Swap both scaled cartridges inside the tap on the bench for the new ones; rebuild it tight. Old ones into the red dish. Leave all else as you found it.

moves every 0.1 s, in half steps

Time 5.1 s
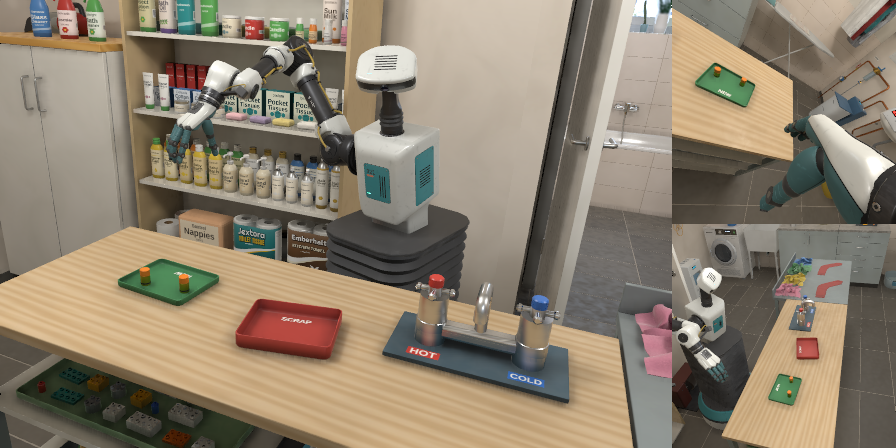C521 R412588599500600500435500424096t515488623i521606624m504606625r487607622l472604602e469528687

R503496499
R503492499
R504484500e498494503
R504474500499500502500e499482506
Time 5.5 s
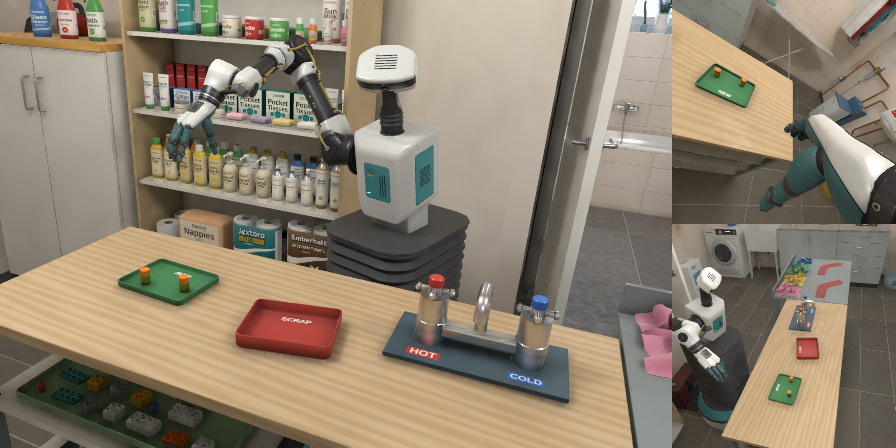C521 R412587599500600500435500424096t515488623i521606624m504606625r487607622l472604602e470527687

R505464503e500468504
R503458502e501456498
R504450500e506446494
R504444498e510440490
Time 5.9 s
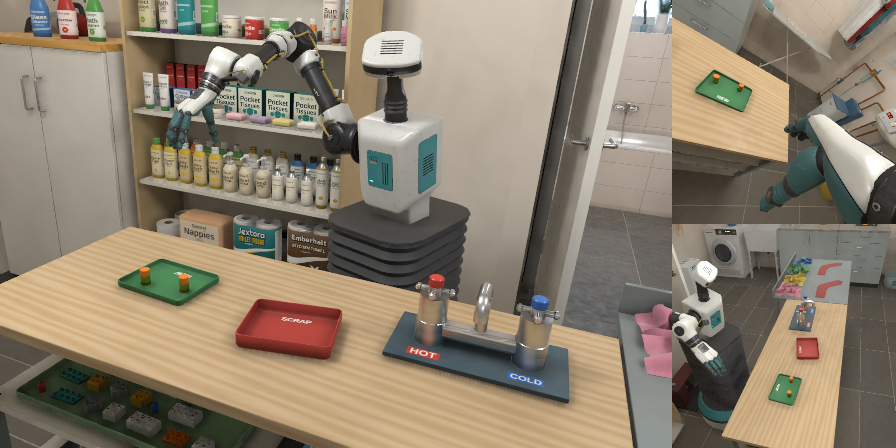C521 R412578600500600499435499424096t515488623i521606624m504606625r487607622l472604602e472518686

R503444499e511440488
R503446499e508444491
R503452499e503448495
R503452499e502450497
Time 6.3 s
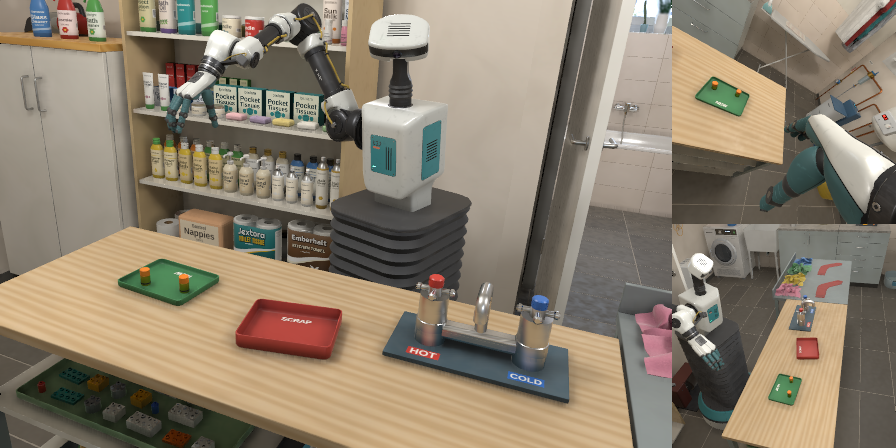C521 R412568600500600499435500424096t515488623i521606624m504606625r487607622l472604602e475505683

R503452499e502450497
R503452499e502452497
R503454499e499452497
R504454498e499452497
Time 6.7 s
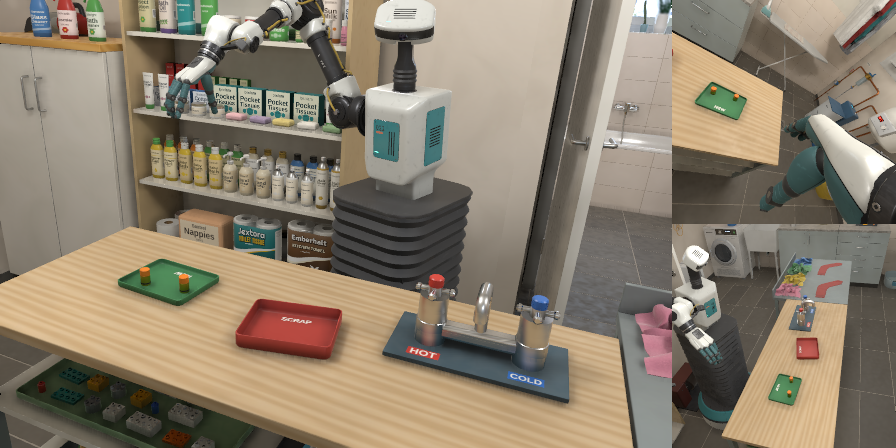C521 R412559600500600500435500424096t515488623i521606624m504606625r487607622l472604602e476494682

R504452498e500452496
R501452498e499454497
R502448501499500502500e501456503
R505446503e501458510
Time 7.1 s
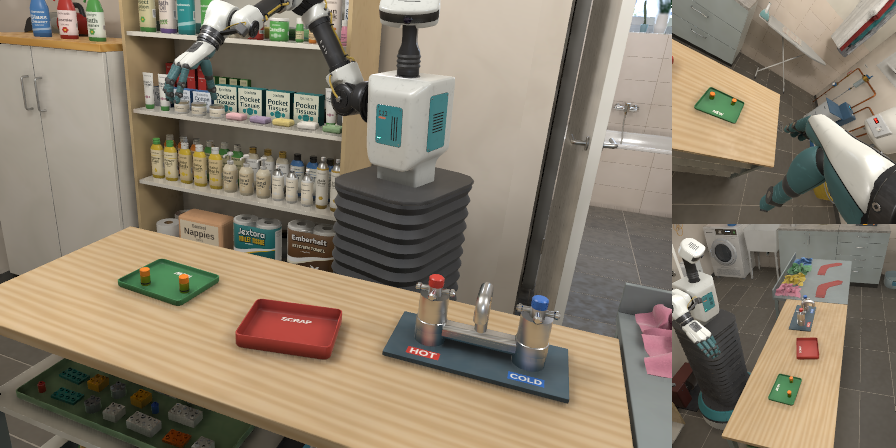C521 R412549600499600499435499424096t515488623i521606624m504606625r487607622l472604602e477483680

R507444504e502458513
R509442505497500501500e503456515
R508438502496500502500e504456516
R508438502e504456516
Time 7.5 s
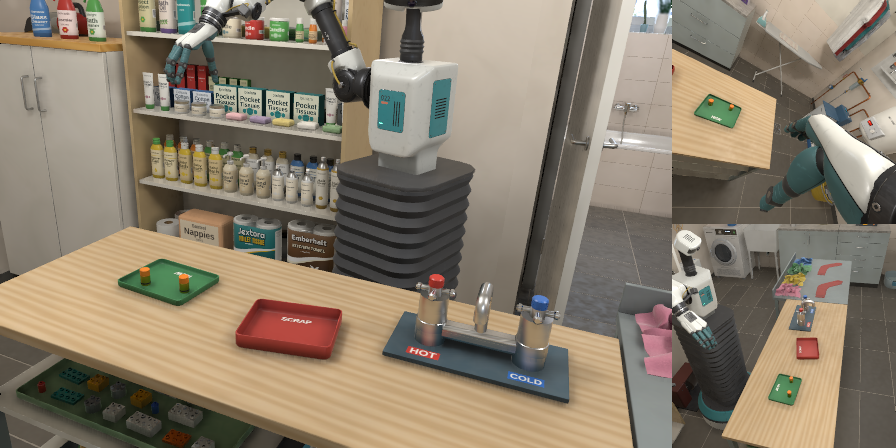C521 R413538601498600497435497424096t515488623i521606624m504606625r487607622l472604602e479474682

R507436504498500503500e505456515
R507440504e504458514
R506446501e500458512
R504446500e498456511
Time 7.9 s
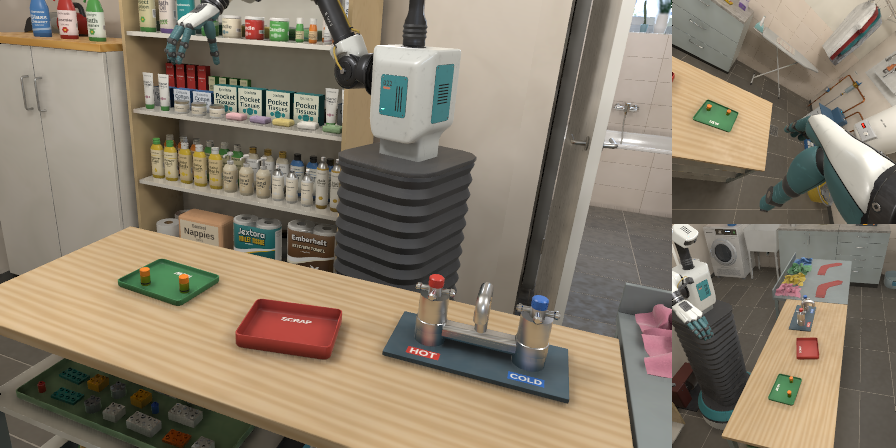C521 R414526602497600496435495424096t515488623i521606624m504606625r487607622l472604602e481464684

R504442500499500502500e498456511
R504442500e500456512
R504448500e497458510
R503456499e491462511
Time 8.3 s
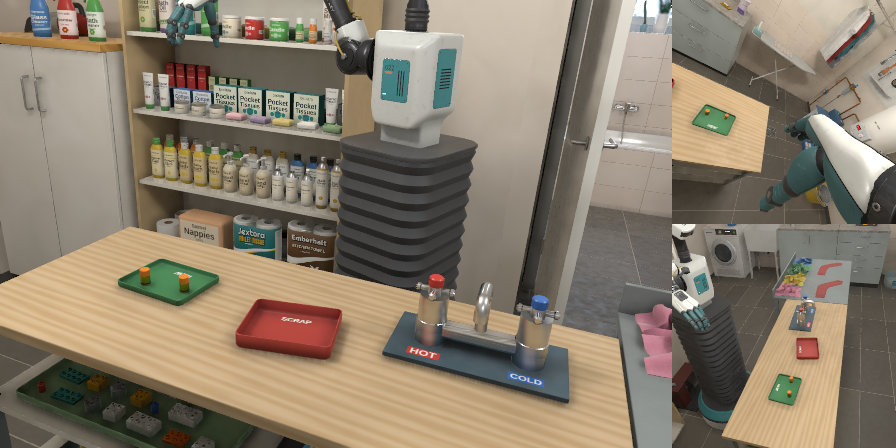C521 R414516603496600496435494424096t515488623i521606624m504606625r487607622l472604602e482454685

R503466499e486470513
R502476497e489482512
R502488497
hold
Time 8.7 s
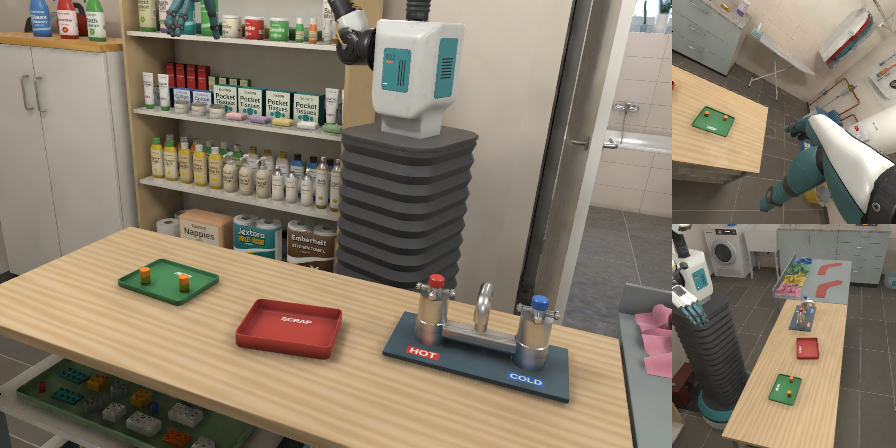C521 R414512603496600496435495424096t515488623i521606624m504606625r487607622l472604602e480448686

hold
R503494499
hold
hold
hold
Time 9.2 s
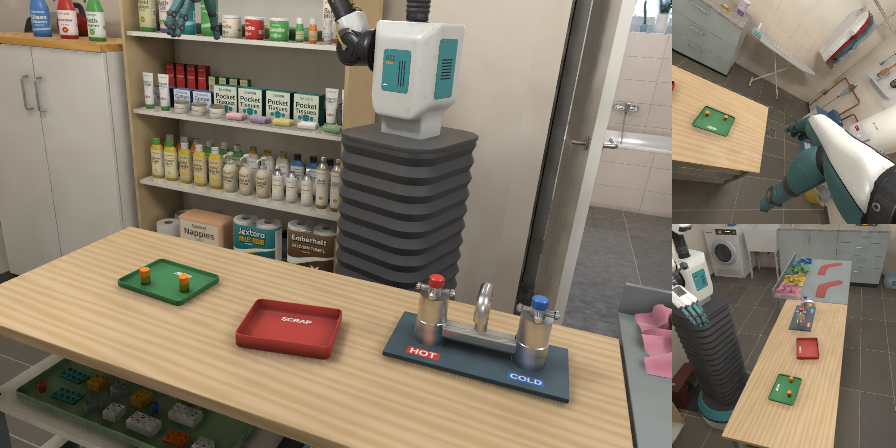C521 R414512603496600496435495424096t515488623i521606624m504606625r487607622l472604602e481448686

B501503505
B501507515
B502513527
B503518538
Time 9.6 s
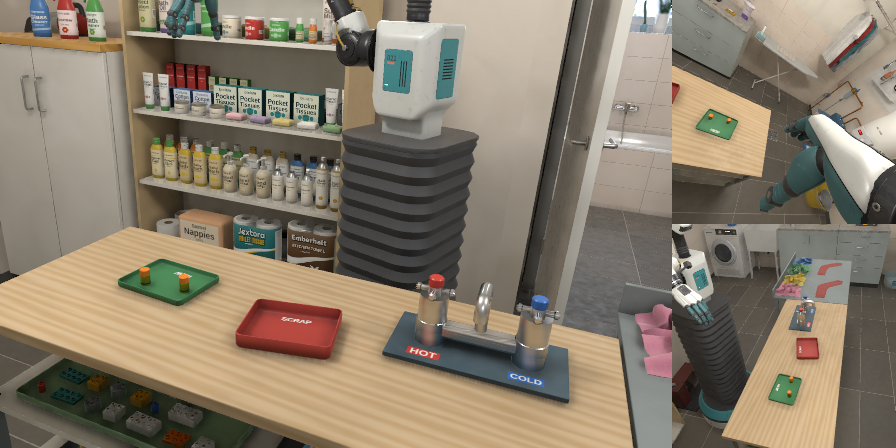C521 R417512596497600495438494422096t515488623i521606624m504606625r487607622l472604602e481448681

B504524548
R505496491500500500500 B504528557
B505532565
B505534571
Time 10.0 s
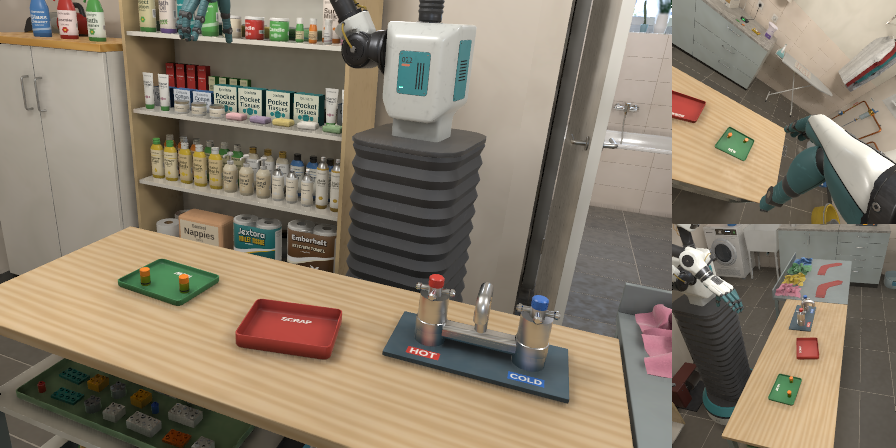C521 R433512566497600495451494413096t515488623i521606624m504606625r487607622l472604602e482448660

B505537576
B505539580
B505540583
B505540584
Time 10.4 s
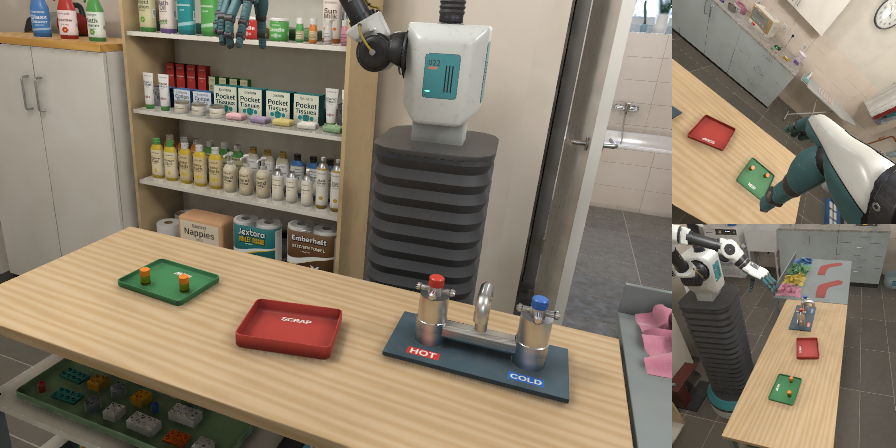C521 R462512529499600495472494404096t515488623i521606624m504606625r487607622l472604602e488448632

B505540582
B505539580
B505537576
B505534570
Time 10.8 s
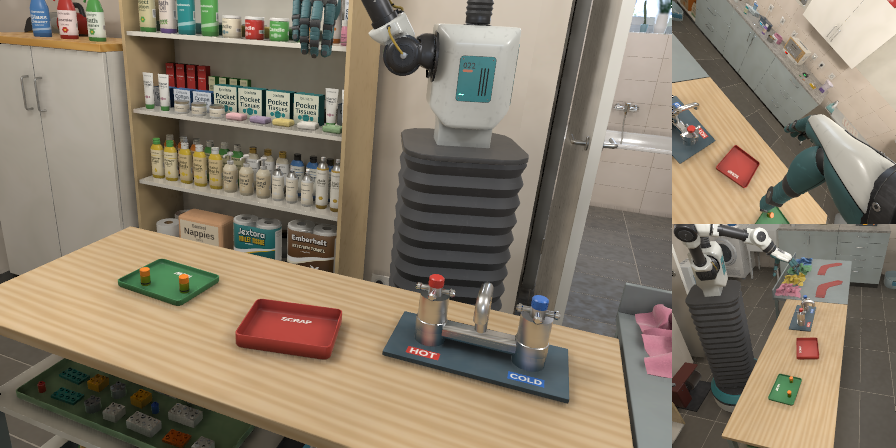C521 R500512499500600495495495400096t515488623i521606624m504606625r487607622l472604602e501449605

B504531563
B504526555
B503522546
B503517535
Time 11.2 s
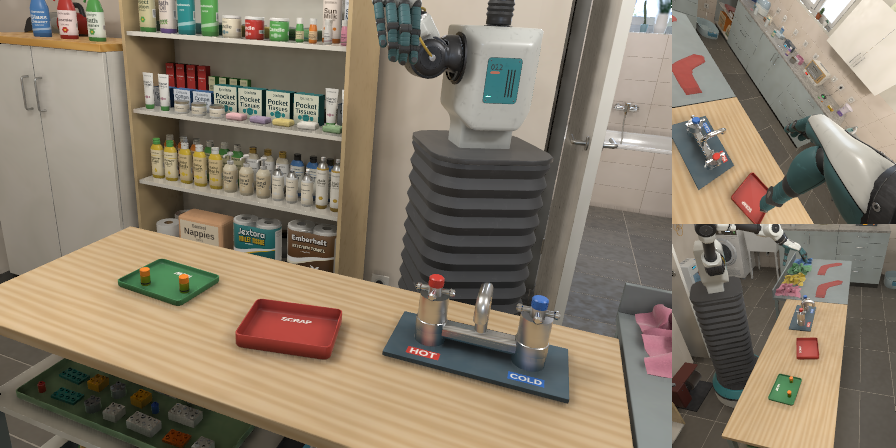C521 R531512483501600495511495401096t515488623i521606624m504606625r487607622l472604602e514449589

R499496502 B502512524
B501506514
hold
hold
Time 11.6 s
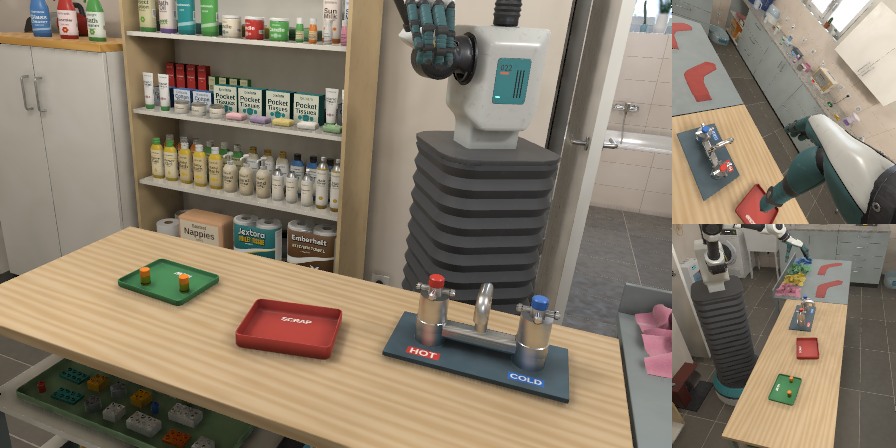C521 R540512480501600495516495401096t515488623i521606624m504606625r487607622l472604602e518449584

hold
hold
hold
hold
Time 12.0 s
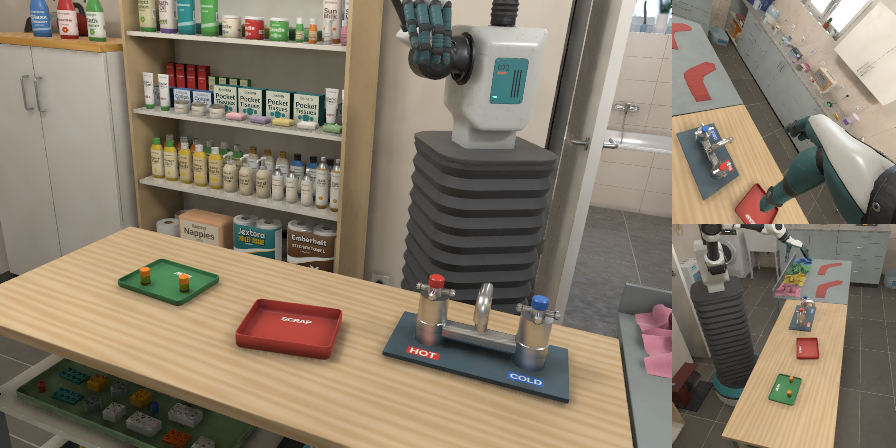C521 R539512480501600494516494401096t515488623i521606624m504606625r487607622l472604602e519448584

hold
hold
hold
Rm500499500
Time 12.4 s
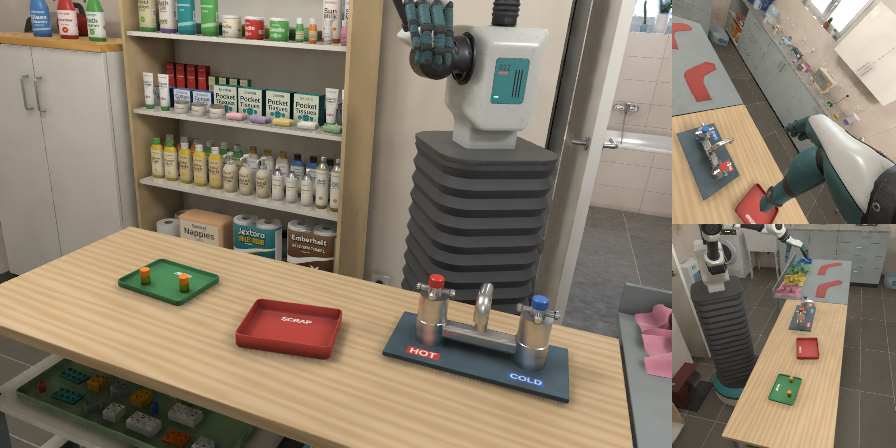C521 R539512480501600494516494401096t515488623i521606624m504606625r487607622l472604602e518449584

Ri498500500m500485500r500492501l500499501
Ri496500500m500453485r500462496l502480507
Ri495500500m501446465r502438471l505448498
Rm502460454r502448450l507439471
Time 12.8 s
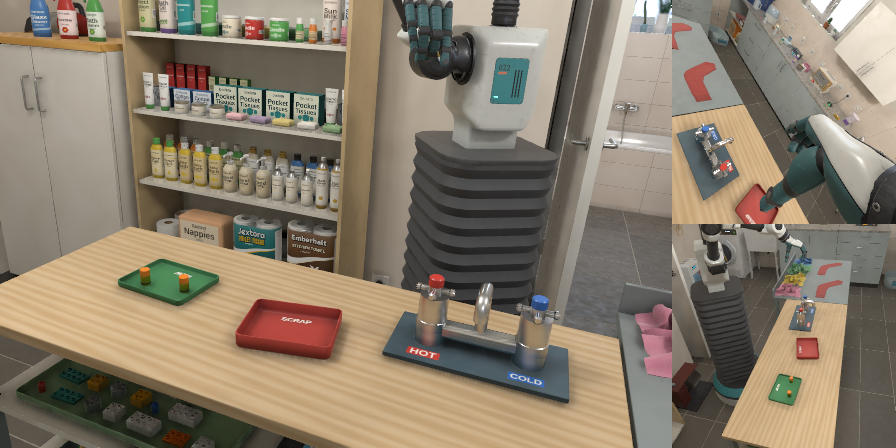C521 R539512480501600494516494401080t515488623i517606624m504560609r487564614l474578609e519449584

Ri498500500m502484466r503476452l505461452
Rl502488465
Rm501499495l500500484
hold
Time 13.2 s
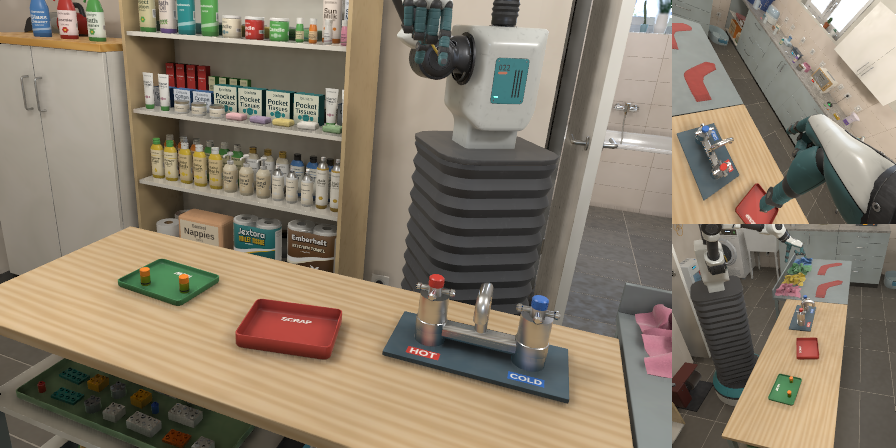C521 R539512480501600494516494401072t515488623i515605624m506544575r490540567l479538563e519449584

Rm500500499l500501497
hold
R500500500
R496502502
R492504502502498501500
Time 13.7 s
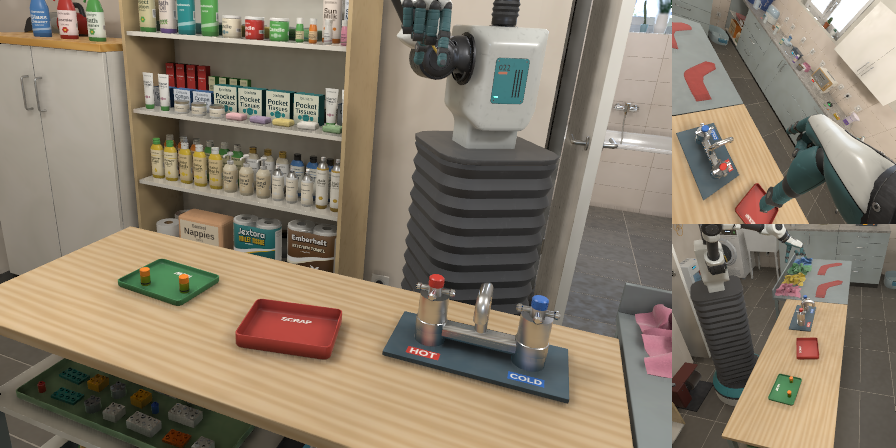C521 R539512480501600495516494401072t515488623i515606624m506544574r490540567l478539560e517450584

R489506503
R487508502502498501500
R485510503502496501500
R483512502503496499500
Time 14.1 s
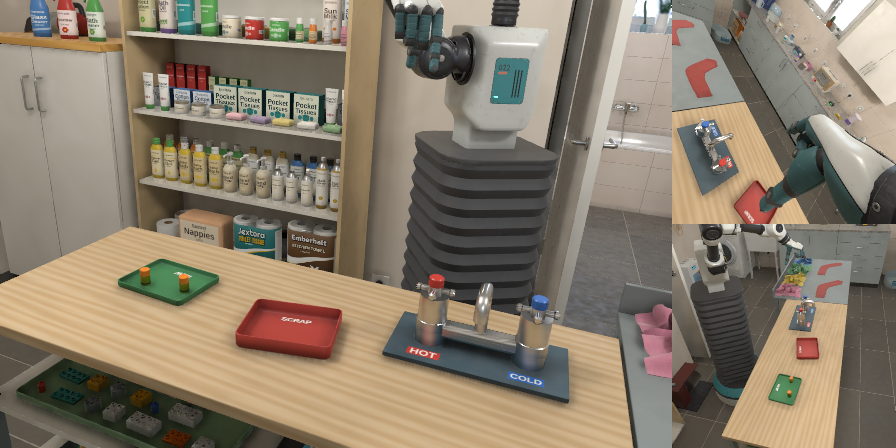C521 R536515481501600496518496402072t515488623i515606624m506544574r490540567l478539560e512453584

R480516502502496501500
R477520503503496502500
R476522502
R474524501502496501500
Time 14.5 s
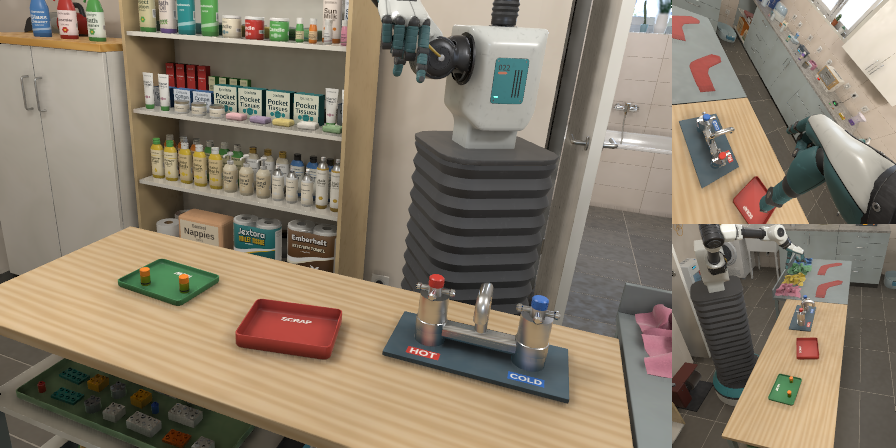C521 R530519481501600498521498402072t515488623i515606624m506544574r490540567l478539560e503461583

R477526500502496501500
R475530499502496501500
R475534499502496504500
R476538498
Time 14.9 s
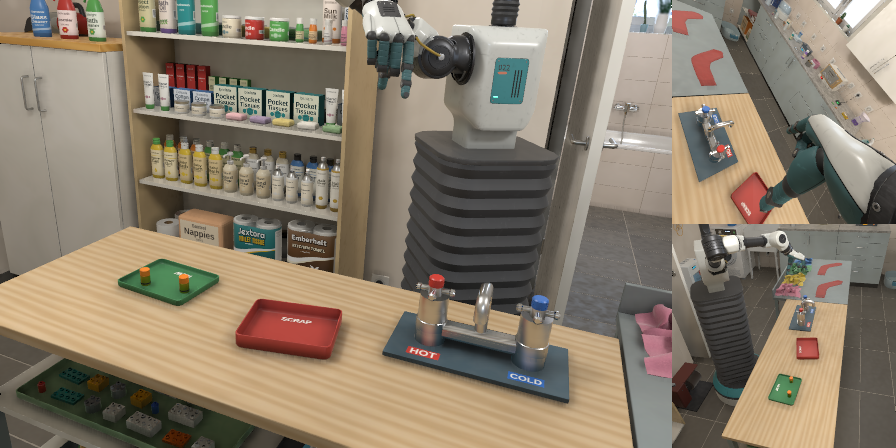C521 R525526481500600499524499403072t515488623i515606624m506544574r490540567l478539560e493473582

R479540497501496503500
R480542495
R480544495501496503500
R483546493
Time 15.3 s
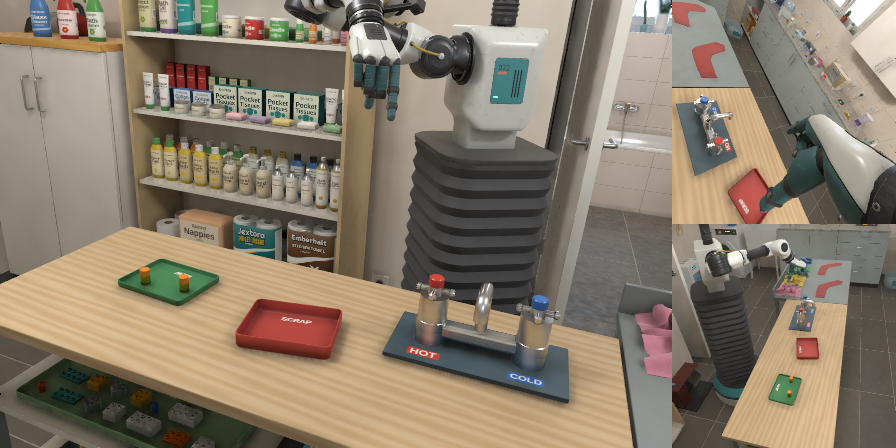C521 R519535481499600499526500403072t515488623i515606624m506544574r490540567l478539560e485490580

R488548493
R492548491499500502500
R495550488
R498550487498500503500e496620479
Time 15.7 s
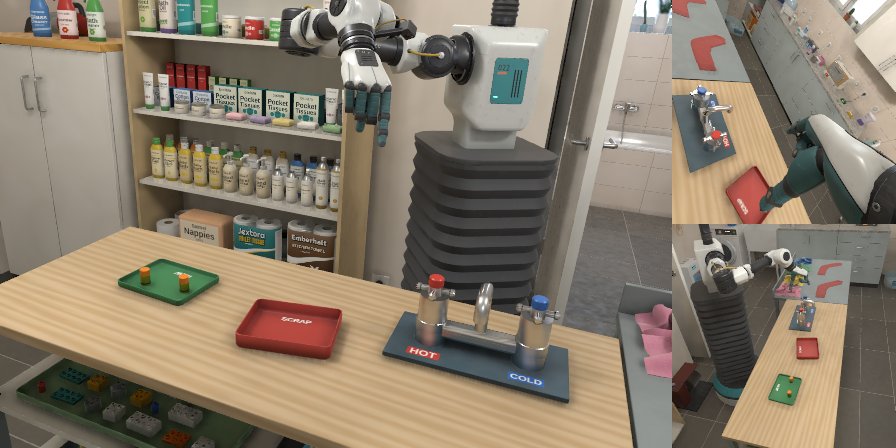C521 R517545479498600499526500404072t515488623i515606624m506544574r490540567l478539560e481509577

R503550488496500502500e504628472
R507548483495502501500e514624471
R508548482e520610477
R513542482496504502500
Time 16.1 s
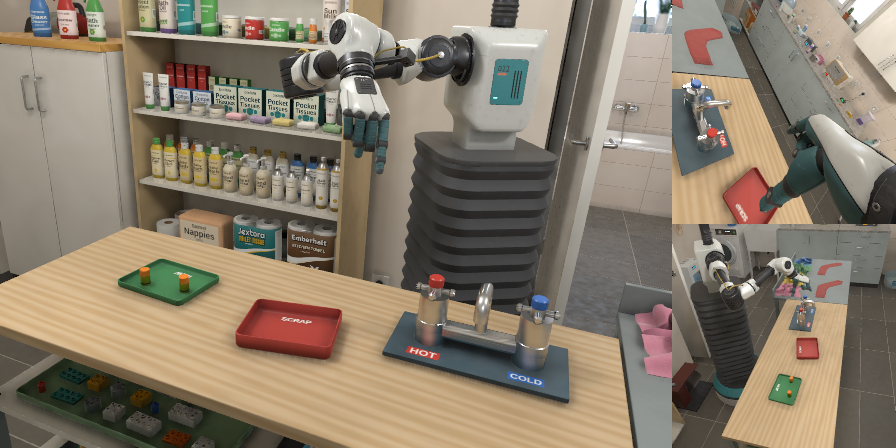C521 R517556476497600497526497403072t515488623i515606624m506544574r490540567l478539560e483534572

R518540480496504502500
R522542482496504502500
R524538482495504501500
R528534484495504501500
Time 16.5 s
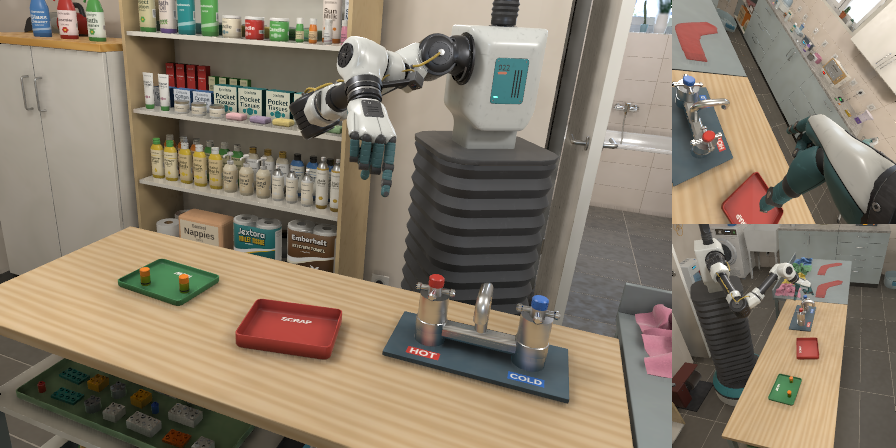C521 R520564472496600494523495403072t515488623i515606624m506544574r490540567l478539560e492553566

R531534486497506501500
R535532488499506502500
R538530490500506500500
R539526492500506500500
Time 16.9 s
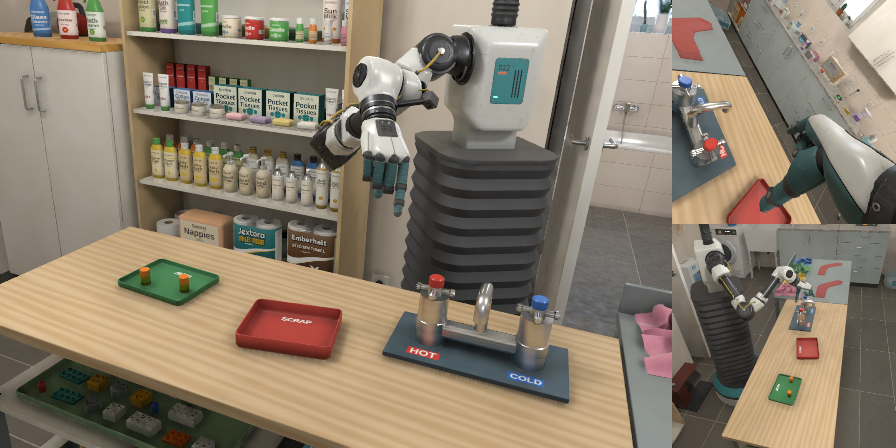C521 R527572469496600493519494402072t515488623i515606624m506544574r490540567l478539560e506569561

R540522495501506498500
R541522496501506498500
R542518499503506499500
R541516501503506499500
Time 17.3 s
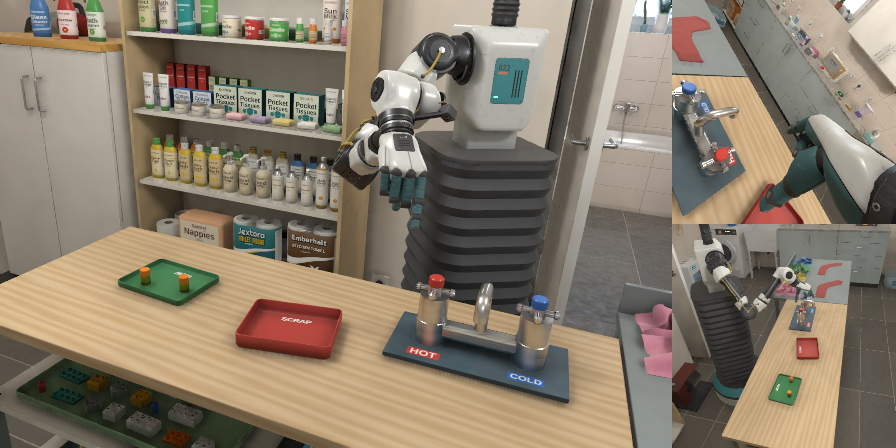C521 R535577468497600494515494401072t515488623i515606624m506544574r490540567l478539560e519578556

R543512502503506499500
R542512503504504498500
R539508504504504498500
R535506504504504498500
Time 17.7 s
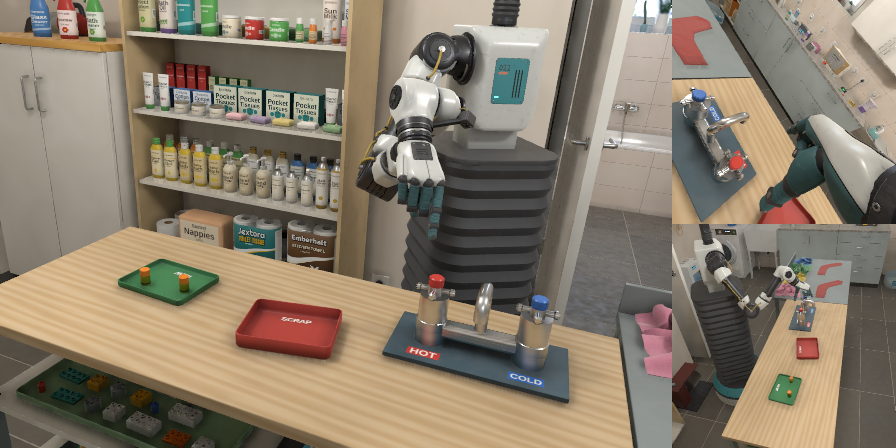C521 R543580468498600496511497401072t515488623i515606624m506544574r490540567l478539560e532584554

R534504506503504499500
R531504506503502499500
R528502507503502499500
R525500505503502499500
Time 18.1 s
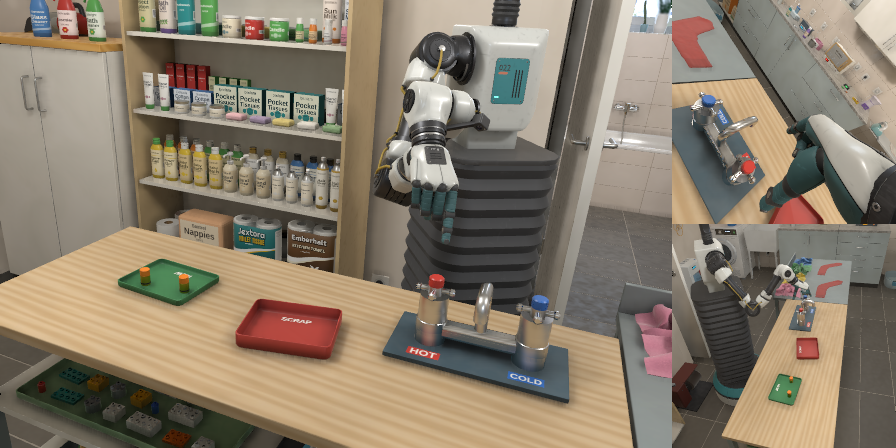C521 R549581469499600499509499400072t515488623i515606624m506544574r490540567l478539560e542586552

R520500505503502499500
R516500504
R511498504
hold
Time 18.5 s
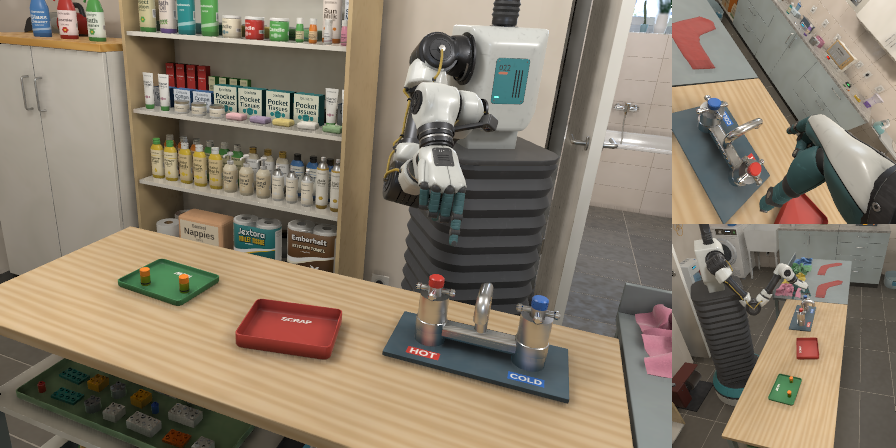C521 R552582470500600500508500400072t515488623i515606624m506544574r490540567l478539560e546587551

hold
hold
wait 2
R502494504
R504494505
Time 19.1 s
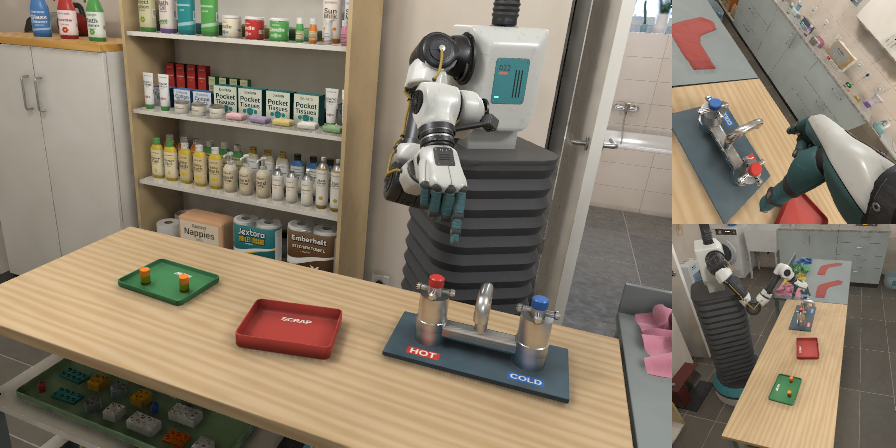C521 R552581470500600500508500400072t515488623i515606624m506544574r490540567l478539560e547587551

hold
hold
hold
R502496504501514498500t500511502i500489502
R502498504501528498500
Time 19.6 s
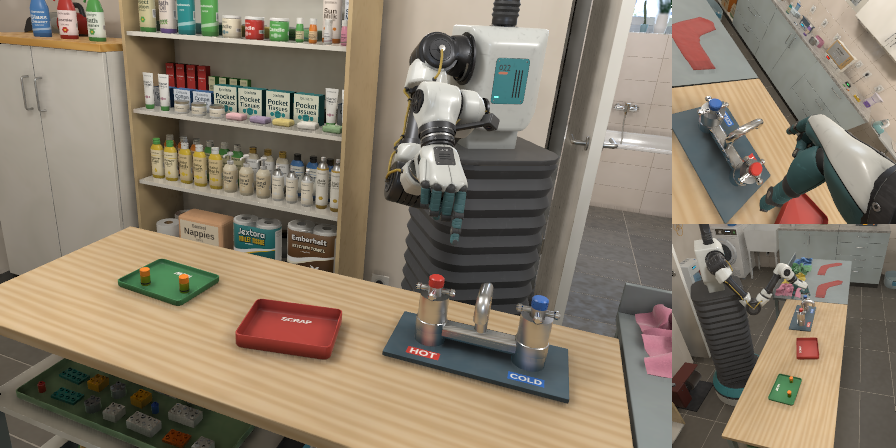C521 R552581470500600500505500400068t515491624i515602625m506544574r490540567l478539560e548587551

R502506504500534500500t500514501i500487501
R502514504499536502500t500510500i500489500
R501518503499538502500t500509499i500490499
R501518503500538500500t500509499i500490499
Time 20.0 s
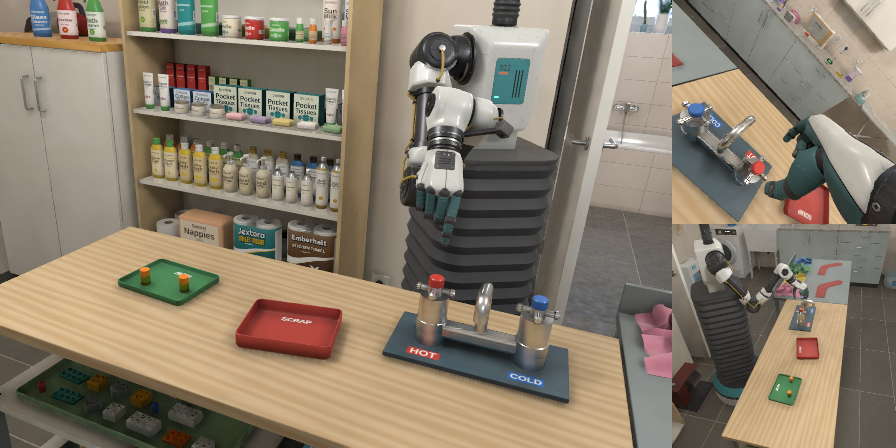C521 R552584470500600500480500402044t515506625i515585626m506544574r490540567l478539560e557589552

R501516503500536500500t500510500i500489500
R502518504500536500500t500510500i500495500
R502518504500538500500t500503500i500496500
R502518504501538503500t500502500
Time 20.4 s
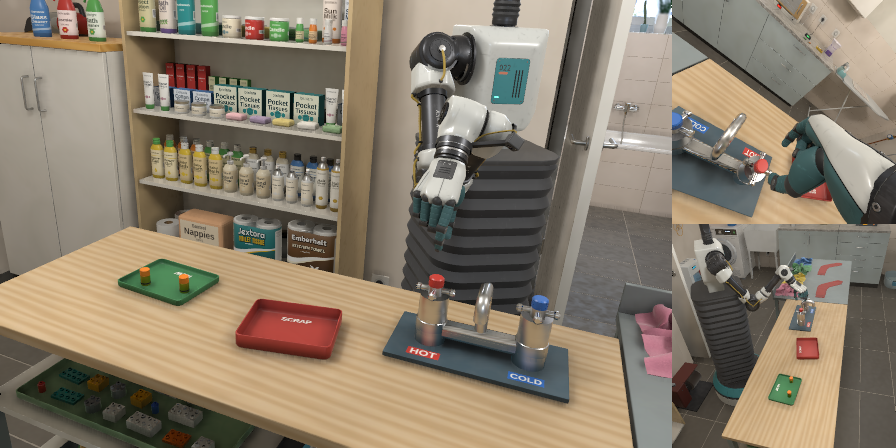C521 R552588471501600500455500411028t515517624i515577625m506544574r490540567l478539560e565590554

R501516503501538503500t500499500i500499500
R501516503500536500500t501511498i501489498m500500498r500500498l501500499
R501516503500536500500t500503500i500499500m500499500r500500499l501500500
R501518503500538500500t501512498i501489498m500500499r500500499l500500499
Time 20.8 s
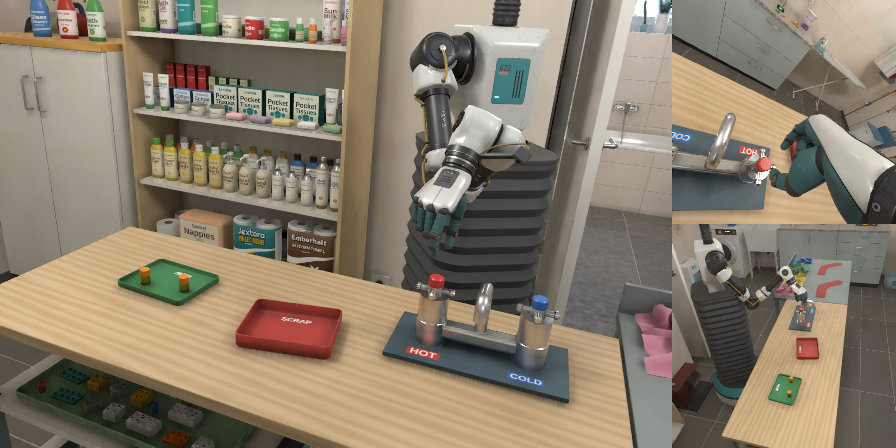C521 R552592471500600500434500425019t516522624i516570624m506544573r490540565l479539559e571590554

R501518503500538500500t499497501i499505501m500500501r500500501l500499500
R503516502500536500500l500500501
R502516504499536502500
R502516504499538502500
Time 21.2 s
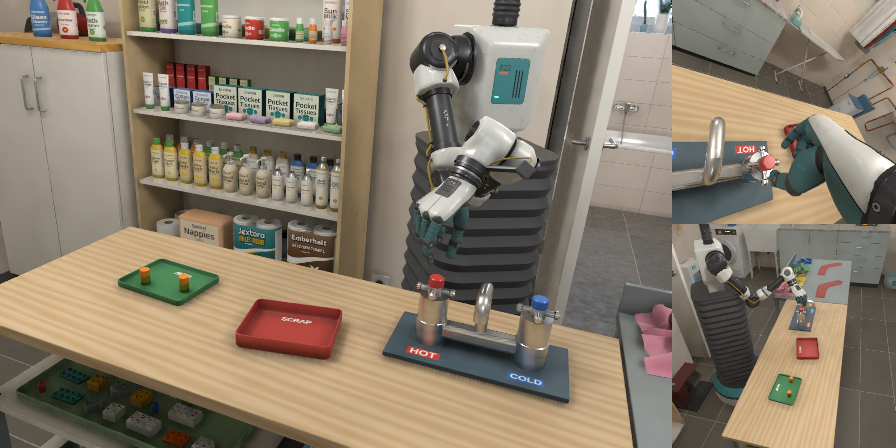C521 R552596471500600500416500445024t515520625i515574625m506544574r490540566l479539560e574589553

R501518503500538500500t500499500
R502516501500534500500l500500499
R501508503500522500500
hold
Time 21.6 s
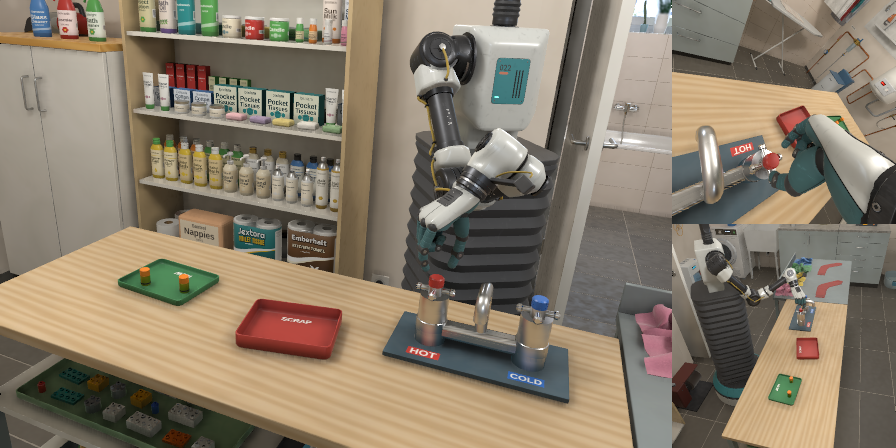C521 R552600471500600500406500465025t515520624i515574625m506544574r490540566l479539560e576587551

R501496503
hold
hold
R502514501
R502528501
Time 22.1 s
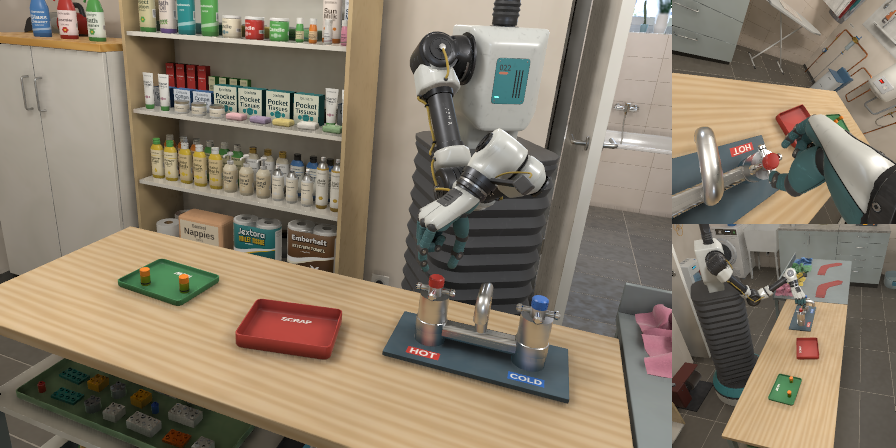C521 R552601471500600500406500466025t515520624i515574625m506544574r490540566l479539559e576587552

R501534503
R501524503
R501512503
hold
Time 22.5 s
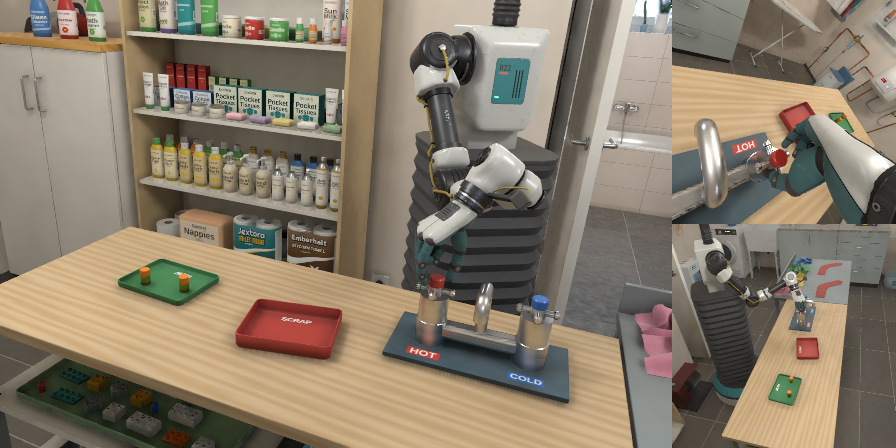C521 R551607471500600500406500466025t515520624i515574625m506544574r490540566l479539559e575589554

hold
Rt500505500i500495500
hold
Rt500505500i500495500
Rt500505500i500495500
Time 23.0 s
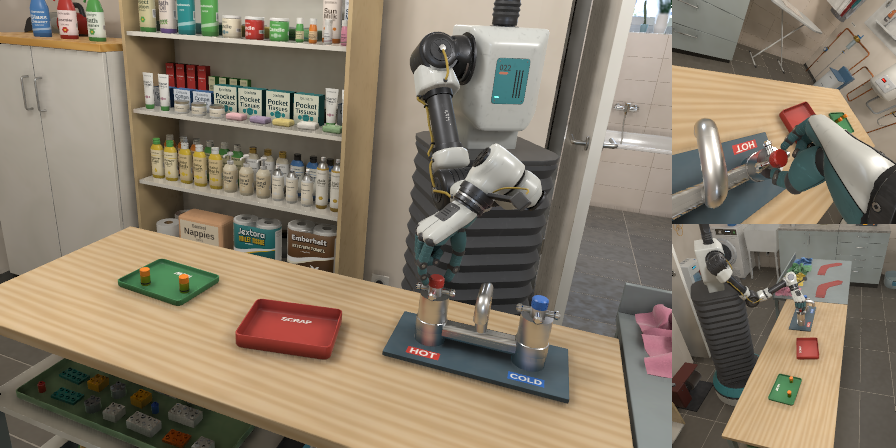C521 R551607471500600500406500466018t515524624i515570625m506544574r490540566l479539559e575589554

Rt500504500i500495500
Rt500504500i500495500
Rt499500500i500495500
Rt500509498i501491498m500500499r500500499
Rt502518494i503483494m500500497r500500497l500500497
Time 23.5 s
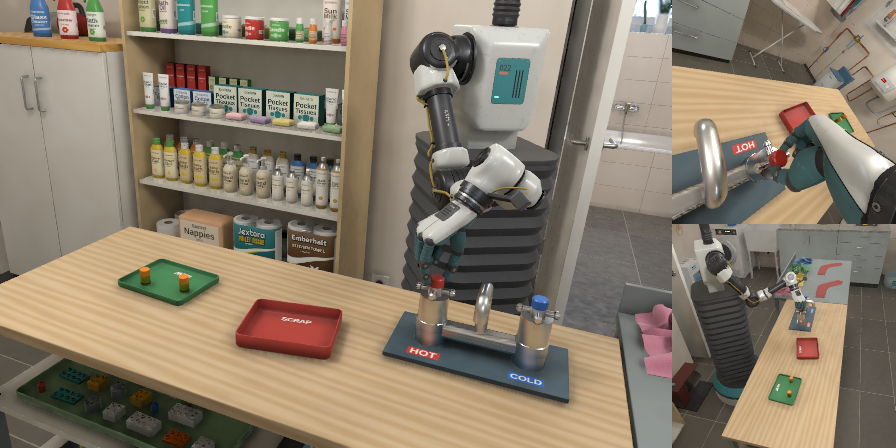C521 R551607471500600500406500466012t515528624i515565626m507544574r490540566l479539559e575589554

Rt503526491i504477491l501500497
R503496502i504477491m500500497r500500497
Rt503527490i504474490m500500497r500500497l501501498
Rt503528490i504473489m500500497r500500497l500500498
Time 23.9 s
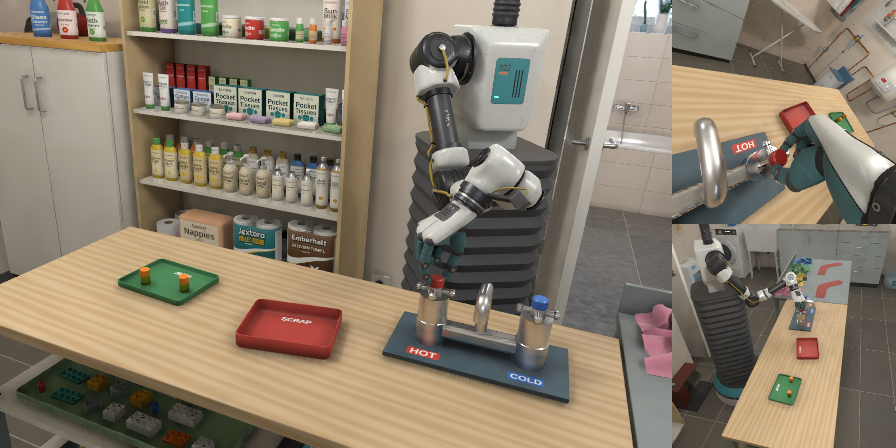C521 R551607471500600500406500466009t515530624i515564625m507544569r490540562l479540556e575589554

Rm500500497r500500497l500500498
Rt503525491i503476490m500500497r500500497l500500498
Rt506527489i500473488m500500497l500501498
R502496501500490500500t508519494i500480493m500500497r500501497l500501498
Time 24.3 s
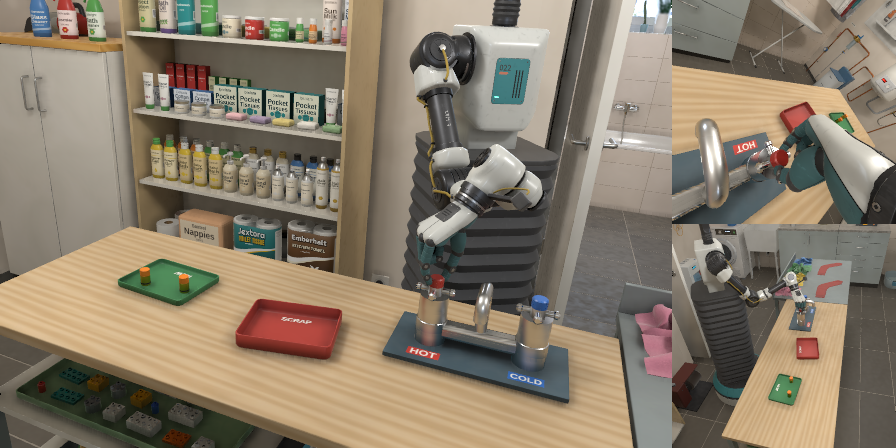C521 R552607471500600500406500465009t512530624i516564625m507544566r491540559l479540553e575589554

R502496504500474500500t508517495i502483495m500500497l500501498
R502496504500450500500t507514496i501487496m500501498
R501496503500424500500t506517495i502483494r499501499l500501499
R502496501500406500500t504519494i503480493m500501499
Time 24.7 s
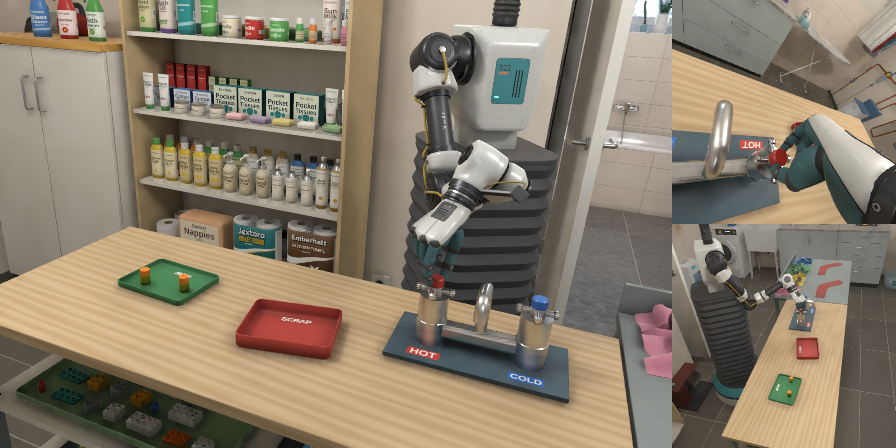C521 R551607471500600500428500431011t517529624i515565625m507545563r490541556l478541551e572592559

R503496499500398500500r499502499
R504496500500400500500t501520494
R504496500498400499500t502521493i504479492
R506496501498398499500t501513497i502486496r500501499
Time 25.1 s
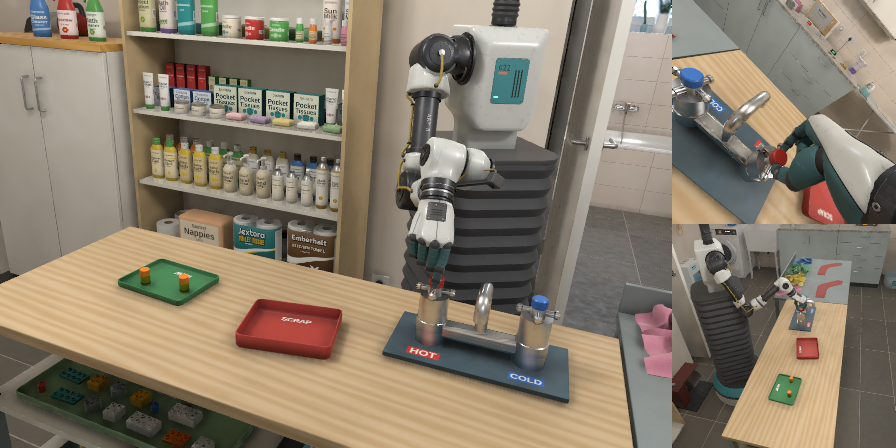C521 R551607471499600500489500401010t516530624i515565625m507545562r490542556l478542551e556596565

R506496501501398498500t501512497i502487496
R507496504501398498500r500501500
R507496504501398498500t502515495i503484495
R507496504501398498500t502518495i503481494
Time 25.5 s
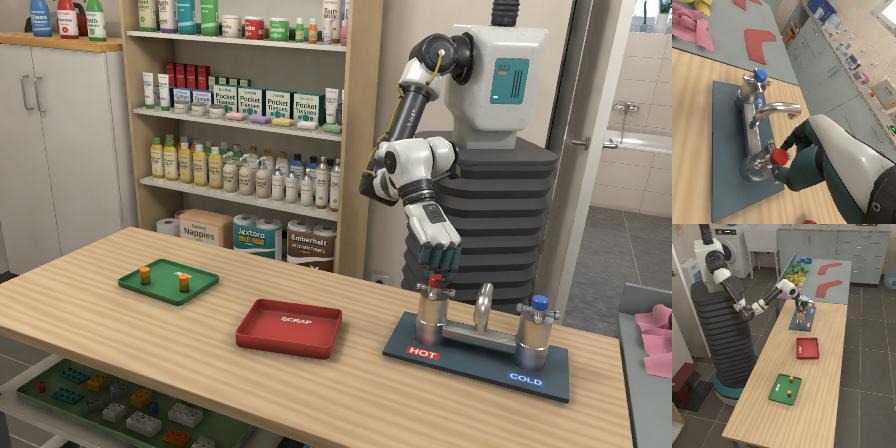C521 R551607471499600500558501418011t515530624i515566625m507545562r490543556l478542551e534590563

R505496503501398498500t503520493i504478492
R504496505502398497500t504523492i505475491
R504496505501398498500t504526490i505473489
R506496506501420498500t505527490i504472489
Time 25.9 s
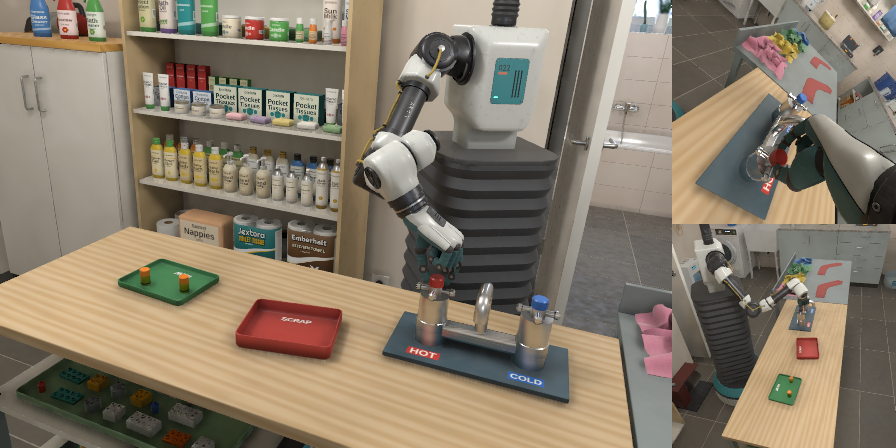C521 R551607470499600499597500474009t513530624i520564625m507545562r490543556l478542551e529581551

R505496507501456498500i501472488
R503494506t508524492i502477491
Rt507526490i505475490
Rt507528489i505474489
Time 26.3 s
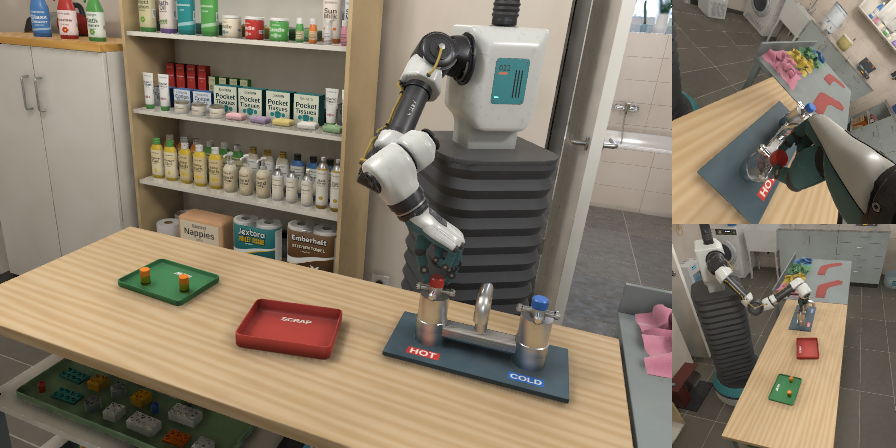C521 R551607470500600499599500486010t514530624i519564625m507545562r490543556l478542551e531579547

R502496504500500500500
Ri501473488
hold
hold
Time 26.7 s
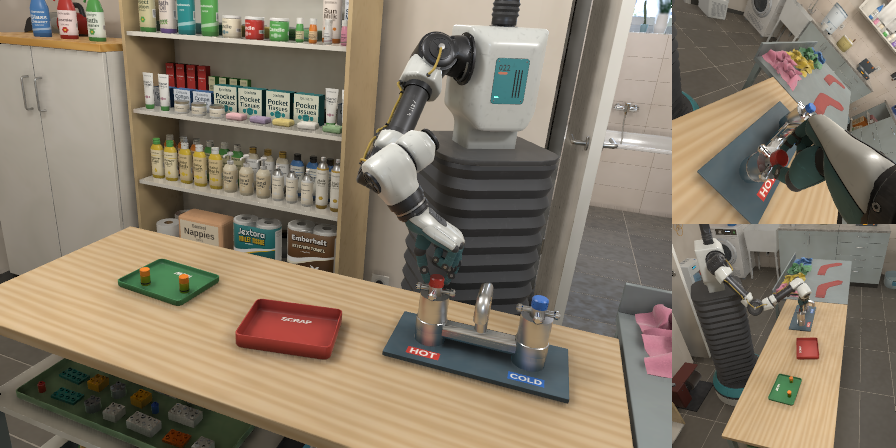C521 R551607470500600499599500486010t514530624i515564625m507545562r490543556l478542551e531579547

Rt508527489i505474489
R501496503500500500500
hold
R502496504
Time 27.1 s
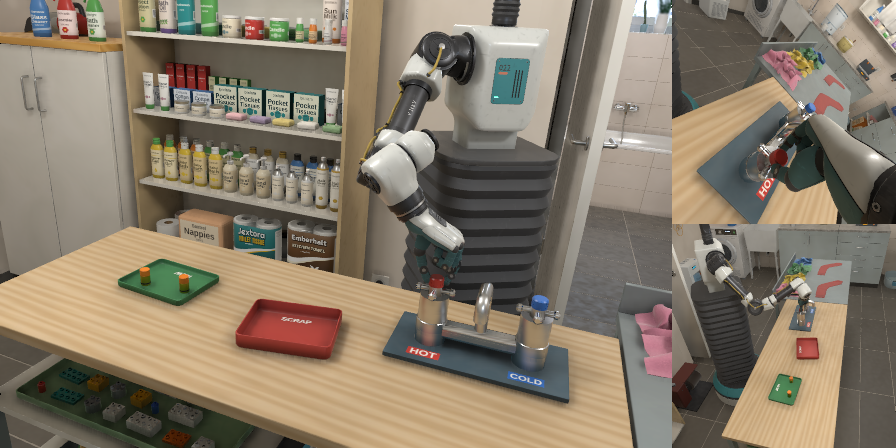C521 R551607470500600499599499486010t517530624i515564625m507545562r490543556l478542551e531579547

Rt504527490
hold
R503496506502504501500t502515495i502485495
R503496506502506501500t500501500i500498500
R503494506502512501500t501498500i500502500
R503496506503522499500t501497500i500504500
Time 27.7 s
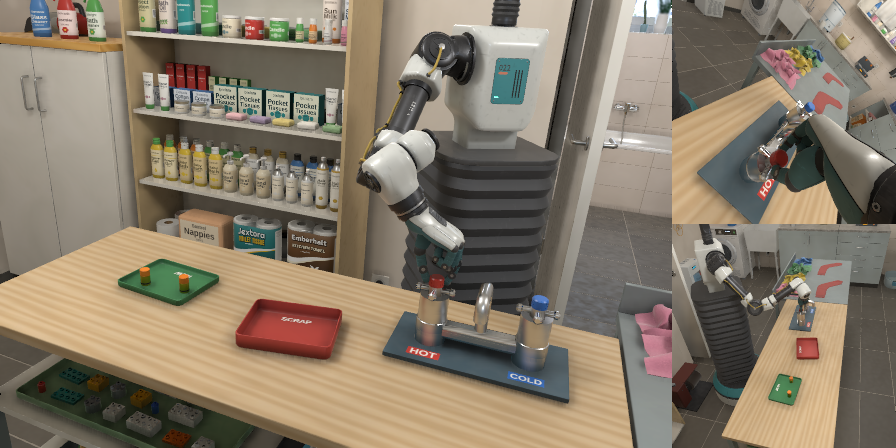C521 R551607471500600499598500483013t516528624i515566626m507545562r490543556l478542551e531579548

R502496504502540501500t501493500i500507500m500500502r500499502l500499501
R501498503502570501500t500493500m500499507r500498503l500498504
R501498503500592500500t499496500i500503500m500498507r500498507l500499503
R502498504498602499500m500499507r500500504l501499505
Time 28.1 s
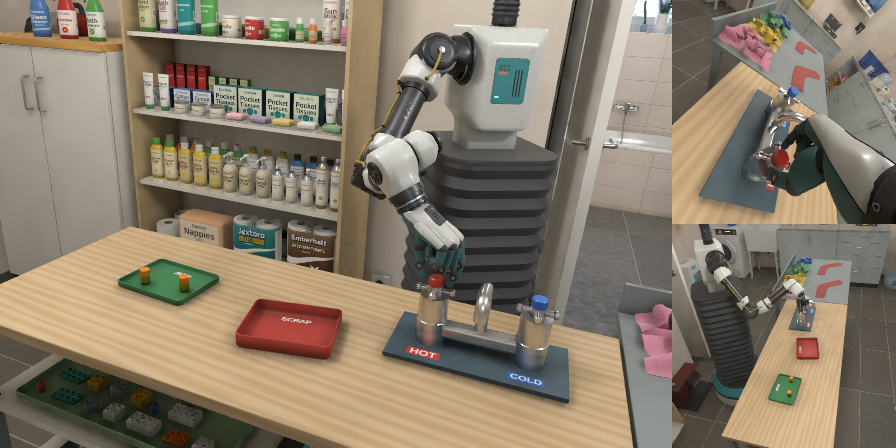C521 R551607471500600501582501442022t516521624i515573626m507544568r490541560l478540554e528584557

R503496502498600499500m500500505r500500503
R504496500500602500500r500500502l500500503
R504498500502604501500m499500502r500500502l500500502
R504498500501604503500r500500502
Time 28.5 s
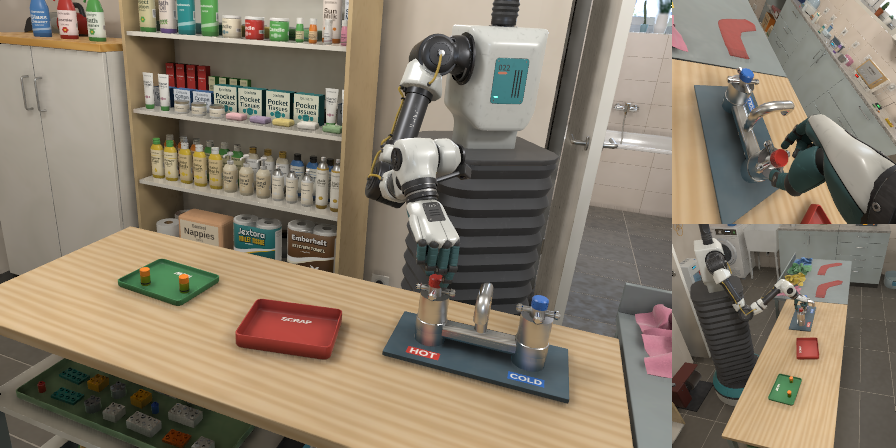C521 R551606471501600500524500403022t515521624i515572625m506543573r490541564l478540558e540593565

R502500501501602503500
R502498501501602503500r500499501l501500501
R502498501502604501500r500499501
R503498502502604501500
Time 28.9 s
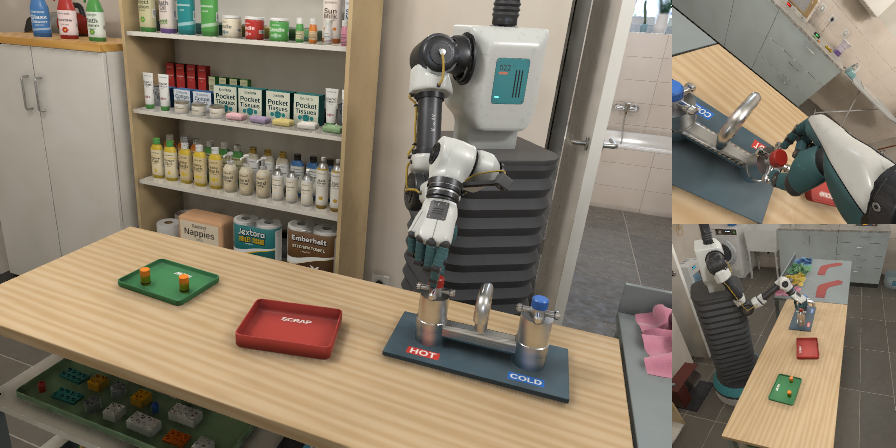C521 R551607471501600500455500411022t515521624i515572625m506543574r490541565l479539559e563595564

R503498502502604501500
R503498502502602501500r500500501
R504496500501584503500
R503496502501548503500
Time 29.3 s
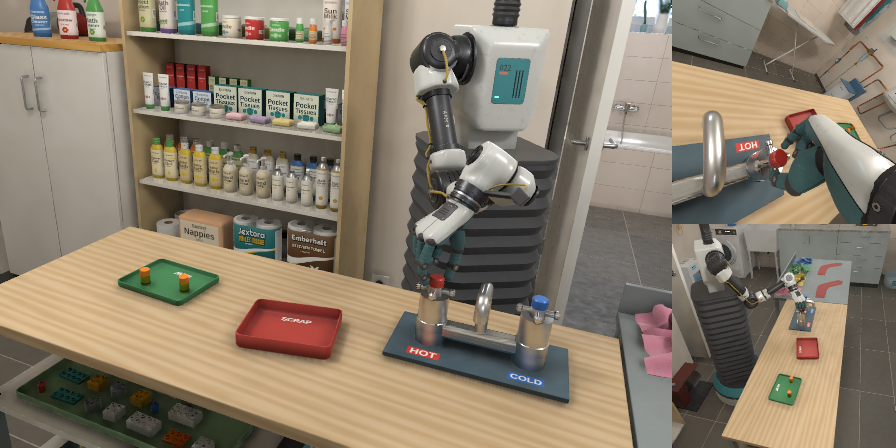C521 R551607471500600499409500459022t515521624i515572625m506543574r490540566l479539559e574590555

hold
hold
hold
R502496501502496501500t500505500i500495500
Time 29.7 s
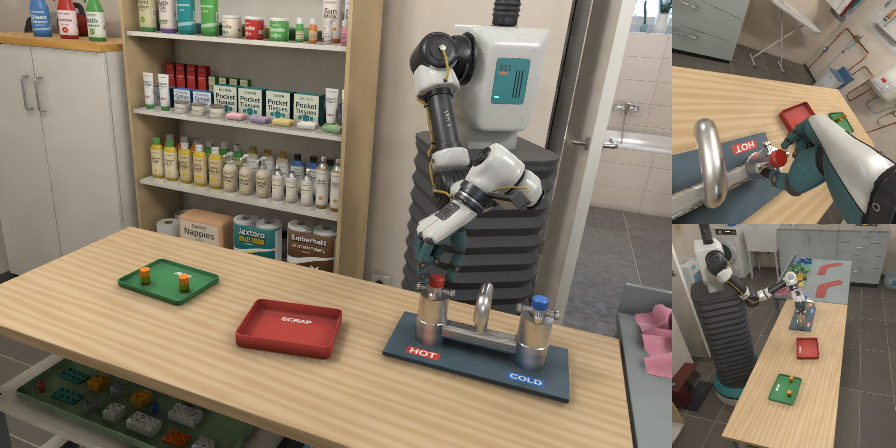C521 R551607471500600500406500466022t515521624i515572625m506543574r490540566l479540559e575589554

R503498499503494499500
R502498501501494498500t500505500i500495500
R501496503500494500500t500504500i500495500
R502496504499494502500t499504500i500495500
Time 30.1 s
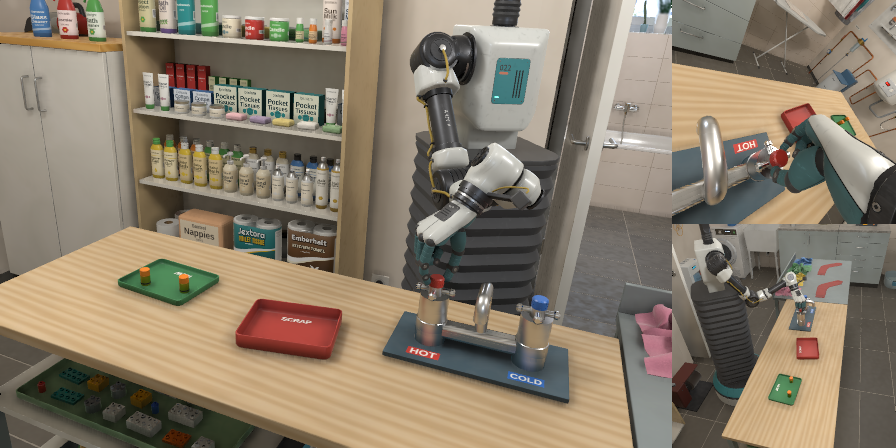C521 R551607471500600501407501462013t516527624i515567626m506543574r490540566l479540559e575589554

R503496502500492500500t499504500i500494500
R503496502500484500500t500504499i500495499
R501496503500470500500t501511497i502486496m500500498r500500497l500500498
R501498503498438499500t502519494i504478492m500500497
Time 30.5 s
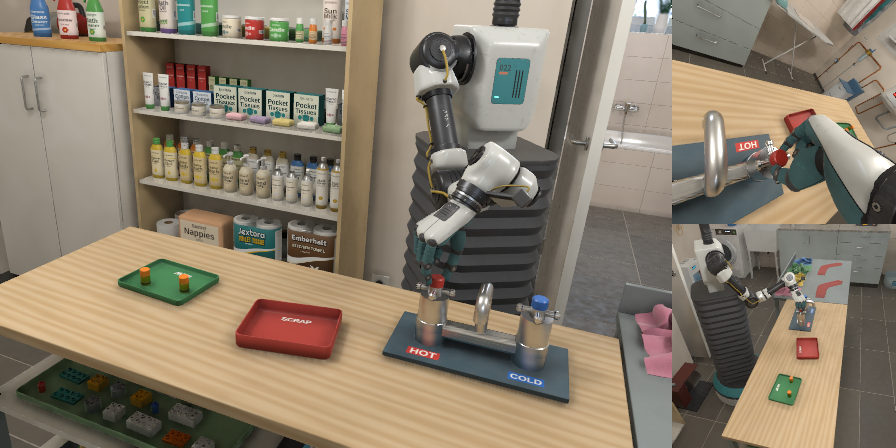C521 R551607471500600501413500451010t516529624i515565626m506543573r490540566l479540559e574590556

R501498503498404499500t502521493i504477491m500500497r500500497l500500497
R502496504498386499500t502523492i504477491m500500497r500500497
R503494502500384500500m500500497r500500497l501501498
R503494502500386500500m500500497r500500497l501501498
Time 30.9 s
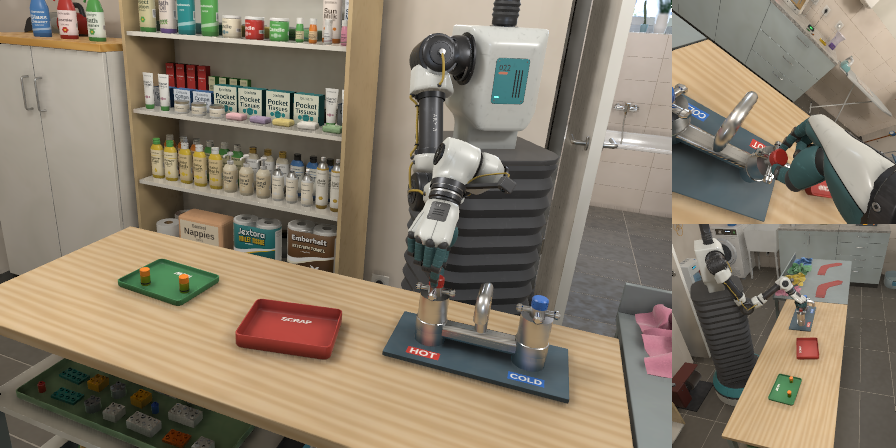C521 R551607471500600501466500406009t516530624i517564626m506543569r490540561l479540556e560595564

R505494503500390500500t502522493m500500497r500500497l500501498
R505496503501392498500
R505496503501392498500m501500497r500501497l500500498
R504496505501390498500
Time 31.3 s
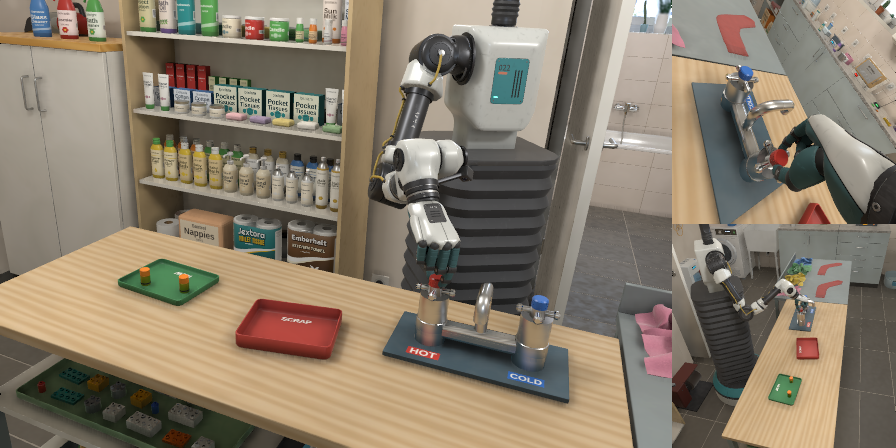C521 R551607470499600500541501409009t514530624i518564626m506543566r490541558l479541553e536591564

R504496505501388498500t505522492m500501498l500501498
R502496504502384497500
R502496504504382498500t507522492m500501498r499501499l500501499
R503494506501410498500
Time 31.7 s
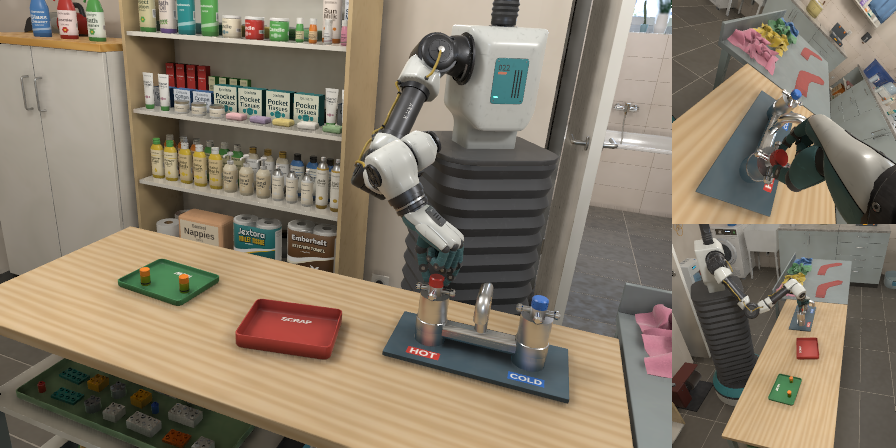C521 R551607470500600500594500466009t515530624i518564625m506545563r490541557l478542551e529581552

R503494506501454498500
hold
hold
R502494508502500501500
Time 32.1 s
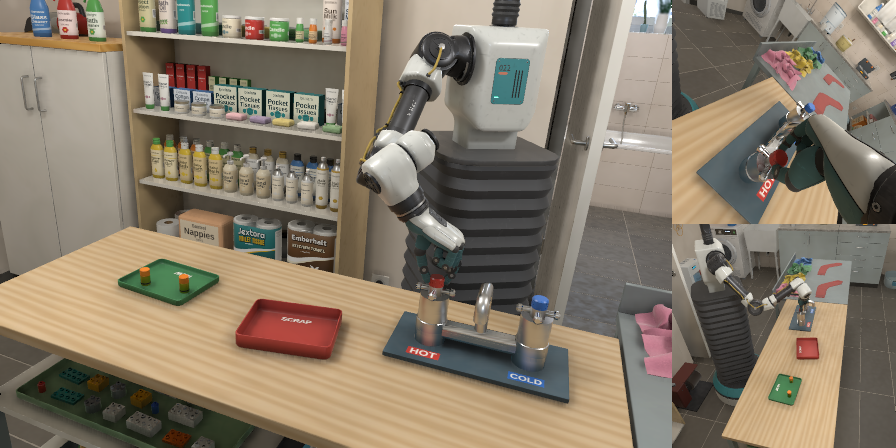C521 R552607470501600499599499485010t515529624i518563625m507545562r490542556l478542551e531579547

R502496504500500500500
hold
hold
hold
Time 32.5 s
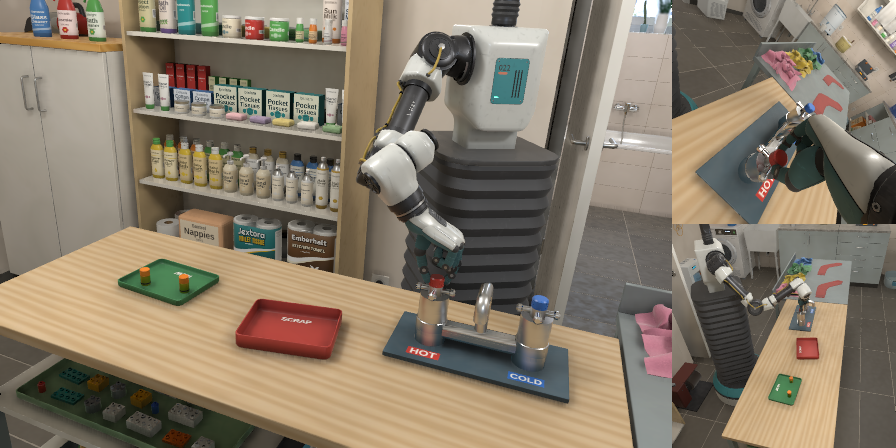C521 R552607470501600498599499486010t516529624i518563625m507545562r490542556l478542551e531579548

R501496505503504502500t504519494i501481493r500501500
R502496508503510502500t502507498i500493498
R502496508503518502500t500499500i500501500r500499500
R500496507502530501500t500497500i501503500r500499500
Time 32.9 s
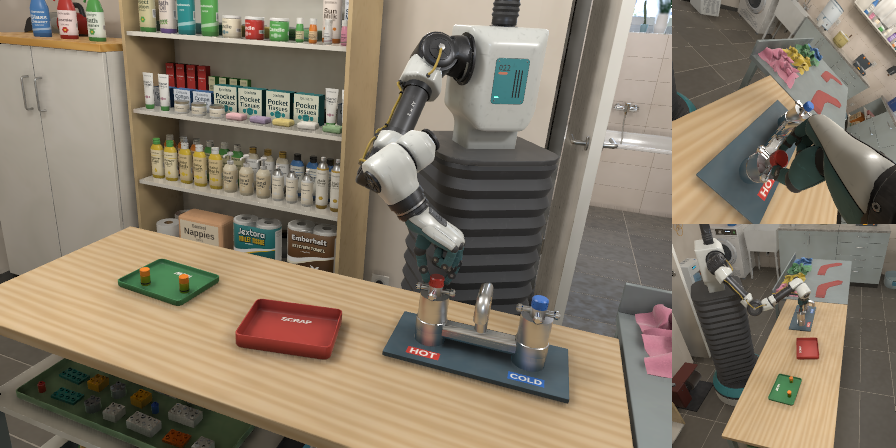C521 R552607470500600499598500480012t515528624i517564625m507545562r490542556l478542551e530579549

R501496505502558501500t501496500i501505500
R501496503502584501500t501494500i500507500m500499505r500499502l500500502
R501498503502600501500i498506500m500498507r500499506l501498505
R502498501500602500500t500498500i498503500m500499509l500499503
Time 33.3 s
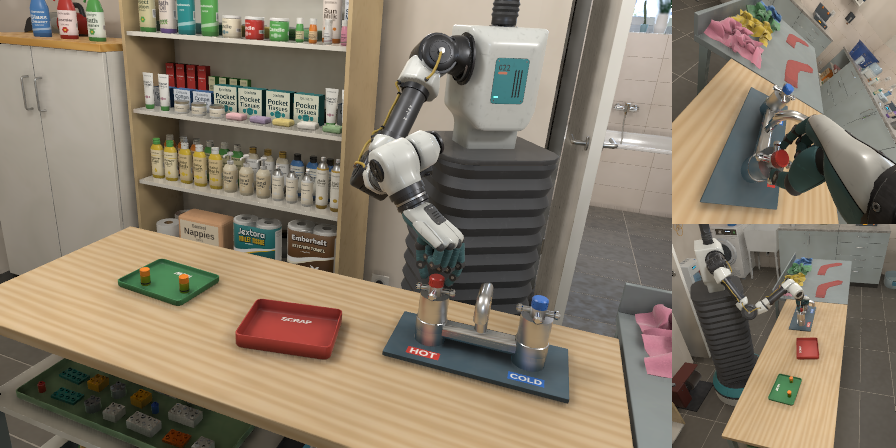C521 R551607471500600501576501435021t515522624i517572625m507543567r490540559l478541554e528585559

R503498502500604500500l501498505
R503496499500602500500m499501504r500500502
R503498499499602502500r500500502
R502498501501604503500m500500502r500500502l500500502
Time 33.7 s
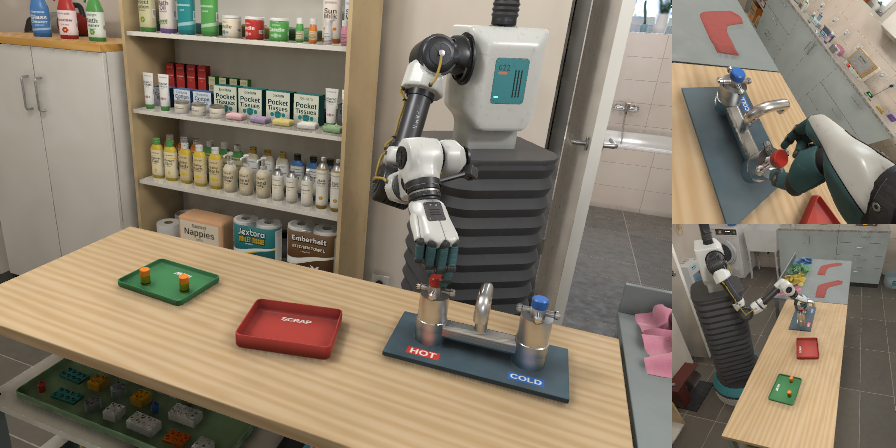C521 R551606471501600500514500401022t515522624i516572625m506544573r490540563l479539558e544594565

R502500504501604503500r500500502
R502498501502602501500r500500502
R502498501502602501500
R502498501503602502500
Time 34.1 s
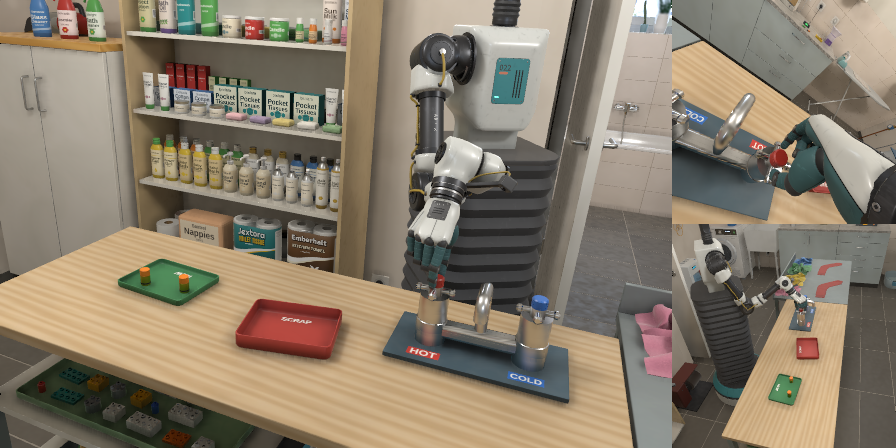C521 R551607471502600499445500416021t515522624i516572625m506543574r490540566l478539560e565595563

R503500502503602502500
R503498502502596504500
R503496502501564503500
hold
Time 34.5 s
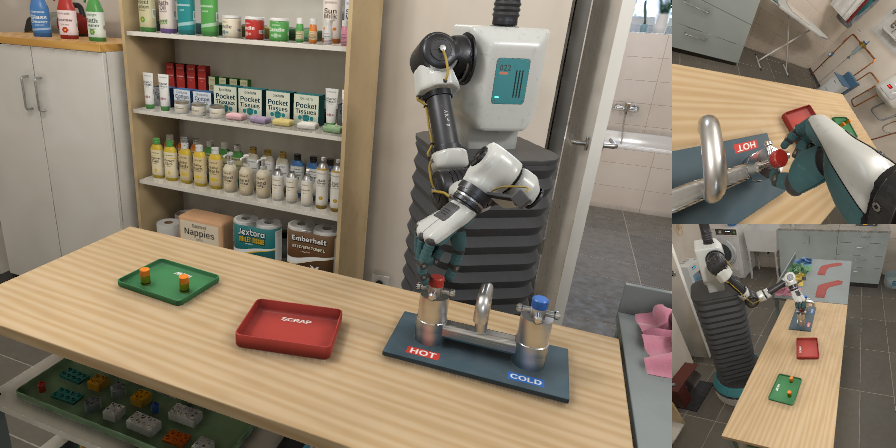C521 R552607471500600500407500463021t515522624i516572625m506543574r490540566l478539560e575589554

hold
hold
hold
R502498501502498501500t499505500i499495500
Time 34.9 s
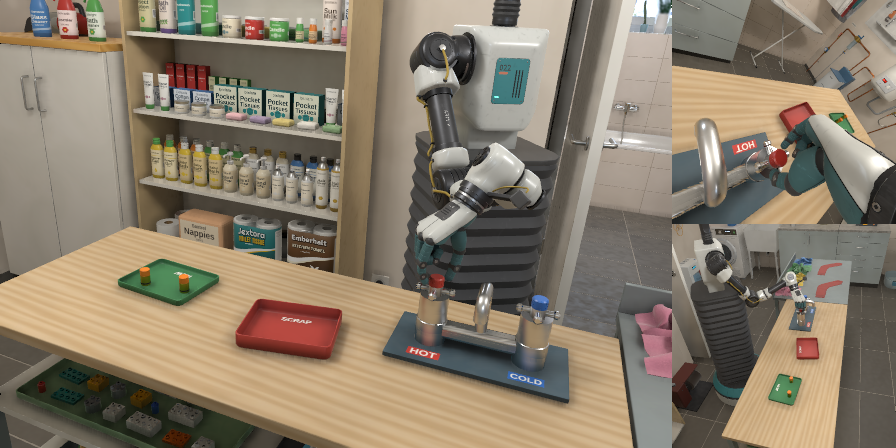C521 R551607471500600500406500465021t515522624i516572625m506543574r490540566l478539560e575589554

R502498501502496501500
R502496501500494500500t500504500i500495500
R502496504500494500500t500504500i500494500
R502496504500494500500t500504500i500494500
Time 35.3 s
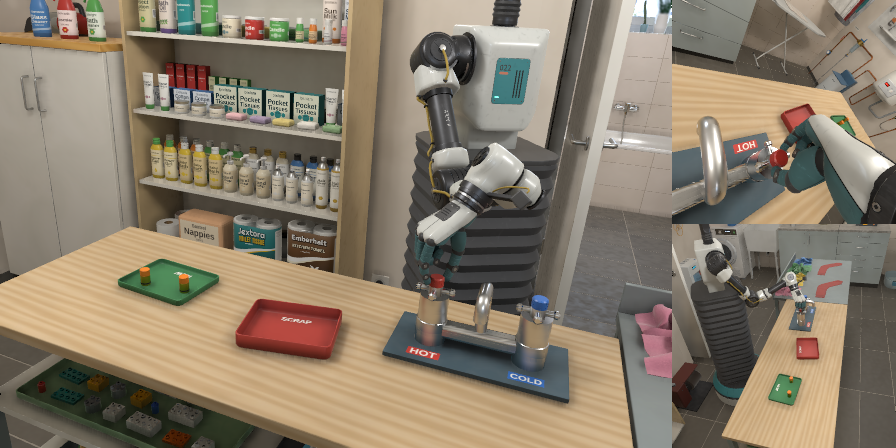C521 R551607471500600501407500462013t515527624i515567626m506543574r490540566l478539560e575589554

R502496504500490500500t500504500i500499500
R502498501500484500500t500504499i501493498
R502498501500470500500t501512496i502485495m500500497r500500498l501500498
R501498503500438500500t502520493i504477492r500500497
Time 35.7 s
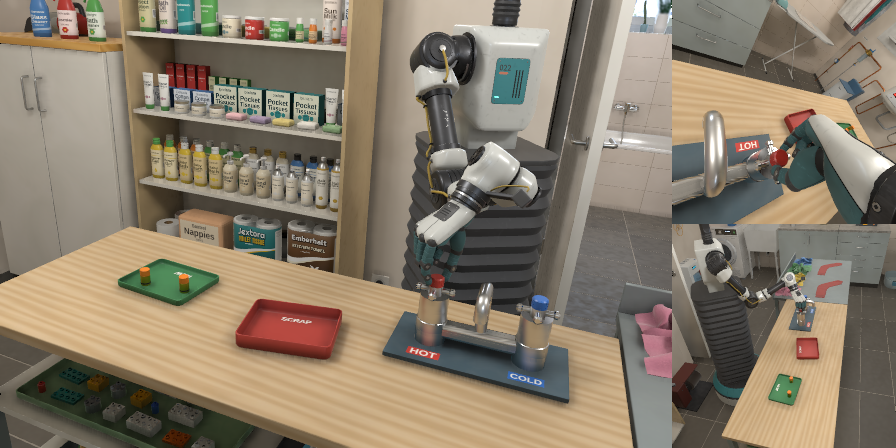C521 R551607471500600501413500451010t515529624i515565625m507543574r490540565l479539559e574590556

R502496504498406499500t502521493i504477492m500500497r500500497l501500497
R502496504498386499500i504477492m500500497r500500497
R503496502498382499500m500500497r500500497l501500498
R503494502500386500500m500500497r500500497l500500498
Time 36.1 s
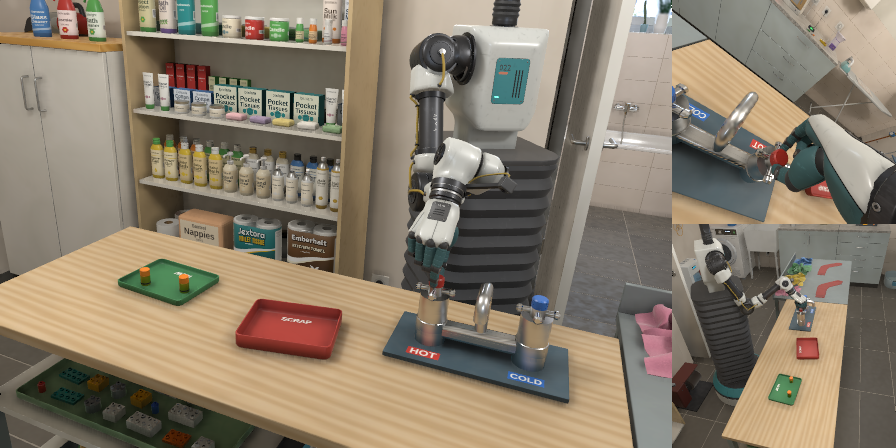C521 R551607471500600500467500406009t516530624i515564625m507544569r490540561l479539556e560595564

R503494502501390498500m500500497r500500497l500500498
R504496505501392498500
R504496505501392498500t501521493m500500497r500501497l500501498
R504496505501390498500
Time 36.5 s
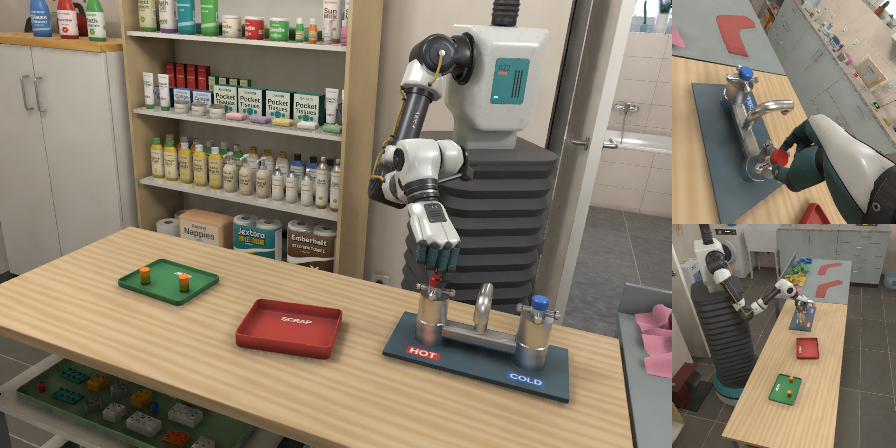C521 R551607471499600500541500409009t515530624i515564625m507544566r490540558l479540554e536591564

R502496504501386498500m500500497l500501498
R502496504502384497500
R502496504503384499500m500501498r500501499l500501499
R502494504501412498500
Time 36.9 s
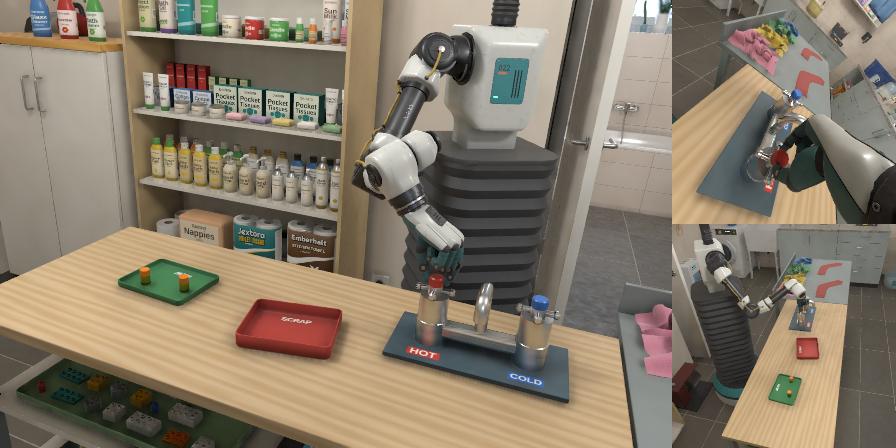C521 R551607471499600500594501466009t514530624i515564625m507544563r490541557l478541552e529581552

R502494504501454498500
Rt503521493r499502499
hold
R501496505
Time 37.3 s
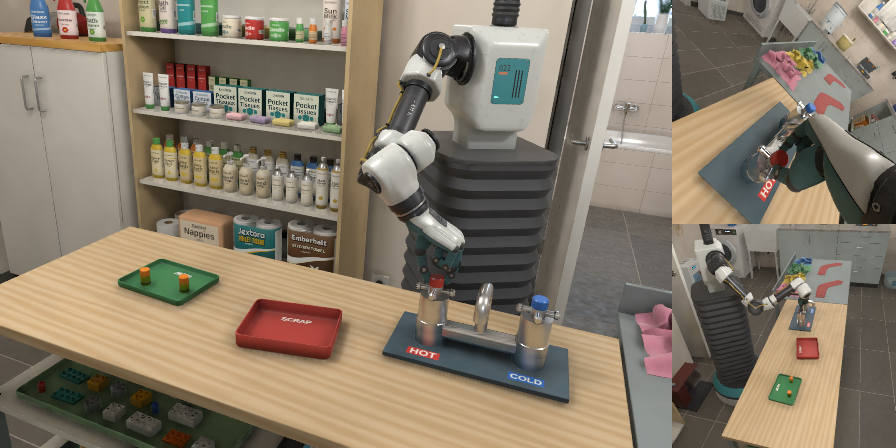C521 R552607471501600500599499486010t514529624i515564625m507545562r490543556l478542551e531579547

R502496504500500500500
hold
hold
hold
R502496504499504502500t503517495i503482494
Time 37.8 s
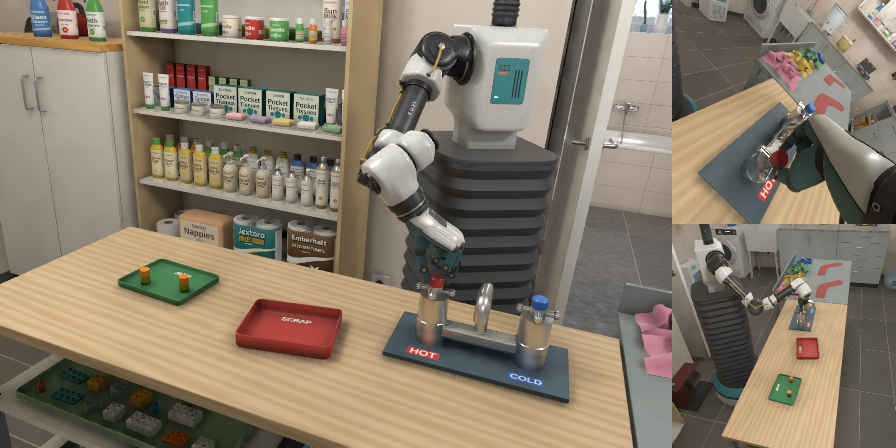C521 R552607470501600500599499486010t514529624i515564625m507545562r490543556l478542551e531578547

R501496505501510503500t501507498i501493498
R501496505501518503500t500499500i500501500
R501496505502530501500t500497500i500503500
R501496503500558500500t501496500i500504500
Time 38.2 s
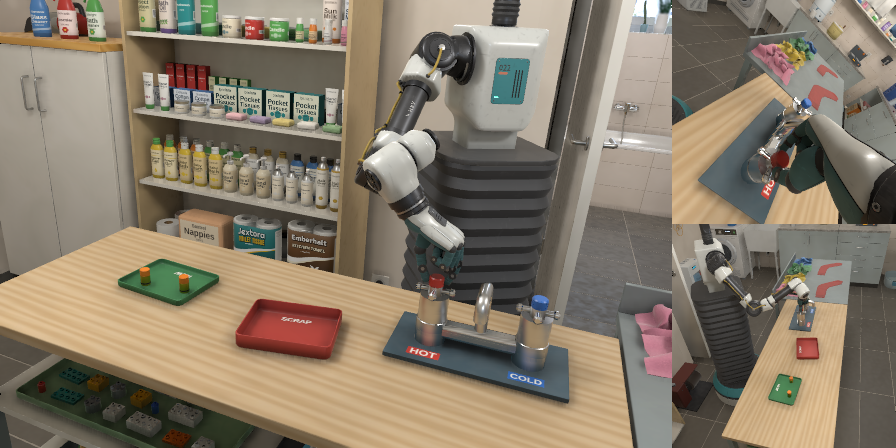C521 R552607471500600501596500471015t513526624i515566625m507545562r490543556l478542551e530580550

R501496503499586502500t502494500i500507500m500499505r500499502l500499503
R501498503499600502500m500499506r500498506
R503498502499602502500t501498500i500503500m499500507r500499504l501497504
R503496499500602500500m499500506r501497504l501498503
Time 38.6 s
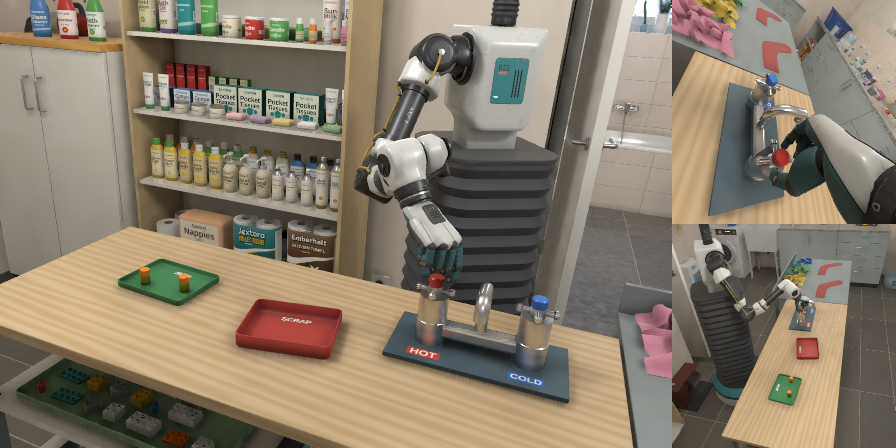C521 R551607471500600501556501417022t515522624i515572626m506544570r490541560l478539555e530587562

R504496500499602502500m500500505r501498504l501499503
R503498499499604502500m500500502
R502498501499604502500m500500502r500500502l501500502
R502498501501602503500r499500502l500500502
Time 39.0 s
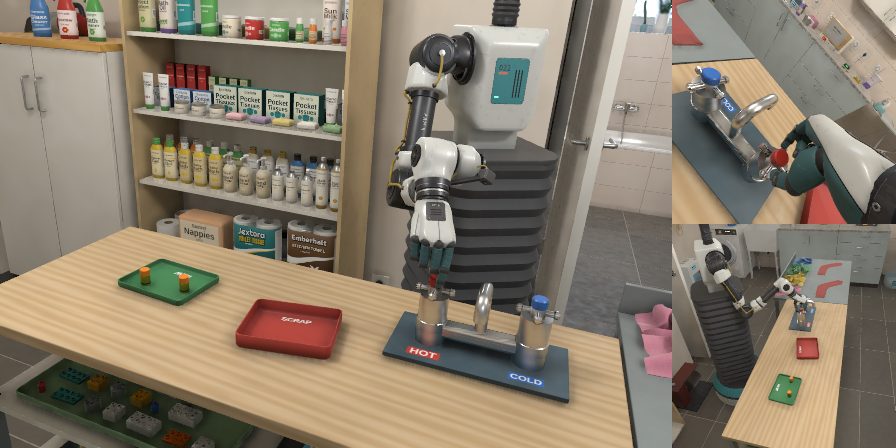C521 R551607471501600500487500401021t515522624i515573626m506543573r491539564l479539558e550595565

R502498501501602503500r499501501
R502496501501602503500r500501501
R503498502502604501500
R503496502502602501500
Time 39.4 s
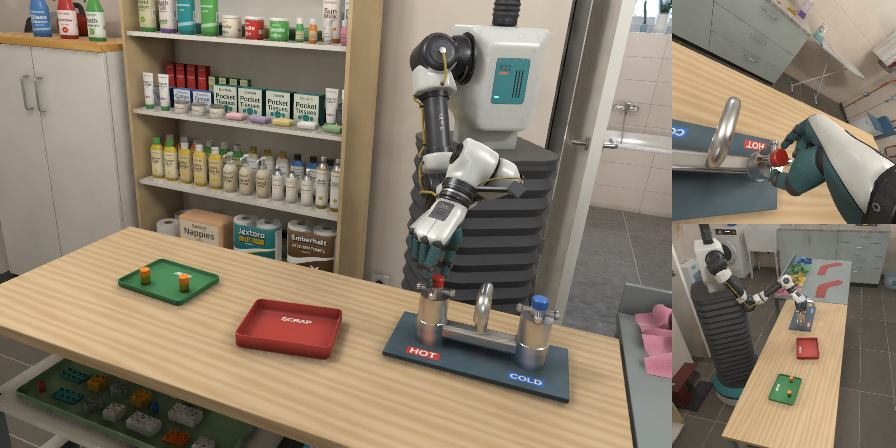C521 R552607471501600500425501434021t515522624i515573626m506543574r490540566l478539559e569594561

R503496502502596504500
R502496501502564504500
hold
hold
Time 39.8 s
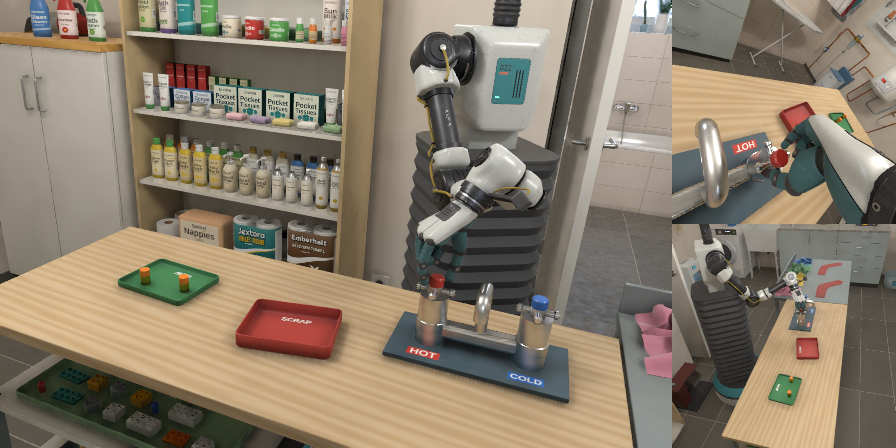C521 R552607471500600501406500466021t515522624i515573626m506543574r490540566l478539559e575589554

R501496503500500500500
hold
hold
R503496502500498500500t500504500i500495500
R503496502500494500500
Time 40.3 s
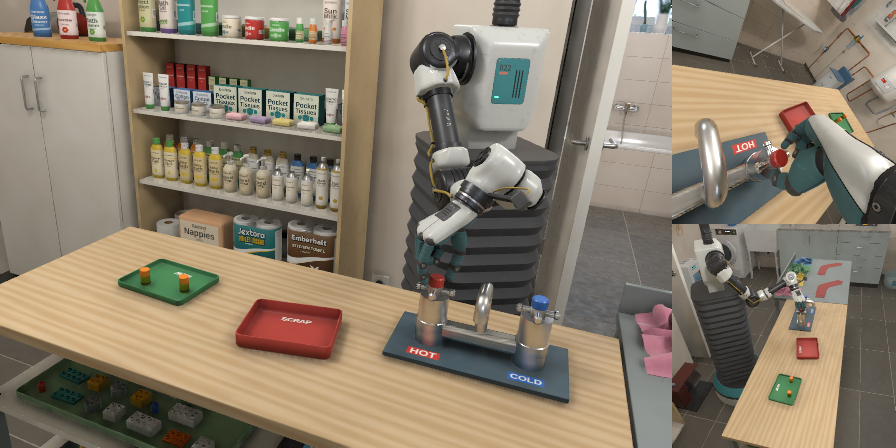C521 R552607471500600501406500465020t515523624i515572626m506543574r490540566l478539559e575589553

R502498504500494500500t500504500i500494500
R501498503500494500500t500504500i500494500
R501496503498494499500i500499499
R502496501498490499500t500503500i500500499
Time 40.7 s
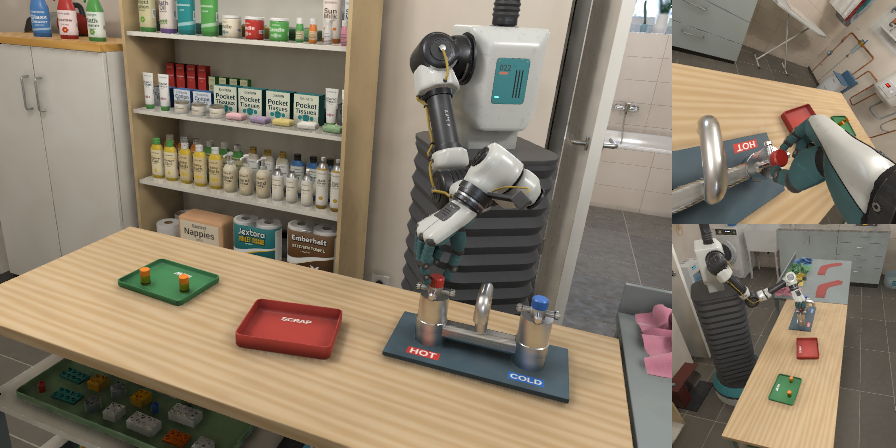C521 R551607471500600501408500461013t515527624i515567626m506543574r490540566l478539559e575589554

R503496502499484502500t500503499i500493498
R501496503499470502500t501511497i502484496m500500498r500500498l500501498
R501496503500438500500t501519494i503477493m500500497r500500497l501500497
R501496503501406498500m500500497l501501497
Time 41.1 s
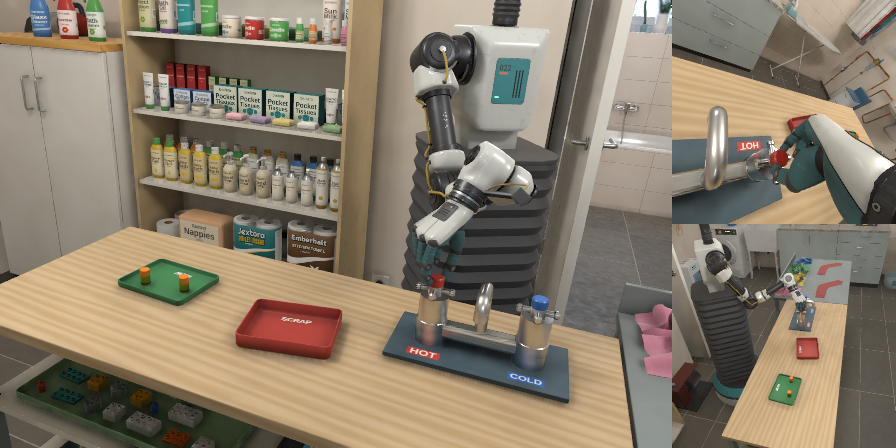C521 R551607471500600500419500441010t516529624i515565625m506543572r490540564l479539557e572592558

R502496504500386500500t500516495i503482494m500500497r500500497l501501498
R502494504498382499500t500518494i503480493m500500497r500500497l501501498
R502494504498386499500t500520493i504478492m500500497l500500498
R502494504500390500500m500500497r500500497l500500498
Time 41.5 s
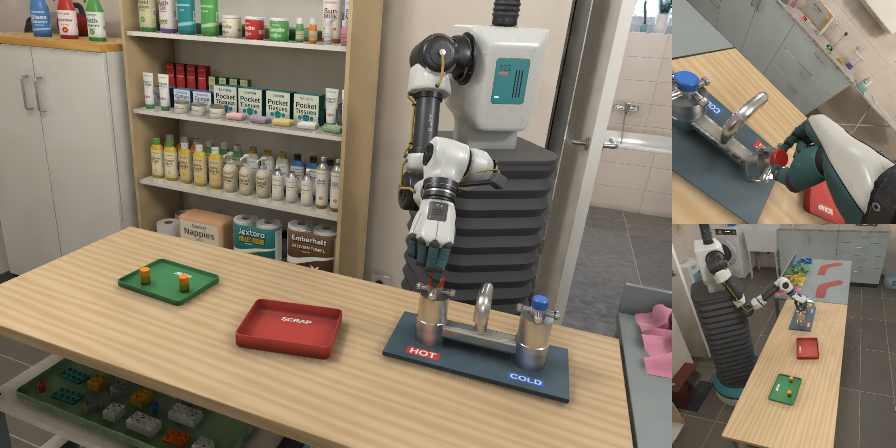C521 R551607471500600500485500401010t516529624i515564625m506543568r491540560l479540555e554595565

R504494505500392500500m500500497l500500498
R504494505501392498500m500500497r500501497l500501498
R504496505502390497500
R502494504502386497500m500501498l500501499
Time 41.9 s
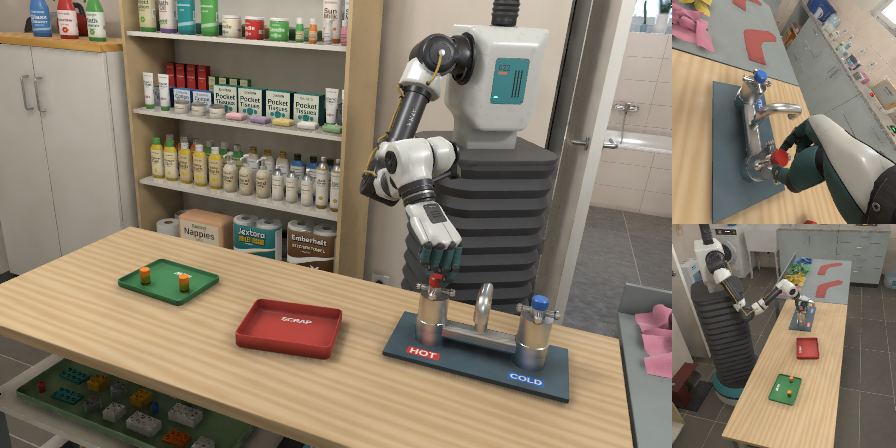C521 R551607471499600500558501418010t515530624i516564625m506544565r491541557l479541552e532589562

R502494504501384498500m500501498r499501499l500501499
R502494504501382498500
R502494504501410498500
R502494504501454498500m500501500r500502499
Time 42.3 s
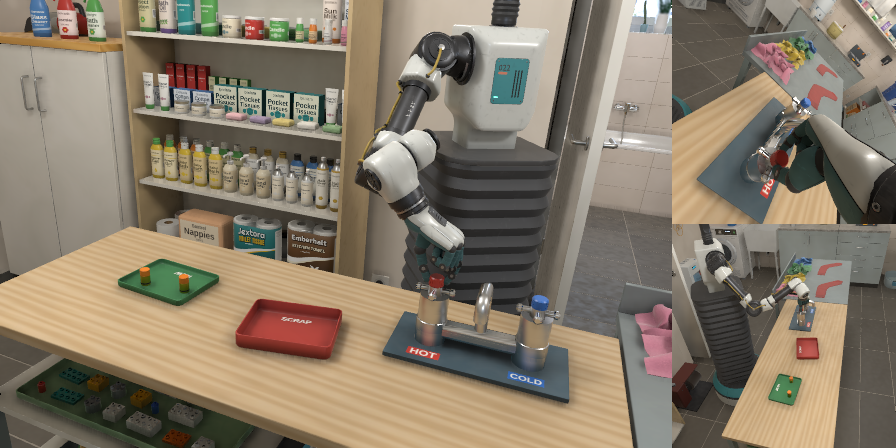C521 R552607470500600500598500480010t515529624i516564625m506544563r490542556l478542551e531579548

R501494505t502517495i503482494
Rt501511497i501489497
Rt502513496i502486496
R502496504500500500500t502515496i502484495
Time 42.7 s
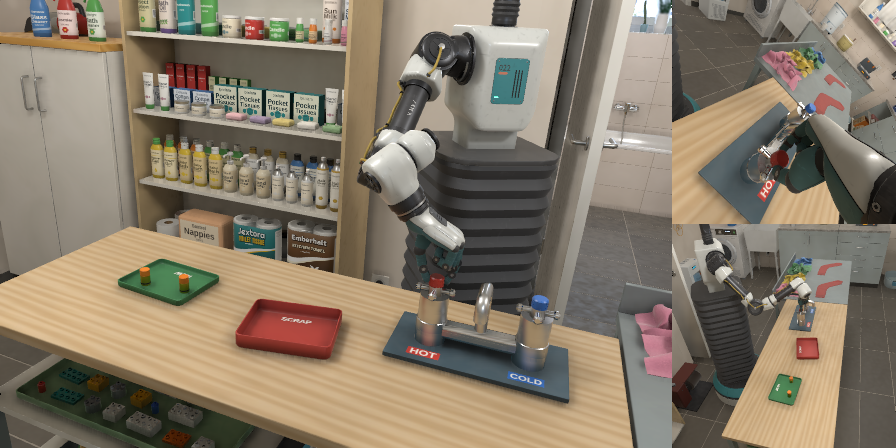C521 R552607471501600500599499486011t514529624i515564625m506545563r490543556l478542551e531579547

Ri503483495
Rt503515496
hold
Rt502513496i501487496
R501496503499504502500t500505499i500495499
R500496504499510502500t499499500i500501500
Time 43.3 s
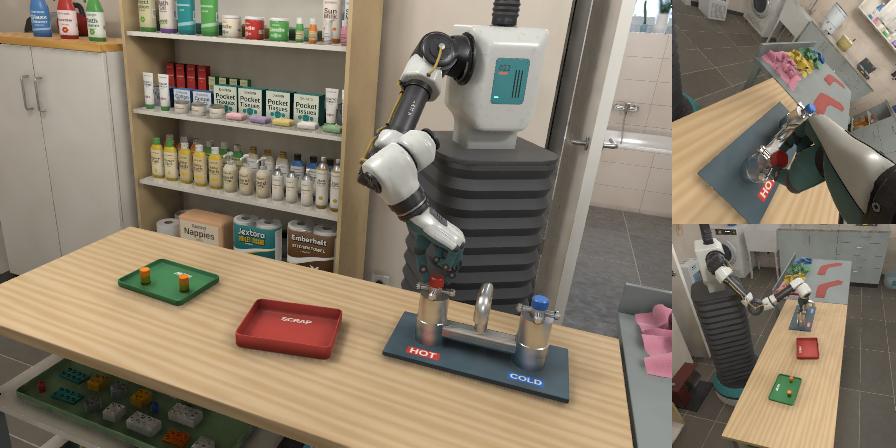C521 R552607471500600500599500485013t514528624i515565626m506545563r490543556l478542551e531579547

R500496504500518500500t500497500i501503500
R501496503502528501500t500495500i500504500
R502496501502554501500t501494500i500506500m500499504r500499502l500500502
R502496501499582502500t501497500m500500506r500498506l501498505
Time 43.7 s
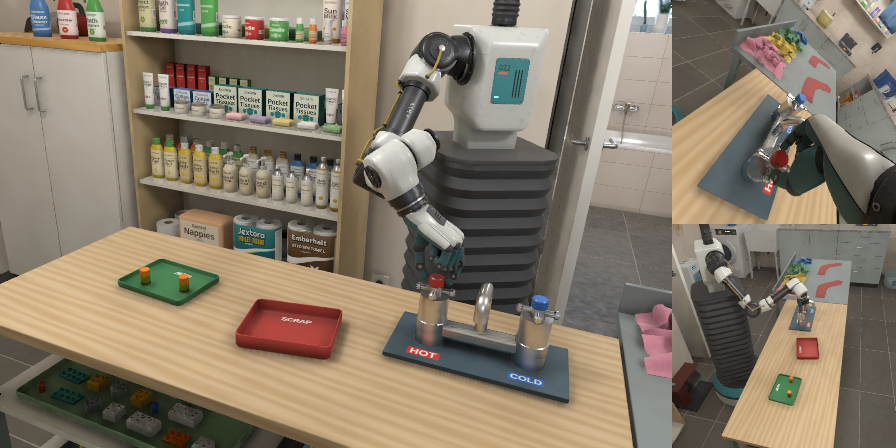C521 R551607471500600501591501458021t514522624i515571626m506545565r490542557l478542552e529581552

R502498504499598502500m500500506r500498504l500499503
R504496505498600499500m500500506r500497504l501498505
R503496502498602499500m500499505r500498504l500499504
R504498500500604500500m500500502l501499503
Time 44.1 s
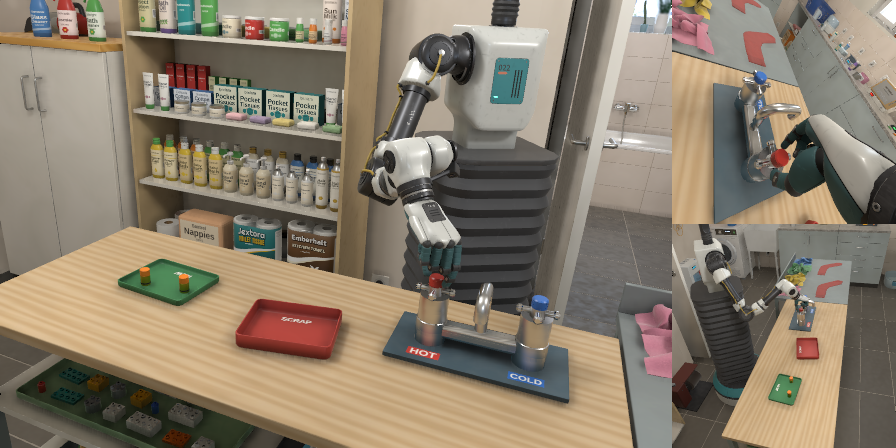C521 R551606471501600500541500409022t515522624i515573626m506544573r490539563l479539558e533590564

R503498499502602501500m500500502l500500502
R502498501501602503500m500499501r500501501
R502498501501602503500m500499501r500501501
R503498502502602501500r500501501
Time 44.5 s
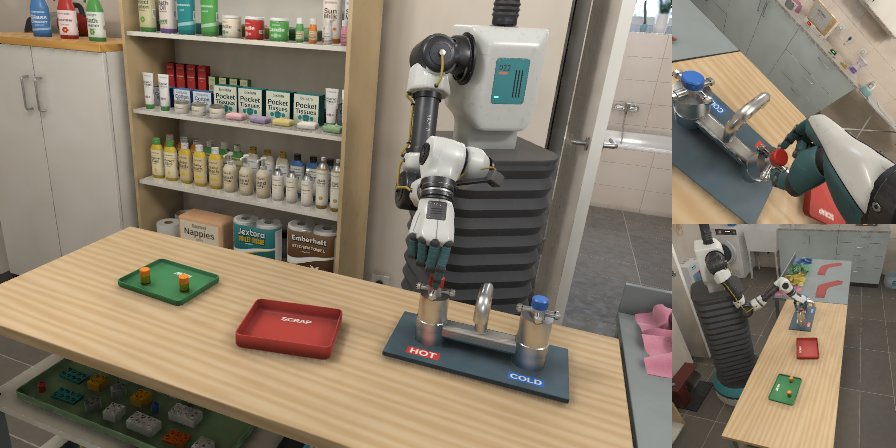C521 R551606471501600500472500404021t515522624i515573626m507543574r490540565l478539560e555595565

R503498502502604501500r500500501
R503498502501604503500
R504498500501602503500
R504498500502596501500
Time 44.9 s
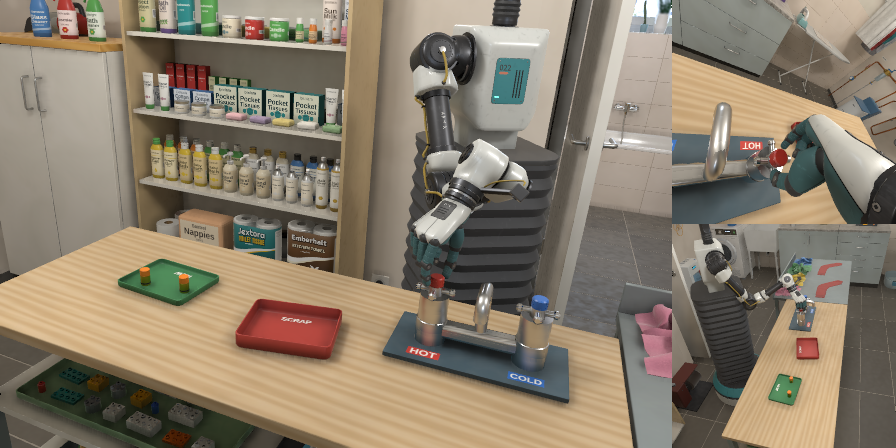C521 R552607471501600499416500446021t515522624i515573626m507543574r490540566l478539560e572592559

R502496501502568501500
R502496501
hold
hold
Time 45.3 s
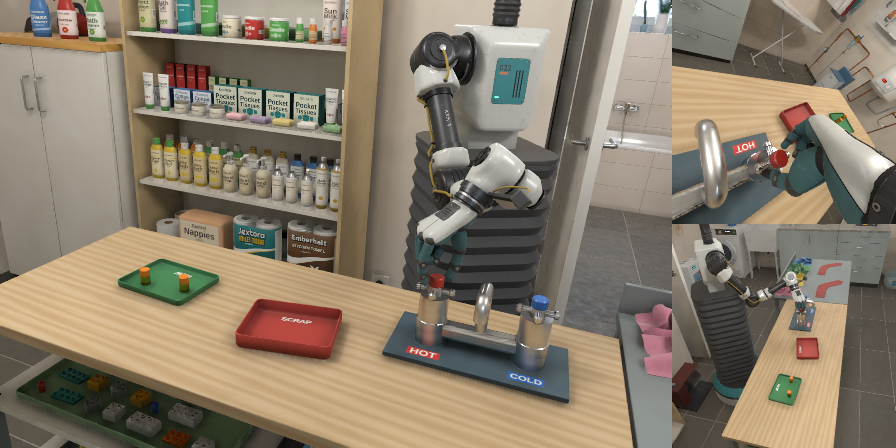C521 R551607471500600500406500465021t515522624i515573626m507543574r490540566l478539560e575589554

R502496504500498500500t500504501i499495500
R503496502500496500500
R503498502500494500500t500504500i500494500
R502496501500494500500t500506500i500493500
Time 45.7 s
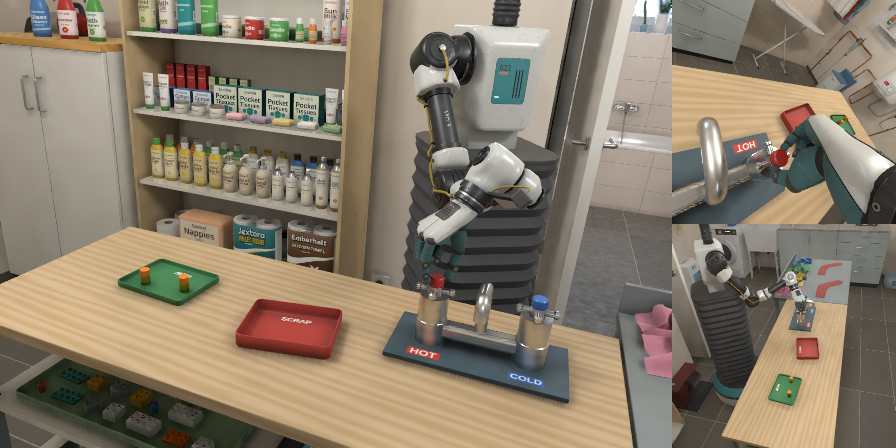C521 R552607471500600500407500463014t515526625i515567626m507543574r490540566l478539560e575589554

R501496503500492500500t500506500i501493500m500500501
R501496503500490500500t500505500i500499500
R502496504500484500500t500505498i501492498
R502496501500472500500t501513496i503483495m500500497r500501498l500500498
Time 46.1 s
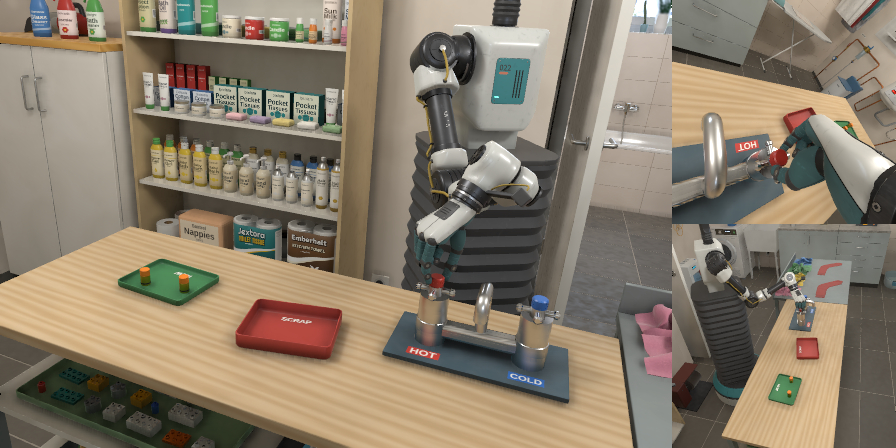C521 R552606471500600500411500455011t515529625i515566626m507543574r490540566l478539560e575590555

R501498503500438500500t502521493i505475491r500500497l501500497
R501496503500404500500t502522492i504475490m500500497r500500497
R502496504500386500500t503524492i503475491m500500497r500500497l501501497
R503496502498384499500t503523492m500500497r500500497
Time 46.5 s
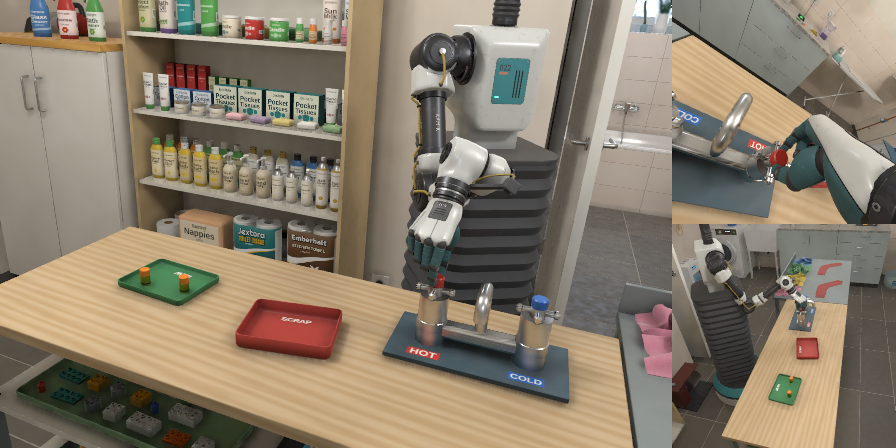C521 R551607471500600501457501410009t515530624i515564626m507543570r490540562l479540556e565595562

R503494502498388499500m500500497r500500497l500500498
R505496503500390500500m500500497r500500497l500500498
R505496503501392498500
R504496505501392498500i503475490m500500497r500501498l500501498
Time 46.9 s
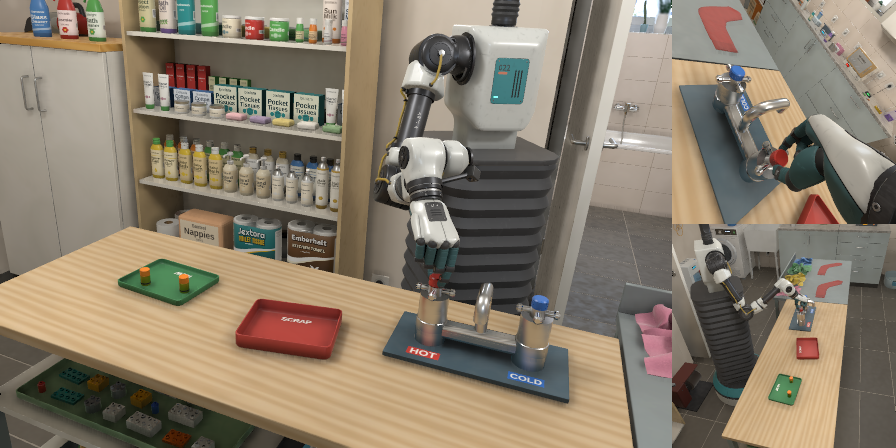C521 R551606471499600500531501405009t514530624i517564626m507543567r491540559l479540553e542593565

R502496504501390498500
R502496504501386498500
R502496504502384497500t506523492m500501498r499501499l500501499
R501496505503382499500
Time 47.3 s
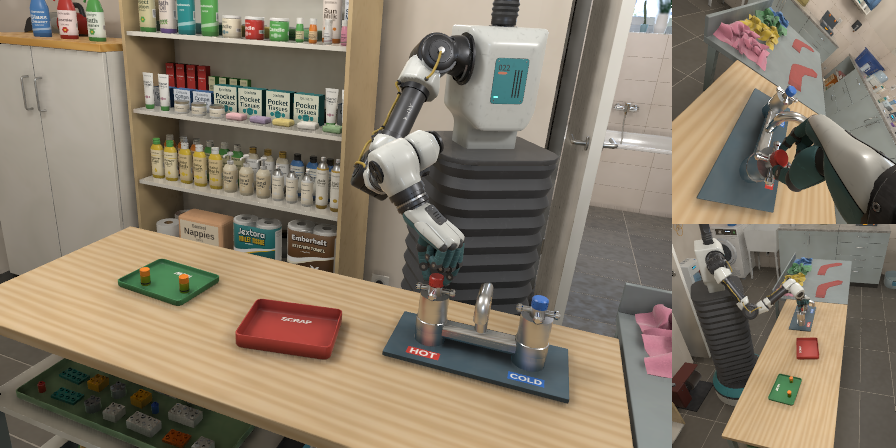C521 R551607470500600500590500456010t514530624i517564626m507544564r490541557l478542552e528583556

R501494505501410498500
R503494506501454498500m500501499r500501499l500500499
hold
hold
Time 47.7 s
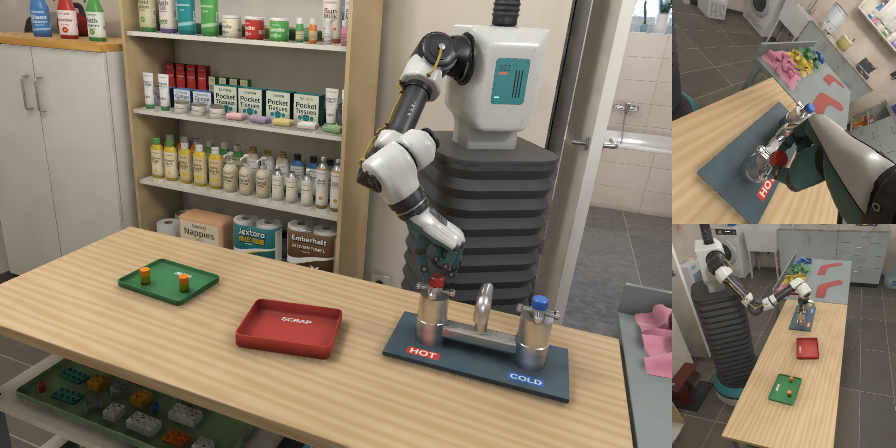C521 R552606470501600499599499486010t514529624i517563626m507545563r490542556l478542551e531579547

hold
R502496504500500500500
Rt507524492i502476491r500501500
hold
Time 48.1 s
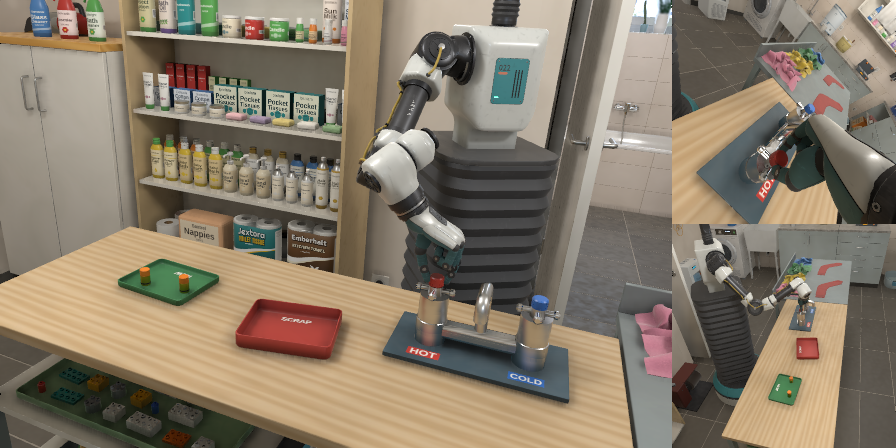C521 R552606470501600499599499486010t515529624i515563626m507545562r490543556l478542551e531579547

hold
hold
R502496504500500500500
hold
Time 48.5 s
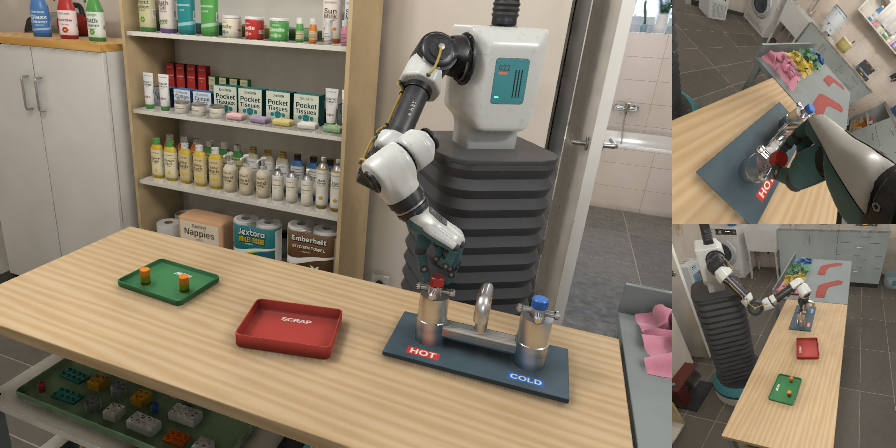C521 R552606470501600498599499487010t516529624i515563626m507545562r490543556l478542551e531579547

hold
hold
R502496504502506501500t504517495i503484495
R501494505503510502500t501505499i501495499
R501494505503518502500t500499500i500501500
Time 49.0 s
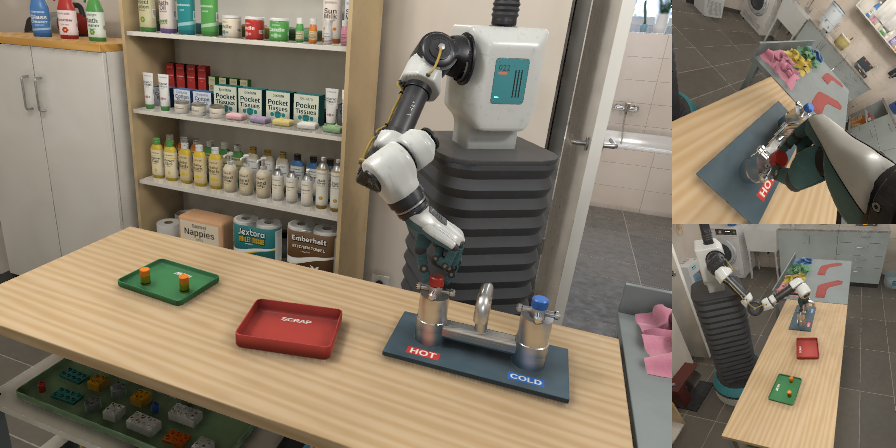C521 R552606470500600499599499483012t515528625i515564626m507545562r490543556l478542551e531579548

R501496505503530502500t501497500i500503500
R500496504502560501500t501495500i499505500m500500501
R501496503500586500500t501493499i500509499m500500502r500500503l500499501
R501498503500600500500t500496499i500506499m500498507r500498506l501498505
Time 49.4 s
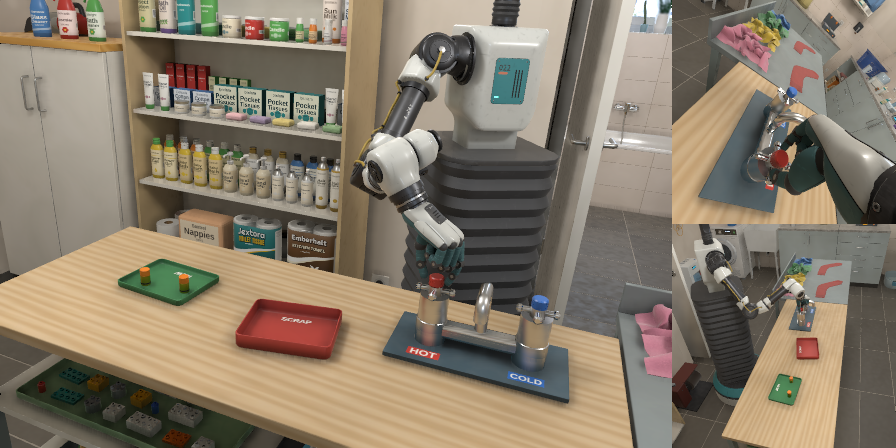C521 R551606471500600500581500441022t516521624i515572625m507545564r490543558l478541552e528583556

R503498502500602500500i500503500m500498507r500499503l500499504
R503498502500602500500t499500500m500499508r500498505l500500504
R504498500499602502500i500499500r500499505l500499504
R503498499499604502500l501499504
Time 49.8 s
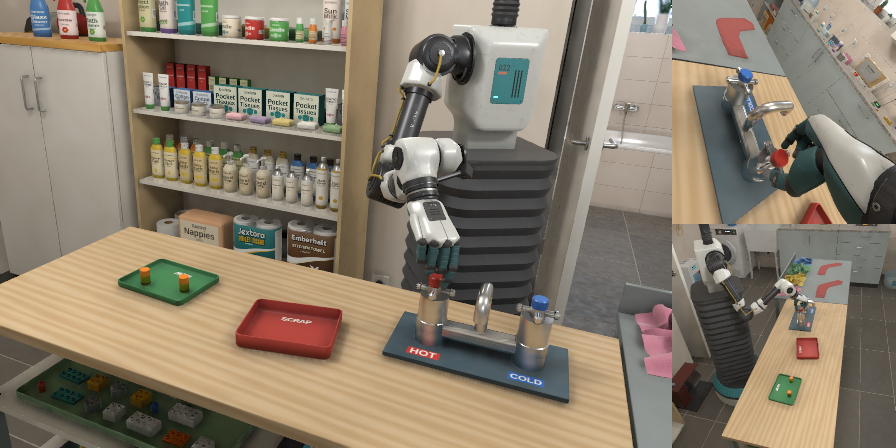C521 R552606471501600500523500403022t515521624i515573626m507543573r490541565l478539558e538592565

R502498501501604503500m499500502
R502498501502602501500t500501500
R502498501502602501500
R502498501501602503500
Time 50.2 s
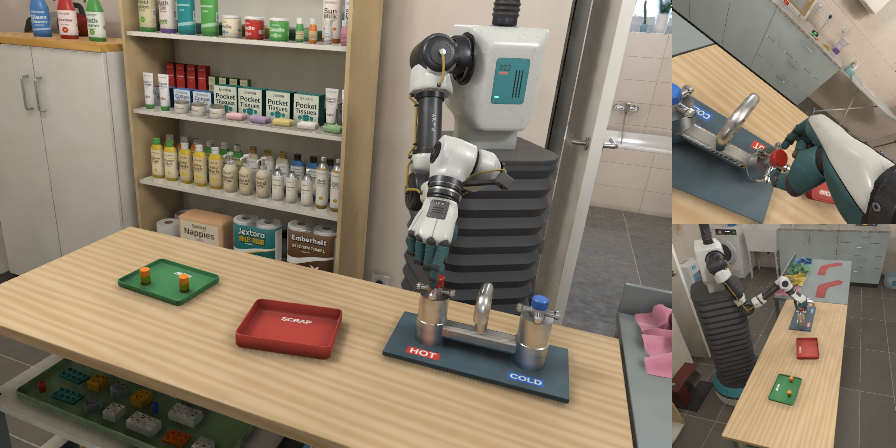C521 R551606471501600500453500412021t515521624i515572625m506543574r490541566l479539559e561595564

R503498502502602504500
R503498502503604502500
R503496502502596501500
R503496502501562503500
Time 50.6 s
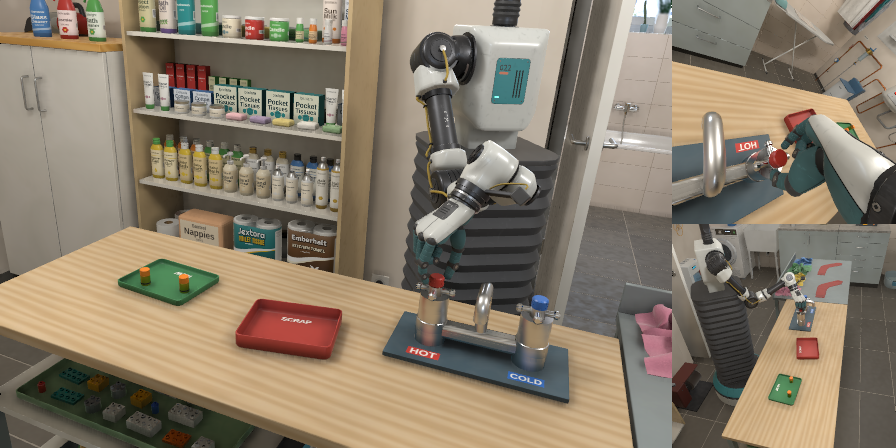C521 R551606471500600500408500461021t515522624i515572625m506543574r490541566l479539559e574590556

R503496502501526503500
hold
hold
hold
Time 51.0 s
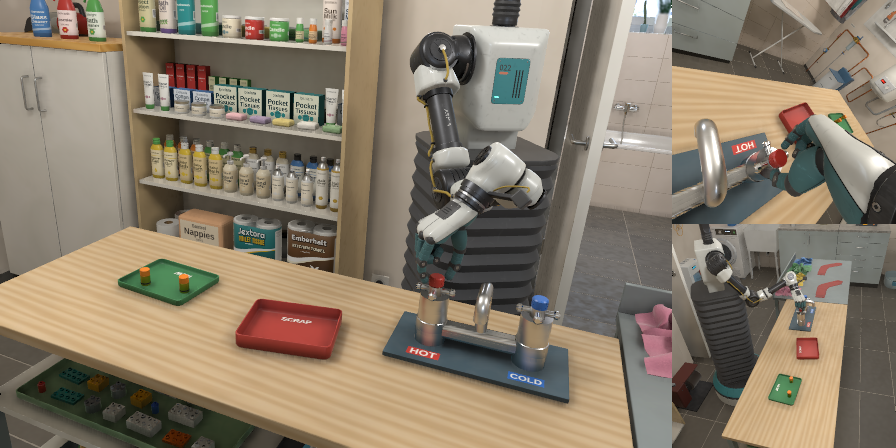C521 R551606471500600500406500465021t515522624i515572625m506543574r490541566l479539559e575589554

R502498501501498498500t500504500i500495500
R502498501501496498500
R502496501500494500500t500504500i500495500
R502496504500494500500t500503500i500495500
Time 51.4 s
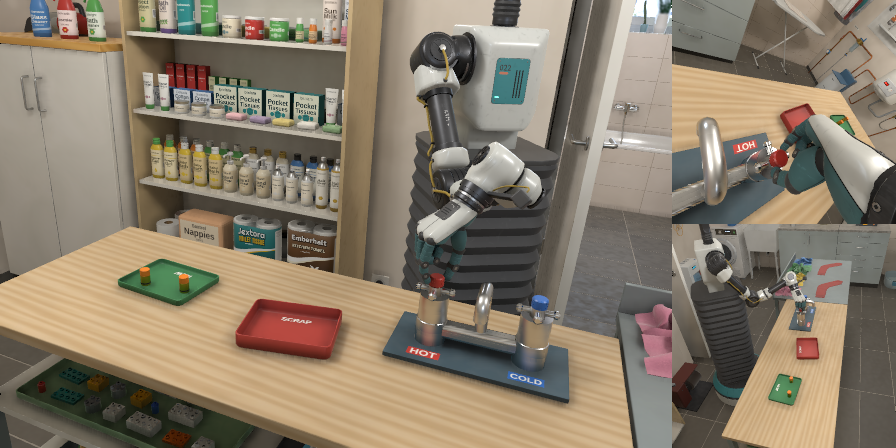C521 R552606471500600501407500463015t515526624i515567626m506543574r490541566l479539559e575589554

R502496504500494500500t500503500i500495500
R501496503500490500500t500503501i500499500
R502496501500484500500t500503500
R502498501498470499500t500503499i500493498
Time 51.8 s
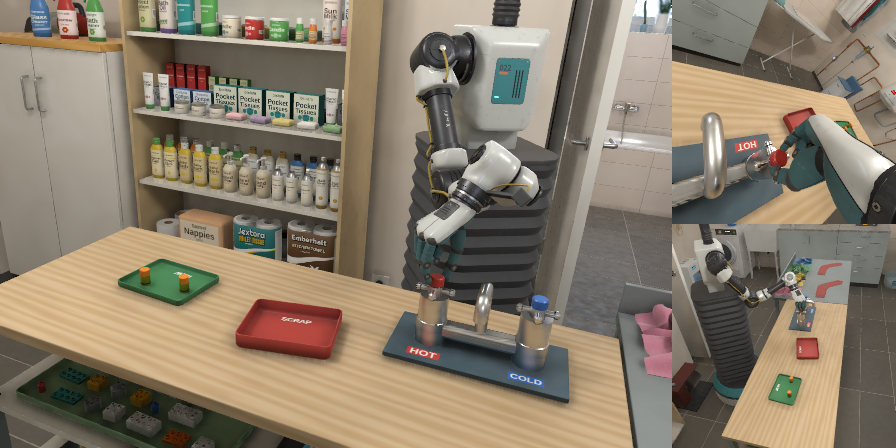C521 R552606471500600501411501454012t515528625i515567626m506543574r490541566l479539559e574590555

R501498503498438499500t501511497i502485496m500500497r500500498l500500498
R501498503500406500500t501515495i503481494r500500497
R502496504500386500500i503483495m500500497l501500497
R502496504498382499500t501516495i503481494m500500497r500500497
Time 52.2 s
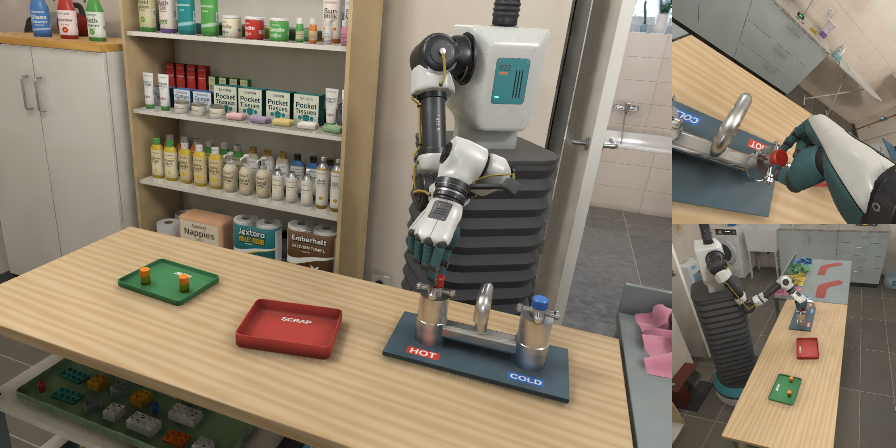C521 R551607471500600501457501410010t516529624i515564625m506543571r490541563l479539556e565594562

R503494502498386499500t501518494i503479493m500500497r500500497l501501498
R503494502498390499500t501520494i504477492m500500497r500500497l500500498
R505496503498392499500t501520493m500500497r500500497l500500498
R504494505501392498500m500500497l500500498
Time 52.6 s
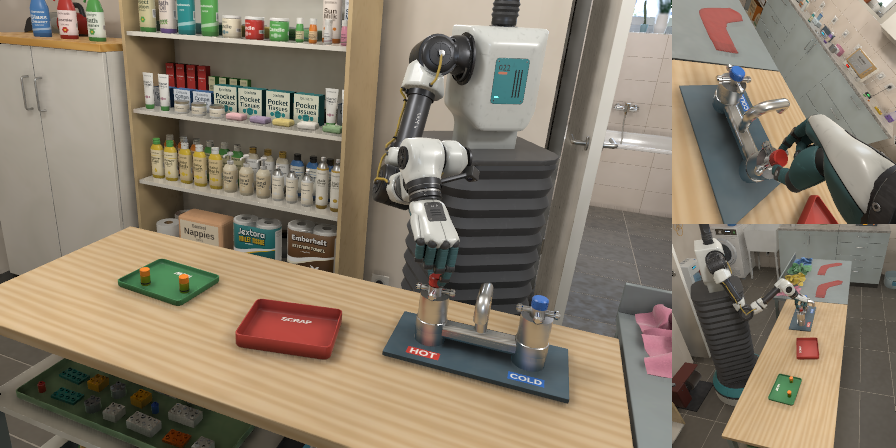C521 R551607470499600500532500405009t514529624i517564626m506543567r490541559l479540554e542593565

R504496505501390498500m500500497r500501497l500501498
R504496505501386498500
R503496506501386498500t504520493m500501498l500501499
R501496505503384499500t505520493r499501499l500501499
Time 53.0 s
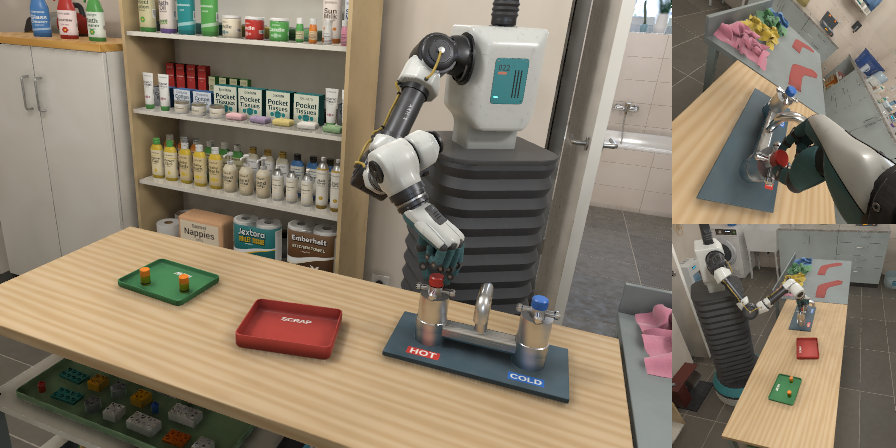C521 R551607470499600499590500456009t513530624i518564626m506544564r490541557l479541552e528583556

R502494504501412498500
R503494506501454498500t506520493m500501499r499501499l500501499
R500494507
R500494507
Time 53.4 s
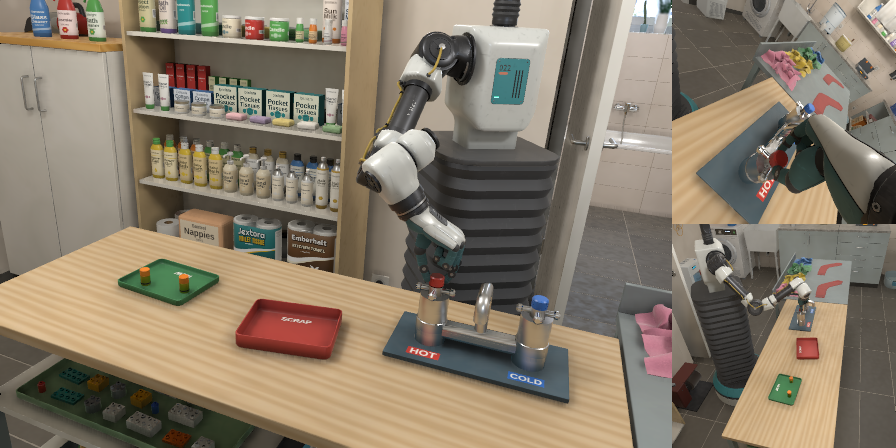C521 R552606470501600499599499485011t514528624i518563625m506545563r489542556l478542551e531579548

R500494507502500501500
R502496504500500500500
Rt506522493i501480492r500501500
hold
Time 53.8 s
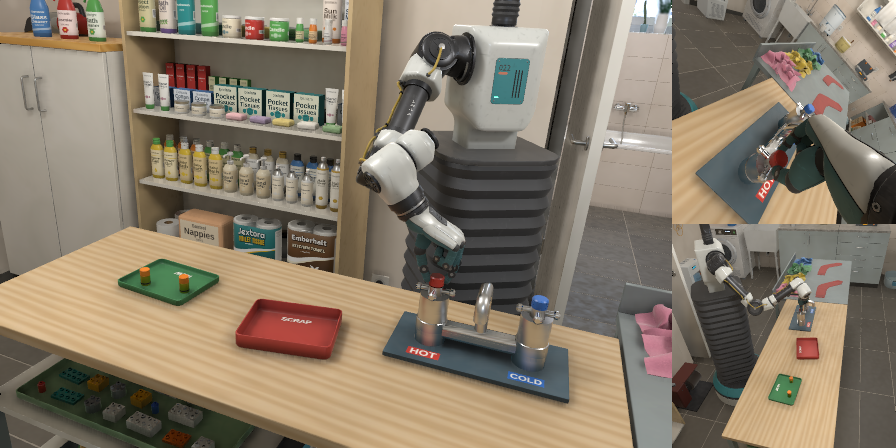C521 R552606470501600499599499486011t515528624i516563625m506545563r490543556l478542551e531579548

hold
hold
R501496503500500500500
hold
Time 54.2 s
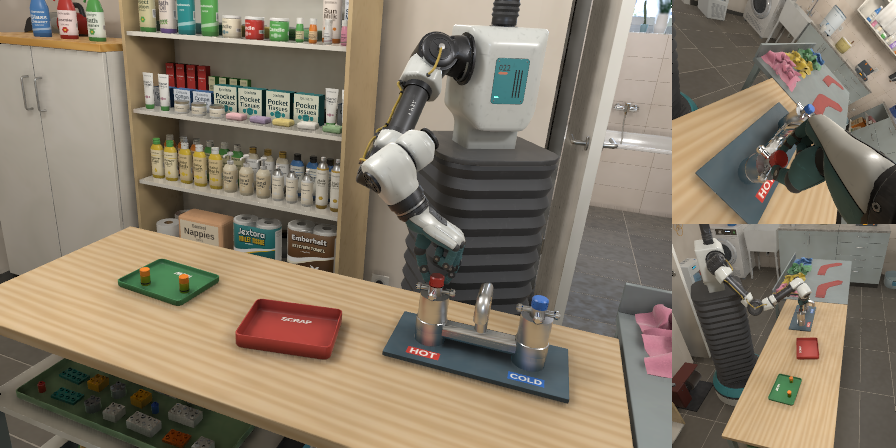C521 R552607470502600498599498486011t516528624i515563625m506545563r490543556l478542551e531579548

R502496504
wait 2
R501496505503506502500t502511497i501490497
R501494505503510502500t500501500i500500501
R501494505503518502500t500498500i500502500
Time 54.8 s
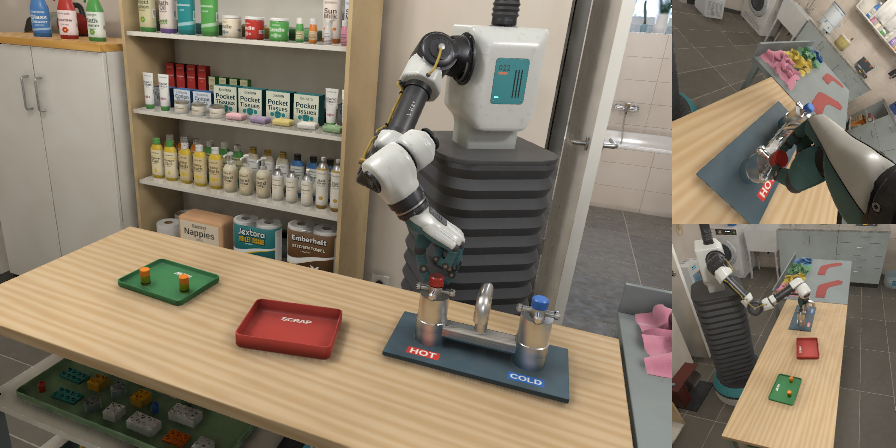C521 R552606470501600499599499483012t515528624i515564626m506545563r490543556l478542551e531579548

R500496504502530501500t501496500i500503500
R500498504502558501500t501494500i500507499m500500502r500499502l500499501
R501496503502584501500i500508499m500499506r500500504l501497503
R502496504500600500500t500498500i500505500m500499504r500499504l500499504
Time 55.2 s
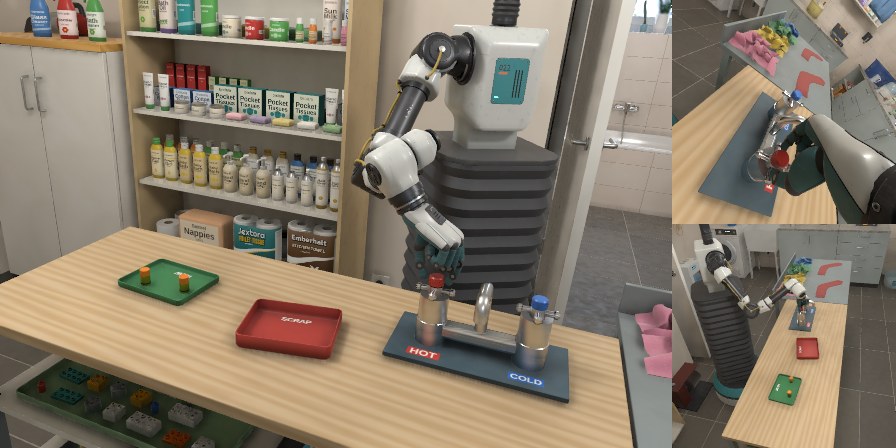C521 R551606471500600501586501449021t516522624i515571625m506545565r490542558l478541552e528583556

R503496502499602502500i500501500m500500506l500499503
R504498500499602502500t499500500m500500506r500497504l500501504
R504498500500602500500r500498504l501499504
R502498501500602500500m500499503r500499505l501499504
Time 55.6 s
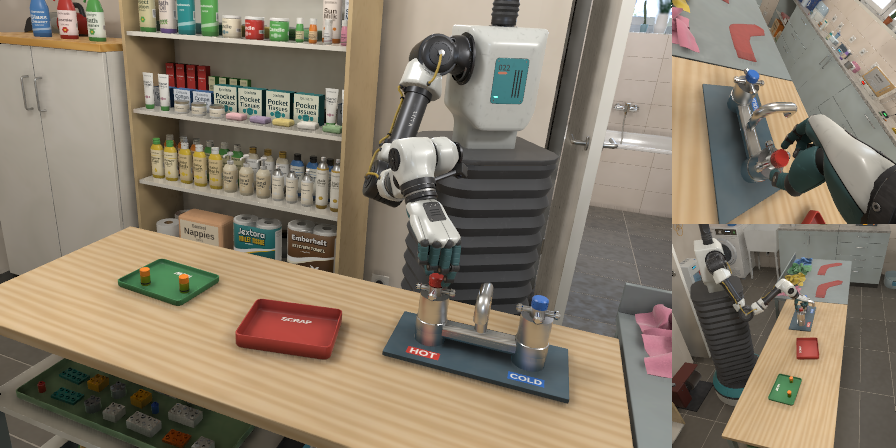C521 R552606471501600500532500405022t515521624i515572625m506544573r490540563l478540557e538592565

R502498501499604502500r500500502
R502498501501602503500m500500501r500500501
R503498502503602502500
R502496501503602502500
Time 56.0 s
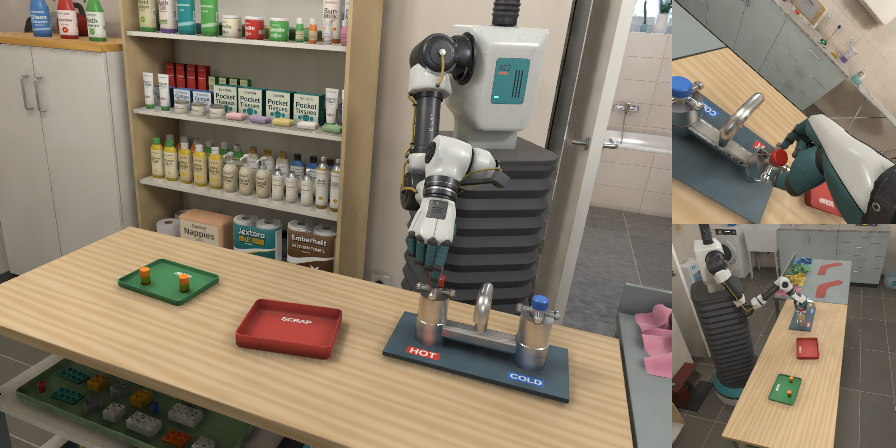C521 R551606471501600500461500408022t515521624i515572625m506543574r490540566l479539559e561595564

R503498502502604501500
R504498500501604503500
R504498500502598504500
R503496502503562502500
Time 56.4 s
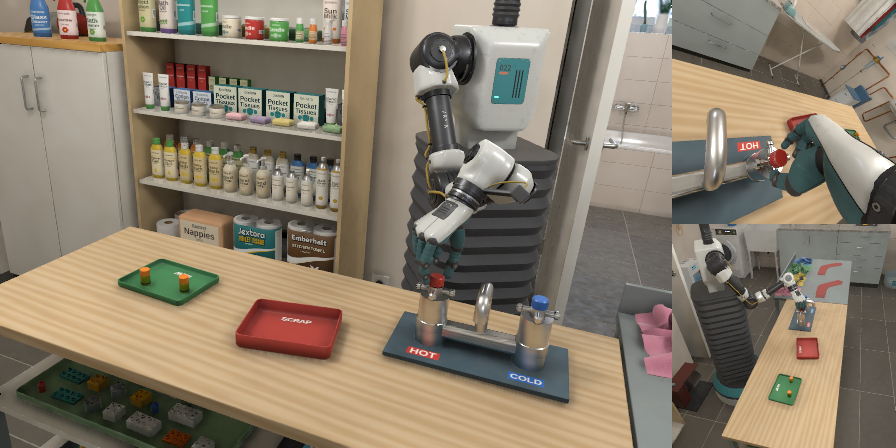C521 R551606471501600500410500455022t515521624i515572625m506544574r490540566l479539560e574590555

R503496502502524501500
R501498503500504500500
hold
hold
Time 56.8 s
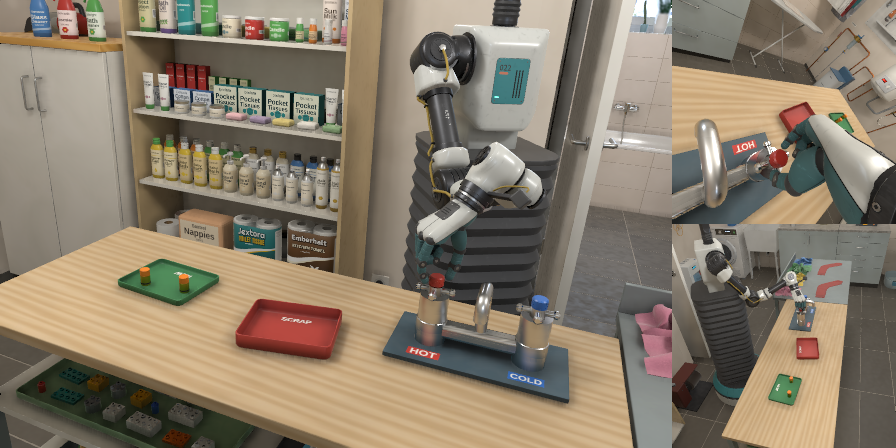C521 R551606471500600500406500466022t515521624i515572625m506544574r490540566l479539560e575589554

R503496502500498500500t500505500i500496500
R503496502500496500500
R502496501500494500500i500496500
R501496503500494500500t500504500i500496500
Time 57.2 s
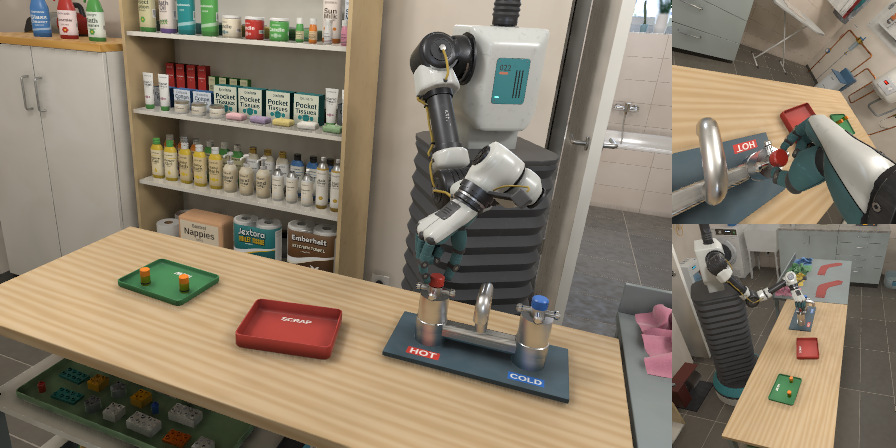C521 R552606471500600500407500463016t515526624i515569625m506544574r490540566l479539560e575589554

R501496503500494500500i500496500
R502496504500490500500t500504500i500496500
R502496501499482502500t500501500i500499500
R502498501499470502500t501508498i501491498m500500499r500500499l500500499
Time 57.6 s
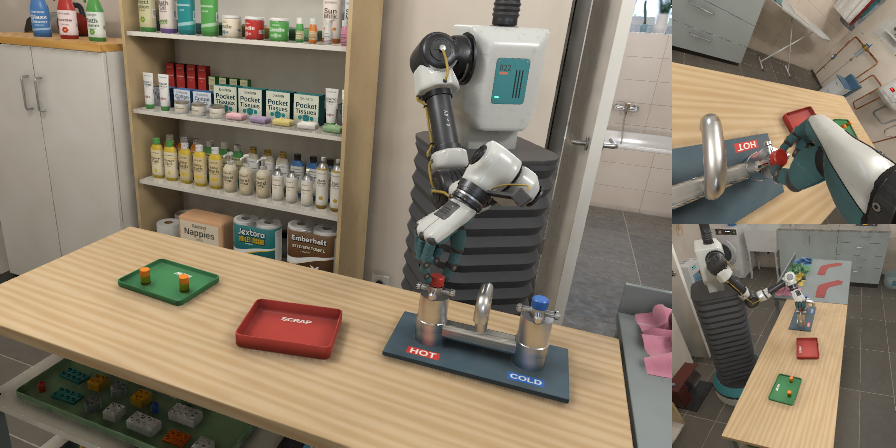C521 R552606471500600500410500456012t515528625i515567626m506544574r490540566l479539560e575590555

R501498503500438500500t501516495i502483495m500500497r500500497l501500497
R501498503501406498500t501522492i503479492
R501496503498388499500t501521493m500500497r500500497l501501497
R502494504498384499500t501522493i504479493m500500497r500500497
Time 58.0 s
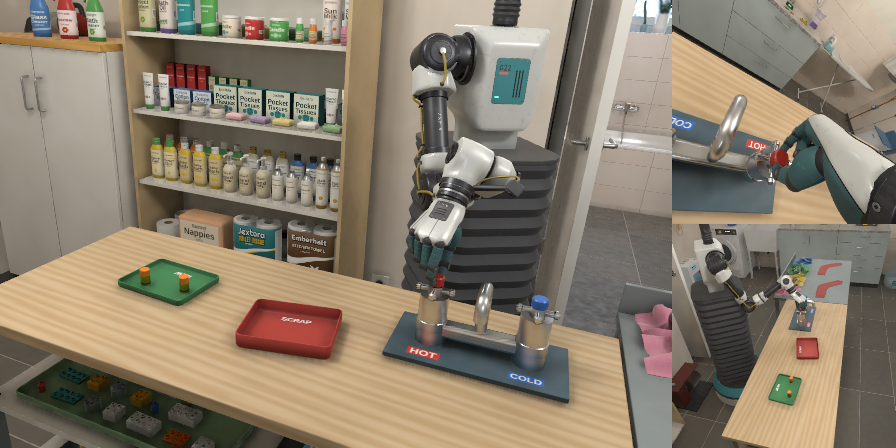C521 R551607471500600501448501415009t516530624i515564625m506544571r490540562l479539556e565595562

R502494504498386499500m500500497l501500498
R503494502500390500500m500500497r500500497l500500498
R503494502500392500500
R503496502501394498500t501521493i502478492m500500497r500501497l500501498
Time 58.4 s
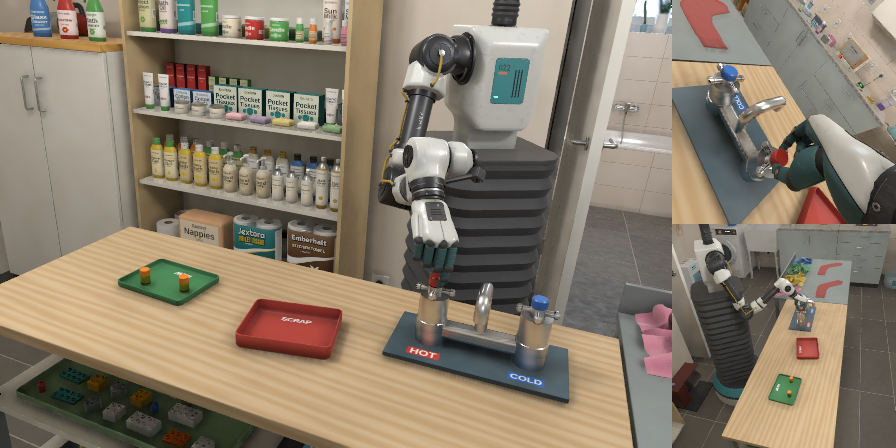C521 R551606471499600500523500403009t515530624i517565625m506544567r490540559l479540554e542593565

R503496502501390498500
R502496504501388498500t503521493m500500497l500501498
R502496504501384498500
R501496503501384498500m500501498r500501499l500501499
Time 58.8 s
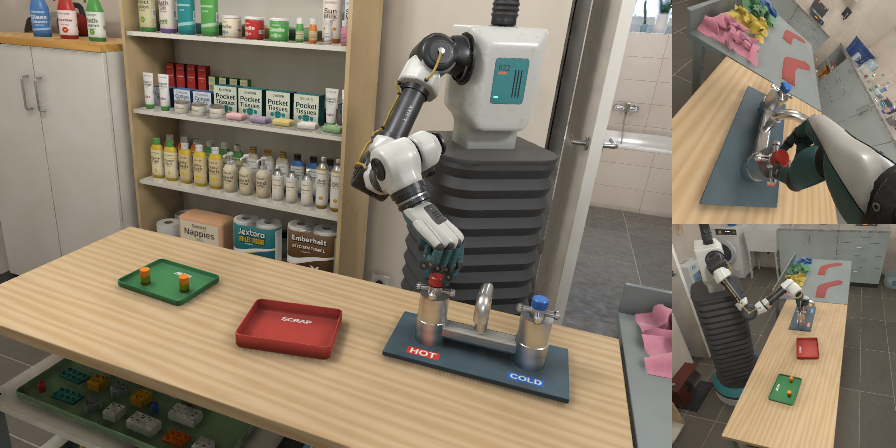C521 R551607471499600500585501447009t515530624i515565625m507544564r490541557l478541552e528584556

R503494502501410498500
R505494503501454498500
Rt502521492r499502499
hold
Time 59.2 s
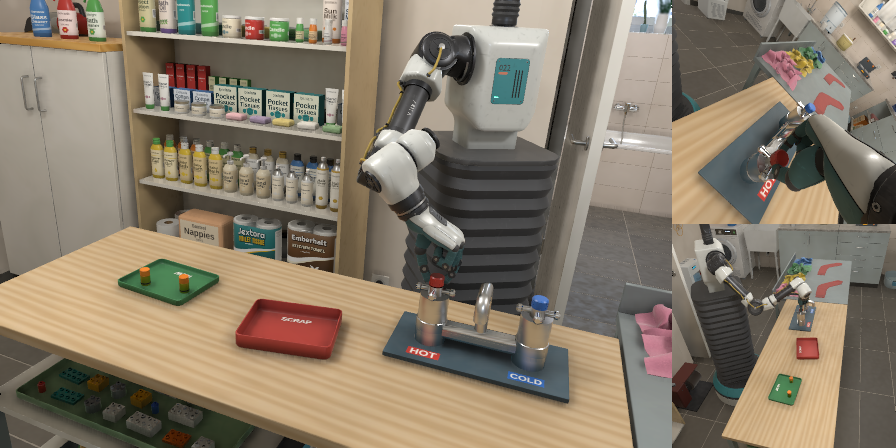C521 R551606471500600500599500485010t515530624i515564625m507545563r490542556l478542551e531579547

hold
R502496504500500500500
hold
hold
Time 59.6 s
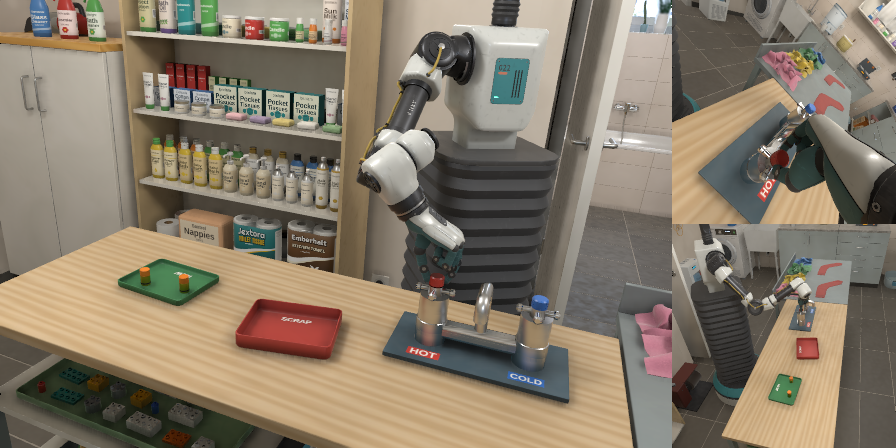C521 R551607471501600500599499486010t515530624i515564625m507545563r490543556l478542551e531578547

hold
R502494504499506502500t502518495i503483495
R502494504499510502500t501507498i501493498
R502494504500518500500t500499500i500501500
R502496504502530501500t500497500i500503500
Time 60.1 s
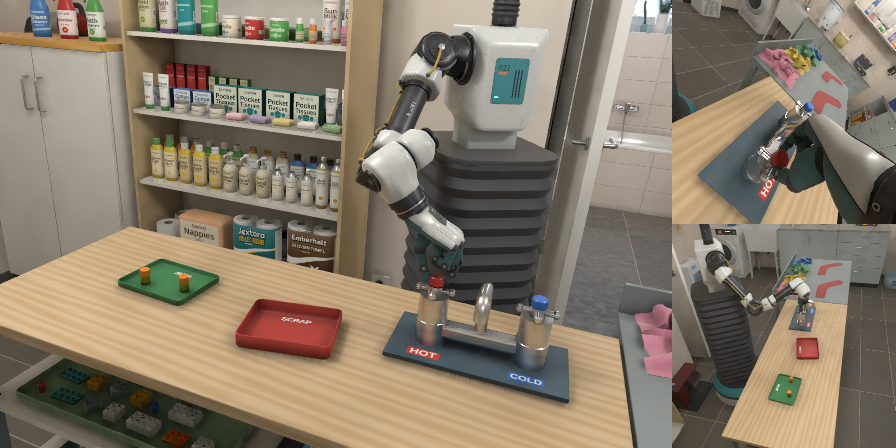C521 R552606471501600500598499480012t514528624i515565625m507545563r490543556l478542551e530579549

R501496503502558501500t501496500i500505500
R502496501499584502500t501494500i500507500m500499505r500499502l500500502
R501496503499600502500t501495500i500504500m500500506r500498506l500499503
R503496502500602500500i500502500m500500506r500499504l500499503
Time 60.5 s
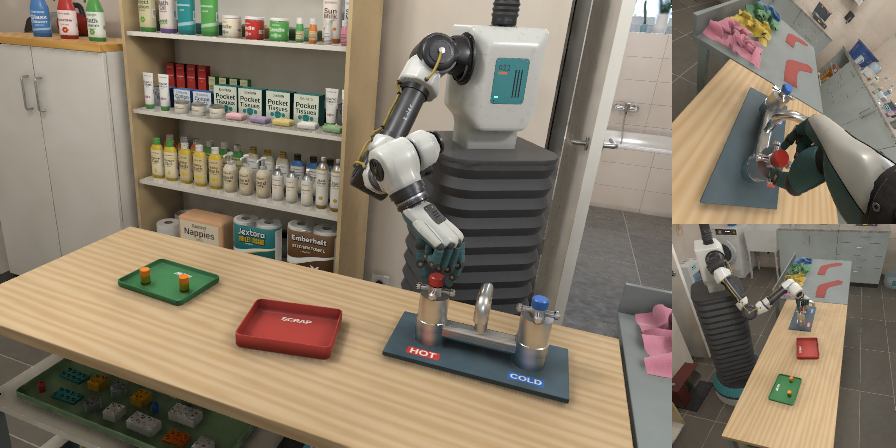C521 R551606471500600501575501434021t515522624i515572625m507544567r490542558l478541553e528585559

R503498502500602500500t500499500m500500506l501498505
R504498500499604502500m500499505r501498504
R503498499499604502500m500500502l501499504
R502496501499602502500m500500502r500499503
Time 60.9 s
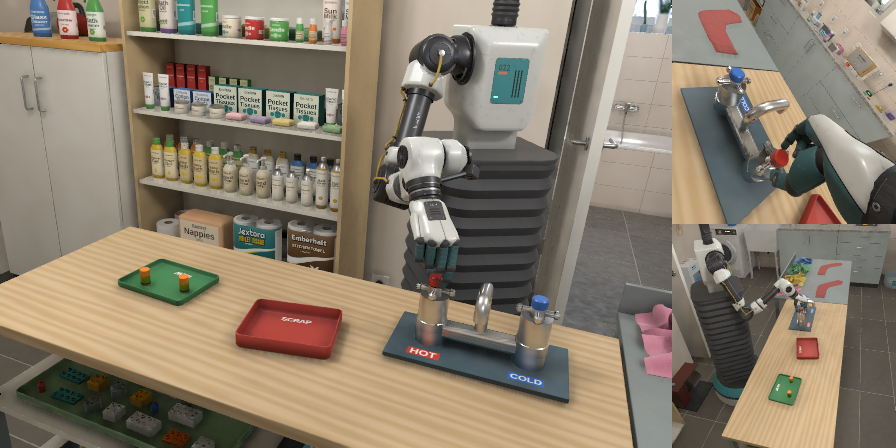C521 R552606471501600500513500401022t515521624i515572625m507543573r490539564l479539558e544594565

R502498501501602503500r500500502
R503498502501602503500l500500501
R503498502501602503500r500501501
R502498501502604501500
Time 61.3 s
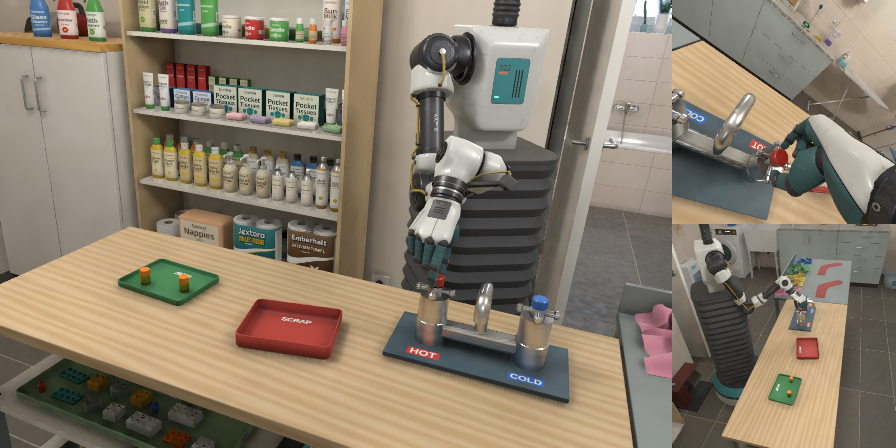C521 R552606471501600500445500416022t515521624i515572625m507543574r490540565l479539560e566595563

R502498501502604501500
R502496501502596501500
R503496502501562503500
R503496502501526503500
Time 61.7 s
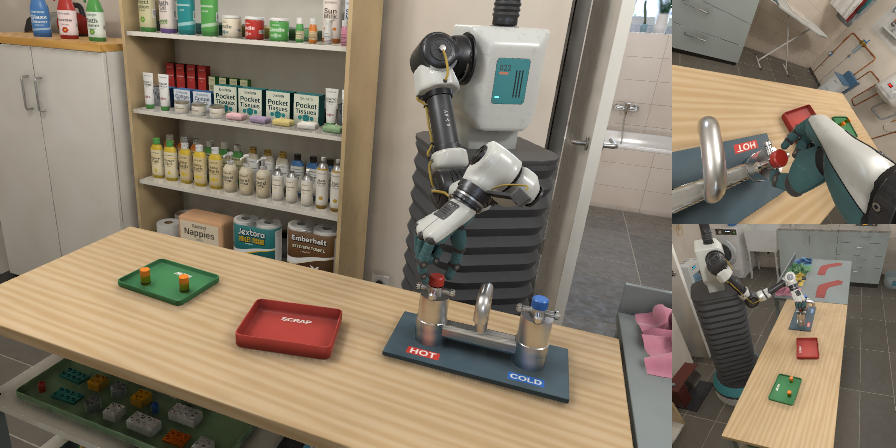C521 R552606471500600499407500464022t515521624i515572625m507543574r490540566l479539560e575589554

hold
hold
hold
R502496501500498500500t500504500i500496500
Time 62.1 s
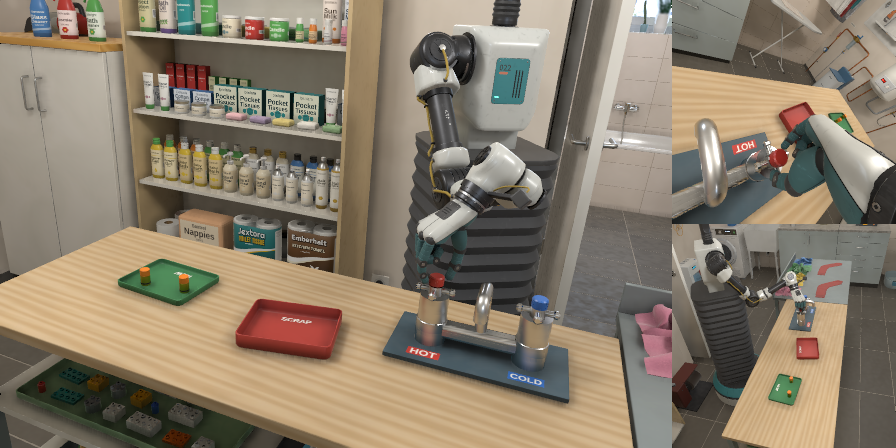C521 R552606471500600500406500466022t515521624i515572625m507543574r490540566l479539560e575589554

R502496501501496498500
R502496501500494500500t500504500i500496500
R501496503500494500500t500503500i500496500
R502496504500492500500t500503500i500496500
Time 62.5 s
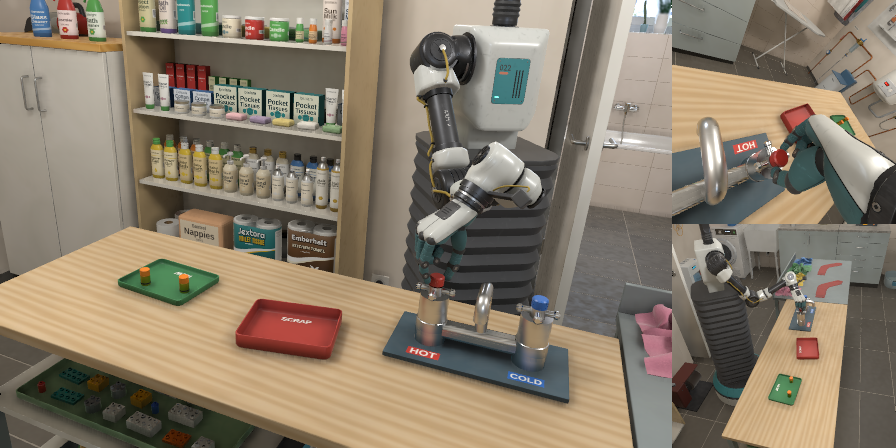C521 R552606471500600500407500462015t515526624i515568625m507543574r490540566l479539560e575589554

R501496503500490500500t500503500i499500500
R502496501500484500500t500503500i500501500
R502496501500472500500t500504500
R502496504500438500500t500506498i501491498m500500499l500500499
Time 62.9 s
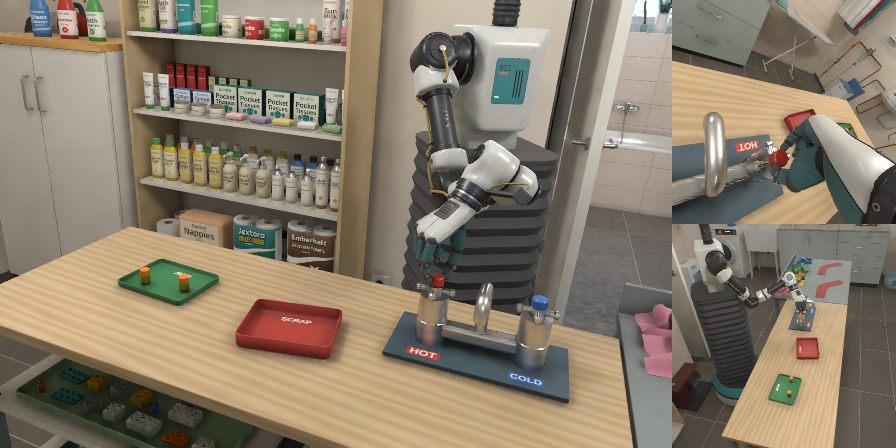C521 R552606471500600501413501451013t515528624i515568626m507544574r490540566l479539560e574590556

R501498503500404500500t501514496i502482495m500500497r500500497l501500497
R501496503498386499500t502520493i504477492
R501496503498382499500t501520493m500500497r500500497l501500497
R501494503498386499500t501521493m500500497r500500497l501500498
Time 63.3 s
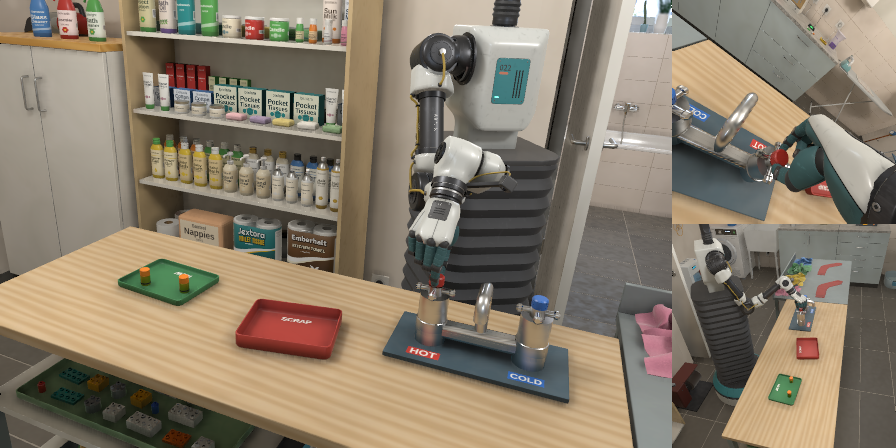C521 R551606471500600501466501406009t516530624i517565625m507544571r490540563l479539557e560595564

R503494502498390499500i502479493m500500497r500500497l500500498
R503494502498390499500m500500497r500500497l500500498
R503494502501392498500
R502496504501390498500m500500497r500501497l500501498
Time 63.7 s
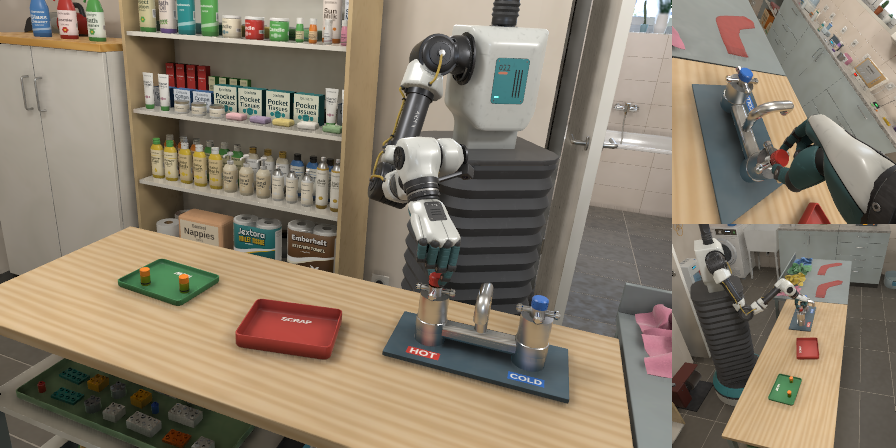C521 R552606471499600500540501409009t515530624i515565625m507544567r491540559l479539554e536591564

R502496504501386498500
R501496503499384497500m500500497l500501498
R502494501499382497500r499501499
R503494502499410497500
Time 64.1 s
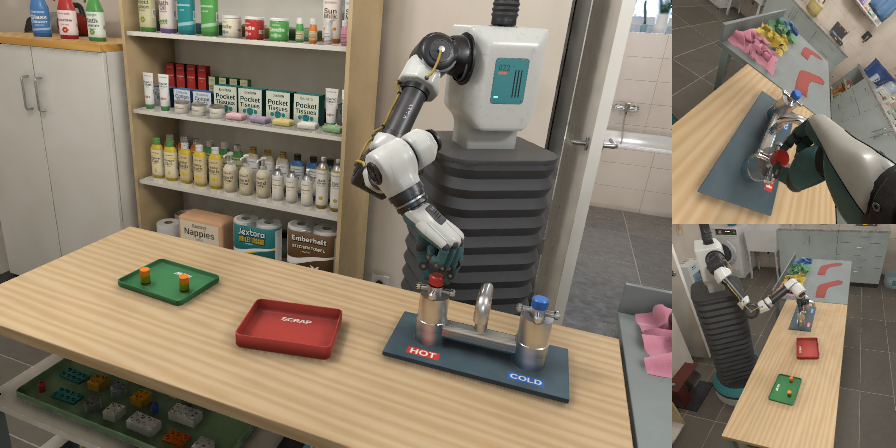C521 R551606471499600500594501465009t515531624i515565625m507544564r490541557l479541552e529581552

R503494502501452498500t503520493i504478492m500501499r499501499l500501499
hold
hold
hold
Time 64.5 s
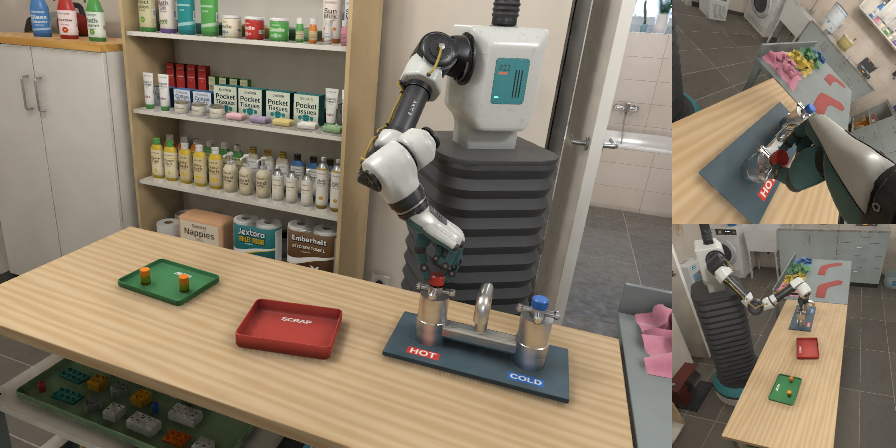C521 R551606471500600500599500486009t515530624i516564625m507545563r490542556l478542551e531578547

hold
R503492502
R502488504
R502484504
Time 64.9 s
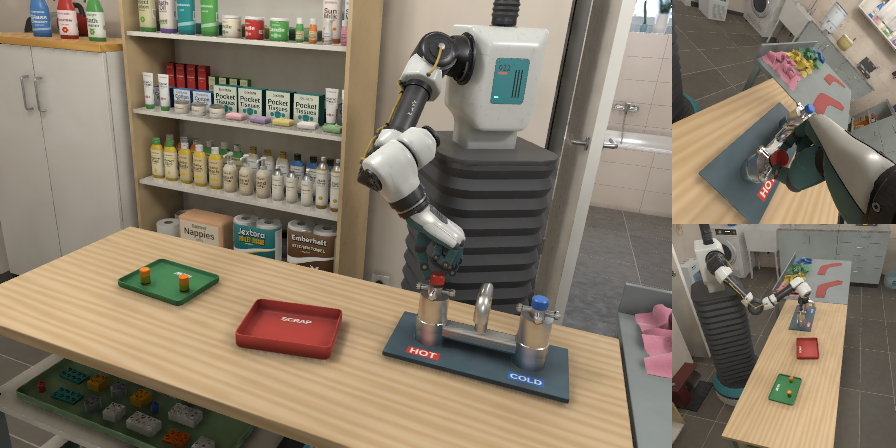C521 R552605471500600501599500486009t515530624i516564625m507545563r490542556l478542551e531578547

R502486504
hold
R501494503
hold
hold
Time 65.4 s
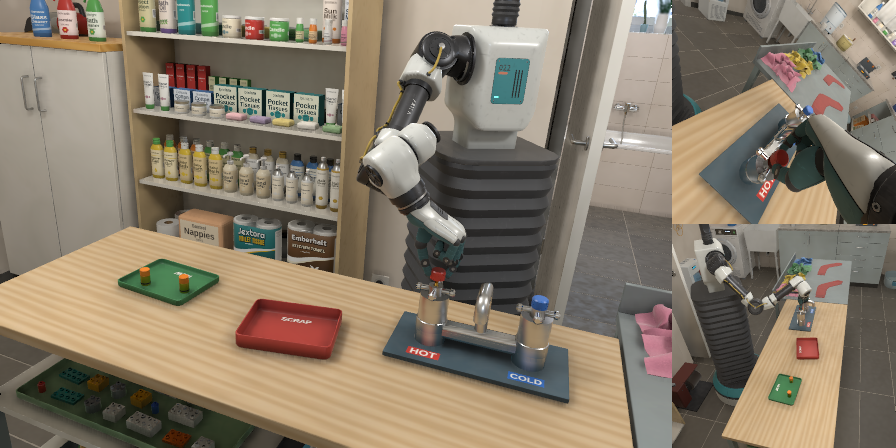C521 R552604471500600501599500485009t515530624i516564625m507545563r490542556l478542551e531578547

R502494501
R502482504500504500500
R503472511500508500500
R506474529500512500500
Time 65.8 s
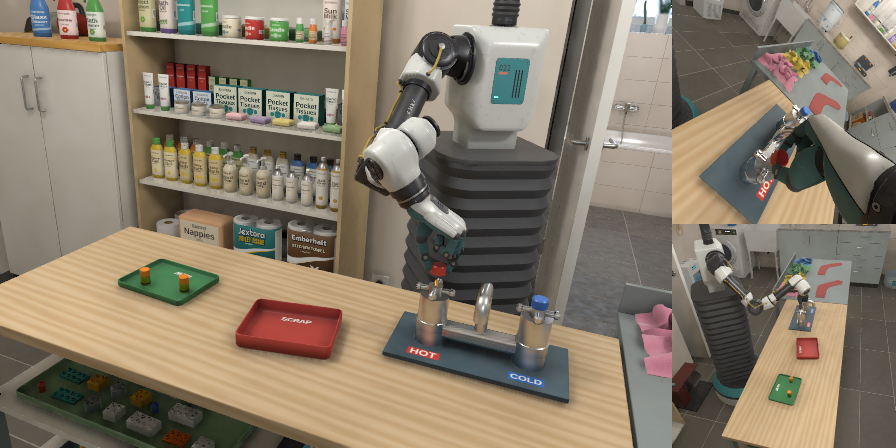C521 R552601472500600501598500482009t515530624i516564625m507545563r490542556l478542551e529578547

R512486548500514500500
R517508570500520500500
R522528582500524500500
R523550585500528500500
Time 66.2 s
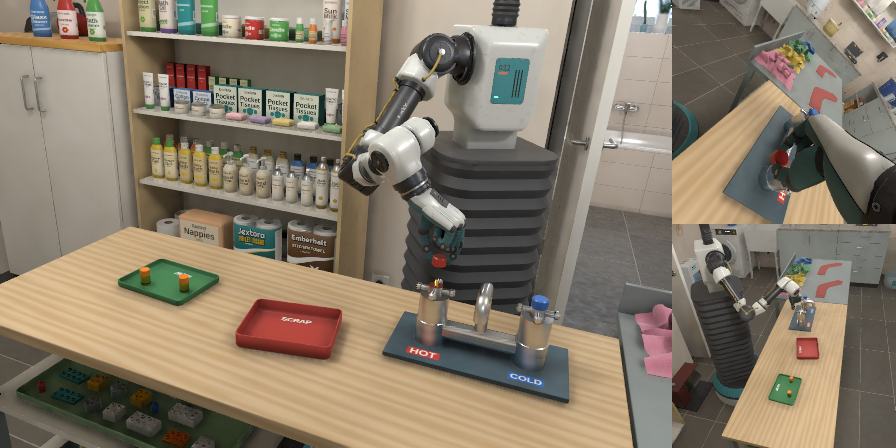C521 R555604486500600500595500468009t515530624i516564625m507545563r490542556l478542551e521582561

R521564576500528500500
R516582560500528500500
R515594543500528500500
R510596527500528500500
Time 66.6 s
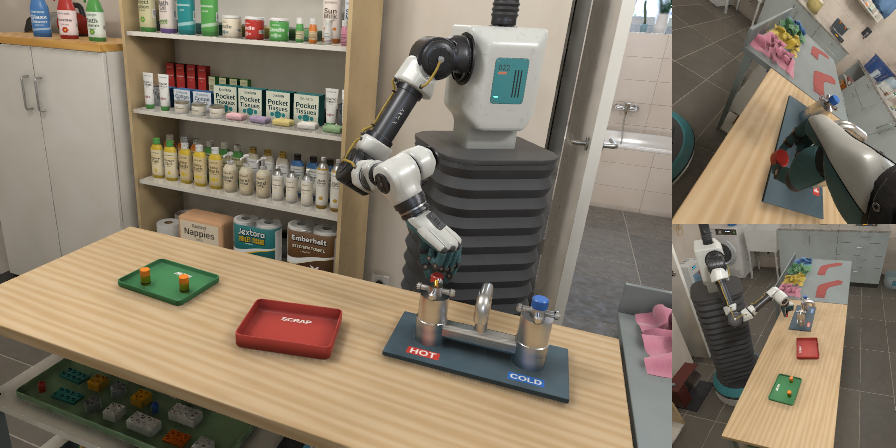C521 R558621497500600500586500449009t515530624i516564625m507545563r490542556l478542551e520589581

R505590515500526500500
R503576506500520500500
R502558504500514500500
R502538501499508502500
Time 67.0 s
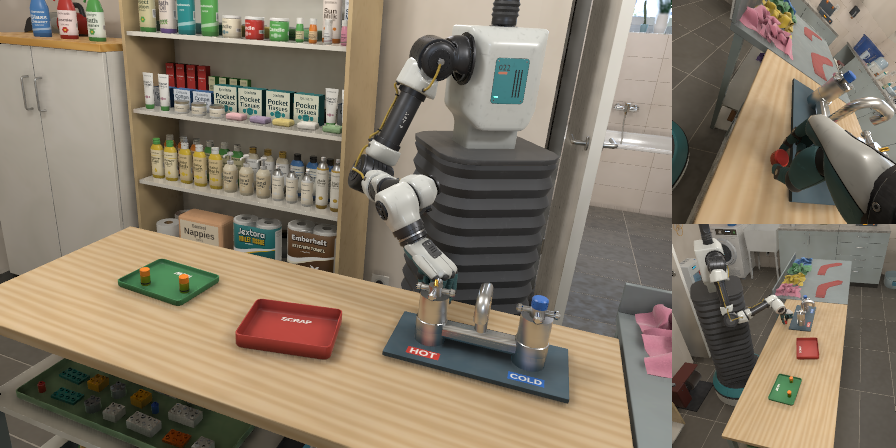C521 R558636499501600501579500438009t515530624i516564625m507545563r490542556l478542551e528594589

R502524501
hold
hold
hold
R503498499
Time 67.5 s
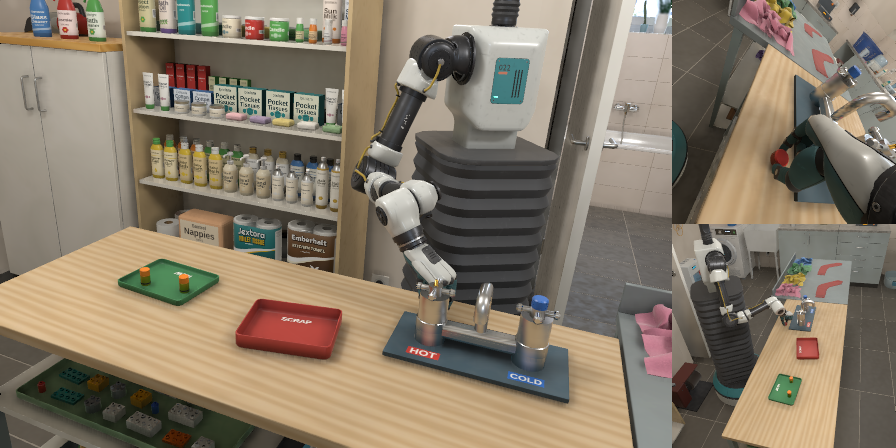C521 R558638499500600500578500438009t515530624i516564625m507545563r490542556l478542551e530595590

hold
Rt501510497i501489497
R502494501t500499500i500499500
Rt500498500i500502500
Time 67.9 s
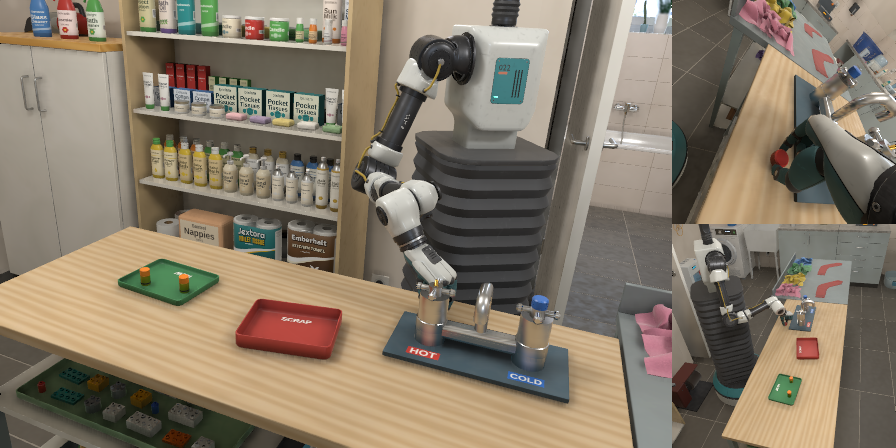C521 R558638499500600500578500438012t515528624i515565626m507545563r490542556l478542551e530595590

R500494500t500497500i500504500
R500494500t500491500i500509500m500499503r500499502l500499501
R503492499t500491500i500509500m500500506r501497503l501497503
R503486499t500494500i500505500m500500506r500499506l501498505
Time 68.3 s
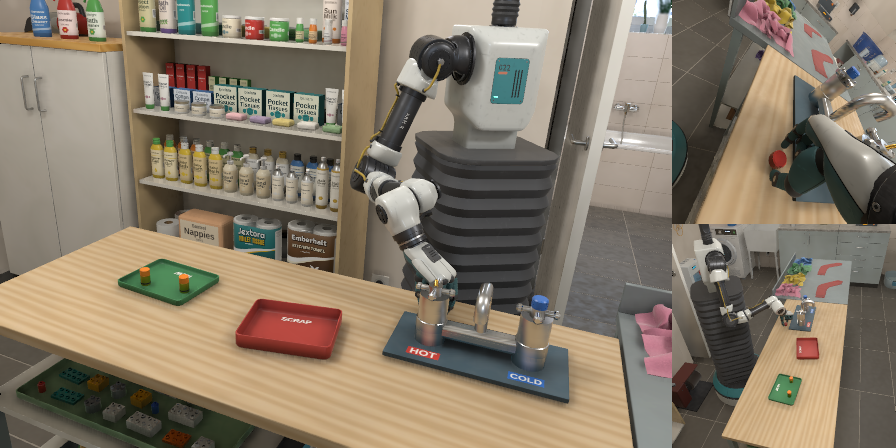C521 R558637499500600500578500438025t515520624i516575625m507544568r490540559l478539553e529595590

R503474499m499500506r500500504l500499503
R503454499500506500500m499499505r500499503l500500502
R501434498500514500500r500500502l500500502
R500414496500522500500m500500502r500500502l501500502
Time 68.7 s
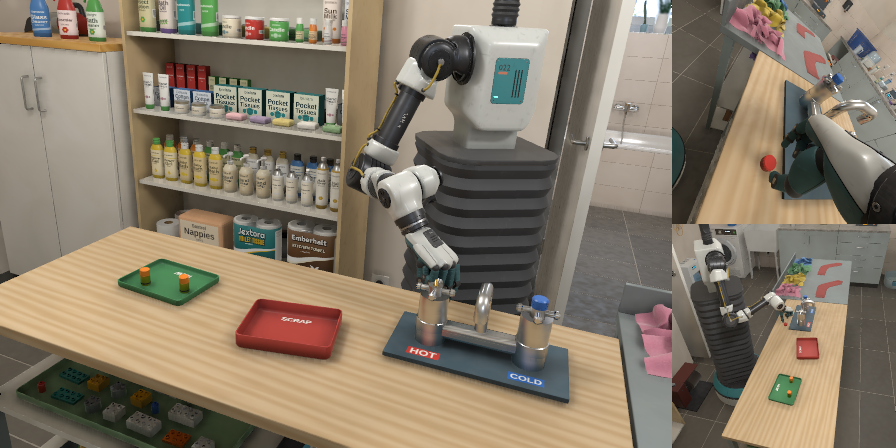C521 R558627498500600500574500433025t515519624i516575625m506543573r490540563l478539557e527594589

R500400488500526500500r500500502
R498396476500528500500r500500502l501500502
R492402461500528500500
R490422446500526500500r500501501
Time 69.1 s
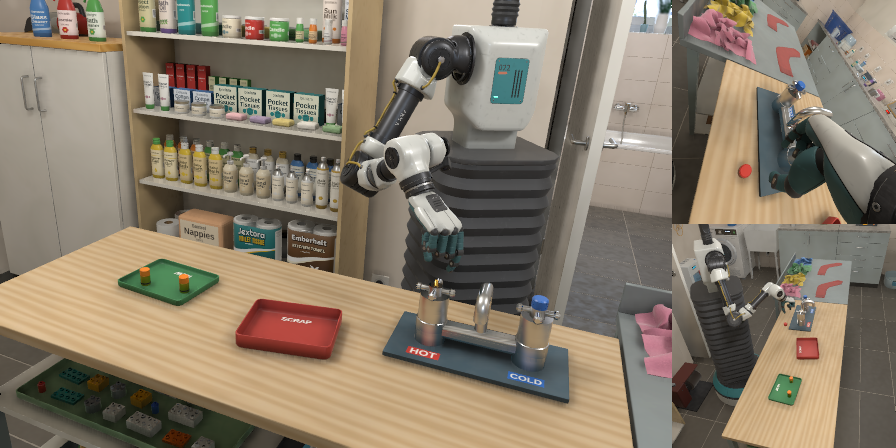C521 R557607492500600500560500420026t515519624i516575625m506544574r490540565l479539559e523591583

R486448432500524500500l500500501
R484472419502524501500
R483488417502522501500
R486500428500520500500
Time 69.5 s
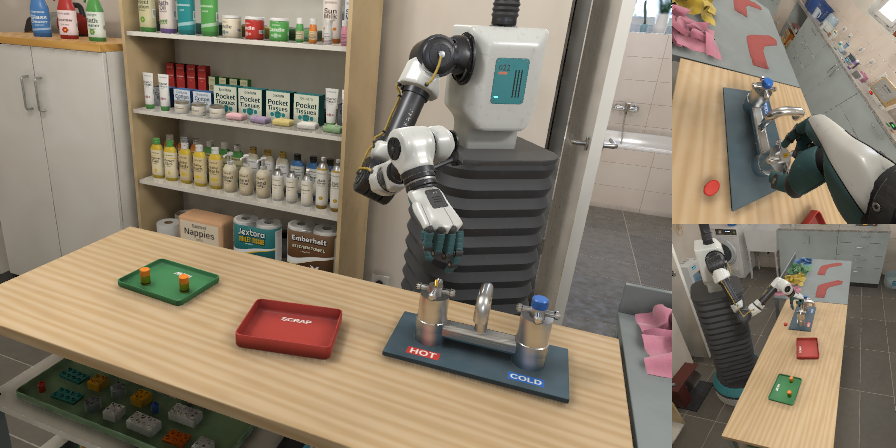C521 R553602476501600501546501411026t515519624i516575625m506544574r490540566l479539560e530590568

R490508448497516501500
R494510474499510502500
R498506492499504502500
hold
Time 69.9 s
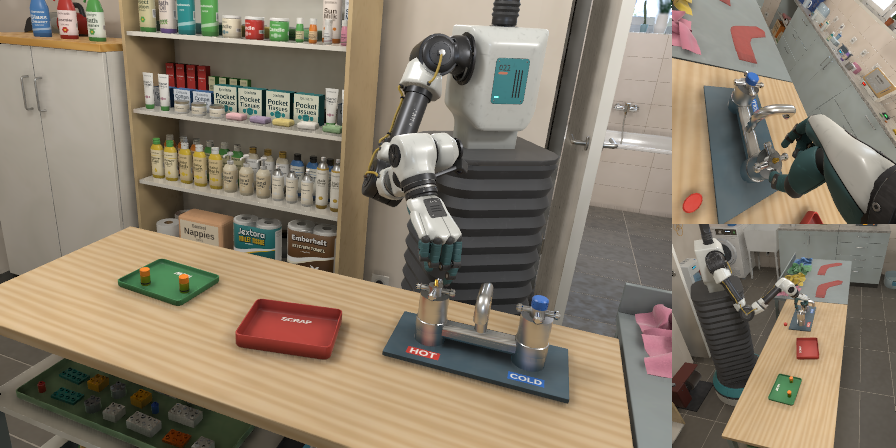C521 R552604471500600501541500409026t515519624i516575625m506544574r490540566l479539560e535590563

hold
hold
R502514501
R503528499
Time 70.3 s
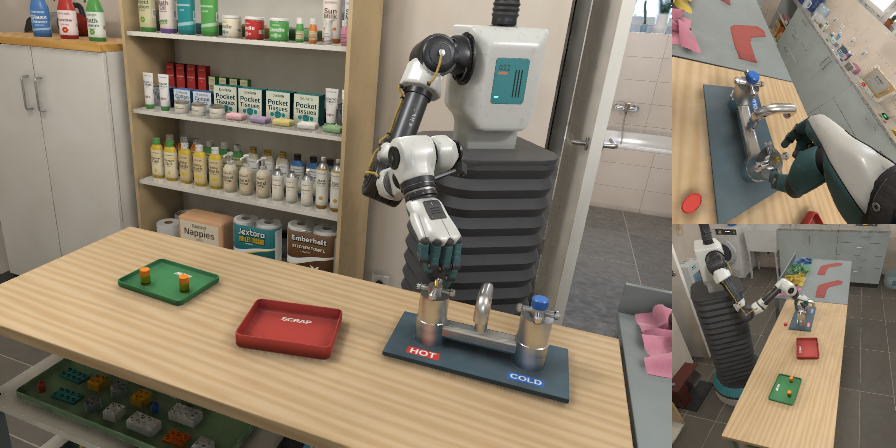C521 R551607471500600500541500409026t515519624i516575625m506544574r490540566l479539560e535591564

R502532501
R503524502
R502514504
hold
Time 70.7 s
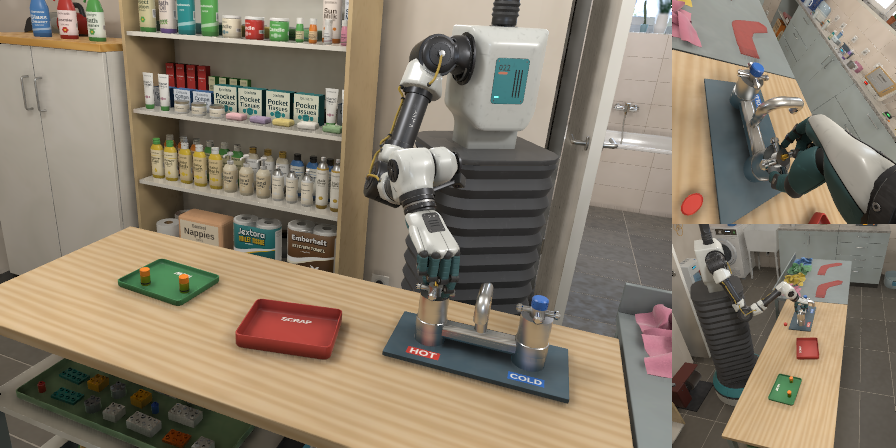C521 R552611471500600500541500409026t515519624i516575625m506544574r490540566l479539560e536592566

hold
R502496501
hold
Rt500504501i500495500
hold
Rt500504500i500495500
Rt500505500i500495500
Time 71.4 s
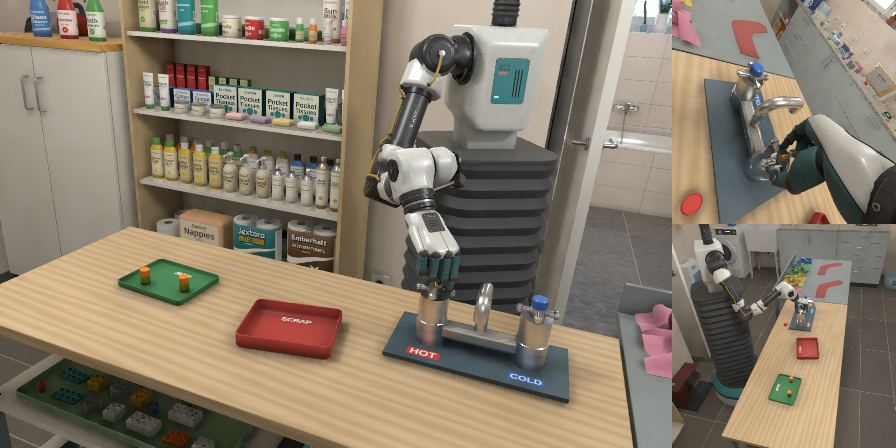C521 R552611471500600500541500409020t515522625i516570626m506544574r490540566l479539560e536592566

Rt500505500i500495500
Rt500505500i500495500
Rt499505500i499499500
Rt499505500
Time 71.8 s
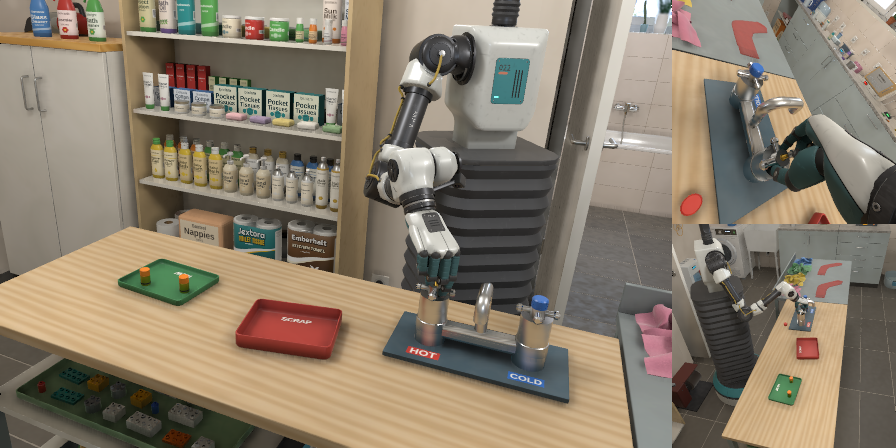C521 R552611471500600500541500409012t515528625i515567626m506544574r490540566l479539560e536592566

Rt500501499i500497499
Rt501513496i502484496m500500499r500500499l500500499
Rt502524491i504473490m500500497r500500497l501500497
Rt504531487i506467485
Rt503532486i506467485m500500497r500500497l501501497
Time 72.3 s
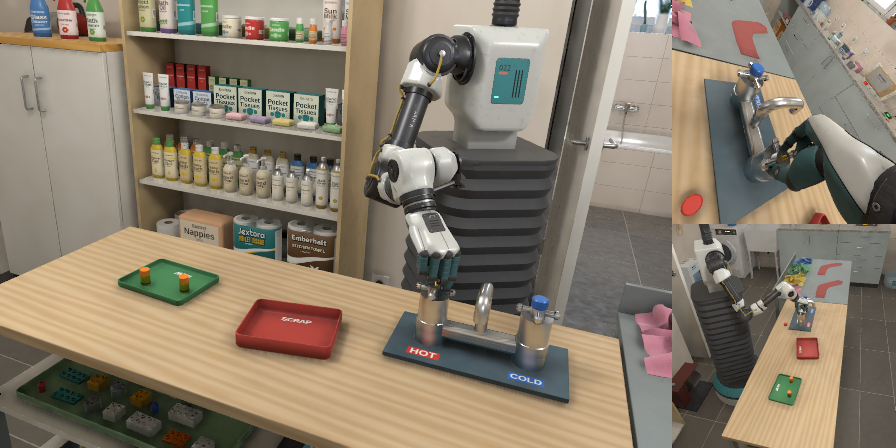C521 R552611471500600500541500409009t515530624i515564625m506544571r490540563l479539557e536592566

Rt504534485i507466484m500500497r500500497l501500497
Rt502527489i505472488m500500497l500500498
Rt501518494i503480493m500500497r500500497l500500498
Rm500500497l500500498
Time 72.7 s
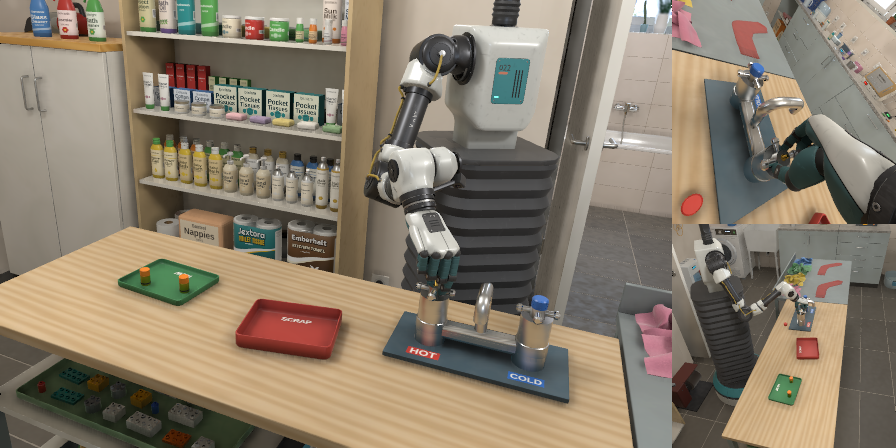C521 R552611471500600500541500409009t516531624i515565625m506544568r490540560l479539554e536592566

Rt502523491i505475490m500500497r500501497l500501498
Rt501516495i502482494m500500497r500501497l500501498
Rt501514495i499483494m500500497
Rt503516495i497481493m500501498r499501499l500501499
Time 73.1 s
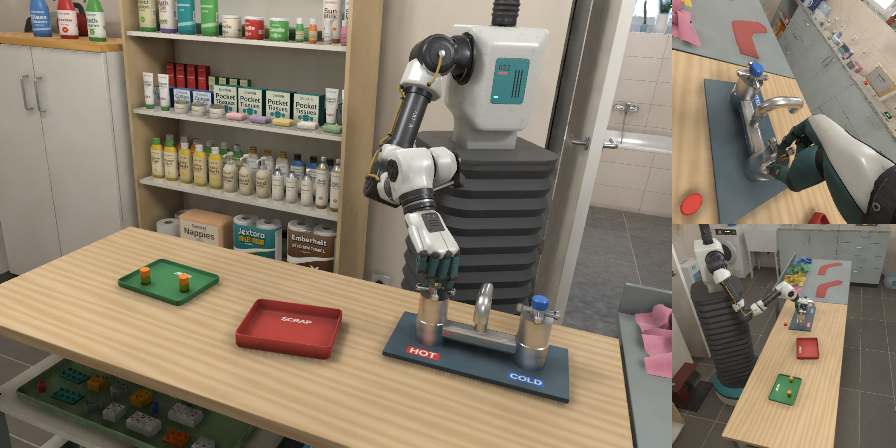C521 R552611471500600500541500409009t514530624i517565625m506544564r490541557l479540552e536592566

Rt504521493i502478492
Rt504525491i504475490r500502499l500501499
Rt503523492i504477491
Rt502517495i503482494m500501499
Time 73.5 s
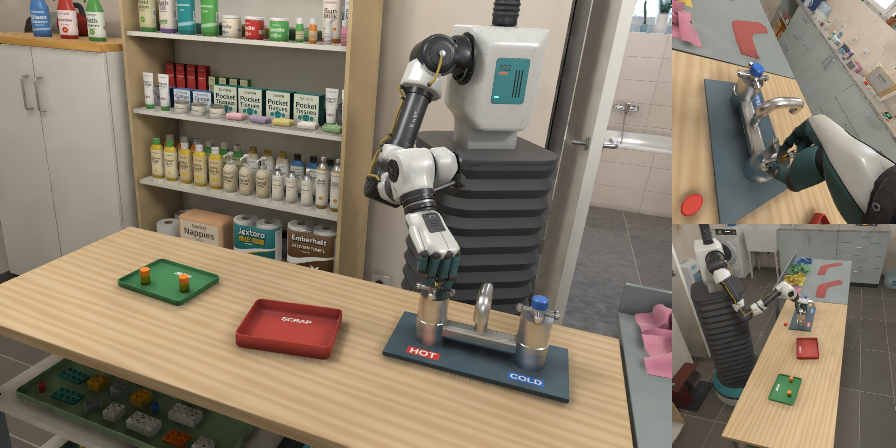C521 R552611471500600500541500409009t516530624i515564625m506545563r490543556l478542551e536592566

Rt502521493i504479492
Rt502524491i504475490r499500500
R502490501t502525491
R502478501t501519494i503480493
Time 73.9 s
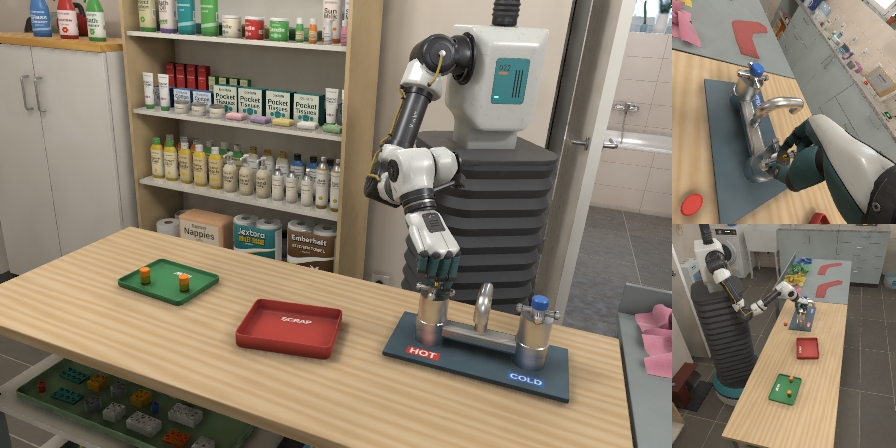C521 R552611471500600501541500409010t516530624i515564625m506546562r490543556l478542550e536592566

R502464501t502522492i504477491m500500501
R501454503497500501500t502526490i505473489
R499448506t502530488i505470487
R495436509t503533486i507467485
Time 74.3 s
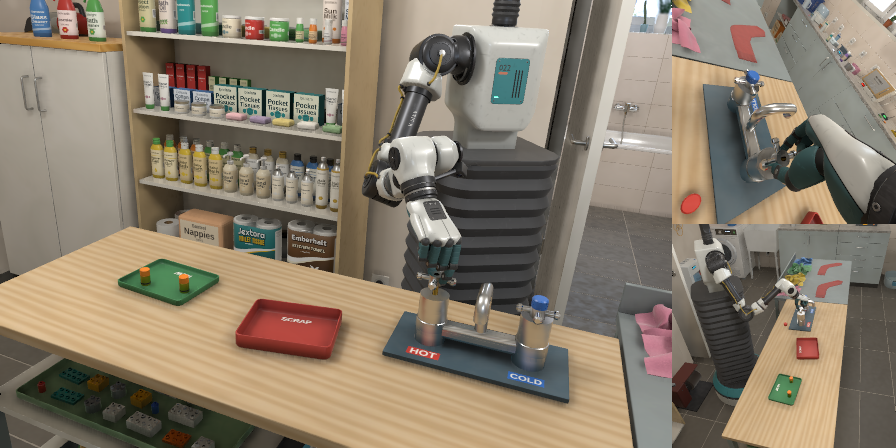C521 R551604471500600500541500409009t516531624i516564625m506546562r490543556l478542550e535590564

R485446519t503534485i506466484
R473472535
R460512549
R450536559500502500500
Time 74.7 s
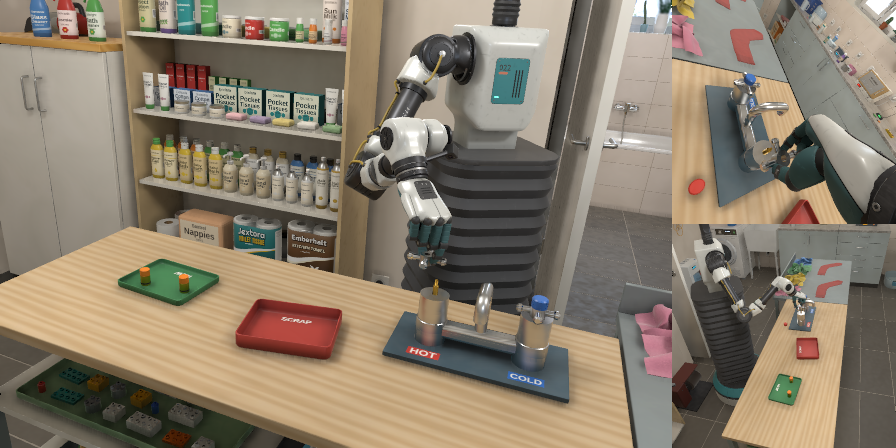C521 R546599477500600499541500409009t515530624i515564625m506546563r490543556l478542550e522586568

R446556566
R445564568
R450574563
R456582556
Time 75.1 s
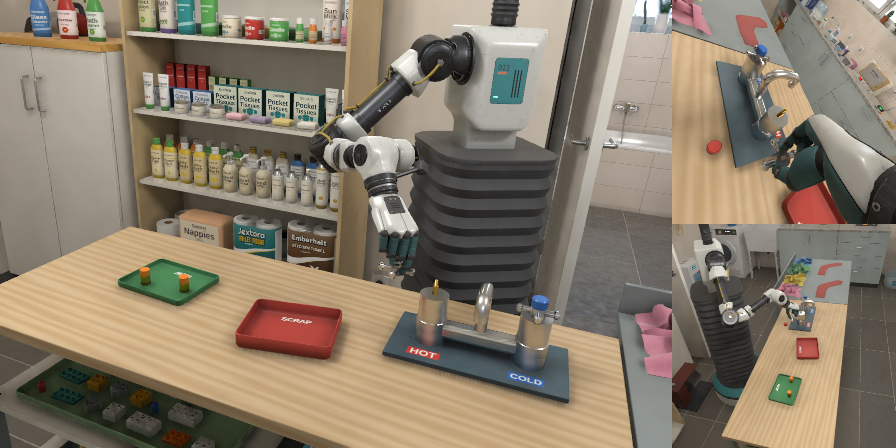C521 R534612490500600499540500408009t515530624i515564625m506546563r490543556l478542550e500574587

R463590544501502498500
R473592531
R485584519
R495566509
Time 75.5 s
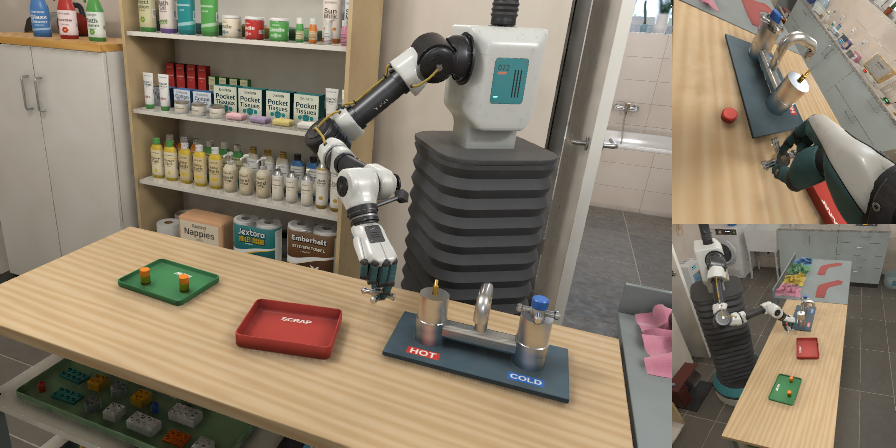C521 R528630497501600500539499408009t515530624i515564625m506546563r490543556l478542550e500575596

R501548503
R503530499
R501516498
hold
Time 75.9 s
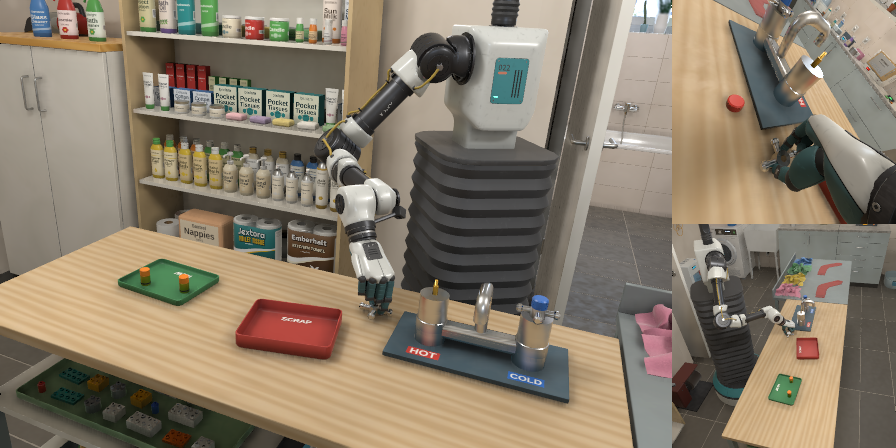C521 R528638497501600500539500408009t515530624i515564625m506546563r490543556l478542550e506580597

hold
R502498501
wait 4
R501500498
hold
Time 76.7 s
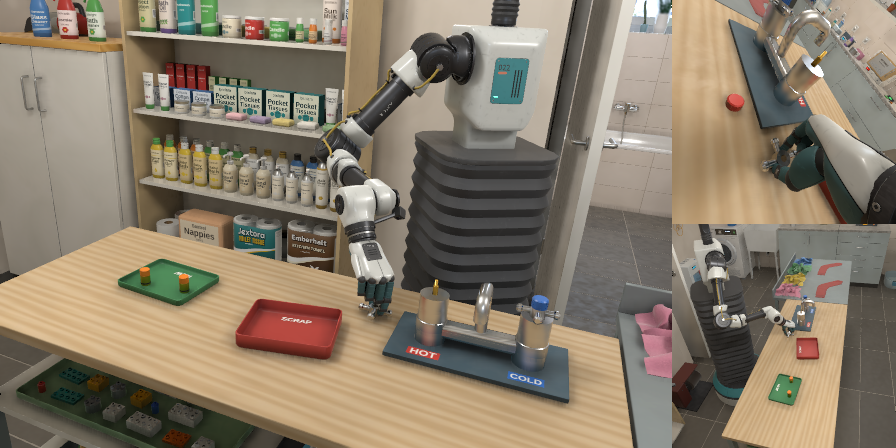C521 R528638497501600500539500408009t515531624i515564625m506546563r490543556l478542550e506580597

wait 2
Rt502518494i503482494
Rt501500500i500499500
Rt500498500i500502500
Rt500496500i500504500
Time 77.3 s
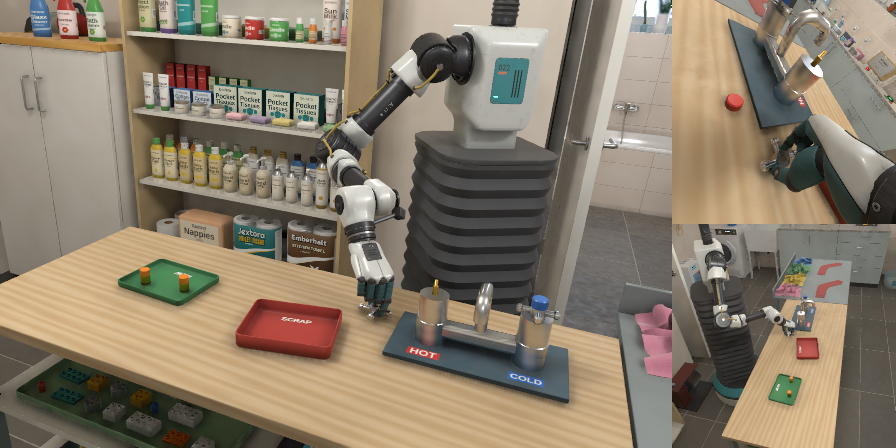C521 R528638497501600500539500408012t515529624i515566626m506546563r490543556l478542550e506580597

R503498499t500489500i500510500m500500502r500499502l500499501
Rt500475499i500524499m500498507r501497503l501498505
R503496499t500478500i500521500m500498507r500498506l500499504
Rt500487500i500512500m500499507r500499504l501498504
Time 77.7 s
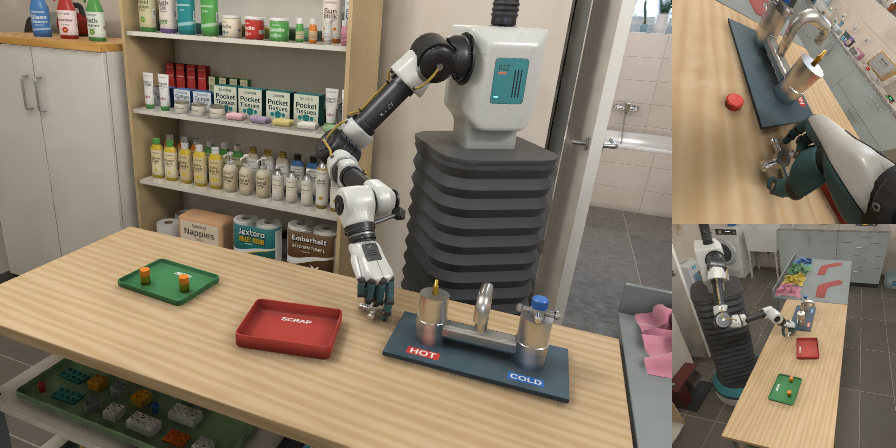C521 R528639497501600500539500408043t515507624i515587625m506544569r490540560l478540554e506580597

Rm500500505l501499504
Rr500500502l501499504
Rm500500502r500500502l500501503
R503496499r500500502l500500502
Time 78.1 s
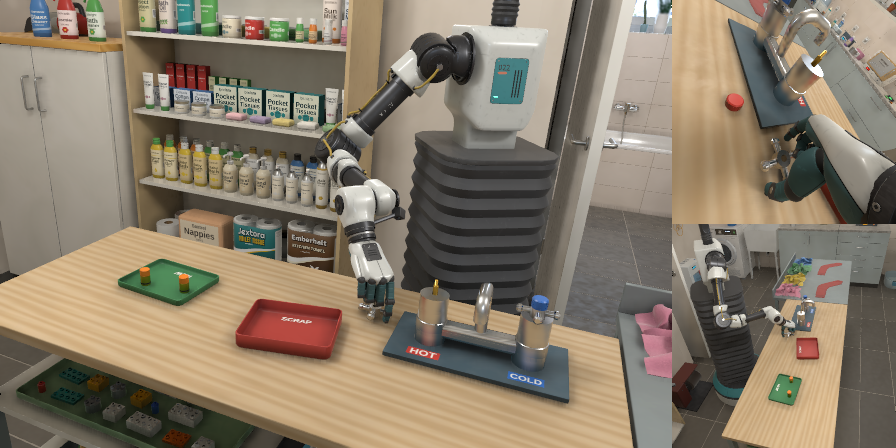C521 R528639497501600500539500408048t515504624i515590626m506544574r490540563l479539559e506580597

R503494499r500500502
R503492499r500500502
R502486501
R502472501499502502500r500500501
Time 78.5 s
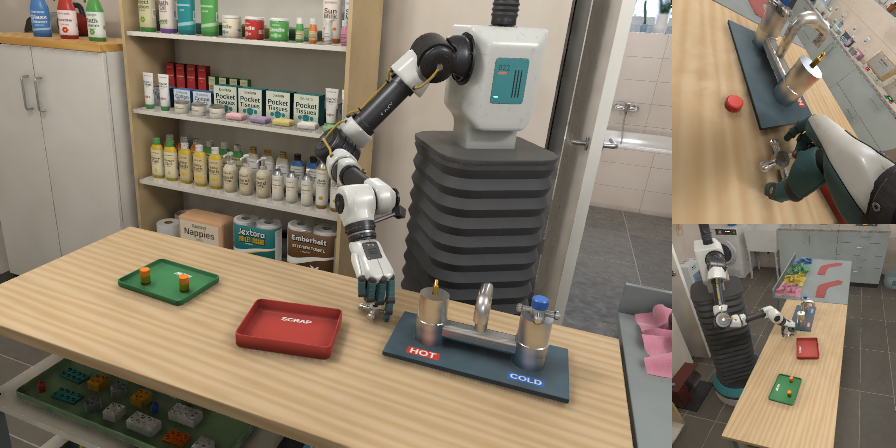C521 R528637497501600500539500408048t515504624i515590626m506544574r490540565l478539560e505580597

R503456499499512502500
R505444496500526500500
R509438492500536500500
R515438486500540500500
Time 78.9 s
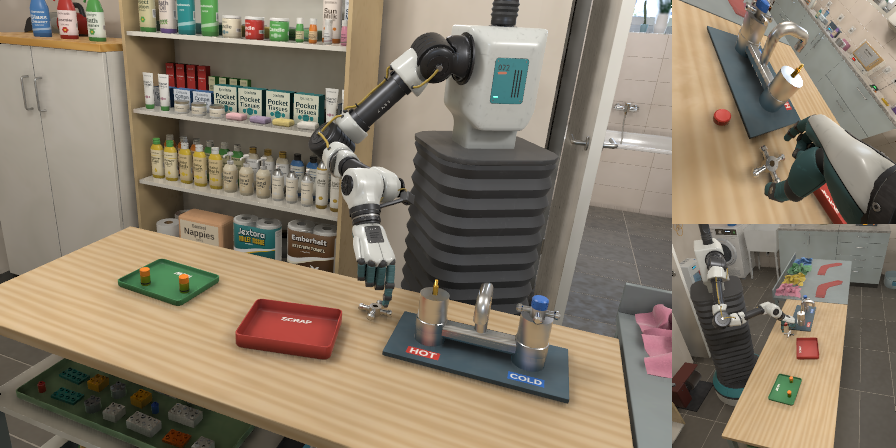C521 R528627496500600499525499403048t515504624i515590626m506544574r490540566l478539560e502577598

R522440478500540500500
R528448472502540501500
R533452463502540501500
R537462459500540500500
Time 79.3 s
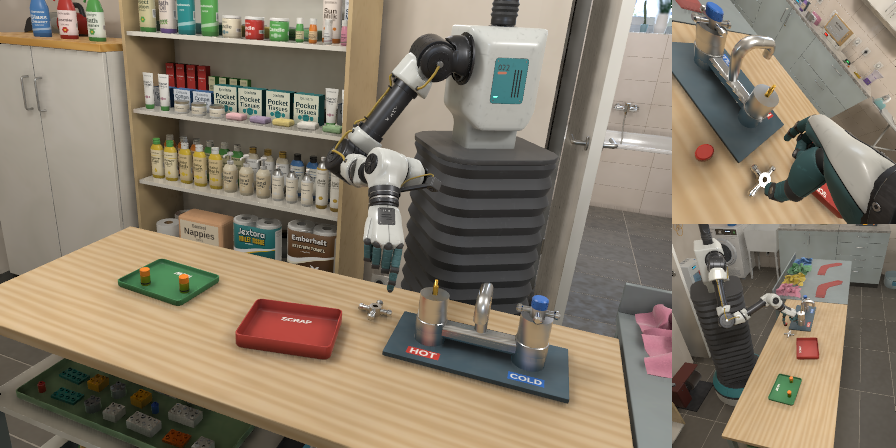C521 R533617491500600500496500400048t515504624i515590626m506544574r490540566l478539560e516588591

R543466453500534500500
R552468445502520501500
R560470435
R562474432
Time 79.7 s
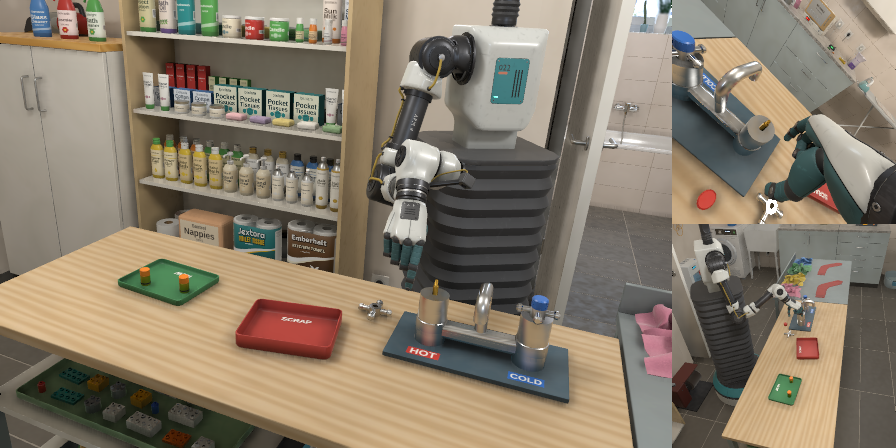C521 R543610480500600500480500402048t515504624i515590626m506544574r490540566l478539560e542597576

R554482441499500502500
R540494458
R524502479
R509502492
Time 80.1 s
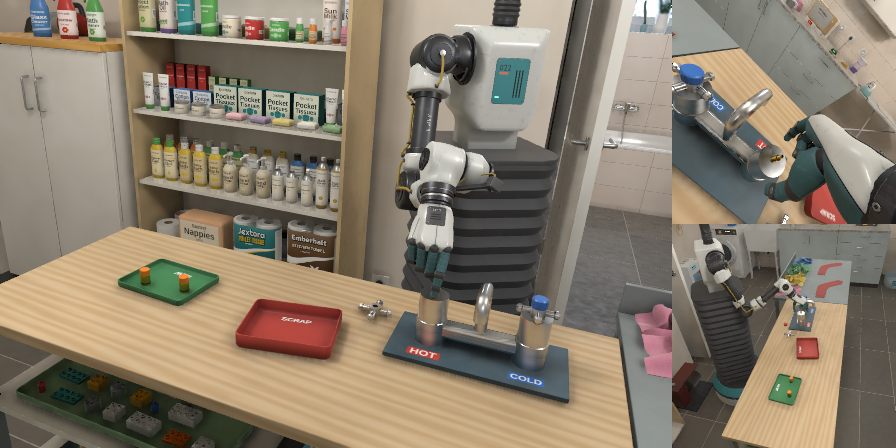C521 R551609471500600500480500402048t515504624i515590626m506544574r490540566l478539560e556596566

R503498499
hold
hold
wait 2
R502496504
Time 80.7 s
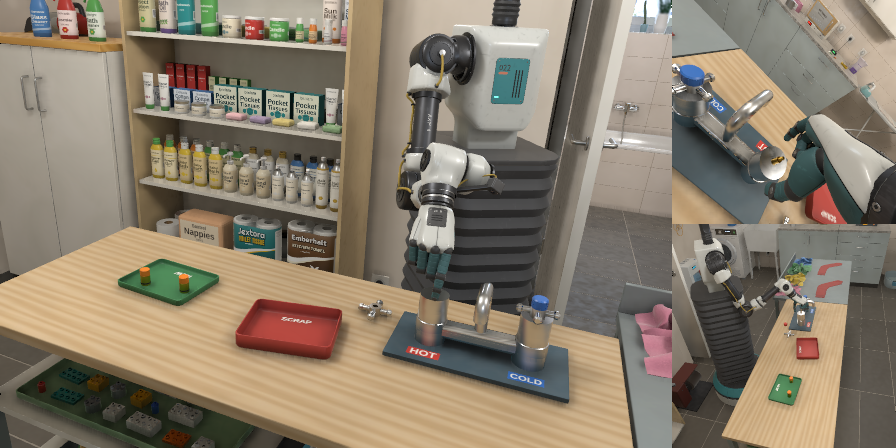C521 R551609470500600500480500402048t515504624i515590626m506544574r490540566l478539560e556596566

hold
hold
hold
R502508504
R502520504
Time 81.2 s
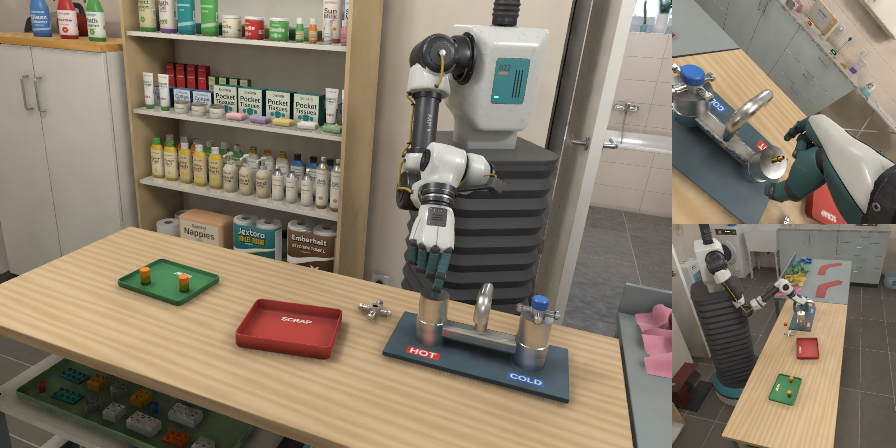C521 R551610471500600500480500402048t515504624i515590626m506544574r490540566l478539560e556596566

R502528504
R502526501
R502520501
R502514501
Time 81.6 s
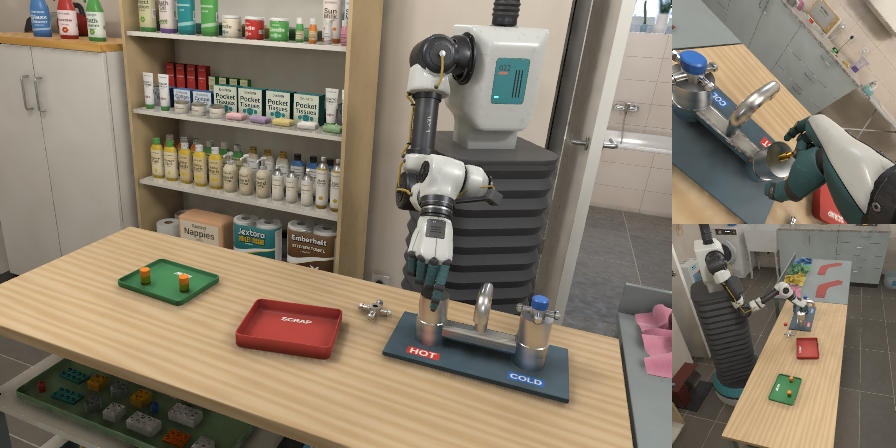C521 R551616471500600500480500402048t515504624i515590626m506544574r490540566l478539560e556597569

hold
hold
R502498501
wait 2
Rt500505500i500496500
hold
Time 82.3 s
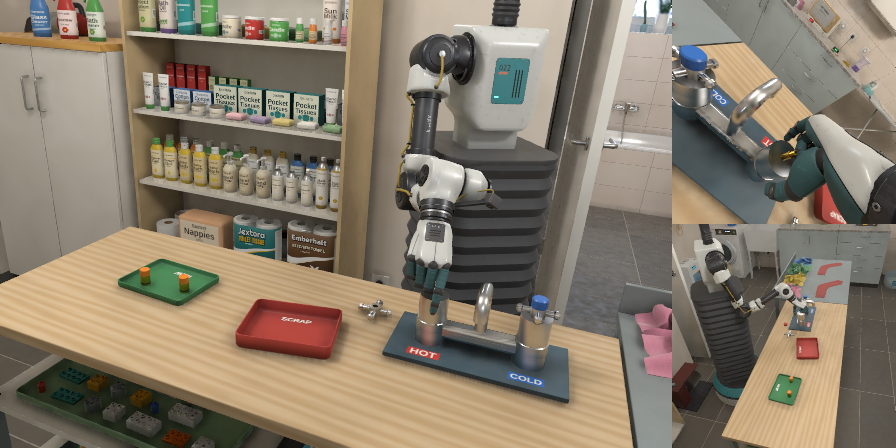C521 R551617471500600500480500402047t515505624i515589626m506544574r490540566l478539560e556597569

Rt500505500i500496500
Rt500504500i500496500
Rt500504500i500496500
Rt500504500i500496500
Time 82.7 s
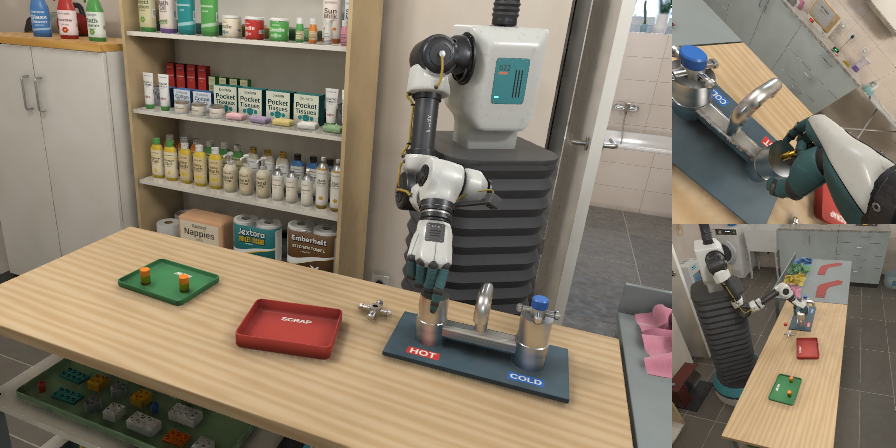C521 R551617471500600500480500402038t515511624i515583626m506544574r490540566l478539560e556597569

Rt500504500i500495500
Rt500503500i500495500
Rt500503500i500495500
Rt500499500i500499500
Rt501508499i501491499m500500499r500500499l500501499
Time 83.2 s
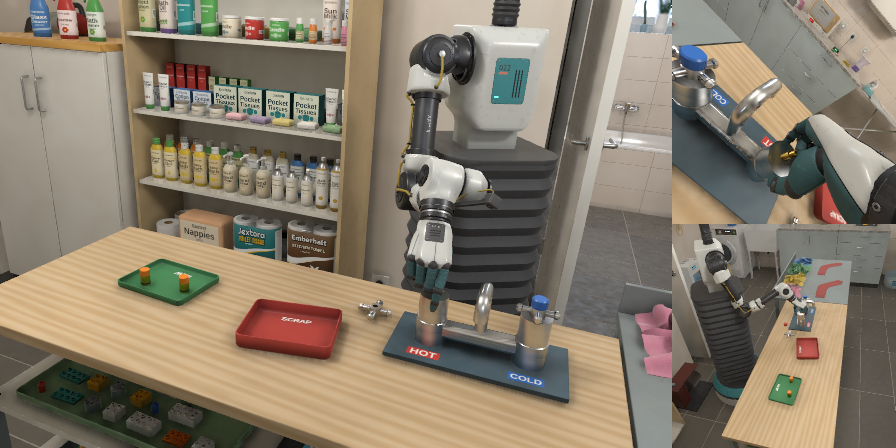C521 R551617471500600500480500402033t515513624i515579626m506544574r490540566l478539560e556597569

Rt501518497i502483497m500500497r500500497l501500497
Rt502523496i503477495l501501497
Rm500500497r500500497
Rt501524496i502476495m500500497r500500497l501500497
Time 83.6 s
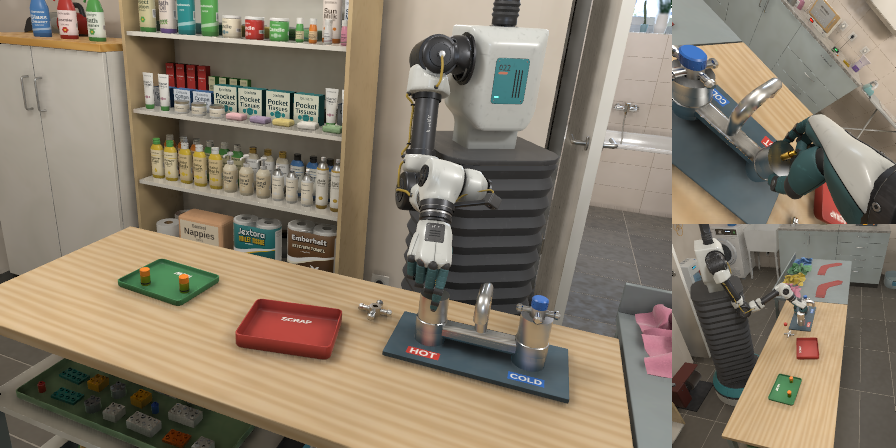C521 R551617471500600500480500402030t515516624i516577625m506544571r490540562l479540556e556597569

Rm500500497l500500498
Rm500500497r500500497l500500498
Rt502524495m500500497r500501497l500500498
hold
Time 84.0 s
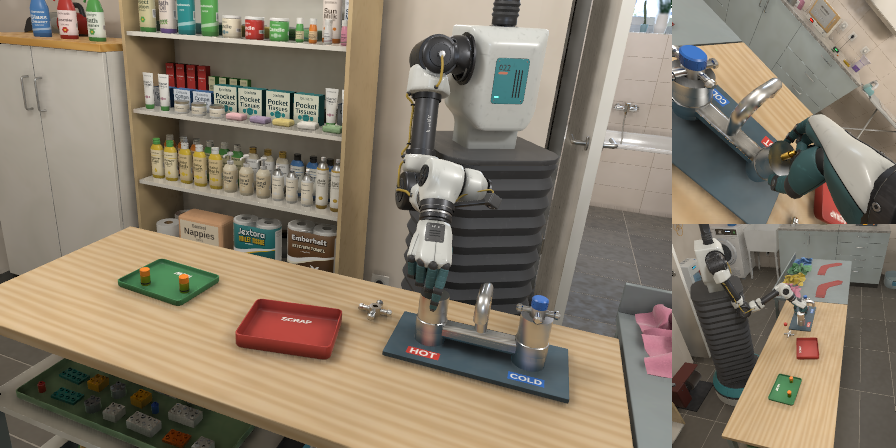C521 R551617471500600500480500402030t515516624i514577625m506544567r490541559l479540553e556597569

R503494502m500500497r500501498l500501498
R503478502500502500500
R503462502m500500497r500501498
R502450501500500500500
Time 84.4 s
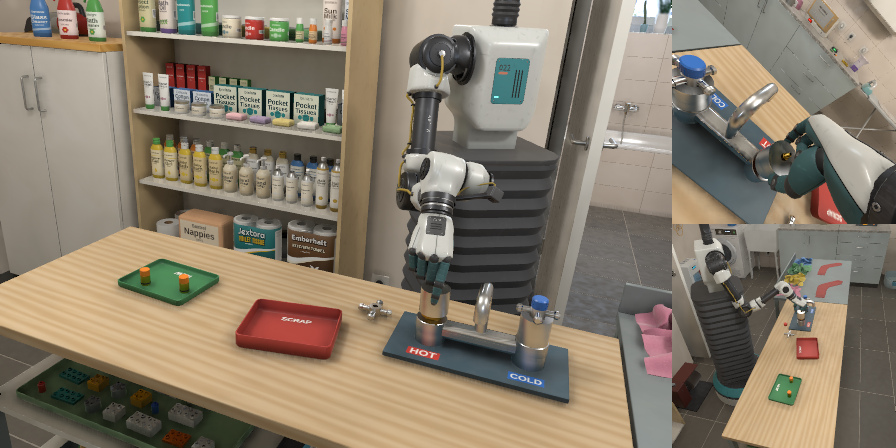C521 R552613471500600500480500402030t515516624i514577625m506544564r490542557l478541552e556597568

R501448503t501523495m500501498r499501499l500501499
R501438503
R502430501
R499426497500504500500
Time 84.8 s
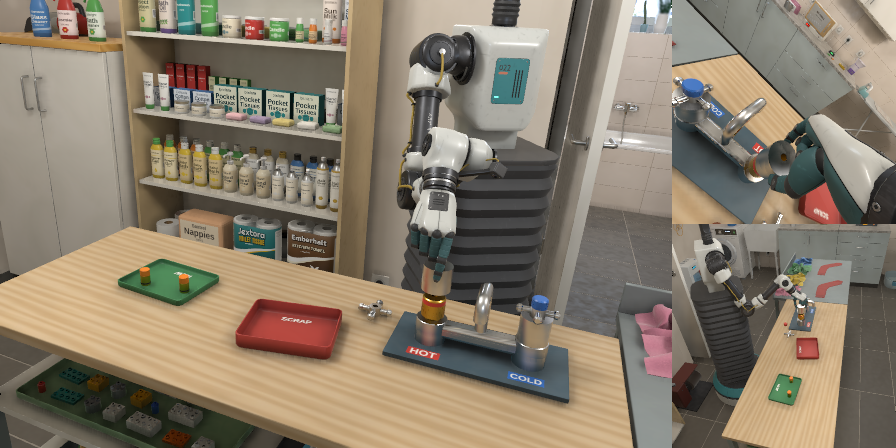C521 R551600471500600500480500402030t515516624i514577625m506545562r490542556l478542551e556595563

R496436491500508500500
R489456475500514500500
R479482456500518500500
R470508436500524500500
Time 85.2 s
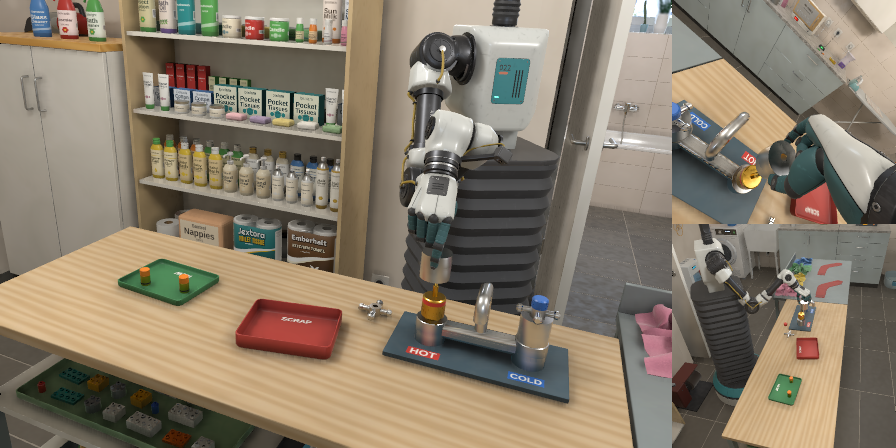C521 R548594464500600500470500405030t515516624i514577625m506545562r490542556l478542551e556590554

R463528424500528500500
R462548421500532500500
R466562427499534502500
R473580443499534502500
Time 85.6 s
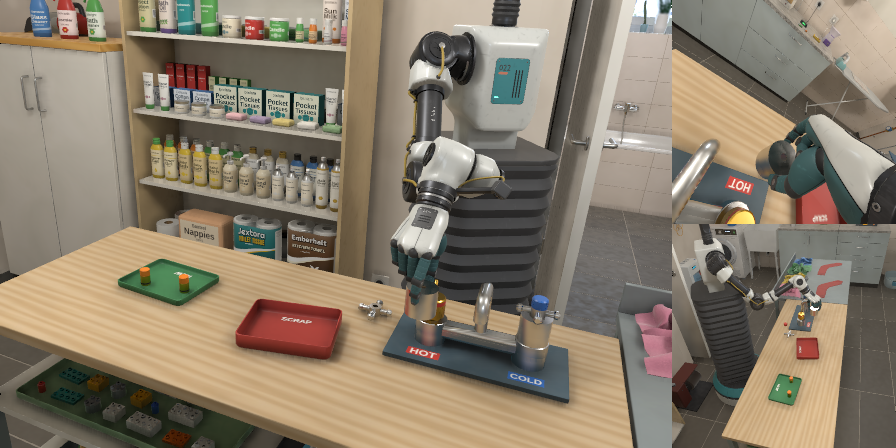C521 R540605448500600501449501414030t515516624i514577625m506545562r490542556l478542551e556584545

R482592460497534501500
R491598476497532501500
R495592488497530501500
R499578497499524502500
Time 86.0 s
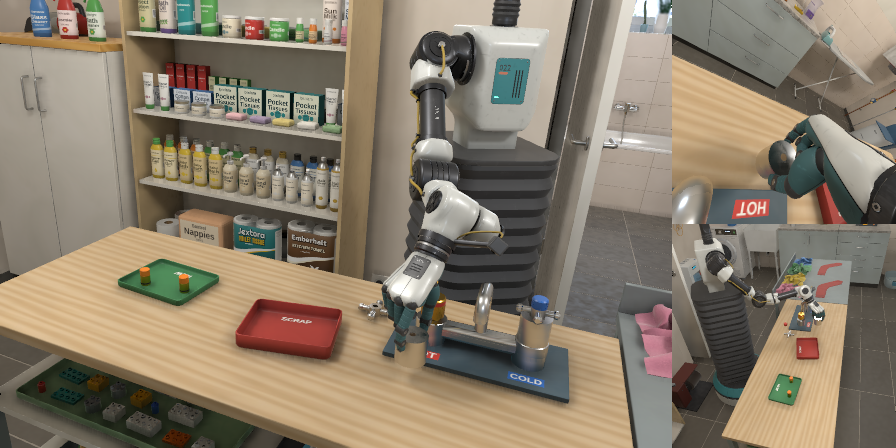C521 R538624443501600500432501427030t515516624i514577625m506545562r490542556l478542551e560582542

R502560501499516502500
R503536502
R502522501
R501508503
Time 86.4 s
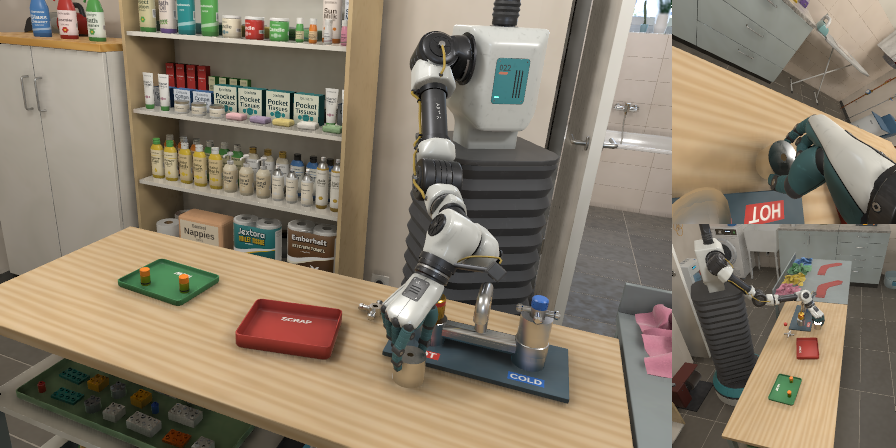C521 R538632443500600500428500430030t515516624i514577625m506545562r490542556l478542551e561581541

hold
hold
hold
R501498503500502500500t500512498i502487498
Rt501500500i500499500
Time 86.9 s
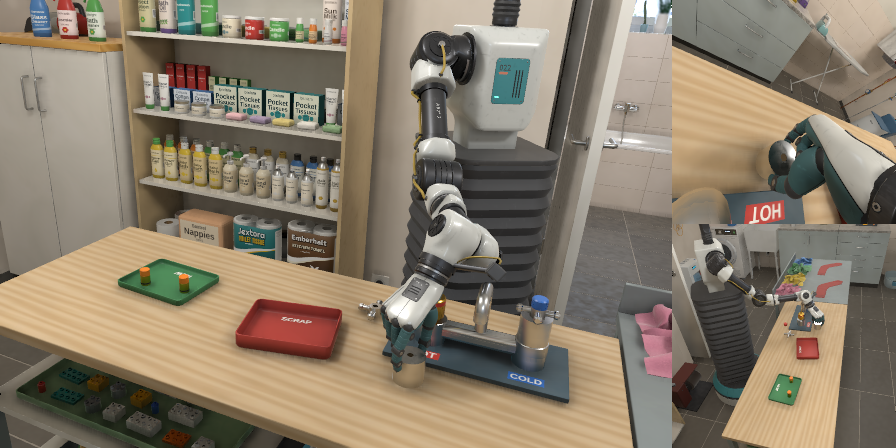C521 R538632443500600500428500431031t515515624i515577625m506545562r490542556l478542551e561581541

Rt500498500i500502500
Rt500497500i500504500
Rt500491500i500510500m500499503r500499502l500499501
Rt500489500i500512500m500499506r501497503l500500503
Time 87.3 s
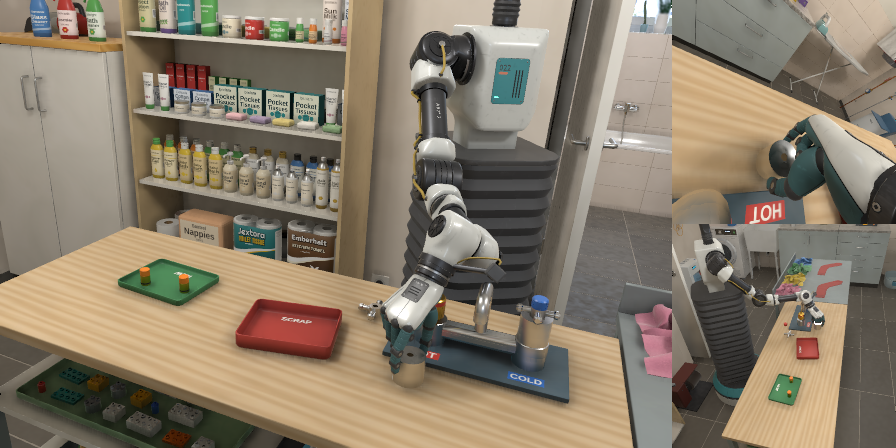C521 R538632443500600500428500431041t515509624i514586626m506544564r490541557l478541552e561581541

R502494501t500492500i500507500r500499506l500499503
Rt500497500m500500506r500500504l501498506
Rm500500506r500500503
Rr500500502l500500503
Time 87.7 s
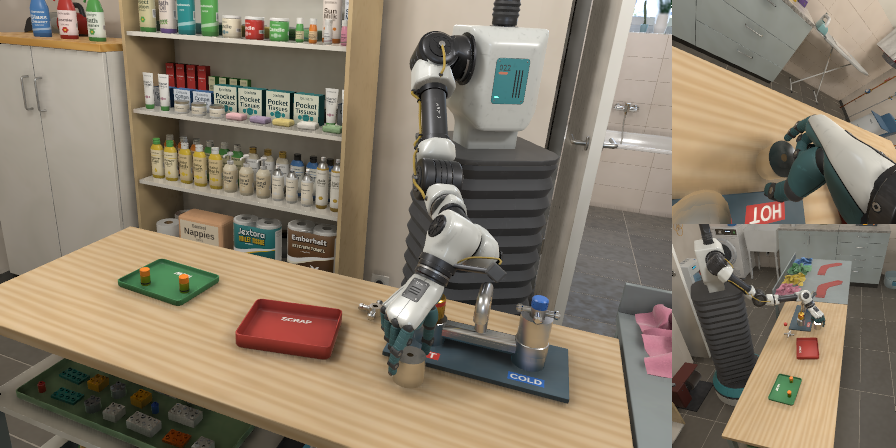C521 R538632443500600500428500431049t515503624i514590626m506544572r490540562l478539558e561581541

R501492503m500500503r500500502l501500502
R501490503r500500502
R501484503r500500502
R502474504r500500502
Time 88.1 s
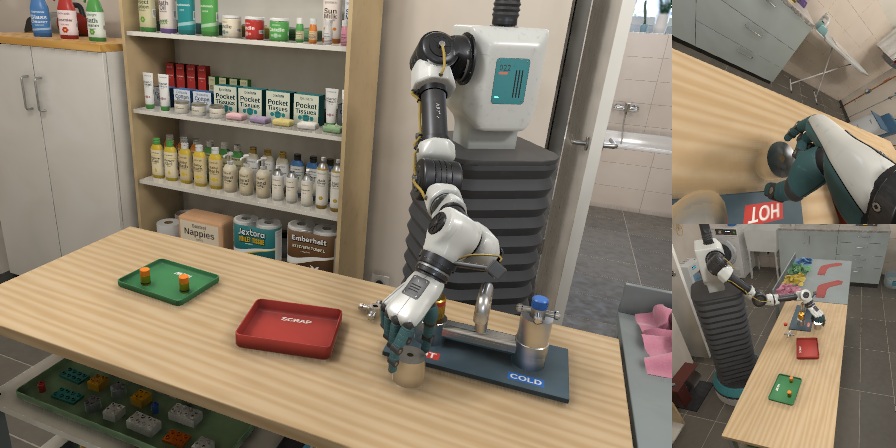C521 R538630443500600500428500431049t515503624i514590626m506544574r490540565l479539559e561581541

R505462507500504500500
R508452514500510500500
R515444527500520500500
R522438542500528500500
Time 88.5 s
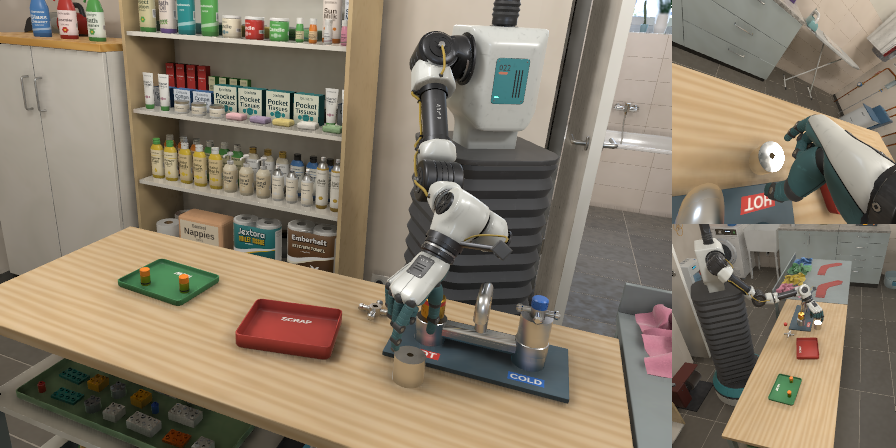C521 R539621447500600500422500438049t515503624i514590626m506544574r490540566l479539559e562582542

R530436556500534500500
R531436562500536500500
R532436565500536500500
R532438565503536499500
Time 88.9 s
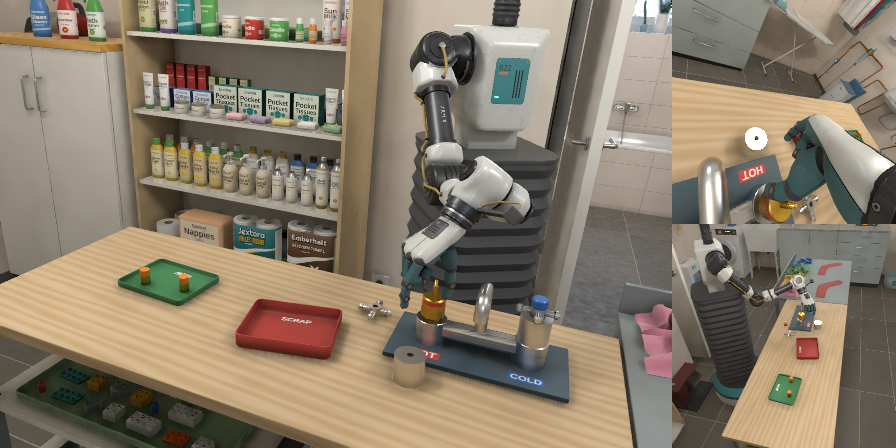C521 R545609459500600499409500459049t515503624i514590626m506544574r490540566l479539559e568585546

R531442562503534499500
R530448556503532499500
R525462549502526501500
R520480537502518501500
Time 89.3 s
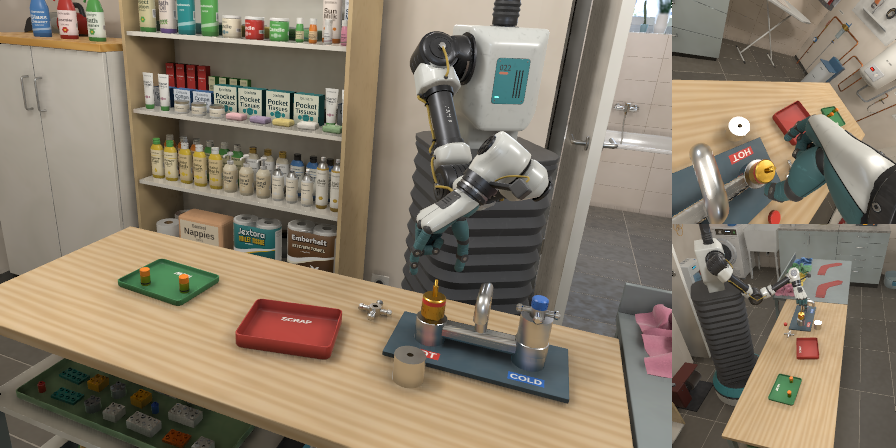C521 R551600469500600500402500478049t515503624i514590626m506544574r490540566l479539559e575585547

R512492523500512500500
R506496510
hold
hold
Ri501501500m500500501
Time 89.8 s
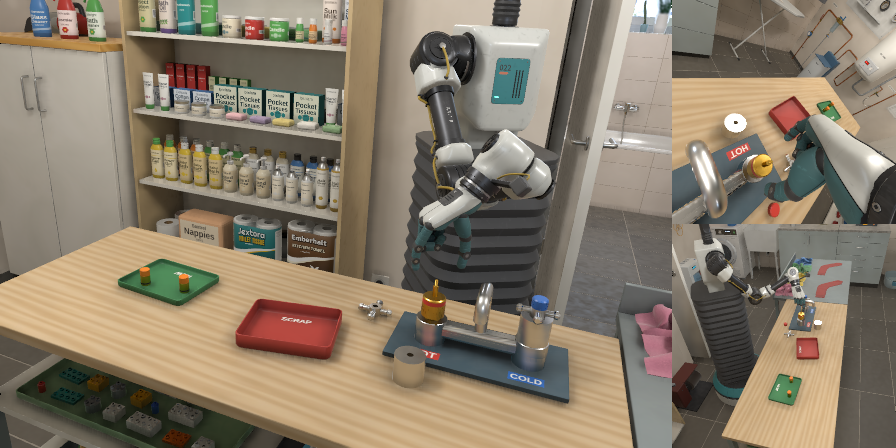C521 R551600471500600500402500482049t515503624i514590626m506544574r490540566l479539559e576585548

Rt500497500i503505500m499501511
Rt500491500i506510500m498513533
Rt500487499i506510499m499543546
Rt500488499i506509499m501557536
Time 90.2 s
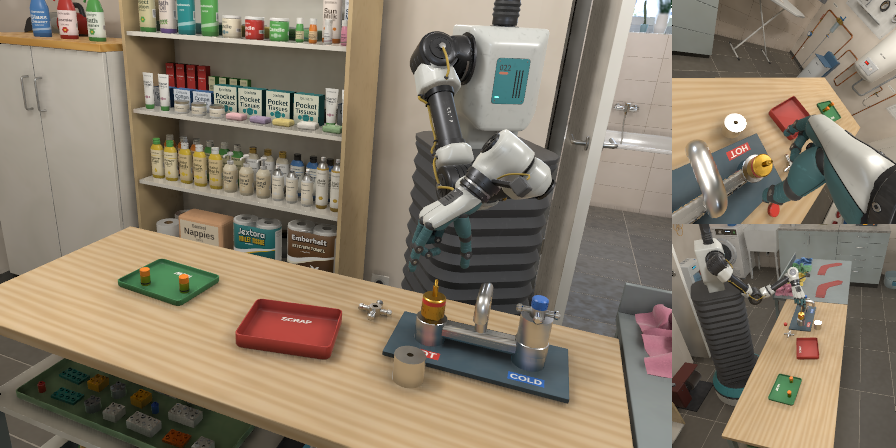C521 R551600471500600500402500482070t515494624i520600625m504558610r490540566l479539559e576585548

Ri504506499m502540516
Rm501524501
Rm500510499
hold
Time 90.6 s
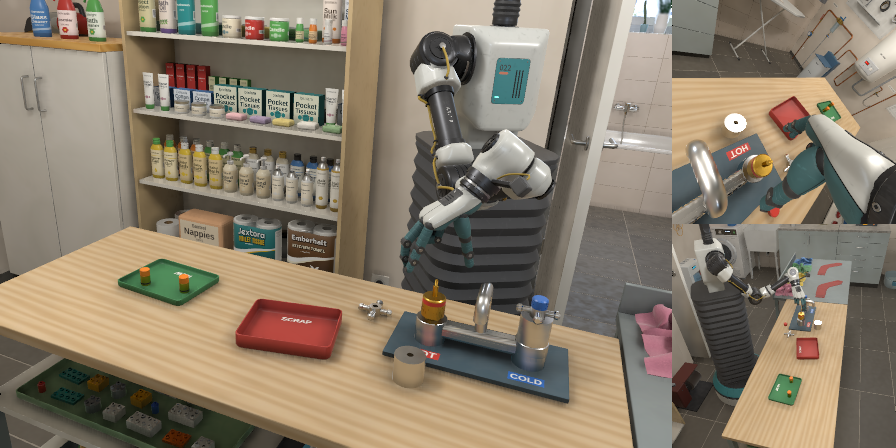C521 R551600471500600500402500482096t515488623i524606624m506604625r490540566l479539559e576585548

hold
R502514504t500508501i500496501m500495500
R502534504502500501500t500517501i500488501m500488500
R502550504t500515501i500487501m500488500
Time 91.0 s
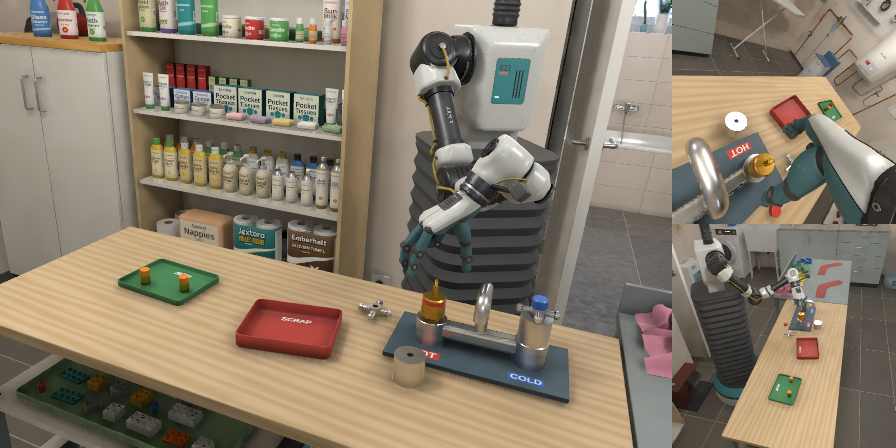C521 R552603471500600500402500482088t515496624i524599626m506600625r490540566l479539559e576586549

R502552501t500512500i500489500m500488500
R502552501t500507500i500490500m500488500
R501550503t500505500i499500500m500499500
R501540503t500513500i499497500m500497500r500500498l500500499
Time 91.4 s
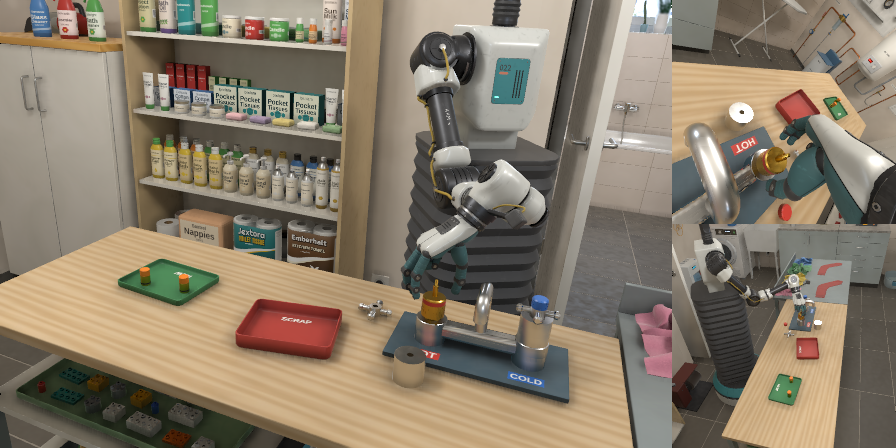C521 R552614471500600501402500482063t515509624i524587626m506587625r490540566l479539559e575588552

R501526503t500502500i500500499r500500501l499500500
R502510504t500508500i500494500m500493500r500500499l500500499
R502502504t500495500i501497500m500498500r500500501l500500501
hold
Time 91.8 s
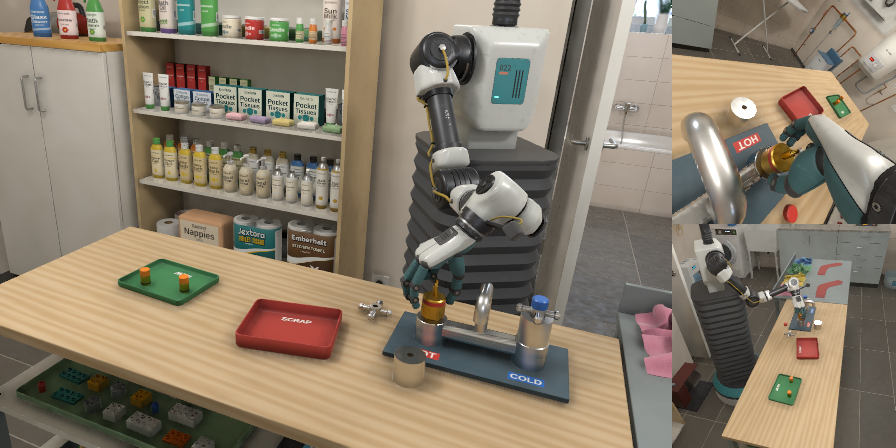C521 R552618471500600501402500482053t515516625i523584626m506583625r490540565l479539559e575589554

hold
R502496501t500504500i500495500m500495500
Rt500505500
Ri500495500m500495500
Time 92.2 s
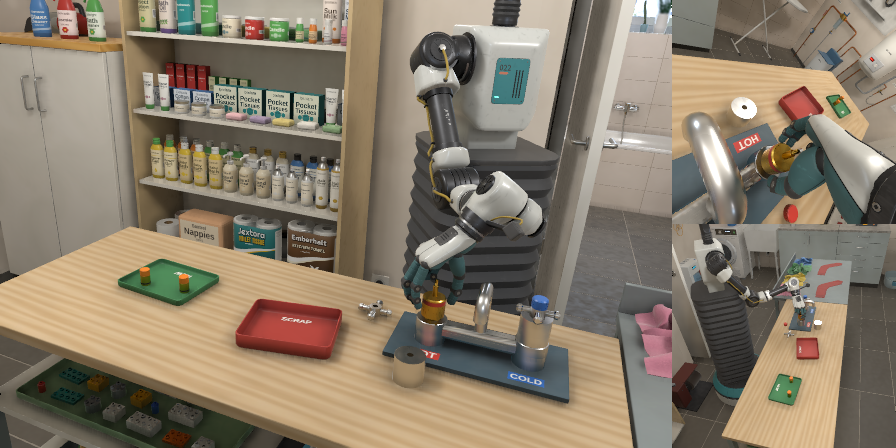C521 R552618471500600501402500482051t515514625i524580626m506580625r490540566l478539560e575589554

Rt500504500i500495500m500495500
Rt500504500i500494500m500495500
Rt500504500i500494500m500495500
Rt500504500i500494500m500495500
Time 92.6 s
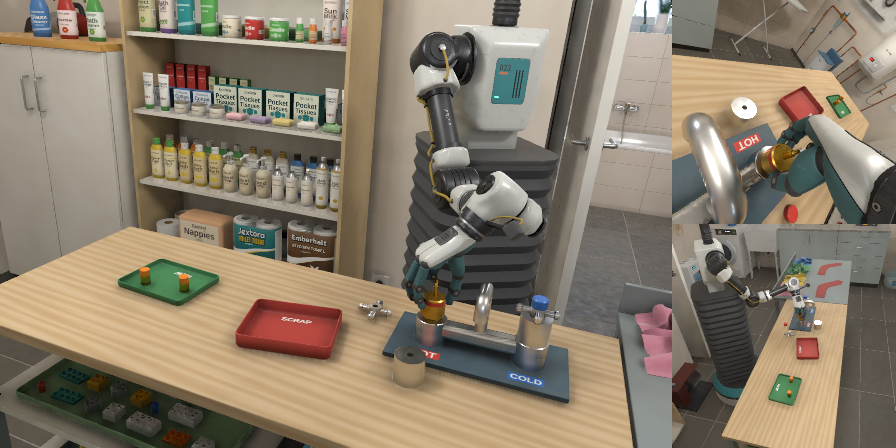C521 R552618471500600501402500482040t515519625i524573626m506574625r490540566l478539560e575589554

Rt500504500i500499500m500495500
Rt500499500m500495500
Rt501517496i499490497m500493497r500500499l501500499
Rt503534489i498481495m500485494r500500497l501500497
Rt503535488i498481495m500485494
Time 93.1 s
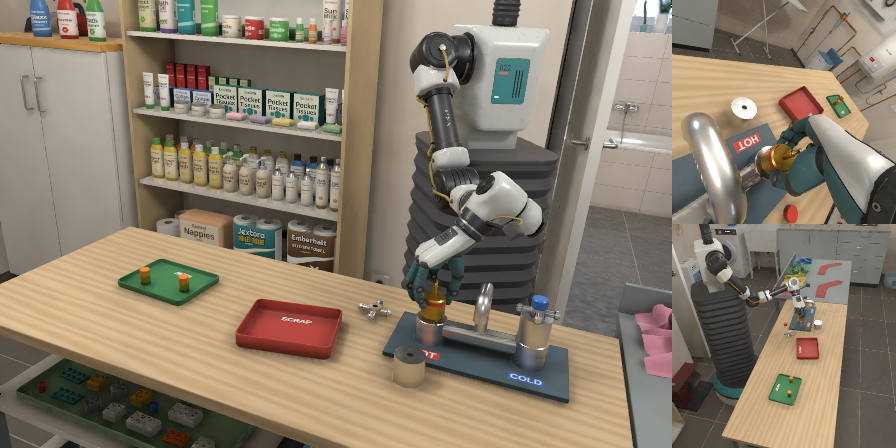C521 R551619471500600501402500482034t515522624i525571625m506571625r490540564l479539558e575589554

Rt504534488i497481495m500484494r500500497l501500497
Ri497480495r500500497l501500497
Rr500500497
Rr500500497l500500498
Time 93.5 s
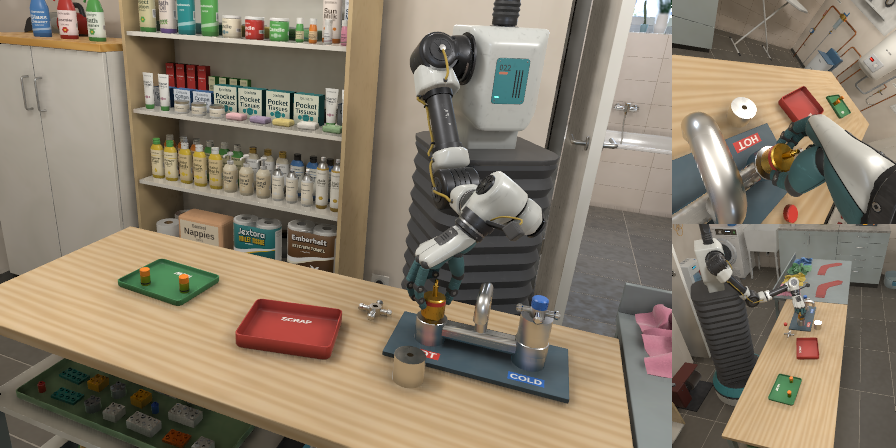C521 R552618471500600501402500482034t515522624i524571626m506571625r490540560l479539554e575589554

hold
Rr500501497l500501498
hold
hold
Rr499501499l500501499
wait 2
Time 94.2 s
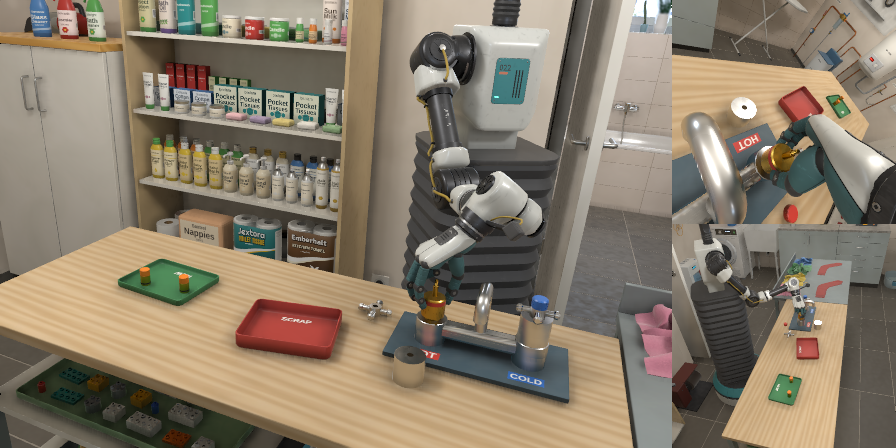C521 R552618471500600500402500482034t515522624i524571626m506571625r490541557l479541552e575589554

R502496501500488500500r500501499l500501499
R502496501500476500500
R502496501498466499500t505536487i497479494m499483494r500502499
R502496501498458499500t503540484i497476492m499481492
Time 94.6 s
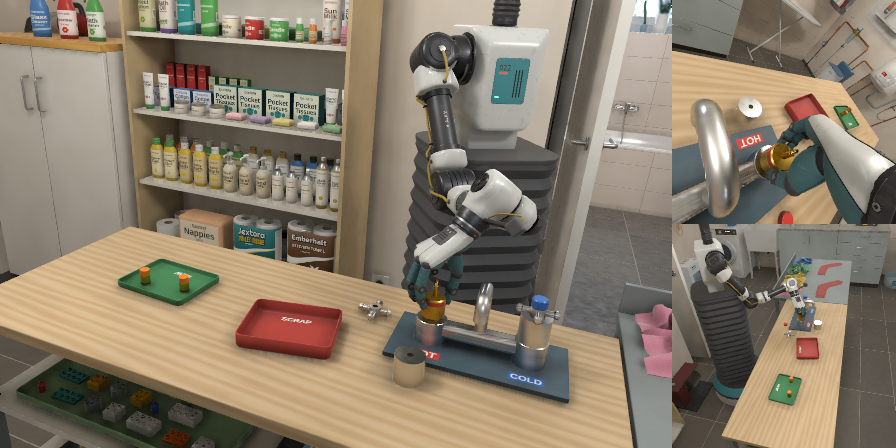C521 R551618471500600500406500466034t519522624i523572626m505569625r490543556l478542551e574591556

R503496499498450499500t502544480i497474491m500480491
R504496498500440500500t500546478i497472490
R506496497500420500500t497546479
R506496497498398499500
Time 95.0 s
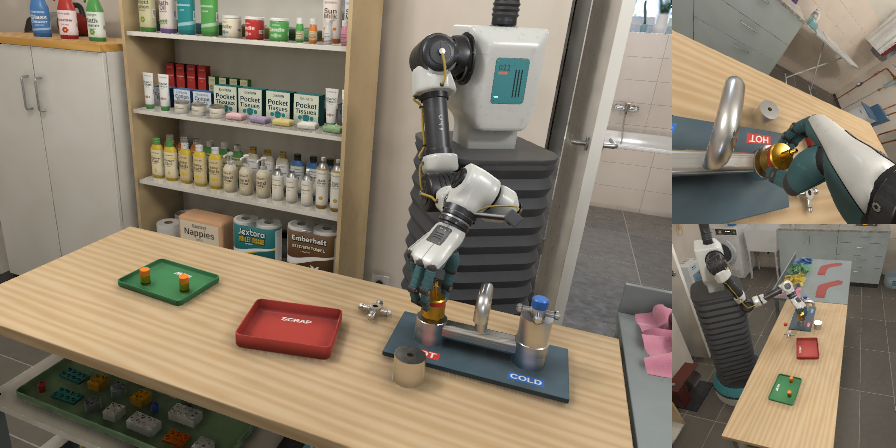C521 R551618471500600501431500427033t521522624i522572626m505569625r490543556l478542551e570595564

R505496499498384499500
R504496500498382499500
R504496500500386500500t501543482i498474492m499480492
R503496502500388500500t501535487i499479494m499483494r500500499
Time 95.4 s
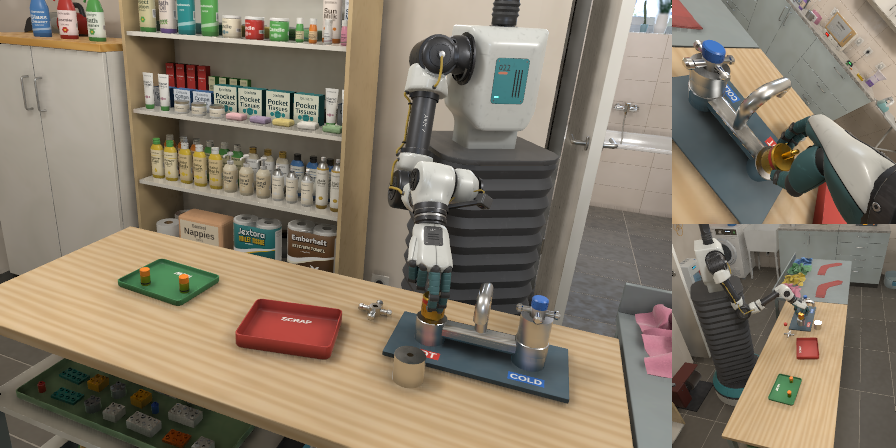C521 R551618471500600500505501400034t514522624i524571626m505570625r490543556l478542551e551597569

R503496502500390500500
R503496502501390498500t504541483i497476492m500480492
R503496502501388498500t506545479i496474491m500477490
R502496504501388498500
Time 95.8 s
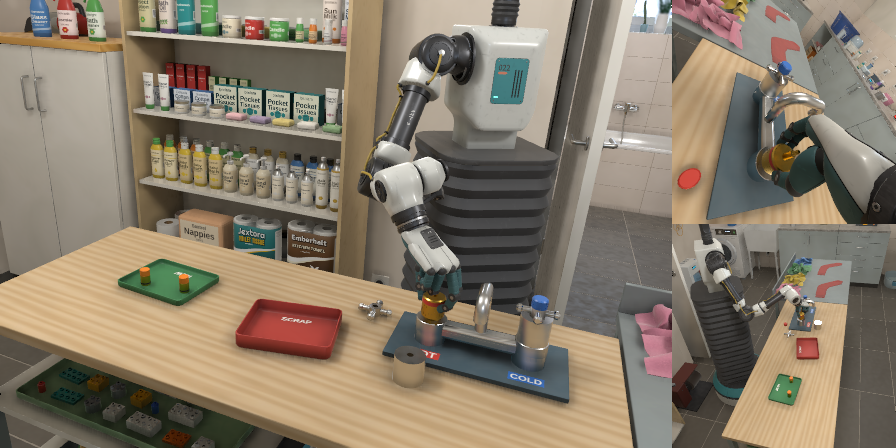C521 R551618471499600500574501432033t512522624i524571626m505571625r490543555l478542551e533590564

R502496504501386498500
R502496504501388498500t507545479
R503496502499420497500
R502496504498464499500t507544480i497475491m500478490
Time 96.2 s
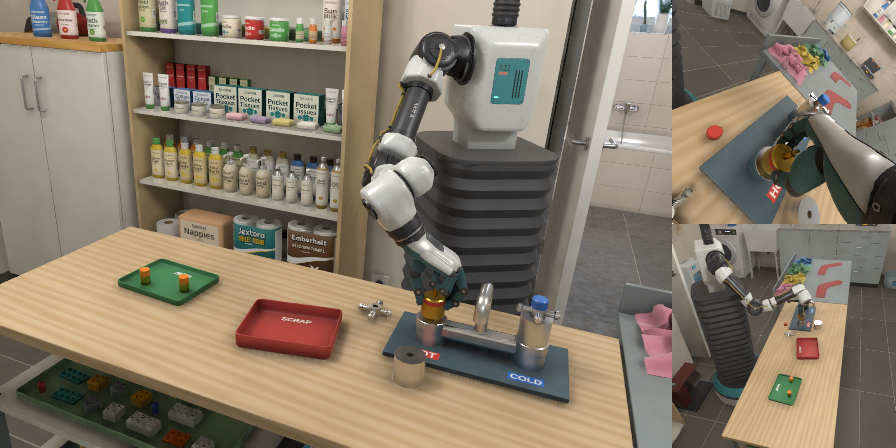C521 R551618470501600500599499490033t513522624i524571626m505570625r490543555l478542551e534581548

Rt506537486i497479494m500482493
Rt506536487
R502496504502500501500t506538485i497479493
Rt507542482i497476492m500479491
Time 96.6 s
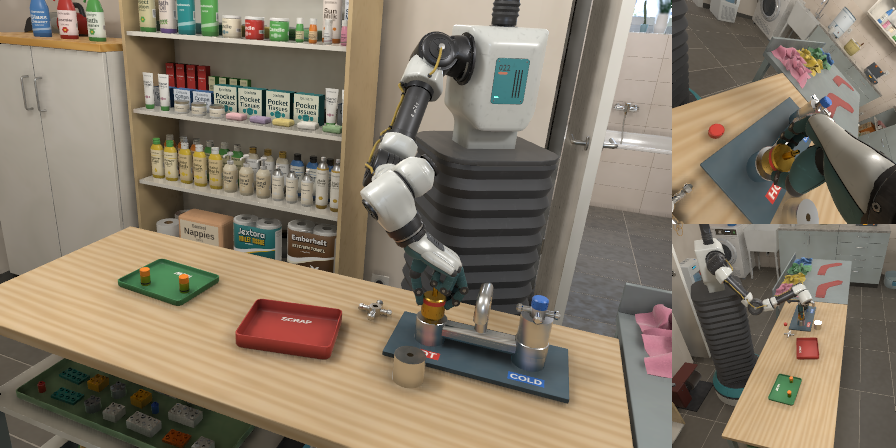C521 R551618470501600500600500492034t513522624i524571626m506570625r490543555l478542551e534580547

Rt508546479i497474491m500477490
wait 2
R502496504
hold
Rt506534488i496482495m499484494
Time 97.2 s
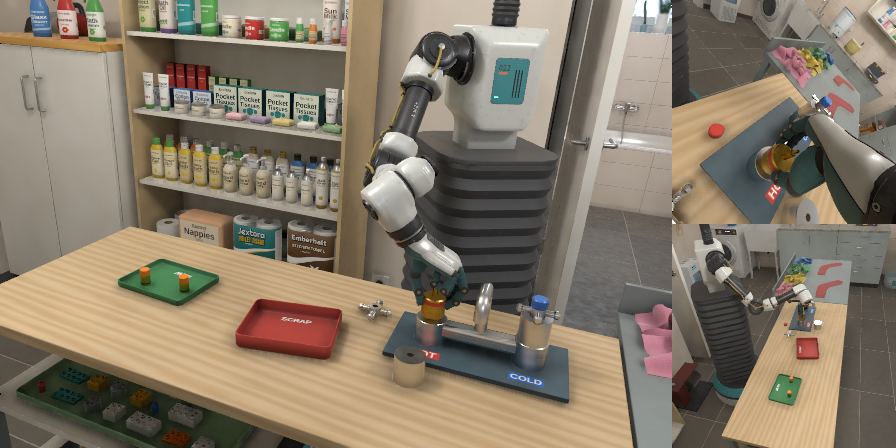C521 R551618470500600500600500492033t513522624i526570626m507570625r490543555l478542551e535580547

R501496505500504500500t502510498i499495499m500495499
R501496505500510500500t500499500i500501500m500501500
R501496505499518502500t500497500i501503500m500503500
R501496503499534502500t501495500i500505500m500505500r500500501
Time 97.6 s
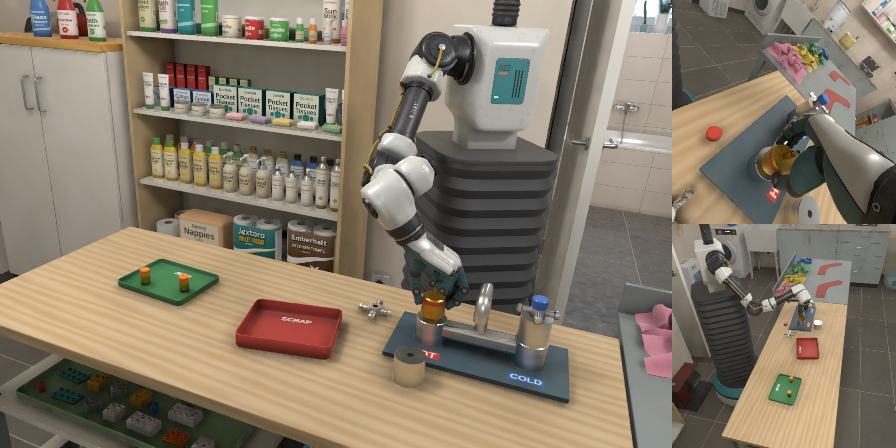C521 R552618471500600500599500483040t512518624i526573626m507574625r490543555l478542551e534581549

R501498503499566502500t503492500i499508500m500509500r500499502l500499501
R501498503500594500500t502495500i499504500m500507500r500498506l501498505
R502498504500608500500t501499500i499501500m500501500r500499504l500498504
R503496502500610500500t501502500r500499506l501499506
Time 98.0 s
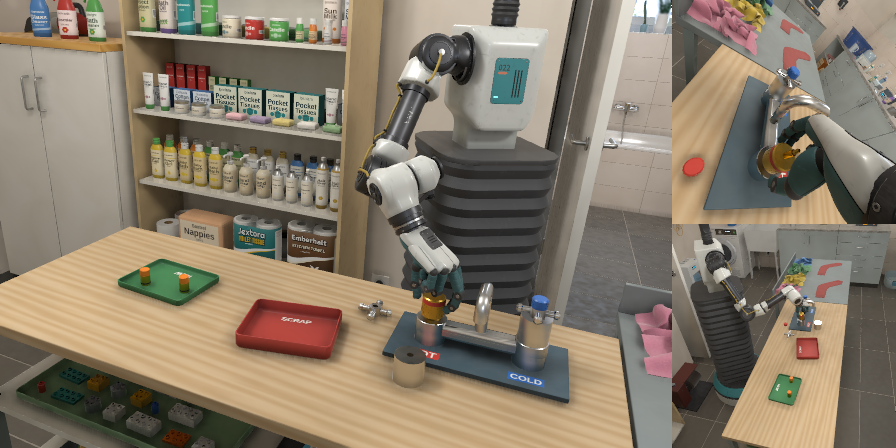C521 R551618471500600501569501428050t514514624i525578626m507580626r490541561l478540555e531588562

R504496500500612500500t501503500m500497500r500499505
R503496499497614501500i499500500l501500504
R503498499499612502500r500500502
R502498501501610503500r500500501
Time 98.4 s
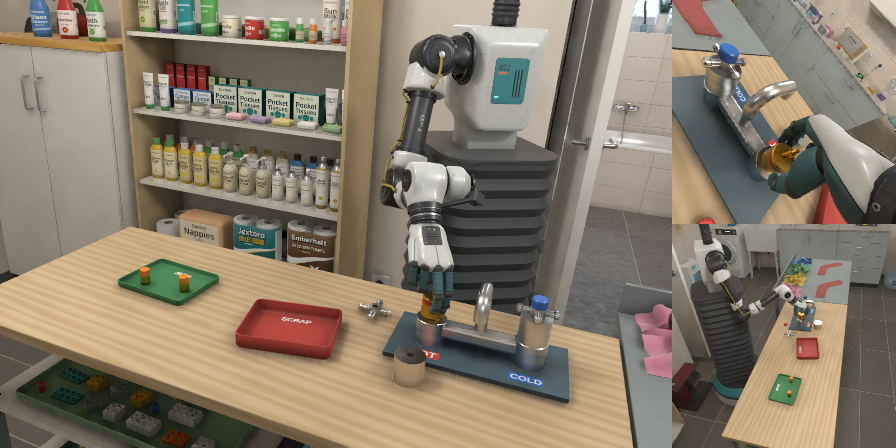C521 R551618471501600500499500400047t515516624i524578626m507578626r490540565l479539560e547596570

R502498501501612503500
R503498502501614503500
R504498500502612501500
R503496499502612501500
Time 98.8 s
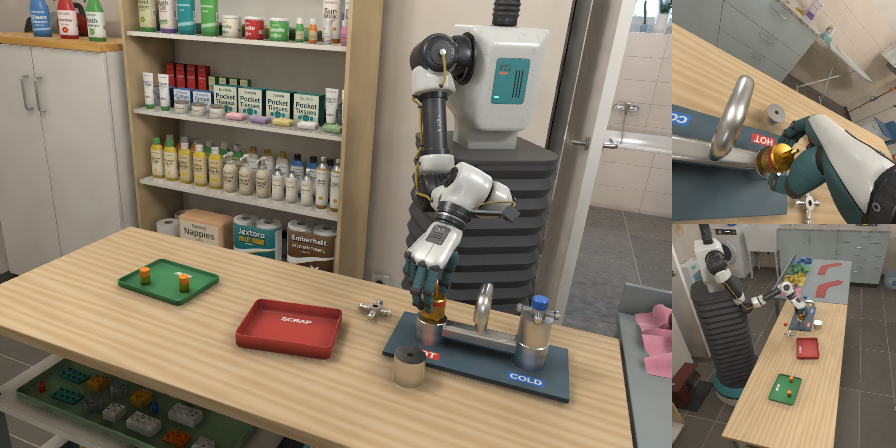C521 R551618471501600500428501430047t515516624i523578626m507578626r490540566l479539560e567596566

R503496499501612503500
R503496502501602503500
R503496502501564503500
hold
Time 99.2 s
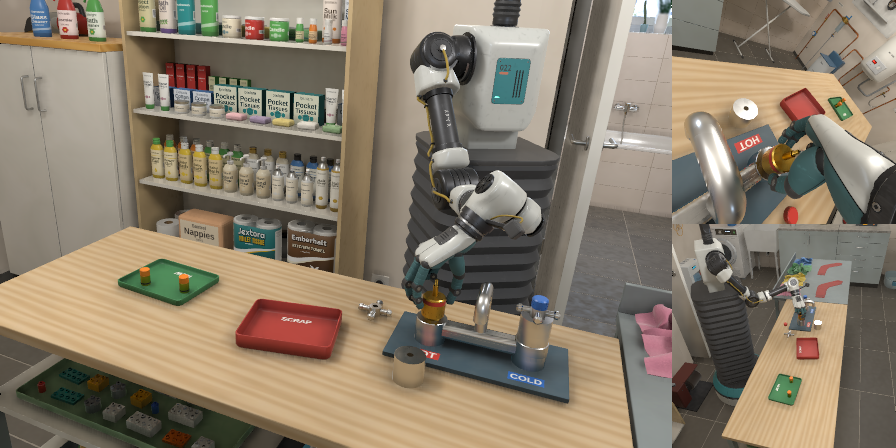C521 R552618471500600500402500481047t515516624i523578626m507578626r490540566l479539560e575589554

hold
hold
hold
R502496501500498500500t500505500i500494500m500494500
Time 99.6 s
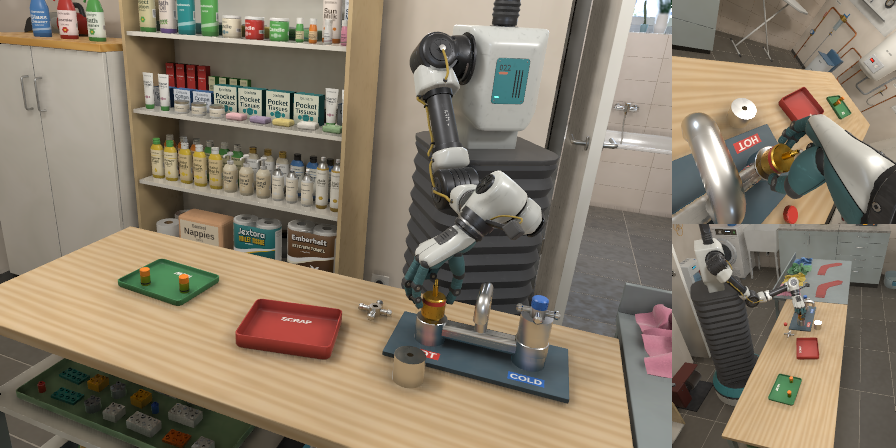C521 R551618471500600500402500481046t515516624i523577626m507577626r490540566l479539560e575589554

R502496501501496498500
R502496501500494500500i500494500m500494500
R501496503500494500500t500499500i500499499m500499499
R502496504500494500500t501510498i500494498m500495498r500500499l500500499
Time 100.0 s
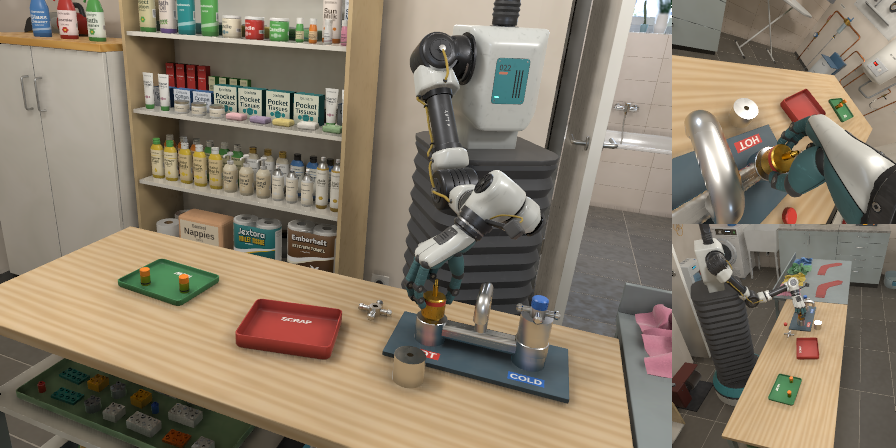C521 R551618471500600500403500477039t515519624i524573625m507573625r490540566l479539560e575589554

R503496502500490500500t501521495i499489497m499490496r500500497l500500497
R503496502500484500500t502529492i498486497m499486496
R502496501500470500500r500500497l501500497
R501496503500440500500i498485497m500486496r500500497
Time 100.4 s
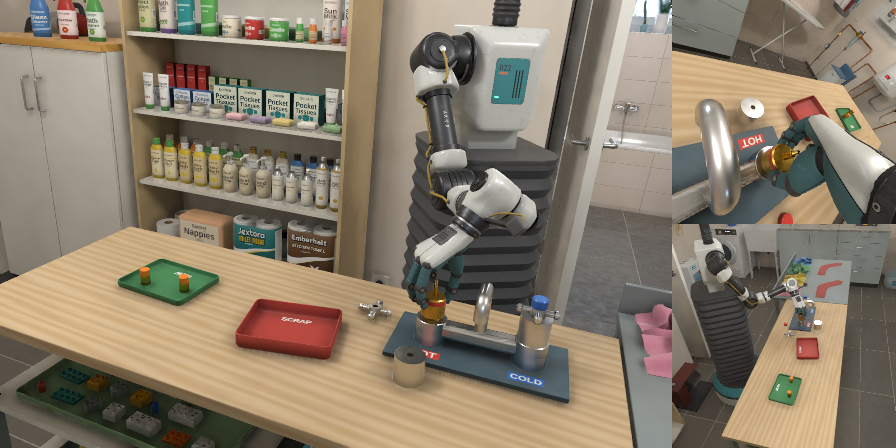C521 R551618471500600501408501462035t516522624i523571625m505571625r490540562l479540556e574591557

R501496503500410500500r500500497l501500498
R501496503498396499500r500500497l500500498
R501496503498390499500
R502496504500390500500t501527492r500501497l500500498
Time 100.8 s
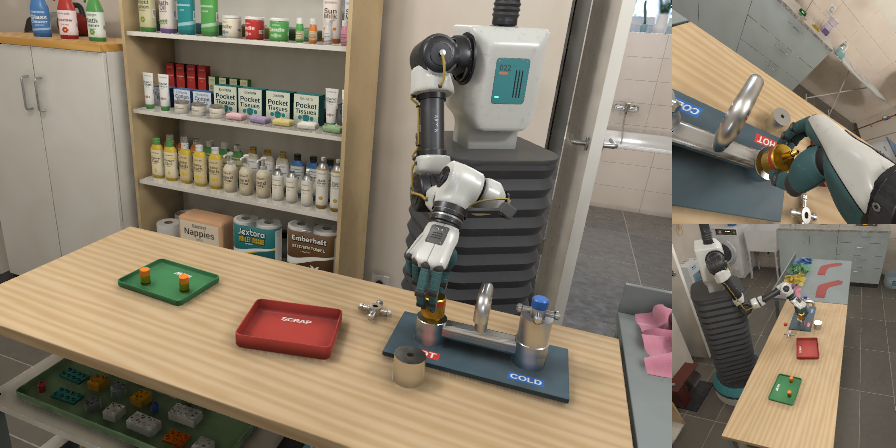C521 R551618471500600500456500410035t516522624i523571625m506571625r491540559l479540554e565596567

R503496502500390500500
R503496502500390500500
R502496504498388499500t500527492r499501499l500501499
R502496504501388498500
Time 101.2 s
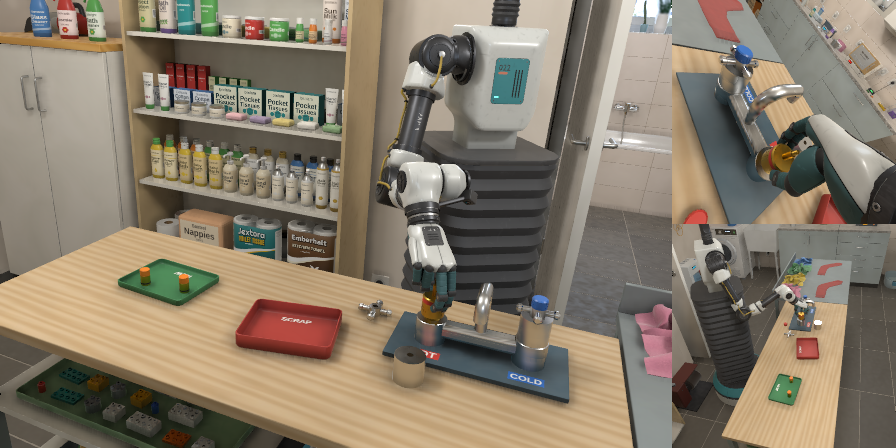C521 R551618471499600500531500405035t515522624i523571625m506571625r490541557l479540552e544595569

R502496504501390498500
R501496503501390498500r500501499l500501499
R501496503501390498500
R501496503503390499500
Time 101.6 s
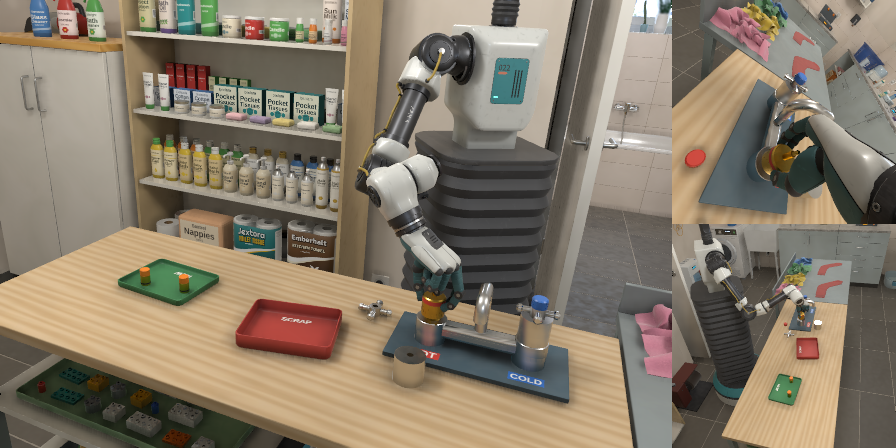C521 R552618471500600500588500453035t514522624i523571625m506571625r490542556l478541551e531587559

R501496503501396498500
R501496503501432498500
hold
hold
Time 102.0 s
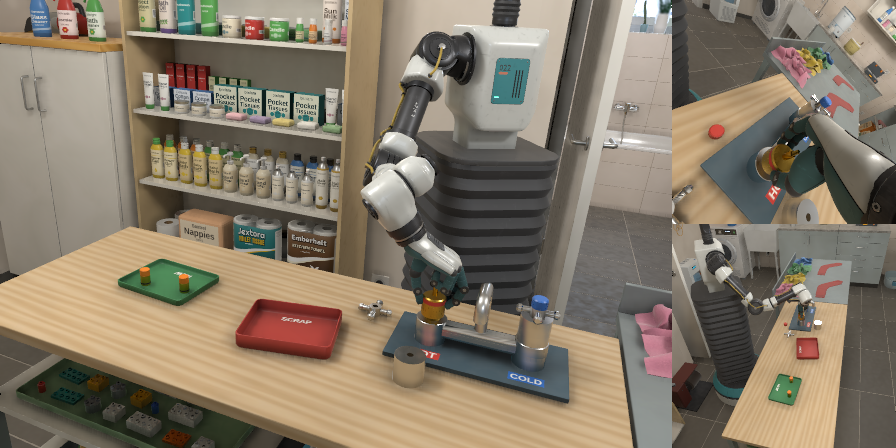C521 R552618471501600500600500491035t514522624i523571625m506571625r490542556l478542551e534580547

hold
hold
R501496503500502500500t502521495i499489498m500490497r500501500
R501496503500508500500t501507499i500496499m500496499
R501496503499516502500t500499500i500501500m500501500r500499500
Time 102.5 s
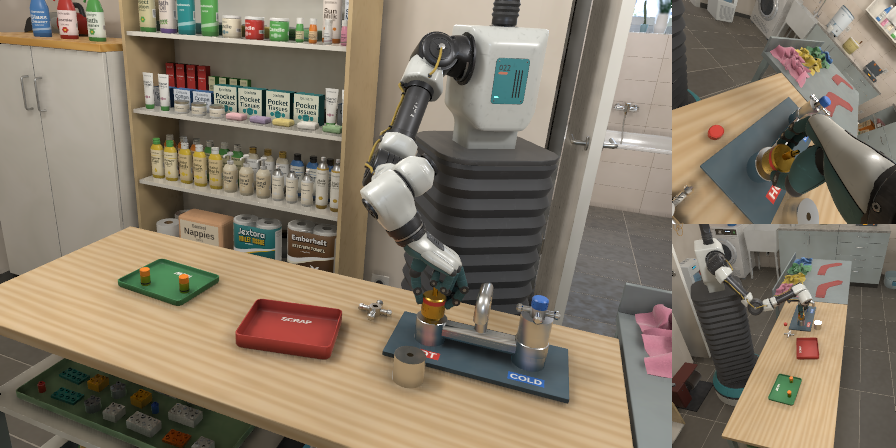C521 R552618471501600500599499489036t514521624i524571626m506572626r490543556l478542551e534580548

R501496503499530502500t500497500i499503500m500503500r500499500
R501498503499560502500t501495500i499505500m500505500
R502498501500590500500t501495500i500506500m500505500r500500503l500500503
R502498504500608500500t501497500i500504500r500499503l500499503
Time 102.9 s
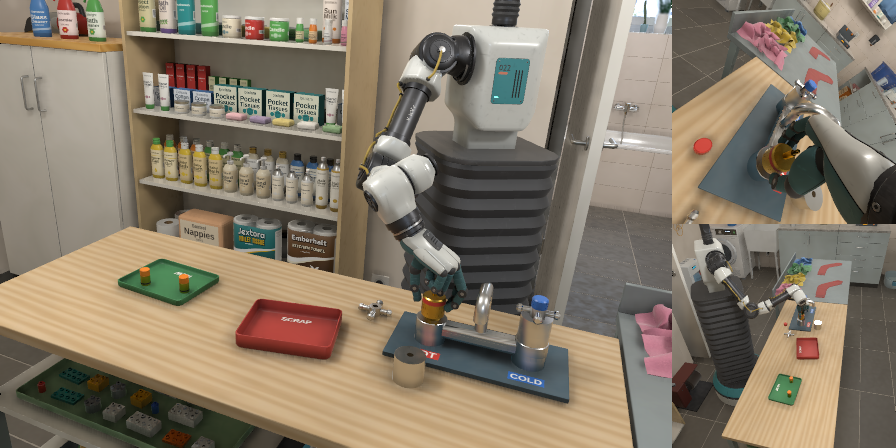C521 R551618471500600501588501452046t514516624i523577626m506577626r490542557l478541552e531585557

R505496503500612500500i500501500m501501500r500499507l501498506
R505496503500612500500
R504496500497610501500l500500503
R503496499499612502500t500501500r500500502l500500502
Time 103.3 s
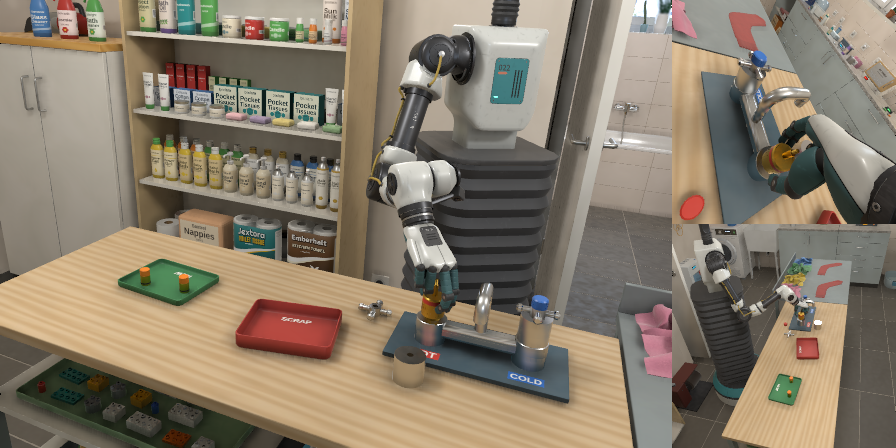C521 R551618471501600500529500404048t515515624i523578626m506578626r490541563l479540558e541594569

R503498499502612501500r500500502
R502498501502612501500
R503498502501612503500r500500501
R503498502501612503500l500500501
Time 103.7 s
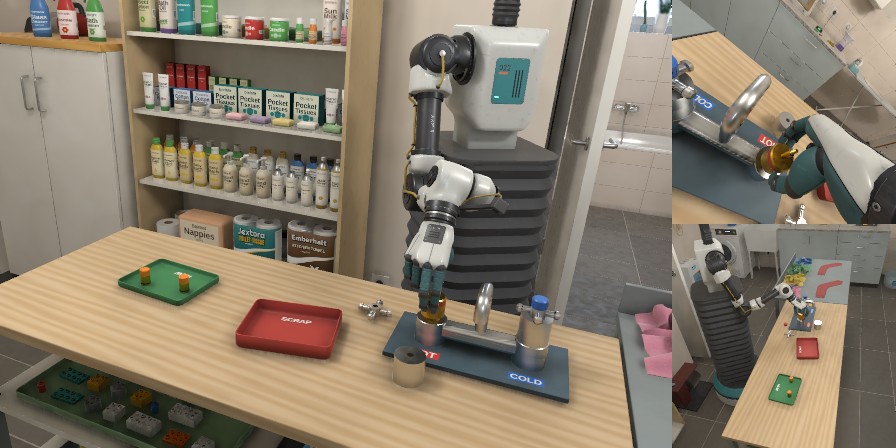C521 R551618471501600500453501412047t515516624i523578626m507578626r490541565l478539559e563597568

R504498500501612503500r500500501
R503498499502612501500
R504496500502604501500
R503496502502568501500
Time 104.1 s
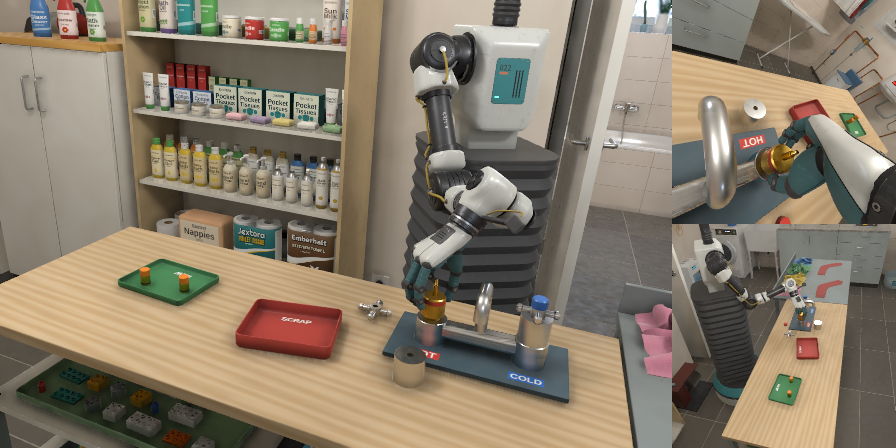C521 R551618471501600499405501469047t515516624i523578626m507578626r490540566l478539560e574591556

R503496502502530501500
R501496503502506501500
hold
hold
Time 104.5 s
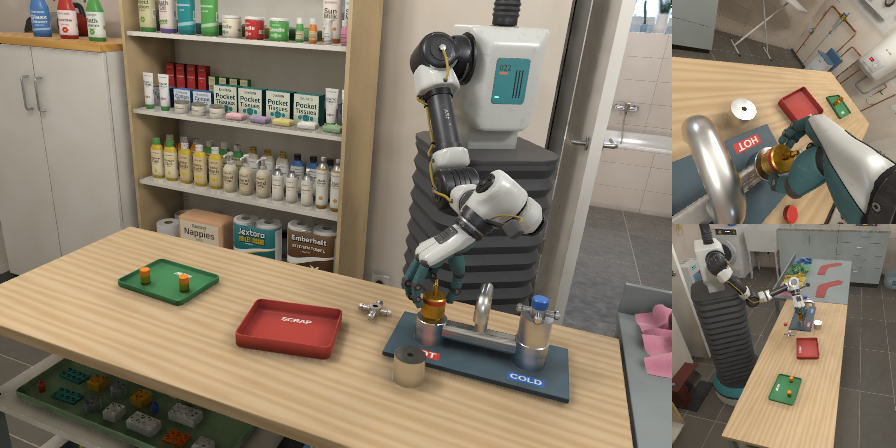C521 R551618471500600500402500482047t515516624i523578626m507578626r490540566l478539560e575589553

R503498502500496500500t500505500i500495499m500494499
R503498502500494500500
R502498504500494500500i500495500m500494500
R501496503500494500500t500499500i500497500m500495500
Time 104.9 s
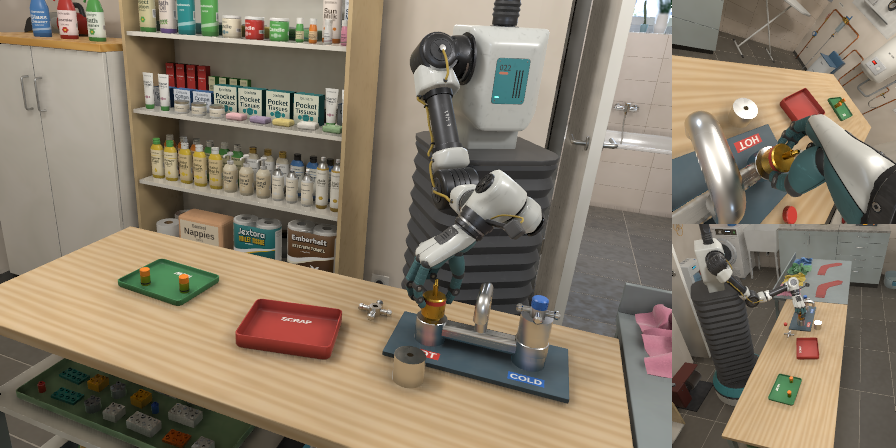C521 R552618471500600500402500479039t515520624i523574625m507573625r490540566l478539560e575589554

R501496503500494500500t500503499i500499500m500498499
R502496501500492500500t501515497i500495499m500494498r500500498l501500498
R503496502500484500500t502526494i499490498m499490497r500500497
R502496501500470500500t502528492i499488497m499488496l501500497
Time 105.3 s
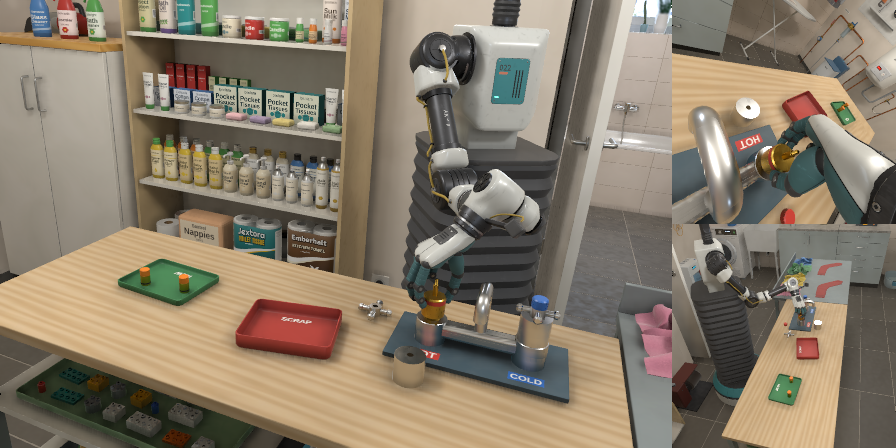C521 R552618471500600501404500472036t515522624i523573625m506571625r490541564l479539558e575590555

R502496501500440500500t502528492i499486497m499486495r500500497
R500496500500412500500i499485497m500486495r500500497l500500498
R501496503498394499500r500500497l500500498
R501496503498390499500r500500497l500500498
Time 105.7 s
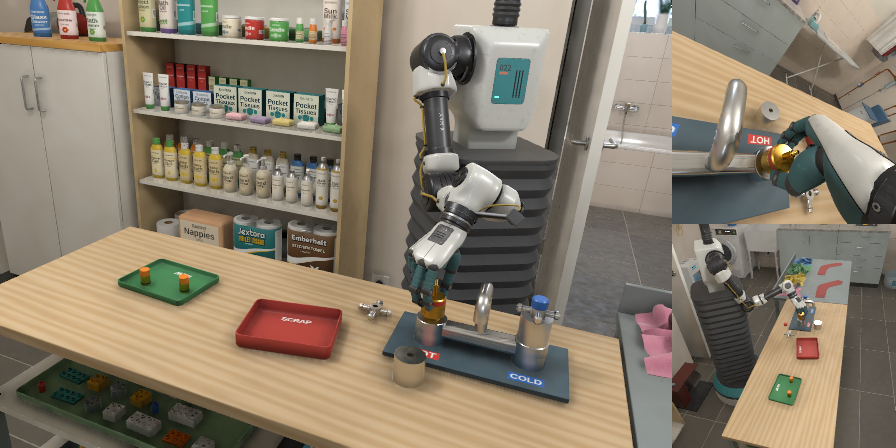C521 R551618471500600501432501426035t515522624i524572625m506571625r490540561l479540556e568595564

R502498501500390500500
R503498502500390500500r500501497l500501498
R503498502500390500500
R503498502500390500500
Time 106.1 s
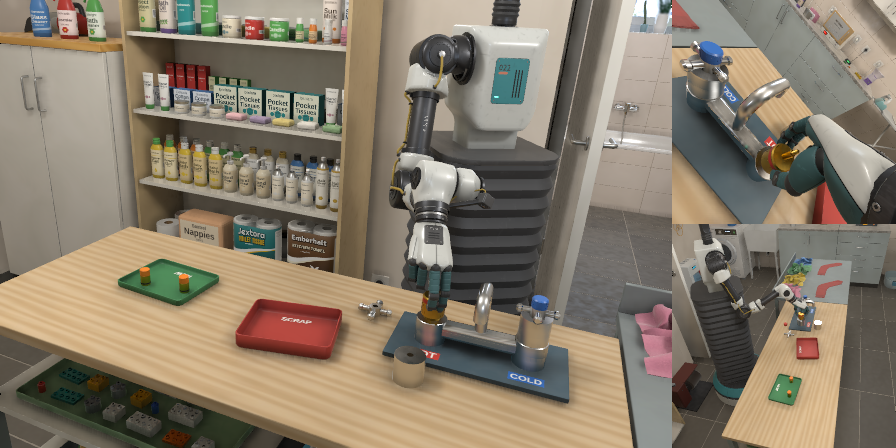C521 R551618471499600500503500400034t515522624i524572625m506571625r491541558l479540553e549596569

R503498502501390498500r499501498l500501498
R502498504501390498500
R502498504501390498500
R502498504501390498500
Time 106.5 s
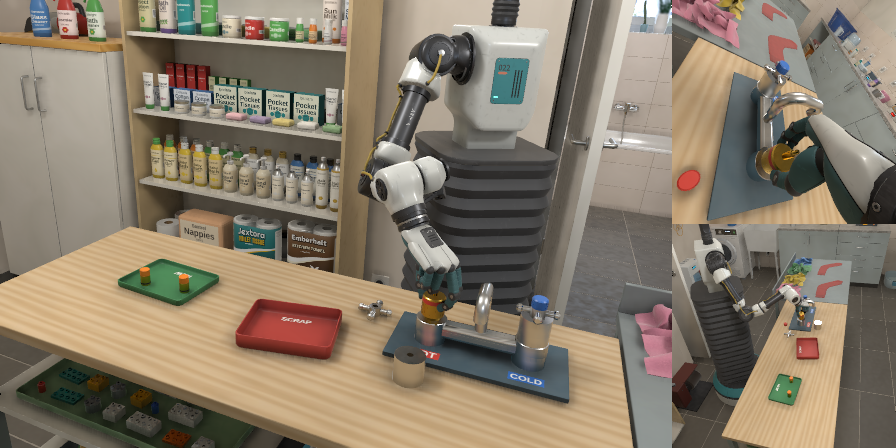C521 R551618470499600500572501430034t514522624i524572625m506571625r490542556l478541551e532589562

R502498504501390498500
R502498504501396498500
R504496505501432498500
R504496505501472498500
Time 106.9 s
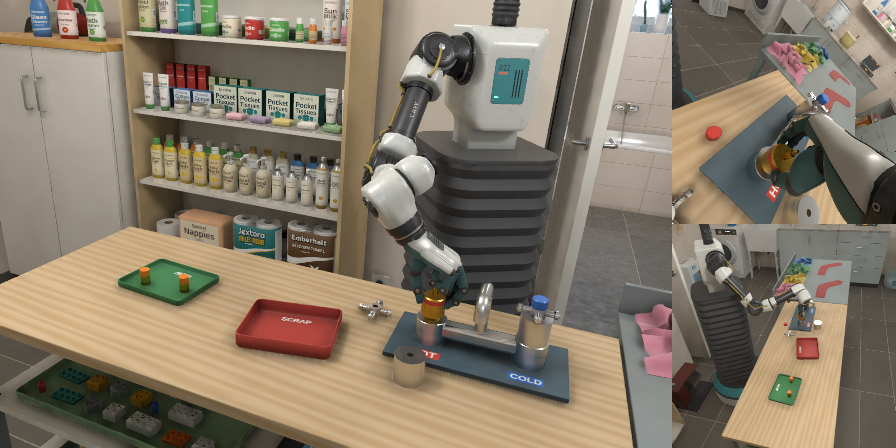C521 R551618470500600500599500489034t514522624i524572625m506571625r490542556l478541551e534580548

R503498506500494500500
hold
hold
R502496504t505528492r500501500
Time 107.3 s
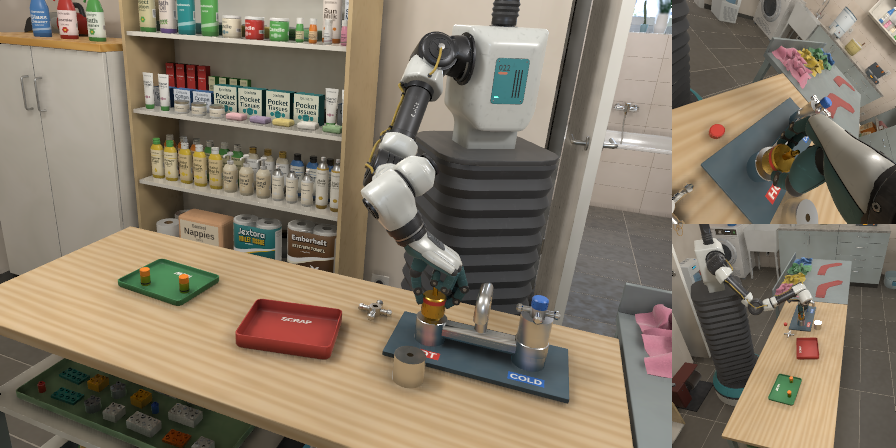C521 R551618471500600500600500492034t513522624i524571625m506571625r490542556l478541551e535580547

hold
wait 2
R502496504500504500500t504518496i499492498m500492498
R502498504500510500500t501503500i500499500m500498500
R502498504500518500500t500498500i500502500m500502500
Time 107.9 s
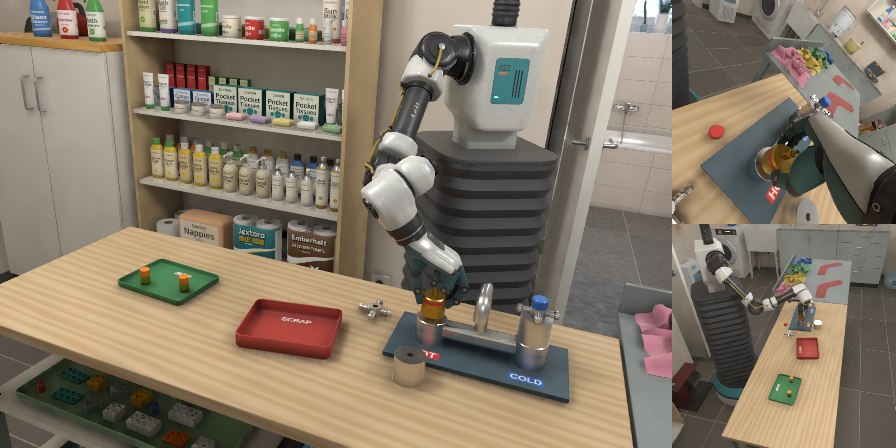C521 R552618471500600501599500490036t513521624i524572625m506571625r490543556l478541551e534580547

R502498504499530502500t500497500i500504500m500504500
R501498503499562502500t501494500i500506500m500506500r500499501l500499501
R502498501499592502500t502495500i500504500m500505500r500499504l500499504
R501498503500608500500t502498500m500502500l500499503
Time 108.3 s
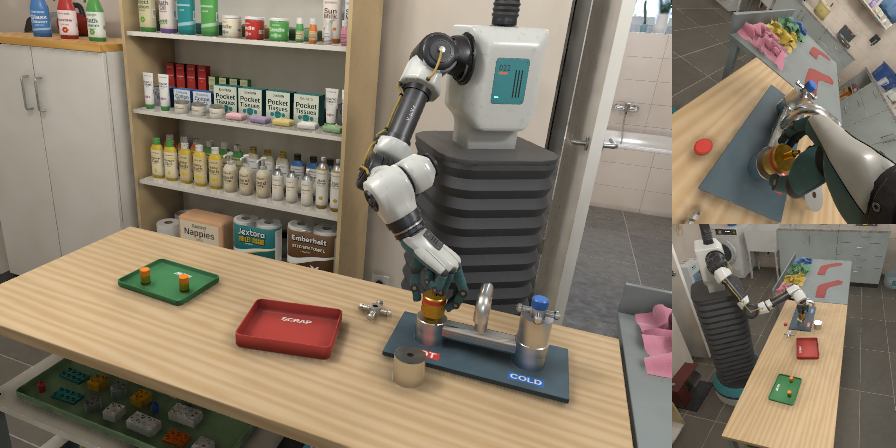C521 R551618471499600501588501452047t513515624i524577625m506577625r490542558l478541553e531585557

R503496502498610499500r500499507l501499506
R503496502497612501500t501501500r500499505
R504496500499614502500r500499505l501499504
R503496499499612502500r500500502
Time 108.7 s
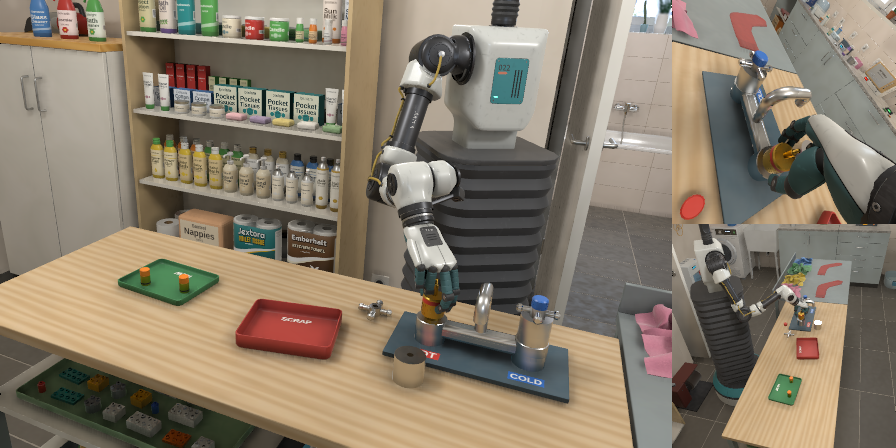C521 R551618471501600501529500404047t515515624i524578625m506578625r490540565l479539559e541594569

R503496499499612502500
R502496501501612503500
R502496501501612503500
R502498501501612503500
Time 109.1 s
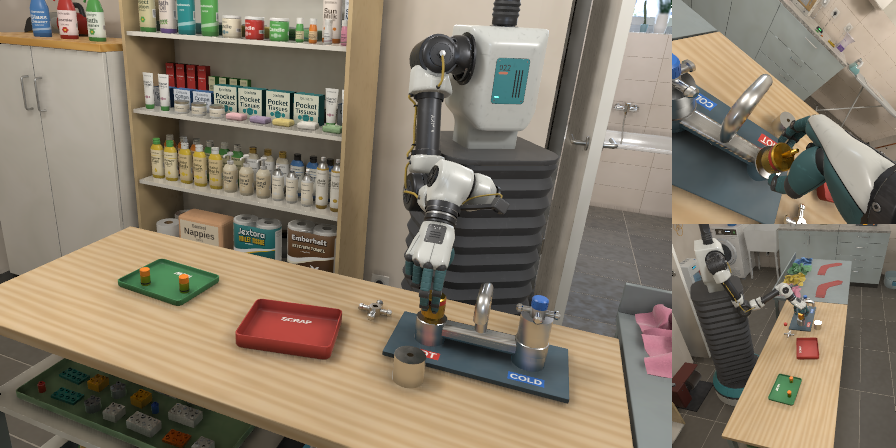C521 R551618471501600500453501412047t515516624i524578625m506578625r490540565l479539559e563597568

R503498499501612503500r500500501
R503496499502612501500
R504496500502606501500
R503494502501570503500
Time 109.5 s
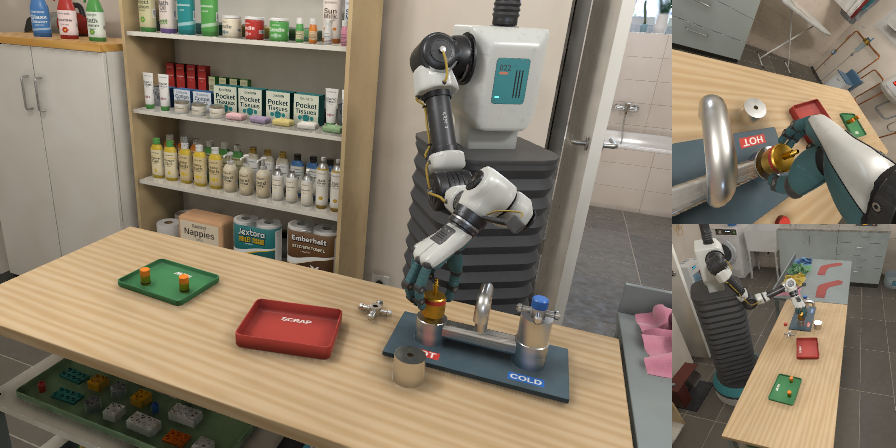C521 R551618471501600500405501469047t515516624i524578625m506578625r490540566l479539559e574591556

hold
R501496503502504501500
hold
R502496501500500500500
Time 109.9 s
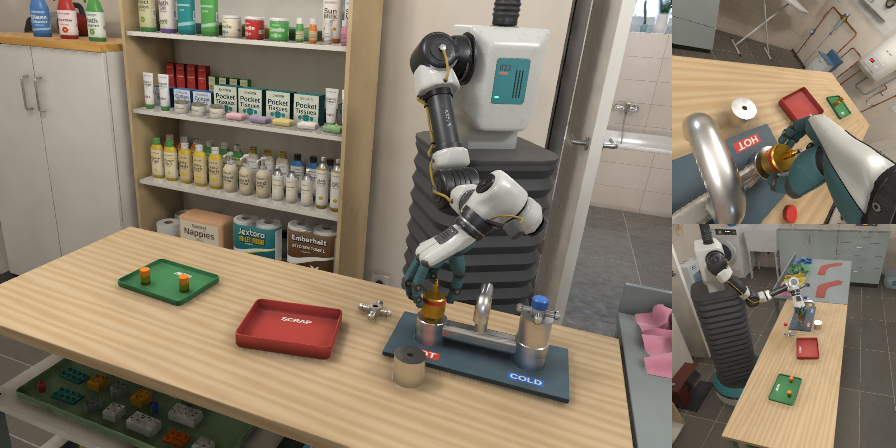C521 R551618471500600500402500481047t515516624i524578625m506578625r490540566l479539559e575589554

hold
Rt500505500i500495500m500495500
R501496503500496500500
R501496503500494500500t500505500i500495500m500495500
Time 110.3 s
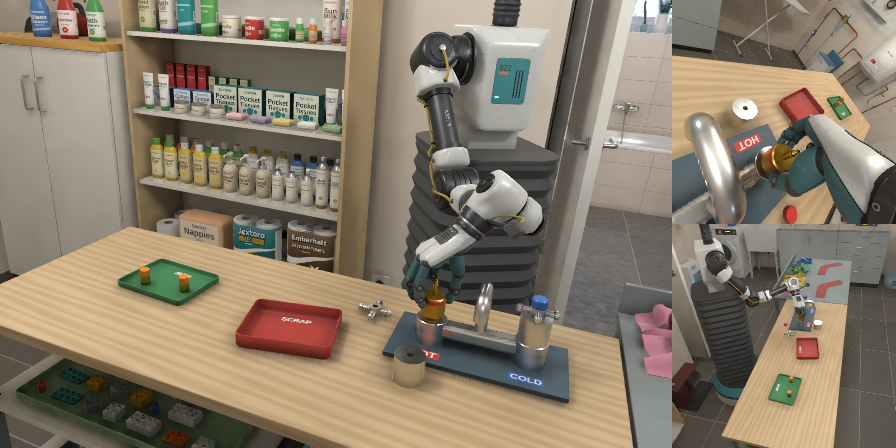C521 R552618471500600500402500479039t515519624i524573625m506574625r490540566l479539559e575589554

R501498503500494500500t500504500i500495500m500495500
R502496504500494500500t500501500i500499500m500499500
R502496504500492500500t501511498i499495499m500495498r500500498l500500499
R503498502500488500500t501522495i499490498m500490497r500500497l500500497
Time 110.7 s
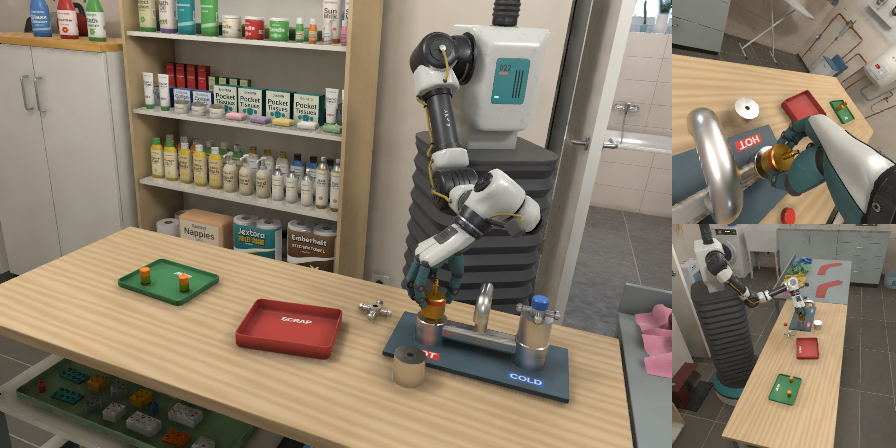C521 R552618471500600501403500475037t516521624i524572625m506572625r490540565l479539559e575590555

R502498501500480500500t501528491i498486496m500486495r500500497l501500497
R501496503498456499500t501527492r500500497l501501497
R501496503498424499500t501528491i498485496m500485495r500500497l501501497
R501496503500400500500t501528492r500500497
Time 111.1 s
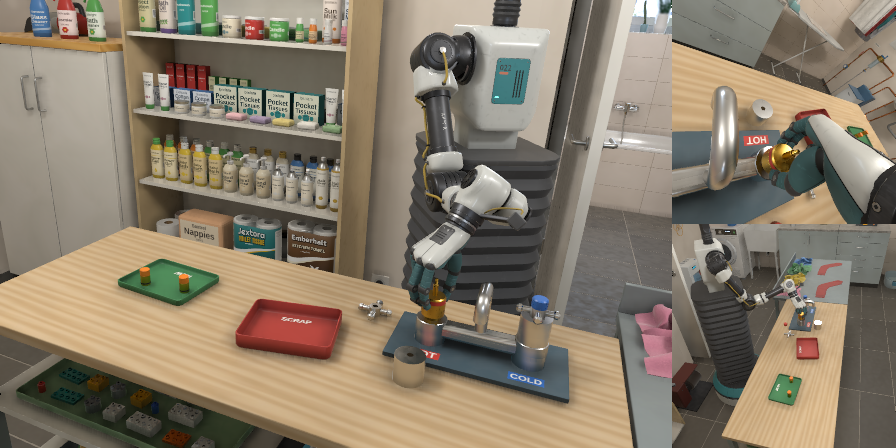C521 R552618471501600500420501440035t516522624i524572625m506572625r490540561l479540555e572593561

R501496503500392500500r500500497l500500498
R501496503500390500500
R502496504498390499500r500501497l500500498
R503498502498390499500
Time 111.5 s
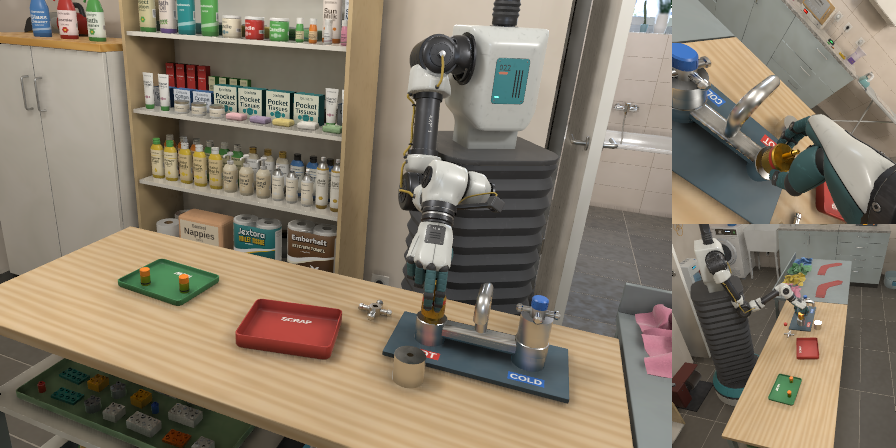C521 R551618471500600500483500401035t516522624i524572625m506572625r490541558l479540553e558597569

R503498502498388499500
R503496502500388500500r499501499l500501499
R502498504501390498500
R502498504501392498500
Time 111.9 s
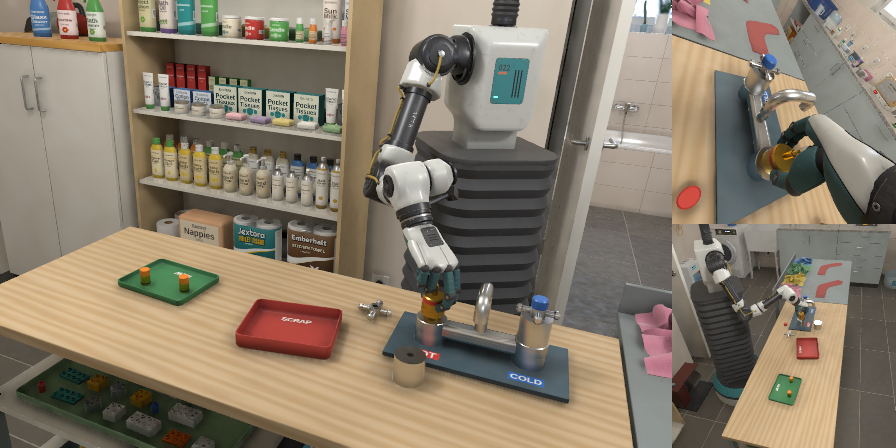C521 R551618471499600500557500418035t515522624i524572625m506572625r490542557l478541551e536592567

R502498504501390498500r500501499l500501499
R502498504501388498500
R501498503501388498500
R503496502501414498500
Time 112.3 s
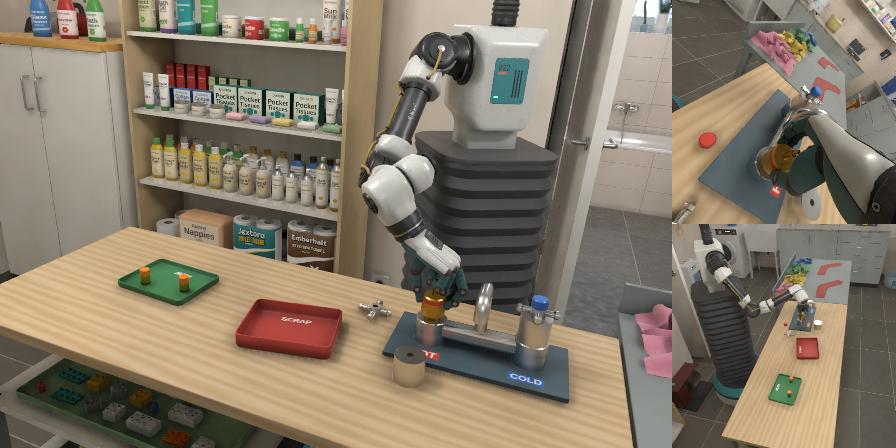C521 R551618471500600500598500480035t514522624i524571625m506572625r490542556l478542551e532583552

R503496502500454500500
R502496504500486500500
hold
hold
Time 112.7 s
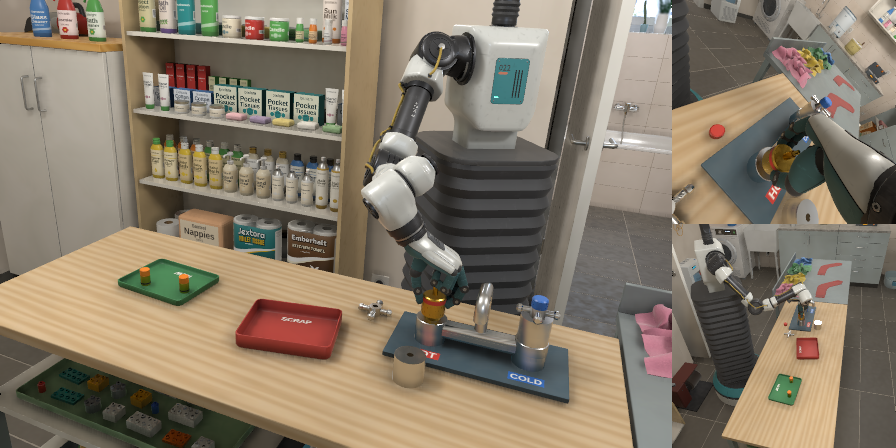C521 R551618471500600500600500492035t514522624i524571625m506572625r490542556l478542551e535580547

R502498504500504500500t502522495i499490498m499489497
R502498504500508500500t501508499i500496500m500496499
R502498504500518500500t500499500i500501500m500501500
R501498503500530500500t501497500i500503500m501503500
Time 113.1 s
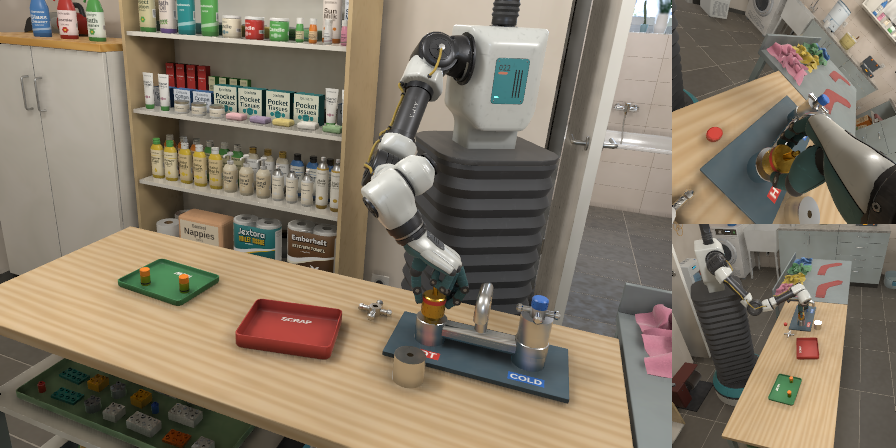C521 R552618471500600501599500484038t513519625i524572625m506573625r490542556l478542551e534581548

R501498503499562502500t501496500i500506500m500505500
R502498501499592502500t502495500i500507500m500505500r500500503l500499504
R501496503499606502500t501497500i500504500m500503500r500499504l500499503
R503496502498610499500t501499500i500501500r500498507l501498505
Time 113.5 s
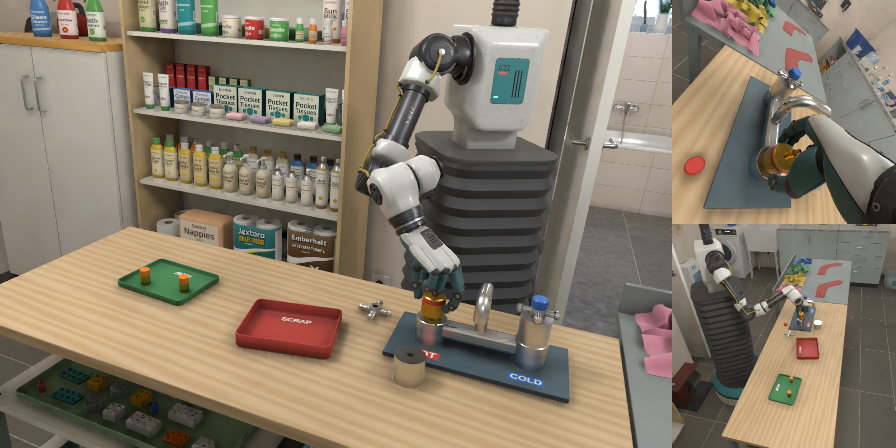C521 R551618471500600501571501429048t515515624i524578625m506578626r490542559l478541554e531588561

R504496500498612499500t500501500r500500504l500500503
R504496500499612502500r500500503l500501503
R503496499499612502500r500500502l500500502
R503496499499612502500r500500502
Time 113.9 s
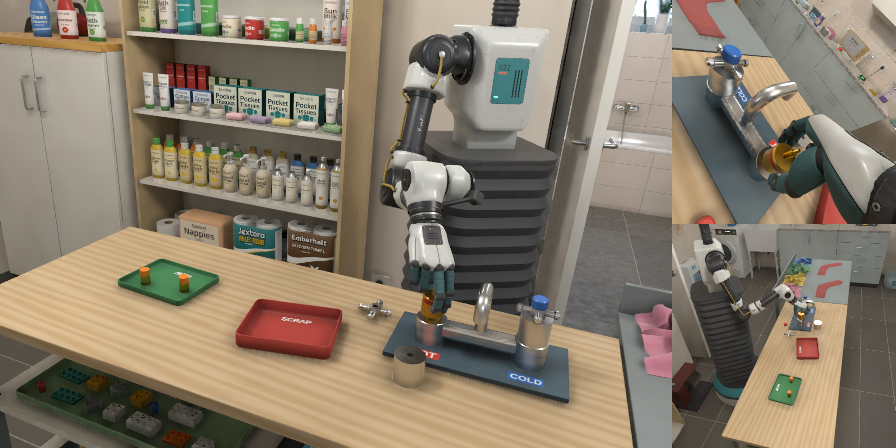C521 R552618471501600500500500400047t515516625i524578625m507578626r490541564l478540558e547596570

R502498501501612503500r500500502
R502496501501612503500l501500501
R502498501501612503500r500499501
R503496499501612503500r500499501l500500501
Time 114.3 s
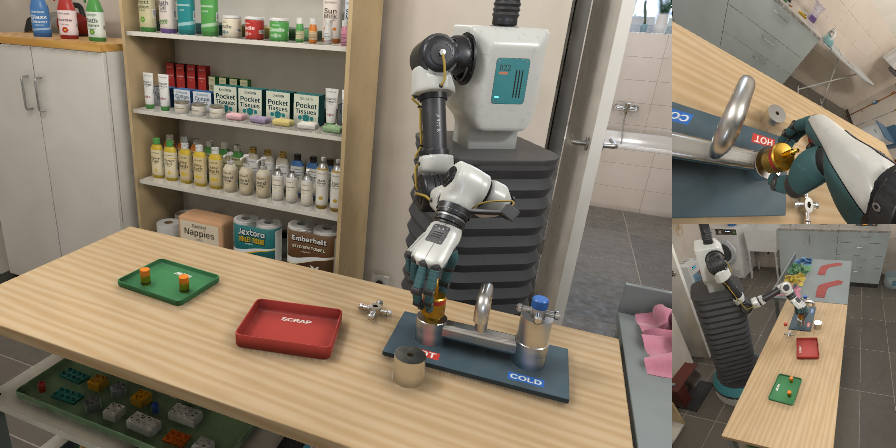C521 R551618471501600500430500429047t515516625i524578625m507578626r490541566l479540559e567596566

R503496499502612501500l500499501
R504496500502604501500
R503496502501568503500
R502494501501528503500
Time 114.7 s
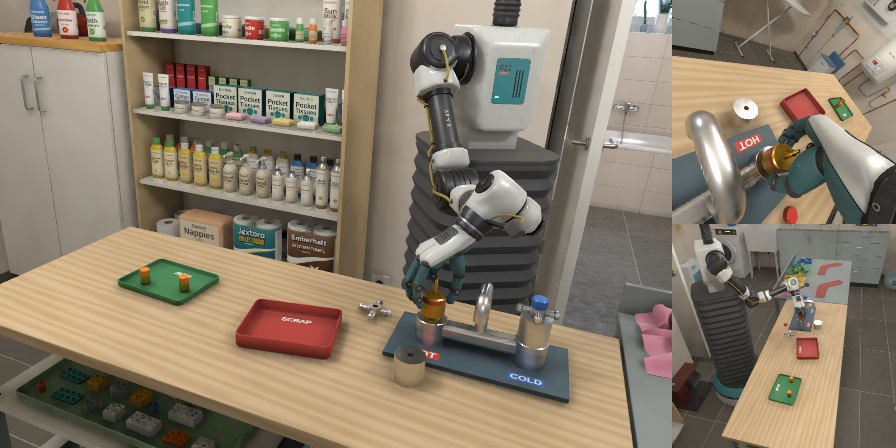C521 R552618471500600500402500480047t515516625i524578625m507578626r490540566l478539559e575589554

hold
R501494503
hold
Rt500505500i500495500m500494500
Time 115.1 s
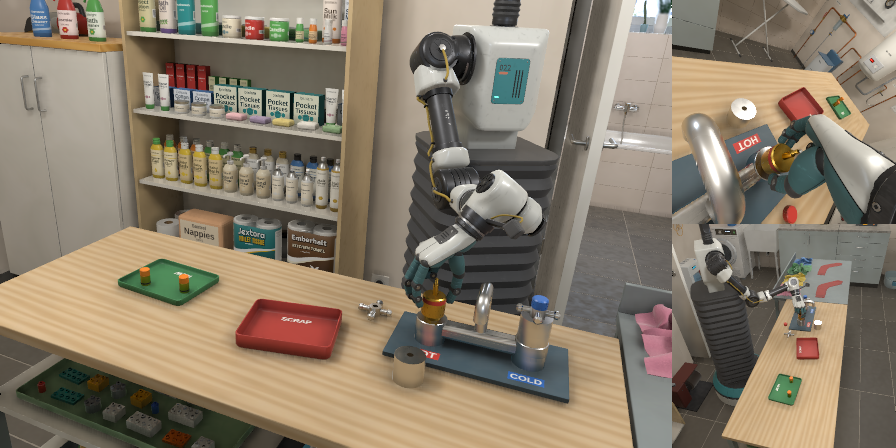C521 R551618471500600500402500481047t515516625i524578625m507578626r490540566l478539559e575589554

R503498502501496498500
R502496501501494498500t500505500i500495500m500494500
R501496503500494500500t500504500i499500500
R501496503500494500500t500504499i499498500m500497499
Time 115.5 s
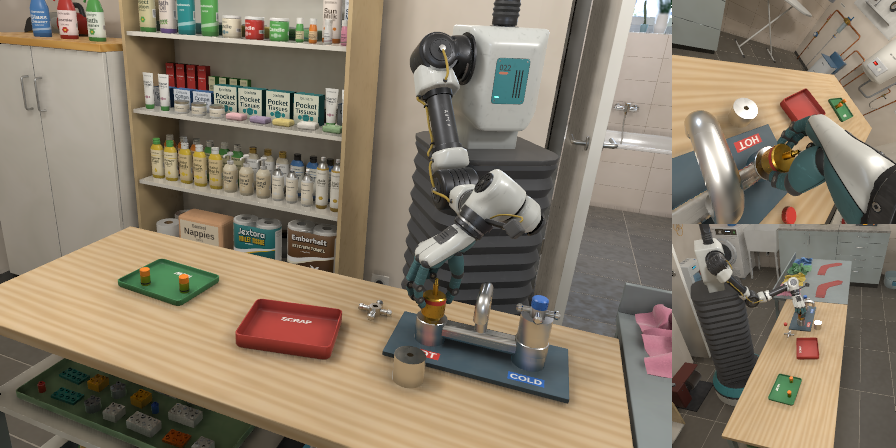C521 R551618471500600500403500478038t515520625i524574625m507572626r490540566l478539559e575589554

R503496502500492500500t501516497i499493499m500493498r500500498l501500498
R502496501500488500500t502525493i499487497m499488496r500500497
R502496501499480502500t502528492i499486497m499487495r500500497l501500497
R501496503498458499500t502528491i499484496m500485495r500500497
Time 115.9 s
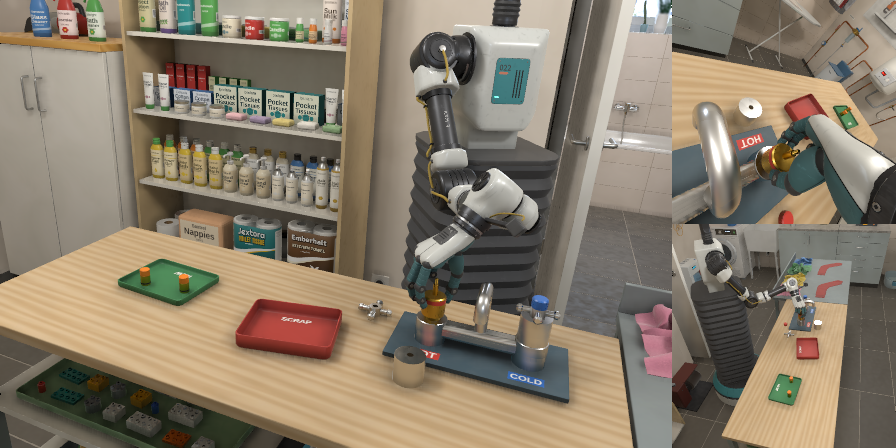C521 R552618471500600501406500467035t516522624i524573625m506571625r490540563l479539557e575590556

R501496503498424499500t501528491m500486495r500500497l501500497
R501496503500400500500r500500497
R502496501500392500500r500500497l500500498
R502496501500390500500r500500497l500500498
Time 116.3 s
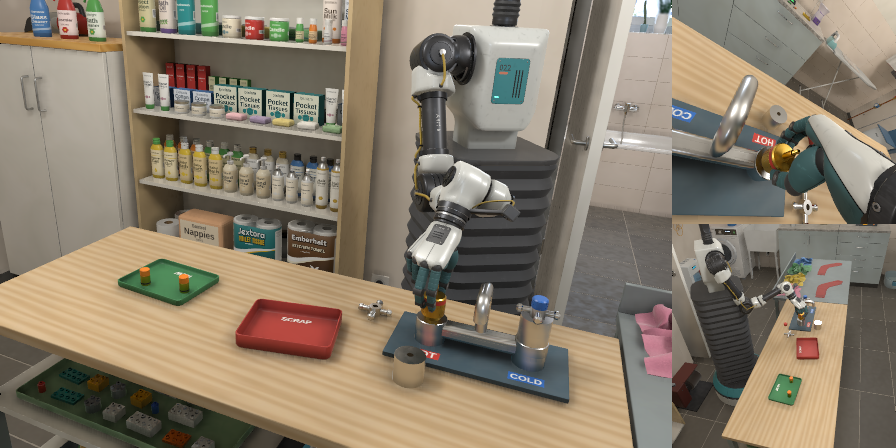C521 R551618471500600501447501415035t515522624i524572625m506571625r490540560l479539554e567596566

R503496502498388499500
R503496502498388499500
R503496502498390499500r500501498l500501499
R503496502500392500500
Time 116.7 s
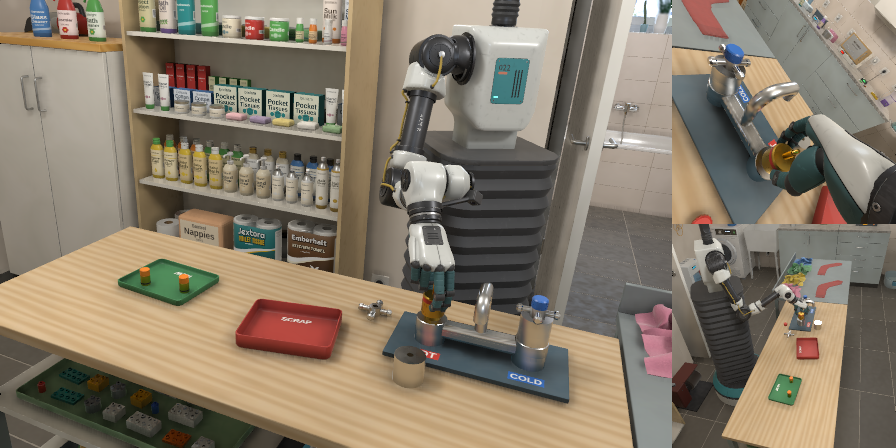C521 R551618471500600500522500402034t515522624i524572625m506571625r491540557l479540552e546596569

R503496502501390498500
R503496502501390498500r499502499l500501499
R502496504501390498500
R502496504501390498500
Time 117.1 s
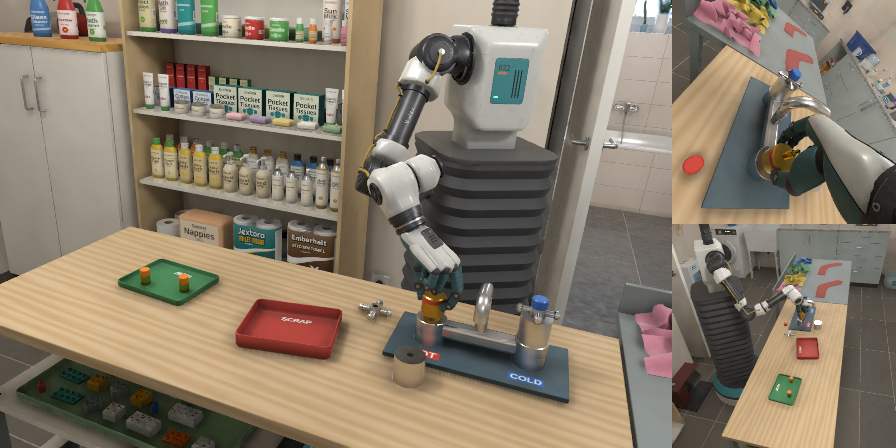C521 R551618471499600500584501445034t514522624i524572625m506571625r490542556l478541551e531587561

R502496504501390498500
R502494504499412497500
R504494505499452497500
hold
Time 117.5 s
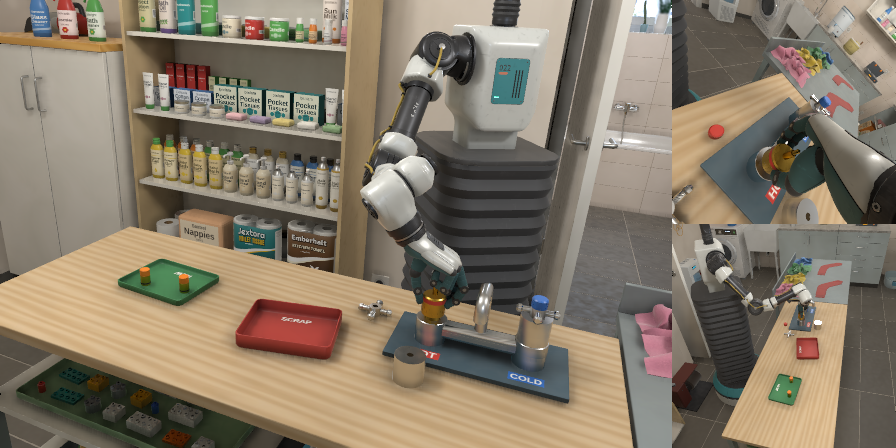C521 R551618471501600500600499492034t514522624i524572625m506571625r490542556l478541551e534580547

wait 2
R502496504500500500500
hold
Rt505528491r500501499l500501500
hold
R502496504500502500500t503518496i498491498m500491497
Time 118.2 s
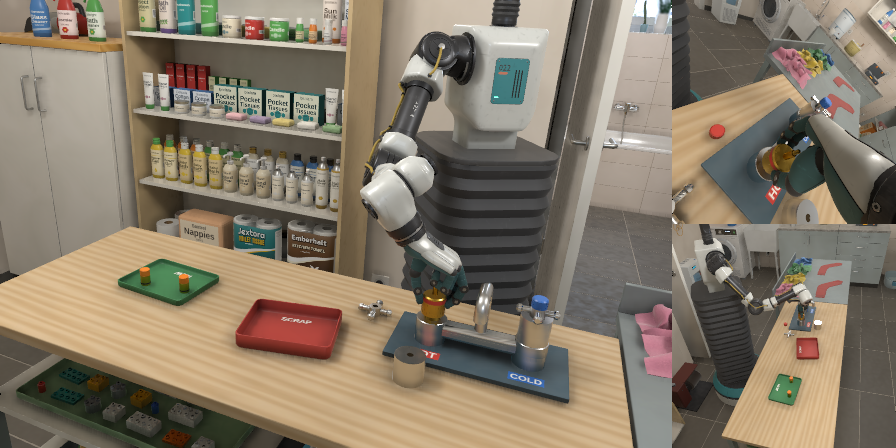C521 R551618471501600501600499492034t514522624i524572625m506571625r490543556l478542551e534580547

R502496504499506502500t500503500i500498500m500498500r500499500l500499500
R502496504499512502500t500498500i500502500m500502500
R502496504499520502500t500497500i500504500m500504500
R501496503500538500500t501495500i500506500m500506500r500500502l501500501
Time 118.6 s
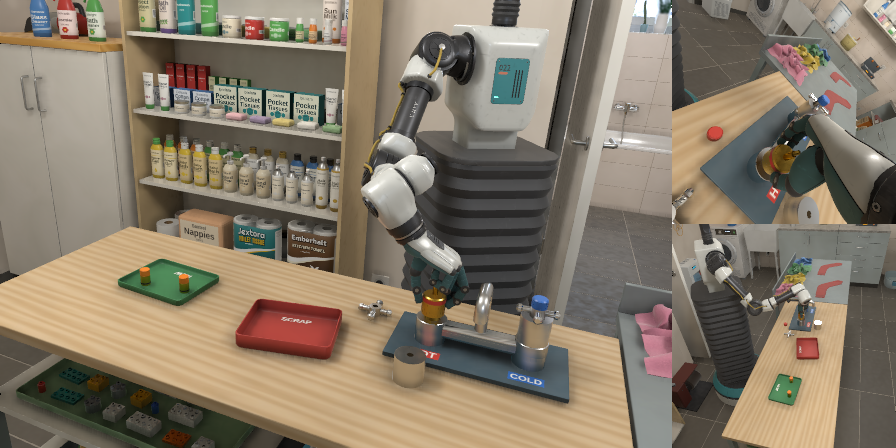C521 R552618471500600500599500485040t513519624i524574625m505574625r490542556l478541551e533581549

R502498501500572500500t502495500r500499504
R502498501500598500500t502497500i500502500m501502500r500501505l501499505
R502496504500610500500t501500500r500499506l500499503
R503496502499610502500r500500504l501498504
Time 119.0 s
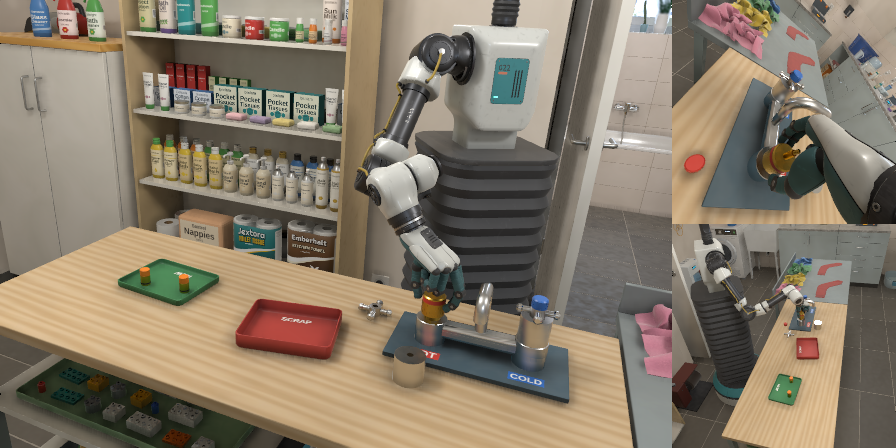C521 R551618471500600501573500432048t515515624i524578625m506578626r490541561l478540555e531588562

R504496500499612502500l500499504
R504496500499612502500r500500502
R503496499499612502500l500500502
R502498501499612502500
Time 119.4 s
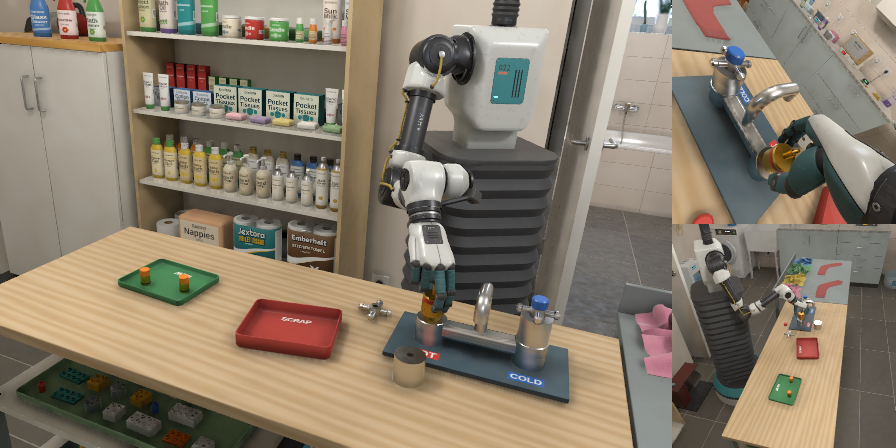C521 R552618471501600501504501400047t515516624i524578625m506578626r490541565l478539559e548596569

R502498501501612503500r500499501l501500501
R502498501502612501500
R503498499501612503500
R503498499501612503500
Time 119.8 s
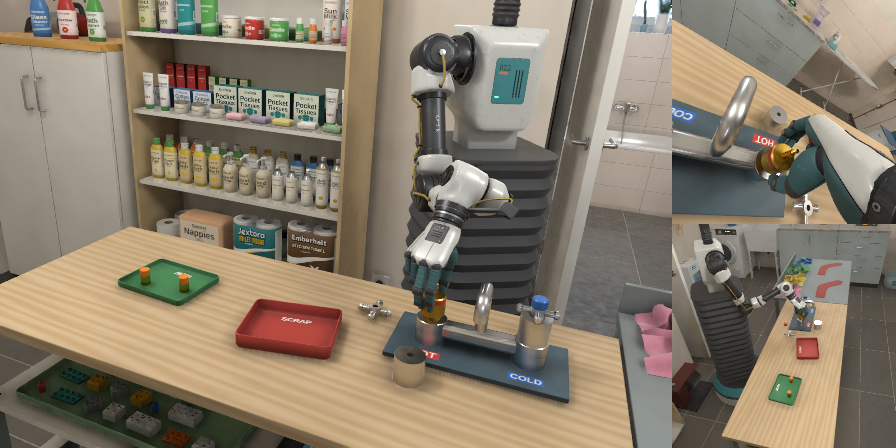C521 R551618471501600500433501426047t515516624i524578625m506578626r490540566l479539560e568595565

R503496502503612502500
R503494502502596501500
R503494502501556503500
hold
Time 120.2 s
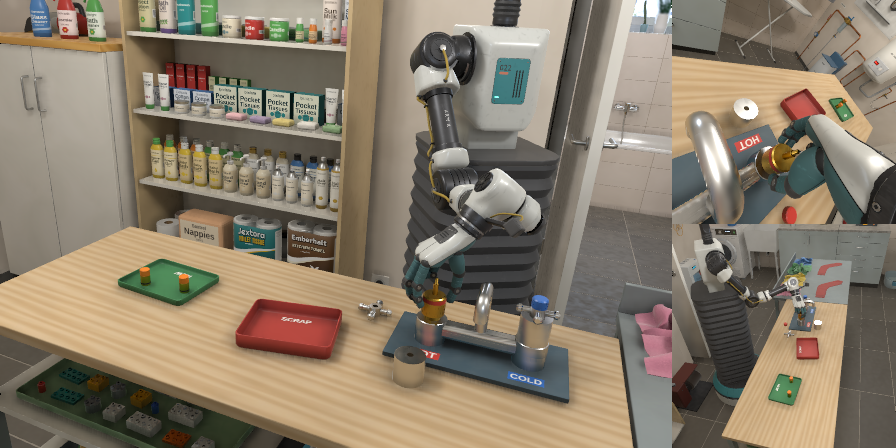C521 R552618471500600500402500480047t515516624i524578625m506578626r490540566l479539560e575589554

hold
R501496503
hold
Rt500505500i499495500m500495500
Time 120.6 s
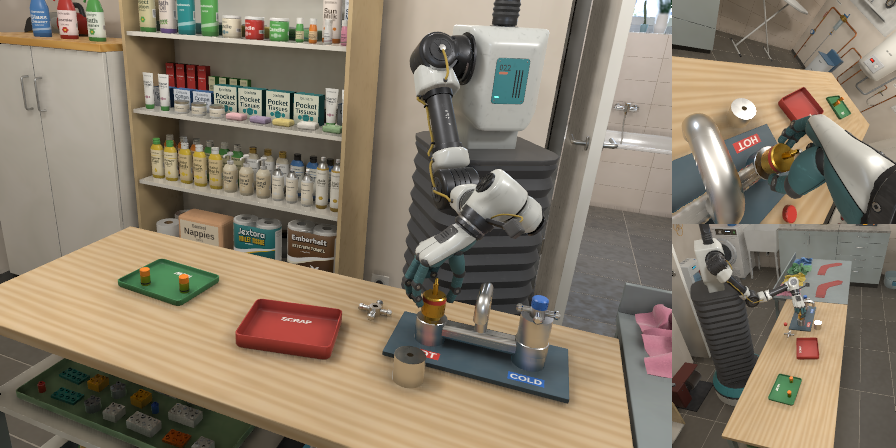C521 R551618471500600500402500481047t515516624i524578625m506578626r490540566l479539560e575589554

R502498501500498500500
R502496501500496500500t500505500i500495500m500494500
R501496503500494500500t500499500i500495500m500494500
R502496504500494500500t500499500i500495500m500499500
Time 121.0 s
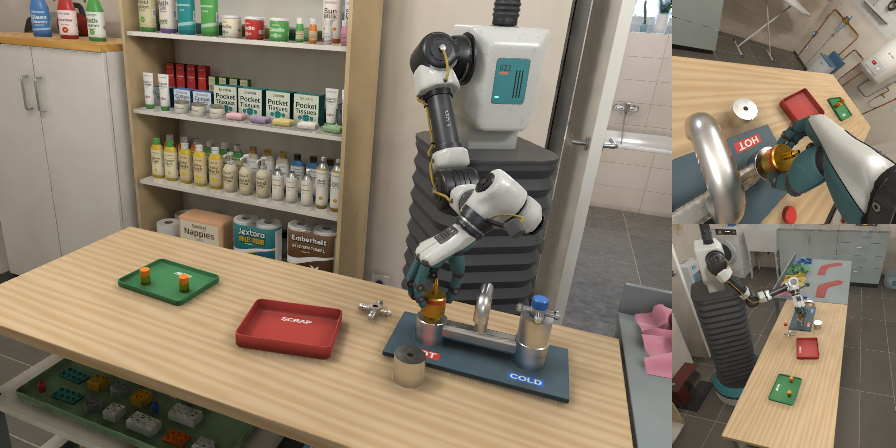C521 R551618471500600500402500479039t515519625i524573626m506572626r490540566l479539560e575589554

R502496504500492500500t501509498i500497499m500496498l500500499
R503496502500488500500t501522495i499493498m499492496r500500497l500500498
R503496502500482500500t502530492i498487497m499487495l501500497
R502496501500464500500i498487497r500500497
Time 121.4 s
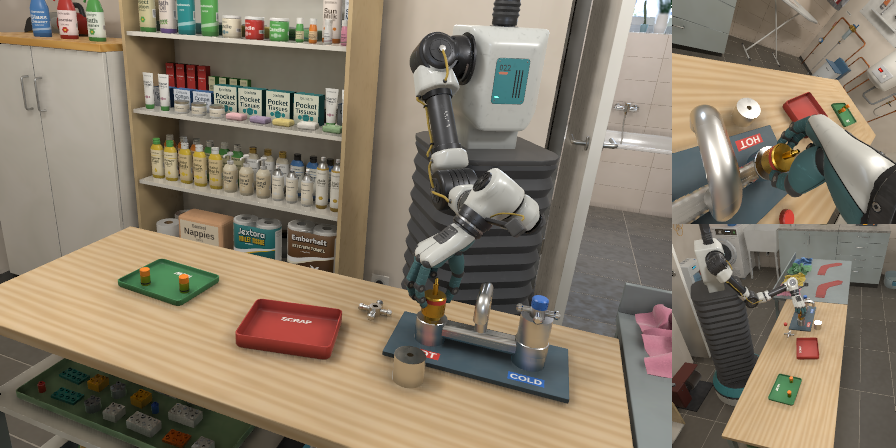C521 R552618471500600501404500471035t515521624i523572625m506571625r490540563l479539558e575590556

R501496503500430500500i499485497m500486496r500500497l501501497
R501496503498404499500t501526493i499486497m500487496r500500497
R502496501498392499500t501519495i499489497m501490497r500500497l500500498
R502496501500390500500r500500497l500500498
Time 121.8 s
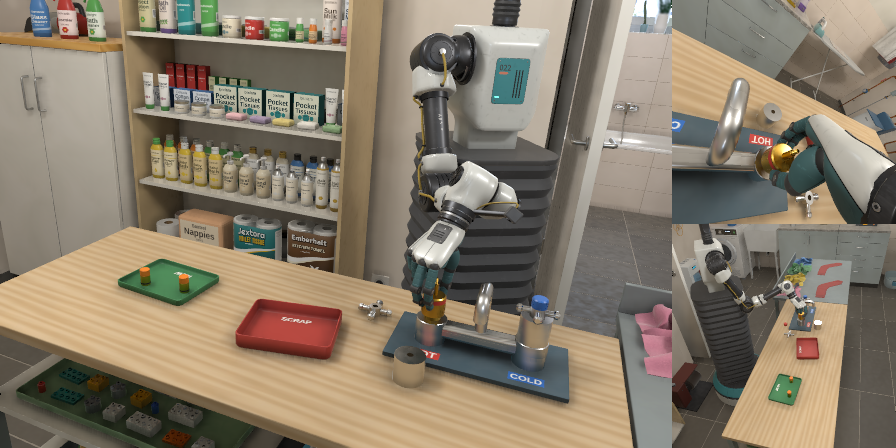C521 R551618471500600500437501423035t515521624i524572625m506571625r490540560l479540555e567596565

R503496502500390500500i499490498m500490497l500500498
R503496502498390499500t501521495i499489498r500501498l500501498
R503496502498390499500t501524493i499487497m500488496
R503496502500390500500t501527493i499486497m500487496l500501499
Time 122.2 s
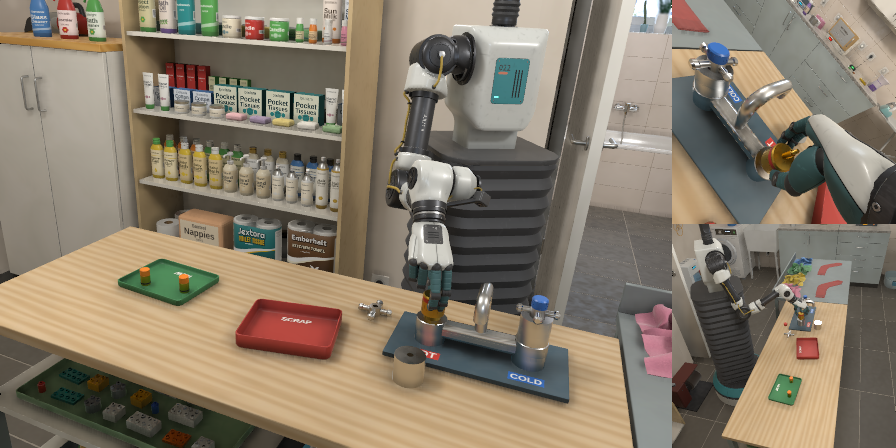C521 R551618471500600500509500400035t515521624i524572625m506571625r491540557l479540552e547596569

R505496503501390498500t501528491i498485496m500486495r499501499l500501499
R505496503501390498500t501528492
R502496504501390498500r500501499l500501499
R502496504501390498500
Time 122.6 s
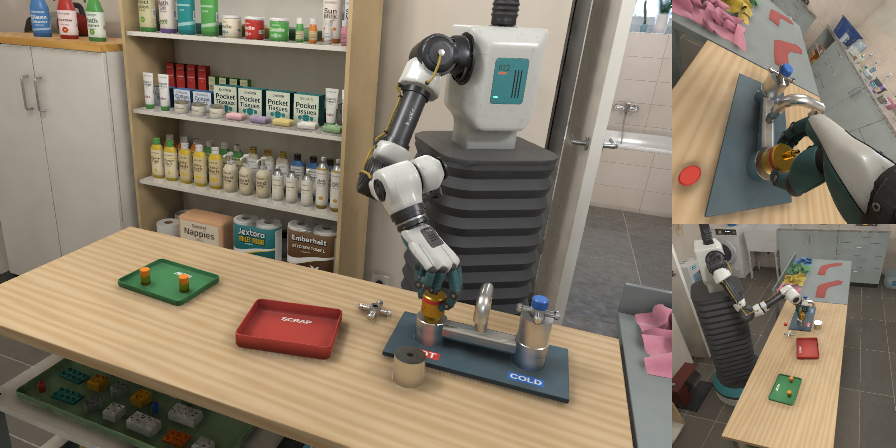C521 R551618471499600500576501434035t514522624i523572625m506571625r490541556l478542551e531588561

R502496504501390498500
R502496504501406498500t503526493i499487497m500487496r499502499
R504496505501446498500t503523493i499488497m500488496
Rt503519495i499490498m500490497
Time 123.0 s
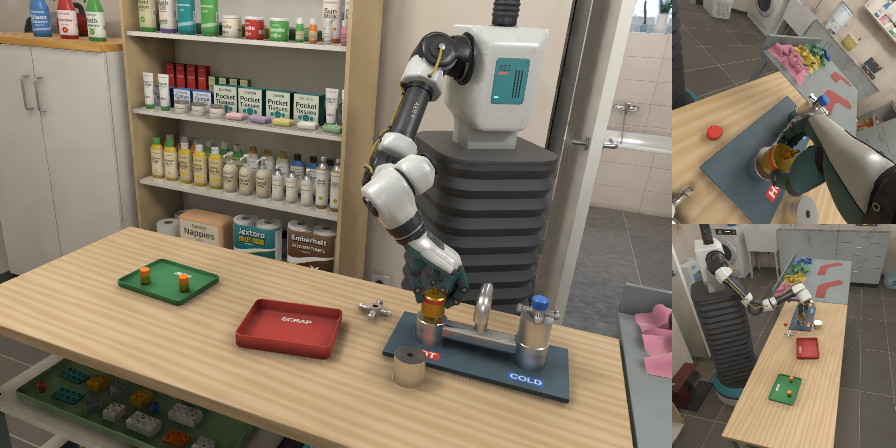C521 R551617470500600500599500490035t514521624i524572625m506571625r490543556l478542551e534580547

R503496506500496500500t503523494i499489497m500489496
Rt503526493i499488497m500488496
Rt504529492i498486497m499486496
R502496504500500500500
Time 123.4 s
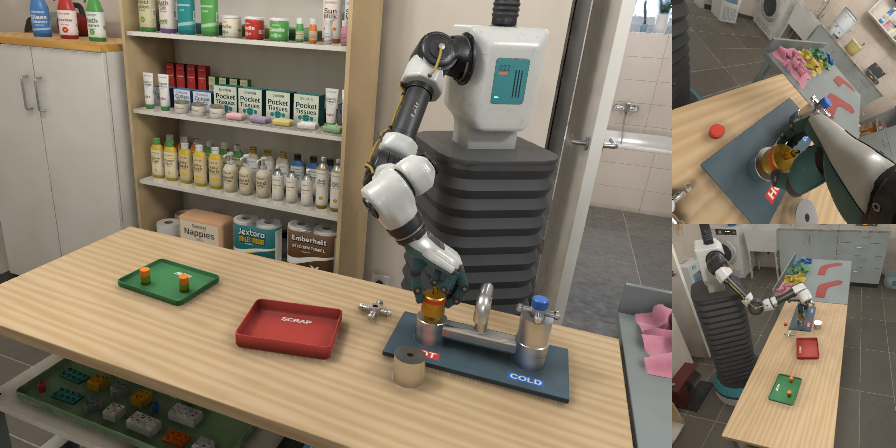C521 R551617471500600500600500492035t514521624i524571625m506571625r490543555l478542551e534580547

hold
Rm500486495
hold
R501496503500500500500
hold
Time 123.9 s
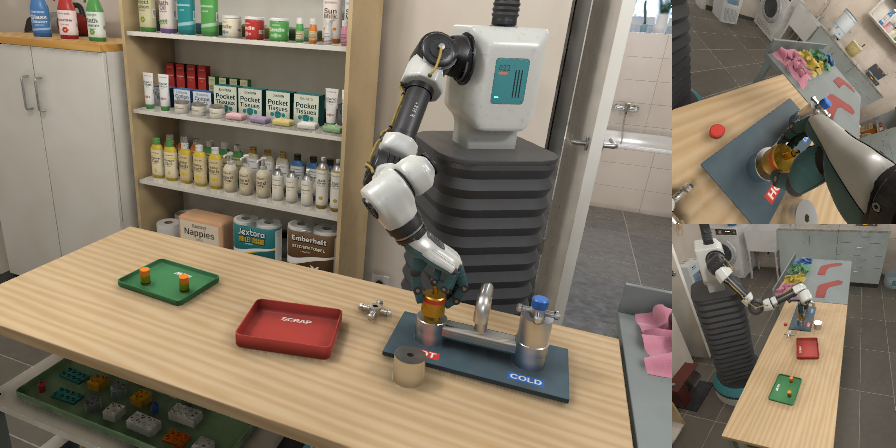C521 R551617471501600500600499493035t514521624i523571625m505571626r490543555l478542551e534580547

hold
R502496504
hold
R502496504499504502500t502516496i499492498m500492497
R502496504499508502500t500502500i500499500m500499500
R502496504500516500500t500498500i500502500m500502500
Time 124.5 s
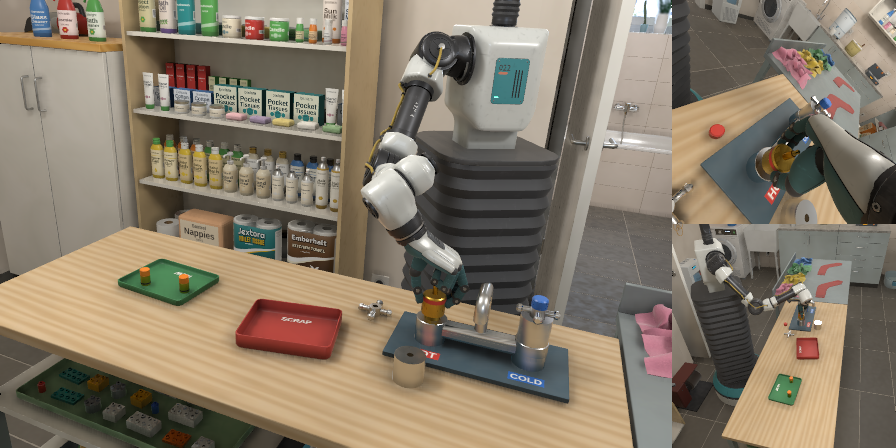C521 R552617471500600500600500492037t513520624i523572625m505572626r490543555l478542551e534580547

R502496504500524500500t500497500i500504500m500504500
R501498503500542500500t501495500i500506500m500506500r500499502l500499501
R502498501501574503500t502496500r500498504l500498504
R501498503502600501500t501498500i500502500m501502500r501497505l501497504
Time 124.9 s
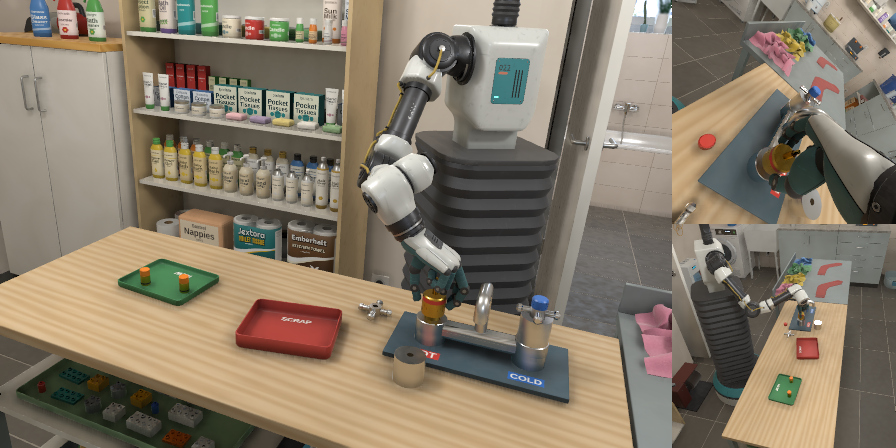C521 R551618471500600501592501462047t514515624i523578626m505578626r490542558l478541552e531584554

R502496504500610500500t501500500r500499506l501499505
R503496502497610501500r500500504
R504496500497610501500r500501503l500500503
R504496500499612502500t500501500r500500502
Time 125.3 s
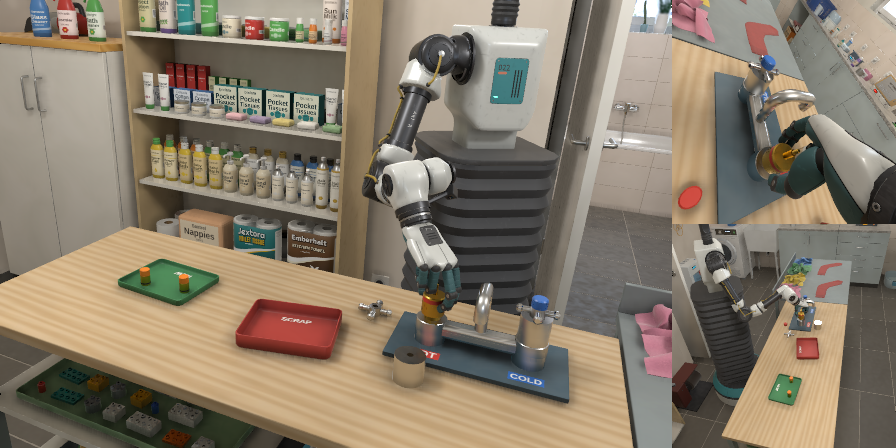C521 R551617471501600500540500408048t515515624i523578626m506578626r490541563l478539557e538593568

R502498501502612501500r500500502l500500502
R502498501502612501500
R503498499501612503500r500499501l501500501
R504498500501612503500r500499501
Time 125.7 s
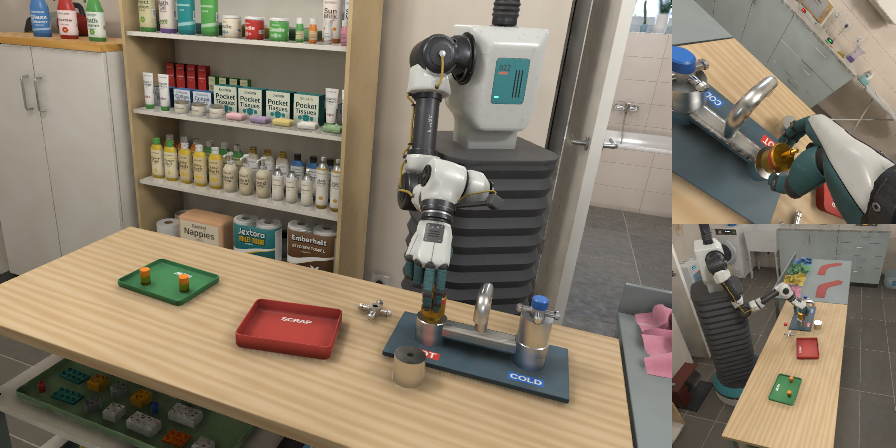C521 R551617471501600500463501407047t515516624i523578626m506578626r490541565l478539559e560597568

R504498500501610503500
R502498501502612501500
R502496501502612501500
R503496502502592504500
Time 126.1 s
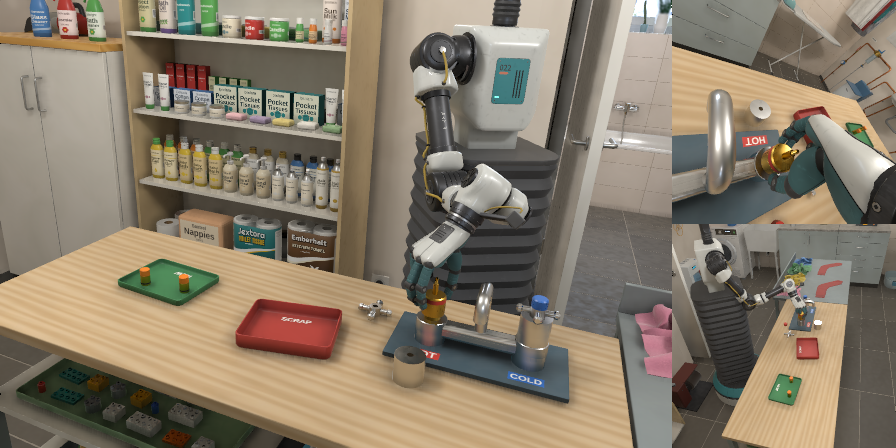C521 R551617471501600499409501459047t515516624i523578626m506578626r490540566l479539559e573592558

R503496502502552504500
hold
hold
hold
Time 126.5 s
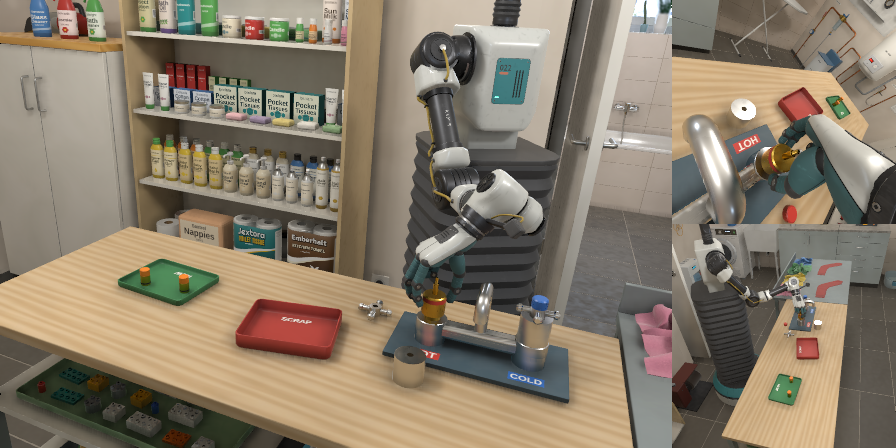C521 R551617471500600500402500481047t515516624i523578626m506578626r490540566l479539559e575589554

R502496501500498500500t500505500i501495500m500494500
R502496501500496500500
R502496501498494499500t500505500i500495500m500494500
R502498504498494499500t500501500i500494500m500494500
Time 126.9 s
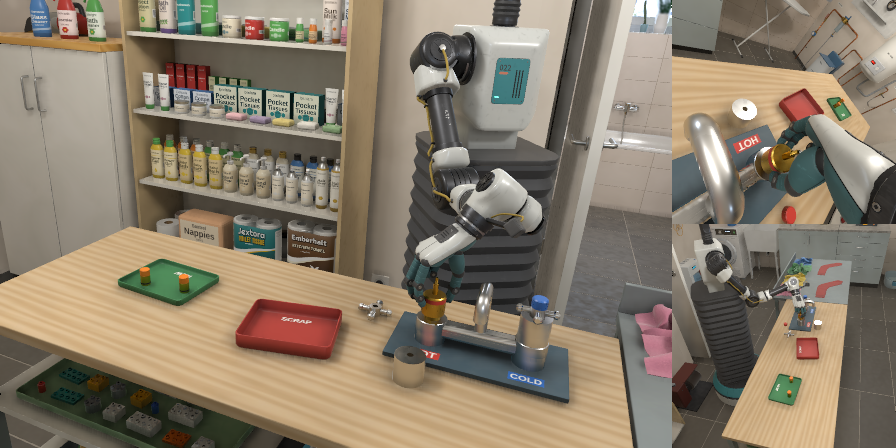C521 R551617471500600500402500479039t515519624i524573626m506573626r490540566l479539559e575589554

R502496504500492500500i500499500m500498499
R503496502500490500500t501512498i499495499m500494498r500500499l500500499
R503498502500484500500t501523495i498490498m499490496r500500497l500500497
R503496502500472500500t502529491i498486496m499486494
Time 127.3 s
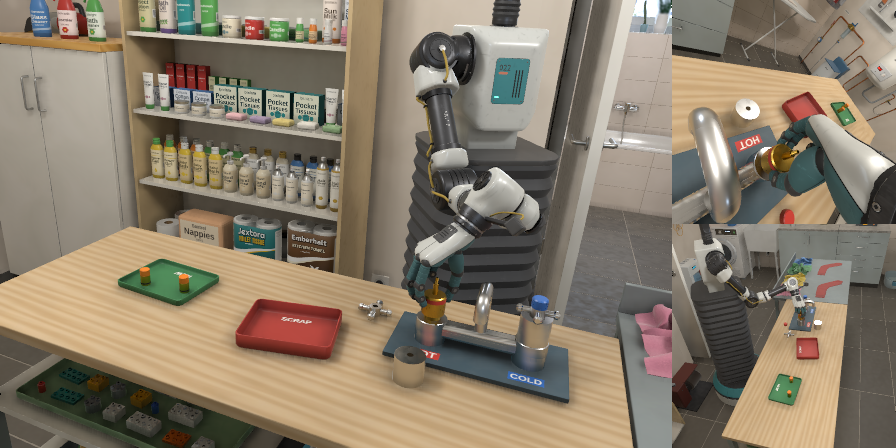C521 R551617471500600500404500472036t515521624i524572626m506571626r490540565l479539558e575590556

R502496501500440500500t502527492m500486495r500500497l501500497
R502496501500410500500t501528492i499484496m500484495r500500497
R501496503500394500500t501520495i499488498m501488497r500500497l501501498
R501496503500392500500i499489498m500489497r500500497l500500498
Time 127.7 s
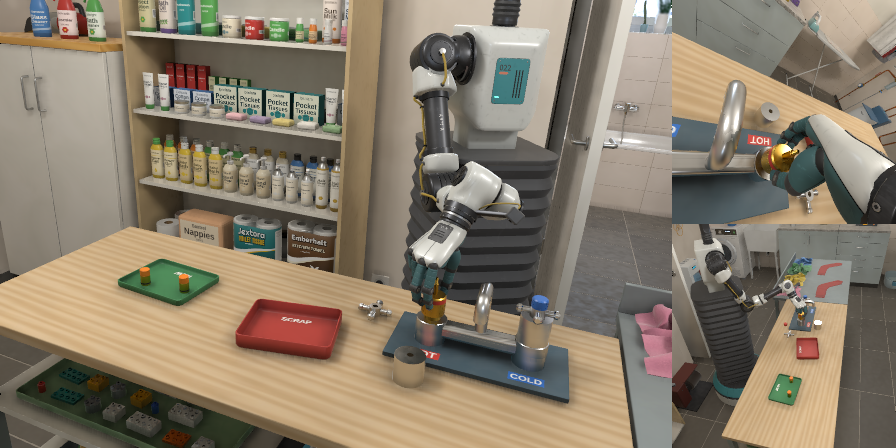C521 R551617471500600501433501426035t515522624i524572625m506571626r490540561l479540555e569595564

R503496502498390499500t501523494i498488497m500487496r500500497l500500498
R503496502498388499500t501526493i498486497m500486495l500500498
R503496502500390500500t502528491i498485496m500485494r500501498l500501498
R502496504500390500500
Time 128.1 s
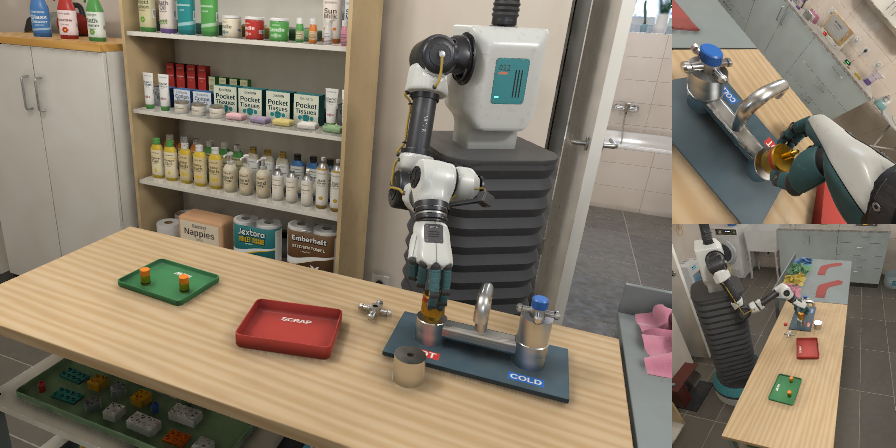C521 R551617471500600500503500400035t515522624i524572626m506571626r490540558l479540552e549596569

R502496504501390498500l500501499
R502496504501390498500r499501499l500501499
R502496504501390498500
R502496504501392498500
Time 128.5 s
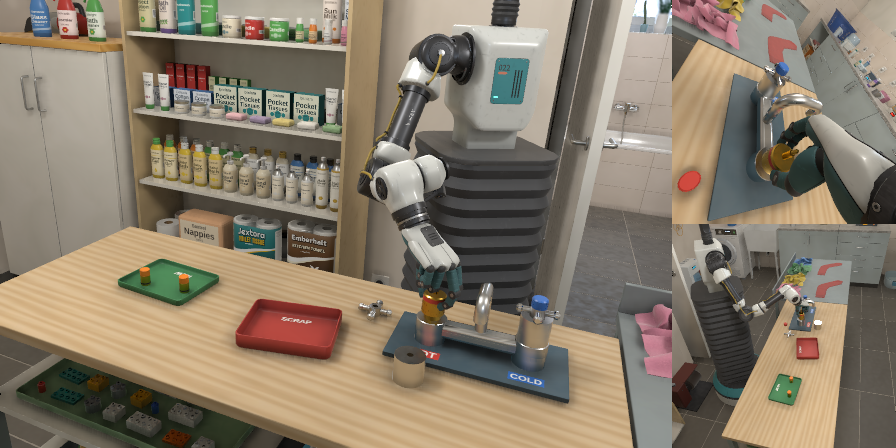C521 R552617471500600500572500430034t514522624i524571625m506571625r490541557l478541551e532589563

R501496503501390498500i498485496m500485495r500502499
R501496503501398498500
R502496504501430498500
hold
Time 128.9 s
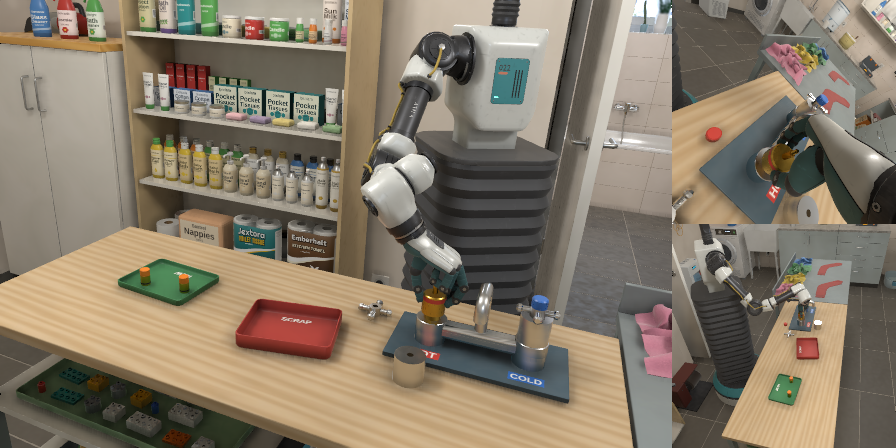C521 R552617471501600501599500489034t514522624i524571625m506571625r490543556l478541551e534580548

hold
hold
R501494503
R502490501
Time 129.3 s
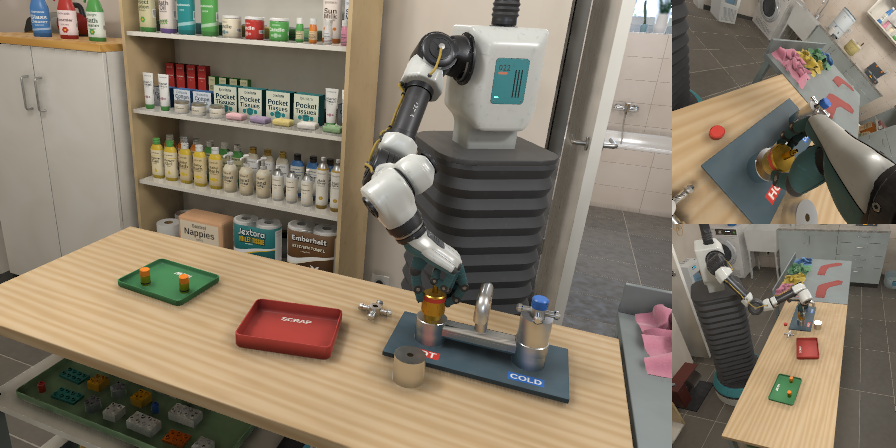C521 R551617471501600501600499492034t514522624i524571625m506571625r490543556l478541551e534580547

R502486501
R502484504
R502486504
Rt503525493i498487497m500487496
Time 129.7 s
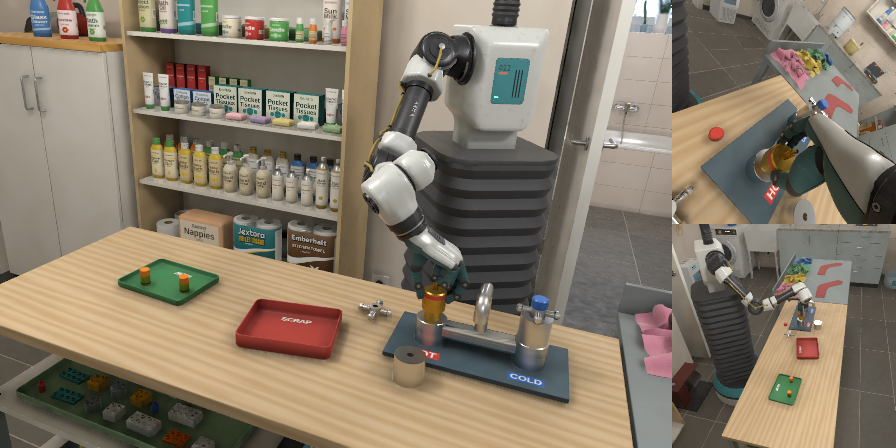C521 R552615471501600501600500491034t514522624i524571625m506571625r490543556l478541551e534580547

R502494501
Rt503526493i498486497
Rt503520495i498489497m500489496
R501494503
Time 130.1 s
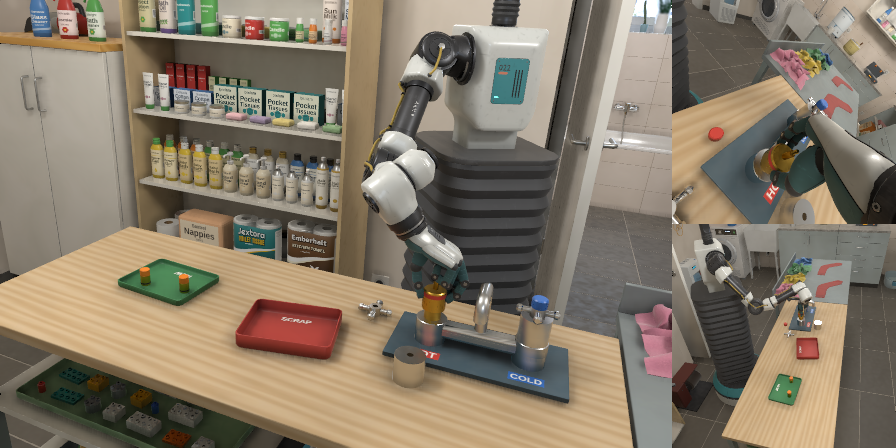C521 R552615471501600501600500491035t514521624i524571625m506571625r490543556l478541551e534580547

R501480503
R501466503497502501500t502521495i498489498m500490497
R498454503497512501500
R491454504500522500500
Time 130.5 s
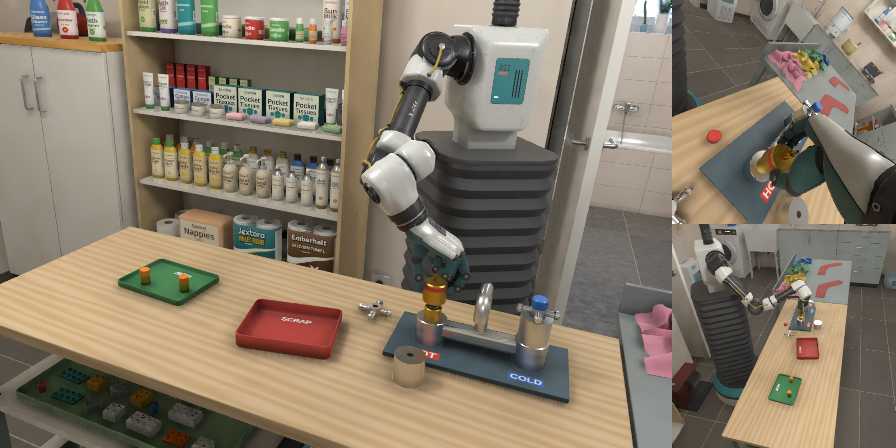C521 R551610471500600500599500488035t515521624i524571626m506571625r490543556l478541551e532579547

R475464504500532500500t502524494i498487497m500488497
R463482504500536500500t502526493i498486497m500487496
R456498505500538500500t502529491i498485496m500485495
R456506505500538500500
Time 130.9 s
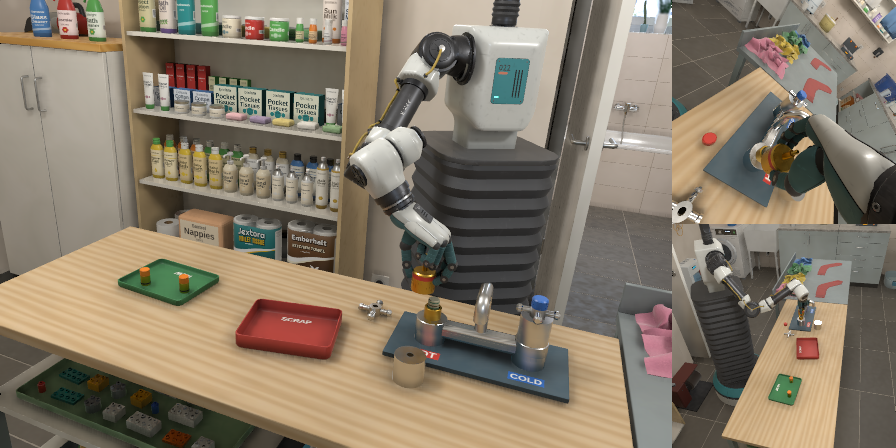C521 R544606471500600500594500465035t515521624i524571626m506571626r490543556l478541551e523578553

R456512505500538500500
R459514504500538500500
R460518505500538500500
R461520503500538500500
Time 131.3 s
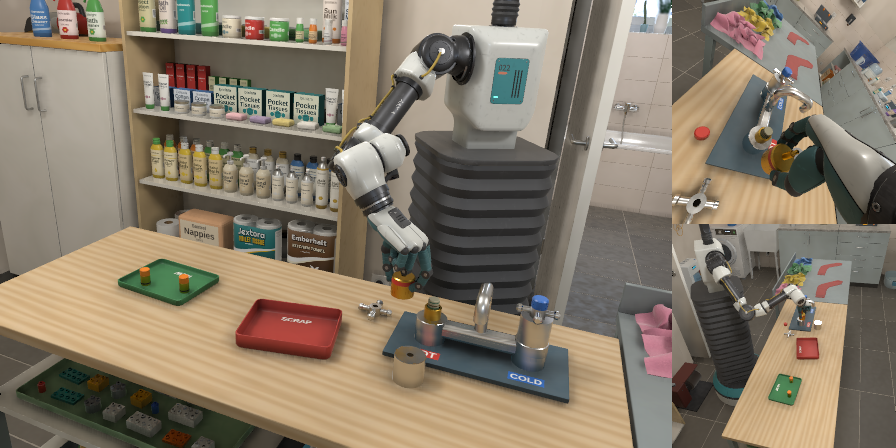C521 R535610472501600500581500441034t515521624i524571626m506571626r490543556l478541551e515578561

R461524503500538500500
R466526503500538500500
R470532504499538502500
R475534504499538502500
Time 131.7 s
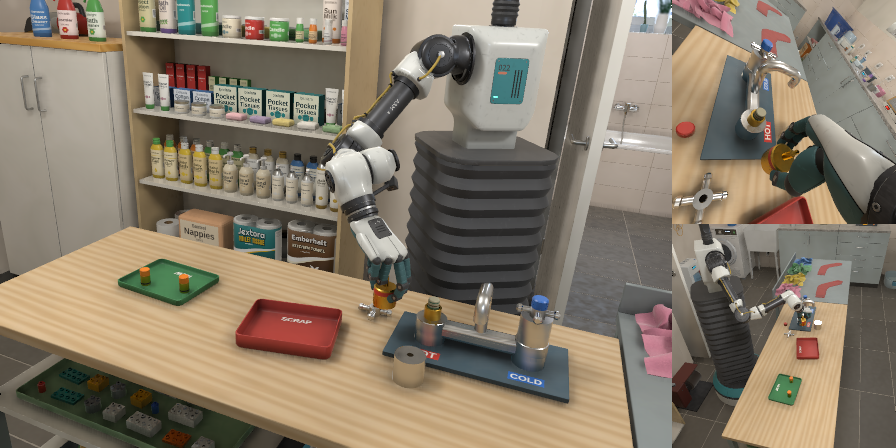C521 R528616472501600500562500422034t515521624i524571626m506571626r490543556l478541551e511578568

R480538502499538502500
R485540503500538500500
R489542503500538500500
R492544502500538500500
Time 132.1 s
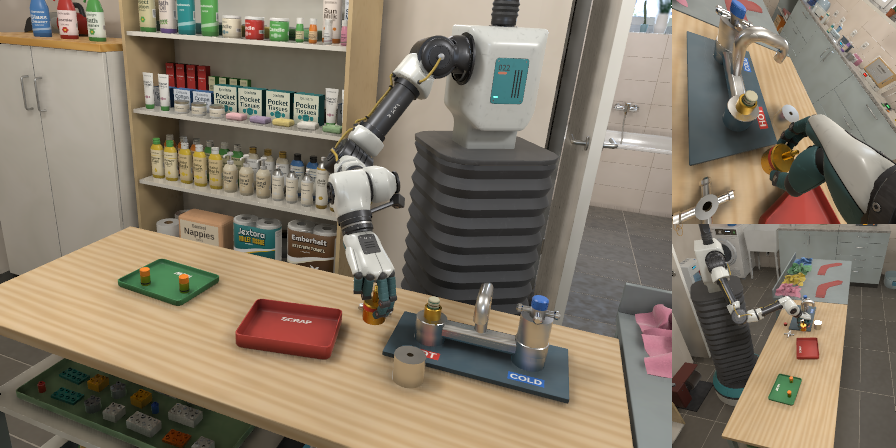C521 R524625472501600500539500408034t515521624i524571626m506571626r490543556l478541551e513582573

R497542501499534502500
R502540501499528502500
R502530501499516502500
R502520501500506500500
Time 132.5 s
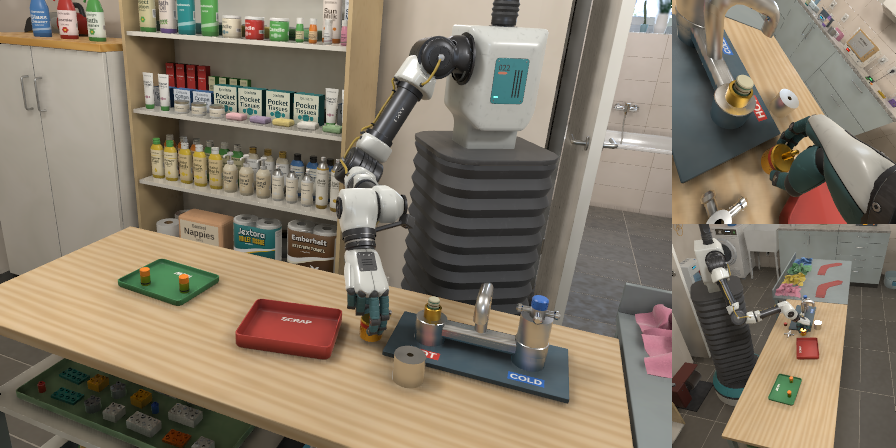C521 R523633472501600500520500402035t515521624i524571626m506571626r490543556l478541551e520587575

hold
R502500501
hold
hold
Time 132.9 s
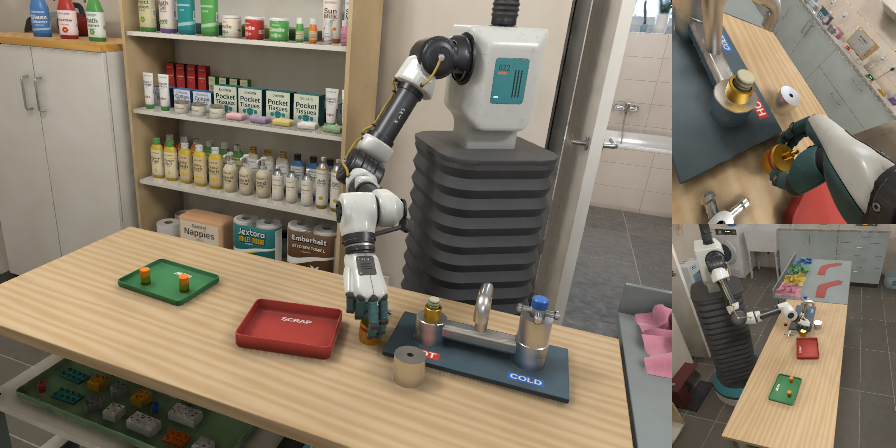C521 R523635472501600500520500402035t515521624i524571626m506571626r490543556l478541551e520588575

Rt501515497i499492498m500493498
Rt501500500i500499500m500499500
R502496501t500498500i500502500m500502500
Rt500496500i500504500m500504500
Rt500491500i500510500m500511500r500499502l500499501
Rt500489500i500512500m500513500r500497503l501497503
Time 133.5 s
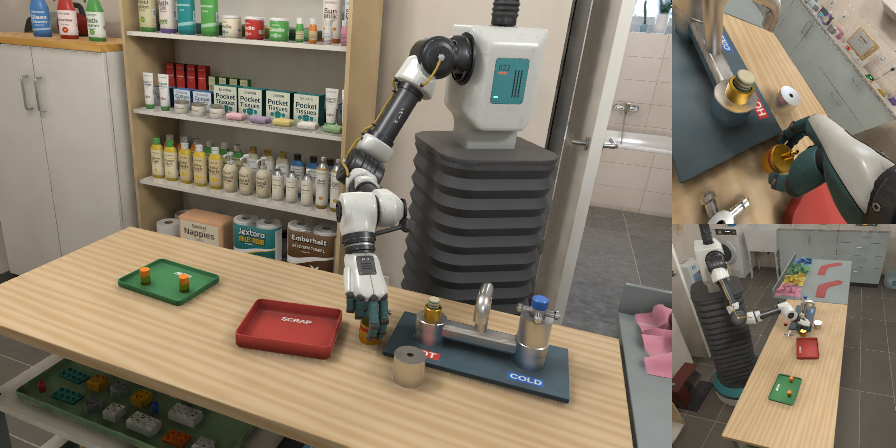C521 R523635472501600500520500402046t515516624i524577626m506576626r490543556l478541551e520588575

Rt500493500i500508500m500508500r500498506l501498505
Rt500498500i500502500r500499504
Rl500500502
Rt500501500r500500502l500500502
Rr500500502
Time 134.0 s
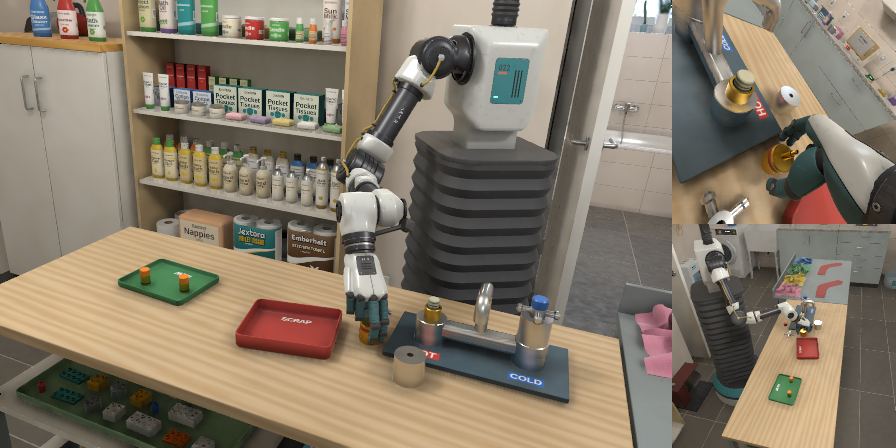C521 R523635472501600500520500402060t515510624i524584626m506584626r490540563l478539557e520588575

R502496501r500500502
R502494501r500500502l501500502
R502492501r500500502
R502484501r500500502
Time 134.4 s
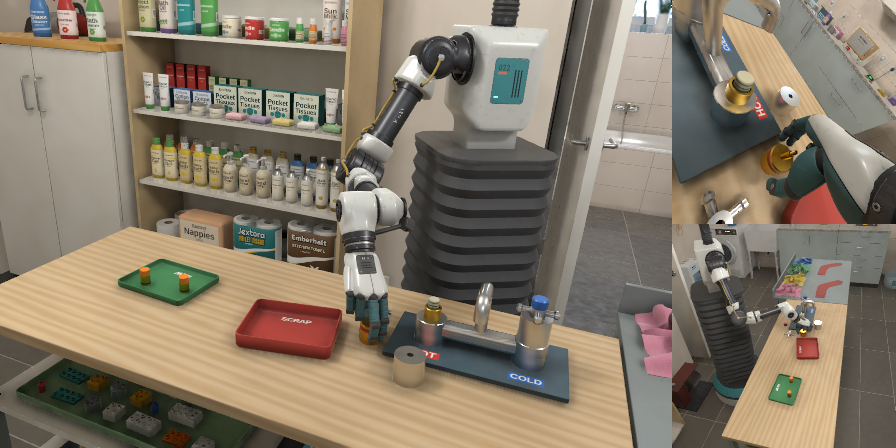C521 R523634472501600500520500402059t515510624i524584626m506584626r490540565l479539559e520588575

R502474501l500500501
R502458501
R502444501
R504436500
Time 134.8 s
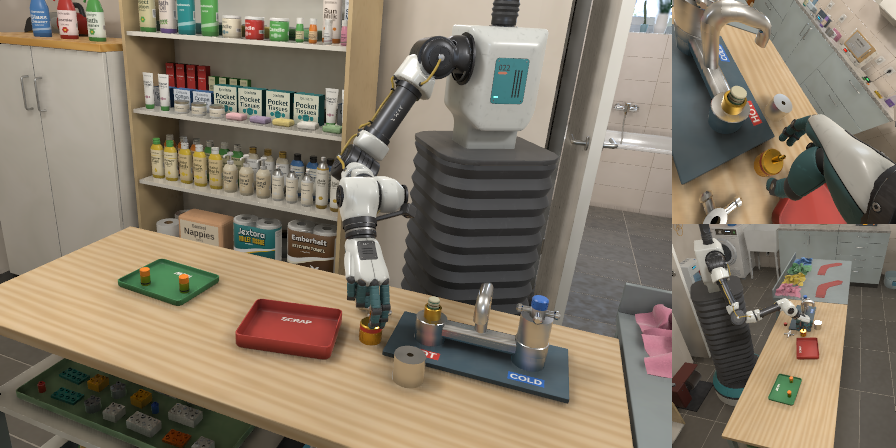C521 R523626472501600500520500402059t515510624i524584626m506584626r490540566l479539560e517586575

R509440501
R523448500
R545454498
R571456497
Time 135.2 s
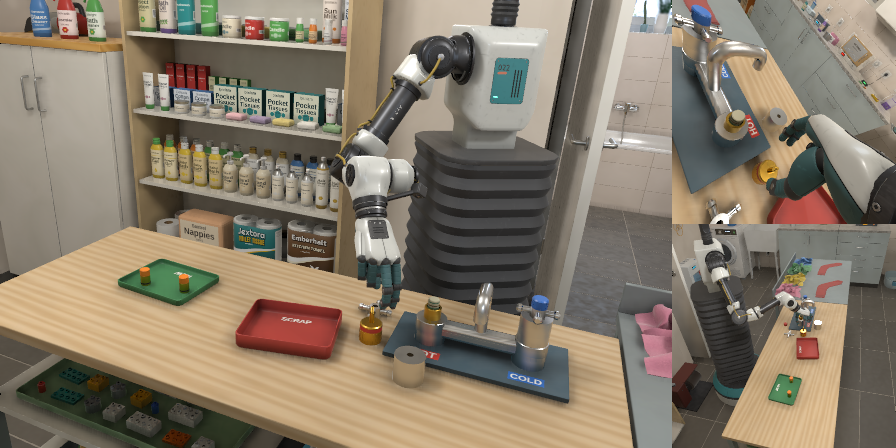C521 R529616472501600500520500402059t515510624i524584626m506584626r490540566l479539560e516585573

R592458497
R594462496
R587470497
R570482499
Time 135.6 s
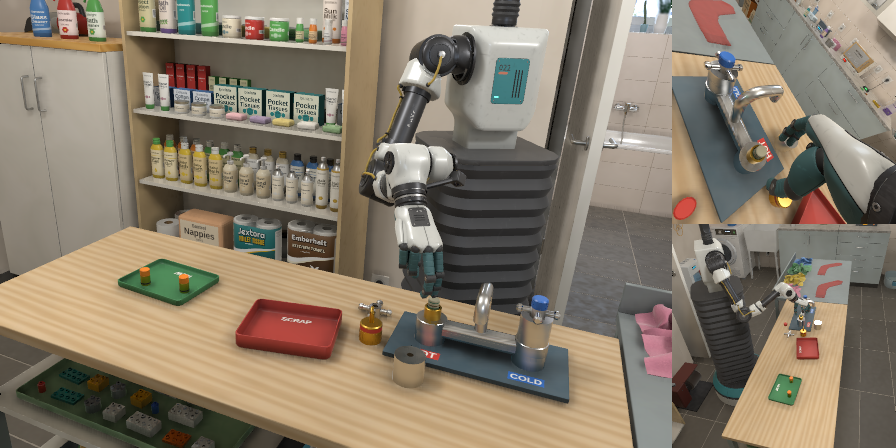C521 R547609471501600500520500402059t515510624i524584626m506584626r490540566l479539560e534592568

R548496500
R528502500
hold
hold
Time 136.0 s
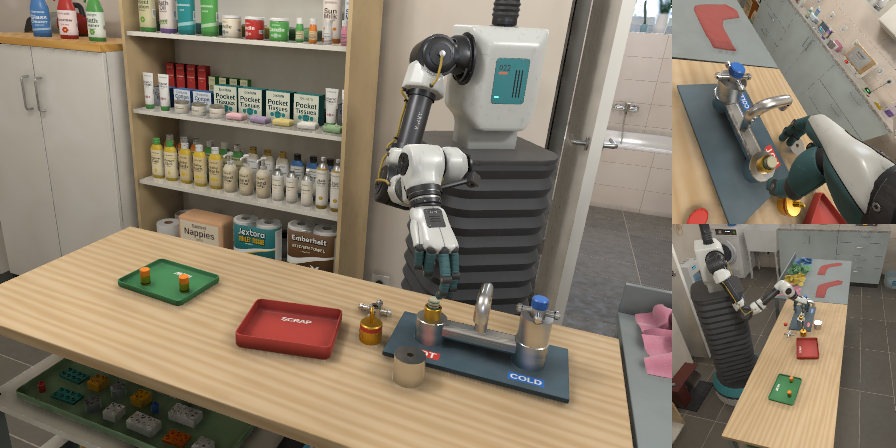C521 R552610471501600500520500402059t515510624i524584626m506584626r490540566l479539560e542594566

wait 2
Rm500500499
Rt500498500i499503500m500495498
Rt500491501i496511501m499481489
Rt500484500i494518499m499463469
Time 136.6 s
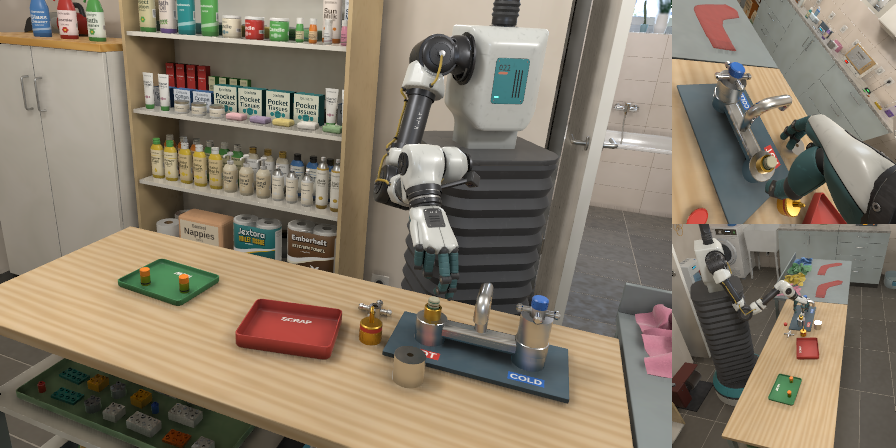C521 R552610471501600500520500402062t515504625i522592627m505569618r490540566l479539560e542594566

Rt500482498i493517497m500467460
Rt500487498i495510497m501483464
hold
Rm501499492
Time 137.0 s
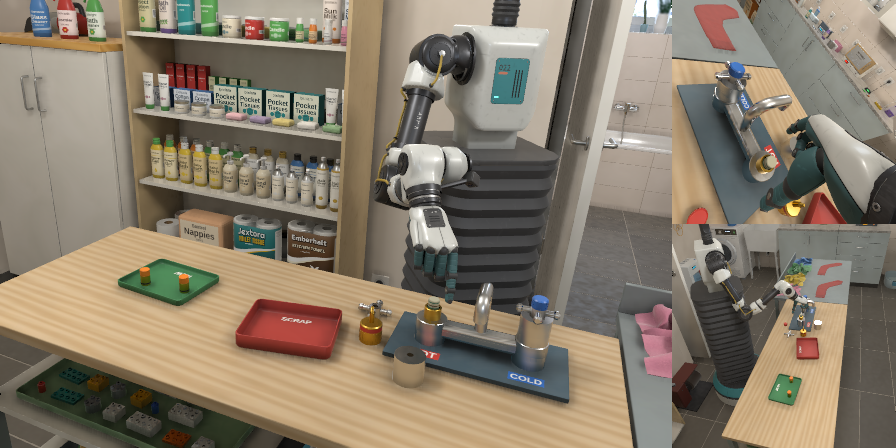C521 R552610471501600500520500402072t515488623i516605624m506544576r490540566l479539560e542594566

Rm500500497
hold
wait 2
R502504501t500512502i499488502
R502510501t500517502i499481502
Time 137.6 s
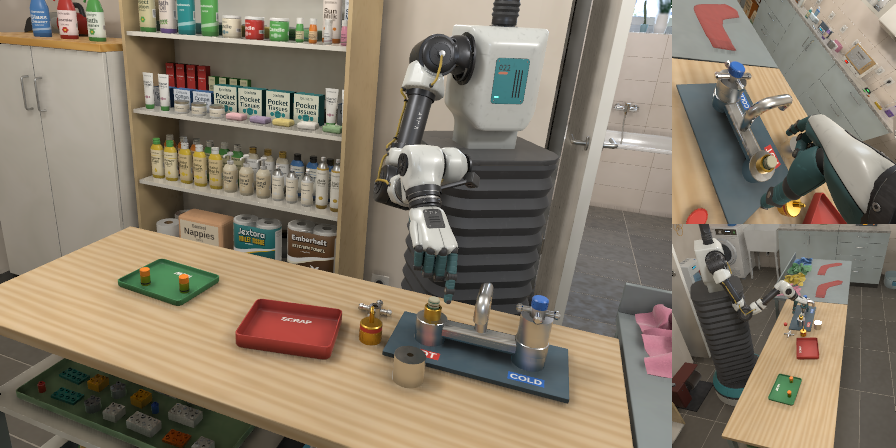C521 R551610471501600500520500402062t515494624i515598625m506544574r490540566l479539560e542594567

R503516502t500515501i500484501
R503514502499500502500t500510500i500488500
R502514501t500510500i500488500
R502514501t500512500i500488500
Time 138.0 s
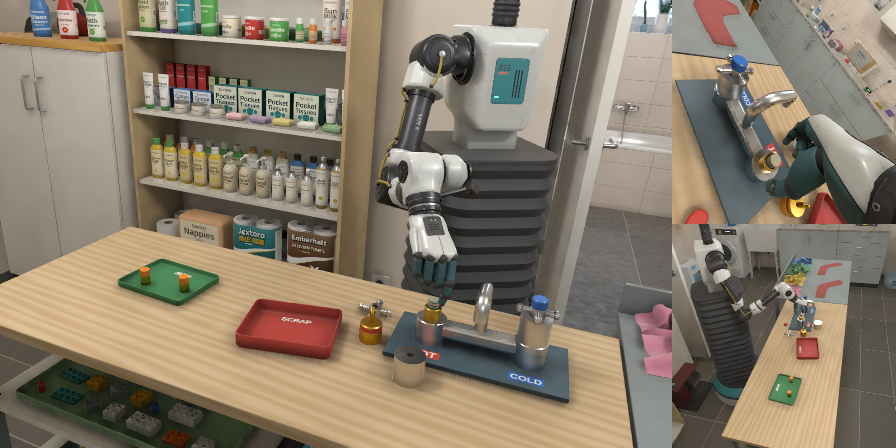C521 R551614471500600500520500402036t515510625i515579625m506544574r490540566l479539560e543595568

R502516501t500510500i500495500
R502514504t500509500i500495500
R501514503t501503499i501492499l500500499
R502512501t500501500i500497500l500501500
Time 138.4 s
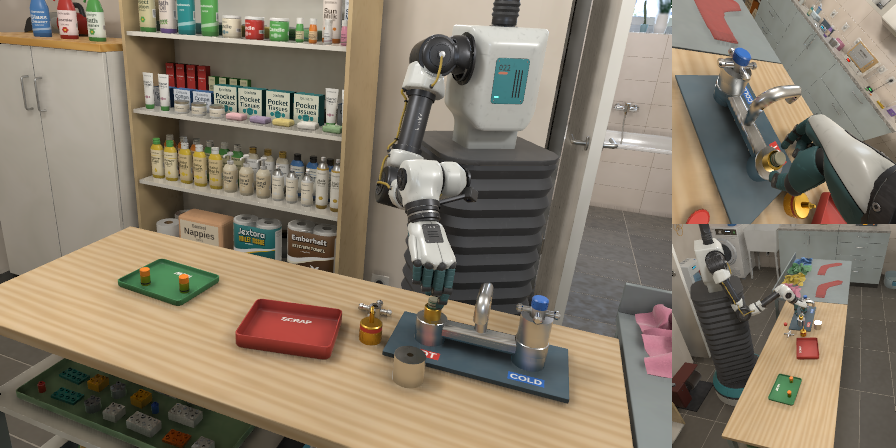C521 R551617471500600500520500402023t515520624i515571625m506544574r490540566l479539559e544595569

Rt500506499i500494499
R502500501t501517497i502486497m500500497r500500497l501501498
Rt500501500i500502500m500500501r500500501l501500500
Rm500500501r500500501l500499501
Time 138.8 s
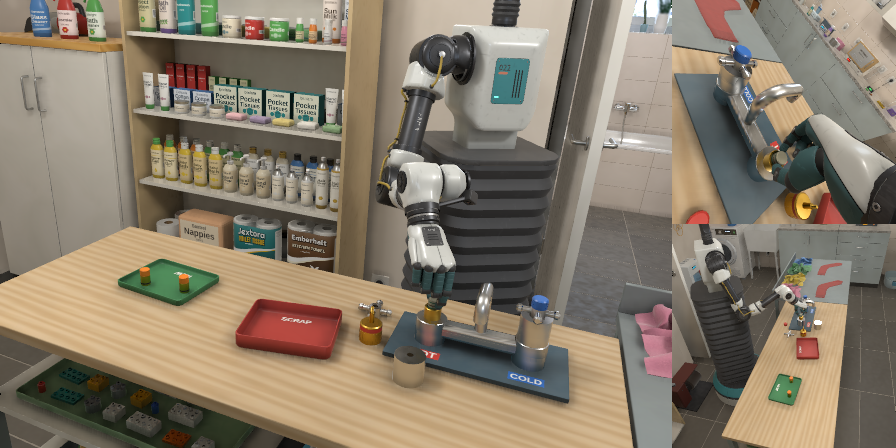C521 R552618471500600500520500402014t516527624i516567625m506544574r490540566l479540559e544595569

Ri498509501
Rt500504500i499498500
Rt500506500i500496500
Rt500506500
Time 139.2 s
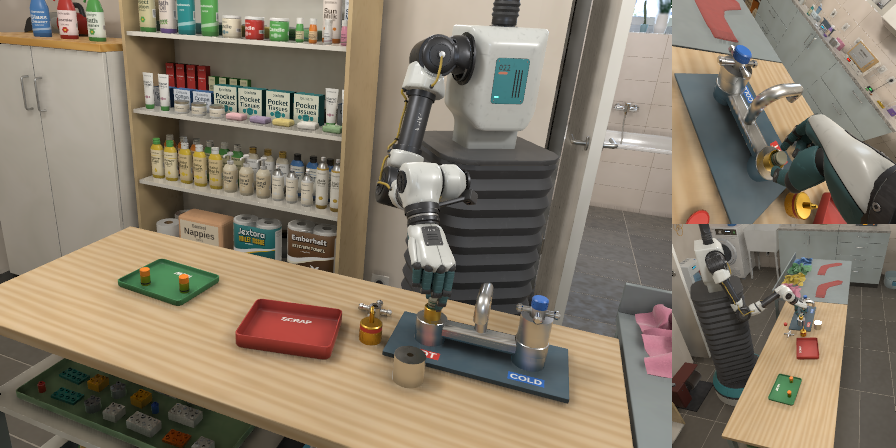C521 R551618471500600500520500402014t515527624i515569625m506544574r490540566l478539560e544595569

Rt500504500i500496500
Rt500504500
Ri500496500
Rt500504500i500496500
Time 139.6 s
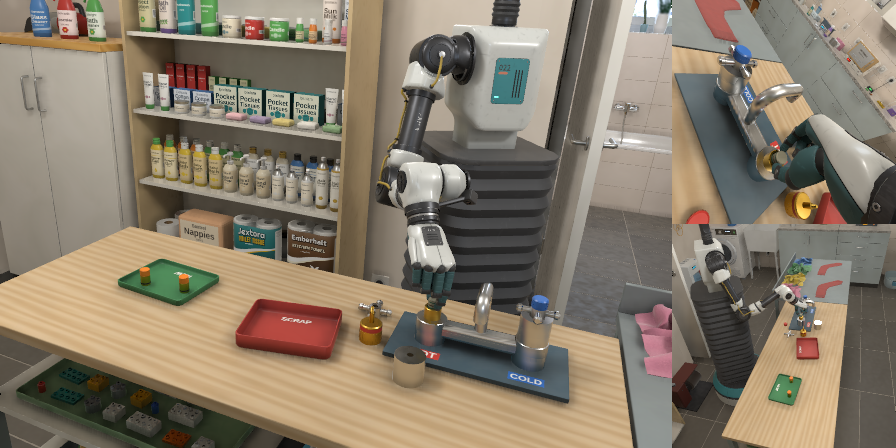C521 R551618471500600500520500402009t515531624i515565625m506544574r490540566l478539560e544595569

Rt500499500i500496500
Rt499500500i499500500
Rt501517494i502484495m500500499r500500498l501501498
Rt504534485i506469485m500500497r500500497l501500497
Rt506544476i509459476r500500497l501500497
Rt506542476m500500497r500500497l501500497
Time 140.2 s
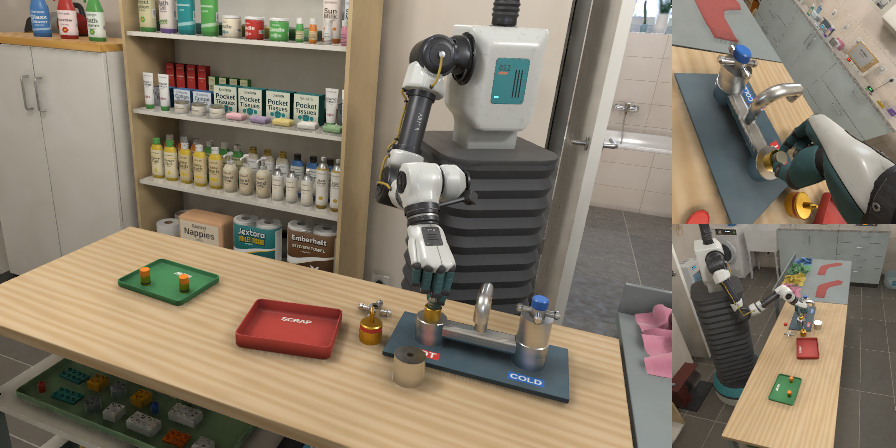C521 R551618471500600500520500402004t515534624i515562625m506544571r490540563l479539557e544595569

Rt506542476m500500497r500500497
Rm500500497r500500497l500500498
Rm500500497r500500497l500500498
hold
Rm500500497r500501497l500501498
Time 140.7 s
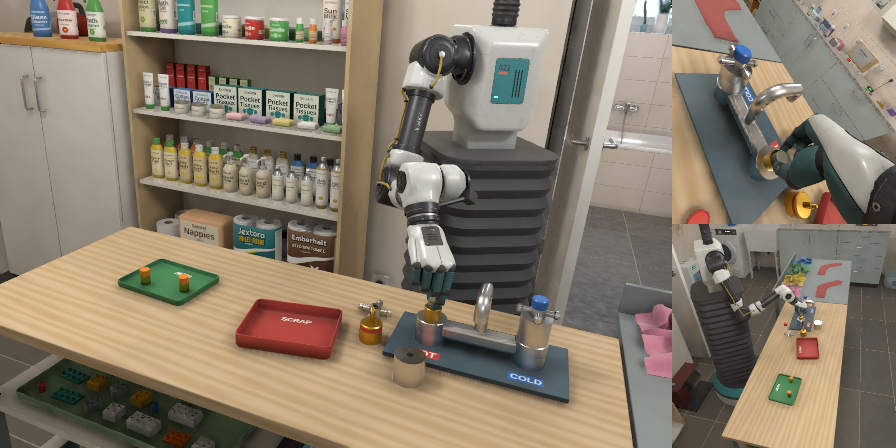C521 R551618471500600500520500402004t515534624i515563625m506544567r490540559l479539554e544595570

R502490501
R502482501m500500497l500501498
R503476499i509459476r499501499
R503470499500500500500
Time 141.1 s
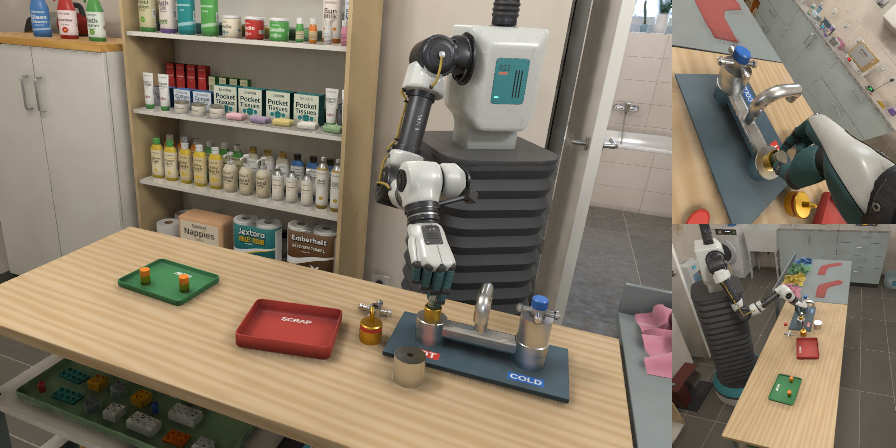C521 R551617471500600500520500402004t515535624i515563625m506544564r490541557l479541552e544595569

R503468502m500501499r500501499l500501499
R503468502
R501462503
R495460501r499501499
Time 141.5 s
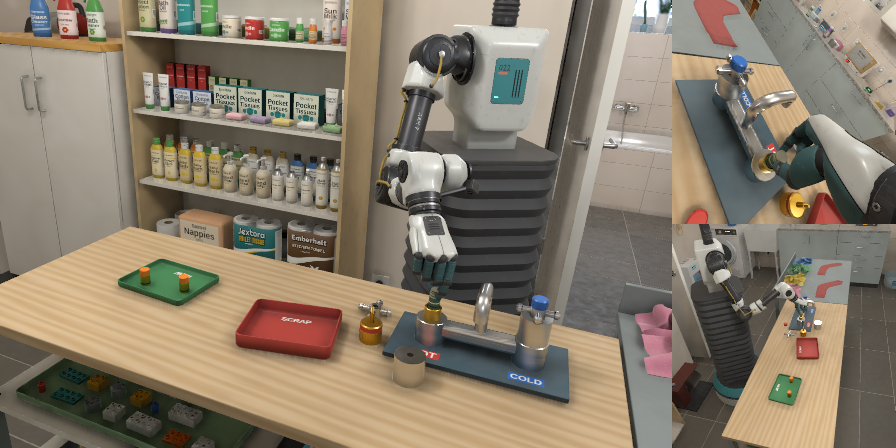C521 R551612471500600500520500402004t515535623i515563625m506545563r490542556l478541551e543594567

R475474504
R452486503
R427496502
R411502502
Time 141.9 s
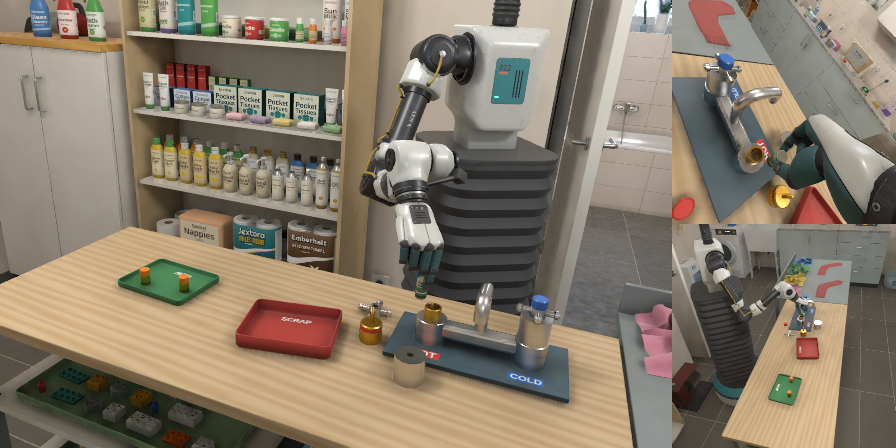C521 R543608471500600500520500402004t515535623i515563625m506545563r490543556l478542551e531590567

R399506504
R394504504
R392504503
R393508501
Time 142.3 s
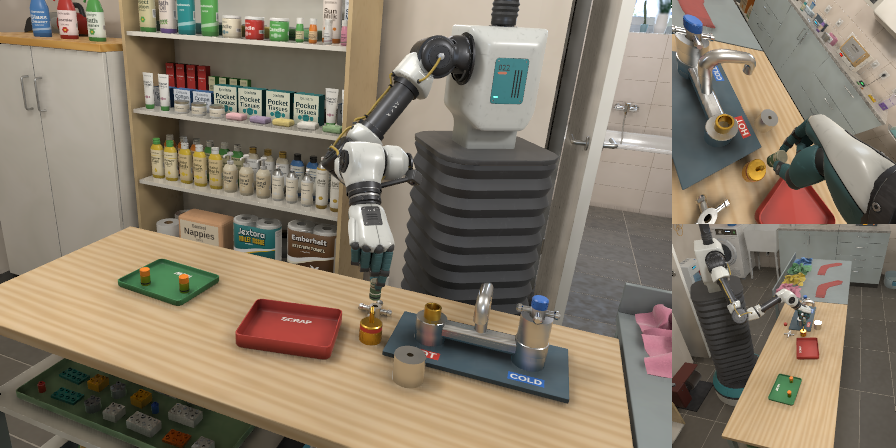C521 R521610471500600500520500402004t515535623i515563625m506545563r490543556l478542551e509578572

R398516501
R402526502
R418538502
R439546502
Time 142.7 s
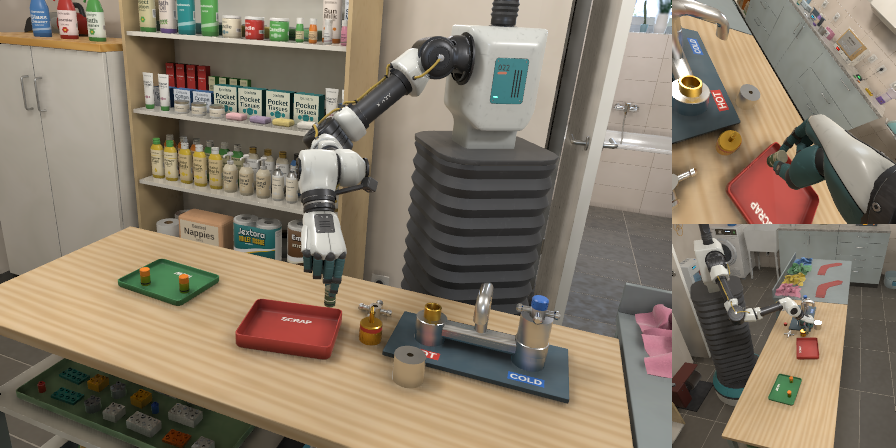C521 R501616471500600500520500402004t515535623i515563625m506545563r490543556l478542551e499569574

R467544502
R487534502
R500516500
R502504501
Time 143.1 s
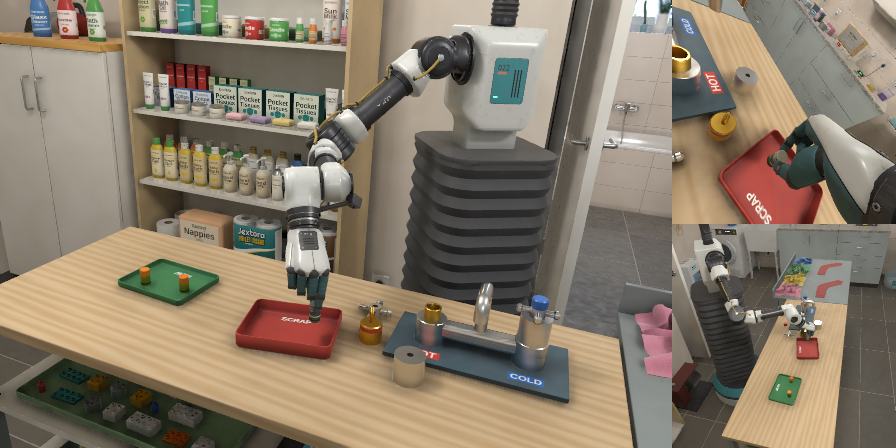C521 R496623471500600500520500402004t515535623i515563625m506545563r490543556l478542551e501571574

hold
hold
R502512501
R502526501
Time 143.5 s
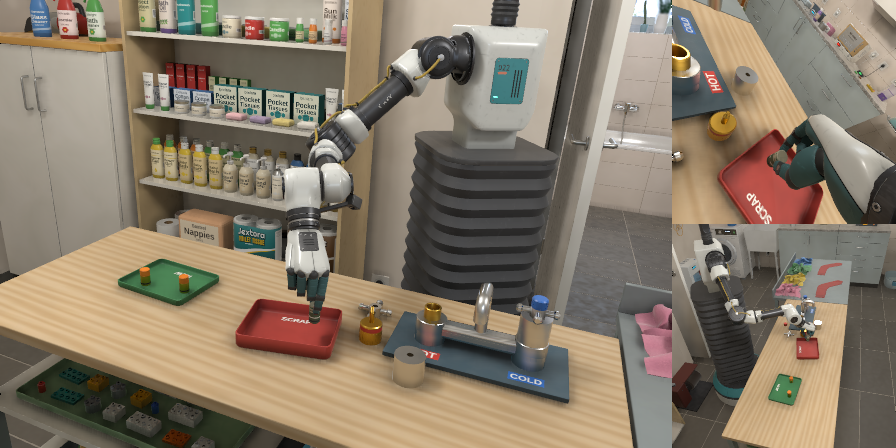C521 R496624471500600500520500402004t515535623i515563625m506545563r490543556l478542551e502572573

R502534501
R502532501
R502524501
R503516502t506540478i509458475
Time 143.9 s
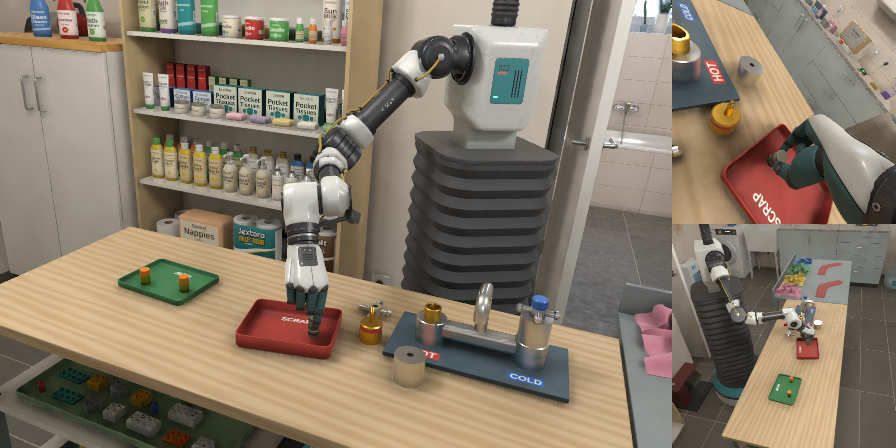C521 R496632471500600500520500402004t515535623i515563625m506545563r490543556l478542551e505575572

hold
hold
hold
hold
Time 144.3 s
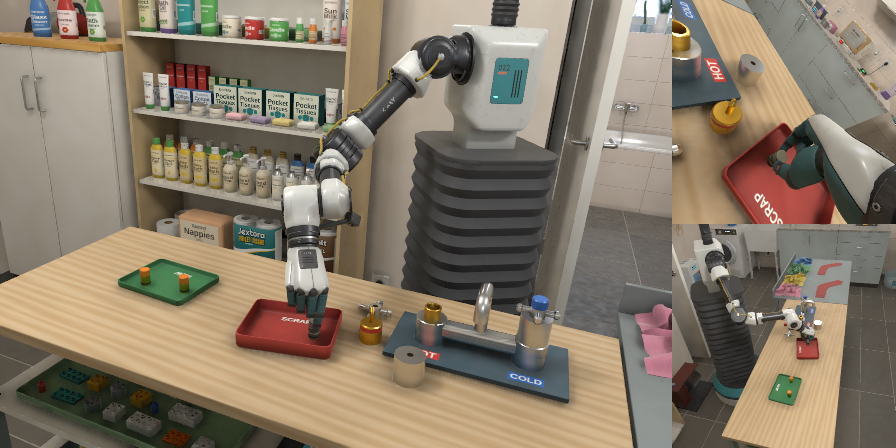C521 R496632471500600500520500402004t515535623i515563625m506545563r490543556l478542551e506575572

Rt502522492i504476491
Rt500501500i500499500
Rt500498500i500503500
Rt500497499i500504500
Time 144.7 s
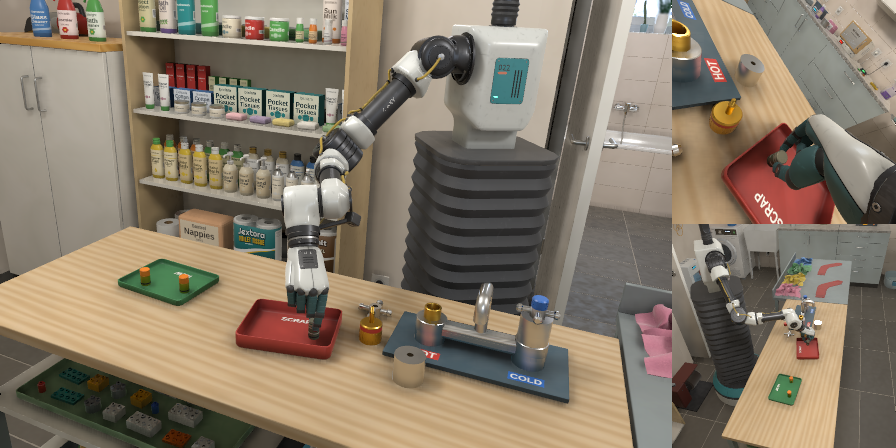C521 R496632471500600500520500402008t515532624i515566625m506545563r490543556l478542551e506575572

Rt500488500i500510500m500500502r500499502l500499501
Rt500487500i500511500m500500506r500498506l501498505
Rt500492500i500504500r500499505l500499504
Rt500498500i500499500m500500506l501498504
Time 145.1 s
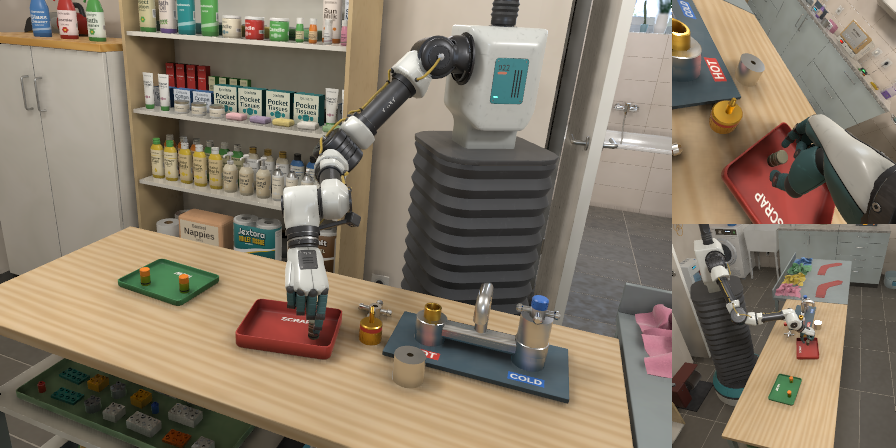C521 R496633471500600500520500402024t515521624i515575625m506545569r490541561l478540555e506575572

R503494499m500499505r500500502l501499504
Rm500499504l501500504
R502494501m500500502r500500502
R501492503m500500502r500500502
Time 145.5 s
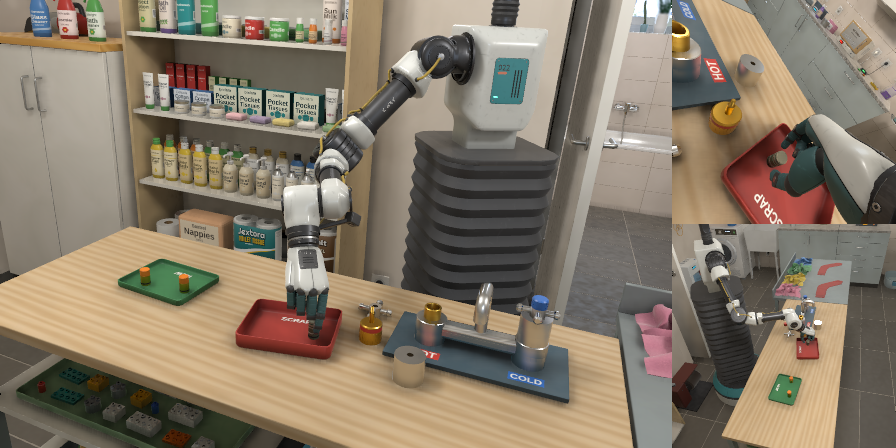C521 R496632471500600500520500402022t515521624i515573625m506544573r490541563l479539559e506575572

R501482503r500500502l500500501
R502470501500502500500r500500502
R493460505500510500500
R478458515500524500500
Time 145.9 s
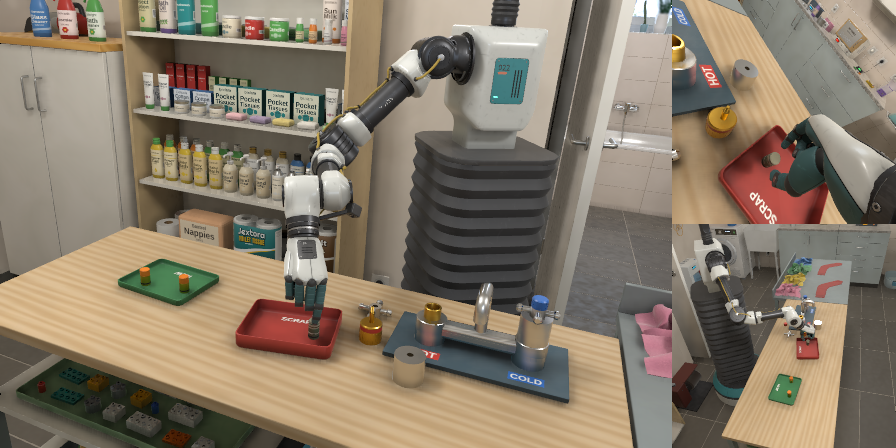C521 R495627471500600500515500401022t515521624i515573625m506544574r490541565l478539560e503573574

R458464524499534502500r500499501
R447474532499538502500
R442482533500538500500
R439488534500538500500
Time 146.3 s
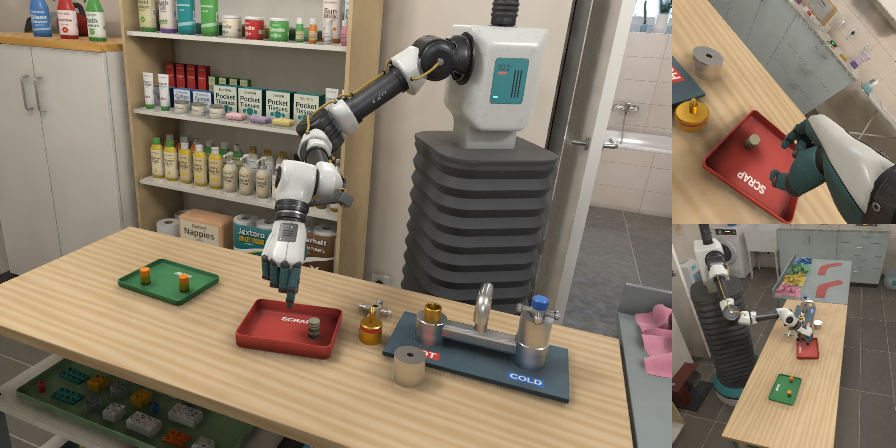C521 R483622477500600500489500401022t515521624i515573625m506544574r490540566l478539560e495565581

R437492533500540500500
R439494534500540500500
R439494534500540500500
R439496534500538500500
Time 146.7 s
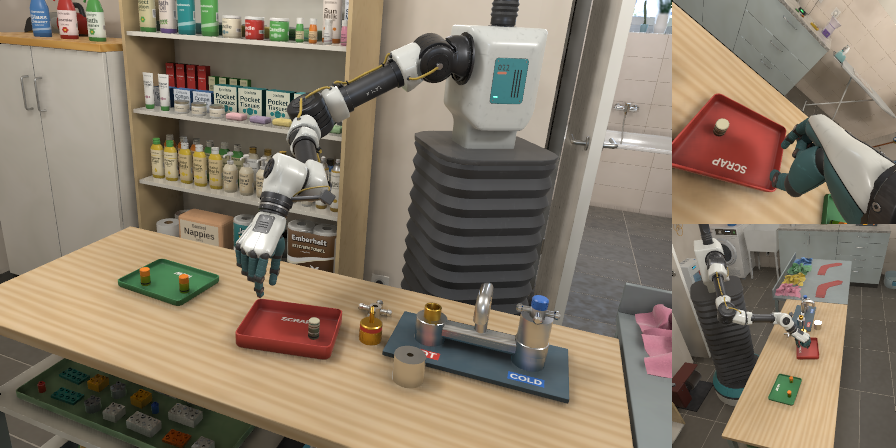C521 R471622484500600500462500407022t515521624i515573625m506544574r490540566l478539560e488556586

R439498534500540500500
R439498534500540500500
R439498534500540500500
R439496534500540500500
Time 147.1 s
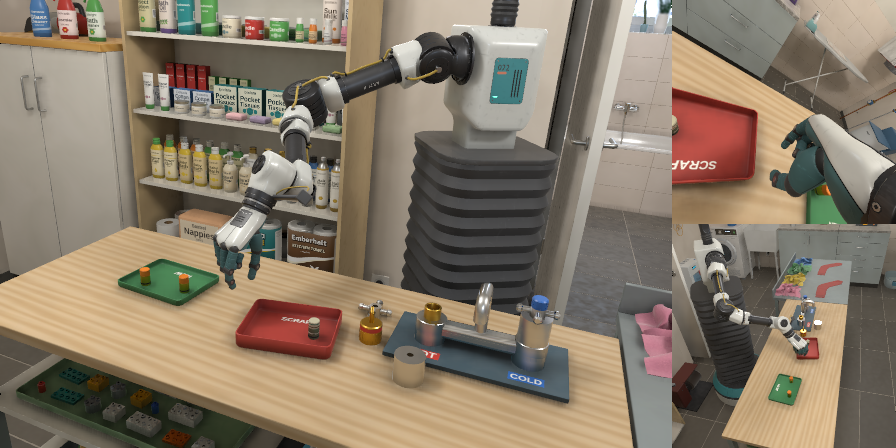C521 R457622491500600500438500421022t515521624i515573625m506544574r490540566l478539560e485549587

R439498534500540500500
R438498536502540501500
R438500536502538501500
R439498534499538502500
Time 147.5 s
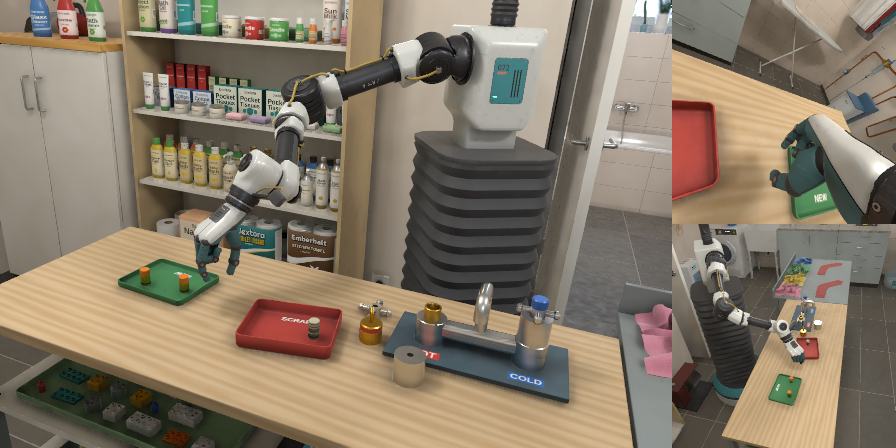C521 R444622497500600500419500441022t515521624i515573625m506544574r490540566l478539560e484546587

R438498536499540502500
R440500537502540501500
R441502535500540500500
R441504535500538500500
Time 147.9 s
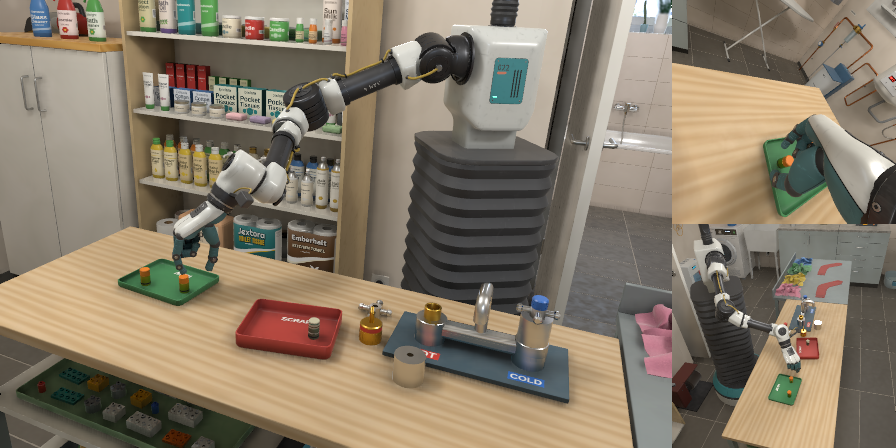C521 R431623504500600499406500466022t515521624i515573625m506544574r490540566l478539560e485550586

R445506531500534500500
R459508523502528501500
R478508515501520503500
hold
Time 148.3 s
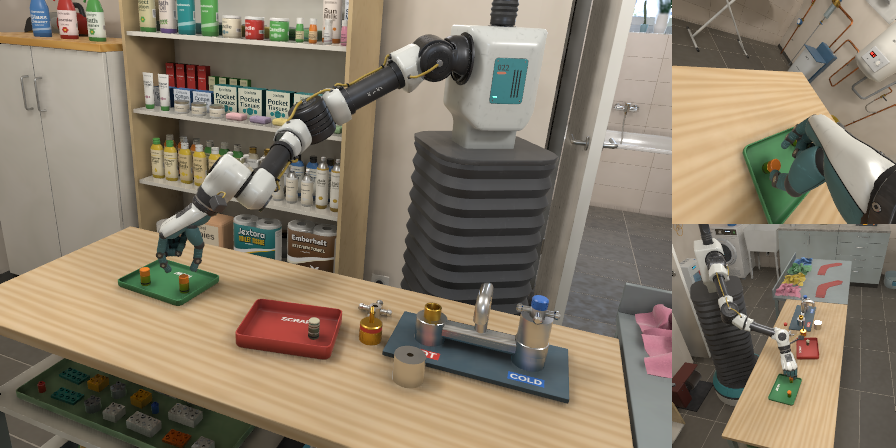C521 R423626508500600500401500483022t515521624i515573625m506544574r490540566l478539560e490557582

hold
R503494502500500500500
hold
R503496502
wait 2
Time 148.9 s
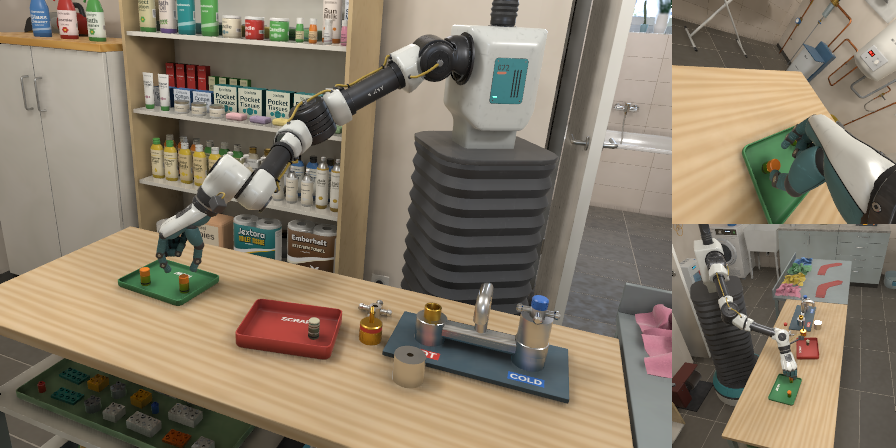C521 R423626508500600500401500483022t515521624i515573625m506544574r490540566l478539560e490558581

hold
R503494502
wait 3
R507502508
R511510513
R509516512
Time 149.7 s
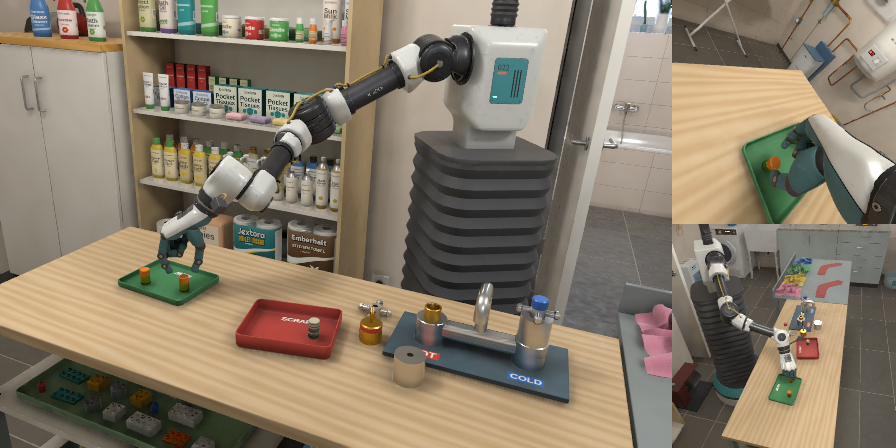C521 R424627509500600500401500483022t515521624i515573625m506544574r490540566l478539560e489558583

R505520507
R503520502
R504516500
R504506500
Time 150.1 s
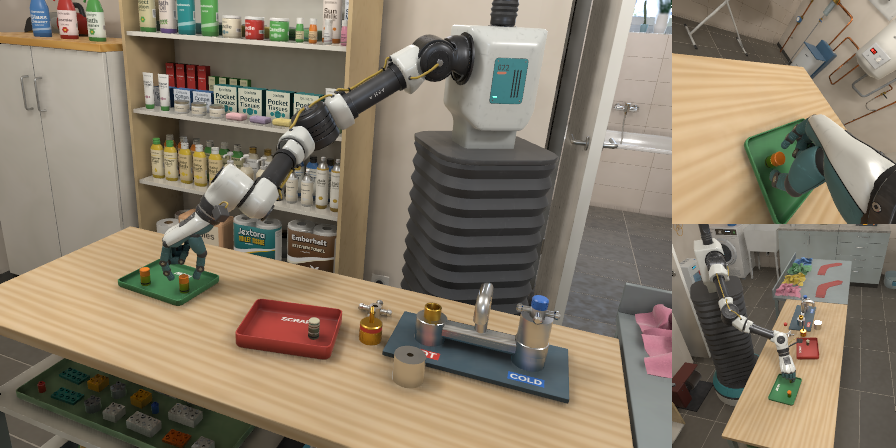C521 R424632510500600500401500483022t515521624i515573625m506544574r490540566l478539560e492562582

hold
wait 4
R502494501
hold
hold
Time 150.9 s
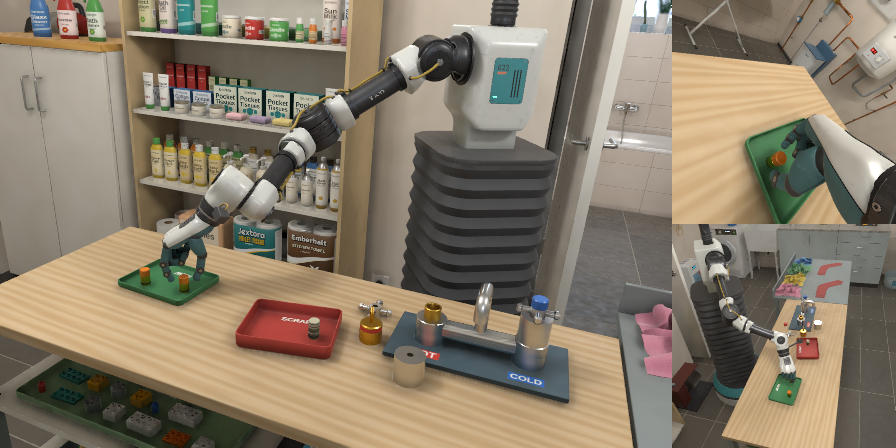C521 R424632510500600500401500483022t515521624i515573625m506544574r490540566l478539560e492562581

hold
Rt500504500i500496500
hold
Ri500496500
Rt500503500i500496500
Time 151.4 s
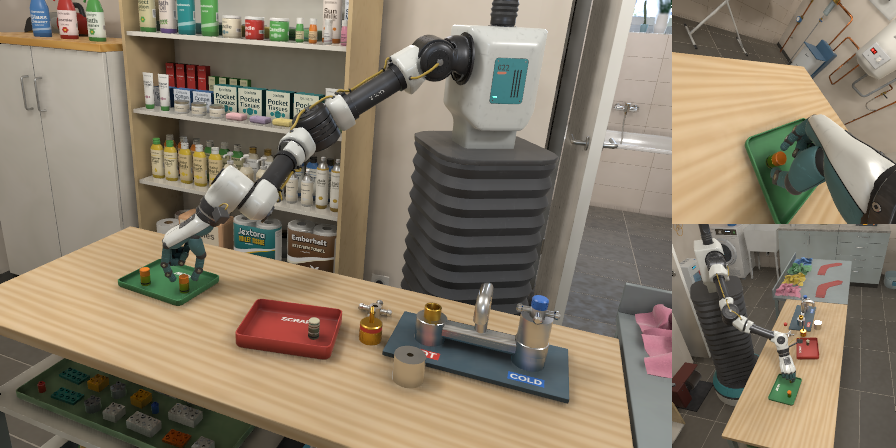C521 R424632510500600500401500483017t515525624i515569625m506544574r490540566l478539560e492562581

Ri500496500
Rt500503500i500496500
Rt500503500i500496500
Rt500503500i500496500
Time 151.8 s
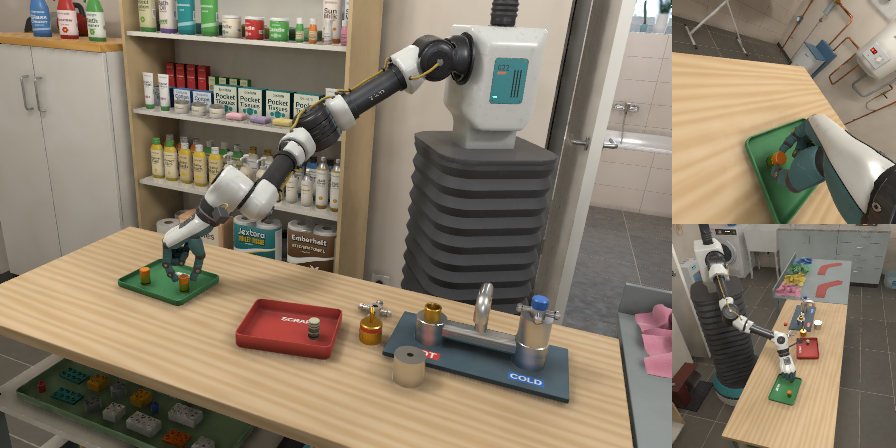C521 R424632510500600500401500483011t515528624i515564625m506544574r490540566l478539560e492562581

Rt500503500i500495500
Rt500503500i500495500
Rt500505499i501494498m500500499
Rt501518494i503482493m500500497r500501498l500500498
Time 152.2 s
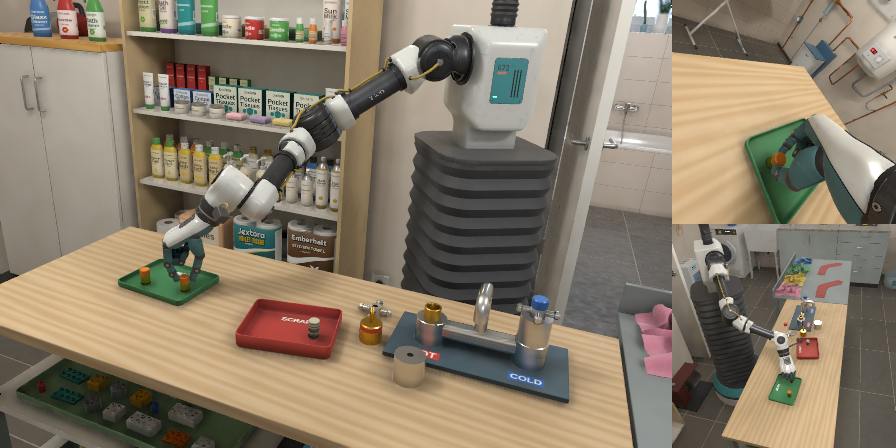C521 R424632510500600500401500483008t515529624i516561625m506544574r490540566l478539560e492562581

Rt503530488i505472486r500500497l501500497
Rt504533485i506470484m500500497r500500497
Rt504533485i506468484m500500497r500500497l501501497
Rm500500497r500500497
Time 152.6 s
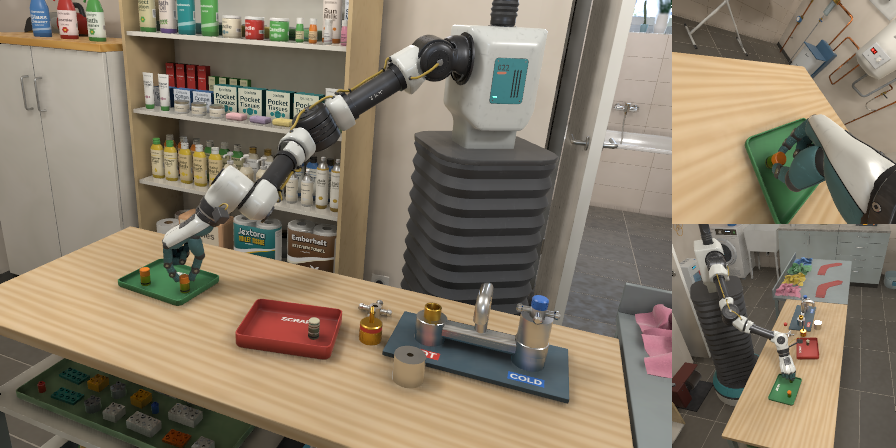C521 R424632510500600500401500483006t515531624i516560625m507544570r490540562l479540556e492562581

Rt504532486m500500497r500500497l500500498
Rm500500497r500501497l500500498
hold
R503492502m500500497r500501497l500501498
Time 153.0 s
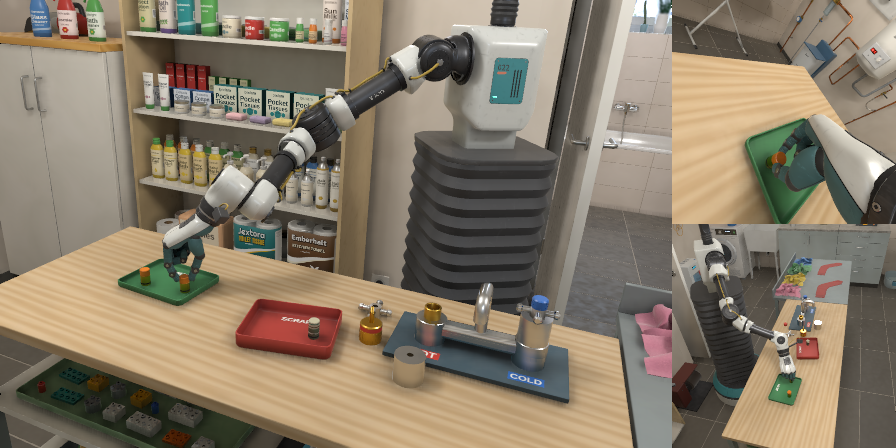C521 R424632510500600500401500483006t515532624i516561625m507544567r490541559l479540553e492562581

R503480502
R509464501m500500497r500501498l500501498
R529456494
R554452487500498500500
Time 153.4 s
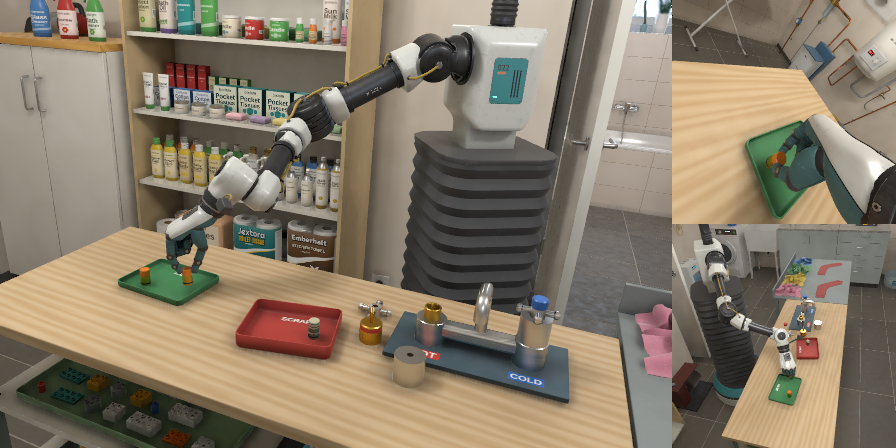C521 R428626509500600500401500483006t515532624i516561625m507544563r490542557l478541551e489557584

R582458478500496500500m500501499r500501499
R599460472
R608466468500496500500
R608470468
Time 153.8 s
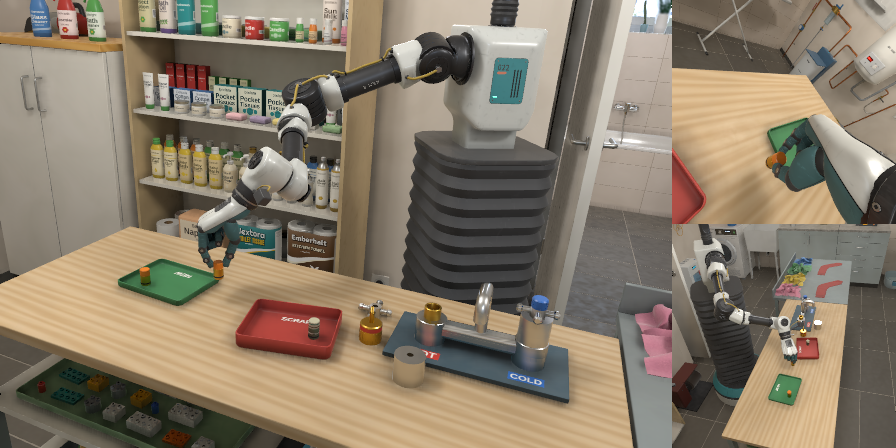C521 R447619503499600500402499480006t515532624i516560625m507545563r490543556l478541551e484548587

R611474467501496498500
R611476467501496498500
R611478467501496498500
R611480467500496500500
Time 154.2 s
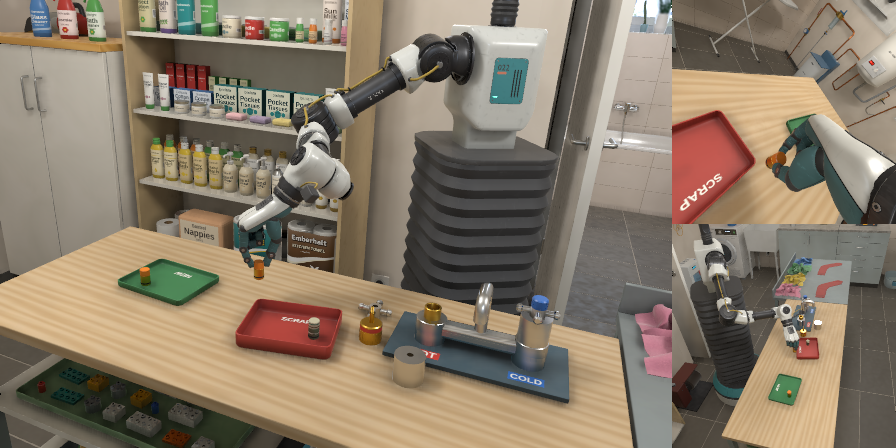C521 R469615497500600500402500478006t515532624i516560625m507545563r490543556l478541551e491562585

R612480465500496500500
R610482464500496500500
R609482466
R609482466500496500500
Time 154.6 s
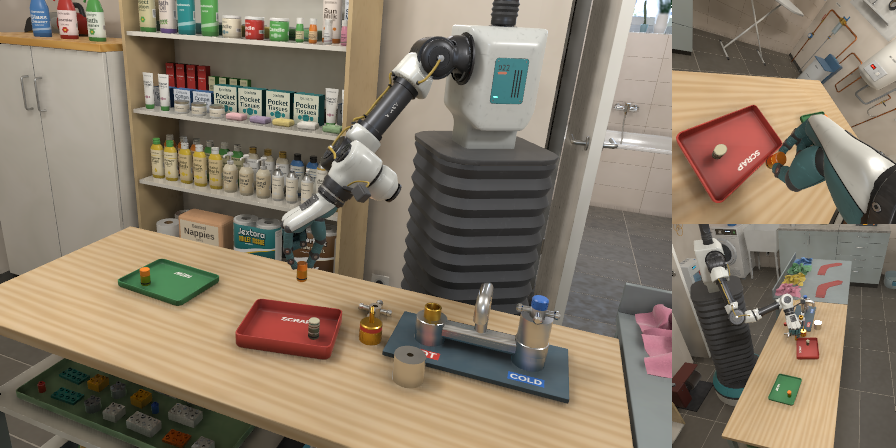C521 R491612490500600500403500476006t515532624i516560625m507545563r490543556l478541551e511581576

R611484467500496500500
R611484467500496500500
R611486467500496500500
R611486467500496500500
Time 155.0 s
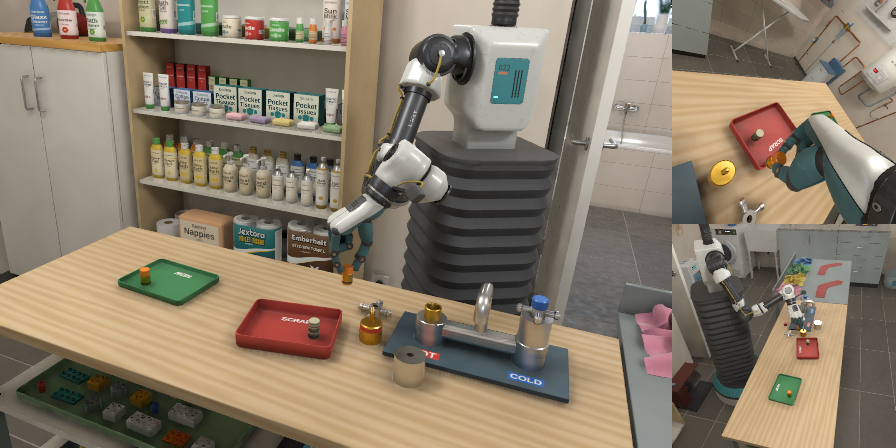C521 R514609483500600500404500473006t515532624i516560625m507545563r490543556l478541551e535591565

R611486467
R608488468500496500500
R611492467
R607496469500496500500
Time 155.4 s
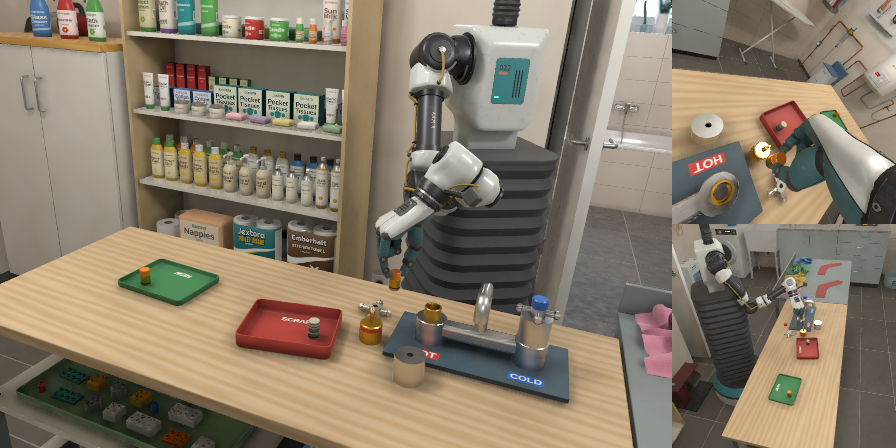C521 R536607476500600500404500471006t515532624i516560625m507545563r490543556l478541551e559592557

R599500472
R580506477500496500500
R557512484
R534516492
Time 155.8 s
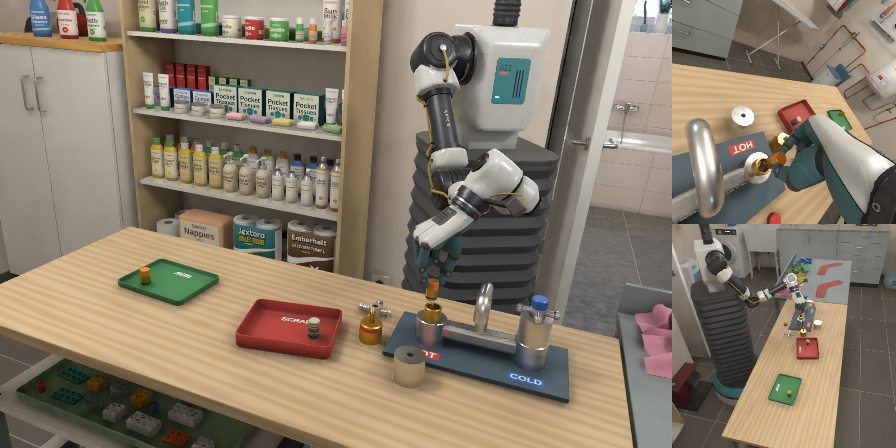C521 R551610471499600501405499469006t515532624i516560625m507545563r490543556l478541551e574589554

R515510497
hold
R501496503498500499500
hold
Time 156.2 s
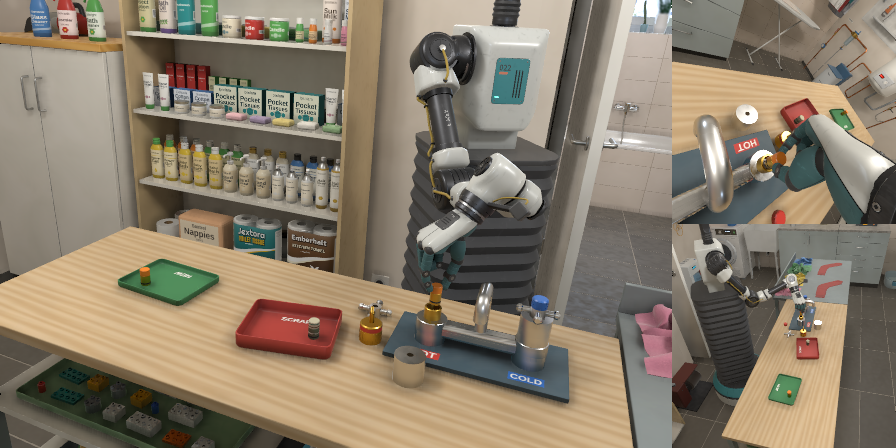C521 R552611471500600500405500469006t515532624i516560625m507545563r490543556l478541551e575589554

hold
R501498503
R499500502
R499502502
R499504502
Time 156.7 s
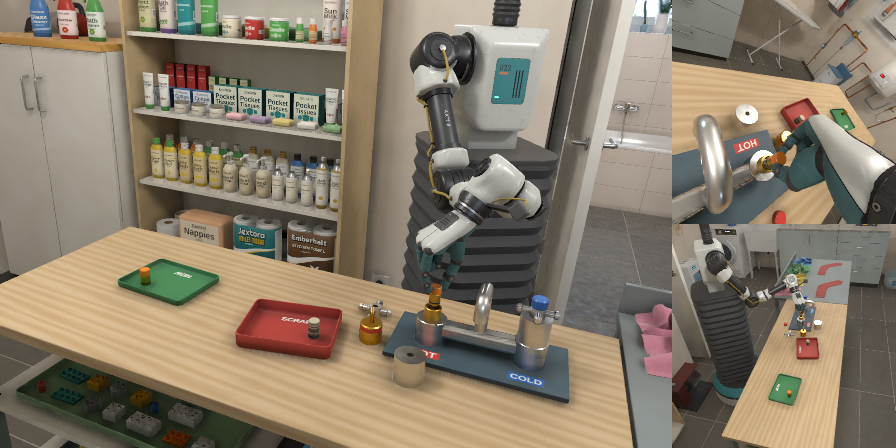C521 R551611471500600500405500469006t515532624i516560625m507545563r490543556l478541551e575589555

R501508503
R501508503
R502508504
R502508504
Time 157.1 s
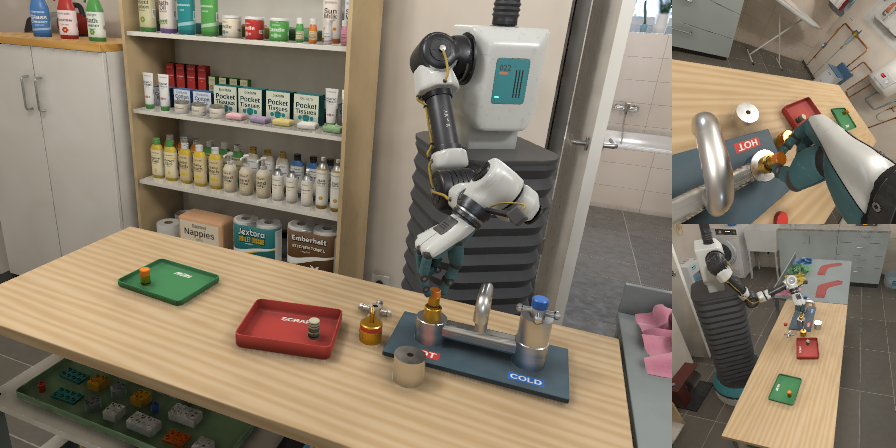C521 R551613471500600500405500469006t515532624i516560625m507545563r490543556l478541551e575590555

R502512504
R503512502
R502514504
R502516504
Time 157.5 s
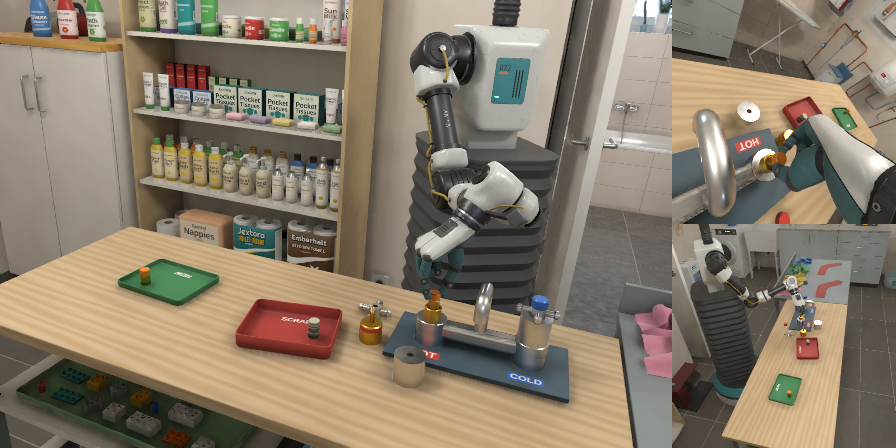C521 R551615471500600499405500469006t515532624i516560625m507545563r490543556l478541551e575590556

R502518504
R502520504
R502520504
R502520504
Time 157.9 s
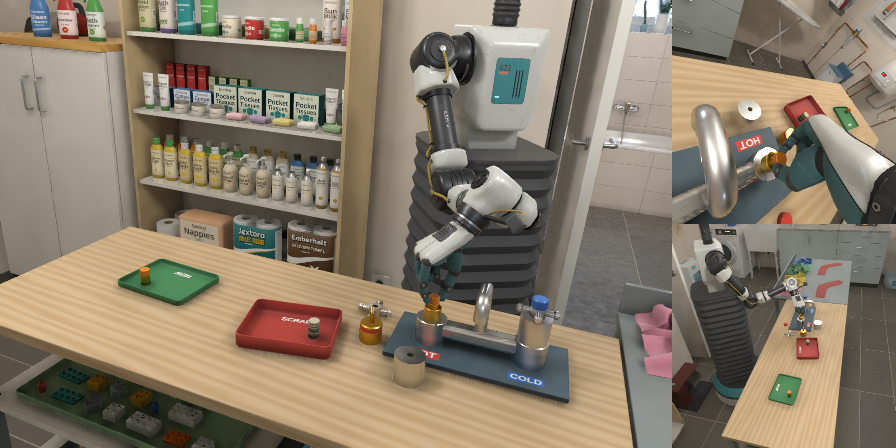C521 R551617471500600499405500469006t515532624i516560625m507545563r490543556l478541551e574591556

R503520502
R503520502
R502520504
R502524504
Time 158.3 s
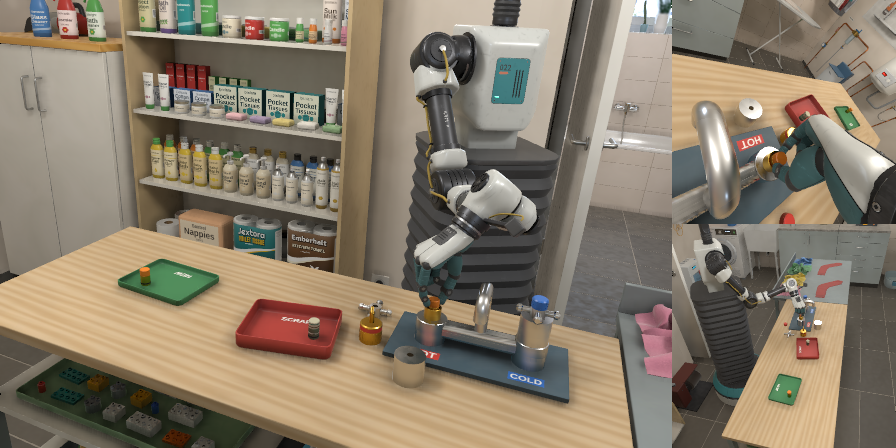C521 R551619471500600499405499469006t515532624i516560625m507545563r490543556l478541551e574591557

R502526504
R502498501
R502496501503500499500
hold
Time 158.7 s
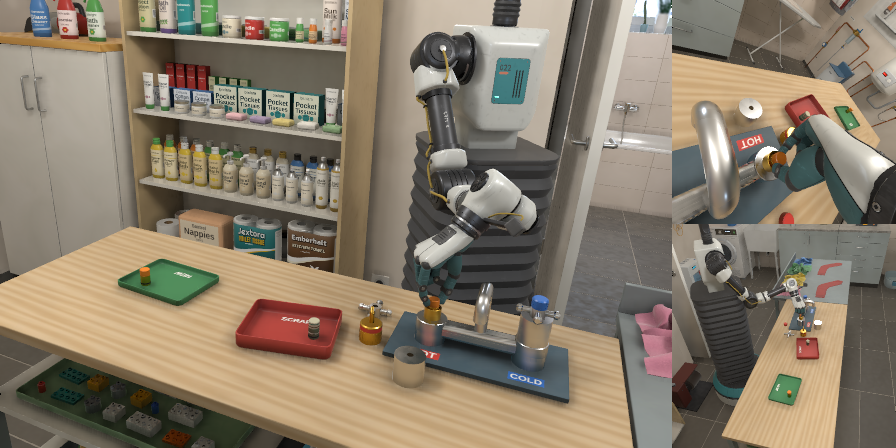C521 R551618471500600499405500469006t515531624i516560625m507545563r490543556l478541551e574591556

hold
hold
hold
R504496505
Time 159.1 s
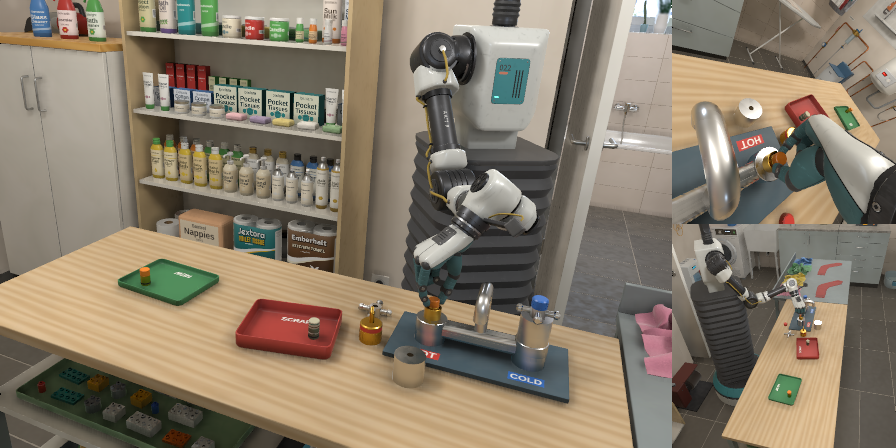C521 R551618471500600499405500469006t515531624i516560625m507545563r490543556l478541551e574591557

R504494505
hold
R502494504
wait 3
Rt502517495i503483494
Rt499500500i500499500
Rt500498500i500502500
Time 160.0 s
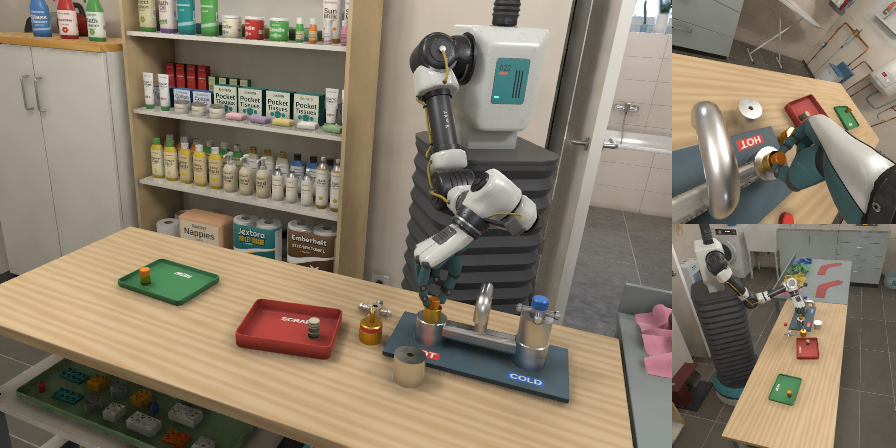C521 R551618471500600500405500469008t515531624i516561626m507545563r490543556l478541551e574591557

Rt500496500i500504500
Rt500490500i500509500m500500502r500499502l500499501
Rt500480500i500523499m500497504r500497503l501497503
Rt500483500i500518499m500498507r500498506l501498505
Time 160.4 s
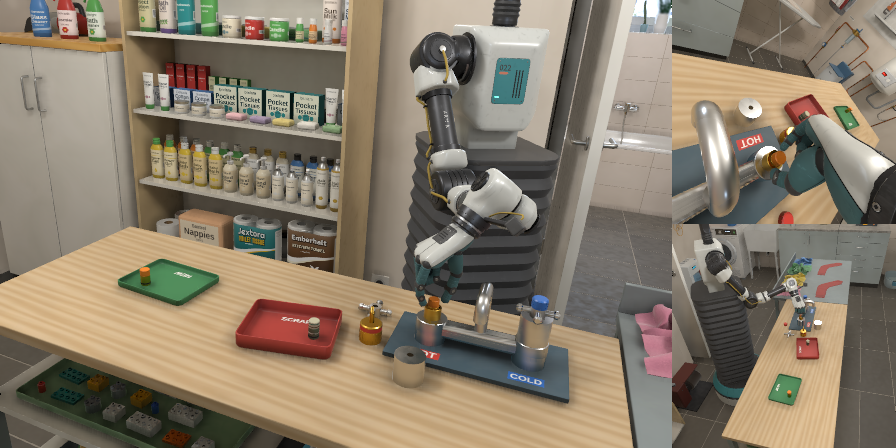C521 R551618471500600500405500469024t515520624i515574626m507544565r490541558l478540552e575591557

Rt500490500i500510500m500499507r500499504l500499503
Rm499501506r500500503l500500502
Rm499501504r500500502l500500502
Rr500500502
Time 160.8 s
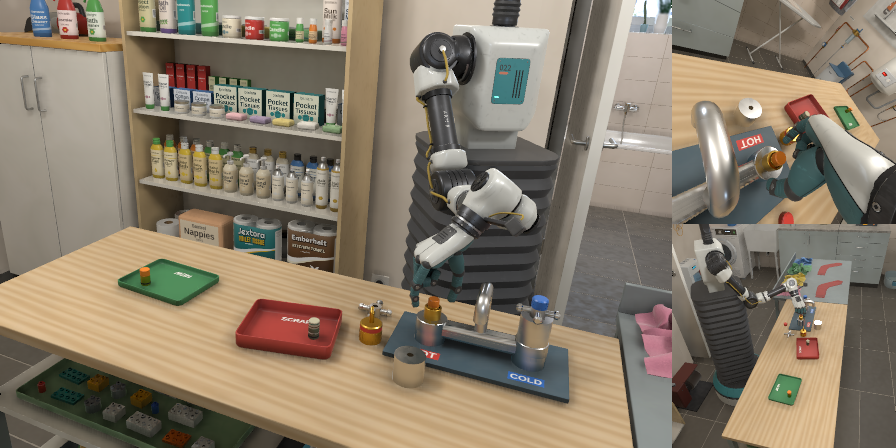C521 R551618471500600500405500469039t515510624i515584626m506543573r490540562l478539556e574591557

Rr500500502l501500502
Rm500500501r500500502l501500502
Rr500500502
R502494501l500500501
R502492501
R501484503500498500500
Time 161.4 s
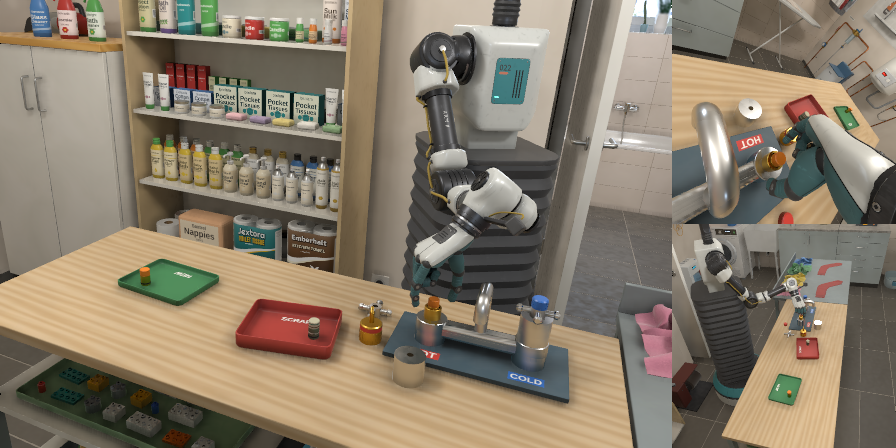C521 R551618471500600500405500469039t515509624i515584626m506544574r490540566l479539559e574591556

R501474503500494500500
R495468504500484500500
R486472504500472500500
R476480505502464501500
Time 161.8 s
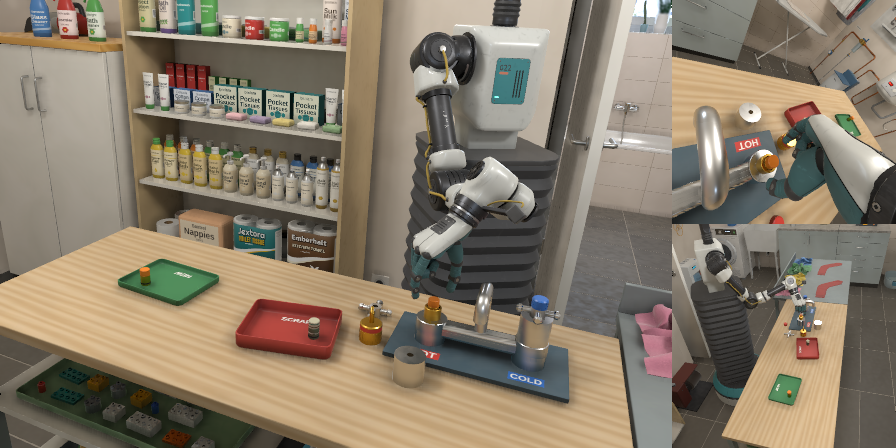C521 R550613471500600500409500459039t515509624i515584626m506544574r490540566l479539559e573591557

R473486503500462500500
R470490504500462500500
R468492503500462500500
R470492504500462500500
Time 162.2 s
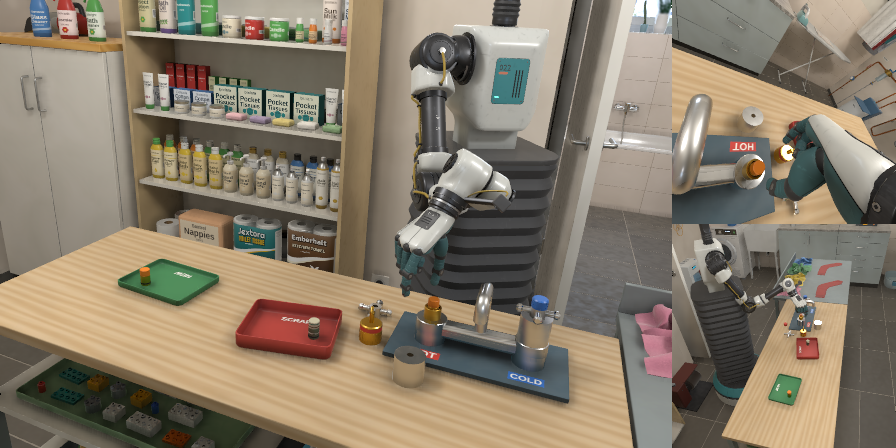C521 R544611471500600500423500436039t515509624i515584626m506544574r490540566l479539559e564594561

R470492504500460500500
R470492504500460500500
R468494503500460500500
R468494503498462499500
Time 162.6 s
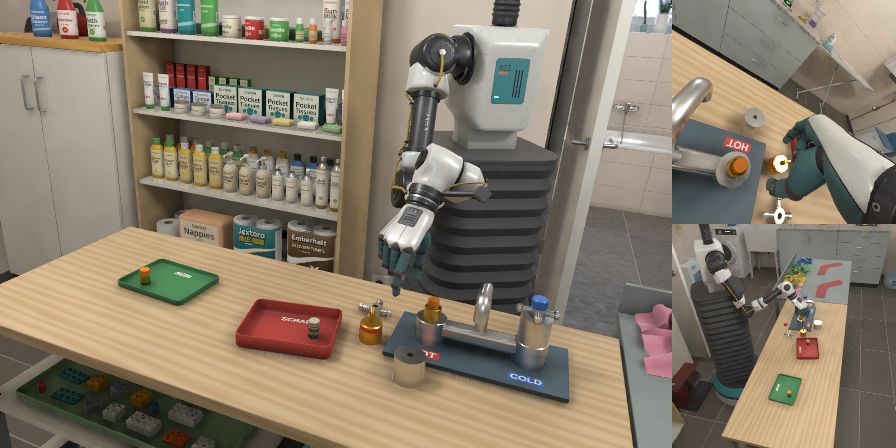C521 R537610472500600501444501417039t515509624i515584626m506544574r490540566l479539559e551595565

R470494504498462499500
R470496504500462500500
R470498504500460500500
R470500504500460500500
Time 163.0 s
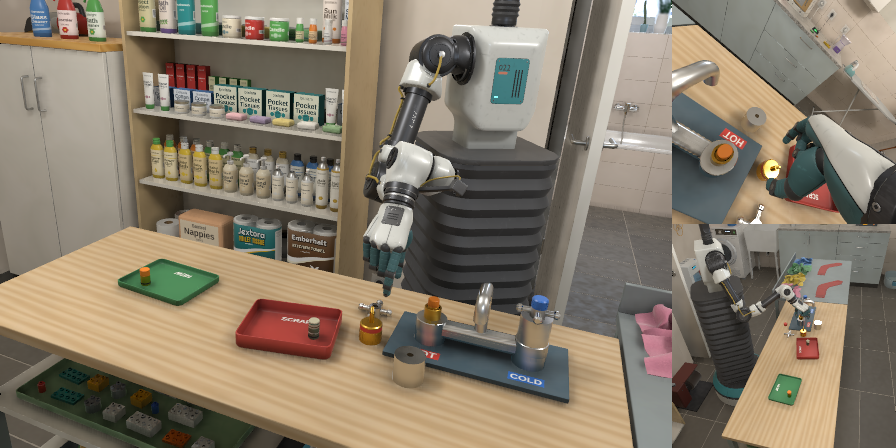C521 R531610472500600501468501405039t515509624i515584626m506544574r490540566l479539559e534592569

R471502502498460499500
R474508501498462499500
R477514503500462500500
R483518502500464500500
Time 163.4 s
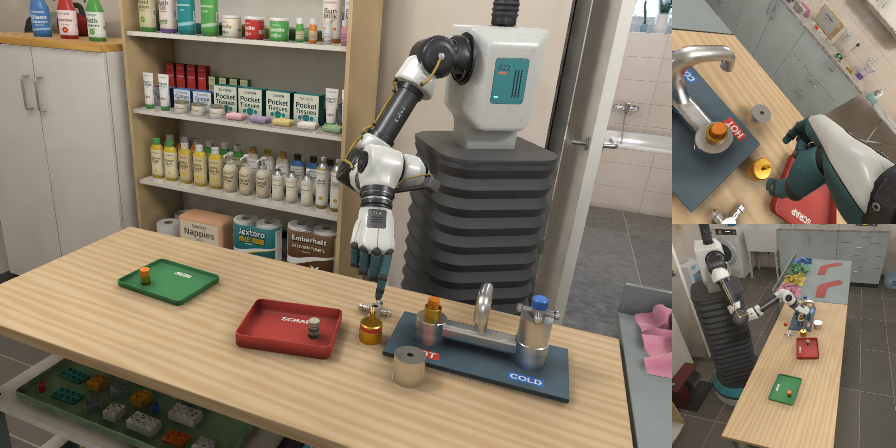C521 R525612472500600500496500400039t515510624i515584626m506544574r490540566l479539559e519586573

R489522503500464500500
R495518501498472499500
hold
R502500501
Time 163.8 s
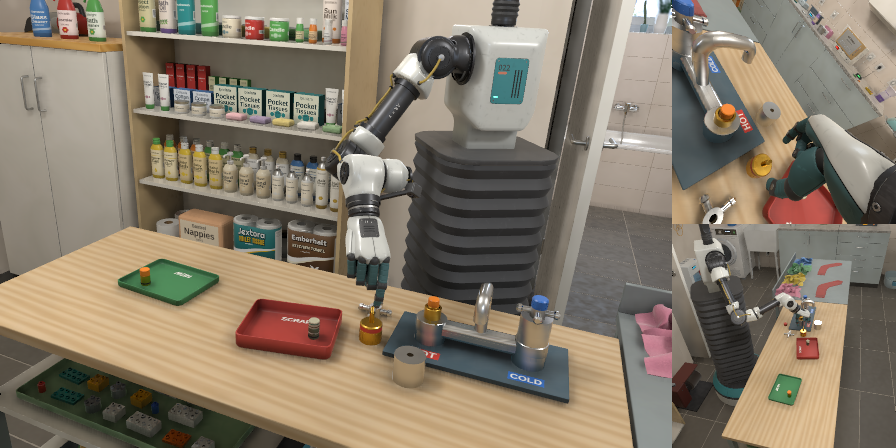C521 R523616472500600500515500401039t515510624i515584626m506544574r490540566l479539559e513583575

hold
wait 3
R503500499
hold
hold
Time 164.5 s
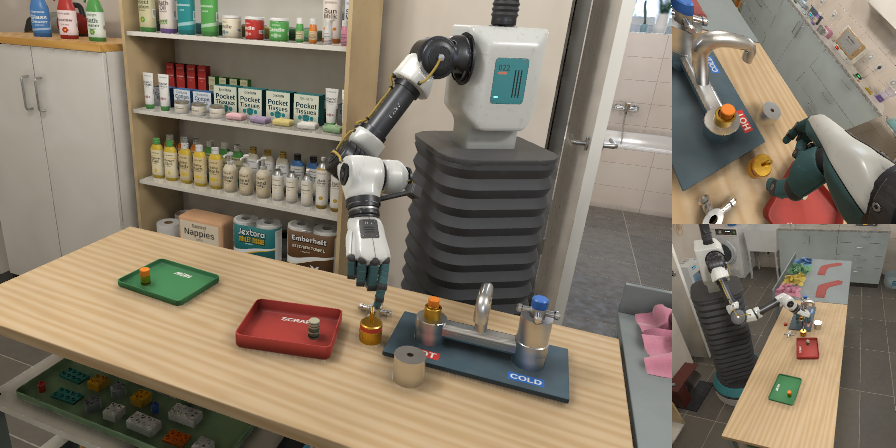C521 R523617472500600500514500401039t515510624i515584626m506544574r490540566l479539559e513583575

hold
Ri500501500m500500501
Rt500495501i501507501m500501512
Rt500487501i504514501m499513534
Rt500482499i506515499m499543546
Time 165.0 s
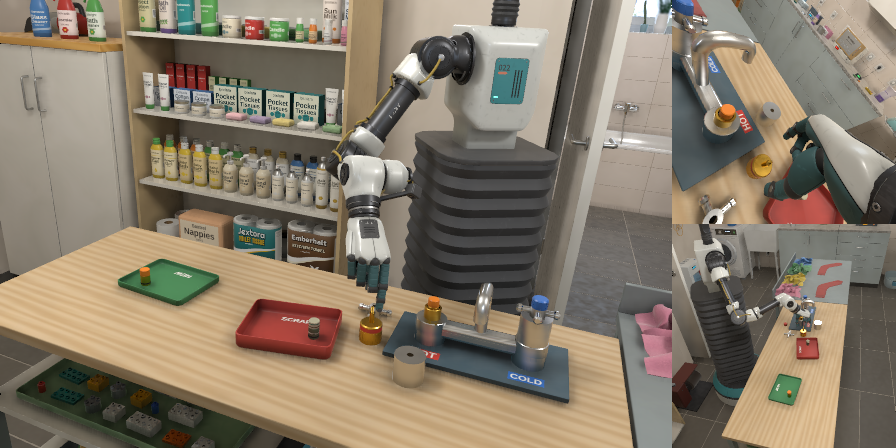C521 R523617472500600500514500401058t515500625i518596627m505550601r490540566l479539559e513583575

Rt500484498i507513497m501557535
Rm501540515
Rm501524501
hold
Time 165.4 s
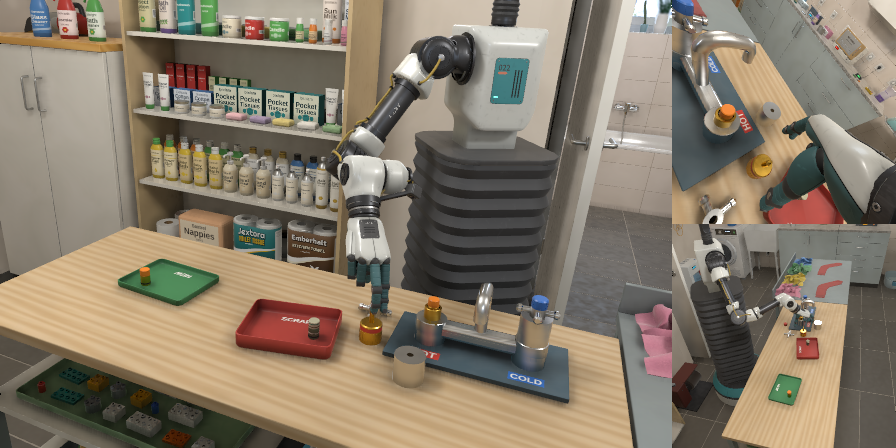C521 R523617472500600500514500401096t515488623i523601626m506603626r490540566l479539559e514583575

hold
hold
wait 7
R503514502t500513501i500495499m500491500
R502532504502498501500t500517501i500491499m500487500
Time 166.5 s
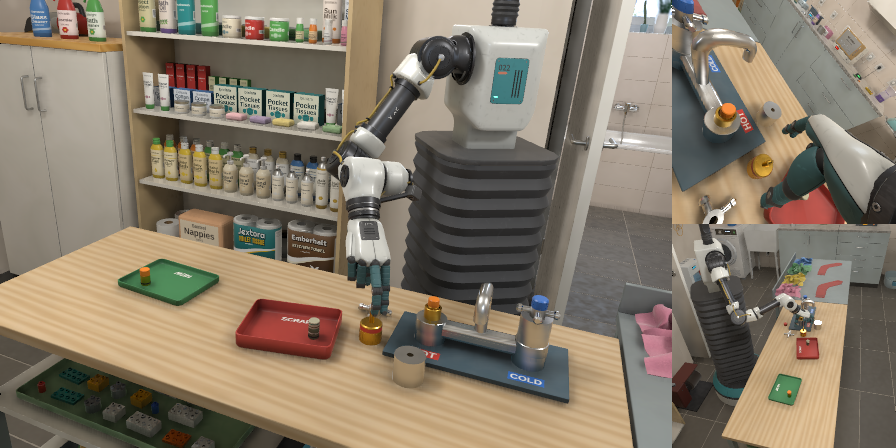C521 R523619472500600500515500401089t515495624i523598626m506601625r490540566l479539559e514583575

R502550504t500515500i500490499m500487500
R503552502t500511500i500489500m500487500
R503554502i500494500m500495500
R503550502i500494500m500495500
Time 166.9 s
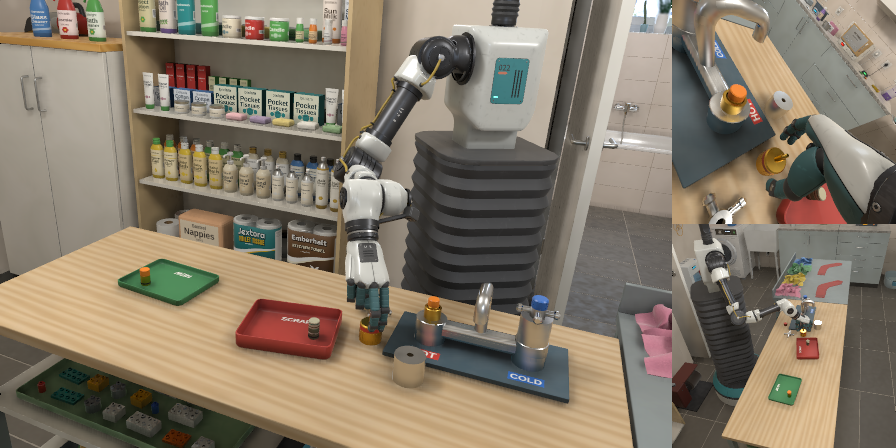C521 R523630473500600501515501401063t515509624i523586625m506588625r490540566l479539559e519587576

R502538501t500505500i500499500m500498500
R502526501t500513499i500495500m500494499r500501498l500501499
R502510501t500503500i500497500m500498500r499500500l500501500
Rt500495500i501500500r500500501l500500501
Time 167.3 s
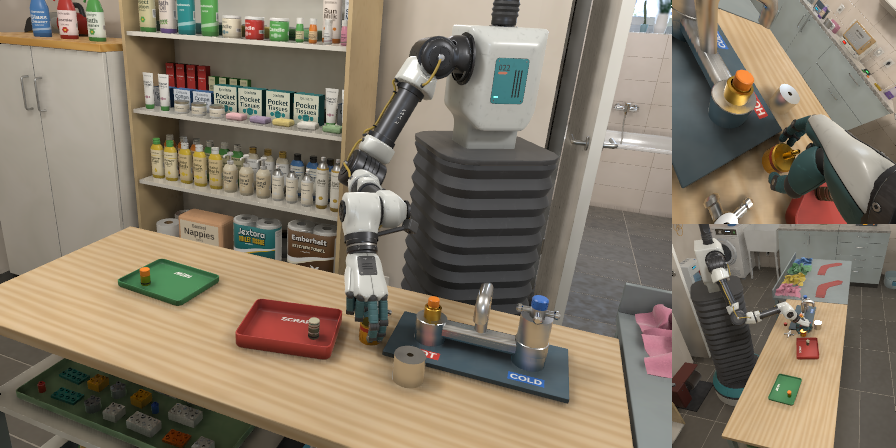C521 R523635473500600501515501401051t515516624i523582625m506583625r490540565l478539559e521589576

hold
hold
hold
R502498501t500506500i500495500m501495500
hold
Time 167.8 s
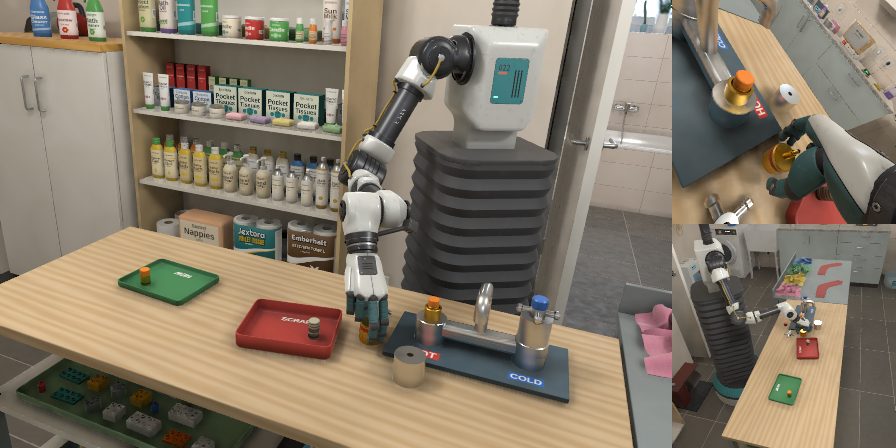C521 R523635473500600501515501401057t515511624i524583625m506583625r490540566l478539560e521589576

Ri499495500m500495500
Rt500504500i500495500m500495500
Rt500504500i500495500m500495500
Ri500495500m500495500
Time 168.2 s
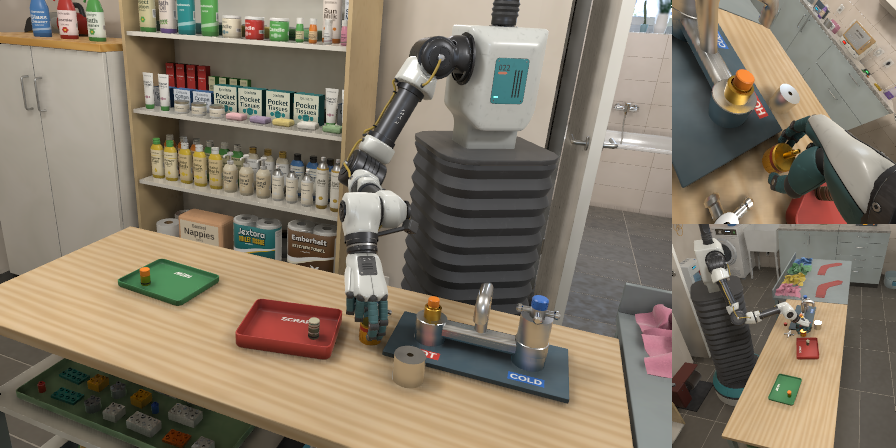C521 R523635473500600501515501401043t515518624i524576625m506576625r490540566l478539560e522589576

Rt500503500i500495500m500495500
Rt500504500i500495500m500495500
Rt500499500i500499500m499500500
Rt500511498i499496499m500496499r500500499l501500499
Rt501522495i499491498m500491497r500500497l501500497
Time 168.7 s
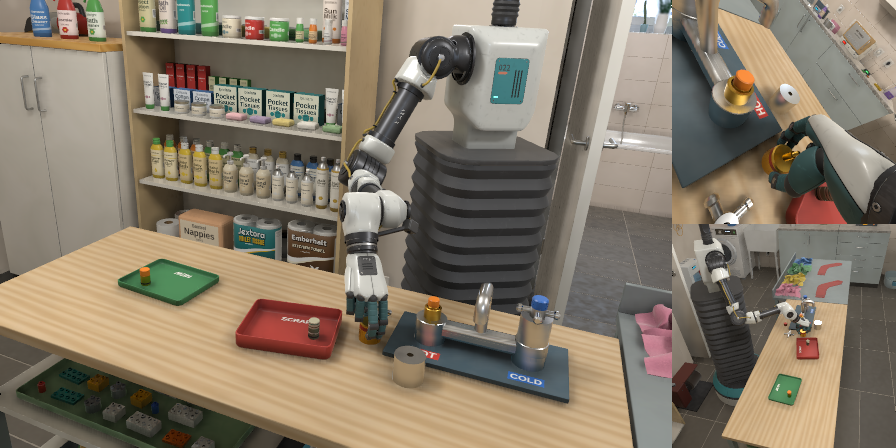C521 R523635473500600501515501401038t515519624i524572625m506572625r490540566l479539560e522589576

Rt502529492i498487497m500488496
Rt503527493m500488496r500500497l501500497
Rt503527492i498485496m499485495r500500497l501500497
hold
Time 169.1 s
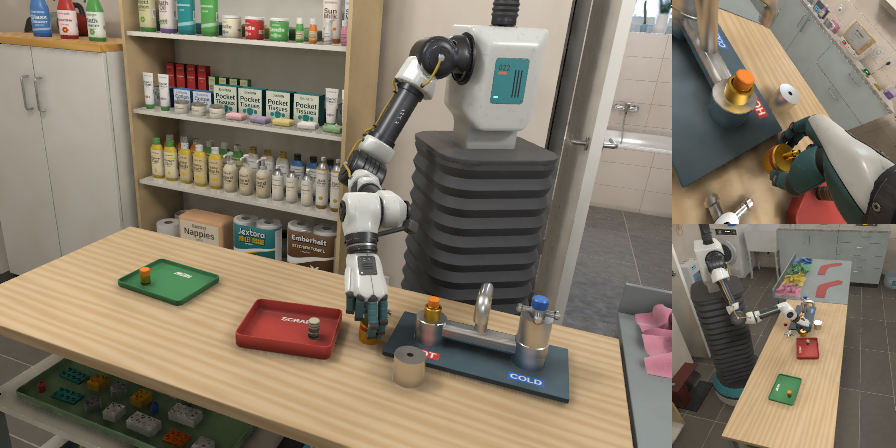C521 R523635473500600501515501401035t515522624i524571625m506572625r491540562l480539556e522589576

Rr500500497l500500498
Rl500500498
R502494501r499500497
R502482501
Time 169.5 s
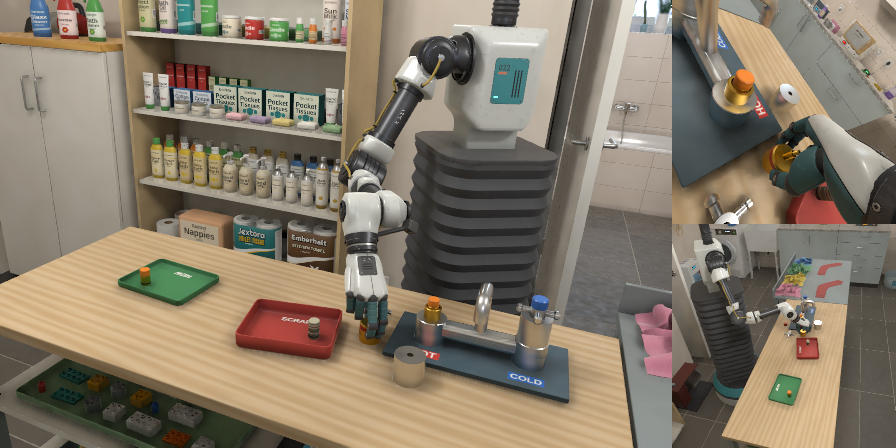C521 R523635473500600501515501401034t516522624i524571625m505571625r491540559l479539553e521589576

R502468501499494502500r500501498l500501499
R504458500497482501500
R509452501498468499500
R511452502500462500500r499501499l500501499
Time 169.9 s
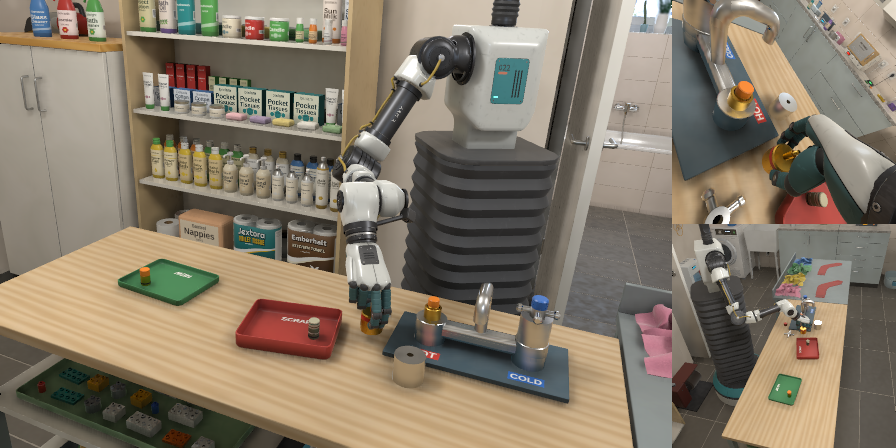C521 R524628473500600500526500404034t516522624i524571625m505571625r491541557l479540552e517586576

R514452499500460500500
R521456500500462500500
R526458499500462500500t501527491r500502499l500501499
R529460498500462500500
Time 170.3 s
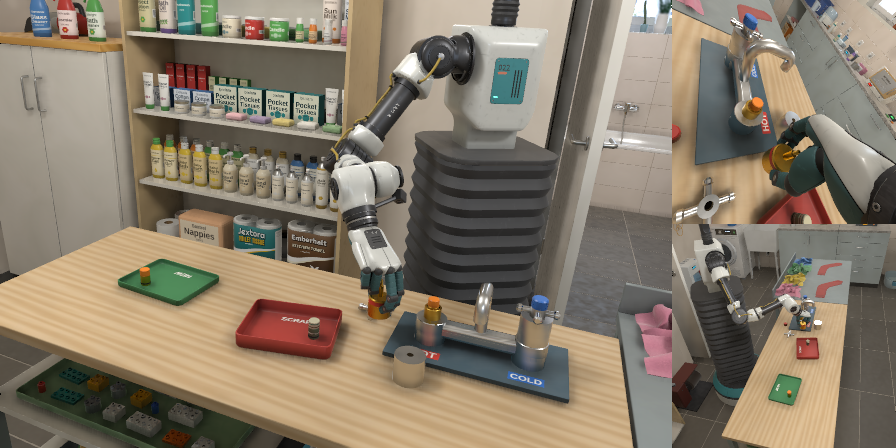C521 R527620472499600499551500414034t516522624i524571625m505571625r490542556l478541551e512581572

R531462499501460498500
R532464500501460498500
R535468499500462500500
R538470499500462500500
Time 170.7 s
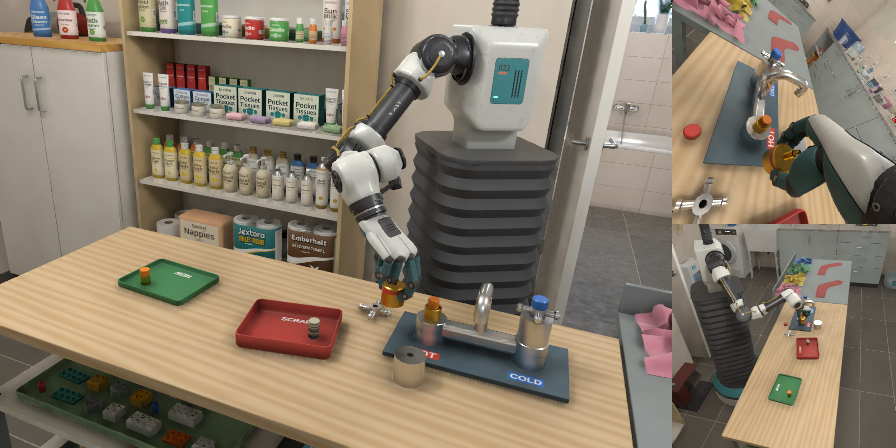C521 R533614472500600499573500432034t515522624i524571625m505571625r490543556l478542551e513579565

R539472500502460501500
R539472500502460501500
R540472498500462500500
R540474498500462500500
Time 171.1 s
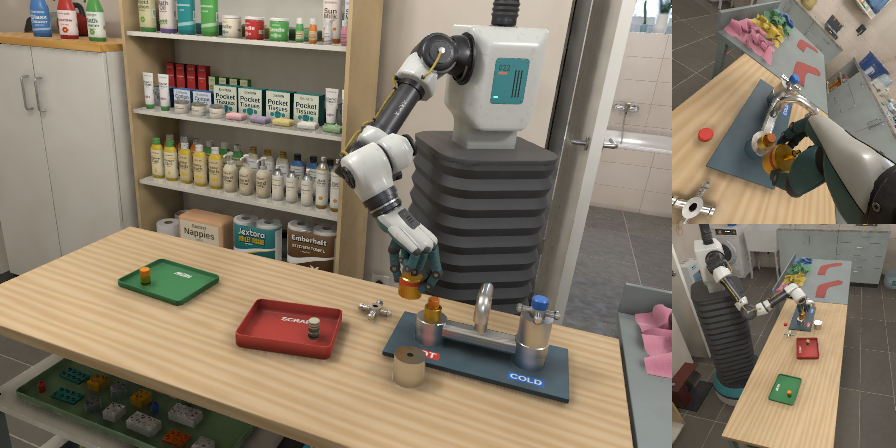C521 R541609471499600500589500455034t515522624i524571625m505571625r490543556l478542551e520579557

R540476498500462500500
R542484499500462500500
R542492499500462500500
R532508500500464500500
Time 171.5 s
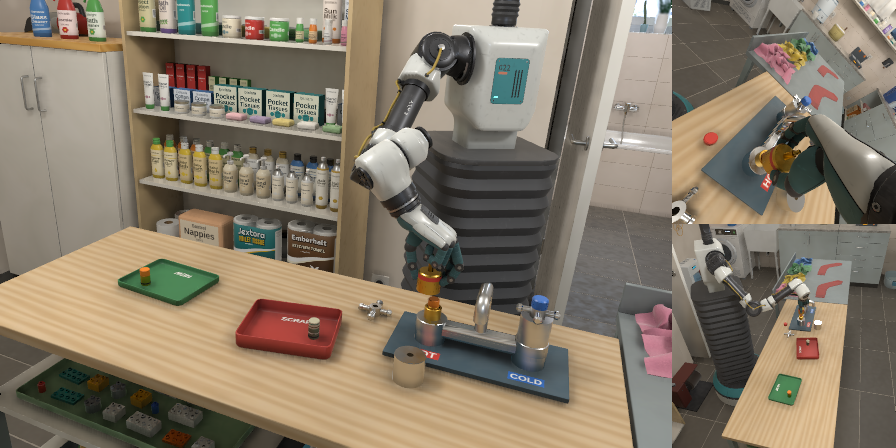C521 R549606471500600500598500480034t515522624i524571625m505571625r490543556l478542551e529579549

R520516502500470500500
R508514502500482500500
hold
R501496503
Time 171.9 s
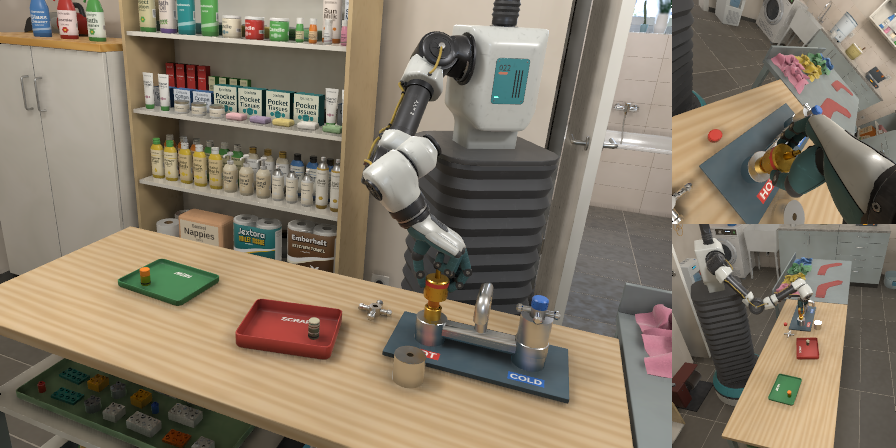C521 R552609470500600500600500495034t515522624i524571625m505571625r490543556l478542551e533578545

hold
hold
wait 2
R501498503
R501500503
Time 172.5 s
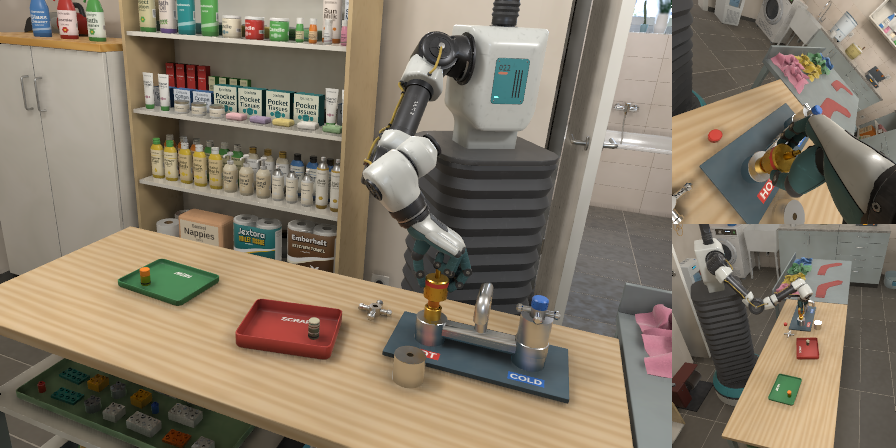C521 R552609471500600500600500494034t515522624i524571625m505571625r490543556l478542551e533578545

R501504503
R501506503
R501508503
R502508504
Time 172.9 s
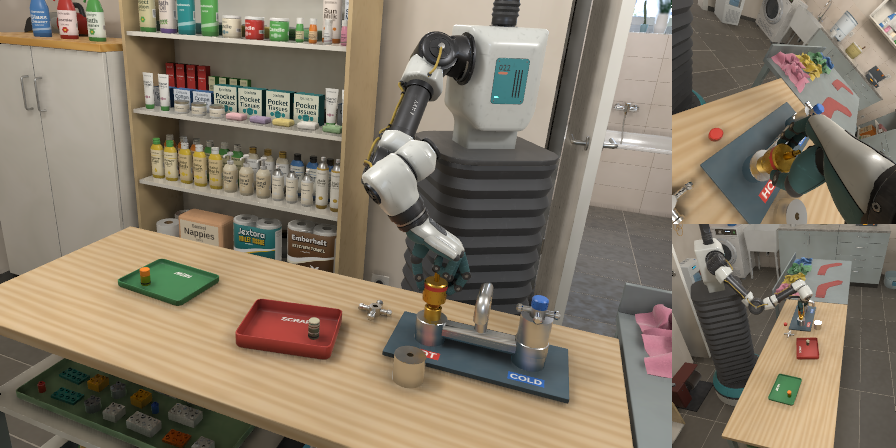C521 R551611471500600500600500494034t515522624i524571625m505571625r490543556l478542551e533579546

R503508502
R503506502
R501506503
R501508503
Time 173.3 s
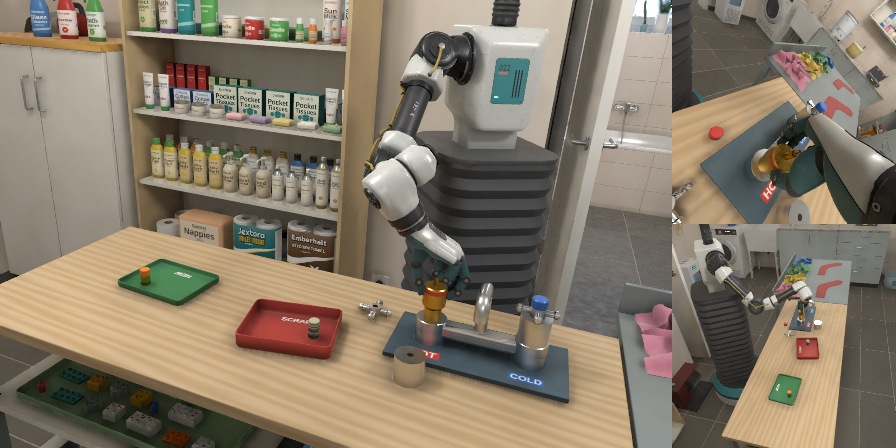C521 R551614471500600500600500494034t515522624i524571625m505571625r490543556l478542551e534579546

R501508503
R503506502
R503506502
R502508504
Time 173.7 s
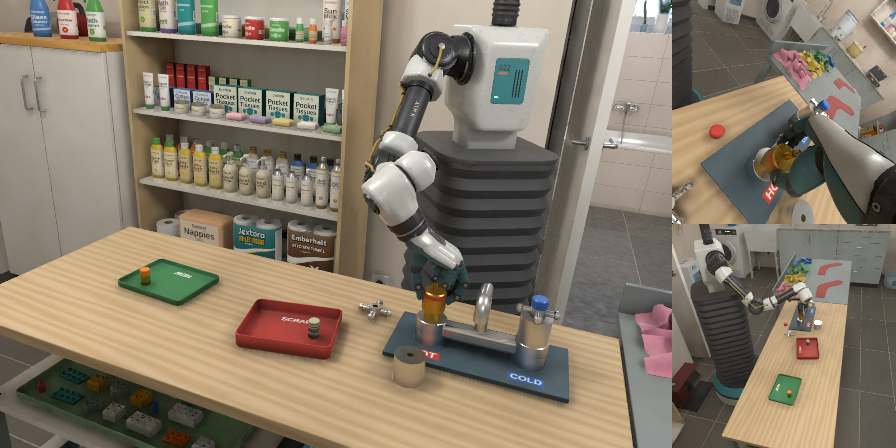C521 R552616471500600500600500494034t515522624i524571625m505571625r490543556l478542551e535580546

R501508503
R501508503
R502506501
R501508503
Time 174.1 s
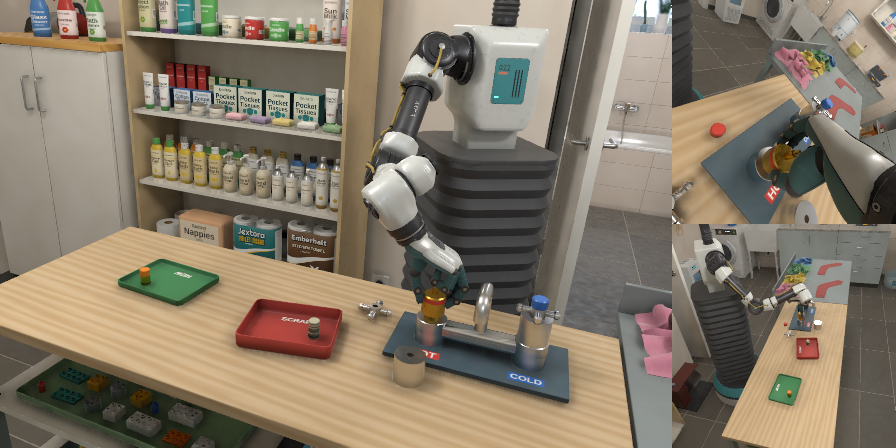C521 R552618471500600499600500494034t515522624i524571625m505571625r490543556l478542551e535580547

R502496501
hold
R502496501
hold
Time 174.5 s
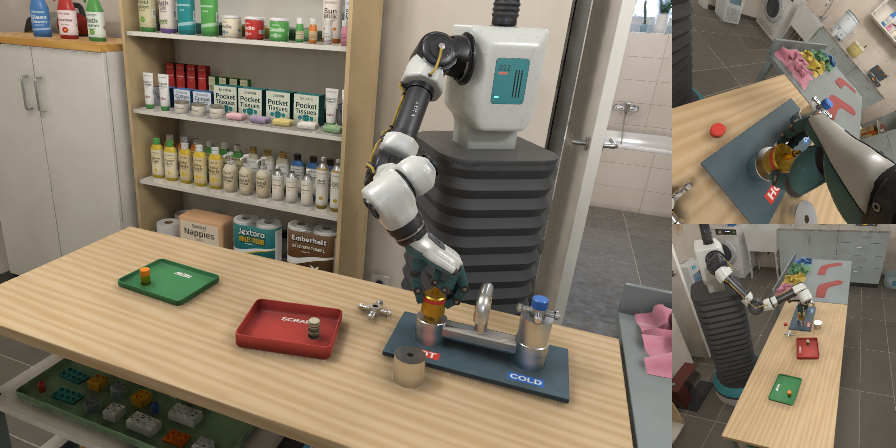C521 R552618471500600500600500494034t515522624i524571625m505571625r490543556l478542551e535580547

hold
hold
R502496501500514500500
R502496501500530500500
R501496503500548500500
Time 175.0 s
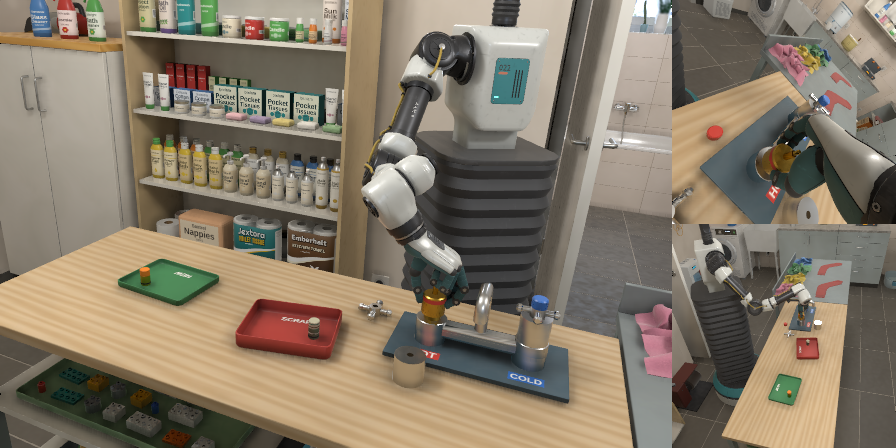C521 R552618471500600500599500485034t515522624i524571625m505571625r490543556l478542551e534581549

R501498503500564500500
R501498503500582500500
R501498503499596502500
R502498501499602502500
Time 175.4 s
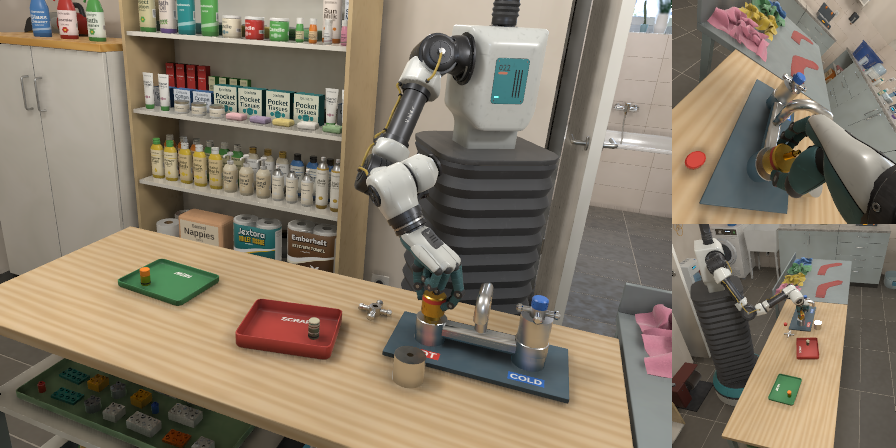C521 R552618471500600500577500436034t514522624i524571625m505571625r490543556l478542551e531588561

R502498501500606500500t503527493i497484496m501486495
R502498501500606500500
R501498503500604500500
R501498503500604500500
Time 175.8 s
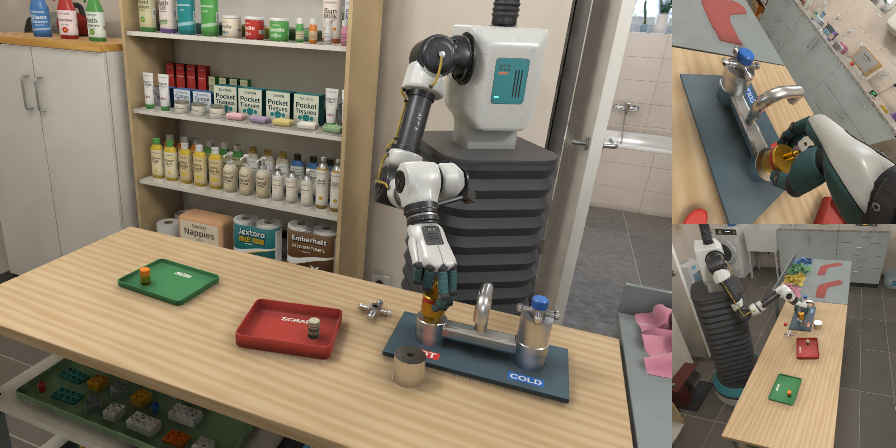C521 R552618471500600500515500401035t514521624i523571625m507571625r490543556l478542551e545596569

R501498503501604503500
R501500503501606503500
R501500503502606501500
R501500503502606501500
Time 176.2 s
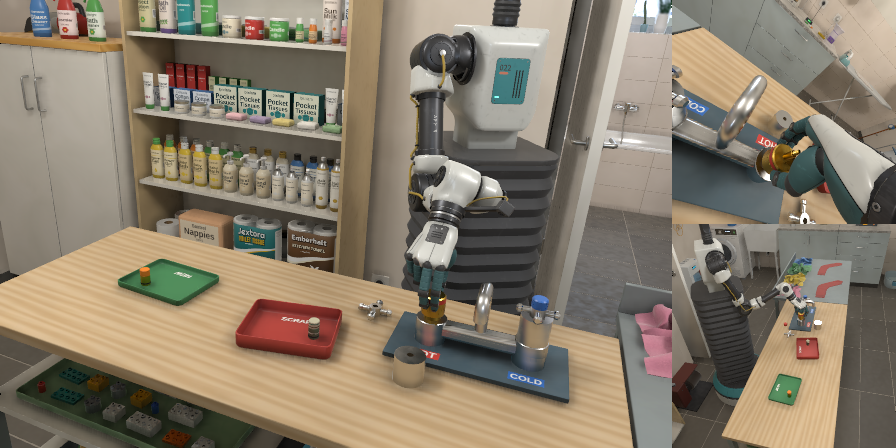C521 R552618470501600500445500416035t515521624i523571625m507571625r490543556l478542551e565596567

R501500503502606501500
R501500503501604503500
R502500504501598503500
R502498504502564501500
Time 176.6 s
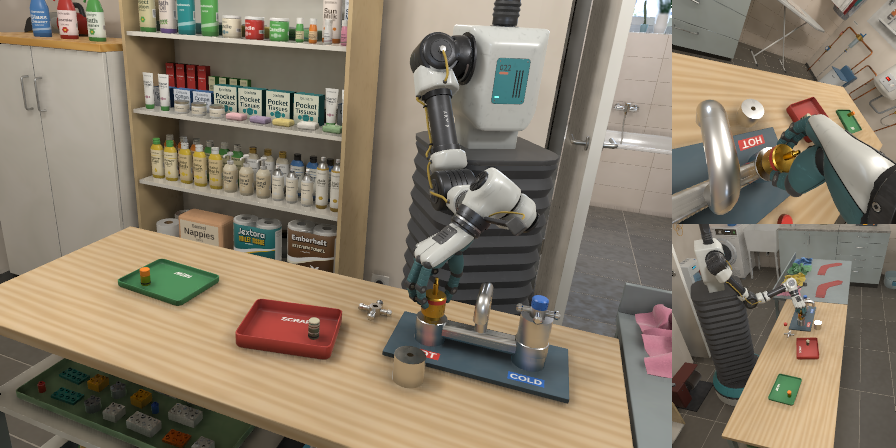C521 R551618470500600500404500473035t515521624i523571625m507571625r490543556l478542551e575590555

R502498504500526500500
hold
hold
R502496504500500500500
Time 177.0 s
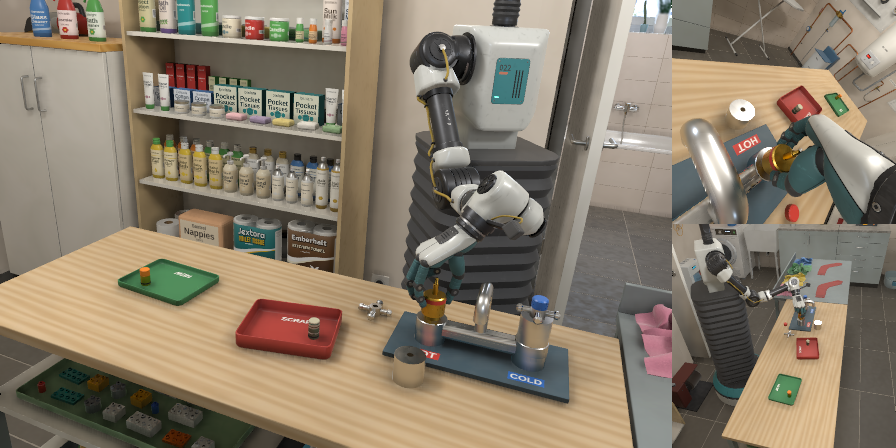C521 R551618470500600499401500485035t515521624i523571625m507571625r490543556l478542551e575588553

hold
hold
hold
R502496504500496500500t503524494i498487497m500488496
R502498504502490501500t501510498i499494499m500495499
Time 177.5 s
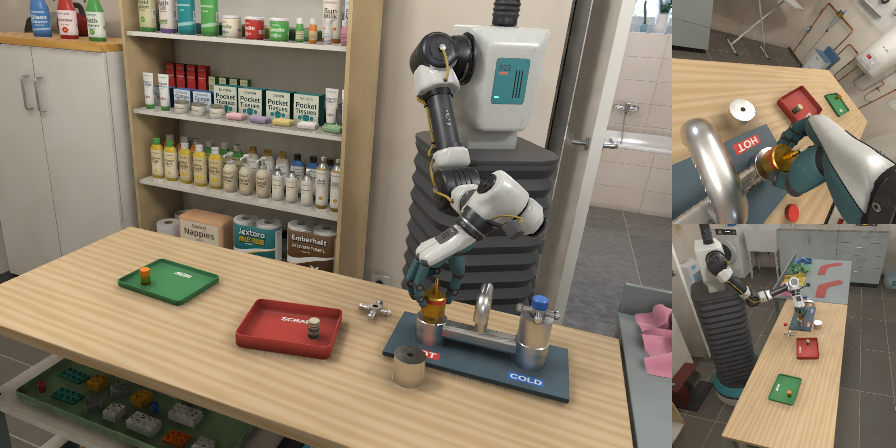C521 R551618471500600499401500484035t515521624i523571625m507571625r490543556l478542551e575588553

R502498504502482501500t500499500i500501500m500501500
R501498503500470500500t499497500i500503500m500503500
R502498501501438498500t499495500i500504500m500504500
R502498501500406500500t499494500i500505500m500505500r500499504l500499503
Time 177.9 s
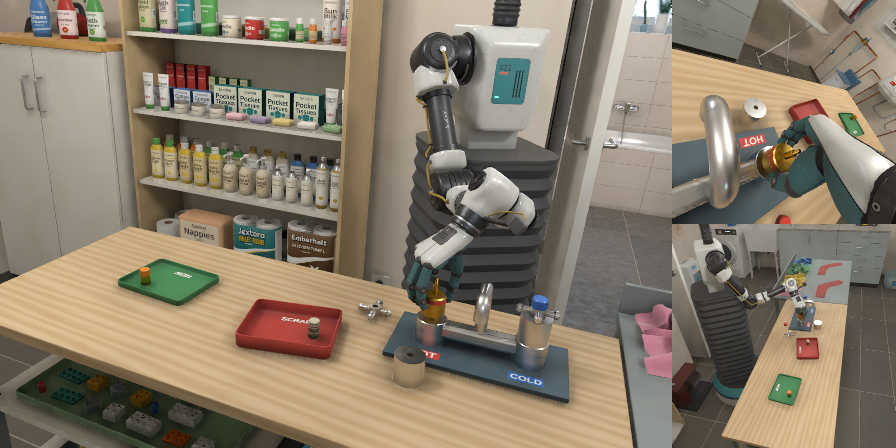C521 R552618471500600501412501453043t515517624i524575626m507575625r490543556l478542551e574591558

R501496503500390500500t500497500i500503500
R501496503500388500500m500502500r500498507l501498506
R500494500498388499500t500501500l500499503
R502494501498388499500r500501503l500500502
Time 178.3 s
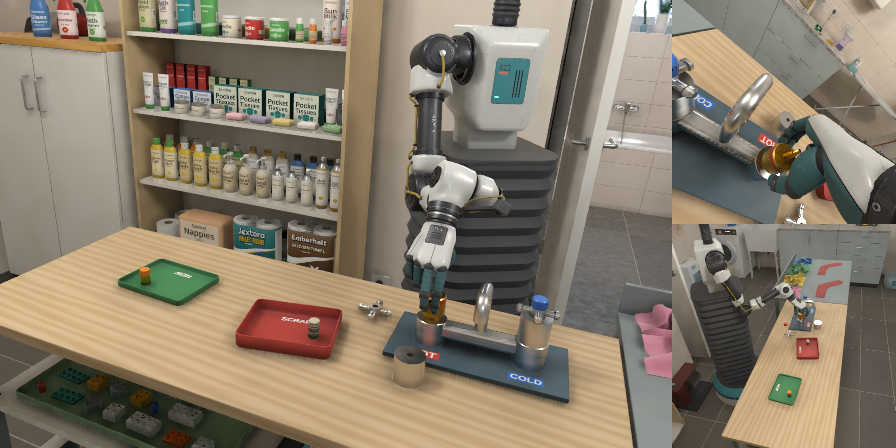C521 R551618471500600501470501405048t515515624i524577626m506578625r490541563l478540556e562597568

R502494501498388499500r500500502l500500502
R502494501498388499500r500500502
R502496501501390498500
R502494501501386498500r500499501l501500501
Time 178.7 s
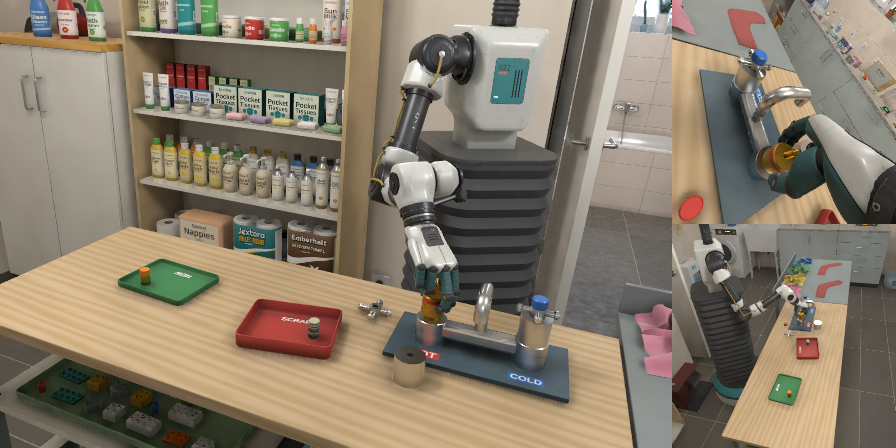C521 R551618471499600500546501411047t515516624i524577626m506578625r490541565l478540558e539594568

R503494499501386498500r500499501l501500501
R502494501501386498500
R502494501501386498500l500499501
R502494501501392498500
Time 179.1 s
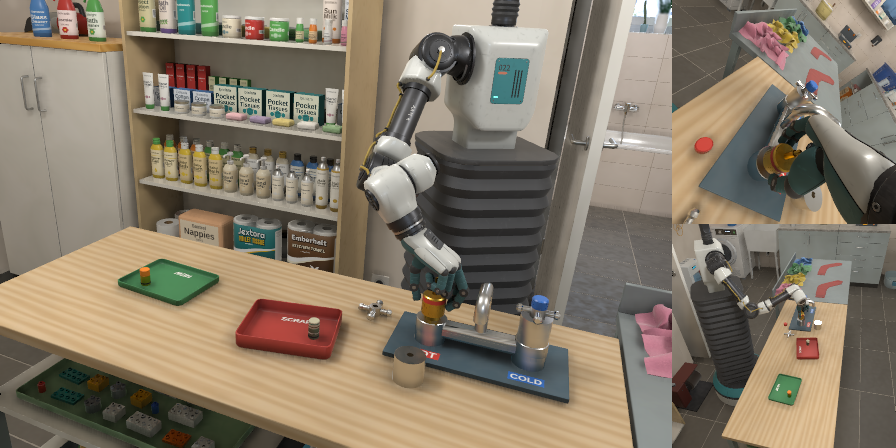C521 R551618471499600500596501471047t515516624i524577626m506578625r490540566l479539559e532584555

R503492499501426498500
R503494502501468498500
hold
hold
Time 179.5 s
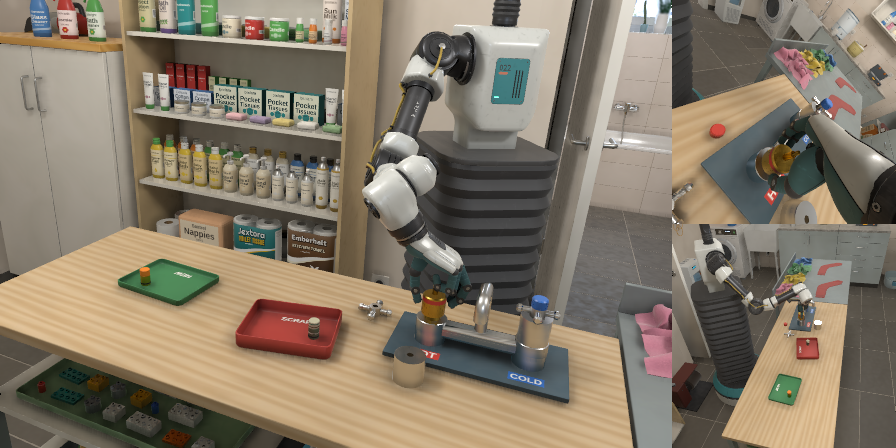C521 R552618471500600500600500494047t515516624i524577626m506578625r490540566l479539560e535580547

R501496503500500500500
R502496501
hold
R502496501500502500500t500505500i500495500m500495500
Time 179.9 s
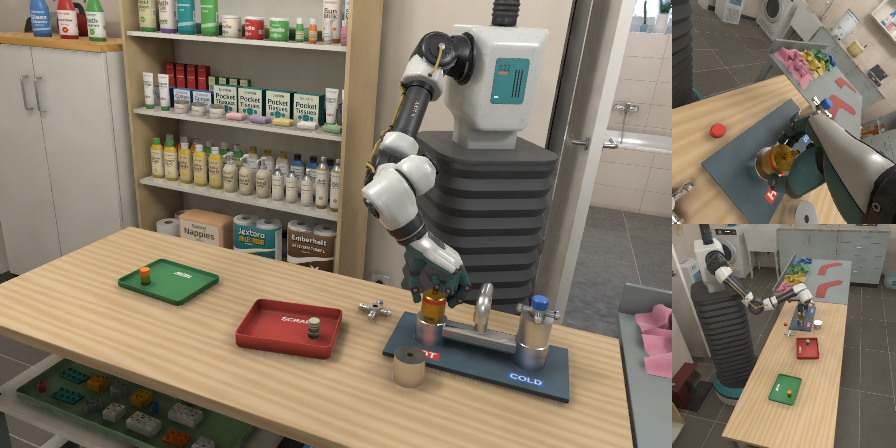C521 R552617471500600500600500494047t515516624i524577626m506578625r490540566l479539560e535580546

R501496503500504500500
R501496503500506500500t500505500i500494500m500495500
Rt500499500i500494500m500495500
R502498501499506502500t501500500i500499500m500499500
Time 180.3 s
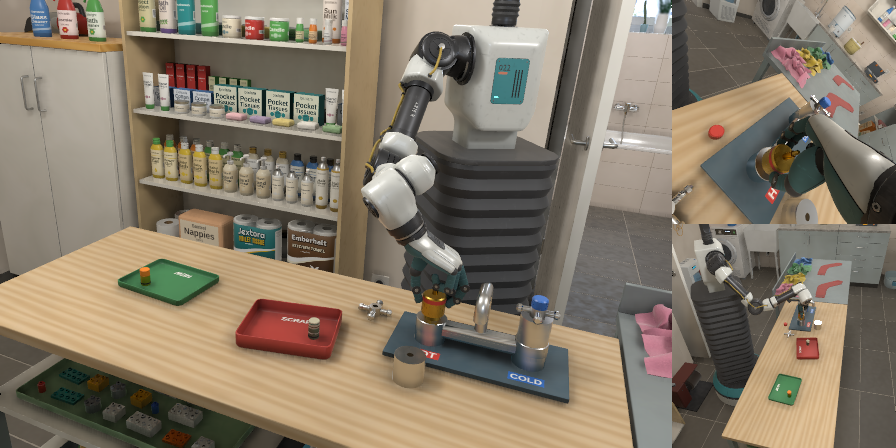C521 R552617471500600500600500491039t515518624i524572626m507572626r490540566l479539560e534580547

R501498503499508502500t501511498i499495498m500496498r500500499l500501499
R501498503500512500500t502523495i499491498m499491497r500500497l501500497
R501496503500518500500t503530492i498486497m499487496l501501497
R502496501500540500500t503527492i498486497m499487496r500500497
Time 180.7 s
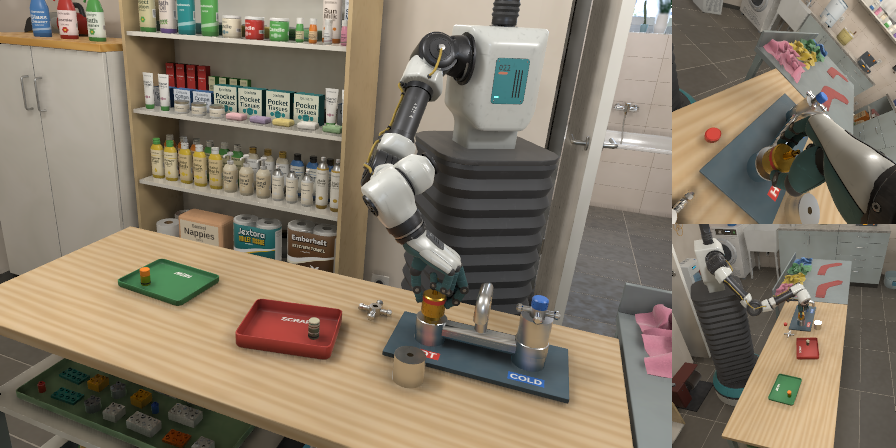C521 R551618471500600501598500480035t515522624i524571626m506572625r490540563l479540557e533581549

R502496501500574500500t503528492i498484496m500485495r500500497l501500498
R502496501497600501500r500500497l500500498
R501496503497612501500r500500497l500500498
R502496504500612500500
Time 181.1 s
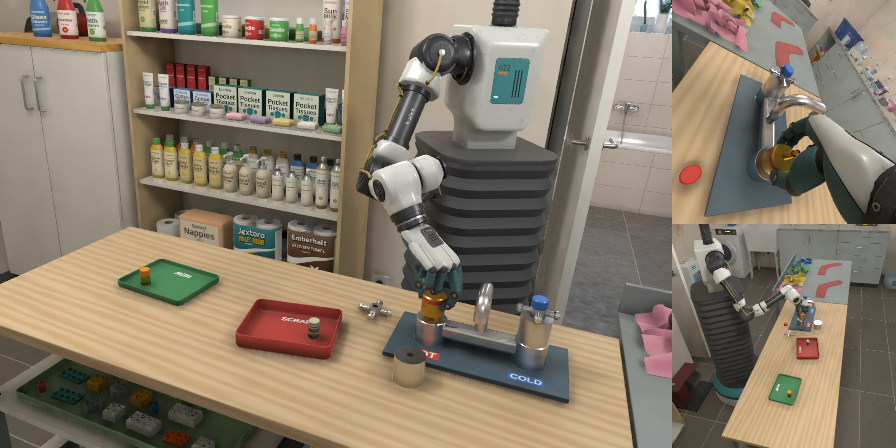C521 R551618471500600500563500422035t515522624i524571625m507572625r490540560l479540554e532589563

R502496501500612500500r500501497l500501498
R502496501500612500500
R502496501499612502500
R502496501499614502500i498485496r499501499l500501498
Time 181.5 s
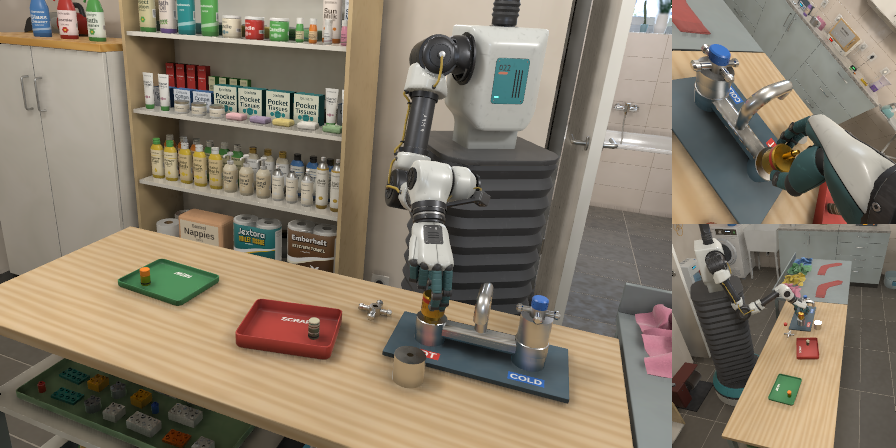C521 R552618471501600500490500400035t515522624i524571625m507572625r490541557l479541552e550596569

R501496503501614503500
R501496503502614501500
R501496503502612501500r500501499
R501496503501614503500
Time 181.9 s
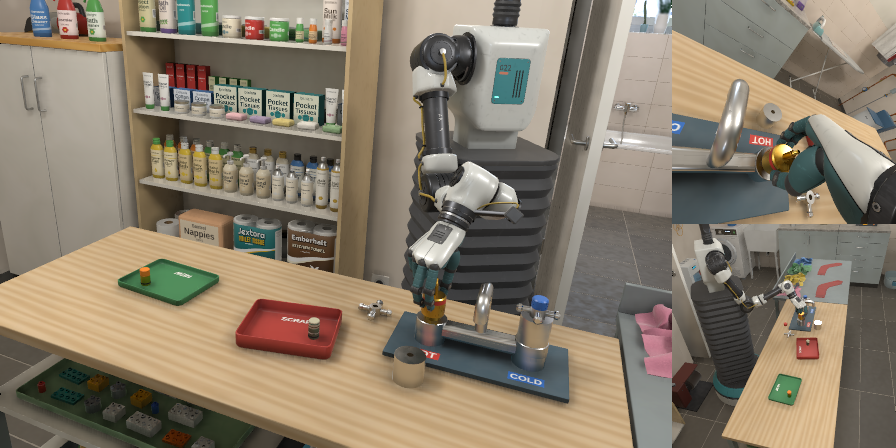C521 R552618471501600500422501437035t515522624i524571625m507572625r490542556l478542551e569595564

R501496503501612503500
R501496503501592503500
R501494503499552502500
hold
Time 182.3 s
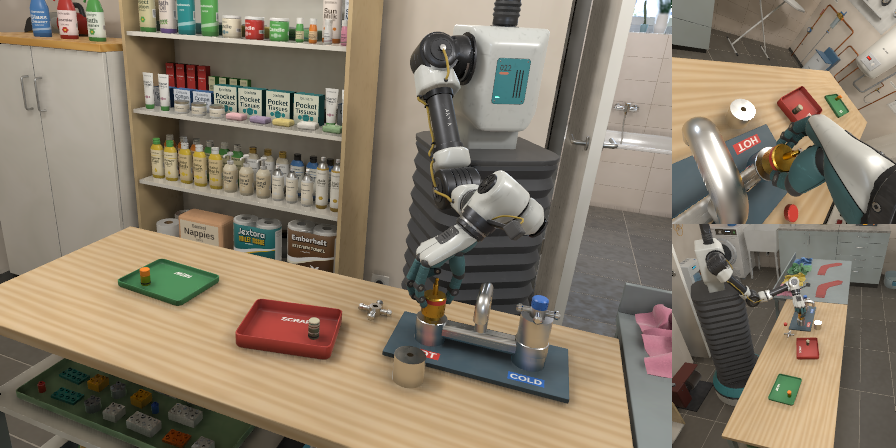C521 R552618470499600500401499484035t514521624i524571625m507572625r490542556l478542551e575588553

hold
hold
R501496503500496500500t502516496i499492498m499492497
R501496503500492500500t500502500i500499500m500499500
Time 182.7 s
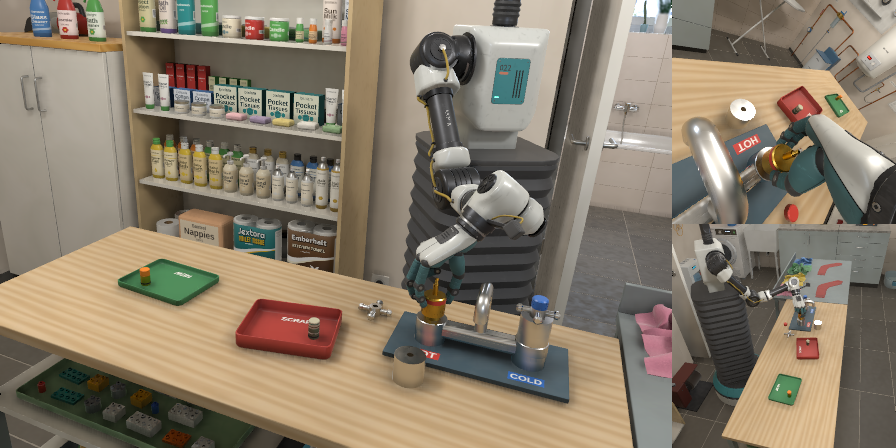C521 R552618471500600500401500483036t515521624i525571625m506572625r490542556l478542551e575588553

R501496503500484500500t500498500i500502500m500502500
R501496503500470500500t499497500i500504500m500504500
R501496503500438500500t499495500i500506500m500506500r500499502l500499501
R502496501500408500500i499505500m500504500r500500504l500499504
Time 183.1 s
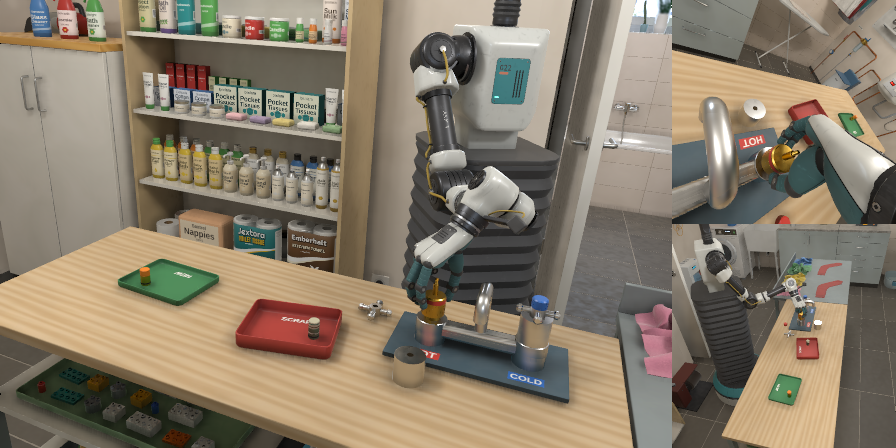C521 R551618471500600500411500454046t515516625i525576626m507577625r490541557l478541551e574591558

R501496503500390500500t500498500r500499503l500499503
R502496504500386500500r500499506l501499505
R501496503500386500500t501501500l500500503
R502496501498386499500r500500504l500500503
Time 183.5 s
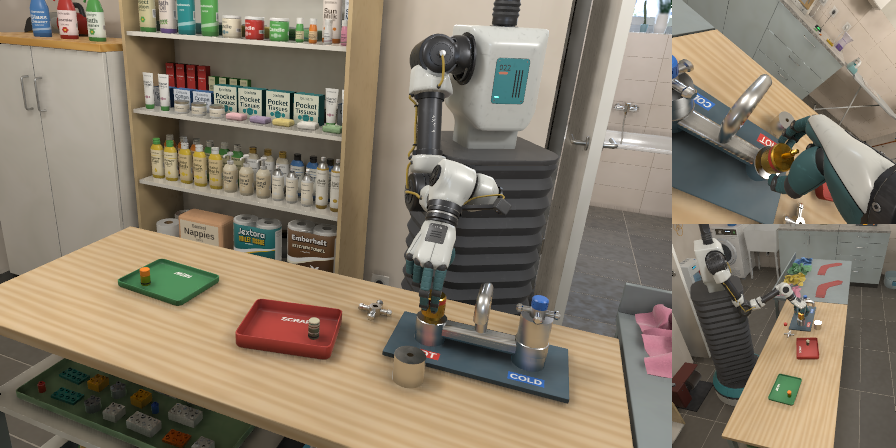C521 R551617471499600501470500405048t515515625i524578626m507578625r490540564l478540557e561597568

R503496499498388499500i500499500r500500502
R504498500500390500500r500500502l501500502
R503498502501390498500
R503496502501388498500
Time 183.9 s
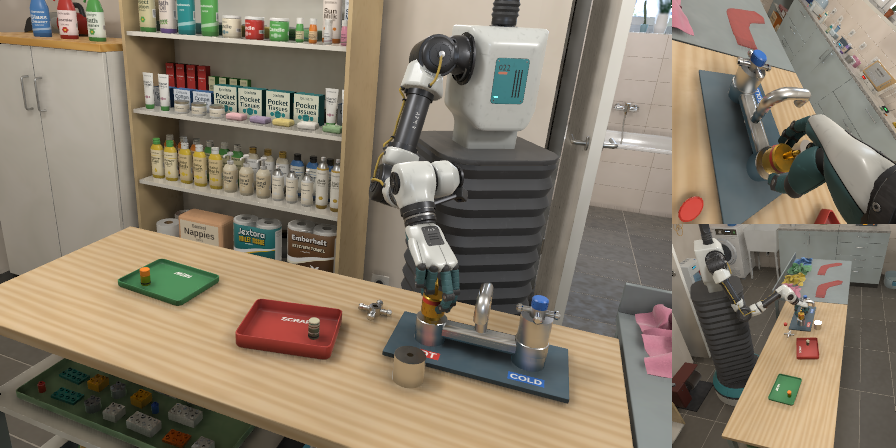C521 R551618471499600500546501411047t515516625i524577626m507578625r490540566l479540559e540594568

R502496501501386498500l500499501
R502496501501386498500
R500496500501386498500
R502494501501390498500
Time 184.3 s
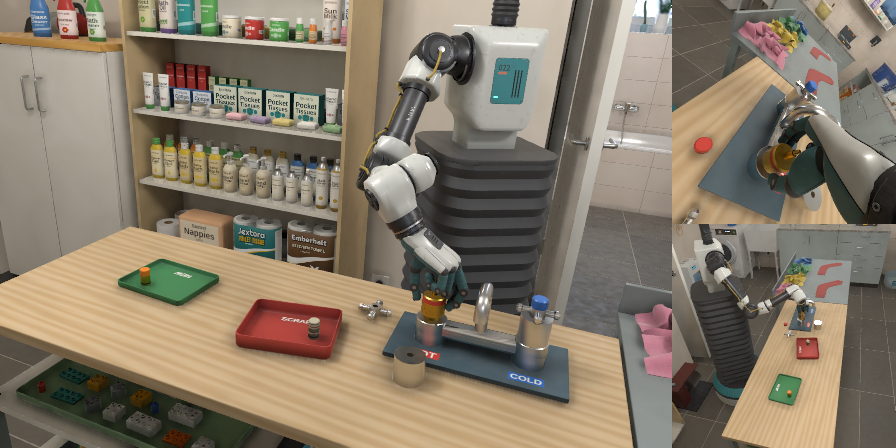C521 R551618471499600500596501470047t515516625i524577626m507578625r490540566l478539560e532584555

R504494500502424497500
R503494502
R501496505500494500500
hold
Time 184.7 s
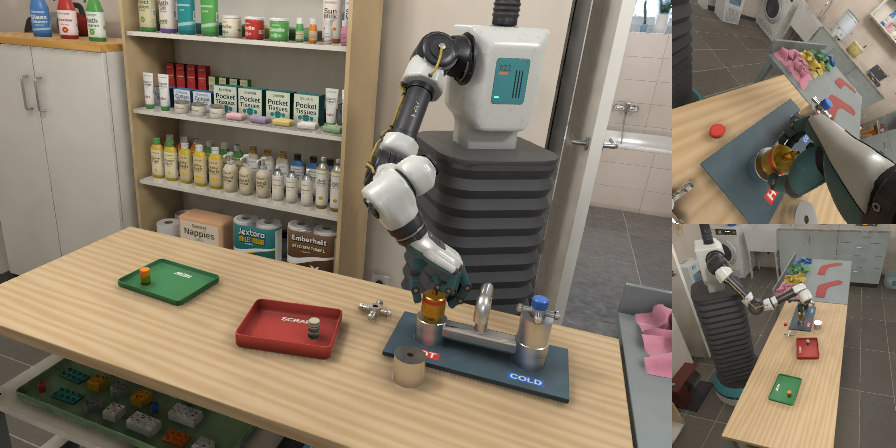C521 R552617471500600500600500494047t515516625i524577626m507578625r490540566l478539560e535580547

R501496503
Rt500505500i500495500m500495500
R503498499500504500500
R502498501500506500500t500505500i500494500m500495500
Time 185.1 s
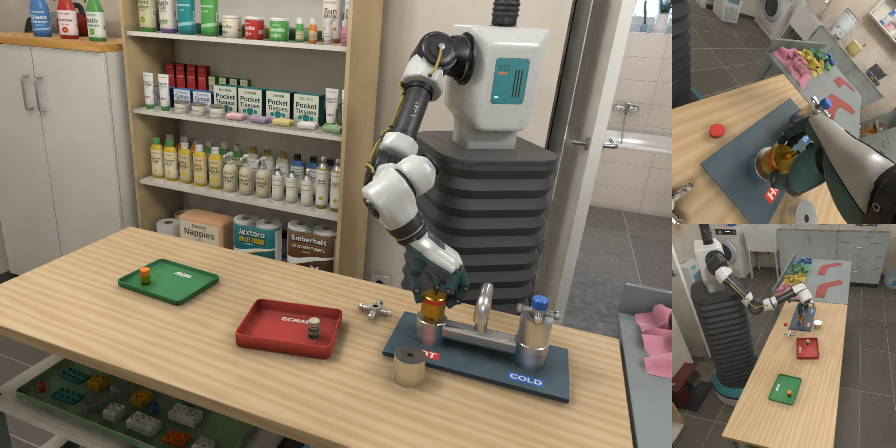C521 R552618471500600500600500492039t515519625i524573626m507574625r490540566l478539560e535580547

R501496503500506500500t499500500i500494500m500495500
R501496503500506500500t500499500i500499500m500495500
R501498503500508500500t500506499i500497499m500498499
R499498502500512500500t502518496i499492498m499494497r500500498l501500498
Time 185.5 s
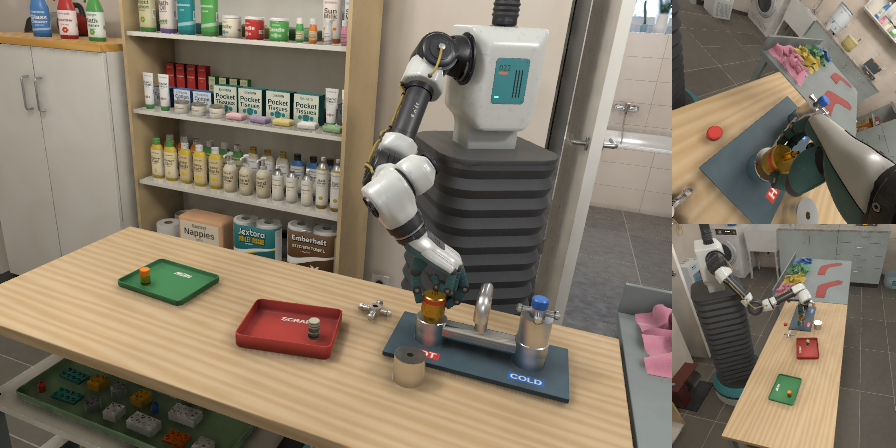C521 R552618471500600500599500487037t515520624i524572626m507572625r490540566l478539560e534581548

R499496502499518502500t503527493i498487497m499489496r500500497
R501496503499540502500t503520495i498489497m500491497r500500497l501500497
R501496503499574502500r500500497
R501496503500600500500r500500497l501500497
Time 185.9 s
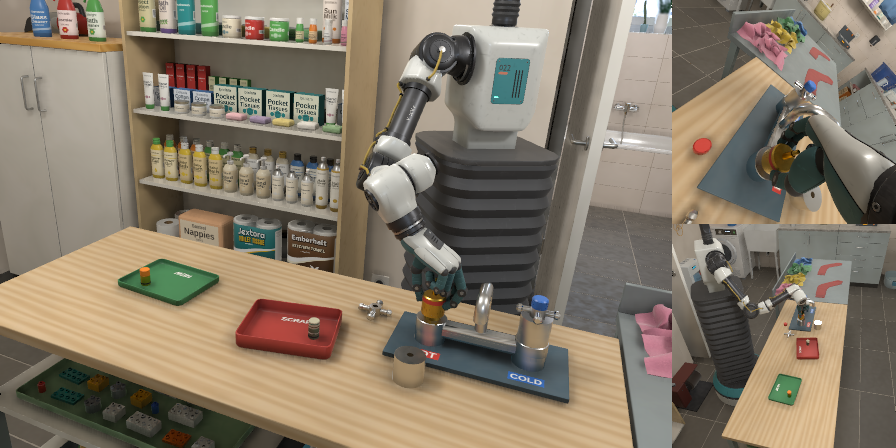C521 R551618471499600500588501452035t515522624i524572625m507572625r490540562l479539556e531584555

R501496503500612500500t502520495i499488497m499490497r500500497
R502496504500612500500t502523494i498486497m499489496r500500497l500500498
R502496504499612502500t503526493i498484497m499487496r500501497l500500498
R502496501499612502500t503527492i498484496l500501498
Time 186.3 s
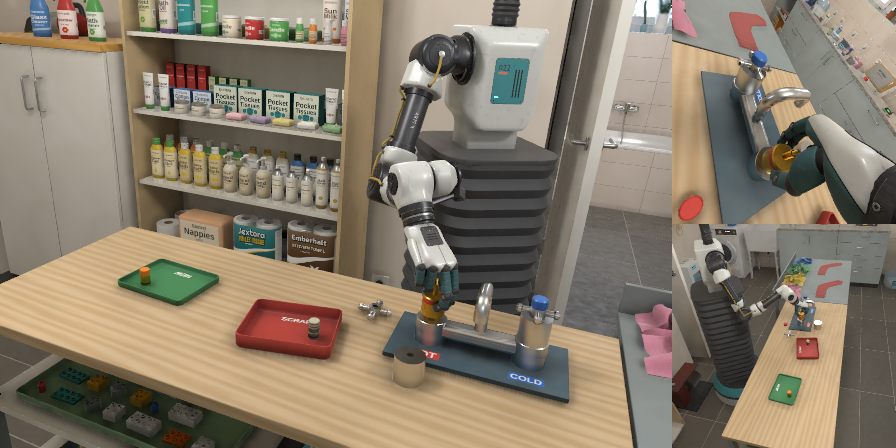C521 R551618471500600500529500404035t515522624i524572626m506571625r490540559l479539553e538593568

R502498501499614502500r500501498l500501498
R501498503500612500500
R501496503500614500500
R501498503501612503500r499501499l500501499
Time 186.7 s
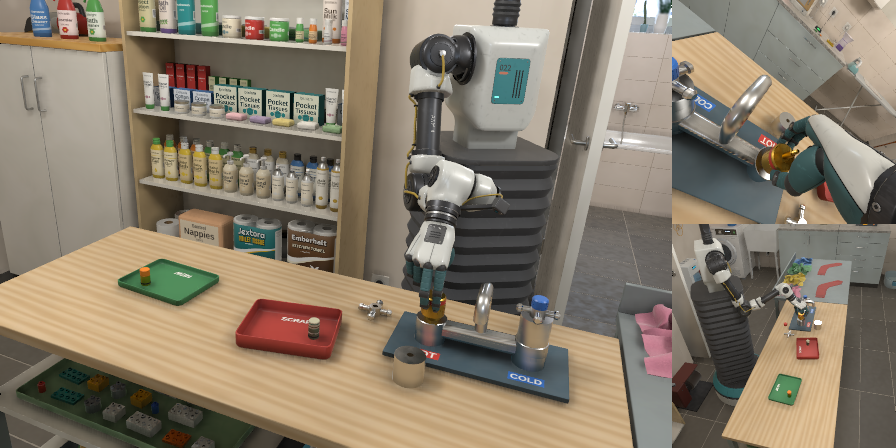C521 R551618471501600500452500412035t515522624i524572625m506571625r490541557l479540552e561597568

R501496503501612503500
R501496503501614503500
R499496502502614501500r500502499l500501500
R501496503501592503500
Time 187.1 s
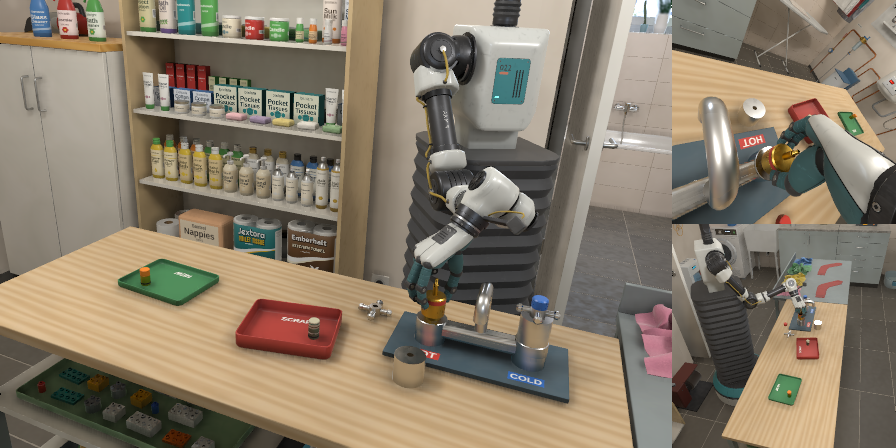C521 R552618471500600500404500471035t515522624i524572625m506571625r490543556l478542551e574591557

R501496503499552502500
hold
hold
hold
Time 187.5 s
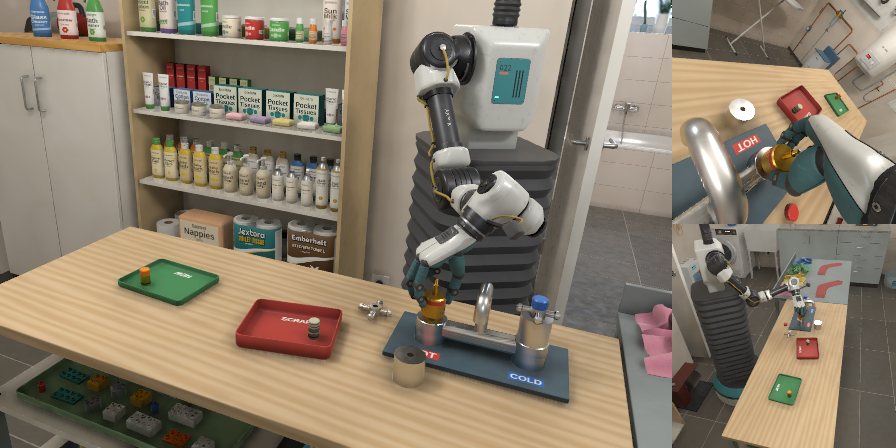C521 R552618471500600500401500485035t515522624i524572625m506571625r490543556l478542551e575588553

R499496502500496500500t502516497i499491498m500493498
R499496502500492500500t500501500i500499500m500499500
R501496503500484500500t500498500i500502500m500502500
R501496503500470500500t499497500i500504500m500504500
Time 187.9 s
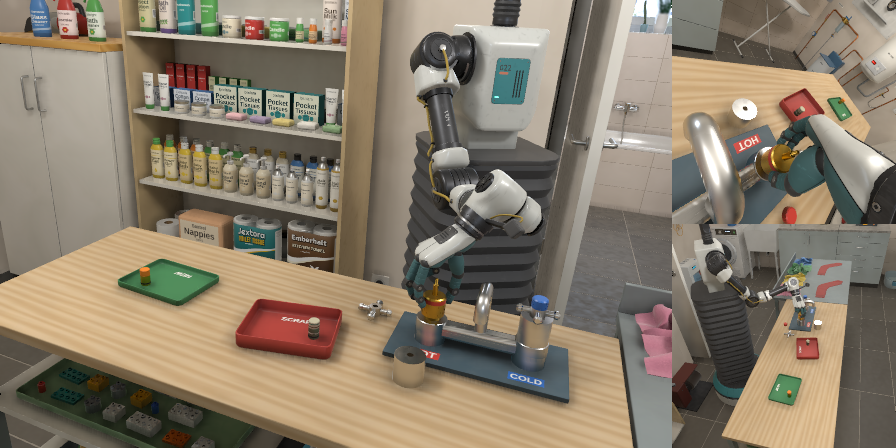C521 R551618471500600500403500477039t516519625i524573626m506572625r490543556l478542551e575589554

R501498503500438500500t499495500i500506500m500507500r500499502l500499501
R502498501500406500500m500505500r500498503l501498503
R502496504500390500500t500498500i499502500r500498507l501498506
R501494503500388500500m501500500r500500504l500500504
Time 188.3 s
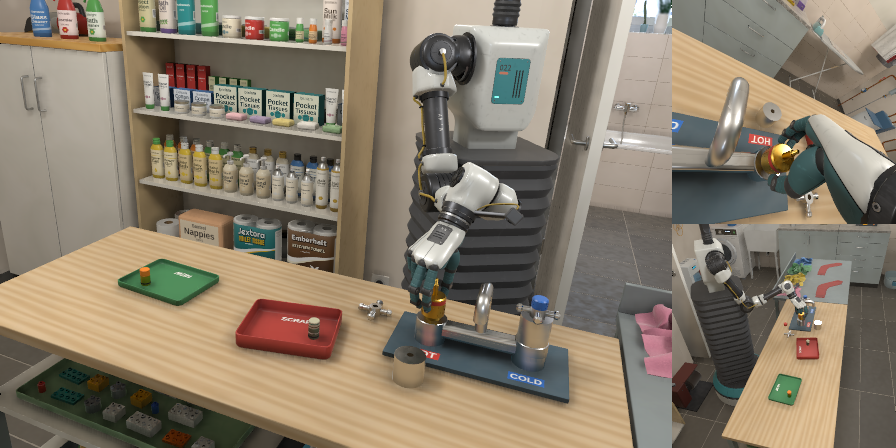C521 R551618471500600501436501423048t515515625i524578626m506578625r490541561l479540556e569595564

R502496501498388499500t500501500r500500502l500500502
R502496501498386499500r500500502l500500502
R503496502498388499500
R503496502500390500500r500500502
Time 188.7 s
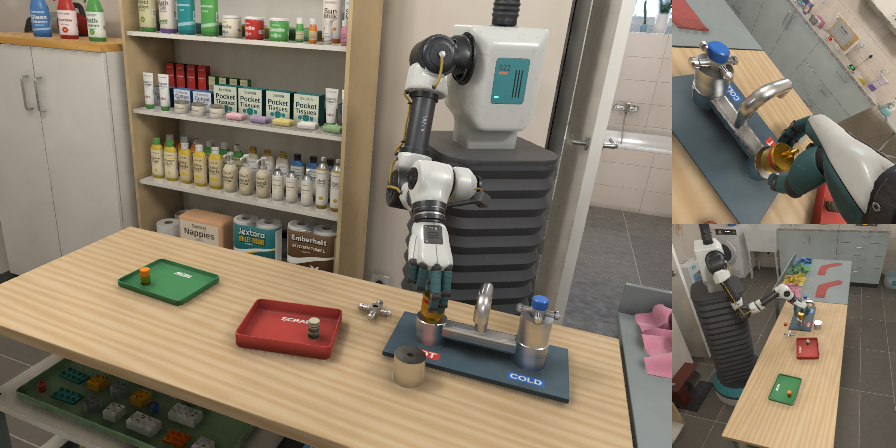C521 R551618471499600500509500400047t515516625i523578626m507577625r490541564l478540558e550597570

R504498500501388498500r500500502l501500501
R503496499501386498500
R500496500501386498500r500499501
R502496501501386498500r500499501l500499501
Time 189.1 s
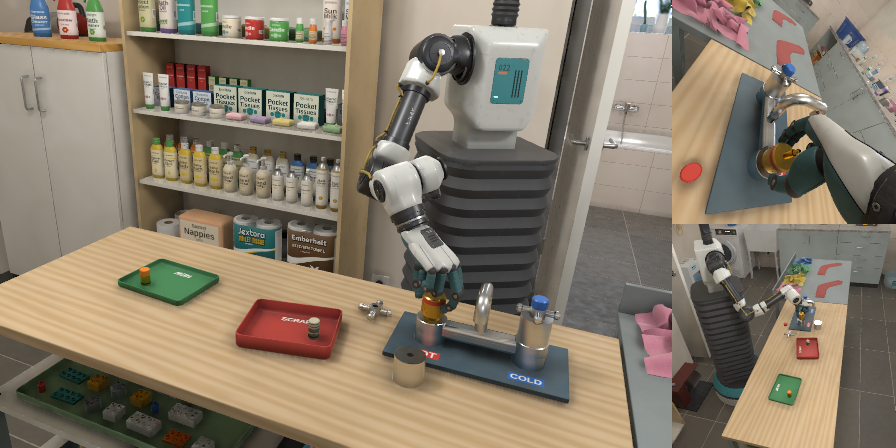C521 R551618471498600500577501436047t515516625i523578626m507577625r490541565l479540559e532589563

R502496501501386498500
R502494501501390498500
R502492501501426498500
R503494502501468498500
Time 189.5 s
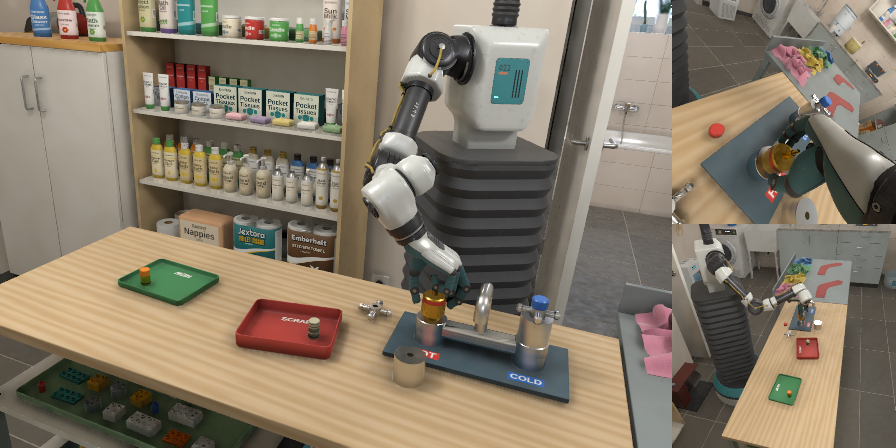C521 R551618471500600500600500493047t515516625i523578626m507577625r490540566l478539560e534580547

hold
R500496504500500500500
R501496503
hold
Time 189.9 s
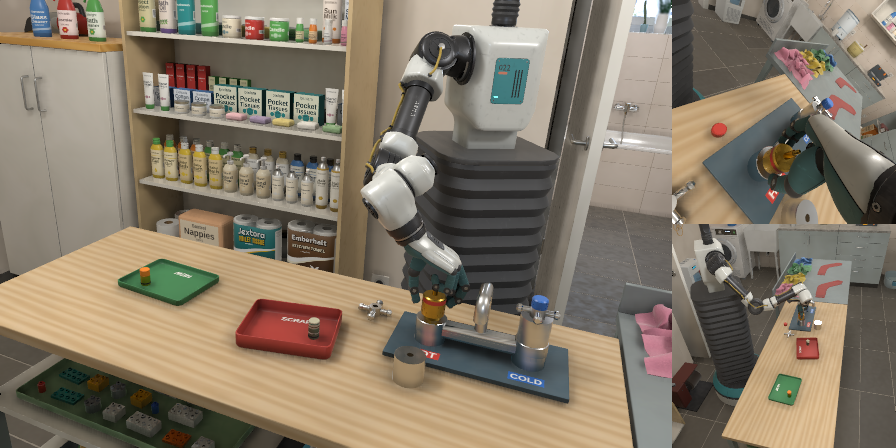C521 R551618471500600500600500494047t515516625i523578626m507577625r490540566l478539560e535580547

R504496500500502500500t500505500i500495500m500495500
R502496501500504500500
R501496503500506500500t500505500i500495500m500495500
R501496503500506500500t500501500i500495500m500495500
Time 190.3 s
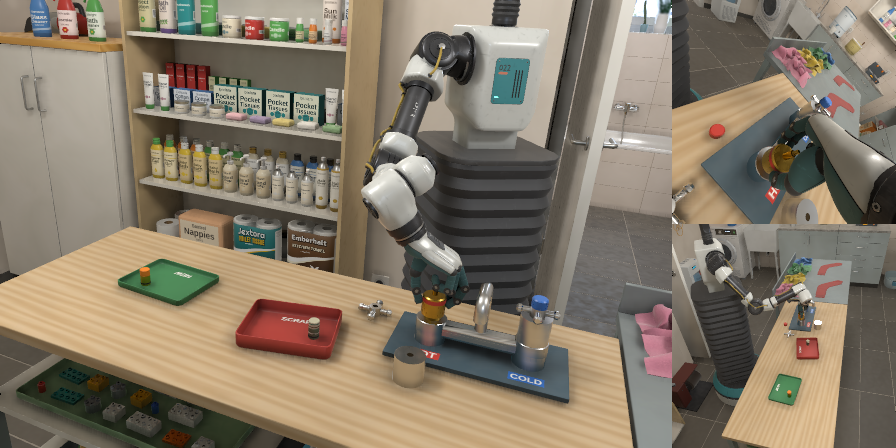C521 R551618471500600500600500491039t515520625i524573626m507573626r490540566l478539560e534580547

R501498503500506500500i500499500m500499500
R501498503500506500500t501511498i500496499m500495498r500500499l500500499
R501498503500512500500t502522495i499491498m499491497r500500497l501500497
R501498503499520502500t503529491i498486496m499486495
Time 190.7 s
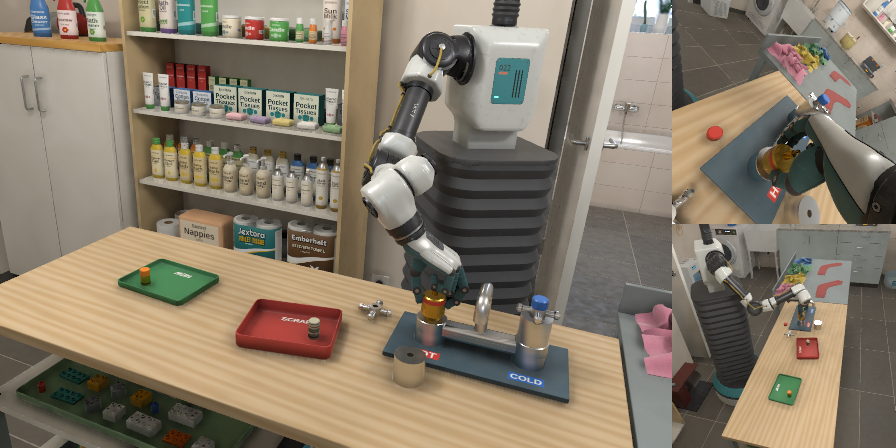C521 R551618471500600500599500485035t515522624i524572625m506573625r490540564l479539558e534581548

R502496501499540502500r500500497l501501497
R502496501499574502500t502521494i499489497m500488496r500500497l501501497
R502496501500600500500t502520495i499490498m500489497
R501496503498610499500t501521495i499489498m500488497r500500497l500500498
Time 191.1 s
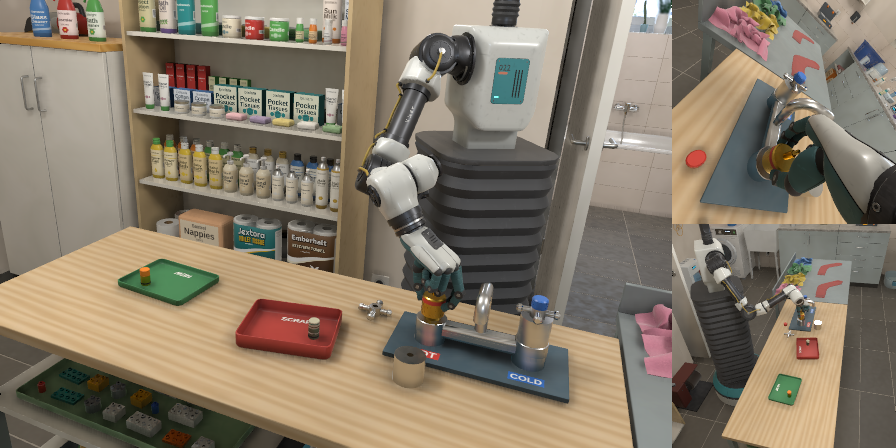C521 R551618471500600501577501436035t516522624i524572625m507573625r490540561l479540554e531586559

R502498501498612499500t501520495m499489497l500500498
R502498501500612500500t501521495m499488497r500501497l500500498
R502498501500614500500t502524493i498487497m499486496l500501498
R502498501501614503500t502527492i498486497m500485495
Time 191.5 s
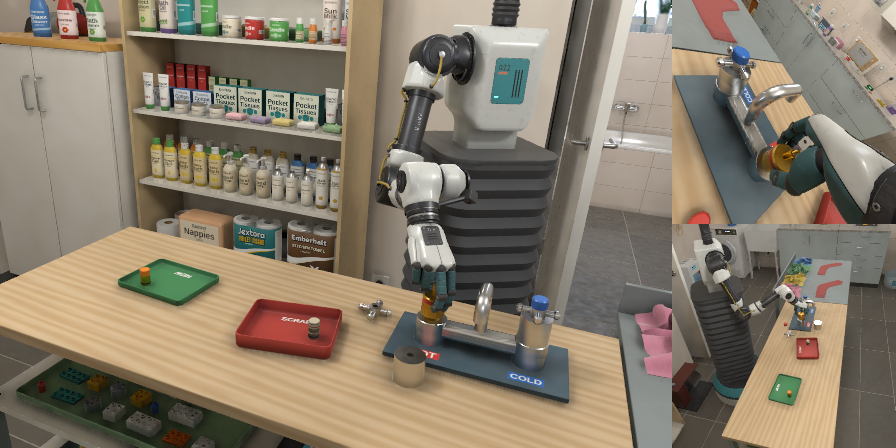C521 R552618471501600500509500400035t515522624i524571625m506572625r490541557l479540552e544595569

R502498501501612503500t502529491r499501499l500501499
R502498501501612503500l500501499
R499498502501612503500i498486496m499485495r500501499
R499498502502614501500
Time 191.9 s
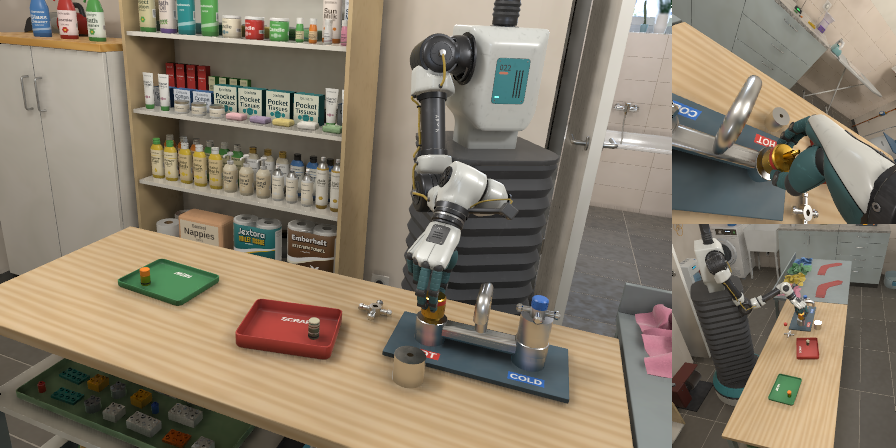C521 R552618471500600500437500423035t515522624i524571625m507572625r490542556l478542551e566596567

R501498503502614501500t503526493i498487497m499486496r500501499
R501498503502614501500t502520495i499490498m499489497
R501496503501592503500t502522494m499488496
R501496503499552502500t502525493i498488497m500487496
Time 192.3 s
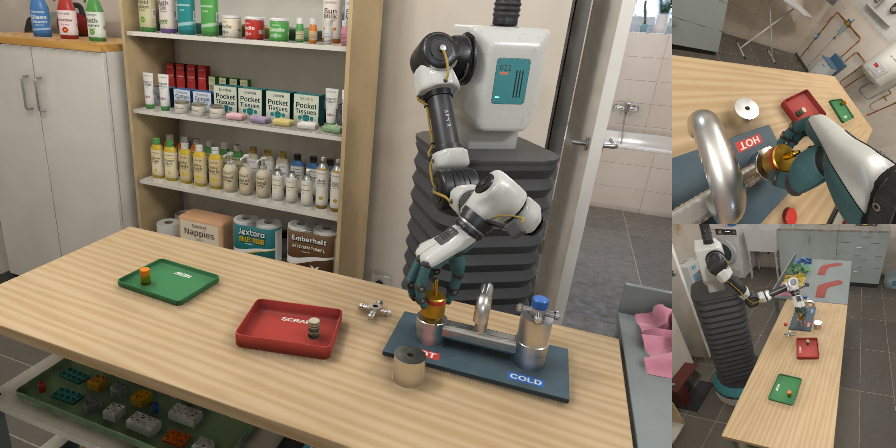C521 R552618470499600500402500482035t515522624i524571625m506572625r490543556l478542551e575589554

Rt502524494i498489497m500488496
Rt502520495i498490498m500489497
Rt502523494i498489497m499488496
Rt502520495i499490498m499490497
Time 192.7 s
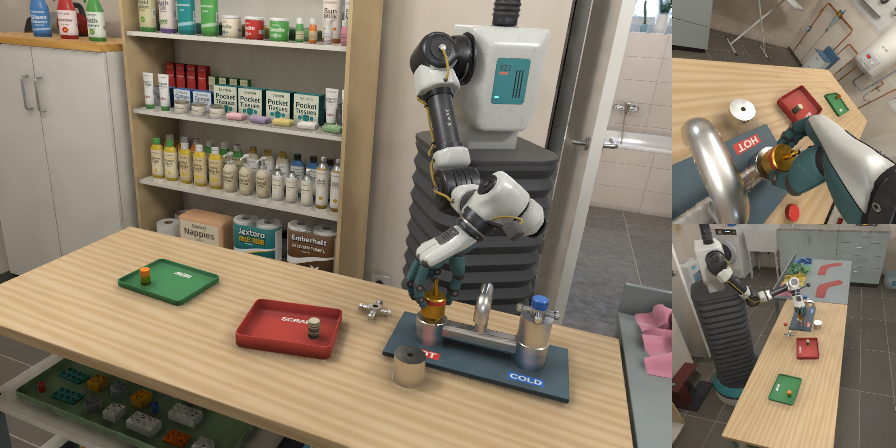C521 R552618470500600500401500485035t515522624i524571625m506572625r490543556l478542551e575588553

R501496503500496500500t500508499i500496499m500496499
R501496503500492500500t500499500i500501500m501501500
R501496503500484500500t500497500i500503500m500503500
R501498503500474500500t499496500i500505500m500505500
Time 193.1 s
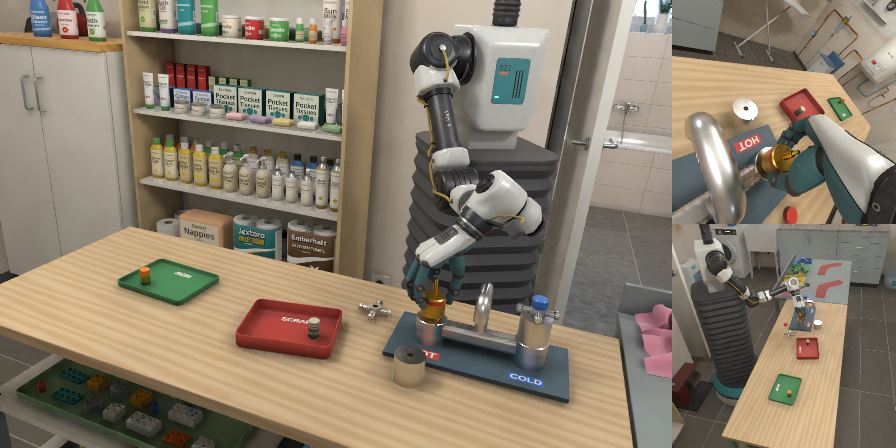C521 R552618471500600500403500477040t516519625i524574625m507574625r490543556l478542551e575589554

R501498503500442500500t499495500i500506500m500506500r500498503l500499501
R502496501500410500500t499497500i500503500m500503500r500498506l500498505
R501496503500390500500r500498506l500499504
R501496503500386500500t500501500r500500503l501499506
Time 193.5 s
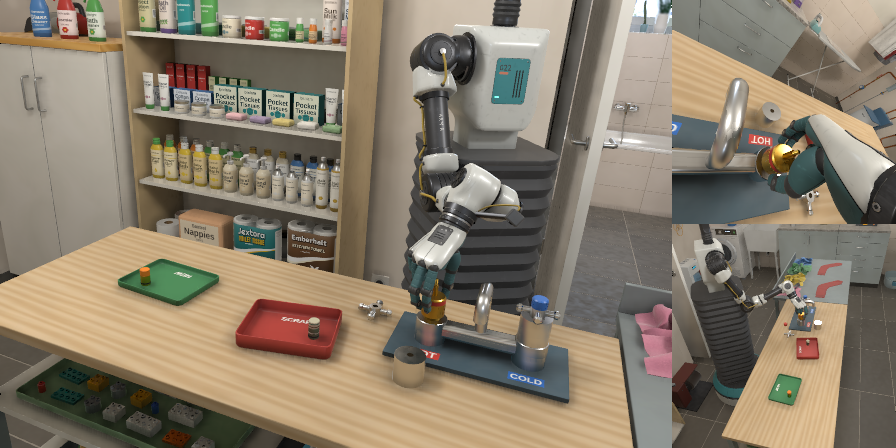C521 R551618471500600501434500424048t515515625i524578625m507578626r490540562l478540555e570595564

R501496503500386500500m500499500r500500502
R502496501498386499500r500500502l501499504
R504496500498386499500r500500502
R504496500498390499500r500500502l500500501
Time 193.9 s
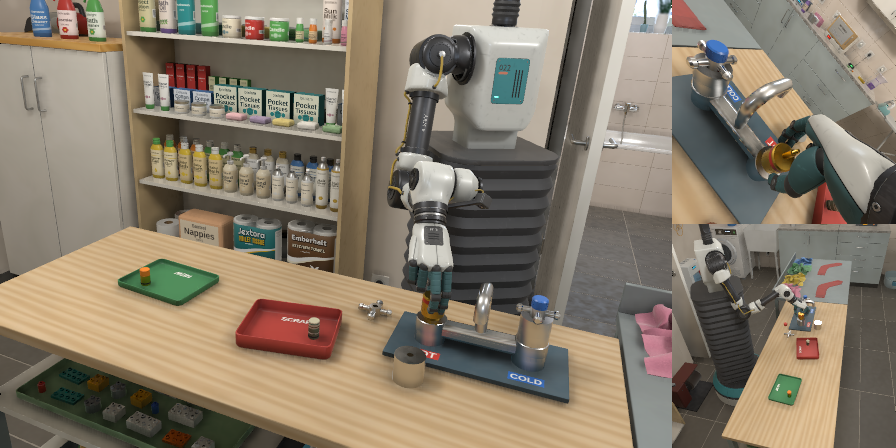C521 R551618471499600500507500400047t515516625i524578625m507578626r490540564l479539559e551597570

R504496500501390498500r500500502
R502496501501388498500
R502496501501386498500
R502496501501386498500
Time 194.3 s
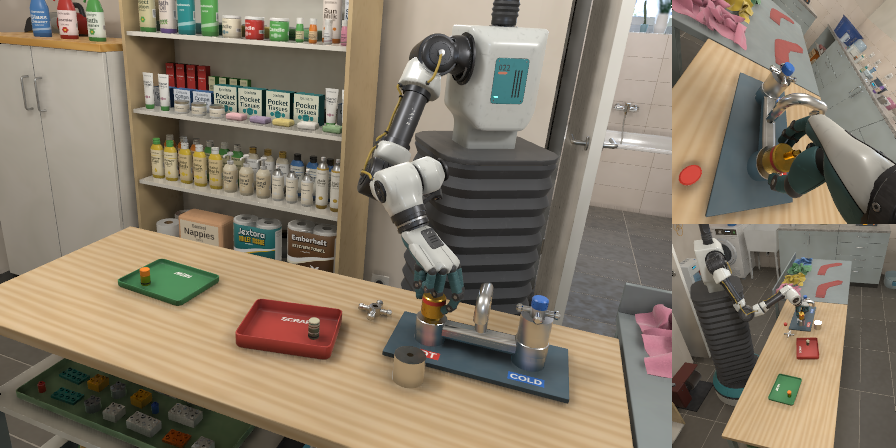C521 R552618471499600500576501435047t515516625i524578625m507578626r490540566l479539560e533589563

R502496501501386498500
R502494501501388498500
R502492501501420498500
R503494502501464498500
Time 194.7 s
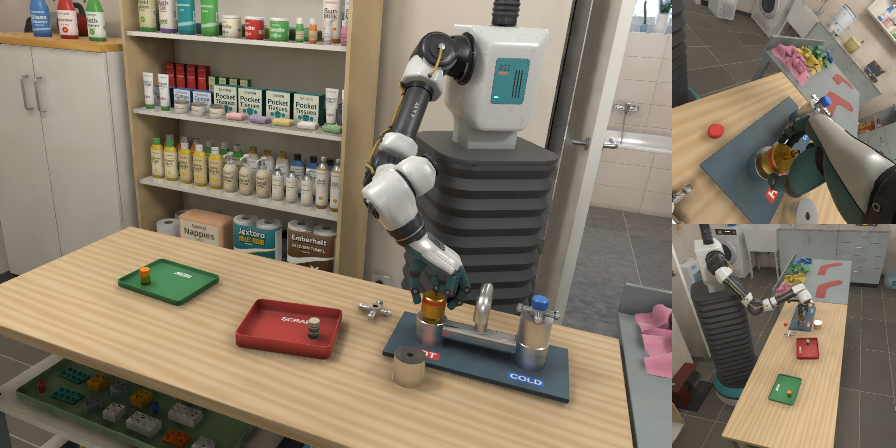C521 R552618470500600500600500493047t515516625i524578625m507578626r490540566l479539560e534580548

R502496504
hold
hold
hold
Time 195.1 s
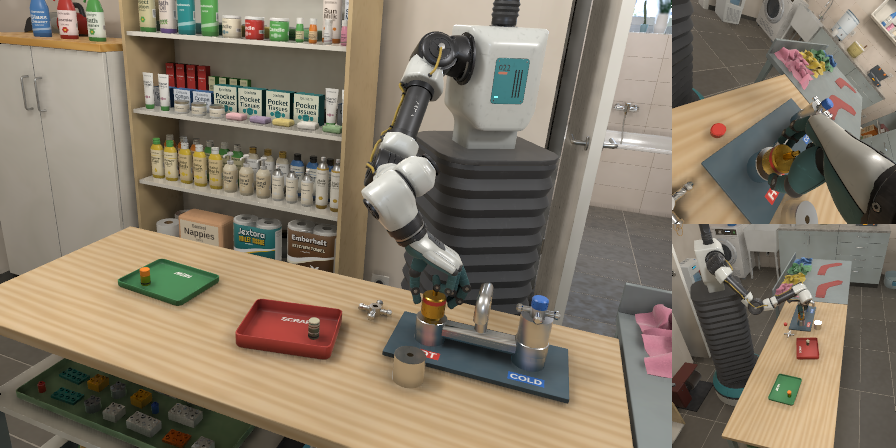C521 R552618471500600500600500494047t515516625i524578625m507578626r490540566l479539560e535580547

R502498501500504500500t500504500i500496500m500496500
R502498501500506500500t500505500i500495500m500495500
R501496503500506500500t500505500i500495500m500495500
R501496503500506500500t500500499i500495500m500495500
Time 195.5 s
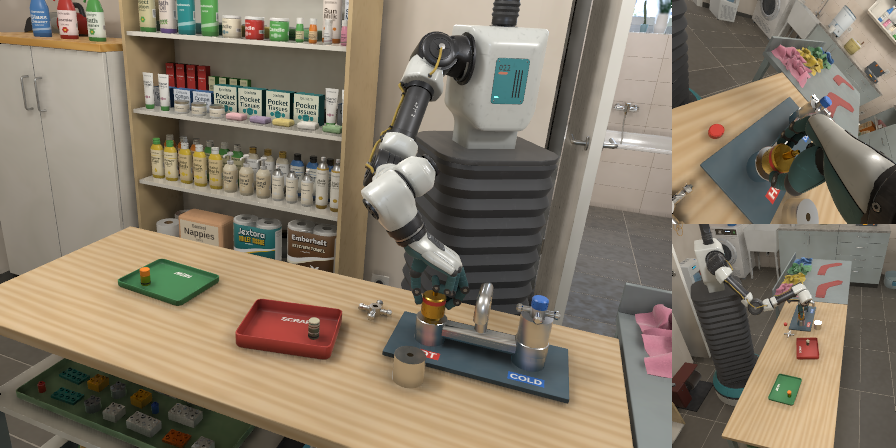C521 R552618471500600500600500491039t515519625i524573626m507573626r490540566l479539560e535580547

R501496503500506500500t500499500i499500500m500497500
R501496503500508500500t501511498i499495499m500495498r500500499l500500499
R501496503499516502500t502523495i499490497m499490496r500500497l500500497
R501498503499530502500t503530491i499485496m499486494l501500497
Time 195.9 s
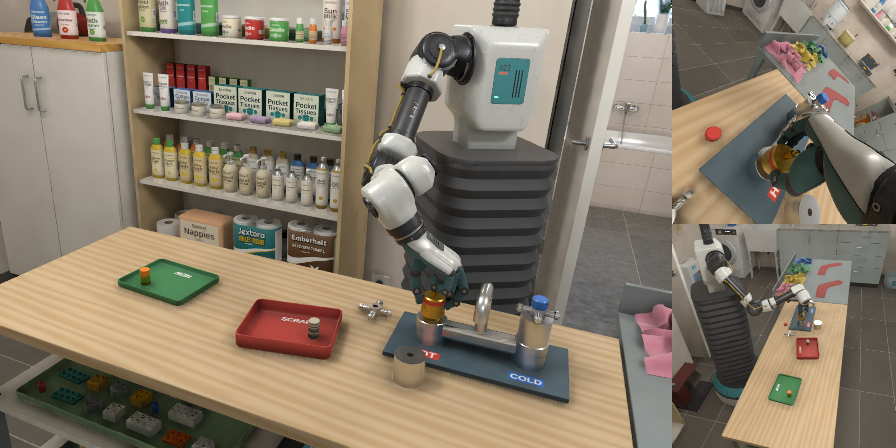C521 R552618471500600500598500482035t515521624i524572625m506571625r490540564l479539558e534581549

R501498503500560500500t503528492m499486495r500500497
R501498503500590500500t503528492i498486497r500500497l501501498
R502496504500608500500l501500498
R503496502500612500500r500500497l500500498
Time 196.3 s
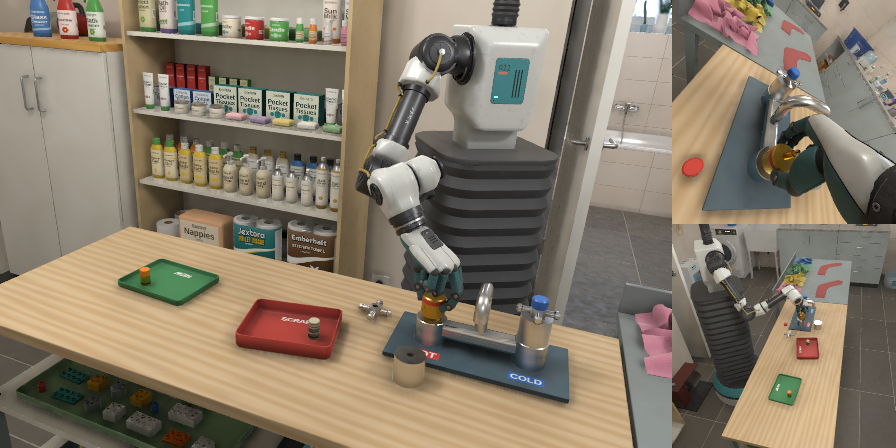C521 R551618471500600501569501428035t514522624i524572625m506571625r490540561l479539555e531588561

R503498502499614502500i498485496l500500498
R502498501499614502500r500501497l500500498
R502498501499614502500
R502498501499612502500l500501498
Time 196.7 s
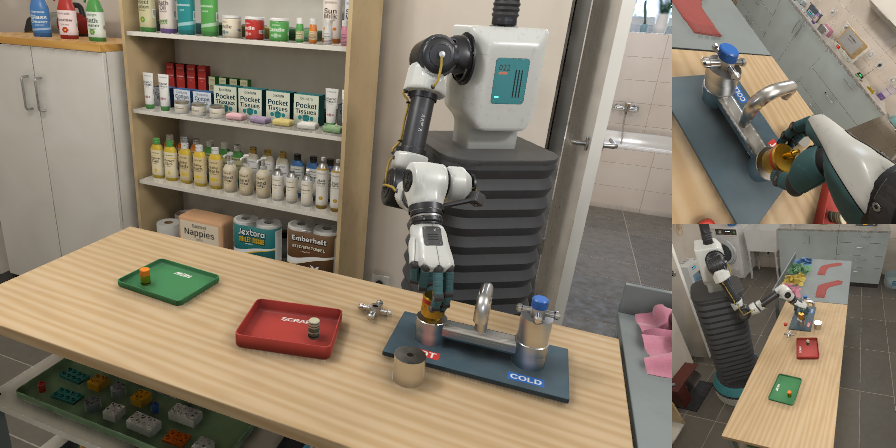C521 R552618471501600500498500400035t514522624i524572625m506571625r491541558l479540553e547596569

R502498501501612503500r499501499
R502498501501614503500
R502498501501614503500
R502498501502612501500t504528492r500501499l500501499
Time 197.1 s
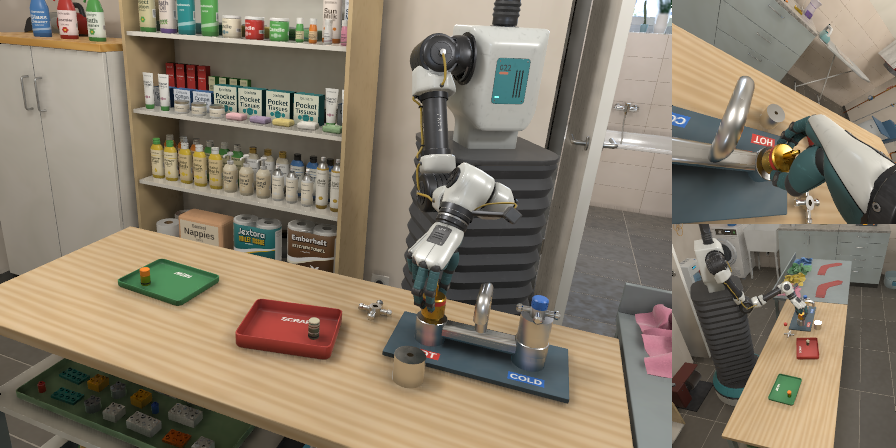C521 R552618471500600500427500431035t514522624i524571625m506571625r490542557l479541551e568596565

R502498501500612500500
R501496503499606502500
R502496504501568503500
R501496503501528503500
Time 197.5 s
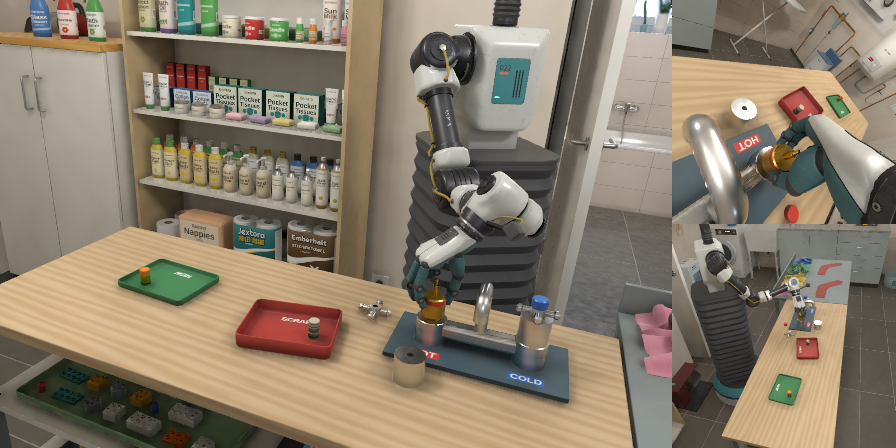C521 R552618471500600501401500484035t514522624i524571625m506571625r490542556l478542551e575589553

R501496503
hold
R501496503500500500500
R501496503500498500500t502515497i499493499m500493498
R502496501500496500500t499500500i500499500m500499500
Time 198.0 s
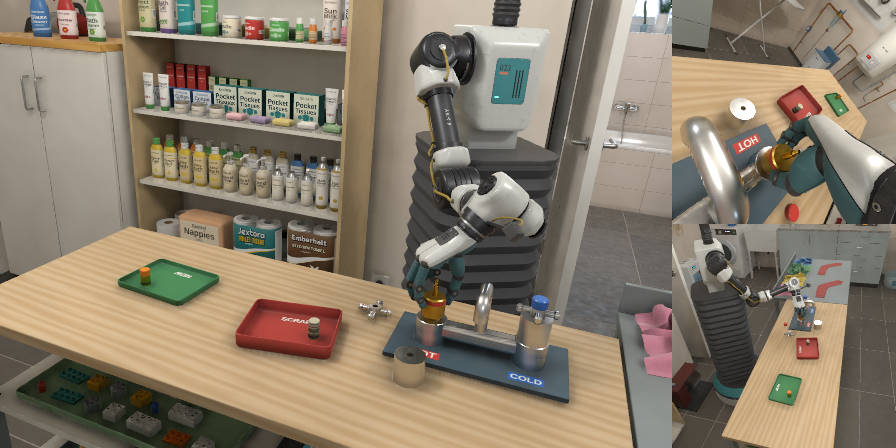C521 R552618471500600500401500484035t515521624i524572625m506571625r490542556l478542551e575588553

R501496503500488500500t500498500i500502500m500502500
R501496503500480500500t500496500i500504500m500504500
R503498502500456500500t500495500i500506500m500506500r500499502l500499501
R503498502498422499500r500497503l501498505
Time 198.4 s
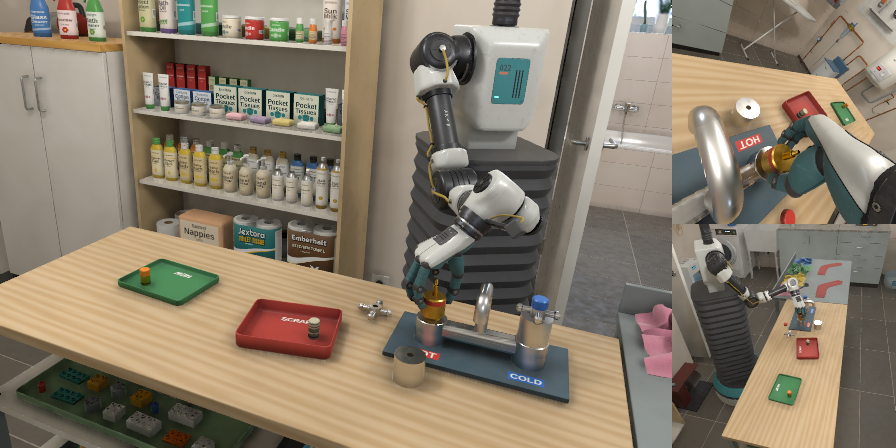C521 R551618470500600501405500469044t515517624i524576625m506575625r490542557l478541551e575590556

R502498504500396500500t500498500i500502500m500502500r500499506l500499504
R501496503500388500500t500501500r500499504l500499503
R499496502500386500500r500500503l500499504
R502496501498386499500r500500502l501499504
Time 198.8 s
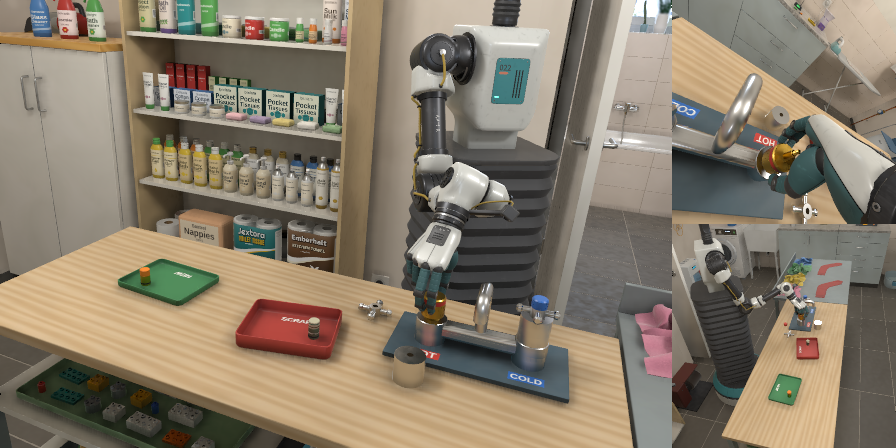C521 R551619471500600501452501412047t515516624i524578625m506578625r490540562l478539556e564597567

R502496501498388499500r500500502
R503496502498388499500r500500502
R503496502501390498500r500500502l500500501
R503496502501388498500r500500502
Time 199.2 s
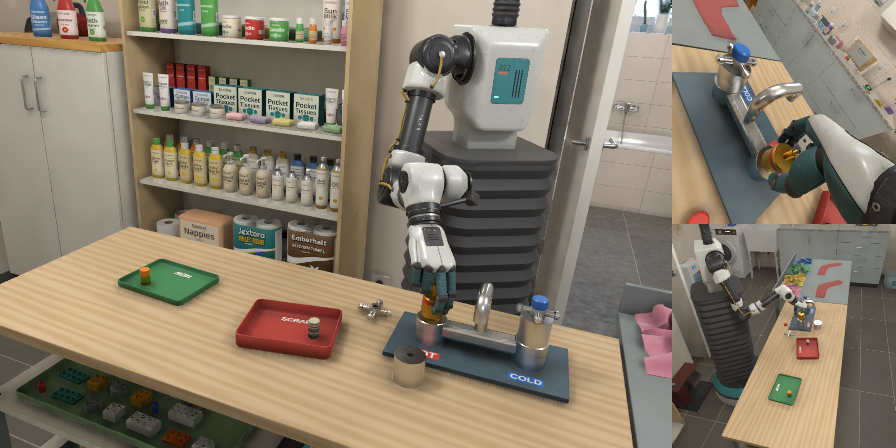C521 R552619471499600500528500404047t515516625i524578625m506578625r490540565l479539559e542595569

R502496501501386498500
R500496500501386498500
R500496500501388498500
R502496501501386498500
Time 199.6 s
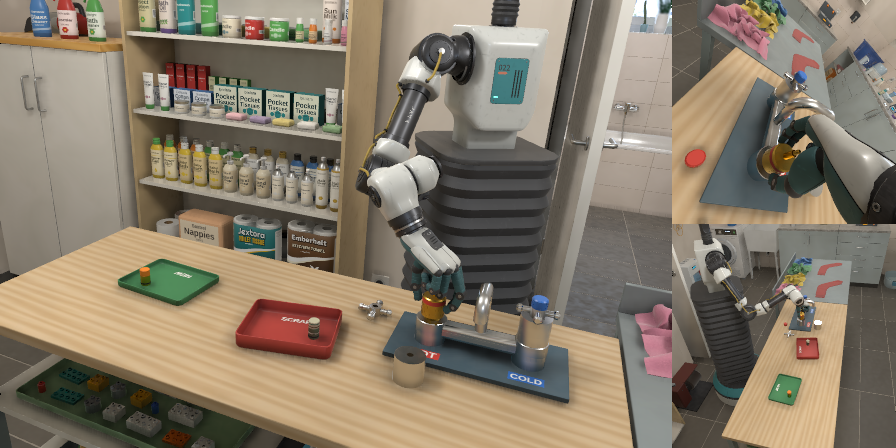C521 R551619471499600500588501452047t515516625i524578625m506578625r490540566l478539560e531586557

R503494502501404498500
R504492500501446498500
hold
R500496504
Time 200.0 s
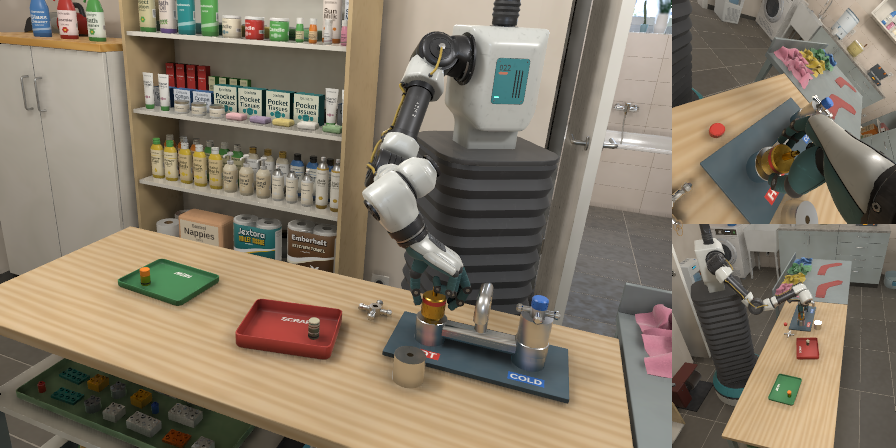C521 R552618470500600500600500494047t515516625i524578625m506578625r490540566l478539560e535580546

R500496504500500500500
hold
hold
R502498501500502500500t500505500i500495500m500495500
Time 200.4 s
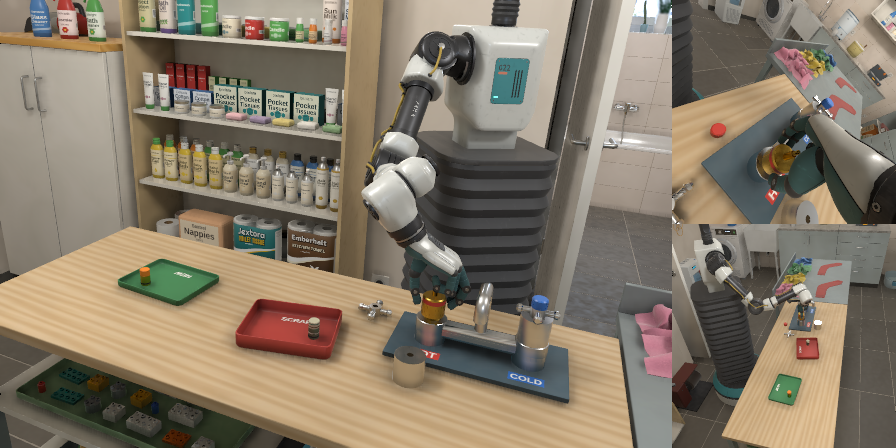C521 R552618471500600500600500494047t515516625i524578625m506578625r490540566l478539560e535580546

R501498503500506500500
R501496503t500505500i500495500m500495500
R501496503500506500500t500499500i500495500m500495500
R503496502499506502500i500495500m500499500
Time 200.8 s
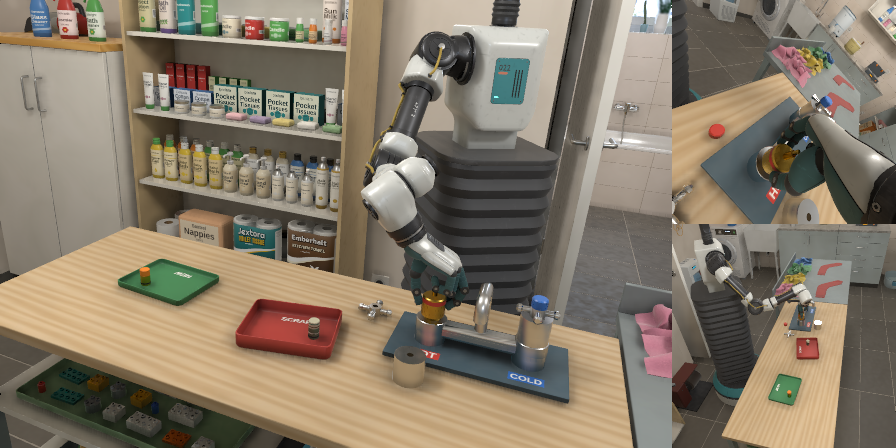C521 R552618471500600500600500491039t514519625i524572625m506573626r490540566l478539560e535580547

R501496503499510502500t501506499i499498500m500497499
R501496503500516500500t502518496i499494498m500492497r500501498l501501498
R499496502500530500500t503528493i498489497m500488496r500500497
R501496503500560500500t503528492i498486496m500486495r500500497l501500497
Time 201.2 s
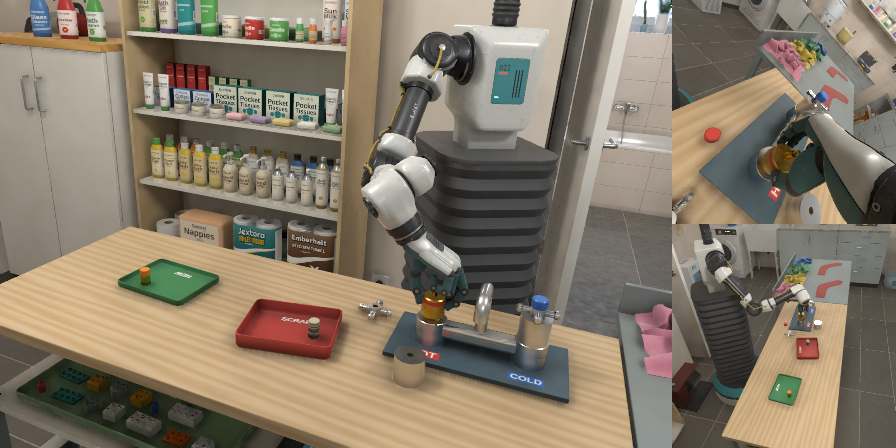C521 R551618471500600500598500479035t515521624i524571625m506572625r490541564l479540558e533582550

R501496503499592502500t502528492i498485496m500485495r500500497l501500497
R502496504497608501500r500500497
R503496502498612499500m499484495r500500497l500500498
R502496501500614500500r500500497l500500498
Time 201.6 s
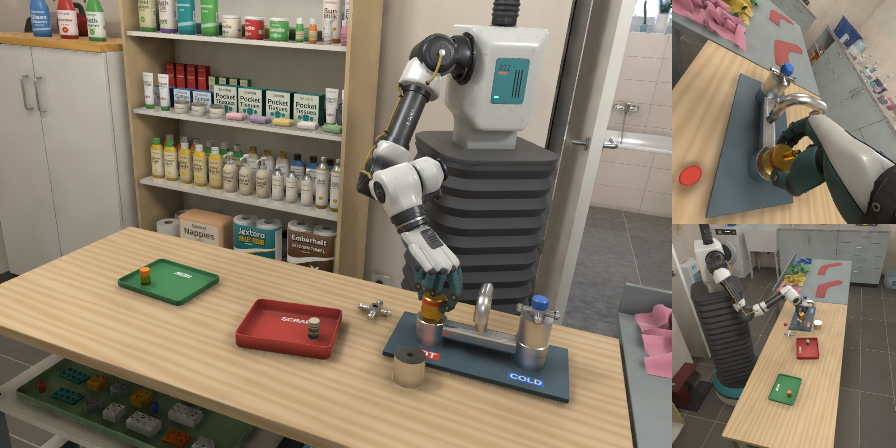C521 R552618471500600500562500421035t514522624i524571625m506572625r490540561l479539555e533590565

R502496501500612500500
R502496501499612502500t504528492r500501497l500501498
R502496501499614502500
R501496503501614503500
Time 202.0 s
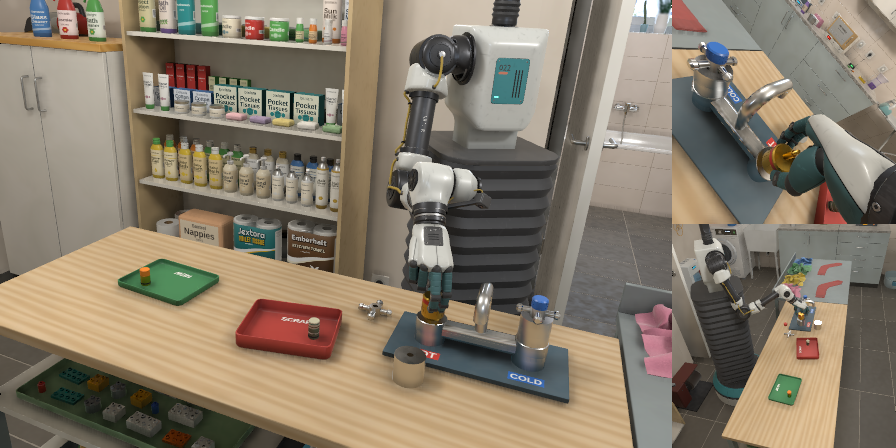C521 R552618471501600500488500401035t514522624i524571625m506572626r490541557l479540552e554597570

R501496503502612501500r499501499l500501499
R501496503502612501500
R501496503501614503500
R501496503501614503500r500502499l500501499
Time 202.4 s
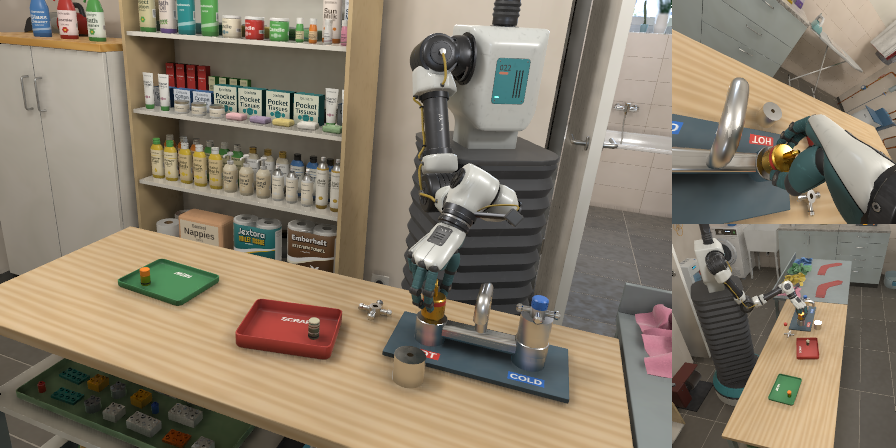C521 R552619471501600500421501439035t515522624i524571625m506572626r490542557l478541552e571594562

R501496503499606502500
R501494503499568502500
R501494503499528502500
hold
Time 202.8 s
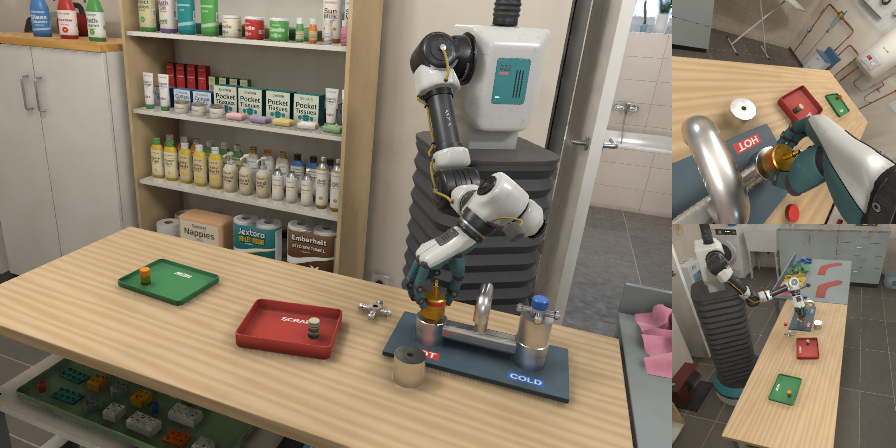C521 R552619470500600500401500484035t515522624i524571625m506572626r490543556l478542551e575589553

R501494503500500500500
hold
R501494503500498500500t501515497i499493499m500492498
R501496503500494500500t499500500i500499500m500499500
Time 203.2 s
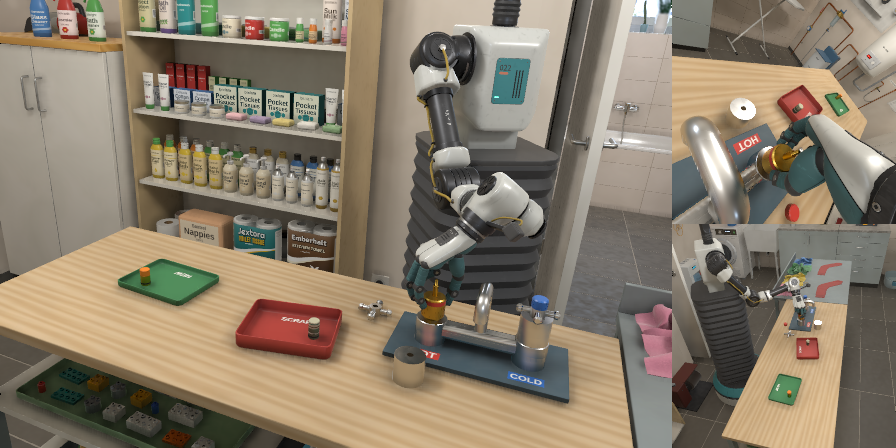C521 R552618471500600500401500484035t515521624i524571625m506572626r490543556l478542551e575588553

R501496503500488500500t500498500i500502500m500502500
R502496504500480500500t500496500i500504500m500504500
R502496504500456500500t500495500i500507500m500506500r500499502l500499501
R502498501500422500500i499505500r500496504l501497503
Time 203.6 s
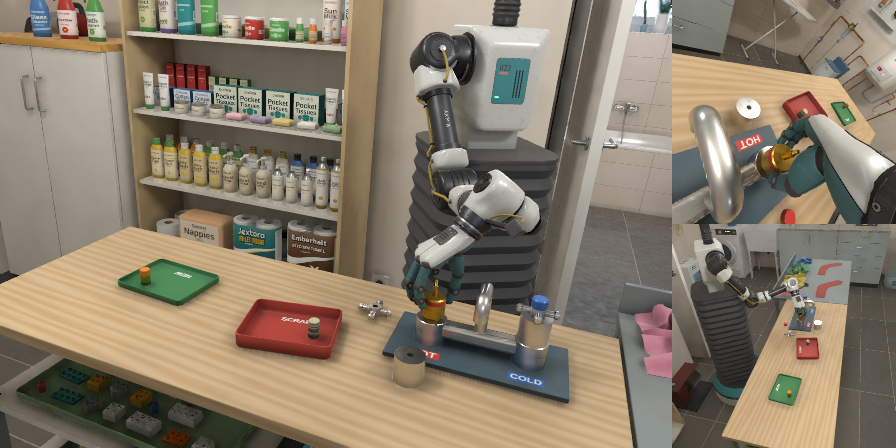C521 R552618471500600500405500468044t515517625i524575625m506576626r490543556l478542551e574591556

R501498503500398500500t500498500i499502500r500499505l501497505
R501496503498388499500t500501500m500500499r500499503
R501496503498386499500r500501504l500500505
R502496501500384500500
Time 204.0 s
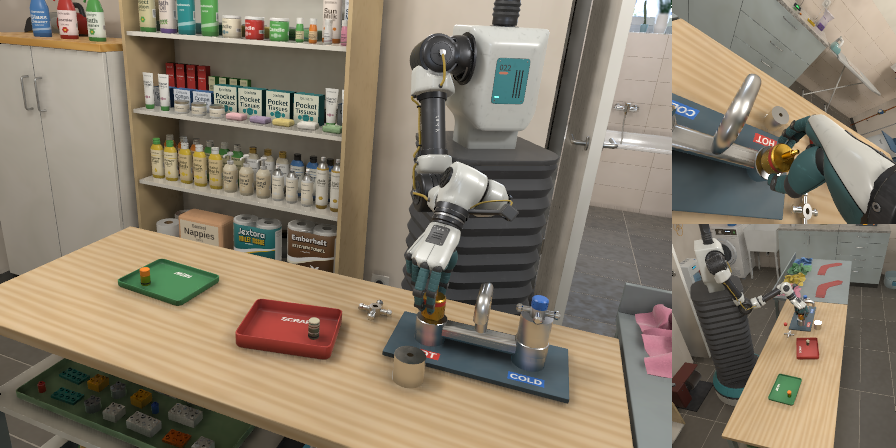C521 R551618471500600501452501412047t515516625i524578625m506578625r490541562l478539556e564597567

R504496500500386500500r500500503
R504496500498388499500r500500502l501500502
R503498502498390499500
R502496501501390498500r500499501
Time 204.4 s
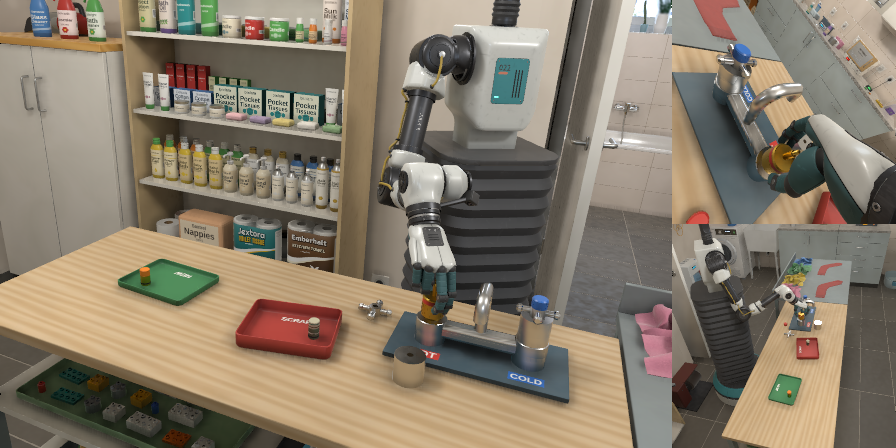C521 R552619471499600500528500404047t515516625i524578625m506578625r490541565l479539560e542595569

R502496501501388498500r500499501
R502496501501386498500
R502496501501386498500
R502496501501386498500
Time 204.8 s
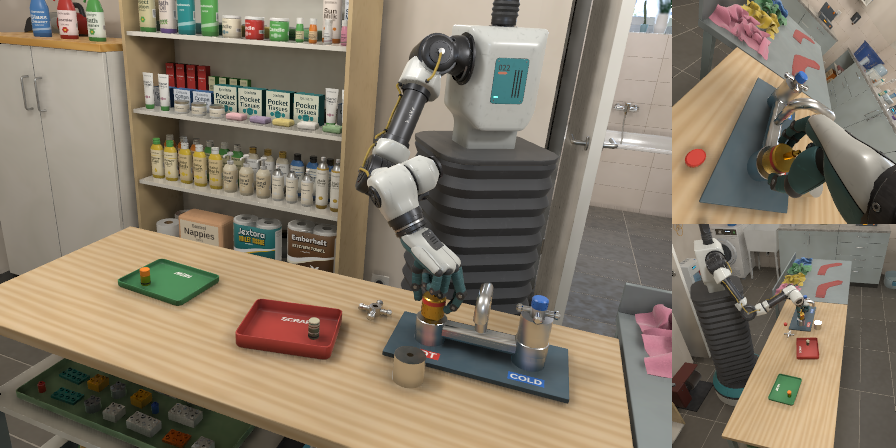C521 R551619471499600500588501453047t515516625i524578625m506578625r490540566l479539560e531586557

R502494501501406498500
R503494502501448498500
hold
hold
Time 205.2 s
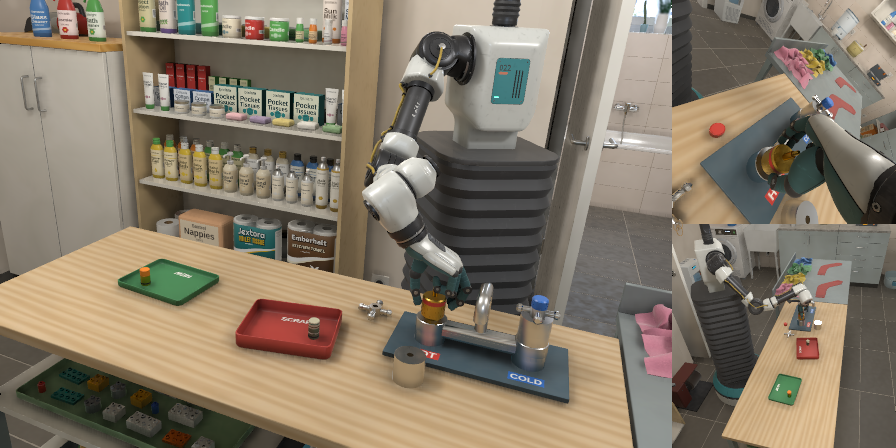C521 R552619471500600500600500494047t515516625i524578625m506578625r490540566l479539560e535580547

R501494503500500500500
hold
R502496501t500505500i500495500m501496500
hold
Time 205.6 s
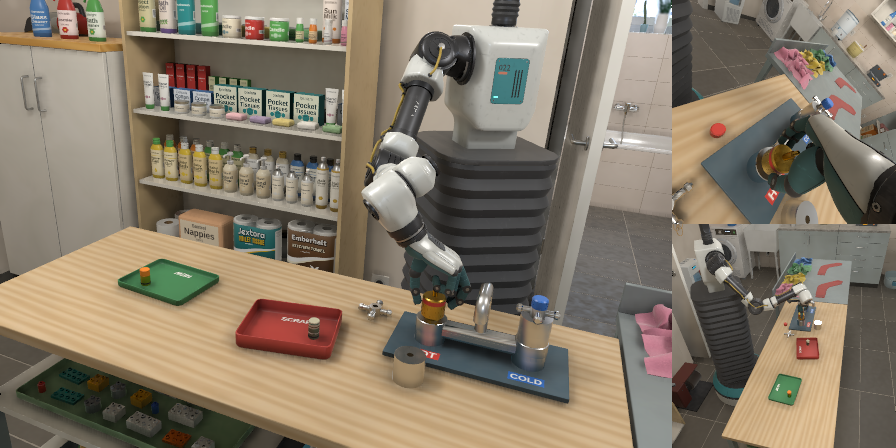C521 R552618471500600500600500494045t515517625i524576625m506577625r490540566l479539560e535580547

Rt500505500i500495500m500495500
Rt499500500i500495500m500495500
Ri500499500m500495500
Rt500508498i500497499m500498499
Rt502528492i499488497m499490496r500500498l500500498
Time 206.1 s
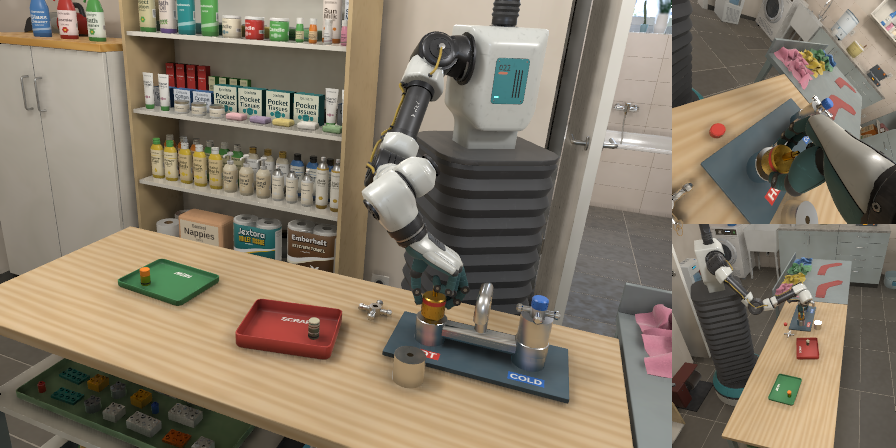C521 R552618471500600500600500494038t515519625i524572625m506572625r490540566l479539560e535580547

Rt505543483i498479494m499482493r500500497l500500497
Rt506547479i497476492m499478491r500500497l501500497
R503496502i497475492m500477491r500500497l501500497
Rt506546479i496474492r500500497
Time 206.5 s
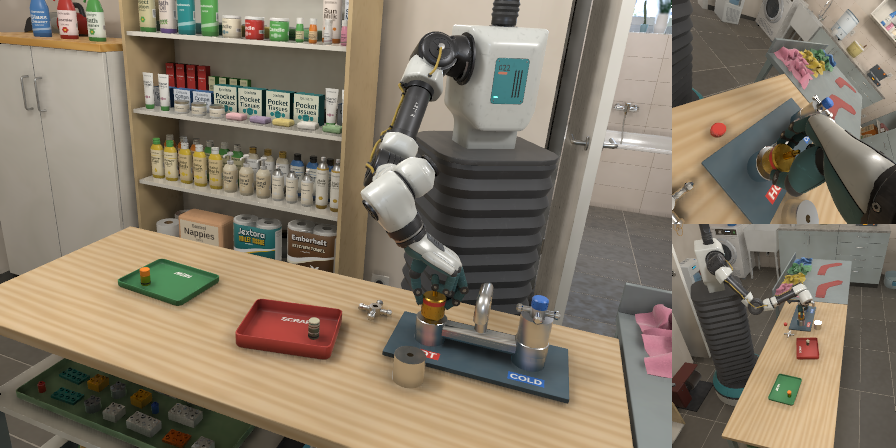C521 R551618471500600500600500494034t515523624i525571625m506571625r490540562l479539556e535580547

Rr500500497l500500498
Ri496475492r500500497l500500498
hold
Rt506547478r500501498l500501498
R502496504500502500500
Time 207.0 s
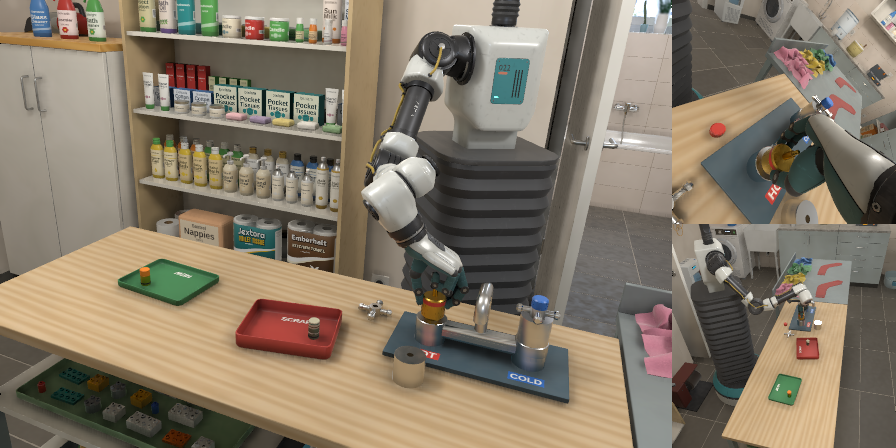C521 R552618471500600500600500494034t515522624i524571625m507571625r491540558l479539553e535580547

R501496503500514500500
R501496503500534500500t507547478r499501499l500501499
R501498503499566502500
R502498504499596502500
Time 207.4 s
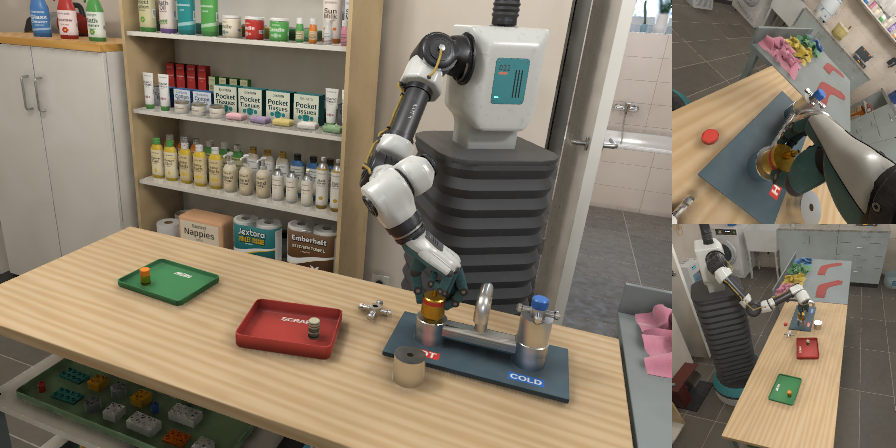C521 R551618470500600500596500470034t515522624i524571625m507571625r490541557l478541552e532583552

R502498504500612500500r500501499l500501499
R502498504500616500500
R503498502500616500500
R503496502499612502500
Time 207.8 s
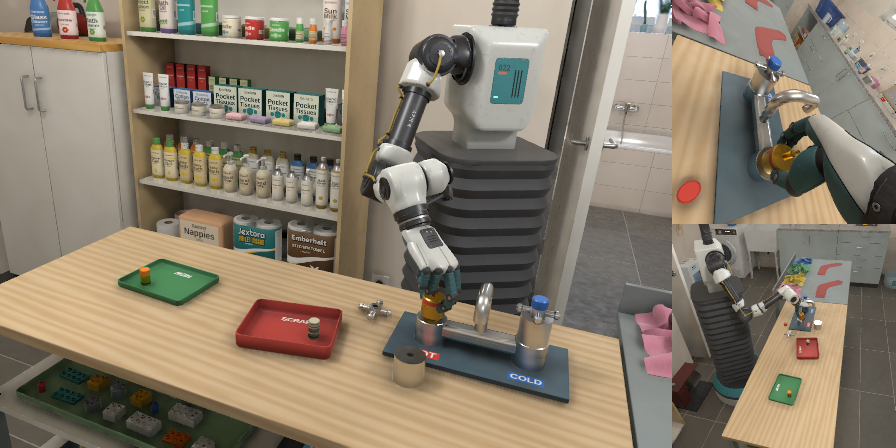C521 R551618471500600501547500411034t514522624i524571625m507571625r490542556l478542551e537592567

R503496502499586502500
R503496502499554502500
R502496501499534502500
R499496502502530501500t511547478m498477489r500501500
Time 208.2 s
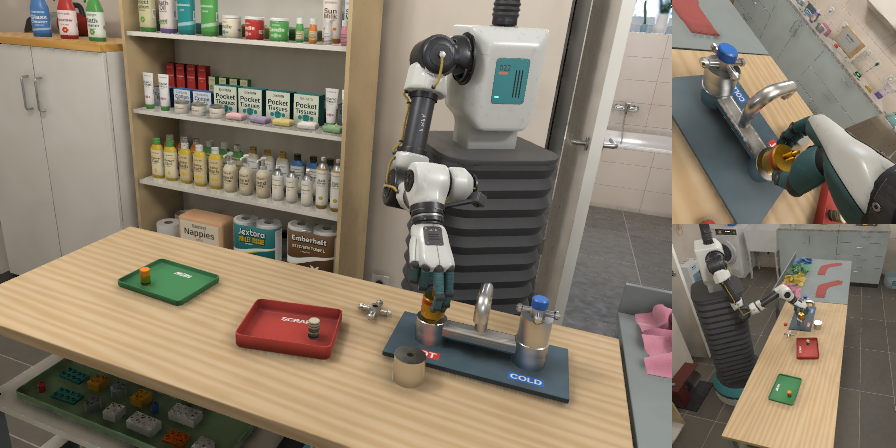C521 R552618471500600500503500400034t512522624i524571625m508571625r490542556l478542551e549597570

R499496502502528501500
R501496503502528501500
R501496503499528502500
R501496503499528502500t513547478
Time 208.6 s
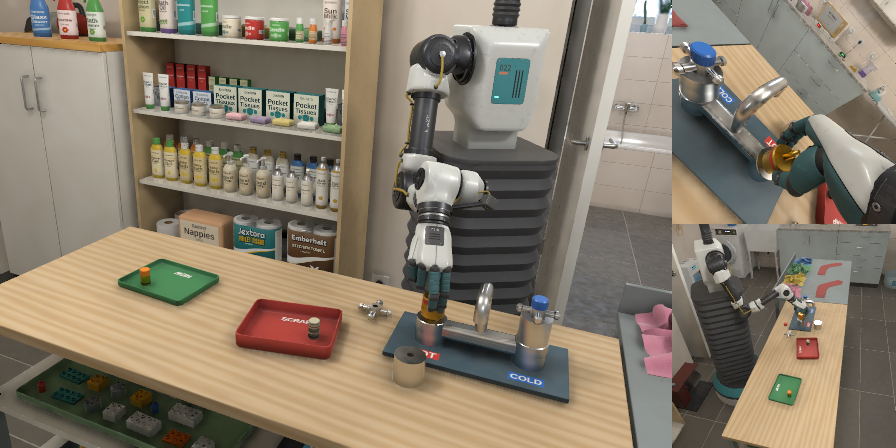C521 R552618471500600500484500401034t511523624i524570625m508572625r490543556l478542551e555597570

R501496503499524502500
R499496502500516500500
R501496503500512500500
R501496503500512500500
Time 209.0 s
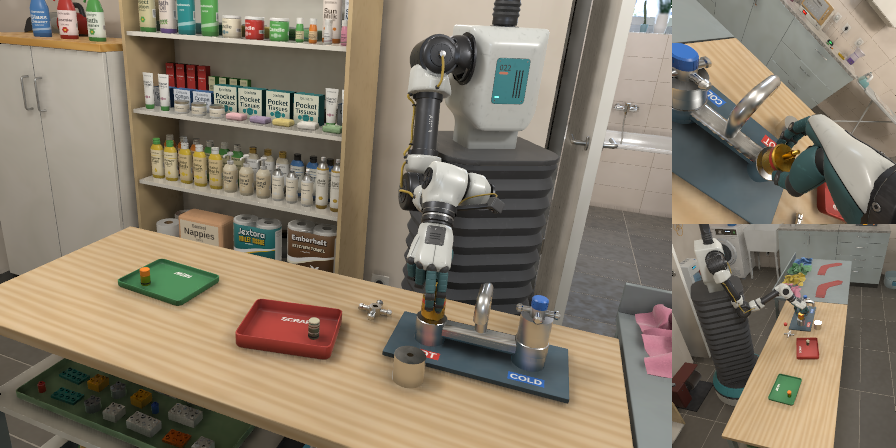C521 R552618471500600500473500404034t512522624i525571625m508572625r490543556l478542551e558597569

R501496503502512501500t514547477i496475491m497476490
R501496503502510501500
R501496503499510502500
R501496503499512502500
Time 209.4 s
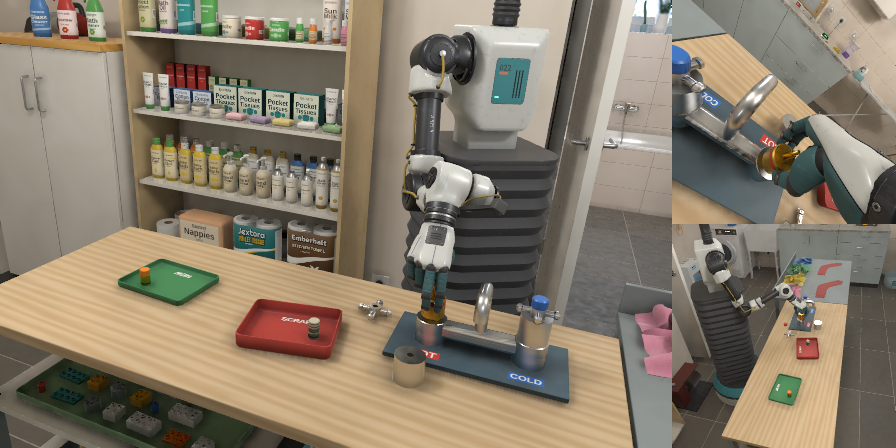C521 R552618471500600500467500405033t512523624i525571625m505571625r490543556l478542551e560597569

R501496503500500500500
hold
Rt516547477m501477490
hold
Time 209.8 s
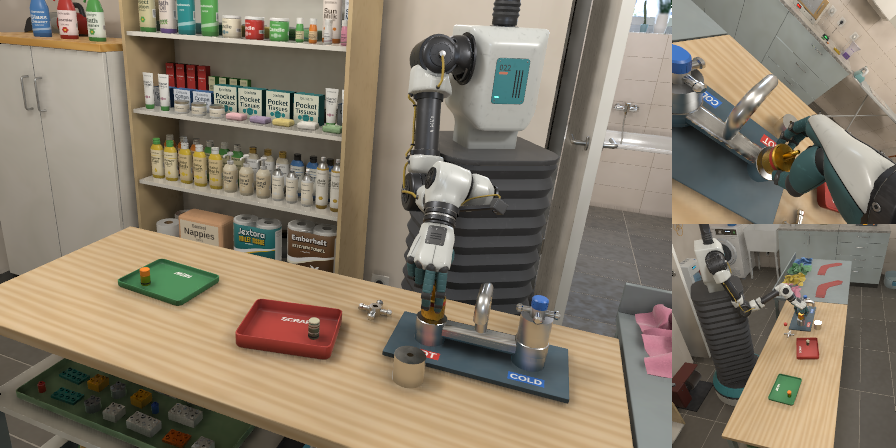C521 R552618471500600500469500405033t512523624i525571625m505571625r490543556l478542551e559597569

hold
Rt514544481i496477492m499479491
Rt507521495i498489498m499490497
Rt500499500i500501500m500501500
Rt500498500i500503500m501502500
Rt501496500i500504500m500504500
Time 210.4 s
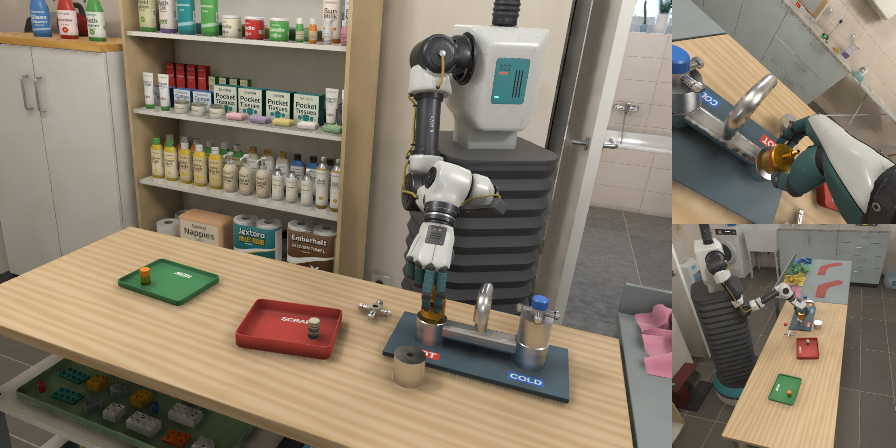C521 R552618471500600500468500405039t512520624i525574626m506574625r490543556l478542551e560597569

Rt502487499i499512500m500512500r500499502l500499501
Rt502480500i499519500m500521500r500500504l501498505
Rt501486500i499513500m500514500r500499504l500499503
Rt501495500m500505500r500497504l501498503
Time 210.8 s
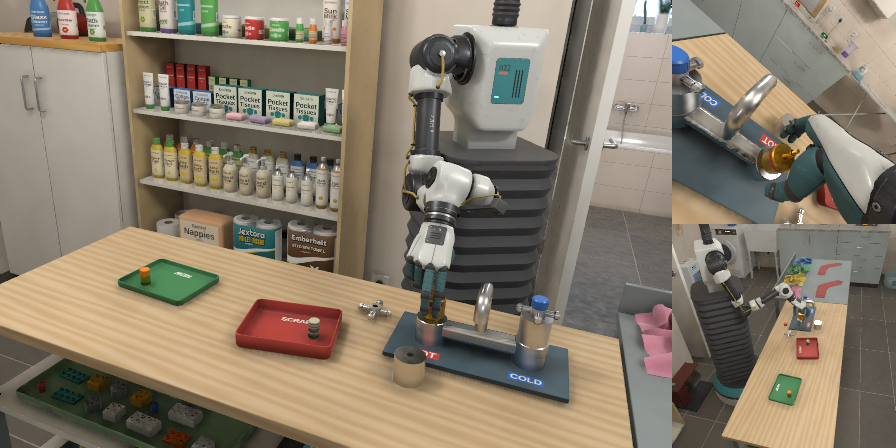C521 R552618471500600500467500405074t514502624i524590626m506592625r490542560l478540555e560597569

R502496501r500498504l501498503
Ri500499500r500499505
hold
R502494501l500500501
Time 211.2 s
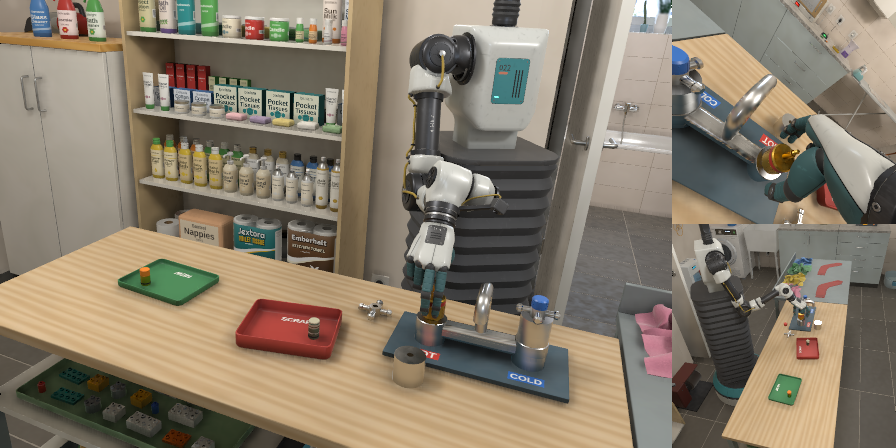C521 R552618471500600500467500406072t515503624i524590626m506591625r490540565l479538558e560597569

Rl500500501
R502490501
R503482502l500501501
R503468502
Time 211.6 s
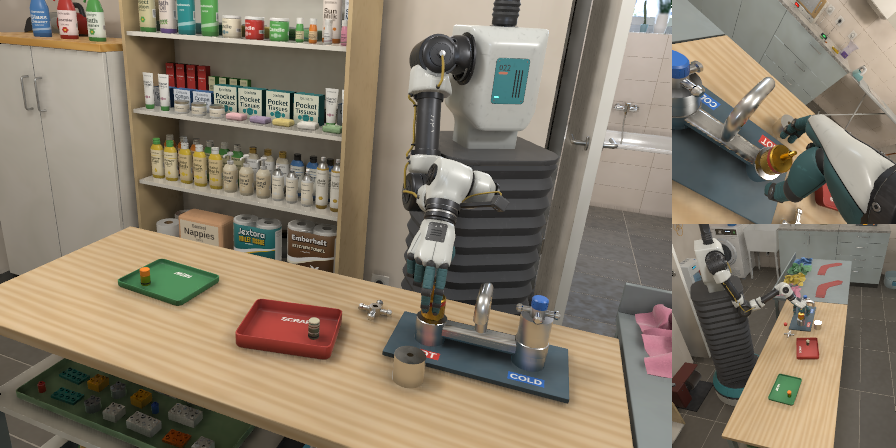C521 R552616471500600500467500405072t515503624i524590626m506591625r490540566l479539559e560597568

R502446501l500501501
R502428501
R499422497500492500500
R496428491500484500500
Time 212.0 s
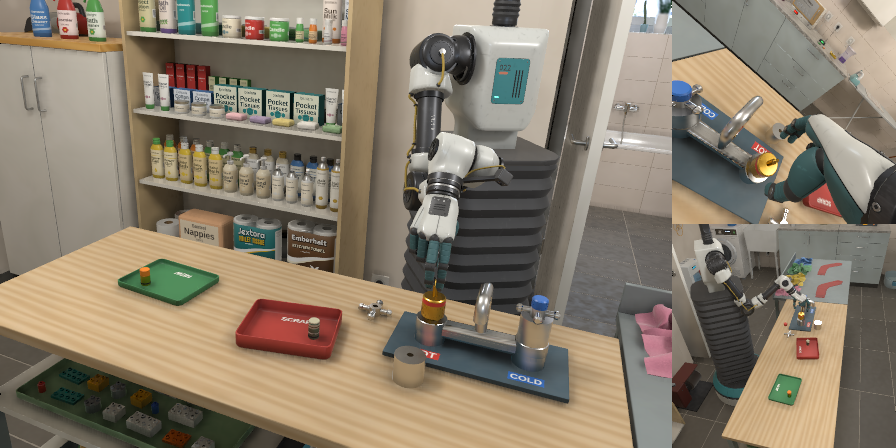C521 R551603470500600500470500404072t515503624i524590626m506591625r490540566l478539560e560595563

R488452477500476500500
R481480461500474500500
R474514446500470500500
R468536435500466500500
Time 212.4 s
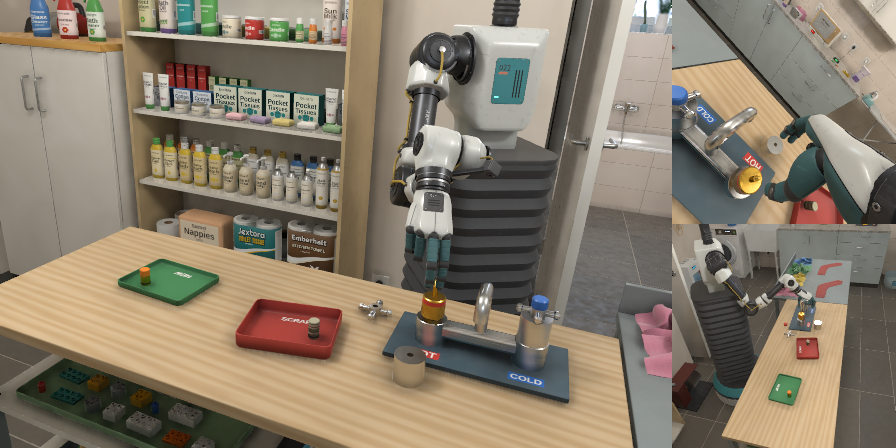C521 R547601461500600500490500401072t515503624i524590626m506591625r490540566l478539560e551591556

R464556431500468500500
R465566429498478499500
R470570436497488501500
R475572447
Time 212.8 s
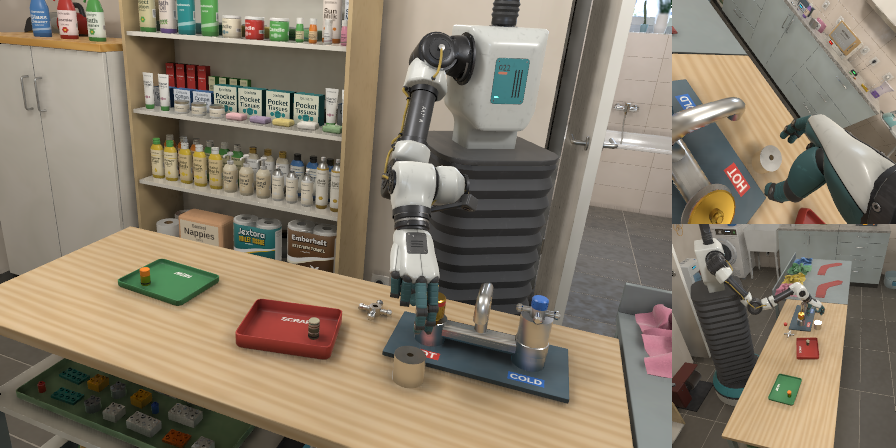C521 R540615447500600501504501400072t515503624i524590626m506591625r490540566l478539560e545585549

R481564464
R491548483
R499528495
R502510501
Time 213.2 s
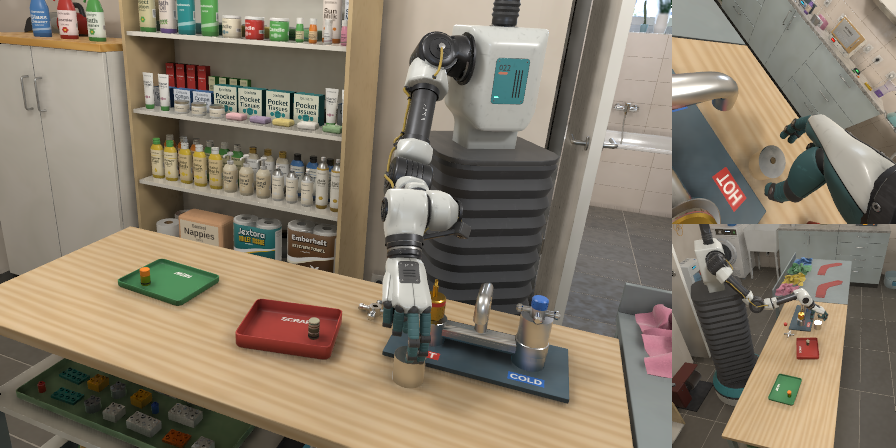C521 R538624443500600500504500400072t515503624i524590626m506591625r490540566l478539560e546583546

hold
R501498503500500500500
hold
R502496501
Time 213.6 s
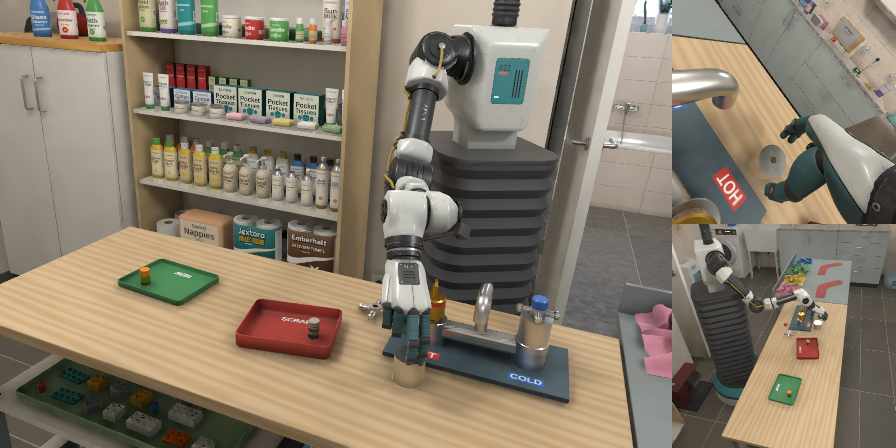C521 R538624443500600500504500400072t515503624i524590626m506591625r490540566l478539560e546583546

R503498502
R504508505
R504520505
R502526504
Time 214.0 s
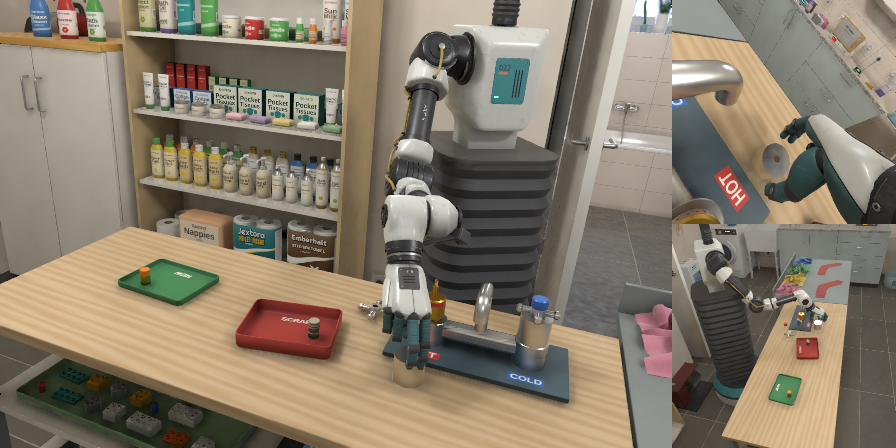C521 R538627443500600500504500400072t515503624i524590626m506591625r490540566l478539560e546584546

R503526502
R503520502
R501512503
R501504503
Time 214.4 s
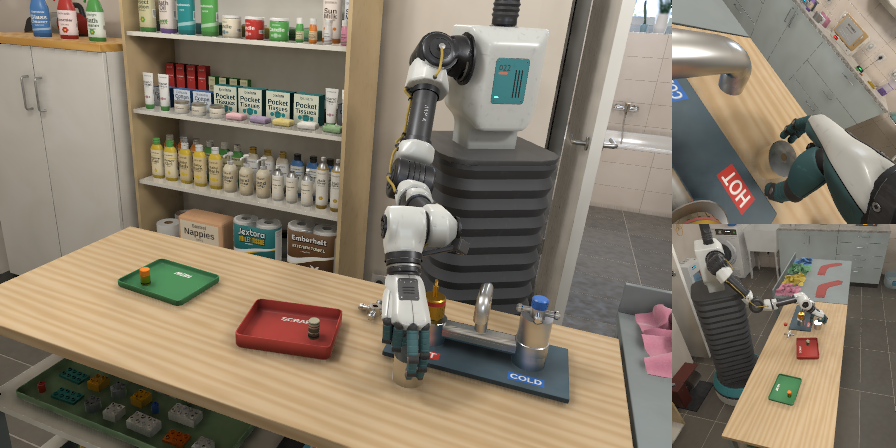C521 R538632443500600500504500400072t515503624i524590626m506591625r490540566l478539560e547584547

hold
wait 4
R501494503
hold
R501494503
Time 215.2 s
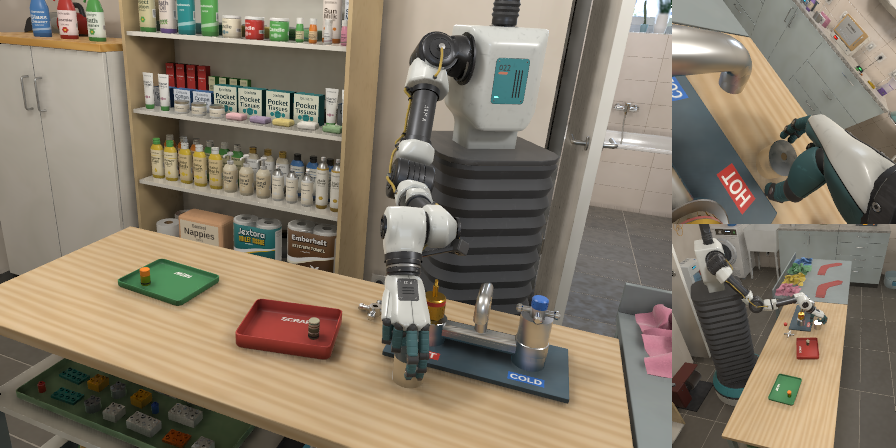C521 R538632444500600500504500400072t515503624i524590626m506591625r490540566l478539560e547584547

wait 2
Rt500504501m500498500
Rt500506501i500497500m500495500
Rt500505500
Ri500497500m500495500
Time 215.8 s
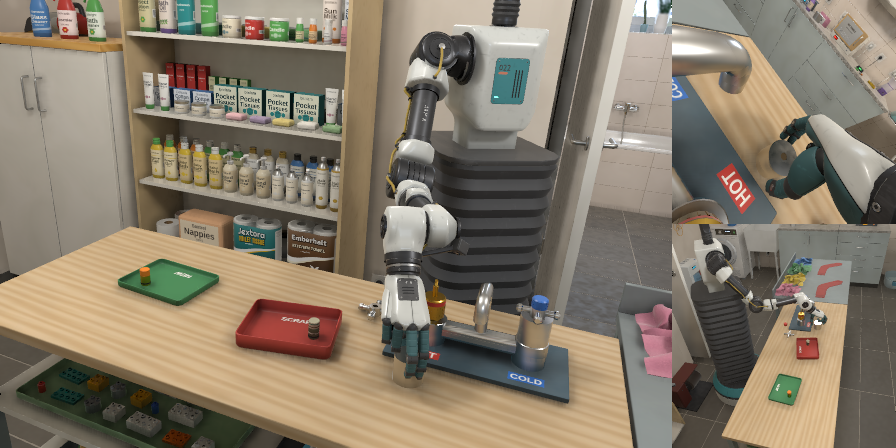C521 R538632444500600500504500400064t515508625i524587626m506586625r490540566l478539560e547584547

Rt500502500i500497500m500495500
Rt500504500i500496500m500495500
Rm501495500
Rt500503500i500496500m501495500
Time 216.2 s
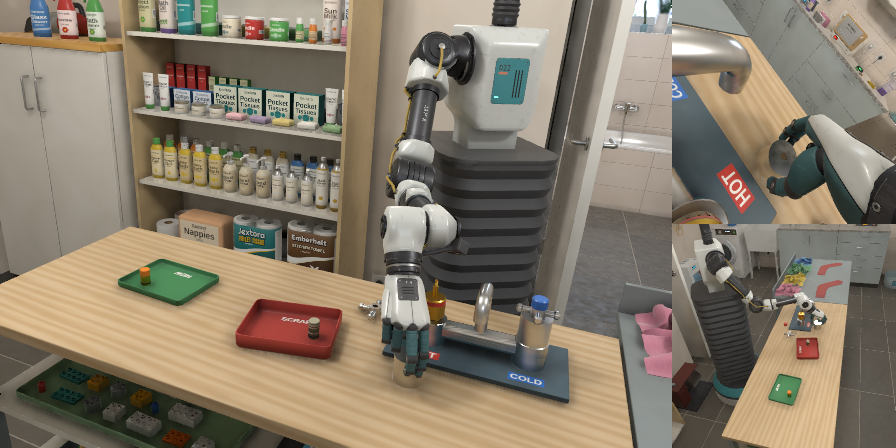C521 R538632444500600500504500400055t515512625i524583626m506581626r490540566l478539560e547584547

Rt500504500i500496500m500495500
Rt500504500i500496500m500495500
Rt500499500i500495500m500500499
Ri500494500
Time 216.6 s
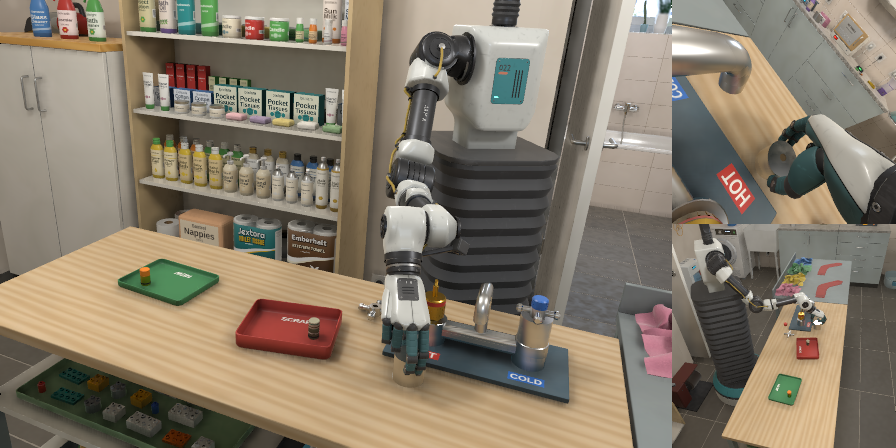C521 R538632444500600500504500400050t515513625i524578626m506578626r490540566l478539560e547584547

Ri500494500
Rt500508499i499498499m500496500
Rt501518498i499495499m500492499r500500497l500500498
Rt502526496i499491498m499489498l501500497
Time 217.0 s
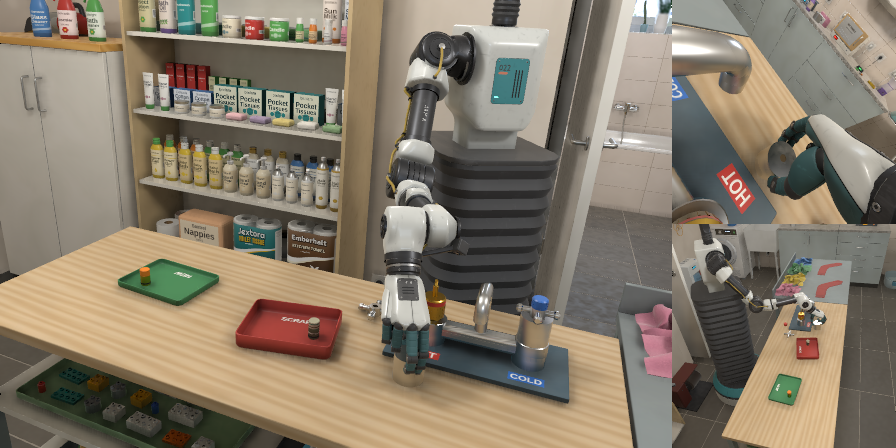C521 R538632444500600500504500400048t515514624i524577626m507576625r490540565l478539559e547584547

Ri499489498r500500497
Rt502524495i499487498m500488497r500500497l501501497
Rr500500497
Rm500488497r500500497l500500498
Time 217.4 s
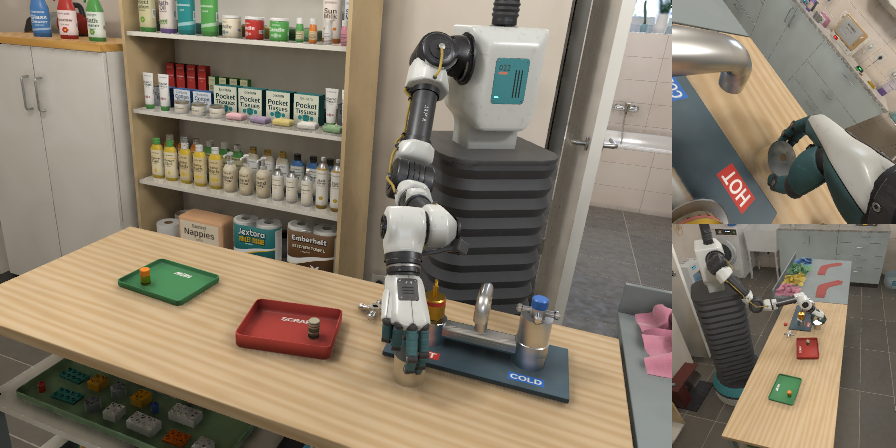C521 R538632444500600500504500400046t515515624i524576626m506576625r490540561l479540555e547584547

Rt501524495r500500497l500500498
hold
R501492503r500501498l500501498
R501480503
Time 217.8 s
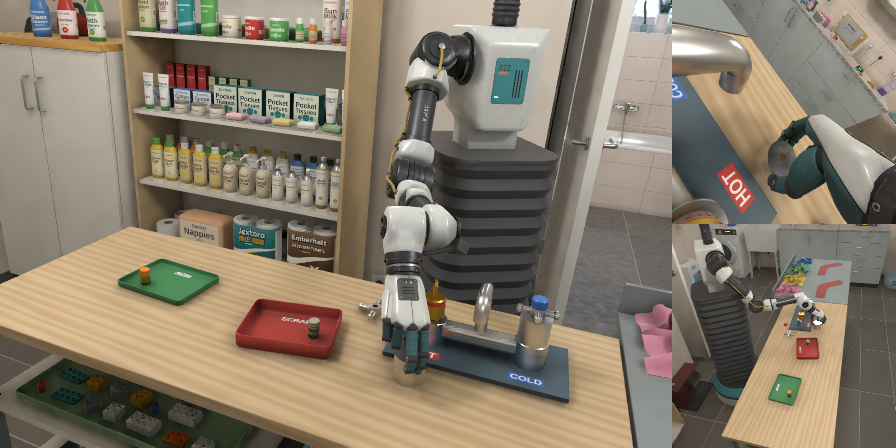C521 R538632444500600500504500400046t515515624i524576626m506576625r490540558l479540553e547584547

R502464504
R505442507r499501499l500501499
R509426517
R515412530
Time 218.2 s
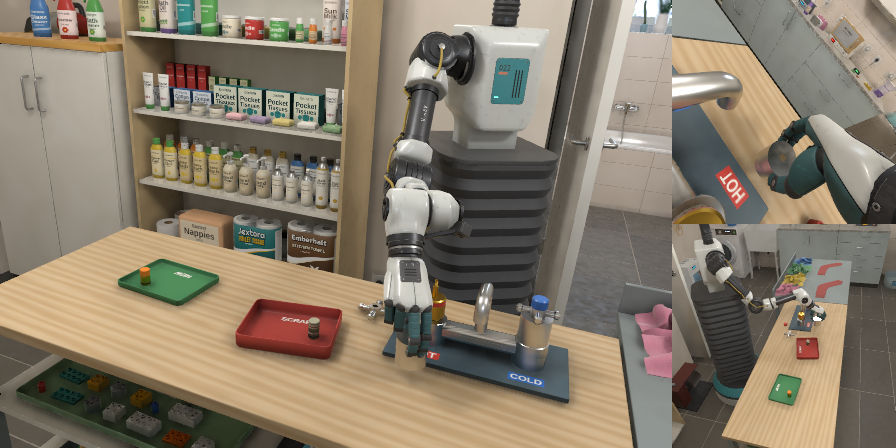C521 R539622445500600500504500400046t515515624i524576626m506576625r490541557l478542552e546584548

R522406542r500501499l500500499
R527406553
R530410561
R534416566
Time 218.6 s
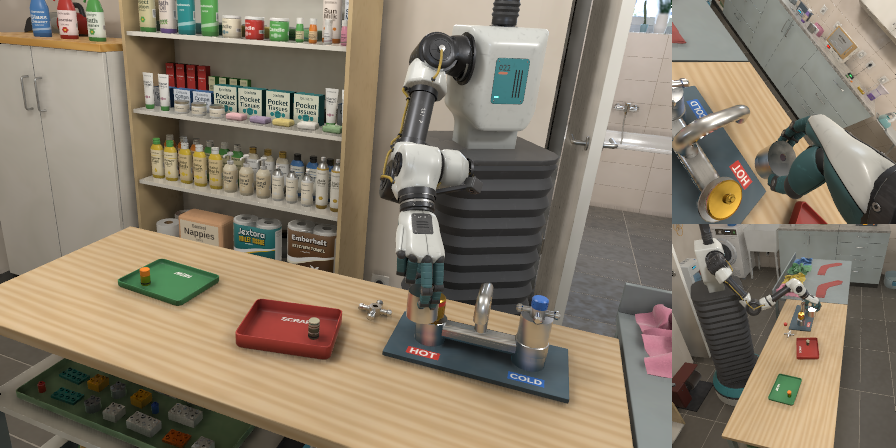C521 R543604454500600500504500400046t515515624i524576626m506576625r490542556l478542551e544587552

R534422566
R533436563
R530458556
R525488544
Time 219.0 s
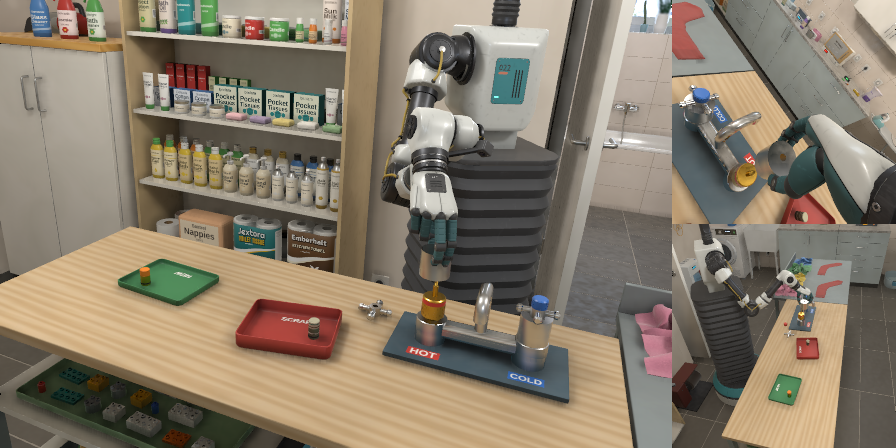C521 R549592467499600499504499400046t515515624i524576626m506576625r490542556l478542551e546589555

R519516532
R510542519
R505552507
R502548504
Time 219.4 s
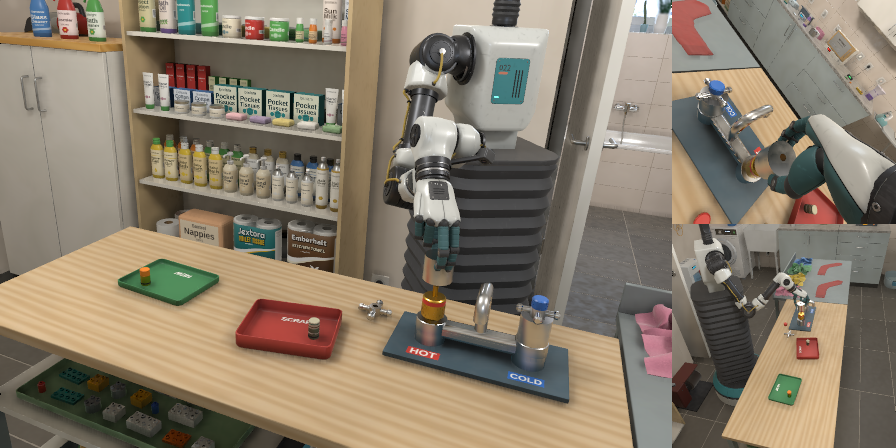C521 R552599471500600500504500400046t515515624i524576626m506576625r490542556l478542551e547593562

R502532501
R502514501
hold
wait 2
R502498501
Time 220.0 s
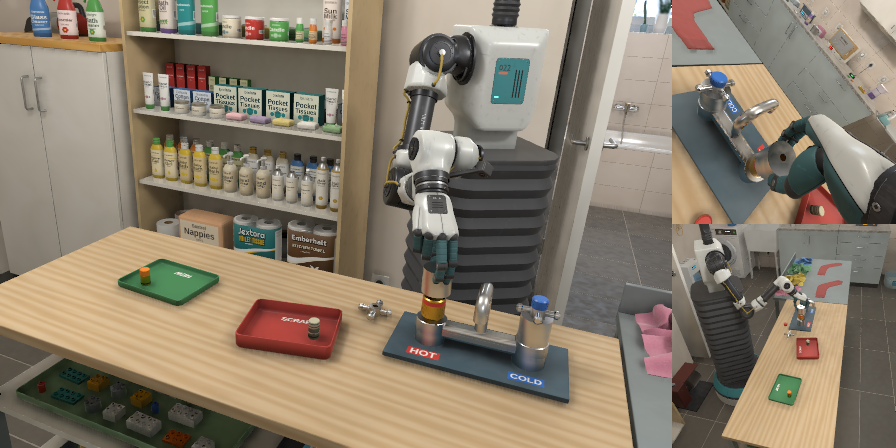C521 R552603471500600500504500400046t515515624i524576626m506576625r490542556l478542551e548594564

R500502500
R500506500
R502506501
R503506502
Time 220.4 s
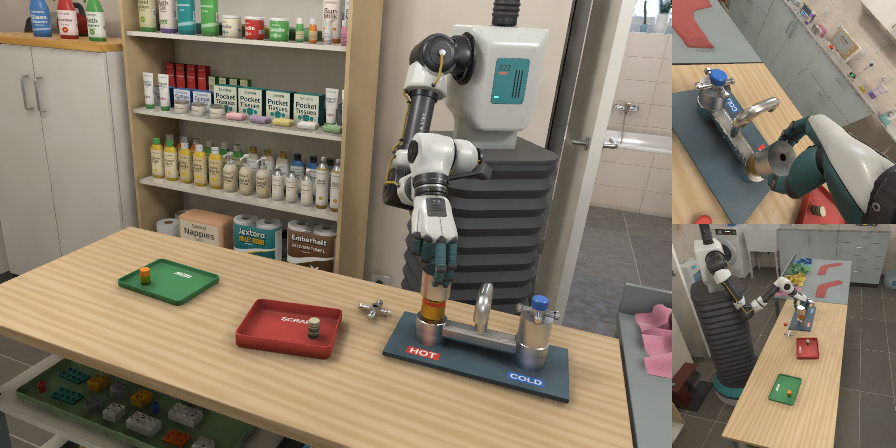C521 R551605471500600500504500400046t515515624i524576626m506576625r490542556l478542551e548594564

R503508502
R502510501
R502510501
R502508501
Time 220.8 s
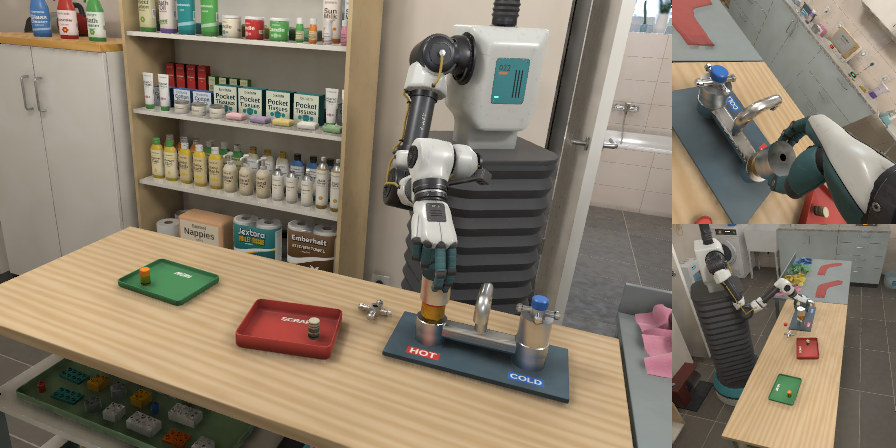C521 R551607470500600500504500400046t515515624i524576626m506576625r490542556l478542551e548595565

R503508502
R502508504
R502508504
R502508501
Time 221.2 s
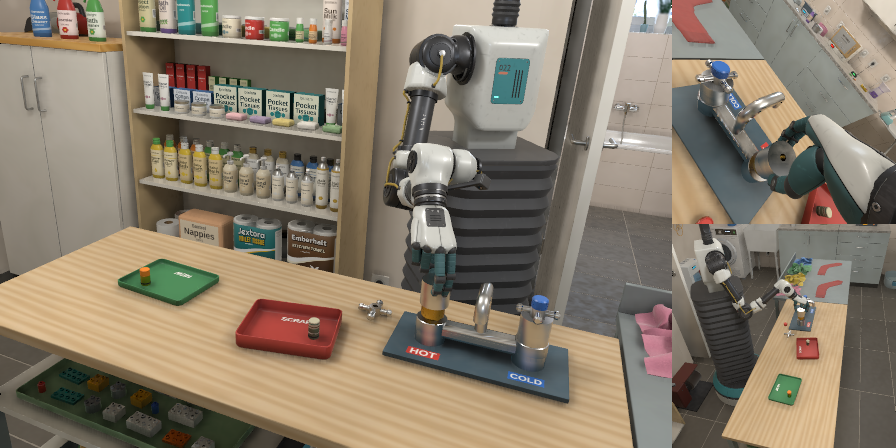C521 R551610471500600500504500400046t515515624i524576626m506576625r490542556l478542551e548595566

R502508501
R502508501
R502508501
R502508501
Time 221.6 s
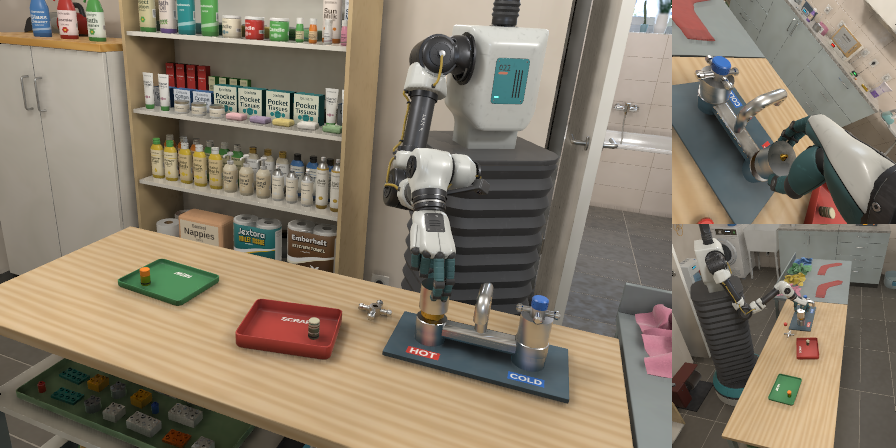C521 R551612470500600500504500400046t515515624i524576626m506576625r490542556l478542551e548595567

R502508501
R503508502
R502508504
R501510503
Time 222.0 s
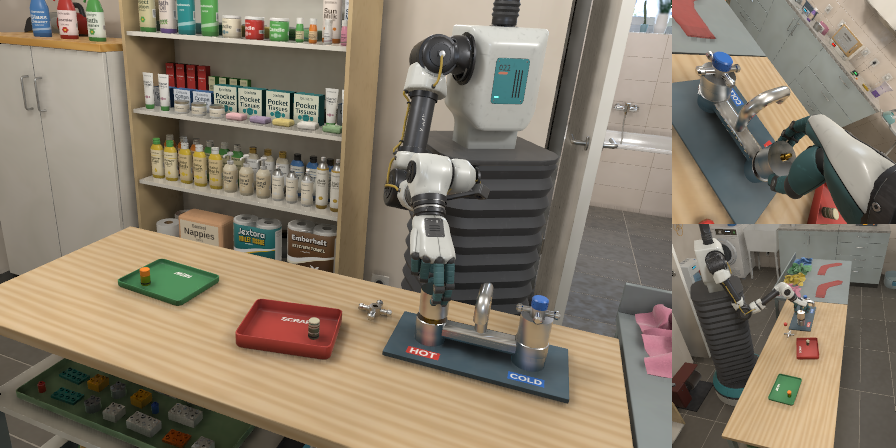C521 R552614471500600500504500400046t515515624i524576626m506576625r490542556l478542551e549596568

R502510501
R502508501
R502506501m500487496r500501500
hold
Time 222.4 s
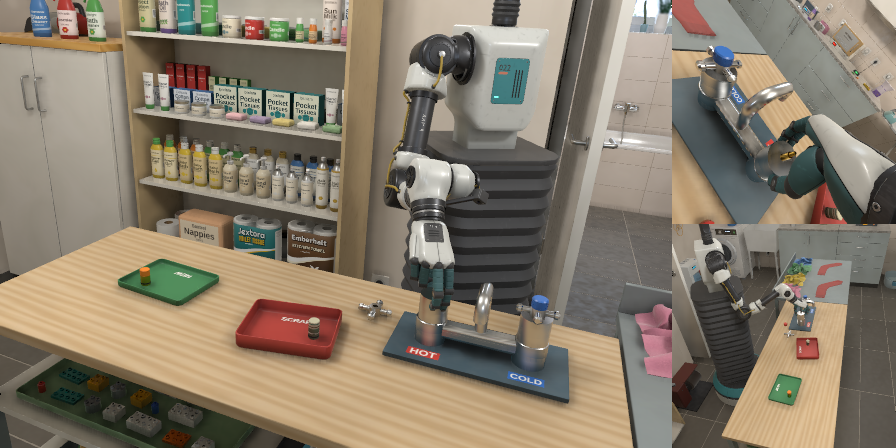C521 R551617470500600500504500400046t515515624i524576626m506576625r490542556l478542551e549596569

hold
R501498503t502522496i498488498m500489497
R502496501t501510499i499495499m500495499
R502494501t500499500i500501500m500501500
Rt500498500i500503500m500503500
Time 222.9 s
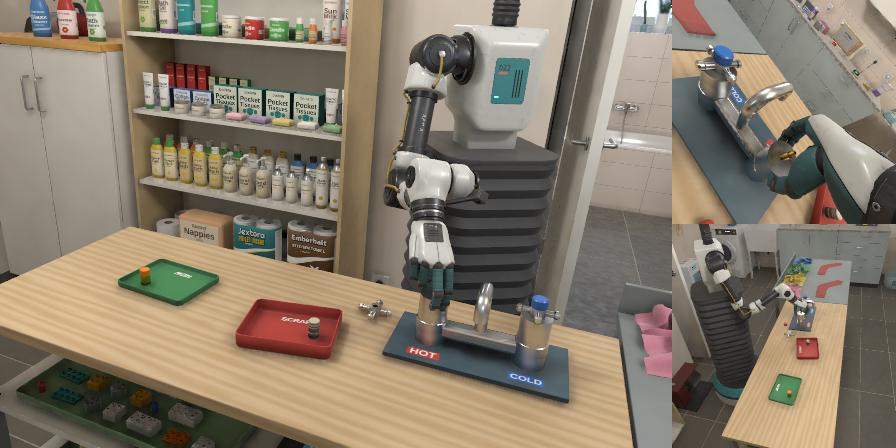C521 R551617470500600500504500400048t515513625i524577625m507576625r490543556l478542551e549596569

R502492501t500496500i500504500m500504500
R502488501t500489500i500514500m500513500r500499502l500499501
R503476502t500490500i500511500m500511500r500500504l501498506
R501466503498498499500t500495500r500499504l500499504
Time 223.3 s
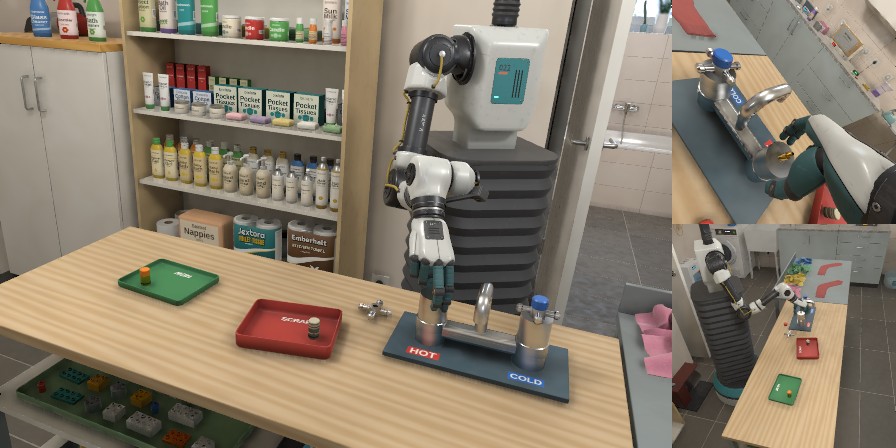C521 R551615471500600500504500400069t515504625i524589626m507588625r490542558l478540553e548596568

R493460505498496499500r500497504l500499503
R479466509500492500500r500497504l500500502
R456482512500488500500
R437502517500486500500r500500502l501500502
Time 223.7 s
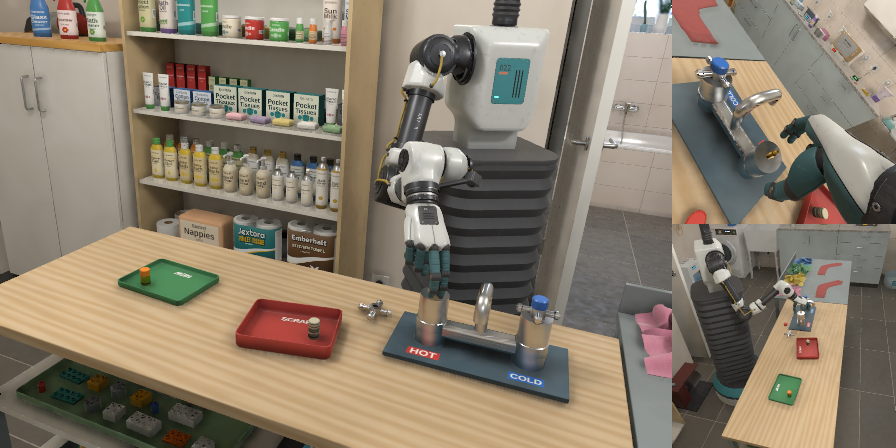C521 R547609472500600499509499400071t515503625i524590626m507590625r490539563l478540557e540594568

R424522521500484500500r500500502
R424530523500482500500l500500502
R442532529500484500500l500500502
R465528537500486500500r500501501
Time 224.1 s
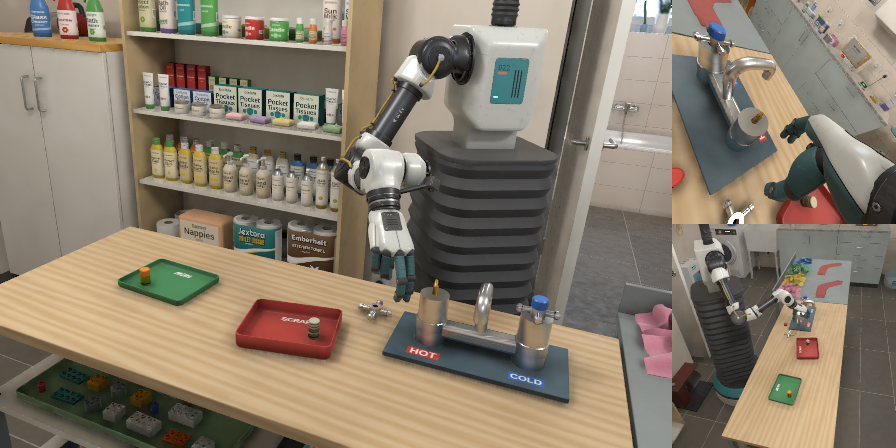C521 R532615476500600500521500402071t515504625i524590626m507590625r490539565l478540559e517586576

R483534557500484500500
R490540573500482500500
R493544581500482500500
R494544575500484500500
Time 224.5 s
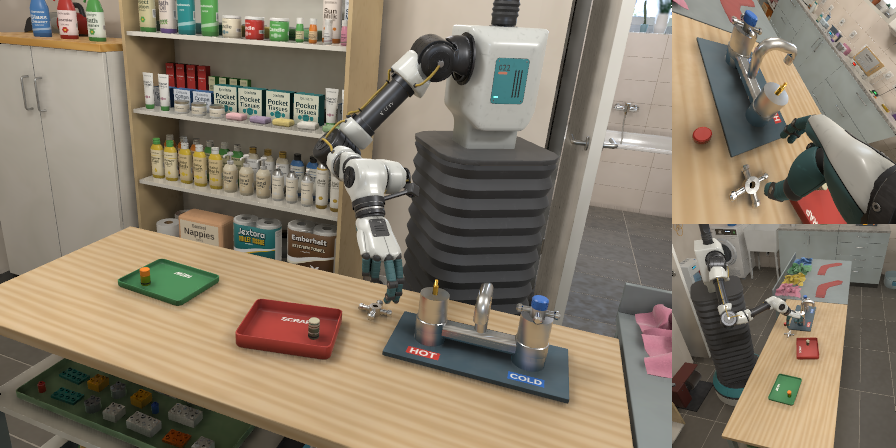C521 R529623489500600500532500405071t515504625i524590626m507590625r490540566l478540559e503578590

R496538555500486500500
R500530532501490498500
R502516513
hold
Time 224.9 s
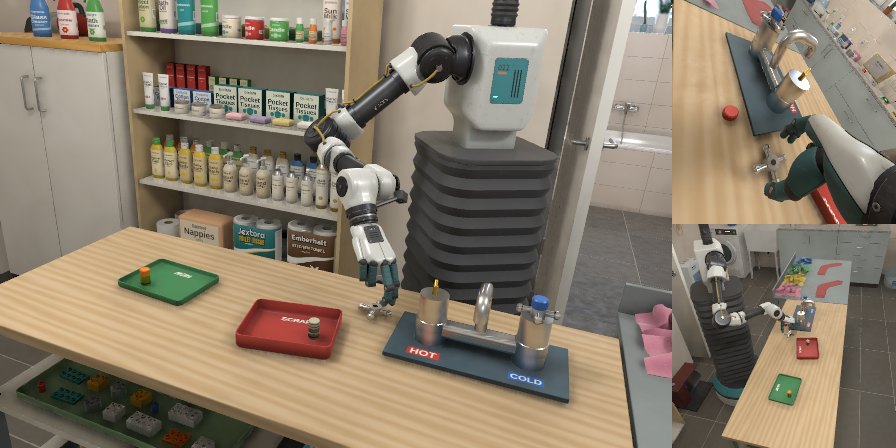C521 R528629498500600500539500408071t515504625i524590626m507590625r490540566l478540559e499573597

hold
hold
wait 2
R503498499
R502500497
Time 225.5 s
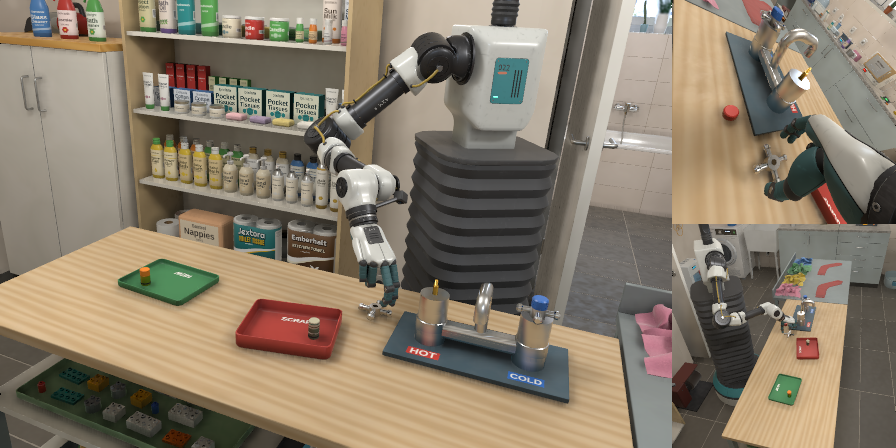C521 R528630497501600500539500408071t515504625i524590626m507590625r490540566l478540559e499573597

hold
R503498499
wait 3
Rt500498500i499502500m499495499
Rt500494500i496507500m498475490
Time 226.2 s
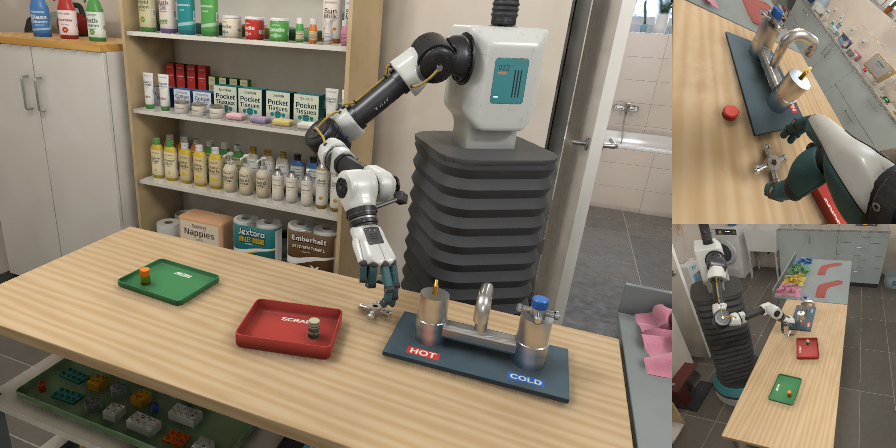C521 R528630497501600500539500408071t515503625i524591626m506588625r490540566l478540559e499574597

Rt500488499i493512499m499461473
Rt500487498i493512498m500464458
Rm503481466
Ri498503499m502494480
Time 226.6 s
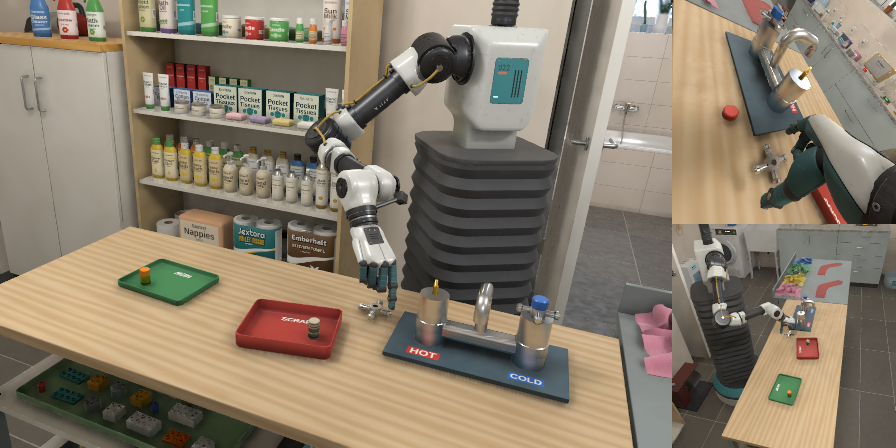C521 R528630497501600500539500408070t515490623i516604624m506545584r490540566l478540559e499574597

Rt500498500m500498493
Rm500500495
hold
hold
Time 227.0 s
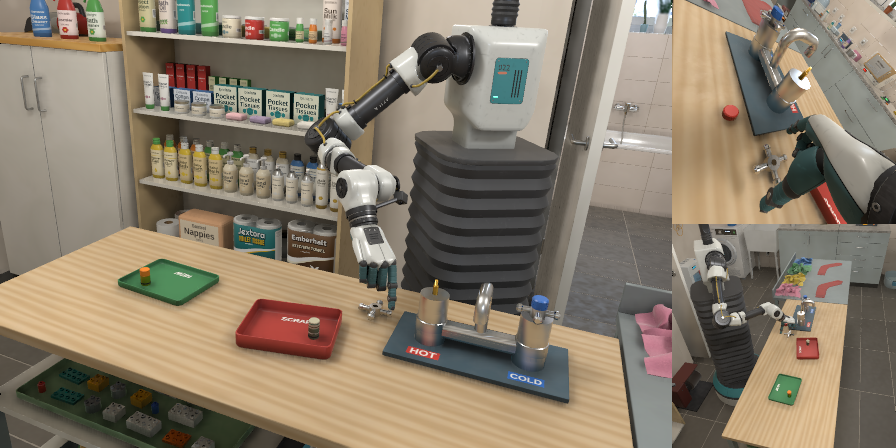C521 R528630497501600500539500408072t515487623i515605624m506544574r490540566l478540559e499574597

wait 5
Rt500501501i500498501
R501504498t500512502i500482502
R499510497t500512501i500483501
R499514497499500502500t500513501i500488500
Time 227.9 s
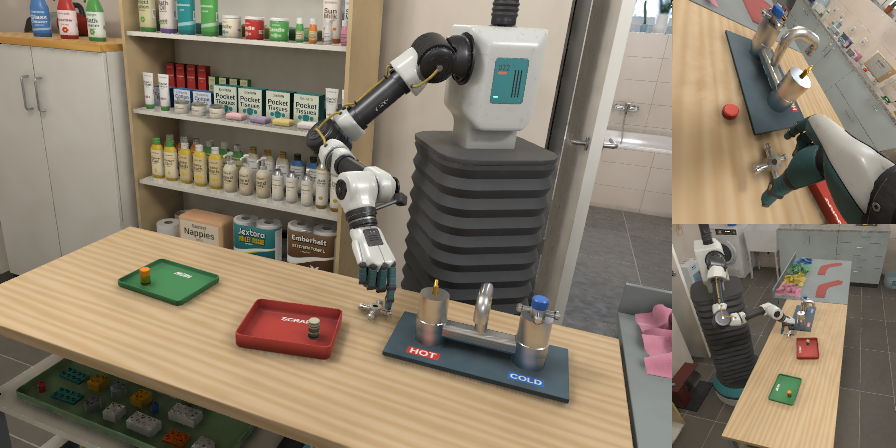C521 R528631497501600500539500408056t515496624i515590626m506544574r490540566l478540559e500575597

R500514500i500490499
R500516500i500487500
R500516500t500503498
R501516498t500508499
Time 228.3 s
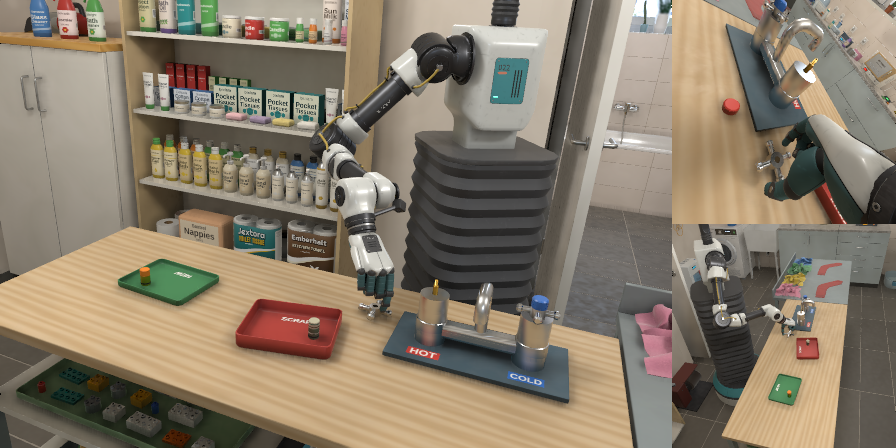C521 R527634497500600499539500408041t515504625i515577625m506544574r490540566l478540559e503577597

R501514498t500510500
R503514499t500511500
R503512499t500502500i500496500
R503508499t501507499i501488498m500500498r500500498l501500498
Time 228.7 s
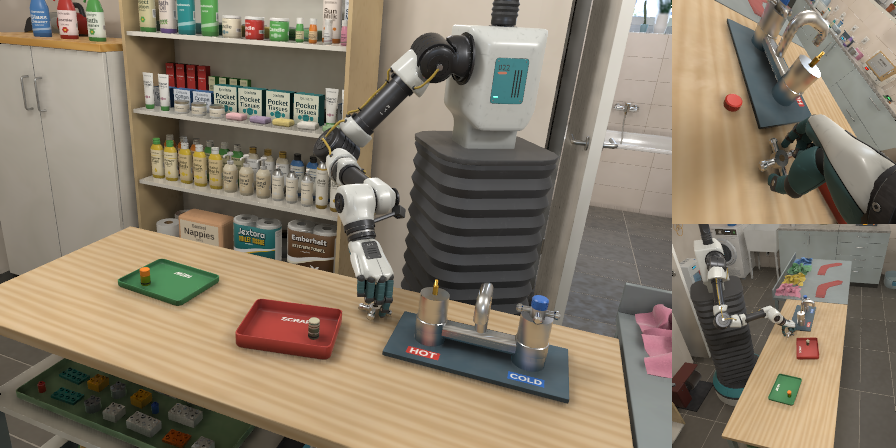C521 R527638497500600500539500408029t515516625i515574625m506544574r490540566l478540559e505580597

Rt500502500i500498500m500499500r499500500l501499500
Rt500512499i500494499m500500499r500500499l500500499
Rt499501500i499507501m500500501r500500501l500500501
Rm500500501l500500501
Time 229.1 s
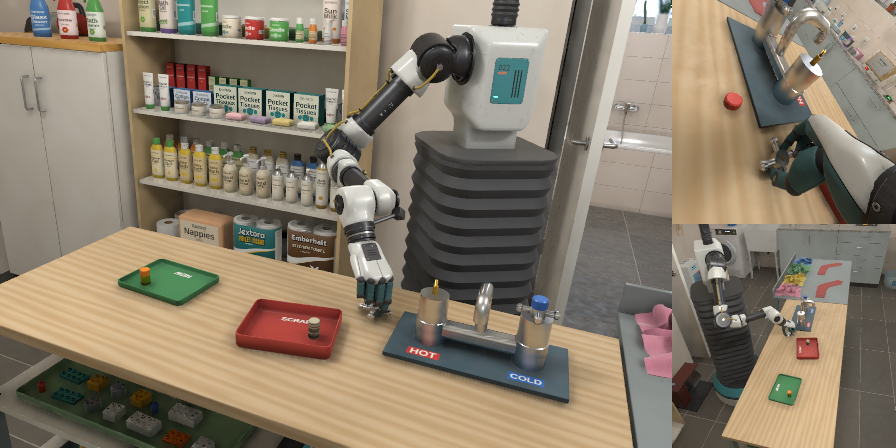C521 R527638497500600499539500408018t515523624i516569625m506544573r490540565l479539559e506580597

Rt500503501i499498501
Rt500504500i500496500
Rt500505500i500494500
Rt500505500i500494500
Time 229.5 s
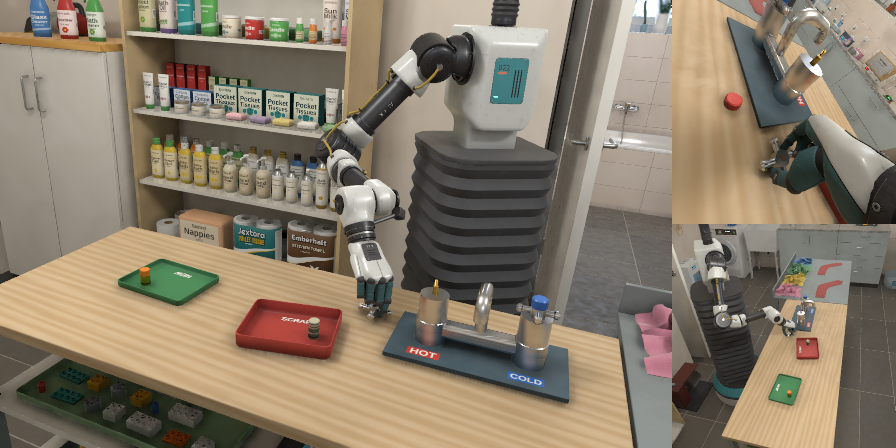C521 R527638497500600499539500408016t515525624i515568625m506543574r490540566l479539560e506580597

hold
Rt500504500i500494500
Rt500506498i501492498
Rt502520493i504479492m500500497r500500498l500500498
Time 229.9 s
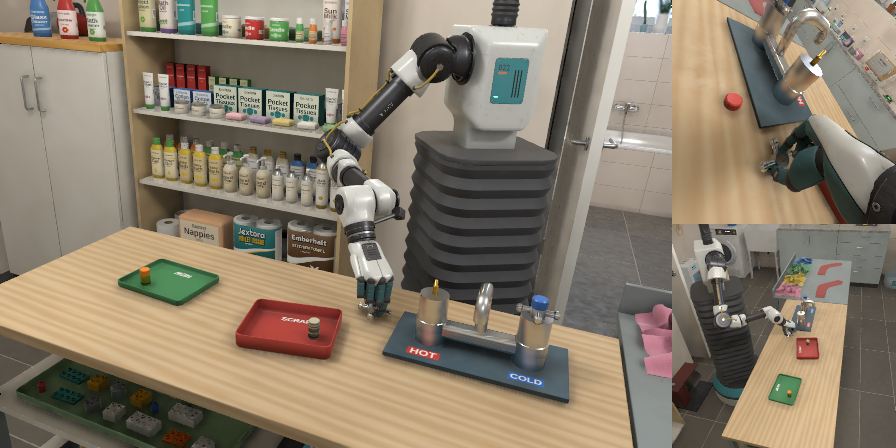C521 R527638497500600499539500408011t515527624i515564626m506543574r490540566l479539560e506580597

Rt504533487i506469485r500500497l501500497
Rt504536484i506467483m500500497r500500497
Rt503529489i504474489m500500497r500500497l501501497
Rt502520494i502482494m500500497r500500497
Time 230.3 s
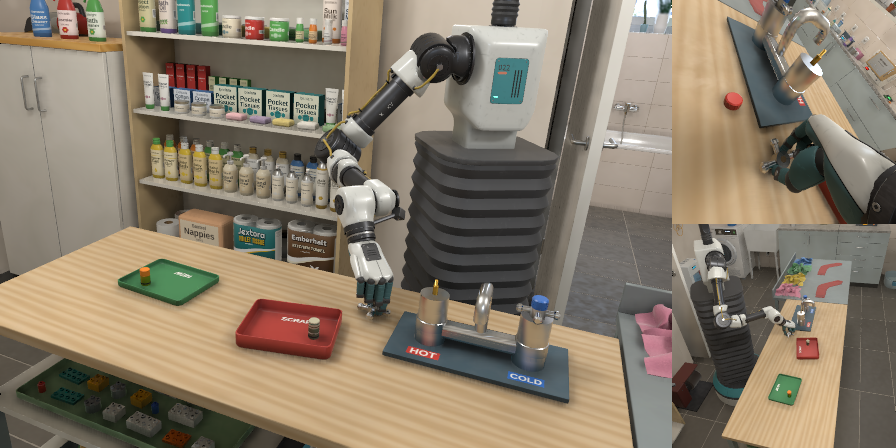C521 R527639497500600499539500408010t515529624i515562625m506544570r490540562l479540556e506580597

Rt502516495i502486495m500500497r500500497l500500498
Rm500500497r500500497l500500498
Rm500500497l500500498
R502496501m500500497r500501497l500501498
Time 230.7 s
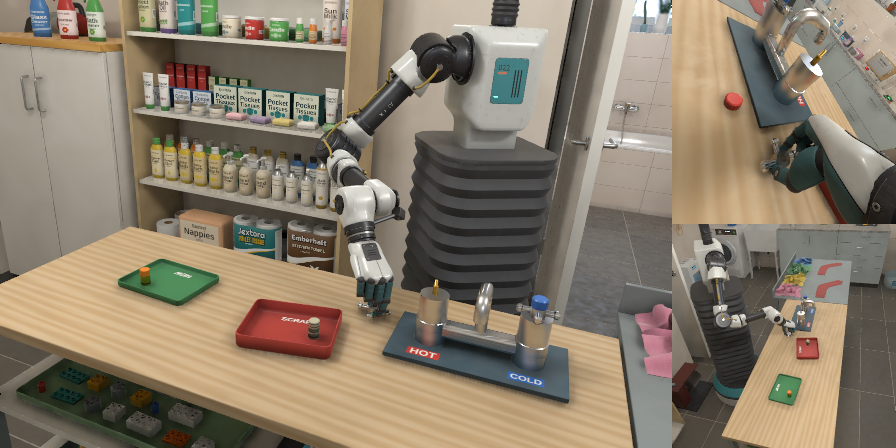C521 R527638497500600499539500408010t515529624i515564625m507544566r490540559l479540553e506580597

R502484501
R503468499502500501500i503484495m500501498l500501498
R504448498m500501498r500501499
R505430496
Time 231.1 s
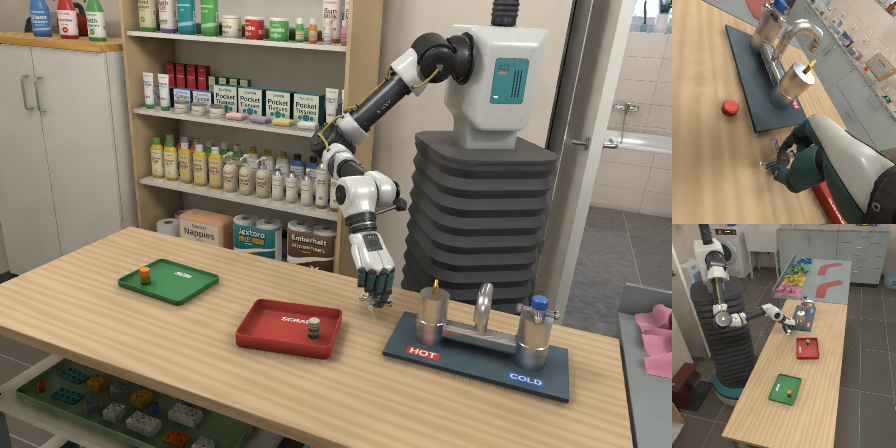C521 R528631497500600500539500408010t515529624i516564625m507545563r490541556l478541551e502577597

R509410492500498500500t502519494i503480493r499502499l500501500
R519400483t502522493i503477491
R529398470t503525491i504474489
R539408460t503529489i505471487
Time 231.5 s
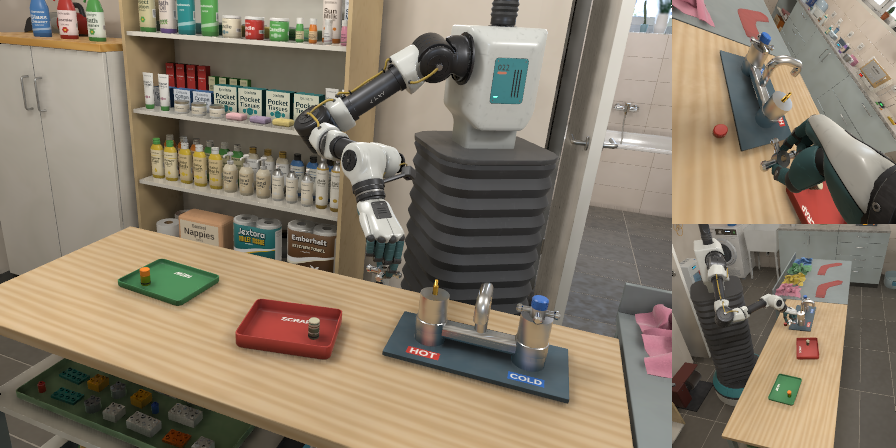C521 R531612493500600500539500408010t515529624i515563625m507545563r490543556l478542551e493565591

R549422447t504532487i506468485
R562436436t504534485i506467484
R569450429i506467484
R568460430500498500500
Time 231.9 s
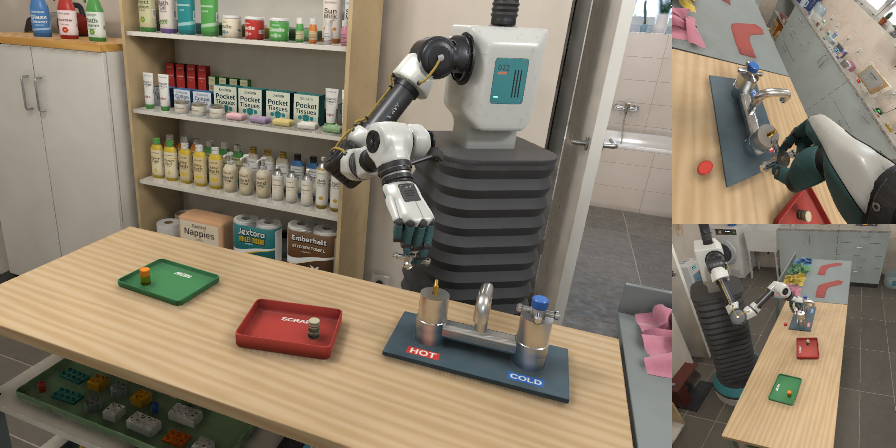C521 R543601480500600500540500408009t515530624i516563625m507545563r490543556l478542551e513582575

R558478439
R548494452
R530512471
R516518488
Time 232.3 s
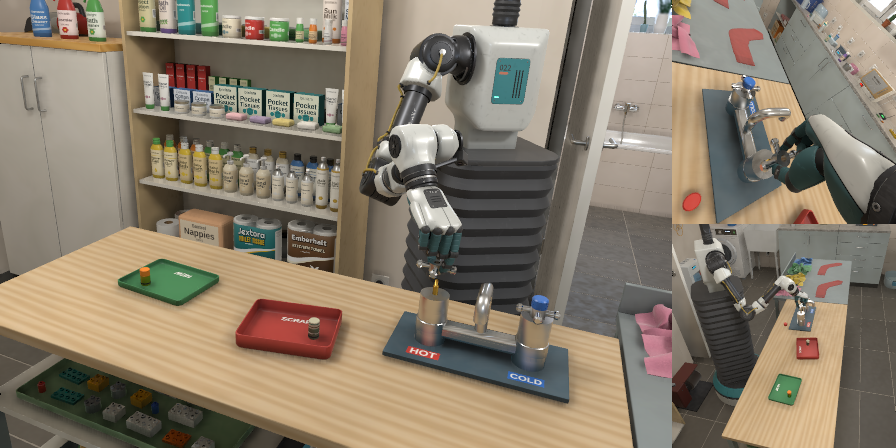C521 R551601471500600500540500408009t515530624i516563625m507545563r490543556l478542551e533589562

R505514499
hold
hold
hold
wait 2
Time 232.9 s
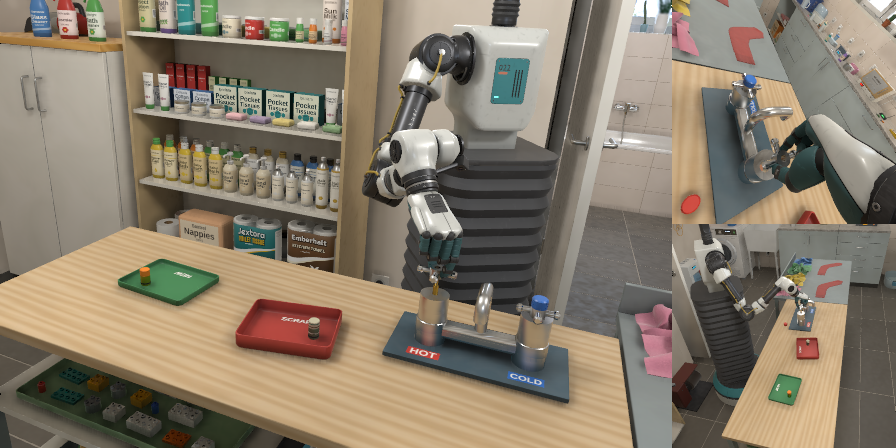C521 R552602471500600500540500408009t515530624i516563625m507545563r490543556l478542551e535590562

hold
R502494504
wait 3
R502498501
R503500502
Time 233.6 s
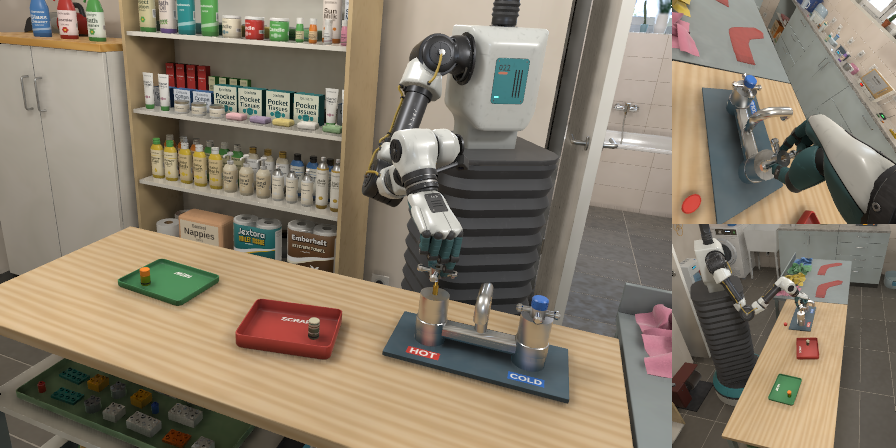C521 R552602471500600500540500408009t515530624i516563625m507545563r490543556l478542551e535590563

R503502502
R503506502
R503508502
R503508502
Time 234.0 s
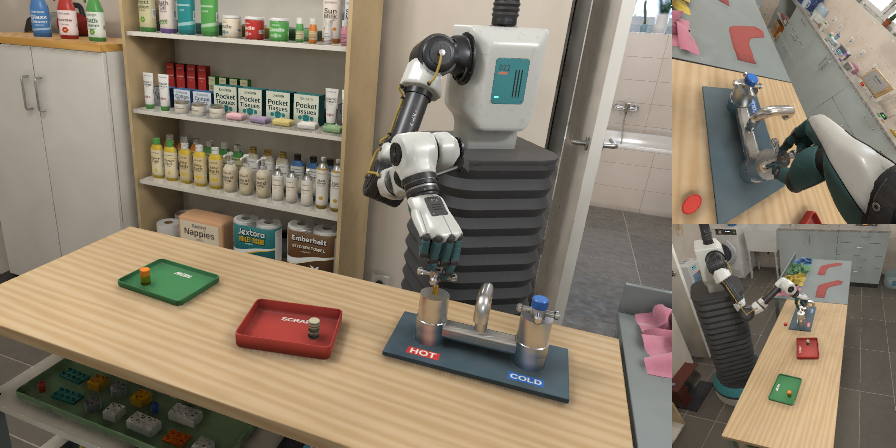C521 R552604471500600500540500408009t515530624i516563625m507545563r490543556l478542551e536591563

R502508501
R502508501
R502508501
R503508502
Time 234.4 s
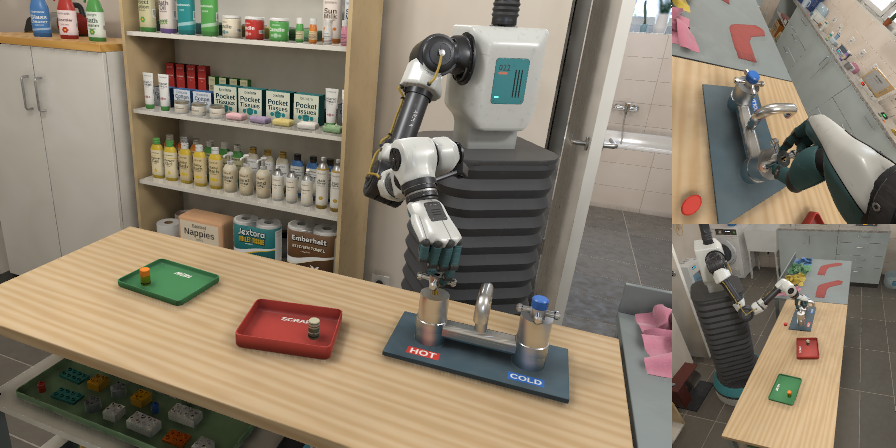C521 R552606471500600500540500408009t515530624i516563625m507545563r490543556l478542551e536591564

R503508502
R502508501
R502510501
R502514501
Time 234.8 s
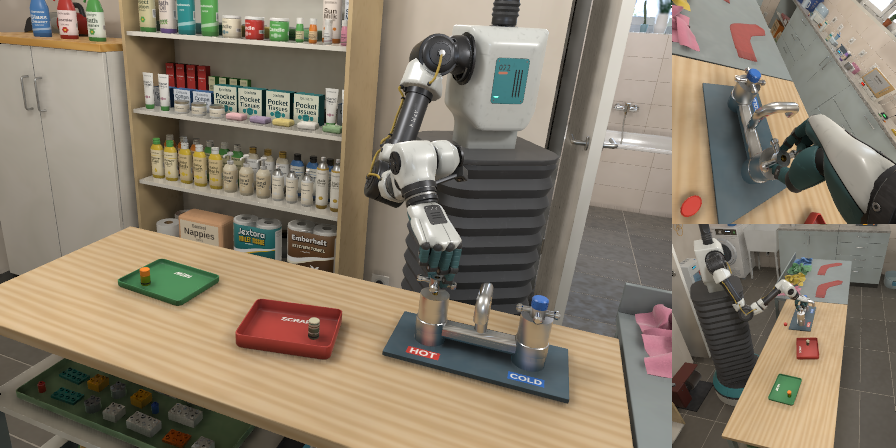C521 R552608471500600499540499408009t515530624i516563625m507545563r490543556l478542551e537591565

R501516503t505533485
R501516503
R501516503
R502514501
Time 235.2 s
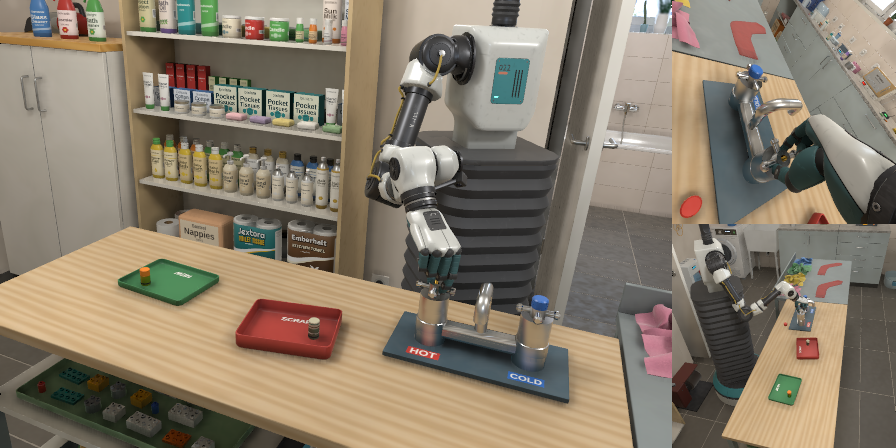C521 R552611471500600500540500408009t515530624i515563625m507545563r490543556l478542551e537592566

R502514501
R501514503
R502514504
hold
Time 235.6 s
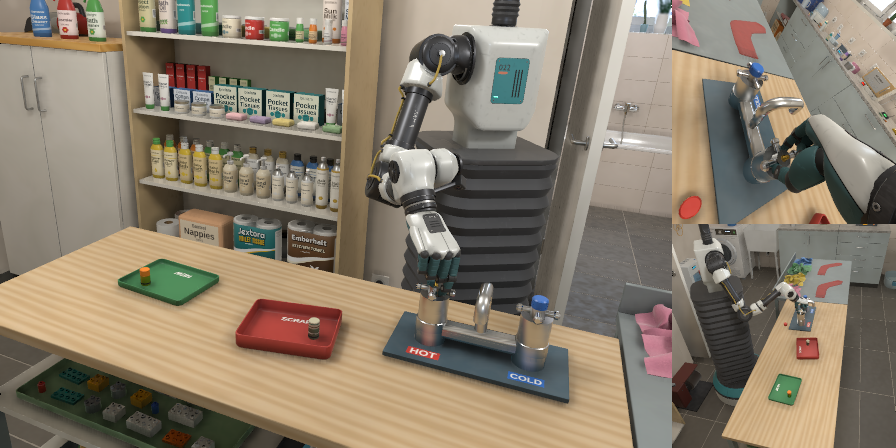C521 R552612471500600499540499408009t515530624i515563625m507545563r490543556l478542551e537592566

hold
R502502501
R501494503
R502492501
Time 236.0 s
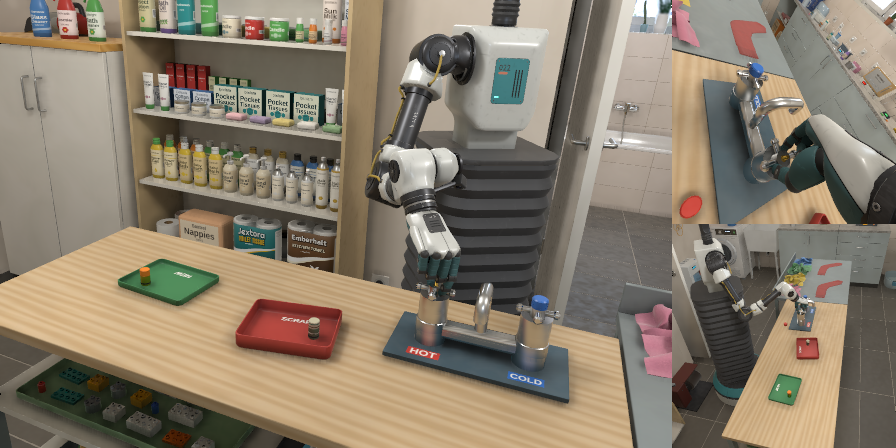C521 R552611471500600500540500408009t515530624i515563625m507545563r490543556l478542551e537592566

hold
hold
R502494504
hold
hold
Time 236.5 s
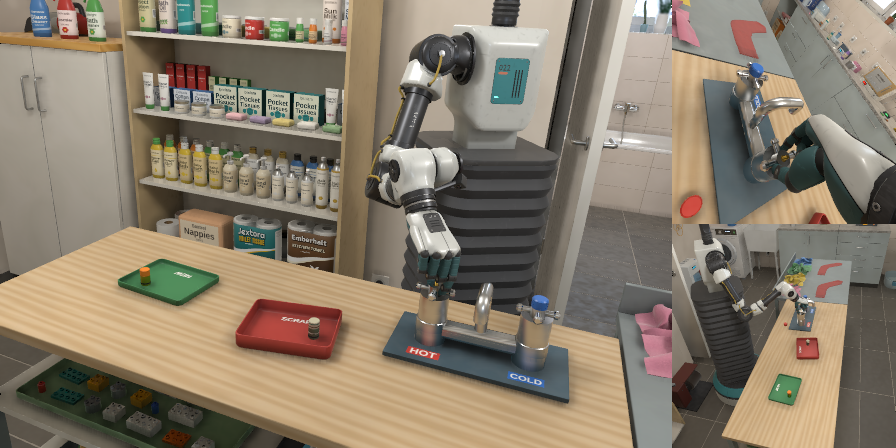C521 R552611471500600500540500408009t516530624i515563625m507545563r490543556l478542551e537592566

Rt502517495i503482494
Rt500499500i500499500
Rt500498500i500502500
Rt500496500i500504500
R502498501t500490500i500509500m500500502r500499502l500499501
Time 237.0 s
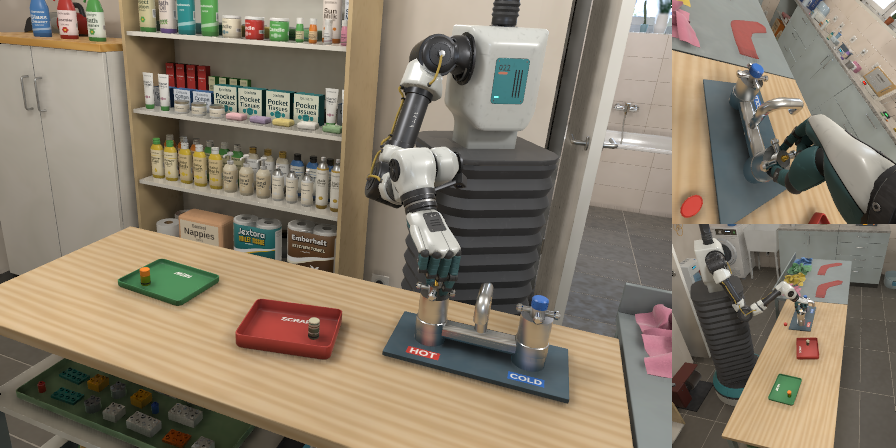C521 R552611471500600500540500408015t515526624i515567626m507545563r490543556l478542551e537592566

R502498501t500490500i500510499m500499506r501497503l501498505
Rt500494500i500506499r500498506l500499503
Rt500499500i500501500m500500506r500499504l501498504
Rm500500506l501498503
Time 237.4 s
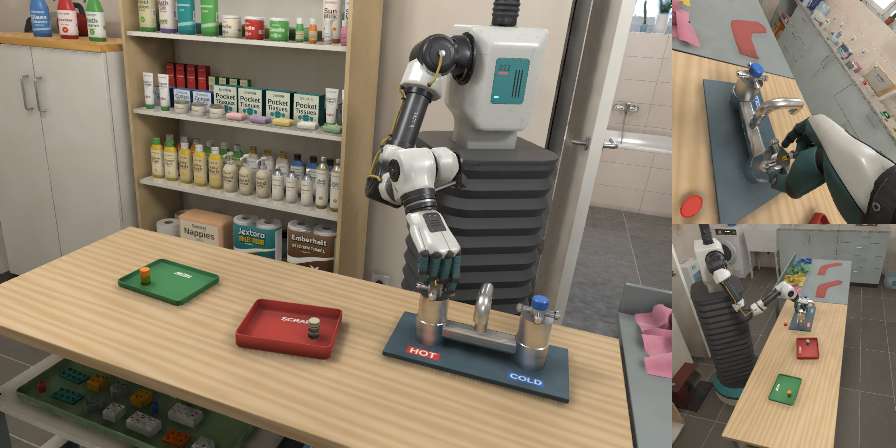C521 R552611471500600500540500408026t515519624i515575625m507544570r490540562l478540556e537592566

R502496501r500500502l501499504
R502494501r500500502l500500502
R502492501r500500502l500500502
R502484501500498500500r500500502
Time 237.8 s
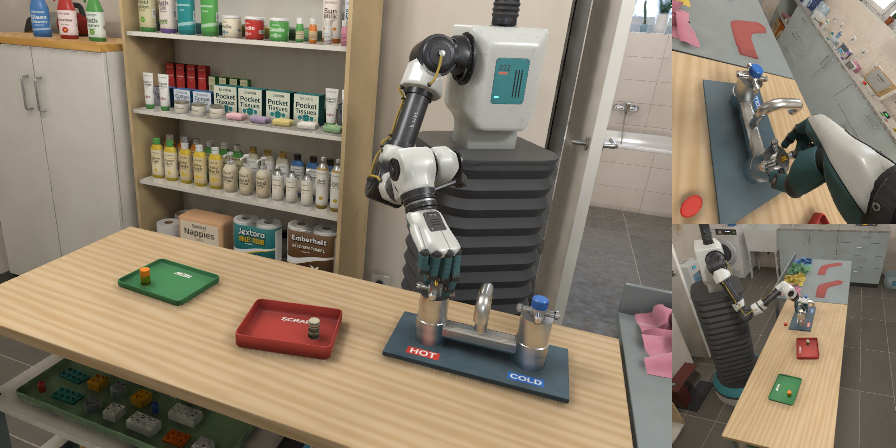C521 R552611471500600500540500408025t515519624i515574625m507544574r490540564l478539559e537592566

R501472503r500500502
R505466512500494500500
R509468528502484501500
R513474546500474500500
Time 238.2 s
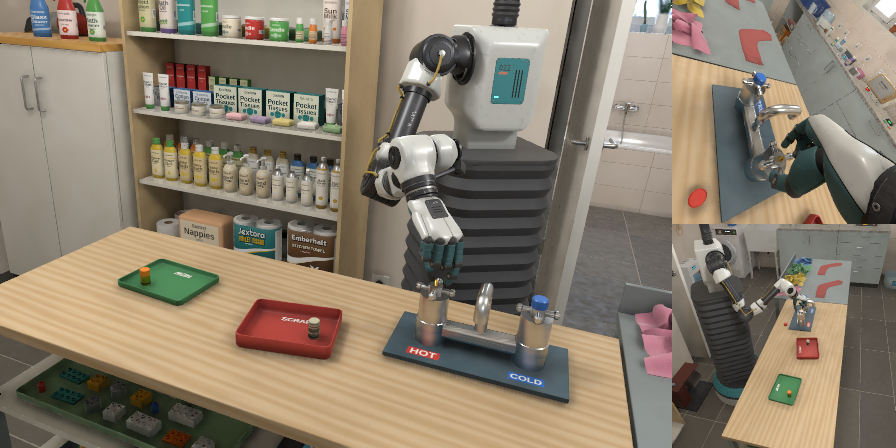C521 R553605474500600500547500412025t515519624i515574625m507544574r490540566l478539560e534591565

R514480564500466500500
R517488574500464500500
R518496577500462500500
R517514570501464498500
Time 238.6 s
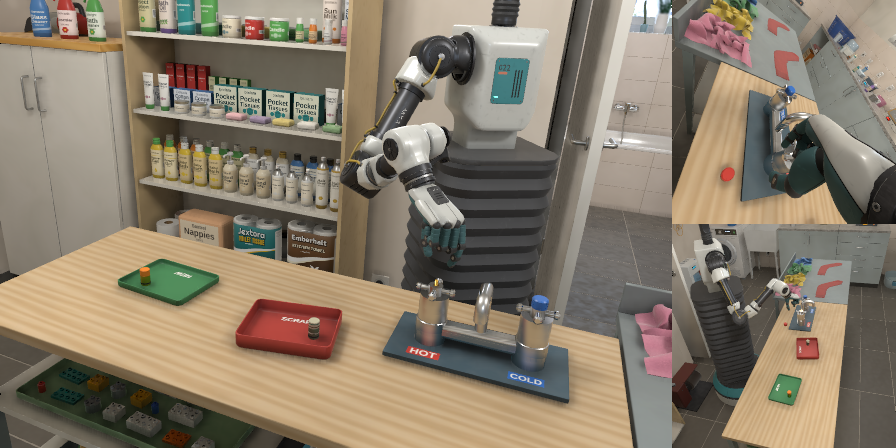C521 R556603488499600499568500426025t515519624i515574625m507544574r490540566l478539560e523588574

R516536557501464498500
R514560545503472499500
R509580533
R508590523500496500500
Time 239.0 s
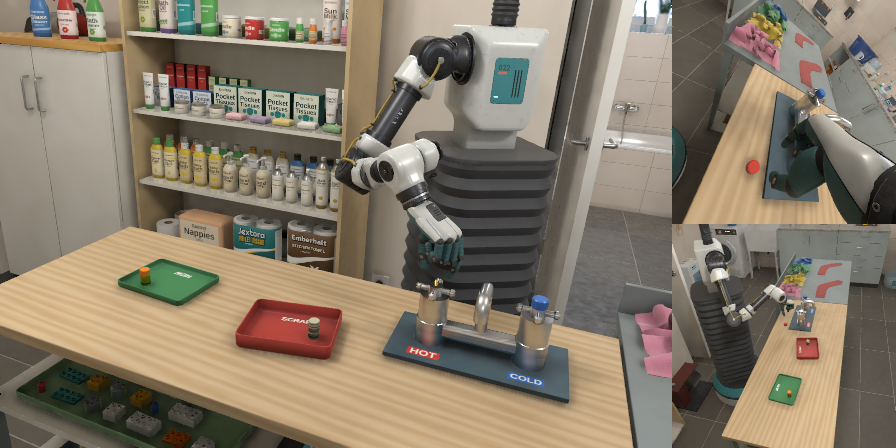C521 R558617497500600501578500438025t515519624i515574625m507544574r490540566l478539560e519589583

R505588515
R503572506
R503552502
R503530499
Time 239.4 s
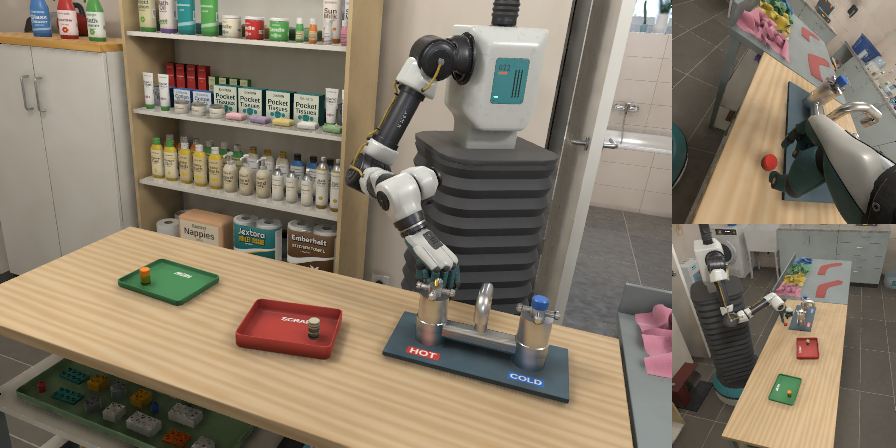C521 R558631498500600500579500438025t515519624i515574625m507544574r490540566l478539560e526593589

R503512499
R502502501
R502498501
hold
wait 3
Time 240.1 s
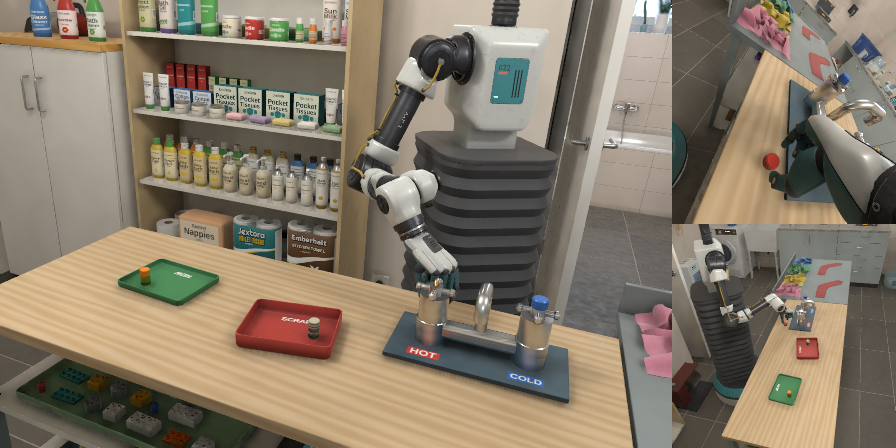C521 R558632498500600500578500438025t515519624i515574625m507544574r490540566l478539560e527594589

R504498498
hold
R503498499
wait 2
R501512503
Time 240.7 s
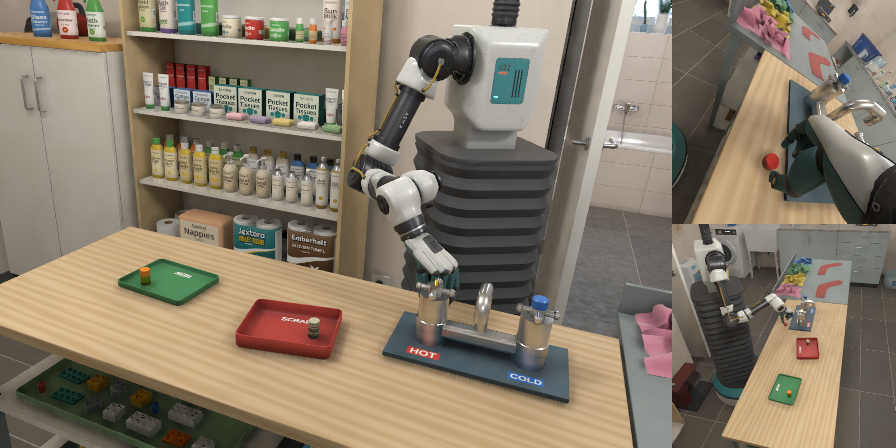C521 R558632498500600500578500438025t515519624i515574625m507544574r490540566l478539560e527594589

R501526505
R503532506
R502526504
hold
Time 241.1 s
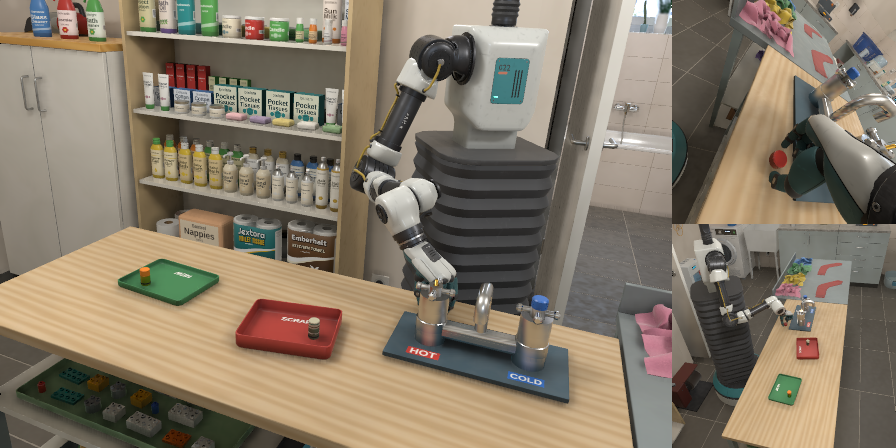C521 R558638499500600500578500438025t515519624i515574625m507544574r490540566l478539560e529595590

hold
R503498499
hold
hold
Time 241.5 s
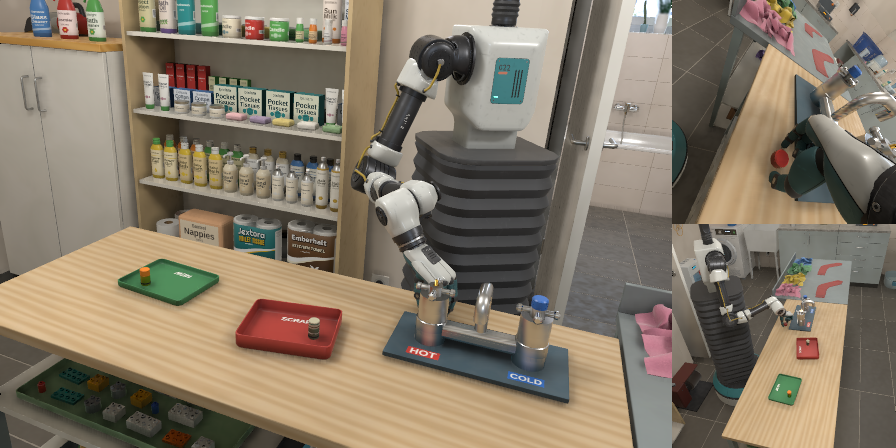C521 R558638499500600500578500438025t515519624i515574625m507544574r490540566l478539560e530595590

Rt500504500i500495500
hold
Rt500504501i500495500
Rt500503501i500495500
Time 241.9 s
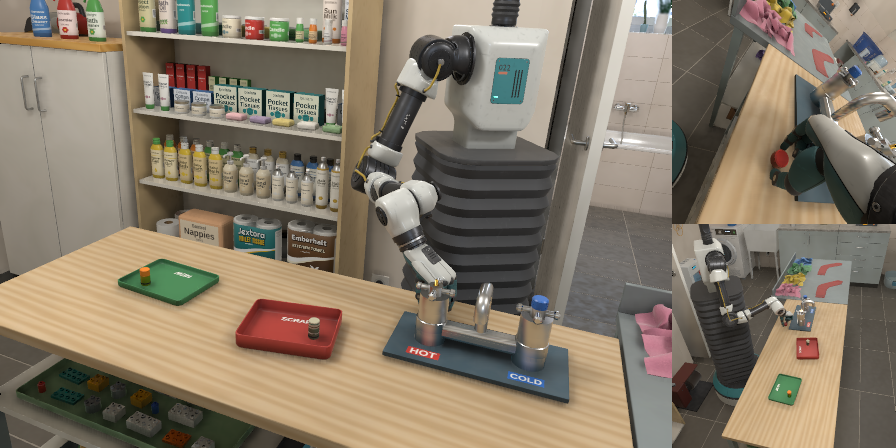C521 R558638499500600500578500438019t515523624i515569625m507544574r490540566l478539560e530595590

Rt500504500i500495500
Rt500505500i500495500
Rt500505500i500495500
Rt500501500i500499500
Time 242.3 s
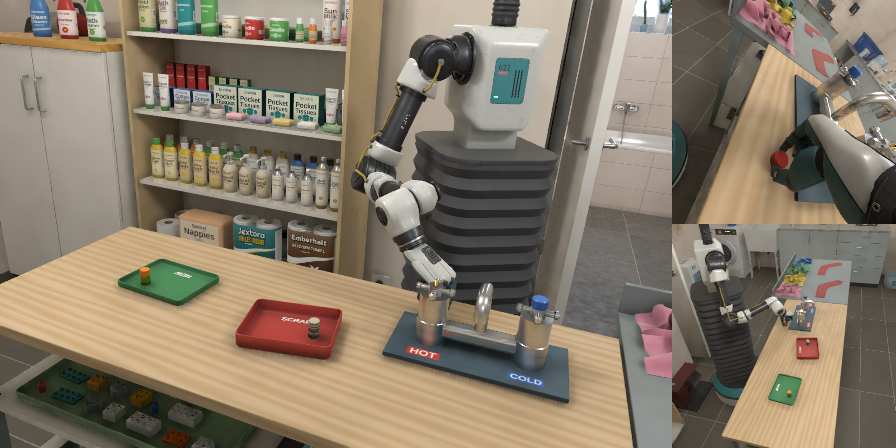C521 R558638499500600500578500438013t515527625i515565626m507544574r490540566l478539560e530595590

Rt500508497i501491497m500500499r500500499l500500499
Rt501517495i503483494m500500497r500500497l501500497
Rt502523493i504478492
Rt502522493m500500497r500500497l501501497
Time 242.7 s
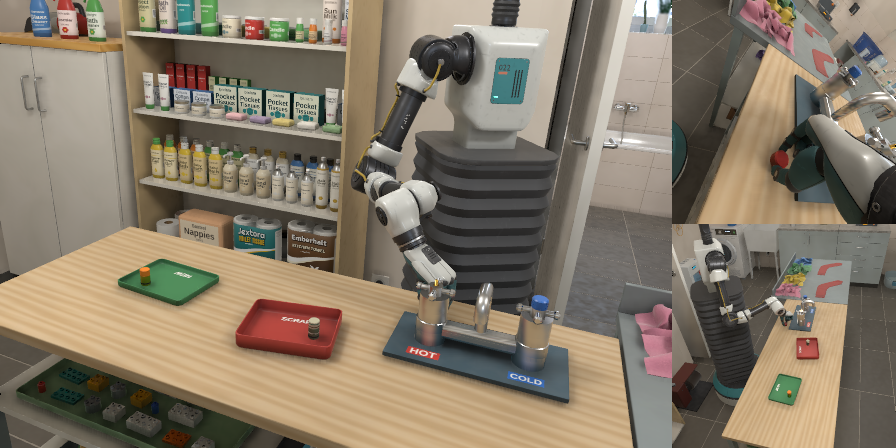C521 R558638499500600500578500438010t515528624i517563625m507544571r490540563l479539557e530595590

Rt502522493m500500497r500500497l501501497
Rm500500497
Rm500500497r500500497l500500498
hold
Rt503522493i501479492m500500497r500501497l500500498
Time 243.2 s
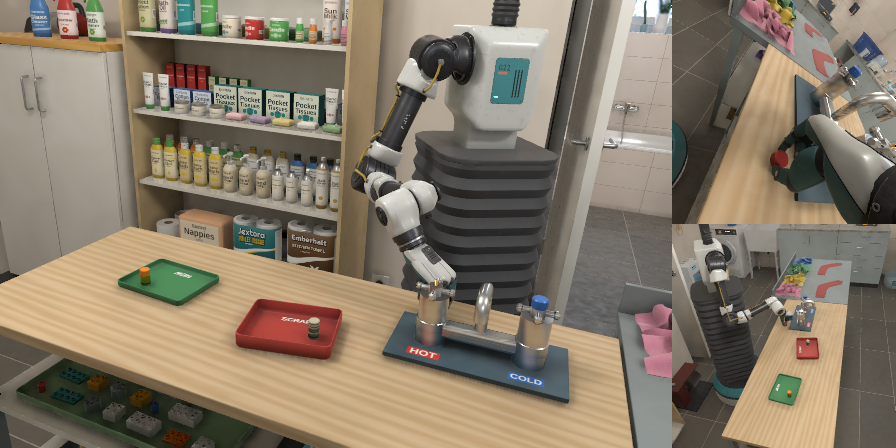C521 R558638499500600500578500438010t515529624i518563625m507544567r490540559l479540554e530595590

R502496501
R502482501t504522493m500500497l500501498
R500464500500498500500
R501440498500490500500m500501498r499501499l500501499
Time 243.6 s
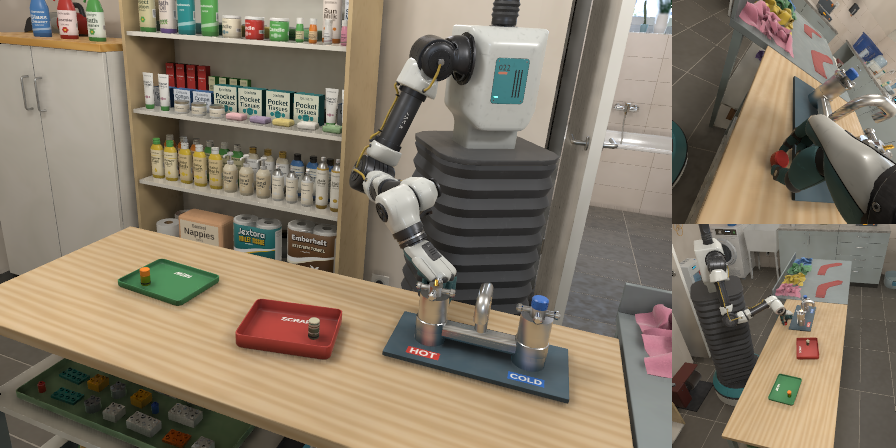C521 R558635499500600500579500438010t516528624i515563625m507544564r490541557l478540551e528594590

R501420494500482500500
R500402488500478500500
R498392480500474500500r500502499l500501500
R496394467500474500500
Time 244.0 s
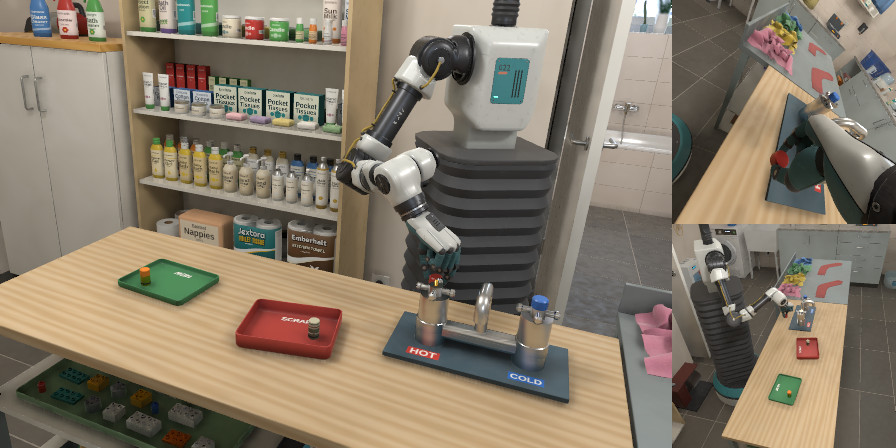C521 R557617497500600500587500450010t517528624i515563625m507545562r490542556l478541551e519588581

R491406451501474498500
R488430433501476498500
R484452419502478501500
R484474415502480501500
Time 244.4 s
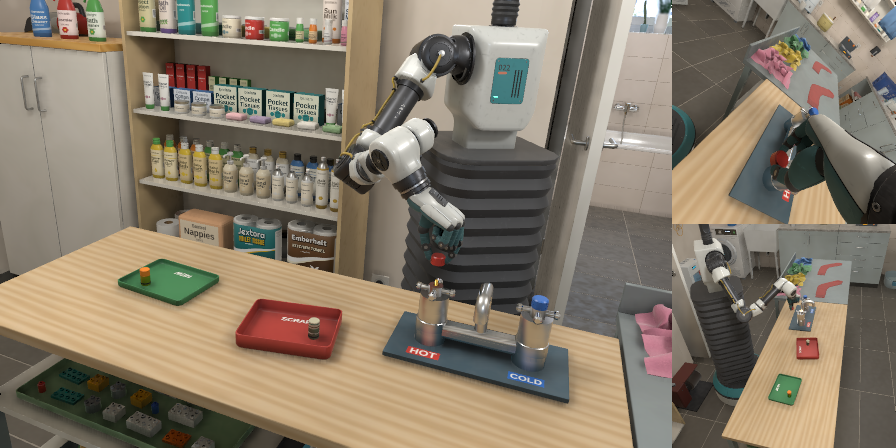C521 R554603484500600500594500466010t517528624i515563625m507545562r490543556l478542551e520582563

R484484419500480500500t501522493
R488496440500484500500
R493504464497490501500
R498506487497496501500
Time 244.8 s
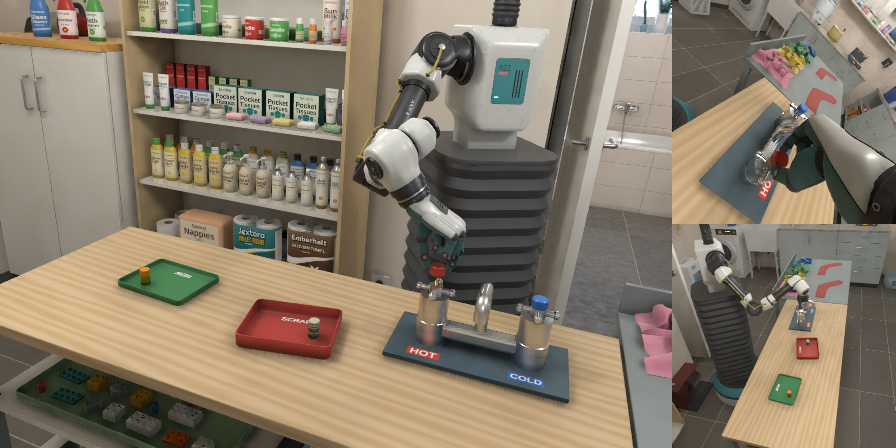C521 R552602471500600501597500477010t516528624i515563625m507545562r490543556l478542551e529578548

R500500500499498502500
hold
hold
hold
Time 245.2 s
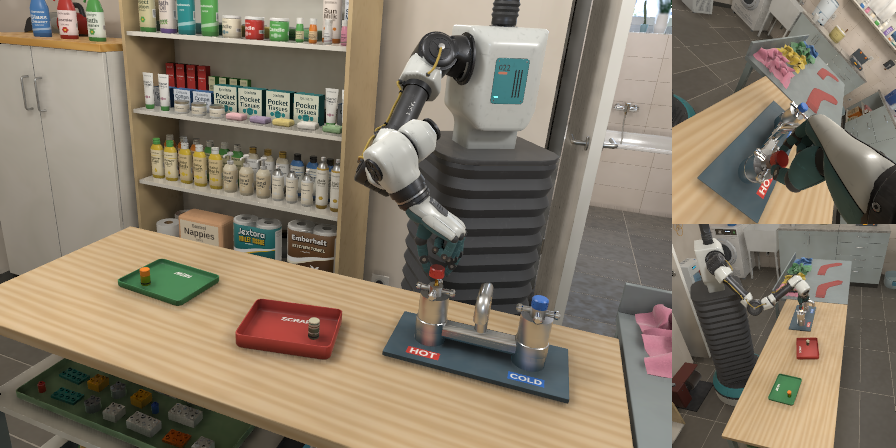C521 R552602471500600500598500478010t516528624i515563625m507545562r490543556l478542551e530578548

R502498501
R504500500
R504502500t500522493
R503504502
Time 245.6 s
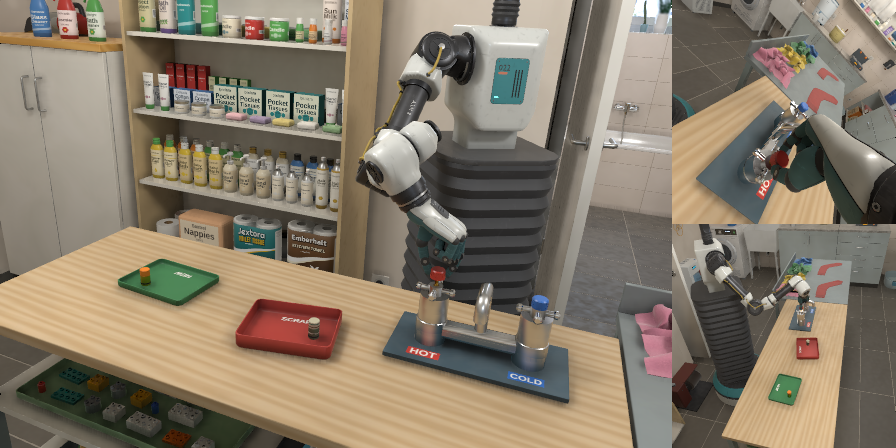C521 R552603470500600500597500478010t516529624i515563625m507545562r490543556l478542551e530578547

R501508503
R501510503
R501510503
R503508502
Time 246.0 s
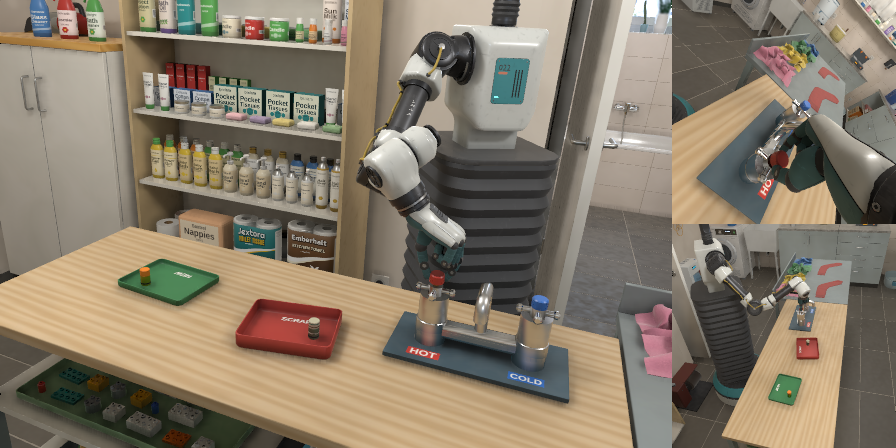C521 R552605470500600500597500478010t515529624i515563625m507545562r490543556l478542551e531579548

R503510502
R502510501
R502508501
R502496501
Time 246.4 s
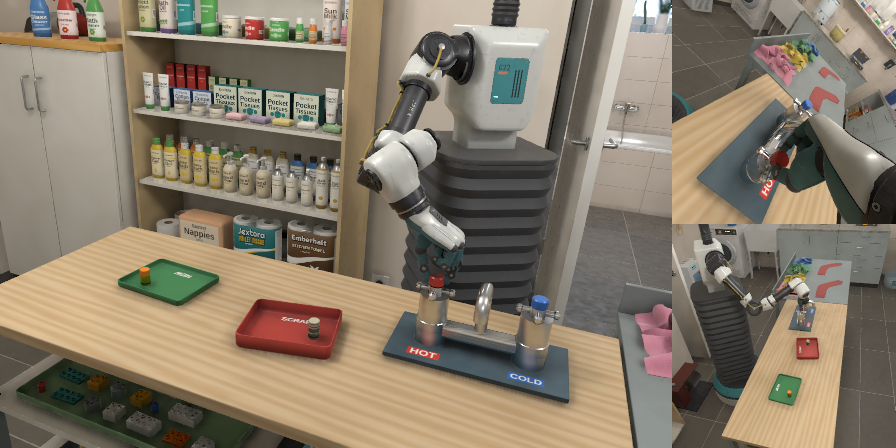C521 R552607471500600500597500478010t515528624i515562625m507545562r490543556l478542551e531579548

hold
hold
hold
hold
hold
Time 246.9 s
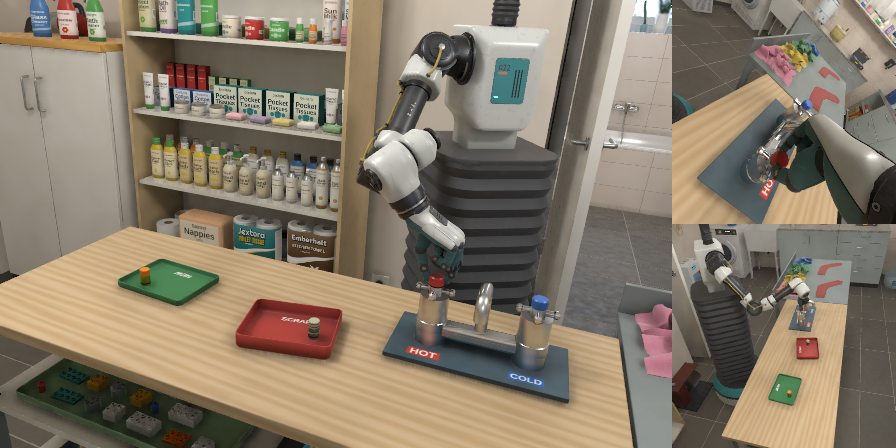C521 R552606471500600500597500478010t516528624i515563625m507545562r490543556l478542551e531579548

R503498499500514500500
R503498499498530499500
R502498501498548499500
R502498501500564500500
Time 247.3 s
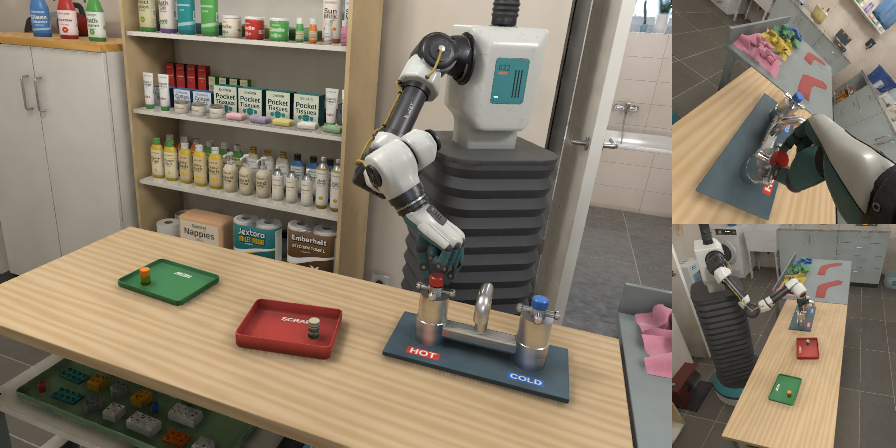C521 R552606471500600500589500455010t515528624i515562625m507545562r490543556l478542551e529582553

R502498501500582500500
R503500499499594502500
R502500501499598502500
R502500501500602500500
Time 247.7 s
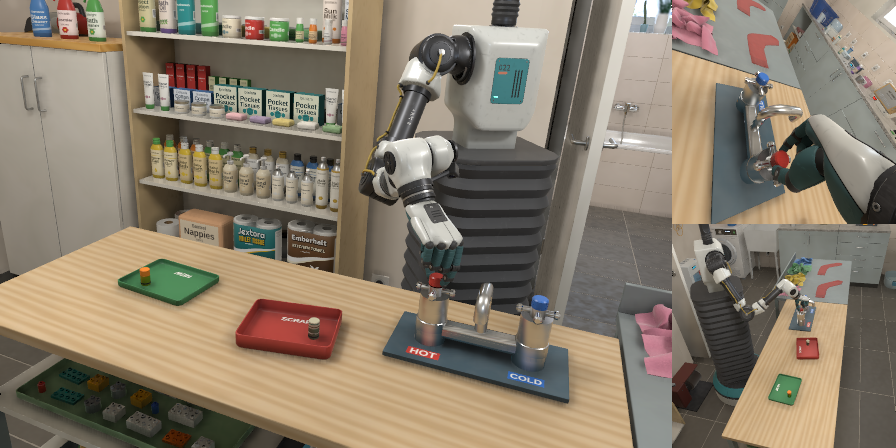C521 R552607470500600500545500411010t514529624i515563625m507545562r490543556l478542551e533589562

R502500501500602500500
R502500501500602500500
R502500501501600503500
R502500501502602501500
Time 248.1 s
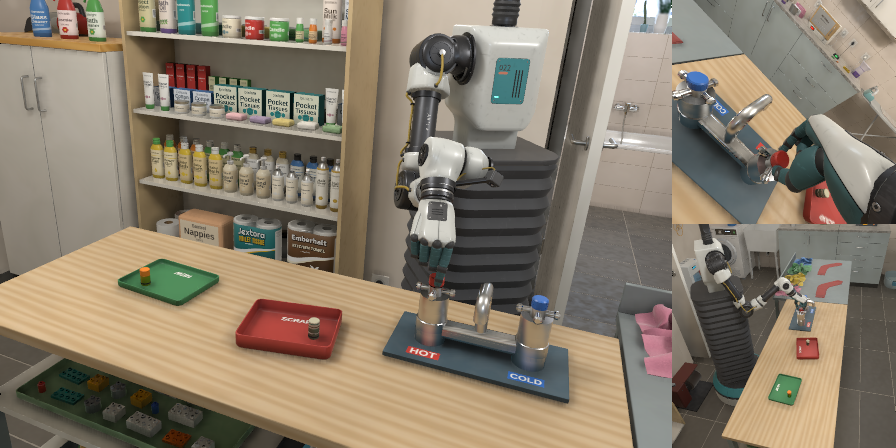C521 R552607470501600499475500403010t514528624i515563625m507545562r490543556l478542551e554595565

R503500502502602501500
R503500502502600501500
R503500502502600501500
R502500504502596501500t504522493
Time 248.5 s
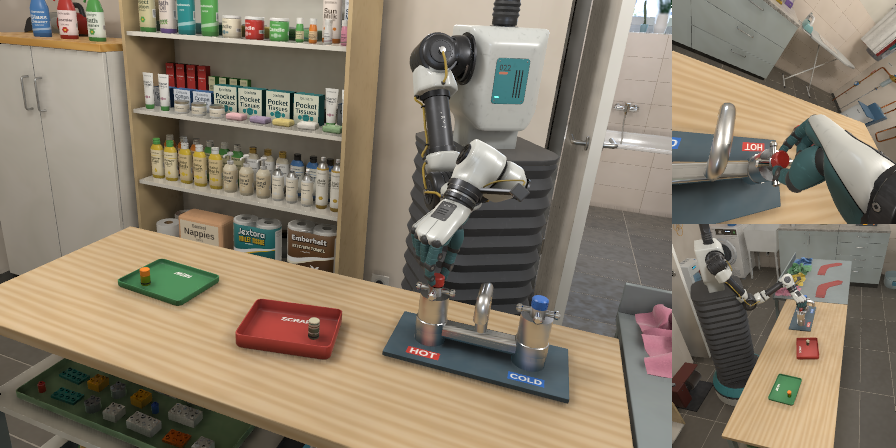C521 R552607470501600499419500442010t513529624i515563625m507545562r490543556l478542551e571592559

R504500505502562501500
R505500503502526501500
hold
hold
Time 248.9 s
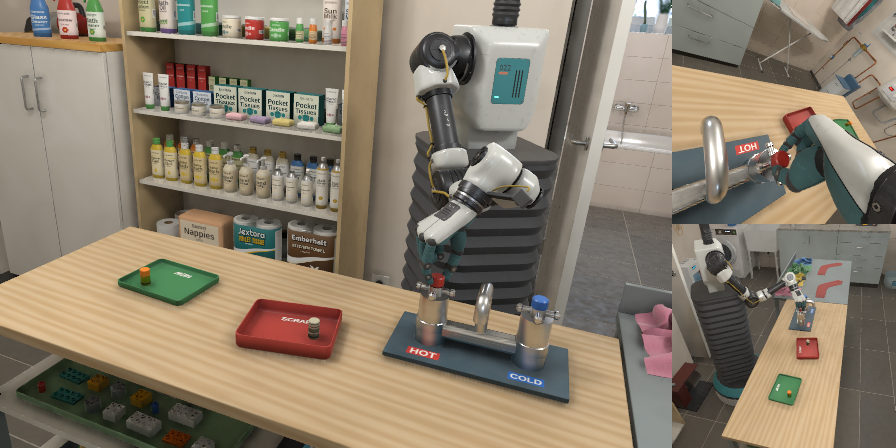C521 R552607470500600499409499459010t514529624i515563625m507545562r490543556l478542551e575590555

R505500503503496499500t503516495i503484495
R505500503503492499500t501506499i501494499
R502498504502482501500t500499500i500501500
R502498504500470500500t500496500i500502500
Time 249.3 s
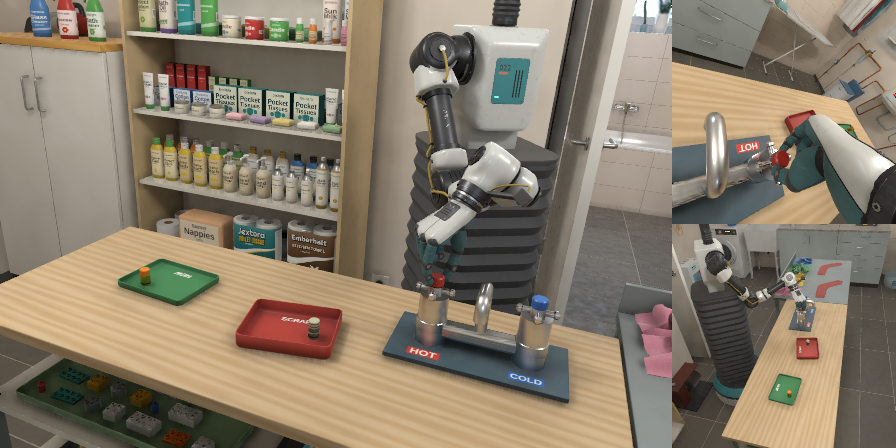C521 R552607470499600500412499452012t515528624i515565626m507545562r490543556l478542551e575590556

R502500504501438498500t499495500i500504500
R501498503501408498500t500493500i500507499m500499505r500498504l501498502
R501496503500392500500t501496500i500506499m500499506r500499504l500499503
R501494503499390502500t501498500i500503500m499500507r500498507l501498505
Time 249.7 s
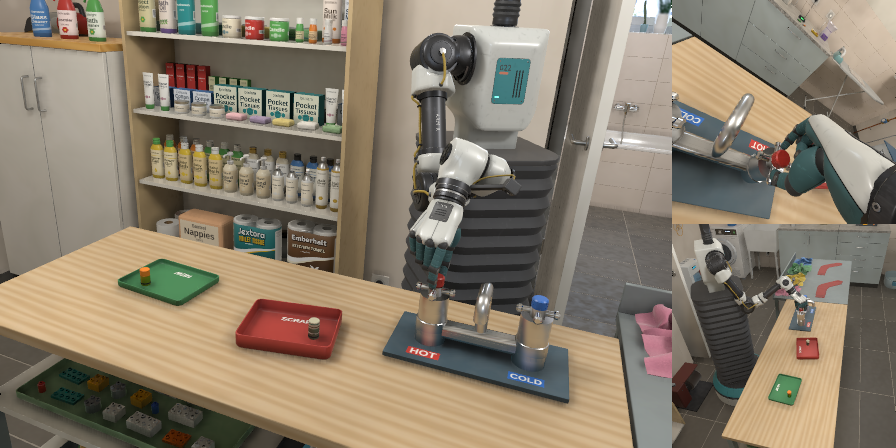C521 R552607470500600500457500410021t515522624i515572625m507544568r490542559l478540554e565595563

R501494503500390500500m499500506r500500504l500500504
R502494501500390500500m500500505r500500503l500500502
R502496501498392499500r500500502l500500502
R502496501499392497500m500500502r500500502
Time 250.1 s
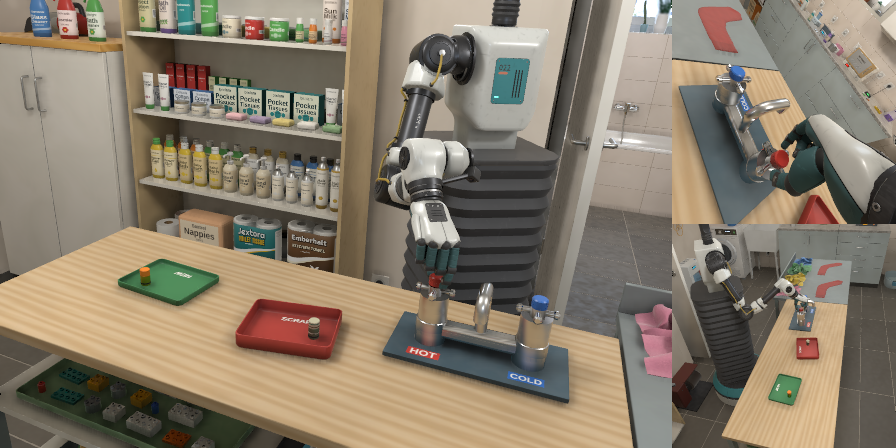C521 R552607470499600500531500405022t515521624i515573625m507544573r490541564l478540557e542593565

R501496503501392498500r500500502
R502494501501388498500l501500501
R502494501501386498500r500499501
R502494501501390498500r500499501l500500501
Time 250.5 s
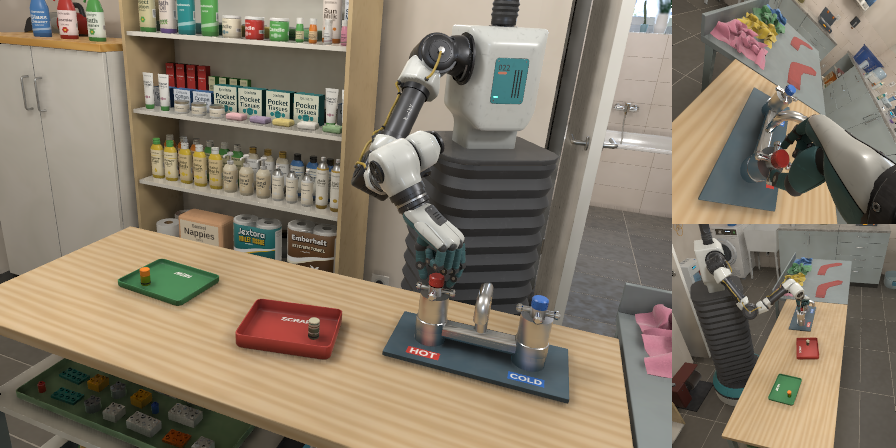C521 R552607471499600500589501454022t515521624i515573625m506543574r490541566l479540559e529584556

R502492501499422497500l500499501
R503494502499464497500
R501496503
hold
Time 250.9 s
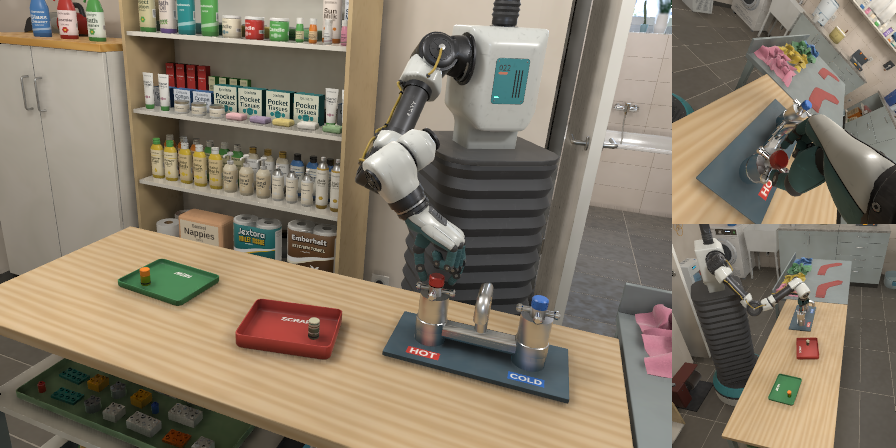C521 R552606470500600500598499478022t515521624i515573625m506543574r490540566l478539559e530579549

hold
hold
R502496501502504501500t500503500i500496500
R502496501502506501500t500505500i500495500
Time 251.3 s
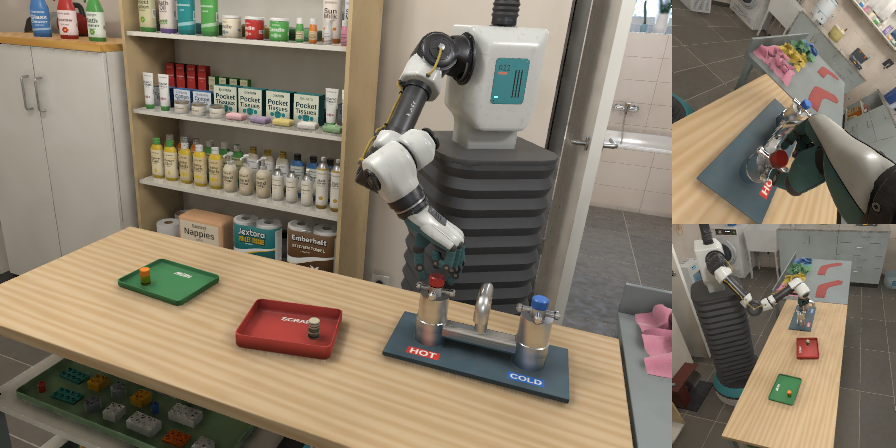C521 R552606470500600500597500476019t515523624i515571626m506543574r490540566l478539559e530579549

R502496504499506502500i500495500
R502498504499506502500t500504500i500495500
R501496503500506500500t500503500i500495500
R502496501500508500500t500504500i500495500
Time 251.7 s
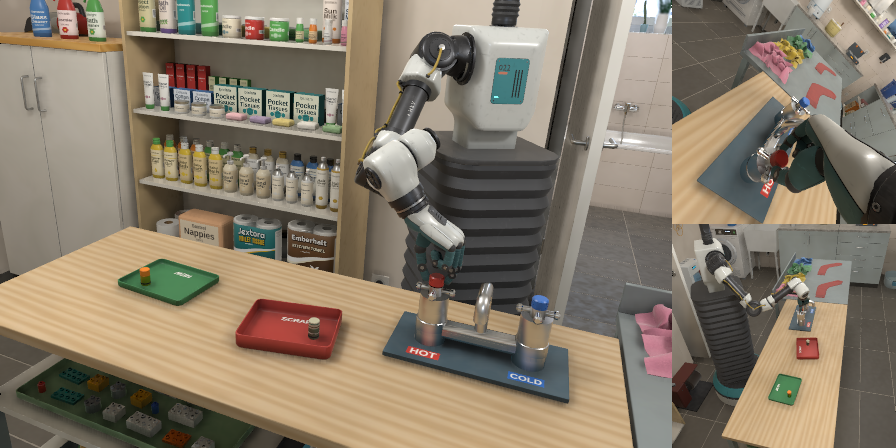C521 R551606470500600500596500472013t515527624i515566626m506543574r490540566l478539559e530580550

R502496501500516500500t500502500i500496499
R502498504500530500500t501511497i502488496m500500498r500500498l500501498
R501498503500560500500t502520494i503481493m500500497r500500497l501500497
R501498503499590502500t503522492i503479492m500500497r500500497l501501497
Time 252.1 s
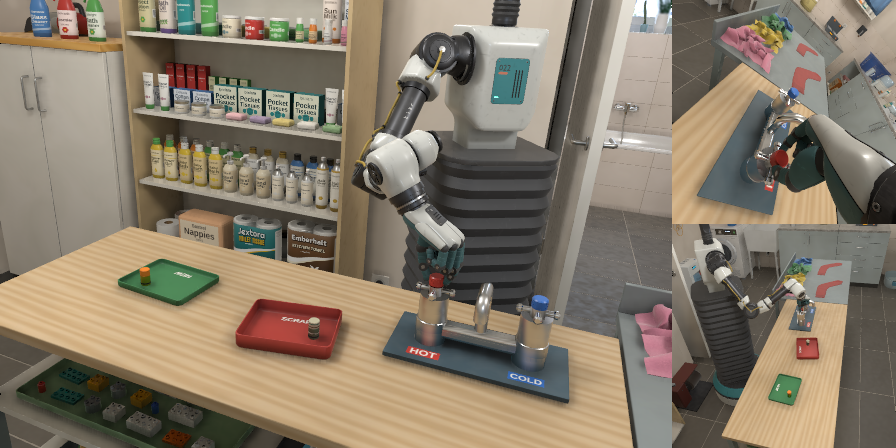C521 R552607470500600501583501444010t515529624i516564625m506544572r490540564l479539557e528583555

R502496504499606502500t503522493i503478492m500500497r500500497l501501497
R502496504497610501500m500500497r500500497
R502496501498610499500m500500497r500500497l500500498
R502496501500610500500m500500497r500500497l500500498
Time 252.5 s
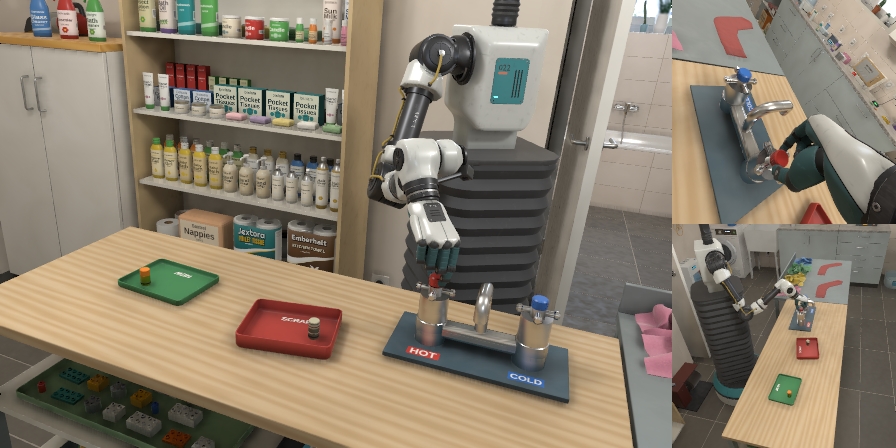C521 R551607470501600500522500402010t515529624i516563625m506544568r490540560l479540554e539592565

R502496501502610501500
R503496502501610503500m500500497r500501497l500501498
R503496502501612503500
R503496502502610501500m500500497l500501498
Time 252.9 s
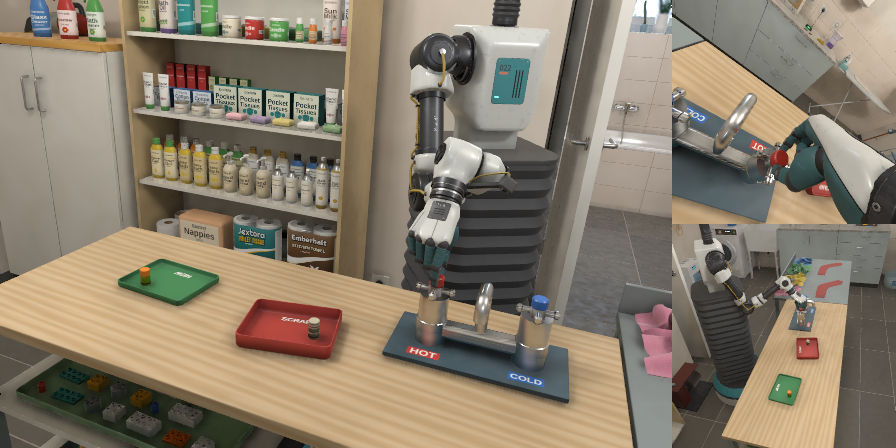C521 R551607471500600499447500415010t515529624i516563625m506544565r490541557l478541552e563595564

R503496502502610501500
R503494502502604501500m500501498r499501499
R503494502501568503500
R503494502502528501500
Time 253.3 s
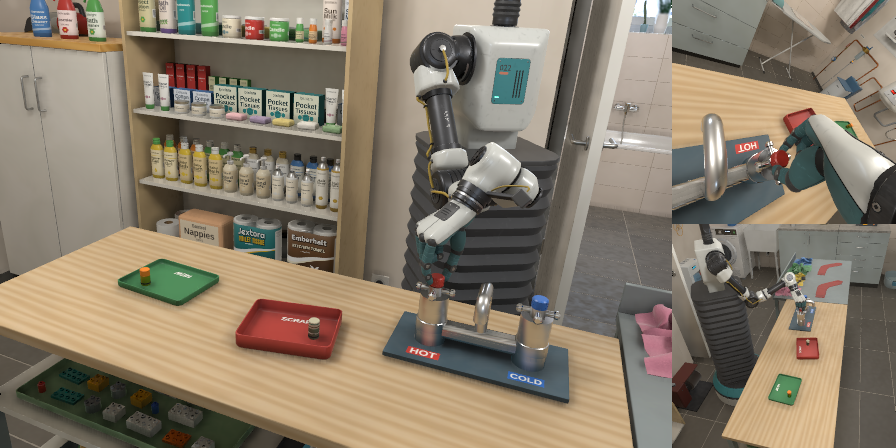C521 R551607470499600500409499458010t514529624i516563625m506545562r490542556l478541551e575590555

Rr500502499
hold
R502494504500500500500
R503494502500498500500t501511497i501489497r500499500
R503494502500494500500t499500500i500499500
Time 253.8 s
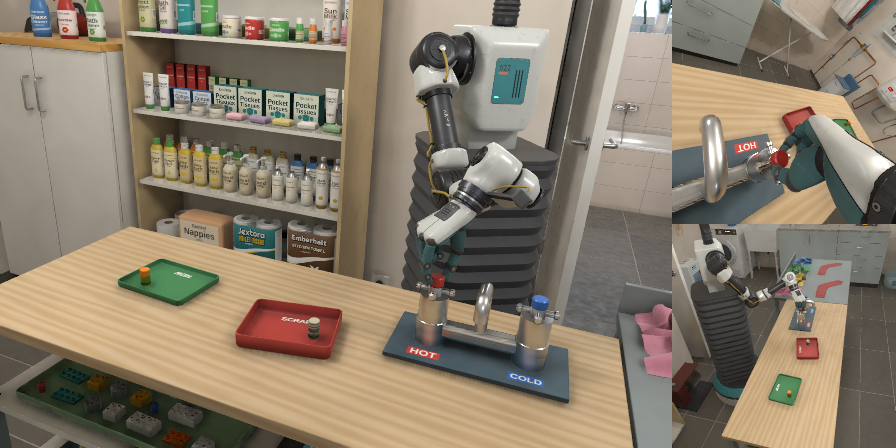C521 R552607470500600500409500459010t515529624i515564625m506545562r490543556l478541551e575590555

R501494503500488500500t500498500i500502500
R501496503500480500500t500496500i500503500
R501496503500458500500t500493500i500506500m500500502r500499502l500499501
R502498501500424500500t500494500i500506500m500499507r500499504l500499503
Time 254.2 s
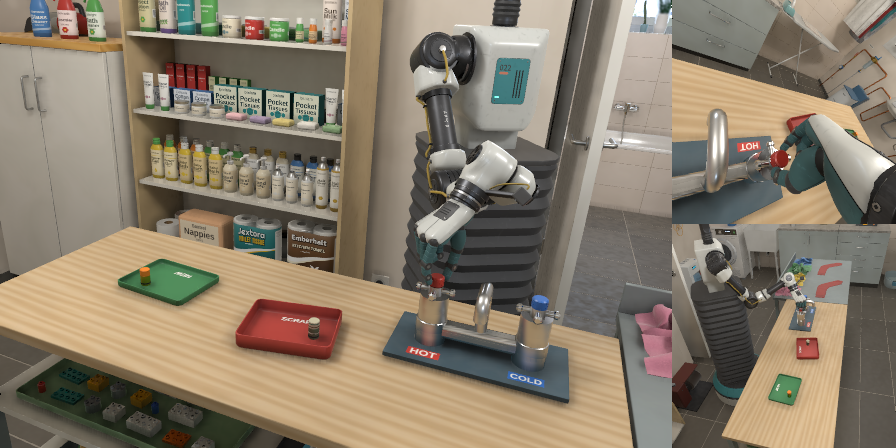C521 R552606470500600500417500445017t514524624i515568626m506545563r490542556l478541551e573591557

R501498503500398500500t500497500m500499508l501497504
R501498503500388500500t501499500i500501500m500499507r500499506l501499505
R501496503498388499500t501500500m500500505
R502496501498390499500m500500502r500500504l500500502
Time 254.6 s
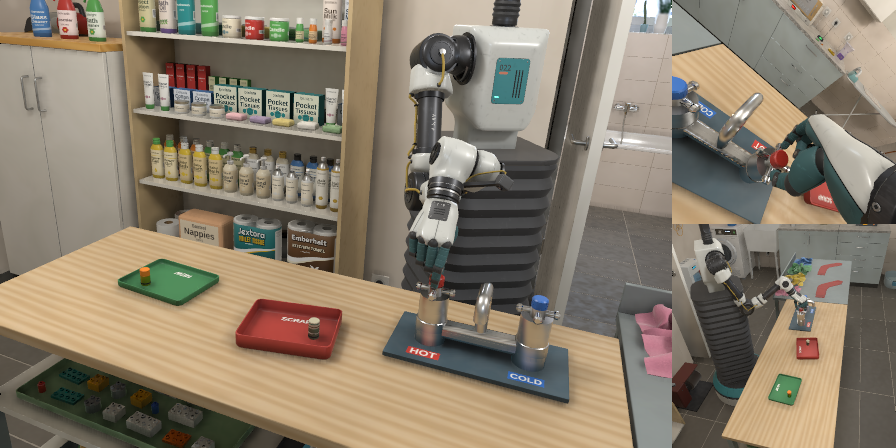C521 R551607470499600500476500403022t515521624i515572626m507543572r490540563l479539556e557595564

R503496502500392500500m500500502r500500502l500500502
R503496502501392498500r500500502
R503496502501392498500l500500502
R502496501501392498500
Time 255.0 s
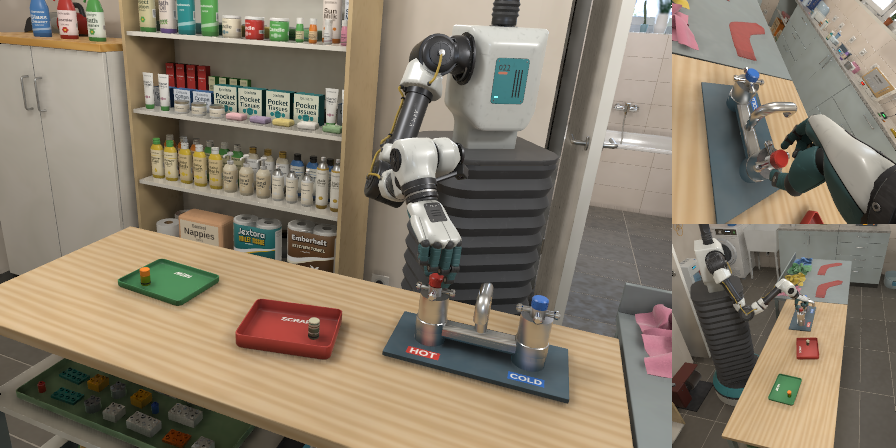C521 R551607471499600500548501412022t515521624i515572626m507543574r490540565l478539559e534590563

R502496501501388498500
R502496501501386498500
R502496501501404498500l501500500
R503494502501444498500
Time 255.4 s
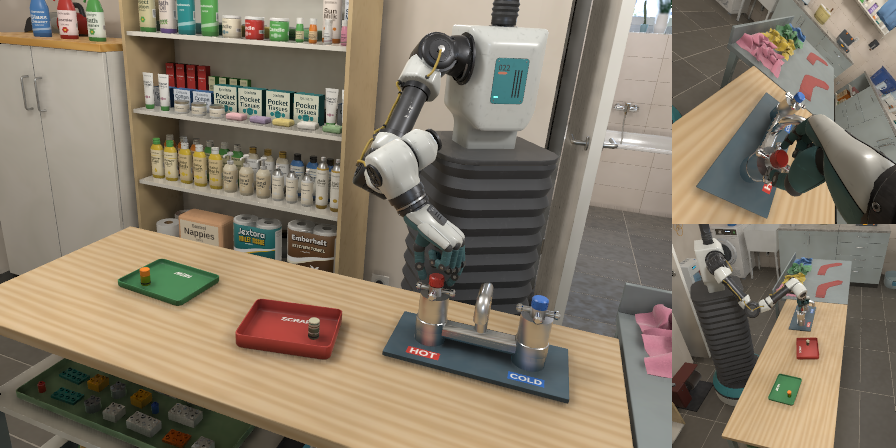C521 R551606470499600500595501469022t515521624i515572626m507543574r490540566l478539559e530581551

R502496504501480498500
hold
hold
hold
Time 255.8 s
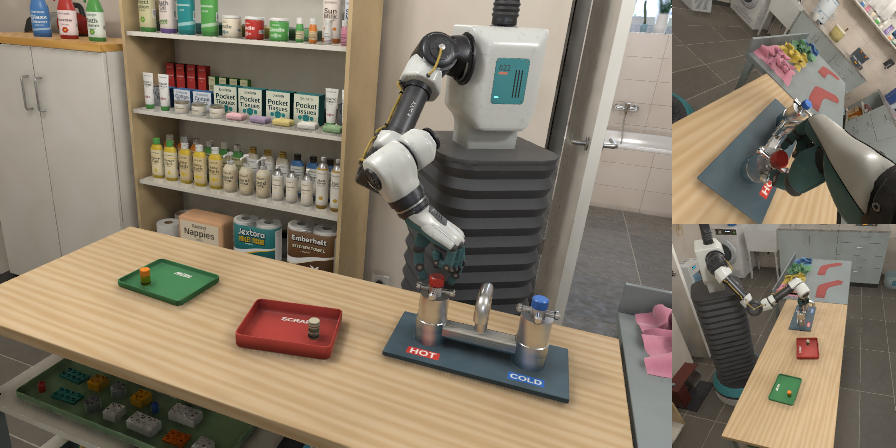C521 R552606471500600500597500477022t515521624i515572626m507543574r490540566l479539559e530580549

R502496501
Rt500505500i500494500
R502496501500502500500
R502496501500504500500i500493500
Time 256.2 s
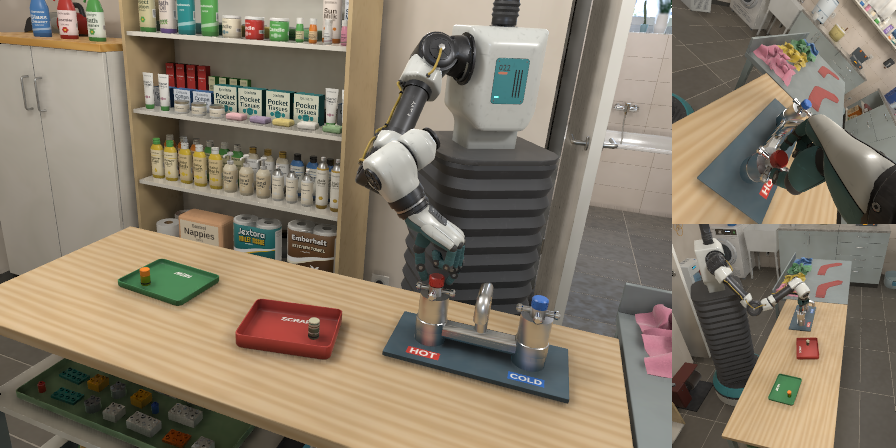C521 R552606470500600500597500477016t515525624i515568626m507543574r490540566l479539559e530579549

R501498503500506500500t500504500i500494500
R501496503500508500500t500504500i501493500
R501496503500508500500t500501500i500498499
R501498503500510500500t500506498i501490497
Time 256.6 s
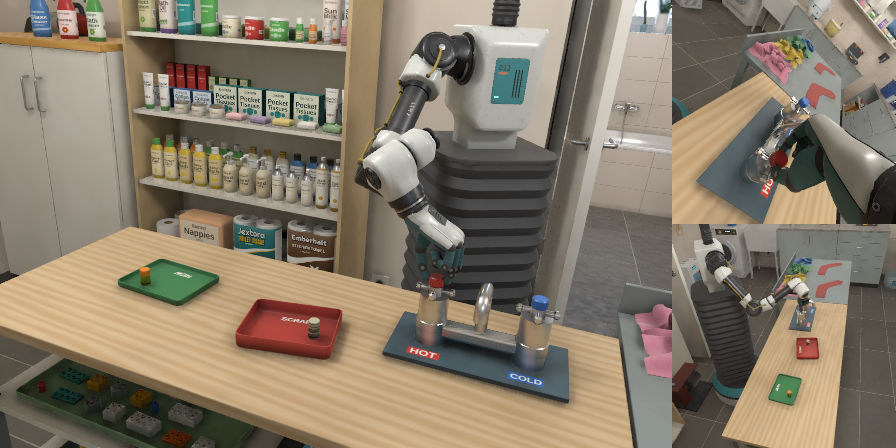C521 R552606470500600500596500472012t515527625i515565626m507543574r490540566l479539559e530580550

R501498503500518500500t501515496i502482494m500500497r500500497l500500498
R501496503499538502500t502522493i504476491
R501496503499570502500m500500497r500500497l501500497
R501496503499596502500t502522493i504476491m500500497r500500497
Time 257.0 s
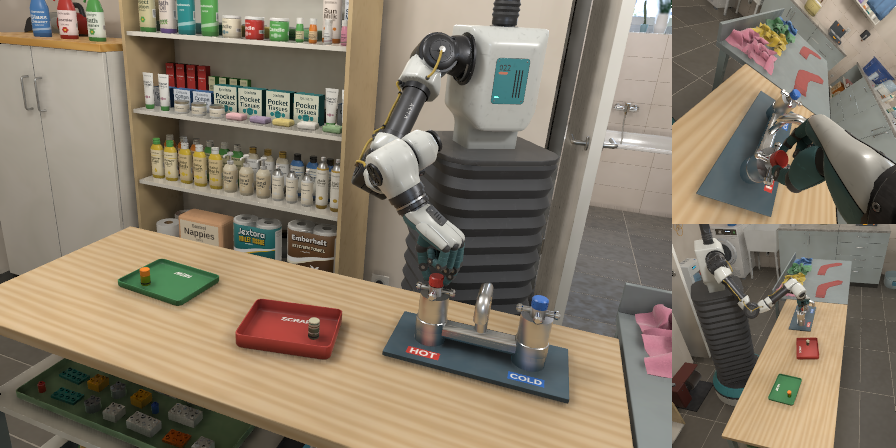C521 R552607470500600501585501448010t515528624i515563626m507543571r490540563l479539557e528583556

R501496503500610500500m500500497r500500497l501501498
R501496503499610502500m500500497r500500497l500500498
R501496503499610502500
R502496504499612502500t503521493m500500497r500501497l500500498
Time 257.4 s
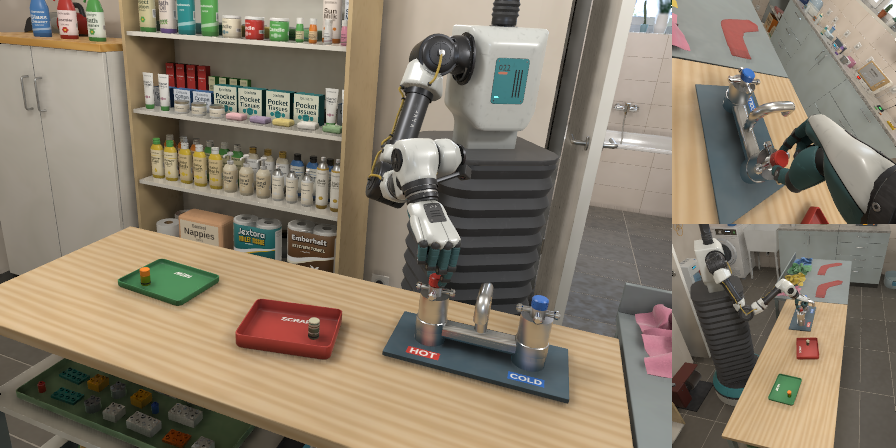C521 R552607470500600500526500403010t515529624i515563626m507544568r490540560l479539554e540593565

R502496504499612502500
R502496504502612501500m500500497l500501498
R502494504502612501500m500501497r499501498
R502494504501610503500
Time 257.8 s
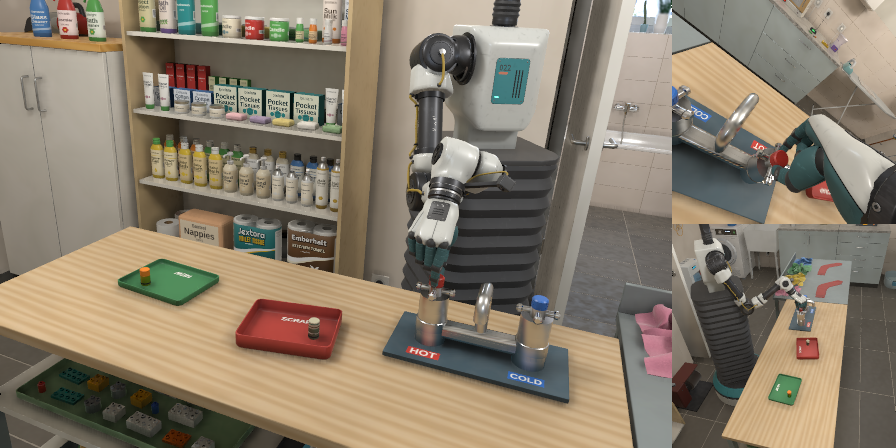C521 R551607470501600500450501413010t515528624i515563626m507544564r490541557l479540552e564595563

R502496504501610503500
R503494502502596501500t502522493r500502499l500501499
R503494502502556501500
hold
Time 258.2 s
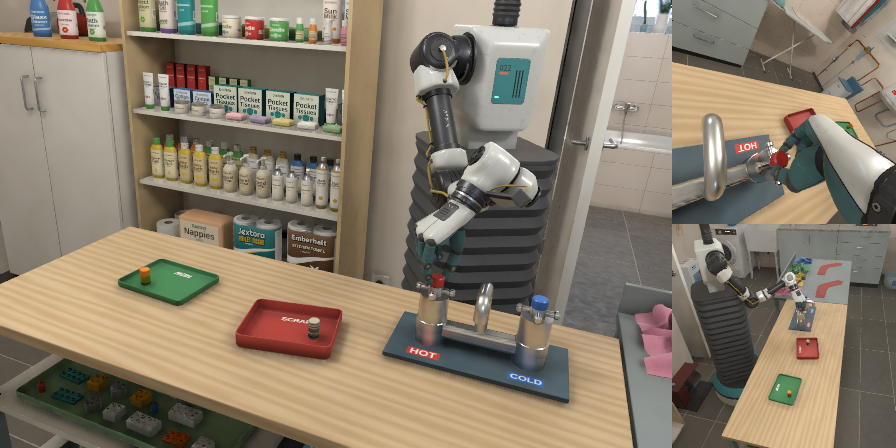C521 R551607470500600500409500458010t514528624i515563626m507545563r490543556l478541551e574590555

R502494504500502500500
hold
Rt503519494i504480493
R503494502500498500500t501508498i501491498
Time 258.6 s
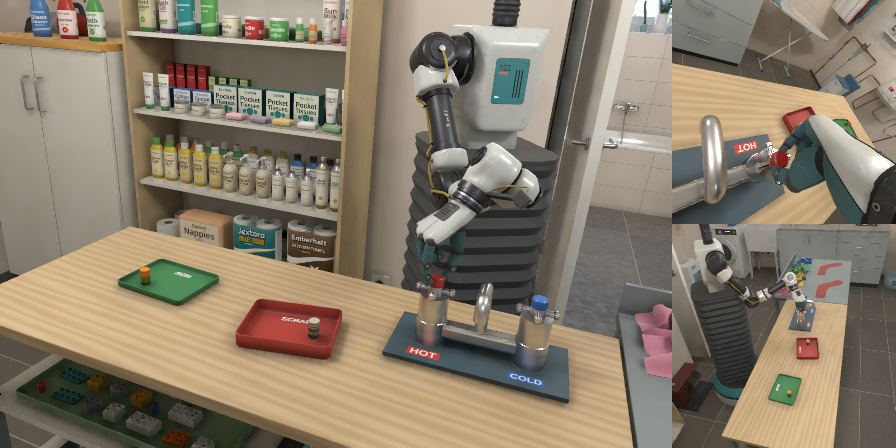C521 R551607470500600500409500459011t515528624i516563626m507545563r490543556l478541551e575590555

R503494502500494500500t500499500i500501500
R503494502500486500500t500497500i499502500
R502496504500474500500t500495500i500504499
R501498503500446500500t500492500i500508499m500500503r500498504l500500502
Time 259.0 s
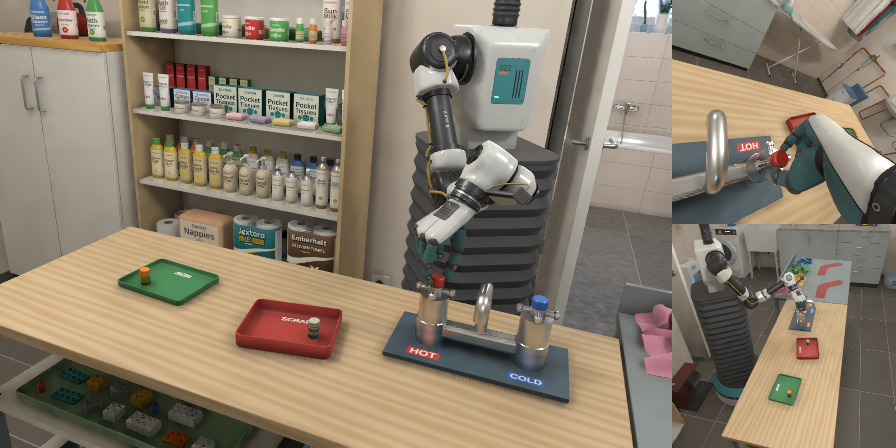C521 R552606471500600500415500447017t515524624i515567626m507545563r490543556l478541551e574591556

R501498503500414500500t500496500i500508499m500498507l500499503
R501496503500394500500i500504500m500498508r500498507l501498506
R501496503500388500500m499500506
R501496503500390500500i500499500m499501504r500500504l500500503
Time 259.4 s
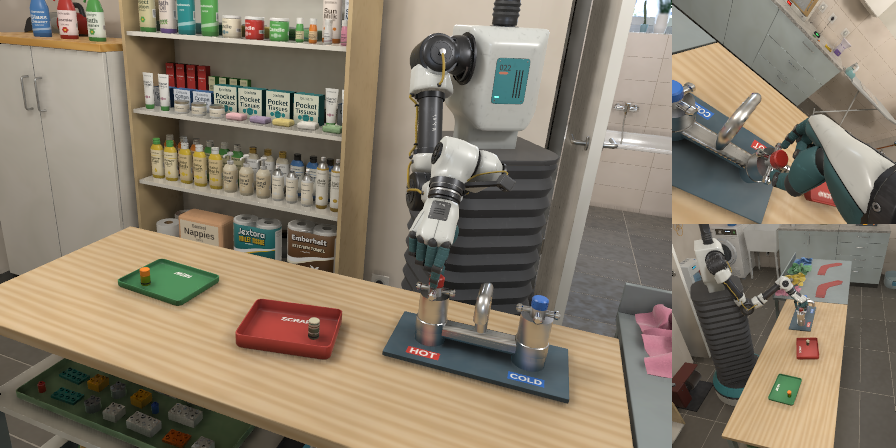C521 R551606471499600501472500404022t515521624i515573625m506543572r490541563l479539557e561595563

R502496501498392499500i500499500m500501503r500500502l500500502
R503496502499392497500m500500502r500500502
R503496502501392498500
R503498502501392498500l501500501
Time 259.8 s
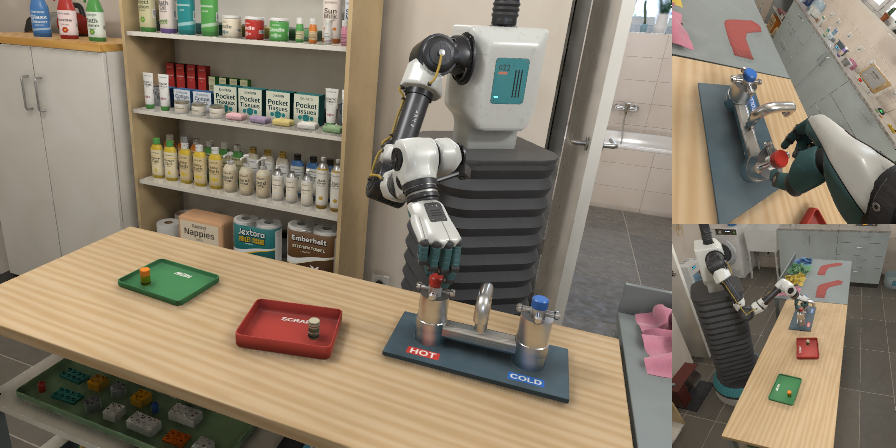C521 R552606471499600500546501411022t515521624i515573625m506543574r490541565l478539559e538591564

R502498501501390498500
R502496501501390498500
R500494500501388498500
R502494501499414497500
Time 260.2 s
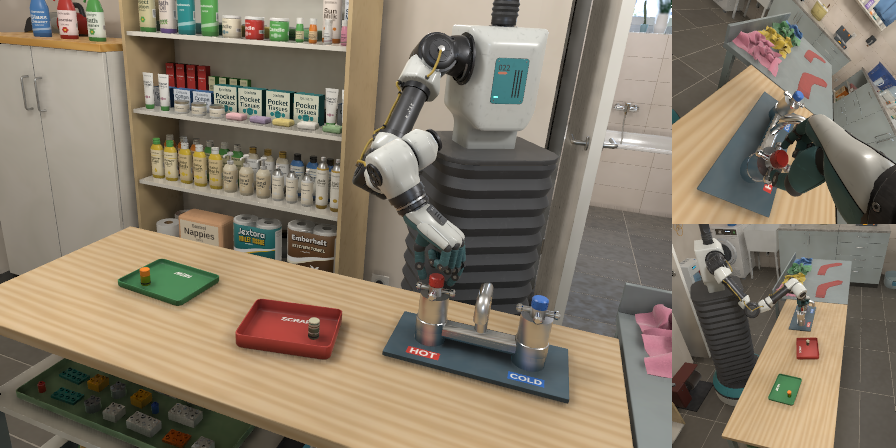C521 R551606470499600500595501467022t515521624i515573625m506543574r490541566l479539559e529582553

R502494501499458497500
hold
R500496504
hold
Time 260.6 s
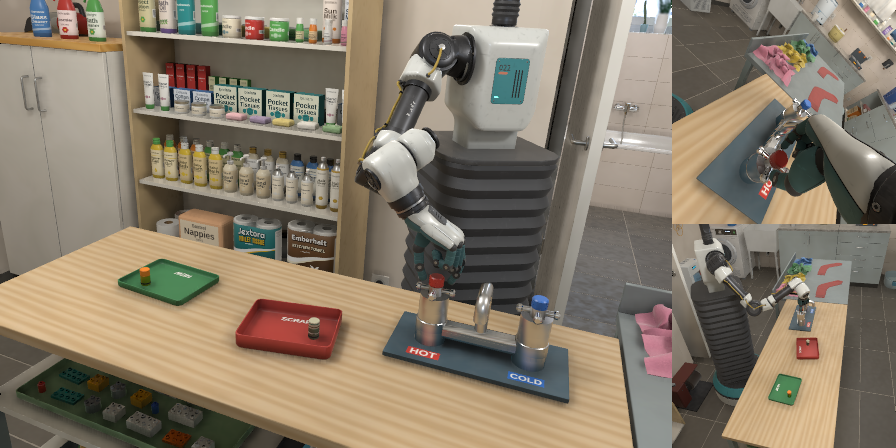C521 R552606471500600500597500477022t515521624i515573625m506543574r490541566l479539559e530579549

hold
Rt500501500
Rt500505500i500495500
R503498502502504501500
R503496502502506501500t500504500i500495500
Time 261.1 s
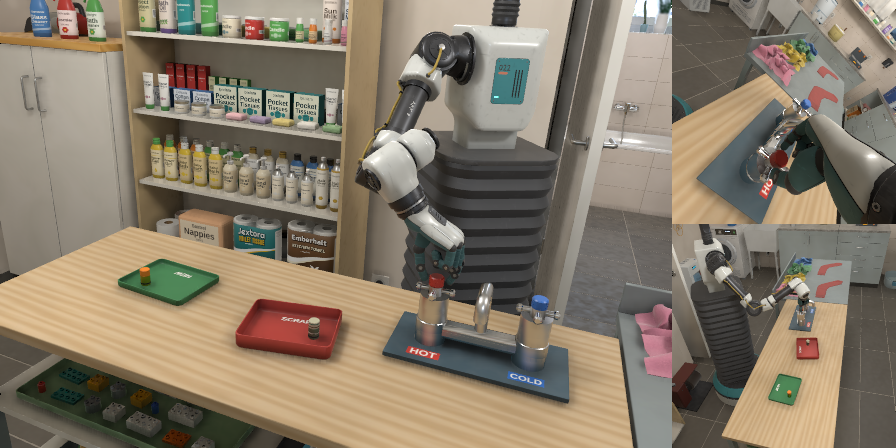C521 R552606470500600500597500476017t515525624i515569625m506543574r490541566l479539559e530580549

R501496503499506502500t500504500i500495500
R501496503497506501500t500504500i500495500
R501498503500510500500t500499500i500495500
R503498502500516500500t500504499i500495499
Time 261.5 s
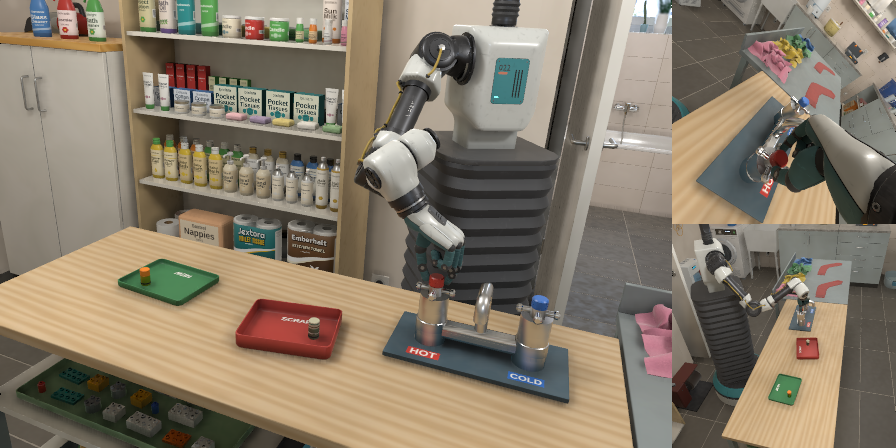C521 R552606470500600500596500471013t515527625i515565626m506543574r490541566l479539559e530580550

R501498503500528500500t501513496i502487496m500500497r500500498l500500498
R501498503500560500500t502522493i503480492r500500497
R501496503500590500500t503522493i504480492m500500497l501500497
R502496504499606502500t503522493i504479492m500500497r500500497
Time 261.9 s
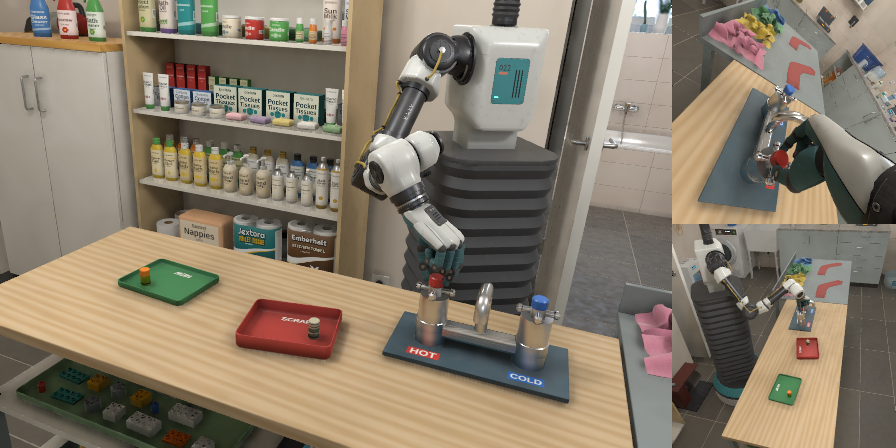C521 R552607470500600501578500437010t515529624i516563625m506544571r490541563l479539557e528585558

R502496504499610502500m500500497r500500497l501500498
R503496502499610502500m500500497l500500498
R503496502500612500500i501479492m500500497r500500497l500500498
R503496502500612500500
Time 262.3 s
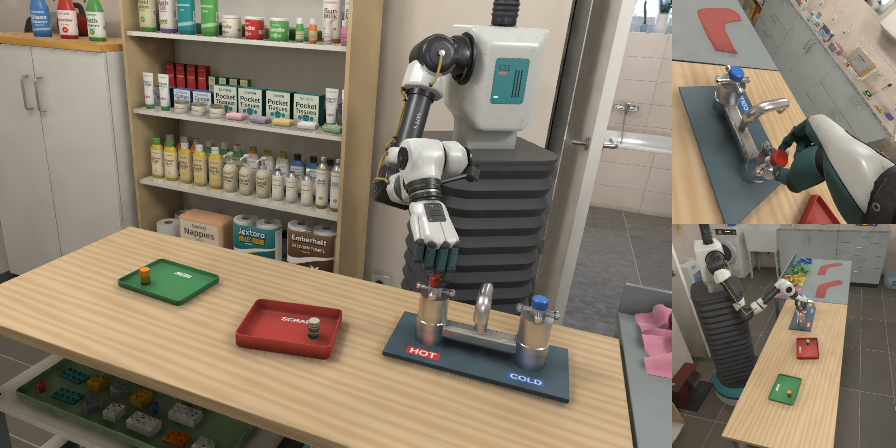C521 R551607470501600500513500401009t513529624i518563625m506544567r490540560l479539554e545594565

R503496502501612503500t505521493m500500497r500501497l500501498
R503496502501610503500
R503496502502610501500
R503496502502610501500t505522493m500501498r499501499l500501499
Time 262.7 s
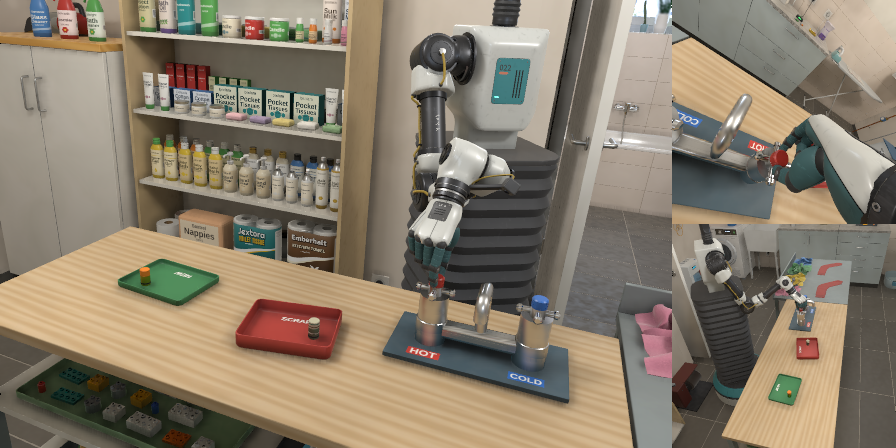C521 R551607470501600500440500420009t514529624i516563625m506544564r490541557l479540552e567594562

R503496502502604501500
R503494502501568503500
Rr500501499l500501499
R503494502502506501500
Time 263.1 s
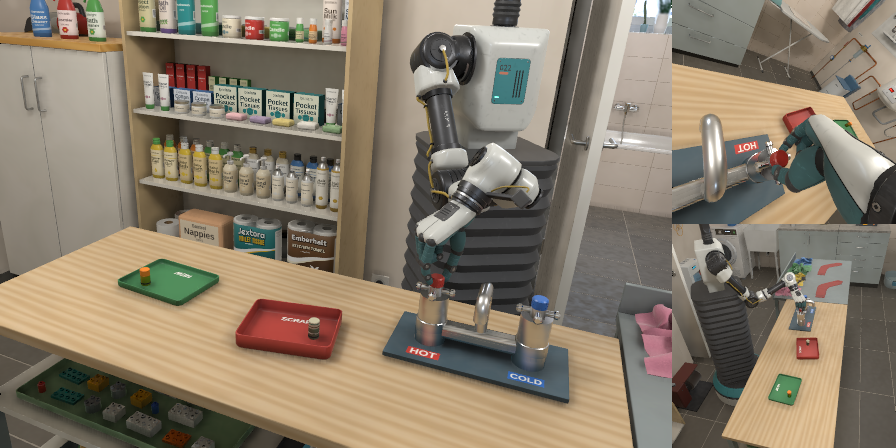C521 R551607471499600500409499459010t515529624i516563625m506545563r490542557l478542551e575590555

hold
hold
R503496502500496500500t502511497i501489497
R503496502500492500500t499500500i500499500
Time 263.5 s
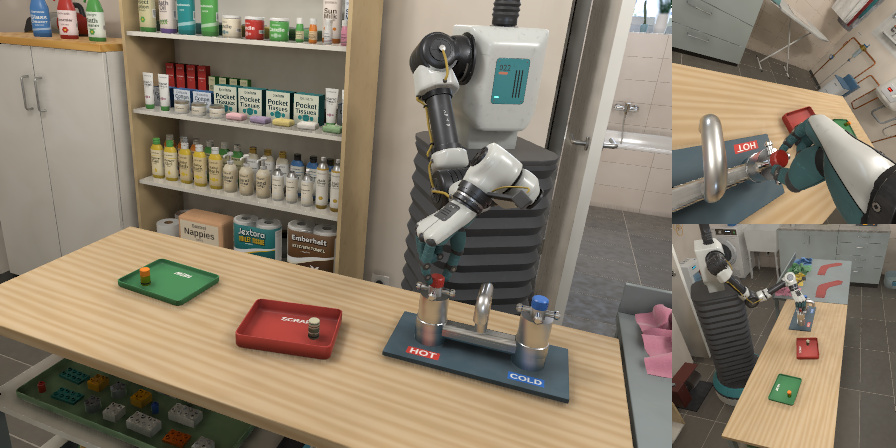C521 R551607471499600500409499458010t515529624i516564625m506545563r490543556l478542551e575590555

R503496502500484500500t500498500i500502500
R502496501500470500500t500496500i500503500
R502496501501440498500t500493500i500506500m500499503r500499502l500499501
R501496503501410498500i500506500m500499506r500497503l501497503
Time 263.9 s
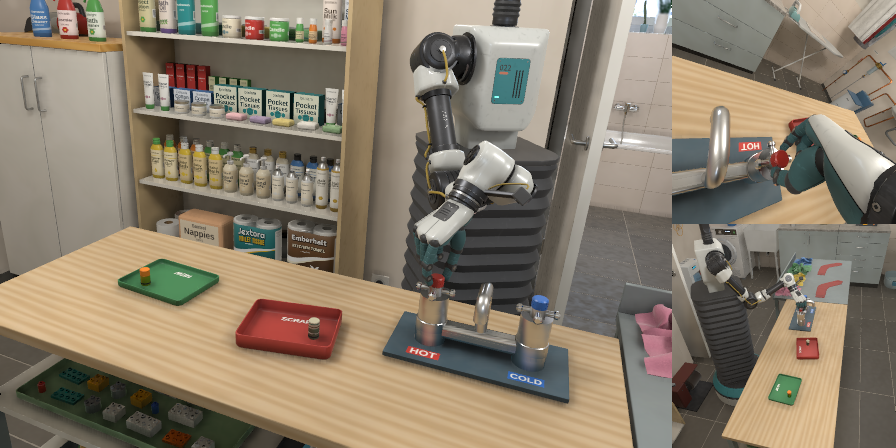C521 R552607470500600500421500439017t515524624i516568625m506544563r490542556l478542551e572592558

R500498504500392500500t500497500i500504500m500500506r500498506l501497505
R501496503500388500500m500500506r500499504
R501496503500388500500m500500505r500500503l500500505
R503496502498390499500m500500504r500500502
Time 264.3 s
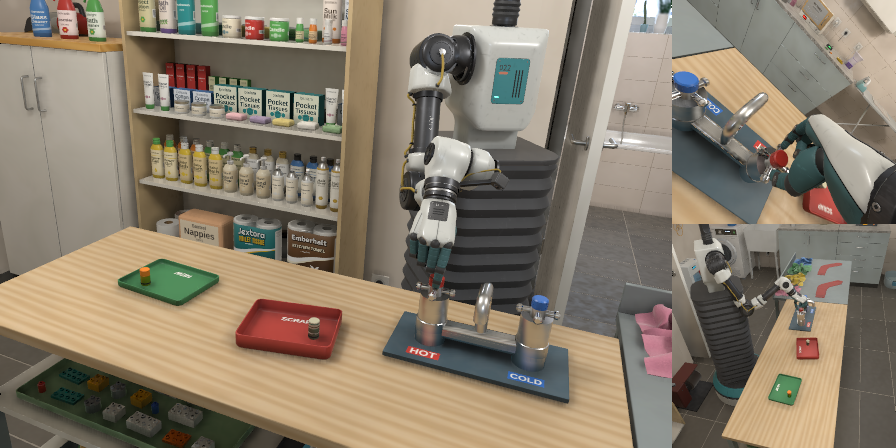C521 R551607470499600501485501401022t515521624i516572625m506543571r490540562l478539557e555595564

R503498502499392497500r500500502
R503496502501394498500i499500500r500500502l501500501
R502496501501392498500m500500501r500500502l501500501
R502496501501390498500r500500502
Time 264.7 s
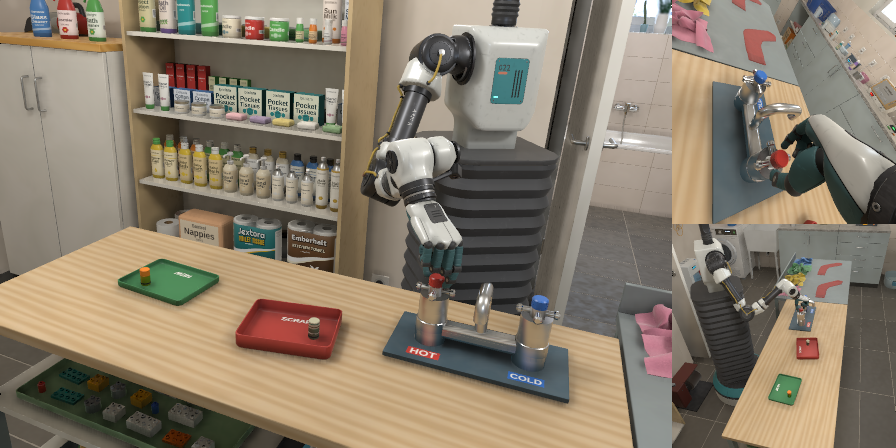C521 R552607471499600500557501418022t515521624i515572625m506544574r490540565l479539559e533589562

R501498503501390498500
R502496501501392498500
R502494501501422498500
R503494502501464498500
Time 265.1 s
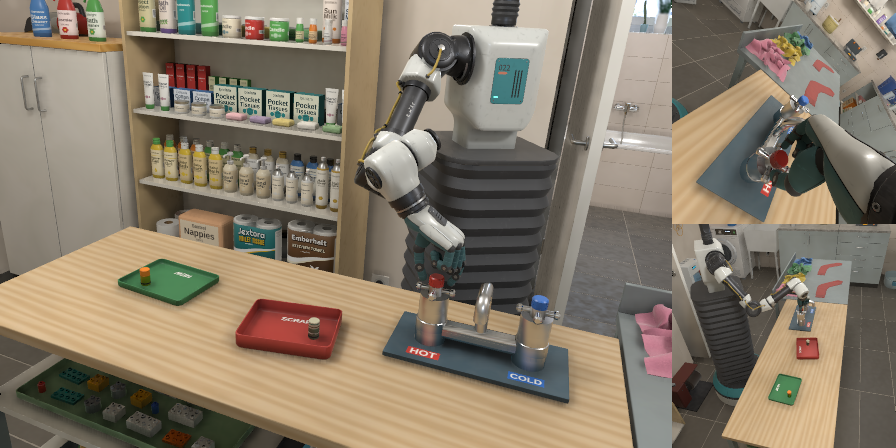C521 R552606470499600500597500474022t515521624i515572625m506543574r490540566l479539560e530580549

hold
hold
hold
hold
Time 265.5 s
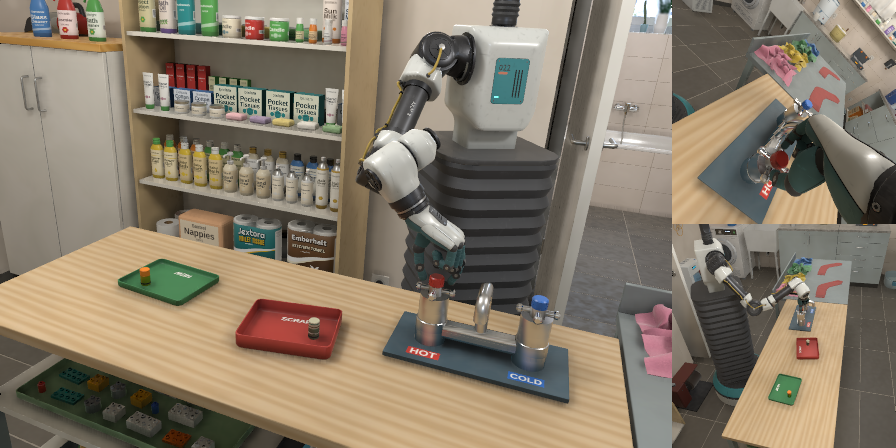C521 R552606471500600500597500478022t515521624i515572625m506543574r490540566l479539560e530580549

hold
R502498501
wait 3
R501496503500502500500t500505500i500495500
R501496503500504500500
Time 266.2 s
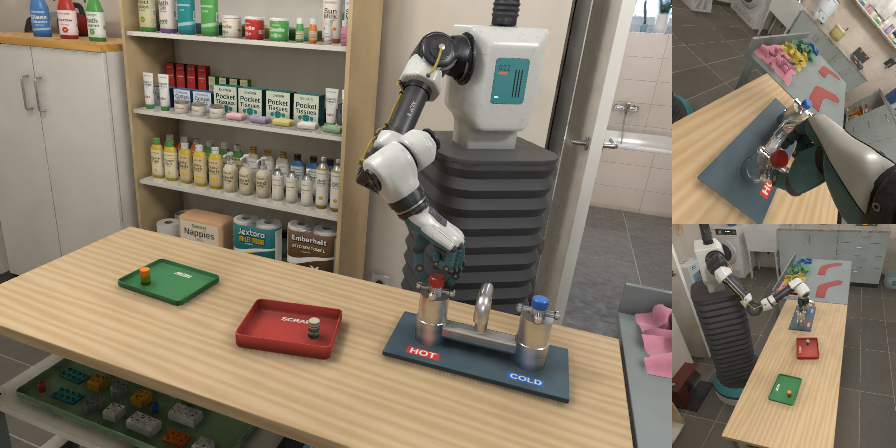C521 R552607471500600500597500477020t515522624i515571626m506543574r490540566l479539560e530580549

R501496503498506499500i500494500
R501496503498506499500t500503500i500494500
R502496504500508500500t500503500i500494500
R502498504500510500500t500504500i500499499
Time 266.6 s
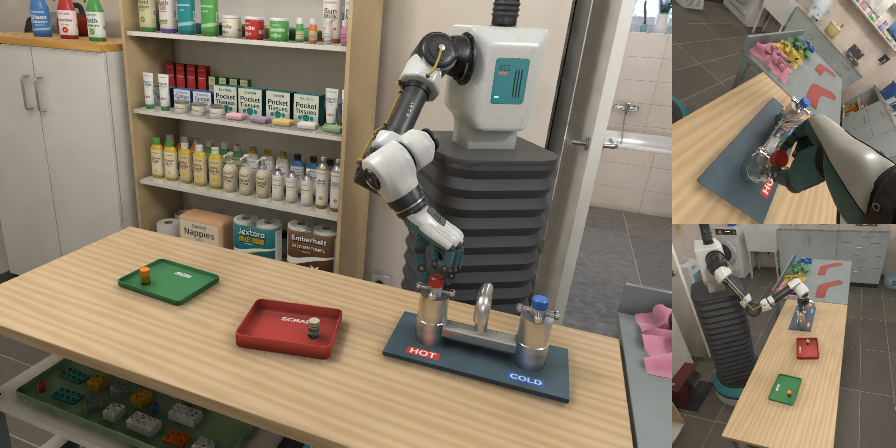C521 R551607471500600500596500473013t515527624i515566626m506544574r490540566l479539560e529580550

R502498504500516500500t500499500i501497499
R501496503499528502500t501508498i502489497m500500499r500500499l500500499
R501496503499560502500t502516495i503480494m500500497r500500497l500500497
R501498503500590500500t503522493i504476492
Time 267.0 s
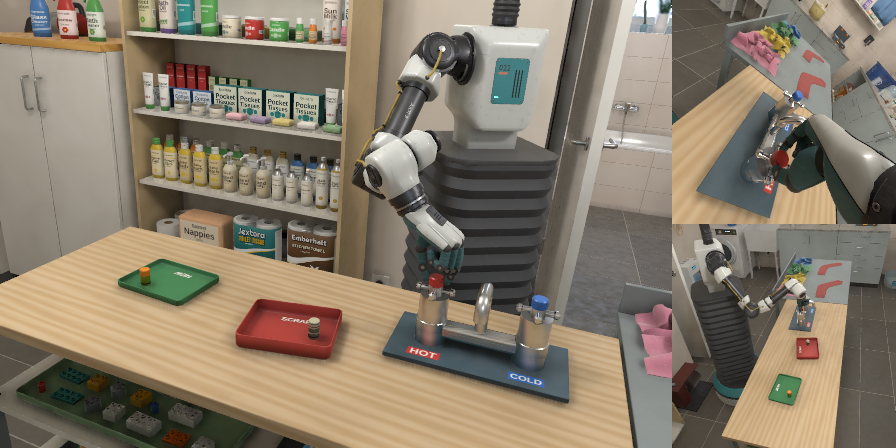C521 R552607471500600500588500452010t515529624i516564625m506544573r490540564l479539558e528583555

R501496503500606500500m500500497r500500497l501501497
R501496503500610500500m500500497r500500497
R502496504499612502500i501477491m500500497l501501498
R502496504499610502500m500500497r500500497l500500498
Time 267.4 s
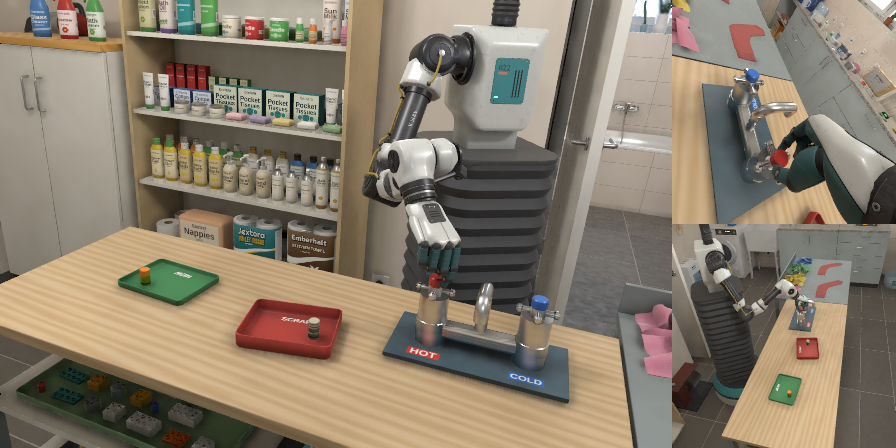C521 R552607470501600500531500405009t514529624i517563626m506544569r490540561l479540555e538592565

R502496504501612503500
R500496504502612501500m500500497r500501497l500500498
R500496504502612501500
R501496505501610503500m500500497l500501498
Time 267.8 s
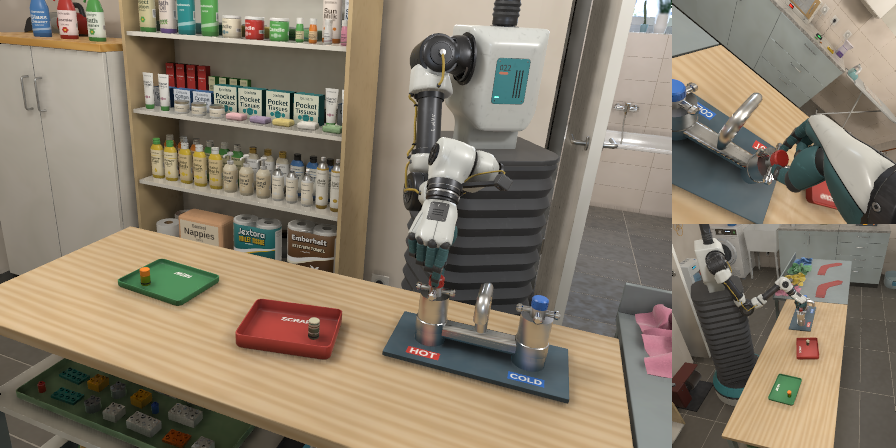C521 R551607470501600500456500410010t516529624i515563625m507544566r490541558l479540553e562595564

R501496505501612503500
R501496505501604503500i504478492m500501498r500501499
R502494504502568501500
R502494504502528501500
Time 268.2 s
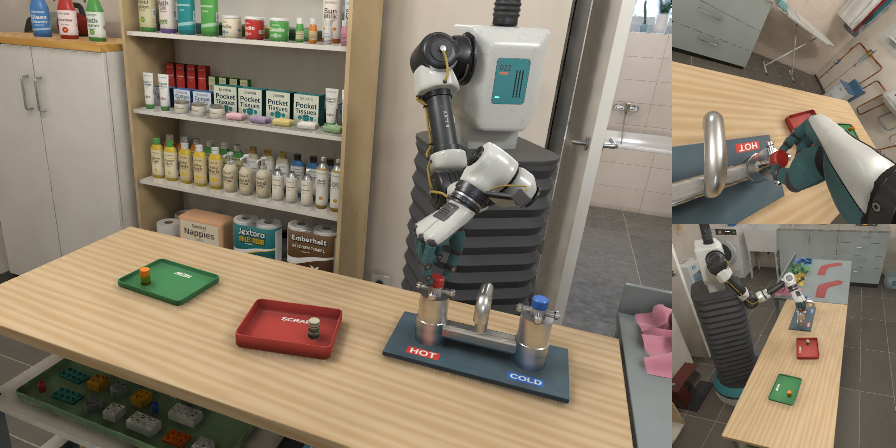C521 R551607471500600500410500457010t517529624i516563625m507545563r490541557l478541551e574590556

Rr499501499l500501499
hold
hold
R502496504500496500500t500511497i501488497
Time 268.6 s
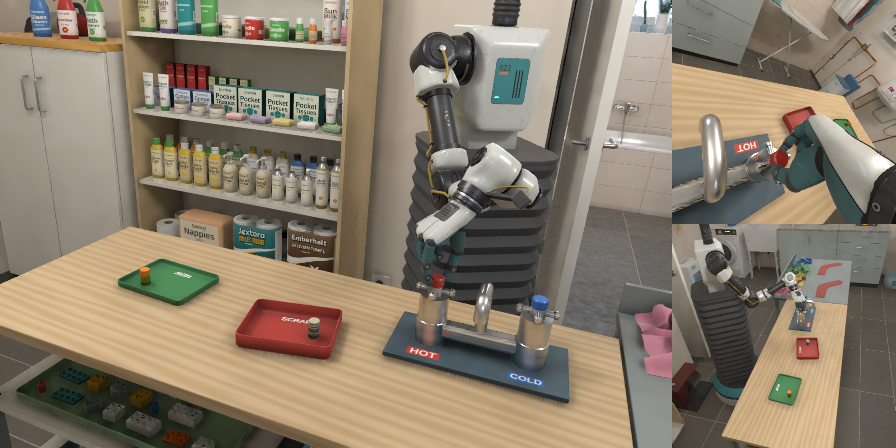C521 R551607471500600500409500459010t516529624i516563626m507545563r490542556l478542551e575590555

R502496504500492500500t500499500i500499500r501500500l500499500
R502496504500484500500t500498500i500502500
R502496504500470500500t500496500i500503500
R502496504500440500500t499493500i500507499m500499503r500499502l501500501
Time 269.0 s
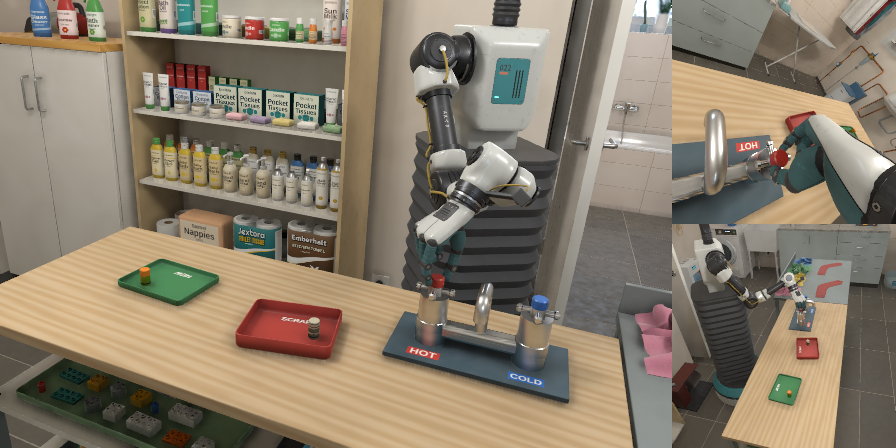C521 R551607471500600500414500449014t517526624i516566626m507545563r491542556l478541551e574591557

R501496503500410500500i500507499m500500506r499499504l501499503
R501496503500392500500t499497500m500500506l501498506
R500496500500386500500i499501500m500500506r500499506
R502496501500390500500m500499505
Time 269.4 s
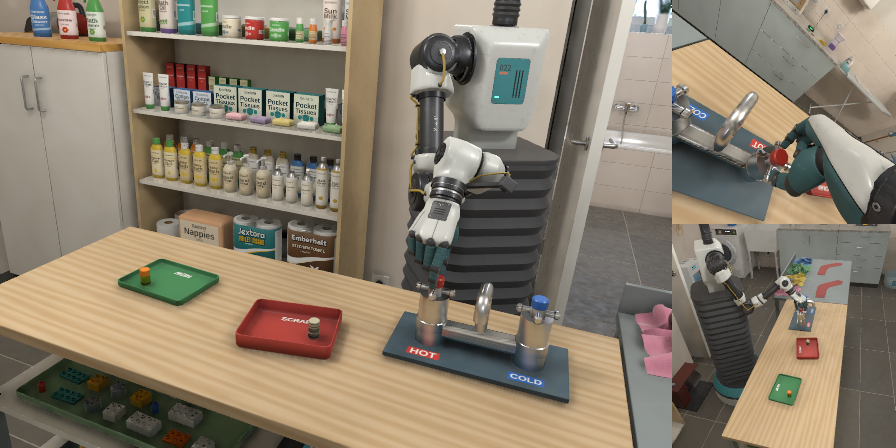C521 R551607471499600500466500406023t516521624i515573625m507544570r490541561l479539556e560595564

R502496501500392500500r500499505l500500502
R503496502499392497500r500500502l500500502
R503496502499392497500m500500501r500500502
R503496502501390498500l501500502
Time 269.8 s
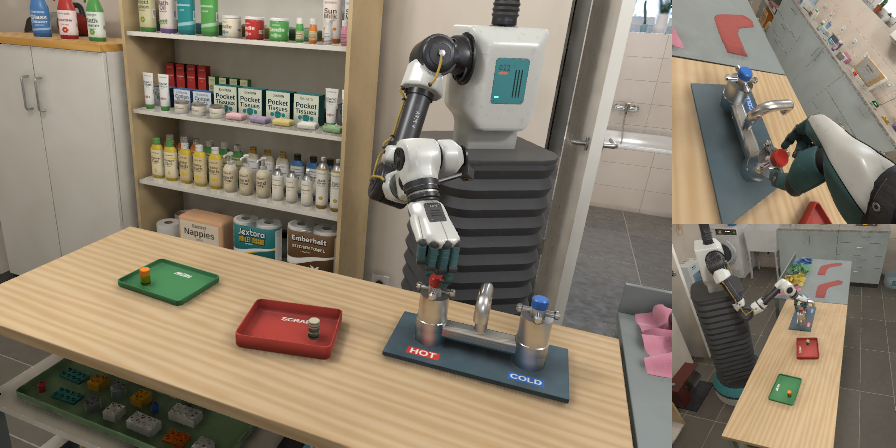C521 R551607471499600500540500408022t515521624i515572625m507543573r490540565l478539558e536591564

R502496501501388498500
R502496501501388498500l500500501
R502496501501392498500
R503494499499422497500
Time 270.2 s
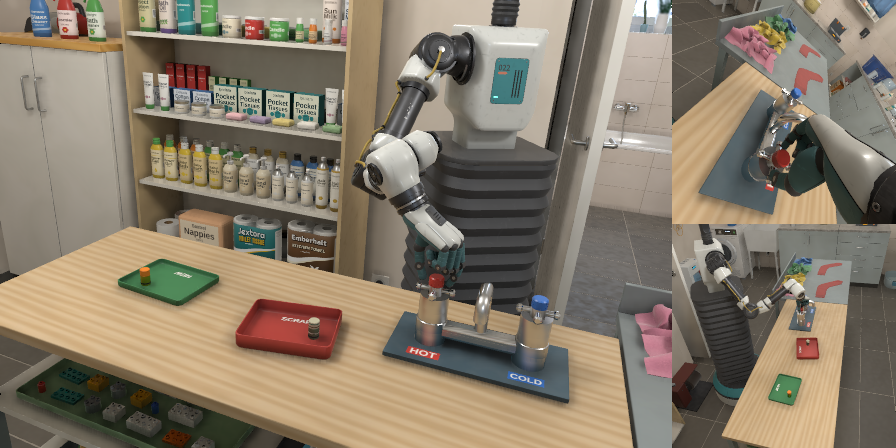C521 R551607471499600500592501462022t515521624i515572625m507543574r490540566l479539560e529582553

R503494499499464497500
R501496503
R500494504500500500500
hold
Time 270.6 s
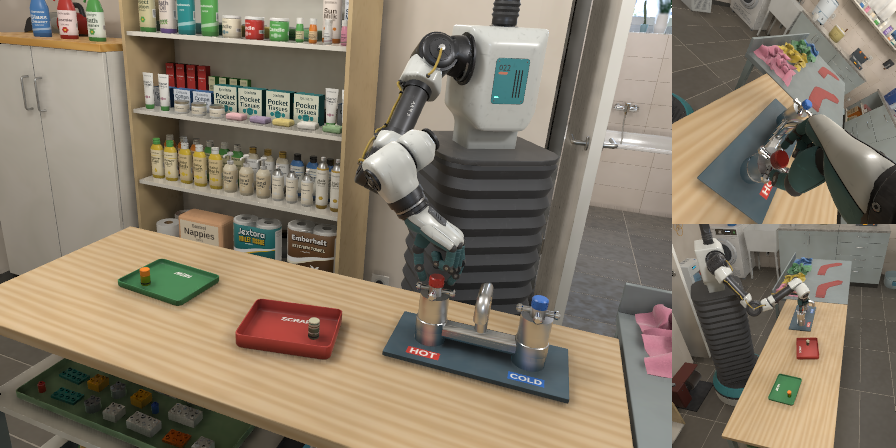C521 R551607471500600500597500477022t515521624i515572625m507543574r490540566l478539560e530580549

Rt499505500i500496500
R502498501500504500500
R503498502500506500500t500504500i500495500
R502498501500506500500t500504500i500495500
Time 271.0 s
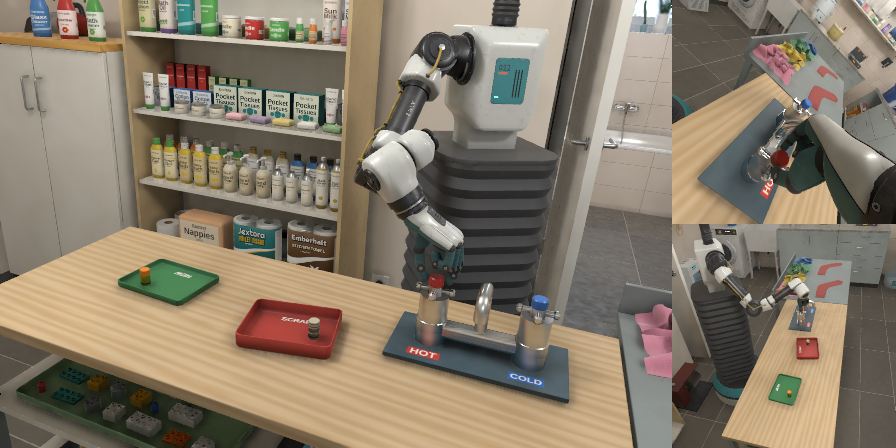C521 R551607471500600500597500475015t515526624i515569625m507543574r490540566l478539560e530580550

R501496503500506500500i500495500
R501496503502508501500t500504500i500495500
R502496504499510502500t500502499i500497499
R503498502499518502500t501510497i502488496m500500498r500500498l501500498
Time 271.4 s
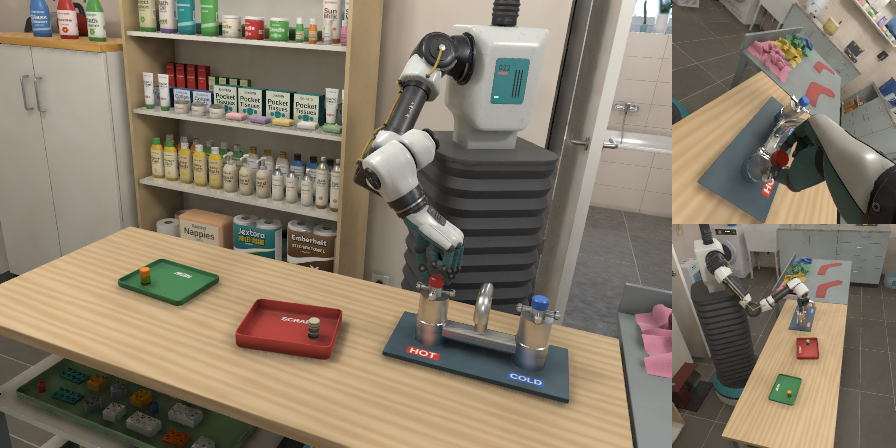C521 R552607471500600500595500470012t515528624i515566626m507543574r490540566l478539560e529580551

R501498503500536500500t502519494i503481493m500500497r500500497l501500497
R501496503500570500500t503521493i504479492m500500497r500500497
R501496503500596500500t503521493m500500497r500500497l501500497
R501494503499608502500i503479493m500500497r500500497
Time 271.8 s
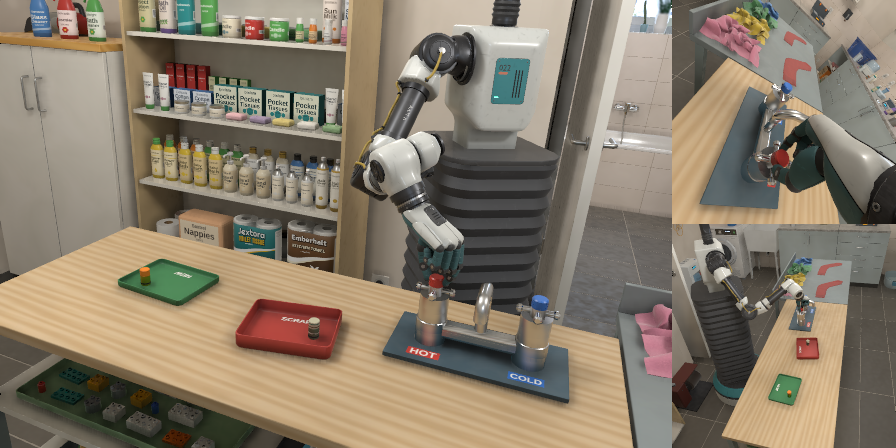C521 R552607471500600501574500433009t515530624i517564625m507543570r490540563l479539557e528585559

R501494503499610502500m500500497r500500497l500500498
R501494503499612502500m500500497r500500497l500500498
R501494503499610502500
R501496503499612502500m500500497r500501497l500501498
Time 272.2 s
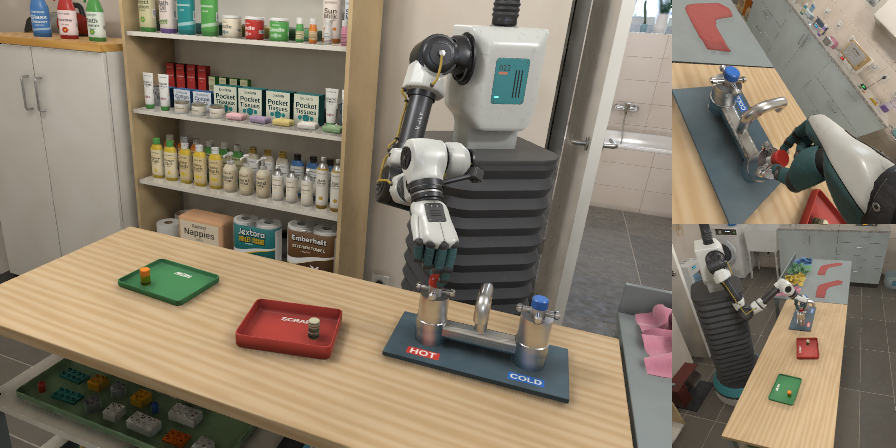C521 R552607471501600500507500400009t515530624i515564625m507544566r491540559l479539554e546594566

R501496503501612503500
R500494504501612503500
R500494504501610503500m500501498r499501499l500501499
R501494503502610501500
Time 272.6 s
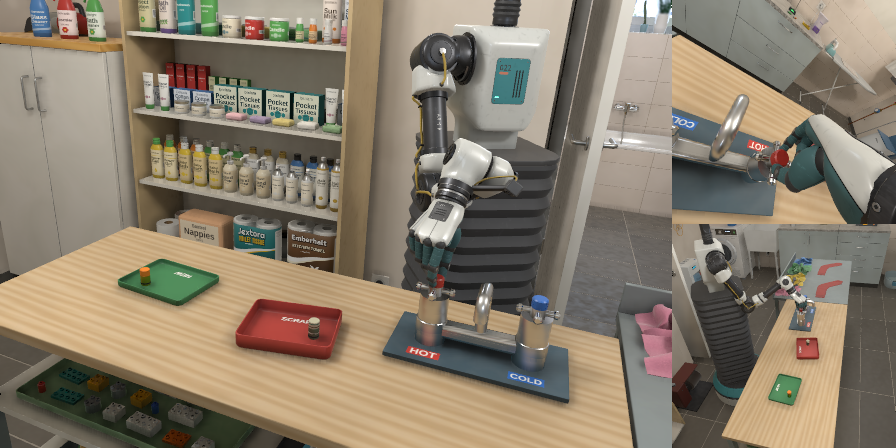C521 R552607471501600500435500424009t516530624i515564625m507544564r490541557l479540552e569594562

R501494503502594501500
R500494504501556503500t501520493i504479492r500502499l500501499
hold
hold
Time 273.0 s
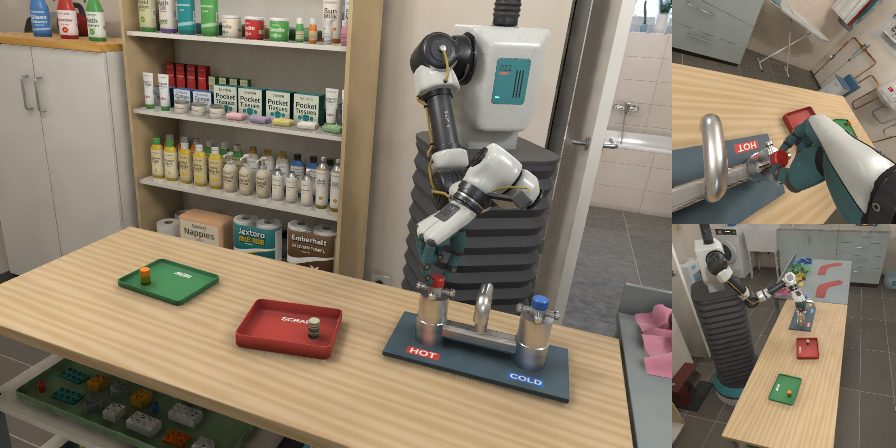C521 R551607471499600500409499459010t516530624i516564625m507545563r490543556l478542551e575590555

hold
R501494503500496500500t500512497i501487496
R501494503500492500500t500502500i500498500
R502494504501484498500t500498500i500502500
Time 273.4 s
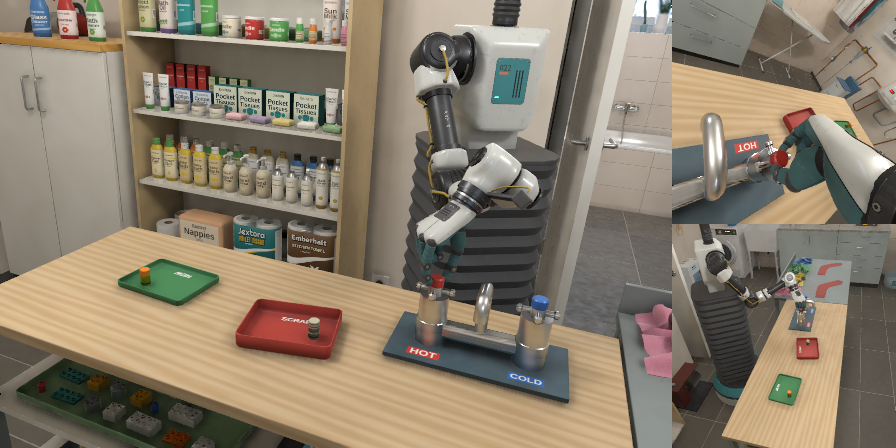C521 R551607471499600500410499456012t517528624i516565626m507545563r490543556l478542551e575590556

R502494504501470498500t500497500i501504500
R501496503500438500500t499494500i500505500m500500502r500499501l500499501
R501496503500408500500t499494500i499506500m500499506r500499502
R501498503500390500500t499496500i499503500r500498506l501498505
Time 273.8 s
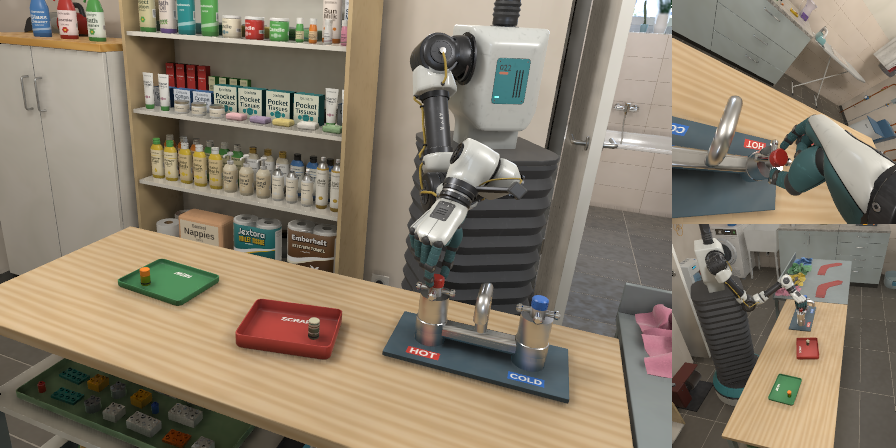C521 R551607471500600501441500420020t516522624i516572626m507544567r490542558l478541552e569594561

R502496501498388499500i499501500m499500506r500499504l501499503
R502496501498390499500m499500506l501499505
R502496501500392500500t499500500r500500502l500499504
R503498502500392500500l500499504
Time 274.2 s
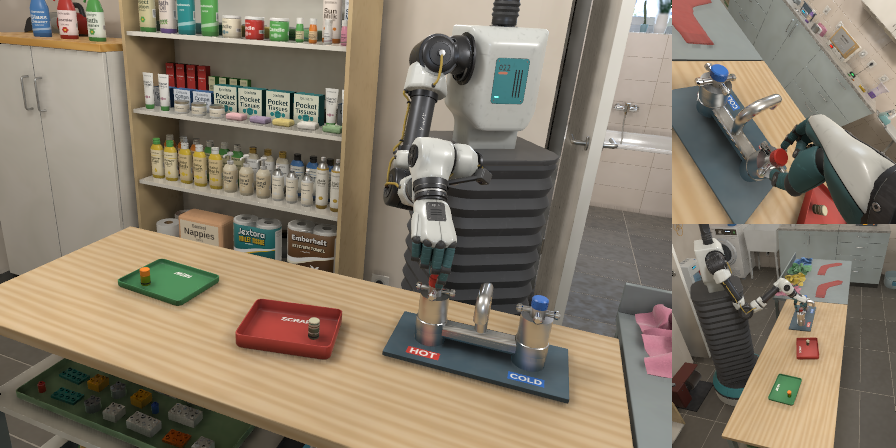C521 R551607471499600500513501401021t515521624i515572626m506543573r490541562l478539558e548595565

R503496502501392498500m500500501r500500502l500500502
R503496502502392497500r500500502
R502496501501390498500r500500502
R502496501501388498500r500500502
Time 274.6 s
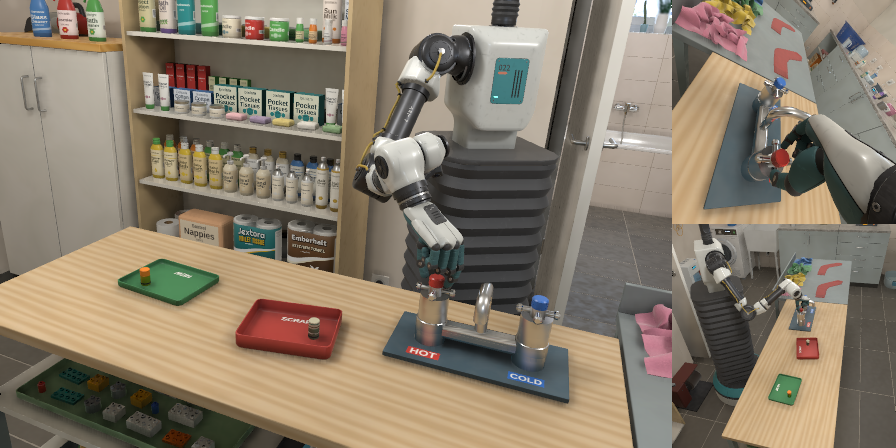C521 R551607471498600500578501437021t515522624i515572626m506543574r490541565l478539559e530586560

R502496501501390498500
R503494499500422496500r500499501
hold
R502496504500492500500
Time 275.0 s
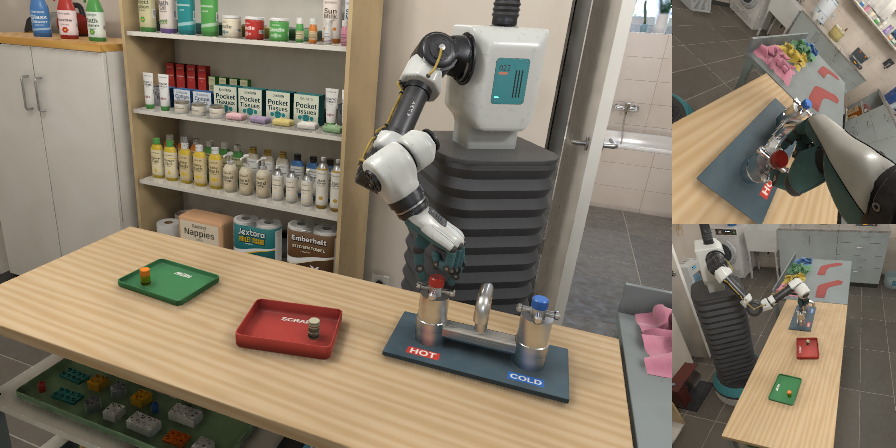C521 R552607471500600500597500477021t515522624i515572626m506543574r490540566l478539559e530580549

hold
R501496503500500500500
hold
hold
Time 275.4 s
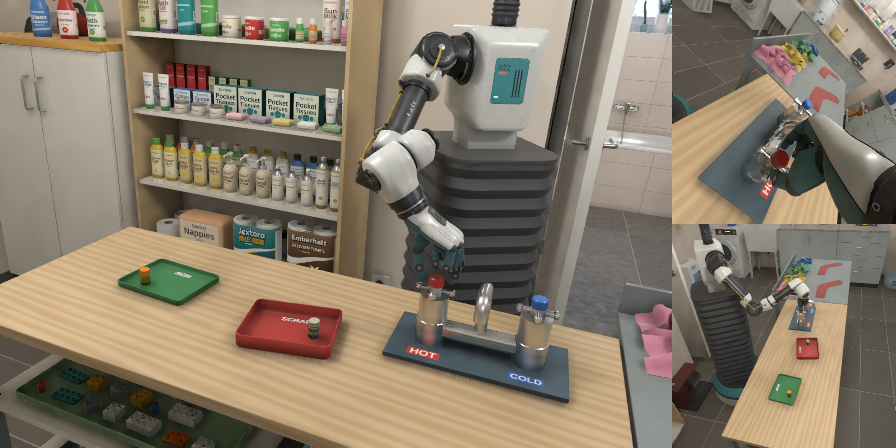C521 R551607471500600500597500478021t515522624i515572626m506543574r490540566l478539559e530580549

R501496503500504500500t500505500i500495500
R501496503500506500500
R501496503499506502500i500494500
R503496502499506502500t500504500i500494500
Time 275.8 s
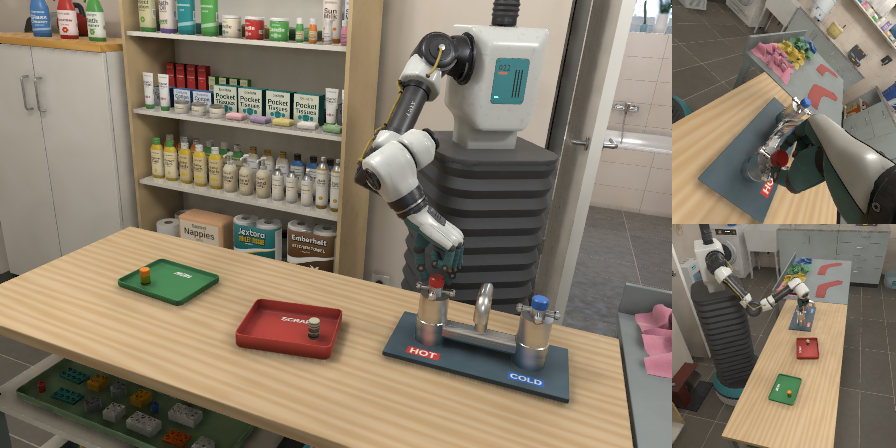C521 R551607471500600500597500474014t515526624i515567626m506543574r490540566l478539559e530580550

R503498502500506500500i500499499
R501498503500508500500t500504500i500500499
R501496503500516500500t501507499i501490498
R501496503500530500500t501514496i502481495m500500497r500500497l501500498
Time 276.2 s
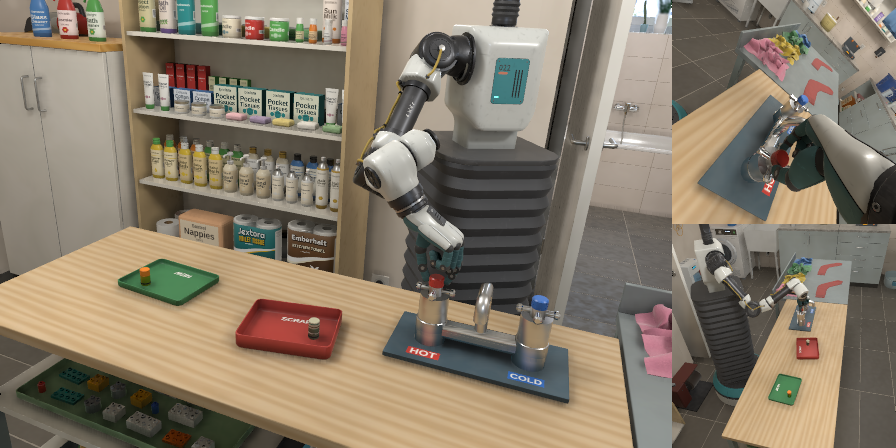C521 R551607471500600500594500466011t515529624i516565626m506543574r490540566l478539559e529581551

R502496501500560500500t502520493i504475492
R501496503499590502500t502521493m500500497r500500497l501500497
R501496503499606502500t502520493m500500497r500500497
R501496503498610499500m500500497r500500497l501500498
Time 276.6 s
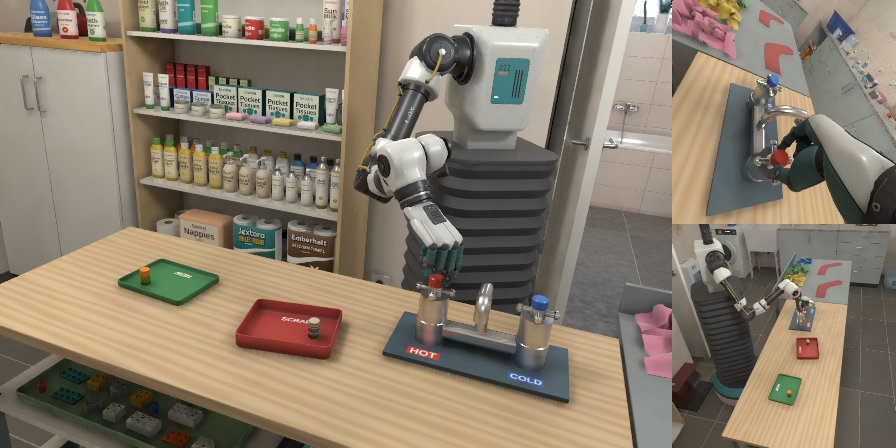C521 R551607471500600501557500418009t513530624i519564626m506544569r490540562l479539556e530587561

R502496501498610499500t505520493m500500497r500500497l500500498
R502496501499612502500
R501496503501610503500t506520493i500478491m500500497r500501497l500500498
R501496503501610503500
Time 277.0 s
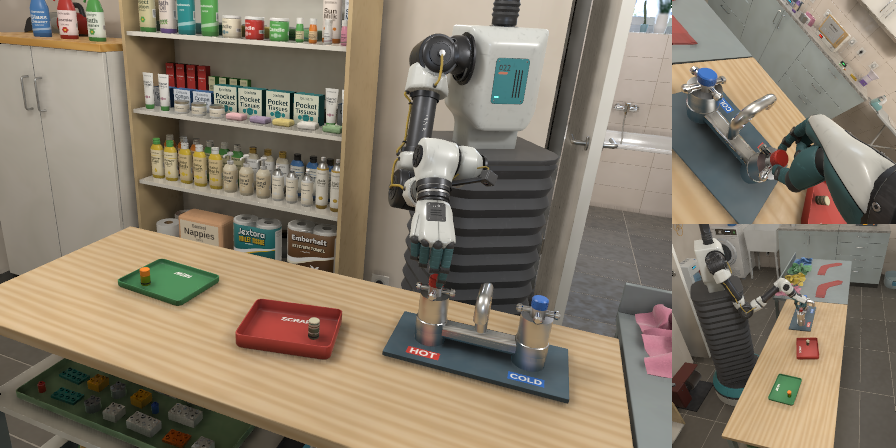C521 R551607471501600500483500401009t515529624i518563626m506544566r491540558l479539553e551595566

R501496503502610501500m500500497l500501498
R501494503502610501500m500501498r499501499
R502494504502612501500
R502494504501604503500
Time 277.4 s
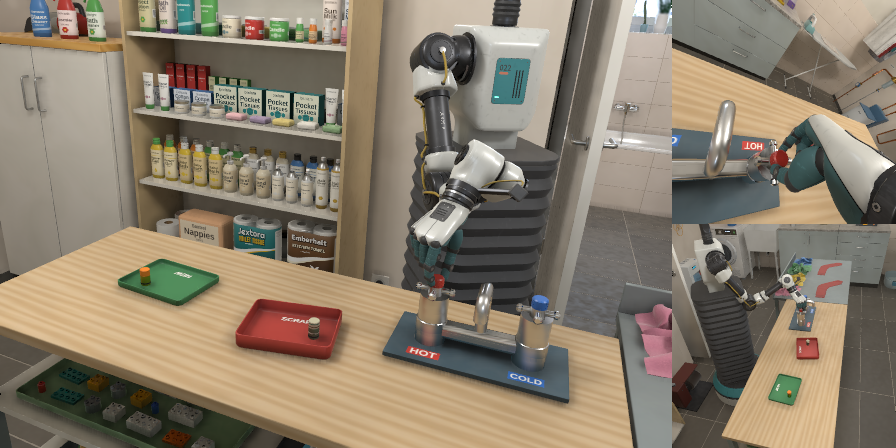C521 R551607471501600499419500441010t517529624i516563625m506544563r490541557l479540552e571593560

R502494504501566503500t501521493i502479492m500501499r500501499l500501499
R502494504502528501500
R501494503
Rr500502499l500501499
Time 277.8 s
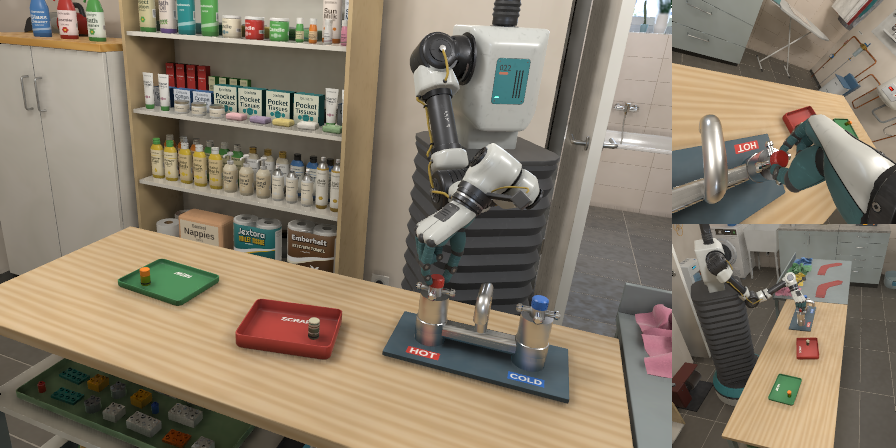C521 R551607470500600500409500459010t517529624i515563625m506545563r490542556l478541551e575590555

hold
R502494504500498500500t501511497i502489497r499500500
R502494504500494500500t500499500i500499500r500499500l500499501
R502494504500488500500t500498500i500502500
R501494503500480500500t500496500i500503500r500499500
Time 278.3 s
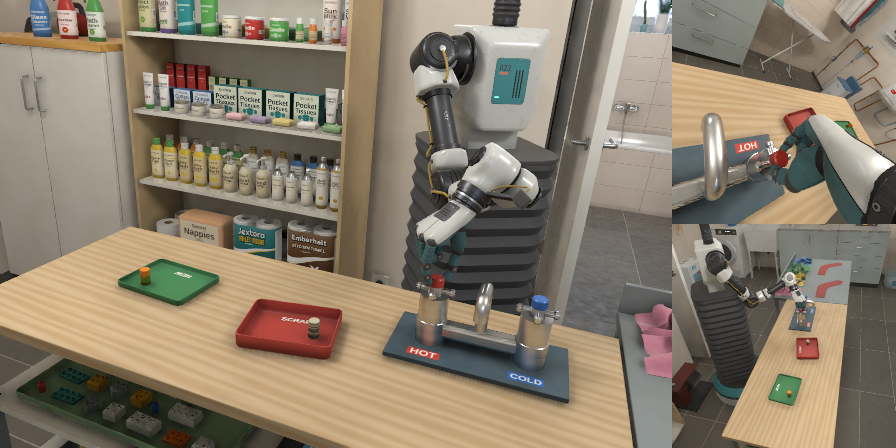C521 R551607471500600500410500456013t518527624i515565626m506545563r490542556l478541551e574590556

R501496503500456500500t499494500i500506500m500500502r500499502l501500501
R501498503500422500500t498494500i500507499m500497504r500498506l501500503
R501498503500398500500t498497500i500504500m500498507l501499503
R501496503500390500500m500499507l501498505
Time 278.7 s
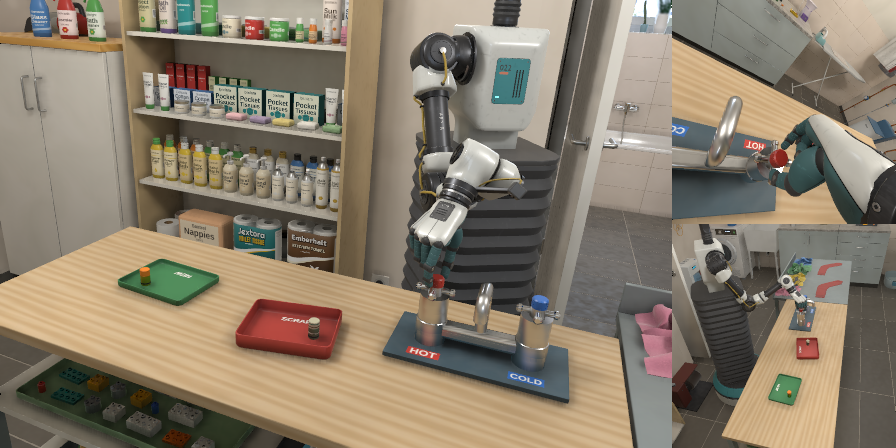C521 R551607471500600501441500420021t516521624i515572625m506543567r490540561l478541554e567594562

R502496501500388500500m500500506r500500502
R502496501498390499500m500500502r500500502l500499504
R502496501498392499500m500500502r500500502l500500502
R503496502501392498500m500501502r500500502
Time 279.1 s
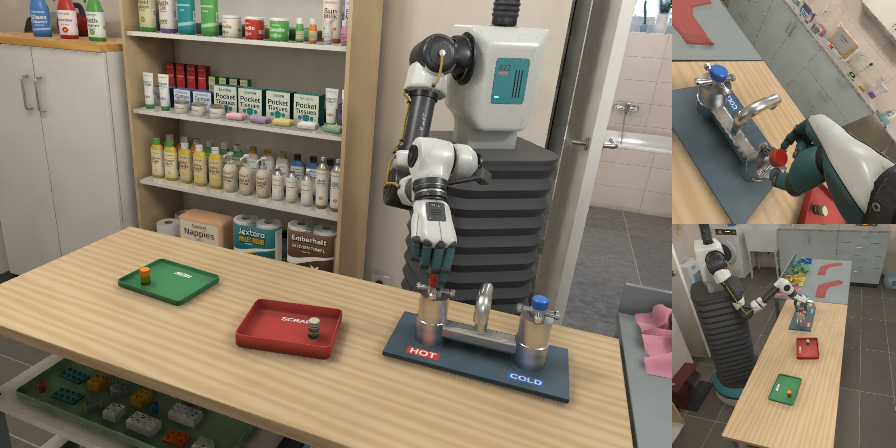C521 R551607471499600500513500401021t515521624i515572626m506543572r490540564l479539559e545594565

R503496502501392498500r500500502l500500501
R503496502501390498500
R502496501501390498500
R502496501501388498500
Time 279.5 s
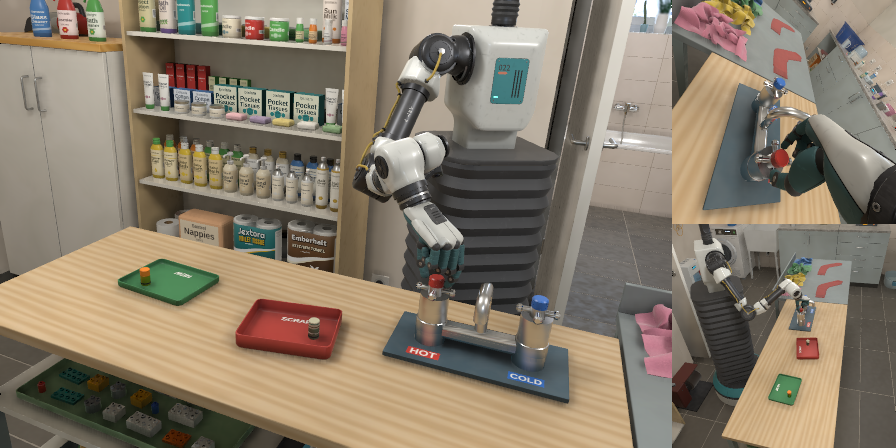C521 R551607471499600500578501437022t515521624i515572626m506544574r490540566l478539560e529585558

R503496499501404498500
R503494499499444497500
R503496502501480498500
R500496504
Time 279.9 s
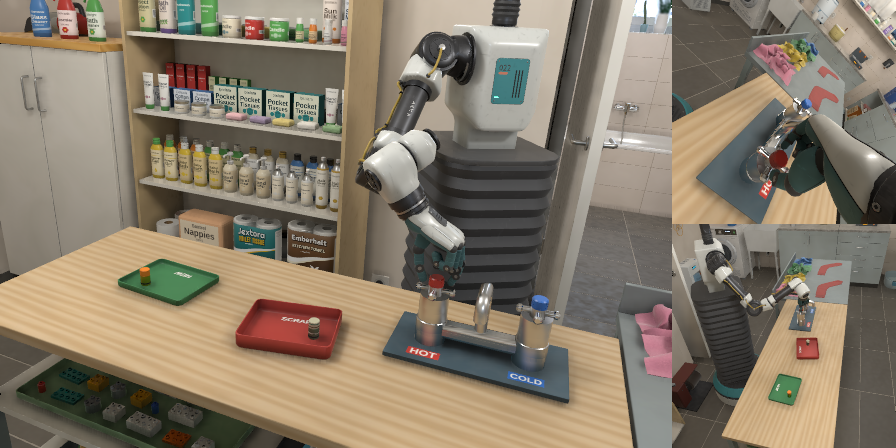C521 R552607470500600500597500477022t515521624i515572626m506544574r490540566l478539560e530580549

hold
hold
hold
R502498501500502500500t500505500i500494500
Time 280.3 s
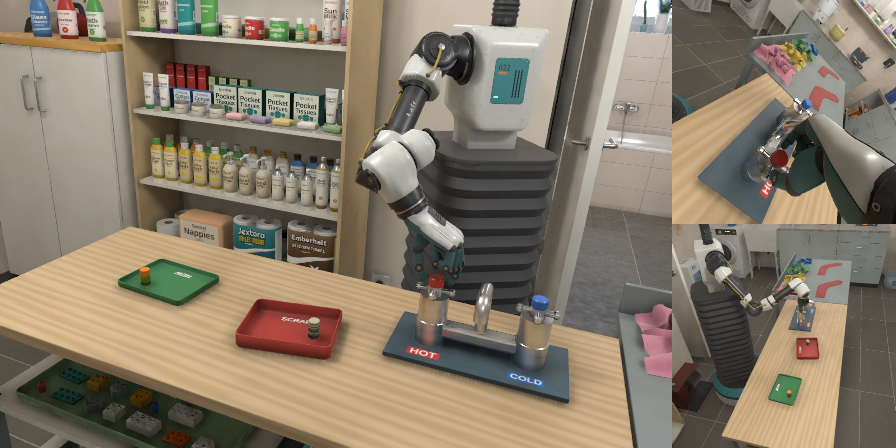C521 R551607471500600500597500477022t515521624i515572626m506544574r490540566l478539560e530580549

R502498501500504500500
R501496503500506500500i500494500
R502496504500506500500t500504500i500494500
R502496504500508500500i500496500
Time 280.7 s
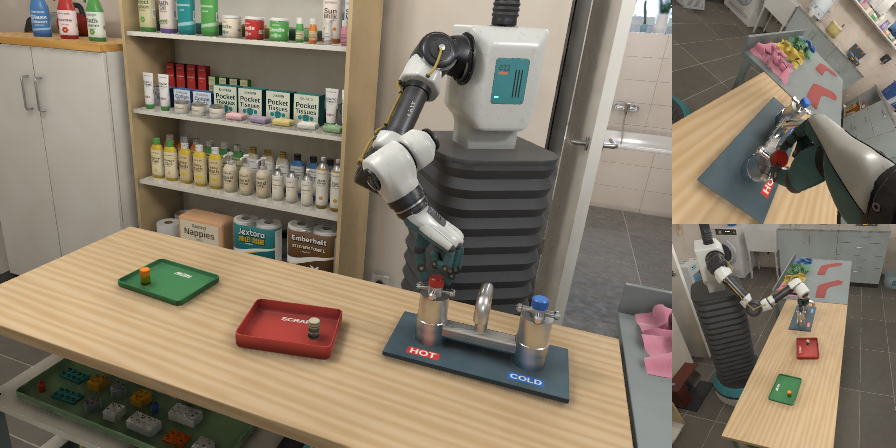C521 R551607471500600500596500473013t515527624i515566626m506544574r490540566l478539560e530580550

R501498503499510502500t500504500i500499499
R501498503499516502500t500505499i501492498
R501498503500528500500t501515496i503480494m500500498r500501498l501501498
R501496503500560500500t503525491i505471489m500500497r500500497
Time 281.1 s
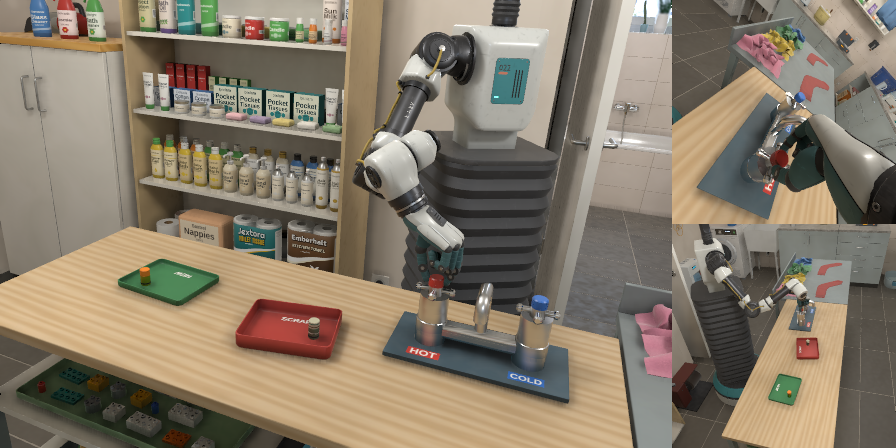C521 R552607471500600501591500458010t515529624i515564626m506544573r490541564l479539558e529581552

R501496503500590500500t503528489i505469487m500500497r500500497l501500497
R501496503497606501500m500500497r500500497l501500497
R501496503497610501500m500500497r500500497
R502496504499612502500t504527490m500500497r500500497l500500498
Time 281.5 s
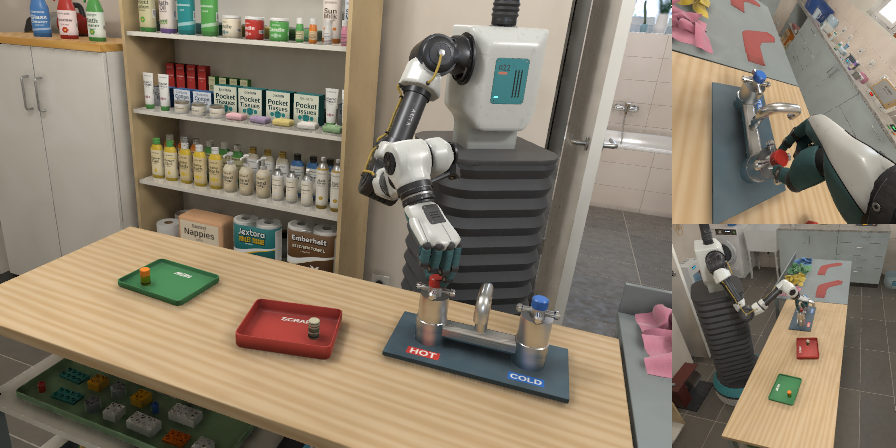C521 R551607470500600500540500408009t514530624i517563626m506544569r490540561l479540555e533590564

R502496504500612500500m500500497r500500497l500500498
R501496503502610501500
R501496503502610501500t506527489m500500497r500501498l500501498
R502496504501612503500
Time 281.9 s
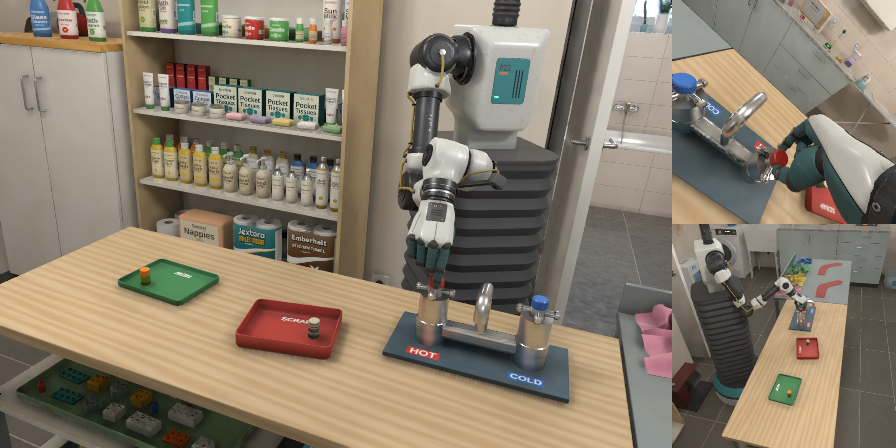C521 R551607471501600500465500406009t515529624i517563626m506544565r490541558l479540553e557596565

R502496504501612503500i503471487m500500497r499501498l500501498
R503496502502610501500
R503496502502604501500
R503494502502568501500t505528489m500501499r500502499l500501499
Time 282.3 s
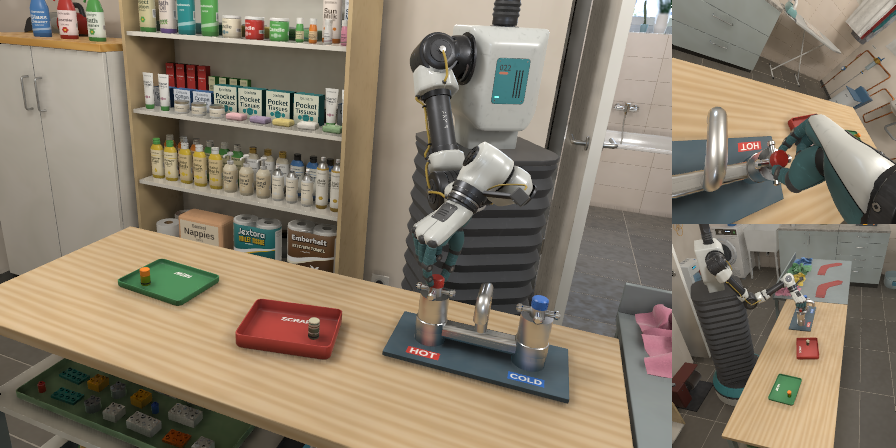C521 R551607471500600499411500454009t515529624i517563626m507544563r490541556l478541551e573591557

R502494504502530501500
hold
R502494504500500500500t506525490i503475489
Rt506528489i504472488
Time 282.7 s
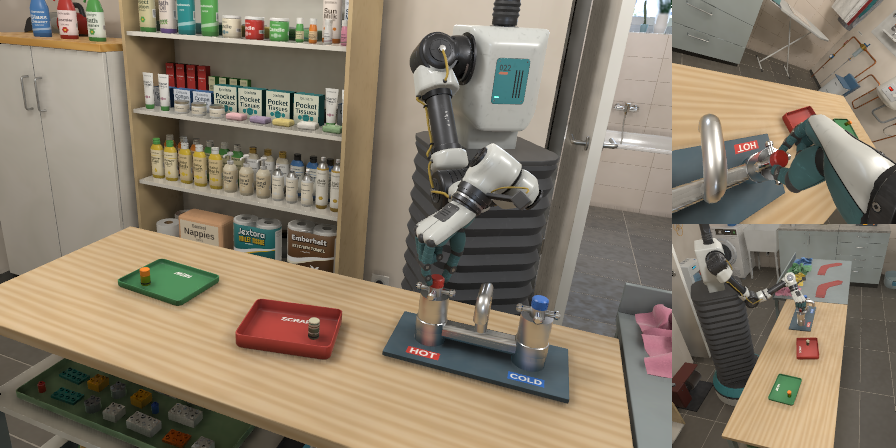C521 R551607471500600500409500459010t516529624i515563625m507545562r490543556l478542551e575590555

R503494502500498500500t503515496i502485495
R503494502500494500500t499500500i502500500
R502494504500488500500t498498500i501502500
R501496503500480500500t499496500i501503500
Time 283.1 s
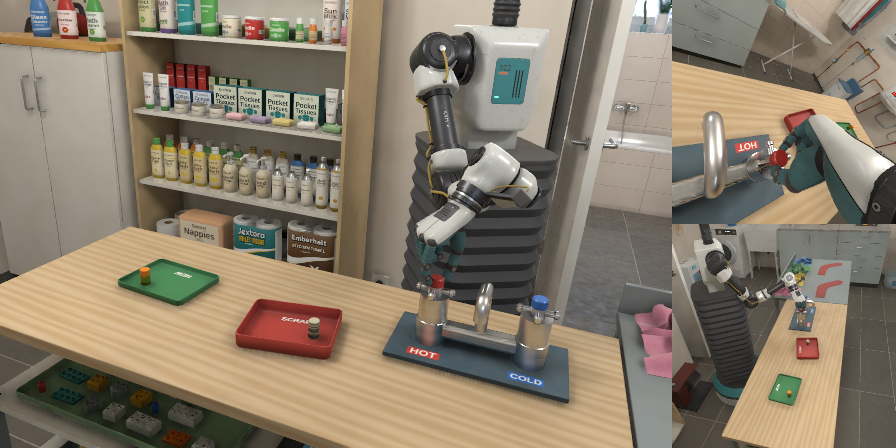C521 R551607471500600500411500454014t516527624i516566626m507545562r490543556l478542551e575590556

R502498501500458500500t499492500i500507500m500499503r500499502l500499501
R502498501501424498500t500494500i500508500m500499506r500497503l501498505
R501498503500398500500t500497500i499505500m500500507r500498506l500499504
R498496503500388500500i499501499m500500506r500499504l501498504
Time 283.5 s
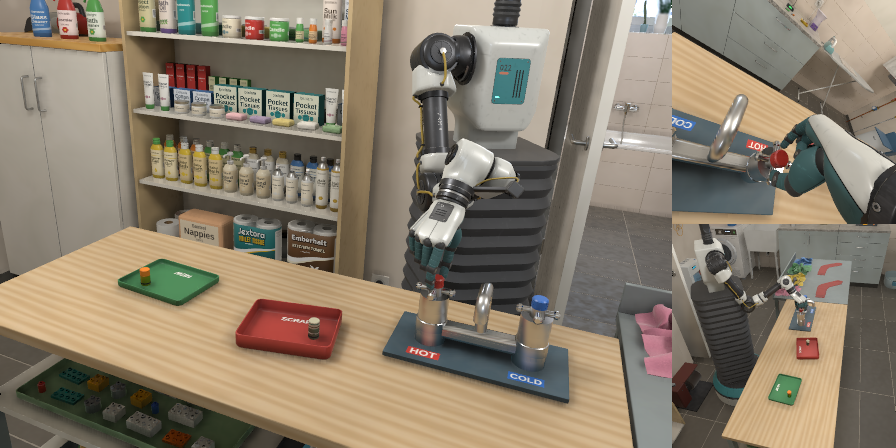C521 R551607471500600500449500414023t515521624i516573626m507544569r490540560l478540555e567594562

R501496503500388500500m500500505l501499504
R502494501498390499500t500501500i499499500m500499504r500500502l501499504
R503496502498392499500r500500502
R503496502501394498500r500500502
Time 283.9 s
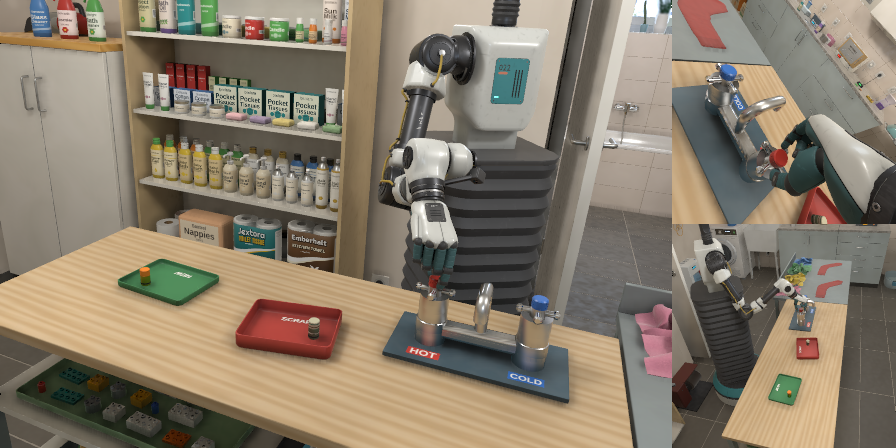C521 R551607471499600500522500403021t515522624i515572626m507543574r490540563l479539559e545594565

R503498502501392498500r500500502
R502496501501390498500r500500502
R502496501501388498500r500500502
R502496501501388498500
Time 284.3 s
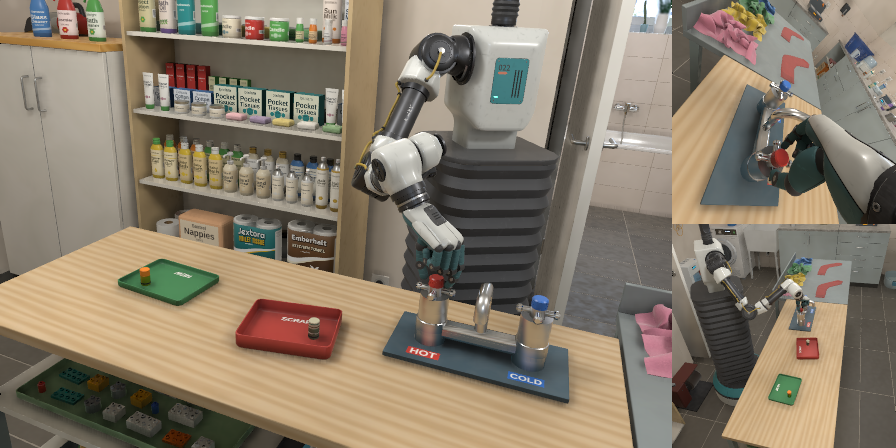C521 R551607471499600500584501445021t515522624i515572626m507543574r490540566l479539559e529585558

R502496501499404497500
R502494501499442497500
hold
hold
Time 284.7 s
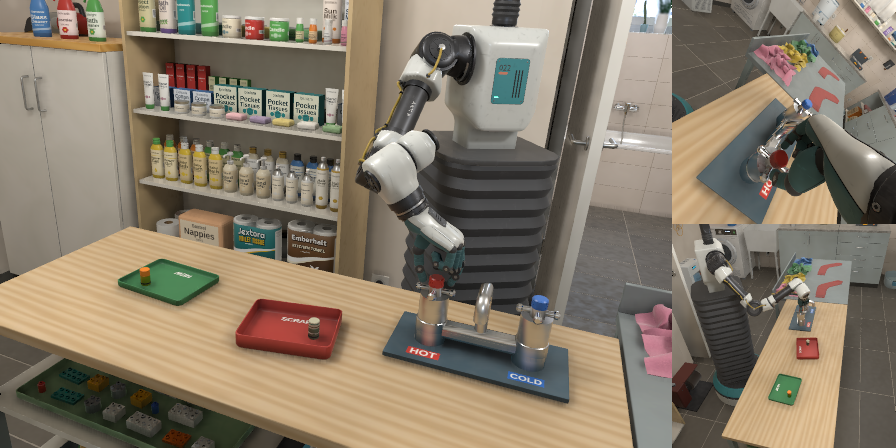C521 R552607470500600500597500478021t515522624i515572626m507543574r490540566l479539559e530580549

hold
hold
hold
R502496501500502500500t500504500i500494500
R503496502500504500500
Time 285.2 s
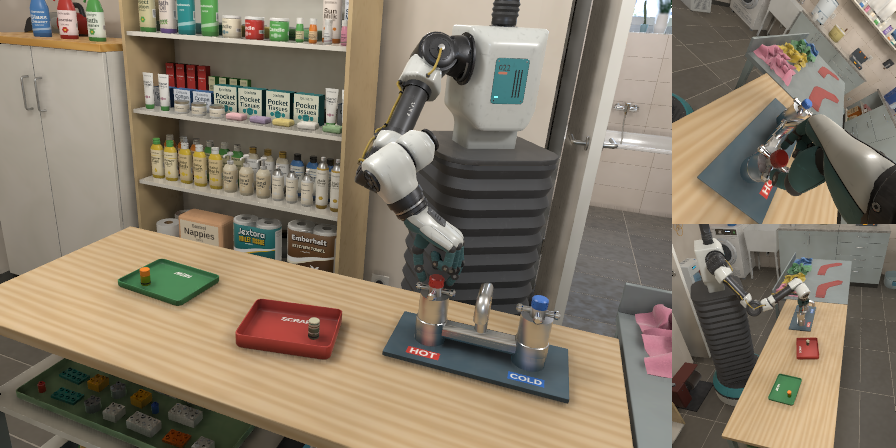C521 R551607471500600500597500477020t515523624i515571626m507543574r490540566l479539559e530580549

R502496504499506502500t500504500i500494500
R501498503499506502500t500504500i501494500
R501498503500508500500i501494500
R501498503500510500500t500504500i500499499
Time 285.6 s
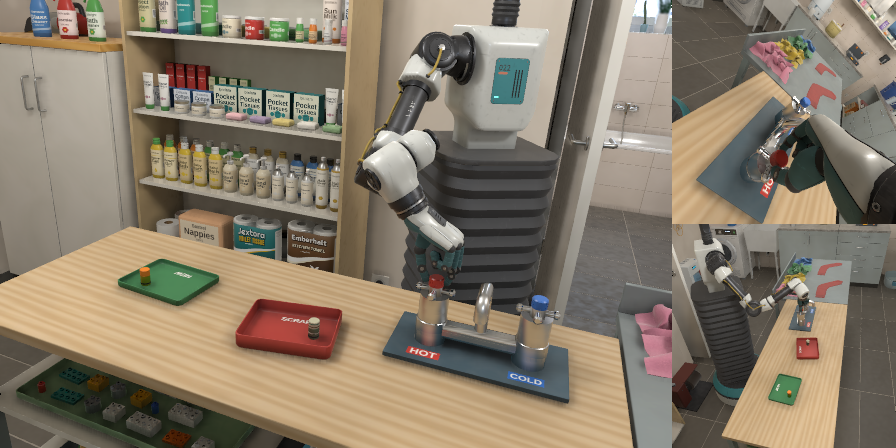C521 R552607471500600500596500473012t515527624i515565626m507543574r490540566l479539559e530580550

R501498503500516500500t500504499i501492498
R501496503500522500500t501515496i502481494m500500498r500500498l500501498
R501496503500520500500t503525491i505471489m500500497r500500497l501500497
R501496503500518500500t504528489i506470487m500500497r500500497l501500497
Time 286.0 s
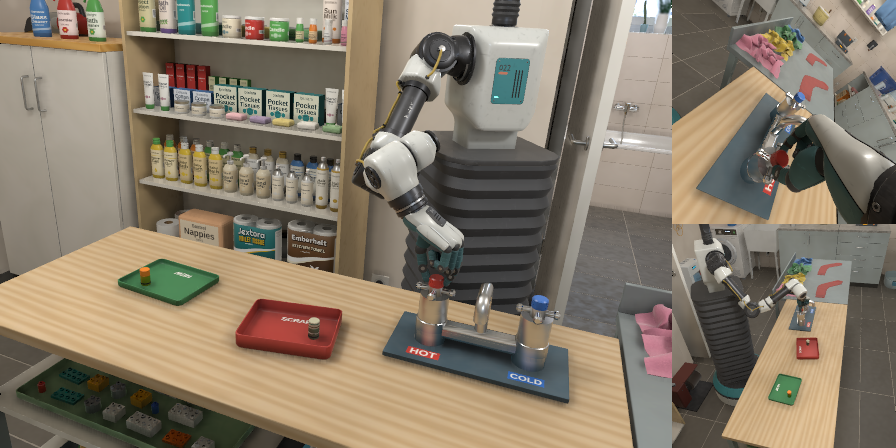C521 R552607471500600500592500461009t514529624i515563625m507543572r490540564l479539557e528582553

R501496503500534500500i506471487m500500497r500500497l501500497
R501494503499552502500m500500497r500500497
R501494503499564502500m500500497r500500497l500500498
R501494503499564502500m500500497r500500497l500500498
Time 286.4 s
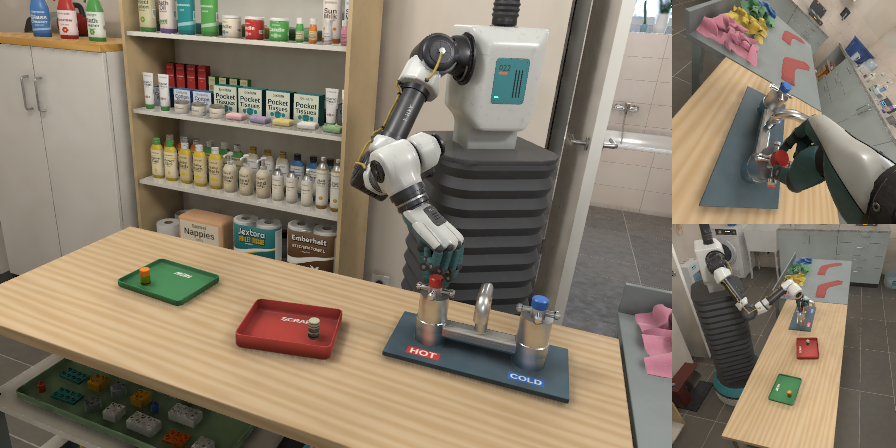C521 R552607471500600500575500434009t514529624i515563625m507543568r490540560l479539554e528585559

R501494503500564500500
R501494503500566500500m500500497r500501498l500501498
R499494502501566503500
R499494502501564503500
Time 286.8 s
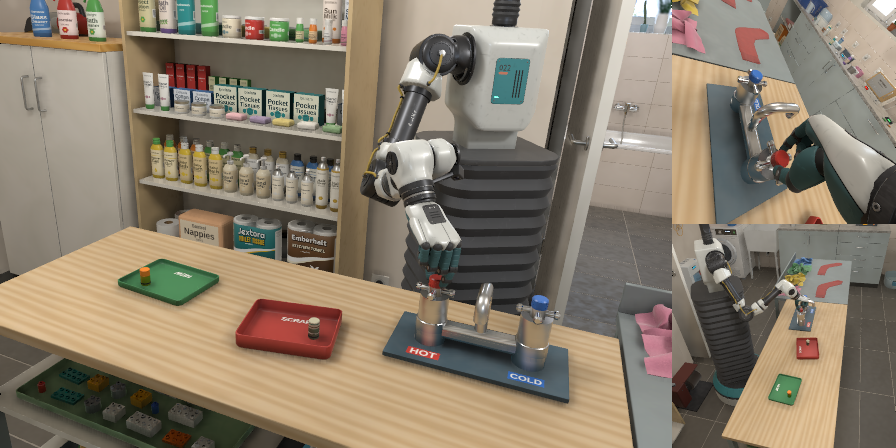C521 R552607471501600500539500408009t513529624i515563625m507543565r491541558l479540552e536591565

R501494503501548503500t507527490m500501498r499501499l500501499
R500494504499532502500
R498494503499524502500
R498494503502522501500t508528489i505472488r500501499l500501500
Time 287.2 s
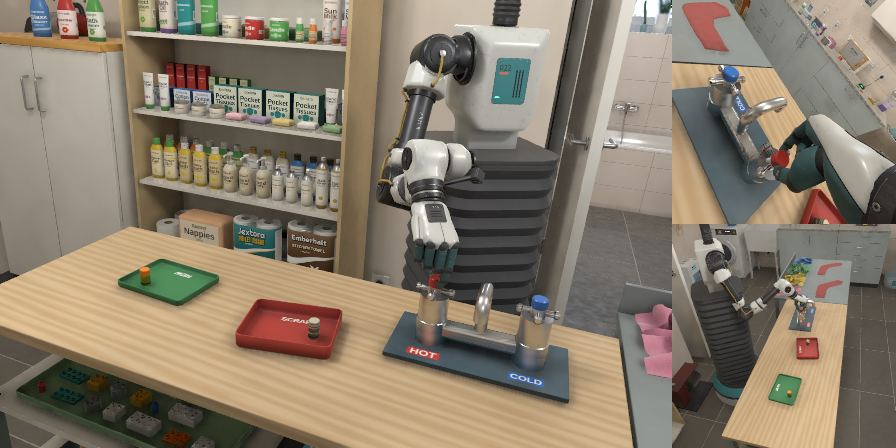C521 R552607470500600499513499401009t512529624i515563625m507544563r490541557l478541551e544594566

R498494503502522501500
R502496504500496500500
hold
hold
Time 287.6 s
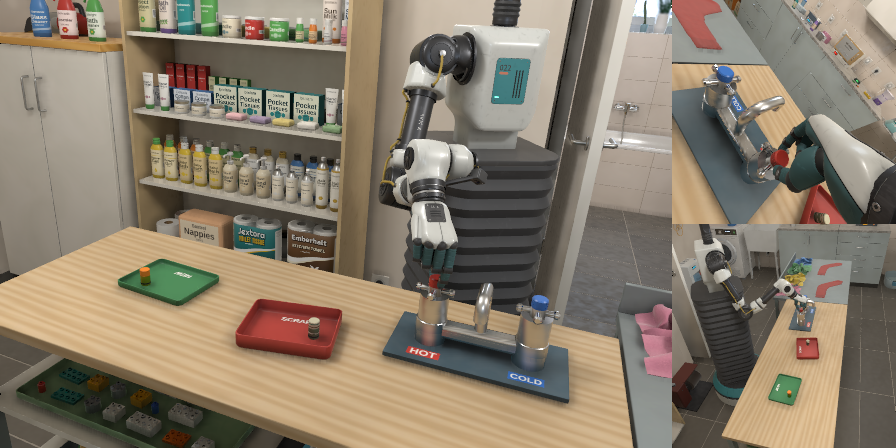C521 R552607471501600499510499401009t513530624i518563626m507544563r490542556l478542551e545594566

Rt508527489m500501500r500501499
hold
R503496502500506500500
R503496502502530501500
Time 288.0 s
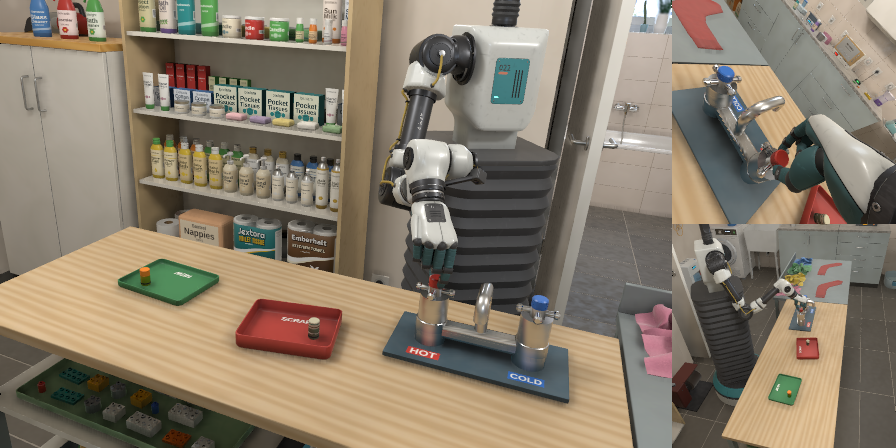C521 R552607470501600499509499400010t514529624i518563626m507545563r490543556l478542551e546594566

R503496502502548504500t509527489
R503496502502538504500
hold
R502496504t512528489
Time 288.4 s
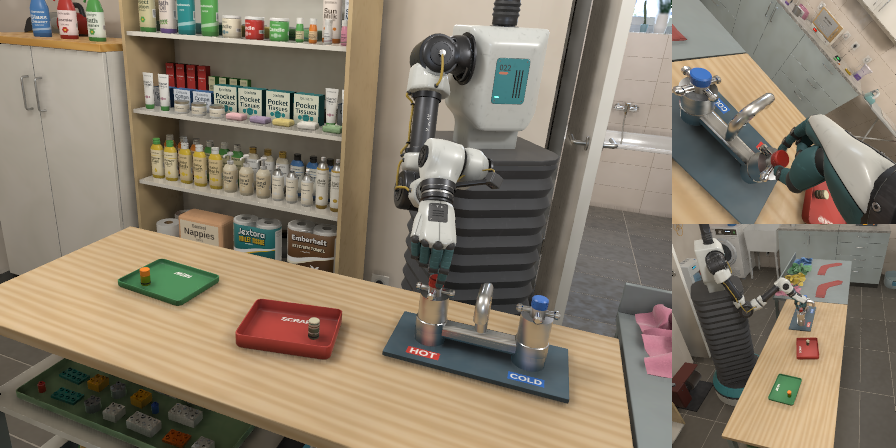C521 R552607470499600500486500401010t512530624i518563625m507545563r490543556l478542551e554596565

hold
Rt512527490
Rt506513497i500487496
R502494504t499500500i500501500
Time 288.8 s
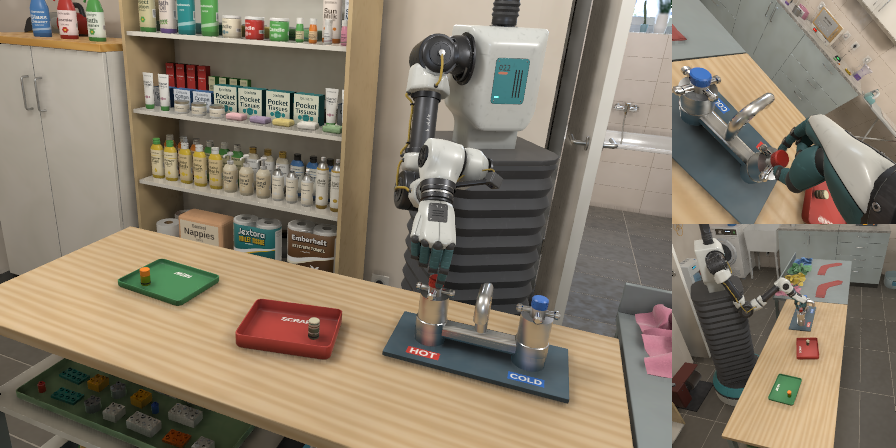C521 R552607470499600500486500401010t512529624i518563626m507545563r490543556l478542551e555596565

Rt500498500i500502500
Rt500496500i500504500
Rt502490500i500510500m500499503r500498502l500499502
Rt502491500i498510499m500498507r500499504
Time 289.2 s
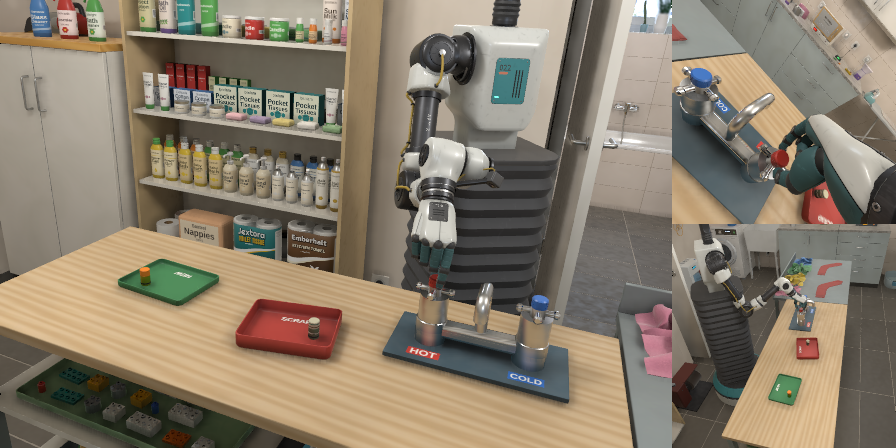C521 R552607471499600500486500401018t512524624i518569626m507545564r490542556l478542552e555595565

Rt503495500i498506499m500498507r500497505l501498505
Ri498501500m499500506r500499506l500499504
Rm499500504l500500503
Rm500500503r500501503l500500502
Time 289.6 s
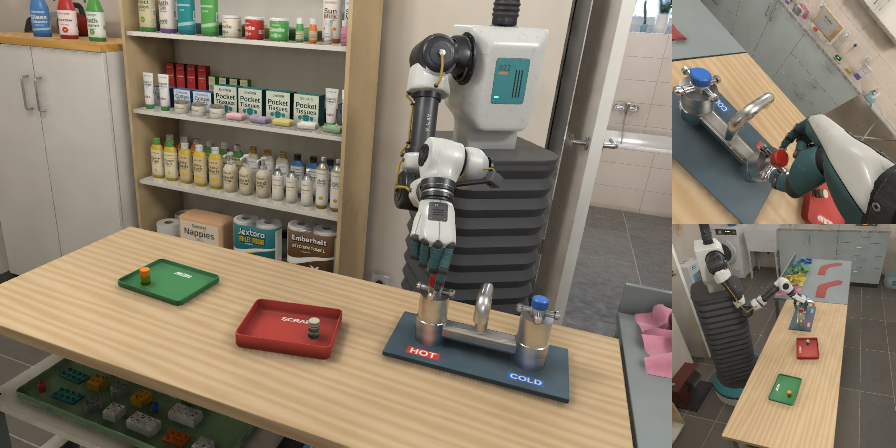C521 R552607471499600500486500401025t515519624i516575626m506544572r490540563l478540556e555595565

R502494501m500500502r500500502
R502492501r500500502l501500501
R502482501l501500501
R502470501
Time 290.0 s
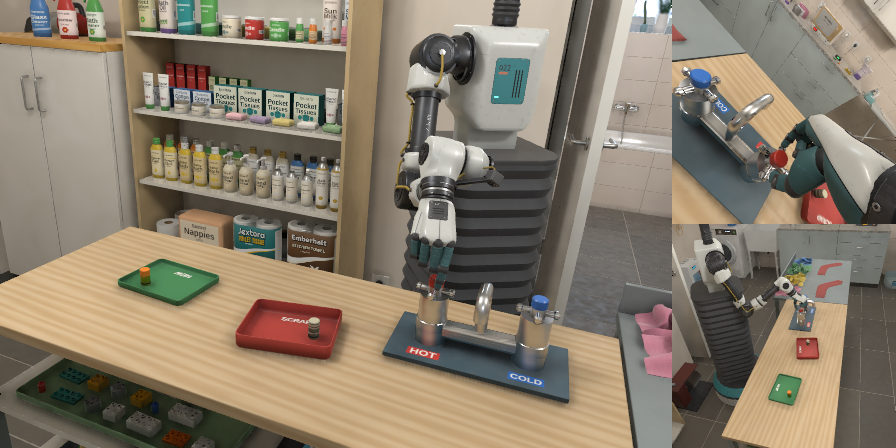C521 R552606471499600500486500401025t515519624i516575626m506543574r490540565l479540558e555595564

R502454501l500499501
R503442502
R503442502
R503454502l500500501
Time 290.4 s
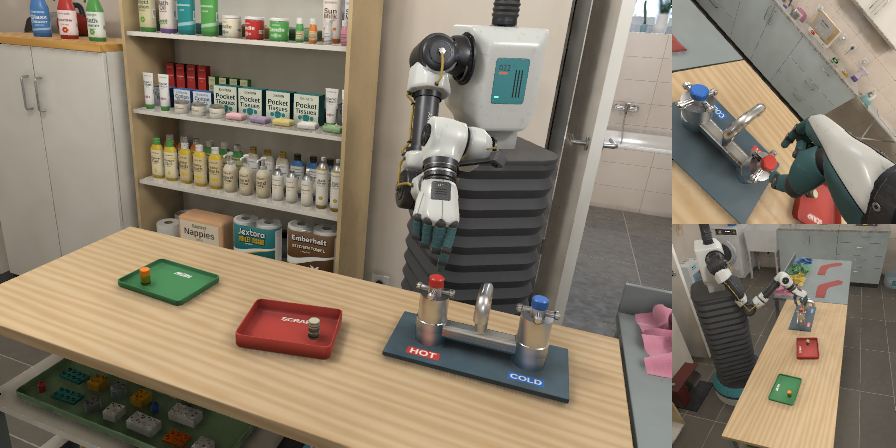C521 R552596471499600500486500401025t515519624i516575626m506543574r490540566l478539559e555593560

R501472503
R501486503
hold
R503496502
hold
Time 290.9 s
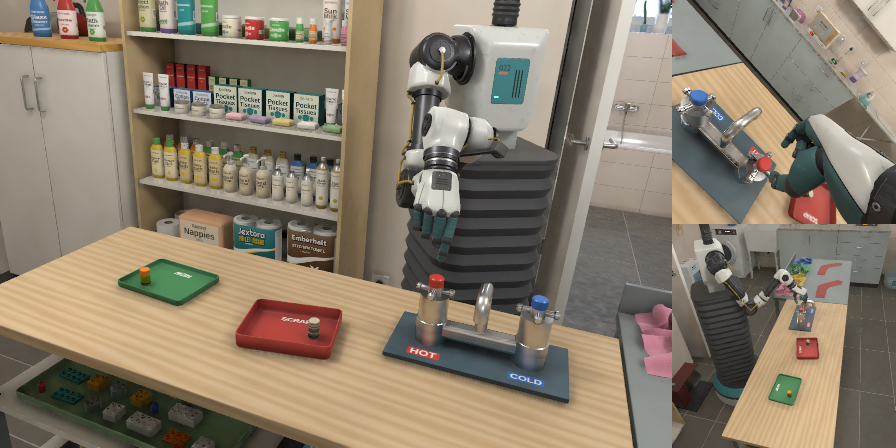C521 R552593471499600500486500401025t515519624i516575626m506543574r490541566l478539560e555592558

hold
hold
hold
R503496502
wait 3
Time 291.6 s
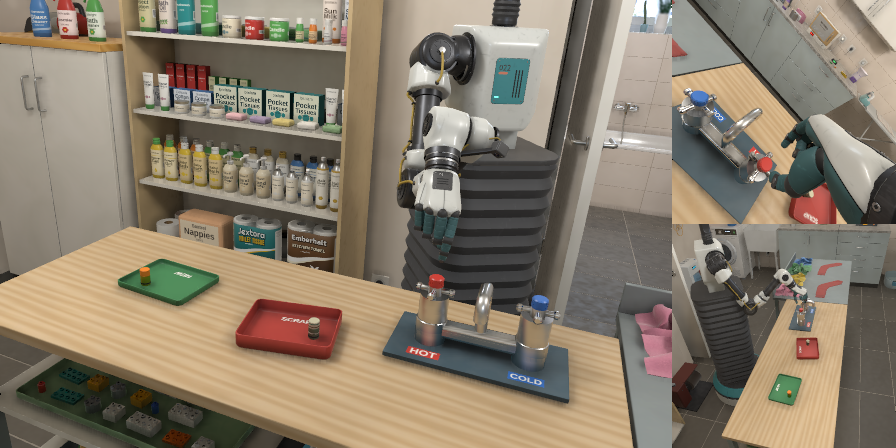C521 R552593471499600500486500401025t515519624i516575626m506543574r490541566l478539560e555592558

B499498505
B496493518
B492485536
B488478551
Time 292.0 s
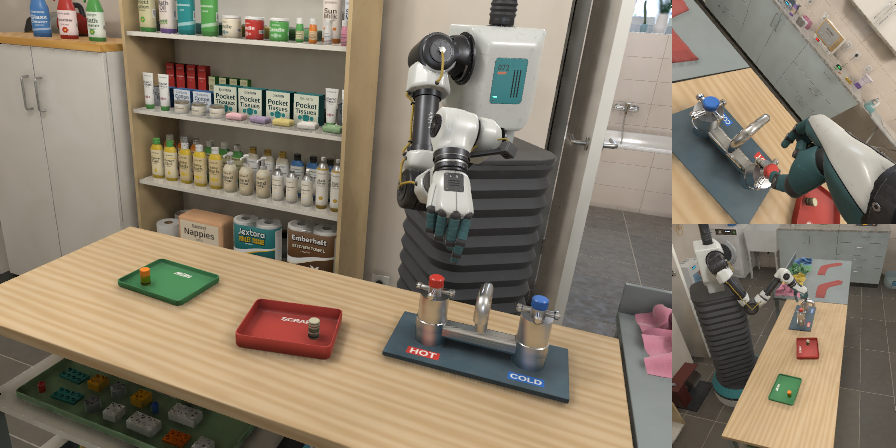C521 R558593469499600500493500400025t515519624i516575626m506543574r490541566l478539560e554592556

B486473562
B485471568
B485471568
B487474562
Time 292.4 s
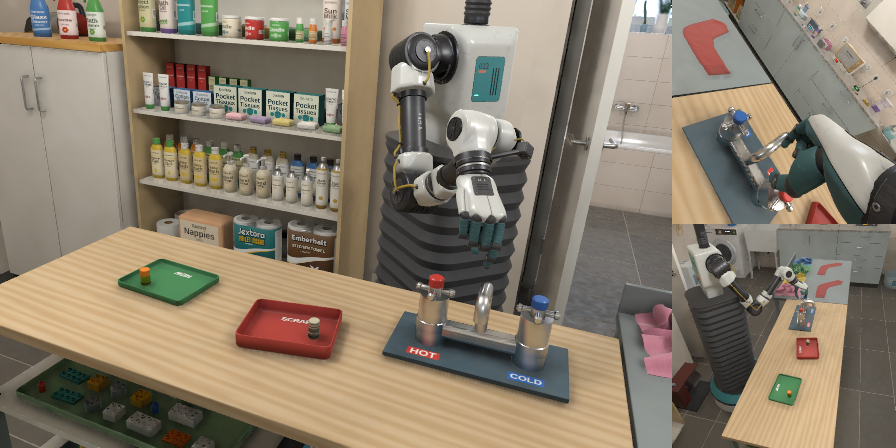C521 R570593466499600500512500401025t515519624i516575626m506543574r490541566l478539560e552592551

B490479550
B493486536
B496493517
hold
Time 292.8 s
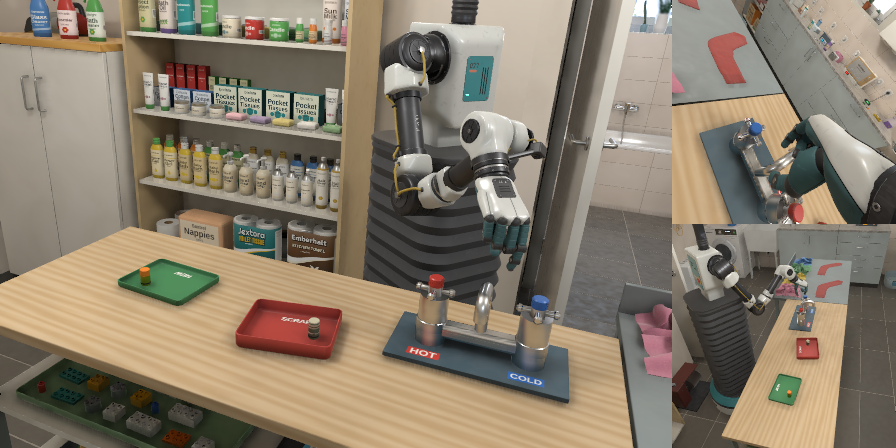C521 R578593465499600500521500402025t515519624i516575626m506543574r490541566l478539560e552592548

hold
hold
hold
hold
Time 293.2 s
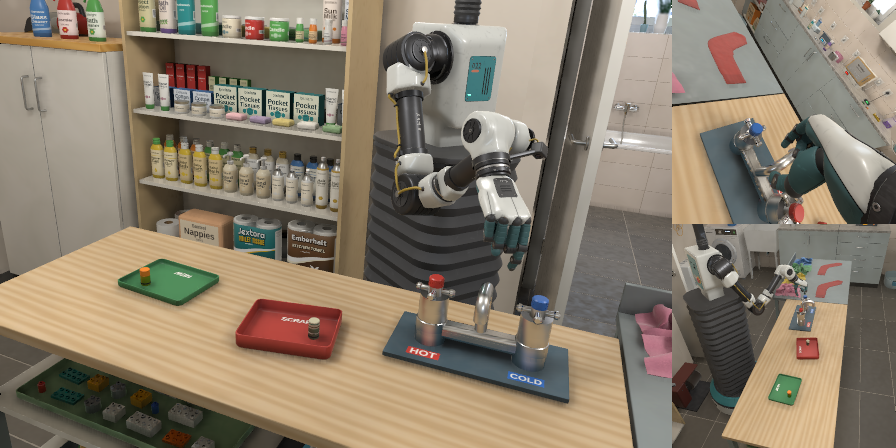C521 R578593465499600500520500402025t515519624i516575626m506543574r490541566l478539560e552592548

hold
hold
hold
R507492500500516500500
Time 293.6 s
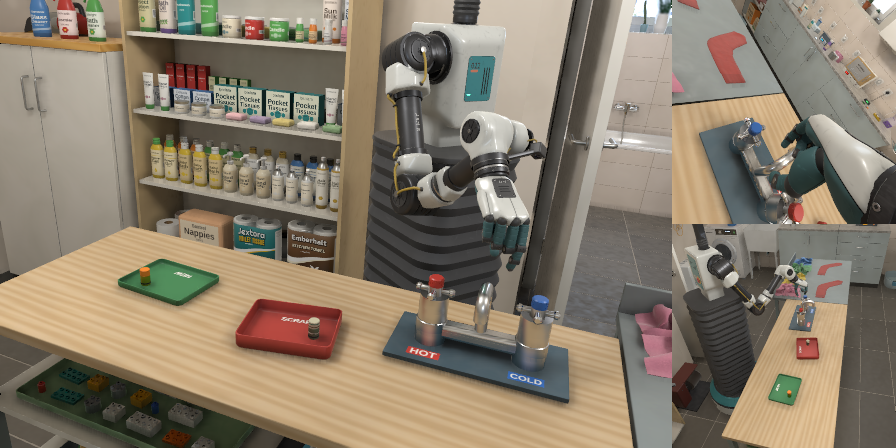C521 R578593465499600500520500402025t515519624i516575626m506543574r490541566l478539560e551592548

R512488495500530500500
R517490491500538500500
R519494490499538502500
R519500490499538502500
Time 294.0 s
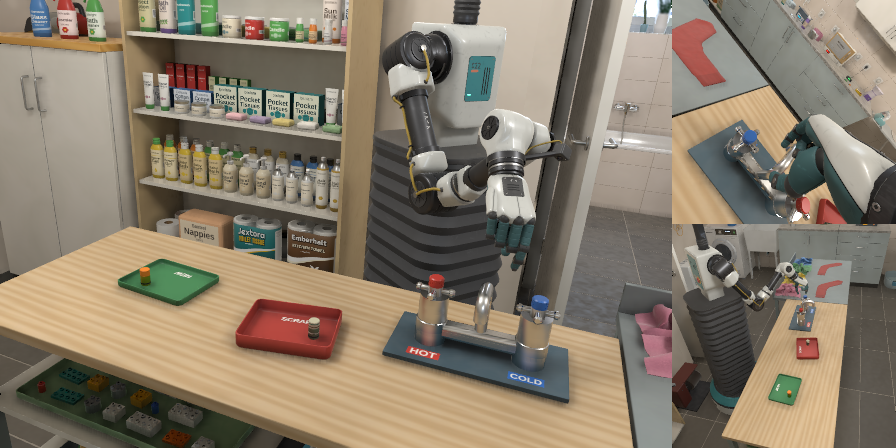C521 R581591463499600500494500400025t515519624i516575626m506543574r490541566l478539560e562590548

R519502490499538502500
R518504492500538500500
R518504492498538499500
R518504492497538501500
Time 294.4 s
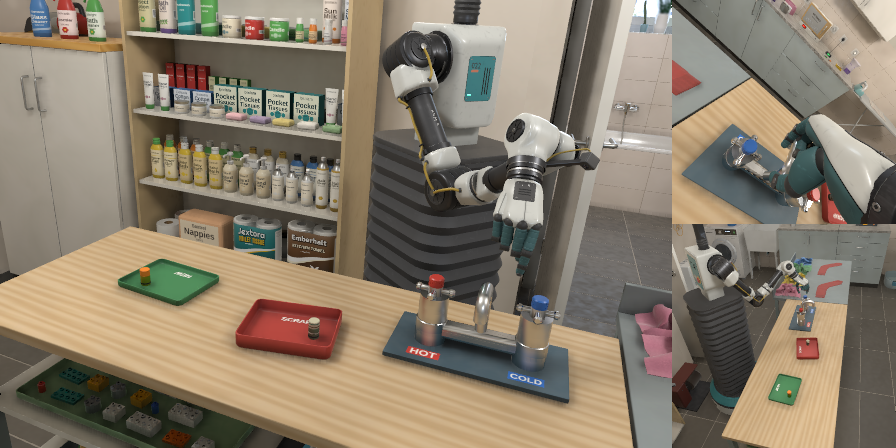C521 R585593460499600500467500406025t515519624i516575626m506543574r490541566l478539560e571587548

R519504490499538502500
R519506490500538500500
R518506489500538500500
R517506491500538500500
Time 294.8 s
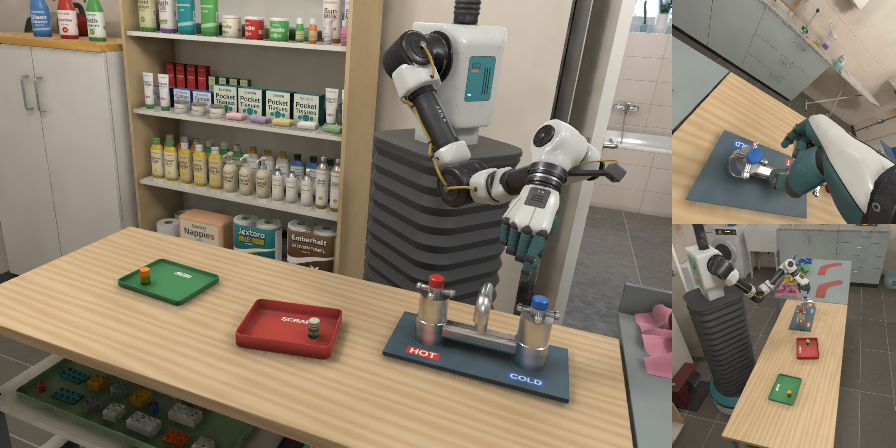C521 R588595458499600500443500418025t515519624i516575626m506543574r490541566l478539560e578583546

R516506493500538500500
R517506494497538501500
R518506492497538501500
R518510492500538500500
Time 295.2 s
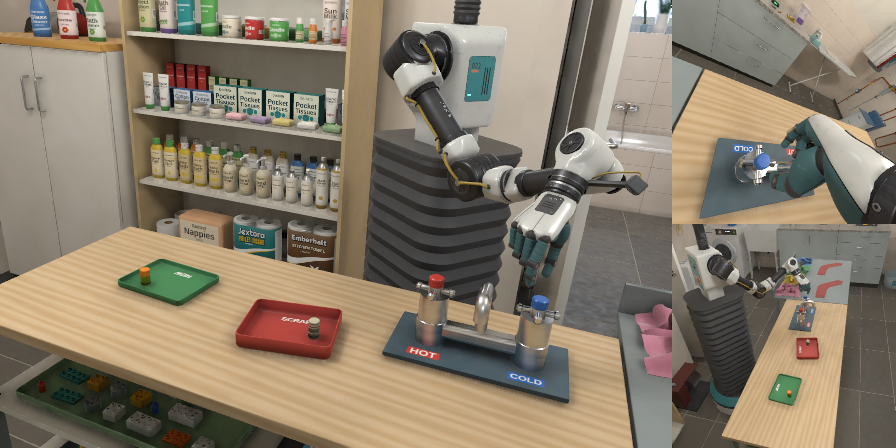C521 R592597456499600500423499436025t515519624i516575626m506543574r490541566l478539560e582578542

R514512492500538500500
R510514494500538500500
R508512498498534499500
R504506500498522499500
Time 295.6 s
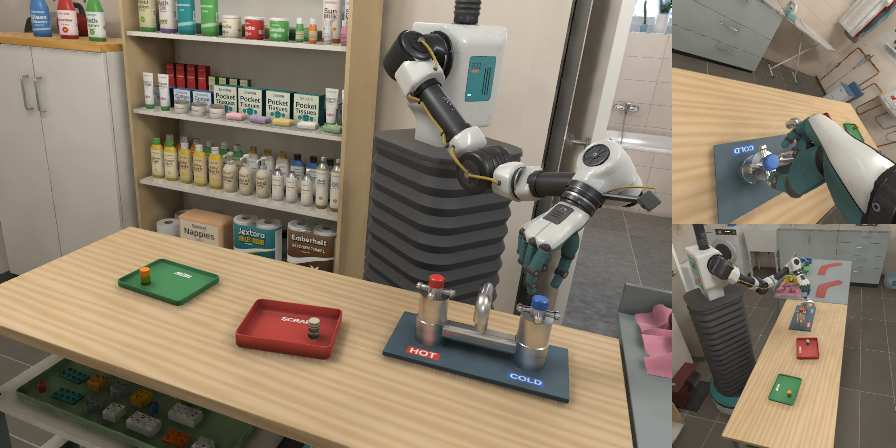C521 R594600454499600500410499457025t515519624i516575626m506543574r490541566l478539560e585572537

hold
hold
R500496504500500500500
hold
R501506503
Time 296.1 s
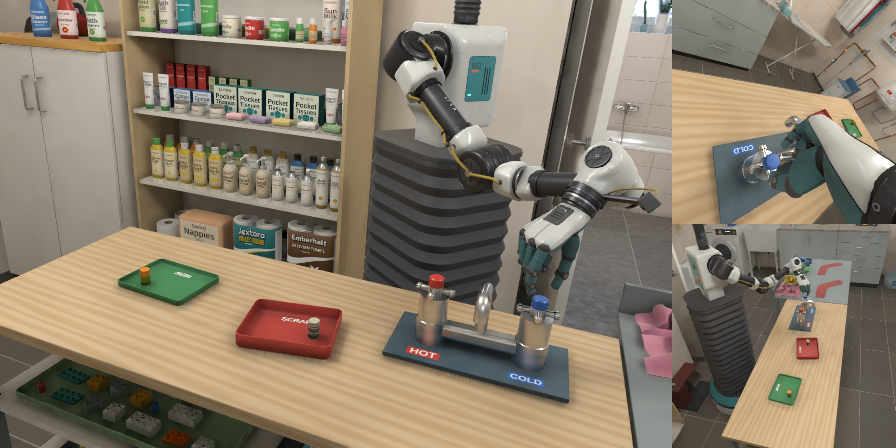C521 R594600454499600500409499459025t515519624i516575626m506543574r490541566l478539560e586571536

R501522503
R498530503501500498500
R498528503
R501516503
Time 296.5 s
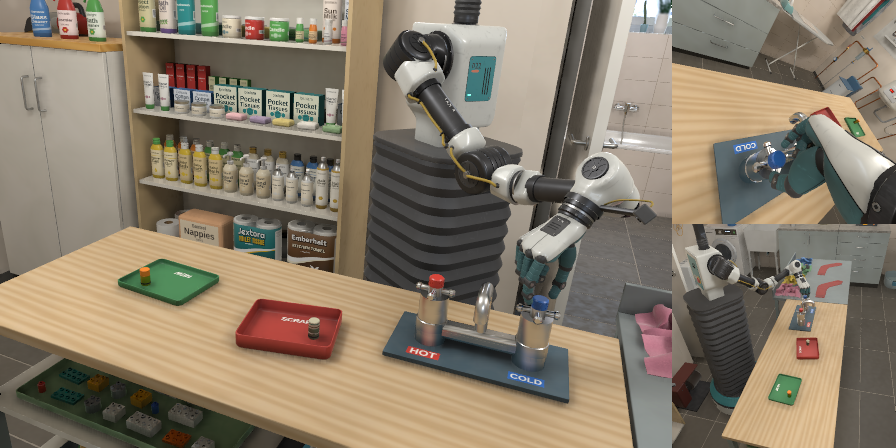C521 R593606454500600500409500459025t515519624i516575626m506543574r490541566l478539560e585573537

hold
R501498503
hold
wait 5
R500496504t500504501i499494500
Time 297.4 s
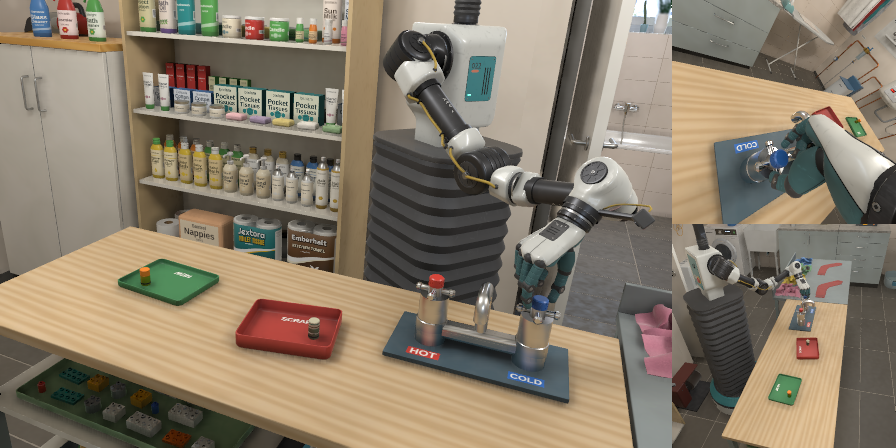C521 R593607454500600500409500459025t515519624i516575626m506543574r490541566l478539560e584573537

hold
Rt500504500i500494500
R501496503t500505500i500493500
Rt500505500i500494500
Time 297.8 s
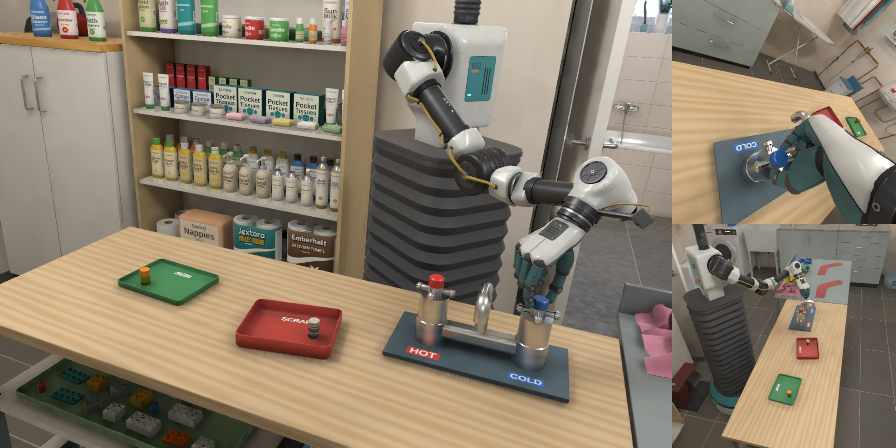C521 R593607454500600500409500459017t515524625i515567626m506543574r490541566l478539560e584573537

Rt500505500i500493500
Rt500505500i500498500
Rt500506498i501491497l501500499
Rt501517495i503481493m500500497r500500498l501500497
Rt503526490i505472488r500500497
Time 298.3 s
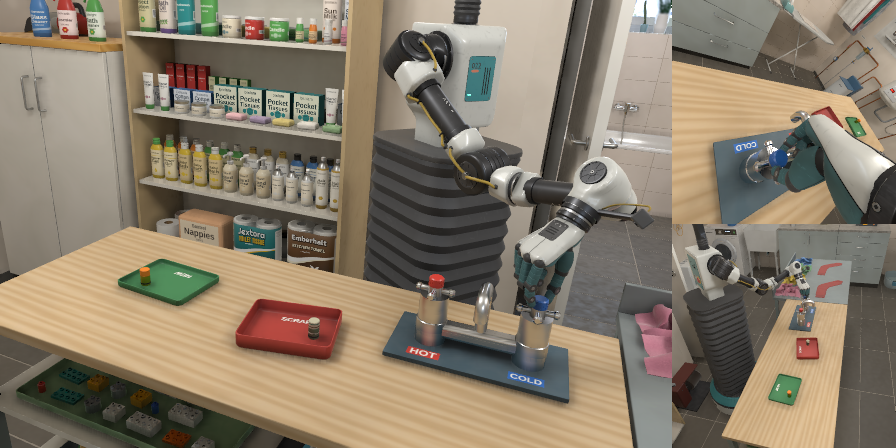C521 R593607455500600500409500459011t515528624i515564625m506544572r490540565l479539558e584573537

Rt503528490i505471488m500500497r500500497l501500497
Rm500500497r500500497l501500497
Rt505527490m500500497r500500497
Rm500500497r500500497l500500498
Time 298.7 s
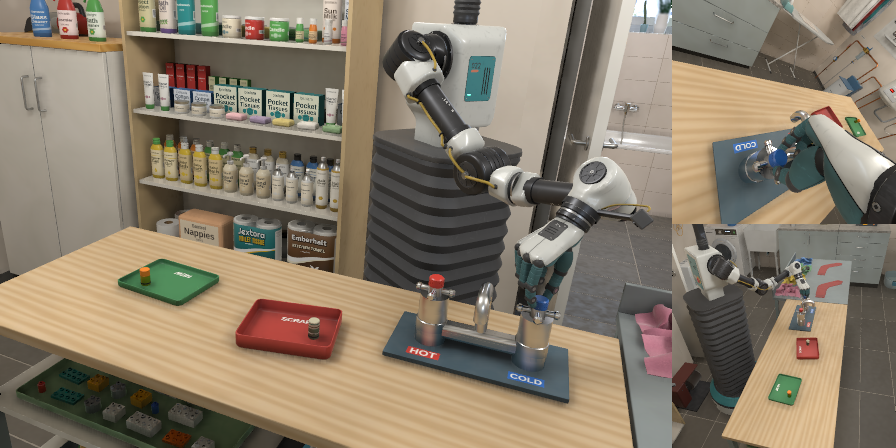C521 R593607455500600500409500459010t513529624i518563626m506544568r490540561l479539555e584573537

Rt506527490m500500497r500500497l500500498
R503494499500496500500
R503494499500482500500t507527490m500500497r500501498l500501498
R502494501498464499500
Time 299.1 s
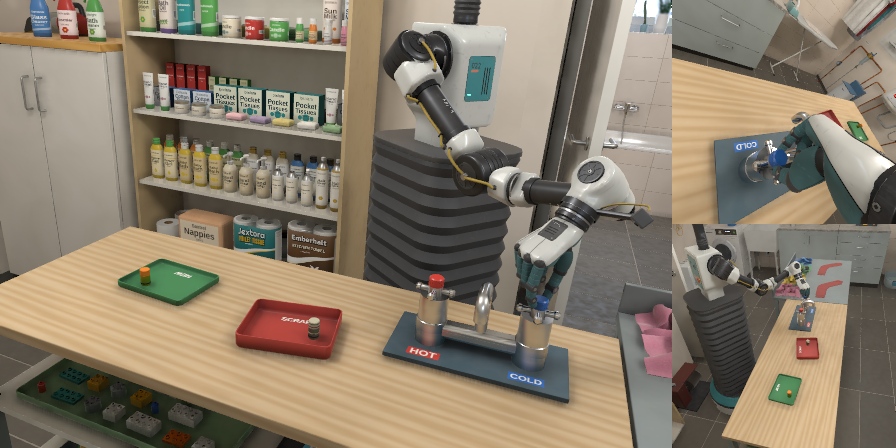C521 R593607455499600501412500452010t514529624i518563626m506544565r491541558l479540552e584574538

R503494502498430499500
R504496500498402499500t507527490m500501498r499501499l500501499
R504494500500386500500
R503494502500382500500
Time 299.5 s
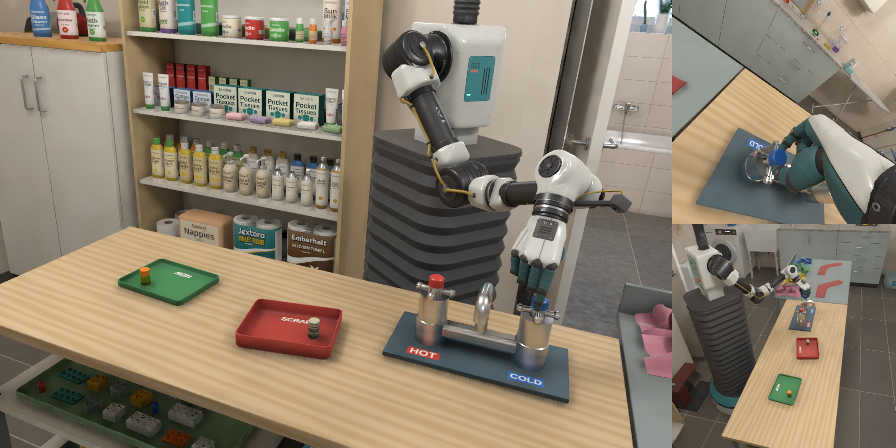C521 R593607454499600501460500408010t515529624i518564626m506545563r490542557l478541551e577584547

R505496503498382499500r500501499l500501499
R505494503499382497500
R507494504501380498500
R506494506501380498500
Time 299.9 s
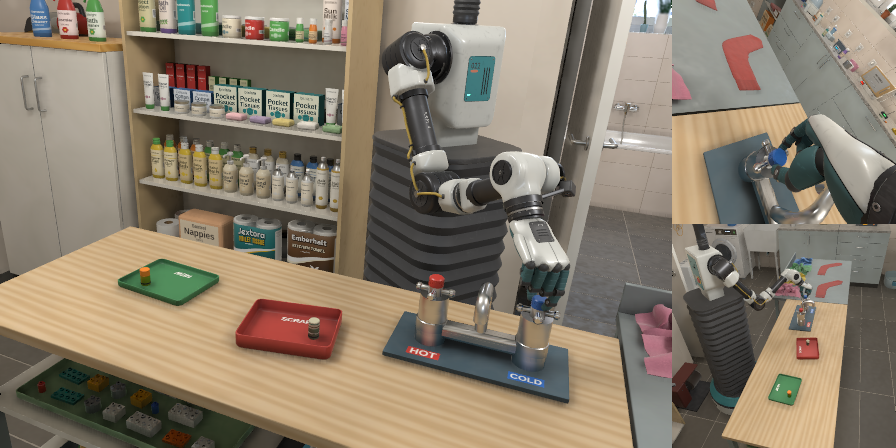C521 R593607454499600500539501408010t516529624i518564626m506545563r490542556l478542550e562589546

R505494507501380498500
R505494507501382498500
R504494509501382498500t507526490r500501500
R504494509501382498500
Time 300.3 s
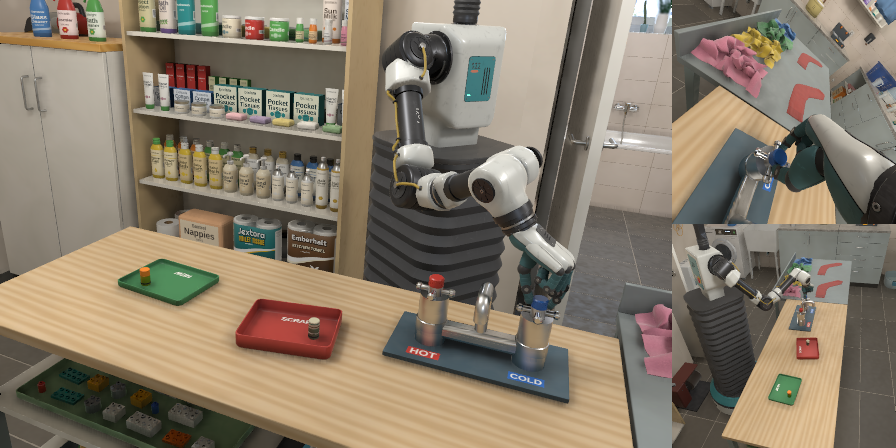C521 R593607453499600499594501465010t515530624i518564626m506545563r490543556l478542550e549583534

R501494510503386499500
R501494510503392499500
R500494512501426498500
R497494512501464498500
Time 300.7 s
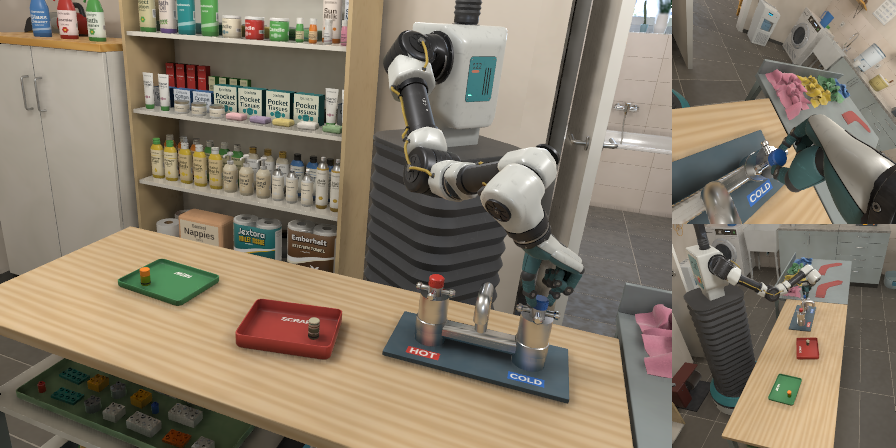C521 R594607453500600499597500525010t516529624i518563626m506545563r490543556l478542550e554570522

hold
hold
R499494506500500500500t508527490
hold
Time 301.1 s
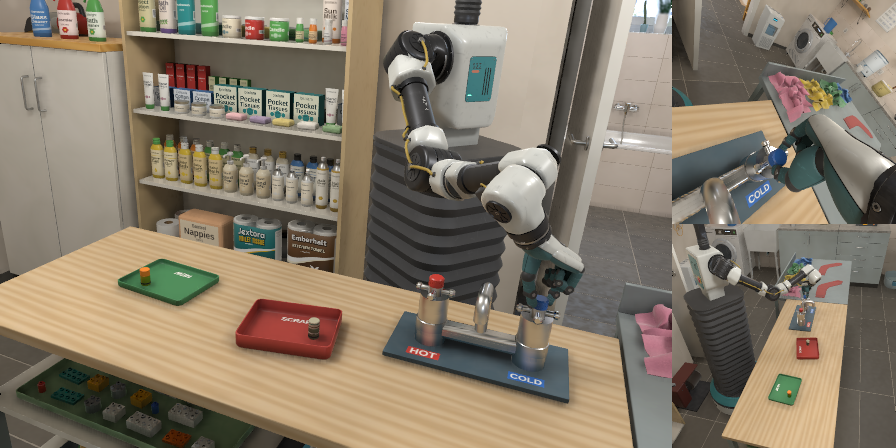C521 R594607453501600499596500527010t516529624i518564626m506545563r490543556l478542550e554569521

hold
hold
Rt508526490
R497494510501504503500t504513497i500486496
R496496511501508503500t500499500i500501500
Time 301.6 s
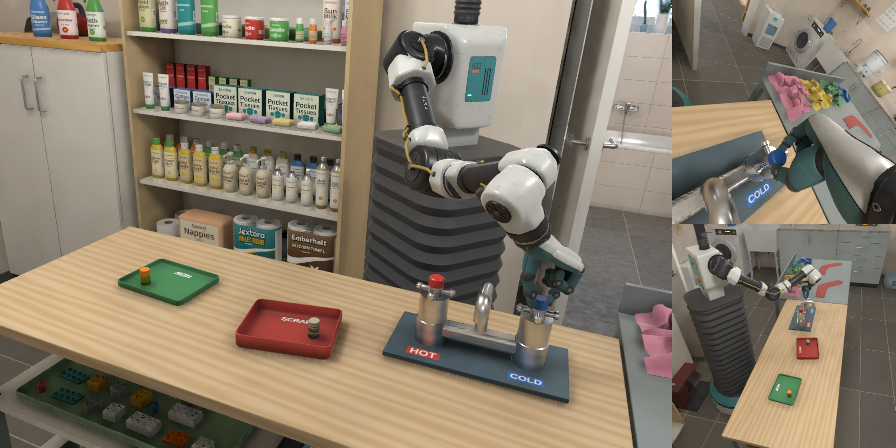C521 R594607453500600499596500526010t516529624i517564626m506545563r490543556l478542550e554569521

R496496511502516501500t500498500i501502500
R498496508502528501500t501496500i501503500
R500496504502562501500t501493500i500507500m500499503r500498502l500499502
R500498500499594502500t500494500i498507499m500499507r500497504l500499503
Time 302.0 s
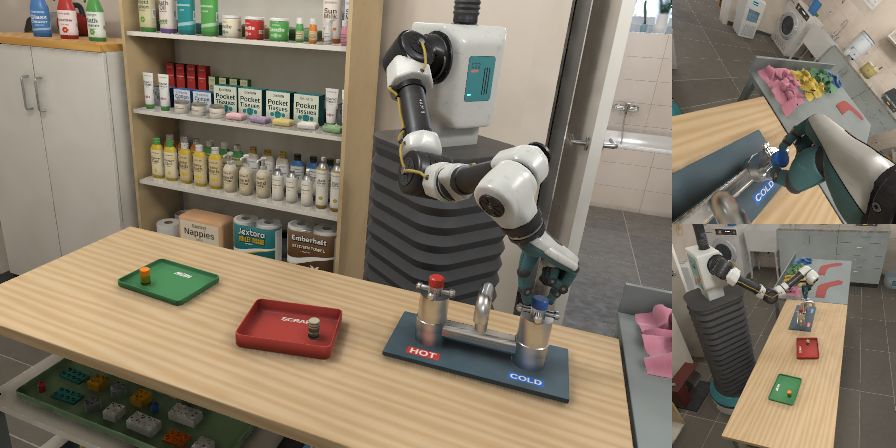C521 R593607454499600500600501504018t515524624i517569626m506544563r490543557l478542551e551575525

R501498503500612500500t500497500i498504499m500498507r500497504l501498506
R502496504498616499500i499500499m500500506r500499506l500499503
R504496505498618499500i499499500m500500505
R503496502497618501500r500501503l500500502
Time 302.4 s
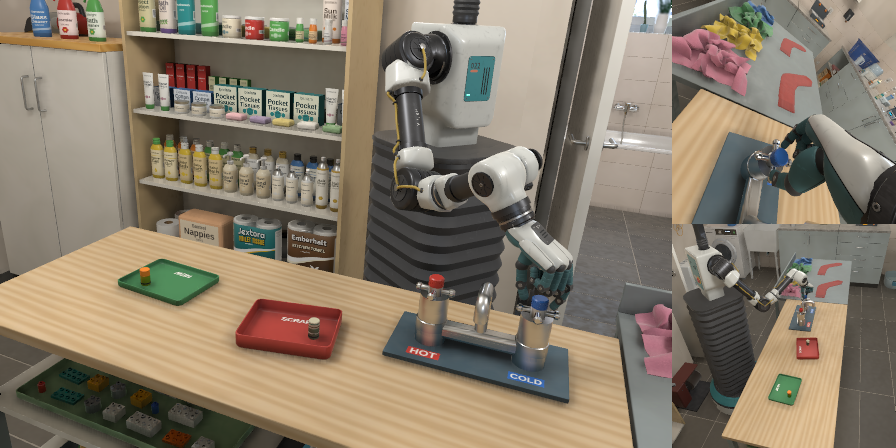C521 R593607455500600501572500431022t515521624i516573625m506543572r490540563l478540555e552587540

R503496502499616502500r500500502
R502498501499618502500r500500502
R501498503499616502500l500500502
R502496504499616502500
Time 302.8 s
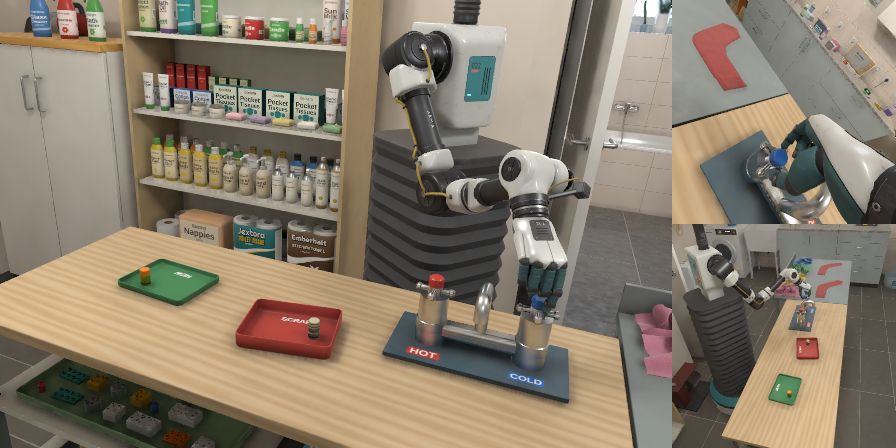C521 R593607454501600500499500400022t515521624i515573626m506543574r490540566l478540558e568589548

R502496504501616503500
R503496502501616503500l501499501
R503496502501618503500
R502496501499612502500
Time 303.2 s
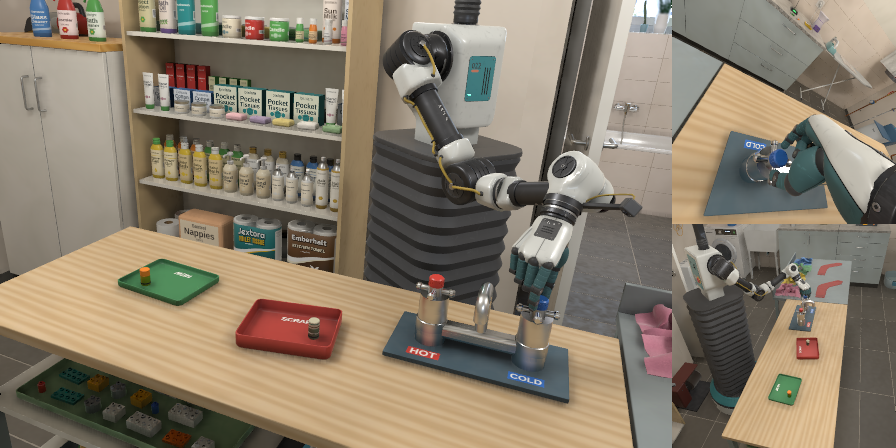C521 R593607454500600500427500432022t515521624i515573626m506543574r490540566l479539560e581579543

R501494503499572502500
R498494503499530502500
hold
R500496504500500500500
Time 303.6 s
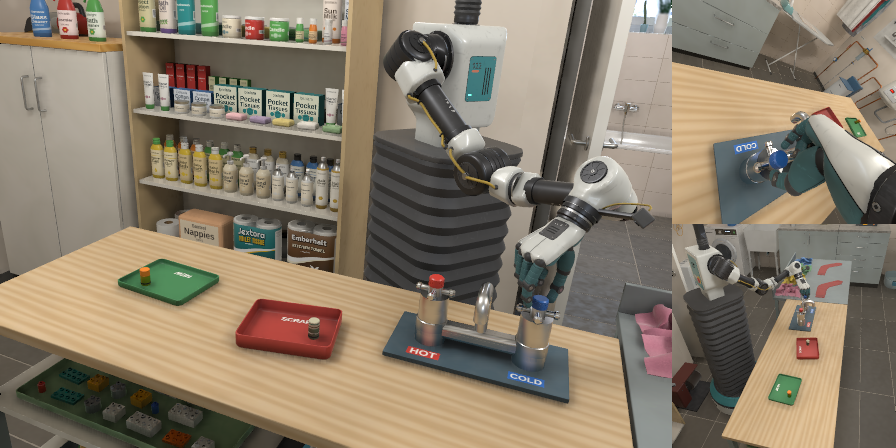C521 R593607454499600500409499459022t515521624i515573626m506543574r490540566l479539560e584573538

hold
Rt500505500i500495500
R502498501500496500500
R501496503501494498500t500505500i500494500
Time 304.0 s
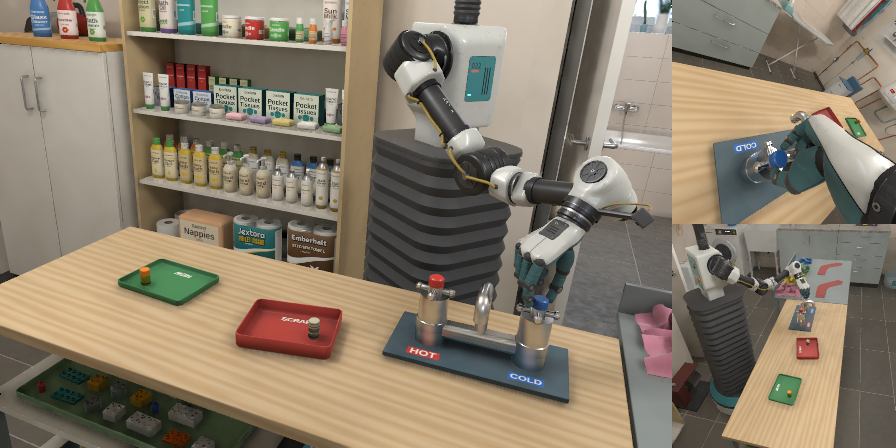C521 R593607454499600500409499458016t515525624i515569626m506543574r490540566l479539560e584573538

R501496503500494500500t500504500i500494500
R501496503500494500500t500504500i500494500
R502496504500492500500t499499500i500494500
R501496503500488500500t500505499i501494498
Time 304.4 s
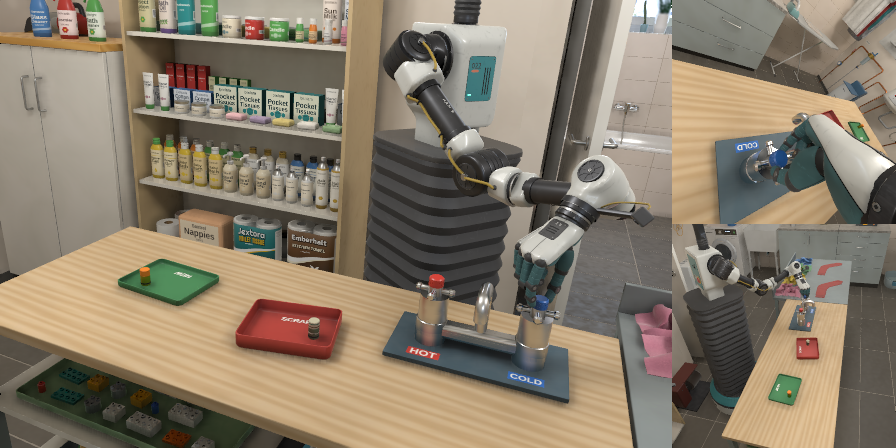C521 R593607454500600500411500454013t515527625i515565626m506543574r490540566l479539560e584574538

R501498503500480500500t501514496i502486495m500501498r500500498l500501498
R502498504500456500500t501517495i503484494m500500497r500500497l501500497
R502496504500422500500t501513497i502489497m500500497r500500497l501500497
R502496504500396500500t500512497i502488497m500500497r500500497l501500497
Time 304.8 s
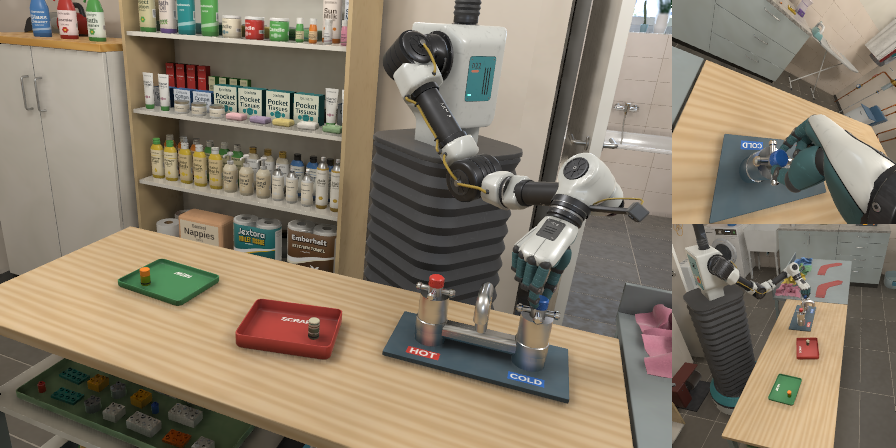C521 R593607454500600501430500429010t516529624i516564625m506543571r490540563l479539557e581580543

R501496503498386499500t500513497i502486496m500500497r500500497
R501496503498384499500t500513496i502484495m500500497r500500497l500500498
R501496503500384500500t501515495i503482493m500500497r500500497l500500498
R502496504500384500500t501518494i503480492m500500497l500500498
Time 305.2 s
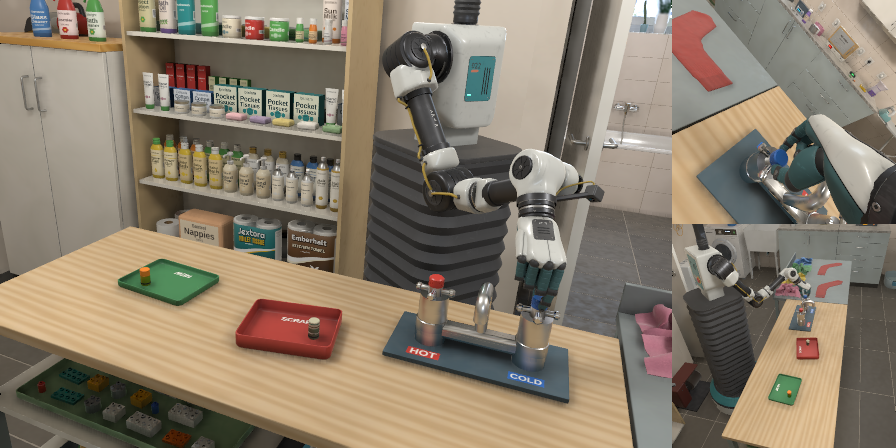C521 R593607454500600500502500400010t516529624i515564625m507544567r491540560l479539554e568589548

R502496504500384500500t501520494i504478492m500500497r500501498l500501498
R501496505501384498500t501521493m500500497
R501496505503386499500m500501498r499501498l500501499
R501496505503384499500t502520493l500501499
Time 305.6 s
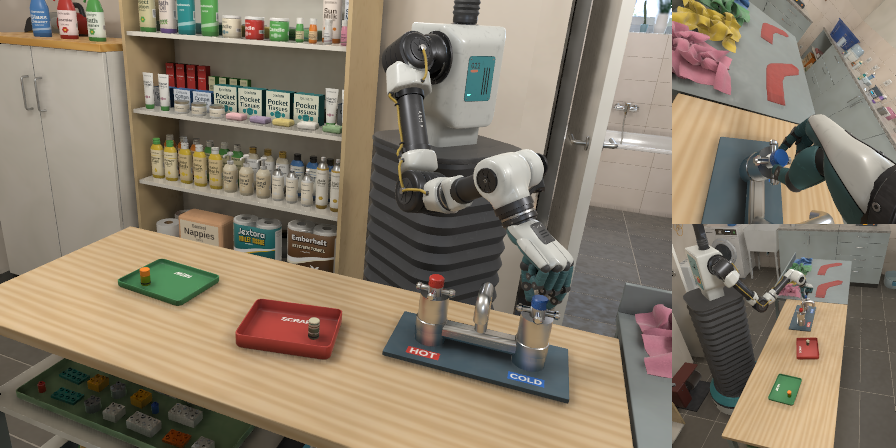C521 R593607454499600500574500432009t515530624i517564625m507544564r490541557l479540552e552587540

R501496505502384501500
R501496505503386499500t504520493m500501499r500502499l500501499
R501496505503388499500
R500494507501410498500
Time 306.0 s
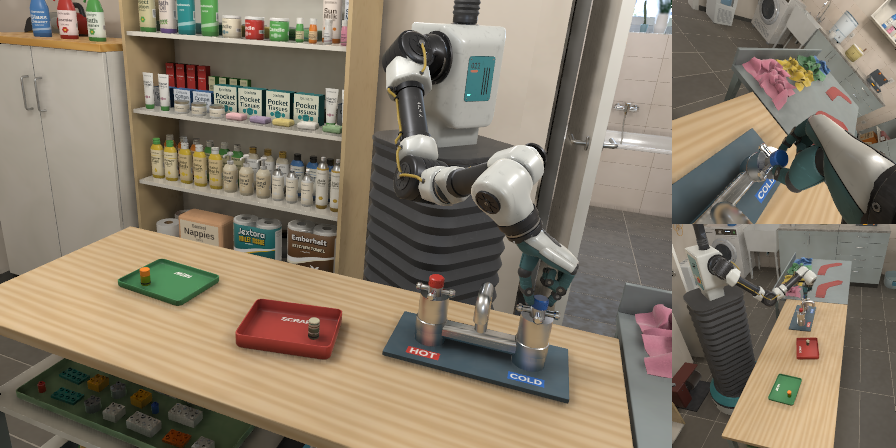C521 R594607454500600500600500505010t515529624i517564625m507545563r490542556l478542551e551574525

R500494507500450500500
R499494506502484501500
hold
hold
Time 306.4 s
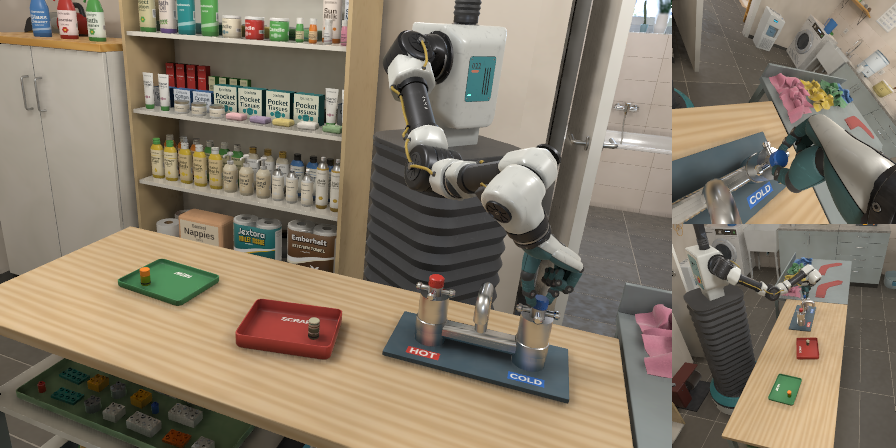C521 R594607454501600500596499528011t515529624i517563625m507545562r490543556l478542551e554569521

R500496504500500500500t505521493
hold
hold
hold
R499496506499506502500t504520494i501481493
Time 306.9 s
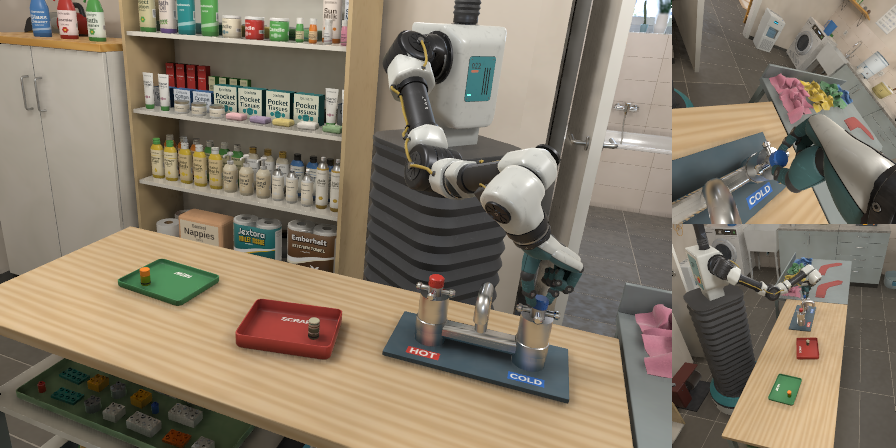C521 R594607454501600500596499528011t515529624i517563625m507545562r490543556l478542551e554569520

R499496506501510503500t502509498i500491498
R499496506501518503500t500499500i501500500
R499496506501530503500t500498500i501502500
R500496504499564502500t500496500i501504500
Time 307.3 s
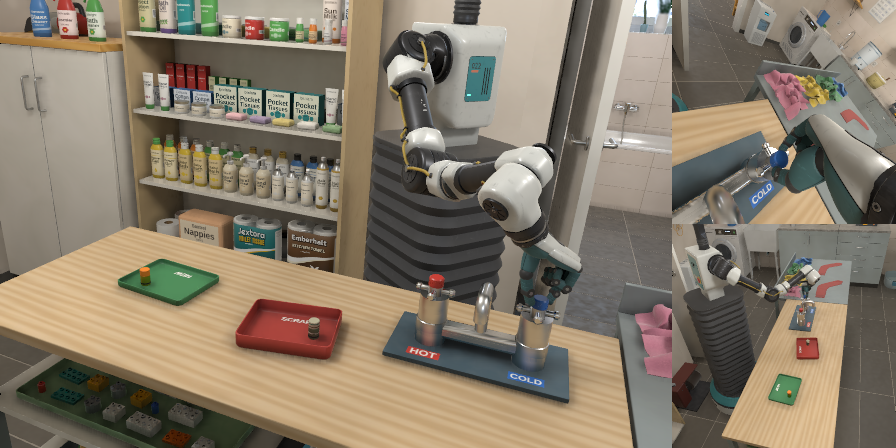C521 R594607454500600500598500517014t514526624i517565626m507545562r490543556l478542551e552572523

R500498504499598502500t501494500i500507500m500499504r500498502l500499501
R500498504499614502500i499506500m500498507r500498506l501498505
R501496503500616500500t500498500m500498507r500500505l500499504
R503496502498616499500i498501500m500500506r500500503l501498504
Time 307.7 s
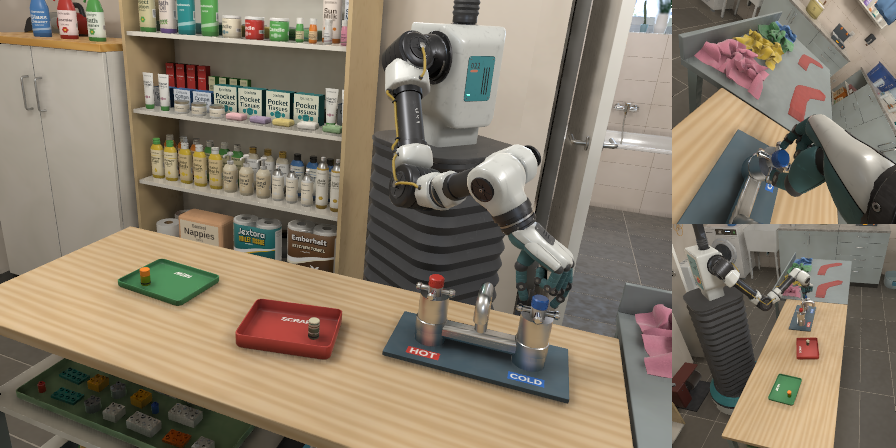C521 R593607455500600501585501448021t515521624i516572626m507543569r490541561l478540555e550585536

R503498502499618502500m500500505r500500502l501498503
R502498501499618502500r500500502l501499503
R502496501499618502500r500500502
R501496503499618502500r500500502
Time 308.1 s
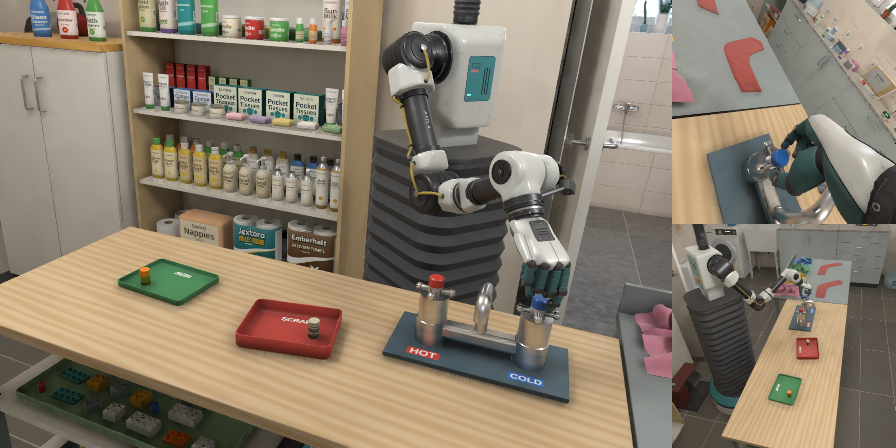C521 R593607455501600501520501402021t515522624i515572626m507543574r490541563l479539558e564589547

R501496503501616503500r500500502l500500501
R502498501501618503500l500500501
R502496501500618504500r500499501
R503496502500618504500r500499501
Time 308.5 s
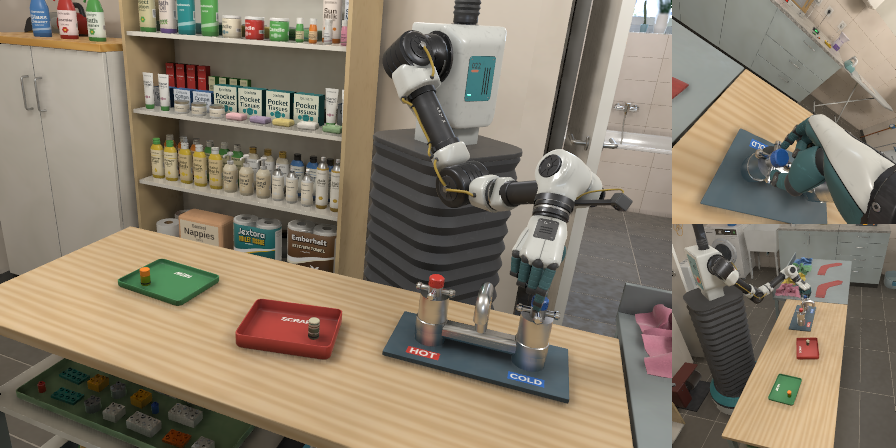C521 R593607454501600501442501419021t515522624i515572626m507543574r490541565l479539559e579583546

R501494503501610503500
R501494503499572502500
R498494503499530502500
hold
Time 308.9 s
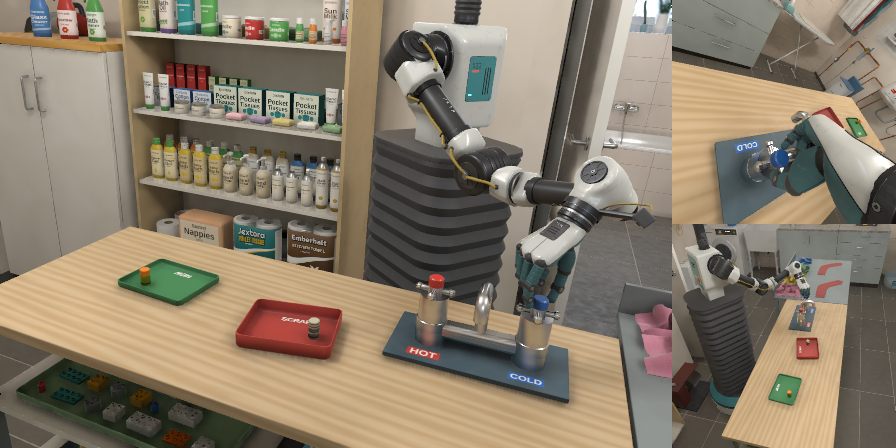C521 R593607454500600500409500459021t515522624i515572626m507543574r490540566l479539559e584573538

hold
hold
hold
hold
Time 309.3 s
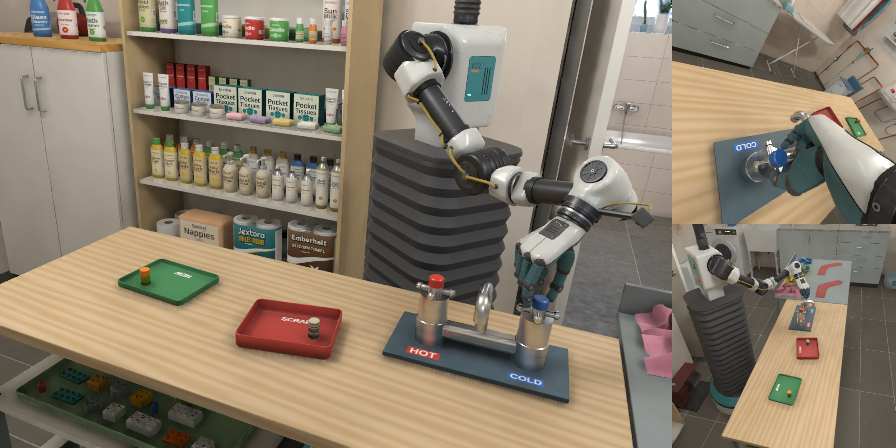C521 R593607455500600500409500459021t515522624i515572626m507543574r490540566l479539559e584573538

R503498502
hold
hold
hold
R501496503500498500500t500505500i500494500
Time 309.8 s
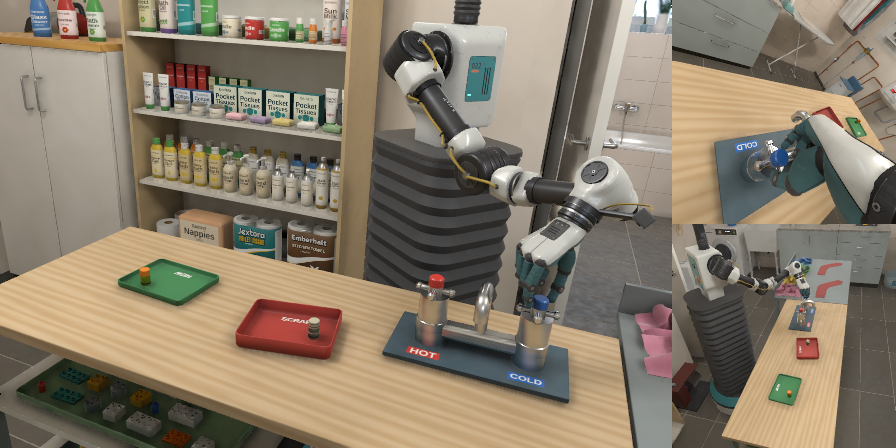C521 R594607455500600500409500458021t515522624i515572626m507543574r490540566l479539559e585573538

R501496503500496500500
R501496503500494500500i500494500
R501496503500494500500t500504500i500494500
R501496503500494500500t500504500i500498499
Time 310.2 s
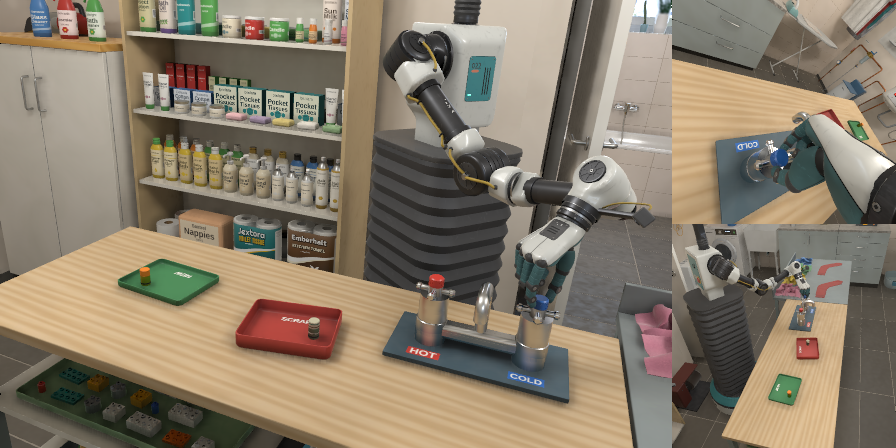C521 R594607454500600500411500455012t515528624i515566626m507543574r490540566l479539559e584574538

R501496503498492499500t500504500i500499499
R501496503498484499500t501500500i500495499
R501496503500470500500t501508498i502487497m500500499r500500499l500501499
R501496503500438500500t501516495i503479494m500500497r500500497l500500498
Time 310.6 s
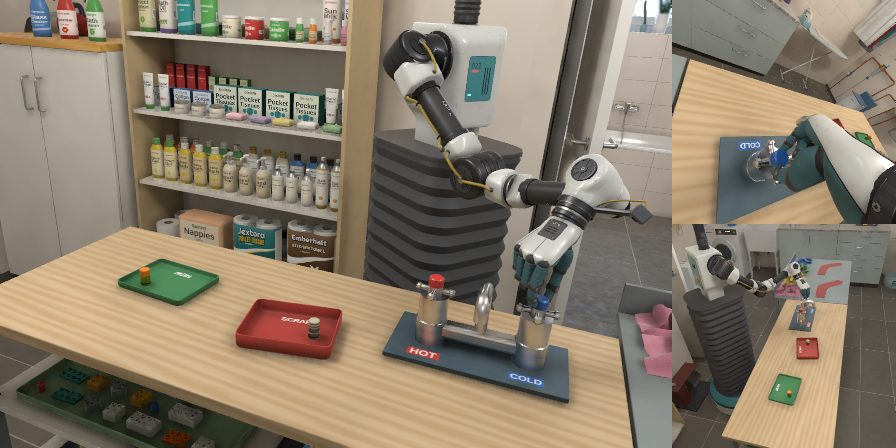C521 R593607454500600501419500441010t516529624i515565626m507543573r490540565l479539559e583576540

R502496501500406500500t501522492i504475491m500500497l501500497
R501496503500388500500m500500497r500500497l501501497
R502496504500384500500m500500497r500500497
R502496504498386499500t502521493m500500497r500500497l500500498
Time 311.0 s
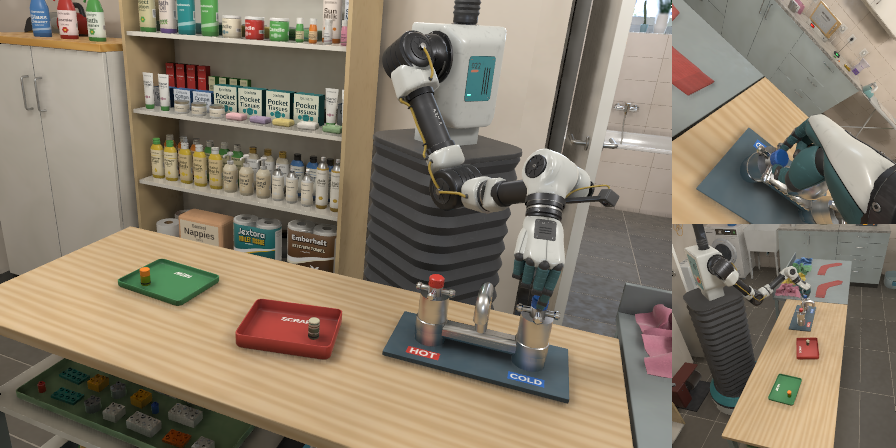C521 R593607454500600501482501402009t515530624i515564625m507544569r490540561l479540555e574586548

R502496504498386499500m500500497r500500497l500500498
R502496504500384500500
R502496504500384500500m500500497r500501497l500501498
R502496504500384500500
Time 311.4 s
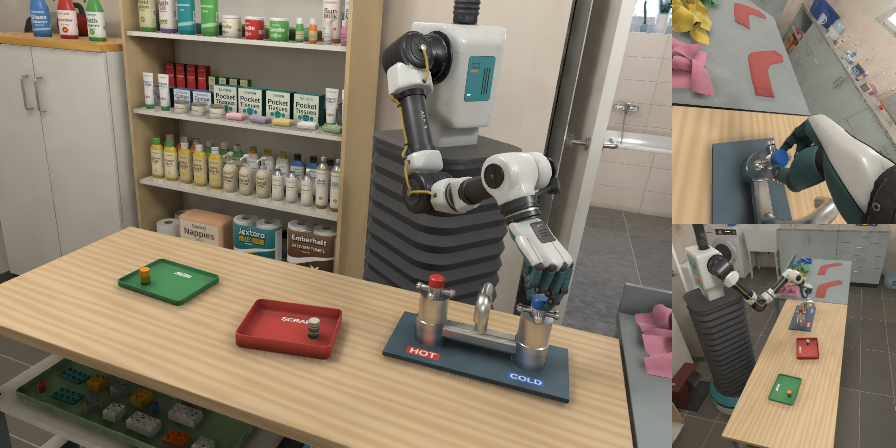C521 R593607454499600500558500419009t515530624i515564625m507544566r491540558l479540553e558589544

R502494504501384498500m500500497l500501498
R502496504503384499500m500501498r499501499
R502496504503384499500
R501494505501386498500
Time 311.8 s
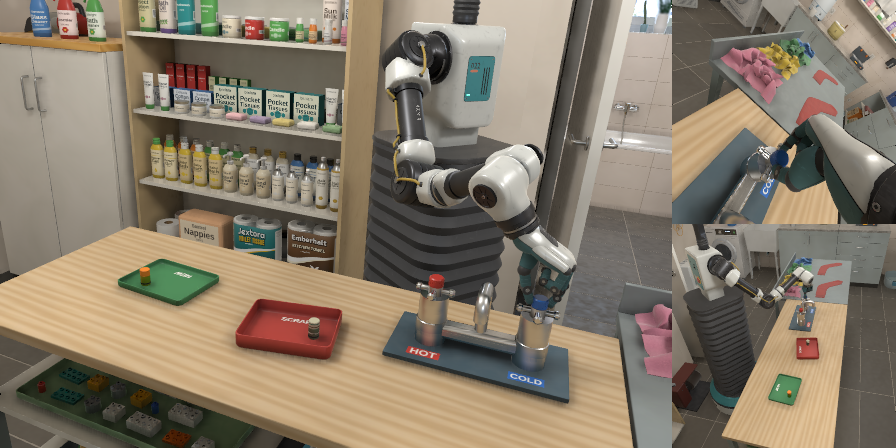C521 R593607454499600500599501486010t515530624i515564625m507545563r490541557l478541551e549580530

R500494504501392498500r500502499l500501500
R501494505501430498500
R501494505500470500500
hold
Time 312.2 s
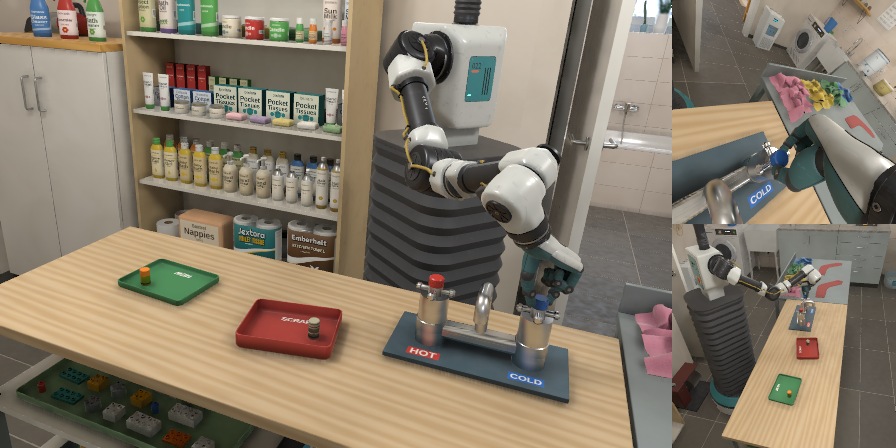C521 R594607454500600500596500527010t515529624i515563625m507545563r490543556l478542551e554569521

hold
R500494504500504500500t501518495i503481494
R500494504500508500500t501507498i501493498
R500496504500518500500t501499500i500501500
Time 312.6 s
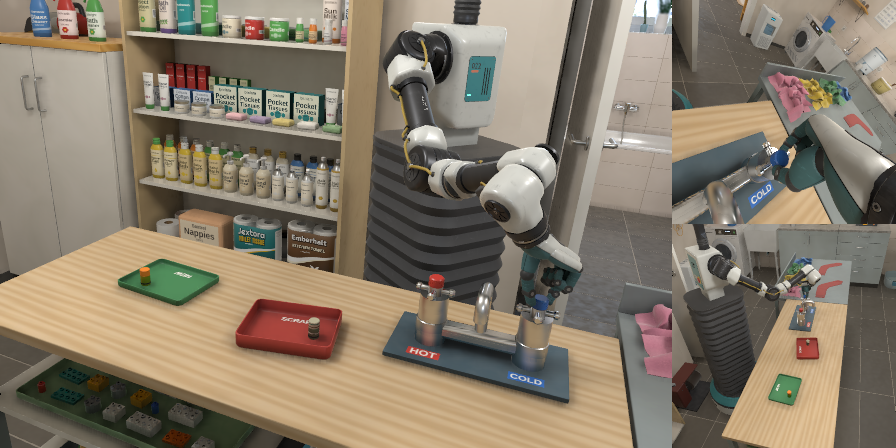C521 R593607454500600501597500524011t514529624i515564626m507545563r490543556l478542551e554570521

R501496503499530502500t501497500i500503500
R501496503499562502500t501496500i500504500
R501496503499594502500t501493500i500507500m500499504r500500503l500500502
R500498504500614500500t500495500m500498507r500499504l501498505
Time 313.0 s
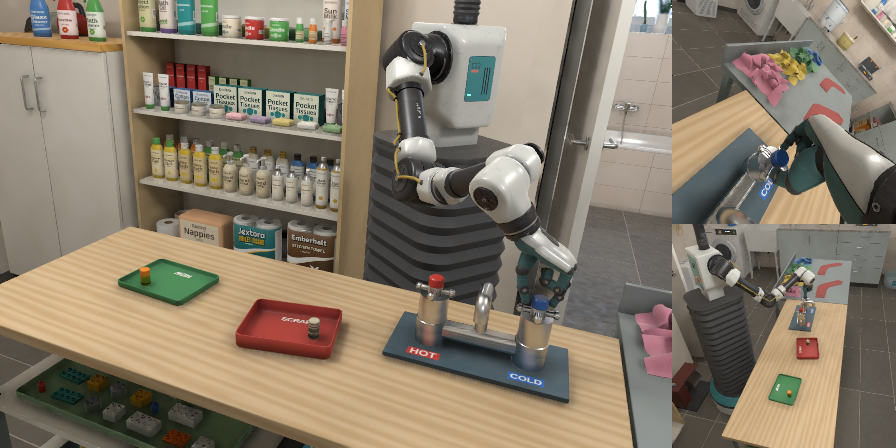C521 R593607454499600501597501476020t515523624i515571626m507544565r490543558l478542552e549578528

R502496504498618499500i500503500m499499507r500498507l501497504
R503496502498618499500m499500506r500499504l501498504
R503496502500616500500m500501504r500500503l500500503
R503498502499618502500m500500502r500500502l500500503
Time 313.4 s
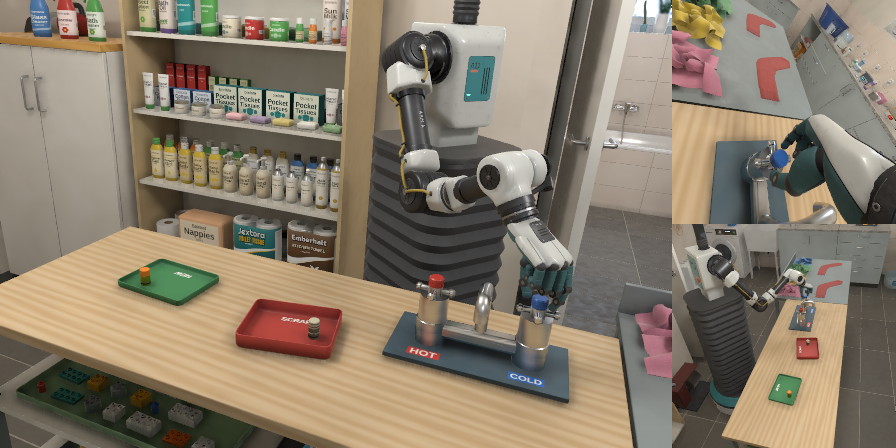C521 R593607454501600501549500413022t515521624i515572626m506543573r490542563l479540558e555588542

R502498504499618502500t500501500m500500502
R502498504499618502500m500500501r500499501
R502496501501618503500r500499501
R502498501501616503500r500499501
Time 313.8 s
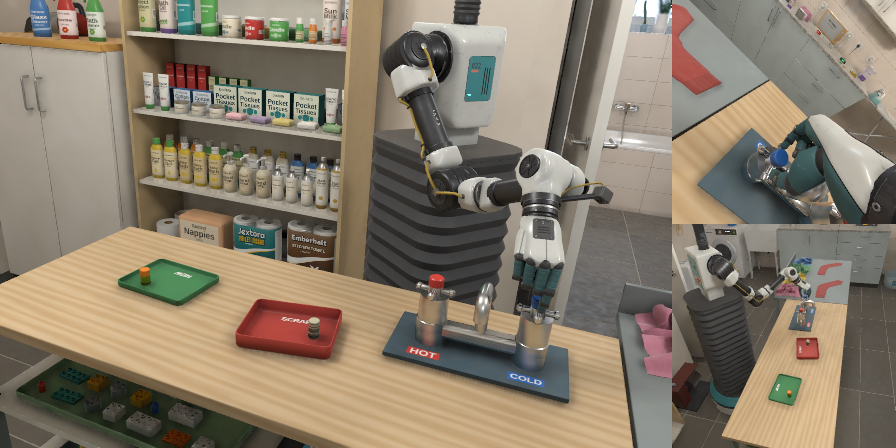C521 R593607454501600500469501405021t515522624i515572626m506543574r490541565l479539559e572587548

R502496501501616503500
R502498504501616503500r500500501
R502494504501610503500
R501494503499572502500
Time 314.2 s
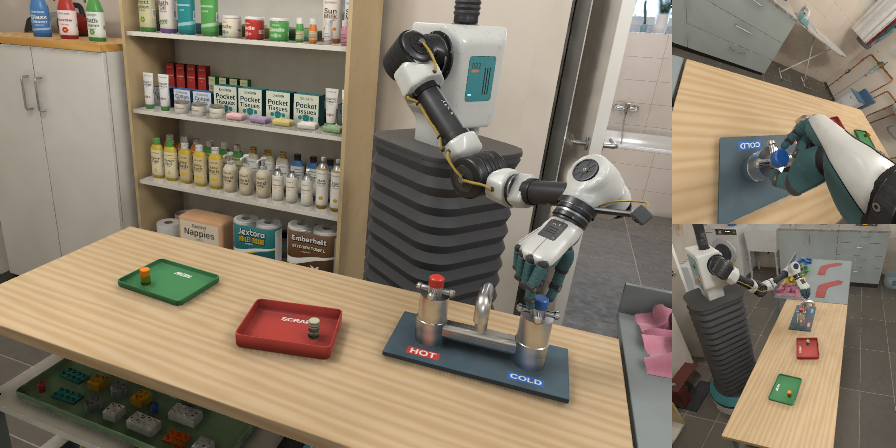C521 R594607454500600500411500454021t515522624i515572626m506543574r490540566l479539559e583576540

R499494502499530502500
hold
hold
hold
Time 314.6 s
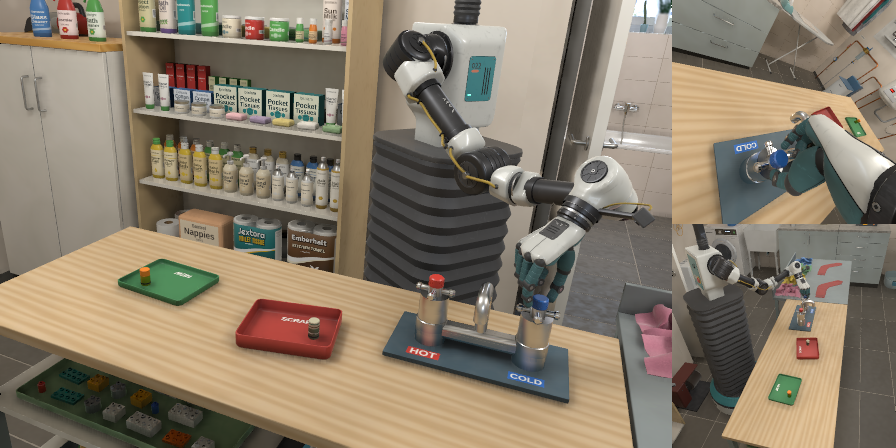C521 R593607454500600500409500459021t515522624i515572626m506543574r490540566l479539559e584573537

hold
R502496504500498500500t500505500i500494500
R502496504501496498500
R501496503501494498500i500494500
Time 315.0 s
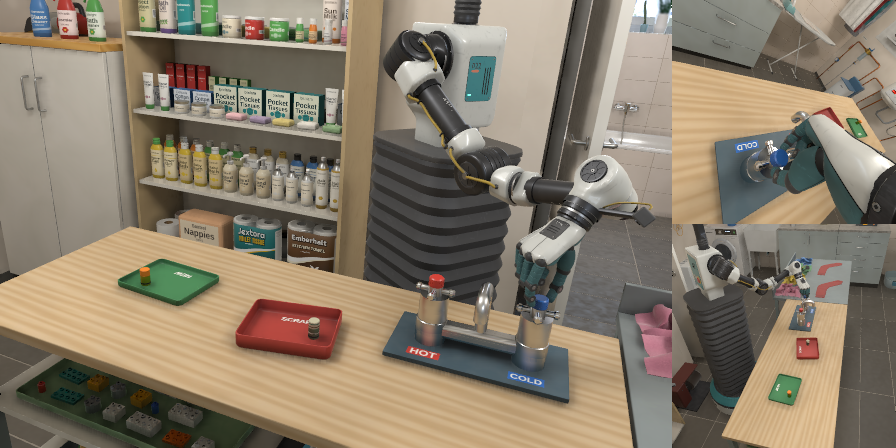C521 R594607454500600500410500457014t515526624i515568626m506543574r490540566l479539559e584573538

R501498503500494500500t500504500i500494500
R501498503500492500500i501493499
R502496504500490500500t500499500i500497499
R501496503500484500500t500508498i501489497m500500499r500500499
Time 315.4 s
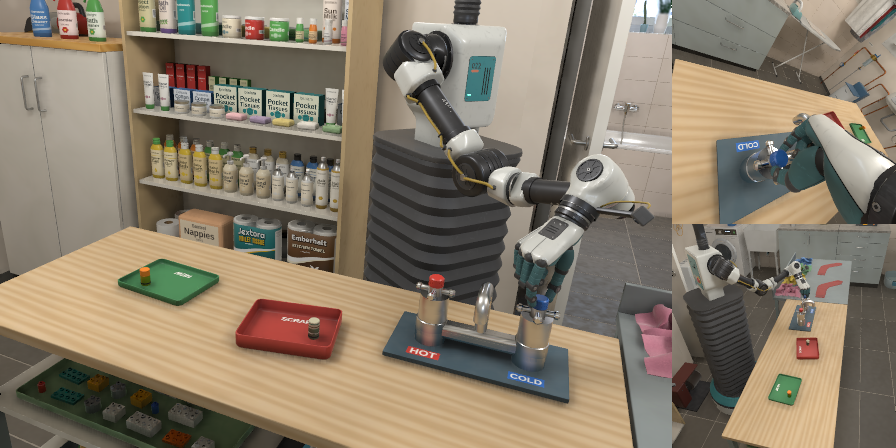C521 R593607454500600501412500452013t515527624i515565626m506543574r490540566l479539559e584574538

R502498504500472500500t501517495i503481494m500500497r500500497l500500497
R502498504498440499500t501522493i504476491l501500497
R502496504498406499500t502521493m500500497r500500497
R502496504498388499500t502521493i504476491m500500497r500500497l501501498
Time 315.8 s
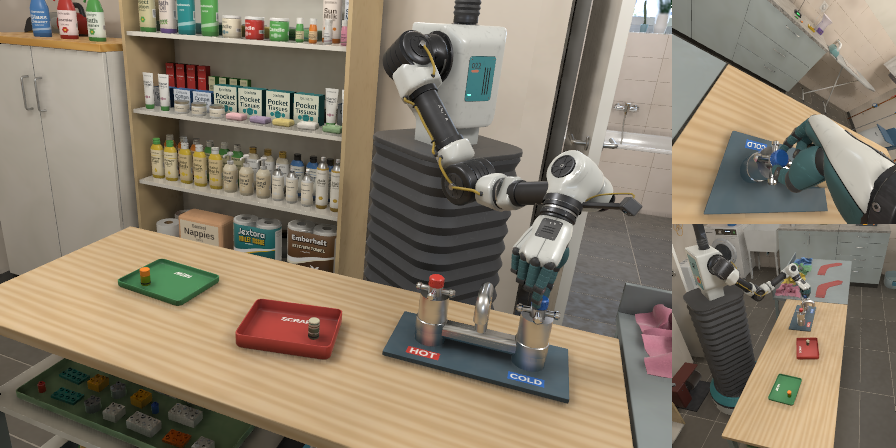C521 R593607454500600501444501417009t515529624i515564625m507543570r490540562l479539556e580581545

R502496504500384500500m500500497l500500498
R502496504500382500500m500500497r500500497l500500498
R502496504498382499500m500500497l500500498
R502496504498384499500m500500497r500501497l500501498
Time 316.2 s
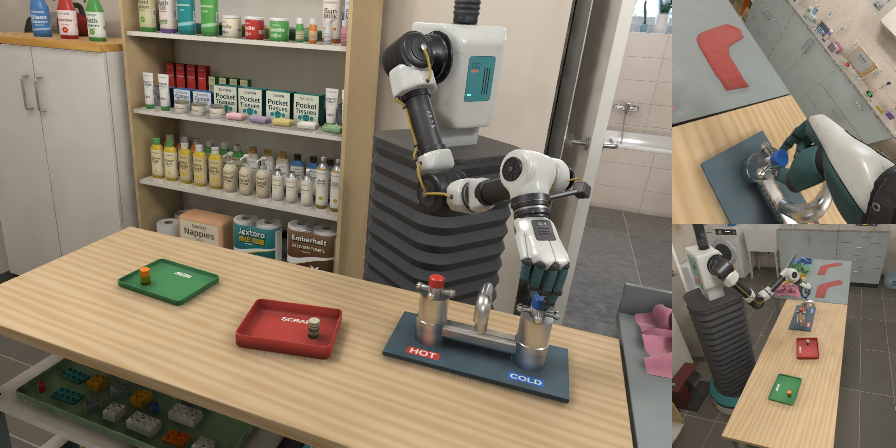C521 R593607454500600500522500402009t514529624i515564625m507543566r490540559l479540553e567589548

R502496504500384500500
R502496504501384498500t503521493m500501497r500501498l500501498
R502496504501384498500
R500496504501384498500
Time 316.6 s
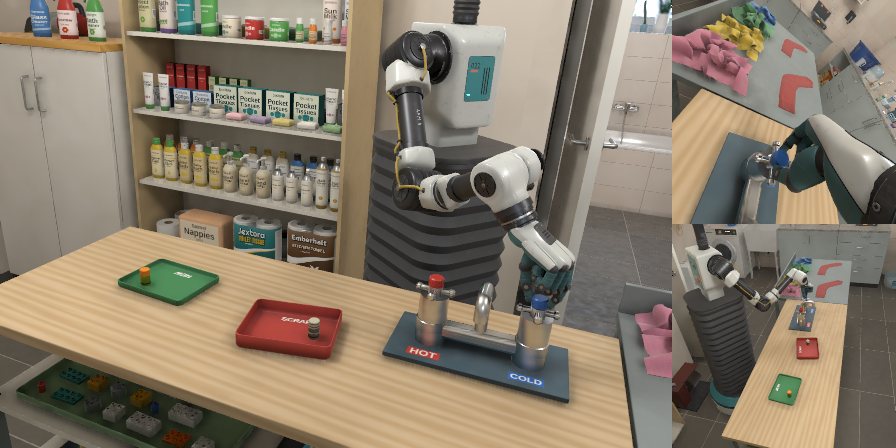C521 R594607454499600500586501448010t514529624i515564625m507544563r491541557l478541551e551586538

R500496504501386498500m500501499r499501499l500501499
R500496504501388498500
R501496505501394498500
R501496505501426498500
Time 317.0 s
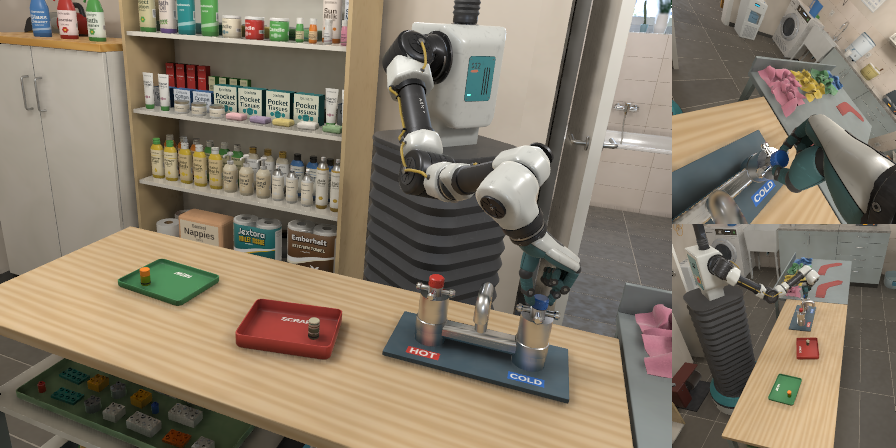C521 R594607454500600500598500520011t514529624i515563625m507545562r490542556l478542551e552573523

hold
hold
hold
R500496504500504500500t502513497i502486496r500501500
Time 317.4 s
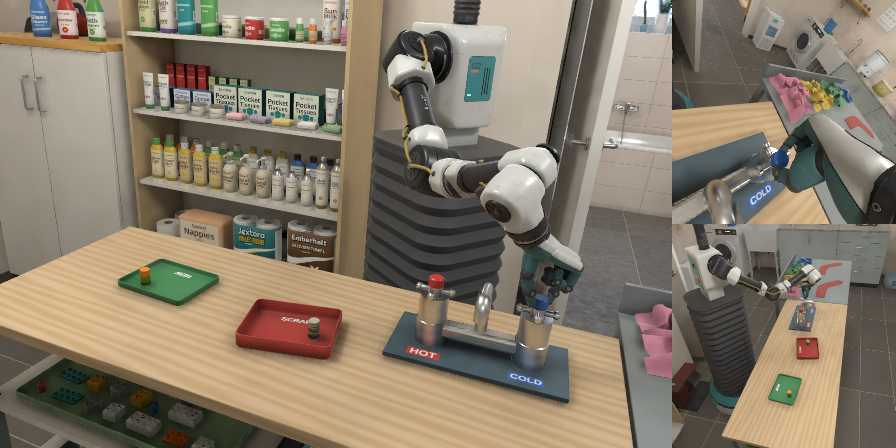C521 R594607454501600501596499527011t514529624i515563625m507545562r490542556l478542551e554569521

R501496503499508502500t501502500i501497500r500501500
R501496503499516502500t501498500i500502500r500499500
R501498503499530502500t501496500i500503500r500499500
R499498502500562500500t501494500i499508500m500500502r500499501l500499501
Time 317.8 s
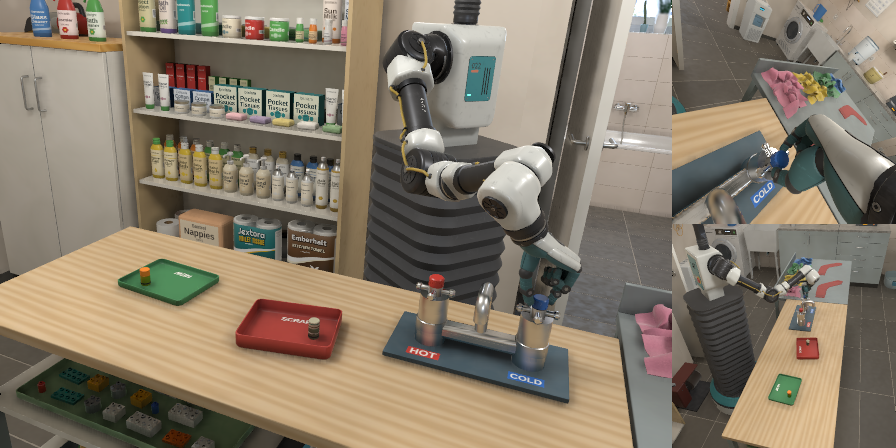C521 R594607454500600500599500512016t514525624i515566626m507545562r490542556l478542551e553572523

R499498502500596500500t501494500i500507500m500499506r500499502l501497503
R500496504500614500500t500497500r500499506l500499504
R504494505498618499500m499500506l500499503
R505496503498618499500t500501500m499500506l501499505
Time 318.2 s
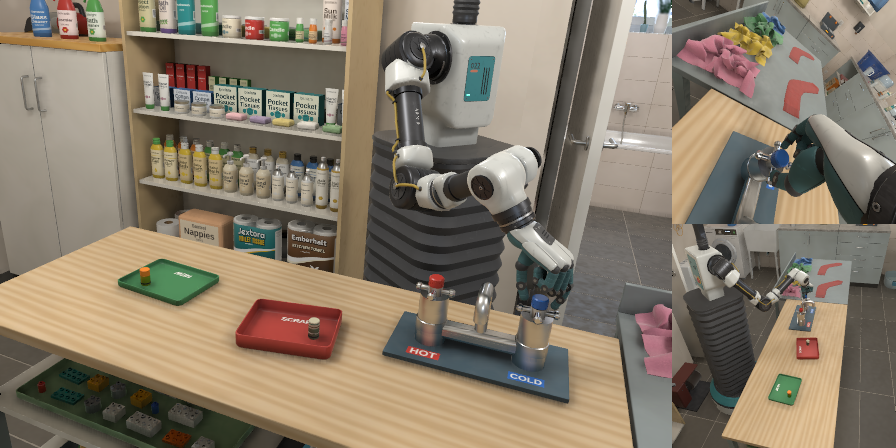C521 R593607454501600501579500439023t515521624i515573626m506544570r490540562l478540555e549585536

R503498502499616502500m500499505r500500502
R502496501499618502500i500499500m500500502r500500502l501500504
R502496501499618502500m500500501r500500502l500500502
R501496503499616502500m500500501r500500502
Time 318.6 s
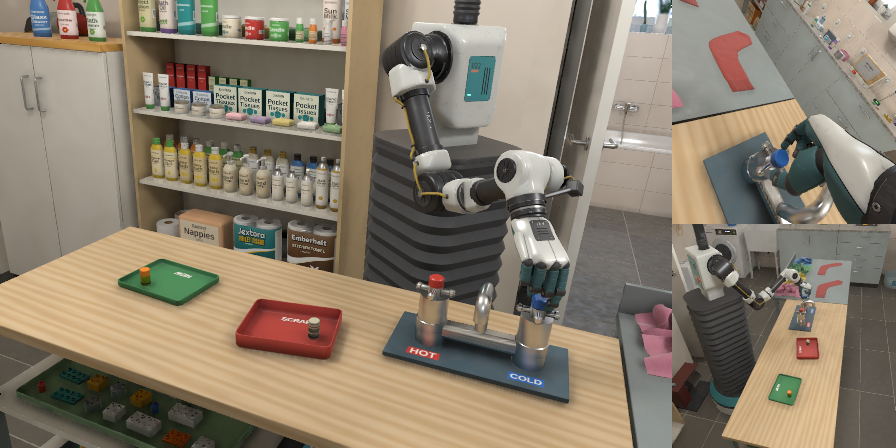C521 R593607454501600500510500400021t515522624i515572626m506544573r490540564l479539559e564589547

R502496504501616503500r500500502
R503496502501618503500
R503496502501616503500
R503496502501618503500
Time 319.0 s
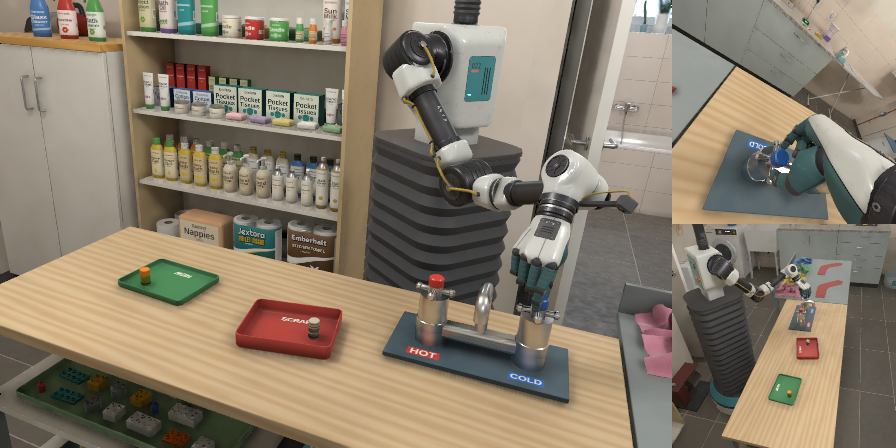C521 R593607454501600500434501425021t515522624i515572626m506543574r490540566l479539559e579583546

R501496503501610503500
R501494503499572502500
hold
R500496504500506500500
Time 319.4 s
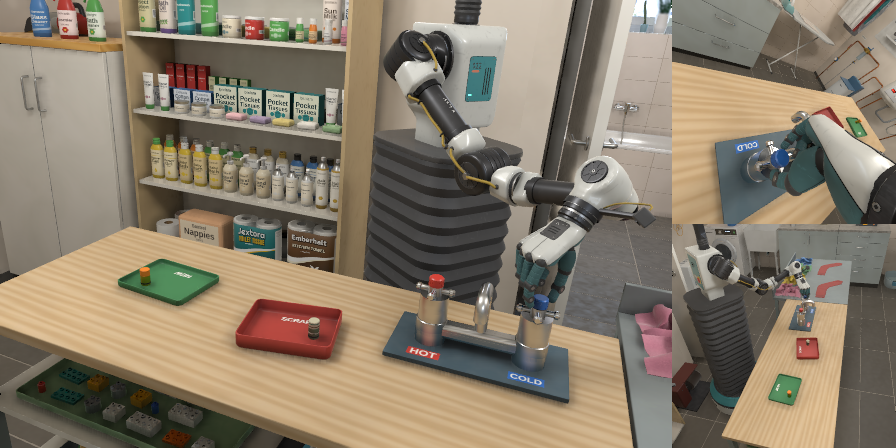C521 R594607454500600500409500459021t515522624i515572626m506543574r490540566l479539559e584573538

R500496504
hold
R502496501500498500500t500505500i499494500
R502496501500496500500
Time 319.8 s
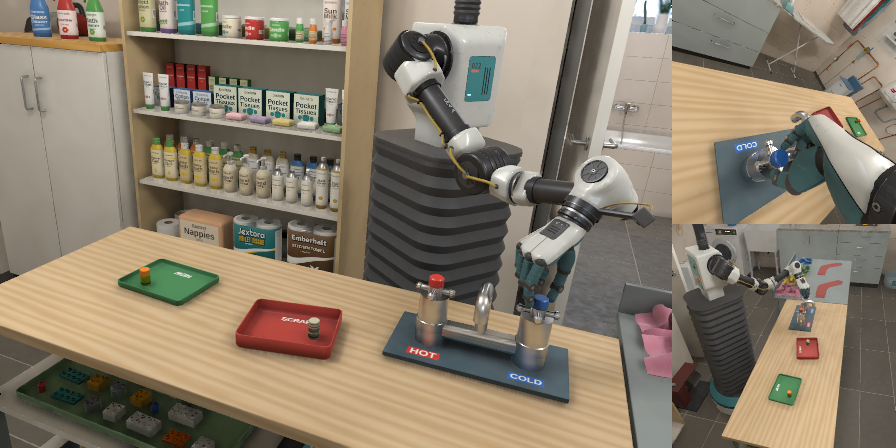C521 R594607454500600500409500458017t515524624i515569626m506543574r490540566l479539559e585573537

R501496503500494500500i500493500
R500496504500494500500t500504500i501493500
R501496503500494500500t500504500i500498499
R502496504500492500500t500500499i500495499
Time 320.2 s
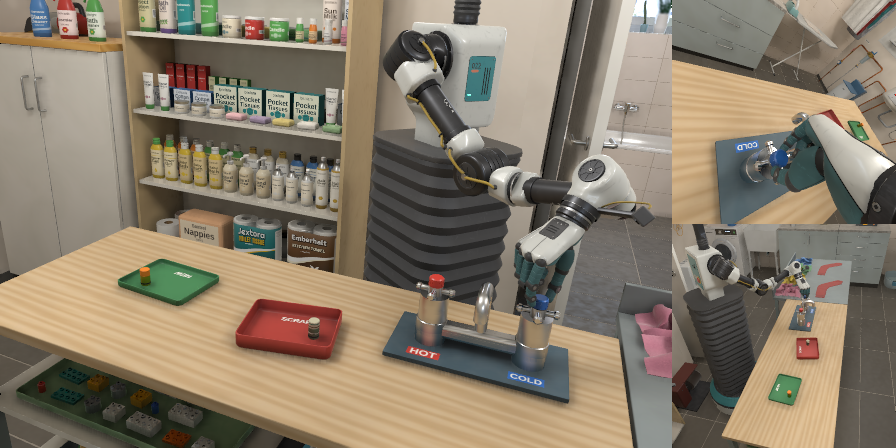C521 R593607454500600500411500455013t515527625i515566626m506544574r490540566l479539559e584574538

R502498504500488500500t501508498i502487497m500500499r500500499l500500499
R501496503500480500500t501516495i503479493m500500497r500500497l501500497
R501496503500456500500t502522493i505474490
R503496502498420499500m500500497r500500497l501501497
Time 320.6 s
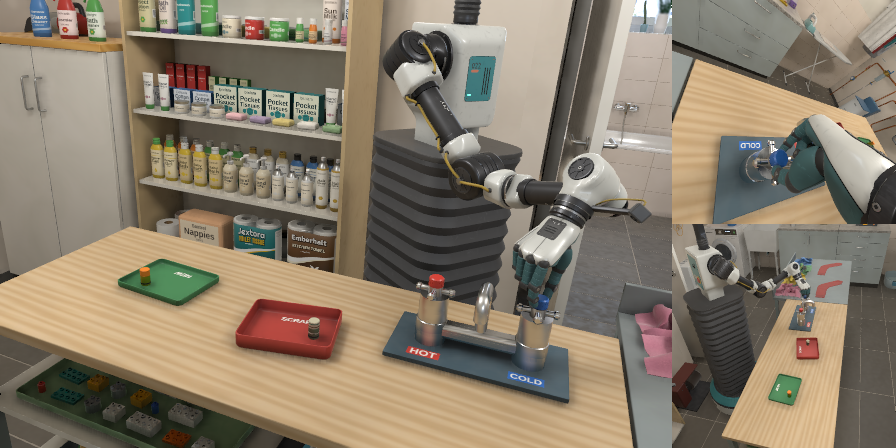C521 R593607454500600501423500436011t514528624i517564626m506544571r490540563l479539557e583577541

R503496502498394499500i504476491m500500497r500500497l501501497
R502496504500384500500m500500497
R502496504500384500500t506521494m500500497r500500497l500500498
R502496504498384499500
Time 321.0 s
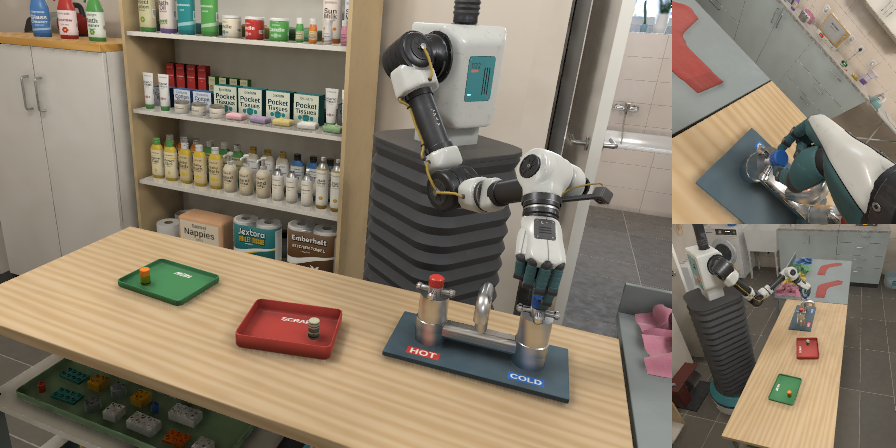C521 R593607454499600501491501400010t513529624i518564626m506544568r490540560l479540554e573587548

R502496504499384497500t507521493m500500497r500501497l500500498
R502496504501384498500
R504496505500384500500t507521493m500500497l500501498
R503496506500384500500m500501498r500501498
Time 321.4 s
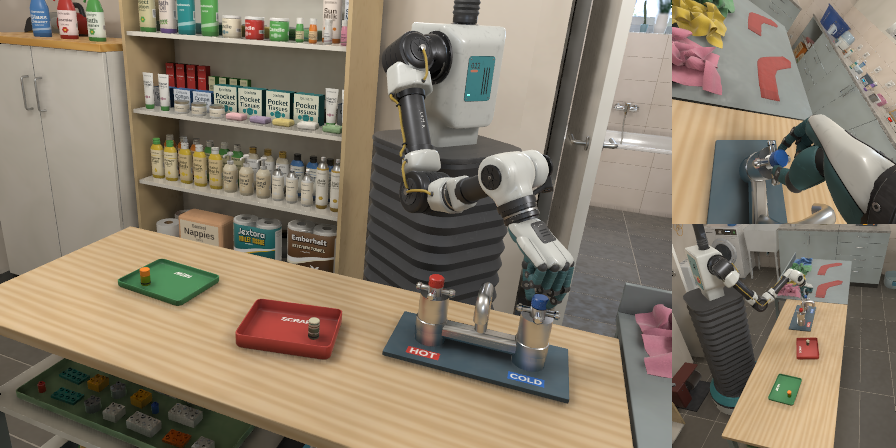C521 R593607454499600500566500425010t514529624i518564626m506544564r490541557l479540552e556588542

R503496506501382498500
R501496505501384498500t507519494i501478492m500501499r499501499l500501499
R501496505501386498500t507521493i501476491r499502499
R501496505503388499500t507522493l500501500
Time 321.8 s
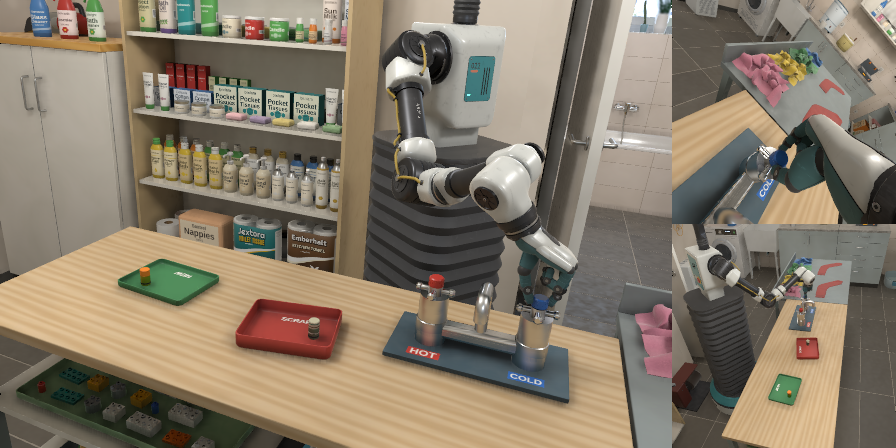C521 R594607454500600499600500496011t517528624i516563626m506545563r490543556l478542550e549578528

R501494505503408499500i502477491r500501500
R500494507501450498500
hold
Rt502522493i504478492
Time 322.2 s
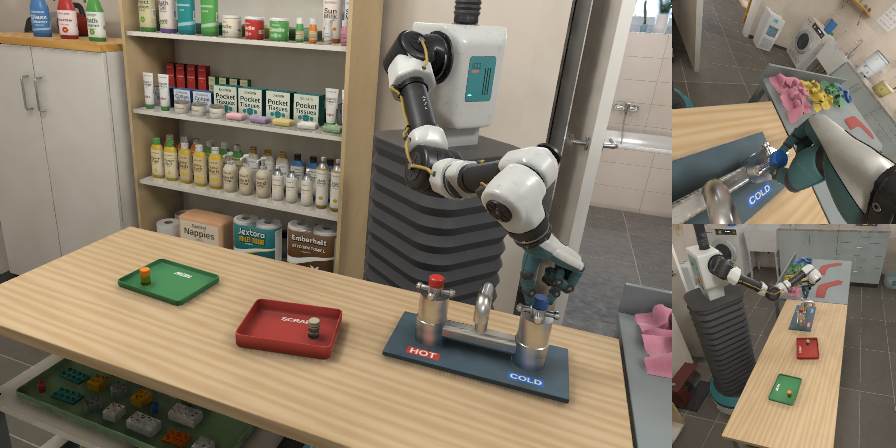C521 R594607454501600500596499528011t518528624i515563626m507545563r490543556l478542551e554569521

hold
R500496504500500500500
hold
hold
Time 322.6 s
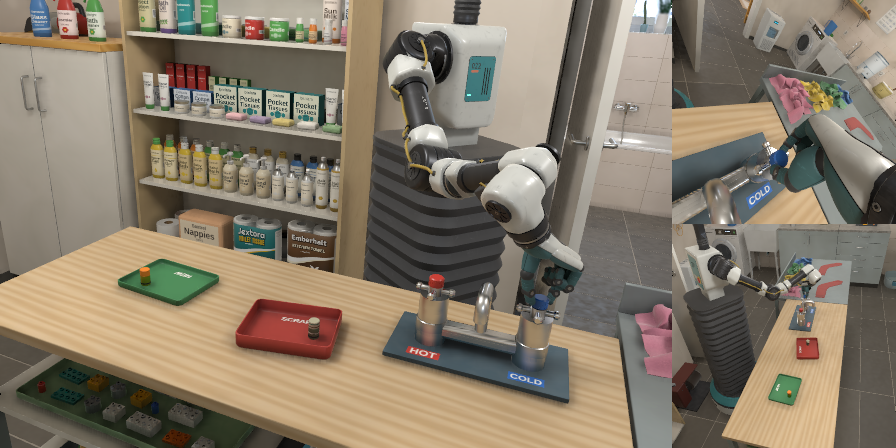C521 R594607454501600500596499528011t517528624i515563626m507545563r490543556l478542551e554569520

hold
R501496503500500500500t502522493
hold
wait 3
R500496504499504502500t501511497i502488497
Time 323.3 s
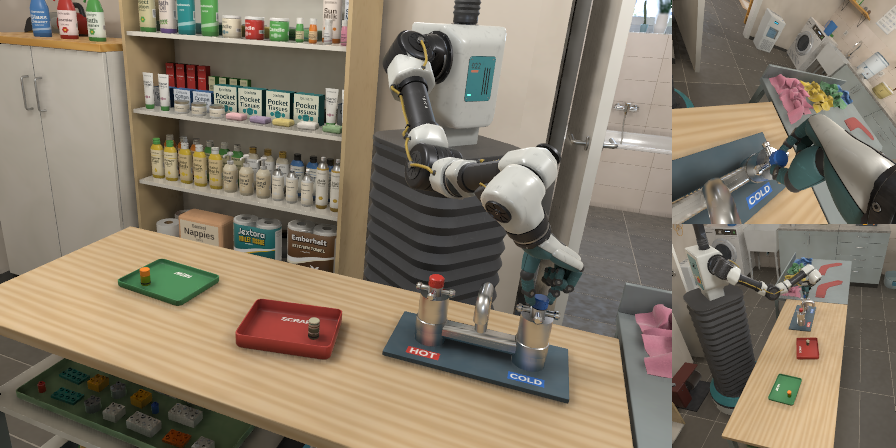C521 R594607454501600500596499528011t517528624i515563626m507545563r490543556l478542551e554568520

R500496507499510502500t499500500i500500501
R500496507499518502500t500498500i500502500
R500496504500530500500t501496500i500504499
R499496502502562501500t501493500i500508499m500500502r500499502l500499501
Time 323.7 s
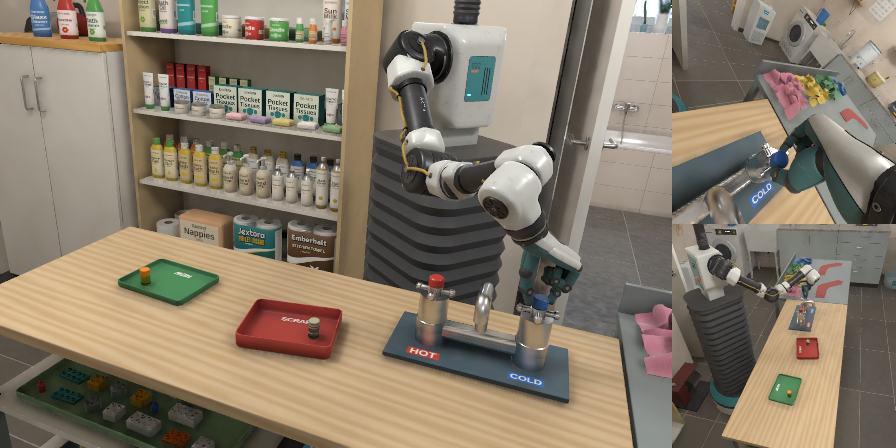C521 R594606454500600500599500516015t517525624i515566626m507545563r490543556l478542551e552572523

R499498502502594501500t499494500m500500504r500500504l501497503
R500498504500612500500t499498500i500504500m500500506r500499504l500499504
R502496504498616499500t499500500m500500506r500497504l500499503
R505496503498618499500t499501500i500499500m500500505r500497504l500501504
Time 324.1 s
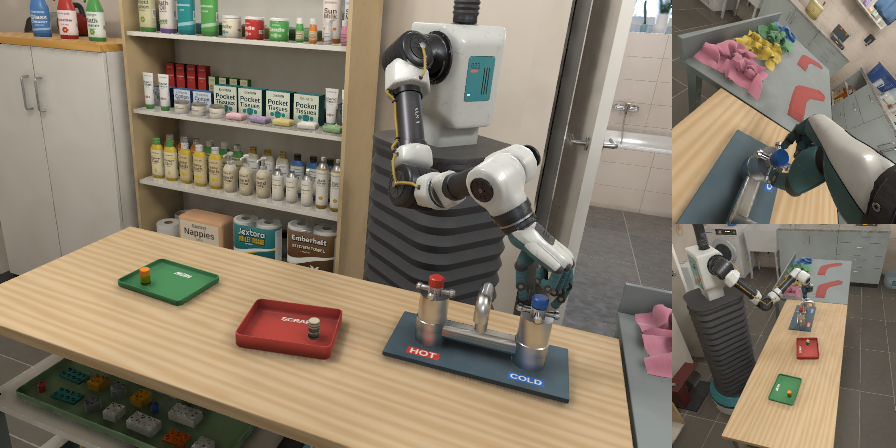C521 R593607454500600501585500448023t516521624i515573625m507545569r490541561l478540555e549585536

R503496502499618502500m500499505r500499505l501499504
R503496502501618503500l501499504
R502498504501618503500r500500502
R502498501499618502500r500500501
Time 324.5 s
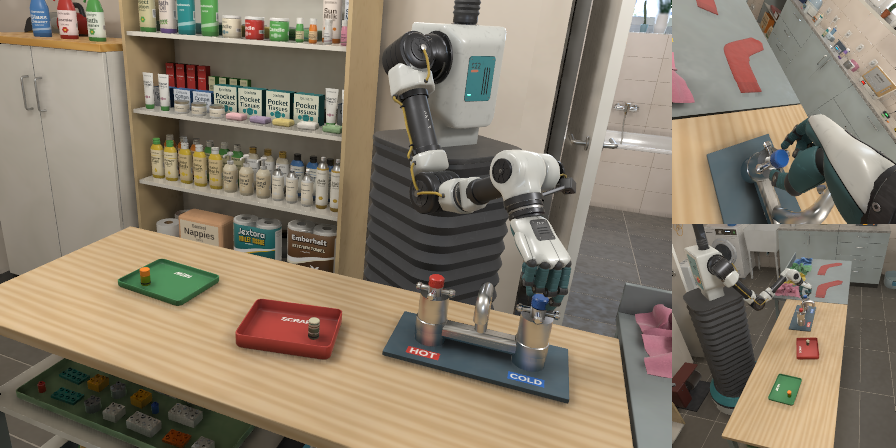C521 R593606454501600501519501402022t515521624i515572626m507544574r490540566l479539559e565589547

R501498503499616502500
R501496503501616503500
R503496502501618503500
R503496502501618503500
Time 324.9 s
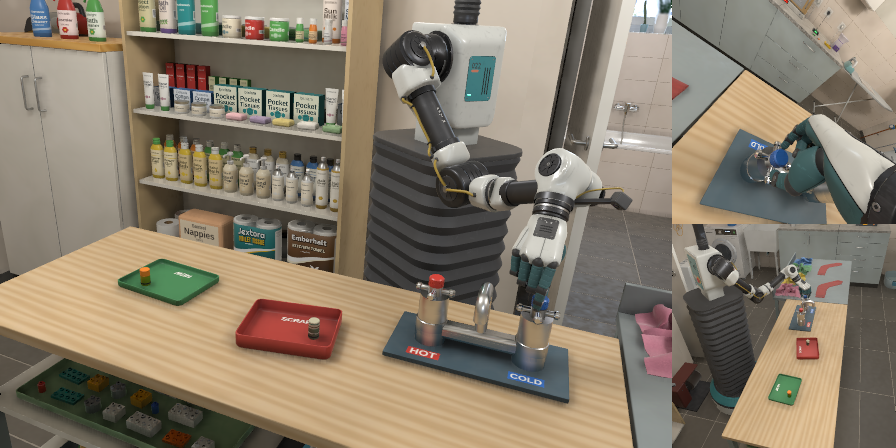C521 R593607454501600500442501419022t515521624i515572626m507544574r490540566l479539560e579583546

R503496502501610503500
R501494503501572503500
hold
R497496505500506500500
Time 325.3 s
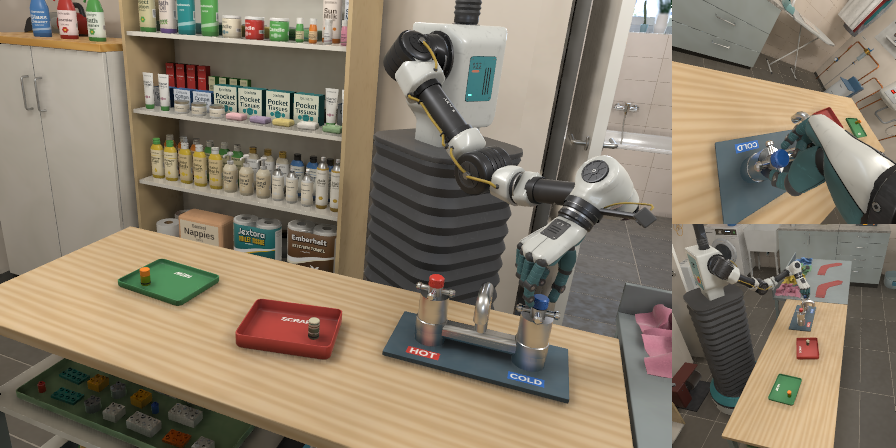C521 R594607454500600500409500458022t515521624i515572626m507544574r490540566l479539560e585573537

R500494504
hold
hold
R502498501500496500500t500505500i500495500
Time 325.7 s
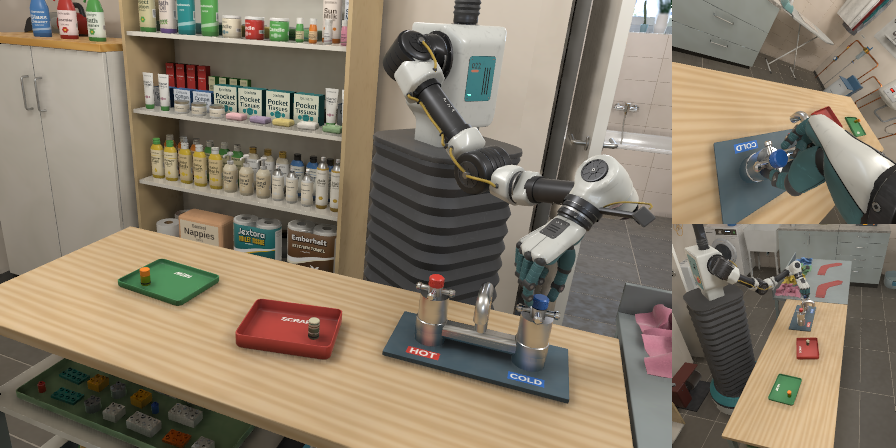C521 R593606454500600500409500459022t515521624i515572626m507544574r490540566l479539560e585573537

R501498503500494500500
R500498504500494500500t500505500i500494500
R500496504500494500500t499504500i500494500
R501496503500494500500t499504500i500494500
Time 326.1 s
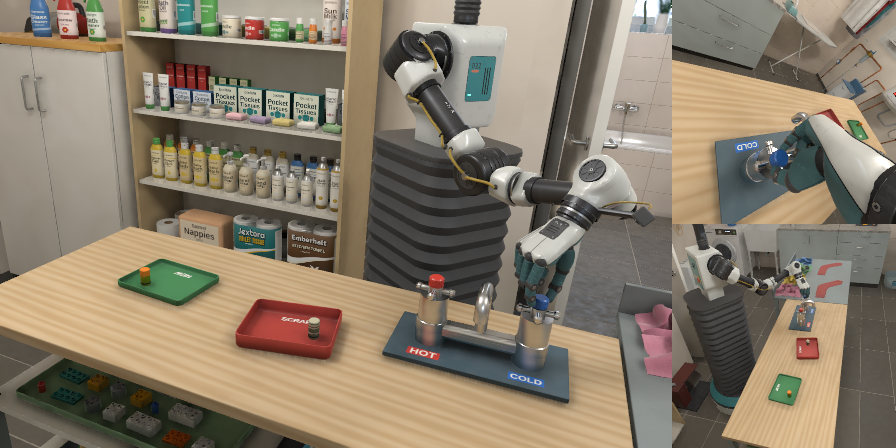C521 R593607454500600500410500456013t515527624i515567626m507544574r490540566l479539560e584574538

R502496504500490500500t500501500i500500499
R502496504498484499500t501507498i502490497m500500499r500500499l500500499
R502496504498472499500t502516495i503482494m500500497r500500497l500500497
R501496503500438500500t501518494i503478493l501500497
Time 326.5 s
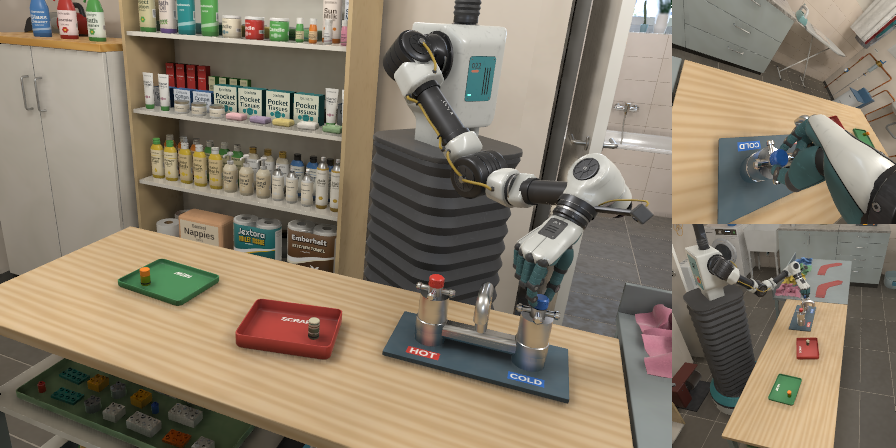C521 R593607454500600500416500445010t516529624i515565625m507544573r490540565l479539558e583576540

R502496501500406500500i503480493m500500497r500500497
R501496503498390499500t501518494i504478492m500500497r500500497l501501497
R502496504498386499500m500500497
R502496504500384500500t501520493i503477492m500500497r500500497l500500498
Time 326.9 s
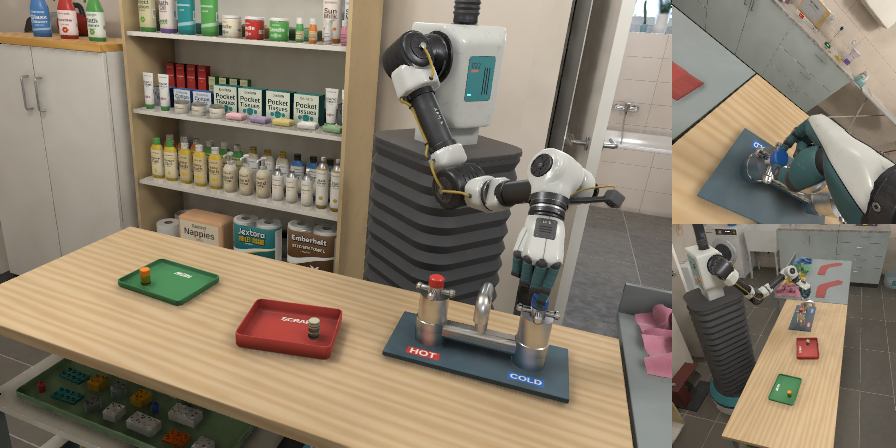C521 R593607454500600500472500404009t516530624i516564625m507544569r490540561l479540555e574586548

R502496504500384500500m500500497r500501497l500500498
R502496504500384500500i504477492m500500497l500500498
R502496504500384500500m500500497r500501498l500501498
R502496504500384500500
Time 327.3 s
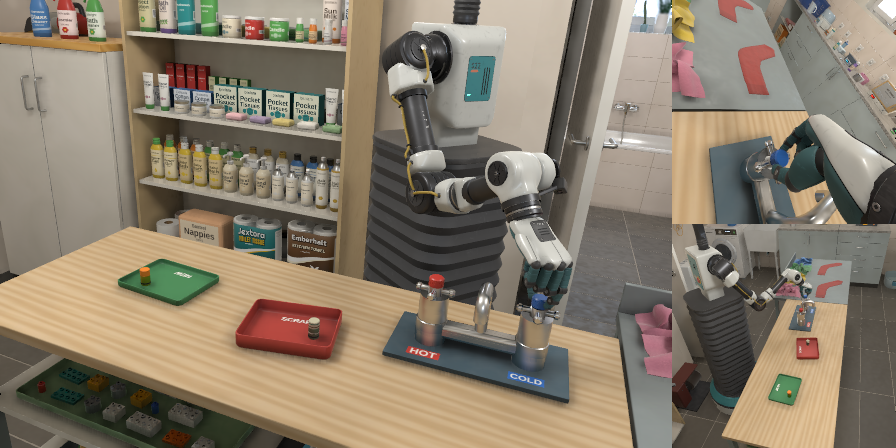C521 R593607454499600500550501413009t516530624i515564625m507544565r490541558l479540552e558589544

R502496504501384498500m500501498r500501498l500501499
R502496504501384498500
R501496505501386498500
R501496505501390498500r499502499l500501499
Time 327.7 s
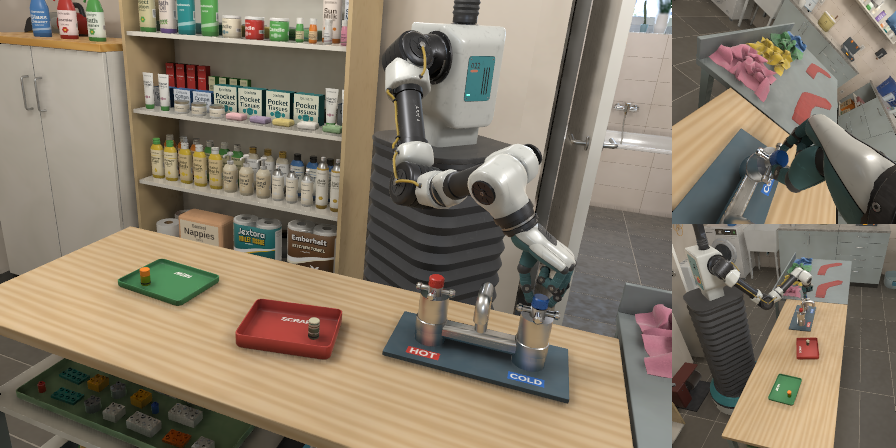C521 R593607454499600500597500477010t516529624i515564625m507545563r490542556l478541551e549580530

R501496505501396498500
R501494505501428498500
R501494505500466500500
hold
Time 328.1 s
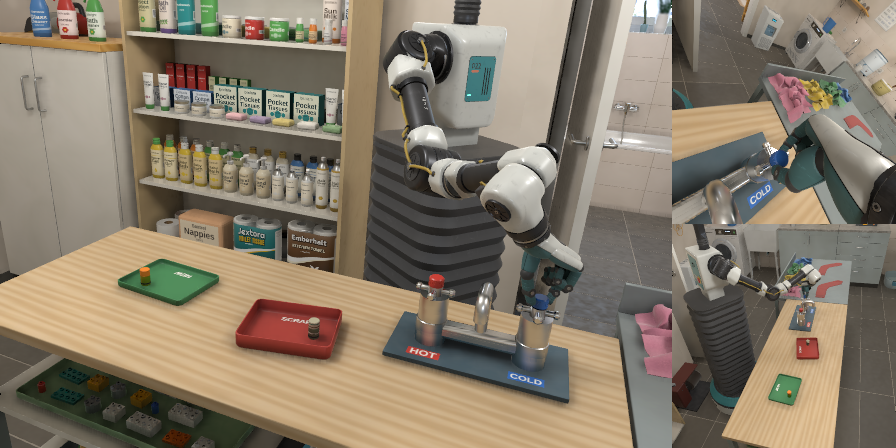C521 R594607454501600500596499527010t515529624i515563625m507545563r490543556l478542550e554569521

hold
R500496504500504500500t501518494i503482493
R501496503500510500500t501508498i501492498
R501496503500518500500t500499500i500501500
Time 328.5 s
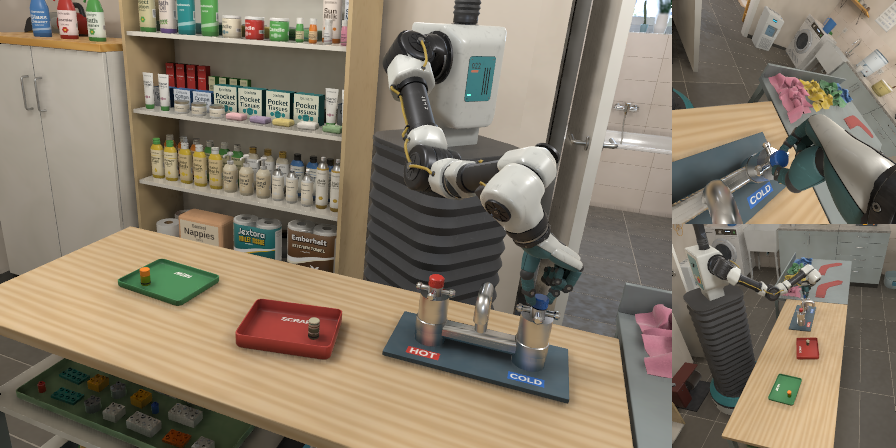C521 R594607454501600500597499526011t515528624i515564625m507545563r490543556l478542550e554569521

R500496504499530502500t501497500i500503500
R500496504499562502500t501496500i500504500
R501498503500594500500t501494500i500507500m500499504r500498504l500499503
R501498503500612500500m500499506r500499504
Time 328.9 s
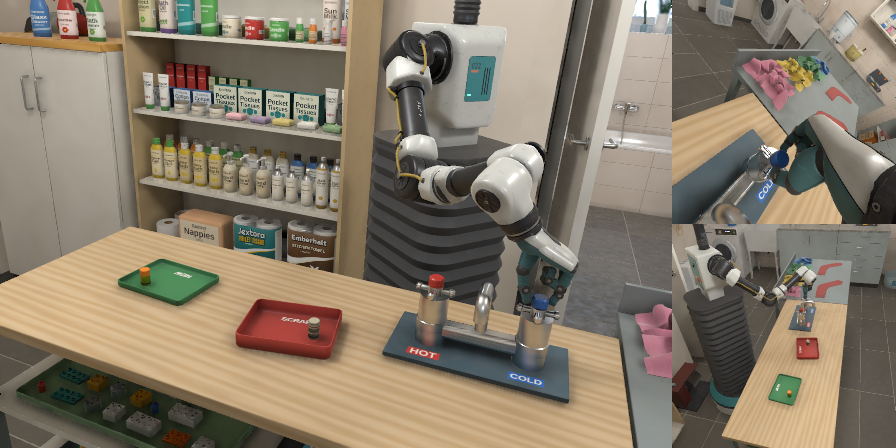C521 R593607454500600500599500486018t515524624i515569625m507545564r490543557l478542551e549578528

R502496504500618500500t500498500i500503500m499500506r500498507l501498506
R503496502500618500500m499500506r500500504l501499503
R503496502500616500500m500500505r500501503l501498503
R503498502499618502500m500499503r500500502l501499503
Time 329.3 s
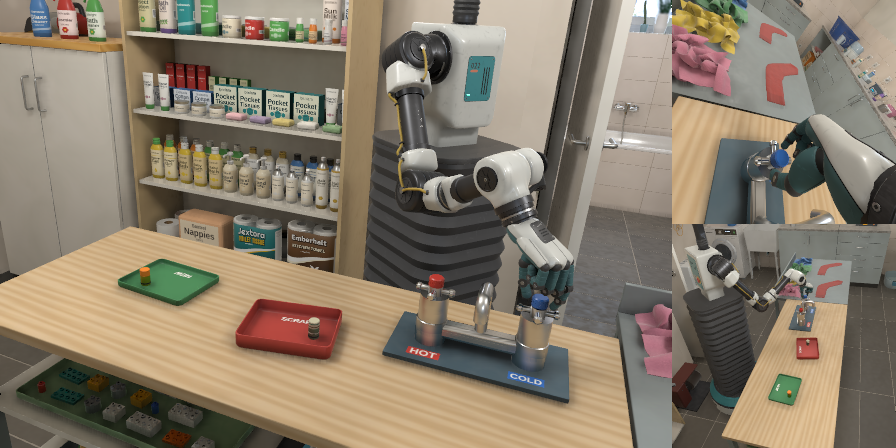C521 R593606454501600501557500418022t515521624i515572625m506544572r490542563l478539556e555588542

R502498504499618502500m500500502r500500502
R501496503499616502500
R502496501501616503500r500499501l500500501
R502496501501618503500r500499501
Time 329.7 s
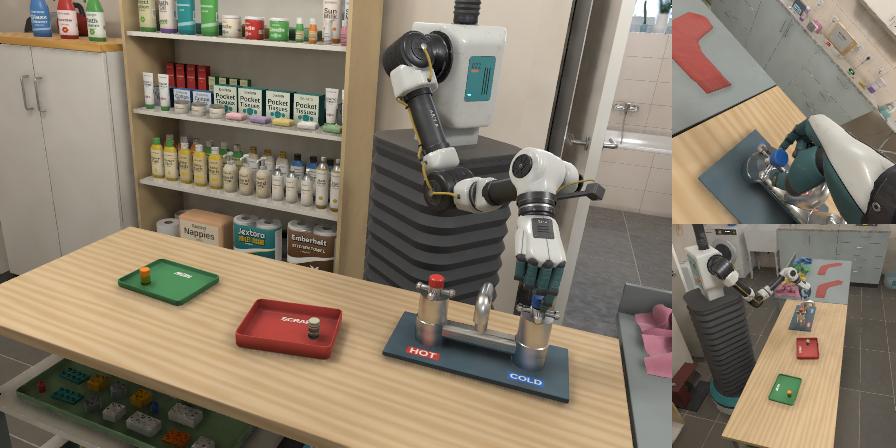C521 R593607454501600500480501402022t515522624i515572625m506544574r490541565l479539559e572587548

R503496502501618503500
R502496504501618503500
R502496504501610503500
R501494503501572503500r500500501
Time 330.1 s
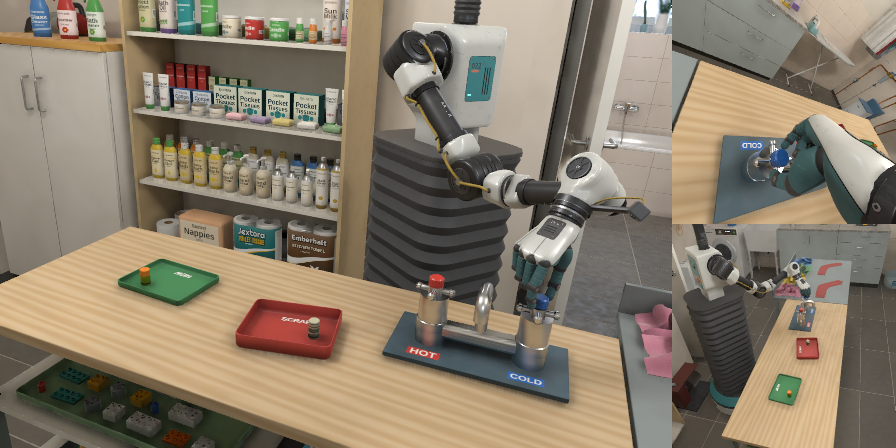C521 R594607454501600500415501447022t515522624i515572625m506544574r490541565l479539559e583576540

hold
R498496503500506500500
R500496504
hold
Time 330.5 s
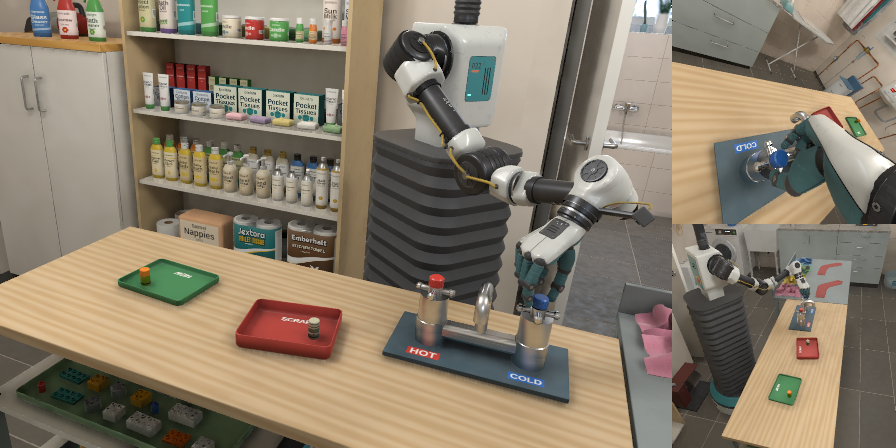C521 R593606454500600500409500459022t515522624i515572625m506544574r490541566l479539559e584573537

hold
R503498502500496500500t500504500i500495500
R502496504500494500500
R501496503500494500500t500504500i500495500
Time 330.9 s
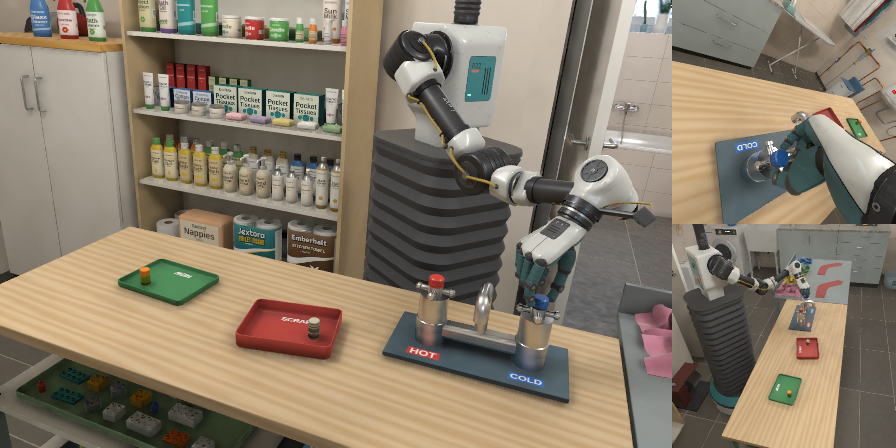C521 R594606454500600500410500457017t515524624i515569626m506544574r490541566l479539559e584573538

R501496503500494500500t500503501i500494500
R501498503500494500500t499503501
R501498503500490500500t500504500i500499500
R501496503500484500500t500506500
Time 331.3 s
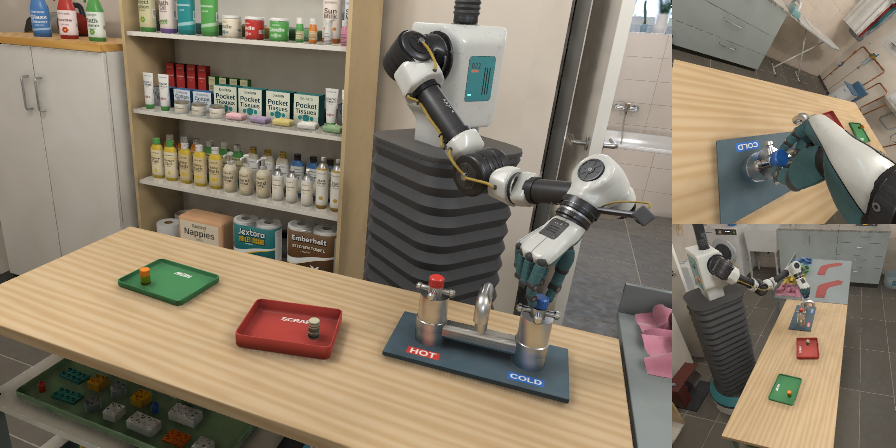C521 R593606454500600501412500453012t515528625i515566626m506544574r490541566l479539559e584574538

R501496503500470500500t500502499i500496499
R501496503498438499500t500509498i501487497m500500499r500500498l500501499
R501498503498406499500t501517494i503479493m500500497r500500497l501500497
R500496504498390499500t502523492i505475491r500500497l501500497
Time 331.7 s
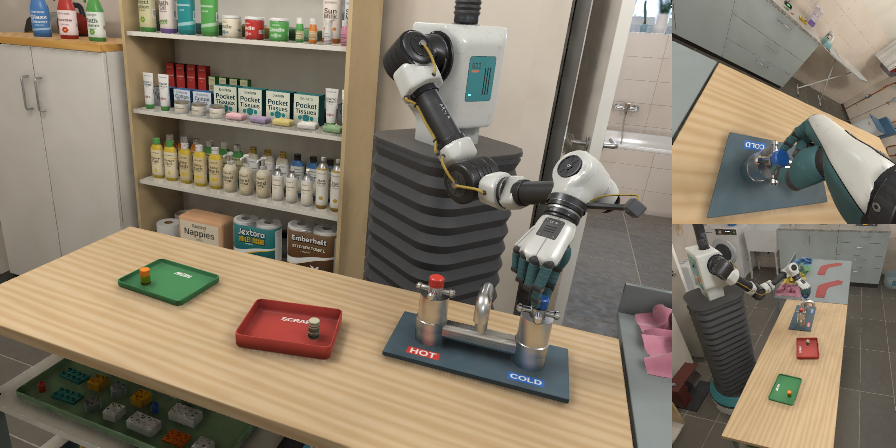C521 R594607454500600501437501422010t515530624i515565626m506544573r490541565l479539558e580582545

R500496504500386500500i504476491m500500497r500500497l501501497
R501496503500384500500m500500497r500500497l501501497
R503496502500384500500m500500497r500500497
R502496504498384499500m500500497r500500497l500500498
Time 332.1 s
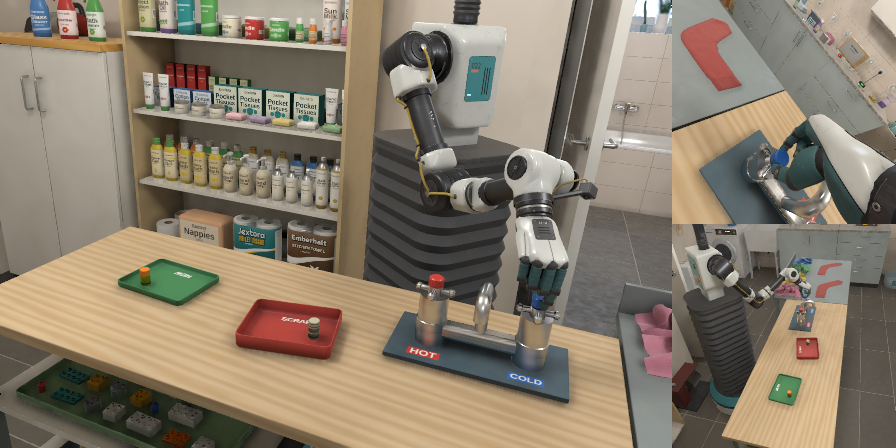C521 R593607454500600501512501401009t516530624i515564625m506544569r490541561l479540554e567589547

R501496503498384499500
R501496503500384500500m500500497r500501497l500500498
R501496503500384500500
R501496503501384498500m500500497l500501499
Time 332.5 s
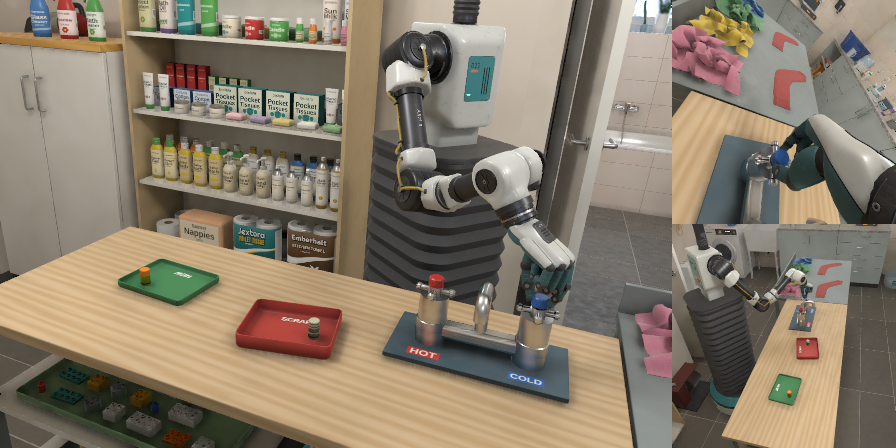C521 R594607454499600500580500441009t515530624i515564625m506544565r490541558l479540552e551586538

R501496503503386499500
R501496503503390499500m500501498r500501499l500501499
R501496503501396498500
R502494504499428497500
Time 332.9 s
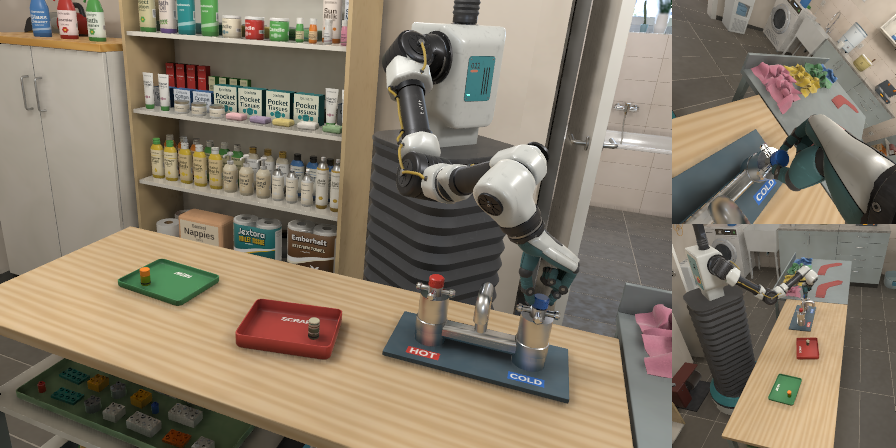C521 R593607454500600500599500514009t515530624i515564625m507545563r490542557l478541551e552572523

R501494505500468500500
R501496505500492500500
hold
hold
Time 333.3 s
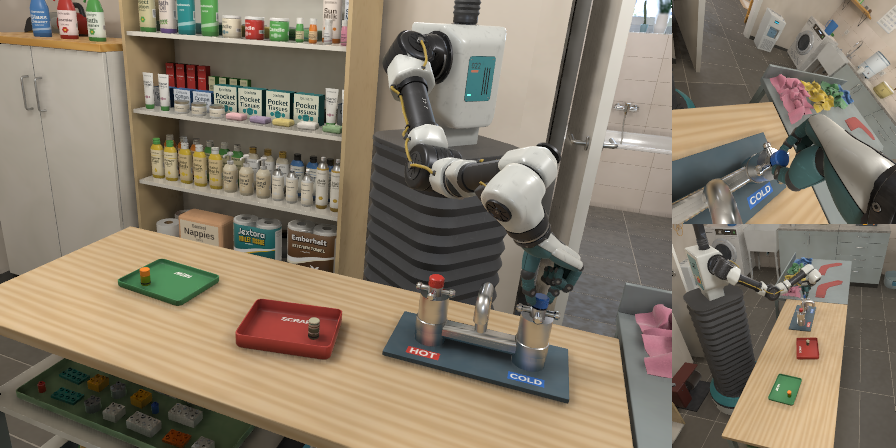C521 R594606454501600500596499528010t515530624i515564625m507545563r490542556l478541551e554569520

R501494503
R501492503
R501488503
R501486503
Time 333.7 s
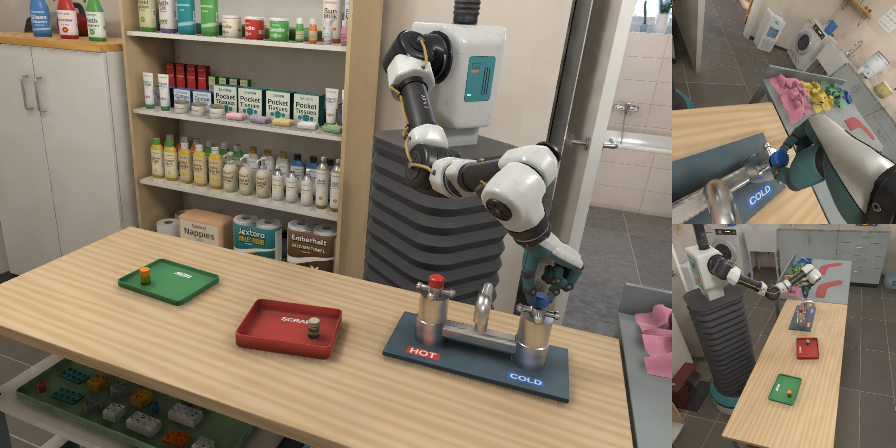C521 R594606454501600501596499528010t515530624i515564625m507545563r490542556l478541551e554568520

R501484503
hold
hold
hold
hold
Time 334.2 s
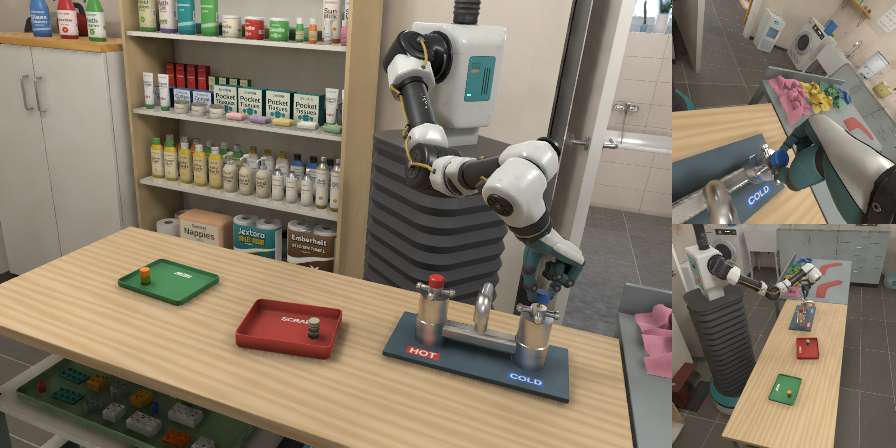C521 R594604454501600501596499528010t515530624i515564625m507545563r490542556l478541551e554568520

hold
R498496503
hold
R500496504
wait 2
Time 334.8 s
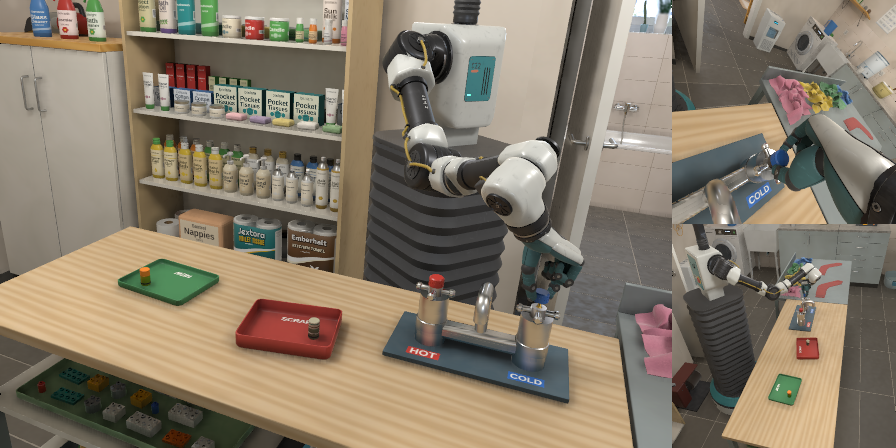C521 R593604454501600500596499528010t515530624i515564625m507545563r490542556l478541551e554568520

R505484507499504502500
R512472511499510502500
R527476525500516500500
R544494539500520500500
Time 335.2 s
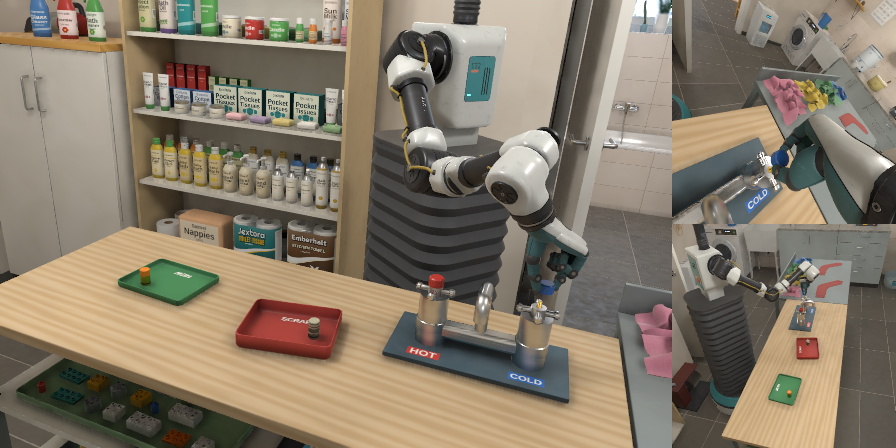C521 R597601457500600500598500520010t515530624i515564625m507545563r490542556l478541551e554571522

R562518552500526500500
R575534559500532500500
R577548563500534500500
R573558558500534500500
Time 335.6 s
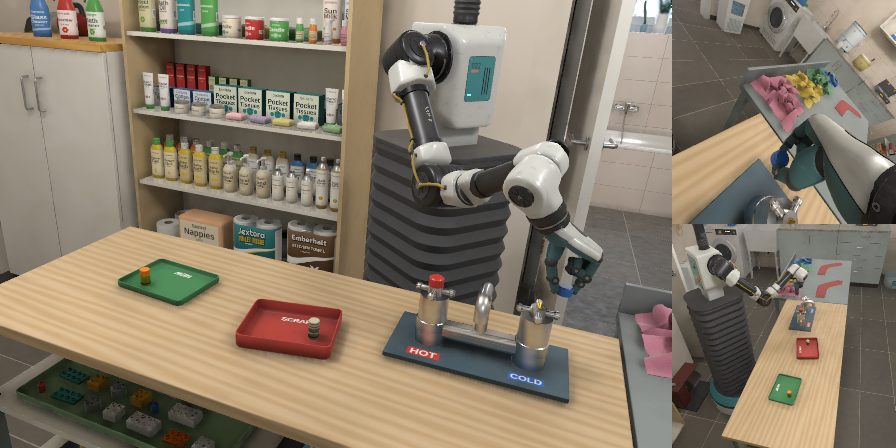C521 R611609469500600500600500499010t515530624i515564625m507545563r490542556l478541551e561582535

R562572549500536500500
R551584541500536500500
R535592532498534499500
R523590520498530499500
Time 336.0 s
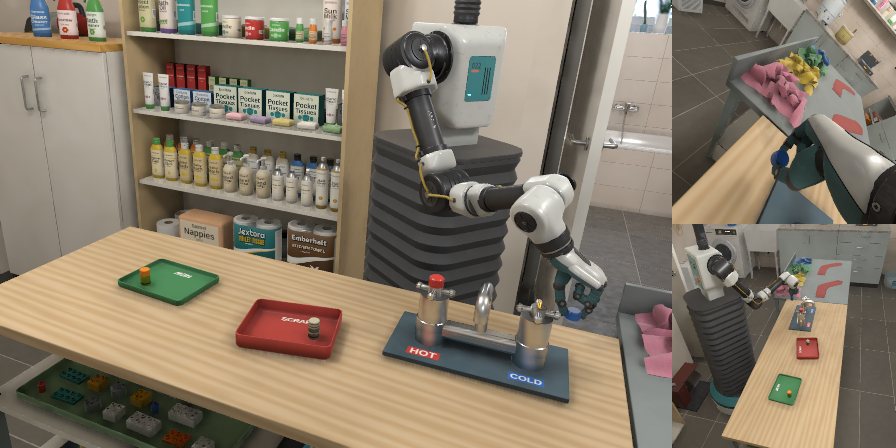C521 R621627476500600500597500474010t515530624i515564625m507545563r490542556l478541551e569590550

R512576511500524500500
R506556506499516502500
R501536503497508501500
R501522503
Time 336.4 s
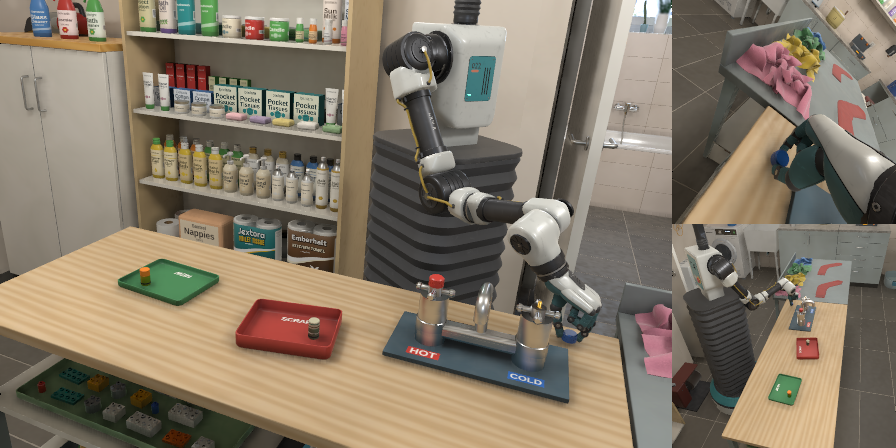C521 R622638477500600500594500465010t515530624i515564625m507545563r490542556l478541551e569592556

R501510503
R501502503500500500500
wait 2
Rt502517494i503482494r500501499
Rt501506499i501494499r500501500
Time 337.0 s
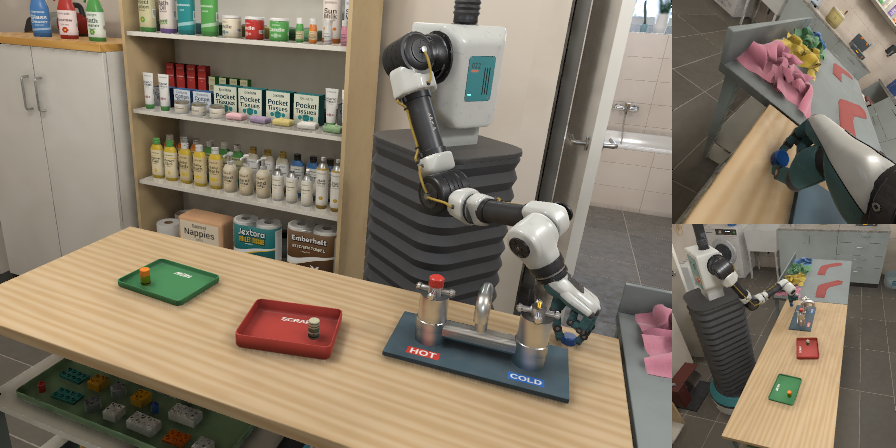C521 R622639477500600500594500465010t515529624i515564625m507545563r490543556l478541551e569592556

R501494503t500499500i500501500r500499500
Rt500497500i500503500r500499500
Rt500496500i500505500
Rt500490500i500510500m500499505r500499504l500500503
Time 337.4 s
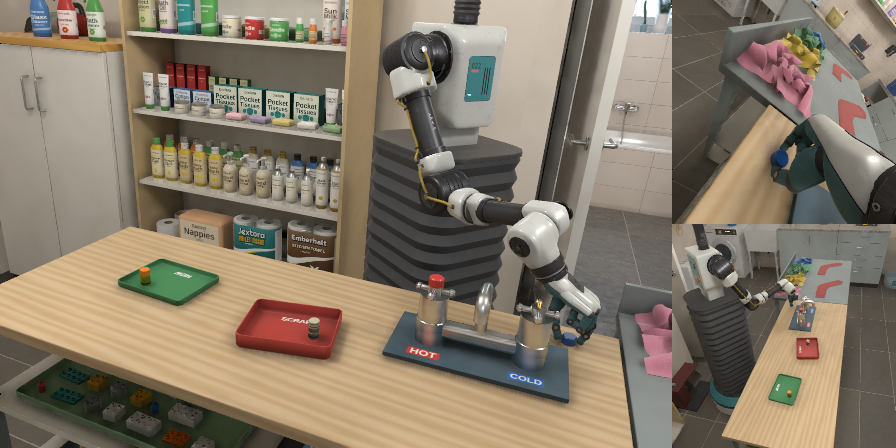C521 R622639477500600500594500465017t515525624i515569626m507545563r490542556l478541551e569592556

Rt500492500i500508500m500499506l500499503
Rt500495500i500504500m500500506r500499507l500498506
Rm500500506l500499503
Rm500500505r499500504l500500503
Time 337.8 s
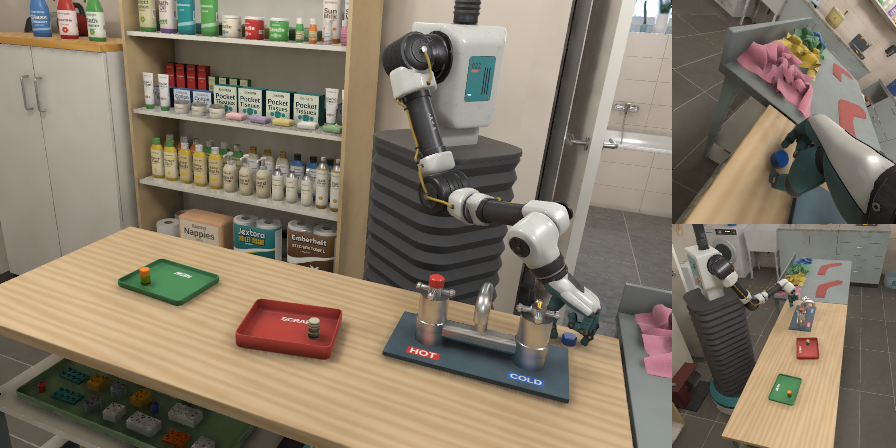C521 R622639477500600500594500465026t515519625i515575626m507544571r491540564l478539557e569592556

hold
Rm500500502r500500502l501500502
R499496502
R499492502
R501488503l500500501
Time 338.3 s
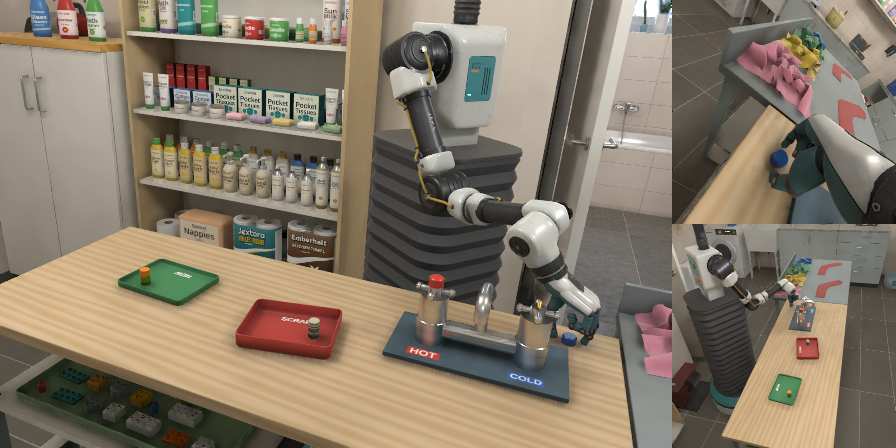C521 R621638477500600500594500465026t515518625i515575626m507544574r490540566l479540559e569592556

R501478503
R501466503500504500500
R497448498500514500500
R490434494500524500500
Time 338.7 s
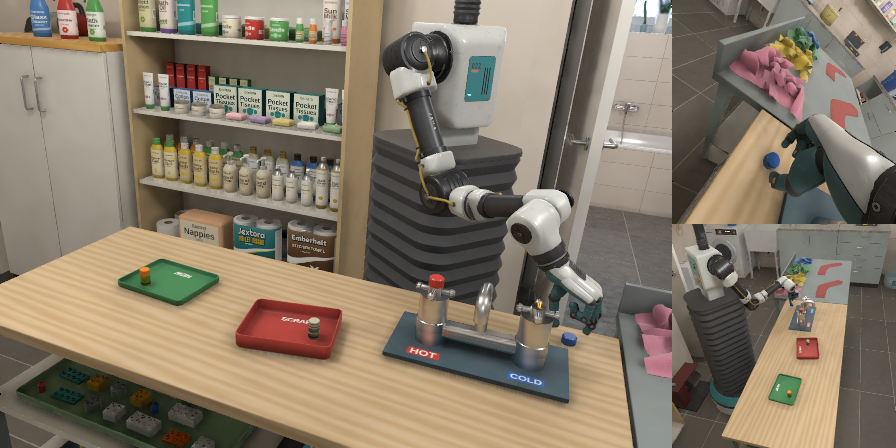C521 R621631476500600500591500459026t515519625i515575626m507544574r490540566l479540559e570592557

R478426485500532500500
R467424477500536500500
R458430469500538500500
R452434463499538502500
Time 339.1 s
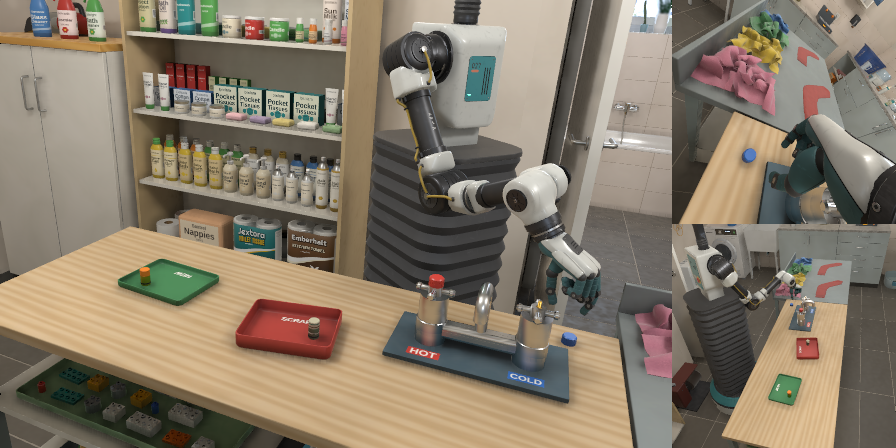C521 R614617471501600500578499437026t515519625i515575626m507544574r490540566l479540559e569592556

R448440461499538502500
R447442460500538500500
R443448458500538500500
R443452455502538501500
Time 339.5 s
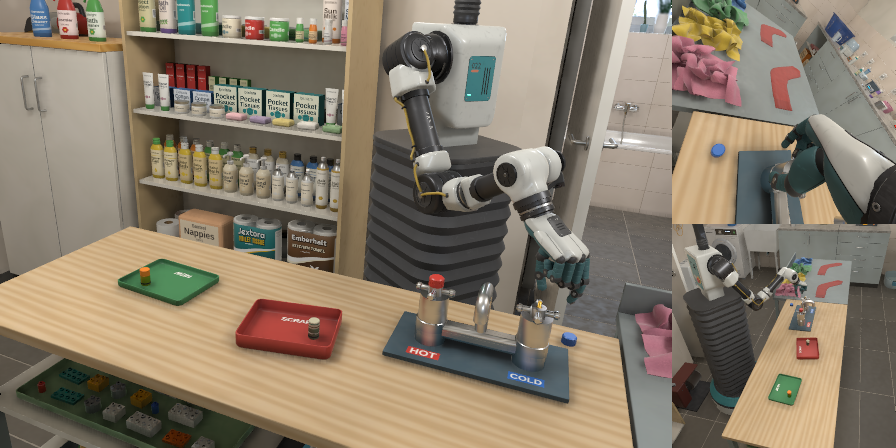C521 R602606462501600500558500419026t515519625i515575626m507544574r490540566l479540559e565590550

R447464460500534500500
R451478465499530502500
R467498477499522502500
R484512488500516500500
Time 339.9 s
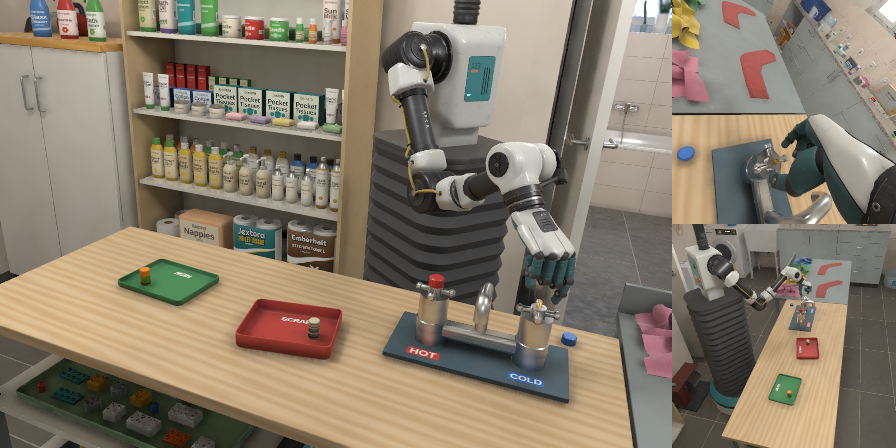C521 R594603455500600500542500409026t515519625i515575626m507544574r490540566l479540559e561589544

R495512497500508500500
R499504502
hold
hold
R501514503
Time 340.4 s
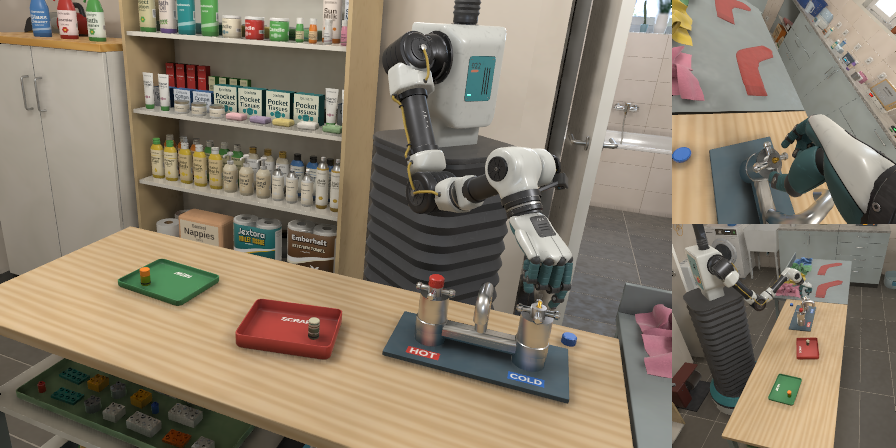C521 R593605454500600500540500408026t515519625i515575626m507544574r490540566l479540559e560589545

R501528503499498502500
R501534503
R501524503
hold
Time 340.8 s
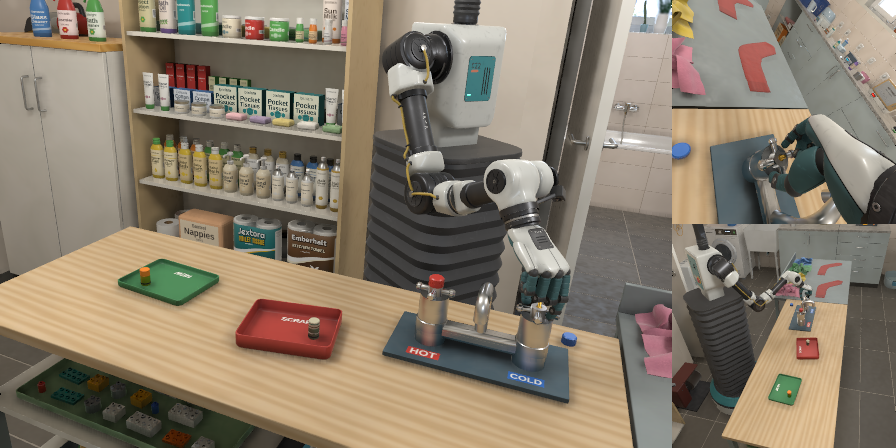C521 R593611454500600500540500409026t515519625i515575626m507544574r490540566l479540559e559590547

R501502503
hold
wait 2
Rt500506500i500494500
hold
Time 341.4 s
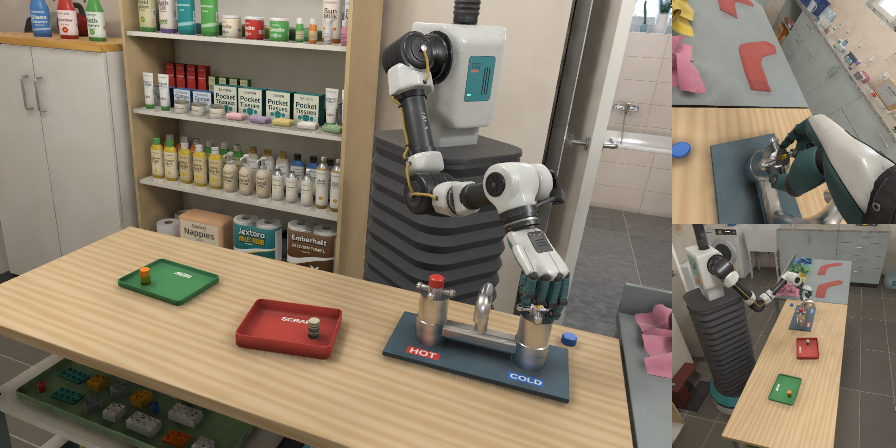C521 R593612454500600500540500409024t515520625i515573626m507544574r490540566l479540559e559590547

Rt500505500i500493500
Rt500505500i500493500
Rt500504500i500493500
Rt500505500i500498500
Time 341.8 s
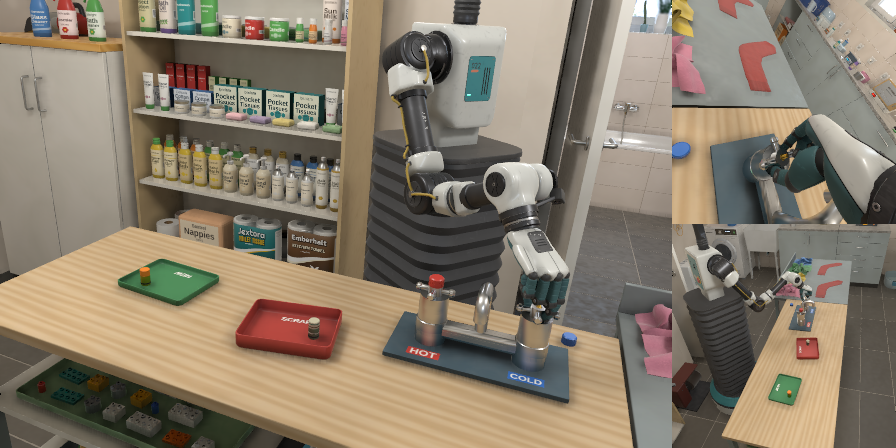C521 R593612454500600500540500409013t515527625i515566626m507544574r490540566l479540559e559590547

Rt500505500i500499499
Rt500506498i501490497
Rt502518494i504476492m500500498r500500498l500500498
Rt503530488i506464485m500500497r500500497
Rt504534485i508462482m500500497l501500497
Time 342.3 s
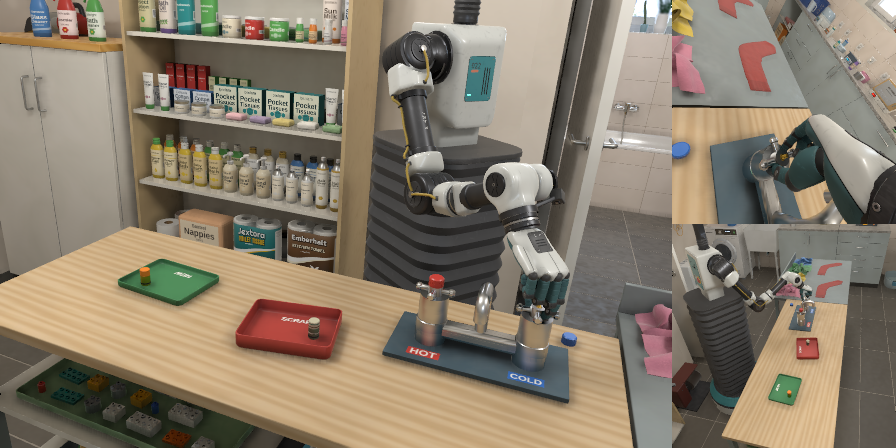C521 R593612454500600500540500409010t515529624i516564626m507544572r490540564l478540558e559590547

R501496505m500500497r500500497
Rm500500497r500500497l501501498
Rt504531487i506467484m500500497r500500497l500500498
Rt505534485i508463482m500500497r500500497l500500498
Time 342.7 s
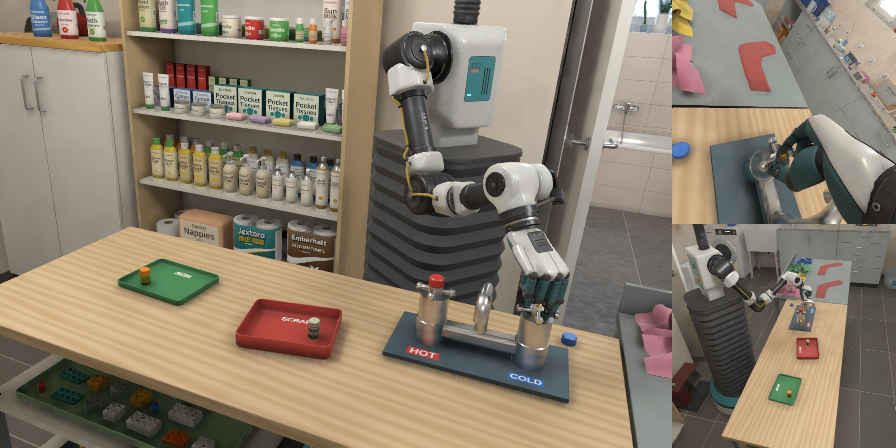C521 R593612454500600500540500409009t515530624i515564626m507544569r490540561l479540555e559590547

R501494505m500500497l500500498
R502484504m500500497r500501497l500501498
R501470503m500500497l500501498
R501456503
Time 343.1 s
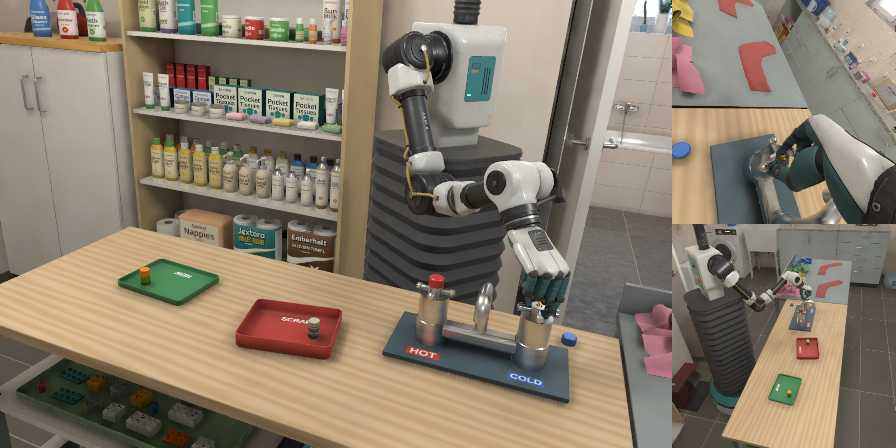C521 R593610454500600500540500409009t515530624i515564626m507544565r491541558l479541552e560590546

R500450504m500501498r499501499l500501499
R492438502
R478428499
R449432492r500501499l500500499
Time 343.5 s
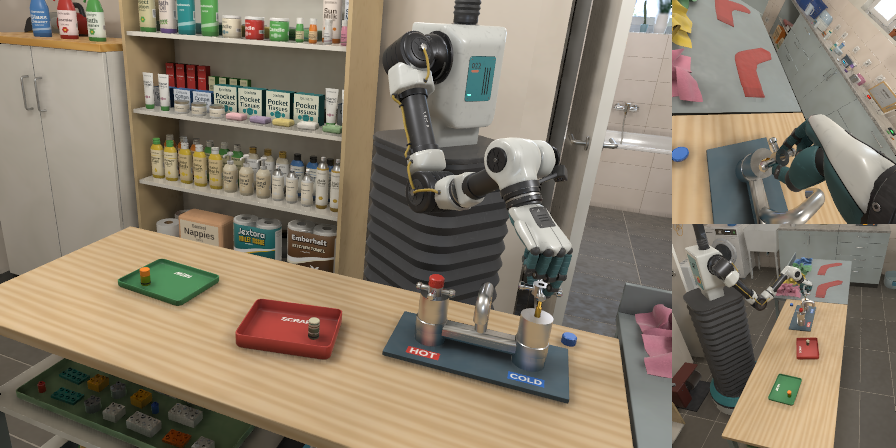C521 R591599454500600499540500409010t515530624i515564626m507545563r490542557l478542551e559588542

R425456487
R403470481
R395480481
R391488481
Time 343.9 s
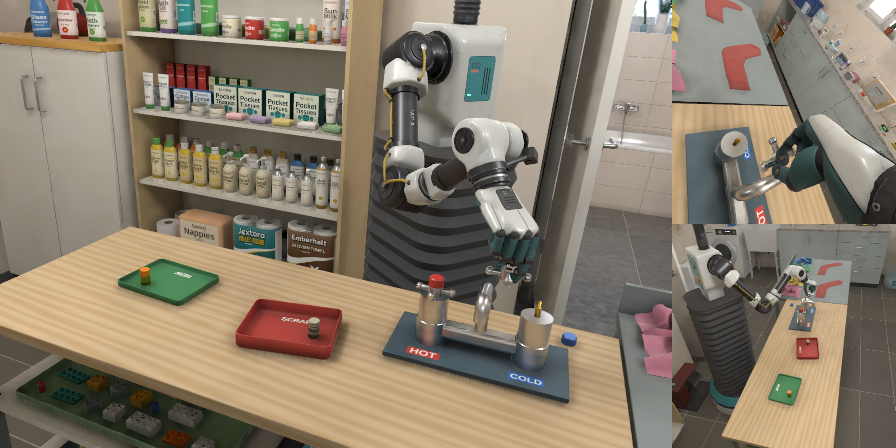C521 R573592450500600500540500409010t515530624i515564626m507545563r490542556l478542551e539585536

R393494482
R393504482
R395514481
R402534483
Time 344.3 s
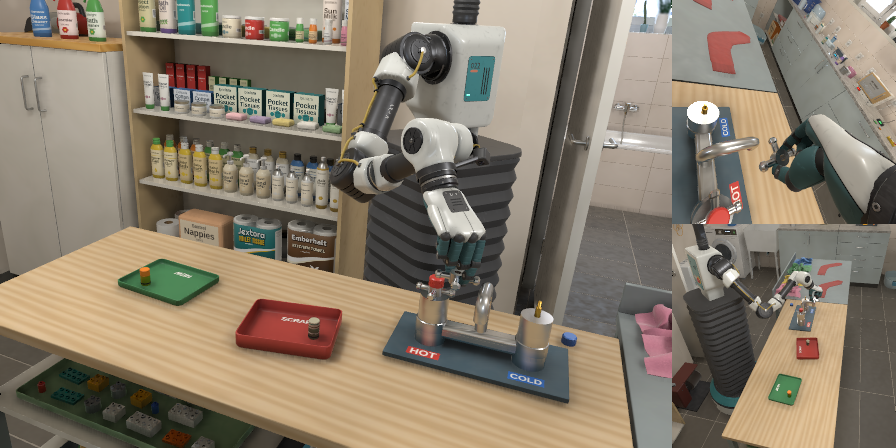C521 R551594446500600500541500409010t515530624i515564626m507545563r490542556l478542551e513577536

R409552485
R426574488500502500500
R443588490
R460600493
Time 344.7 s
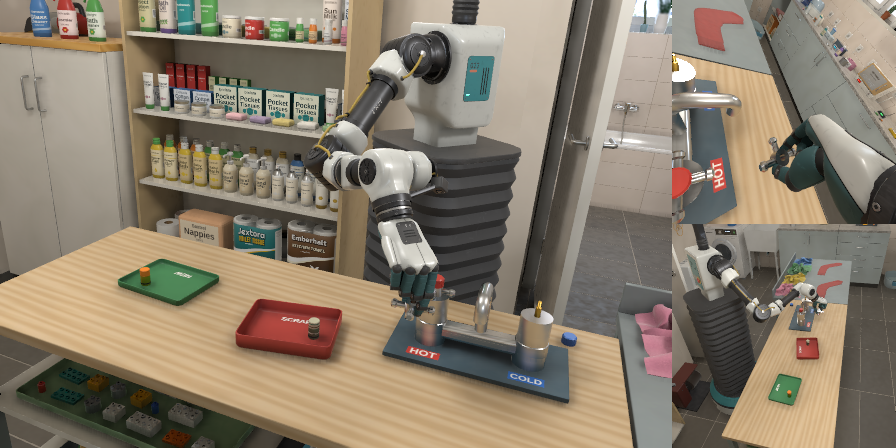C521 R535608443500600500540500408010t515530624i515564626m507545563r490542556l478542551e502573540

R472604496
R485600498
R490592501
R496574502
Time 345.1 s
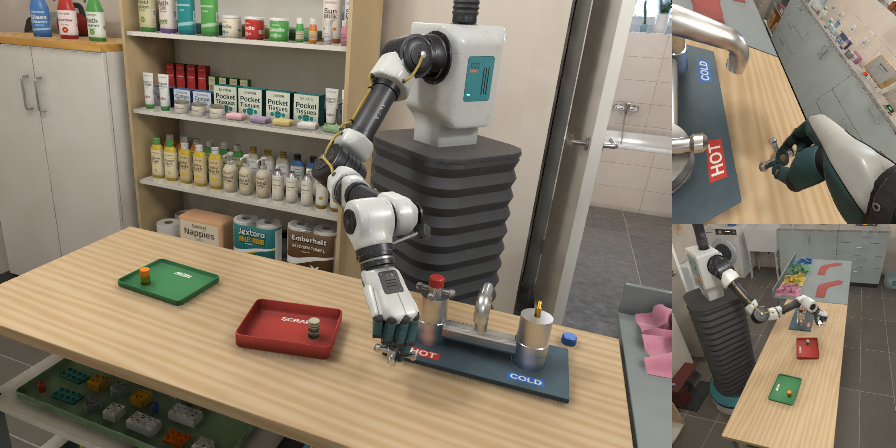C521 R531629442500600501540501408010t515530624i515564626m507545563r490542556l478542551e507579543

R499556502
R502532501
R502518501
R502506504
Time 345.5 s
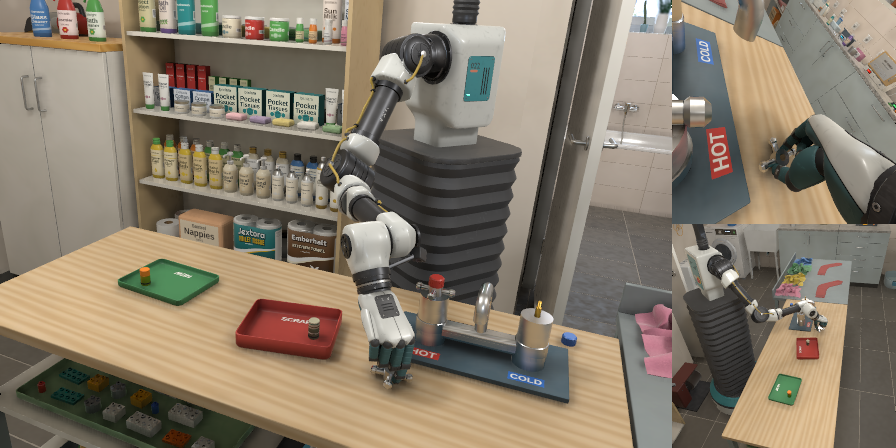C521 R531638442500600500540500408010t515530624i515564626m507545563r490542556l478542551e511581543

R502500504
R501498503
hold
hold
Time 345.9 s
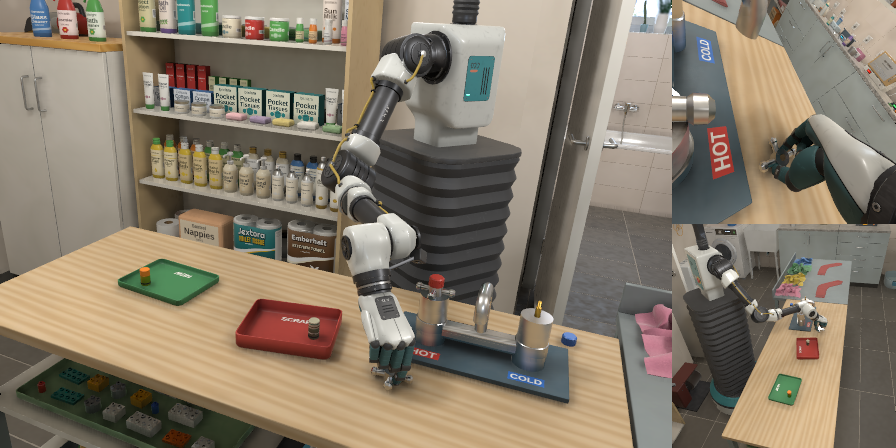C521 R531639442500600500540500408010t515530624i515563626m507545563r490542556l478542551e512581543

Rt503518494i504480493
Rt500501500i500499500
R501496503t500498500i500502500
Rt500497500i499504500
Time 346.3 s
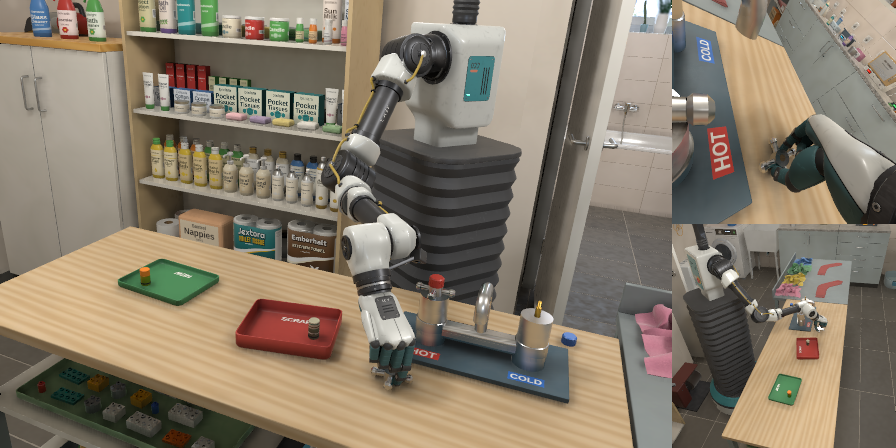C521 R531639442500600500540500408014t515527625i515566626m507545563r490542556l478542551e512581543

Rt500492499i499510499m500500502r500499502l500499501
R502496501t501479499i500522498m500499507r500497503l501498505
Rt500478500i500522499m500498507r500498506l500499504
Rt500485500i500514500m499499507r500499504l501498504
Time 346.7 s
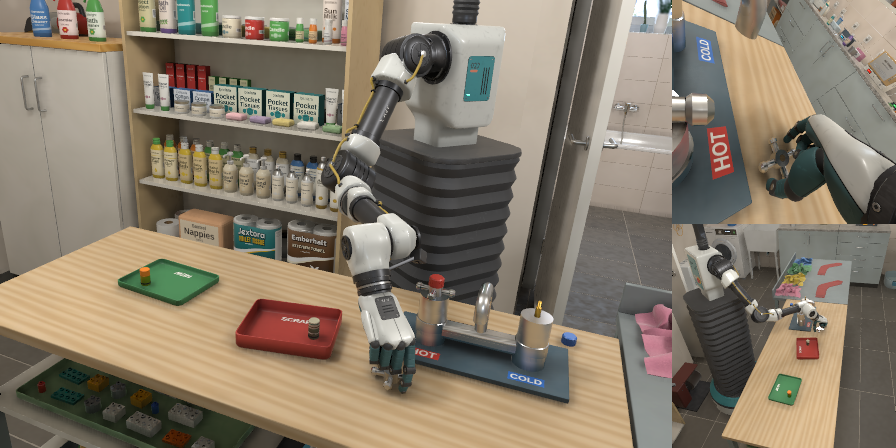C521 R531639442500600500540500408045t515506624i515588625m507543570r490540561l478540555e512581543

Rm499500505r500500503l501499504
Rt500499500r500500502l501499504
Ri500499500r500500502
Rr500500502
Rr500500502
hold
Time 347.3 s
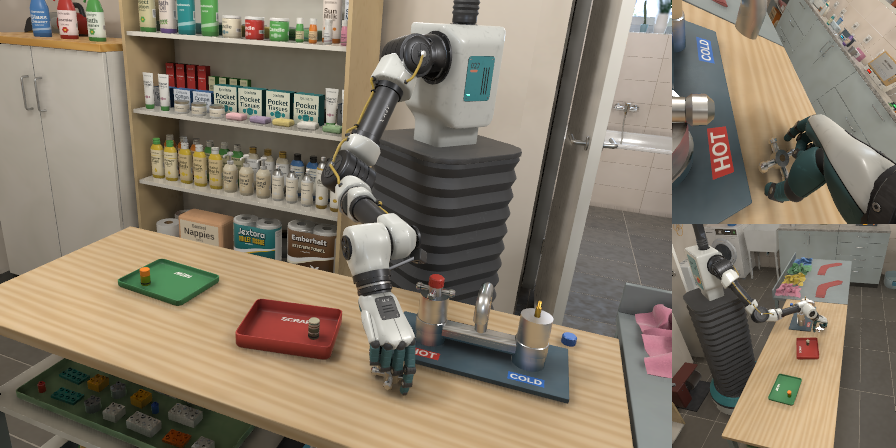C521 R531639442500600500540500408048t515504624i515590625m506544574r490540565l479539559e512581543

R501494503r500500501
R501490503
R501482503
R502472501
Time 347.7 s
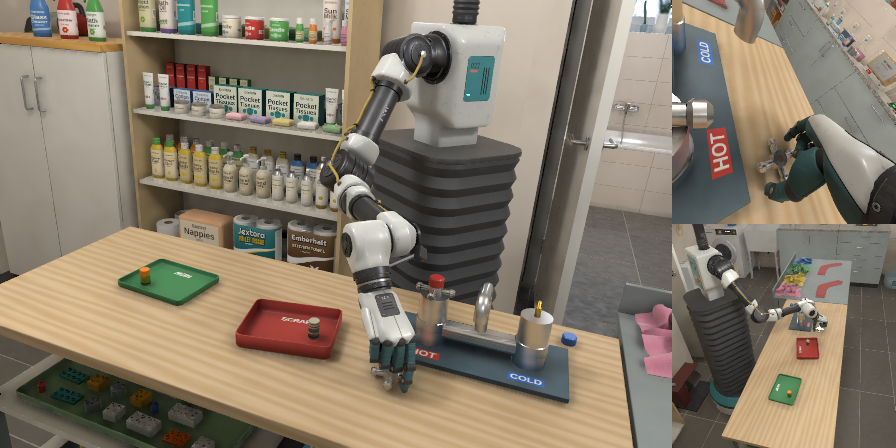C521 R531637442500600500540500408048t515504624i515590625m506544574r490540566l479539559e511581543

R502454501500504500500
R503436502500510500500
R507416504500514500500
R515400506500516500500
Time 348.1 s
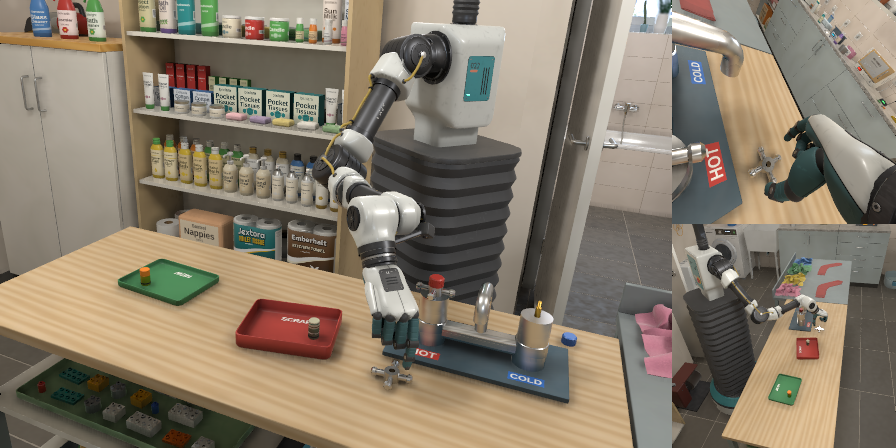C521 R531623442500600500533500406048t515504624i515590625m506544574r490540566l479539559e507579543

R526390508500518500500
R538392510500520500500
R553400512500520500500
R570414515500518500500
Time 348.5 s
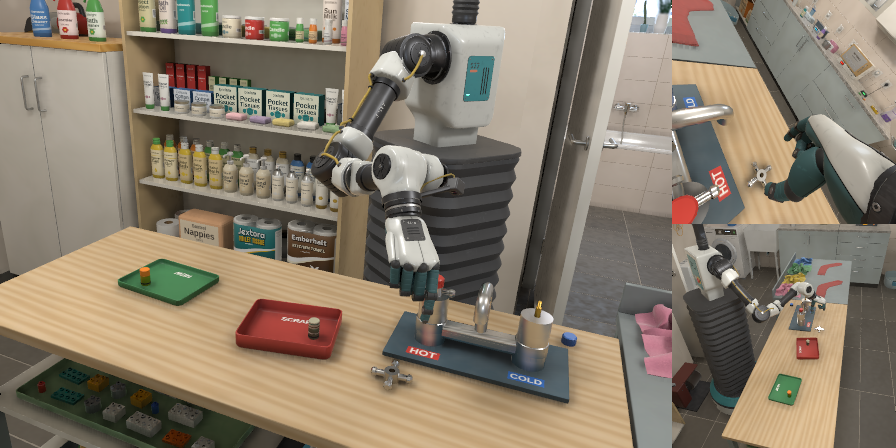C521 R540603444500600499520500402048t515504624i515590625m506544574r490540566l479539559e506577541

R587430518500518500500
R599450520501520498500
R607468522501520498500
R609484523502518501500
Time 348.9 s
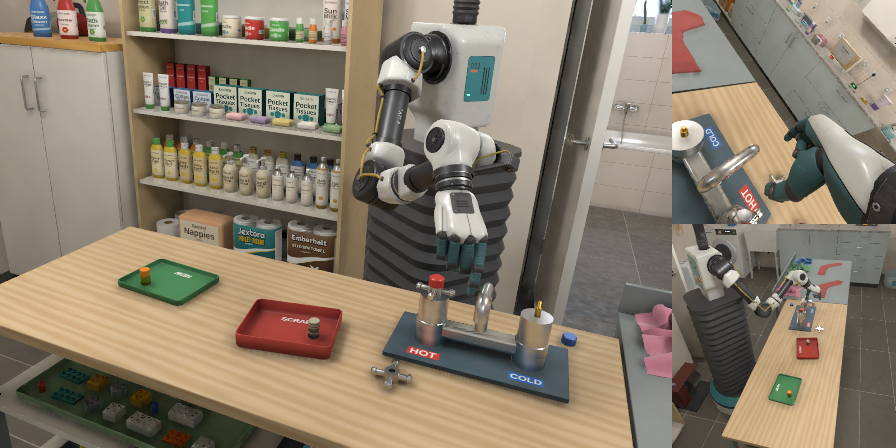C521 R559594448501600500506500400048t515504624i515590625m506544574r490540566l479539559e529584537

R611494524501518503500
R611500524499520502500
R606512524500520500500
R602526524500518500500
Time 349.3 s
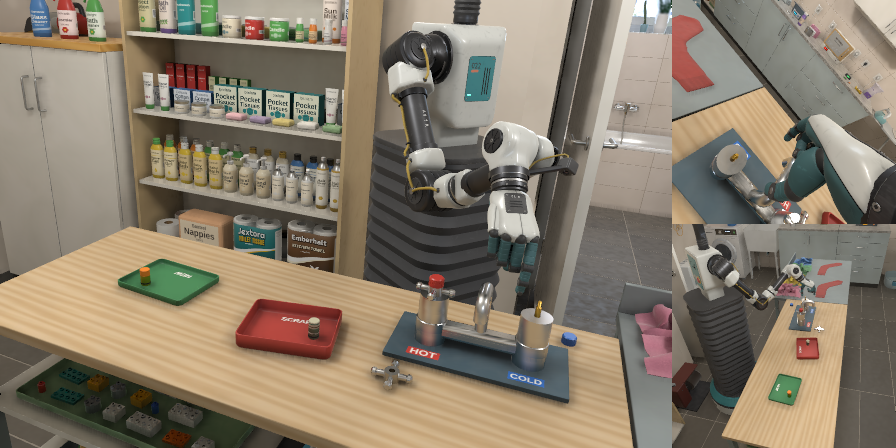C521 R582596452500600500492500400048t515504624i515590625m506544574r490540566l479539559e559587541

R584538518500516500500
R563552515500516500500
R538554510500514500500
R519548506500510500500
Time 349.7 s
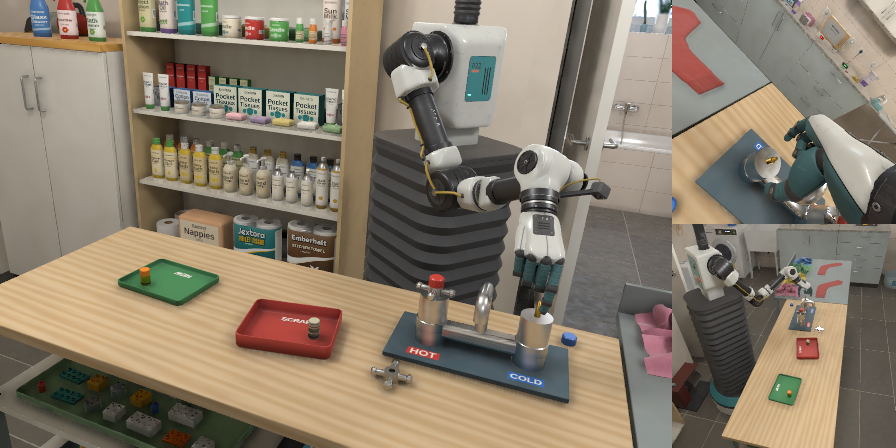C521 R593606454500600500482500402048t515504624i515590625m506544574r490540566l479539559e572587548

R507530504
hold
hold
hold
hold
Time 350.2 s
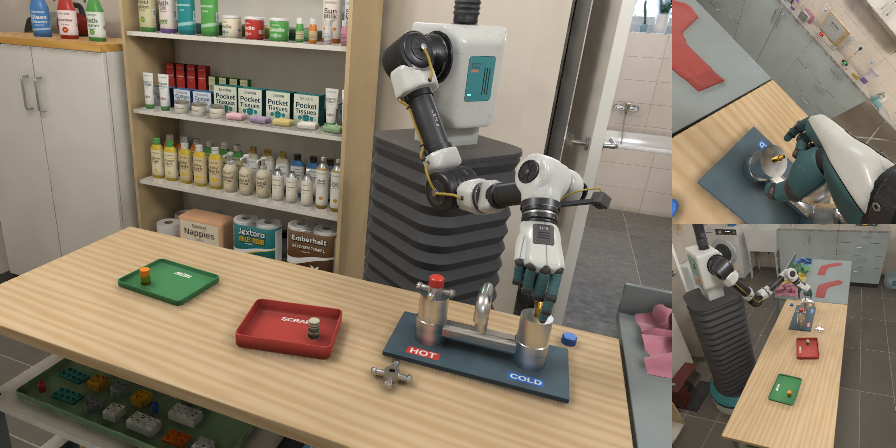C521 R594609455500600500481500402048t515504624i515590625m506544574r490540566l479539559e572588549

R501508503
R499520502499502502500
R499528502
R501526503
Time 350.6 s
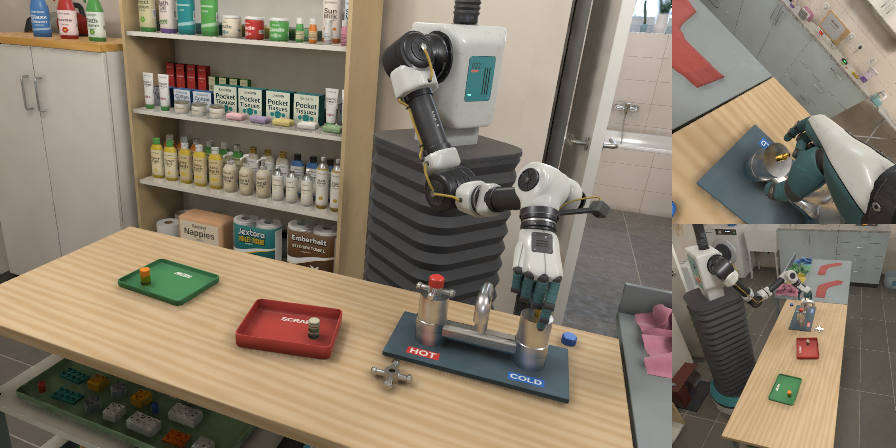C521 R593614454500600500480500402048t515504624i515590625m506544574r490540566l479539559e572588550

R501520503
R501514503
R501506503
hold
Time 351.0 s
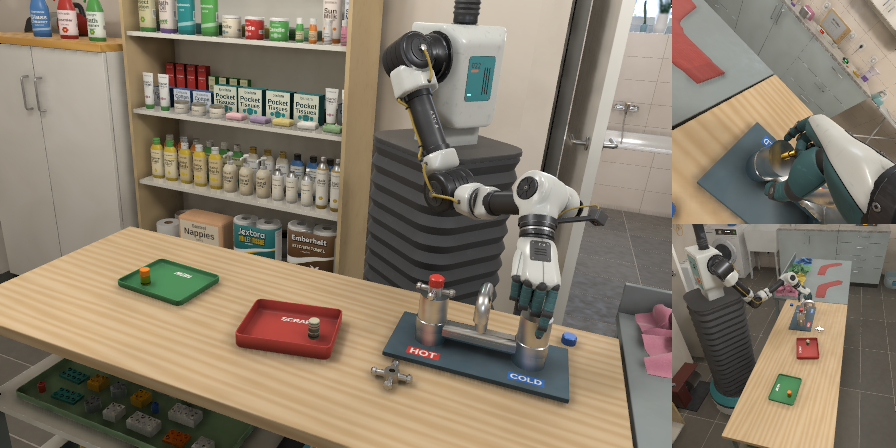C521 R593617454500600500480500402048t515504624i515590625m506544574r490540566l479539559e571589551

Rm500500501
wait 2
Rt500506500i500495500
hold
Rt500505500i500495500
Rt500504500i500495500
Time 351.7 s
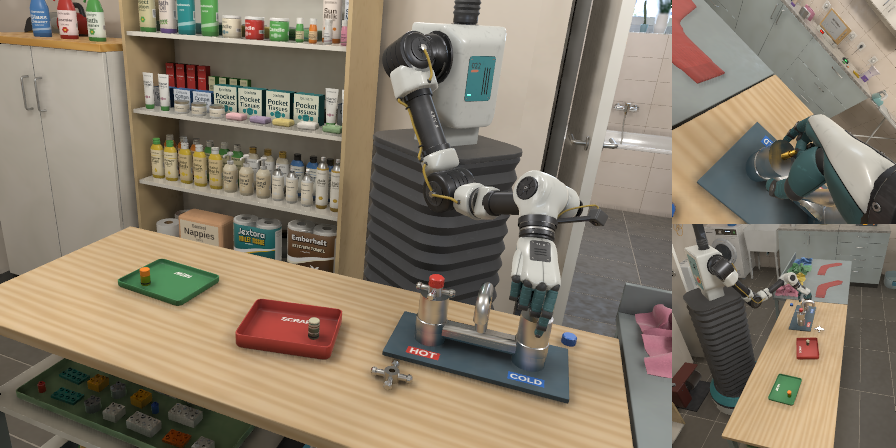C521 R593617455500600500480500402040t515509624i515585625m506544575r490540566l479539559e571589551

Rt500504500i500495500
Rt500504500i500495500
Rt500504500i500495500
Rt500504500i500499500
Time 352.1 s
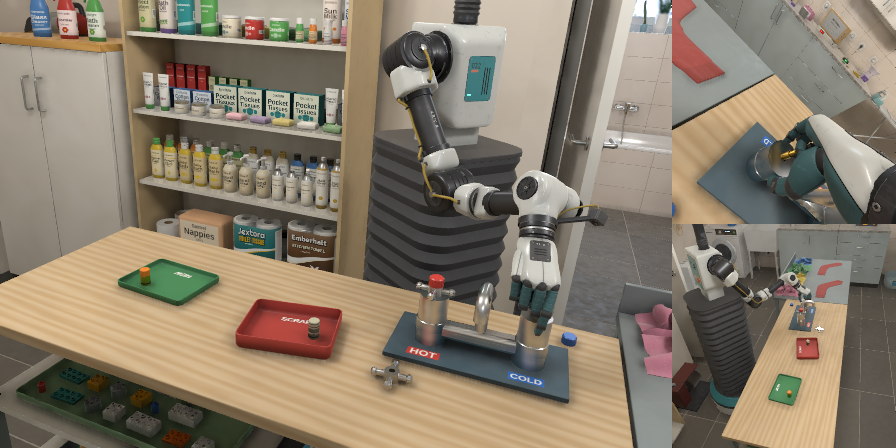C521 R593617454500600500480500402033t515514624i515579625m506544575r490540566l479539559e571589551

Rt500504500
Ri501495500m500500499
Rt501512499i502485498m500500497r500501498l500501498
Rt502520497i503477496r500500497l501500497
Rt502522496i502476495m500500497r500500497l501500497
Rt502524495i502476495m500500497r500500497l501500497
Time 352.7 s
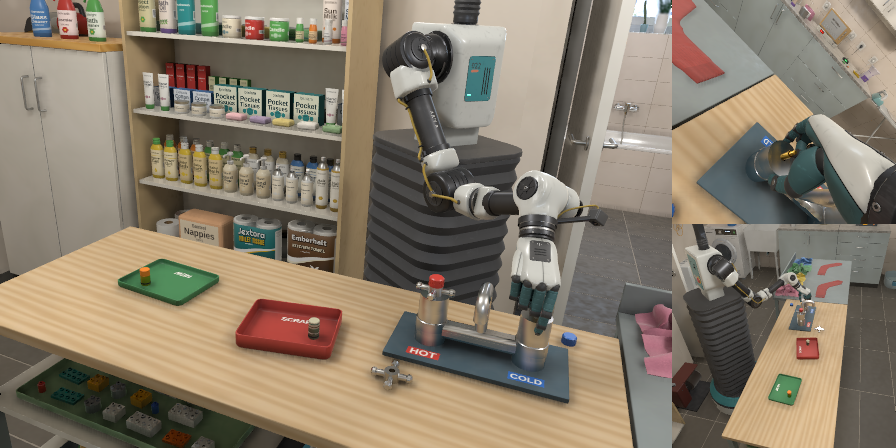C521 R593617454500600500480500402030t515516624i515577625m506544571r490540562l479539556e571589551

Rm500500497r500500497
Rm500500497r500500497l500500498
Rm501500497r500500497l500500498
R501494503
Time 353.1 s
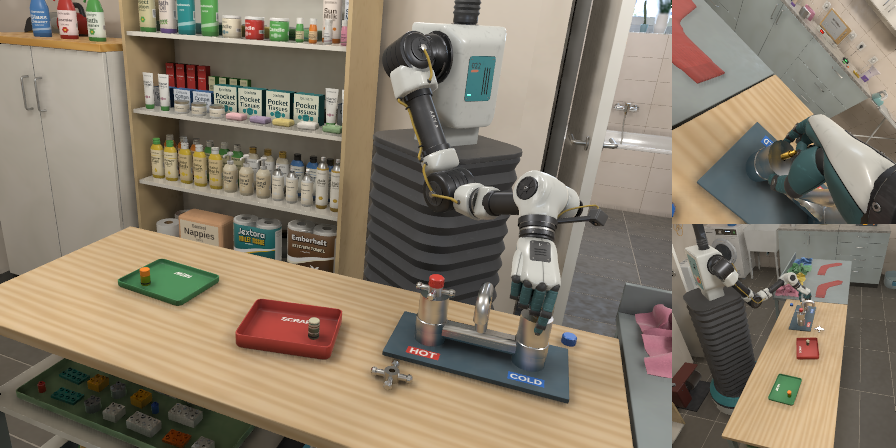C521 R593617454500600500480500402030t515516624i515578625m506544567r491540559l479539553e571589551

R501478503t502523495m500500497r500501498l500501498
R501460503
R502448501i503475494m500500497l500501499
R501448503r499501499l500501499
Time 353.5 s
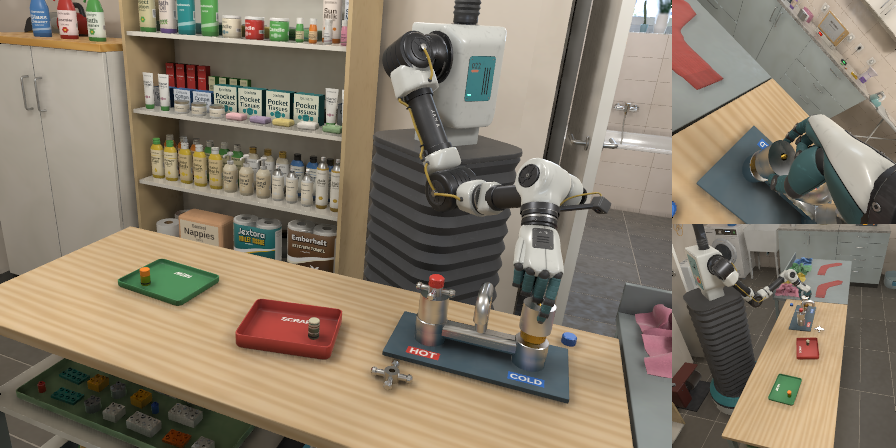C521 R593610454500600500480500402030t515516624i516578625m506544564r491541557l479540552e572588550

R501440503
R501430503m500501499r499501499l500501499
R498430499
R496438491
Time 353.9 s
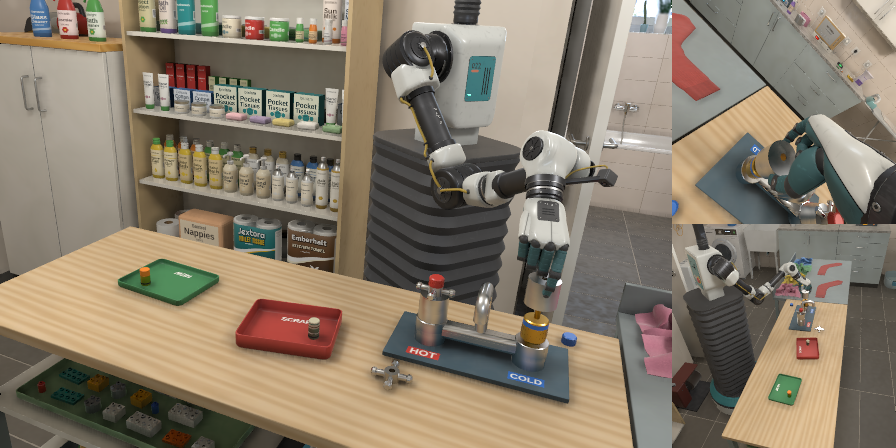C521 R593597454500600500480500402030t515516624i516577625m507545563r490542556l478541551e574585546

R485458470i502476495r500502499
R474476448
R466498427501500498500
R461512415
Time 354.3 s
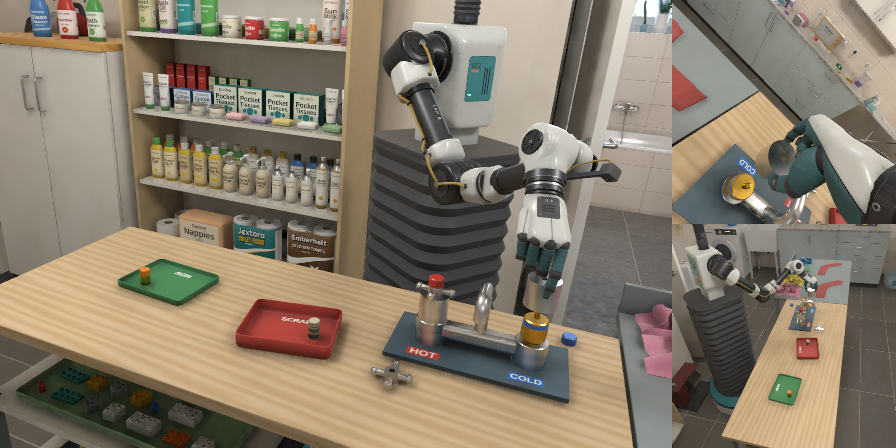C521 R588595442500600501480501402030t515516624i515577625m507545563r490543555l478542551e571580537

R458520416
R457522427
R448522450
R436526468
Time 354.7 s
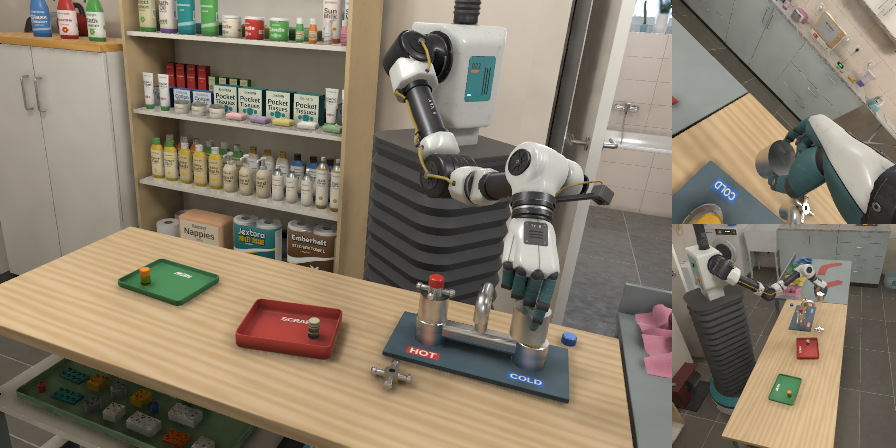C521 R578600428500600501480501402030t515516624i515577625m507545563r490543555l478542551e564574527

R420534479
R411546481
R414562485
R427572486
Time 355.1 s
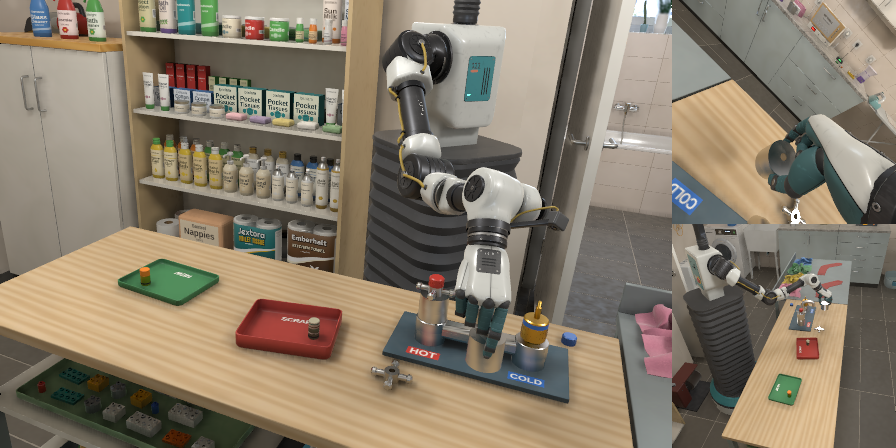C521 R560611424500600501480501402030t515516624i515577625m507545563r490543555l478542551e552576526

R446582490
R465582493
R483572502
R494556503
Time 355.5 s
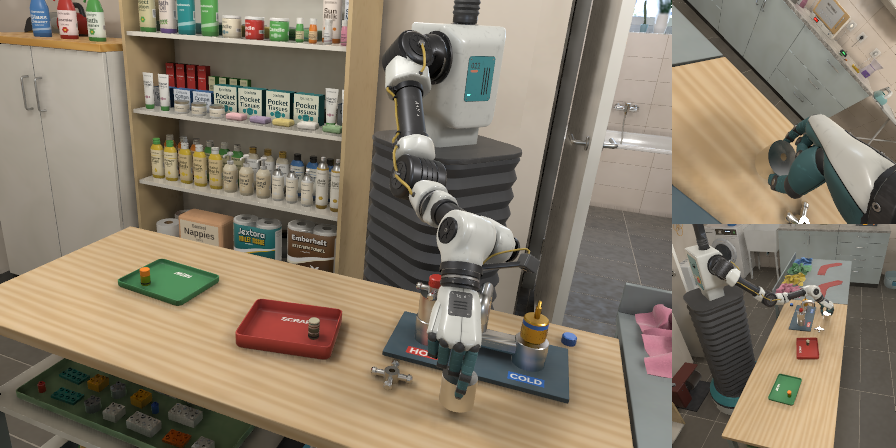C521 R554627422500600501480501402030t515516624i515577625m507545563r490543555l478542551e548576526

R498534503
R501520503
R501506503
R502500504
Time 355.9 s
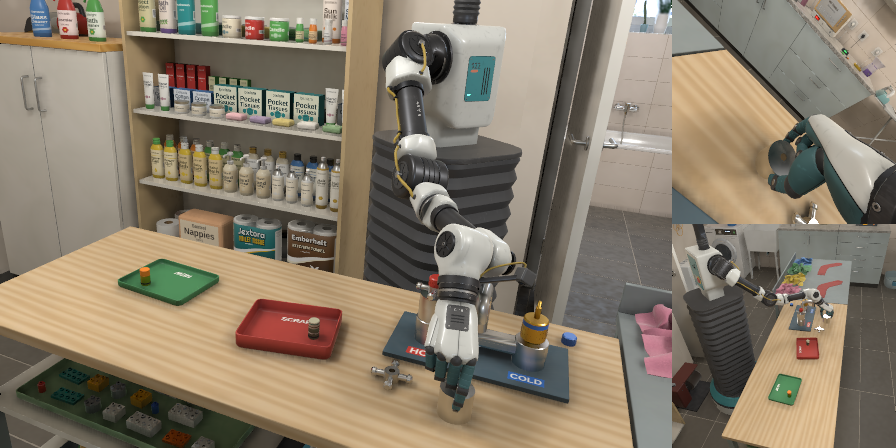C521 R554632422500600500480500402030t515516624i515577625m507545563r490543555l478542551e549576526

hold
Rt503523495
hold
Rt501512498i501488498
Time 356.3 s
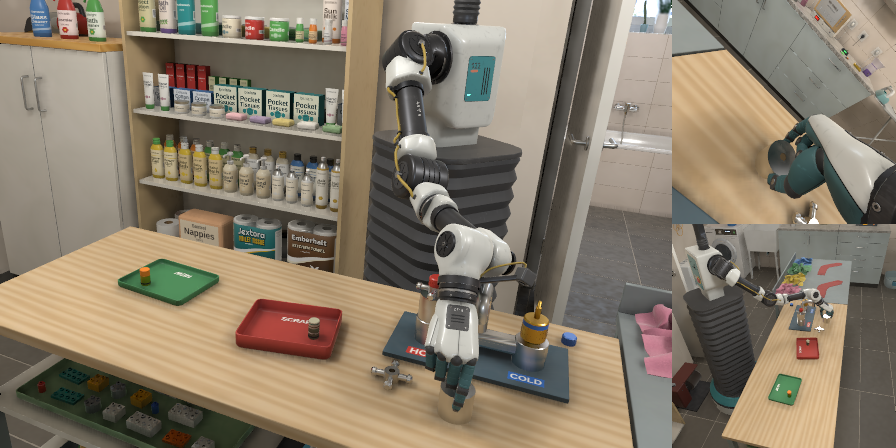C521 R554632422500600500480500402030t516516624i515577625m507545563r490543555l478542551e549576526

Rt499500500i500500501
Rt499498500i500502500
Rt499496500i500504500
Rt499490500i500510500m500499503r500499502l500499501
Rt500489500i500511500m500499507r500496504l501498505
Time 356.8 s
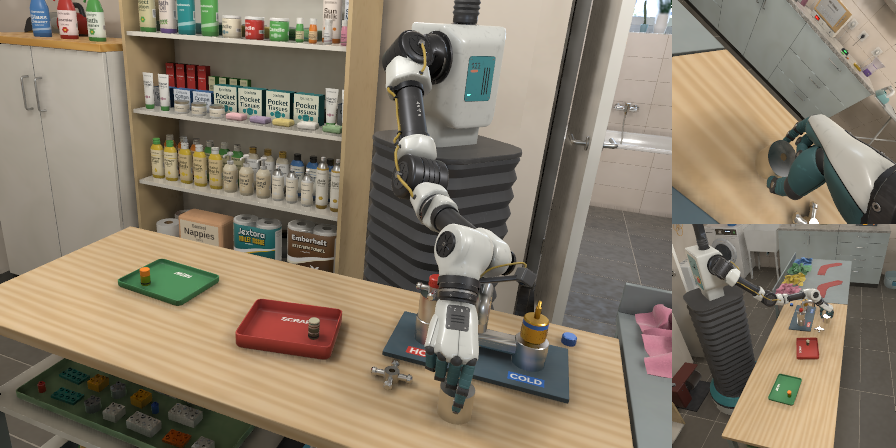C521 R554632422500600500480500402039t515510624i515583626m507545564r490543556l478541551e549576526

Rt500493500i500507500m500498507r500499505l500499504
Rm500500506r500499503l501498504
R501494503m500500504r500501504l501499504
Ri500499500m500500503l501500504
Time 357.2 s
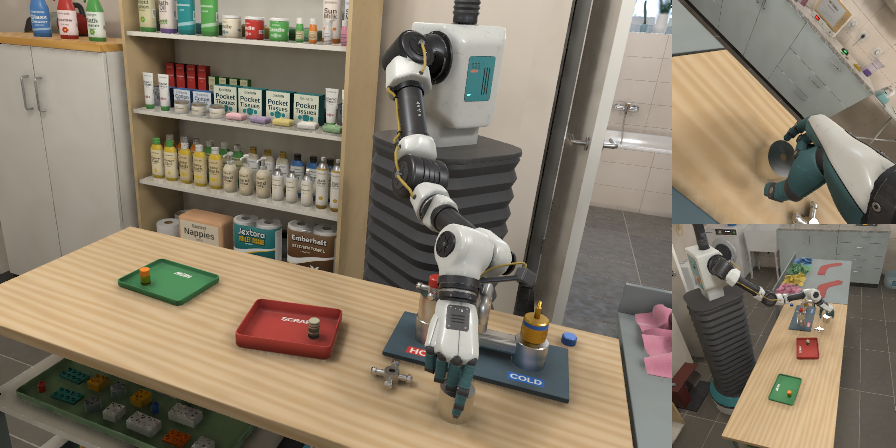C521 R554632422500600500480500402049t515503624i515590626m507544572r490541561l479539556e549576526

R501492503r500501503
R501490503m500500501r500500502
R501484503l500500501
R500472504r500499501
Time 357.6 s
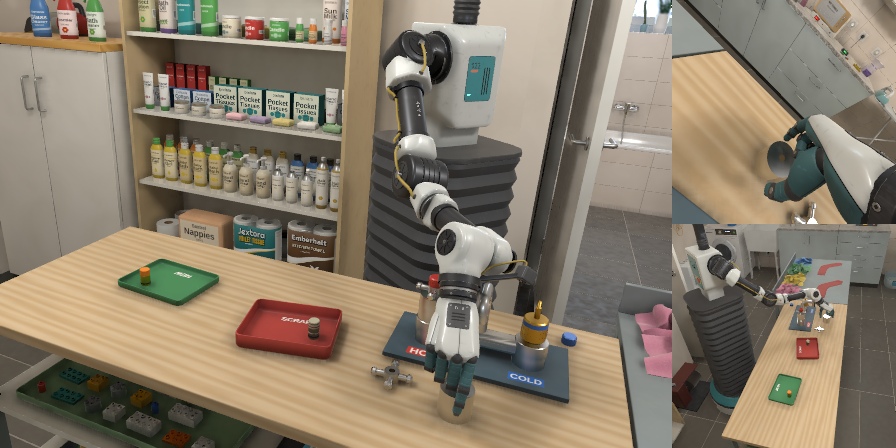C521 R554631422500600500480500402048t515503624i515590626m507543574r490541565l479539559e549576526

R504454505499506502500r500499501
R511438504500520500500
R527432509500530500500
R544434511500536500500
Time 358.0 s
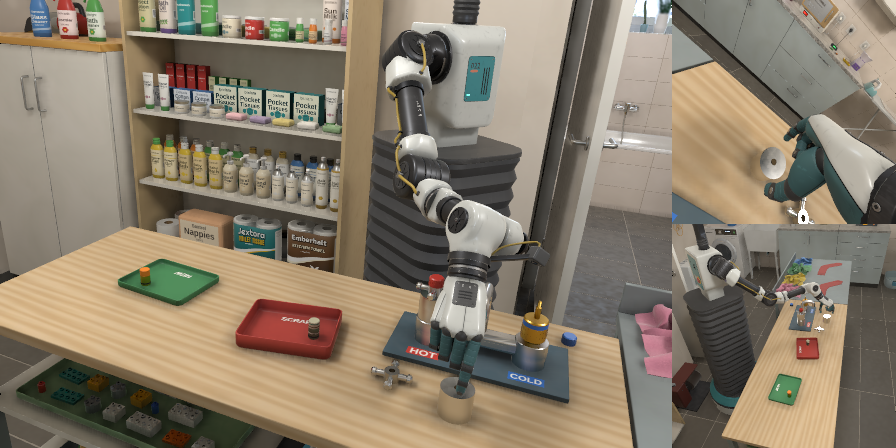C521 R556620423500600500469500405048t515503624i515590626m507543574r490540566l479539560e551576526

R556444516500538500500
R564450516500540500500
R568458518500540500500
R572462518500538500500
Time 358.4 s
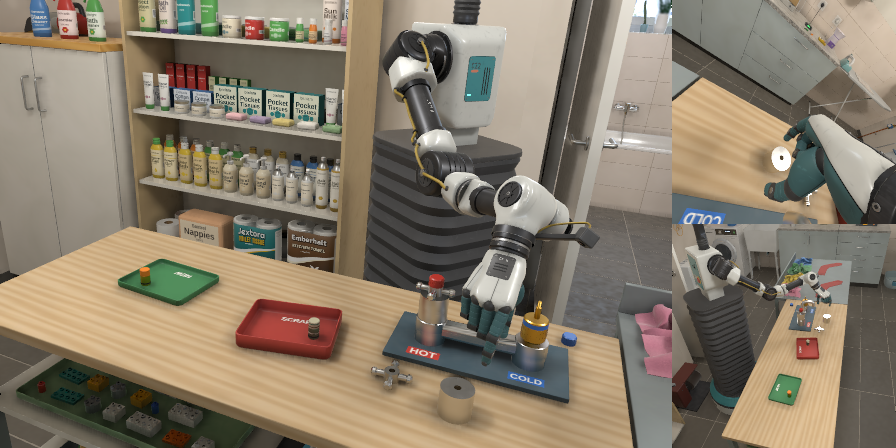C521 R568611426501600500444500417048t515503624i515590626m507543574r490540566l479539560e563572525

R569468521502538501500
R568470525502538501500
R559472538500538500500
R547472555500538500500
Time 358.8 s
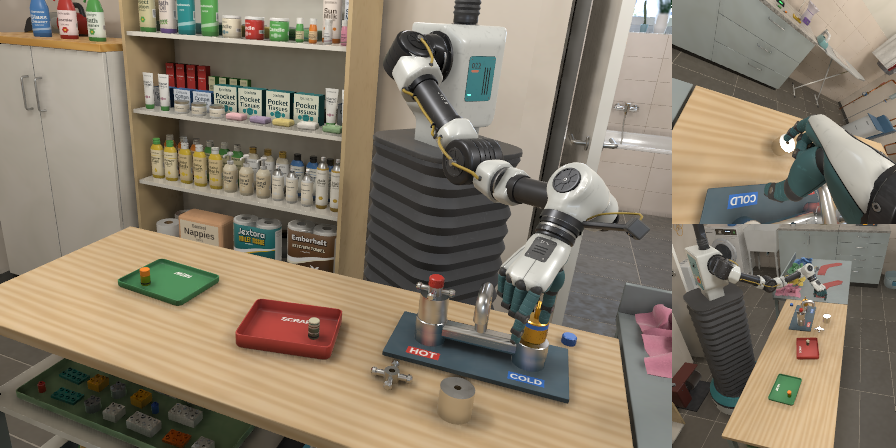C521 R582605431500600500424500435048t515503624i515590626m507543574r490540566l479539560e576564524

R536474567500538500500
R533474572500538500500
R532478573500538500500
R533480574502538501500
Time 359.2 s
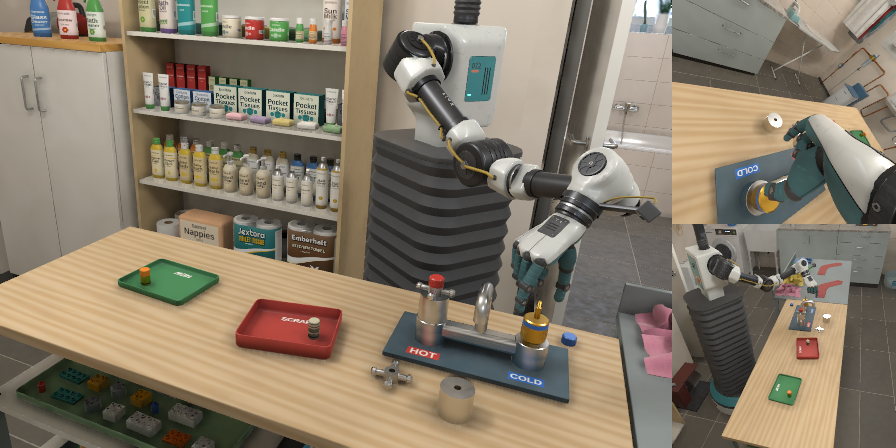C521 R589601444500600499410500457048t515503624i515590626m507543574r490540566l479539560e582566529

R529486565502534501500
R523494548502526501500
R514502531502518501500
hold
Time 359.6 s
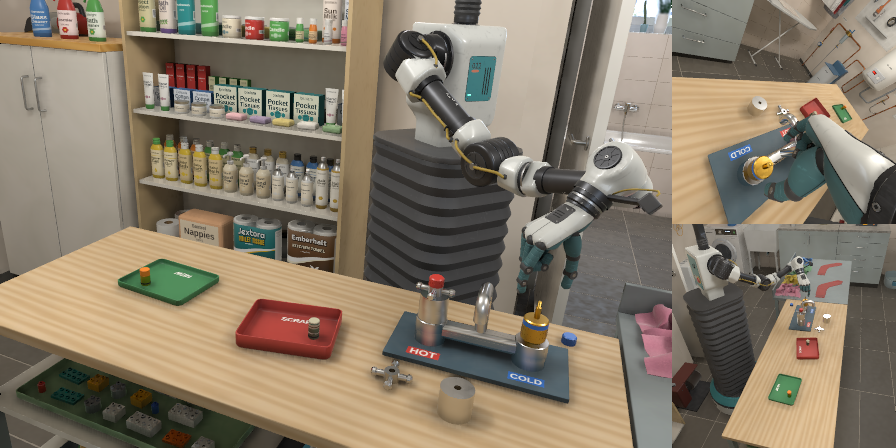C521 R593600454500600500403500476048t515503624i515590626m507543574r490540566l479539560e586566533

hold
hold
hold
hold
Rt500499500i501503500m499500505
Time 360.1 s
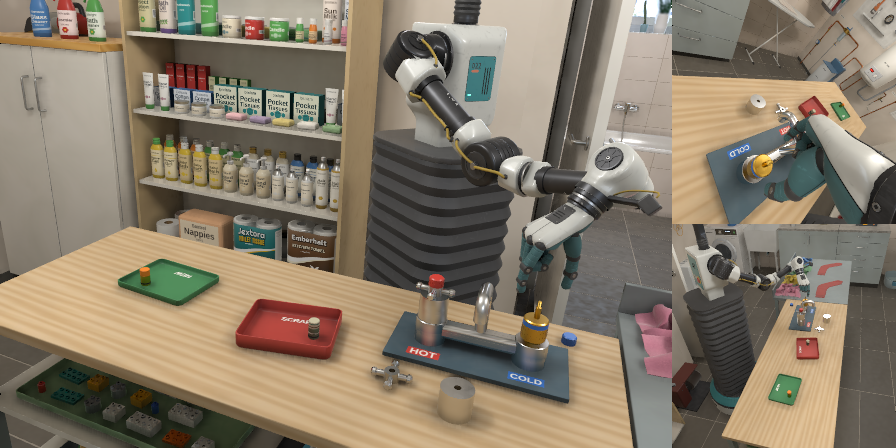C521 R593600454500600500403500477048t515503624i515590626m506543574r490540566l479539560e587566533

Rt500494500i503508500m499505523
R500496504t500489500i506512500m498529544
Rt500487499i506511499m499552543
Rt500491498i505508498m501554524
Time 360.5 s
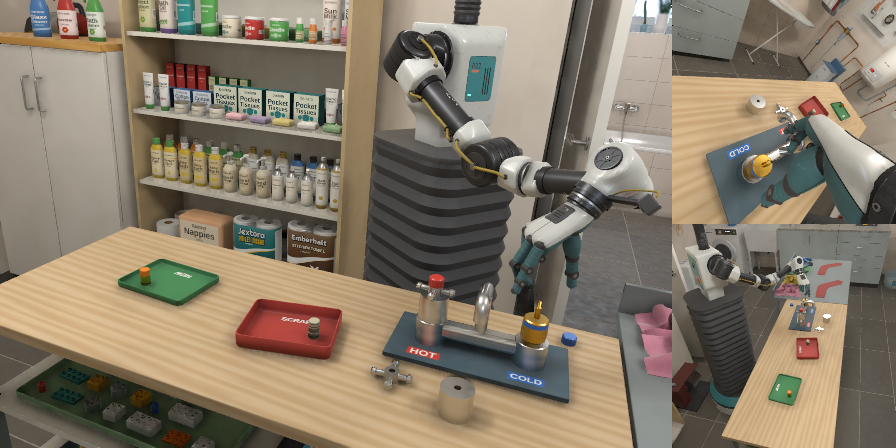C521 R593600454500600500403500477087t515490624i522604625m504582624r490540566l479539560e587567533

Rm503535506
Rm502515500
Ri501503499
hold
hold
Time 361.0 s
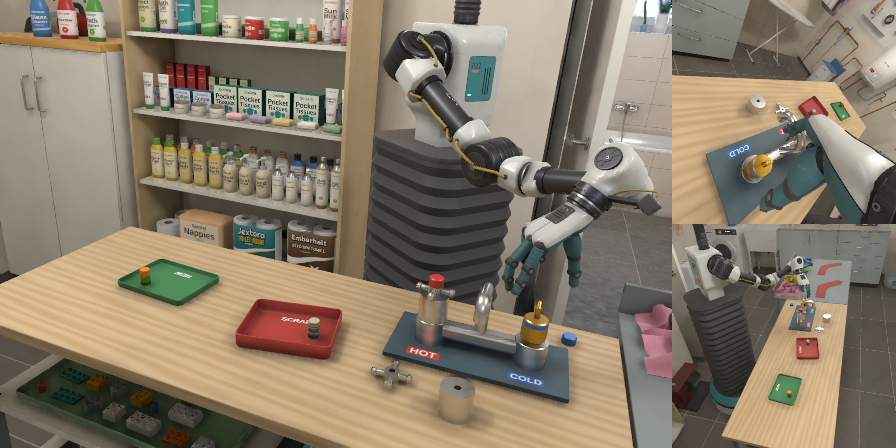C521 R593600454500600500403500477096t515488623i524604625m507606626r490540566l479539560e587567533

hold
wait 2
R501514503t500504502i500497501m500498500
R501532503t500518502i500488501m500489500
R500548504t500516501
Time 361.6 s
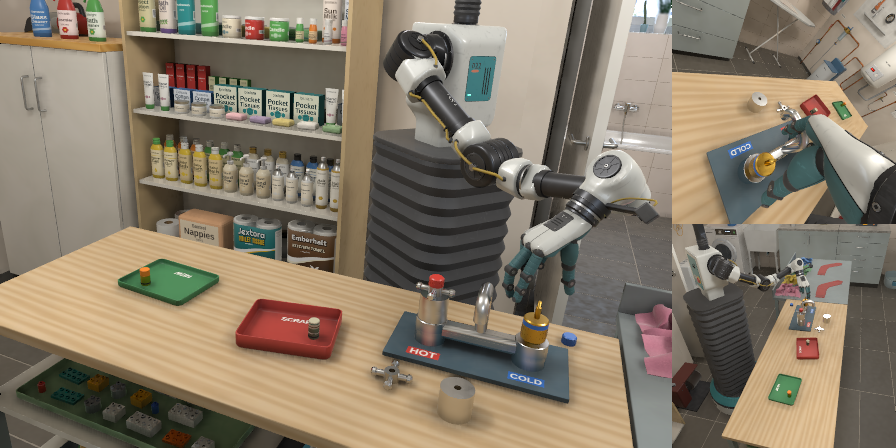C521 R593604454500600500403500477085t515497625i524595626m507599626r490540566l479539560e586567533

R501554503499500497500t500511500i500491499m500489500
R501554503t500504500i500492499m500489500
R501550503t500508498i500502500m500501500
R500538504t500512498i500501501m500501500r500500499l500500499
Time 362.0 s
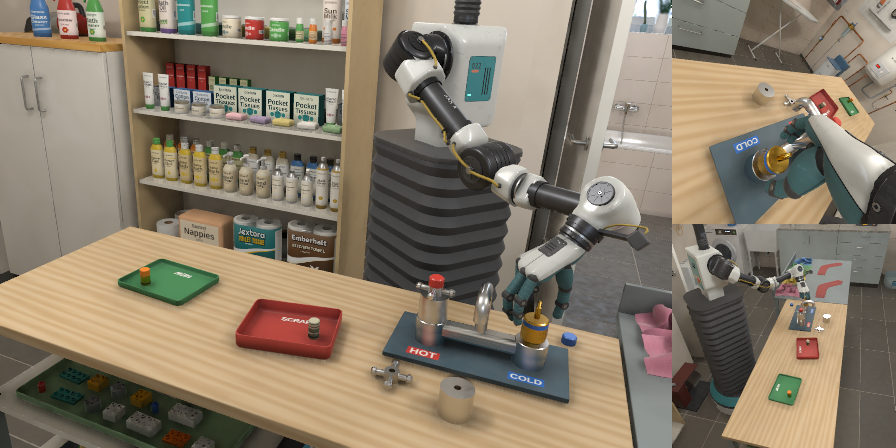C521 R593616454501600500403501477067t515509625i524591626m507592626r490540566l479539560e585569534

R501526503t500498499i500496500m500495499r500500501l501500500
R501512503t500498500i500495500m500496500r500500501
Rt500497500i500498499m500495500
Rt500501500m500499500
Rt501510499i500497500m500495499r500500498l500500499
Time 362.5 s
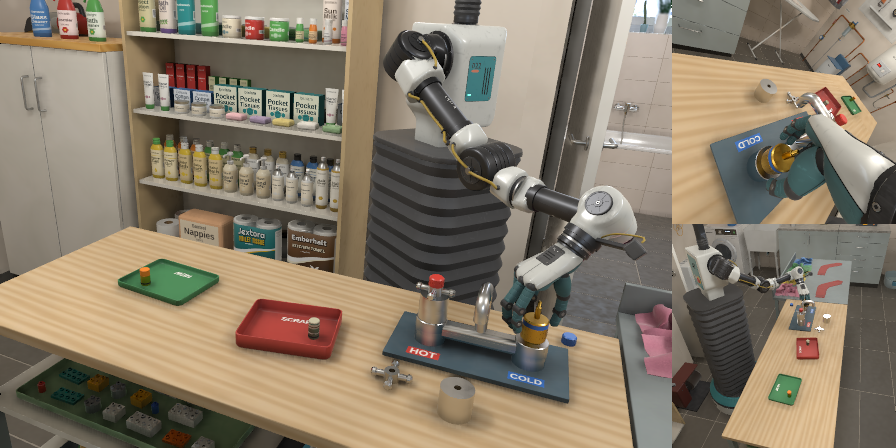C521 R593618454501600500403501477062t515509625i524587625m507586625r490540566l479539560e585569534

Rt500501500m500498500r500500499l499500500
Rt500511499i500493500m500493499r500500499l500500499
Rt500503500i500495500m500495500r500500501l500500501
Rt500503500i500495500m500495500
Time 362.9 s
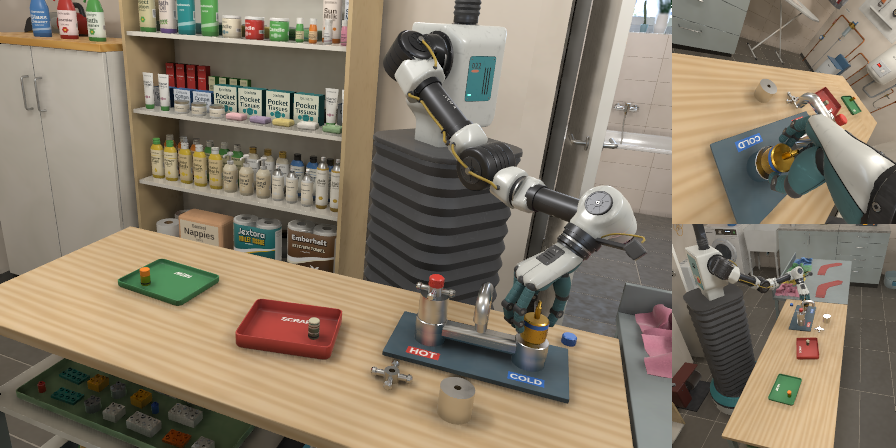C521 R593618454501600500403501477047t515518624i524580625m506580625r490540565l479539559e585570534

Rt500502501i500495500m500496501
Rt500503500i500495500m500496500
Rt500503500i500495500m500495500
Rt500499500i500495500m500495500
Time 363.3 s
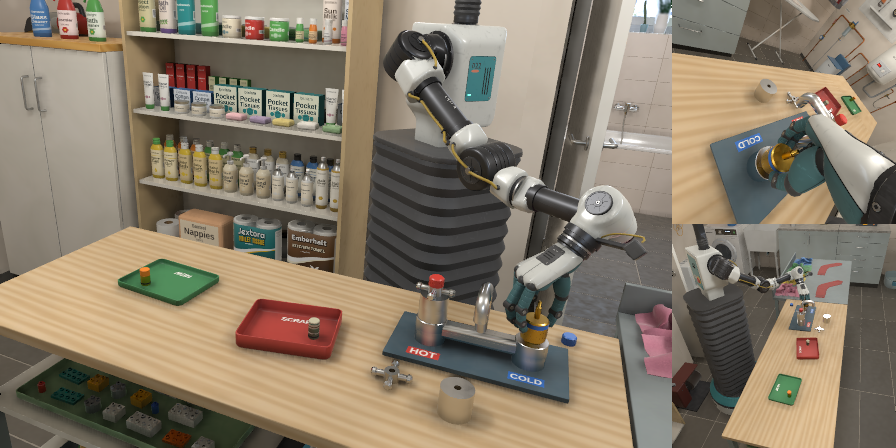C521 R593618454501600500403501477040t515520624i524574625m506575625r490540566l479539560e585569534

R501496503i500495500m500495500
Rt500501500i500499500m500499500
Rt501521495i499490498m500492497r500500498l500500498
Rt504539487i498482495m499483494r500500497l501500497
Rt505547480i497476492m499478491r500500497
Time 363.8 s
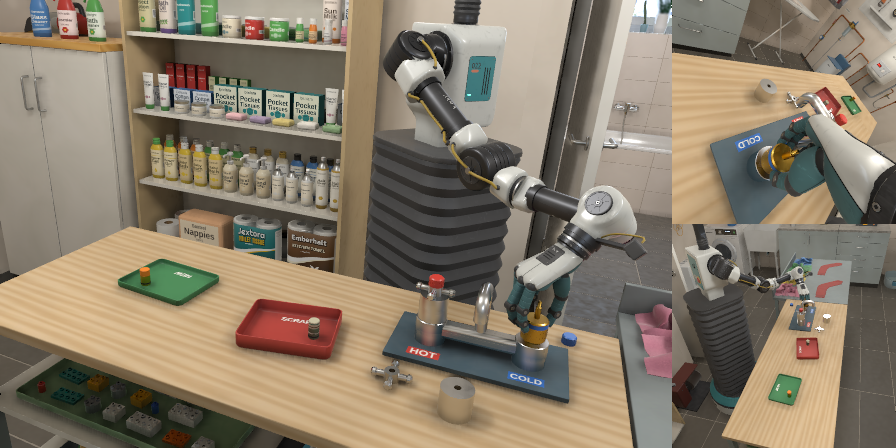C521 R593619455501600500403501477035t515522624i524572626m506571625r490540564l479539558e585569534

Rt504538485i498479493m499482492r500500497l501501497
Rt504531489i498482495m500485494r500500497
Rr500500497l500500498
Rr500500497l500500498
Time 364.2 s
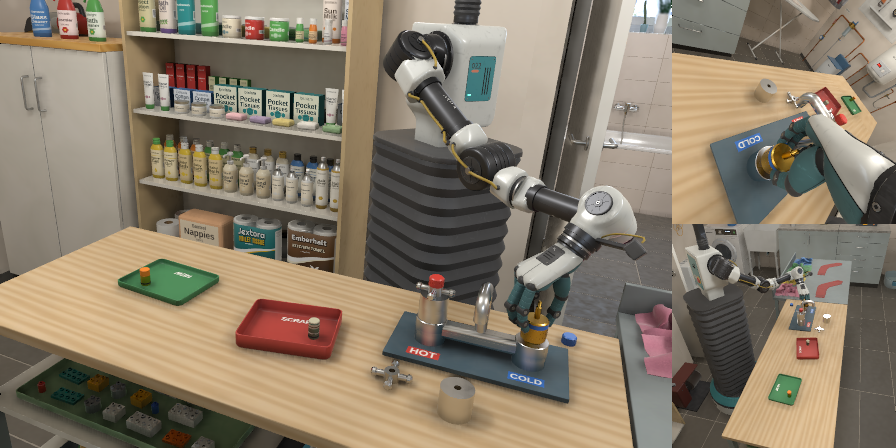C521 R593619455501600500403501477034t515522624i524572625m507571625r490540561l479540555e585570534

hold
Rt504532489i498483495m499485495r500501497l500501498
hold
hold
Rr499501499l500501498
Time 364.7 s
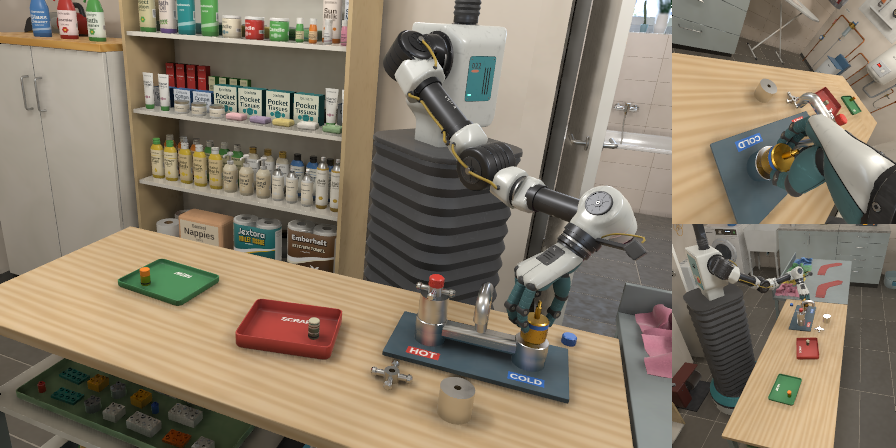C521 R593619455501600500403501477034t515522624i524572625m506571625r490542557l478541551e585569534

hold
hold
R501496503499490502500r500501499
R501496503499478502500
R501494503500466500500
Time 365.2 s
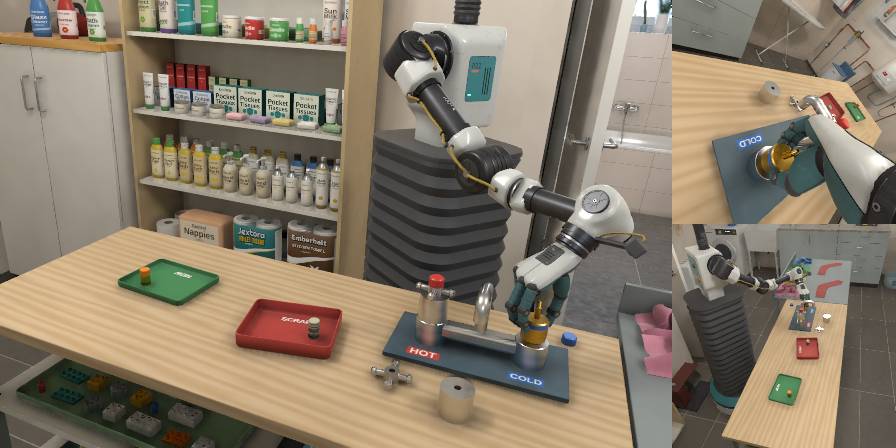C521 R593619455500600500405500468034t517522624i523572625m506570625r490542556l478542551e584572536

R502494501500458500500t503536486i498480494m500484493r500501500
R502496501500450500500t501541483i498477493m500482493
R503494499499440502500t499544480i498475492m500481492
R504496498498418499500t497544480
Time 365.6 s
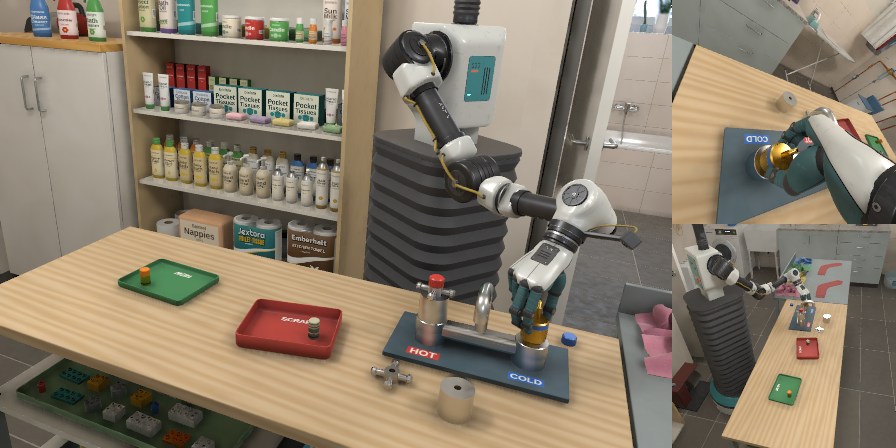C521 R593619455500600501423500436033t521523624i522572625m505569625r490543556l478542551e581579543

R505496499498396499500
R504496500498384499500t498544480
R502496504499382502500t501541483i498477493m500481492
R501496503500380500500t503536486i498479494m500482493r500500499
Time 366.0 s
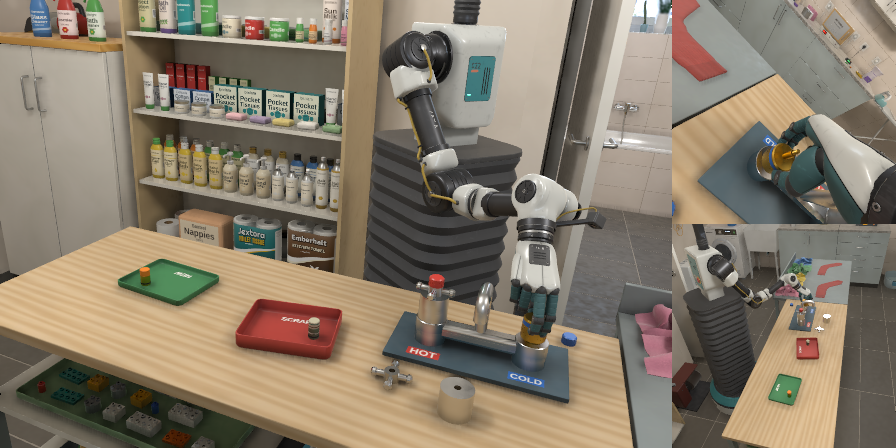C521 R593618454500600500492500400034t513523624i523572625m506571625r490543556l478542551e570589551

R501496503500382500500t503530489i499482495m500485494
R501496503498382499500
R502496504498382499500t505536487i498481494m500483493
R501496505500382500500t504534488i497482495m500484494
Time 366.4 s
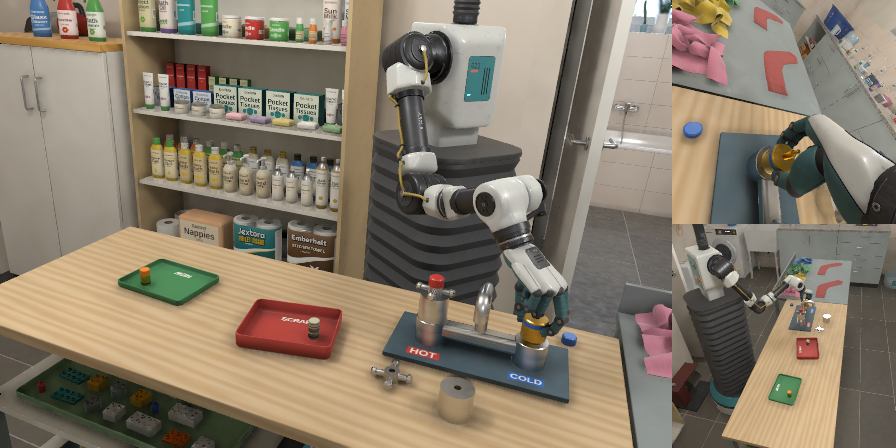C521 R593618454499600499567500426034t512522624i525571625m506571625r490543555l478542551e554591546

R502496504502382501500t505538486i497480494m499482493
R502496504503382499500t507542482i497477492m499479491
R501494505501386498500t507544480m499479491
R501494505501398498500i497477492
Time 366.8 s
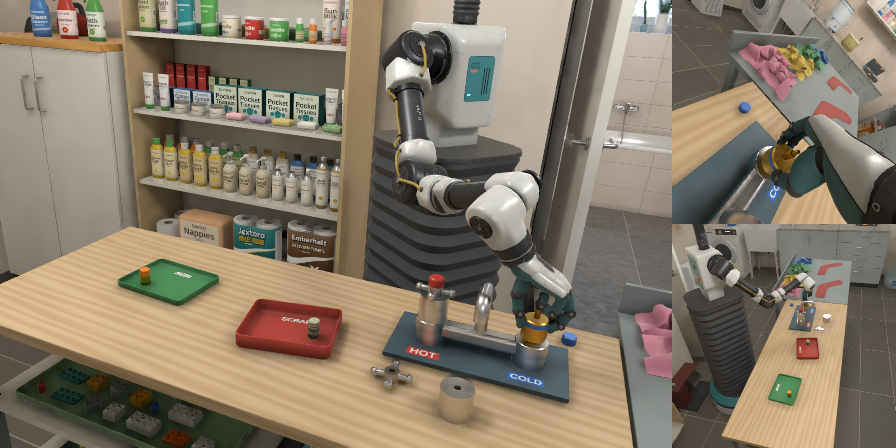C521 R593618454500600500600500497033t512522624i524571625m506571625r490543555l478542551e550580530

R501494505501412498500
R501494505500424500500t507541483i497478493m500480492
R501494505500452500500t506534488i497482495m500484494
R501494505500478500500t507536487i497481495m500483494
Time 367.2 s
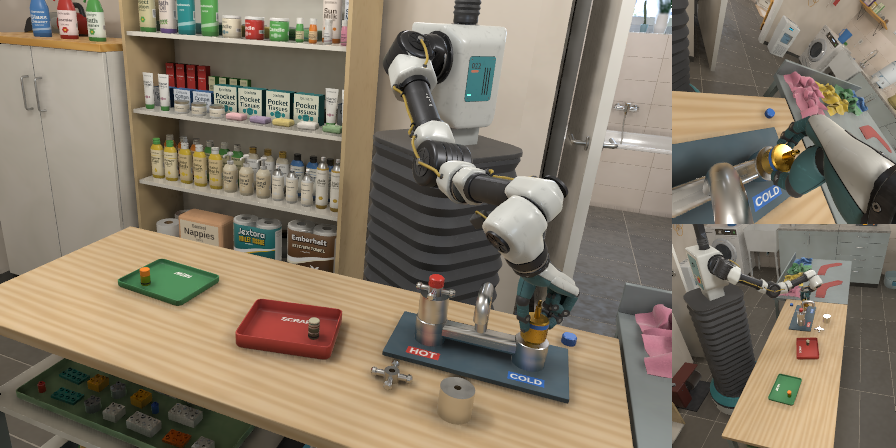C521 R593618454500600500592500540034t513522624i524571625m506570625r490543555l478542551e558566519

Rt507541483i497479493m499481492
Rt507545480i497476492m499479491
hold
R500496504500500500500t507544480
hold
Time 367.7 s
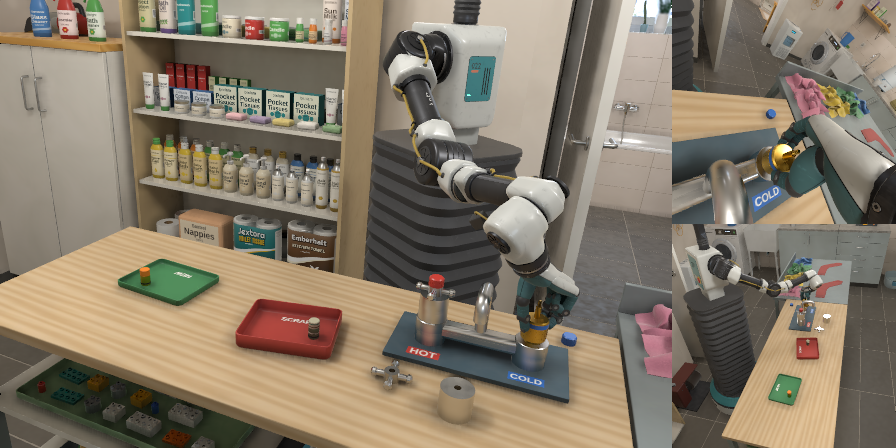C521 R593618454500600500591500542034t513522624i523571625m505570625r490543555l478542551e558565518

hold
hold
R501494505499506502500t505531490i499484496m500486495
R501494505499510502500t501507499i500496499m500496499
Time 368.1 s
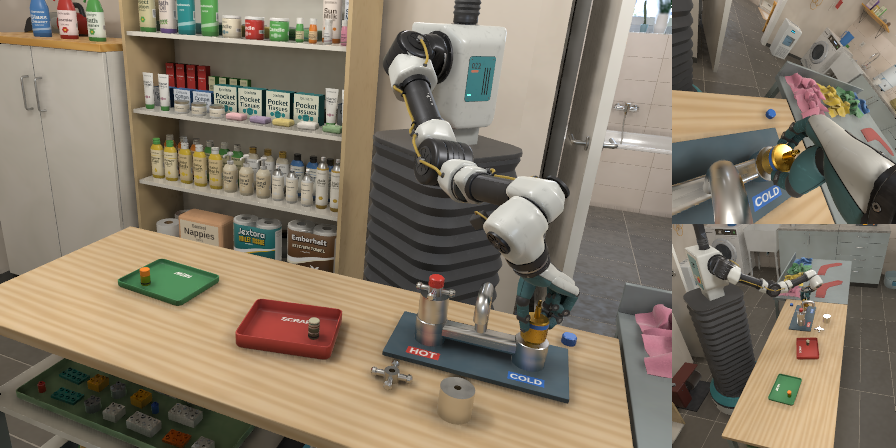C521 R593618454500600500592500540034t513522624i523571625m505571625r490543555l478542551e558565518

R501494505498518499500t500499500i500502500m500501500
R500496504498530499500t500497500i499504500m500504500
R500496504500556500500t501493499i499507500m500507500r500499501l500500501
R501498503500580500500t502494500i500506500m500508500r500498504l500499504
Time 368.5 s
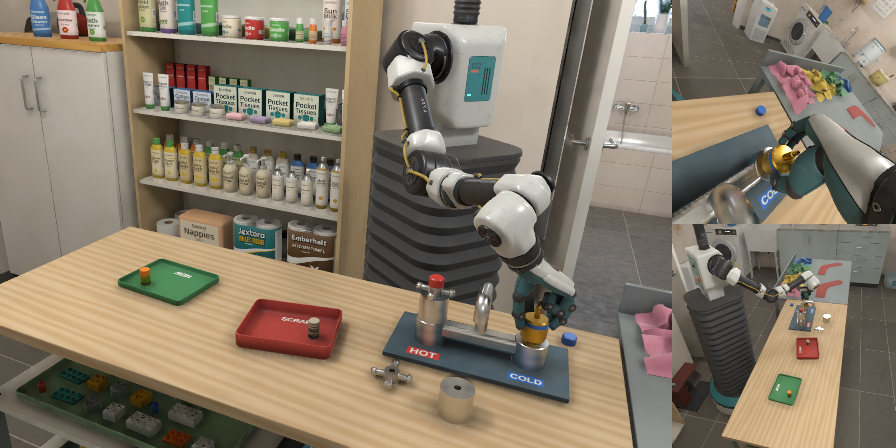C521 R593618454500600500599500513046t513516624i522577625m505576625r490542556l478542551e554572523

R500498504500596500500t502497500i501502500m501503500r500497505l501497504
R501498503500606500500t501501500r500499506l500499504
R502496504500612500500t501502500l500500502
R503496502500614500500r500500502l500500502
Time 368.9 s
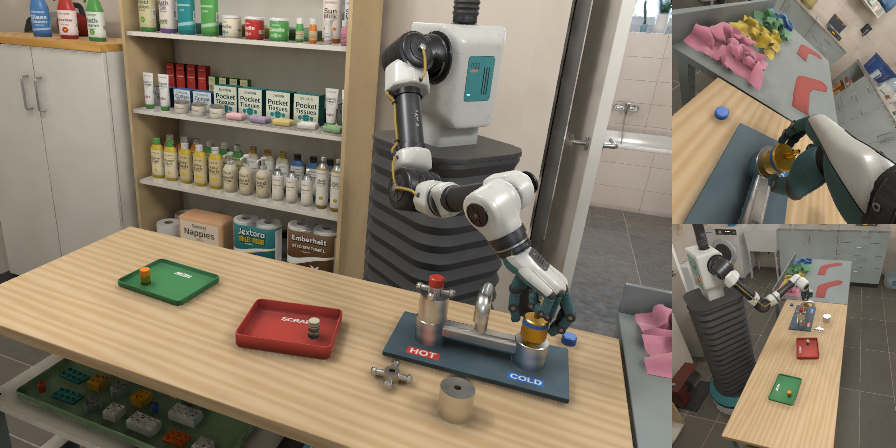C521 R593618455500600501581500442048t515515624i523578625m506578625r490541563l478540556e549586538

R503496502499616502500r500500502
R502498501499614502500r500500502l500500502
R501498503499614502500r500500502l501500502
R501498503499614502500r500500502
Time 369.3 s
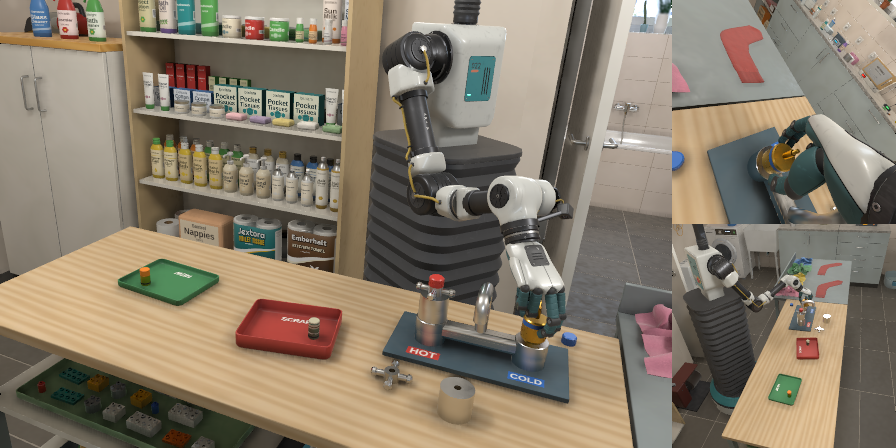C521 R593618455501600500515500401048t515515624i523578625m506578625r490540565l478540558e561591550

R501498503499614502500l501500501
R503498502501614503500l500500501
R502496501501614503500
R502496501501614503500
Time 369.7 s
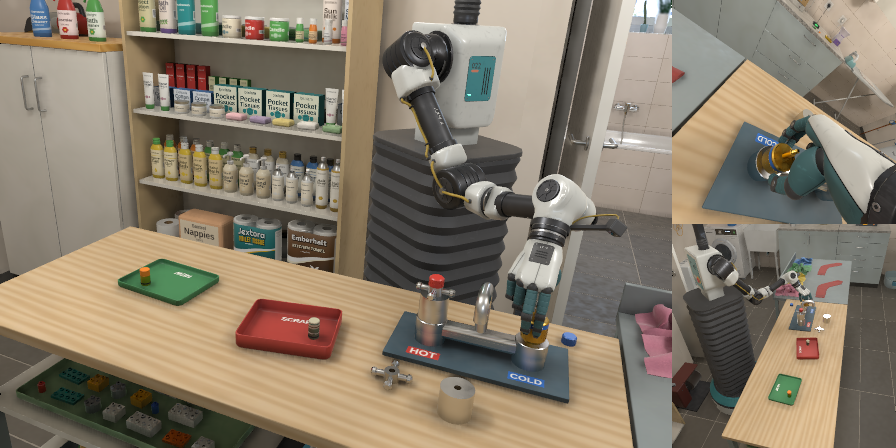C521 R593618454501600500440501420048t515515624i523578625m506578625r490540566l479539559e576586549

R501496503501610503500
R502494504501604503500
R501494503499586502500
R501494503500552500500
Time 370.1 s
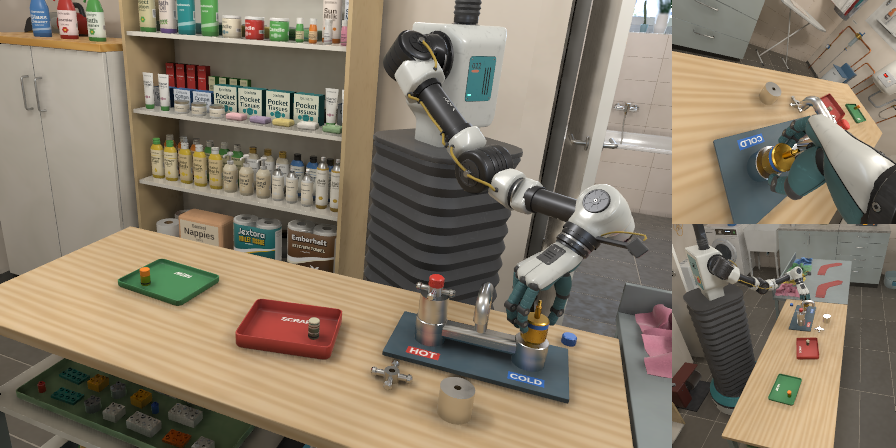C521 R594618454500600500404500474047t515515624i523578625m506578625r490540566l478539559e585572536

hold
hold
hold
R501498503500498500500t500502500i500498500m500498500
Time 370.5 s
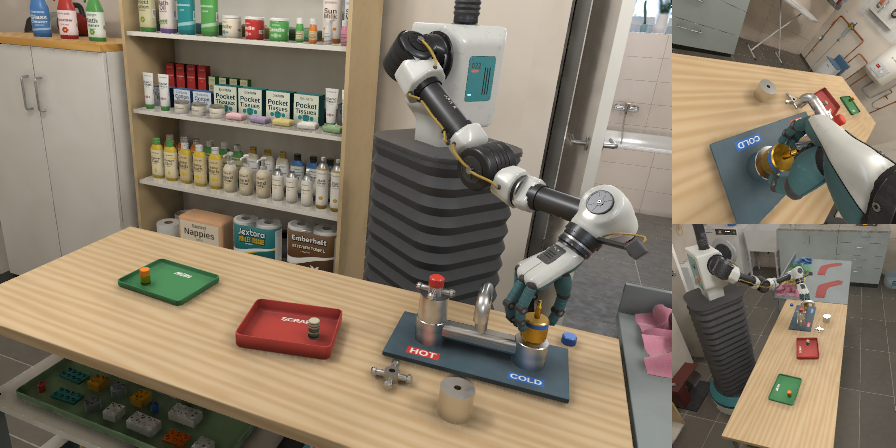C521 R594618455500600500403500477047t515516624i523578625m506578625r490540566l478539559e585569534

R501498503500496500500t500505500i500495500m500496500
R501496503500494500500m500496500
R501496503500494500500i500495500m500496500
R501496503499492502500t500499500i500498500m500496500
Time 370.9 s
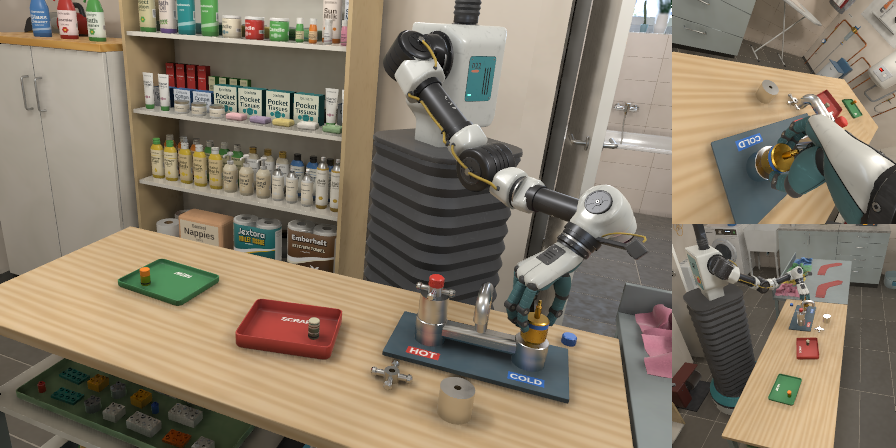C521 R593618454500600500404500473039t515519624i524573625m506573625r490540566l478539559e585570535

R501496503499490502500i500501500m500496500
R501496503500484500500t500505500i500497500m500499500
R502496504500472500500t501516497i499492498m500494498r500500498l500500498
R502498504500440500500t502526494i499487497m500489496r500500497
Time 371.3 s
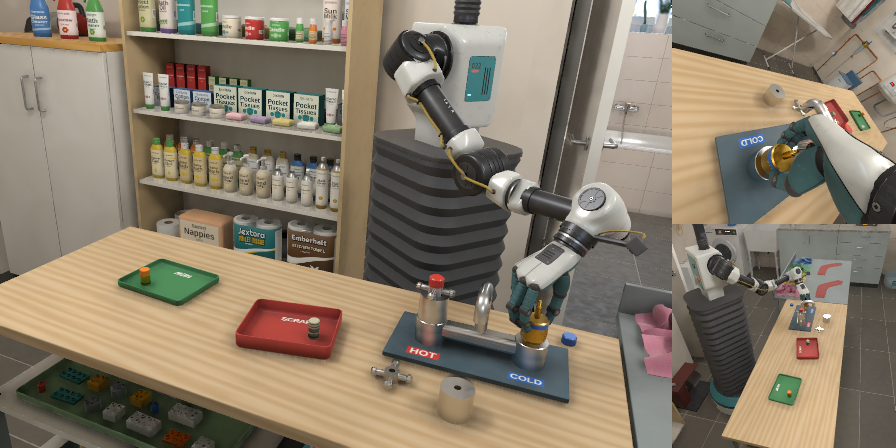C521 R593618455500600500409500458036t515521624i523573625m506572625r490540565l478539558e584573537

R501498503498408499500t501519496i499490498m500491497r500500497l501500497
R501496503498390499500i499489498r500500497
R501496503500388500500t501521495i499488498m500490497r500500497l501501498
R502496501500388500500t502523494i499486497m500488496r500500497l501501498
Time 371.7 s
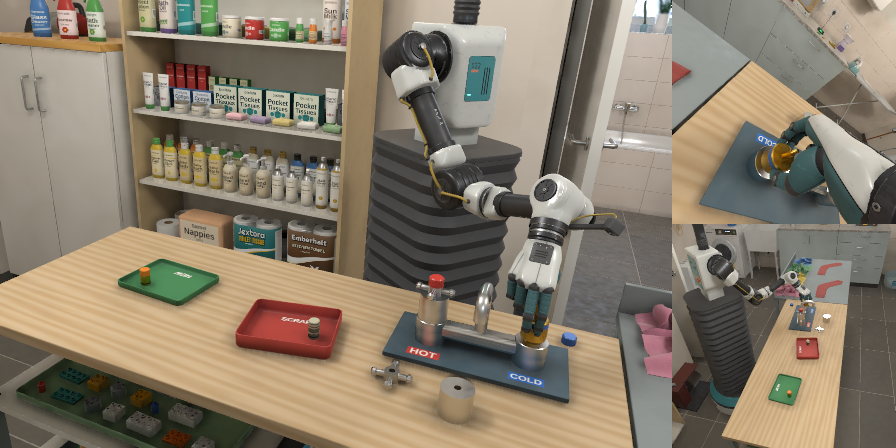C521 R593618455500600501462500408035t515522624i524572625m506572625r490540561l479540555e575586549

R502498501500386500500t502524493i499485496r500500497l500500498
R502498504500388500500t501517496i499490497m500491497l500500498
R502496504500386500500t501516496i499490498m500492498r500501497l500500498
R502498504500386500500t501518496m500491497l500501498
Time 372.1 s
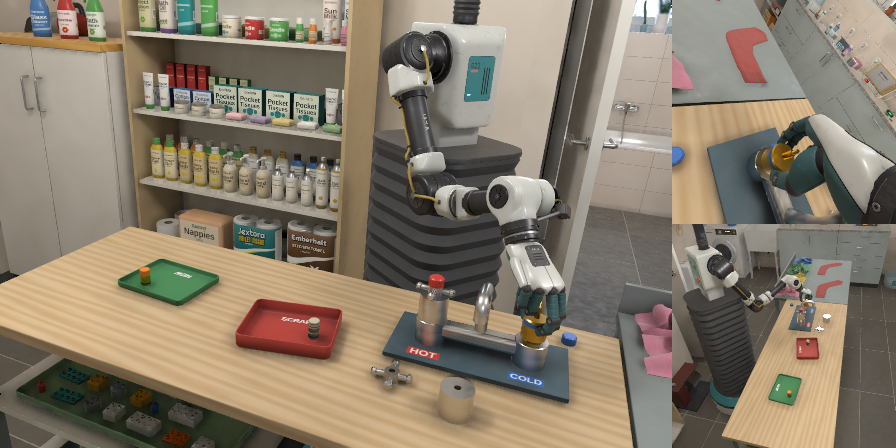C521 R593618454499600500539501408035t515522624i524572625m506572625r490541558l479540553e561591549

R504498505500386500500t502517496m500492497
R504498505501388498500r499501499l500501499
R503498506501388498500t502520495i498489497m500491497l500501499
R501498505501386498500t502517496i499490498m500492498r499501499
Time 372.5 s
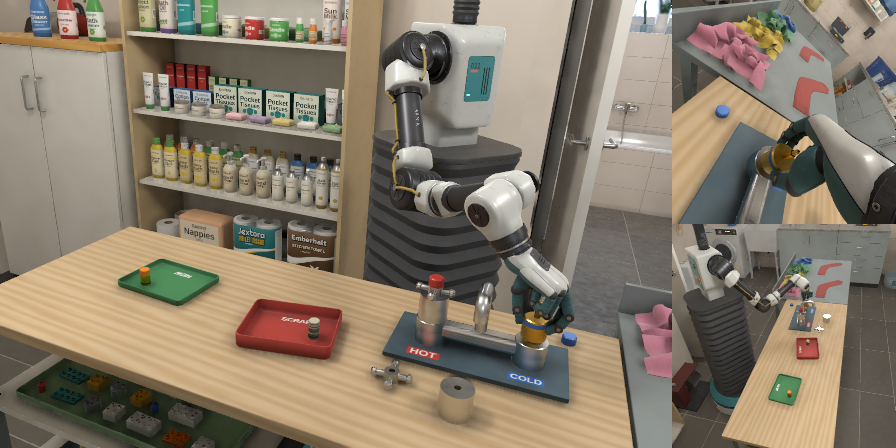C521 R593618454499600500593501462035t514522624i523572625m506571625r490542557l478542551e549586538

R501498505501388498500t502520495i499489497m500491497r500501499
R501496505501402498500t503523494i499488497m500489497
R501498505501414498500t503525493i498486497m499488496
R501498505500428500500t503518496i499490498m500492498
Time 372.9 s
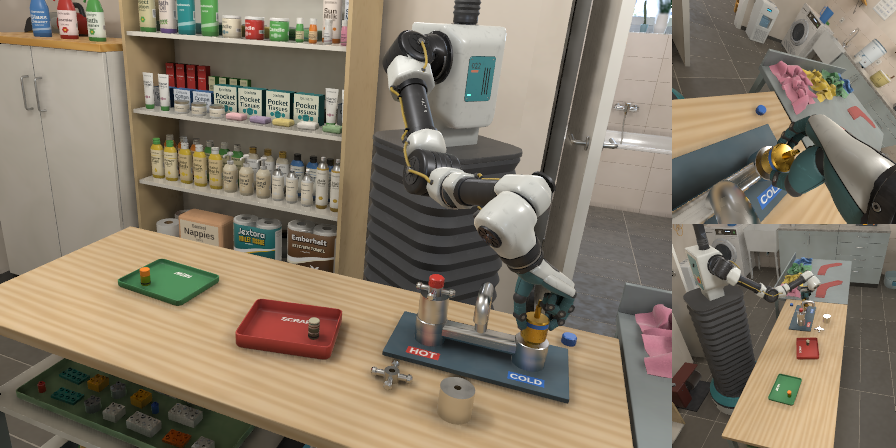C521 R593618454500600500596500528035t515521624i523572625m506571625r490542556l478542551e554572523

R501496505500454500500t503520495i499489498m500491497r500501500
R500496507500480500500t502523494i499488497m500490497
Rt502526493i498487497m500489497
hold
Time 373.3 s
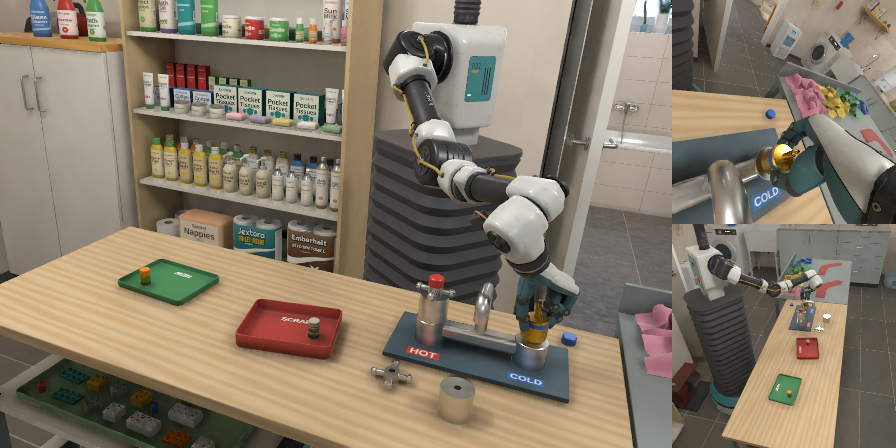C521 R593618454500600500591500541035t514521624i523572625m506571625r490543556l478542551e558565518

Rt504526493m500489496
R500496504500500500500
hold
hold
hold
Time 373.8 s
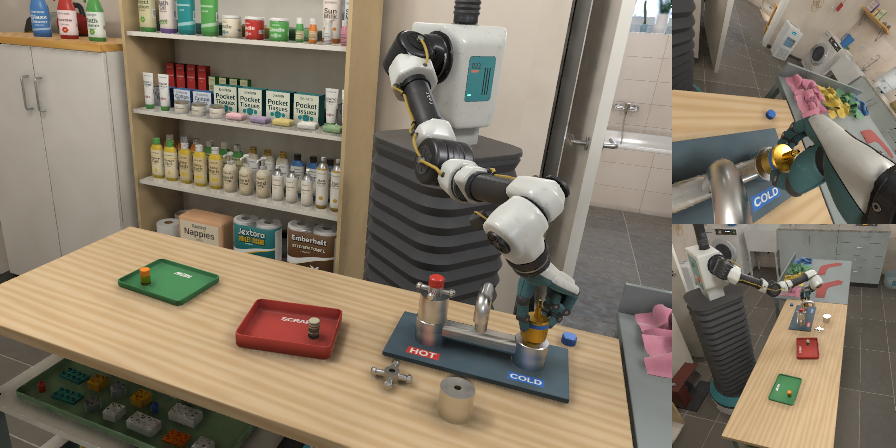C521 R593618454501600500591499542035t514521624i523572625m506571625r490543556l478542551e558565518

R501496505499506502500t502516496i500492498m500493498
R501498505499510502500t500503500i500499500m500499500
R501498505499518502500t500498500i500502500m500502500
R500498504500530500500t501497500i499504500m500504500
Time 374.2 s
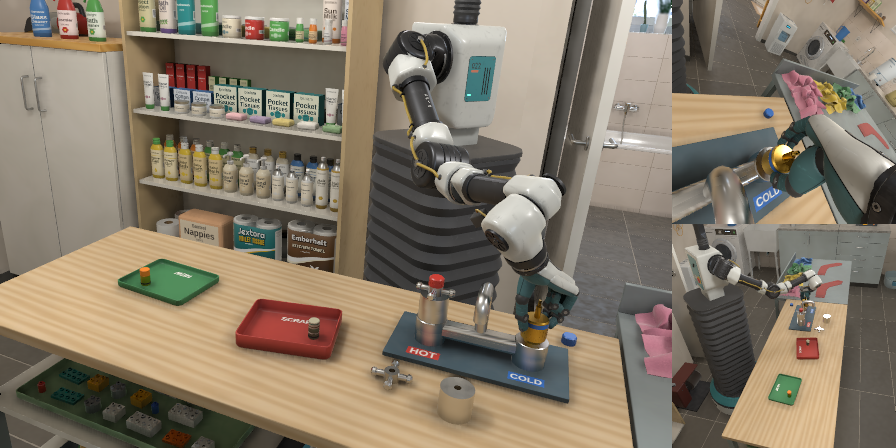C521 R594618454500600500594500534039t513518624i523573625m506573625r490543556l478542551e557567520

R500498504500556500500t501496500i500505500m500505500
R501498503500580500500i500503500
R501496503497598501500t501498500r500499502l500499501
R501496503497606501500t501500500i500501500r500500504l501498505
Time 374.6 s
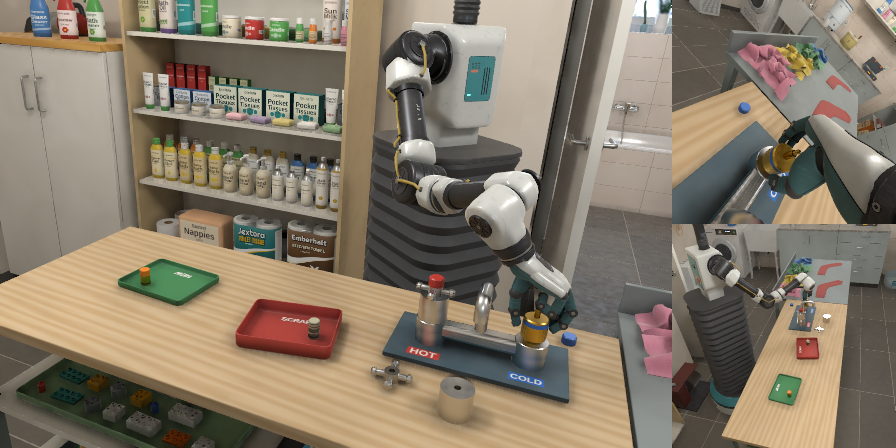C521 R593618454499600500597501478046t514516624i523577625m506577625r490543557l478541552e550580530

R502496504498612499500m500501500r500499504l500499504
R503496502498614499500i501501500r500497504l501498504
R503496502500614500500r500498504l501498503
R502496501500614500500r500499505l501499503
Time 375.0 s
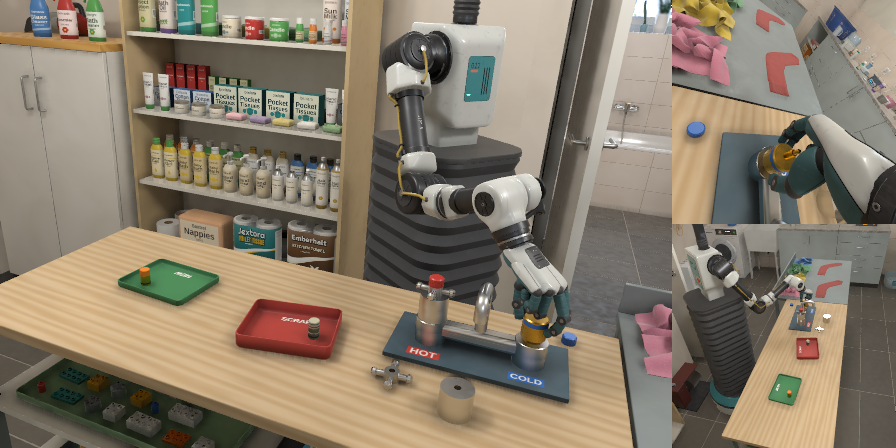C521 R593618455500600501553500415047t515516624i524578625m506578625r490540563l479538557e554590545

R502496501499614502500
R501498503499614502500l500500501
R502498501499614502500l500500501
R502498501501614503500
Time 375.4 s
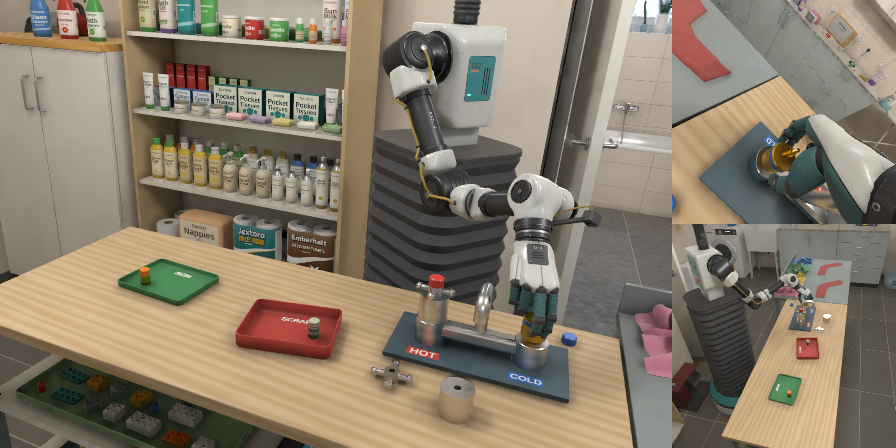C521 R593618455501600500476501403047t515516624i524578625m506578625r490540566l479539559e569590551

R503496502501614503500
R503494502501614503500
R502494501501610503500
R502494501501602503500
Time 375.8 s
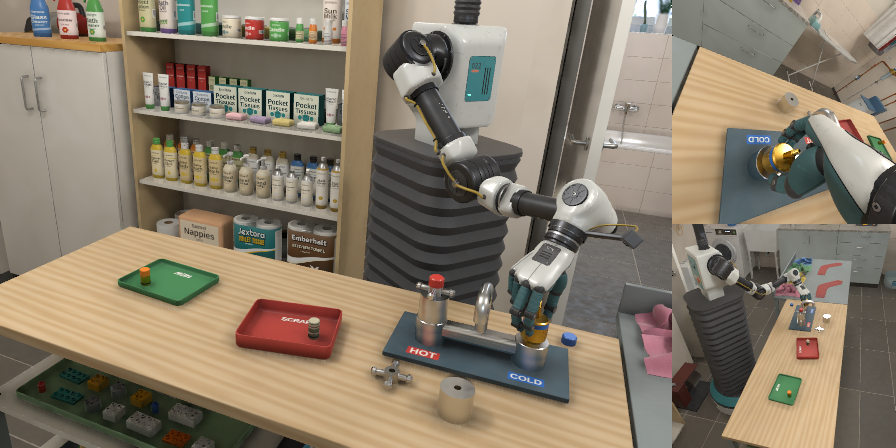C521 R594618454501600500415501448047t515516624i524578625m506578625r490540566l479539559e581579543

R501494503499586502500
R500494504499552502500
hold
hold
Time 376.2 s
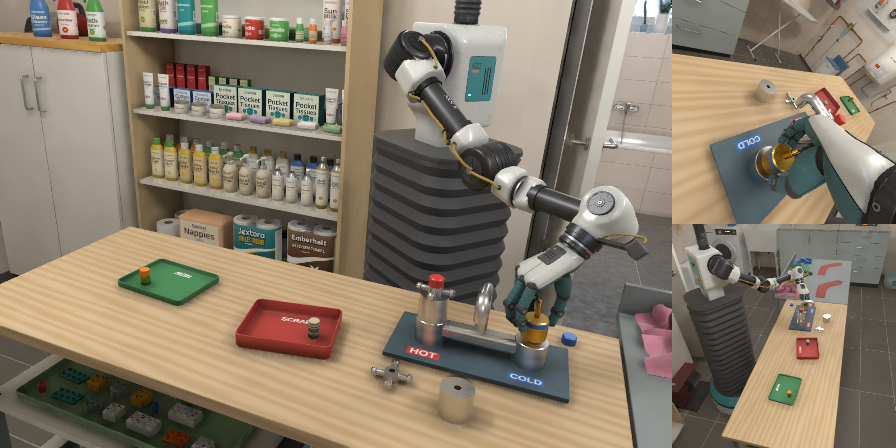C521 R594618454500600500403500477047t515516624i524578625m506578625r490540566l479539559e585569534

R501496503500496500500t500502500i500498500m500498500
R501496503500494500500t500505500i500495500m500495500
R501496503500494500500
R501496503500494500500t500504500i500495500m500495500
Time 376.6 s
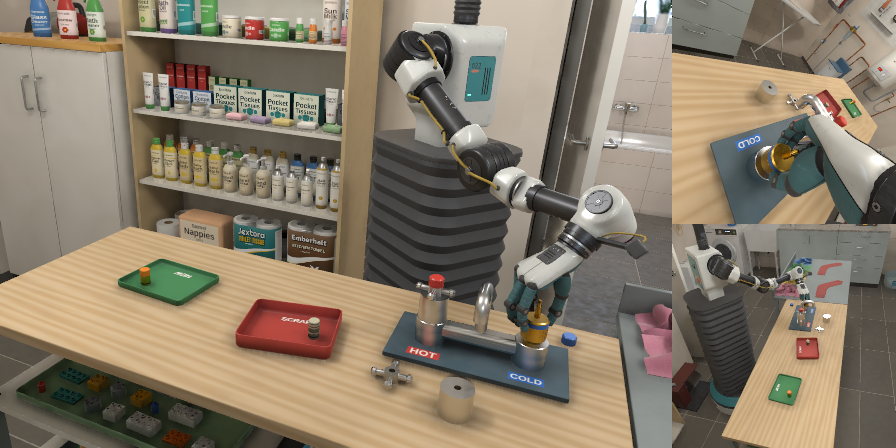C521 R593618455500600500403500474039t515519624i524574625m506573625r490540566l479539559e585570535

R501496503500494500500t500499500i499500500m500495500
R501496503500490500500t500505500i499498500m500498500
R501496503500482500500t501516497i499493499m500494498r500500498l500501498
R502496504500472500500t501521495i499490498m500492497r500500497l501500497
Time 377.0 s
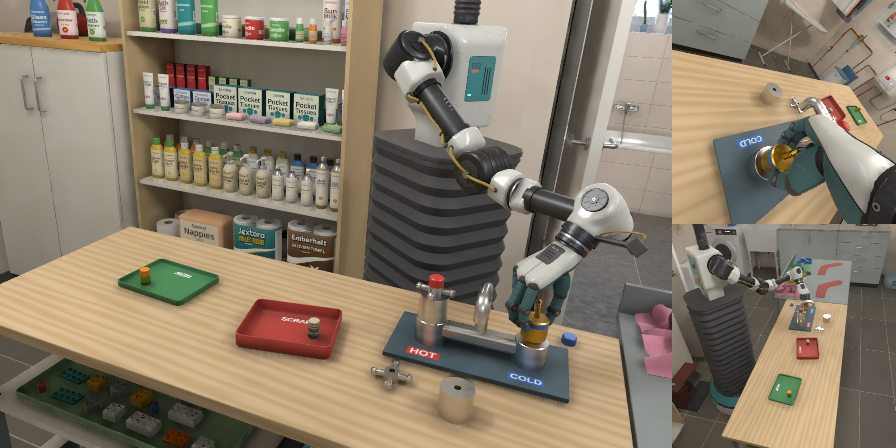C521 R593618455500600500406500465036t516521624i523573625m506572625r490540565l479539558e584572536

R501498503500440500500r500500497l501501497
R501498503500408500500t501521495i499488498m500489497r500500497l501501498
R501496503498392499500r500500497l500500498
R501496503498388499500t501524494i499487497m500487496r500500497l500500498
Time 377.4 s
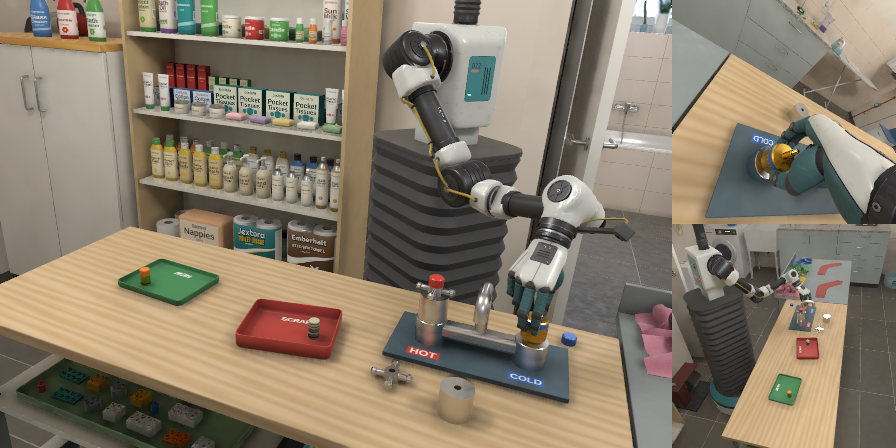C521 R593618454500600500444500417036t515522624i523572626m506572625r490540561l479540555e578584547

R501496503500386500500t501527492i499486496m500486495r500500497l500500498
R501496503500386500500t502528491i499485496r500501497l500501498
R502496504500388500500l500501498
R502496504500386500500r500501498
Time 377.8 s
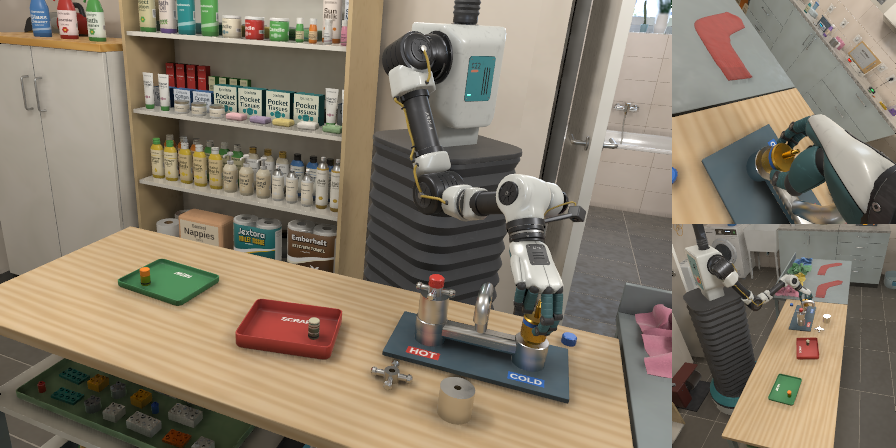C521 R593618454500600500520500402035t515522624i524572625m506572625r490541558l479541552e565591551

R502496504500386500500m500485495l500501499
R502496504501386498500
R502496504501386498500r499501499l500501499
R502496504501388498500
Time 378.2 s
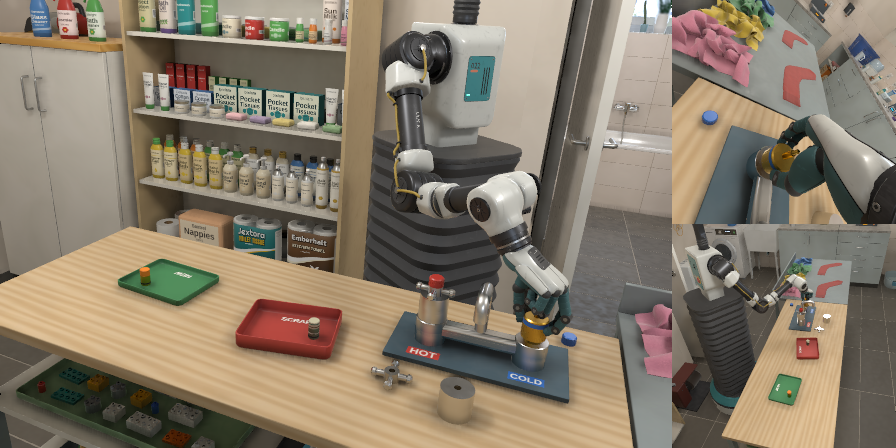C521 R593618454499600500584501445035t515522624i524572625m506572625r490542556l478542551e551588541

R501496505501386498500
R501496505501388498500
R503496506501400498500
R501496505500414500500
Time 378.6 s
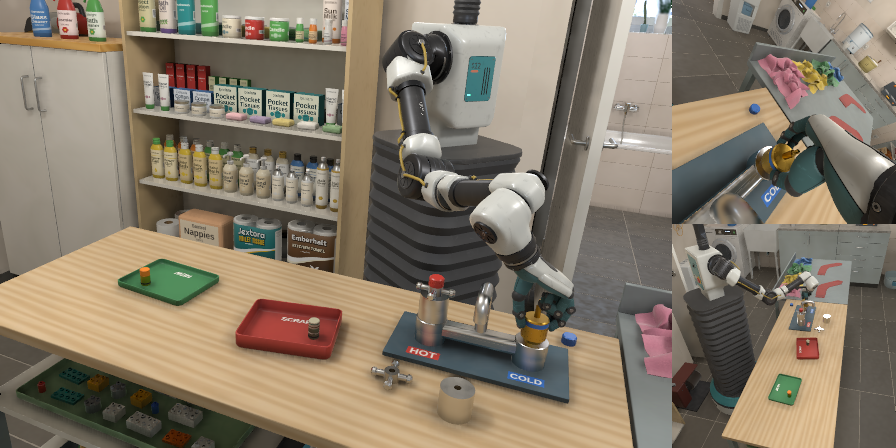C521 R593618454500600500599500515035t515522624i524571625m506572625r490542556l478542551e552575526

R501496505500428500500
R501496505500454500500
hold
hold
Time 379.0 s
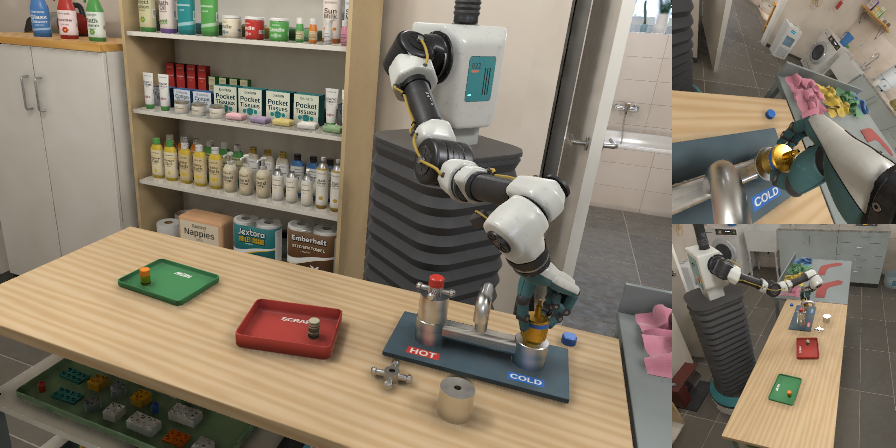C521 R593618454500600500591500541035t515521624i524571625m506571625r490542556l478542551e558565518

hold
R501496505500504500500t502515497i499493499m500493498
R501496505500508500500t501500500i500500501m500499500
R501496505499518502500t500498500i500502500m500502500
R500496504499530502500t501497500i500504500m500504500
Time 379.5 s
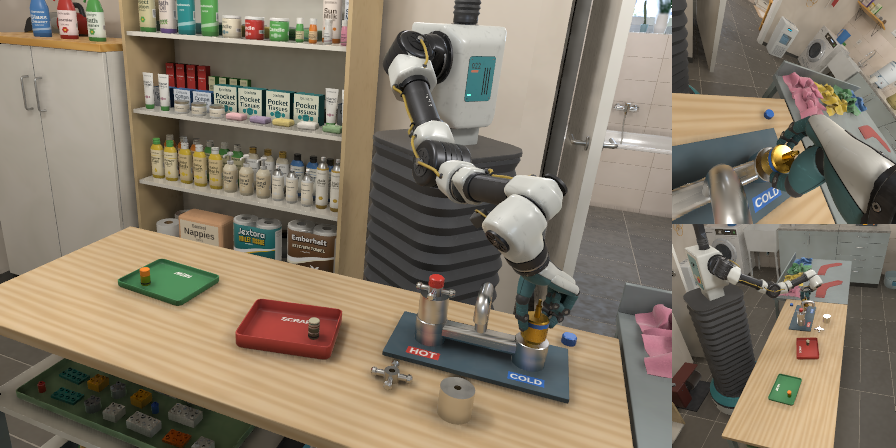C521 R594618454500600501593500536039t514519624i524572626m506572625r490542556l478542551e557567520

R500498504499554502500t501496500i500506500m500506500r500499502l500499501
R499498502498578499500r501497503l501497503
R501498503498598499500t500498500m500502500r500499506l500499504
R501496503498608499500t501500500r500500504l500499503
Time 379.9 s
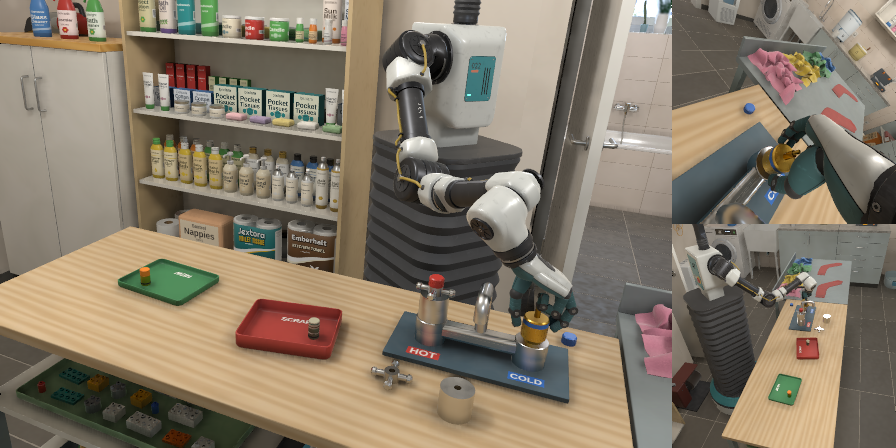C521 R593618454500600500599500487048t515515624i524577626m506578626r490540560l478540554e549580530

R502496504500612500500t500501500r500499503l500501504
R502496504500614500500r500500502l501499504
R503496502500614500500i499500500r500500502l501499504
R503498502499614502500r500500502
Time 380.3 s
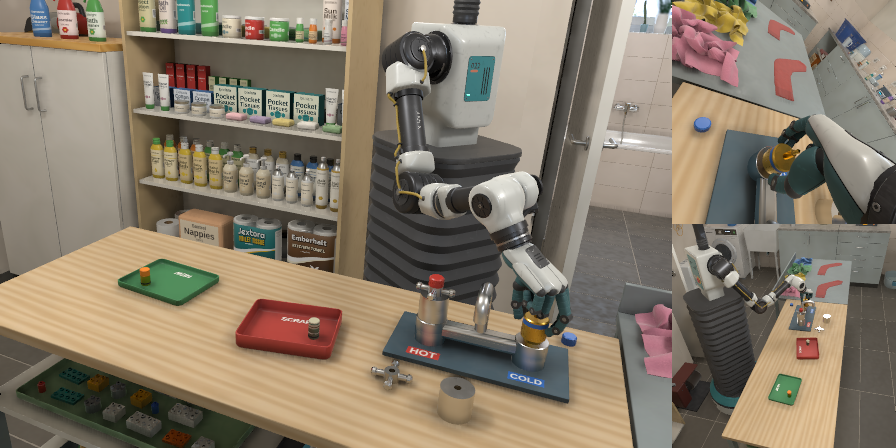C521 R593618455501600501561500421047t515516624i524578626m506578625r490540563l479539558e554590545

R502498501499614502500r500500502
R501498503499616502500r500500502
R502496501499616502500
R503496502501614503500
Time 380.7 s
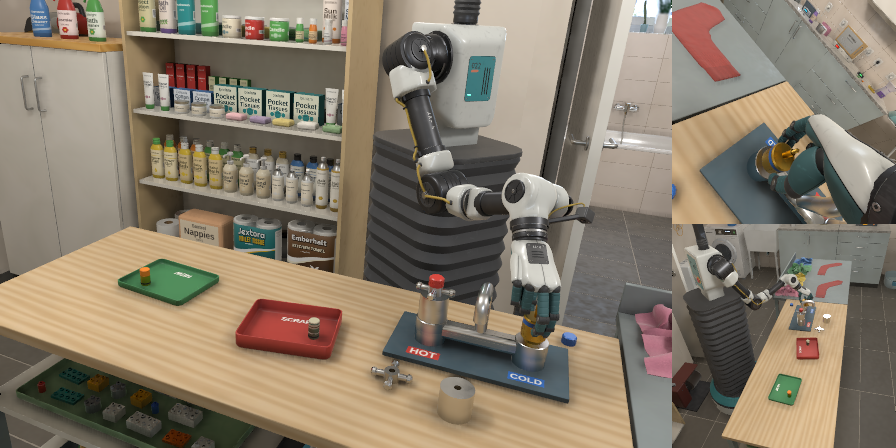C521 R593618455501600500486500401047t515516624i523578626m506578625r490540566l479539560e569590551

R503496502501614503500
R502496501501614503500
R502496501501610503500
R501496503501602503500
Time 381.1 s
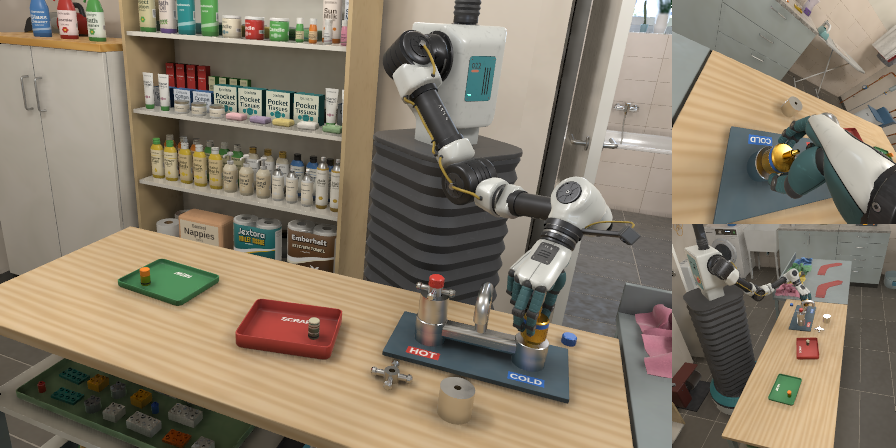C521 R594618454501600500420501440047t515516624i523578626m506578625r490540566l479539560e581579543

R501494503501586503500
R500494504500552500500
R500494504500520500500
hold
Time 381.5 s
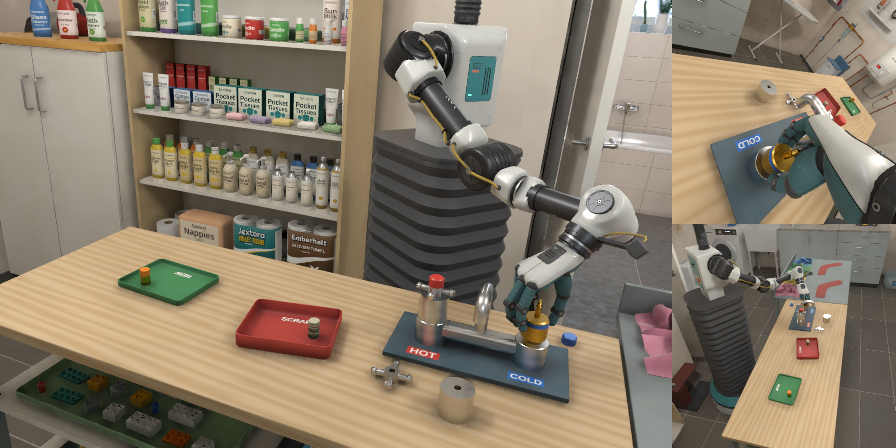C521 R594618454500600500403500477047t515516624i523578626m506578625r490540566l479539560e585569534

hold
R501496503500496500500t500502500i500497500m500497500
R502498501500494500500t500505500i500494500m500495500
R501498503500494500500i500494500m500495500
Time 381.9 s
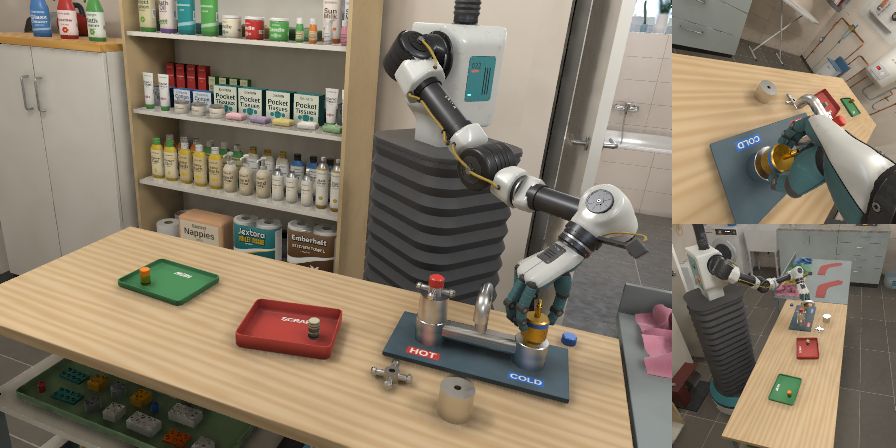C521 R593618455500600500403500475042t515518624i523575626m506575625r490540566l479539560e585569534

R501496503500494500500t500505500i500494500m500495500
R501496503498494499500t500499500i500499500m500495500
R502496504498490499500t500500499i500497500m500499500
R502496504500482500500t501511498i500493498m500496498r500501499l500500499
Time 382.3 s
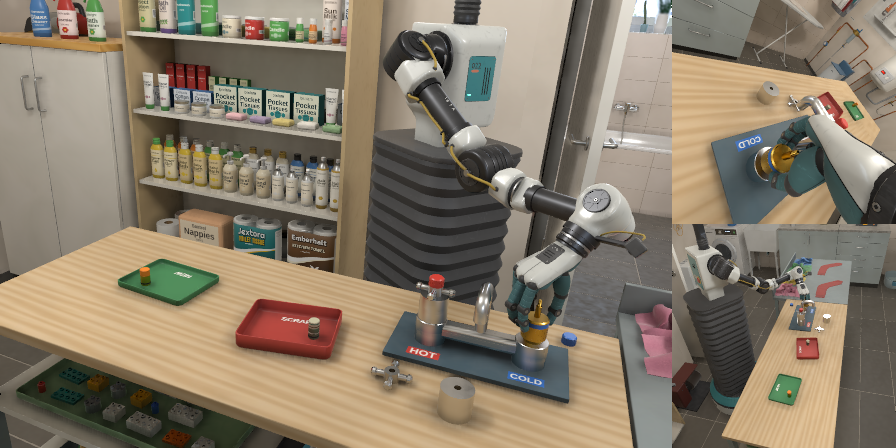C521 R593618454500600500404500470039t515519624i524573626m506571626r490540566l479539560e584571536

R503496502500470500500t501521496i499488497m500492497r500500497l500500497
R503496502500440500500t501522495i499487497m500490496l501500497
R502496501498410499500t501522495i498486497m500489497r500500497
R501496503498390499500t503524493i498485496m500487495r500500497l501501497
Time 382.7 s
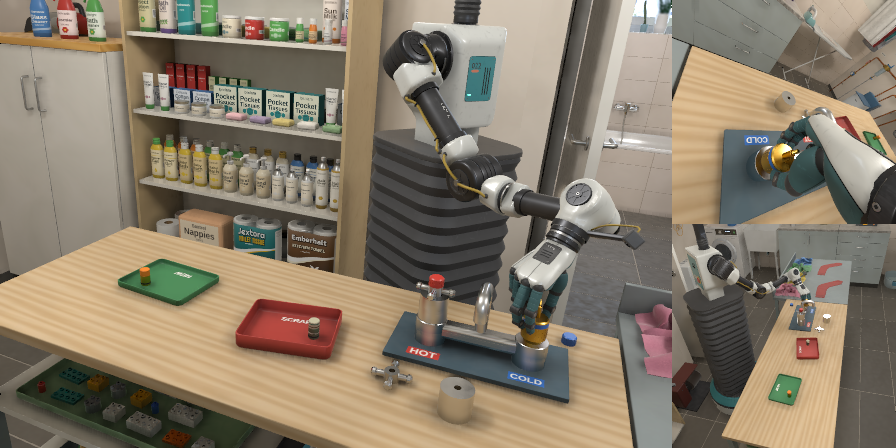C521 R593618454500600501423501436035t514522624i524572626m506571625r490540563l479539557e581580544

R501496503500386500500t503527492i498484496m500486495r500500497
R502496504500388500500r500500497l500500498
R502496504498388499500r500501497l500500498
R502496504498386499500l500500498
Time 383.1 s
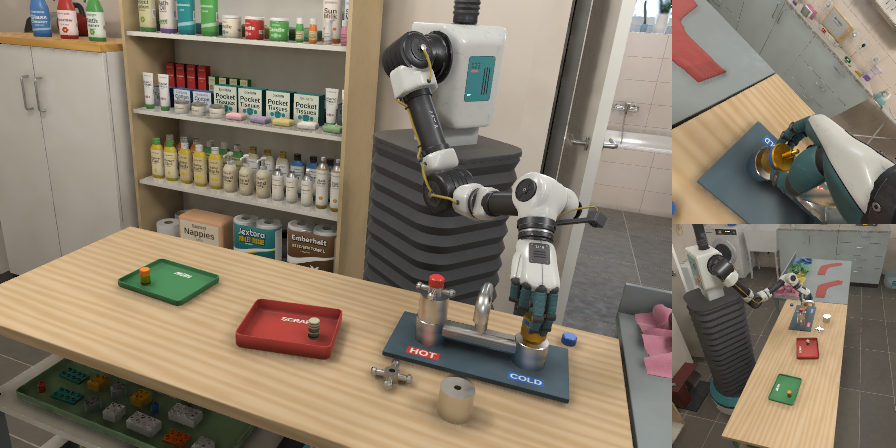C521 R593618454500600501490501400034t514522624i524572626m506571625r490540559l479540554e569590551

R502496504498386499500
R502498504500386500500t504526492r499501498l500501499
R502498504500386500500
R502498504500386500500
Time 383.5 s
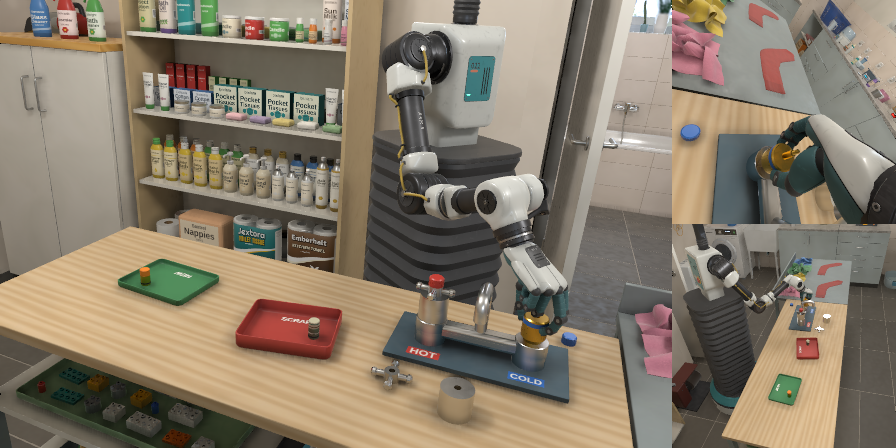C521 R593618454499600500564501424034t515522624i524572626m506571625r490541557l479541552e553590544

R503498506501388498500r500501499l500501499
R503498506501388498500
R503498506501388498500
R503496506501402498500
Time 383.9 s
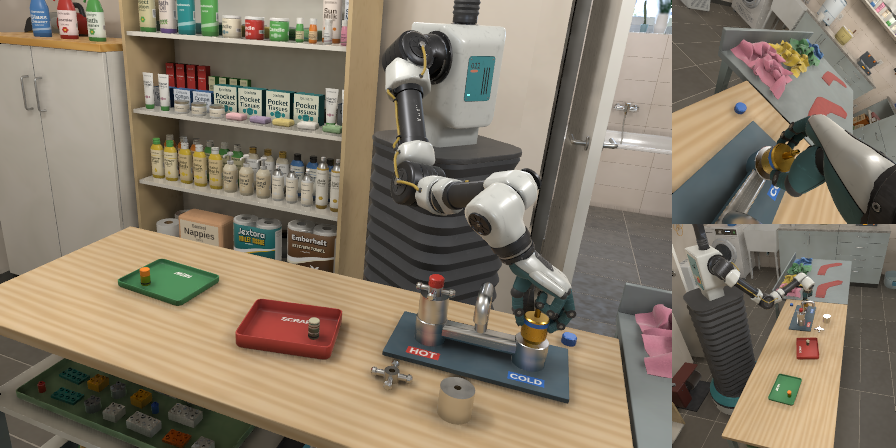C521 R593618454499600500600501491034t515522624i524572626m506571625r490542556l478542551e550579529

R501498505501416498500
R501498505500428500500
R500496507500452500500
hold
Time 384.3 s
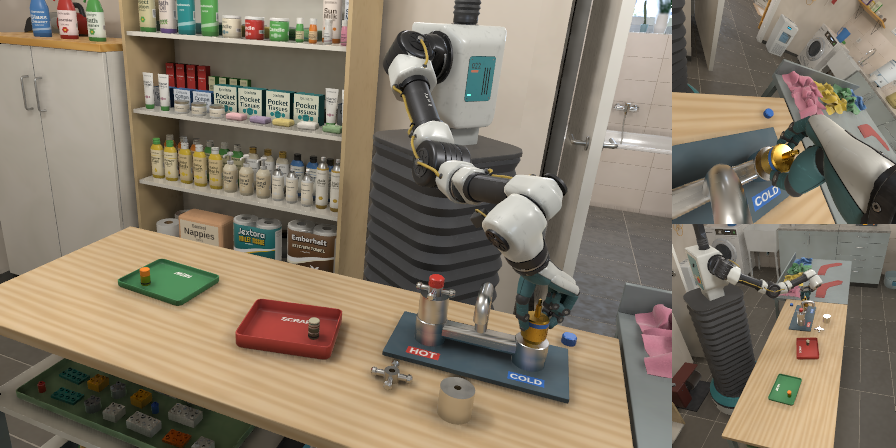C521 R594618454500600500592500540034t515521624i524571626m506570625r490542556l478542551e558565519

hold
hold
R500496504500500500500
hold
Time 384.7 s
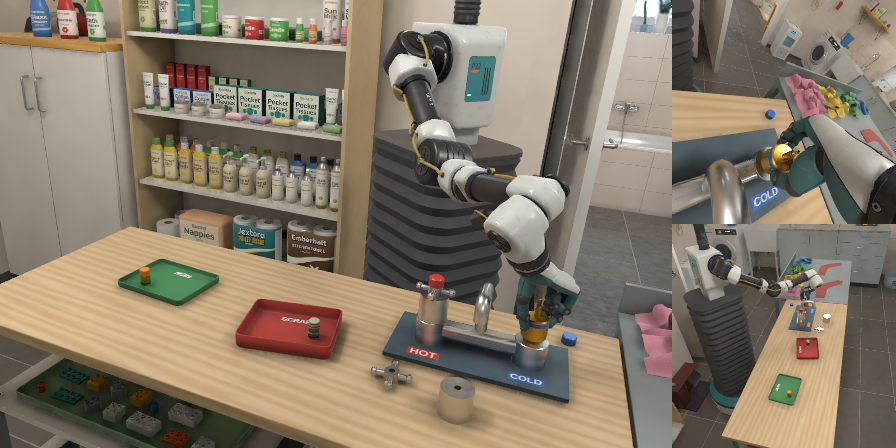C521 R594618454500600500591499542034t514522624i524571626m505570625r490542556l478542551e558565518

hold
hold
R500496507499506502500t503517496i498490498m500493498r500501500
R500498507499510502500t500503500i500498500m500499500r500501500
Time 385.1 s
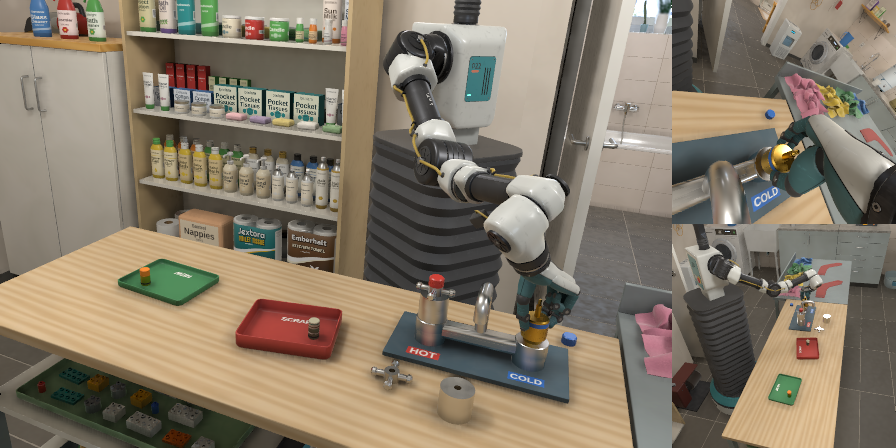C521 R594618454500600500592500540035t514521624i524571626m505571625r490543556l478542551e558565518

R500498507500518500500t500498500i500502500m500502500r500499500
R500498504500530500500t501497500i500504500m500504500r500499500
R498498503499556502500t502495500i500507500m500506500r500499501l500499501
R499498502499580502500i500505500m501506500r500499502
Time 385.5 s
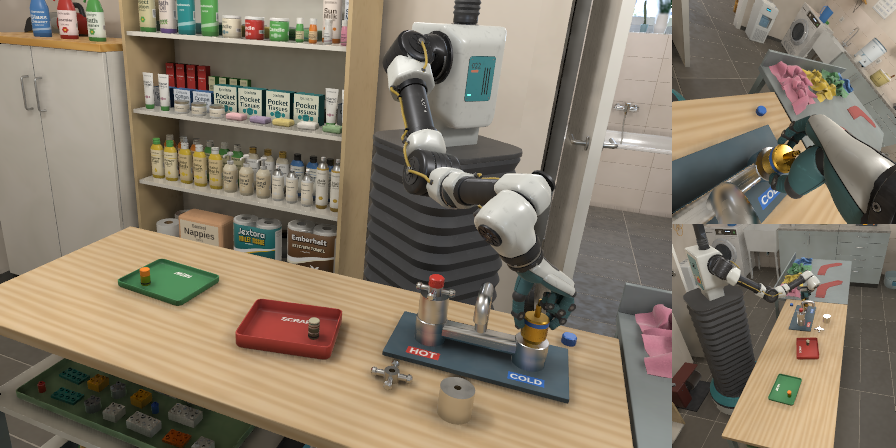C521 R593618455499600500599501513045t515516624i524577626m505576625r490541557l478541551e554572523

R501498503500596500500t501498500m501503500r500499506l501498505
R503496502498606499500r500499505l501499504
R502496504498612499500t500501500l501498504
R502496504498614499500r500500502l501499503
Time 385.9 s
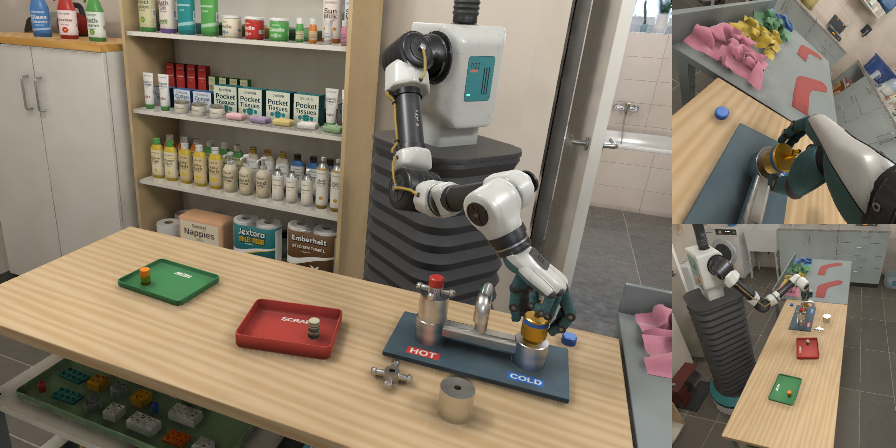C521 R593618455500600500582500443048t515515624i524578626m506578625r490540562l479539556e549586538

R503496502500614500500r500500502
R503496502500616500500r500500502
R502496501499614502500r500500502l500500501
R501500503501614503500r500500502
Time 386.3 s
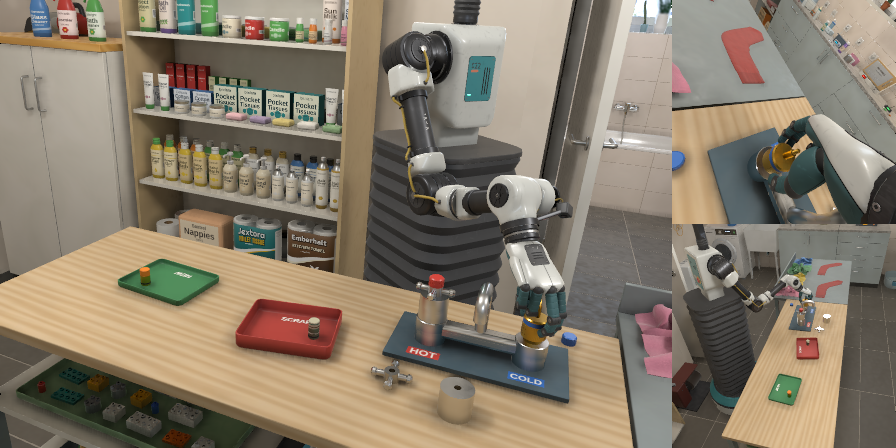C521 R593618455501600500517500401047t515516624i524578626m506578625r490540565l479538558e561592550

R501498503501616503500l500501501
R502496501501616503500
R502496501501614503500
R502496501501614503500
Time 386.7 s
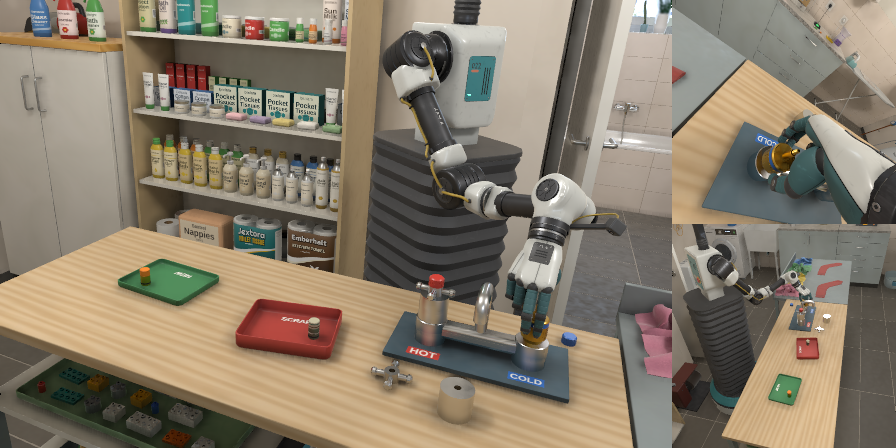C521 R593618455501600501441501419047t515516624i524578626m506578625r490540566l479539559e576586549

R501496503501610503500
R501494503501604503500
R501494503499588502500
R501494503499552502500
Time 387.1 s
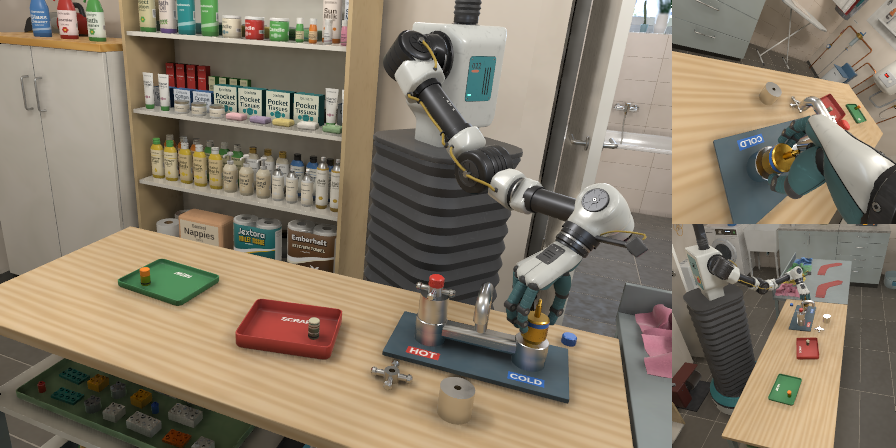C521 R594618454500600500404500473047t515516624i524578626m506578625r490540566l479539559e584572536

hold
hold
hold
R501496503500498500500t500502500i500497500m500498500
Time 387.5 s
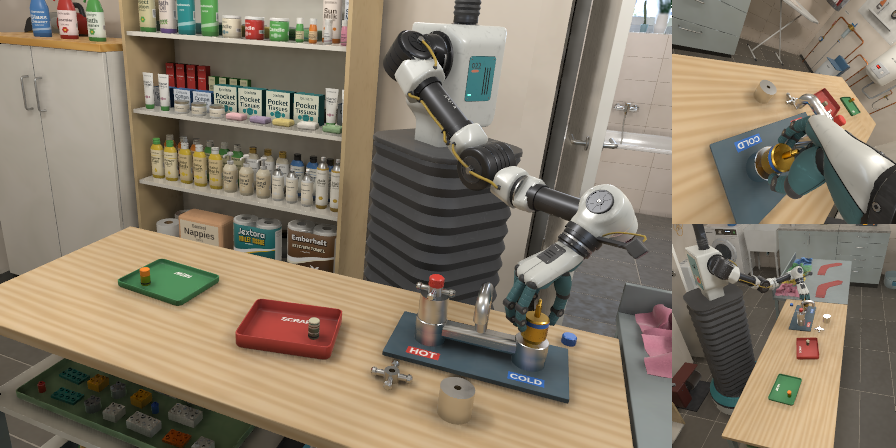C521 R593618455500600500403500476047t515516624i524578626m506578625r490540566l479539559e585569534

R501496503500496500500t500505500i500494500m500495500
R501496503500494500500m500495500
R501498503500494500500t500504500i500494500m500495500
R501496503500492500500t500499500i500498500m500495500
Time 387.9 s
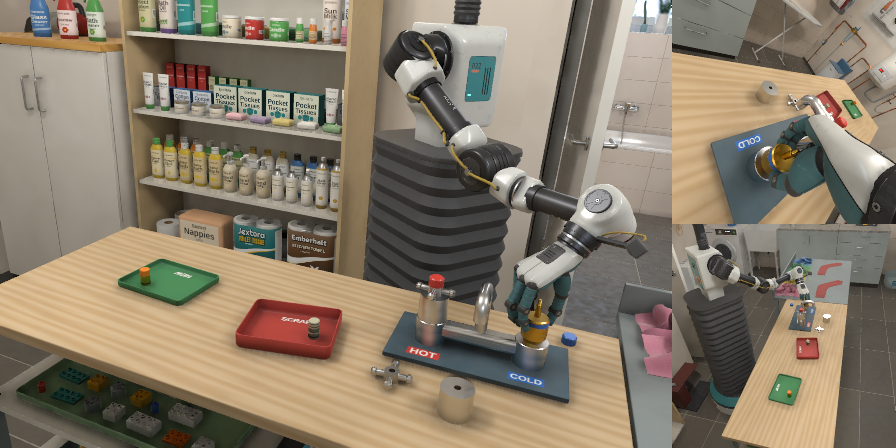C521 R593618454500600500404500473038t515519624i524573626m506572625r490540566l479539559e585570535

R501496503500490500500m500498500
R502496504500484500500t500510498i499493498m500496498r500500499l500500499
R503496502500472500500t501521496i498488497m500492497r500500497l500500497
R503496502498440499500t501522495i498488497m500491497
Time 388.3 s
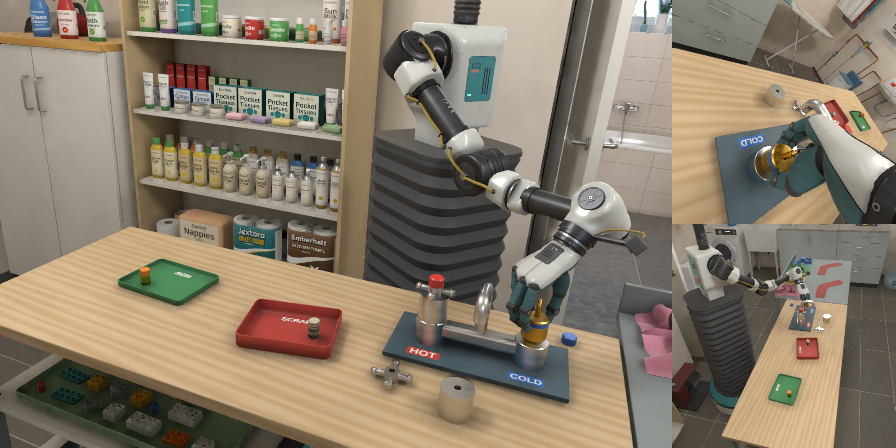C521 R593618454500600501409500458035t515521624i524572625m506571625r490540564l479539557e584573537

R502496504498408499500t502523494i498486496m500489496r500500497l501500497
R502496504498390499500t503519495i499487497m500490497r500500497
R501496503500388500500t503522494i499486496m500489496r500500497l501501498
R502496504500386500500t502524493i498484496m499488495r500500497l500500498
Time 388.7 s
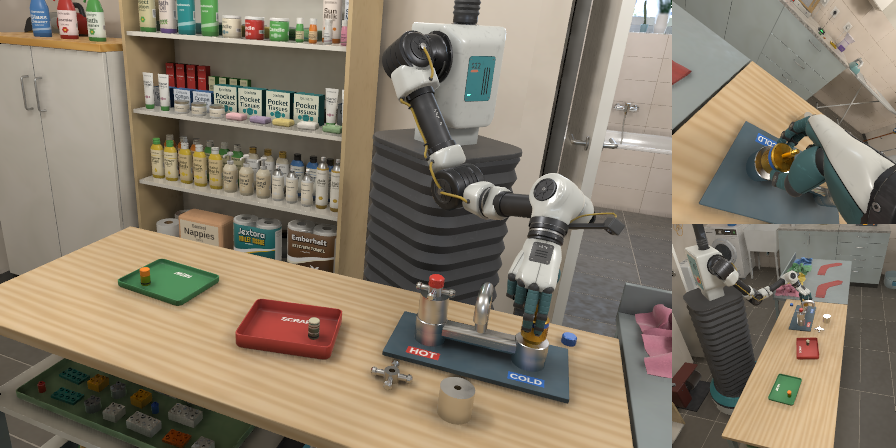C521 R593618454500600501462501408035t515522624i524572625m506571625r490540560l479540554e575586549

R502496504498386499500t502526493i498483496m499487496r500500497l500500498
R502496504498386499500l500500498
R502496504498386499500m500487496r500501498l500501498
R502496504500386500500
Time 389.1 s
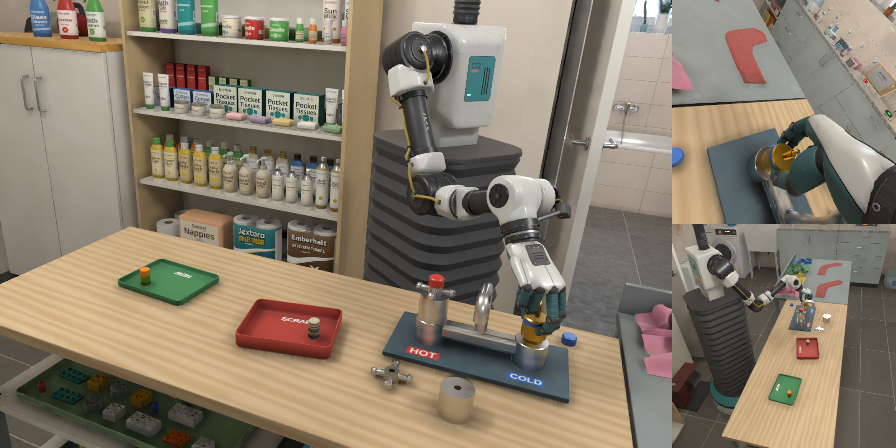C521 R593618454499600500539500408034t514522624i524572625m505571625r491541557l479540552e561591550

R502496504501386498500
R502496504501386498500r499501499l500501499
R501496505501386498500
R501496505501388498500
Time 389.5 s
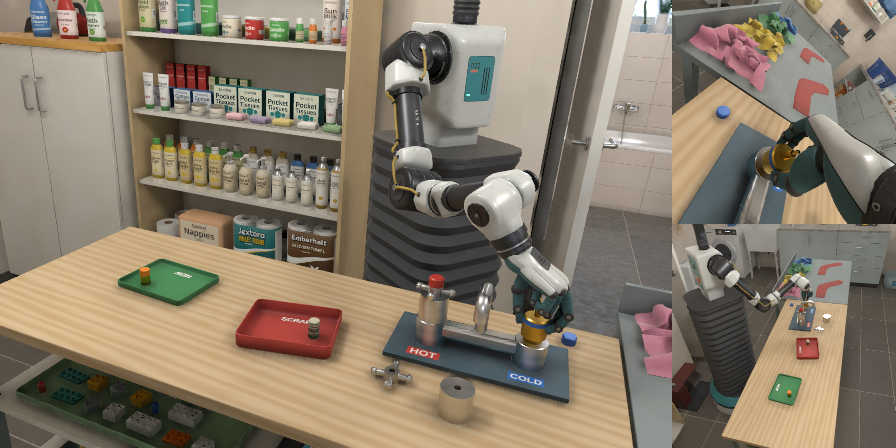C521 R593618454500600500593500463034t514522624i524572625m505570625r490541556l478541551e549586537

R501496505501390498500t504526492i498484496r500502499
R501496505500402500500
R500496504500414500500
R500496504500428500500
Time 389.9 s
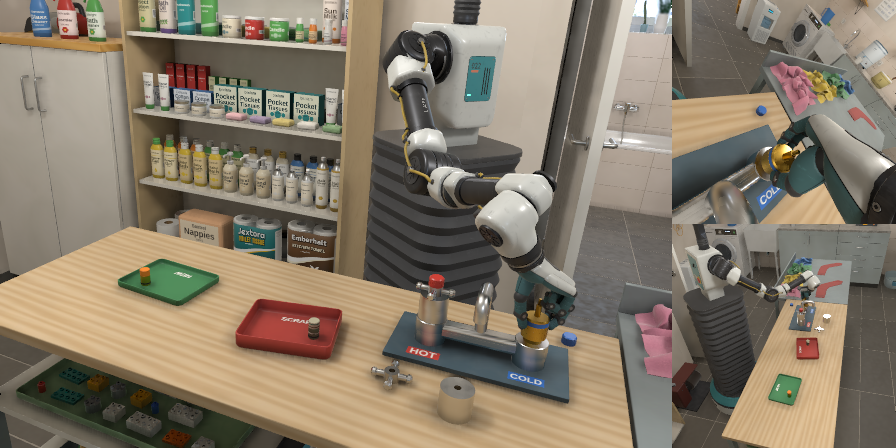C521 R594618454500600500596500528034t514521624i524571625m505570625r490543556l478541551e554572523

R499496506500454500500
Rt503518496i499489498m500492498
R499496506t503521495i499487497m500491497
Rt504524493i499486496m500490496
R500496504500500500500t504527492i498484496m500488495
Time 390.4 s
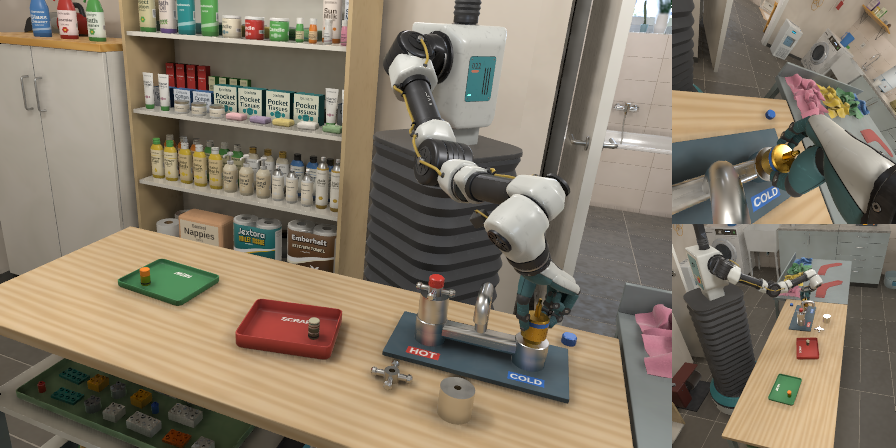C521 R594618454500600500591500542035t514521624i524571625m505570625r490543556l478541551e558565519

Ri498485496
hold
Rm501489496
hold
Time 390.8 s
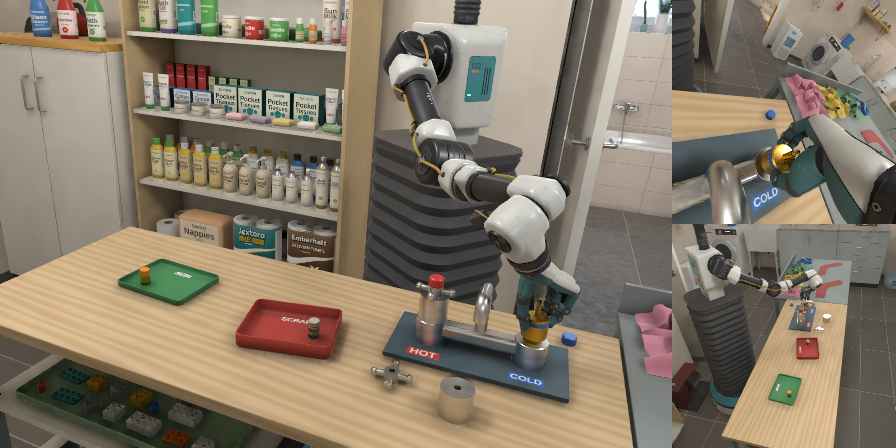C521 R594618454500600500591500542034t514521624i524571625m505570625r490543556l478541551e558565518

Rt502515497i499491498m500494498
R499496506500506500500t500501500i500499500m499499500
R499496506500514500500t500498500i500502500m499502500
R500496504499522502500t501497500i500504500m500504500
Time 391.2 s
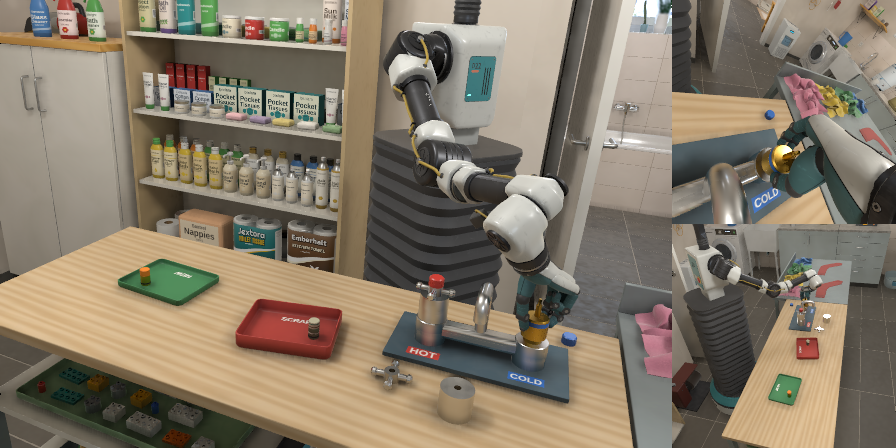C521 R594618454501600501592499539038t513519624i524572626m505571625r490543556l478541551e557566519

R499496502499540502500t502496500i500506500m500506500r500499502l500499501
R499496502499566502500m501506500r500498504l500499503
R499498502498588499500m501503500r500497505l501498507
R502498504498600499500t501500500r500499506
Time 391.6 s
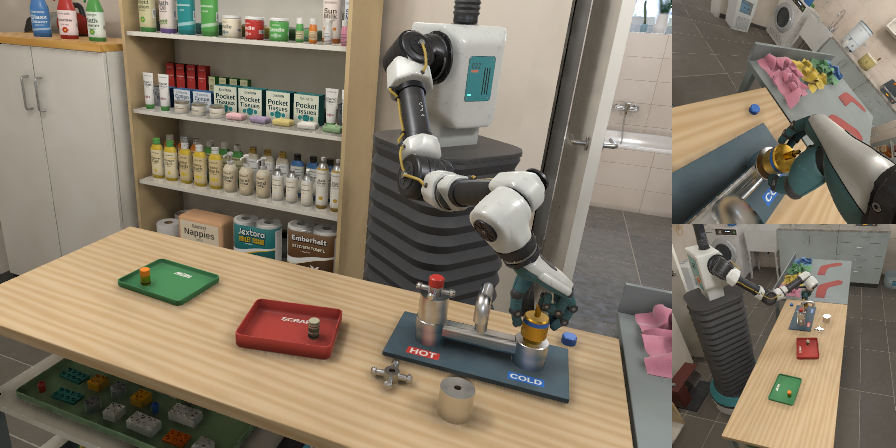C521 R593618454499600500600501498048t515515624i524578626m506578625r490541560l478540554e550578528

R502496504500608500500t500501500l500500503
R502496504500614500500r500501503l500500502
R503496502498614499500r500500502l500500502
R503496502498614499500r500500502
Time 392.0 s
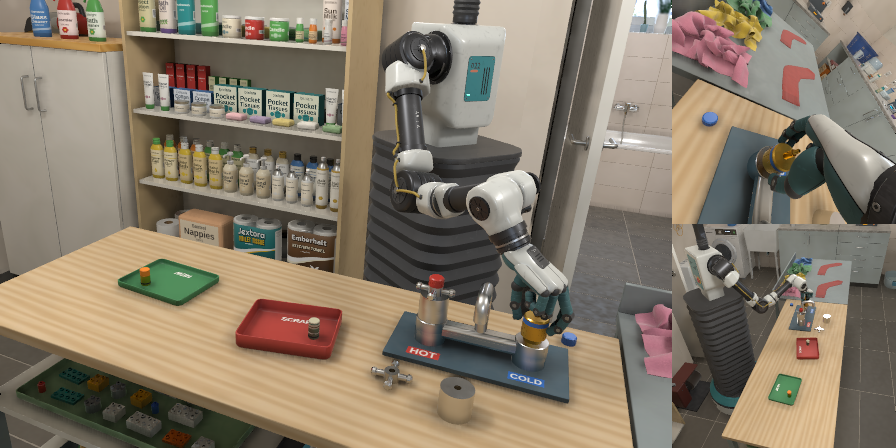C521 R593618455500600501570500429047t515516624i524578626m506578625r490541564l479539559e552589543

R501496503500614500500
R501498503501616503500r500499501
R502498501501616503500
R503496502501614503500
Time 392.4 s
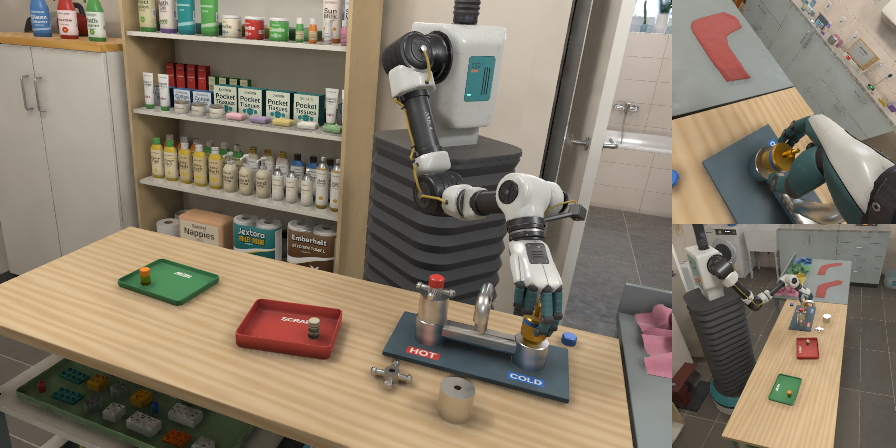C521 R593618455501600501498501400047t515516624i524578626m506578625r490540566l479539559e567591551

R502496501501614503500
R503498502501614503500
R502496501501612503500
R501496503501606503500
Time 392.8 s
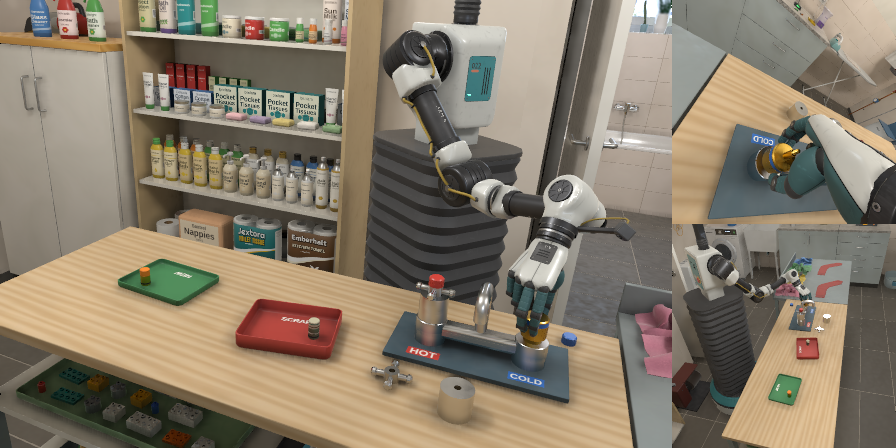C521 R593618454501600500427501431047t515516624i524578626m506578625r490540566l479539559e580582545

R501494503499600502500
R501494503499574502500
hold
R500496504500510500500
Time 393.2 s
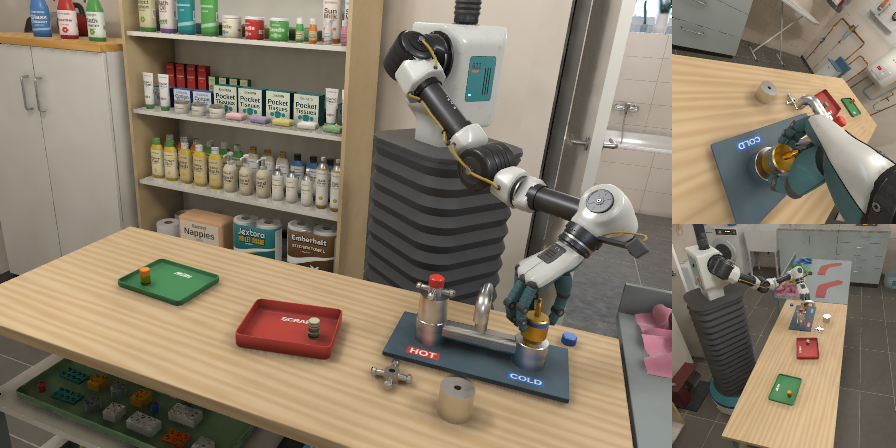C521 R594618454500600500403500476047t515516624i524578626m506578625r490540566l479539559e585569534

hold
hold
R501498503500496500500t500505500i500495500m500495500
R501498503502494501500
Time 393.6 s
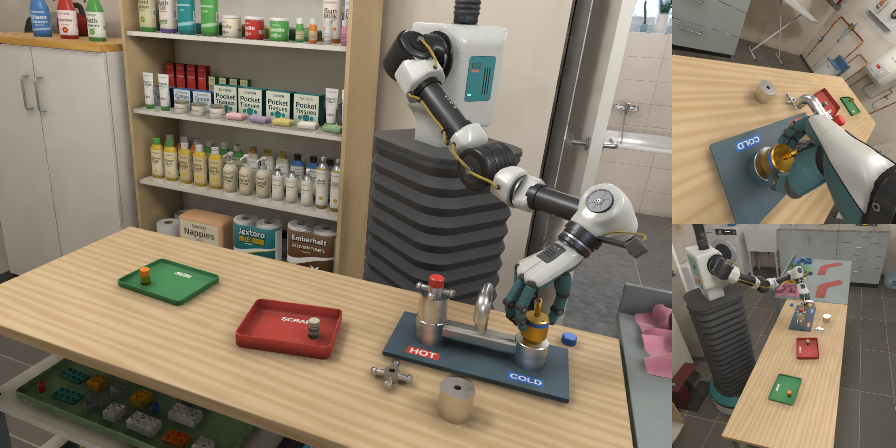C521 R593618454500600500403500476045t515517624i524577626m506576625r490540566l479539559e585570534

R501496503502494501500i500494500m500495500
R501494503500494500500t500499500i500494500m500495500
R501496503498494499500i500499500m500498500
R501496503498490499500t500511499i499495499m500496499r500501499l500500499
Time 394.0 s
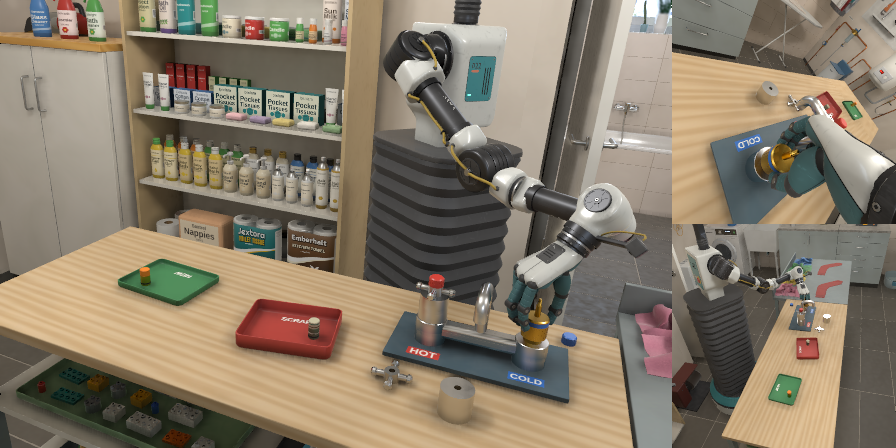C521 R593618454500600500404500472039t515518624i524572626m506571625r490540566l479539559e585571535

R502496504500484500500t502523495i499491497m500493497r500500497l500500497
R502496504500472500500t502529492i499485496m500488495l501500497
R502496501500440500500t501523494i499486497m500489496r500500497
R502496501498408499500t500517496i499489497m500491497r500500497l501501498
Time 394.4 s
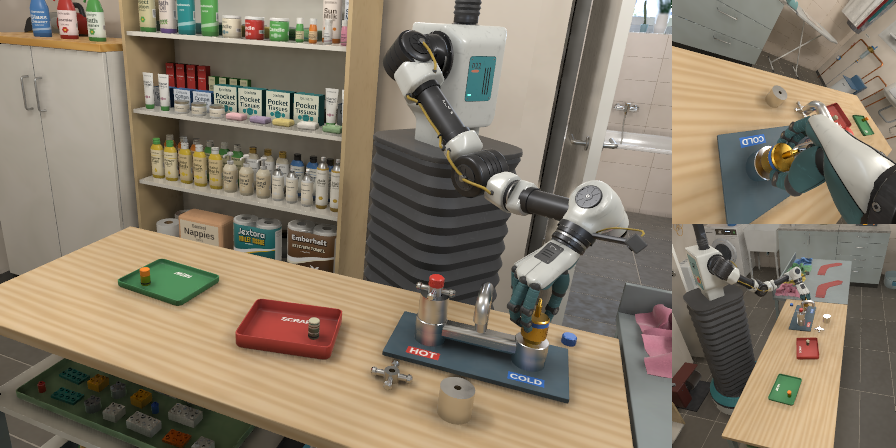C521 R593618455500600501413500451035t515522624i524572625m506571625r490540563l479539556e582577540

R501496503498392499500t502518495i498488497r500500497l501501498
R501496503500386500500r500500497l500500498
R503496502500388500500t502522494i498487497m500490496r500500497l500500498
R502496504500386500500t502524493i499485496m500488496l500500498
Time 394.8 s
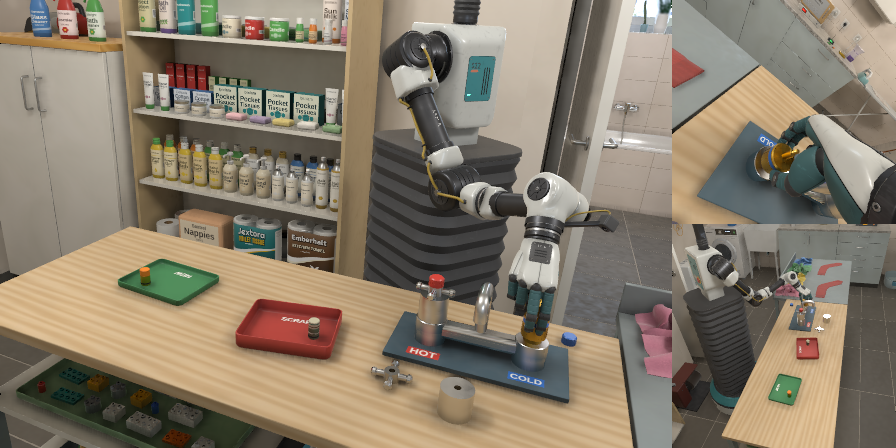C521 R593618454500600501472501404035t515521624i523572625m506571625r490540559l479540554e572588550

R502496504498386499500t501522494i499487497m500489497r500501498l500501498
R502496504498388499500t502519495i499488497m500491497l500501498
R502496504500388500500t501517497i499489498r499501499
R504496505500386500500t502517496r499501499l500501499
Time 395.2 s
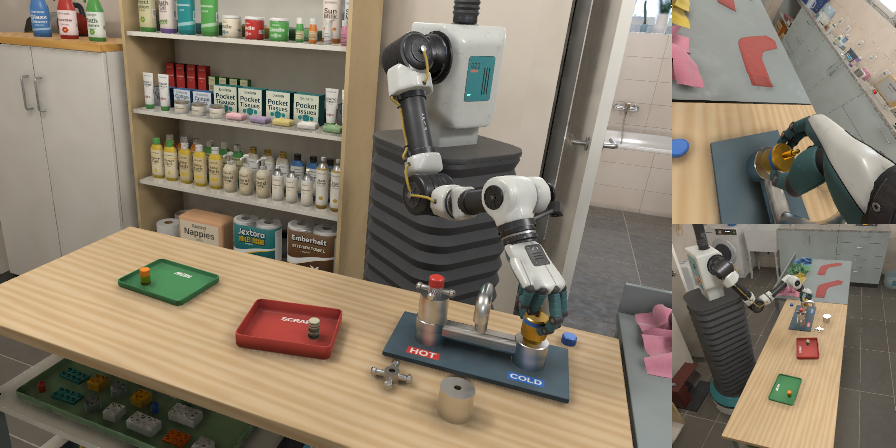C521 R593618454499600500548500412035t515521624i524572625m506571625r490541557l479541551e557591547

R503496506501386498500t502520495i499488497m500490497
R501496505501386498500t503524494i498487497m500489497r500501499
R501498505501388498500t503526493i498485497m500488496r500502499
R501496505501390498500
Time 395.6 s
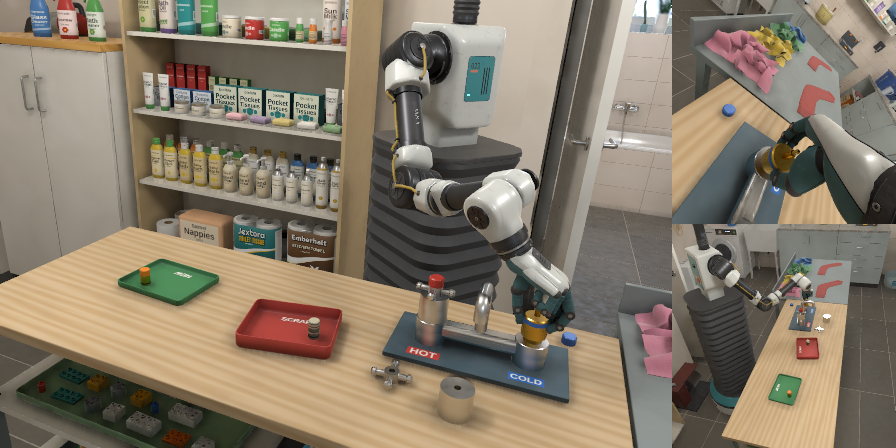C521 R593618454500600500596500473035t515521624i524571625m506571625r490542556l478542551e549583533

R501496505501402498500i499485496
R501498505500414500500
R501498505500428500500
R500496504500454500500t504523494i498488497m500490497
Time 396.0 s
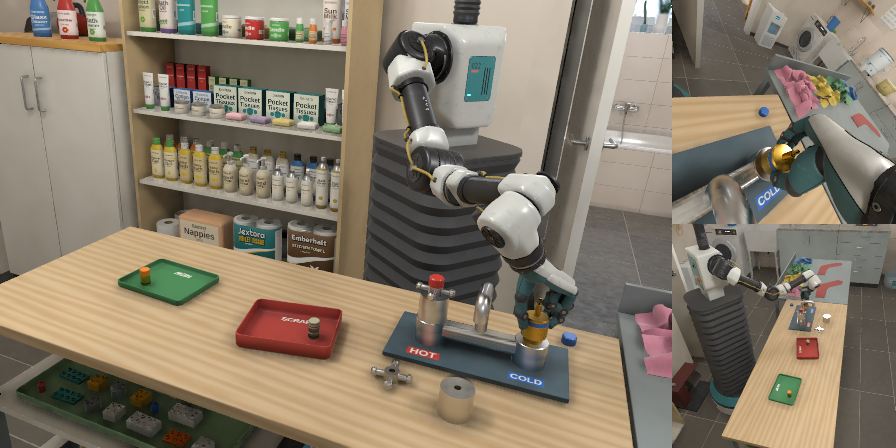C521 R594618454500600500594500533035t514521624i524570625m506570625r490543556l478542551e556568520

Rt504526493i498487497m500489497
Rt504527492m500489496
Ri498486496
hold
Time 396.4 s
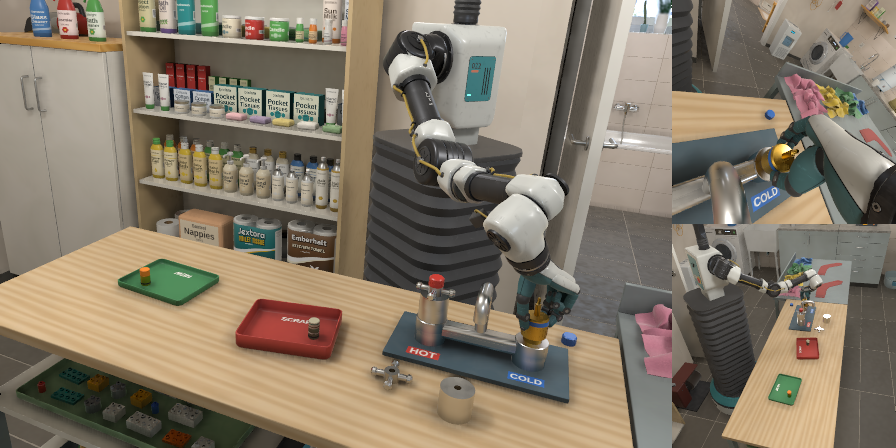C521 R594617454501600500591499541035t515521624i524571625m506570625r490543556l478542551e558565518

R500496504
R500492504
R500488504
R500484504500500500500
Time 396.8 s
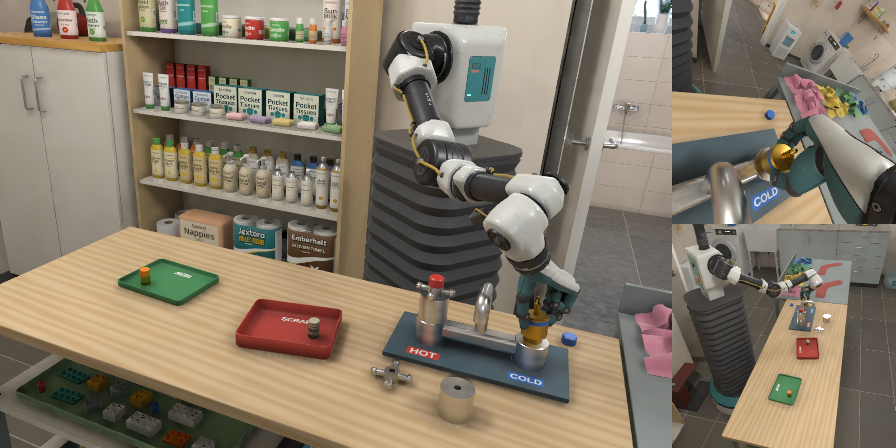C521 R593617454500600500591500541035t515521624i524571625m506570625r490543556l478542551e558565519

R500484504
hold
hold
hold
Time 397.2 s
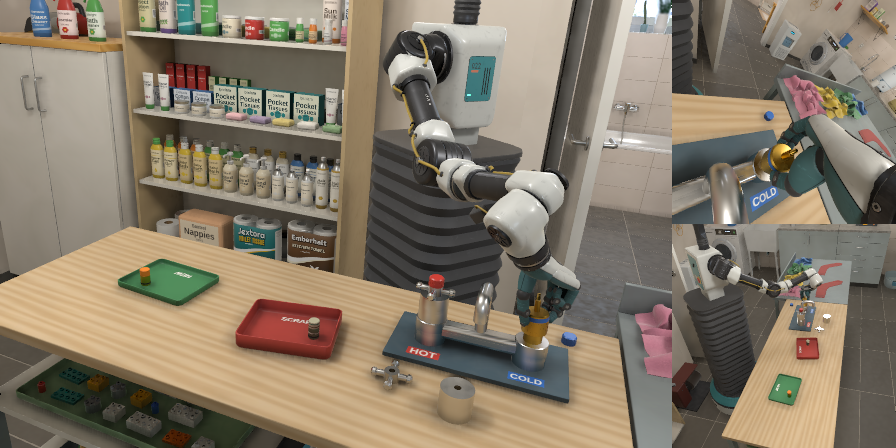C521 R593616454501600500591499541035t515521624i524571625m506570625r490543556l478542551e558565519

R501480503
R501464505
R504452509500504500500t504523494i498488497m499490497
R505452519500510500500t503518496i499490498m499493498
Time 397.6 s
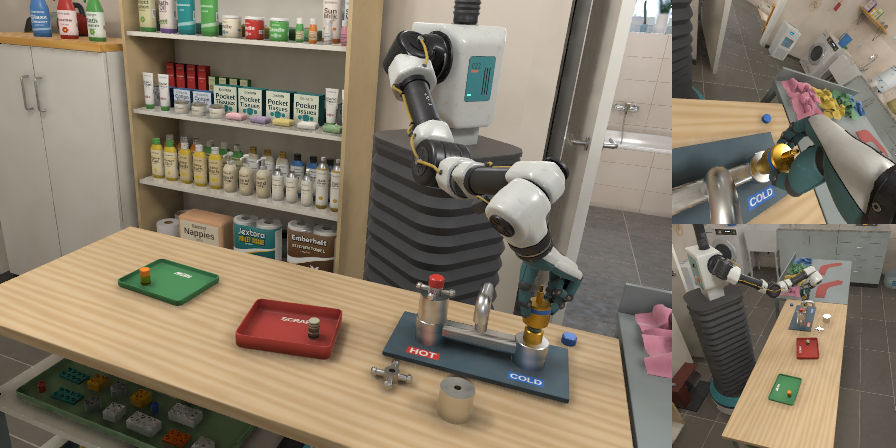C521 R594610455500600500592499540035t516521624i524571625m506570625r490543556l478542551e557566519

R510468538500516500500t502521494i499488497m500492497
R515488559500520500500t501524493i499487497m500491497
R522514582500524500500t501527492i498485496m500489496
R525530593500530500500
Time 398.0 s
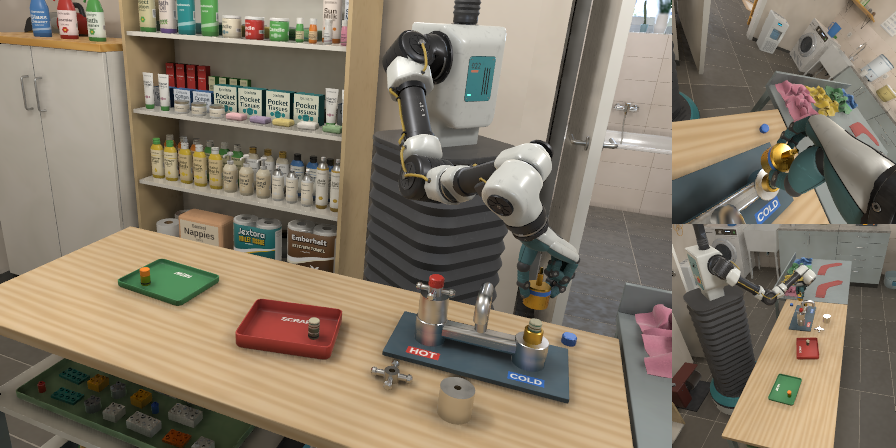C521 R596608465500600500596500527035t516521624i524572625m506570625r490543556l478542551e552578529

R525552593502532501500
R525566581500532500500
R518578561500530500500
R512582539500528500500
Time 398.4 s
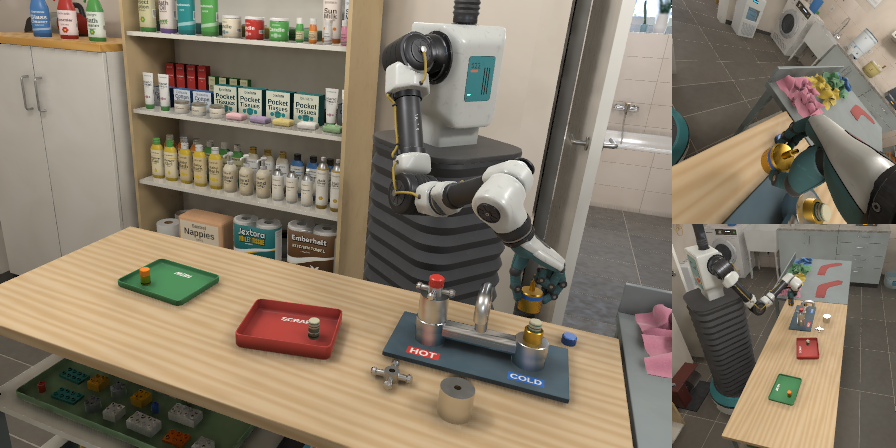C521 R601621481500600500600500506035t516521624i524571625m506570625r490543556l478542551e550592548

R505572519500522500500
R504556509500516500500
R501534503
R500522504
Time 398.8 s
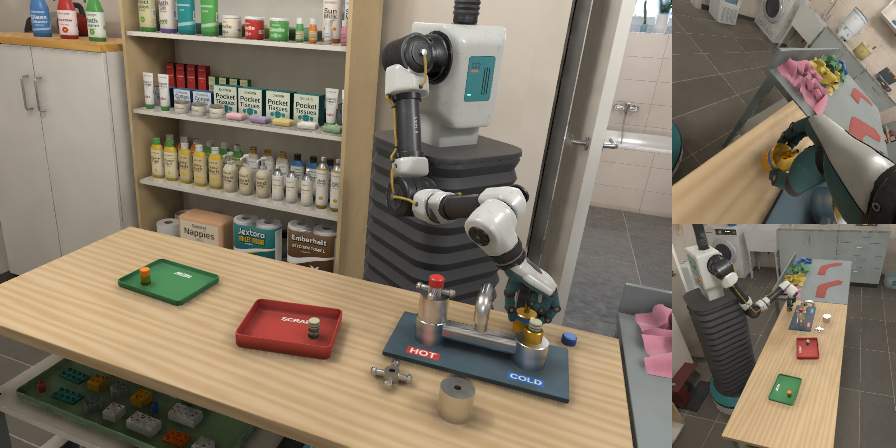C521 R601634484500600501600500493035t516521624i524571625m506570625r490543556l478542551e550596555

R501508503
hold
hold
hold
Rt501520495i499489498m500492498
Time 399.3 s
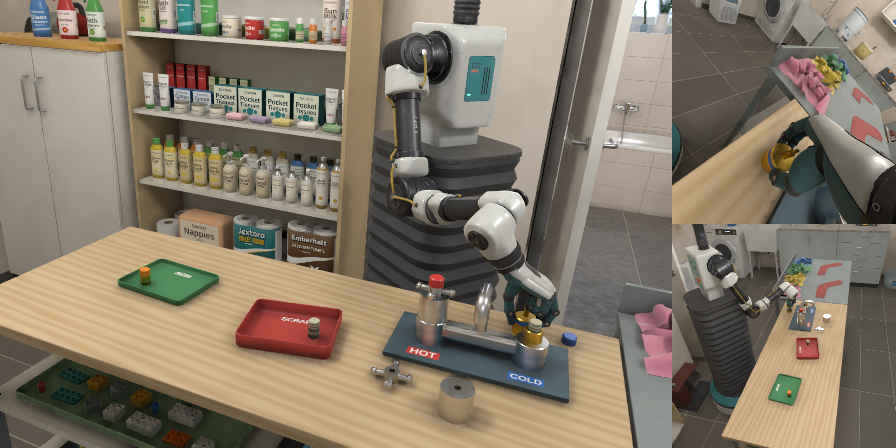C521 R601635484500600500600500494035t516521624i524572625m506570625r490543556l478542551e550596556

Rt500507499i500496499m500497499
Rt500499500i500501500m500501500
Rt500497500i500503500m500503500
Rt500495500i500505500m500505500
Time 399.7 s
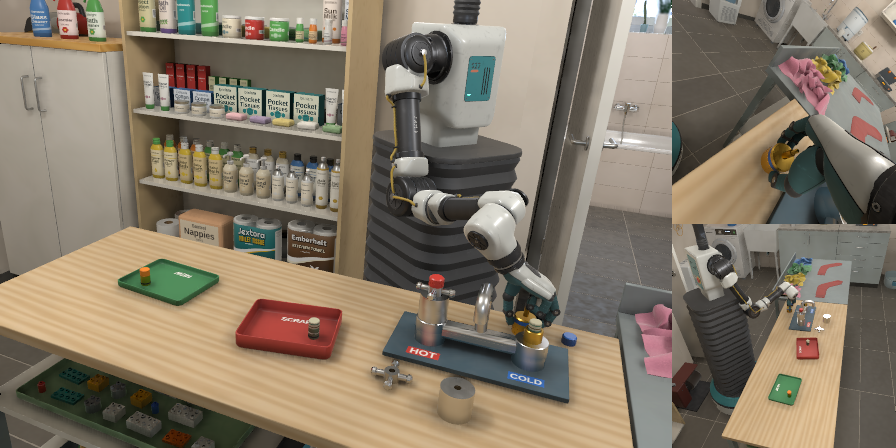C521 R601635484500600500600500494040t516519624i524574625m506573625r490543556l478542551e550596556

R502496501t500488500i499512500m500513500r500498504l500498504
R502496501t499491500i500509500m500510500r500499503l500499503
Rt499495500i500505500r500498506l501498505
Rr500500504l500500503
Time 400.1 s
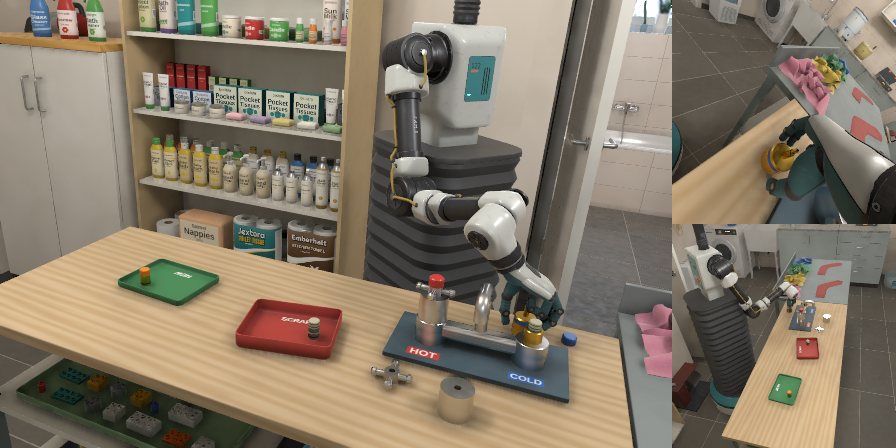C521 R601635484500600500600500494060t515509624i524584626m506584625r490541561l479540555e550596556

Rr500500504l500500503
Rr500500502l500500502
R501496503r500500502
R501494503l501500501
R501492503r500500502l501500501
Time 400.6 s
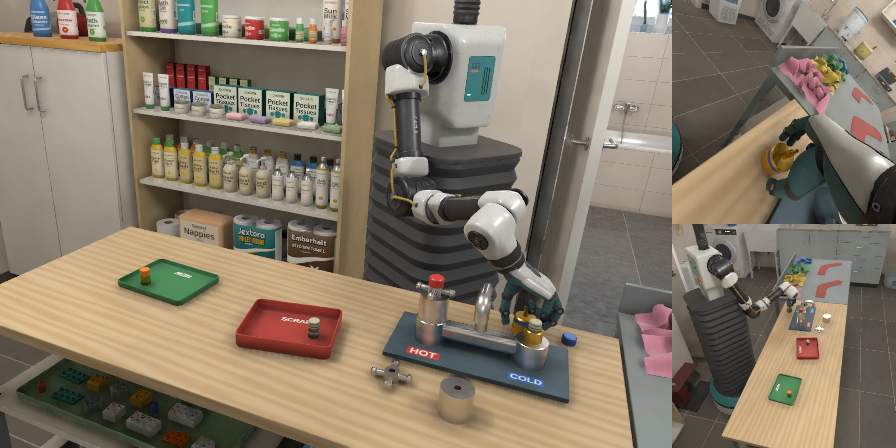C521 R601635484500600500600500494060t515509624i524584626m506584625r490541564l478540558e550596556

R501490503r500499501
R502478501r500499501l500499501
R502464501
R502444501
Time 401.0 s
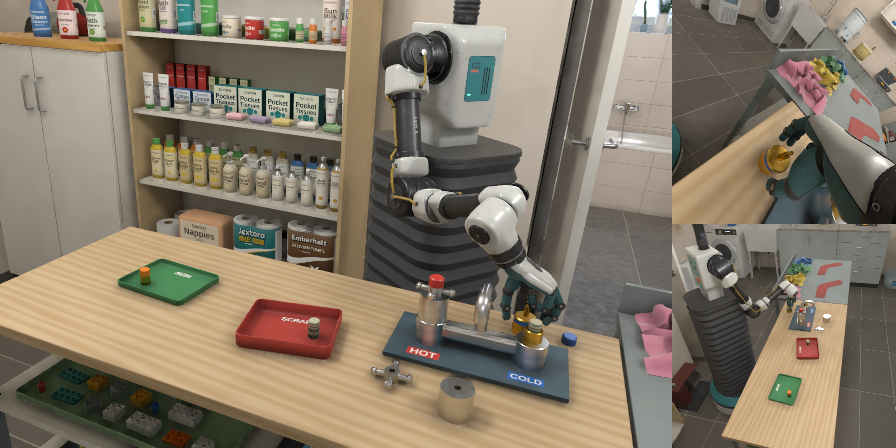C521 R601631484500600500600500494060t515509624i524584626m506584625r490540566l479539559e550595555

R501434503500502500500
R500440500500510500500
R499452495500518500500
R495466488500528500500
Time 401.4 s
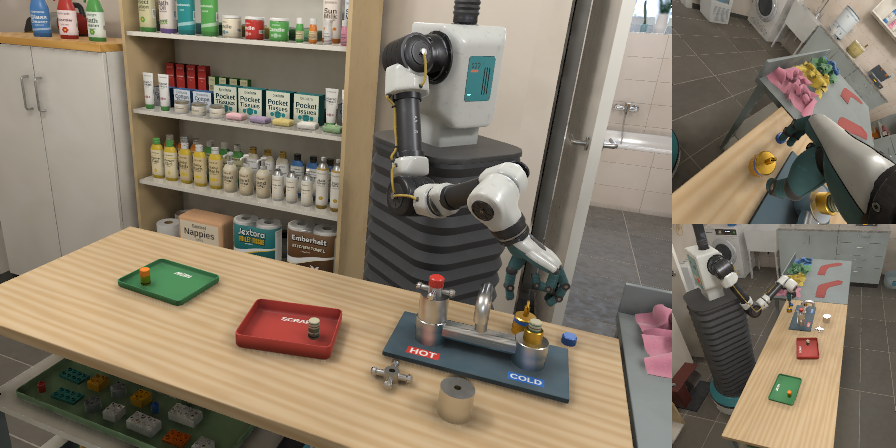C521 R601620483500600500599500487060t515509624i524584626m506584625r490540566l478539559e550595554

R495474481500536500500
R494482478500540500500
R493484475500540500500
R494484474500542500500
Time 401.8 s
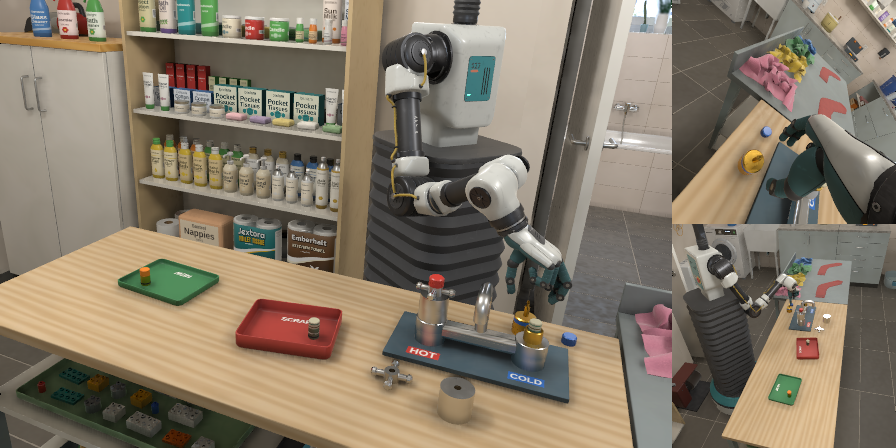C521 R600616478501600501592500462060t515509624i524584626m506584625r490540566l478539559e551595554

R494484474499540502500
R494484474499540502500
R494484474499540502500
R494486474500540500500
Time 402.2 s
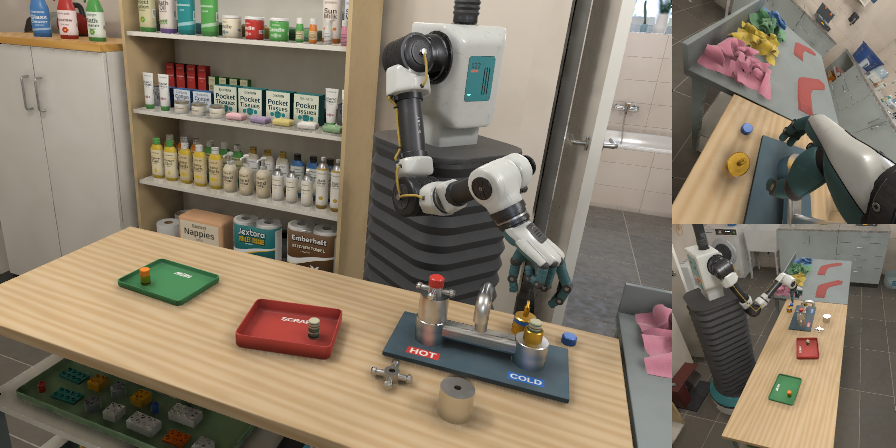C521 R598614472500600501578500437060t515509624i524584626m506584625r490540566l478539559e554595555

R494486474500540500500
R492486474499540502500
R493486475499540502500
R494486474500540500500
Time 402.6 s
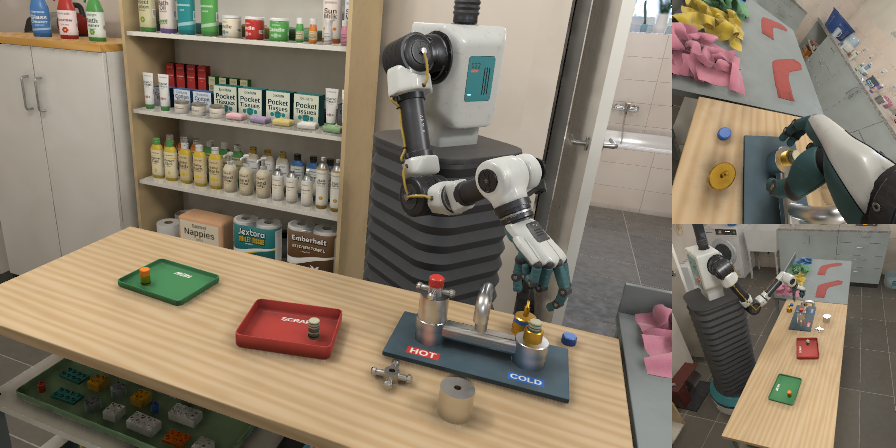C521 R597611467500600501557500418060t515509624i524584626m506584625r490540566l478539559e559594554

R493488473500540500500
R493488473499540502500
R493488473499540502500
R493490473499540502500
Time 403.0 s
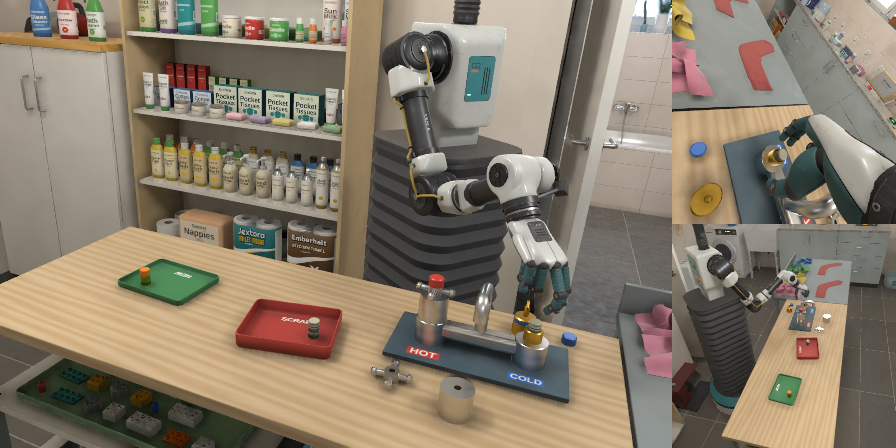C521 R595610461500600501531501405060t515509624i524584626m506584625r490540566l478539559e563592552

R494492474498540499500
R495498476498540499500
R495502481499536502500
R497502489499522502500
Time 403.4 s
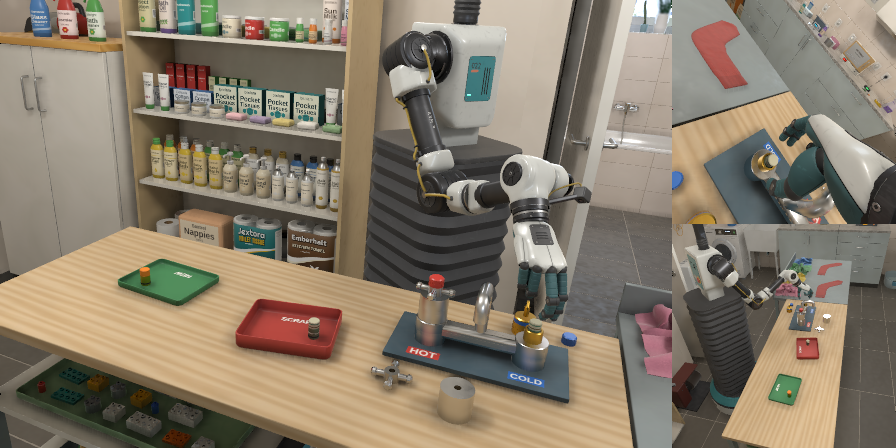C521 R594610455501600500504500400060t515509624i524584626m506584625r490540566l478539559e568590550

hold
hold
hold
Ri499501500m500499500
R501498503t500495501i498507501m500489497
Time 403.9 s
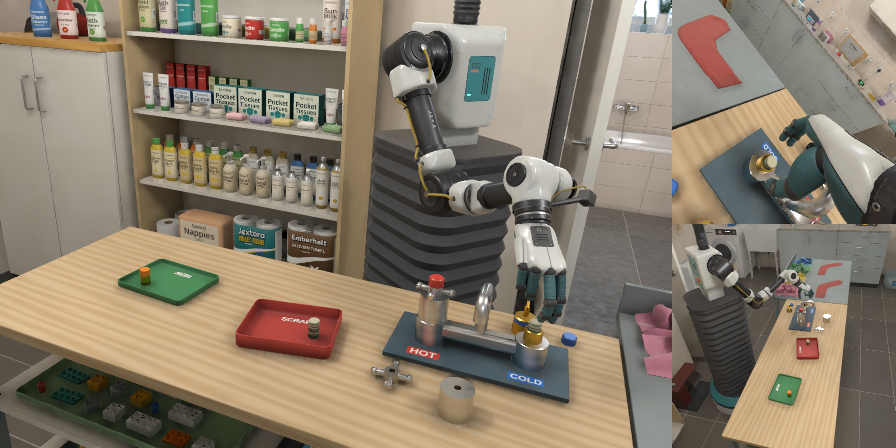C521 R594610454500600500501500400060t515509624i523585626m506583625r490540566l478539559e568589549

Rt500488500i495514500m499468479
Rt500482499i494518498m500464461
Rt500484498i494514497m501476457
Rm501491476
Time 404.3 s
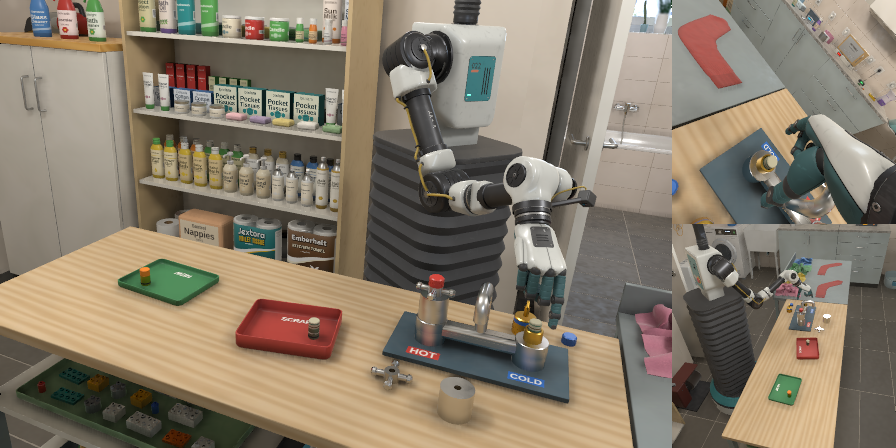C521 R594610454500600500501500400070t515489623i516605624m506544581r490540566l478539559e568589550

Rm500497491
Rm500500496
Rm500501496
hold
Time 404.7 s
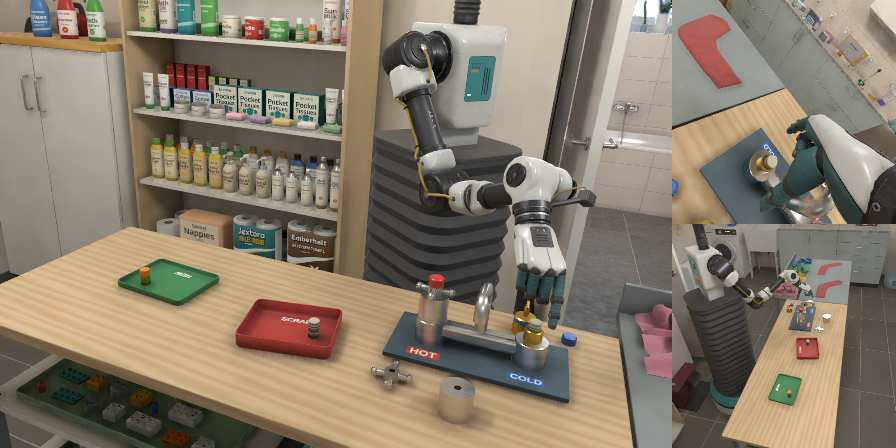C521 R593610454500600500501500400072t515488623i516606623m506544574r490540566l478539559e568589550

hold
Rt500501500i499498501
R501502503t500512501i499481502
R501508503t500514501i500482502
R500514504t500515501i500488500
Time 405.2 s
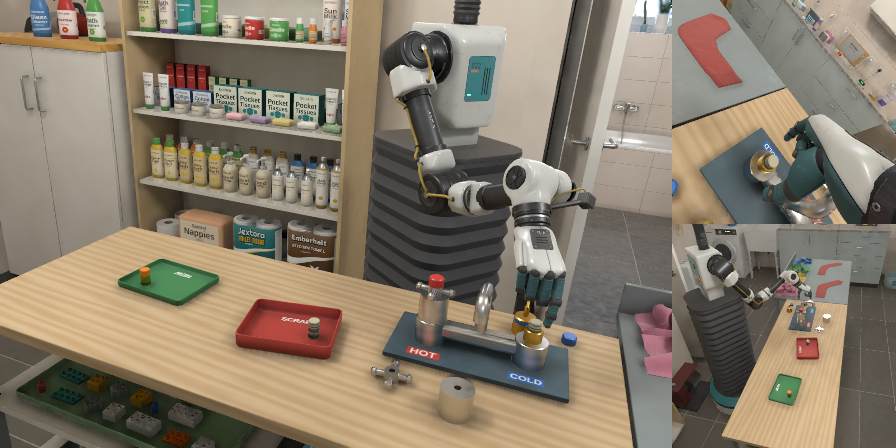C521 R594612454500600500501500400051t515500624i515588626m506544574r490540566l478539559e568590550

R498514503t500513500i500490499
R499514502t500513500i500489500
R501512503500502500500t500513500i500488500
R501514503t500511500i500495500
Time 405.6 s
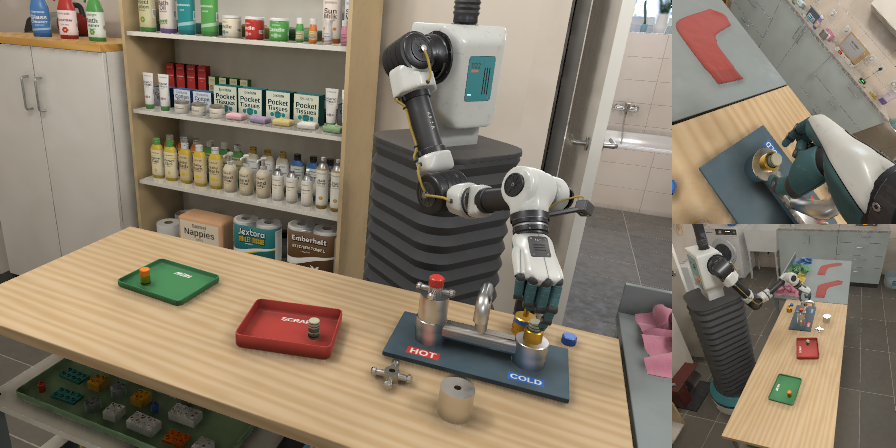C521 R593615454500600500500500400029t515516624i515576625m506544574r490540566l478539559e567590551

R502514504t500502500i500495500
R501514503t500502500i500497500
R501510503
R501506503t501511498i501489498m500500498r500500498l500500499
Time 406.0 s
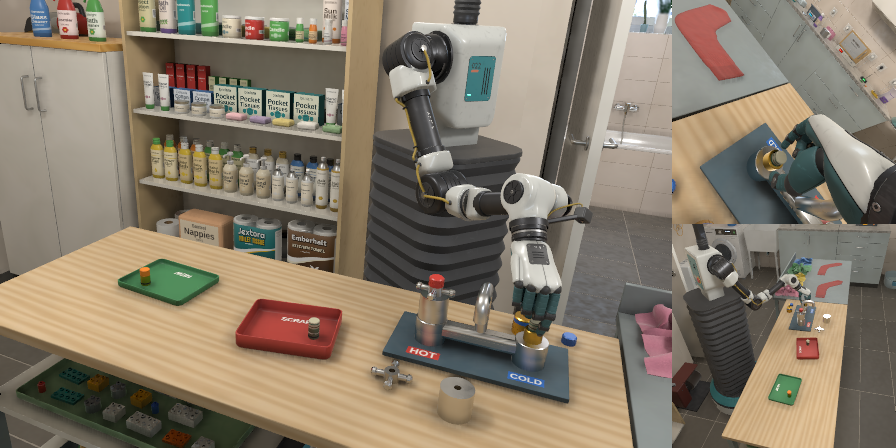C521 R593618455500600500500500400024t515520624i515573625m506544574r490540566l478539559e567591551

Rt500505499i500495499m501500500r500500499l501500500
Rt500499500i500502500m500500501r500500501
Rr500500501l500500501
Rt500497501
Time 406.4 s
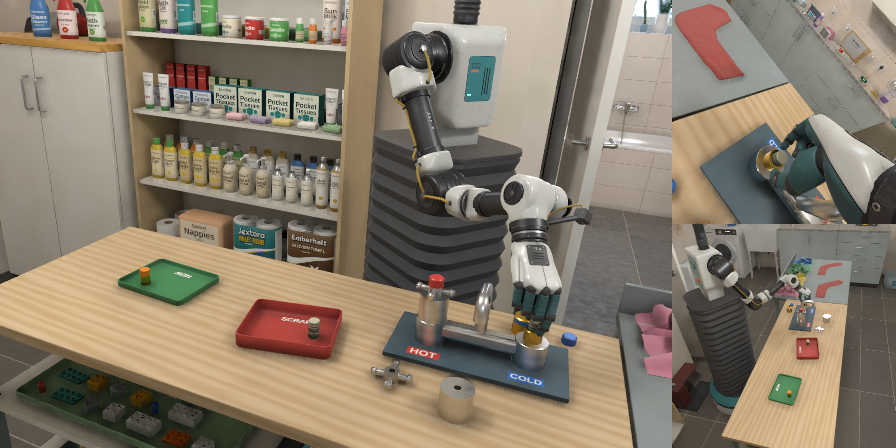C521 R593619455500600500500500400021t515521624i515572625m506544574r490540566l479539560e567591552

Rt500504500i500497500
Rt500505500
Rt500505500
Rt500504500i500497500
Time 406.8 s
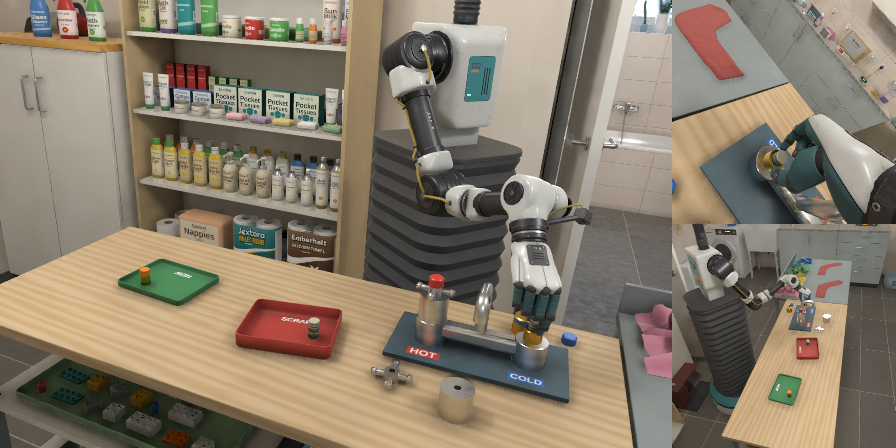C521 R593618455500600500500500400015t515526624i516569625m506544574r490540566l478539560e567591552

Rt500504500
Rt500504500i500497500
Rt500504500i500497500
Rt500503500i500497500
Rt500503500i500497500
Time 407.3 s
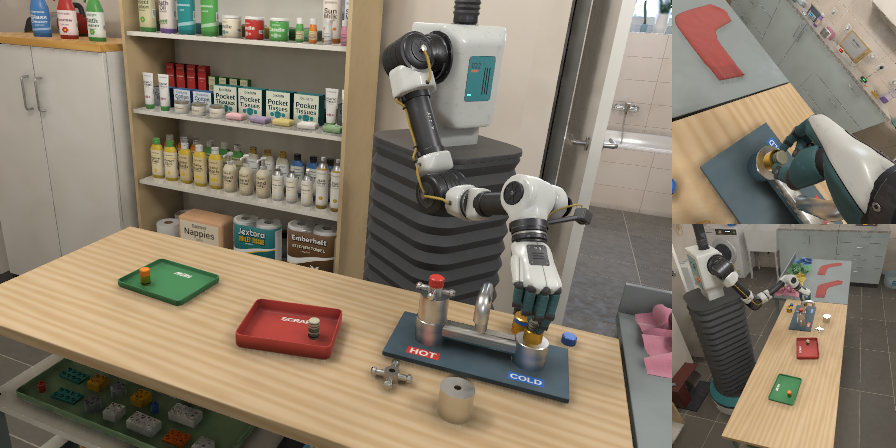C521 R593618455500600500500500400008t515531624i516565625m506544574r490540566l478539560e567591552

Rt499500500i499501500
Rt501516495i502484495m500500498r500500499l501500499
Rt503533485i505469486m500500497r500500497l501500497
Rt506542476i508460477m500500497
Rm500500497r500500497l501500497
Rt506541476i508460476m500500497r500500497l501501497
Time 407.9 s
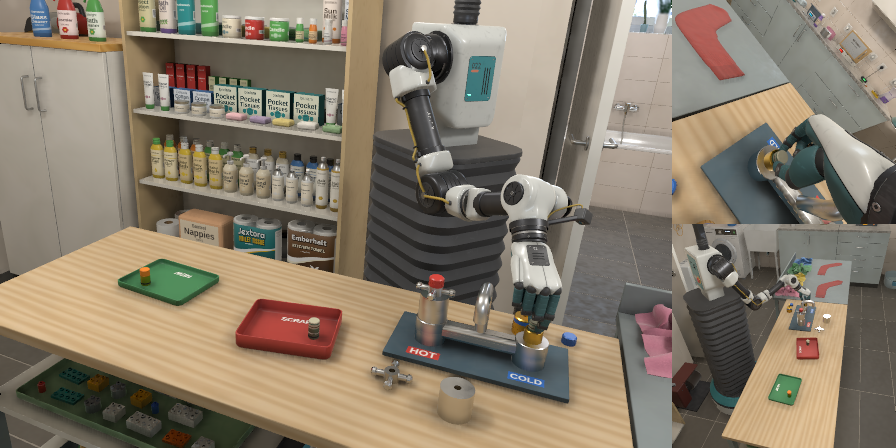C521 R593619455500600500500500400004t515534623i516563625m506544571r490540563l479539557e567591552

Rt505535482i507465482m500500497r500500497
Rt503527488i505471488m500500497r500500497l500500498
Rt502520492i503479492m500500497r500500497l500500498
Rt502519493i503481493m500500497l500500498
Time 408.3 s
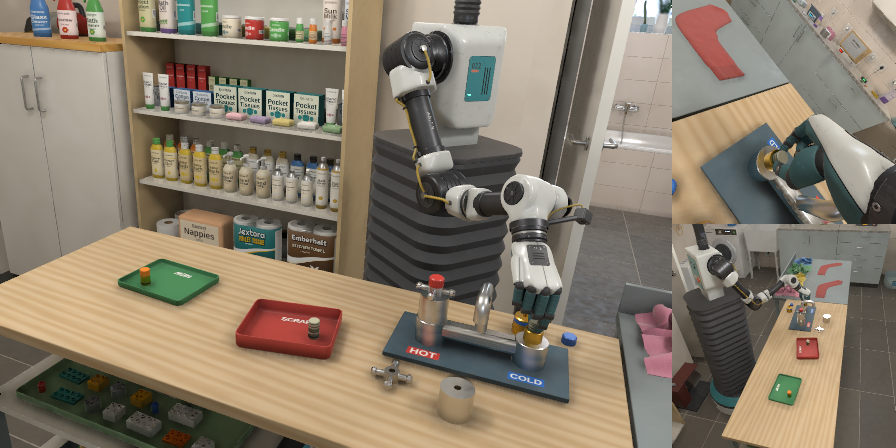C521 R593619455500600500500500400005t515534624i515563625m506544567r490540559l479539554e567591552

Rm500500497r500501498l500501498
Rm500500497
Rm500501498l500501499
Rr499501499l500501499
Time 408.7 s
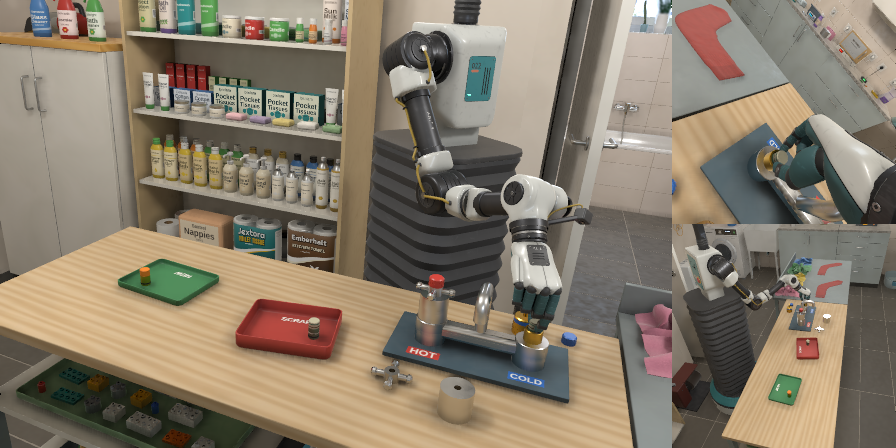C521 R593619455500600500500500400006t515533624i515563625m506545563r490541557l478541551e567591552

hold
Rt502521492i503480492r499501499
Ri504479492r500502499l500501500
Rt502523492i504478492
Rt503524491i504477491
hold
R501492503t502522492i503478492
R501484503t502524490i504476490
R501478503t503526489i505474489
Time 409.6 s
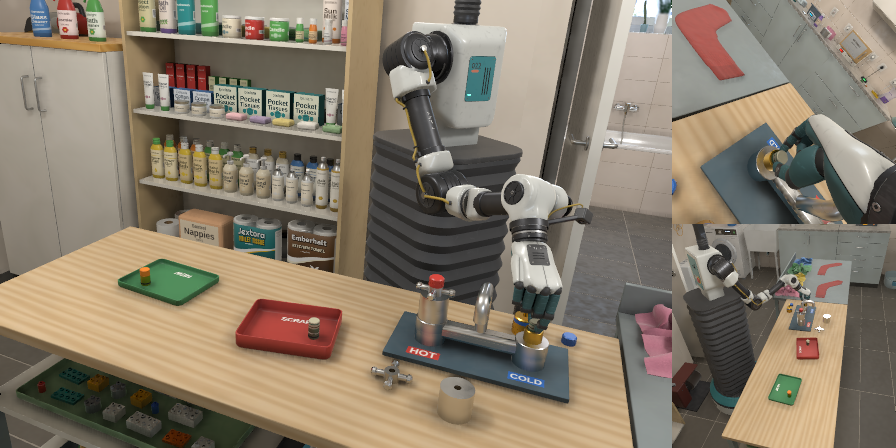C521 R593618455500600501500501400006t515534624i515563625m506545563r490543556l478542551e567591551

R499472502t504530486i506470486
R501466503t504534483i507466483
R501466503t505538480i508463480
R501458503t506541476i509460476
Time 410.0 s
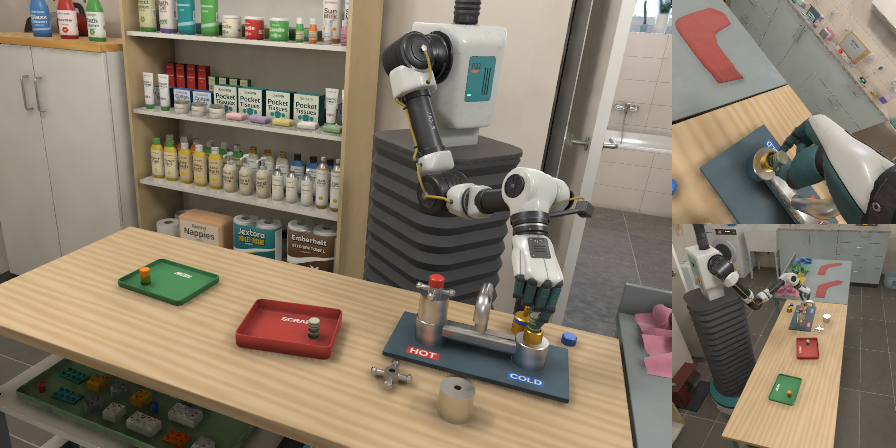C521 R593615455500600500500500400005t515534624i515563625m506545563r490543556l478542551e567590551

R501454503499504502500
R496444502500510500500t506540477i509459476
R493436505502518501500
R476424505500524500500
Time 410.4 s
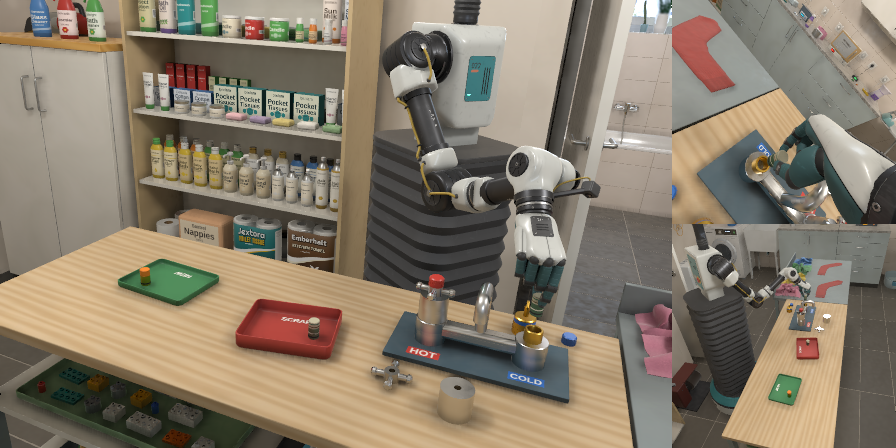C521 R592604455500600500493500400004t515535623i515564625m506545563r490543556l478542551e570588548

R458420508500528500500t504533483i507464481m500500499
R431430511502532501500t503527488i506470486l500500499
R411442514502534501500t503528487i506469485
R397466515502534501500i506470486
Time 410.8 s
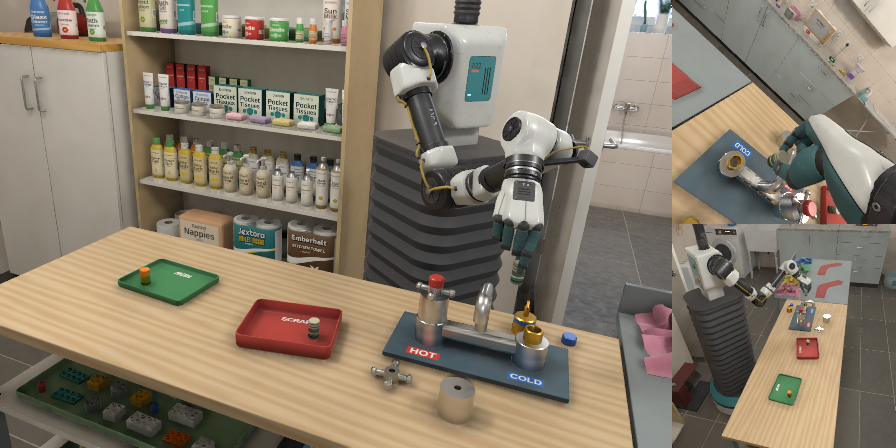C521 R580590456500600500472500404005t515534624i515563625m506545562r490543556l478542550e566586543

R390486515500534500500t503529487
R390502515500534500500t503528487
R392512516499534502500t503524490i505474489
R392520516501534503500t502518494i504480493
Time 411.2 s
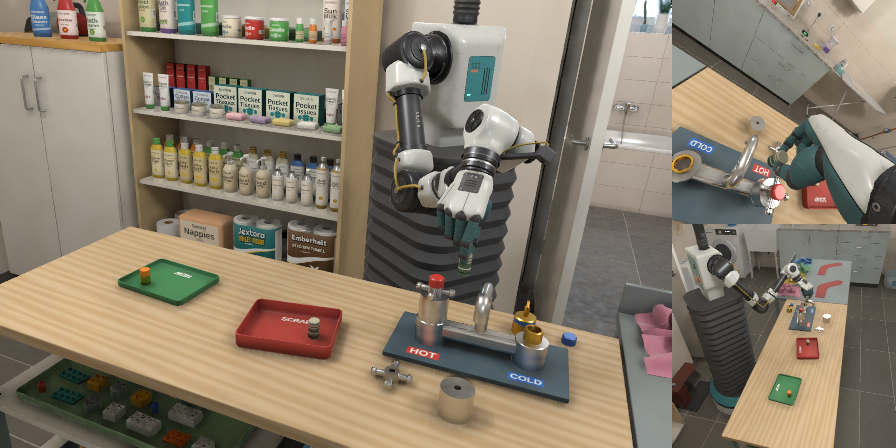C521 R557590459501600500450500413005t515534623i515563625m506545562r490543556l478542550e548588541

R392524516502534501500
R393528514500534500500t502519493l501500501
R395530514500534500500m500500501
R395532514499534502500
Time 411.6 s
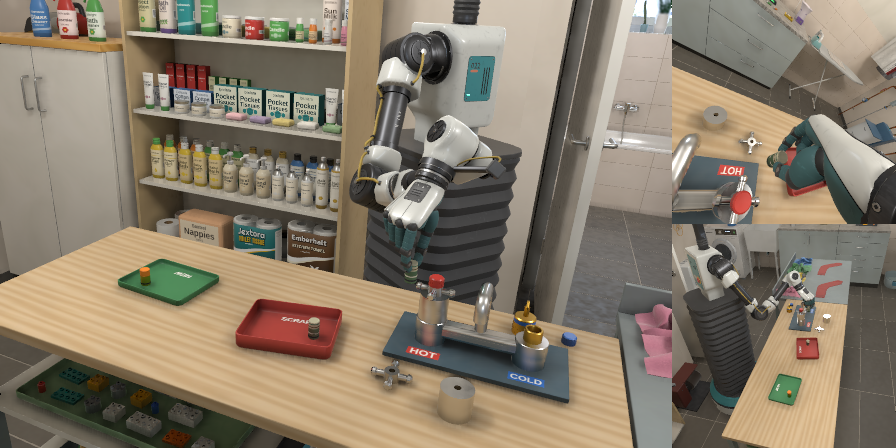C521 R535596461500600500431500428006t514533624i517563625m506545562r490543556l478542551e525587544

R395534514499534502500t503522492i502478492
R397534515500534500500t503520493i501481493
R395534514500534500500
R395536514500536500500t504522492i502478491
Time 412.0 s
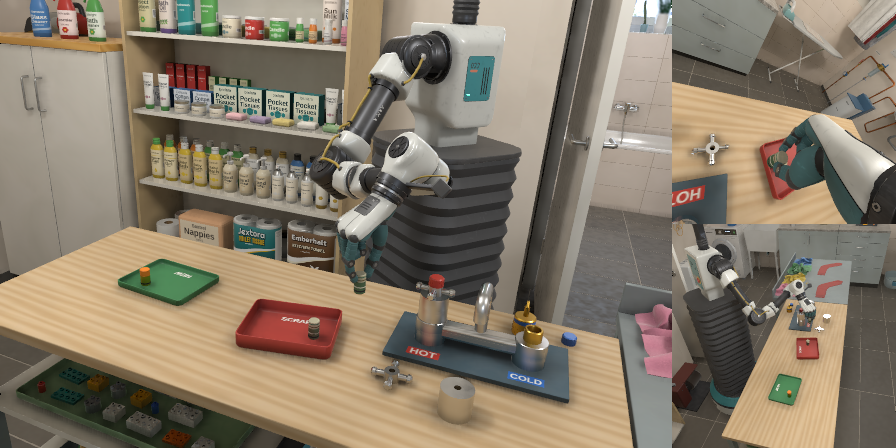C521 R513604464500600500416500446006t514533624i516563625m506545563r490543556l478542551e502579548

R397538515500536500500t504521492i503479492
R397540515500534500500t504524490i505476490
R400540514499534502500t504529488i505472488
R408542512499532502500t504532485i502468484
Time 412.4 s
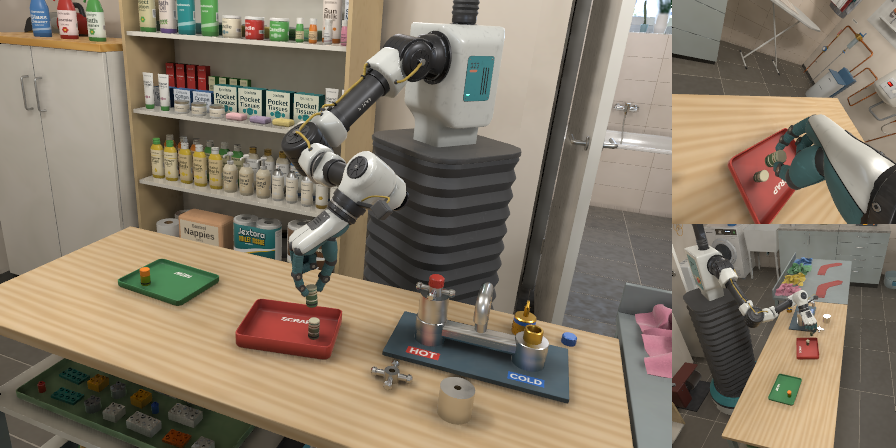C521 R492613466500600500405500469004t513535623i524562625m506545563r490543556l478542551e487567551

R421544510500530500500t508535482i499465480
R438540508502524501500t512539479i504462477
R462534506502518501500t513541477i506460476
R484524504499510502500t513541476i507461476
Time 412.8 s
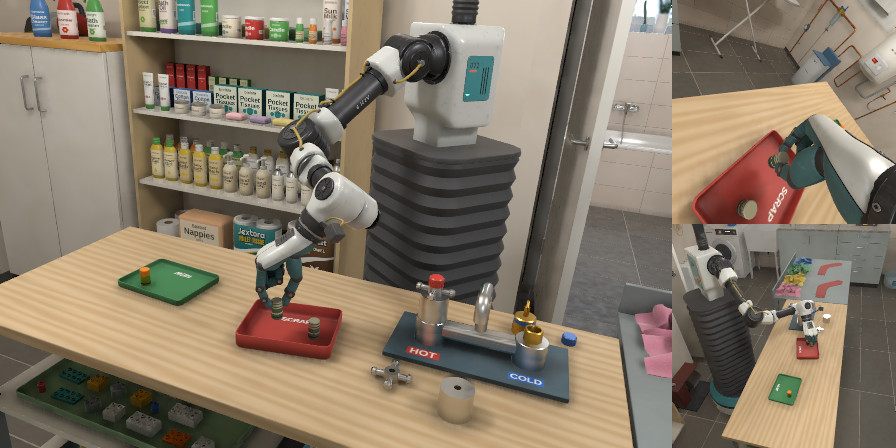C521 R478622468500600501401500486004t513534624i516562625m506545563r490543556l478542551e487567551

Rt510536482i506466482m500500499
Rt507528487i505472487m500501498r500501498l500500499
R502496501t502521492i503480492
Rt500519493i503482493r500500499
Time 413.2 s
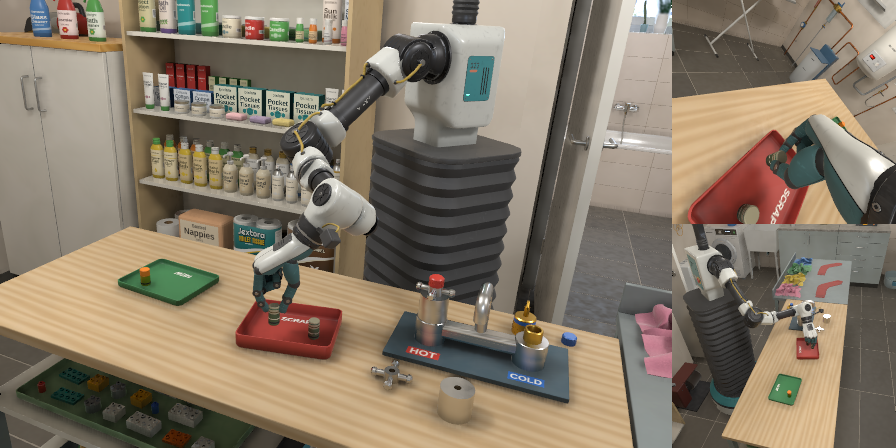C521 R478624468500600500401500487006t520534624i515563625m506546561r490544555l478542550e488568551

R502498501t498519493m500500501
R502510501
R502524501
R502534501
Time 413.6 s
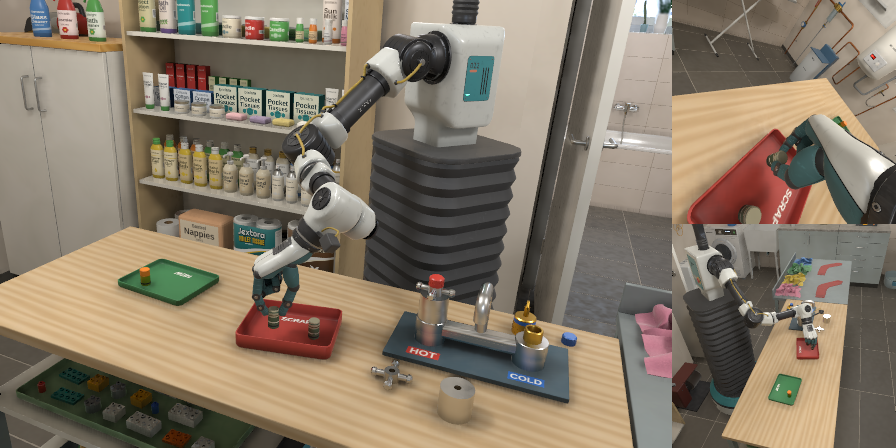C521 R478626468500600500401500487006t518533624i515563625m506546562r490544555l478542550e489570552

R504532500500500500500
R503524502
R502514501
R502506501
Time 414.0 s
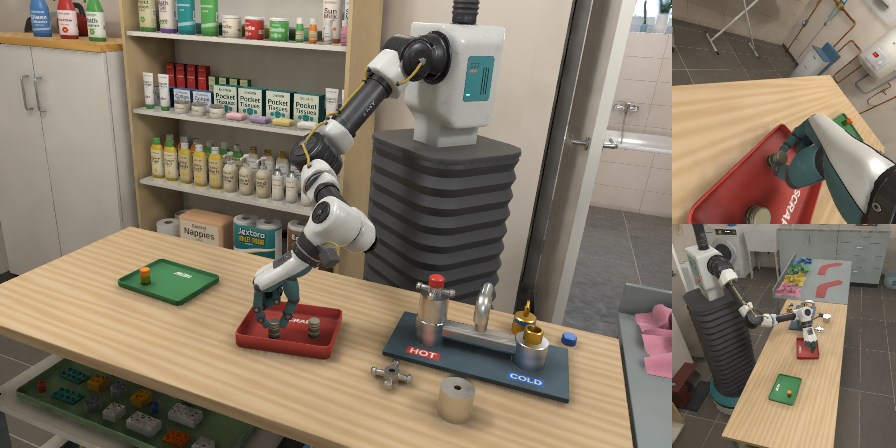C521 R478632468500600500401500487006t518533624i515563625m506546562r490544555l478542550e493575552

hold
hold
Rt500524490i505476490r500500501l500500501
Rt499519493i504480493
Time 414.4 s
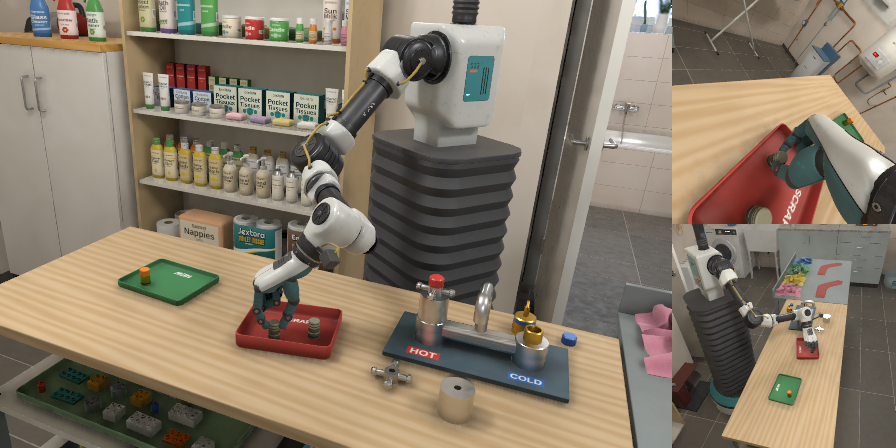C521 R478632468500600500401500487006t517534624i519563625m506546562r490543555l478542550e494575552

Rt500510497i499489497
R502496501t505499501i493500500r500500499l500500499
Rt505497501i496502500
R502494501t503496500i498504500
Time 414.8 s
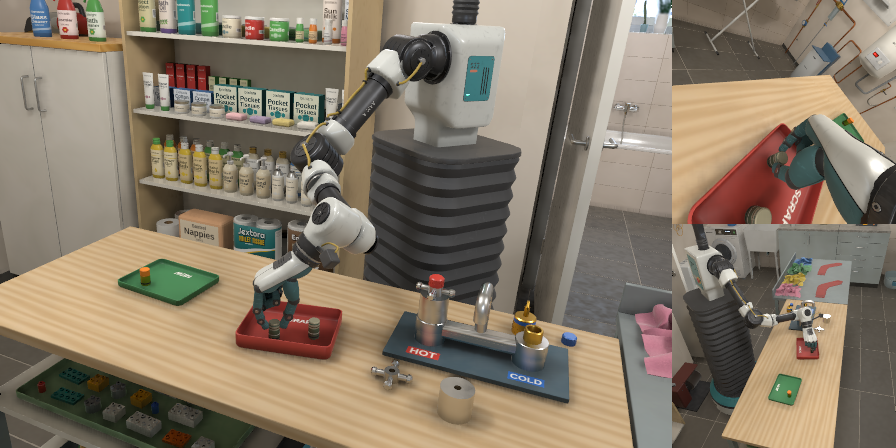C521 R478632468500600500401500487009t516531625i516564625m506546562r490543555l477542550e494575552

Rt501490500i499509500m500499503r500499502l501499502
R502490501t499490500i499509500m500498507r500498506l501499503
R501484503i500504500m500498507r500498505l501499505
R502474501m500499507r499500505l501498506
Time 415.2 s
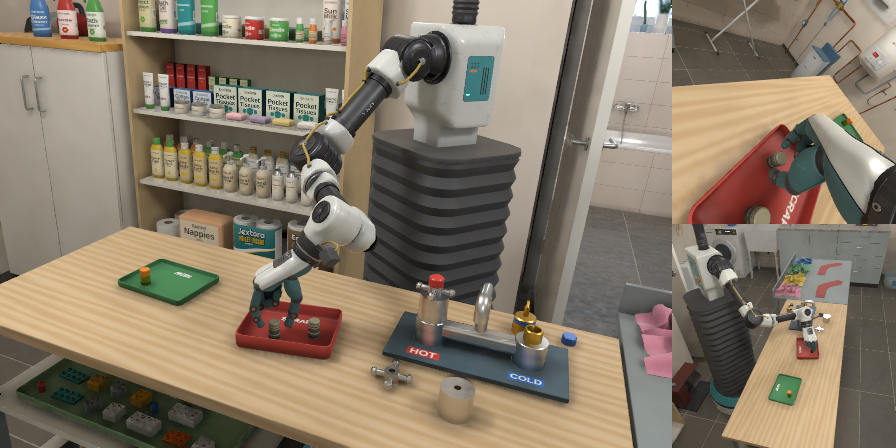C521 R478631468500600500401500487022t516522624i515573625m506544568r490541560l478541553e493574552

R502470501t499499500i500499500m500500505r500499505
R502468501t499500500m500500504r500499505l500500503
R501476503l500500502
R502486501l500500502
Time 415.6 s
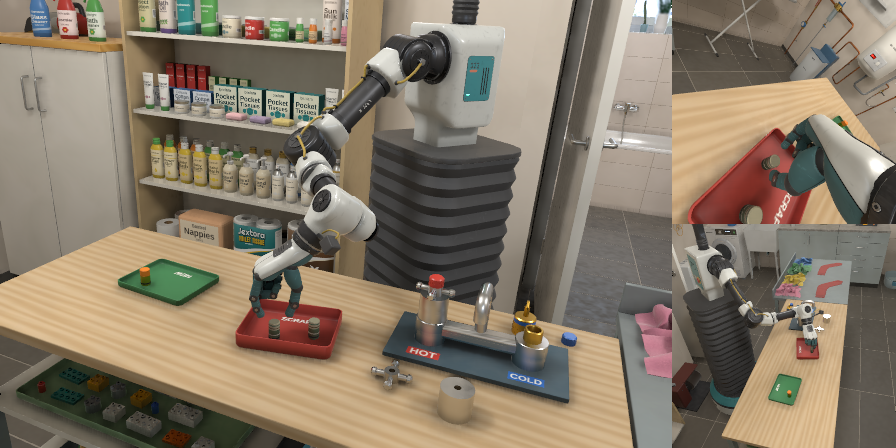C521 R478626468500600500401500487022t515521624i515573625m506543574r490540565l478540558e489570552

Rr500500501
hold
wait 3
R503496499
hold
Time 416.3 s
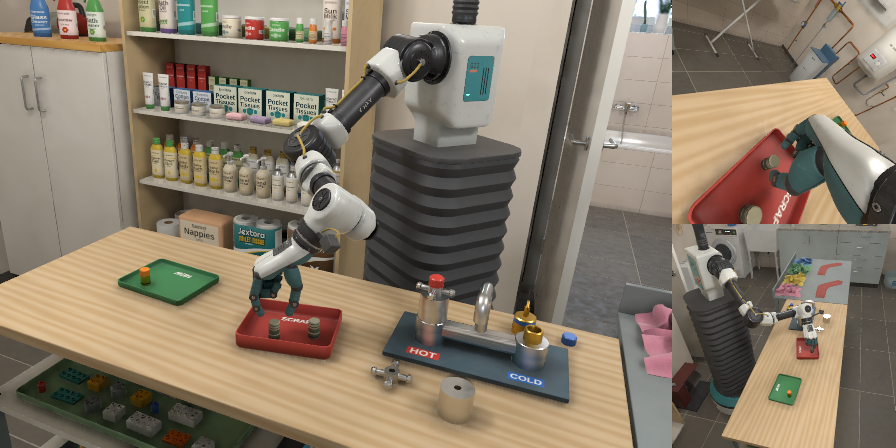C521 R478626467500600500401500487022t515521624i515573625m506543574r490540566l478539559e489570551

hold
hold
B499499496
B496498484
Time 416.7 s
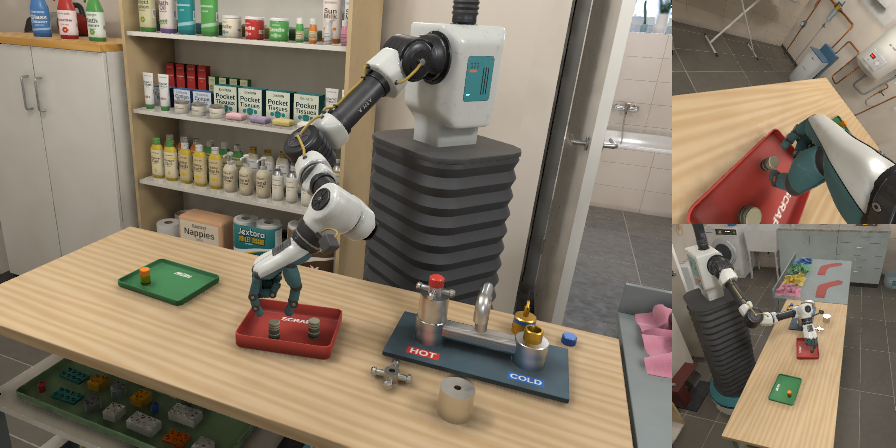C521 R477626468500600500401500488022t515521624i515573625m506543574r490540566l478539559e489570552

B491495466
B487493449
B484492438
B482491431
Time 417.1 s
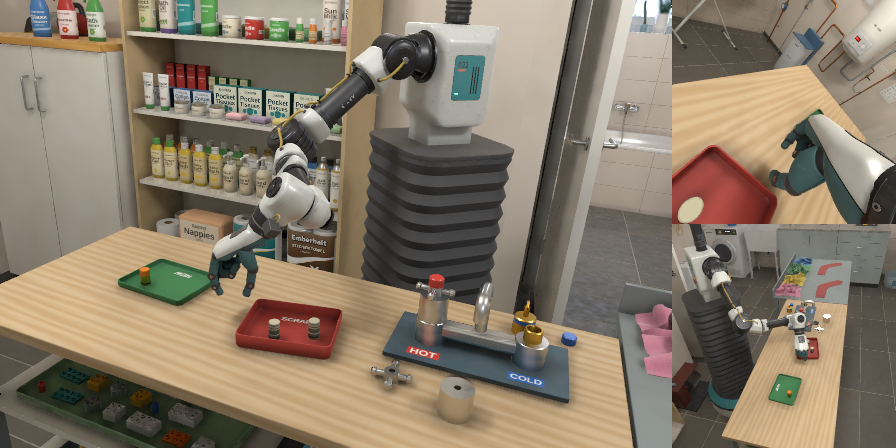C521 R451626489500600500400500503022t515521624i515573625m506543574r490540566l478539559e478570567

B482491432
B484491437
B487493447
B491495462
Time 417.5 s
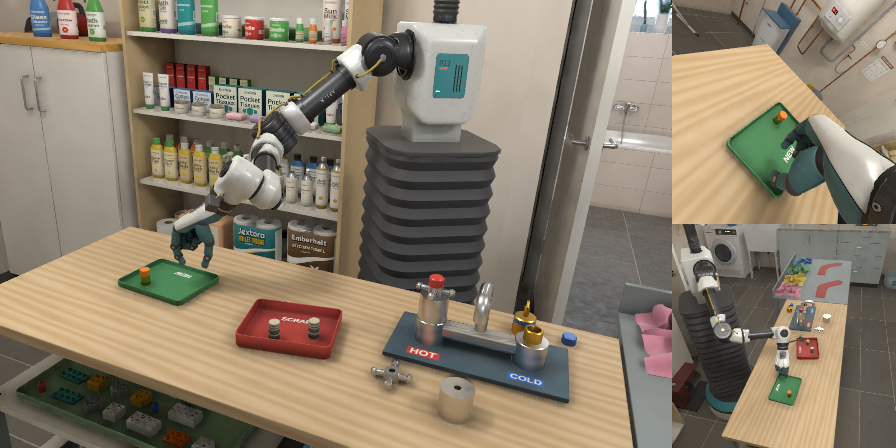C521 R426626518500600500402500520022t515521624i515573625m506543574r490540566l478539559e466570591

B495498481
hold
hold
hold
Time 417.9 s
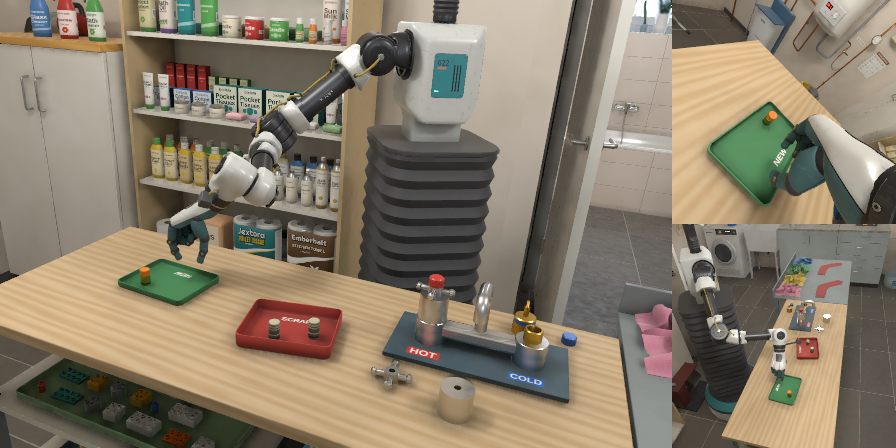C521 R425626521500600500402500522022t515521624i515573625m506543574r490540566l478539559e464571596

hold
hold
hold
hold
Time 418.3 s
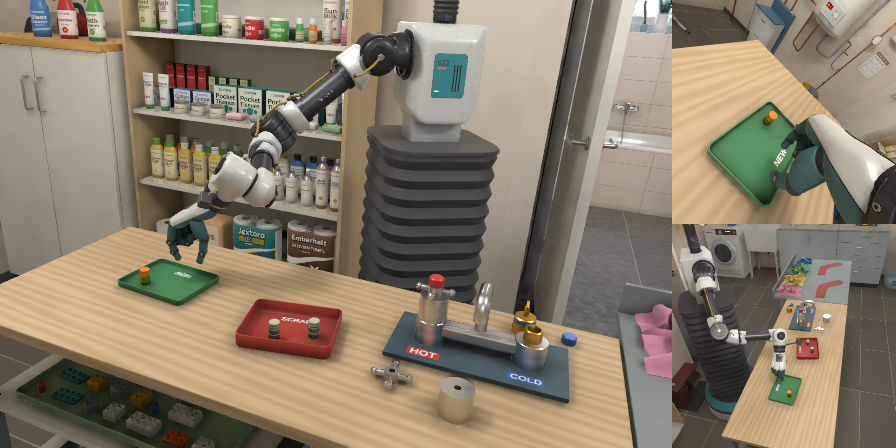C521 R424626521500600500402500522022t515521624i515573625m506543574r490540566l478539559e464570596

hold
R489488496
R470480492
R442478485
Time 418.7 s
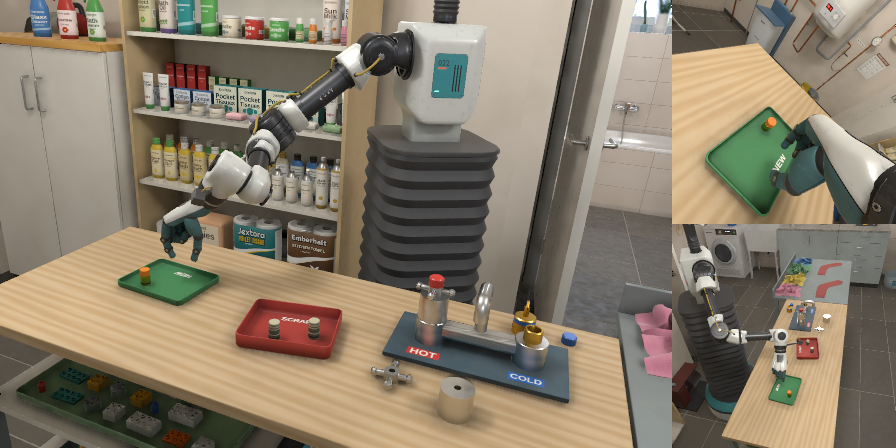C521 R420624520500600500402500522022t515521624i515573625m506543574r490540566l478539559e463569595

R423488481500502500500
R413494475
R417502476
R438510483
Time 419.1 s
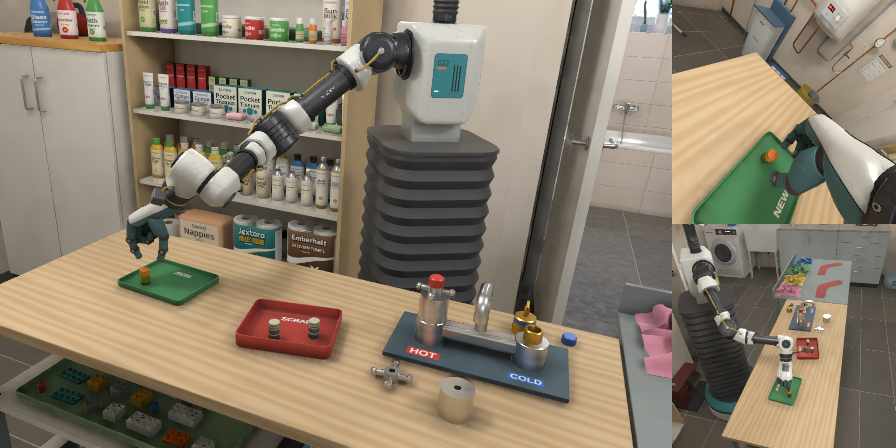C521 R403624515501600500403501523022t515521624i515573625m506543574r490540566l478539559e466568583

R462516490
R485510498
hold
hold
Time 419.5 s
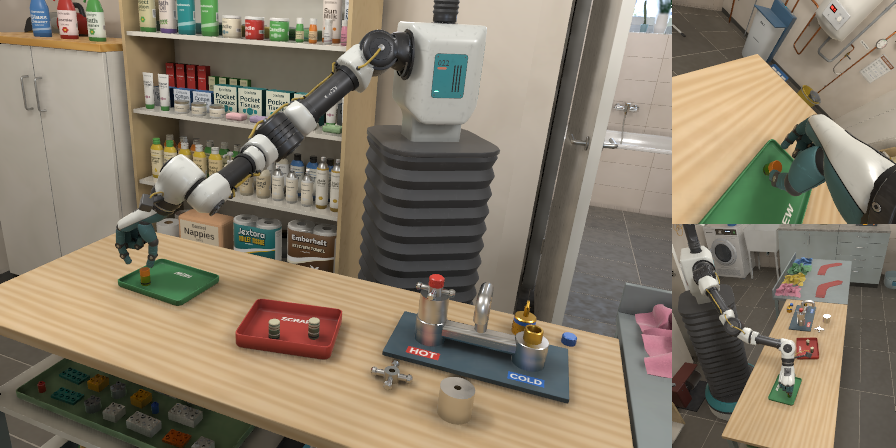C521 R399626514500600500403500523022t515521624i515573625m506543574r490540566l478539559e470568577

hold
hold
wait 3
R505496503
hold
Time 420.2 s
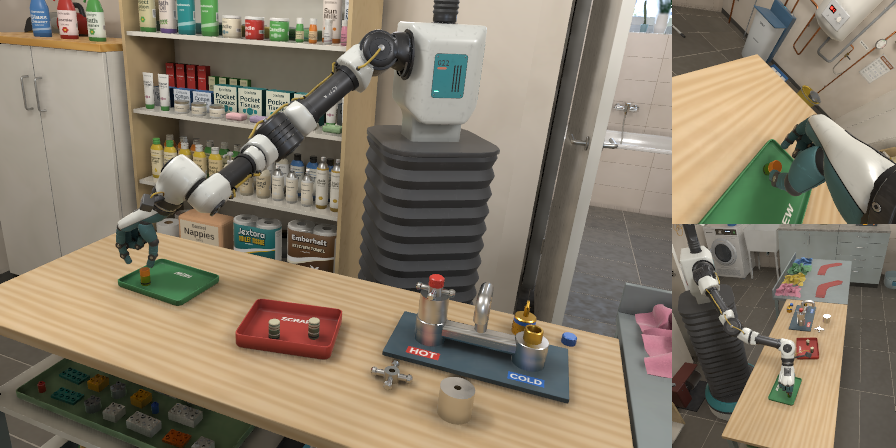C521 R399626514500600500403500523022t515521624i515573625m506543574r490540566l478539559e470568577

hold
hold
R508500509
R514508515
R513516514
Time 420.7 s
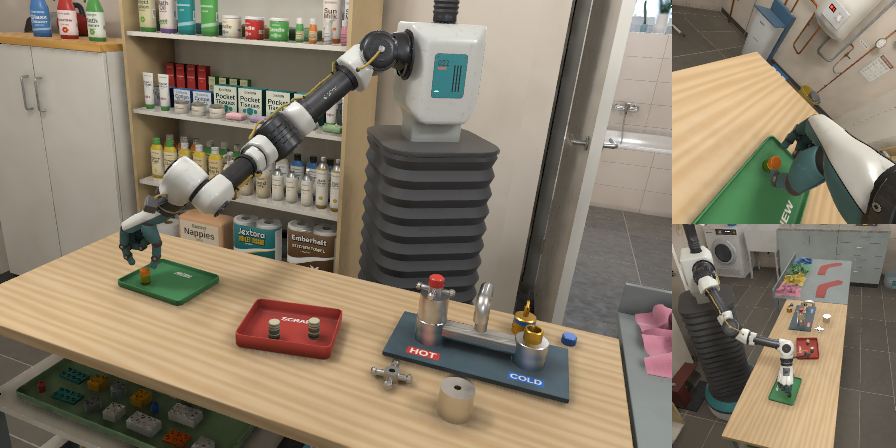C521 R401628516500600500403500523022t515521624i515573625m506543574r490540566l478539559e469569579

R509520508
R505520503
R503516502
R502508501
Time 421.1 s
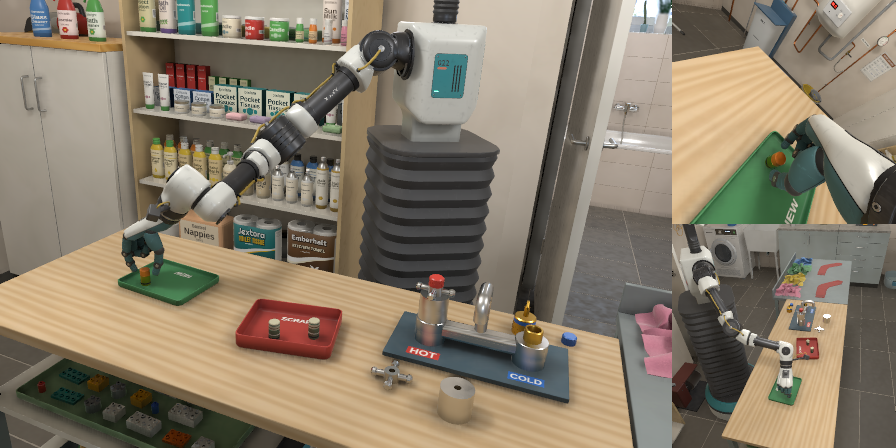C521 R401632516500600500403500523022t515521624i515573625m506543574r490540566l478539559e470570579

R503500502
hold
hold
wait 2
Rt500505500i500495500
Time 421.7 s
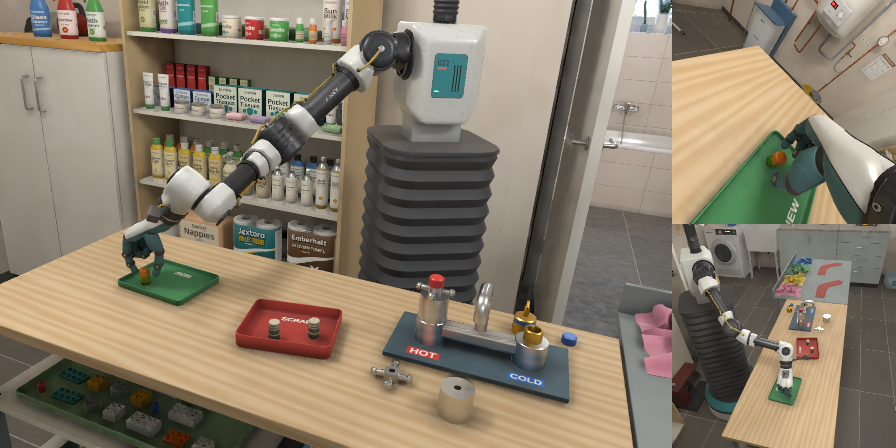C521 R401632516500600500403500523022t515521624i515573625m506543574r490540566l478539559e471571579

hold
Rt500505500i500495500
Rt500505500i500495500
Rt500504500i500495500
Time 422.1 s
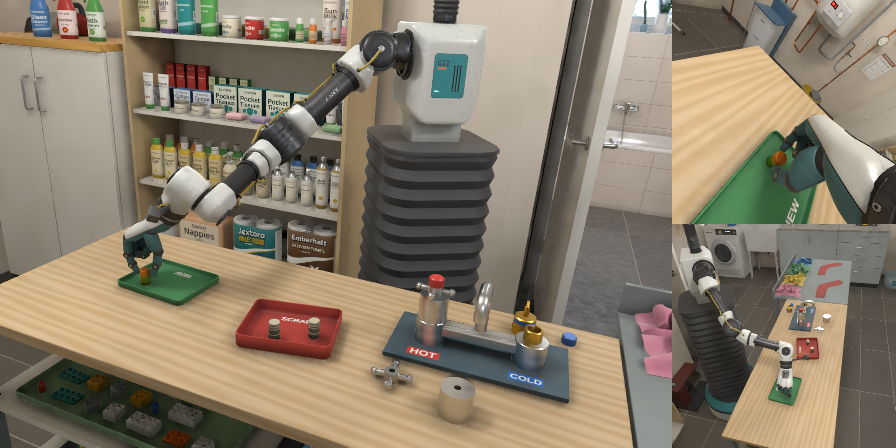C521 R401632516500600500403500523013t515527624i515567626m507543574r490540566l478539559e471571579

Rt500504500i500495500
Rt499504500i500495500
Rt500504500i500499500
Rt500507498i501492498
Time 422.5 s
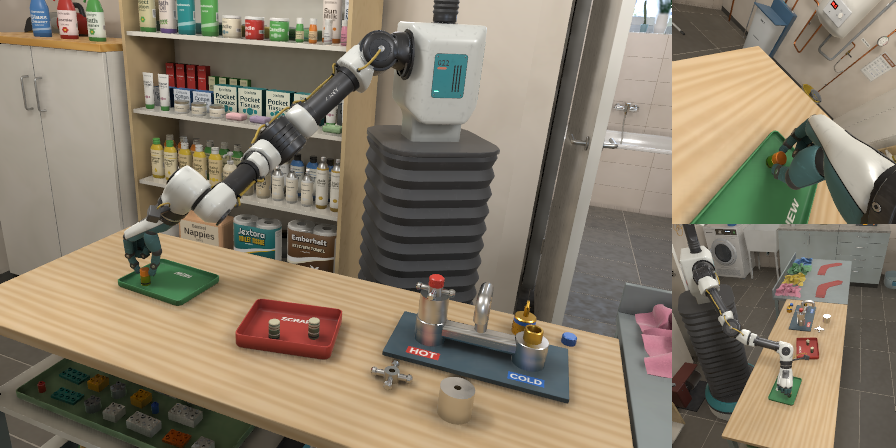C521 R401632516500600500403500523008t515530625i515563626m507543574r490540566l478539559e471571579

Rt502519493i504479492m500500498r500500497l501500498
Rt503530487i506468485m500500497
Rt504533485i506467483m500500497r500500497l501500497
Rt504533485i506466483m500500497r500500497
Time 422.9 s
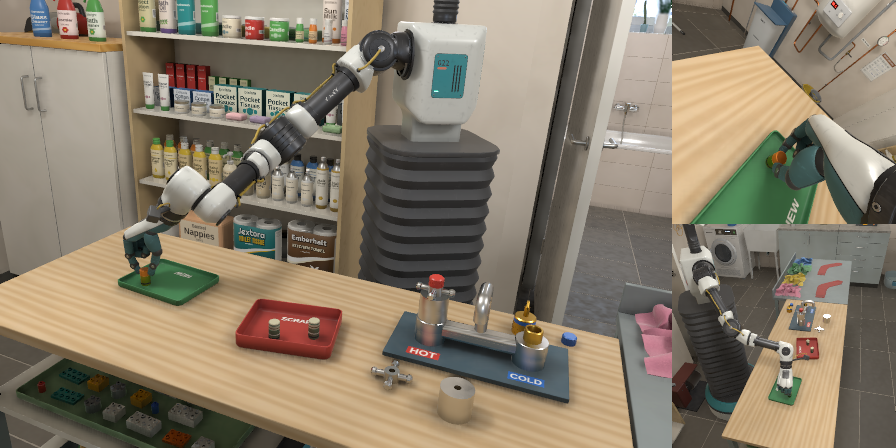C521 R401632516500600500403500523005t515532624i516561625m507543571r490540563l479539557e471571579

Rm500500497r500500497l500500498
Rm500500497r500500497l500500498
Rm500500497r500500497l500500498
hold
Rm500500497r500501497l500501498
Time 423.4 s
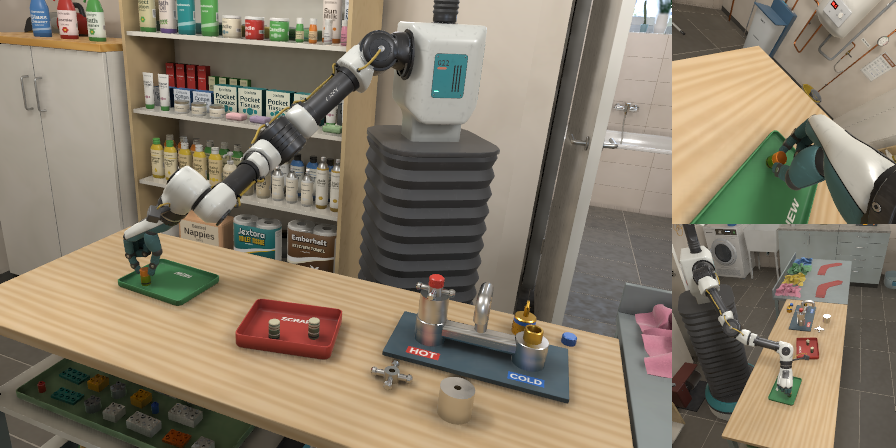C521 R401632516500600500403500523005t515532624i515561625m507544567r490540559l479540554e471571579

R502490501
R502480501
R503466502m500501498r499501499l500501499
R502454504
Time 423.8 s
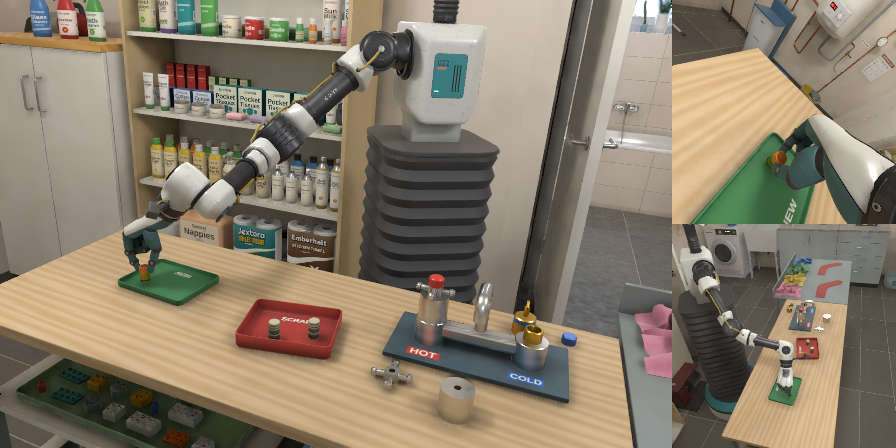C521 R401629516500600500403500523005t515532624i515561625m507544564r490541557l478541552e469570580

R502452504
R503458502m500501499r500502499l500501499
R505472503
hold
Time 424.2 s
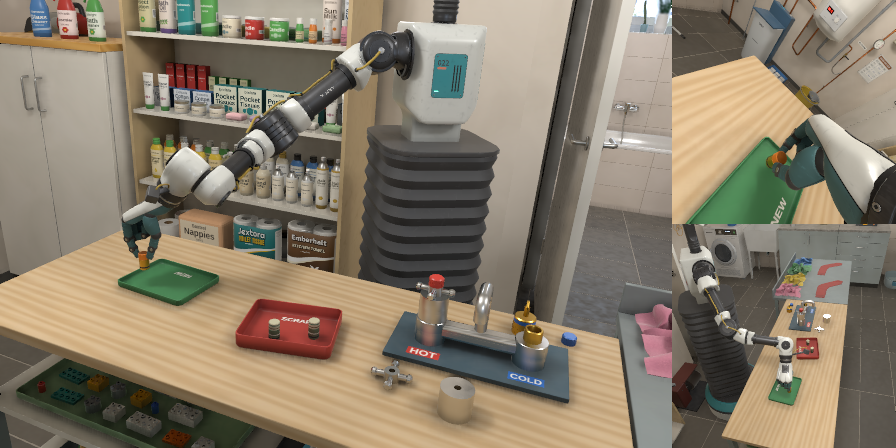C521 R401622516500600500403500523006t515532624i515561625m507545563r490543556l478542551e465567583

hold
hold
hold
B500500501
B502502509
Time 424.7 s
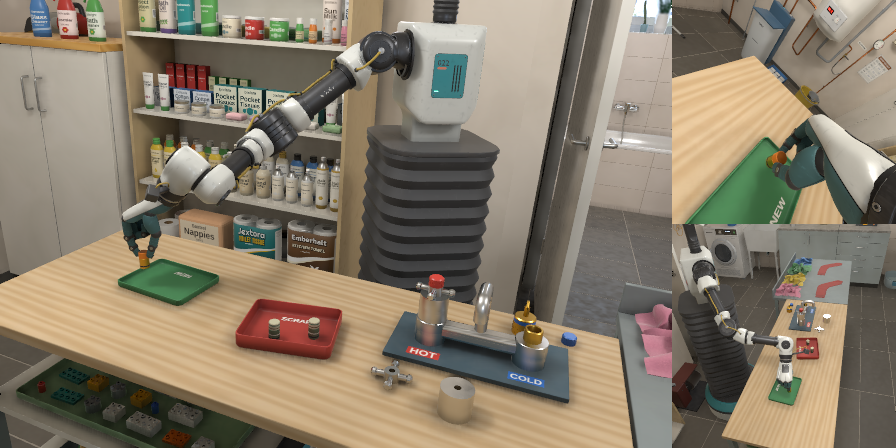C521 R402622516500600500403500523006t515532624i515561625m507545563r490543556l478542551e465567583

B506505525
B511508543
B515510557
B517512566
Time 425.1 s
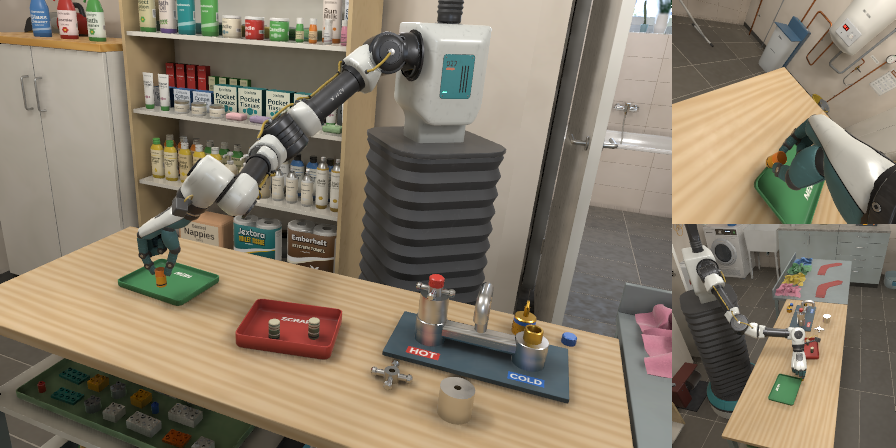C521 R421622491500600500400500510006t515532624i515561625m507545563r490543556l478542551e473567569

B517514569
B516513566
B514511557
B510508542
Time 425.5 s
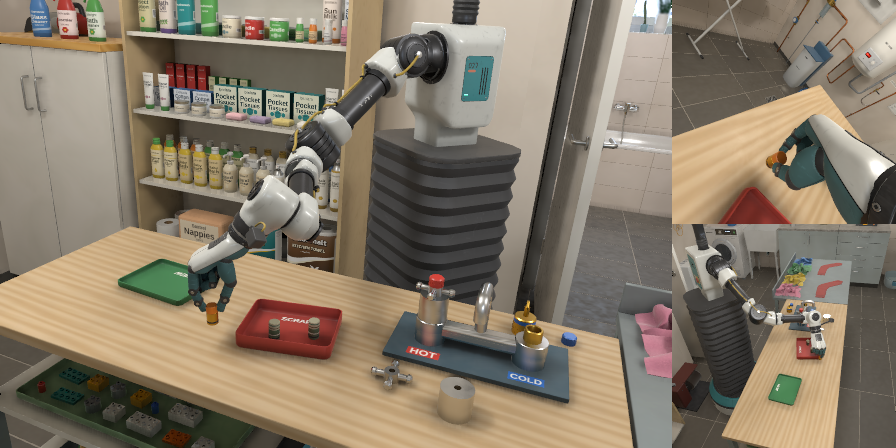C521 R453622460500600500400500492006t515532624i515561625m507545563r490543556l478542551e491567545

B506505525
hold
hold
hold
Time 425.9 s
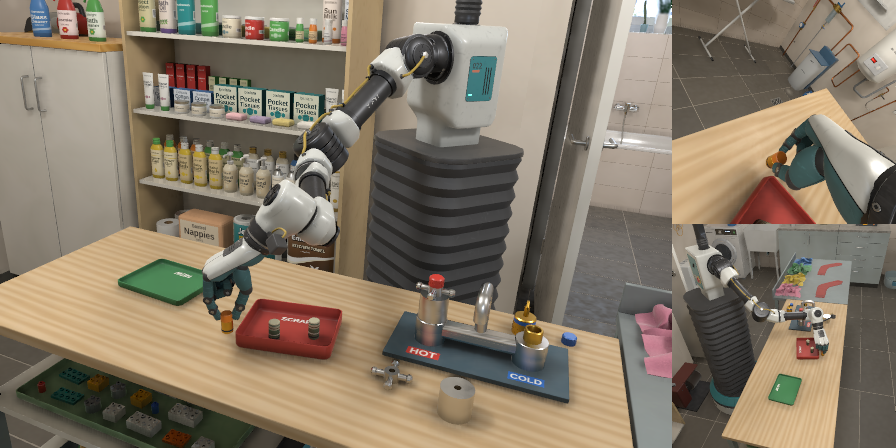C521 R457622457500600500401500489006t515532624i515561625m507545563r490543556l478542551e496566541

hold
hold
R516480500500498500500
R529466498500496500500
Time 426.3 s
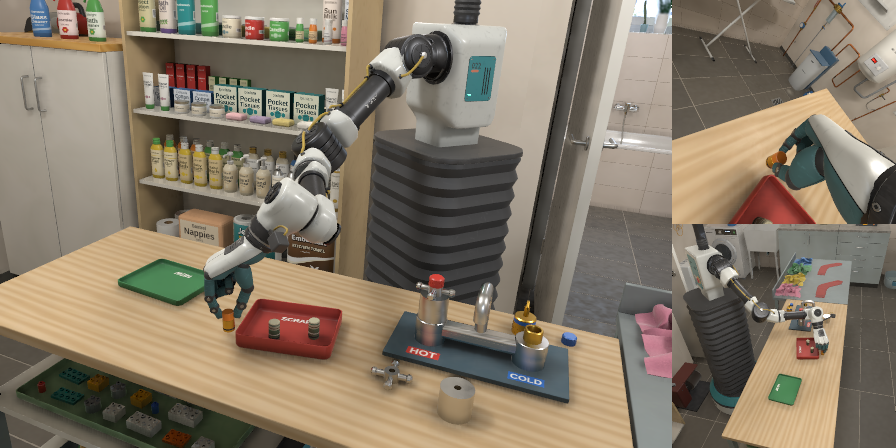C521 R459620456500600500401500488006t515532624i515561625m507545563r490543556l478542551e495566541

R552454493500494500500
R574452487500492500500
R593452482500492500500
R603454481500492500500
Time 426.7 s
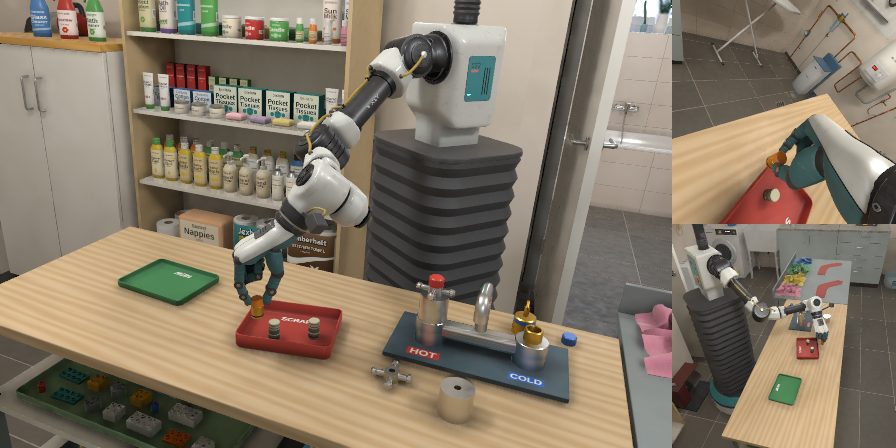C521 R474611453500600500401500483006t515532624i515561625m507545563r490543556l478542551e497567540

R611458479500490500500
R610460480500490500500
R610462480500490500500
R610462480500490500500
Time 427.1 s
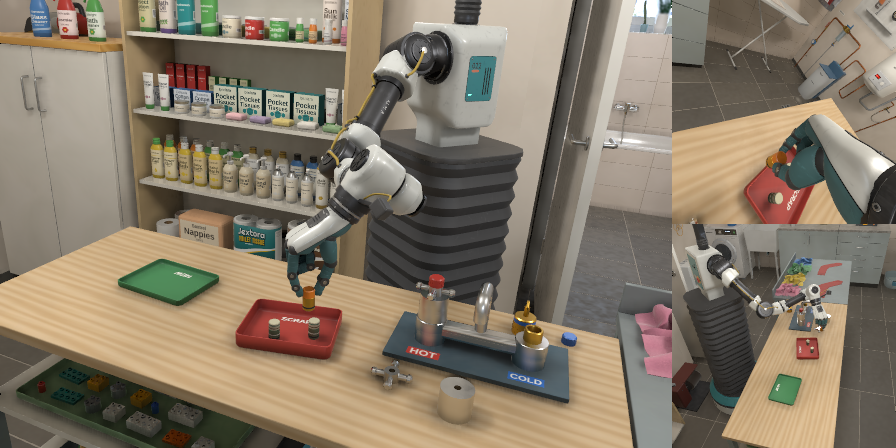C521 R497604449500600500403499476006t515532624i515561625m507545563r490543556l478542551e510573535

R611464479500490500500
R609464479500490500500
R609466482501490498500
R610466485501490498500
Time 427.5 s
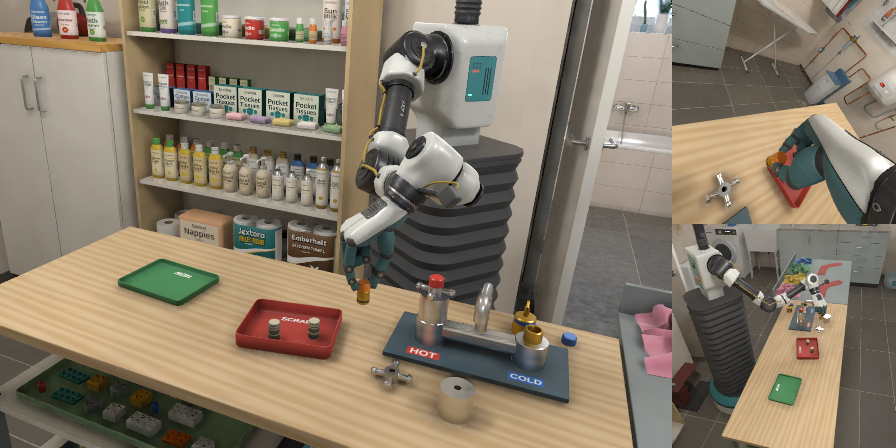C521 R519597444500600500405500470006t515532624i515561625m507545563r490543556l478542551e530576528

R611466495500490500500
R612468509500492500500
R612470518500494500500
R611470520500496500500
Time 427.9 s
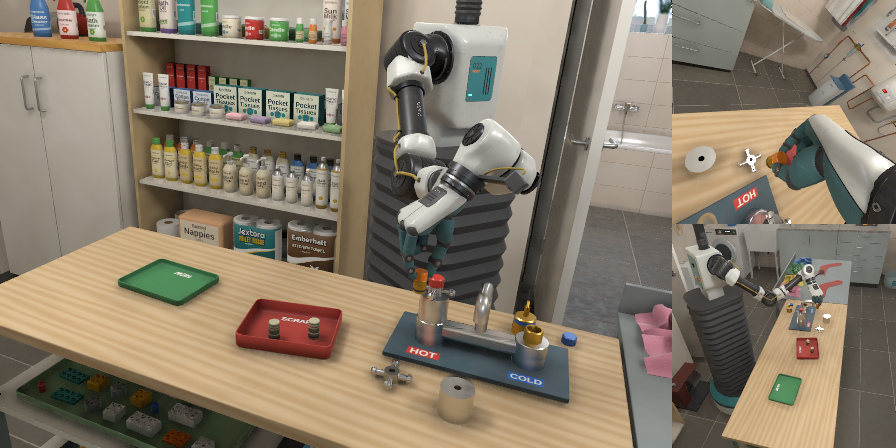C521 R542591446500600500407500464006t515532624i515561625m507545563r490543556l478542551e548576527

R613474521
R613480521
R614488522
R614494522
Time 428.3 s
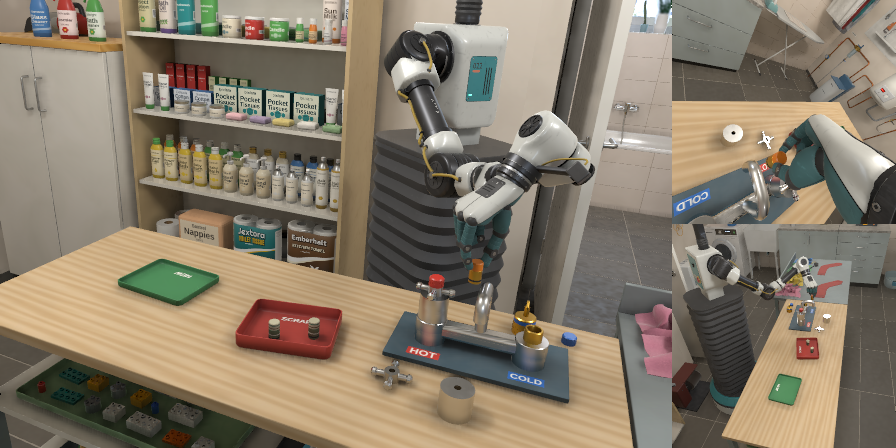C521 R565588449500600500407500464006t515532624i515561625m507545563r490543556l478542551e567574528

R614506522
R610520522
R600542518
R583560516
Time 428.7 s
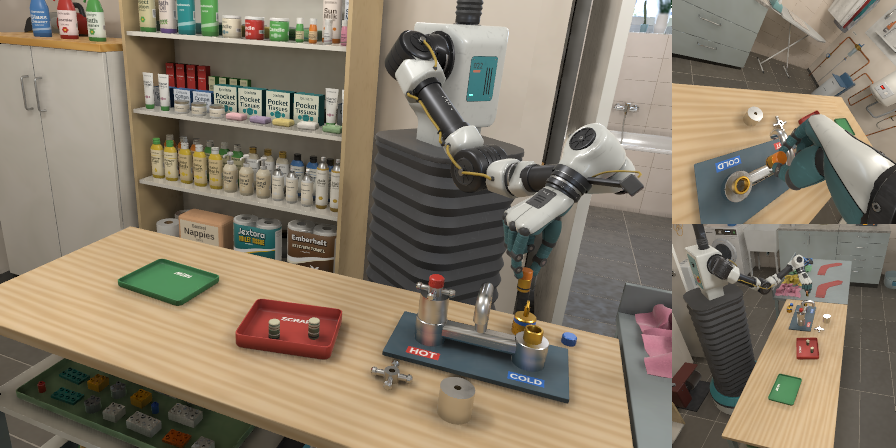C521 R586595453499600500407500464006t515532624i515561625m507545563r490543556l478542551e582571533

R559572513
R536576509
R518564505
R507544504
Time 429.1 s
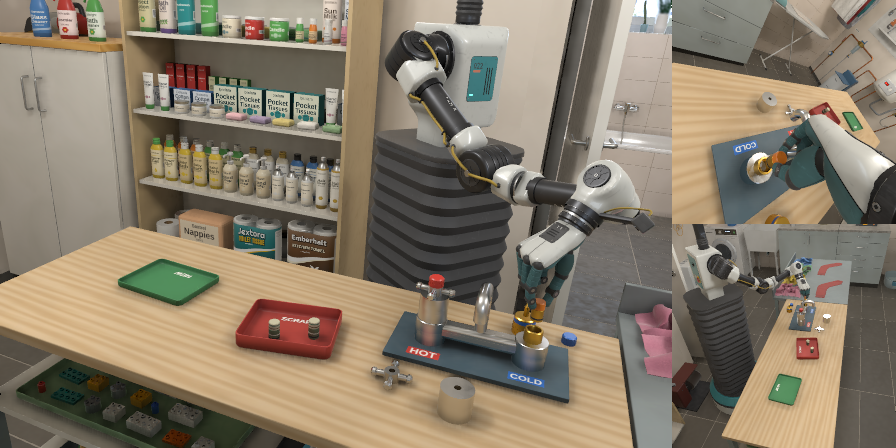C521 R593609454500600500407500464006t515532624i515561625m507545563r490543556l478542551e585571536

R502520504
hold
R501496503t505533485
hold
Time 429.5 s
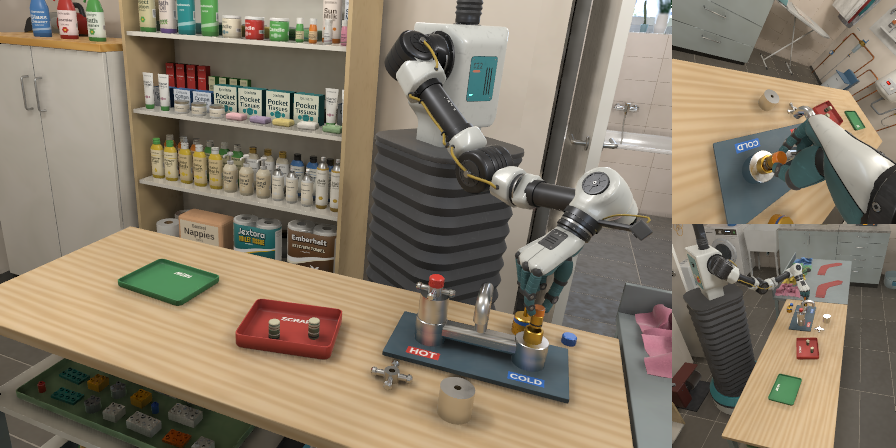C521 R593611454500600500407500464006t516532624i515561625m507545563r490543556l478542551e585572537

hold
R501496503
hold
R499496502
hold
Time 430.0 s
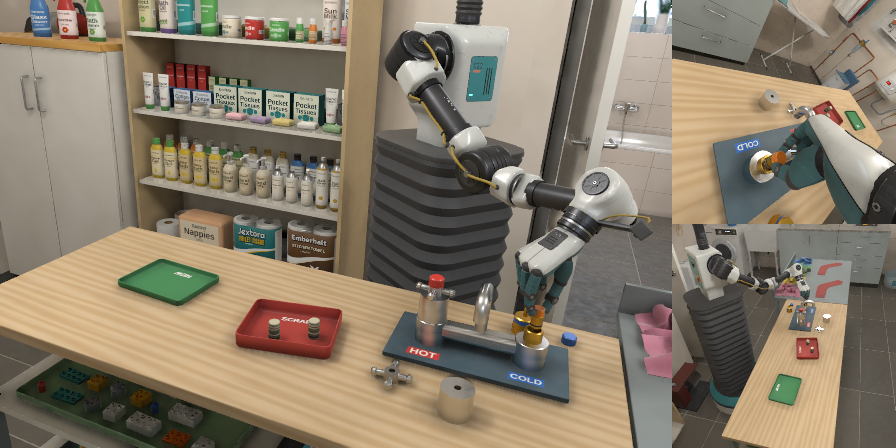C521 R593611454500600500407500464006t516532624i515561625m507545563r490543556l478542551e585572537

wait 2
R501496505
R501498505
R502502508
R501506505
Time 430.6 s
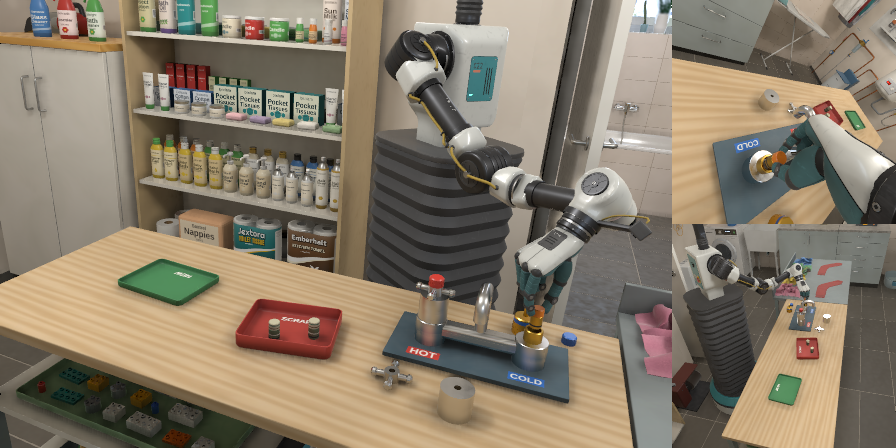C521 R593612454500600500407500464006t516532624i515561625m507545563r490543556l478542551e585572537

R501508503
R501508503
R501506503
R501508503
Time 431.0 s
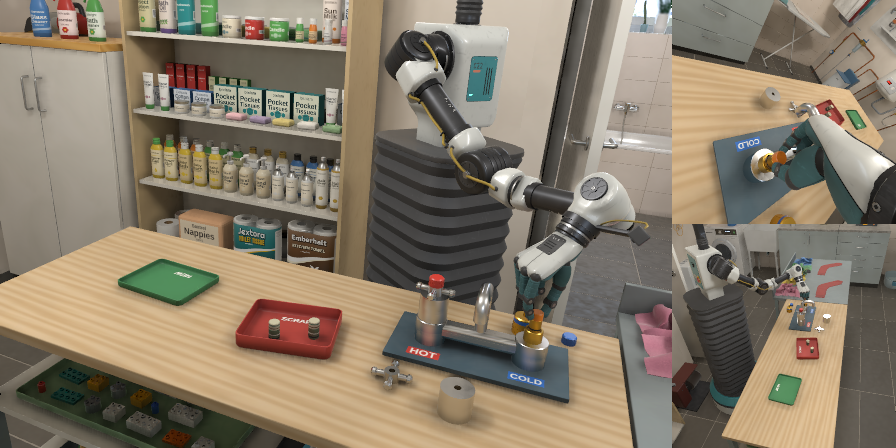C521 R593614454500600500407500464006t516532624i515561625m507545563r490543556l478542551e585573537

R501510503
R501510503
R501512505
R501514505
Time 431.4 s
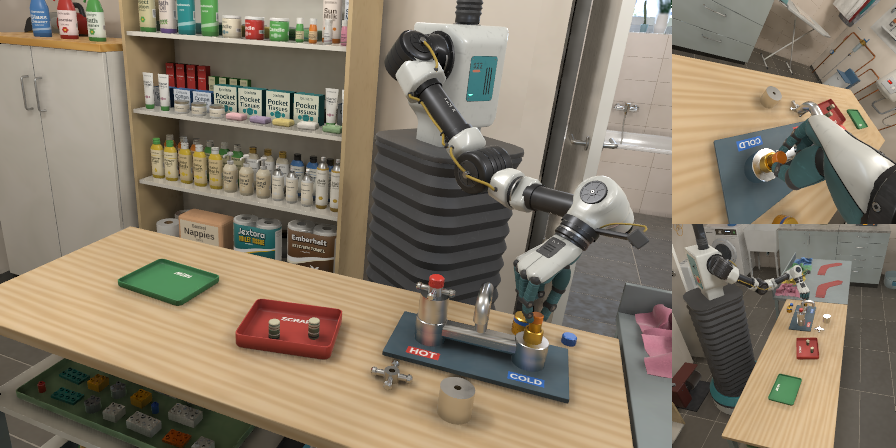C521 R593615454500600500407500464006t516532624i515561625m507545563r490543556l478542551e585573537

R501516505
R501516505
R501516505
R500518504
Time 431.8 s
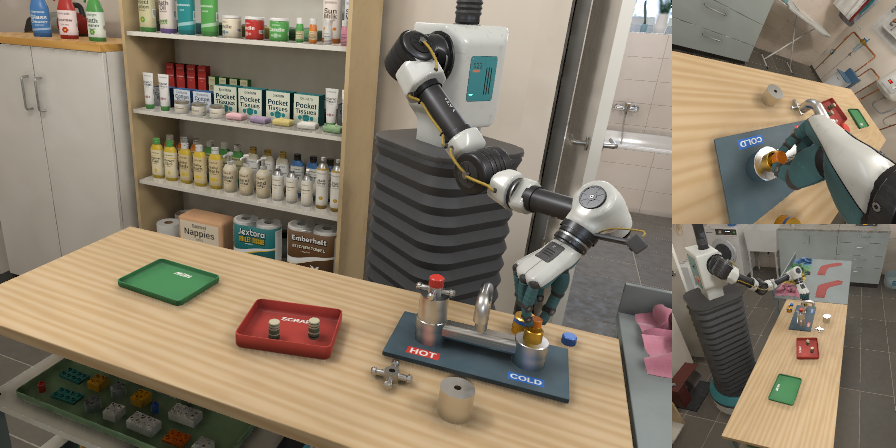C521 R593617455500600500407500464006t516532624i515561625m507545563r490543556l478542551e585573537

R500518504
R500518504
R501518505
R500522504
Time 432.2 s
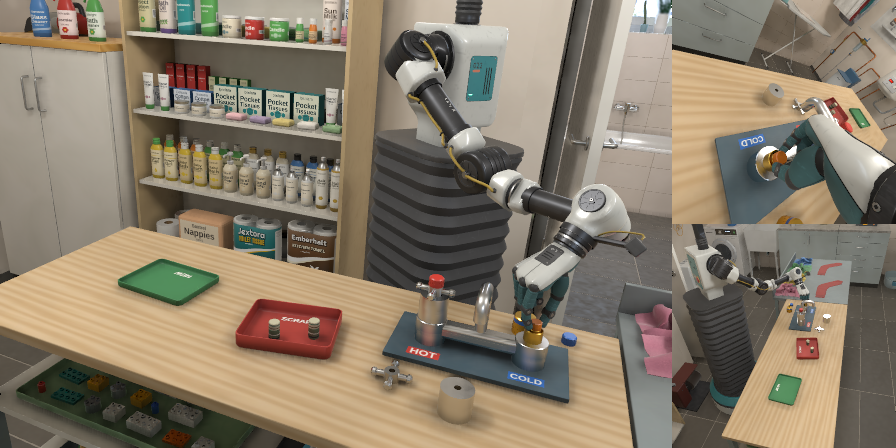C521 R593619454500600499407500464006t516532624i515561625m507545563r490543556l478542551e585573537

R500524504
R502498501500500500500
R501498503502500501500
hold
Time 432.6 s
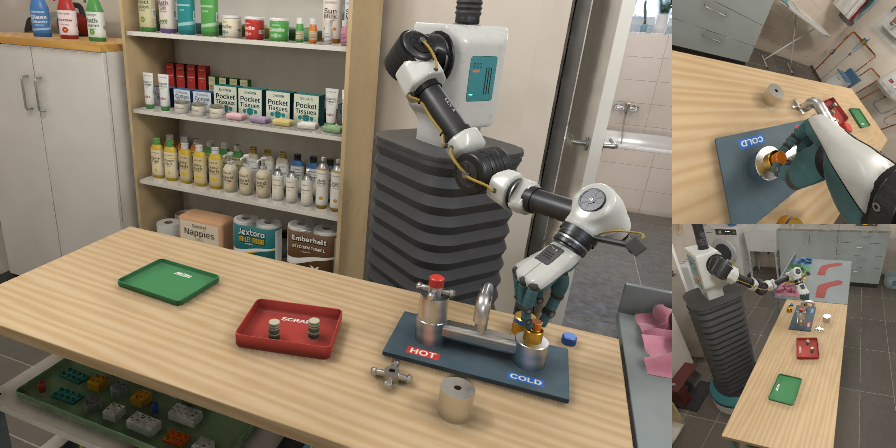C521 R593618454500600499407499464006t516532624i515561625m507545563r490543556l478542551e585573537

hold
hold
hold
R500496504
R500492504
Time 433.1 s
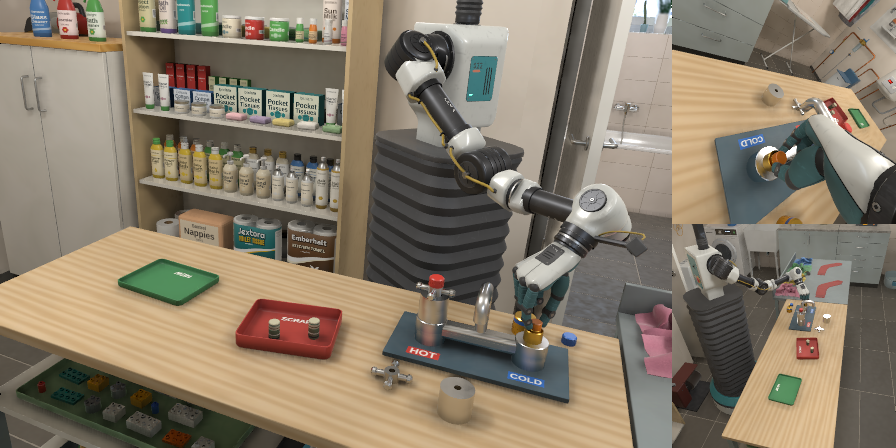C521 R593618454499600499407499464006t516532624i515561625m507545563r490543556l478542551e585573537

R500492504
hold
R501492505500500500500
hold
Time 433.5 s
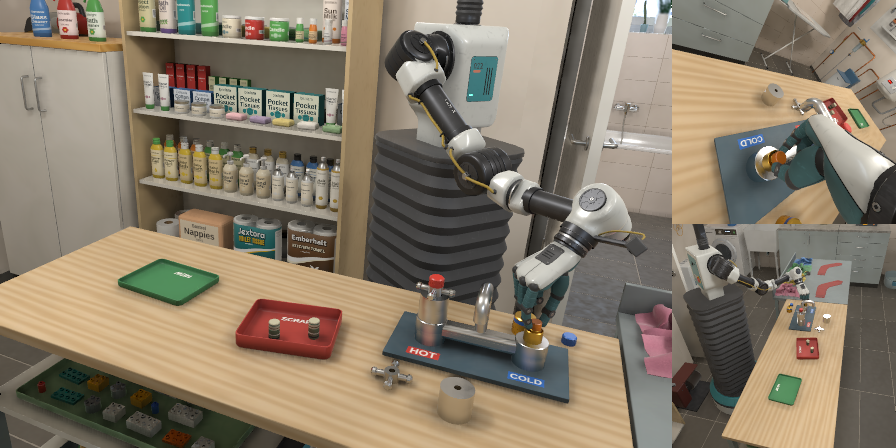C521 R593618455499600500407499464006t517532624i515561625m507545563r490543556l478542551e585573538

hold
Rt502533485
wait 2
R501494503t501518494i503482493
Rt501500500i500499500
Rt500498500i500502500
Rt500496500i500504500
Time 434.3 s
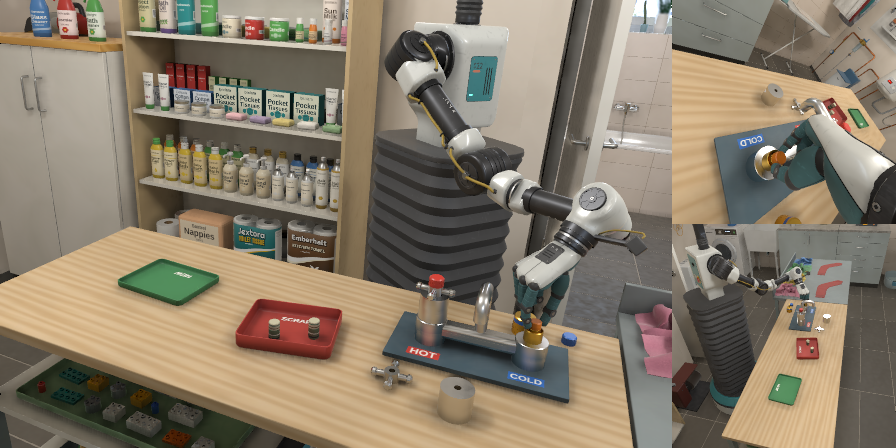C521 R593618455499600500407499464010t517530624i515564626m507545563r490543556l478542551e585573538

R501494503t500490499i500509499m500500502r500499502l500499501
R501490503t499479500i500522499m500498506r500500504l501498505
R501480503500496500500t499483500i500518500m500498507r500499504l500499503
R501472503500490500500i500510500m499499507r500497504l501498505
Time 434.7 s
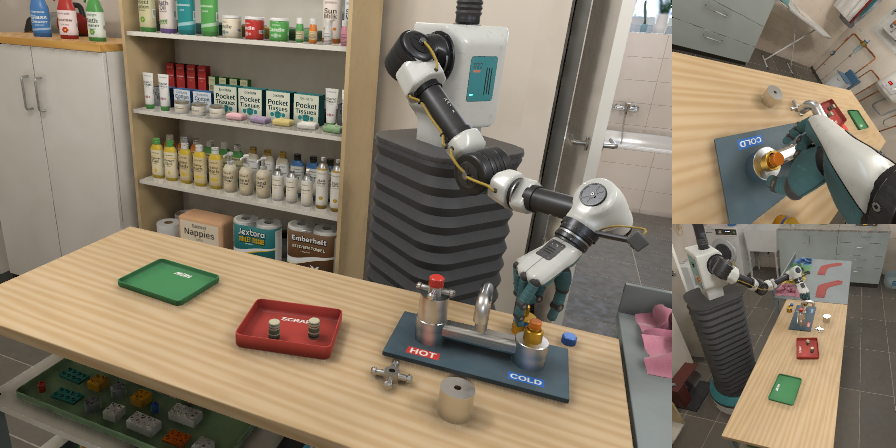C521 R593615455500600500407500462037t516511624i515584625m507543569r490542560l478541554e585573538

R500472504500478500500m499500505r500497504l500500503
R499476509500468500500m500500504r500498504
R500480512500462500500r500500502l500500502
R500484512500460500500r500500502
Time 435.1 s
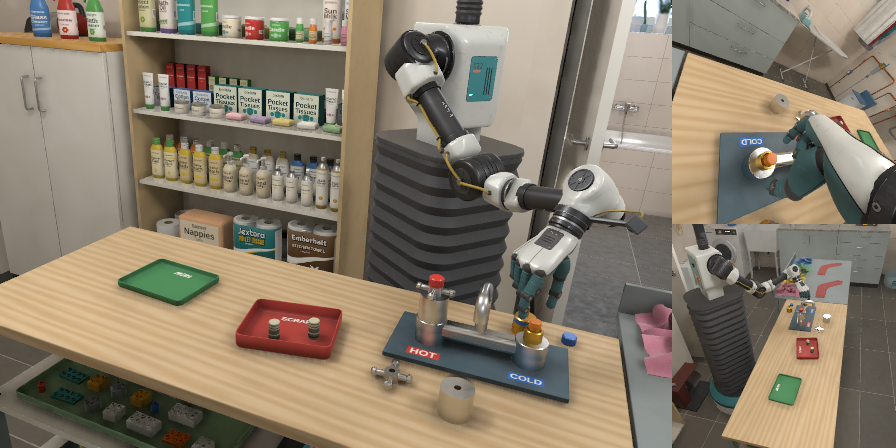C521 R593611456500600500418500443039t516510624i515584625m506543574r490540564l478540558e583578542

R500488512500460500500
R500490512500460500500r500500502l501500501
R502490513500462500500r500501501
R502490513500462500500l500499501
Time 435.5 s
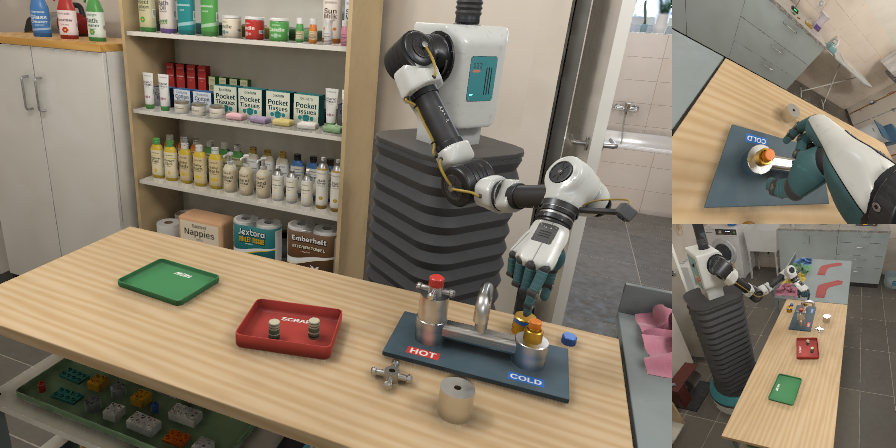C521 R593610458500600500437500422039t516510624i515584625m507543574r490540566l479540559e580583548

R501490514500462500500
R501492514500460500500
R500492516498460499500
R500494516498462499500l501500500
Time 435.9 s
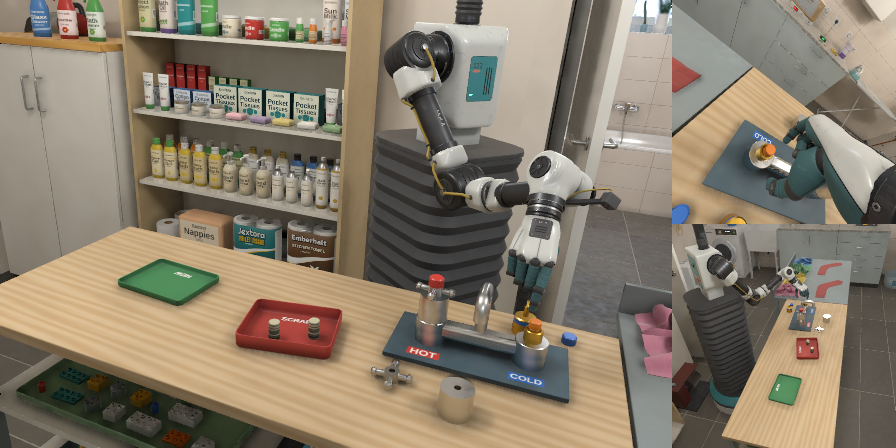C521 R593609460500600500461500408039t516510624i515584625m507543574r490540566l478539560e577588553

R502494517500462500500
R503496518500462500500
R505498519500460500500
R503500523500460500500
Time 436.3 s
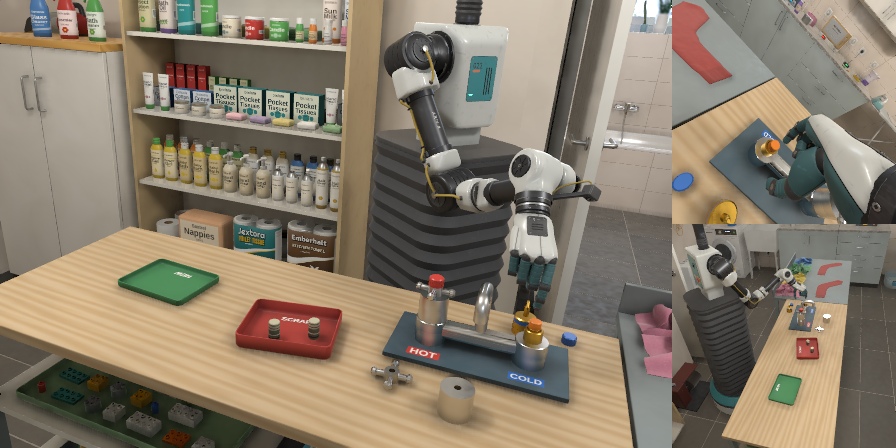C521 R594609464500600500488500401039t516510624i515584625m507543574r490540566l479539560e574591557

R505502524500462500500
R507502525500462500500
R507504527500462500500
R507504527500460500500
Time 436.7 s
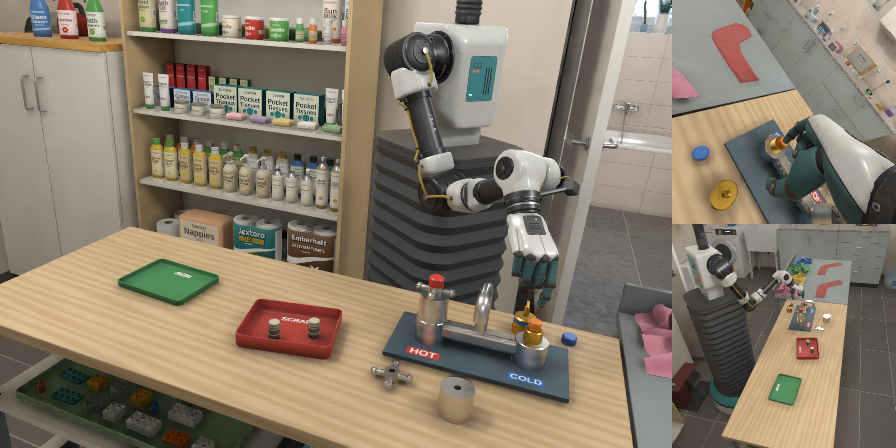C521 R595610468500600500515500401039t516510624i515584625m507543574r490540566l479539560e570594561

R510508531500460500500
R512508532500462500500
R514508536500462500500
R514506536500460500500
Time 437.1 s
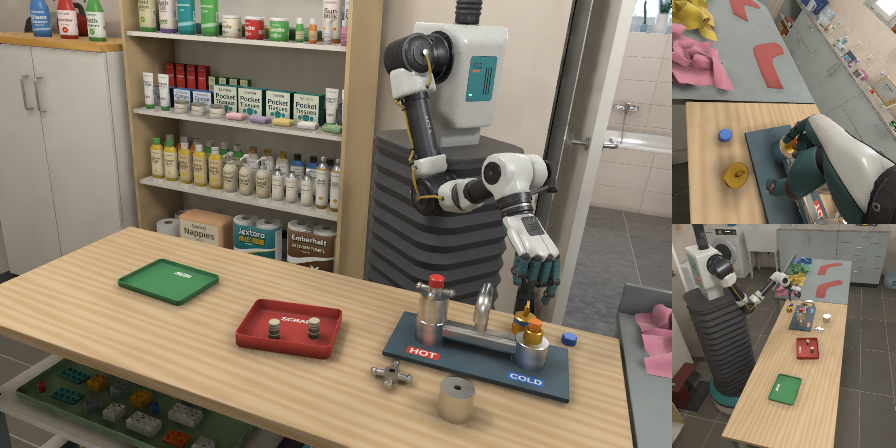C521 R597612475499600500541500409039t516510624i515584625m507543574r490540566l479539560e566596565

R517506535500460500500
R515504534501462498500
R516506532501462498500
R515506530500462500500
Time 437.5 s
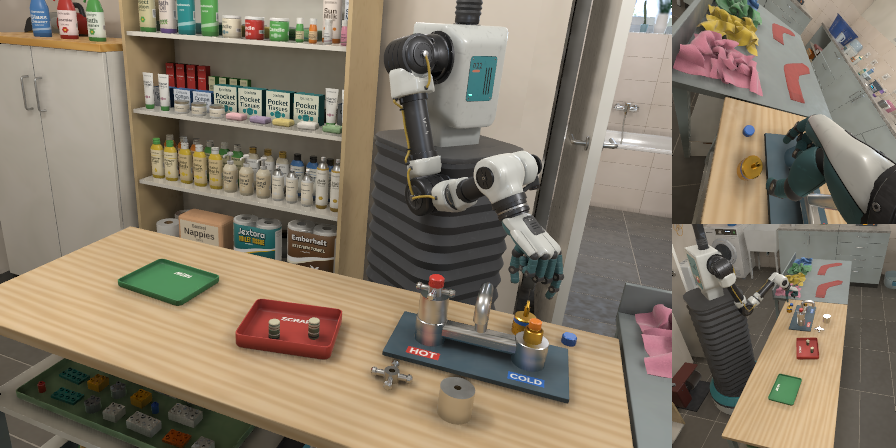C521 R600614481500600500565500424039t516510624i515584625m507543574r490540566l479539560e563597567

R512512523500462500500
R508514514500466500500
R505512507500480500500
hold
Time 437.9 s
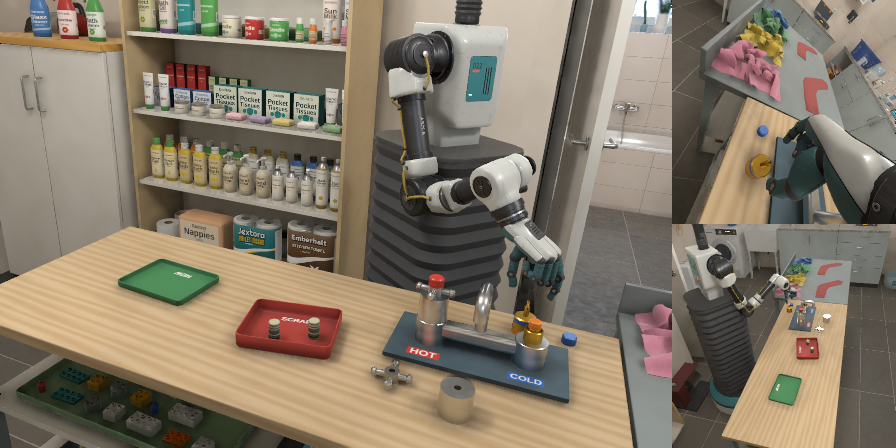C521 R601617483500600500578500438039t516510624i515584625m507543574r490540566l479539560e560598566

R502498504
hold
hold
Ri500501500m500500501
Rt499495501i502506501m499501512
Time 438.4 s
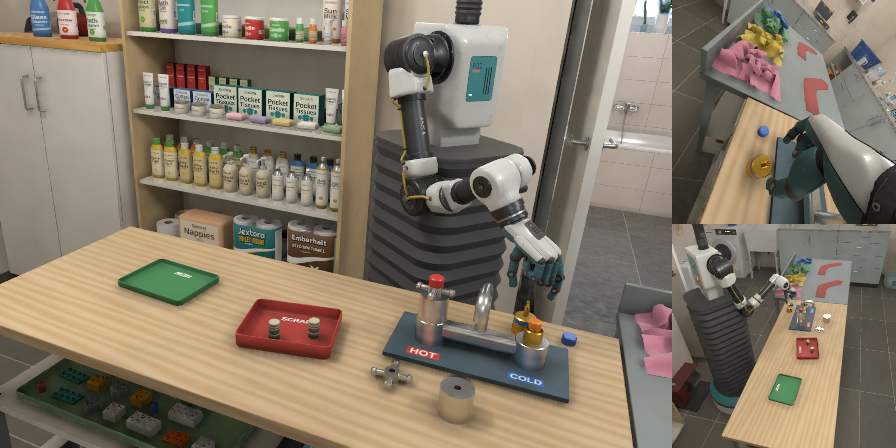C521 R602617484500600500578500437039t516510624i515584625m507543574r490540566l479539560e560598567

Rt499487501i505512501m498509532
Rt500482499i506518499m499538546
Rt500484498i506512499m501559536
Ri504508498m502545516
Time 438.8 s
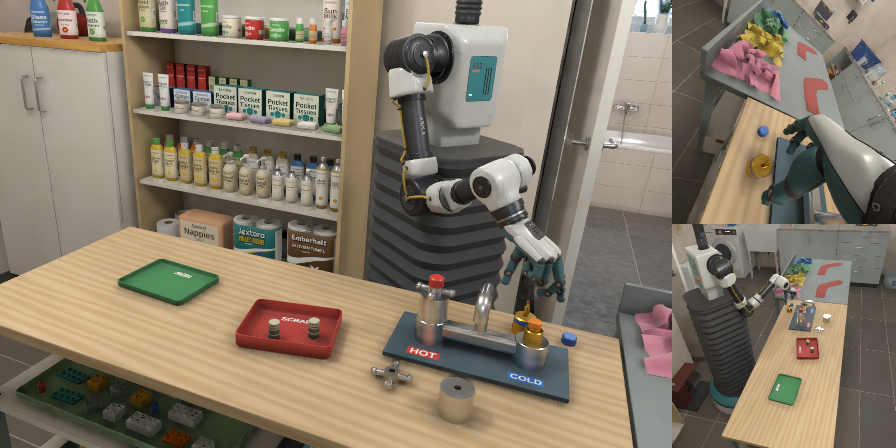C521 R602617484500600500578500437084t515492624i522603625m505579624r490540566l479539560e560598567

Rt500496499m501528502
hold
hold
hold
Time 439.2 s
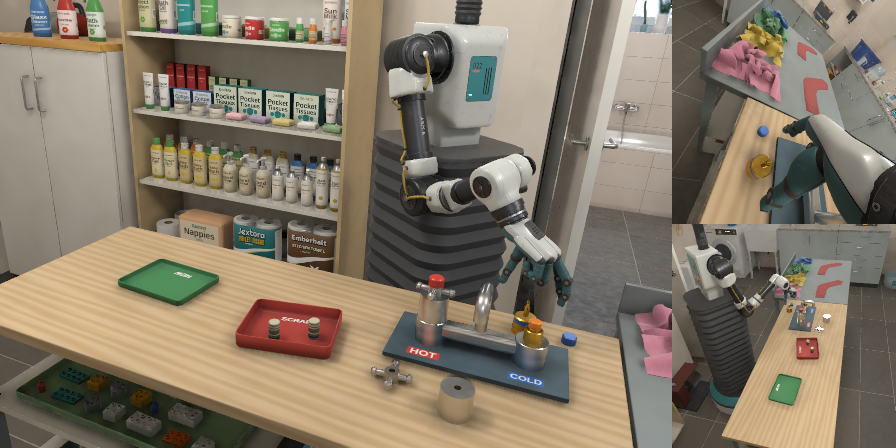C521 R602617484500600500578500437096t515488623i523603625m506606626r490540566l479539560e560598567

R500514507t500510501i500496500m500494499
R499532509t500516501i500490500m500488499
R499548509t500515501m500488500
R500554504t500512500i501495498m500487500
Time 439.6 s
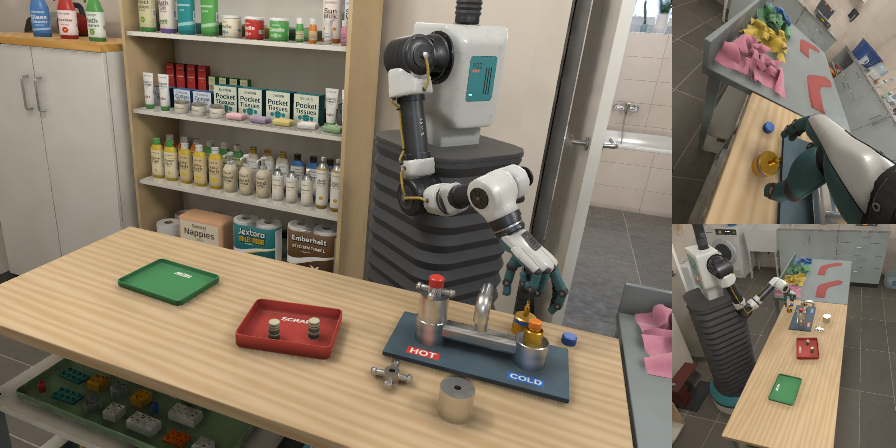C521 R601624485500600500578500437074t515504624i523592626m506594625r490540566l479539560e558599569

R501554503t500506500i501492499m500488500
R501552503t500505500i500499500m500498500
R502538501500500500500t501517499i499493501m500495500r500500498l500500498
R502526501t500505500i500497500m500497500r500499500l500500499
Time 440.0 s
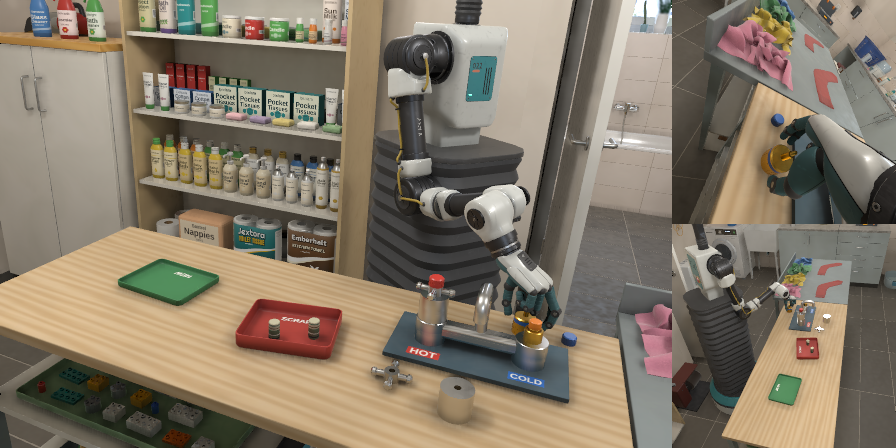C521 R601634485500600500578500437054t515517624i523586626m506585625r490540565l479539559e557600572

R502512501t501515498i500489499m500489498r500500498l500501498
R501504503t500492500i500499499m501500500r500500501l500500501
hold
Rt499489500m500504501
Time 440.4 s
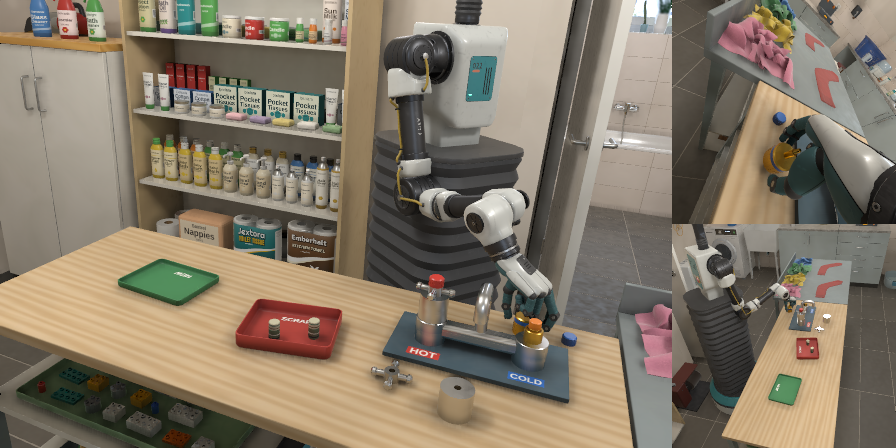C521 R601635485500600500578500437056t515512624i523583625m507583625r490540566l479539559e556600572

Rt500496500
hold
hold
R502498501
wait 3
Rt500506500i500494500m500495500
hold
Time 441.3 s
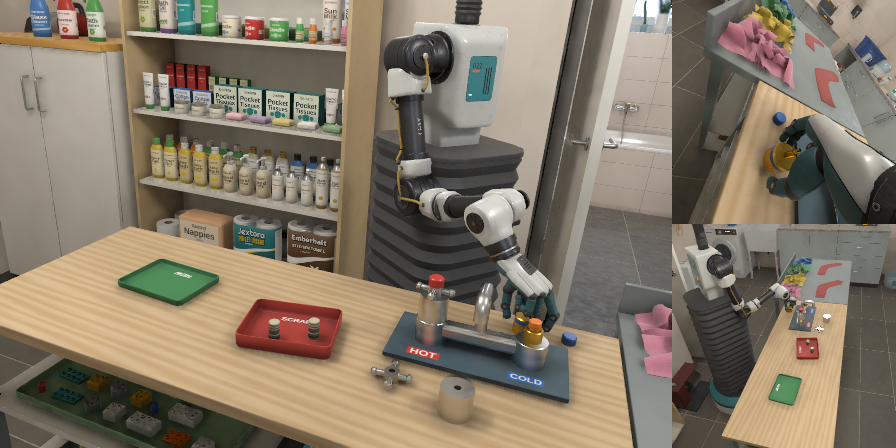C521 R601635485500600500578500437053t515513624i523580625m506581625r490540566l479539559e556600572

Rt500505500m500495500
Rt500504500i500496500m500495500
Rt500504500i500496500m500495500
Ri500496500m500495500
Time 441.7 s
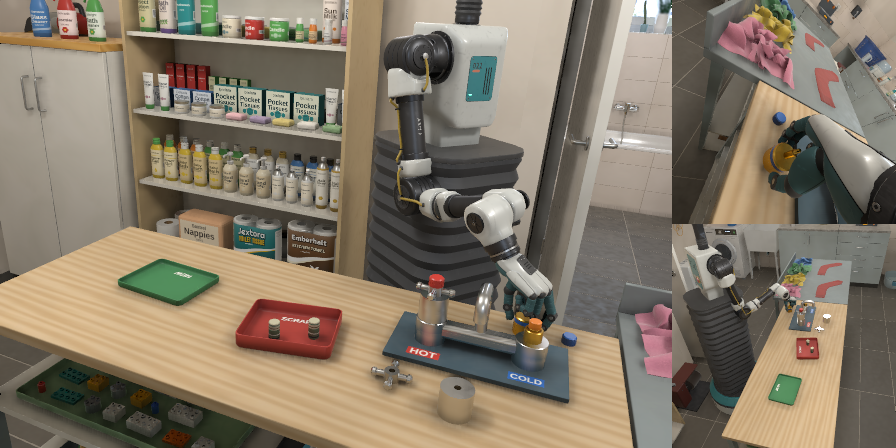C521 R601635485500600500578500437042t515518624i523575625m506575625r490540566l479539559e556600572

Rt500503500i500496500m500495500
Rt500504500i500496500m500501500
Rt500499500i500496500
Rt500504499i500499500m500497499
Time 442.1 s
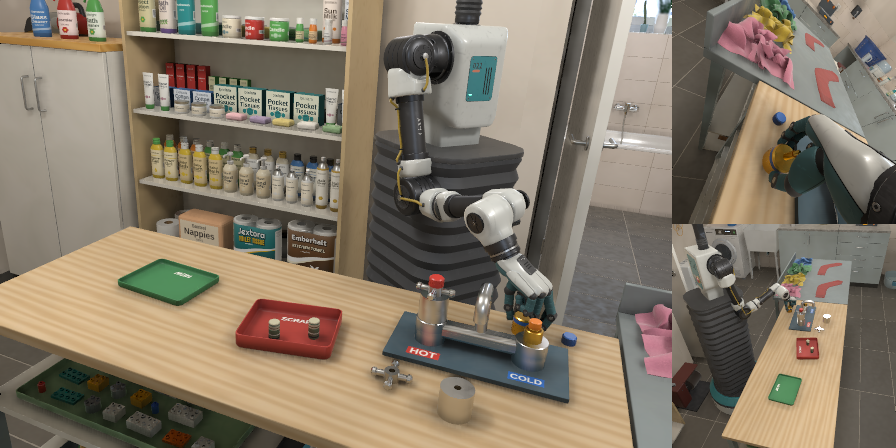C521 R601635485500600500578500437040t515519624i524572625m506575625r490540566l479539559e556600572

Rt501515497i499495499m500491498r500500498l500501498
Rt502524494i499490498m500487496r500500497l501500497
Rm500489497r500500497l501500497
Rt501522495i499489498m500488497r500500497l501501498
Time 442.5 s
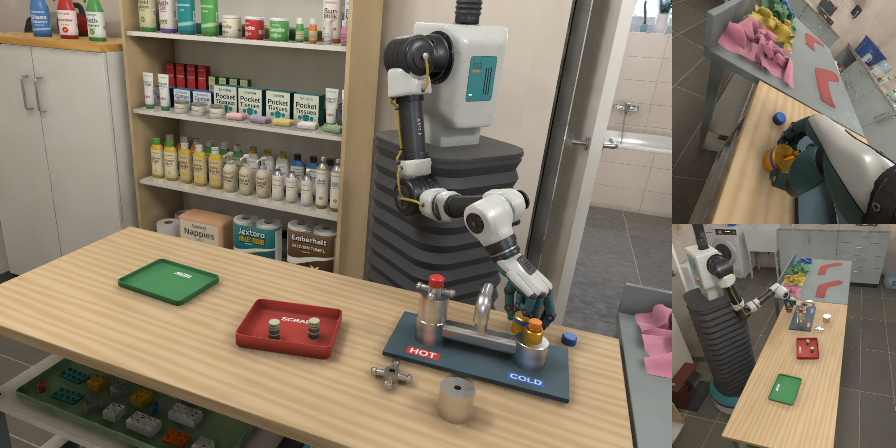C521 R601635485500600500578500437035t516521624i524571625m506572625r490540563l479539556e556600572

Rt501522495r500500497l501500498
Rt502523494r500500497l500500498
Rt502524493i499489497m499488496r500500497l500500498
R502494501t502525493m499487496l500500498
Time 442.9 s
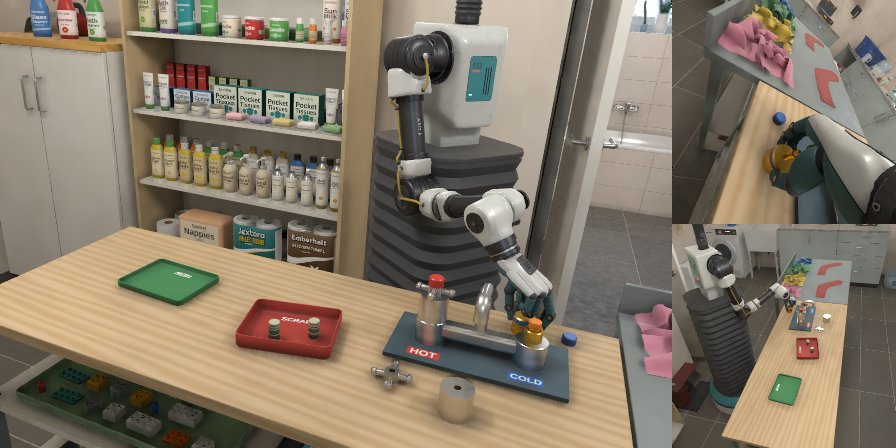C521 R601635485500600500578500437035t516521624i524571625m506571625r490540559l479540554e556600572

R502482501500498500500r500501497l500501498
R503466499500492500500t502526493i498488497l500501498
R500452496500480500500
R498442492500468500500t502527492m500486495r499501499l500501499
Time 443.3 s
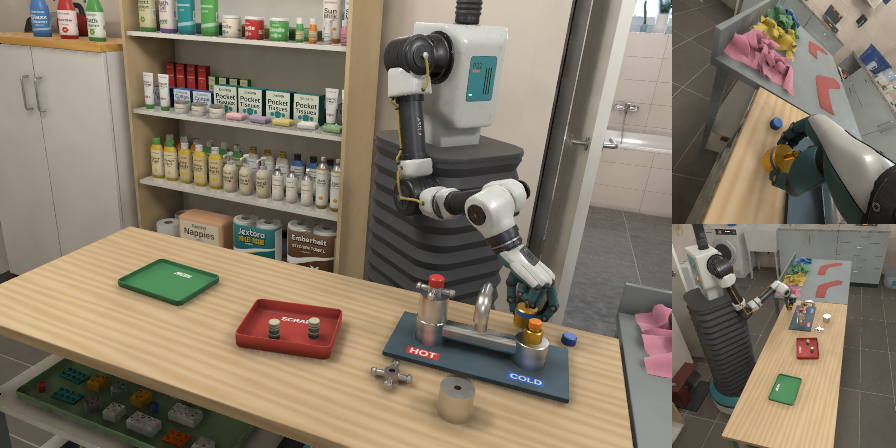C521 R601629484500600500583500445035t515521624i523571625m506571625r490541557l479541552e556599569

R496438484500462500500i499487497
R493442475500460500500r499502499
R493446468500460500500
R491452463501460498500
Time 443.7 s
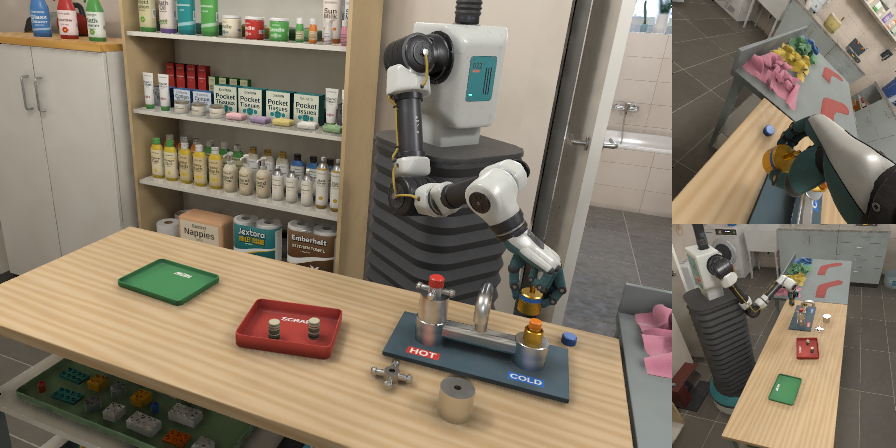C521 R600618478500600500595500470035t515521624i524571625m506571625r490543556l478542551e551595556

R490456457501460498500
R488460456500462500500
R487460454500462500500
R487464454500460500500
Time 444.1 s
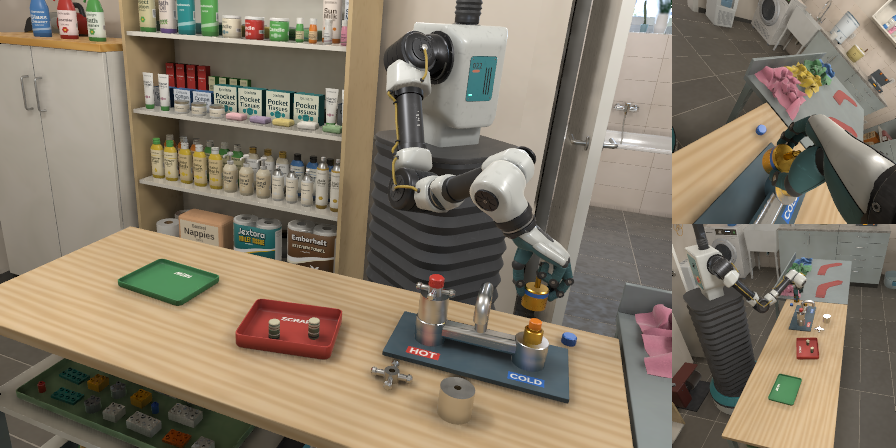C521 R597611469500600500600500497035t515521624i524571625m506571625r490543556l478542551e549587540

R488466452500460500500
R488470452500462500500
R488478449500462500500
R487488454500464500500
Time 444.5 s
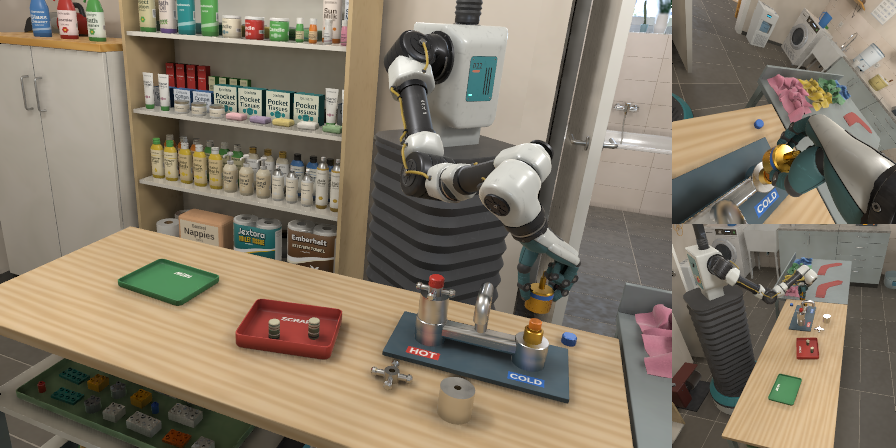C521 R595606458500600501597500525035t515521624i524571625m506571625r490543556l478542551e553574525

R491504467498468499500
R496516484497476501500
R499514497499486502500
hold
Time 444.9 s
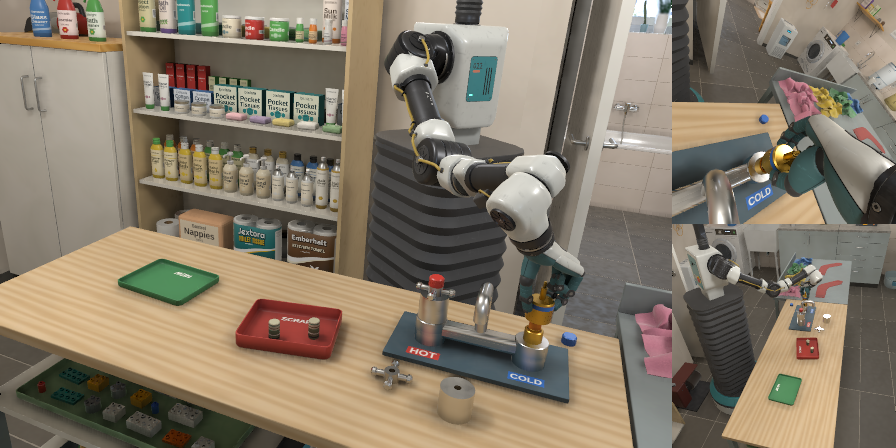C521 R594609454500600501592500539035t515521624i524571625m506571625r490543556l478542551e558565519

hold
R501494503498500499500
hold
hold
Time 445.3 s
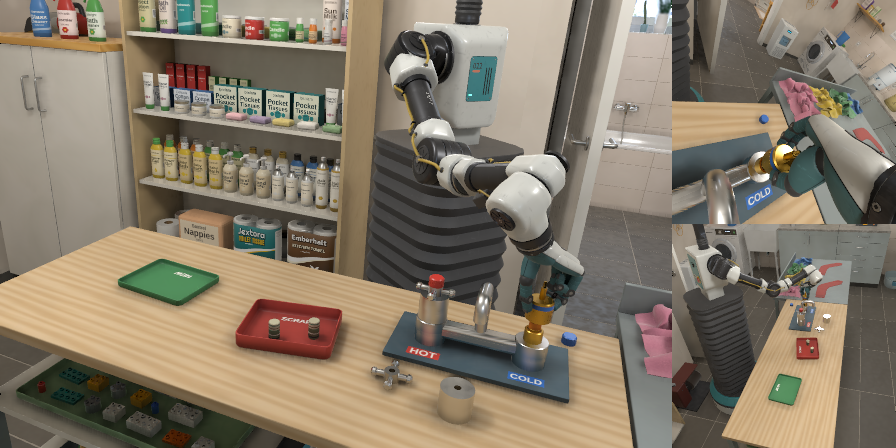C521 R594609454500600500592500539035t515521624i524571625m506571625r490543556l478542551e558565519

R499498502
hold
R498500503
R500504504
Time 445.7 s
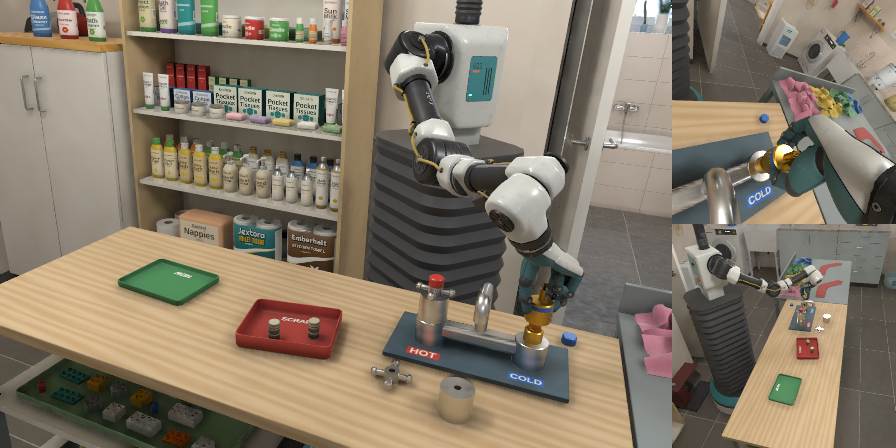C521 R593610454500600500592500539035t515521624i524571625m506571625r490543556l478542551e558565519

R500508504
R501508503
R501508503
R501506503
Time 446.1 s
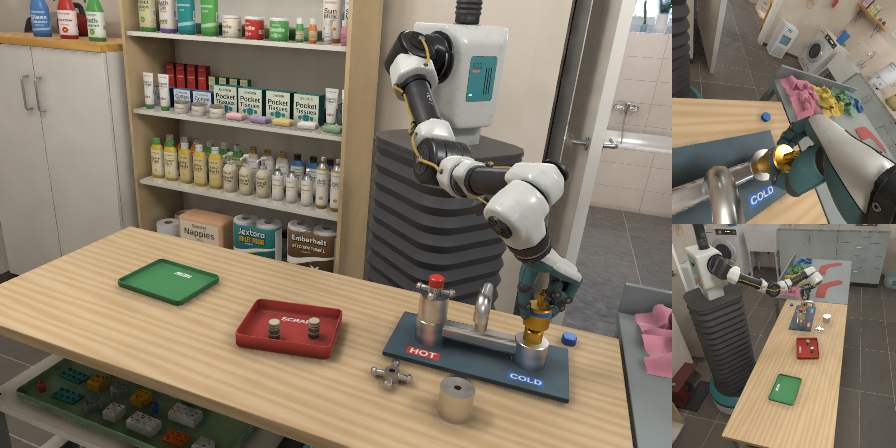C521 R593612454500600500592500539035t515521624i524571625m506571625r490543556l478542551e558565519

R502506504
R501506503
R500508504
R500506504
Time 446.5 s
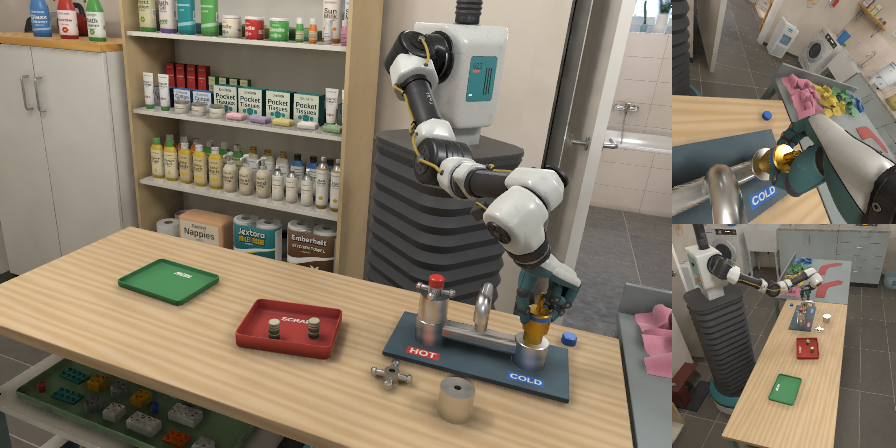C521 R593615454500600500592500539035t515521624i524571625m506571625r490543556l478542551e558565519

R500508504
R501506503
R501508503
R501506503
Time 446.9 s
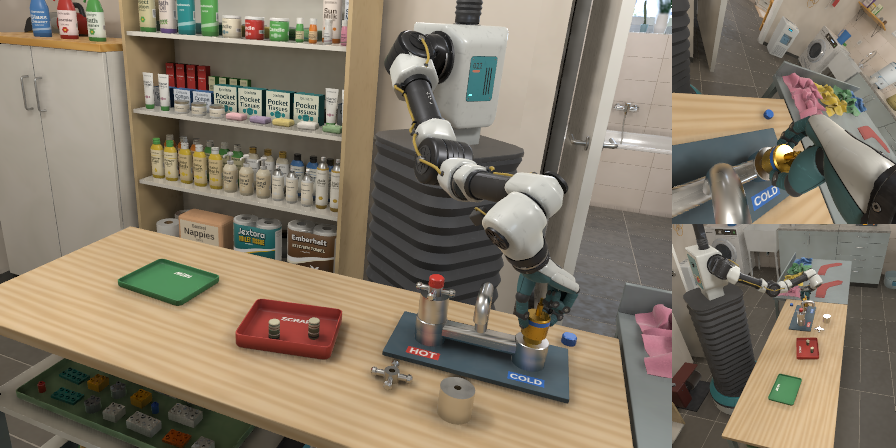C521 R593617454500600500592500539035t516521624i524571625m506571625r490543556l478542551e558565519

R501508503
R501508503
R501496503
hold
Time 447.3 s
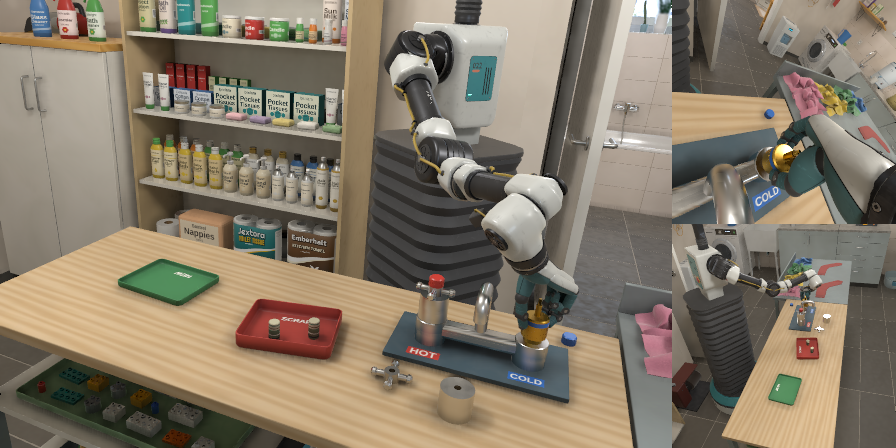C521 R593618454500600500592500539035t516522624i524571625m506571625r490543556l478542551e559564519

hold
hold
hold
hold
R500496500500514500500
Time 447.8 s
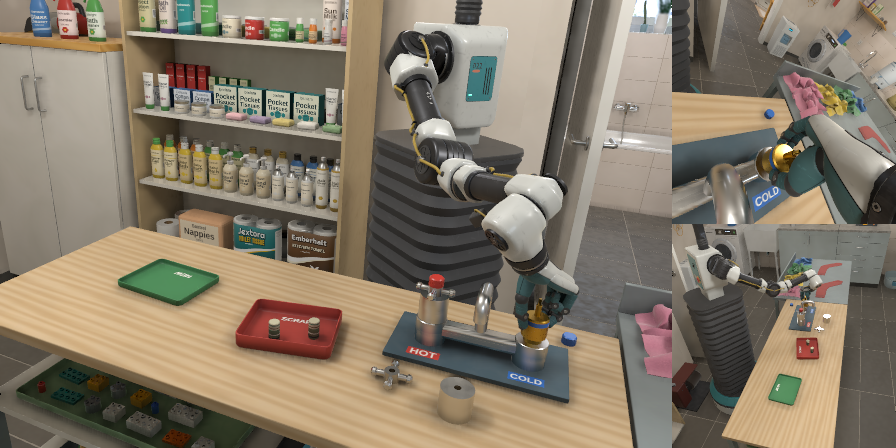C521 R593618454500600500592500539035t516522624i524571625m506571625r490543556l478542551e559565519

R500496500500530500500
R501496503499548502500
R501496503499564502500
R500498500500584500500
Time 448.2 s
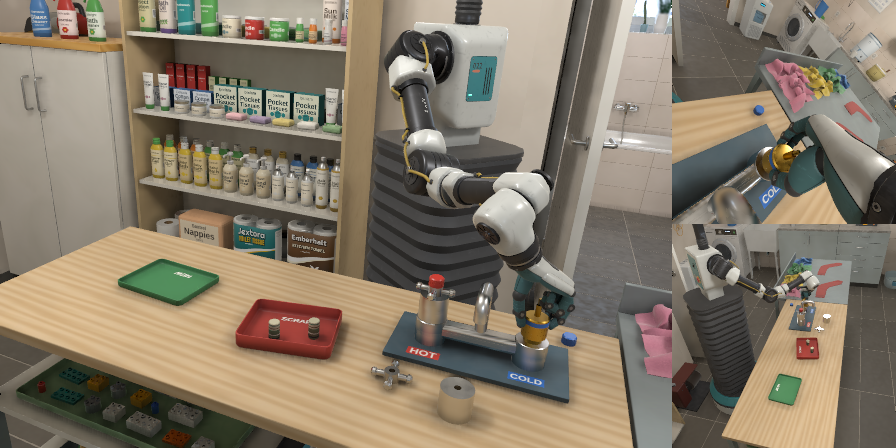C521 R593618454499600500600501510035t516522624i524571625m506571625r490543556l478542551e553574526

R500498500498600499500
R501498503498608499500
R501498503500608500500
R500498500500608500500
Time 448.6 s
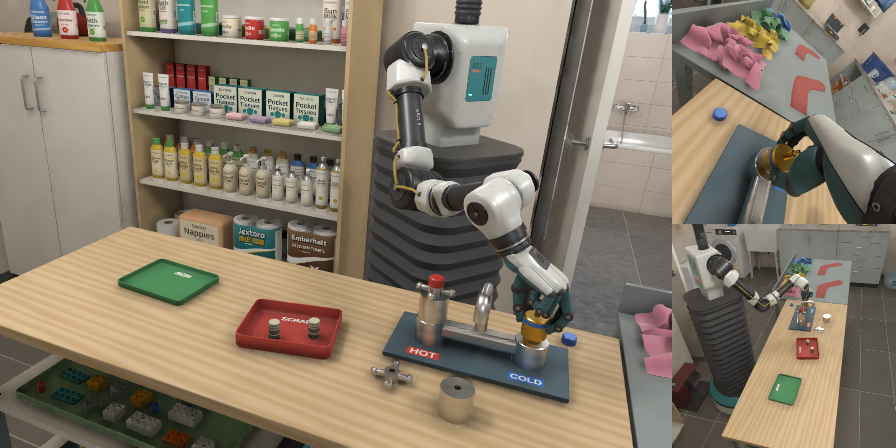C521 R593618454500600500581500442035t516522624i524571625m506571625r490543556l478542551e550587540

R500498500499608502500
R499498502499608502500
R499498502499608502500
R499498502499608502500
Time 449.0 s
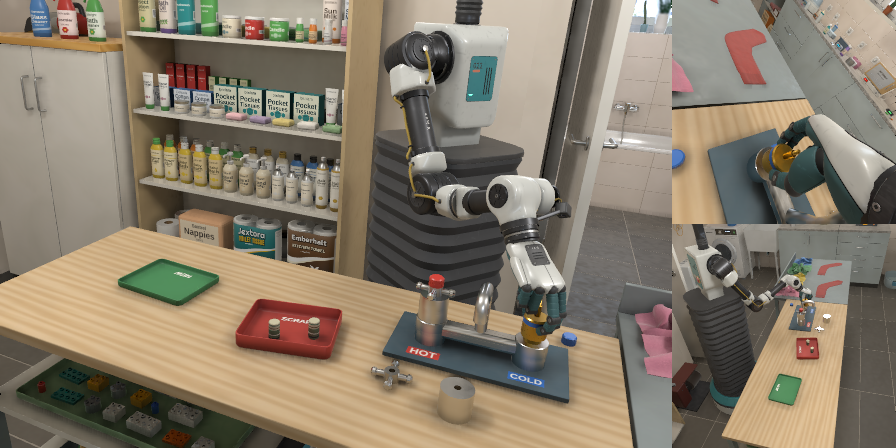C521 R593618454501600500520500402035t516521624i524571625m506571625r490543556l478542551e563591550

R499498502501608503500
R499498502502608501500
R499498502500608500500
R499498502499608502500
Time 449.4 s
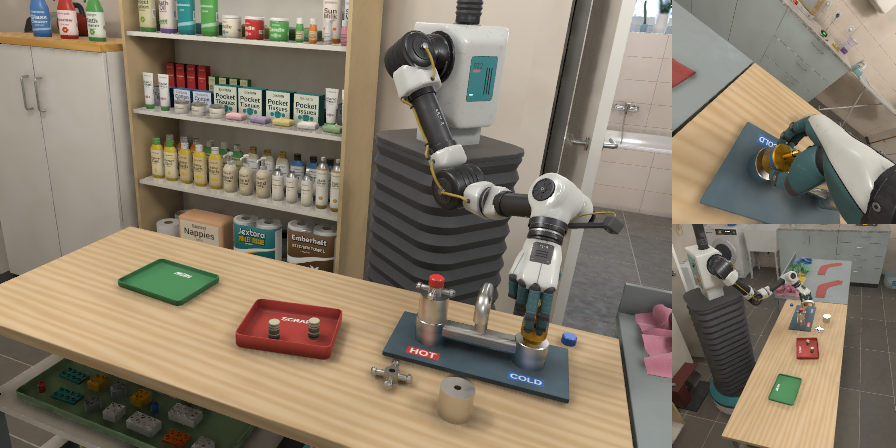C521 R594618454501600500447501415035t516521624i524571625m506571625r490543556l478542551e577585548

R499498502499608502500
R499498502500600500500
R499498502500590500500
R498498503500570500500
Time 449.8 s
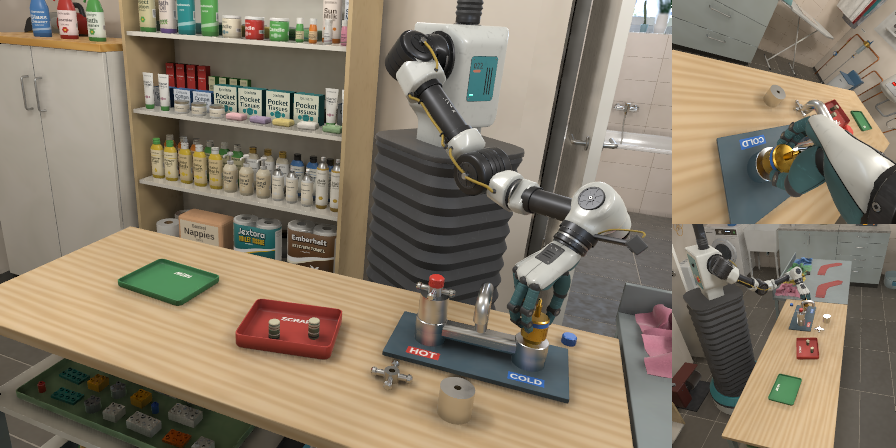C521 R593618454500600500405500469035t515521624i524570625m506571625r490543556l478542551e585571536

R500498504500538500500
hold
hold
R500498504500496500500t502522494i498490497m500489496
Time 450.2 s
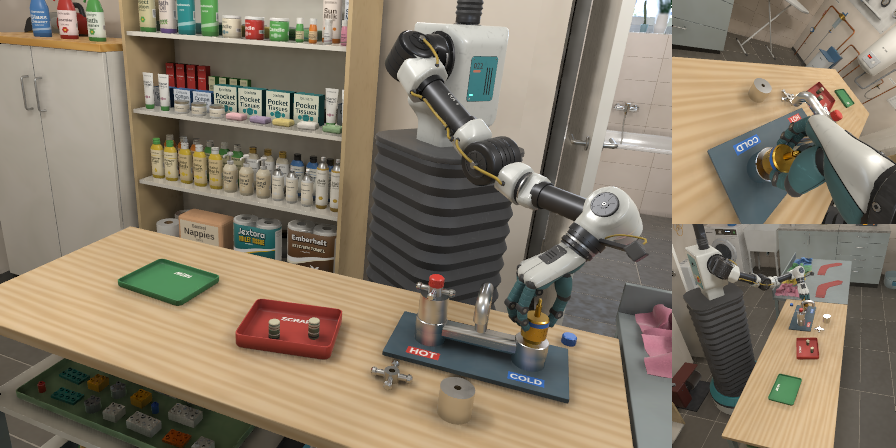C521 R593618454500600500401500485035t515521624i524570625m506571625r490543556l478542551e586566532

R500498504500492500500t501509499i499496499m500496499
R500498504500484500500t500499500i500501500m500501500
R501498503500472500500t499497500i500503500m500503500
R501498503500444500500t499496499i500505500m500505500
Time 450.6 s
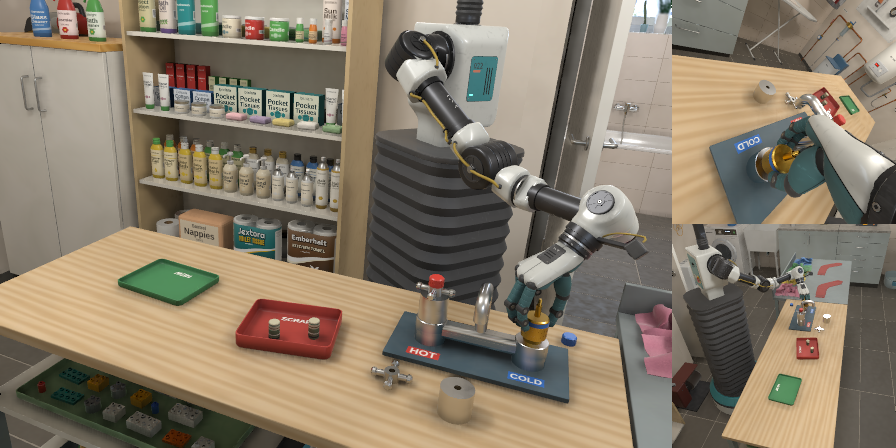C521 R593618454500600500403500475039t516518624i524572625m506573625r490543556l478542551e585569535

R501498503500420500500t499496500i500506500m500506500r500498503l500499503
R501496505500400500500t499498500i500504500m500504500r500498506
R502494504500390500500m500501500r500498506l501497504
R501496503498386499500t500501500r500500502l501499504
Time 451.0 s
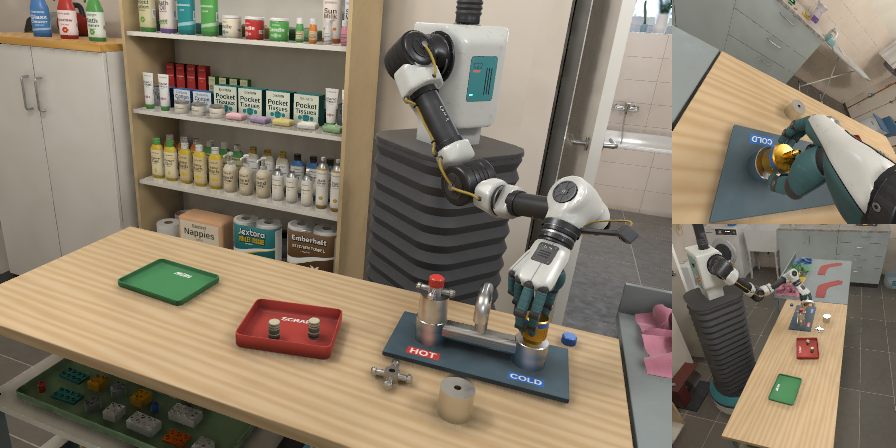C521 R594618454500600501438501422048t515515624i524578625m506578625r490540561l478540555e579584547

R499496502497384501500r500500502l501499504
R499496502497384501500r500500502l500501503
R501496503500382500500l500500502
R502496501500382500500r500500502
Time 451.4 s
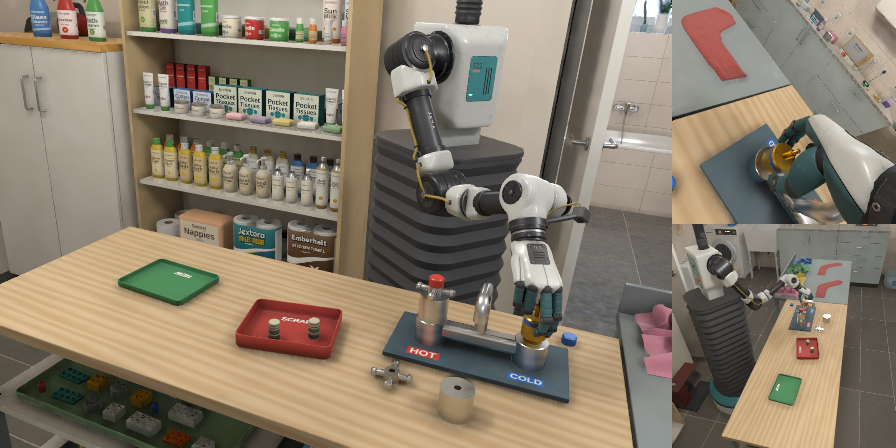C521 R593618454500600500514500401047t515516624i524578625m506577625r490540564l478539559e565591551

R502494501500382500500r500500502
R501496503501382498500
R501494503501384498500
R501496503501384498500
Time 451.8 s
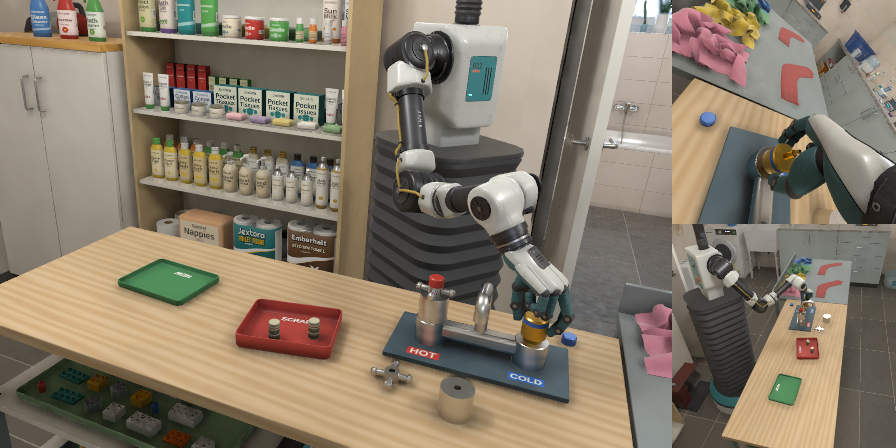C521 R593618454499600500582501442047t515516624i524578625m506577625r490540566l478539559e551587540

R502494501501382498500
R501494503503392499500
R501492503503408499500
R501496503501418498500
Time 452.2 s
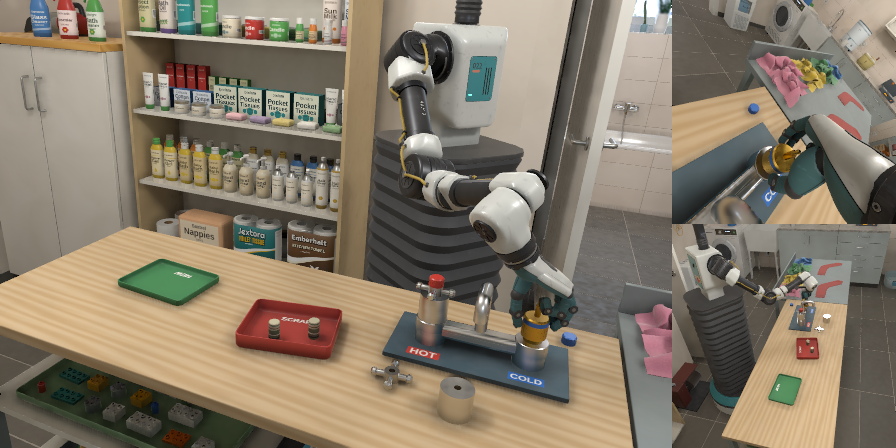C521 R593618454500600500599500513047t515516624i524578625m506577625r490540566l478539559e554574525

R501494503500440500500
R500494504500470500500
hold
hold
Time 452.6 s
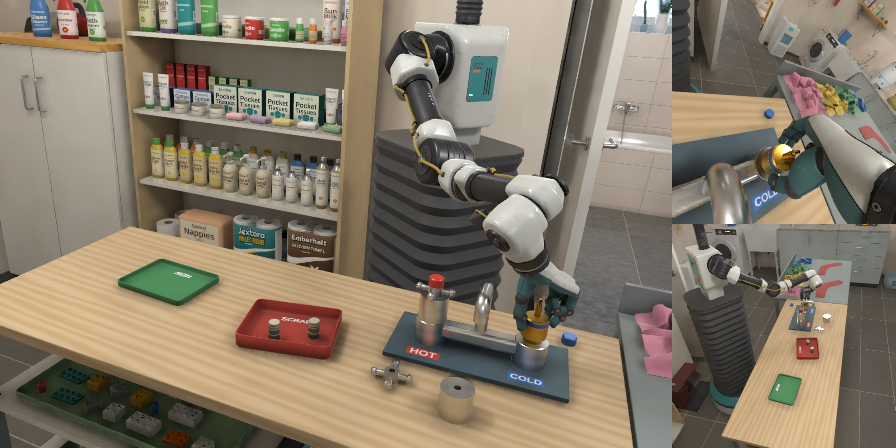C521 R594618454500600500592500539047t515516624i524578625m506577625r490540566l478539559e559565519

hold
hold
Rt500501500i500499500m500499500
R502496504500502500500t500505500i500495500m500495500
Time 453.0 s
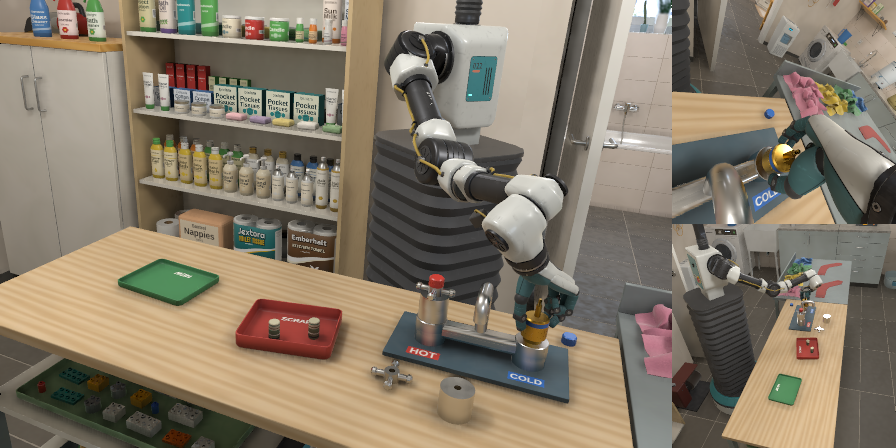C521 R593618454500600500592500539046t515516624i524577625m506577625r490540566l478539559e559565519

R502494504500504500500
R500496504500506500500t500504500i500496500m500495500
R500496504500506500500t500499500i500496500m500495500
R500496504500506500500i500496500m500498500
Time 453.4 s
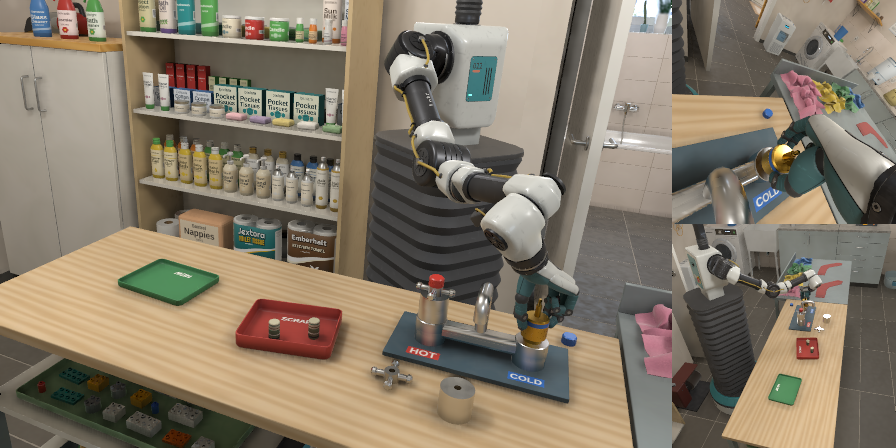C521 R594618454500600501594500535039t515518624i524572625m506571625r490540566l478539559e558566520

R500496504499510502500t501510499m500496499r500500499
R499496502499516502500t502522495i499493498m500492497r500500497l501500498
R499496502500528500500t503530492i498489497m500488495
R501496503498554499500i498488497r500500497l501501497
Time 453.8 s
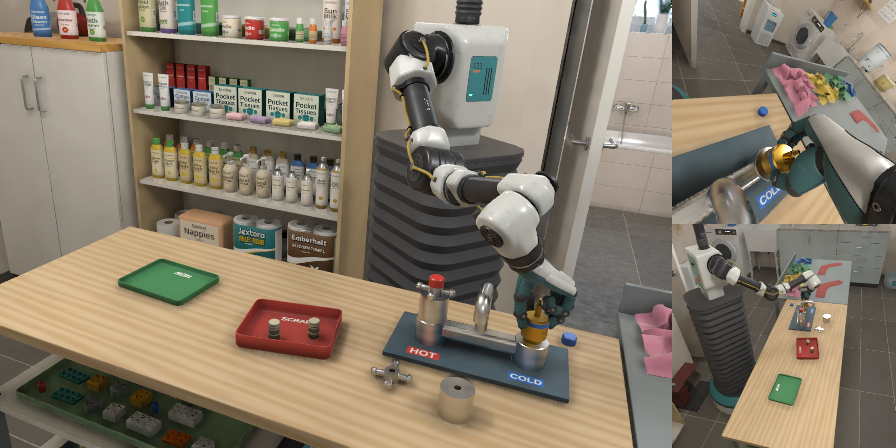C521 R593618454500600501598500520035t514522624i523572625m506571625r490540563l479539557e556570522

R501496503498580499500t504528492i499486497m499486495r500500497
R500496504500596500500l501500498
R501496503500606500500r500500497l500500498
R502498504500614500500
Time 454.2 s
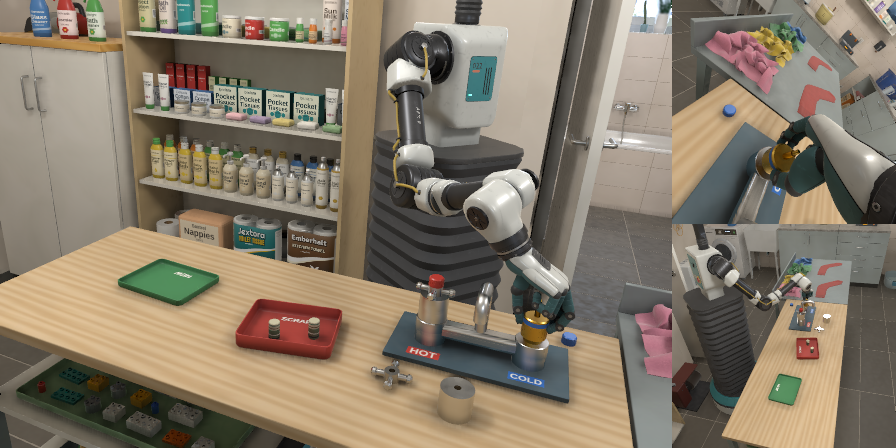C521 R593618454500600500589500454035t515522624i524572625m506571625r490540560l479540554e549584535

R502496504500616500500r500501497l500500498
R502496504500616500500
R501496503499616502500m500485495r500501498l500501498
R501496503499616502500
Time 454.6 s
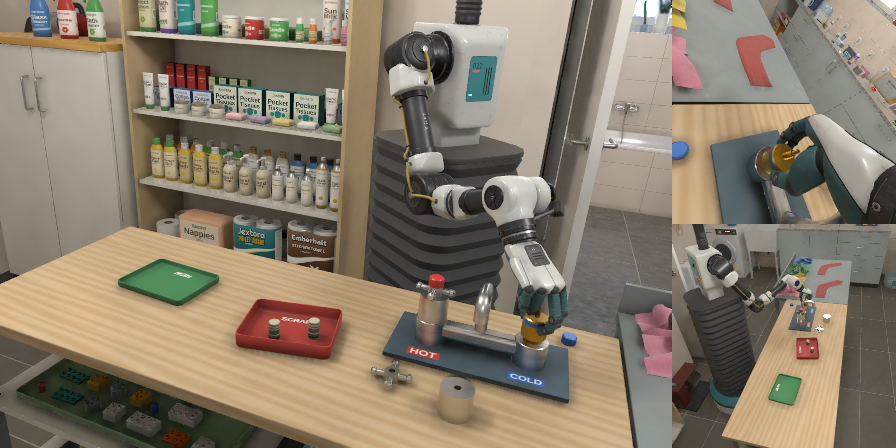C521 R593618454501600500528500404035t515522624i525572625m506571625r490541557l478540552e560591549

R501496503501614503500
R502496504501616503500i497485496r500501499l500501499
R502496504501616503500
R502496504499616502500
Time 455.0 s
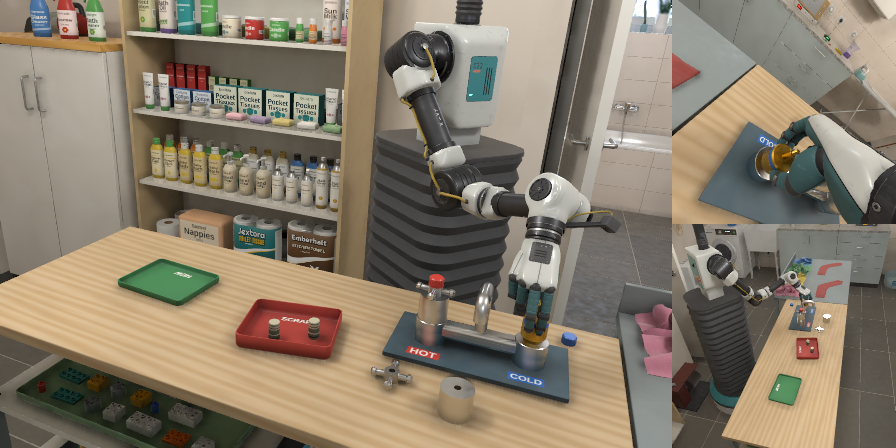C521 R593618454501600500450500413035t515522624i523572625m506571625r490542556l478542551e575587550

R502496504500616500500
R501496503500610500500
R501496503502600501500
R501496503502586501500
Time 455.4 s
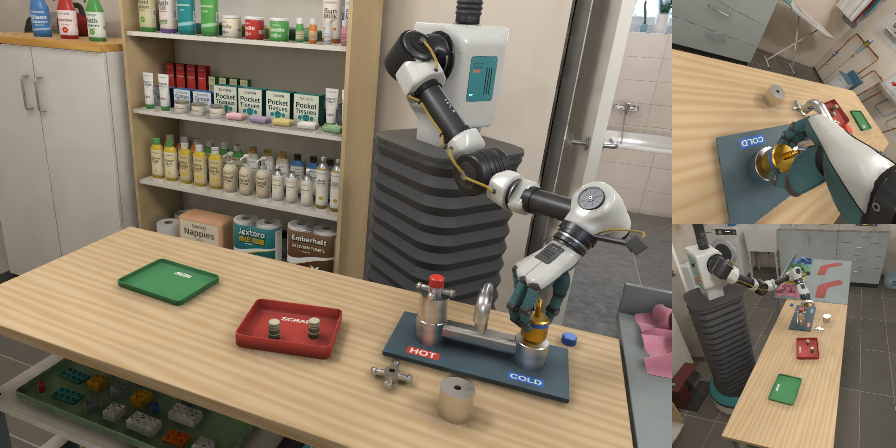C521 R593618454500600500405500469035t515522624i523572625m506571625r490542556l478542551e584573538

R501494503500554500500
R501494503500522500500
hold
hold
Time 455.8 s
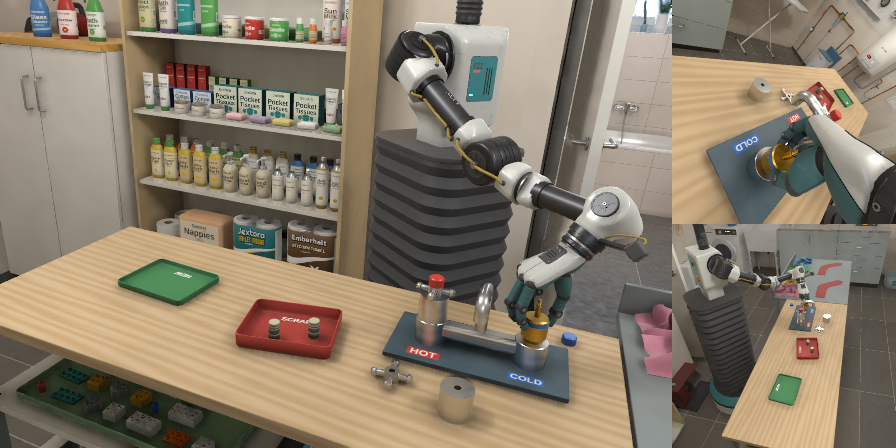C521 R593618454500600500401500485035t515522624i523572625m506571625r490542556l478542551e587566532

hold
hold
R500494504
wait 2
R500494504500496500500t501522495i499489498m500490497r500501500
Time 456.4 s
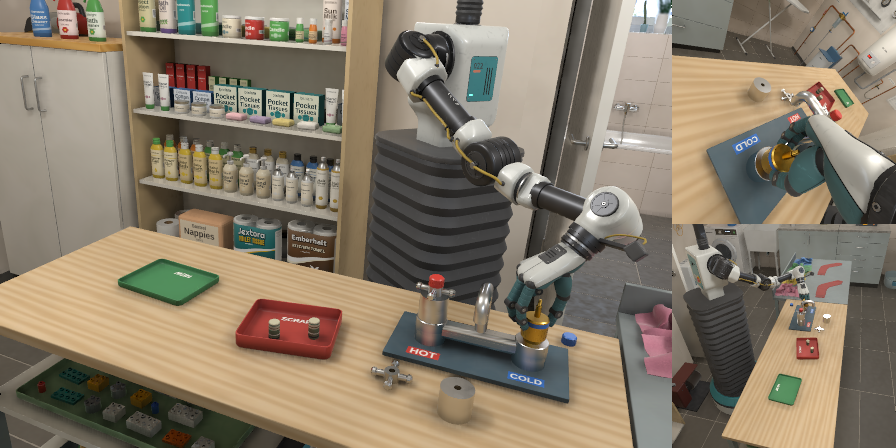C521 R593618454500600500401500485035t515521624i523572625m506570625r490542556l478542551e586566532

R500492504500492500500t500507499i500496499m500496499
R500494504500484500500t500499500i500501500m500501500r500499500
R501494503499472502500t499497500i500503500m500503500r500499500
R502494504498444499500t499496500i500505500m500505500
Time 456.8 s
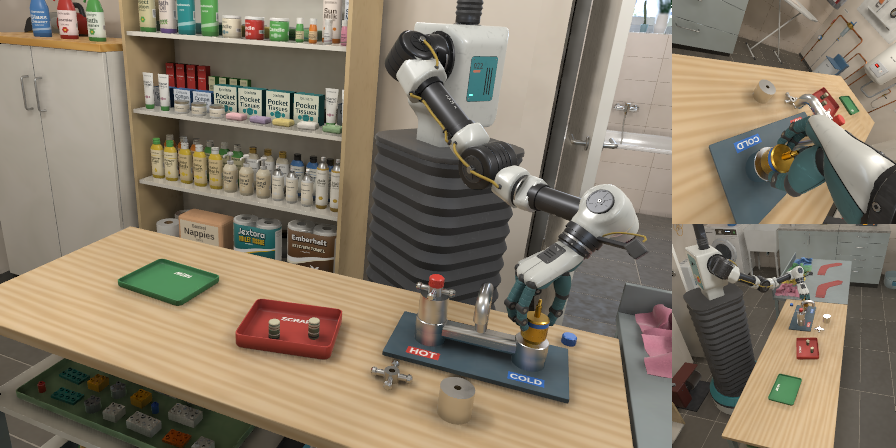C521 R593617454500600500403500474039t516519625i524574625m506572625r490542556l478542551e586570535

R502496504498418499500t499495500i500506500m500506500r500500503l501498504
R500500504500398500500t500497500i500503500r500499503l500499503
R499498502499388502500t500499500r500499507l501498505
R499498502499384502500t500501500i500499500
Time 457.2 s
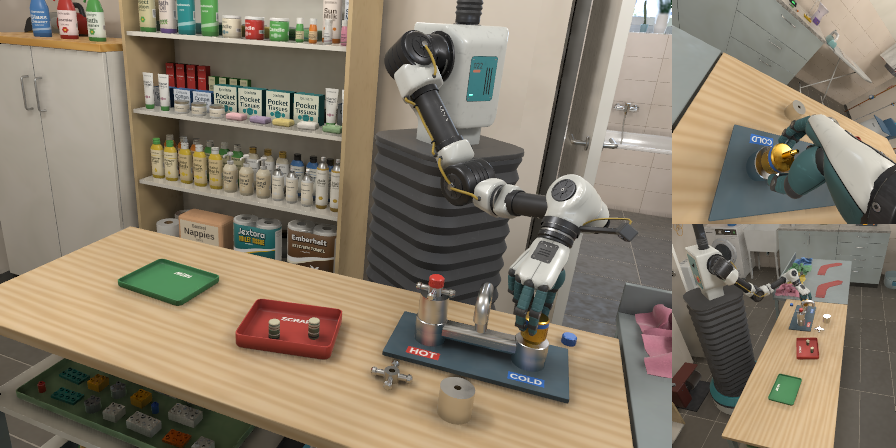C521 R593617454500600501439501421048t515515625i524578625m506578625r490541560l478540555e578584547

R501496503500384500500l500500503
R499496502500384500500r500500502l500500503
R501496503498384499500r500500502l500500502
R501496503498382499500
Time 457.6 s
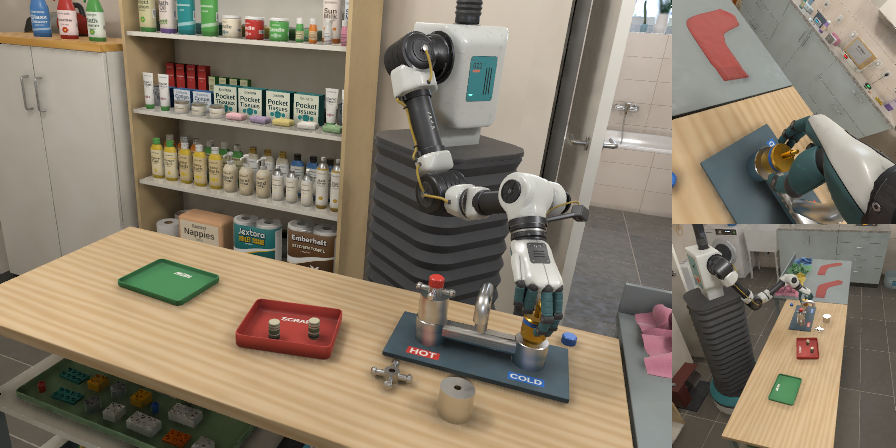C521 R593618455500600500516500401047t515516625i524578625m506578625r490540565l478539559e565591551

R501496503500384500500l500500501
R501496503500382500500
R502496501503382499500r500500501
R502496501503382499500
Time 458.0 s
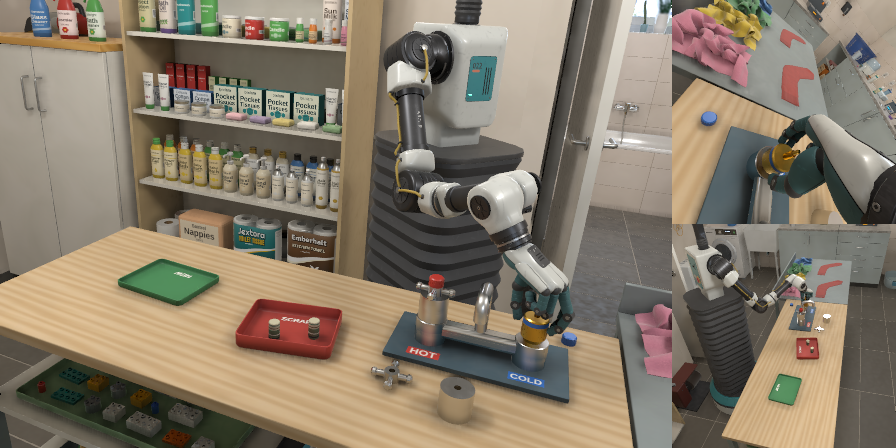C521 R593618455499600499583501444047t515516625i524578625m506578625r490540566l478539560e551587540

R501496503503384499500
R501496503501394498500
R501494503501408498500
R501494503501420498500
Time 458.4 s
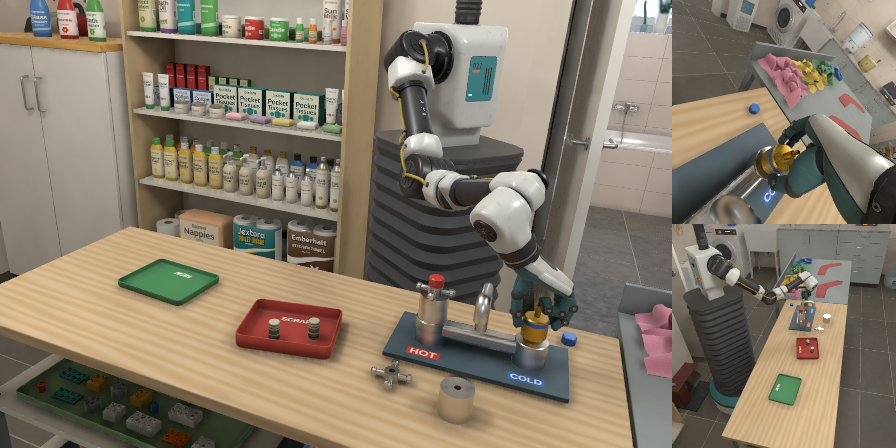C521 R593618454500600499599500515047t515516625i524578625m506578625r490540566l478539560e554573525

R500494504500444500500
R500494504500474500500
hold
hold
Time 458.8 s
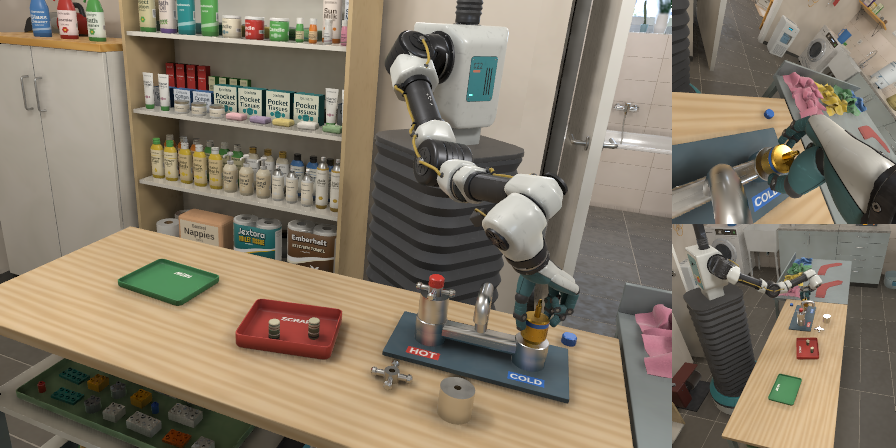C521 R593617454500600500592500539047t515516625i524578625m506578625r490540566l478539560e558566519

R500496504500500500500
R501496503t500505500i500495500m500495500
R501496503500502500500
R501496503500504500500t500505500i500495500m500495500
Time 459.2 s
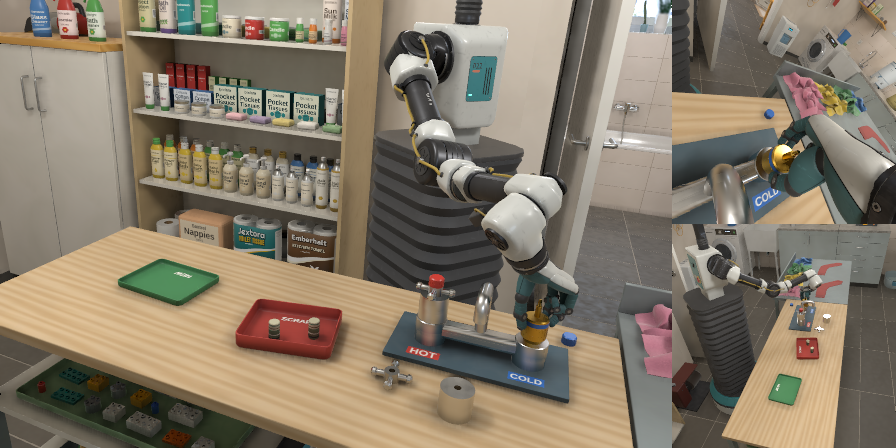C521 R593617454500600500592500538040t515519625i524574625m506574625r490540566l478539560e558566519

R500496504500506500500t500505500i500495500m500495500
R500496504499506502500t500499500i500498500m501500500
R501496503499508502500t500508498i500497499m500496498r500500499l501500499
R501496503500510500500t502520495i499492498m500491497r500500497l501500497
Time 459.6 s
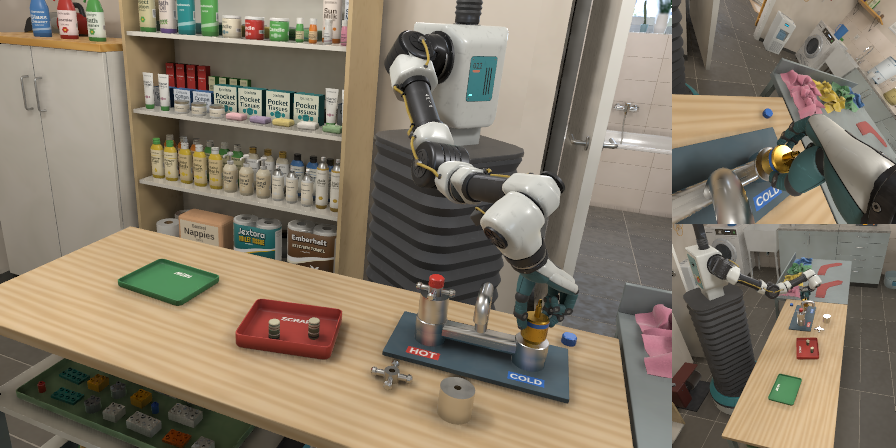C521 R593617454500600500594500534038t515520625i524572625m506573625r490540566l479539560e557567520

R501496503500518500500t503529491i498487496m499486495
R501496503500532500500i498487497r500500497l501500497
R501496503500560500500t503528492i498486497m500485496r500500497
R501496503500584500500l500500498
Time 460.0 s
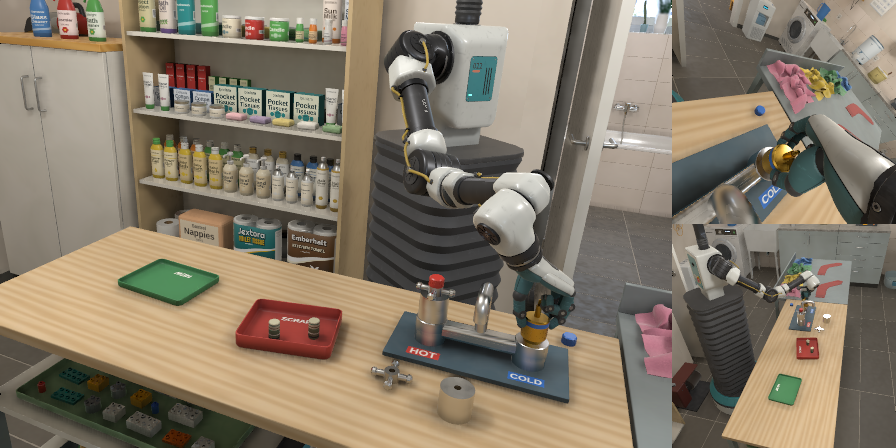C521 R593618454500600500599500511035t515522624i524571625m506572625r491540562l479539556e553574525

R501496503500600500500r499500497l500500498
R501498503500608500500
R501498503500614500500m500485495r500501497l500501498
R501498503499616502500
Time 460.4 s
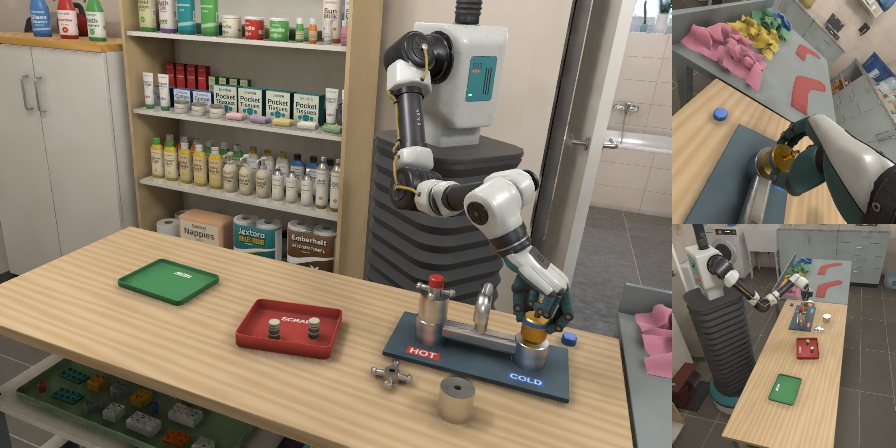C521 R593617454500600501581500441035t515522624i524571625m506572625r490540559l479540554e550587540

R501498503499614502500
R501498503499616502500t504528492m499485495r500501498l500501498
R501498503500616500500
R500498504502614501500
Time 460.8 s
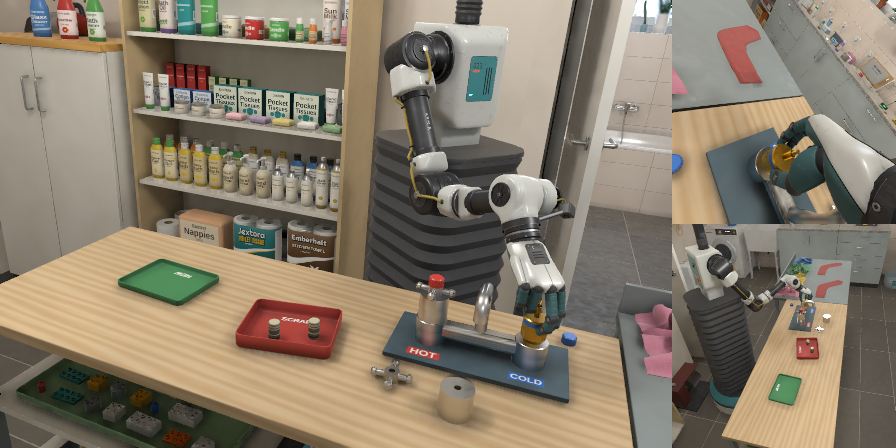C521 R593618454501600500514500401034t516522624i524571625m506572625r490542557l478541551e565591551

R501498503501616503500i498485496r499501499l500501499
R501498503501616503500
R501498503501616503500
R501498503502614501500
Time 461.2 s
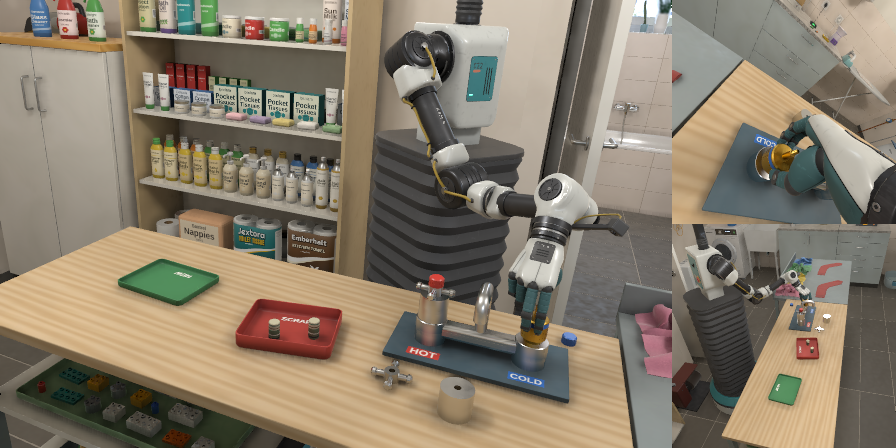C521 R593618454500600500439500421034t516522624i524571625m506572625r490542556l478542551e578584547

R500496504502608501500
R500496504500598500500
R500496504500580500500
R500496504500548500500
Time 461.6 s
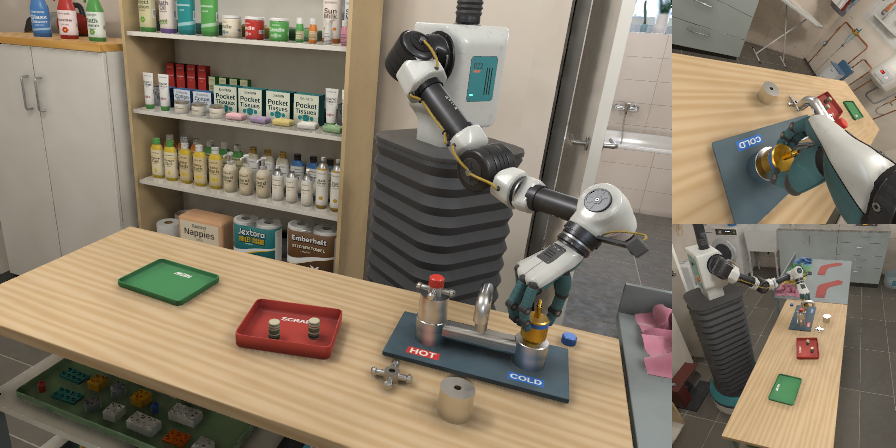C521 R594618454500600500402500478034t516522624i524571625m506572625r490542556l478542550e586569534

hold
Rt501528491m500486495r500501500
hold
R500496504500500500500
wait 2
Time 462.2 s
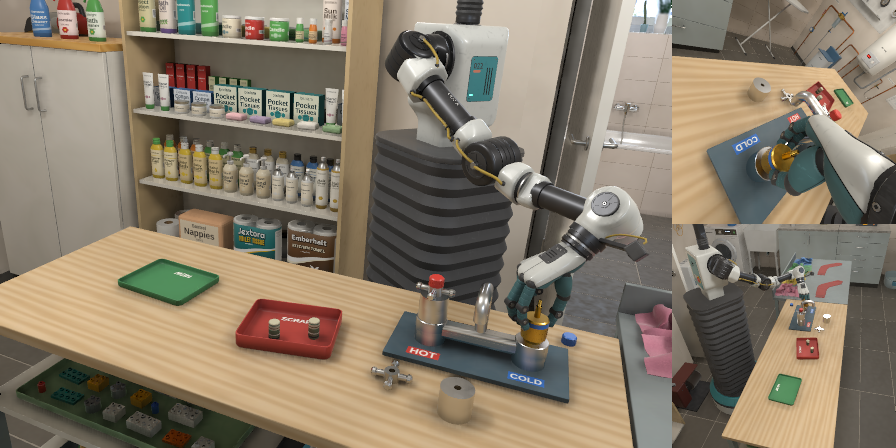C521 R593618454500600500401500486034t516522624i524571625m506572625r490543556l478542550e587566532

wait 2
R500496504500496500500t500514497i499493499m500493498
R500496504500492500500t500501500i500499500m500499500
R500496504500482500500t500498500i500502500m500502500
R500498504500470500500t499497500i500504500m500504500
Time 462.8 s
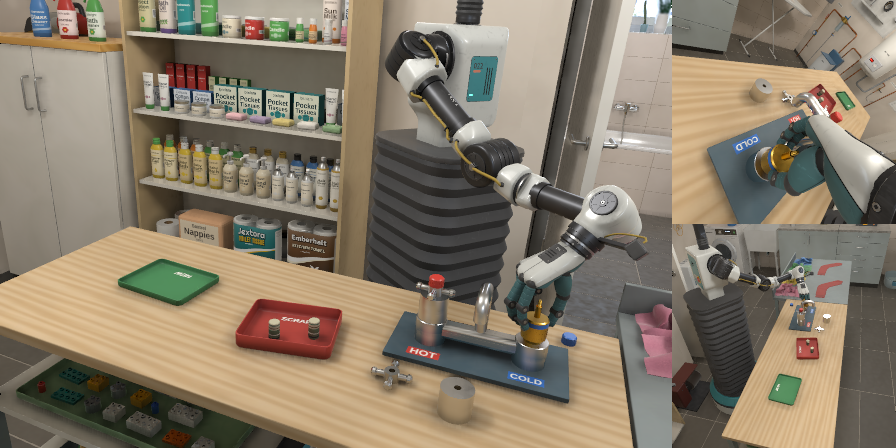C521 R593617454500600500402500480038t517520625i524572626m506573626r490543556l478542550e586568533

R501498503500442500500t499495500i500506500m500507500r500499502l500499501
R501498503498416499500t498495500m500504500r500497504l501498505
R501498503498398499500t498497500i499502500r500499505l500499504
R501496503498390499500t499500500m501500500r500499503l500500504
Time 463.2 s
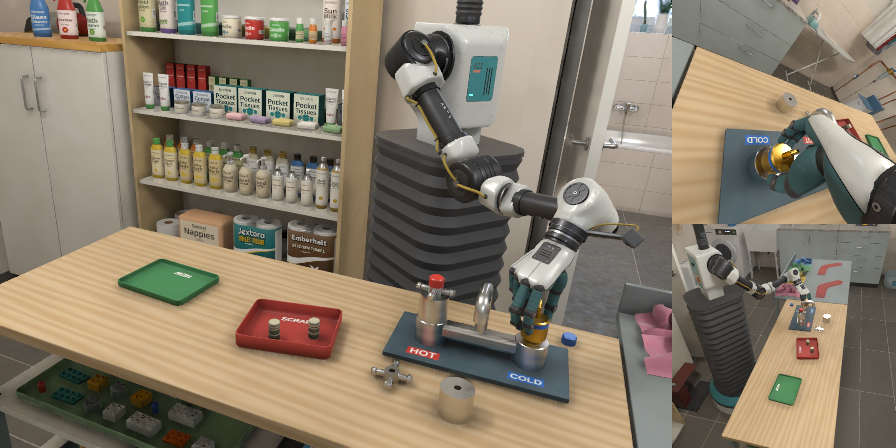C521 R593618455501600501425501434048t516515625i524578626m506578625r490541560l478540554e581581544

R499496502499384502500r500500502l501499504
R499496502499382502500r500500502
R499496502500384500500r500500502l501499503
R502496501500384500500r500500502
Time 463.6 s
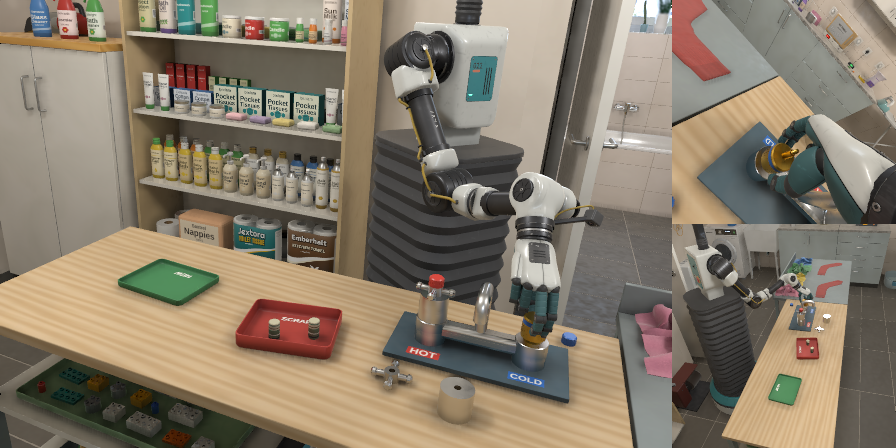C521 R593618455500600501496501400048t515515625i524578626m507578626r490541563l479539558e569590551

R502496501500384500500r500500502
R502496501501384498500r500500502
R501496503501382498500
R501496503501382498500r500500501
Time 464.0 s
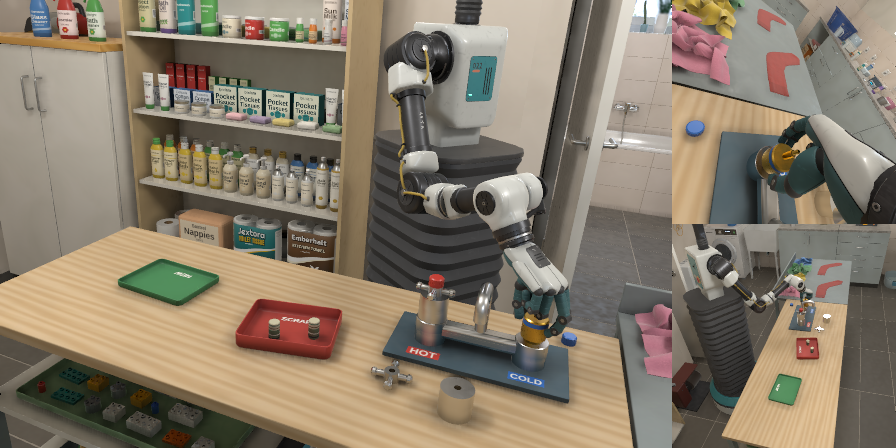C521 R593618454499600500569501428048t515515625i523578626m507578626r490541565l479539559e553589544

R501496503501382498500
R501496503501384498500
R501494503501392498500
R501494503503408499500
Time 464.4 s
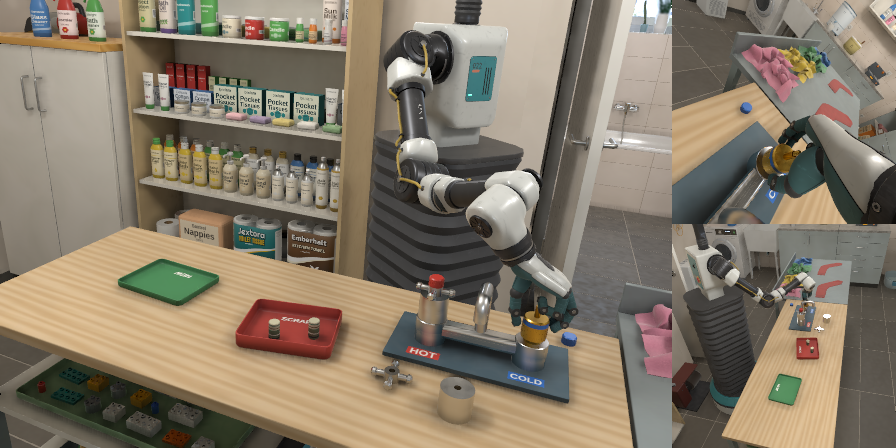C521 R593618454499600499600501499048t515515625i523578626m507578626r490541565l479539559e552577528

R501494503503420499500
R501494505500444500500
R500494504500474500500
R500496504500494500500
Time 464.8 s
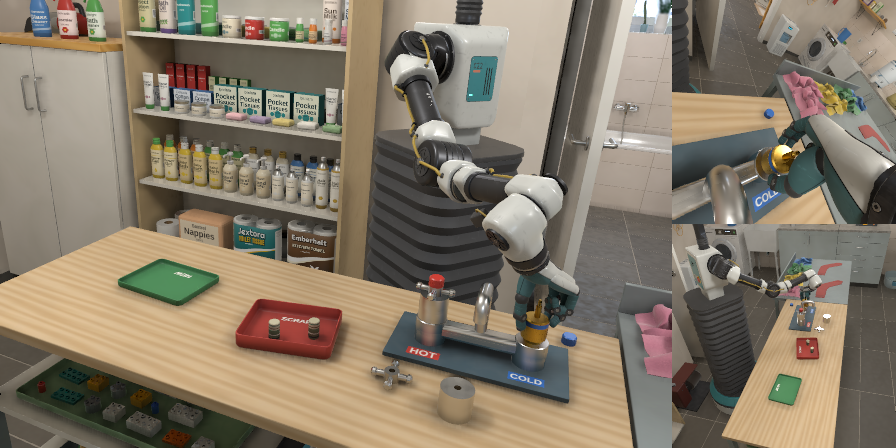C521 R594618454500600500592500539048t515515625i523578626m507578626r490541565l479539559e558566519

hold
hold
R501496503500502500500t500506500i500495500m500495500
R501496503500504500500
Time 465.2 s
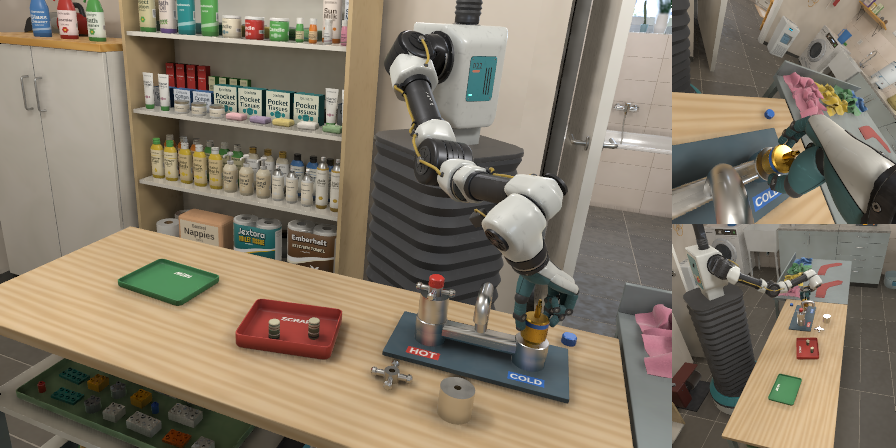C521 R593618454500600500592500539045t515517625i523576626m507577626r490541565l479539559e558565519

R500496504499506502500i500494500m500494500
R500496504499506502500t500500499i500494500m500494500
R500498504500508500500t500502500i500499500m500499500
R501498503500510500500t501513498i500495499m500495498r500500499l500500499
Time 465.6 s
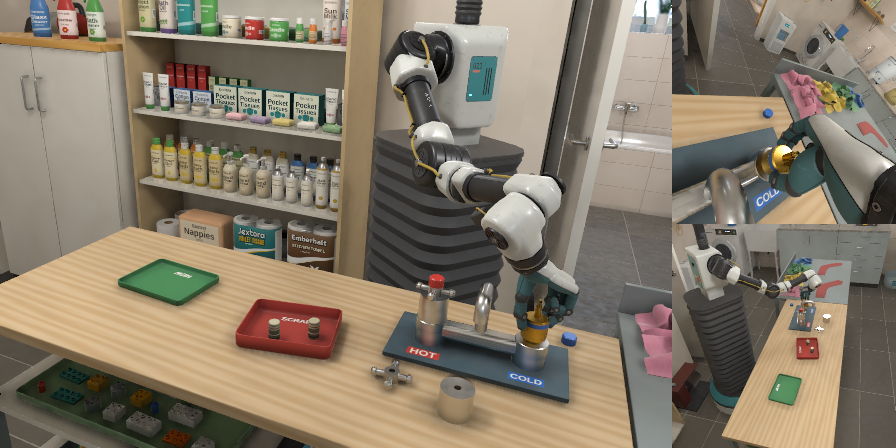C521 R594618455500600500594500535039t515518624i524571626m507572626r490541565l479539559e558567520

R499496502500516500500t502525494i499491497m499491496r500500497l500500497
R501496503500528500500t503531491i498486496m499487495
R501496503500554500500t504529491m499487495r500500497l501501497
R501496503497580501500t504529491i498485496m500485495r500500497
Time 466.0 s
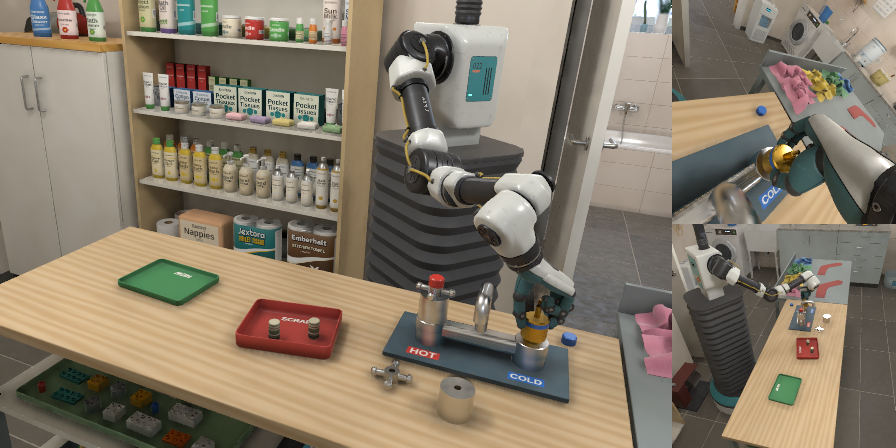C521 R593618454500600501599500514035t515522624i524571625m506572625r490541562l479539556e554573525

R501496503497598501500t503526493i499487497m500487496l501501498
R501496503500608500500t502520495i499489498m500489497r500500497l500500498
R501498503500612500500t502522495l500500498
R501498503500614500500t503525493i498487497m499487496r500501497l500500498
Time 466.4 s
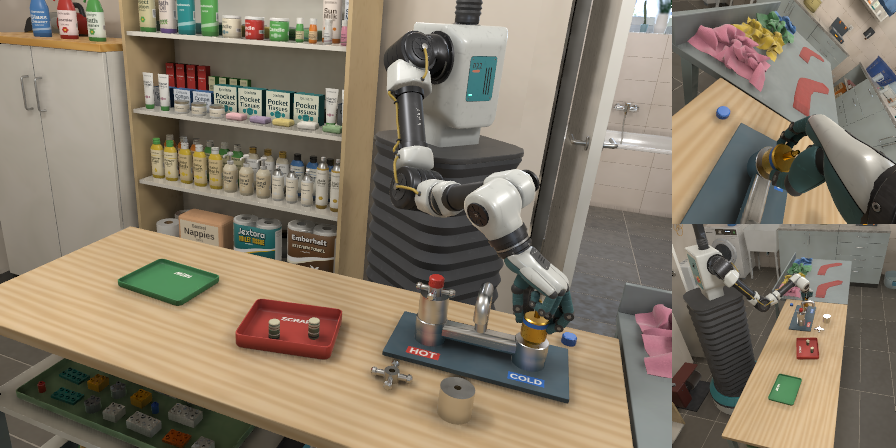C521 R593618454500600500583501445035t515522624i524571625m507572625r490541559l479540553e550587540

R501498503500616500500t503527492i498486496m499486495l500501498
R501498503500616500500t503529491i498485496m499485495
R501498503499614502500r499501499l500501499
R498498503499614502500
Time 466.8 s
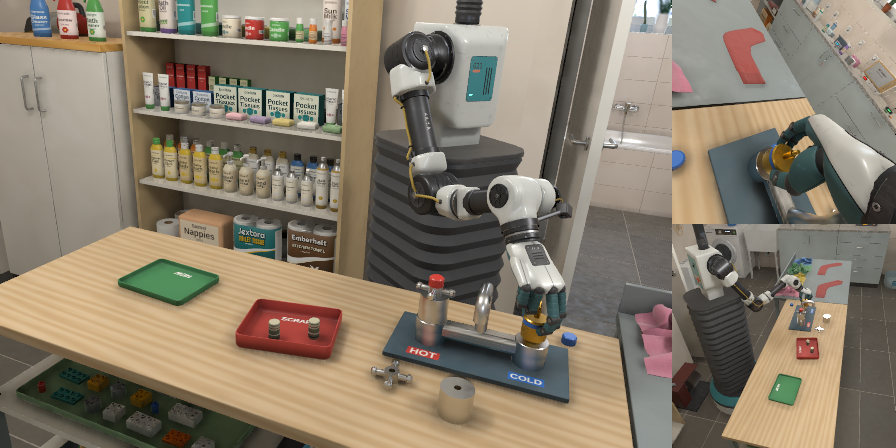C521 R594618454501600500518500402035t515522624i524571625m506572625r490542557l478541552e564591551

R498498503501616503500
R498498503501616503500
R498496503501616503500
R500496504501614503500
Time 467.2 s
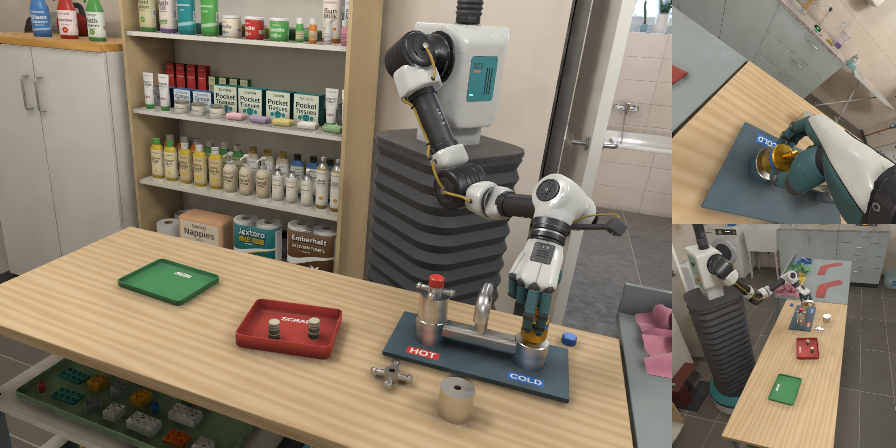C521 R594618454501600500442500419035t515522624i525571625m506572625r490542556l478542551e578585548

R498496503502610501500
R500496504500600500500
R500496504500586500500t503525493i498487497m499487496r500501499
R499496506500556500500t502522494i498488497m499488496
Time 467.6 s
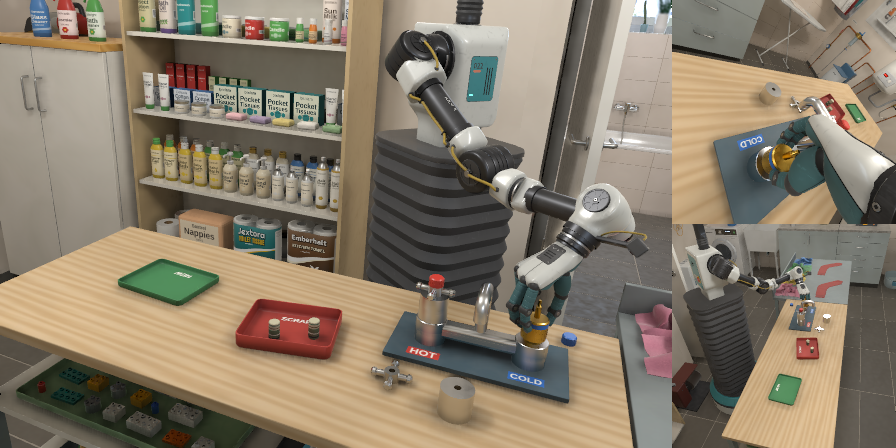C521 R594618454500600500403500475035t516522624i524571625m506572625r490542556l478542551e586569535

Rt502520495i498489498m500489497
R499496506500504500500t502523494i498488497m500488496
R500496504t501527493i498486497m500487496
Rt501529491i498485496m499486495
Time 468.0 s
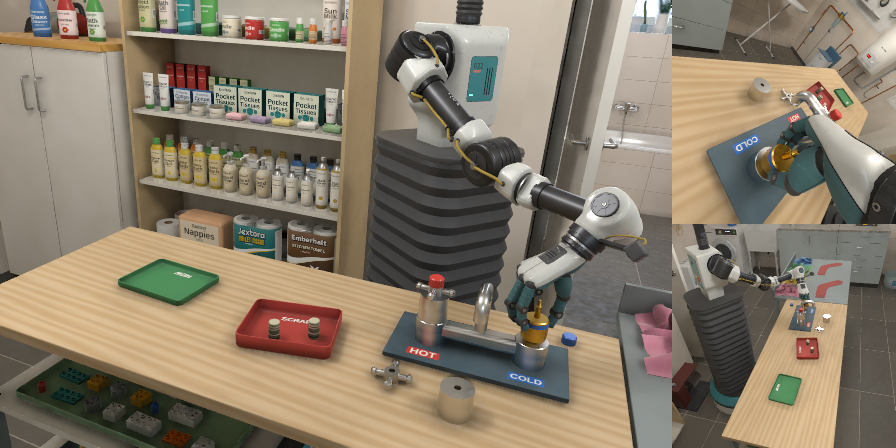C521 R593618454500600500401500486035t517521625i524571625m507571625r490543556l478542551e587566532

hold
R500496504500500500500
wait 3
R500496504500496500500t500518496i498491498m500492498
R500496504500490500500t500503500i500498500m500498500
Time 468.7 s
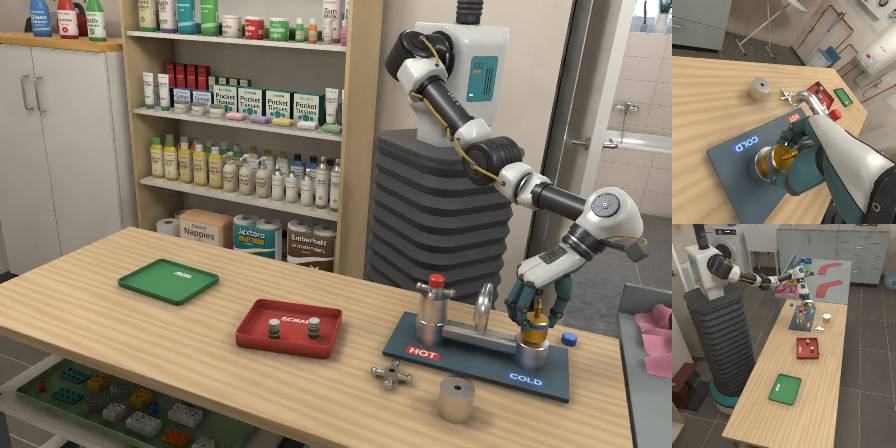C521 R593618454500600500401500486035t517521625i524571625m506571625r490543556l478542551e587566532

R500496504500482500500t500498500i500502500m500502500
R500496504500470500500t500497500i500504500m500504500
R501498503500442500500t499495500i500506500m500506500r500499501l500499501
R502498501500416500500t498496500r500499502l500499504
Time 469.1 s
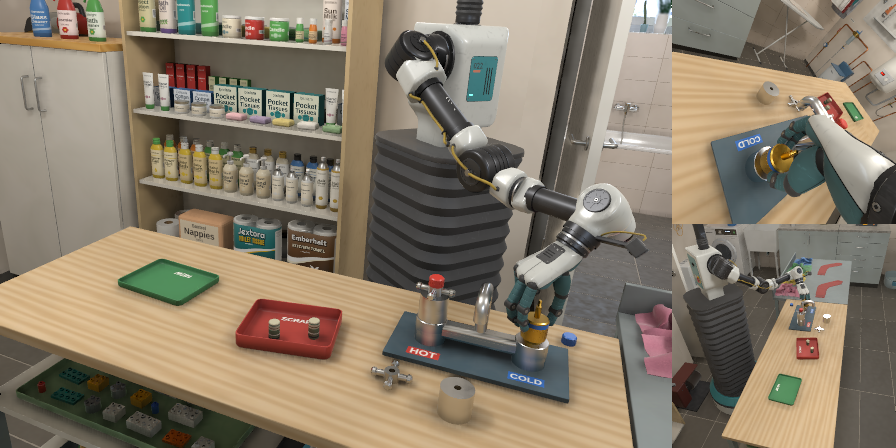C521 R593618454500600500407500464044t517517625i524575626m507576626r490542556l478541551e585573537

R501498503500398500500t498498500i500502500r500498506l500499503
R501496503498388499500i499500500r500499504l501499505
R501496503498384499500t499501500l501499504
R501496503500382500500r500498503l501499504
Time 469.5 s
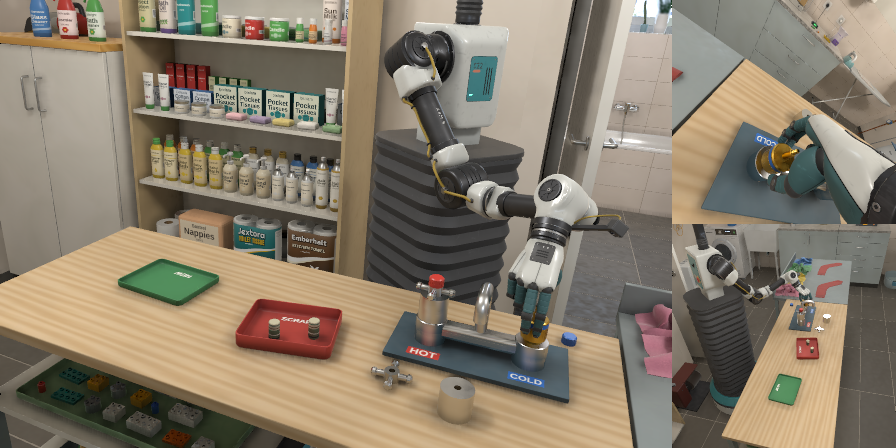C521 R593618455500600501457500410048t515515625i524577626m507578626r490541561l478540557e575587550

R499496502500384500500
R499496502500382500500r500499503
R501496503500384500500
R502496501500384500500r500501501
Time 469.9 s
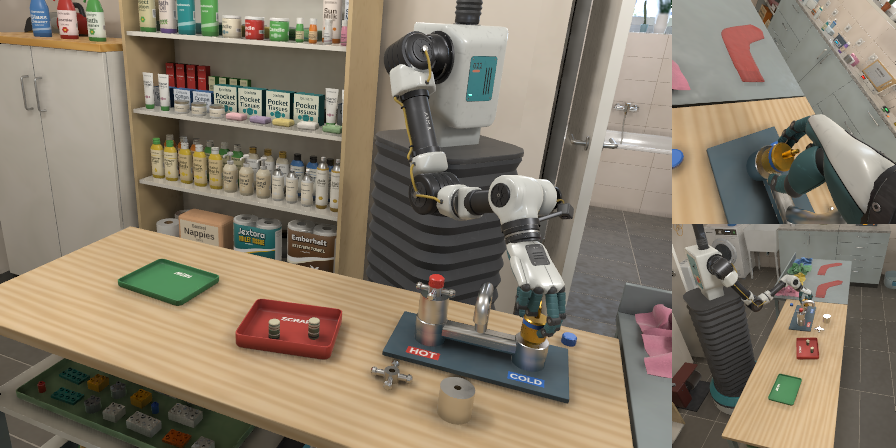C521 R593618455499600500536501407047t515516625i524577626m507578626r490539565l479539559e561591549

R502498501501384498500r500501501
R502496501501382498500r500501501
R501494503501382498500
R501494503503384499500
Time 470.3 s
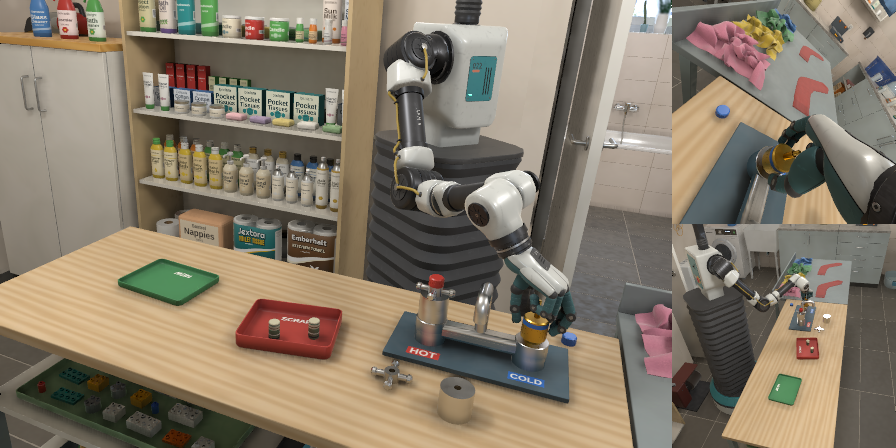C521 R593618454499600499593501462047t515516625i524577626m507578626r490540566l479539559e550585536

R501494503504394498500
R501494503503408499500
R501496503501420498500
R500494504500444500500
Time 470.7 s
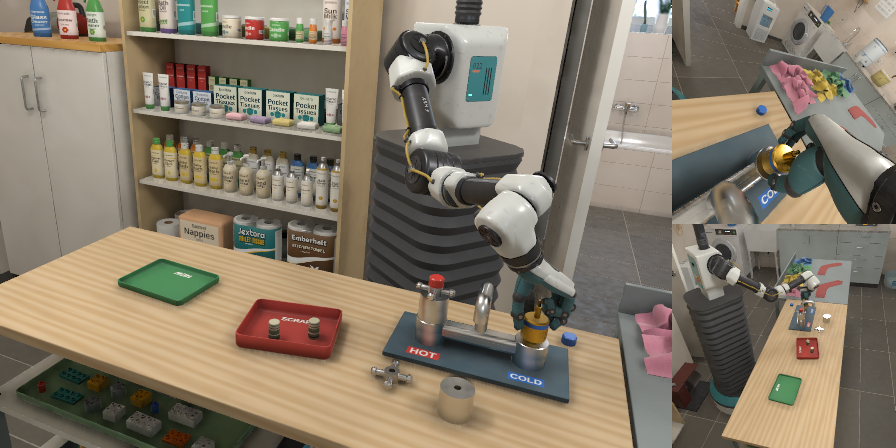C521 R593618454500600500596500527047t515516625i524577626m507578626r490540566l479539559e556569522

R500494504500472500500
hold
hold
hold
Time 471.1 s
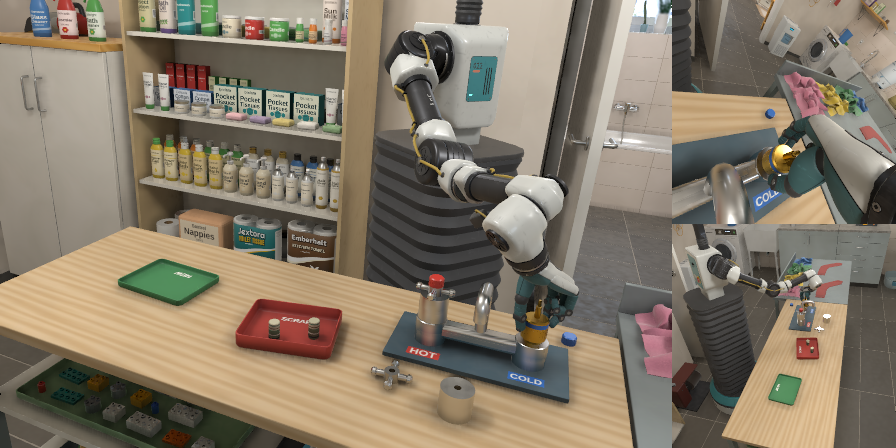C521 R593618454500600500592500539047t515516625i524577626m507578626r490540566l479539559e559565519

hold
hold
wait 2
R502498504500502500500t500506500i500494500m500494500
R501498503500504500500
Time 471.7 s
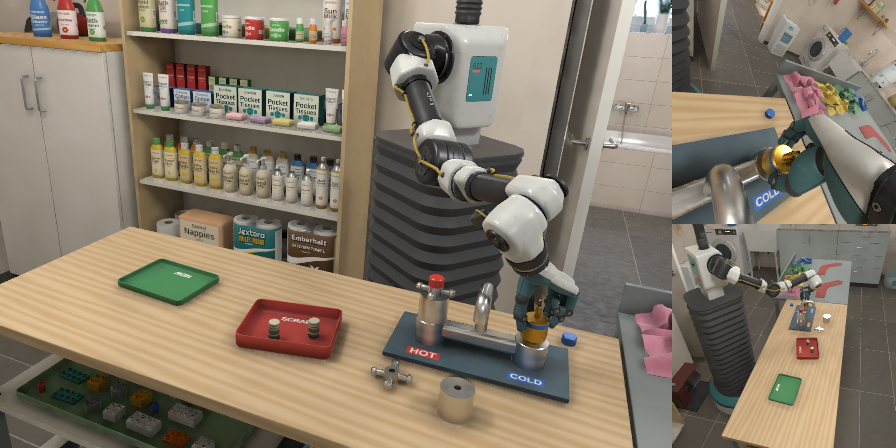C521 R594618454500600500592500538041t515518625i524574626m507575626r490540566l479539559e559565519

R500496504500506500500t500506500i500494500m500494500
R500496504500506500500t500500499m500494500
R500496504500508500500t501511498i500494499m500495498r500500499
R501496503500510500500t502522494i499490497m499491496r500500497l500500498
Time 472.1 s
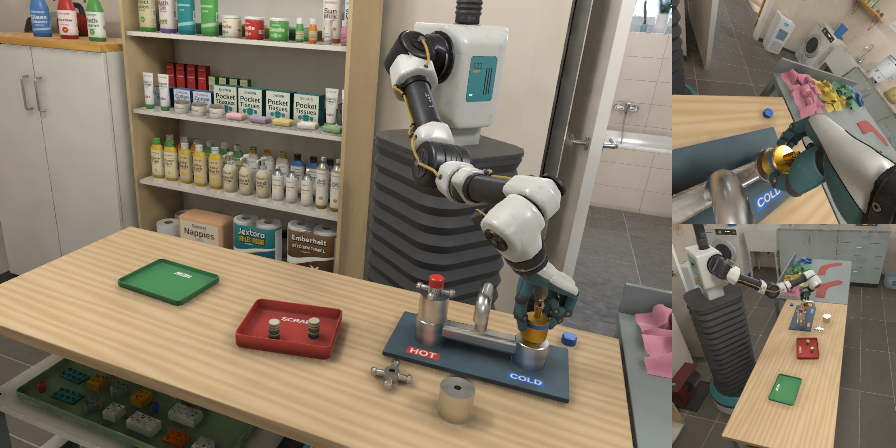C521 R594618455500600501594500534037t514520624i524571626m507572626r490540565l479539559e558567520

R499496502498516499500t504531491i498486496m499487495l501500497
R501496503498528499500r500500497
R501496503500554500500i498486496m500486495r500500497l501501497
R501496503500580500500
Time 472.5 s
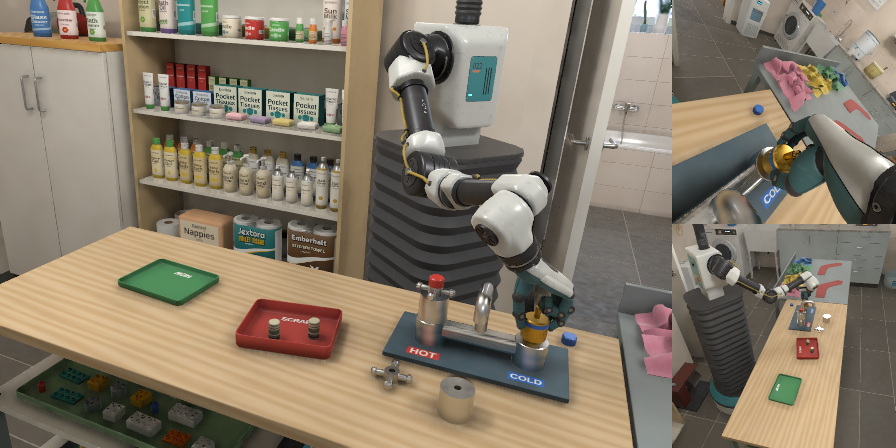C521 R593618454500600501600500506035t515522624i524571625m506572625r490540561l479540555e554574525

R501496503499598502500r500500497l500500498
R501496503500606500500r500501497l500500498
R501496503500614500500
R501496503498614499500r500501498l500501498
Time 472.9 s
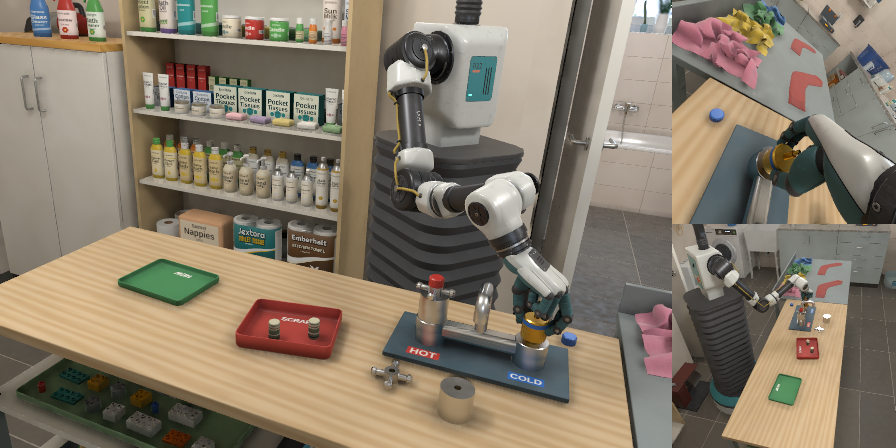C521 R593618454500600501577500437035t515522624i524571625m506572625r490541558l479540553e550587540

R500496504499614502500
R500496504499616502500
R501496503499616502500i498485496r499501499l500501499
R500496504499616502500
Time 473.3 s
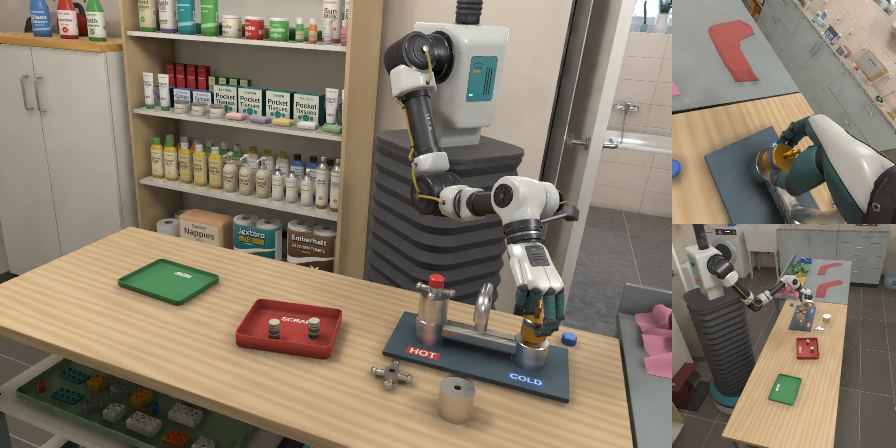C521 R593618454501600500508500400034t515522624i524571625m506572625r490541557l478541551e564591551

R500496504501616503500
R501496503501616503500i497484496r500502499
R502496504502616501500
R502496504502614501500
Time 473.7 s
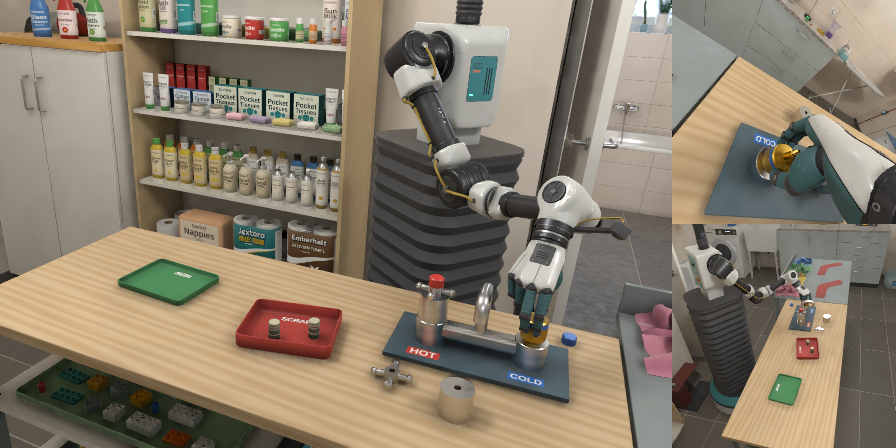C521 R594619454501600500434501425035t516522624i524571625m506572625r490543556l478542551e578585548

R500496504502610501500
R500496504501598503500
R500496504500586500500
R500496504500556500500
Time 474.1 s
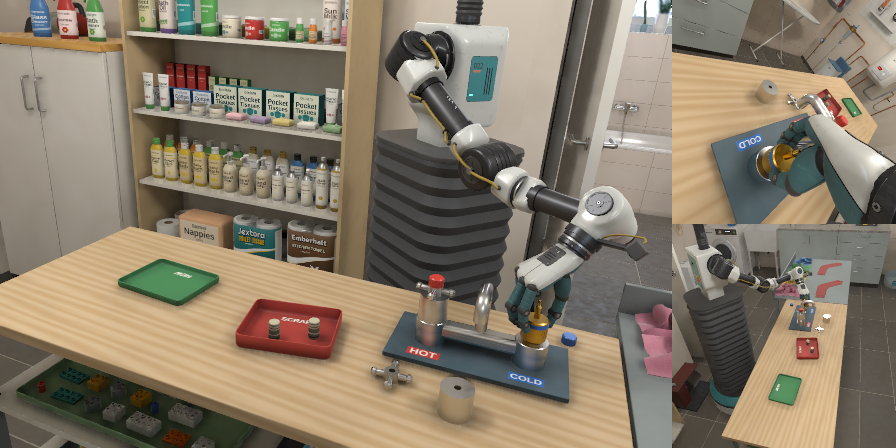C521 R593619454500600500402500481035t516522624i524571625m506572625r490543556l478542551e586570535

hold
R500496504500504500500
hold
hold
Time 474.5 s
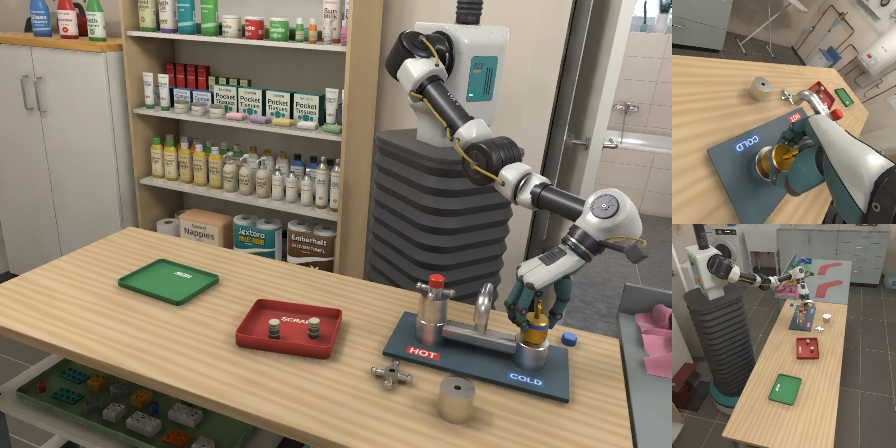C521 R593619454500600500401500486035t516522624i524571625m506571625r490543556l478542551e587566532

R500496504500496500500t500516497i499491499m500492498
R500496504500492500500t500501500i500499500m500499500
R501496505500484500500t500498500i500502500m500502500
R501496505500470500500t500497500i500504500m500504500
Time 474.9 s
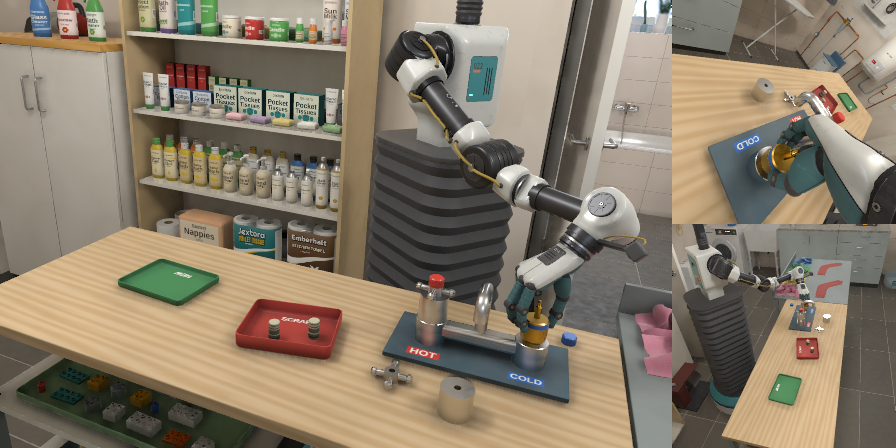C521 R593618455500600500402500478039t517519624i524573626m506573625r490543556l478542551e586568533

R502496504500442500500t499495500i500506500m500506500r500499502l500499501
R502498501500416500500t498496500r500498504l501498503
R501498503498398499500i500502500m500502500r500497505l501498505
R499496502498390499500t499500500r500499506
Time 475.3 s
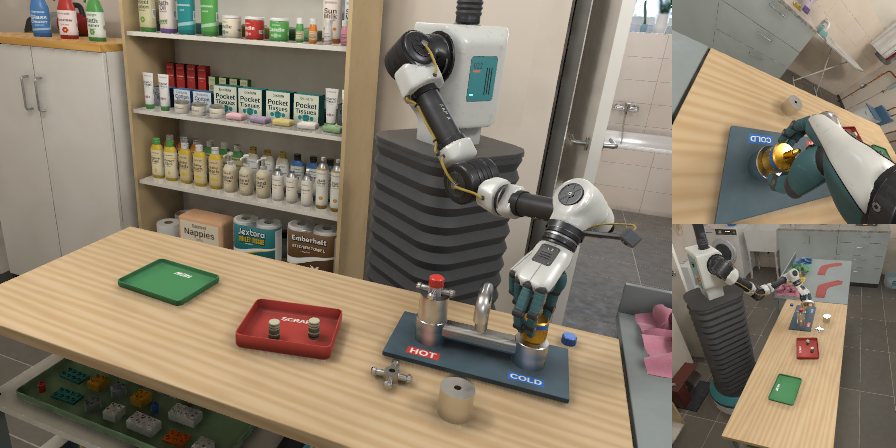C521 R594619455500600500432501427048t515515624i524578626m506578626r490541561l479539555e581581544

R498496503500384500500r500500504
R499496502499384502500r500501503l500500502
R501496503497382501500r500500502
R502496501498384499500r500500502l500500502
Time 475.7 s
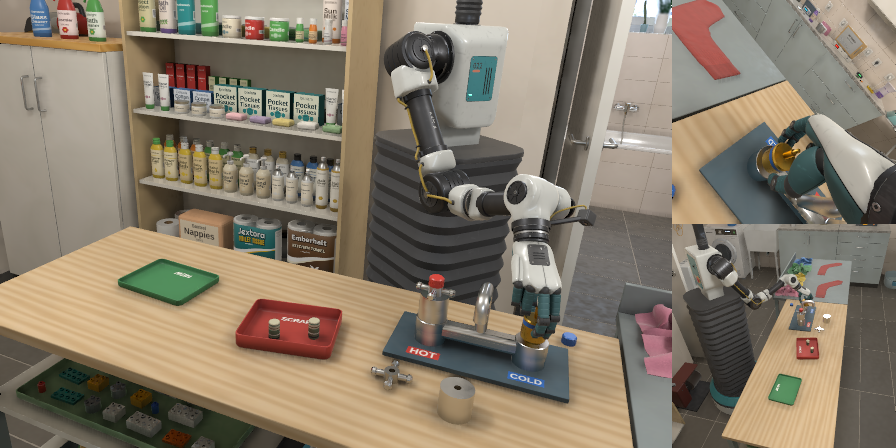C521 R593618455500600500506500400047t515516625i524578626m506578626r490541565l478539558e569590552

R501496503500384500500
R501496503500384500500r500499501l500500502
R501498503501382498500
R502496501503382499500l501500501
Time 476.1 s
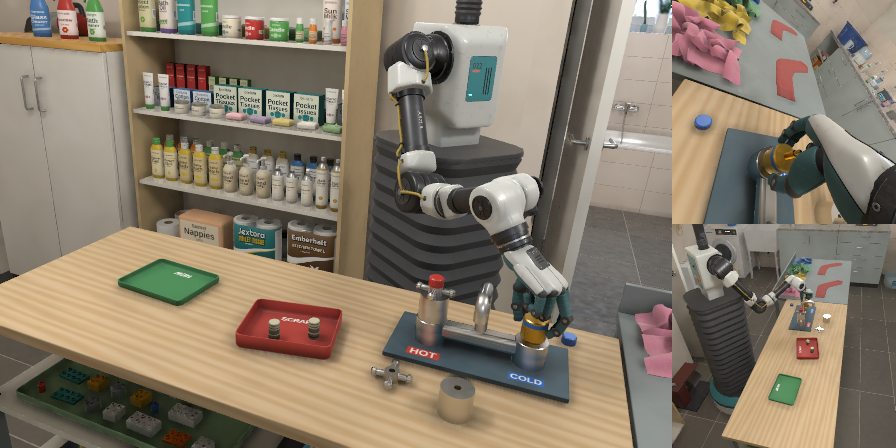C521 R593619455499600499577500436047t515516625i524578626m506578626r490540566l478539560e553590544

R501496503503384499500
R501496503503384499500
R499494502501396498500
R501492503501410498500
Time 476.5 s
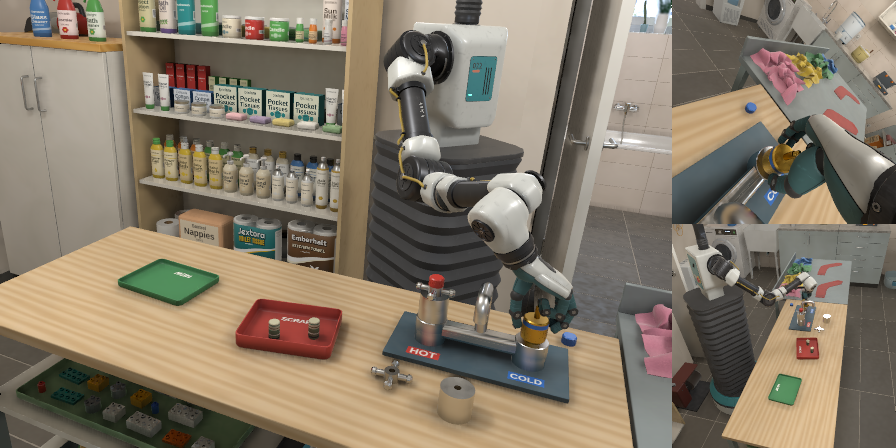C521 R593619454500600499600500506047t515516625i524578626m506578626r490540566l479539560e552577528

R501496503501422498500
R502494504500442500500
R500494504500472500500
hold
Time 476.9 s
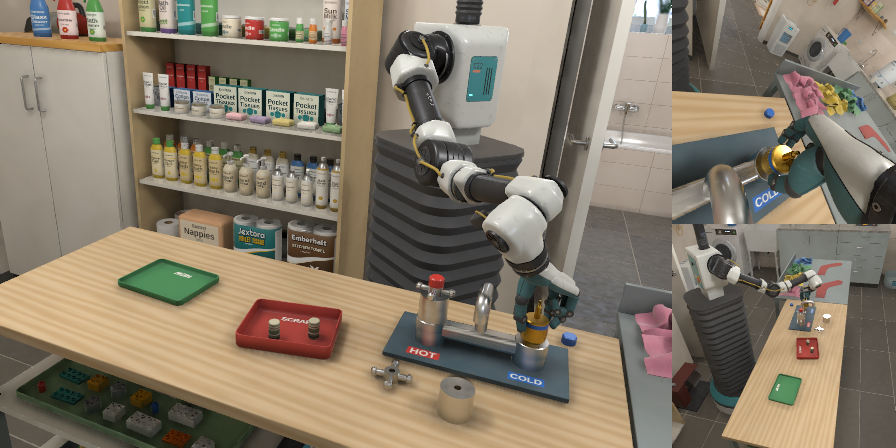C521 R594619454500600500592500538047t515516625i524578626m506578626r490540566l479539560e559566519

hold
R500496504500500500500
hold
Rt500505500i500494500m500495500
hold
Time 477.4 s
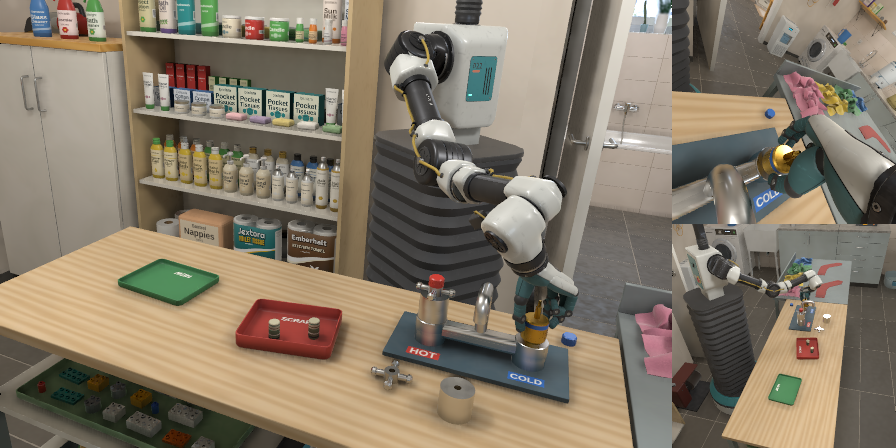C521 R593619455500600500592500539045t515517625i524576626m506577626r490540566l479539560e558566519

R501496503t500505500i500494500m500495500
Rt500499500i500494500m500495500
Rt500499500i499498500m500495500
Rt500511498i499494498m500495498l500500499
Rt502532491i498486496m500488495r500500498l500500497
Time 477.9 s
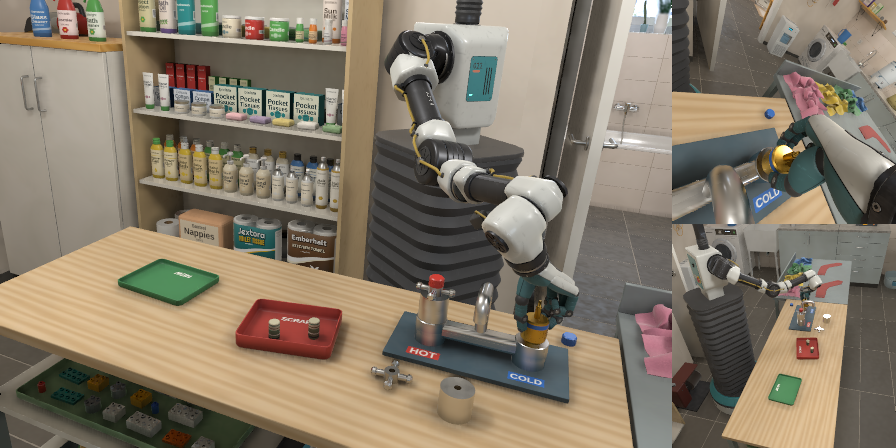C521 R594619455500600500592500539036t515519624i524570625m506571625r490540566l479539559e559565519

Rt505546481i497478492m499480491r500500497
Rt505547479i497476492m499478491r500500497l501500497
Rt505547479i497474491m499477490r500500497
Rr500500497l501501498
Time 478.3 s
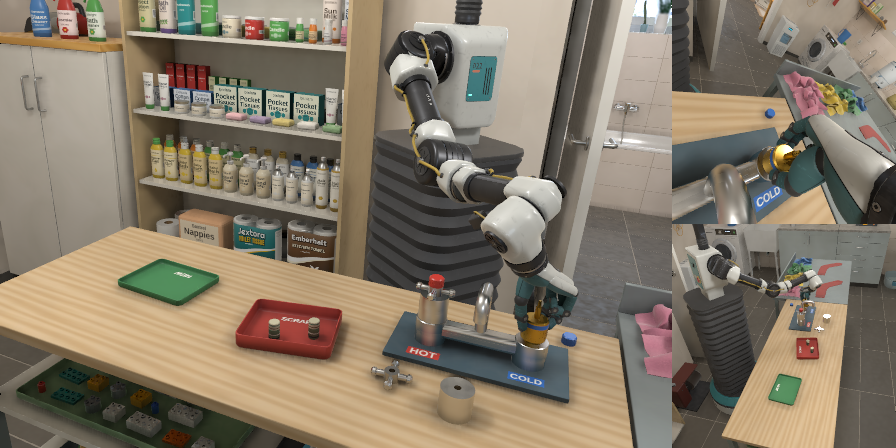C521 R593619454500600500592500538034t516522624i524570625m505571625r490540562l479539556e558566519

Rt504546479r500500497l500500498
Rr500500497l500500498
hold
R502496504500510500500r500501498l500501498
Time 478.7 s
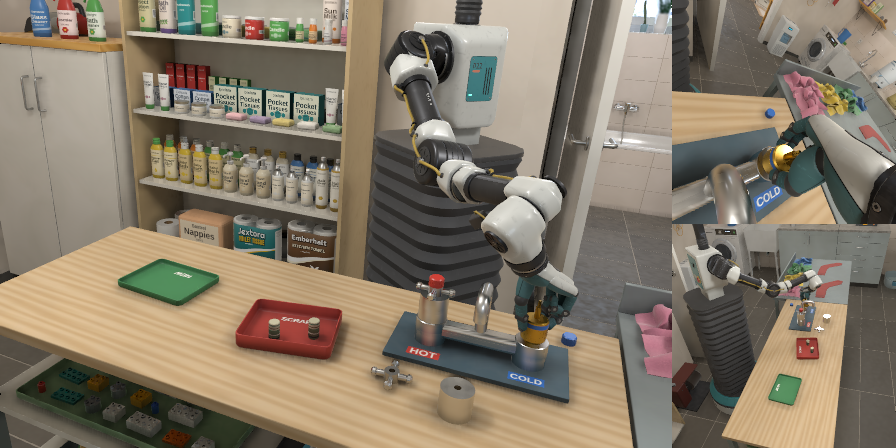C521 R593619455500600500592500538034t516522624i524570625m505571625r490540559l479540553e558566519

R502496504500526500500
R501496503499552502500
R501496503499576502500i496475491r499501499l500501499
R501496503500590500500
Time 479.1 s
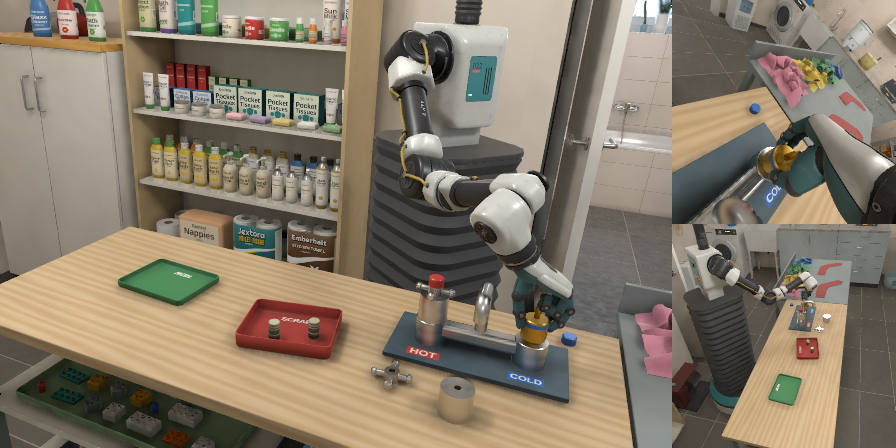C521 R593619455499600500600501498034t514522624i524570625m505571625r490541557l478541552e553576527

R501496503498594499500
R502496501498596499500r500501499
R499496502500598500500
R499496502500598500500
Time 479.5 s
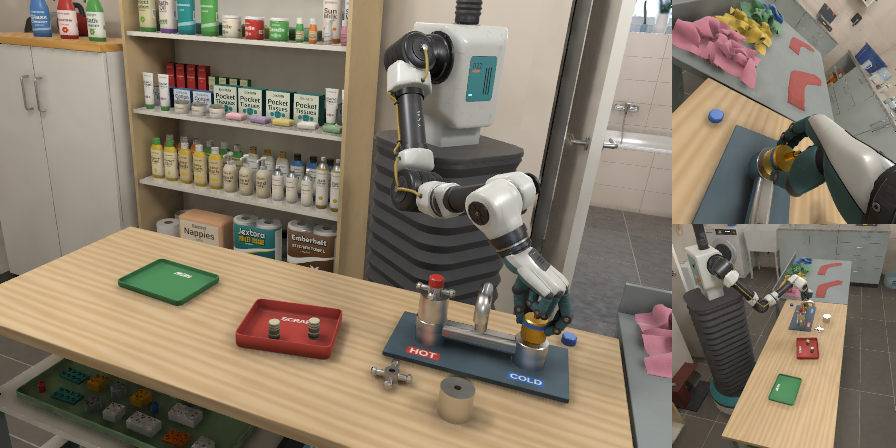C521 R594619455500600500577500436034t514522624i524570625m505571625r490542556l478541551e551587540

R499496502500596500500
R499496502499596502500r500501499
R498496503499596502500
R498494503499580502500
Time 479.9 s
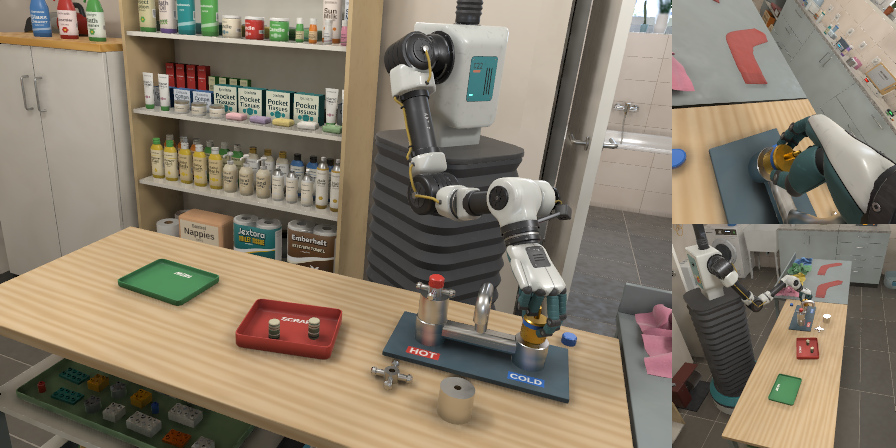C521 R594619454501600500521500402034t514522624i524570625m505571625r490543556l478541551e562591550

R498494503499556502500
R496494502501536503500
R495494504501530503500
R495494504501528503500t510546479m500475489
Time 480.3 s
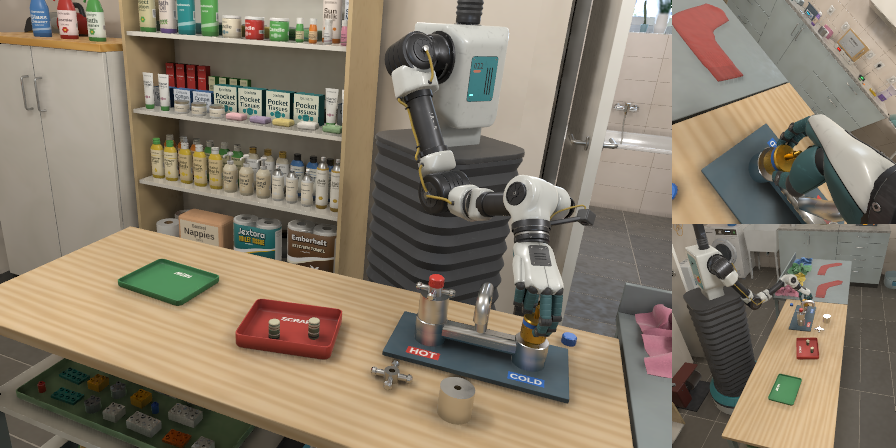C521 R594619454500600500496500400033t511523624i524569625m506572625r490543556l478541551e568591552

R495494504501528503500
R495494504502524501500
R495494504502518501500
R495494504502512501500t513546479m496474489
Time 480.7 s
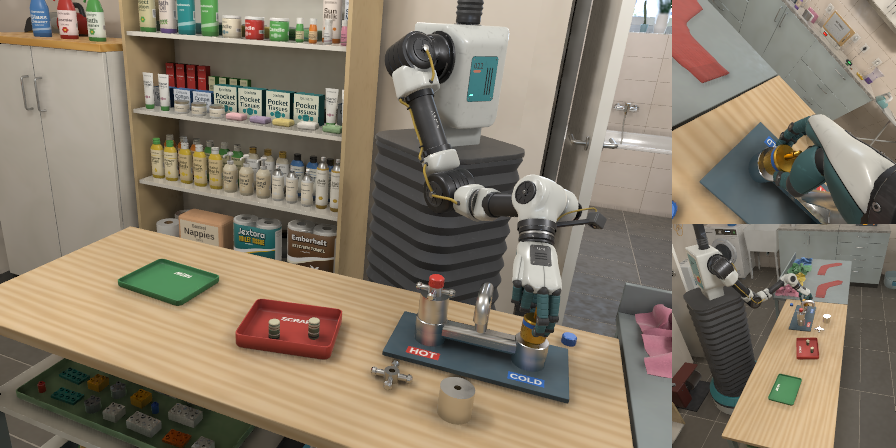C521 R594619454501600500482500402033t509523624i525569625m509572625r490543556l478541551e571590552

R495494504501510503500
R495494504501510503500t515546478
R494494506501512503500
R494494506502512501500
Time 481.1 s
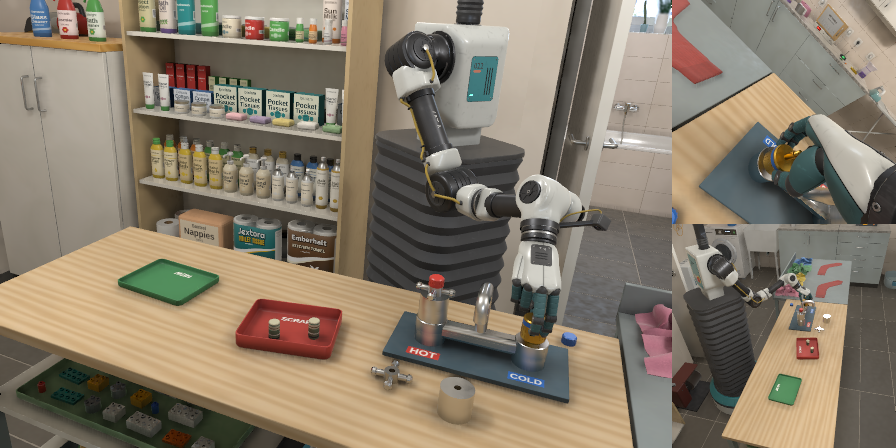C521 R594619454500600499476499403033t513523624i524570625m505572625r490543556l478541551e572589552

R495494504502512501500
R495494504502512501500
R495494504502512501500
R494494506502512501500
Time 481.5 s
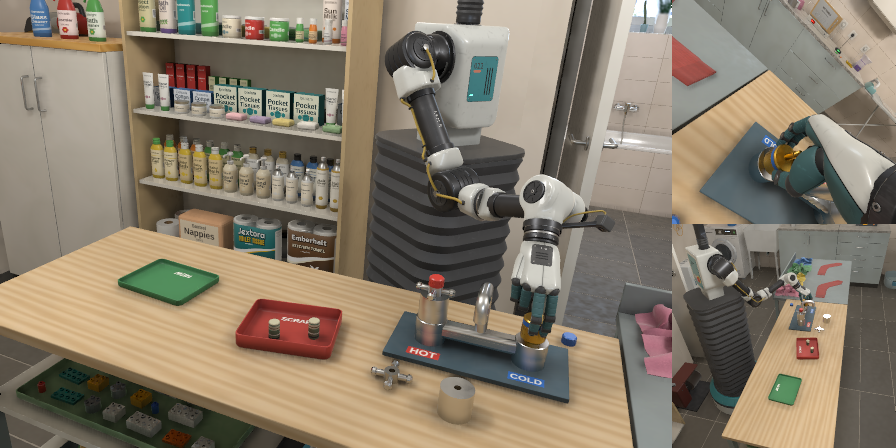C521 R594619454500600500470500405033t512523624i524569625m505572625r490543556l478541551e573589551

R494494506502512501500
R501496503500498500500
Rt514546479i496475491
hold
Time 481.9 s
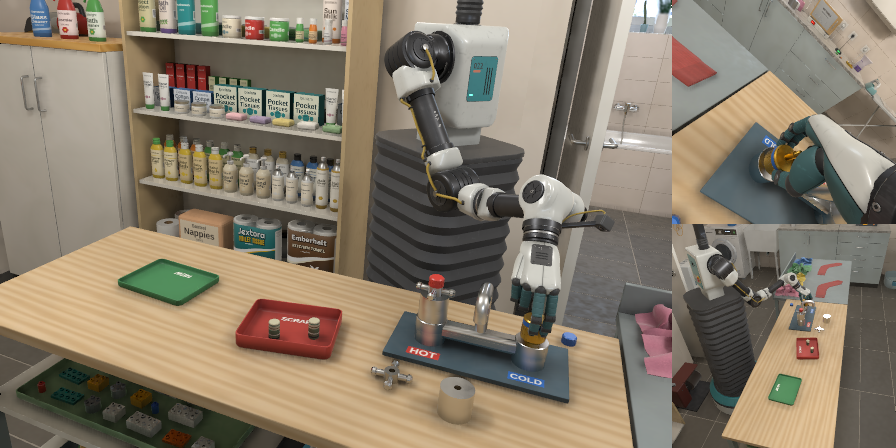C521 R594619454501600499471499404033t513523624i524569625m505572625r490543556l478541551e573589552

R498496503
hold
Rt508528492i498486496m500485495
Rt501503500i500499500m500498500
Rt500498500i500502500m500502500
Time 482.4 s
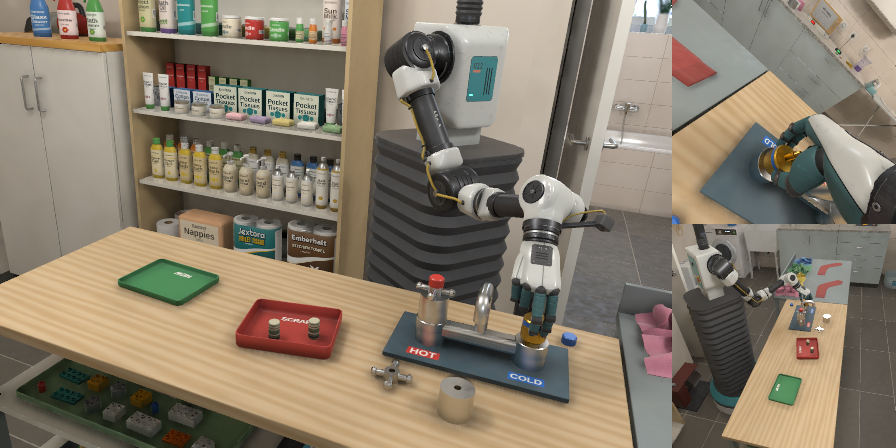C521 R594619454501600499471500404035t513521624i524569626m505573626r490543556l478541551e573589551

R500496504t500497500i500504500m500504500
Rt501491499i499509499m500508499r500499502l500499502
R501496503t502480499i500522499m500520499r500499504
Rt502484500i499517500m501515500l500498505
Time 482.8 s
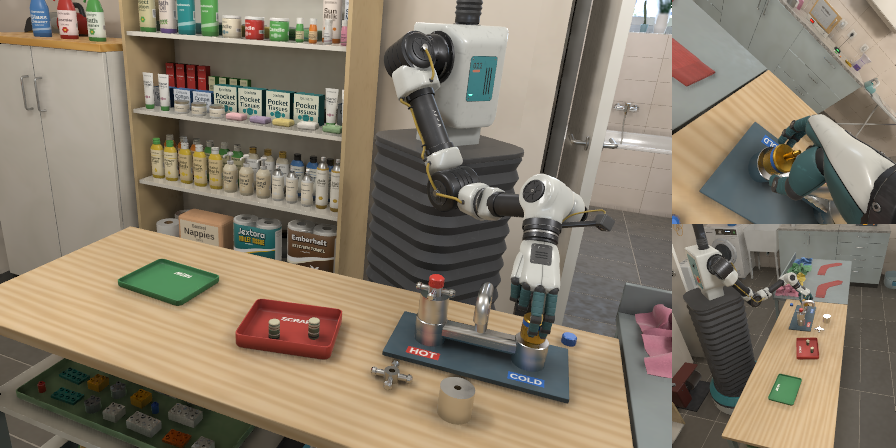C521 R594618454501600500470500405057t513511624i524582625m505584625r490542558l478541553e573588551

Rt501492500i500508500m501506500r500499506l500499503
hold
Rt500501500i500499500r500499505l501500502
Rr500500502
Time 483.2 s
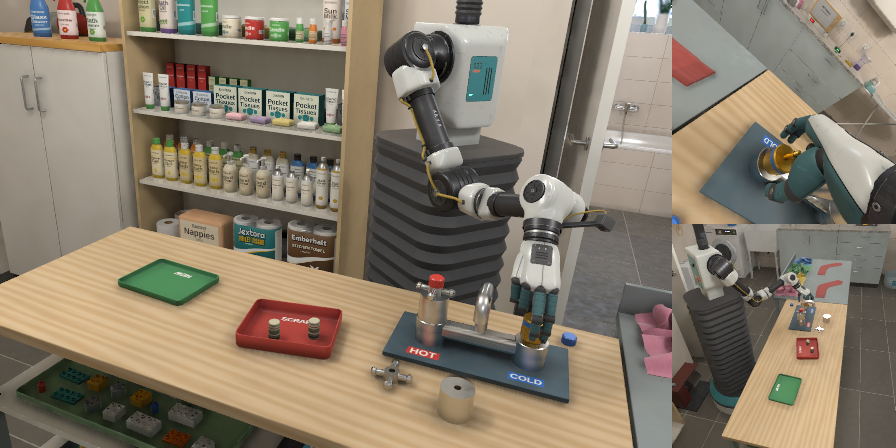C521 R594618454501600500470500405072t514503624i524590625m506590625r490540564l478539556e573588551

Rr500500502
R501494503t501501500l500500502
R501492503501500503500
R501484503
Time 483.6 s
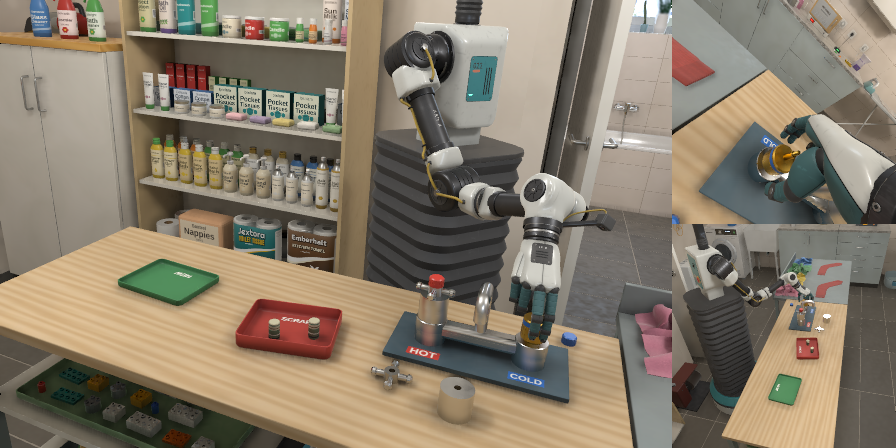C521 R594618454500600500470500405071t515504624i524590625m506590625r490540566l478539559e574588551

R501472503
R502454501
R503436502
R498430499500498500500
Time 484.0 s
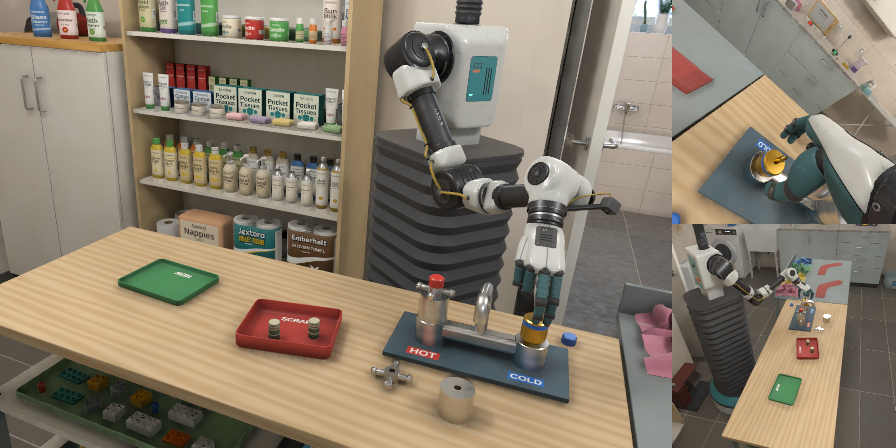C521 R594608454500600500470500405071t515504624i524590625m506590625r490540566l478539559e575587549

R488438493500494500500
R470452480500488500500
R447462463500482500500
R427464447500478500500
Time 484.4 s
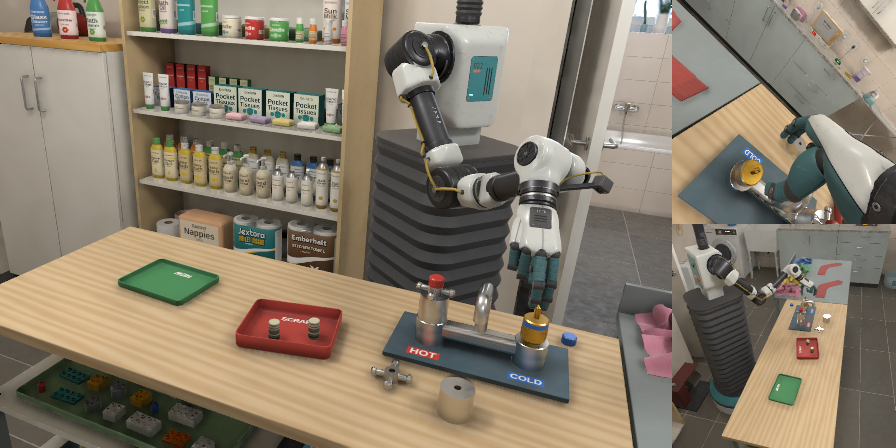C521 R587600448499600500479500402071t515504624i524590625m506590625r490540566l478539559e571585543

R414466437500474500500
R411470435500472500500
R409476434500472500500
R413492439500476500500
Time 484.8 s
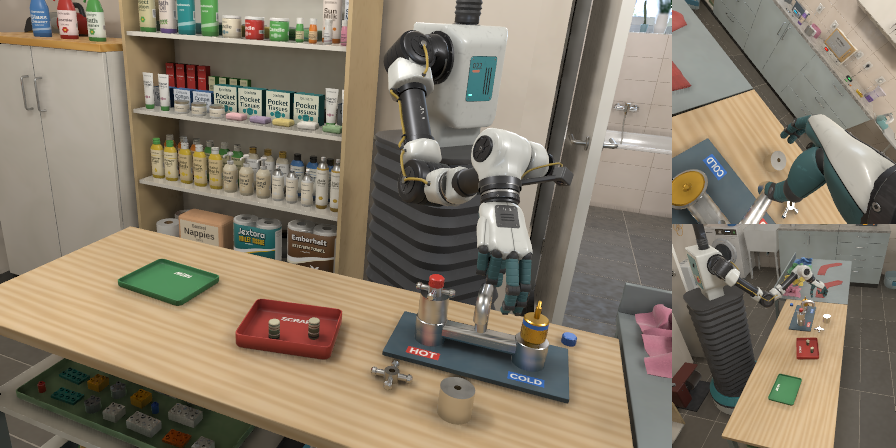C521 R568595434499600501498501400071t515504624i524590625m506590625r490540566l478539559e553579531

R418516442498484499500
R431550451498492499500
R447580463
R465596477
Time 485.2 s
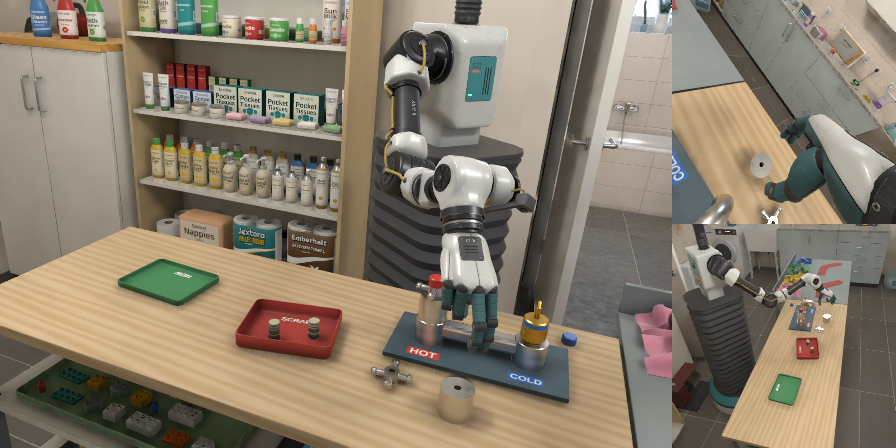C521 R555607424500600501504501400071t515504624i524590625m506590625r490540566l478539559e542575526

R481598489
R490584497
R499562502
R500538504
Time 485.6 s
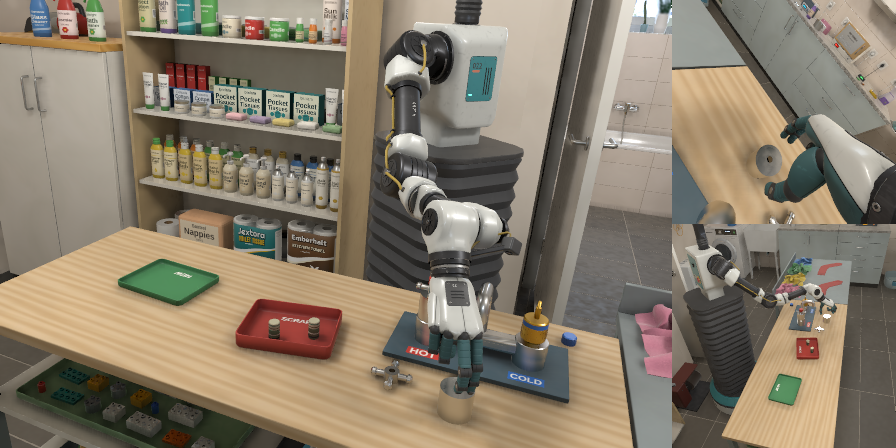C521 R553623423500600501504501400071t515504624i524590625m506590625r490540566l478539559e543576527

hold
R502502504
hold
hold
R503506502
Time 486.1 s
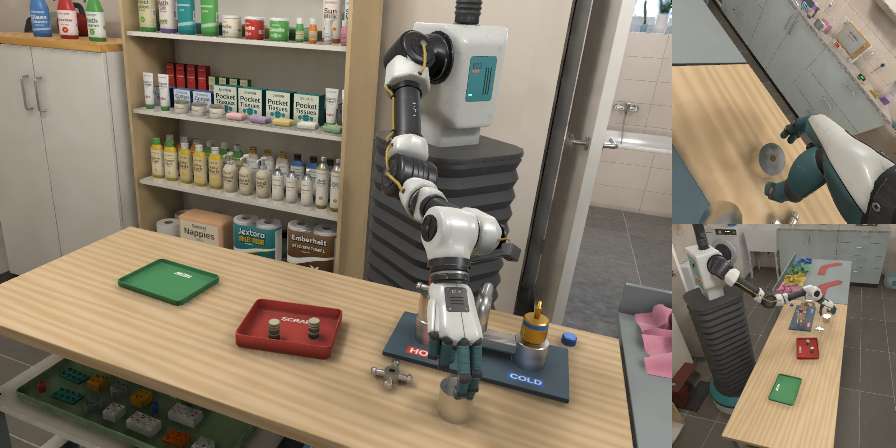C521 R553624423500600500504500400071t515504624i524590625m506590625r490540566l478539559e543577527

R506518501
R506526501
R503526502
R501520503
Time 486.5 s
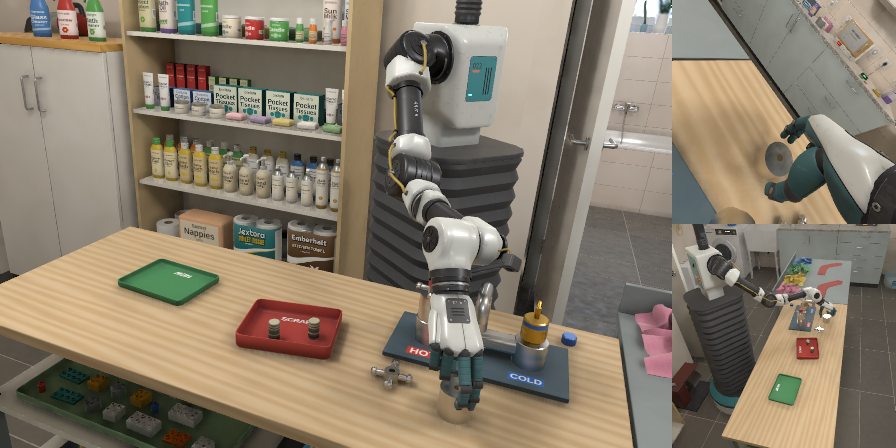C521 R554630423500600500504500400071t515504624i524590625m506590625r490540566l478539559e545576527

R501514503
hold
hold
hold
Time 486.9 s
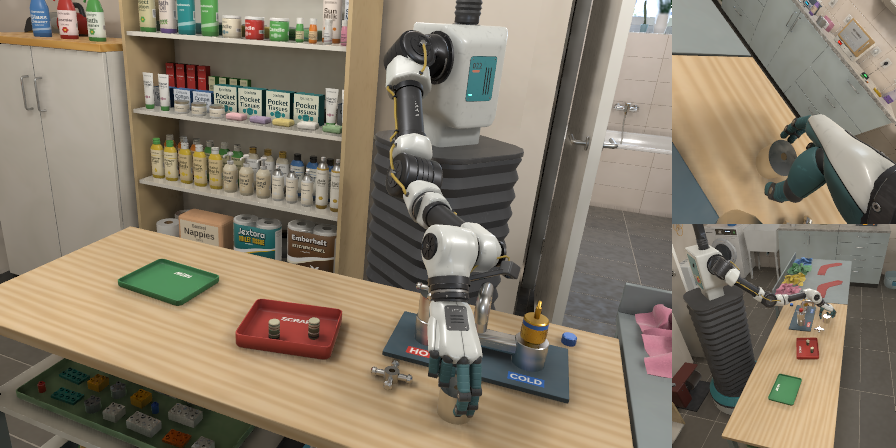C521 R554632423500600500504500400071t515504624i524590625m506590625r490540566l478539559e546576527

hold
Rt500507500i500494500m500495500
hold
Rt500506500i500495500m500495500
Rt500505500i500495500m500495500
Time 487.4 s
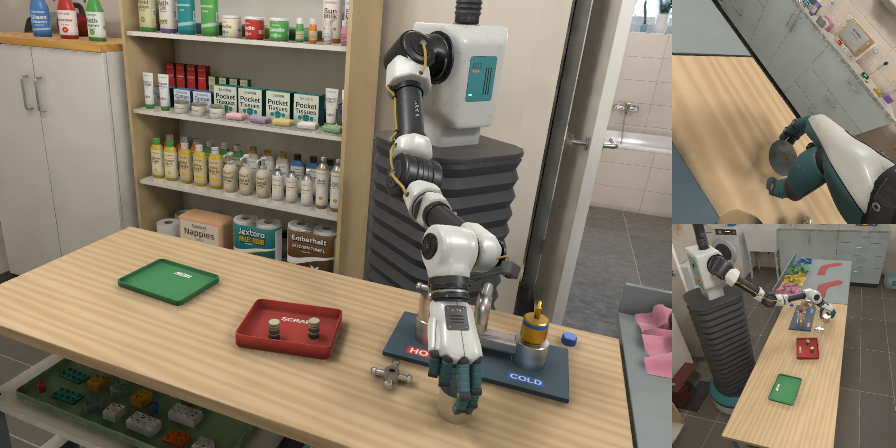C521 R554632423500600500504500400058t515511624i524584625m506584625r490540566l478539559e546576527

Rt500505500i500495500m500495500
Rt500504500i500495500m500495500
Rt500504500i500495500m500495500
Rt500504500i500495500m500495500
Rt500503500i500499500m500499500
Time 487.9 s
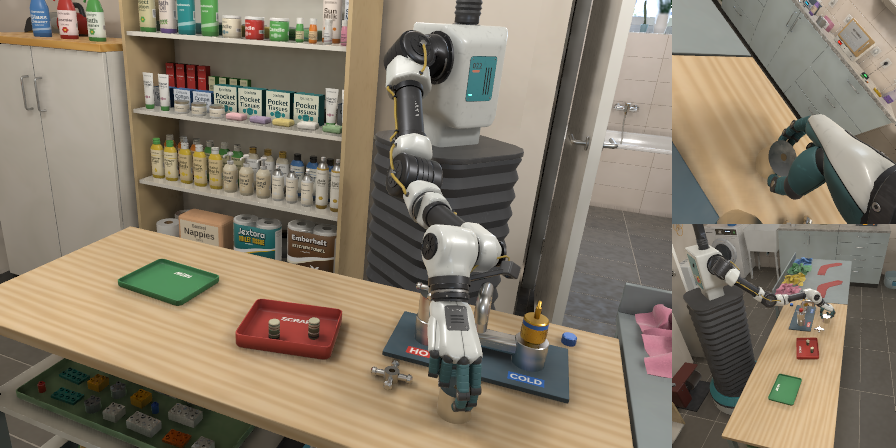C521 R554632423500600500504500400049t515514624i524578625m506578626r490540566l478539559e546576527

Rt501512499i499496500m500495499r500500498l501500499
Rt501521497i499492499m500492498r500500497l501500497
Rt501523496i499489499m500489497r500500497
Rt501524495i499487498m500487497r500500497l500500497
Rr500500497
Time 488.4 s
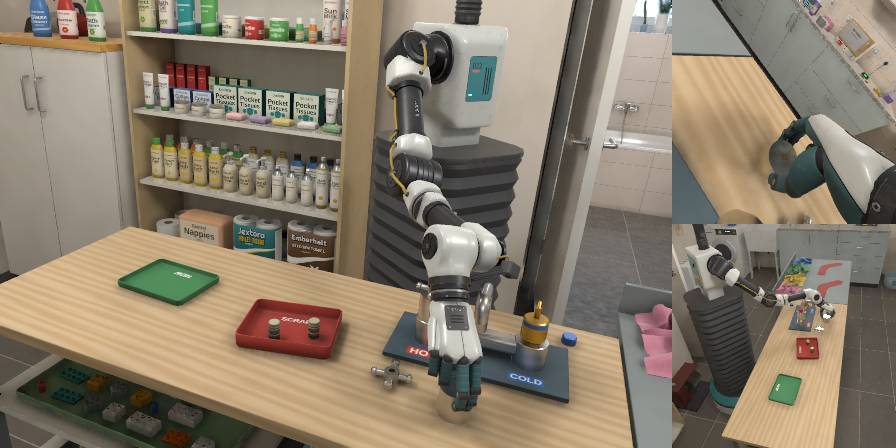C521 R554632423500600500504500400046t515517624i524578626m506578626r490540563l479539556e546576527

Rr500500497l500501498
Rr500500497l501501498
hold
Rt502524495r500501497l500501498
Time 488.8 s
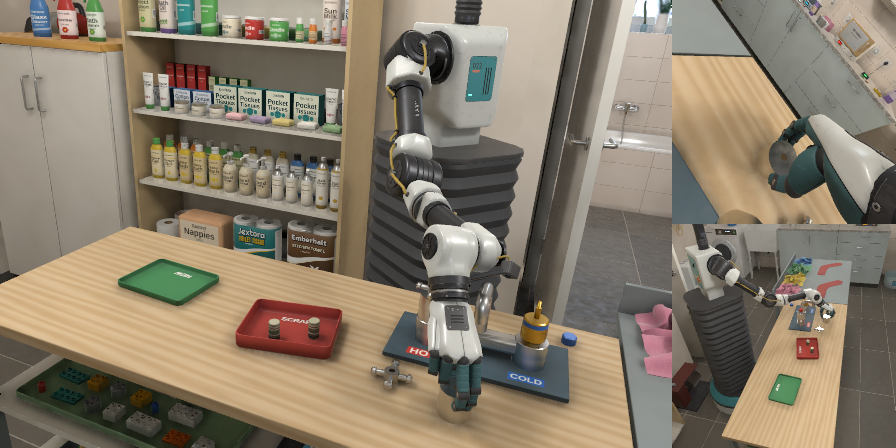C521 R554632423500600500504500400046t515517624i524577626m506578626r490540559l479540553e546576527

R501490503
R501476503
R502454504r499501499l500501499
R506434506
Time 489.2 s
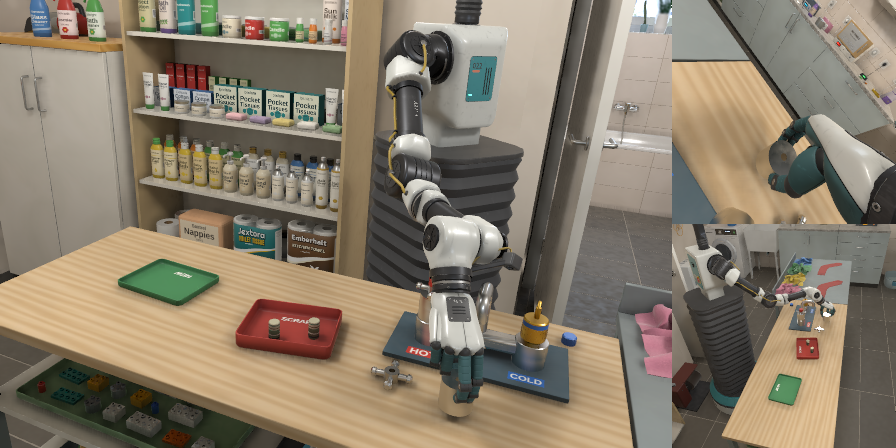C521 R554626423500600500504500400046t515517624i524577626m506578626r490542557l478542551e545576527

R515416506
R527404509r500501499
R544400511
R563410515
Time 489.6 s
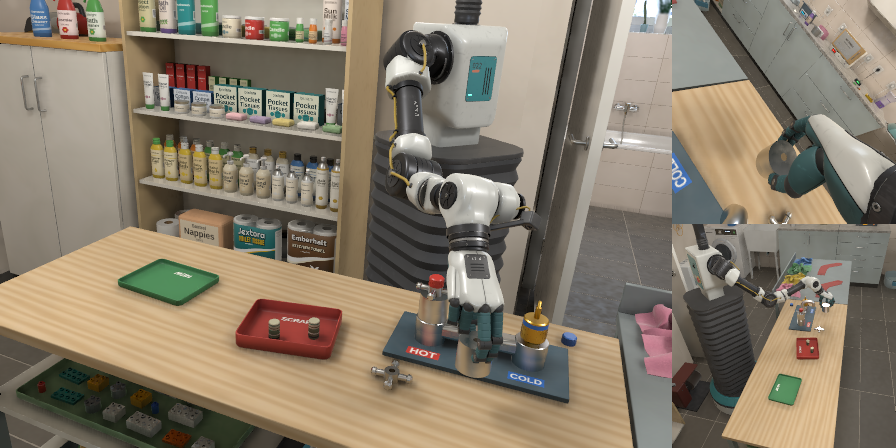C521 R560609424500600500504500400046t515517624i524577626m506578626r490542556l478542551e546576527

R578420517
R589436521
R587452525
R576466528
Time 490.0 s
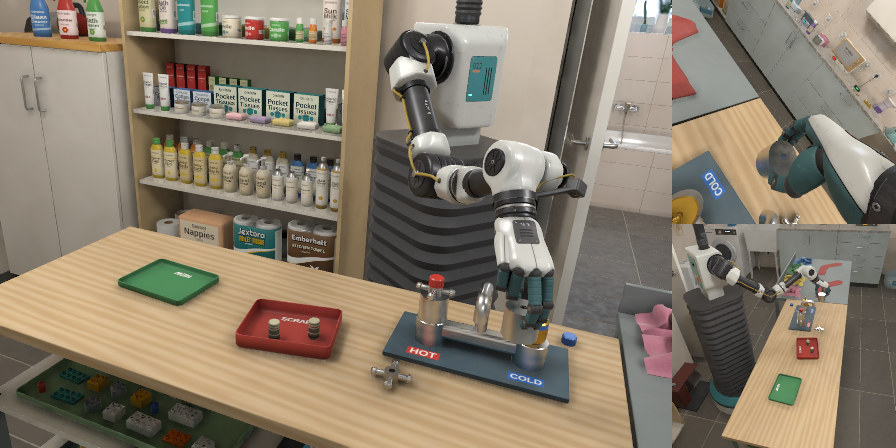C521 R578597428500600500504500400046t515517624i524577626m507578626r490542556l478542551e557574526

R559474541
R548476562
R543478582
R542480591
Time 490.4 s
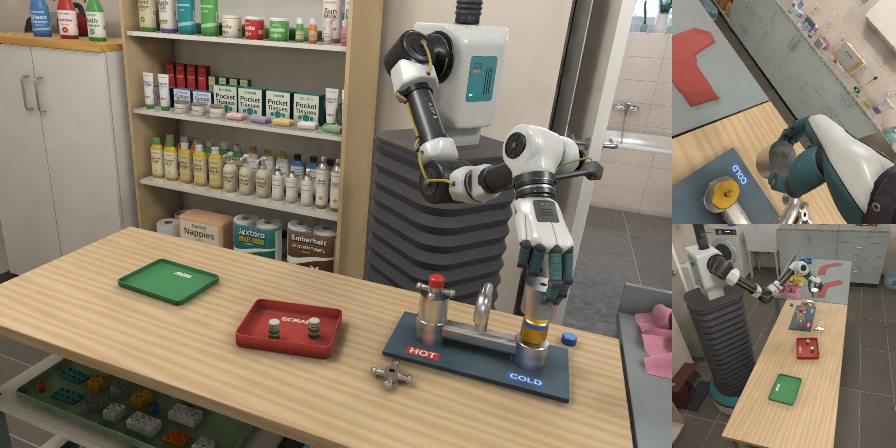C521 R587593441500600500504500400046t515517624i524577626m507578626r490542556l478542551e565579533

R542492588500498500500
R534504573
R524522551
R512540528t503524495
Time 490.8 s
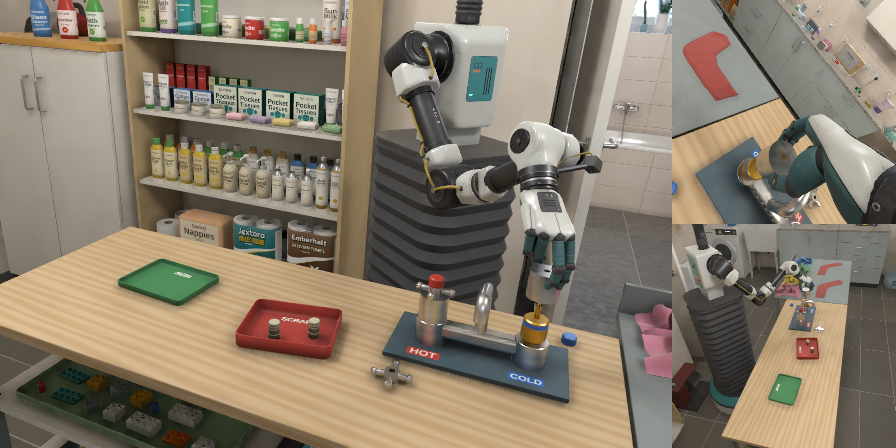C521 R593596454500600500504500400046t515517624i524577626m507578626r490542556l478542551e571585544

R505548512
R500542504
R501524503
R501510503
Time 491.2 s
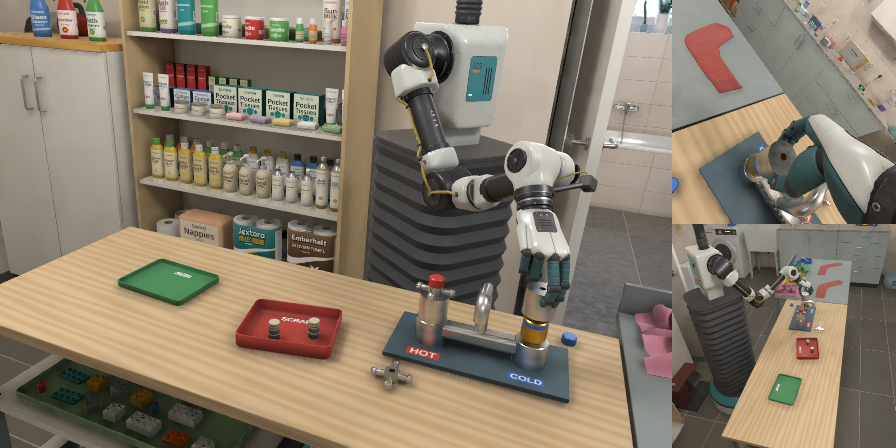C521 R593604454500600500504500400046t516516624i524577626m506577626r490542556l478542551e569588547

hold
hold
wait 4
R501494503
hold
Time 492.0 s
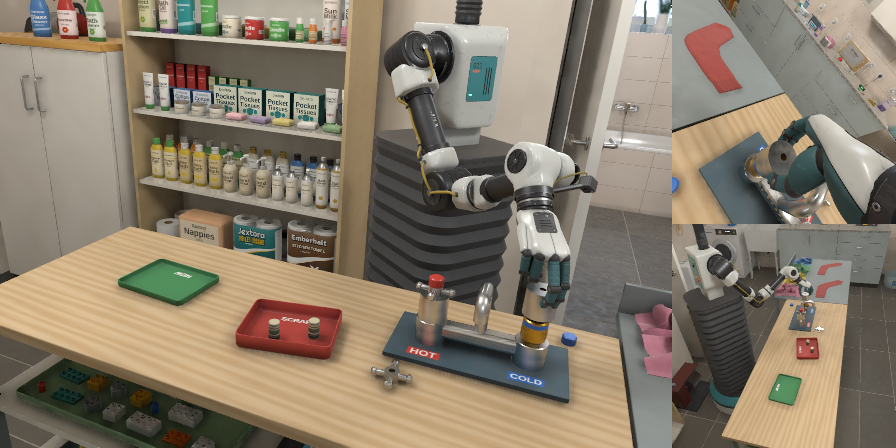C521 R593603454500600500505500400046t516516624i524577626m506577626r490542556l478542551e569588547

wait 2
R499498502
R499500502
R501502503
R501504503
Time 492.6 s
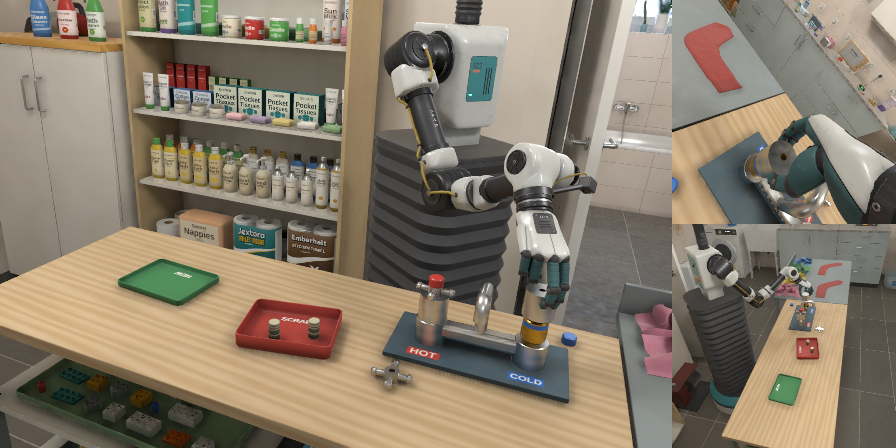C521 R593604454500600500505500400046t516516624i524577626m506577626r490542556l478542551e569588548

R501508503
R500508504
R500508504
R501508503
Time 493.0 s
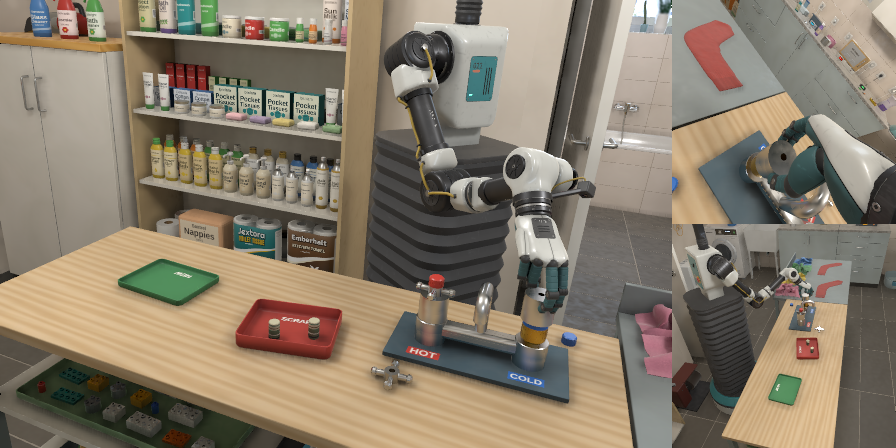C521 R593606454500600500505500400046t516516624i524577626m506577626r490542556l478542551e569589548

R501508503t501524495
R501508503
R501508503
R501508503
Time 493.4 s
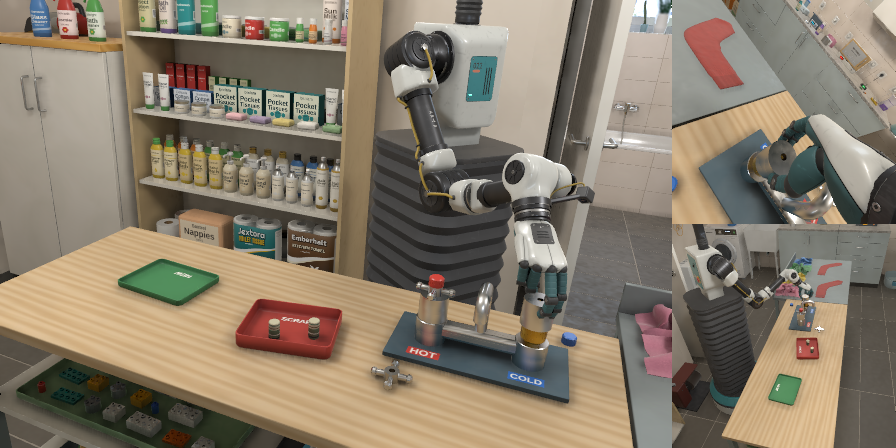C521 R593609454500600500504500400046t516516624i524577626m506577626r490542556l478542551e568589549

R501508503
R501508503
R501508503
R501508503
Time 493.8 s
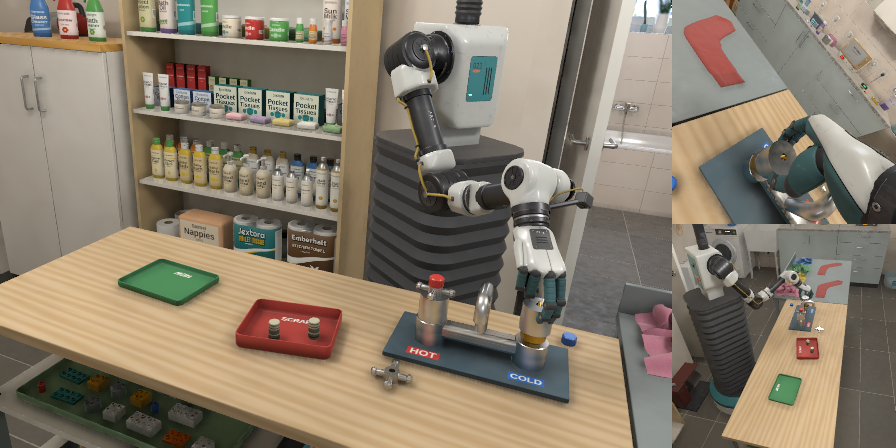C521 R593611454500600500505500400046t516516624i524577626m506577626r490542556l478542551e568590550

R501508503
R501508503
R501508503
R501508503
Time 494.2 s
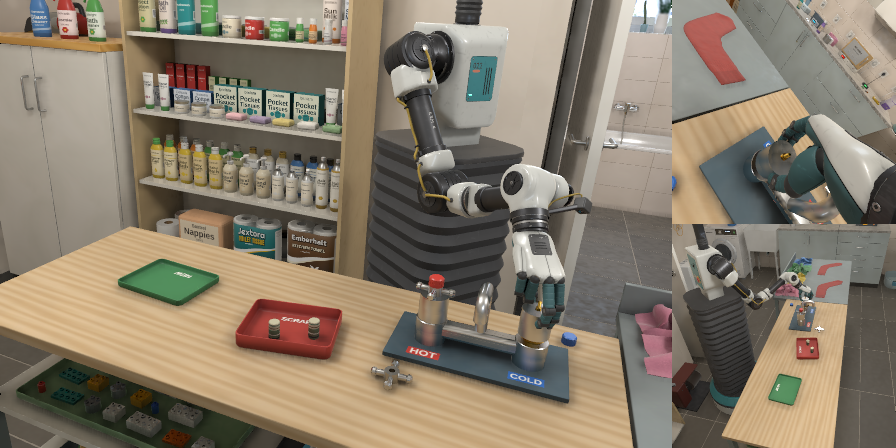C521 R593614454500600500505500400046t516516624i524577626m506577626r490542556l478542551e567590550

R501508503
R501508503
R501508503
R501508503
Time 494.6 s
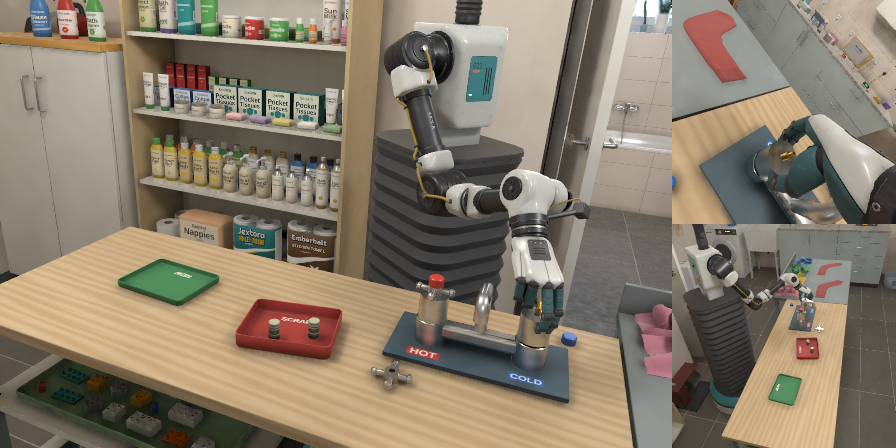C521 R593616454500600500505500400046t516516624i524577626m506577626r490542556l478542551e567590551

R501506503
hold
hold
R501498503t500518497i499491499m500491498
R501496503t500506499i500497499m500497499
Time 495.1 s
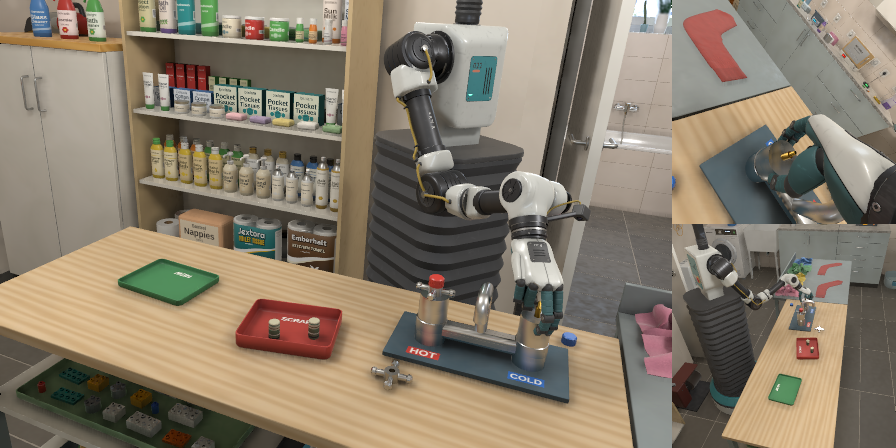C521 R593617454500600500504500400046t516516624i524577626m507578626r490542556l478542551e567590551

Rt500499500i500501500m500501500
R501494503t500497500i500503500m500503500
R501492503t500496500i500505500m500505500
R501488503t500488500i500513500m500512500r500500503l501498503
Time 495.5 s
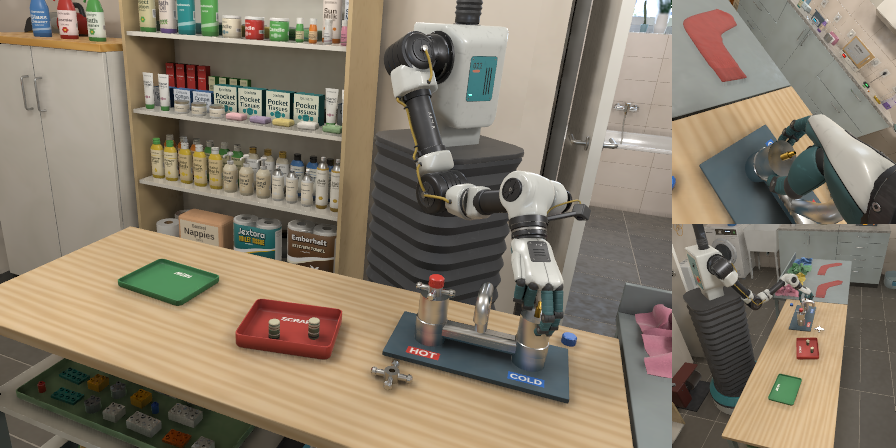C521 R593617454500600500505500400053t516513624i524581625m507581626r490542556l478542551e567590551

R501478503t500490500i500510500m500510500r500499504l500499503
R501464503i499505500m500505500r500500505l500498505
R496444502500498500500r500500504l500499503
R490430501500494500500t499500500r500500503
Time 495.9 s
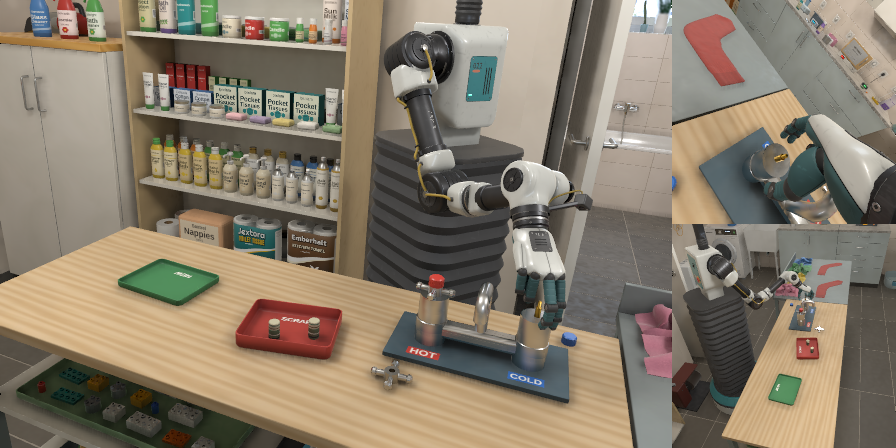C521 R593610454500600500505500400072t516503624i524590626m507590626r490542562l478540556e568589549

R474422497500492500500r500500502l500500502
R456426493500490500500r500500502
R430440490500490500500
R411458486500488500500r500499501l501500501
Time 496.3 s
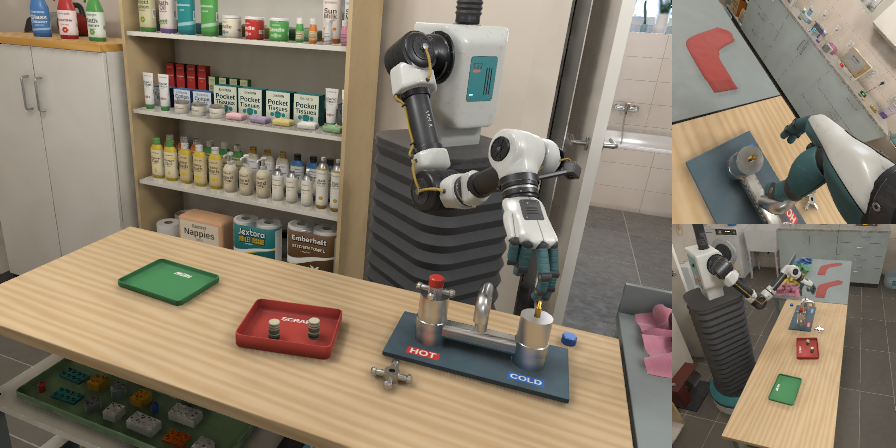C521 R584597452500600500511500401071t515504625i523590626m507590626r490542564l478540558e560587542

R401480484500488500500r500499501
R394494483500488500500l501500501
R394506483500490500500r500499501
R393510482500490500500l500499501
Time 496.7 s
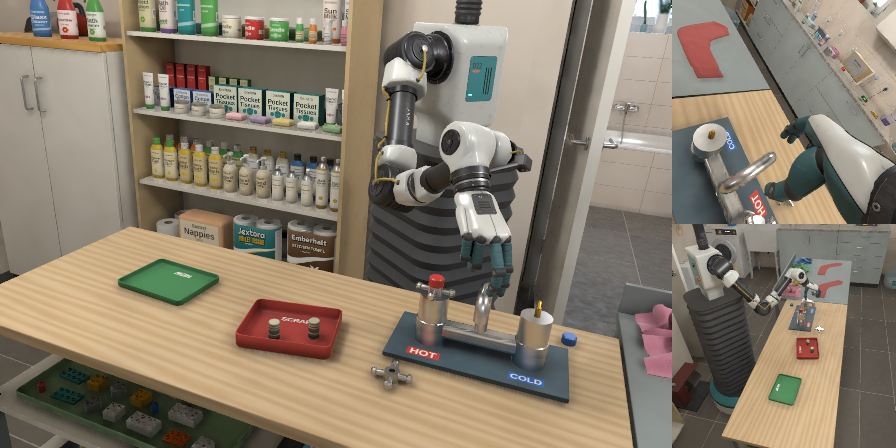C521 R563595448500600500519500402071t515504625i523590626m507590626r490541565l479540559e534585538

R399520483500488500500
R401530484500488500500
R409548485500488500500
R417562487500488500500
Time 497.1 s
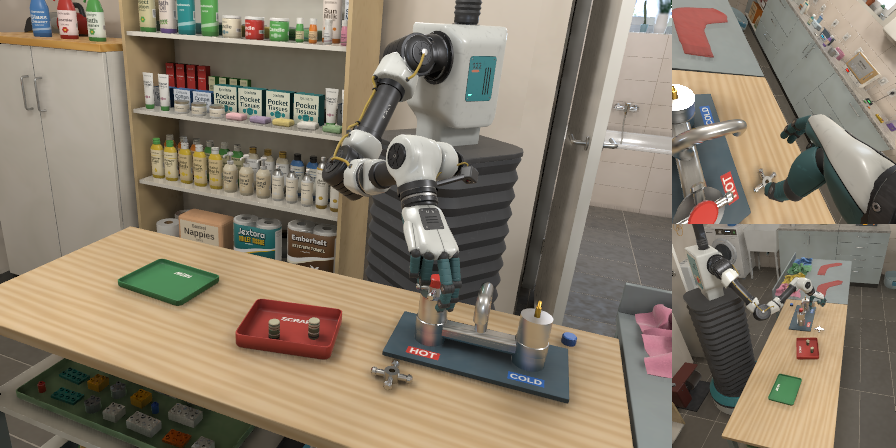C521 R543602444499600500528500404071t515504625i523590626m507590626r490540566l479539560e510577540

R434580490500488500500
R451588493498490499500
R470590496498490499500
R485580498500492500500
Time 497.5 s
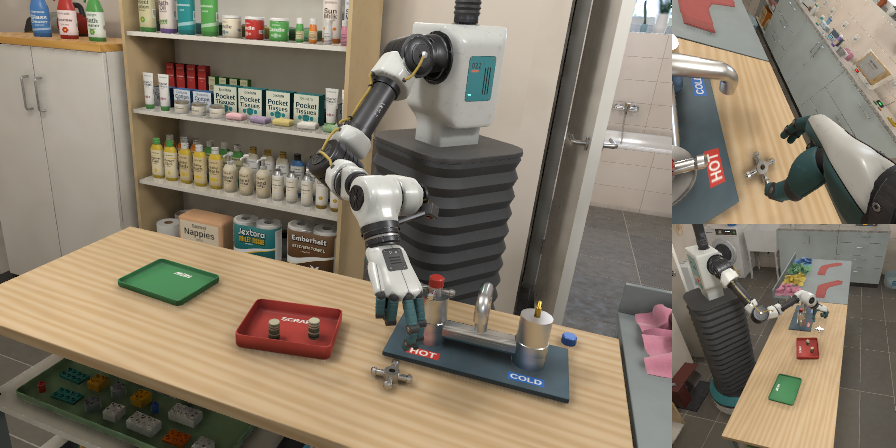C521 R531620442500600500535500406071t515504625i523590626m507590626r490540566l479539560e505576543

R495560501500494500500
R499540502499496502500
R501520503
hold
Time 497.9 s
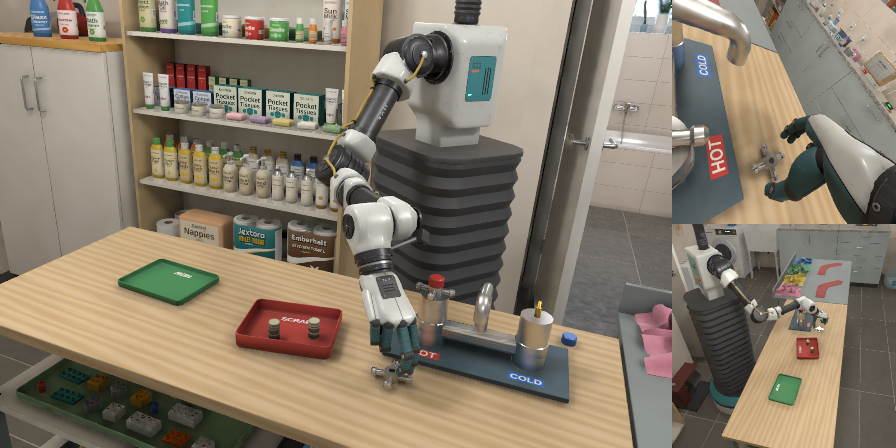C521 R530630442500600501538501408071t515504625i523590626m507590626r490540566l479539560e508579543

hold
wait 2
Ri500501500m500499499
Rt500496500i498505500m499488497
Rt500491500i495510500m498465481
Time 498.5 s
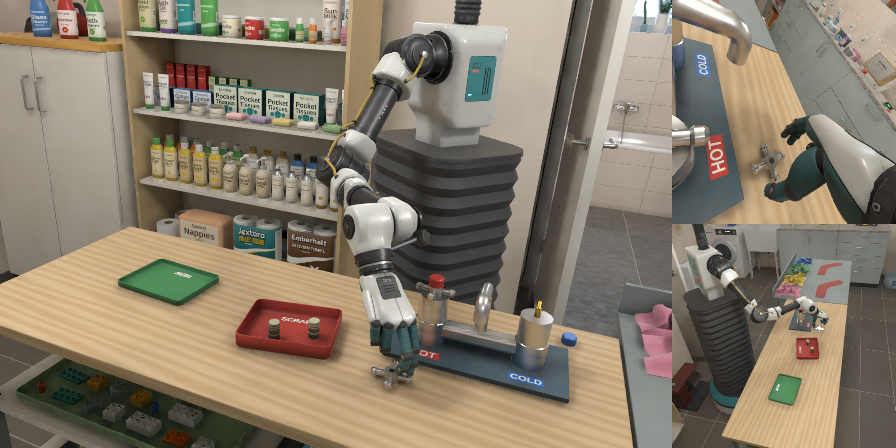C521 R530630442499600500538501408071t515501625i522594626m506581623r490540566l479539560e508579543

Rt500487499i493513499m499459462
Rt500489498i494510498m501471459
hold
hold
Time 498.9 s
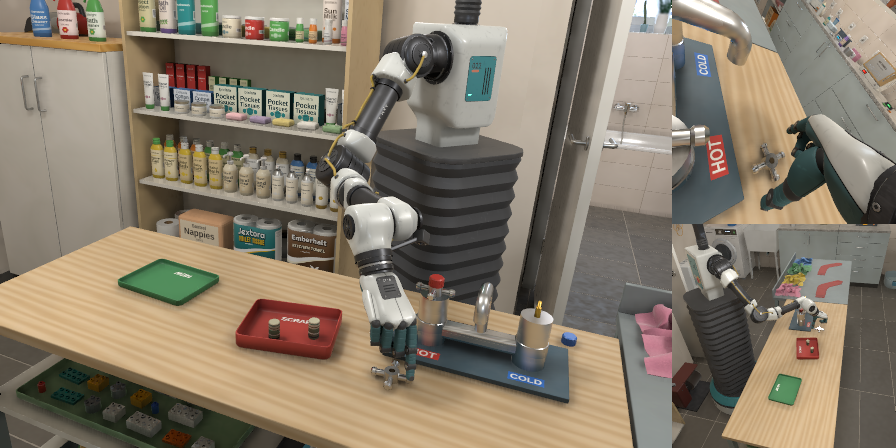C521 R530630442499600500538500408071t515489623i515606624m506544580r490540566l479539560e508579543

Rm500499494
Rm500500495
hold
hold
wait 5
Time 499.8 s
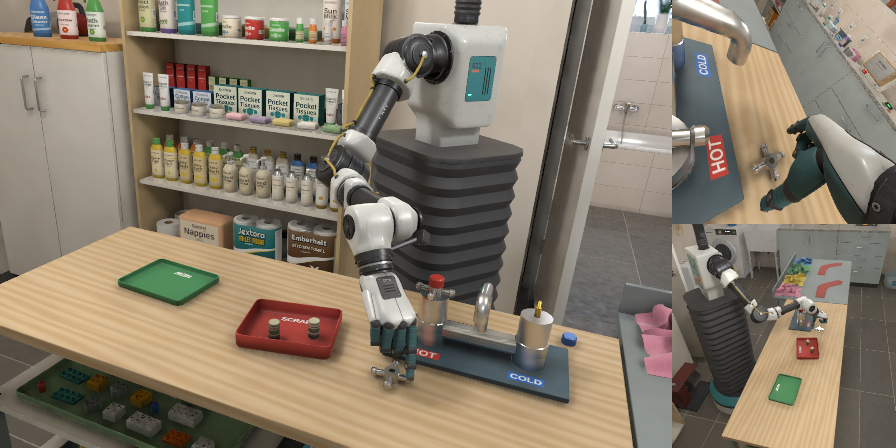C521 R530630442499600500538501408072t515488623i515606624m506543574r490540566l479539560e508579543

R502502501498496499500t501518502i500488502
R502508501498494499500
R502510501500494500500t500515501i500486501
R503510502500494500500t500511500i500489500
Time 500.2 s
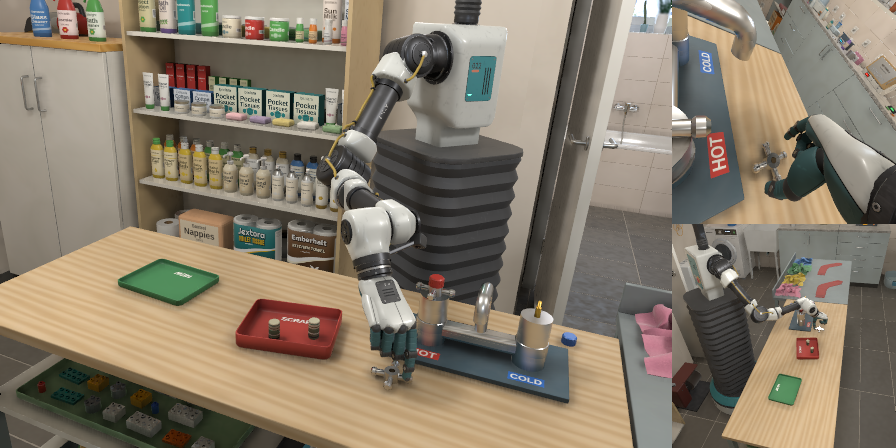C521 R530632442500600500541500409046t515506625i515591626m506543574r490540566l479539560e509579543

R503510502500494500500t500513500i500489500
R502512504500494500500t500507500i500489500
R501512503500494500500t500504500i500490500
R501512503t500502500i500495500
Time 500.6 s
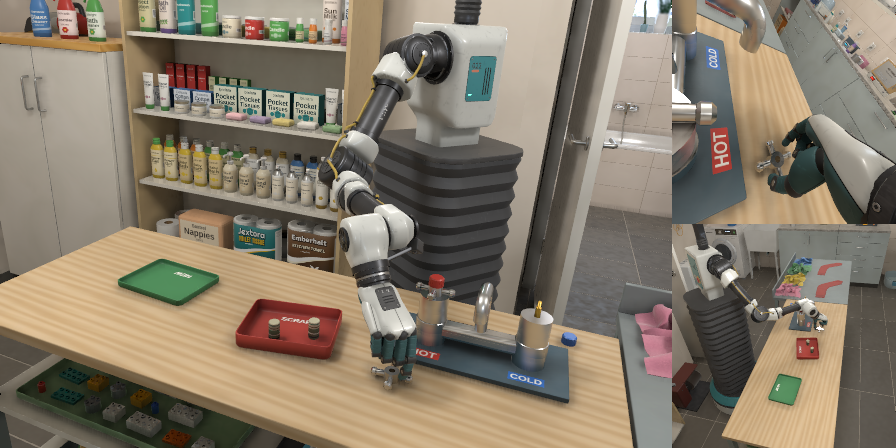C521 R531635442500600500545500411030t515516625i515577626m506543574r490540566l479539560e510580543

R501510503500496500500i500496500
R502510504t500503500
R502510501t500504499i500493499l500500499
R502510501t500501500i500499500l501500500
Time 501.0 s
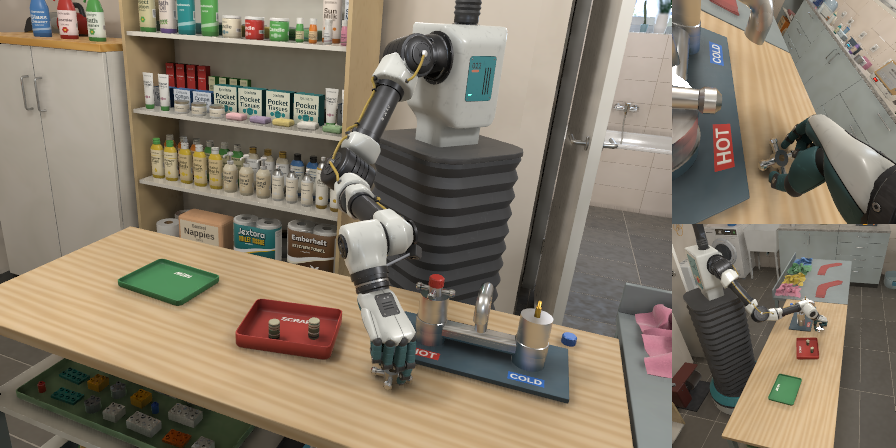C521 R531638442500600500546500411023t515520624i515572625m506543574r490540566l478539559e511580542

Ri500501500
Rt500499500
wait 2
Rt500505500i500495500
hold
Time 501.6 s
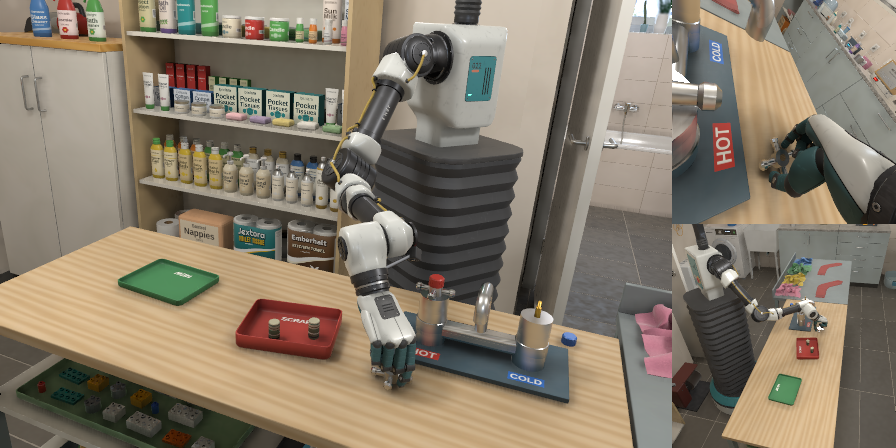C521 R531638442500600500546500411024t515520624i515573626m506543574r490540566l479539560e512580542

Rt500505500i500495500
Rt500504500i500495500
Rt500504500i500495500
Rt500504500i500495500
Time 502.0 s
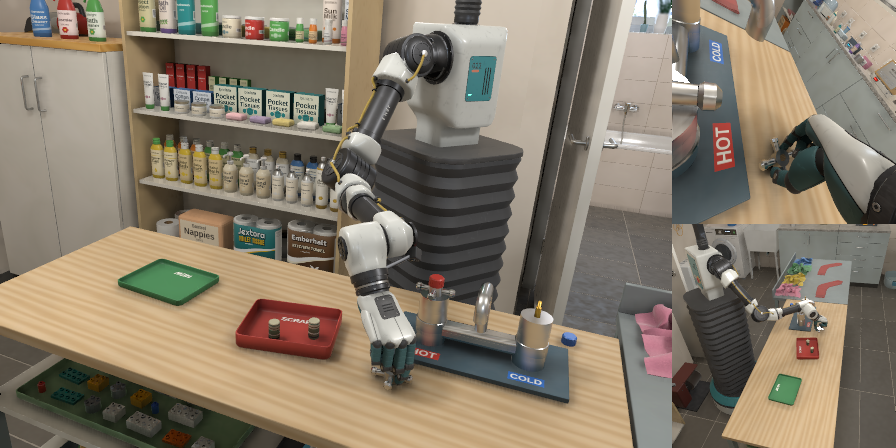C521 R531638442500600500546500411015t515526624i516567626m506543574r490540566l479539560e512580542

Rt500504500i500494500
Rt499500500i500498500
Rt501513496i502486495m500500499r500500499l500501499
Rt502527490i504474489m500500497r500500497l500500498
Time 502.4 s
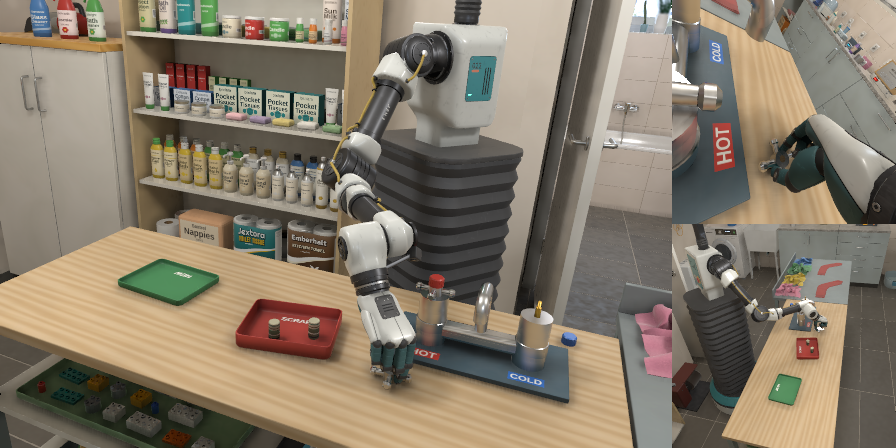C521 R531638442500600500546500411012t515527624i516564626m506543574r490540566l479539559e512580542

Rt504536484i506467483l500500497
Rt504535485m500500497r500500497
Rt503528490i505473489m500500497r500500497l501501497
Rt502524491i504476490m500500497r500500497
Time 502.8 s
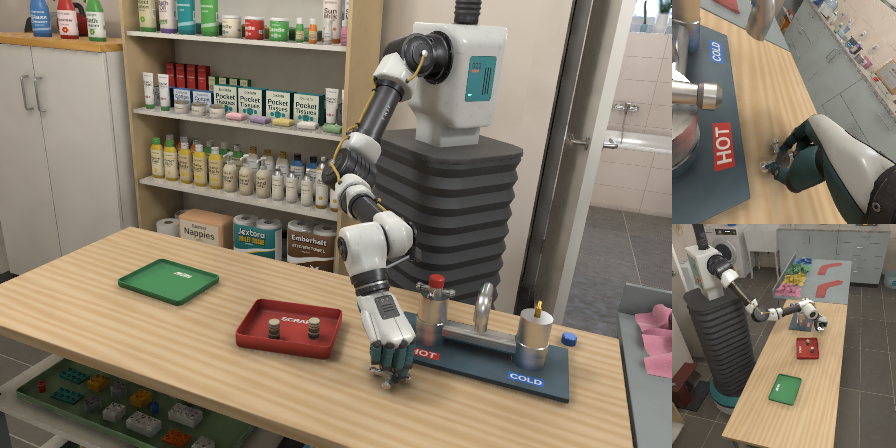C521 R531638442500600500546500411009t515529624i515562625m506544570r490540562l479539556e512580542

Rm500500497r500500497l501501498
Rt503525491m500500497r500500497l500500498
hold
R501494503m500500497r500501498l500500498
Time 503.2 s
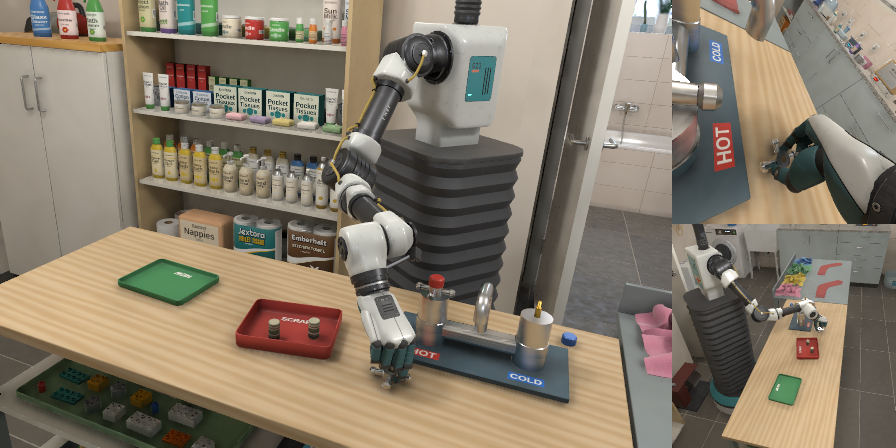C521 R531638442500600500546500411009t515529624i515563625m506544566r490540558l479540553e512580542

R501482503
R501466503
R503444502m500501498r499501499l500501499
R505426503
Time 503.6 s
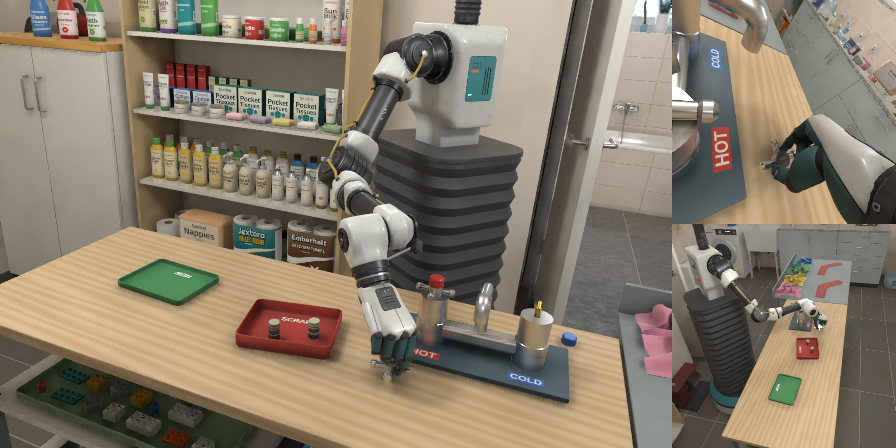C521 R531633442500600500546500411010t515529624i516563625m506544564r490541557l479540552e509579543

R509406505500502500500t503528489i505473488r499501499
R515392506t504532487i506470486r500502499l500501500
R524388507500502500500t504535485i507467484
R534390508500502500500
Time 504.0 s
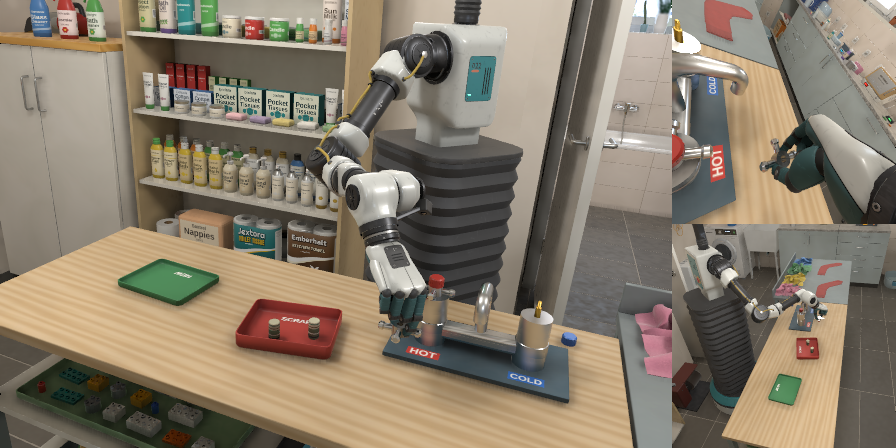C521 R533613443500600500545500411010t515529624i515563625m506545563r490543556l478542551e502574542

R551398511500502500500
R565410514
R582428517501502498500
R595444520
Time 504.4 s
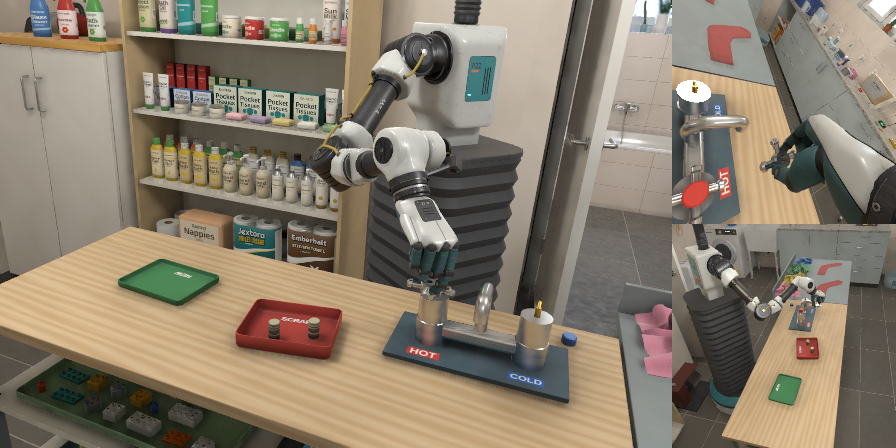C521 R546595445500600500544500410009t515529624i515563625m506545563r490543556l478542551e507574538

R605466521500502500500
R610482522
R612492523502502501500
R612496523500504500500
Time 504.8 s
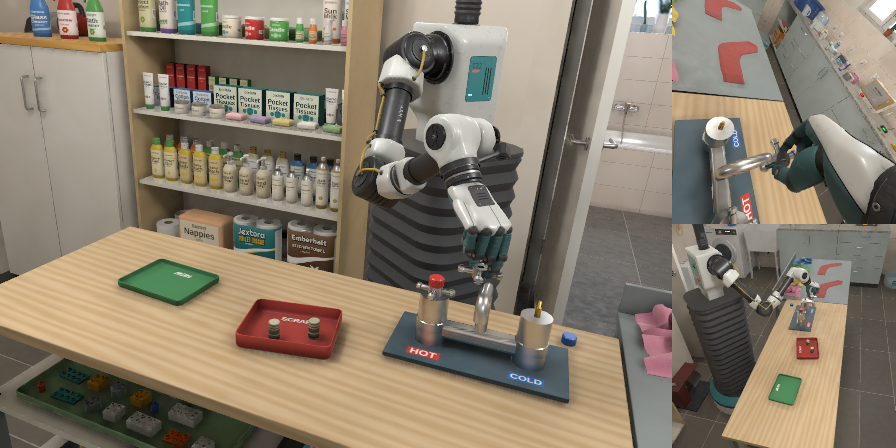C521 R567591449500600500543500410009t515529624i515563625m506545563r490543556l478542551e532583535

R609506523
R603516525
R588530520500502500500
R569540516
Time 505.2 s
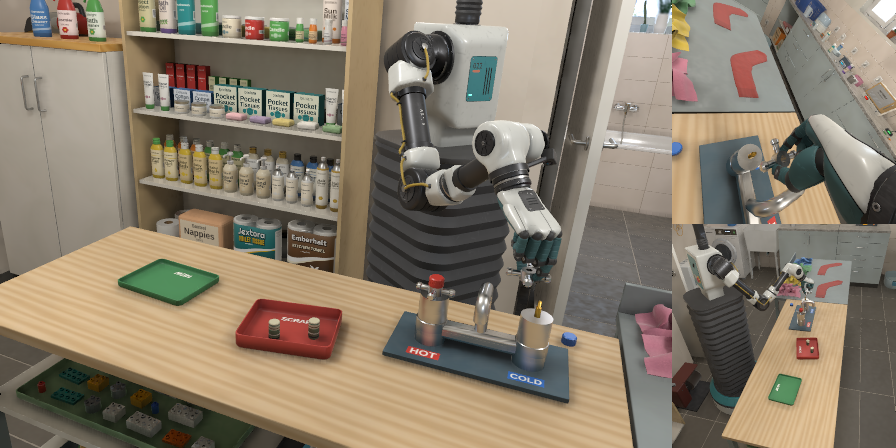C521 R588595453500600500541500409009t515529624i515563625m506545563r490543556l478542551e556587540

R538540510
R518532505
R505518503
hold
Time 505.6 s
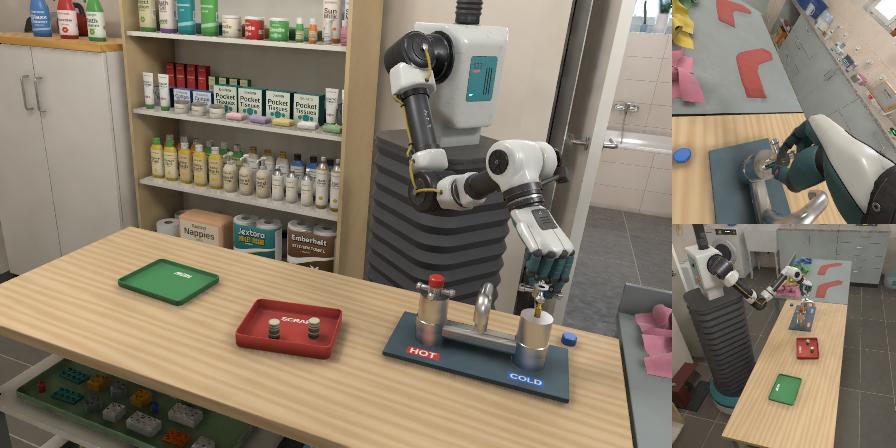C521 R593602454500600500541500409009t515529624i515563625m506545563r490543556l478542551e561588544

hold
hold
R501496503502500501500
R504498500504500500500
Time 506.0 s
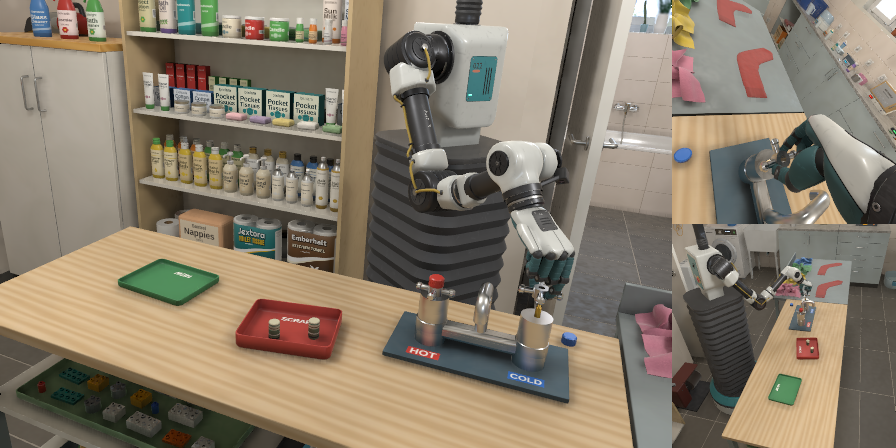C521 R594602455500600501541501409009t515529624i515563625m506545563r490543556l478542551e561588544

R504502500505500499500
R502506501
R499506502
R501508503
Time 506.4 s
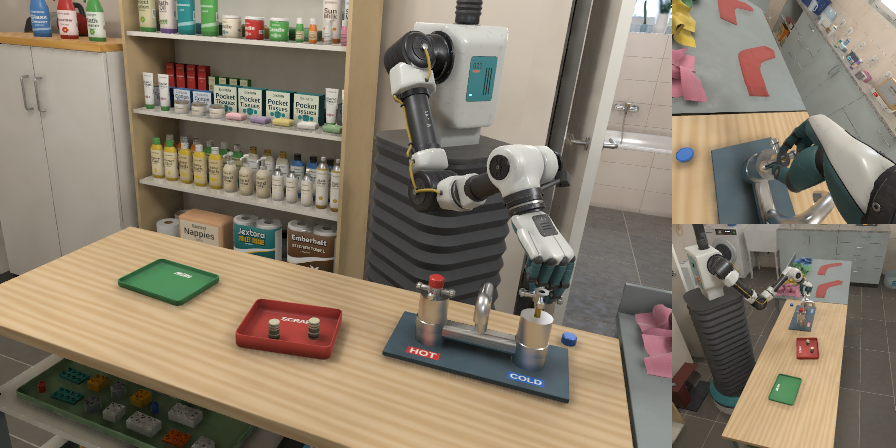C521 R594604454501600503541502409009t515529624i515563625m506545563r490543556l478542551e561588543

R502508504
R502508504
R501508503
R501508503
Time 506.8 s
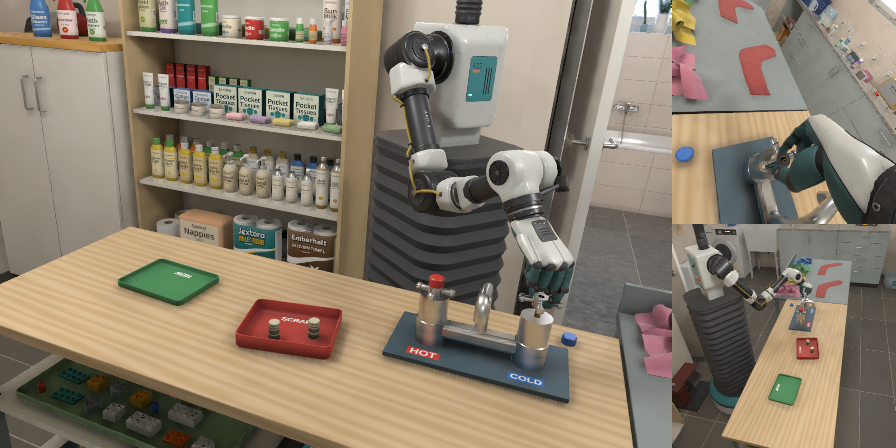C521 R594607454501600503541502409009t515529624i515563625m506545563r490543556l478542551e561588544

R501508503
R501508503
R501510503
R501514503
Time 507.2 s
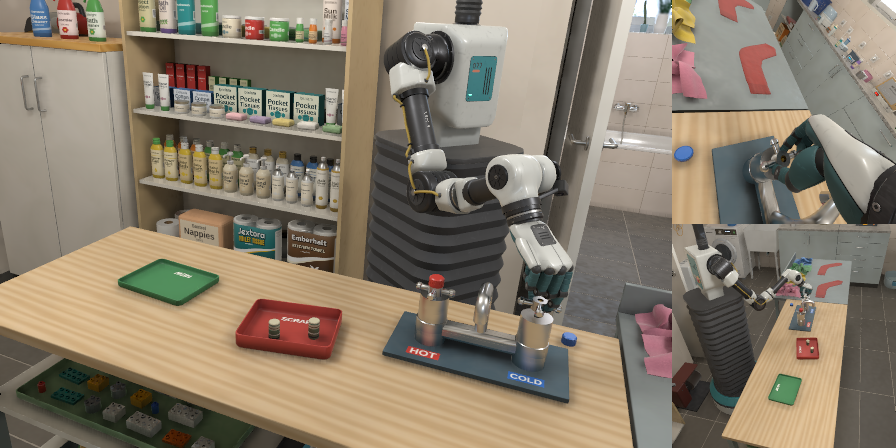C521 R594608454501600502541502409009t515529624i515563625m506545563r490543556l478542551e561589545

R501514503
R501514503
R501514503
R501514503
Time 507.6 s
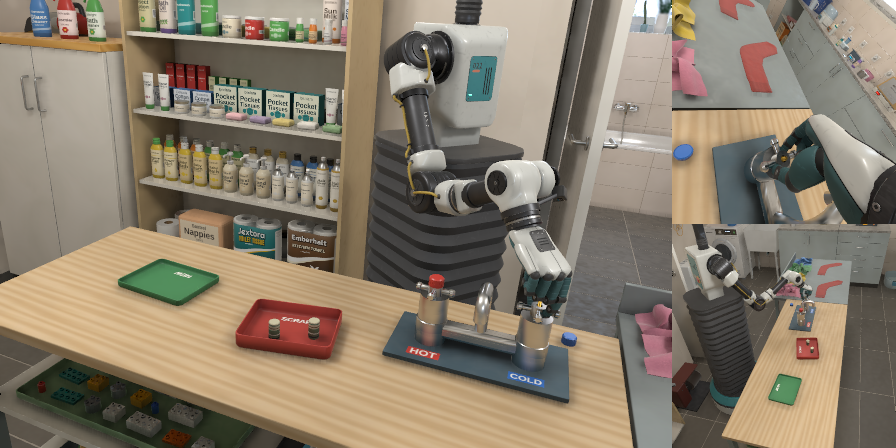C521 R594611454501600503541502409009t515529624i515563625m506545563r490543556l478542551e560589545

R501514503
R501514503
R501514503
hold
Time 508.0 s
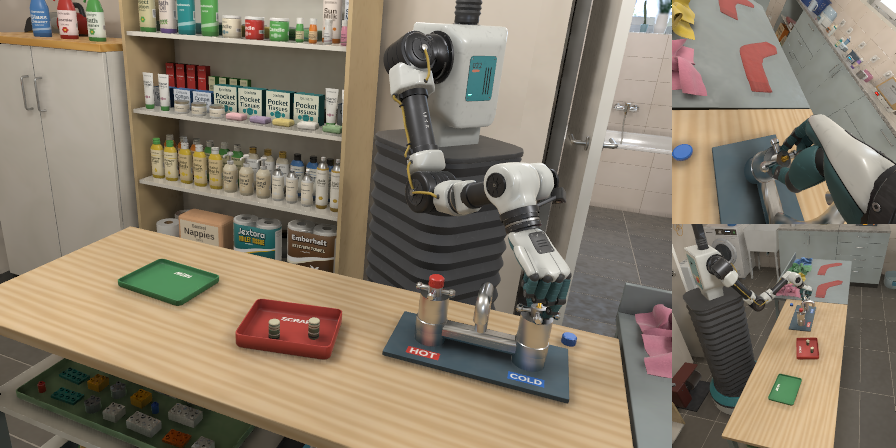C521 R594612454501600502541501409009t515529624i515562625m506545563r490543556l478542551e560589546

R501514503
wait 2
R501502503
R501494503
R501492503
hold
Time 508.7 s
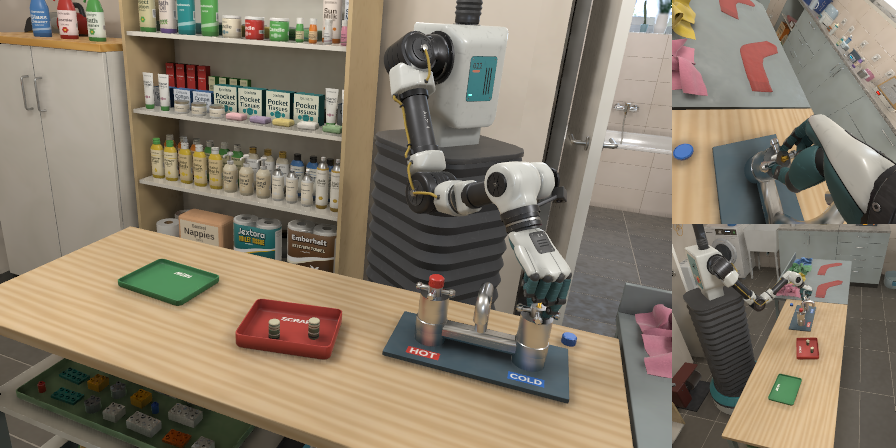C521 R594611454501600503541502409009t515529624i515562625m506545563r490543556l478542551e560589546

hold
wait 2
Rt502518494i503482494
R501496503t500499500i500499500
Rt500498500i500502500
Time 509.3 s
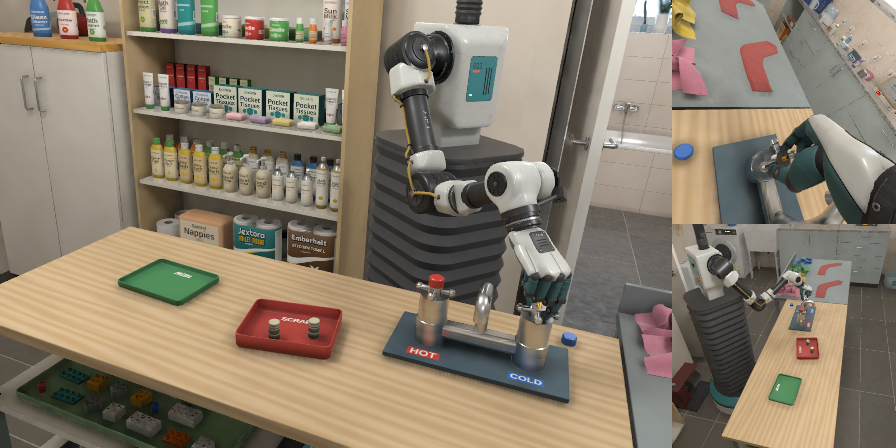C521 R594611454501600503541502409011t515528624i515564626m506545563r490543556l478542551e560589546

Rt500496500i500504500
R501496503t500491500i500510500m500500502r500499502l500499501
Rt500491500i500511500m500497504r500500504l500500503
Rt500494500i500506500m500500506r500499503l500499504
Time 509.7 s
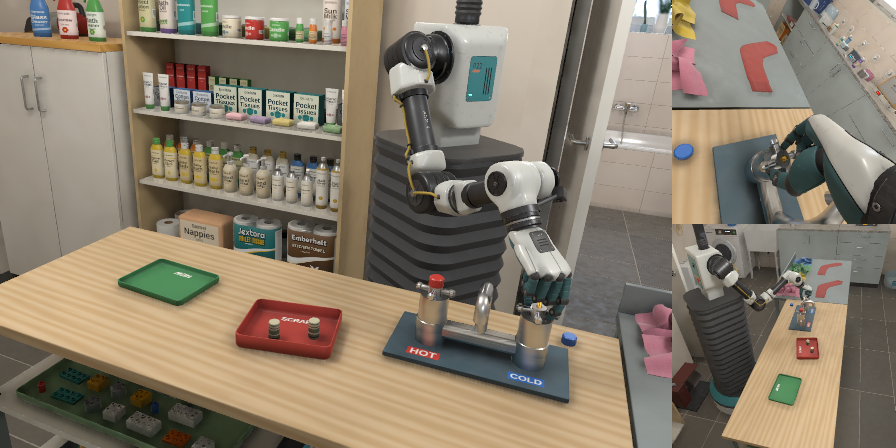C521 R594611454501600503541502409024t515520624i515573626m506544565r490542558l478541552e560589546

Rt500499500m500500506r500497504l501497504
Rm500500506r500498504l501498504
Rm500500505r500498504l501499504
Rr500500502
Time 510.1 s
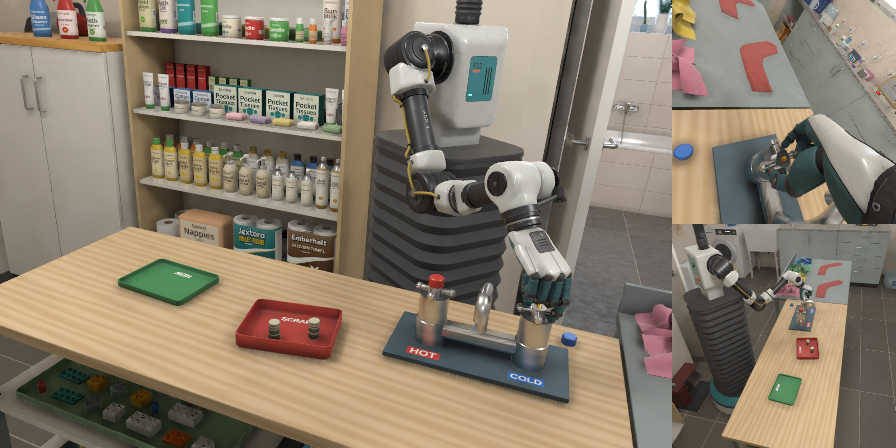C521 R594611454501600503541502409025t515519624i515575626m506543573r490540563l479539558e560589546

R501496503497500501500r500500502
R501494503r500500502
R502492504495500501500r500500502
R502484504
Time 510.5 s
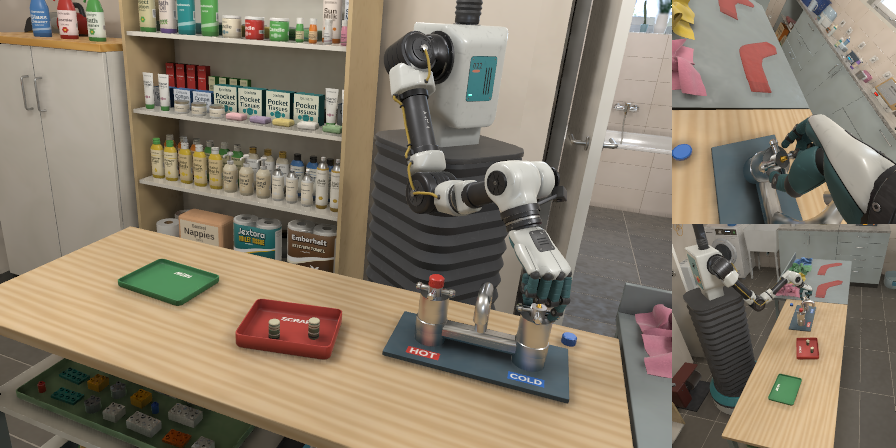C521 R594611454500600501541500409025t515519624i515575626m506544574r490540566l479539559e560590546

R501474505
R503462506500494500500
R508454509500486500500
R521464516500480500500
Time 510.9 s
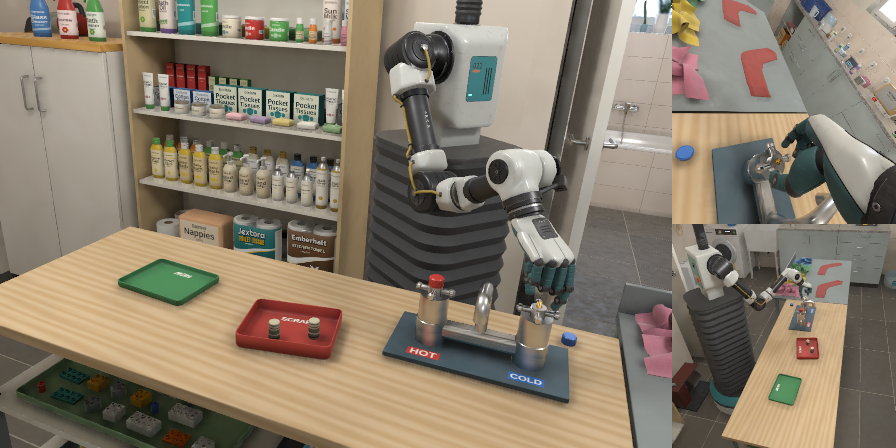C521 R595605455500600500544500410025t515519624i515575626m506544574r490540566l479539559e561589545

R532486528500478500500
R544514537500474500500
R551536543500468500500
R555552545500464500500
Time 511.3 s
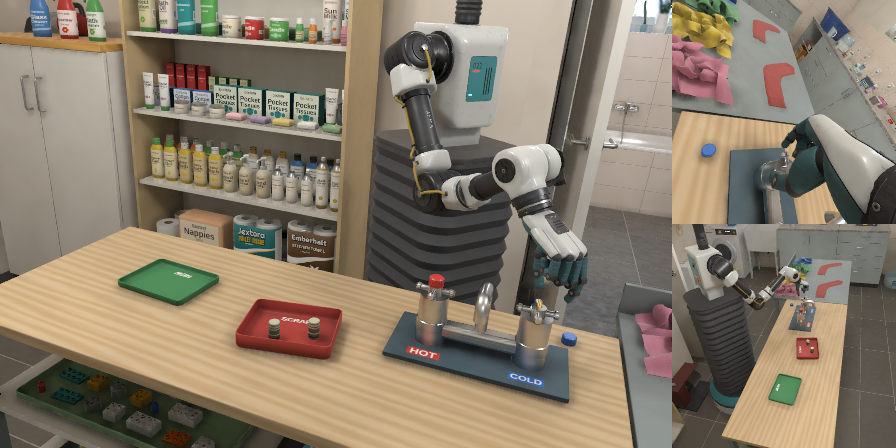C521 R603606461500600500560500420025t515519624i515575626m506544574r490540566l479539559e565590548

R555558545500464500500
R553562544500462500500
R553564544500462500500
R550562542500464500500
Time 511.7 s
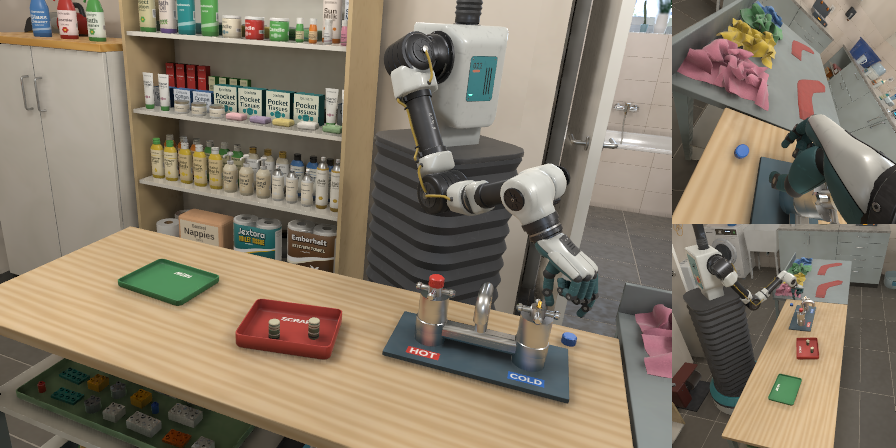C521 R613619470500600500579500439025t515519624i515575626m506544574r490540566l479539559e569592555

R545560538500466500500
R538552531500470500500
R527540522500478500500
R514524512498486499500
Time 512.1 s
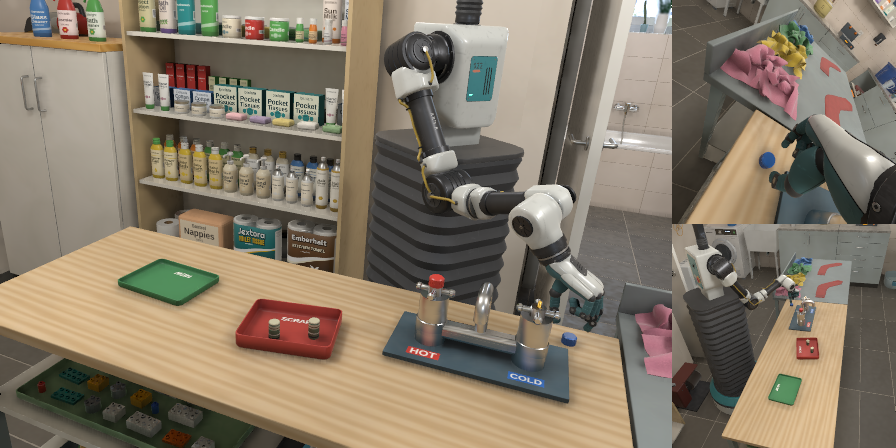C521 R621631476499600500590501456025t515519624i515575626m506544574r490540566l479539559e571592557

hold
hold
hold
hold
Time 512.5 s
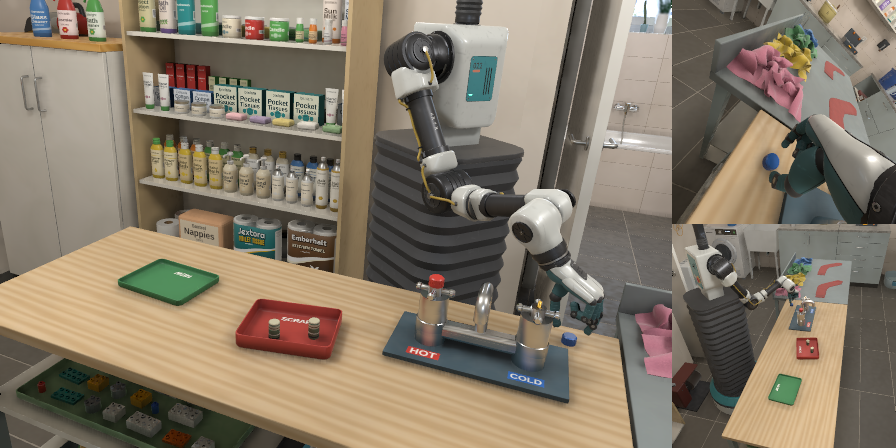C521 R622632476500600500591500459025t515519624i515575626m506544574r490540566l479539559e571592557

R501512505
R501528505
R500532507
R500522504
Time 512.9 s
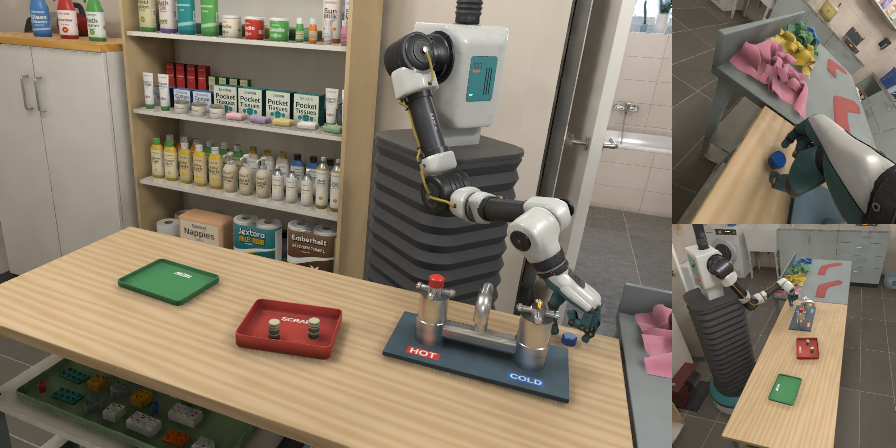C521 R622637477500600500591500459025t515519624i515575626m506544574r490540566l479539559e571592558

R501512503
R501502503500500500500
hold
R501496503
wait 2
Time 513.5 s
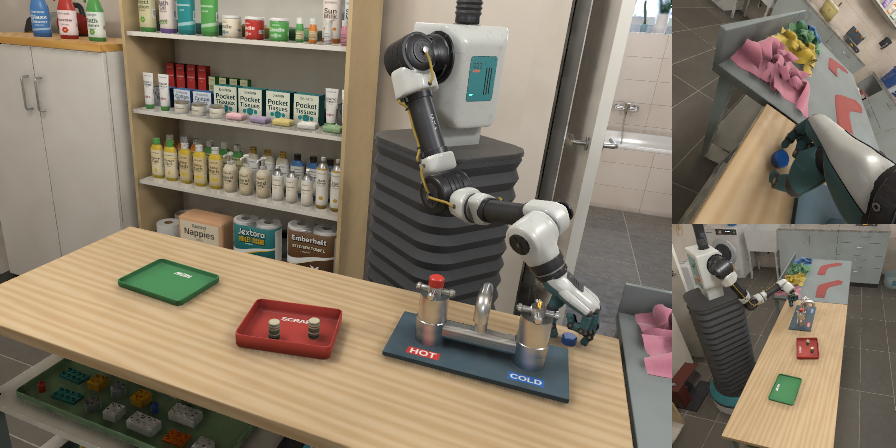C521 R622639477500600500591500459025t515519624i515575626m506544574r490540566l479539559e571593558

Rt500505500i500494500
hold
Ri500494500
Rt500504500i500494500
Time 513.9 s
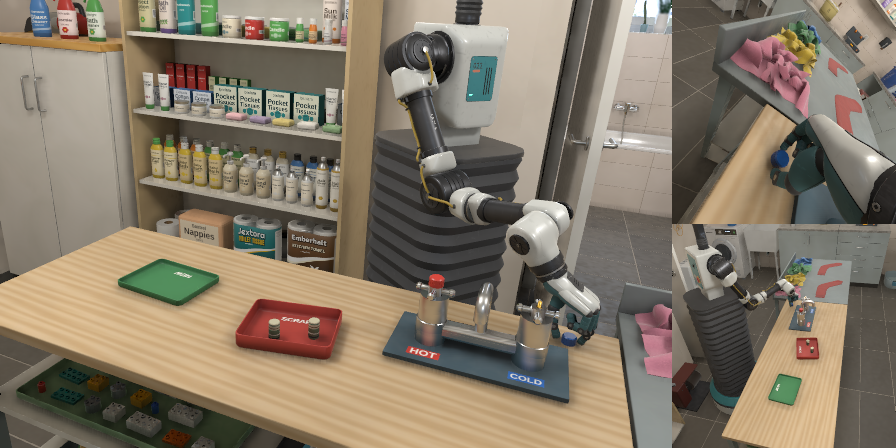C521 R622639477500600500591500459018t515524624i515569626m506544574r490540566l479539559e571593558

Ri500494500
Rt500504500i500494500
Rt500504500i500494500
Ri501495498
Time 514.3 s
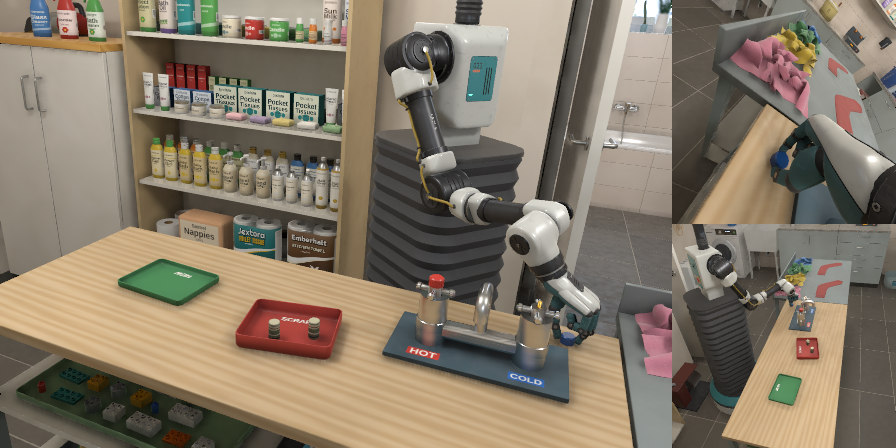C521 R622639477500600500591500459013t515526625i515563626m506544574r490540566l479539559e571592558

Rt501512497i502487496m500500498r500501498l500500498
Rt502521493i503480492m500500497r500500497
Rt502523492i503479492m500500497r500500497l501500497
Rt502523492i504478491m500500497r500500497
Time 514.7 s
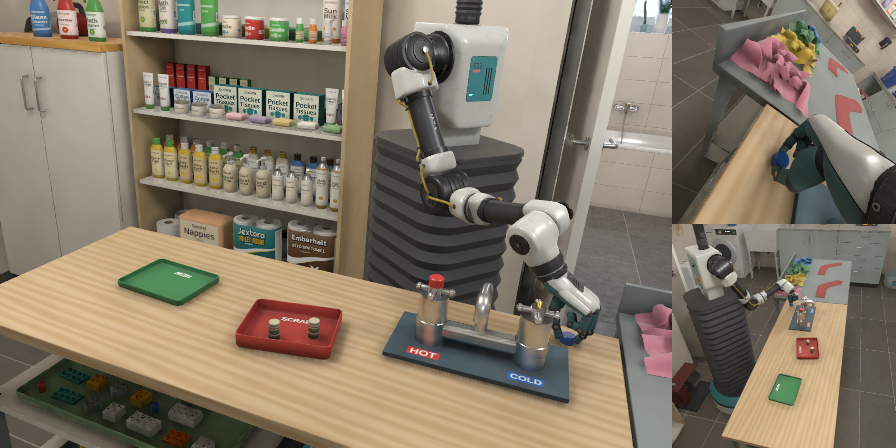C521 R622639477500600500591500459010t515528624i515562625m507544571r490540563l479539557e571593558

Rt502522493i504477491m500500497r500500497l501501498
Rm500500497r500500497l500500498
Rm500500497r500500497l500500498
hold
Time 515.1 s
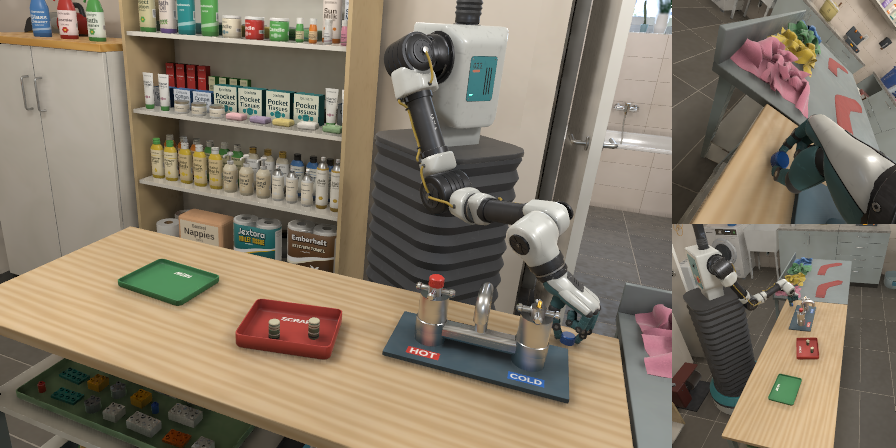C521 R622639477500600500591500459010t515528624i515562625m507544567r490540560l479539554e571593558

R501490503m500500497r500501497l500501498
R502478501
R500458500m500500497l500501498
R497438498m500501498r499501499l500501499
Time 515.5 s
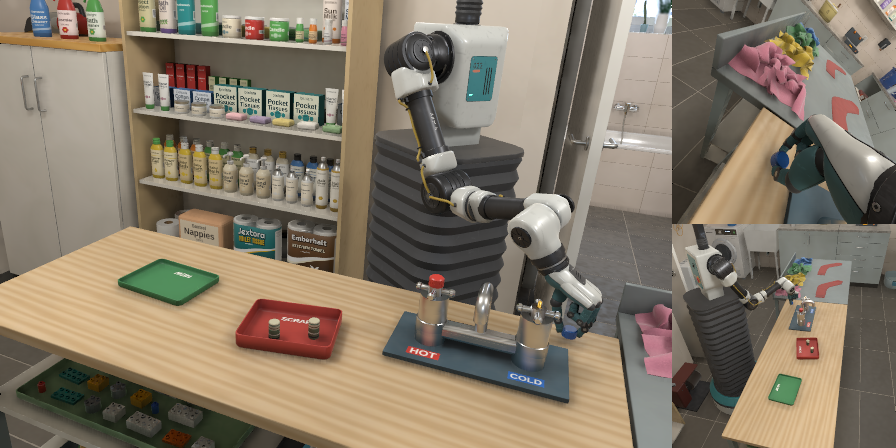C521 R621633477500600500591500459010t515528624i515562625m507544564r490541557l479541552e571592558

R488422493
R475410483
R465410473500498500500r500502499l500501499
R457420466500494500500
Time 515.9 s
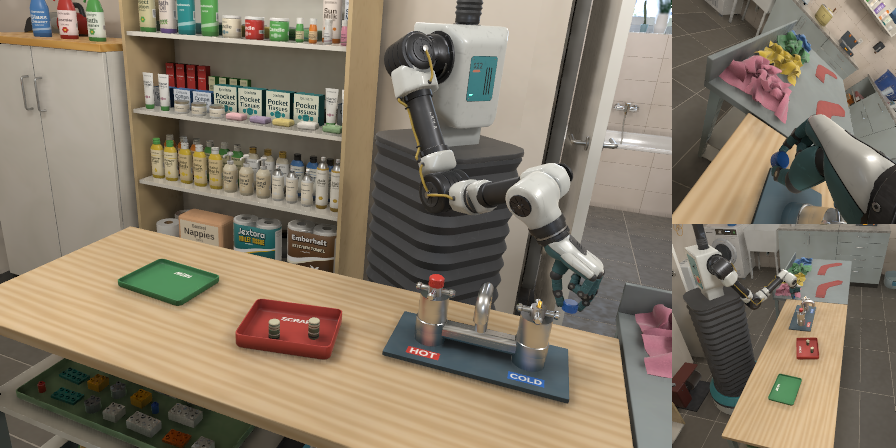C521 R616617472500600500592500460011t515528624i515562625m507545563r490542556l478542551e569591553

R455434465500486500500
R456446468502474501500
R456452468500466500500
R456458468500464500500
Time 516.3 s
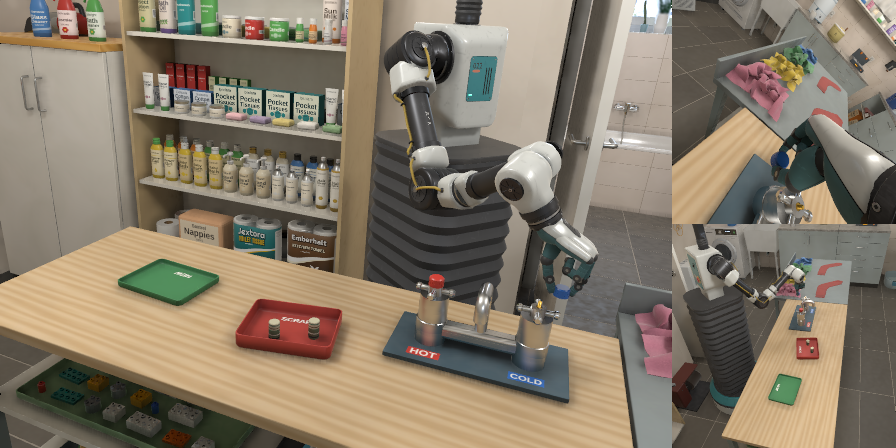C521 R607606465500600500597500477011t515528624i515562625m507545563r490543556l478542551e561586540

R456462468500464500500
R456462468500464500500
R456468468500464500500
R456480468500468500500
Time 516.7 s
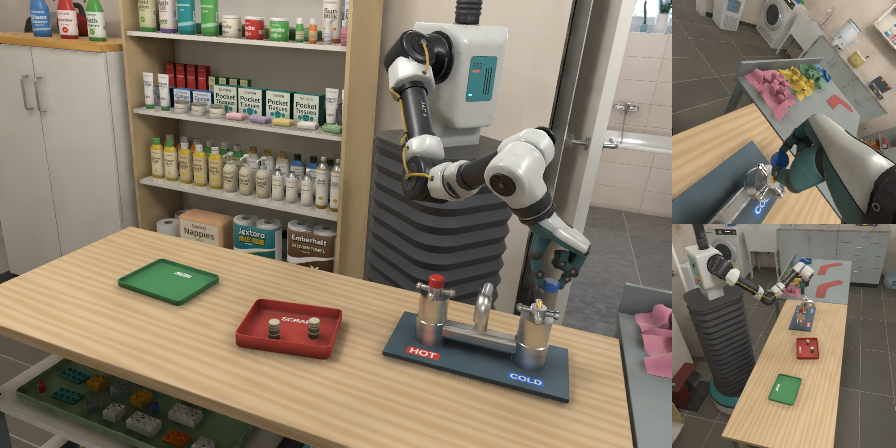C521 R598600458500600500600500503011t515528624i515562625m507545563r490543556l478542551e554577528

R465494473500472500500
R477510484500478500500
R491514495500486500500
R497506501500494500500
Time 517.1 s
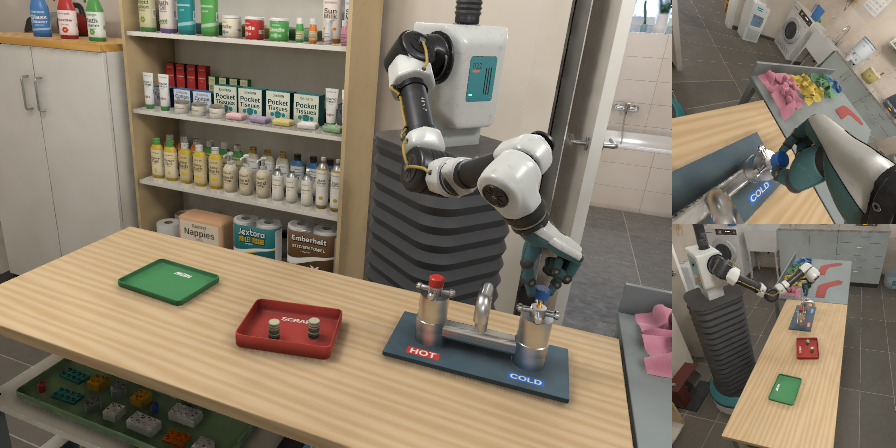C521 R593602454500600500599500516011t515528624i515562625m507545563r490543556l478542551e553571522

hold
hold
hold
R502498504
R504500505
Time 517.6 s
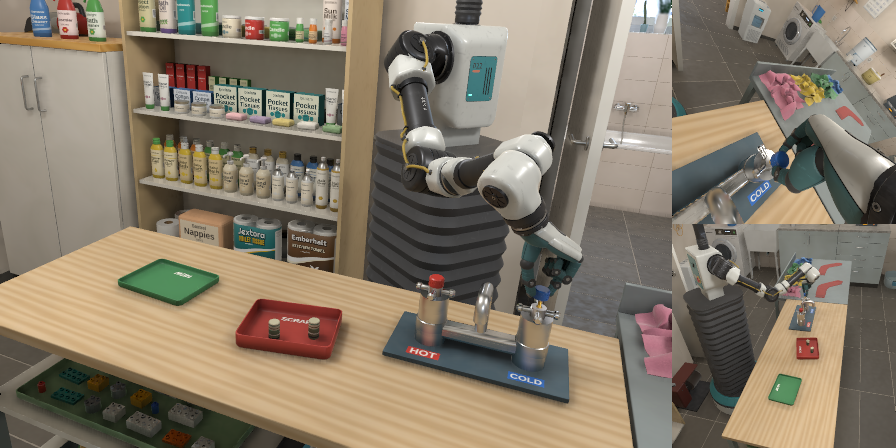C521 R593602454500600500599500516011t515528624i515562625m507545563r490543556l478542551e553570522

R506504506
R504506505
R502508504
R501508503
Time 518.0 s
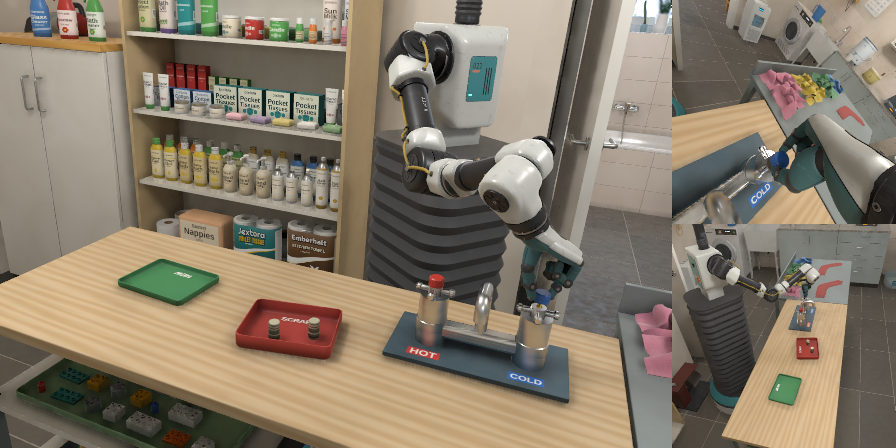C521 R594604454500600500599500516011t515528624i515562625m507545563r490543556l478542551e553571523

R500508504
R500508504
R501510503
R501508503
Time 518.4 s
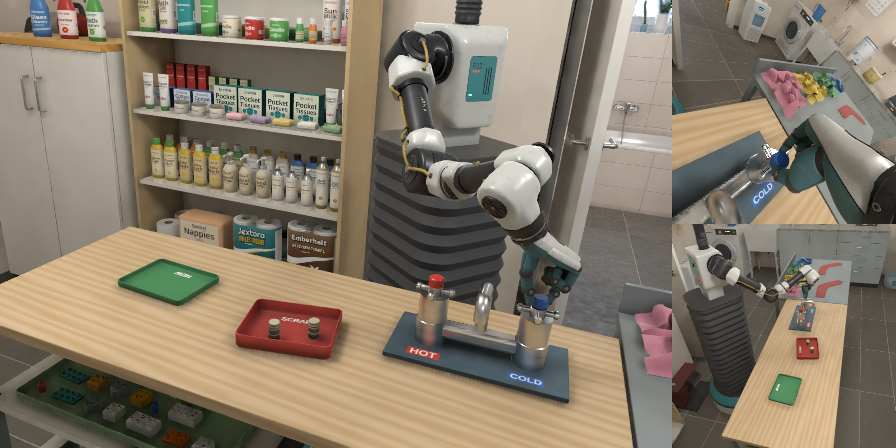C521 R594607455500600500599500516011t515528624i516561625m507545563r490543556l478542551e553572523

R501506503
R501496503
hold
hold
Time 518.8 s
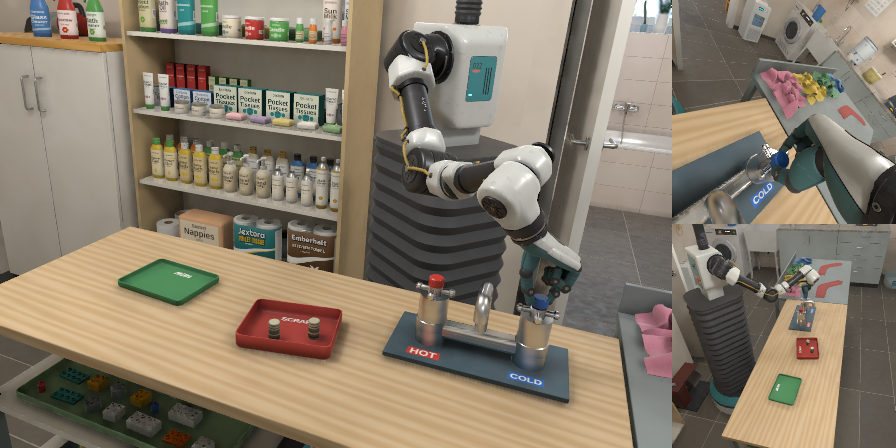C521 R594607455500600500599500516011t515528624i516561625m507545563r490543556l478542551e553571523

hold
Rt503523493i504479492
hold
R501498503500506500500
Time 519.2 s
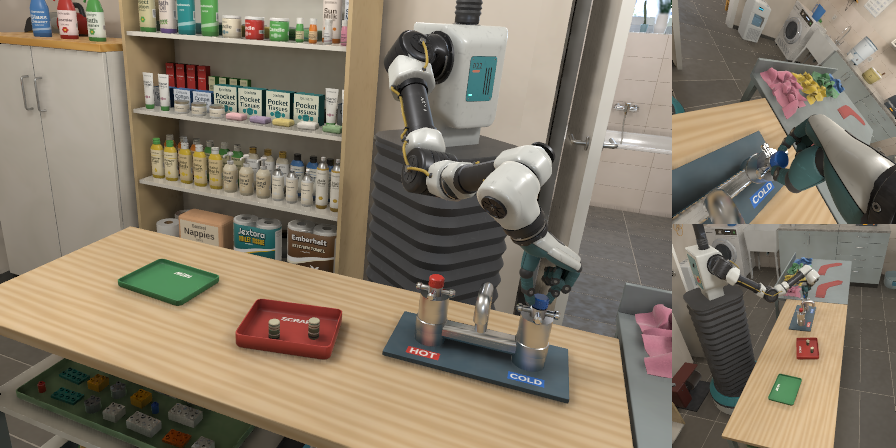C521 R594607454500600500599500516011t516528624i518562625m507545563r490543556l478542551e553572523

R501498505500518500500
R501498505499536502500
R501498505499554502500
R501498505500574500500
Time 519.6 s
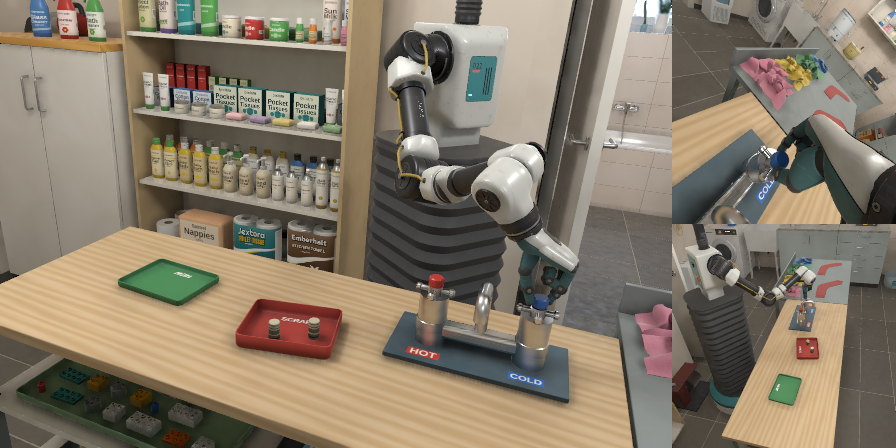C521 R594607454500600500599500487010t513528624i519561625m507545563r490543556l478542551e551577528

R502500504500594500500t506523492i500478491
R502500504500608500500
R501498503500616500500
R500498504500616500500
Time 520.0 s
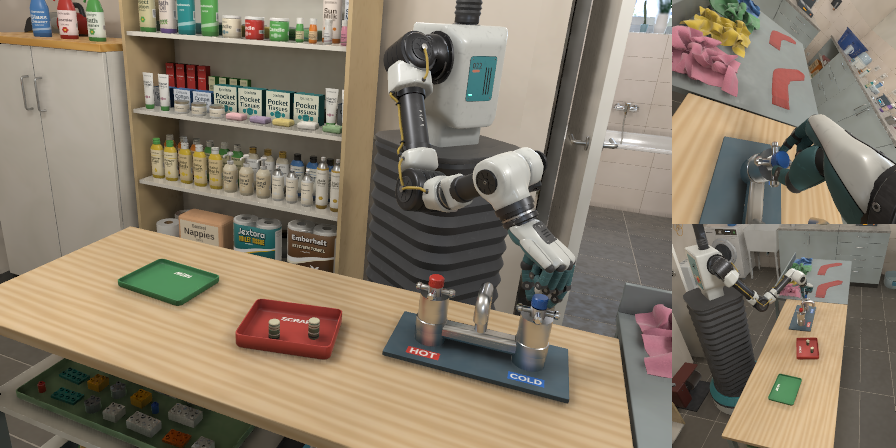C521 R594607454500600500565500424010t515528624i515562625m507545563r490543556l478542551e553587540

R501500505500616500500
R501500505499616502500
R501500505501616503500
R501500505501616503500
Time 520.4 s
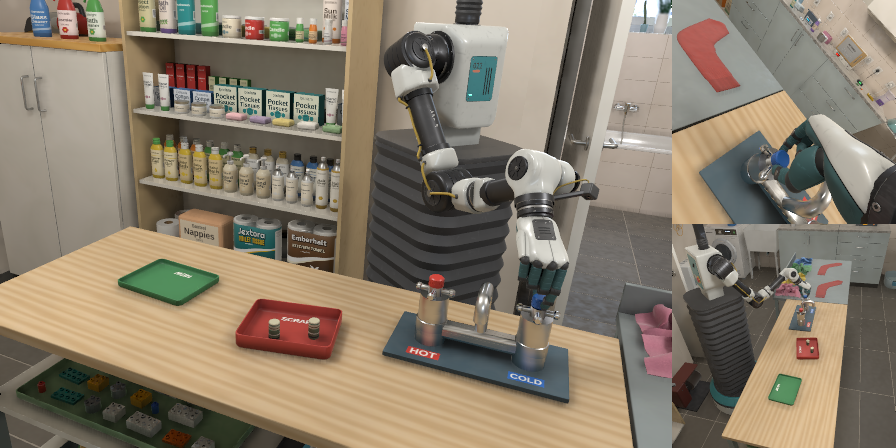C521 R594607454501600500490500400010t515529624i515563625m507545563r490543556l478542551e570588549

R503500506502618501500
R503500506502616501500
R503500506502614501500t504521493
R503498506499596502500
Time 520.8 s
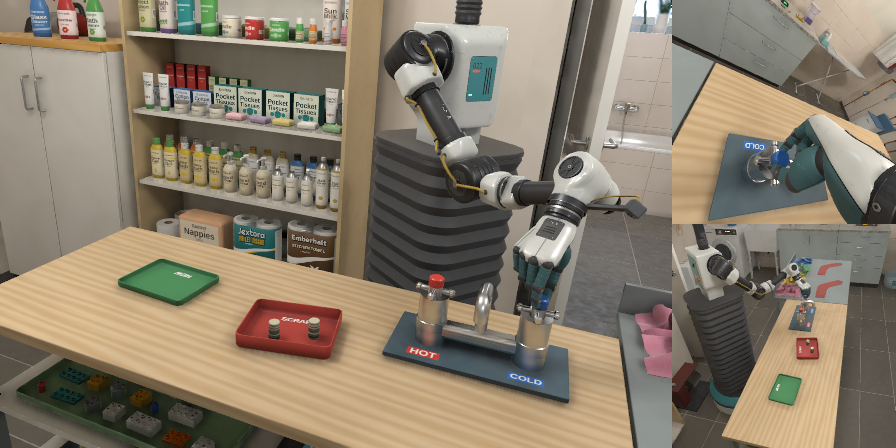C521 R593607454500600500422500437010t516529624i515563625m507545563r490543556l478542551e582580543

R503498506499556502500
hold
hold
hold
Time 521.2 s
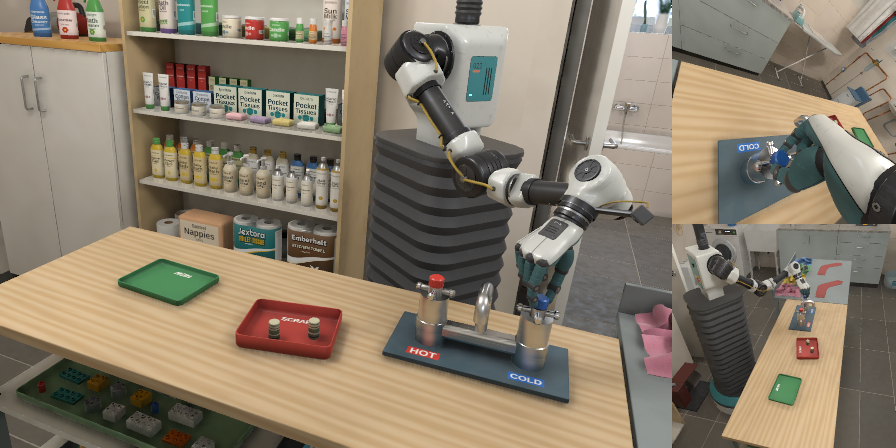C521 R593607454499600499414499450010t517529624i515563625m507545563r490543556l478542551e584575540

R501496503500500500500t501520493
hold
hold
hold
R501496503500500500500
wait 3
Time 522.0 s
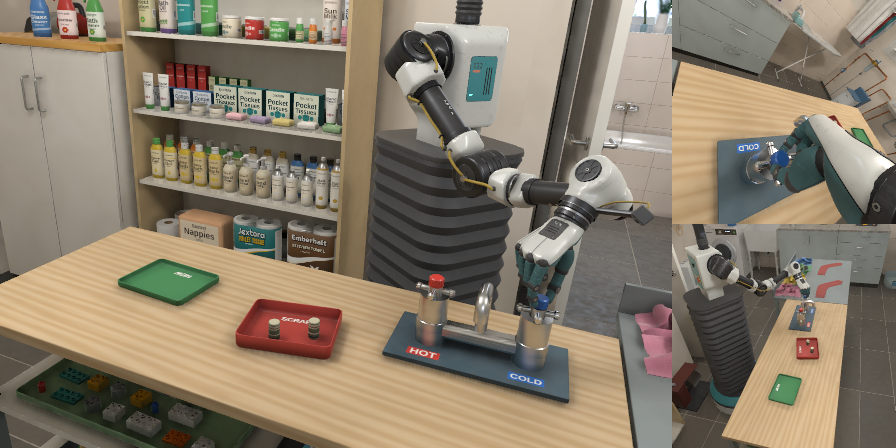C521 R593607454499600499414498450010t517529624i515563625m507545563r490543556l478542551e584575540

R502498504501496498500t500516495i503482494
R505498507502492497500t500505499i501494499
R505498507503484499500t500499500i500501500
R503498506503472499500t500497500i500503500
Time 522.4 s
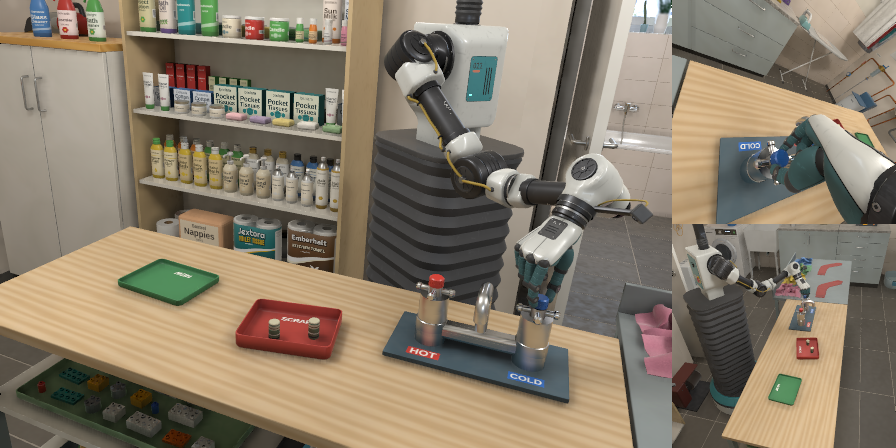C521 R594607454499600500418500443012t517528624i515566626m507545563r490543556l478542551e584576541

R502498504500440500500t500495500i500504499
R501498503500412500500t498493500i500507499m500498503r500498503l500498504
R500496504500396500500t498495500m500500506r500497504l500499503
R499494502498392499500m500500506r500499505l501498506
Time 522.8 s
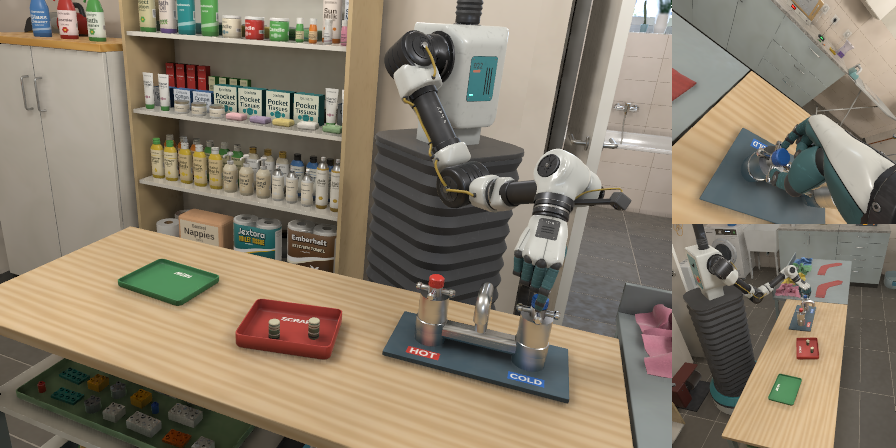C521 R594607455500600501464501407022t516522624i515573625m507544567r490541559l478541554e578584548

R499496502498390499500i501500500m499500506r500499503l501500503
R499496502500390500500i500499500m499499505l500500503
R501496503500392500500m500499504r500500502l500500502
R501496503500394500500m500500502r500500502
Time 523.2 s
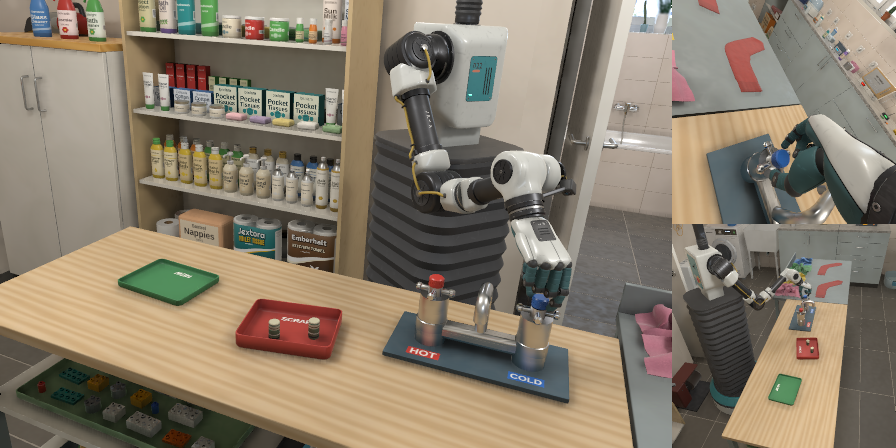C521 R594607455500600500539500408022t515521624i515573625m506543573r490540563l478540558e563589547

R501496503500392500500m500500501r500500502
R499494502500392500500r500500502l500500501
R499494502501392498500r500500502
R499496502501390498500r500500502
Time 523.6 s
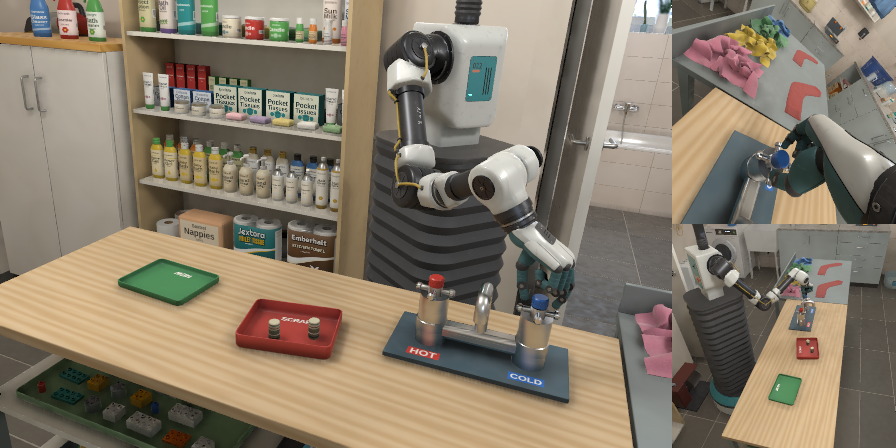C521 R594607454499600499592500460022t515521624i515573625m506543574r490540565l478540559e550584536

R499496502503392499500l501499501
R499494502503400499500
R501492503501434498500
hold
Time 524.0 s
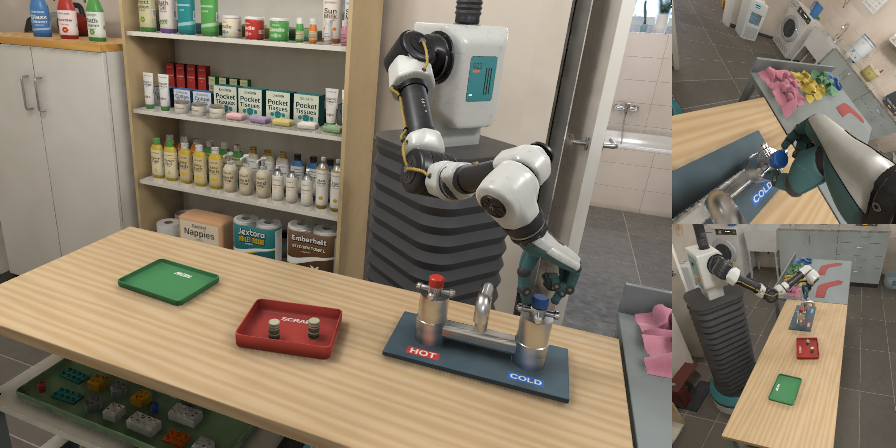C521 R594607454500600500599500516022t515521624i515573625m506543574r490540566l479539560e553572523

R499496506500494500500
hold
hold
R502498501499504502500t499503500i500496500
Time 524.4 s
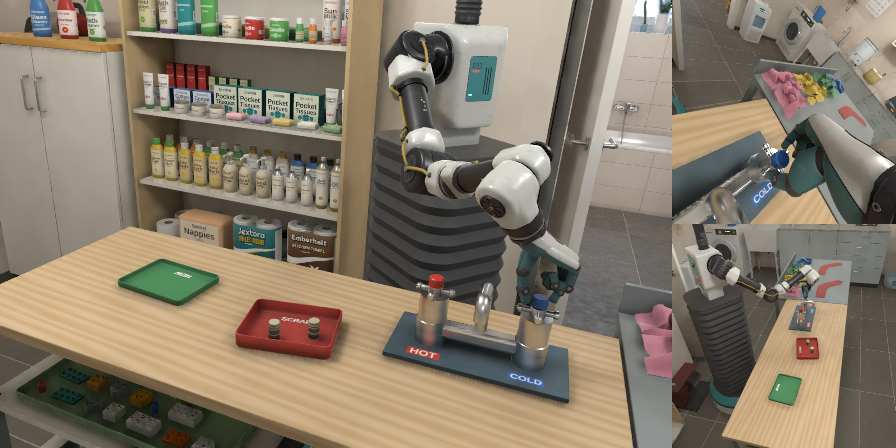C521 R593606455500600500599500517022t515521624i515573625m506543574r490540566l479539560e553571523

R502498501499506502500
R501498503500506500500t500503500i500496500
R501496503500506500500t500503500i500496500
R501496503500506500500i500496500
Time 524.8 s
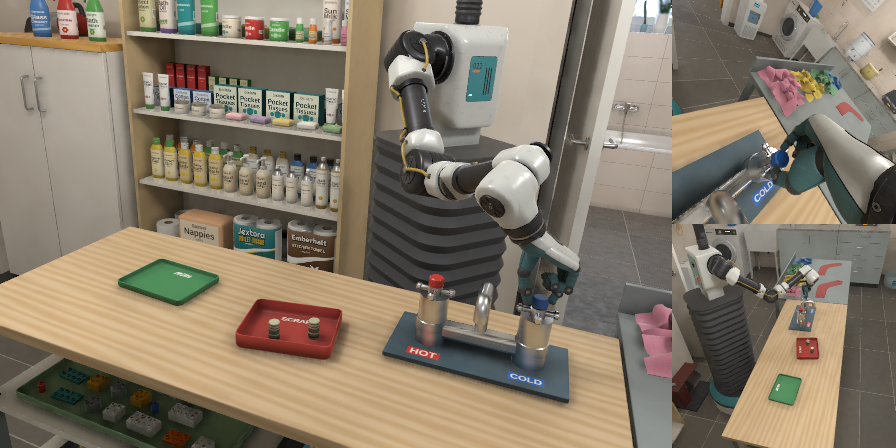C521 R593606454500600500599500512015t515525624i515568625m506543574r490540566l479539560e552572524

R501496503500510500500t500503500i500496500
R500496504500516500500i500496500
R500496504499528502500t500503500i500501500
R501496503499558502500t501506499i501493498r500500499l500500499
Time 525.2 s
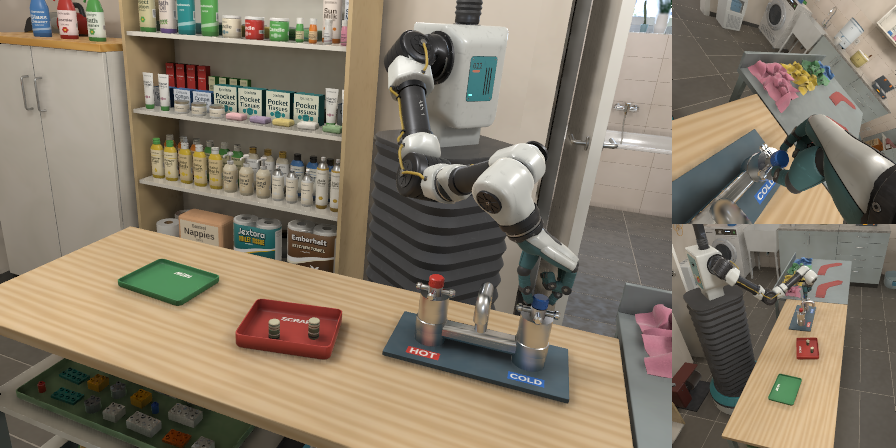C521 R593606454499600500600501497013t515527624i515567626m506543574r490540566l479539560e551575526

R501498503500588500500t501514496i502484495m500500497r500500497l500500497
R502498504498602499500t502520493i503477492l501500497
R501496505498606499500t503519494i503479493m500500497r500500497
R501496503500606500500t504519494i504479493m500500497r500500497l501501497
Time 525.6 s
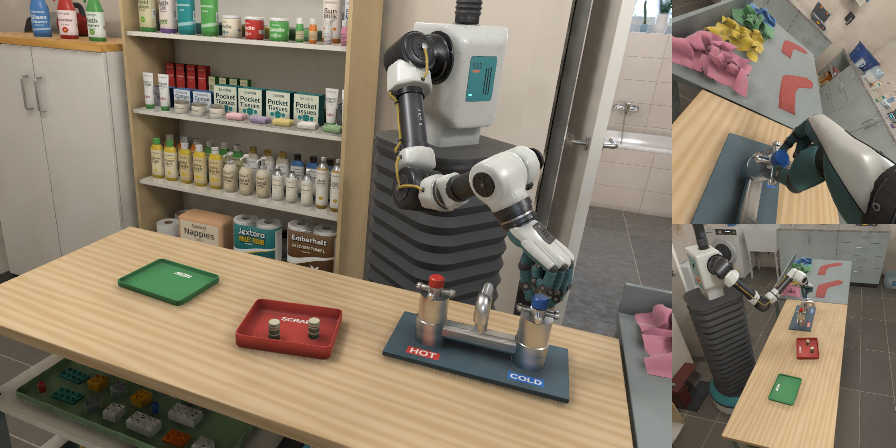C521 R593607454500600500574500433009t514530623i515564625m506543571r490540563l479539557e551586538

R501496503500608500500m500500497
R501496503499608502500m500500497r500500497l500500498
R501496505499606502500m500500497r500500497l500500498
R501496505501606503500
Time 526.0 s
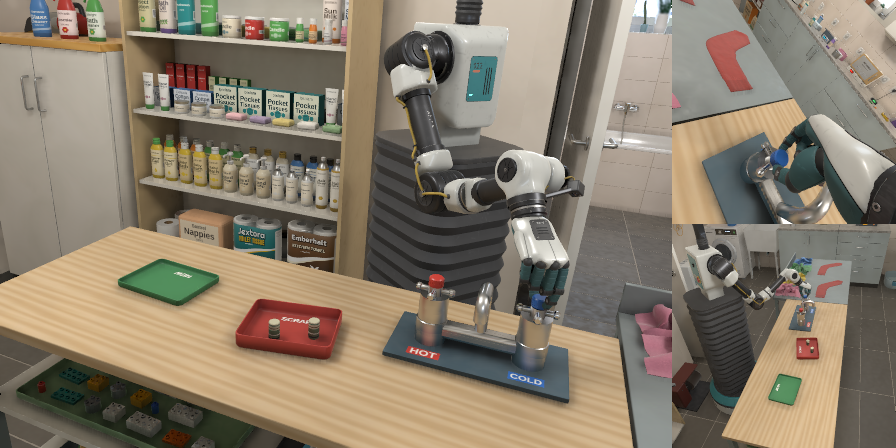C521 R593607454501600499509499400009t514530623i517564625m506544567r490540559l479540553e565589548

R502496504502606501500m500500497r500501498l500501498
R502496504502608501500
R502496504501606503500
R502496504501606503500m500501498r499501499l500501499
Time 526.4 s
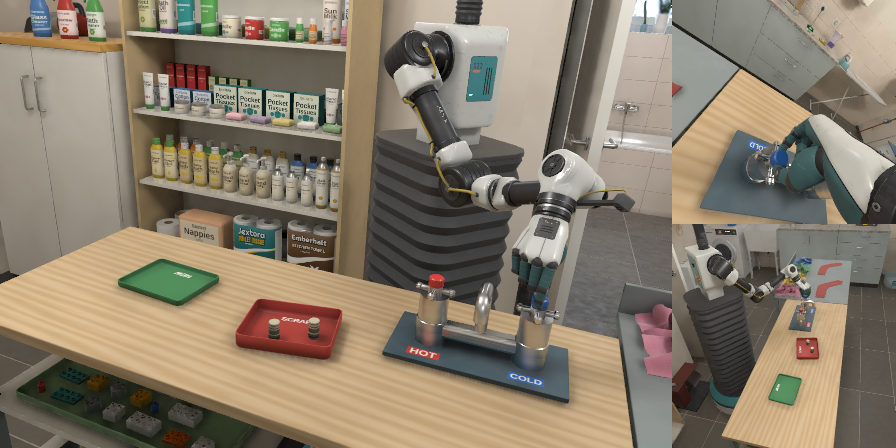C521 R593607454500600500439500421009t515529624i517564625m506544564r490541557l479541552e579583547

R502494504502600501500
R501494503500566500500t504517495i501481494m500501499
R501494503500526500500t504520493i502479492r500501499
Rt504517495i502483494
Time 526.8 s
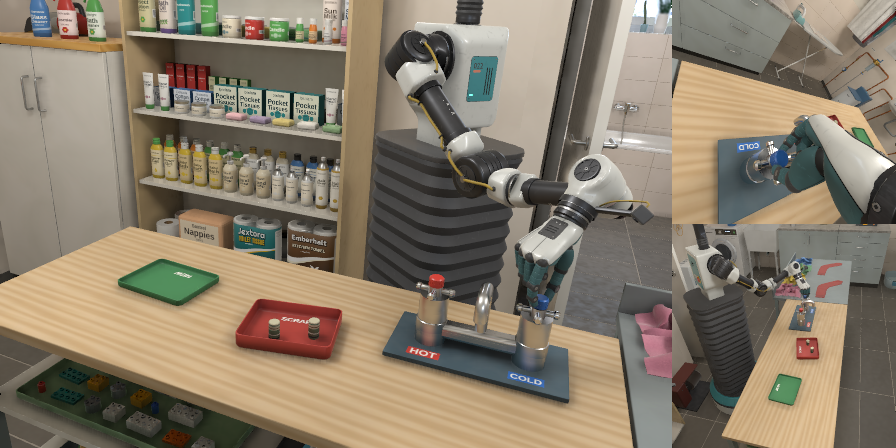C521 R593607454500600500414500450010t515529624i516564625m506545563r490542556l478541551e584575540

Rt503510498i501490497r500501499
R501494503500500500500t502508498i500492498r500501499
R501496503500498500500t501504499i500496499
R501496503500496500500t500501500i501499500r500499500
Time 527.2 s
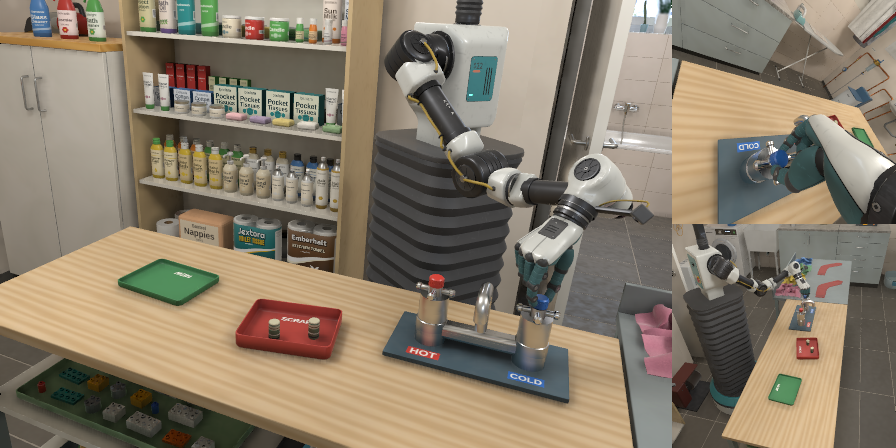C521 R593607454500600500414500449012t516528624i516565625m506545563r490543556l478541551e584575540

R501496503500488500500t500498500i501501500
R501496503500480500500t500497500i501503500
R501496503500458500500t499494500i500506500m500499503r500499502l500499501
R501498503500426500500i499506500m500499506r500499504l501497503
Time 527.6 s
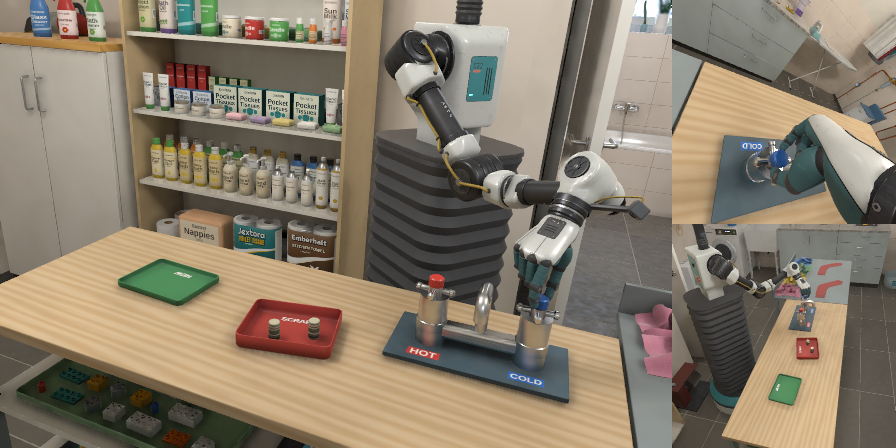C521 R593606454500600500427500431019t516523624i516570626m506544565r490541557l478541552e583578542

R500498504500402500500i499504500m500500506r500499507l500498505
R500496504500394500500i499501500m500500506l500499503
R501496503500392500500m500500505r500500504l500500502
R501496503500392500500m500500504r500500502l501500502
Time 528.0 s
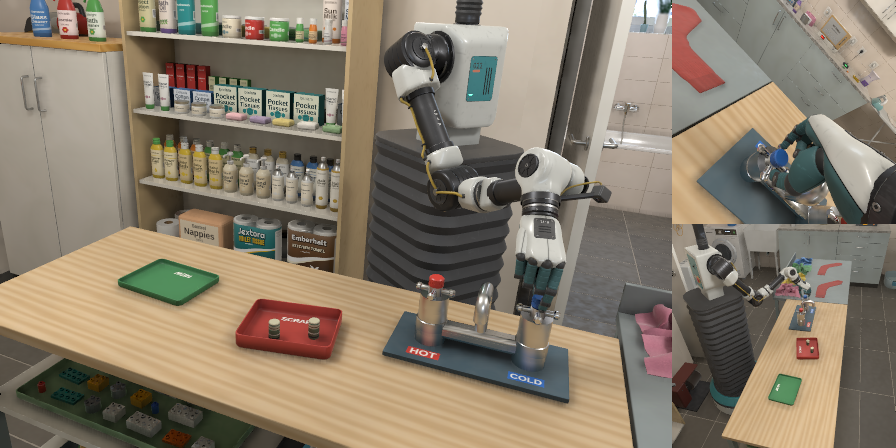C521 R593606454500600500492500400022t515521624i515572626m506544572r490540564l478539556e573587549

R501496503500392500500r500500502
R501496503500392500500r500500502l500500502
R501498503500392500500m500500501l500500502
R501496503500392500500
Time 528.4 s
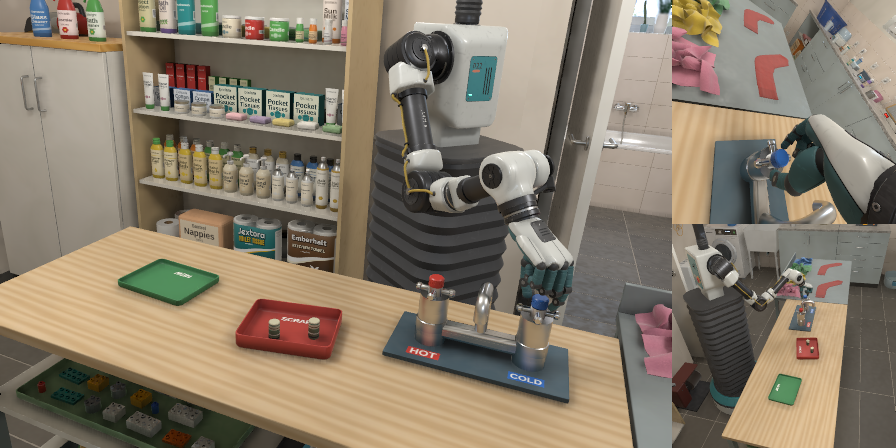C521 R593607454499600500563500422022t515521624i515572626m506544574r490540566l479539559e557589543

R501496503501392498500
R501496503501392498500l500500501
R501496503503392499500
R501496503503392499500
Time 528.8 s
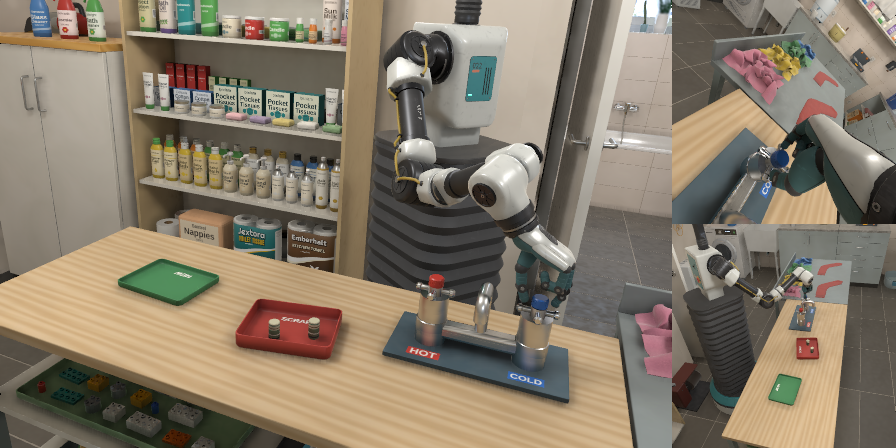C521 R593607454499600500599501486022t515521624i515572626m506544574r490540566l478539560e550580531

R501494503501414498500
R501494503501454498500
R500496504500486500500
hold
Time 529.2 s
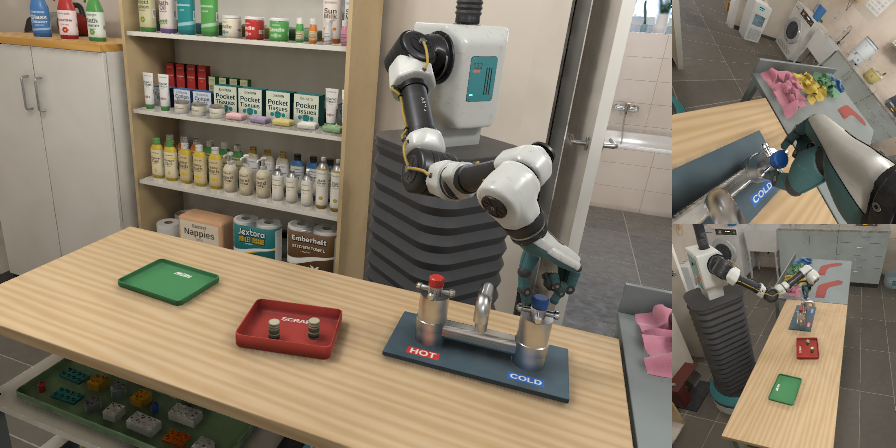C521 R594606454500600500599500517022t515521624i515572626m506544574r490540566l478539560e553571523

hold
hold
hold
hold
R502498501
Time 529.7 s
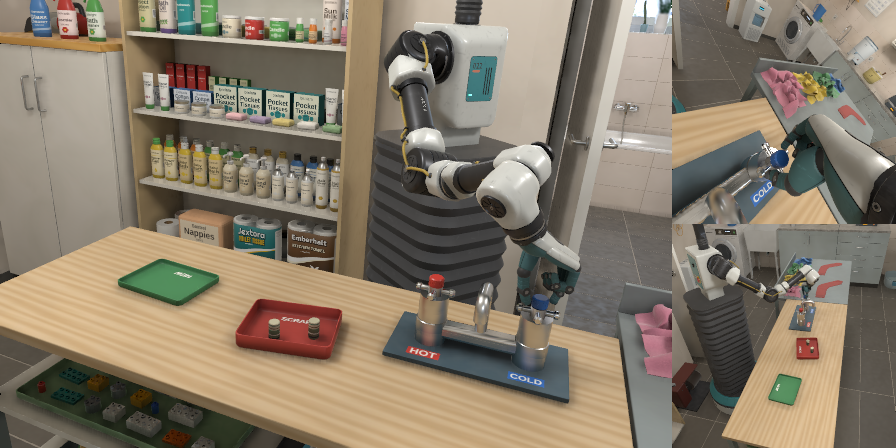C521 R593606454500600500599500516022t515521624i515572626m506544574r490540566l478539560e553572523

R501498503
hold
hold
R501496503500502500500t500505500i500494500
R501496503500504500500
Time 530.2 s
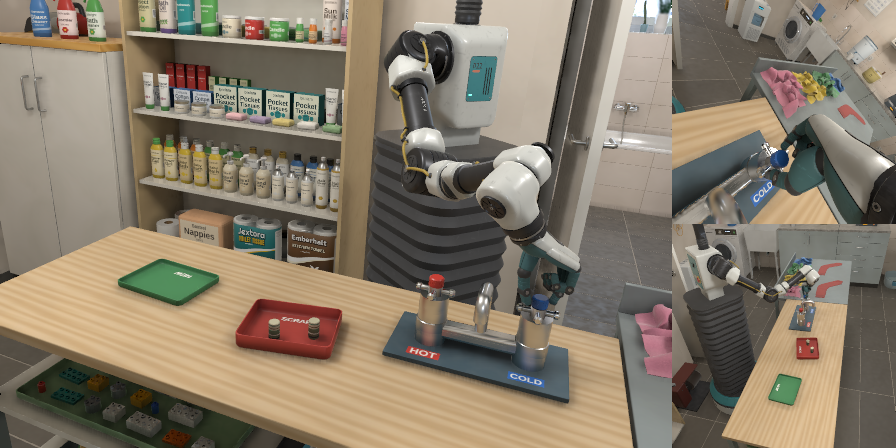C521 R593607454500600500599500515018t515524624i515569626m506544574r490540566l478539560e553572523

R501496503500506500500i500494500
R500496504500506500500t500504500i500494500
R501496503500508500500t500504500i500494500
R501496503500510500500t500504500i500498499
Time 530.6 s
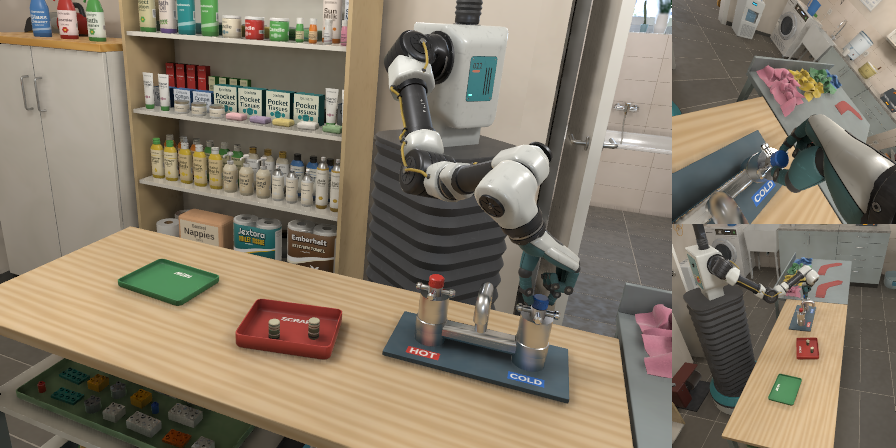C521 R594607454500600500599500510013t515527625i515565626m506544574r490540566l478539560e552573524

R501498503500516500500t500507498i501490497m500500499r500500499l501500499
R501498503499528502500t502515495i503482494m500500497r500500497l501500497
R501496503499558502500t503522492i504476491
R500496504500586500500m500500497r500500497l501500497
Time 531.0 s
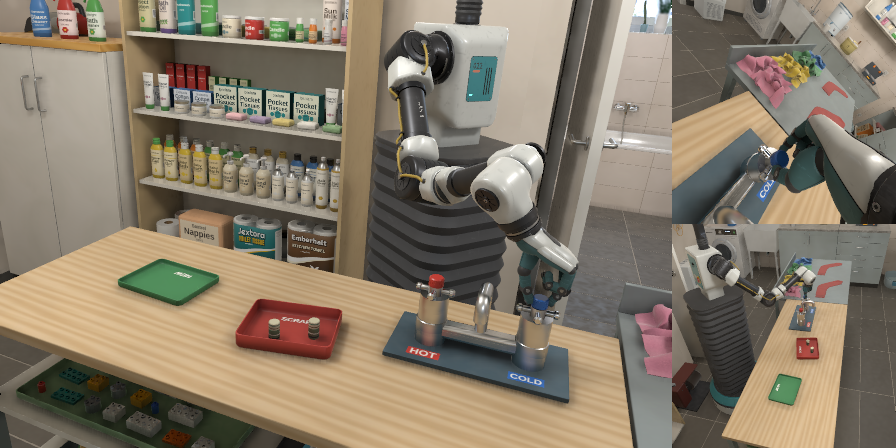C521 R594607454499600500598501481010t515529624i515563625m507544571r490540563l479539557e550577528

R500496504498602499500i504477491m500500497r500500497l501500497
R500496504498606499500m500500497r500500497
R500496504500606500500m500500497r500500497l500500498
R501496505500606500500
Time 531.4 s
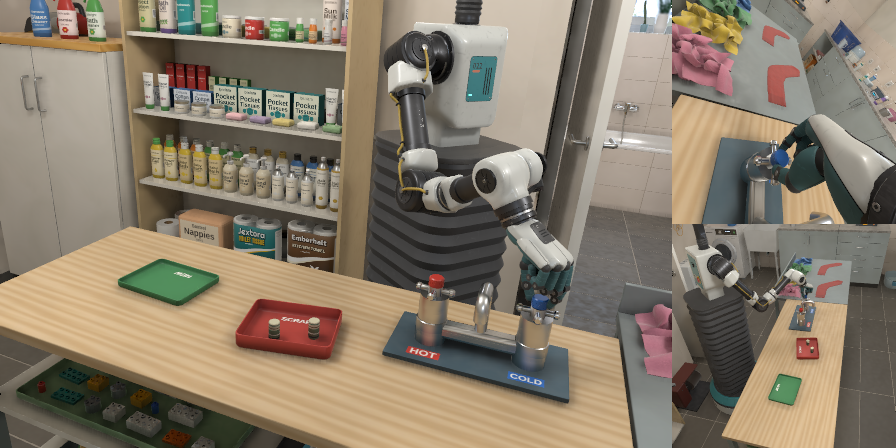C521 R593607454501600500560500420010t515529624i517564626m507544568r490540560l479539554e553588541

R501496505501608503500t503520494i502476491m500500497r500501497l500501498
R501496505501608503500
R501496505501606503500m500500497
R500496504501606503500r499501499l500501499
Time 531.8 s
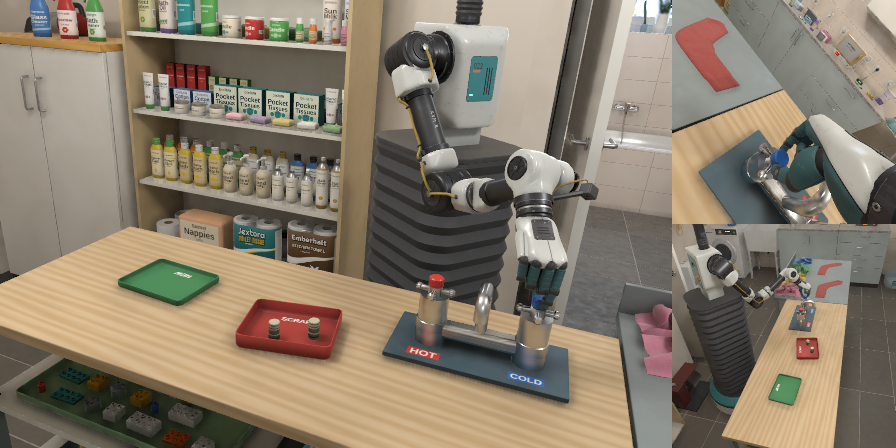C521 R593607454501600500490500400010t516529624i515564626m507544564r491541557l479540552e569589549

R501496505501608503500
R501496505501608503500m500501499
R502496504502608501500t500520493m500501499r500501499l500501499
R501496505502600501500
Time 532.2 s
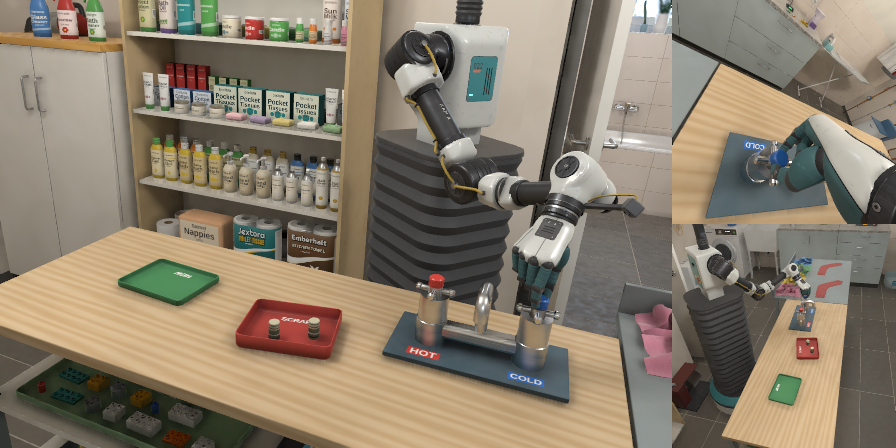C521 R593607454500600500425500433010t517529624i515564626m507545563r490542556l478541551e581581544

R501494505499564502500
R501494505499526502500
hold
hold
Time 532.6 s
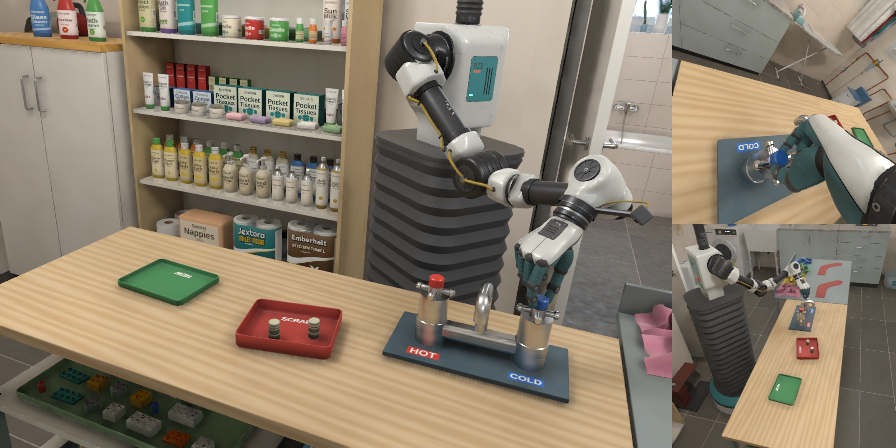C521 R593607454499600499414499450010t517529624i515563626m507545563r490542556l478542551e584576540

R501494505501496498500t500516495i503482494r500501500
R502496504501492498500t500505499i501494499
R502496504500484500500t500499500i500501500r500499500
R501496505500470500500t500497500i500503500r500499500
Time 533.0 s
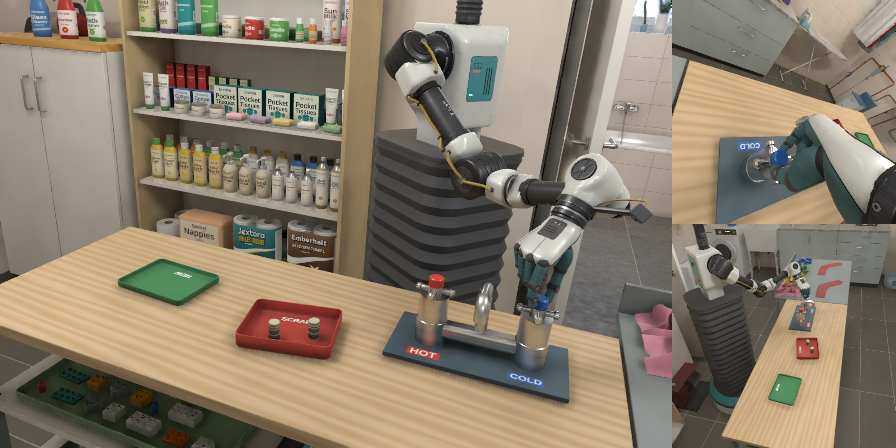C521 R593607455500600500418500443013t517528624i515566626m507545563r490542556l478542551e584576541

R501496503500440500500t499495500i500504500
R501496503500412500500t498493500i500507499m500498503r500500503l500499503
R499498502500396500500t498495500m500498507r500499504
R499498502500392500500t499498500i500503499m500499509r500499507l501498506
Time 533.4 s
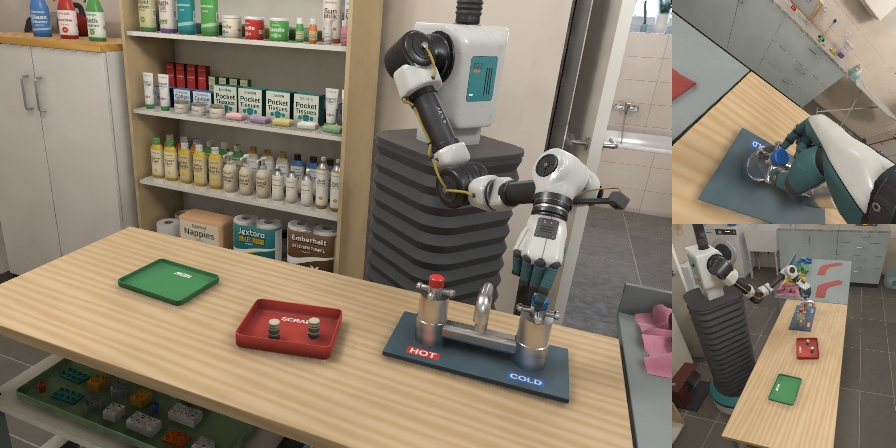C521 R593607455500600500465500406021t516522624i515573625m507543568r490541560l478541554e577585548

R499496502500392500500l500499503
R501496503500392500500i500499500m499501504r500500504
R501496503500390500500l500500502
R502496504500392500500r500500502
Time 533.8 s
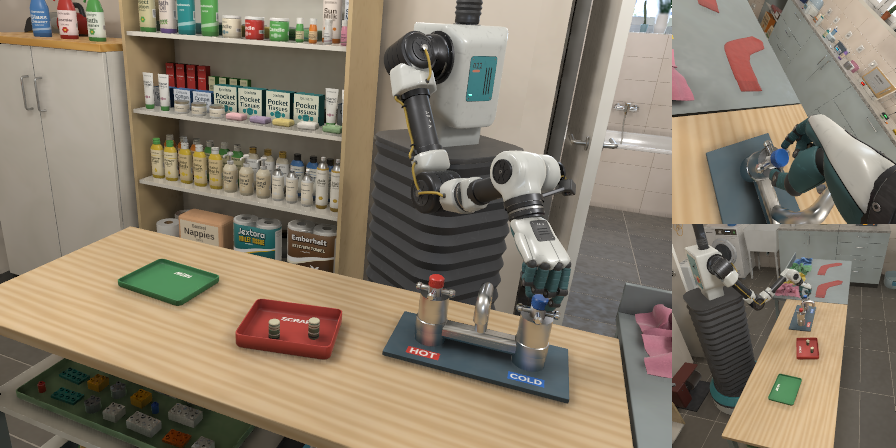C521 R593607455499600500539500408022t516522624i515573625m506544573r490541565l478539557e563589547

R502496504500392500500t499500500m500500501
R501496503501392498500l500500502
R499496502501392498500
R499496502501392498500l501500501
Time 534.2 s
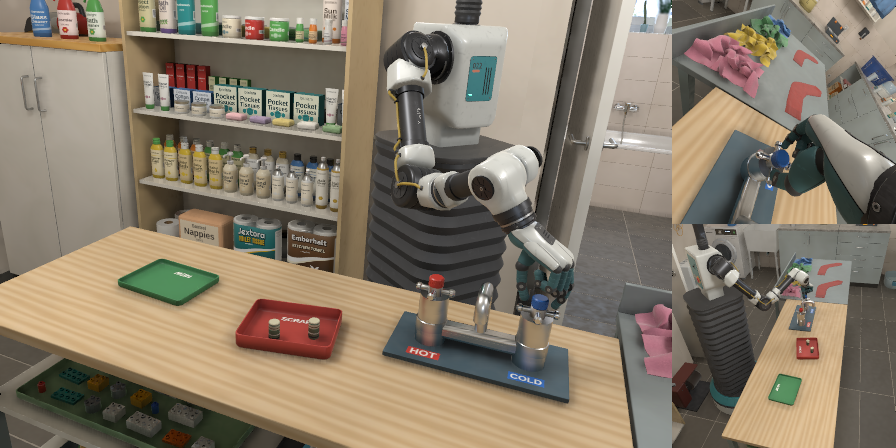C521 R593607455499600499591500460022t515522624i515573625m506543574r490541566l478539559e550584536

R501496503501392498500
R501494503503398499500
R501494503501434498500
R501494503500472500500
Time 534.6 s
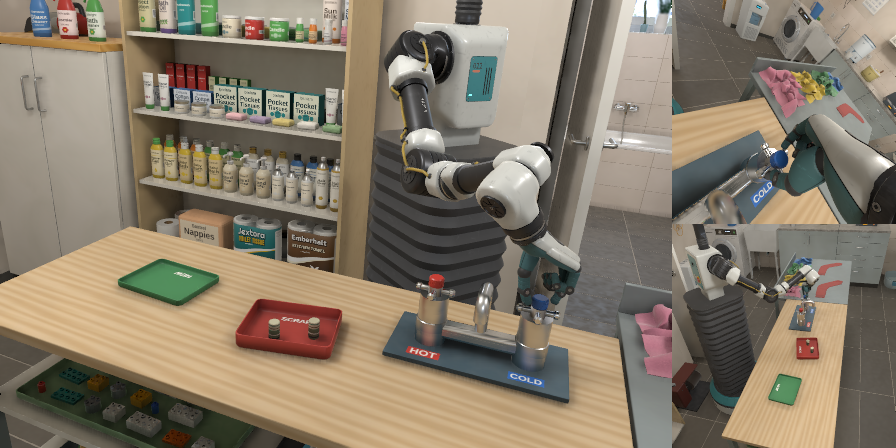C521 R594607454500600500599500516022t515522624i515573625m506543574r490541566l479539559e553572523

hold
R500494504
hold
R501498503500502500500t500504500i500496500
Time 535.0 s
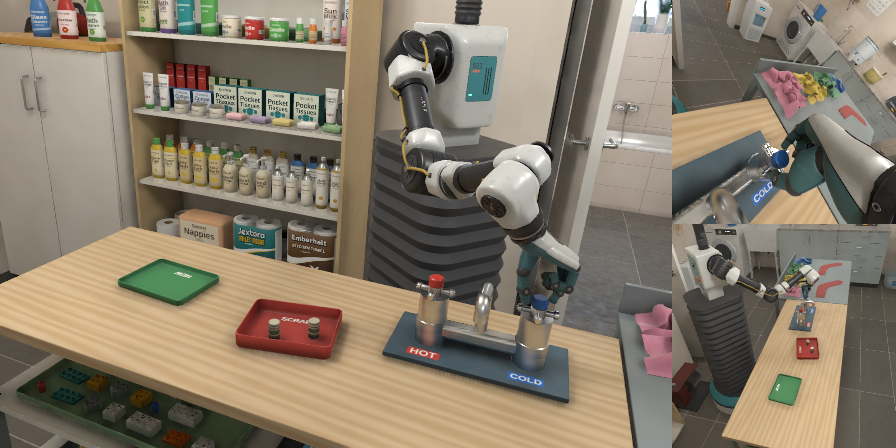C521 R593607455500600500599500517021t515522624i515573625m506543574r490541566l479539559e553572523

R502498501500504500500
R501498503500506500500t500504500i500496500
R501496503500506500500t500504500i500496500
R500496504500506500500i500496500
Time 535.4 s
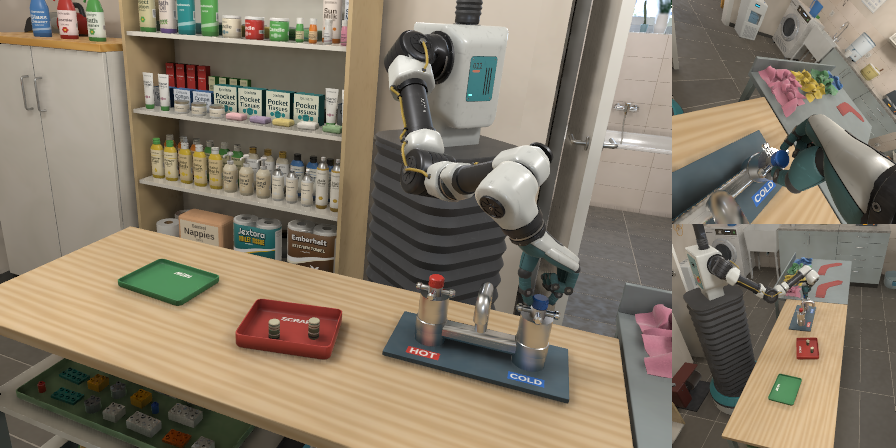C521 R593607454500600500599500513014t515527624i515568625m506543574r490541566l479539559e553572524

R501496503500508500500t500503500i500496500
R501496503500512500500t500499500i500496500
R501496503500520500500t501504499i501496499
R501496503499542502500t502513496i502488496m500500498r500500498l500500498
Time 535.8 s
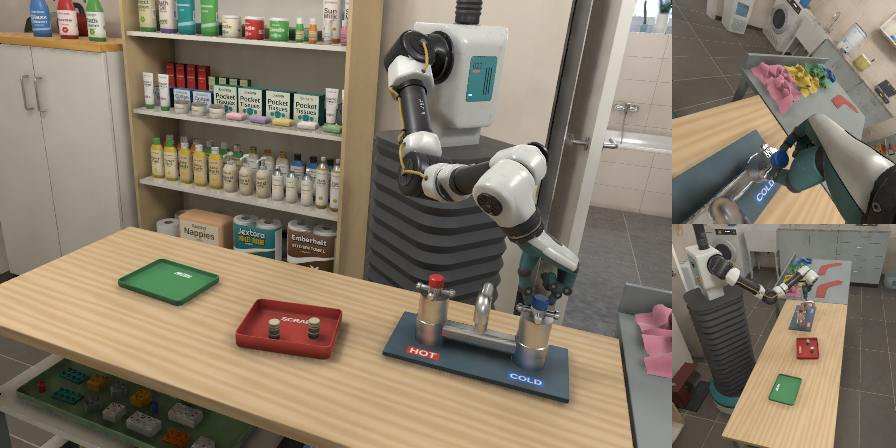C521 R593607454500600500600500502012t515528624i516565625m506543574r490541566l479539559e551574525

R501498503499574502500t502522493i503481493m500500497r500500497
R500496504498596499500t502522493i502480493m500500497l500500497
R500494504498606499500m500500497r500500497
R501494503500608500500i503480493m500500497r500500497l501501498
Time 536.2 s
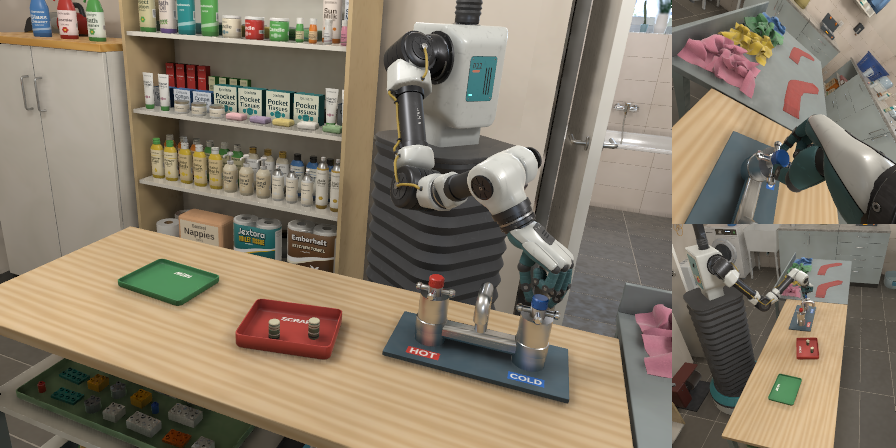C521 R593607455500600500580500440009t514530624i515565625m506544570r490540562l479540556e550585537

R501496503500606500500m500500497r500500497l501501498
R501494503499606502500m500500497r500500497l500501498
R501494503499606502500
R501496503501608503500t504519494m500500497r500501497l500500498
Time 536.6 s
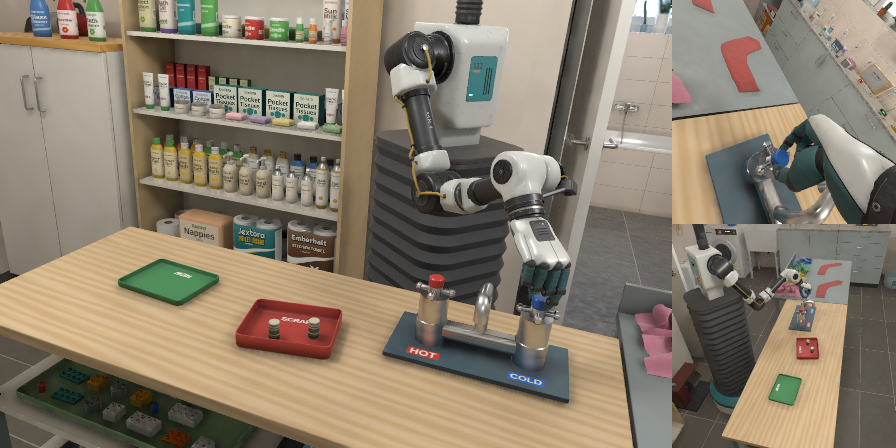C521 R594607454501600500518500402009t514530624i516565625m506544566r491540559l479541554e563590547

R501496503501608503500
R501496503501606503500m500500497l500501498
R500494504499606502500m500501498r499501499
R500494504500606500500
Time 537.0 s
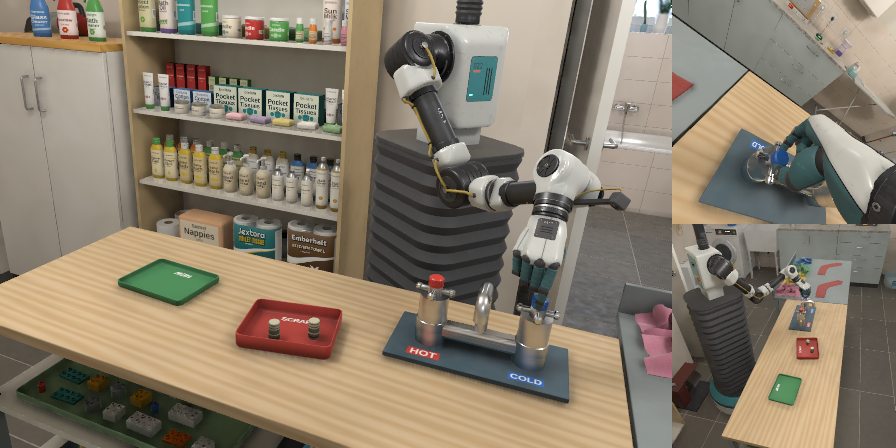C521 R593607454500600500447500415009t516530624i516565625m506544563r490542557l478542552e578585548

R501496503500606500500
R500494504501584503500t502520493r500501499l500500499
R500494504501546503500
R500494504500514500500
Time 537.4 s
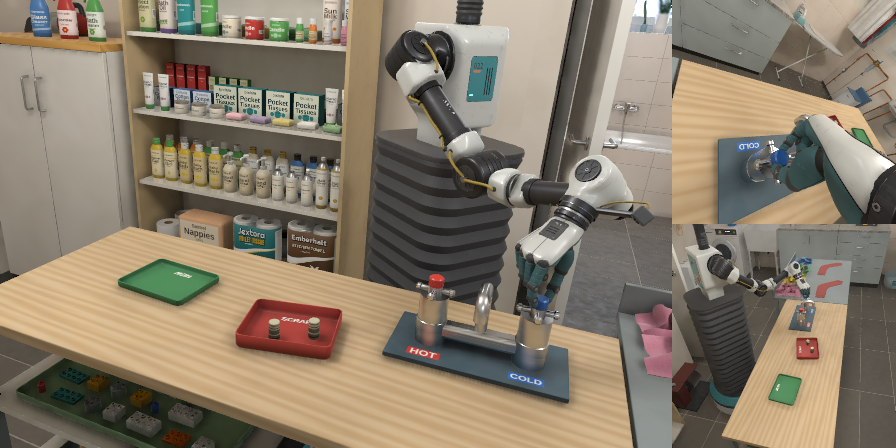C521 R594607454499600500413499450010t516530624i516565625m506545563r490543556l478542551e584575540

hold
hold
R500494504500496500500t501515495i502485495
R501494503500492500500t500505499i500495499
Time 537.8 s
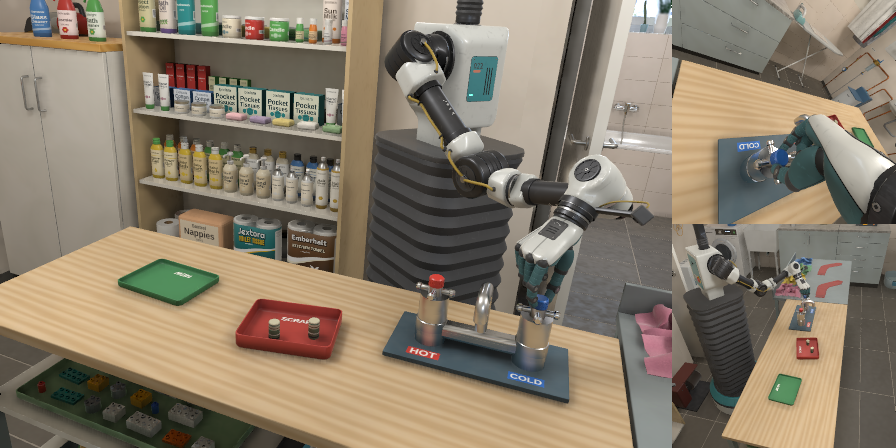C521 R593607454500600500414499449010t516530624i516565625m506545563r490543556l478542551e584575540

R500494504500484500500t500499500i500501500
R500494504500470500500t500497500i500503500
R501496503501440498500t499495500i500504500
R501498503501412498500t499493500i500506500m500499505r500500503l500499504
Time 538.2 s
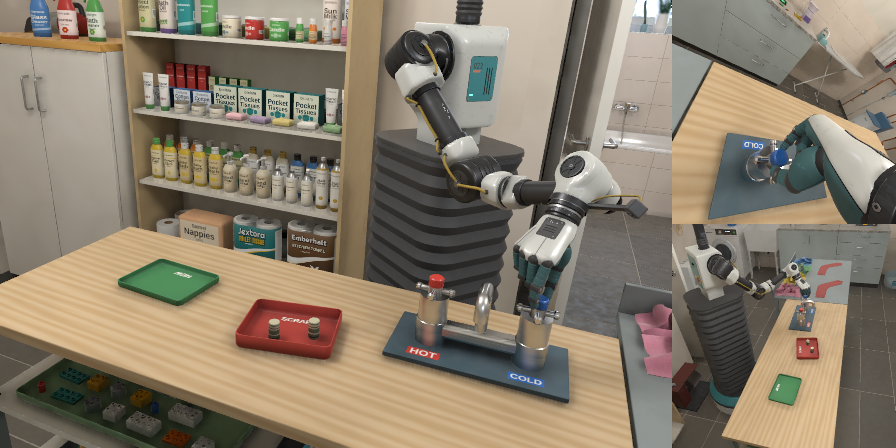C521 R594607455500600501433501426017t516526624i516569625m506545563r490543556l478542551e582579544

R499498502500396500500t499495500i500505500m500498507r500499504l500499503
R499496502499392502500i499502500m500499507r500498507l501498506
R501496503498392499500m500500506r500499504l501499503
R501498503498390499500r500501503l500500503
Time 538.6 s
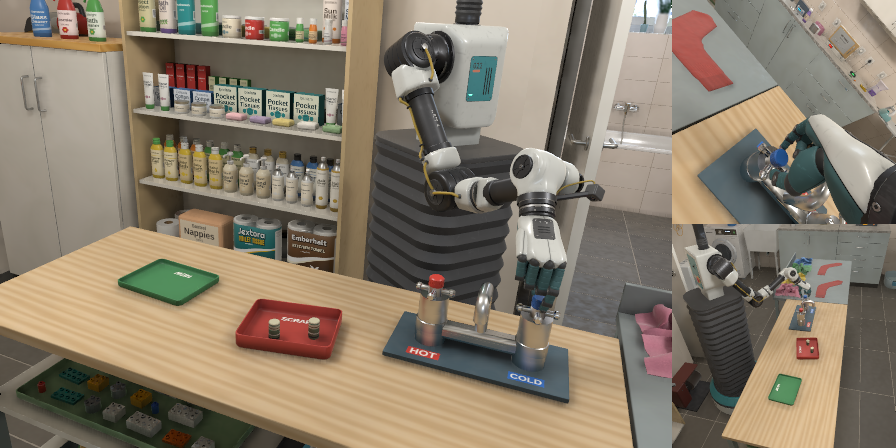C521 R593607455500600500502500400021t516522624i515573625m506543572r490541562l478540557e571588549

R501498503500390500500i500499500r500500502l500500502
R501496503500392500500m500501502r500500502
R502494504500392500500
R501496503501392498500m500500501r500499501l501500501
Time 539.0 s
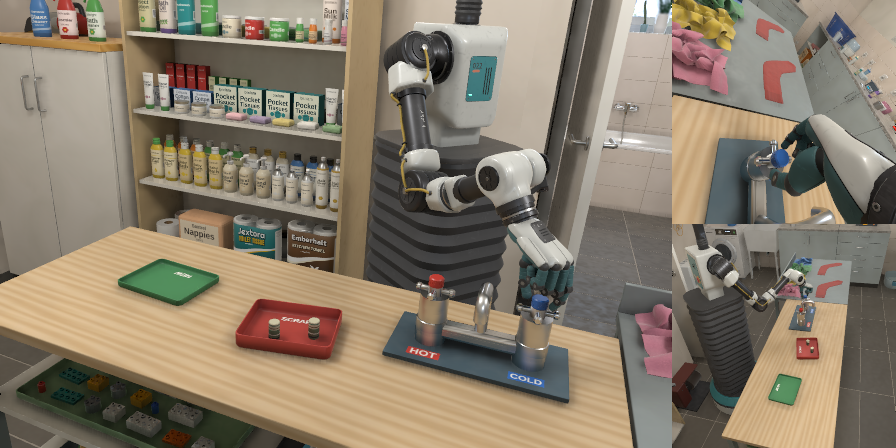C521 R593607455499600499570500429021t516522624i515572625m506544574r490541565l478539558e555588542

R501496503501392498500r500499501
R501496503503392499500r500499501
R501496503502392501500
R501496503501400498500
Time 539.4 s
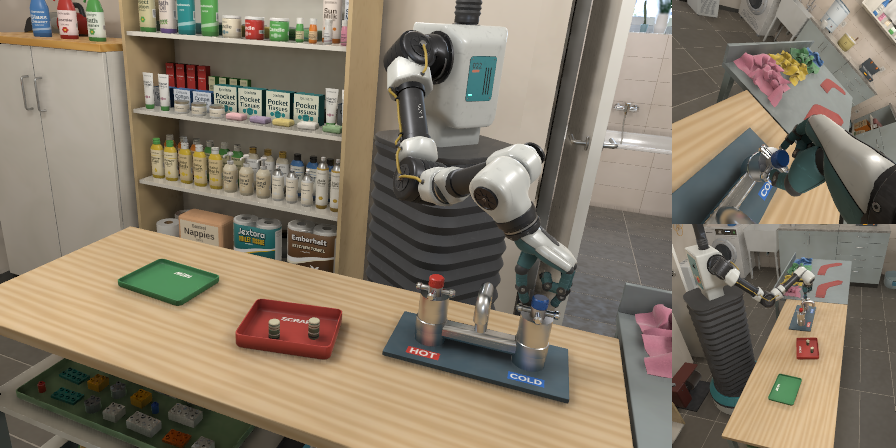C521 R593607455499600500600501495021t516522624i515572625m506543574r490540566l479540559e550578529

R501494503501432498500
hold
hold
hold
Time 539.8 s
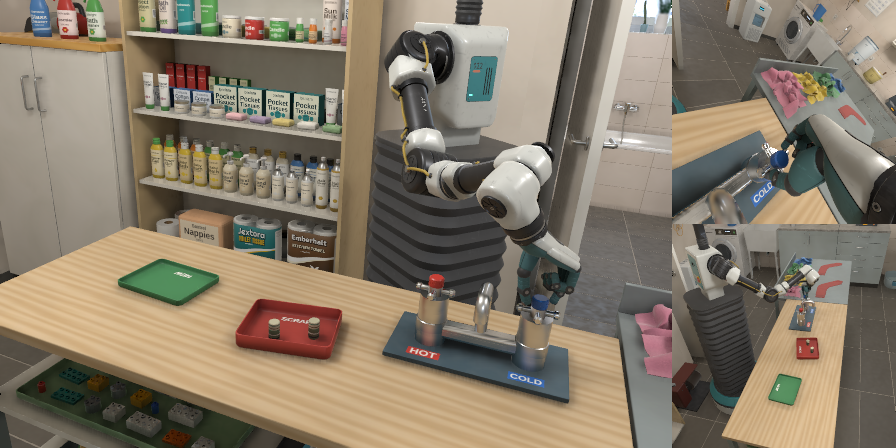C521 R593607455500600500599500516021t516522624i515572625m506543574r490540566l479540559e553572523

hold
hold
R502498501500502500500t499504500i500495500
R502498504500504500500
R501496503500506500500t500504500i500495500
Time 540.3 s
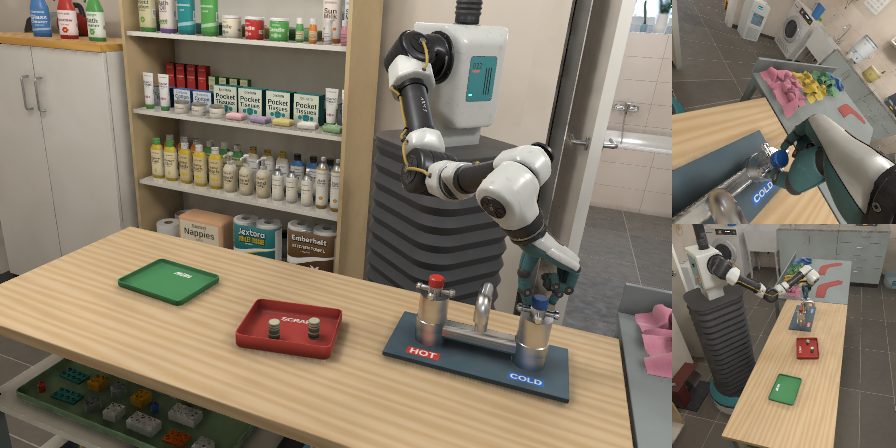C521 R593607454500600500599500515017t515524624i515569625m506543574r490540566l479540559e553572523

R501496503500506500500t500504500i500495500
R501496503498506499500i500495500
R501498503498510499500t500503500i500495500
R501496503500516500500t501507499i501493498m500500499
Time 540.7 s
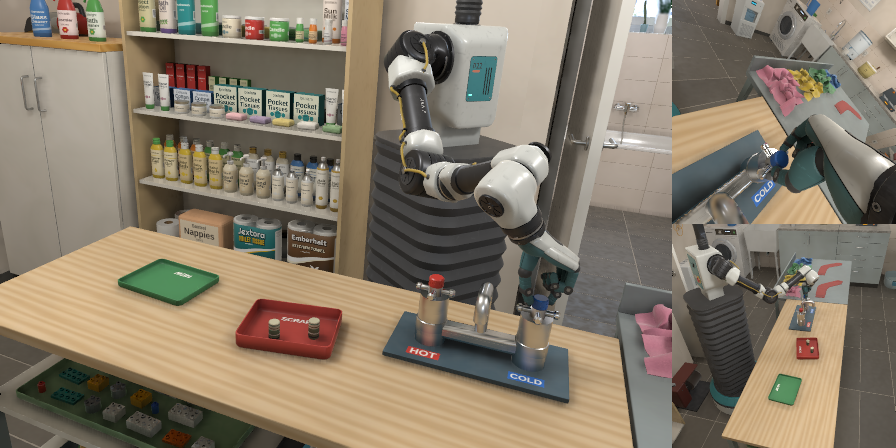C521 R594607454500600500600500510013t515527624i515565626m506543574r490540566l479540559e552573524

R501498503500528500500t502515496i503485495m500500497r500500497l500500498
R499498502499558502500t503522493i504478492
R500498504499588502500i503480492m500500497r500500497l501500497
R500498504500604500500t502522493i502478492m500500497r500500497
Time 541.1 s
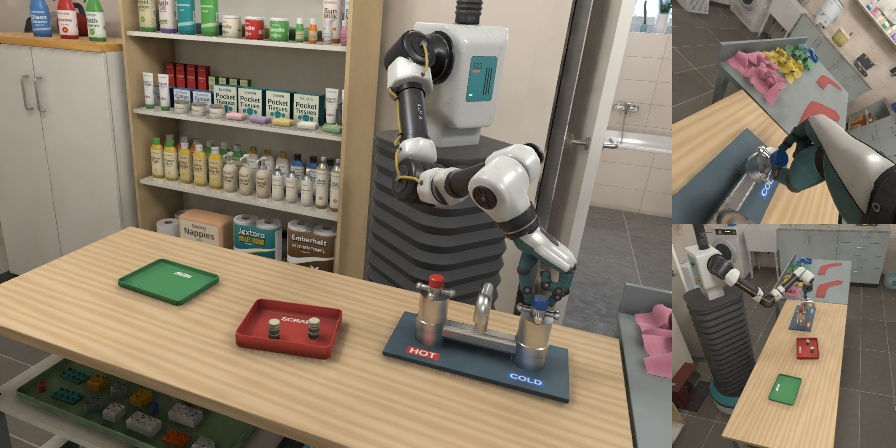C521 R593607454499600500596501472010t515529624i517564625m506543571r490540563l479540557e549581531

R500496504500606500500m500500497r500500497l501500498
R501496503500606500500m500500497r500500497l500500498
R501498503500606500500
R501498503499606502500m500500497r500501497l500500498
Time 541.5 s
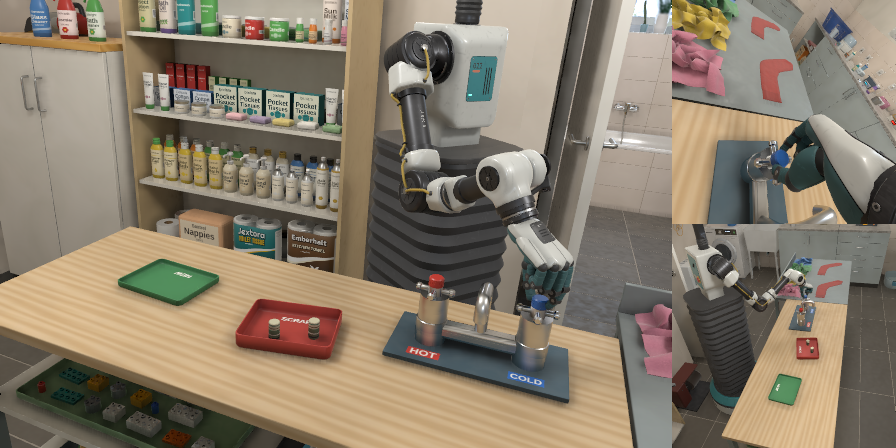C521 R593607454501600500552500415010t515529624i515564625m507544568r491540559l479540554e557589544

R501496503499606502500
R501496503499608502500m500500497l500501498
R501498503502606501500
R501498503502606501500m500501498r499501499
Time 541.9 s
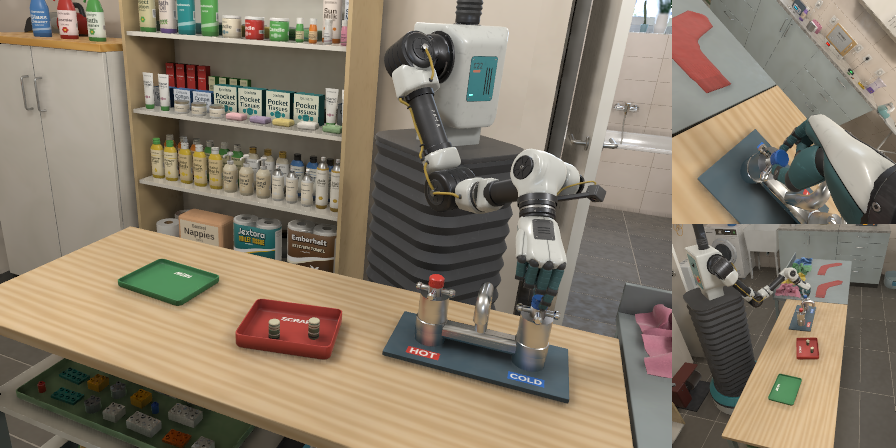C521 R593607454501600500480500402010t516529624i515564625m507544564r491541557l479540552e573587549

R501498503501606503500
R501496503499608502500m500501499r499501499l500501499
R500496504499600502500
R500496504500566500500
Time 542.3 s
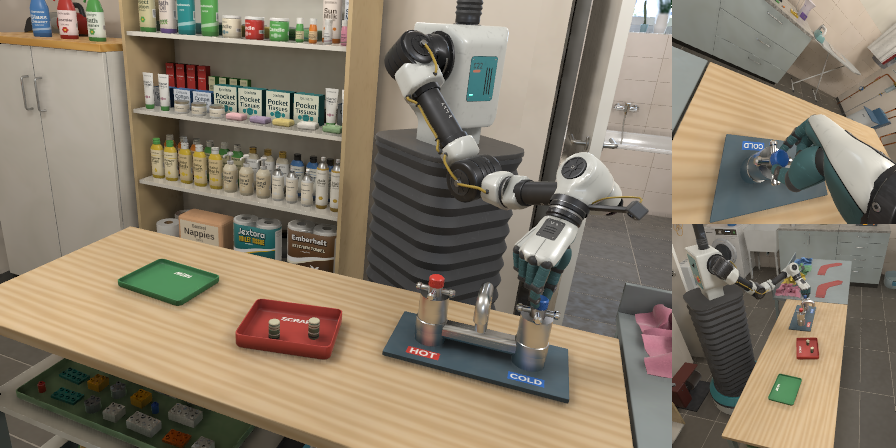C521 R593607454500600500420500440010t516529624i515564625m507545563r490542556l478541551e583577542

R500496504500526500500r500502499
hold
hold
R501496503500496500500t501516495i503483494
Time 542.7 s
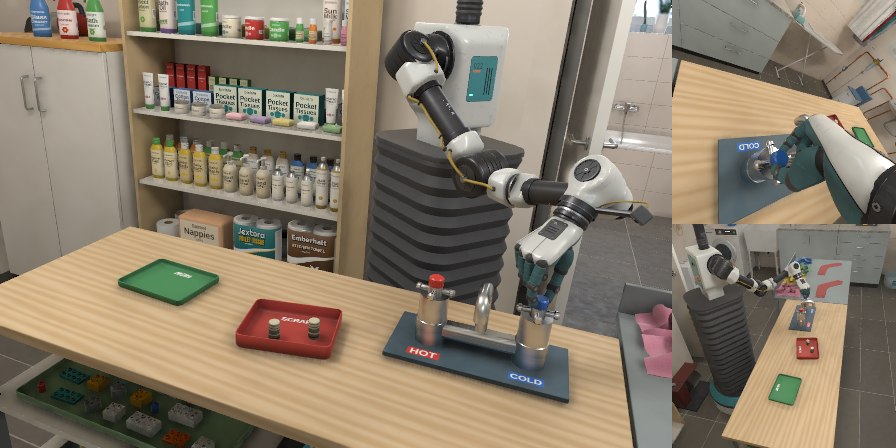C521 R593607454500600500414500450010t516529624i515564625m507545563r490543556l478542551e584575540

R501496503500492500500t500506499i501494499r500499500
R501496503500484500500t500499500i500501500
R501496503500470500500t499497500i500503500
R501498503500440500500t499495500i500505500
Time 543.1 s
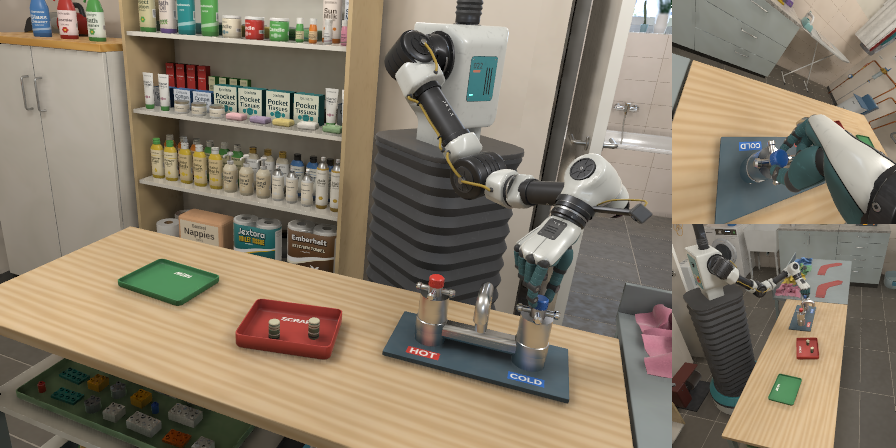C521 R593607454500600500420500440013t517527624i515566626m507545563r490542556l478542551e583577542

R501498503500412500500t498493500i500507500m500499505r500498503l500499504
R501496503500396500500t499495500i500505500m500498507r500498506l500499503
R501496503498392499500t499498500i500502500m500498507r500499505l501498506
R501496503498392499500m500500506l500499503
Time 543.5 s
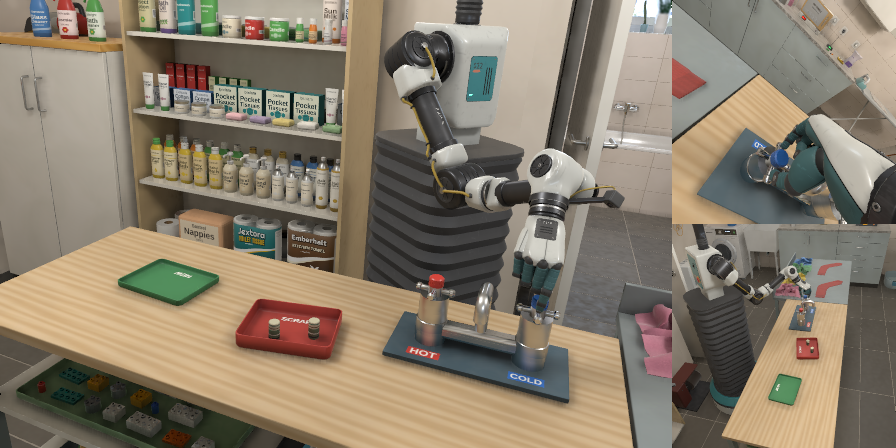C521 R593607454500600500474500404021t515521624i515572626m507543569r490540561l478540555e574587549

R501496503500392500500r500500502l500500503
R502496501500392500500m499501503r500500502l500500502
R501498503500392500500r500500502l501499502
R501496503500392500500m500500501r500500502l501500501
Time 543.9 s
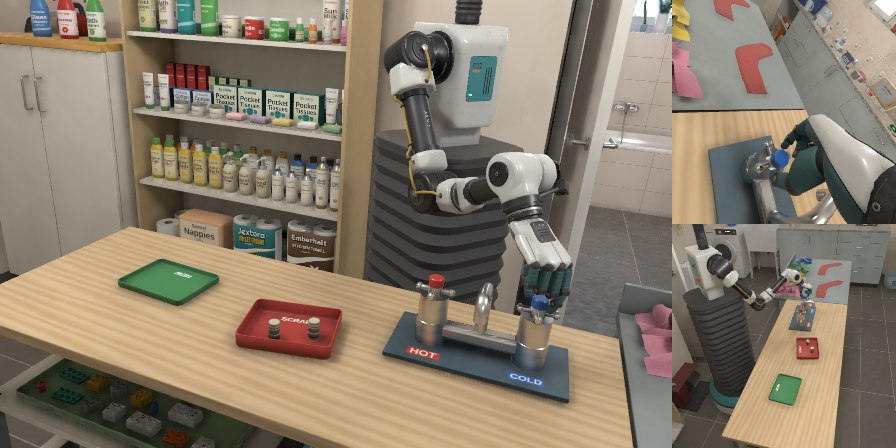C521 R593607454499600500547500412022t515521624i515572626m506543574r490540563l478539558e559589545

R501494503500392500500r500500502l501500501
R501496503501392498500r500500502
R501496503503392499500
R501496503503392499500
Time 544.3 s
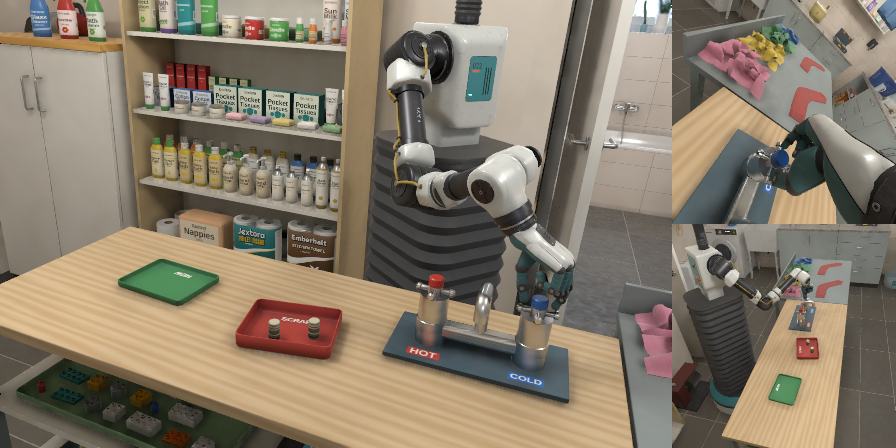C521 R593607454499600499595501468022t515521624i515572626m506543574r490540566l479539559e550581532

R501494503501398498500
R501494503501434498500
R500494504500472500500
hold
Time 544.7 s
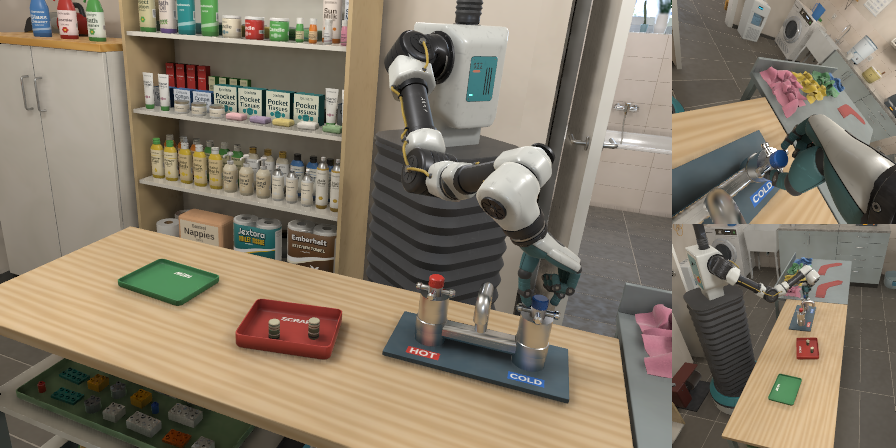C521 R594607454500600500599500516022t515521624i515572626m506543574r490540566l479539559e553572523

R500496504500500500500
hold
hold
R501498503500502500500t500505500i500494500
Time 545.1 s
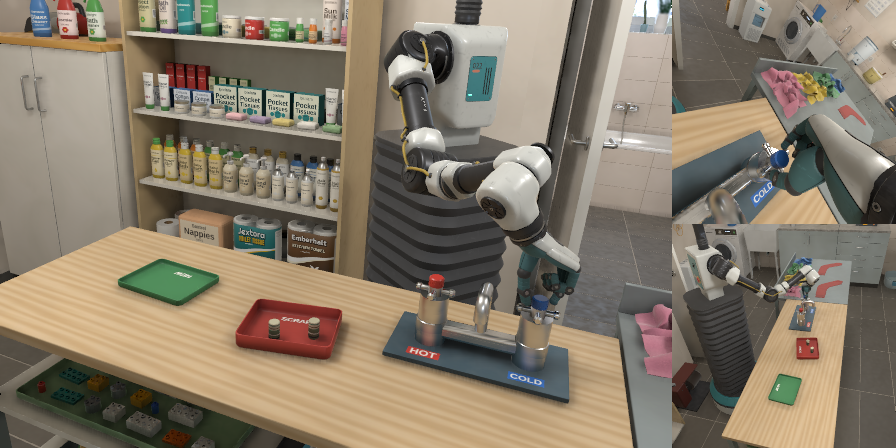C521 R593607454500600500599500516022t515521624i515572626m506543574r490540566l479539559e553571523

R501496503500504500500
R501496503500506500500t500505500i500494500
R501496503500506500500t500504500i500494500
R500498504499508502500t500504500i500494500
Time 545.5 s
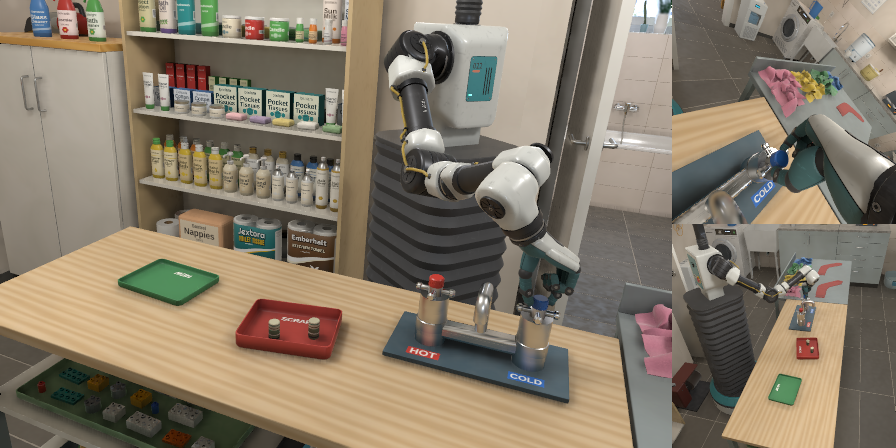C521 R594607454500600500599500513013t515527625i515566626m507543574r490540566l479539559e553572524

R501496503499510502500t500501499i500497499
R501496503500516500500t501508498i502489497m500500499r500500499l500500499
R501498503500528500500t502517495i503482494m500500497r500500497l500500497
R498496503500558500500t503523492i504477491
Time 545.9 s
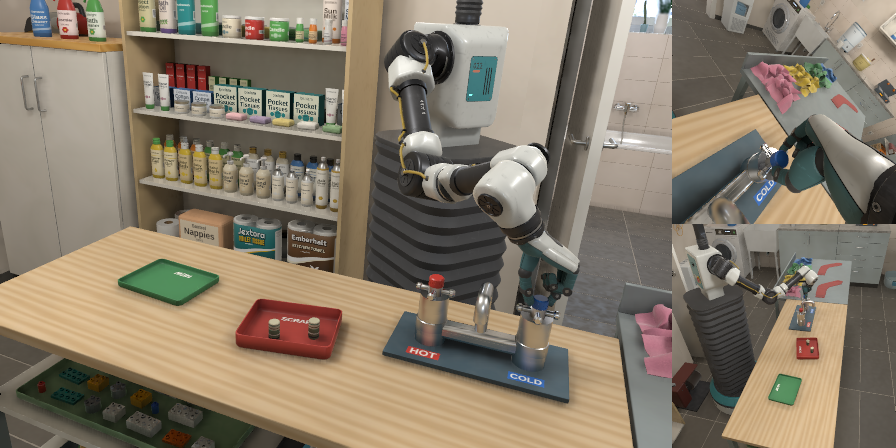C521 R594607454500600500600500501010t514528624i516563626m507543573r490540564l479539558e551575526

R498496503500588500500t503522493m500500497r500500497l501500497
R500496504498602499500t503522493m500500497r500500497
R500496504497606501500i503477491m500500497l501501498
R501496503499606502500t504522493m500500497r500500497l500500498
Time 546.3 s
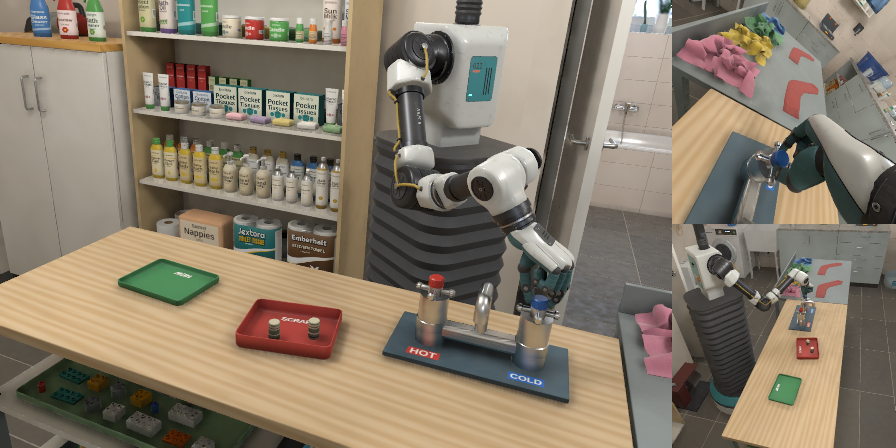C521 R594607454500600500580500440009t513529624i516563625m507543569r490540561l479540555e551586538

R501496503500606500500
R501496503500608500500m500500497r500501497l500500498
R500496504499608502500
R500496504501608503500t504522493m500500497l500501498
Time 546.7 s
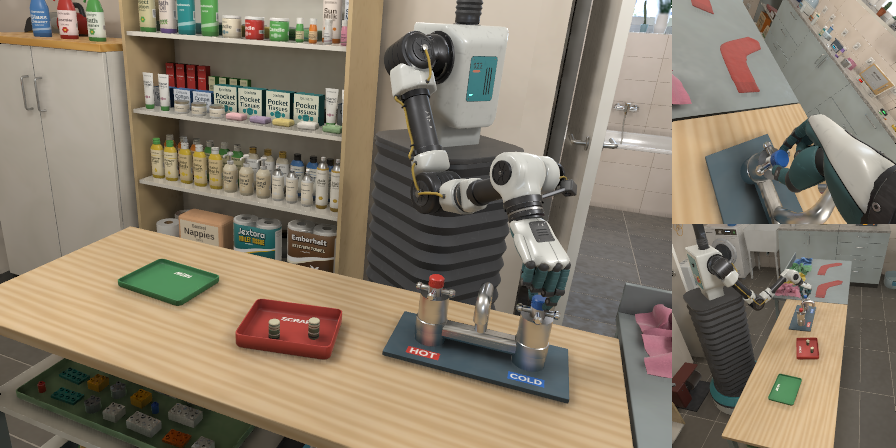C521 R593607454501600500518500402009t514529624i515563625m507544566r490541558l479540553e565589548

R500496504501608503500
R502496504501608503500m500501498r499501499l500501499
R502496504501608503500
R502496504502606501500
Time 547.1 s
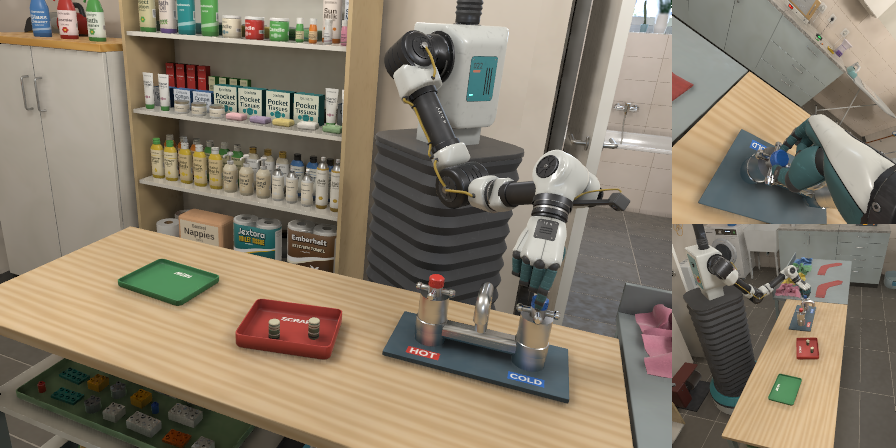C521 R593607454501600500446500416010t515529624i515563625m507544563r490542557l478541551e579583547

R502494504502600501500r500501499l500501499
R502494504500566500500
hold
R501494505500504500500
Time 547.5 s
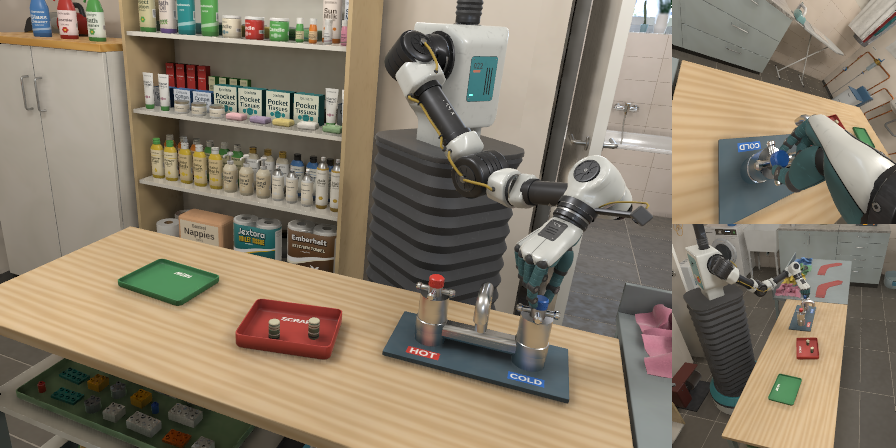C521 R593607454500600500413500450010t515529624i515563625m507545563r490543556l478542550e584575540

hold
hold
R502494504500496500500t501511497i502488497
R502494504500492500500t499500500i500499500
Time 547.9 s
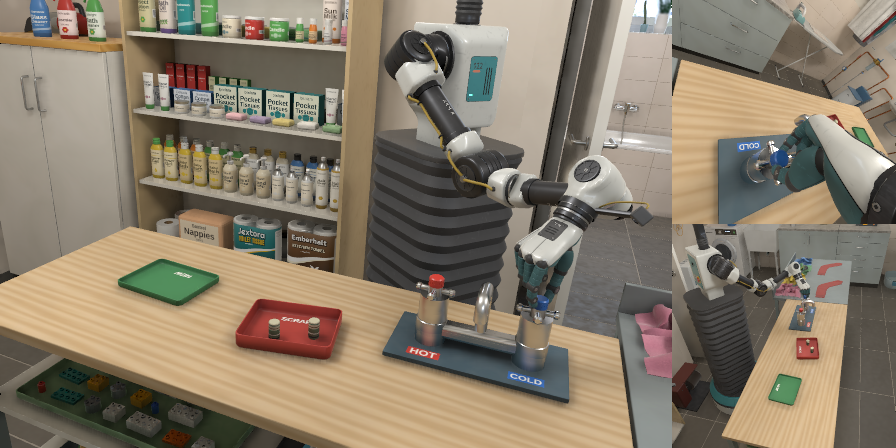C521 R593607454500600500414500449010t515529624i515564626m507545563r490543556l478542550e584575540

R502494504500484500500t500498500i500502500
R501496503500470500500t500496500i500503500
R501496503500440500500t500493500i500507499m500500502r500499502l500499501
R498498503500412500500i500506499m500499506r500497503l501498505
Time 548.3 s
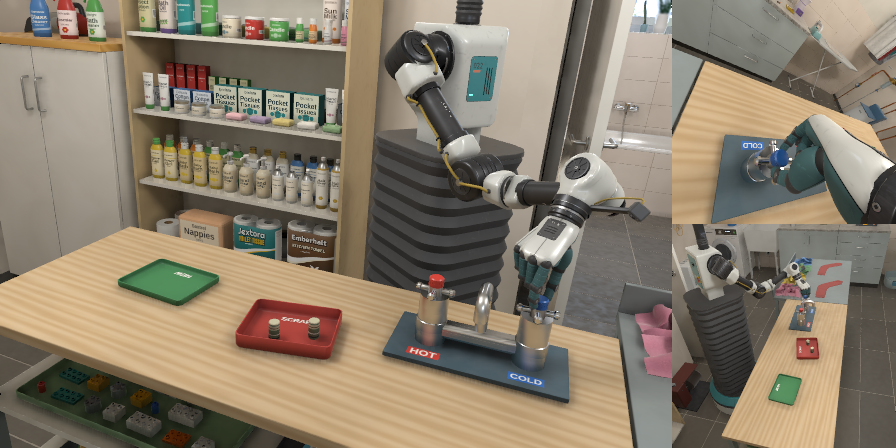C521 R594607454500600500428500431017t515525624i515569626m507545563r490542556l478542551e582579543

R498498503500396500500t500497500r500498506l500499504
R499496502500392500500i500501500m499500506r500499504l501498504
R502496501500392500500m499500506l501499504
R501496503498394499500i500499500r500500502l501499504
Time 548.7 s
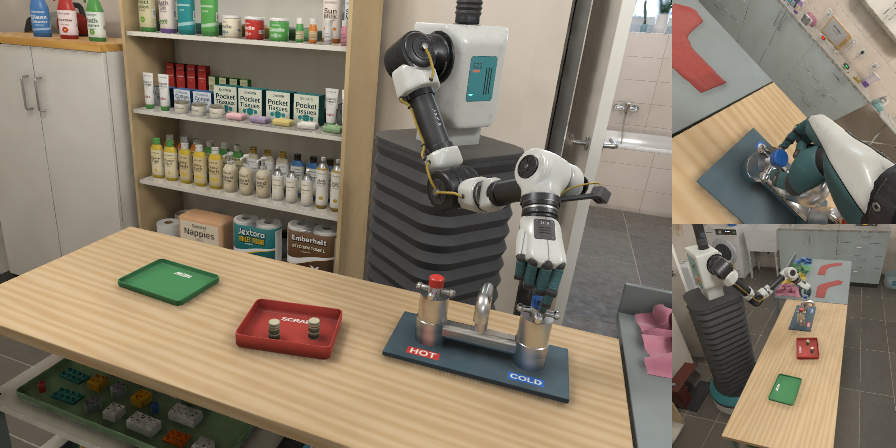C521 R593607454500600500493500400022t515522624i515573625m506544571r490540562l479539556e571588549

R501498503498394499500r500500502
R501496503500392500500r500500502
R501496503500390500500r500500502l500500501
R501496503500392500500r500500502
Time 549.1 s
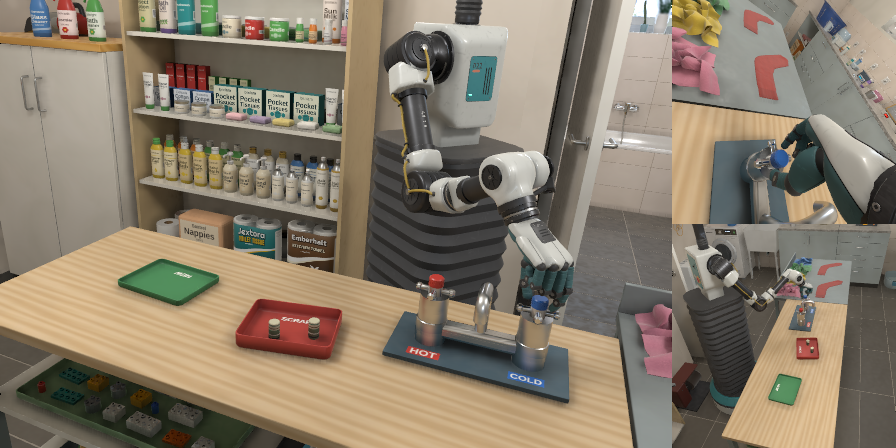C521 R593607454499600499563500422022t515522624i515573625m506543574r490540564l479539559e555588542

R501498503503392499500
R501496503503390499500
R501496503503390499500
R501494503501398498500
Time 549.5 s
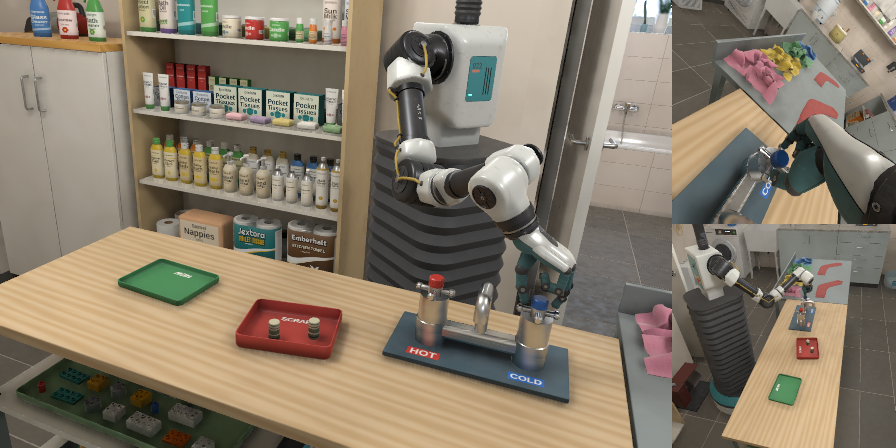C521 R593607454499600500599501487022t515522624i515573625m506543574r490540565l479539560e550578529

R501494503501436498500
R500494504500472500500
hold
R500496504500500500500
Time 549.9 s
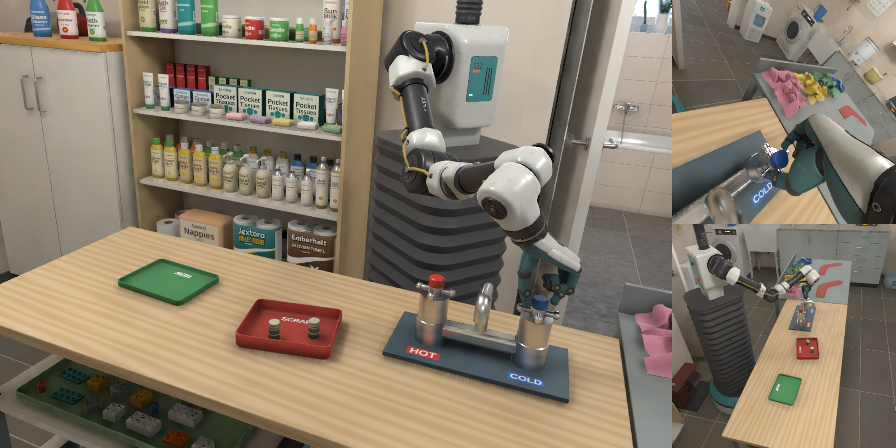C521 R594607454500600500599500517022t515522624i515573625m506543574r490540565l479539560e553572523

hold
R499496502500502500500t500505500i500496500
R501496503500504500500
R501496503500506500500i500496500
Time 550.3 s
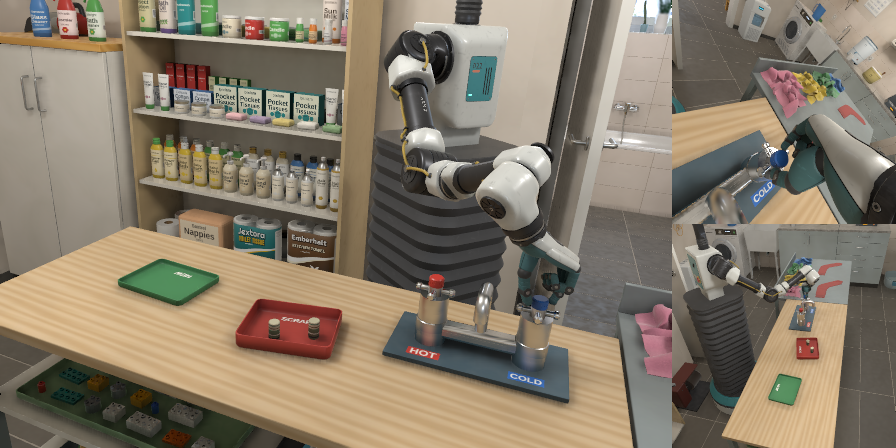C521 R593607454500600500599500515017t515525624i515570625m506543574r490540565l479539560e553572523

R501498503500506500500t500504500i500496500
R499496502500506500500i500496500
R501496503500508500500t500501500i500496500
R501496503500512500500t500498500i500495500
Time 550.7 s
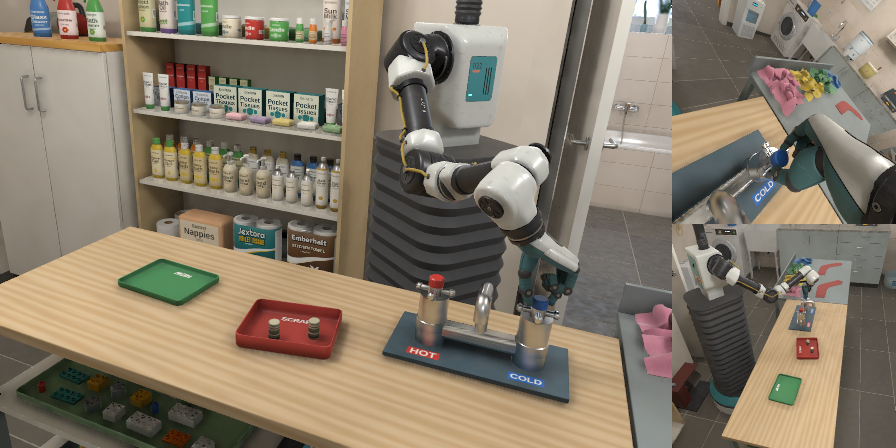C521 R593607454500600500599500511013t515527624i515567625m506543574r490540565l479539560e552573524

R501496503499520502500t500505499i500495499
R501498503499542502500t501515496i501488496m500500498r500501498l500501498
R501498503500574500500t502520494i503482493m500500497r500500497l501500497
R500496504498598499500t501516496i502486496m500500497r500500497l501501497
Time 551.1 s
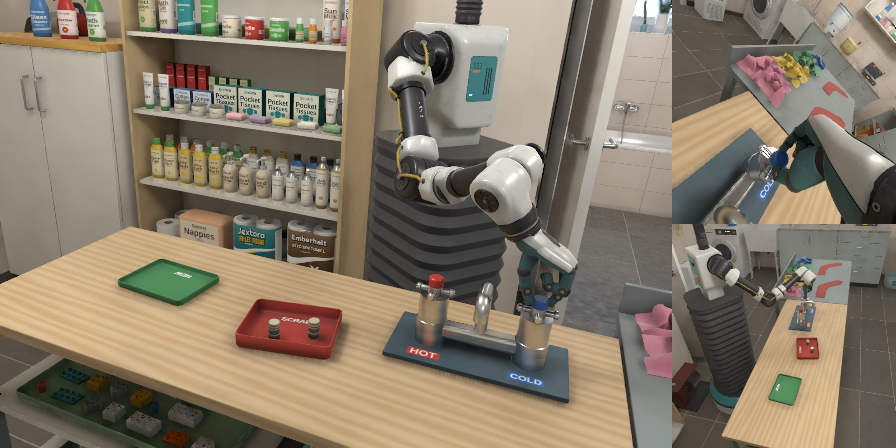C521 R593607454500600500598501481010t515529624i515565625m506544572r490540564l479539558e549579530

R500496504498606499500t501509498i501492498m500500497r500500497l501501497
R501496503500606500500t501510497i501489497m500500497r500500497
R502496501500606500500t502512497i502486496m500500497r500500497l500500498
R502496501500606500500t501515496i502483495m500500497r500501497l500500498
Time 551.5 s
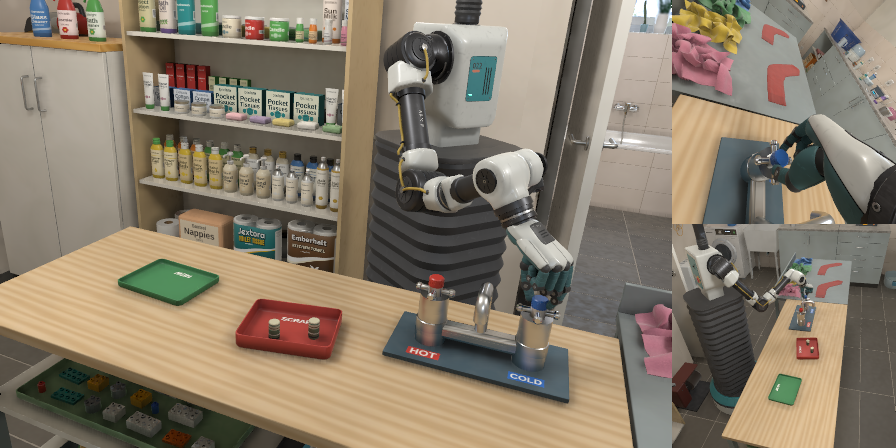C521 R593607454500600500560500420011t515529624i516565625m506544568r490540560l479540555e555588542

R501496503499606502500t502517495i503482494m500500497l500500498
R501496503501606503500t502520494i503480493m500500497r500501498l500501498
R501496503501608503500t502521493m500500497r500501498l500501498
R501496503499606502500i502479492m500501498
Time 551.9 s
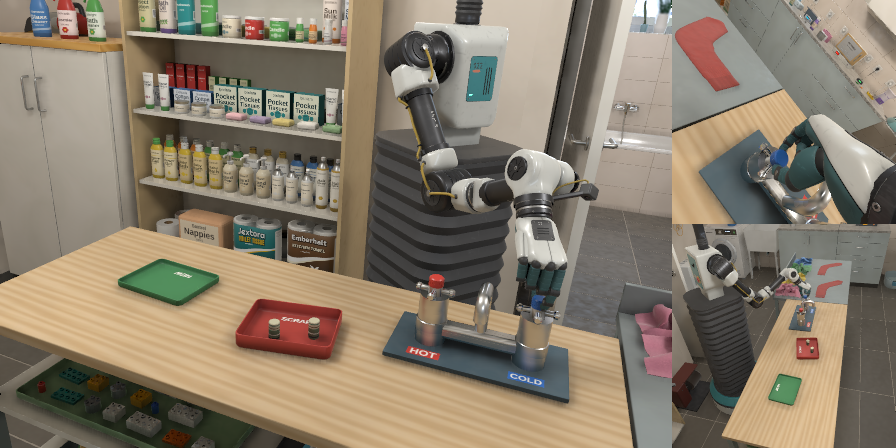C521 R593607454501600500490500401010t515529624i516565625m506544564r490541557l478541552e571588549

R501496503499608502500t502517495i502483494r499501499l500501499
R501496503500606500500t501510497i501489497m500501499r499501499
R499496502500606500500t501508498i502492498
R501494503500584500500t501509497i501491497
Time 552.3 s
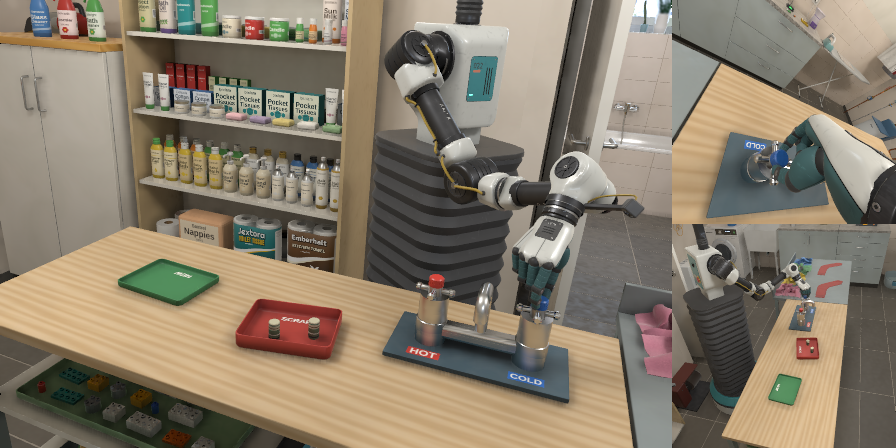C521 R593607454501600500425500434011t515529624i515565625m506545563r490542556l478542551e582579543

R500494504499544502500t501509498i501492498r500501500
hold
R498494503500502500500t502509498
Rt502512497i501489497
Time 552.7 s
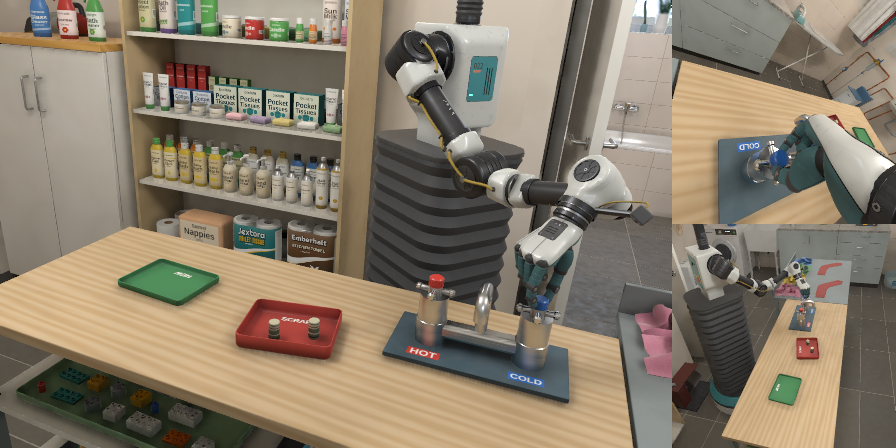C521 R593607454500600499414500450012t515528624i516565625m506545563r490543556l478542551e584575540

Rt502514496i502487496
R501496503t501512497i501489497
R501496503500496500500t500504499i500497499
R501496503500492500500t500499500i500502500
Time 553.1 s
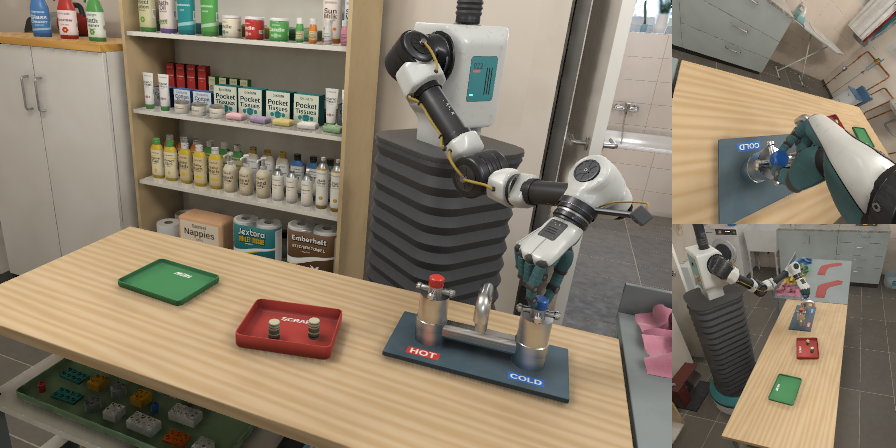C521 R593607454500600500414500449012t514528624i515565625m506545562r490543556l478542551e584575540

R500496504500484500500t500497500i500504500
R500496504500472500500t500495500i500505500
R501496503500442500500t500494500i500505500m500499505r500498503l501498502
R501498503500412500500t501496500m500499506r500499503l500499503
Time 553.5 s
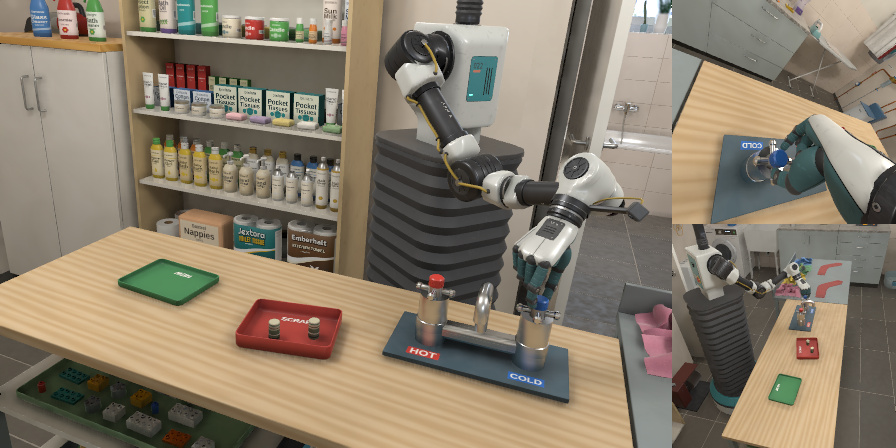C521 R593607454500600500427500432020t515523624i515571625m506544564r490543557l478541552e582579543

R501498503500396500500m500500506r500498506l501498505
R501496503500392500500m500500506r500500504l500499503
R501496503497392501500m500500505r500500502
R501496503498392499500m500499504r500500502l500500502
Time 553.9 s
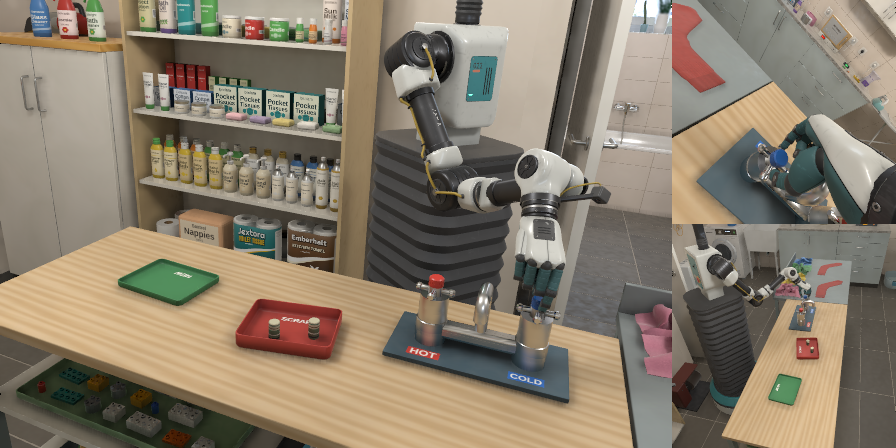C521 R593607454500600500493500400022t515521624i515572625m506544572r490541562l478540556e571588549

R501496503500392500500m500500502
R501496503500392500500r500500502
R501498503500392500500r500500502l501500502
R501496503501392498500
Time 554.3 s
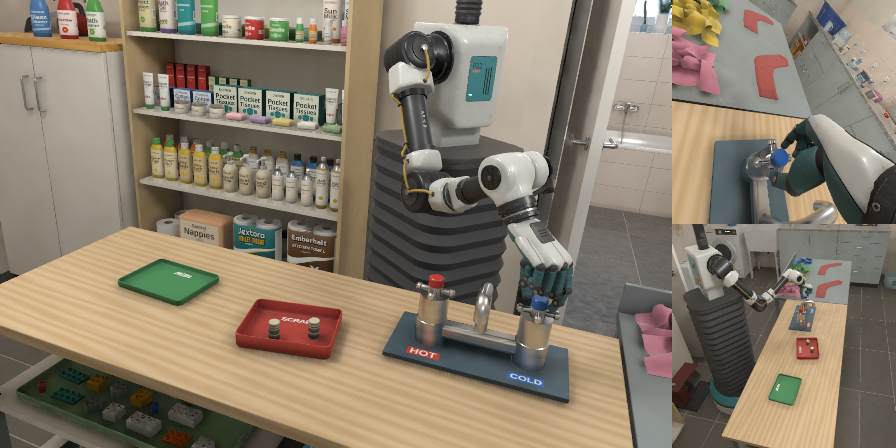C521 R593607454499600500563500422022t515521624i516572625m506544574r490541564l478540558e555588542

R501496503501392498500
R501496503501392498500r500499501
R501496503502392501500
R501494503502398501500
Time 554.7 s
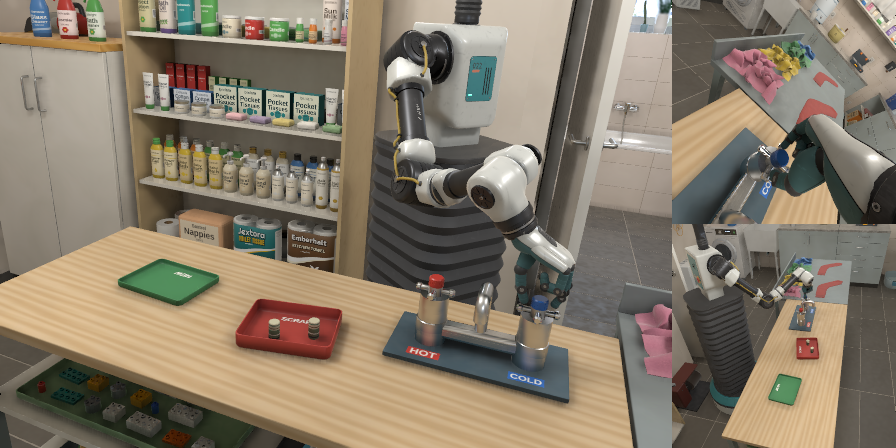C521 R593607454499600499599500487022t515521624i516572625m506544574r490540566l479540559e550578529

R502494504501434498500
R502494504501472498500
hold
hold
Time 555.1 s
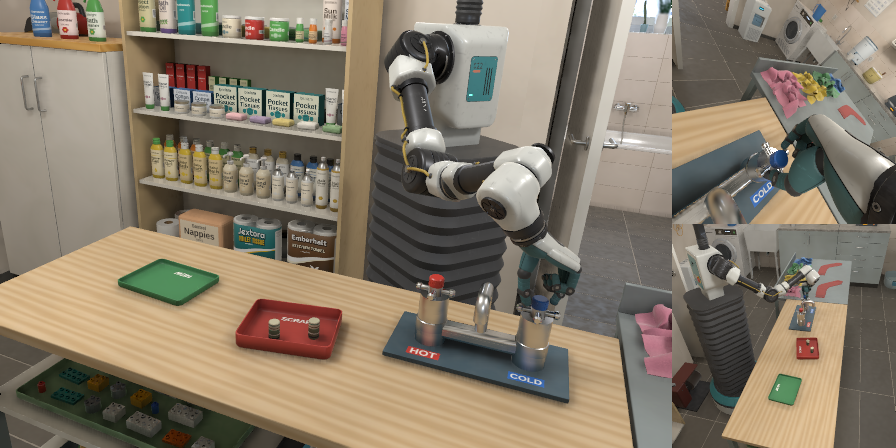C521 R594607454500600500599500516022t515521624i516572625m506544574r490540566l479540559e553572523

R498496503
hold
Rt500504500i500497500
R501498503500502500500
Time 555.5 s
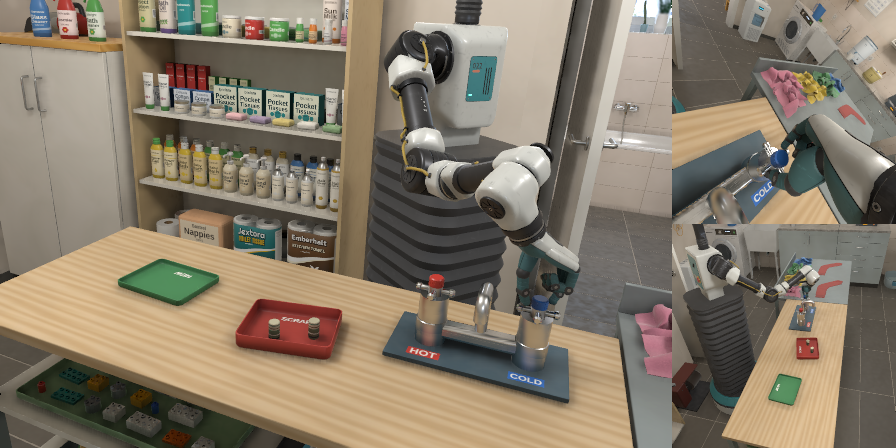C521 R593607454500600500599500516021t515522624i516572625m506544574r490540566l479540559e553572523

R501496503500504500500t500504500i500497500
R501496503500506500500t499504500i499497500
R501496503500506500500i499497500
R501498503500508500500t500503500i500496500
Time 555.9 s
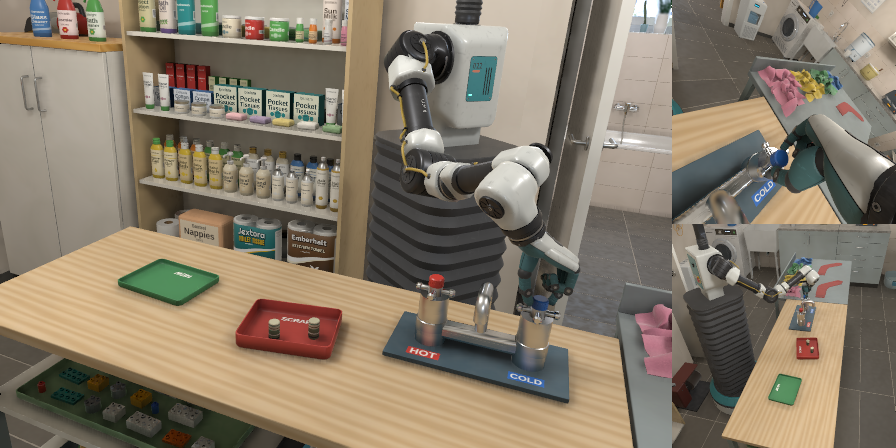C521 R593607454500600500599500513014t515527624i515568625m506544574r490540566l479540559e552572524

R501496503499510502500t500504500i500496500
R501496503499516502500t500499500i500496500
R502496504498526499500t501505499i501494499
R501496503498552499500t502517495i503484495m500500497r500500497l500500498
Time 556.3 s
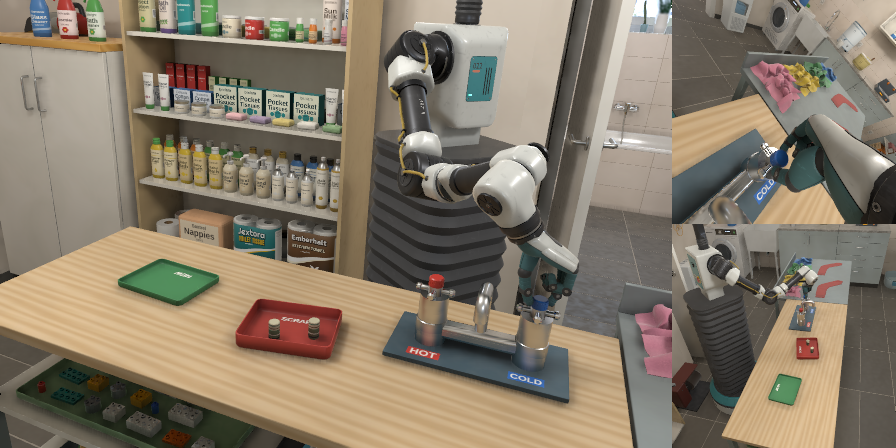C521 R593607454500600500600500501012t515527624i515566626m506544574r490540566l479540559e551575526

R500496504500576500500t503528490i504475490
R500496504500578500500t504528489i504474489m500500497r500500497l501500497
R501494503500570500500t505529489i504473489m500500497r500500497
R502494504500566500500t506528489m500500497r500500497l501501498
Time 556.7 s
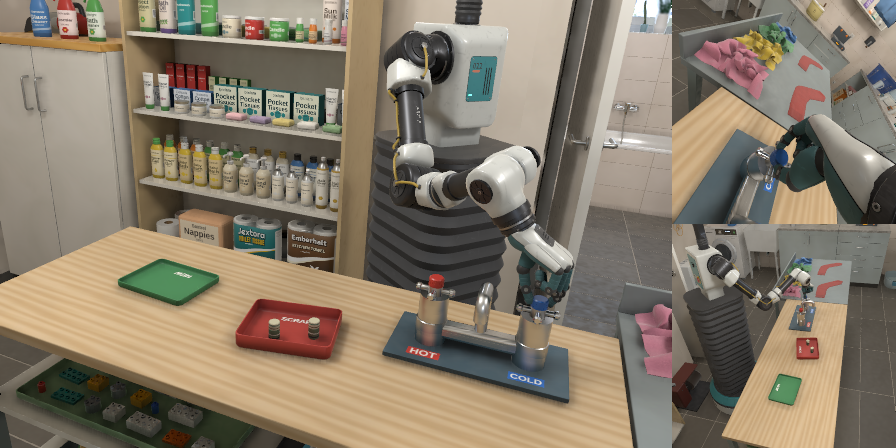C521 R593607454500600500588500452008t512531623i521564625m506544570r490540562l479540556e549584535

R502494504500566500500t508527489i499473488m500500497r500500497l500500498
R499494502499566502500t508528489i504474489m500500497r500500497l500500498
R499494502499562502500
R501494503499548502500m500500497r500501498l500501498
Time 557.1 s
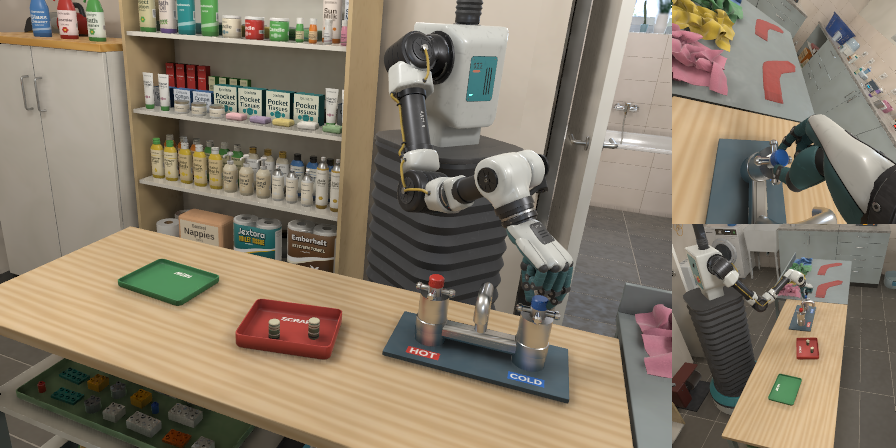C521 R593607454500600500558500419008t512531624i520564625m506544566r490540559l479540554e555589543

R502494504500532500500
R501494503500524500500t510528489i499473488m500501498r500501498l500501498
R501494503499522502500
R501494503499522502500t513528489m500501499r500501499l500501499
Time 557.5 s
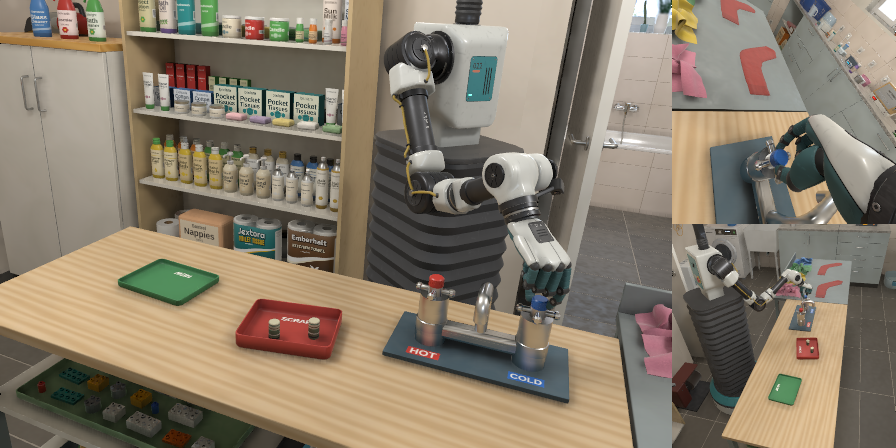C521 R593607454500600500541500409008t510531623i523563625m506545564r490541557l478541552e560589546

R502494504500522500500
R502494504500522500500t514528488i497473487r499502499
R502494504500522500500
R501494503500522500500t515528488
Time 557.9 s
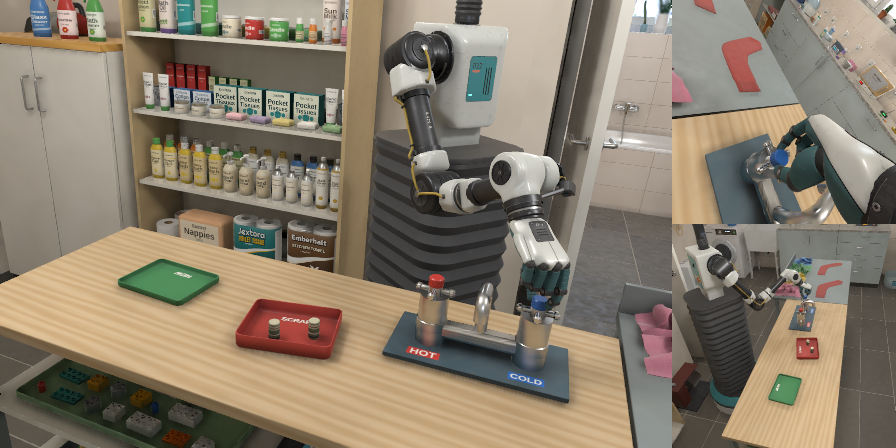C521 R593607454501600500526499404009t512531624i520564625m506545563r490543556l478542551e563590547

R501494503502522501500t514529488i500473488
R501494503501522503500
R502494504499522502500
R504494505500522500500
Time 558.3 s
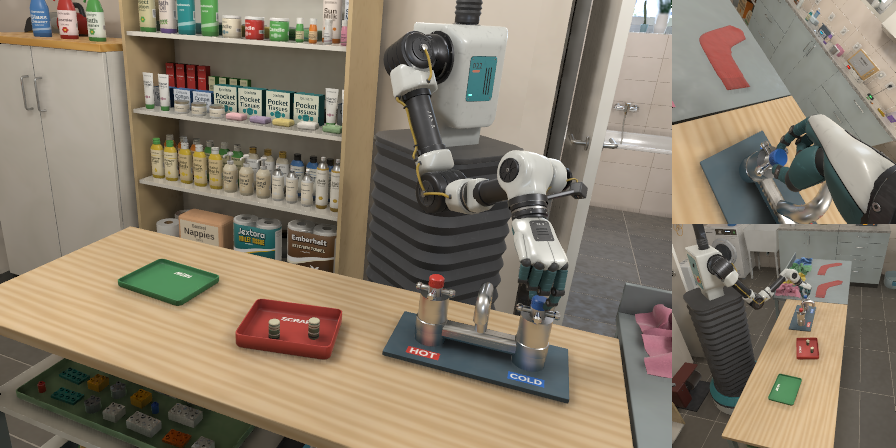C521 R593607454500600500512500401009t515530624i522563625m506545563r490543556l478542551e567589548

R504494505500522500500
R503494502500522500500t513529488i499472488
R501496503500496500500
Rt514530487i501473488
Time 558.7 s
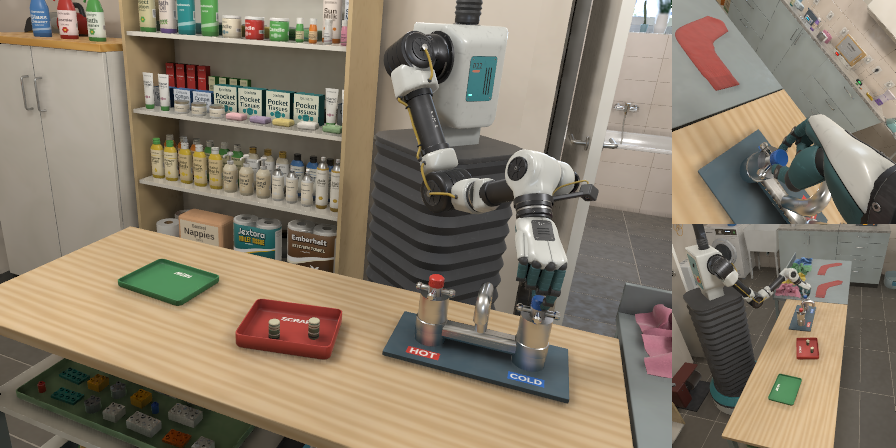C521 R593607454500600500503500400010t517530624i516564625m506545563r490543556l478542551e569589549

Ri504475490
Rt509530487i504476490
hold
R501496503500500500500t506528488i503474489
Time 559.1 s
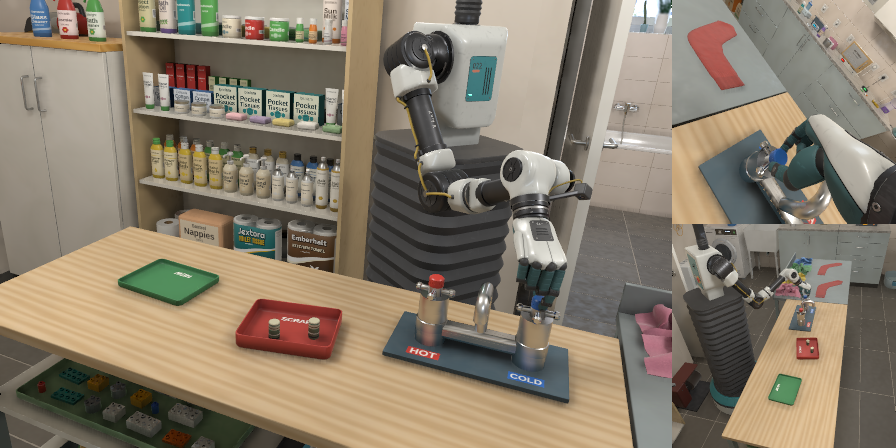C521 R593607454500600500507500400009t521531624i515564625m506545563r490543556l478542551e568589549

Rt505528488i505475490
hold
hold
R505496503t502528489i500472488
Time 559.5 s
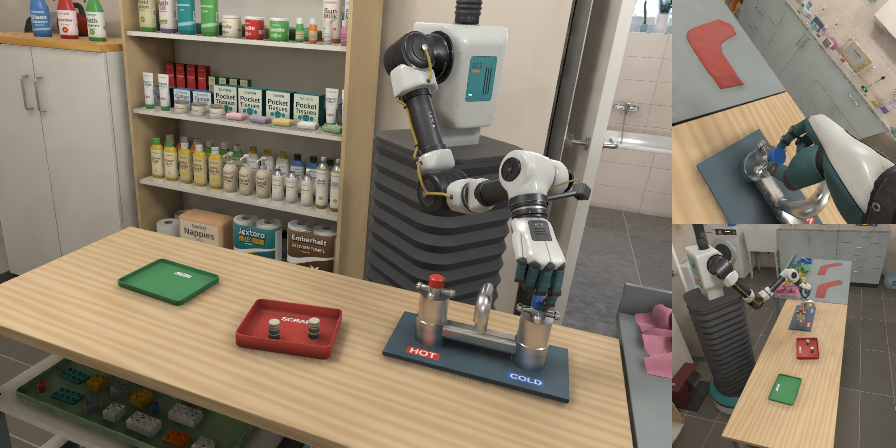C521 R592607454500600500507500400009t524530624i522564626m506545563r490543556l478542551e567589548

hold
hold
Ri505475490
Rt503519493i503483494
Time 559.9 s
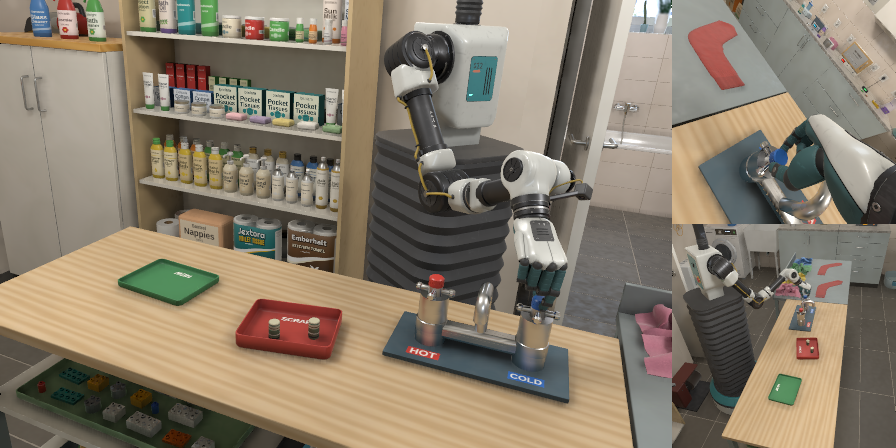C521 R593607454500600500507500400009t521530624i517564625m506545563r490543556l478542551e568589548

R502494504500502500500t500505499i499496499
Rt498499500i495501500
Rt499496500i498503500
Rt500493500i499506500m500500501r500500501l500500501
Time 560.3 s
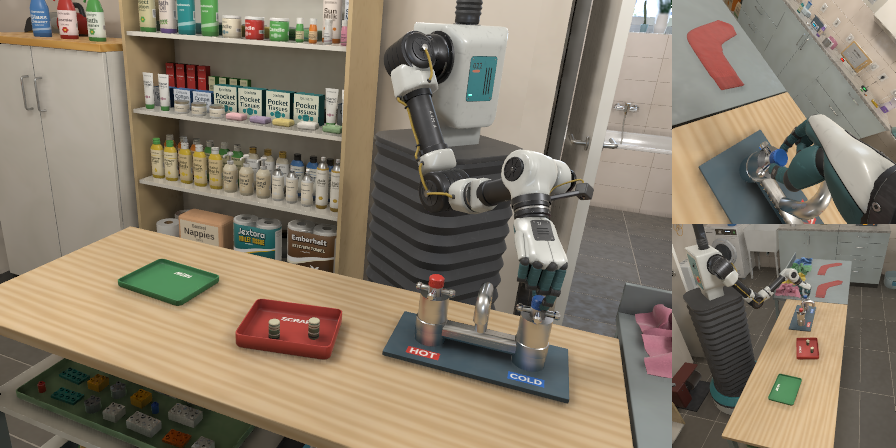C521 R593607454500600500506500400013t520528624i515567626m506545563r490543556l478542551e568589548

Rt498480499i500520499m500498504r500498504l501498503
Rt496482500i500517500m500500506r500499503l501497504
Rt496488500m500500506r500498506l500499504
Ri500502500m500500506l500500503
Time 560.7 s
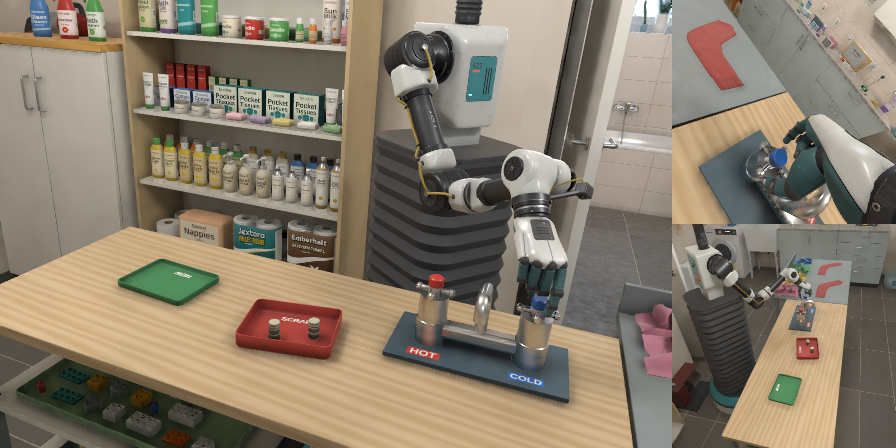C521 R593607454500600500506500400040t517509624i515585625m506544569r490541560l478540555e568589548

Rm500499505r500500504l500500503
Rt499500500r500500502
Rr500500502
R501494503r500500502l501500501
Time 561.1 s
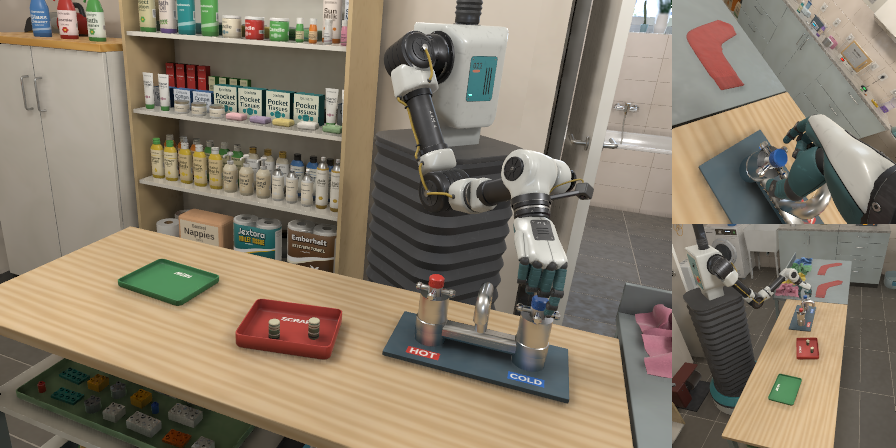C521 R593607454500600500506500400041t515508624i515585625m506543574r490540565l478540558e568589548

R501492503l501500501
R501486503
R501478503l500500501
R501466505
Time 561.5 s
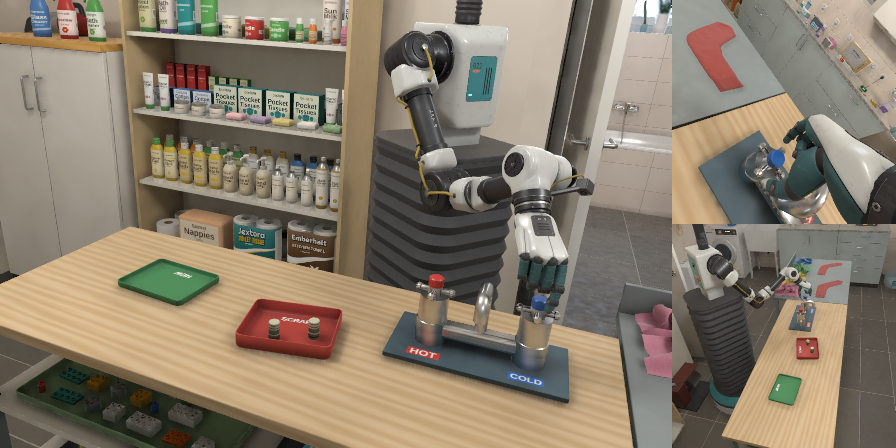C521 R593604454500600500506500400041t515508624i515585625m506543574r490540566l479539559e568588548

R501450510
R501438519
R499432534
R500434548
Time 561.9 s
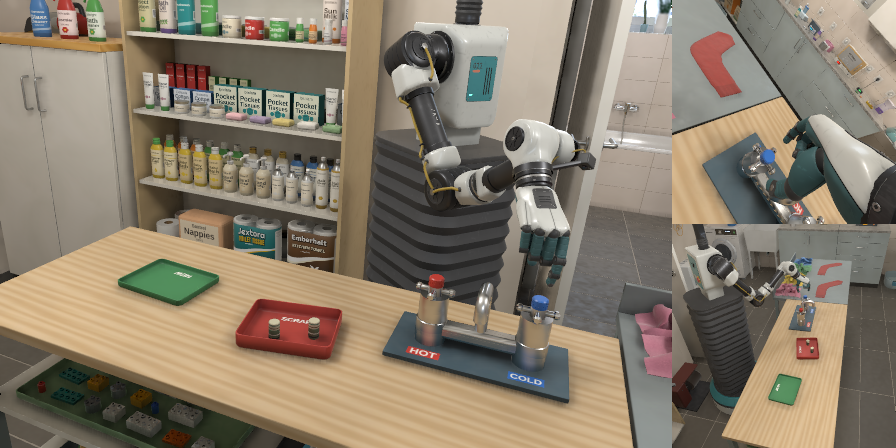C521 R593593459500600500506500400041t515508624i515585625m506543574r490540566l478539560e571587547

R499438555
R499448555
R500464544
R500478532
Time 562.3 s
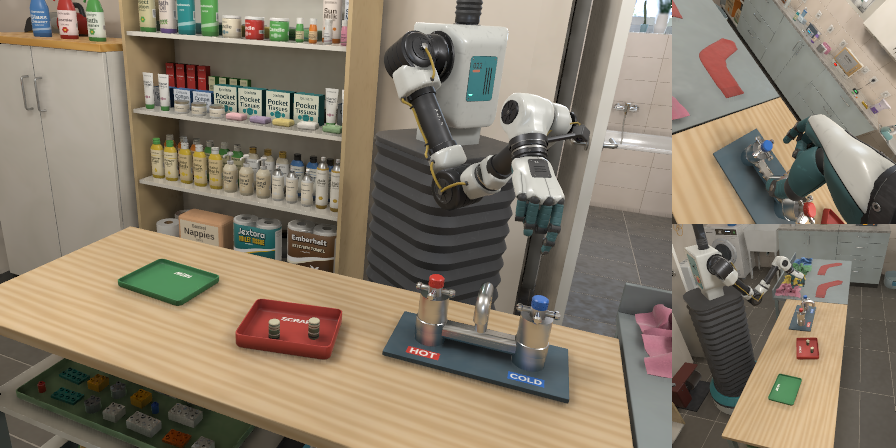C521 R592584468500600500506500400041t515508624i515585625m506543574r490540566l478539560e576587550

R500488516
hold
hold
hold
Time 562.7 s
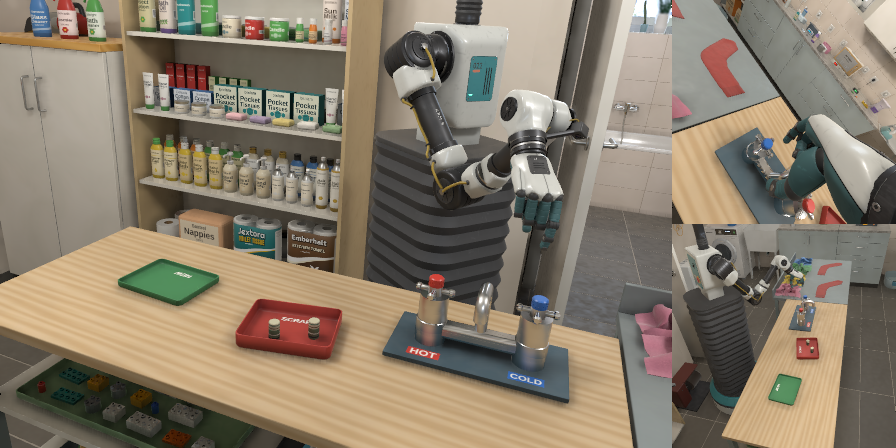C521 R592583469500600500506500400041t515508624i515585625m506543574r490540566l478539560e577587551

hold
hold
hold
hold
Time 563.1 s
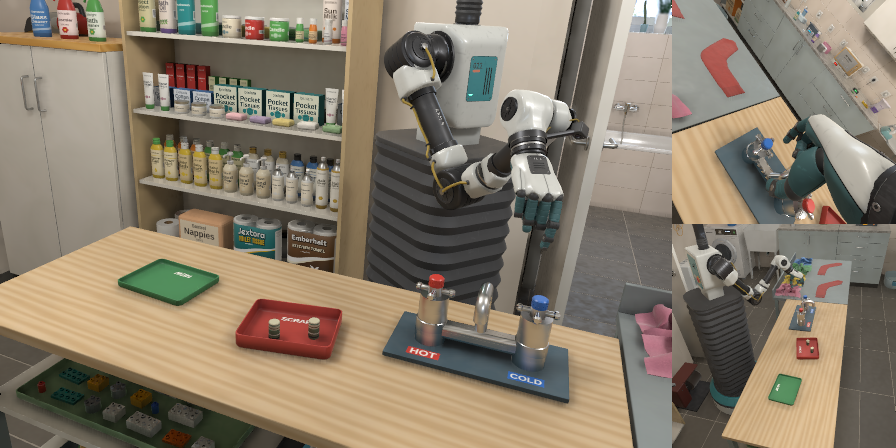C521 R592583469500600500506500400041t515508624i515585625m506543574r490540566l478539560e577587551

hold
hold
hold
hold
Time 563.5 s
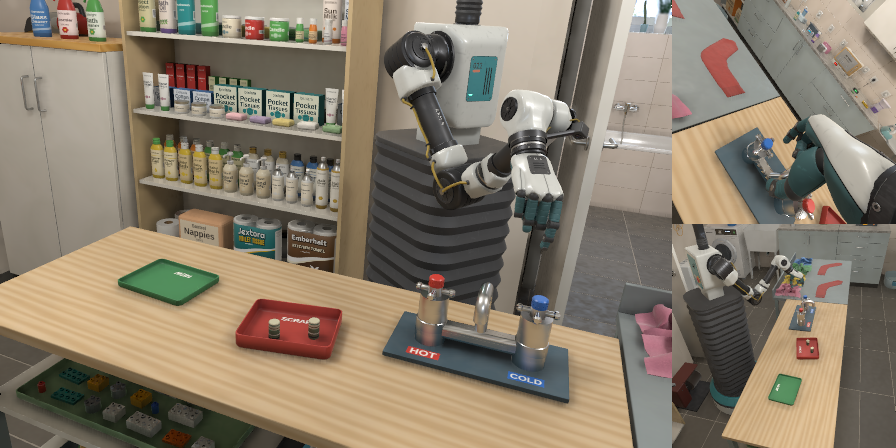C521 R592583469500600500506500400041t515508624i515585625m506543574r490540566l478539560e577587551

done
